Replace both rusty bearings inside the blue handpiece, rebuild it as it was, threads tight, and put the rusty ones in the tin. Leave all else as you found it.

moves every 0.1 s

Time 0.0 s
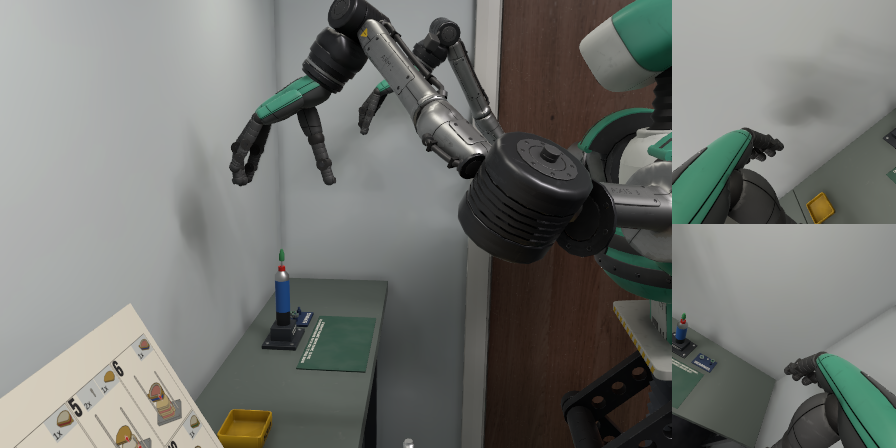C511 R531517583500600501402500522096t515488623i521606624m504606625r487607622l472604602e600537594 L483525462500600500597499477096t515512623i521394624m504394625r487393622l472396602e542521392

hold
R501497500 L500497500
R501492500e502493500 L501492500e499499504
R501485500e502486499 L502485500e500496506
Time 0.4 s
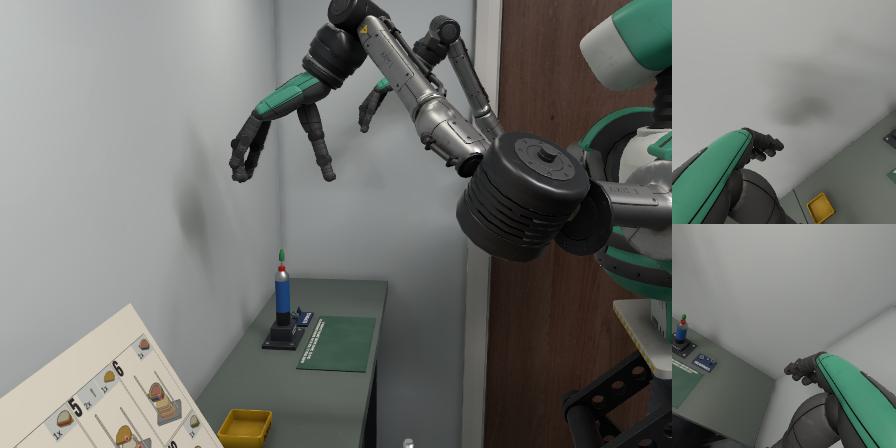C511 R531515583500600501402500522096t515488623i521606624m504606625r487607622l472604602e600536594 L483523462501600500597499478096t515512623i521394624m504394625r487393622l472396602e542521393

R502478500500500501500e502480497 L502479499500500501500e500491507
R502475499e500478496 L502475499e501486508
R501474499e499476496 L501473499e501483509
R500478499e500478496 L500478500e501484507
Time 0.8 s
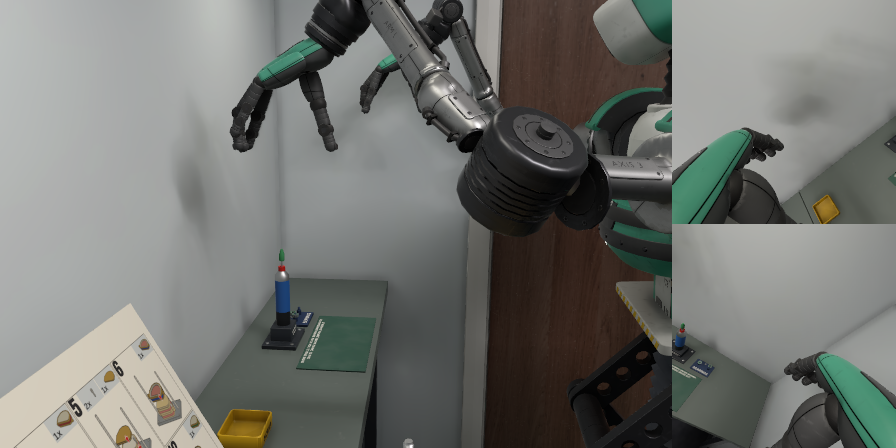C511 R532504582499600501402499522096t515488623i521606624m504606625r487607622l472604602e600527592 L484513462500600500597500477096t515512623i521394624m504394625r487393622l472396602e542516396

R499480500e502479497 L499481500e502483505
R499478500e502477497 L499479501e502481505
R500477500e501477497 L500477500e502480505
R500480500e502479498 L501479500e502482504
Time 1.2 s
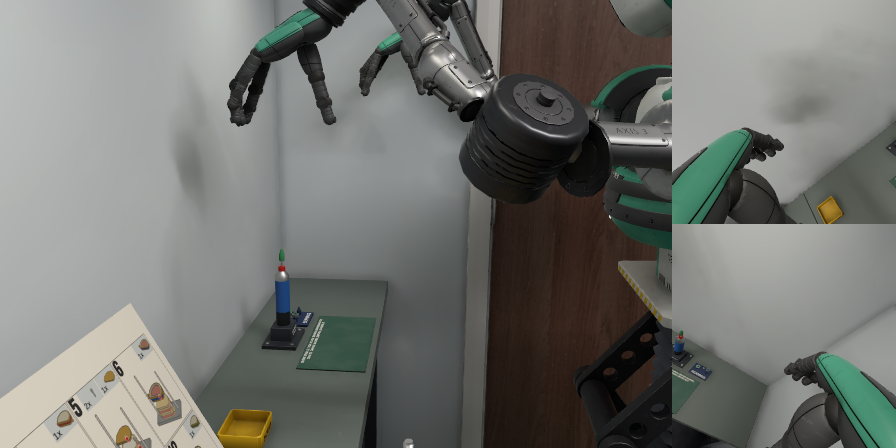C511 R531495582499600501402499522096t515488623i521606624m504606625r487607622l472604602e600518591 L483504462500600500597500478096t515512623i521394624m504394625r487393622l472396602e543508399

R500482500e502481498 L500481500e502483503
R500481500e501480498 L499481500e502483504
R500479500e501479498 L499480500e502482504
R500479500e501478498 L500479500e501481504
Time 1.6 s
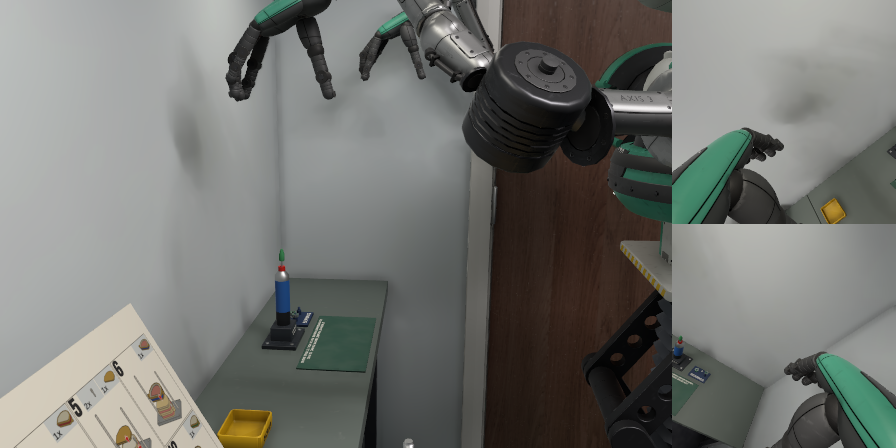C511 R531489582499600501402499522096t515488623i521606624m504606625r487607622l472604602e601510590 L483497462500600500597500477096t515512623i521394624m504394625r487393622l472396602e544501400

R500479500e501478498 L500479500e501482505
R500478500e500478498 L500479500500500499500e501481505
R499479500e500479498 L500480500e501482505
R499481500e500480498 L500481500e501484504
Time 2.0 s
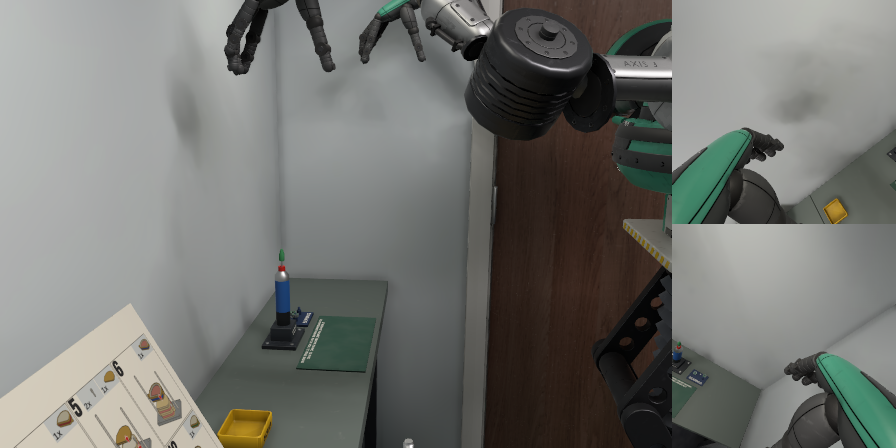C511 R531479582499600501402499522096t515488623i521606624m504606625r487607622l472604602e601501589 L483488462501600500597499477096t515512623i521394624m504394625r487393622l472396602e544494402

R499483500500500499500e501481499 L500482500e501486504
R500487500e501485499 L499487500e500490504
Re500494499 L500494500e500498505
R500498500
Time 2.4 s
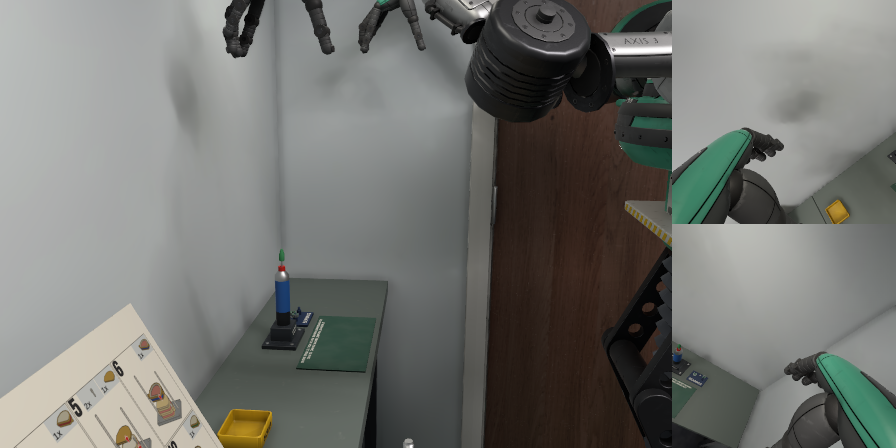C511 R531475582500600501402500522096t515488623i521606624m504606625r487607622l472604602e601495589 L483483462501600500597499477096t515512623i521394624m504394625r487393622l472396602e544489404

hold
hold
L500499500
hold
B500500502
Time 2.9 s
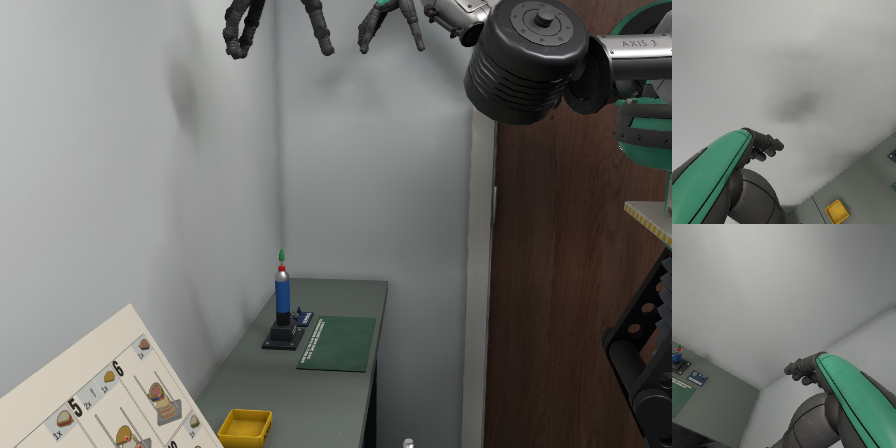C511 R531475583500600501402500522096t515488623i521606624m504606625r487607622l472604602e601495589 L483483462501600500597499477096t515512623i521394624m504394625r487393622l472396602e544490404

B501500513
B502499531
B503498549
B504498561
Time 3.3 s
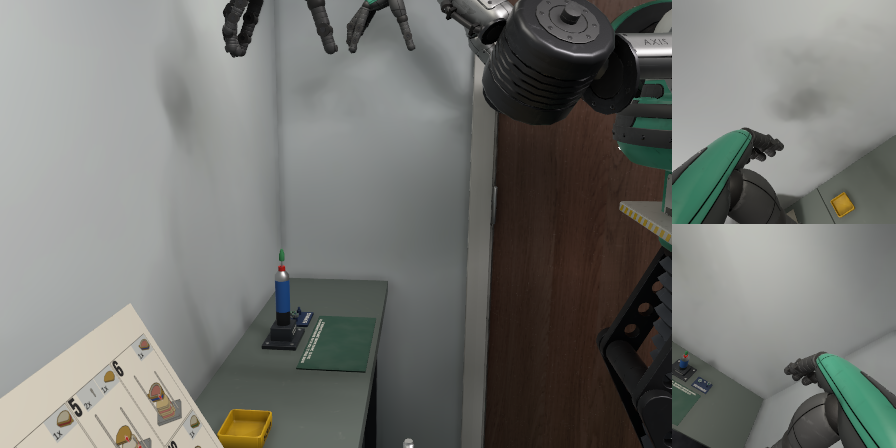C511 R523475575500600500401500515096t515488623i521606624m504606625r487607622l472604602e592495586 L484483452501600500599499485096t515512623i521394624m504394625r487393622l472396602e549490398

B504499566
B504499562
B503499551
B502499534
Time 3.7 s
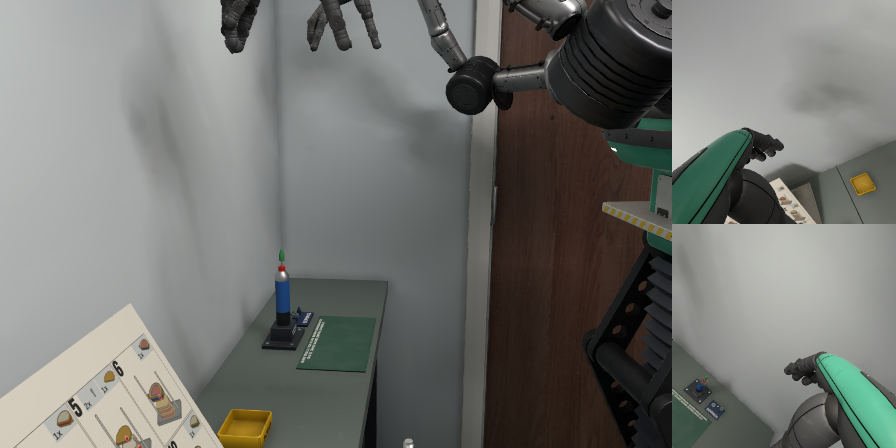C511 R505475556500600501400500497096t515488623i521606624m504606625r487607622l472604602e571495579 L488484427501600500600499502096t515512623i521394624m504394625r487393622l472396602e562490386

B500499516
hold
hold
hold
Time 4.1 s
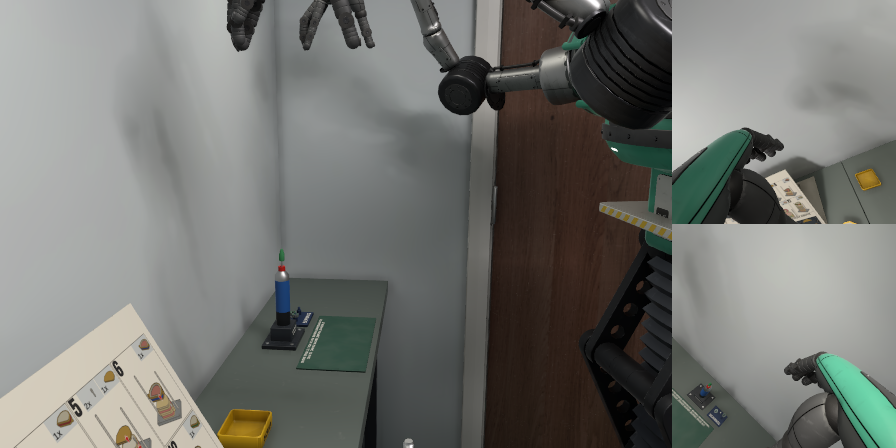C511 R503475553500600501400500495096t515488623i521606624m504606625r487607622l472604602e568495577 L490483424501600500600499505096t515512623i521394624m504394625r487393622l472396602e564490385

hold
hold
hold
hold
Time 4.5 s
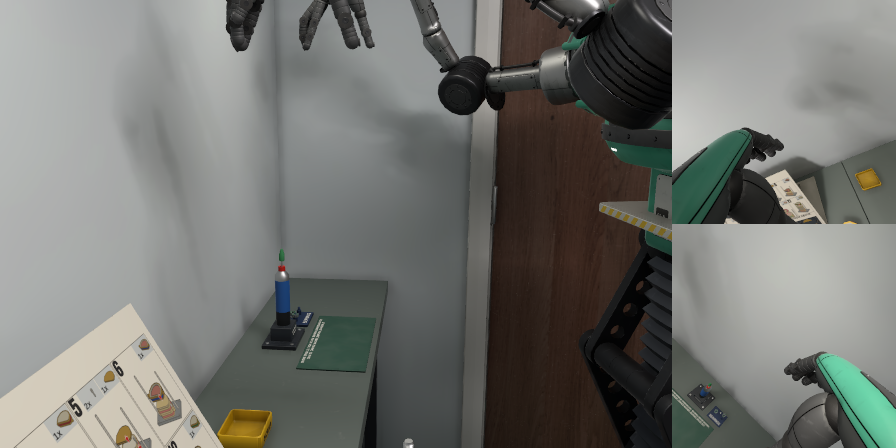C511 R503475553500600501400500495096t515488623i521606624m504606625r487607622l472604602e568495578 L489483424501600500600499505096t515512623i521394624m504394625r487393622l472396602e564490385

hold
hold
Rr500498500
Ri501500500m501500500r500475500l501490505
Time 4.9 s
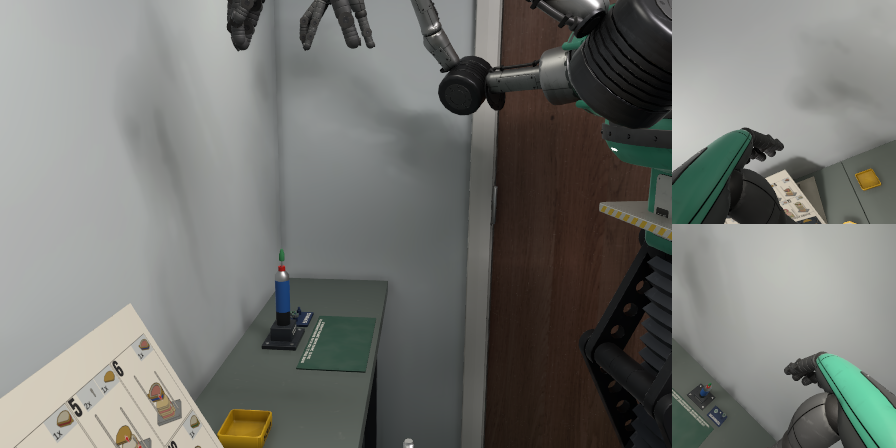C511 R503475553500600501400500495096t515488623i521606624m504606625r487606622l472604602e568495578 L490483424501600500600499505096t515512623i521394624m504394625r487393622l472396602e564490385

Ri502500500m502500500r501445484l504460505
Ri502500500r502442458l507438483
Rr502465448l506450456
Rr501489468l503479457
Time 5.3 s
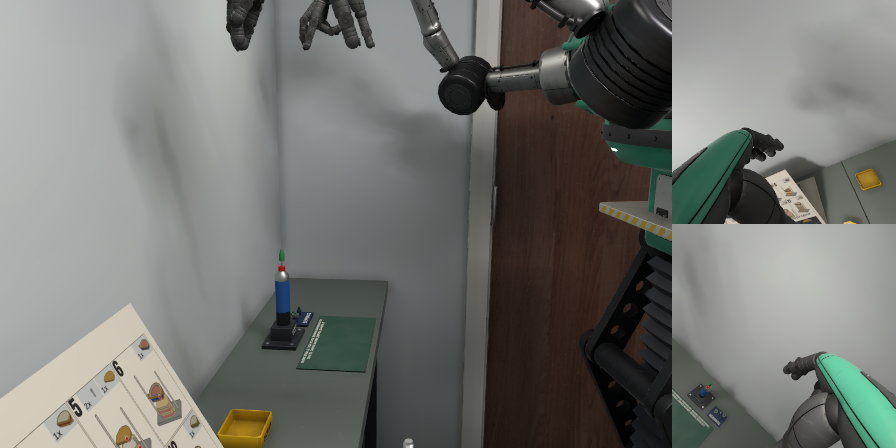C511 R503475553500600501400500495096t515488623i523605624m506606625r489541581l478540585e568495577 L489483424501600500600499505096t515512623i521394624m504394625r487393622l472396602e564490385

Rl500499478
Rr501500498l500501494
R500500500r501500498
R499503499500499500500r500500498l501500498
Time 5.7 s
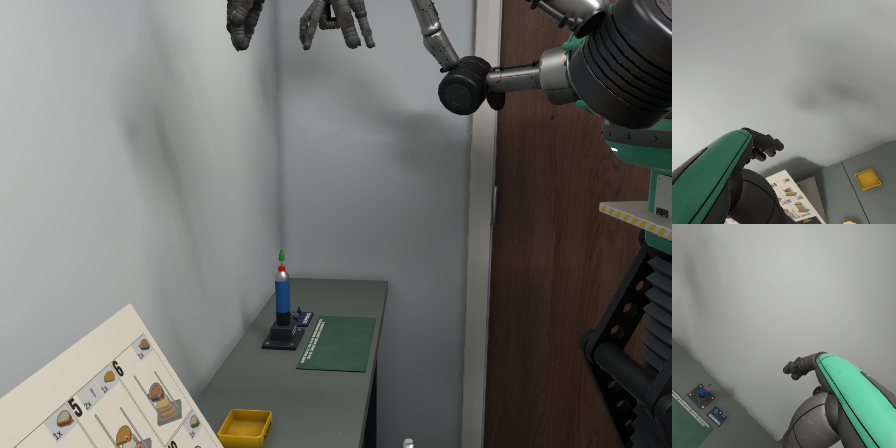C511 R503475553500600501400500495096t515488623i523606624m506606625r490540570l479539563e568495578 L489483424501600500600499505096t515512623i521394624m504394625r487393622l472396602e564490385

R497509498500495499500r500500497l500500497
R495519496500491498500l500500498e500513497
R492529494500486498500e501520496
R490539492500482498500e503526495
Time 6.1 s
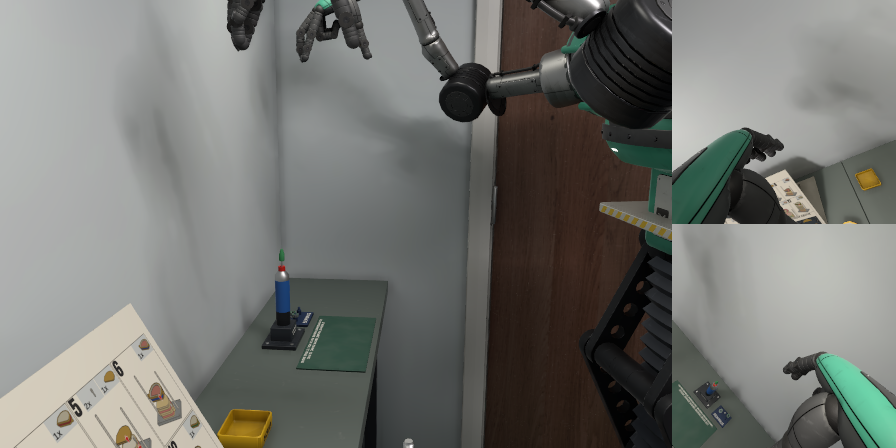C511 R501482551502600501401502483096t515488623i523606624m506606625r490540567l479539560e569500577 L490483424501600500600499505096t515512623i521394624m504394625r487393622l472396602e564490385

R489547491499479498500e505530494
R490555491498478498500e508535493
R492563491497476500500e513539494
R495568492496476501500e517542493
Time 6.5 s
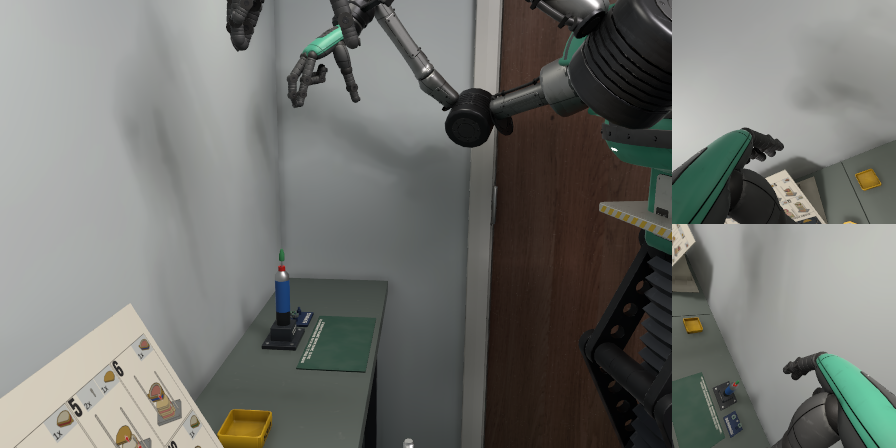C511 R497503548504600500412503454096t515488623i523606624m506606625r490540567l479539560e572514574 L489483424501600500600499505096t515512623i521394624m504394625r487393622l472396602e564490385

R499571494495477503500e522542493
R503573497494479504500e526542492
R507573500494482505500e530539493
R511571502494485506500e533536493
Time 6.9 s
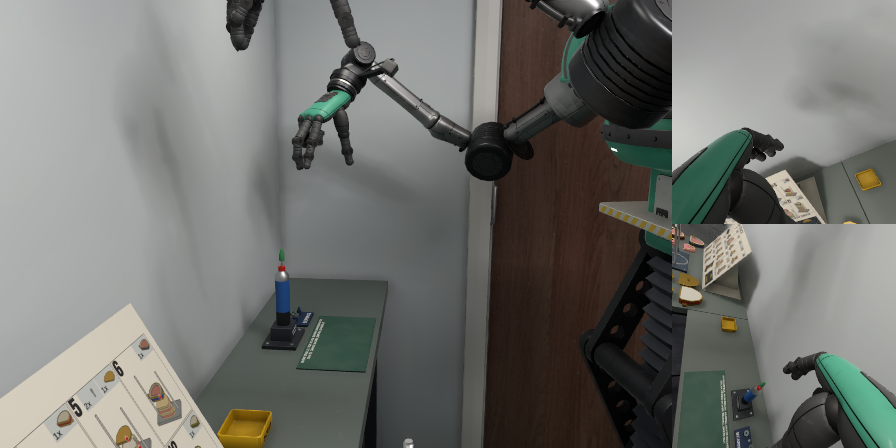C511 R497533546500600492429495429096t515488623i523606624m506606625r490540567l479539560e582531571 L489483424501600500600499505096t515512623i521394624m504394625r487393622l472396602e564490385

R514566504495488506500e534531494
R516560506496490506500e533526494
R517553508497493506500e531521495
R516544508497495505500e528517496
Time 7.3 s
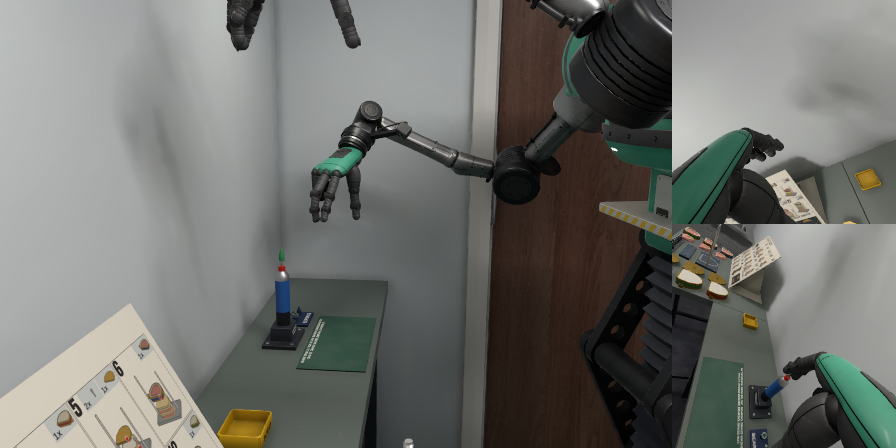C511 R503558548493599486441484421096t515488623i523606624m506606625r490540567l479539560e595542569 L489483424501600500600499505096t515512623i521394624m504394625r487393622l472396602e564490385

R514535507498497504500e523512497
R511525505499498503500e517509497
R507514503500499502500
hold
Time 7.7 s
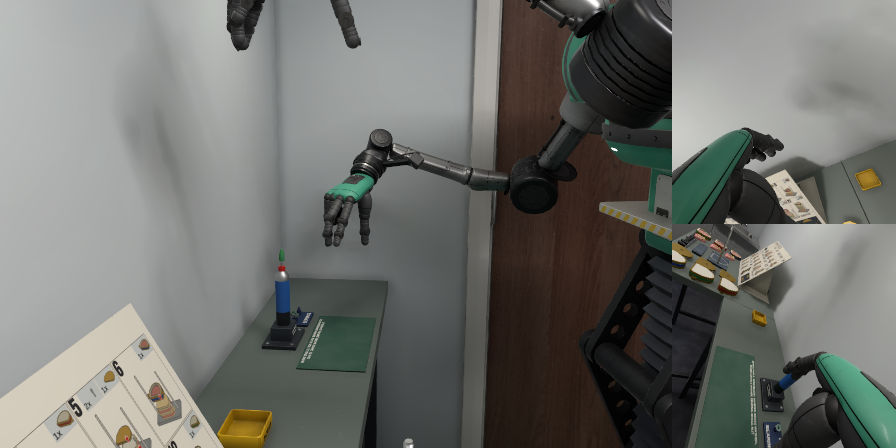C511 R507569550489598483445480419096t515488623i523606624m506606625r490540567l479539560e603546567 L490483424501600500600499505096t515512623i521394624m504394625r487393622l472396602e564490385

hold
L500500500
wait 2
Lm500501500
Li498500500m500515500r500508501l500501501
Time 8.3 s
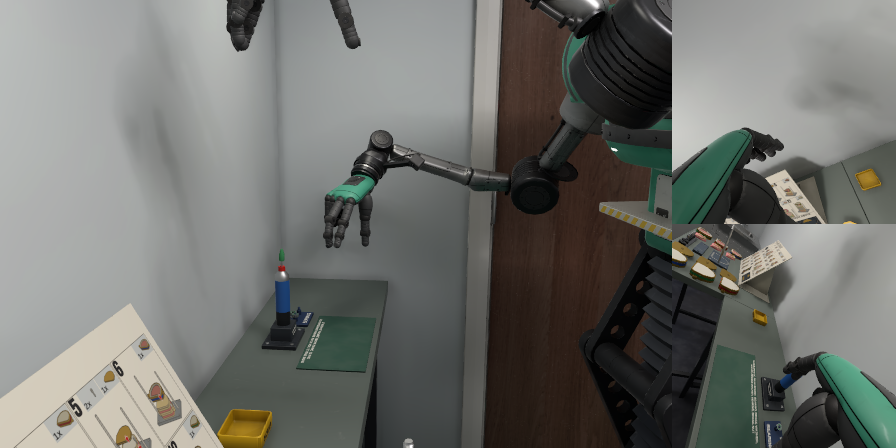C511 R507569550489598483445480419096t515488623i523606624m506606625r490540567l479539560e603546567 L489483424501600500600499505096t515512623i521394624m504394625r487393622l472396602e564490385

Li496500500m500547485r500538496l502520507
Li495500500m501554465r502562471l505552498
Lm502539454r502551451l507561471
Li498500500m502516466r503524453l505538452
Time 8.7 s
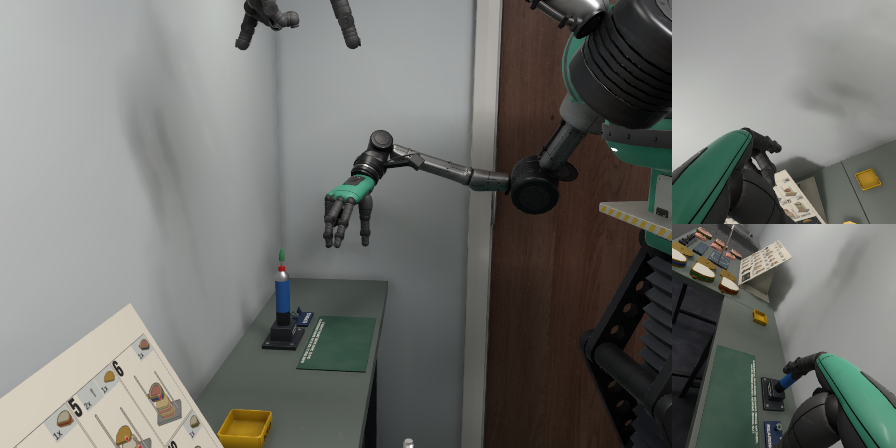C511 R507569550489598483445480419096t515488623i523606624m506606625r490540567l479539560e603546567 L489483424501600500600499505073t515512623i516396624m505452591r489456592l477450598e564490385

Ll502512465
Lr500500491l500499484
Lr500500498
L500501502500501500500r500500499l500499497
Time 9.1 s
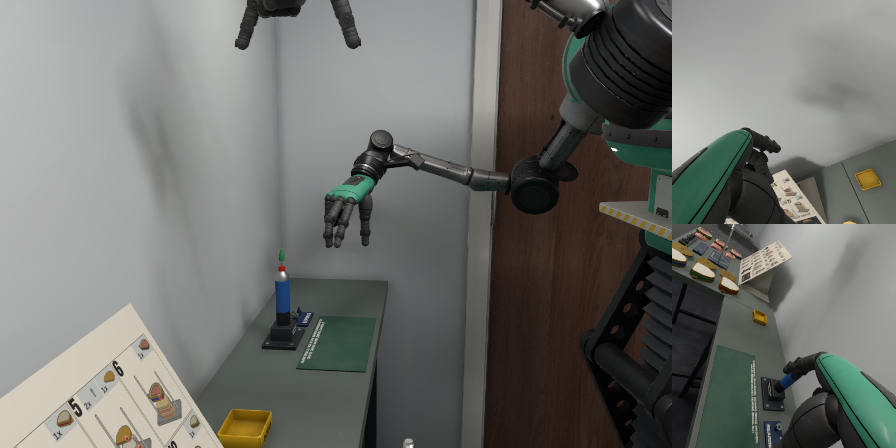C511 R507569550489598483445480419096t515488623i523606624m506606625r490540567l479539560e603546567 L489483424501600500600499505072t515512623i515394624m506457575r490460567l479461561e564490385

L498505511499505499500
L496514527498513498500e496499507
R500500501 L494525546497523497500e494498511
L495537563497531496500e492500516
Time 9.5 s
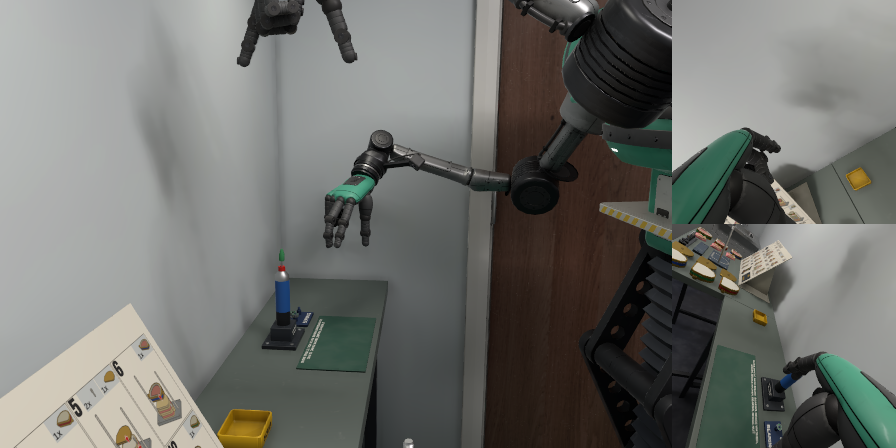C511 R507569550489598484445480419096t515488623i523606624m506606625r490540567l479539560e603546567 L488489433503600497599497488072t515512623i515394624m506457575r490460566l478461560e563490387

L498546578497538495500e490501523
L504555587498541495500e489500527
L512561590500543495500e490499528
L518564588503541496500e491499529
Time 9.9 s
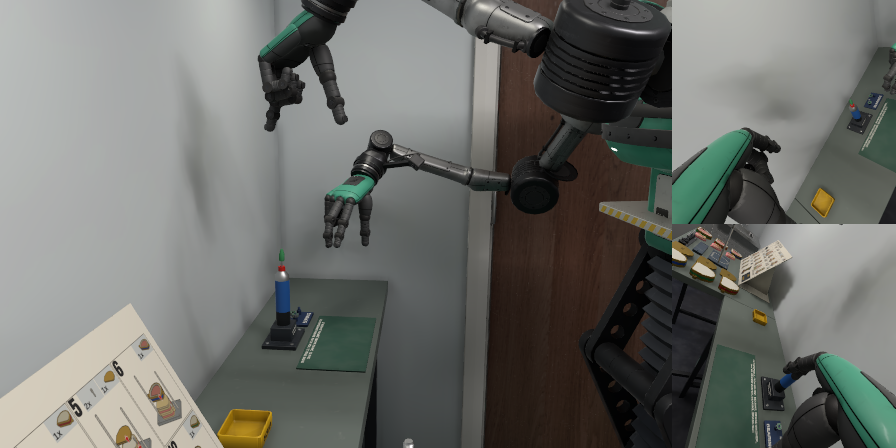C511 R507569550489598484445480419096t515488623i523606624m506606625r490540567l479539560e603546567 L490510467507599490577488438072t515512623i515394624m506457575r490460566l478461560e559490398

L521563580505537497500e493501529
L521561570507532499500e494502528
L519556558507527501500e496501525
L515549546507521503500e497502522
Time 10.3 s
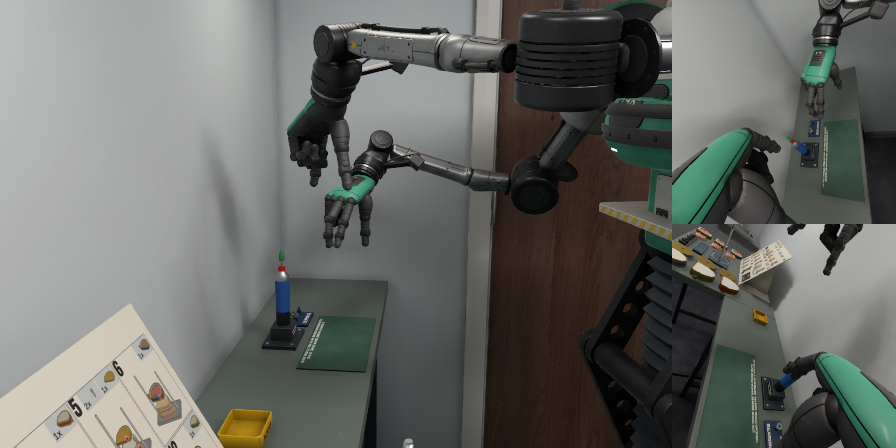C511 R507569550489598484445480419096t515488623i523606624m506606625r490540567l479539560e603546567 L499535495506600494541492409072t515512623i515394624m506457575r490460566l478461560e556490410

L510540535506515504500e498500519
L506532525505511504500e499500515
L503522516503507503500e500500511
L501512508502503502500e499501507
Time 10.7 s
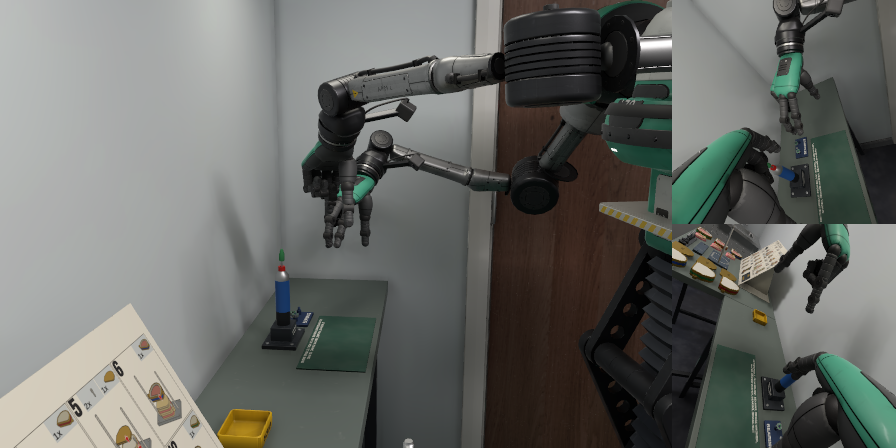C511 R507569550489598484445480419096t515488623i523606624m506606625r490540567l479539560e603546567 L502548507501600499525499403072t515512623i515394624m506457575r490460566l478461560e555490417

L500504503501501501500
hold
hold
hold
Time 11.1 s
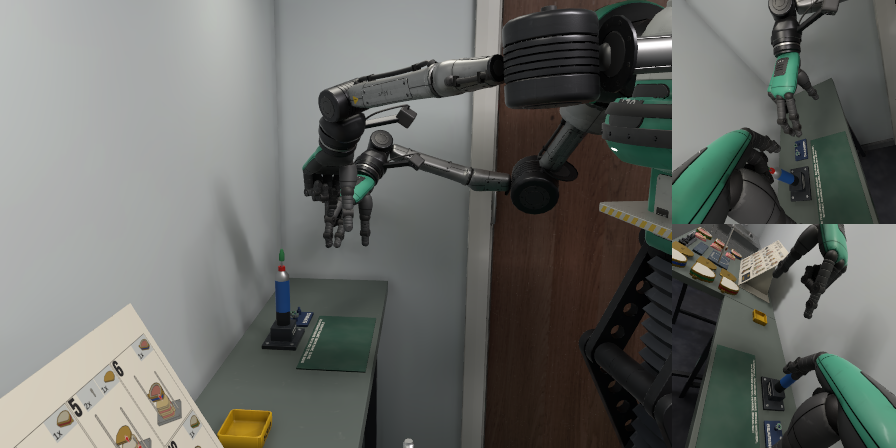C511 R507569550489598483445480419096t515488623i523606624m506606625r490540567l479539560e603546567 L501549508500600500524500403072t515512623i515394624m506457575r490460566l478461560e555490418

B503498500
B510495500
L500500500 B519489500
B527485499
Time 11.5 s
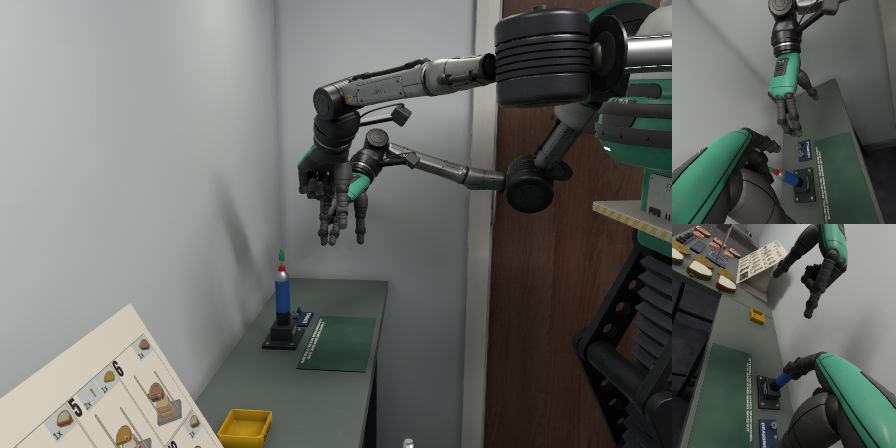C511 R503568552488598484445480419096t515488623i523606624m506606625r490540567l479539560e599546569 L498549509499600500524501403072t515512623i515394624m506457575r490460566l478461560e552490419

B532482499
B532483499
B527485499
B518490499
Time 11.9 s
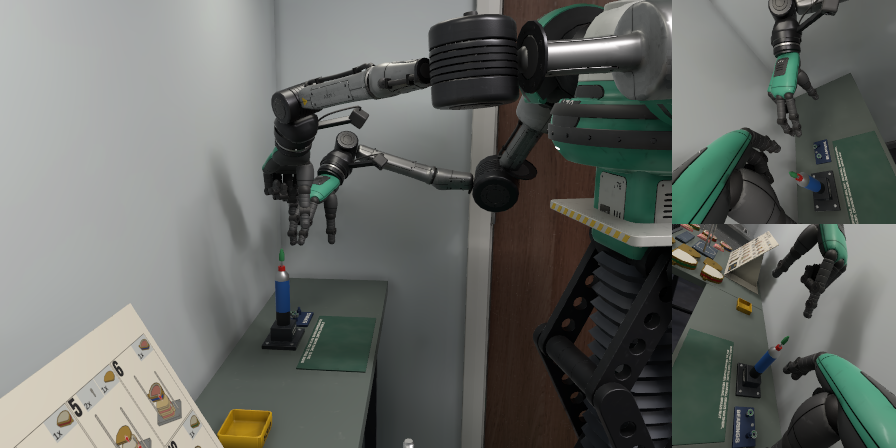C511 R488570560489598483444480419096t515488623i523606624m506606625r490540567l479539560e587546575 L483550517501600500524500403072t515512623i515394624m506457575r490460566l478461560e539490426

B509495500
hold
hold
hold
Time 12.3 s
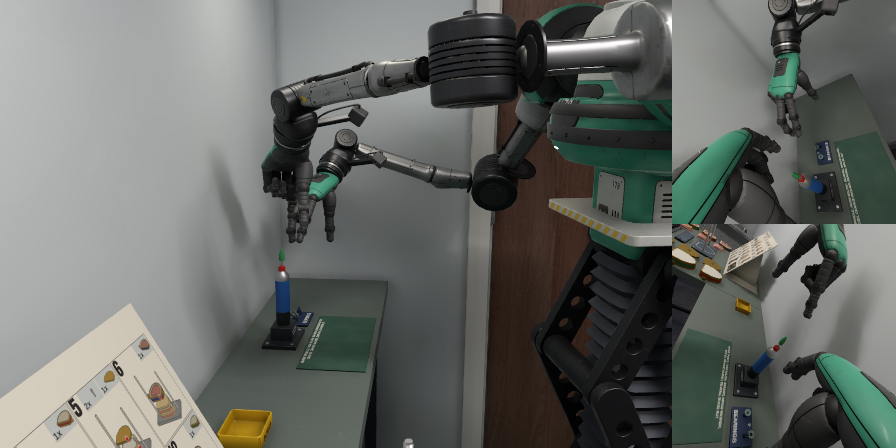C511 R489569559489598484445480419096t515488623i523606624m506606625r490540567l479539560e584546577 L484549517500600500524500403072t515512623i515394624m506457575r490460566l478461560e537490427

hold
L497501501
hold
hold
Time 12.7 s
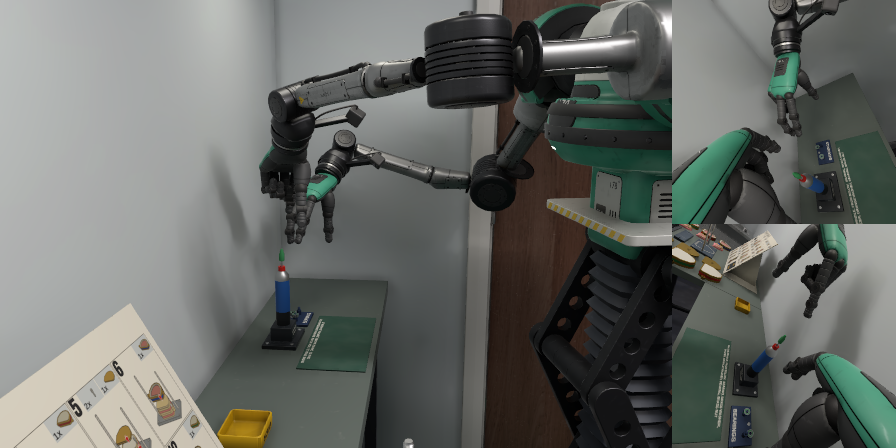C511 R488569560489598483444480419096t515488623i523606624m506606625r490540567l479539560e584546577 L483550517500600500524500403072t515512623i515394624m506457575r490460566l478461560e537490427

hold
Rt500502501i500495501m500498500 L500502501t500498501i500502501
Rt500507501i500489501m500492500 L497505504t500493502i500507502
Rt500511501i500486501m500488500 L496508506501500500500t500488501i500512501
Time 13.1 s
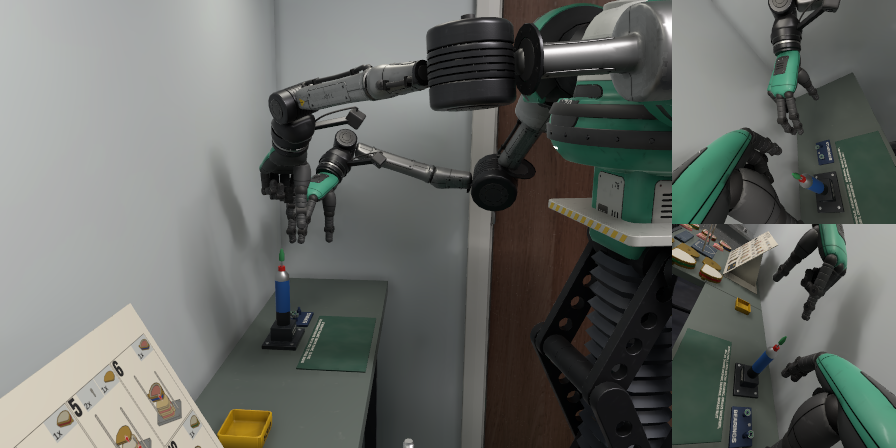C511 R489569559489598484445480419090t515493624i523596626m506601625r490540567l479539560e584546577 L482551518500600500524500403064t515508624i515401626m506457575r490460566l478461560e537491428

Rt500512501i501488500m500488500 L496508506t500487500i500511500
Rt500512500i501489500m500488500 L496508504t500491500i500508498
Rt500512500i500489500m500488500 L496506505t500495498i500509489
Rt500512500i500489500m500488500 L496506505501501500500t500495494i501512483
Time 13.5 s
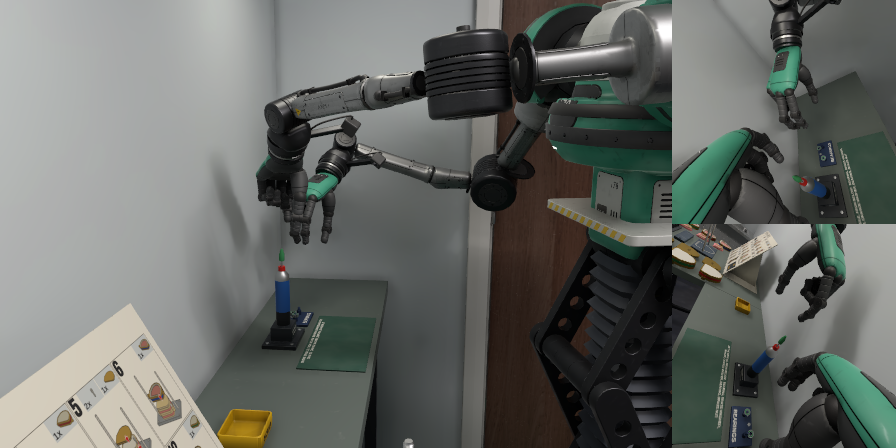C511 R489569560489598484445480419059t515508624i524581626m506585625r490540567l479539560e584546577 L481554520500600501524501403043t515495624i515417619m506457575r490460566l478461560e537493431

Rt500512500i500489500m500488500 L497507505t500493488i501510485
Rt500510500i500495500m501490500 L496508505t501491485i501509493
Rt500503500i500496500m501495500 L496507505t501491488i501510498
Rt500503500m500497500 L496507505t501489494i501505500
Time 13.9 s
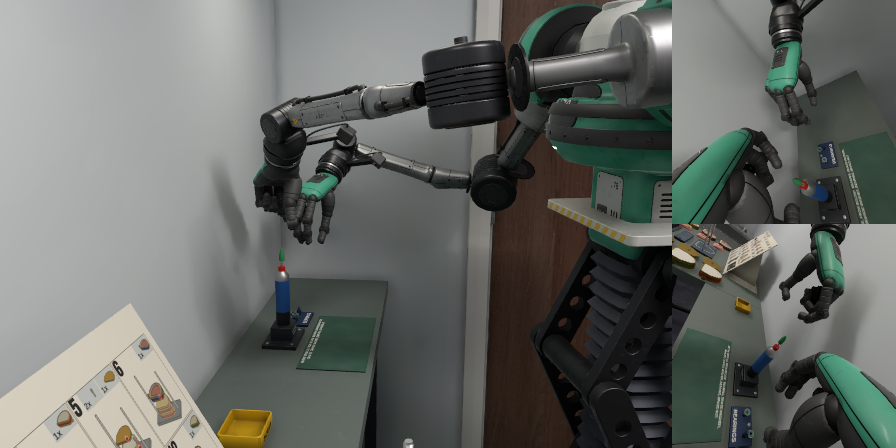C511 R488569560489598484445480419040t515518625i524573626m507574625r490540567l479539560e584546577 L479557522500600502523502403025t516483608i517430608m506457575r490460566l478461560e538496436

Ri500498500 L496507504501500500500t501490498i501505500
Rt500511498i499494499m500494499r500501498l500501498 L496507505t501491499i500502500
Rt500502500i500499500m500499500r500500499l500500499 L497507505501500501500t499499499i500504499m500500499r500499499l501500499
Ri500502500m500501500 L497507505501501501500t499504500i500502500l501500500
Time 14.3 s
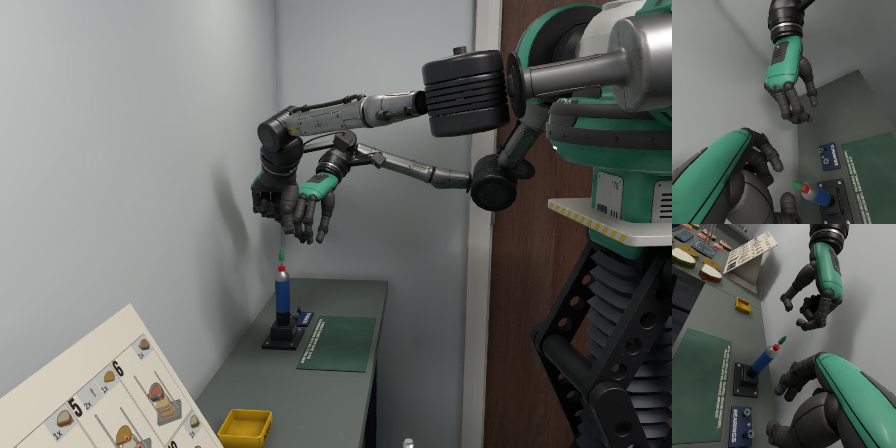C511 R489569560489598484445480419031t515524624i523570625m506570625r490540566l479539559e584546577 L478560524500600503522503403015t517475606i517434607m506457574r490460566l479461559e538498440

Rl500500501 L496507504t500499500
L496507504
L497508504501500500500t501495500r500500501
L498508504t501497499i501504499r500501500
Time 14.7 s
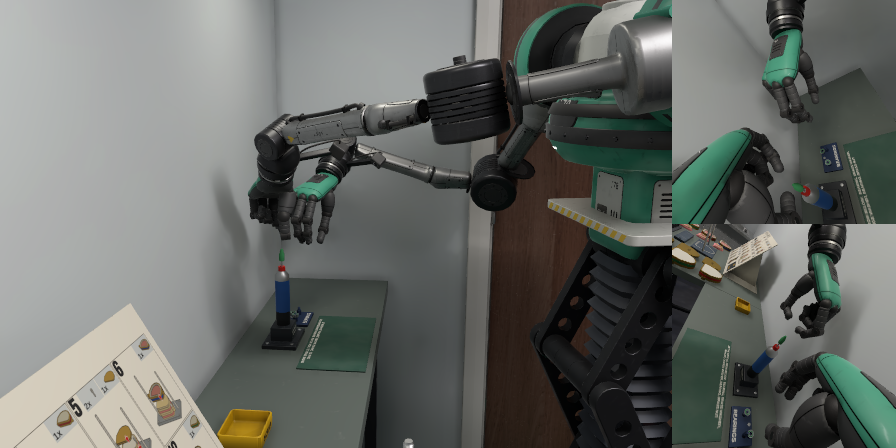C511 R489569560489598484445480419035t515522625i524572625m506572625r490540566l478539560e584546577 L476563526500600504522504403013t517473607i518434608m506457574r490460566l479461560e540501445

L498508503t501492497i502510496m500500497r500500497l500500498
L499507503t500500499i500501500m500500501r499500500l500501500
L498508502t500501501i499496501r500500501l500500501
L499508502l500500501
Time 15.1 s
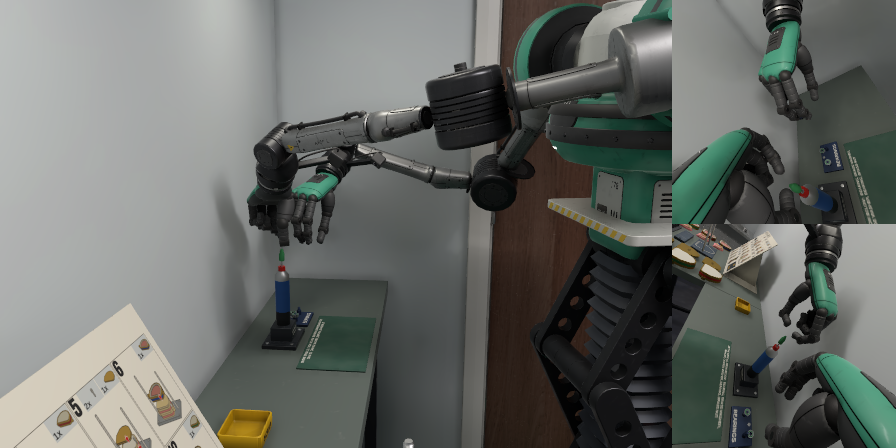C511 R489569560489598484445480419035t515522625i524572625m506572625r490540566l478539560e584546577 L475566527500600504522504403010t518471606i518436607m506457574r490460566l479461560e541502449

L499508501t500501501
L499508501
L499508501
L500508501
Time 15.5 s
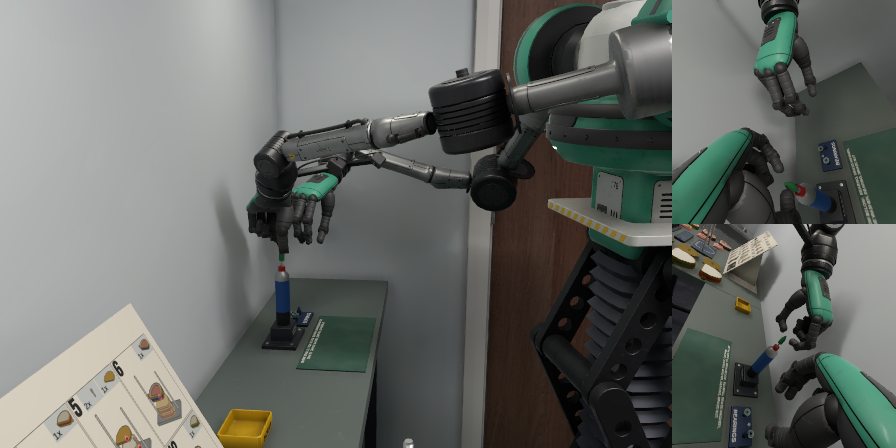C511 R489569560489598484445480419035t515522625i524572625m506572625r490540566l478539560e584546577 L475570528500600504522504403011t518472606i518435607m506457575r490460566l479461560e543504453

L500508500
L500508500
L500507500
L500504500
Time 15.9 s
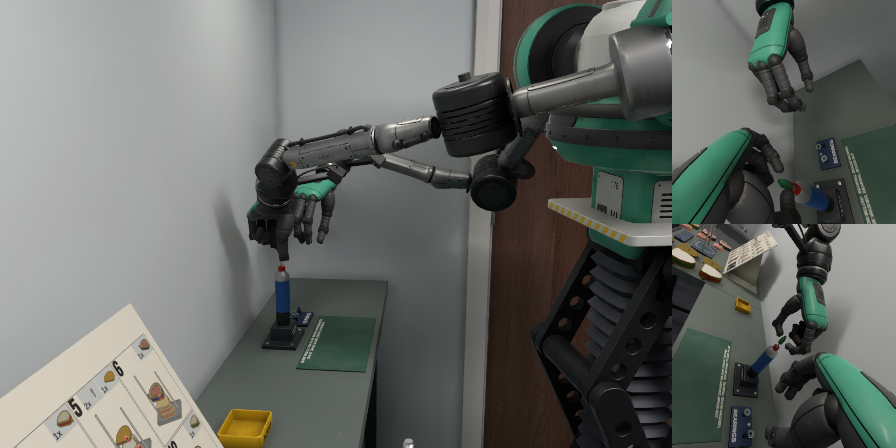C511 R489569560489598484445480419035t515522625i524572625m506572625r490540566l478539560e584546577 L475573528500600505522504403011t518472606i518435607m506457575r490460566l479461560e545505457

hold
hold
L502502502
L503506503e506503510
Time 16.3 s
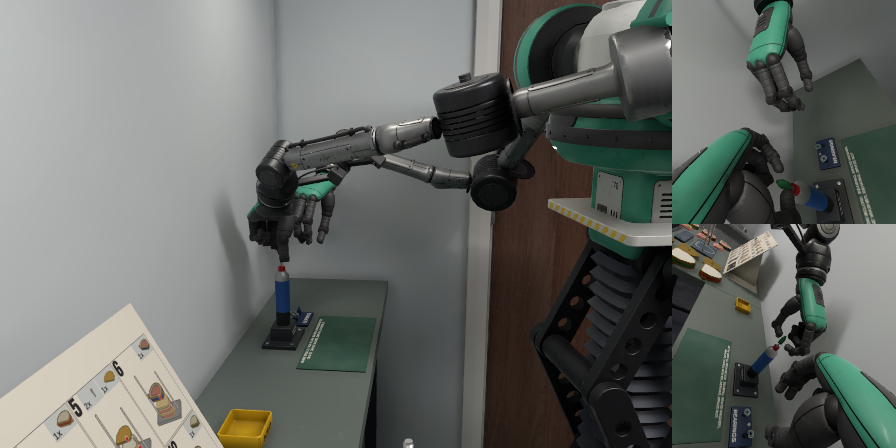C511 R488569560489598484445480419035t515522625i524572625m506572625r490540566l478539560e584546577 L475573528500600504522504403011t518472606i518435607m506457575r490460566l479461560e546505458

L503506502e505504510
Le502503505
L500500500500500500500
L500499500
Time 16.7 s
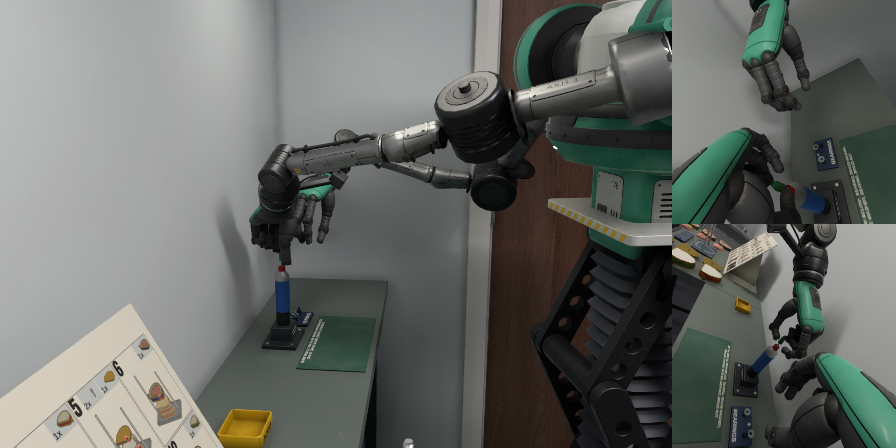C511 R489569560489598484445480419035t515522625i524572625m506572625r490540566l478539560e584545577 L476575529500600505522505403011t518472606i518435607m506457575r490460566l479461560e547506461

hold
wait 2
Lt500497500i500502500
Lt500495500i500504500
Li500504500
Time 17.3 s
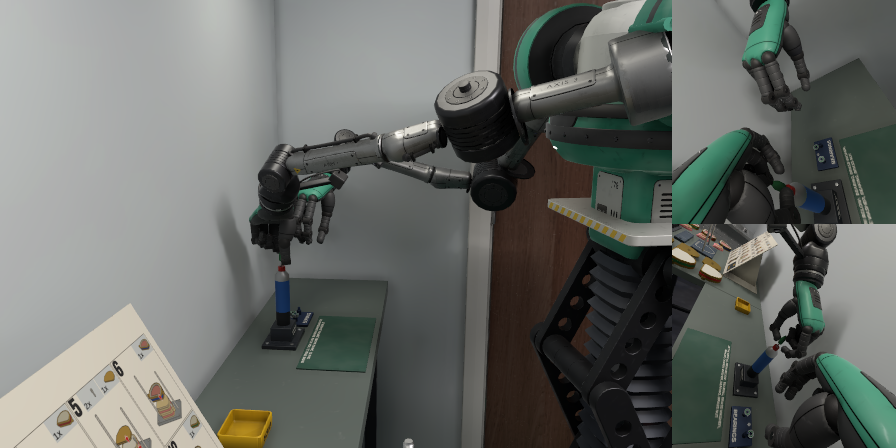C511 R489569560489598483445480419035t515522625i524572625m506572625r490540566l478539560e584546577 L476575529500600505522505403006t518468607i518437608m506457575r490460566l479461560e547506461

Lt500497500i501505500
Lt500501500i501505500
Lt500504500i501505501
Li500505501
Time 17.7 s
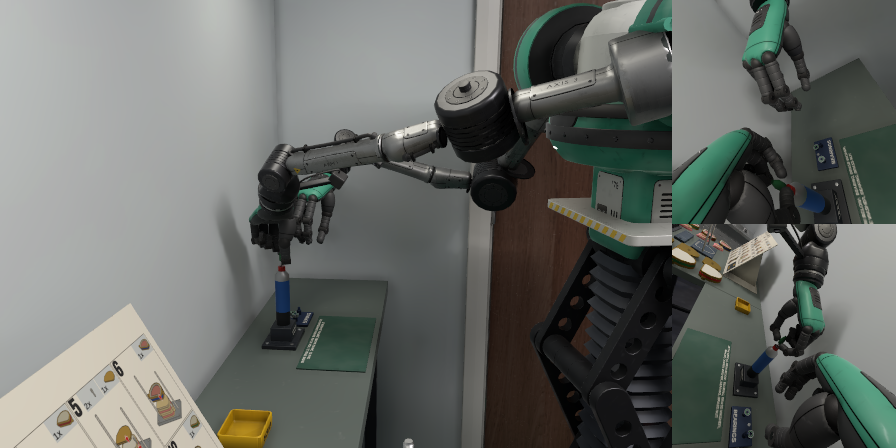C511 R489569560489598484445480419035t515522625i524572625m506572625r490540566l478539560e584546577 L476575529500600505522505403005t518470607i519443608m506457575r490460566l479461560e547506461

Lt500502500i500505500
Lt500499500i500501499
Lt500496499i500502498m500500498r500500499l500500499
Lt500498500i500503500m500499500r499500500l501500500
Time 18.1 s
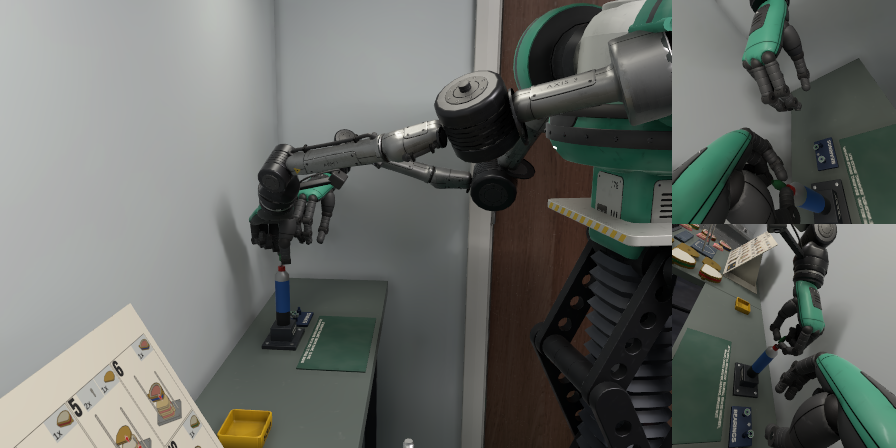C511 R489569560489598484445480419035t515522625i524572625m506572625r490540566l478539560e584546577 L476575529500600505522505403001t518468606i519447607m507457574r490460566l479461559e547506461

Lt500495500r500500501l500500501
Lt500499500i500499500m500500501
Lt500497498i500501498m500500498r500500498l500500498
Lt500499498m500500497r500500497
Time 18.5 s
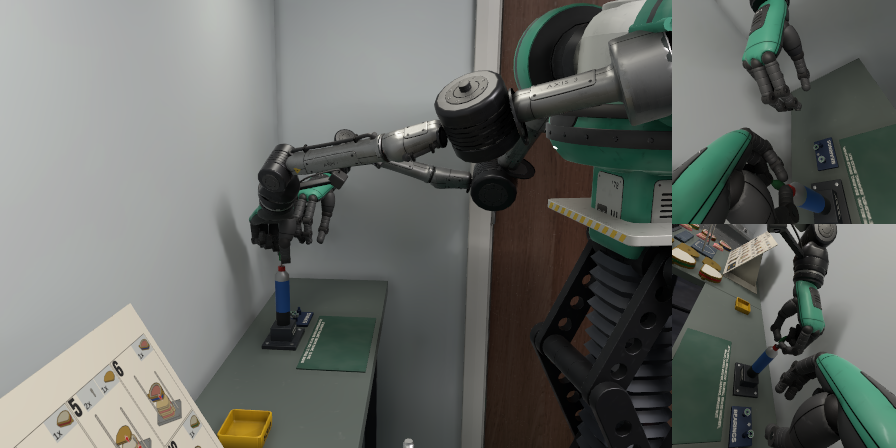C511 R489569560489598484445480419035t515522625i524572625m506572625r490540566l478539560e584546577 L476575529500600505522505403000t518466606i519447607m507456573r490460565l479461559e547506461

L498497498t500497499i500503499m500500497r500500497l501500497
L496493496i501503499m500500497r500500497l501500497
L495491497500500501500m500500497r500500497e496497494
L497491499m500500497l500500498e493500489
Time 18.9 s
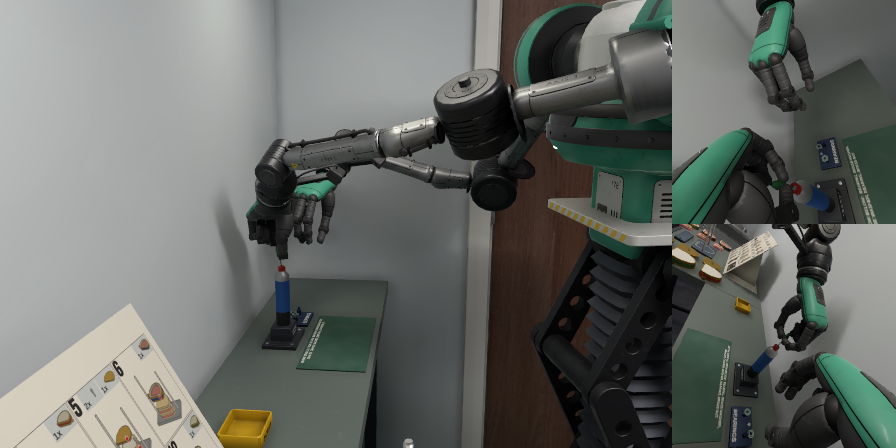C511 R489569560489598483445480419035t515522625i524572625m506572625r490540566l478539560e584545577 L474572528499600504522505402000t518466607i520448608m507455569r490460561l479461555e547505460

L499490499t499497498i500503498m500500497r500499498l500499498
L500489499m500500497
L500489499t500497499i501504498r500499498
L501490500t500497499r500499499
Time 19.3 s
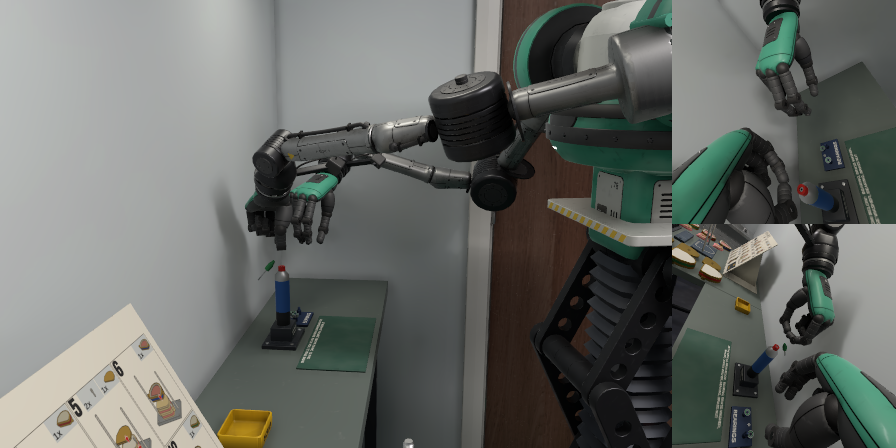C511 R488569559489598484445480419035t515522625i524572625m506572625r490540566l478539560e584546577 L474568527499600505522505403000t518463605i520451606m507455566r490459559l479460554e544505453

Lt500497499i500502499r499499499l500499499
Lt501496499i500502499m500500499r499499499
Li500503499m500500498r500499498l500499498
Lt500496499r500499498
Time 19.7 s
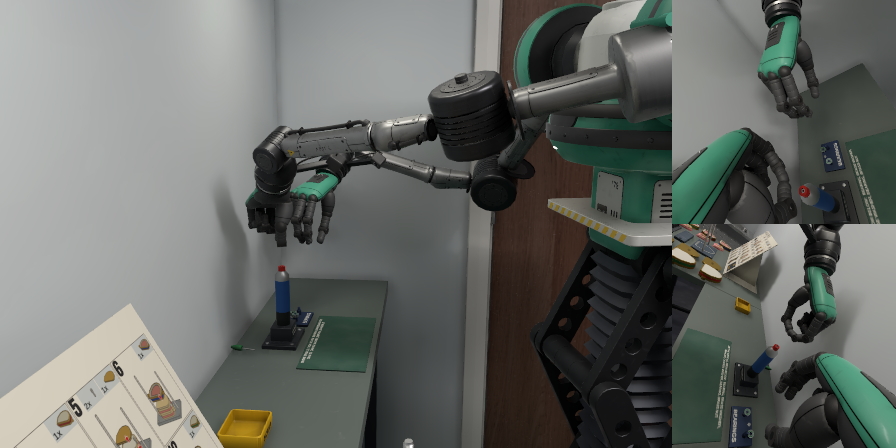C511 R489569560489598483445480419035t515522625i524572625m506572625r490540566l478539560e584546577 L475567528499600505522505403000t518462605i520451607m507455564r490458558l478458552e543505452

Lt500496499m500500498r500499498
Lt500497499i500502499l500500499
Lt500498500i500501500m500500501r500500501l500500501
Li500500499m500500503r500501502l501501502
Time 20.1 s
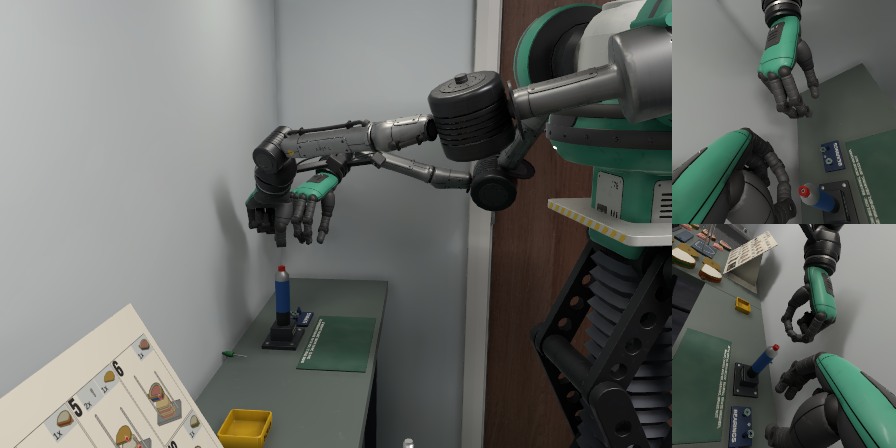C511 R489569560489598484445480419035t515522625i524572625m506572625r490540566l478539560e584546577 L475567528499600505522505403000t517462606i519451607m507455564r490458557l478458552e543505452

Lt500499499i500500499m500501503r500501503
Lm500501503l501501502
hold
Lt501498500r500500501
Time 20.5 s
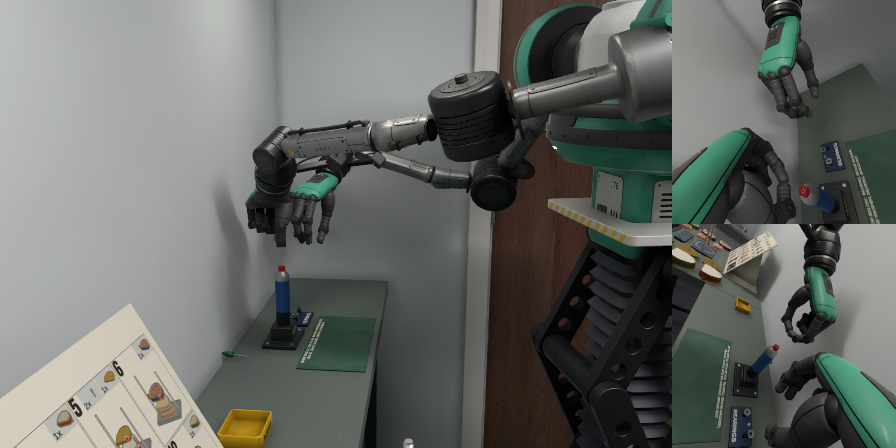C511 R489569560489598484445480419035t515522625i524572625m506572625r490540566l478539560e584546577 L475567528499600505522505403000t517462606i519450607m507457567r490459560l479460554e543505452

Li500502500
hold
Lt500498499
hold
L499499497500501502500t500499499i500500499m500500501r500500501l500500501
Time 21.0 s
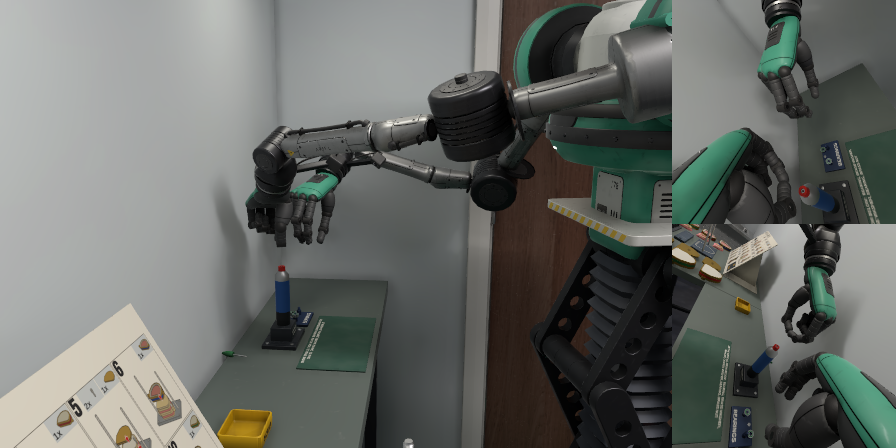C511 R489569560489598484445480419035t515522625i524572625m506572625r490540566l478539560e584546577 L475567528499600505522505402000t517461606i519450608m507457567r490459560l479460554e543505452

L500498492499502504500t500504501i499494500m500500502r500500502l500500502
L500498484499503507500t500508500i498487500m499499504r500502503l501502503
L500498478498505510500t500510501i498486500m499499504r500502504l500502503
L498499474498506513500t500507501i499491500m500499503
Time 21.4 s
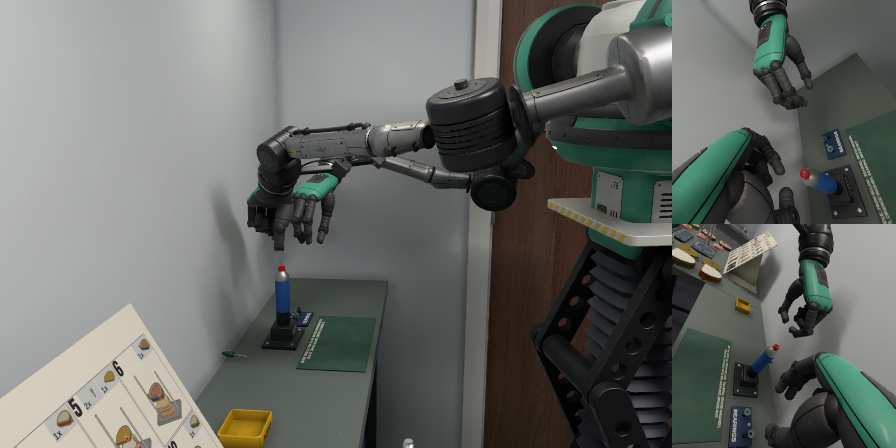C511 R488569560489598483445480419035t515522625i524572625m506572625r490540566l478539560e584546577 L474567521488599503516505401009t517470607i518436608m506456572r490461564l479462558e541507440

L495502473498508515500t500503500m500500502r500500502l500500501
L492505476498508516500m500500502r500499501l500499501
L490507483499508516500
L489508490500508517500m500501501
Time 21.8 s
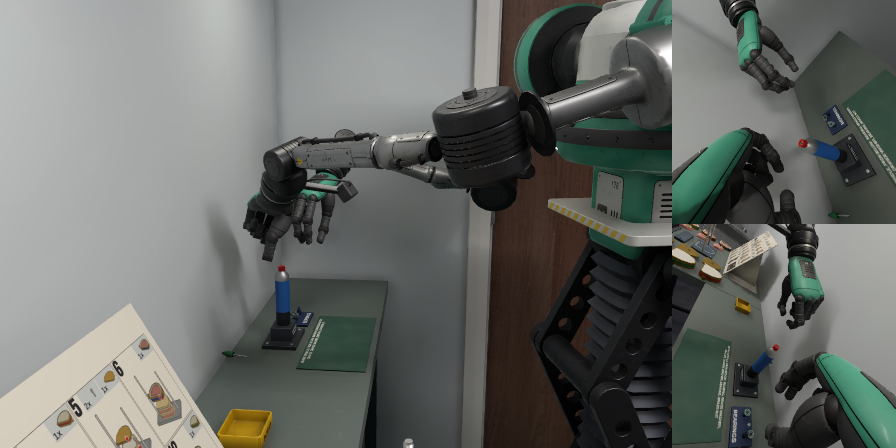C511 R489569559489598483445480419035t515522625i524572625m506572625r490540566l478539560e584546577 L469568512466594504504505400012t517472607i518434608m506456574r490460566l478461559e540510427

L489510493501509517500
L487512494501509517500e504509494
L484514495501508516500e505511500
L482515495501508516500
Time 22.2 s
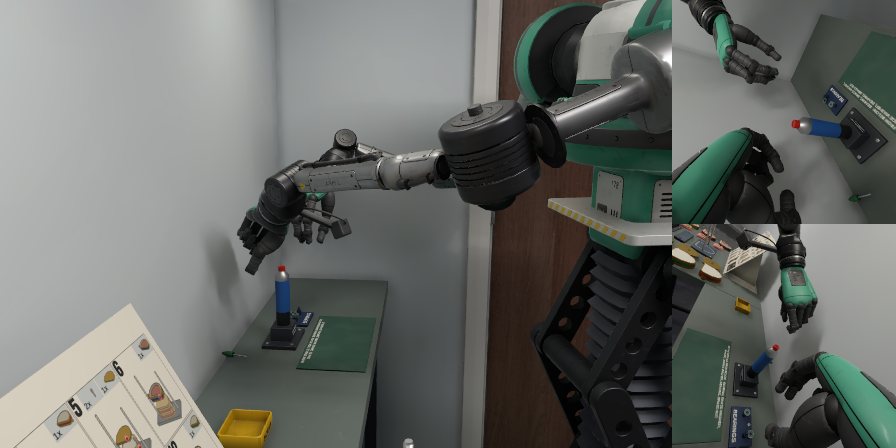C511 R489569560489598484445480419035t515522625i524572625m506572625r490540566l478539560e584545577 L464572511448585510492506401011t517472607i518434608m506457574r490460566l478461559e542514424

L483515496501508516500
L485513497501507515500
L487511497501506512500
L490509497501505509500
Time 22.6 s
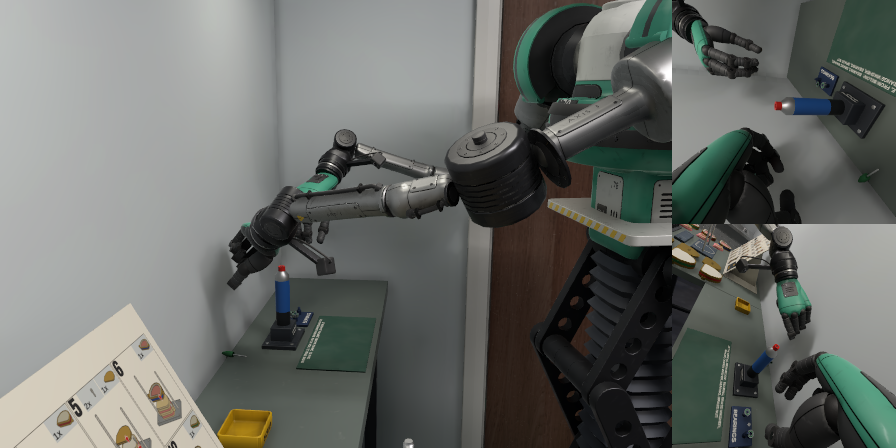C511 R489569560489598484445480419035t515522625i524572625m506572625r490540566l478539560e584546577 L456578510433572518480506402011t517472607i518434608m506457574r490460566l478461559e545521428

L493506498500503507500
L496504499
L499501500500501502500
L500500500
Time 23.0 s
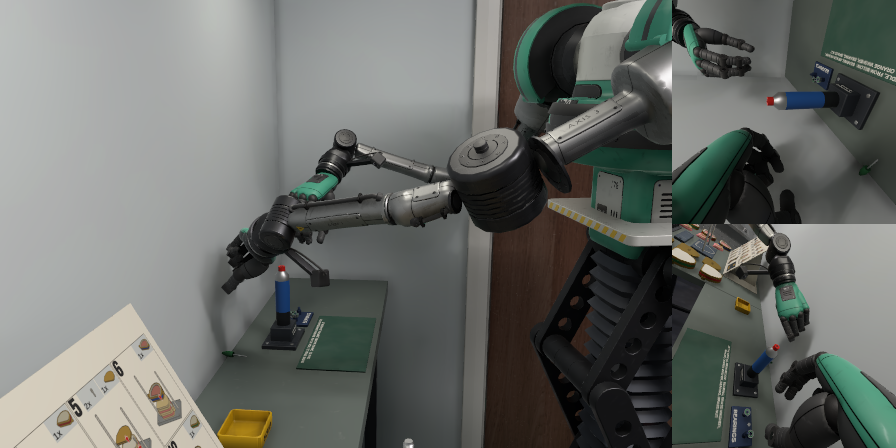C511 R489569560489598484445480419035t515522625i524572625m506572625r490540566l478539560e584546577 L455579509430569520477505403011t517472607i518434608m506457574r490460566l478461559e546523430

hold
hold
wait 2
R500502500 L500501500
R500507500e501505505 L500507500e504515503
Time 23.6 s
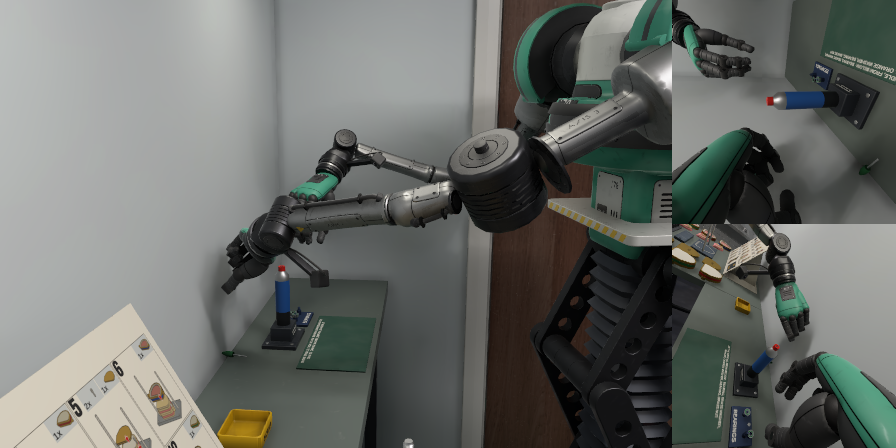C511 R488569560489598484445480419035t515522625i524572625m506572625r490540566l478539560e584546577 L455579509430569520477505403011t517472607i518434608m506457574r490460566l478461559e546523431

R500516500e502512508 L501516500e507529505
R501525500e503519509 L501526500e508538507
R500528500e502521507 L499528501e506536509
R500525500e501521506 L499526500e504532506
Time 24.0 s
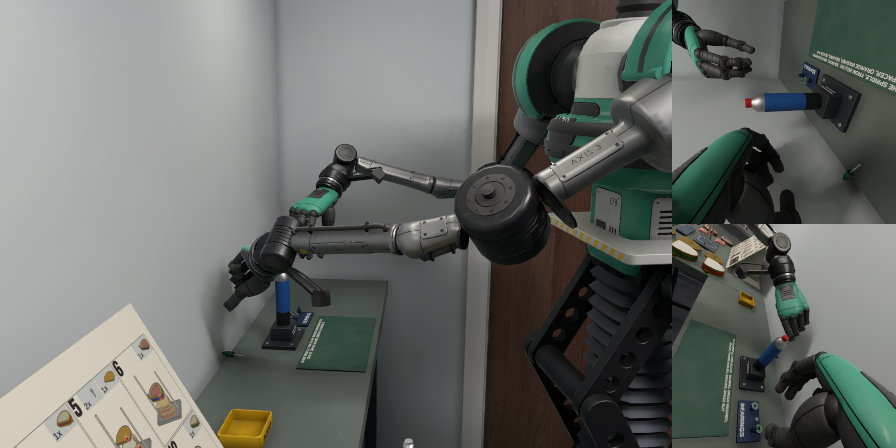C511 R489578559489598484445480419035t515522625i524572625m506572625r490540566l478539560e586552579 L455588509430569520477505403011t517472607i518434608m506457574r490460566l478461559e549535434

R500522500e501521505 L500524500e503530503
R500519500e500520505 L499519499e502528500
R501521500e501520505 L500521500e502529501
R500521500e501520505 L500520500e502529501
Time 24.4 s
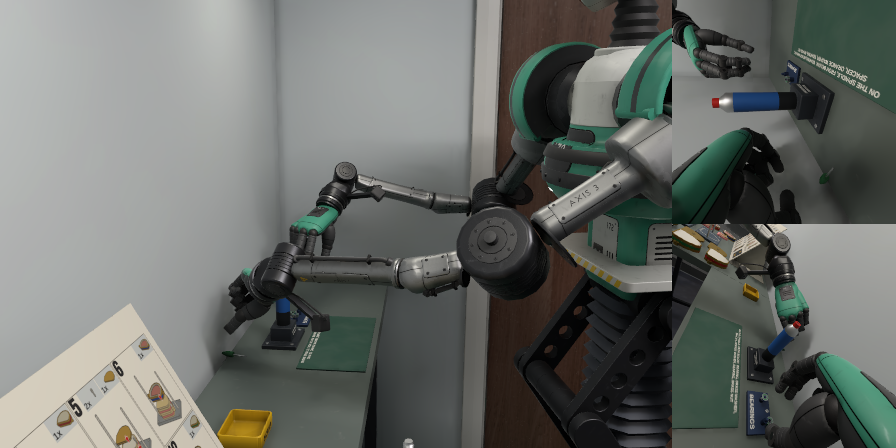C511 R489588560489598484445480419035t515522625i524572625m506572625r490540566l478539560e586560581 L455598509430569520477505403011t517472607i518434608m506457574r490460566l478461559e550548434

R500520500e500520505 L500520500e502529501
R500515500e500518506 L500515500e501529498
Re500512507 Le501522498
R500501500
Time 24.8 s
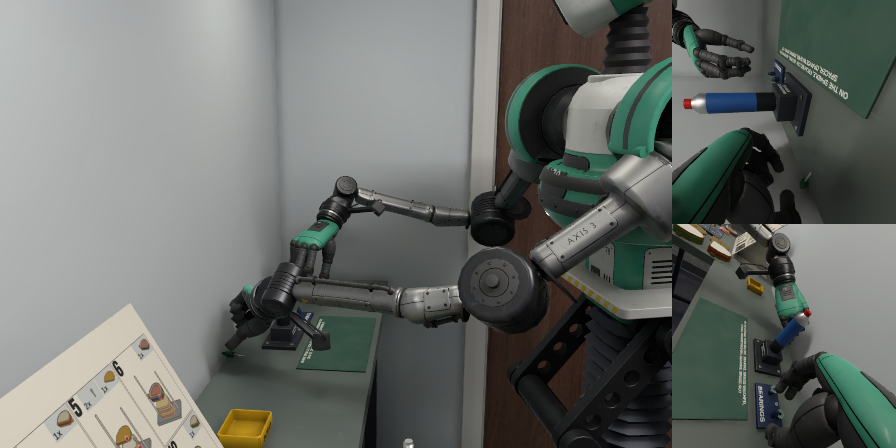C511 R489594560489598484445480419035t515522625i524572625m506572625r490540566l478539560e586567584 L455605509430569520477505403011t517472607i518434608m506457574r490460566l478461559e551559434

hold
hold
hold
hold
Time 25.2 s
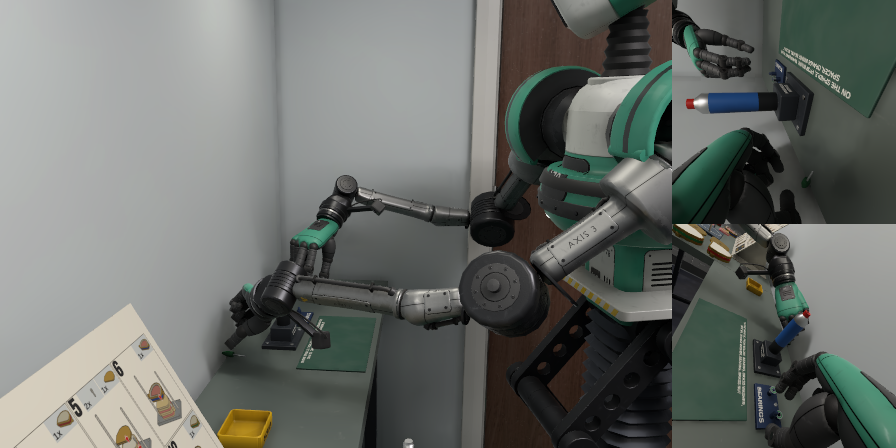C511 R489594560489598483445480419035t515522625i524572625m506572625r490540566l478539560e586567584 L455604509430568520477505403011t517472607i518434608m506457574r490460566l478461559e551559434

L501503500499500498500t500497500i500503500
L501504500499501495500t500496499i500504499m500500499
L502506500498502492500t500498500i500502500m500499500e489486505
L502507500498503490500t501497498i501504498e486481507
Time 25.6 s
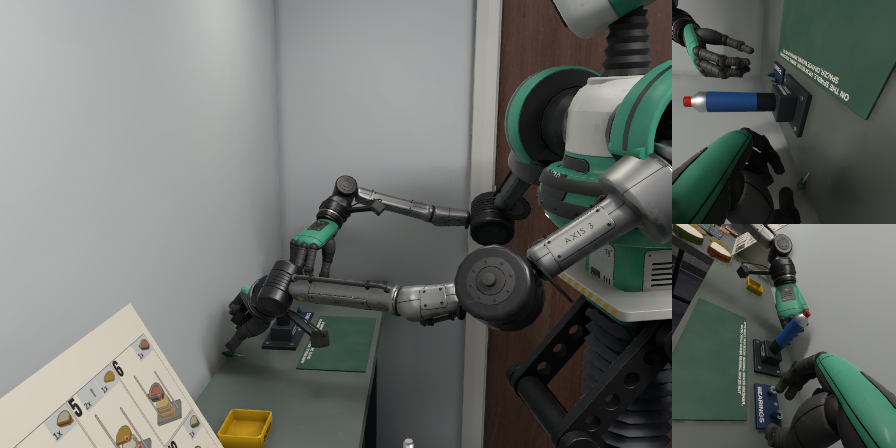C511 R489594560489598483445480419035t515522625i524572625m506572625r490540566l478539560e586567584 L455605509434573520476505403007t517469606i518437607m506457573r490460566l478461559e549557435

L502508499497503489500t501492496i501509496m500500497r500500497l501500498e486479511
L502507500498503490500t500501500i500501500m500500501r499500500l501500500e488481514
L501505500498502494500i499496502r500500501e492485511
L501504500499501497500m500500502r500500502e496491507
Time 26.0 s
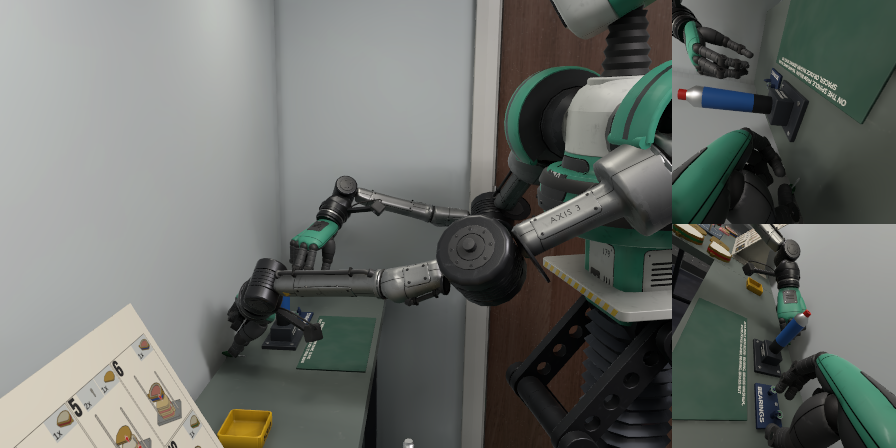C511 R488594560489598483445480419035t515522625i524572625m506572625r490540566l478539560e586567584 L456609509445581519473505404004t518467605i518440607m506456574r490460565l479461559e545549440

L502505500t500502501l500500501e498495504
L502506500e499498503
L501507499e499498503
L500506499e499498504
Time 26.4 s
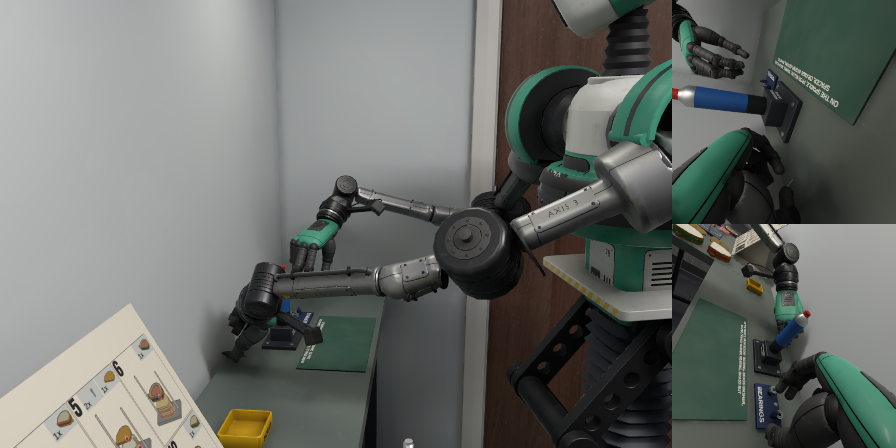C511 R489594560489598484445480419035t515522625i524572625m506572625r490540566l478539560e586567584 L457611509446582519473504404007t518469606i518437607m506457574r490460566l479461560e544548441

L500504499e498499503
Le499500501
L500500500
hold
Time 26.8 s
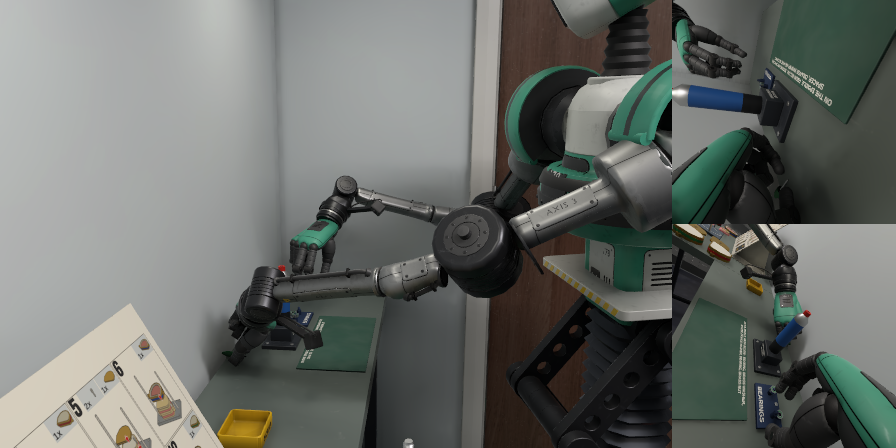C511 R489594560489598483445480419035t515522625i524572625m506572625r490540566l478539560e586567584 L457612509446582519473504404007t518469606i518437607m506457574r490460566l479461560e544547442

hold
Lt500495500i501505500
hold
Li501505500
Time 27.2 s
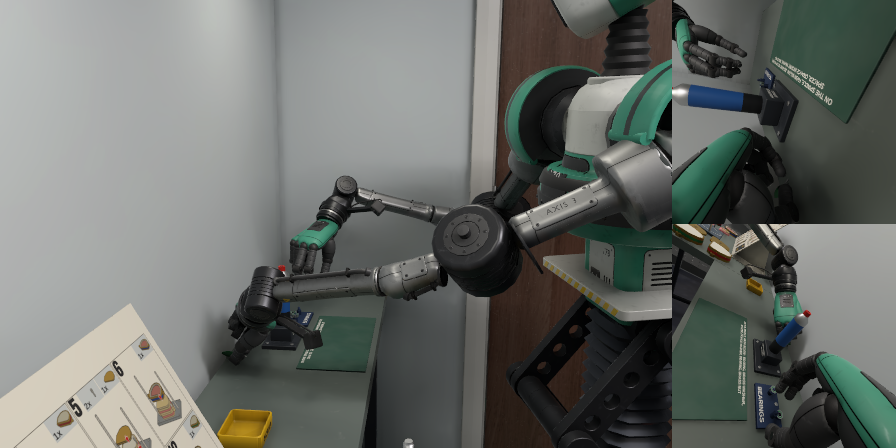C511 R488594560489598483445480419035t515522625i524572625m506572625r490540566l478539560e586567584 L457612509446582519473504404001t518465606i519441608m506457574r490460566l479461560e544547442

Li500505500
Li500505500
Lt500499500i500505500
Lt500498500i501504500
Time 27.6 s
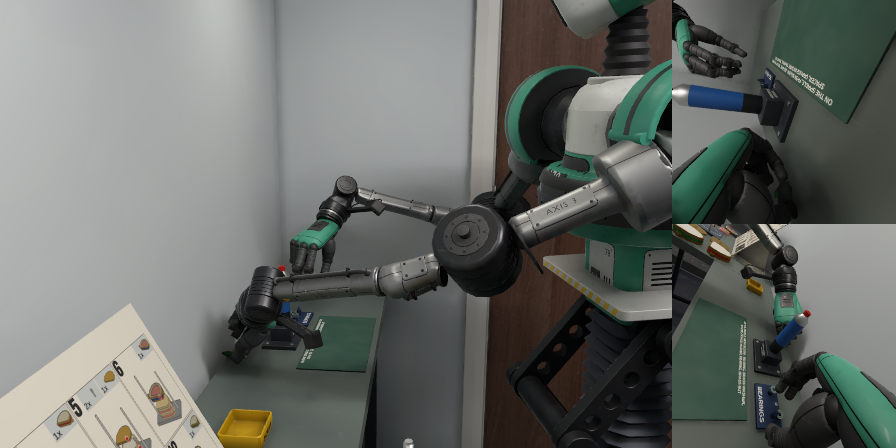C511 R489594560489598483445480419035t515522625i524572625m506572625r490540566l478539560e586567584 L457612509446582519473504404000t518463606i519447608m506457574r490460566l479461560e544547442

Lt500497500
Lt500496500i500502500
Lt500496500
Lt500501500
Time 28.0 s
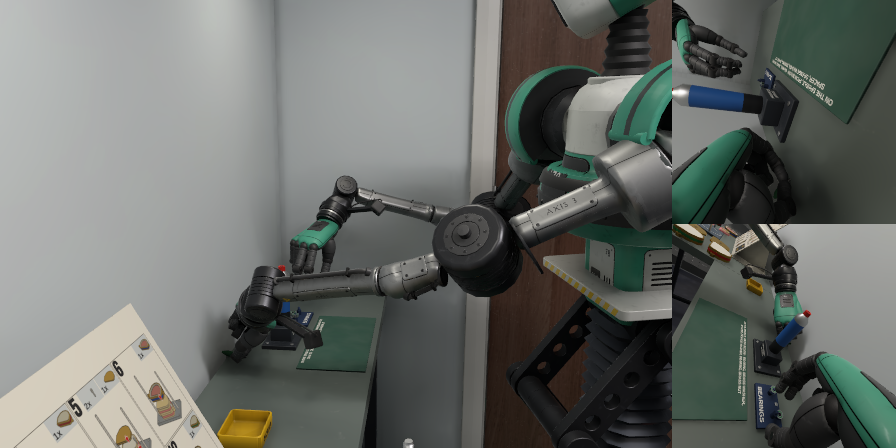C511 R489594560489598483445480419035t515522625i524572625m506572625r490540566l478539560e586567584 L457612509446582519473504404000t517461607i519448608m506457574r490460566l479461560e544547442

Lt500498498i500503498m500500499r500500499l500500499
Lt501495497i501505497m500500497r500500497l500500497
Lt501497498i501503498l501500497
L501499499t500498499m500500497r500500497
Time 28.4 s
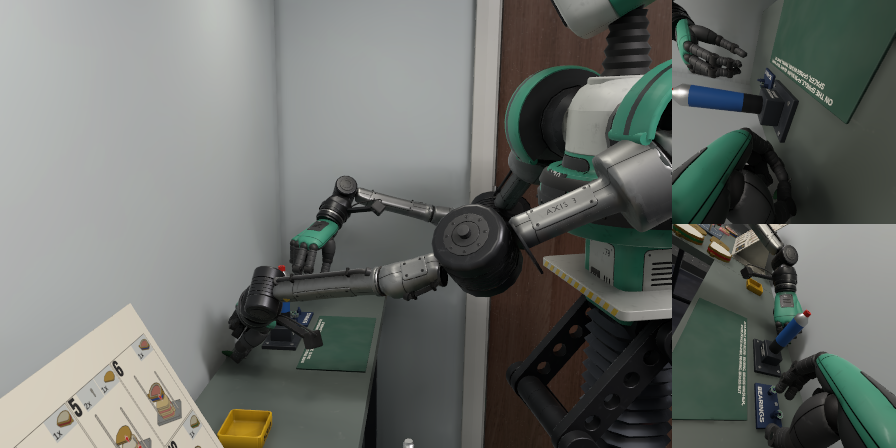C511 R489594560489598483445480419035t515522625i524572625m506572625r490540566l478539560e586567584 L457612509446582519473504404000t518461606i519449608m507457571r490460563l479461557e544547442

L503498499m500500497r500500497l500499498
L503496497r500499498
L504495495m500500498e499505483
L504496494r500499499e499503483
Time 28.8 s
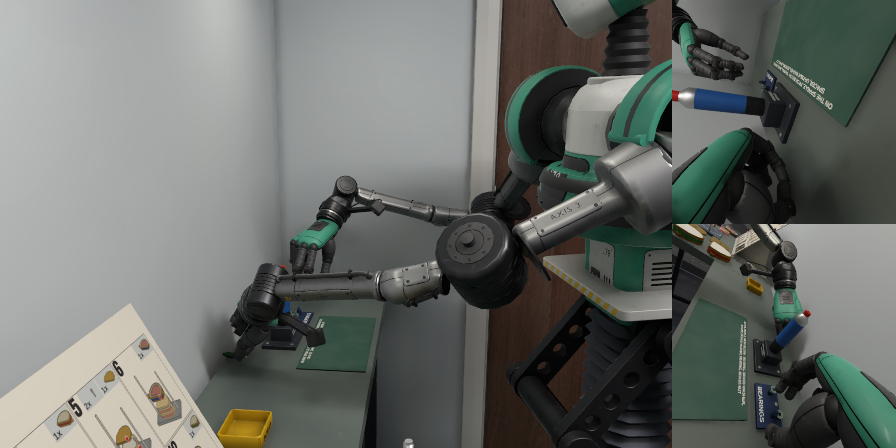C511 R489594560489598483445480419035t515522625i524572625m506572625r490540566l478539560e586567584 L458611508446582519473504404000t517461606i520449607m507457568r490459561l478460555e545549437

L504496494i500502499e500503485
L503496494t501497499e501503488
L503496494i500503499l500500499e501504488
Lm500499499r500500499
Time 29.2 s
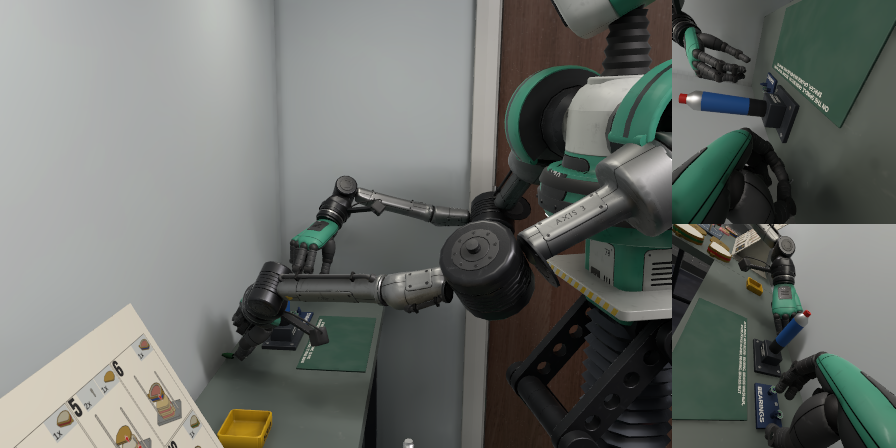C511 R489594560489598483445480419035t515522625i524572625m506572625r490540566l478539560e586567584 L459609505446582519473504404000t518461606i519450608m507457568r490459560l478460555e545550431

L501499499t501496498i501504498m500499498r500499498l500499498
Lm500500497r500499498
Lt500497499i500502499m500500497r499499497l501499498
Lt500498499m500500499r499500499l501500500
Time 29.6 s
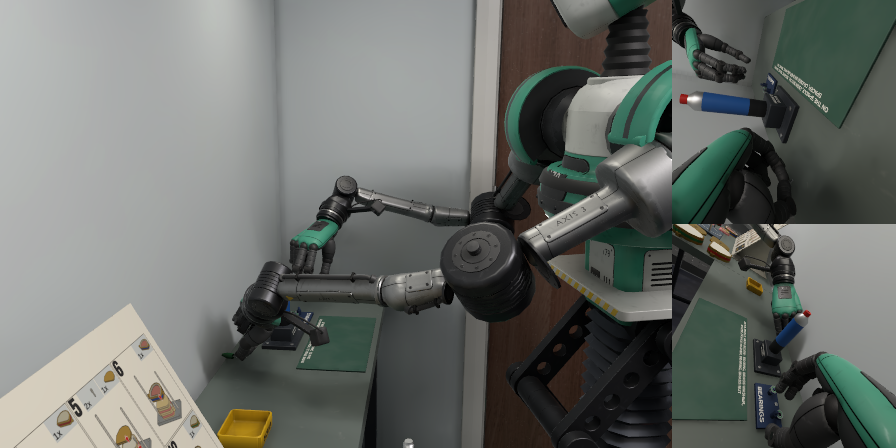C511 R488594560489598483445480419035t515522625i524572625m506572625r490540566l478539560e586567584 L459609505446582519473504404000t518461606i519450608m507456564r490458558l479459553e545551431

Lm500500502r500501501
Li500501499r500501502l500501502
Lm500500502
Lm500500502r500500501
Lr500500501
L499499500500500501500t500501499i500498499m500500502r500500502l501500501
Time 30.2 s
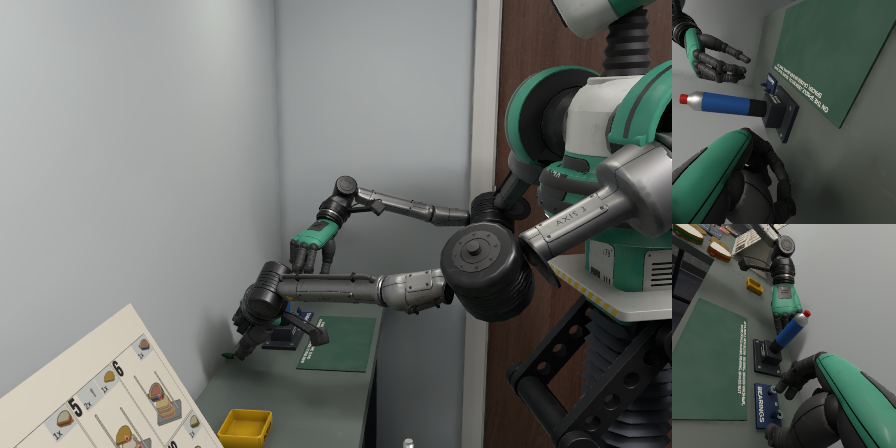C511 R488594560489598483445480419035t515522625i524572625m506572625r490540566l478539560e586567584 L459609505446582519473504404000t517461606i519449608m507456568r490459560l478460554e545551431

L498499501501500502500t500507501i499491500m500500502r500500503l501501503
L497499502501500504500t500510501i498487500m500500502r500500504
L496499502502500507500t500509502m500500502l500501503
L494499503503500509500t500504499i499494500m500500502r500500502
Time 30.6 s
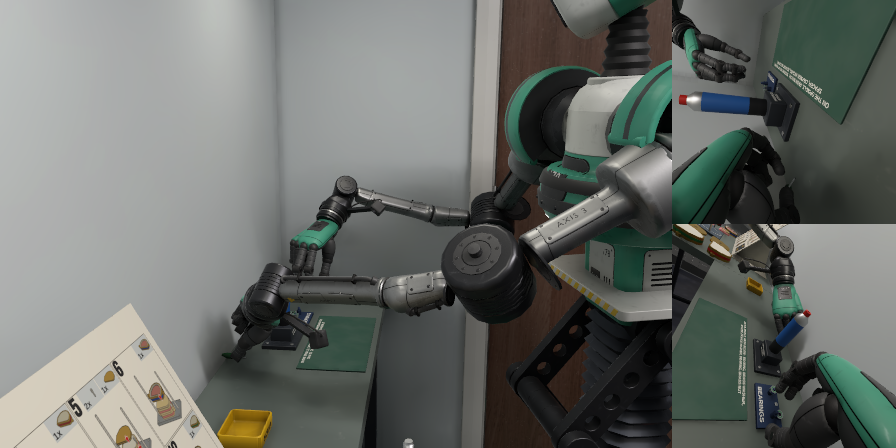C511 R488594560489598483445480419035t515522625i524572625m506572625r490540566l478539560e586567584 L458609506441578520473504404008t517470607i518437608m507456570r490459564l479461558e545552430

L493499503503500510500t500501499m499500504r500500502l500500502
L492499504503500510500i500500501r500501501
L493499504503500511500i500501500m500500502r500501501
L494500504503500509500i500501500
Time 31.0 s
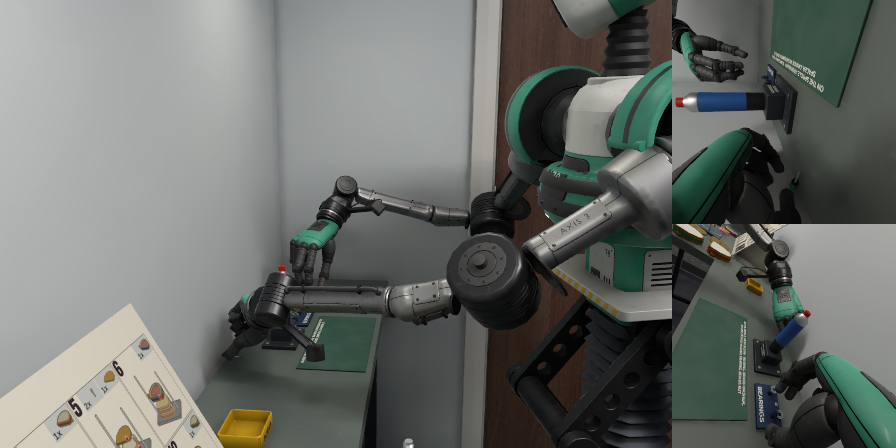C511 R488594560489598483445480419035t515522625i524572625m506572625r490540566l478539560e586567584 L454608508431568524472505404010t517471606i517435608m506456574r490460566l478461560e547554431

L495499504502500508500
L496499503501500506500
L498500501501500504500
hold
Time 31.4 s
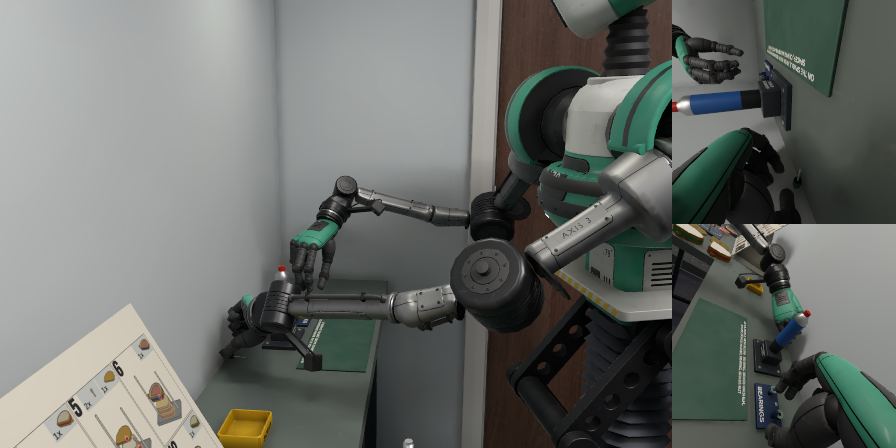C511 R489594560489598483445480419035t515522625i524572625m506572625r490540566l478539560e586567584 L452608509425562525471505404010t517471606i517435608m506456574r490460566l478461560e549556433

hold
hold
L499502500
L497504500500499500500
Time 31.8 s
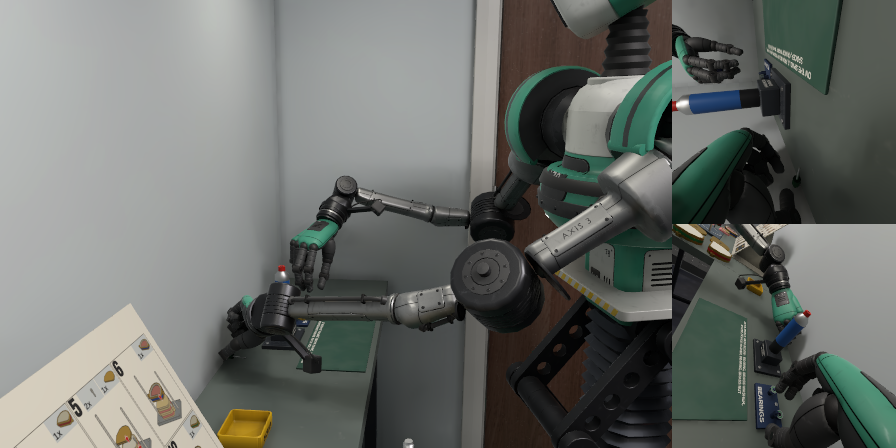C511 R489594560489598483445480419035t515522625i524572625m506572625r490540566l478539560e586567584 L452608509425561525472505404010t517471606i517435608m506456574r490460566l478461560e549556433

L497505501e497495505
L498505501e497495504
L499506499e498496503
L500506499e499498504
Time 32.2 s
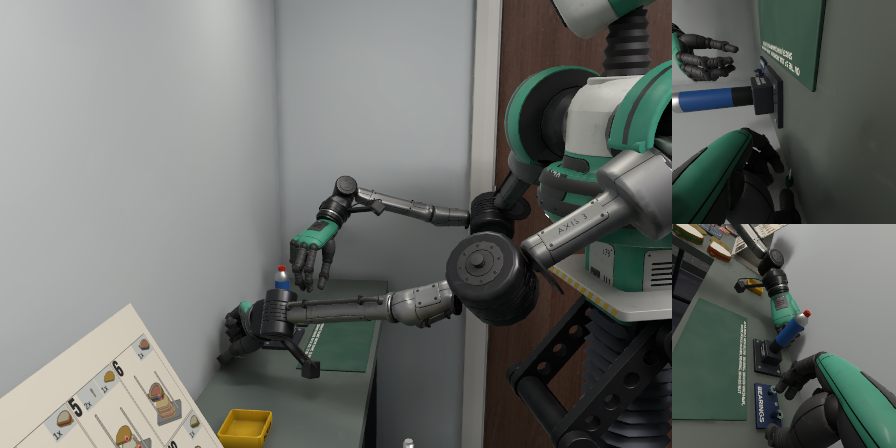C511 R488594560489598483445480419035t515522625i524572625m506572625r490540566l478539560e586567584 L451611509425561525472505404010t517471606i517435608m506456574r490460566l478461560e548554435

L500503500e499499502
L500501501
hold
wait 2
Lt500495500i501505500
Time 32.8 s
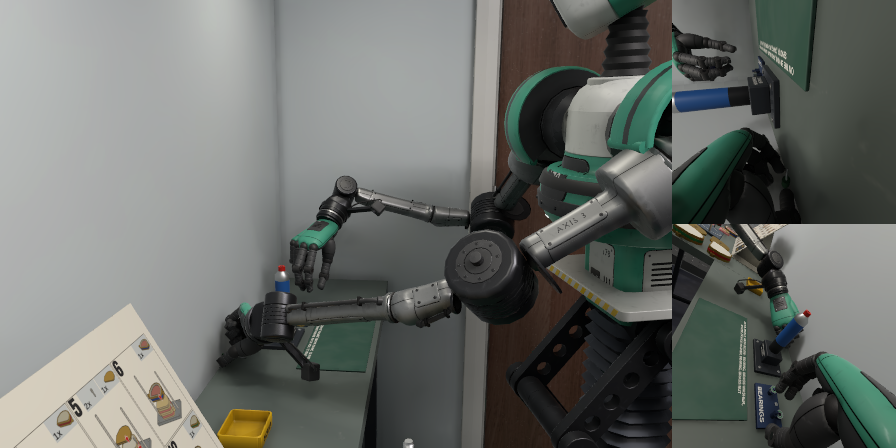C511 R488594560489598483445480419035t515522625i524572625m506572625r490540566l478539560e586567584 L451611509425561525472505404010t517471606i517435608m506456574r490460566l478461560e547554436

hold
Li500505500
Li500505500
Lt500499500i500505500
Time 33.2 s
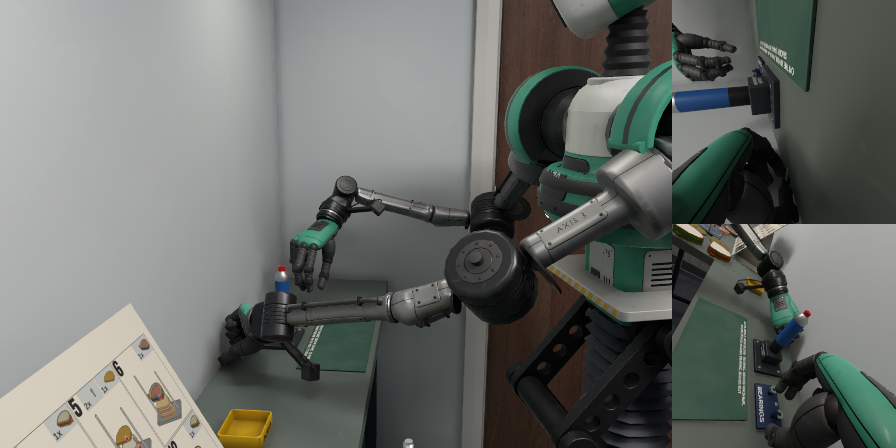C511 R488594560489598483445480419035t515522625i524572625m506572625r490540566l478539560e586567584 L451611509425561525472505404002t517466606i518442608m506456574r490460566l478461560e547554436

Lt500498500i501505499
Lt500497500i500501499
Lt500500499i500502498
Lt501498498i501504498m500500497r500500497l501500497
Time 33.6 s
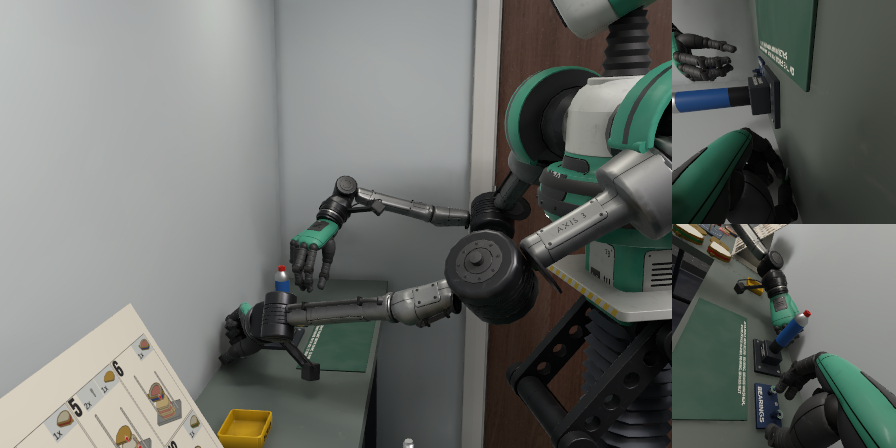C511 R489594560489598483445480419035t515522625i524572625m506572625r490540566l478539560e586567584 L451611509425561525472505404000t517465606i518444608m506456574r490460566l478461560e547554436

Li501505498
Lt501496498i501505498m500500497r500500497
Lm500500497r500500497l501500497
Lt500495498i501505498m500500497
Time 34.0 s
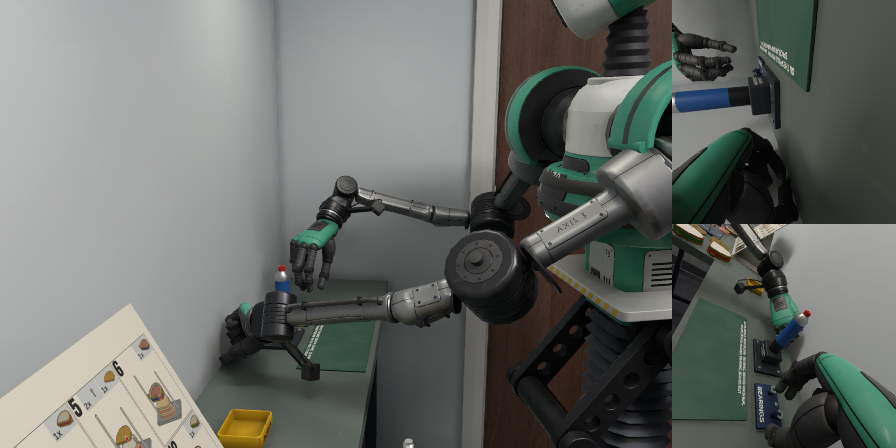C511 R489594560489598483445480419035t515522625i524572625m506572625r490540566l478539560e586567584 L451611509425561525472505404000t518465606i519445608m507456570r490460562l479461556e547554436

Lm500500497r500500497l500500498
Lm500500497r500500497l500500498
L500500499i501506497m500500497l500499498
L501499499t501495498m500500497r500499498l500499498
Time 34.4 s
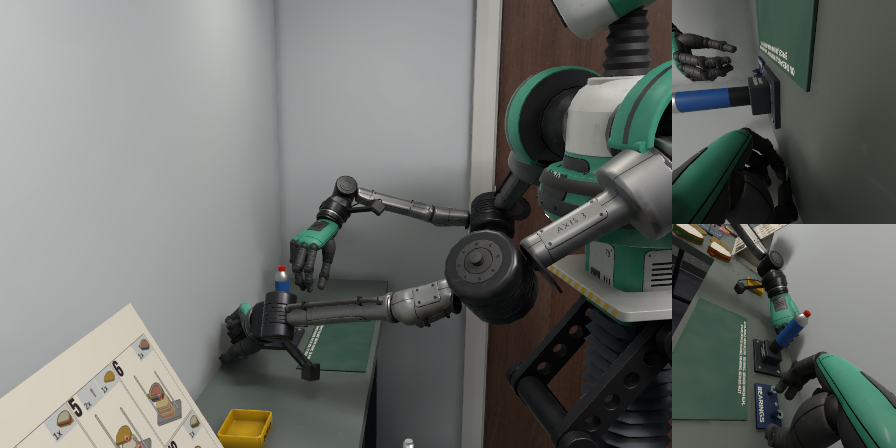C511 R489594560489598483445480419035t515522625i524572625m506572625r490540566l478539560e586567584 L451611509425561525472505404000t517465606i519445608m507456566r490460559l479461553e547554436

L503498498m500500497
L505496496m500499498r500499499l500499499
L507496494r499499499l500499499
L508496493
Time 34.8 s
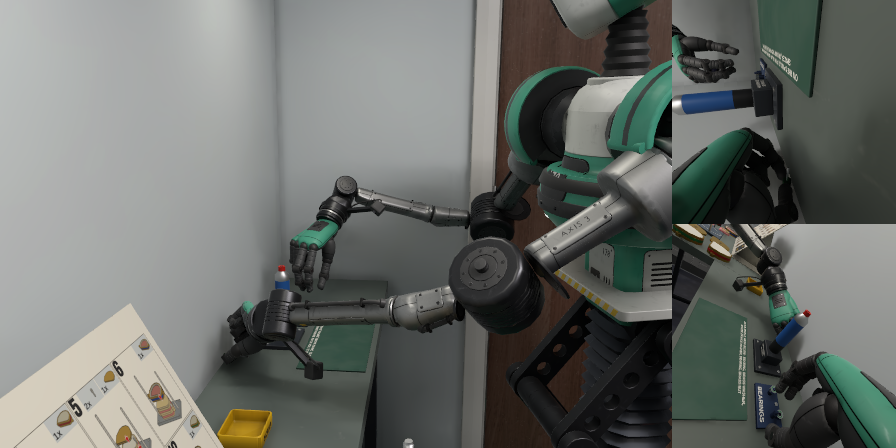C511 R488594560489598483445480419035t515522625i524572625m506572625r490540566l478539560e586567584 L453610507425561525472505404000t518465606i519445608m507455563r490459557l478459552e548556431

L509497492
L508496491r500499499l500499499
L508497492
hold
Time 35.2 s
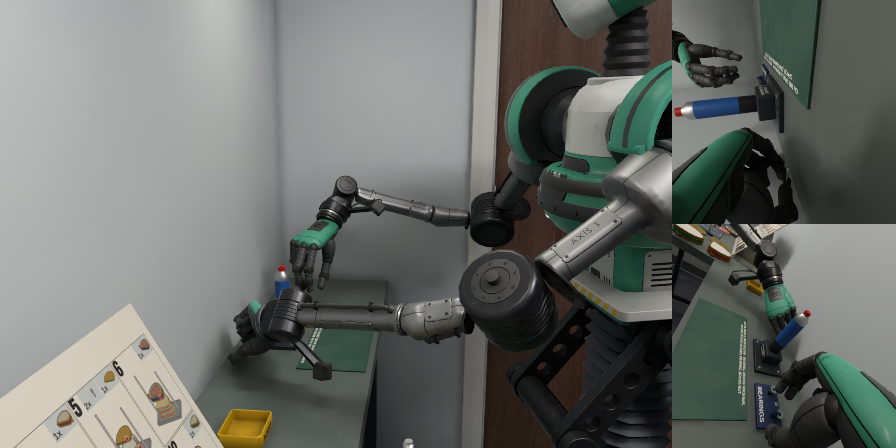C511 R488594560489598483445480419035t515522625i524572625m506572625r490540566l478539560e586567584 L456609504425561525472505404000t518465606i519445608m507455563r490458556l478458551e550557423

L502499498
hold
hold
hold
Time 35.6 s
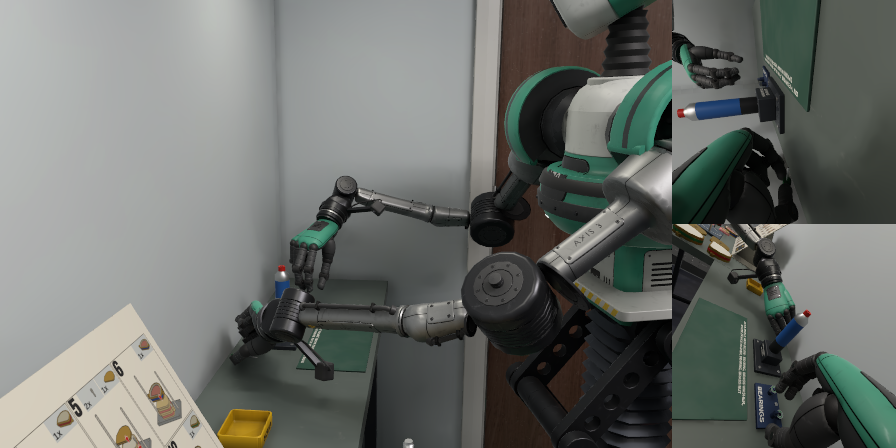C511 R488594560489598483445480419035t515522625i524572625m506572625r490540566l478539560e586567584 L457609504425561525472505404000t518465606i519445608m507455563r490458556l478458551e550558422

L504499497
L509499494
L514499490
L517498488
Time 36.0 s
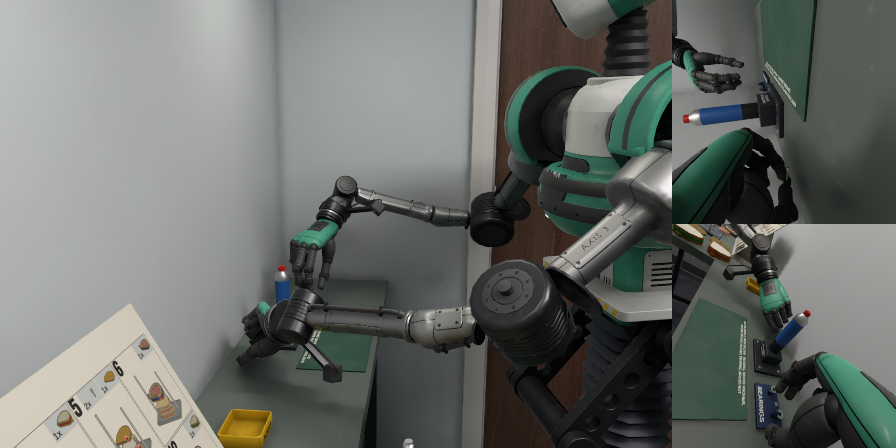C511 R488594560489598483445480419035t515522625i524572625m506572625r490540566l478539560e586567584 L461608501425561525472505404000t518465606i519445608m507455563r490458556l478458551e552559417

L518497487
L518498488e508500475
L515498489e507499479
L512498491e506499484
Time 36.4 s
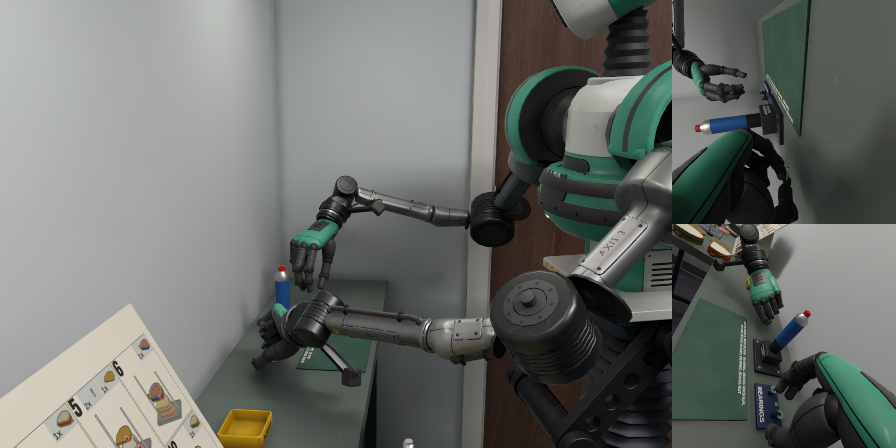C511 R489594560489598483445480419035t515522625i524572625m506572625r490540566l478539560e586567584 L467608496425561525472505404000t518465606i519445608m507455563r490458556l478458551e555559407

L507499495e504500492
Le501500497
hold
hold
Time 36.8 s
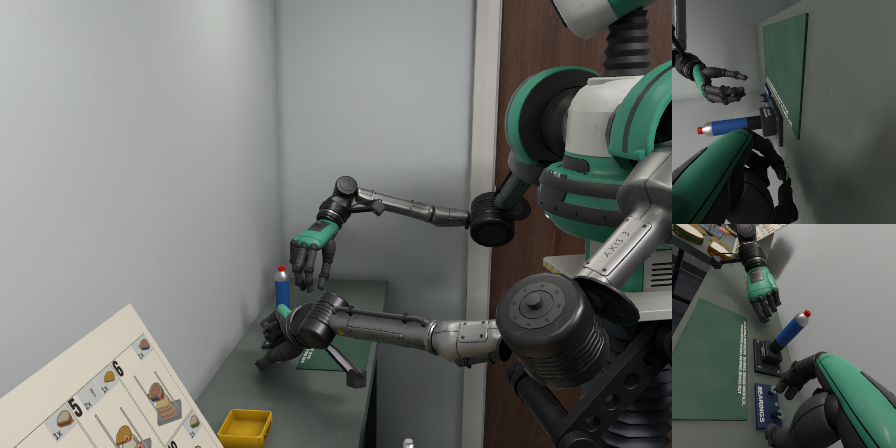C511 R488594560489598483445480419035t515522625i524572625m506572625r490540566l478539560e586567584 L468608495425561525472505404000t518465606i519445608m507455563r490458556l478458551e556559405

hold
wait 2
R500497500 L500500500
R500494500e501492503 L500501500e502497504
R500490500e501487503 Le503494507
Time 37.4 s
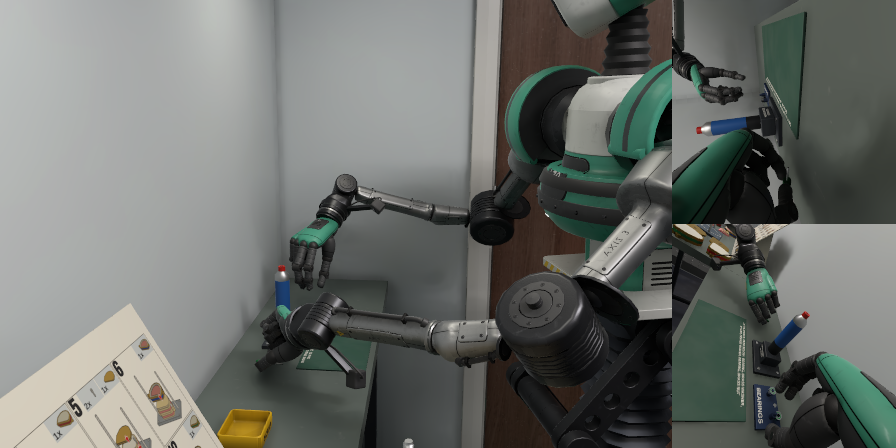C511 R488592560489598484445480419035t515522625i524572625m506572625r490540566l478539560e586566585 L468608495425561525472505404000t518465606i519445608m507455563r490458556l478458551e556559405

R500487500e502483502 Le504491509
R501485500e501482501 Le505491511
R500482500e501479501 Le506489513
R500480500e501477501 Le506487515
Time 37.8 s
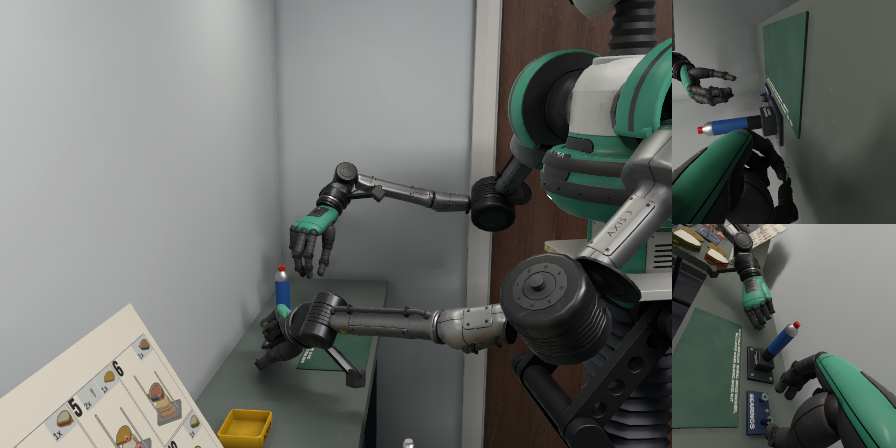C511 R488586560489598483445480419035t515522625i524572625m506572625r490540566l478539560e586559585 L468607495425561525472505404000t518465606i519445608m507455563r490458556l478458551e558555409

R500479500e501476501 Le507487516
R500479500e501476501 Le506486518
R500479500e501476501 Le506485518
R500480500e501477500 Le505484518
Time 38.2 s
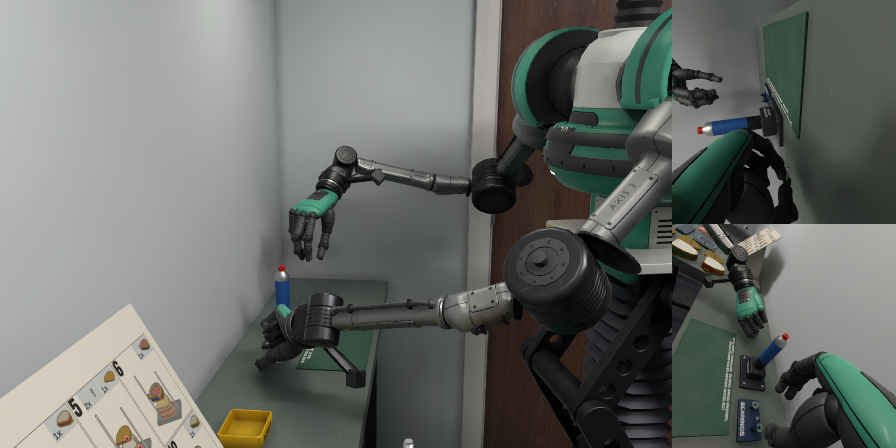C511 R488577560489598483445480419035t515522625i524572625m506572625r490540566l478539560e586549586 L468607495425561525472505404000t518465606i519445608m507455563r490458556l478458551e560549416

R501482500e501479500 Le504485518
R501484500e501482501 Le503486516
R500486500e501485501 L500500500e501488514
R500489500e500488501 Le500490510
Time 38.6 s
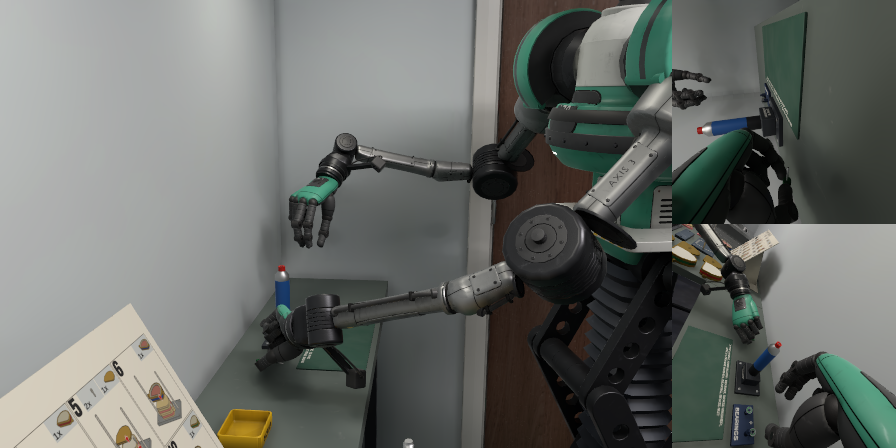C511 R489570560489598483445480419035t515522625i524572625m506572625r490540566l478539560e587541586 L468608495425561525472505404000t518465606i519445608m507455563r490458556l478458551e562543423

R500492500e500492501 L500499500
R500496500e501495501
hold
hold
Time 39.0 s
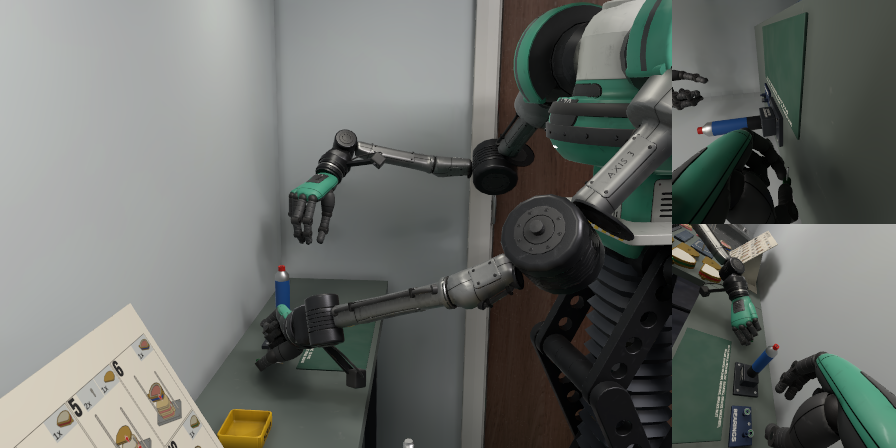C511 R489569560489598484445480419035t515522625i524572625m506572625r490540566l478539560e587539586 L468608495425561525472505404000t518465606i519445608m507455563r490458556l478458551e562541425

hold
L504500496
L508500491
L512501488500501500500
L512501488
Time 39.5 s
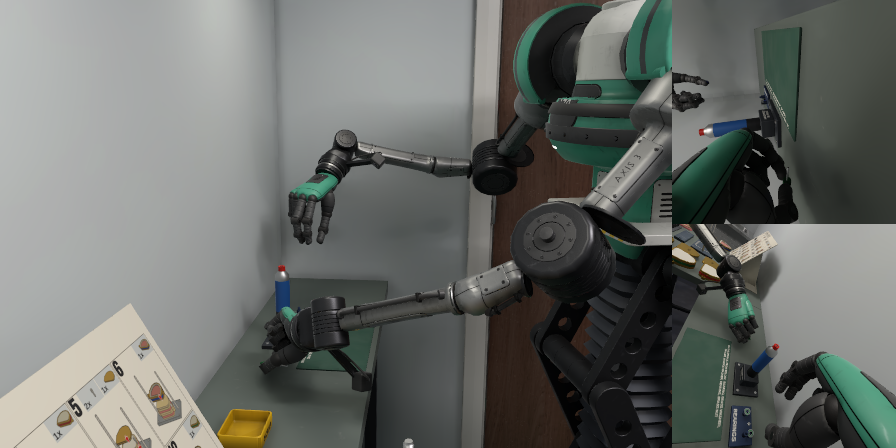C511 R488569560489598483445480419035t515522625i524572625m506572625r490540566l478539560e587539586 L471608493425561525472505404000t518465606i519445608m507455563r490458556l478458551e564543420

L511502490
L507502493
L504503496
L502503497
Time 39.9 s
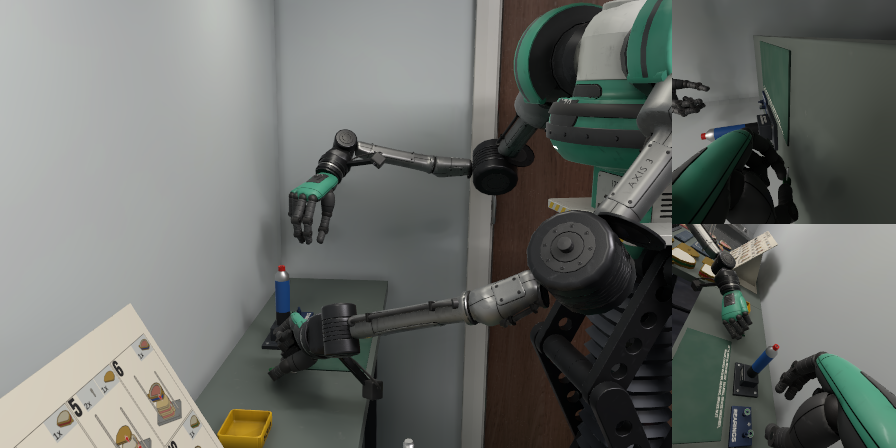C511 R489569560489598483445480419035t515522625i524572625m506572625r490540566l478539560e587539586 L474609489425561525472505404000t518465606i519445608m507455563r490458556l478458551e567544416

L502504498
L502504498
L501504499
L500504500
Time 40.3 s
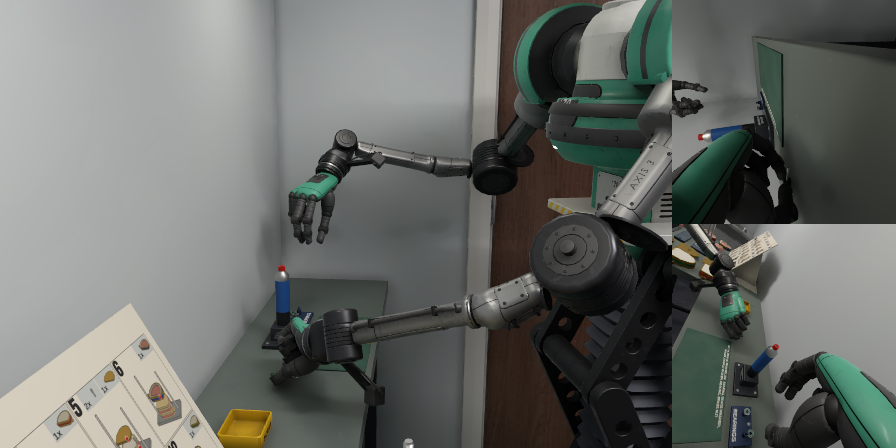C511 R488569560489598483445480419035t515522625i524572625m506572625r490540566l478539560e587539586 L475611489425561525472505404000t518465606i519445608m507455563r490458556l478458551e568545416

hold
L501502500t502494498r500499500
Li501506496
hold
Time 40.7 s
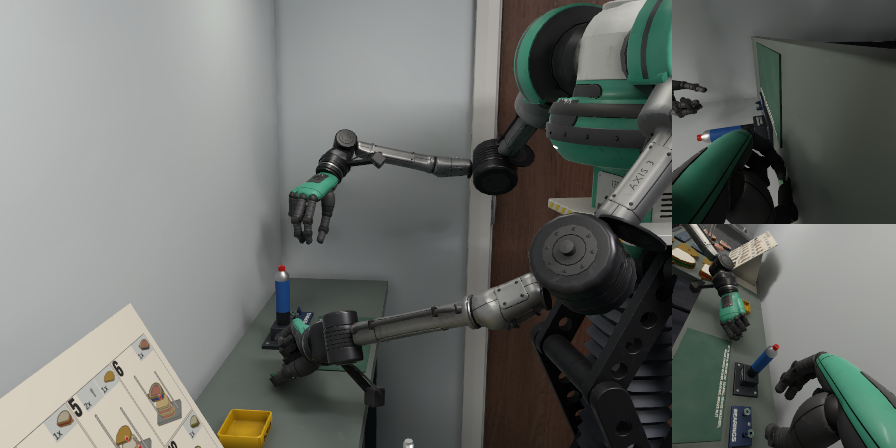C511 R489569560489598483445480419035t515522625i524572625m506572625r490540566l478539560e587539586 L475611489425561526472505404000t518465606i519445608m507455563r490457556l478458551e568545417

hold
Lt501497498i500503498
L500501499t499500500i499500500
Lt500501500i500499500
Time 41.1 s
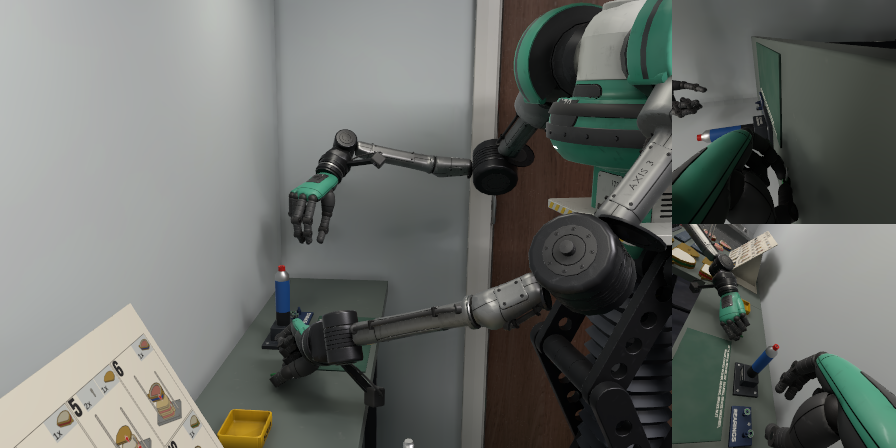C511 R489569560489598483445480419035t515522625i524572625m506572625r490540566l478539560e587539586 L475611489425561526472505404000t518465606i519445608m507455563r490457556l478458551e567545417

Lt500502500i500498500
Lt500503500i500498500
Lt500504501i500497500
Lt500506501i499490500m500501504r500502503l500502503
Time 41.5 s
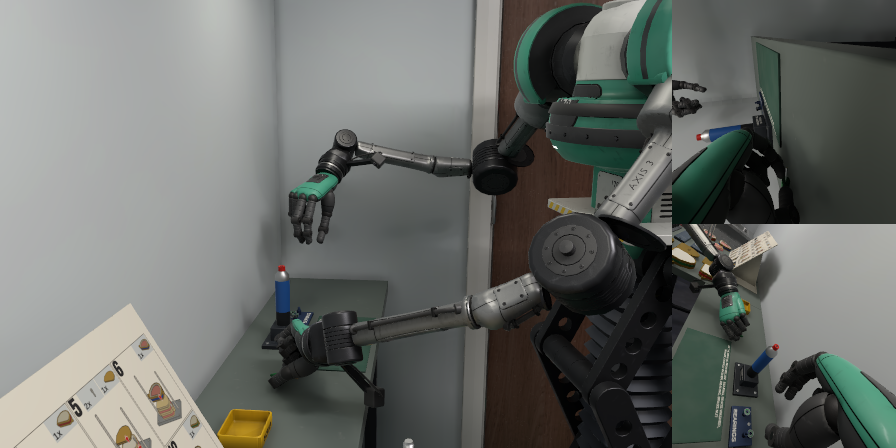C511 R489569560489598483445480419035t515522625i524572625m506572625r490540566l478539560e587539586 L475611489425561525472505404005t517468606i519443608m507455563r490457556l478458551e567545417

Lt500504500i499490499m500502507r500503504
Lt501503500m500501507r500502506l501502506
L500498500t501502500i499500500m500500506l501500504
L500493500m500499504l501500502
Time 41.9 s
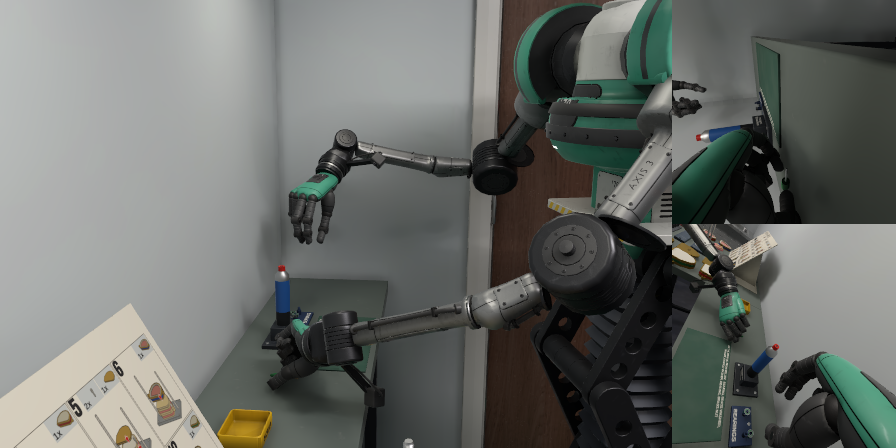C511 R489569560489598483445480419035t515522625i524572625m506572625r490540566l478539560e587539586 L475611489425561525472505404012t517473606i518433607m507457571r490460562l478460556e568545417

L500485499r500500502l500500502
L499474497t500498500i500501500m500500502r500500502
L498468495500500499500r500500502l500500502
L497472494501498493500t500498500r500500502
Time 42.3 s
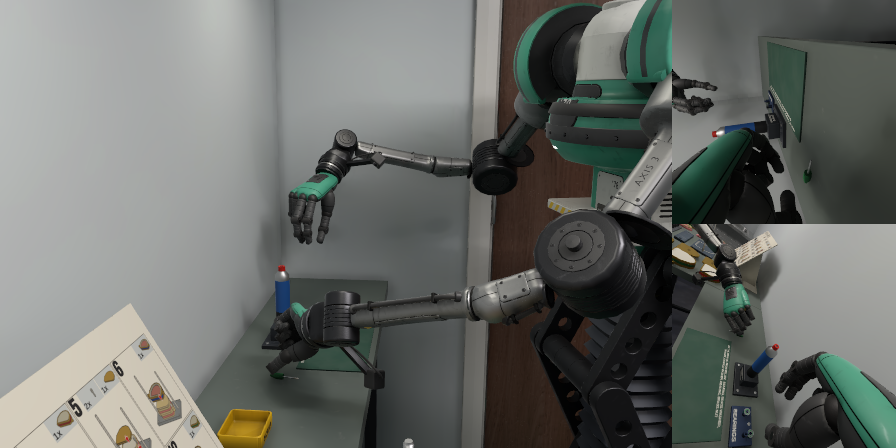C511 R488569560489598483445480419035t515522625i524572625m506572625r490540566l478539560e587539586 L474602488425561525472505404011t518472606i517435608m507457574r490460564l478460558e567542410

L497481494502496486500e485482485
L496484492502495482500l501501501
R500500499500501500500 L495482490502494480500
R499499497500503500500 L495480488502494480500
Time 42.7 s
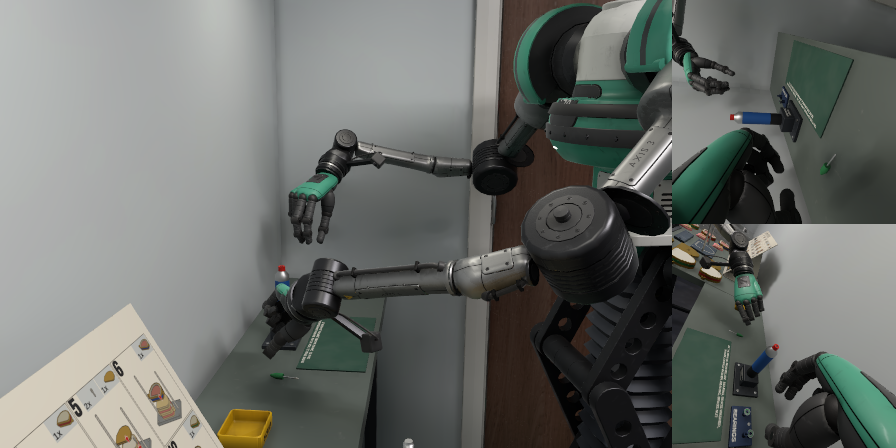C511 R488569560489598483444480419035t515522625i524572625m506572625r490540566l478539560e587539586 L474596484439576522480512403010t518471606i517435608m507457574r490460566l479461560e561535405

R498499494500507499500 L495479489502494480500
R497499490501511498500 L494479488501495480500
R496499487501515498500 L494479488501495480500
R495499485501517498500 L494479488502495480500
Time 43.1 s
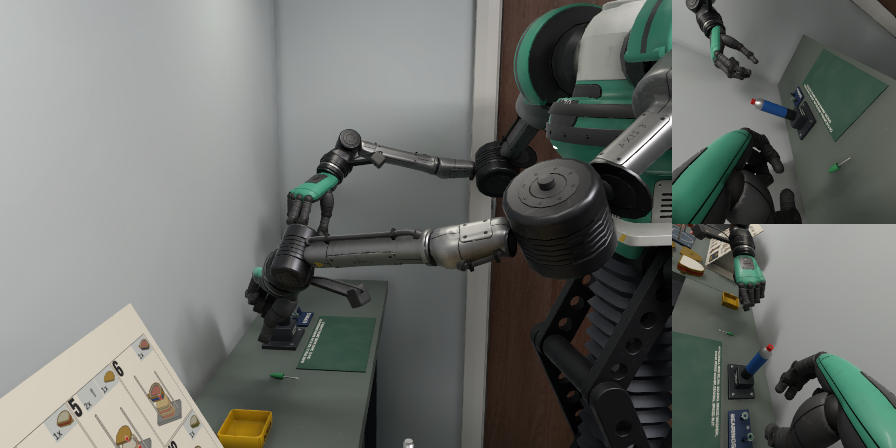C511 R487569556489598486433482428035t515522625i524572625m506572625r490540566l478539560e589540585 L472588479461590520492518402010t518471606i517435608m507457574r490460566l479461560e555528404

R494498483501519497500 L494480488502494480500
R494498482501520497500 L493481488501494481500
R493498483501520497500 L494482488501495482500
R493499483501520498500 L495484490501496485500
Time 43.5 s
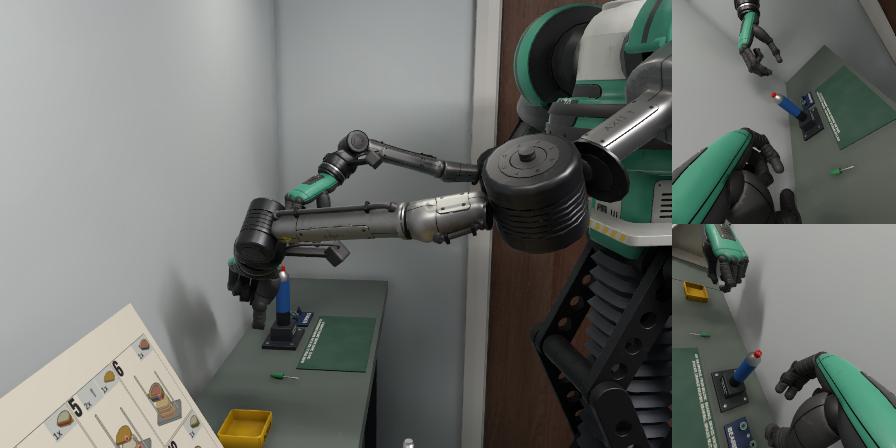C511 R485568550490599490415486449035t515522625i524572625m506572625r490540566l478539560e589543583 L470581474485597519505520402010t518471606i517435608m507457574r490460566l479461560e549522407

R493498483501520498500 L496487493501497488500
R494498483501521497500 L497492495500498491500
R494498483501521497500 L499494497500498494500
R493498483501520497500 L500498498
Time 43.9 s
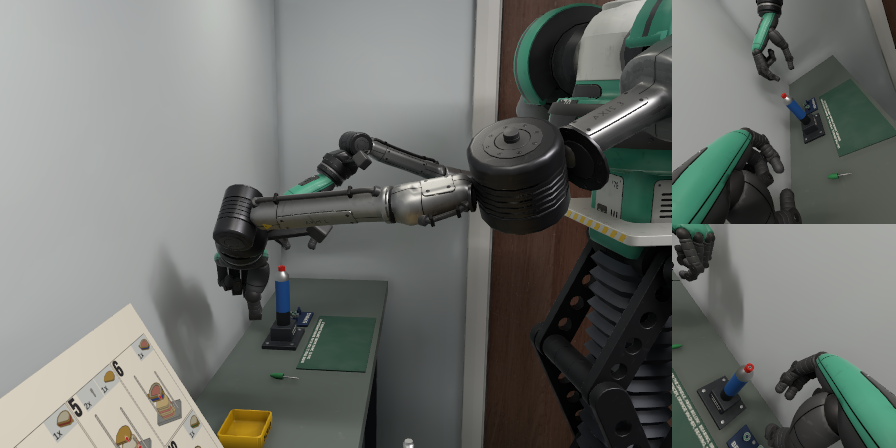C511 R482568543491599494404490475035t515522625i524572625m506572625r490540566l478539560e587547576 L470577472498598520511520403010t518471606i517435608m507457574r490460566l479461560e546518411

R493498483501520497500 L500499499
R493498483501520497500
R493498483502520497500
R493499483502520497500
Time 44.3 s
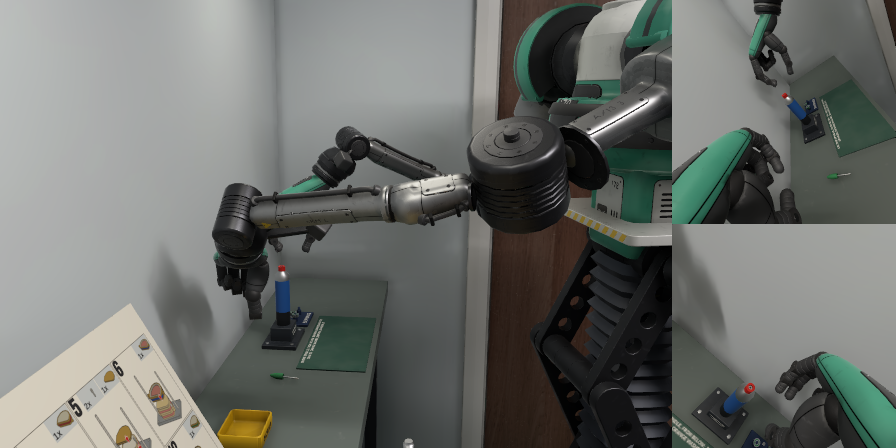C511 R479567536494600497400494503035t515522625i524572625m506572625r490540566l478539560e581550566 L470577472498598520511520403010t518471606i517435608m507457574r490460566l479461560e546518410

R494499483501520497500
R494499484501519497500
R494498485501518498500
R495498487501516498500
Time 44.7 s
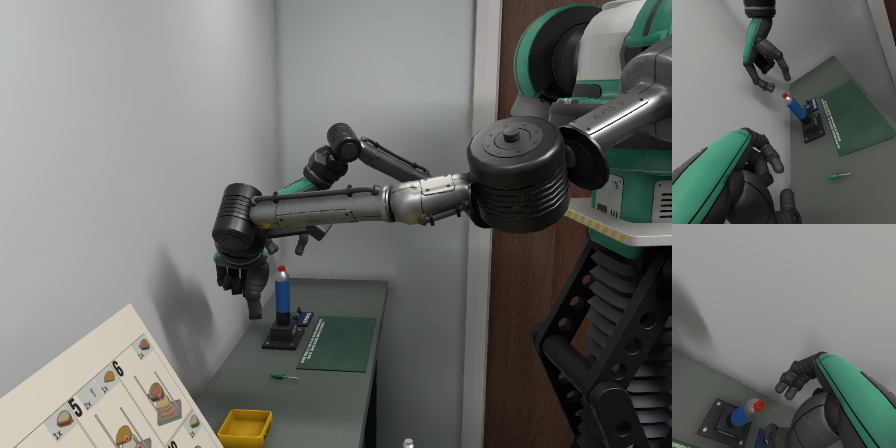C511 R476567530498600499405498530035t515522625i524572625m506572625r490540566l478539560e574550556 L470577472498598519511520403010t518471606i517435608m507457574r490460566l479461560e546518410

R496499490501512498500
R497500494501508499500
R498500497501504499500
R500499499500502500500
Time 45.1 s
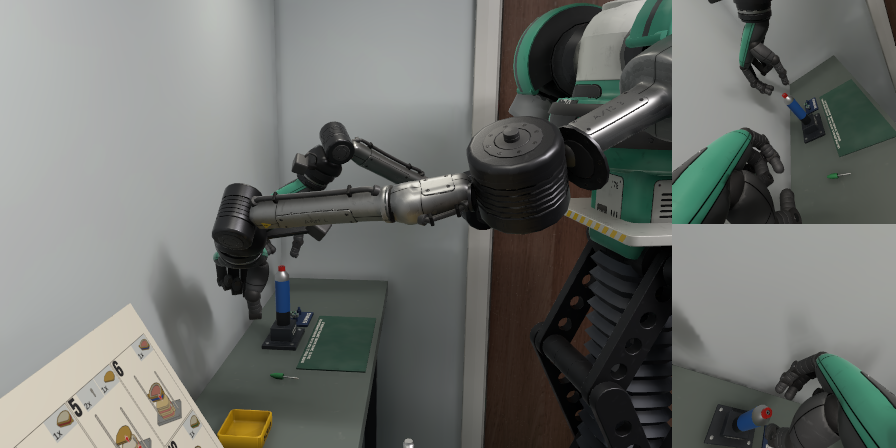C511 R475567527499600501409499542035t515522625i524572625m506572625r490540566l478539560e570550550 L470577472498598519511520403010t518471606i517435608m507457574r490460566l479461560e546518410

hold
R500500500500500500500
R500500500
hold
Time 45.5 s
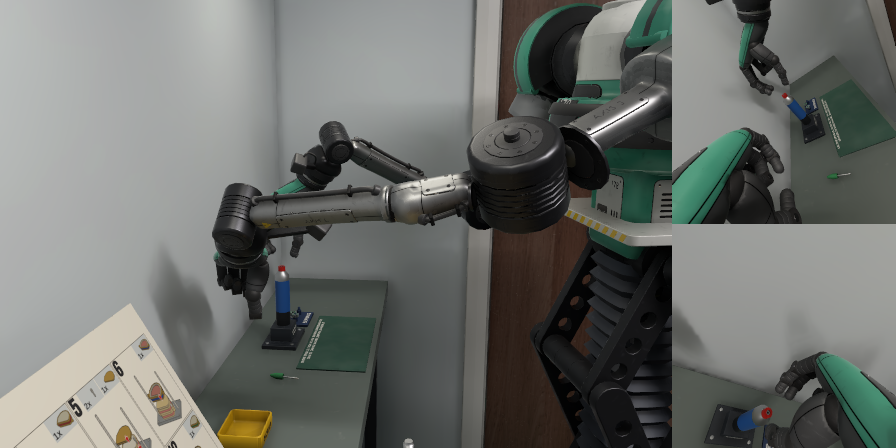C511 R475566527500600501410499543035t515522625i524572625m506572625r490540566l478539560e570550550 L470577472498598519511520403010t518471606i517435608m507457574r490460566l479461560e547518410

hold
R500499500
R500500500500501500500
R500502500500502500500
R500506500500505500500e498498505
R500510500500508500500e497498506
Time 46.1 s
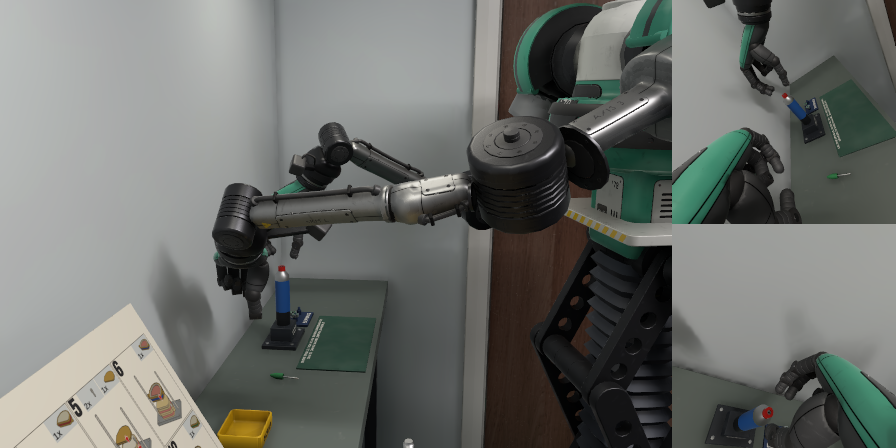C511 R475568527500600500411500546035t515522625i524572625m506572625r490540566l478539560e570549550 L470577472498598519511520403010t518471606i517435608m507457574r490460566l479461560e546518410

R500514500500510500500
R500518500500512500500e499501495
R501518499500513500500e497498498
R500516500500512500500e496497500
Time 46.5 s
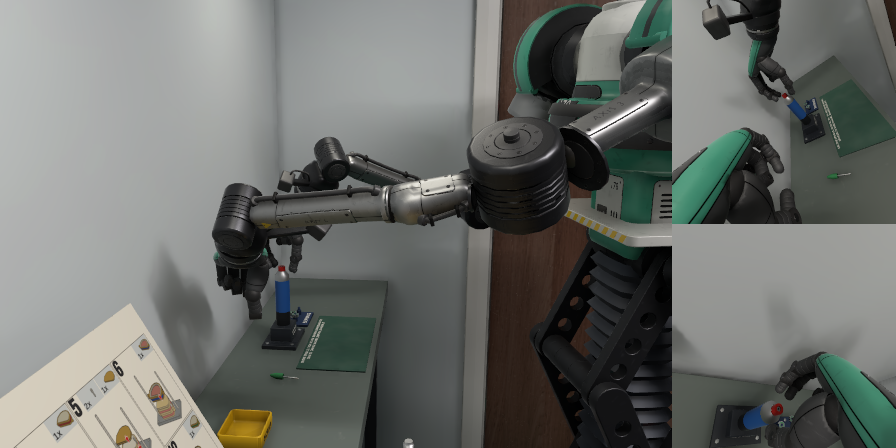C511 R475574527500600500419500559035t515522625i524572625m506572625r490540566l478539560e569549550 L470577472498598519511520403010t518471606i517435608m507457574r490460566l479461560e546519410

R500513500500509500500
R500509500500506500500
R500505500500504500500
hold
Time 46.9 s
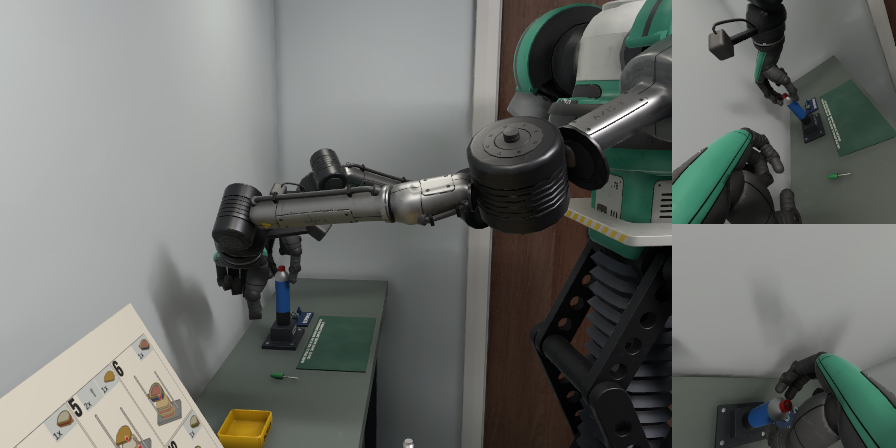C511 R475578527500600500426500567035t515522625i524572625m506572625r490540566l478539560e568549549 L470577472498598519511520403010t518471606i517435608m507457574r490460566l479461560e546518410

hold
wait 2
Rt500504500i500497500m500497500
Rt500510500i500491500m500492500
Rt500512500i500488500m500488500
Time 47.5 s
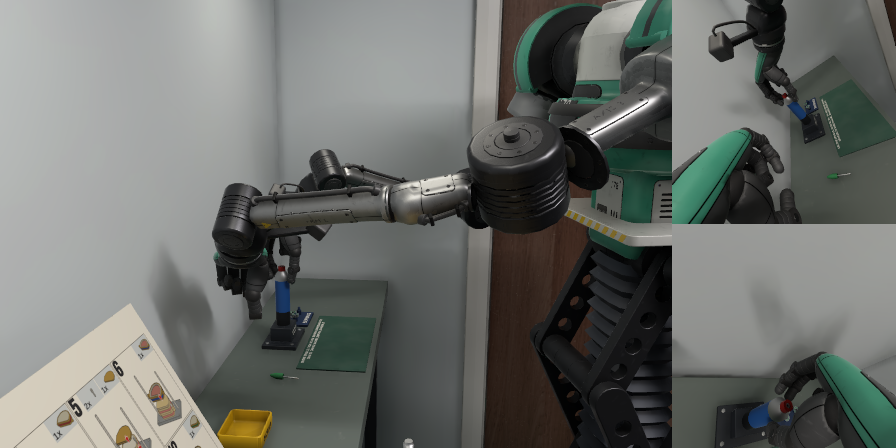C511 R475578527500600500426500567028t515526625i524569626m506569625r490540566l478539560e568549549 L470577472498598519511520403010t518471606i517435608m507457574r490460566l479461560e546518410

Rt500505499i500498500m500498500
Rt501514496i499496498m500497498r500501498l501500498
Rt503526490i498490496m499492495r500500497
R500499500500498500500t504531487i498486495m499487494r500500497l501500497
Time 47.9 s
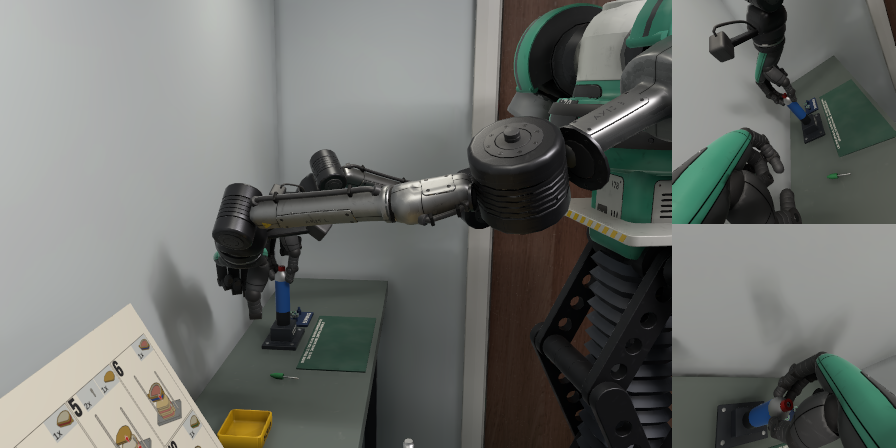C511 R475579527500600500426500567018t515531624i523565625m506564624r490540564l479539558e568549549 L470577472498598520511520403010t518471606i517435608m507457574r490460566l479461560e546518410

R500499500500489500500i498486495r500500497
R500499501499478500500t504531487i498483494m500486494r500500497l500500497
R500499501499472500500r500500497
R500499500499471500500r500500497l500501498
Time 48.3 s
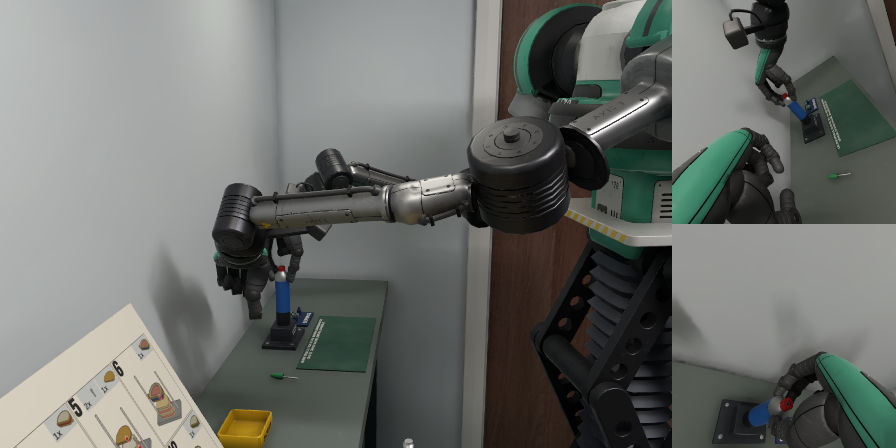C511 R475579527500600500414500552017t515531624i524564625m506563624r491540561l479539555e571549555 L470577472498598520511520403010t518471606i517435608m507457574r490460566l479461560e546518410

R500499500500471500500m500487495r500501497l500501498
R500499500500470500500
R501499499499462500500r499501498l500501498
R501499499499454500500
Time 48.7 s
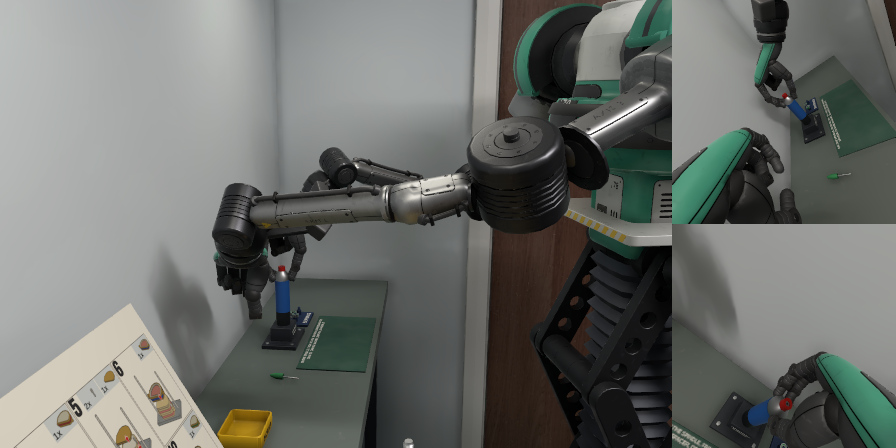C511 R475578527501600501400501504017t517531624i524565625m506563625r490541557l479541553e573547565 L470577472498598519511520403010t518471606i517435608m507457574r490460566l479461560e546518410

R501499499499449500500
R501500498499448500500t499531486r500502499l500501499
R502500497499448500500t494530487i497481493m500490495
R502499496499448499500
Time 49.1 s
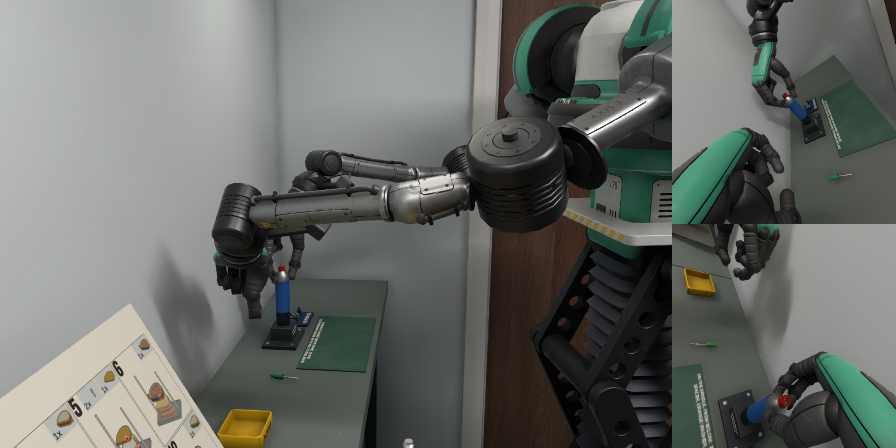C511 R475579528500600501421500439013t525534623i524567625m505559624r490542556l478542551e570539575 L469577473498598519511519403010t518471606i517435608m507457574r490460566l479461560e546518410

R503499496499447499500t488528487i497479492m501493496
R503500497499450499500
R504499496499467499500
R505499496499485499500t489528487i496479493
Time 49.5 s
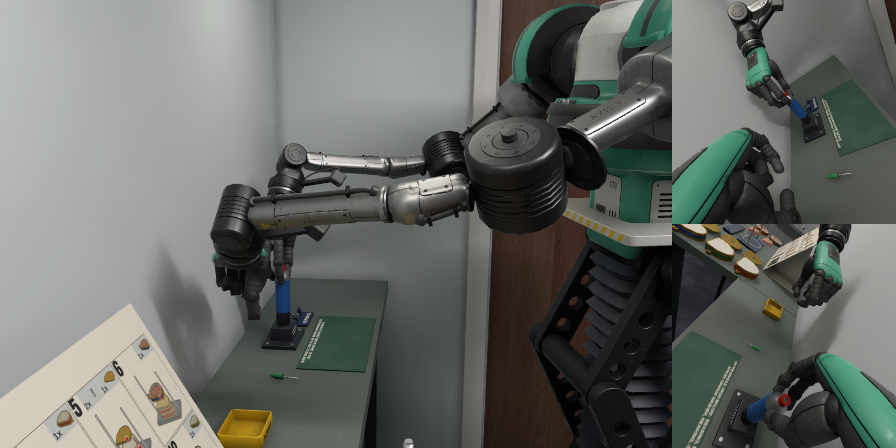C511 R474579528499600500471500404013t523534624i526567625m505558623r490543556l478542551e559533572 L469577472498598519512519403010t518471606i517435608m507457574r490460566l479461560e546518410

hold
hold
Rt487528487m501494497
Rt494514495i498489497m501497498
R506499496t501500500i500499500m500500499
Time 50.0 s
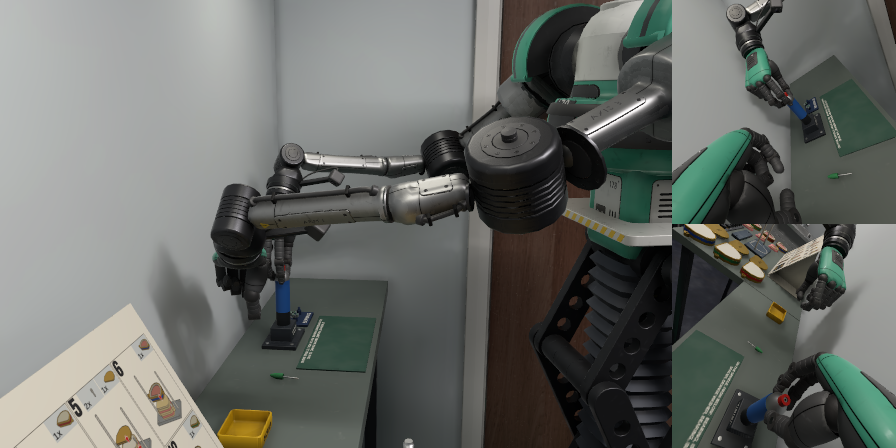C511 R474578528499600500474499404014t523533624i526567625m505558623r490543556l478542551e559533572 L469577472498598519511519403010t518471606i517435608m507457574r490460566l479461560e546518410

Rt500499500i500501500m500501500
Rt499499500i500502500m500502500
R504500497504499498500t500499500i500503500m500502500
R504502496509499497500t500499500i500503500m500502500
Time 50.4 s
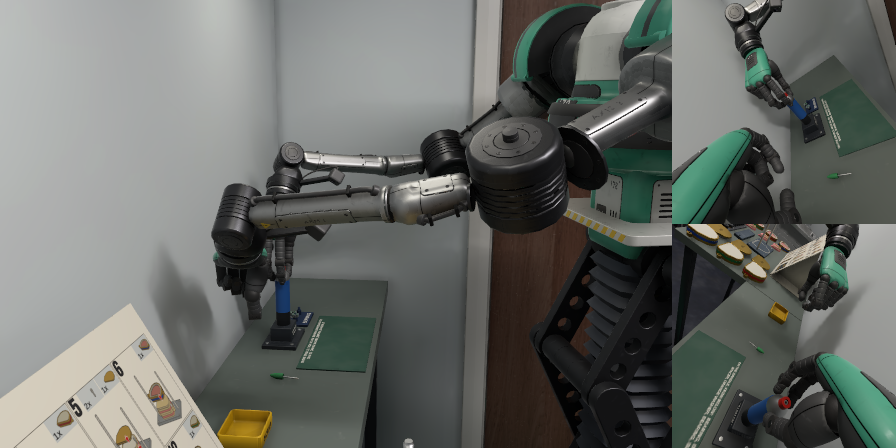C511 R474578528500600503475502403020t523530624i526570626m504561624r490543556l478542551e558532572 L469577472498598519511520403010t518471606i517435608m507457574r490460566l479461560e546518410

R503504495513499496500t497490500i499507500m501511501r500500503l501498502
R503505495514500495500t494487500i499507500m501515501r500499504l500499503
R501505496514500495500t494491500i499503500m502513501r500498507l500498506
R499504496514500496500t496497500i499499500m502504501l500499504
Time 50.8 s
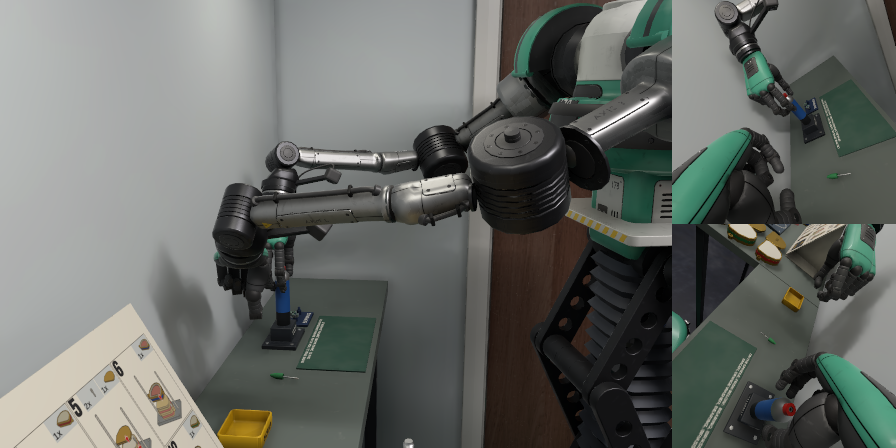C511 R475580527506598521476522405042t517519624i524576626m506576625r490541562l478540556e554530568 L470577472498598519511520403010t518471606i517435608m507457574r490460566l479461560e547518410

R499503497511500497500t498500500r500501503
R499501498506500499500t498500500m500498500r500500502l501500502
Rr500500502
hold
Rr500499501l500500501
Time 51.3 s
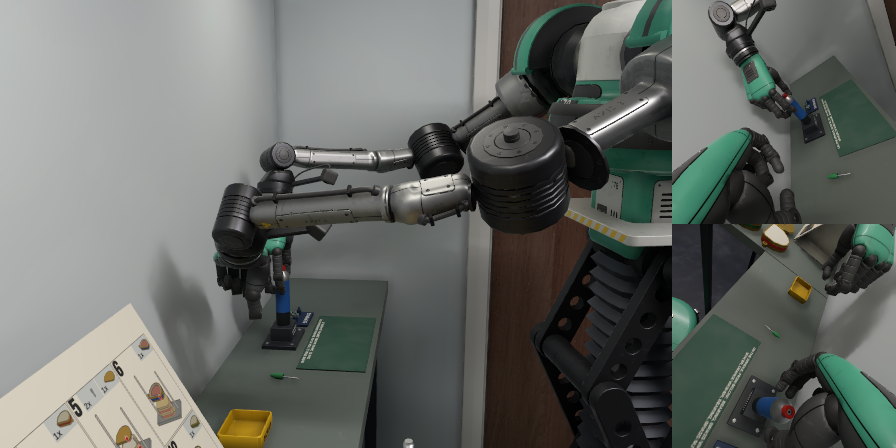C511 R475581526507596529476529407040t515519624i524575626m506574625r490541565l479539559e551529565 L470577472498598519511520403010t518471606i517435608m507457574r490460566l479461560e546518410

R500500499r500499501
R494500495
R488500490
R487500488
R490500489t500501500
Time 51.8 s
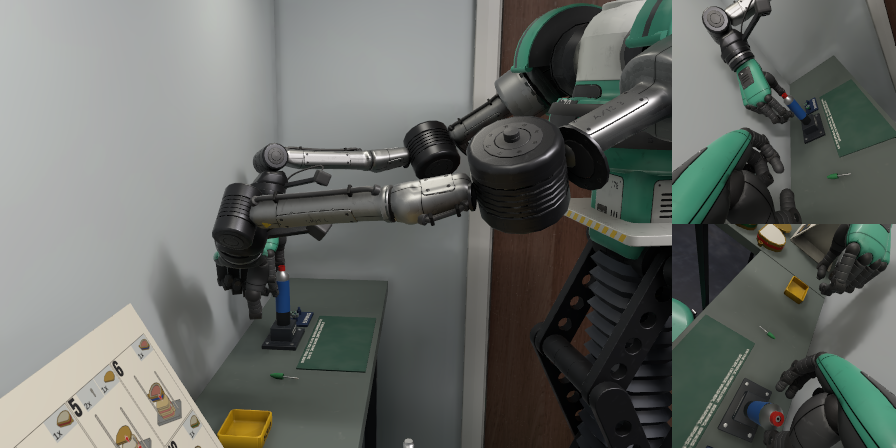C511 R471581524508596528476529407044t515516625i524575626m506574625r490540566l479539559e548527561 L470577472498598519511520403010t518471606i517435608m507457574r490460566l479461560e546518410

R494499488t500504500
R497499487t501506500
R502500486t502507500
R507500487t504508499
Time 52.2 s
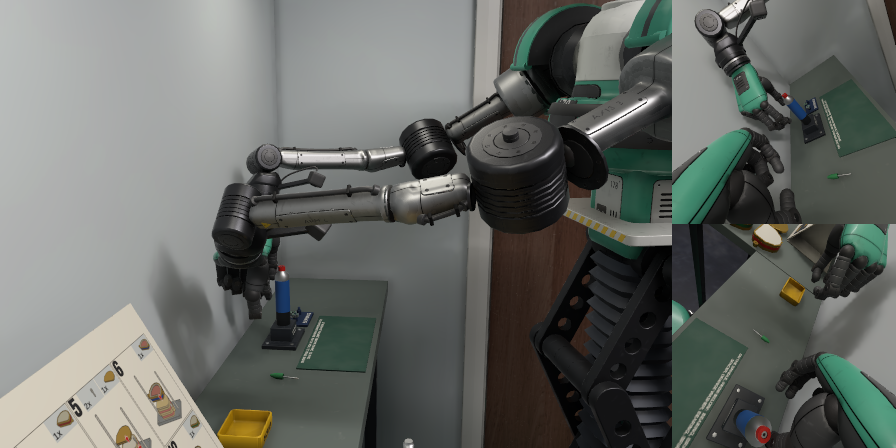C511 R469581519507596529476529407043t511516625i524575626m506574625r490540566l479539559e546526557 L469577472498598519511519403010t518471606i517435608m507457574r490460566l479461560e546518410

R512500490
R514500495t507506500
R516500499t510503500
R516501504t511500501
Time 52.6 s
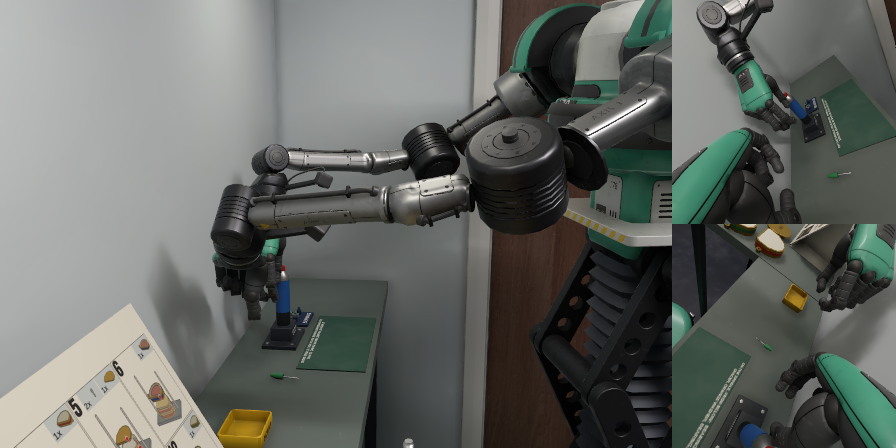C511 R473581516507596528477529407033t513526623i524575626m506574625r490540566l479539559e548528559 L469577472498598520512520403010t518471606i517435608m507457574r490460566l479461560e546518410

R512500510t507496501
R507500513t504494501
R502500513t498495501
R498501513t495494501
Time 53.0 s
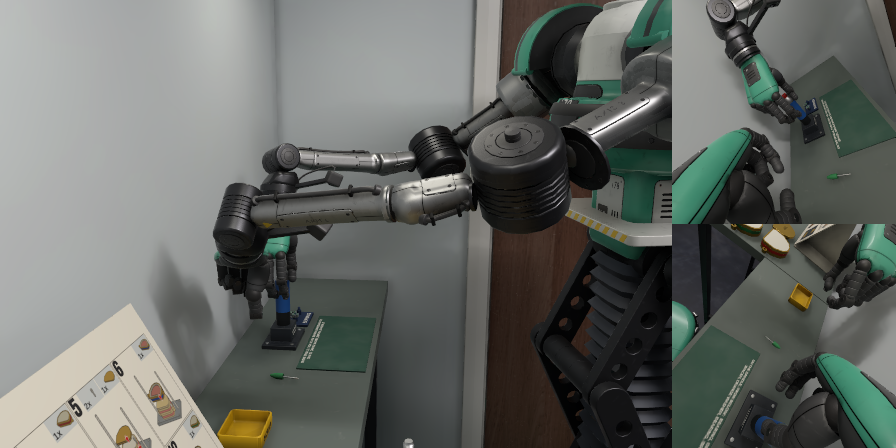C511 R476581520507596529476529407037t521522624i524575626m506574625r490540566l479539559e551530564 L470577472498598519511520403010t518471606i517435608m507457574r490460566l479461560e547518410

R494500511t494495500
R490500509t493496500
R488499504t493498500
R487499500t493500499
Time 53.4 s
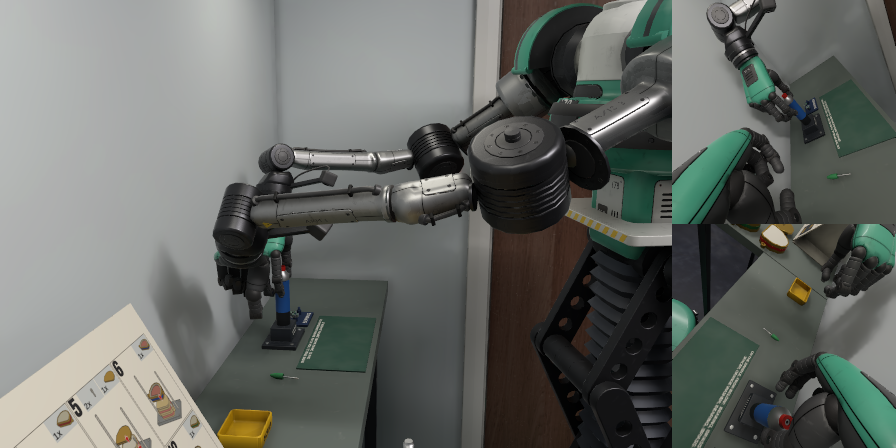C511 R474581524507596528476529407044t516516625i524575626m506574625r490540566l479539559e550528563 L470577472498598519511520403010t518471606i517435608m507457574r490460566l479461560e547518410

R488499495t496502499
R490500491t498504499
R494500489
R498499488t501504500
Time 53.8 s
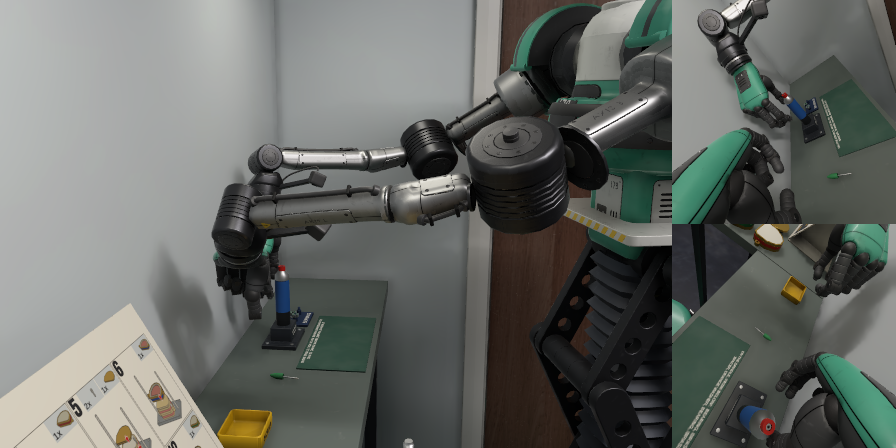C511 R469581521507596528476529407043t511517624i524575626m506574625r490540566l479539559e546526558 L469577472498598519511520403010t518471606i517435608m507457574r490460566l479461560e546518410

R503499488t503504500
R507500489
R511500492t505503501
R513500495t507503501
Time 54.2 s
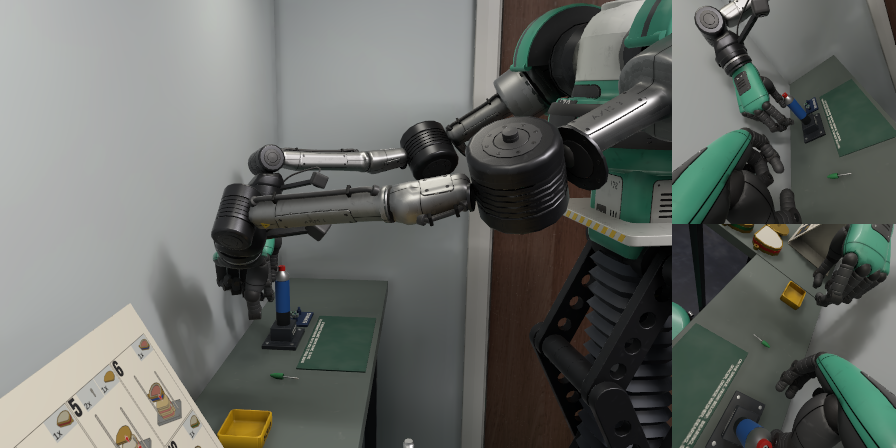C511 R470581518507596528476529407041t508519624i524575626m506574625r490540566l479539559e547527558 L469577472498598519511520403010t518471606i517435608m507457574r490460566l479461560e546518410

R515500499t511503501
R516501503t514501501
R515501508t517499501
R511501514t513494501
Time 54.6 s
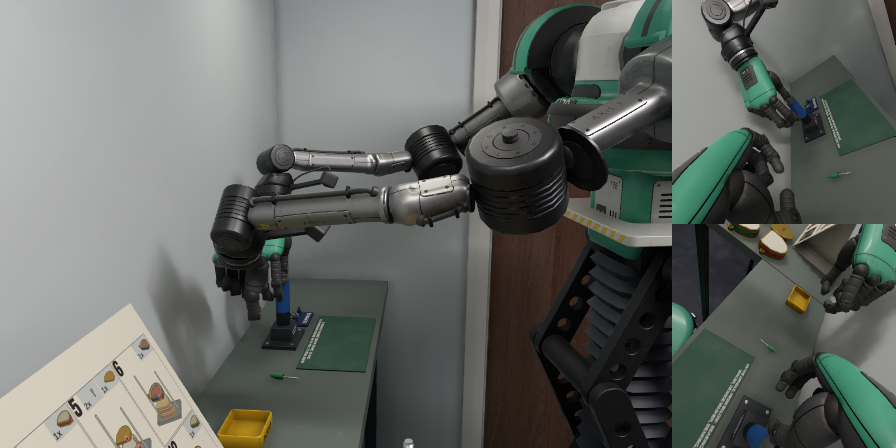C511 R475581517507596529477529407033t517527624i524575626m506574625r490540566l479539559e550530561 L469577472498598520512520403010t518471606i517435608m507457574r490460566l479461560e546518410

R504500516t506492501
R498500514t498495501
R493501511t493498500
R491500508
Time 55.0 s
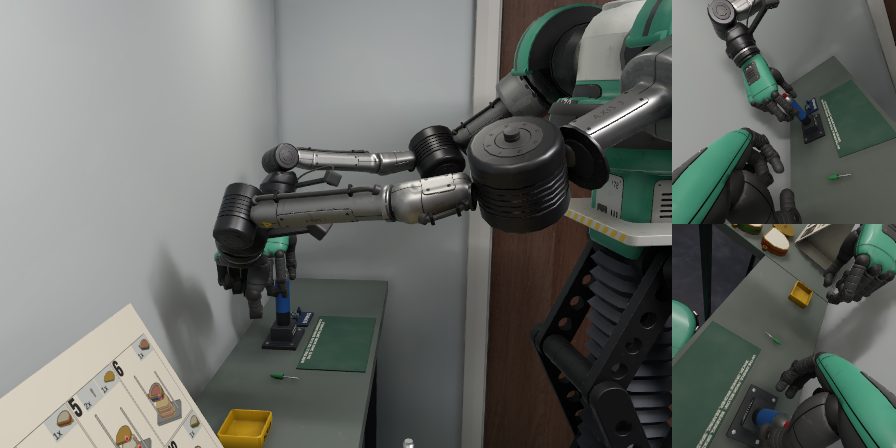C511 R476581523507596528476529407040t521519625i524575626m506574625r490540566l479539559e551530564 L470577472498598519511520403010t518471606i517435608m507457574r490460566l479461560e547518410

R489499503t494500500
R487499499t493502499
R487499495
R489499491t495505499
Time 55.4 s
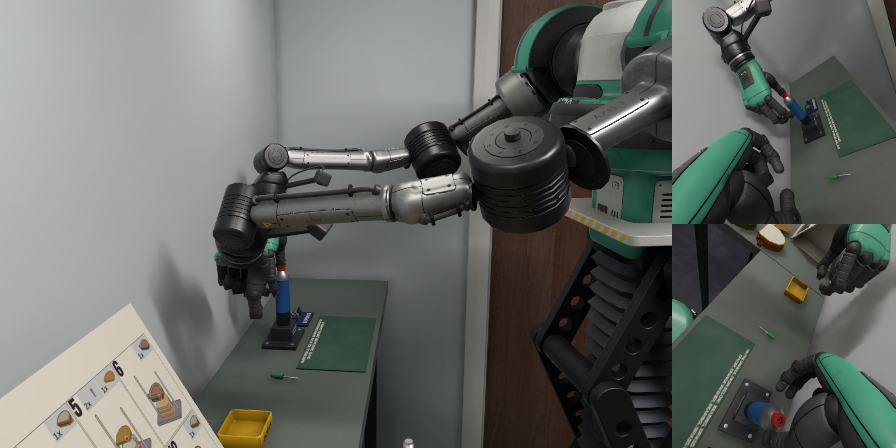C511 R471581524508596528476529407044t514515624i524575626m506574625r490540566l479539559e548527561 L470577472498598519511520403010t518471606i517435608m507457574r490460566l479461560e547518410

R493499488t497506499
R498500486t500505500
R503499487t502504500
R507499489t503503500
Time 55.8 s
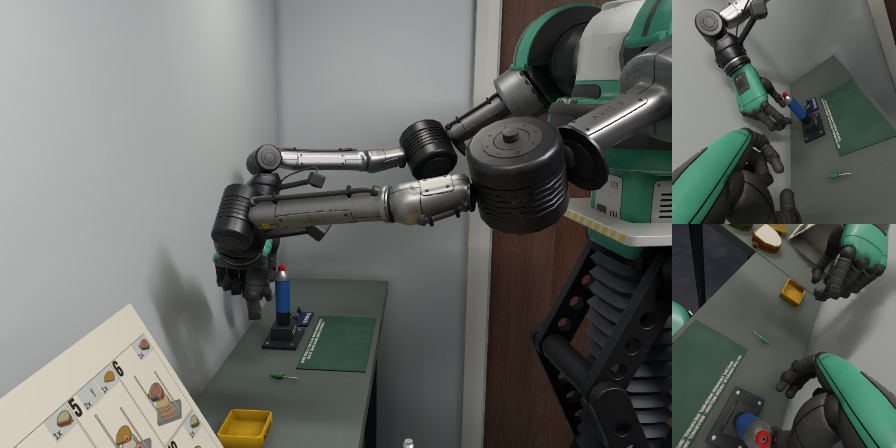C511 R469581519507596528476529407038t511521624i524575626m506574625r490540566l479539559e546527557 L469577472498598519511520403010t518471606i517435608m507457574r490460566l479461560e546518410

R510500493t504501500
R513500496t505500500
R514500501t507498501
R514500505t507495501
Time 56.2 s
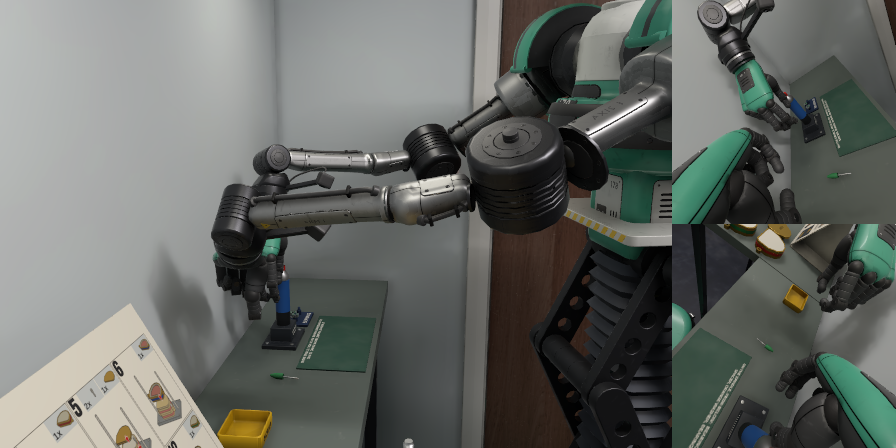C511 R473581516507596528477529407034t512525623i524575626m506574625r490540566l479539559e549529559 L469577472498598520511520403010t518471606i517435608m507457574r490460566l479461560e546518410

R511500510t506493502
R507501513t504492501
R502501515t501491501
R498501515t498492501
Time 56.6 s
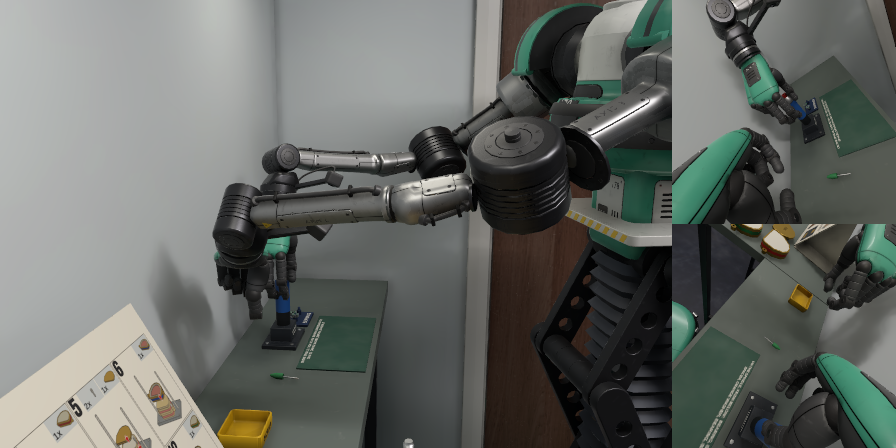C511 R477581520507596529476529407038t520522624i524575626m506574625r490540566l479539559e551530563 L470577472498598520511520403010t518471606i517435608m507457574r490460566l479461560e547518410

R494500513t496493501
R490500510t495495500
R488499504t495498500
R488499500t497502500
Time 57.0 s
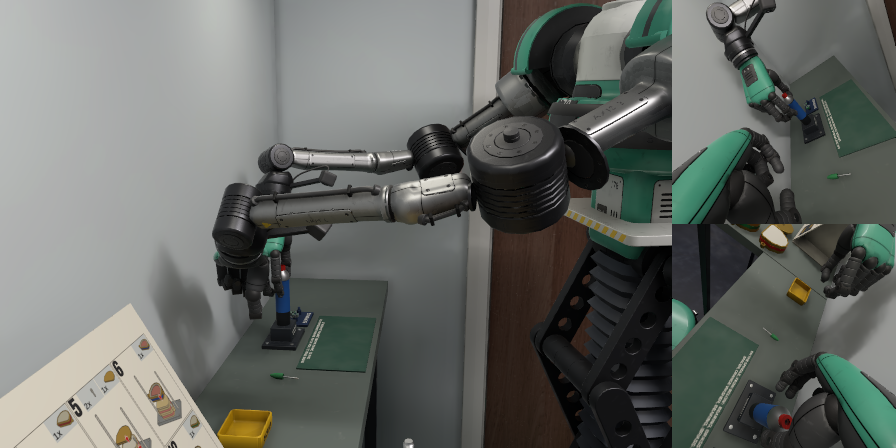C511 R473581524507596528476529407045t516514625i524575626m506574625r490540566l479539559e550529563 L470577472498598519511520403010t518471606i517435608m507457574r490460566l479461560e546518410

R489499495t498504500
R491500492t499505499
R494500489t500506499
R498500488t501506499
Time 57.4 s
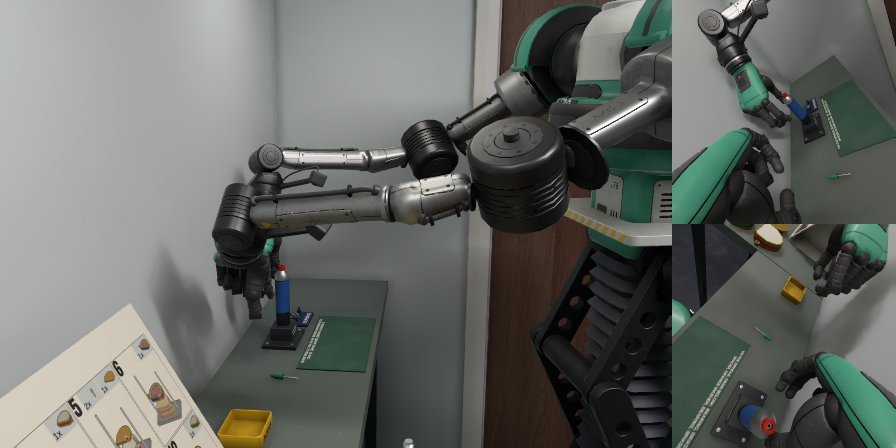C511 R469581522507596528476529407044t512516624i524575626m506574625r490540566l479539559e547527558 L470577472498598519511520403010t518471606i517435608m507457574r490460566l479461560e546518410

R503499487t503506500
R507499487t504507500
R511500490t506506500
R514500494t508504500
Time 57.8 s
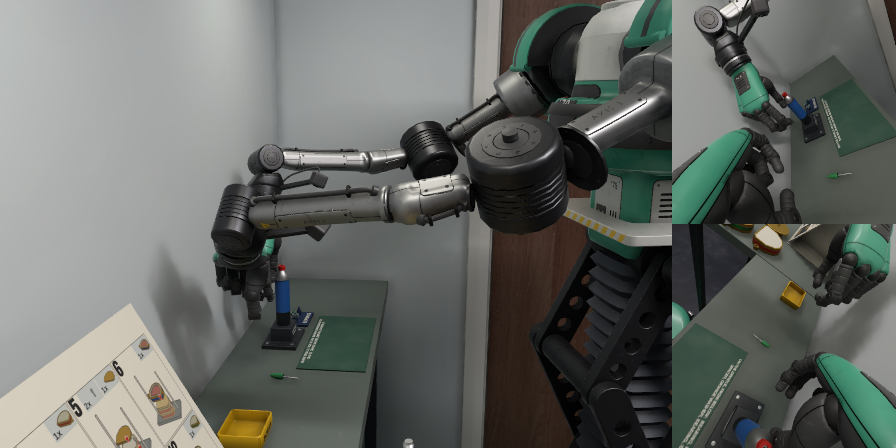C511 R470581517507596528477529407038t509522624i524575626m506574625r490540566l479539559e547527557 L469577472498598519511520403010t518471606i517435608m507457574r490460566l479461560e546518410

R516500500t509501500
R515501506t509498501
R511501510t506496501
R507501513t503494501
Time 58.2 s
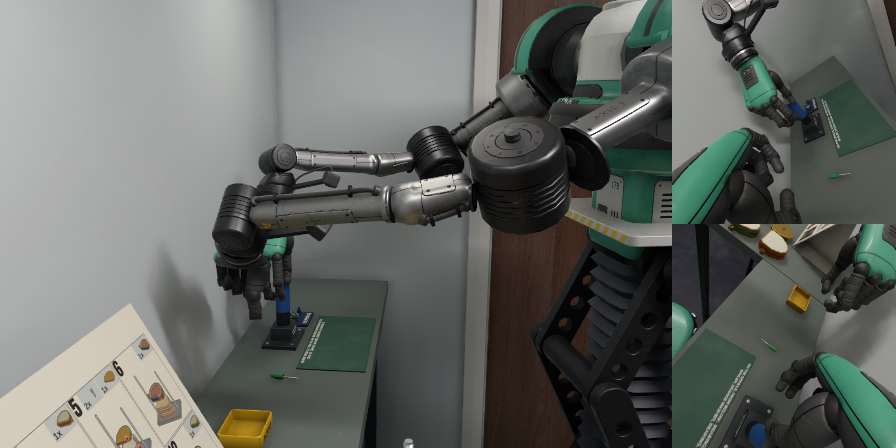C511 R476581517507596529477529407033t519526624i524575626m506574625r490540566l479539559e550530561 L470577472498598520511520403010t518471606i517435608m507457574r490460566l479461560e547518410

R502500514t500492501
R498500513t498494500
R494500511t496494500
R492500509t494495500
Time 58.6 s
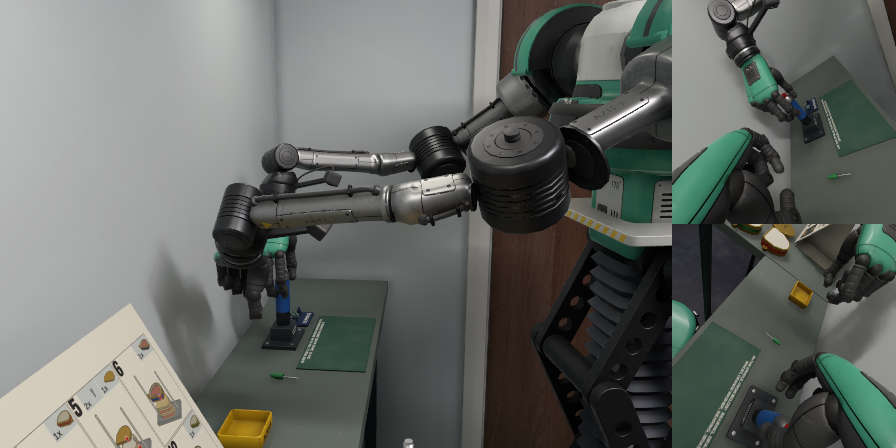C511 R476581522507596528476529407039t522520624i524575626m506574625r490540566l479539559e551530564 L470577472498598520511520403010t518471606i517435608m507457574r490460566l479461560e547518410

R493500505t493497500
Rt493500500
Rt496501500
Rt497502500
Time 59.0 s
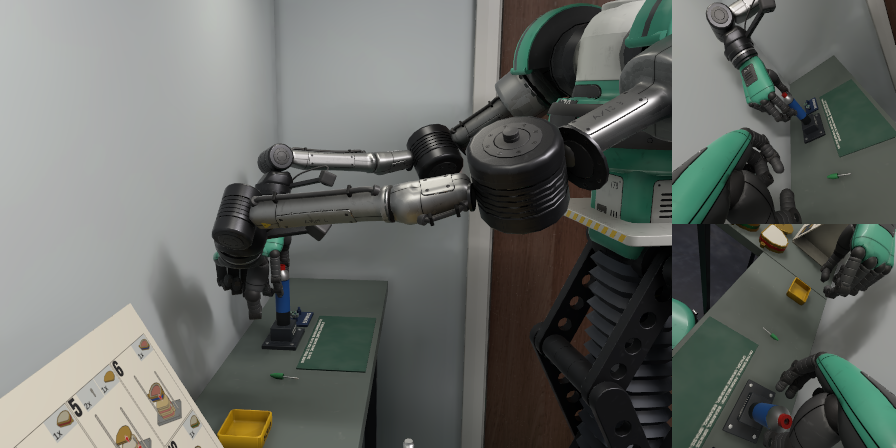C511 R474581524507596528476529407044t514515624i524575626m506574625r490540566l479539559e550529563 L470577472498598519511520403010t518471606i517435608m507457574r490460566l479461560e546518410

Rt498503500
Rt499504500
R499499500t500505500
R495499499
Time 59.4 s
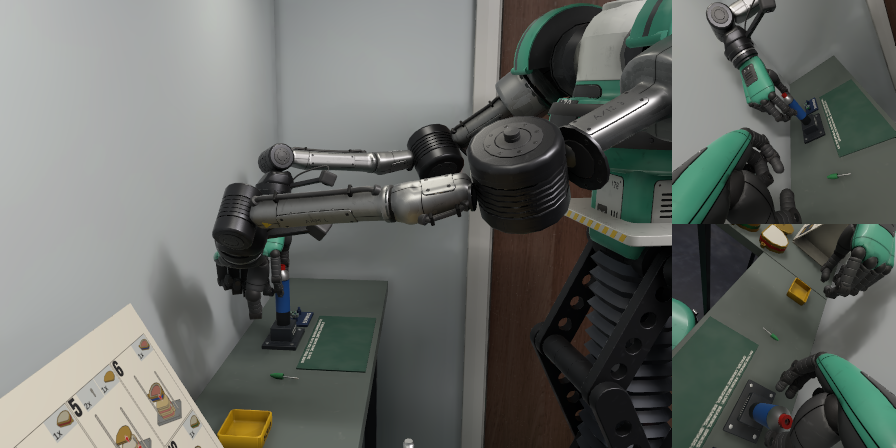C511 R474581524507596528476529407043t513517625i524575626m506574625r490540566l479539559e550529563 L470577472498598519511520403010t518471606i517435608m507457574r490460566l479461560e546518410

R490499498t501505499
R489500494
R490500491t500506499
R494499488
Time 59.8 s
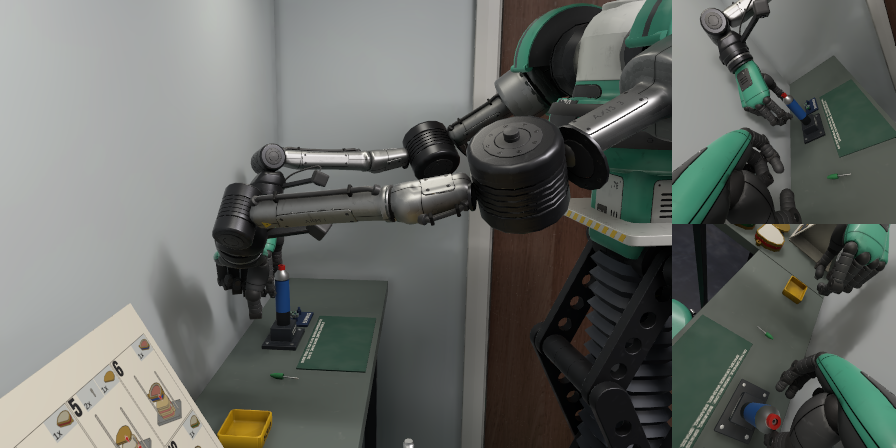C511 R470581523507596528476529407043t513516624i524575626m506574625r490540566l479539559e547527559 L470577472498598519511520403010t518471606i517435608m507457574r490460566l479461560e546518410

R498499486t501507500
R503499486t503507500
R507500488
R511500492t505504500
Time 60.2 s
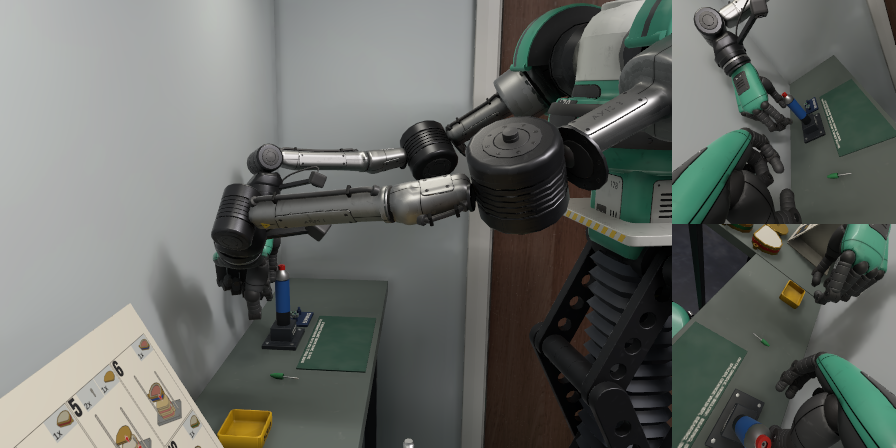C511 R470581518507596528477529407037t511523624i524575626m506574625r490540566l479539559e547527557 L469577472498598519511520403010t518471606i517435608m507457574r490460566l479461560e546518410

R513500496t506501500
R514501501t505498500
R513501505t503496500
R509500509t501494500
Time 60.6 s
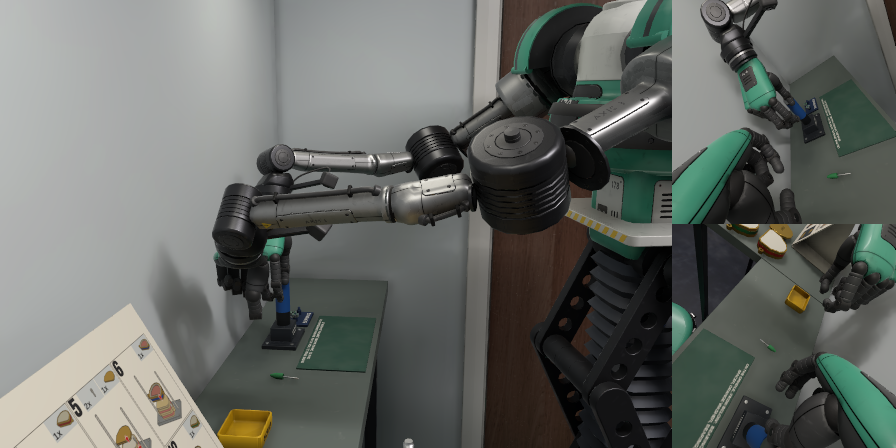C511 R475581517507596529476529407034t518525624i524575626m506574625r490540566l479539559e550530560 L470577472498598520511520403010t518471606i517435608m507457574r490460566l479461560e547518410

R506500512t499494501
R501500512t497495501
R498500512t496496501
R493499510t495497500
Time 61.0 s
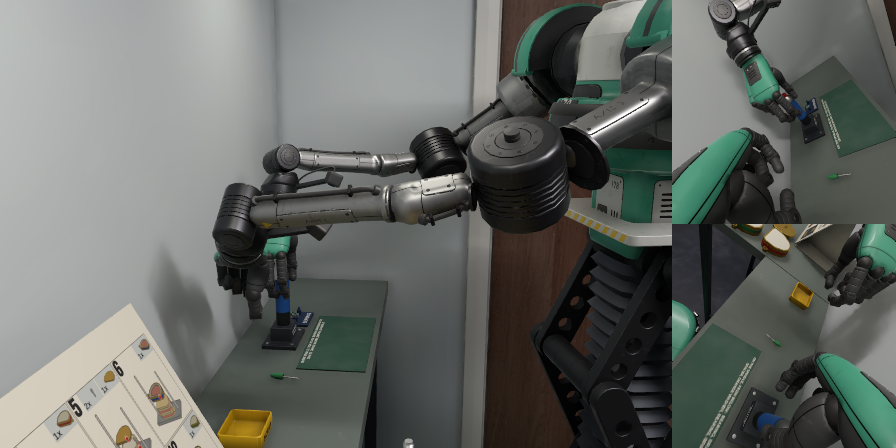C511 R477581522507596529476529407041t519518625i524575626m506574625r490540566l479539559e552530564 L470577472498598519511520403010t518471606i517435608m507457574r490460566l479461560e547518410

R490499508t495499500
R488500503t496501499
R488500499
R489499495t499503499
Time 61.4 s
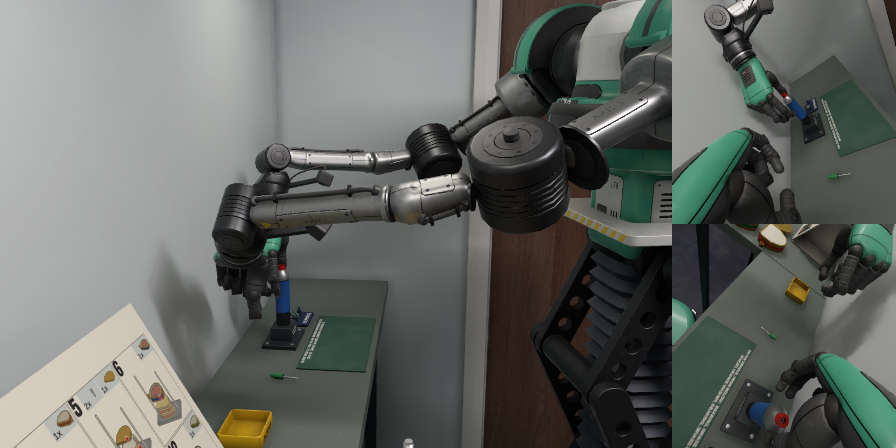C511 R472581524507596528476529407044t513515624i524575626m506574625r490540566l479539559e549528561 L470577472498598519511520403010t518471606i517435608m507457574r490460566l479461560e546518410

R491499492t500504500
R494499489t501504500
R498500488t502504500
R503500488t503503500
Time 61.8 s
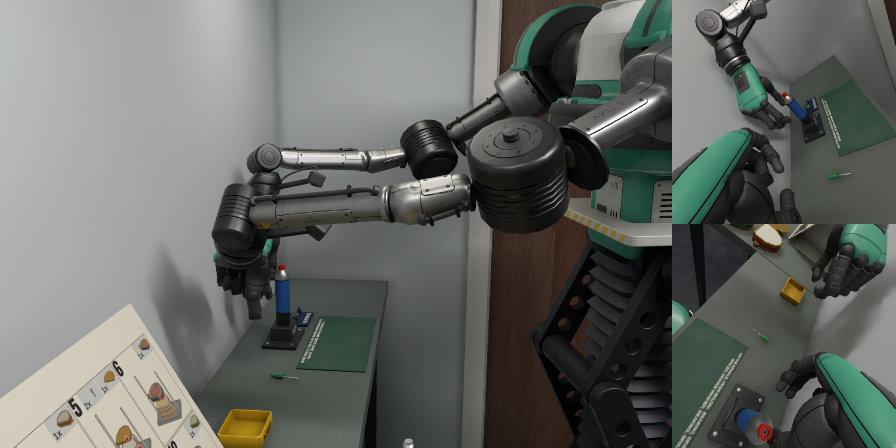C511 R469581520507596528476529407040t511519624i524575626m506574625r490540566l479539559e546527557 L469577472498598519511520403010t518471606i517435608m507457574r490460566l479461560e546518410

R507500490t504502500
R511500493t505500500
R513500497e506504510
R514500502t505496501
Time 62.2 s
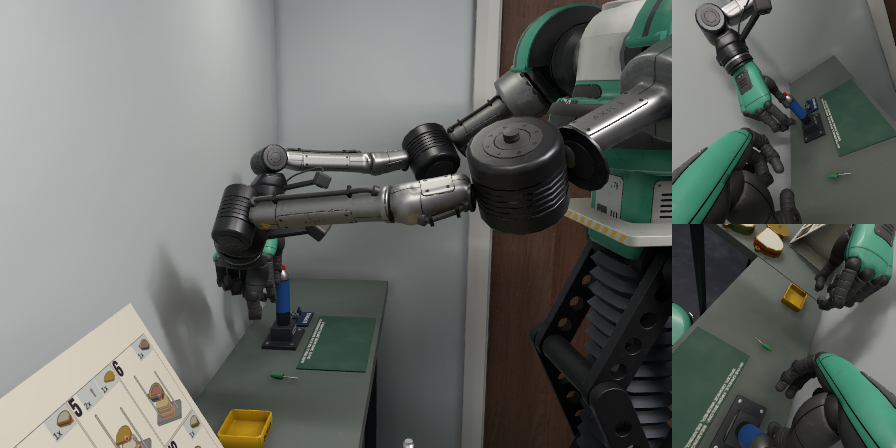C511 R472581516507596529477529407035t515524623i524575626m506574625r490540566l479539559e548528558 L470577472498598520511520403010t518471606i517435608m507457574r490460566l479461560e546518410

R513500506t503494501
R510501510
R506501513t499493501
R501500514t497495501
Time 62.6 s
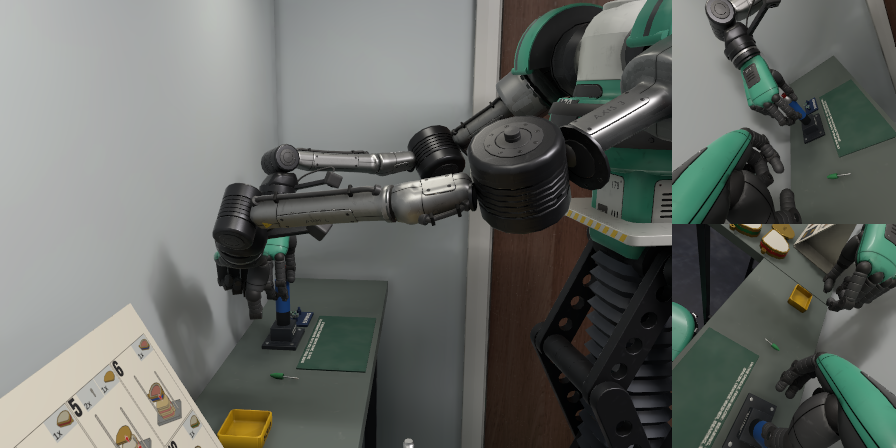C511 R476581519507596529476529407039t519520624i524575626m506574625r490540566l479539559e551530563 L470577472498598520511520403010t518471606i517435608m507457574r490460566l479461560e547518410

R498500513t496496501
R494500511t495498500
R491499508t495501500
R493499504
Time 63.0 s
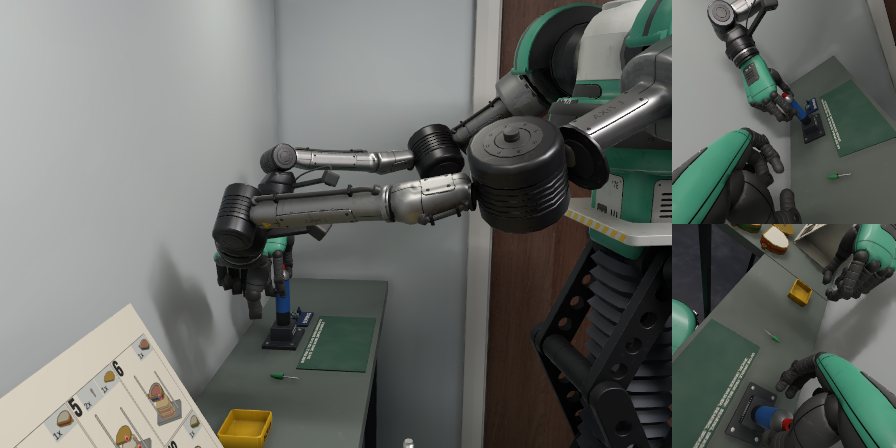C511 R475581523507596528476529407044t515515625i524575626m506574625r490540566l479539559e551529564 L470577472498598519511520403010t518471606i517435608m507457574r490460566l479461560e546518410

Rt498503500
Rt499504499
Rt500505499
hold
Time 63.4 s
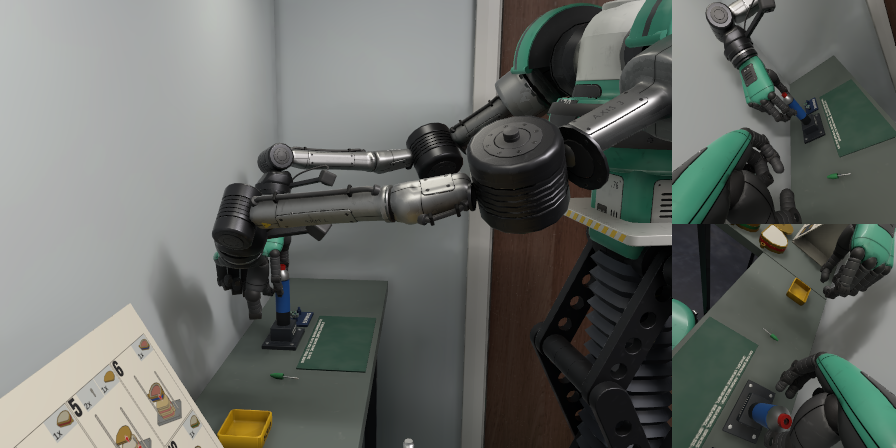C511 R474581524507596528476529407043t513516625i524575626m506574625r490540566l479539559e550528564 L470577472498598519511520403010t518471606i517435608m507457574r490460566l479461560e546518410

Rt501505499
Rt501505499
R500499500t501502500i500497500m500497500
R501499503t501501500i500494500m500495500
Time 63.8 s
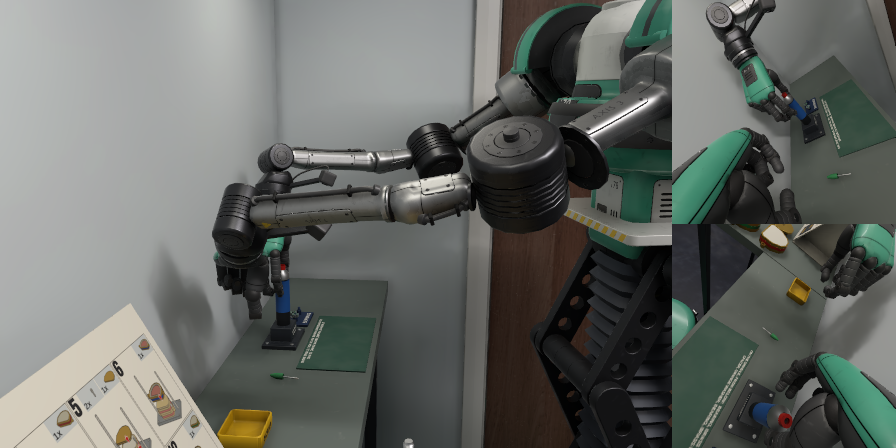C511 R474581524507596528476529407042t514517624i524574626m506574625r490540566l479539559e550528564 L470577472498598519511520403010t518471606i517435608m507457574r490460566l479461560e546518410

R502498506501501500500m500495500
R501496506i500494500m500495500
R500492503499500500500t501504500i500498500m500499500
R500490502494500501500t501513498i499495498m500496498r500500498l500500499
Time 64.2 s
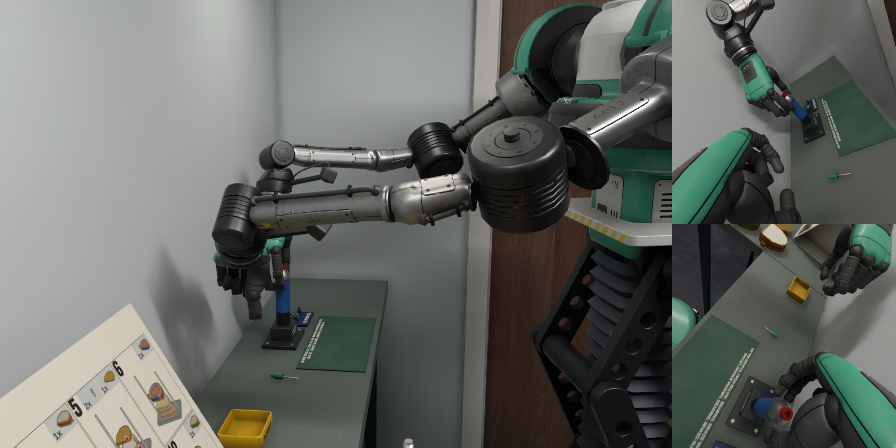C511 R474579526507596529476529408034t515519624i524567626m506568625r490540566l479539559e551528565 L470577472498598519511520403010t518471606i517435608m507457574r490460566l479461560e547518410

R501491503488500503500t500504500i500499500m500498500r499500500l500500501
R502492505485500504500t500504500r500500501
R502492505484500504500t500505499i500498500m500498500r500500501l501500500
R502491504485500504500t501518496i499491498m500492497r500500497l501500498
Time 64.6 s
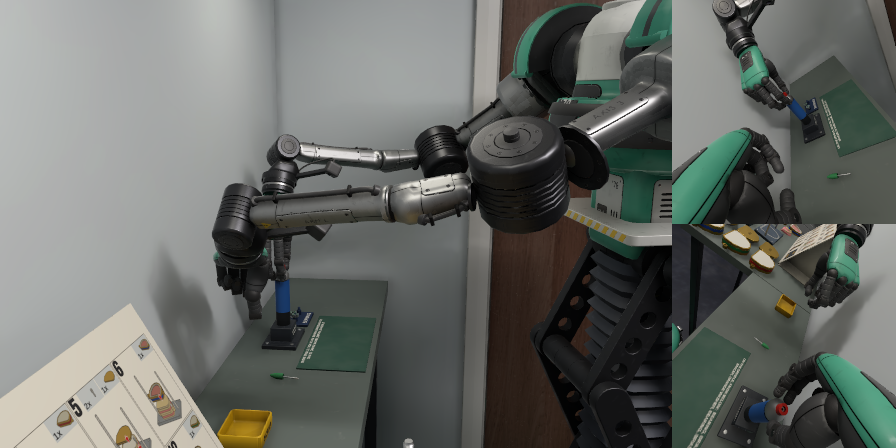C511 R474576527502599510475511404024t515527624i524565625m506565625r490540566l479539560e555530570 L470577472498598520511520403010t518471606i517435608m507457574r490460566l479461560e546518410

R501492503486500503500t500499501i500501500m500501500r500501500l500499500
R501495502491500502500t500500501i500501500m500500501r500500501
R500498501496500501500t499493502i501505501m500504502l500500501
Rt500497501
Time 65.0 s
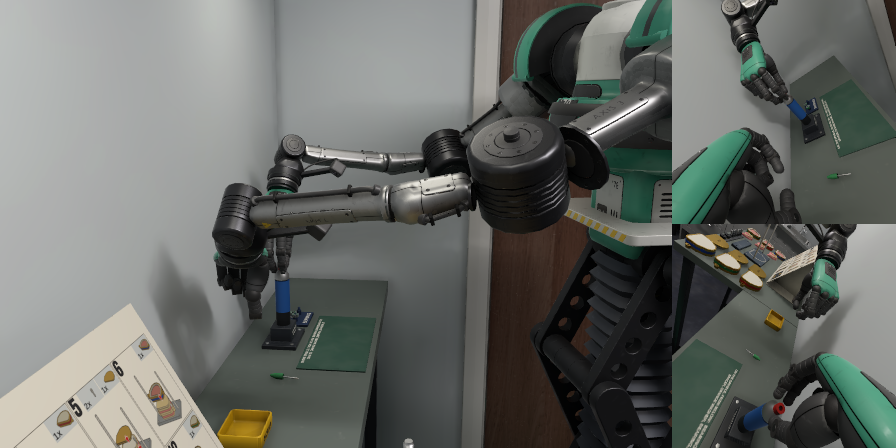C511 R475574527499600497475497403019t515530624i524564625m506564625r490540566l478539560e558532572 L470577472498598519511520403010t518471606i517435608m507457574r490460566l479461560e547518410

hold
hold
R501499500
hold
R500499501
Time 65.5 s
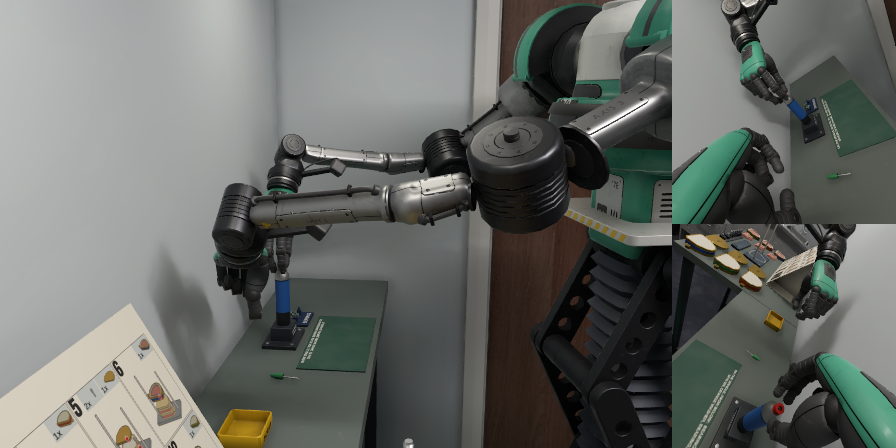C511 R475573527499600497475497403023t515527625i524566625m506565625r490540566l479539559e558532572 L470577472498598519511520403010t518471606i517435608m507457574r490460566l479461560e546518410

hold
R500499500
R500499499499500500500
hold
hold
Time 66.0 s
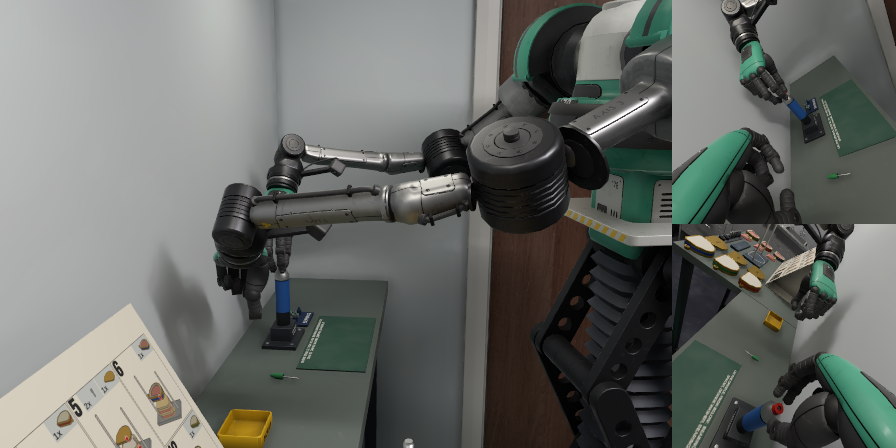C511 R475573527499600496475496403023t515527625i524566625m506565625r490540566l479539559e558532572 L470577472498598519511520403010t518471606i517435608m507457574r490460566l479461560e546518410

R501500500t500507500i500495500m500495500
hold
Rt500506500i500495500m500495500
Rt500506500i500495500m500495500
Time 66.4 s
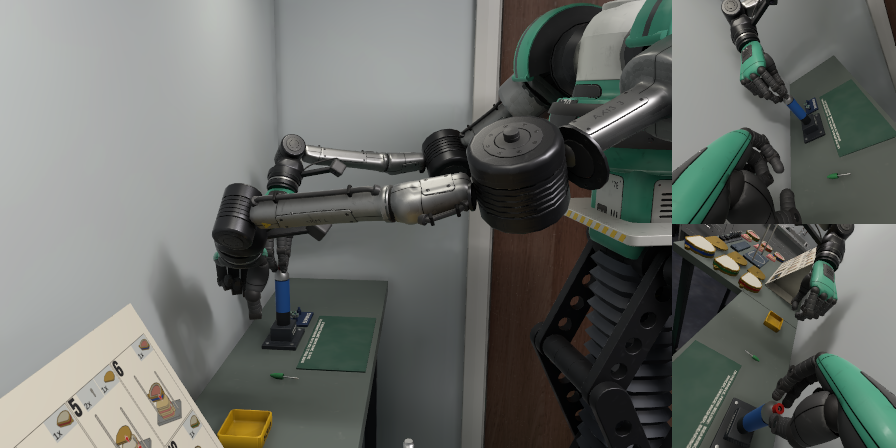C511 R475573527499600496475496403012t515534625i524561625m506560625r490540566l479539559e559532572 L470577472498598519511520403010t518471606i517435608m507457574r490460566l479461560e546518410

Rt500501500i499499500m500499500
Rt500505498i499498499m500498499r500500499l500500499
Rt500507497i499498499m500498498r500500497l501500497
Rt500508498i500497499m500497499
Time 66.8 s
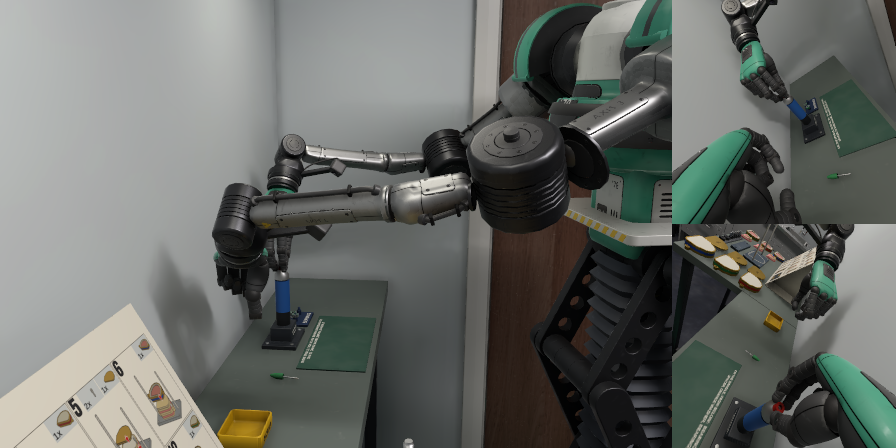C511 R475573527499600496475496403006t515537624i523558625m506557625r490540565l479539558e559532572 L470577472498598519511520403010t518471606i517435608m507457574r490460566l479461560e546518410

R500498500r500500497l501500497
R500496499r500500497
R500493499r500500497l500500498
R500491499r500500497l500501498
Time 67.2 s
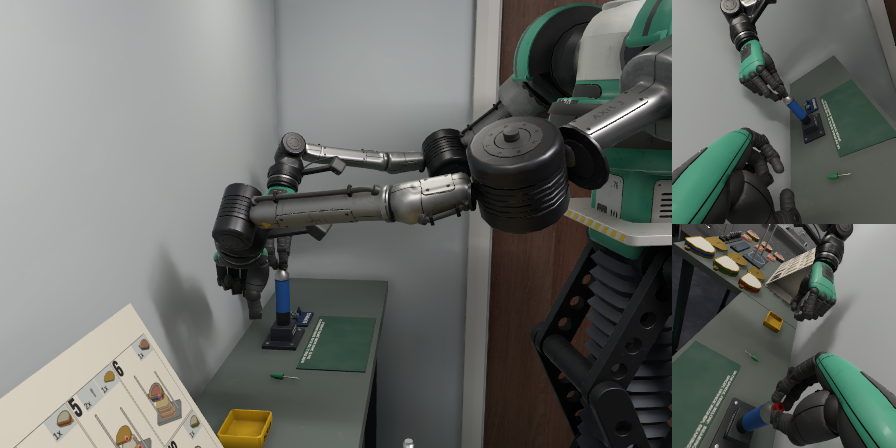C511 R475572527499600496475496403005t515537624i524557625m506557625r490540561l479539555e558532573 L470577472498598519511520403010t518471606i517435608m507457574r490460566l479461560e546518410

R500490500i499497500m500497499l500501498
R500491500r500501498
R500492500i499496499l500501499
Rt501506498l500501499
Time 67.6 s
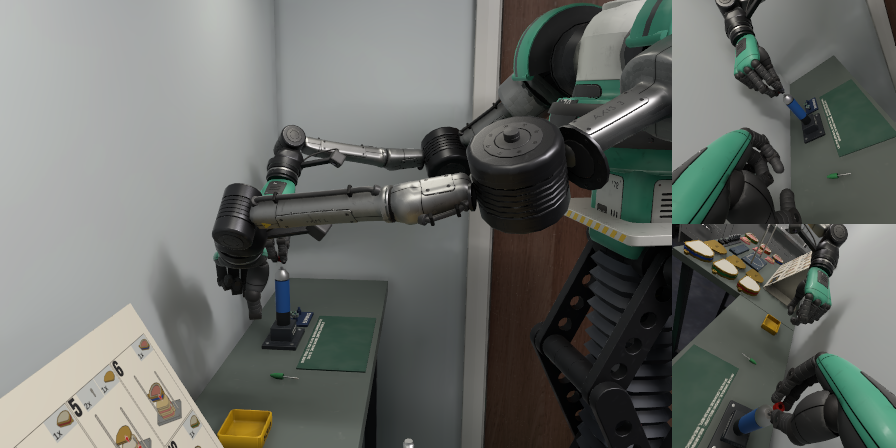C511 R475569527499600496475496403004t515538624i523558626m506557625r490541559l479540553e558531573 L470577472498598519511520403010t518471606i517435608m507457574r490460566l479461560e547518410

Rr499501499
hold
hold
R504501497501504500500
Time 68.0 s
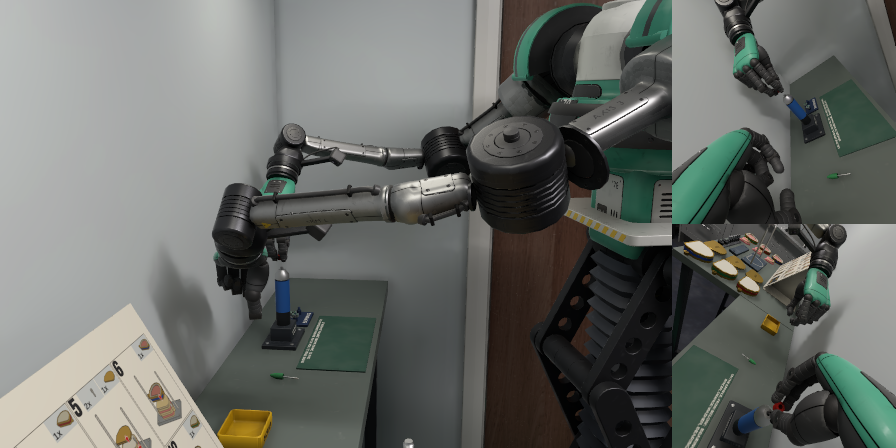C511 R475568527499600496475496403004t516538624i523557625m506557625r490541558l478541552e558531573 L470577472498598519511520403010t518471606i517435608m507457574r490460566l479461560e546518410

R508502493501507500500
R513502488501511500500
R516503485500514500500
R519504482500516499500
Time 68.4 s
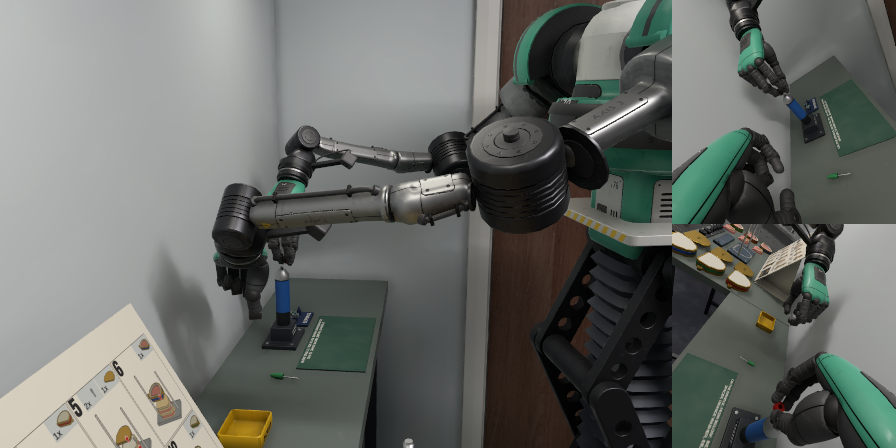C511 R479569523499600497461497408004t516538624i523557625m506557625r490541558l478541552e564534576 L470577472498598519511520403010t518471606i517435608m507457574r490460566l479461560e546518410

R521504481501518499500
R522504479501519499500
R522505479501519500500
R521505480500519500500
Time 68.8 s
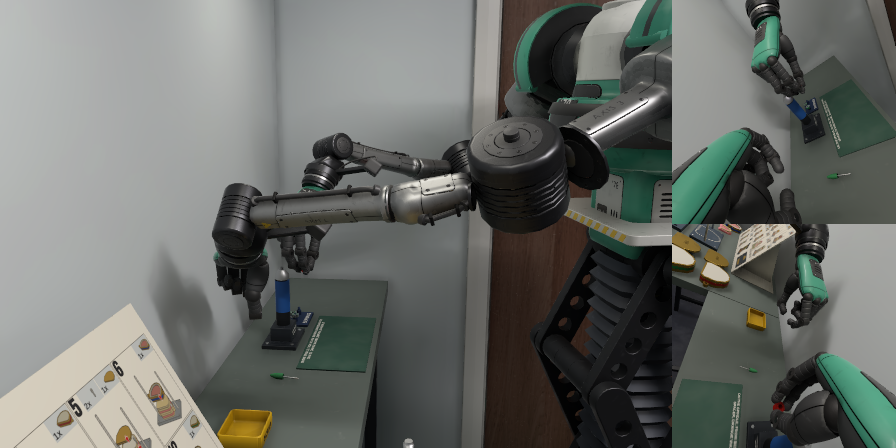C511 R488571515499600499439499421004t516538624i523557625m506557625r490541558l478541552e572539577 L470577472498598520511520403010t518471606i517435608m507457574r490460566l479461560e546518410

R519504481500519499500
R518505483500519499500
R516507484501519499500
R515509485501520499500
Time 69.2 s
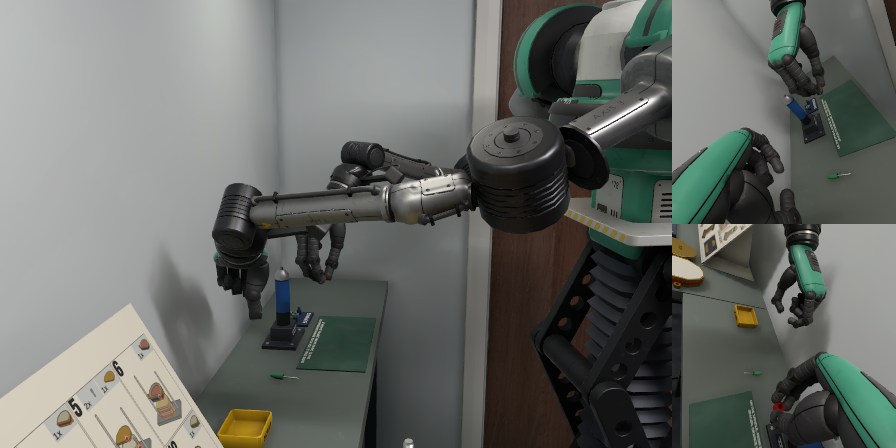C511 R495574508499600500420499440004t516538624i523557625m506557625r490541558l478541552e578544575 L470577472498598519511520403010t518471606i517435608m507457574r490460566l479461560e546518410

R514510486501519500500
R514513487501518500500
R514518486501515500500
R515529485500509500500
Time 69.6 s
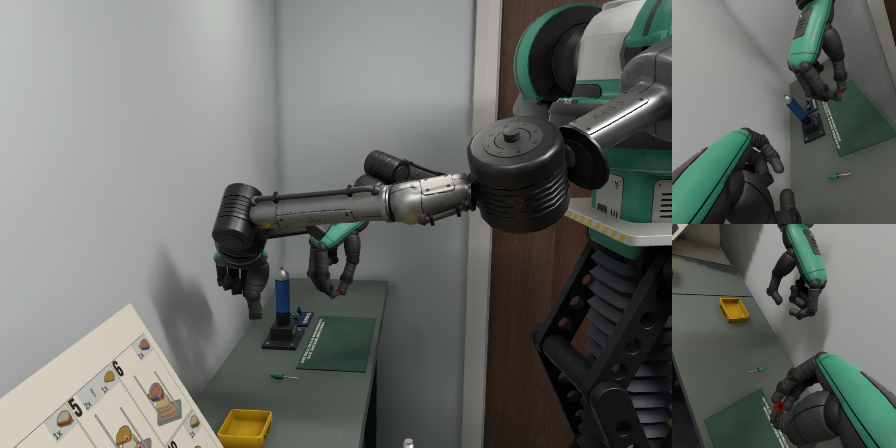C511 R500579502500600500408500462004t516538624i523557625m506557625r490541558l478541552e583549569 L470577472498598519511520403010t518471606i517435608m507457574r490460566l479461560e546518410

R516540485
R512547490500501500500
R506547494
R502541498
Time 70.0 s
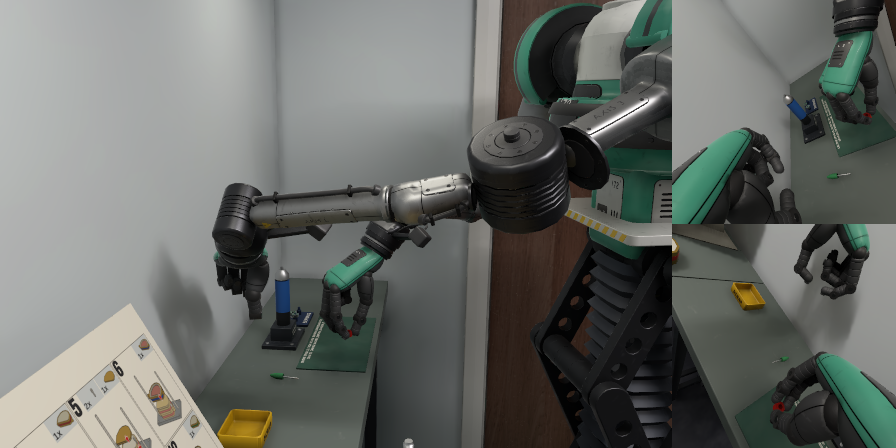C511 R505597498500600500406500465004t516538624i523557625m506557625r490541558l478541552e589553565 L470577472498598519511520403010t518471606i517435608m507457574r490460566l479461560e546518410

R501533500
R500522500
R500514500
R500506500
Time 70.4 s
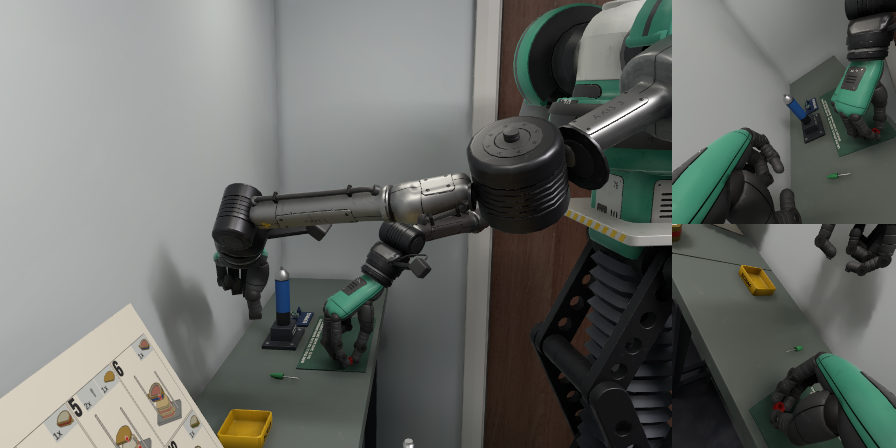C511 R505607497500600500406500465004t516538624i523557625m506557625r490541558l478541552e590554563 L470577472498598519511520403010t518471606i517435608m507457574r490460566l479461560e546518410

hold
hold
hold
Rt500503499i500498499m500498499
R500501501t500501500i500501500m500499500
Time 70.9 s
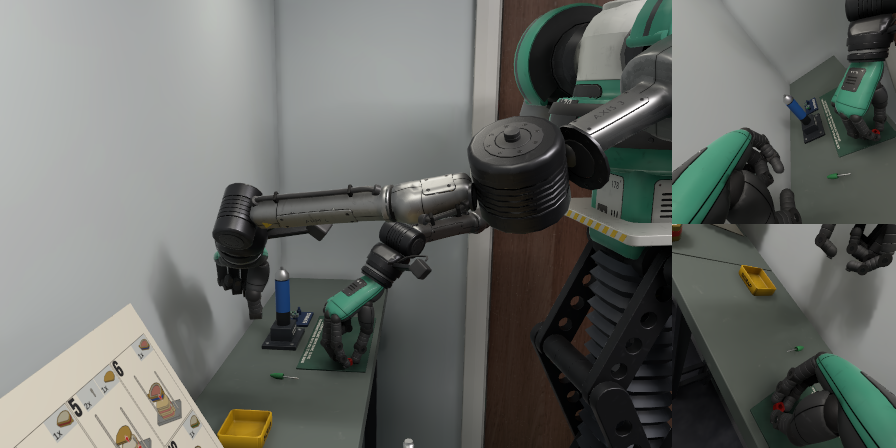C511 R505607497500600500406500465004t515537624i524557625m506557625r490541558l478541552e590554563 L470577472498598519511520403010t518471606i517435608m507457574r490460566l479461560e547518410

R500500501t500499500m500501500
Rt500498500i500502500m500502500
Rt500497500i500502500m500503500
R501499501t500496500i500503500m500503500
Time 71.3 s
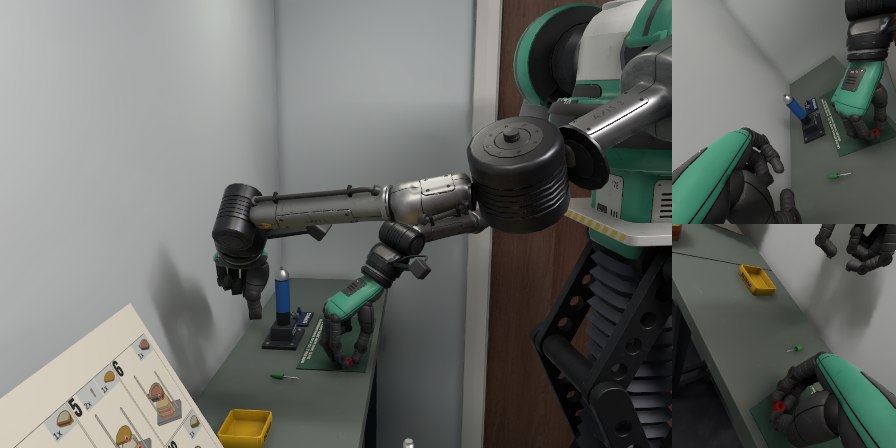C511 R505607497500600500406500465008t516536624i524559625m506559625r490541558l478541552e590554563 L470577472498598519511520403010t518471606i517435608m507457574r490460566l479461560e546518410

R501494500t500489500i500509500m500508500r500500502l500499502
R500488500t500485500i500513500m500512500r500499504l501498503
R500478500t500489500i500510500l501498503e494497506
R500470500i500504500l501498503
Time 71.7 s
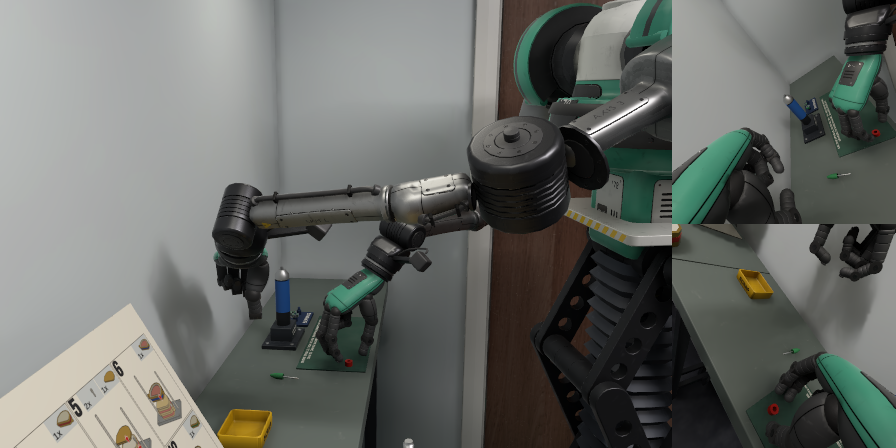C511 R505602498500600500406500465033t515522624i524572625m506571625r490540561l479539555e590553565 L470577472498598520511520403010t518471606i517435608m507457574r490460566l479461560e546518410

R499460500r500500502
R497453502r500500502l500500502
R493450507r500500502
R487452512501501499500r500500502l500500501
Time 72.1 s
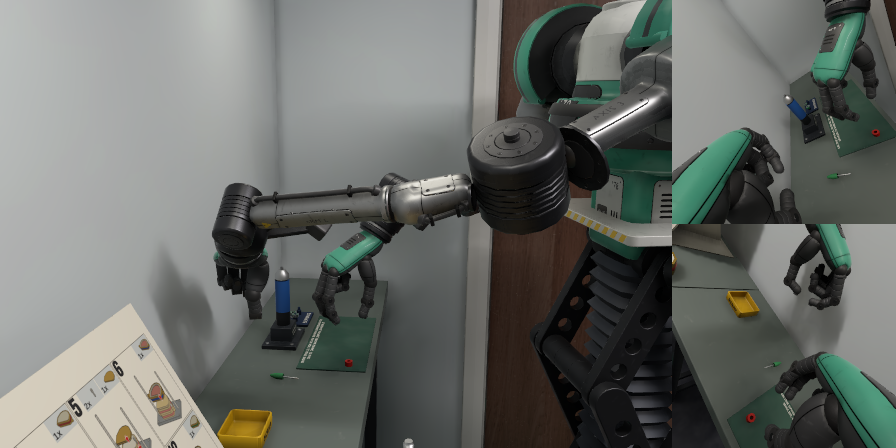C511 R504585499499600500406500465036t515521624i524572625m506572625r490540564l479538558e586551567 L470577472498598519511520403010t518471606i517435608m507457574r490460566l479461560e546518410

R480461518500507499500r500500502l500500501
R475472523500513500500r500500502l500500501
R471482528500518500500
R467486532501519500500l501501501
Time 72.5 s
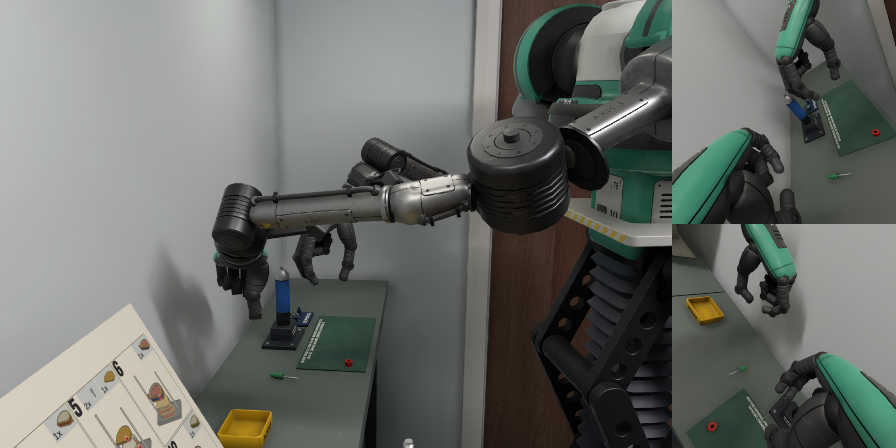C511 R494572508500600500402500480036t515521624i524572625m506572625r490540566l478538559e579549567 L470577472498598519511520403010t518471606i517435608m507457574r490460566l479461560e546518410

R464489534501519500500
R462491536500518500500
R464493534500517500500
R469498529500515501500
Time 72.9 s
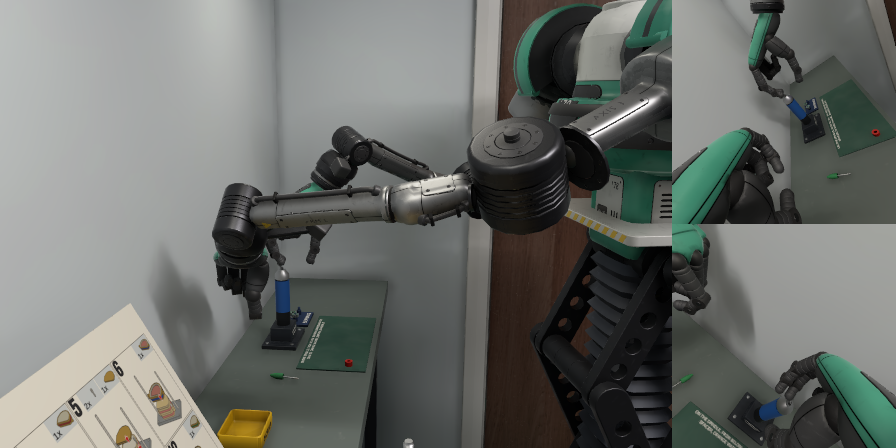C511 R480568522501600500400501505036t515521624i524572625m506572625r490540566l479539560e572547565 L470577472498598519511520403010t518471606i517435608m507457574r490460566l479461560e546519410

R481511518501510501500
R493524508
R500525501
R501518500
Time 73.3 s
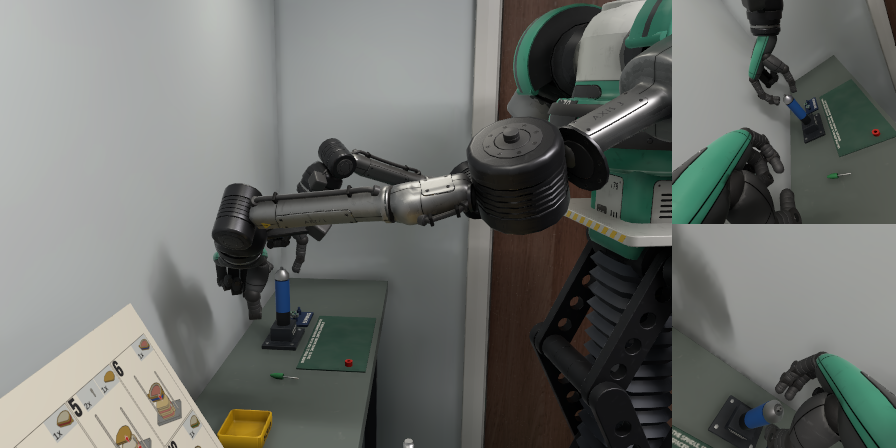C511 R475575527501600501401500514036t515521624i524572625m506572625r490540566l479539560e572547563 L470577472498598519511520403010t518471606i517435608m507457574r490460566l479461560e546519410

R500509500
R500504500
hold
hold
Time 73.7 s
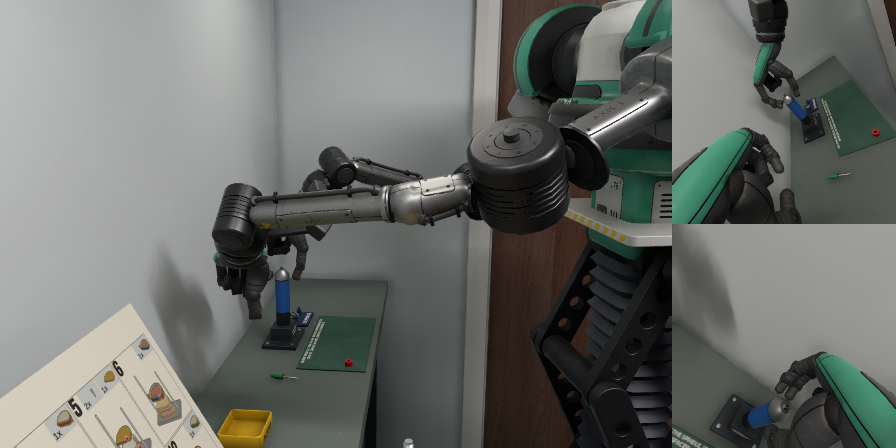C511 R475578527500600501401500514036t515521624i524572625m506572625r490540566l479539560e573547563 L470577472498598519511520403010t518471606i517435608m507457574r490460566l479461560e546518410

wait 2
Rt500502500i500498500m500497500
Rt500508500i500492500m500492500
Rt500511500i500489500m500488500
Rt500510500i500495500m500495500
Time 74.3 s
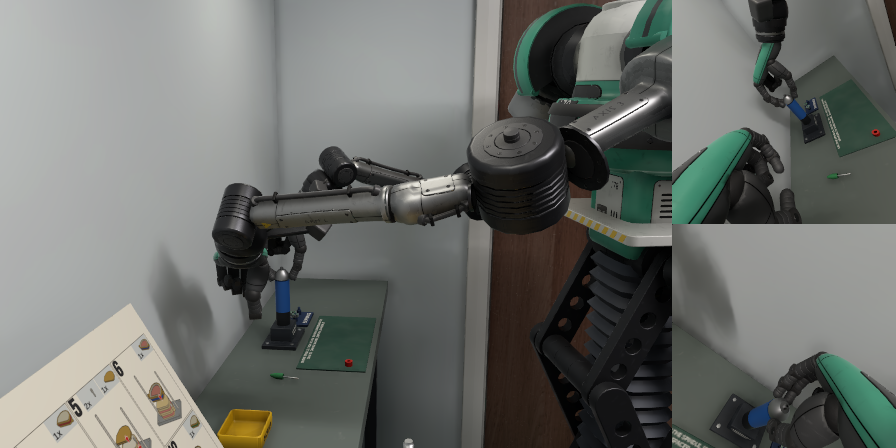C511 R475578527500600501401500514021t516528624i524564626m506564626r490540566l479539560e573547563 L470577472498598519511520403010t518471606i517435608m507457574r490460566l479461560e546518410

Rt499500500i500495500m500500499
Rt500506498i499497499m500495498r500500499l500500499
Rt501514495i499492497m500490496r500500497l500500497
Rt501515496
R501499500500497500500t501514496r500500497l501500497
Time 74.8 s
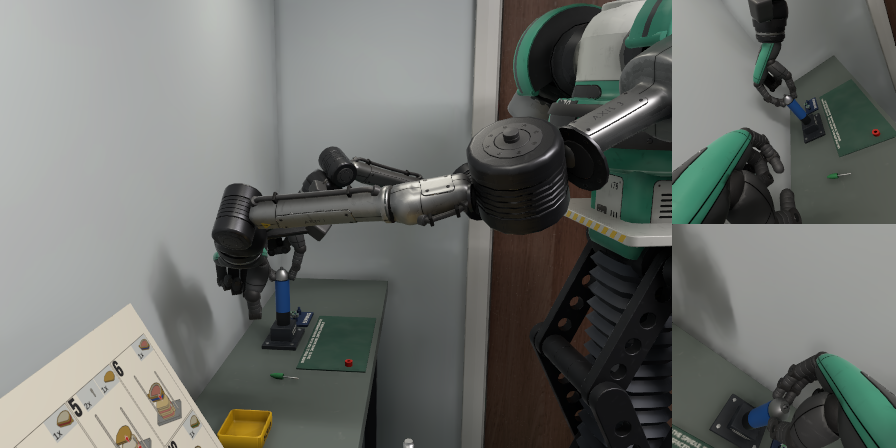C511 R475578527500600501401500514018t516529624i524562625m507563625r490540563l479539557e573547563 L470577472498598519511520403010t518471606i517435608m507457574r490460566l479461560e546519410

R501499500499483500500i499494498m499492497r500500497
R501498501499467500500r500500497l501501498
R501498501499459500500r500500497l500500498
R501497501500460500500t498515495i498492498m500492497l500500498
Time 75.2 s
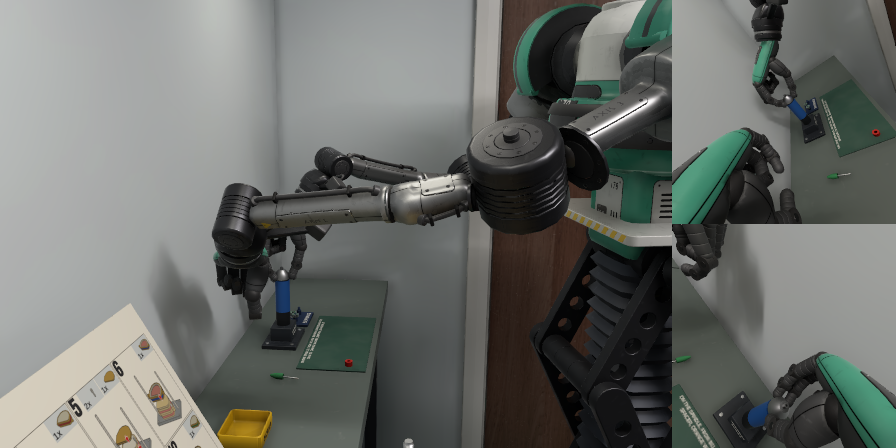C511 R475578527500600501404500471017t521530624i524564625m506562625r490540560l479540554e573544571 L470577472498598519511520403010t518471606i517435608m507457574r490460566l479461560e546519410

R501495500500473501500t495517494i498490497m500492497r500501497l500500498
R501493500t492519493i498487496m500492496l500501498
R501489499499497500500m500492497r500501498 L501499499
R501486500t491519494r500501498l500501499
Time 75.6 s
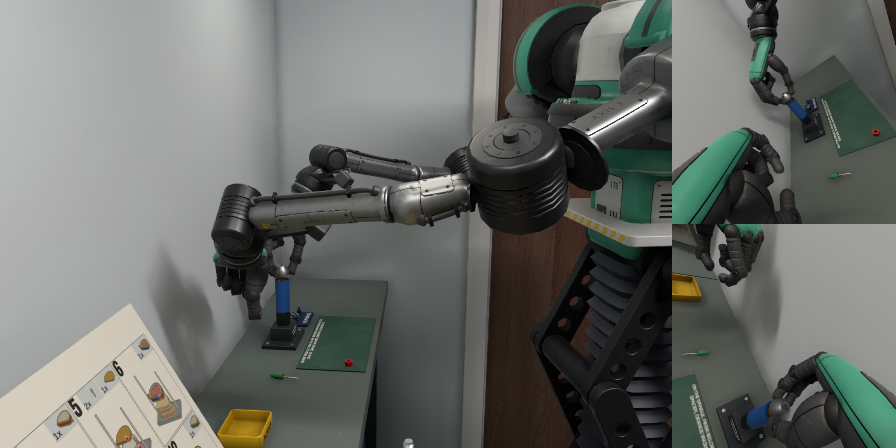C511 R475575527500600500411500455017t516530624i524561625m505563625r490541557l478541552e571541574 L470577472498598519511520403010t518471606i517435608m507457574r490460566l479461560e546518410

R501486502t497519494i499491497m500490496l500501499
R500487502
R499488502t502518494m500487494r499502499
R500490501t502515495i499494498m500488495
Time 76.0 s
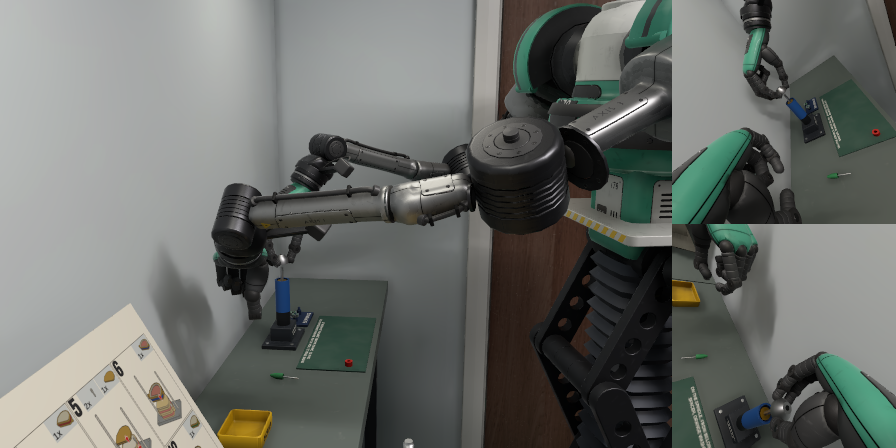C511 R475570527500600500411500455017t513530624i524561625m506564626r490542556l478542551e570540575 L469577472498598519511520403010t518471606i517435608m507457574r490460566l479461560e546518410

R501493500t502512497i499496499m500490496
Rt501513496
Rt501513496m500491496
hold
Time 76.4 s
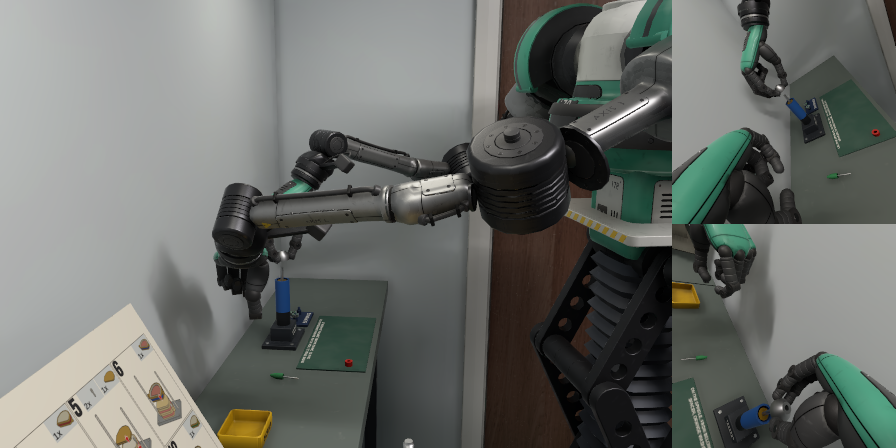C511 R475569527500600500411500455018t514530624i524561625m506564626r490543556l478542551e570540575 L470577472498598520511520403010t518471606i517435608m507457574r490460566l479461560e546518410

hold
R507501495500503500500
R516503489500506500500
R527505482500510500500t502513496
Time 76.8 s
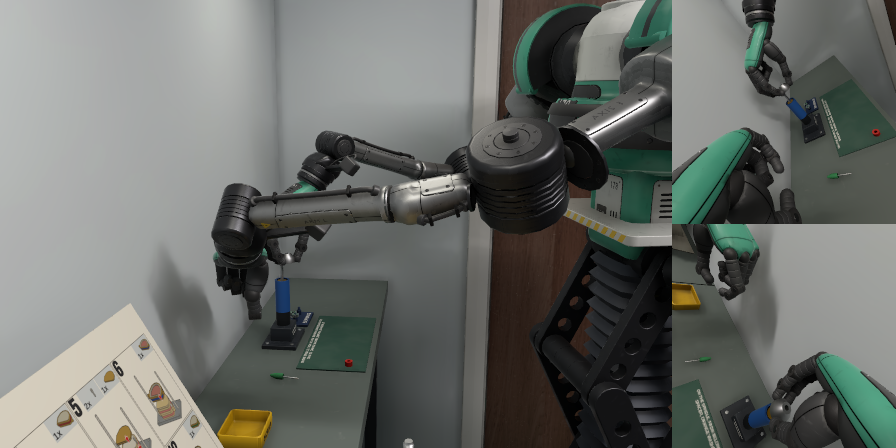C511 R479570524500600500408500460018t514530624i524561625m506564625r490543556l478542551e572541575 L469577472498598519511520403010t518471606i517435608m507457574r490460566l479461560e546518410

R534506478500512500500t503514496i499495498m500490496
R539508475500515500500t503517495i498494498m500489496
R541512474500517500500t502519494i498493497m499488495
R538518475500518500500t502520493i498492497
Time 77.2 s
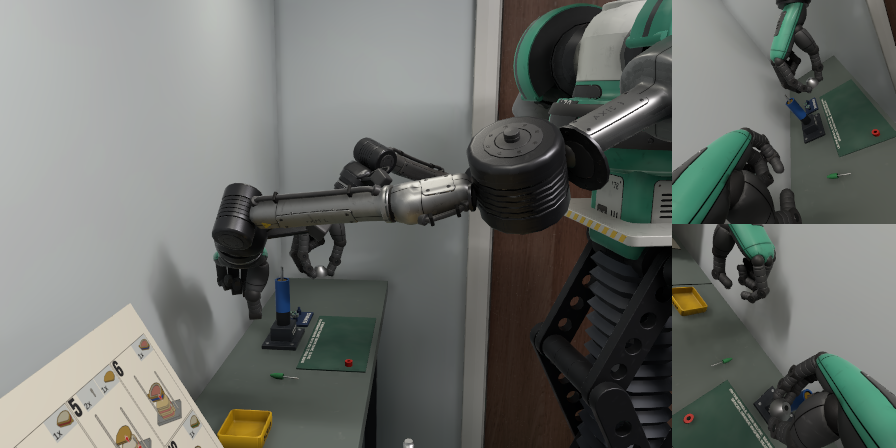C511 R495574514499600500402499481017t515530624i523561625m506563625r490543556l478542551e581547572 L470577472498598519511520403010t518471606i517435608m507457574r490460566l479461560e546518410

R534525478501517499500e522515485
R527534482501511499500
R522542486
R514548491t501516495i499494498m500490496
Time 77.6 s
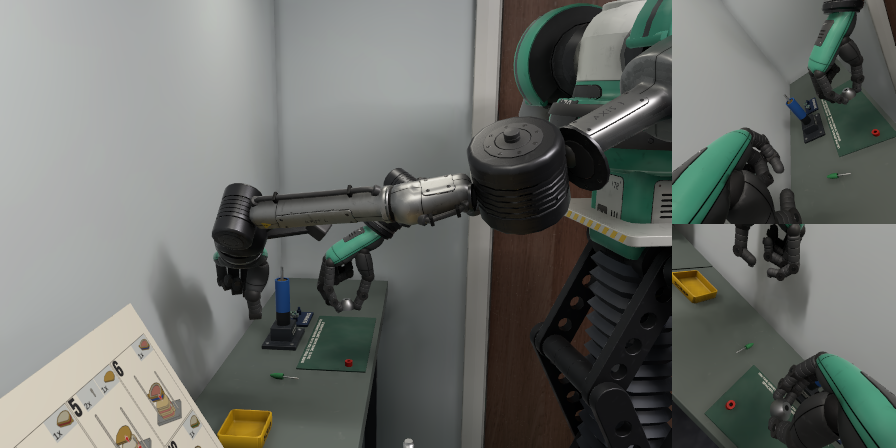C511 R504586508500600501400500494017t515530624i523561625m506563625r490543556l478542551e590552567 L470577472498598520511520403010t518471606i517435608m507457574r490460566l479461560e546518410

R508548495t501512497i500495499m500491497
R503542499t501514496m500491496
R501533500t501516495i499493498m500490496
R500522500t501519494i498492497m500489495
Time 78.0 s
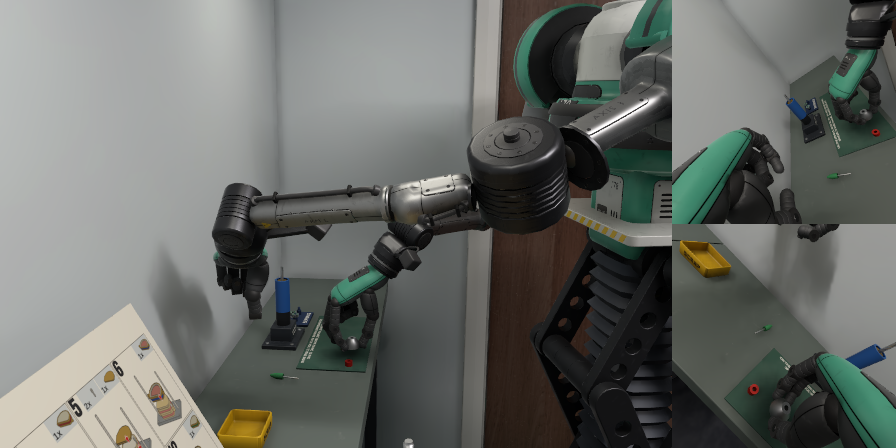C511 R506605507500600501400500494017t515530624i524561625m506563625r490543556l478542551e594554565 L470577472498598519511520403010t518471606i517435608m507457574r490460566l479461560e546518410

R500514500t501520493m500488495
R500507500t501513496i499495498m500491496
hold
Rt501516495
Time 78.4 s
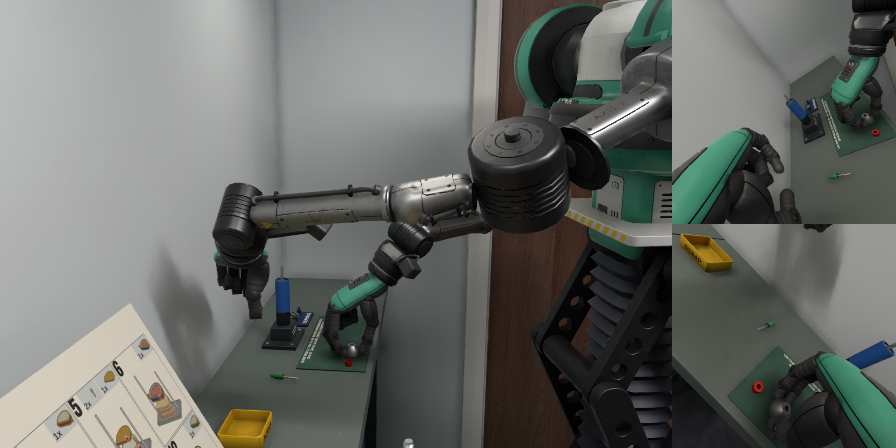C511 R506607507500600501400500494017t515530624i523561625m506563625r490543556l478542551e595554564 L470577472498598519511520403010t518471606i517435608m507457574r490460566l479461560e546518410

Rt501518494i499493498m500490496
Rt502520494i499492498m500489496
Rt501510497i499496499m500494498
R500501500t499500500i500501500m499500500
R500500500t500499500m500501500
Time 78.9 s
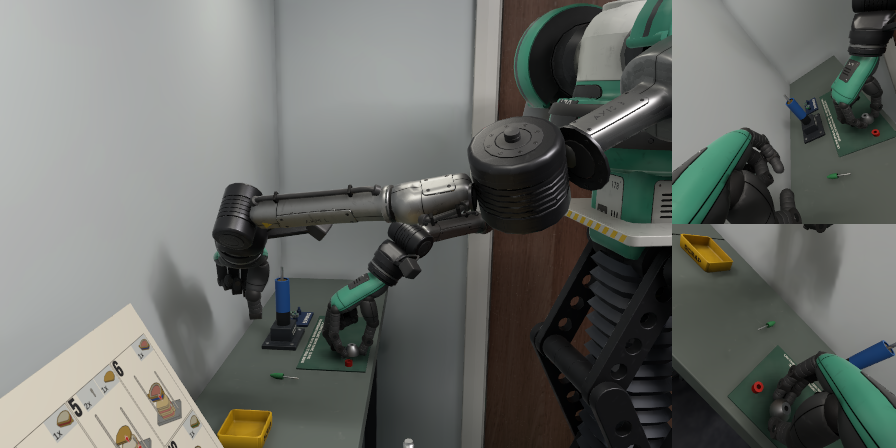C511 R506607507500600501400500494018t515529624i523561625m506563625r490543556l478542551e595554564 L470577472498598519511520403010t518471606i517435608m507457574r490460566l479461560e546518410

Rt500499500i500502500m500502500
Rt500498500i500502500m500502500
R501499500t500497500i500503500m500503500
R501497500t500492500i500509500m500509500r500498504l500499503
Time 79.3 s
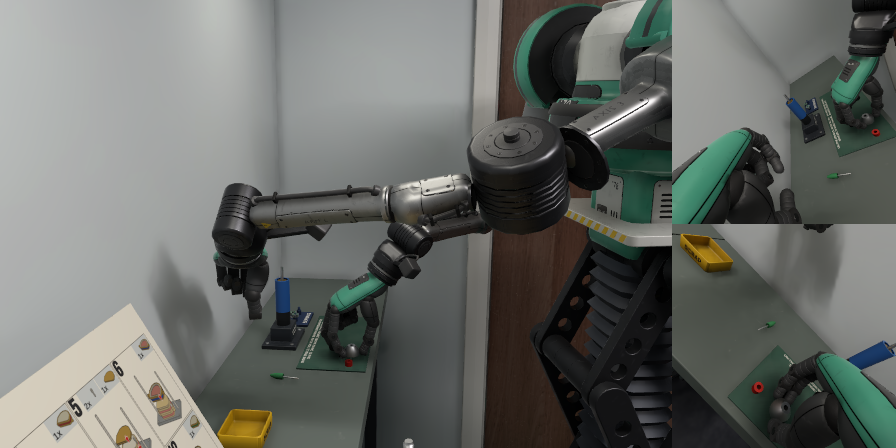C511 R506607507500600501400500494023t515527624i524564625m506566625r490543556l478542551e595554564 L470577472498598519511520403010t518471606i517435608m507457574r490460566l479461560e546518410

R500492500i500509500r500499504
R500485501t500496500m501504500r500498507l501498506
R500477501
R500468500r500500503l500500503e494496506
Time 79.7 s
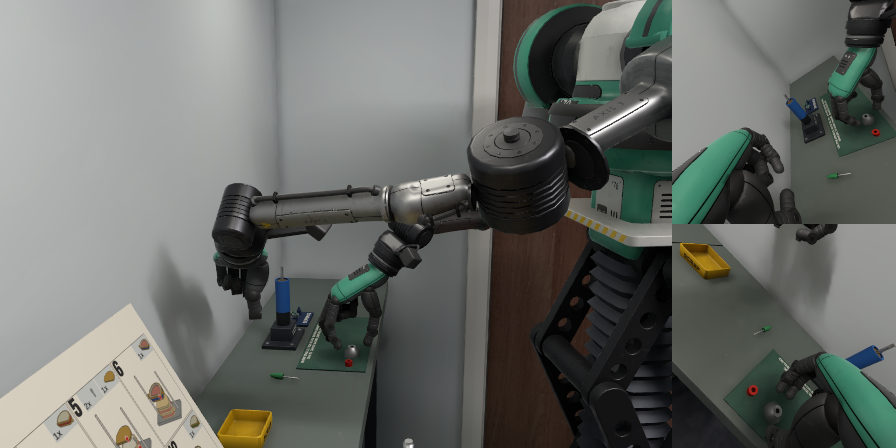C511 R506602507500600501400500494037t515520624i524573625m506573625r490540563l478539557e595554565 L470577472498598519511520403010t518471606i517435608m507457574r490460566l479461560e546518410

R499459500r500500502l500500502
R496453502r500500502
R491452505
R483455510500499500500r500500501l501500501
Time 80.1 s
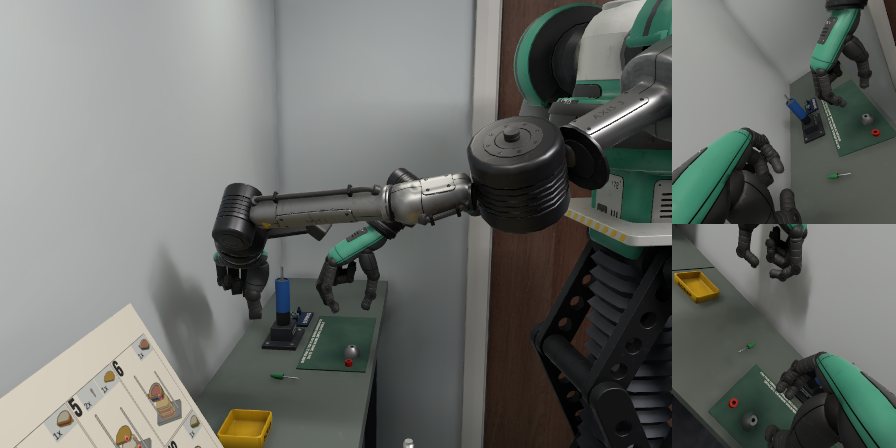C511 R505584508500600501400500494037t515520624i524573625m507573625r490541565l478539559e590552567 L470577472498598519511520403010t518471606i517435608m507457574r490460566l479461560e546518410

R474462516500498500500
R466471522500497500500
R460480525500496500500
R458486527500496500500
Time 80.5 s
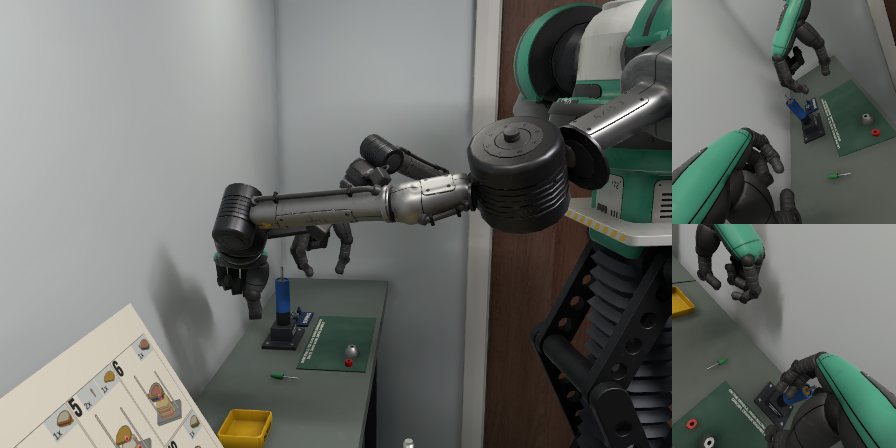C511 R492571516500600501401500490037t515520624i524573625m507573625r490541566l479539560e580548569 L470577472498598519511520403010t518471606i517435608m507457574r490460566l479461560e546518410

R458488527500496500500
R462496525499496500500
R470509520
R481522512500498501500
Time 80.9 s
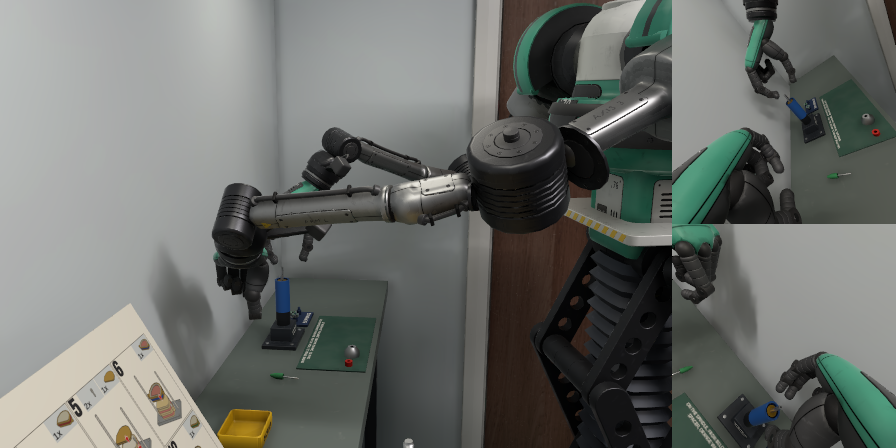C511 R478569525501600500401501485037t515520624i524573625m507573625r490541566l479539560e572544570 L470577472498598519511520403010t518471606i517435608m507457574r490460566l479461560e546518410

R492529505
R499527501
R502521500
R501512499
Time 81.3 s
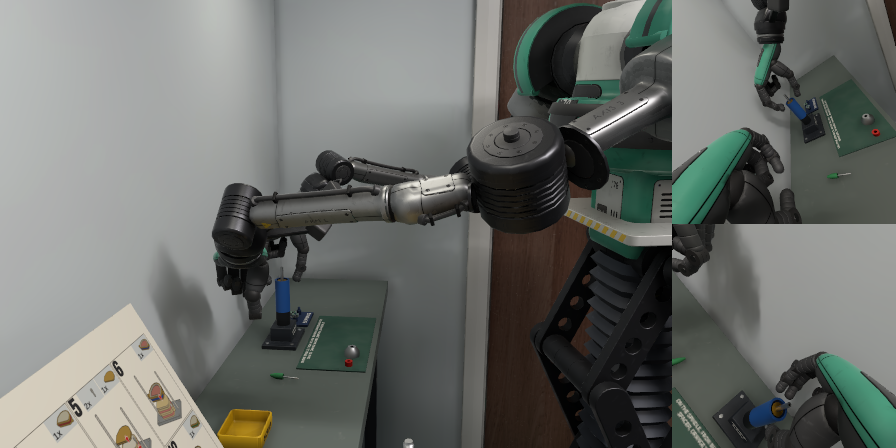C511 R475580527500600500401500483037t515520624i524573625m507573625r490541566l479539560e574545569 L470577472498598519511520403010t518471606i517435608m507457574r490460566l479461560e546518410

hold
R500501500
hold
hold
Rt500502500i500499500m500498500
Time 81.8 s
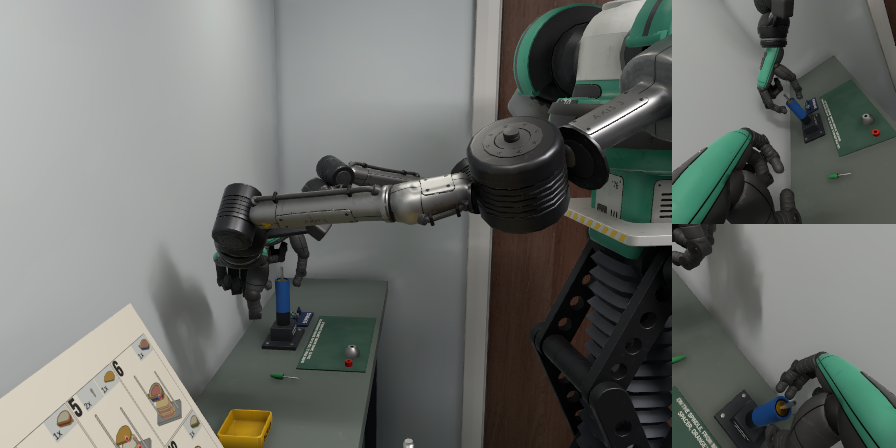C511 R475582527500600500401500483037t515520624i524573625m507573625r490541566l479539560e574545569 L470577472498598519511520403010t518471606i517435608m507457574r490460566l479461560e546518410

Rt500507500i500493500m500492500
Rt500511500i500490500m500488500
Rt500510500i500490500m500493500
Rt500502500i500497500m500495500
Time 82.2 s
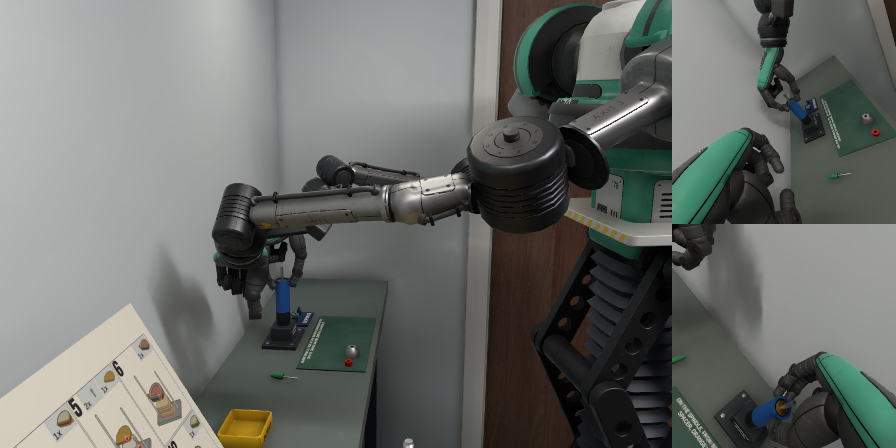C511 R475582527500600500401500484021t515528624i524564625m507564626r490541566l479539560e574545569 L470577472498598519511520403010t518471606i517435608m507457574r490460566l479461560e546518410

Ri500501500m499498499
Rt501505498i499499499m499497498r500500499l500500499
Rt501511497i499497499m500496498r500500497l500500497
R500499500i499496499m500495498l501500497
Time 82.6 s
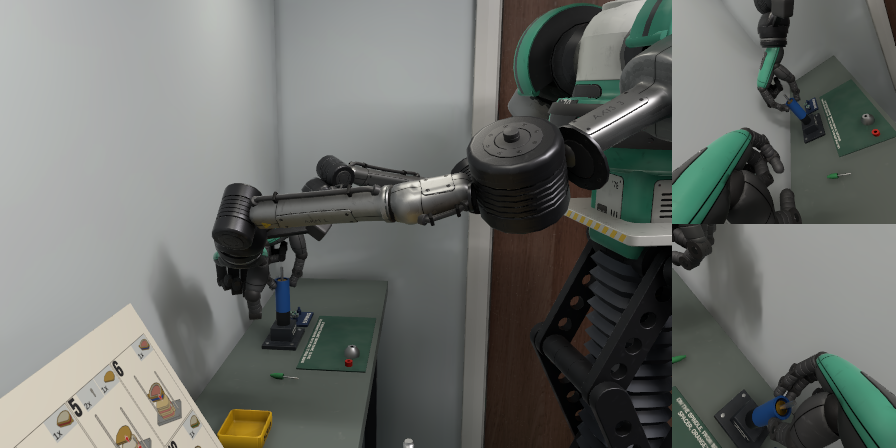C511 R475582527500600500401500484020t515529624i523565625m506563625r490541564l478539558e574545569 L470577472498598519511520403010t518471606i517435608m507457574r490460566l479461560e546518410

R501496500r500500497
R501492500i500495499m500494498r500500497l501501498
R501488500l500500498
R500484500r500500497l500500498
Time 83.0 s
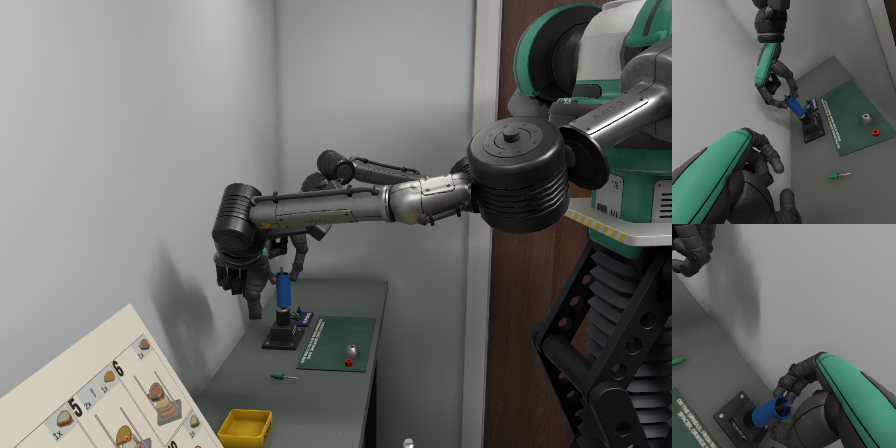C511 R475578527500600500401500484020t515529624i524564625m506563625r490540561l479540555e574545570 L470577472498598519511520403010t518471606i517435608m507457574r490460566l479461560e546518410

R500479500i499496499l500500498
R500476500r500501497l500501498
R500473500500500499500
R500472500r500501498l500501498
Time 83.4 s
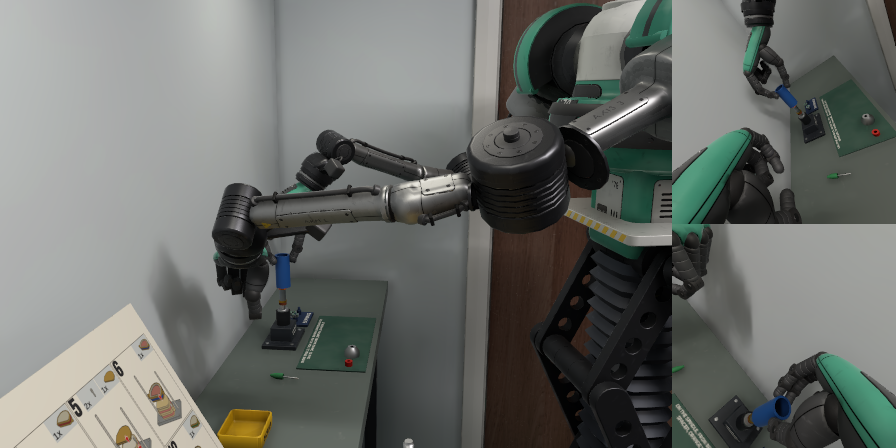C511 R475569527500600500401500484020t515529624i524564625m507563625r490541557l478541553e571543570 L470577472498598519511520403010t518471606i517435608m507457574r490460566l479461560e546518410

R499473500
R500477500
R500481500t500510498r500501499l500501499
R500485500
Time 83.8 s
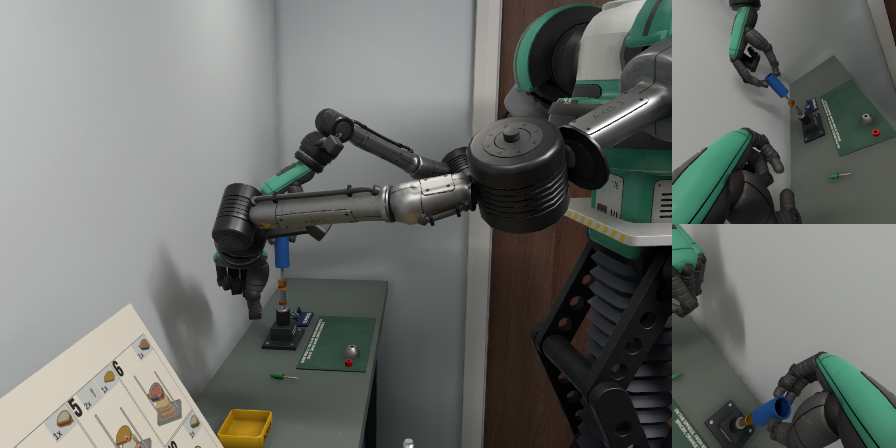C511 R475560527500600500401500484020t515529624i524564625m507563625r490542556l478542551e568541571 L470577472498598519511520403010t518471606i517435608m507457574r490460566l479461560e546518410

R500491500
hold
hold
hold
R506502492
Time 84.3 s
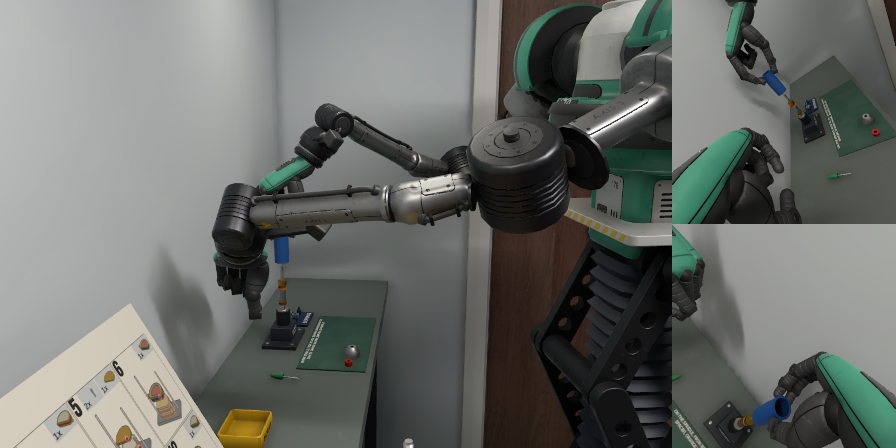C511 R475558527500600501401500484020t515529624i524564625m507563625r490542556l478542551e567541571 L470577472498598519511520403010t518471606i517435608m507457574r490460566l479461560e546518410

R512503483
R519506472
R523508465
R527516460
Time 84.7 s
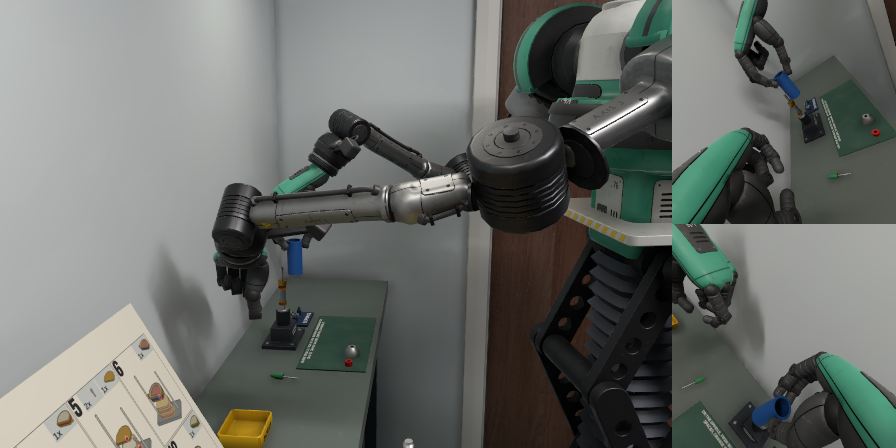C511 R483561515500600500401500484020t515529624i524564625m507563625r490542556l478542551e570544567 L470577472498598519511520403010t518471606i517435608m507457574r490460566l479461560e546518410

R527523460e512512488
R524534465t499510497r500501500e515512490
R518542472e516512491
R512549483
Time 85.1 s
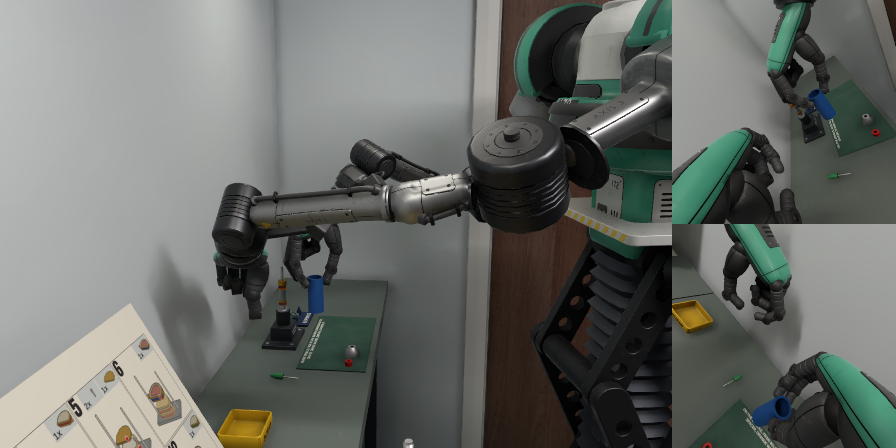C511 R491576502500600501401501484020t514529624i524564625m507563625r490543556l478542551e575549563 L470577472498598520511520403010t518471606i517435608m507457574r490460566l479461560e546518410

R507551491
R503545497
R501537499
R500525500
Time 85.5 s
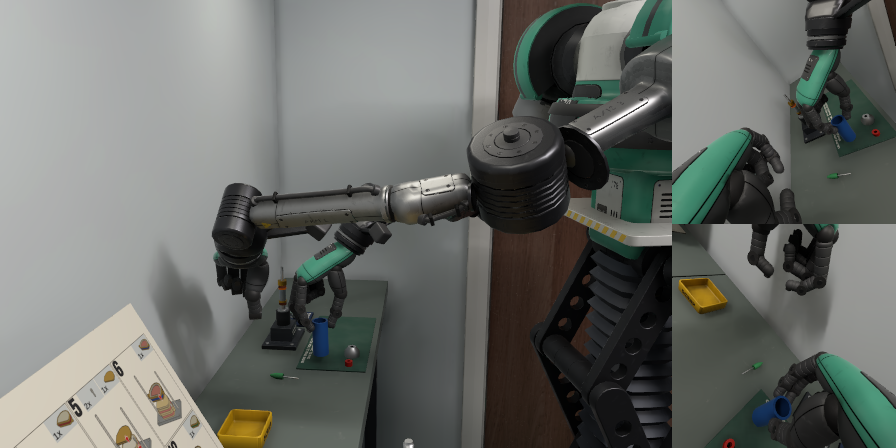C511 R492593500501600500401501484020t514529624i524564625m507563625r490543556l478542551e580552561 L470577472498598519511520403010t518471606i517435608m507457574r490460566l479461560e546518410

R500516500500501501500
R500507500
hold
hold
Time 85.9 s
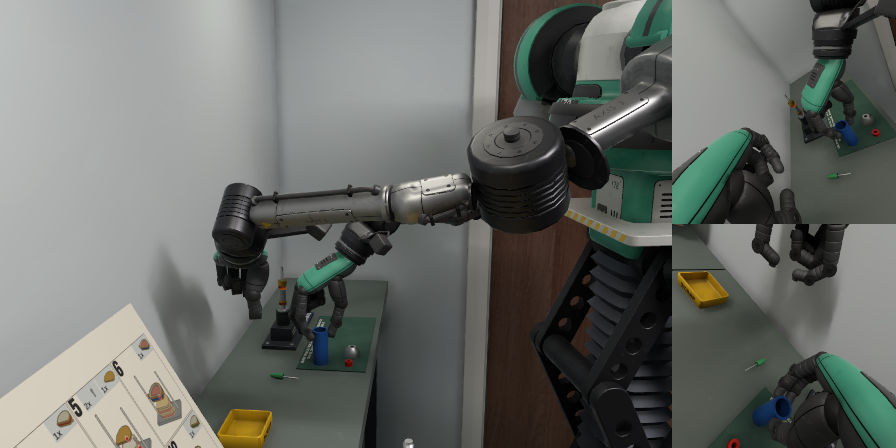C511 R492596500500600500401500485020t514529624i523564625m507563625r490543556l478542551e581552560 L470577472498598519511520403010t518471606i517435608m507457574r490460566l479461560e546518410

Rt500505499i500498499m500497499
R500499500t500499500i500499500m500499500
Ri500501500m500501500
R500498500t500499500i500502500m500502500
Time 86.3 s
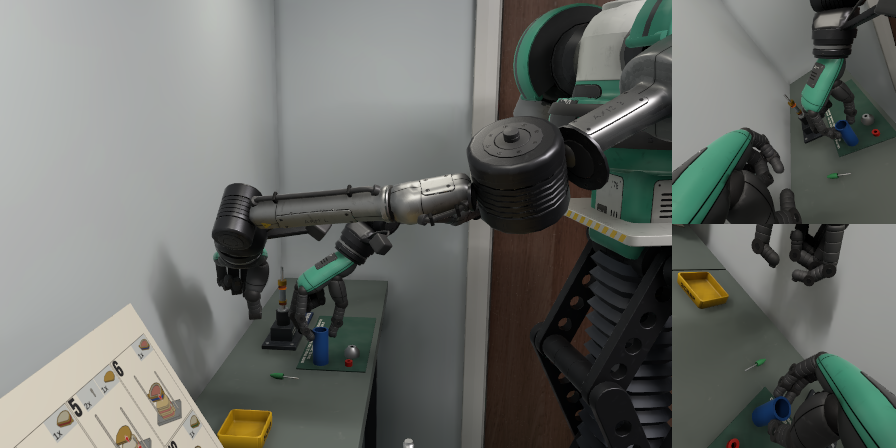C511 R492596500500600501401500485023t514527624i524565625m507564625r490543556l478542551e581552560 L470577472498598519511520403010t518471606i517435608m507457574r490460566l479461560e546518410

R500494500t500499500i500503500m500503500
R500487500t500498500i500503500m500503500
R499478501t500497500i500503500m500504500
R498469503m500504500r500500503l500499501
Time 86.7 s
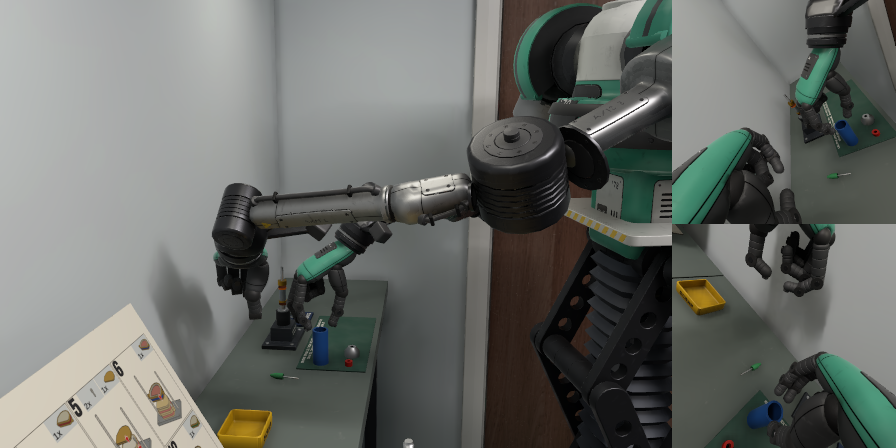C511 R492590501500600500401500485029t514524624i524569625m507568625r490543556l478542551e580552561 L470577472498598519511520403010t518471606i517435608m507457574r490460566l479461560e546518410

R494461508t501498500i500502500r500499504l501498505
R491458514r500498507l501498504
R489466516500506500500r500499504l501499506e487493505
R490479515500513500500r499500503e491496499
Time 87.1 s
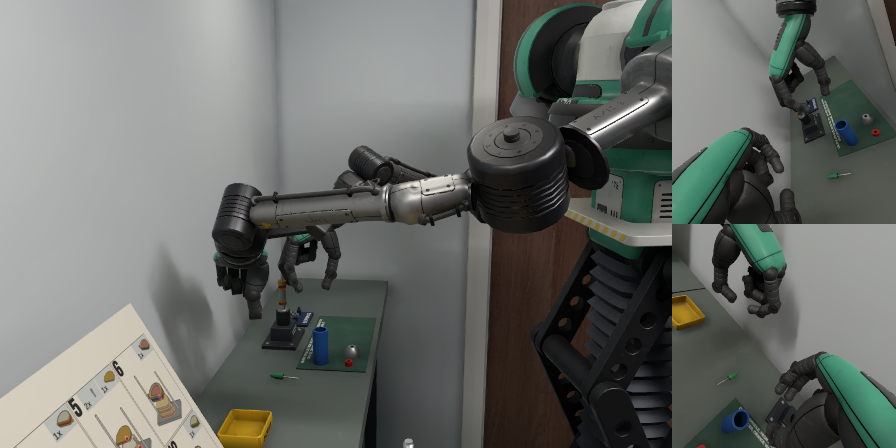C511 R489575506499600500401500490032t515523624i524570625m507570625r490541563l479540557e576549563 L470577472498598519511520403010t518471606i517435608m507457574r490460566l479461560e546518410

R491488513500518500500r500500502l500499504
R492490512500519500500r500500502l500500502
R492492512500520500500l500500501
R491493513500520500500r500499501
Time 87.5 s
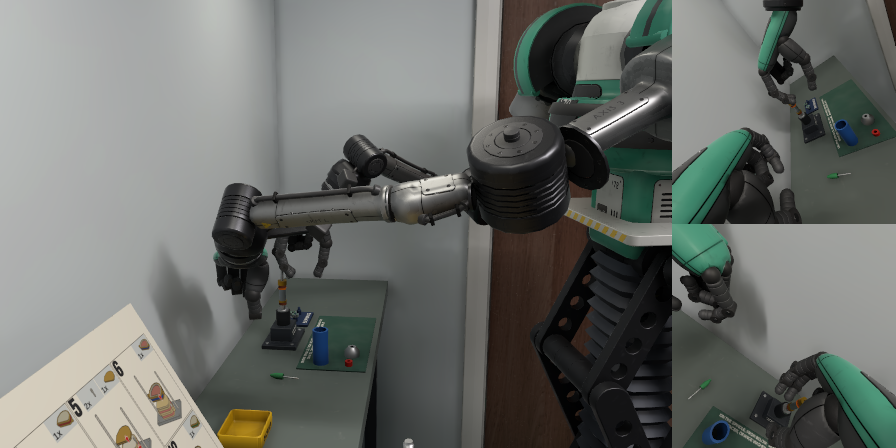C511 R485571511500600500401500517032t515523624i524570625m507570625r490541565l478539559e574549559 L470577472498598519511520403010t518471606i517435608m507457574r490460566l479461560e546518410

R490495515500520500500
R488495517501520500500r500499501
R487494519501520500500
R487494520500520500500
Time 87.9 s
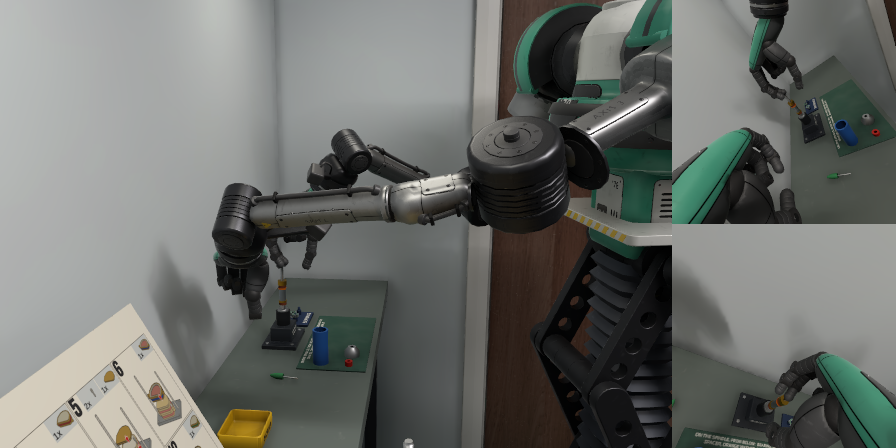C511 R480569518500600500410500544032t515523624i524570625m507570625r490540566l478539559e570549555 L470577472498598519511520403010t518471606i517435608m507457574r490460566l479461560e546518410

R487494520500520500500
R487496519500519500500
R489503516501516500500
R492514513501512500500
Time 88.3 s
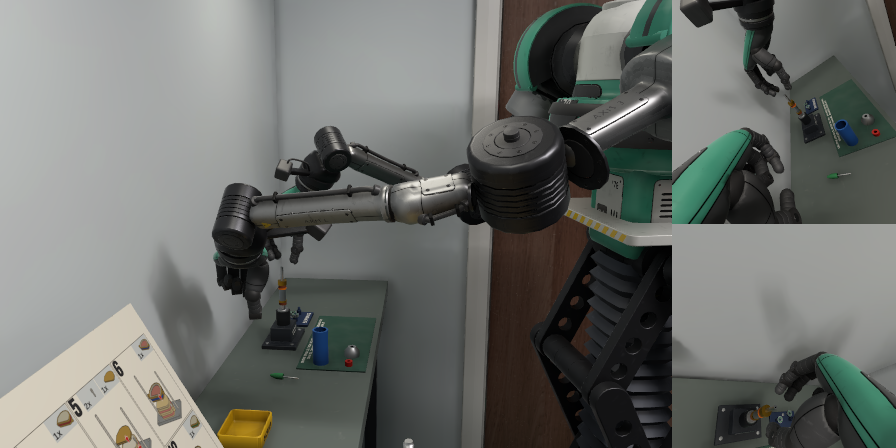C511 R476569526500600500424500564032t515523624i524570625m507570625r490540566l478539559e566547551 L470577472498598519511520403010t518471606i517435608m507457574r490460566l479461560e546518410

R495524508500507500500
R498530503
R500526500e505503502
R501518499
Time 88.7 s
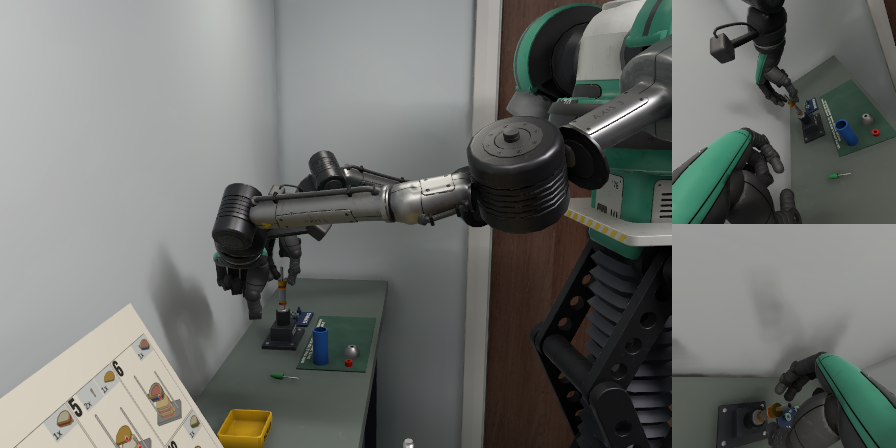C511 R475580527500600500426500568032t515523624i524570625m507570625r490540566l478539560e567548550 L470577472498598519511520403010t518471606i517435608m507457574r490460566l479461560e546518410

R501508500
R501503500
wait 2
Rt500505501i500496501m500494500
Rt500510501i500490501m500489500
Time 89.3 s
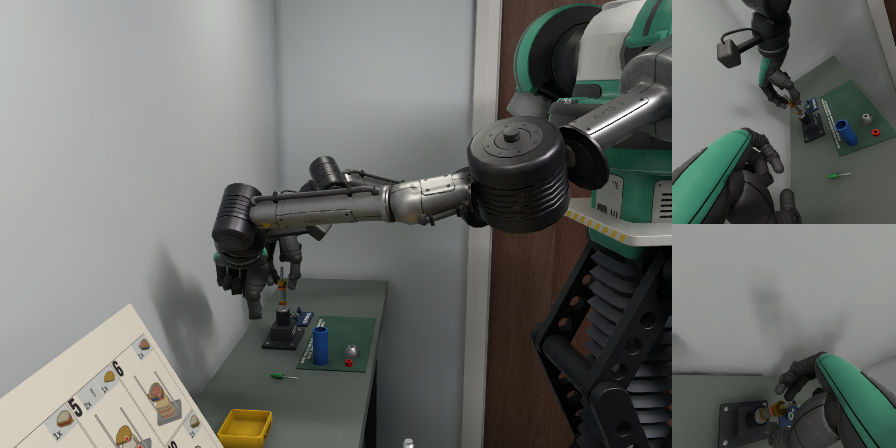C511 R475581527500600500426500568030t515524624i524569625m507569625r490540566l478539560e568549550 L470577472498598519511520403010t518471606i517435608m507457574r490460566l479461560e546518410

Rt500512500i500488500m500488500
Rt500506499i500496499m500497499
Rt501516495i499492497m499492497r500500498l501500498
Rt503525490i498488495m499488494r500500497
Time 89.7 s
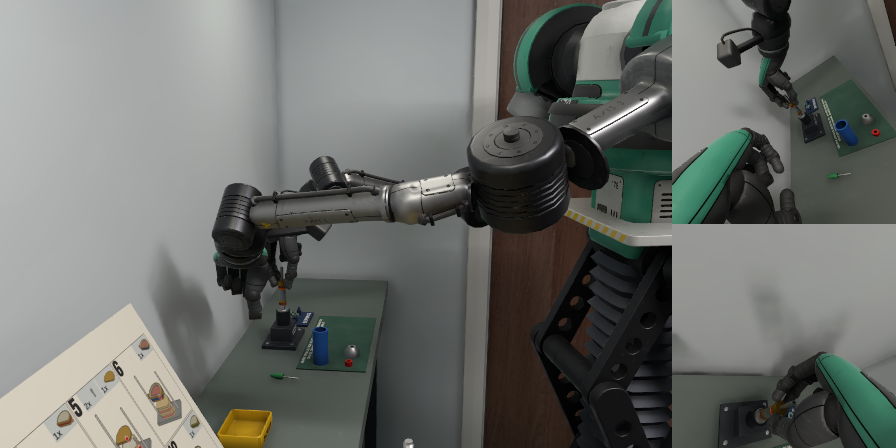C511 R475581527500600500426500567010t515534624i524559625m506559625r490540565l479539559e568549550 L470577472498598519511520403010t518471606i517435608m507457574r490460566l479461560e546518410

Rt504528488i497486495m499486494r500500497l501500497
Rr500500497
R500499501501494500500t505528487i497487495m499486493r500500497l500500498
R500499501501484500500t505530485i498486494r500500497l500500498
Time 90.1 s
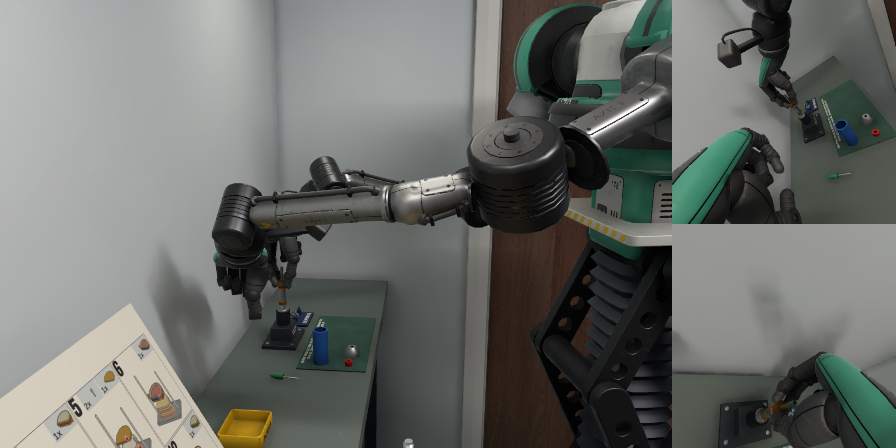C511 R475581527500600500424500565006t514536624i523558625m506558625r490540561l479539556e568549551 L470577472498598520511520403010t518471606i517435608m507457574r490460566l479461560e547518410

R500499501500475500500t505529486r500500497l500500498
R500499501500472500500t504527488i498487495m500487494l500501498
R499499501500471500500t502525489i497489495m500488494r500501497l500501498
R499499501499471500500t500523490i497489496m500490495l500501498
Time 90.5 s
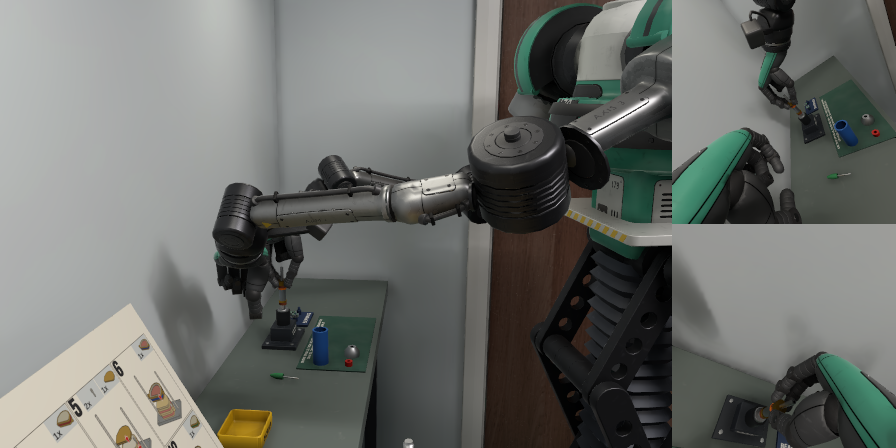C511 R475582527500600501406500534005t519536624i524558625m506555624r490540558l479540553e572548560 L470577472498598519511520403010t518471606i517435608m507457574r490460566l479461560e546518410

R500499500499466499500t498521491i497490496m500493496l500501498
R500499500499457499500t495520492m500495497r499501499
R500499499499451500500t493518493i498489496m500496498l500501499
R500499500499448500500t492519492r500502499
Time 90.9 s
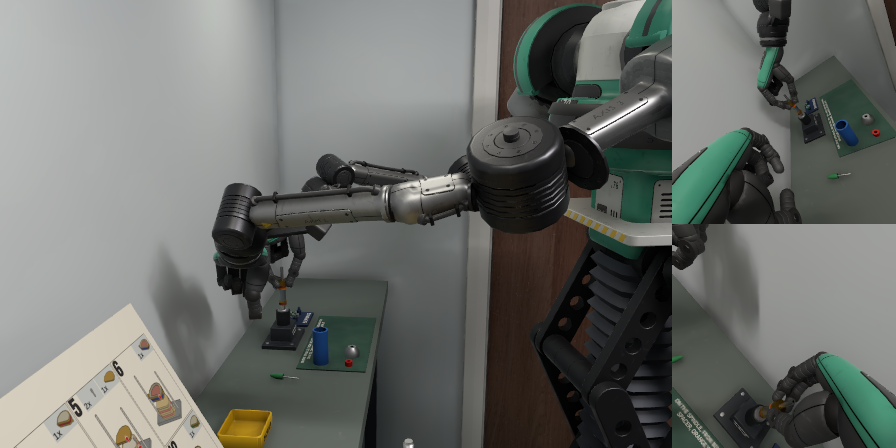C511 R475582527501600501402501479005t520536624i523559625m506555623r490542556l478541551e573543572 L470577472498598519511520403010t518471606i517435608m507457574r490460566l479461560e546518410

R500499500499448500500t492517493i498489496m500497498
R500499500499448500500t497519492m499492496
R499499501499448500500t499520492m499490495
R498499501499448500500t501523491i498489496m500488495
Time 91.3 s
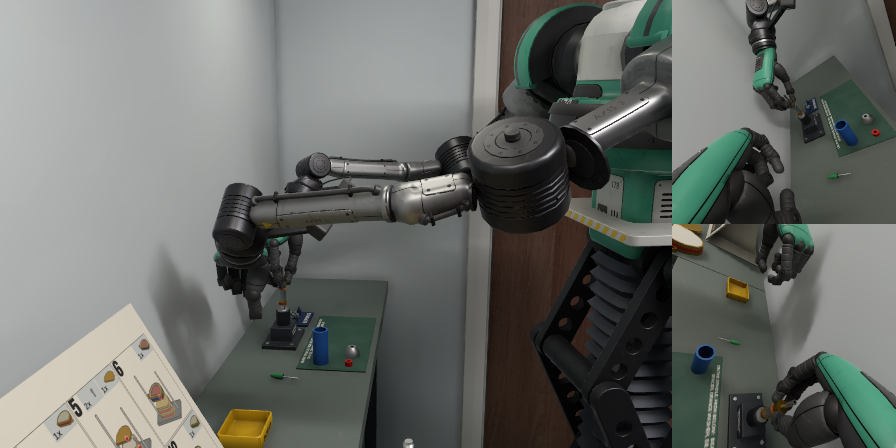C511 R475581527500600501441501419006t514536623i523558625m505558624r490543556l478542551e565535576 L470577472498598519511520403010t518471606i517435608m507457574r490460566l479461560e547518410

R499498500499459500500t501525489i498487495m500487494r499500500
R499498500499478500500t501526489
Rt500524489i497488495m499488494
Rt500522491i497489496m499490495
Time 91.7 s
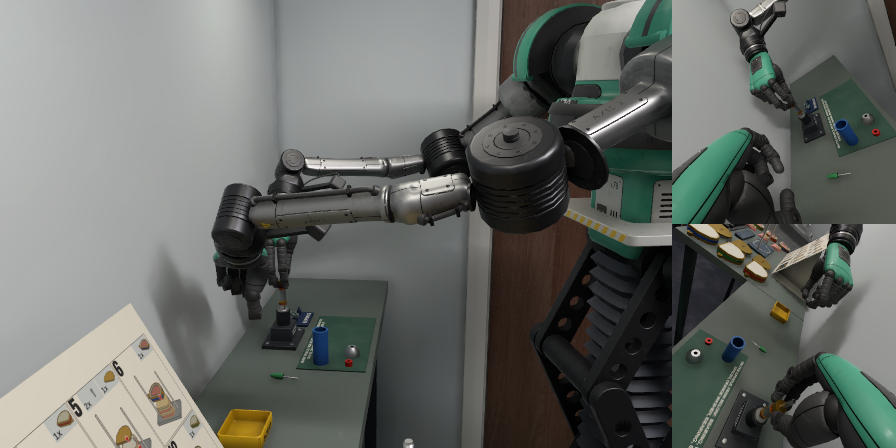C511 R475581527500600500475500403006t515536624i525557625m506557624r490543556l478542551e558532572 L469577472498598519511520403010t518471606i517435608m507457574r490460566l479461560e546518410

Rt500520492i497490496
Rt500515494i498493497m500493496
Rt500505498i500497499m500497499
R500498500501500500500t500499500i501500500m501500500
Rt500499500i500501500m500501500
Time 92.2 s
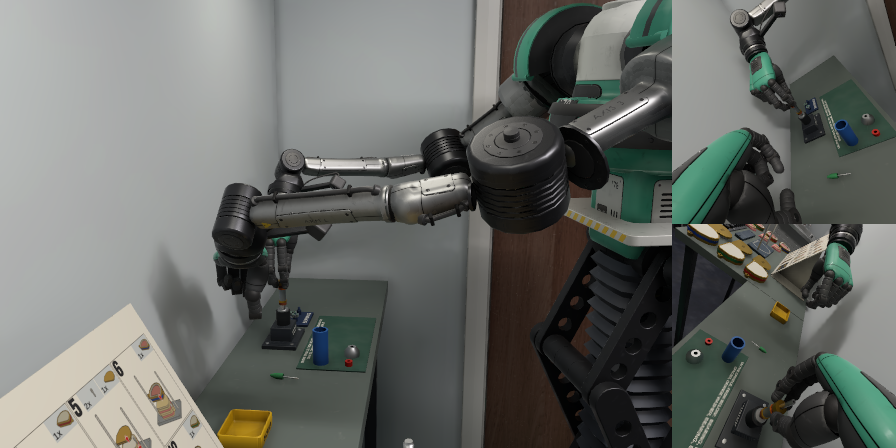C511 R475581527499600500475500403008t515535624i525558625m506558625r490543556l478542551e558532572 L470577472498598519511520403010t518471606i517435608m507457574r490460566l479461560e546518410

R500499499502500499500t500499500i499502500m500502500
R500501498506500498500t500498500i499502500m500502500
R499503496510500497500t500494500i500505500m500506500r500499501l500499501
R499504494513500496500t500489500i500513500m500511500r500499502
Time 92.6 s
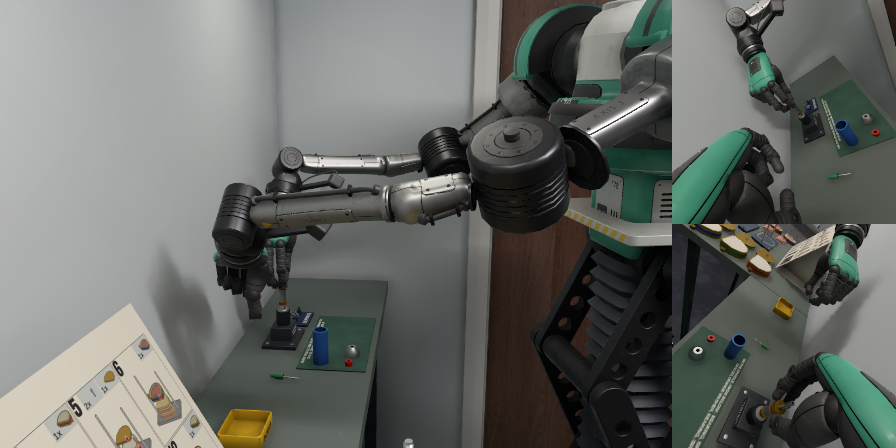C511 R475581527502600507475507404015t515532624i524562625m506562625r490542556l478542551e556531571 L470577472498598519511520403010t518471606i517435608m507457574r490460566l479461560e546518410

R499504494514500496500t500488500i500513500m500512500r500498506l501498505
R499503494514500497500i500508500r500499504l501499503
R499504495513500497500m500504500l501499505
R499502497509500498500r500500502l500499504
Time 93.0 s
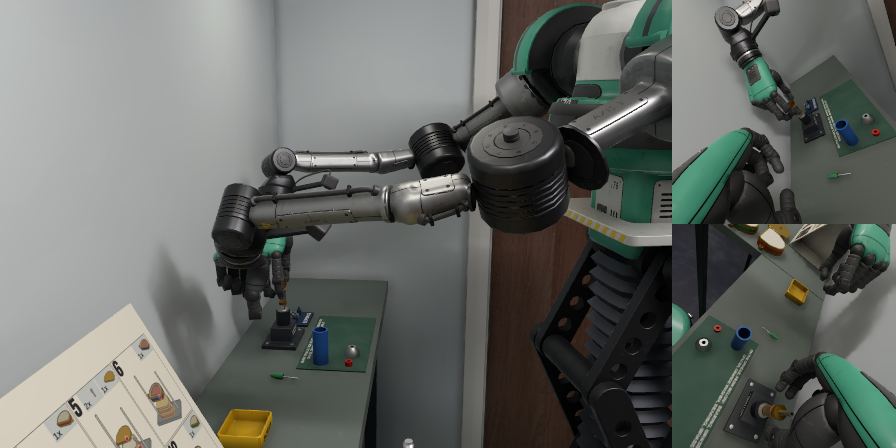C511 R474583525507596526476527407038t515520624i524574625m506574625r490541561l478540556e551528566 L470577472498598519511520403010t518471606i517435608m507457574r490460566l479461560e546518410

Rl500500504
Rr500500502
Rr500500502l501500501
Rr500500502
R498500497r500500502
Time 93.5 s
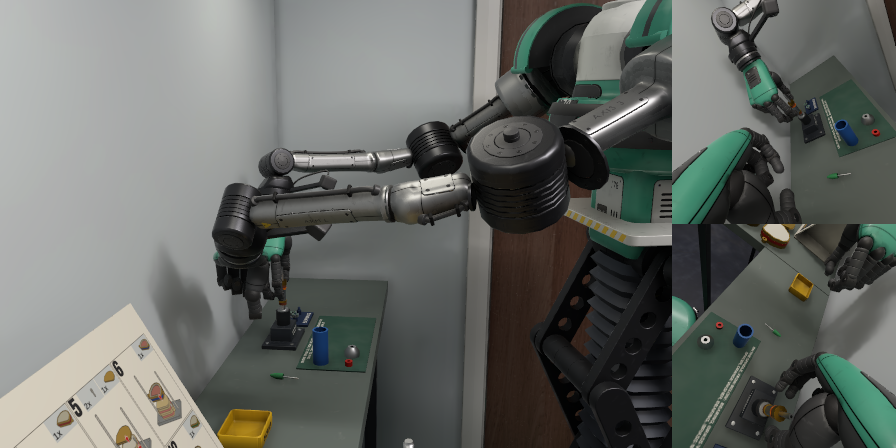C511 R474583525508595529476530408039t515520624i524574625m506574625r490541564l479539560e550528565 L470577472498598519511520403010t518471606i517435608m507457574r490460566l479461560e546518410

R494499492499500500500
R491499489
R491499491
R494500491t500502500
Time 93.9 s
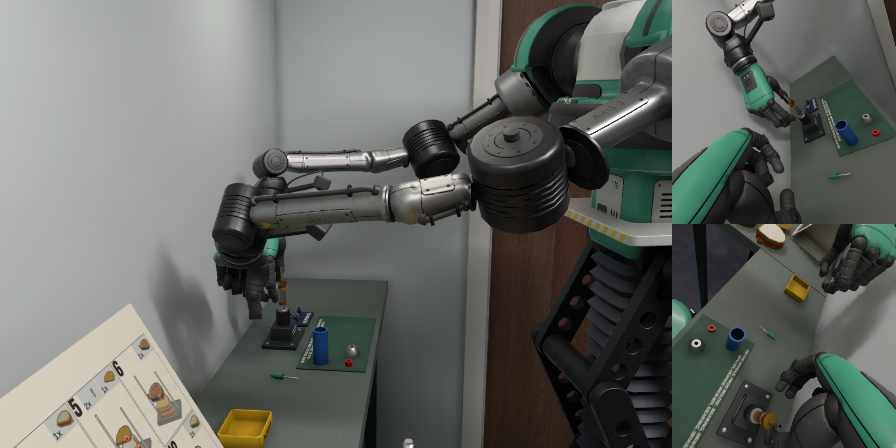C511 R471583522508596528476529408042t514517624i524574625m506574625r490541565l479539560e548527561 L470577472498598519511520403010t518471606i517435608m507457574r490460566l479461560e546518410

R497499491500500500500t501503500
R501499490t501504500
R504499490t502506500
R507500491t504506500
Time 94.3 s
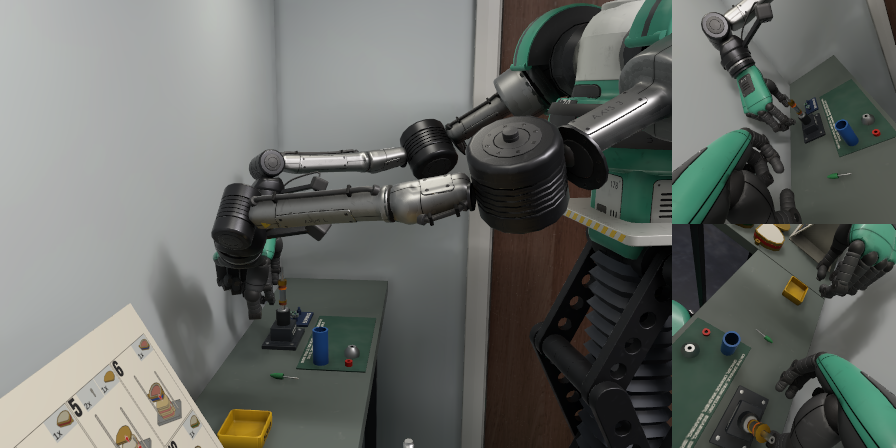C511 R470583519508596529476530408043t511516624i524574625m506574625r490541565l479539560e547526559 L469577472498598519511520403010t518471606i517435608m507457574r490460566l479461560e546518410

R509500493t506506500
R511500498t508504500
R512500502t510502501
R511501505t511499501
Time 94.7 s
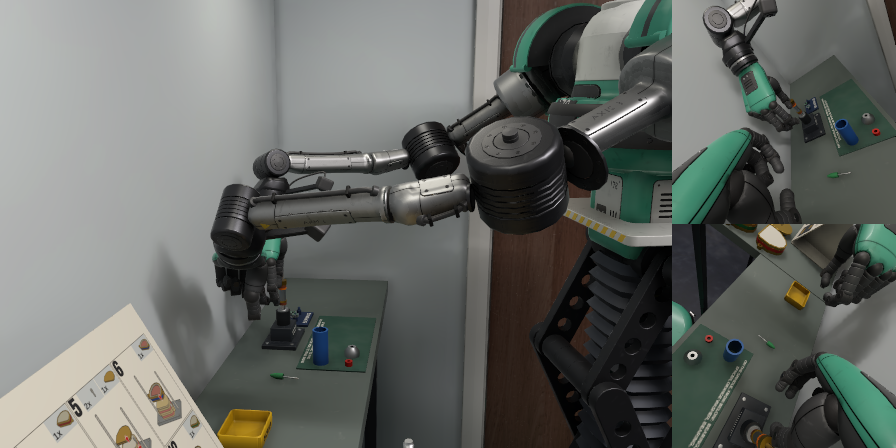C511 R473583517507596529476530407033t514526624i524574625m506574625r490541565l479539560e548528561 L469577472498598520512520403010t518471606i517435608m507457574r490460566l479461560e546518410

R508501508t507496501
R504500510t503494501
R500500510t499495500
R497500508t496495500
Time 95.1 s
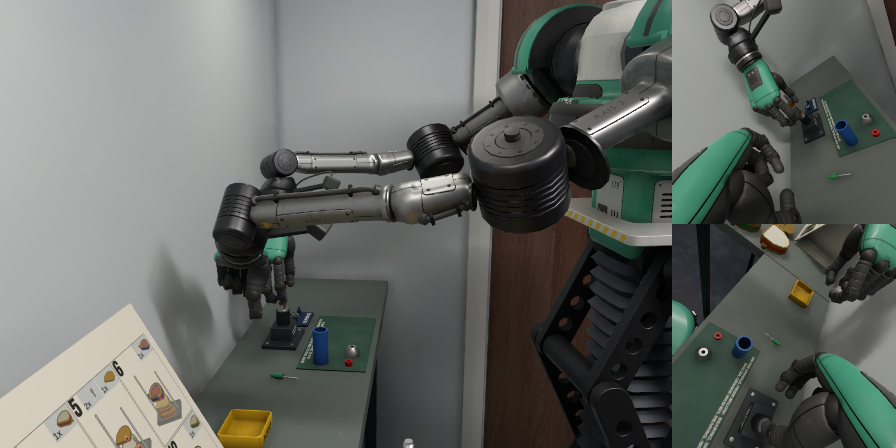C511 R475583521508596528476529408038t521521625i524574625m506574625r490541565l479539560e550529564 L470577472498598519511520403010t518471606i517435608m507457574r490460566l479461560e547518410

R494500507t495497500
R493499504t495498500
R491499502t494499500
R491499498t494501500
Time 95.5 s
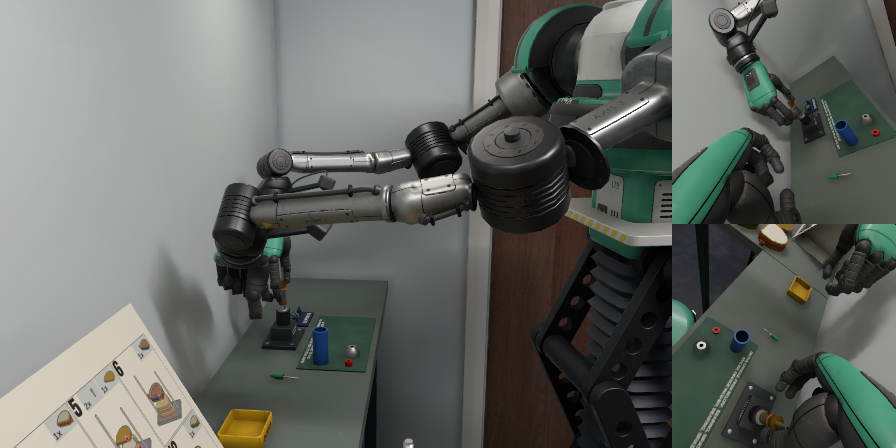C511 R473583523508596528476529408043t518516625i524574625m506574625r490541565l479539560e549528563 L470577472498598519511520403010t518471606i517435608m507457574r490460566l479461560e546518410

R491499495t494503499
R495500492
R497500491t499504499
R501500491t501503500
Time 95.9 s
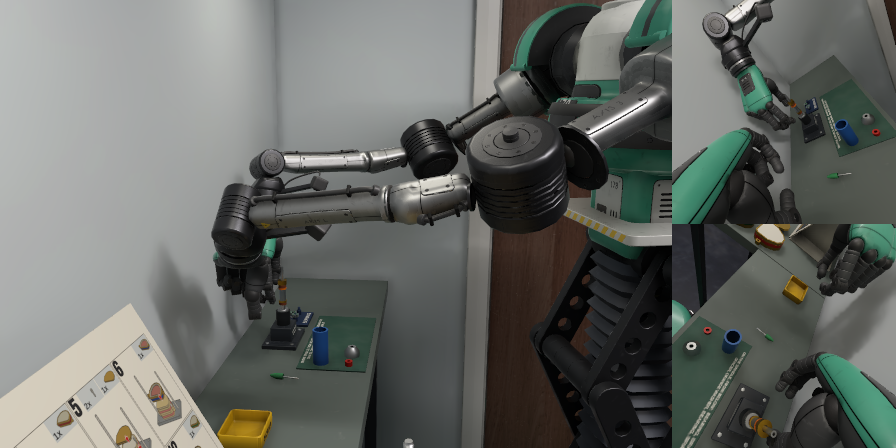C511 R470583520508596528476529408041t511517624i524574625m506574625r490541565l479539560e547526559 L469577472498598519511520403010t518471606i517435608m507457574r490460566l479461560e546518410

R503499492t503503500
R506500494
R509500496t505502501
R510500499t506501501
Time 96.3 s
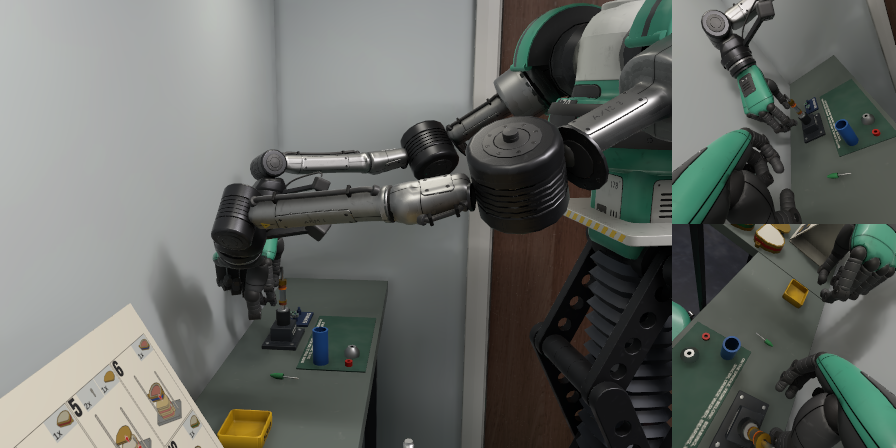C511 R471583518507596528476529407038t508520624i524574625m506574625r490541565l479539560e547527559 L469577472498598519511520403010t518471606i517435608m507457574r490460566l479461560e546518410

R511500502t509500501
R511501504t512498501
R510502508t513495501
R506501511t510493501
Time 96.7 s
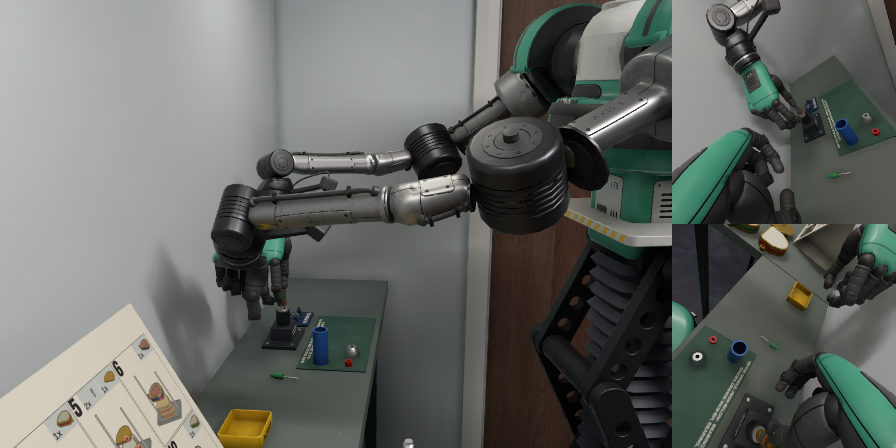C511 R475583518507596529477529407033t517526624i524574625m506574625r490541565l479539560e549529562 L469577472498598520511520403010t518471606i517435608m507457574r490460566l479461560e546518410

R501500513t505491501
R497500510t500492501
R494500507t495498500
R493500504t494501500
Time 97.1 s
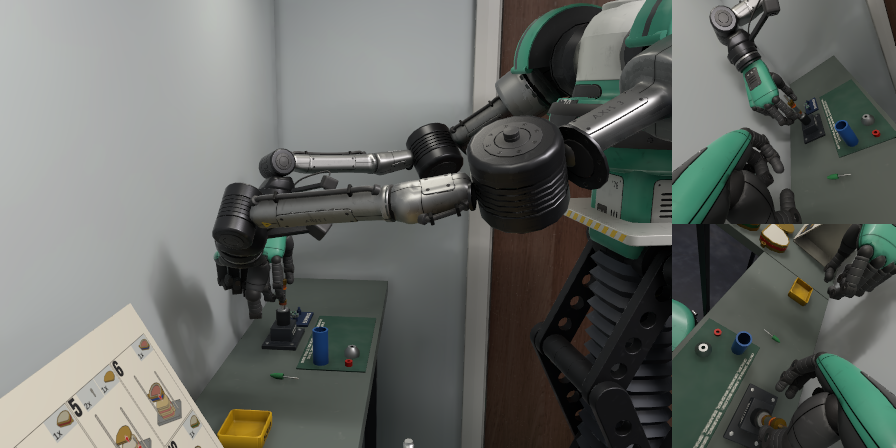C511 R474583522508596528476529407042t520517625i524574625m506574625r490541565l479539560e550528563 L470577472498598519511520403010t518471606i517435608m507457574r490460566l479461560e546518410

R492500501t495502499
R492499498t495503499
R493499495t496504499
R494499493t497506500
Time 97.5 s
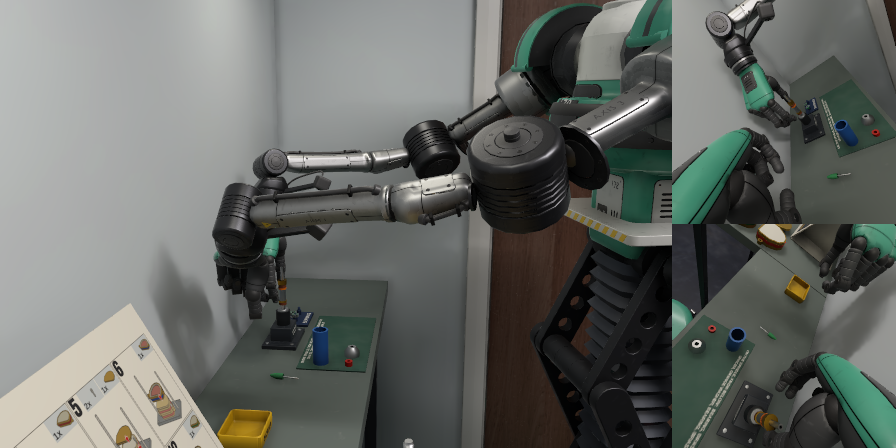C511 R471583522508596528476529408044t515515624i524574625m506574625r490541565l479539560e548527561 L470577472498598519511520403010t518471606i517435608m507457574r490460566l479461560e546518410

R496499491
R500499489t500507500
R504500491t502505500
R507500493
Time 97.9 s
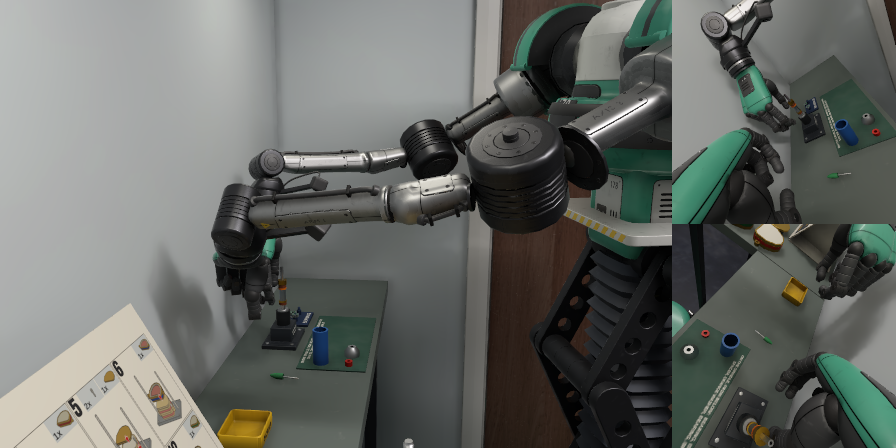C511 R470583519508596528476529407037t511522624i524574625m506574625r490541565l479539560e547527559 L469577472498598519511520403010t518471606i517435608m507457574r490460566l479461560e546518410

R509500496t504501500
R510500499t505499500
R510500503t506497500
R508500506t505495500
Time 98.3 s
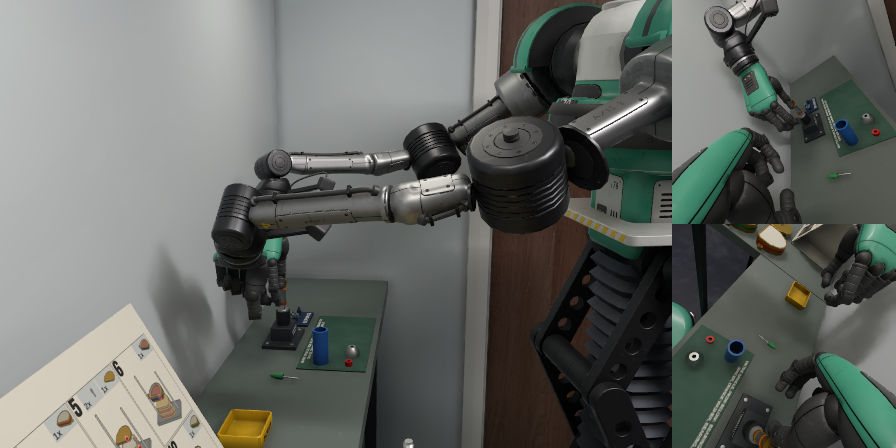C511 R474583517508596528476529407033t514526623i524574625m506574625r490541565l479539560e549528561 L469577472498598520511520403010t518471606i517435608m507457574r490460566l479461560e546518410

R506500508t504493501
R503500510t502491501
R501501512t500490501
R497500511t497491501
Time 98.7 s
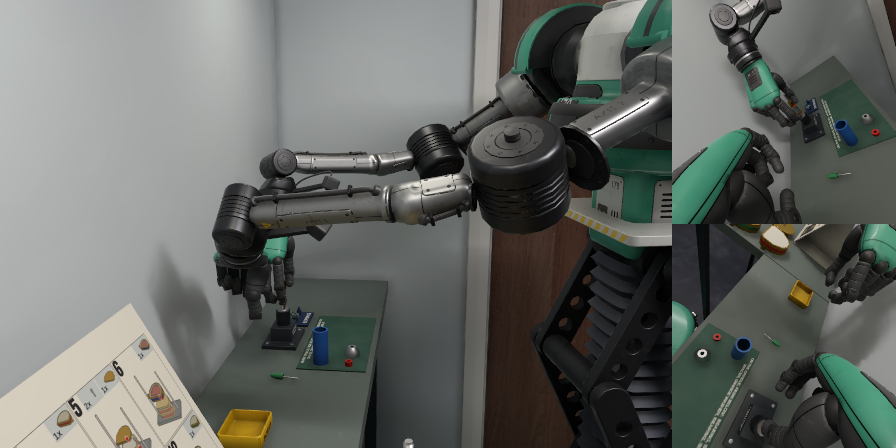C511 R475583520508596528476529408038t520521624i524574625m506574625r490541565l479539560e550529563 L470577472498598520511520403010t518471606i517435608m507457574r490460566l479461560e547518410

R494500509t495493501
R492499505t495496501
R492500501t496499500
R492499498t499503500
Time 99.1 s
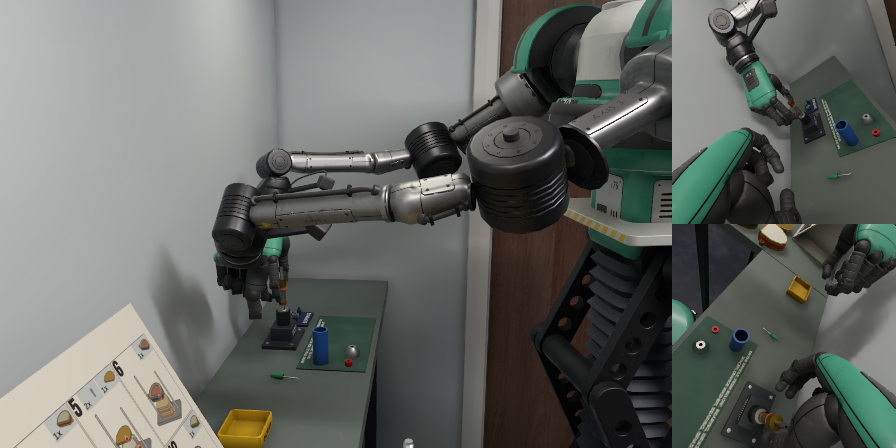C511 R473583523508596528476529408045t515514625i524574625m506574625r490541565l479539560e549528562 L470577472498598519511520403010t518471606i517435608m507457574r490460566l479461560e546518410

R493499495t500505499
R495500493
R497500492t501505499
R500499490t502506500
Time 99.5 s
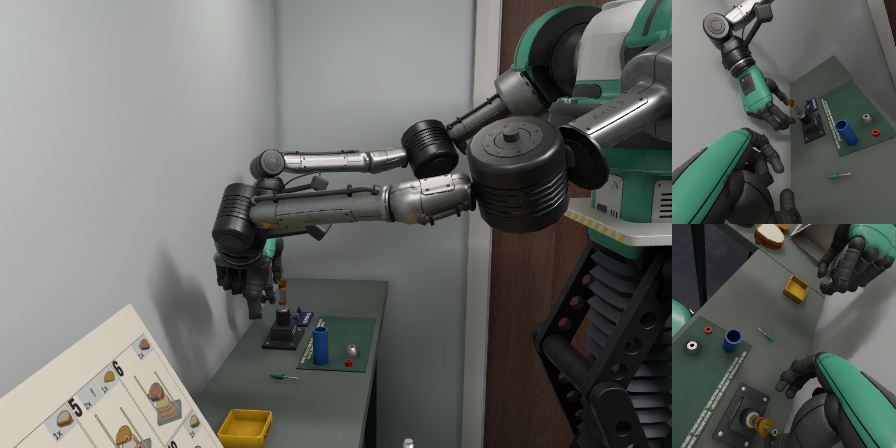C511 R470583521508596528476530408044t513515624i524574625m506574625r490541565l479539560e547526559 L470577472498598519511520403010t518471606i517435608m507457574r490460566l479461560e546518410

R503499490t503508500
R507500491t504508500
R510500494t506507500
R511500498
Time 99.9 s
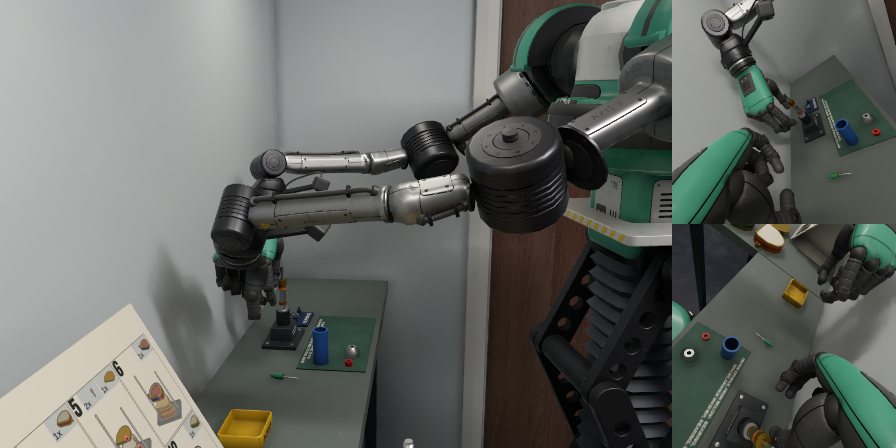C511 R471583518507596528476529407037t510522624i524574625m506574625r490541565l479539560e547527559 L469577472498598519511520403010t518471606i517435608m507457574r490460566l479461560e546518410

R512500502t509501500
R510501506t508498500
R506500508t504496500
R503500509t501494501
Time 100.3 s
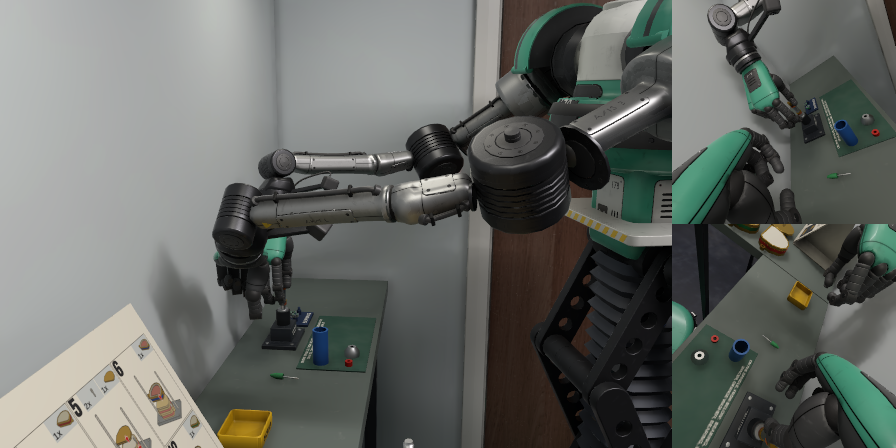C511 R475583519507596529476529408034t520525624i524574625m506574625r490541565l479539560e550529562 L470577472498598520511520403010t518471606i517435608m507457574r490460566l479461560e547518410

R500500509t498494501
R497500508t496494501
R494500507t495495500
R494500504t495497500
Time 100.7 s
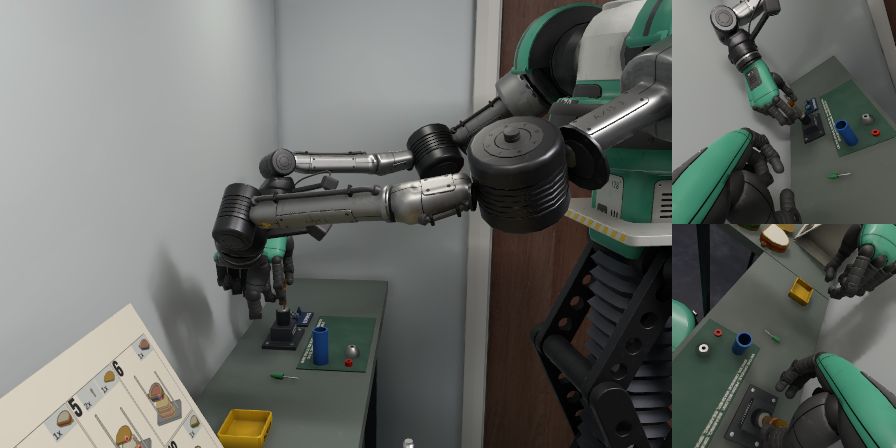C511 R475583522508596529476530408041t520518625i524574625m506574625r490541565l479539560e550529563 L470577472498598519511520403010t518471606i517435608m507457574r490460566l479461560e546518410

R496499502t494499500
Rt495501500
Rt497502500
Rt498503500
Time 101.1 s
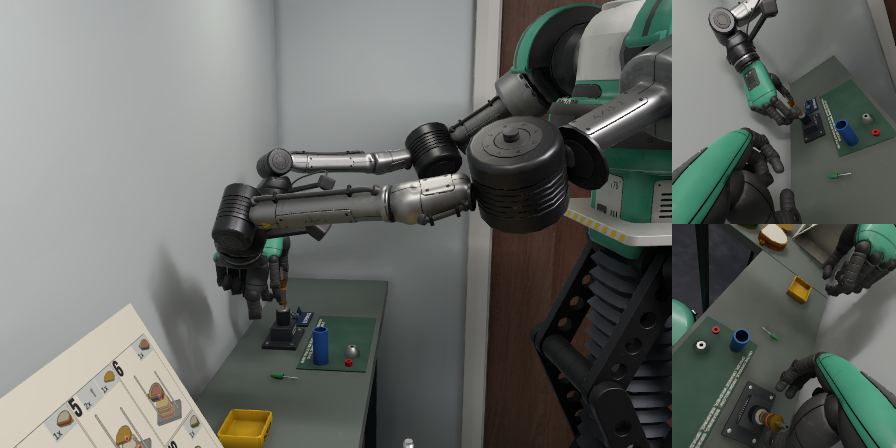C511 R473583523508596528476529408043t514516625i524574625m506574625r490541565l479539560e550528563 L470577472498598519511520403010t518471606i517435608m507457574r490460566l479461560e546518410

hold
Rt499504499
R498500499t500504499
R495500499t500504499
R493500497t500504500
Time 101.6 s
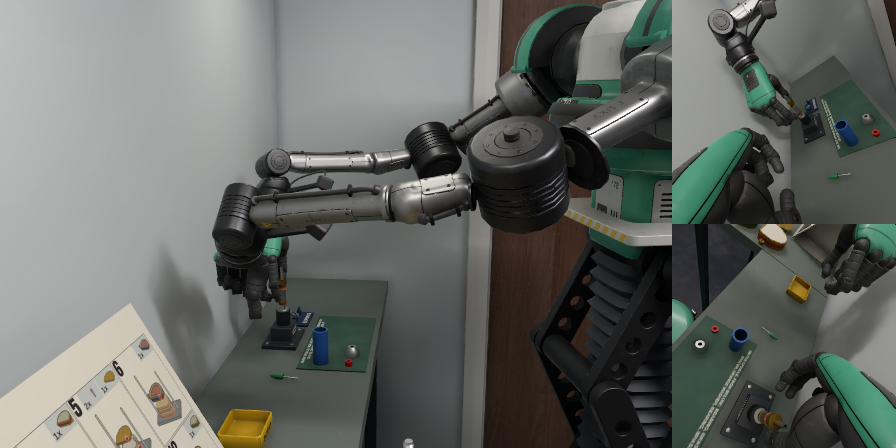C511 R472583523508596528476529408042t514517624i524574625m506574625r490541565l479539560e549528562 L470577472498598519511520403010t518471606i517435608m507457574r490460566l479461560e546518410

R492499495t500505500
R494499492
R497499490t501506499
R500500490t502506499
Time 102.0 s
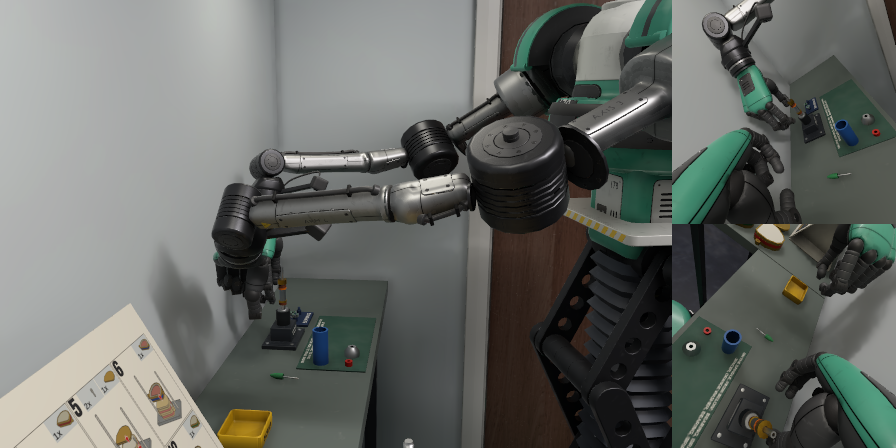C511 R470583520508596528476529407041t512518624i524574625m506574625r490541565l479539560e547527559 L469577472498598519511520403010t518471606i517435608m507457574r490460566l479461560e546518410

R503500491
R506500492t505505500
R509499494
R511500498t507501501
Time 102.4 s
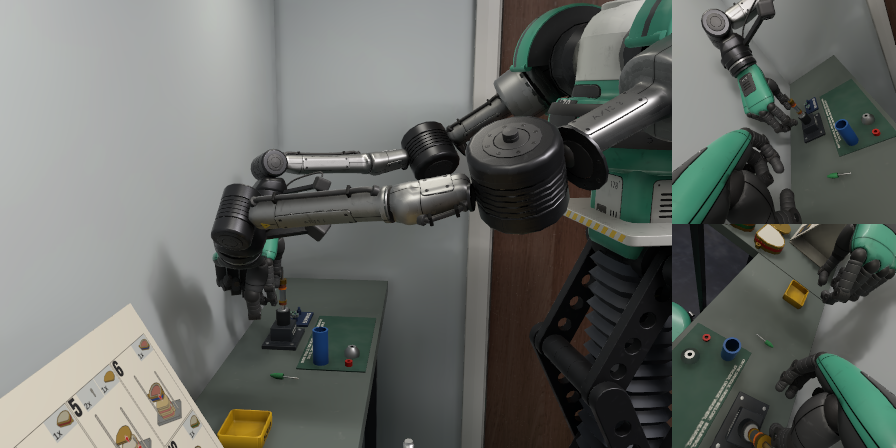C511 R472583517507596528476529407034t512525624i524574625m506574625r490541565l479539560e547527559 L469577472498598519511520403010t518471606i517435608m507457574r490460566l479461560e546518410

R511501502t507499501
R510501506t506497501
R506500508t502495500
R503500509t500495500
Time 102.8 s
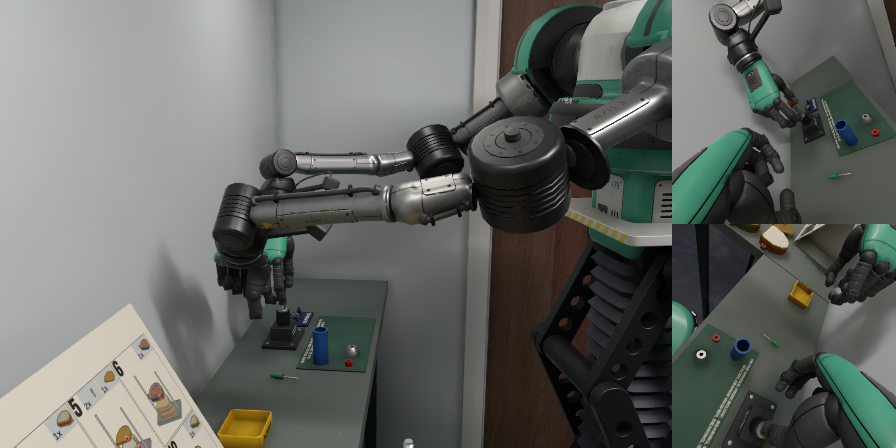C511 R475583520508596529476530408037t520522624i524574625m506574625r490541565l479539560e550529562 L470577472498598520511520403010t518471606i517435608m507457574r490460566l479461560e547518410

R499500508t498496500
R496499507t497497500
R494499506t496498500
R493499504t495499500
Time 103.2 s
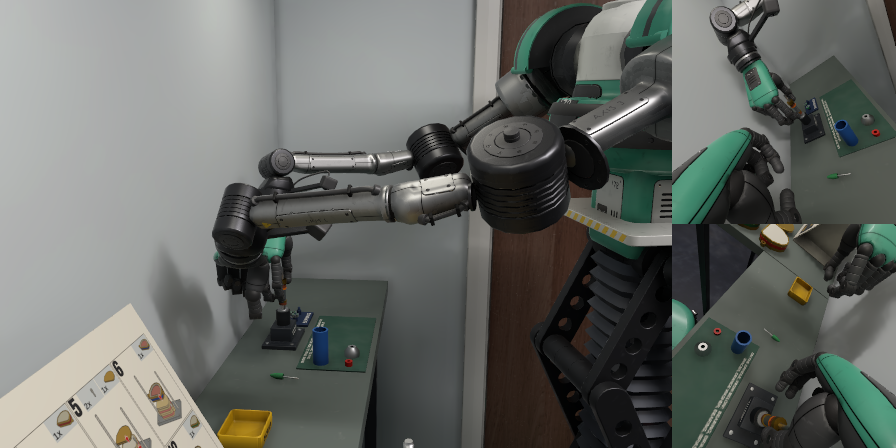C511 R474583523508596528476530408042t517517624i524574625m506574625r490541565l479539560e550529563 L470577472498598519511520403010t518471606i517435608m507457574r490460566l479461560e546518410

R492500501t496501500
R492500498t497502500
R493499495t498503500
R495499493t500504500
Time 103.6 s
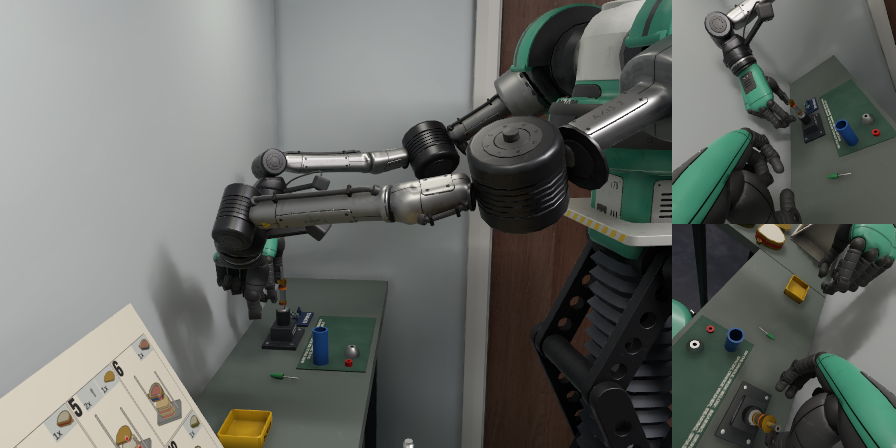C511 R471583522508596528476529408042t512517624i524574625m506574625r490541565l479539560e548527560 L469577472498598519511520403010t518471606i517435608m507457574r490460566l479461560e546518410

R497500491
R500500491t503503500
R504500493t503502500
R507499494t504502500
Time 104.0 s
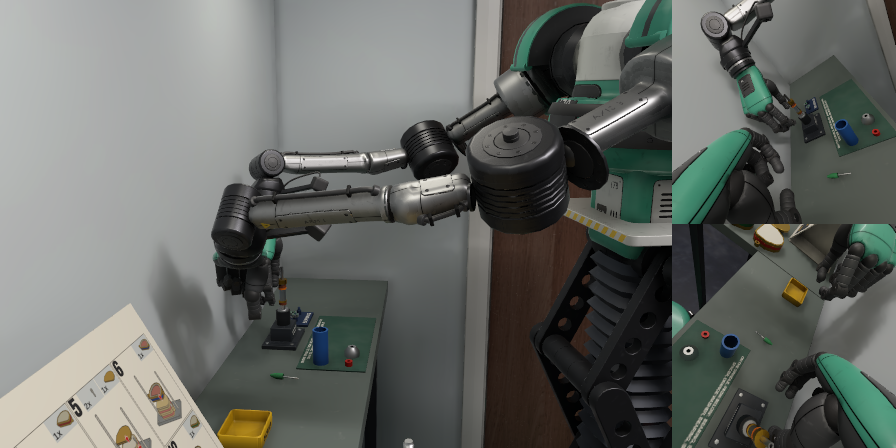C511 R471583518508596528476529407037t512522624i524574625m506574625r490541565l479539560e547527558 L469577472498598519511520403010t518471606i517435608m507457574r490460566l479461560e546518410

R509500496t505500500
R510500499
R510500503t504496500
R508500506t502495500
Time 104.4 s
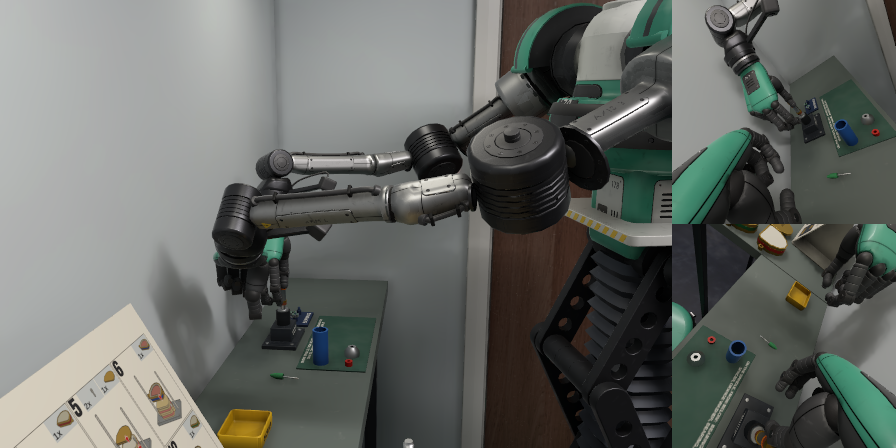C511 R474583518508596529476530408035t518524624i524574625m506574625r490541565l479539560e549529560 L470577472498598520511520403010t518471606i517435608m507457574r490460566l479461560e546518410

R505500509t500493501e504500511
R503500510t498494501
R500500510t496495501
R497500507t496498500
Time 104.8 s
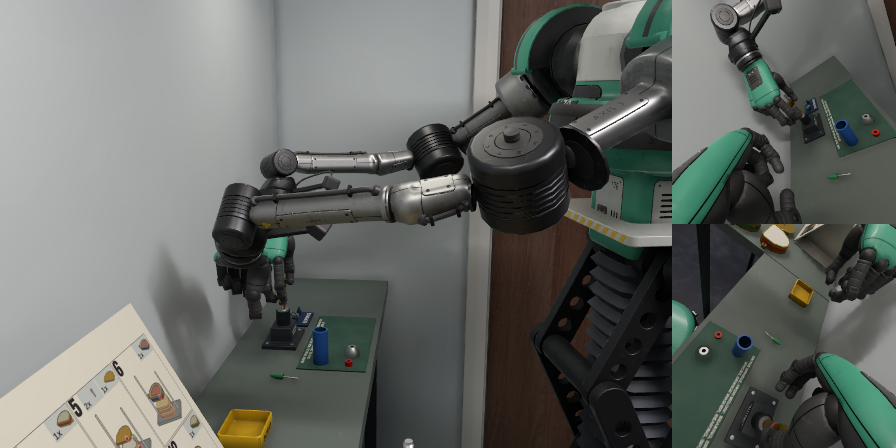C511 R475583521508596528476529408042t518517625i524574625m506574625r490541565l479539560e550529564 L470577472498598519511520403010t518471606i517435608m507457574r490460566l479461560e546519410

R494500506t496500500
R495500504t497501500
R497499502t498502500
R499499500t499503500
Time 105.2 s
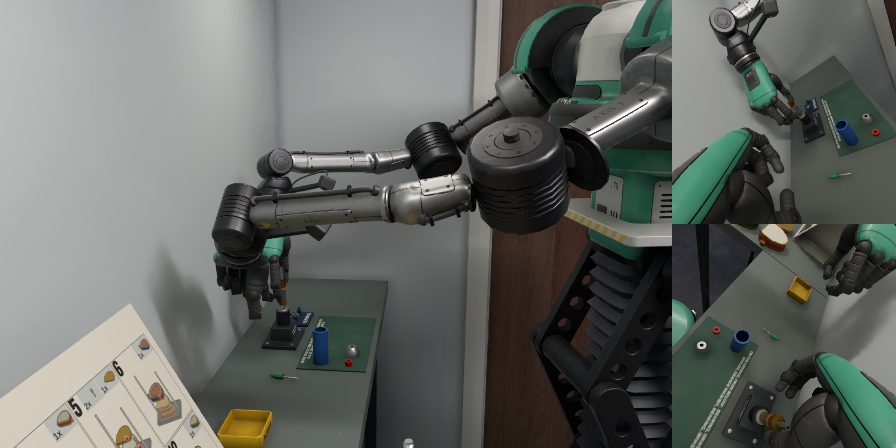C511 R474583523508596528476529408043t514516625i524574625m506574625r490541565l479539560e549528563 L470577472498598519511520403010t518471606i517435608m507457574r490460566l479461560e546518410

Rt499504499
hold
Rt500504499
R501500501t502502500i500496500m500497500
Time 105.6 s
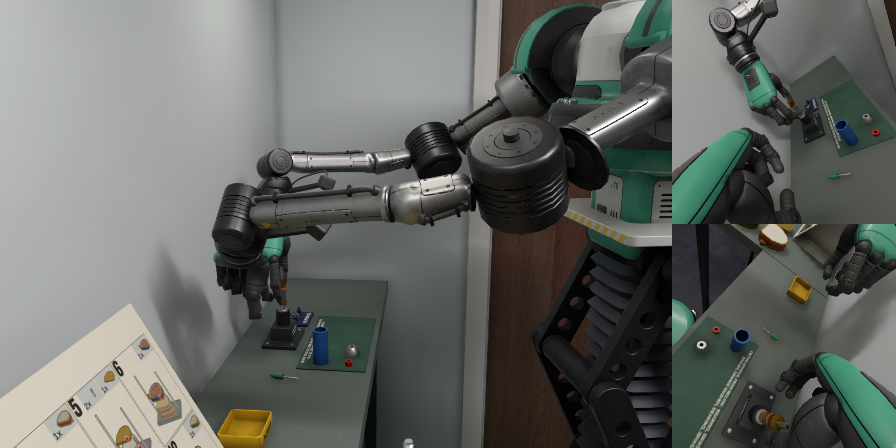C511 R473583523508596528476529408042t513517624i524574625m506574625r490541565l479539560e549528563 L470577472498598519511520403010t518471606i517435608m507457574r490460566l479461560e546519410

R502499504t502501500i500495500m500495500
R502498508498500501500i499495500
R502496509491500502500t501502500i499500500m500501500
R503494509483500504500t501510499i499497499m500497499r500500499l500500499
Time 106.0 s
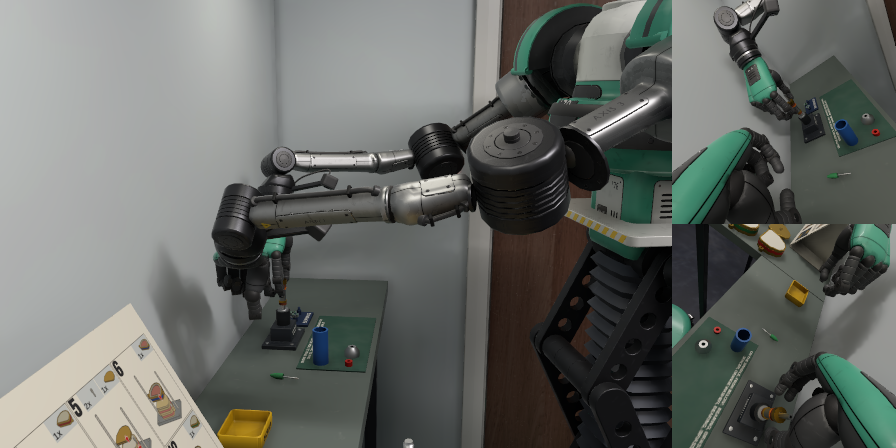C511 R474583525506597524476525406036t515518624i523569625m506570625r490541565l479539560e551529566 L470577472498598520511520403010t518471606i517435608m507457574r490460566l479461560e546519410

R503493510480500505500t500503500i500498500m500497500r500500501l501500500
R503494508482504505500t500504500l500500501
R501496504489515504500t500503500r500500501l500500501
R501499501496526502500t501515497i499494499m500494498r500500498l500500498
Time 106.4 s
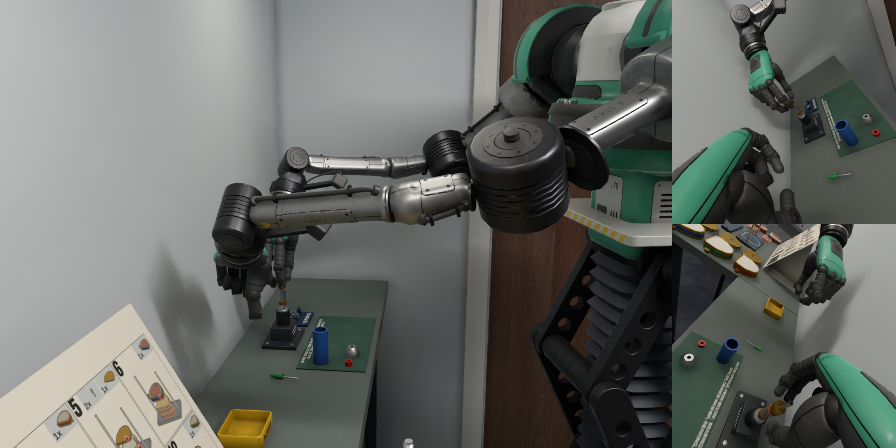C511 R475580527500600500463500407026t515526624i523567625m506567625r490541566l479539560e560533573 L470577472498598519511520403010t518471606i517435608m507457574r490460566l479461560e546519410

R501500499499531500500t500501500i501500500m500500501r500499500l500500499
R501500499500528500500t500498501i501501500m500502501
R500499500500517500500r500500501
hold
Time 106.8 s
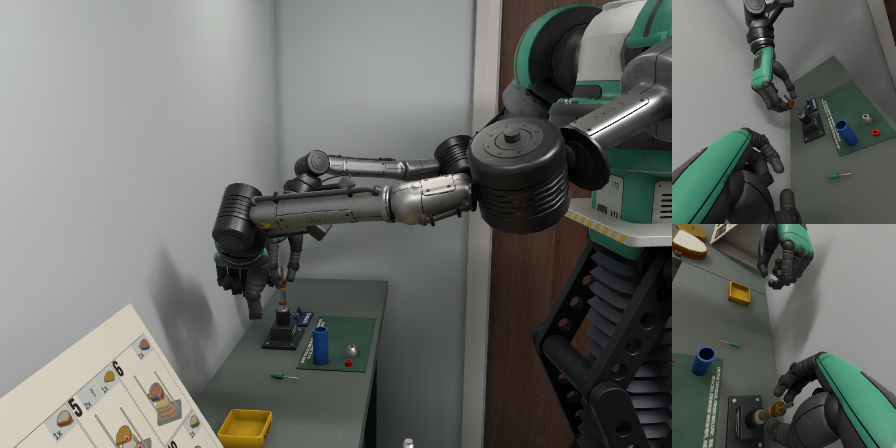C511 R475580527500600500435500424025t515527624i524567625m506567626r490540566l478539559e566536577 L470577472498598520511520403010t518471606i517435608m507457574r490460566l479461560e546519410

Rt500499500
hold
Rt500502500m500498500
Rt500507500i500494500m500493500
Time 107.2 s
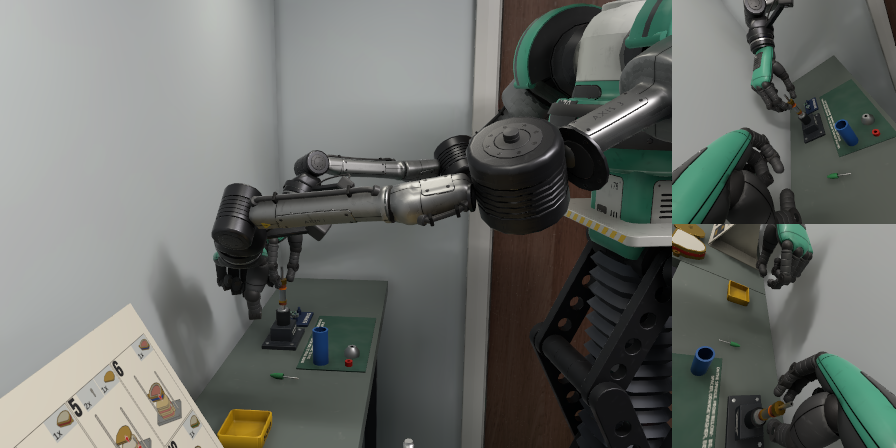C511 R475580527500600500435500424024t515528624i524567625m506566626r490540566l478539559e566536577 L470577472498598519511520403010t518471606i517435608m507457574r490460566l479461560e546519410

Rt500508500i500492500m500495500
Rt500505499i499498500m500497499r500500499
Rt500501500i499499500m500497500r500501500
Rm500499500r500500501
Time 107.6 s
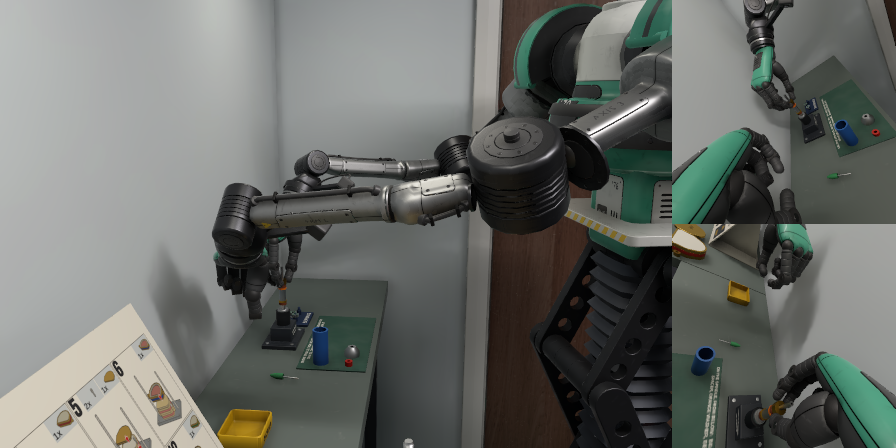C511 R475580527500600500435500424013t515533624i523562625m506561625r490540566l478539559e566536577 L470577472498598519511520403010t518471606i517435608m507457574r490460566l479461560e546519410

Rt500507498i500496499m500497499r500500499
Rt501514496i499492498m500494497r500500497l501500497
Rt502518494i499491497m500492496
R500500500500489500500r500500497
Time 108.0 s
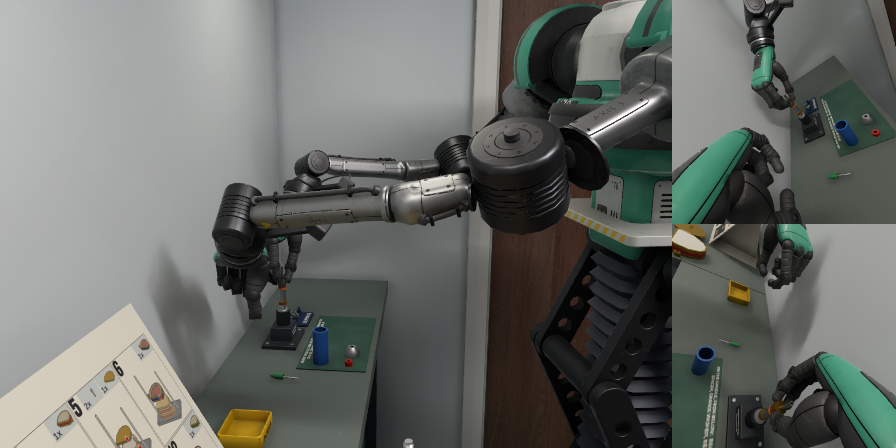C511 R475580527500600500436500423008t516536624i524559625m506558624r490540563l479539557e566536577 L470577472498598519511520403010t518471606i517435608m507457574r490460566l479461560e546519410

R499500500501472500500r500500497l501501498
R499500500501461500500l501501498
R499499499500458500500i498492498m499494498r500500497l500501498
R499496499499469499500t499516494l500500498
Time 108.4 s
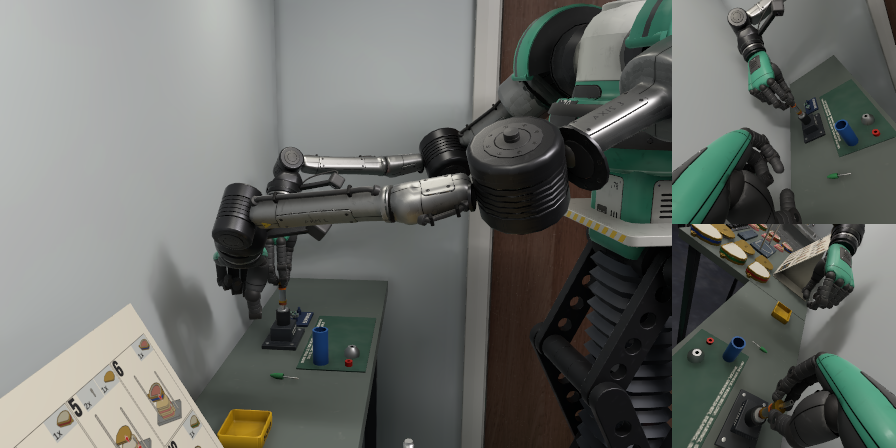C511 R475580527500600501482501402007t519536624i523559625m506556624r490540560l479540554e557531572 L469577472498598519511520403010t518471606i517435608m507457574r490460566l479461560e546519410

R500494499499484500500t497515494r500501497l500500498
R500493499500497500500
R500491499500502500500t495515494i499490496m501497498r500501498l500501498
R500490499500504500500
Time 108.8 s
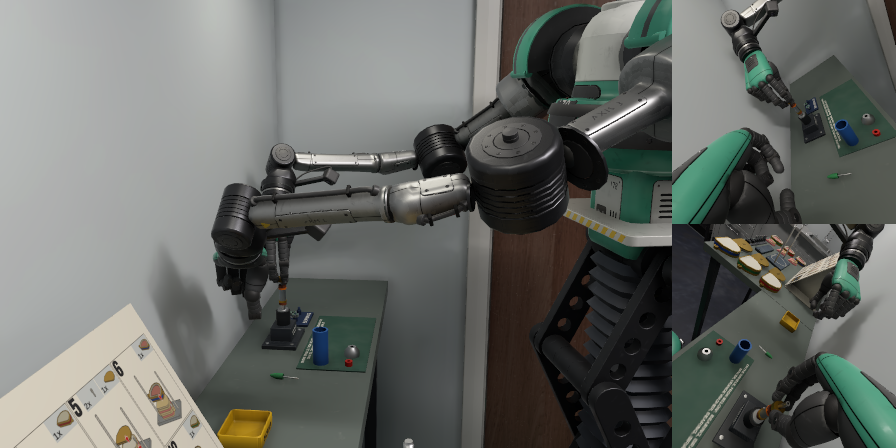C511 R475578527501600500488500401007t516536623i524559625m506558624r490541557l479541552e554529570 L470577472498598519511520403010t518471606i517435608m507457574r490460566l479461560e546519410

R501492499500506501500
R500495499500508501500i498493497m500494497r499501499l500501499
R499495499500509500500
R499494499500510500500
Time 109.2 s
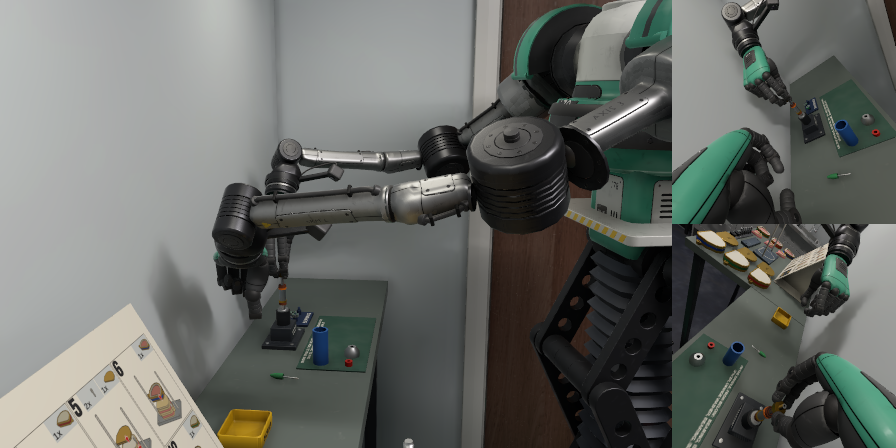C511 R475576527500600500477500403007t514536623i523558625m507559624r490542556l478542551e557530573 L470577472498598519511520403010t518471606i517435608m507457574r490460566l479461560e546519410

R499492499500511500500
R500492500500512500500
R500492499500512500500t502516495i499493498r500501500
R499493499501512500500
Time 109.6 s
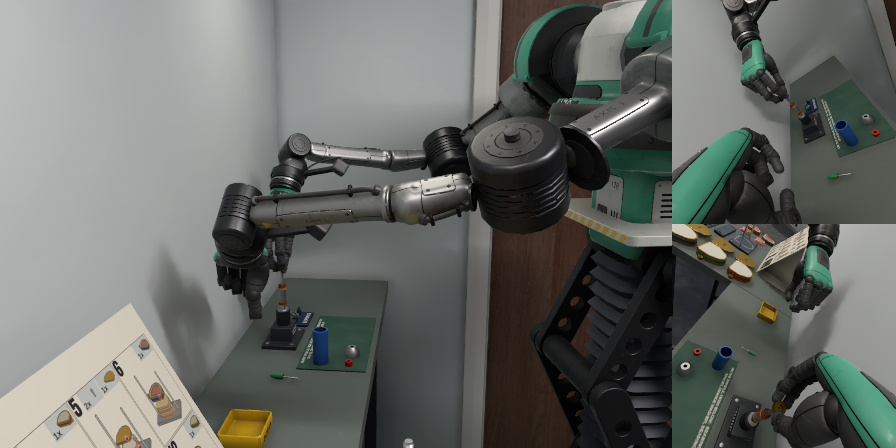C511 R475573527500600500462501407007t514536624i524558625m507559624r490542556l478542550e560531575 L470577472498598519511520403010t518471606i517435608m507457574r490460566l479461560e546519410

R499493500500512500500
R500493500500511501500
R500493499500509501500
R500496500500507500500
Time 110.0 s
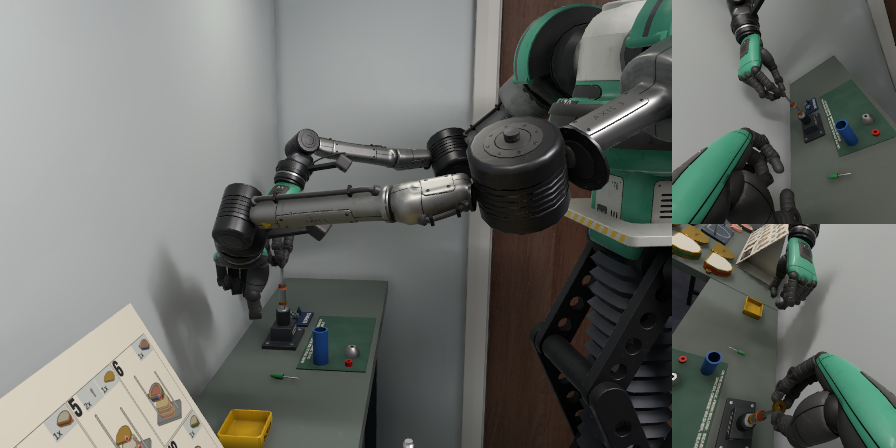C511 R475571527500600501450500413007t514537624i524558625m507559625r490543556l478542550e562532577 L470577472498598519511520403010t518471606i517435608m507457574r490460566l479461560e546519410

R500497500500507500500
R500497501500506500500
R501497500500504500500t503515495i498492497m499492497
R501498500500503500500
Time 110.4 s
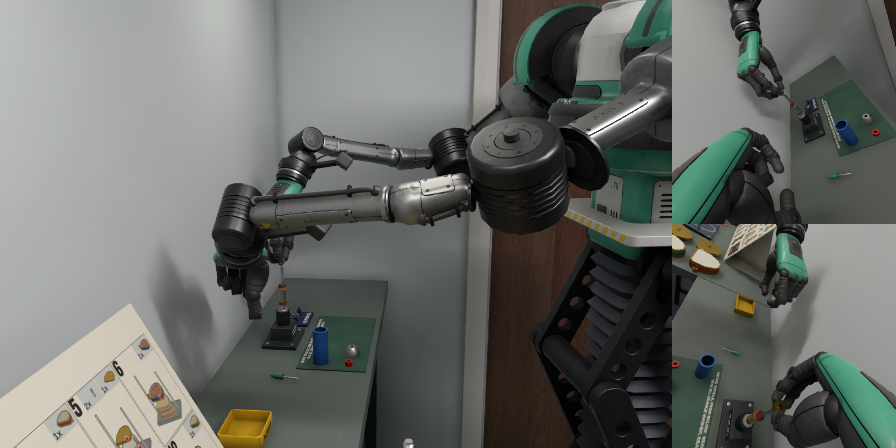C511 R475570527500600500444500417007t515537624i524558625m506559625r490543556l478542550e563532578 L470577472498598519511520403010t518471606i517435608m507457574r490460566l479461560e546519410

hold
hold
R503500499500503500500
R508501498500507500500
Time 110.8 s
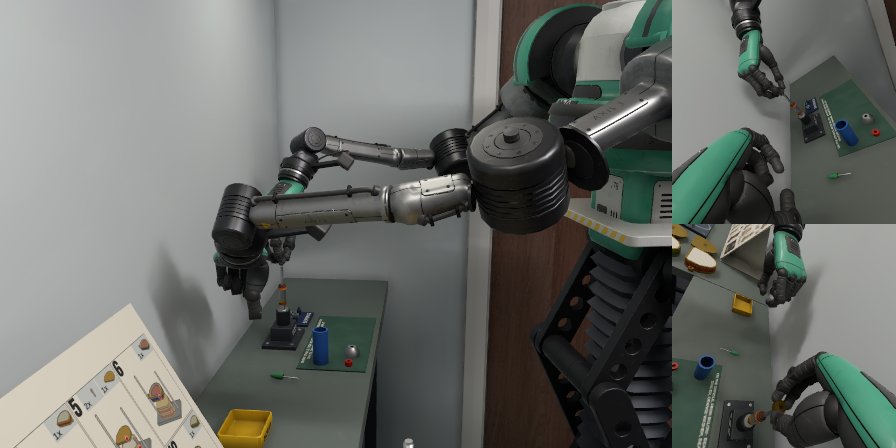C511 R476570527500600500441500420007t515537624i524559625m506559625r490543556l478542550e564532579 L469577472498598519511520403010t518471606i517435608m507457574r490460566l479461560e546519410

R513502497500511500500
R516502496500514500500
R519503495500517500500
R521504494500519500500
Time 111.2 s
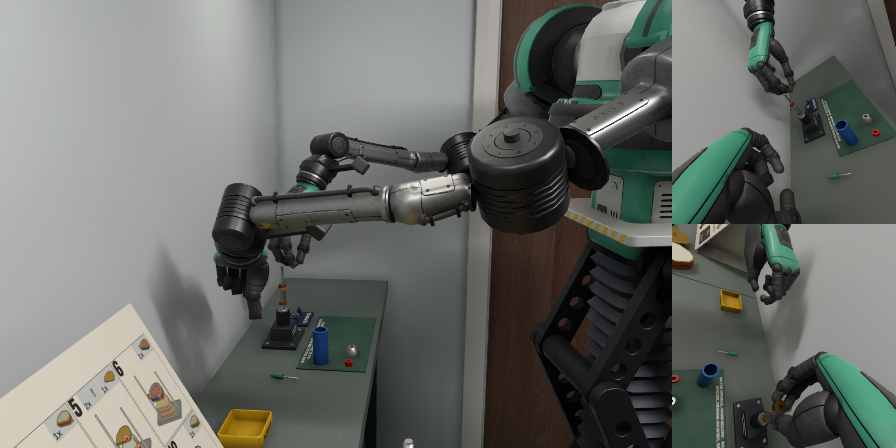C511 R481571525500600500427500431007t515537624i524559625m506559625r490543556l478542550e570534582 L470577472498598519511520403010t518471606i517435608m507457574r490460566l479461560e546519410

R522505494500520500500
R521506494500520500500
R519507495500520500500
R518508495500520499500
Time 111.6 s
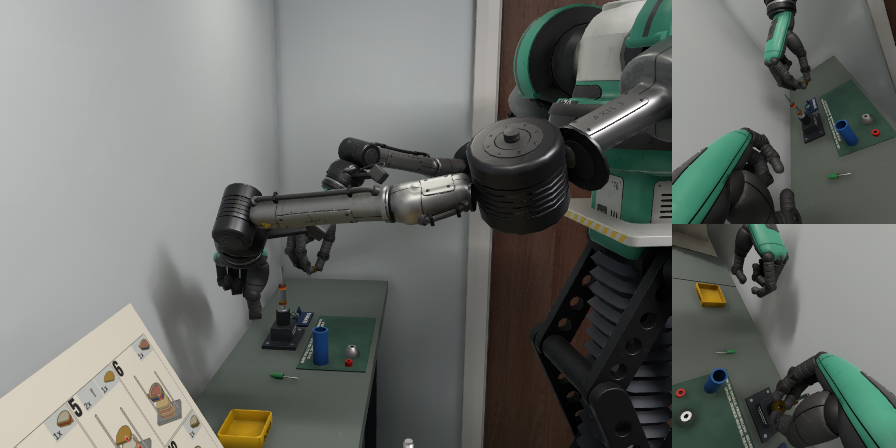C511 R490574523500600500410500457007t515537624i524559625m506559625r490543556l478542550e579538584 L470577472498598520511520403010t518471606i517435608m507457574r490460566l479461560e546519410

R517509496501520499500
R515511496501519500500
R514512496500519500500
R514515496500519500500
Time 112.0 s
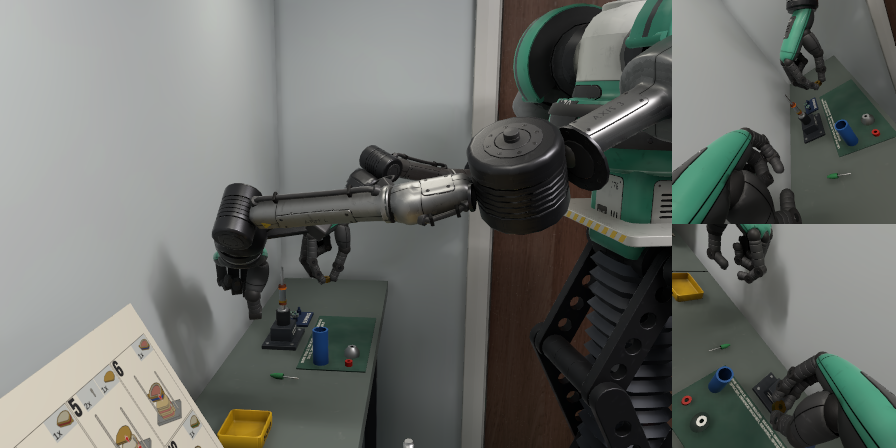C511 R496578521500600500402500480007t515537624i524559625m506559625r490543556l478542550e584543581 L470577472498598519511520403010t518471606i517435608m507457574r490460566l479461560e546519410

R516524495500514500500e514510492
R518536495501507500500
R515545497
R509548498
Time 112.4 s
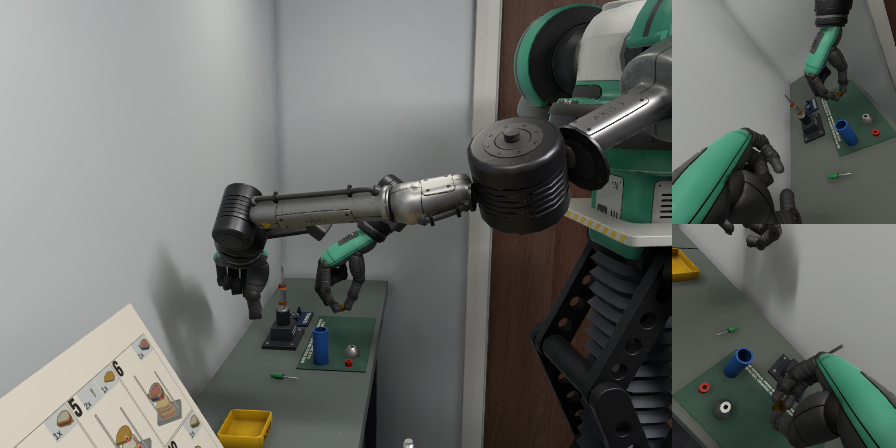C511 R502593520500600501400500493007t515537624i524559625m506559625r490543556l478542550e591547578 L470577472498598519511520403010t518471606i517435608m507457574r490460566l479461560e546518410

R504543499500500500500
R501535499
R500524500
R500515500
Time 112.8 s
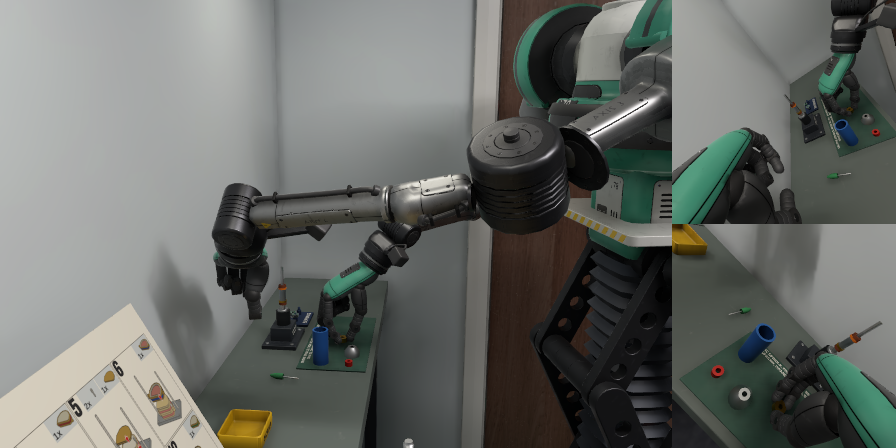C511 R503606519500600501400500493007t515537624i524559625m506559625r490543556l478542550e593549575 L470577472498598519511520403010t518471606i517435608m507457574r490460566l479461560e546518410

R500507501
hold
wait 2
R501501500t501511496i498493498m500495498
Rt500504499i499498499m500498499
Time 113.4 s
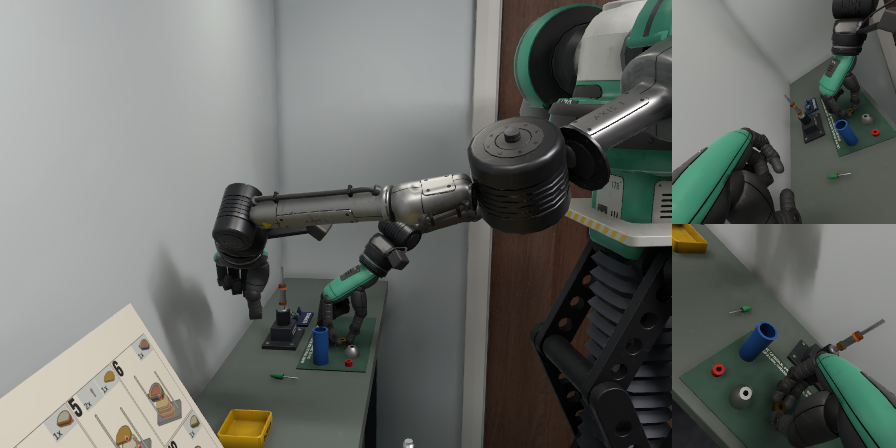C511 R503607519500600501400500493007t515537624i524558625m506559625r490543556l478542550e593549574 L470577472498598519511520403010t518471606i517435608m507457574r490460566l479461560e546518410

Rt500499500i500501500m500501500
R500500501t500499500i500501500m500501500
R500496501t500498500i500502500m500502500
R500491501t500498500i500503500m500502500
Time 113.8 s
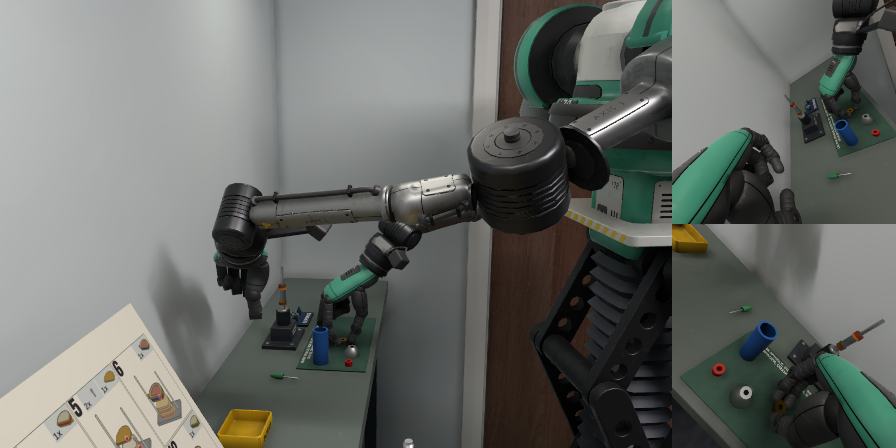C511 R503607519500600501400500493011t515534624i524560625m506561625r490543556l478542550e593549575 L470577472498598519511520403010t518471606i517435608m507457574r490460566l479461560e546518410

R500485500t500494500i500506500m500506500r500499501l500499501
R500483500t500493500i500506500m500506500r500498504l501497503
R500488500i500504500r500499503l500499504
Rr500499507l500499503
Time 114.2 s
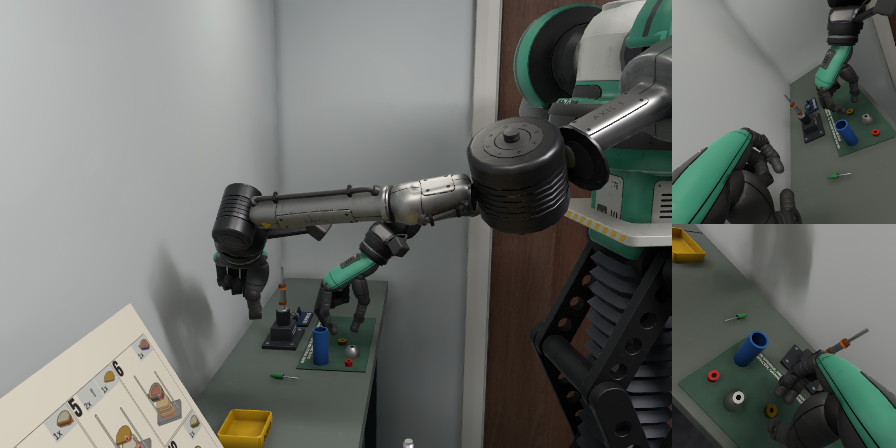C511 R503601519500600501400500493024t515528624i524567625m506567625r490541559l478540553e593548576 L470577472498598519511520403010t518471606i517435608m507457574r490460566l479461560e546518410

Rl501500505
hold
Rr500500502l501500504
Rt500498501i500502501m500499500l500500502
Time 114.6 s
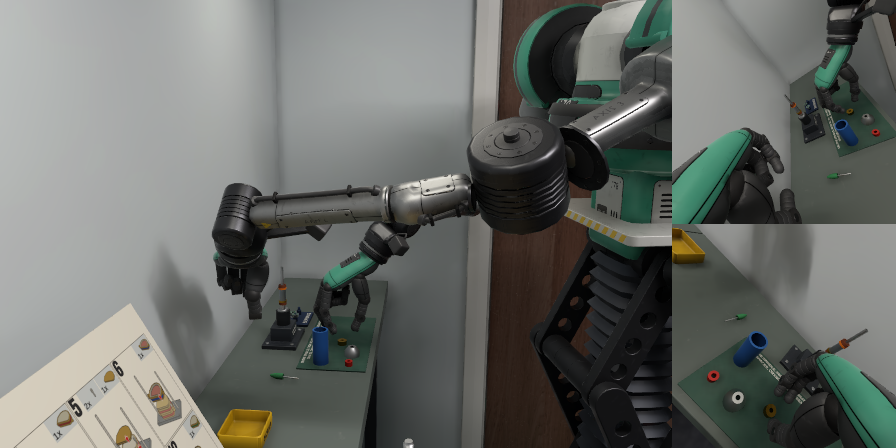C511 R503601519500600501400500493025t515527624i524567625m506567625r490540565l479539558e593548576 L470577472498598519511520403010t518471606i517435608m507457574r490460566l479461560e546518410

Rt500490502i499511502m500493496
Rt500477502i497525502m499479477
Rt500468499i496532498m500478461
Rt500472497i493525496m500488460r500500501
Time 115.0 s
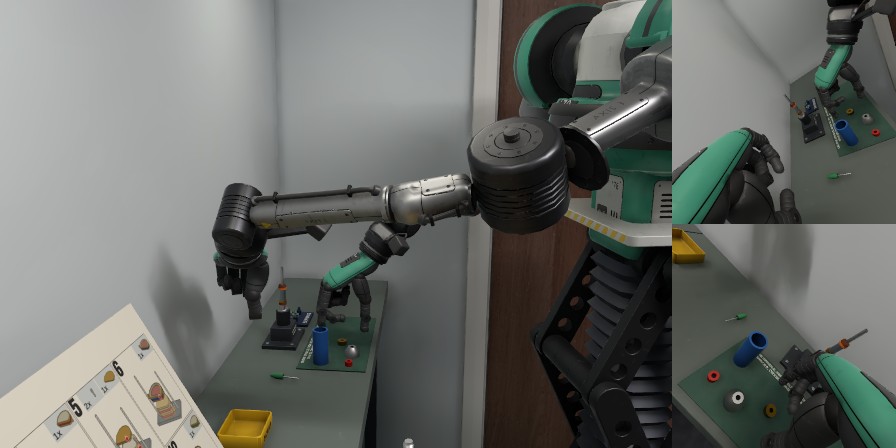C511 R503601519500600501400500493050t515504626i521592627m505546600r490540565l479539559e593548576 L470577472498598519511520403010t518471606i517435608m507457574r490460566l479461560e546518410

Rm501497479
Rm501498492
Rm500500495
hold
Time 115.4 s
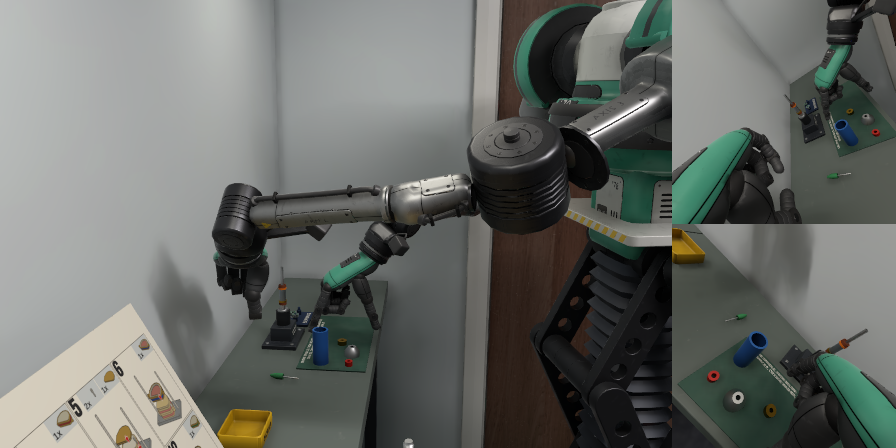C511 R503601519500600501400500493070t515488623i516605624m506543577r490540566l479539559e593548576 L470577472498598519511520403010t518471606i517435608m507457574r490460566l479461560e546518410

hold
R500500500t500505501i499489501
Rt500510501i499483499
R500492500t500513501i499485495
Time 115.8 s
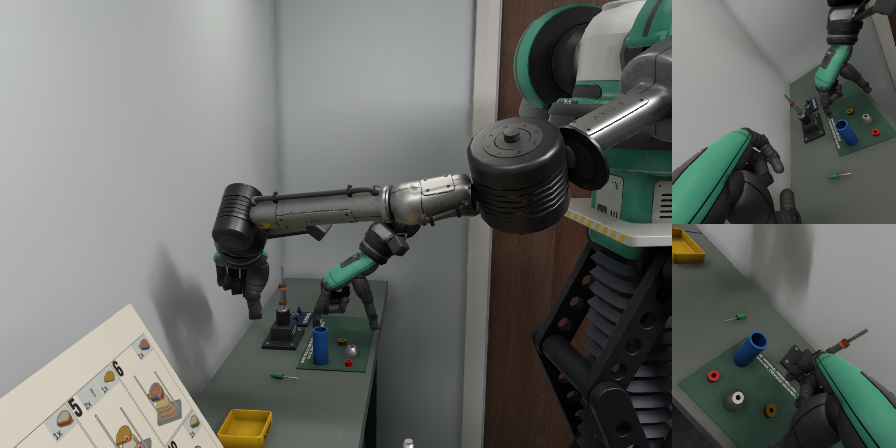C511 R503601519500600501400500493060t515494624i515594625m506544574r490540566l479539559e593548576 L470577472498598519511520403010t518471606i517435608m507457574r490460566l479461560e546518410

R500481500t500511498i500488487
R497469500t500511492i501488485
R494462502t501512484i502489489e488493507
R485457504t501510485i502490496e481491506
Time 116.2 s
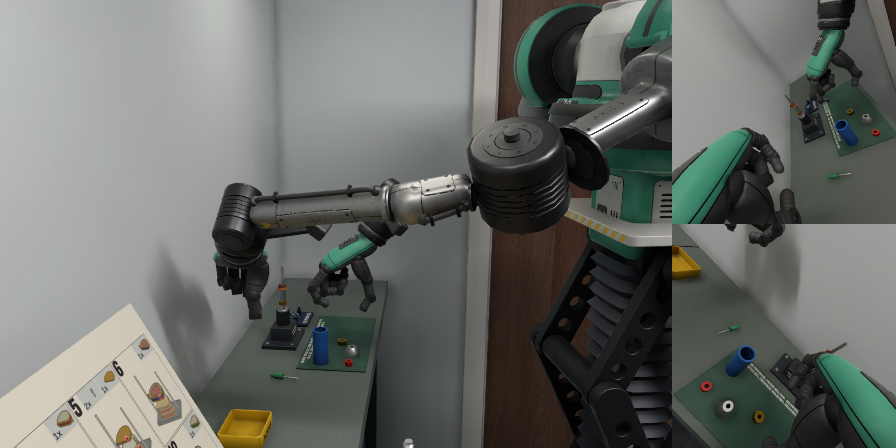C511 R502590520500600501400500493034t516511616i516576608m506544574r490540566l479539559e591547578 L470577472498598519511520403010t518471606i517435608m507457574r490460566l479461560e546518410

R476457507500499500500t501510490i501490499
R465465509499497502500t501511496i501495500
R457475512499495503500t501510499i501495500
R452482514499494503500t500503500i500499500
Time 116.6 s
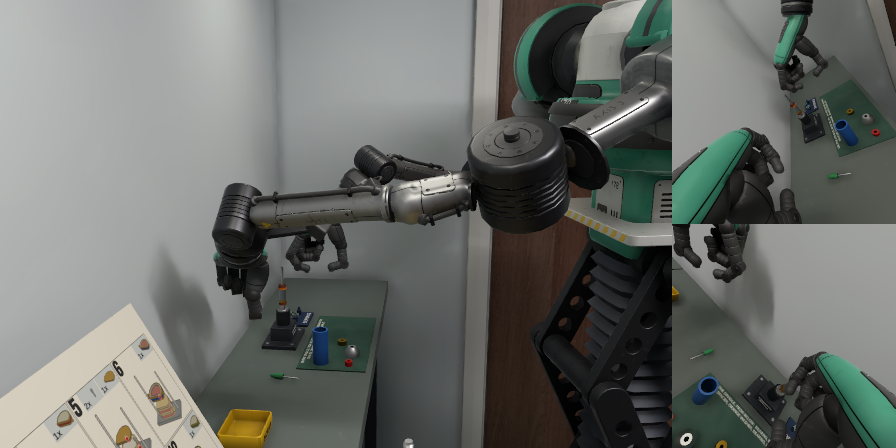C511 R489576523498600500401498490016t517524606i518567608m506544574r490540566l479539559e581543578 L470577472498598519511520403010t518471606i517435608m507457574r490460566l479461560e546518410

R453489513499495503500t500501499i501494498m500500498r500500498l500500499
R466509510500496503500t500498500i500499500m501500500r500500499l500499500
R480528505500498502500t501503500m500500501r500500501
R493538502t500504500m500500501r500500501l501500501
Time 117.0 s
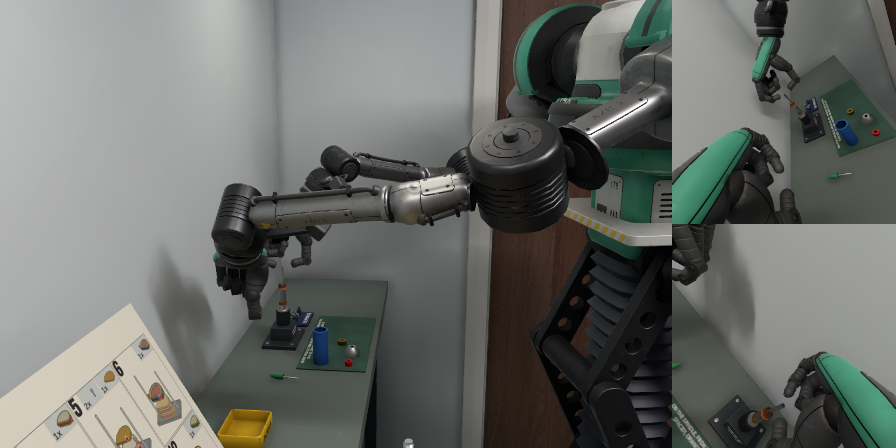C511 R474578528495600500401495484014t517525606i518565608m506543574r490540566l478539559e573541575 L469577472498598519511520403010t518471606i517435608m507457574r490460566l479461560e546518410

R499535500t500502500i500499500
R502527500t500506498i501493497m500500498r500500498l500501498
R501518500t500501500i499500500m500501500r500500499l500500499
R501509500i499502501m500500501r500500501l500500501
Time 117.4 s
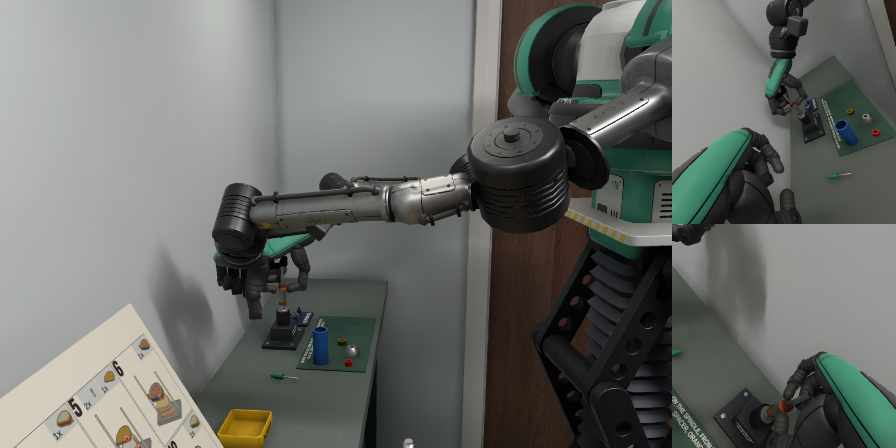C511 R474590528495600500401495484007t517530605i518562606m506544573r490540565l479539558e575544573 L470577472498598519511520403010t518471606i517435608m507457574r490460566l479461560e546518410

Rr500500501l500500501
hold
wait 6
R500499500
R500498499
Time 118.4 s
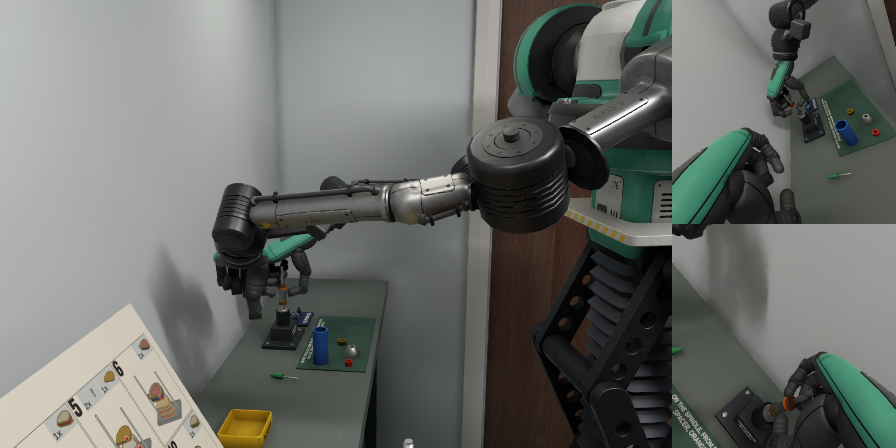C511 R474591528495600499401495484010t517528606i517565608m506543575r490540566l478539560e575544573 L470577472498598519511520403010t518471606i517435608m507457574r490460566l479461560e546518410

hold
hold
Rm500500499
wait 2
R500500500t500505500i501495500
hold
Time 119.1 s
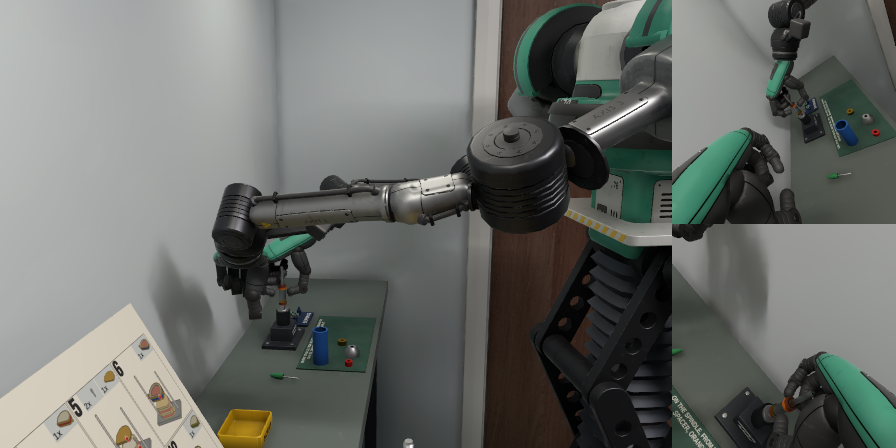C511 R474590528495600499401495484009t517530606i518564608m506543574r490540566l478539560e575544573 L470577472498598519511520403010t518471606i517435608m507457574r490460566l479461560e546518410

Ri501495500m500500501
Rt500499500i500495500
Rt500497500i500495500
Ri500495500
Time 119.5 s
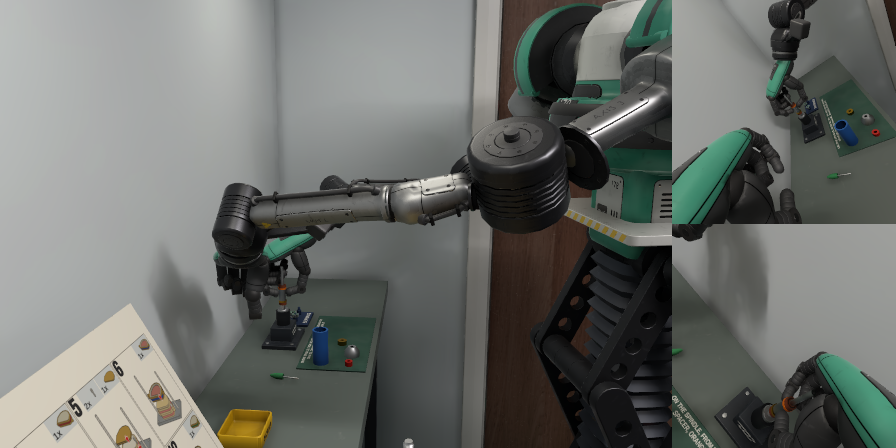C511 R474590528495600499401494484004t517531606i518557608m506543574r490540566l478539560e575544573 L470577472498598519511520403010t518471606i517435608m507457574r490460566l479461560e546518410

Ri501494500
Rt501503499i501498498
Rt501510496i502492494m500500498r500500498l501500498
Rt502517492i503486489m500500497r500500497
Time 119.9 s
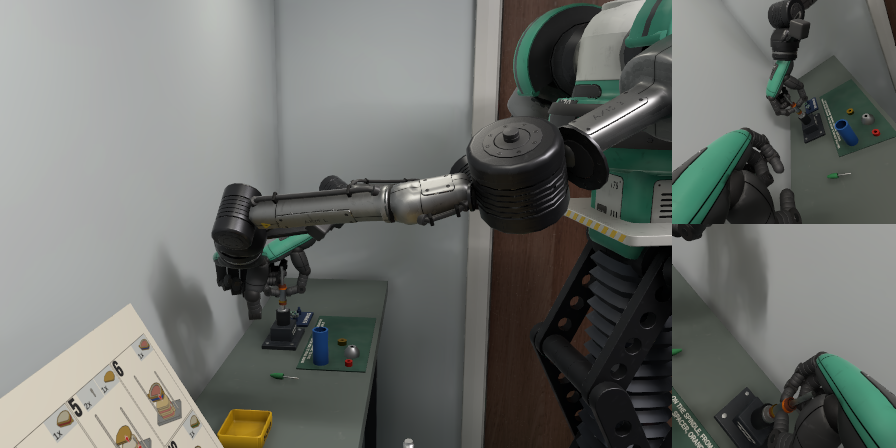C511 R474590528495600500401495484001t518532606i519554608m506543574r490540566l479539559e575544573 L469577472498598519511520403010t518471606i517435608m507457574r490460566l479461560e546518410

Rt502521488i504481485m500500497r500500497l501500497
Rm500500497r500500497
R500499500t503522487i505478484m500500497r500500497l500500498
R500498500t503522486m500500497r500500497l500500498
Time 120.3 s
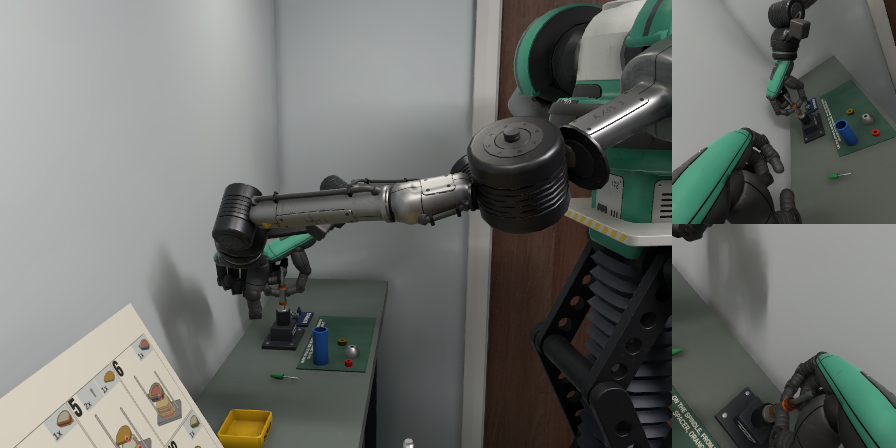C511 R474590528495600499401495484000t518534606i519555608m506544570r490540562l479539556e575544573 L470577472498598519511520403010t518471606i517435608m507457574r490460566l479461560e546518410

R500496500i505478483m500500497r500500497l500501498
R500495500
R500493500m500500497r500501497l500501498
R500490500
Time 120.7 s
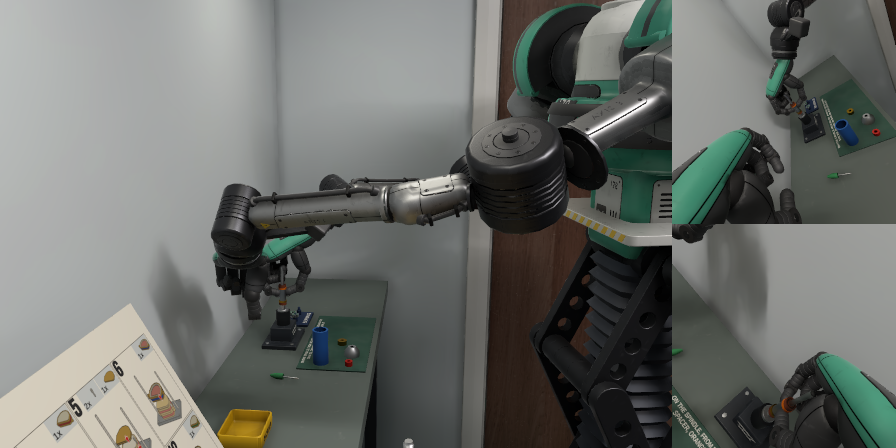C511 R474590528495600500401495484000t518534607i519555609m506544566r490540559l479540553e575544573 L469577472498598519511520403010t518471606i517435608m507457574r490460566l479461560e546518410

R500489499m500500497l500501498
R500489499
R500489499t502522484m500501498r500501499l500501499
R500489500
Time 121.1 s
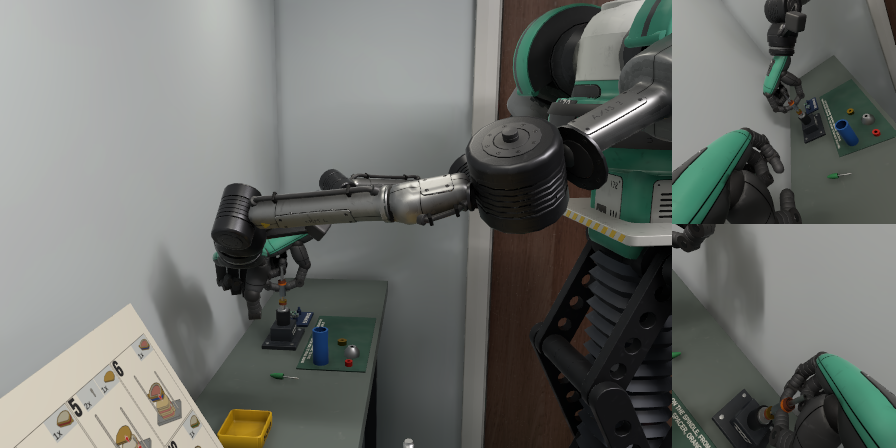C511 R474587528495600500401495484000t518534607i519554609m506544563r490541557l478542551e575543574 L469577472498598519511520403010t518471606i517435608m507457574r490460566l479461560e546518410

R500487500
R500487500i505478481r499501499
R500489500
R500491499
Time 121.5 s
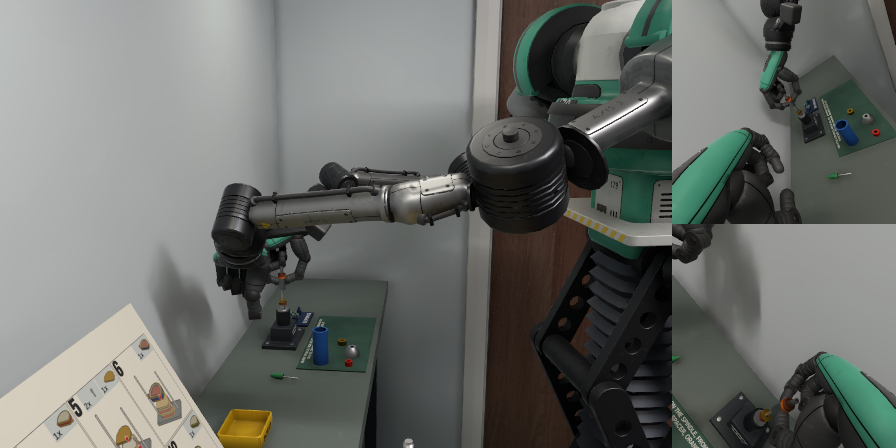C511 R474584528494600500401494484000t518534607i519554609m506545563r490542556l478542551e574543574 L469577472498598519511520403010t518471606i517435608m507457574r490460566l479461560e546518410

R500492499
R501495499
hold
hold
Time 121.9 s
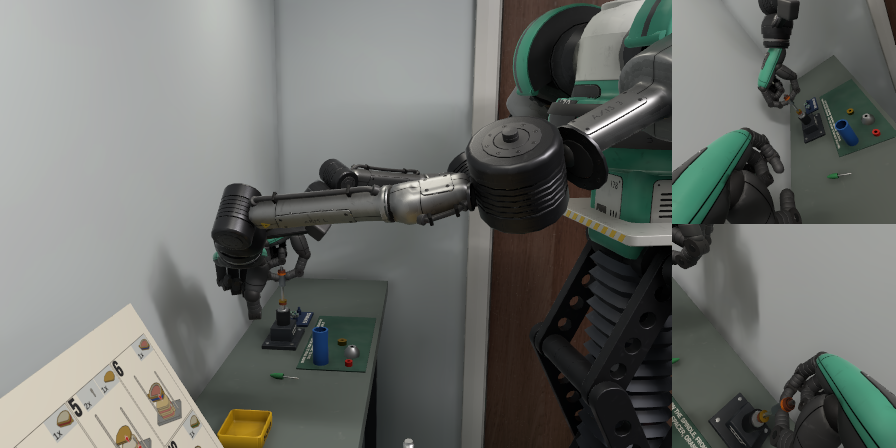C511 R474582528495600500401495484000t517534607i519554610m506545563r490542556l478542551e574542574 L469577472498598519511520403010t518471606i517435608m507457574r490460566l479461560e546518410

hold
R500499500t502519488i504481486r500501500
Rt502516493i503483492m500499504
Rt503503508i499504511m499498521r500500501
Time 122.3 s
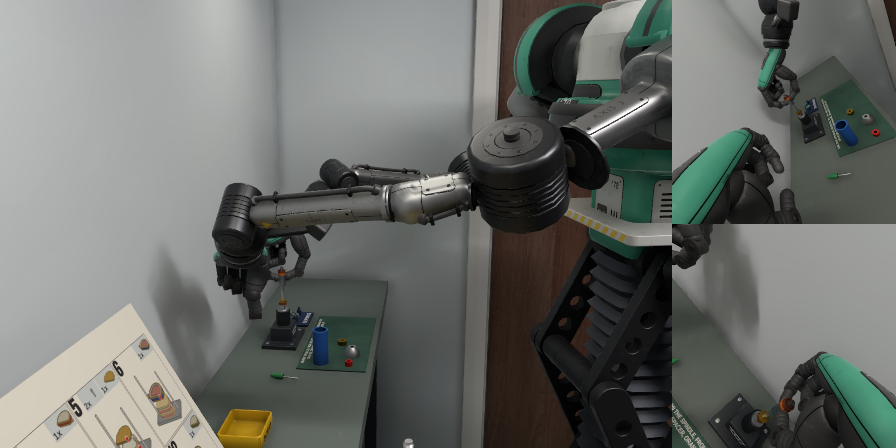C511 R474582528494600499401494484000t517534609i518554611m506543566r490543556l478542551e574542574 L470577472498598519511520403010t518471606i517435608m507457574r490460566l479461560e546518410

R500499500500500500500t499477518i500531518m498515550r500497503l500500501
Rt497462514i502544513m499548556r500499505l501498505
Rt498463506i503536503m499556536r500499508l501498507
R501502500t499479499i505520497m502538511r500499506l500499503
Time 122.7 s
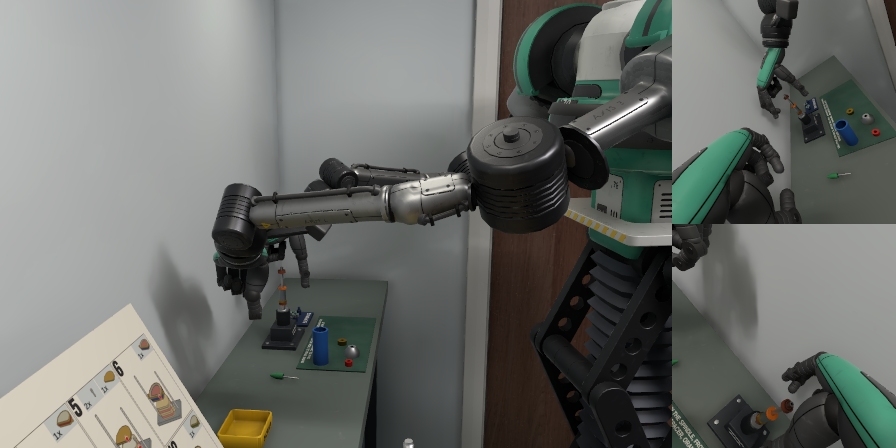C511 R473582528494600499402494484084t516495625i520598627m505591626r490541563l479540557e574542574 L469577472498598519511520403010t518471606i517435608m507457574r490460566l479461560e547518410

Rt500489497i504511497m502520500r500499504l500500502
Rt499494498m501512499l500500502
Rr500500501l500500502
hold
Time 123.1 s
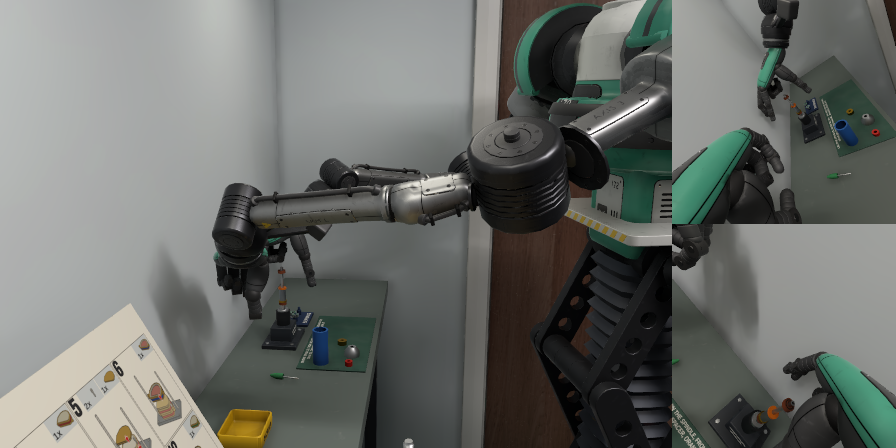C511 R474582528494600499401494484096t515488623i524606624m506606625r490540566l478540559e574542574 L470577472498598519511520403010t518471606i517435608m507457574r490460566l479461560e546518410

Rm500501500l501499501
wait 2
R501499500500503500500t500511501i500494501m500493500
R501498500500507500500t500516501i500489501m500488500
R501498499500511500500t500515501i500488501m500487500
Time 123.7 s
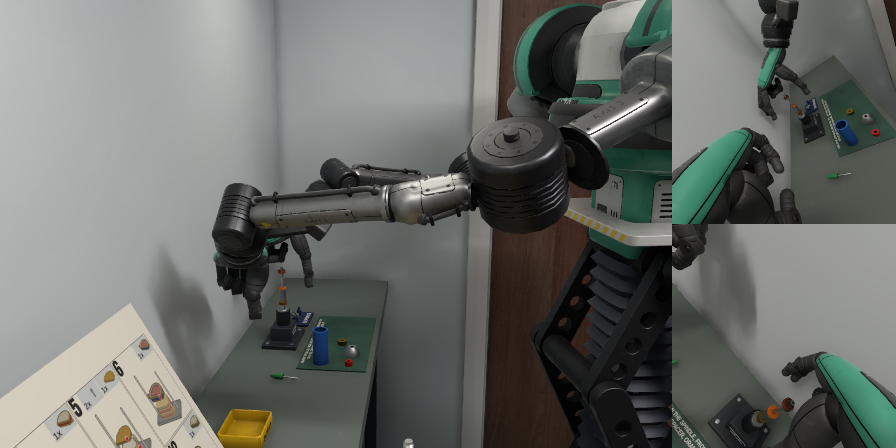C511 R474582528494600500401494488086t515498624i524599625m506600625r490540566l479539560e574543574 L470577472498598519511520403010t518471606i517435608m507457574r490460566l479461560e546518410

R500497499500514500500t500513500i500488500m500487500
R500497498500518500500t500514500i500489500m500488500
R501497499501520500500t500513500i500489500m500488500
R501497499501520500500t500512500i500489500m500488500
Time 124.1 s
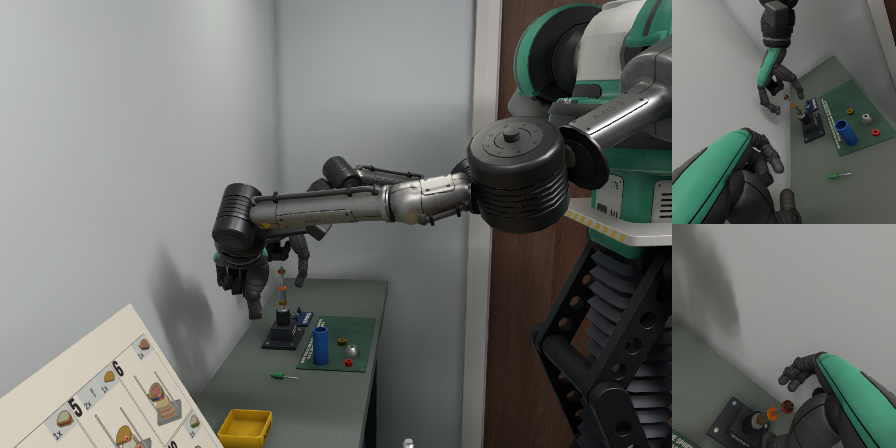C511 R474581527494600501401494512054t515515624i524584626m506583625r490540566l479539560e574546568 L470577472498598519511520403010t518471606i517435608m507457574r490460566l479461560e546518410

R501497499500520500500t500509500i500489500m500488500
R500497499500520500500t500508500i500488500m500488500e493503484
R500497499501520500500t500499500i500498500m500499500
R500496499501520500500t501509498i500494499m500496499r500500498l500500499
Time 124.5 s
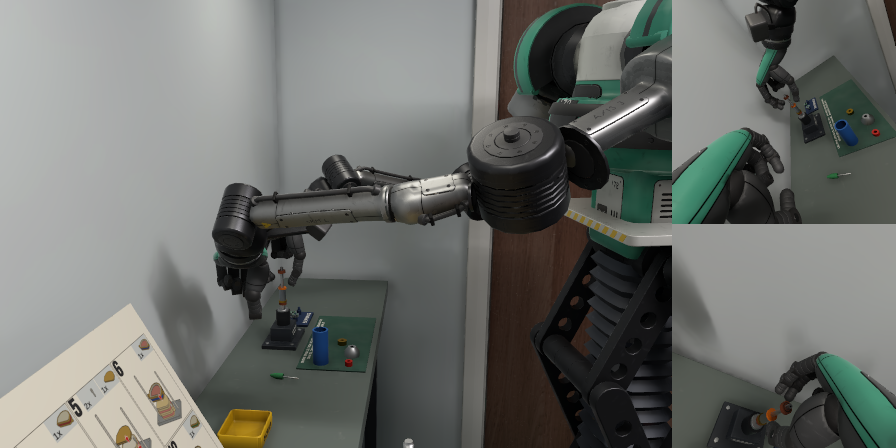C511 R474580527494600502408494539032t515524624i524571626m506570625r490540566l479539560e572547561 L470577472498598519511520403010t518471606i517435608m507457574r490460566l479461560e546518410

R501497499500520500500t500502500i500495500m500496500r500501500l500500501
R501496499500520500500t500502500i500495500m500496500r500500501l500500501
R501497499501520499500t500503500i500498500r500500501l501500500
R500497499501520499500t501516496i499493498m500493498r500500498l500500497
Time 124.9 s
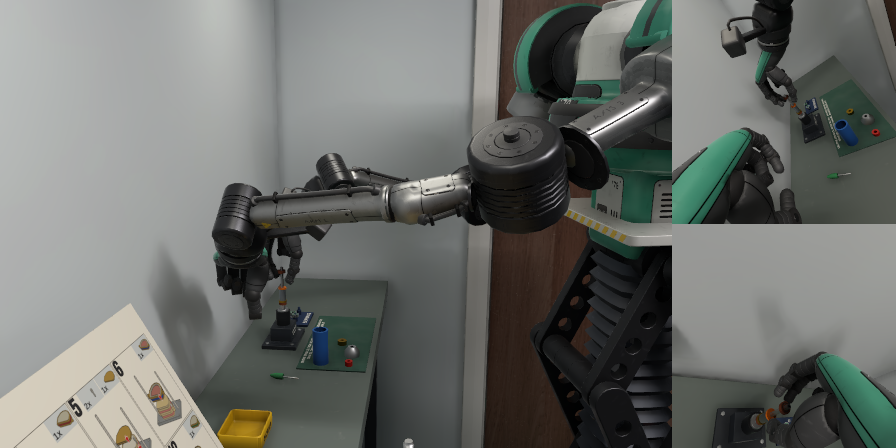C511 R474579527496600504423494563024t515527624i524567625m506567625r490540566l479539560e568548553 L470577472498598519511520403010t518471606i517435608m507457574r490460566l479461560e546518410

R500497499500520500500t500501500i500498500m500499500r500500499l500500499
R500497500500520500500t499495502i500502501r500500501l500500501
R500496500500520500500t499491502i501504501
R501496499501520500500t500496501
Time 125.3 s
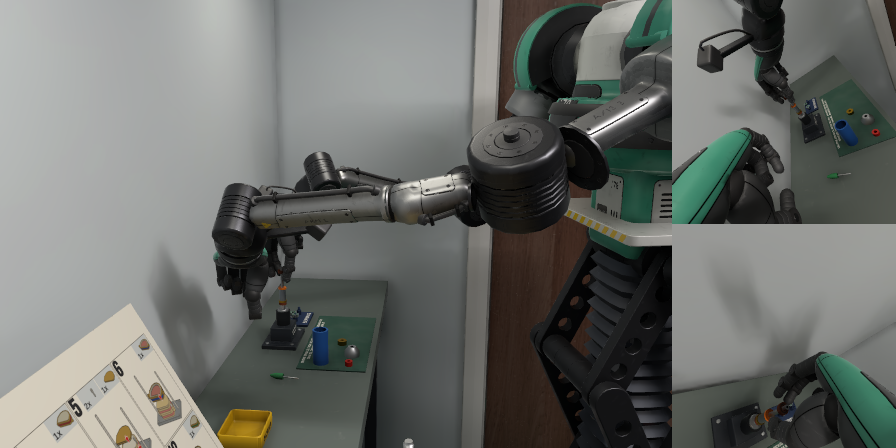C511 R474578527497600505441494580021t515529624i523565626m506566625r490540566l479539559e564547545 L470577472498598519511520403010t518471606i517435608m507457574r490460566l479461560e546518410

R501497499501518500500t500499500
R500498500501515500500
R500498500500512500500
R501499500500508500500
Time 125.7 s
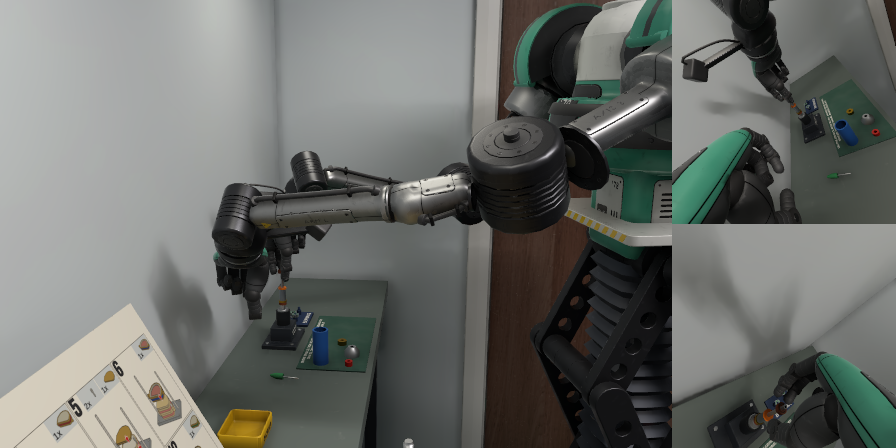C511 R475577527498600506463494593024t515527624i524567626m506566625r490540566l479539560e560545539 L470577472498598519511520403010t518471606i517435608m507457574r490460566l479461560e546518410

R500499500500505500500
hold
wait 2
R501500500
hold
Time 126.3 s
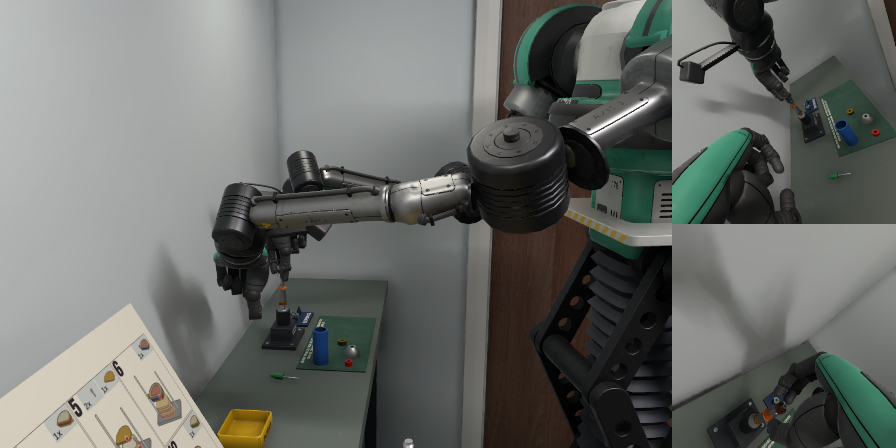C511 R475576527498600506468494594024t515527624i524567626m506566625r490540566l479539560e560544537 L470577472498598519511520403010t518471606i517435608m507457574r490460566l479461560e546518410

R501499500
R501499500
hold
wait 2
Rt500506500i500494500m500496500
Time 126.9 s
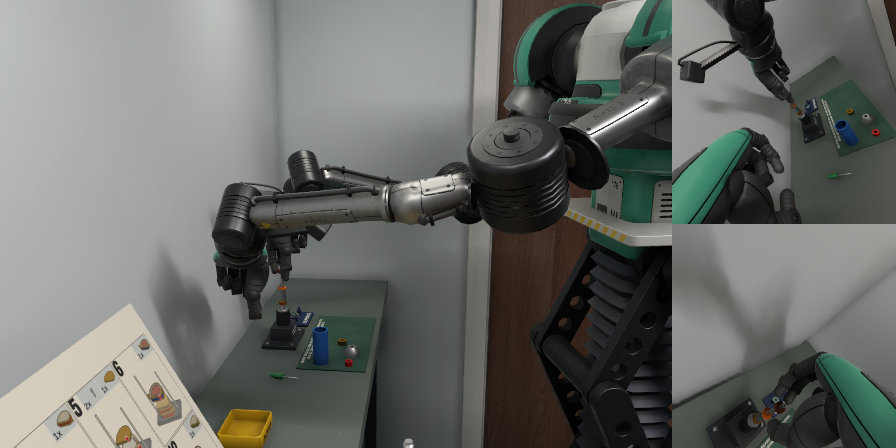C511 R475576527498600506468494594023t515527624i524566626m506566625r490540566l479539560e560544537 L470577472498598519511520403010t518471606i517435608m507457574r490460566l479461560e546518410

hold
Rt500505500i500494500m500496500
Rt500505500i500494500m500496500
Rt500505500m500496500
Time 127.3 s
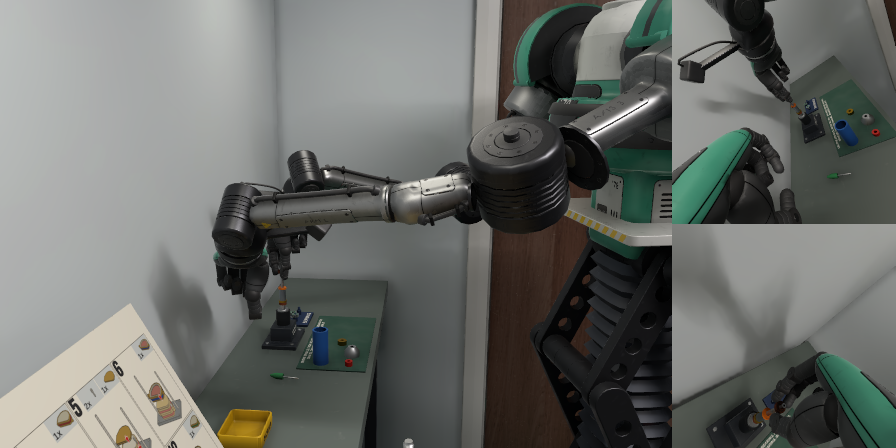C511 R475576527498600506468494594009t515535625i524558626m506560625r490540566l479539560e560544537 L470577472498598519511520403010t518471606i517435608m507457574r490460566l479461560e546518410

Rm500496500
Rt500503499i499497499m500500499
Rt501507497i499495498m500499499r500500498l500500498
Rt501508497r500500497l501500497
Ri499494498m500497499r500500497
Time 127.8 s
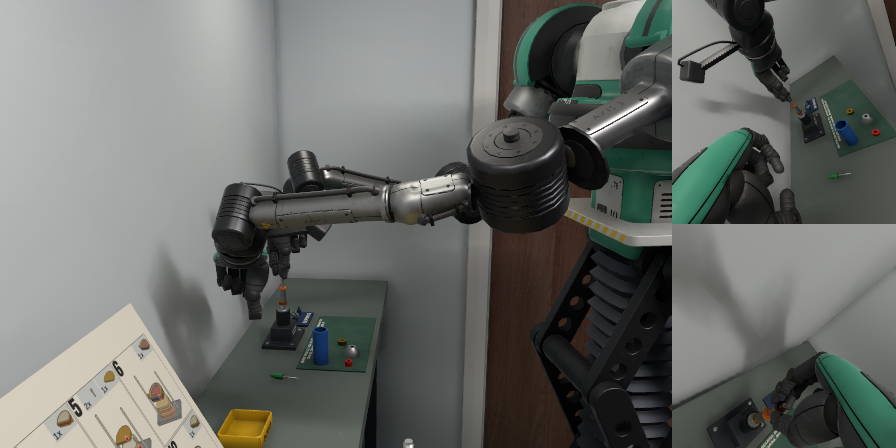C511 R475576526498600506468494594005t515537624i524557625m506558624r490540564l479539558e560544537 L470577472498598519511520403010t518471606i517435608m507457574r490460566l479461560e546518410

R501499501500493500500t500508497r500500497l501501497
R501499501500482500500t501510497i498493498m500496499r500500497e509506520
R501499501500472500500t501512496r500500497l500500498
R501499501499468500500t501513496i498492497m500496498r500500497l500500498
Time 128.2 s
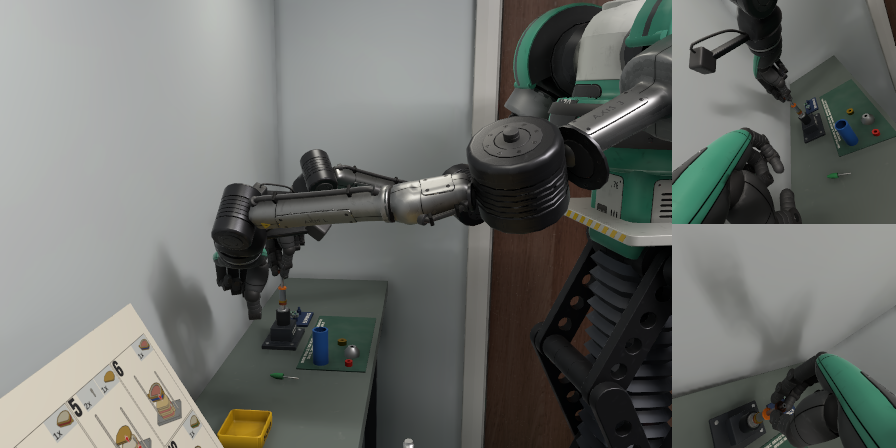C511 R475576527497600505443494582004t516537624i524557626m506557624r490540561l479540555e563546544 L469577472498598520511520403010t518471606i517435608m507457574r490460566l479461560e546518410

R501499501499467500500t500514495i498491496l500500498
R501498501500468500500t500516494i498490496m500496498r500501497l500501498
R501497501500468500500t500517494i498490496m500495498l500501498
R501498501500468500500m500494497
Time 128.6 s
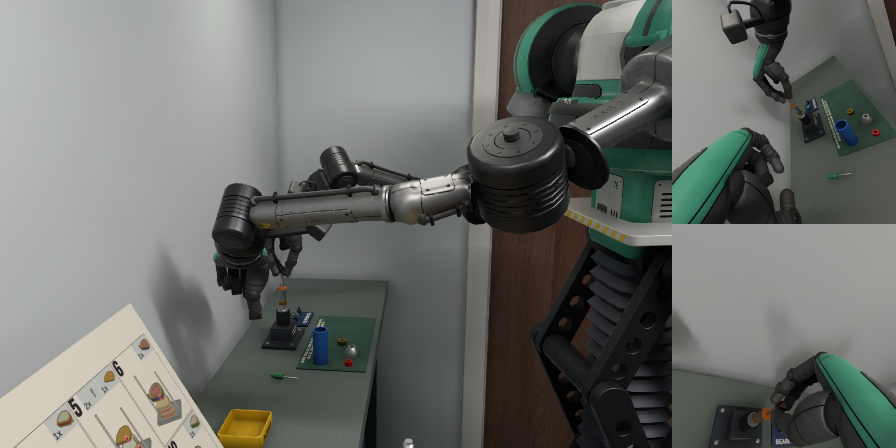C511 R475576527496600504413494549003t515538624i525556625m506558624r490541557l478541552e570548556 L470577472498598520511520403010t518471606i517435608m507457574r490460566l479461560e546518410

R501498501499468500500t501516494r500501499l500501499e511495534
R501498501499468500500m499493497l500501499
R501498502499468500500
R500497502499468500500r499501499
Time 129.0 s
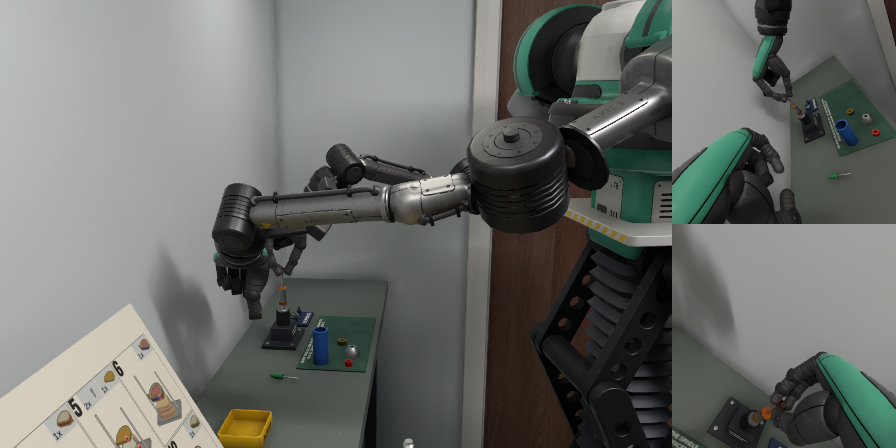C511 R476576527495600501400495506001t516540623i525555625m505558624r490542557l478542551e573545568 L470577472498598519511520403010t518471606i517435608m507457574r490460566l479461560e546518410

R499497502499468500500
R499497502499468500500
R499498502499468500500
R499498502499468500500
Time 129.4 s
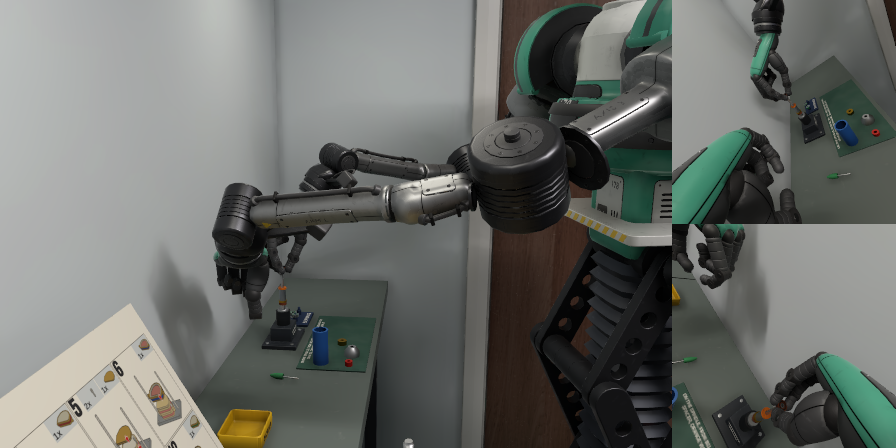C511 R476575527495600499408495462001t516540623i524554625m505558625r490542556l478542551e574540578 L470577472498598519511520403010t518471606i517435608m507457574r490460566l479461560e546518410

R498498501499468500500
R498497501499468500500
R498497501499468500500
R498497501499468500500
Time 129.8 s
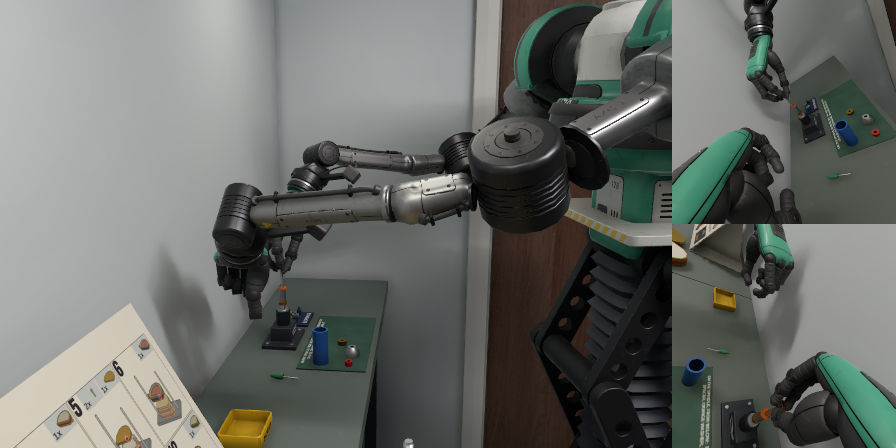C511 R476574527496600497433495426001t516540623i524554625m505558625r490542556l478542551e569534581 L470577472498598519511520403010t518471606i517435608m507457574r490460566l479461560e546518410

R498497500499468500500
R498497500499468500500
R498497500500467499500
R498498500500467499500
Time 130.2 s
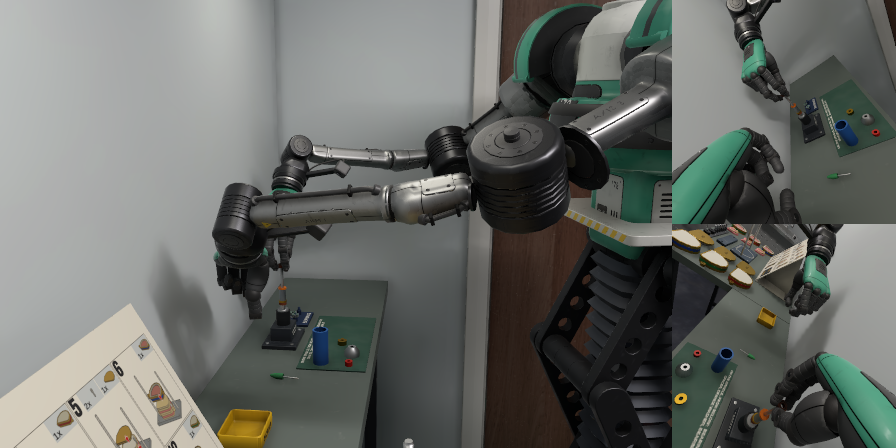C511 R475573528498600495473495404001t515540623i524554625m505558625r490542556l478542551e561531577 L470577472498598519511520403010t518471606i517435608m507457574r490460566l479461560e546518410

R499498499499474500500
R500499499499487500500t502515494r500501500
Rt502512496i498494498m501493497
Rt502509497i498495499m501494498
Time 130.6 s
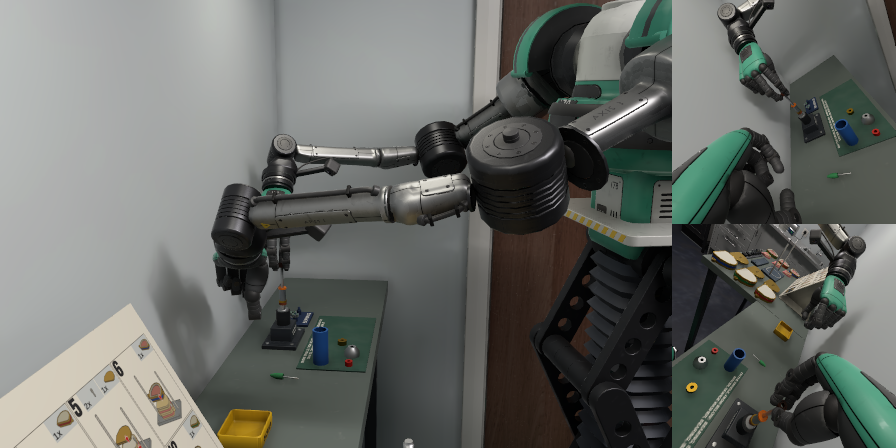C511 R475573527499600494490494401001t516540623i525554625m506559625r490543556l478542551e555528573 L469577472498598519511520403010t518471606i517435608m507457574r490460566l479461560e546518410

Rt501509497
Rt501509497m500494497
Rt500507498i498495498m500495498
R500499500t500506498
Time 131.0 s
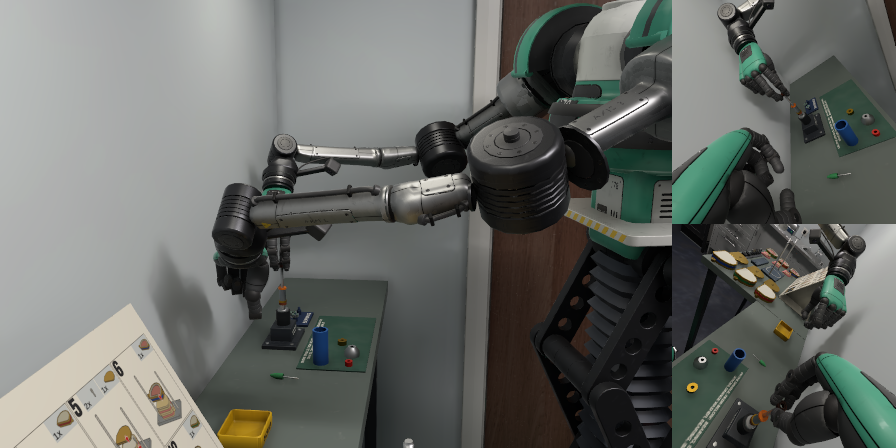C511 R475573527499600494489494401002t516539624i524554625m506559625r490543556l478542551e555528573 L470577472498598519511520403010t518471606i517435608m507457574r490460566l479461560e546518410

R500498500i499496498m500496498
R500497500t501506498i499497499
R500497500500501500500i499498499
R501498500500503500500
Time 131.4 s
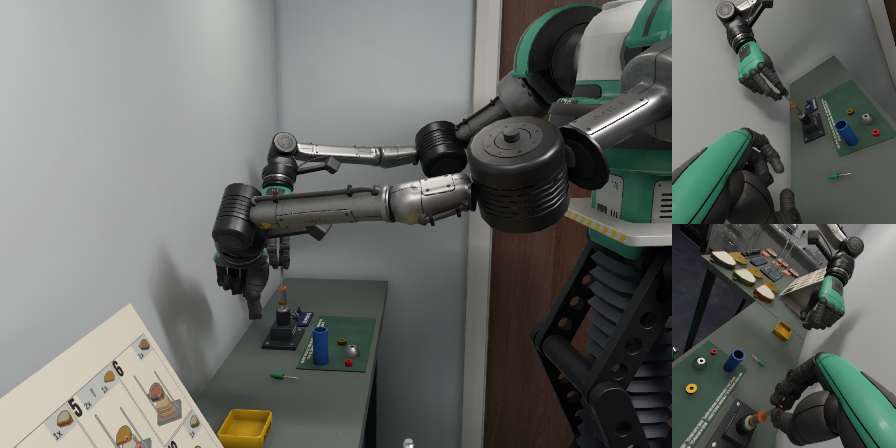C511 R475572527499600494489494401003t516539624i524555625m506559625r490543556l478542551e555528573 L470577472498598519511520403010t518471606i517435608m507457574r490460566l479461560e546518410

R501498500500507500500m500497499
R501497500500510500500t501505499l500500501
R500495500500513500500
R501495500500515500500r500500501
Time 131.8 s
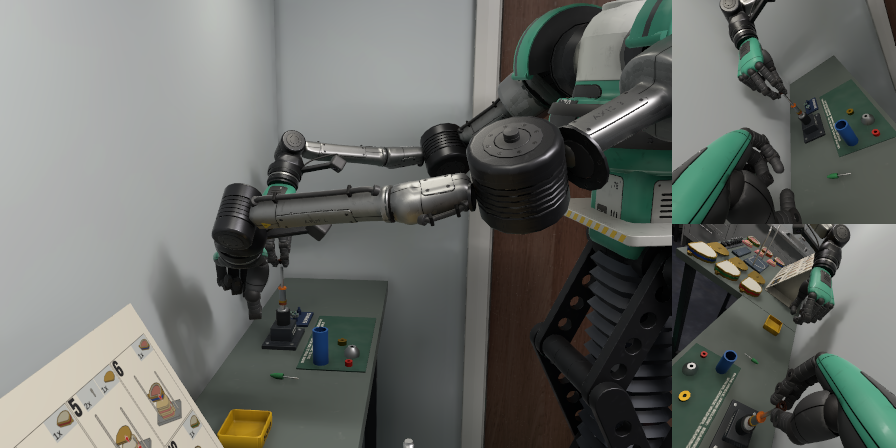C511 R475571528499600494474494404003t516539624i524555625m505559625r490543556l478542552e558529576 L470577472498598519511520403010t518471606i517435608m507457574r490460566l479461560e546518410

R501494500500516500500t501505498
R501495499500517500500
R500495500500518500500
R501495500500517500500
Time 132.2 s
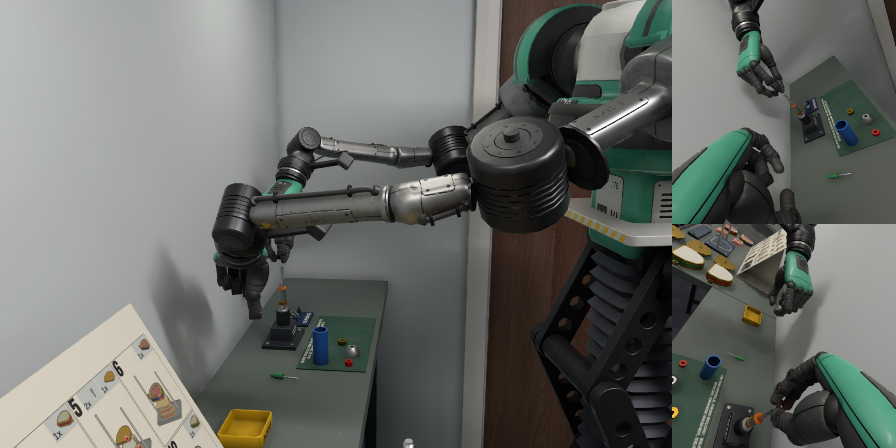C511 R475569527497600495451494413003t516539624i524555625m505559625r490543557l478542552e563531579 L470577472498598520511520403010t518471606i517435608m507457574r490460566l479461560e546518410

R501495500500515500500
R501495499500513500500
R500496500500510500500
R500498500501507500500
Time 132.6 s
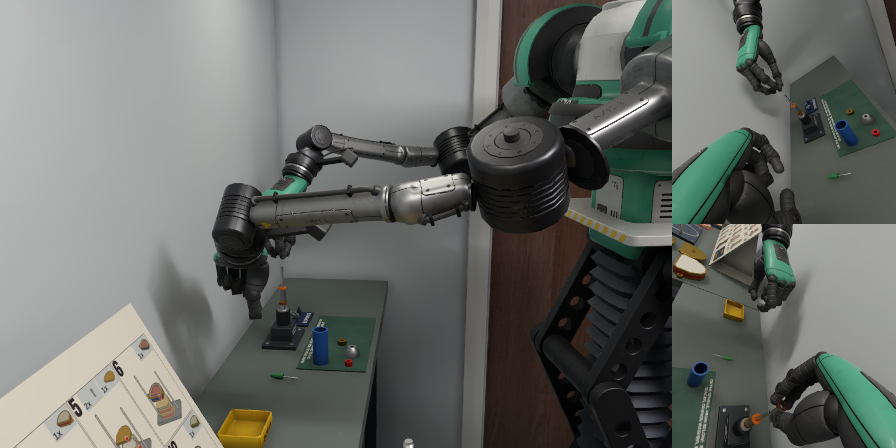C511 R475567527497600495437494422003t516539624i524555625m505559625r490543557l478542552e566531582 L470577472498598519511520403010t518471606i517435608m507457574r490460566l479461560e546518410

R500499500500504500500
hold
hold
hold
L500490492e500494491
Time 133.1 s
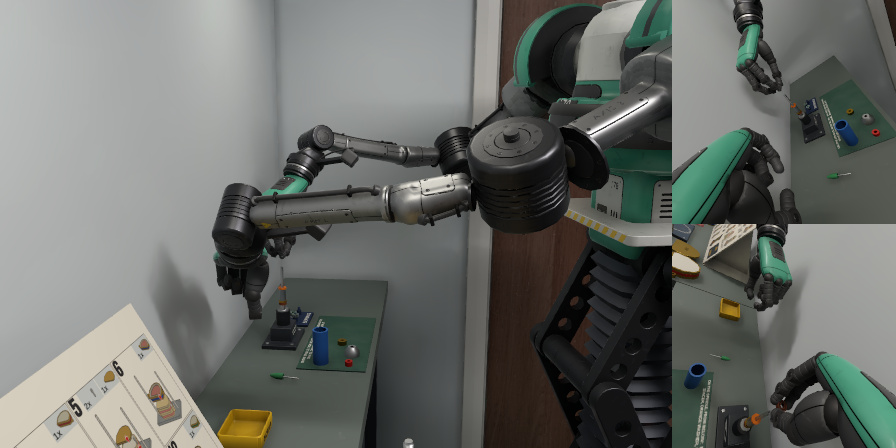C511 R475567527496600495435494424003t516539624i524555625m505559625r490543557l478542552e567532582 L470577472498598519511520403010t518471606i517435608m507457574r490460566l479461560e546518410

R500500498 L499481483e500490484
R500500491500501500500t500504499l501499501 L498471474
R499501481500503501500r500499501 L498468471
R498502471500505501500 L497463468
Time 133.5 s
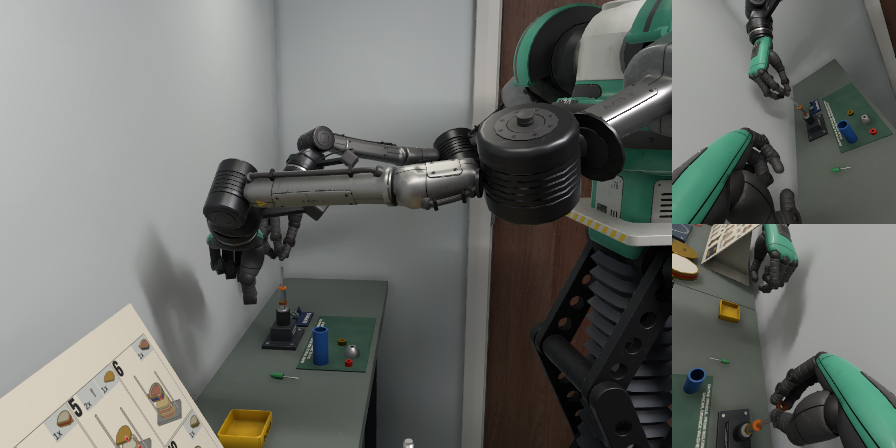C511 R475567524496600495434494425003t516539624i524555625m505559625r490542558l478541553e566532581 L469567463498598519512520403010t518471606i517435608m507457574r490460566l479461560e547514403

R498503462499506502500t501504499 L498462466
R497504454499507502500 L498461466
R497504449499508502500 L498462466
R497504447499509502500 L497461466
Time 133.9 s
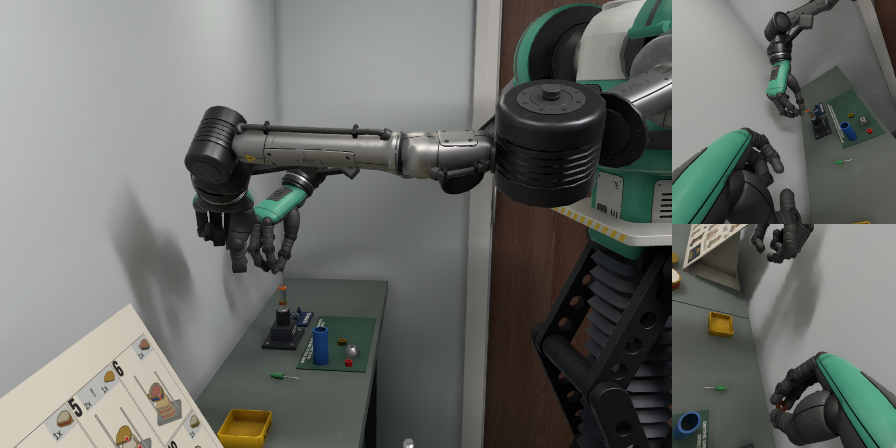C511 R473569507494600495427492432003t516538624i524555625m505559625r490542558l478541553e563536572 L468551450497598520511520403010t518471606i517435608m507457574r490460566l479461560e548508395

R497504447499509502500 L497462466
R496505447499509502500t501505498 L498463468501500500500e501480489
R496505447499509503500t501506498m501496498r500501499l500500499 L498466471
R497504447499509503500i499496499r500501498l500501499 L498471474
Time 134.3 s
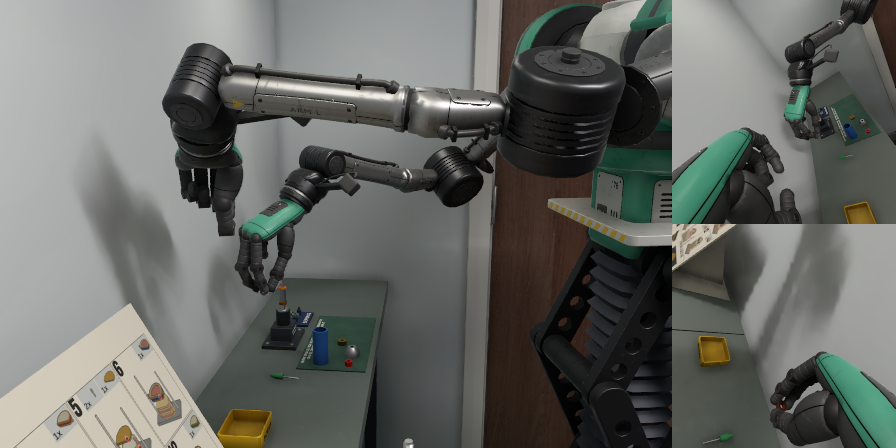C511 R471571485491599494419489442003t516539624i524555625m506559625r490542558l478541553e558540557 L466536436497598520512521403010t518471606i517435608m507457574r490460566l479461560e548501391

R497504447499509503500 L499477480
R497505447499510502500t500506498l500501499 L500484486
R497506448498511503500 L500490491
R497508450498512503500 L500495496
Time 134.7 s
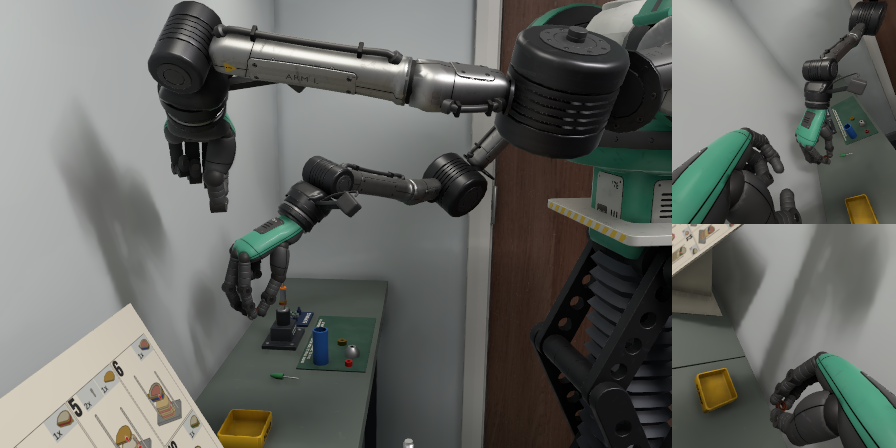C511 R470573464487599494412485454003t516539624i525555626m506559625r490543556l478542551e556541538 L466529430497598520512521403010t518471606i517435608m507457574r490460566l479461560e548497390

R497513453499511503500e495491460 L500498499
R498522457499507502500e489484468
R497530463e486479474
R497536475e488481479
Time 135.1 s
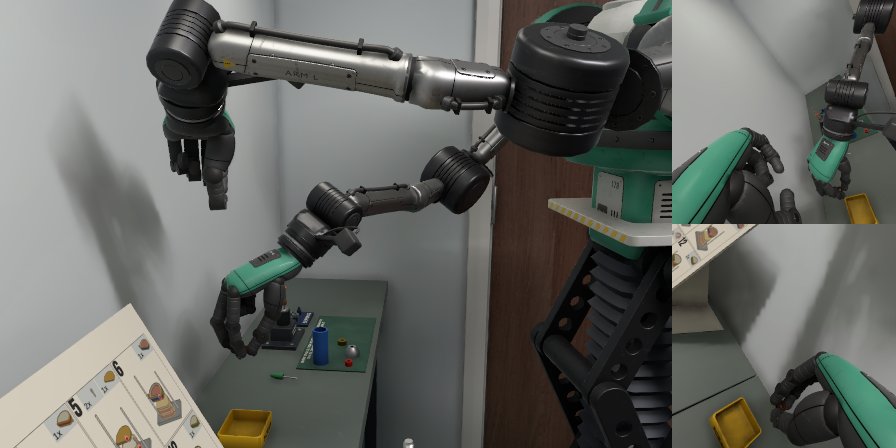C511 R468581445483598494409482463003t516539624i524555625m506559625r490543556l478542551e552535524 L466529429498598520511521403010t518471606i517435608m507457574r490460566l479461560e548497390

R498536487e492485484
R499531496e495491490
R500522500e497493494
R500512502
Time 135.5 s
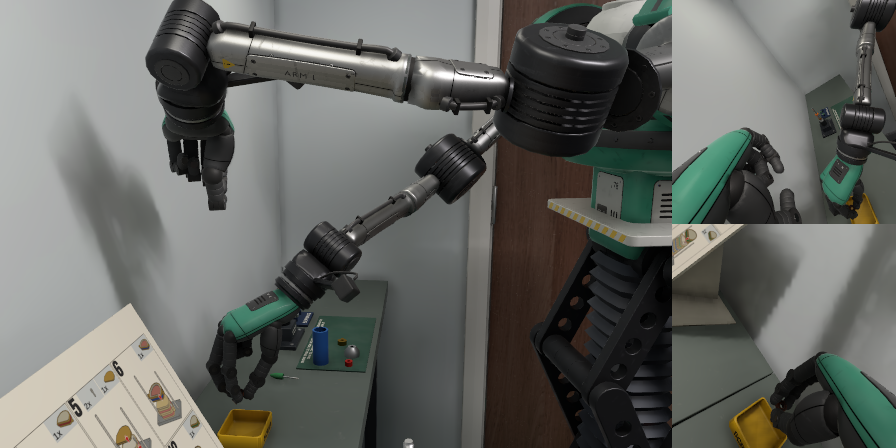C511 R468594442483598494409482463003t516539624i524555625m506559625r490543556l478542551e550530519 L466529430498598520511520403010t518471606i517435608m507457574r490460566l479461560e548497390

Rt501503499i499498499m500497499
Rr500500501l501499501
hold
Rt500504499l501499501
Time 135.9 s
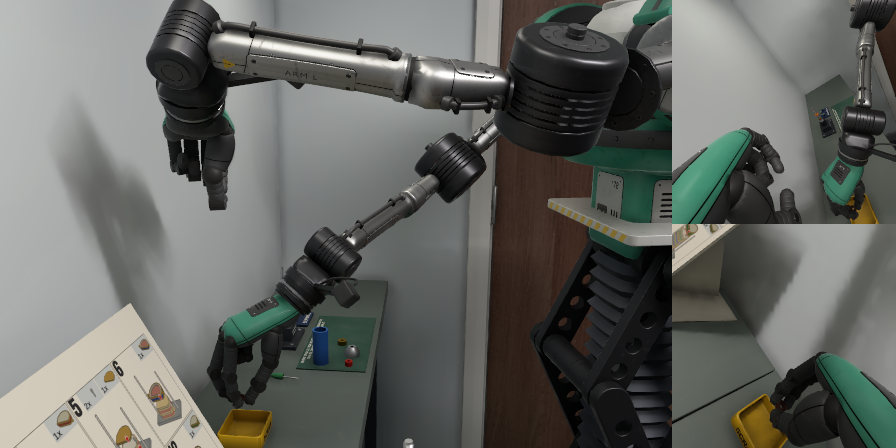C511 R467595442483598494409482464004t517538624i525555625m506559625r490543557l478541552e550530519 L466529430498598520511520403010t518471606i517435608m507457574r490460566l479461560e548497390

R500504500
R500511500500501500500e499496493
R500515500e498495490
R499513500500501500500e499494490
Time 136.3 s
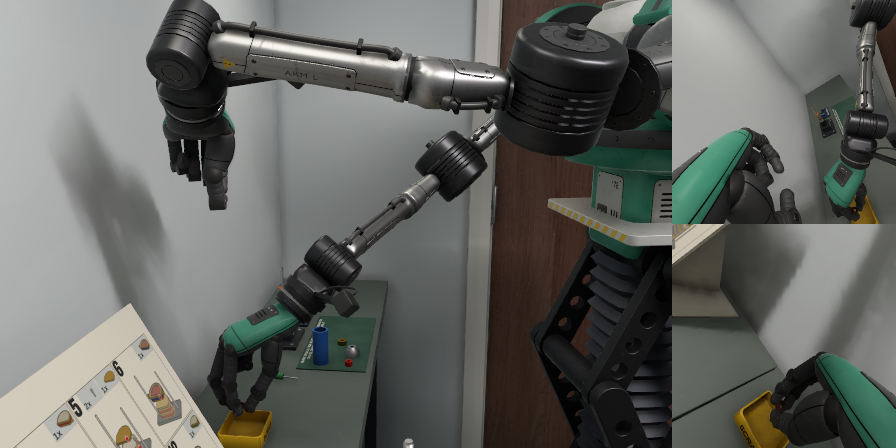C511 R467598442483598494408482464004t516538624i525555625m506559625r490543557l479541552e549529516 L466529430498598520511520403010t518471606i517435608m507457574r490460566l479461560e548497390

R500512500e501496491
R499509500e501496491
R500509500e502497491
R500508501e502497491
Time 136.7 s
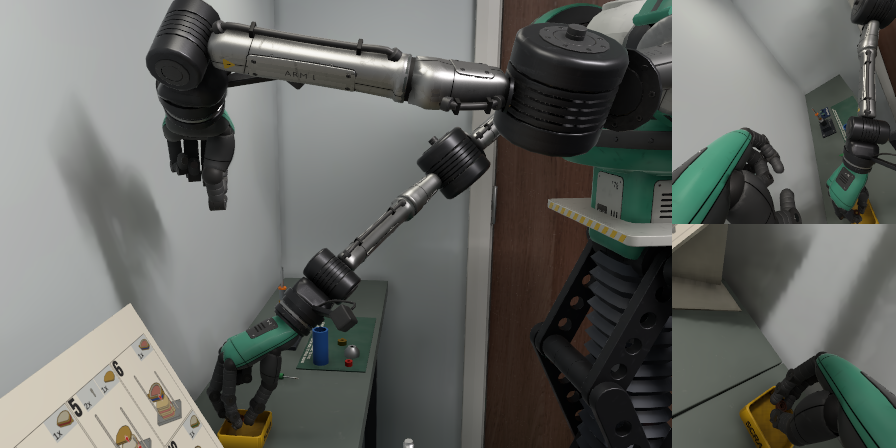C511 R467603442484598494408483465004t516538624i525555625m506559625r490543557l479541552e550527513 L466529430498598520511520403010t518471606i517435608m507457574r490460566l479461560e548497390

R501506500e502498493
Re501499497
hold
hold
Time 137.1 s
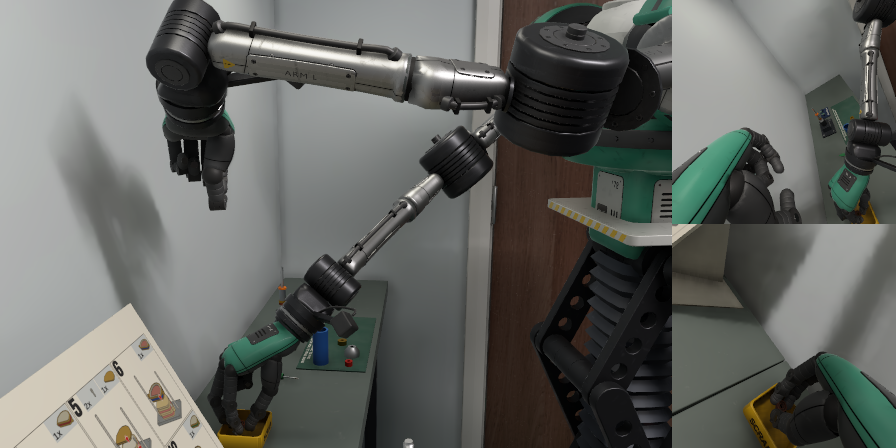C511 R467605442484598494408483465004t516538624i525555625m506559625r490543557l479541552e550527511 L466529430498598520511520403010t518471606i517435608m507457574r490460566l479461560e548497390

hold
Rt500502500i499499500m500499500
Rt501500500i500499500m500499500
Rt500499500i500501500m500501500
Rt500498500i500502500m500502500
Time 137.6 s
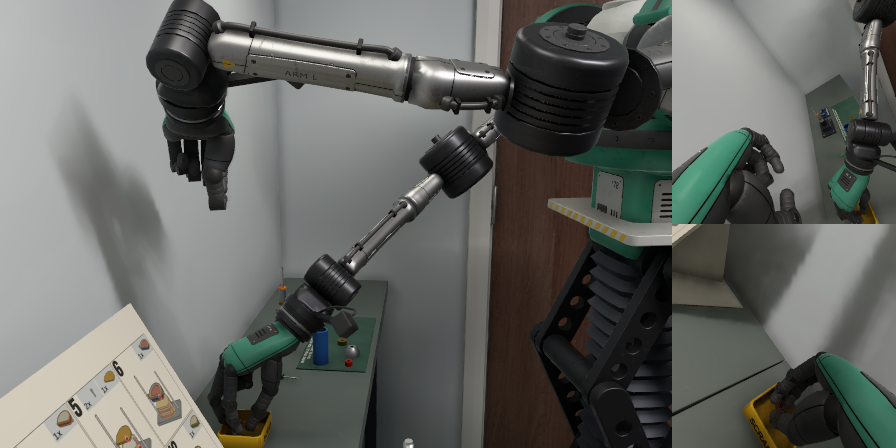C511 R467605442484598494408483465006t516537624i525556626m506560625r490543557l479541552e550527511 L466529430498598520511520403010t518471606i517435608m507457574r490460566l479461560e548497390

Rt500498500i500503500m500503500
hold
hold
Rt499498500i499502500m500499500r500500502l500499503
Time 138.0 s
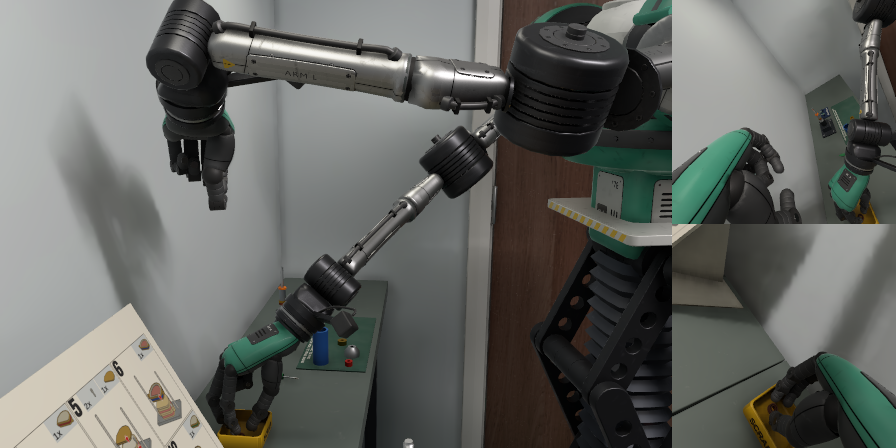C511 R467605442484598494408483465010t516535624i525559626m506562625r490543558l479541552e550527511 L466529430498598520511520403010t518471606i517435608m507457574r490460566l479461560e548497390

Rl500499504
Rm500498500r500497504
Rr500498504l501499504
Rr500500503
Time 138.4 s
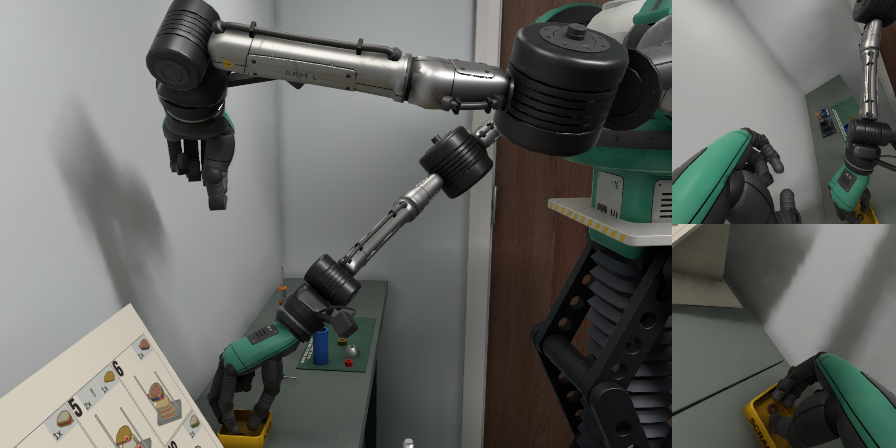C511 R467605442484598494408483465011t516534624i524561626m506560625r490540562l479539558e550527511 L466529430498598520511520403010t518471606i517435608m507457574r490460566l479461560e548497390

Rr500501503l500500502
R500498500r500500502l500500501
R499493500l500500501
R499486500r500499501e490496514
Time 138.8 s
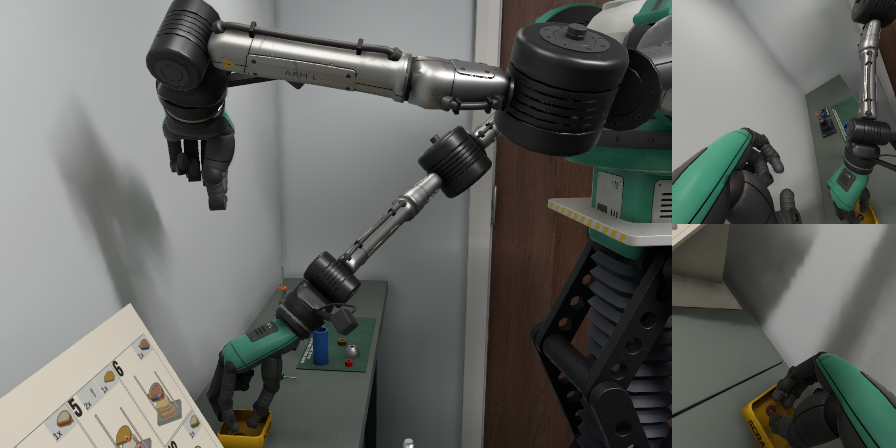C511 R467603442484598494408482465011t515534624i524561626m506560625r490541565l479539559e550527512 L466529430498598520511520403010t518471606i517435608m507457574r490460566l479461560e548497390

R500476500r500499501e486494522
R500467501r500500501
R501457503
R501450507
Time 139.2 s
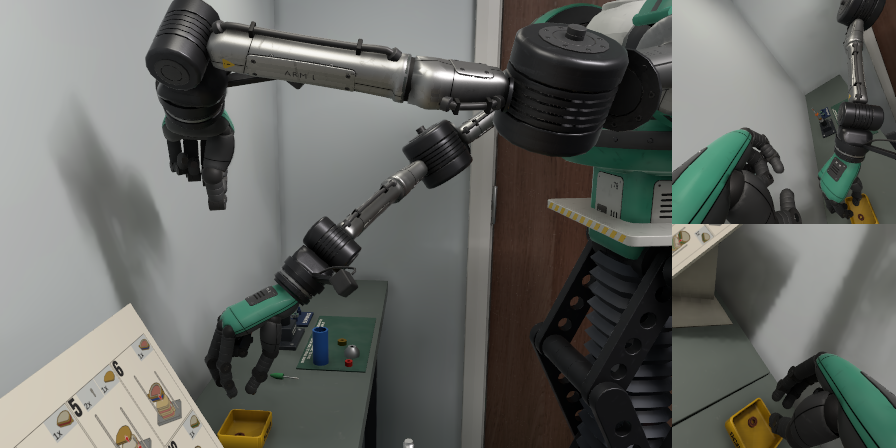C511 R467589443483598494408482465011t515534624i524561626m506560625r490540566l479539560e544524522 L466529430498598520511521403010t518471606i517435608m507457574r490460566l479461560e548497390

R502448514
R503451522
R504458533500501499500
R505465541501503499500
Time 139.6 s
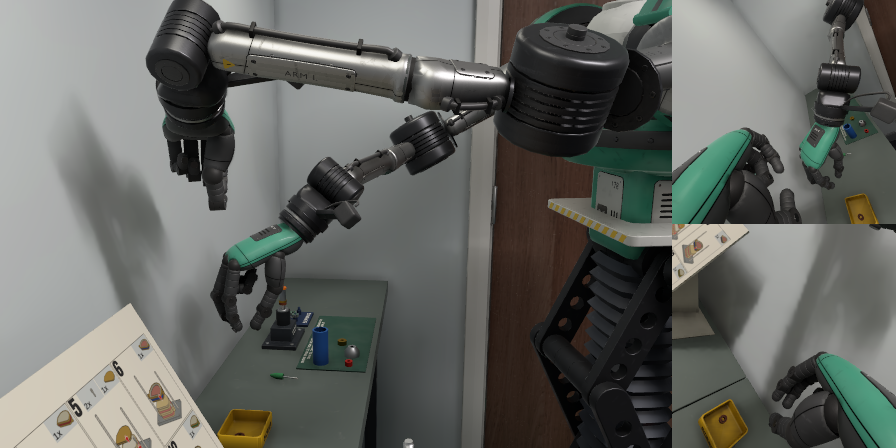C511 R469570453483598494408482466011t515534624i524561626m506560625r490540566l479539560e540521537 L466529430498598520511521403010t518471606i517435608m507457574r490460566l479461560e548497390

R506475548501507497500
R507483552501511495500 L500500501
R507492554501512494500e506497539 L501506506
R507496554501510494500e508496540 L501514512
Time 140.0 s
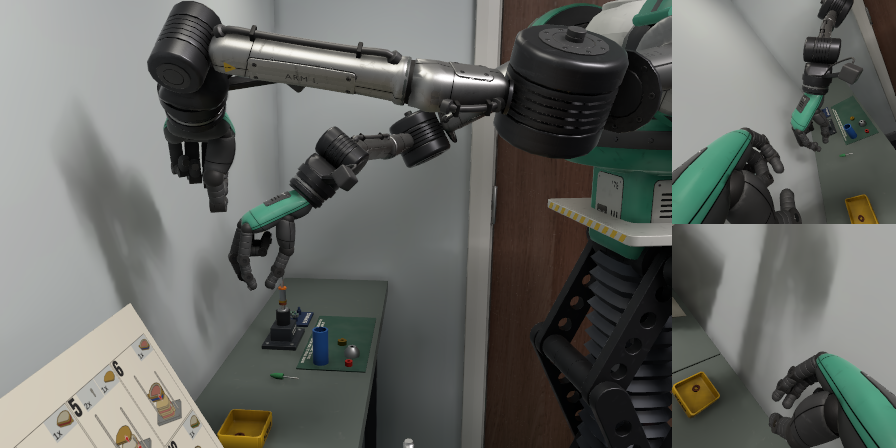C511 R472564473488599497403488478011t515534624i524561626m506560625r490540566l479539560e541520554 L466530431498598520511520403010t518471606i517435608m507457574r490460566l479461560e548497390

R507499555501509495500e511496540 L502522520
R507500556501508496500e514497540 L502528526
R507499556501508496500e516495539 L503533531
R507499556501508496500e517494537 L503538534
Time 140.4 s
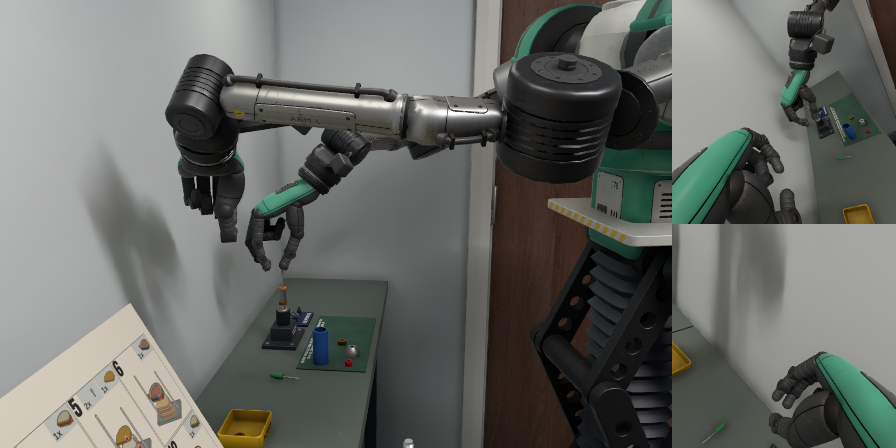C511 R476563496493600499401493489011t515534624i524561626m506560625r490540566l479539560e547518571 L467543442498598520511520403010t518471606i517435608m507457574r490460566l479461560e548503392

R507499555501508496500e519492536 L503539536500500500500
R507499554501507496500e520491534 L503540535
R507498550501507496500e519490530 L503539536
R506499545501506497500e518490526 L504539535
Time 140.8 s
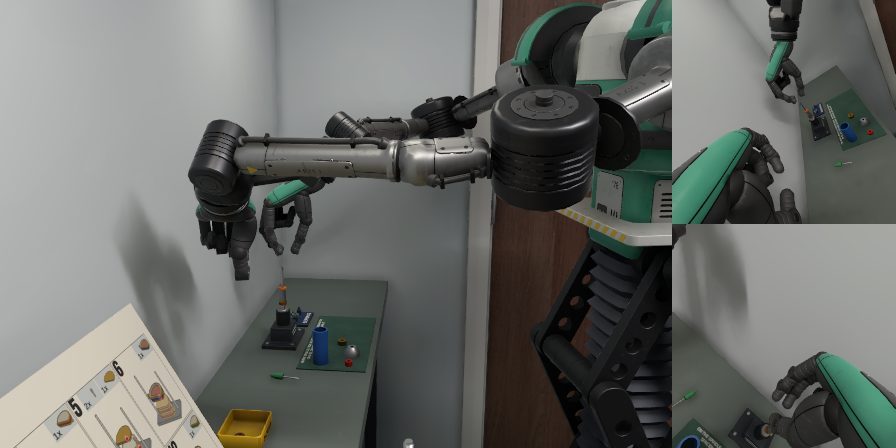C511 R479563517498600500400498500011t515534624i524561626m506560625r490540566l479539560e555515584 L468559456498598520511520403010t518471606i517435608m507457574r490460566l479461560e548510398

R505500536500505498500 L504538534
R504499526500504498500 L503536531
R502499514 L502530527
L502524522
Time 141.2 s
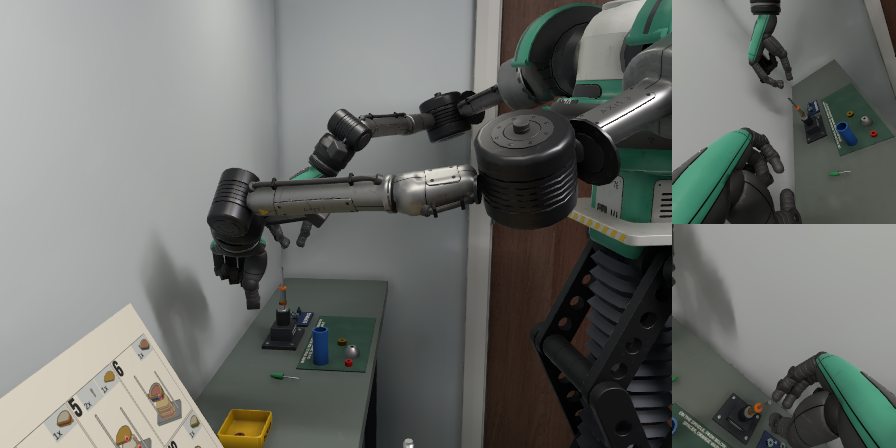C511 R481562526500600500400500504011t515534624i524561626m506560625r490540566l479539560e560512591 L470572469498598520511520403010t518471606i517435608m507457574r490460566l479461560e547516406

L501517515
L501511509
L500504504
hold
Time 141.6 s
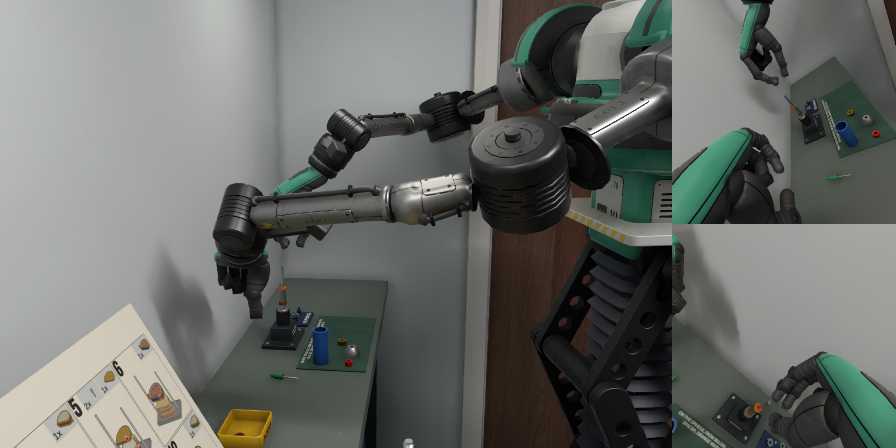C511 R480563526500600500400500504011t515534624i524561626m506560625r490540566l479539560e560512591 L470576472498598520512520403010t518471606i517435608m507457574r490460566l479461560e547518410

hold
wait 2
Re501505499
Re505515496
Re508524493
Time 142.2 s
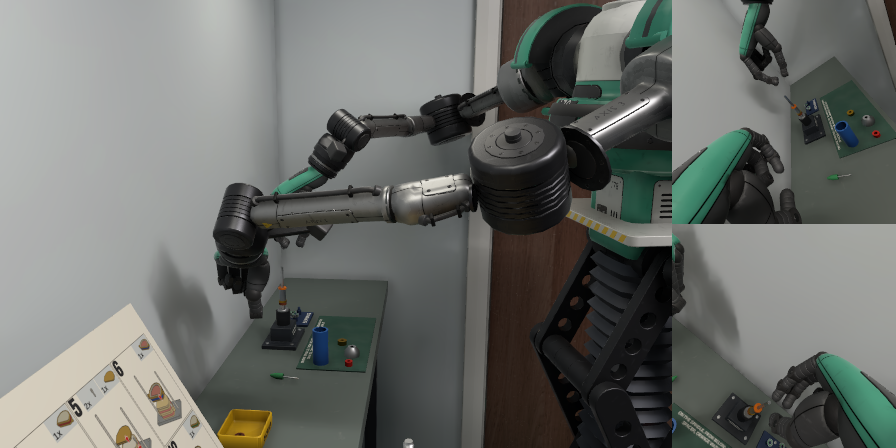C511 R480563526500600501400500504011t515534624i524561626m506560625r490540566l479539560e561515590 L470576472498598520512520403010t518471606i517435608m507457574r490460566l479461560e547519410

Re509527490
Re509529488
Re510529485
Re510530483
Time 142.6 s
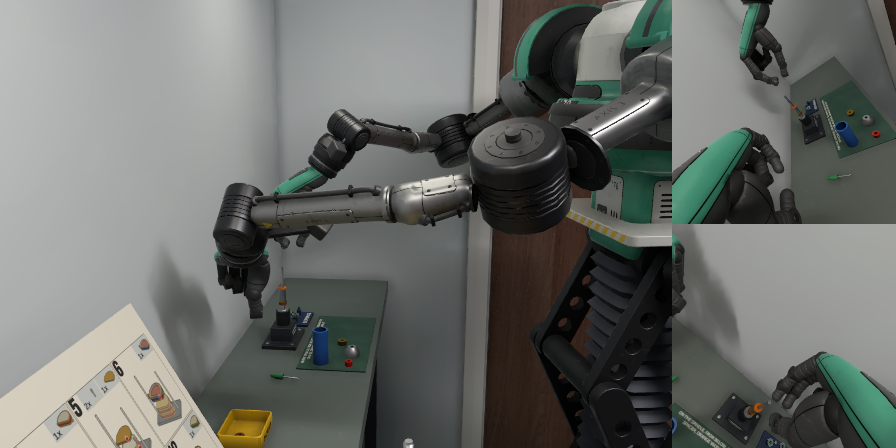C511 R480562526500600500400500504011t515534624i524561626m506560625r490540566l479539560e565526586 L470576472498598520512520403010t518471606i517435608m507457574r490460566l479461560e547519410

Re511529480
R501501500e509525482
Re505513489
hold
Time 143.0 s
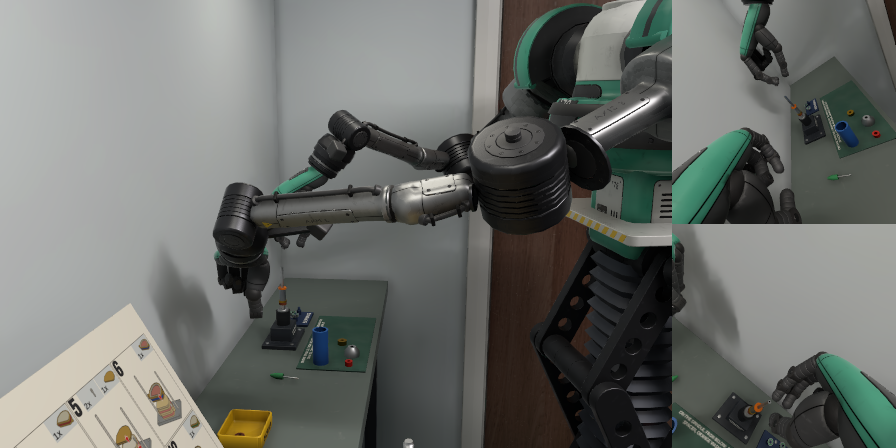C511 R480562526500600500400500504011t515534624i524561626m506560625r490540566l479539560e568535579 L470576472498598520511520403010t518471606i517435608m507457574r490460566l479461560e547518410

R500500500
hold
hold
hold
Rt499495501i500507501m500497498
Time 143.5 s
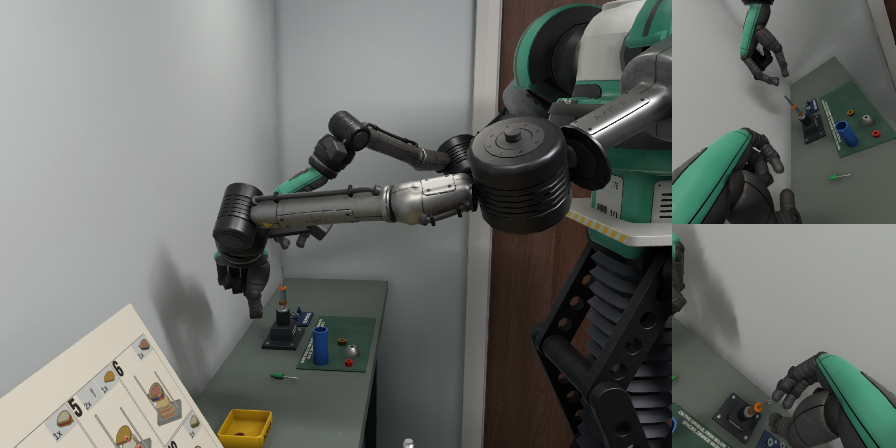C511 R480563526500600500400500504011t515534624i524561626m506560625r490540566l479539560e568535579 L470576472498598520512520403010t518471606i517435608m507457574r490460566l479461560e547518410

Rt499481503i498521503m499487485
Rt499466501i497534501m500482467
Rt500462498i494535497m501490460
Rt501473496i494523495m501499469
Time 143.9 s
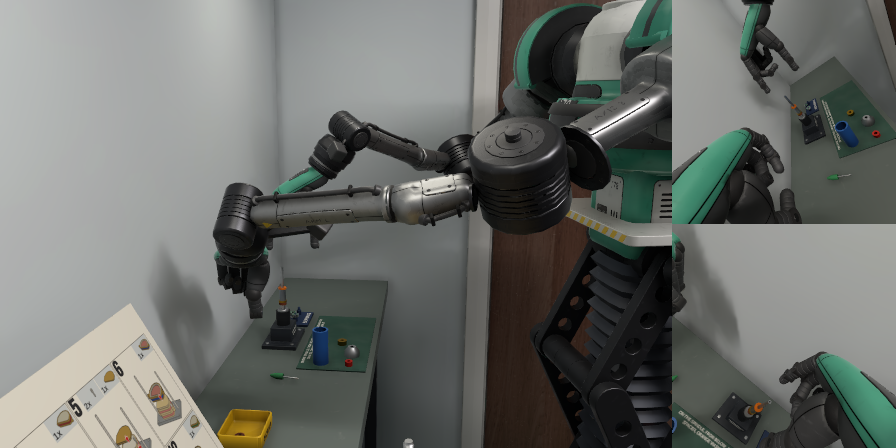C511 R480563526500600500400500504052t514501626i521595627m506542591r490540566l479539560e568535579 L470576472498598520511520403010t518471606i517435608m507457574r490460566l479461560e547518410

Ri495510497m500501483
Ri497503499
hold
R500501500t500502501i500498501
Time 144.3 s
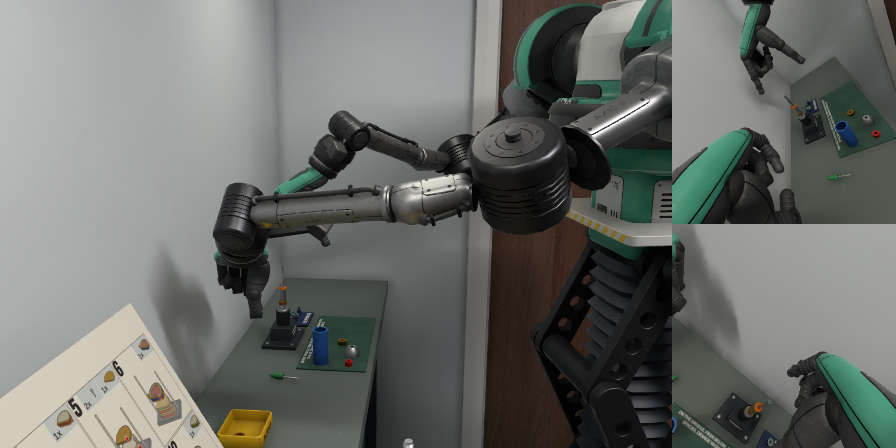C511 R480563526500600500400500504071t515488623i515605624m506543574r490540566l479539560e568535579 L470576472498598520511520403010t518471606i517435608m507457574r490460566l479461560e547518410

R499507500500498500500t500508501i500493501
R497515501500496501500t500512501i500488501
R495523502500494501500t500513501i500487499
R493529502500493502500i500488491
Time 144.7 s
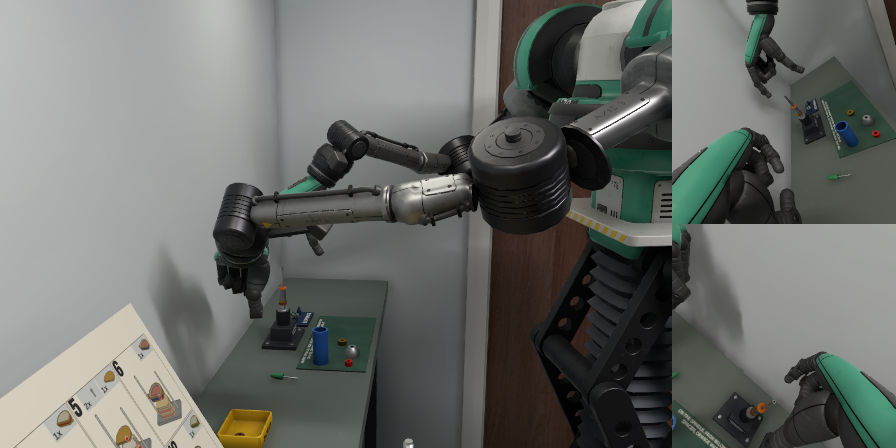C511 R479568526499600501400499499053t515500626i515592625m506543574r490540566l479539560e569536579 L470576472498598520511520403010t518471606i517435608m507457574r490460566l479461560e547518410

R492534502500492502500i500487483
R491536502500492503500t500501497i501490485
R492532502499493502500t500505493i501490492
R494526501499494502500t500510485i501490498
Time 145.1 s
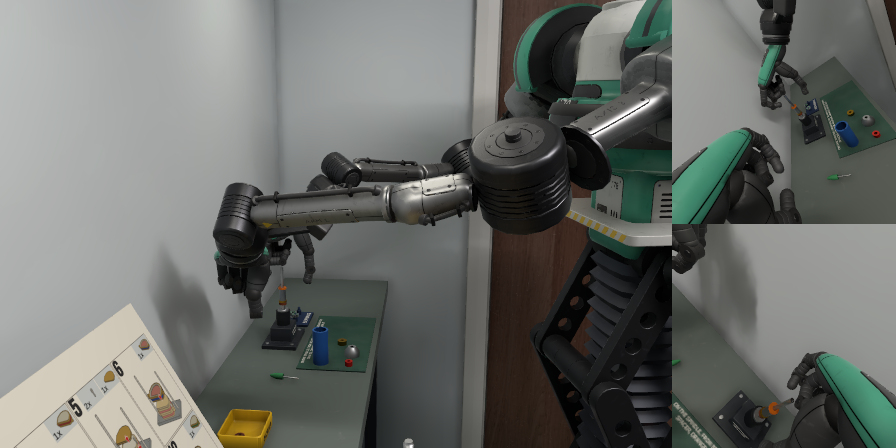C511 R475582527497600500401497488038t516506623i516576608m506543574r490540566l479539560e571538579 L470576472498598520511520403010t518471606i517435608m507457574r490460566l479461560e547518410

R496518501500496502500t500510484i501489500
R498512501500497501500t501509489i501495500
R499505500t501509495i500497500
Rt501510499
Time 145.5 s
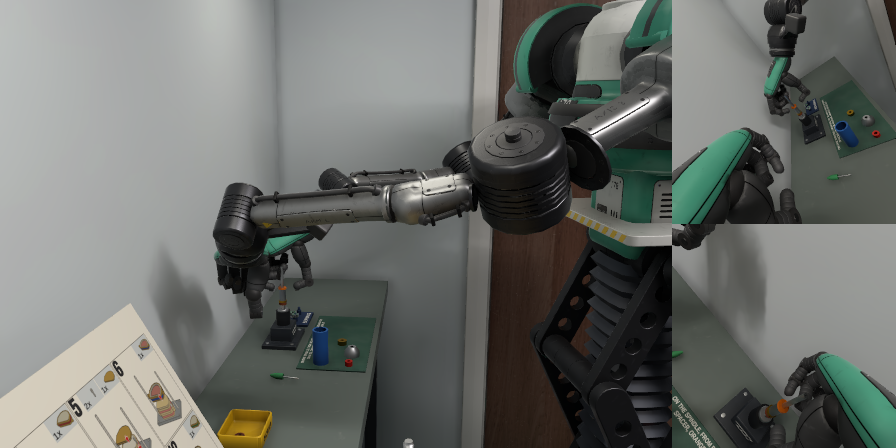C511 R474588528496600500401496484020t517519607i517567608m506543574r490540566l479539560e572539578 L470576472498598520511520403010t518471606i517435608m507457574r490460566l479461560e547518410

Rt500504499i500498499
Rt500503498i501493497m501501498r500500498l500500499
Rt500501500i500499500m500501500r499500500l501500500
Rt501503501r500500501
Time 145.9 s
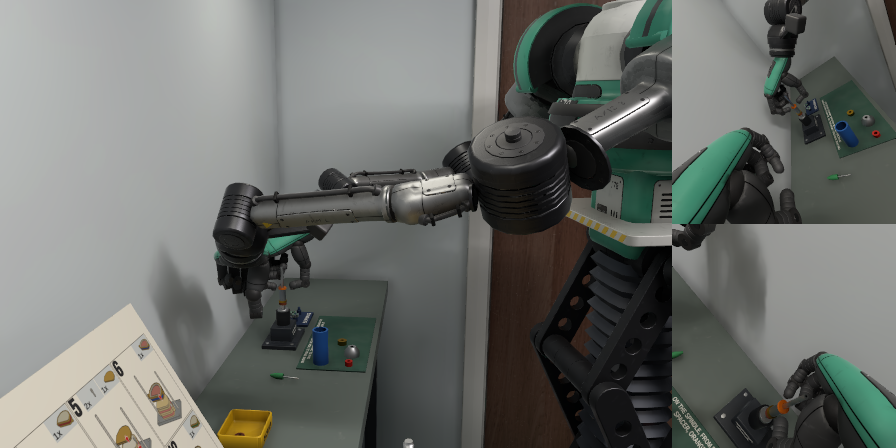C511 R474587527496600500401496484012t517526606i518562607m506544573r490540565l479539559e572539578 L470576472498598520512520403010t518471606i517435608m507457574r490460566l479461560e547518410

Rt500501500i500501500r500500501
Rt501507497i501494497m500500498r500500498l500500498
Rt500502500i500501500m500500501r500500501l499500500
Rr500500501l500500501
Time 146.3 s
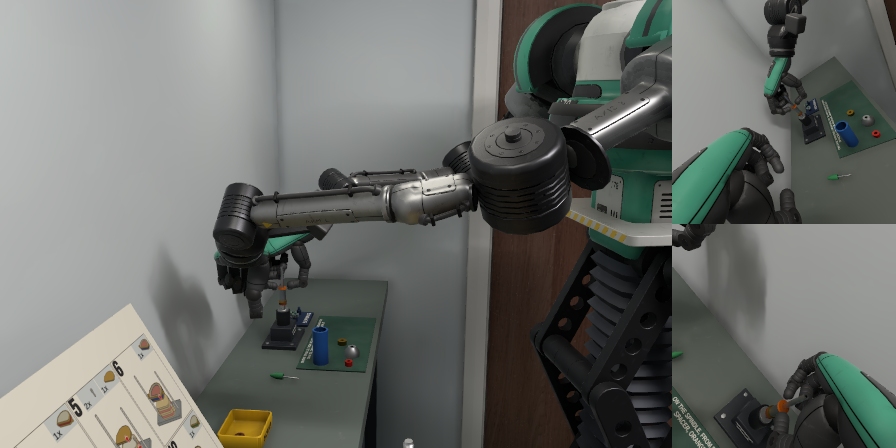C511 R474587527496600500401496484007t517530605i518562606m506544573r490540565l479539559e572539578 L470576472498598520511520403010t518471606i517435608m507457574r490460566l479461560e547518410

hold
hold
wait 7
Rt500505500i500495500
hold
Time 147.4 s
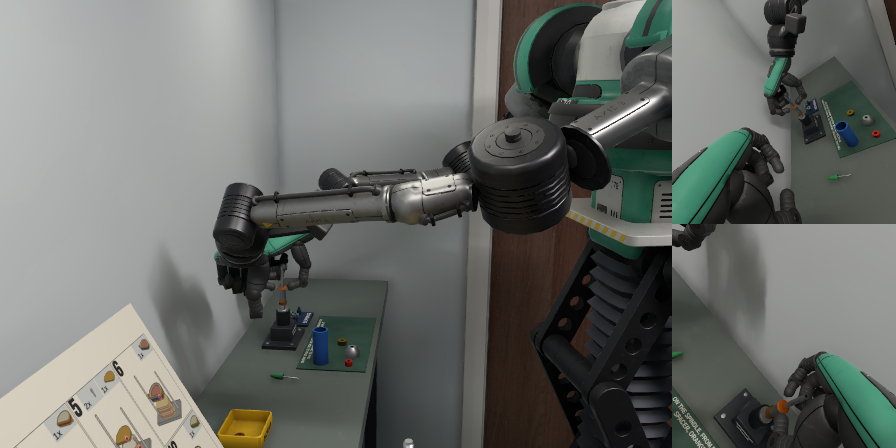C511 R474587527496600500401496484010t517529606i518565607m506544575r490540566l479539560e572539578 L470576472498598520511520403010t518471606i517435608m507457574r490460566l479461560e547518410

Ri500495500
Rt500499500i500495500
Rt500497500i500495500
Ri501495500
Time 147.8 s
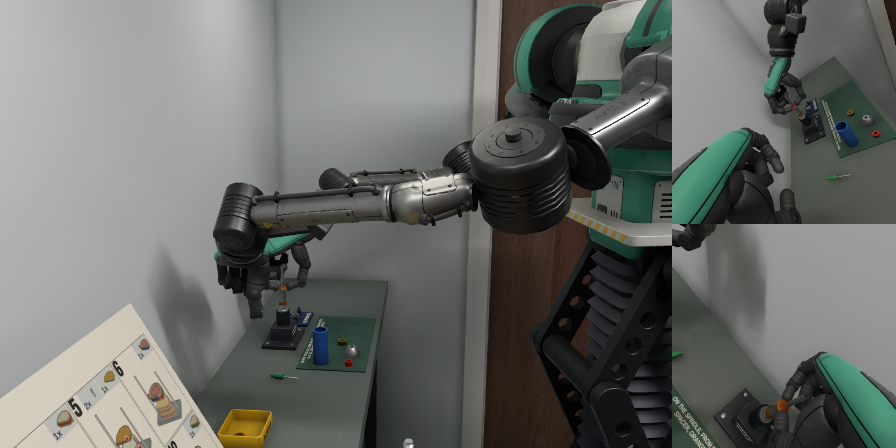C511 R474587527496600500401496484004t517531607i518558608m506544574r490540566l479539560e572539578 L470576472498598520511520403010t518471606i517435608m507457574r490460566l479461560e547518410

Rt500501499i500499499m500500499r500500499l500500499
Rt501505498i501497498m500500497r500500497l500500497
R500499500i501497497l501500497
R500496500500500501500t501505498i501496498m500500497r500500497
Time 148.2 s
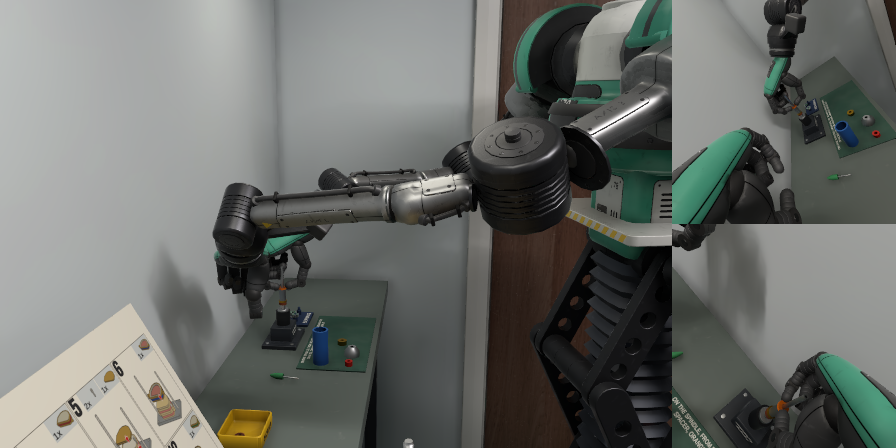C511 R474587527496600500401496484002t518533606i519557607m506544572r490540564l479539557e572539578 L470576472498598520511520403010t518471606i517435608m507457574r490460566l479461560e547518410

R499493500t500503499m500500497r500500497l501501497
R500490500m500500497r500500497
R500486500m500500497r500500497l500500498
R500484500i500497499m500500497r500501498l500501498
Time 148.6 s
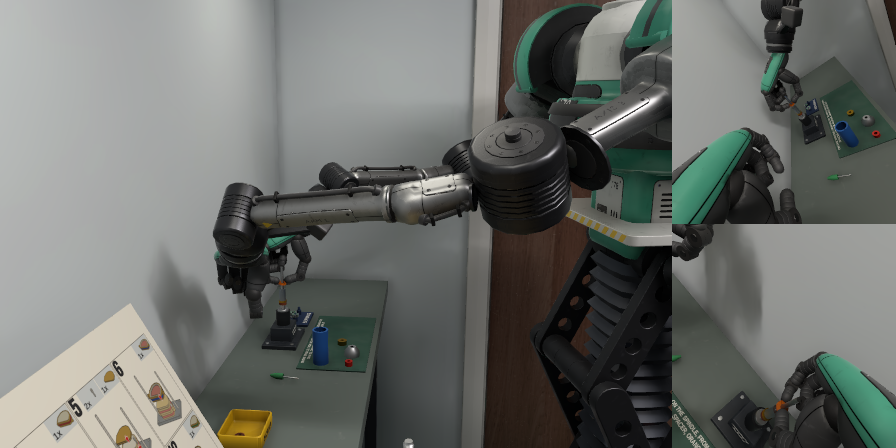C511 R474584527495600500401495484002t518533607i519557607m506544568r490540560l479540554e572538579 L470576472498598520511520403010t518471606i517435608m507457574r490460566l479461560e547518410

R500482500
R500482500
R500482500t500504497i500496498m500500499r499501499
R500486500m500501498r499501498l500500499
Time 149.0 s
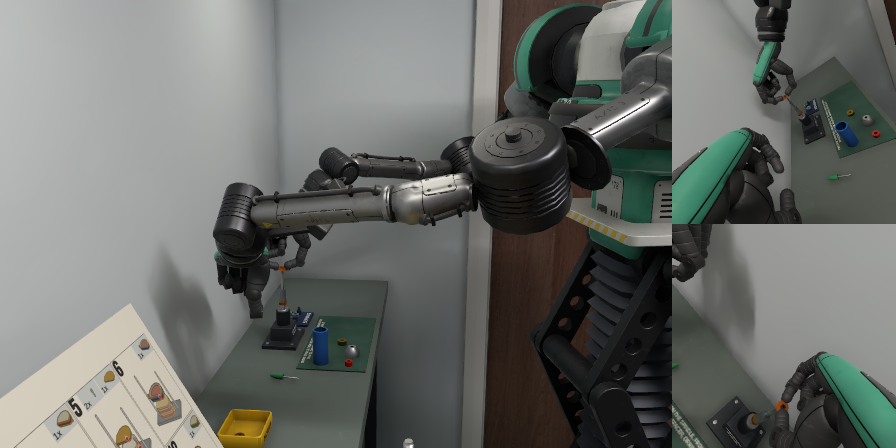C511 R474577527495600500401495484002t517533607i519557607m506544566r490541559l479541553e571536580 L470576472498598520511520403010t518471606i517435608m507457574r490460566l479461560e547518410

R500490500
hold
Rm500500498r500501498l500501499
hold
hold
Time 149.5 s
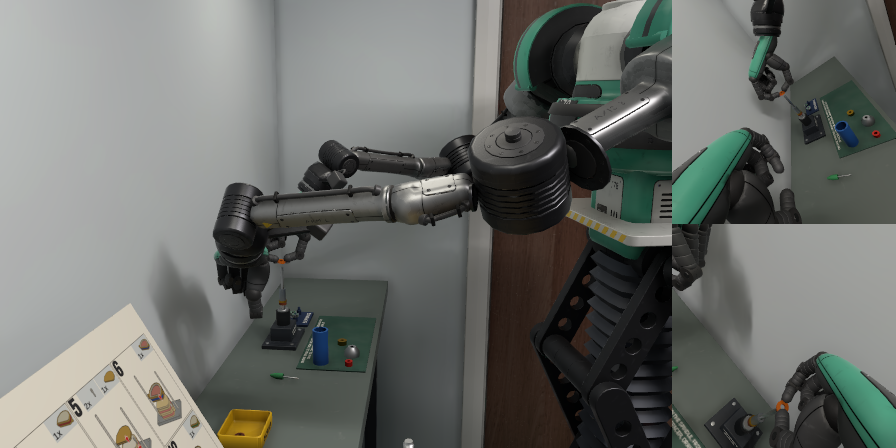C511 R474574527495600500401495484002t517534607i519557607m506545563r490542556l478542551e570536580 L470576472498598520511520403010t518471606i517435608m507457574r490460566l479461560e547518410

R509501501
R520503501500502500500
R532506502500503500500
R540509502500504500500
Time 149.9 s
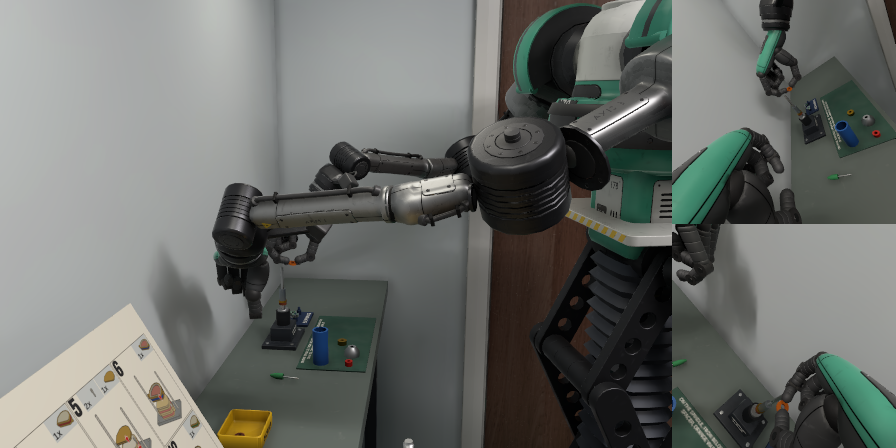C511 R481575528495600500401495486002t517534607i519557607m506545563r490543556l478542551e575536583 L470576472498598520512520403010t518471606i517435608m507457574r490460566l479461560e547518410

R545517503500505500500e530499518
R545525503500506499500
R538536502500504499500
R529543501
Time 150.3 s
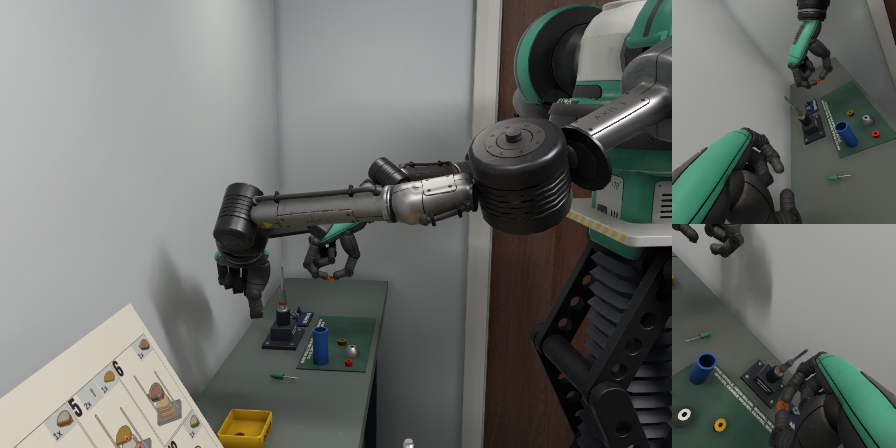C511 R498585529495600500400495493002t517534607i519557607m506545563r490542556l478542551e588537589 L470576472498598520511520403010t518471606i517435608m507457574r490460566l479461560e547519410

R518549501
R510549501
R504543500
R502535500
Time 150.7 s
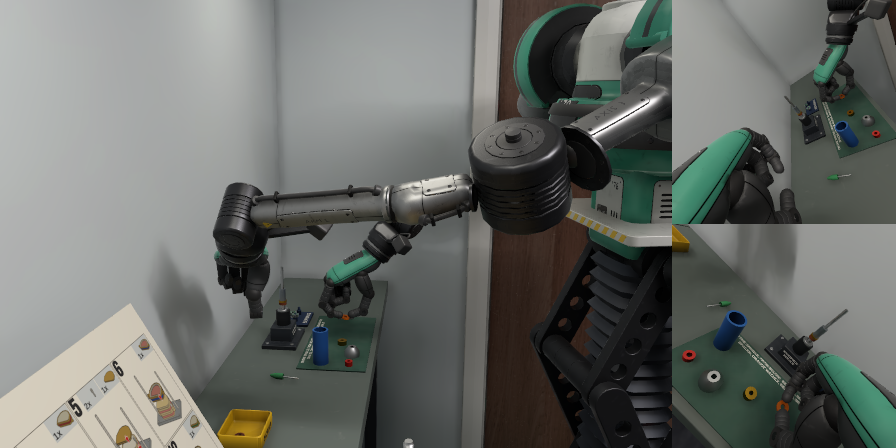C511 R503604529495600500400495493002t517534607i519557607m506545563r490543556l478542551e593541586 L470576472498598520511520403010t518471606i517435608m507457574r490460566l479461560e547519410

R500523500
R500515500
R500507500
hold
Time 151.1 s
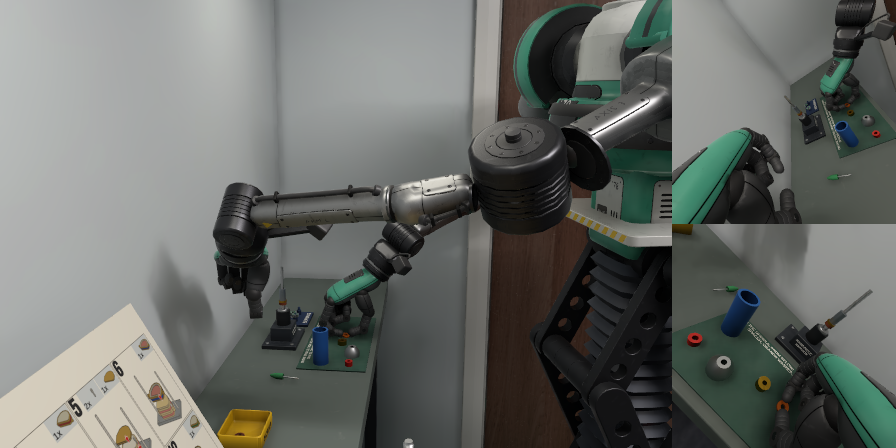C511 R503611529495600500400495493002t517534606i518557607m506545563r490542556l478542551e594543584 L470576472498598520511520403010t518471606i517435608m507457574r490460566l479461560e547518410

hold
R500499500t500502499i500498500
Rt500499500i500499500 L500500500
Ri500501500
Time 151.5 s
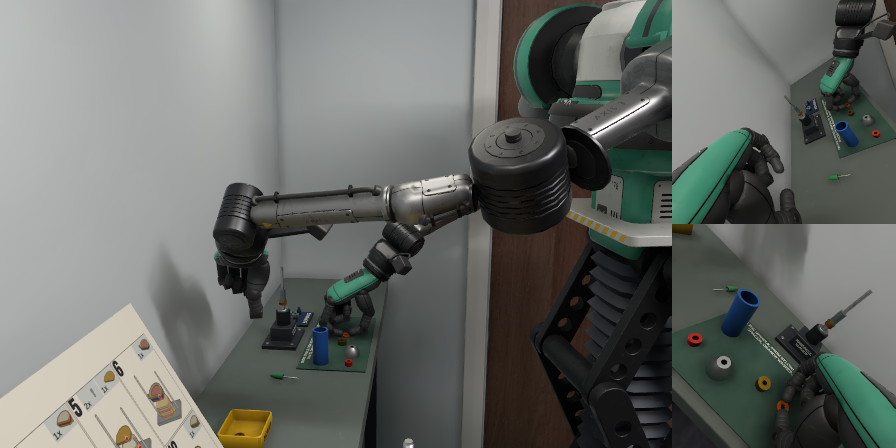C511 R503611529495600500400495493002t517533607i518557608m506545563r490543556l478542551e594543584 L470576472498598520512520403010t518471606i517435608m507457574r490460566l479461560e547519410

R500499500t500498500i500502500
R500494500t500498500i500503500
R500488500t500496500i499506500m500499502r500499502l500499501
R500478500i499506500m500499506r500499504l501498503
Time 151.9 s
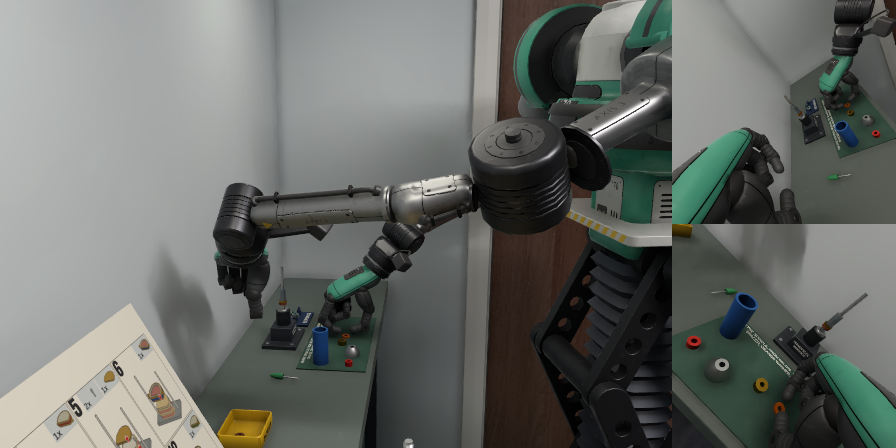C511 R503609529495600500400495493007t517530606i518561608m506544563r490542557l478542551e594543584 L470576472498598520511520403010t518471606i517435608m507457574r490460566l479461560e547519410

R500469500m500498507r500499503l501497504e496489511
R499458500m500499507r500499506l501499505e494487513
R496451500m500500505e491486512
R490449499m500501504r500499504l500500503e486489508
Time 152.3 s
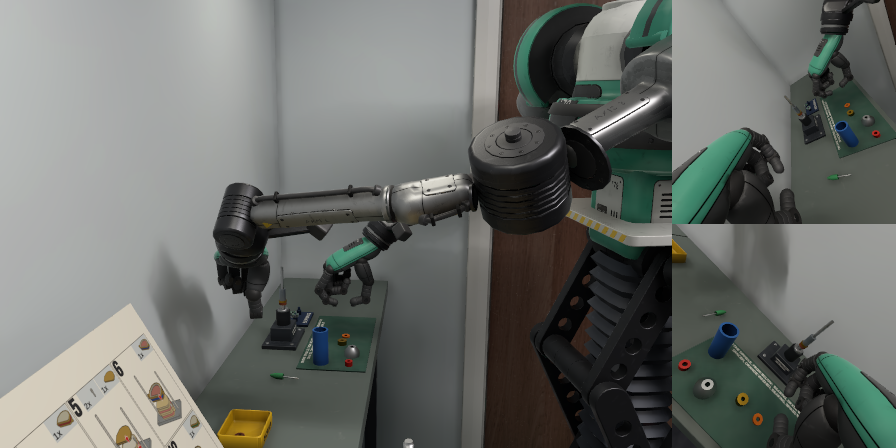C511 R503594529495600500400495493010t517528606i517565608m506543572r490540563l479539557e592538589 L470576472498598520511520403010t518471606i517435608m507457574r490460566l479461560e547518410

R481451499m500501502r500500502e480491503
R468459498500497500500r500500502l500500502
R458468497500495500500
R450477497500494500500
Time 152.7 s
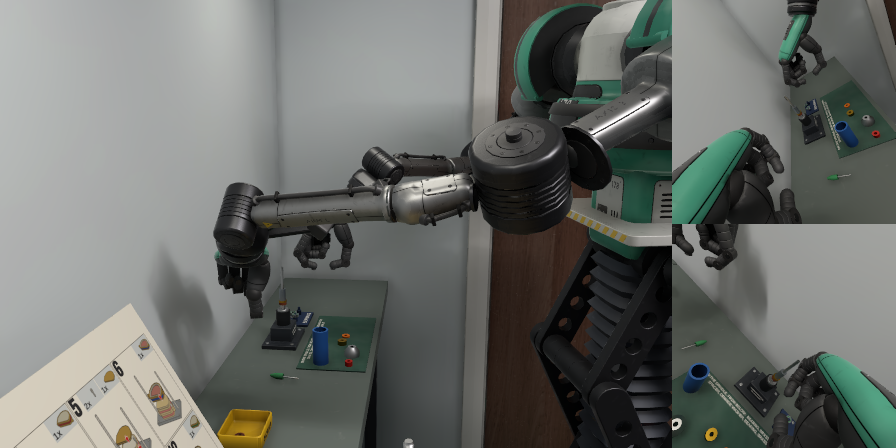C511 R491577528495600500401495489011t517528606i517565608m506543574r490540566l478539559e582535588 L470576472498598520511520403010t518471606i517435608m507457574r490460566l479461560e547518410

R450486497500495500500
R460505498500496500500
R474524498
R488535500
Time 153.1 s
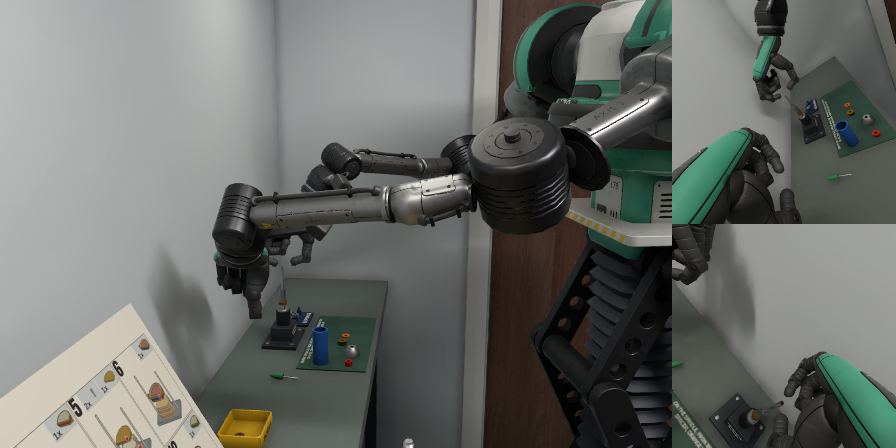C511 R475577528496600500401496484011t517528606i517565608m506543574r490540566l478539560e571536580 L470576472498598520512520403010t518471606i517435608m507457574r490460566l479461560e547518410

R497535500
R501529501500500501500
R501520500
R501510500
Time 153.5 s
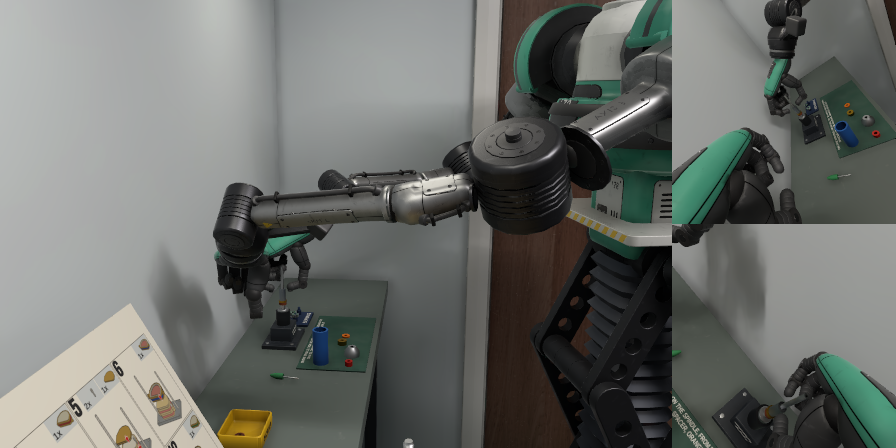C511 R474589528495600500401495484011t517528606i517565608m506543574r490540566l478539560e572539578 L470576472498598520511520403010t518471606i517435608m507457574r490460566l479461560e547518410

hold
hold
hold
Rt500505500i500495500
R500500500
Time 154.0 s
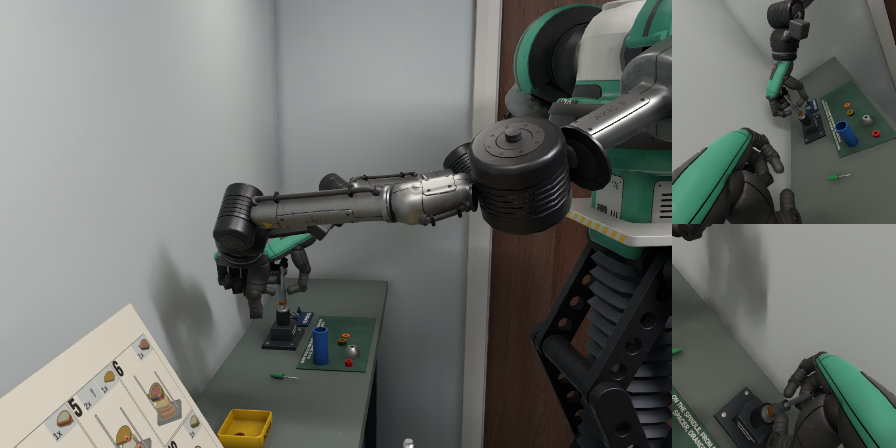C511 R474590528495600500401495484007t517531606i518563608m506543574r490540566l478539560e572539578 L470576472498598520511520403010t518471606i517435608m507457574r490460566l479461560e547518410

Ri501495500
Rt500502500i501494500
Rt500497500i501494500
Ri500494500
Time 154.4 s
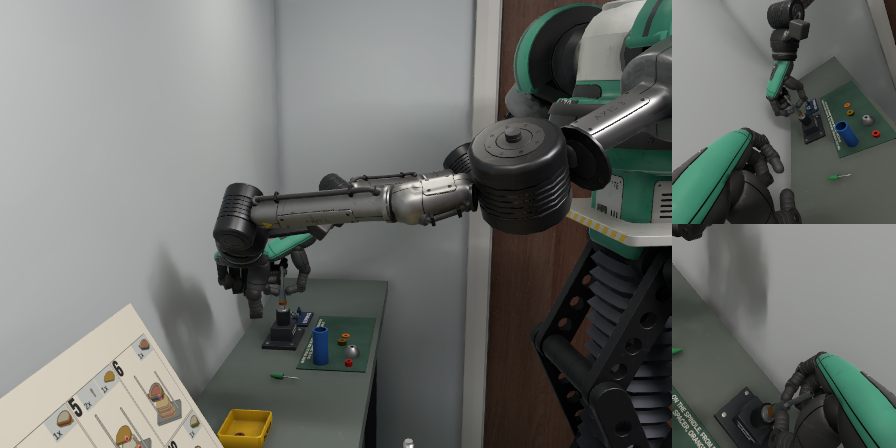C511 R474590528495600500401495484003t517531607i519556609m506543574r490540566l478539560e572539578 L470576472498598520511520403010t518471606i517435608m507457574r490460566l479461560e547518410

Rt500500499i500499499
Rt501504499i501498498m500500499r500500499l501500499
Rt501505498i501496497m500500497r500500497l501500497
hold
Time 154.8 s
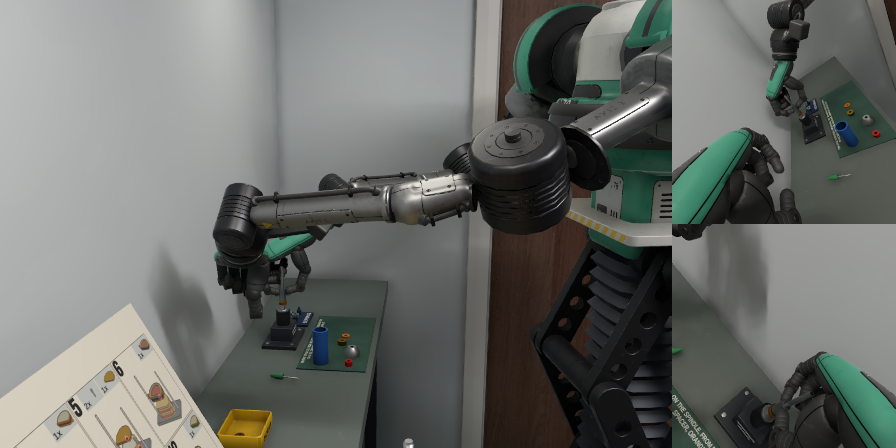C511 R474590528495600500401495484001t518534606i519555608m506544572r490540564l479539558e572539578 L470576472498598520511520403010t518471606i517435608m507457574r490460566l479461560e547518410

R500498500t500504499i500495498m500500497r500500497l501500497
R500496500i501495498m500500497r500500497
R500492500m500500497r500500497l500500498
R500489500t500504498m500500497r500500497l500500498
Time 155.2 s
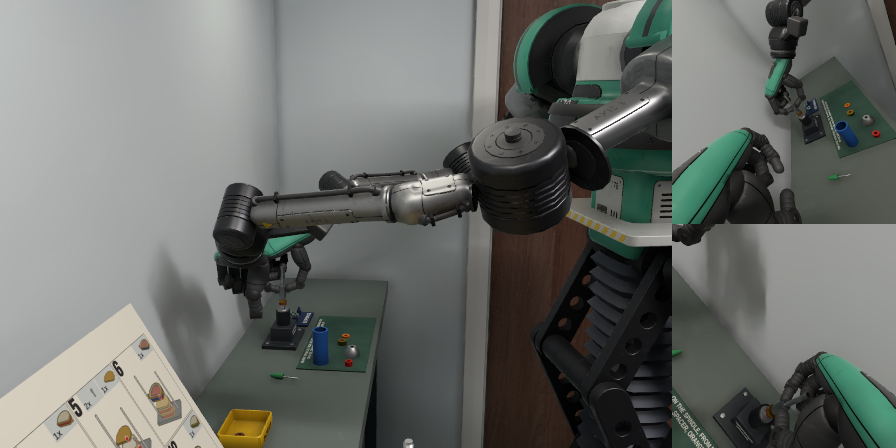C511 R474588528495600500401495484001t518534606i519555608m506544568r490540561l479540555e572539578 L470576472498598520511520403010t518471606i517435608m507457574r490460566l479461560e547518410

R500485500
R500482499m500500497r500501497l500501498
R500480499
R500480500m500500497l500501498
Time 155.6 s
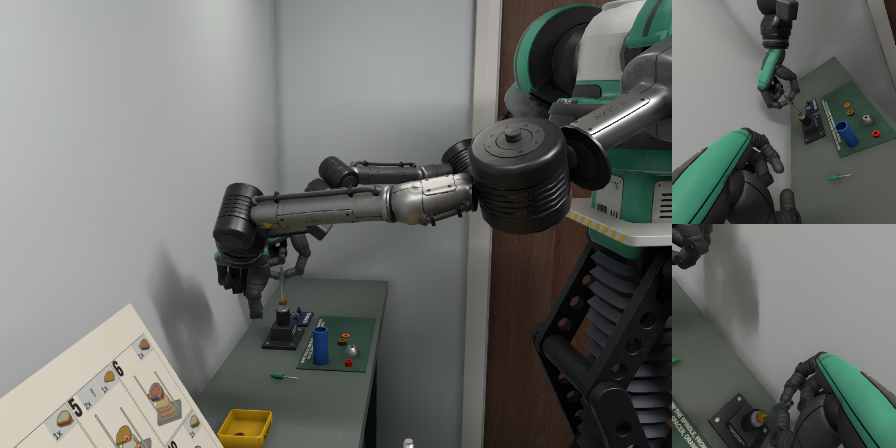C511 R474581528495600500401495484001t517534606i519556608m506544565r490541558l479541553e571538579 L470576472498598520511520403010t518471606i517435608m507457574r490460566l479461560e547518410

R500480500
R500480500m500501498r500501499l500501499
R500482500
R500484500
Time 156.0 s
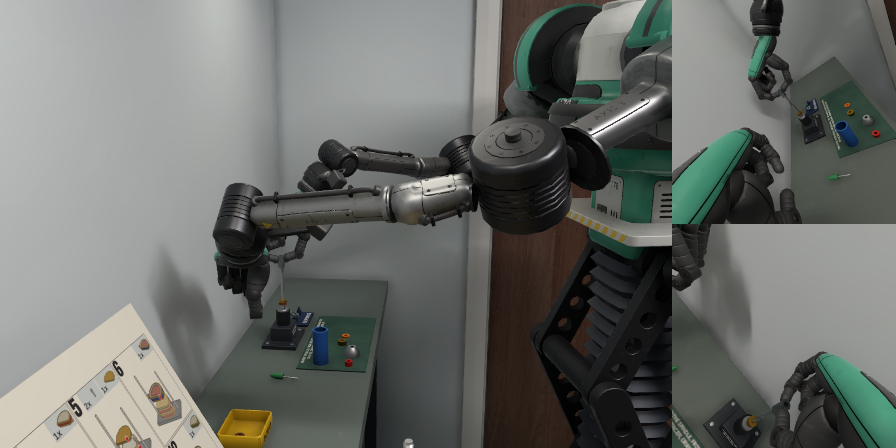C511 R474573528495600500401495484001t517534606i519556608m506545563r490542557l478542551e570536580 L470576472498598520512520403010t518471606i517435608m507457574r490460566l479461560e547518410

R501489500r499501499
hold
hold
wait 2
R500499500e503508493
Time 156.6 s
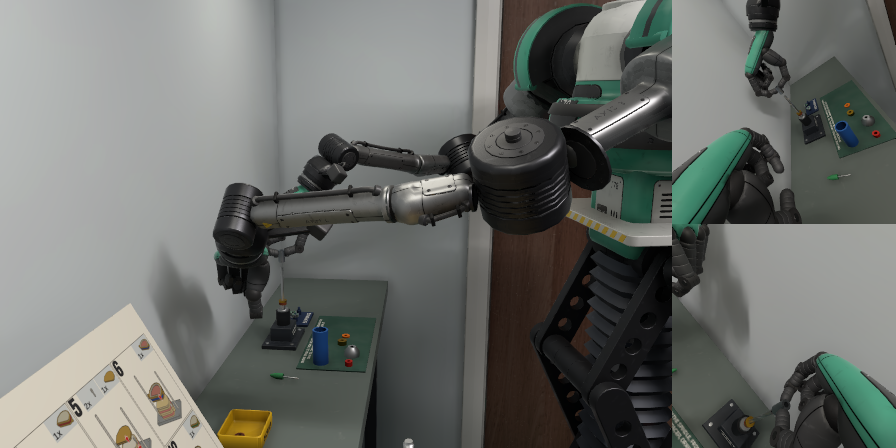C511 R474571528495600500401495484001t517534606i519556608m506545562r490542556l478542551e570535581 L470576472498598520511520403010t518471606i517435608m507457574r490460566l479461560e547518410

Re507518483
R500500499e510524474
Re510525470
Re510523467
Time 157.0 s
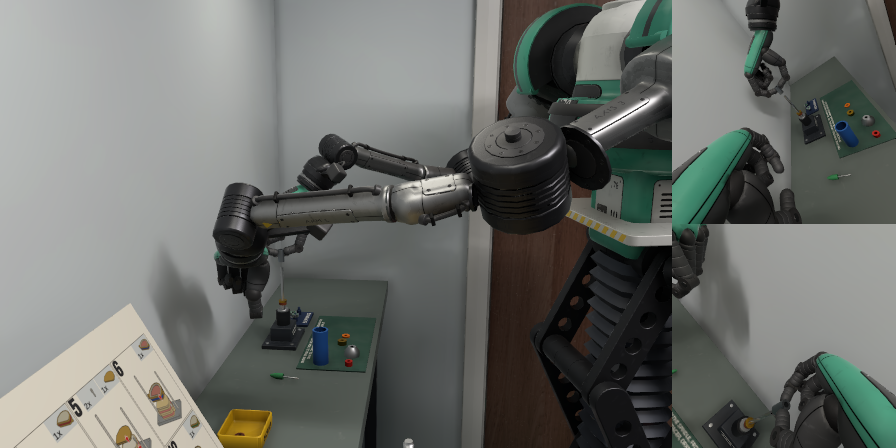C511 R474571527495600500401495484001t517534606i519556608m506545562r490542556l478542551e573543572 L470576472498598520512520403010t518471606i517435608m507457574r490460566l479461560e547518410

Re510522465
R501500500e508516470
Re504509482
hold
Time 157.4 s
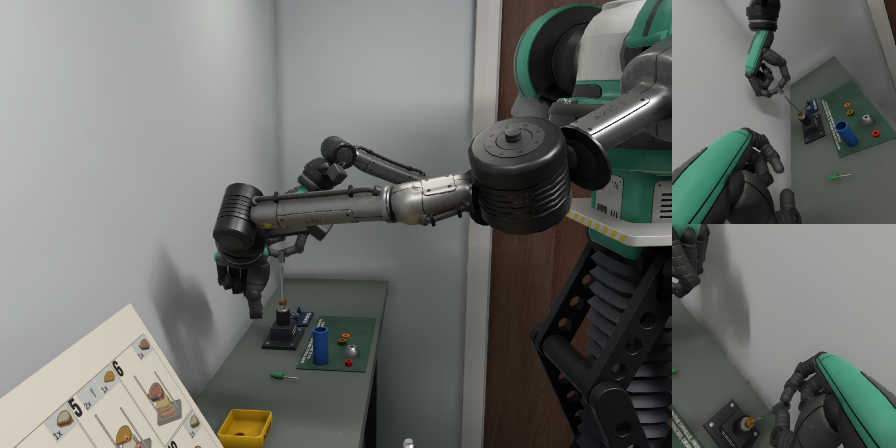C511 R474571527495600500401495484001t517534606i519556608m506545562r490542556l478542551e576550560 L470576472498598520511520403010t518471606i517435608m507457574r490460566l479461560e547518410

hold
hold
R499499500
R499498501
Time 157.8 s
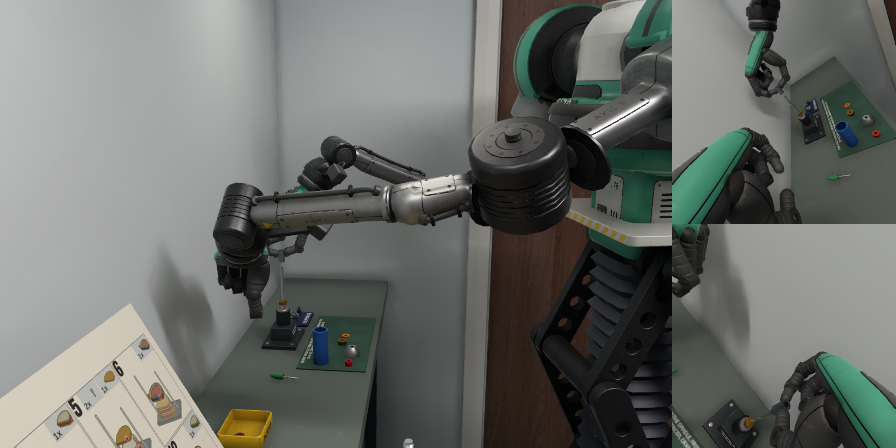C511 R474571528495600500401495484001t517534606i519556608m506545562r490542556l478542551e576550560 L470576472498598520511520403010t518471606i517435608m507457574r490460566l479461560e547518410

hold
hold
hold
R508501502
R517502505500501500500
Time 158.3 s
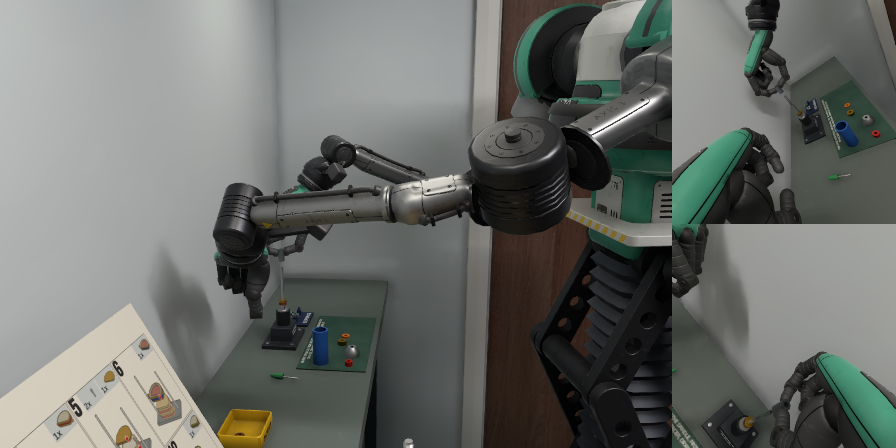C511 R475571528495600500401495484001t517534606i519556608m506545562r490542556l478542551e576550561 L470576472498598520512520403010t518471606i517435608m507457574r490460566l479461560e547518410

R527504509500502500500
R533506511500503500500
R539511513500504500500
R542516513500505500500
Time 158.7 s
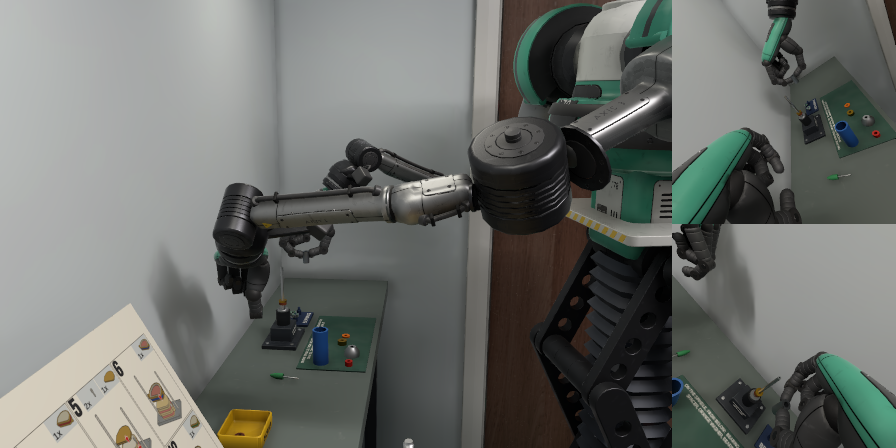C511 R487574532494600500401494488001t517534606i519556608m506545562r490542556l478542551e589553565 L470576472498598520511520403010t518471606i517435608m507457574r490460566l479461560e547518410

R540524513500505500500
R535531511500504499500
R527539509
R519543506
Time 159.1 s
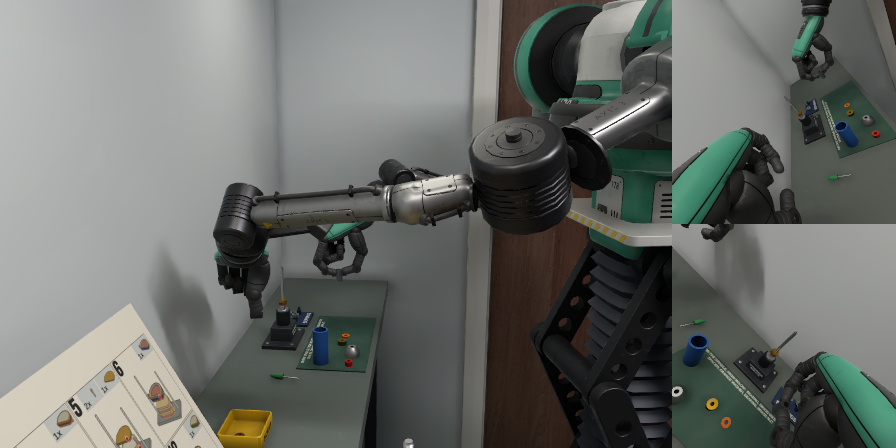C511 R502585536494600500400494493001t517534606i519556608m506545562r490542556l478542551e607553568 L470576472498598520511520403010t518471606i517435608m507457574r490460566l479461560e547518410

R511545503
R505543501
R502537500
R500529500
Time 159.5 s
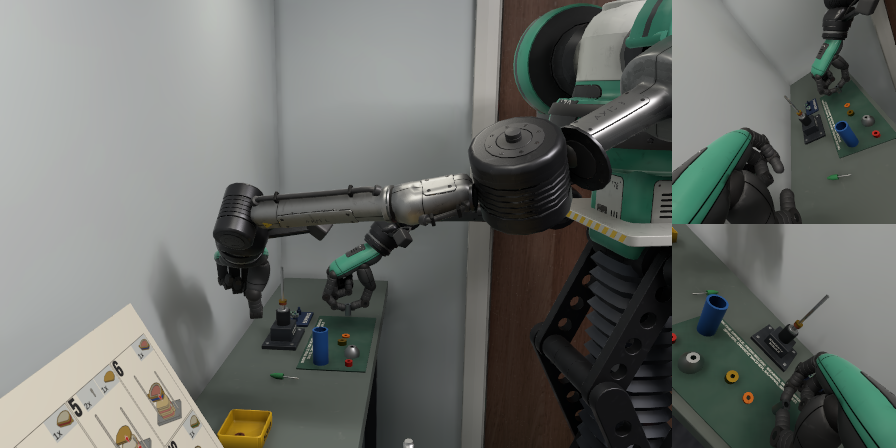C511 R504603537495600500400495493001t517534606i519556608m506545562r490542556l478542551e612554566 L470576472498598520512520403010t518471606i517435608m507457574r490460566l479461560e547518410

R500519500
R500512500
hold
R500502500
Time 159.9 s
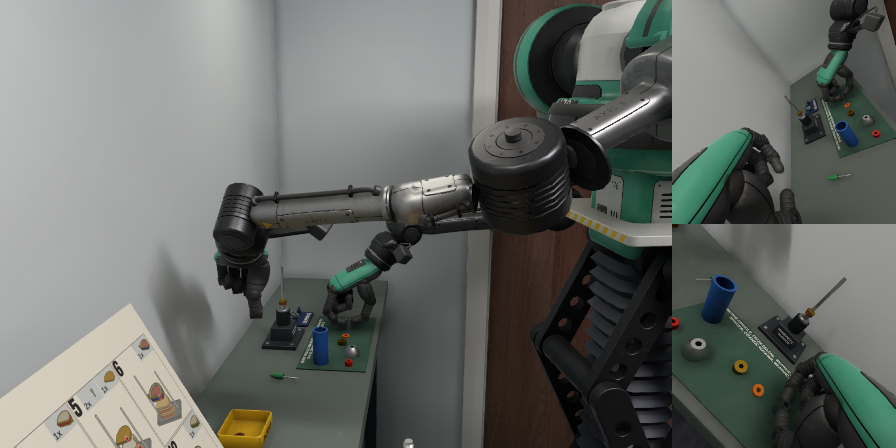C511 R504609537495600500400495493001t517534606i519556608m506545562r490542556l478542551e612554565 L470576472498598520511520403010t518471606i517435608m507457574r490460566l479461560e547518410

hold
hold
hold
Rt501502499i500497499
R500498500t500499500i500499500
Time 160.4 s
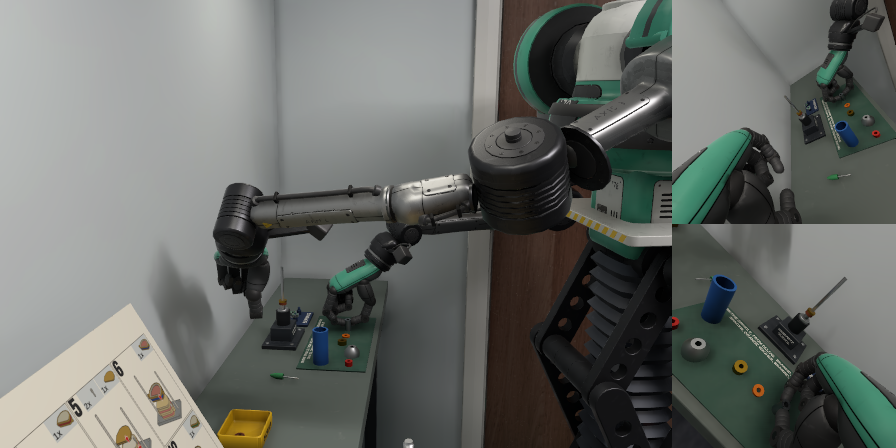C511 R504609537495600500400495493001t518534606i519556609m506545562r490542556l478542551e612554565 L470576472498598520512520403010t518471606i517435608m507457574r490460566l479461560e547518410

Ri500501500
Rt499498500i500502500
R500495500t500498499i500502499
R500489500t500497500i500503499
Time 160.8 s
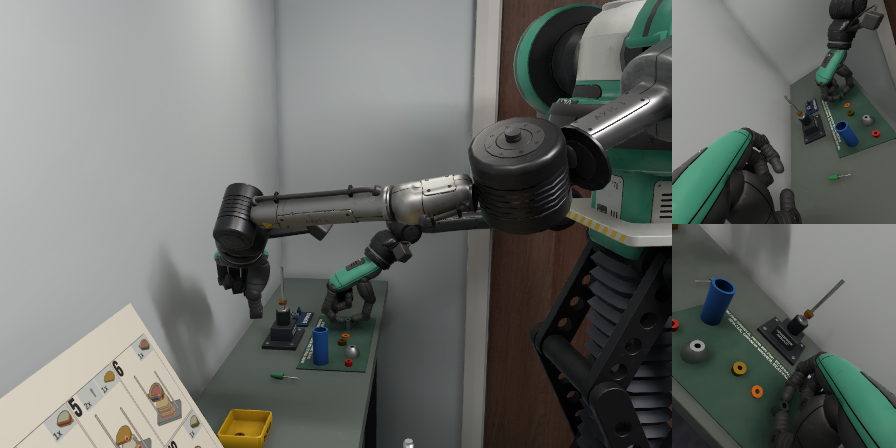C511 R504607537495600500400495493005t517531606i519558608m506545562r490542556l478542551e612554565 L470576472498598520511520403010t518471606i517435608m507457574r490460566l479461560e547518410

R500481500t500495500i499508499m500499504r500500503l501498502
R500473500t500497501i499507500m500499506r500499504l501498503
R499463500t500499500i499504500m500500507r501497504l500498505
R497456499m500500506r500499505l500499504
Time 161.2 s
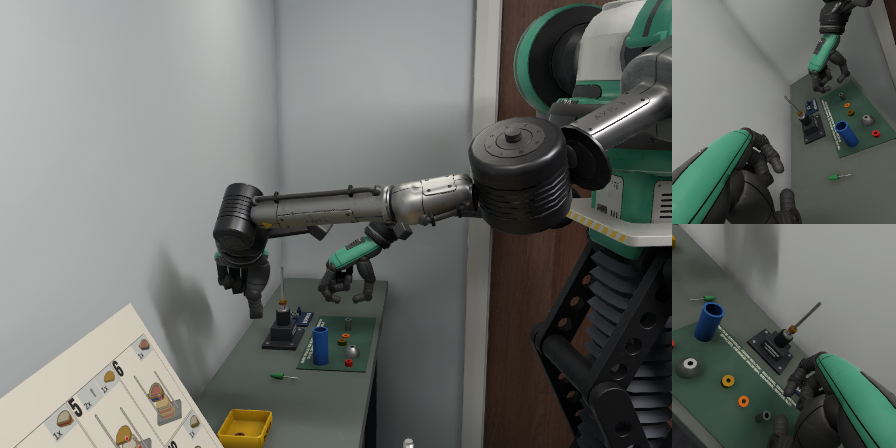C511 R504595537495600501400495493011t517528606i518565608m506544569r490540561l478539555e611554567 L470576472498598520511520403010t518471606i517435608m507457574r490460566l479461560e547518410

R490453497m500500505r500500504
R482455494r500501503l501500502
R471461491500498500500m500500502r500500502
R463470488500495500500r500500502l500500502
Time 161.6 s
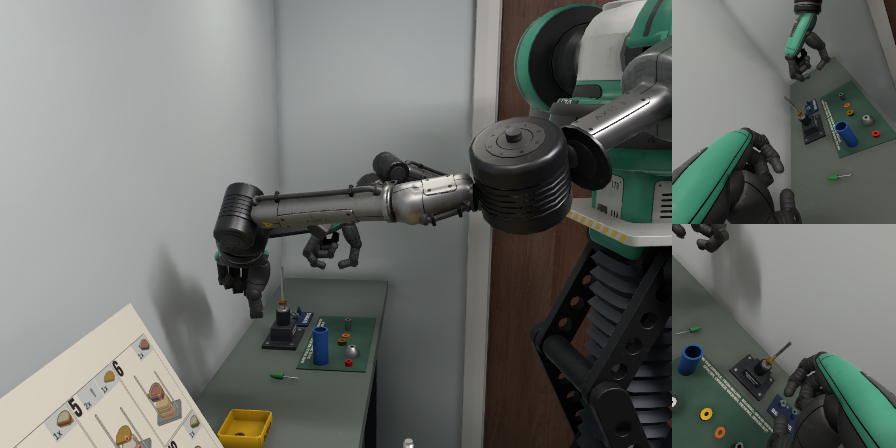C511 R496578535494600500401494491011t517528606i518565608m506543574r490541565l479539558e601554567 L470576472498598520511520403010t518471606i517435608m507457574r490460566l479461560e547518410

R456479486500494500500
R454486485500495500500l500500501
R456495485500496500500
R462505487500497500500
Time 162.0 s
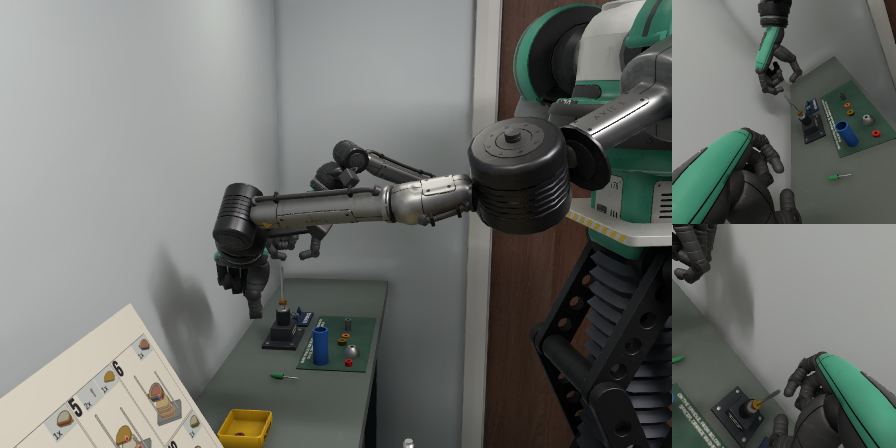C511 R478574529495600500401495485011t517528606i518565608m506543574r490541566l478539559e581551563 L470576472498598520512520403010t518471606i517435608m507457574r490460566l479461560e547518410

R477523492
R492538497499499501500
R500542500
R502535501500500501500
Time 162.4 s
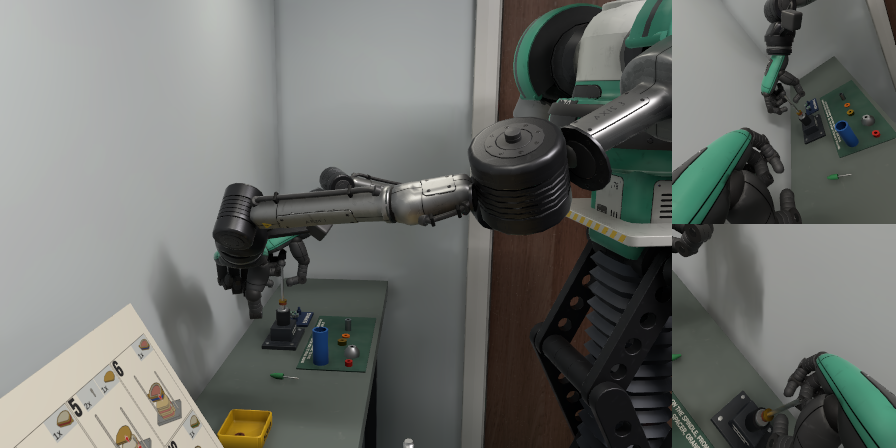C511 R473587528495600499402495483011t517528606i518565608m506543574r490541566l478539559e579552559 L470576472498598520511520403010t518471606i517435608m507457574r490460566l479461560e547518410

R501525501
R501517500
R500508500
hold
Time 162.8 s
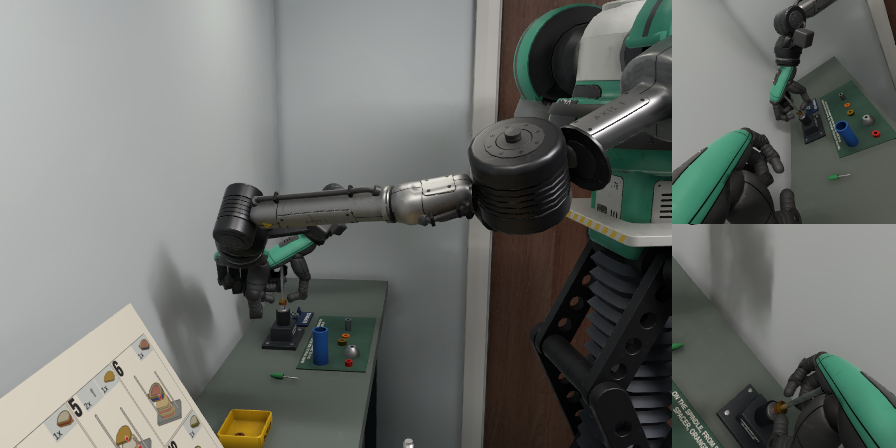C511 R473593528495600500402495483011t517528606i518565608m506543574r490541566l478539559e580552559 L470576472498598520512520403010t518471606i517435608m507457574r490460566l479461560e547518410

hold
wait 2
Rt500503500i500497500
Rt500505500i500495500
Ri500495500
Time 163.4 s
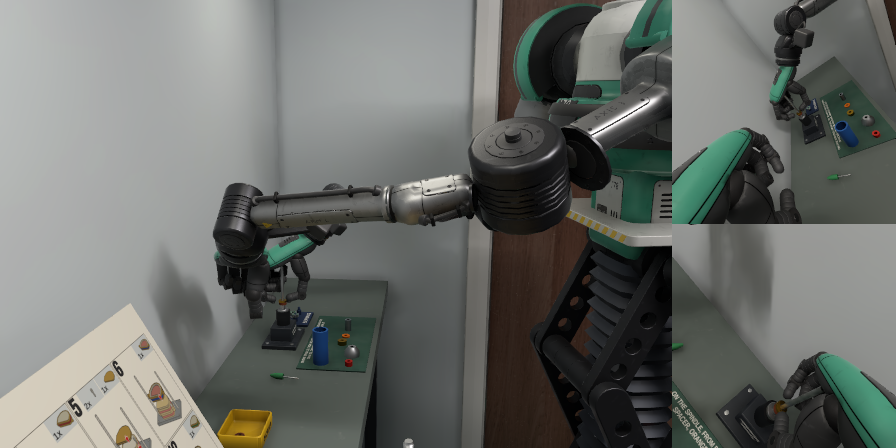C511 R473593528495600500402495483006t517531606i518562608m506543574r490541566l478539559e580552559 L470576472498598520511520403010t518471606i517435608m507457574r490460566l479461560e547518410

Ri501495500
Rt501497500i501495500
Ri501495500
Ri500495500
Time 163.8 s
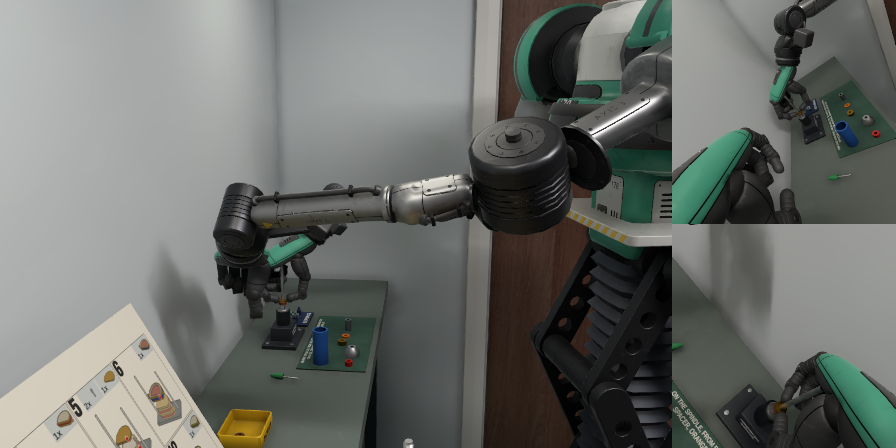C511 R473593528495600500402495483005t518529606i519556608m506544574r490541566l478539559e580552559 L470576472498598520511520403010t518471606i517435608m507457574r490460566l479461560e547518410

Rt500500499i500499500
Rt500503499i500498498m500500499r500500499l501500499
Rt500506498i501496497m500500497r500500497l501500497
Rt500504499i501497498
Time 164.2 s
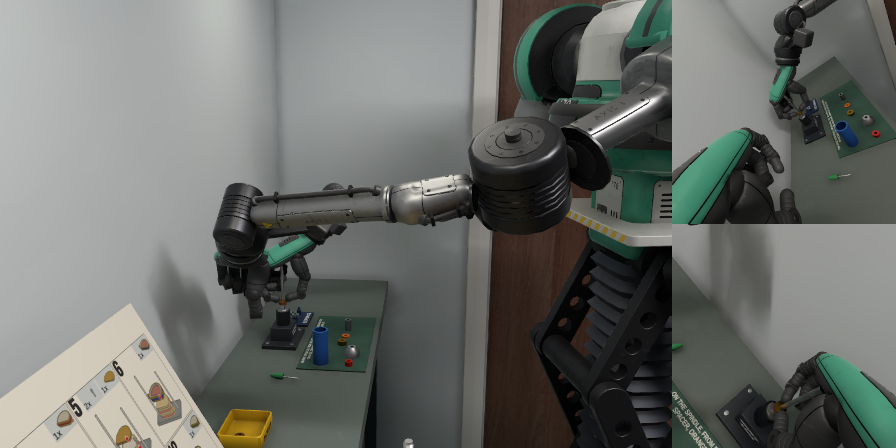C511 R473593528495600500402495483003t518532606i519556608m506544572r490541564l479539557e580552559 L470576472498598520511520403010t518471606i517435608m507457574r490460566l479461560e547518410

R501499500t500503499i501495498m500500497r500500497l501500497
R500497499t500503498m500500497r500500497
R500493499i501494497m500500497l500501498
R500489499m500500497r500500497l500500498
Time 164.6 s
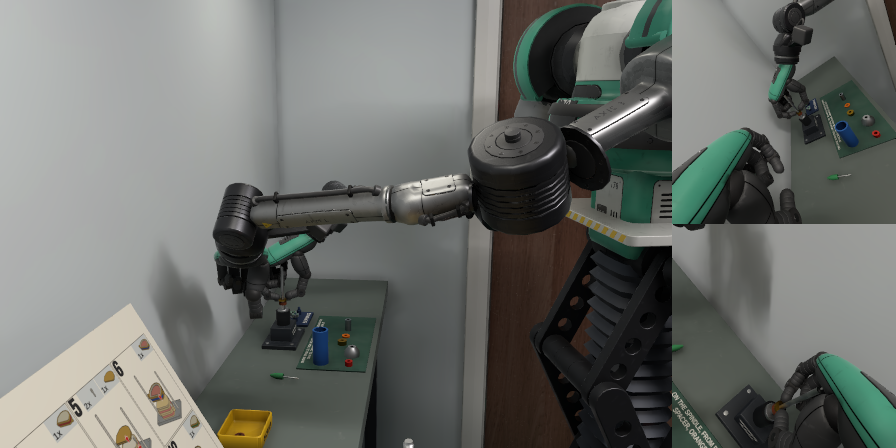C511 R474591528495600500402495483002t518533607i519556609m507544568r490541560l479539555e580552559 L470576472498598520511520403010t518471606i517435608m507457574r490460566l479461560e547518410

R500485500
R500483499m500500497r500501497l500501498
R500482499
R500482499m500500497
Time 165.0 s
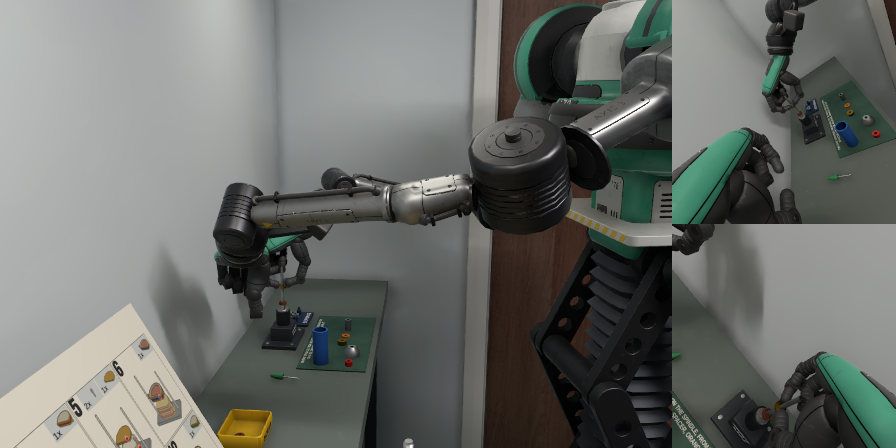C511 R474585528495600500402495483002t518533607i519556609m507544565r490541557l479540552e579552559 L470576472498598520511520403010t518471606i517435608m507457574r490460566l479461560e547518410

R500482500m500501498r499501499l500501499
R500482499
R500483499
R500483499r500501499l500501499
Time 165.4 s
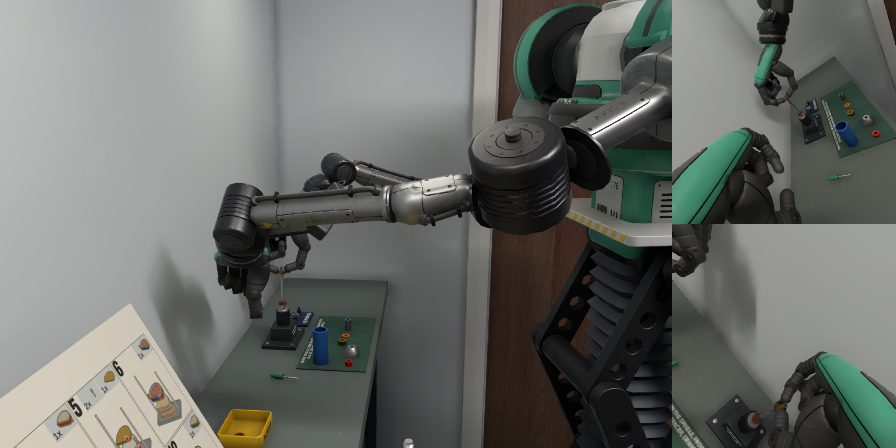C511 R474578528495600500402495483003t518533607i519556609m507545563r490542557l478541551e578551560 L470576472498598520511520403010t518471606i517435608m507457574r490460566l479461560e547518410

R500485500
R500488500
R500493500
R500497500
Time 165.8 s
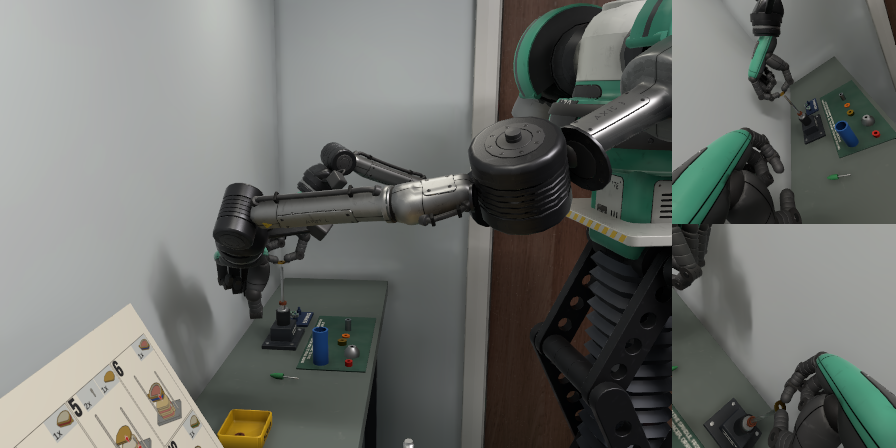C511 R474574528495600500402495483003t518533607i519556609m507545563r490543556l478542551e577550560 L470576472498598520512520403010t518471606i517435608m507457574r490460566l479461560e547518410

hold
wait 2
R508501504500501500500
R516502509500502500500
R526504516500503500500
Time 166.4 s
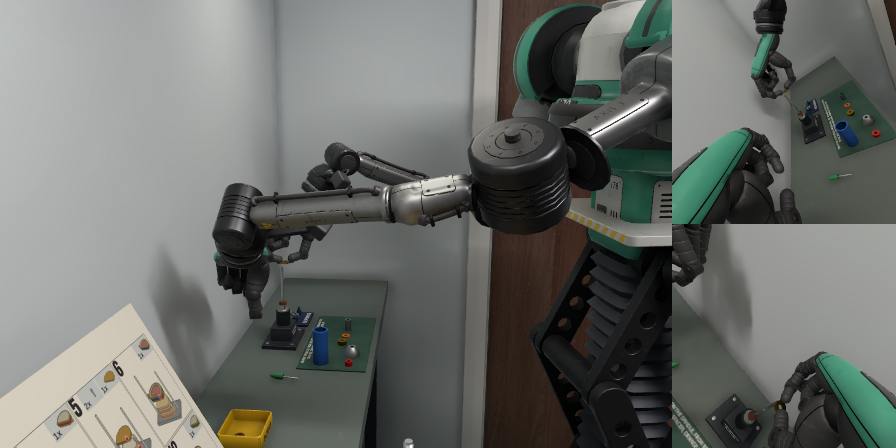C511 R477574529495600500401495485003t518533607i519556609m507545563r490543556l478542551e579551562 L470576472498598520512520403010t518471606i517435608m507457574r490460566l479461560e547518410

R533505520500503500500
R539508523499504500500
R542511525500504500500
R541519524500504499500
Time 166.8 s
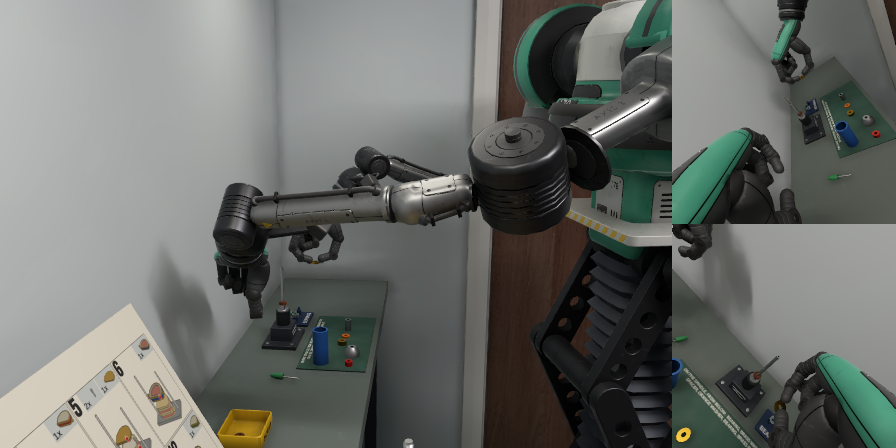C511 R491577538494600500401494490003t518533607i519556609m507545563r490543556l478542551e596553568 L470576472498598520511520403010t518471606i517435608m507457574r490460566l479461560e547518410

R537527521500504499500
R529537517500503499500
R522543513
R513547508
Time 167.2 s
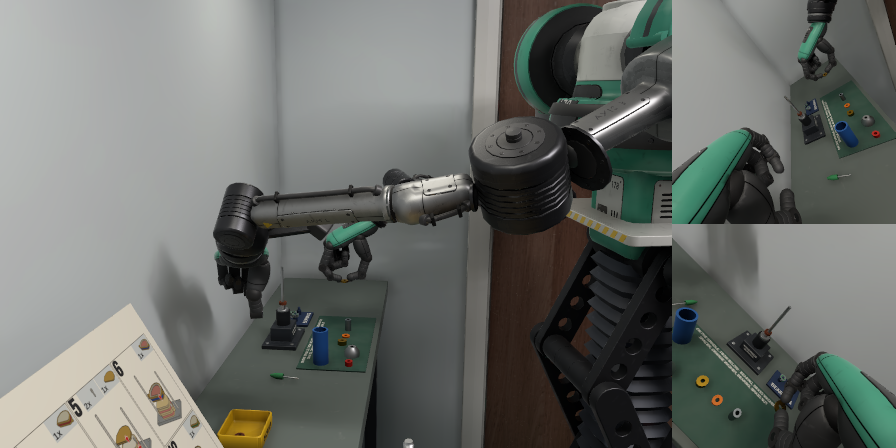C511 R504591545495600500400495494003t518533607i519556609m507545563r490543556l478542551e612552571 L470576472498598520511520403010t518471606i517435608m507457574r490460566l479461560e547518410

R507547503
R502540501
R501532500
R500522499
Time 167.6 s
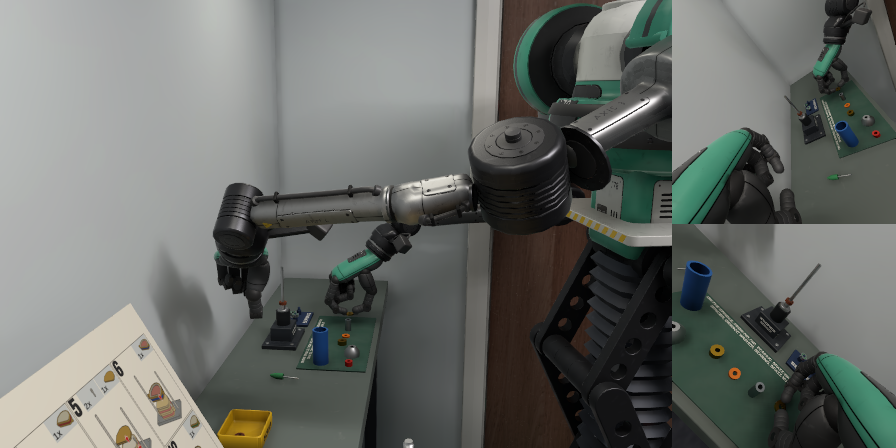C511 R505608546495600500400495494003t518533607i519556609m507545563r490543556l478542551e614552569 L470576472498598520512520403010t518471606i517435608m507457574r490460566l479461560e547518410

R500514499
hold
R500501500
R500501500
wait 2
R500500500t499501499i500497498
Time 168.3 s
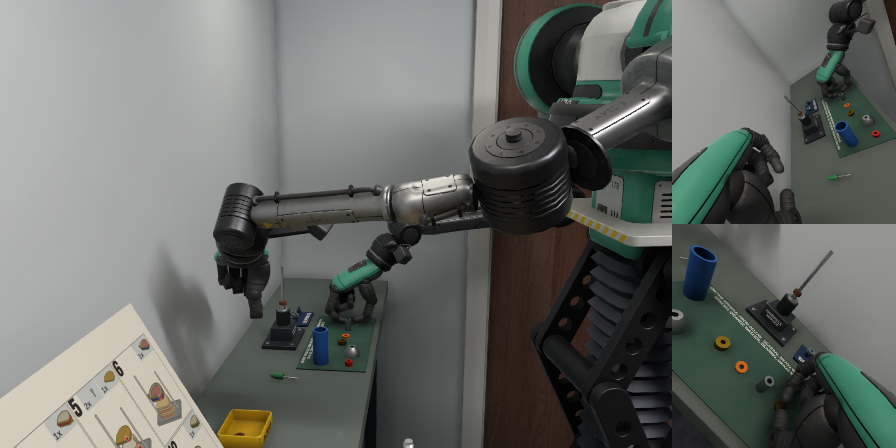C511 R505611546495600500400495494003t518533606i519557609m507545563r490543556l478542551e614553568 L470576472498598520511520403010t518471606i517435608m507457574r490460566l479461560e547518410

Rt500500501i500499500
Rt500499500i500501500
R500499500t500498500i500502500
R500494500t500497501i500503500
R500487500t500496500i500504500m500500501
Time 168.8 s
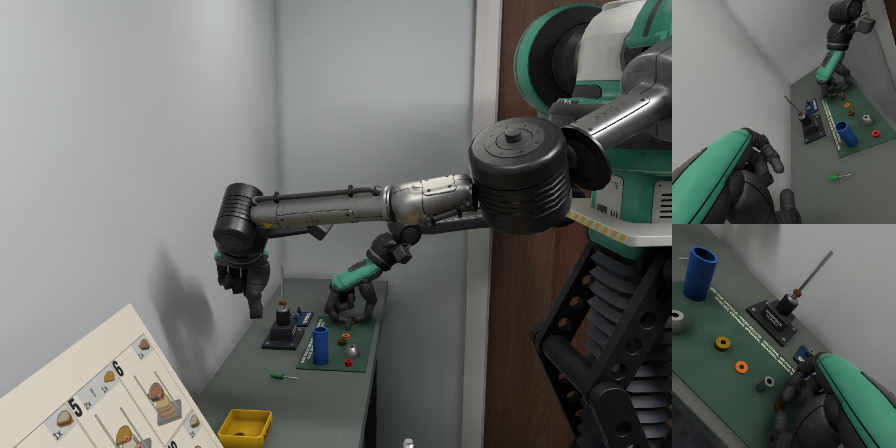C511 R505611546495600500400495494006t518531607i519558609m507545563r490543556l478542551e614553568 L470576472498598520511520403010t518471606i517435608m507457574r490460566l479461560e547518410

R500477501t499496500i499507500m500499505r500498504l500499501
R500468500t500499499i499506499m500498507r500499504l501498505
R499458500m500499507r500500505l500498504
R497451498t500501500m500500505r500499505l501499505
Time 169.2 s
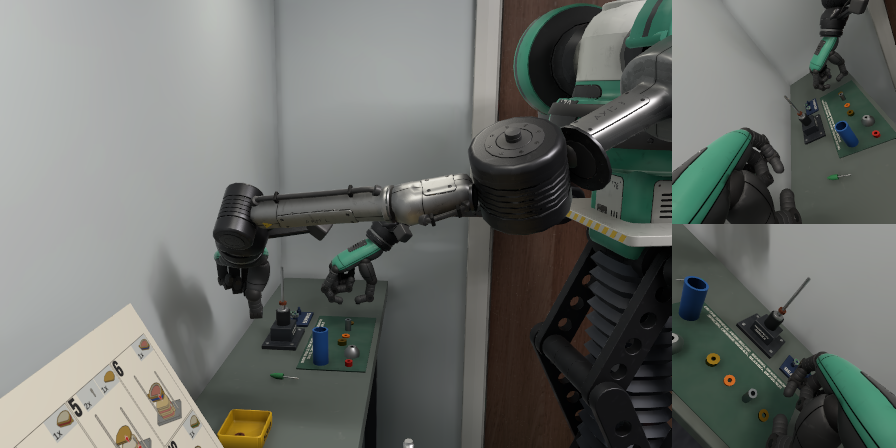C511 R505601546495600500400495494011t518528606i518565608m507543569r490541560l478540554e614552570 L470576472498598520511520403010t518471606i517435608m507457574r490460566l479461560e547518410

R489449494m500501504r500499505l501499504
R480452489500499500500r500499503l501499504
R469461482500497500500r500500502l500500502
R461470477500496500500i500499500l500500501
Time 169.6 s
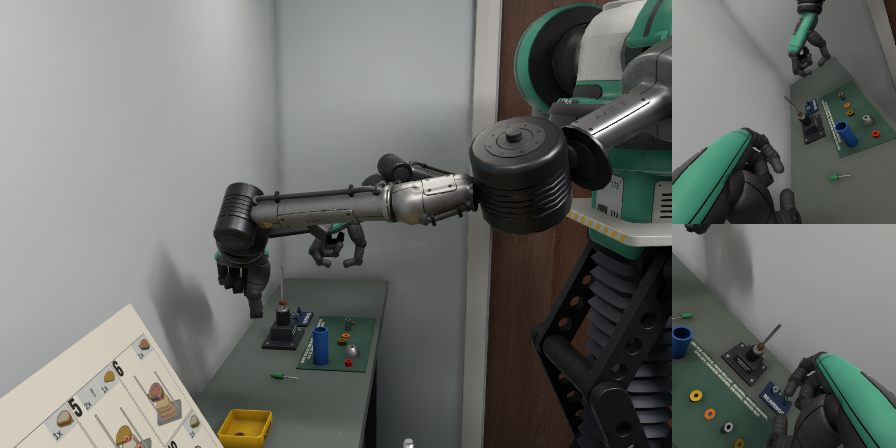C511 R498580542495600500400495492011t518528607i518566608m507544574r490540565l479539559e603552571 L470576472498598520511520403010t518471606i517435608m507457574r490460566l479461560e547518410

R456480474500495499500
R454486473500495500500
R456494473500496500500
R461504476500497500500
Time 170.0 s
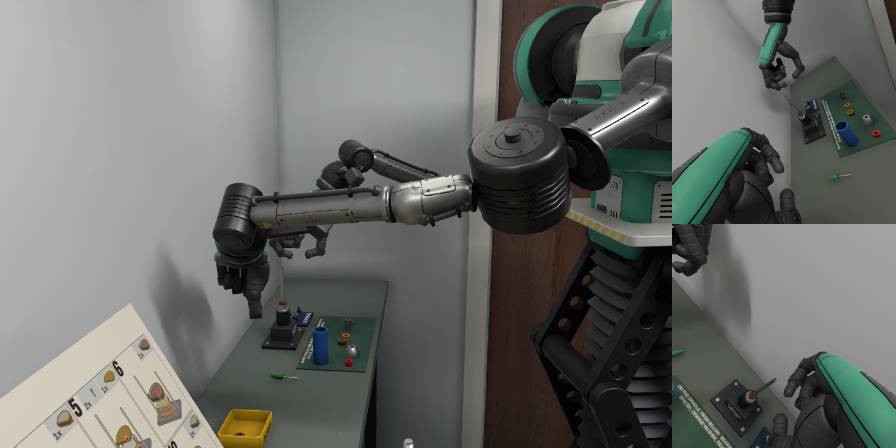C511 R480574532496600500401496486011t518528607i518565608m507544574r490541566l479539559e582551564 L470576472498598520512520403010t518471606i517435608m507457574r490460566l479461560e547518410

R476524484
R490541494500499501500
R500547500
R502541501
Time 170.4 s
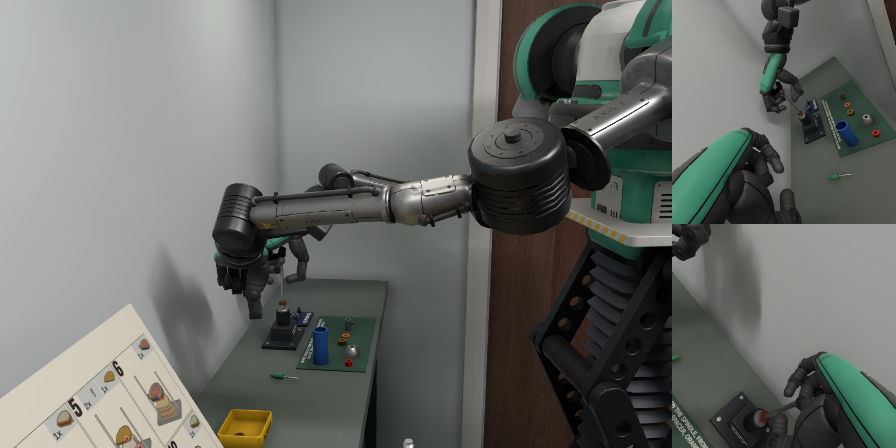C511 R473586528496600500401496484011t518528607i518565608m507544574r490541566l479539559e578551560 L470576472498598520512520403010t518471606i517435608m507457574r490460566l479461560e547518410

R502529500
R501519500
R501510500
hold
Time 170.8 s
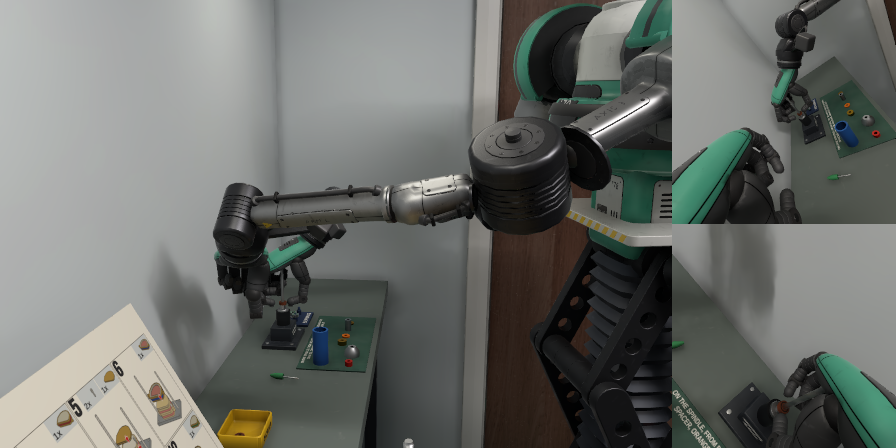C511 R474595528495600500401495484011t518528607i518565608m507544574r490541566l479539559e580552559 L470576472498598520512520403010t518471606i517435608m507457574r490460566l479461560e547518410

hold
hold
Rt500505500i500495500
hold
Ri501495500
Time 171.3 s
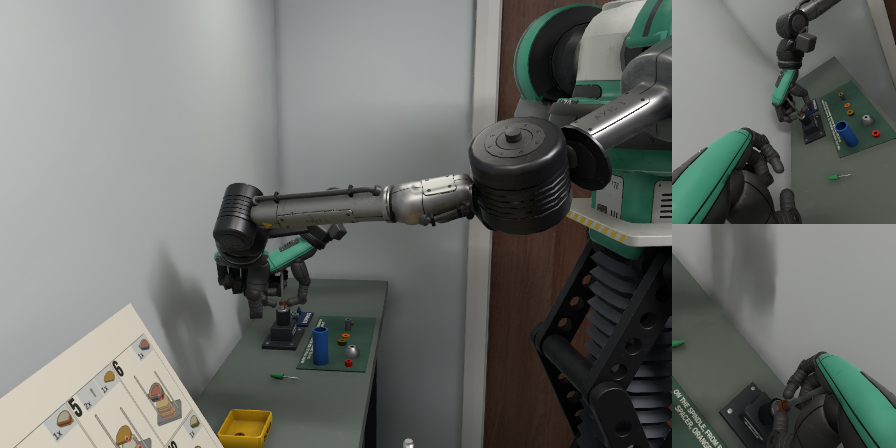C511 R474595528495600500401495484006t518531607i518561608m507544574r490541566l479539559e580552559 L470576472498598520511520403010t518471606i517435608m507457574r490460566l479461560e547518410

Rt500498500i501495500
Ri501495500
Ri500495500
Rt500503498i500497498
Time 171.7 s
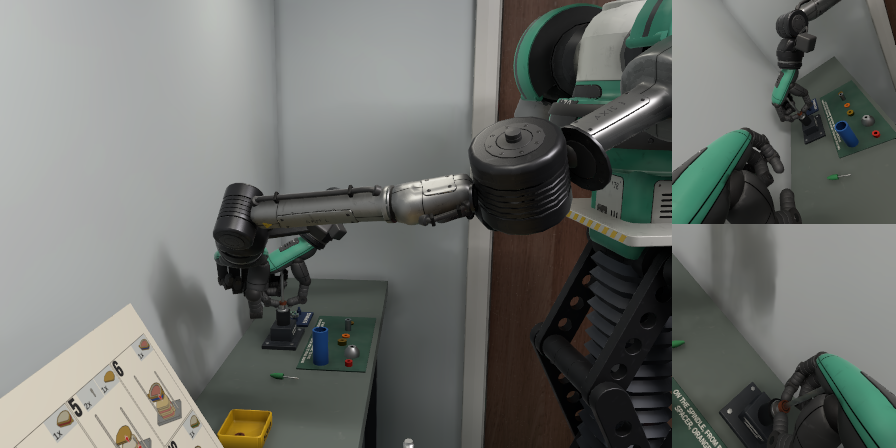C511 R474595528495600500401495484005t518530607i519556608m507544574r490541566l479539559e580552559 L470576472498598520511520403010t518471606i517435608m507457574r490460566l479461560e547518410

Rt501511495i502492494m500500498r500500498l500501498
Rt502517492i503486490m500500497r500500497l501500497
Rt502517491i503485490m500500497r500500497l501501497
R500499500t502517491i503484490m500500497r500500497l501501498
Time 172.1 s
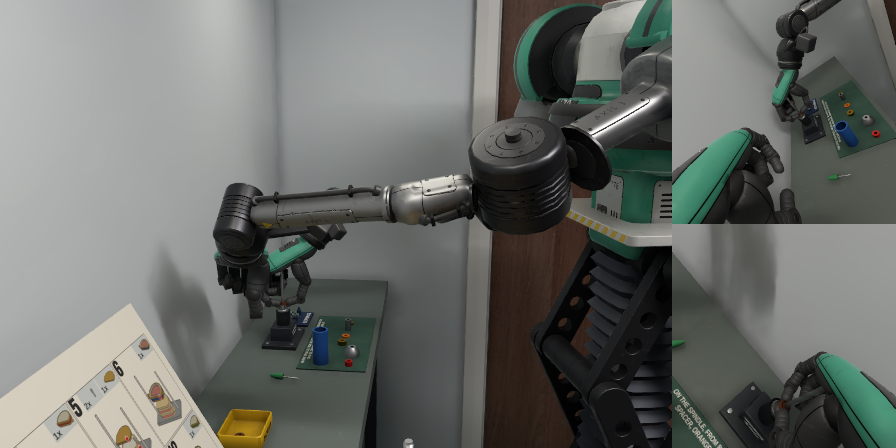C511 R474595528495600500401496484001t518534606i519555607m507544571r490541563l479539557e580552559 L470576472498598520511520403010t518471606i517435608m507457574r490460566l479461560e547518410

R500498500t502517491i503483490m500500497r500500497l500500498
R500496501m500500497r500500497l500500498
R500495501m500500497r500500497l500500498
R500493501
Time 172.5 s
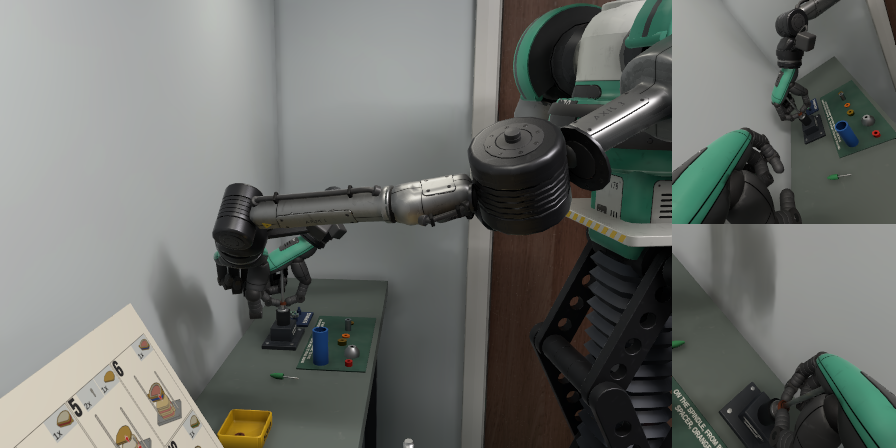C511 R474595528496600500401496484001t517534607i519555608m507544567r490541560l479540554e580552559 L470576472498598520512520403010t518471606i517435608m507457574r490460566l479461560e547518410

R500490500i504483488m500500497r500501497l500501498
R500488500
R500487500m500500497l500501498
R500487500t503518489m500501498r500501499
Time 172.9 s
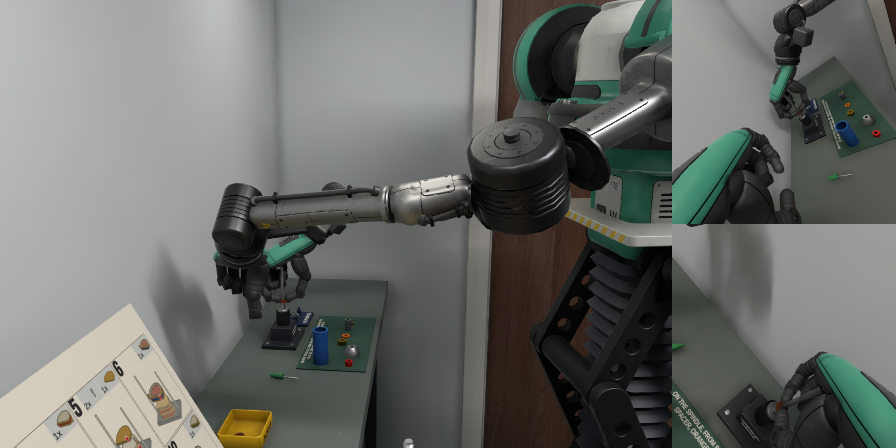C511 R474593528496600500401496484000t518534607i519555609m507544564r490541557l478541552e580552559 L470576472498598520512520403010t518471606i517435608m507457574r490460566l479461560e547518410

R500485500
R500483500
R500482500t502521487i505480485r499501499
R499483500
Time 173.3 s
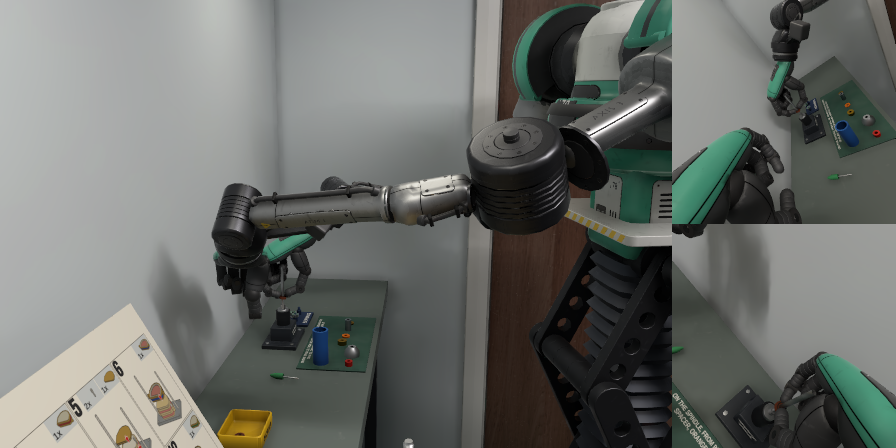C511 R474590528496600500401496484001t518534607i518555611m507545563r490542556l478541551e580552560 L470576472498598520512520403010t518471606i517435608m507457574r490460566l479461560e547518410

R499479500
R499480500i505479482
R499481500
R500482500
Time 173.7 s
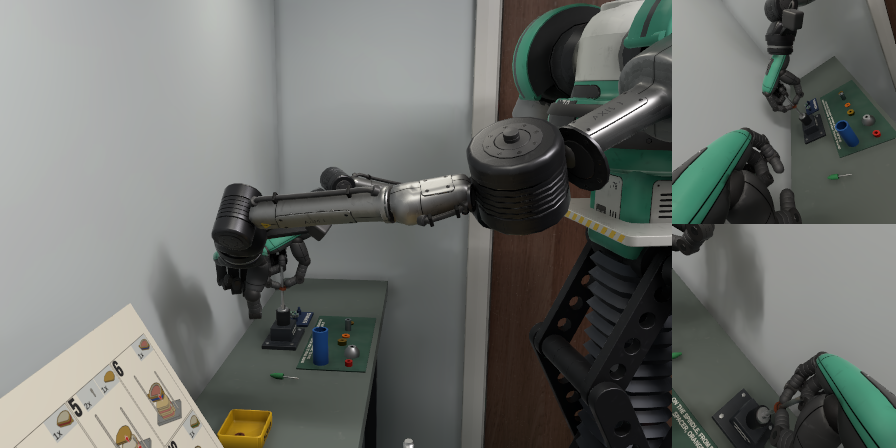C511 R474585528496600500401496484001t517534608i519555612m507545563r490543556l478541551e579551560 L470576472498598520512520403010t518471606i517435608m507457574r490460566l479461560e547518410

R500483500
R500483500
R500484500
R500485500
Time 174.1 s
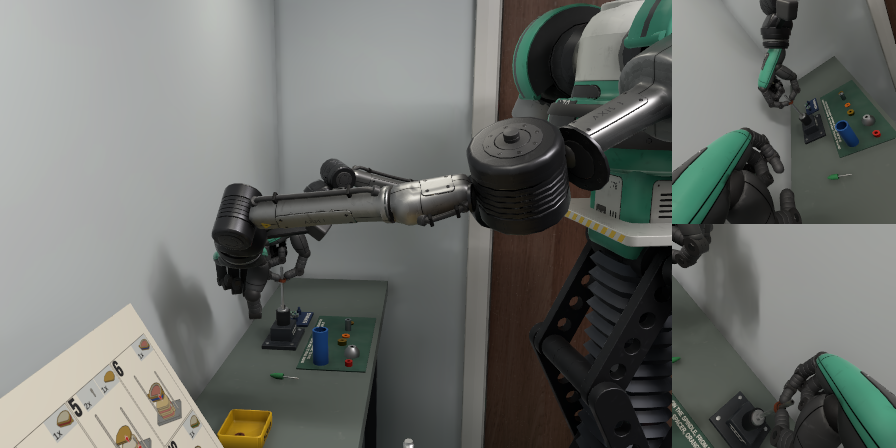C511 R474582528496600500401496484001t517534608i519555612m507545563r490543556l478541551e578551561 L470576472498598520512520403010t518471606i517435608m507457574r490460566l479461560e547518410

R500486500
R500488500
R500489500
R500491500
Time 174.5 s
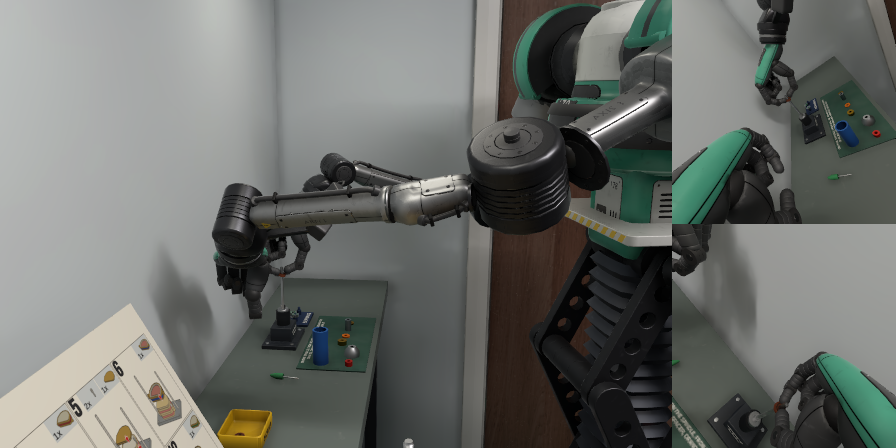C511 R474579528496600500401496484001t517534608i519555611m507545563r490543556l478541551e578551561 L470576472498598520512520403010t518471606i517435608m507457574r490460566l479461560e547518410

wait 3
R500493500
hold
R500492500
R500491500
hold
R500491500499500501500
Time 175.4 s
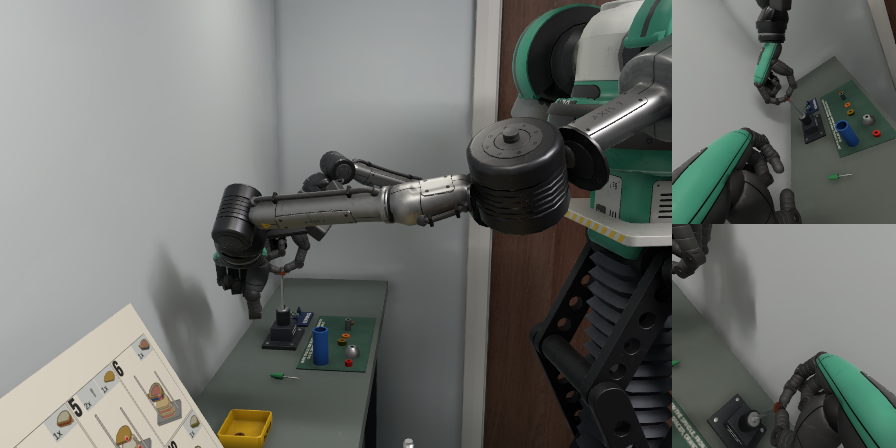C511 R474578528496600500401496484001t517534608i519555612m507545563r490543556l478541551e577551561 L469577472498598520512520403010t518471606i517435608m507457574r490460566l479461560e547518410

hold
hold
R500493500
R500494500
R500495500
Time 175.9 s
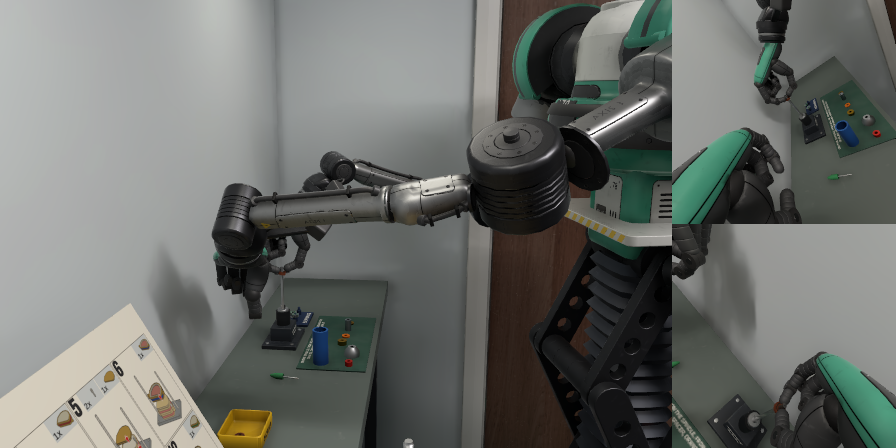C511 R474578528496600499401496484001t517534608i519555612m507545563r490543556l478541551e578551561 L470576472498598520512520403010t518471606i517435608m507457574r490460566l479461560e547518410

hold
hold
R500500500t503518490i503483489
Rt503508501i501493501m499497510r500500501
Rt500488515i499519515m498506540r500499502l500500501
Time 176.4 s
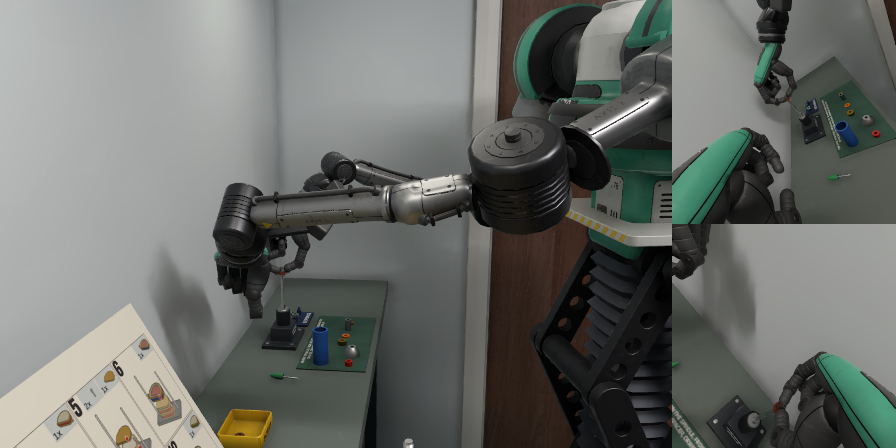C511 R474578528495600499401495484000t517534610i519554613m506544565r490543556l478541551e578551561 L470576472498598520511520403010t518471606i517435608m507457574r490460566l479461560e547518410

Rt498465516i501542514m499540558r500498506l501499503
R501506500t498459510i504547506m500556547r501497506l501498506
Rt500471501i506529498m502552520r500499507l500499504
Rt500486498i504512497m502527502
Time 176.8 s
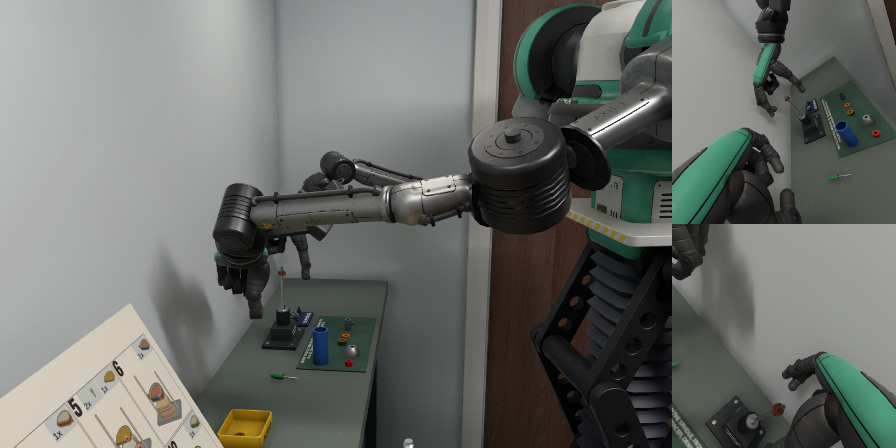C511 R473578528495600499401495484088t516495625i522602626m506594626r490540563l478540556e577551561 L470576472498598520512520403010t518471606i517435608m507457574r490460566l479461560e547519410

Rt499493498m501512499r500500502l500500502
Rm500505499r500500501
Ri500501500r500500501
Rl501500501
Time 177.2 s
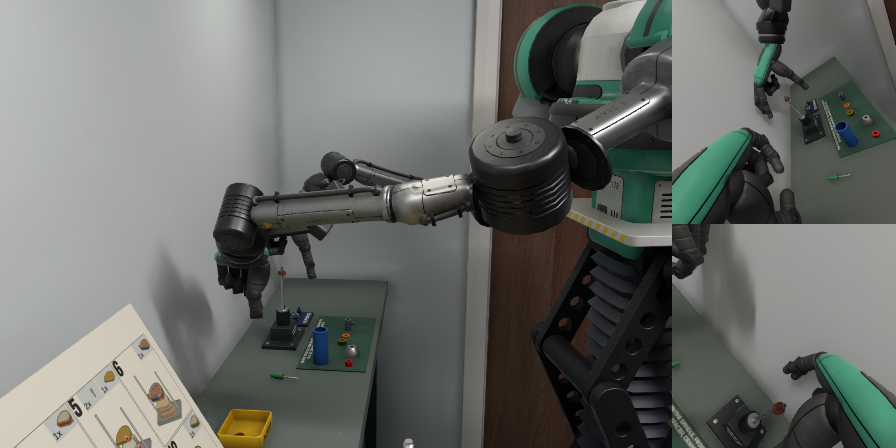C511 R474578528495600499401495484096t515489623i524606624m507606625r490540566l478540558e578551561 L470576472498598520511520403010t518471606i517435608m507457574r490460566l479461560e547518410

Rt500499500
Rl500500501
hold
Rt500508501i500497501m500496500
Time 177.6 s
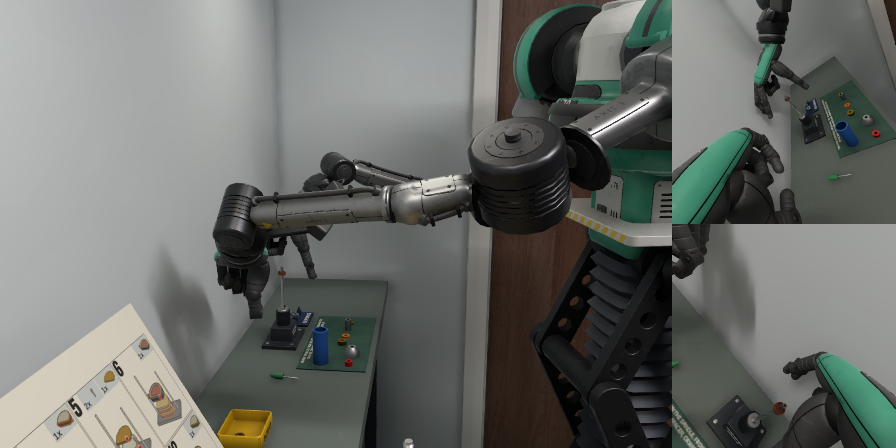C511 R474579528495600499401495484096t515487623i524606624m506607625r490540566l478540559e578551561 L470576472498598520511520403010t518471606i517435608m507457574r490460566l479461560e547518410

R500499500500503500500t500512501i500491501m500490500
R500499500500508500500t500513501i500489501m500487500
R501499499500512500500t500510501i500488500m500487500
R501499499501515500500i500489499m500488500
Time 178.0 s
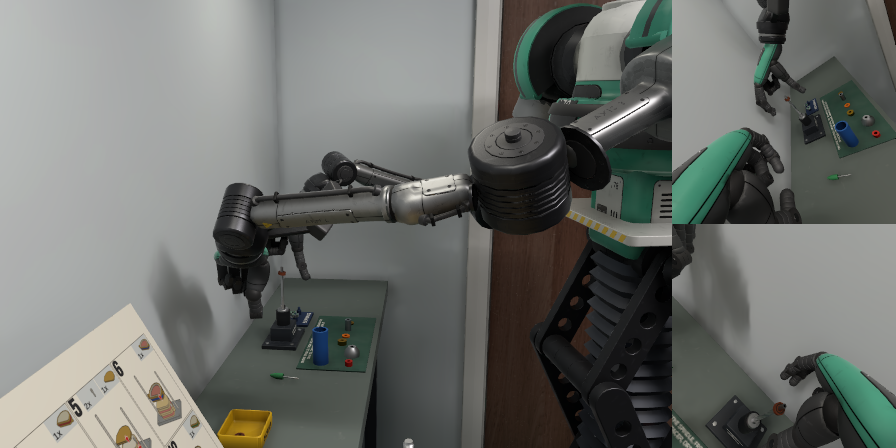C511 R474578528495600500400495493076t515502626i524593626m506593625r490540566l478540559e578551559 L470576472498598520512520403010t518471606i517435608m507457574r490460566l479461560e547518410

R500499499501517500500i500489500m500488501
R500499498500519500500t500503498i500488500m500488500
R501499499500520500500t500508499i500487500m500488500
R501499499501521500500t500510500i500488500m500488500e496500488
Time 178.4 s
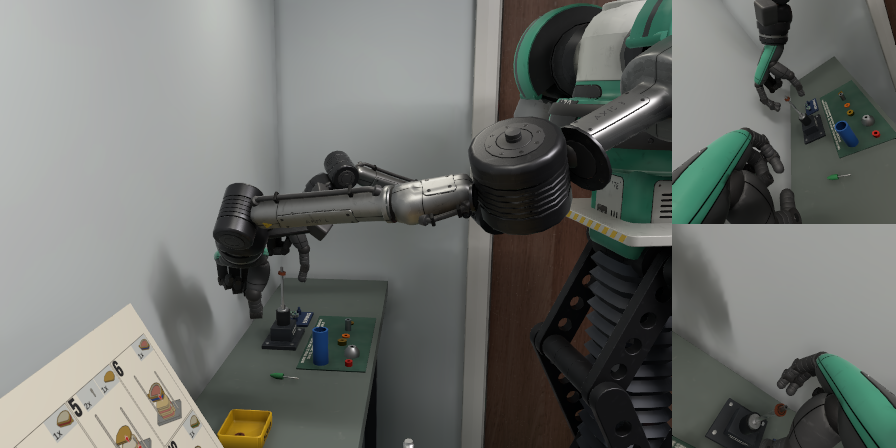C511 R474578528495600501402495519054t515508624i524577625m506577625r490540566l478540559e578553552 L470576472498598520511520403010t518471606i517435608m507457574r490460566l479461560e547518410

R500499499501521500500t500512500i500489500m500489500e492498493
R500499499501520500500t500511500i500495500m500495500e489495498
R500499499500520500500t500511500i500496500m500497500e488495498
R500498500500520500500t500501500m500497500e486494498
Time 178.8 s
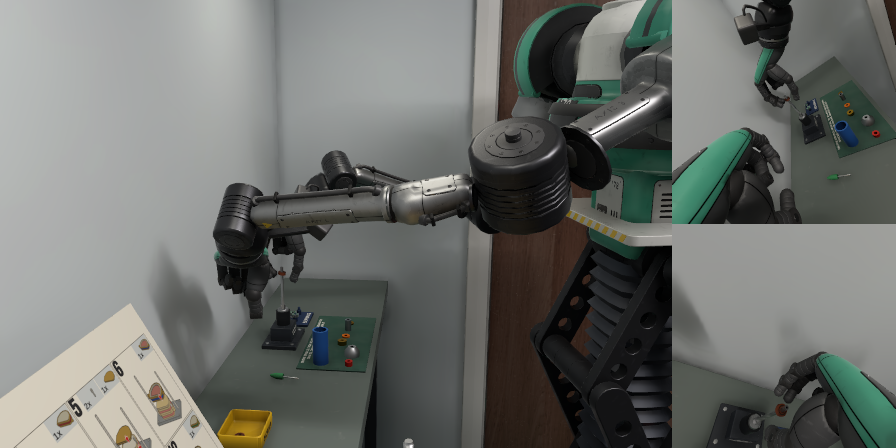C511 R474578527496600503412495546030t515522625i524567625m506568625r490540566l478540559e574552550 L470576472498598520512520403010t518471606i517435608m507457574r490460566l479461560e547518410

R500499499500520500500t501509498i499493499m500493498r500500498l501500499e486494496
R501499499501520500500t500504500i500499500m500500499r500501500l501499500e485492496
R500499499501520500500t501509498i500497499m500498499r500500499e483490498
R500499500500520500500t500500501i501503500m500503501r500500501l500500501e481489498
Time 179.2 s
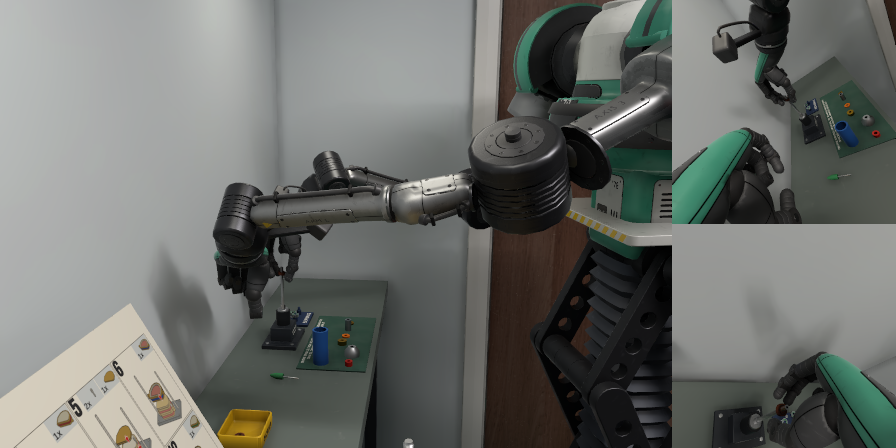C511 R474578527496600504428494569020t515528624i523564625m506564624r490540566l479539559e568548549 L470576472498598520511520403010t518471606i517435608m507457574r490460566l479461560e547518410

R500499500500520500500
R501498499500520500500
R501499499500520500500
R501499499500518500500
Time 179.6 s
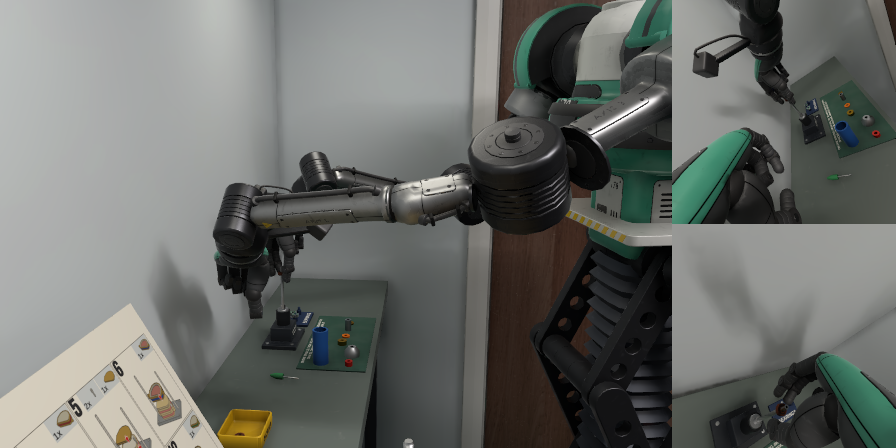C511 R474577527497600505451494587023t515527625i524566625m506566625r490540566l479539560e562546544 L470576472498598520511520403010t518471606i517435608m507457574r490460566l479461560e547518410

R500499499501515500500
R500499499501511500500
R500500500500507500500
R500500500500504500500
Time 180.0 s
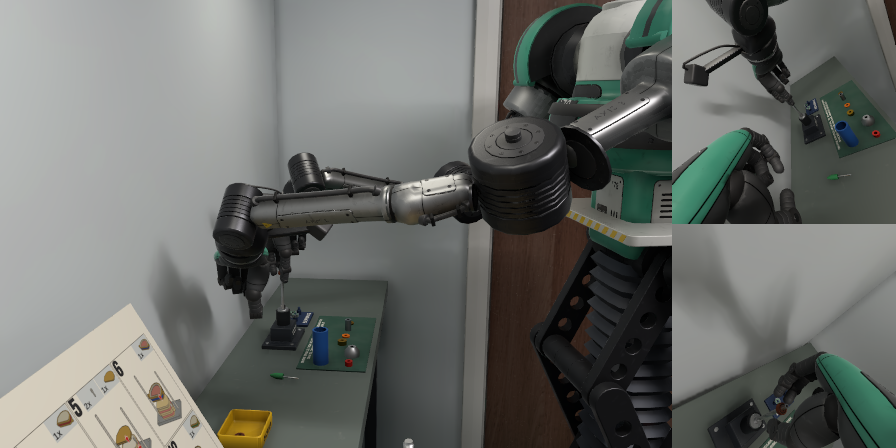C511 R474577527498600506466494594024t515527625i524566625m506566625r490540566l479539560e560544539 L470576472498598520511520403010t518471606i517435608m507457574r490460566l479461560e547518410

hold
R501499500500501500500
hold
hold
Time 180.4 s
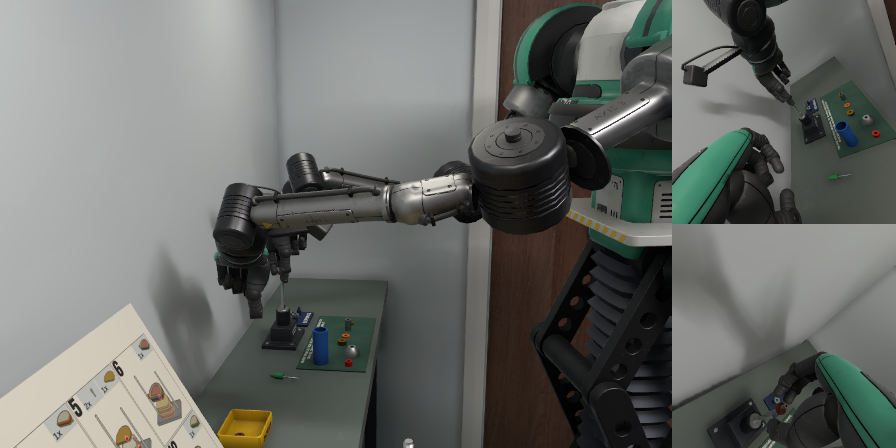C511 R475577527498600506468494595024t515527625i524566625m506566625r490540566l479539560e559544538 L470576472498598520512520403010t518471606i517435608m507457574r490460566l479461560e547518410

hold
hold
R501500500
hold
hold
R500499500
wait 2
Rt500506500i500496500m500495500
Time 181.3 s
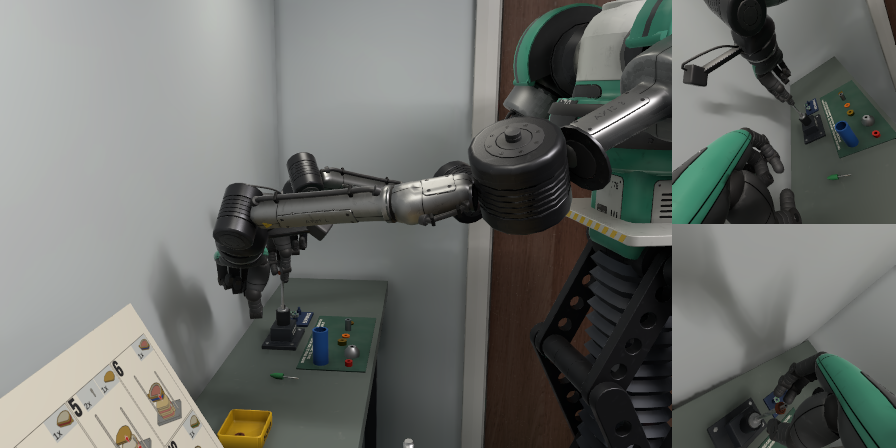C511 R475577527498600506468494595023t515527625i524566625m506566625r490540566l479539560e559544538 L470576472498598520511520403010t518471606i517435608m507457574r490460566l479461560e547518410

hold
Rt500506500i500496500m500495500
Rt500505500i500496500m500495500
Rt500505500i500496500m500495500
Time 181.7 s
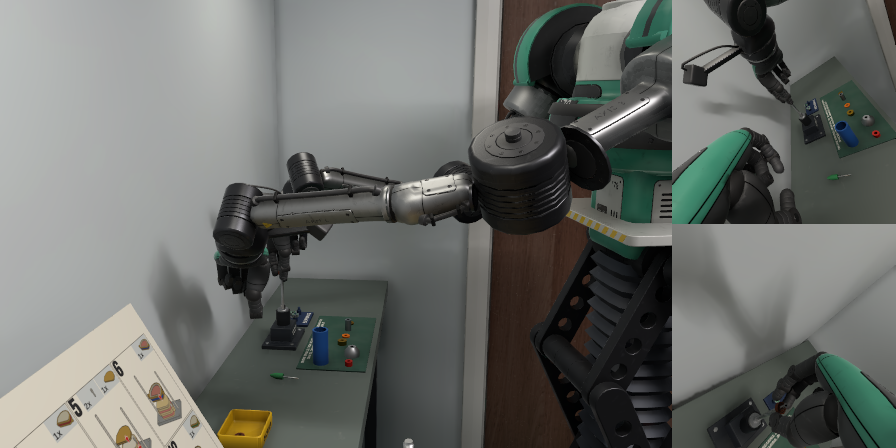C511 R475577527498600506468494595009t515535625i524560625m506559625r490540566l479539560e559544538 L470576472498598520511520403010t518471606i517435608m507457574r490460566l479461560e547518410

Ri500496500
Rt500503499i499500500m500499499
Rt500509497i499498499m500496498r500500498l500500499
Rt501514495i499496498m499494497r500500497l500500497
R500500500r500500497l501500497
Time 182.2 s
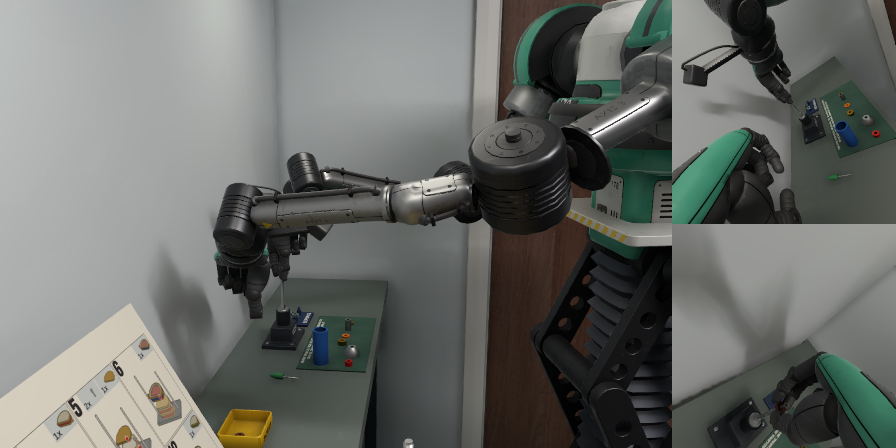C511 R475577526498600506468494595005t516537624i523558625m506557625r490540565l478539558e559544538 L470576472498598520512520403010t518471606i517435608m507457574r490460566l479461560e547518410

R500500500500493500500i499496499m500493498r500500497
R501499501500481500500r500500497l501501498e509506520
R501499501500472500500t501512496i499495499m500493497r500500497l501500498
R500499501500468500500t500515495i499493498m499493496r500500497l500500498
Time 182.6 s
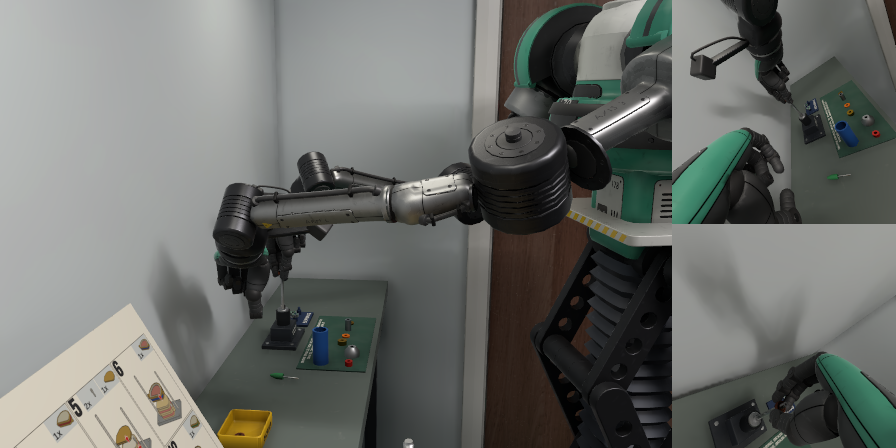C511 R475577527497600506448494585004t517538624i523558625m506556625r490540561l479540555e563546545 L470576472498598520511520403010t518471606i517435608m507457574r490460566l479461560e547518410

R500498501499467500500t499517494i499492497m499493496r500500497l500500498
R501497501499467500500t498515494i499494497m500495497l500500498
R500497501500468500500t499517493i499493497m500494497r500501498l500501498
R500498501500468500500e511497534
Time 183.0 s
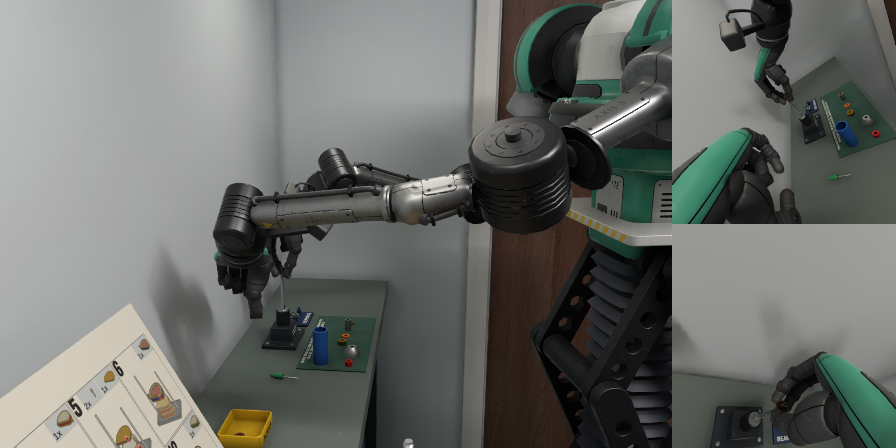C511 R475577527496600504416494554003t516538624i524557624m506556625r490540558l479540553e569548557 L470576472498598520511520403010t518471606i517435608m507457574r490460566l479461560e547518410

R500498502499468500500m500492497r500501499l500501499
R500497502499468500500r499501499l500501499
R500496501499468500500t498516494i498492497m500494497
R500496501499468501500t499517494i498493498m500494497r500501499
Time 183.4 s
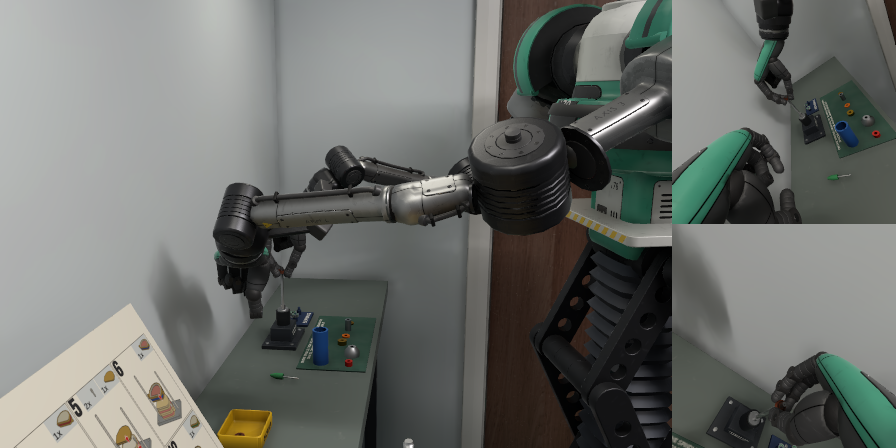C511 R476576527495600502401495512002t519539624i524558625m506554624r490541557l478541551e573545569 L470576472498598520511520403010t518471606i517435608m507457574r490460566l479461560e547519410

R499495501499467501500
R499495500499467501500
R498494500499468500500t499515493i497490496m500498498r500501499
R499495500499468500500t499513495i498491497m500501500
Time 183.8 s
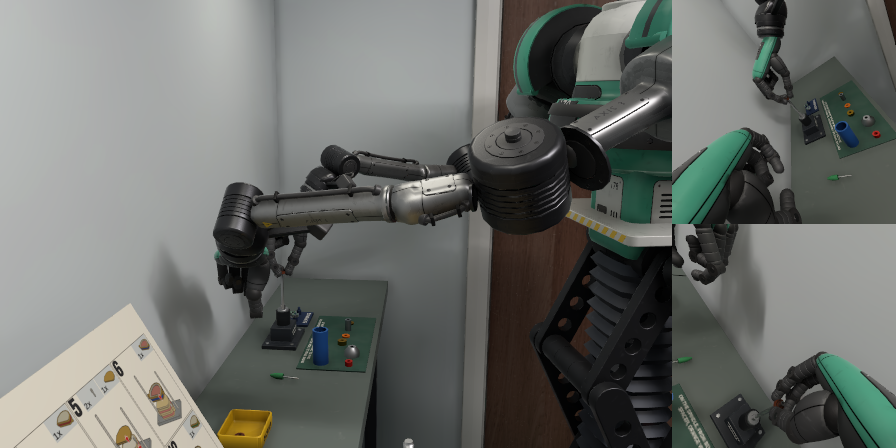C511 R476576528495600499406495467001t518540624i524560626m506551623r490542556l478542551e573539579 L470576472498598520511520403010t518471606i517435608m507457574r490460566l479461560e547519410

R499495499499468500500t498511496i498492497
R499495499499468500500t499514495i498489496
R499495499499468500500t499515494m500500501
R499497499500468500500t501517493i498489496
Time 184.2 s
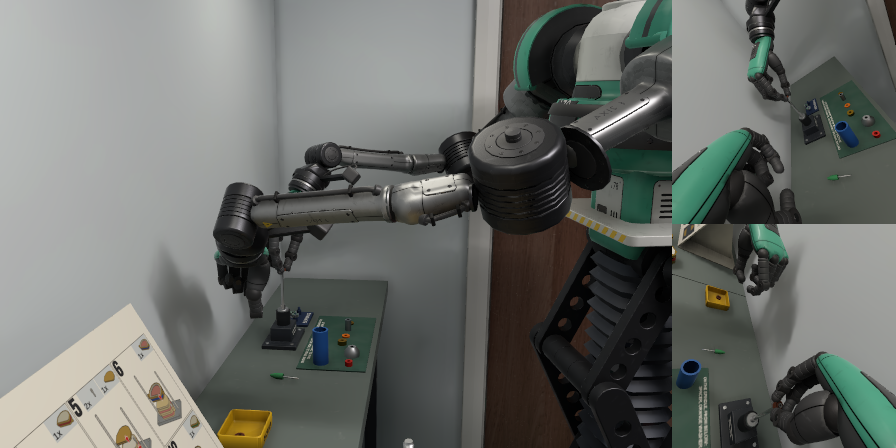C511 R475574528496600496429494429000t516540624i524559625m506551623r490543556l478542551e569533582 L470576472498598520511520403010t518471606i517435608m507457574r490460566l479461560e547519410

R499498499500468499500
R499498499500468499500
R500500499500468499500t500507498i499495499m500498499
R500500499500467499500t500508497
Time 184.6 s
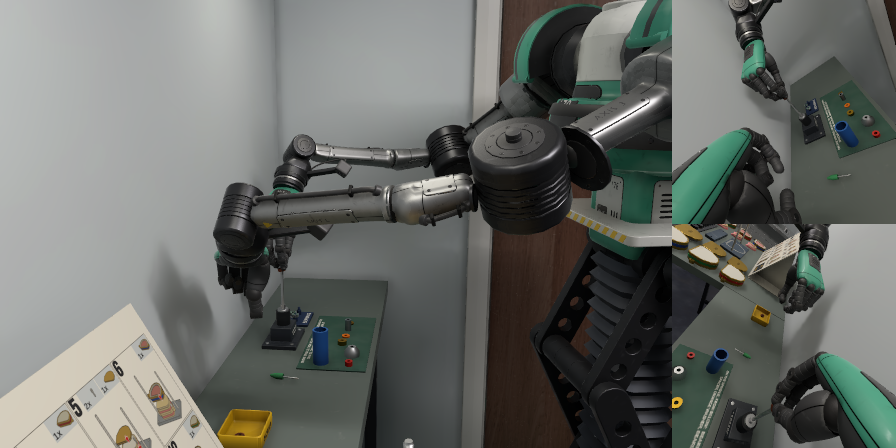C511 R475573528498600495467494406000t517545622i523555624m505551623r490543556l478542551e560530578 L470576472498598520512520403010t518471606i517435608m507457574r490460566l479461560e547519410

R500500499500474499500
R500500499500486499500t499504498i499499499m500500499
Rt499492503i500501501m501505502r500497510l501498509
hold
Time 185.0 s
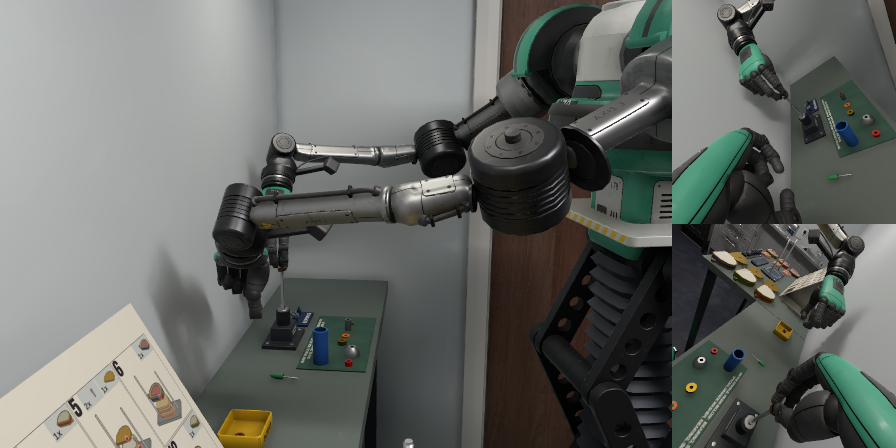C511 R475572527500600494490494401000t516545622i523556625m506553624r490541558l479541553e554527573 L470576472498598520512520403010t518471606i517435608m507457574r490460566l479461560e547519410

hold
R501501500500500500500t499496501
Rt500499500 L500500500
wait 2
R500500501m500502501
R500499501
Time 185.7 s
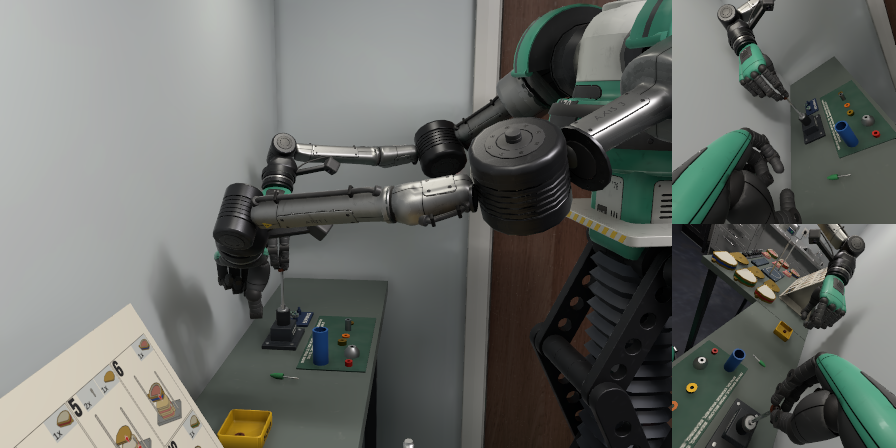C511 R475573527499600494490494401002t515538625i523555625m506555625r490540566l479540560e555528573 L470576472498598520511520403010t518471606i517435608m507457574r490460566l479461560e547519410

R500498500500501500500m500502501
R500498500500503500500
R500498500500505500500
R501497500500508500500m500499500
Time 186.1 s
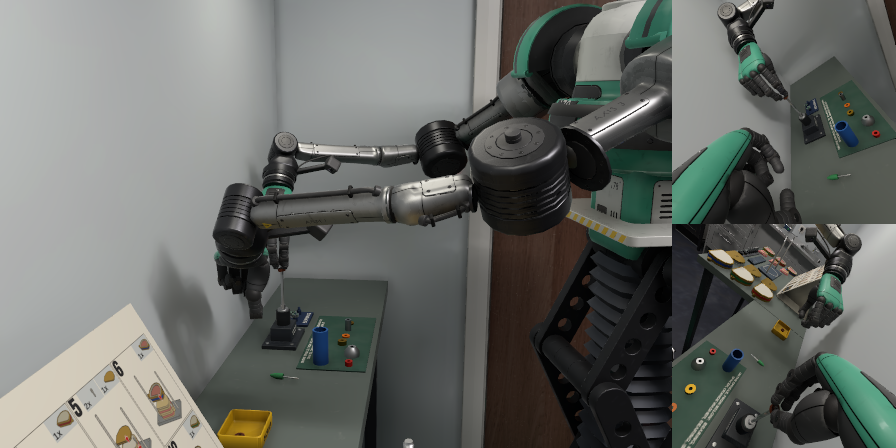C511 R475572528499600494486494401003t515538625i523555625m506557626r490540566l479540560e555528574 L470576472498598520511520403010t518471606i517435608m507457574r490460566l479461560e547519410

R501496500500511500500
R501495500500514500500
R501495500500516500500
R501494500500517500500
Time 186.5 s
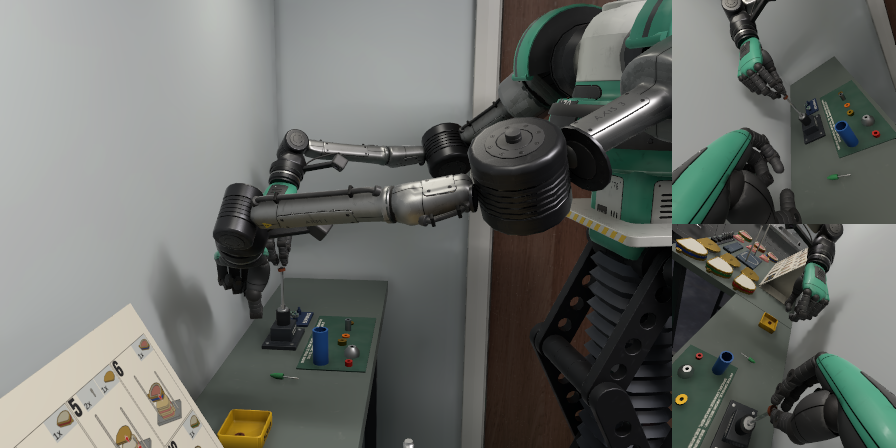C511 R475570527498600495468494405003t515538625i523555625m506556626r490540566l479540560e560529578 L470576472498598520512520403010t518471606i517435608m507457574r490460566l479461560e547519410

R501494500500517500500
R500494499500518500500
R500495500500517500500
R501496500500514500500
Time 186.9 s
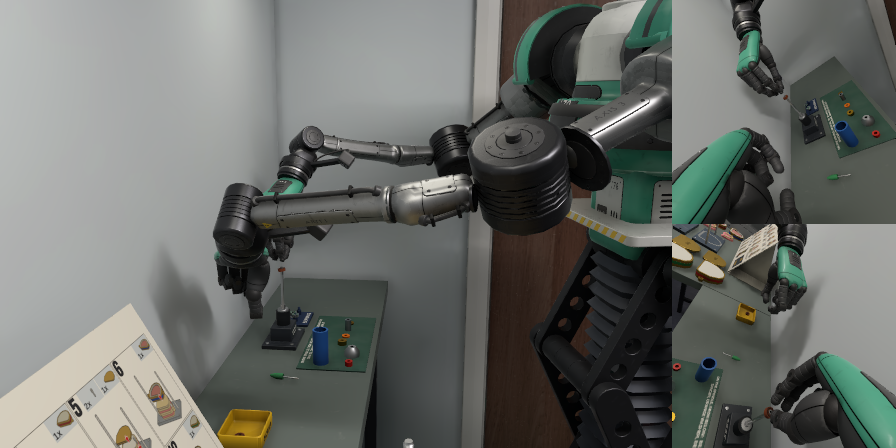C511 R475568527497600495446494416003t515538625i523555625m506556626r490540566l479540560e564530581 L470576472498598520512520403010t518471606i517435608m507457574r490460566l479461560e547519410

R501496500500511500500
R500497499500509500500
R500498500500506501500
hold
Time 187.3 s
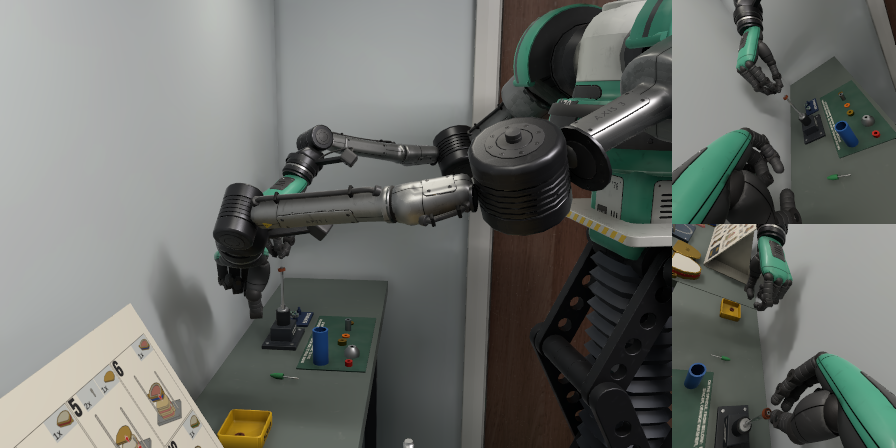C511 R475567527496600495436494424003t515538625i523555625m506556626r490540566l479540560e566531583 L470576472498598520511520403010t518471606i517435608m507457574r490460566l479461560e547519410

hold
hold
Re500503496
R500500499e502513486
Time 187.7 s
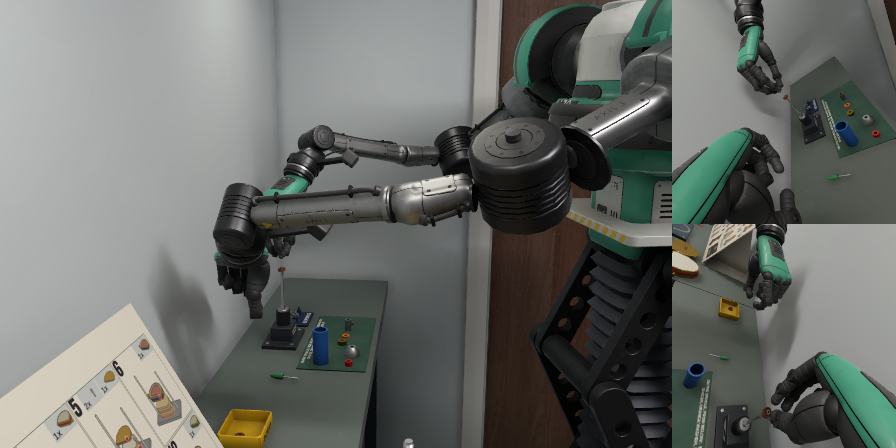C511 R475567528496600496435494424003t515538625i523555625m506556626r490540566l479540560e567531583 L470576472498598520512520403010t518471606i517435608m507457574r490460566l479461560e547519410

Re503522476
Re504526471
Re503524468
Re502522466
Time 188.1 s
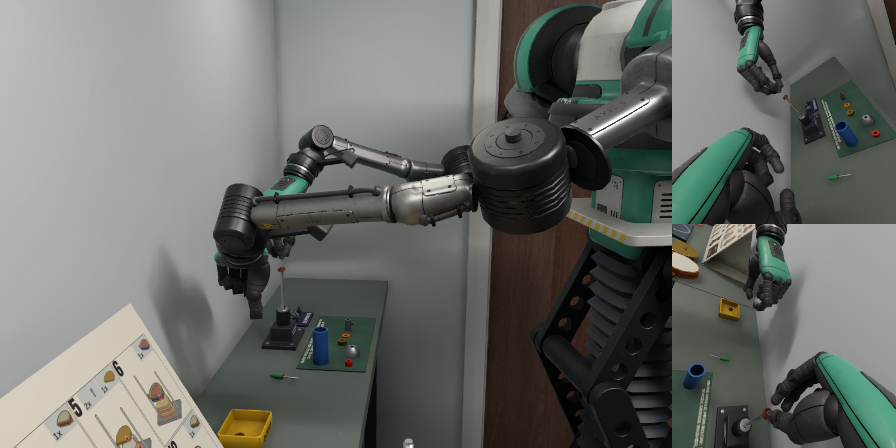C511 R475567527496600495435494424003t515538625i523555625m506556626r490540566l479540560e569541572 L470576472498598520512520403010t518471606i517435608m507457574r490460566l479461560e547519410

Re501519463
R501500500501500499500e500517462
Re499512464
R501500499
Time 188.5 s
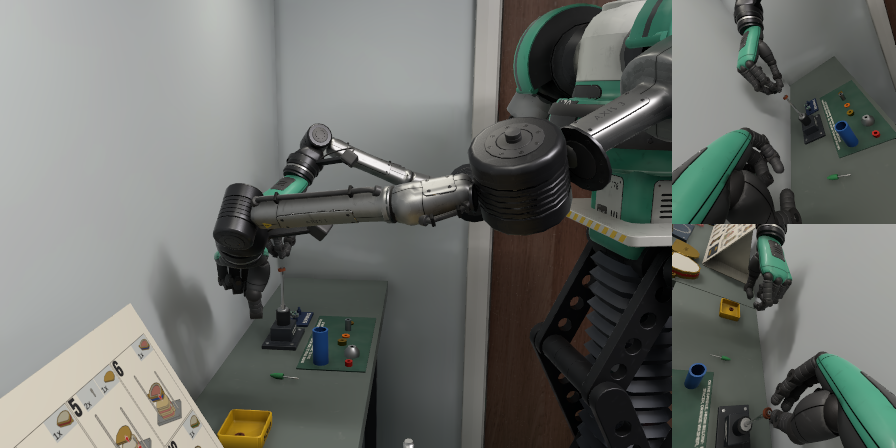C511 R475567527496600495435494424003t515538625i523555625m506556626r490540566l479540560e569547557 L470576472498598520511520403010t518471606i517435608m507457574r490460566l479461560e547519410

hold
hold
hold
Rt500496500i500504500m500504500
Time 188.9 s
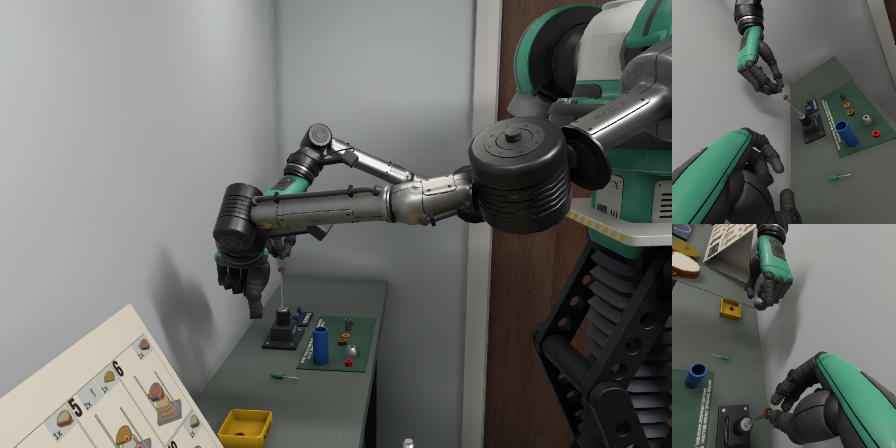C511 R475567527497600496435495424003t515538625i523555625m506556626r490540566l479540560e569548556 L470576472498598520511520403010t518471606i517435608m507457574r490460566l479461560e547518410

R500498500t500490500i500510500m500510500
Rt500490500i500510500
R500499500m500506500
hold
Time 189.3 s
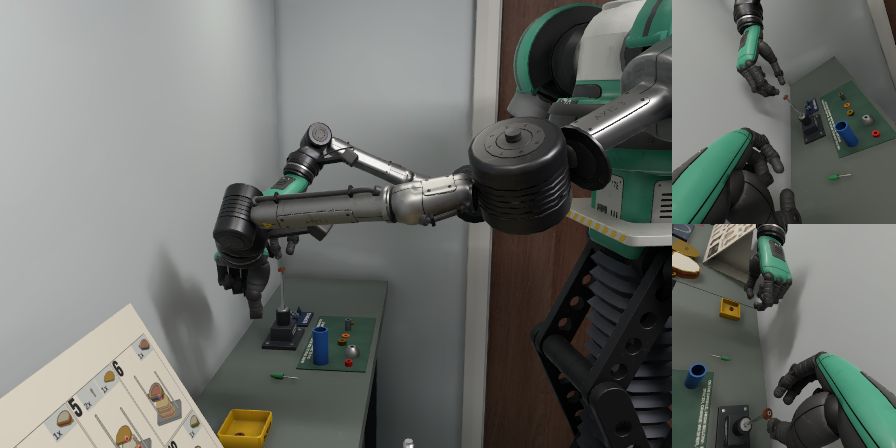C511 R475567527497600496435495424023t515528625i523566625m506566626r490540566l479540560e569548556 L470576472498598520511520403010t518471606i517435608m507457574r490460566l479461560e547518410

R500500500500502500500
R500500500500505500500
R500501500500508500500
R500501500500512500500e509507492
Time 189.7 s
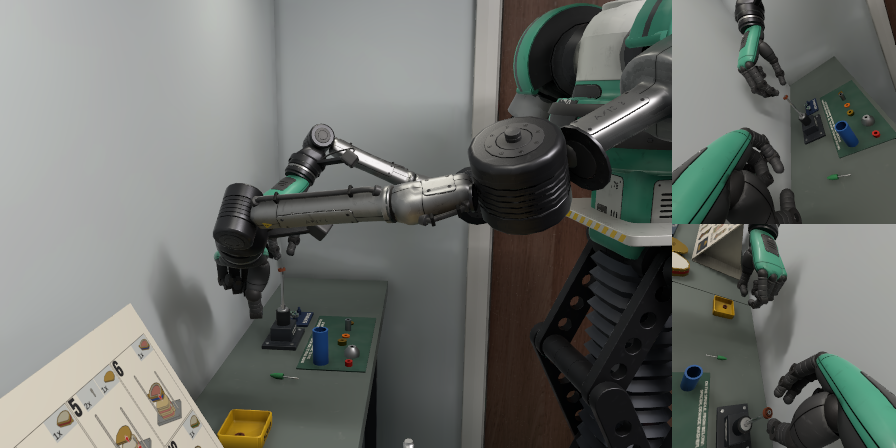C511 R475567528496600496429495429024t515527625i523566625m506566626r490540566l479540560e570548555 L470576472498598520511520403010t518471606i517435608m507457574r490460566l479461560e547518410

R500501499500515501500
R501502499500518501500e512507494
R501503499500519500500e512505503
R501503500500520500500
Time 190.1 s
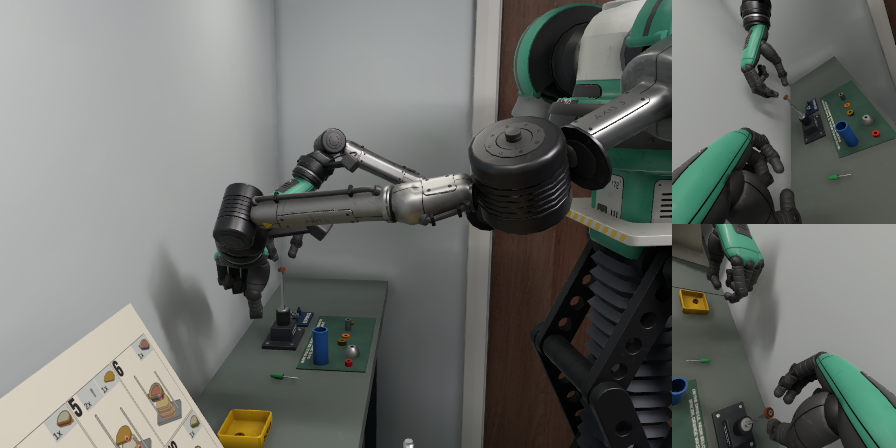C511 R475568527495600497414494450024t515527625i523566625m506566626r490540566l479540560e574551553 L470576472498598520511520403010t518471606i517435608m507457574r490460566l479461560e547518410

R500503500500520500500e509505497
R500503499500520500500e508503501
R500502499500520500500
R500502500501520500500e505502500
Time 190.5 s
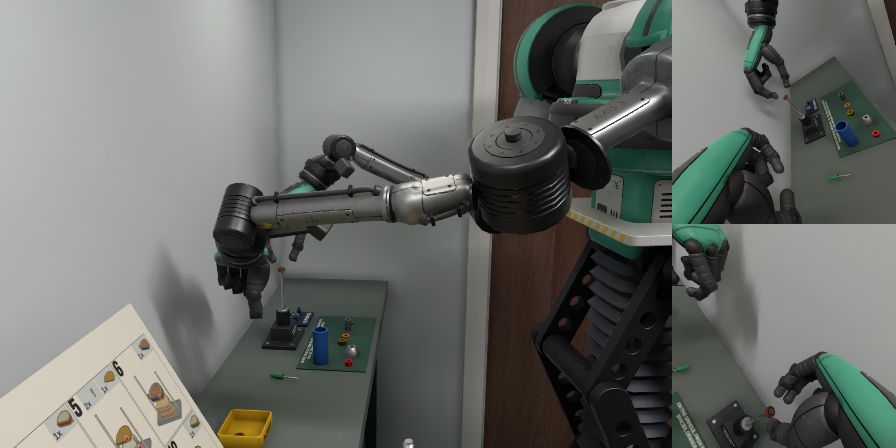C511 R475569527494600498403494476024t515527625i523566625m506566626r490540566l479540560e577553553 L470576472498598520511520403010t518471606i517435608m507457574r490460566l479461560e547518410

R500503499501520500500e503501502
R500503500501520501500
R500503500500520501500e501501498
R500502499500520500500e498499499
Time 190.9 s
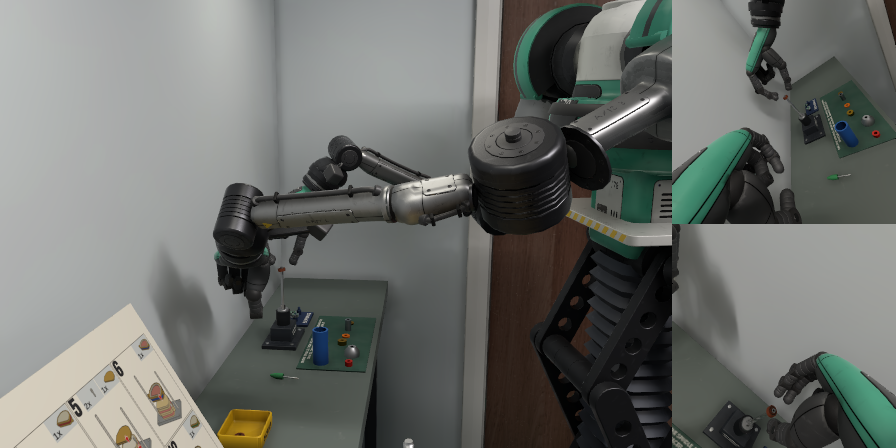C511 R475571527493600500400493504024t515527625i523566625m506566626r490540566l479540560e578553552 L470576472498598520511520403010t518471606i517435608m507457574r490460566l479461560e547518410

R500502499500520500500
R500502499500520500500e494498497
R500503499500520500500e492497499
R499502500500520500500e488495502
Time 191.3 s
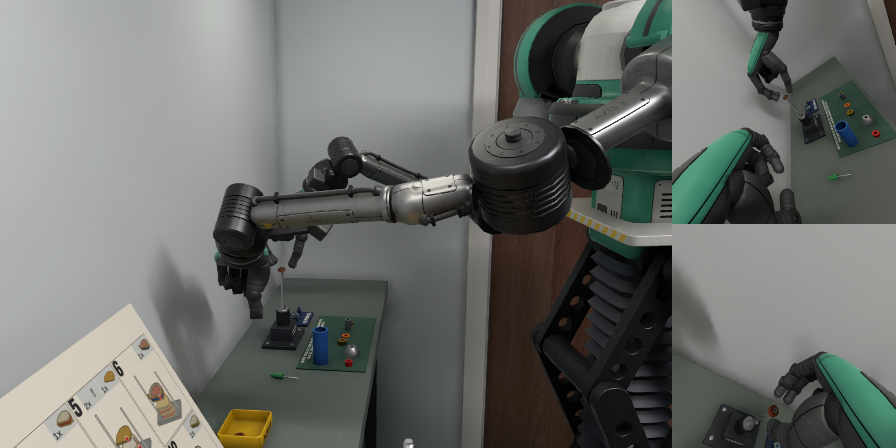C511 R475572527494600502405493532024t515527625i523566625m506566626r490540566l479540560e576552551 L470576472498598520511520403010t518471606i517435608m507457574r490460566l479461560e547518410

R499502500500520500500e489496496
R499502500500521500500e488496493
R500502499500520499500e487495494
R500502498500520499500e485493495
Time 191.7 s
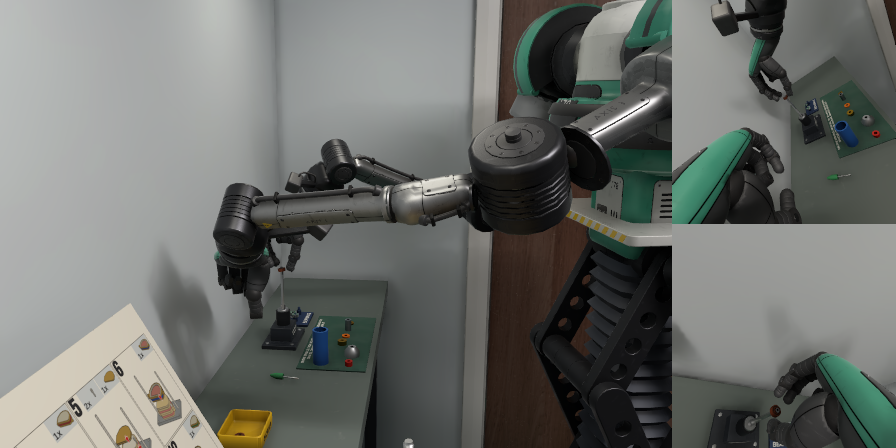C511 R475573527495600503418494557024t515527625i523566625m506566626r490540566l479540560e572551550 L470576472498598520511520403010t518471606i517435608m507457574r490460566l479461560e547519410

R500502499501520500500e484491497
R500503499501520500500e482489499
R500503500500520500500
R499502500500520500500e486493487
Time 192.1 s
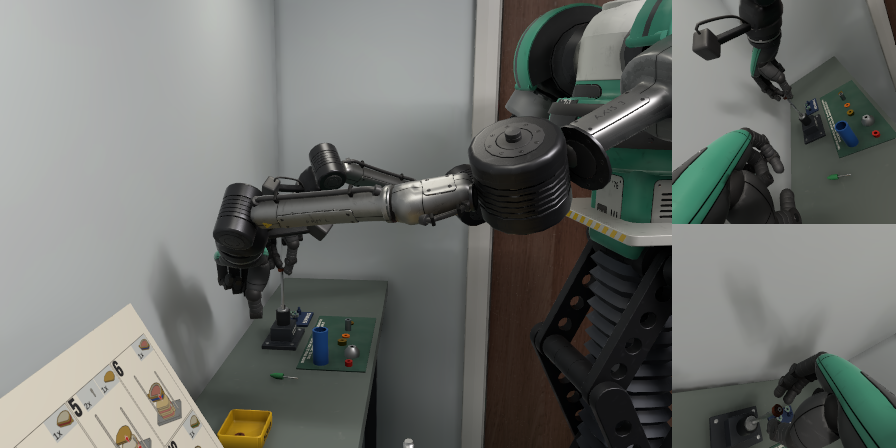C511 R475574527496600505438494578024t515527625i523566625m506566626r490540566l479540560e565547548 L470576472498598520512520403010t518471606i517435608m507457574r490460566l479461560e547518410

R500502499500520500500
R500502499500519500500
R500502500500517500500
R500501500500514500500
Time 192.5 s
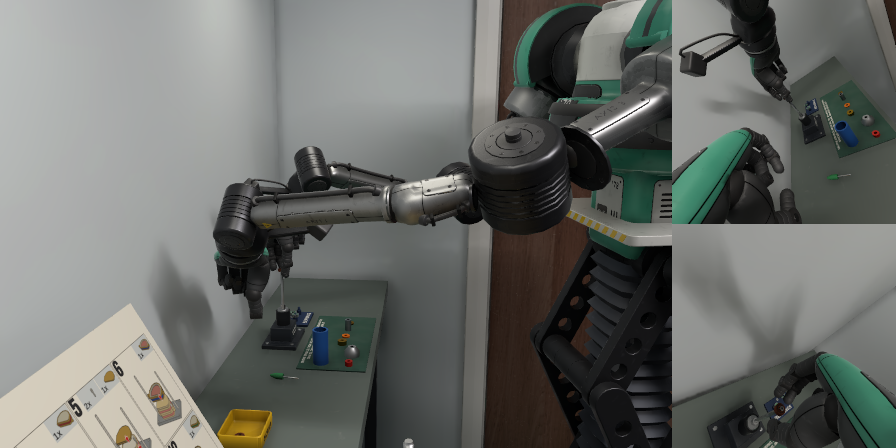C511 R475575527497600506460494591024t515527625i523566625m506566626r490540566l479540560e561545541 L470576472498598520511520403010t518471606i517435608m507457574r490460566l479461560e547518410

R500501500500510499500
R500500500500506500500
R500500500500503500500
R500500500500502500500
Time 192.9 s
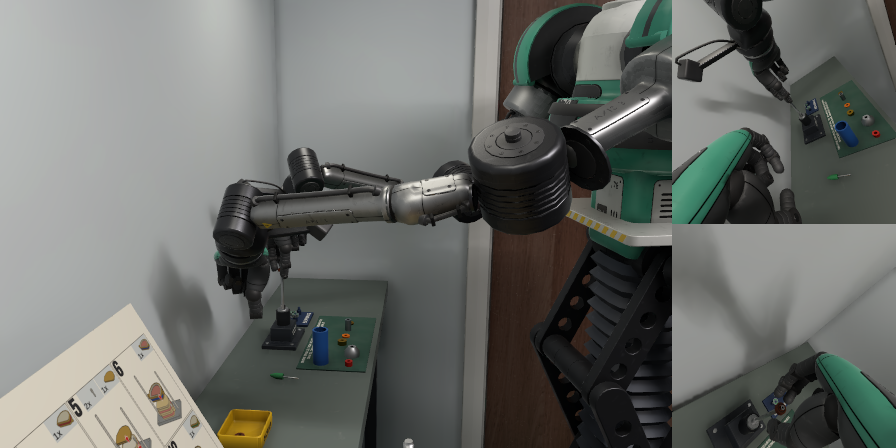C511 R475575527498600506467494594024t515527625i523566625m506566626r490540566l479540560e559544538 L470576472498598520511520403010t518471606i517435608m507457574r490460566l479461560e547518410

R500500500
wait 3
R501500499
hold
hold
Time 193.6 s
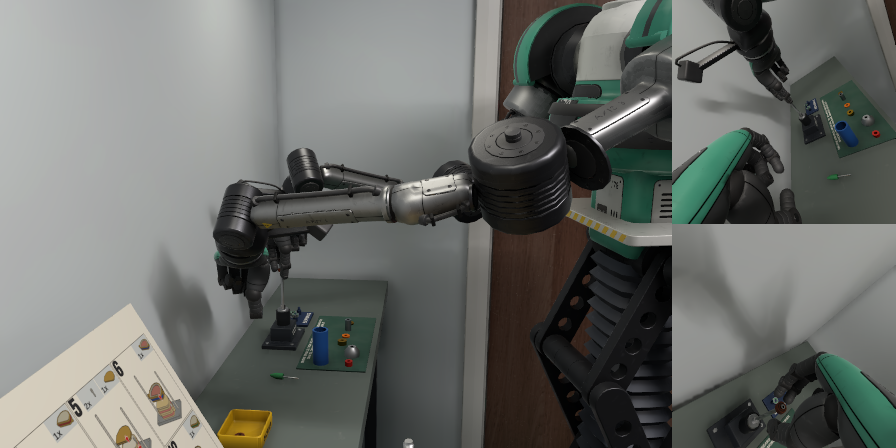C511 R475575526498600506468494595024t515527625i523566625m506566626r490540566l479540560e559544538 L470576472498598520511520403010t518471606i517435608m507457574r490460566l479461560e547518410

hold
Rt500506500i500495500m500494500
hold
Rt500506500i500495500m500494500
Rt500505500i500495500m500494500
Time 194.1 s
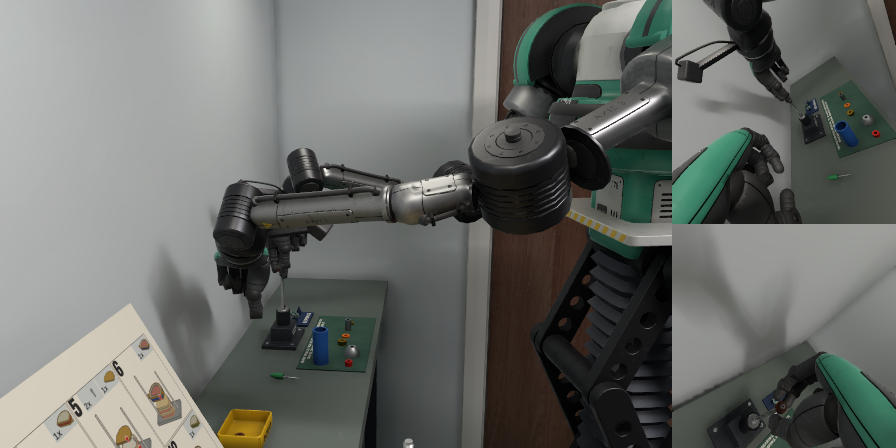C511 R475575526498600506468494595013t515533625i523561625m506560626r490540566l479540560e559544538 L470576472498598520511520403010t518471606i517435608m507457574r490460566l479461560e547518410

Rt500505500i500495500
Rt500502499i500499500m500498499l500500499
Rt500507497i500498498m500496497r500501498l500500498
Rr500500497l500500497
R501500500500493500500t500508498i499496499m500495498r500500497
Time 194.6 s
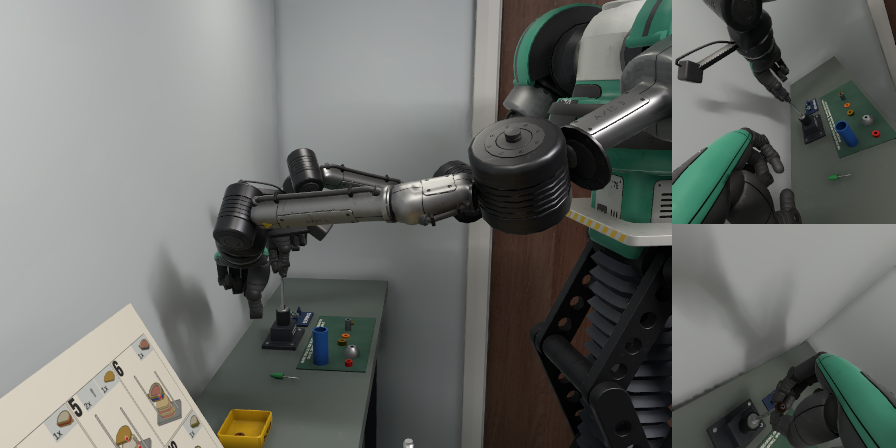C511 R475575526498600506468494595006t516536624i524558624m507558625r490540564l479540558e559544538 L470576472498598520511520403010t518471606i517435608m507457574r490460566l479461560e547518410

R501499500500481500500t500509497i499496499m499494498r500500497l501500498
R501499501500471500500t500511496i499495498m499493497r500500497l501501498
R501499501500468500500t500512496i499494498m499492497r500500497l501501498
R501499501500468500500t499512496r500500497l500500498e515505534
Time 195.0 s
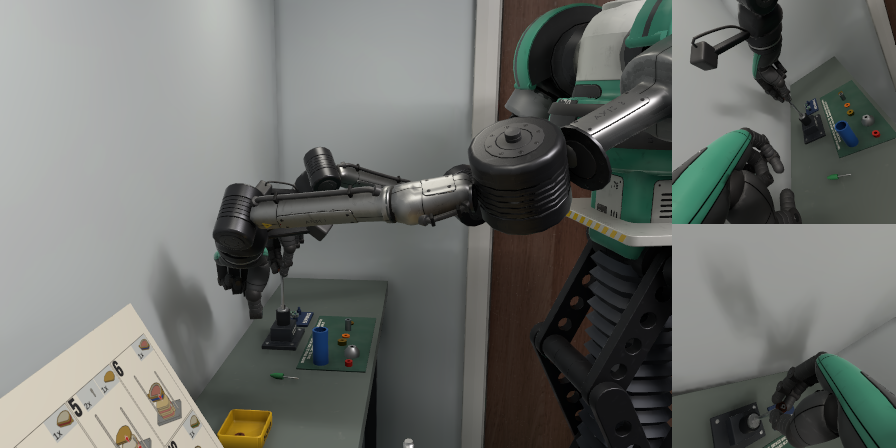C511 R475575526496600505438494579004t517537624i523557624m506558625r490540560l479540555e565547547 L470576472498598520512520403010t518471606i517435608m507457574r490460566l479461560e547518410

R501498502500468500500t499514495i499494498m500492496l500500498
R501498502500468500500t498516494m500491496r500501498l500500498
R501498502500468500500t498517494i499493498l500500498
R501498502499468500500i498492497r499501498l500501498
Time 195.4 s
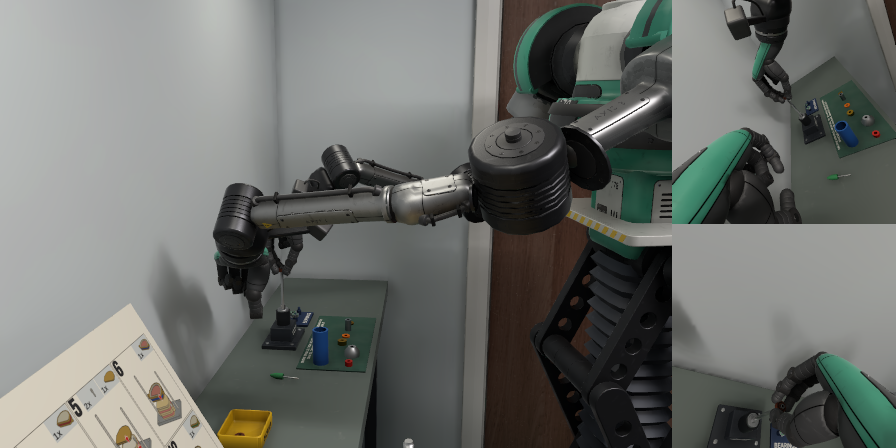C511 R475575527495600504410494544003t517538624i524557625m505556625r491541558l479540553e570547560 L470576472498598520511520403010t518471606i517435608m507457574r490460566l479461560e547518410

R501498502499467500500t498514495i498492497m500494497r499501499
R500498502499467500500t497515493i498490496m500493496l500501499
R500497501499468501500r500502499
R500497502499468500500t498515494i498491497
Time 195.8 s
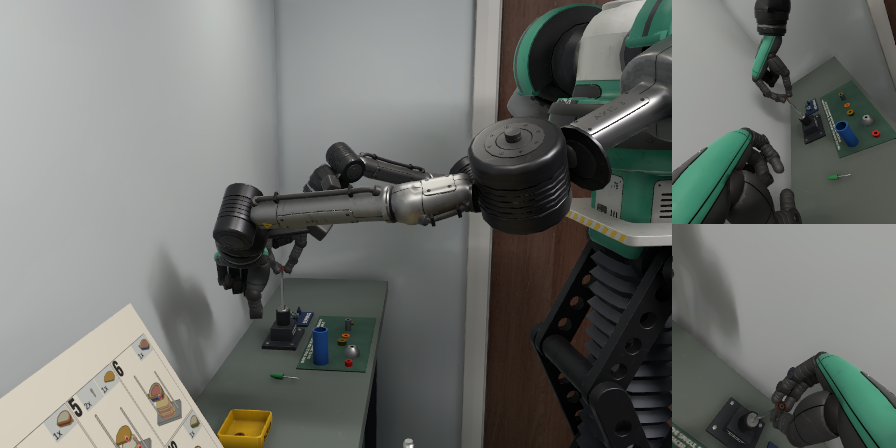C511 R476575527494600501400494500003t516538623i524557625m505556625r490542556l478542551e574544571 L470576472498598520511520403010t518471606i517435608m507457574r490460566l479461560e547518410

R500498502500468500500
R499498502500468500500
R499498501500468500500
R499497501499468499500
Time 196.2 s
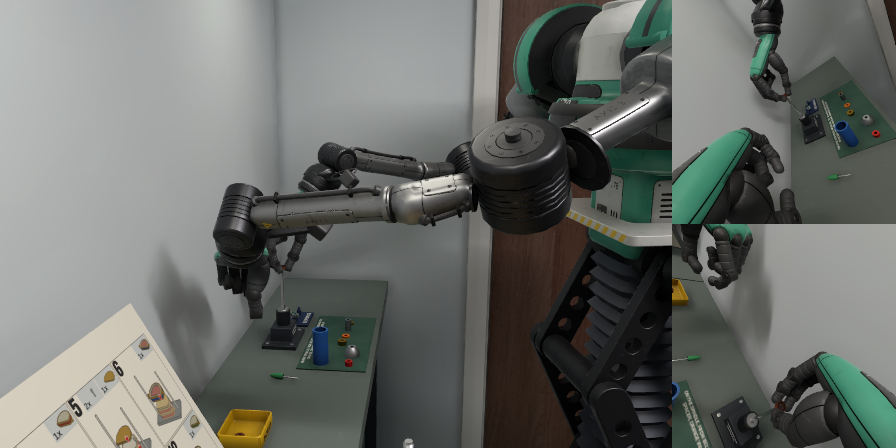C511 R476574527494600499410495456003t516539623i523557625m505556625r490543556l478542551e573538579 L470576472498598520512520403010t518471606i517435608m507457574r490460566l479461560e547518410

R498497501499468499500
R498497501499469499500
R499498501500468500500
R499498501499468500500
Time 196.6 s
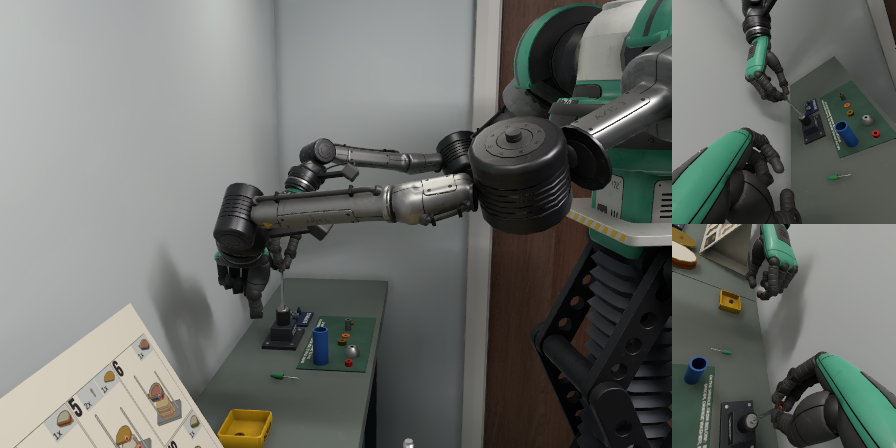C511 R475573527496600497438495422003t515538623i523557625m506556625r490543556l478542551e567533581 L470576472498598520511520403010t518471606i517435608m507457574r490460566l479461560e547518410

R499499500499468499500
R499499500499468499500
R499499500500468500500
R500499501500474501500
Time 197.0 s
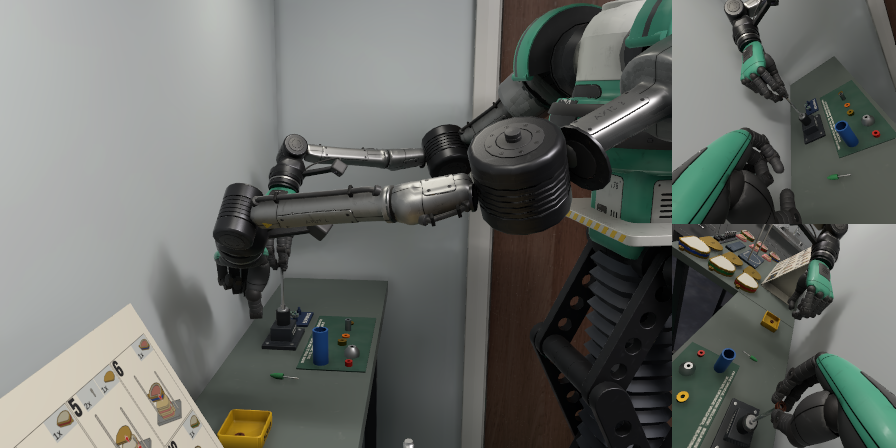C511 R475573527499600495478494403003t515538623i523557625m506556625r490543556l478542551e558529575 L470576472498598520512520403010t518471606i517435608m507457574r490460566l479461560e547518410

R500499500500486500500
Rt499513496i499492497m500494498
Rt498510496i499494497m501495498
hold
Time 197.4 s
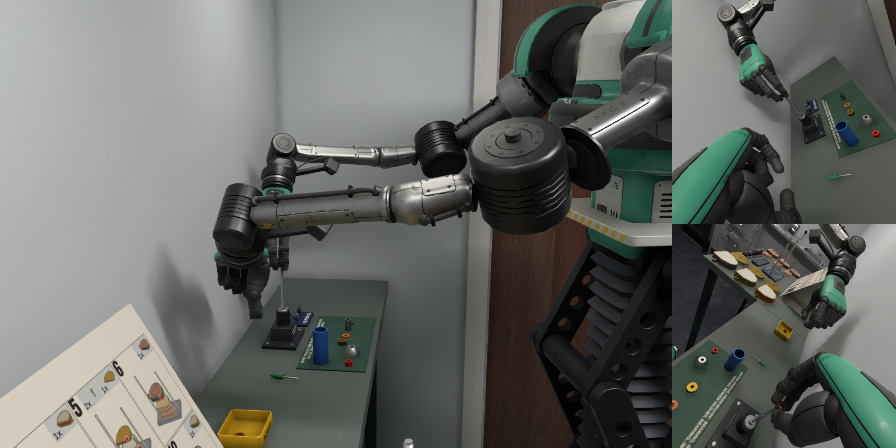C511 R475573527499600494490494401004t514538624i524556625m506557625r490543556l478542551e555528573 L470576472498598520511520403010t518471606i517435608m507457574r490460566l479461560e547518410

Rt499509497i499496498m500495498
Rt500508497i499497499m500496498
R500499500t501507498i499498500
R500498500t501506498m500496498
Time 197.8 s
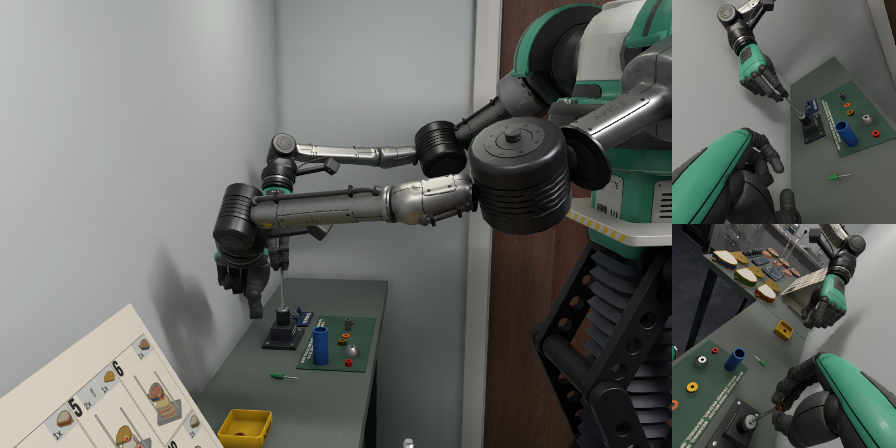C511 R475573527500600494490494401005t513537623i523557625m507558626r490543556l478542551e555528573 L470576472498598520511520403010t518471606i517435608m507457574r490460566l479461560e547518410

R501497500
R501498500500502500500t501505499
R501498500500504500500m500497499
R500498500500507500500
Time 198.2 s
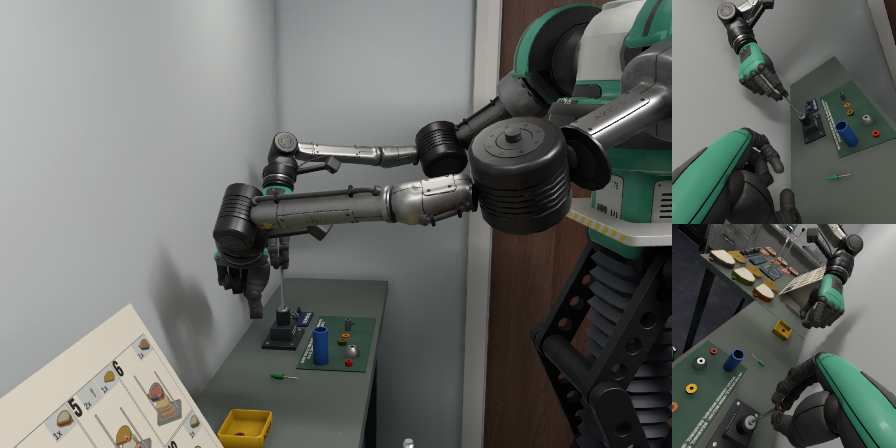C511 R475572527499600495487495401005t514537624i523557625m507557625r490543556l478542551e555528573 L470576472498598520511520403010t518471606i517435608m507457574r490460566l479461560e547518410

R500496500500509500500r500500501
R500495500500512500500i500498499l500500501
R501495500500515500500
R501495500500517500500
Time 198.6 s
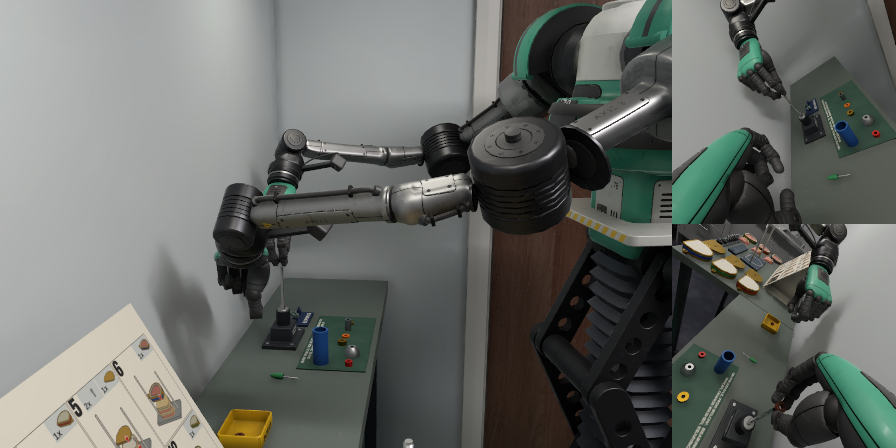C511 R475570528499600495471495404005t514537624i524557625m507558626r490543557l478542552e559529576 L470576472498598520511520403010t518471606i517435608m507457574r490460566l479461560e547518410

R501494499500518501500t501505498
R501494499500518501500
R501494499500517500500
R500495500501515500500
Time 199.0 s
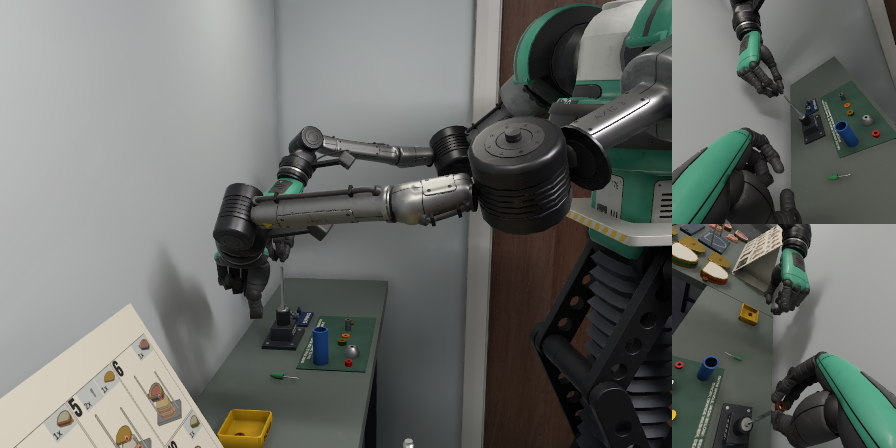C511 R475568527497600495448494414005t515537624i524557625m507558626r490543557l478542552e564531580 L470576472498598520511520403010t518471606i517435608m507457574r490460566l479461560e547518410

R500496500501513500500
R500497500500510500500
R501497500500507500500
hold
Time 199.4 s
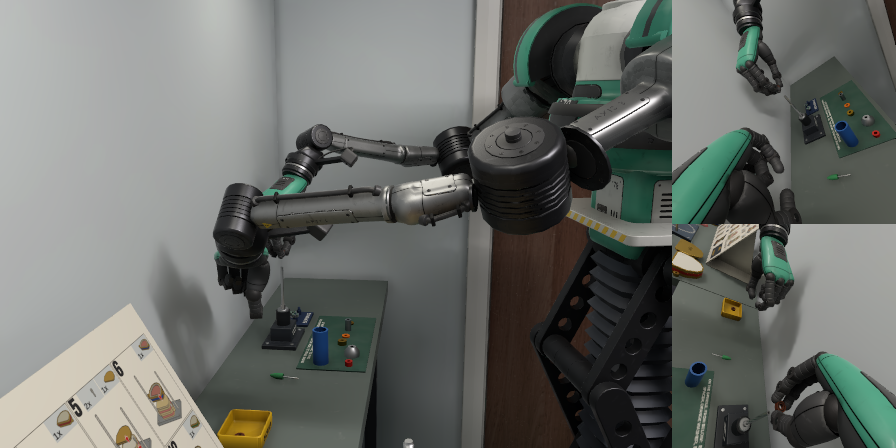C511 R475567527496600497436495423005t515537624i524557625m507558626r490543557l478542552e566531582 L470576472498598520511520403010t518471606i517435608m507457574r490460566l479461560e547518410

R500499499500501500500
R500500500
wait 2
Rt501504499i499497499 L500491492
R500500499r500499501 L499481483
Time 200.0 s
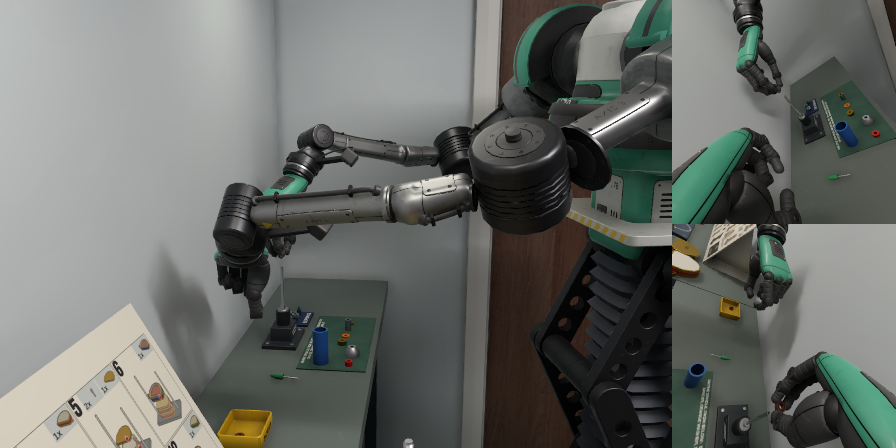C511 R475567527496600496436495424005t515537624i524557625m507558626r490543557l478542552e566531582 L470576471498598520511520403010t518471606i517435608m507457574r490460566l479461560e547518409

R499500491500502501500 L497471475e501486479
R499501482500503501500l501499501 L497466471
R499502471499505501500 L498463468
R498503463499506501500 L498462466
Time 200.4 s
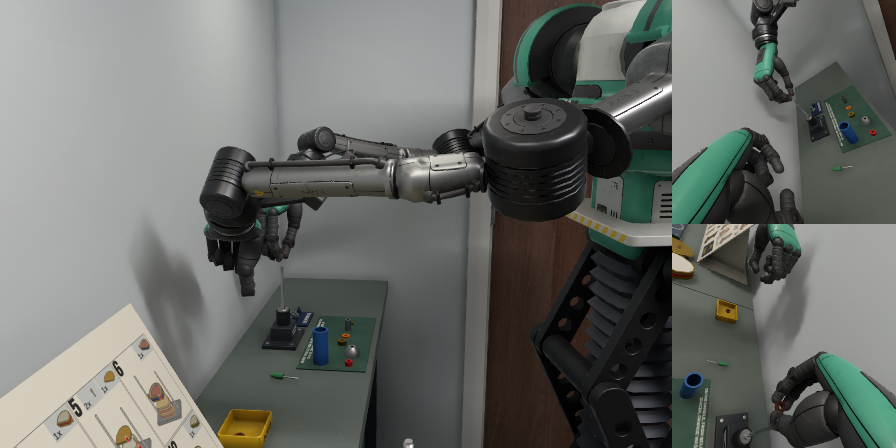C511 R475567521495600496433494426005t516537624i524557625m507557625r490542558l479541553e565533579 L469563460498598520511520403010t518471606i517435608m507457574r490460566l479461560e548513400

R497504455499508502500 L497461466
R497504451499509502500 L497461466
R497504449498509503500 L497462467
R496504448498509503500 L497462467
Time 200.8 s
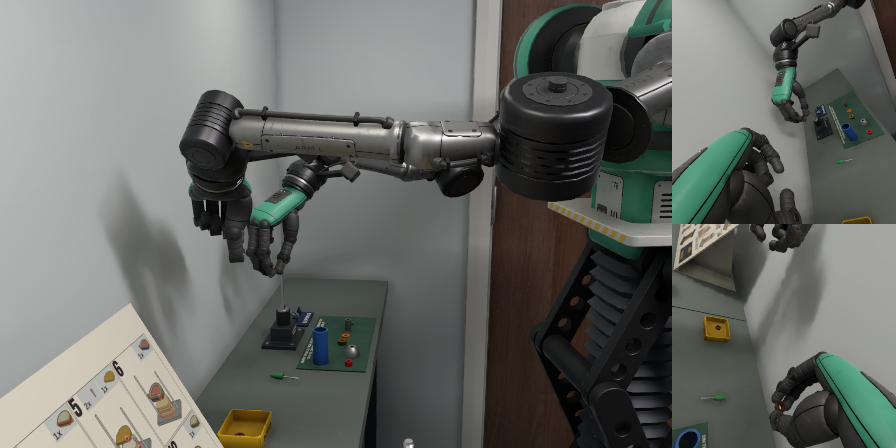C511 R473569502492600495424491435005t516537624i524557625m507557625r490542558l479541553e562537569 L467547446497598520512520403010t518471606i517435608m507457574r490460566l479461560e548506394

R496505448499509503500 L498464468
R497505448499509502500t500505499 L498465470
R497505449499509502500t500506499r500501499l500501499 L498471474e498480495
R497504449499509502500i499496499m499497498 L498477480e497483498
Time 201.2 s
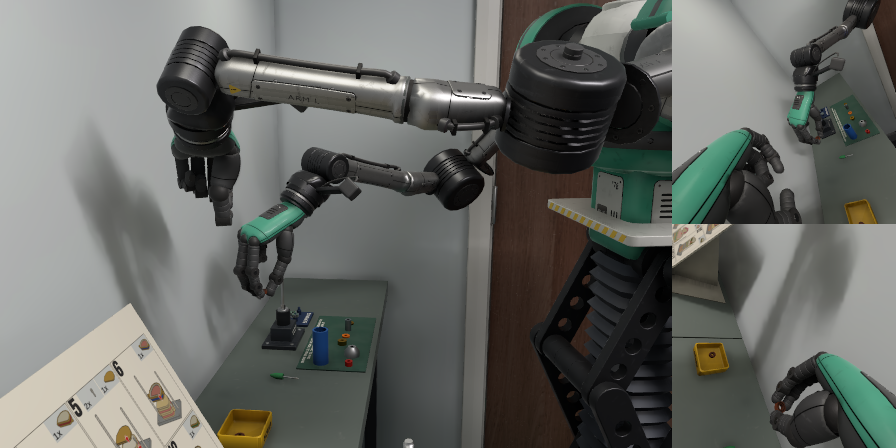C511 R471571481489599494417488445005t516537624i524557625m507557625r490542558l479541552e558541553 L466533434498598520511520403010t518471606i517435608m507457574r490460566l479461560e548499391

R497504450498511503500t501506498r500501498l500501499 L499484486
R497506451498513504500 L500490492
R497510453498512503500 L500495496
R497515455499510503500e497494460
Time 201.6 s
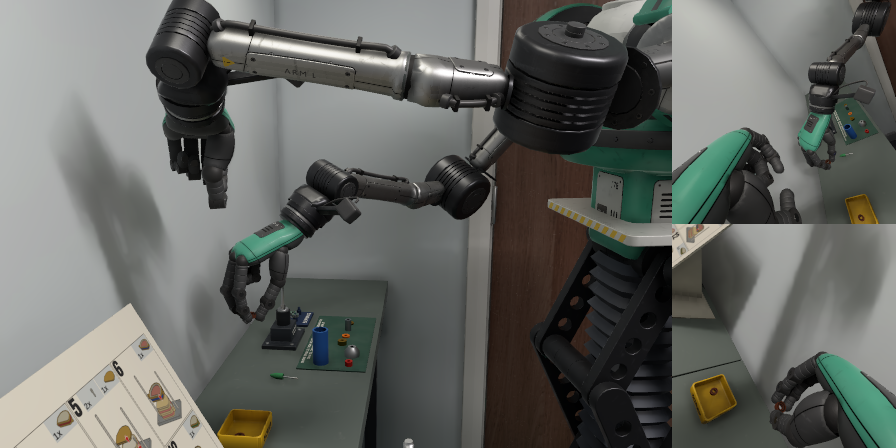C511 R469574461485599494410483460005t516537624i523557625m506557625r490543556l478542551e556541535 L466528430498598520511520403010t518471606i517435608m507457574r490460566l479461560e548496390

R498524460e491488470 L500500500
R498533467500502501500e487483478
R498537479e488484485
R498535489e491487489
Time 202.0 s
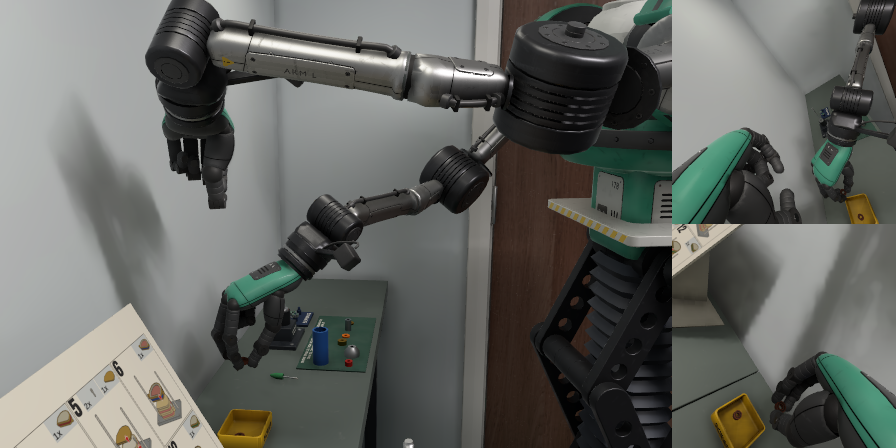C511 R468586447483598495408482464005t516537624i523557625m506557625r490543556l478542551e552535525 L466529430498598520512520403010t518471606i517435608m507457574r490460566l479461560e548496391

R499529497e494491493
R499521500t499506498m501498500e496494496
R500511501e498496499
Rt499503499i499497499m500499500
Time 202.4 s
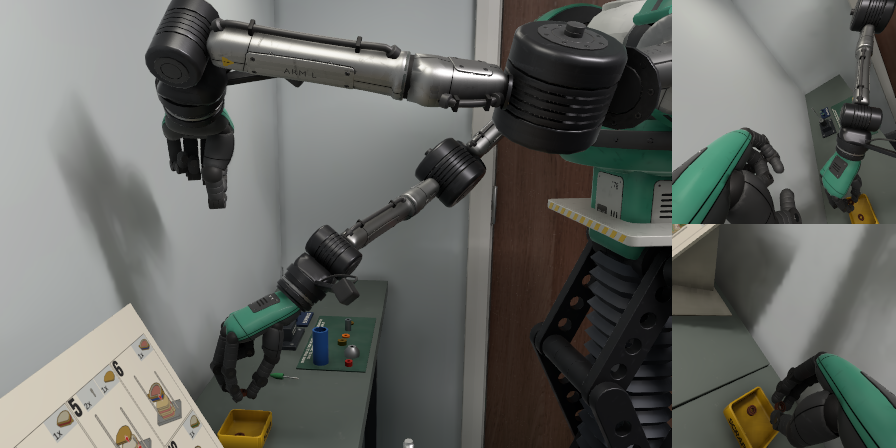C511 R467595446483598495408482464005t515537624i523557625m507557626r490543556l478542551e550533522 L466529430498598520511520403010t518471606i517435608m507457574r490460566l479461560e548496391

Rr500499501
Rl501499501
Rr500499502
R501504500
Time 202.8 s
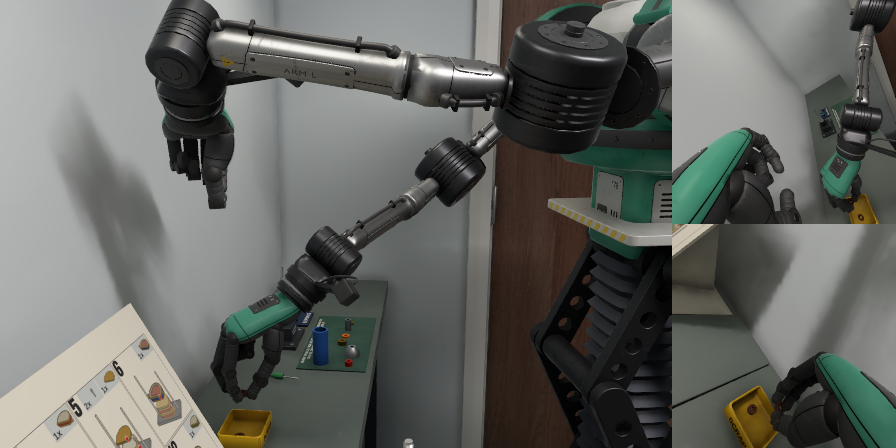C511 R467595446483598494408482464006t515536624i523557625m506558626r490542558l479541552e550532522 L466529430498598520511520403010t518471606i517435608m507457574r490460566l479461560e548496391

R502512500e499498497
R503516500e498497496
R502514500e498497496
R502511500e499497496
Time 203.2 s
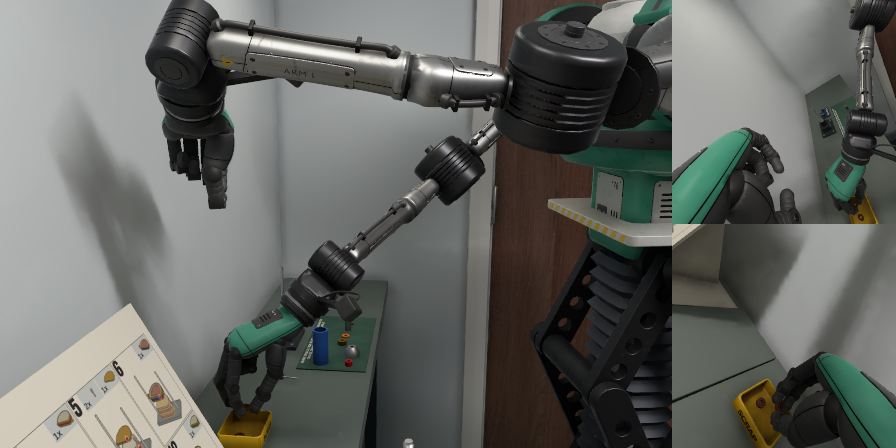C511 R468601446483598495408482464006t515536624i523557625m506558626r490542558l479541552e550532521 L466529430498598520511520403010t518471606i517435608m507457574r490460566l479461560e548496391

R501509500e500497495
R500508500e500497495
R500508500e500497494
R500506500e500498496
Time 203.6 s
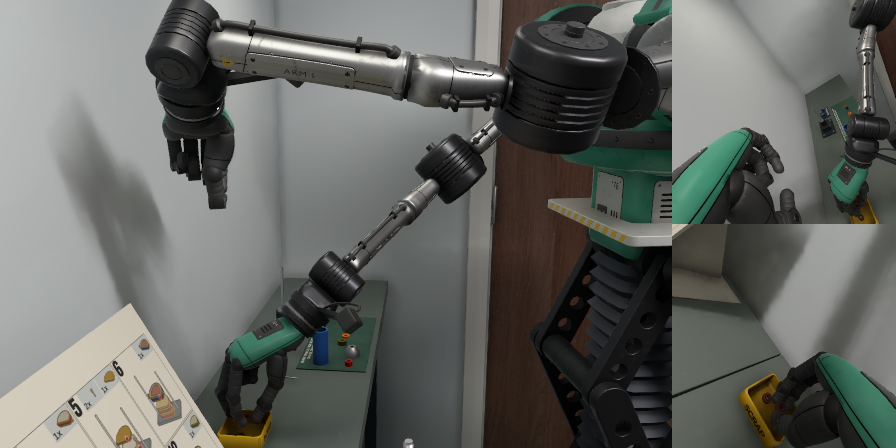C511 R468605446483598495408482464006t515536624i523557625m506558626r490542558l479541552e550531519 L466529430498598520511520403010t518471606i517435608m507457574r490460566l479461560e548496391

hold
R501501500
hold
hold
Rt500503499i500498499
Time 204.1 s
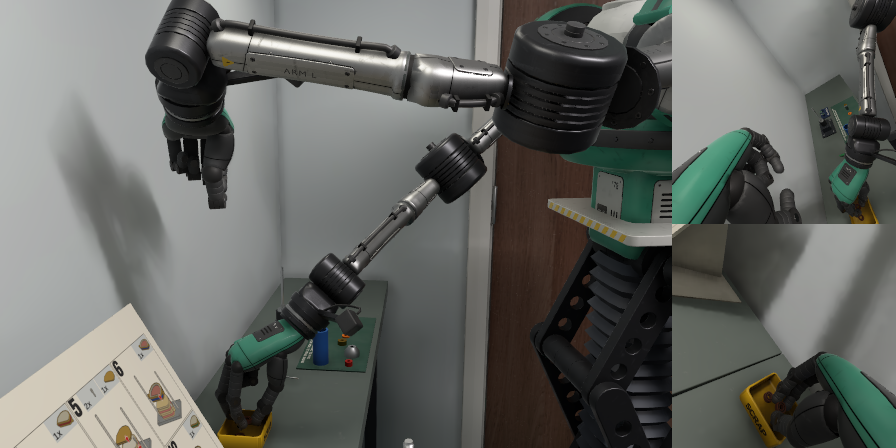C511 R468605446483598494408482464006t515536624i523557625m506558626r490542558l479541552e550530518 L466529430498598520511520403010t518471606i517435608m507457574r490460566l479461560e548496391

Rt500501500i500499500m500499500
Rt500499500i500501500m500501500
Rt500499500i500502500m500502500
Rt500498500
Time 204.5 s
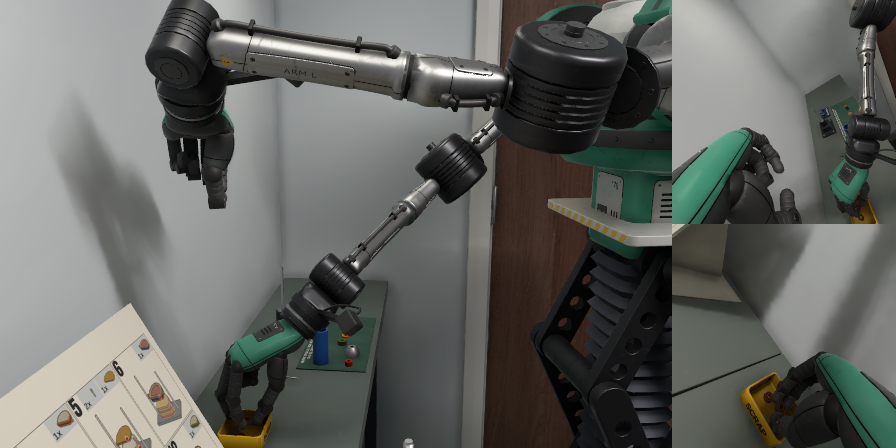C511 R468605446483598494408482464008t515535624i523558625m506559626r490542558l479541552e550530518 L466529430498598520511520403010t518471606i517435608m507457574r490460566l479461560e548496391

Rt500499500m500501500
hold
Ri500501500m500501500r500500502l500499502
Rl501498503
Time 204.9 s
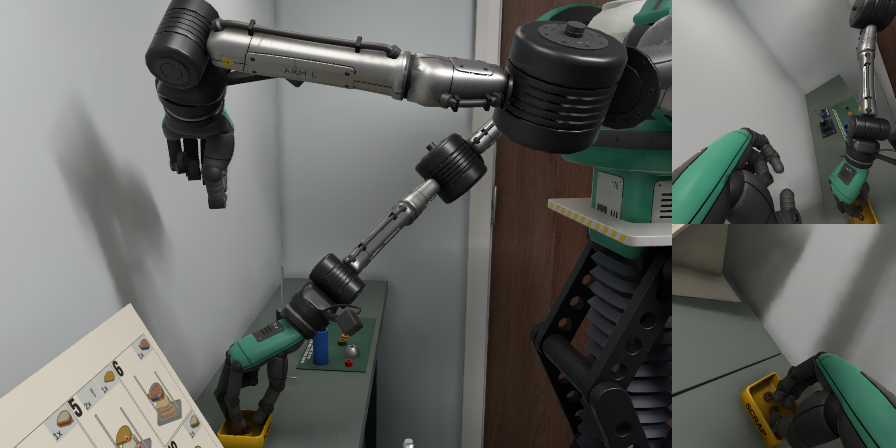C511 R468605446483598494408482464010t515534624i523559625m506560626r490542559l479540553e550530518 L466529430498598520511520403010t518471606i517435608m507457574r490460566l479461560e548496391

Rt500499500l500499505
Rr500500502
Rl500500503
R500496500r499500502
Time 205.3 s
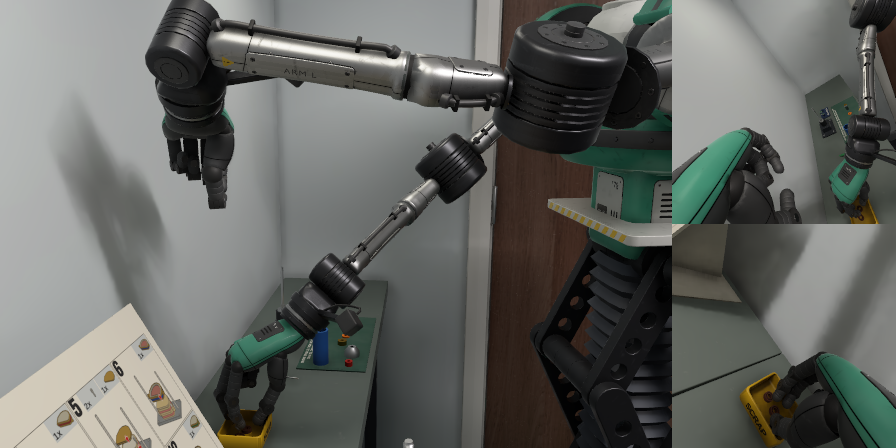C511 R468605446483598494408482464012t515533624i523560625m506560626r490542562l479539558e550530518 L466529430498598520511520403010t518471606i517435608m507457574r490460566l479461560e548496391

R500490500r499500502l500500502e495497507
R499481500r500500502e492495513
R499473500r500500502e490494517
R500463502e489494521
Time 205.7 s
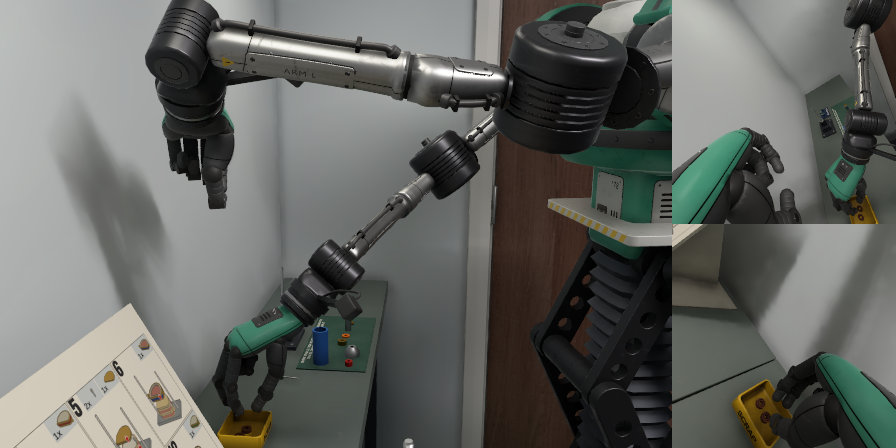C511 R468598446483598494408482465012t515533624i523560625m506560626r490542564l478539560e547529523 L466529430498598520511520403010t518471606i517435608m507457574r490460566l479461560e548496391

R501455504r500499501e489491524
R501450509499501500500r500499501e488489528
R502450515
R503455525r500499501
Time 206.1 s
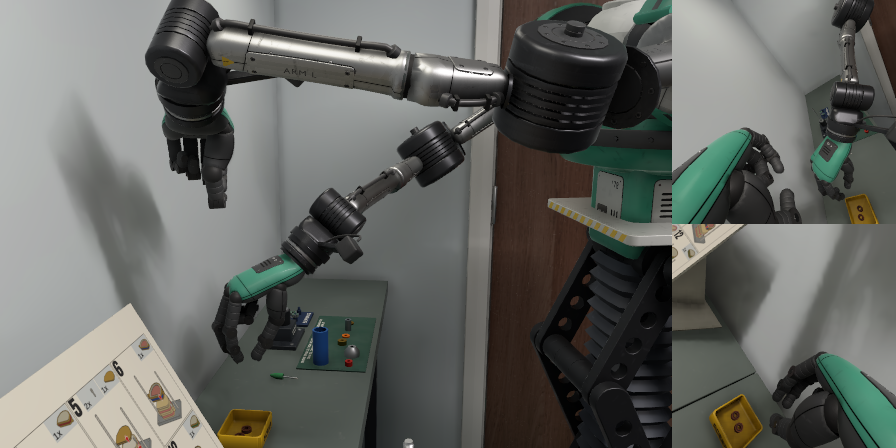C511 R469579449482598494408481466012t515533624i523560625m506560626r490541565l478539560e543525534 L466529430498598520511520403010t518471606i517435608m507457574r490460566l479461560e548496391

R504460533500500499500
R505468542501503497500
R505477547501508495500
R506486551501512494500e504494537 L501503503
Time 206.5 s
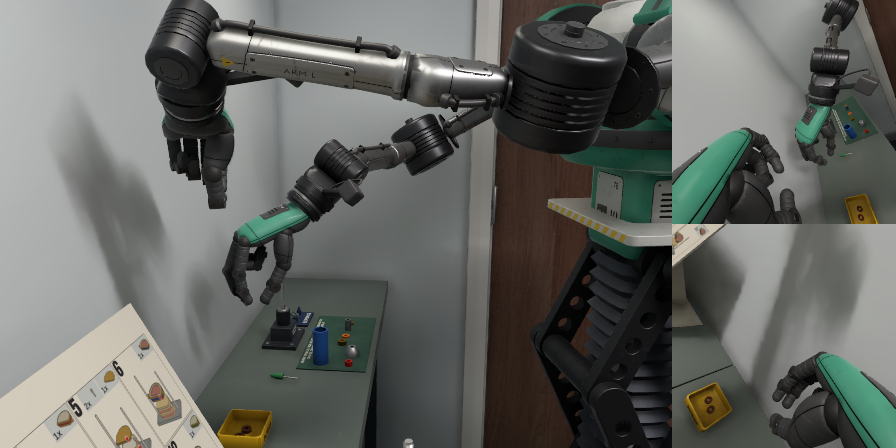C511 R471566465485599495406484470012t515533624i523560625m506560626r490540566l478539560e542523550 L466529430498598520511520403010t518471606i517435608m507457574r490460566l479461560e548496391

R506493552501512495500e507495537 L501509509
R506497553501510495500e510496538 L501518516
R507499554501509495500e513497538 L502525523
R506499554501508496500e514496537 L503532529
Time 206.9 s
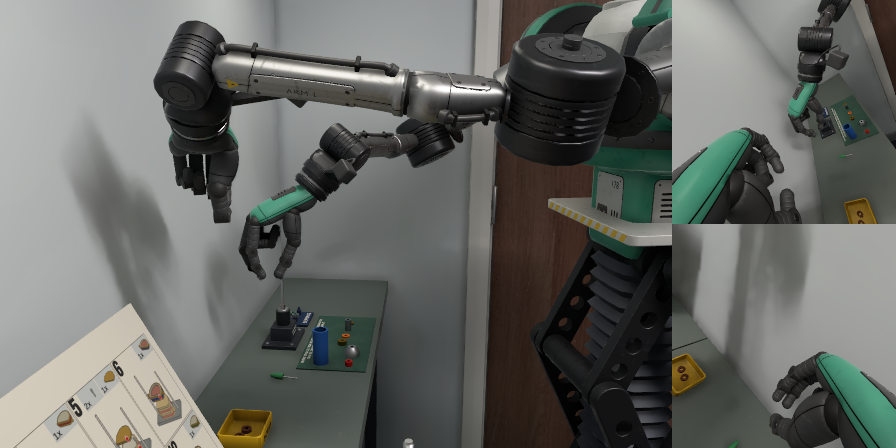C511 R474564486491600498402490484012t515533624i523560625m506560626r490540566l478539560e546521566 L466535436498598520512520403010t518471606i517435608m507457574r490460566l479461560e548500391

R507499554501508496500e516494536 L503536533
R507499554501508496500e517493534 L503539535
R507497554501508496500e518490534 L503539535
R506498551501507496500 L503540535
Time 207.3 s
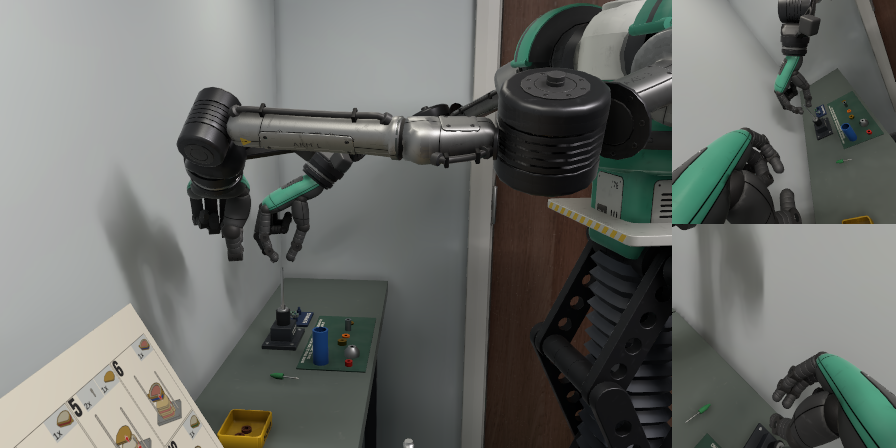C511 R478563508495600499400495495012t515533624i523560625m506560626r490540566l478539560e553518580 L467550449498598520511520403010t518471606i517435608m507457574r490460566l479461560e548507395

R506499546501507496500 L503540534499499500500
R505499538501506497500 L503539534
R504499530500504498500 L503537533500500500500
R502499520500503499500 L503533530
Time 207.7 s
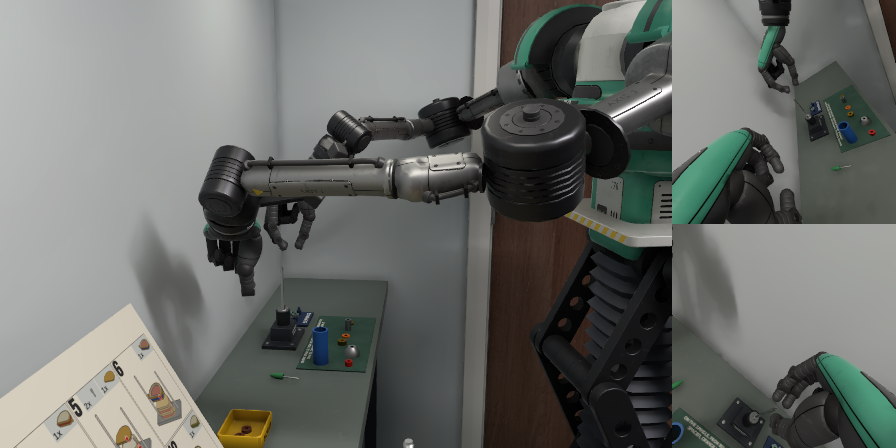C511 R480563524499600500400499503012t515533624i523560625m506560626r490540566l478539560e560515589 L469566463499598519512519403010t518471606i517435608m507457574r490460566l479461560e547514403

R501499509 L502527525
L502521518
L501514511
L501508506
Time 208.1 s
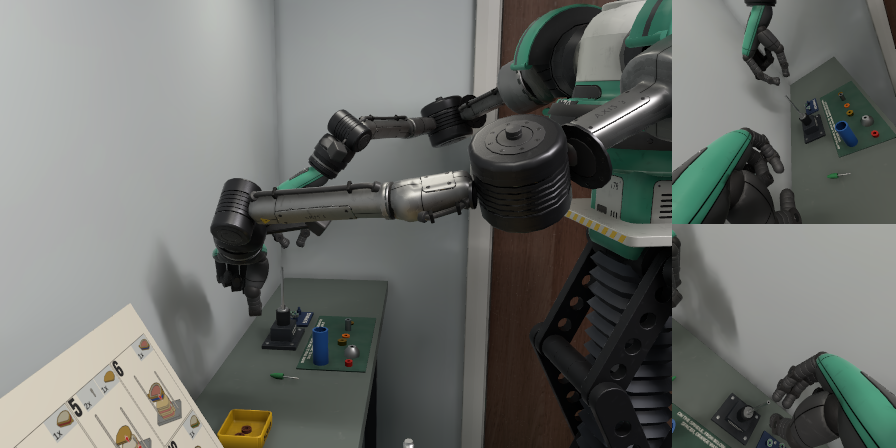C511 R480563526500600500400500504012t515533624i523560625m506560626r490540566l478539560e561514591 L470576471499598519512519403010t518471606i517435608m507457574r490460566l479461560e546518409

hold
hold
hold
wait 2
Re503510496
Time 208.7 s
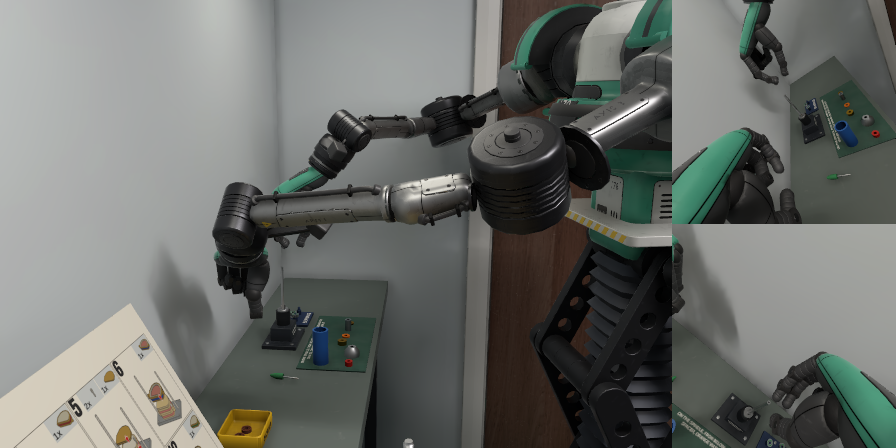C511 R480563526500600500400500504012t515533624i523560625m506560626r490540566l478539560e561514591 L470576472498598520512520403010t518471606i517435608m507457574r490460566l479461560e547518410

Re507522492
Re510531488
Re511533485
Re512534481
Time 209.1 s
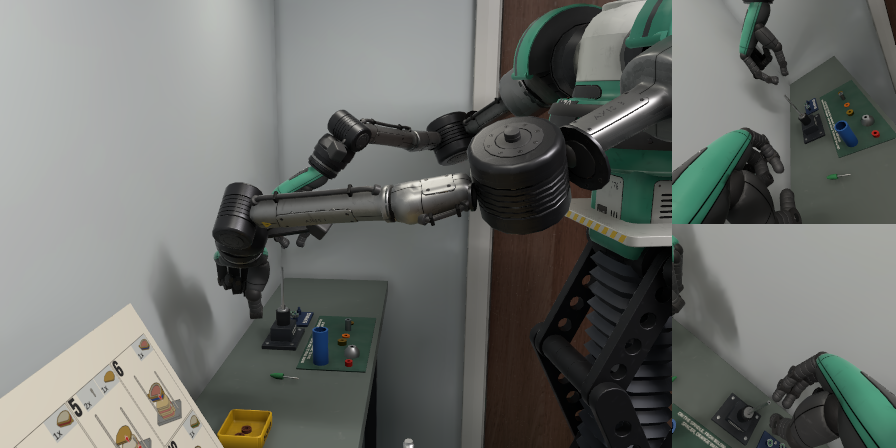C511 R480562526500600500400500504012t515533624i523560625m506560626r490540566l478539560e564525586 L470576472498598520512520403010t518471606i517435608m507457574r490460566l479461560e547518410

R500500500e512533478
Re512533474
Re512532471
Re512531467
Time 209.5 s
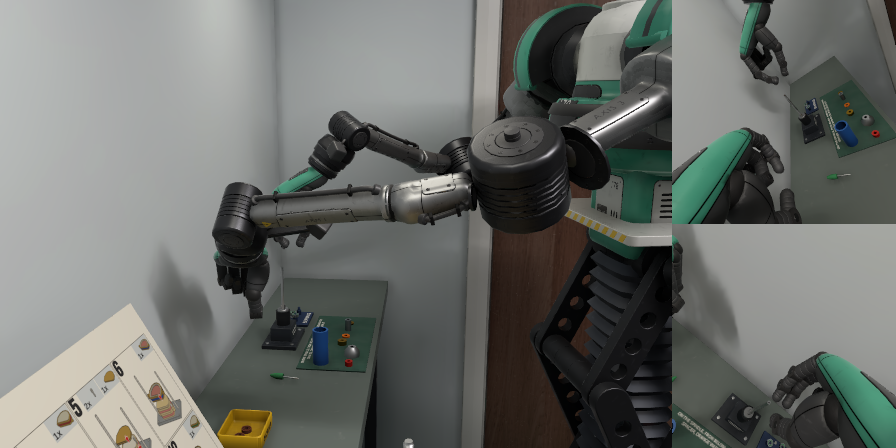C511 R480562526500600500400500504012t515533624i523560625m506560626r490540566l478539560e569538576 L470576472498598520512520403010t518471606i517435608m507457574r490460566l479461560e547518410

R501500499e512529463
Re512526460
Re509518467
R500500500
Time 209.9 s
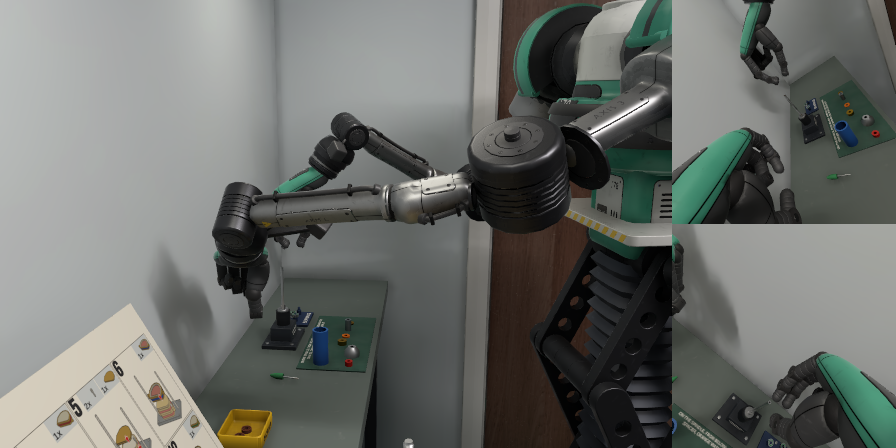C511 R480562526500600500400500504012t515533624i523560625m506560626r490540566l478539560e574549562 L470576472498598520512520403010t518471606i517435608m507457574r490460566l479461560e547518410

hold
hold
hold
hold
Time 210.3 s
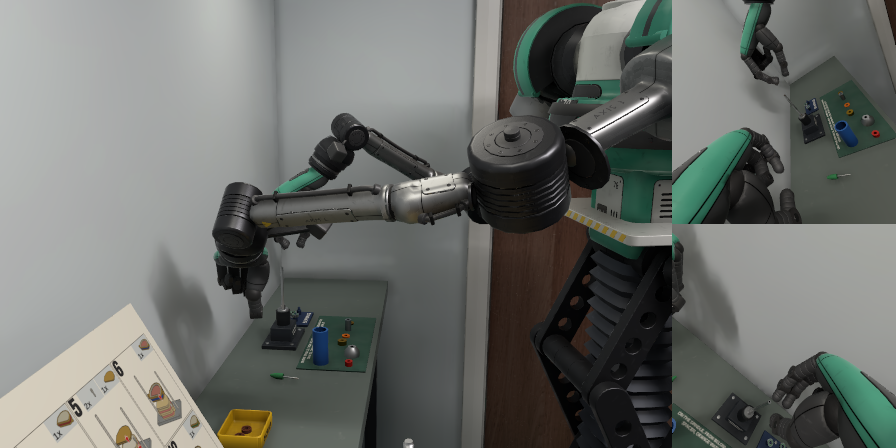C511 R480563526500600500400500504012t515533624i523560625m506560626r490540566l478539560e574549561 L470576472498598519512520403010t518471606i517435608m507457574r490460566l479461560e547518410

Rt500499501i500502501m500500499
Rt500492502i500511503m500496497
Rt500477503i498526503m499484479
Rt501464500i495536499m500482462
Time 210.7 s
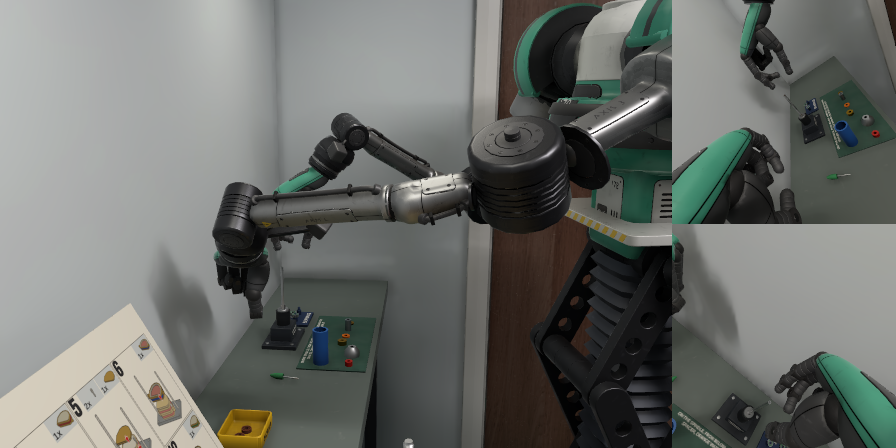C511 R480563526499600500400499504024t514523627i523573628m506552618r490540566l478539560e574549561 L470576472498598520512520403010t518471606i517435608m507457574r490460566l479461560e547518410

Rt500465497i495532496m500493460
Rt501477496i494519496m501499474
hold
Rt500496499m501500495
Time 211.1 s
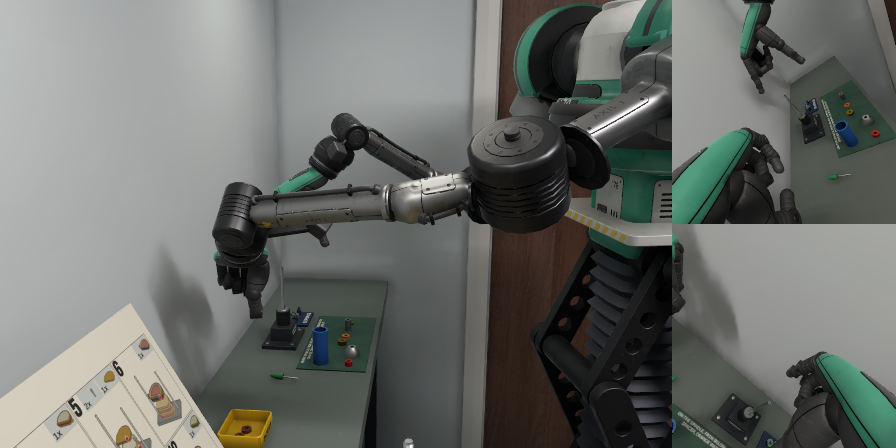C511 R480563526499600500400499504070t515488623i516604624m506543576r490540566l478539560e574549561 L470576472498598520512520403010t518471606i517435608m507457574r490460566l479461560e547518410

hold
Rt499504501i499496501
R500499500t500510502i500490501
R500499502t500513501i500488500
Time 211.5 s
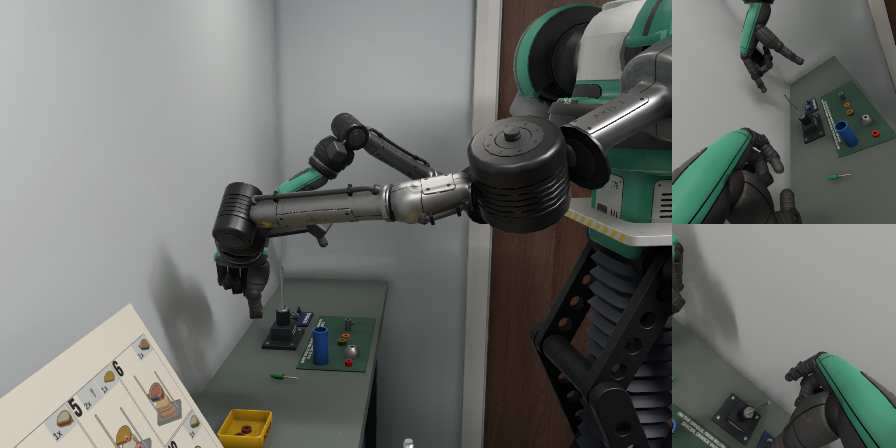C511 R480563526499600500400499504064t515492624i515598626m507544574r490540566l478539560e574549561 L470576472498598520512520403010t518471606i517435608m507457574r490460566l479461560e547518410

R500501507t500512501i500491498
R500505514500501500500i500491490
R499510522500503501500t500504496i500488482
R498516529500504502500t501506491i501490485
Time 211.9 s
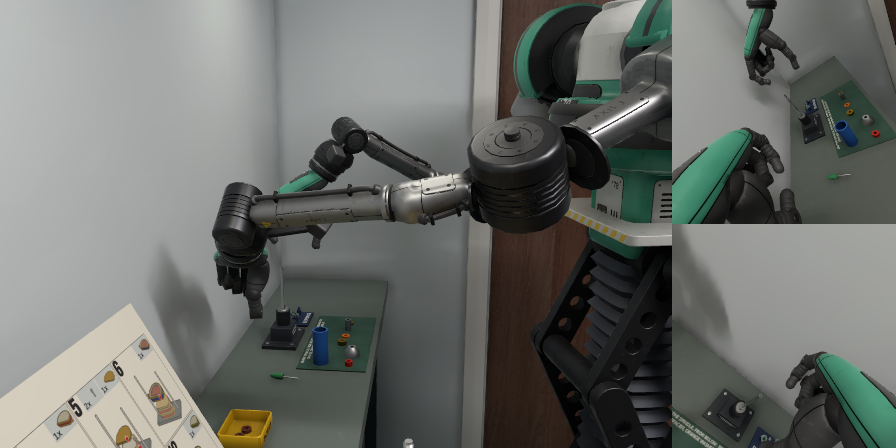C511 R480565533499600500400499507040t515506623i516579611m507544574r490540566l478539560e576549563 L470576472498598520512520403010t518471606i517435608m507457574r490460566l479461560e547518410

R497524535501505503500t501511483i501491492
R497534535501505503500t500510485i501490499
R498543531501504502500t500511491i500495500
R499547523t501510497i501495500
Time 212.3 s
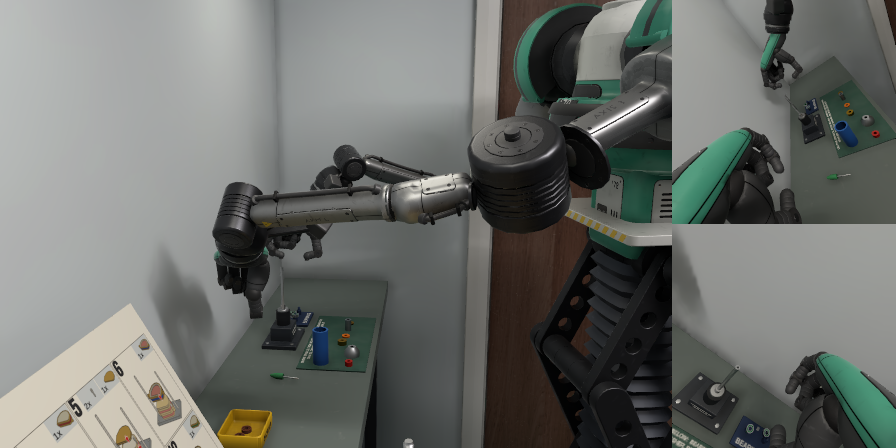C511 R478580546496600501401496513022t516520607i517570608m507544574r490540566l478539560e584550567 L470576472498598520512520403010t518471606i517435608m507457574r490460566l479461560e547518410

R500550513500501501500t501508499i500499500
R500548506t500500499i501496499m500500499r500500499l501500499
R501543501t500495500i500499500m499500500r500501500l501500500
R500533500t500501500i500499500
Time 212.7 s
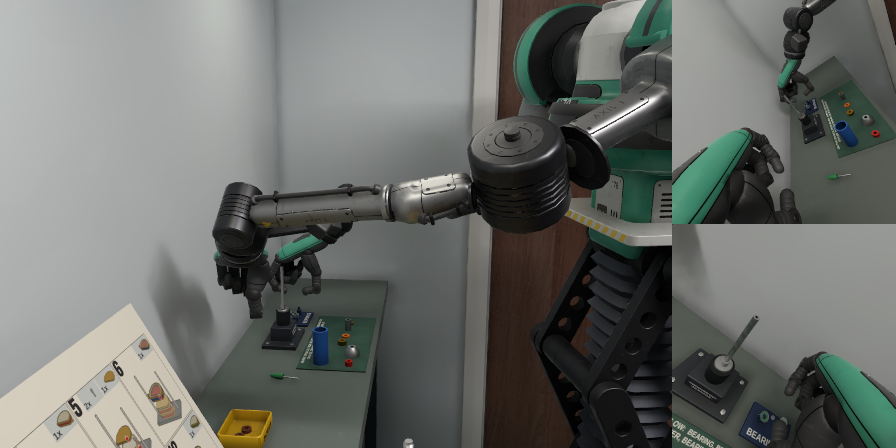C511 R478598549495600501401495513019t517521606i517567607m506544574r490540566l479539559e587552566 L470576472498598520512520403010t518471606i517435608m507457574r490460566l479461560e547518410

R501524500
R500514500t501505500
R501506499t500502499i500497499
Rt500507498i501492497m501500497r500500498l500500498
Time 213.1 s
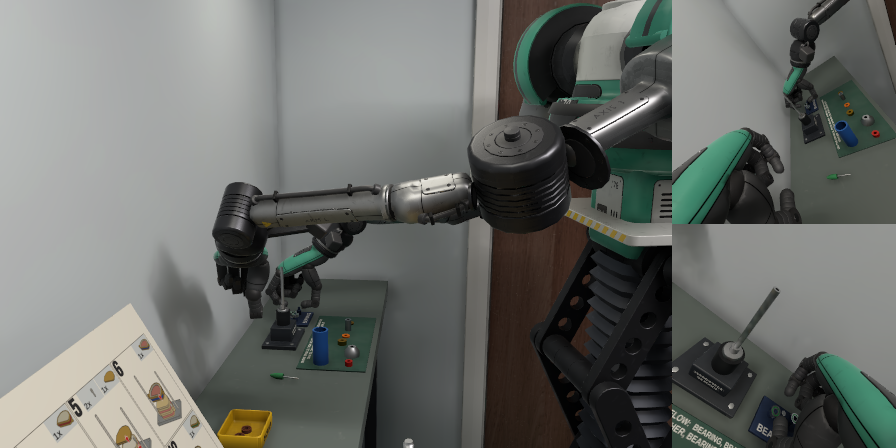C511 R478603548495600501401495513013t517526606i518565607m506544574r490541566l479539560e588553565 L470576472498598520512520403010t518471606i517435608m507457574r490460566l479461560e547518410

Rt500501500i500499500m501500500r500499500l500499500
Ri499503501m500500501l500500501
R500500501r500500501l500500501
R500503501
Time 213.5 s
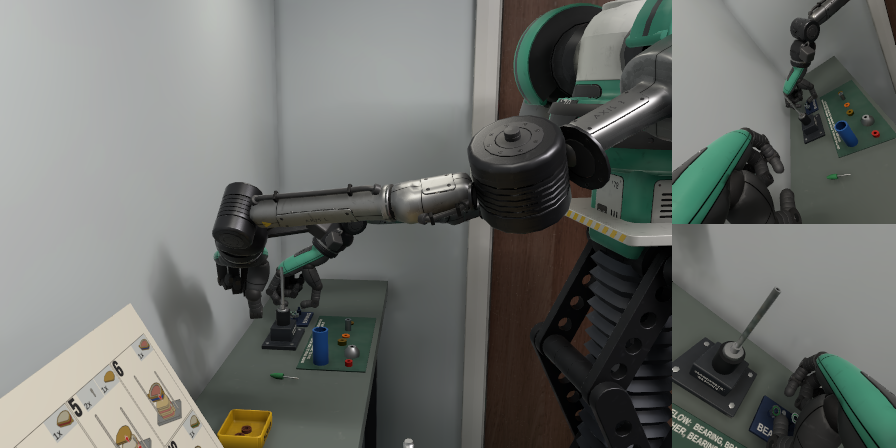C511 R478604549495600501401495513013t517527606i517566607m506544574r490540566l479539560e588553565 L470576472498598520512520403010t518471606i517435608m507457574r490460566l479461560e547518410

R500507501
R500508500
R499506500
R499505500
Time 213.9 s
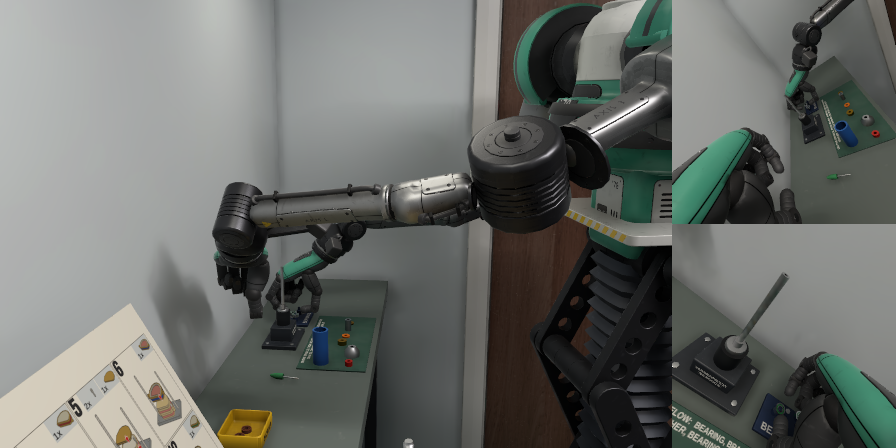C511 R478606549495600501401495513013t517527606i517567607m506544574r490540566l479539560e588553564 L470576472498598520512520403010t518471606i517435608m507457574r490460566l479461560e547518410

R500505500
hold
R501501500
hold
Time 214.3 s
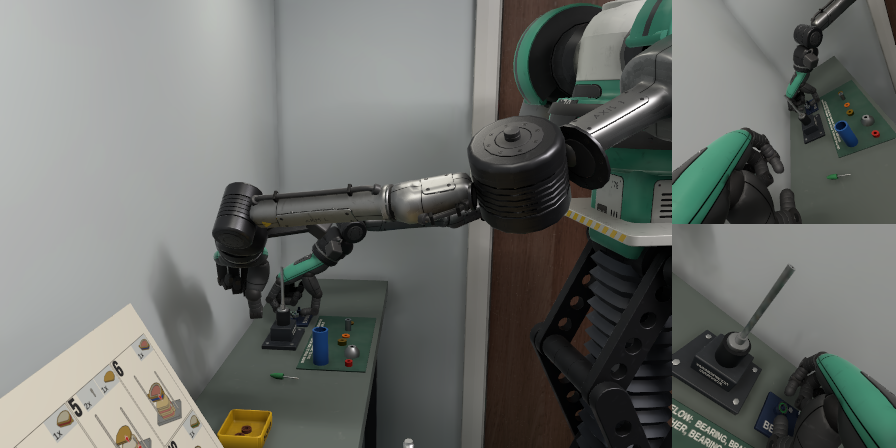C511 R478608549495600501401495513013t517527606i517567607m506544574r490540566l479539560e588553564 L470576472498598520512520403010t518471606i517435608m507457574r490460566l479461560e547518410

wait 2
Rt500504500i500496500
Rt501505500i501495500
Ri501495500
Ri500495500
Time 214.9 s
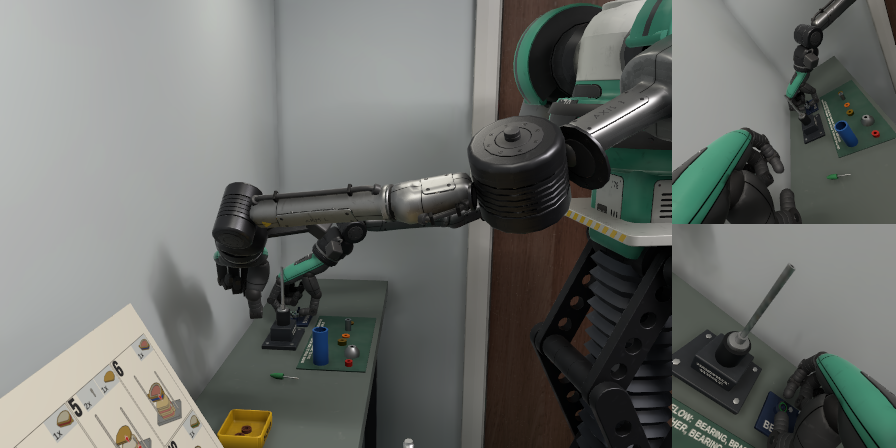C511 R478608549495600501401495513006t518531606i518562608m506544574r490540566l479539560e588553564 L470576472498598520512520403010t518471606i517435608m507457574r490460566l479461560e547518410

Rt500501500i500495500
Rt500502500i501495500
Rt500503500i501495500
Rt500499500i500499500
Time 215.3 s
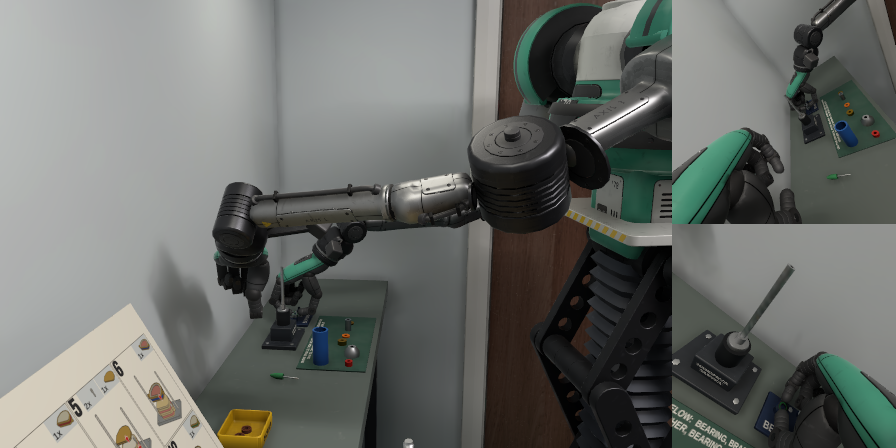C511 R478608549495600501401495513002t518533607i519558608m506544574r490540566l479539560e588553564 L470576472498598520512520403010t518471606i517435608m507457574r490460566l479461560e547518410

Rt500502498i500498498m500500499r500500499l500500499
Rt500503498i500497497m500500497r500500497l501500497
R500500500t500504498i500496498
R500498500t500503499m500500497r500500497l501500497
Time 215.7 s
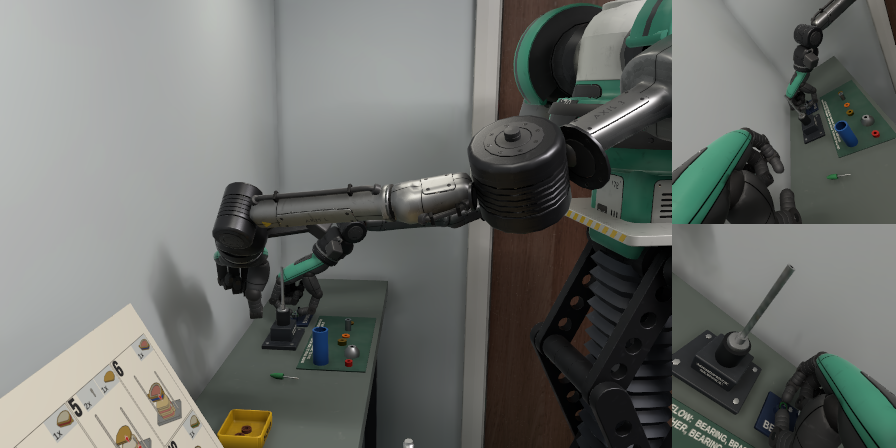C511 R478608549495600501401495513002t518533606i518558608m506544572r490540564l479539557e588553564 L470576472498598520512520403010t518471606i517435608m507457574r490460566l479461560e547518410

R500494500t500501499i501497499m500500497r500500497
R499489500m500500497l500501498
R500483500r500501498
R500477501
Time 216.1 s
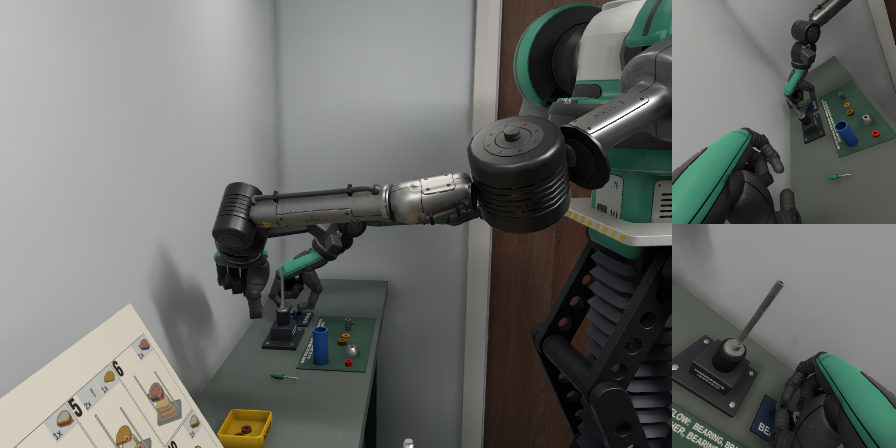C511 R478604549495600501401495513002t518533606i519558608m506544568r490540561l479540555e588553565 L470576472498598520512520403010t518471606i517435608m507457574r490460566l479461560e547518410

R500470500
R499463498
R499458494500499500500
R498457489500498501500
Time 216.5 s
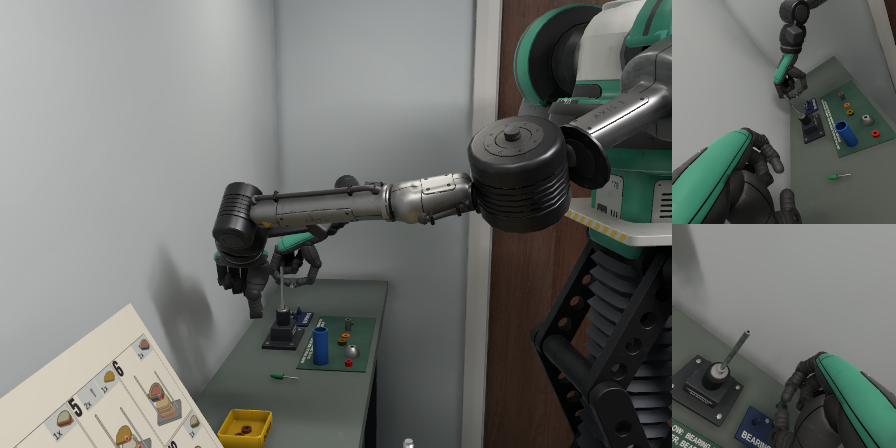C511 R478590548495600501401494513002t518533606i519558608m506544568r490541560l479540555e587551567 L470576472498598520512520403010t518471606i517435608m507457574r490460566l479461560e547518410

R497460483500494503500
R497466477500490507500
R497474474500487509500
R497481472499487509500
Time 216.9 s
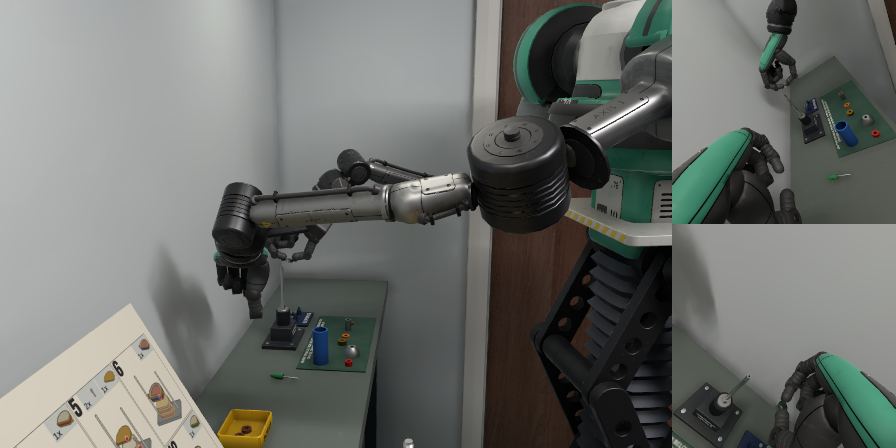C511 R477576539486599501401486501002t518533606i519558608m506544568r490541560l479540555e585551568 L470576472498598520512520403010t518471606i517435608m507457574r490460566l479461560e547518410

R497485474499488507500
R497489477499490506500
R498493481500492505500
R498496487500495504500
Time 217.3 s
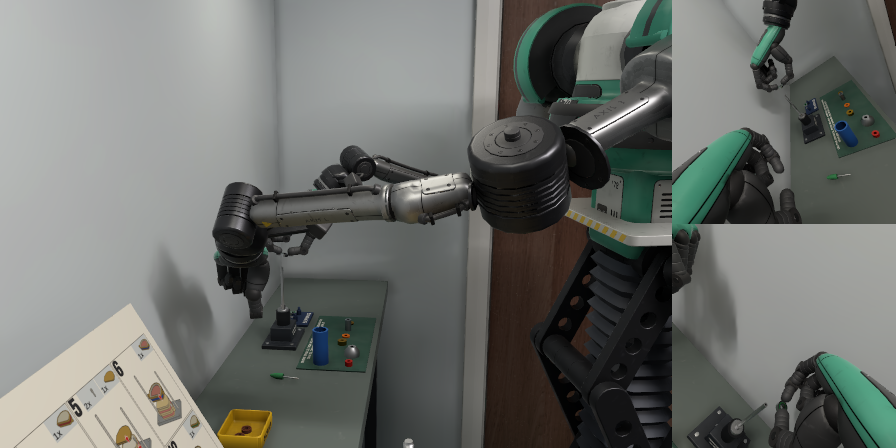C511 R475571530478597498403478487002t518534606i519558608m506544568r490541560l479540555e585550567 L470576472498598520512520403010t518471606i517435608m507457574r490460566l479461560e547518410

R499497492499497503500
hold
hold
R500500500
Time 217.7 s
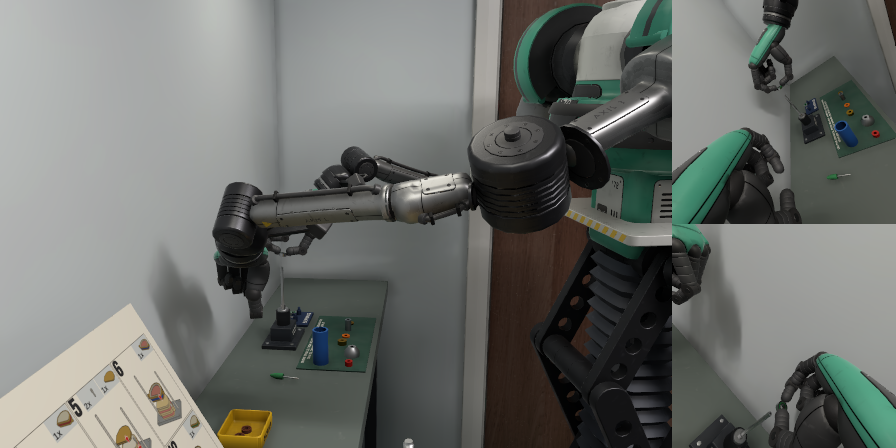C511 R475570528475597496404475484002t518534606i519558608m506544568r490541560l479540555e585551567 L470576472498598520512520403010t518471606i517435608m507457574r490460566l479461560e547518410

hold
hold
R500503500
R501508500
R501511500
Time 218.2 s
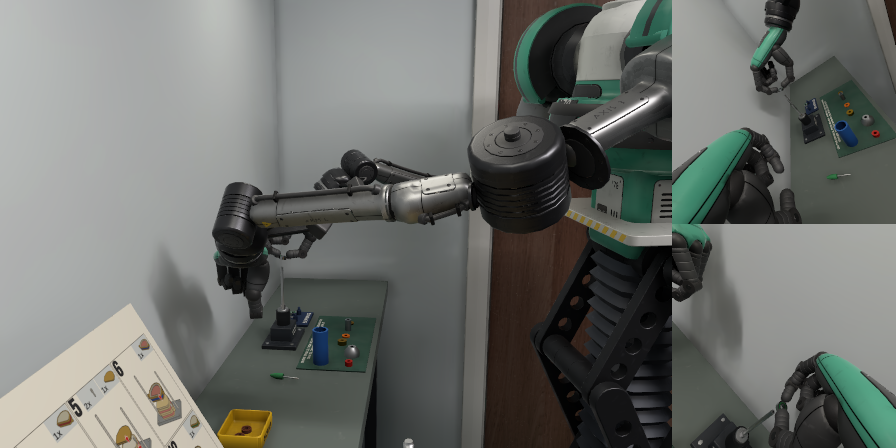C511 R475572528475597496404475484002t518534606i519558608m506544568r490541560l479540555e585551567 L470576472498598520512520403010t518471606i517435608m507457574r490460566l479461560e547518410

R501511500501499500500
R500509500
R500506500
R500503500
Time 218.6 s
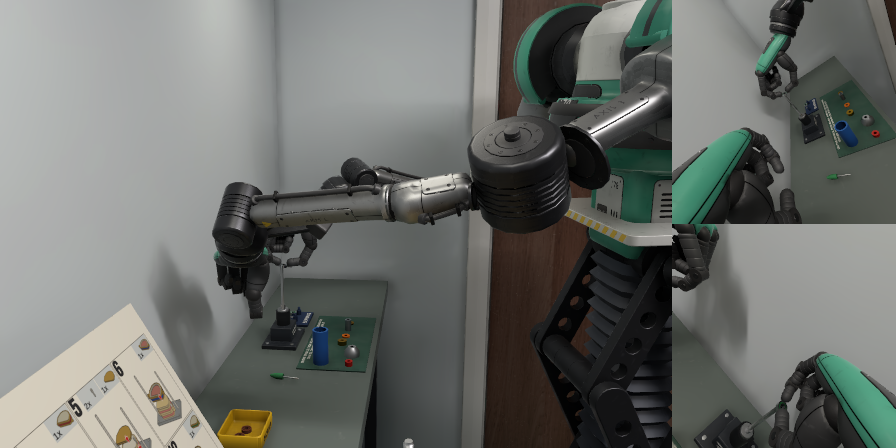C511 R475576528475597497405475483002t518534606i519558608m506544568r490541560l479540555e586551567 L470576472498598520512520403010t518471606i517435608m507457574r490460566l479461560e547518410

R499501499
R498501499
R497501499
R497501500500500496500
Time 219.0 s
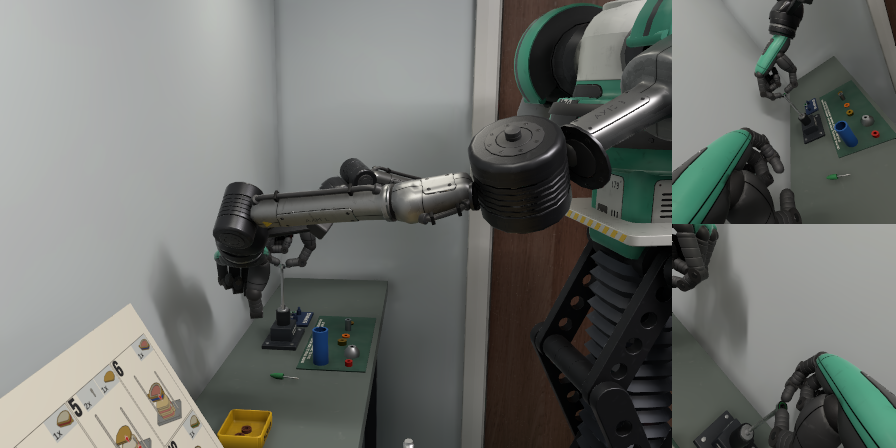C511 R474576527475597497405475483002t518533606i519558608m506544568r490541560l479540555e586551566 L470576472498598520512520403010t518471606i517435608m507457574r490460566l479461560e547518410

R497501500501500491500
R498499500502500489500
R498499500502501488500
R498500500502501488500
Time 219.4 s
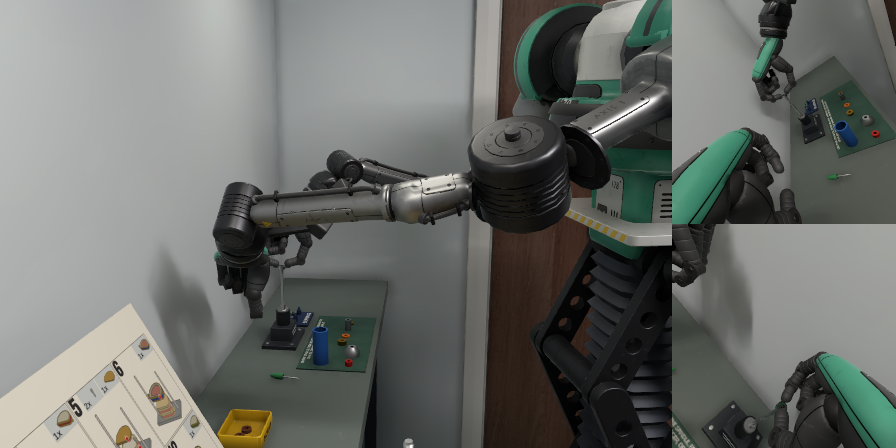C511 R474576528491600499402491484002t518533606i519557608m506544568r490541560l479540555e579549565 L470576472498598519512520403010t518471606i517435608m507457574r490460566l479461560e547518410

R499500500502499489500
R499500500502488492500
R499500499501475496500
R500500499500467499500
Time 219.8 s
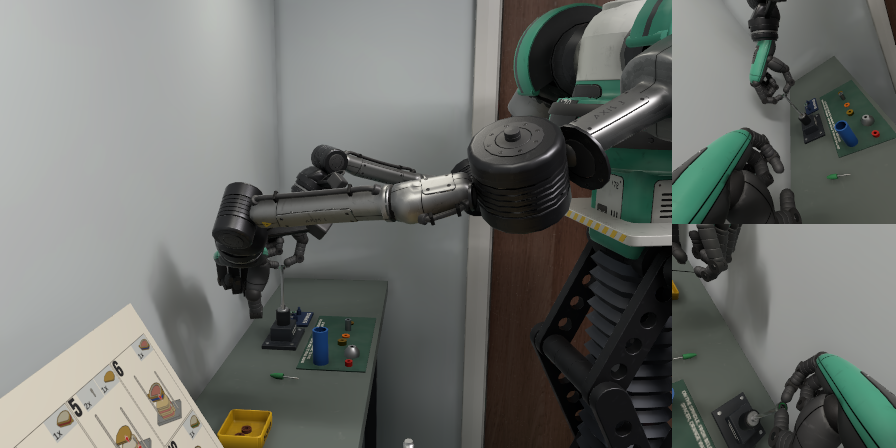C511 R474576527500600501407501462002t518533606i519557608m506544568r490541560l479540555e573546567 L470576472498598520512520403010t518471606i517435608m507457574r490460566l479461560e547518410

R500500499500467500500
R500500500500487500500t500502499
R500501501500513500500i500497498
R501502501499531500500t500503499i500496498m500500499r499501499l500500499
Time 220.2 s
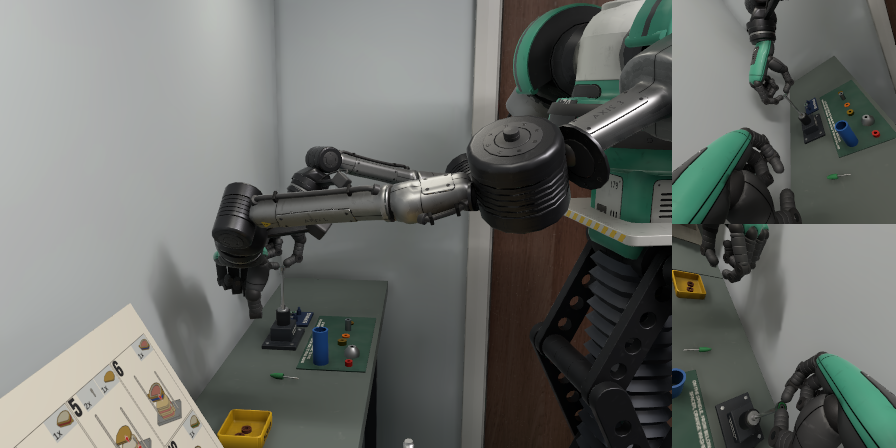C511 R474577527501600501410501456002t518533606i519557608m506544568r490541560l479540555e571544569 L470576472498598519512520403010t518471606i517435608m507457574r490460566l479461560e547518410

R501501501500535501500m500500498
R501500500500525501500t500504498i501495498r500501498l500501499
Rm500501498l500501499
R500500500l500501499
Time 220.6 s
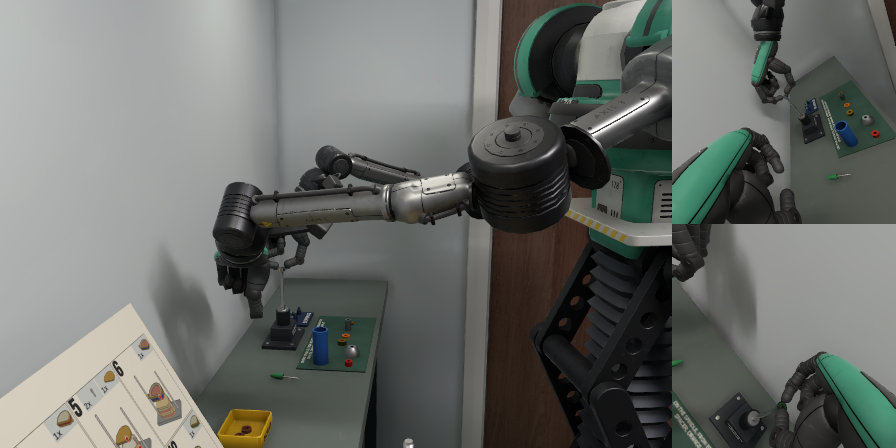C511 R474577528500600500401500483002t518533607i519557608m506544565r490542558l478541553e574547565 L470576472498598520512520403010t518471606i517435608m507457574r490460566l479461560e547518410

Rt501503498i501496498
Rt501502499i500497499
Rt501504498i501495498m500499502r500500501l501499501
R500502500500497502500t501507496i501492496m500499501
R500504500499491503500t502510495i502490494m500500499r500500499l500500499
R500505499499482502500t501512494i502488493
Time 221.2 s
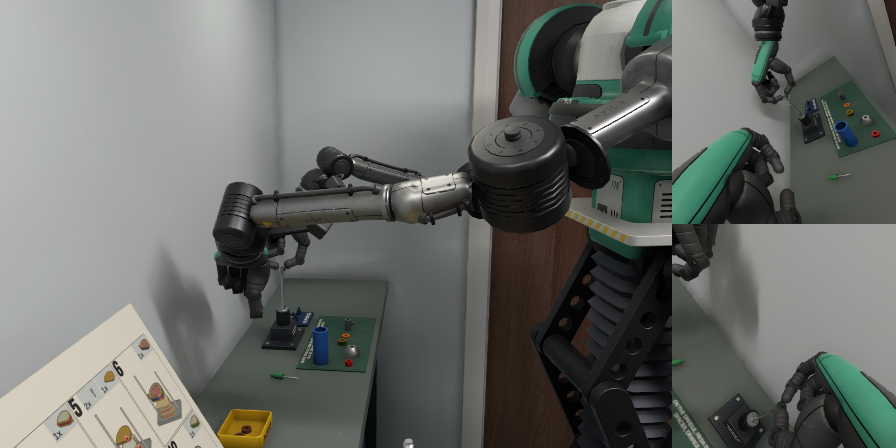C511 R474577528497600500403497478002t519533607i519557608m506544566r490542559l479541553e575547566 L470576472498598520512520403010t518471606i517435608m507457574r490460566l479461560e547518410

R500506499500474500500t501515492i503486491m500501498r499501498l500501498
R500507498500468499500t501516491i502484489
R499506499500466499500t502518490i501483488m500500499r500501499
R499502500500468500500t503521487i504481487m500500499
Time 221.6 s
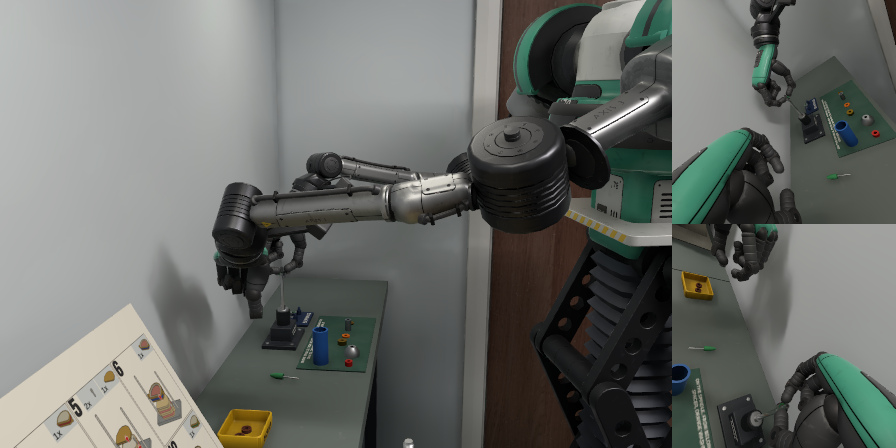C511 R474579527498600499419498441002t519533607i519556608m506545564r490543557l478542552e571543571 L470576472498598520512520403010t518471606i517435608m507457574r490460566l479461560e547518410

R499501500499479500500t502522485i504481487
R500502500499503500500r500500499
R501503501500524500500
R501504501500534501500
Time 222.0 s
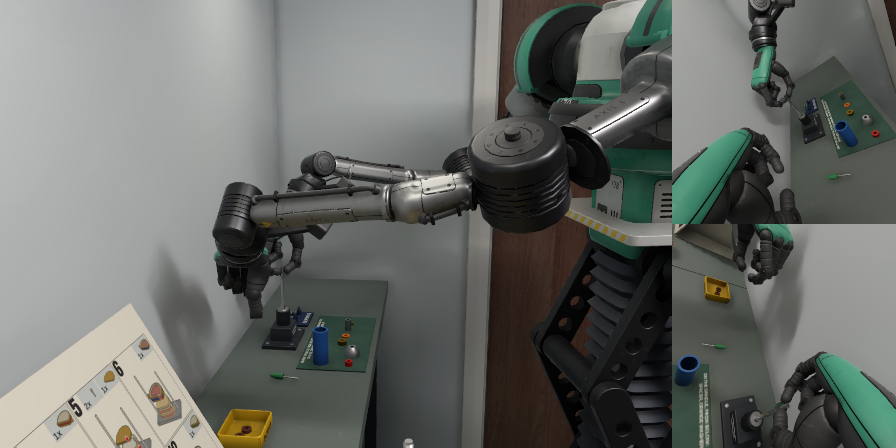C511 R474579527498600499421498439002t519533608i519556608m506545563r490543556l478542551e571542572 L470576472498598520512520403010t518471606i517435608m507457574r490460566l479461560e547518410

R501504502500535501500e516516487
R501505502500533500500
R501505501500527500500
R501504501500515500500
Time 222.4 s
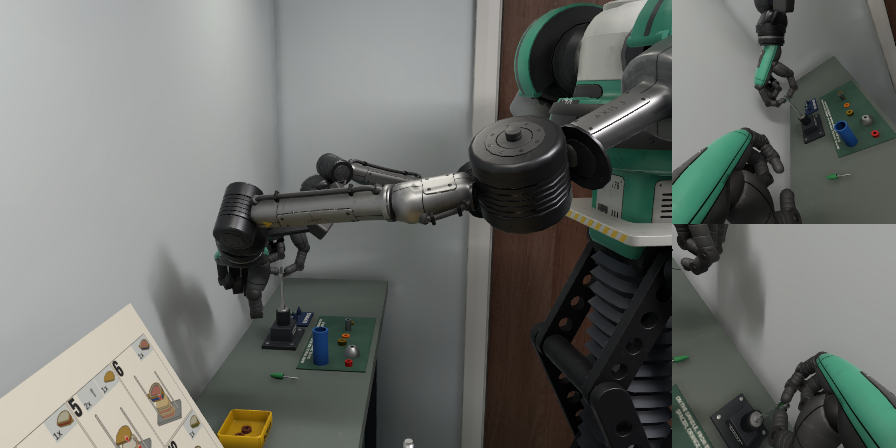C511 R474580527497600500402497479002t519533608i519556607m506545563r490543556l478542551e576548566 L470576472498598520512520403010t518471606i517435608m507457574r490460566l479461560e547518410

hold
hold
R501506501501498499500
R500508500501494499500t503526481i504479485
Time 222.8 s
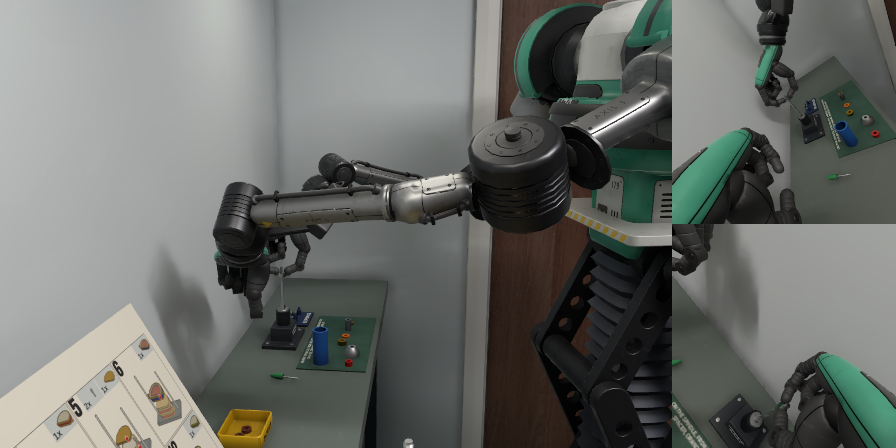C511 R474580527496600500402497482002t518533608i519556607m506545563r490543556l478542551e576548566 L470576472498598520512520403010t518471606i517435608m507457574r490460566l479461560e547518410

R500510500500485499500t503527480i504478484
R500512500500476499500i505478484
R500513499500469499500
R500514499500470499500i505477483
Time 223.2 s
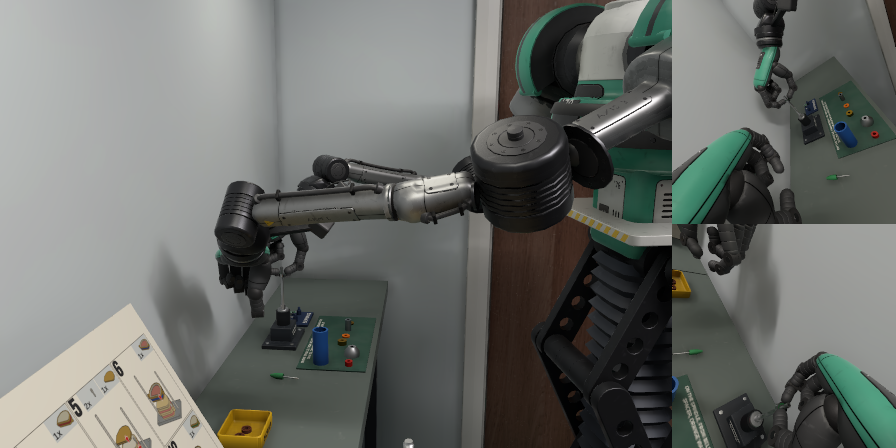C511 R474580527497600499411497455002t519533608i519556607m506545563r490543556l478542551e573544570 L470576472498598520512520403010t518471606i517435608m507457574r490460566l479461560e547518410

R500515500500492499500
R500512501500517500500
R501509501500532500500
R501506501500534500500
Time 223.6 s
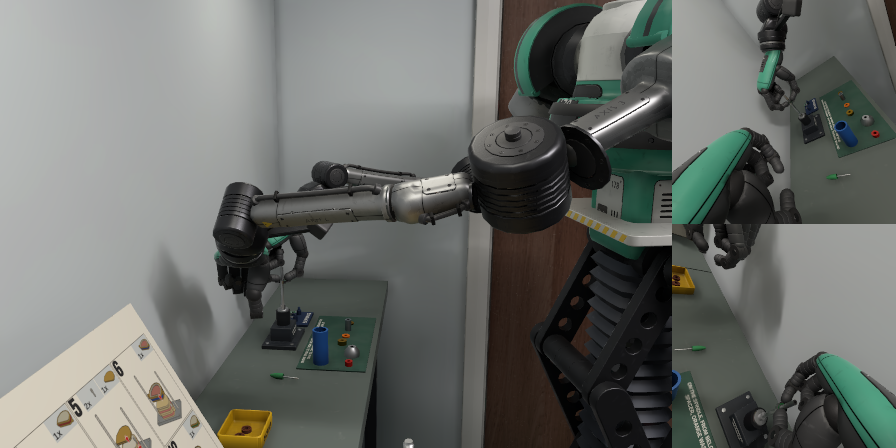C511 R474583527497600499407497464002t519533608i519556608m506545563r490543556l478542551e575546569 L470576472498598520512520403010t518471606i517435608m507457574r490460566l479461560e547518410

R501504501500523500500
R500504500
hold
hold
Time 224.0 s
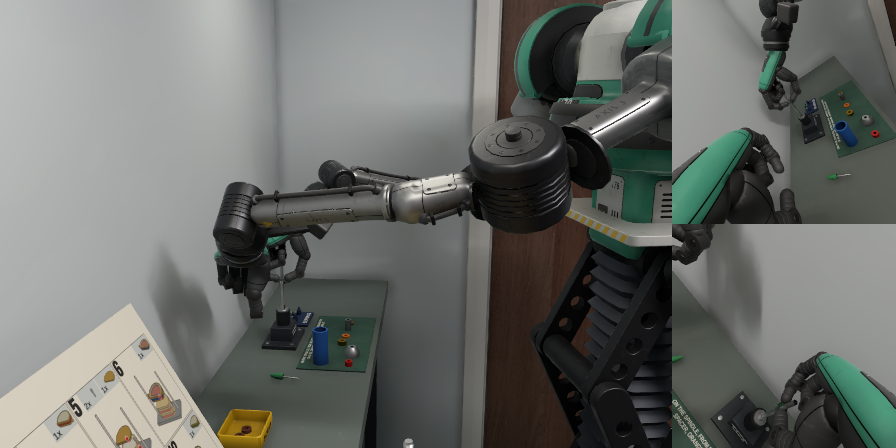C511 R474583527497600500402497483002t519533608i519556608m506545563r490543556l478542551e576548566 L470576472498598520512520403010t518471606i517435608m507457574r490460566l479461560e547518410

R500507500
R500509500
R500512500
R500514500
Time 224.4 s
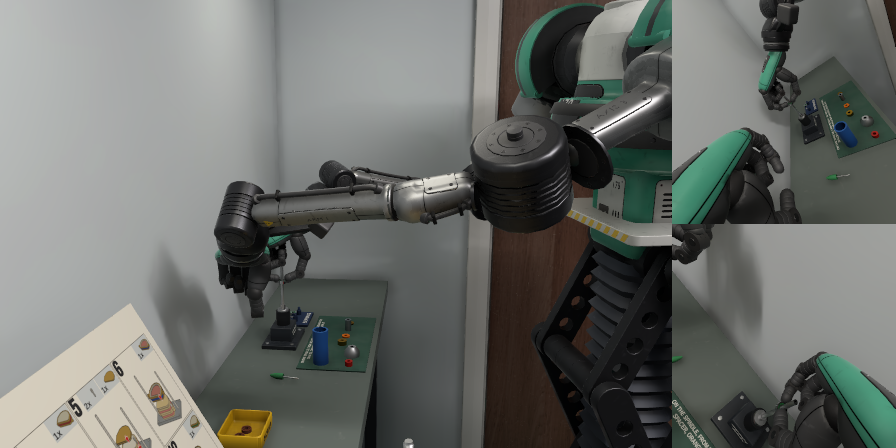C511 R474583527496600500402496483002t519533608i519556608m506545563r490543556l478542551e576548565 L470576472498598520512520403010t518471606i517435608m507457574r490460566l479461560e547518410

R500516500
R500518500
R500519500
R500519500
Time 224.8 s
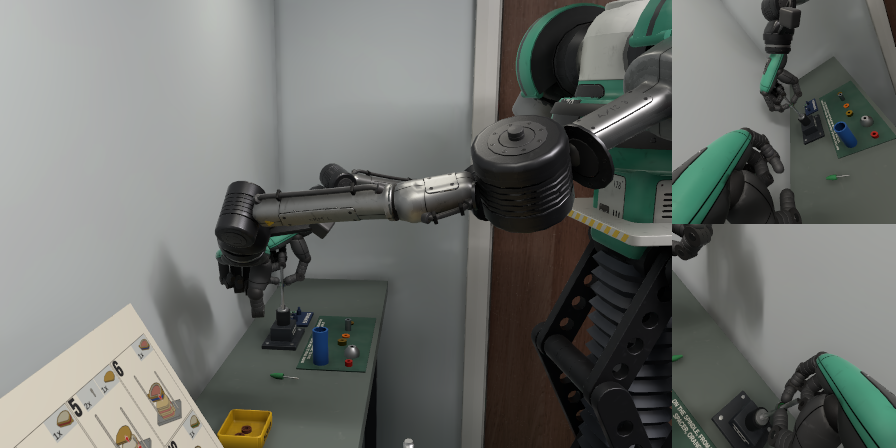C511 R474585527496600500402496483002t519533607i519556608m506545563r490543556l478542551e577548565 L471576472498598520512520403010t518471606i517435608m507457574r490460566l479461560e547518410

R500517500
hold
hold
R500516500
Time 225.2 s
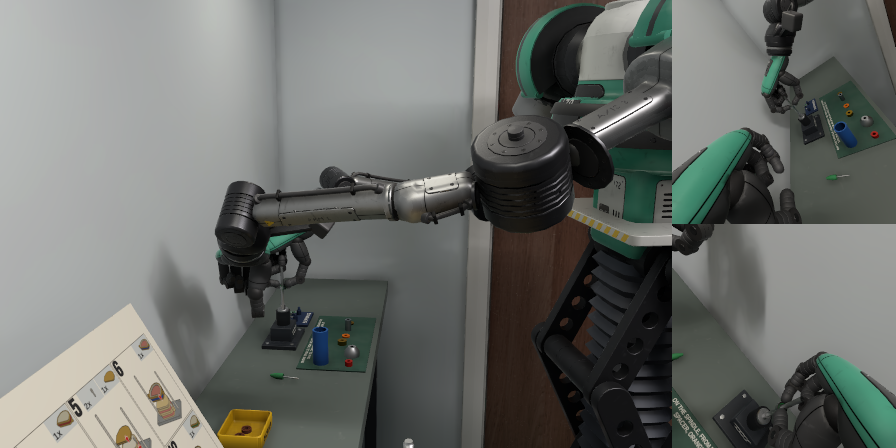C511 R474586527496600500402496483002t519533607i519556608m506545563r490543556l478542551e577549565 L471576472498598520512520403010t518471606i517435608m507457574r490460566l479461560e547518410

R500518500
R500520500
R500519500
R500518500
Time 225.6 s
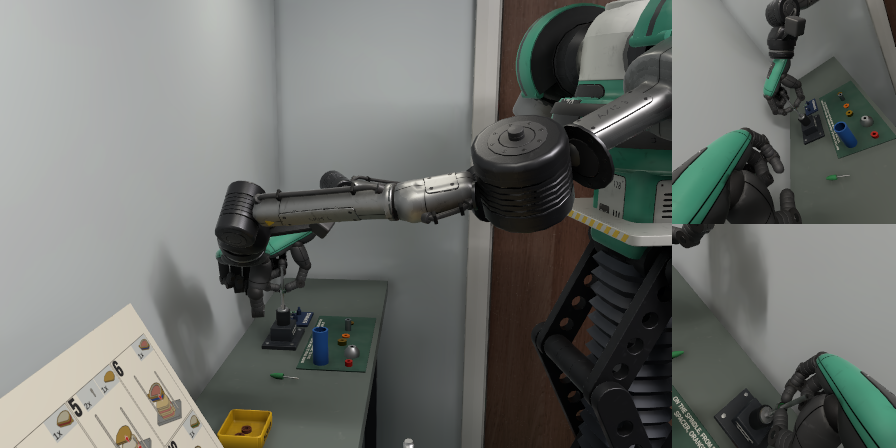C511 R474588527496600500402496483002t519533607i519556608m506545563r490543556l478542551e577549565 L471576472498598520512520403010t518471606i517435608m507457574r490460566l479461560e547518410

hold
hold
hold
R500515500
R500518500
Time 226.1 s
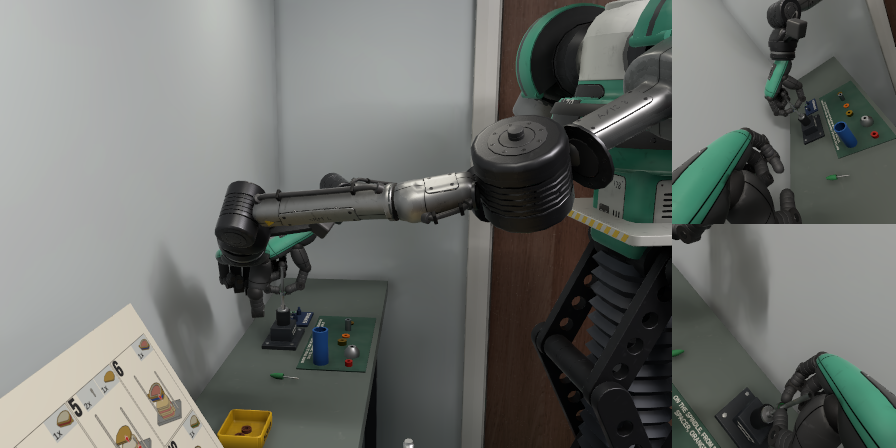C511 R474589527496600500402496483002t519533607i519556608m506545563r490543556l478542551e577549565 L471576472498598520512520403010t518471606i517435608m507457574r490460566l479461560e547518410

R500520500
R500520500
hold
hold
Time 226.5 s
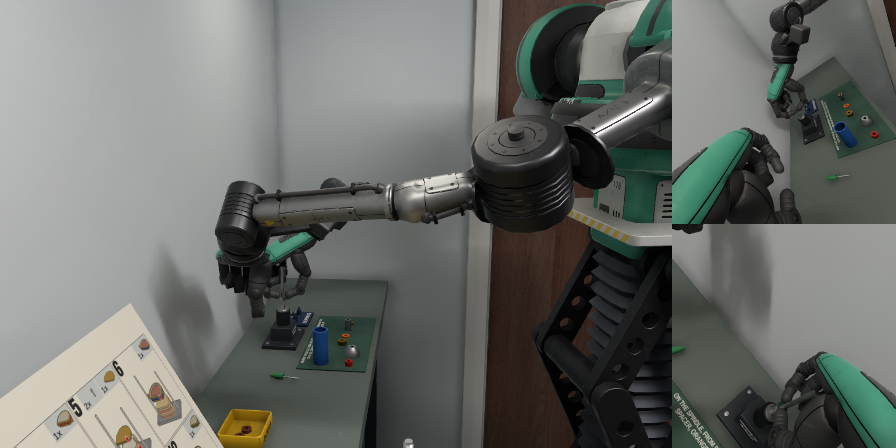C511 R474591527496600500402496483002t519533607i519556608m506545563r490543556l478542551e577549564 L471576472498598520512520403010t518471606i517435608m507457574r490460566l479461560e547518410

hold
R500516500
R500518500
R500520500
R500519500
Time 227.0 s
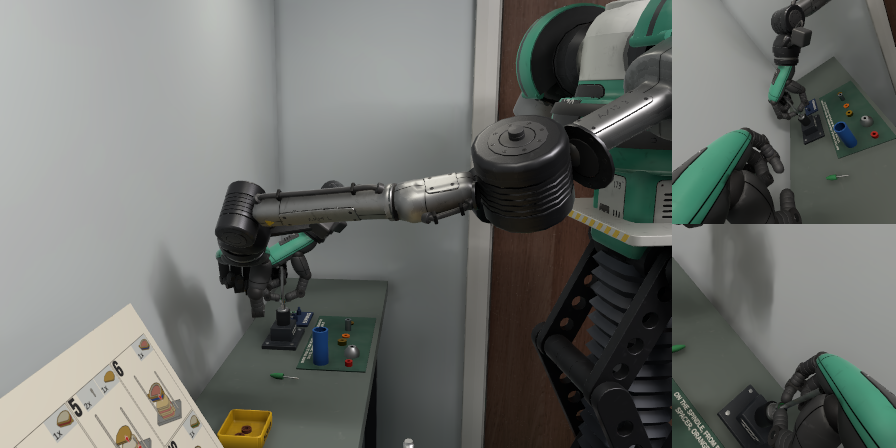C511 R474593527496600500402496483002t519533607i519556608m506545563r490543556l478542551e578549564 L471576472498598520512520403010t518471606i517435608m507457574r490460566l479461560e547518410

hold
R500515500
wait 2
R500516500
R500516500501499498500
R500517500501492498500
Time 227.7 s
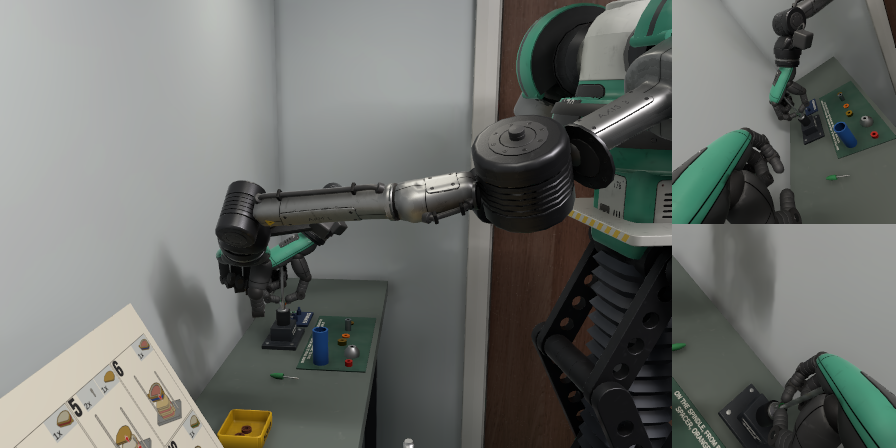C511 R474593527496600500402496483002t519533607i519556607m506545563r490543556l478542551e578549564 L471576472498598520512520403010t518471606i517435608m507457574r490460566l479461560e547518410

R500518500501484498500
R500518499500477499500
R500518500500477498500
R500517500500493498500
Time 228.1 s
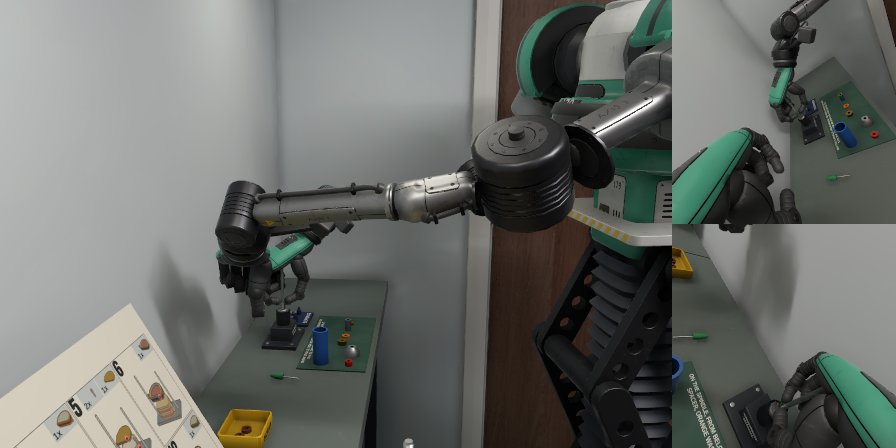C511 R474594527496600499410496458001t520534606i519556606m506545563r490543556l478542551e575546569 L471576472498598520512520403010t518471606i517435608m507457574r490460566l479461560e547518410

R501516500501513499500t501525483i505478485
R502516500501523499500
R501516501501522498500
R501516501500514498500
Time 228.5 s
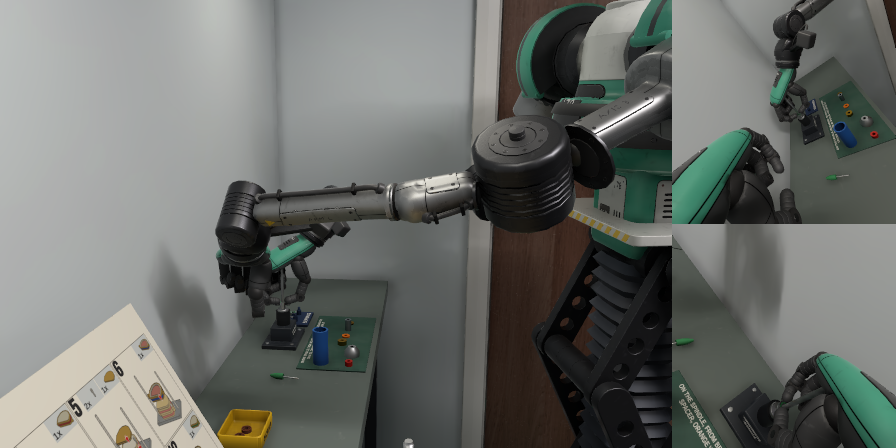C511 R474595527495600500402495478001t519534605i519557607m506545563r490543556l478542551e577549565 L471576472498598520512520403010t518471606i517435608m507457574r490460566l479461560e547518410

hold
hold
hold
R500511500t501513493i503487493
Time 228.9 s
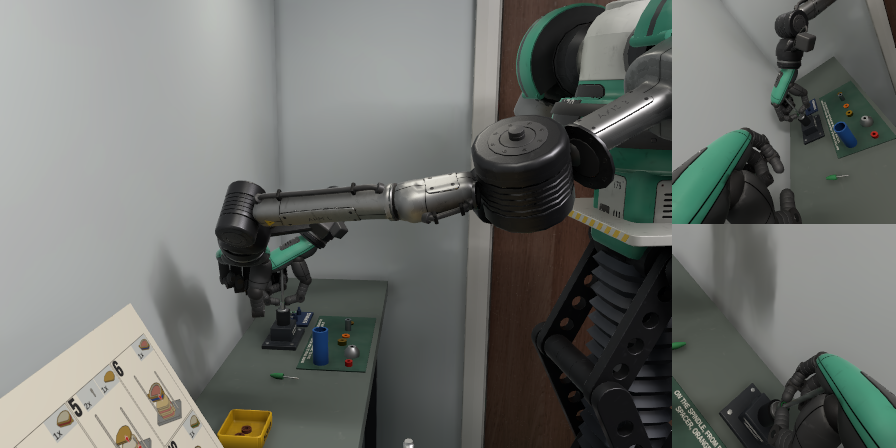C511 R474595527495600499402495483001t519535605i519557607m506545563r490543556l478542551e578550564 L471576472498598520512520403010t518471606i517435608m507457574r490460566l479461560e547518410

R500508500t500500501i500499500
R500504500t500499500i500501500
R500500500t500498500i500501500
R499497500t500497500i500501499
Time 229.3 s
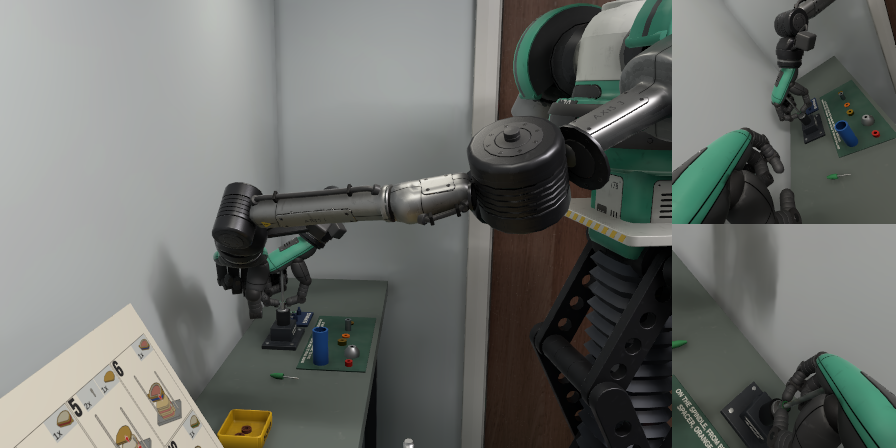C511 R474595527497600500401497483004t519532606i518558607m506545563r490543556l478542551e578550564 L470576472498598520512520403010t518471606i517435608m507457574r490460566l479461560e547518410

R500497500t500497501i500502500
Rt499493500i499508500m500499504r500500503l500499501
R500498500t498493500m500498507r500499504l501498505
R500495500t498498500i499505501m500498507r500497505l500499504
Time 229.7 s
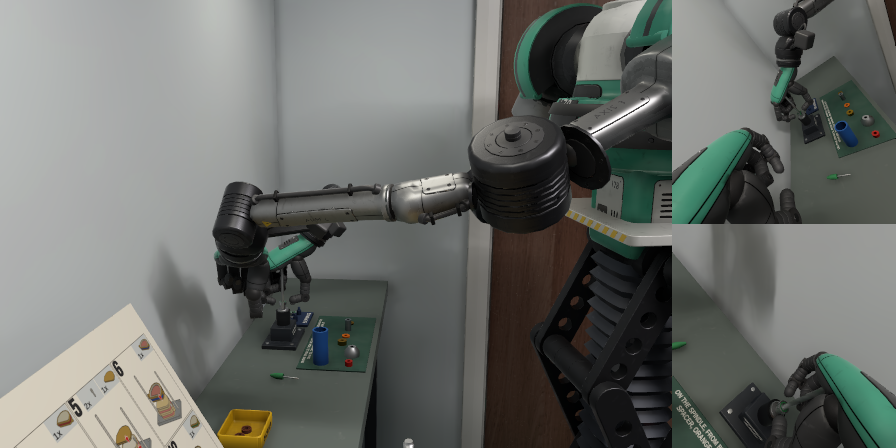C511 R474594527496600500401497483014t518525606i518566607m506543568r490542559l479540554e578549564 L470576472498598520512520403010t518471606i517435608m507457574r490460566l479461560e547518410

R500489500m500500506r500498505l500499502
R500480500m500501504r500499505l500500502
R500471500m500501503r500501503
R500461500r500500502
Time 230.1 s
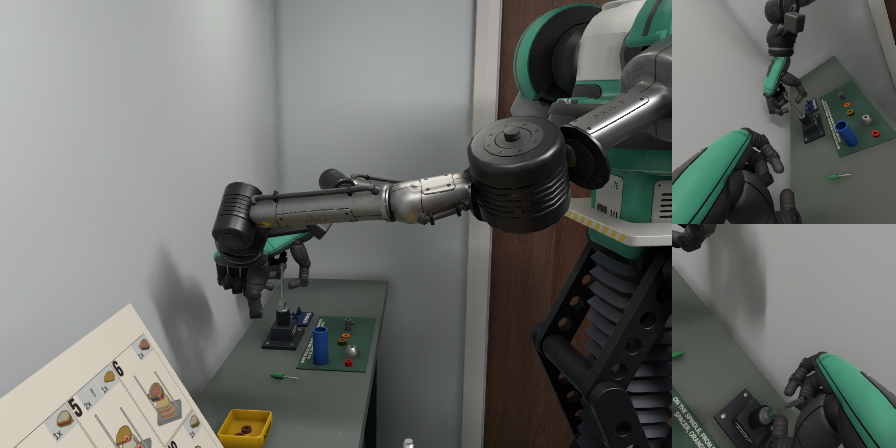C511 R474585527496600500401496484013t517527606i517567608m506544574r490541565l478540557e577549565 L470576472498598520512520403010t518471606i517435608m507457574r490460566l479461560e547518410

R502456502l500500502
R513465508501502500500r500500501
R527481514500505500500
R539497521500507500500l501500501
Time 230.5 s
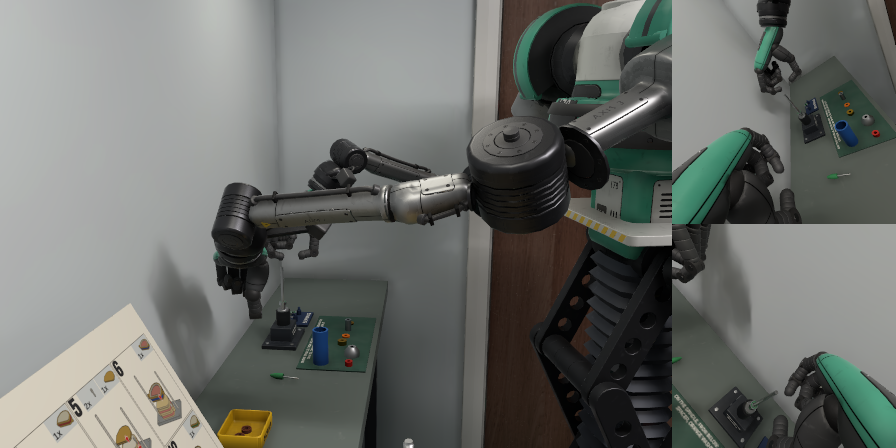C511 R481573531496600500401496488013t517527606i517567608m506544574r490540566l478540559e579548569 L470576472498598520512520403010t518471606i517435608m507457574r490460566l479461560e547518410

R544506524500508500500
R545515525500510500500
R542522523500510500500l500499501
R536531519500508500500
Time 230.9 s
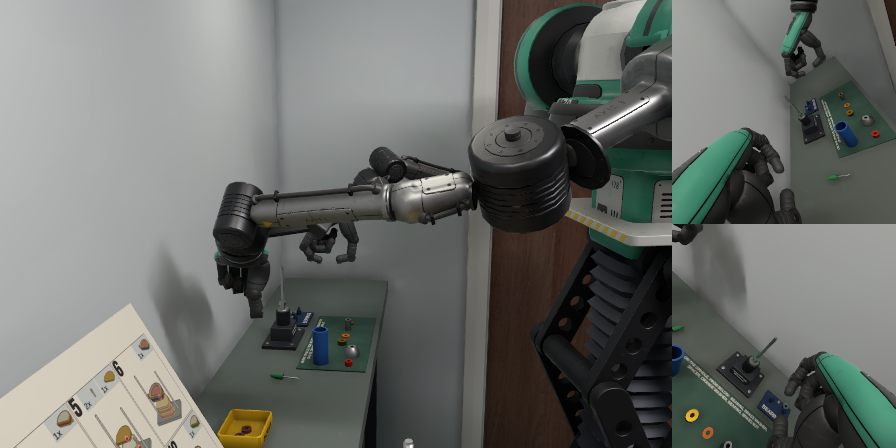C511 R498580541495600501400495501013t517527606i517567608m506544574r490541566l479539560e598549576 L470576472498598520512520403010t518471606i517435608m507457574r490460566l479461560e547518410

R529539515
R520545511
R512547507
R506542503
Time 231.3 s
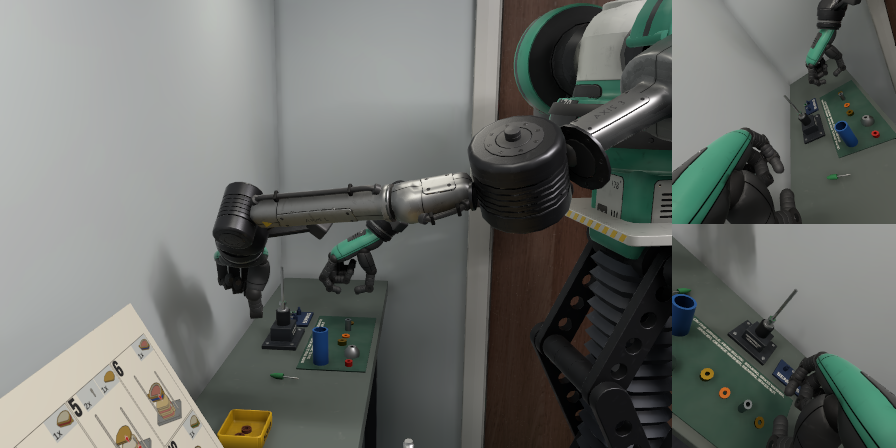C511 R505597544495600501400495503013t517527606i517567608m506544574r490541566l479539560e610548577 L470576472498598520512520403010t518471606i517435608m507457574r490460566l479461560e547518410

R502535500
R501525500
R500516500
R500507500
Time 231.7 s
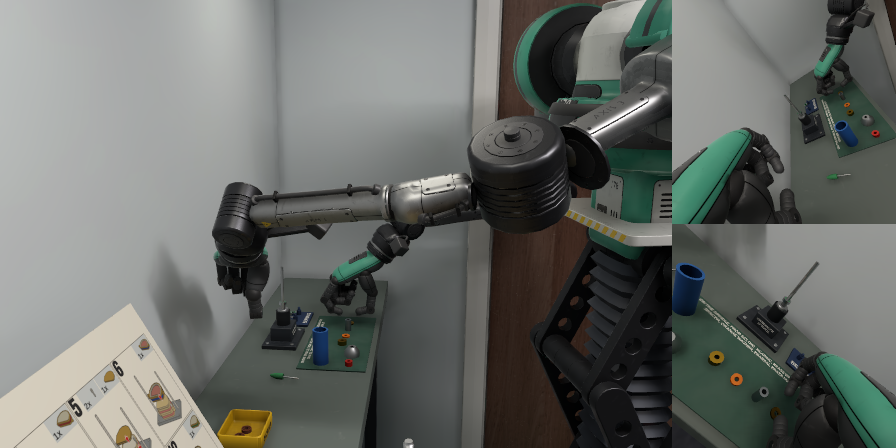C511 R506606544495600501400495503013t517527606i517567608m506544574r490541566l479539560e611550574 L470576472498598520512520403010t518471606i517435608m507457574r490460566l479461560e547518410

R500502500
R500500500
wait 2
R501504501500501501500
R501508503
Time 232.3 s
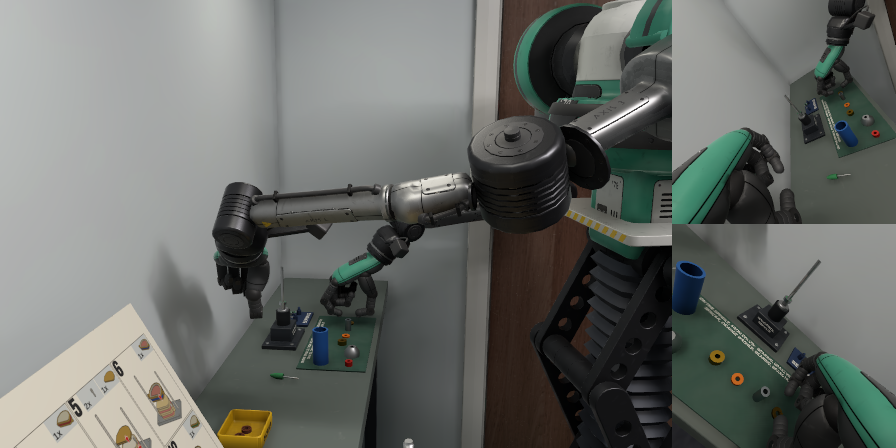C511 R505607544495600501400495503013t517527606i517567608m506544574r490541566l479539560e612550574 L470576472498598520512520403010t518471606i517435608m507457574r490460566l479461560e547518410

R501509503
R500506501
R500505500
R500504500
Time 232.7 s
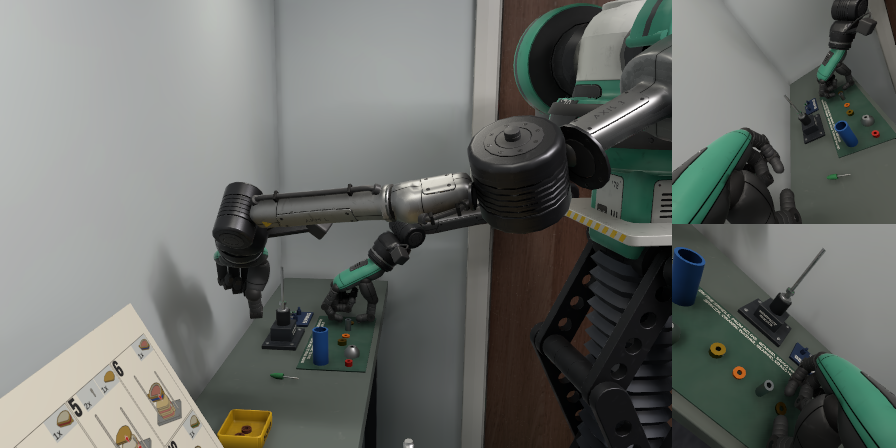C511 R506611545494600501400494504013t517527606i517567608m506544574r490541566l479539560e612550573 L470576472498598520512520403010t518471606i517435608m507457574r490460566l479461560e547518410

R500503500
hold
hold
Rt501503500i501497500
Rt501505500i501495500
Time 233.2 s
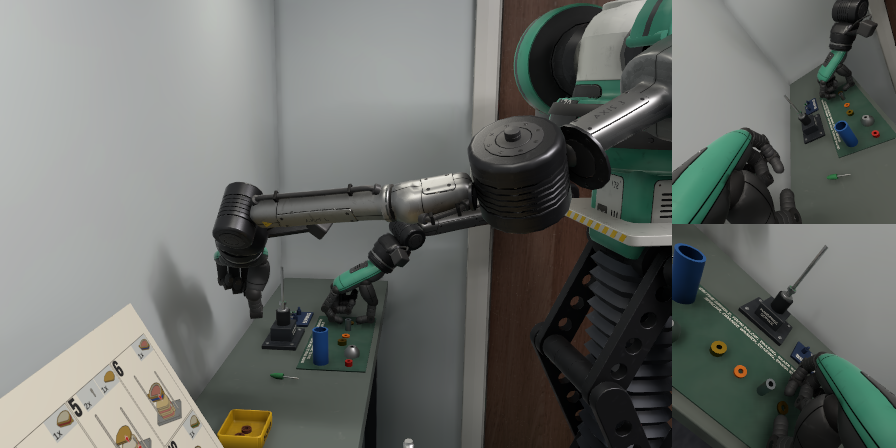C511 R506611545494600501400494504012t517527606i518566608m506544574r490541566l479539560e612550573 L470576472498598520512520403010t518471606i517435608m507457574r490460566l479461560e547518410

Ri501495500
Rt500503500i500495500
Ri500495500
Rt500502500i500495500
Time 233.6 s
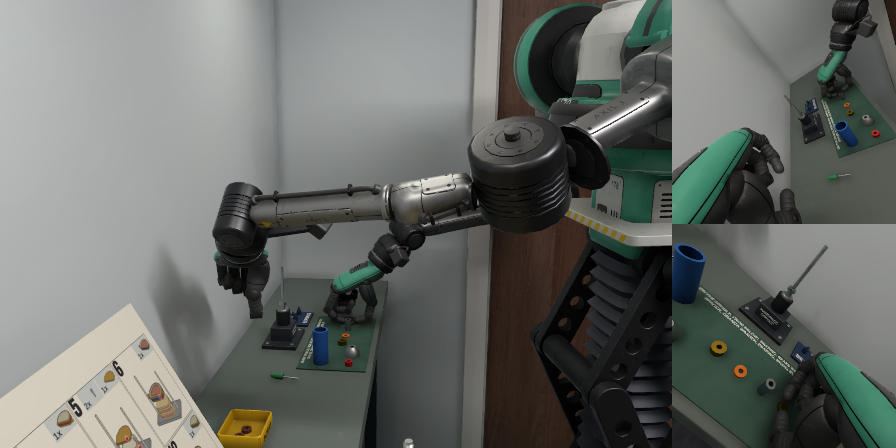C511 R506611545494600501400494504004t518532606i518559608m506544574r490541566l479539560e612550573 L470576472498598520512520403010t518471606i517435608m507457574r490460566l479461560e547518410

Rt500503500i501495500
Rt500502500
Rt500501499i500498498l500500499
Rt500503498i500496497m500500497r500500497l501500497
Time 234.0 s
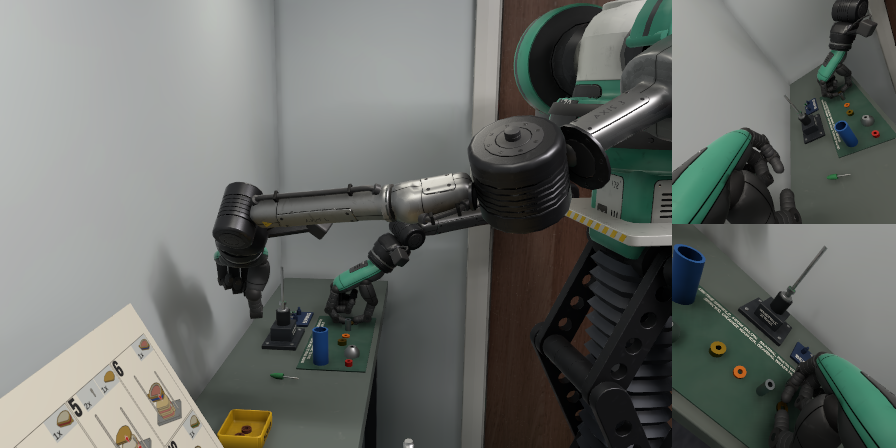C511 R506611545494600501400494504003t518533607i519557609m506544574r490541566l479539560e612550573 L470576472498598520512520403010t518471606i517435608m507457574r490460566l479461560e547518410

hold
R500498500t500504498i501494497m500500497r500500497l501500497
R500496500m500500497r500500497l500500497
R500491500
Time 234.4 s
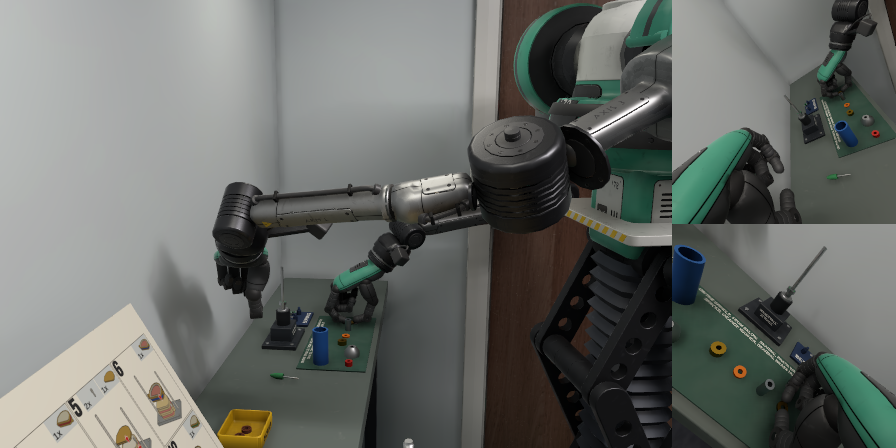C511 R506611545494600501400494504002t518533606i518558608m506544570r490540562l479539556e612550573 L470576472498598520512520403010t518471606i517435608m507457574r490460566l479461560e547518410

R500485500m500500497r500500497l500501498
R500478500
R500472500m500500497r499501498l500501498
R500465500
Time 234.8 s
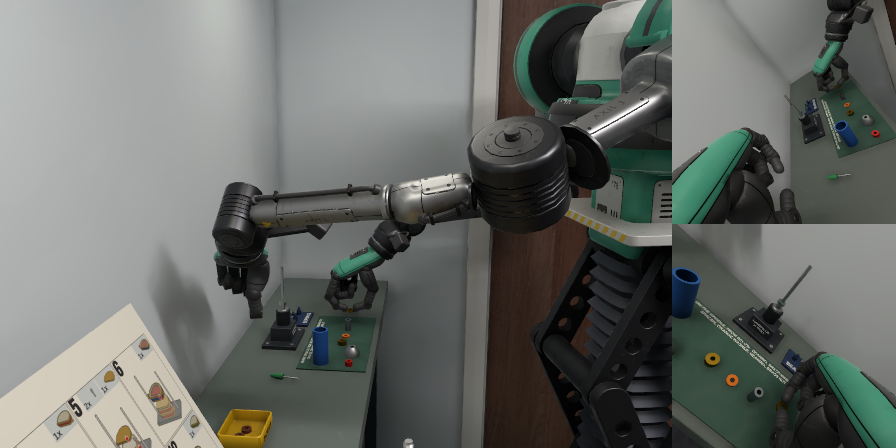C511 R506603545494600501400494504002t518533607i518557608m506544567r490541559l479540553e612549575 L470576472498598520512520403010t518471606i517435608m507457574r490460566l479461560e547518410

R498459499
R493454497m500501499r500501499l500501499
R487453493
R479458487500497504500
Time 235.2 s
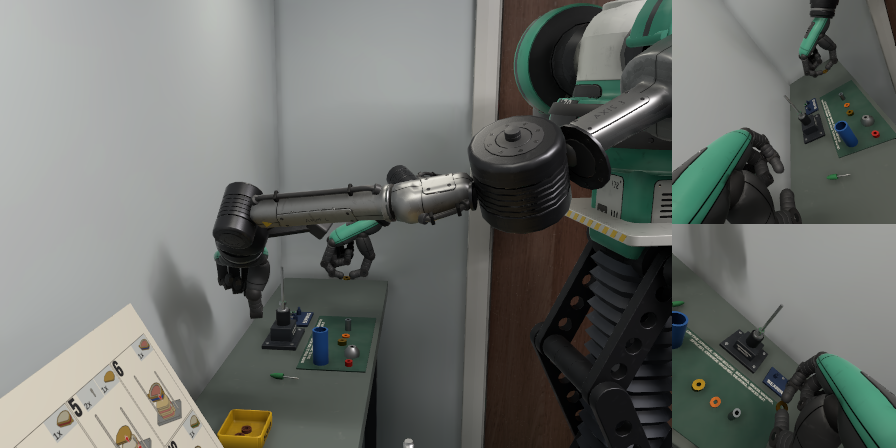C511 R504585544494600501400494504003t518533607i518557608m507545565r490542558l478541552e608548578 L470576472498598520512520403010t518471606i517435608m507457574r490460566l479461560e547518410

R471466482500494508500
R464476479499492510500
R461483477499491510500
R463488478499492510500
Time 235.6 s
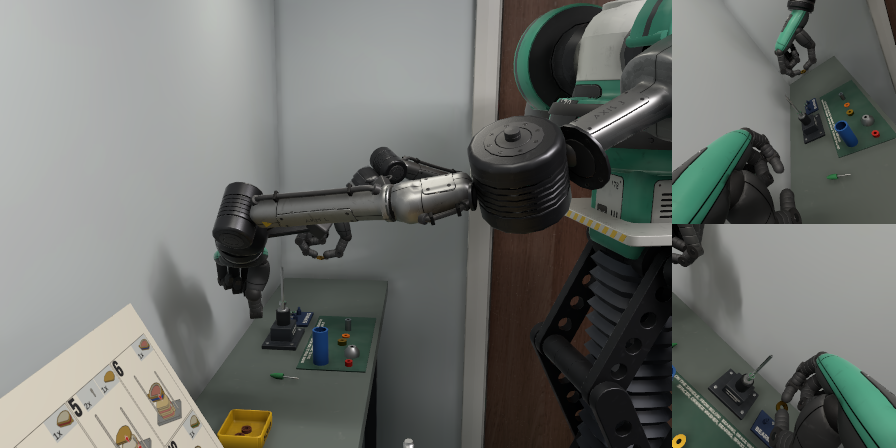C511 R490574536482598499402482494003t518533607i518557608m507545565r490542558l478541552e597549575 L470576472498598519512520403010t518471606i517435608m507457574r490460566l479461560e547518410

R467491480499493509500
R473494484499495507500
R479495487500496506500
R485497491500497504500
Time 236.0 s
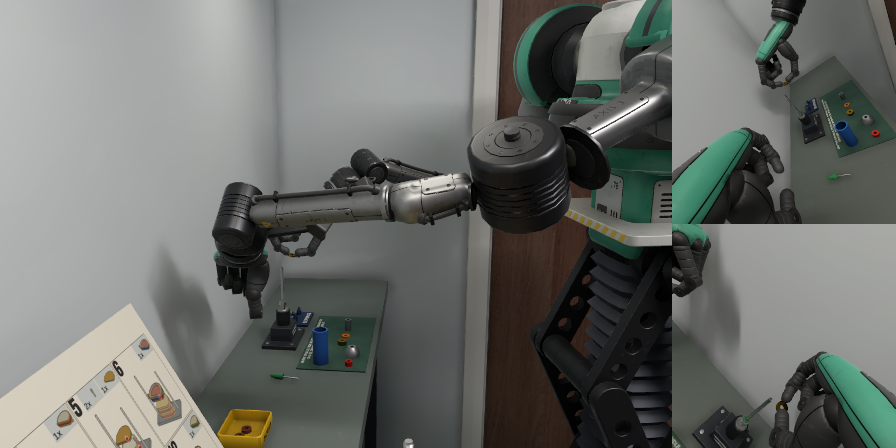C511 R478571529473596497405473486003t518533607i518557608m507545565r490542558l478541552e588550571 L470576472498598519512520403010t518471606i517435608m507457574r490460566l479461560e547518410

R490497494500498503500
R495499497
hold
hold
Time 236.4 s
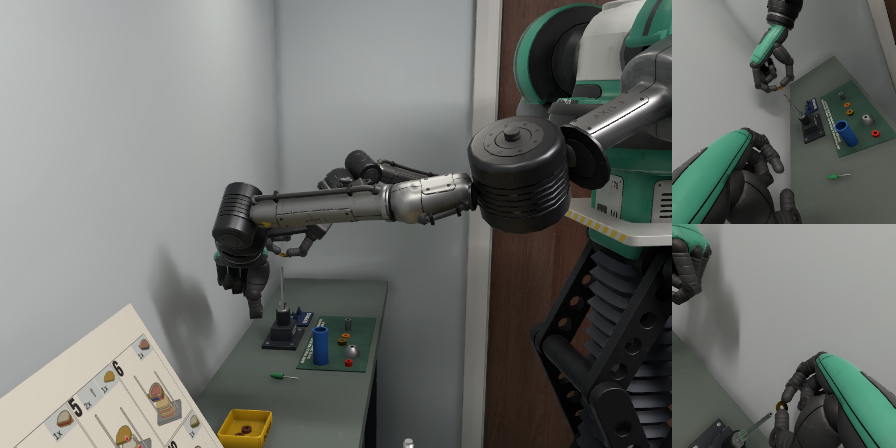C511 R475570528470595497406470485003t518533607i518557608m507545565r490542558l478541552e586550570 L470576472498598520512520403010t518471606i517435608m507457574r490460566l479461560e547518410

hold
R500504500498500500500
R500508500497499500500
R501511500
R501510500498499500500
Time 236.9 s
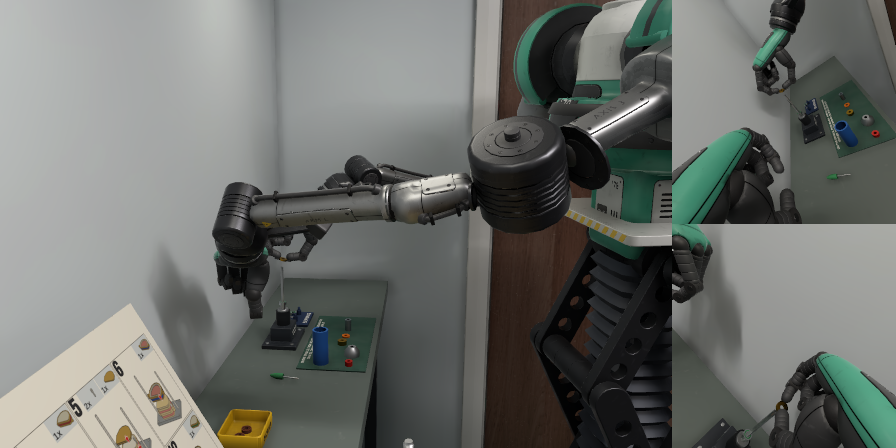C511 R475573527470595494406470485003t518533607i518557608m507545565r490542558l478541552e587550570 L470576472498598520512520403010t518471606i517435608m507457574r490460566l479461560e547518410

R500509500
R500506500
R499503499
hold
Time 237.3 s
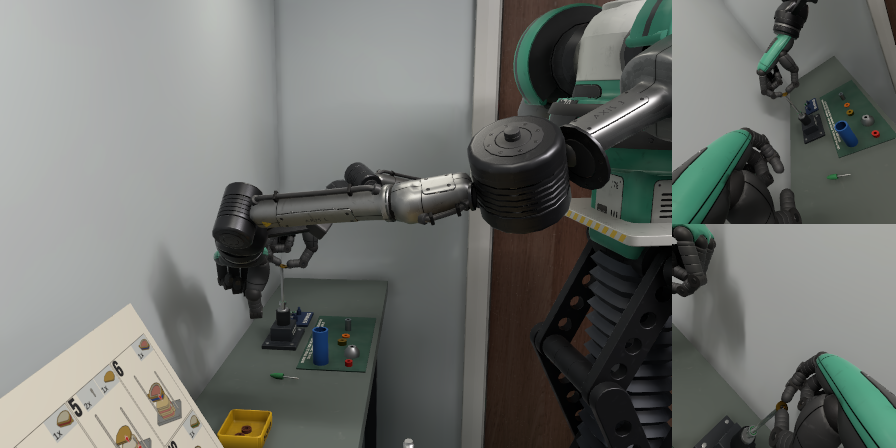C511 R474576527471595492406470484003t518533607i518557608m507545565r490542558l478541552e588550570 L470576472498598520512520403010t518471606i517435608m507457574r490460566l479461560e547518410

R498500500
R497500500500500499500
R497500500501500494500
R498500500502500489500
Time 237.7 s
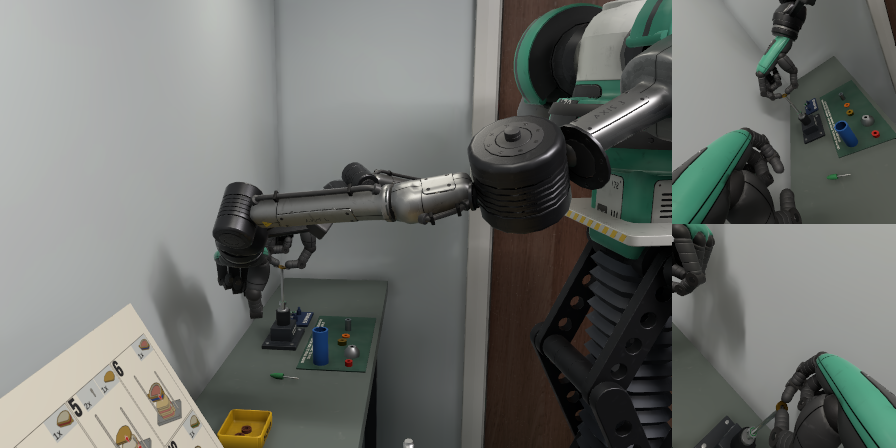C511 R474576527473596493405473484003t518533607i518557608m507545565r490542558l478541552e586550570 L470576472498598520512520403010t518471606i517435608m507457574r490460566l479461560e547518410

R498500500502500486500
R498500500502500486500
R498500499503500486500
R499500500503500487500
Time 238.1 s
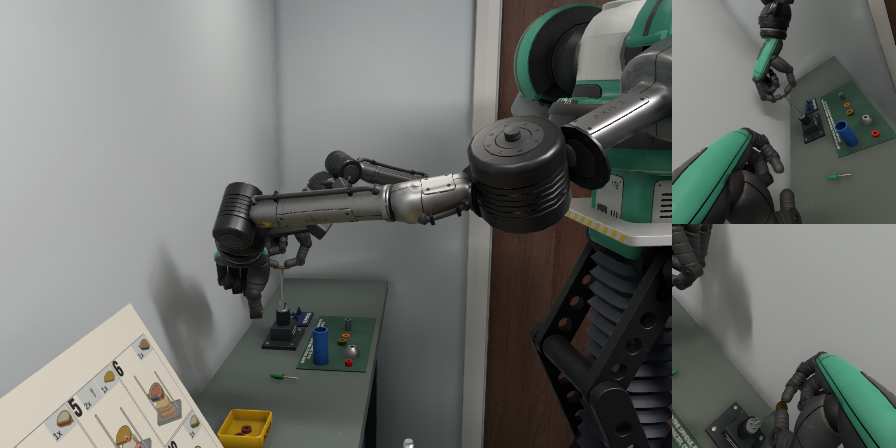C511 R474577527492600496402492484003t518533607i518557608m507545565r490542558l478541552e577547568 L470576472498598519512520403010t518471606i517435608m507457574r490460566l479461560e547518410

R499500500501500491500
hold
hold
hold
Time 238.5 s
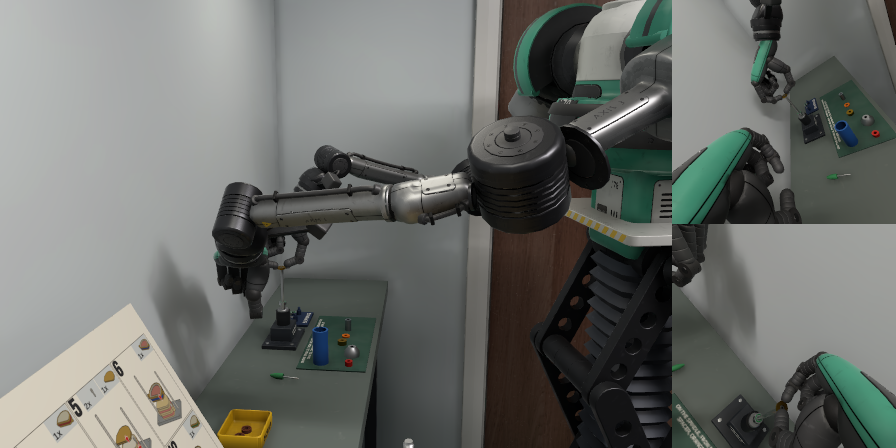C511 R474577527500600497401500484003t518533607i518557608m507545565r490542558l478541552e573546567 L470576472498598520512520403010t518471606i517435608m507457574r490460566l479461560e547518410

R500504500
R500508500
R501513500
R500517500
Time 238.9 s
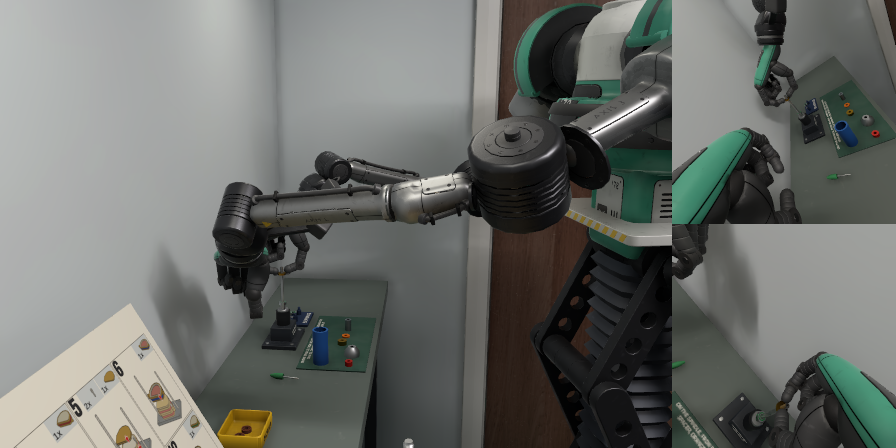C511 R474580527500600497401500484003t518533607i518557608m507545565r490542558l478541552e574547567 L470576472498598520512520403010t518471606i517435608m507457574r490460566l479461560e547518410

R500520500
R500521500
R500520500
R500518500
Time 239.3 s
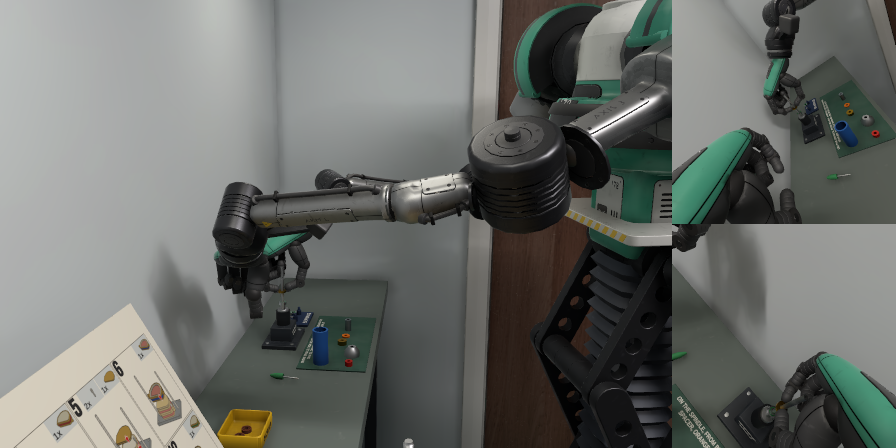C511 R474589527500600497401500484003t518533607i518557608m507545565r490542558l478541552e576548566 L470576472498598520512520403010t518471606i517435608m507457574r490460566l479461560e547518410

R500514500
R500510500
R500505499
hold
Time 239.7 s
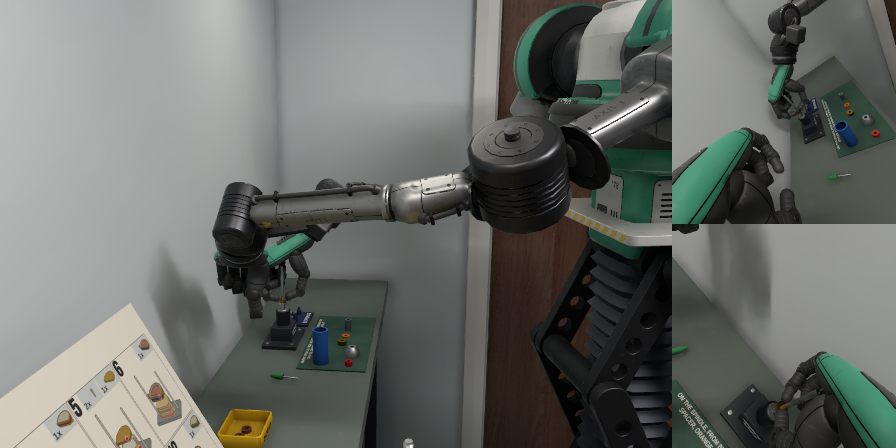C511 R474592527500600497401500484003t518533607i518557608m507545565r490542558l478541552e576548565 L470576472498598520512520403010t518471606i517435608m507457574r490460566l479461560e547518410

hold
R500499500t500503498i501496498
Rt500501499i500499499
Rt500499500i500501500
R500498500t500498500
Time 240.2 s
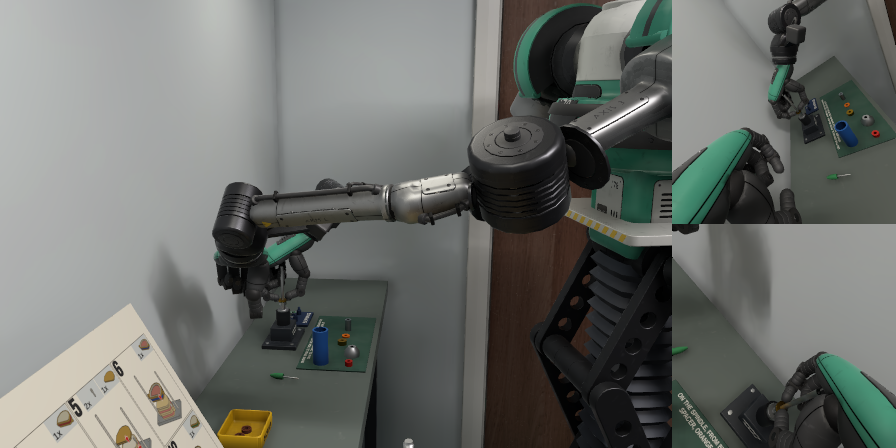C511 R474592527500600497401500484003t518533607i518558608m507545565r490542558l478541552e576548565 L470576472498598520512520403010t518471606i517435608m507457574r490460566l479461560e547518410

R500494500t500497500i500502500
R500488500t500495500i499507500m500499503r500500502l500499502
R500479500i499507500m500499505r500499504
R500470500t499499500m500500506l501499505
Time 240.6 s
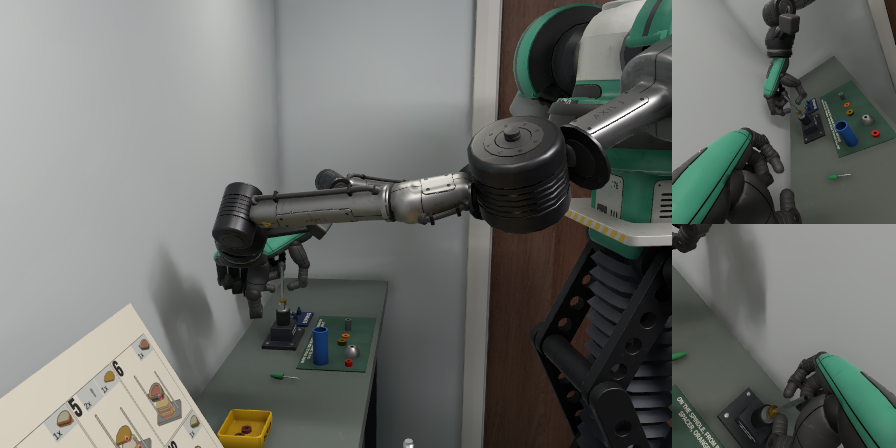C511 R474586527500600497401500484011t518528607i517565608m507544569r490541561l478540554e576548566 L470576472498598520512520403010t518471606i517435608m507457574r490460566l479461560e547518410

R501460501m500500506r500500504l500500503e492492509
R504456502t500501500l500500503
R520471507500504501500r500500502
R537492513501507501500r500500502l500500502
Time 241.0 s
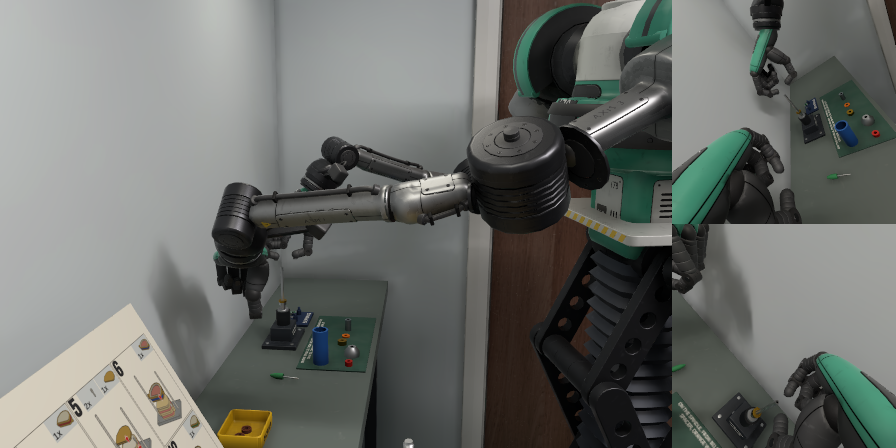C511 R479573529499600497401499487011t517529607i517566608m507544573r490541564l478540558e575546570 L470576472498598520512520403010t518471606i517435608m507457574r490460566l479461560e547518410

R549508517502510502500i500500499m500500501
R550514518502511503500r500499501l501500501
R546524516502510502500r500499501
R539533513502508501500l501499501
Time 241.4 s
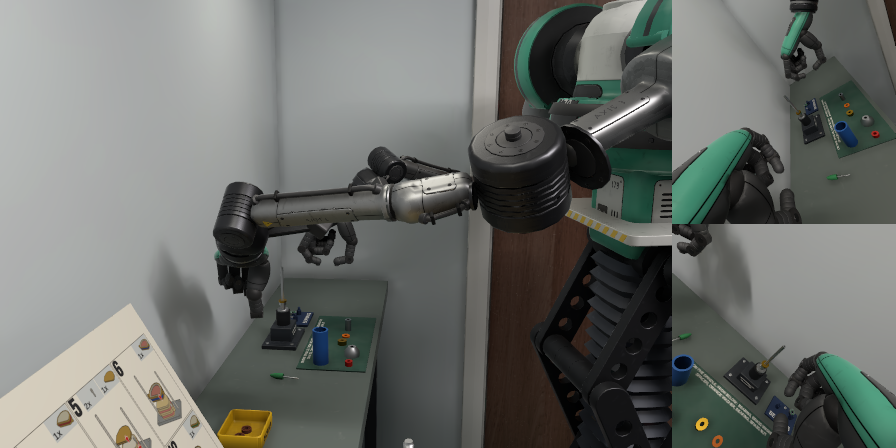C511 R498580536495600500400495501011t517529607i517566608m507544574r490540566l479540559e595548577 L470576472498598520512520403010t518471606i517435608m507457574r490460566l479461560e547518410

R528542509501505501500
R519545506
R511543504
R506536502
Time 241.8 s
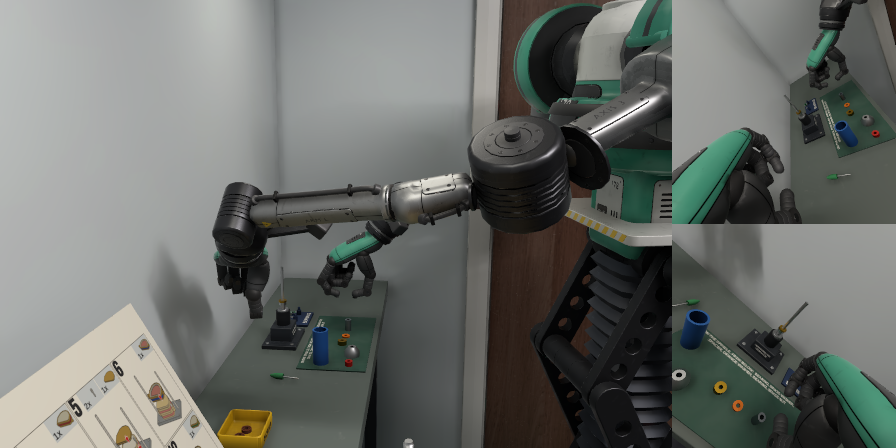C511 R504597538494600500400494504011t517529607i517566608m507544574r490540566l479539560e607549577 L470576472498598520512520403010t518471606i517435608m507457574r490460566l479461560e547518410

R502526500
R501516499
R500507500
hold
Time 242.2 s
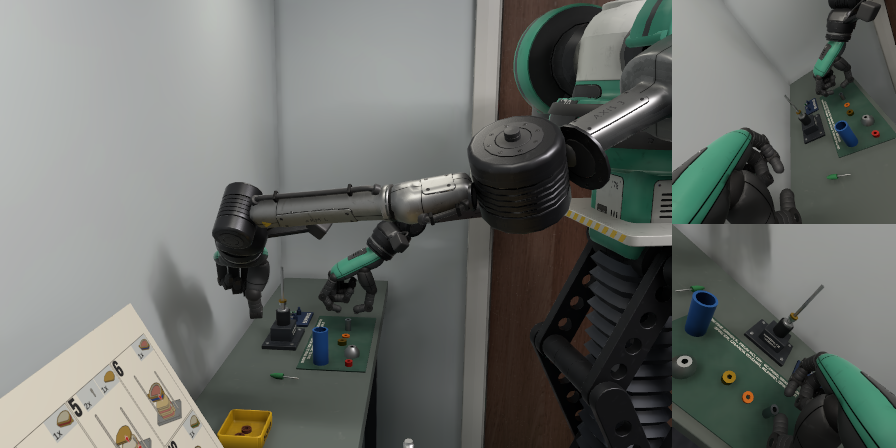C511 R505603538494600500400494504011t517529607i517566608m507544574r490540566l479539560e608550575 L470576472498598520512520403010t518471606i517435608m507457574r490460566l479461560e547518410

R500500500
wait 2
R500506499
R499511498
R500512499
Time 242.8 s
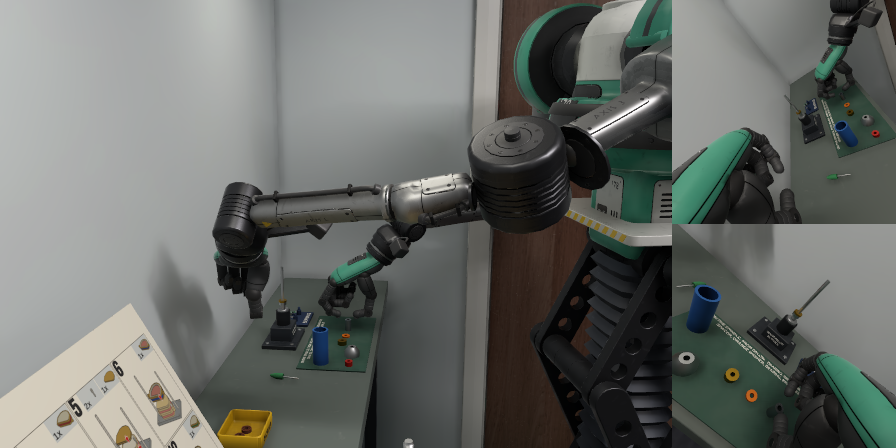C511 R504606537494600500400494504011t517529607i517566608m507544574r490540566l479539560e608550574 L470576472498598520512520403010t518471606i517435608m507457574r490460566l479461560e547518410

R500509499
R500507500
R500506500
hold
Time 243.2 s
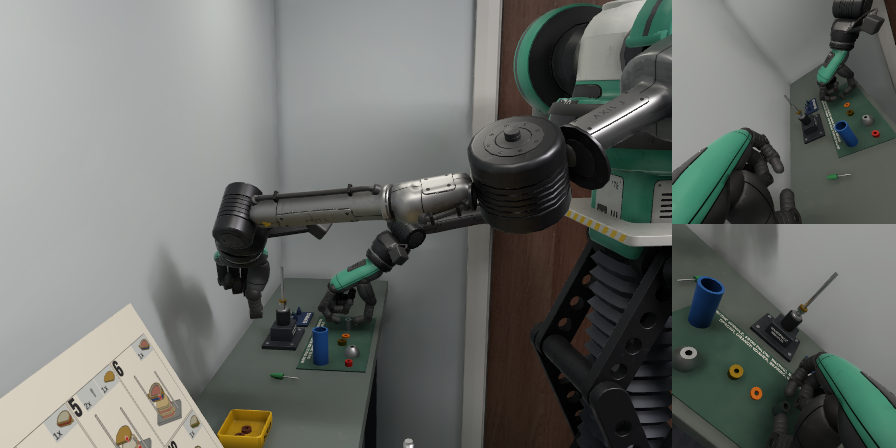C511 R504609537494600500400494504011t517529607i517566608m507544574r490540566l479539560e608551573 L470576472498598520512520403010t518471606i517435608m507457574r490460566l479461560e547518410

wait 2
Rt500503500i500497500
R500500500t500505500i500495500
Ri501495500
Ri501495500
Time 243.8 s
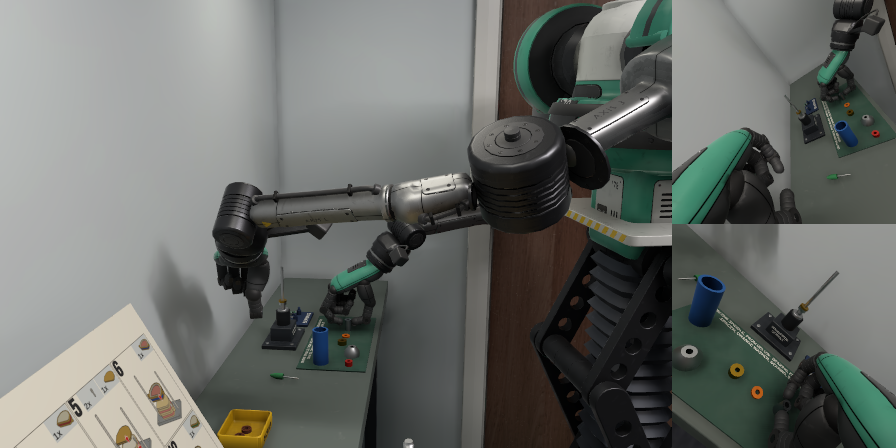C511 R504609537494600500400494504005t517533607i518561608m507544574r490540566l479539560e608551573 L470576472498598520512520403010t518471606i517435608m507457574r490460566l479461560e547518410

Ri500495500
Rt500501500i500495500
Rt500503500i500495500
Rt500500499i500499499m500500499
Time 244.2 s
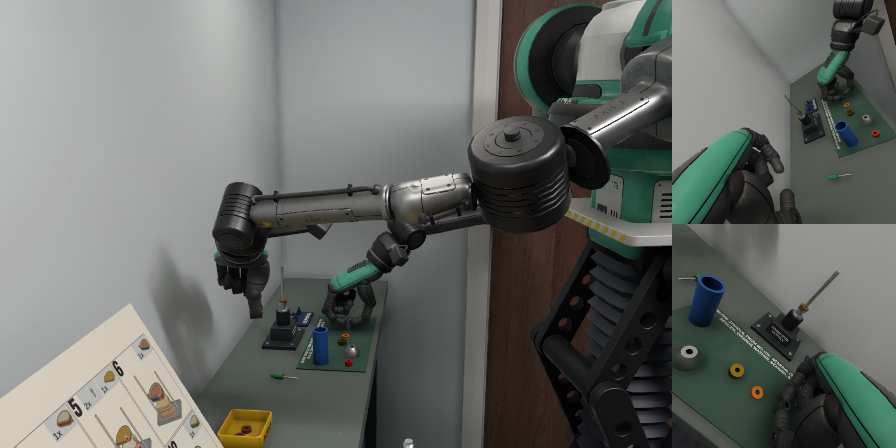C511 R504609537494600500400494504001t517534607i518557608m507544574r490540566l479539560e608551573 L470576472498598520512520403010t518471606i517435608m507457574r490460566l479461560e547518410

Rt501503497i501498497m500500497r500500497l500500498
hold
Rt501504498i501496499m500500497r500500497l501500497
R500498500t500503499m500500497r500500497
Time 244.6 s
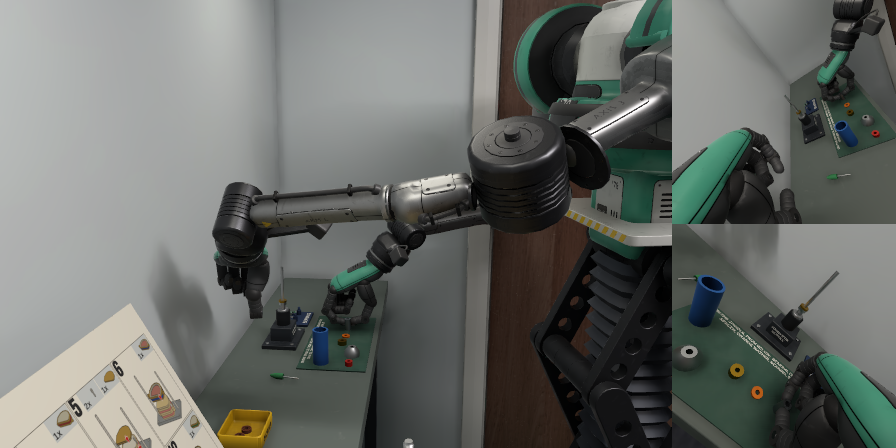C511 R504609537494600500400494504001t518534605i519557607m507544571r490540563l479539557e608551573 L470576472498598520512520403010t518471606i517435608m507457574r490460566l479461560e547518410

R500495500i500496499m500500497r500500497l501500497
R500490500m500500497r500500497
R500484500m500500497l500500498
R500476500
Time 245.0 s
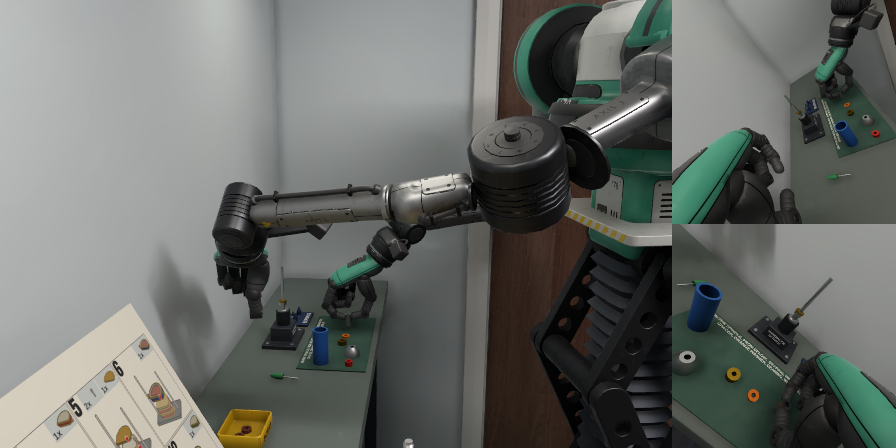C511 R504605537494600500400494504001t518534606i519556608m507544567r490540560l479539554e608550574 L470576472498598520512520403010t518471606i517435608m507457574r490460566l479461560e547518410

R500469500m500501498r500501498l500501499
R499461500
R497455499
R489452497500499500500m500500499r499501499l500501499
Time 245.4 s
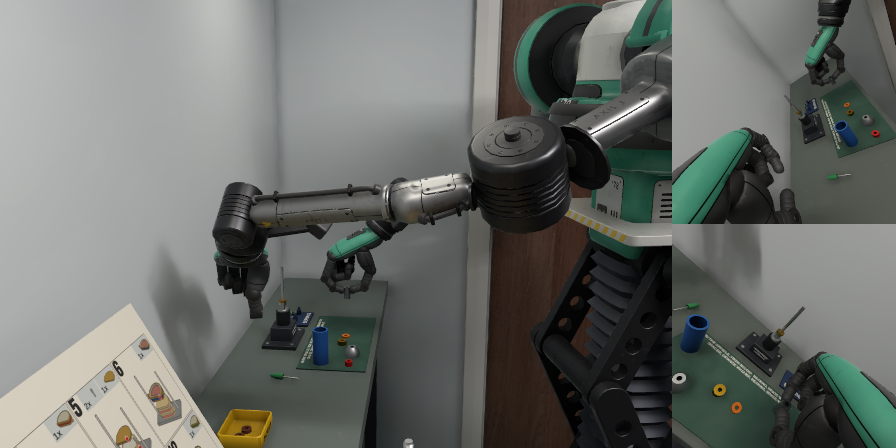C511 R504590537494600500400494504001t518534606i519556608m507545565r490541558l479540553e607549577 L470576472498598520512520403010t518471606i517435608m507457574r490460566l479461560e547518410

R481453493500497501500e472497504
R470459490500494505500
R462469487500491509500
R459479486499490510500
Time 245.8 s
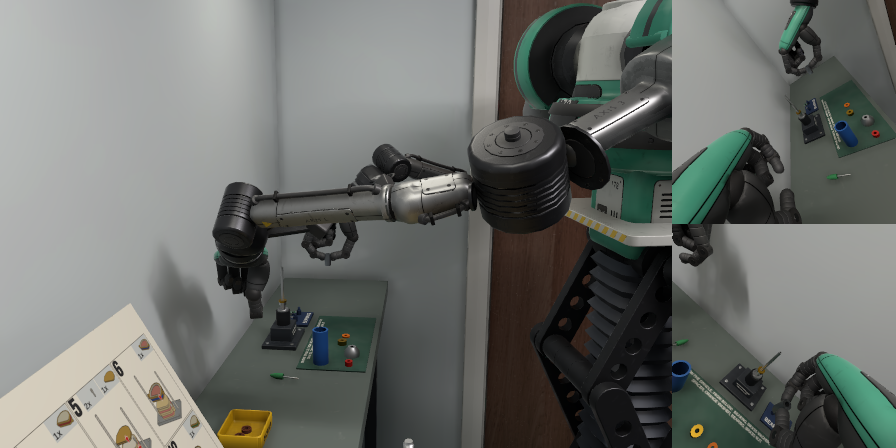C511 R493574534488599500401488496001t518534606i519556608m507545564r490541558l478541552e595548577 L470576472498598520512520403010t518471606i517435608m507457574r490460566l479461560e547518410

R461486486499491509500
R467490488499493507500
R473493490499495506500
R481495493499496505500
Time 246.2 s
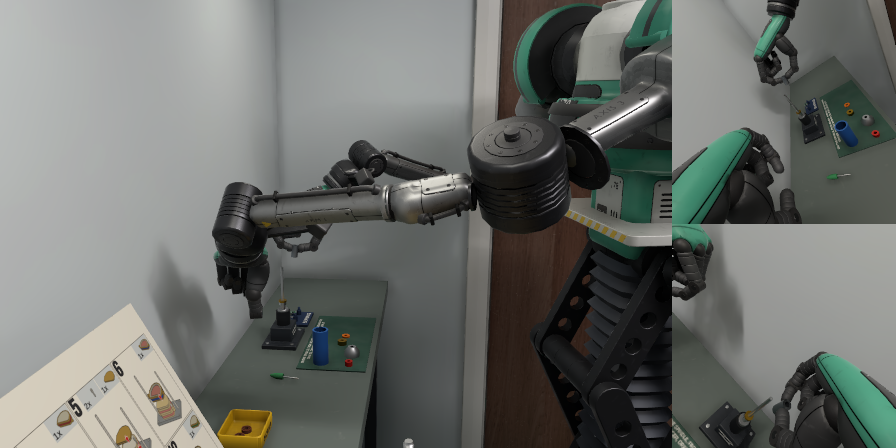C511 R479569529478598497403478486001t518534606i519556608m507545564r490541558l478541552e585547574 L470576472498598519512520403010t518471606i517435608m507457574r490460566l479461560e547518410

R488498495
R494499498500499502500
hold
hold
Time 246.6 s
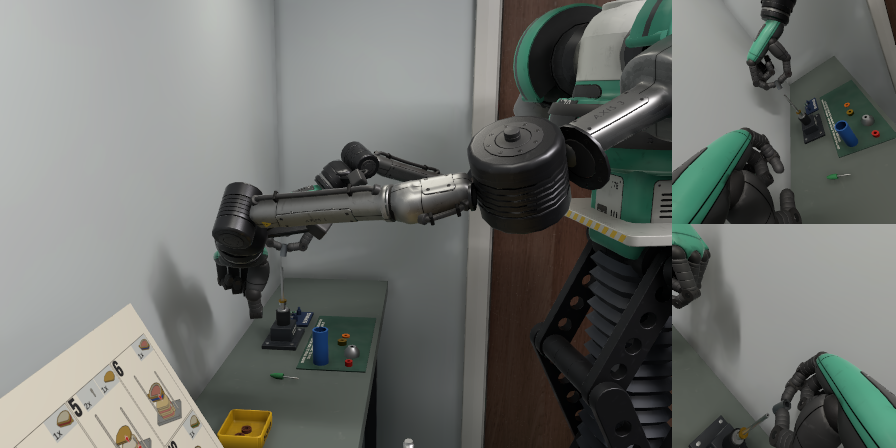C511 R475568528475597497405475484001t518534606i519556608m507545564r490541558l478541552e583547573 L470576472498598520512520403010t518471606i517435608m507457574r490460566l479461560e547518410

hold
R500504499502500500500
R500508499504501500500
R501511499504501500500
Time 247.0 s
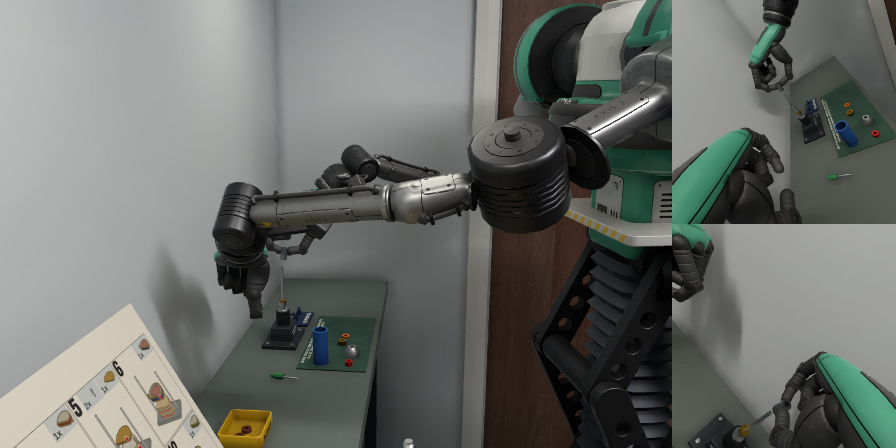C511 R475570528475597500404475484001t518534606i519556608m507545564r490541558l478541552e583548572 L470576472498598520512520403010t518471606i517435608m507457574r490460566l479461560e547518410

R501510499504501500500
R501508499
R500505500
R499503500
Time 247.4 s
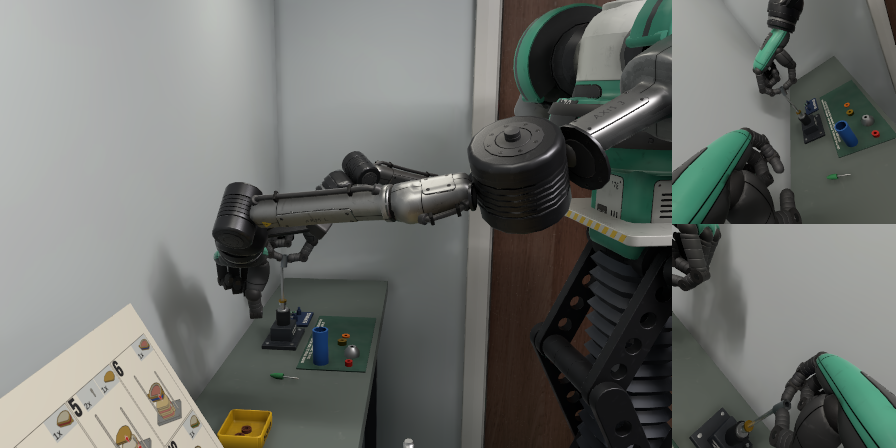C511 R475574527475597503404476484001t518534606i519556608m507545564r490541558l478541552e584548571 L470576472498598520512520403010t518471606i517435608m507457574r490460566l479461560e547518410

R498501500
R498500500
R498500500500500499500
R498500499501500495500
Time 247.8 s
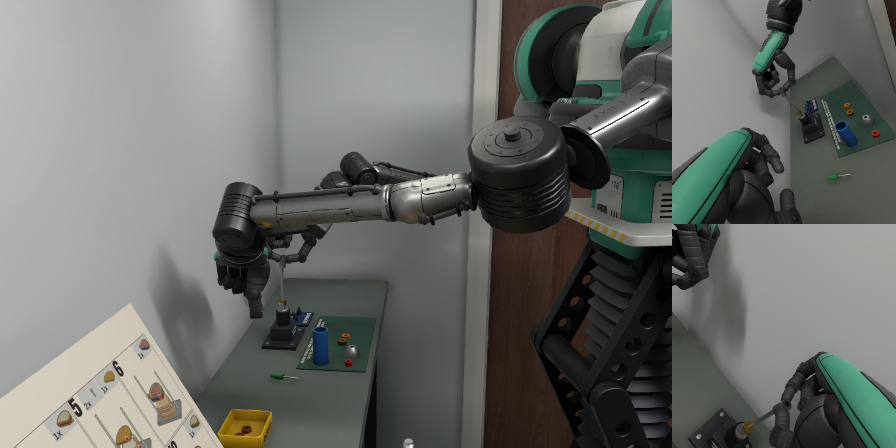C511 R474574528476597503404477484001t518534606i519556608m507545564r490541558l478541552e583548571 L470576472498598520512520403010t518471606i517435608m507457574r490460566l479461560e547518410

R497500499502500491500
R497501499502500489500
R498502499502500488500
R499501500502500488500
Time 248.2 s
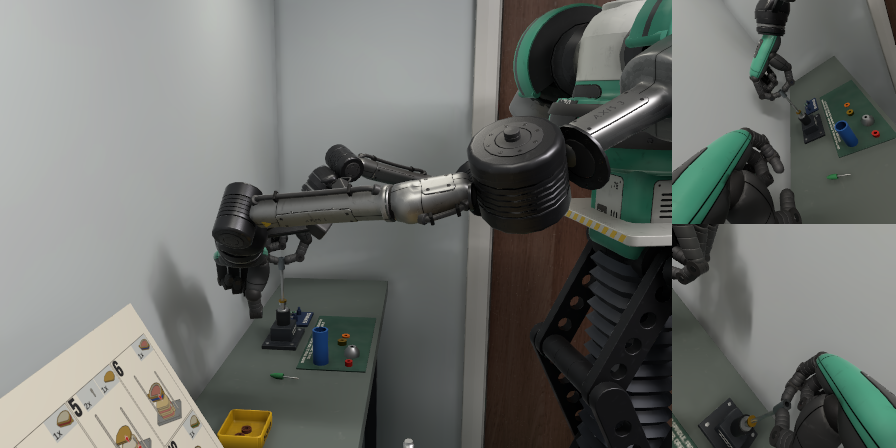C511 R474575527492599506402493484001t518534606i519556608m507545564r490541558l478541552e576547569 L470576472498598519512520403010t518471606i517435608m507457574r490460566l479461560e547518410

R499500500502500489500
R500499500501500493500
hold
R500500500
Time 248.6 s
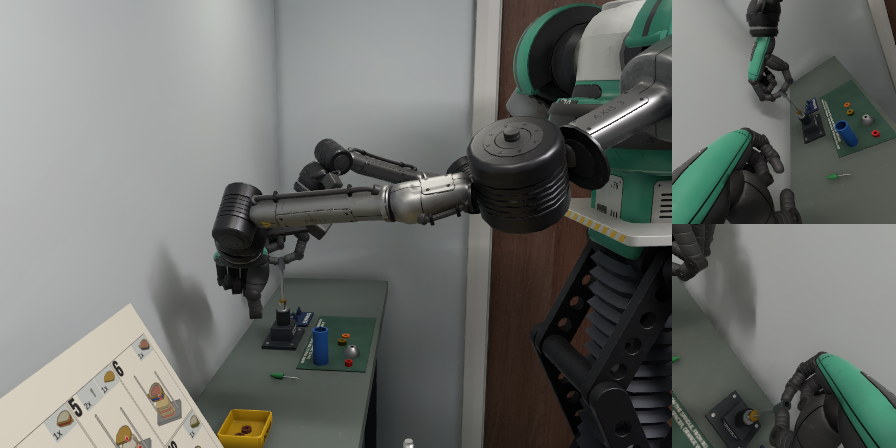C511 R474575527500600507401501483001t518534606i519556608m507545564r490541558l478541552e571545567 L470576472498598520512520403010t518471606i517435608m507457574r490460566l479461560e547518410

Rt500502499i501496497r500501500
hold
R500501500
R500505500
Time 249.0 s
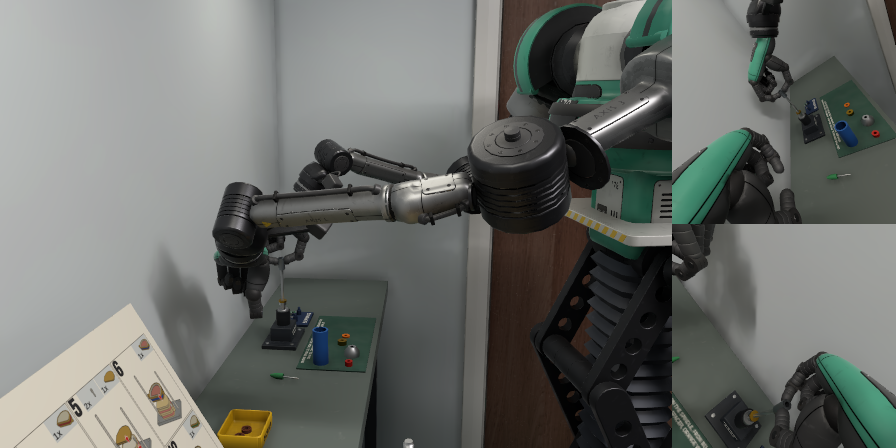C511 R474575527500600507401501483001t518534606i519556607m507545564r490542558l478541552e571545567 L470576472498598520512520403010t518471606i517435608m507457574r490460566l479461560e547518410

R500510500
R501514500
R501518500
R501522499
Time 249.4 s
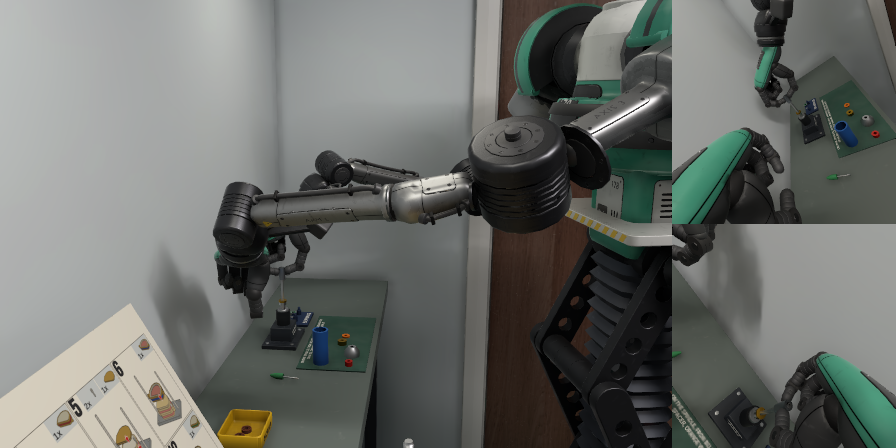C511 R474581528500600507401501483001t518534606i519556607m507545564r490542558l478541552e573546567 L470576472498598519512520403010t518471606i517435608m507457574r490460566l479461560e547518410

R500521499
R500518499
R501515499
R501511499
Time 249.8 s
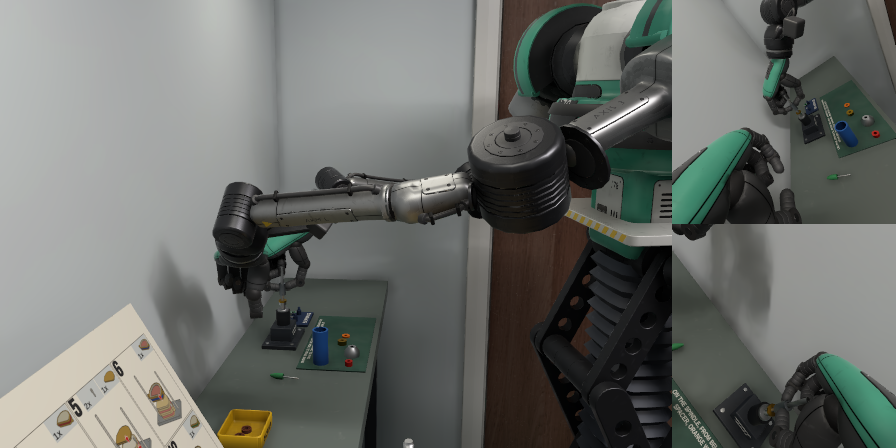C511 R474588528500600507401501484001t518534606i519556607m507545564r490542558l478541552e574547566 L470576472498598519512520403010t518471606i517435608m507457574r490460566l479461560e547518410

R501508499
hold
hold
hold
Rt500502499i501497499
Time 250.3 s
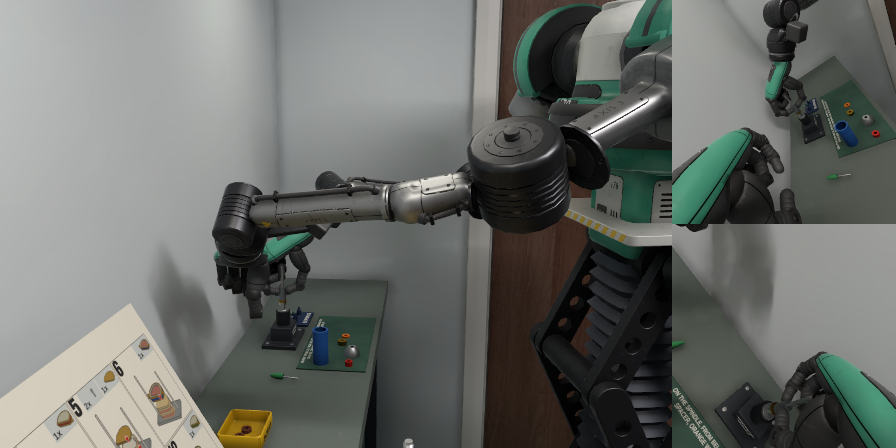C511 R474590528500600507401501484001t518534606i519556607m507545564r490542558l478541552e575547566 L470576472498598519512520403010t518471606i517435608m507457574r490460566l479461560e547518410

R500499499t500501500i500499500
Rt500499500i500501500
R500498498t500498500
R500494498t500498500i500502500
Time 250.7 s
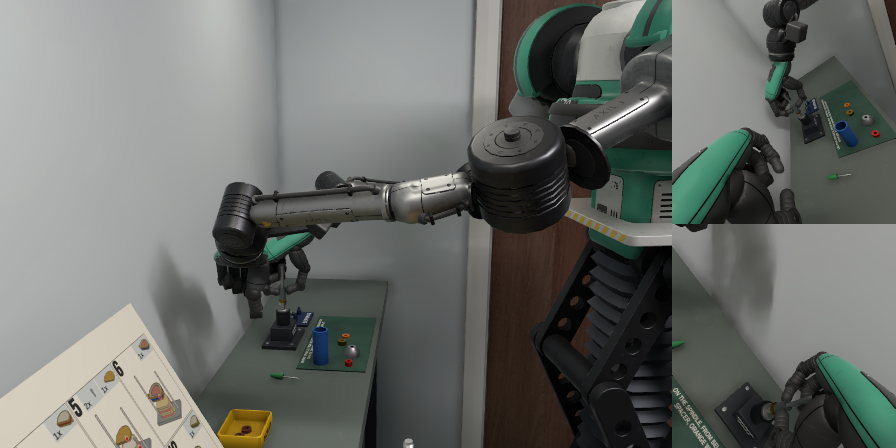C511 R474589528500600507401501484003t518533607i519557607m507545564r490542558l478541552e574547565 L470576472498598519512520403010t518471606i517435608m507457574r490460566l479461560e547518410

R500488499t500497500i499503500
R500478499t500495500i499507500m500500501r500500501l500500501
R501469499i499507500m500500502r500500503l500500503
R505463500500501500500i499506500m500497506r500499504
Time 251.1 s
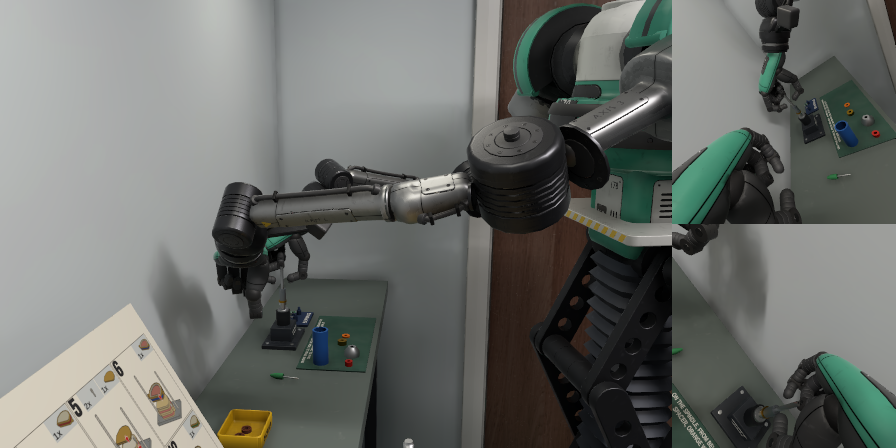C511 R474582527500600507401501483011t518528606i518564607m506545566r490542559l478541554e573546566 L470576472498598520512520403010t518471606i517435608m507457574r490460566l479461560e547518410

R512463502500502500500m500499508r500500504l500500503
R527480503499505501500r500501503l501498503
R542500505497509502500r500500502l501498503
R550516506496511503500r500500502l501499503
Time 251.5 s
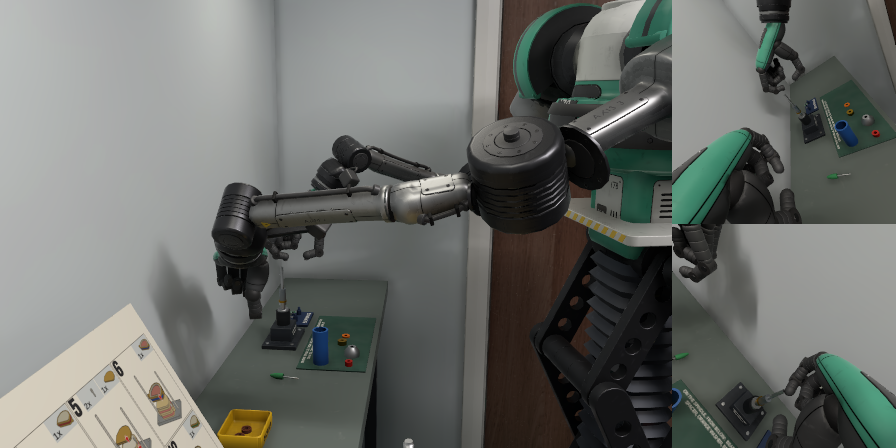C511 R484574528498600505400499490013t518527606i517567607m506544573r490542563l479539558e580547570 L470576472498598520512520403010t518471606i517435608m507457574r490460566l479461560e547518410

R549522505496512503500m500500501
R540532503497509502500r500499501e546505509
R530541502499505501500r500499501e537502506
R519547502500502500500
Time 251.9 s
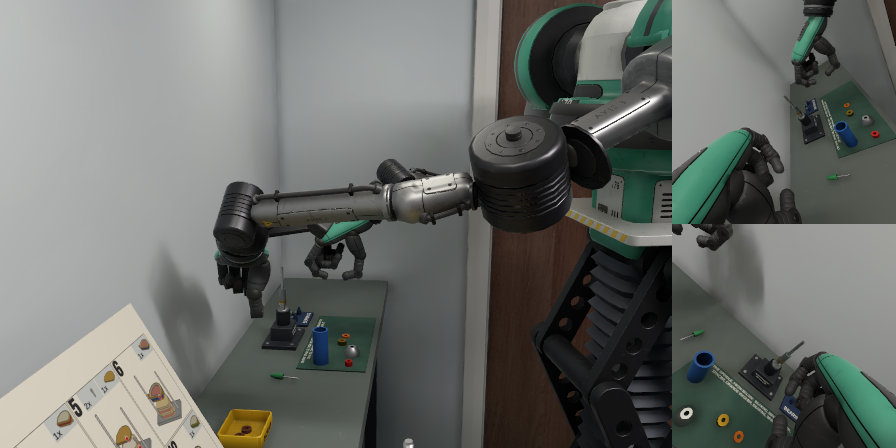C511 R500585529495600501400495503013t518527607i517567607m506543574r490541565l479539560e599550574 L470576472498598520512520403010t518471606i517435608m507457574r490460566l479461560e547518410

R512548501r500499501
R506542500
R503534500
R501524500
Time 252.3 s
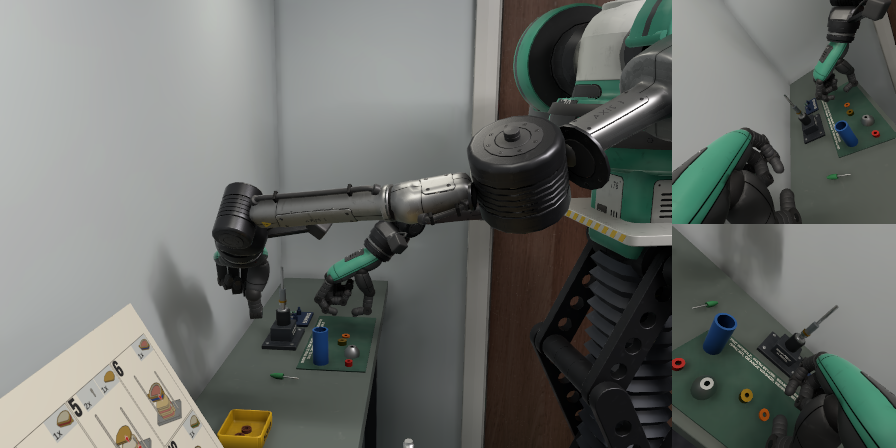C511 R503603530495600501400495503013t518527607i517567607m506543574r490540566l479539560e604551572 L470576472498598520512520403010t518471606i517435608m507457574r490460566l479461560e547518410

R501516499
R500508499
hold
hold
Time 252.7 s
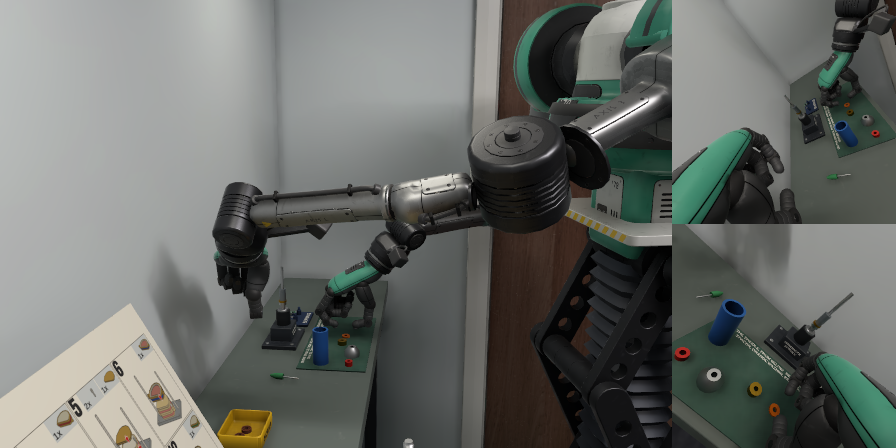C511 R503607529495600501400495503013t518527607i517567607m506543574r490540566l479539560e604552571 L470576472498598520512520403010t518471606i517435608m507457574r490460566l479461560e547518410

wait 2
R500504500
R499508499
R499508499
R499506500500500501500
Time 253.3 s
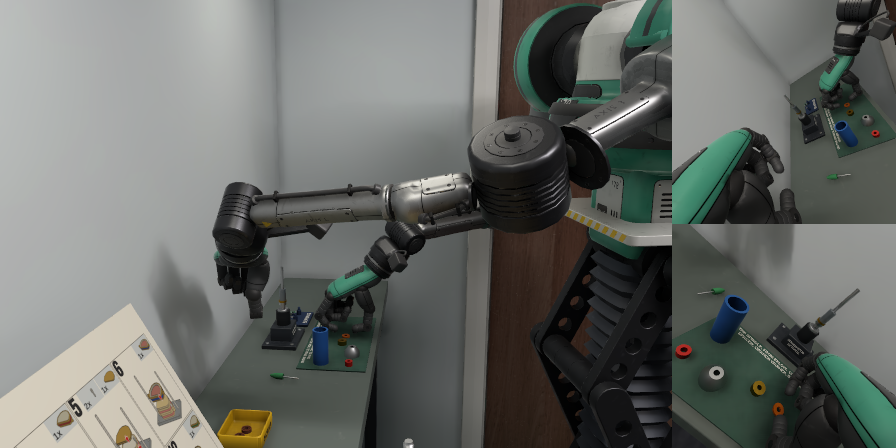C511 R503609529495600501400495503013t518527607i517567607m506543574r490540566l479539560e604552570 L470576472498598520512520403010t518471606i517435608m507457574r490460566l479461560e547518410

R500505500
R501505500
hold
hold
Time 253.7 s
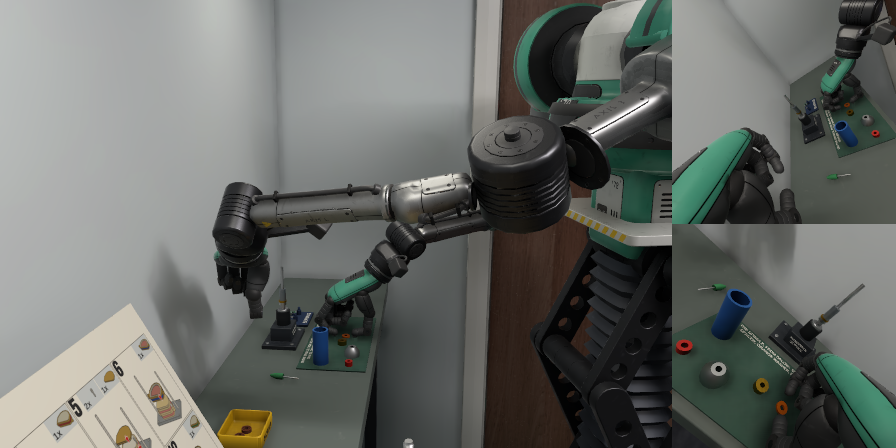C511 R503611529494600501400494503013t518527606i517567607m506543574r490540566l479539560e605553569 L470576472498598520512520403010t518471606i517435608m507457574r490460566l479461560e547518410

Rt499500500
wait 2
Rt500505500i500495500
hold
Ri501495500
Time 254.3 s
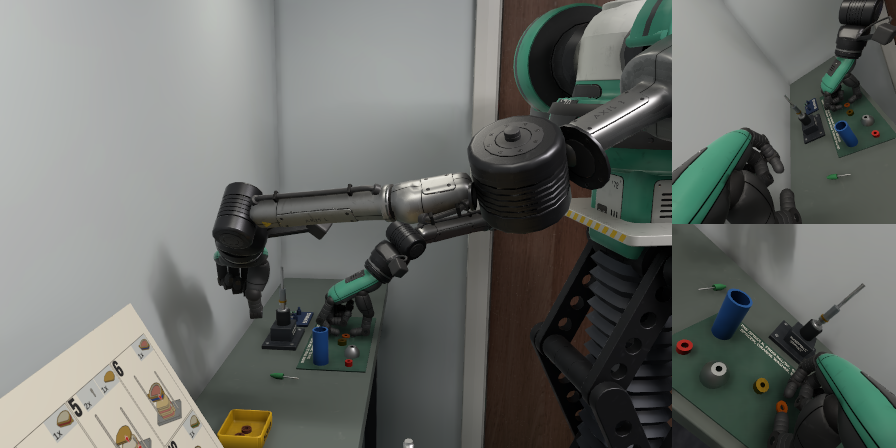C511 R503611529494600501400494503007t517531606i518563608m507543574r490540566l479539560e605553569 L470576472498598520512520403010t518471606i517435608m507457574r490460566l479461560e547518410

Ri500495500
Rt500501500i500495500
Rt500502500i500495500
Rt500503500i500495500
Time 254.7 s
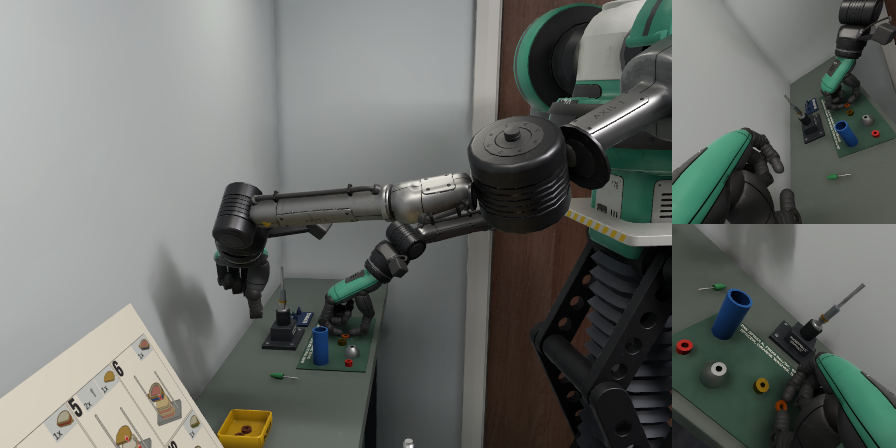C511 R503611529494600501400494503002t517533607i518558608m507543574r490540566l479539560e605553569 L470576472498598520512520403010t518471606i517435608m507457574r490460566l479461560e547518410

Rt500503500i500495500
R500500500t501501499i501498499
Rt501503497i501496497m500500497r500500497l500500497
R500500500
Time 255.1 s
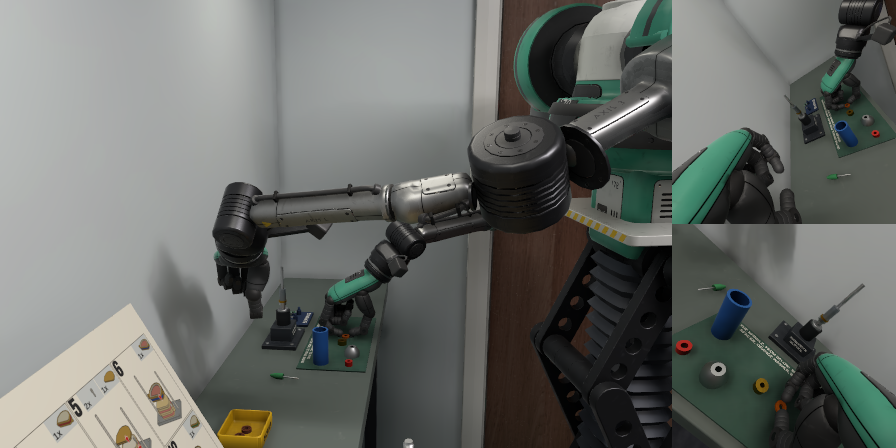C511 R503611529494600501400494503002t518533607i519557608m507544572r490540564l479539558e604553569 L470576472498598520512520403010t518471606i517435608m507457574r490460566l479461560e547518410

R500497500t500505498i501495498m500500497r500500497
R500493500m500500497r500500497l501501498
R500488500m500500497r500500497l501501498
R500481500i500495497m500500497r500500497l501501498
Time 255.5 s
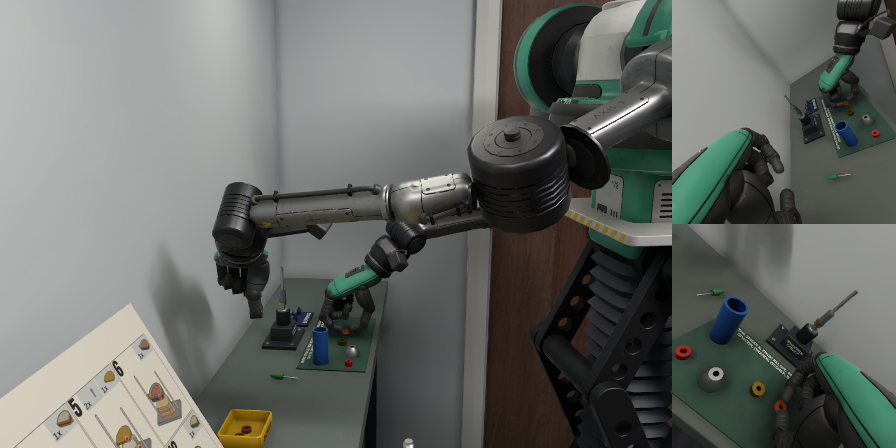C511 R503608529494600501400494504002t517533607i519557609m507544569r490540561l479540555e605552570 L470576472498598520512520403010t518471606i517435608m507457574r490460566l479461560e547518410

R500474500m500500497r500501497l500500498
R499466500
R499458500m500501497l500501498e493495510
R495453500e487495509
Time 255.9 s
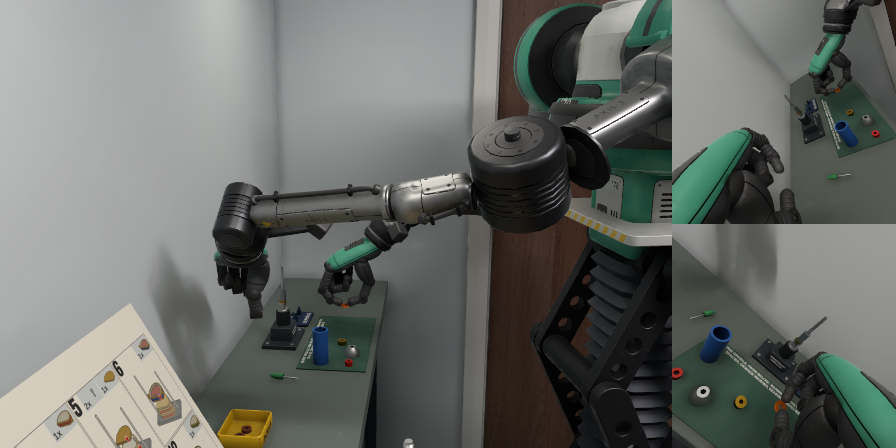C511 R503593529494600501400494503002t517533607i518557609m507544565r490541558l479541553e604551573 L470576472498598520512520403010t518471606i517435608m507457574r490460566l479461560e547518410

R487451500i501495497r499501499
R477455499499497504500
R468462498499492509500
R462472498499490512500
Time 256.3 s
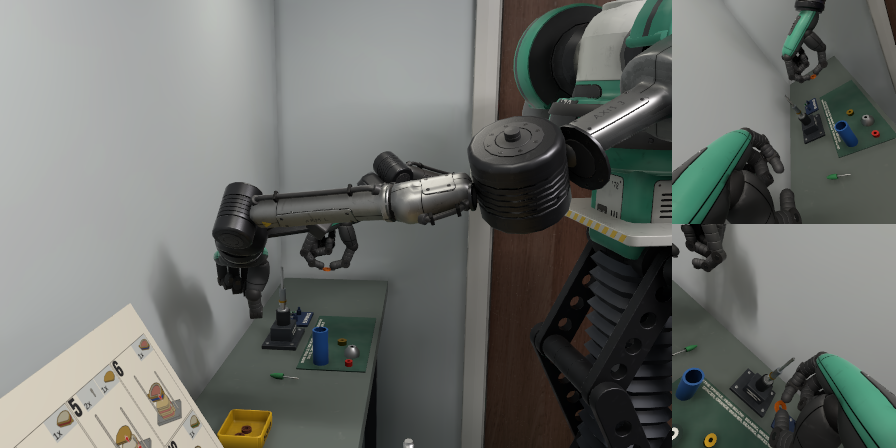C511 R493576529486599500401486497002t517533607i518557608m507545564r490541558l478541552e595549575 L470576472498598520512520403010t518471606i517435608m507457574r490460566l479461560e547518410

R460480498499491512500
R464487498499492510500
R470492498500493509500
R477495499500495507500
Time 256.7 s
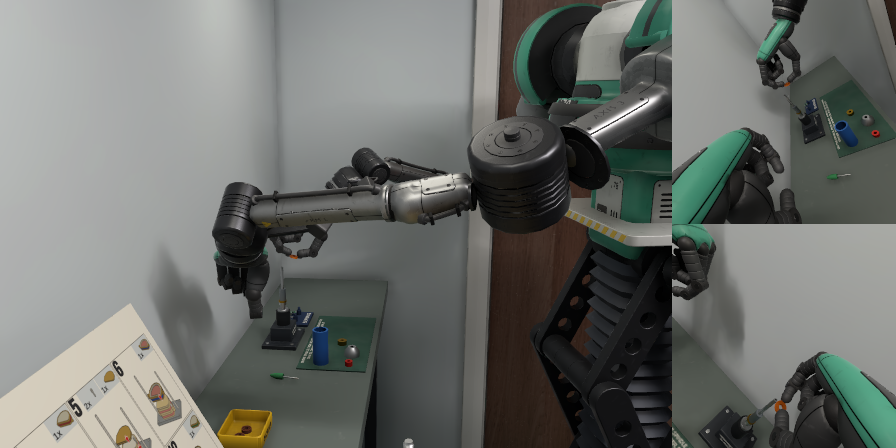C511 R478571528473596497405473486002t517533607i518557608m507545564r490541558l478541552e587548575 L470576472498598519512520403010t518471606i517435608m507457574r490460566l479461560e547518410

R484496499499497505500
R491497499
R496499500
R499500500500500501500
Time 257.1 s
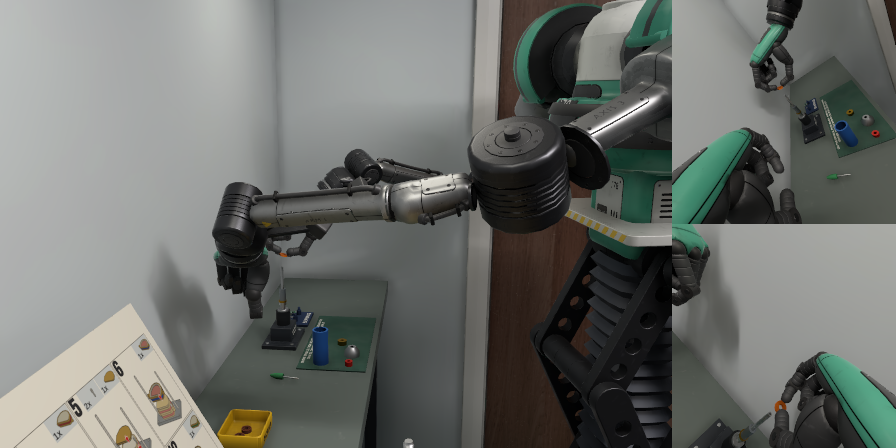C511 R475570528471595496406470485002t517533607i518557608m507545564r490541558l478541552e585547574 L470576472498598520512520403010t518471606i517435608m507457574r490460566l479461560e547518410

hold
hold
R500504500499499500500
R500509501498499499500
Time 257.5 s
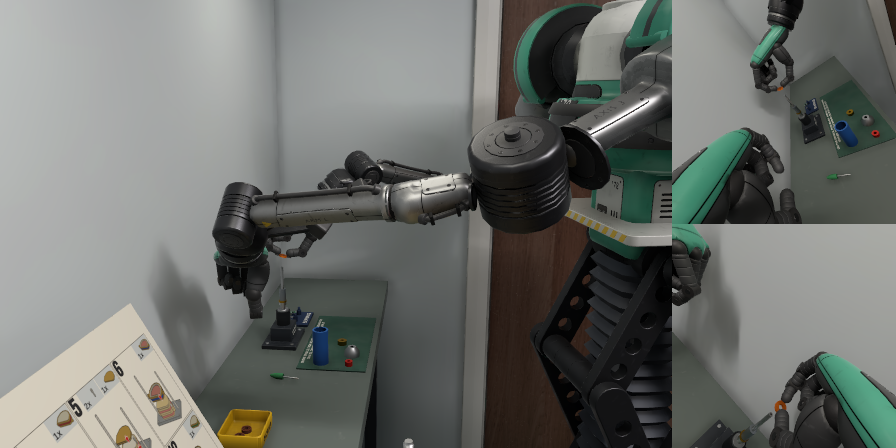C511 R474571528470595495406470484002t517533607i518557608m507545564r490541558l478541552e585547574 L470576472498598520512520403010t518471606i517435608m507457574r490460566l479461560e547518410

R501512501497499499500
R501510500497499499500
R500508500
R500505500
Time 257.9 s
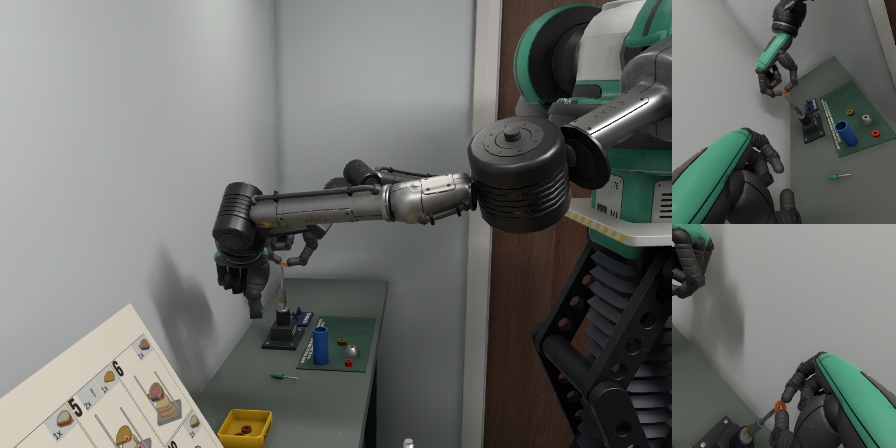C511 R475575528471595492406470484002t517533607i518557608m507545564r490541558l478541552e586547575 L470576472498598520512520403010t518471606i517435608m507457574r490460566l479461560e547518410

R499503500
R499502500
R498500499
R498500499500500499500
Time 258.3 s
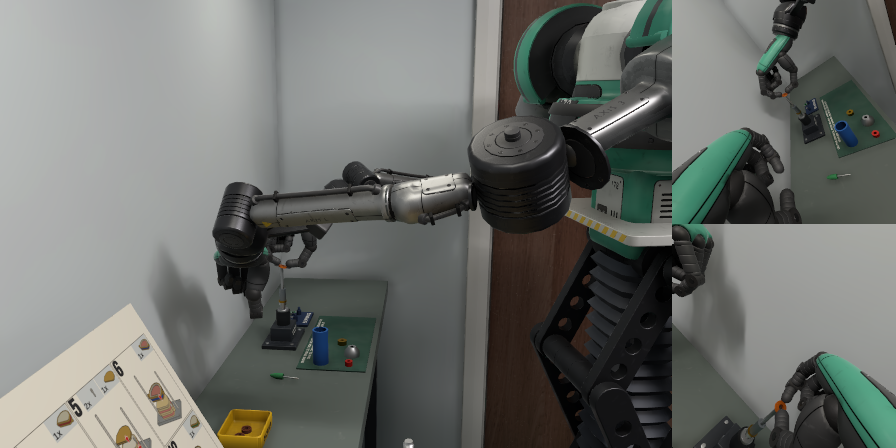C511 R474576528471595492406470484002t517533607i518557608m507545564r490541558l478541552e586547574 L470576472498598520512520403010t518471606i517435608m507457574r490460566l479461560e547518410

R497500500501500494500
R497500500502500489500
R498500500503500487500
R498501499503500486500
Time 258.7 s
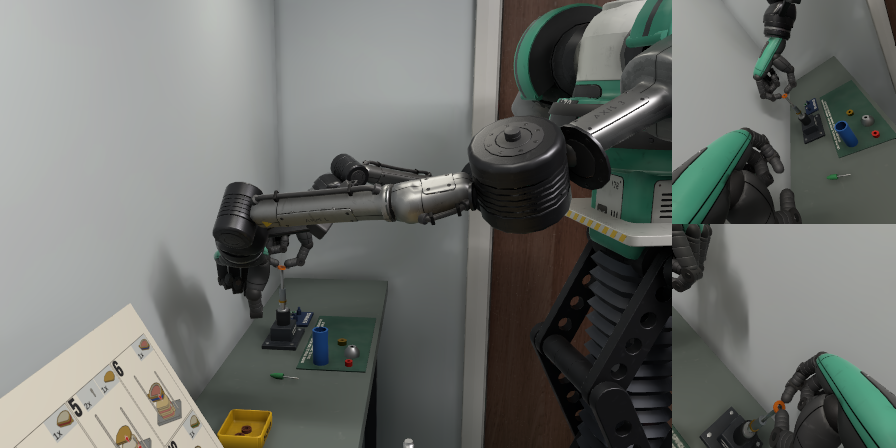C511 R474576528485599494403485484002t517533607i518557608m507545564r490541558l478541552e580546574 L470576472498598519512520403010t518471606i517435608m507457574r490460566l479461560e547518410

R499501499502500486500
R500500499502500487500
R500500499501500491500
hold
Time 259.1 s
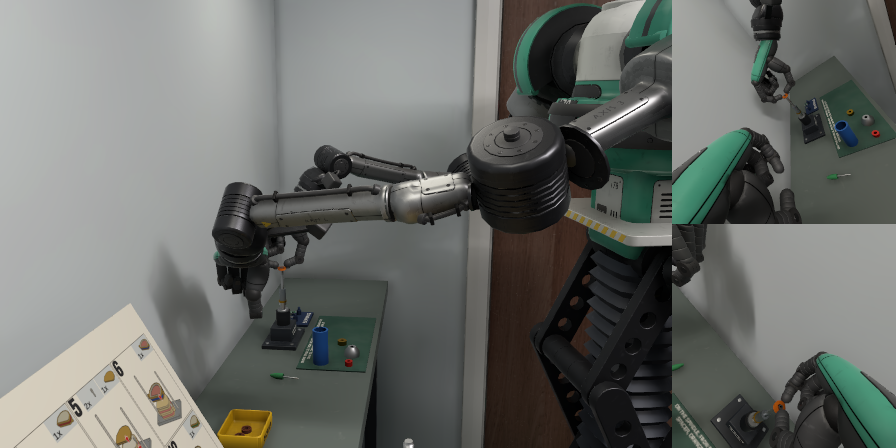C511 R474577528501600496401500484002t517533607i518557608m507545564r490541558l478541552e573544571 L470576472498598519512520403010t518471606i517435608m507457574r490460566l479461560e547518410

hold
R501503500
R501507500
R500511500
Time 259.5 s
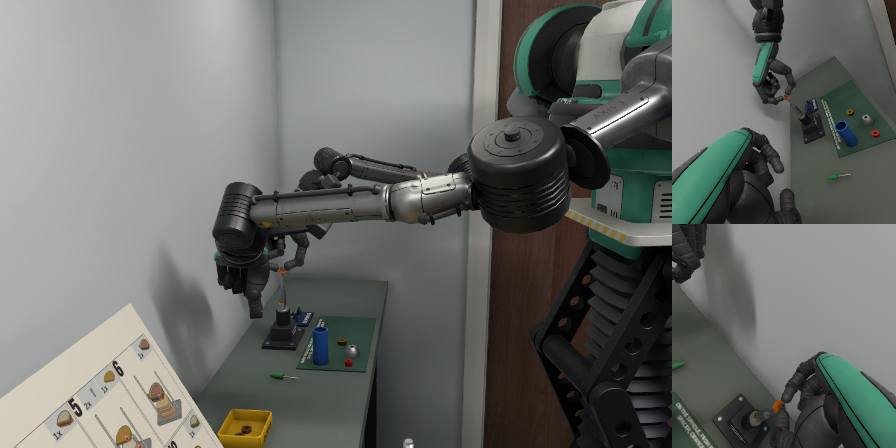C511 R474579528501600496401500484002t517533607i518557608m507545564r490541558l478541552e573544571 L470576472498598519512520403010t518471606i517435608m507457574r490460566l479461560e547518410

R500514500
R500515500
R501514500
R501511500
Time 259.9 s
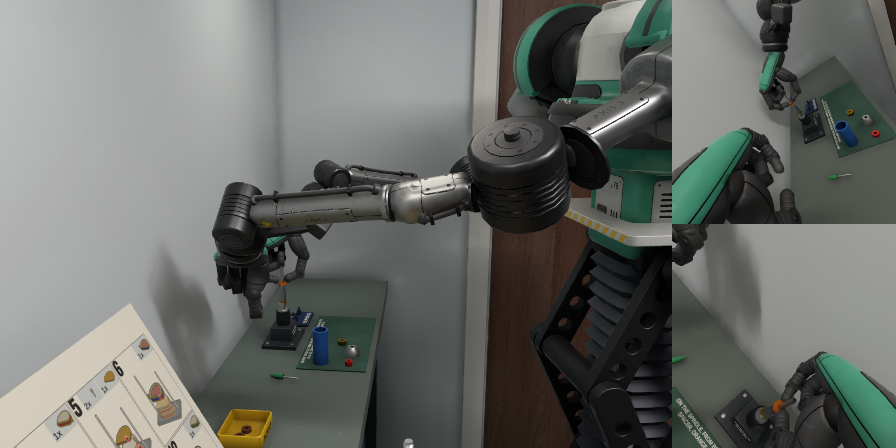C511 R474584528501600496401500483002t517533607i518557608m507545564r490541558l478541552e574545570 L470576472498598519512520403010t518471606i517435608m507457574r490460566l479461560e547518410

R500508500
hold
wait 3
R501500500
Rt500502499i500497499
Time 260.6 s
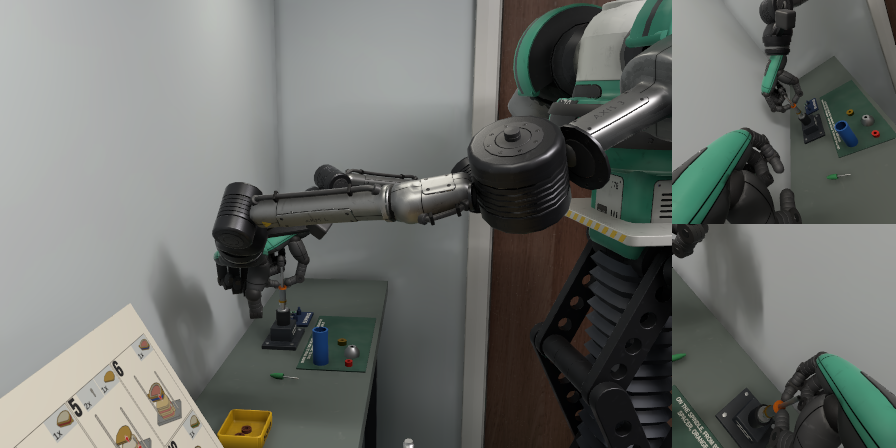C511 R474586528501600496401500484002t517533607i518557608m507545564r490541558l478541552e574545570 L470576472498598520512520403010t518471606i517435608m507457574r490460566l479461560e547518410

R500499500t500499500i500499500
Ri500501500
Rt500498500i500502500
R501496500t500497500i499505500m500500501r500500501l500500501
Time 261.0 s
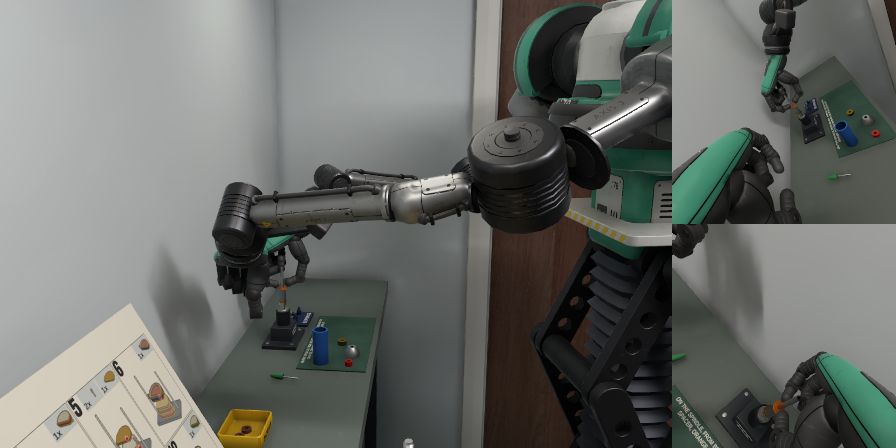C511 R474586528501600496401500484004t517532607i518558608m507545564r490541558l478541552e574545570 L470576472498598520512520403010t518471606i517435608m507457574r490460566l479461560e547518410

R500491500t500493500i499509500m500499505r500500503l500498503
R500483500t500496499i499508499m500499507r500500504l500499503
R500473500m500499507r500500502
R500469503500498500500i500501500r500500502l500500502
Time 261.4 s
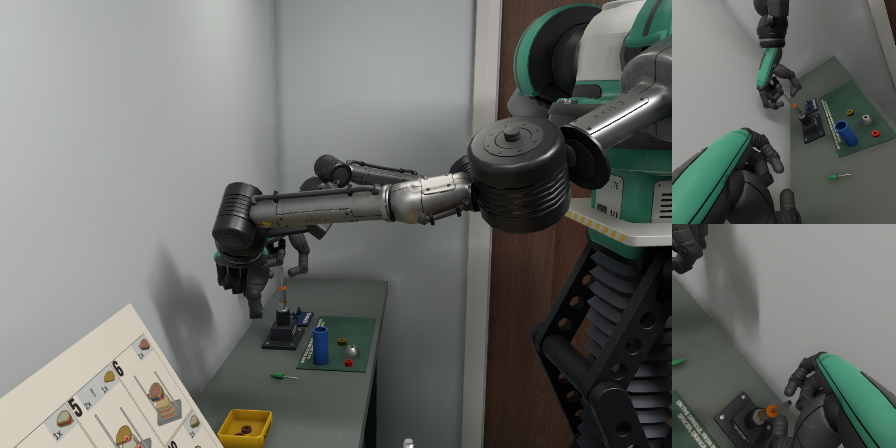C511 R474580528501600496401500484013t517527606i517567608m507543571r490541561l478540555e573544571 L470576472498598520512520403010t518471606i517435608m507457574r490460566l479461560e547518410

R500472507500494500500m500500503r500500502
R501483512500489500500
R501494517500484501500r500500502l501500502
R501502520500481501500r500500502
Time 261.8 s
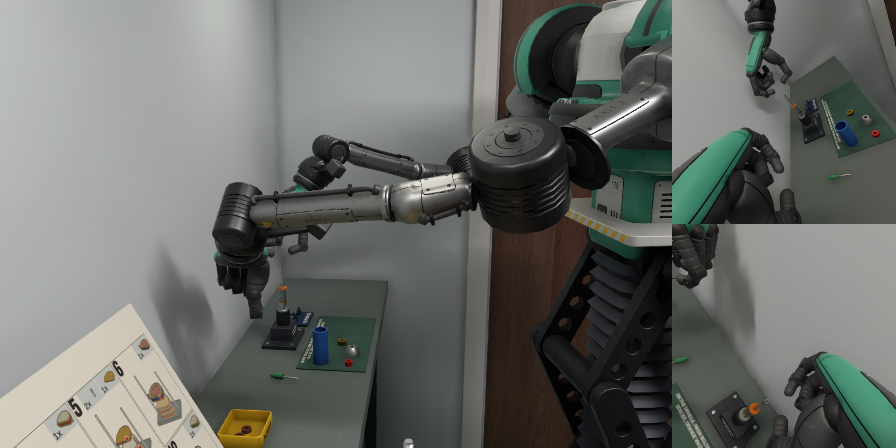C511 R474572532501600497405500470013t517527606i517566608m507543574r490541563l478540557e573541576 L470576472498598520512520403010t518471606i517435608m507457574r490460566l479461560e547518410

R502505521500481501500r500500502
R501505521500481501500l500499501
R501505521500480501500r500499501
R501504519500480502500
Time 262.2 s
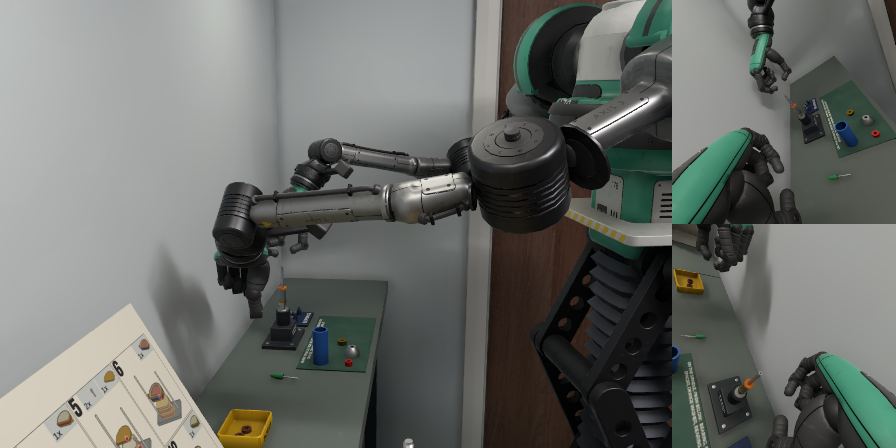C511 R475574541500600497416499445013t517527606i517566608m507543574r490541565l478539559e573537582 L470576472498598520512520403010t518471606i517435608m507457574r490460566l479461560e547518410

R502504517500481502500
R502506515500481501500l501500500
R501507514500480501500
R500508513500480501500
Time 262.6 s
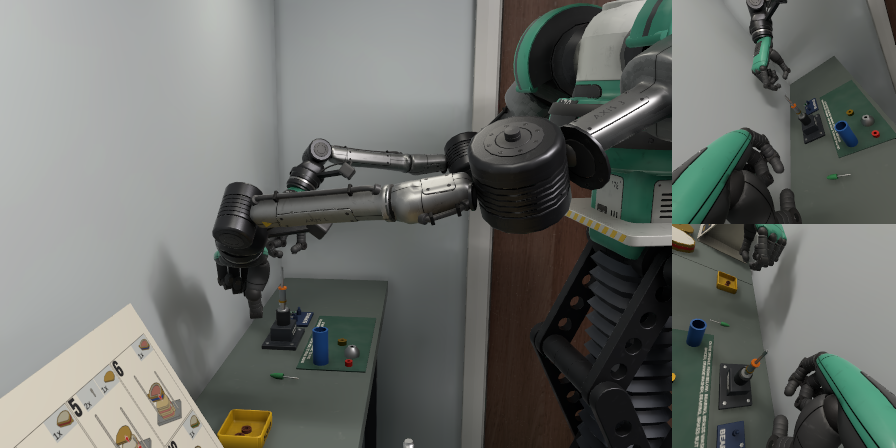C511 R475576547499600497435497424013t517527606i517566608m507543574r490540566l479539559e572534583 L470576472498598520512520403010t518471606i517435608m507457574r490460566l479461560e547518410

R501509512500480501500
R501514514500483501500
R502524517500488501500
R502536517500493501500
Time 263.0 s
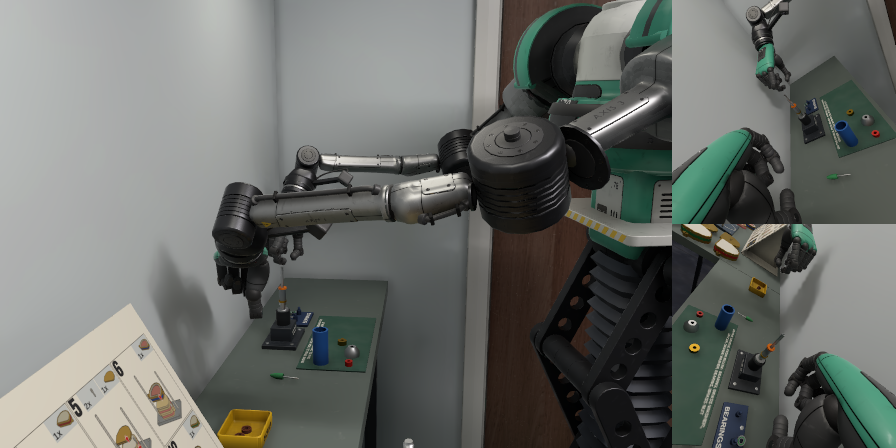C511 R476583553498600496454496411013t517527606i517566608m507543574r490540566l479539559e568533581 L470576472498598520512520403010t518471606i517435608m507457574r490460566l479461560e547518410

R502544514
R501545509
R500540504
R500530501
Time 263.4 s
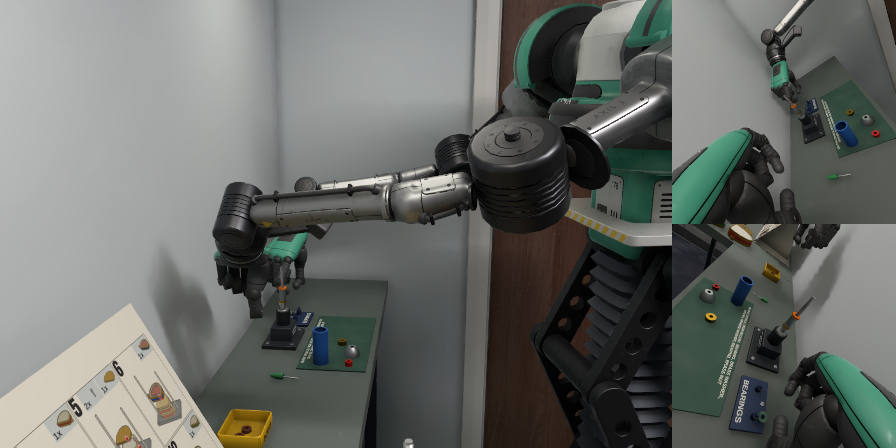C511 R476600557498600496456495410013t517527606i517566608m507543574r490540566l479539559e565535576 L470576472498598519512520403010t518471606i517435608m507457574r490460566l479461560e547518410

R501521500
R501512500
hold
hold
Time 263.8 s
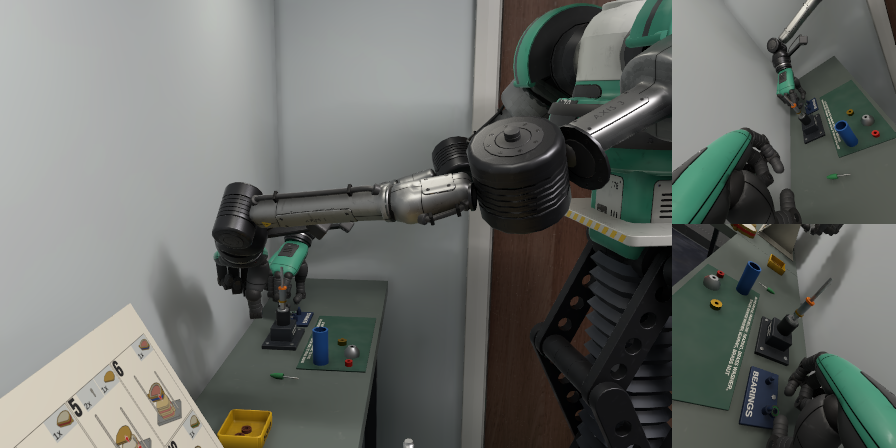C511 R476606557498600496456495410013t517527606i517566608m507543574r490540566l479539559e564536574 L470576472498598520512520403010t518471606i517435608m507457574r490460566l479461560e547518410

hold
R500500500
hold
R500504500
R501508500
R501509500
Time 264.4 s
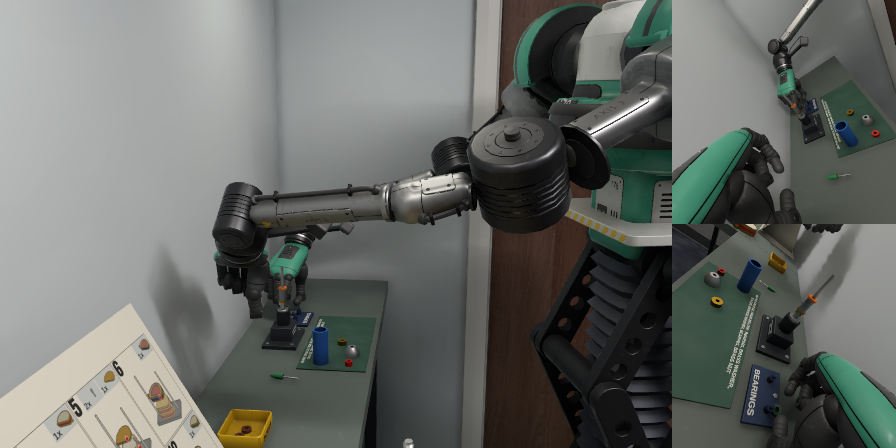C511 R476608557498600496456496410013t517527606i517566608m507543574r490540566l479539559e564536573 L470576472498598520512520403010t518471606i517435608m507457574r490460566l479461560e547518410

R501506500
R500505500
R500504500
R500503500
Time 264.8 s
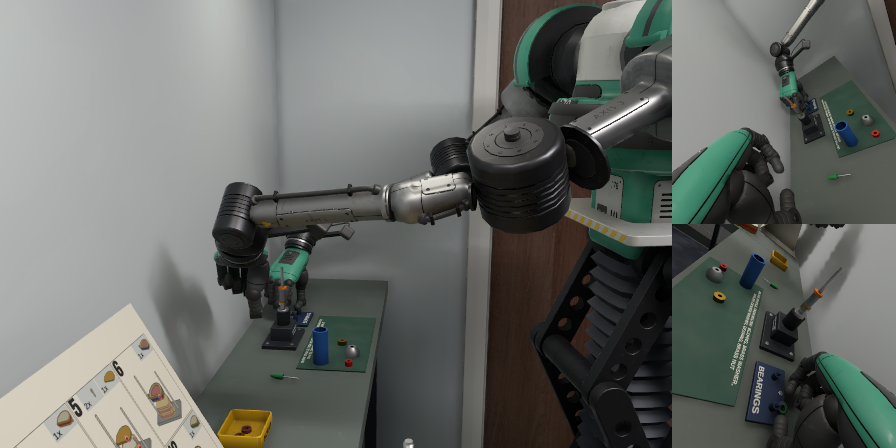C511 R476610557498600496456495410013t517527606i517566608m507543574r490540566l479539559e563536572 L470576472498598520512520403010t518471606i517435608m507457574r490460566l479461560e547518410

hold
hold
hold
Rt500505501i500495500
hold
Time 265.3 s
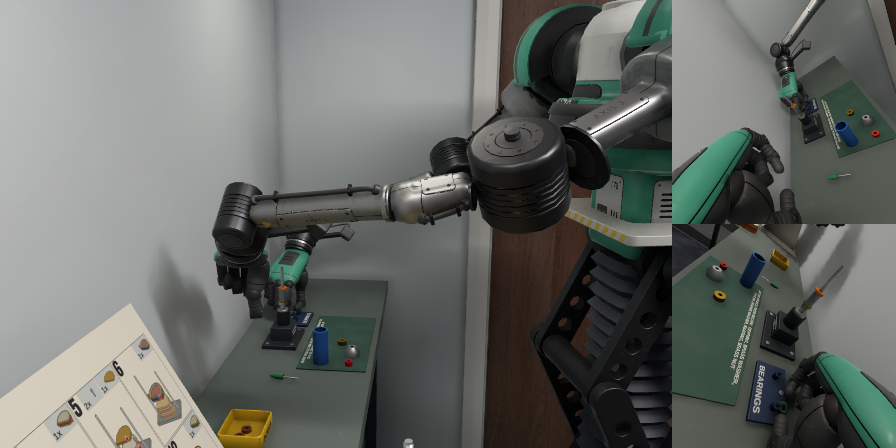C511 R476611557498600496456495410009t517529606i518564608m507543574r490540566l479539559e563536572 L470576472498598520512520403010t518471606i517435608m507457574r490460566l479461560e547518410

Ri501495500
Ri501495500
Rt501502500i501495500
Rt500502500i500495500
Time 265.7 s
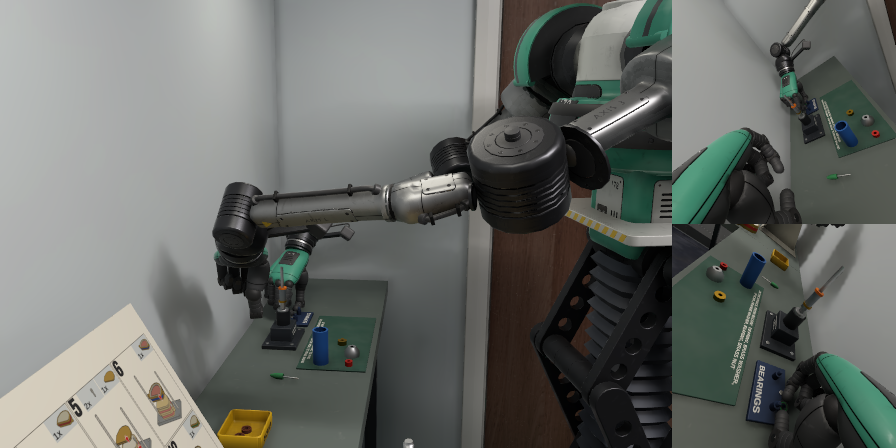C511 R476610557498600496456496410003t517533607i519558608m507543574r490540566l479539559e563536572 L470576472498598520512520403010t518471606i517435608m507457574r490460566l479461560e547518410

Rt500503500i500494500
Rt500500499i500498499
Rt501503497i501497497m500500497r500500497l500500498
hold
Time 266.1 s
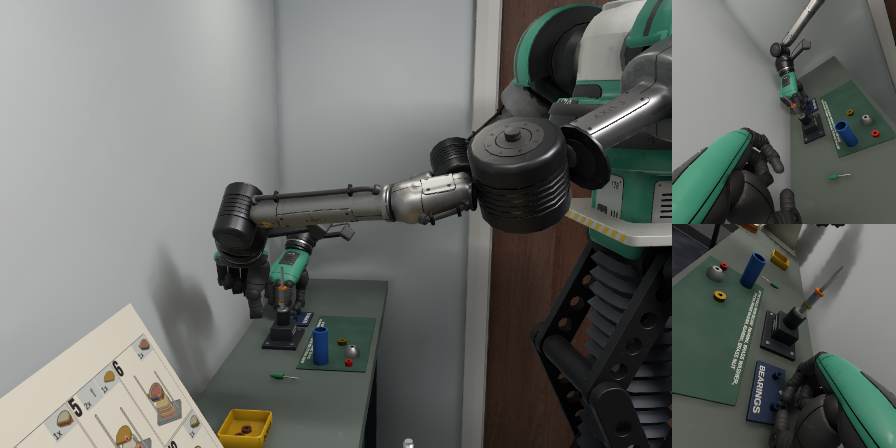C511 R476611557498600496456496410002t518533606i519557608m507543572r490540564l479539558e563536572 L470576472498598520512520403010t518471606i517435608m507457574r490460566l479461560e547518410

R500499500t501505498i501495498m500500497r500500497l501500497
R500497500t500504499m500500497r500500497
R500492500m500500497l501501498
R500487500m500500497r500500497l500500498
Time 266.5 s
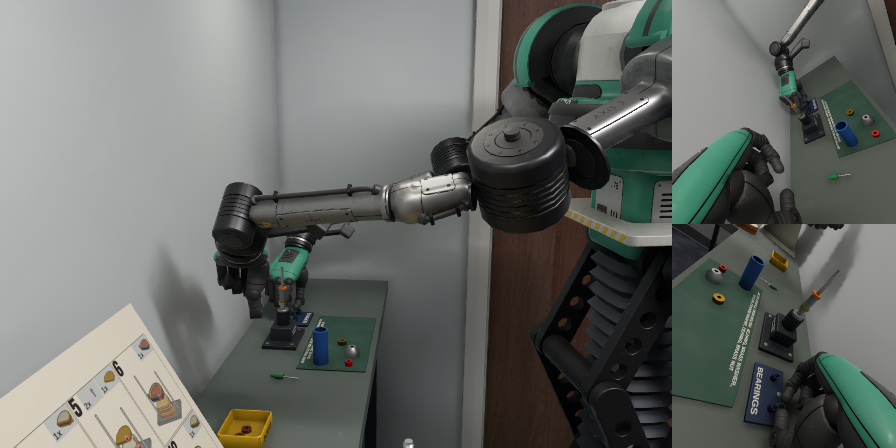C511 R476609557498600496456496410001t518533607i519556609m507543569r490540561l479540555e563536572 L470576472498598520512520403010t518471606i517435608m507457574r490460566l479461560e547518410

R500480500
R500472500m500500497r500501498l500501498
R500463499
R500455499e507491519
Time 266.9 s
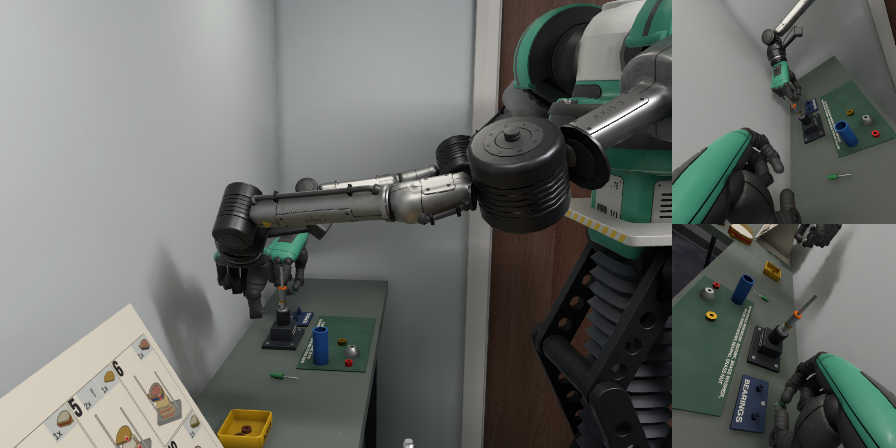C511 R476596557497600496456496410001t518533607i519556609m507543566r490541559l479541553e566536577 L470576472498598520512520403010t518471606i517435608m507457574r490460566l479461560e547518410

R500452494499501500500m500501499r500501499l500501499
R500454487499503500500
R499463483499508501500
R499475483498514502500
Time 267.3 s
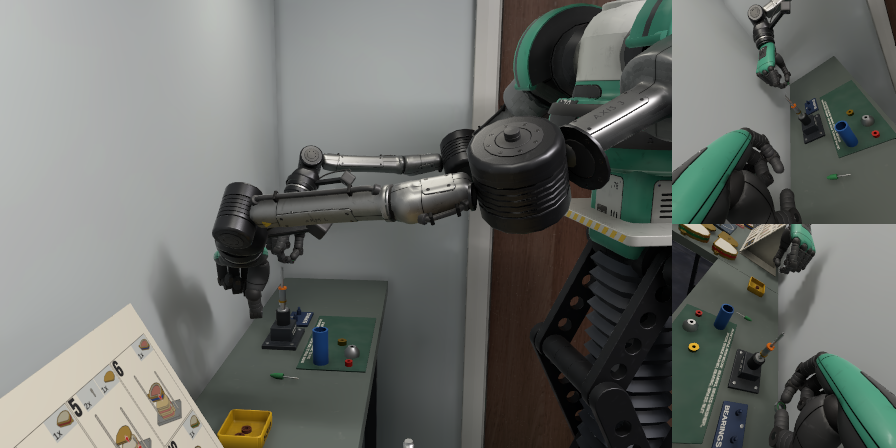C511 R476580552496600496449495414002t518533607i519556609m507544565r490542558l478541552e570533583 L470576472498598520512520403010t518471606i517435608m507457574r490460566l479461560e547518410

R500485485497518503500
R501489485497520504500
R500490484497520504500
R500491482497520504500
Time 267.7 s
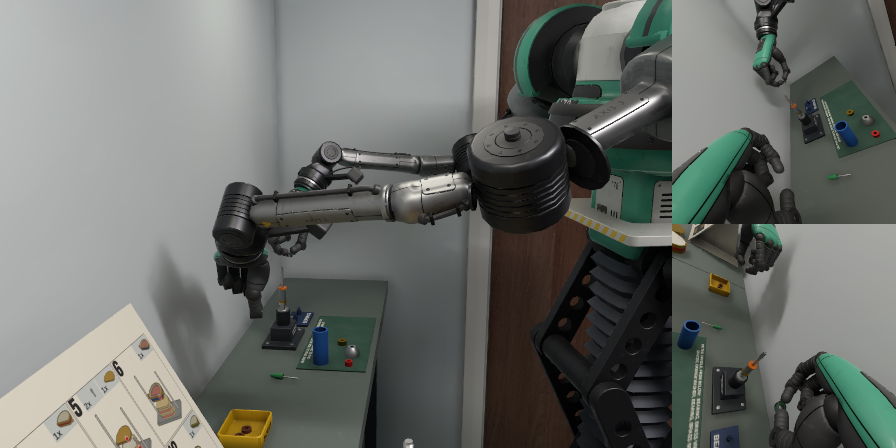C511 R476575546489599494428488431002t518533607i519556609m507544565r490542558l478541552e577535586 L470576472498598520512520403010t518471606i517435608m507457574r490460566l479461560e547518410

R500492480497520504500
R500494479497520504500
R500494478497520504500
R500495478497520503500
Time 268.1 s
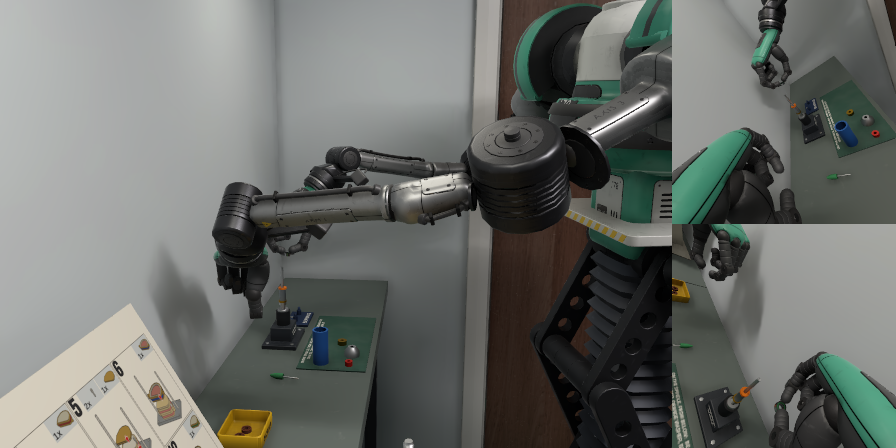C511 R475572537482598494413481454002t518533607i519556609m507544565r490542558l478541552e582540583 L470576472498598520512520403010t518471606i517435608m507457574r490460566l479461560e547518410

R500495479497519503500
R499495481498518503500
R500496484499515503500
R500497486499512503500
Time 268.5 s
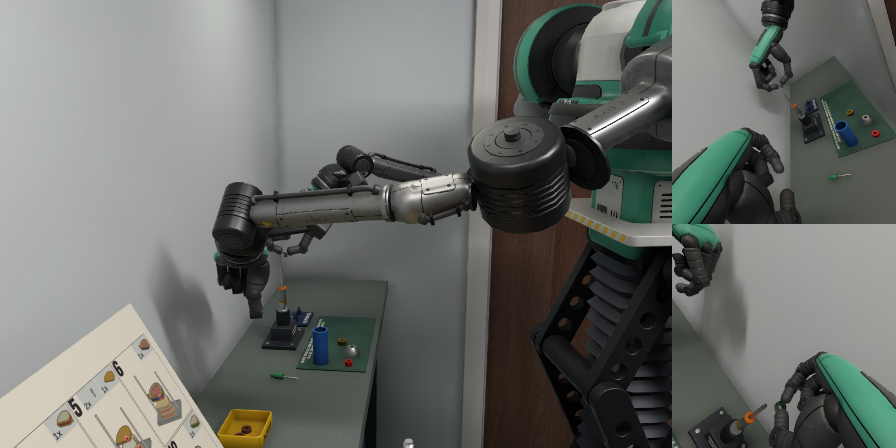C511 R475571530477597496406477476002t518533607i519556609m507544565r490542558l478541552e583546575 L470576472498598520512520403010t518471606i517435608m507457574r490460566l479461560e547518410

R500498490499509502500
R500498494499506501500
R500499497
R500500499500501500500
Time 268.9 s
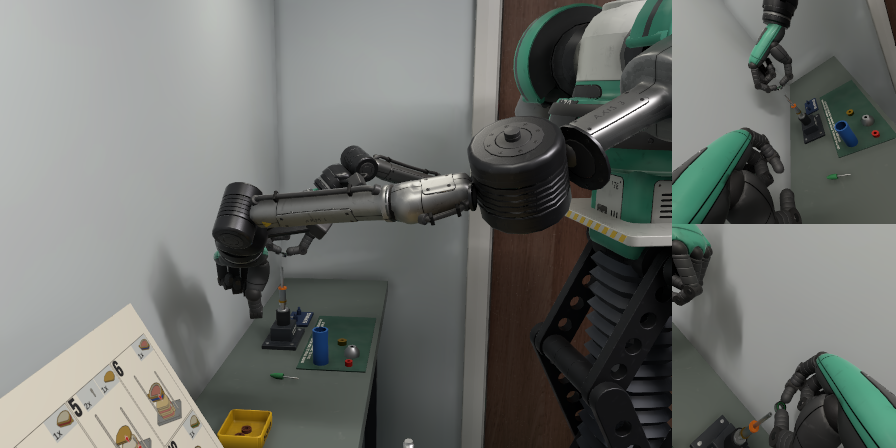C511 R475570527475597496405475483002t518533607i519556609m507544565r490542558l478541552e584549570 L470576472498598520512520403010t518471606i517435608m507457574r490460566l479461560e547518410

R500500500
hold
hold
R500504500498500500500
R500509501495499500500
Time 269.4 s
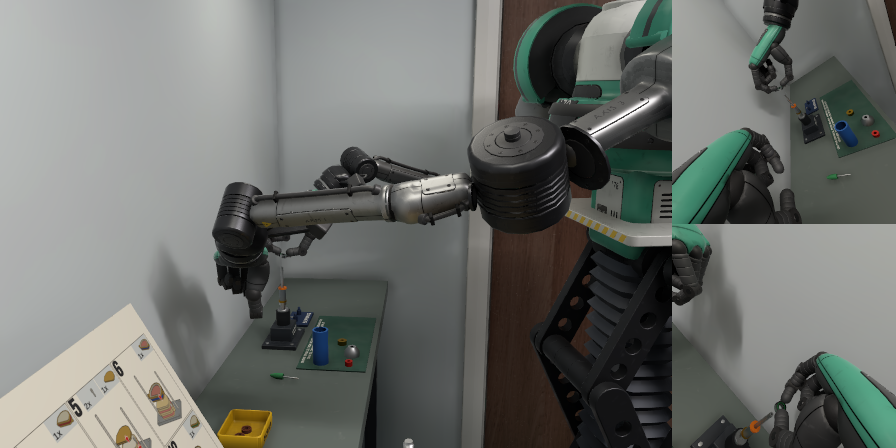C511 R475571527475597495405475484002t518533607i519556609m507544565r490542558l478541552e584549570 L470576472498598520512520403010t518471606i517435608m507457574r490460566l479461560e547518410

R500511502494499499500
R500510502494499499500
R500508501
R500506500
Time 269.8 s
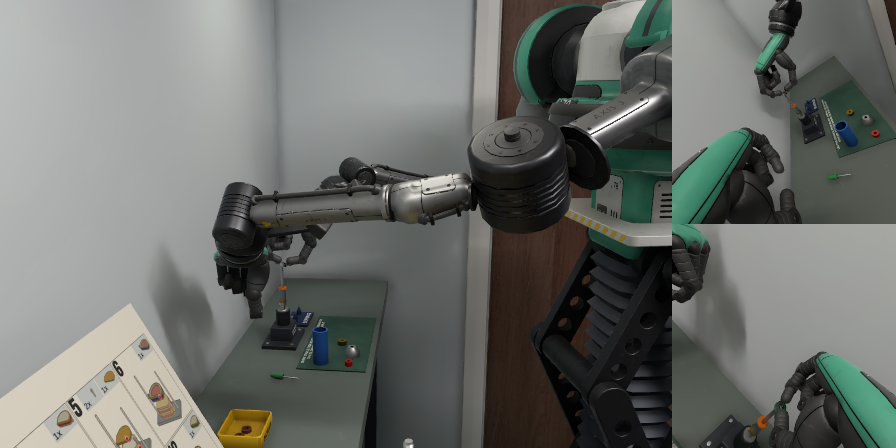C511 R475575528476596488405475485002t518533607i519556609m507544565r490542558l478541552e586549571 L470576472498598520512520403010t518471606i517435608m507457574r490460566l479461560e547518410

R499503500
R498501499
hold
R498500499500500499500
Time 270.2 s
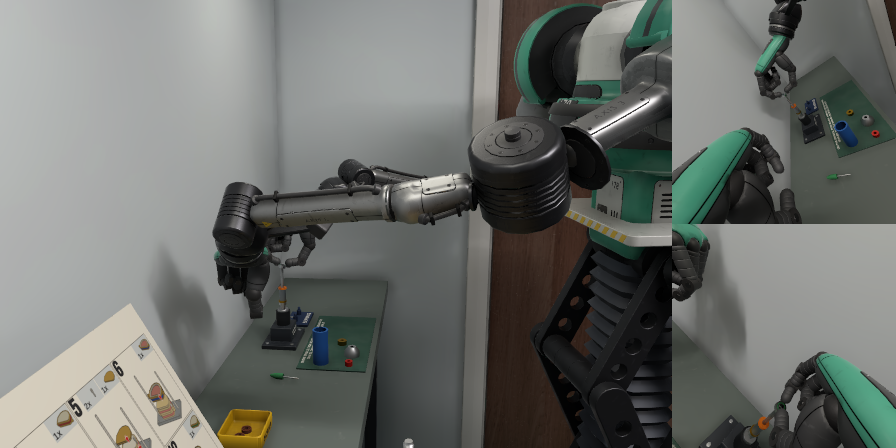C511 R474576528476596488405475485002t518533607i519556609m507544565r490542558l478541552e586549570 L470576472498598520512520403010t518471606i517435608m507457574r490460566l479461560e547518410

R498500500501500495500
R497500500502500491500
R497500500502500489500
R498500500502500488500
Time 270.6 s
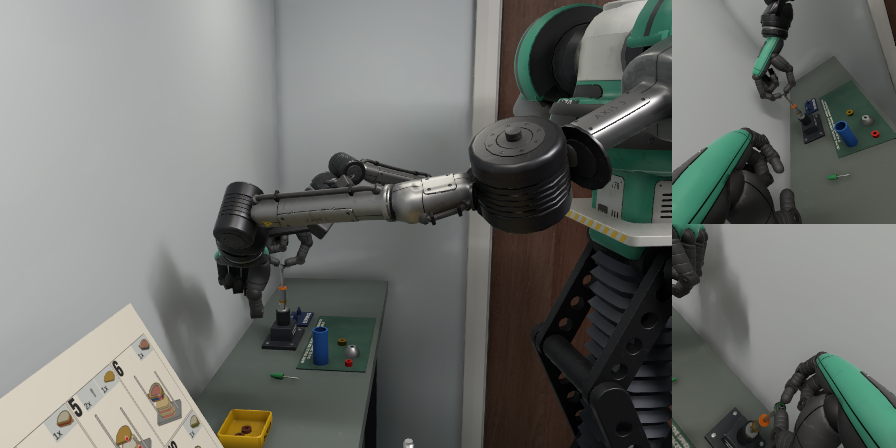C511 R474576528488599490402487484002t518533607i519556608m507544565r490542558l478541552e581548570 L470576472498598520512520403010t518471606i517435608m507457574r490460566l479461560e547518410

R498500500502500488500
R499501499503498489500
R499501498506486494500
R500500498509473499500
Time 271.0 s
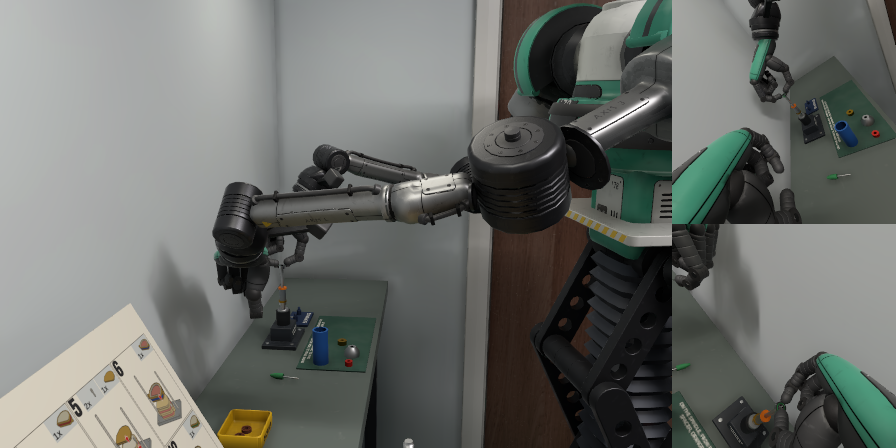C511 R474576527501600496404500472002t518533607i519556608m507544565r490542558l478541552e573545569 L470576472498598519512520403010t518471606i517435608m507457574r490460566l479461560e547518410

R500500498507466502500
R499500499502469501500
R500501500500492500500t499504497r500501499
R500501501500518501500
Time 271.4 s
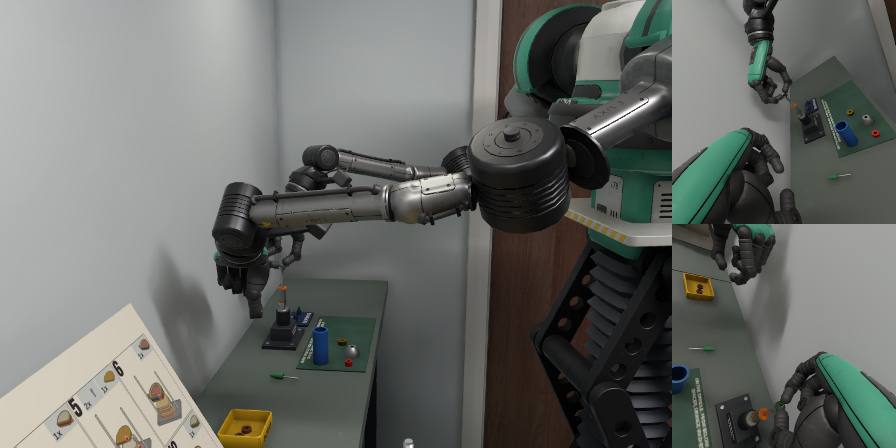C511 R474576527500600501414501449002t517533607i519556608m507544565r490542557l478541552e570541573 L470576472498598519512520403010t518471606i517435608m507457574r490460566l479461560e547518410

R502501500500533501500
R501500500500534501500
R501500500500522500500
R500500500500509500500
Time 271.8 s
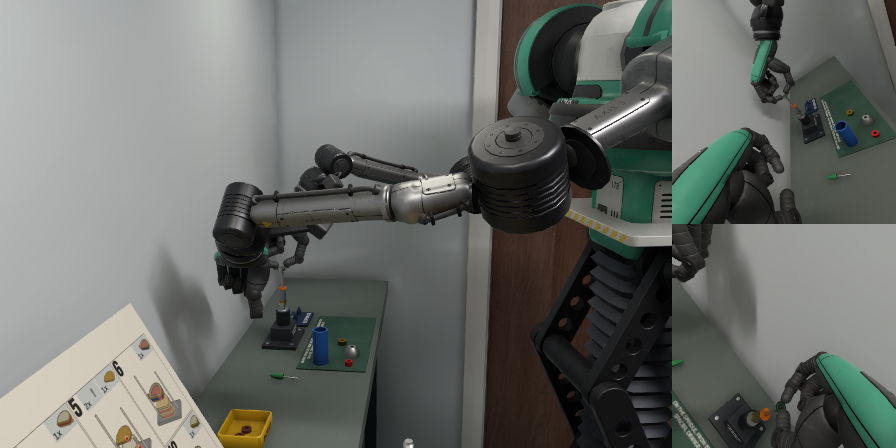C511 R474577528500600501401500483002t516534607i519556609m507544565r490543557l478541552e573545568 L470576472498598520512520403010t518471606i517435608m507457574r490460566l479461560e547518410

R500500500500502500500
hold
hold
R500501500500497502500t502505497i501494496m500500501r500500501l500499501
R500503499500493503500t502509495i502491494
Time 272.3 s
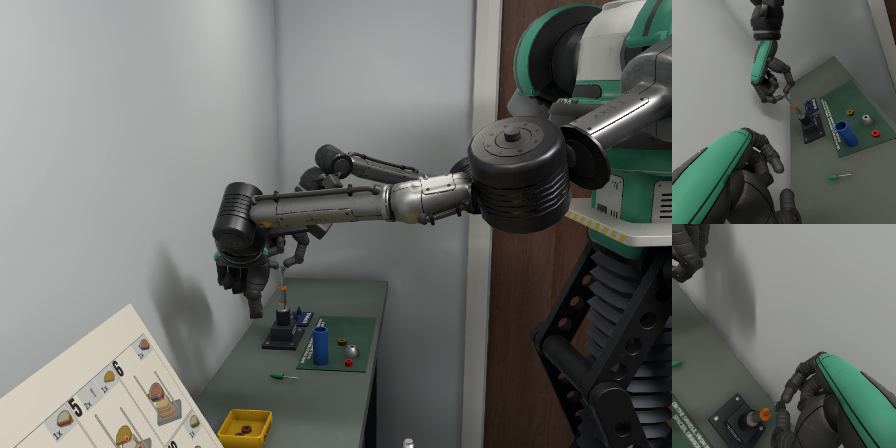C511 R474577528499600501402499483002t516534607i519556609m507544565r490543557l478541552e573545569 L470576472498598520512520403010t518471606i517435608m507457574r490460566l479461560e547518410

R500504499499485502500t502511494i502489493m500500499r499500500l500500499
R500505499499476501500t502513493i503487492r499500499
R499506498500469500500t502515491i503485490m500501498r500501498
R499506498500466499500t503517490i504483489
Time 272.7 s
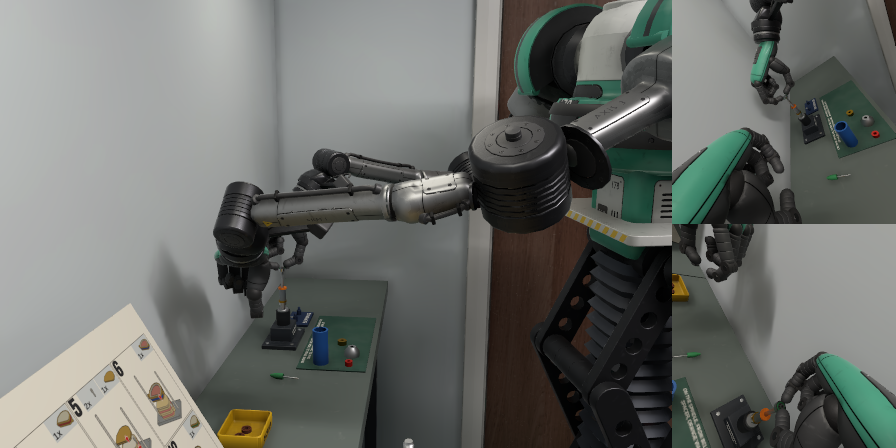C511 R474578527497600499411497455002t517534607i518556608m507545564r490543557l478541552e573542573 L470576472498598519512520403010t518471606i517435608m507457574r490460566l479461560e547518410

R499504498500468499500t503519488i504481487l501501499
R500501498500474500500t503521486i505480485
R500501499500496501500
R501502500500519500500
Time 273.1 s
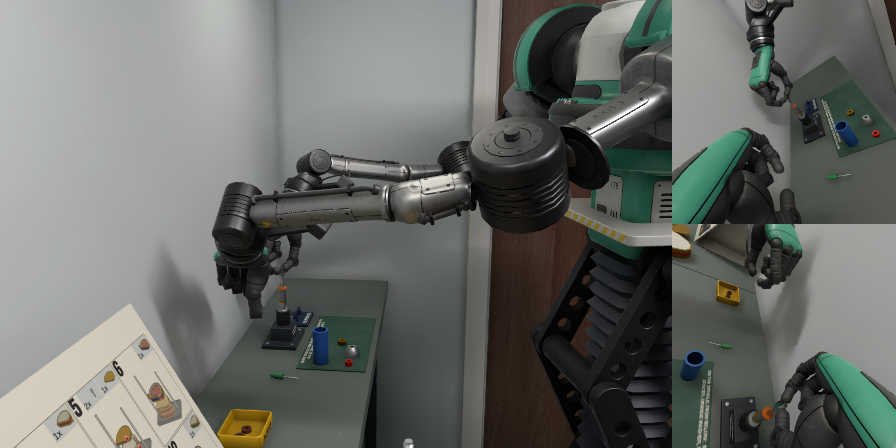C511 R473579527498600499429497429002t517534607i518556608m507545563r490543556l478542551e568539575 L470576472498598519512520403010t518471606i517435608m507457574r490460566l479461560e547518410

R501503500500533500500
R501504500500536500500e516516489
R501504500500534501500
R501504500500530501500
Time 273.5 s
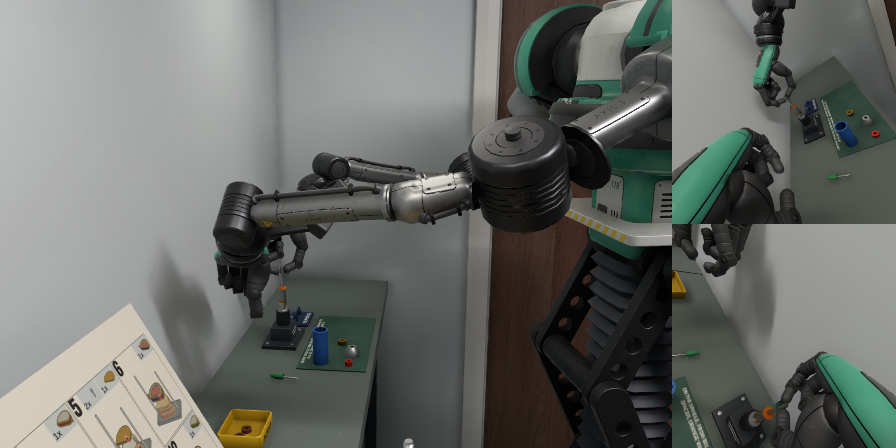C511 R474579528497600500406497467002t516534607i518556609m507545563r490543556l479542551e574544571 L470576472498598519512520403010t518471606i517435608m507457574r490460566l479461560e547518410

R501504500500519500500
hold
hold
R500503499500501500500
hold
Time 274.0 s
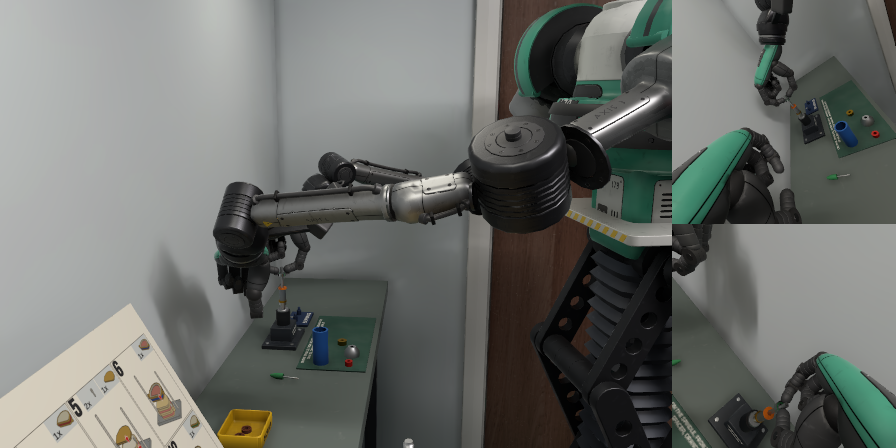C511 R474579528496600500401496483002t516534607i518556609m507545563r490543556l479542551e575546569 L470576472498598519512520403010t518471606i517435608m507457574r490460566l479461560e547518410

hold
R500505499500498500500t505524483i506477482
R500507500501494500500t505525482i506476481
R500509499501485499500
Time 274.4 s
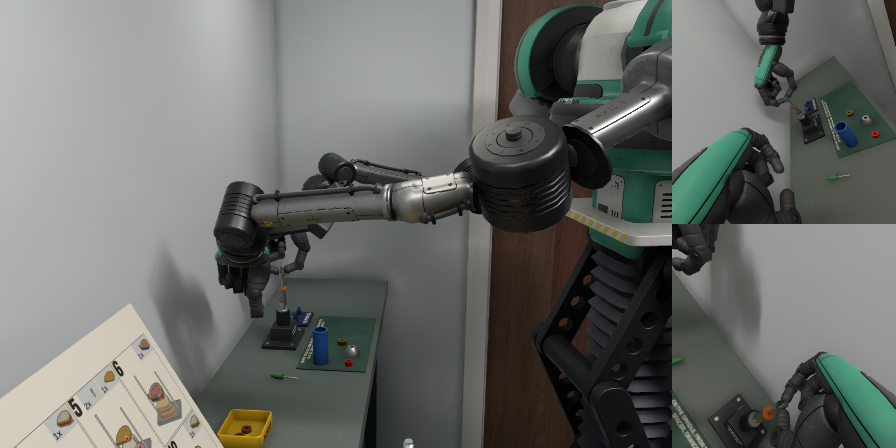C511 R474579528495600500403496477002t517534607i518556609m507545563r490543556l479542551e575546570 L470576472498598520512520403010t518471606i517435608m507457574r490460566l479461560e547518410

R500511499501477499500m500500499
R499512498500470499500
R499512498500471499500t504525482
R500511499500492499500
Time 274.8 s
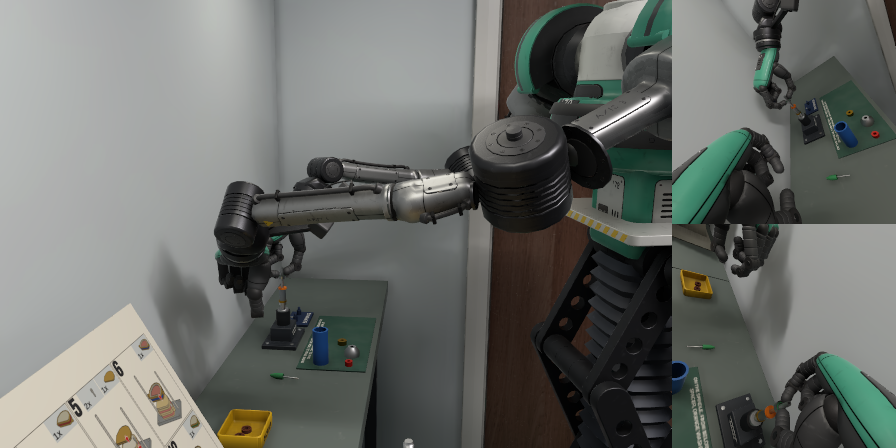C511 R473581527496600499418496443002t517534607i518556609m507545562r490543556l479542551e572541574 L470576472498598519512520403010t518471606i517435608m507457574r490460566l479461560e547518410

R501511500500518499500
R502511500500533499500
R502509500500534500500
R501507500500523500500
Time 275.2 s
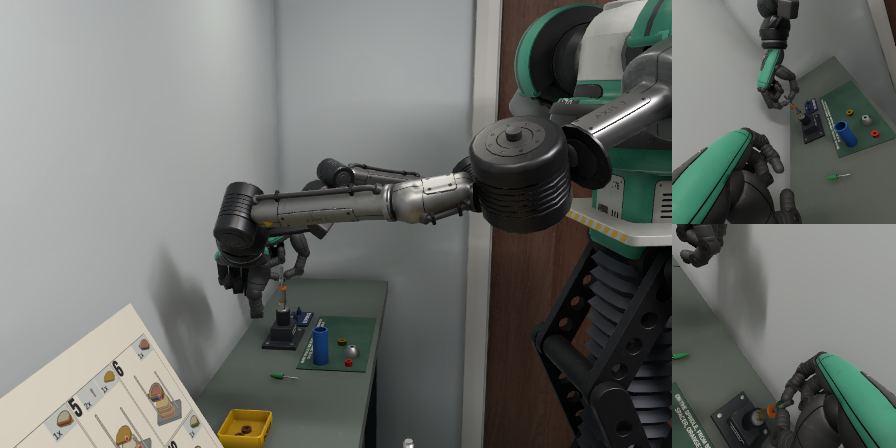C511 R474582528496600499402496480002t517534607i518556609m507545562r490543556l479542551e575545571 L470576472498598520512520403010t518471606i517435608m507457574r490460566l479461560e547518410

hold
hold
hold
R500508499
R500510499
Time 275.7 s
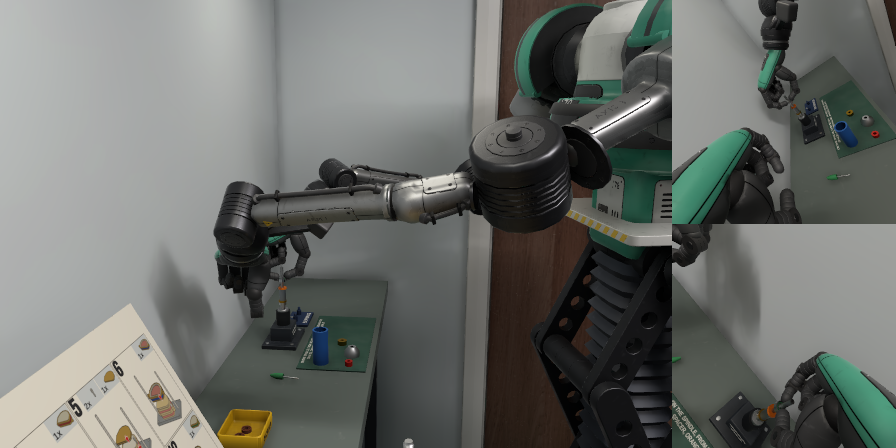C511 R474582528496600499402496483002t517534607i518556609m507545562r490543556l479542551e575546569 L470576472498598520512520403010t518471606i517435608m507457574r490460566l479461560e547518410

R500512499
R500514499501501499500
R500514499
R500514499501499499500
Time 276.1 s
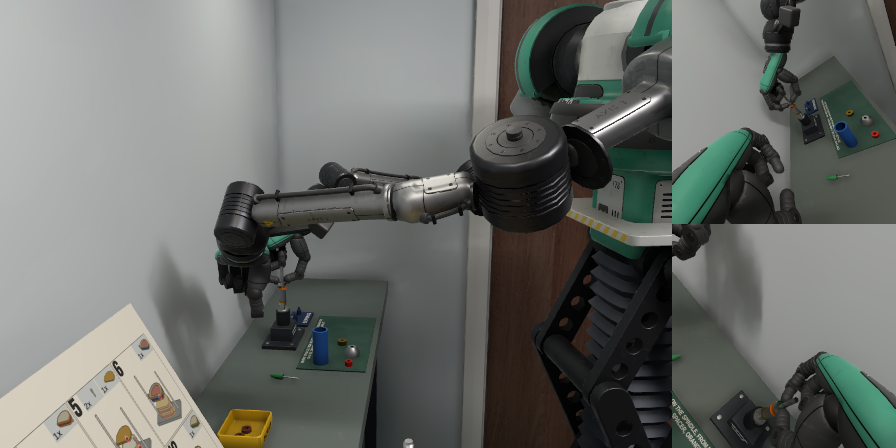C511 R474584528496600500401496484002t517534607i518556609m507545562r490543556l479542551e576546569 L470576472498598519512520403010t518471606i517435608m507457574r490460566l479461560e547518410

R500513499500492499500
R500512499500484499500
R500510498500477499500
R500510498501477499500
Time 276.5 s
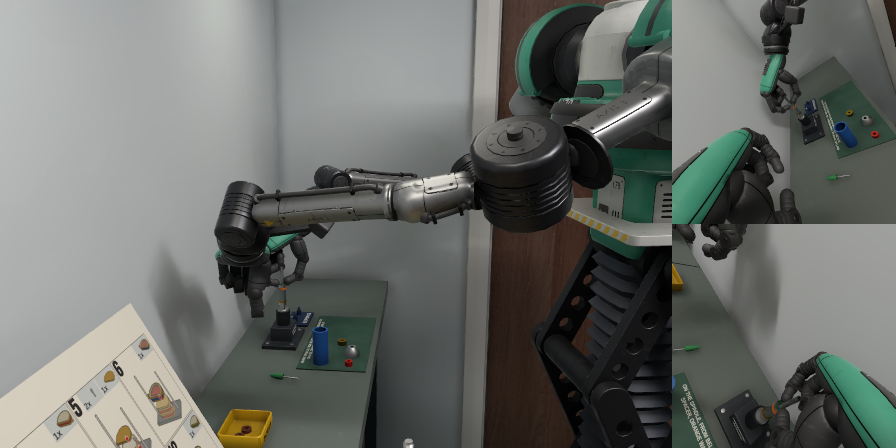C511 R474585528496600499408496461002t517534607i518557609m507545562r490543556l479542551e574544572 L470576472498598519512520403010t518471606i517435608m507457574r490460566l479461560e547518410

R500510499501494499500
R501511499500514499500
R501511500500524500500
R501511500500522500500
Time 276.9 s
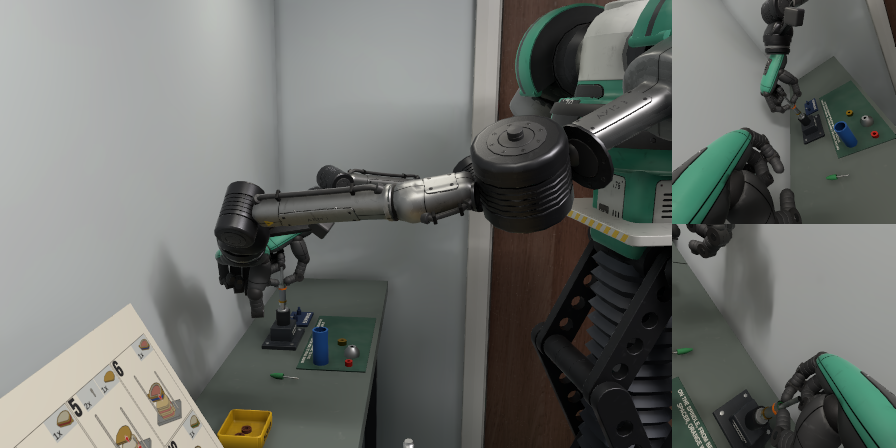C511 R474585528495600500403495475002t516534607i518557609m507545562r490543556l479542551e575545571 L470576472498598520512520403010t518471606i517435608m507457574r490460566l479461560e547518410

R501511500500514499500
hold
hold
hold
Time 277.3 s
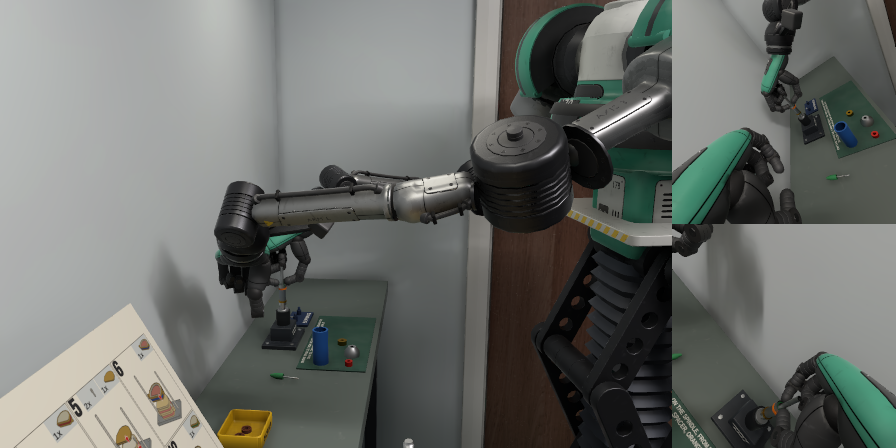C511 R474585528495600499402495483002t516534607i518557609m507545562r490543556l479542551e576546569 L470576472498598520512520403010t518471606i517435608m507457574r490460566l479461560e547518410

R500508499t502514492i503486491
R500505499t499500500i500499500
R500503499t500499500i500501500
R500500499t500498500i500502500
R500499500t501497500i500503500
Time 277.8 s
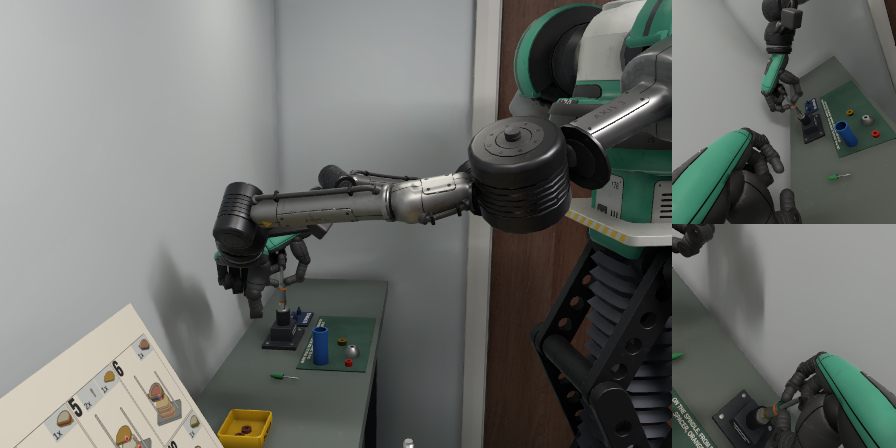C511 R474585528496600500402496483003t516533606i518558608m507545562r490543556l479542551e576546569 L470576472498598520512520403010t518471606i517435608m507457574r490460566l479461560e547518410

R500498500t501496500i500503500
Rt500492501i499509499m500499504r500498503l500498503
R500497501t500494500i499509499m500498507r500499503
R500493501t500497500m500498507r500498506l500498506
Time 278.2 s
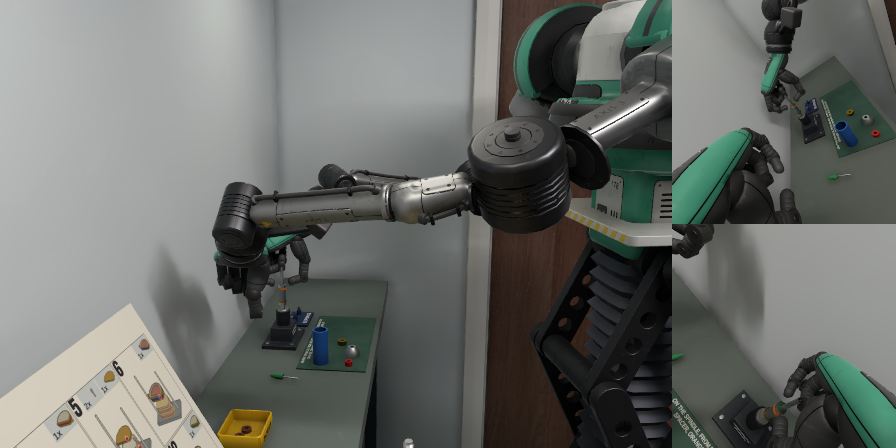C511 R474585527496600500401496483014t516526607i518566608m507544566r490542558l478540553e576546569 L470576472498598520512520403010t518471606i517435608m507457574r490460566l479461560e547518410

R500487501m499500506r500499504
R500477500m499500505r500500504
R503470499500501500500r500500502l501500502
R517475495500504500500i500499500m500500502r500500502
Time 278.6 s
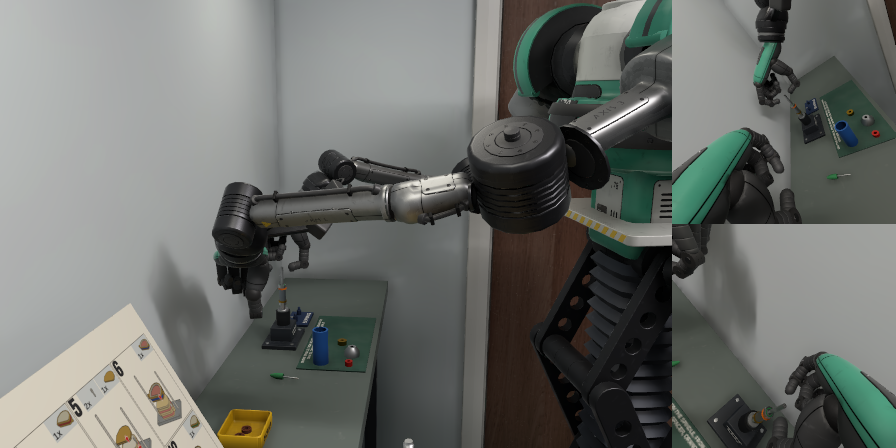C511 R474577528496600500401496484015t517525607i517569607m506543573r490541563l478539558e574545570 L470576472498598520512520403010t518471606i517435608m507457574r490460566l479461560e547518410

R533488492500507500500r500500502l500500502
R545503489500510501500r500500502
R548514488500511501500r500499501l500500501
R545529488500510501500
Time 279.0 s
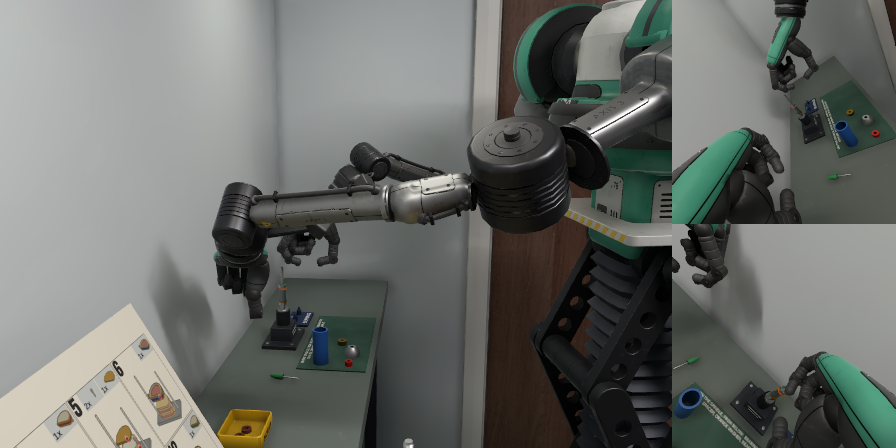C511 R490576524495600500400495496015t517525607i517568607m506543574r490541566l478539560e586549571 L470576472498598520512520403010t518471606i517435608m507457574r490460566l479461560e547518410

R536540491500508500500
R524548493
R514550496
R507546498501500500500
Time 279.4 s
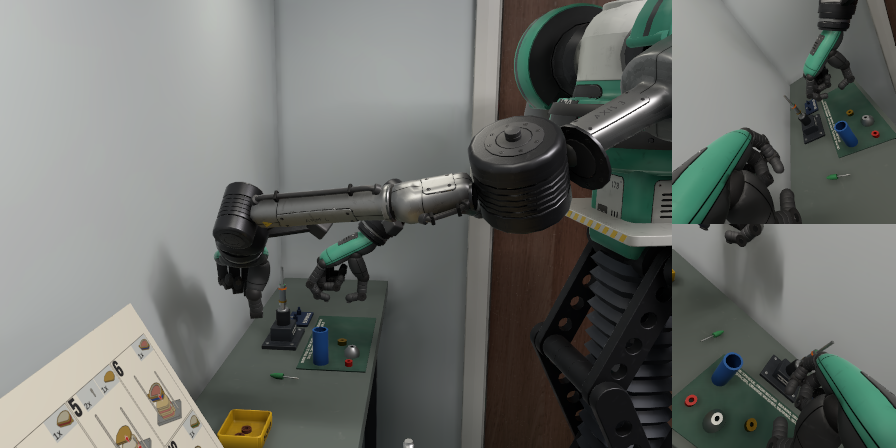C511 R500594521495600500400495503015t517525607i517568607m506543574r490540566l479539560e598552569 L470576472498598520512520403010t518471606i517435608m507457574r490460566l479461560e547518410

R503539499
R501528499
R501518500
R500508500
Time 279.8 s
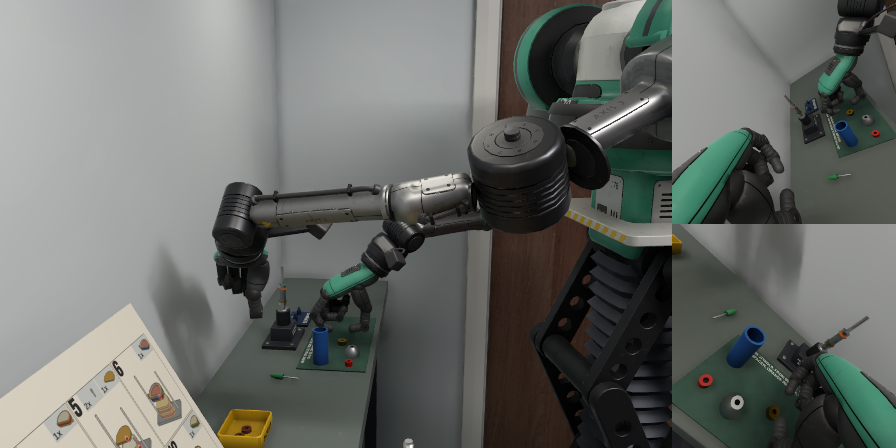C511 R501606520494600501400494503015t517525607i517568607m506543574r490540566l479539560e600554567 L470576472498598520512520403010t518471606i517435608m507457574r490460566l479461560e547518410

R500503500
hold
hold
R500503500
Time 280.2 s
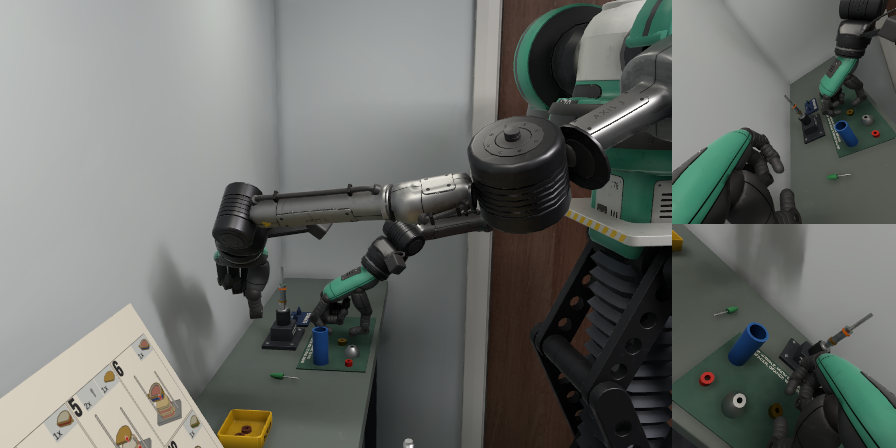C511 R501607520494600501400494503015t517525607i517568607m506543574r490540566l479539560e600554566 L470576472498598520512520403010t518471606i517435608m507457574r490460566l479461560e547518410

R500507500
R500508499
R500507500
R500505500
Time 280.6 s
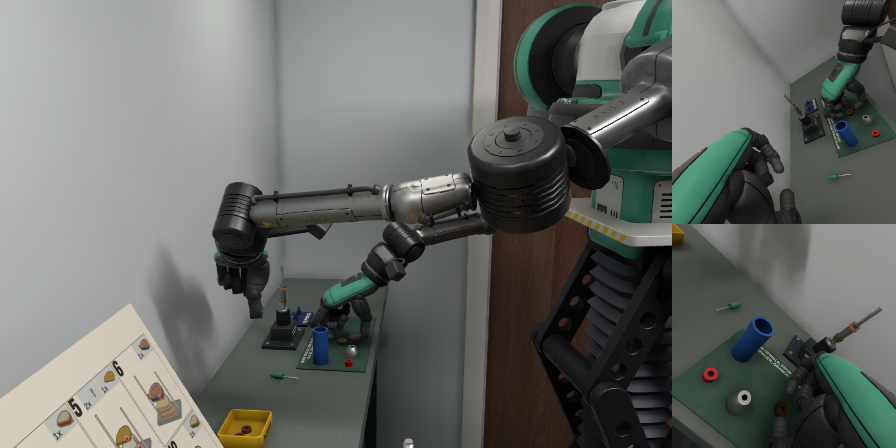C511 R501610520494600501400494503015t517525607i517568607m506543574r490540566l479539560e600554566 L470576472498598520512520403010t518471606i517435608m507457574r490460566l479461560e547518410

R500504500
hold
R500501500
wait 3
Rt501505500i500495501
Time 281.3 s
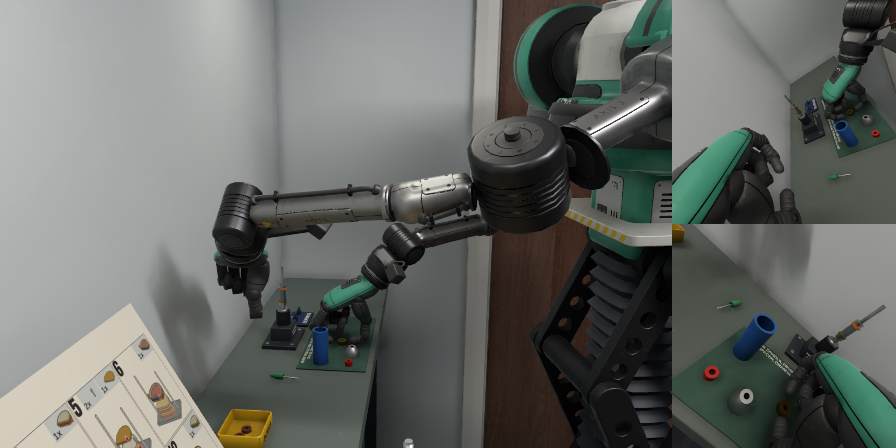C511 R501611520494600501400494503015t517525607i517568607m506543574r490540566l479539560e600554565 L470576472498598520512520403010t518471606i517435608m507457574r490460566l479461560e547518410

hold
Ri501495500
Rt500502500i501494500
Ri501494500
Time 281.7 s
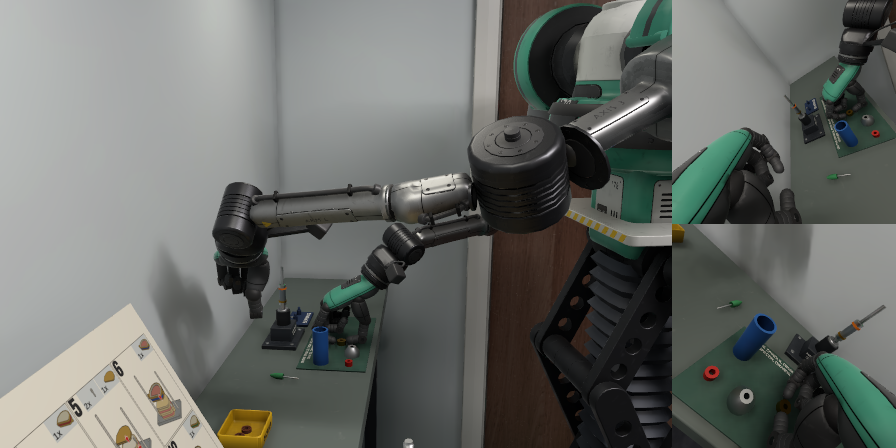C511 R501611520494600501400494503008t518530607i518563608m506543574r490540566l479539560e600554565 L470576472498598520512520403010t518471606i517435608m507457574r490460566l479461560e547518410

Rt500502500i500494500
Rt500499499i500499499
Rt500502498i500498497m500500499r500500499l500500499
Rt501503498i501497497m500500497r500500497l501500497
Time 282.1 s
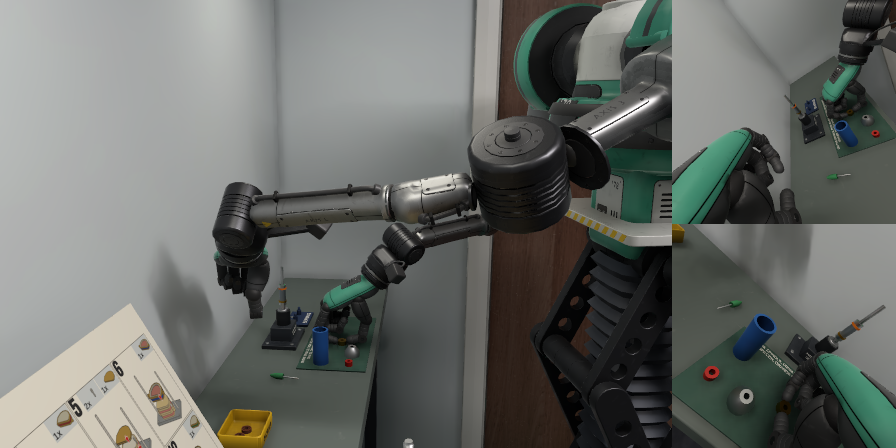C511 R501611520494600501400494503005t517530606i518558608m506543574r490540565l479539559e600554565 L470576472498598520512520403010t518471606i517435608m507457574r490460566l479461560e547518410

Rt501504499i501496499
R500499500t500503499i501496499m500500497r500500497l501500497
R500497500m500500497r500500497
R500493500m500500497l500500498
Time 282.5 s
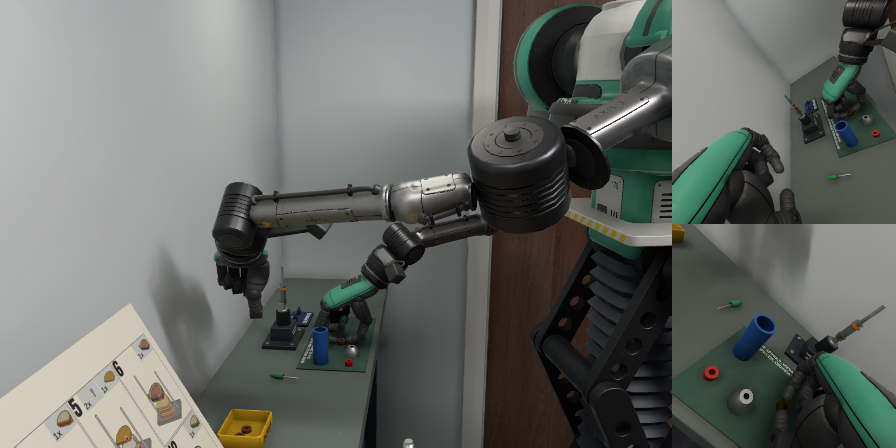C511 R501611520494600501400494503004t518532606i519559608m506543570r491540561l479539556e600554565 L470576472498598520512520403010t518471606i517435608m507457574r490460566l479461560e547518410

R501488500m500500497r500500497l500500498
R501481500e498497507
R500474500m500500497r499501498l500501498
R499467500
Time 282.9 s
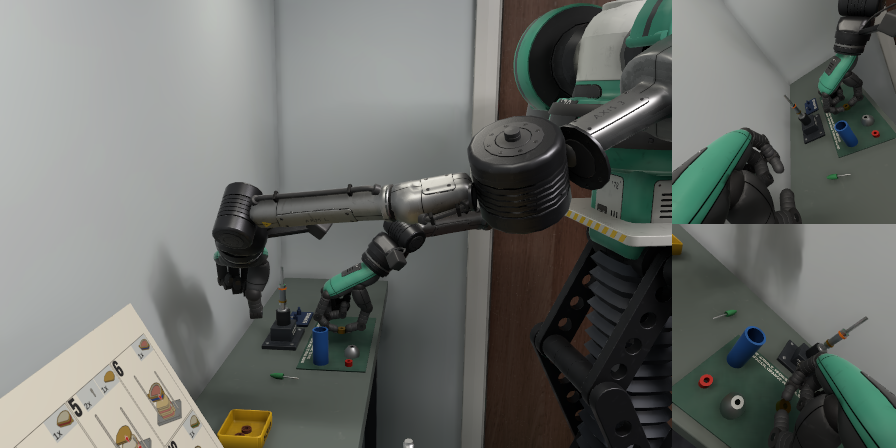C511 R501604520494600501400494503004t518532606i519559608m506544566r490540559l479540553e599553568 L470576472498598520512520403010t518471606i517435608m507457574r490460566l479461560e547518410

R499460501
R495455502m500501499r500502499l500501499
R489452503499500500500
R479455506499497503500
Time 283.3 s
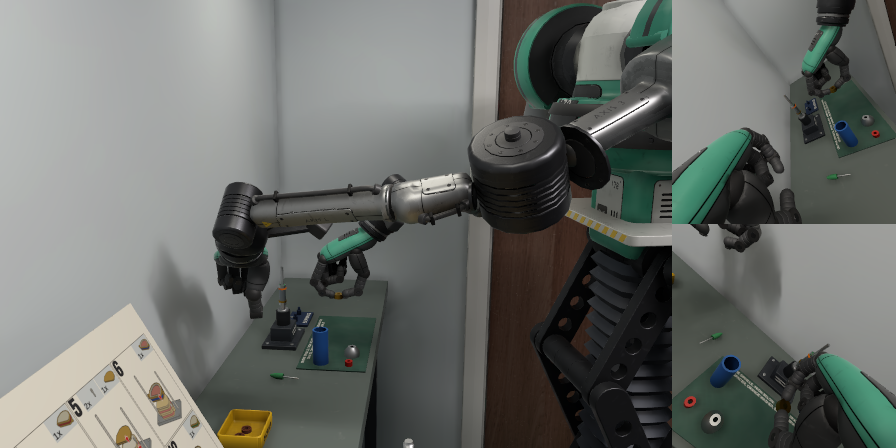C511 R499586521494600501400494504004t518533606i519559608m506544564r490542557l478541552e596552569 L470576472498598520512520403010t518471606i517435608m507457574r490460566l479461560e547518410

R470462509499493507500
R464471511500490510500
R463480511500491510500
R466487510499492508500
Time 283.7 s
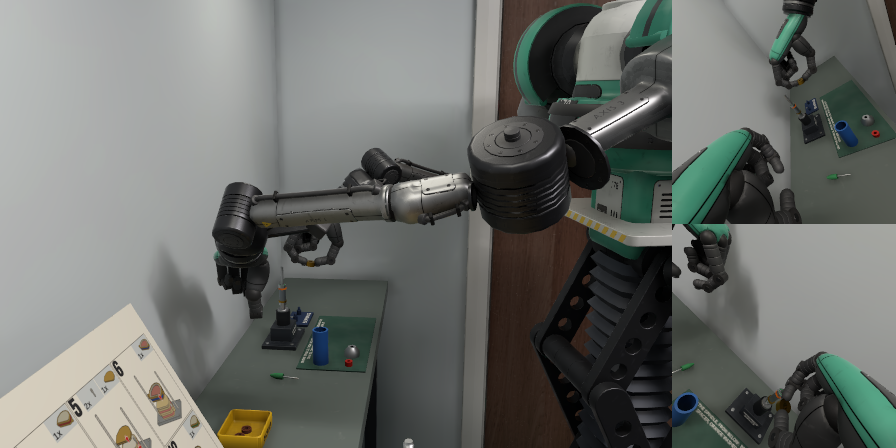C511 R486574525483599499402483492004t518533606i519559608m506544564r490542557l478541552e588549573 L470576472498598520512520403010t518471606i517435608m507457574r490460566l479461560e547518410

R471491508499494507500
R478493507499495505500
R485495504500497504500
R491497503500498503500
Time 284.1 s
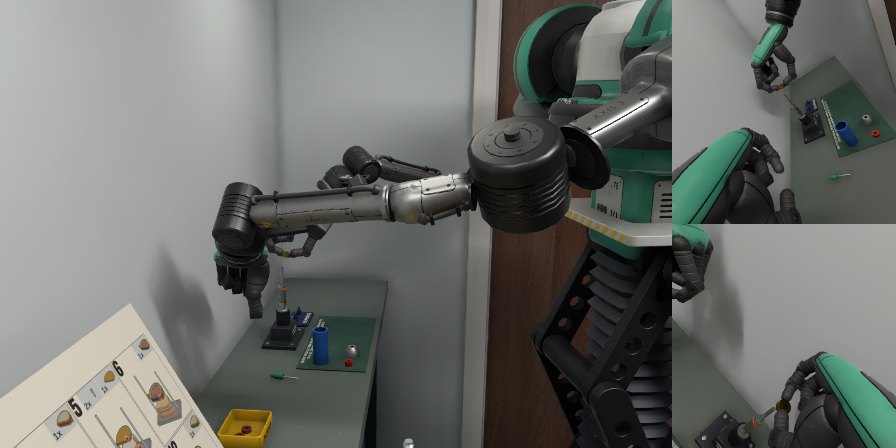C511 R476571528476597497404476485004t518533606i519559608m506544564r490542557l478541552e583546575 L470576472498598520512520403010t518471606i517435608m507457574r490460566l479461560e547518410

hold
hold
hold
R501504499
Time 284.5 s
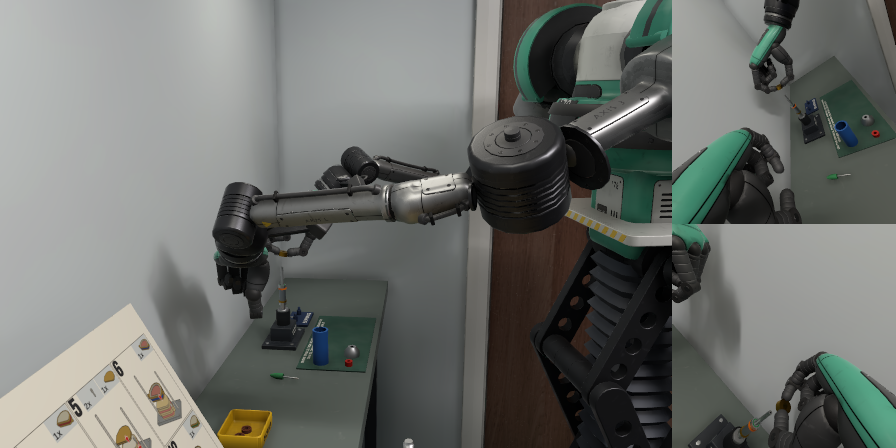C511 R475571528474597497405474485004t518533606i519559608m506544564r490542557l478541552e583546575 L470576472498598520512520403010t518471606i517435608m507457574r490460566l479461560e547518410

R501509498
R501512498501500500500
R501510499
R500508499
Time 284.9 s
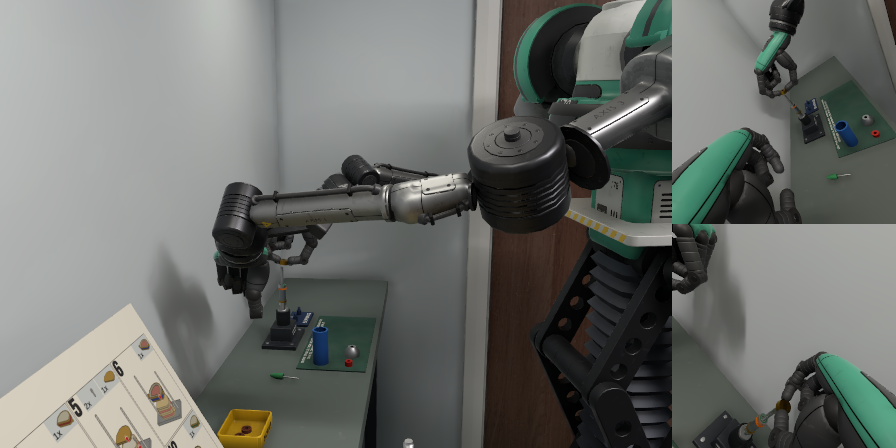C511 R475575527474597498405474484004t518533606i519559608m506544564r490542557l478541552e584547574 L470576472498598520512520403010t518471606i517435608m507457574r490460566l479461560e547518410

R500506500
R499503500
R499501500
R498501499
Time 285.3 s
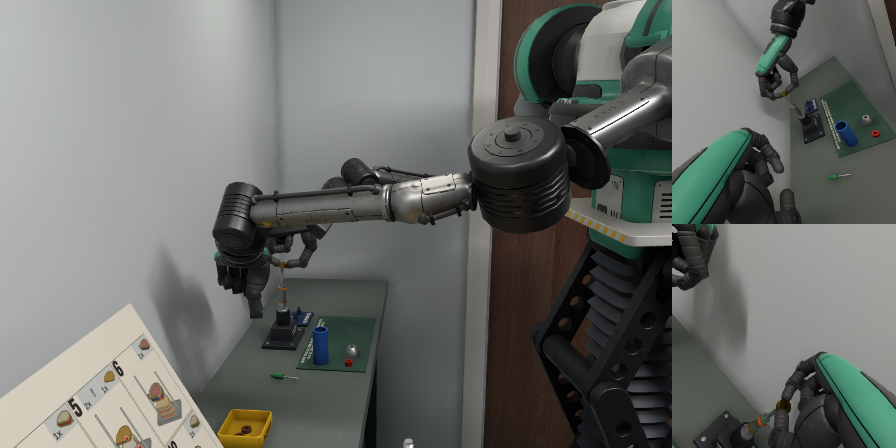C511 R474576527474597498405474484004t518533606i519559608m506544564r490542557l478541552e584547573 L470576472498598520512520403010t518471606i517435608m507457574r490460566l479461560e547518410

R498501499
R498501499501500496500
R498499500501500491500
R498499500502500488500
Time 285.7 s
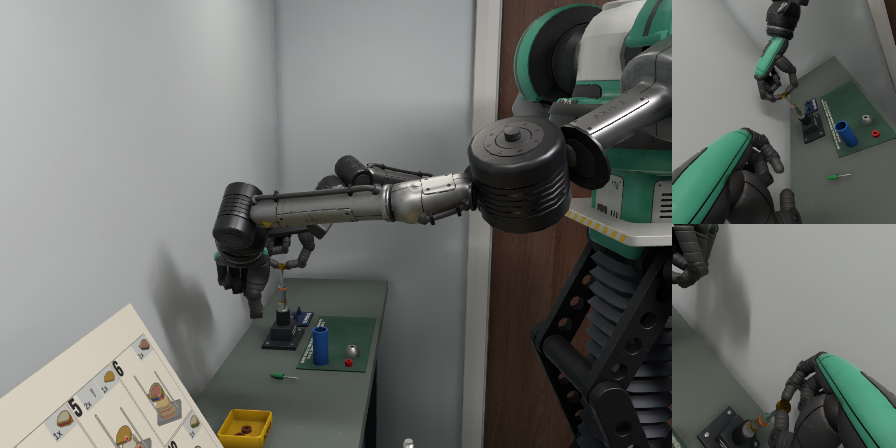C511 R474576527482598499403482484004t518533606i519559608m506544564r490542557l478541552e581547573 L470576472498598520512520403010t518471606i517435608m507457574r490460566l479461560e547518410

R498501500502500488500
R499501499502500488500
R500501500502500489500
R500500500501500493500
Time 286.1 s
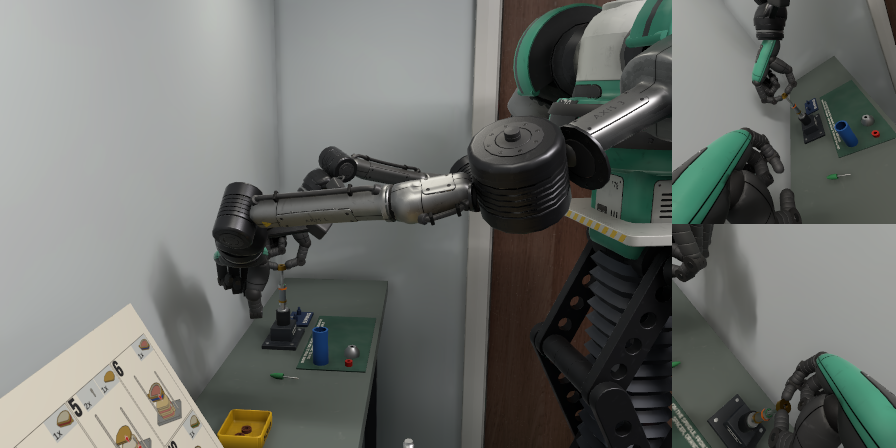C511 R474577527498600501401498484004t518533606i519559609m506544564r490542557l478541552e574545571 L470576472498598519512520403010t518471606i517435608m507457574r490460566l479461560e547518410

hold
hold
R500501500500492500500
R500504499499484499500
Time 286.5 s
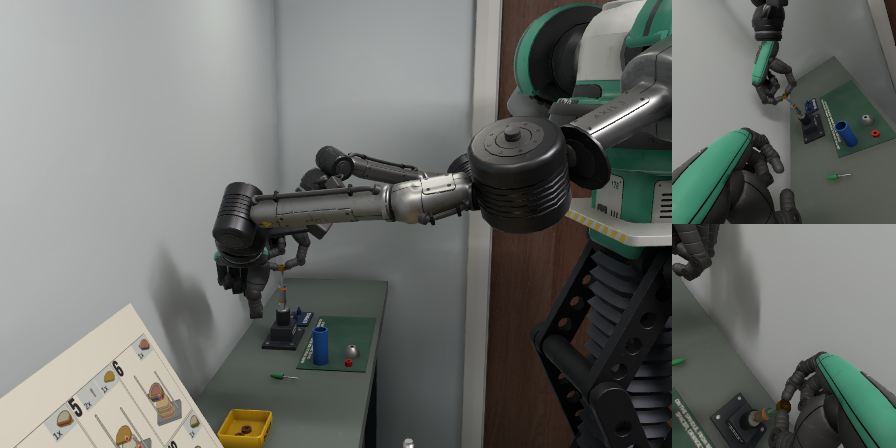C511 R474577527499600501403499477004t518533606i519559609m506544564r490542557l478541552e573544571 L470576472498598520512520403010t518471606i517435608m507457574r490460566l479461560e547518410

R500505500499480499500
R500505500499480499500
R500504499500480500500
R500504499500480500500
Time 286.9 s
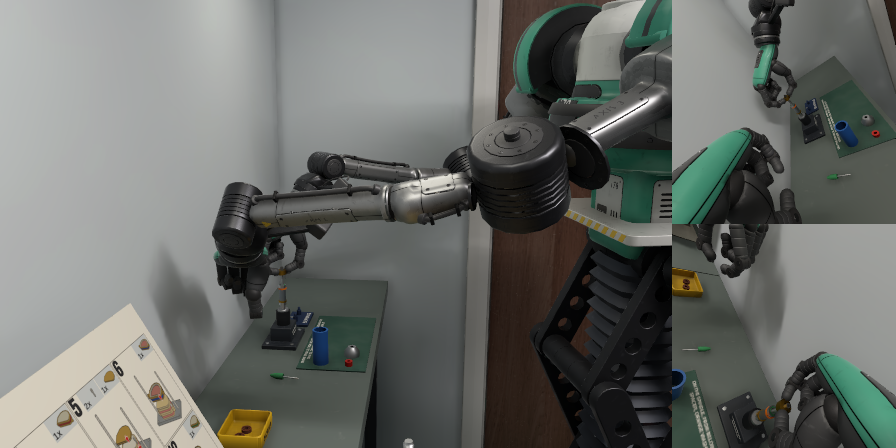C511 R474580527500600501413500451004t518533606i519559608m506544564r490542557l478541552e571541574 L470576472498598519512520403010t518471606i517435608m507457574r490460566l479461560e547518410

R500504499500480500500t500501499i501495497
R500504499499480500500
R500505499499480500500
R500505499500479500500
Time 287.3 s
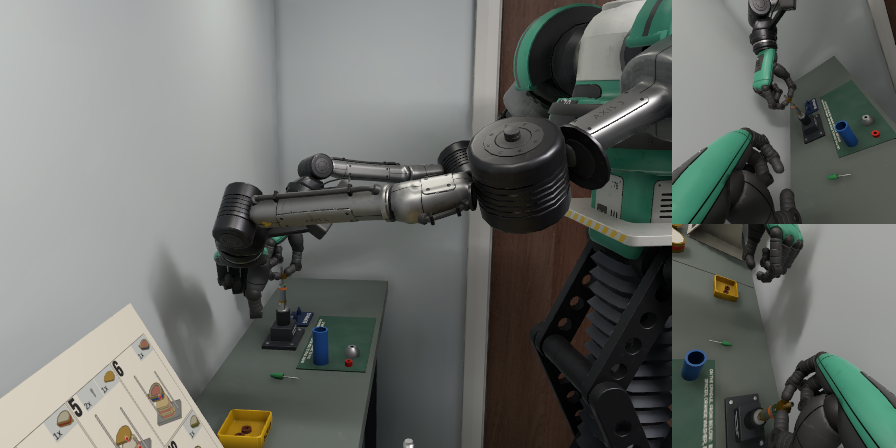C511 R474582527500600500430500428004t518532607i519559608m506544564r490542557l478541552e568538575 L470576472498598519512520403010t518471606i517435608m507457574r490460566l479461560e547518410

R500505499500479500500
R500504499500480500500
R500504499500480500500
R500504500500481500500
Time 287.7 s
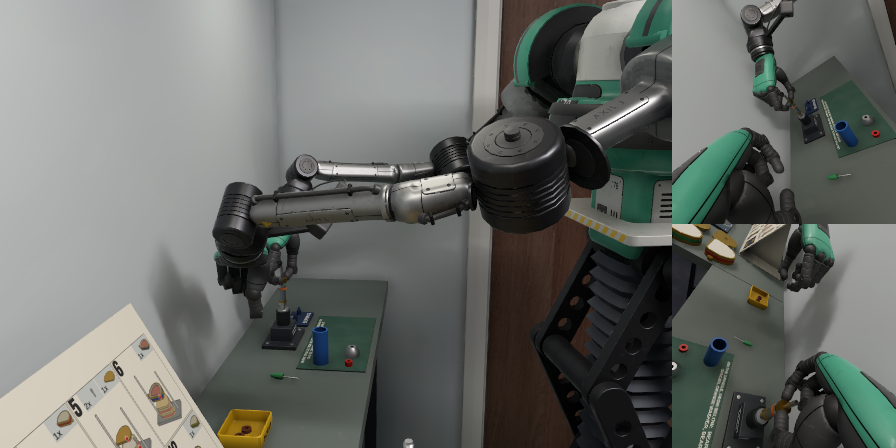C511 R474583527500600500454500411004t518532607i519559608m506544564r490542557l478541552e563536573 L470576472498598519512520403010t518471606i517435608m507457574r490460566l479461560e547518410

R500503499500488500500
R500501500500495500500
hold
hold
Rt499502499i500496498
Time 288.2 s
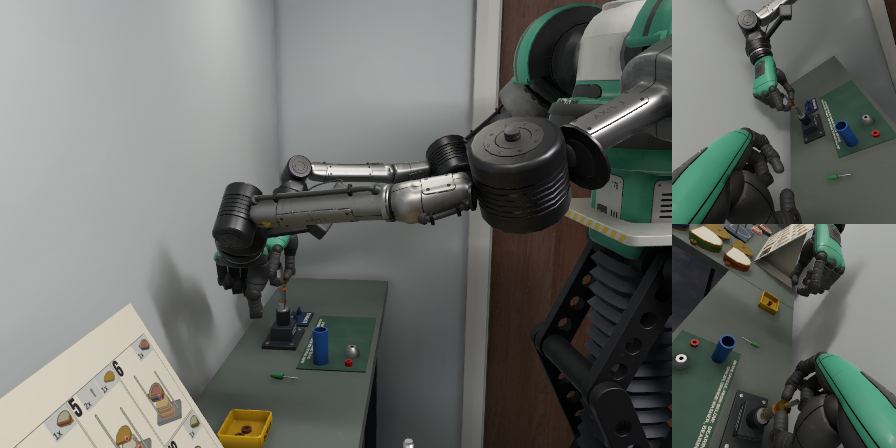C511 R474584527500600500461500408004t518532607i519558608m506544564r490542557l478541552e561535572 L470576472498598520512520403010t518471606i517435608m507457574r490460566l479461560e547518410

Rt500500502i499501505m500499504
Rt500488513i498516516m499499523r500500501l500500501
Rt499472517i500534517m499521550r500499502
Rt498462512i503541508m500548553r500498506l501497503
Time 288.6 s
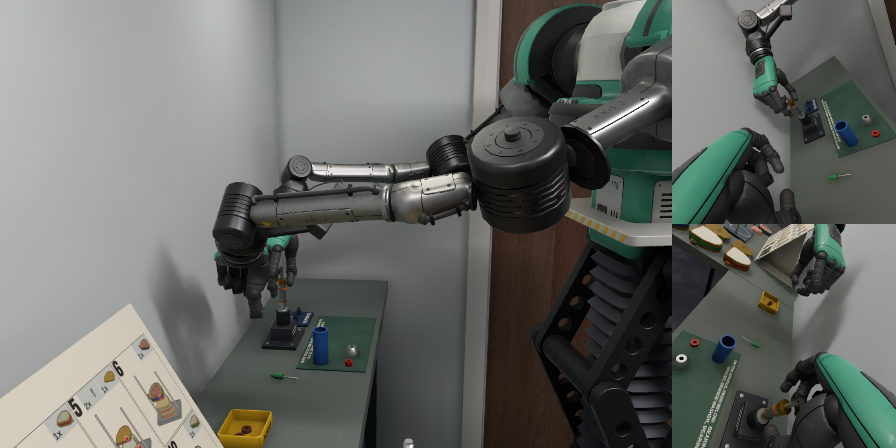C511 R474584527500600500460500408027t518519620i517577624m505544593r490542558l478541553e561535572 L470576472498598520512520403010t518471606i517435608m507457574r490460566l479461560e547518410

Ri505525501m501561533r500499504l500499504
Rt498484499i505510499l500499503
Rt499493499i503503500m501520500r500500502l500500502
Ri502503499l501500502
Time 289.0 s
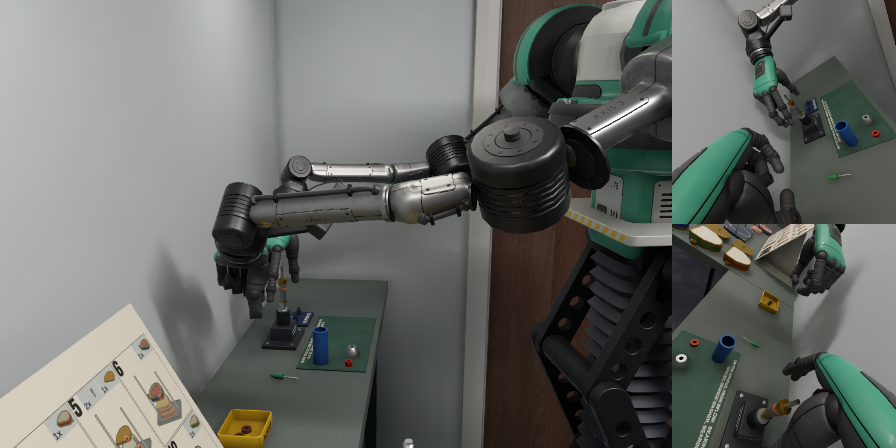C511 R474584527500600500460500408096t515488623i523604625m506605626r490541563l478539557e561535572 L470576472498598520512520403010t518471606i517435608m507457574r490460566l479461560e547518410

Rr500500502
R500499499502499499500t500506502i500494501m500496500r500500502l501500502
R500499497506497498500t500511502i500488501m500490500
R500498496511494496500t500513501i500486501m500488500
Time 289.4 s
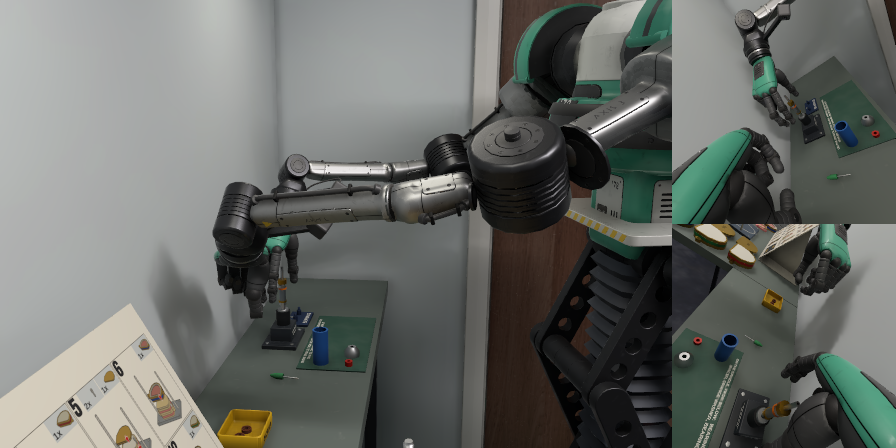C511 R474584526502600505463506407085t515496625i524595626m506599625r490541566l479539559e560534571 L470576472498598519512520403010t518471606i517435608m507457574r490460566l479461560e547518410

R500498495513493495500t500510500i500489500m500488500
R499497495514493495500t500509499i500489500m500488500
R500497495514493496500t500511500i500489500m500488500
R500497496512493496500t500512500i500489500m500488500
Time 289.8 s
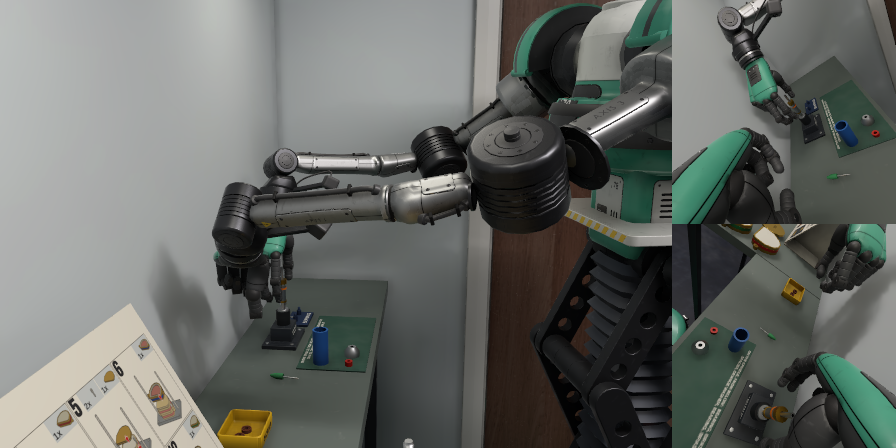C511 R474583525507597525473526407057t515510625i524580626m506583625r490541566l479539559e553530566 L470576472498598519512520403010t518471606i517435608m507457574r490460566l479461560e547518410

Rt500511500i500495500m500489500
Rt500503500i500496500m500495500
Rt500503500m500497500
Rt500499500
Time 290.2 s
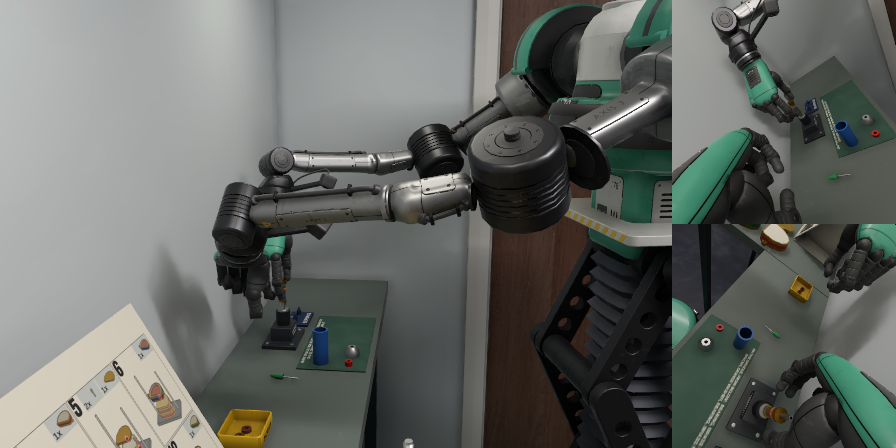C511 R474583525508596528476529407043t515517625i524575626m506575626r490541566l479539559e551529564 L470576472498598520512520403010t518471606i517435608m507457574r490460566l479461560e547518410

Rt500509499i500495499m500495499r500500499l500500499
Rt500503500i500499500m500499500r500499500l500500501
Rm500501500l500500501
R500500500501500500500r500500501
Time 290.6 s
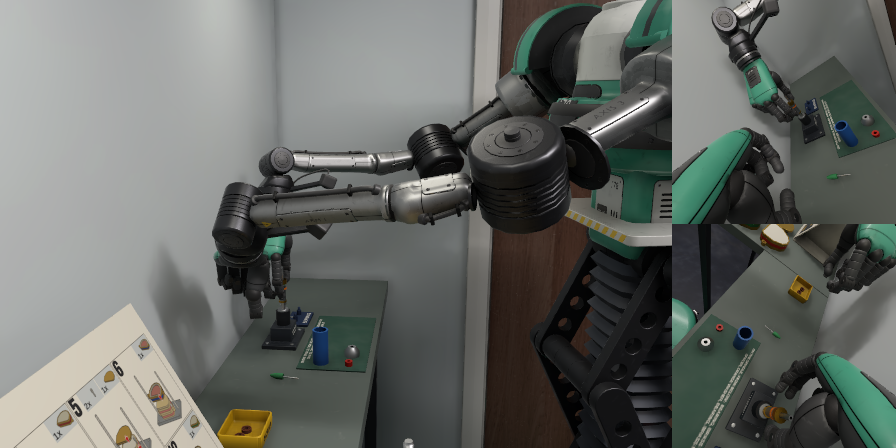C511 R474583525508596528476529407038t515520625i524574626m506574625r490540566l479539560e551529564 L470576472498598520512520403010t518471606i517435608m507457574r490460566l479461560e547518410

Ri500501500
hold
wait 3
R502499493
R503500487499500501500
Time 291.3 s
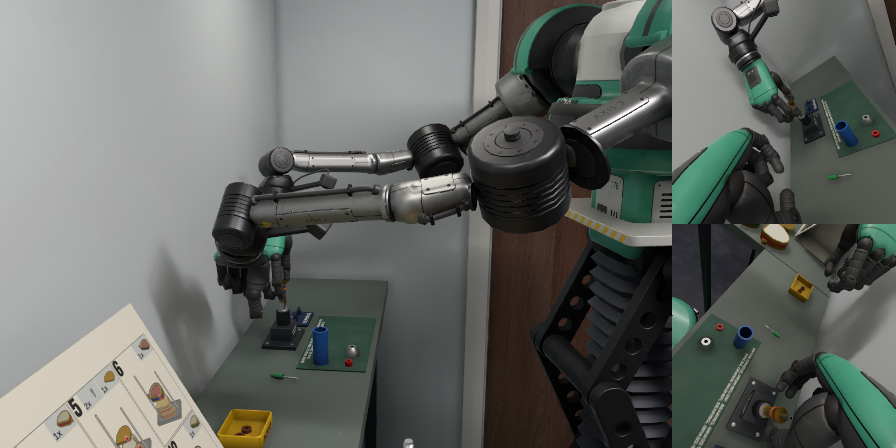C511 R474583524508595529476530408039t515520625i524574626m506575625r490540566l479539560e551529564 L470576472498598520512520403010t518471606i517435608m507457574r490460566l479461560e547518410

R503500486
R503500488
R501499489500500500500
R498499489t500506499
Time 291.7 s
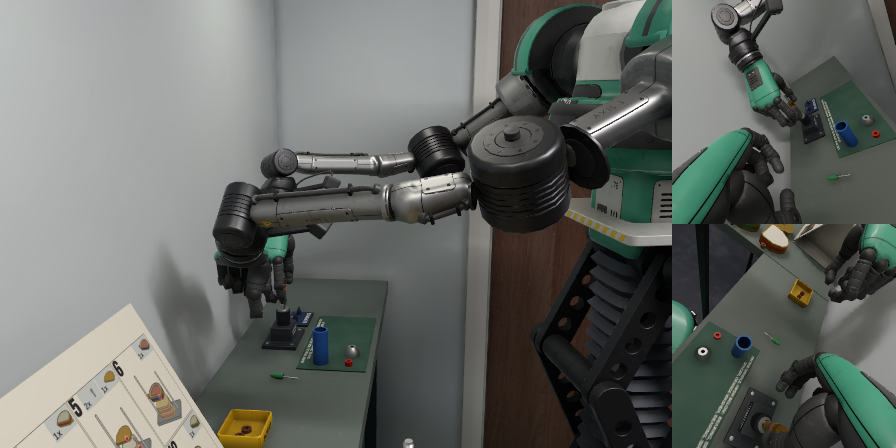C511 R475583521507596528475529408045t516514625i524574626m506575625r490540566l479539560e551530562 L470576472498598519512520403010t518471606i517435608m507457574r490460566l479461560e546518410

R494499491t499508499
R491499493t497509499
R490499497t495508499
R489500501t492505499
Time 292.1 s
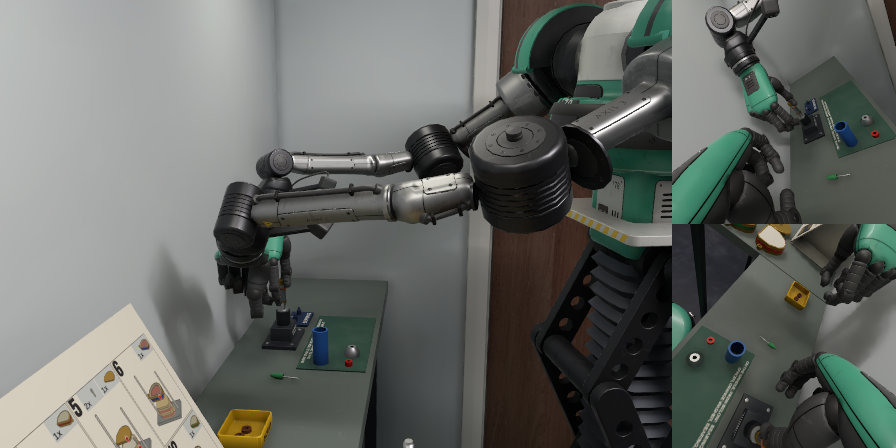C511 R473583517508596528475529408038t521521624i524574626m506575625r490540566l479539560e549529559 L470576472498598520512520403010t518471606i517435608m507457574r490460566l479461560e547518410

R490500506t490503499
R493500508t493499500
R497500509t496497500
R501500509t500496501
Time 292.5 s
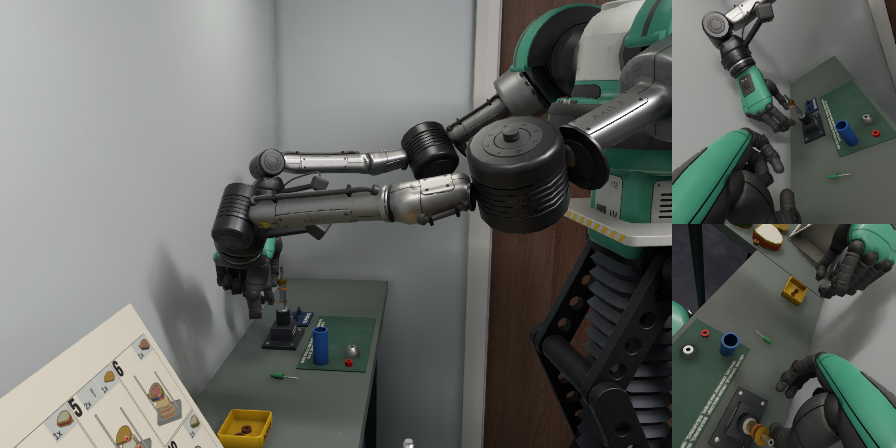C511 R470583520507596528476529408036t511524624i524574626m506575625r490540566l479539560e547527558 L470576472498598520512520403010t518471606i517435608m507457574r490460566l479461560e546518410

R504499508t503496501
R506499506t504496501
R508500504t505497501
R509500501t506498500
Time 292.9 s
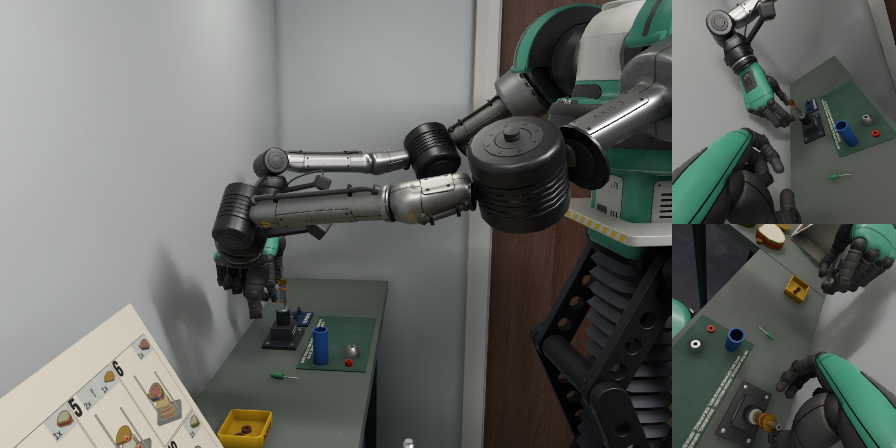C511 R472583523507596529476529408040t511519624i524574626m506575625r490540566l479539560e549528561 L470576472498598520512520403010t518471606i517435608m507457574r490460566l479461560e547518410

R510500498t507499500
R509499495
R507499492t505502500
R503499490t503504500
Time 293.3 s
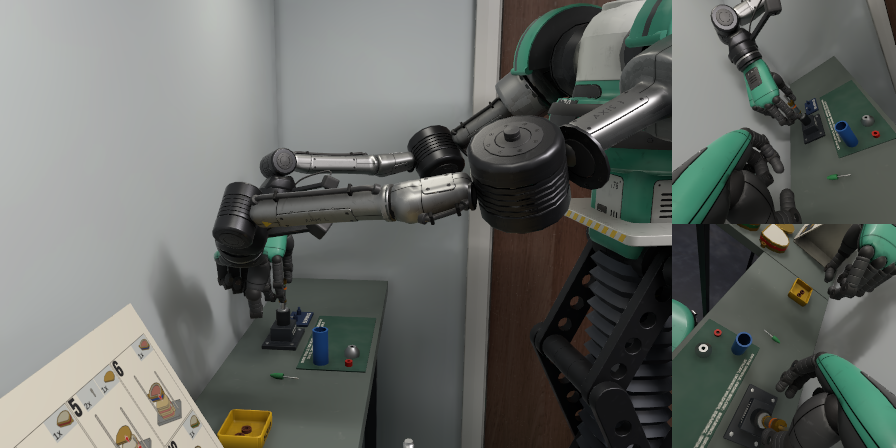C511 R475583522507596528476529408043t518516625i524574626m506575625r490540566l479539560e551530563 L470576472498598519512520403010t518471606i517435608m507457574r490460566l479461560e547518410

R500500490t501504500
R497500491t499504500
R494500494t498503499
R492499496t496503499
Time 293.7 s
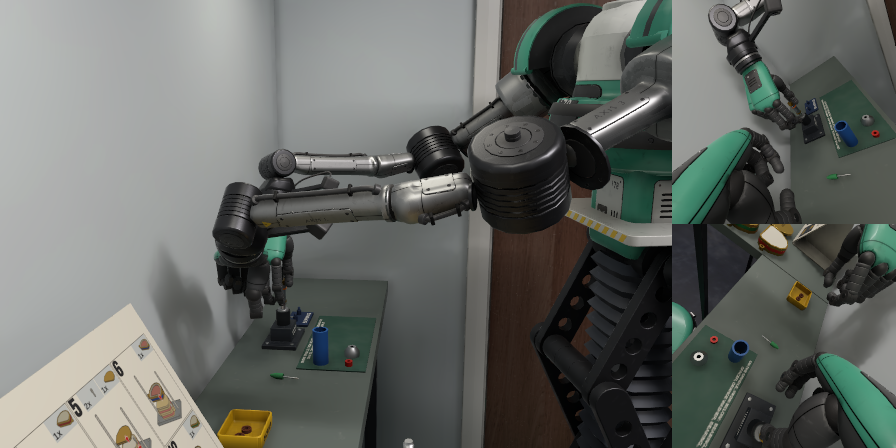C511 R474583518507596528476529408039t520520624i524574626m506575625r490540566l479539560e550530561 L470576472498598520512520403010t518471606i517435608m507457574r490460566l479461560e547518410

R491499500t495502500
R490499502t492501500
R491500506t491499500
R493501508t492496500
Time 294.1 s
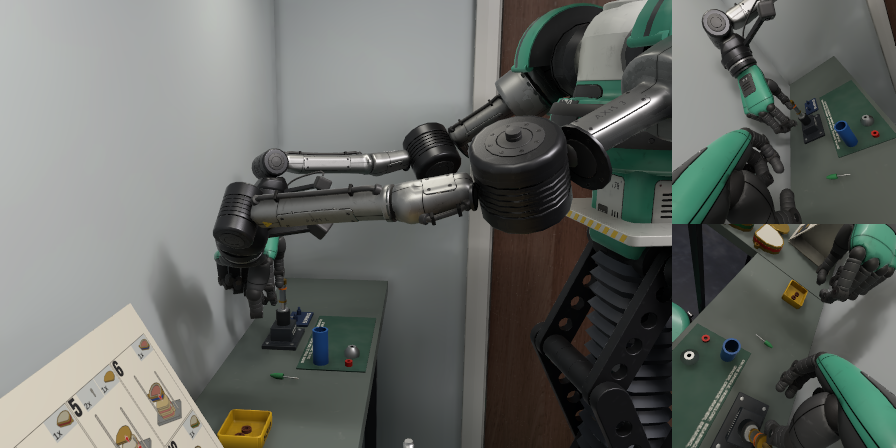C511 R471583518507596528475529408035t516525624i524574626m506575625r490540566l479539560e547528558 L470576472498598520512520403010t518471606i517435608m507457574r490460566l479461560e547518410

R497501510t494495500
R500500511t496493501
R504499509t500495501
R506499507t502497501
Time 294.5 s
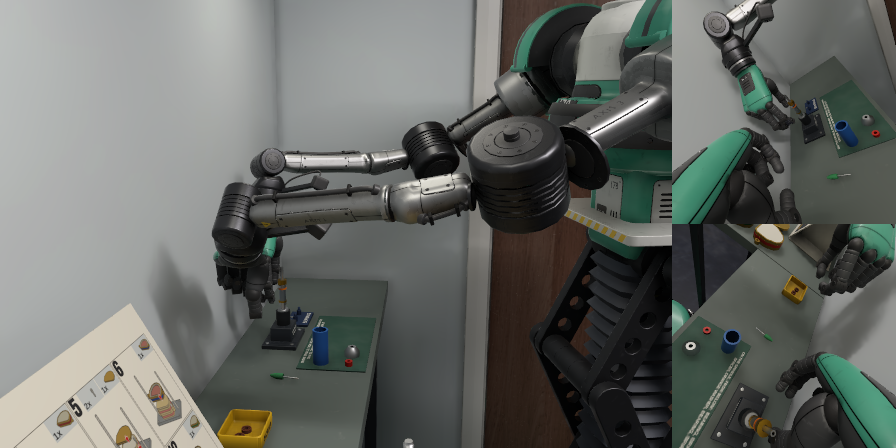C511 R471583521507596528476529408040t510519624i524574626m506575625r490540566l479539560e548528560 L470576472498598519512520403010t518471606i517435608m507457574r490460566l479461560e546518410

R508500504t504498500
R509500501t504499500
R509500498t505500500
R508500496t505502500
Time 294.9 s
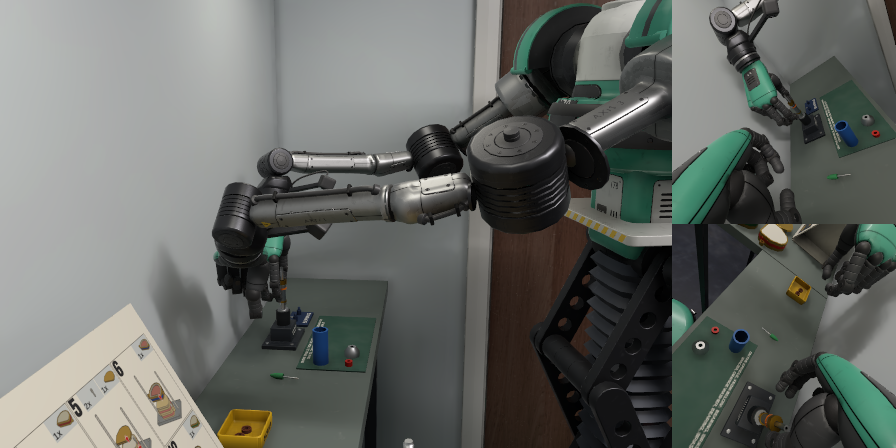C511 R474583523507596529476529408044t512515625i524574626m506575625r490540566l479539560e550529563 L470576472498598520512520403010t518471606i517435608m507457574r490460566l479461560e547518410

R506499493t505504500
R503499491t503505500
R500499490t501506499
R497500491
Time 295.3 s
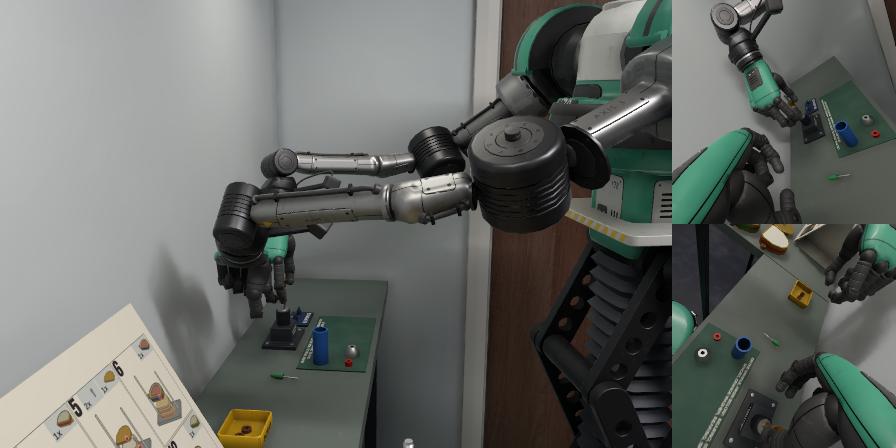C511 R475583519507596528476529408042t518517625i524574626m506575625r490540566l479539560e551530562 L470576472498598519512520403010t518471606i517435608m507457574r490460566l479461560e547518410

R494500494t498505499
R492499496t497504500
R490499498t495503500
R490500501t493502500
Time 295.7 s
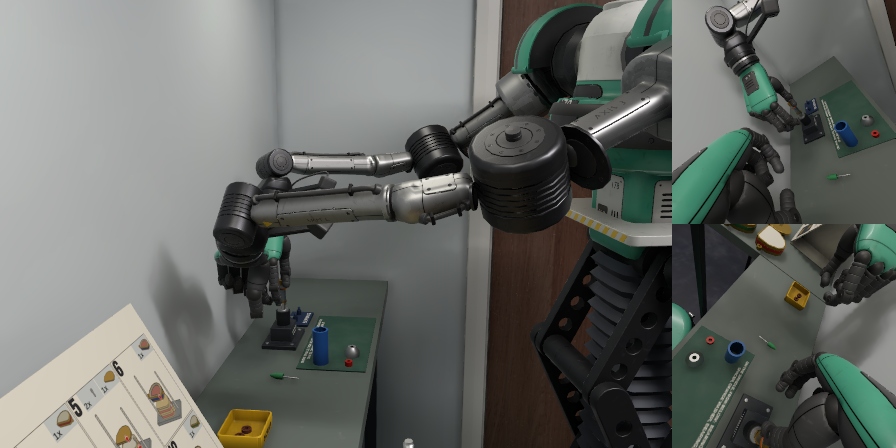C511 R473583517507596528475529408037t521522624i524574626m506575625r490540566l479539560e549529559 L470576472498598520512520403010t518471606i517435608m507457574r490460566l479461560e547518410

R491500506t492500500
R493500508t494497500
R497500510t495495500
R500501511t496493501
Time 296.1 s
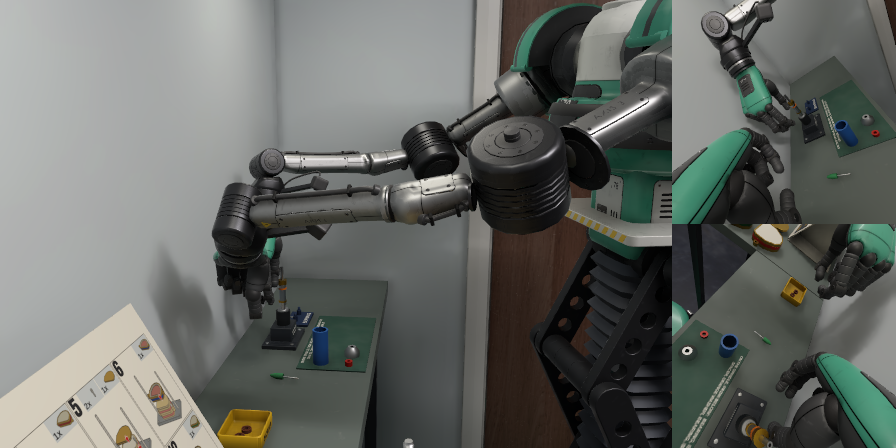C511 R470583519507596528475529408036t512523624i524574626m506575625r490540566l479539560e547527558 L470576472498598520512520403010t518471606i517435608m507457574r490460566l479461560e547518410

R504500509t499495501
R506500507t502496501
R508499504
R509499501t504499500
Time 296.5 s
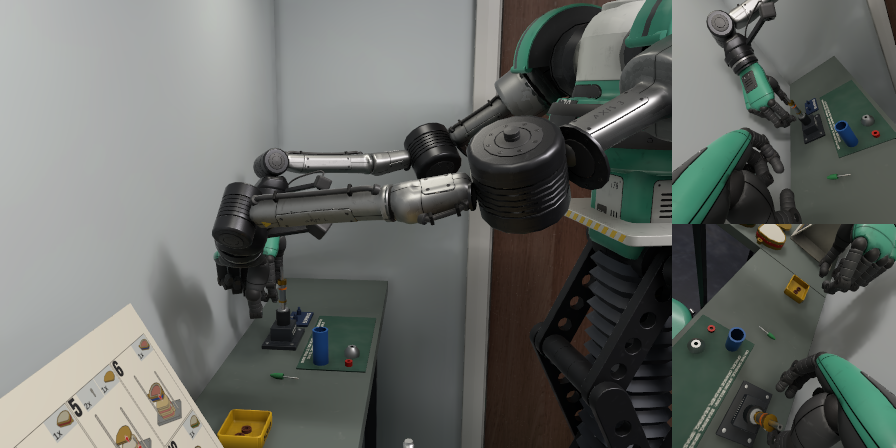C511 R472583523507596529476529408042t511518625i524574626m506575625r490540566l479539560e549528561 L470576472498598520512520403010t518471606i517435608m507457574r490460566l479461560e546518410

R509499498t504500500
R508500496t505502500
R506500493
R504500491t504504499
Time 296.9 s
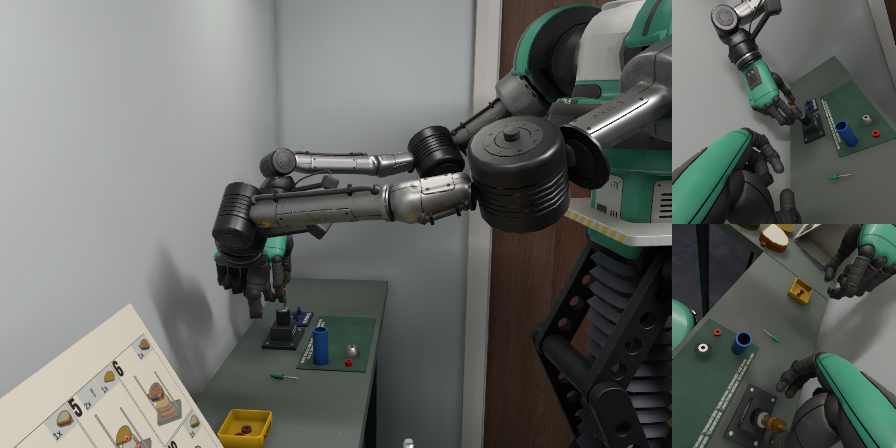C511 R475583522507596528476529408044t514515625i524574626m506575625r490540566l479539560e551530563 L470576472498598519512520403010t518471606i517435608m507457574r490460566l479461560e547518410

R500499489t503506499
R497499490t502507499
R494499492t500507499
R492499495t498507499
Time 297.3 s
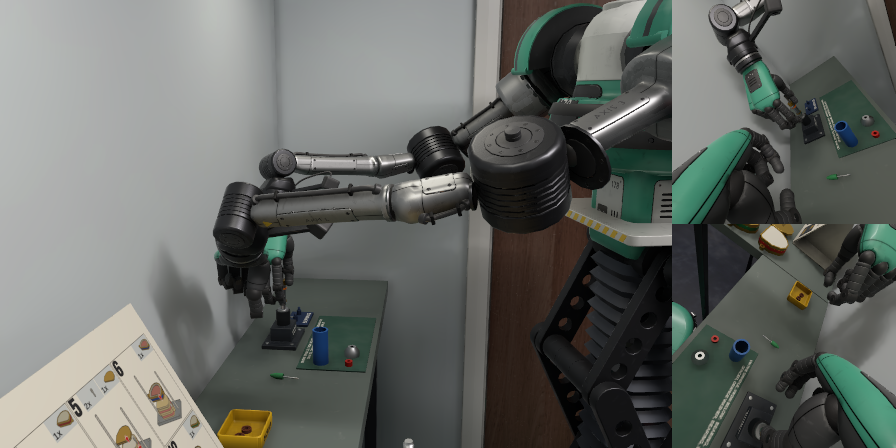C511 R475583518508596528476529408041t520518624i524574626m506575625r490540566l479539560e550530561 L470576472498598520512520403010t518471606i517435608m507457574r490460566l479461560e547518410

R490499498t496505500
R489499501t493505500
R490500505t491503500
R492501508t491499500
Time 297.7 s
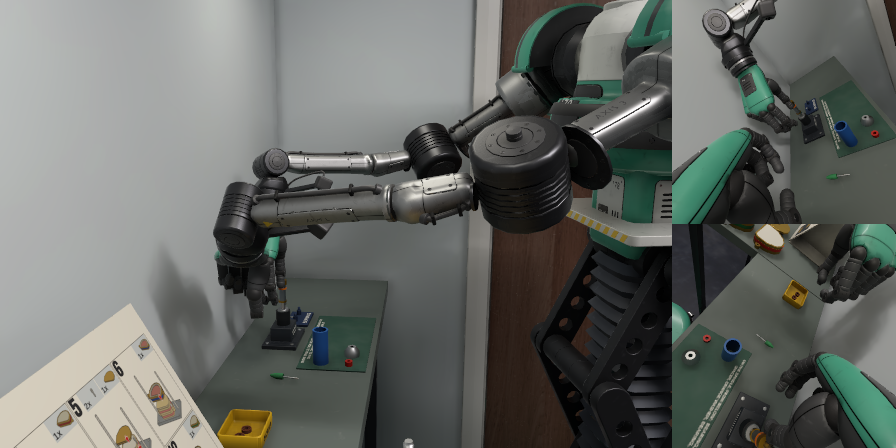C511 R471583518507596528475529408033t517526624i524574626m506575625r490540566l479539560e548528558 L470576472498598520512520403010t518471606i517435608m507457574r490460566l479461560e547518410

R495501509t494496500
R499500510t495493501
R503500510t498493501
R506499507t501495501
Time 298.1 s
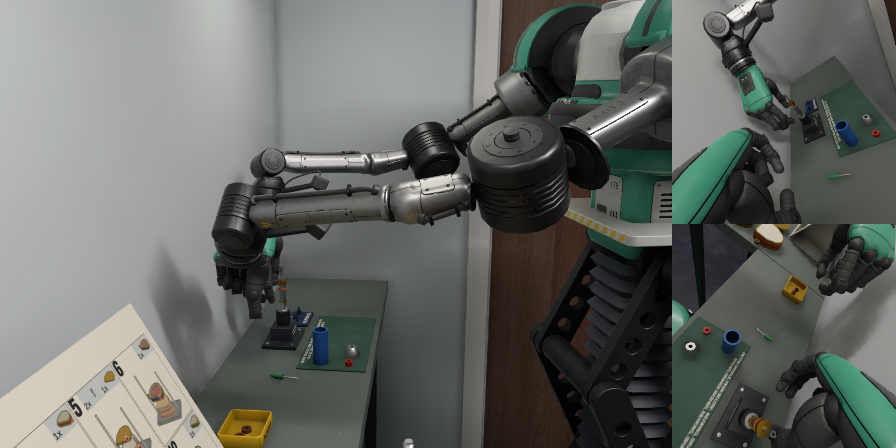C511 R470583521507596528476529408037t510522624i524574626m506575625r490540566l479539560e548528559 L470576472498598520512520403010t518471606i517435608m507457574r490460566l479461560e546518410

R508500505t503496500
R508499502t504497500e505501510
R506500500t505498500
Rt505501500
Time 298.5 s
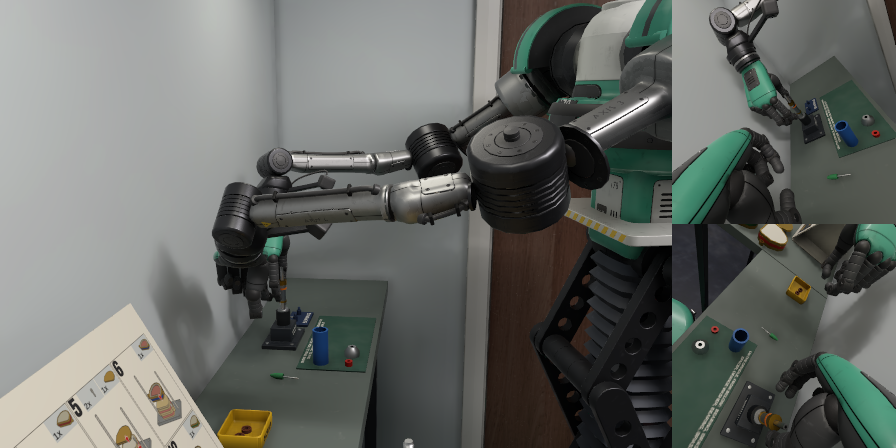C511 R473583523507596528476529408043t513516624i524574626m506575625r490540566l479539560e550528563 L470576472498598520512520403010t518471606i517435608m507457574r490460566l479461560e546518410

Rt504502500
Rt503503500
Rt503504500
R502499498
R505499496t502505500
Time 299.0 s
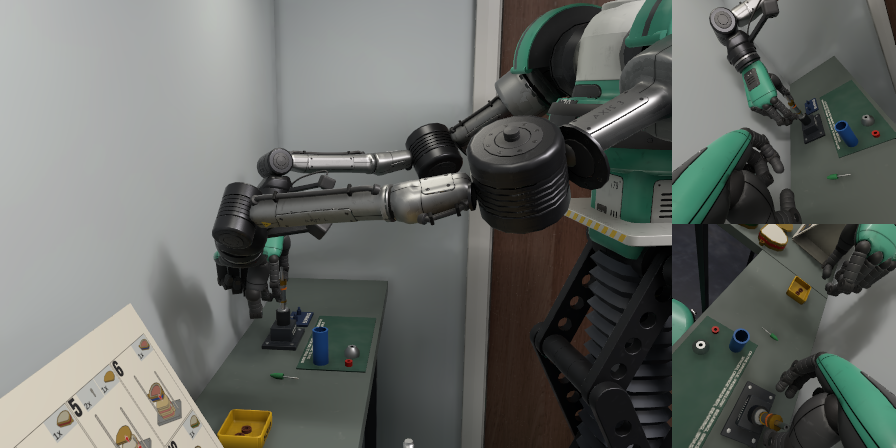C511 R473583523507596528476529408043t515516625i524574626m506575625r490540566l479539560e550529563 L470576472498598519512520403010t518471606i517435608m507457574r490460566l479461560e547518410

R506499494t502506500
R505499492
R502499490t502507499
R499499489t501508499
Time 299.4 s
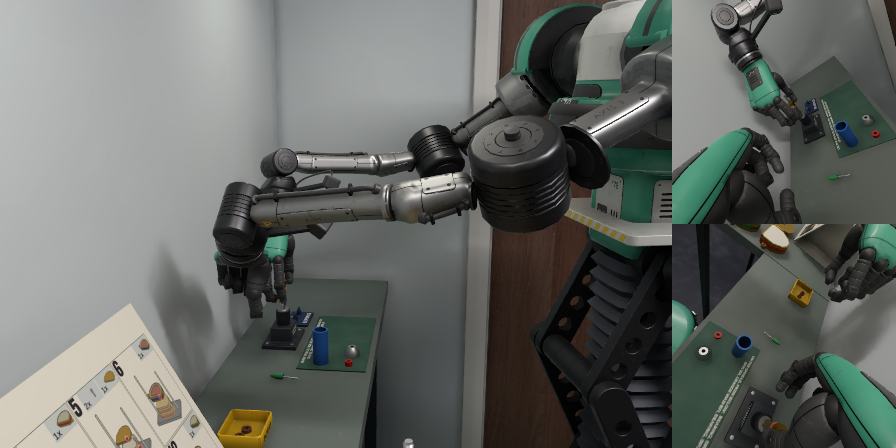C511 R476583520507596528476529408043t518517625i524574626m506575625r490540566l479539560e551529563 L470576472498598519512520403010t518471606i517435608m507457574r490460566l479461560e547518410

R495499491t499508499
R492499494t497506499
R491500498
R491500500t494501500
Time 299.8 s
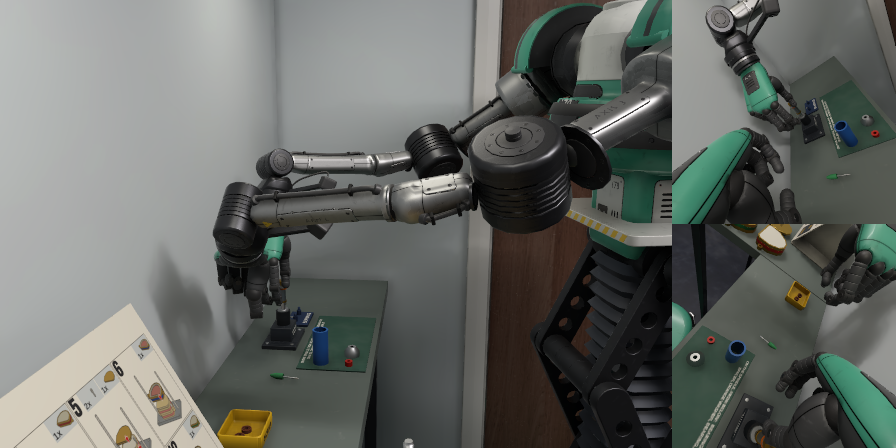C511 R473583517507596528475529408035t519524624i524574626m506575625r490540566l479539560e549529560 L470576472498598520512520403010t518471606i517435608m507457574r490460566l479461560e547518410

R491500503t494499500
R493500506t497496501
R496500508
R498500510t498493501
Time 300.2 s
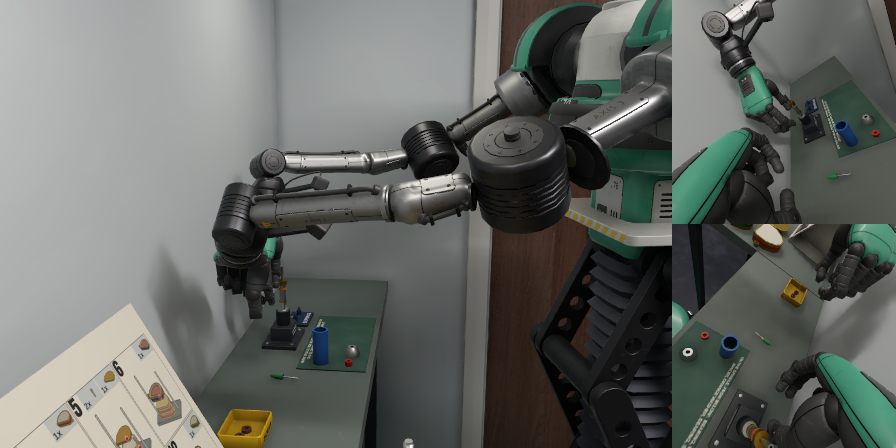C511 R470583519507596528476529408033t515526624i524574626m506575625r490540566l479539560e547527558 L470576472498598520512520403010t518471606i517435608m507457574r490460566l479461560e547518410

R501500511t498491501
R505500510t500491501
R508500508t501491501
R510500504t503493500
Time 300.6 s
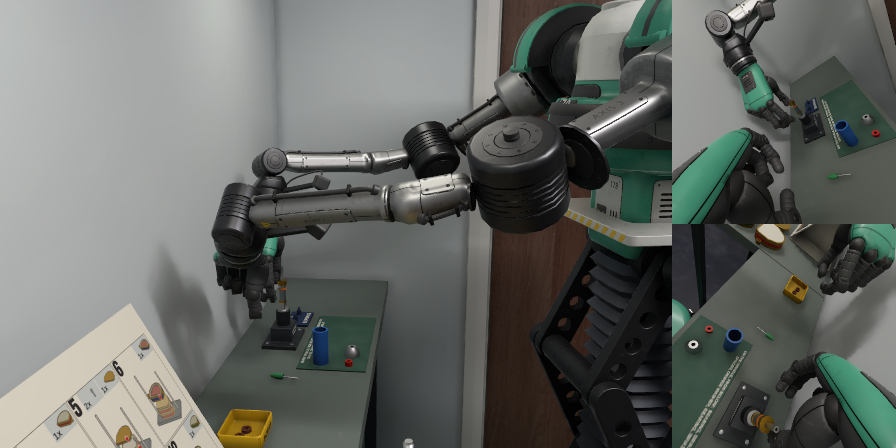C511 R471583522507596528476529408039t511520624i524574626m506575625r490540566l479539560e548528561 L470576472498598520512520403010t518471606i517435608m507457574r490460566l479461560e546518410

R510500500t504496500
R509499497t504499500
R507500494t503502500
R504500492t501504500
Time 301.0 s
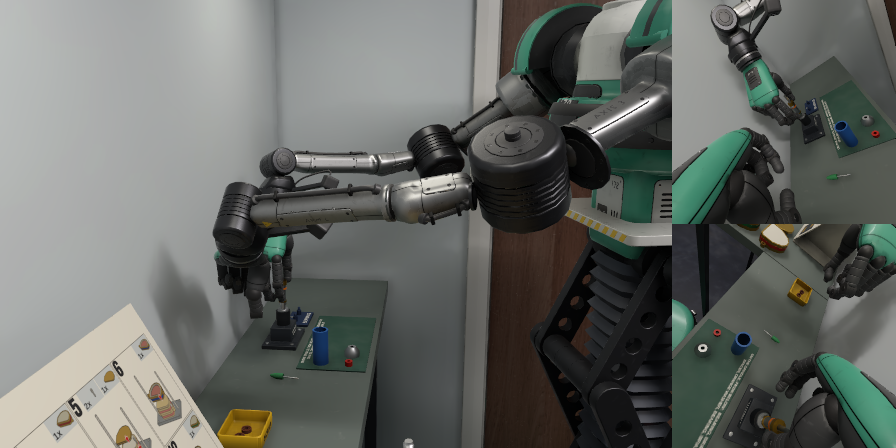C511 R475583522507596528476529408045t516514625i524574626m506575625r490540566l479539560e551529563 L470576472498598520512520403010t518471606i517435608m507457574r490460566l479461560e547518410

R501500492t500505500
R499499491t499506500
R496499492t498508499
R493499492t498509499
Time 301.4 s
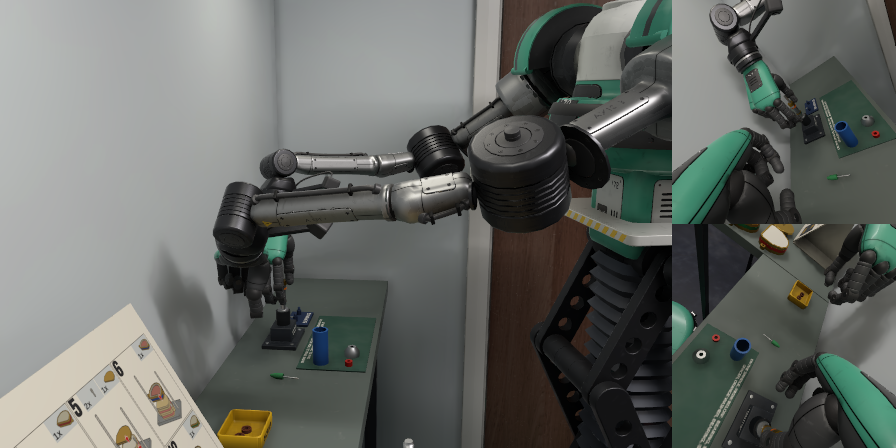C511 R475583519507596529475530408046t518514625i524574626m506575625r490540566l479539560e550530562 L470576472498598519512520403010t518471606i517435608m507457574r490460566l479461560e547518410

R490499495t496510499
R489499498t494510499
R489499502t491508499
R489499506
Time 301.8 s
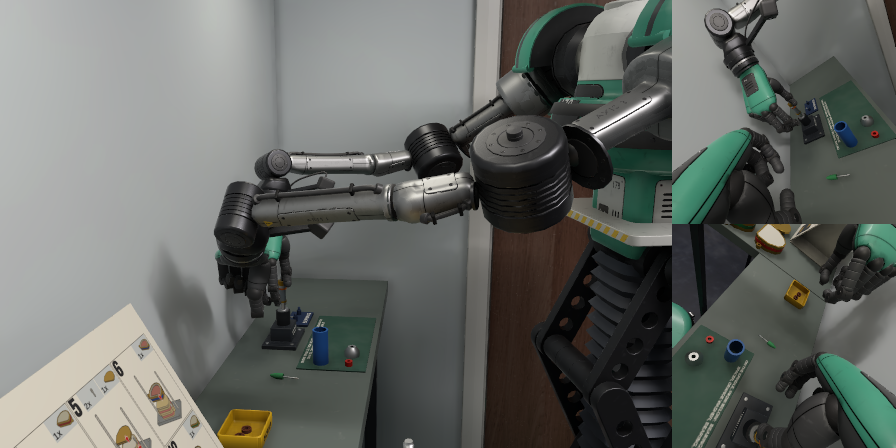C511 R473583518508595529475530408041t525518625i524574626m506575625r490540566l479539560e548528559 L470576472498598520512520403010t518471606i517435608m507457574r490460566l479461560e547518410

R490499508
R492500510t482507498
R494500512t480505498
R496501513t478503498
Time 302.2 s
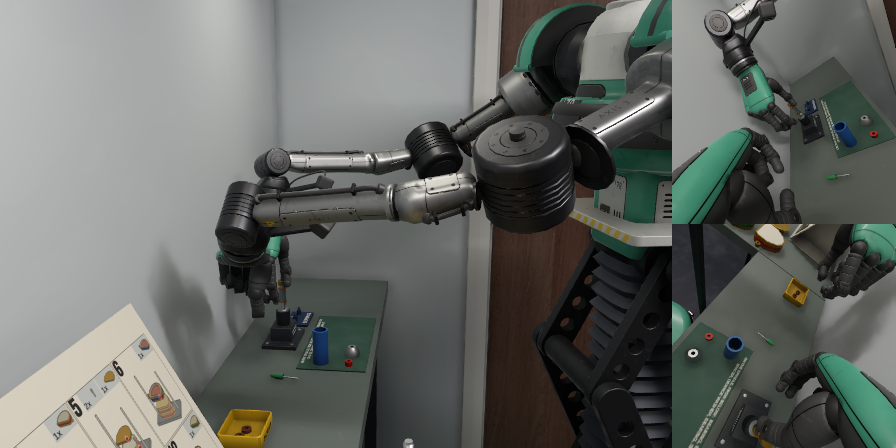C511 R473582519508595529475530408035t528525624i524574626m506575625r490540566l479539560e548528560 L471576471498598520512520403010t518471606i517435608m507457574r490460566l479461560e547518410

R498501513t475500498
R500501512t475497499
R500502510t476493499
Rt474490499
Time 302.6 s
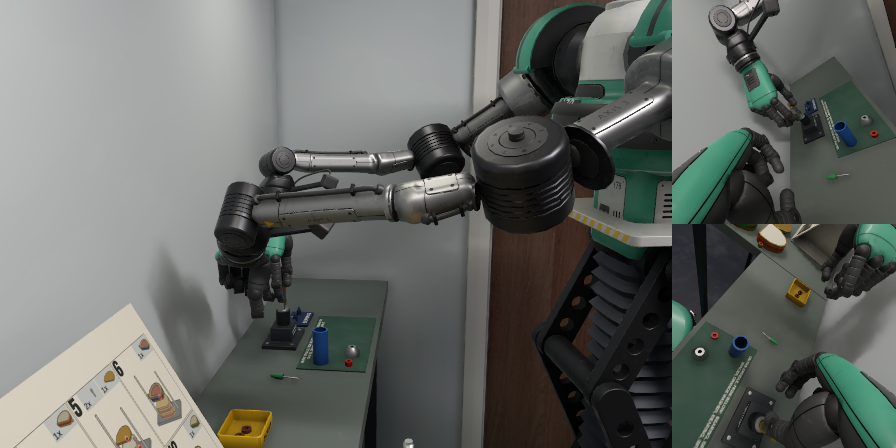C511 R475582520507596529475530408028t521532622i524574626m506575625r490540566l479539560e550529562 L470576471498598520512520403010t518471606i517435608m507457574r490460566l479461560e547518410

R495502508t474486499
Rt474484499
Rt474481499
Rt485490502i500497500m500497500
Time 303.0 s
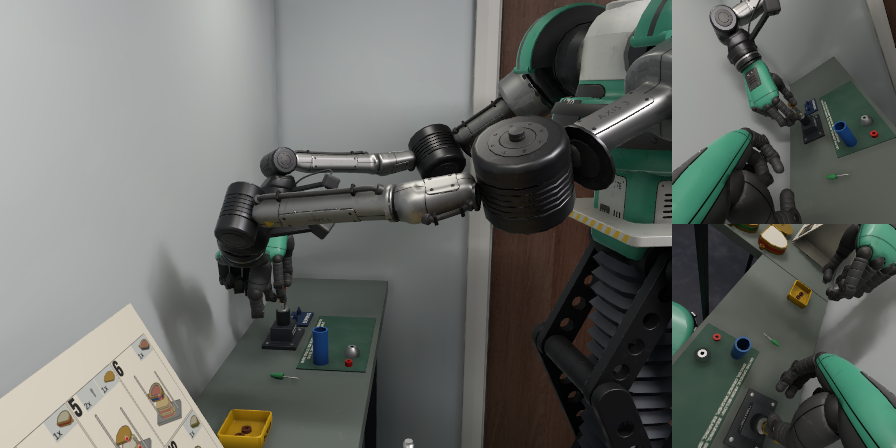C511 R475582520508596528475529408029t518531622i524574626m506575625r490540566l479539560e550529562 L471576471498598520512520403010t518471606i517435608m507457574r490460566l479461560e547518410

R492501510t493494502i500495500m500495500
R493500511t495495502i500495500m500495500
R495502512t494494502i500499500m500499500
R497503514499499500500t493500500i500496499m500497499r500500499l500500499
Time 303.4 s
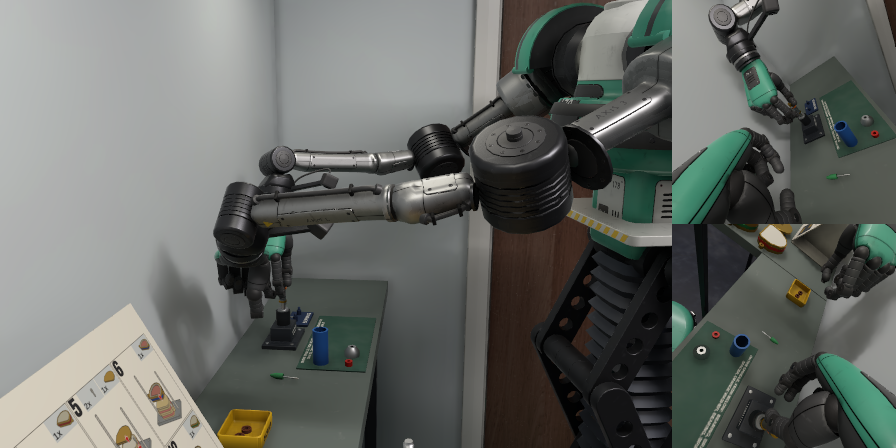C511 R474582521508596528475529408019t523535622i524569626m506570625r490540566l479539560e550529563 L470576472498598520512520403010t518471606i517435608m507457574r490460566l479461560e546518410

R499502515495499501500t491490502i500498500m500498500r499500500
R499501515490500503500t489486503m500498500
R499500515487500504500t487481504
R498499515486500504500t485478504
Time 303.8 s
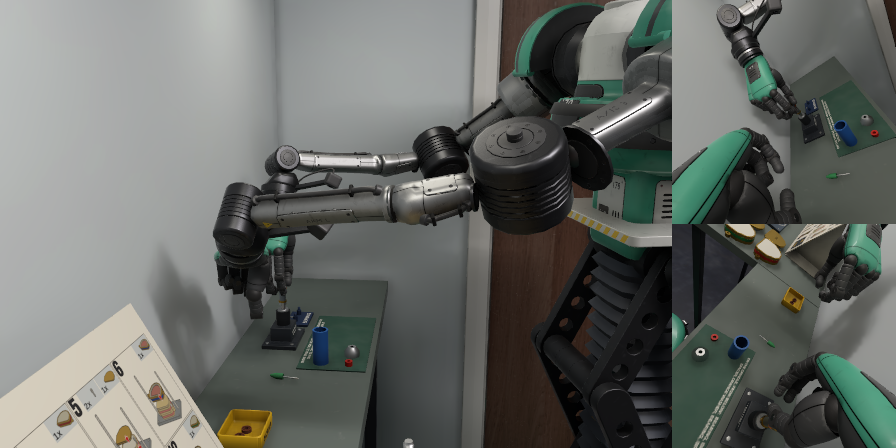C511 R475581523504598517475517405012t523541621i524567626m506568625r489540566l478539559e554531567 L470576471498598520512520403010t518471606i517435608m507457574r490460566l479461560e547518410

R498499516486500504500t484475504r501500500l500500501
R498499512487499503500t483480501
R500499505491491501500t499499500
R500499500496485501500t506508500
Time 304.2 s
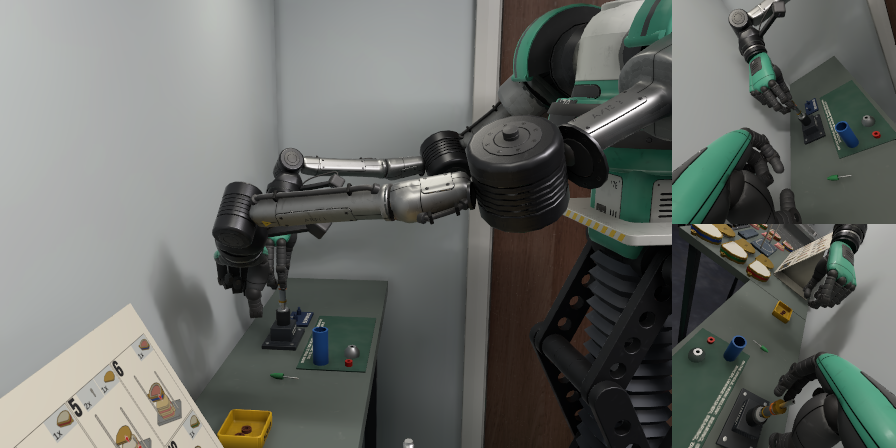C511 R475581528500600501478501402036t508516625i524567626m506568625r490540566l478539560e557532570 L470576473498598519512519403010t518471606i517435608m507457574r490460566l479461560e546518410

R500498498499488500500t507510500
hold
R500499501501499500500
R501501501
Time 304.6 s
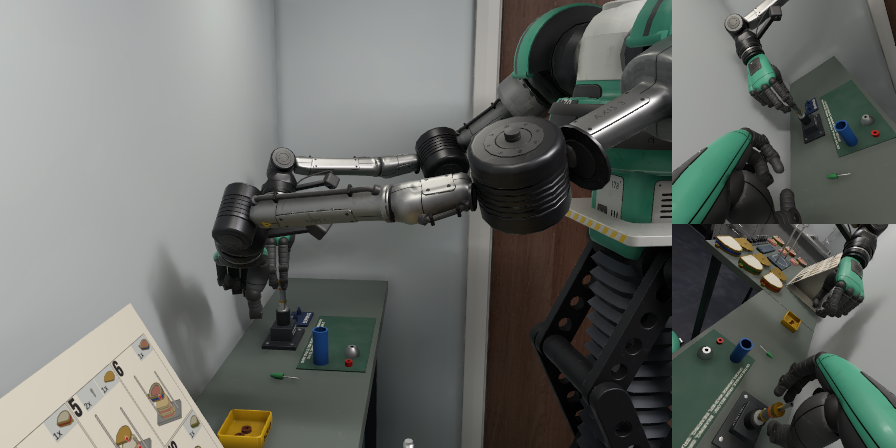C511 R475581527500600500489500401027t514526625i524567626m506568625r490540566l478539560e555531568 L470576472498598520512520403010t518471606i517435608m507457574r490460566l479461560e547518410

Rt501501500
hold
R500500500
hold
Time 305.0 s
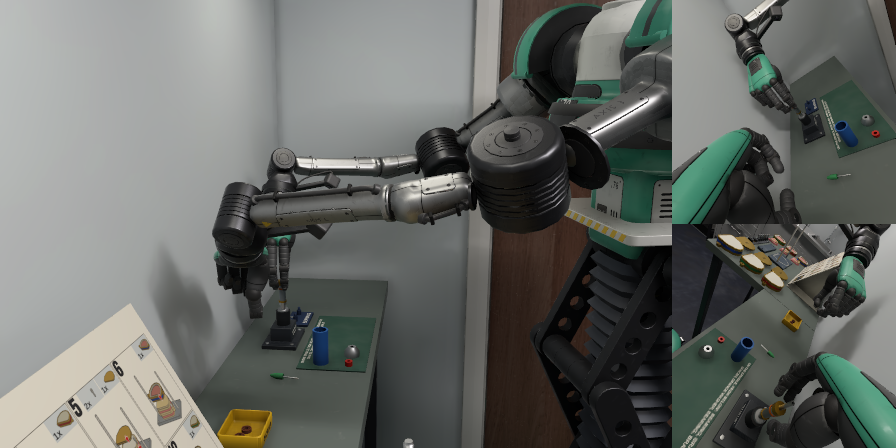C511 R475581527500600500489500401026t515526625i524567626m506568625r490540566l478539560e555531568 L470576472498598520512520403010t518471606i517435608m507457574r490460566l479461560e547518410

R501500501
hold
hold
hold
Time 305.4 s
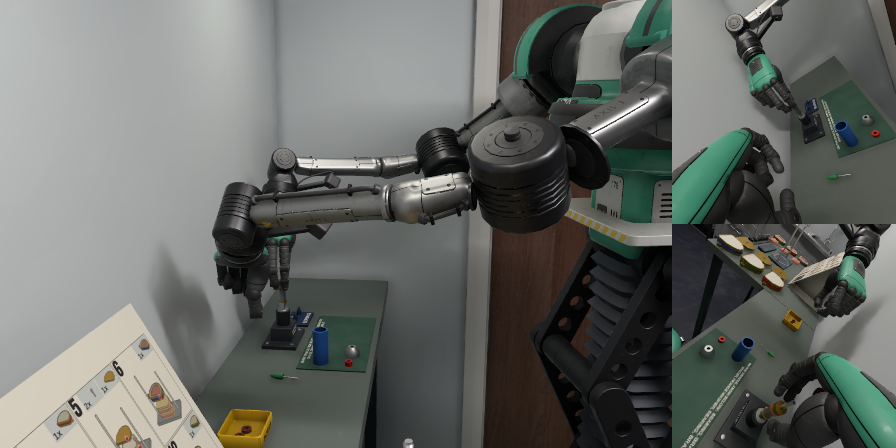C511 R475581527500600500489500401026t515526625i524567626m506568625r490540566l478539560e555531569 L470576472498598520512520403010t518471606i517435608m507457574r490460566l479461560e547518410

Rt500504500i500497500m500498500
Rt500506500i500495500m500492500
Rt500506500i500494500m500490500
Rt500506500i500494500m500495500
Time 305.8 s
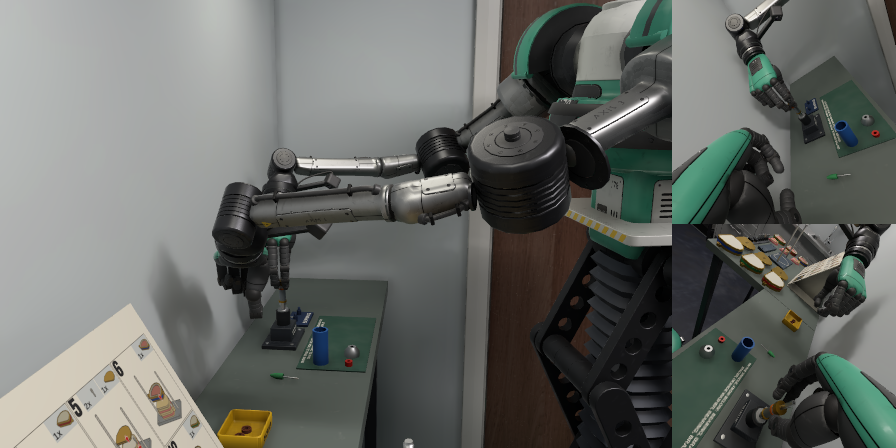C511 R475581527500600500489500401014t515532625i524562626m506560626r490540566l478539560e555531569 L470576472498598520512520403010t518471606i517435608m507457574r490460566l479461560e547518410

Rt500503500m500499500
Rt501508497i499497498m500496498r500500499l501500499
R500500500t501516494i499494497m499492496r500500497l501500497
Rt502519493i499492497m499490496
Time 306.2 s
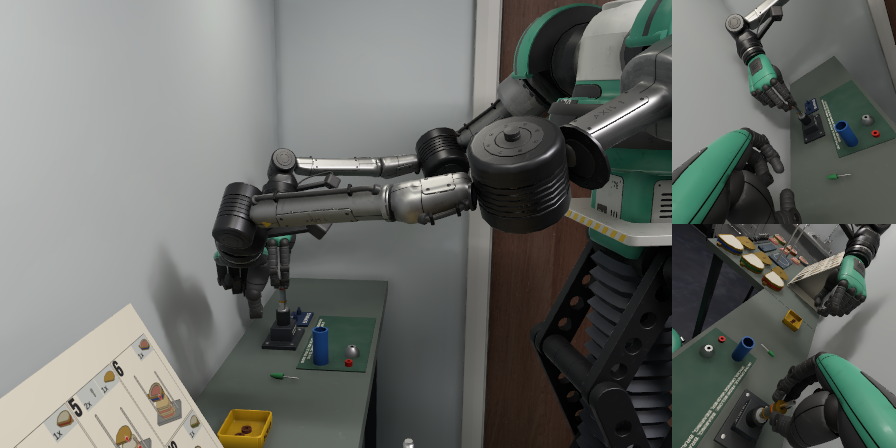C511 R475581527500600500489500401008t516536624i523559625m506559625r490540564l479539558e555531569 L470576472498598520512520403010t518471606i517435608m507457574r490460566l479461560e547518410

R500499499500502500500t502520492i499491497m499489495r500500497l501500497
R500499499500513500500t502521491i498489496m500489495r500500497
R500499499500526500500t501523491l500500498
R501498499500533500500t502525489i497488496m500489495r500500497l500500498
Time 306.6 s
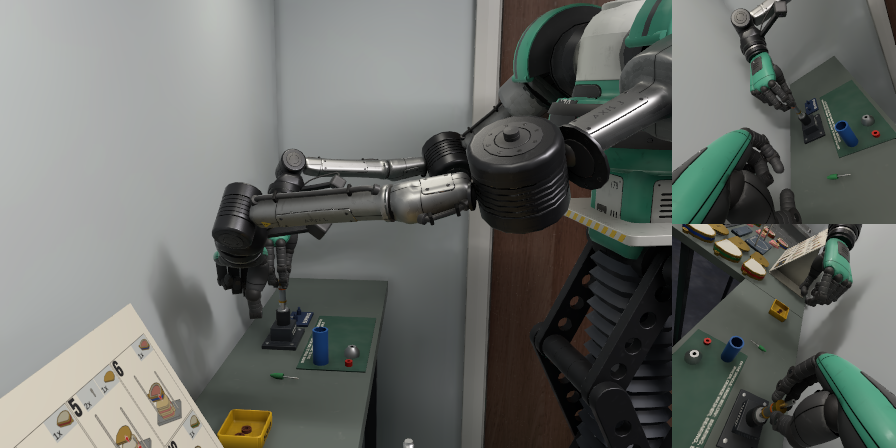C511 R475581527500600501467501406006t515536624i524558624m506557624r491540561l479539555e559533571 L470576472498598520512520403010t518471606i517435608m507457574r490460566l479461560e546518410

R501498499500535501500t502526488i497487495l500500498
R500499499500535501500t504528487i497487495m499487494r499500497l500501498
R500498499500533501500r499501498l500501498
R500498499499521500500t503526489i498488495m499488494l500501498
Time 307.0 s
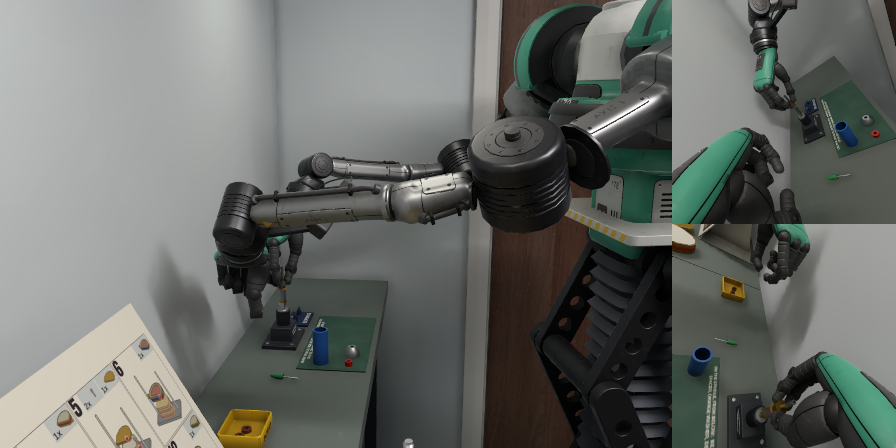C511 R475581527499600501428500431006t515537624i523558625m505557625r490540558l479540553e568538576 L470576472498598520512520403010t518471606i517435608m507457574r490460566l479461560e547518410

Rt503524489m500489494r500501499
R499499499500502500500t503522491i498489496m500490495r500501499l500501499
Rt503521491i498491496r500501499
R500498499t503521492i498491497m500491496r500501499l500501499
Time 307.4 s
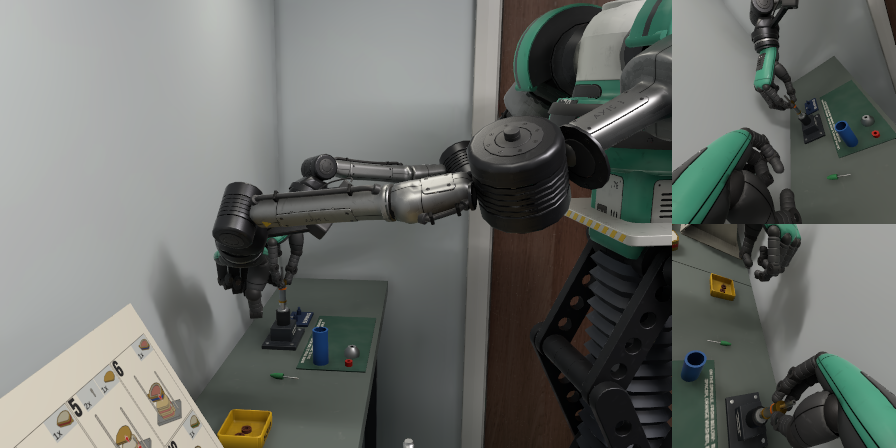C511 R475581527499600500425500434006t515536624i523558625m505557625r490542557l478541551e569538576 L470576472498598519512520403010t518471606i517435608m507457574r490460566l479461560e547518410

R500498499500499500500t502519493i499492497m500492496r500501499
Rr500501499
hold
R500499499500507500500i498493497
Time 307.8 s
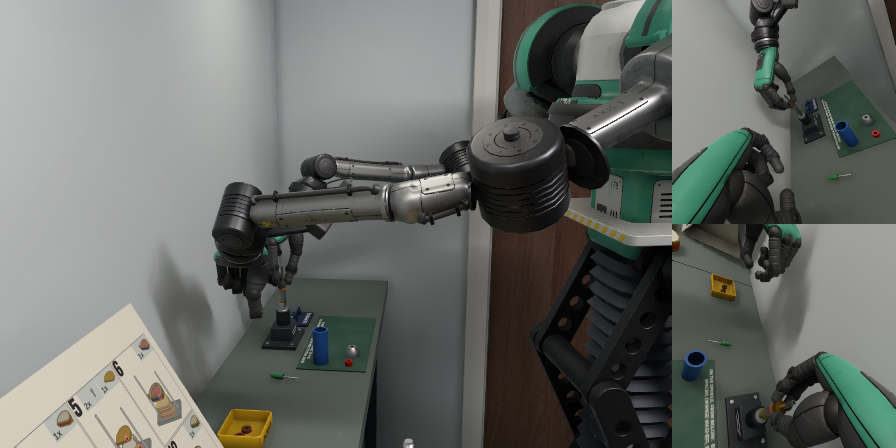C511 R475581527500600500425500433007t515536624i524557625m506557625r490543556l478542551e569538576 L470576472498598519512520403010t518471606i517435608m507457574r490460566l479461560e547518410

R500499499500520500500
R501499499500530500500t503521492i498492497
R501499499500534500500t503522491i498491497m500491496
R500499499500535500500t504523490i498490496m500490495
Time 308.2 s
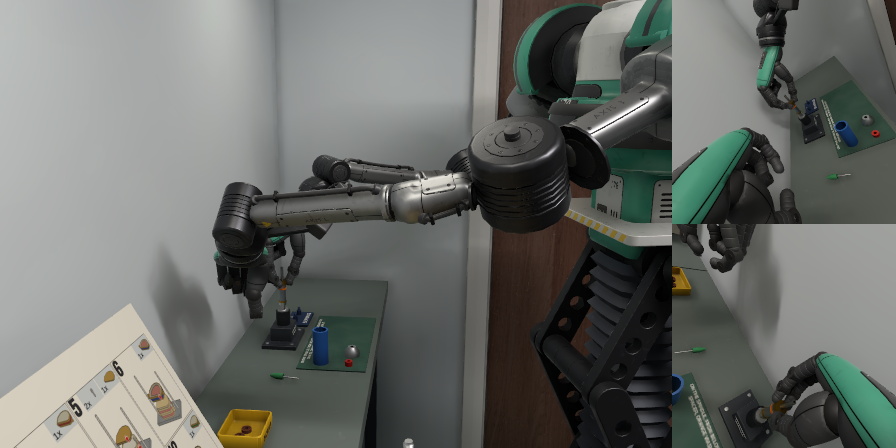C511 R475581527500600500405500468006t514536624i523558625m506558625r490543556l478542551e573542574 L470576472498598519512520403010t518471606i517435608m507457574r490460566l479461560e547518410

R500499499500536500500m500489495
R500499499501528501500t504522491
R500499499501515501500
hold
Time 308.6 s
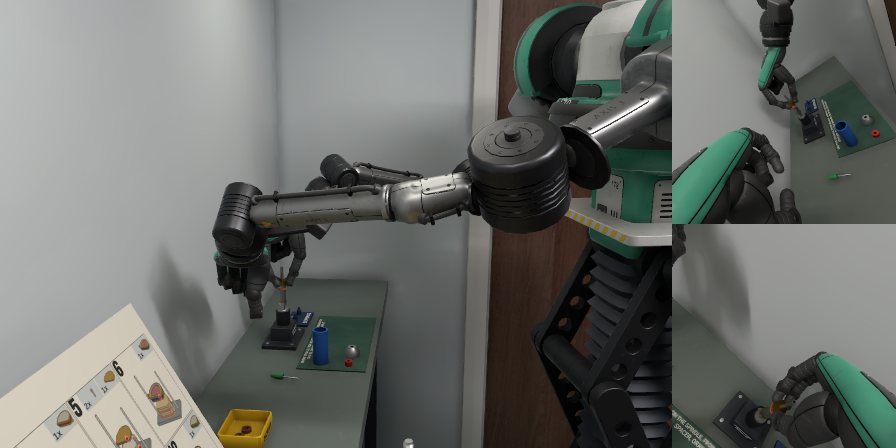C511 R475581527499600500400499500006t514536624i524558625m506558625r490543556l478542551e574546568 L470576472498598520512520403010t518471606i517435608m507457574r490460566l479461560e547518410

hold
hold
R500499499500514499500t503521492i498491497m499490495
R499500499500527499500
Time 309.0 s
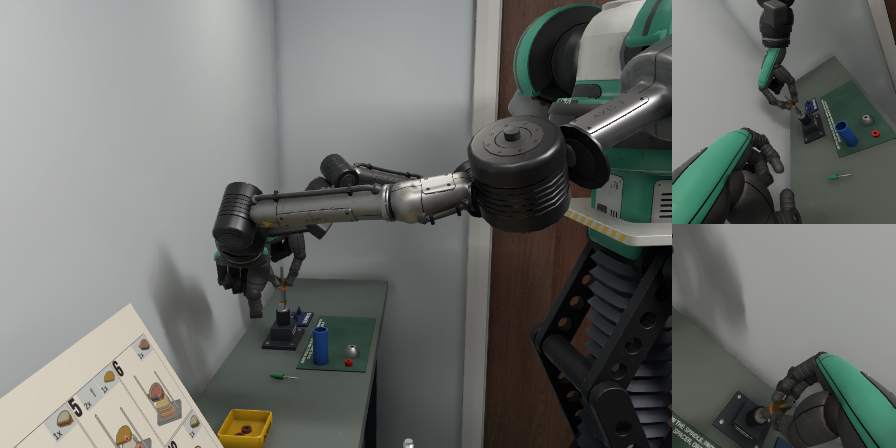C511 R475581527500600500401499511006t514536624i524558625m506558625r490543556l478542551e574547566 L470576472498598519512520403010t518471606i517435608m507457574r490460566l479461560e547518410

R499499499500534500500
R499499499501535500500e490505472
R499499499501536500500t506518494i499494498m500491496
R499499500500534500500t507517494
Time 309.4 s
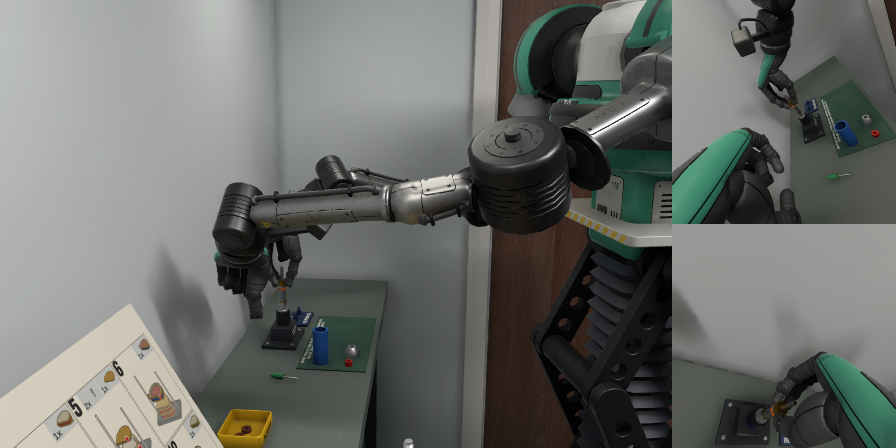C511 R475581526499600500417499556006t511536624i524556624m506559625r490543556l478542551e570549555 L470576472498598520512520403010t518471606i517435608m507457574r490460566l479461560e547518410

R500499500500522500500t508517494i499495498
Rt509517494i499496498
Rt509516494
Rt510516494
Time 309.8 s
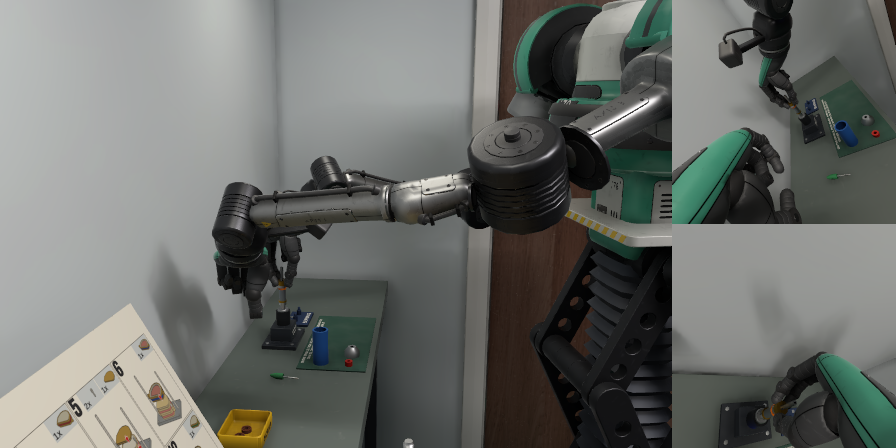C511 R475581526499600500425499566006t511536624i524556624m506559625r490543556l478542551e568549550 L470576472498598520512520403010t518471606i517435608m507457574r490460566l479461560e547518410

Rt510518493i498495498
Rt505509497i499497499m500494497
R500498500t499500500i500499500m500500501
Rt499499500i500501500m500501500
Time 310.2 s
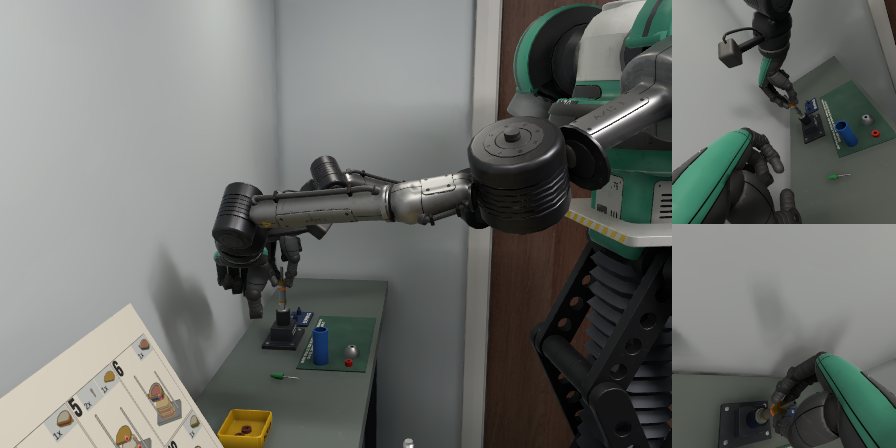C511 R475581526499600500425499566009t511535624i524557625m506560626r490543556l478542551e568549550 L470576472498598520512520403010t518471606i517435608m507457574r490460566l479461560e547518410

Rt500499500i500502500m500501500
R500496500t501499500i500502500m500502499
R501491500t501498500i500503500m500503500
R501484500t502491500i500510500m500508500r500500503l500499503
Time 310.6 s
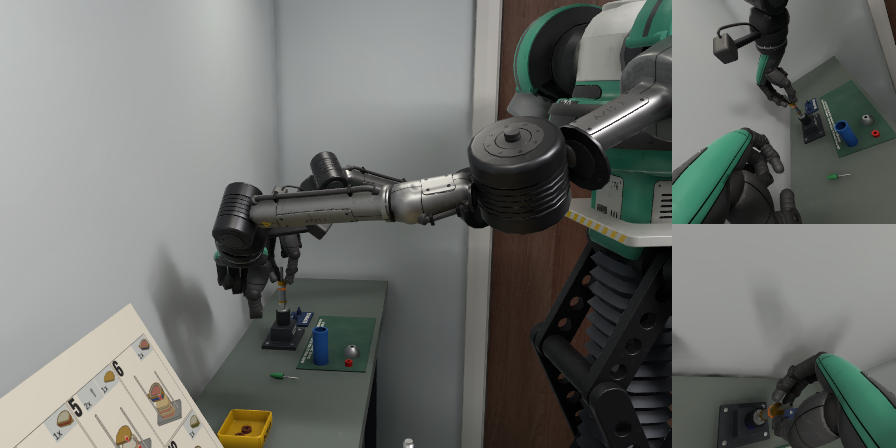C511 R475579526499600500425499566014t511532624i524560624m506563626r490543556l478542551e568549550 L470576472498598520512520403010t518471606i517435608m507457574r490460566l479461560e547518410

R500476500t503487500i500513501m500510500r500499503
R501472498500498500500t503490501r500498507l501498506
R504474494500495500500t502495500r500500504l500499503
R508483490500490500500r500500504l500500503
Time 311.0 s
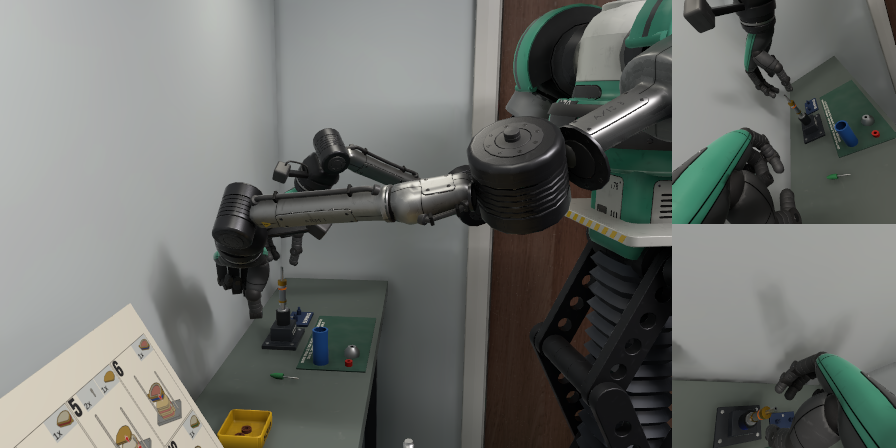C511 R476568525499600500422499563036t514521624i524572625m506572626r490541562l478540556e566548550 L470576472498598520512520403010t518471606i517435608m507457574r490460566l479461560e547518410

R511494485500485500500l500500502
R513503482500482499500r500500502
R514506481500481499500r500500502
R514505481500481500500l501500501e510502512
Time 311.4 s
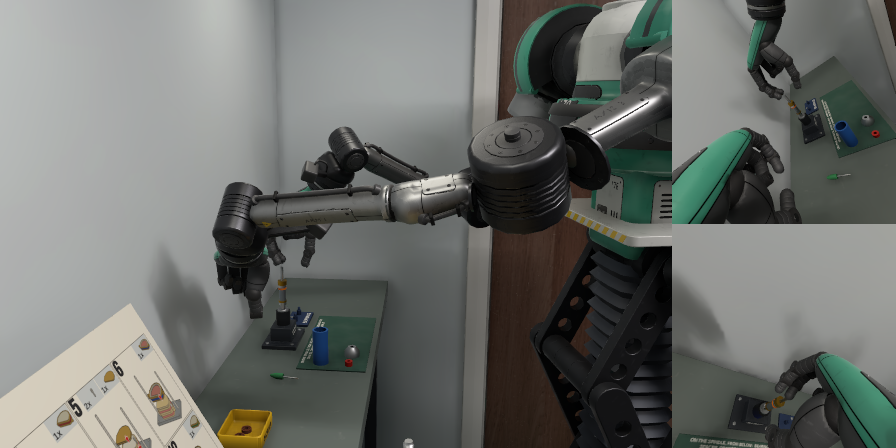C511 R481569518500600500409500541036t515521624i524572625m506573626r490541565l478540558e570549553 L470576472498598520512520403010t518471606i517435608m507457574r490460566l479461560e547518410

R514506482500481500500r500499501
R512505483500481500500r500499501
R511505485500481500500l500499501
R509504487499481500500
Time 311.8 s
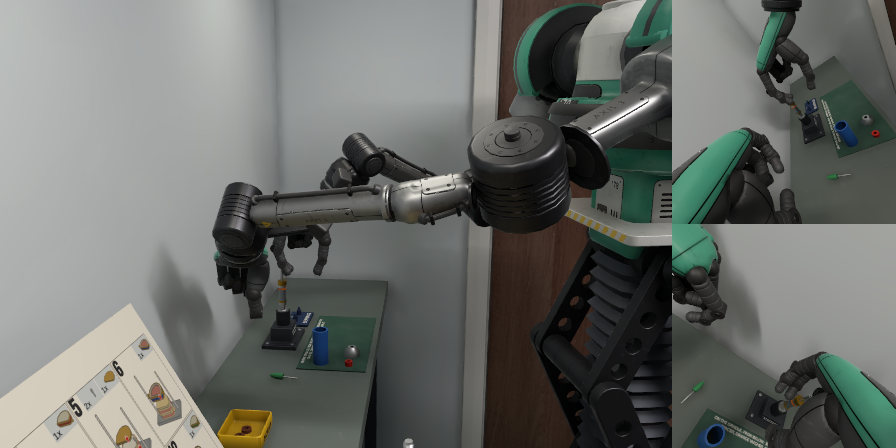C511 R486571511499600501401499516036t515521624i524572625m506573626r490540566l479539559e573550557 L470576472498598520512520403010t518471606i517435608m507457574r490460566l479461560e547518410

R508505488499481500500
R508506489500481500500
R508507490500481500500
R509513488500485500500
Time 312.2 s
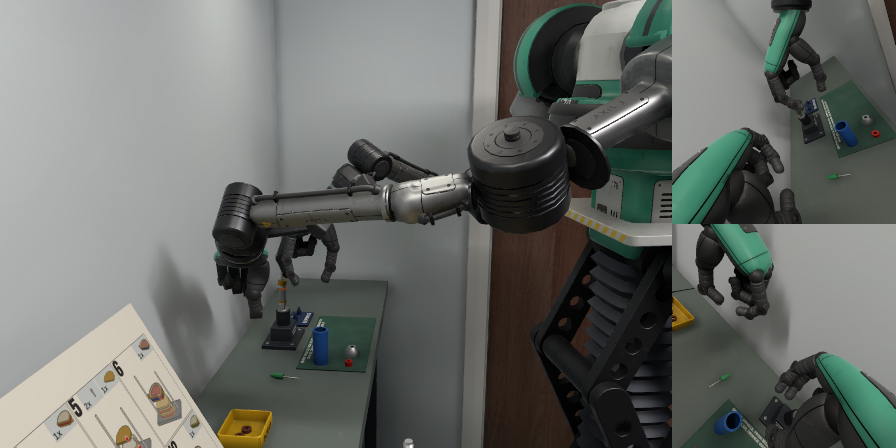C511 R489574506499600501401499489036t515521624i524572625m506573626r490540566l479539560e576549562 L470576472498598520512520403010t518471606i517435608m507457574r490460566l479461560e547518410

R512523483499491500500
R512531482499496500500
R509532487
R505527494
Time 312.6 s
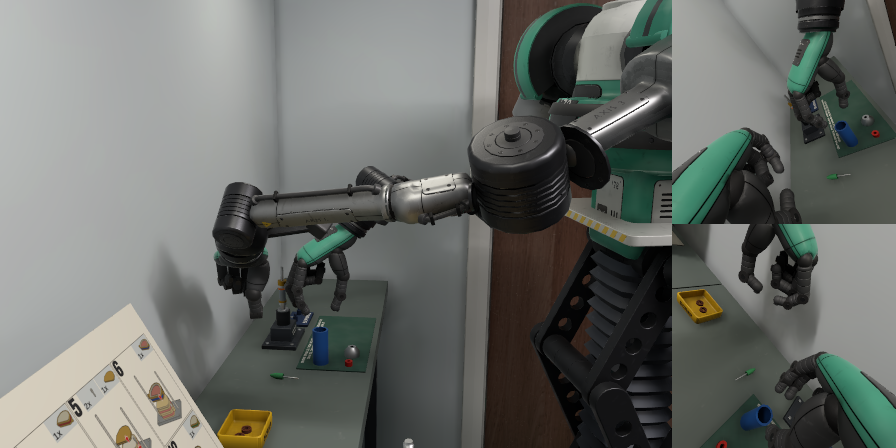C511 R493586500499600500401499484036t515521624i524572625m506573626r490540566l479539560e580551561 L470576472498598520512520403010t518471606i517435608m507457574r490460566l479461560e547518410

R502520498
R500512500
R500505500
hold
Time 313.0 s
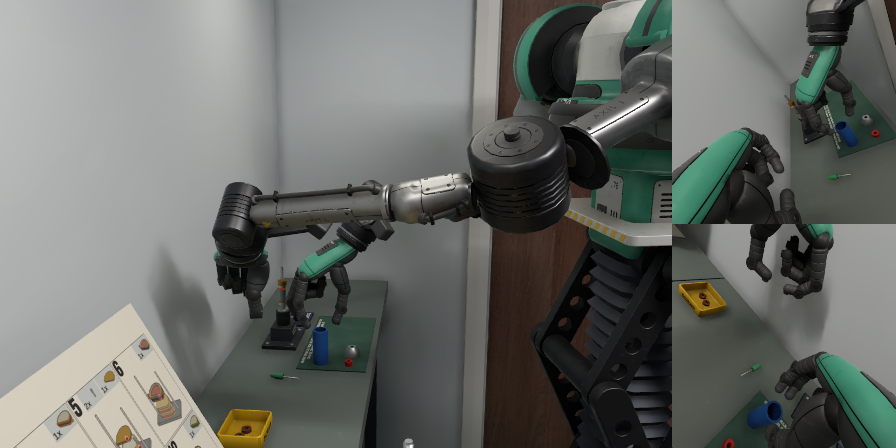C511 R493590500499600500401499484036t515521624i524572625m506573626r490540566l479539560e581552560 L470576472498598520512520403010t518471606i517435608m507457574r490460566l479461560e547518410

hold
hold
R500505500
R500511501501500500500
R501512501
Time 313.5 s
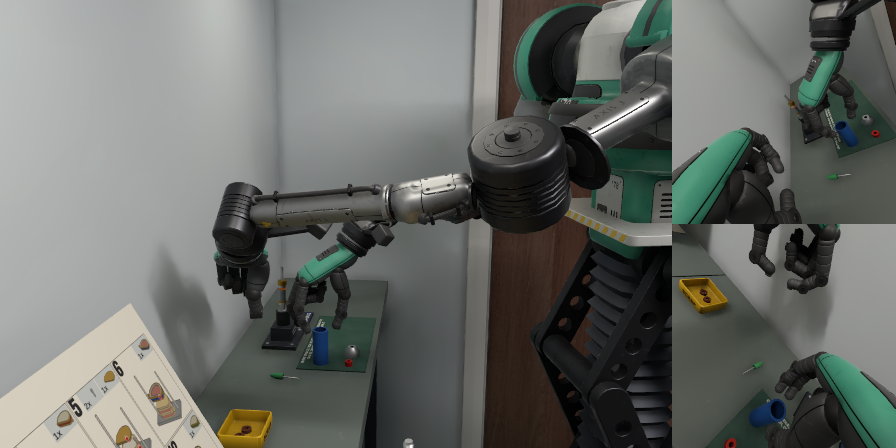C511 R493593500499600501401500484036t515521624i524572625m506573626r490540566l479539560e582552560 L470576472498598520512520403010t518471606i517435608m507457574r490460566l479461560e547518410

R500508501
R500506500
R500505500
R501503500
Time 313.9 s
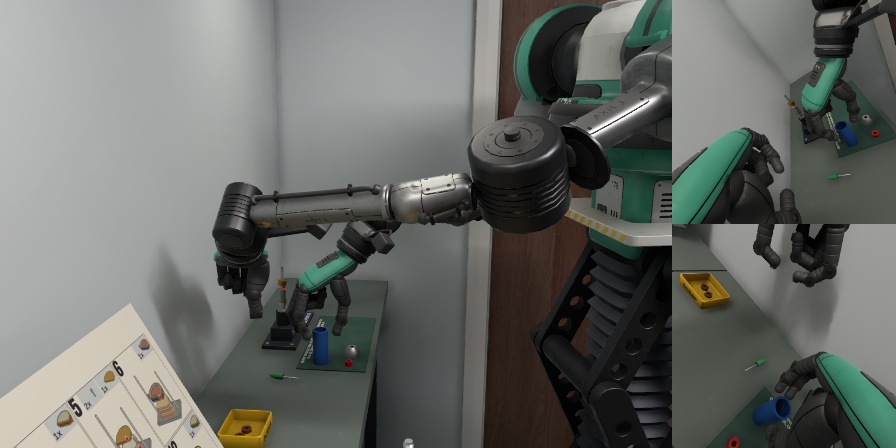C511 R493596500499600501401499484036t515521624i524572625m506573626r490540566l479539560e582553560 L470576472498598520512520403010t518471606i517435608m507457574r490460566l479461560e547518410

hold
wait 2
Rt500505501i500494500m500494500
Rt500510501i500488500m500488500
Rt500511500i500492500
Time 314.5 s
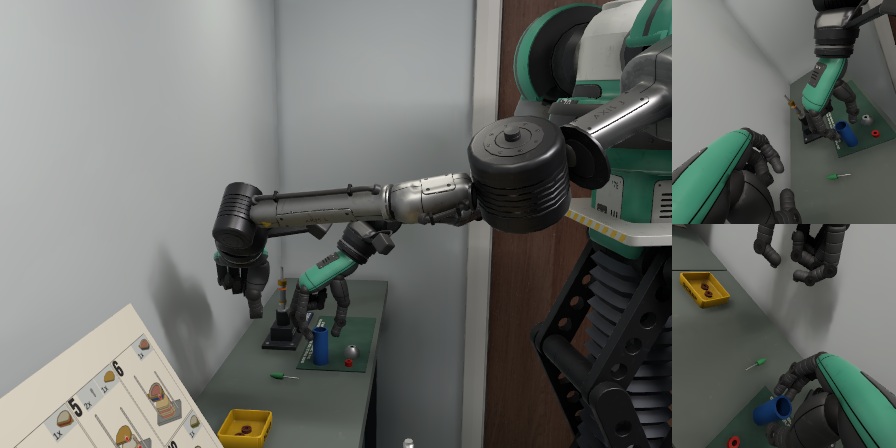C511 R493596501499600501401499484026t515525625i524566626m506567626r490540566l479539560e582553560 L470576472498598520512520403010t518471606i517435608m507457574r490460566l479461560e547518410

Rt500506500i499494500
Rt501504498i499498499m500498498
Rt501508497i499496498m500496497r500500498l500501498
Rt501513496i499495498m500495497r500500497l501500497
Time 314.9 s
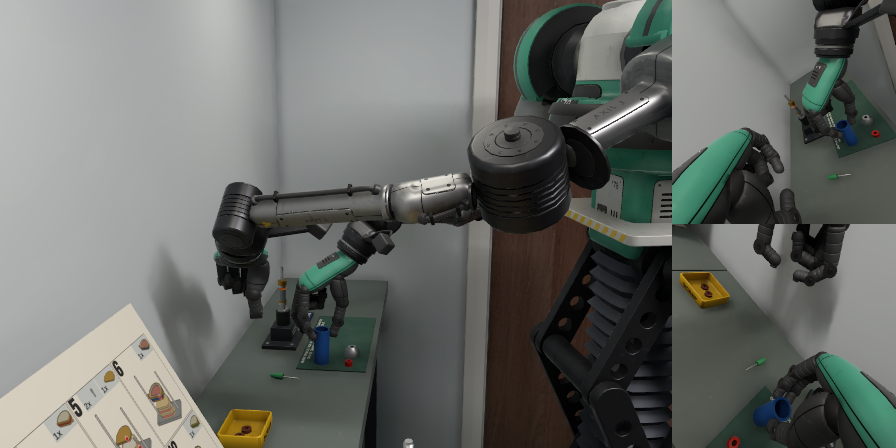C511 R493596501499600501401499484020t515528624i524563625m506563625r490540566l478539559e582553560 L470576472498598520512520403010t518471606i517435608m507457574r490460566l479461560e547518410

Rr500500497l501501497
R500499500r500500497l501501497
R500497500i499494498r500500497
R500492500r500500497l500500498
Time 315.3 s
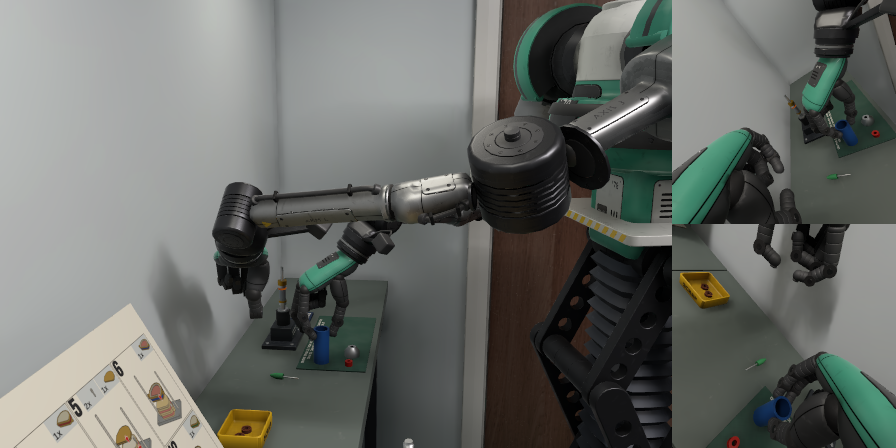C511 R493595501499600501401499484019t515529624i524563625m507563625r490540561l479540555e582553560 L470576472498598520512520403010t518471606i517435608m507457574r490460566l479461560e547518410

R500487500
R500480500r500500497l500500498
R500473500e492496504
R500464500
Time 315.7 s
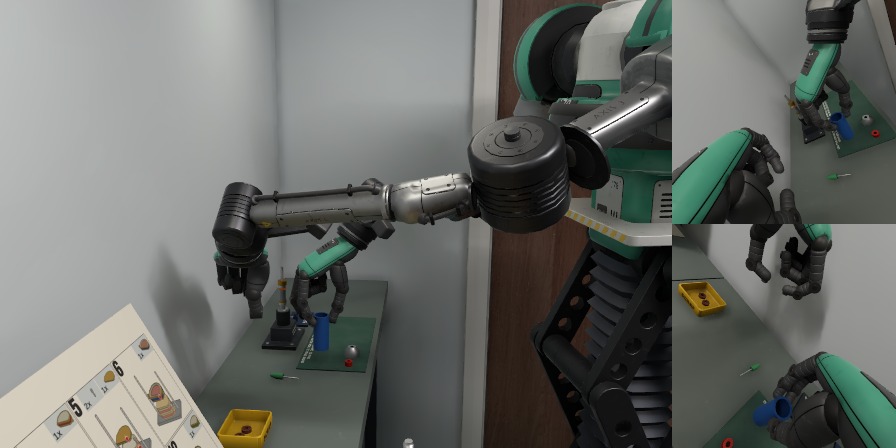C511 R493588501499600501401499484019t515529624i524563625m507563625r491540558l479540553e581552561 L470576472498598520512520403010t518471606i517435608m507457574r490460566l479461560e547518410

R499456501t500511497r499501498l500501498
R495452506
R490451514
R484456523i499495499r500502499l500501499
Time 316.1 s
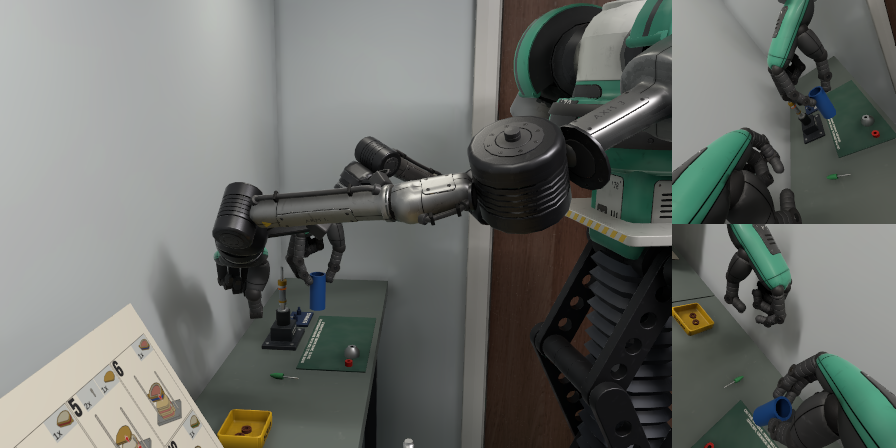C511 R491570503499600501401499484019t514529624i524563625m507563625r490541556l478541551e575549562 L470576472498598520512520403010t518471606i517435608m507457574r490460566l479461560e547518410

R478465532
R474475537
R473483539
R476488535
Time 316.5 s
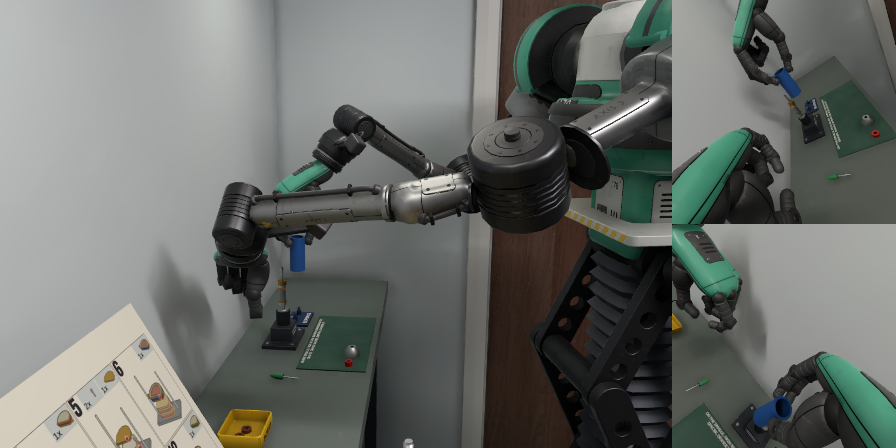C511 R482558517499600501401500484019t515529624i524563625m507564625r490543556l478542550e569544567 L470576472498598520512520403010t518471606i517435608m507457574r490460566l479461560e547518410

R480492529
R486497521
R491503513
R496506506
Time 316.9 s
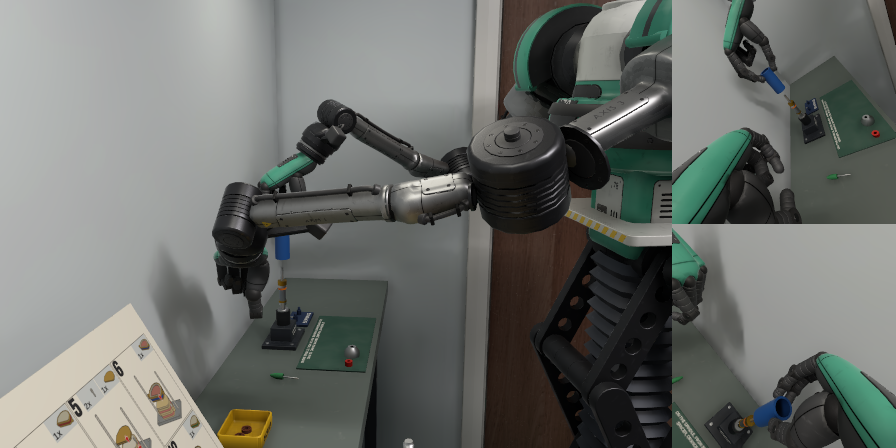C511 R475557526499600501401500484019t514529624i524563625m507564625r490543556l478542550e567541570 L470576472498598520512520403010t518471606i517435608m507457574r490460566l479461560e547518410

hold
hold
hold
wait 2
R500508499
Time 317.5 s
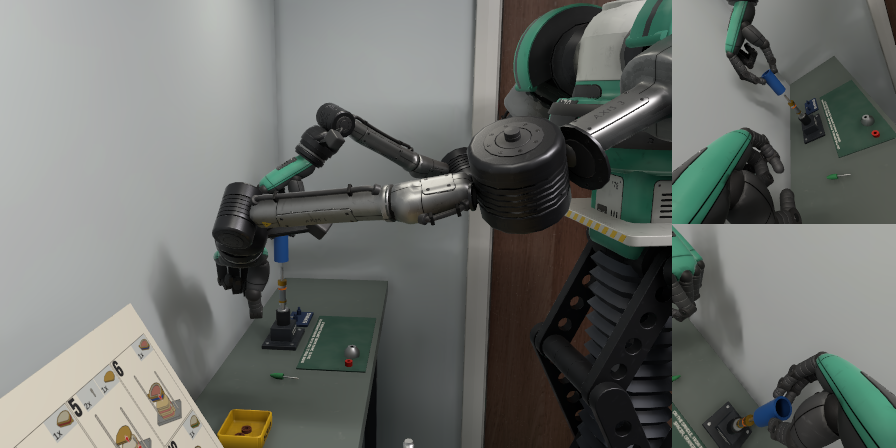C511 R475558527499600501401499484019t514529624i524563625m507564625r490543556l478542550e568541570 L470576472498598520512520403010t518471606i517435608m507457574r490460566l479461560e547518410

R500516499
R501521499
R501519499
R501515499
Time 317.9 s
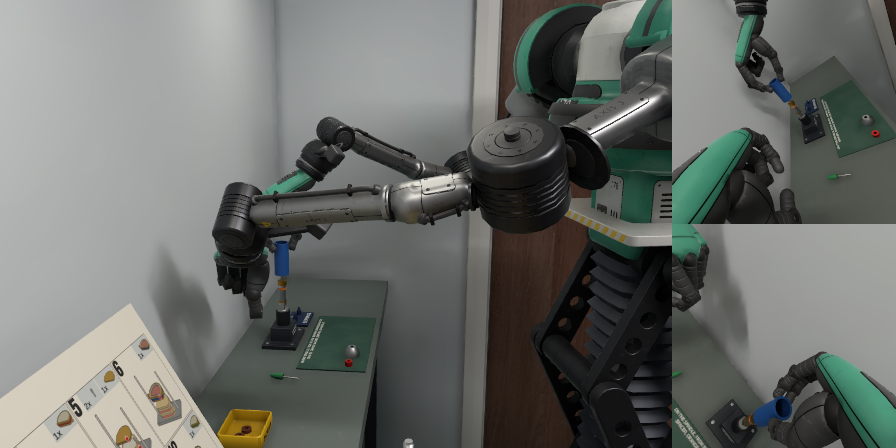C511 R475565527499600501401500484019t514529624i524563625m507564625r490543556l478542550e570543569 L470576472498598520512520403010t518471606i517435608m507457574r490460566l479461560e547518410

R500512500
R500511500
R501511500
R501514500
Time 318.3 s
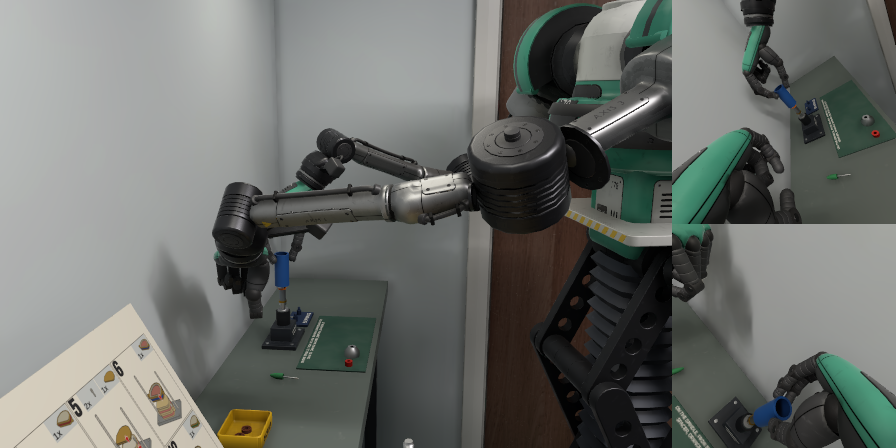C511 R475570526499600501401499484019t514529624i524563625m507564625r490543556l478542550e572544569 L470576472498598520512520403010t518471606i517435608m507457574r490460566l479461560e547518410

R500517500
R500519500
R500519500
R500515500
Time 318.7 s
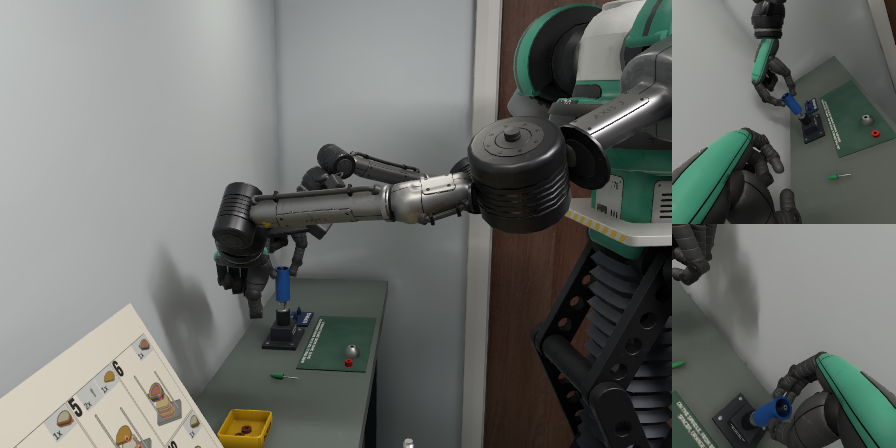C511 R475577526499600501401499484019t514529624i524563625m507564625r490543556l478542550e573545568 L470576472498598520512520403010t518471606i517435608m507457574r490460566l479461560e547518410

R500509500
R501506500
R501505500
R500504500
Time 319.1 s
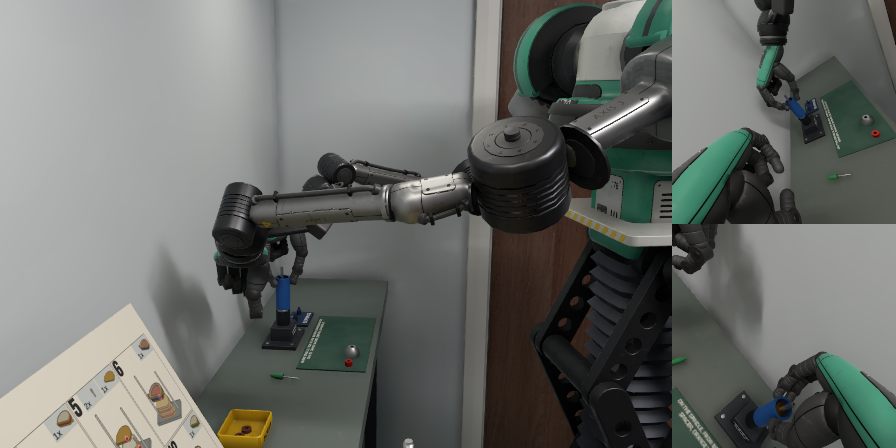C511 R475581526499600501401499484019t515529624i524563625m507564625r490543556l478542550e574546568 L470576472498598520512520403010t518471606i517435608m507457574r490460566l479461560e547518410

R500503500
R500502500
hold
hold
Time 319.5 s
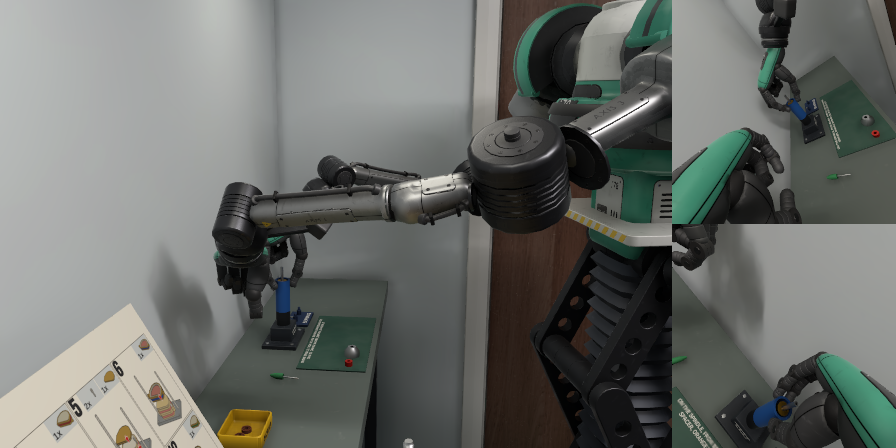C511 R475582526499600501401499484019t514529624i524563625m507564625r490543556l478542550e574546568 L470576472498598520512520403010t518471606i517435608m507457574r490460566l479461560e547518410

Rt500508498i500495499m499496499
R500499500t500503500i500498500m500499500
Rt500499500i500501500m500501500
R500498500t500499500i499502500
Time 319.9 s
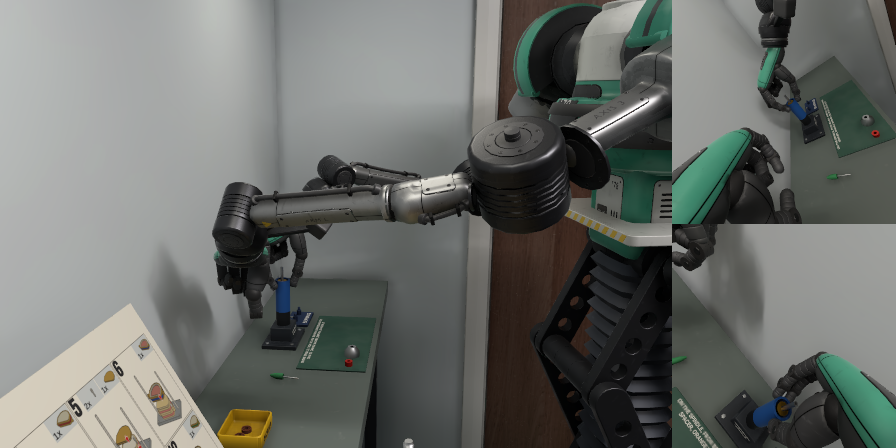C511 R475581526499600501401499484021t514527624i524564626m506564625r490543556l478542550e574546568 L470576472498598520512520403010t518471606i517435608m507457574r490460566l479461560e547518410

R501494500t500498500i500502500m500502500
R501488500t500498500i500503500m500502500
R500478500t500495500i500506500m500506500r500499502l500499501
R501471499499500499500i500506500m500506500r500497503l501497503
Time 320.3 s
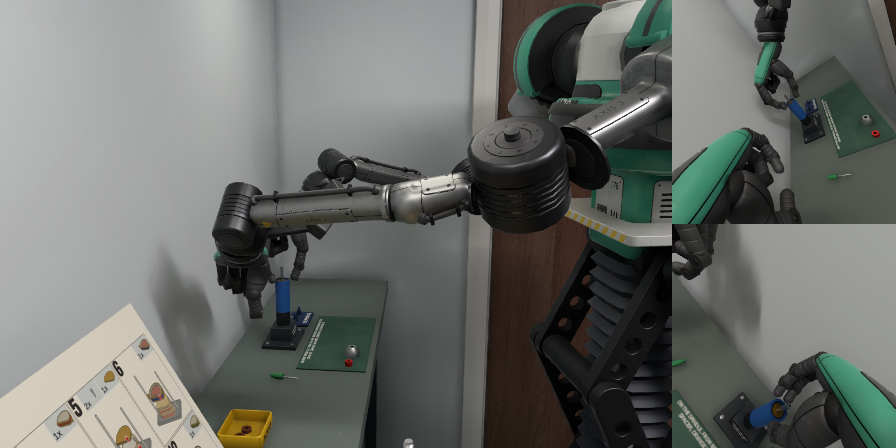C511 R475577526499600501401499484028t514525624i524568626m506568625r490542556l478542551e574546568 L470576472498598520512520403010t518471606i517435608m507457574r490460566l479461560e547518410

R510472494t501497500r500498506l500499504
R521478487500500500500l500499503
R534492480r500500503l501499505
R541503476r500500502l501499504
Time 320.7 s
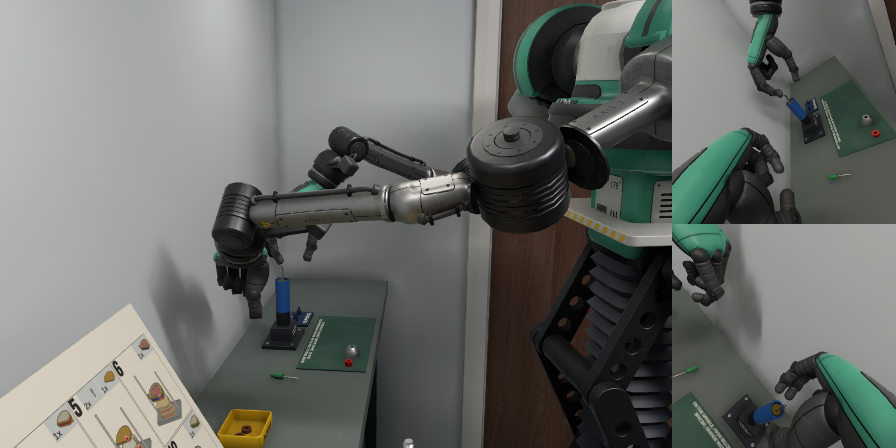C511 R483568522499600501401499484035t515522624i524572626m506572625r490540562l478539556e575546569 L470576472498598520512520403010t518471606i517435608m507457574r490460566l479461560e547518410

R544513474r500500502l501500504
R543518474r500500502l500500502
R538526477r500500502e525508500
R531535481r500500502
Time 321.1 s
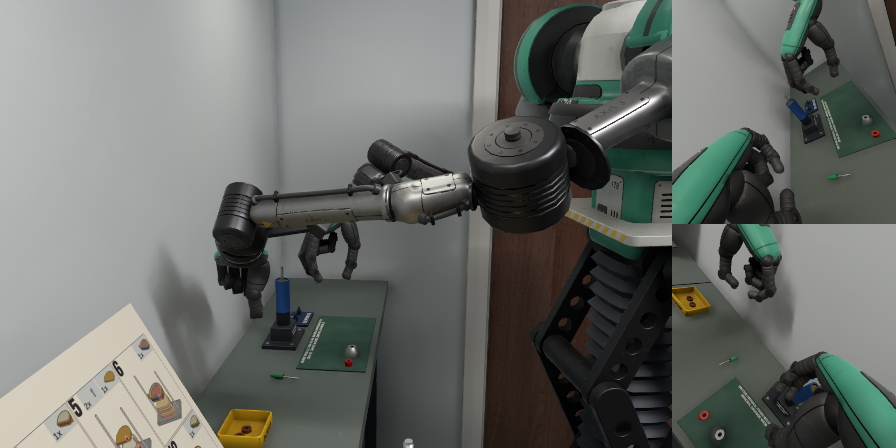C511 R499576511499600500401499484035t515522624i524572626m506572625r490540565l479539559e586550569 L470576472498598520512520403010t518471606i517435608m507457574r490460566l479461560e547518410

R522543487
R515546491
R508542495
R504535498
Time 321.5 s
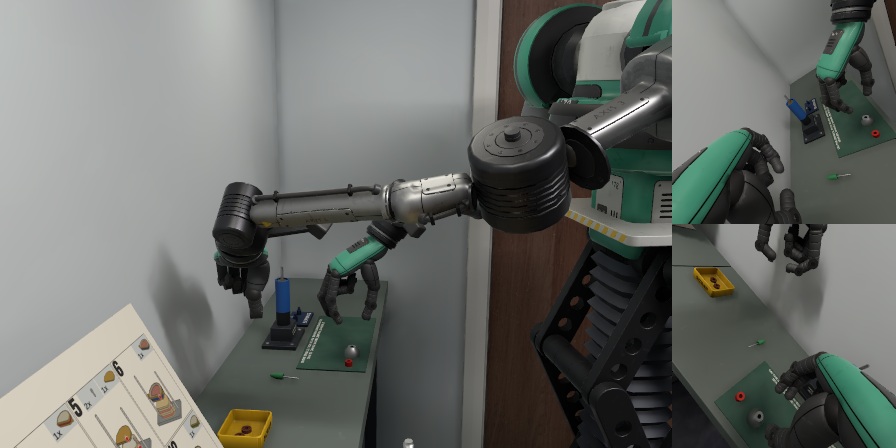C511 R506593507500600501401500484035t515522624i524572626m506572625r490540566l479539559e594553568 L470576472498598520512520403010t518471606i517435608m507457574r490460566l479461560e547518410

R501525499
R501517500
R500508500
hold
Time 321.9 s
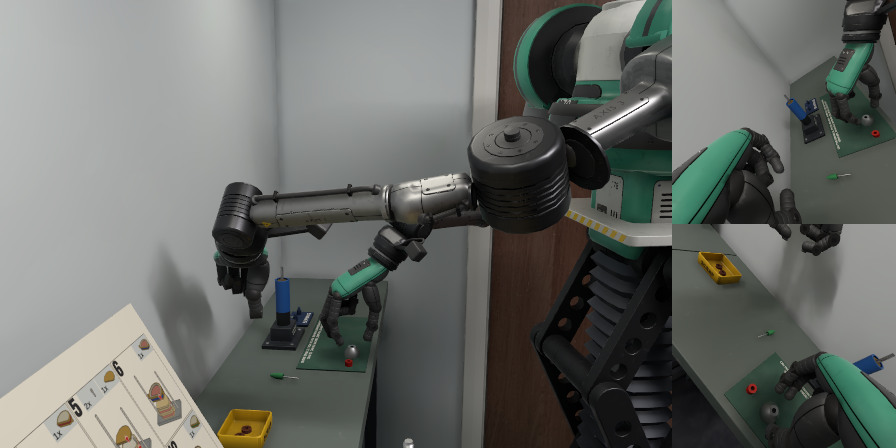C511 R507601507500600500401500484035t515522624i524572626m506572625r490540566l479539559e596553567 L470576472498598520512520403010t518471606i517435608m507457574r490460566l479461560e547518410

hold
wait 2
R500506501
R499512501
R500513501
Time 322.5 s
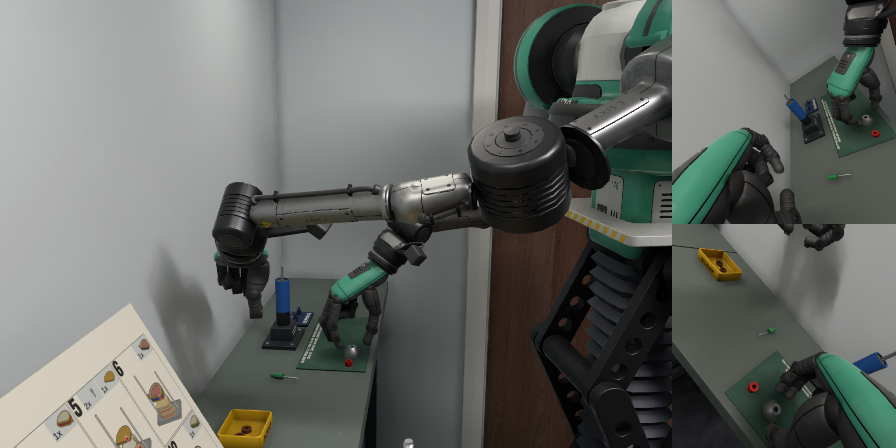C511 R506603507500600500401500484035t515522624i524572626m506572625r490540566l479539559e596553567 L470576472498598520512520403010t518471606i517435608m507457574r490460566l479461560e547518410

R500509500
R500507500
R500506500
hold
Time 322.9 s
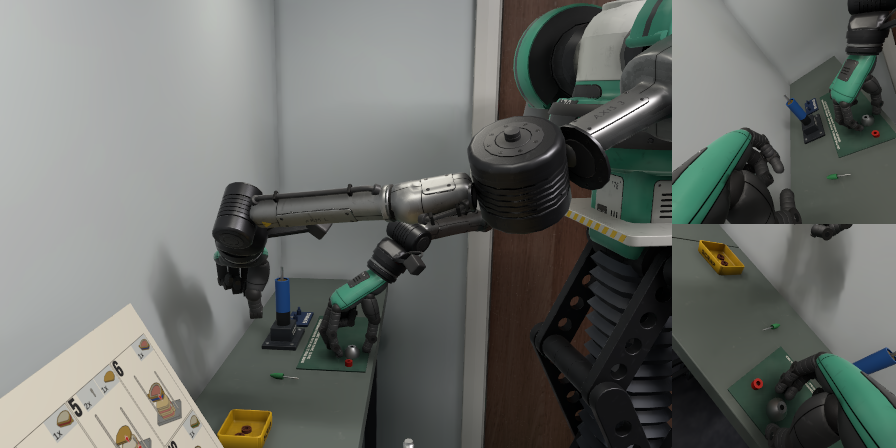C511 R506607507500600500401500484035t515522624i524572626m506572625r490540566l479539559e596554566 L470576472498598520512520403010t518471606i517435608m507457574r490460566l479461560e547518410

hold
hold
Rt500506500i500493500m500494500
Rt500511500i500488500m500488500
Rt500504499i500496499m500498499
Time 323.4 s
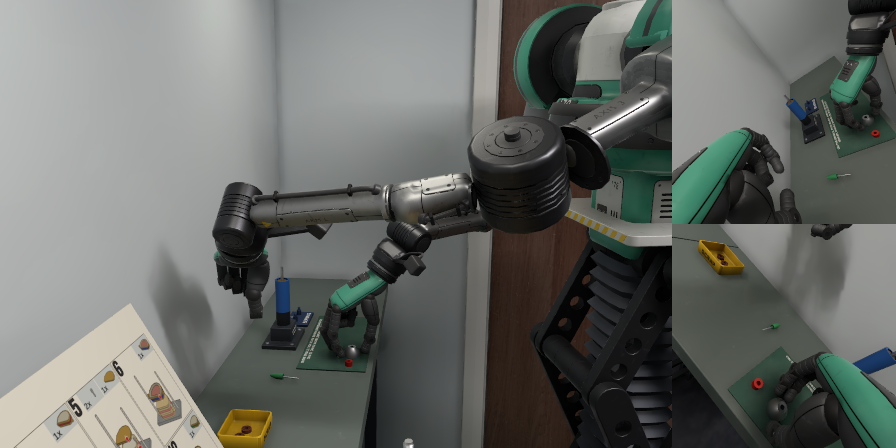C511 R506607507499600500401499484025t515527624i524567626m506566626r490540566l479539559e596554566 L470576472498598520512520403010t518471606i517435608m507457574r490460566l479461560e547518410

Rt501508498i499494498m500496498r500501498l500501498
Rt501510497i499495498m500496498r500500497l501500497
Rr500500497l501501497
R500499500r500500497l501501497
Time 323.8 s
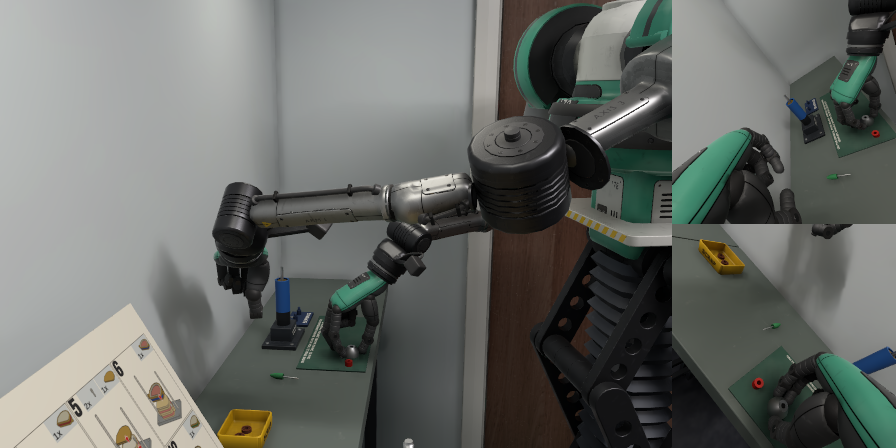C511 R506607507499600500401499484020t515530624i524565625m507565625r490540563l479539557e596554566 L470576472498598520512520403010t518471606i517435608m507457574r490460566l479461560e547518410

R500497500r500500497
R500493500r500500497l500500498
R500488500t500508498r500500497l500500498
R500482500
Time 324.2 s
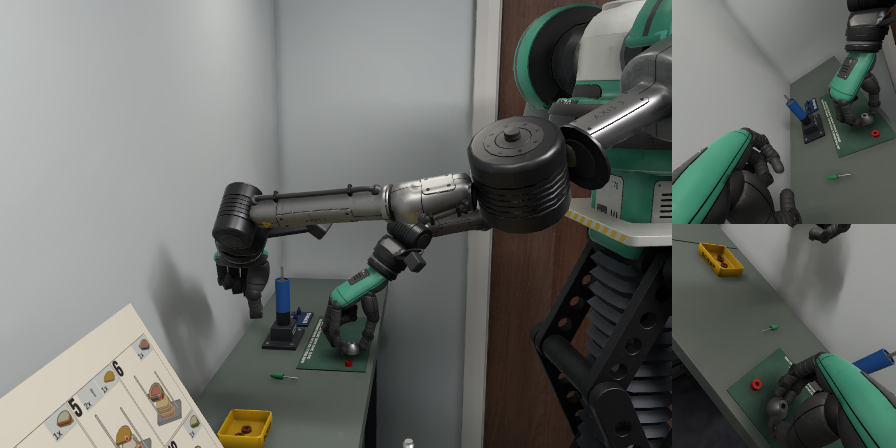C511 R506605507500600500401500484020t515530624i524565625m507565625r490540559l479540554e596554566 L470576472498598520512520403010t518471606i517435608m507457574r490460566l479461560e547518410

R500476500r500501497l500501498
R499468500
R499462501
R496457502r499501499l500501499e487495506
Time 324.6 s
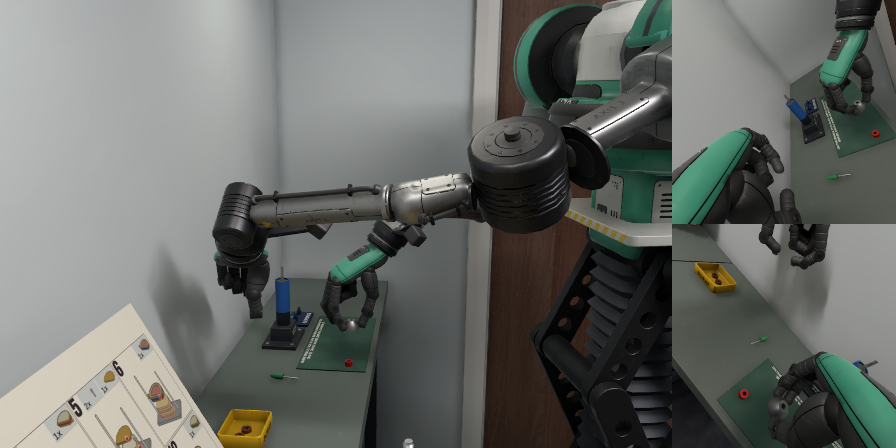C511 R506593508499600500401499484020t515530624i524565625m507565625r490541557l479541552e595553568 L470576472498598520512520403010t518471606i517435608m507457574r490460566l479461560e547518410

R492454505
R483455511500500502500
R475462517499500506500r500502499
R468471522498500509500
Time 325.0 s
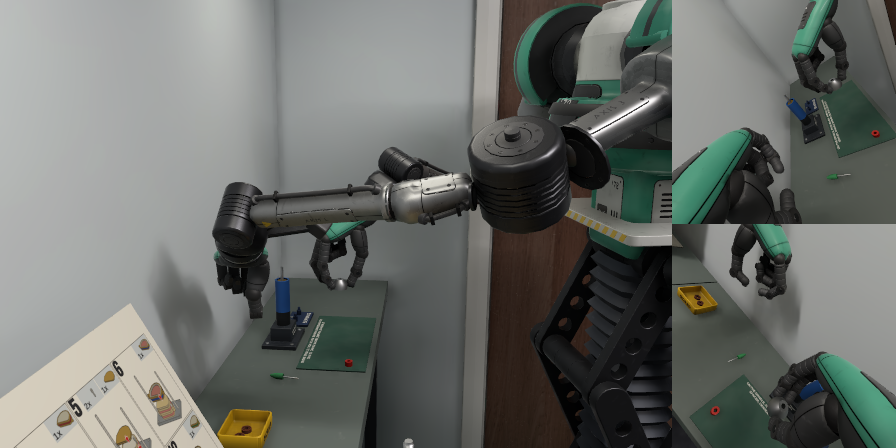C511 R500575511496600500401496484020t515530624i524565625m507565625r490542556l478542551e588550570 L470576472498598520512520403010t518471606i517435608m507457574r490460566l479461560e547518410

R464480525498500510500
R464487525499500510500
R466491523499500509500
R471493520499500508500
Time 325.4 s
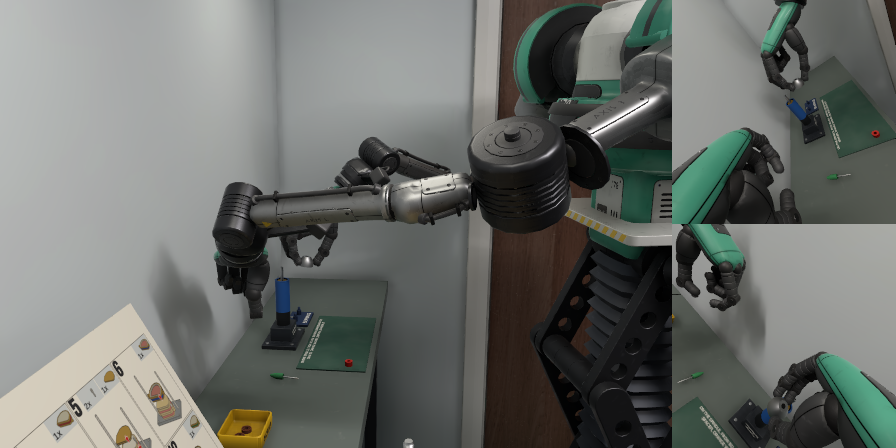C511 R485569521483598498403483484020t515530624i524565625m507565625r490543556l478542551e585547574 L470576472498598520512520403010t518471606i517435608m507457574r490460566l479461560e547518410

R476494516499500506500
R483496512499500505500
R488496508i499496499m499495498
R493498505499500502500
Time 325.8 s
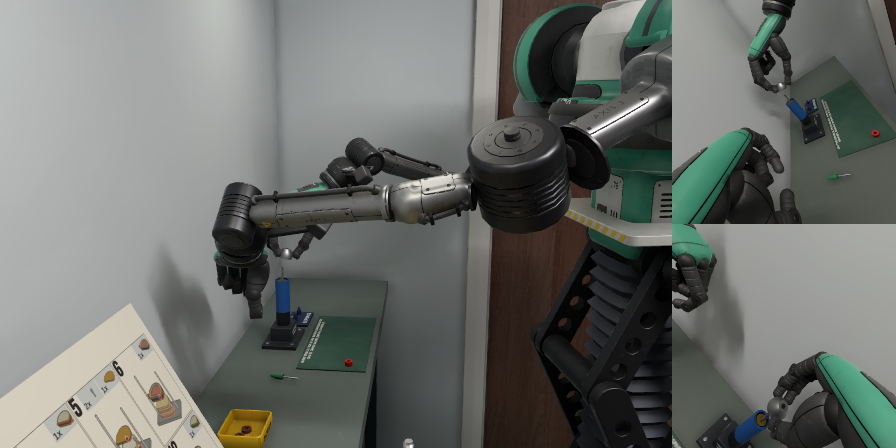C511 R477567527476597497404476484020t515530624i524565625m506565625r490543556l478542551e583546575 L470576472498598520512520403010t518471606i517435608m507457574r490460566l479461560e547518410

hold
R500500501
hold
hold
R501505500500500501500
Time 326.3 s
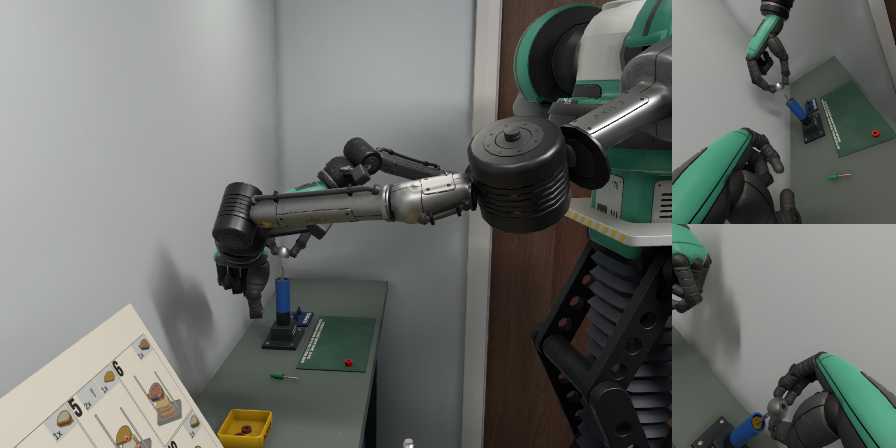C511 R476567527475597496405475484020t515530624i524565625m506564625r490543556l478542551e583545576 L470576472498598520512520403010t518471606i517435608m507457574r490460566l479461560e547518410

R501509500
R501512500499500501500
R501510500
R501508500
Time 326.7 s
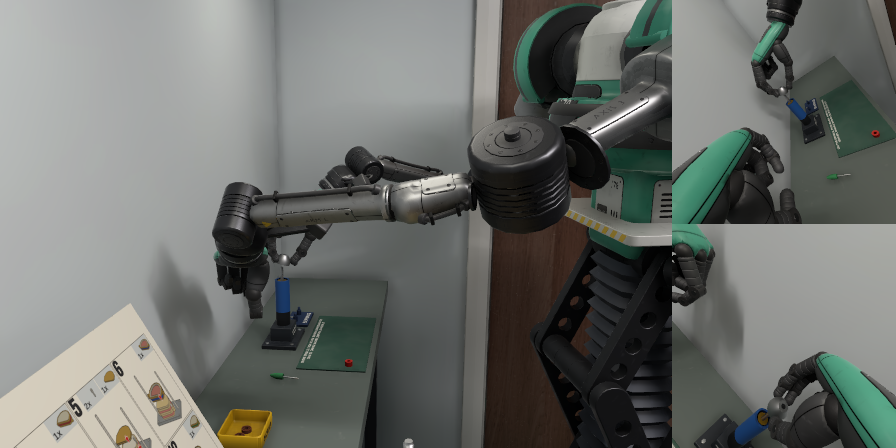C511 R477571527474596495405474484020t515530624i524565625m506564625r490543556l478542551e585546575 L470576472498598520512520403010t518471606i517435608m507457574r490460566l479461560e547518410

R500506500
R499503499
R498501499
hold
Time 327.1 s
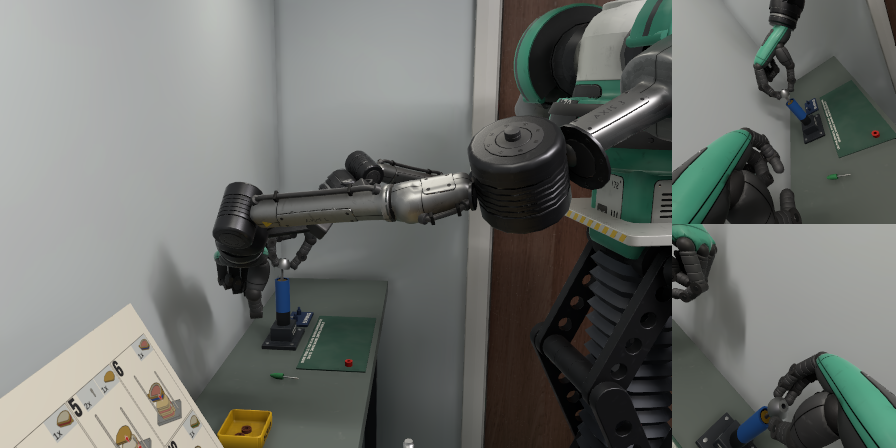C511 R476572527474596495405473484020t515530624i523565625m506564624r490543556l478542551e585547575 L470576472498598520512520403010t518471606i517435608m507457574r490460566l479461560e547518410

R497500500500500499500
R497500499501500495500
R496499499501500491500
R496500499502500489500t500508498i500497499
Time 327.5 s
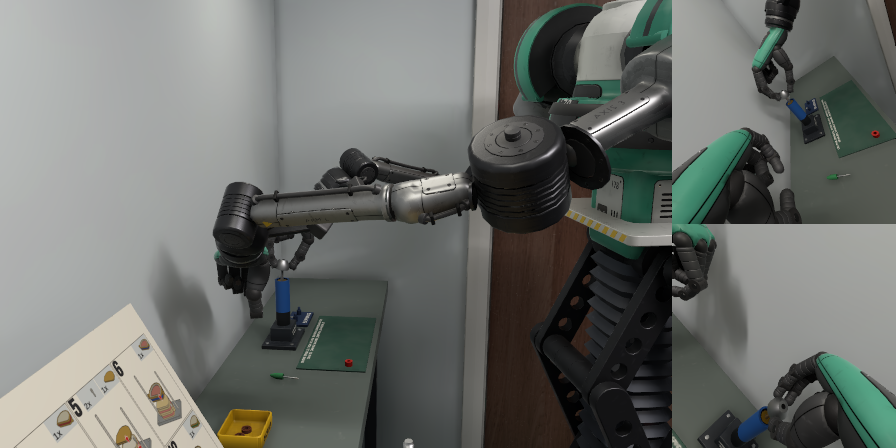C511 R476572527480598496403480484020t515529624i523564625m506564624r490543556l478542551e581546574 L470576472498598519512520403010t518471606i517435608m507457574r490460566l479461560e547518410

R497501499502500489500
R497501500502500488500
R498500500501500489500
R499499499501500493500
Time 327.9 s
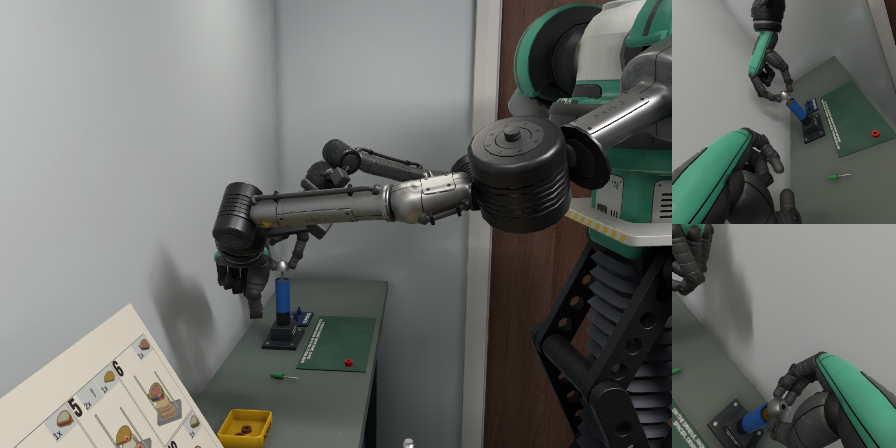C511 R475573527496600498401496484020t514529624i524564625m506564624r490543556l478542551e574544572 L470576472498598519512520403010t518471606i517435608m507457574r490460566l479461560e547518410

hold
hold
hold
R500502500501492499500
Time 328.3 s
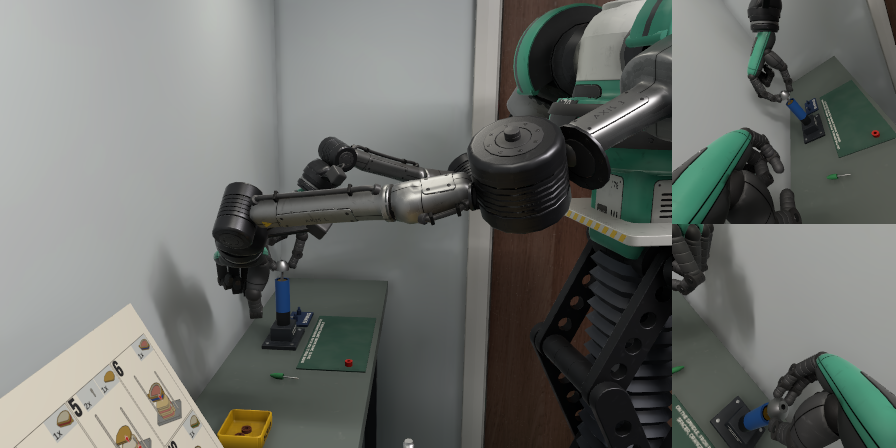C511 R475573527498600499401498484020t514529624i524564625m506564624r490543556l478542551e573544571 L470576472498598519512520403010t518471606i517435608m507457574r490460566l479461560e547518410

R500504500502484499500
R500504500502480499500
R500503500500480500500
R500503500500479500500
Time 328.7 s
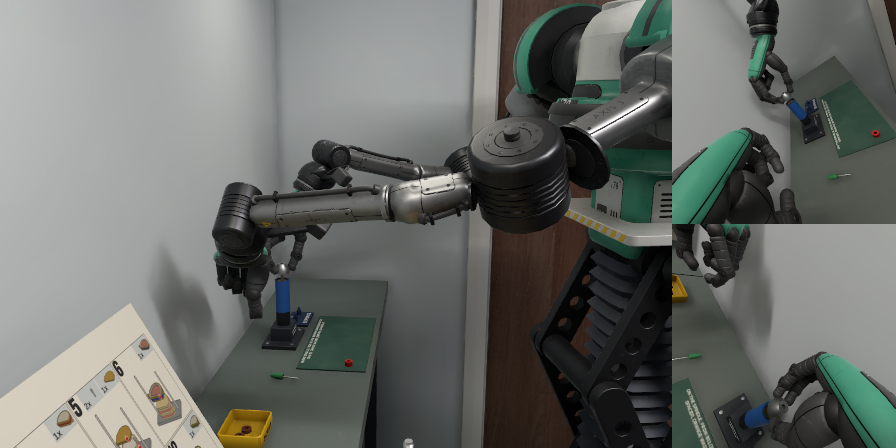C511 R475574527500600501408500460020t514529624i524564625m506564624r490543556l478542551e571541574 L470576472498598520512520403010t518471606i517435608m507457574r490460566l479461560e547518410

R500504500500479500500
R500504500500479500500
R500504500500480499500
R500505500500480499500
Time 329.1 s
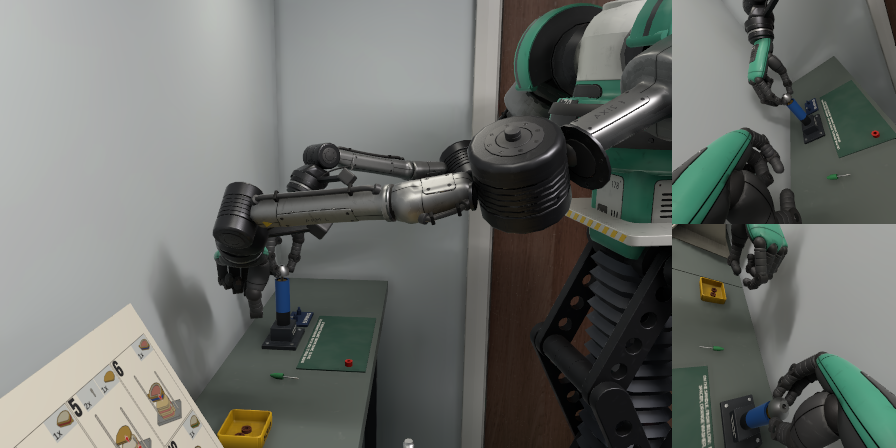C511 R475575527499600501424500435019t514529624i524564625m506564624r490543556l478542551e569538576 L470576472498598520512520403010t518471606i517435608m507457574r490460566l479461560e547518410

R500507500500481499500
R500506500500487500500
hold
hold
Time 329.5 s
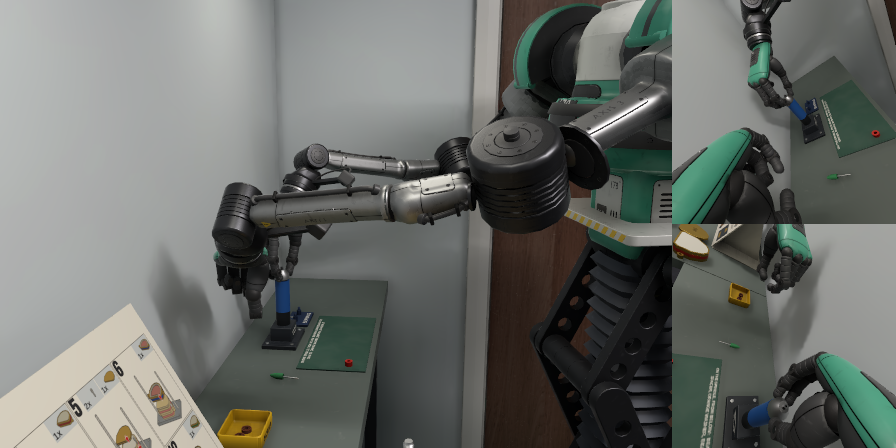C511 R475577527499600501437501422020t515529624i524564625m505563624r490543556l478542551e566537576 L470576472498598519512520403010t518471606i517435608m507457574r490460566l479461560e547518410

hold
Rt500505499i500499500m500498499
R500499500t500499500i500499500m500499500
Ri500501500m500501500
R500499500500499499500t500499500i500502500m500502500
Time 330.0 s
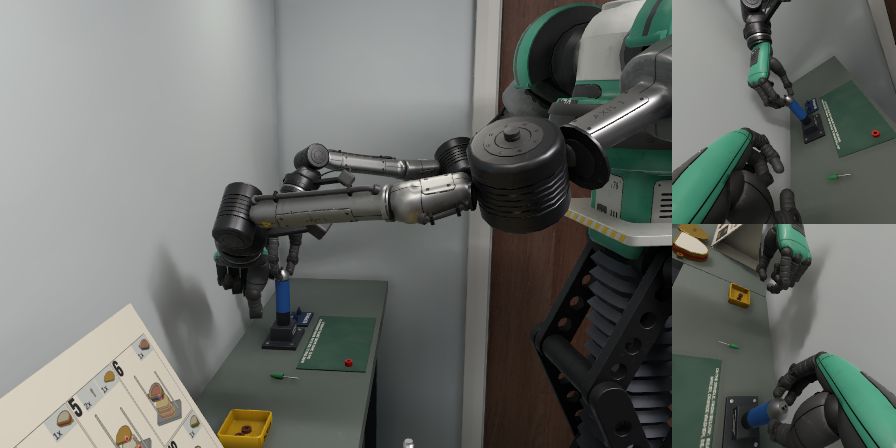C511 R475577527499600501437500422022t515527624i524565625m505564624r490543556l478542551e566537576 L470576472498598520512520403010t518471606i517435608m507457574r490460566l479461560e547518410

R500501499504494498500t500498500i500503500m500503500
R499503498507489496500t500497500i500503500m500503500
R499504497509486495500t500493500i500507500m500507500r500498504l501498502
R499503497510485495500m500507500l500499503
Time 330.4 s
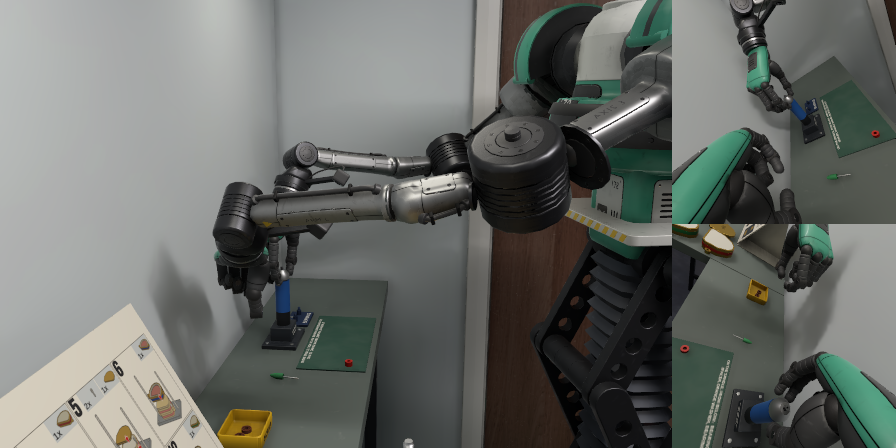C511 R475579527504599511450512414033t514522624i524571625m505570624r490542558l479541552e561534573 L470576472498598519512520403010t518471606i517435608m507457574r490460566l479461560e547518410

R499503498510485495500i500505500m501505501r500498507l501498505
R499503498509485495500r500500504l500499504
R499503498509485495500r500500504
R499502497509486496500m500501500l500500502
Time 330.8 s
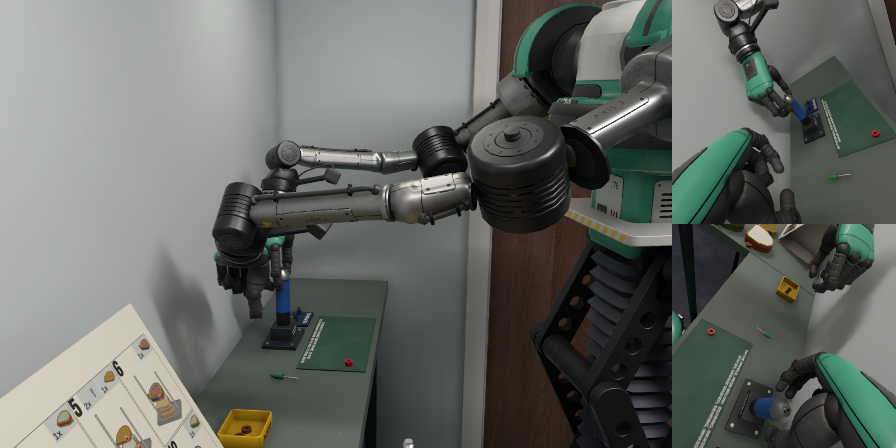C511 R474580526507597525470526408039t514520624i524574625m506574625r490541564l478540557e554530568 L470576472498598519512520403010t518471606i517435608m507457574r490460566l479461560e547518410

R500501498506491497500r500500502
Rr500500502l500500502
hold
Rr500499501l501500501
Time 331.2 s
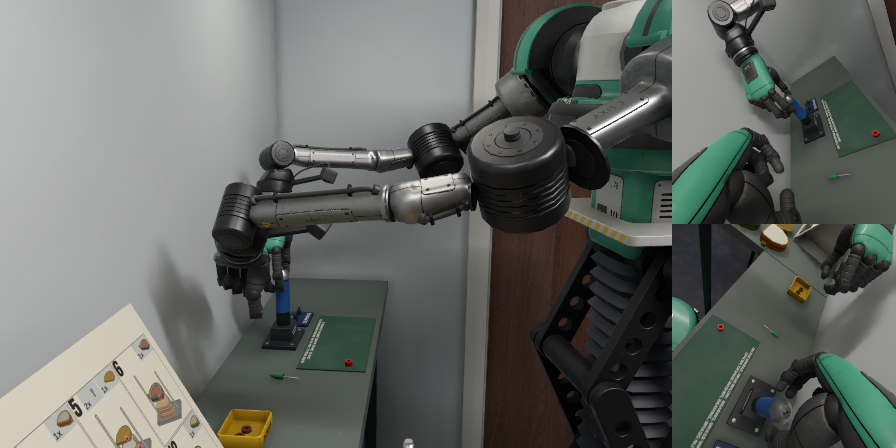C511 R474580526508595529476530408039t514520624i524574625m506575625r490541566l478540559e551528565 L470576472498598520512520403010t518471606i517435608m507457574r490460566l479461560e547518410

hold
R501500496
R504501489
R506501484
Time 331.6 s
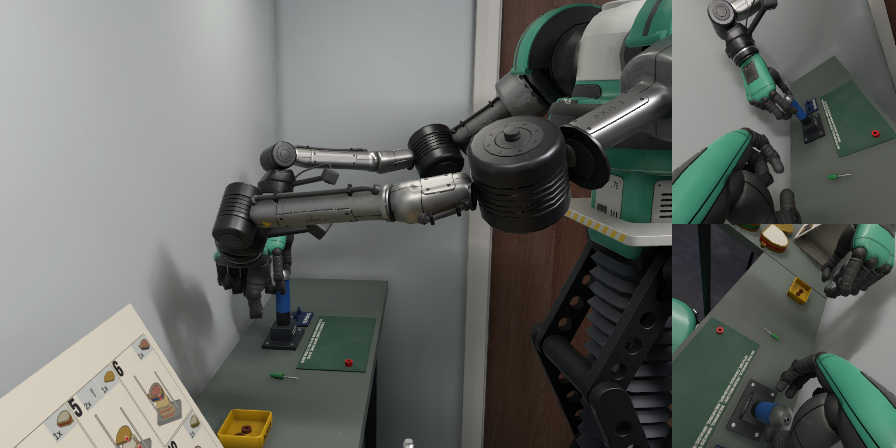C511 R475580524508595529475530408042t514518624i524574625m506575625r490540566l479540559e551529565 L470576472498598520512520403010t518471606i517435608m507457574r490460566l479461560e547518410

R506500484t501500500
R503499485t502504500
R498499486t501507500
R493499487t500508500
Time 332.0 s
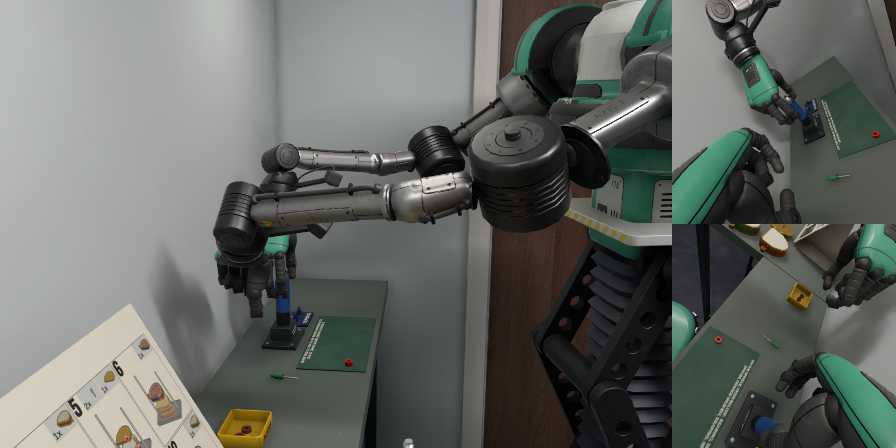C511 R476580519508595529475530408045t519514625i524574625m506575625r490540566l479540559e551530563 L470576472498598519512520403010t518471606i517435608m507457574r490460566l479461560e546518410

R490499490t497509499
R487499495500499501500t495509499
R485500500t492507499
R486501506t489504499
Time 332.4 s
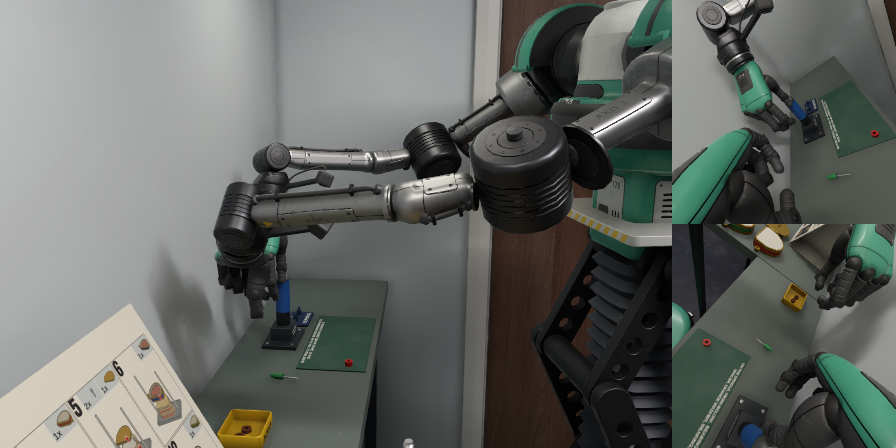C511 R472580516507595529475530408034t518525624i524574625m506575625r490540566l479540559e548528558 L470576472498598520512520403010t518471606i517435608m507457574r490460566l479461560e547518410

R489501510t491500500
R493500512t494497500
R497499513t498496500
R502499512t500495500
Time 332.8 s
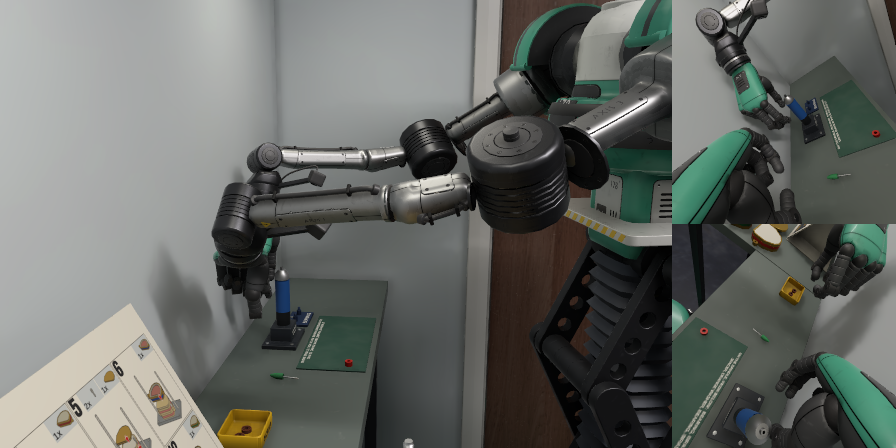C511 R469580521507595529476530408036t510523623i524574625m506575625r490540566l479540559e546526558 L470576472498598519512520403010t518471606i517435608m507457574r490460566l479461560e546518410

R507500510t503496501
R510500507t504497501
R512500505t506497501
R513500500t507497501
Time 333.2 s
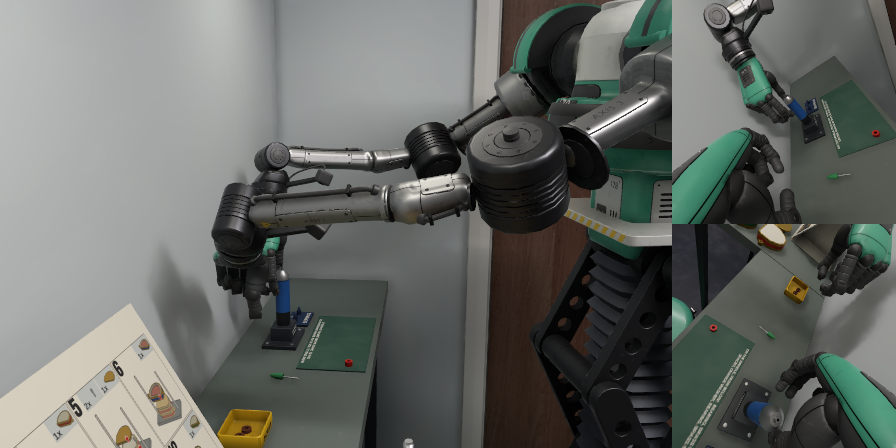C511 R472580524507595529476530408041t511518624i524574625m506575625r490540566l479540559e549528562 L470576472498598520512520403010t518471606i517435608m507457574r490460566l479461560e547518410

R513499496t508499500
R512499491t507501500
R508499488t505504500
R503500486t503505500
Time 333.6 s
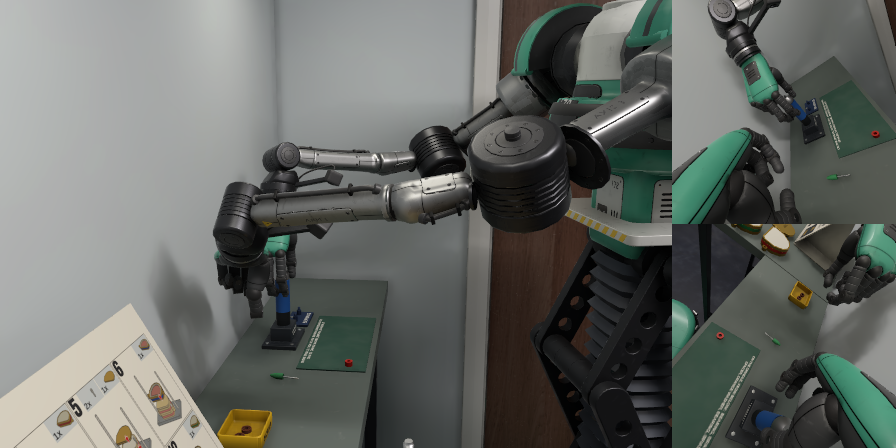C511 R476580521507595529476530408043t519516625i524574625m506575625r490540566l479540559e551530564 L470576472498598519512520403010t518471606i517435608m507457574r490460566l479461560e547518410

R498500487t500505500
R493500489
R490500492t497504499
R488499496t495504499
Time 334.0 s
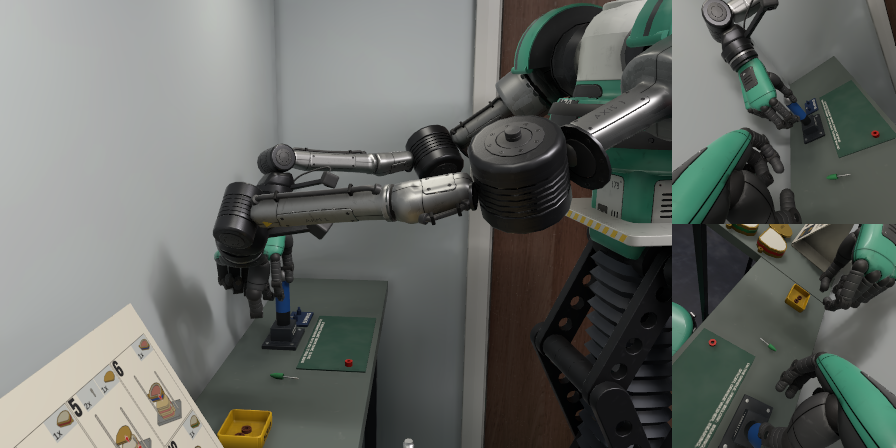C511 R474580517507595529476530408039t523520624i524574625m506575625r490540566l479540559e549529560 L470576472498598520512520403010t518471606i517435608m507457574r490460566l479461560e547518410

R487499500t492503499
R487500505t490500500
R489500509t491497500
R493500513t493495500
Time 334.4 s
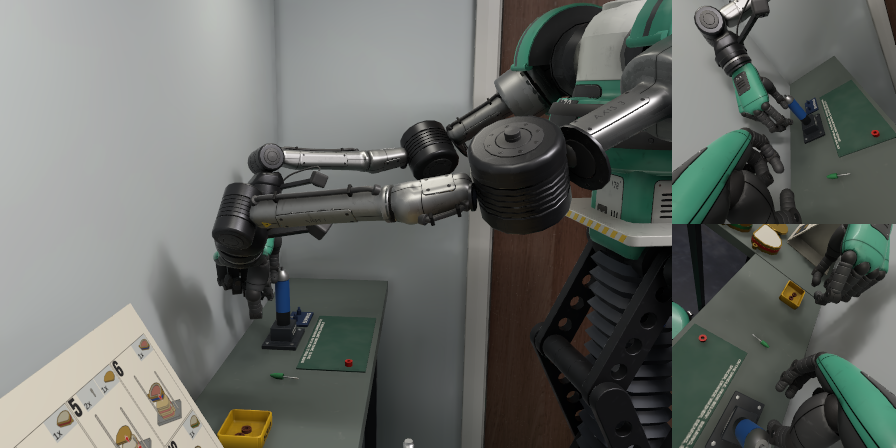C511 R469580518507595529476530408033t514526623i524574625m506575625r490540566l479540559e546527557 L470576472498598520512520403010t518471606i517435608m507457574r490460566l479461560e547518410

R497500515t495493501
R502500515t499493501
R506500511t502496501
R510499508t504498501
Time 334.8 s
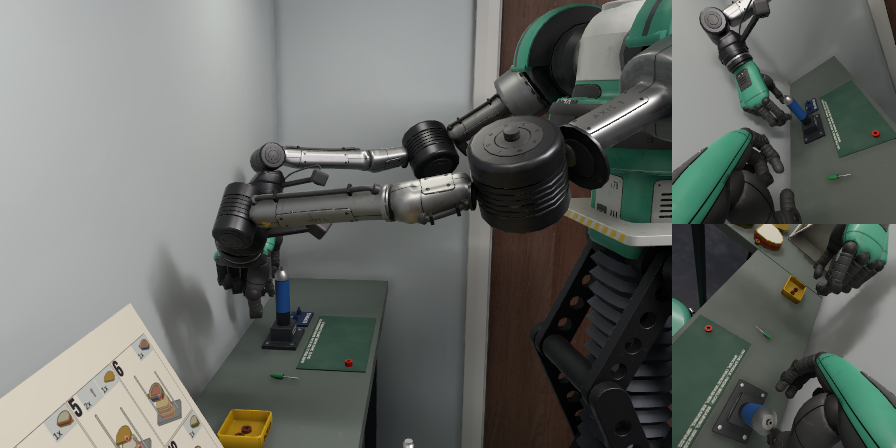C511 R470580523507595529476530408041t511518624i524574625m506575625r490540566l479540559e547527560 L470576472498598519512520403010t518471606i517435608m507457574r490460566l479461560e546518410

R512500504
R513500500t504500500
R512500496t504501500
R510499492t504503500
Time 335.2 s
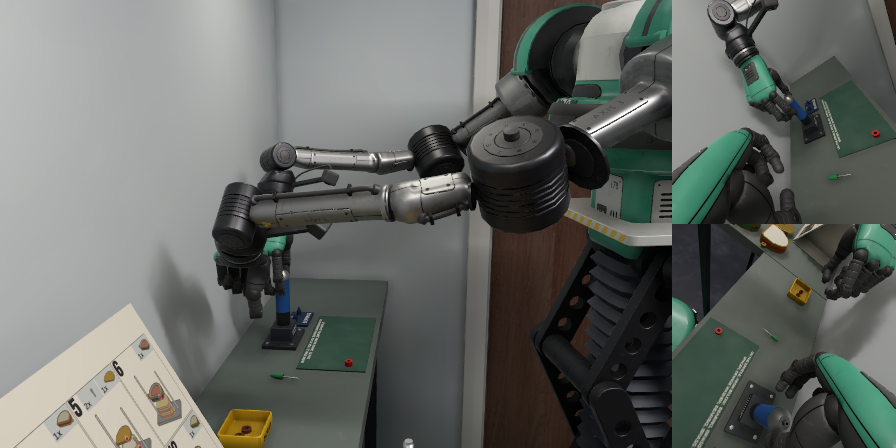C511 R475581523507595529476530408044t513515625i524574625m506575625r490540566l479540559e551529564 L470576472498598519512520403010t518471606i517435608m507457574r490460566l479461560e546518410

R507499488t505504500
R502499486t504506499
R498499486t502507499
R493499488t500508499
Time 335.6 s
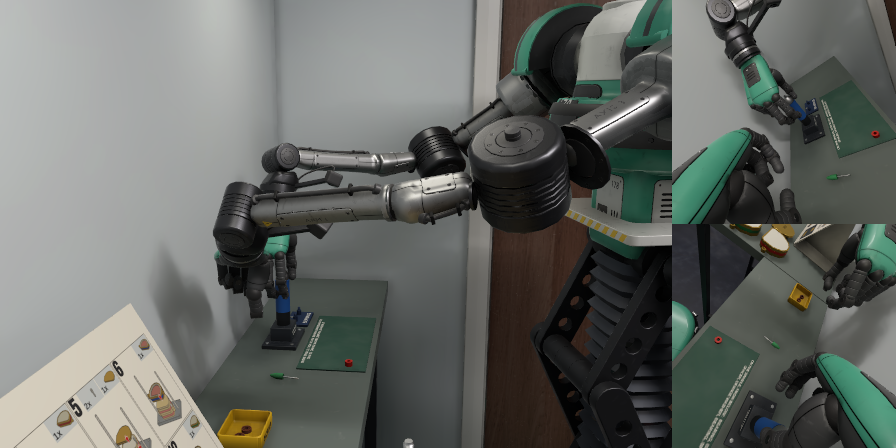C511 R476580519507595529476530408042t520517624i524574625m506575625r490540566l479540559e551530562 L470576472498598519512520403010t518471606i517435608m507457574r490460566l479461560e547518410

R490500490t497507499
R487500495t495506499
R485499500t493504500
R486499505t492501500
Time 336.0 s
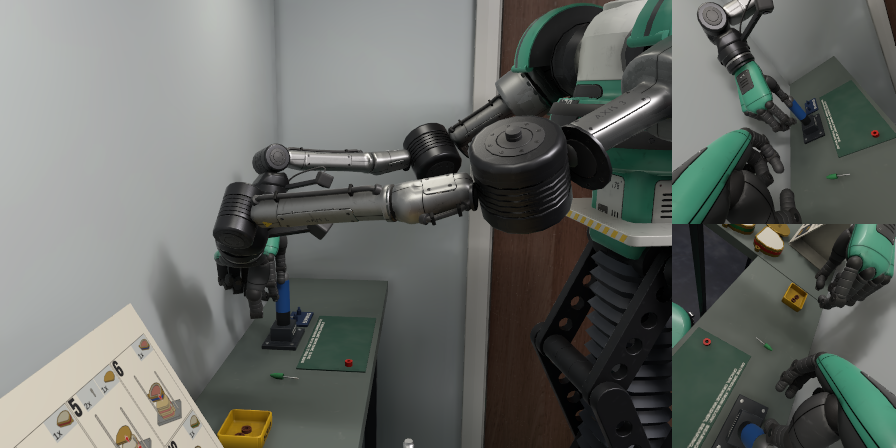C511 R471580517507595529476530408033t518526624i524574625m506575625r490540566l479540559e548528558 L470576472498598520512520403010t518471606i517435608m507457574r490460566l479461560e547518410

R489500509t493497500
R494500512t495495500
R497500514t496493501
R501500514t498491501
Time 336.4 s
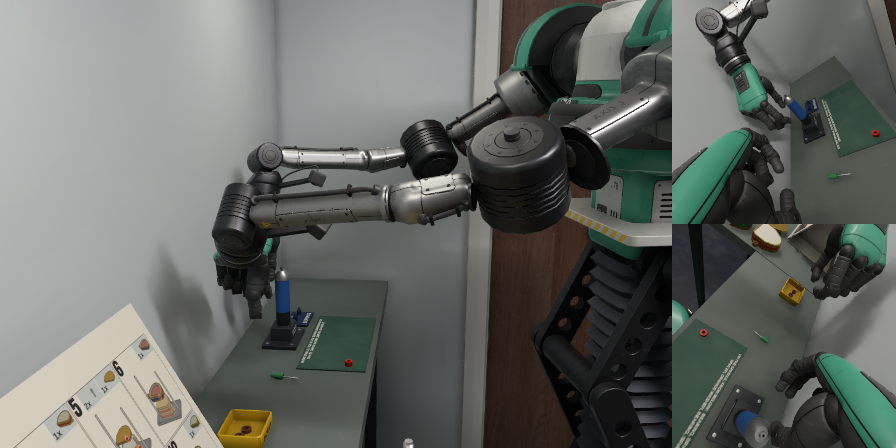C511 R469580521507595529476530408034t511525623i524574625m506575625r490540566l479540559e546527558 L470576472498598520512520403010t518471606i517435608m507457574r490460566l479461560e547518410

R506500513t500491501
R510500509t502493501
R512499505t503496501
R513500499t504498501
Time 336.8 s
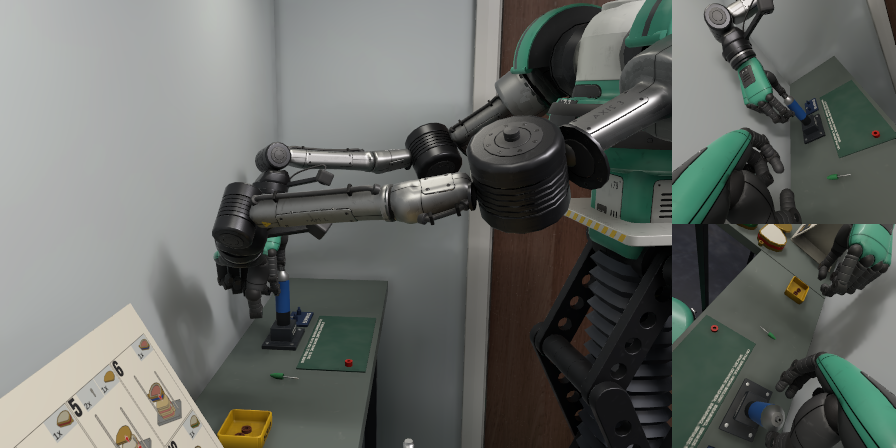C511 R473580524507595529476530408044t512515625i524574625m506575625r490540566l479540559e549528562 L470576472498598520512520403010t518471606i517435608m507457574r490460566l479461560e546518410

R512499496
R509500492t503502500
R506499490t502504500
R502500487t502505500
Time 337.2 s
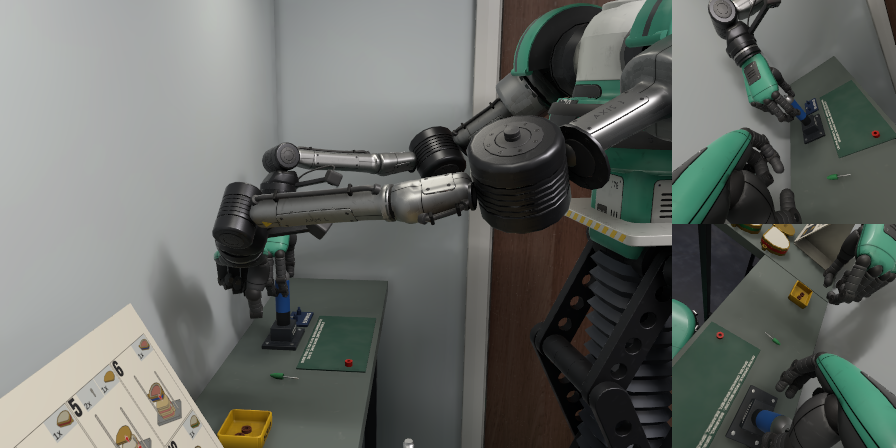C511 R476580521507595529476530408046t515513625i524574625m506575625r490540566l479540559e552530564 L470576472498598519512520403010t518471606i517435608m507457574r490460566l479461560e547518410

R498500486t502507499
R494499487t501509499
R490499490t498510499
R487499494t495509499
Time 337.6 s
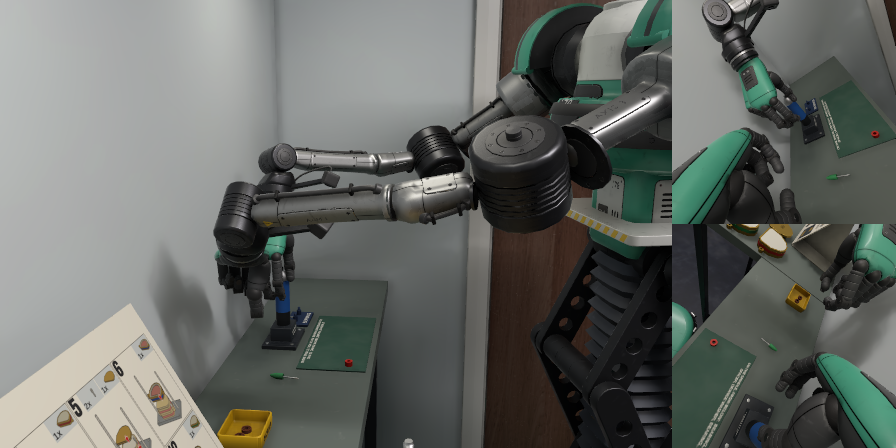C511 R475580517507595529476530408041t523518625i524574625m506575625r490540566l479540559e550530560 L470576472498598520512520403010t518471606i517435608m507457574r490460566l479461560e547518410

R485500499t492507499
R485501505t489505499
R488501510t490500499
R492500512t493497500
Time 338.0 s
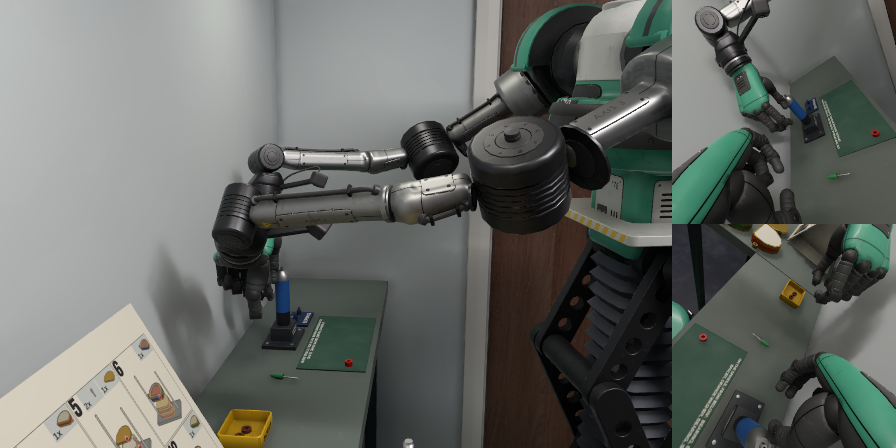C511 R469581518507595529476530408034t513525623i524574625m506575625r490540566l479540559e547527557 L470576472498598520512520403010t518471606i517435608m507457574r490460566l479461560e547518410

R497499513t498495501
R502499512t501495501
R507499511t503496501
R510500507t504497500
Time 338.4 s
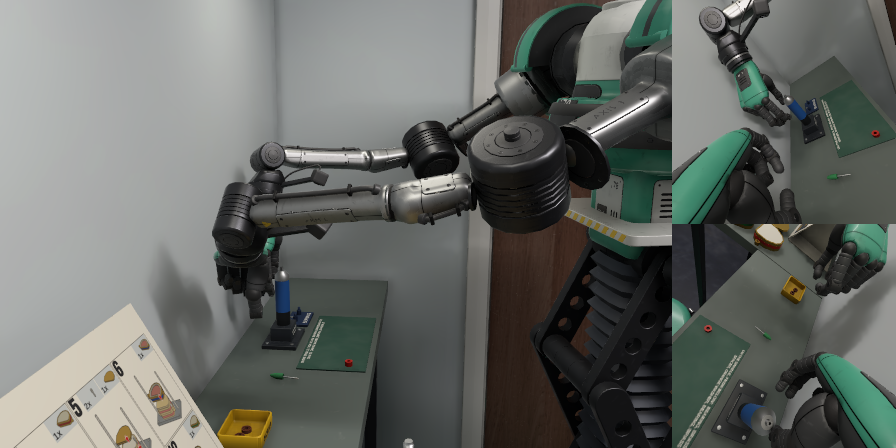C511 R470580523507595529476530408037t511522624i524574625m506575625r490540566l479540559e548527560 L470576472498598520512520403010t518471606i517435608m507457574r490460566l479461560e546518410

R512500505t505496501e508504514
R511500502t506497501
R508499500t507499501
Rt505502500
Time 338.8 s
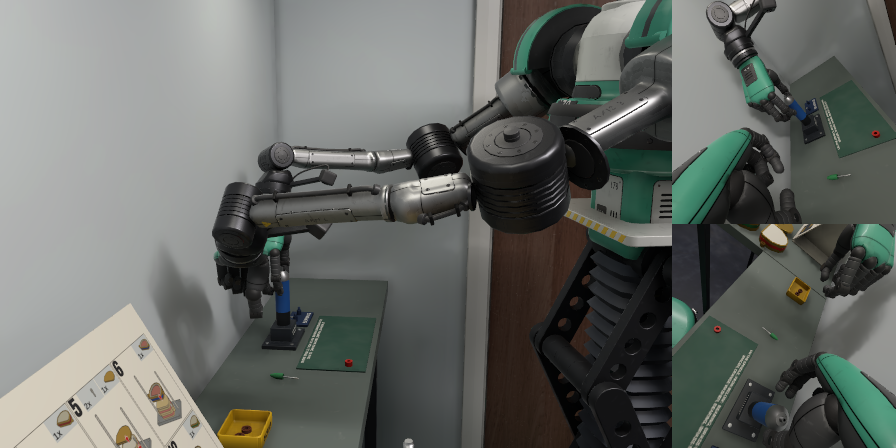C511 R474580524507595529476530408043t516516625i524574625m506575625r490540566l479540559e550529564 L470576472498598519512520403010t518471606i517435608m507457574r490460566l479461560e546518410

hold
hold
R503500497t501503499
R507500493t500504499
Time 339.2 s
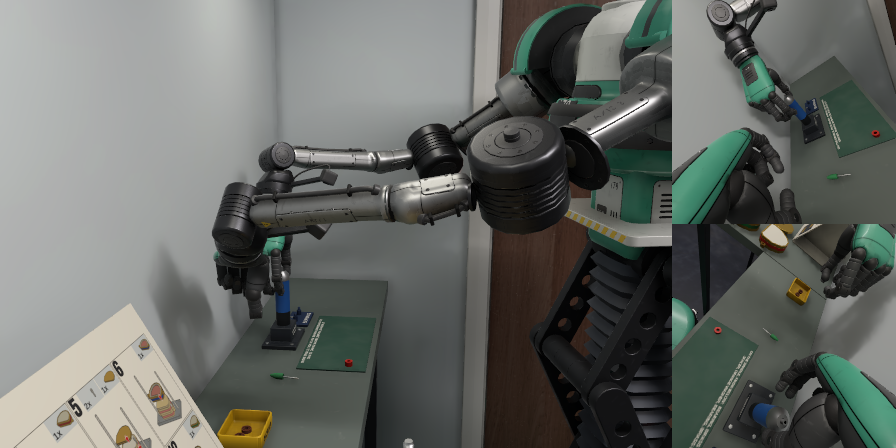C511 R474580524507595529476530408043t517516625i524574625m506575625r490540566l479540559e550529564 L470576472498598520512520403010t518471606i517435608m507457574r490460566l479461560e547518410

R508500490
R505499487t500506500
R501499486t500508500
R496499486
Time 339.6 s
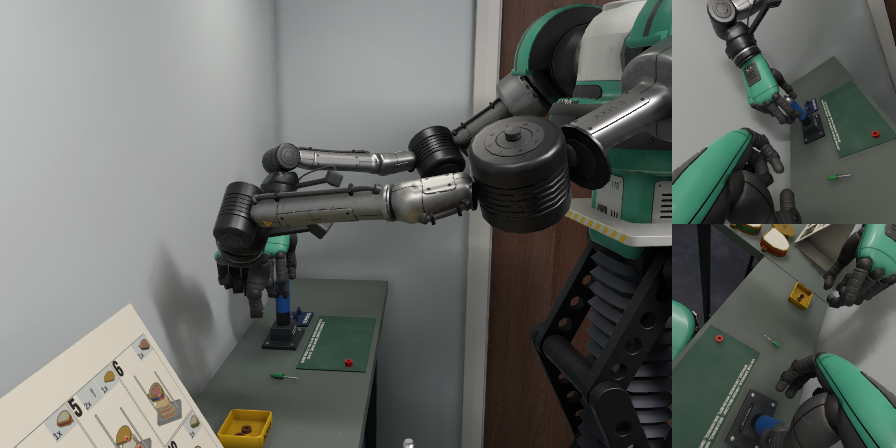C511 R476580519507595529476530408043t519516625i524574625m506575625r490540566l479540559e551530563 L470576472498598519512520403010t518471606i517435608m507457574r490460566l479461560e547518410

R491499489t498509499
R488500492t496508499
R486500498t493505499
R486500502t492501499
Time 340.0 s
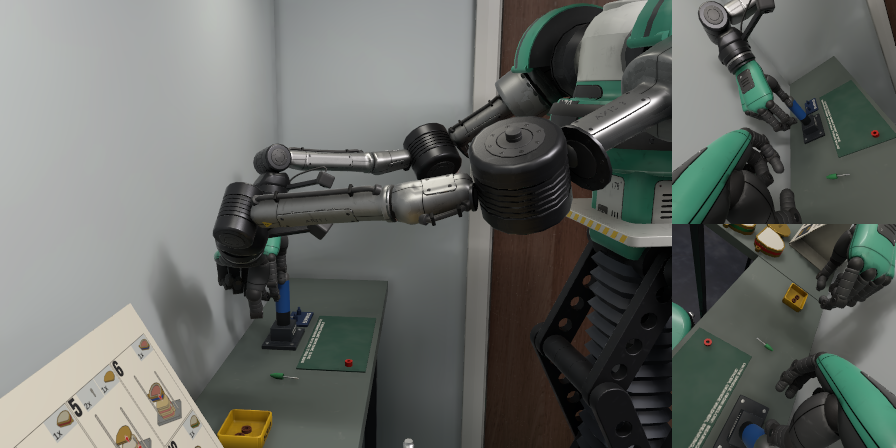C511 R472580516507595529476530408033t516526624i524574625m506575625r490540566l479540559e548528559 L470576472498598520512520403010t518471606i517435608m507457574r490460566l479461560e547518410

R489500507t495498500
R492500510t496495500
R496499512t498494501
R500499513t500493501
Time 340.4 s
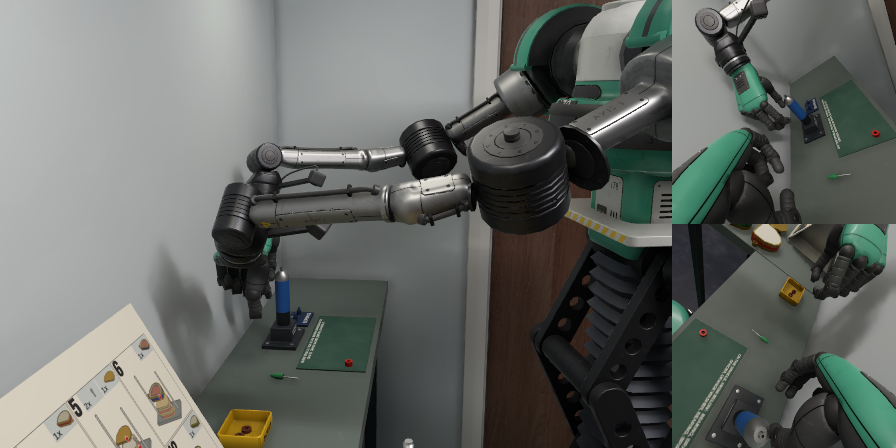C511 R469580521507595529476530408037t512522624i524574625m506575625r490540566l479540559e546526558 L470576472498598520512520403010t518471606i517435608m507457574r490460566l479461560e546518410

R505500512t501494501
R508500509t503496501
R511500506t504496501
R513499502t504498500
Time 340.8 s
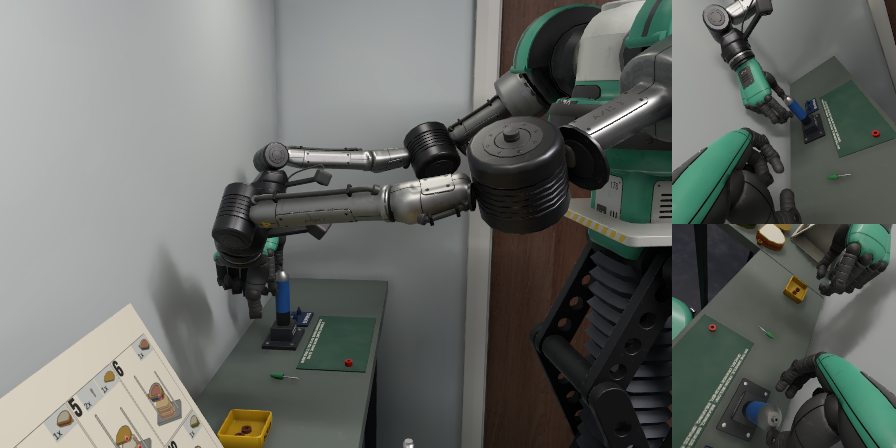C511 R472580524507595529476530408042t512517625i524574625m506575625r490540566l479540559e549528562 L470576472498598520512520403010t518471606i517435608m507457574r490460566l479461560e546518410

R513499498
R511499493t504501500
R508500490t503503500
R505500487t502505500
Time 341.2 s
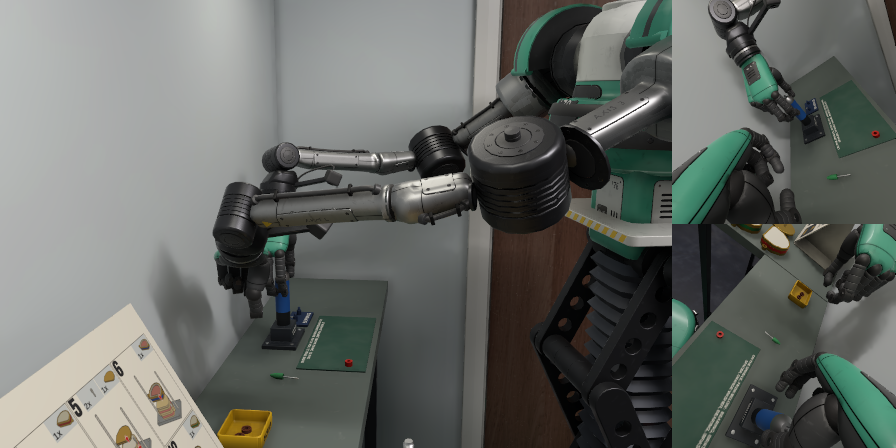C511 R476580522507595529476530408045t517514625i524574625m506575625r490540566l479540559e551530564 L470576472498598519512520403010t518471606i517435608m507457574r490460566l479461560e547518410

R500500487t501506500
R496499487t500507499
R491499490t498507499
R488499493t496506499
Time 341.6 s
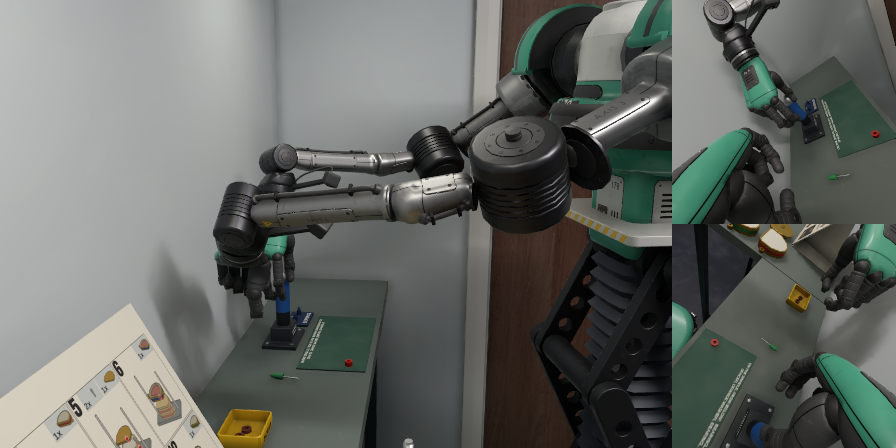C511 R475581517507595529476530408041t522519624i524574625m506575625r490540566l479540559e550530561 L470576472498598520512520403010t518471606i517435608m507457574r490460566l479461560e547518410

R486499498t494505499
R485499502t490504499
R486500508t488502500
R489501511t490498500
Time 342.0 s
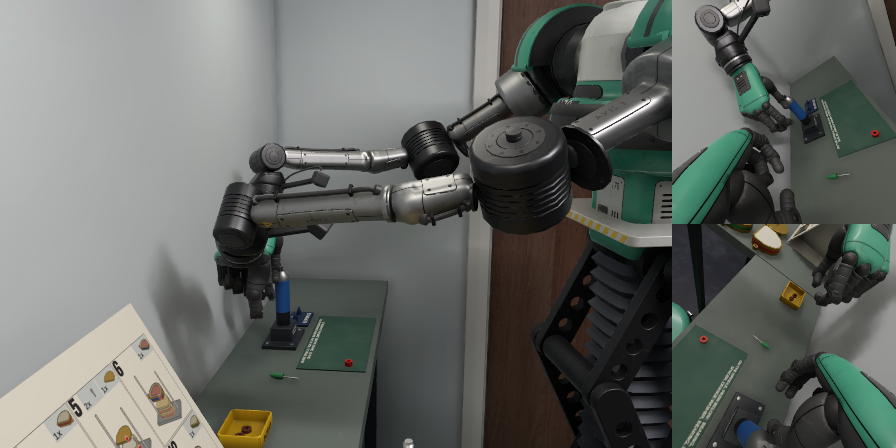C511 R470580518507595529476530408033t514526623i524574625m506575625r490540566l479540559e547527557 L470576472498598520512520403010t518471606i517435608m507457574r490460566l479461560e547518410

R494501514t494495501
R499499513t497495501
R505499512t503496501
R509499509t505498500
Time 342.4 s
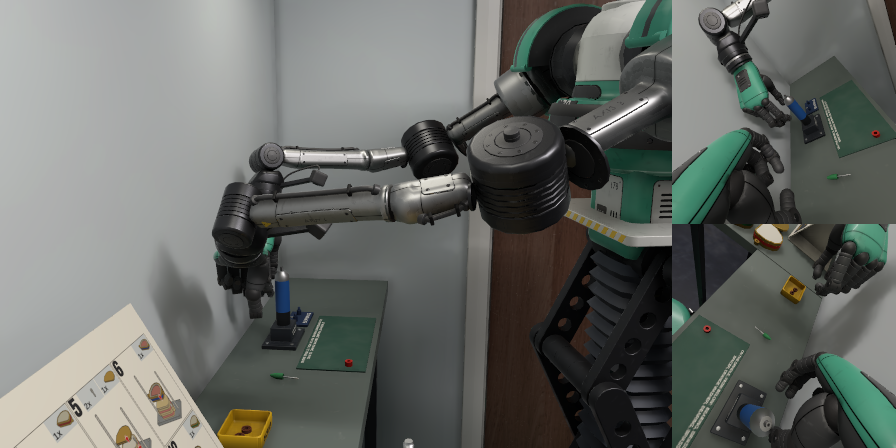C511 R470580523507595529476530408039t510520624i524574625m506575625r490540566l479540559e547527559 L470576472498598520512520403010t518471606i517435608m507457574r490460566l479461560e546518410

R511499506t505498500
R512500502t505499500
R509500500
Rt506502500
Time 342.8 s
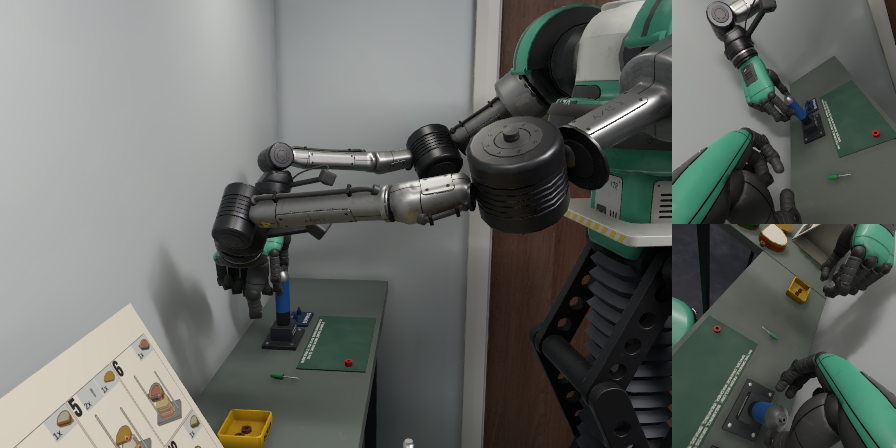C511 R474581524507595529476530408042t514517624i524574625m506575625r490540566l479540559e550529564 L470576472498598519512520403010t518471606i517435608m507457574r490460566l479461560e546518410

Rt504503500
hold
Rt502504500
R500499501t500504500m500499500
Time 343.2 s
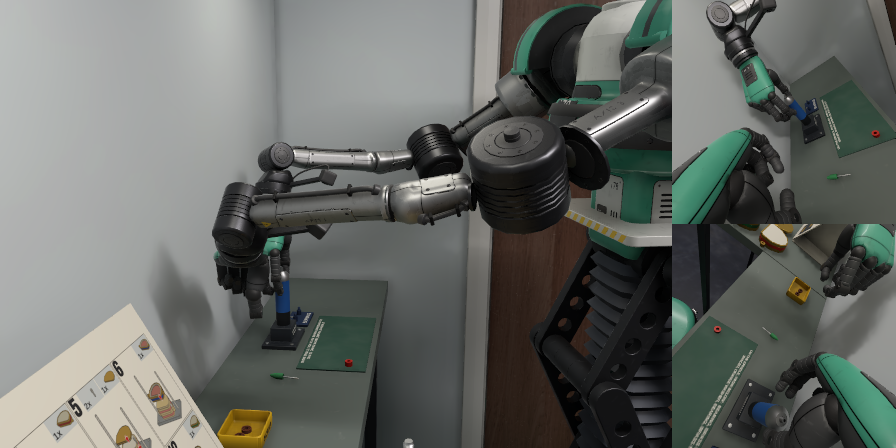C511 R474580524507595529476530408042t516517625i524574625m506575625r490540566l479540559e550529564 L470576472498598520512520403010t518471606i517435608m507457574r490460566l479461560e547518410

R502499505t500513498i499495500m500495499r500500498l500500499
R502498508497500501500t501523495i499490498m500490497r500500497l500500497
R502497507492500502500t502528492i499488497m500488496r500500497
R501496504488500503500t500496501i500503501m500503502r500500502l500500501
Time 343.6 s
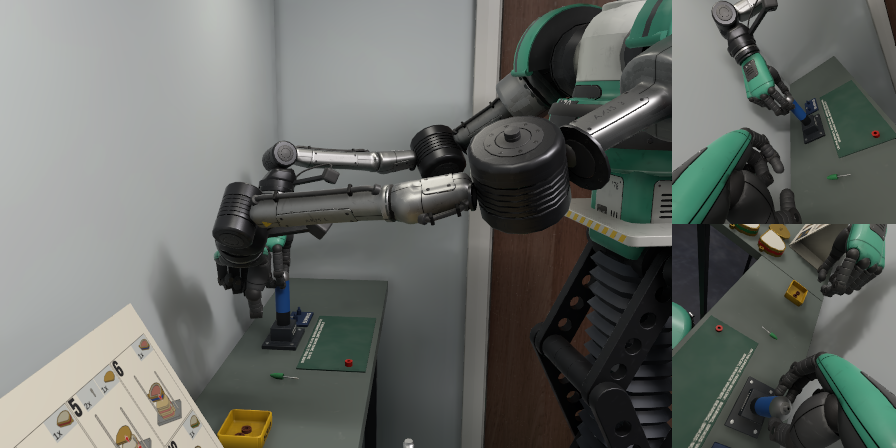C511 R474580527505597523475523406021t516530623i523566624m506566623r490540563l479540557e552530566 L470576472498598519512520403010t518471606i517435608m507457574r490460566l479461560e546518410

R501495501486500503500t499491502i501507502r500500502
R501495501486501504500t499489502i500507502m500507503r500500502
R501496504486501504500t500495500i500502500m500503500l500500501
R501498504489496503500t500500499m500501500
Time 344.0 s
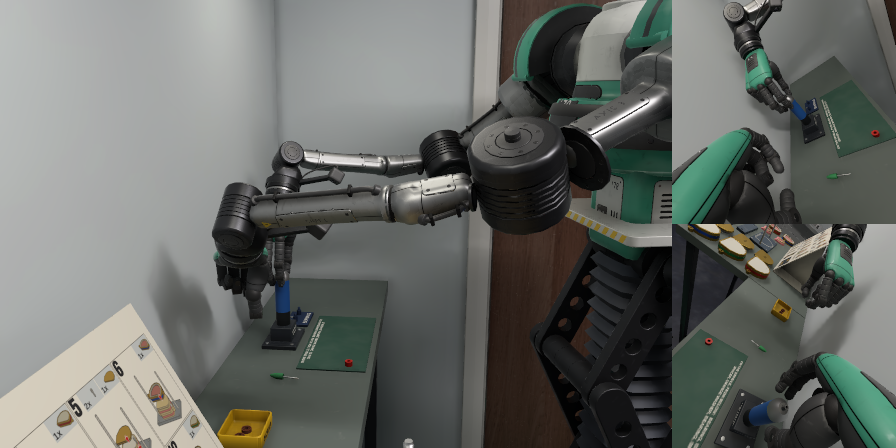C511 R475578527500600503475503403038t515520624i524573625m506573626r490540566l478540559e557532570 L470576472498598520512520403010t518471606i517435608m507457574r490460566l479461560e547518410

R501499503494487501500t500502500
R500500500498485500500
hold
hold
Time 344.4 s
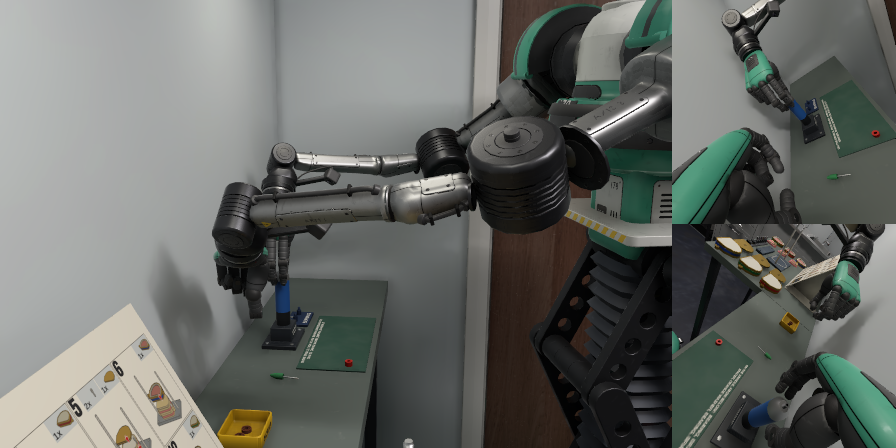C511 R474578527499600500489500401036t515521625i524572625m506573626r490540566l478540559e555531569 L470576472498598520512520403010t518471606i517435608m507457574r490460566l479461560e547518410

R501499500501500500500
R501499501
hold
hold
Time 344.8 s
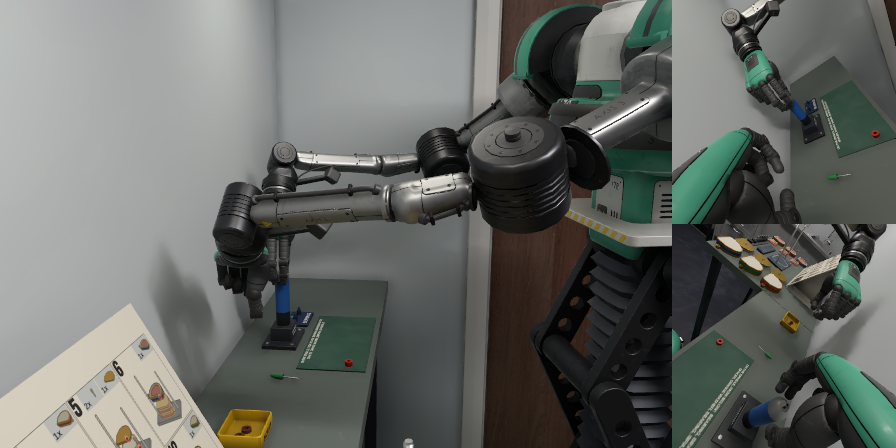C511 R475578527499600501489501401036t515521625i524572625m506573626r490540566l478540559e555531569 L470576472498598519512520403010t518471606i517435608m507457574r490460566l479461560e547518410

R500499500
hold
R501499500
hold
hold
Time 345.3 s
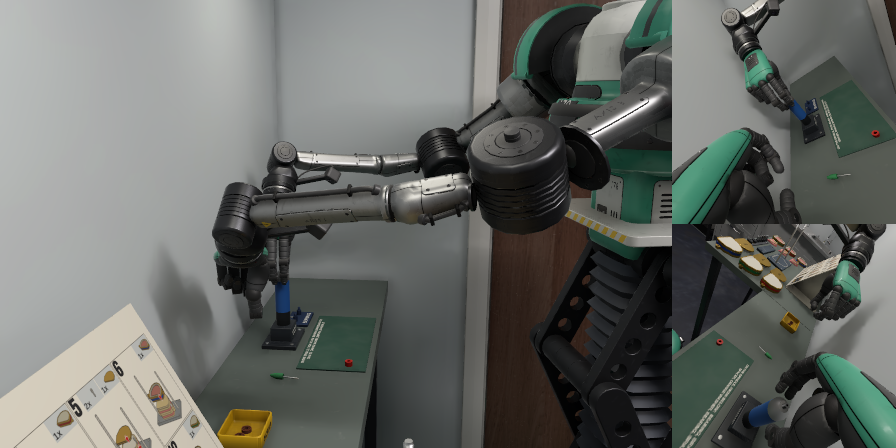C511 R475578527499600501489501401036t515521625i524572625m506573626r490540566l478540559e555531569 L470576472498598520512520403010t518471606i517435608m507457574r490460566l479461560e547518410

hold
Rt500506499i500495500m500493499
Rt500512499i500489500m500488499
Rt500512500i500489500m500488500
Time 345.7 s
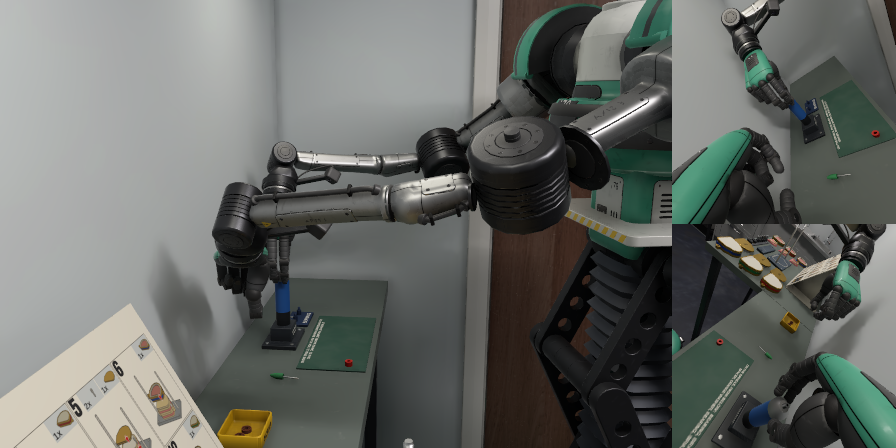C511 R475578527499600501489501401021t515529624i524565626m506565626r490540566l478540559e555531569 L470576472498598520512520403010t518471606i517435608m507457574r490460566l479461560e547518410

Rt500503499i500499499m500499499
Rt501511496i499497498m500496497r500501498l501500498
Rt503523491i498491496m499490494r500500497
Rt503527489i498487496m499487494r500500497l501500497
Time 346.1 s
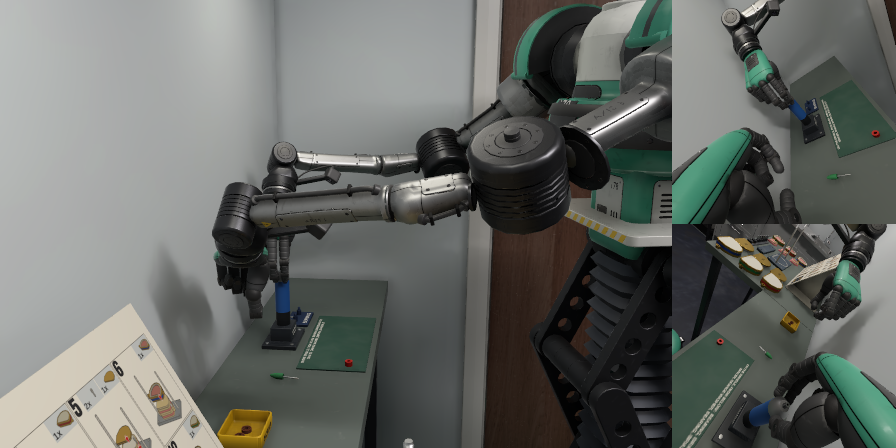C511 R475578527499600501489501401018t515532623i524565625m506565624r490540564l479540557e555531569 L470576472498598520512520403010t518471606i517435608m507457574r490460566l479461560e547518410

R500499500m499487494r500500497
R500499500500507500500t504528488i498485495m500484493r500500497l500500498
R500498499500520500500t503521493i498489497m500488496r500500497l500500498
R500498499500530500500t503522492r500500497l500500498
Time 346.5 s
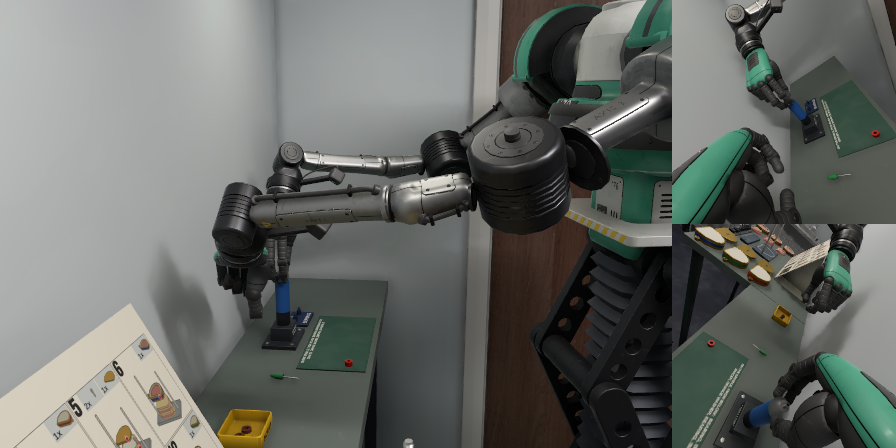C511 R475578527500600501472501404018t513531623i524564625m506565625r490540560l479540555e558533571 L470576472498598520512520403010t518471606i517435608m507457574r490460566l479461560e547518410

R500498500500534500500t505526490i498488496m499486494l500501498
R500499500500535500500t507529487i498486495m500485493r500501498l500501498
R500499499500535500500t509528488l500501498
R500498499500528500500t511530487i497485495m499482492r499501498e514505508
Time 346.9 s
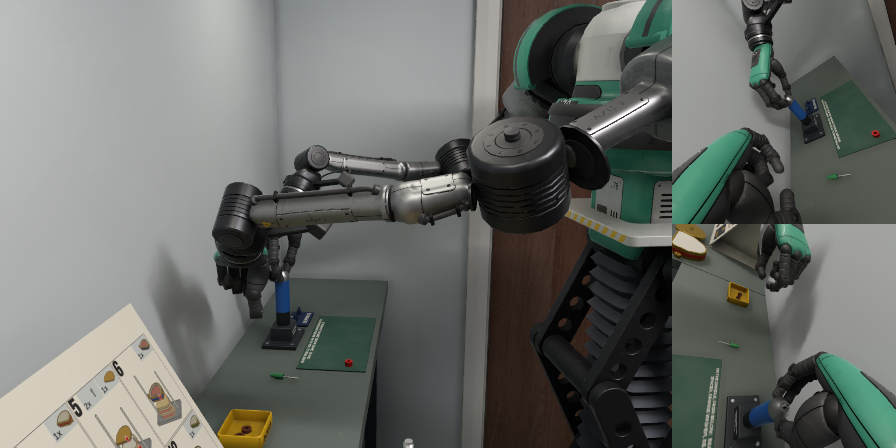C511 R475578527500600501432500427015t508533623i524562624m507564625r491541558l479541552e567537575 L470576472498598520512520403010t518471606i517435608m507457574r490460566l479461560e547518410

R500498499500515501500t513530487l500501499
Rt515531487r500501499l500501499
hold
Rt518532486r500502499
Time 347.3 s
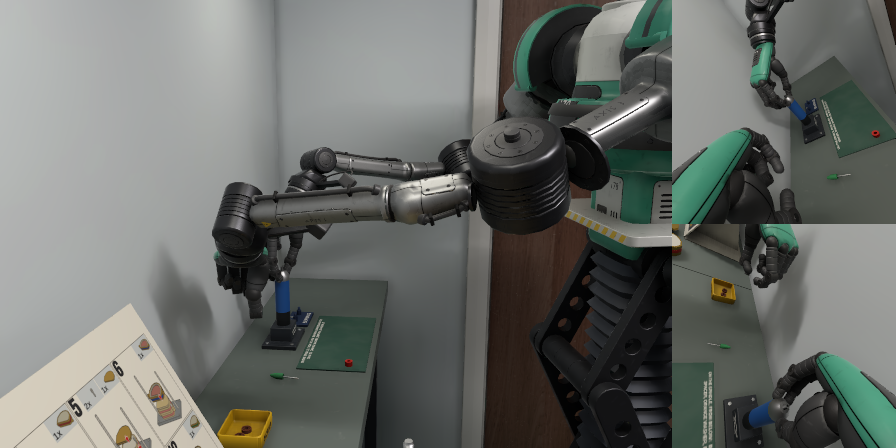C511 R475578527499600500427500432015t507532623i524561624m506564625r490542556l478542551e569538577 L470576472498598520512520403010t518471606i517435608m507457574r490460566l479461560e547518410

Rt515527490m499486494
Rt513523492i498495499m499485493
Rt510505501i498510503m499481483r500499501
Rt505482504i494531503m499476464r500499502l500499501
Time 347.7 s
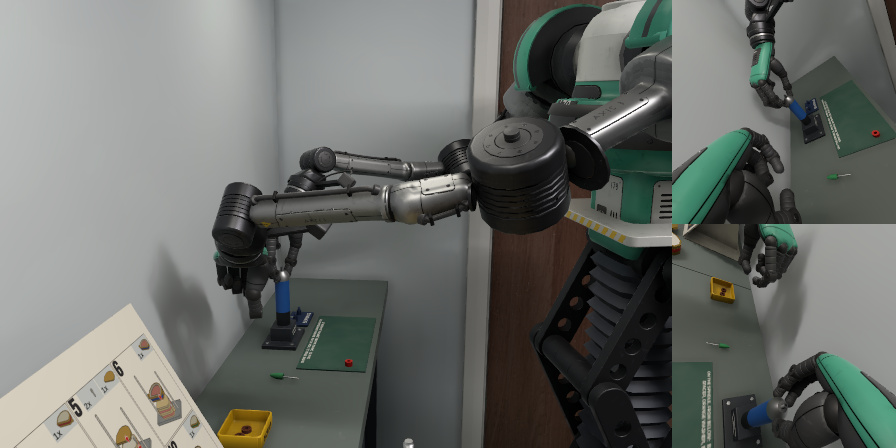C511 R474578527499600501426499432020t512529625i523568627m505560621r490542556l478542551e568538577 L470576472498598519512520403010t518471606i517435608m507457574r490460566l479461560e546518410

R502499499500501499500t500460500i495536500m500482457r500499505l501498505
Rt500465498i495529496m501484458r500498508l501497505
Rt503475496i496515496m501499485l501498506
Rm501500494r500501503
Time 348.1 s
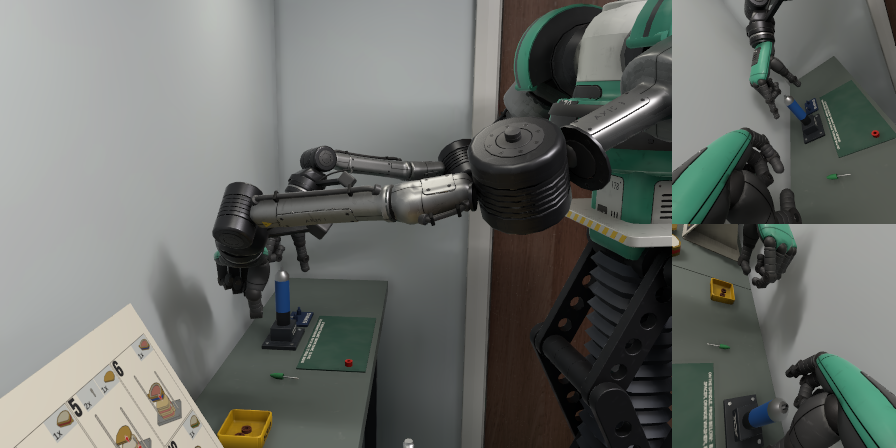C511 R475577527500600501426500433068t514490624i516604624m506543577r490540564l479539558e568538577 L470576472498598520512520403010t518471606i517435608m507457574r490460566l479461560e546518410

Rm501501497r500500502l500500503
hold
Rt500503501i499491502m500500499
R500499500t500509502i499486502
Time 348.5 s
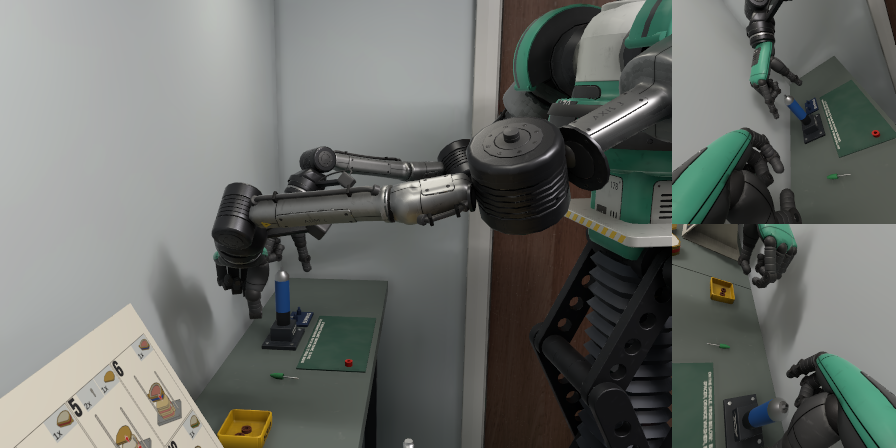C511 R475578527500600501426500433067t515490624i515600625m506544574r490540566l479539560e568538577 L470576472498598520512520403010t518471606i517435608m507457574r490460566l479461560e547518410

R501498500t500511501i500485497
R500497500t500512500i500489493
R500496500t500509497i500490486
R500492500t500509492i501489486
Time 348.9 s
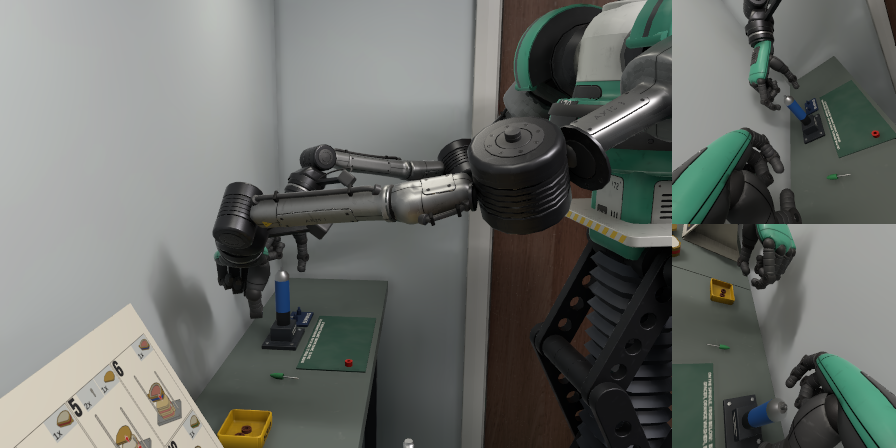C511 R475577527500600501426500433042t516505623i515581614m506543574r490540566l479539560e568537577 L470576472498598520512520403010t518471606i517435608m507457574r490460566l479461560e547518410

R501488499t500512484i501490490
R504486496500502500500t500510485i501490496
R510488490500505500500t501511490i501494499
R520496481500511501500t501510496i501495500
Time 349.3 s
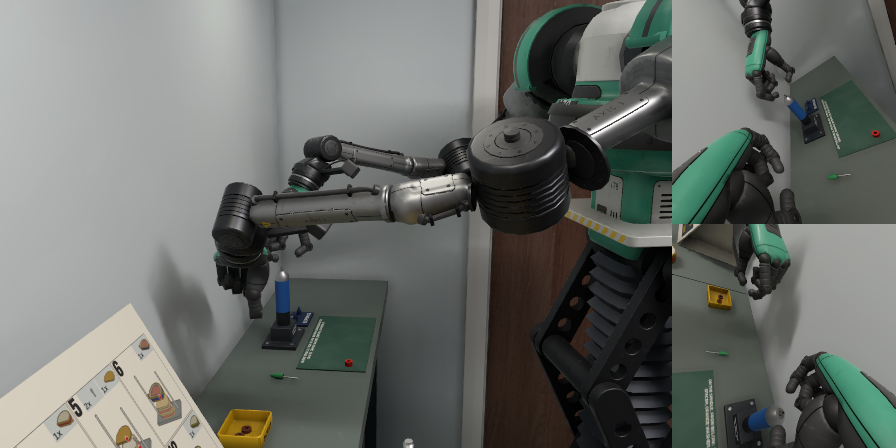C511 R478572524500600501423500437022t516519607i517570608m506543574r490540566l479539560e569537577 L470576472498598520512520403010t518471606i517435608m507457574r490460566l479461560e547518410

R528504474500515502500t501510499i500496500
R533508469499518502500t500500499i500498499m500500499
R532508468499518502500t500495500i500499500m499500500
R529509471499519502500t500499500i500499500m499500500
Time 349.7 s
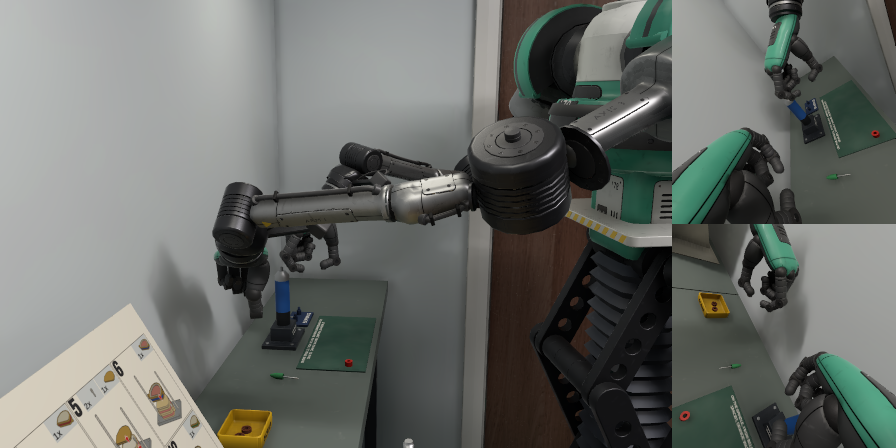C511 R490575512497600500410497457019t517521606i517567607m506543574r490540566l479539560e577544575 L470576472498598520512520403010t518471606i517435608m507457574r490460566l479461560e547518410

R525511475499519501500t500503501m500500501
R521513479499519501500t500504500
R519517480500516501500t500504500
R520525481500511501500t500506498i501494498m500500498r500500499l500501499
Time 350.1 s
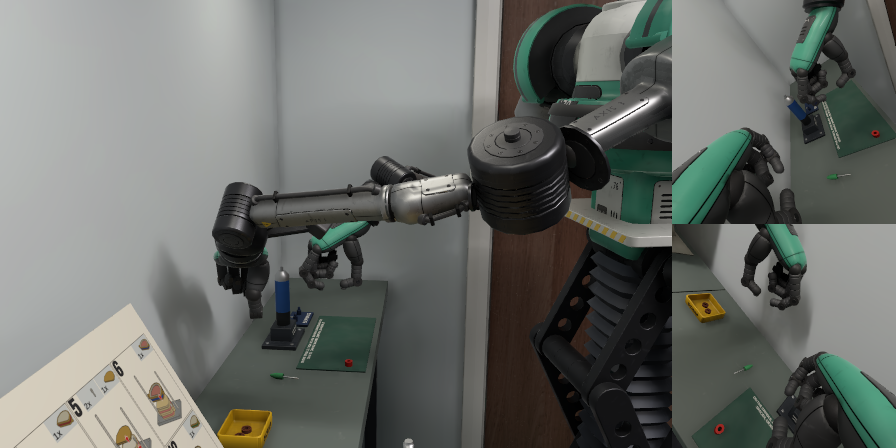C511 R498581503495600500402495481013t517526606i517566607m506543575r490540566l479539560e584551567 L470576472498598520512520403010t518471606i517435608m507457574r490460566l479461560e546518410

R520534481500505501500t500502500i500499500m500500499r500500501l500501500
R516542485t501503499i501496499r499500500
R510544490t501499501i500502501m500500501r500500501l500500501
R505540496
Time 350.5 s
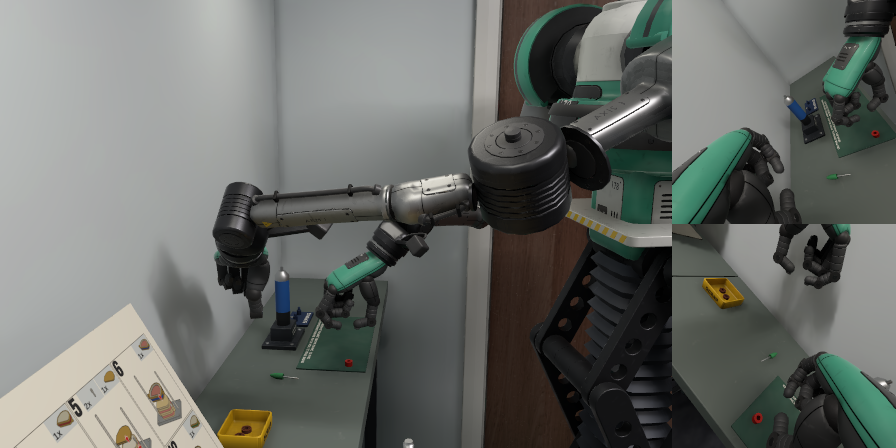C511 R504597498494600500402494483010t518529606i518564607m506543574r490540566l478540560e591554563 L470576472498598520512520403010t518471606i517435608m507457574r490460566l479461560e547518410

R502532498500500500500i499503501
R500522500
R500513501
R500506500
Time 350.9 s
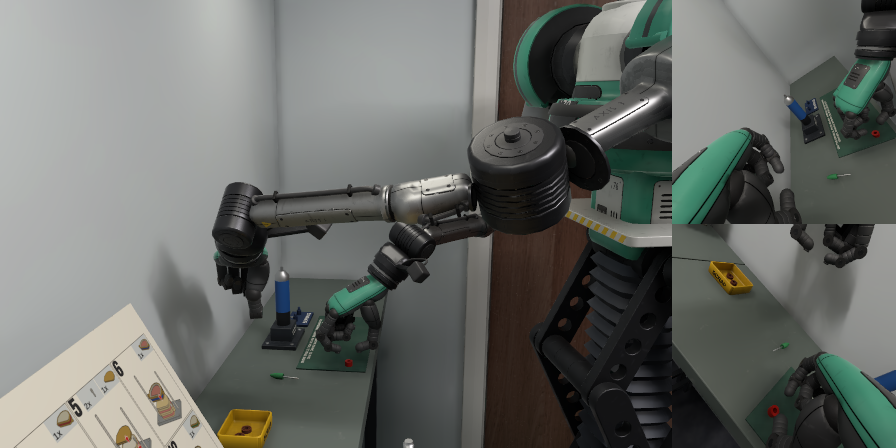C511 R504606498494600500402494483012t518528606i517566608m506543574r490540566l478539560e593555561 L470576472498598520512520403010t518471606i517435608m507457574r490460566l479461560e547518410

hold
hold
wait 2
R500503501
R499507501500501500500
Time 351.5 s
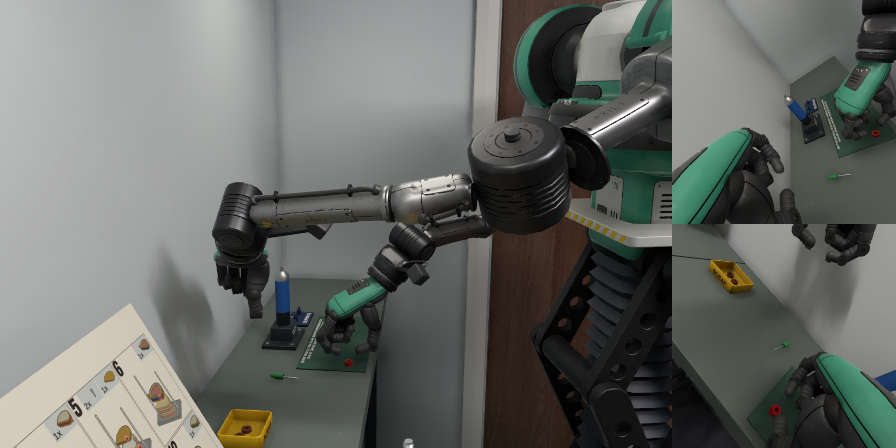C511 R504607498494600500402494483012t518528606i517566608m506543574r490540566l478539560e593555561 L470576472498598520512520403010t518471606i517435608m507457574r490460566l479461560e547518410

R499508500
R499506500
R500505500
R500504500
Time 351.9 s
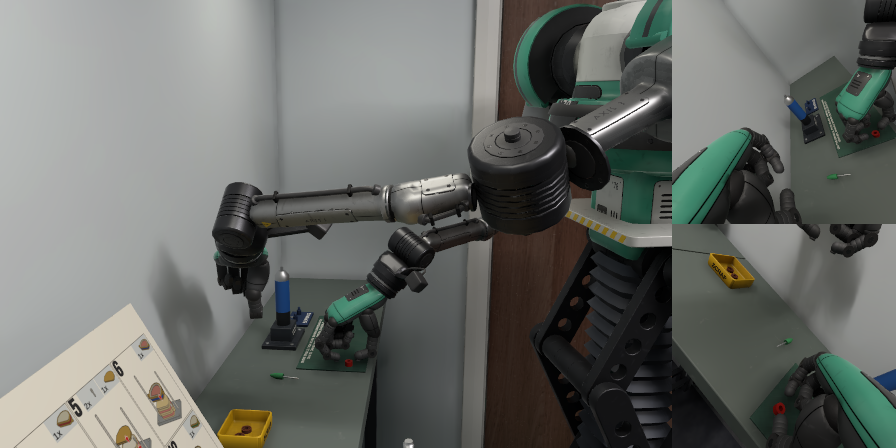C511 R503610498494600500401494484012t518528606i517566608m506543574r490540566l478539560e593555560 L470576472498598520512520403010t518471606i517435608m507457574r490460566l479461560e547518410

hold
R500501500
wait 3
Rt500505500i501495500
hold
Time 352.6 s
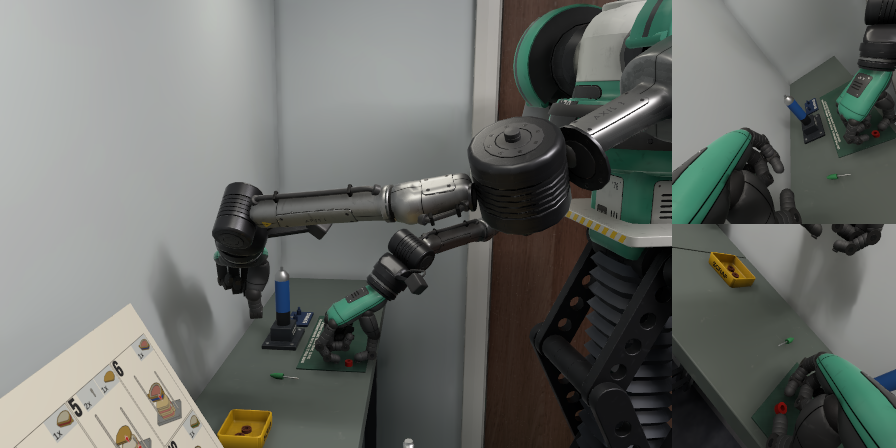C511 R503610498494600500401494484010t518529607i518565608m506543574r490540566l478539560e593556560 L470576472498598520512520403010t518471606i517435608m507457574r490460566l479461560e547518410

Ri501495500
Ri500495500
Rt500501500i500495500
Rt500502500i501495500
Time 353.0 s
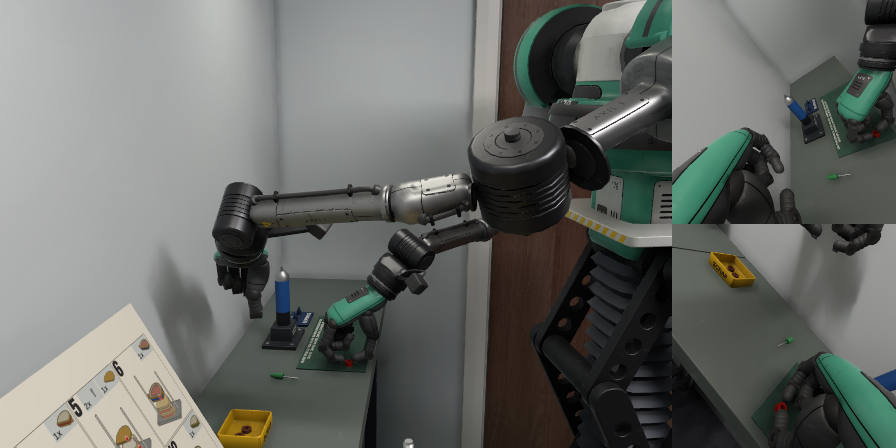C511 R503610498494600500401494484002t518533607i518559608m506543574r490540566l478539560e593556560 L470576472498598520512520403010t518471606i517435608m507457574r490460566l479461560e547518410

Rt500503500i501495500
Rt500503500i501495500
Rt500501498i500498498r500500499l501500499
Rt500503497i500496496m500500497r500500497l501500497
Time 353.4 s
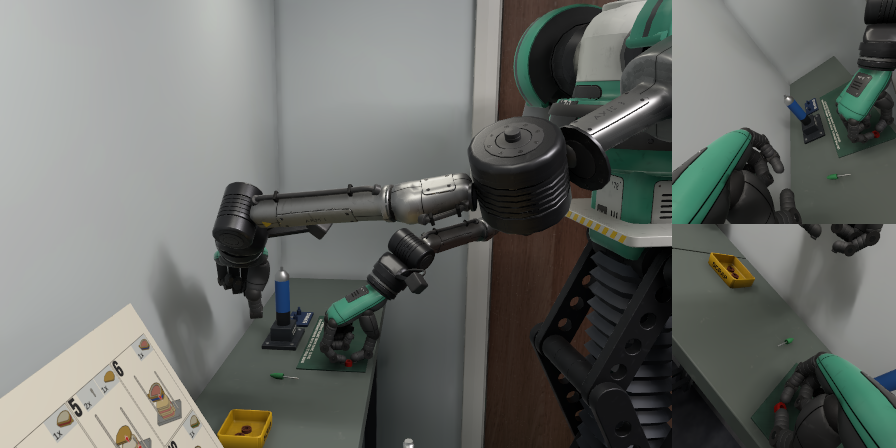C511 R503610498494600500401494484001t518534607i519556609m506543574r490540566l479539560e593556560 L470576472498598520512520403010t518471606i517435608m507457574r490460566l479461560e547518410

R501500500
R500497500t500505498i501495498m500500497r500500497l500500497
R500492500m500500497r500500497
R500487500m500500497l500500498
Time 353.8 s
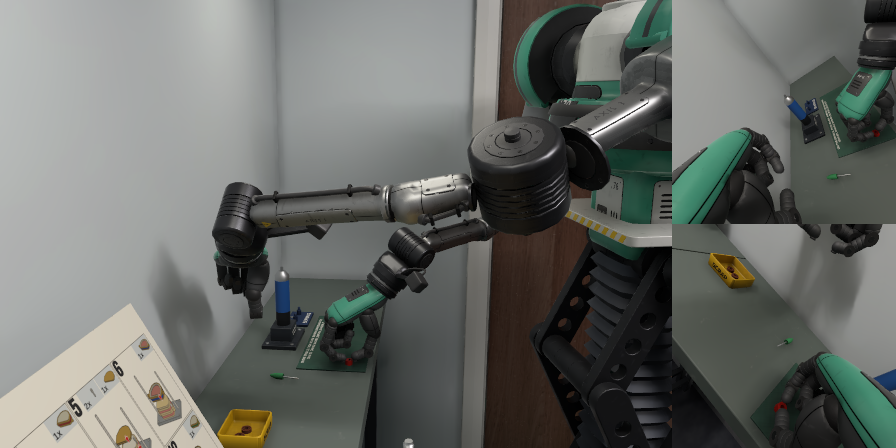C511 R503609498494600500401494484001t518534607i519556608m506543570r491540562l479540556e593555560 L470576472498598520512520403010t518471606i517435608m507457574r490460566l479461560e547518410

R500481500m500500497r500500497l500501498
R500474500
R499465500m500500497r499501498l500501498
R499457501e491495506
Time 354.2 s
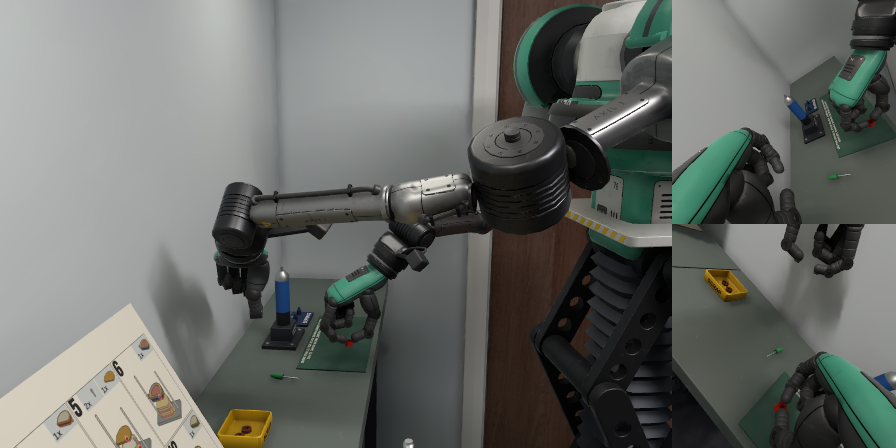C511 R504599498494600500401494484001t518534607i519556609m506543567r490540559l479541554e592555561 L470576472498598520512520403010t518471606i517435608m507457574r490460566l479461560e547518410

R495453505
R489452511m500501499r500501499l500500499
R482457519500500501500
R475465527499500505500
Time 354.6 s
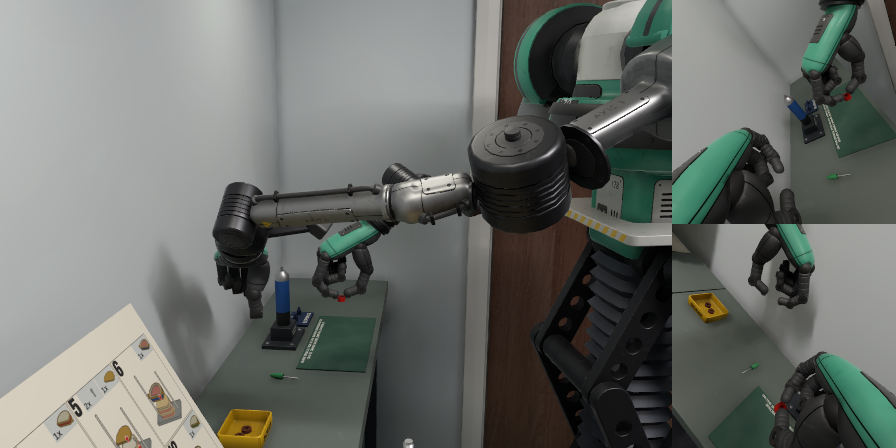C511 R500580502493600500401494484001t518534607i519556609m506544565r490541558l478541552e587552565 L470576472498598520512520403010t518471606i517435608m507457574r490460566l479461560e547518410

R469475533499500508500
R466484537498500509500
R466489536499500508500
R468491534499500507500
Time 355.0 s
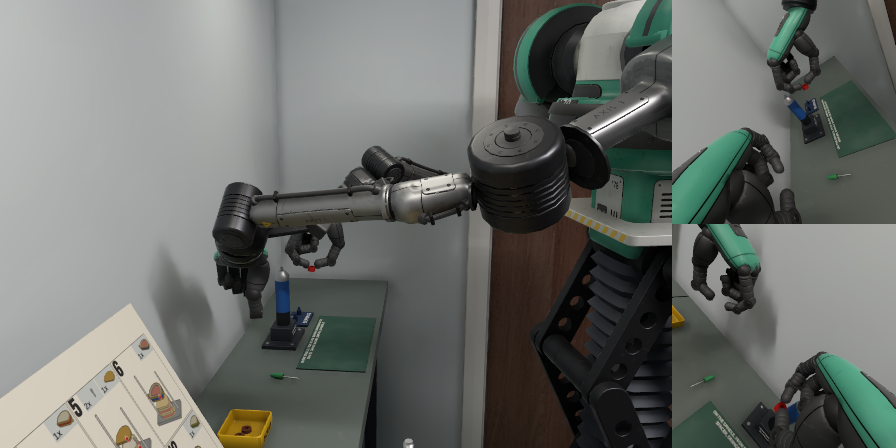C511 R486572516483598498403483484001t518534607i519556609m506544565r490542558l478541552e584548572 L470576472498598520512520403010t518471606i517435608m507457574r490460566l479461560e547518410

R473492528499500506500
R478494523499500504500
R484496517499500503500
R489497513500500503500
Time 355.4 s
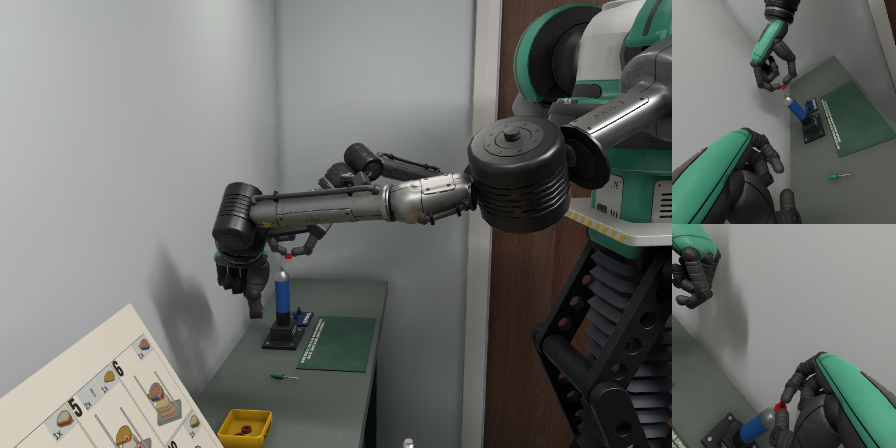C511 R477570526477597497404477484001t518534607i519556609m506544565r490542558l478541552e582545576 L470576472498598520512520403010t518471606i517435608m507457574r490460566l479461560e547518410

R494498508
hold
hold
R500500499
hold
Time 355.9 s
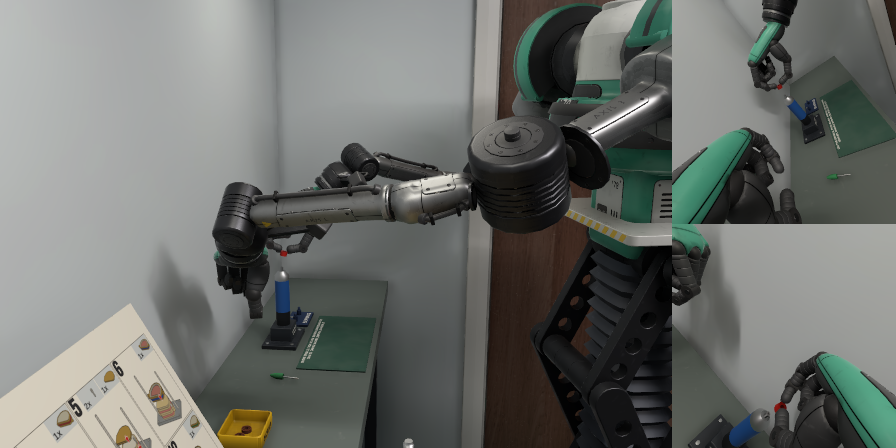C511 R475569528475597497405475484001t518534607i519556609m506544565r490542558l478541552e582545577 L470576472498598520512520403010t518471606i517435608m507457574r490460566l479461560e547518410

R500501499
R500504499
R501509499501500500500
R501511499502501500500
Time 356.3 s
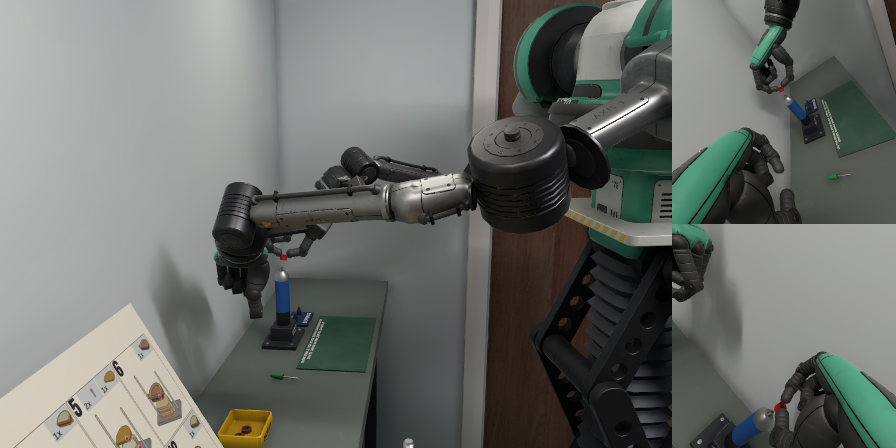C511 R475572528475597498405475484001t518534607i519556609m506544565r490542558l478541552e582545576 L470576472498598520512520403010t518471606i517435608m507457574r490460566l479461560e547518410

R500511499
R500509499
R500506500
R499503500
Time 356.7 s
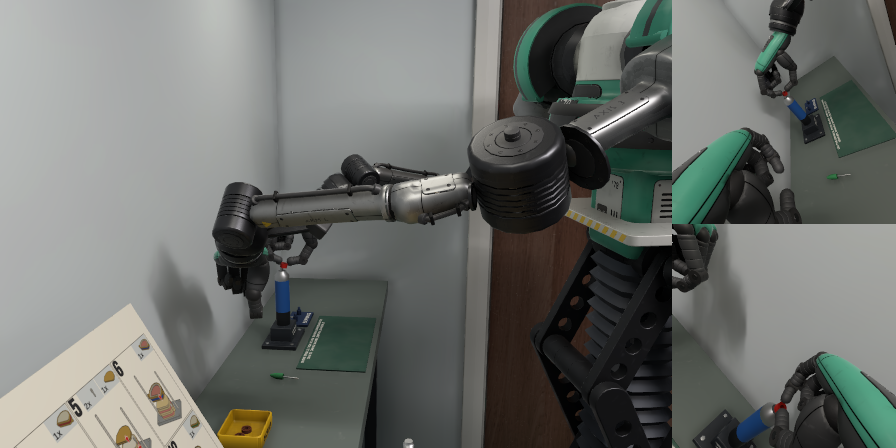C511 R475575527475597499404475485001t518534607i519556608m506544565r490542558l478541552e583546575 L470576472498598520512520403010t518471606i517435608m507457574r490460566l479461560e547518410

R498501500
R497501500
hold
R497502499501500495500
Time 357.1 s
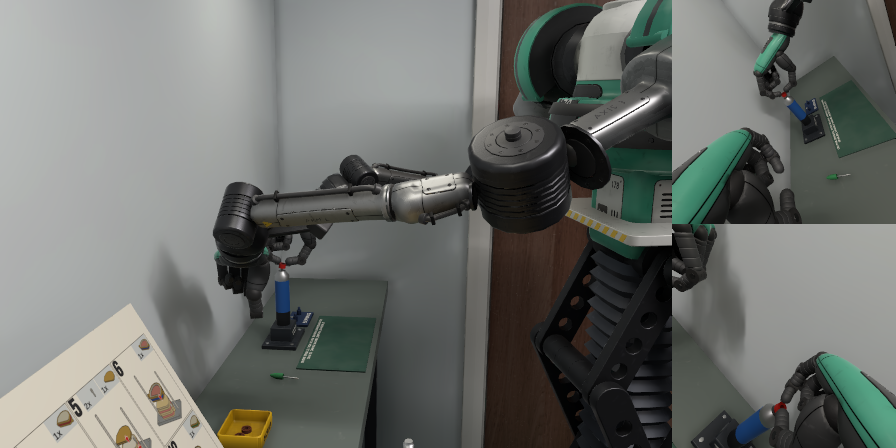C511 R474575527475597499404476485001t518534607i519556609m506544565r490542558l478541552e582546574 L470576472498598520512520403010t518471606i517435608m507457574r490460566l479461560e547518410

R497501499502500491500
R498499499502500489500
R498499500502500489500
R499500500502500488500
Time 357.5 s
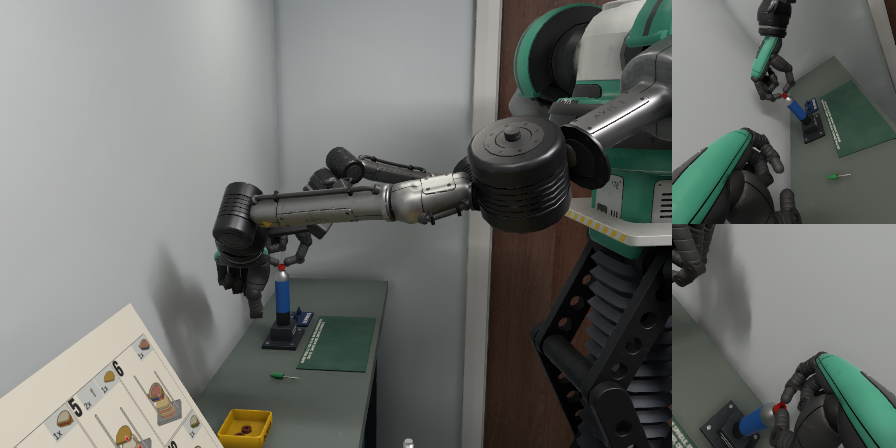C511 R474576527491600502402491484001t518534607i519556609m506544565r490542558l478541552e576544573 L470576472498598519512520403010t518471606i517435608m507457574r490460566l479461560e547518410

R499500500502500489500
R500500499501500493500
hold
hold
R500499500
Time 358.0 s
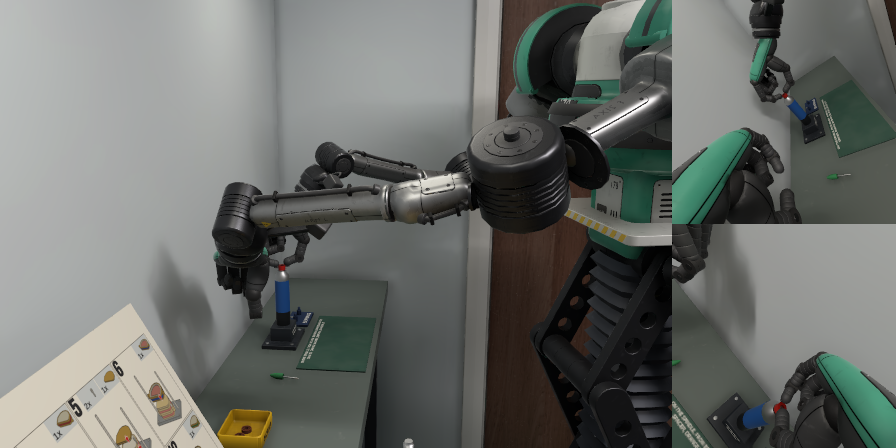C511 R474576527499600503401500484001t517534607i519556609m506544565r490542558l478541552e572543571 L470576472498598519512520403010t518471606i517435608m507457574r490460566l479461560e547518410

hold
R500500500499500500500t501510495i502489493m500500501l501500501
R501501500497500502500t503519489i504482486
R501502500t504526483i506476480r500501500l501500500
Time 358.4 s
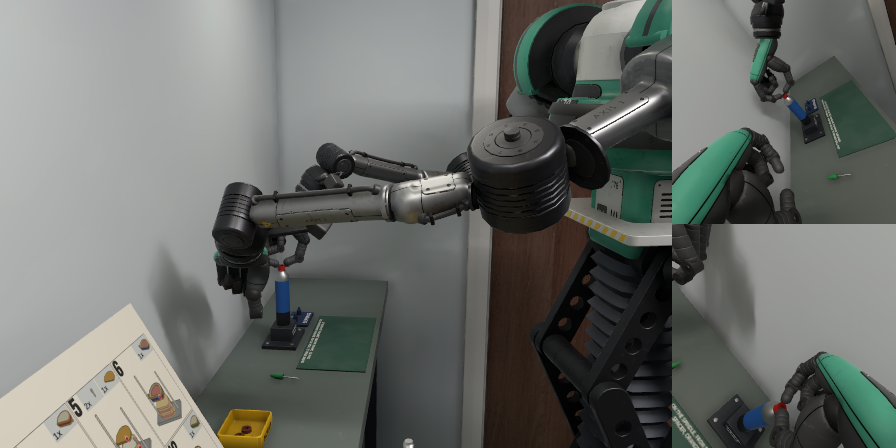C511 R474576527497600501401498484001t518534607i519556609m506544565r490542558l479541553e572543571 L470576472498598520512520403010t518471606i517435608m507457574r490460566l479461560e547518410

R501502500498500502500t504526482m500501499r500501499l500501499
R500502499t504527482m500501498r500501498
R500504499i506475479l500501499
R500507499l500500499
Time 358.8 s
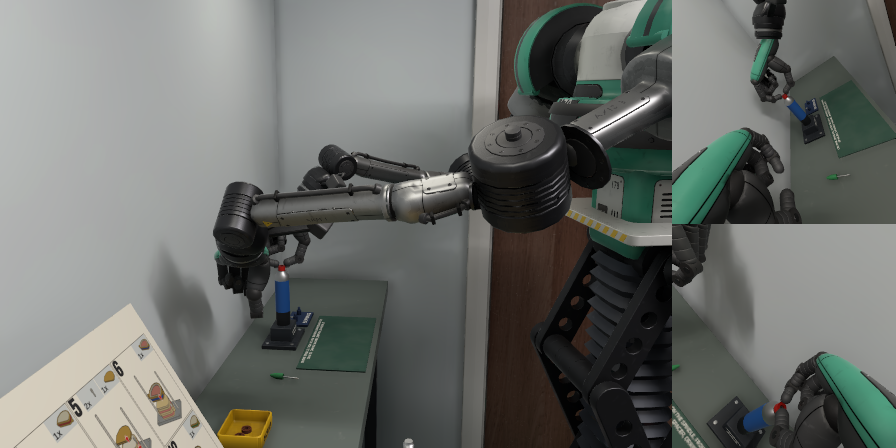C511 R474576527496600499401496484001t518534607i519556609m506545563r490543557l478542552e573544572 L470576472498598520512520403010t518471606i517435608m507457574r490460566l479461560e547518410

R501509499
R501511499
R501513499
R500514499t504527481i506475480m500500499
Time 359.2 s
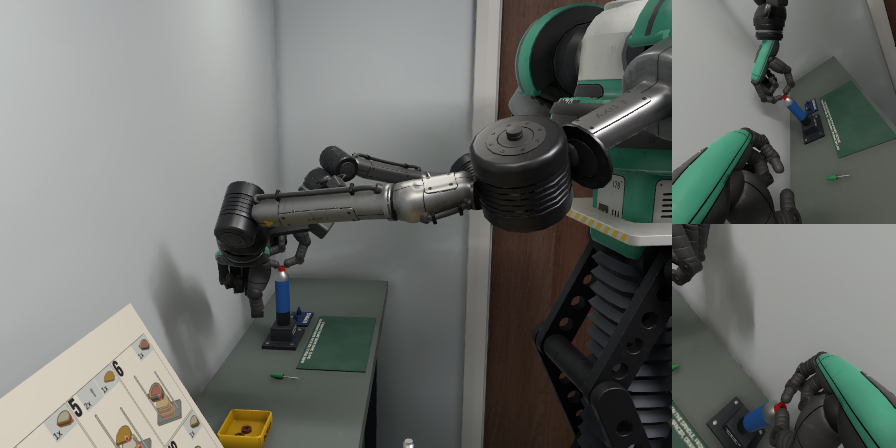C511 R474576527495600499401495484001t518534606i519556608m506545563r490543556l478542551e574544572 L470576472498598520512520403010t518471606i517435608m507457574r490460566l479461560e547518410

R500515499
R500516499
R500517499
R500518499
R500519499
hold
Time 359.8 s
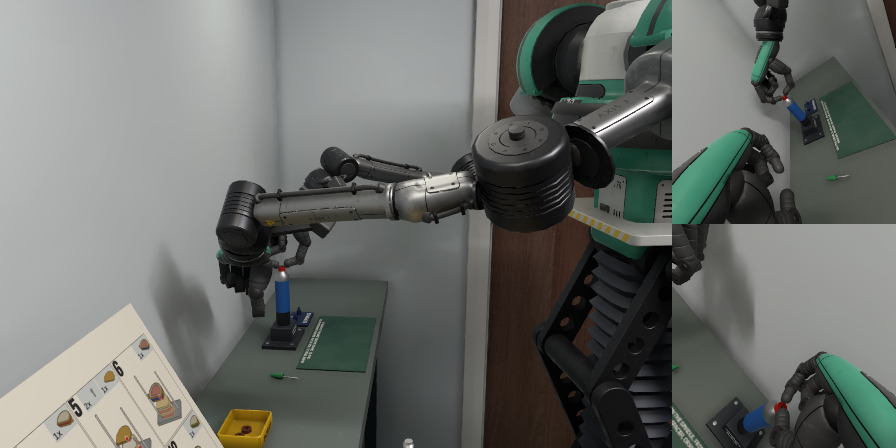C511 R474577527494600499401494484001t518534606i519557608m506545562r490543556l478542551e574544572 L471576472498598520512520403010t518471606i517435608m507457574r490460566l479461560e547518410

hold
R500516499
R500513499
R500510499
R500506498
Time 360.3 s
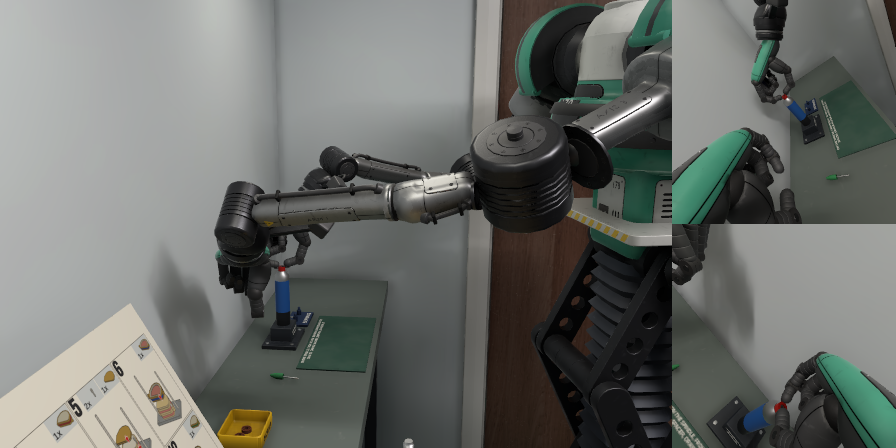C511 R474576527495600499401495484001t518534606i519556608m506545562r490543556l478542551e574544572 L470576472498598520512520403010t518471606i517435608m507457574r490460566l479461560e547518410

R500503498
R500501498
hold
R500501499
hold
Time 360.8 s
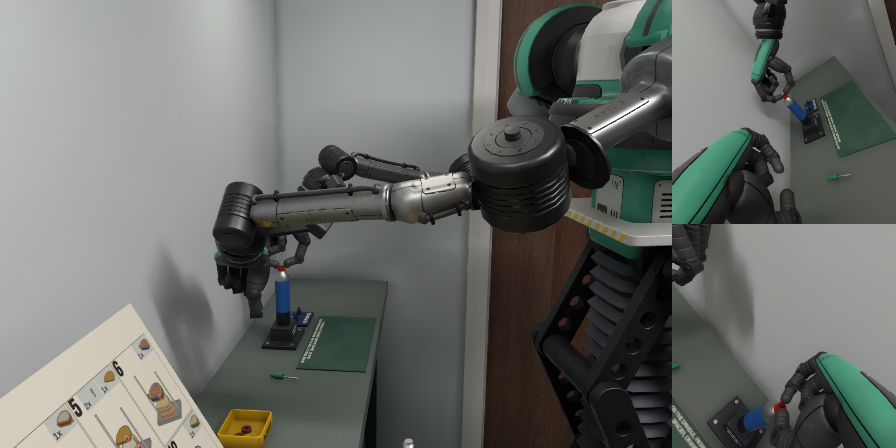C511 R474576527496600499401496484001t518534607i518556609m506545562r490543556l478542551e574544572 L470576472498598519512520403010t518471606i517435608m507457574r490460566l479461560e547518410

hold
Rt502515491i503486491
Rt500500499i500499500
Rt500499500i500501500
Rt500498500i500502500
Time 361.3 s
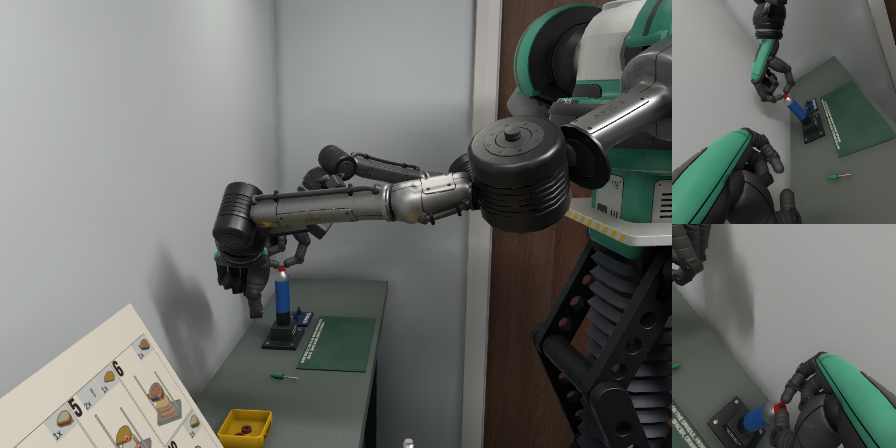C511 R474576527496600499401496484002t517534607i518556609m506545562r490543556l478542551e574544572 L470576472498598519512520403010t518471606i517435608m507457574r490460566l479461560e547518410

Rt500497500i500503500
Rt500497500i499503500
Rt500493501i499509499m500499504r500499502l501498502
Rt500495500m500498507r500498506l501498503
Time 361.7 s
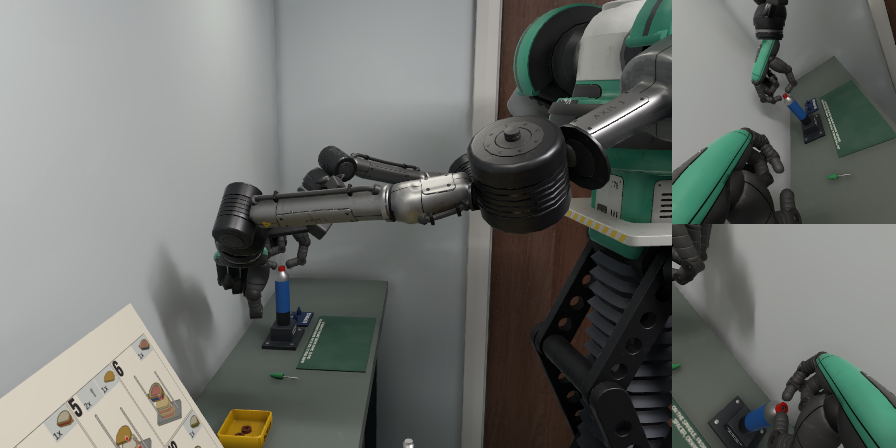C511 R474577527496600500401496484009t517529607i518561609m506545563r490542557l478541552e574544572 L470576472498598520512520403010t518471606i517435608m507457574r490460566l479461560e547518410

Rt500498499m500498507l501498506
Rm500500506
Rm500500505r500500502l500500503
Rr500500502l500500502
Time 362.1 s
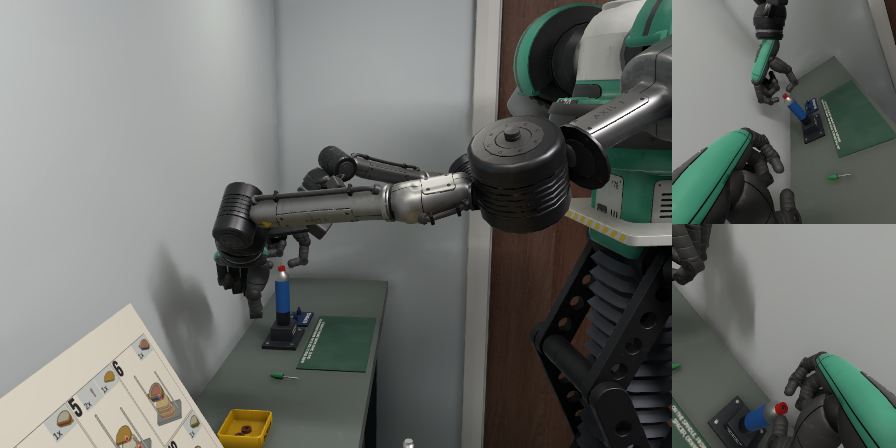C511 R474577527496600500401496484013t517527606i517567608m506543572r490541563l479539557e574544572 L470576472498598520512520403010t518471606i517435608m507457574r490460566l479461560e547518410

Rm500500502r500500502l500500502
Rr500500502
Rr500500502
Rt500502500i500498500 L500499499
R500499500t500504499i500496498m500500499 L500493494
Rt500502500i500498500m500501500 L499485488
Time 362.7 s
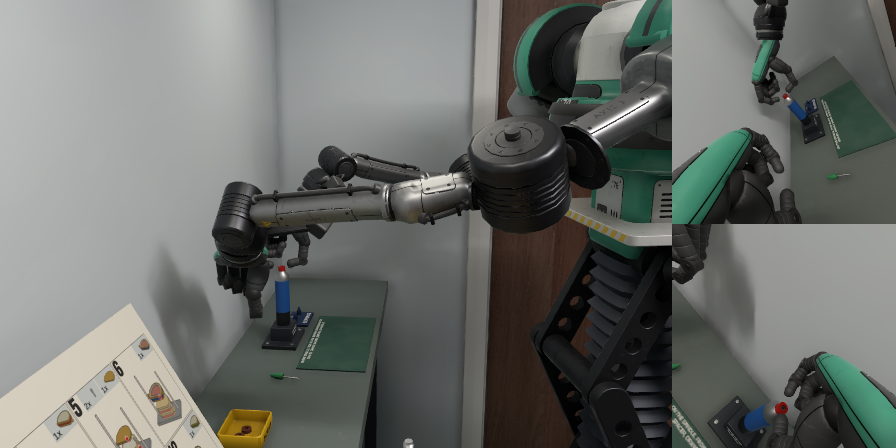C511 R474577527496600500401496484010t517529606i517565607m506543574r490541566l479539559e574544572 L470575471498598519512520403010t518471606i517435608m507457574r490460566l479461560e547518409

Rt500504499i501496498m500500499r500500499l500500499 L498477480e501489482
R501497499t500499501i500500501m500500501r500499500l500500501e498497503 L498471475
R501490499 L498465469500500500500
R500483498500499500500t500498501r500500501l500500501 L498461467
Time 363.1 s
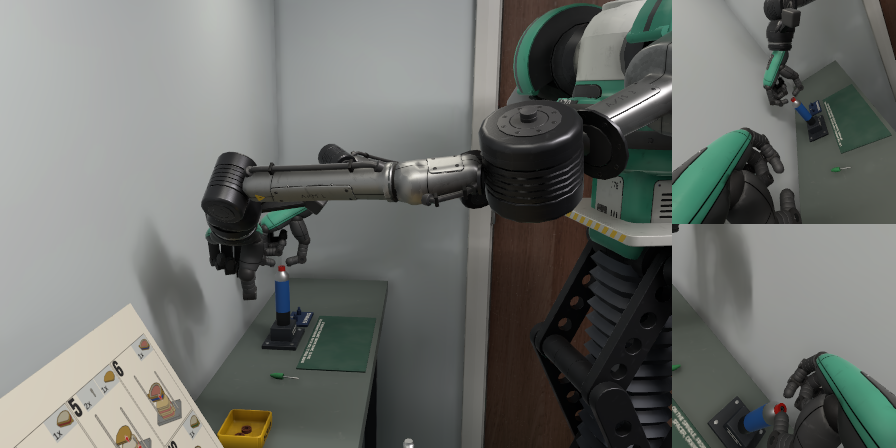C511 R474575527496600500401496484008t518530606i518564608m506543574r490540566l478539560e573543572 L469564462498598519512520403010t518471606i517435608m507457574r490460566l479461560e547513401

R500487493500496500500 L498460465
R500495488500493500500 L498461465
R501505484500488500500 L497460465
R501511483500484500500 L497460465
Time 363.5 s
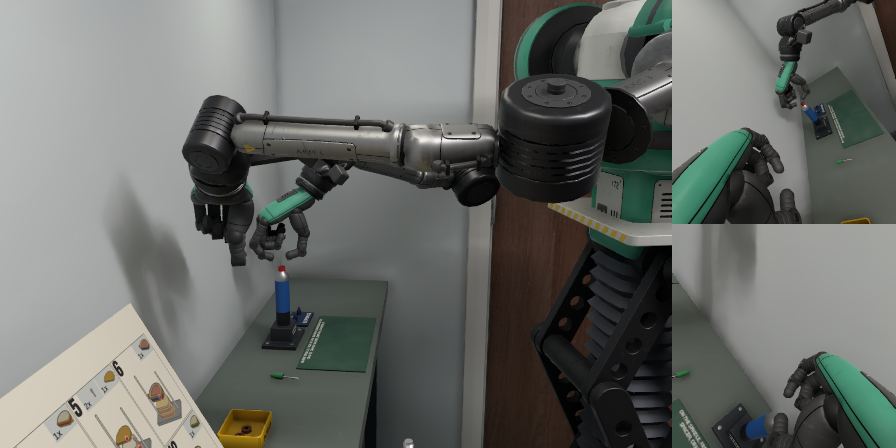C511 R474572523496600499403496475009t517529607i518564608m506543574r490540566l478539560e571542572 L468548447498598520512520403010t518471606i517435608m507457574r490460566l479461560e548507394

R501516480500481500500 L497461466500500500500
R501518478499481500500 L498464468
R501519476499481500500 L498469473
R501519476499481500500 L498475478e498483497
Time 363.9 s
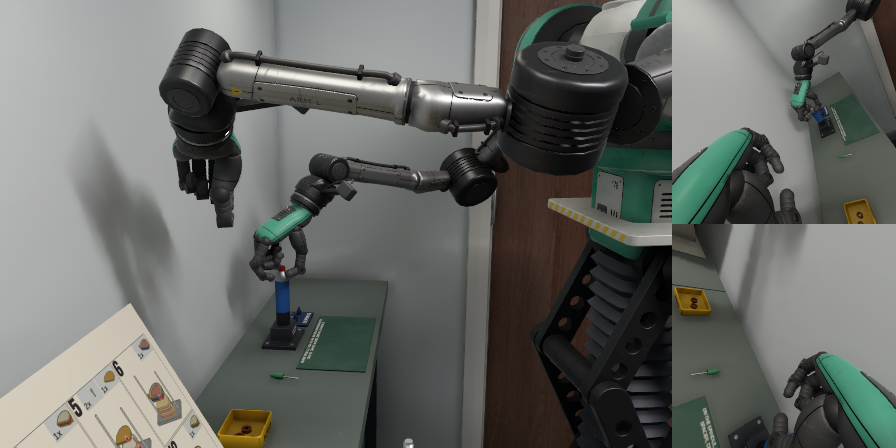C511 R474580514497600498413497450009t517529607i518564608m506543574r490540566l478539560e569542570 L466534434498598520512520403010t518471606i517435608m507457574r490460566l479461560e548500391

R501519476500481500500 L499483485
R501519477500481500500 L500489490
R501519477499481501500
R501519477499482501500
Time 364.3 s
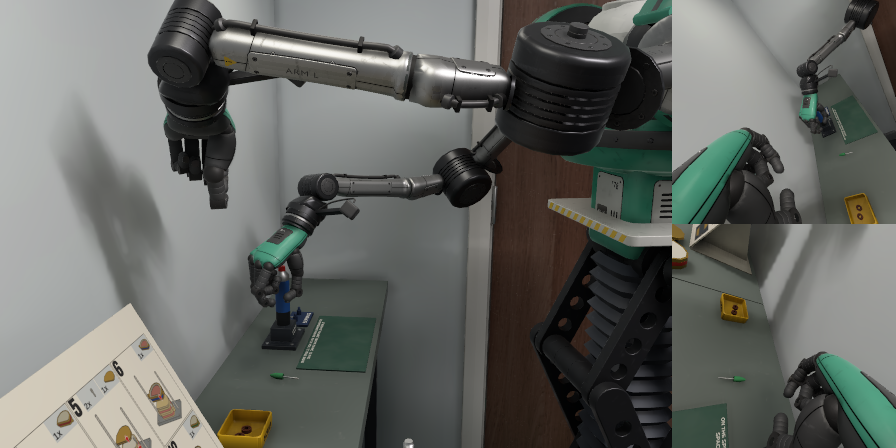C511 R475588504498600497430497429009t517529607i518564608m506543574r490540566l478539560e564541565 L466529430498598520512520403010t518471606i517435608m507457574r490460566l479461560e548496390

R501519477499482501500 L500500501
R501518477500481500500
R501519477500481500500
R501518478500481500500
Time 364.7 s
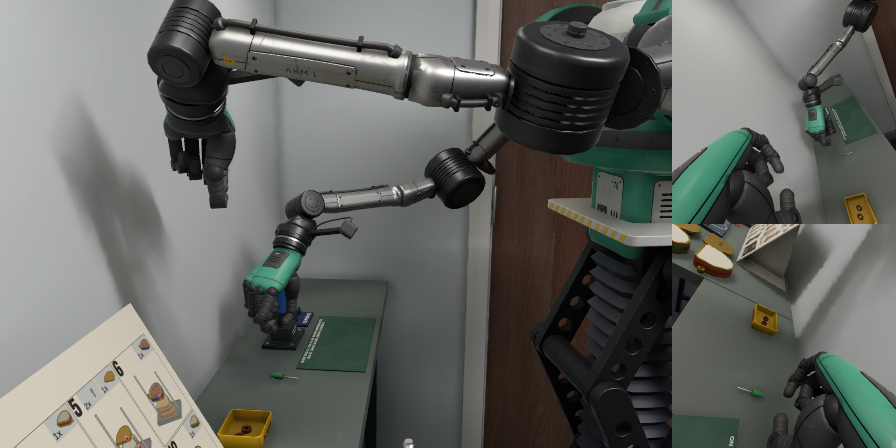C511 R475595495498600496451496413009t517529607i518564608m506543574r490540566l478539560e559540557 L466529430498598519512520403010t518471606i517435608m507457574r490460566l479461560e548496390

R501515483500482501500
R500510488499483501500
R501514489500488500500
R502519488500494500500
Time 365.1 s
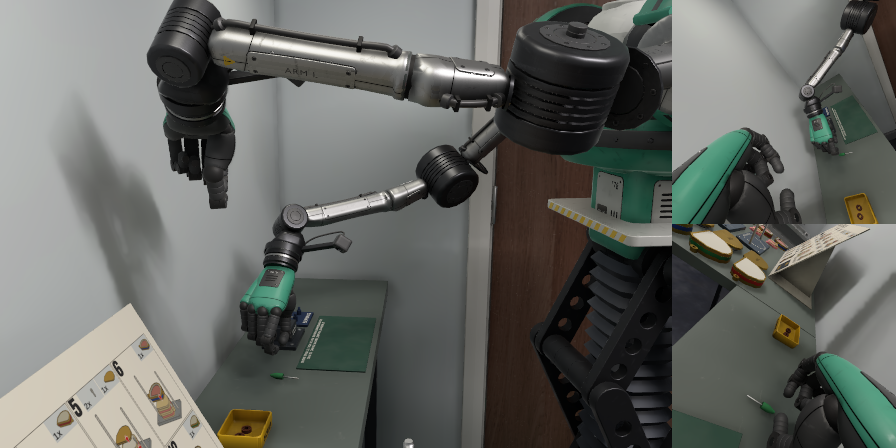C511 R475601489499600496472495404009t517529607i518564608m506543574r490540566l478539560e554538549 L466529430498598519512520403010t518471606i517435608m507457574r490460566l479461560e548496390

R502519491
R501515496
R500508500
hold
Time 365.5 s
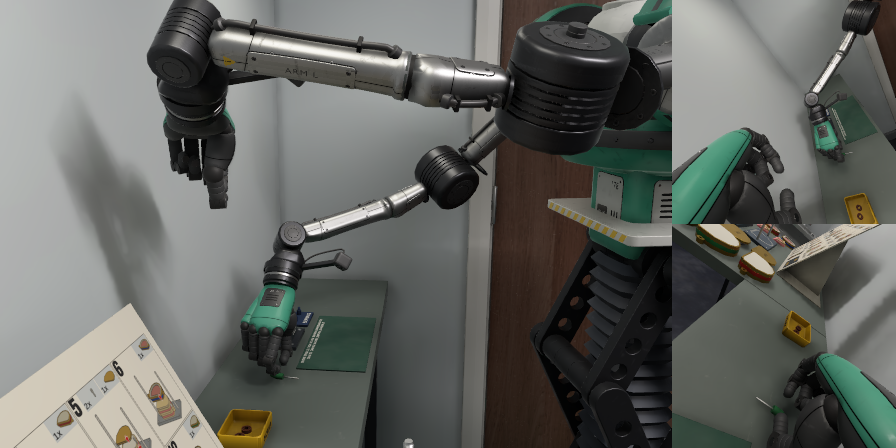C511 R475608486499600496473496404009t517529607i518564608m506543574r490540566l478539560e553538544 L466529430498598519512520403010t518471606i517435608m507457574r490460566l479461560e548496390

hold
hold
hold
R500504500
R499508500500501501500
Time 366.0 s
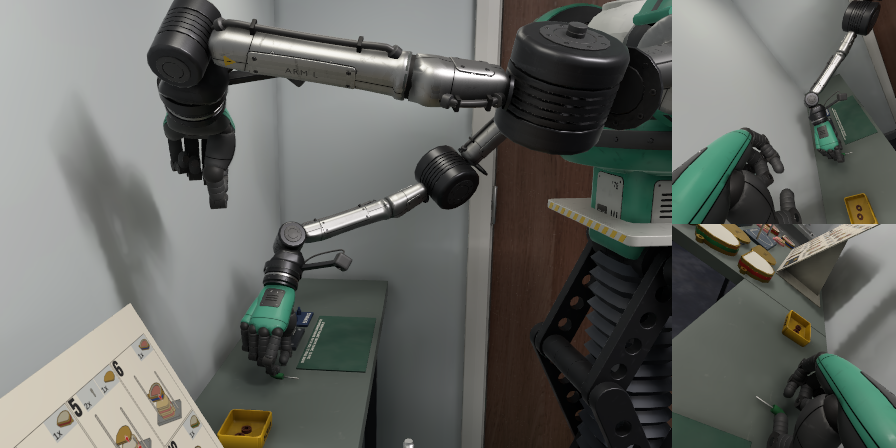C511 R475608487499600496473496404009t517529607i518564608m506543574r490540566l478539560e553538544 L466529430498598519512520403010t518471606i517435608m507457574r490460566l479461560e548496390

R499508499
R500506500
R500504500
R500504500
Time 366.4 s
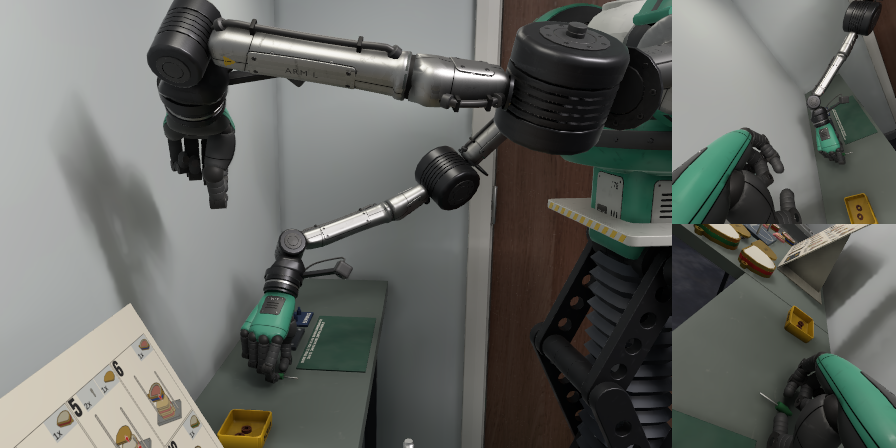C511 R475611487498600496472495404009t517529607i518564608m506543574r490540566l478539560e553538543 L466529430498598519512520403010t518471606i517435608m507457574r490460566l479461560e548496390

hold
hold
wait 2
Rt500503500i500497500
Rt500505500i500495500
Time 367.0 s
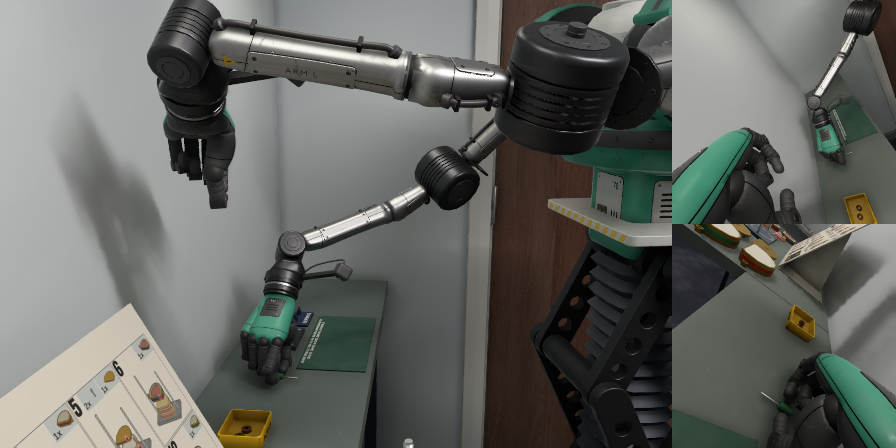C511 R475612486498600496472495404009t517530607i518564608m506543574r490540566l478539560e553538542 L466529430498598519512520403010t518471606i517435608m507457574r490460566l479461560e548496390

Ri501495500
Rt500503500i501495500
Ri501495500
Rt500502500i500495500
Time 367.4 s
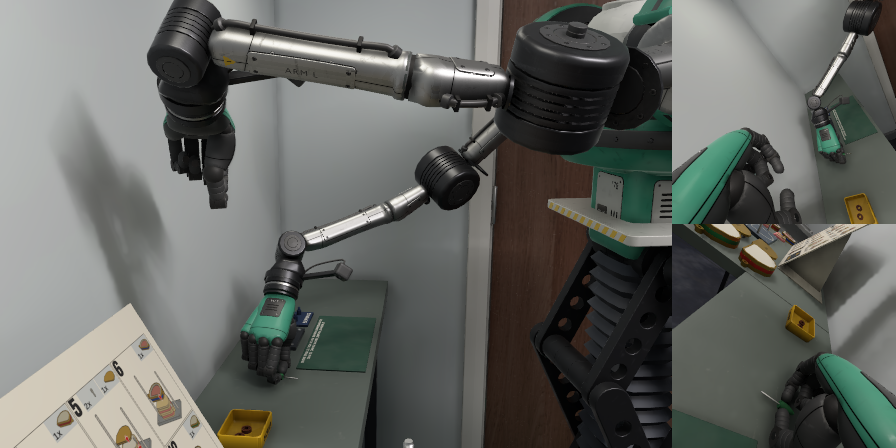C511 R475612486498600496472495404001t517534607i519557608m506543574r490540566l478539560e553538542 L466529430498598519512520403010t518471606i517435608m507457574r490460566l479461560e548496390

Rt500502500i500495500
Rt500499499i500499499
Rt501502497i501497497m500500498r500500498l501500498
Rt501505496i501495496m500500497r500500497l501500497
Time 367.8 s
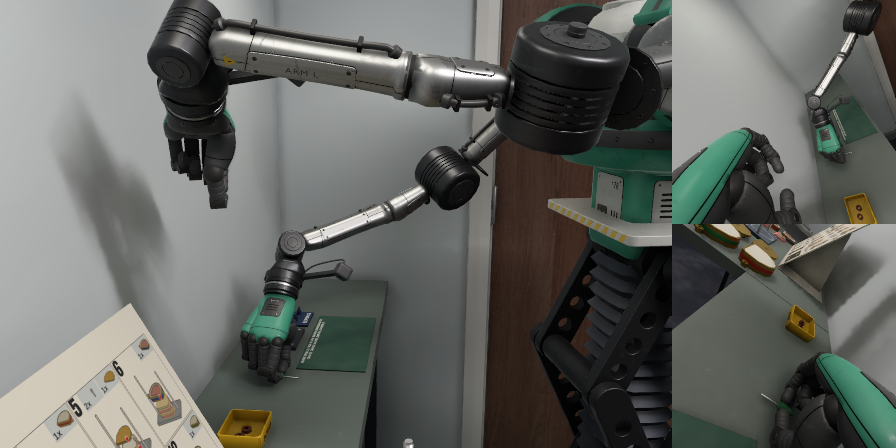C511 R475612486498600496472495404000t518534606i519555608m506543574r490540566l479539560e553538542 L466529430498598519512520403010t518471606i517435608m507457574r490460566l479461560e548496390

Rm500500497r500500497
Rt500506498i501494497m500500497r500500497l501500497
Rm500500497r500500497
Rm500500497r500500497l500500498
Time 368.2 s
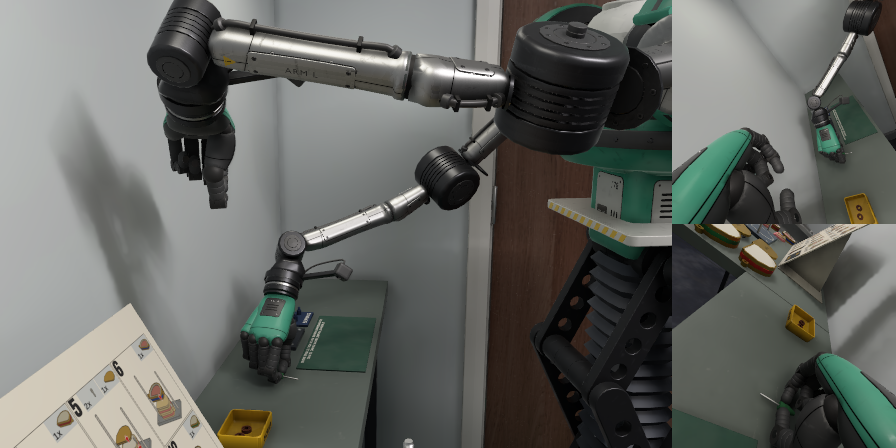C511 R475612487498600496472495404000t518535606i519555608m507543570r490540562l479539556e553538542 L466529430498598519512520403010t518471606i517435608m507457574r490460566l479461560e548496390

Rm500500497r500500497l500500498
hold
R500499500m500500497r500501497l500501498
R500497500
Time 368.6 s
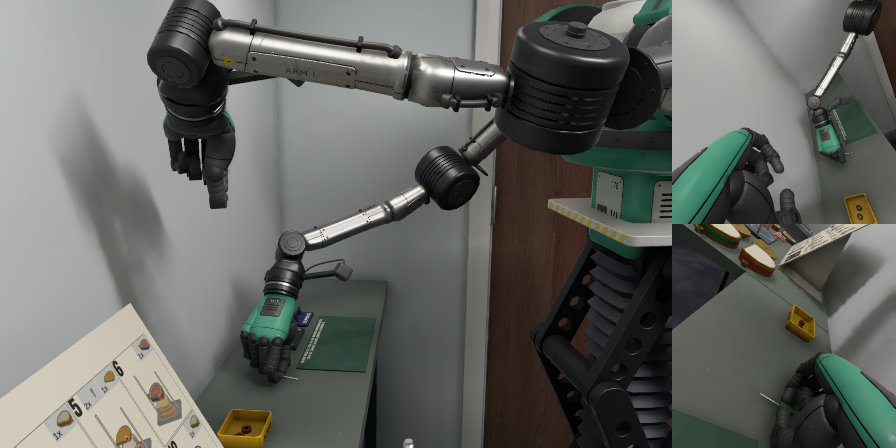C511 R475612486498600496472495404000t518535606i519555608m507544566r491540558l479540553e553538542 L466529430498598519512520403010t518471606i517435608m507457574r490460566l479461560e548496390

R500494500m500500497l500501498
R501492500m500501498r499501499
R501487500
R500481500
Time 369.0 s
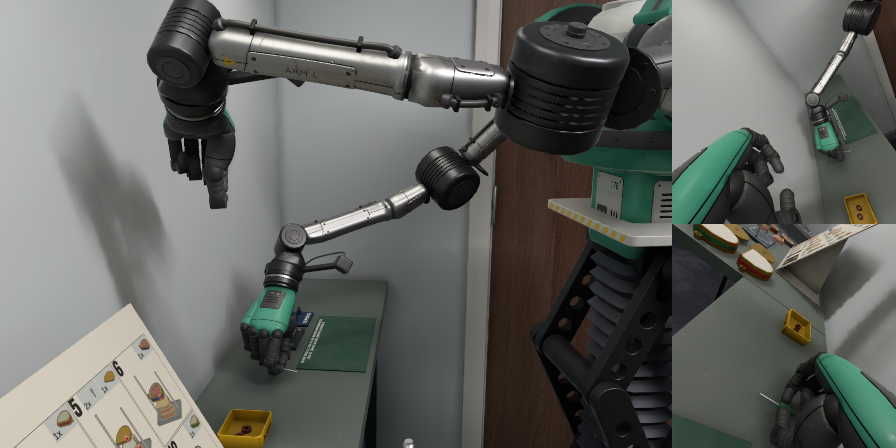C511 R475607486497600496472495404000t518535606i519555608m507544563r490541557l479541552e553538544 L466529430498598519512520403010t518471606i517435608m507457574r490460566l479461560e548496390

R500472500m500501499r500501499l500501499
R500462500
R500453501
R500447502499500499500
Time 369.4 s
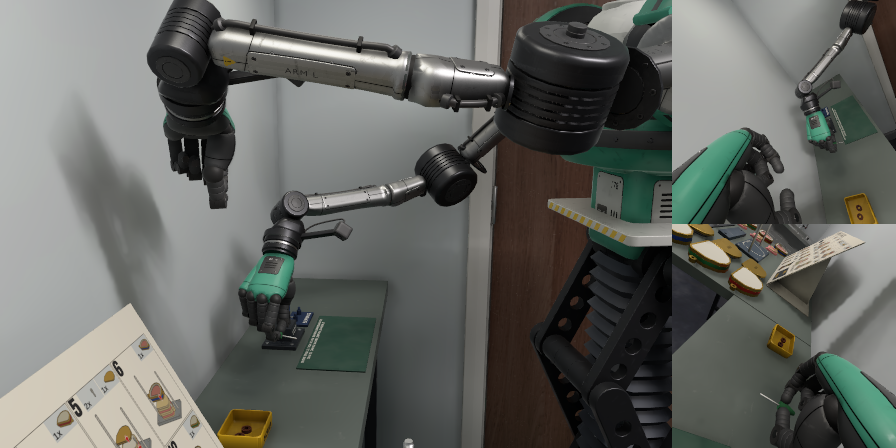C511 R475591487497600496472495404000t518535606i519555608m507545563r490542556l478542551e554538550 L466529430498598519512520403010t518471606i517435608m507457574r490460566l479461560e548496390

R501445505500500499500
R503447510500500500500e496489521
R504457512502501505500
R505473509505502511500
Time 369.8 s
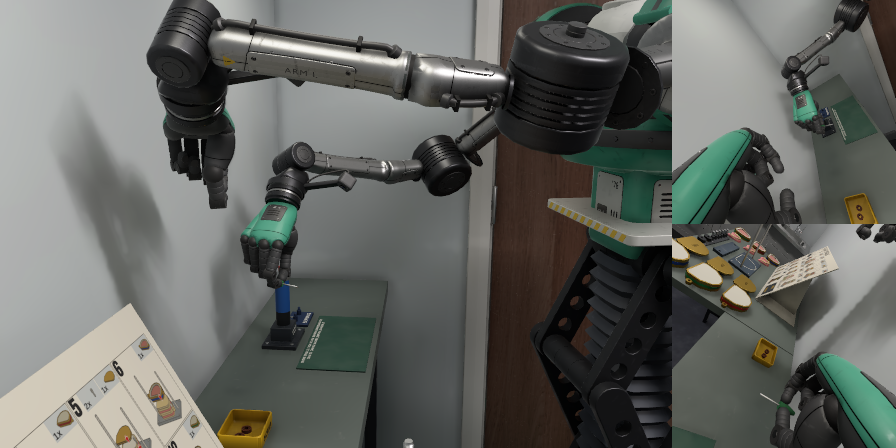C511 R476572490493600498471496404000t518535606i519555608m507545563r490542556l478542551e553534559 L466529430498598520512520403010t518471606i517435608m507457574r490460566l479461560e548496390

R506485506508503516500
R506489505509503518500
R505489506508503518500
R505490507508503518500
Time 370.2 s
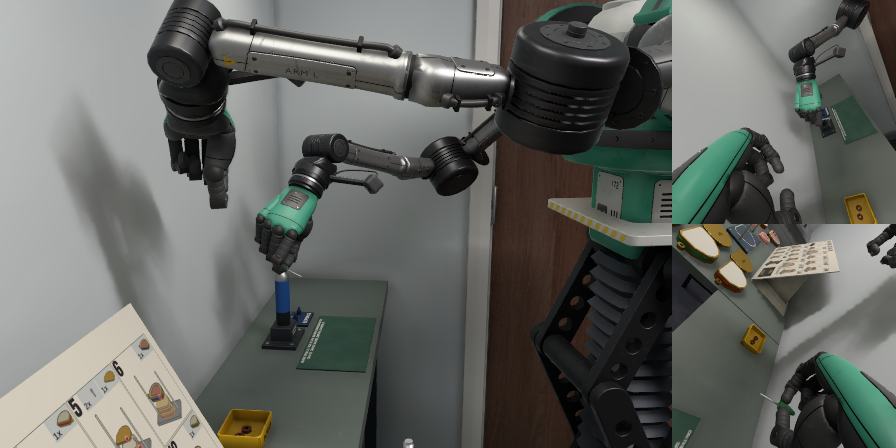C511 R477567493469594510468499405000t518535606i519555608m507545563r490542556l478542551e558535566 L466529430498598520512520403010t518471606i517435608m507457574r490460566l479461560e548496390

R505492508509503518500
R506492508509502519500
R506492508508502519500
R506493509508503519500
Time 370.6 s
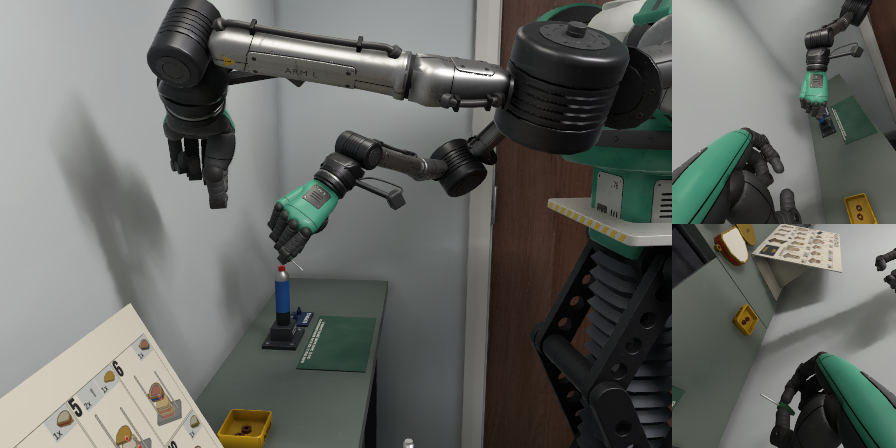C511 R479563497446581522464502407000t518535606i519555608m507545563r490542556l478542551e564537572 L466529430498598520512520403010t518471606i517435608m507457574r490460566l479461560e548496390

R505494510509503518500
R505494511509503518500
R505494510509503519500
R506495511509503519500
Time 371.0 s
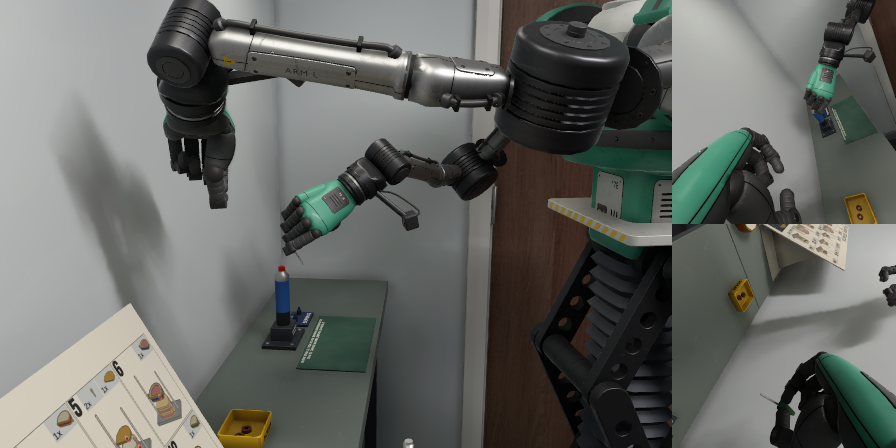C511 R480560502429561534459503409000t518535606i519555608m507545563r490542556l478542551e570539575 L466529430498598519512520403010t518471606i517435608m507457574r490460566l479461560e548496390

R505495511509503519500
R505495511509503519500
R505495510509503519500
R504496510509504519500
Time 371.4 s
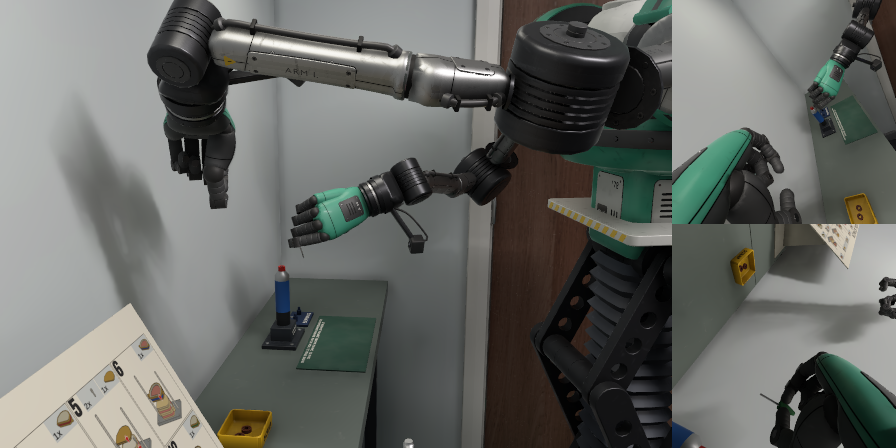C511 R482557506418537543455503411000t518535606i519555608m507545563r490542556l478542551e578542577 L466529430498598519512520403010t518471606i517435608m507457574r490460566l479461560e548496390

R503497510509504519500
R502498509509503519500
R501499509508503518500
R500499510508503517500
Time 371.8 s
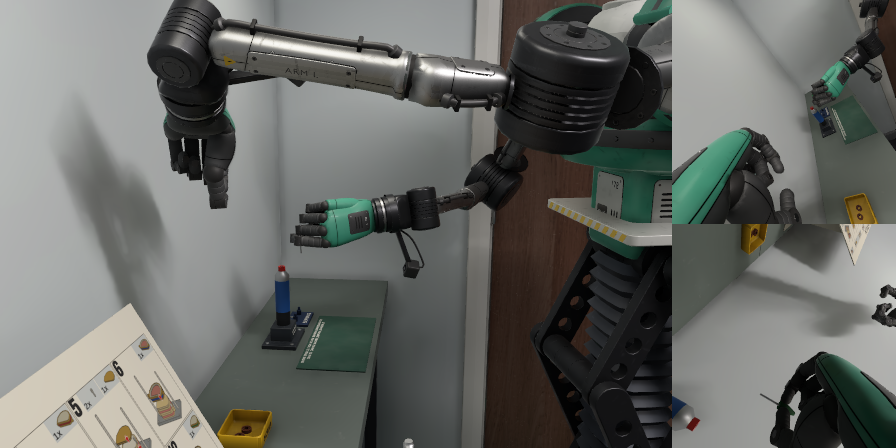C511 R482556510414510550450501414000t518535606i519555608m507545563r490542556l478542551e584545576 L466529430498598519512520403010t518471606i517435608m507457574r490460566l479461560e548496390

R494500519507502513500t500505498i501493496r500501500
R484504532504501507500
R477508539e498487518
R478514534e496489513
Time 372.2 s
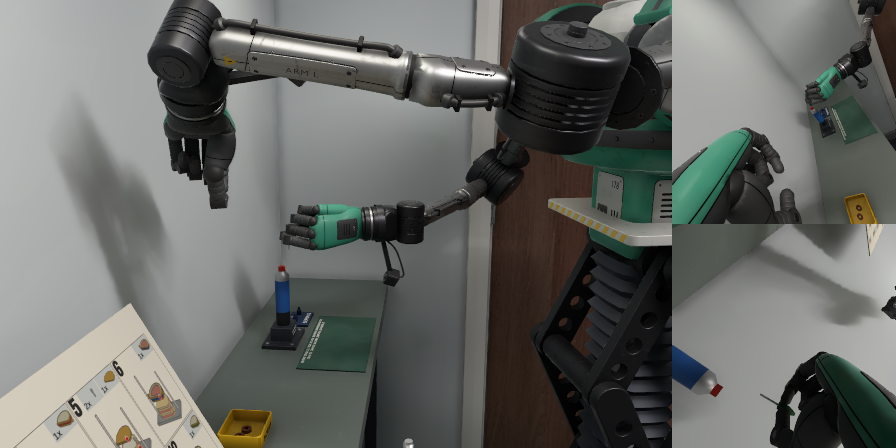C511 R476557523414499552448501414000t518535606i519554608m507545562r490543556l478542551e585543580 L466529430498598519512520403010t518471606i517435608m507457574r490460566l479461560e548496390

R484516522
R493516510
R499512502
R501507499
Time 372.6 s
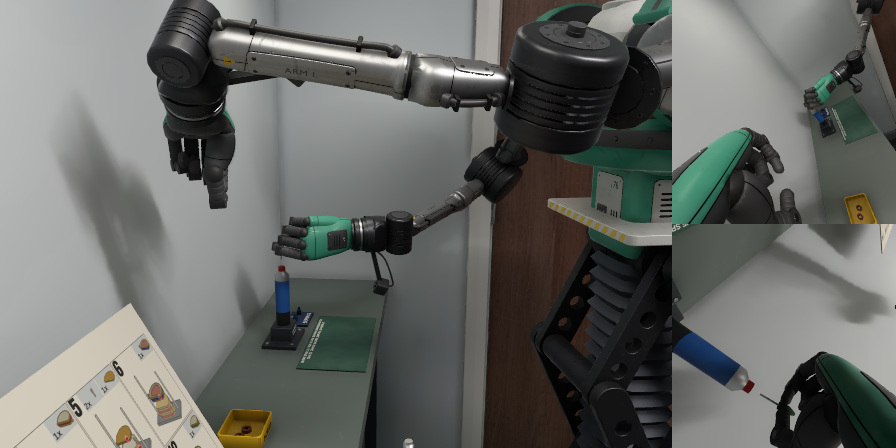C511 R473563527414499552448501414000t518535606i519554608m507545562r490543556l478542551e585542581 L466529430498598519512520403010t518471606i517435608m507457574r490460566l479461560e548496390

hold
hold
hold
R500503501
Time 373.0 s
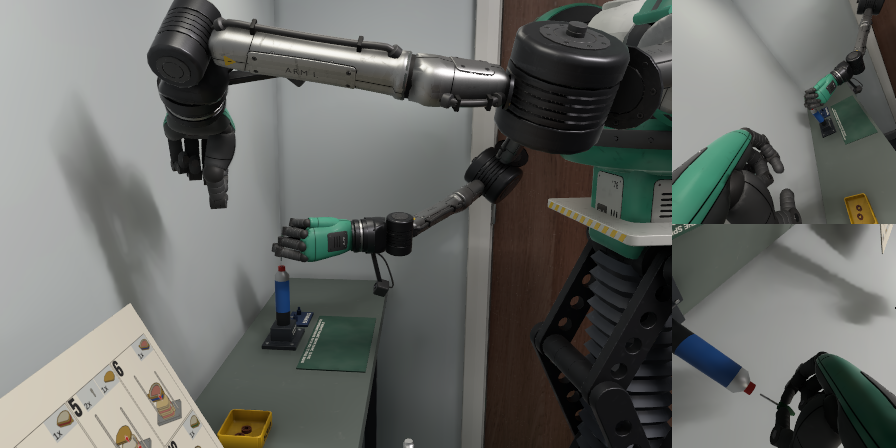C511 R473564527414499552448501414000t518535606i519554608m507545562r490543556l478542551e585542581 L466529430498598519512520403010t518471606i517435608m507457574r490460566l479461560e548496390

R501507501
R502508500
R501505500
R500503500
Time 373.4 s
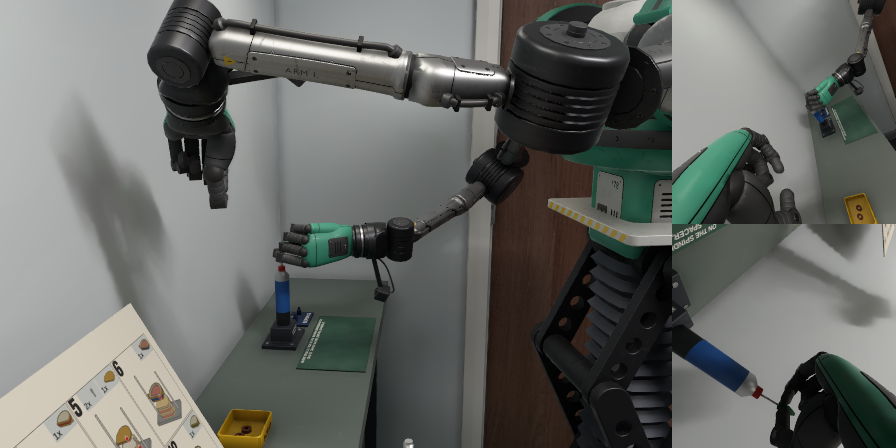C511 R473566527414499552448501414000t518535606i519554608m507545562r490543556l478542551e585543580 L466529430498598519512520403010t518471606i517435608m507457574r490460566l479461560e548496390

hold
R500502500
hold
hold
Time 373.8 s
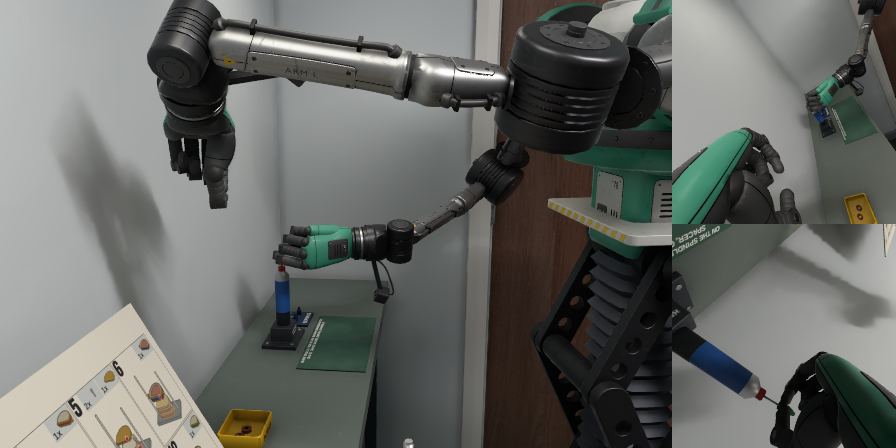C511 R473567527414500552448501414000t518535606i519554608m507545562r490543556l478542551e585543580 L466529430498598519512520403010t518471606i517435608m507457574r490460566l479461560e548496390

hold
R501501500499500502500
R501503500497500503500
R501504501496500504500
R501503501497500504500
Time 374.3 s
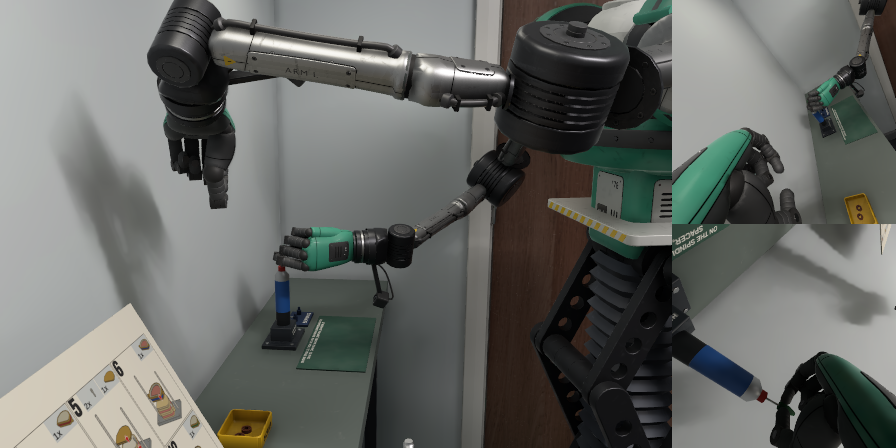C511 R473568527414498552448496414000t517535606i519554608m507545562r490543556l478542551e586544579 L466529430498598519512520403010t518471606i517435608m507457574r490460566l479461560e548496390

R501504501
R501504500
R501505500
R501505500
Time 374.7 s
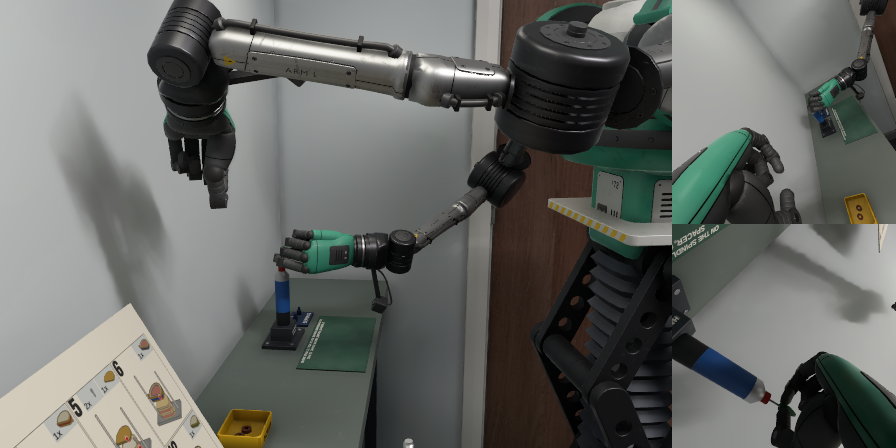C511 R474569527414497552449494414000t516535606i519555608m507545562r490543556l478542551e586544579 L466529430498598519512520403010t518471606i517435608m507457574r490460566l479461560e548496390

hold
hold
hold
R500501500t501504498i501494496
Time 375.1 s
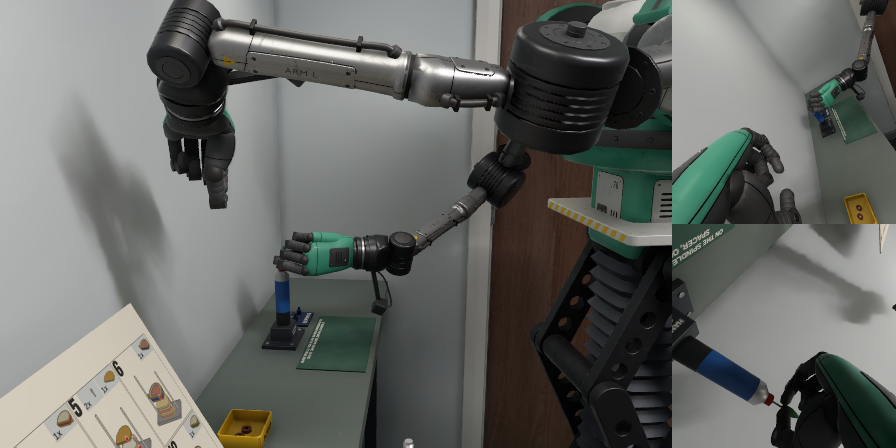C511 R474570527414497552449494414000t516535606i519555608m507545562r490543556l478542551e586545579 L466529430498598519512520403010t518471606i517435608m507457574r490460566l479461560e548496390

R499500500t500501500i500498499
Rt500499500i500501500
Rt500498500i500502500
Rt500498500i500502500
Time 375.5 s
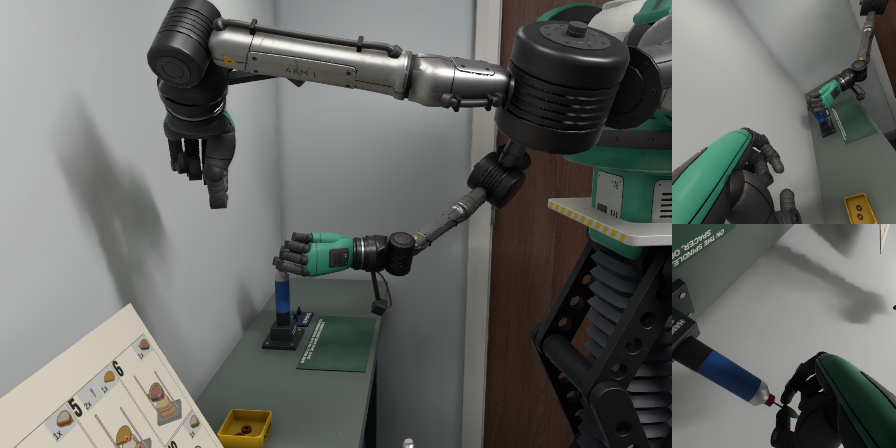C511 R473570527414497552449494414001t516534606i519556608m507545562r490543556l478542551e586545578 L466529430498598519512520403010t518471606i517435608m507457574r490460566l479461560e548496390

Rt500496500i499505500m500499502r500499501l500499501
Rt501495500i499508499m500499505r500498504
Rt501498500m500500506l501498505
Ri500503500m500500506r500499507
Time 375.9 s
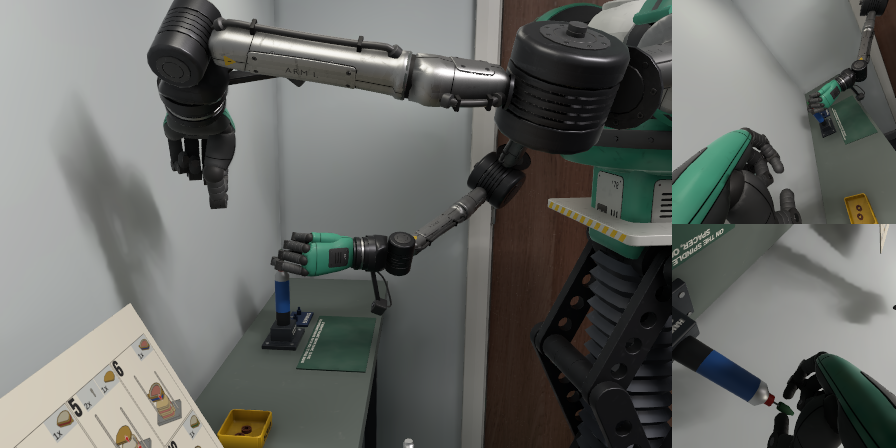C511 R473570527414497552449494414009t517529606i518563607m507544567r490541559l478540553e586545578 L466529430498598519512520403010t518471606i517435608m507457574r490460566l479461560e548496390

Rm500500506
Rm500499505r500500504l500500502
Rt500499500i500501500l500500502
Rt500493501i499507499r500500502
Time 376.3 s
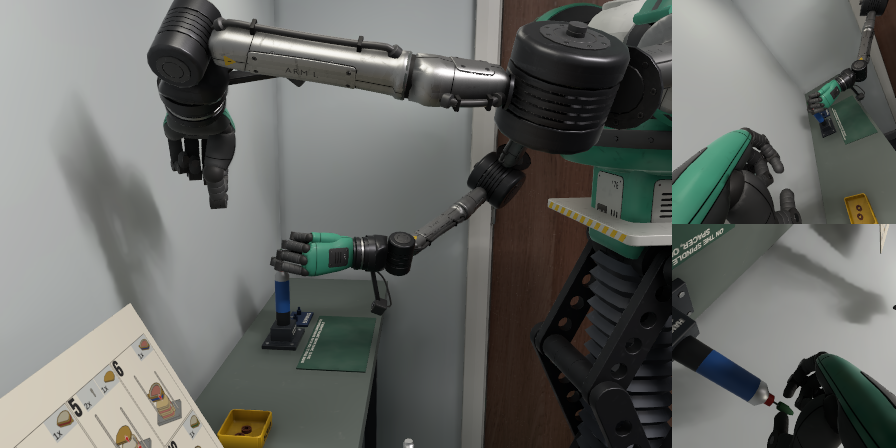C511 R473570527414497552449494414008t517530606i518564608m507544574r490541565l479539557e586545578 L466529430498598519512520403010t518471606i517435608m507457574r490460566l479461560e548496390

Rt499492501i499508500l500500502
Rt499494500i499506500
hold
hold
Rl501500501
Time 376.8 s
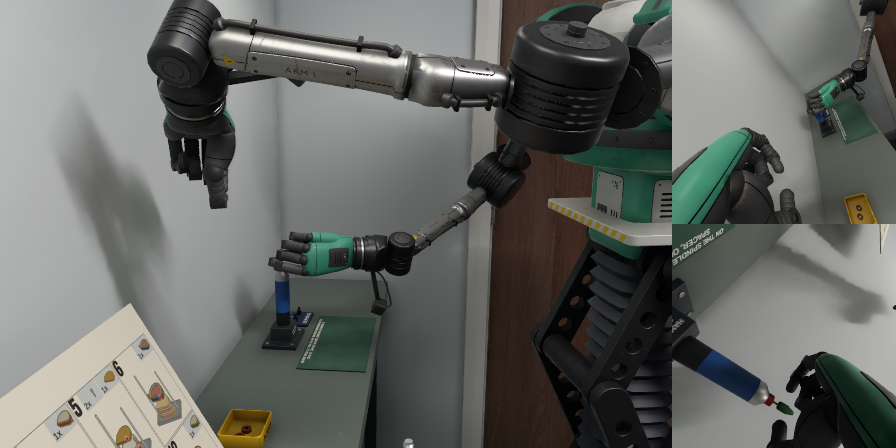C511 R473570527414497552449494414020t517522607i517572608m507544574r490540566l478539559e586545578 L466529430498598519512520403010t518471606i517435608m507457574r490460566l479461560e548496390

R503500498
R508499496
R514498491
R520496488
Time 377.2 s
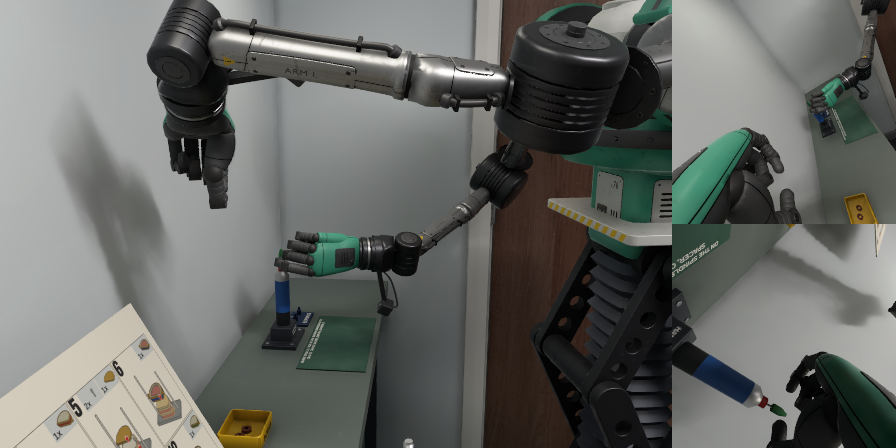C511 R477570525414497552449494414020t517522607i517572608m507544574r490540566l479539560e587545579 L466529430498598519512520403010t518471606i517435608m507457574r490460566l479461560e548496390

R524491483
R525486480
R523483479
R520485481
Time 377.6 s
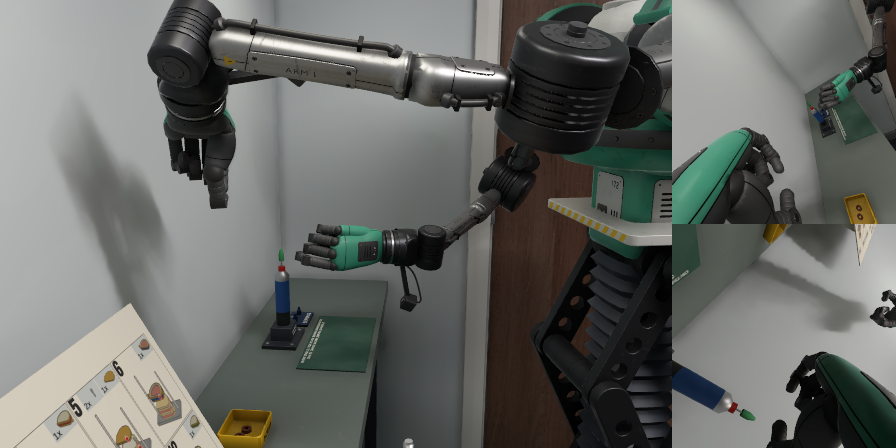C511 R487564517414497552449494414020t517522607i517572608m507544574r490540566l479539560e591546578 L466529430498598519512520403010t518471606i517435608m507457574r490460566l479461560e548496390

R515488486
R510492491
R505495495
R502498498
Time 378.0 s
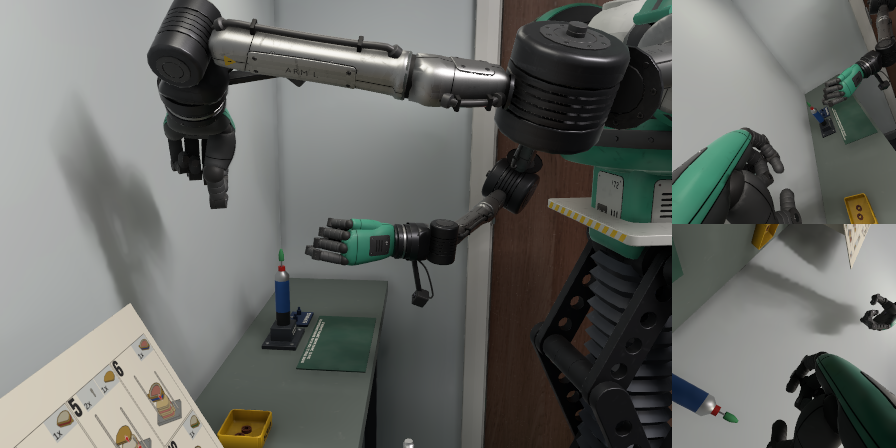C511 R490561514414497552449494414020t517522607i517572608m507544574r490540566l479539560e593547577 L466529430498598519512520403010t518471606i517435608m507457574r490460566l479461560e548496390

hold
hold
hold
hold
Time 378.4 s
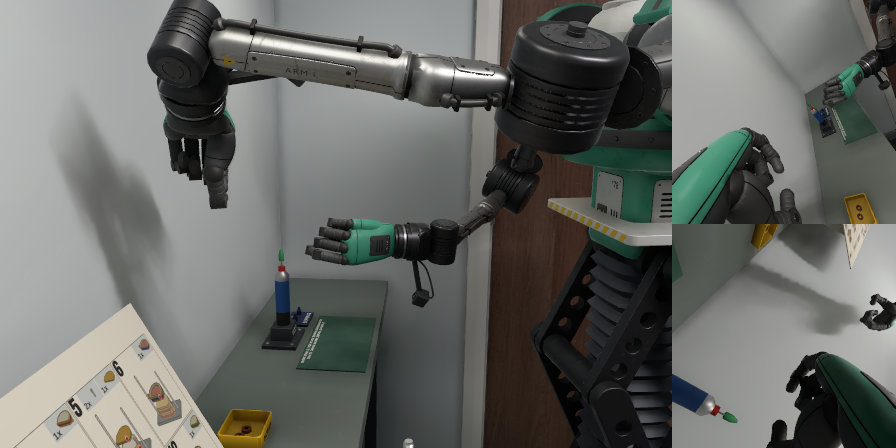C511 R490561513414497552449494414020t517522607i517572608m507544574r490540566l479539560e593548577 L466529430498598519512520403010t518471606i517435608m507457574r490460566l479461560e548496390

hold
hold
hold
hold
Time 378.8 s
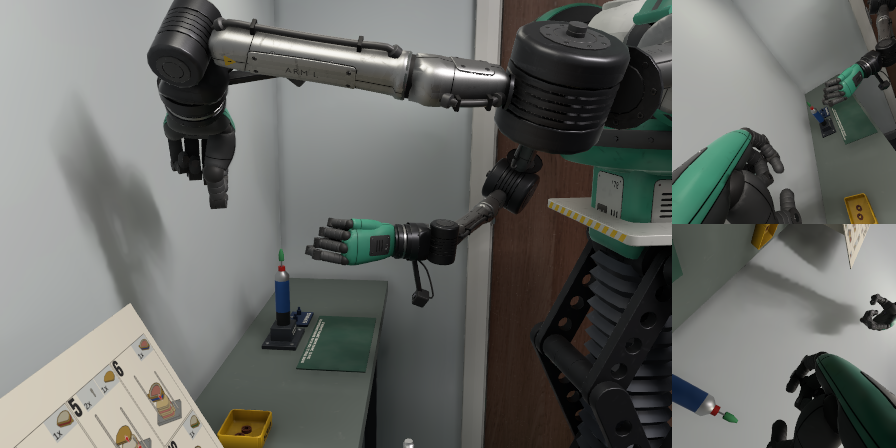C511 R490561514414497552449494414020t517522607i517572608m507544574r490540566l479539560e593548577 L466529430498598519512520403010t518471606i517435608m507457574r490460566l479461560e548496390

done
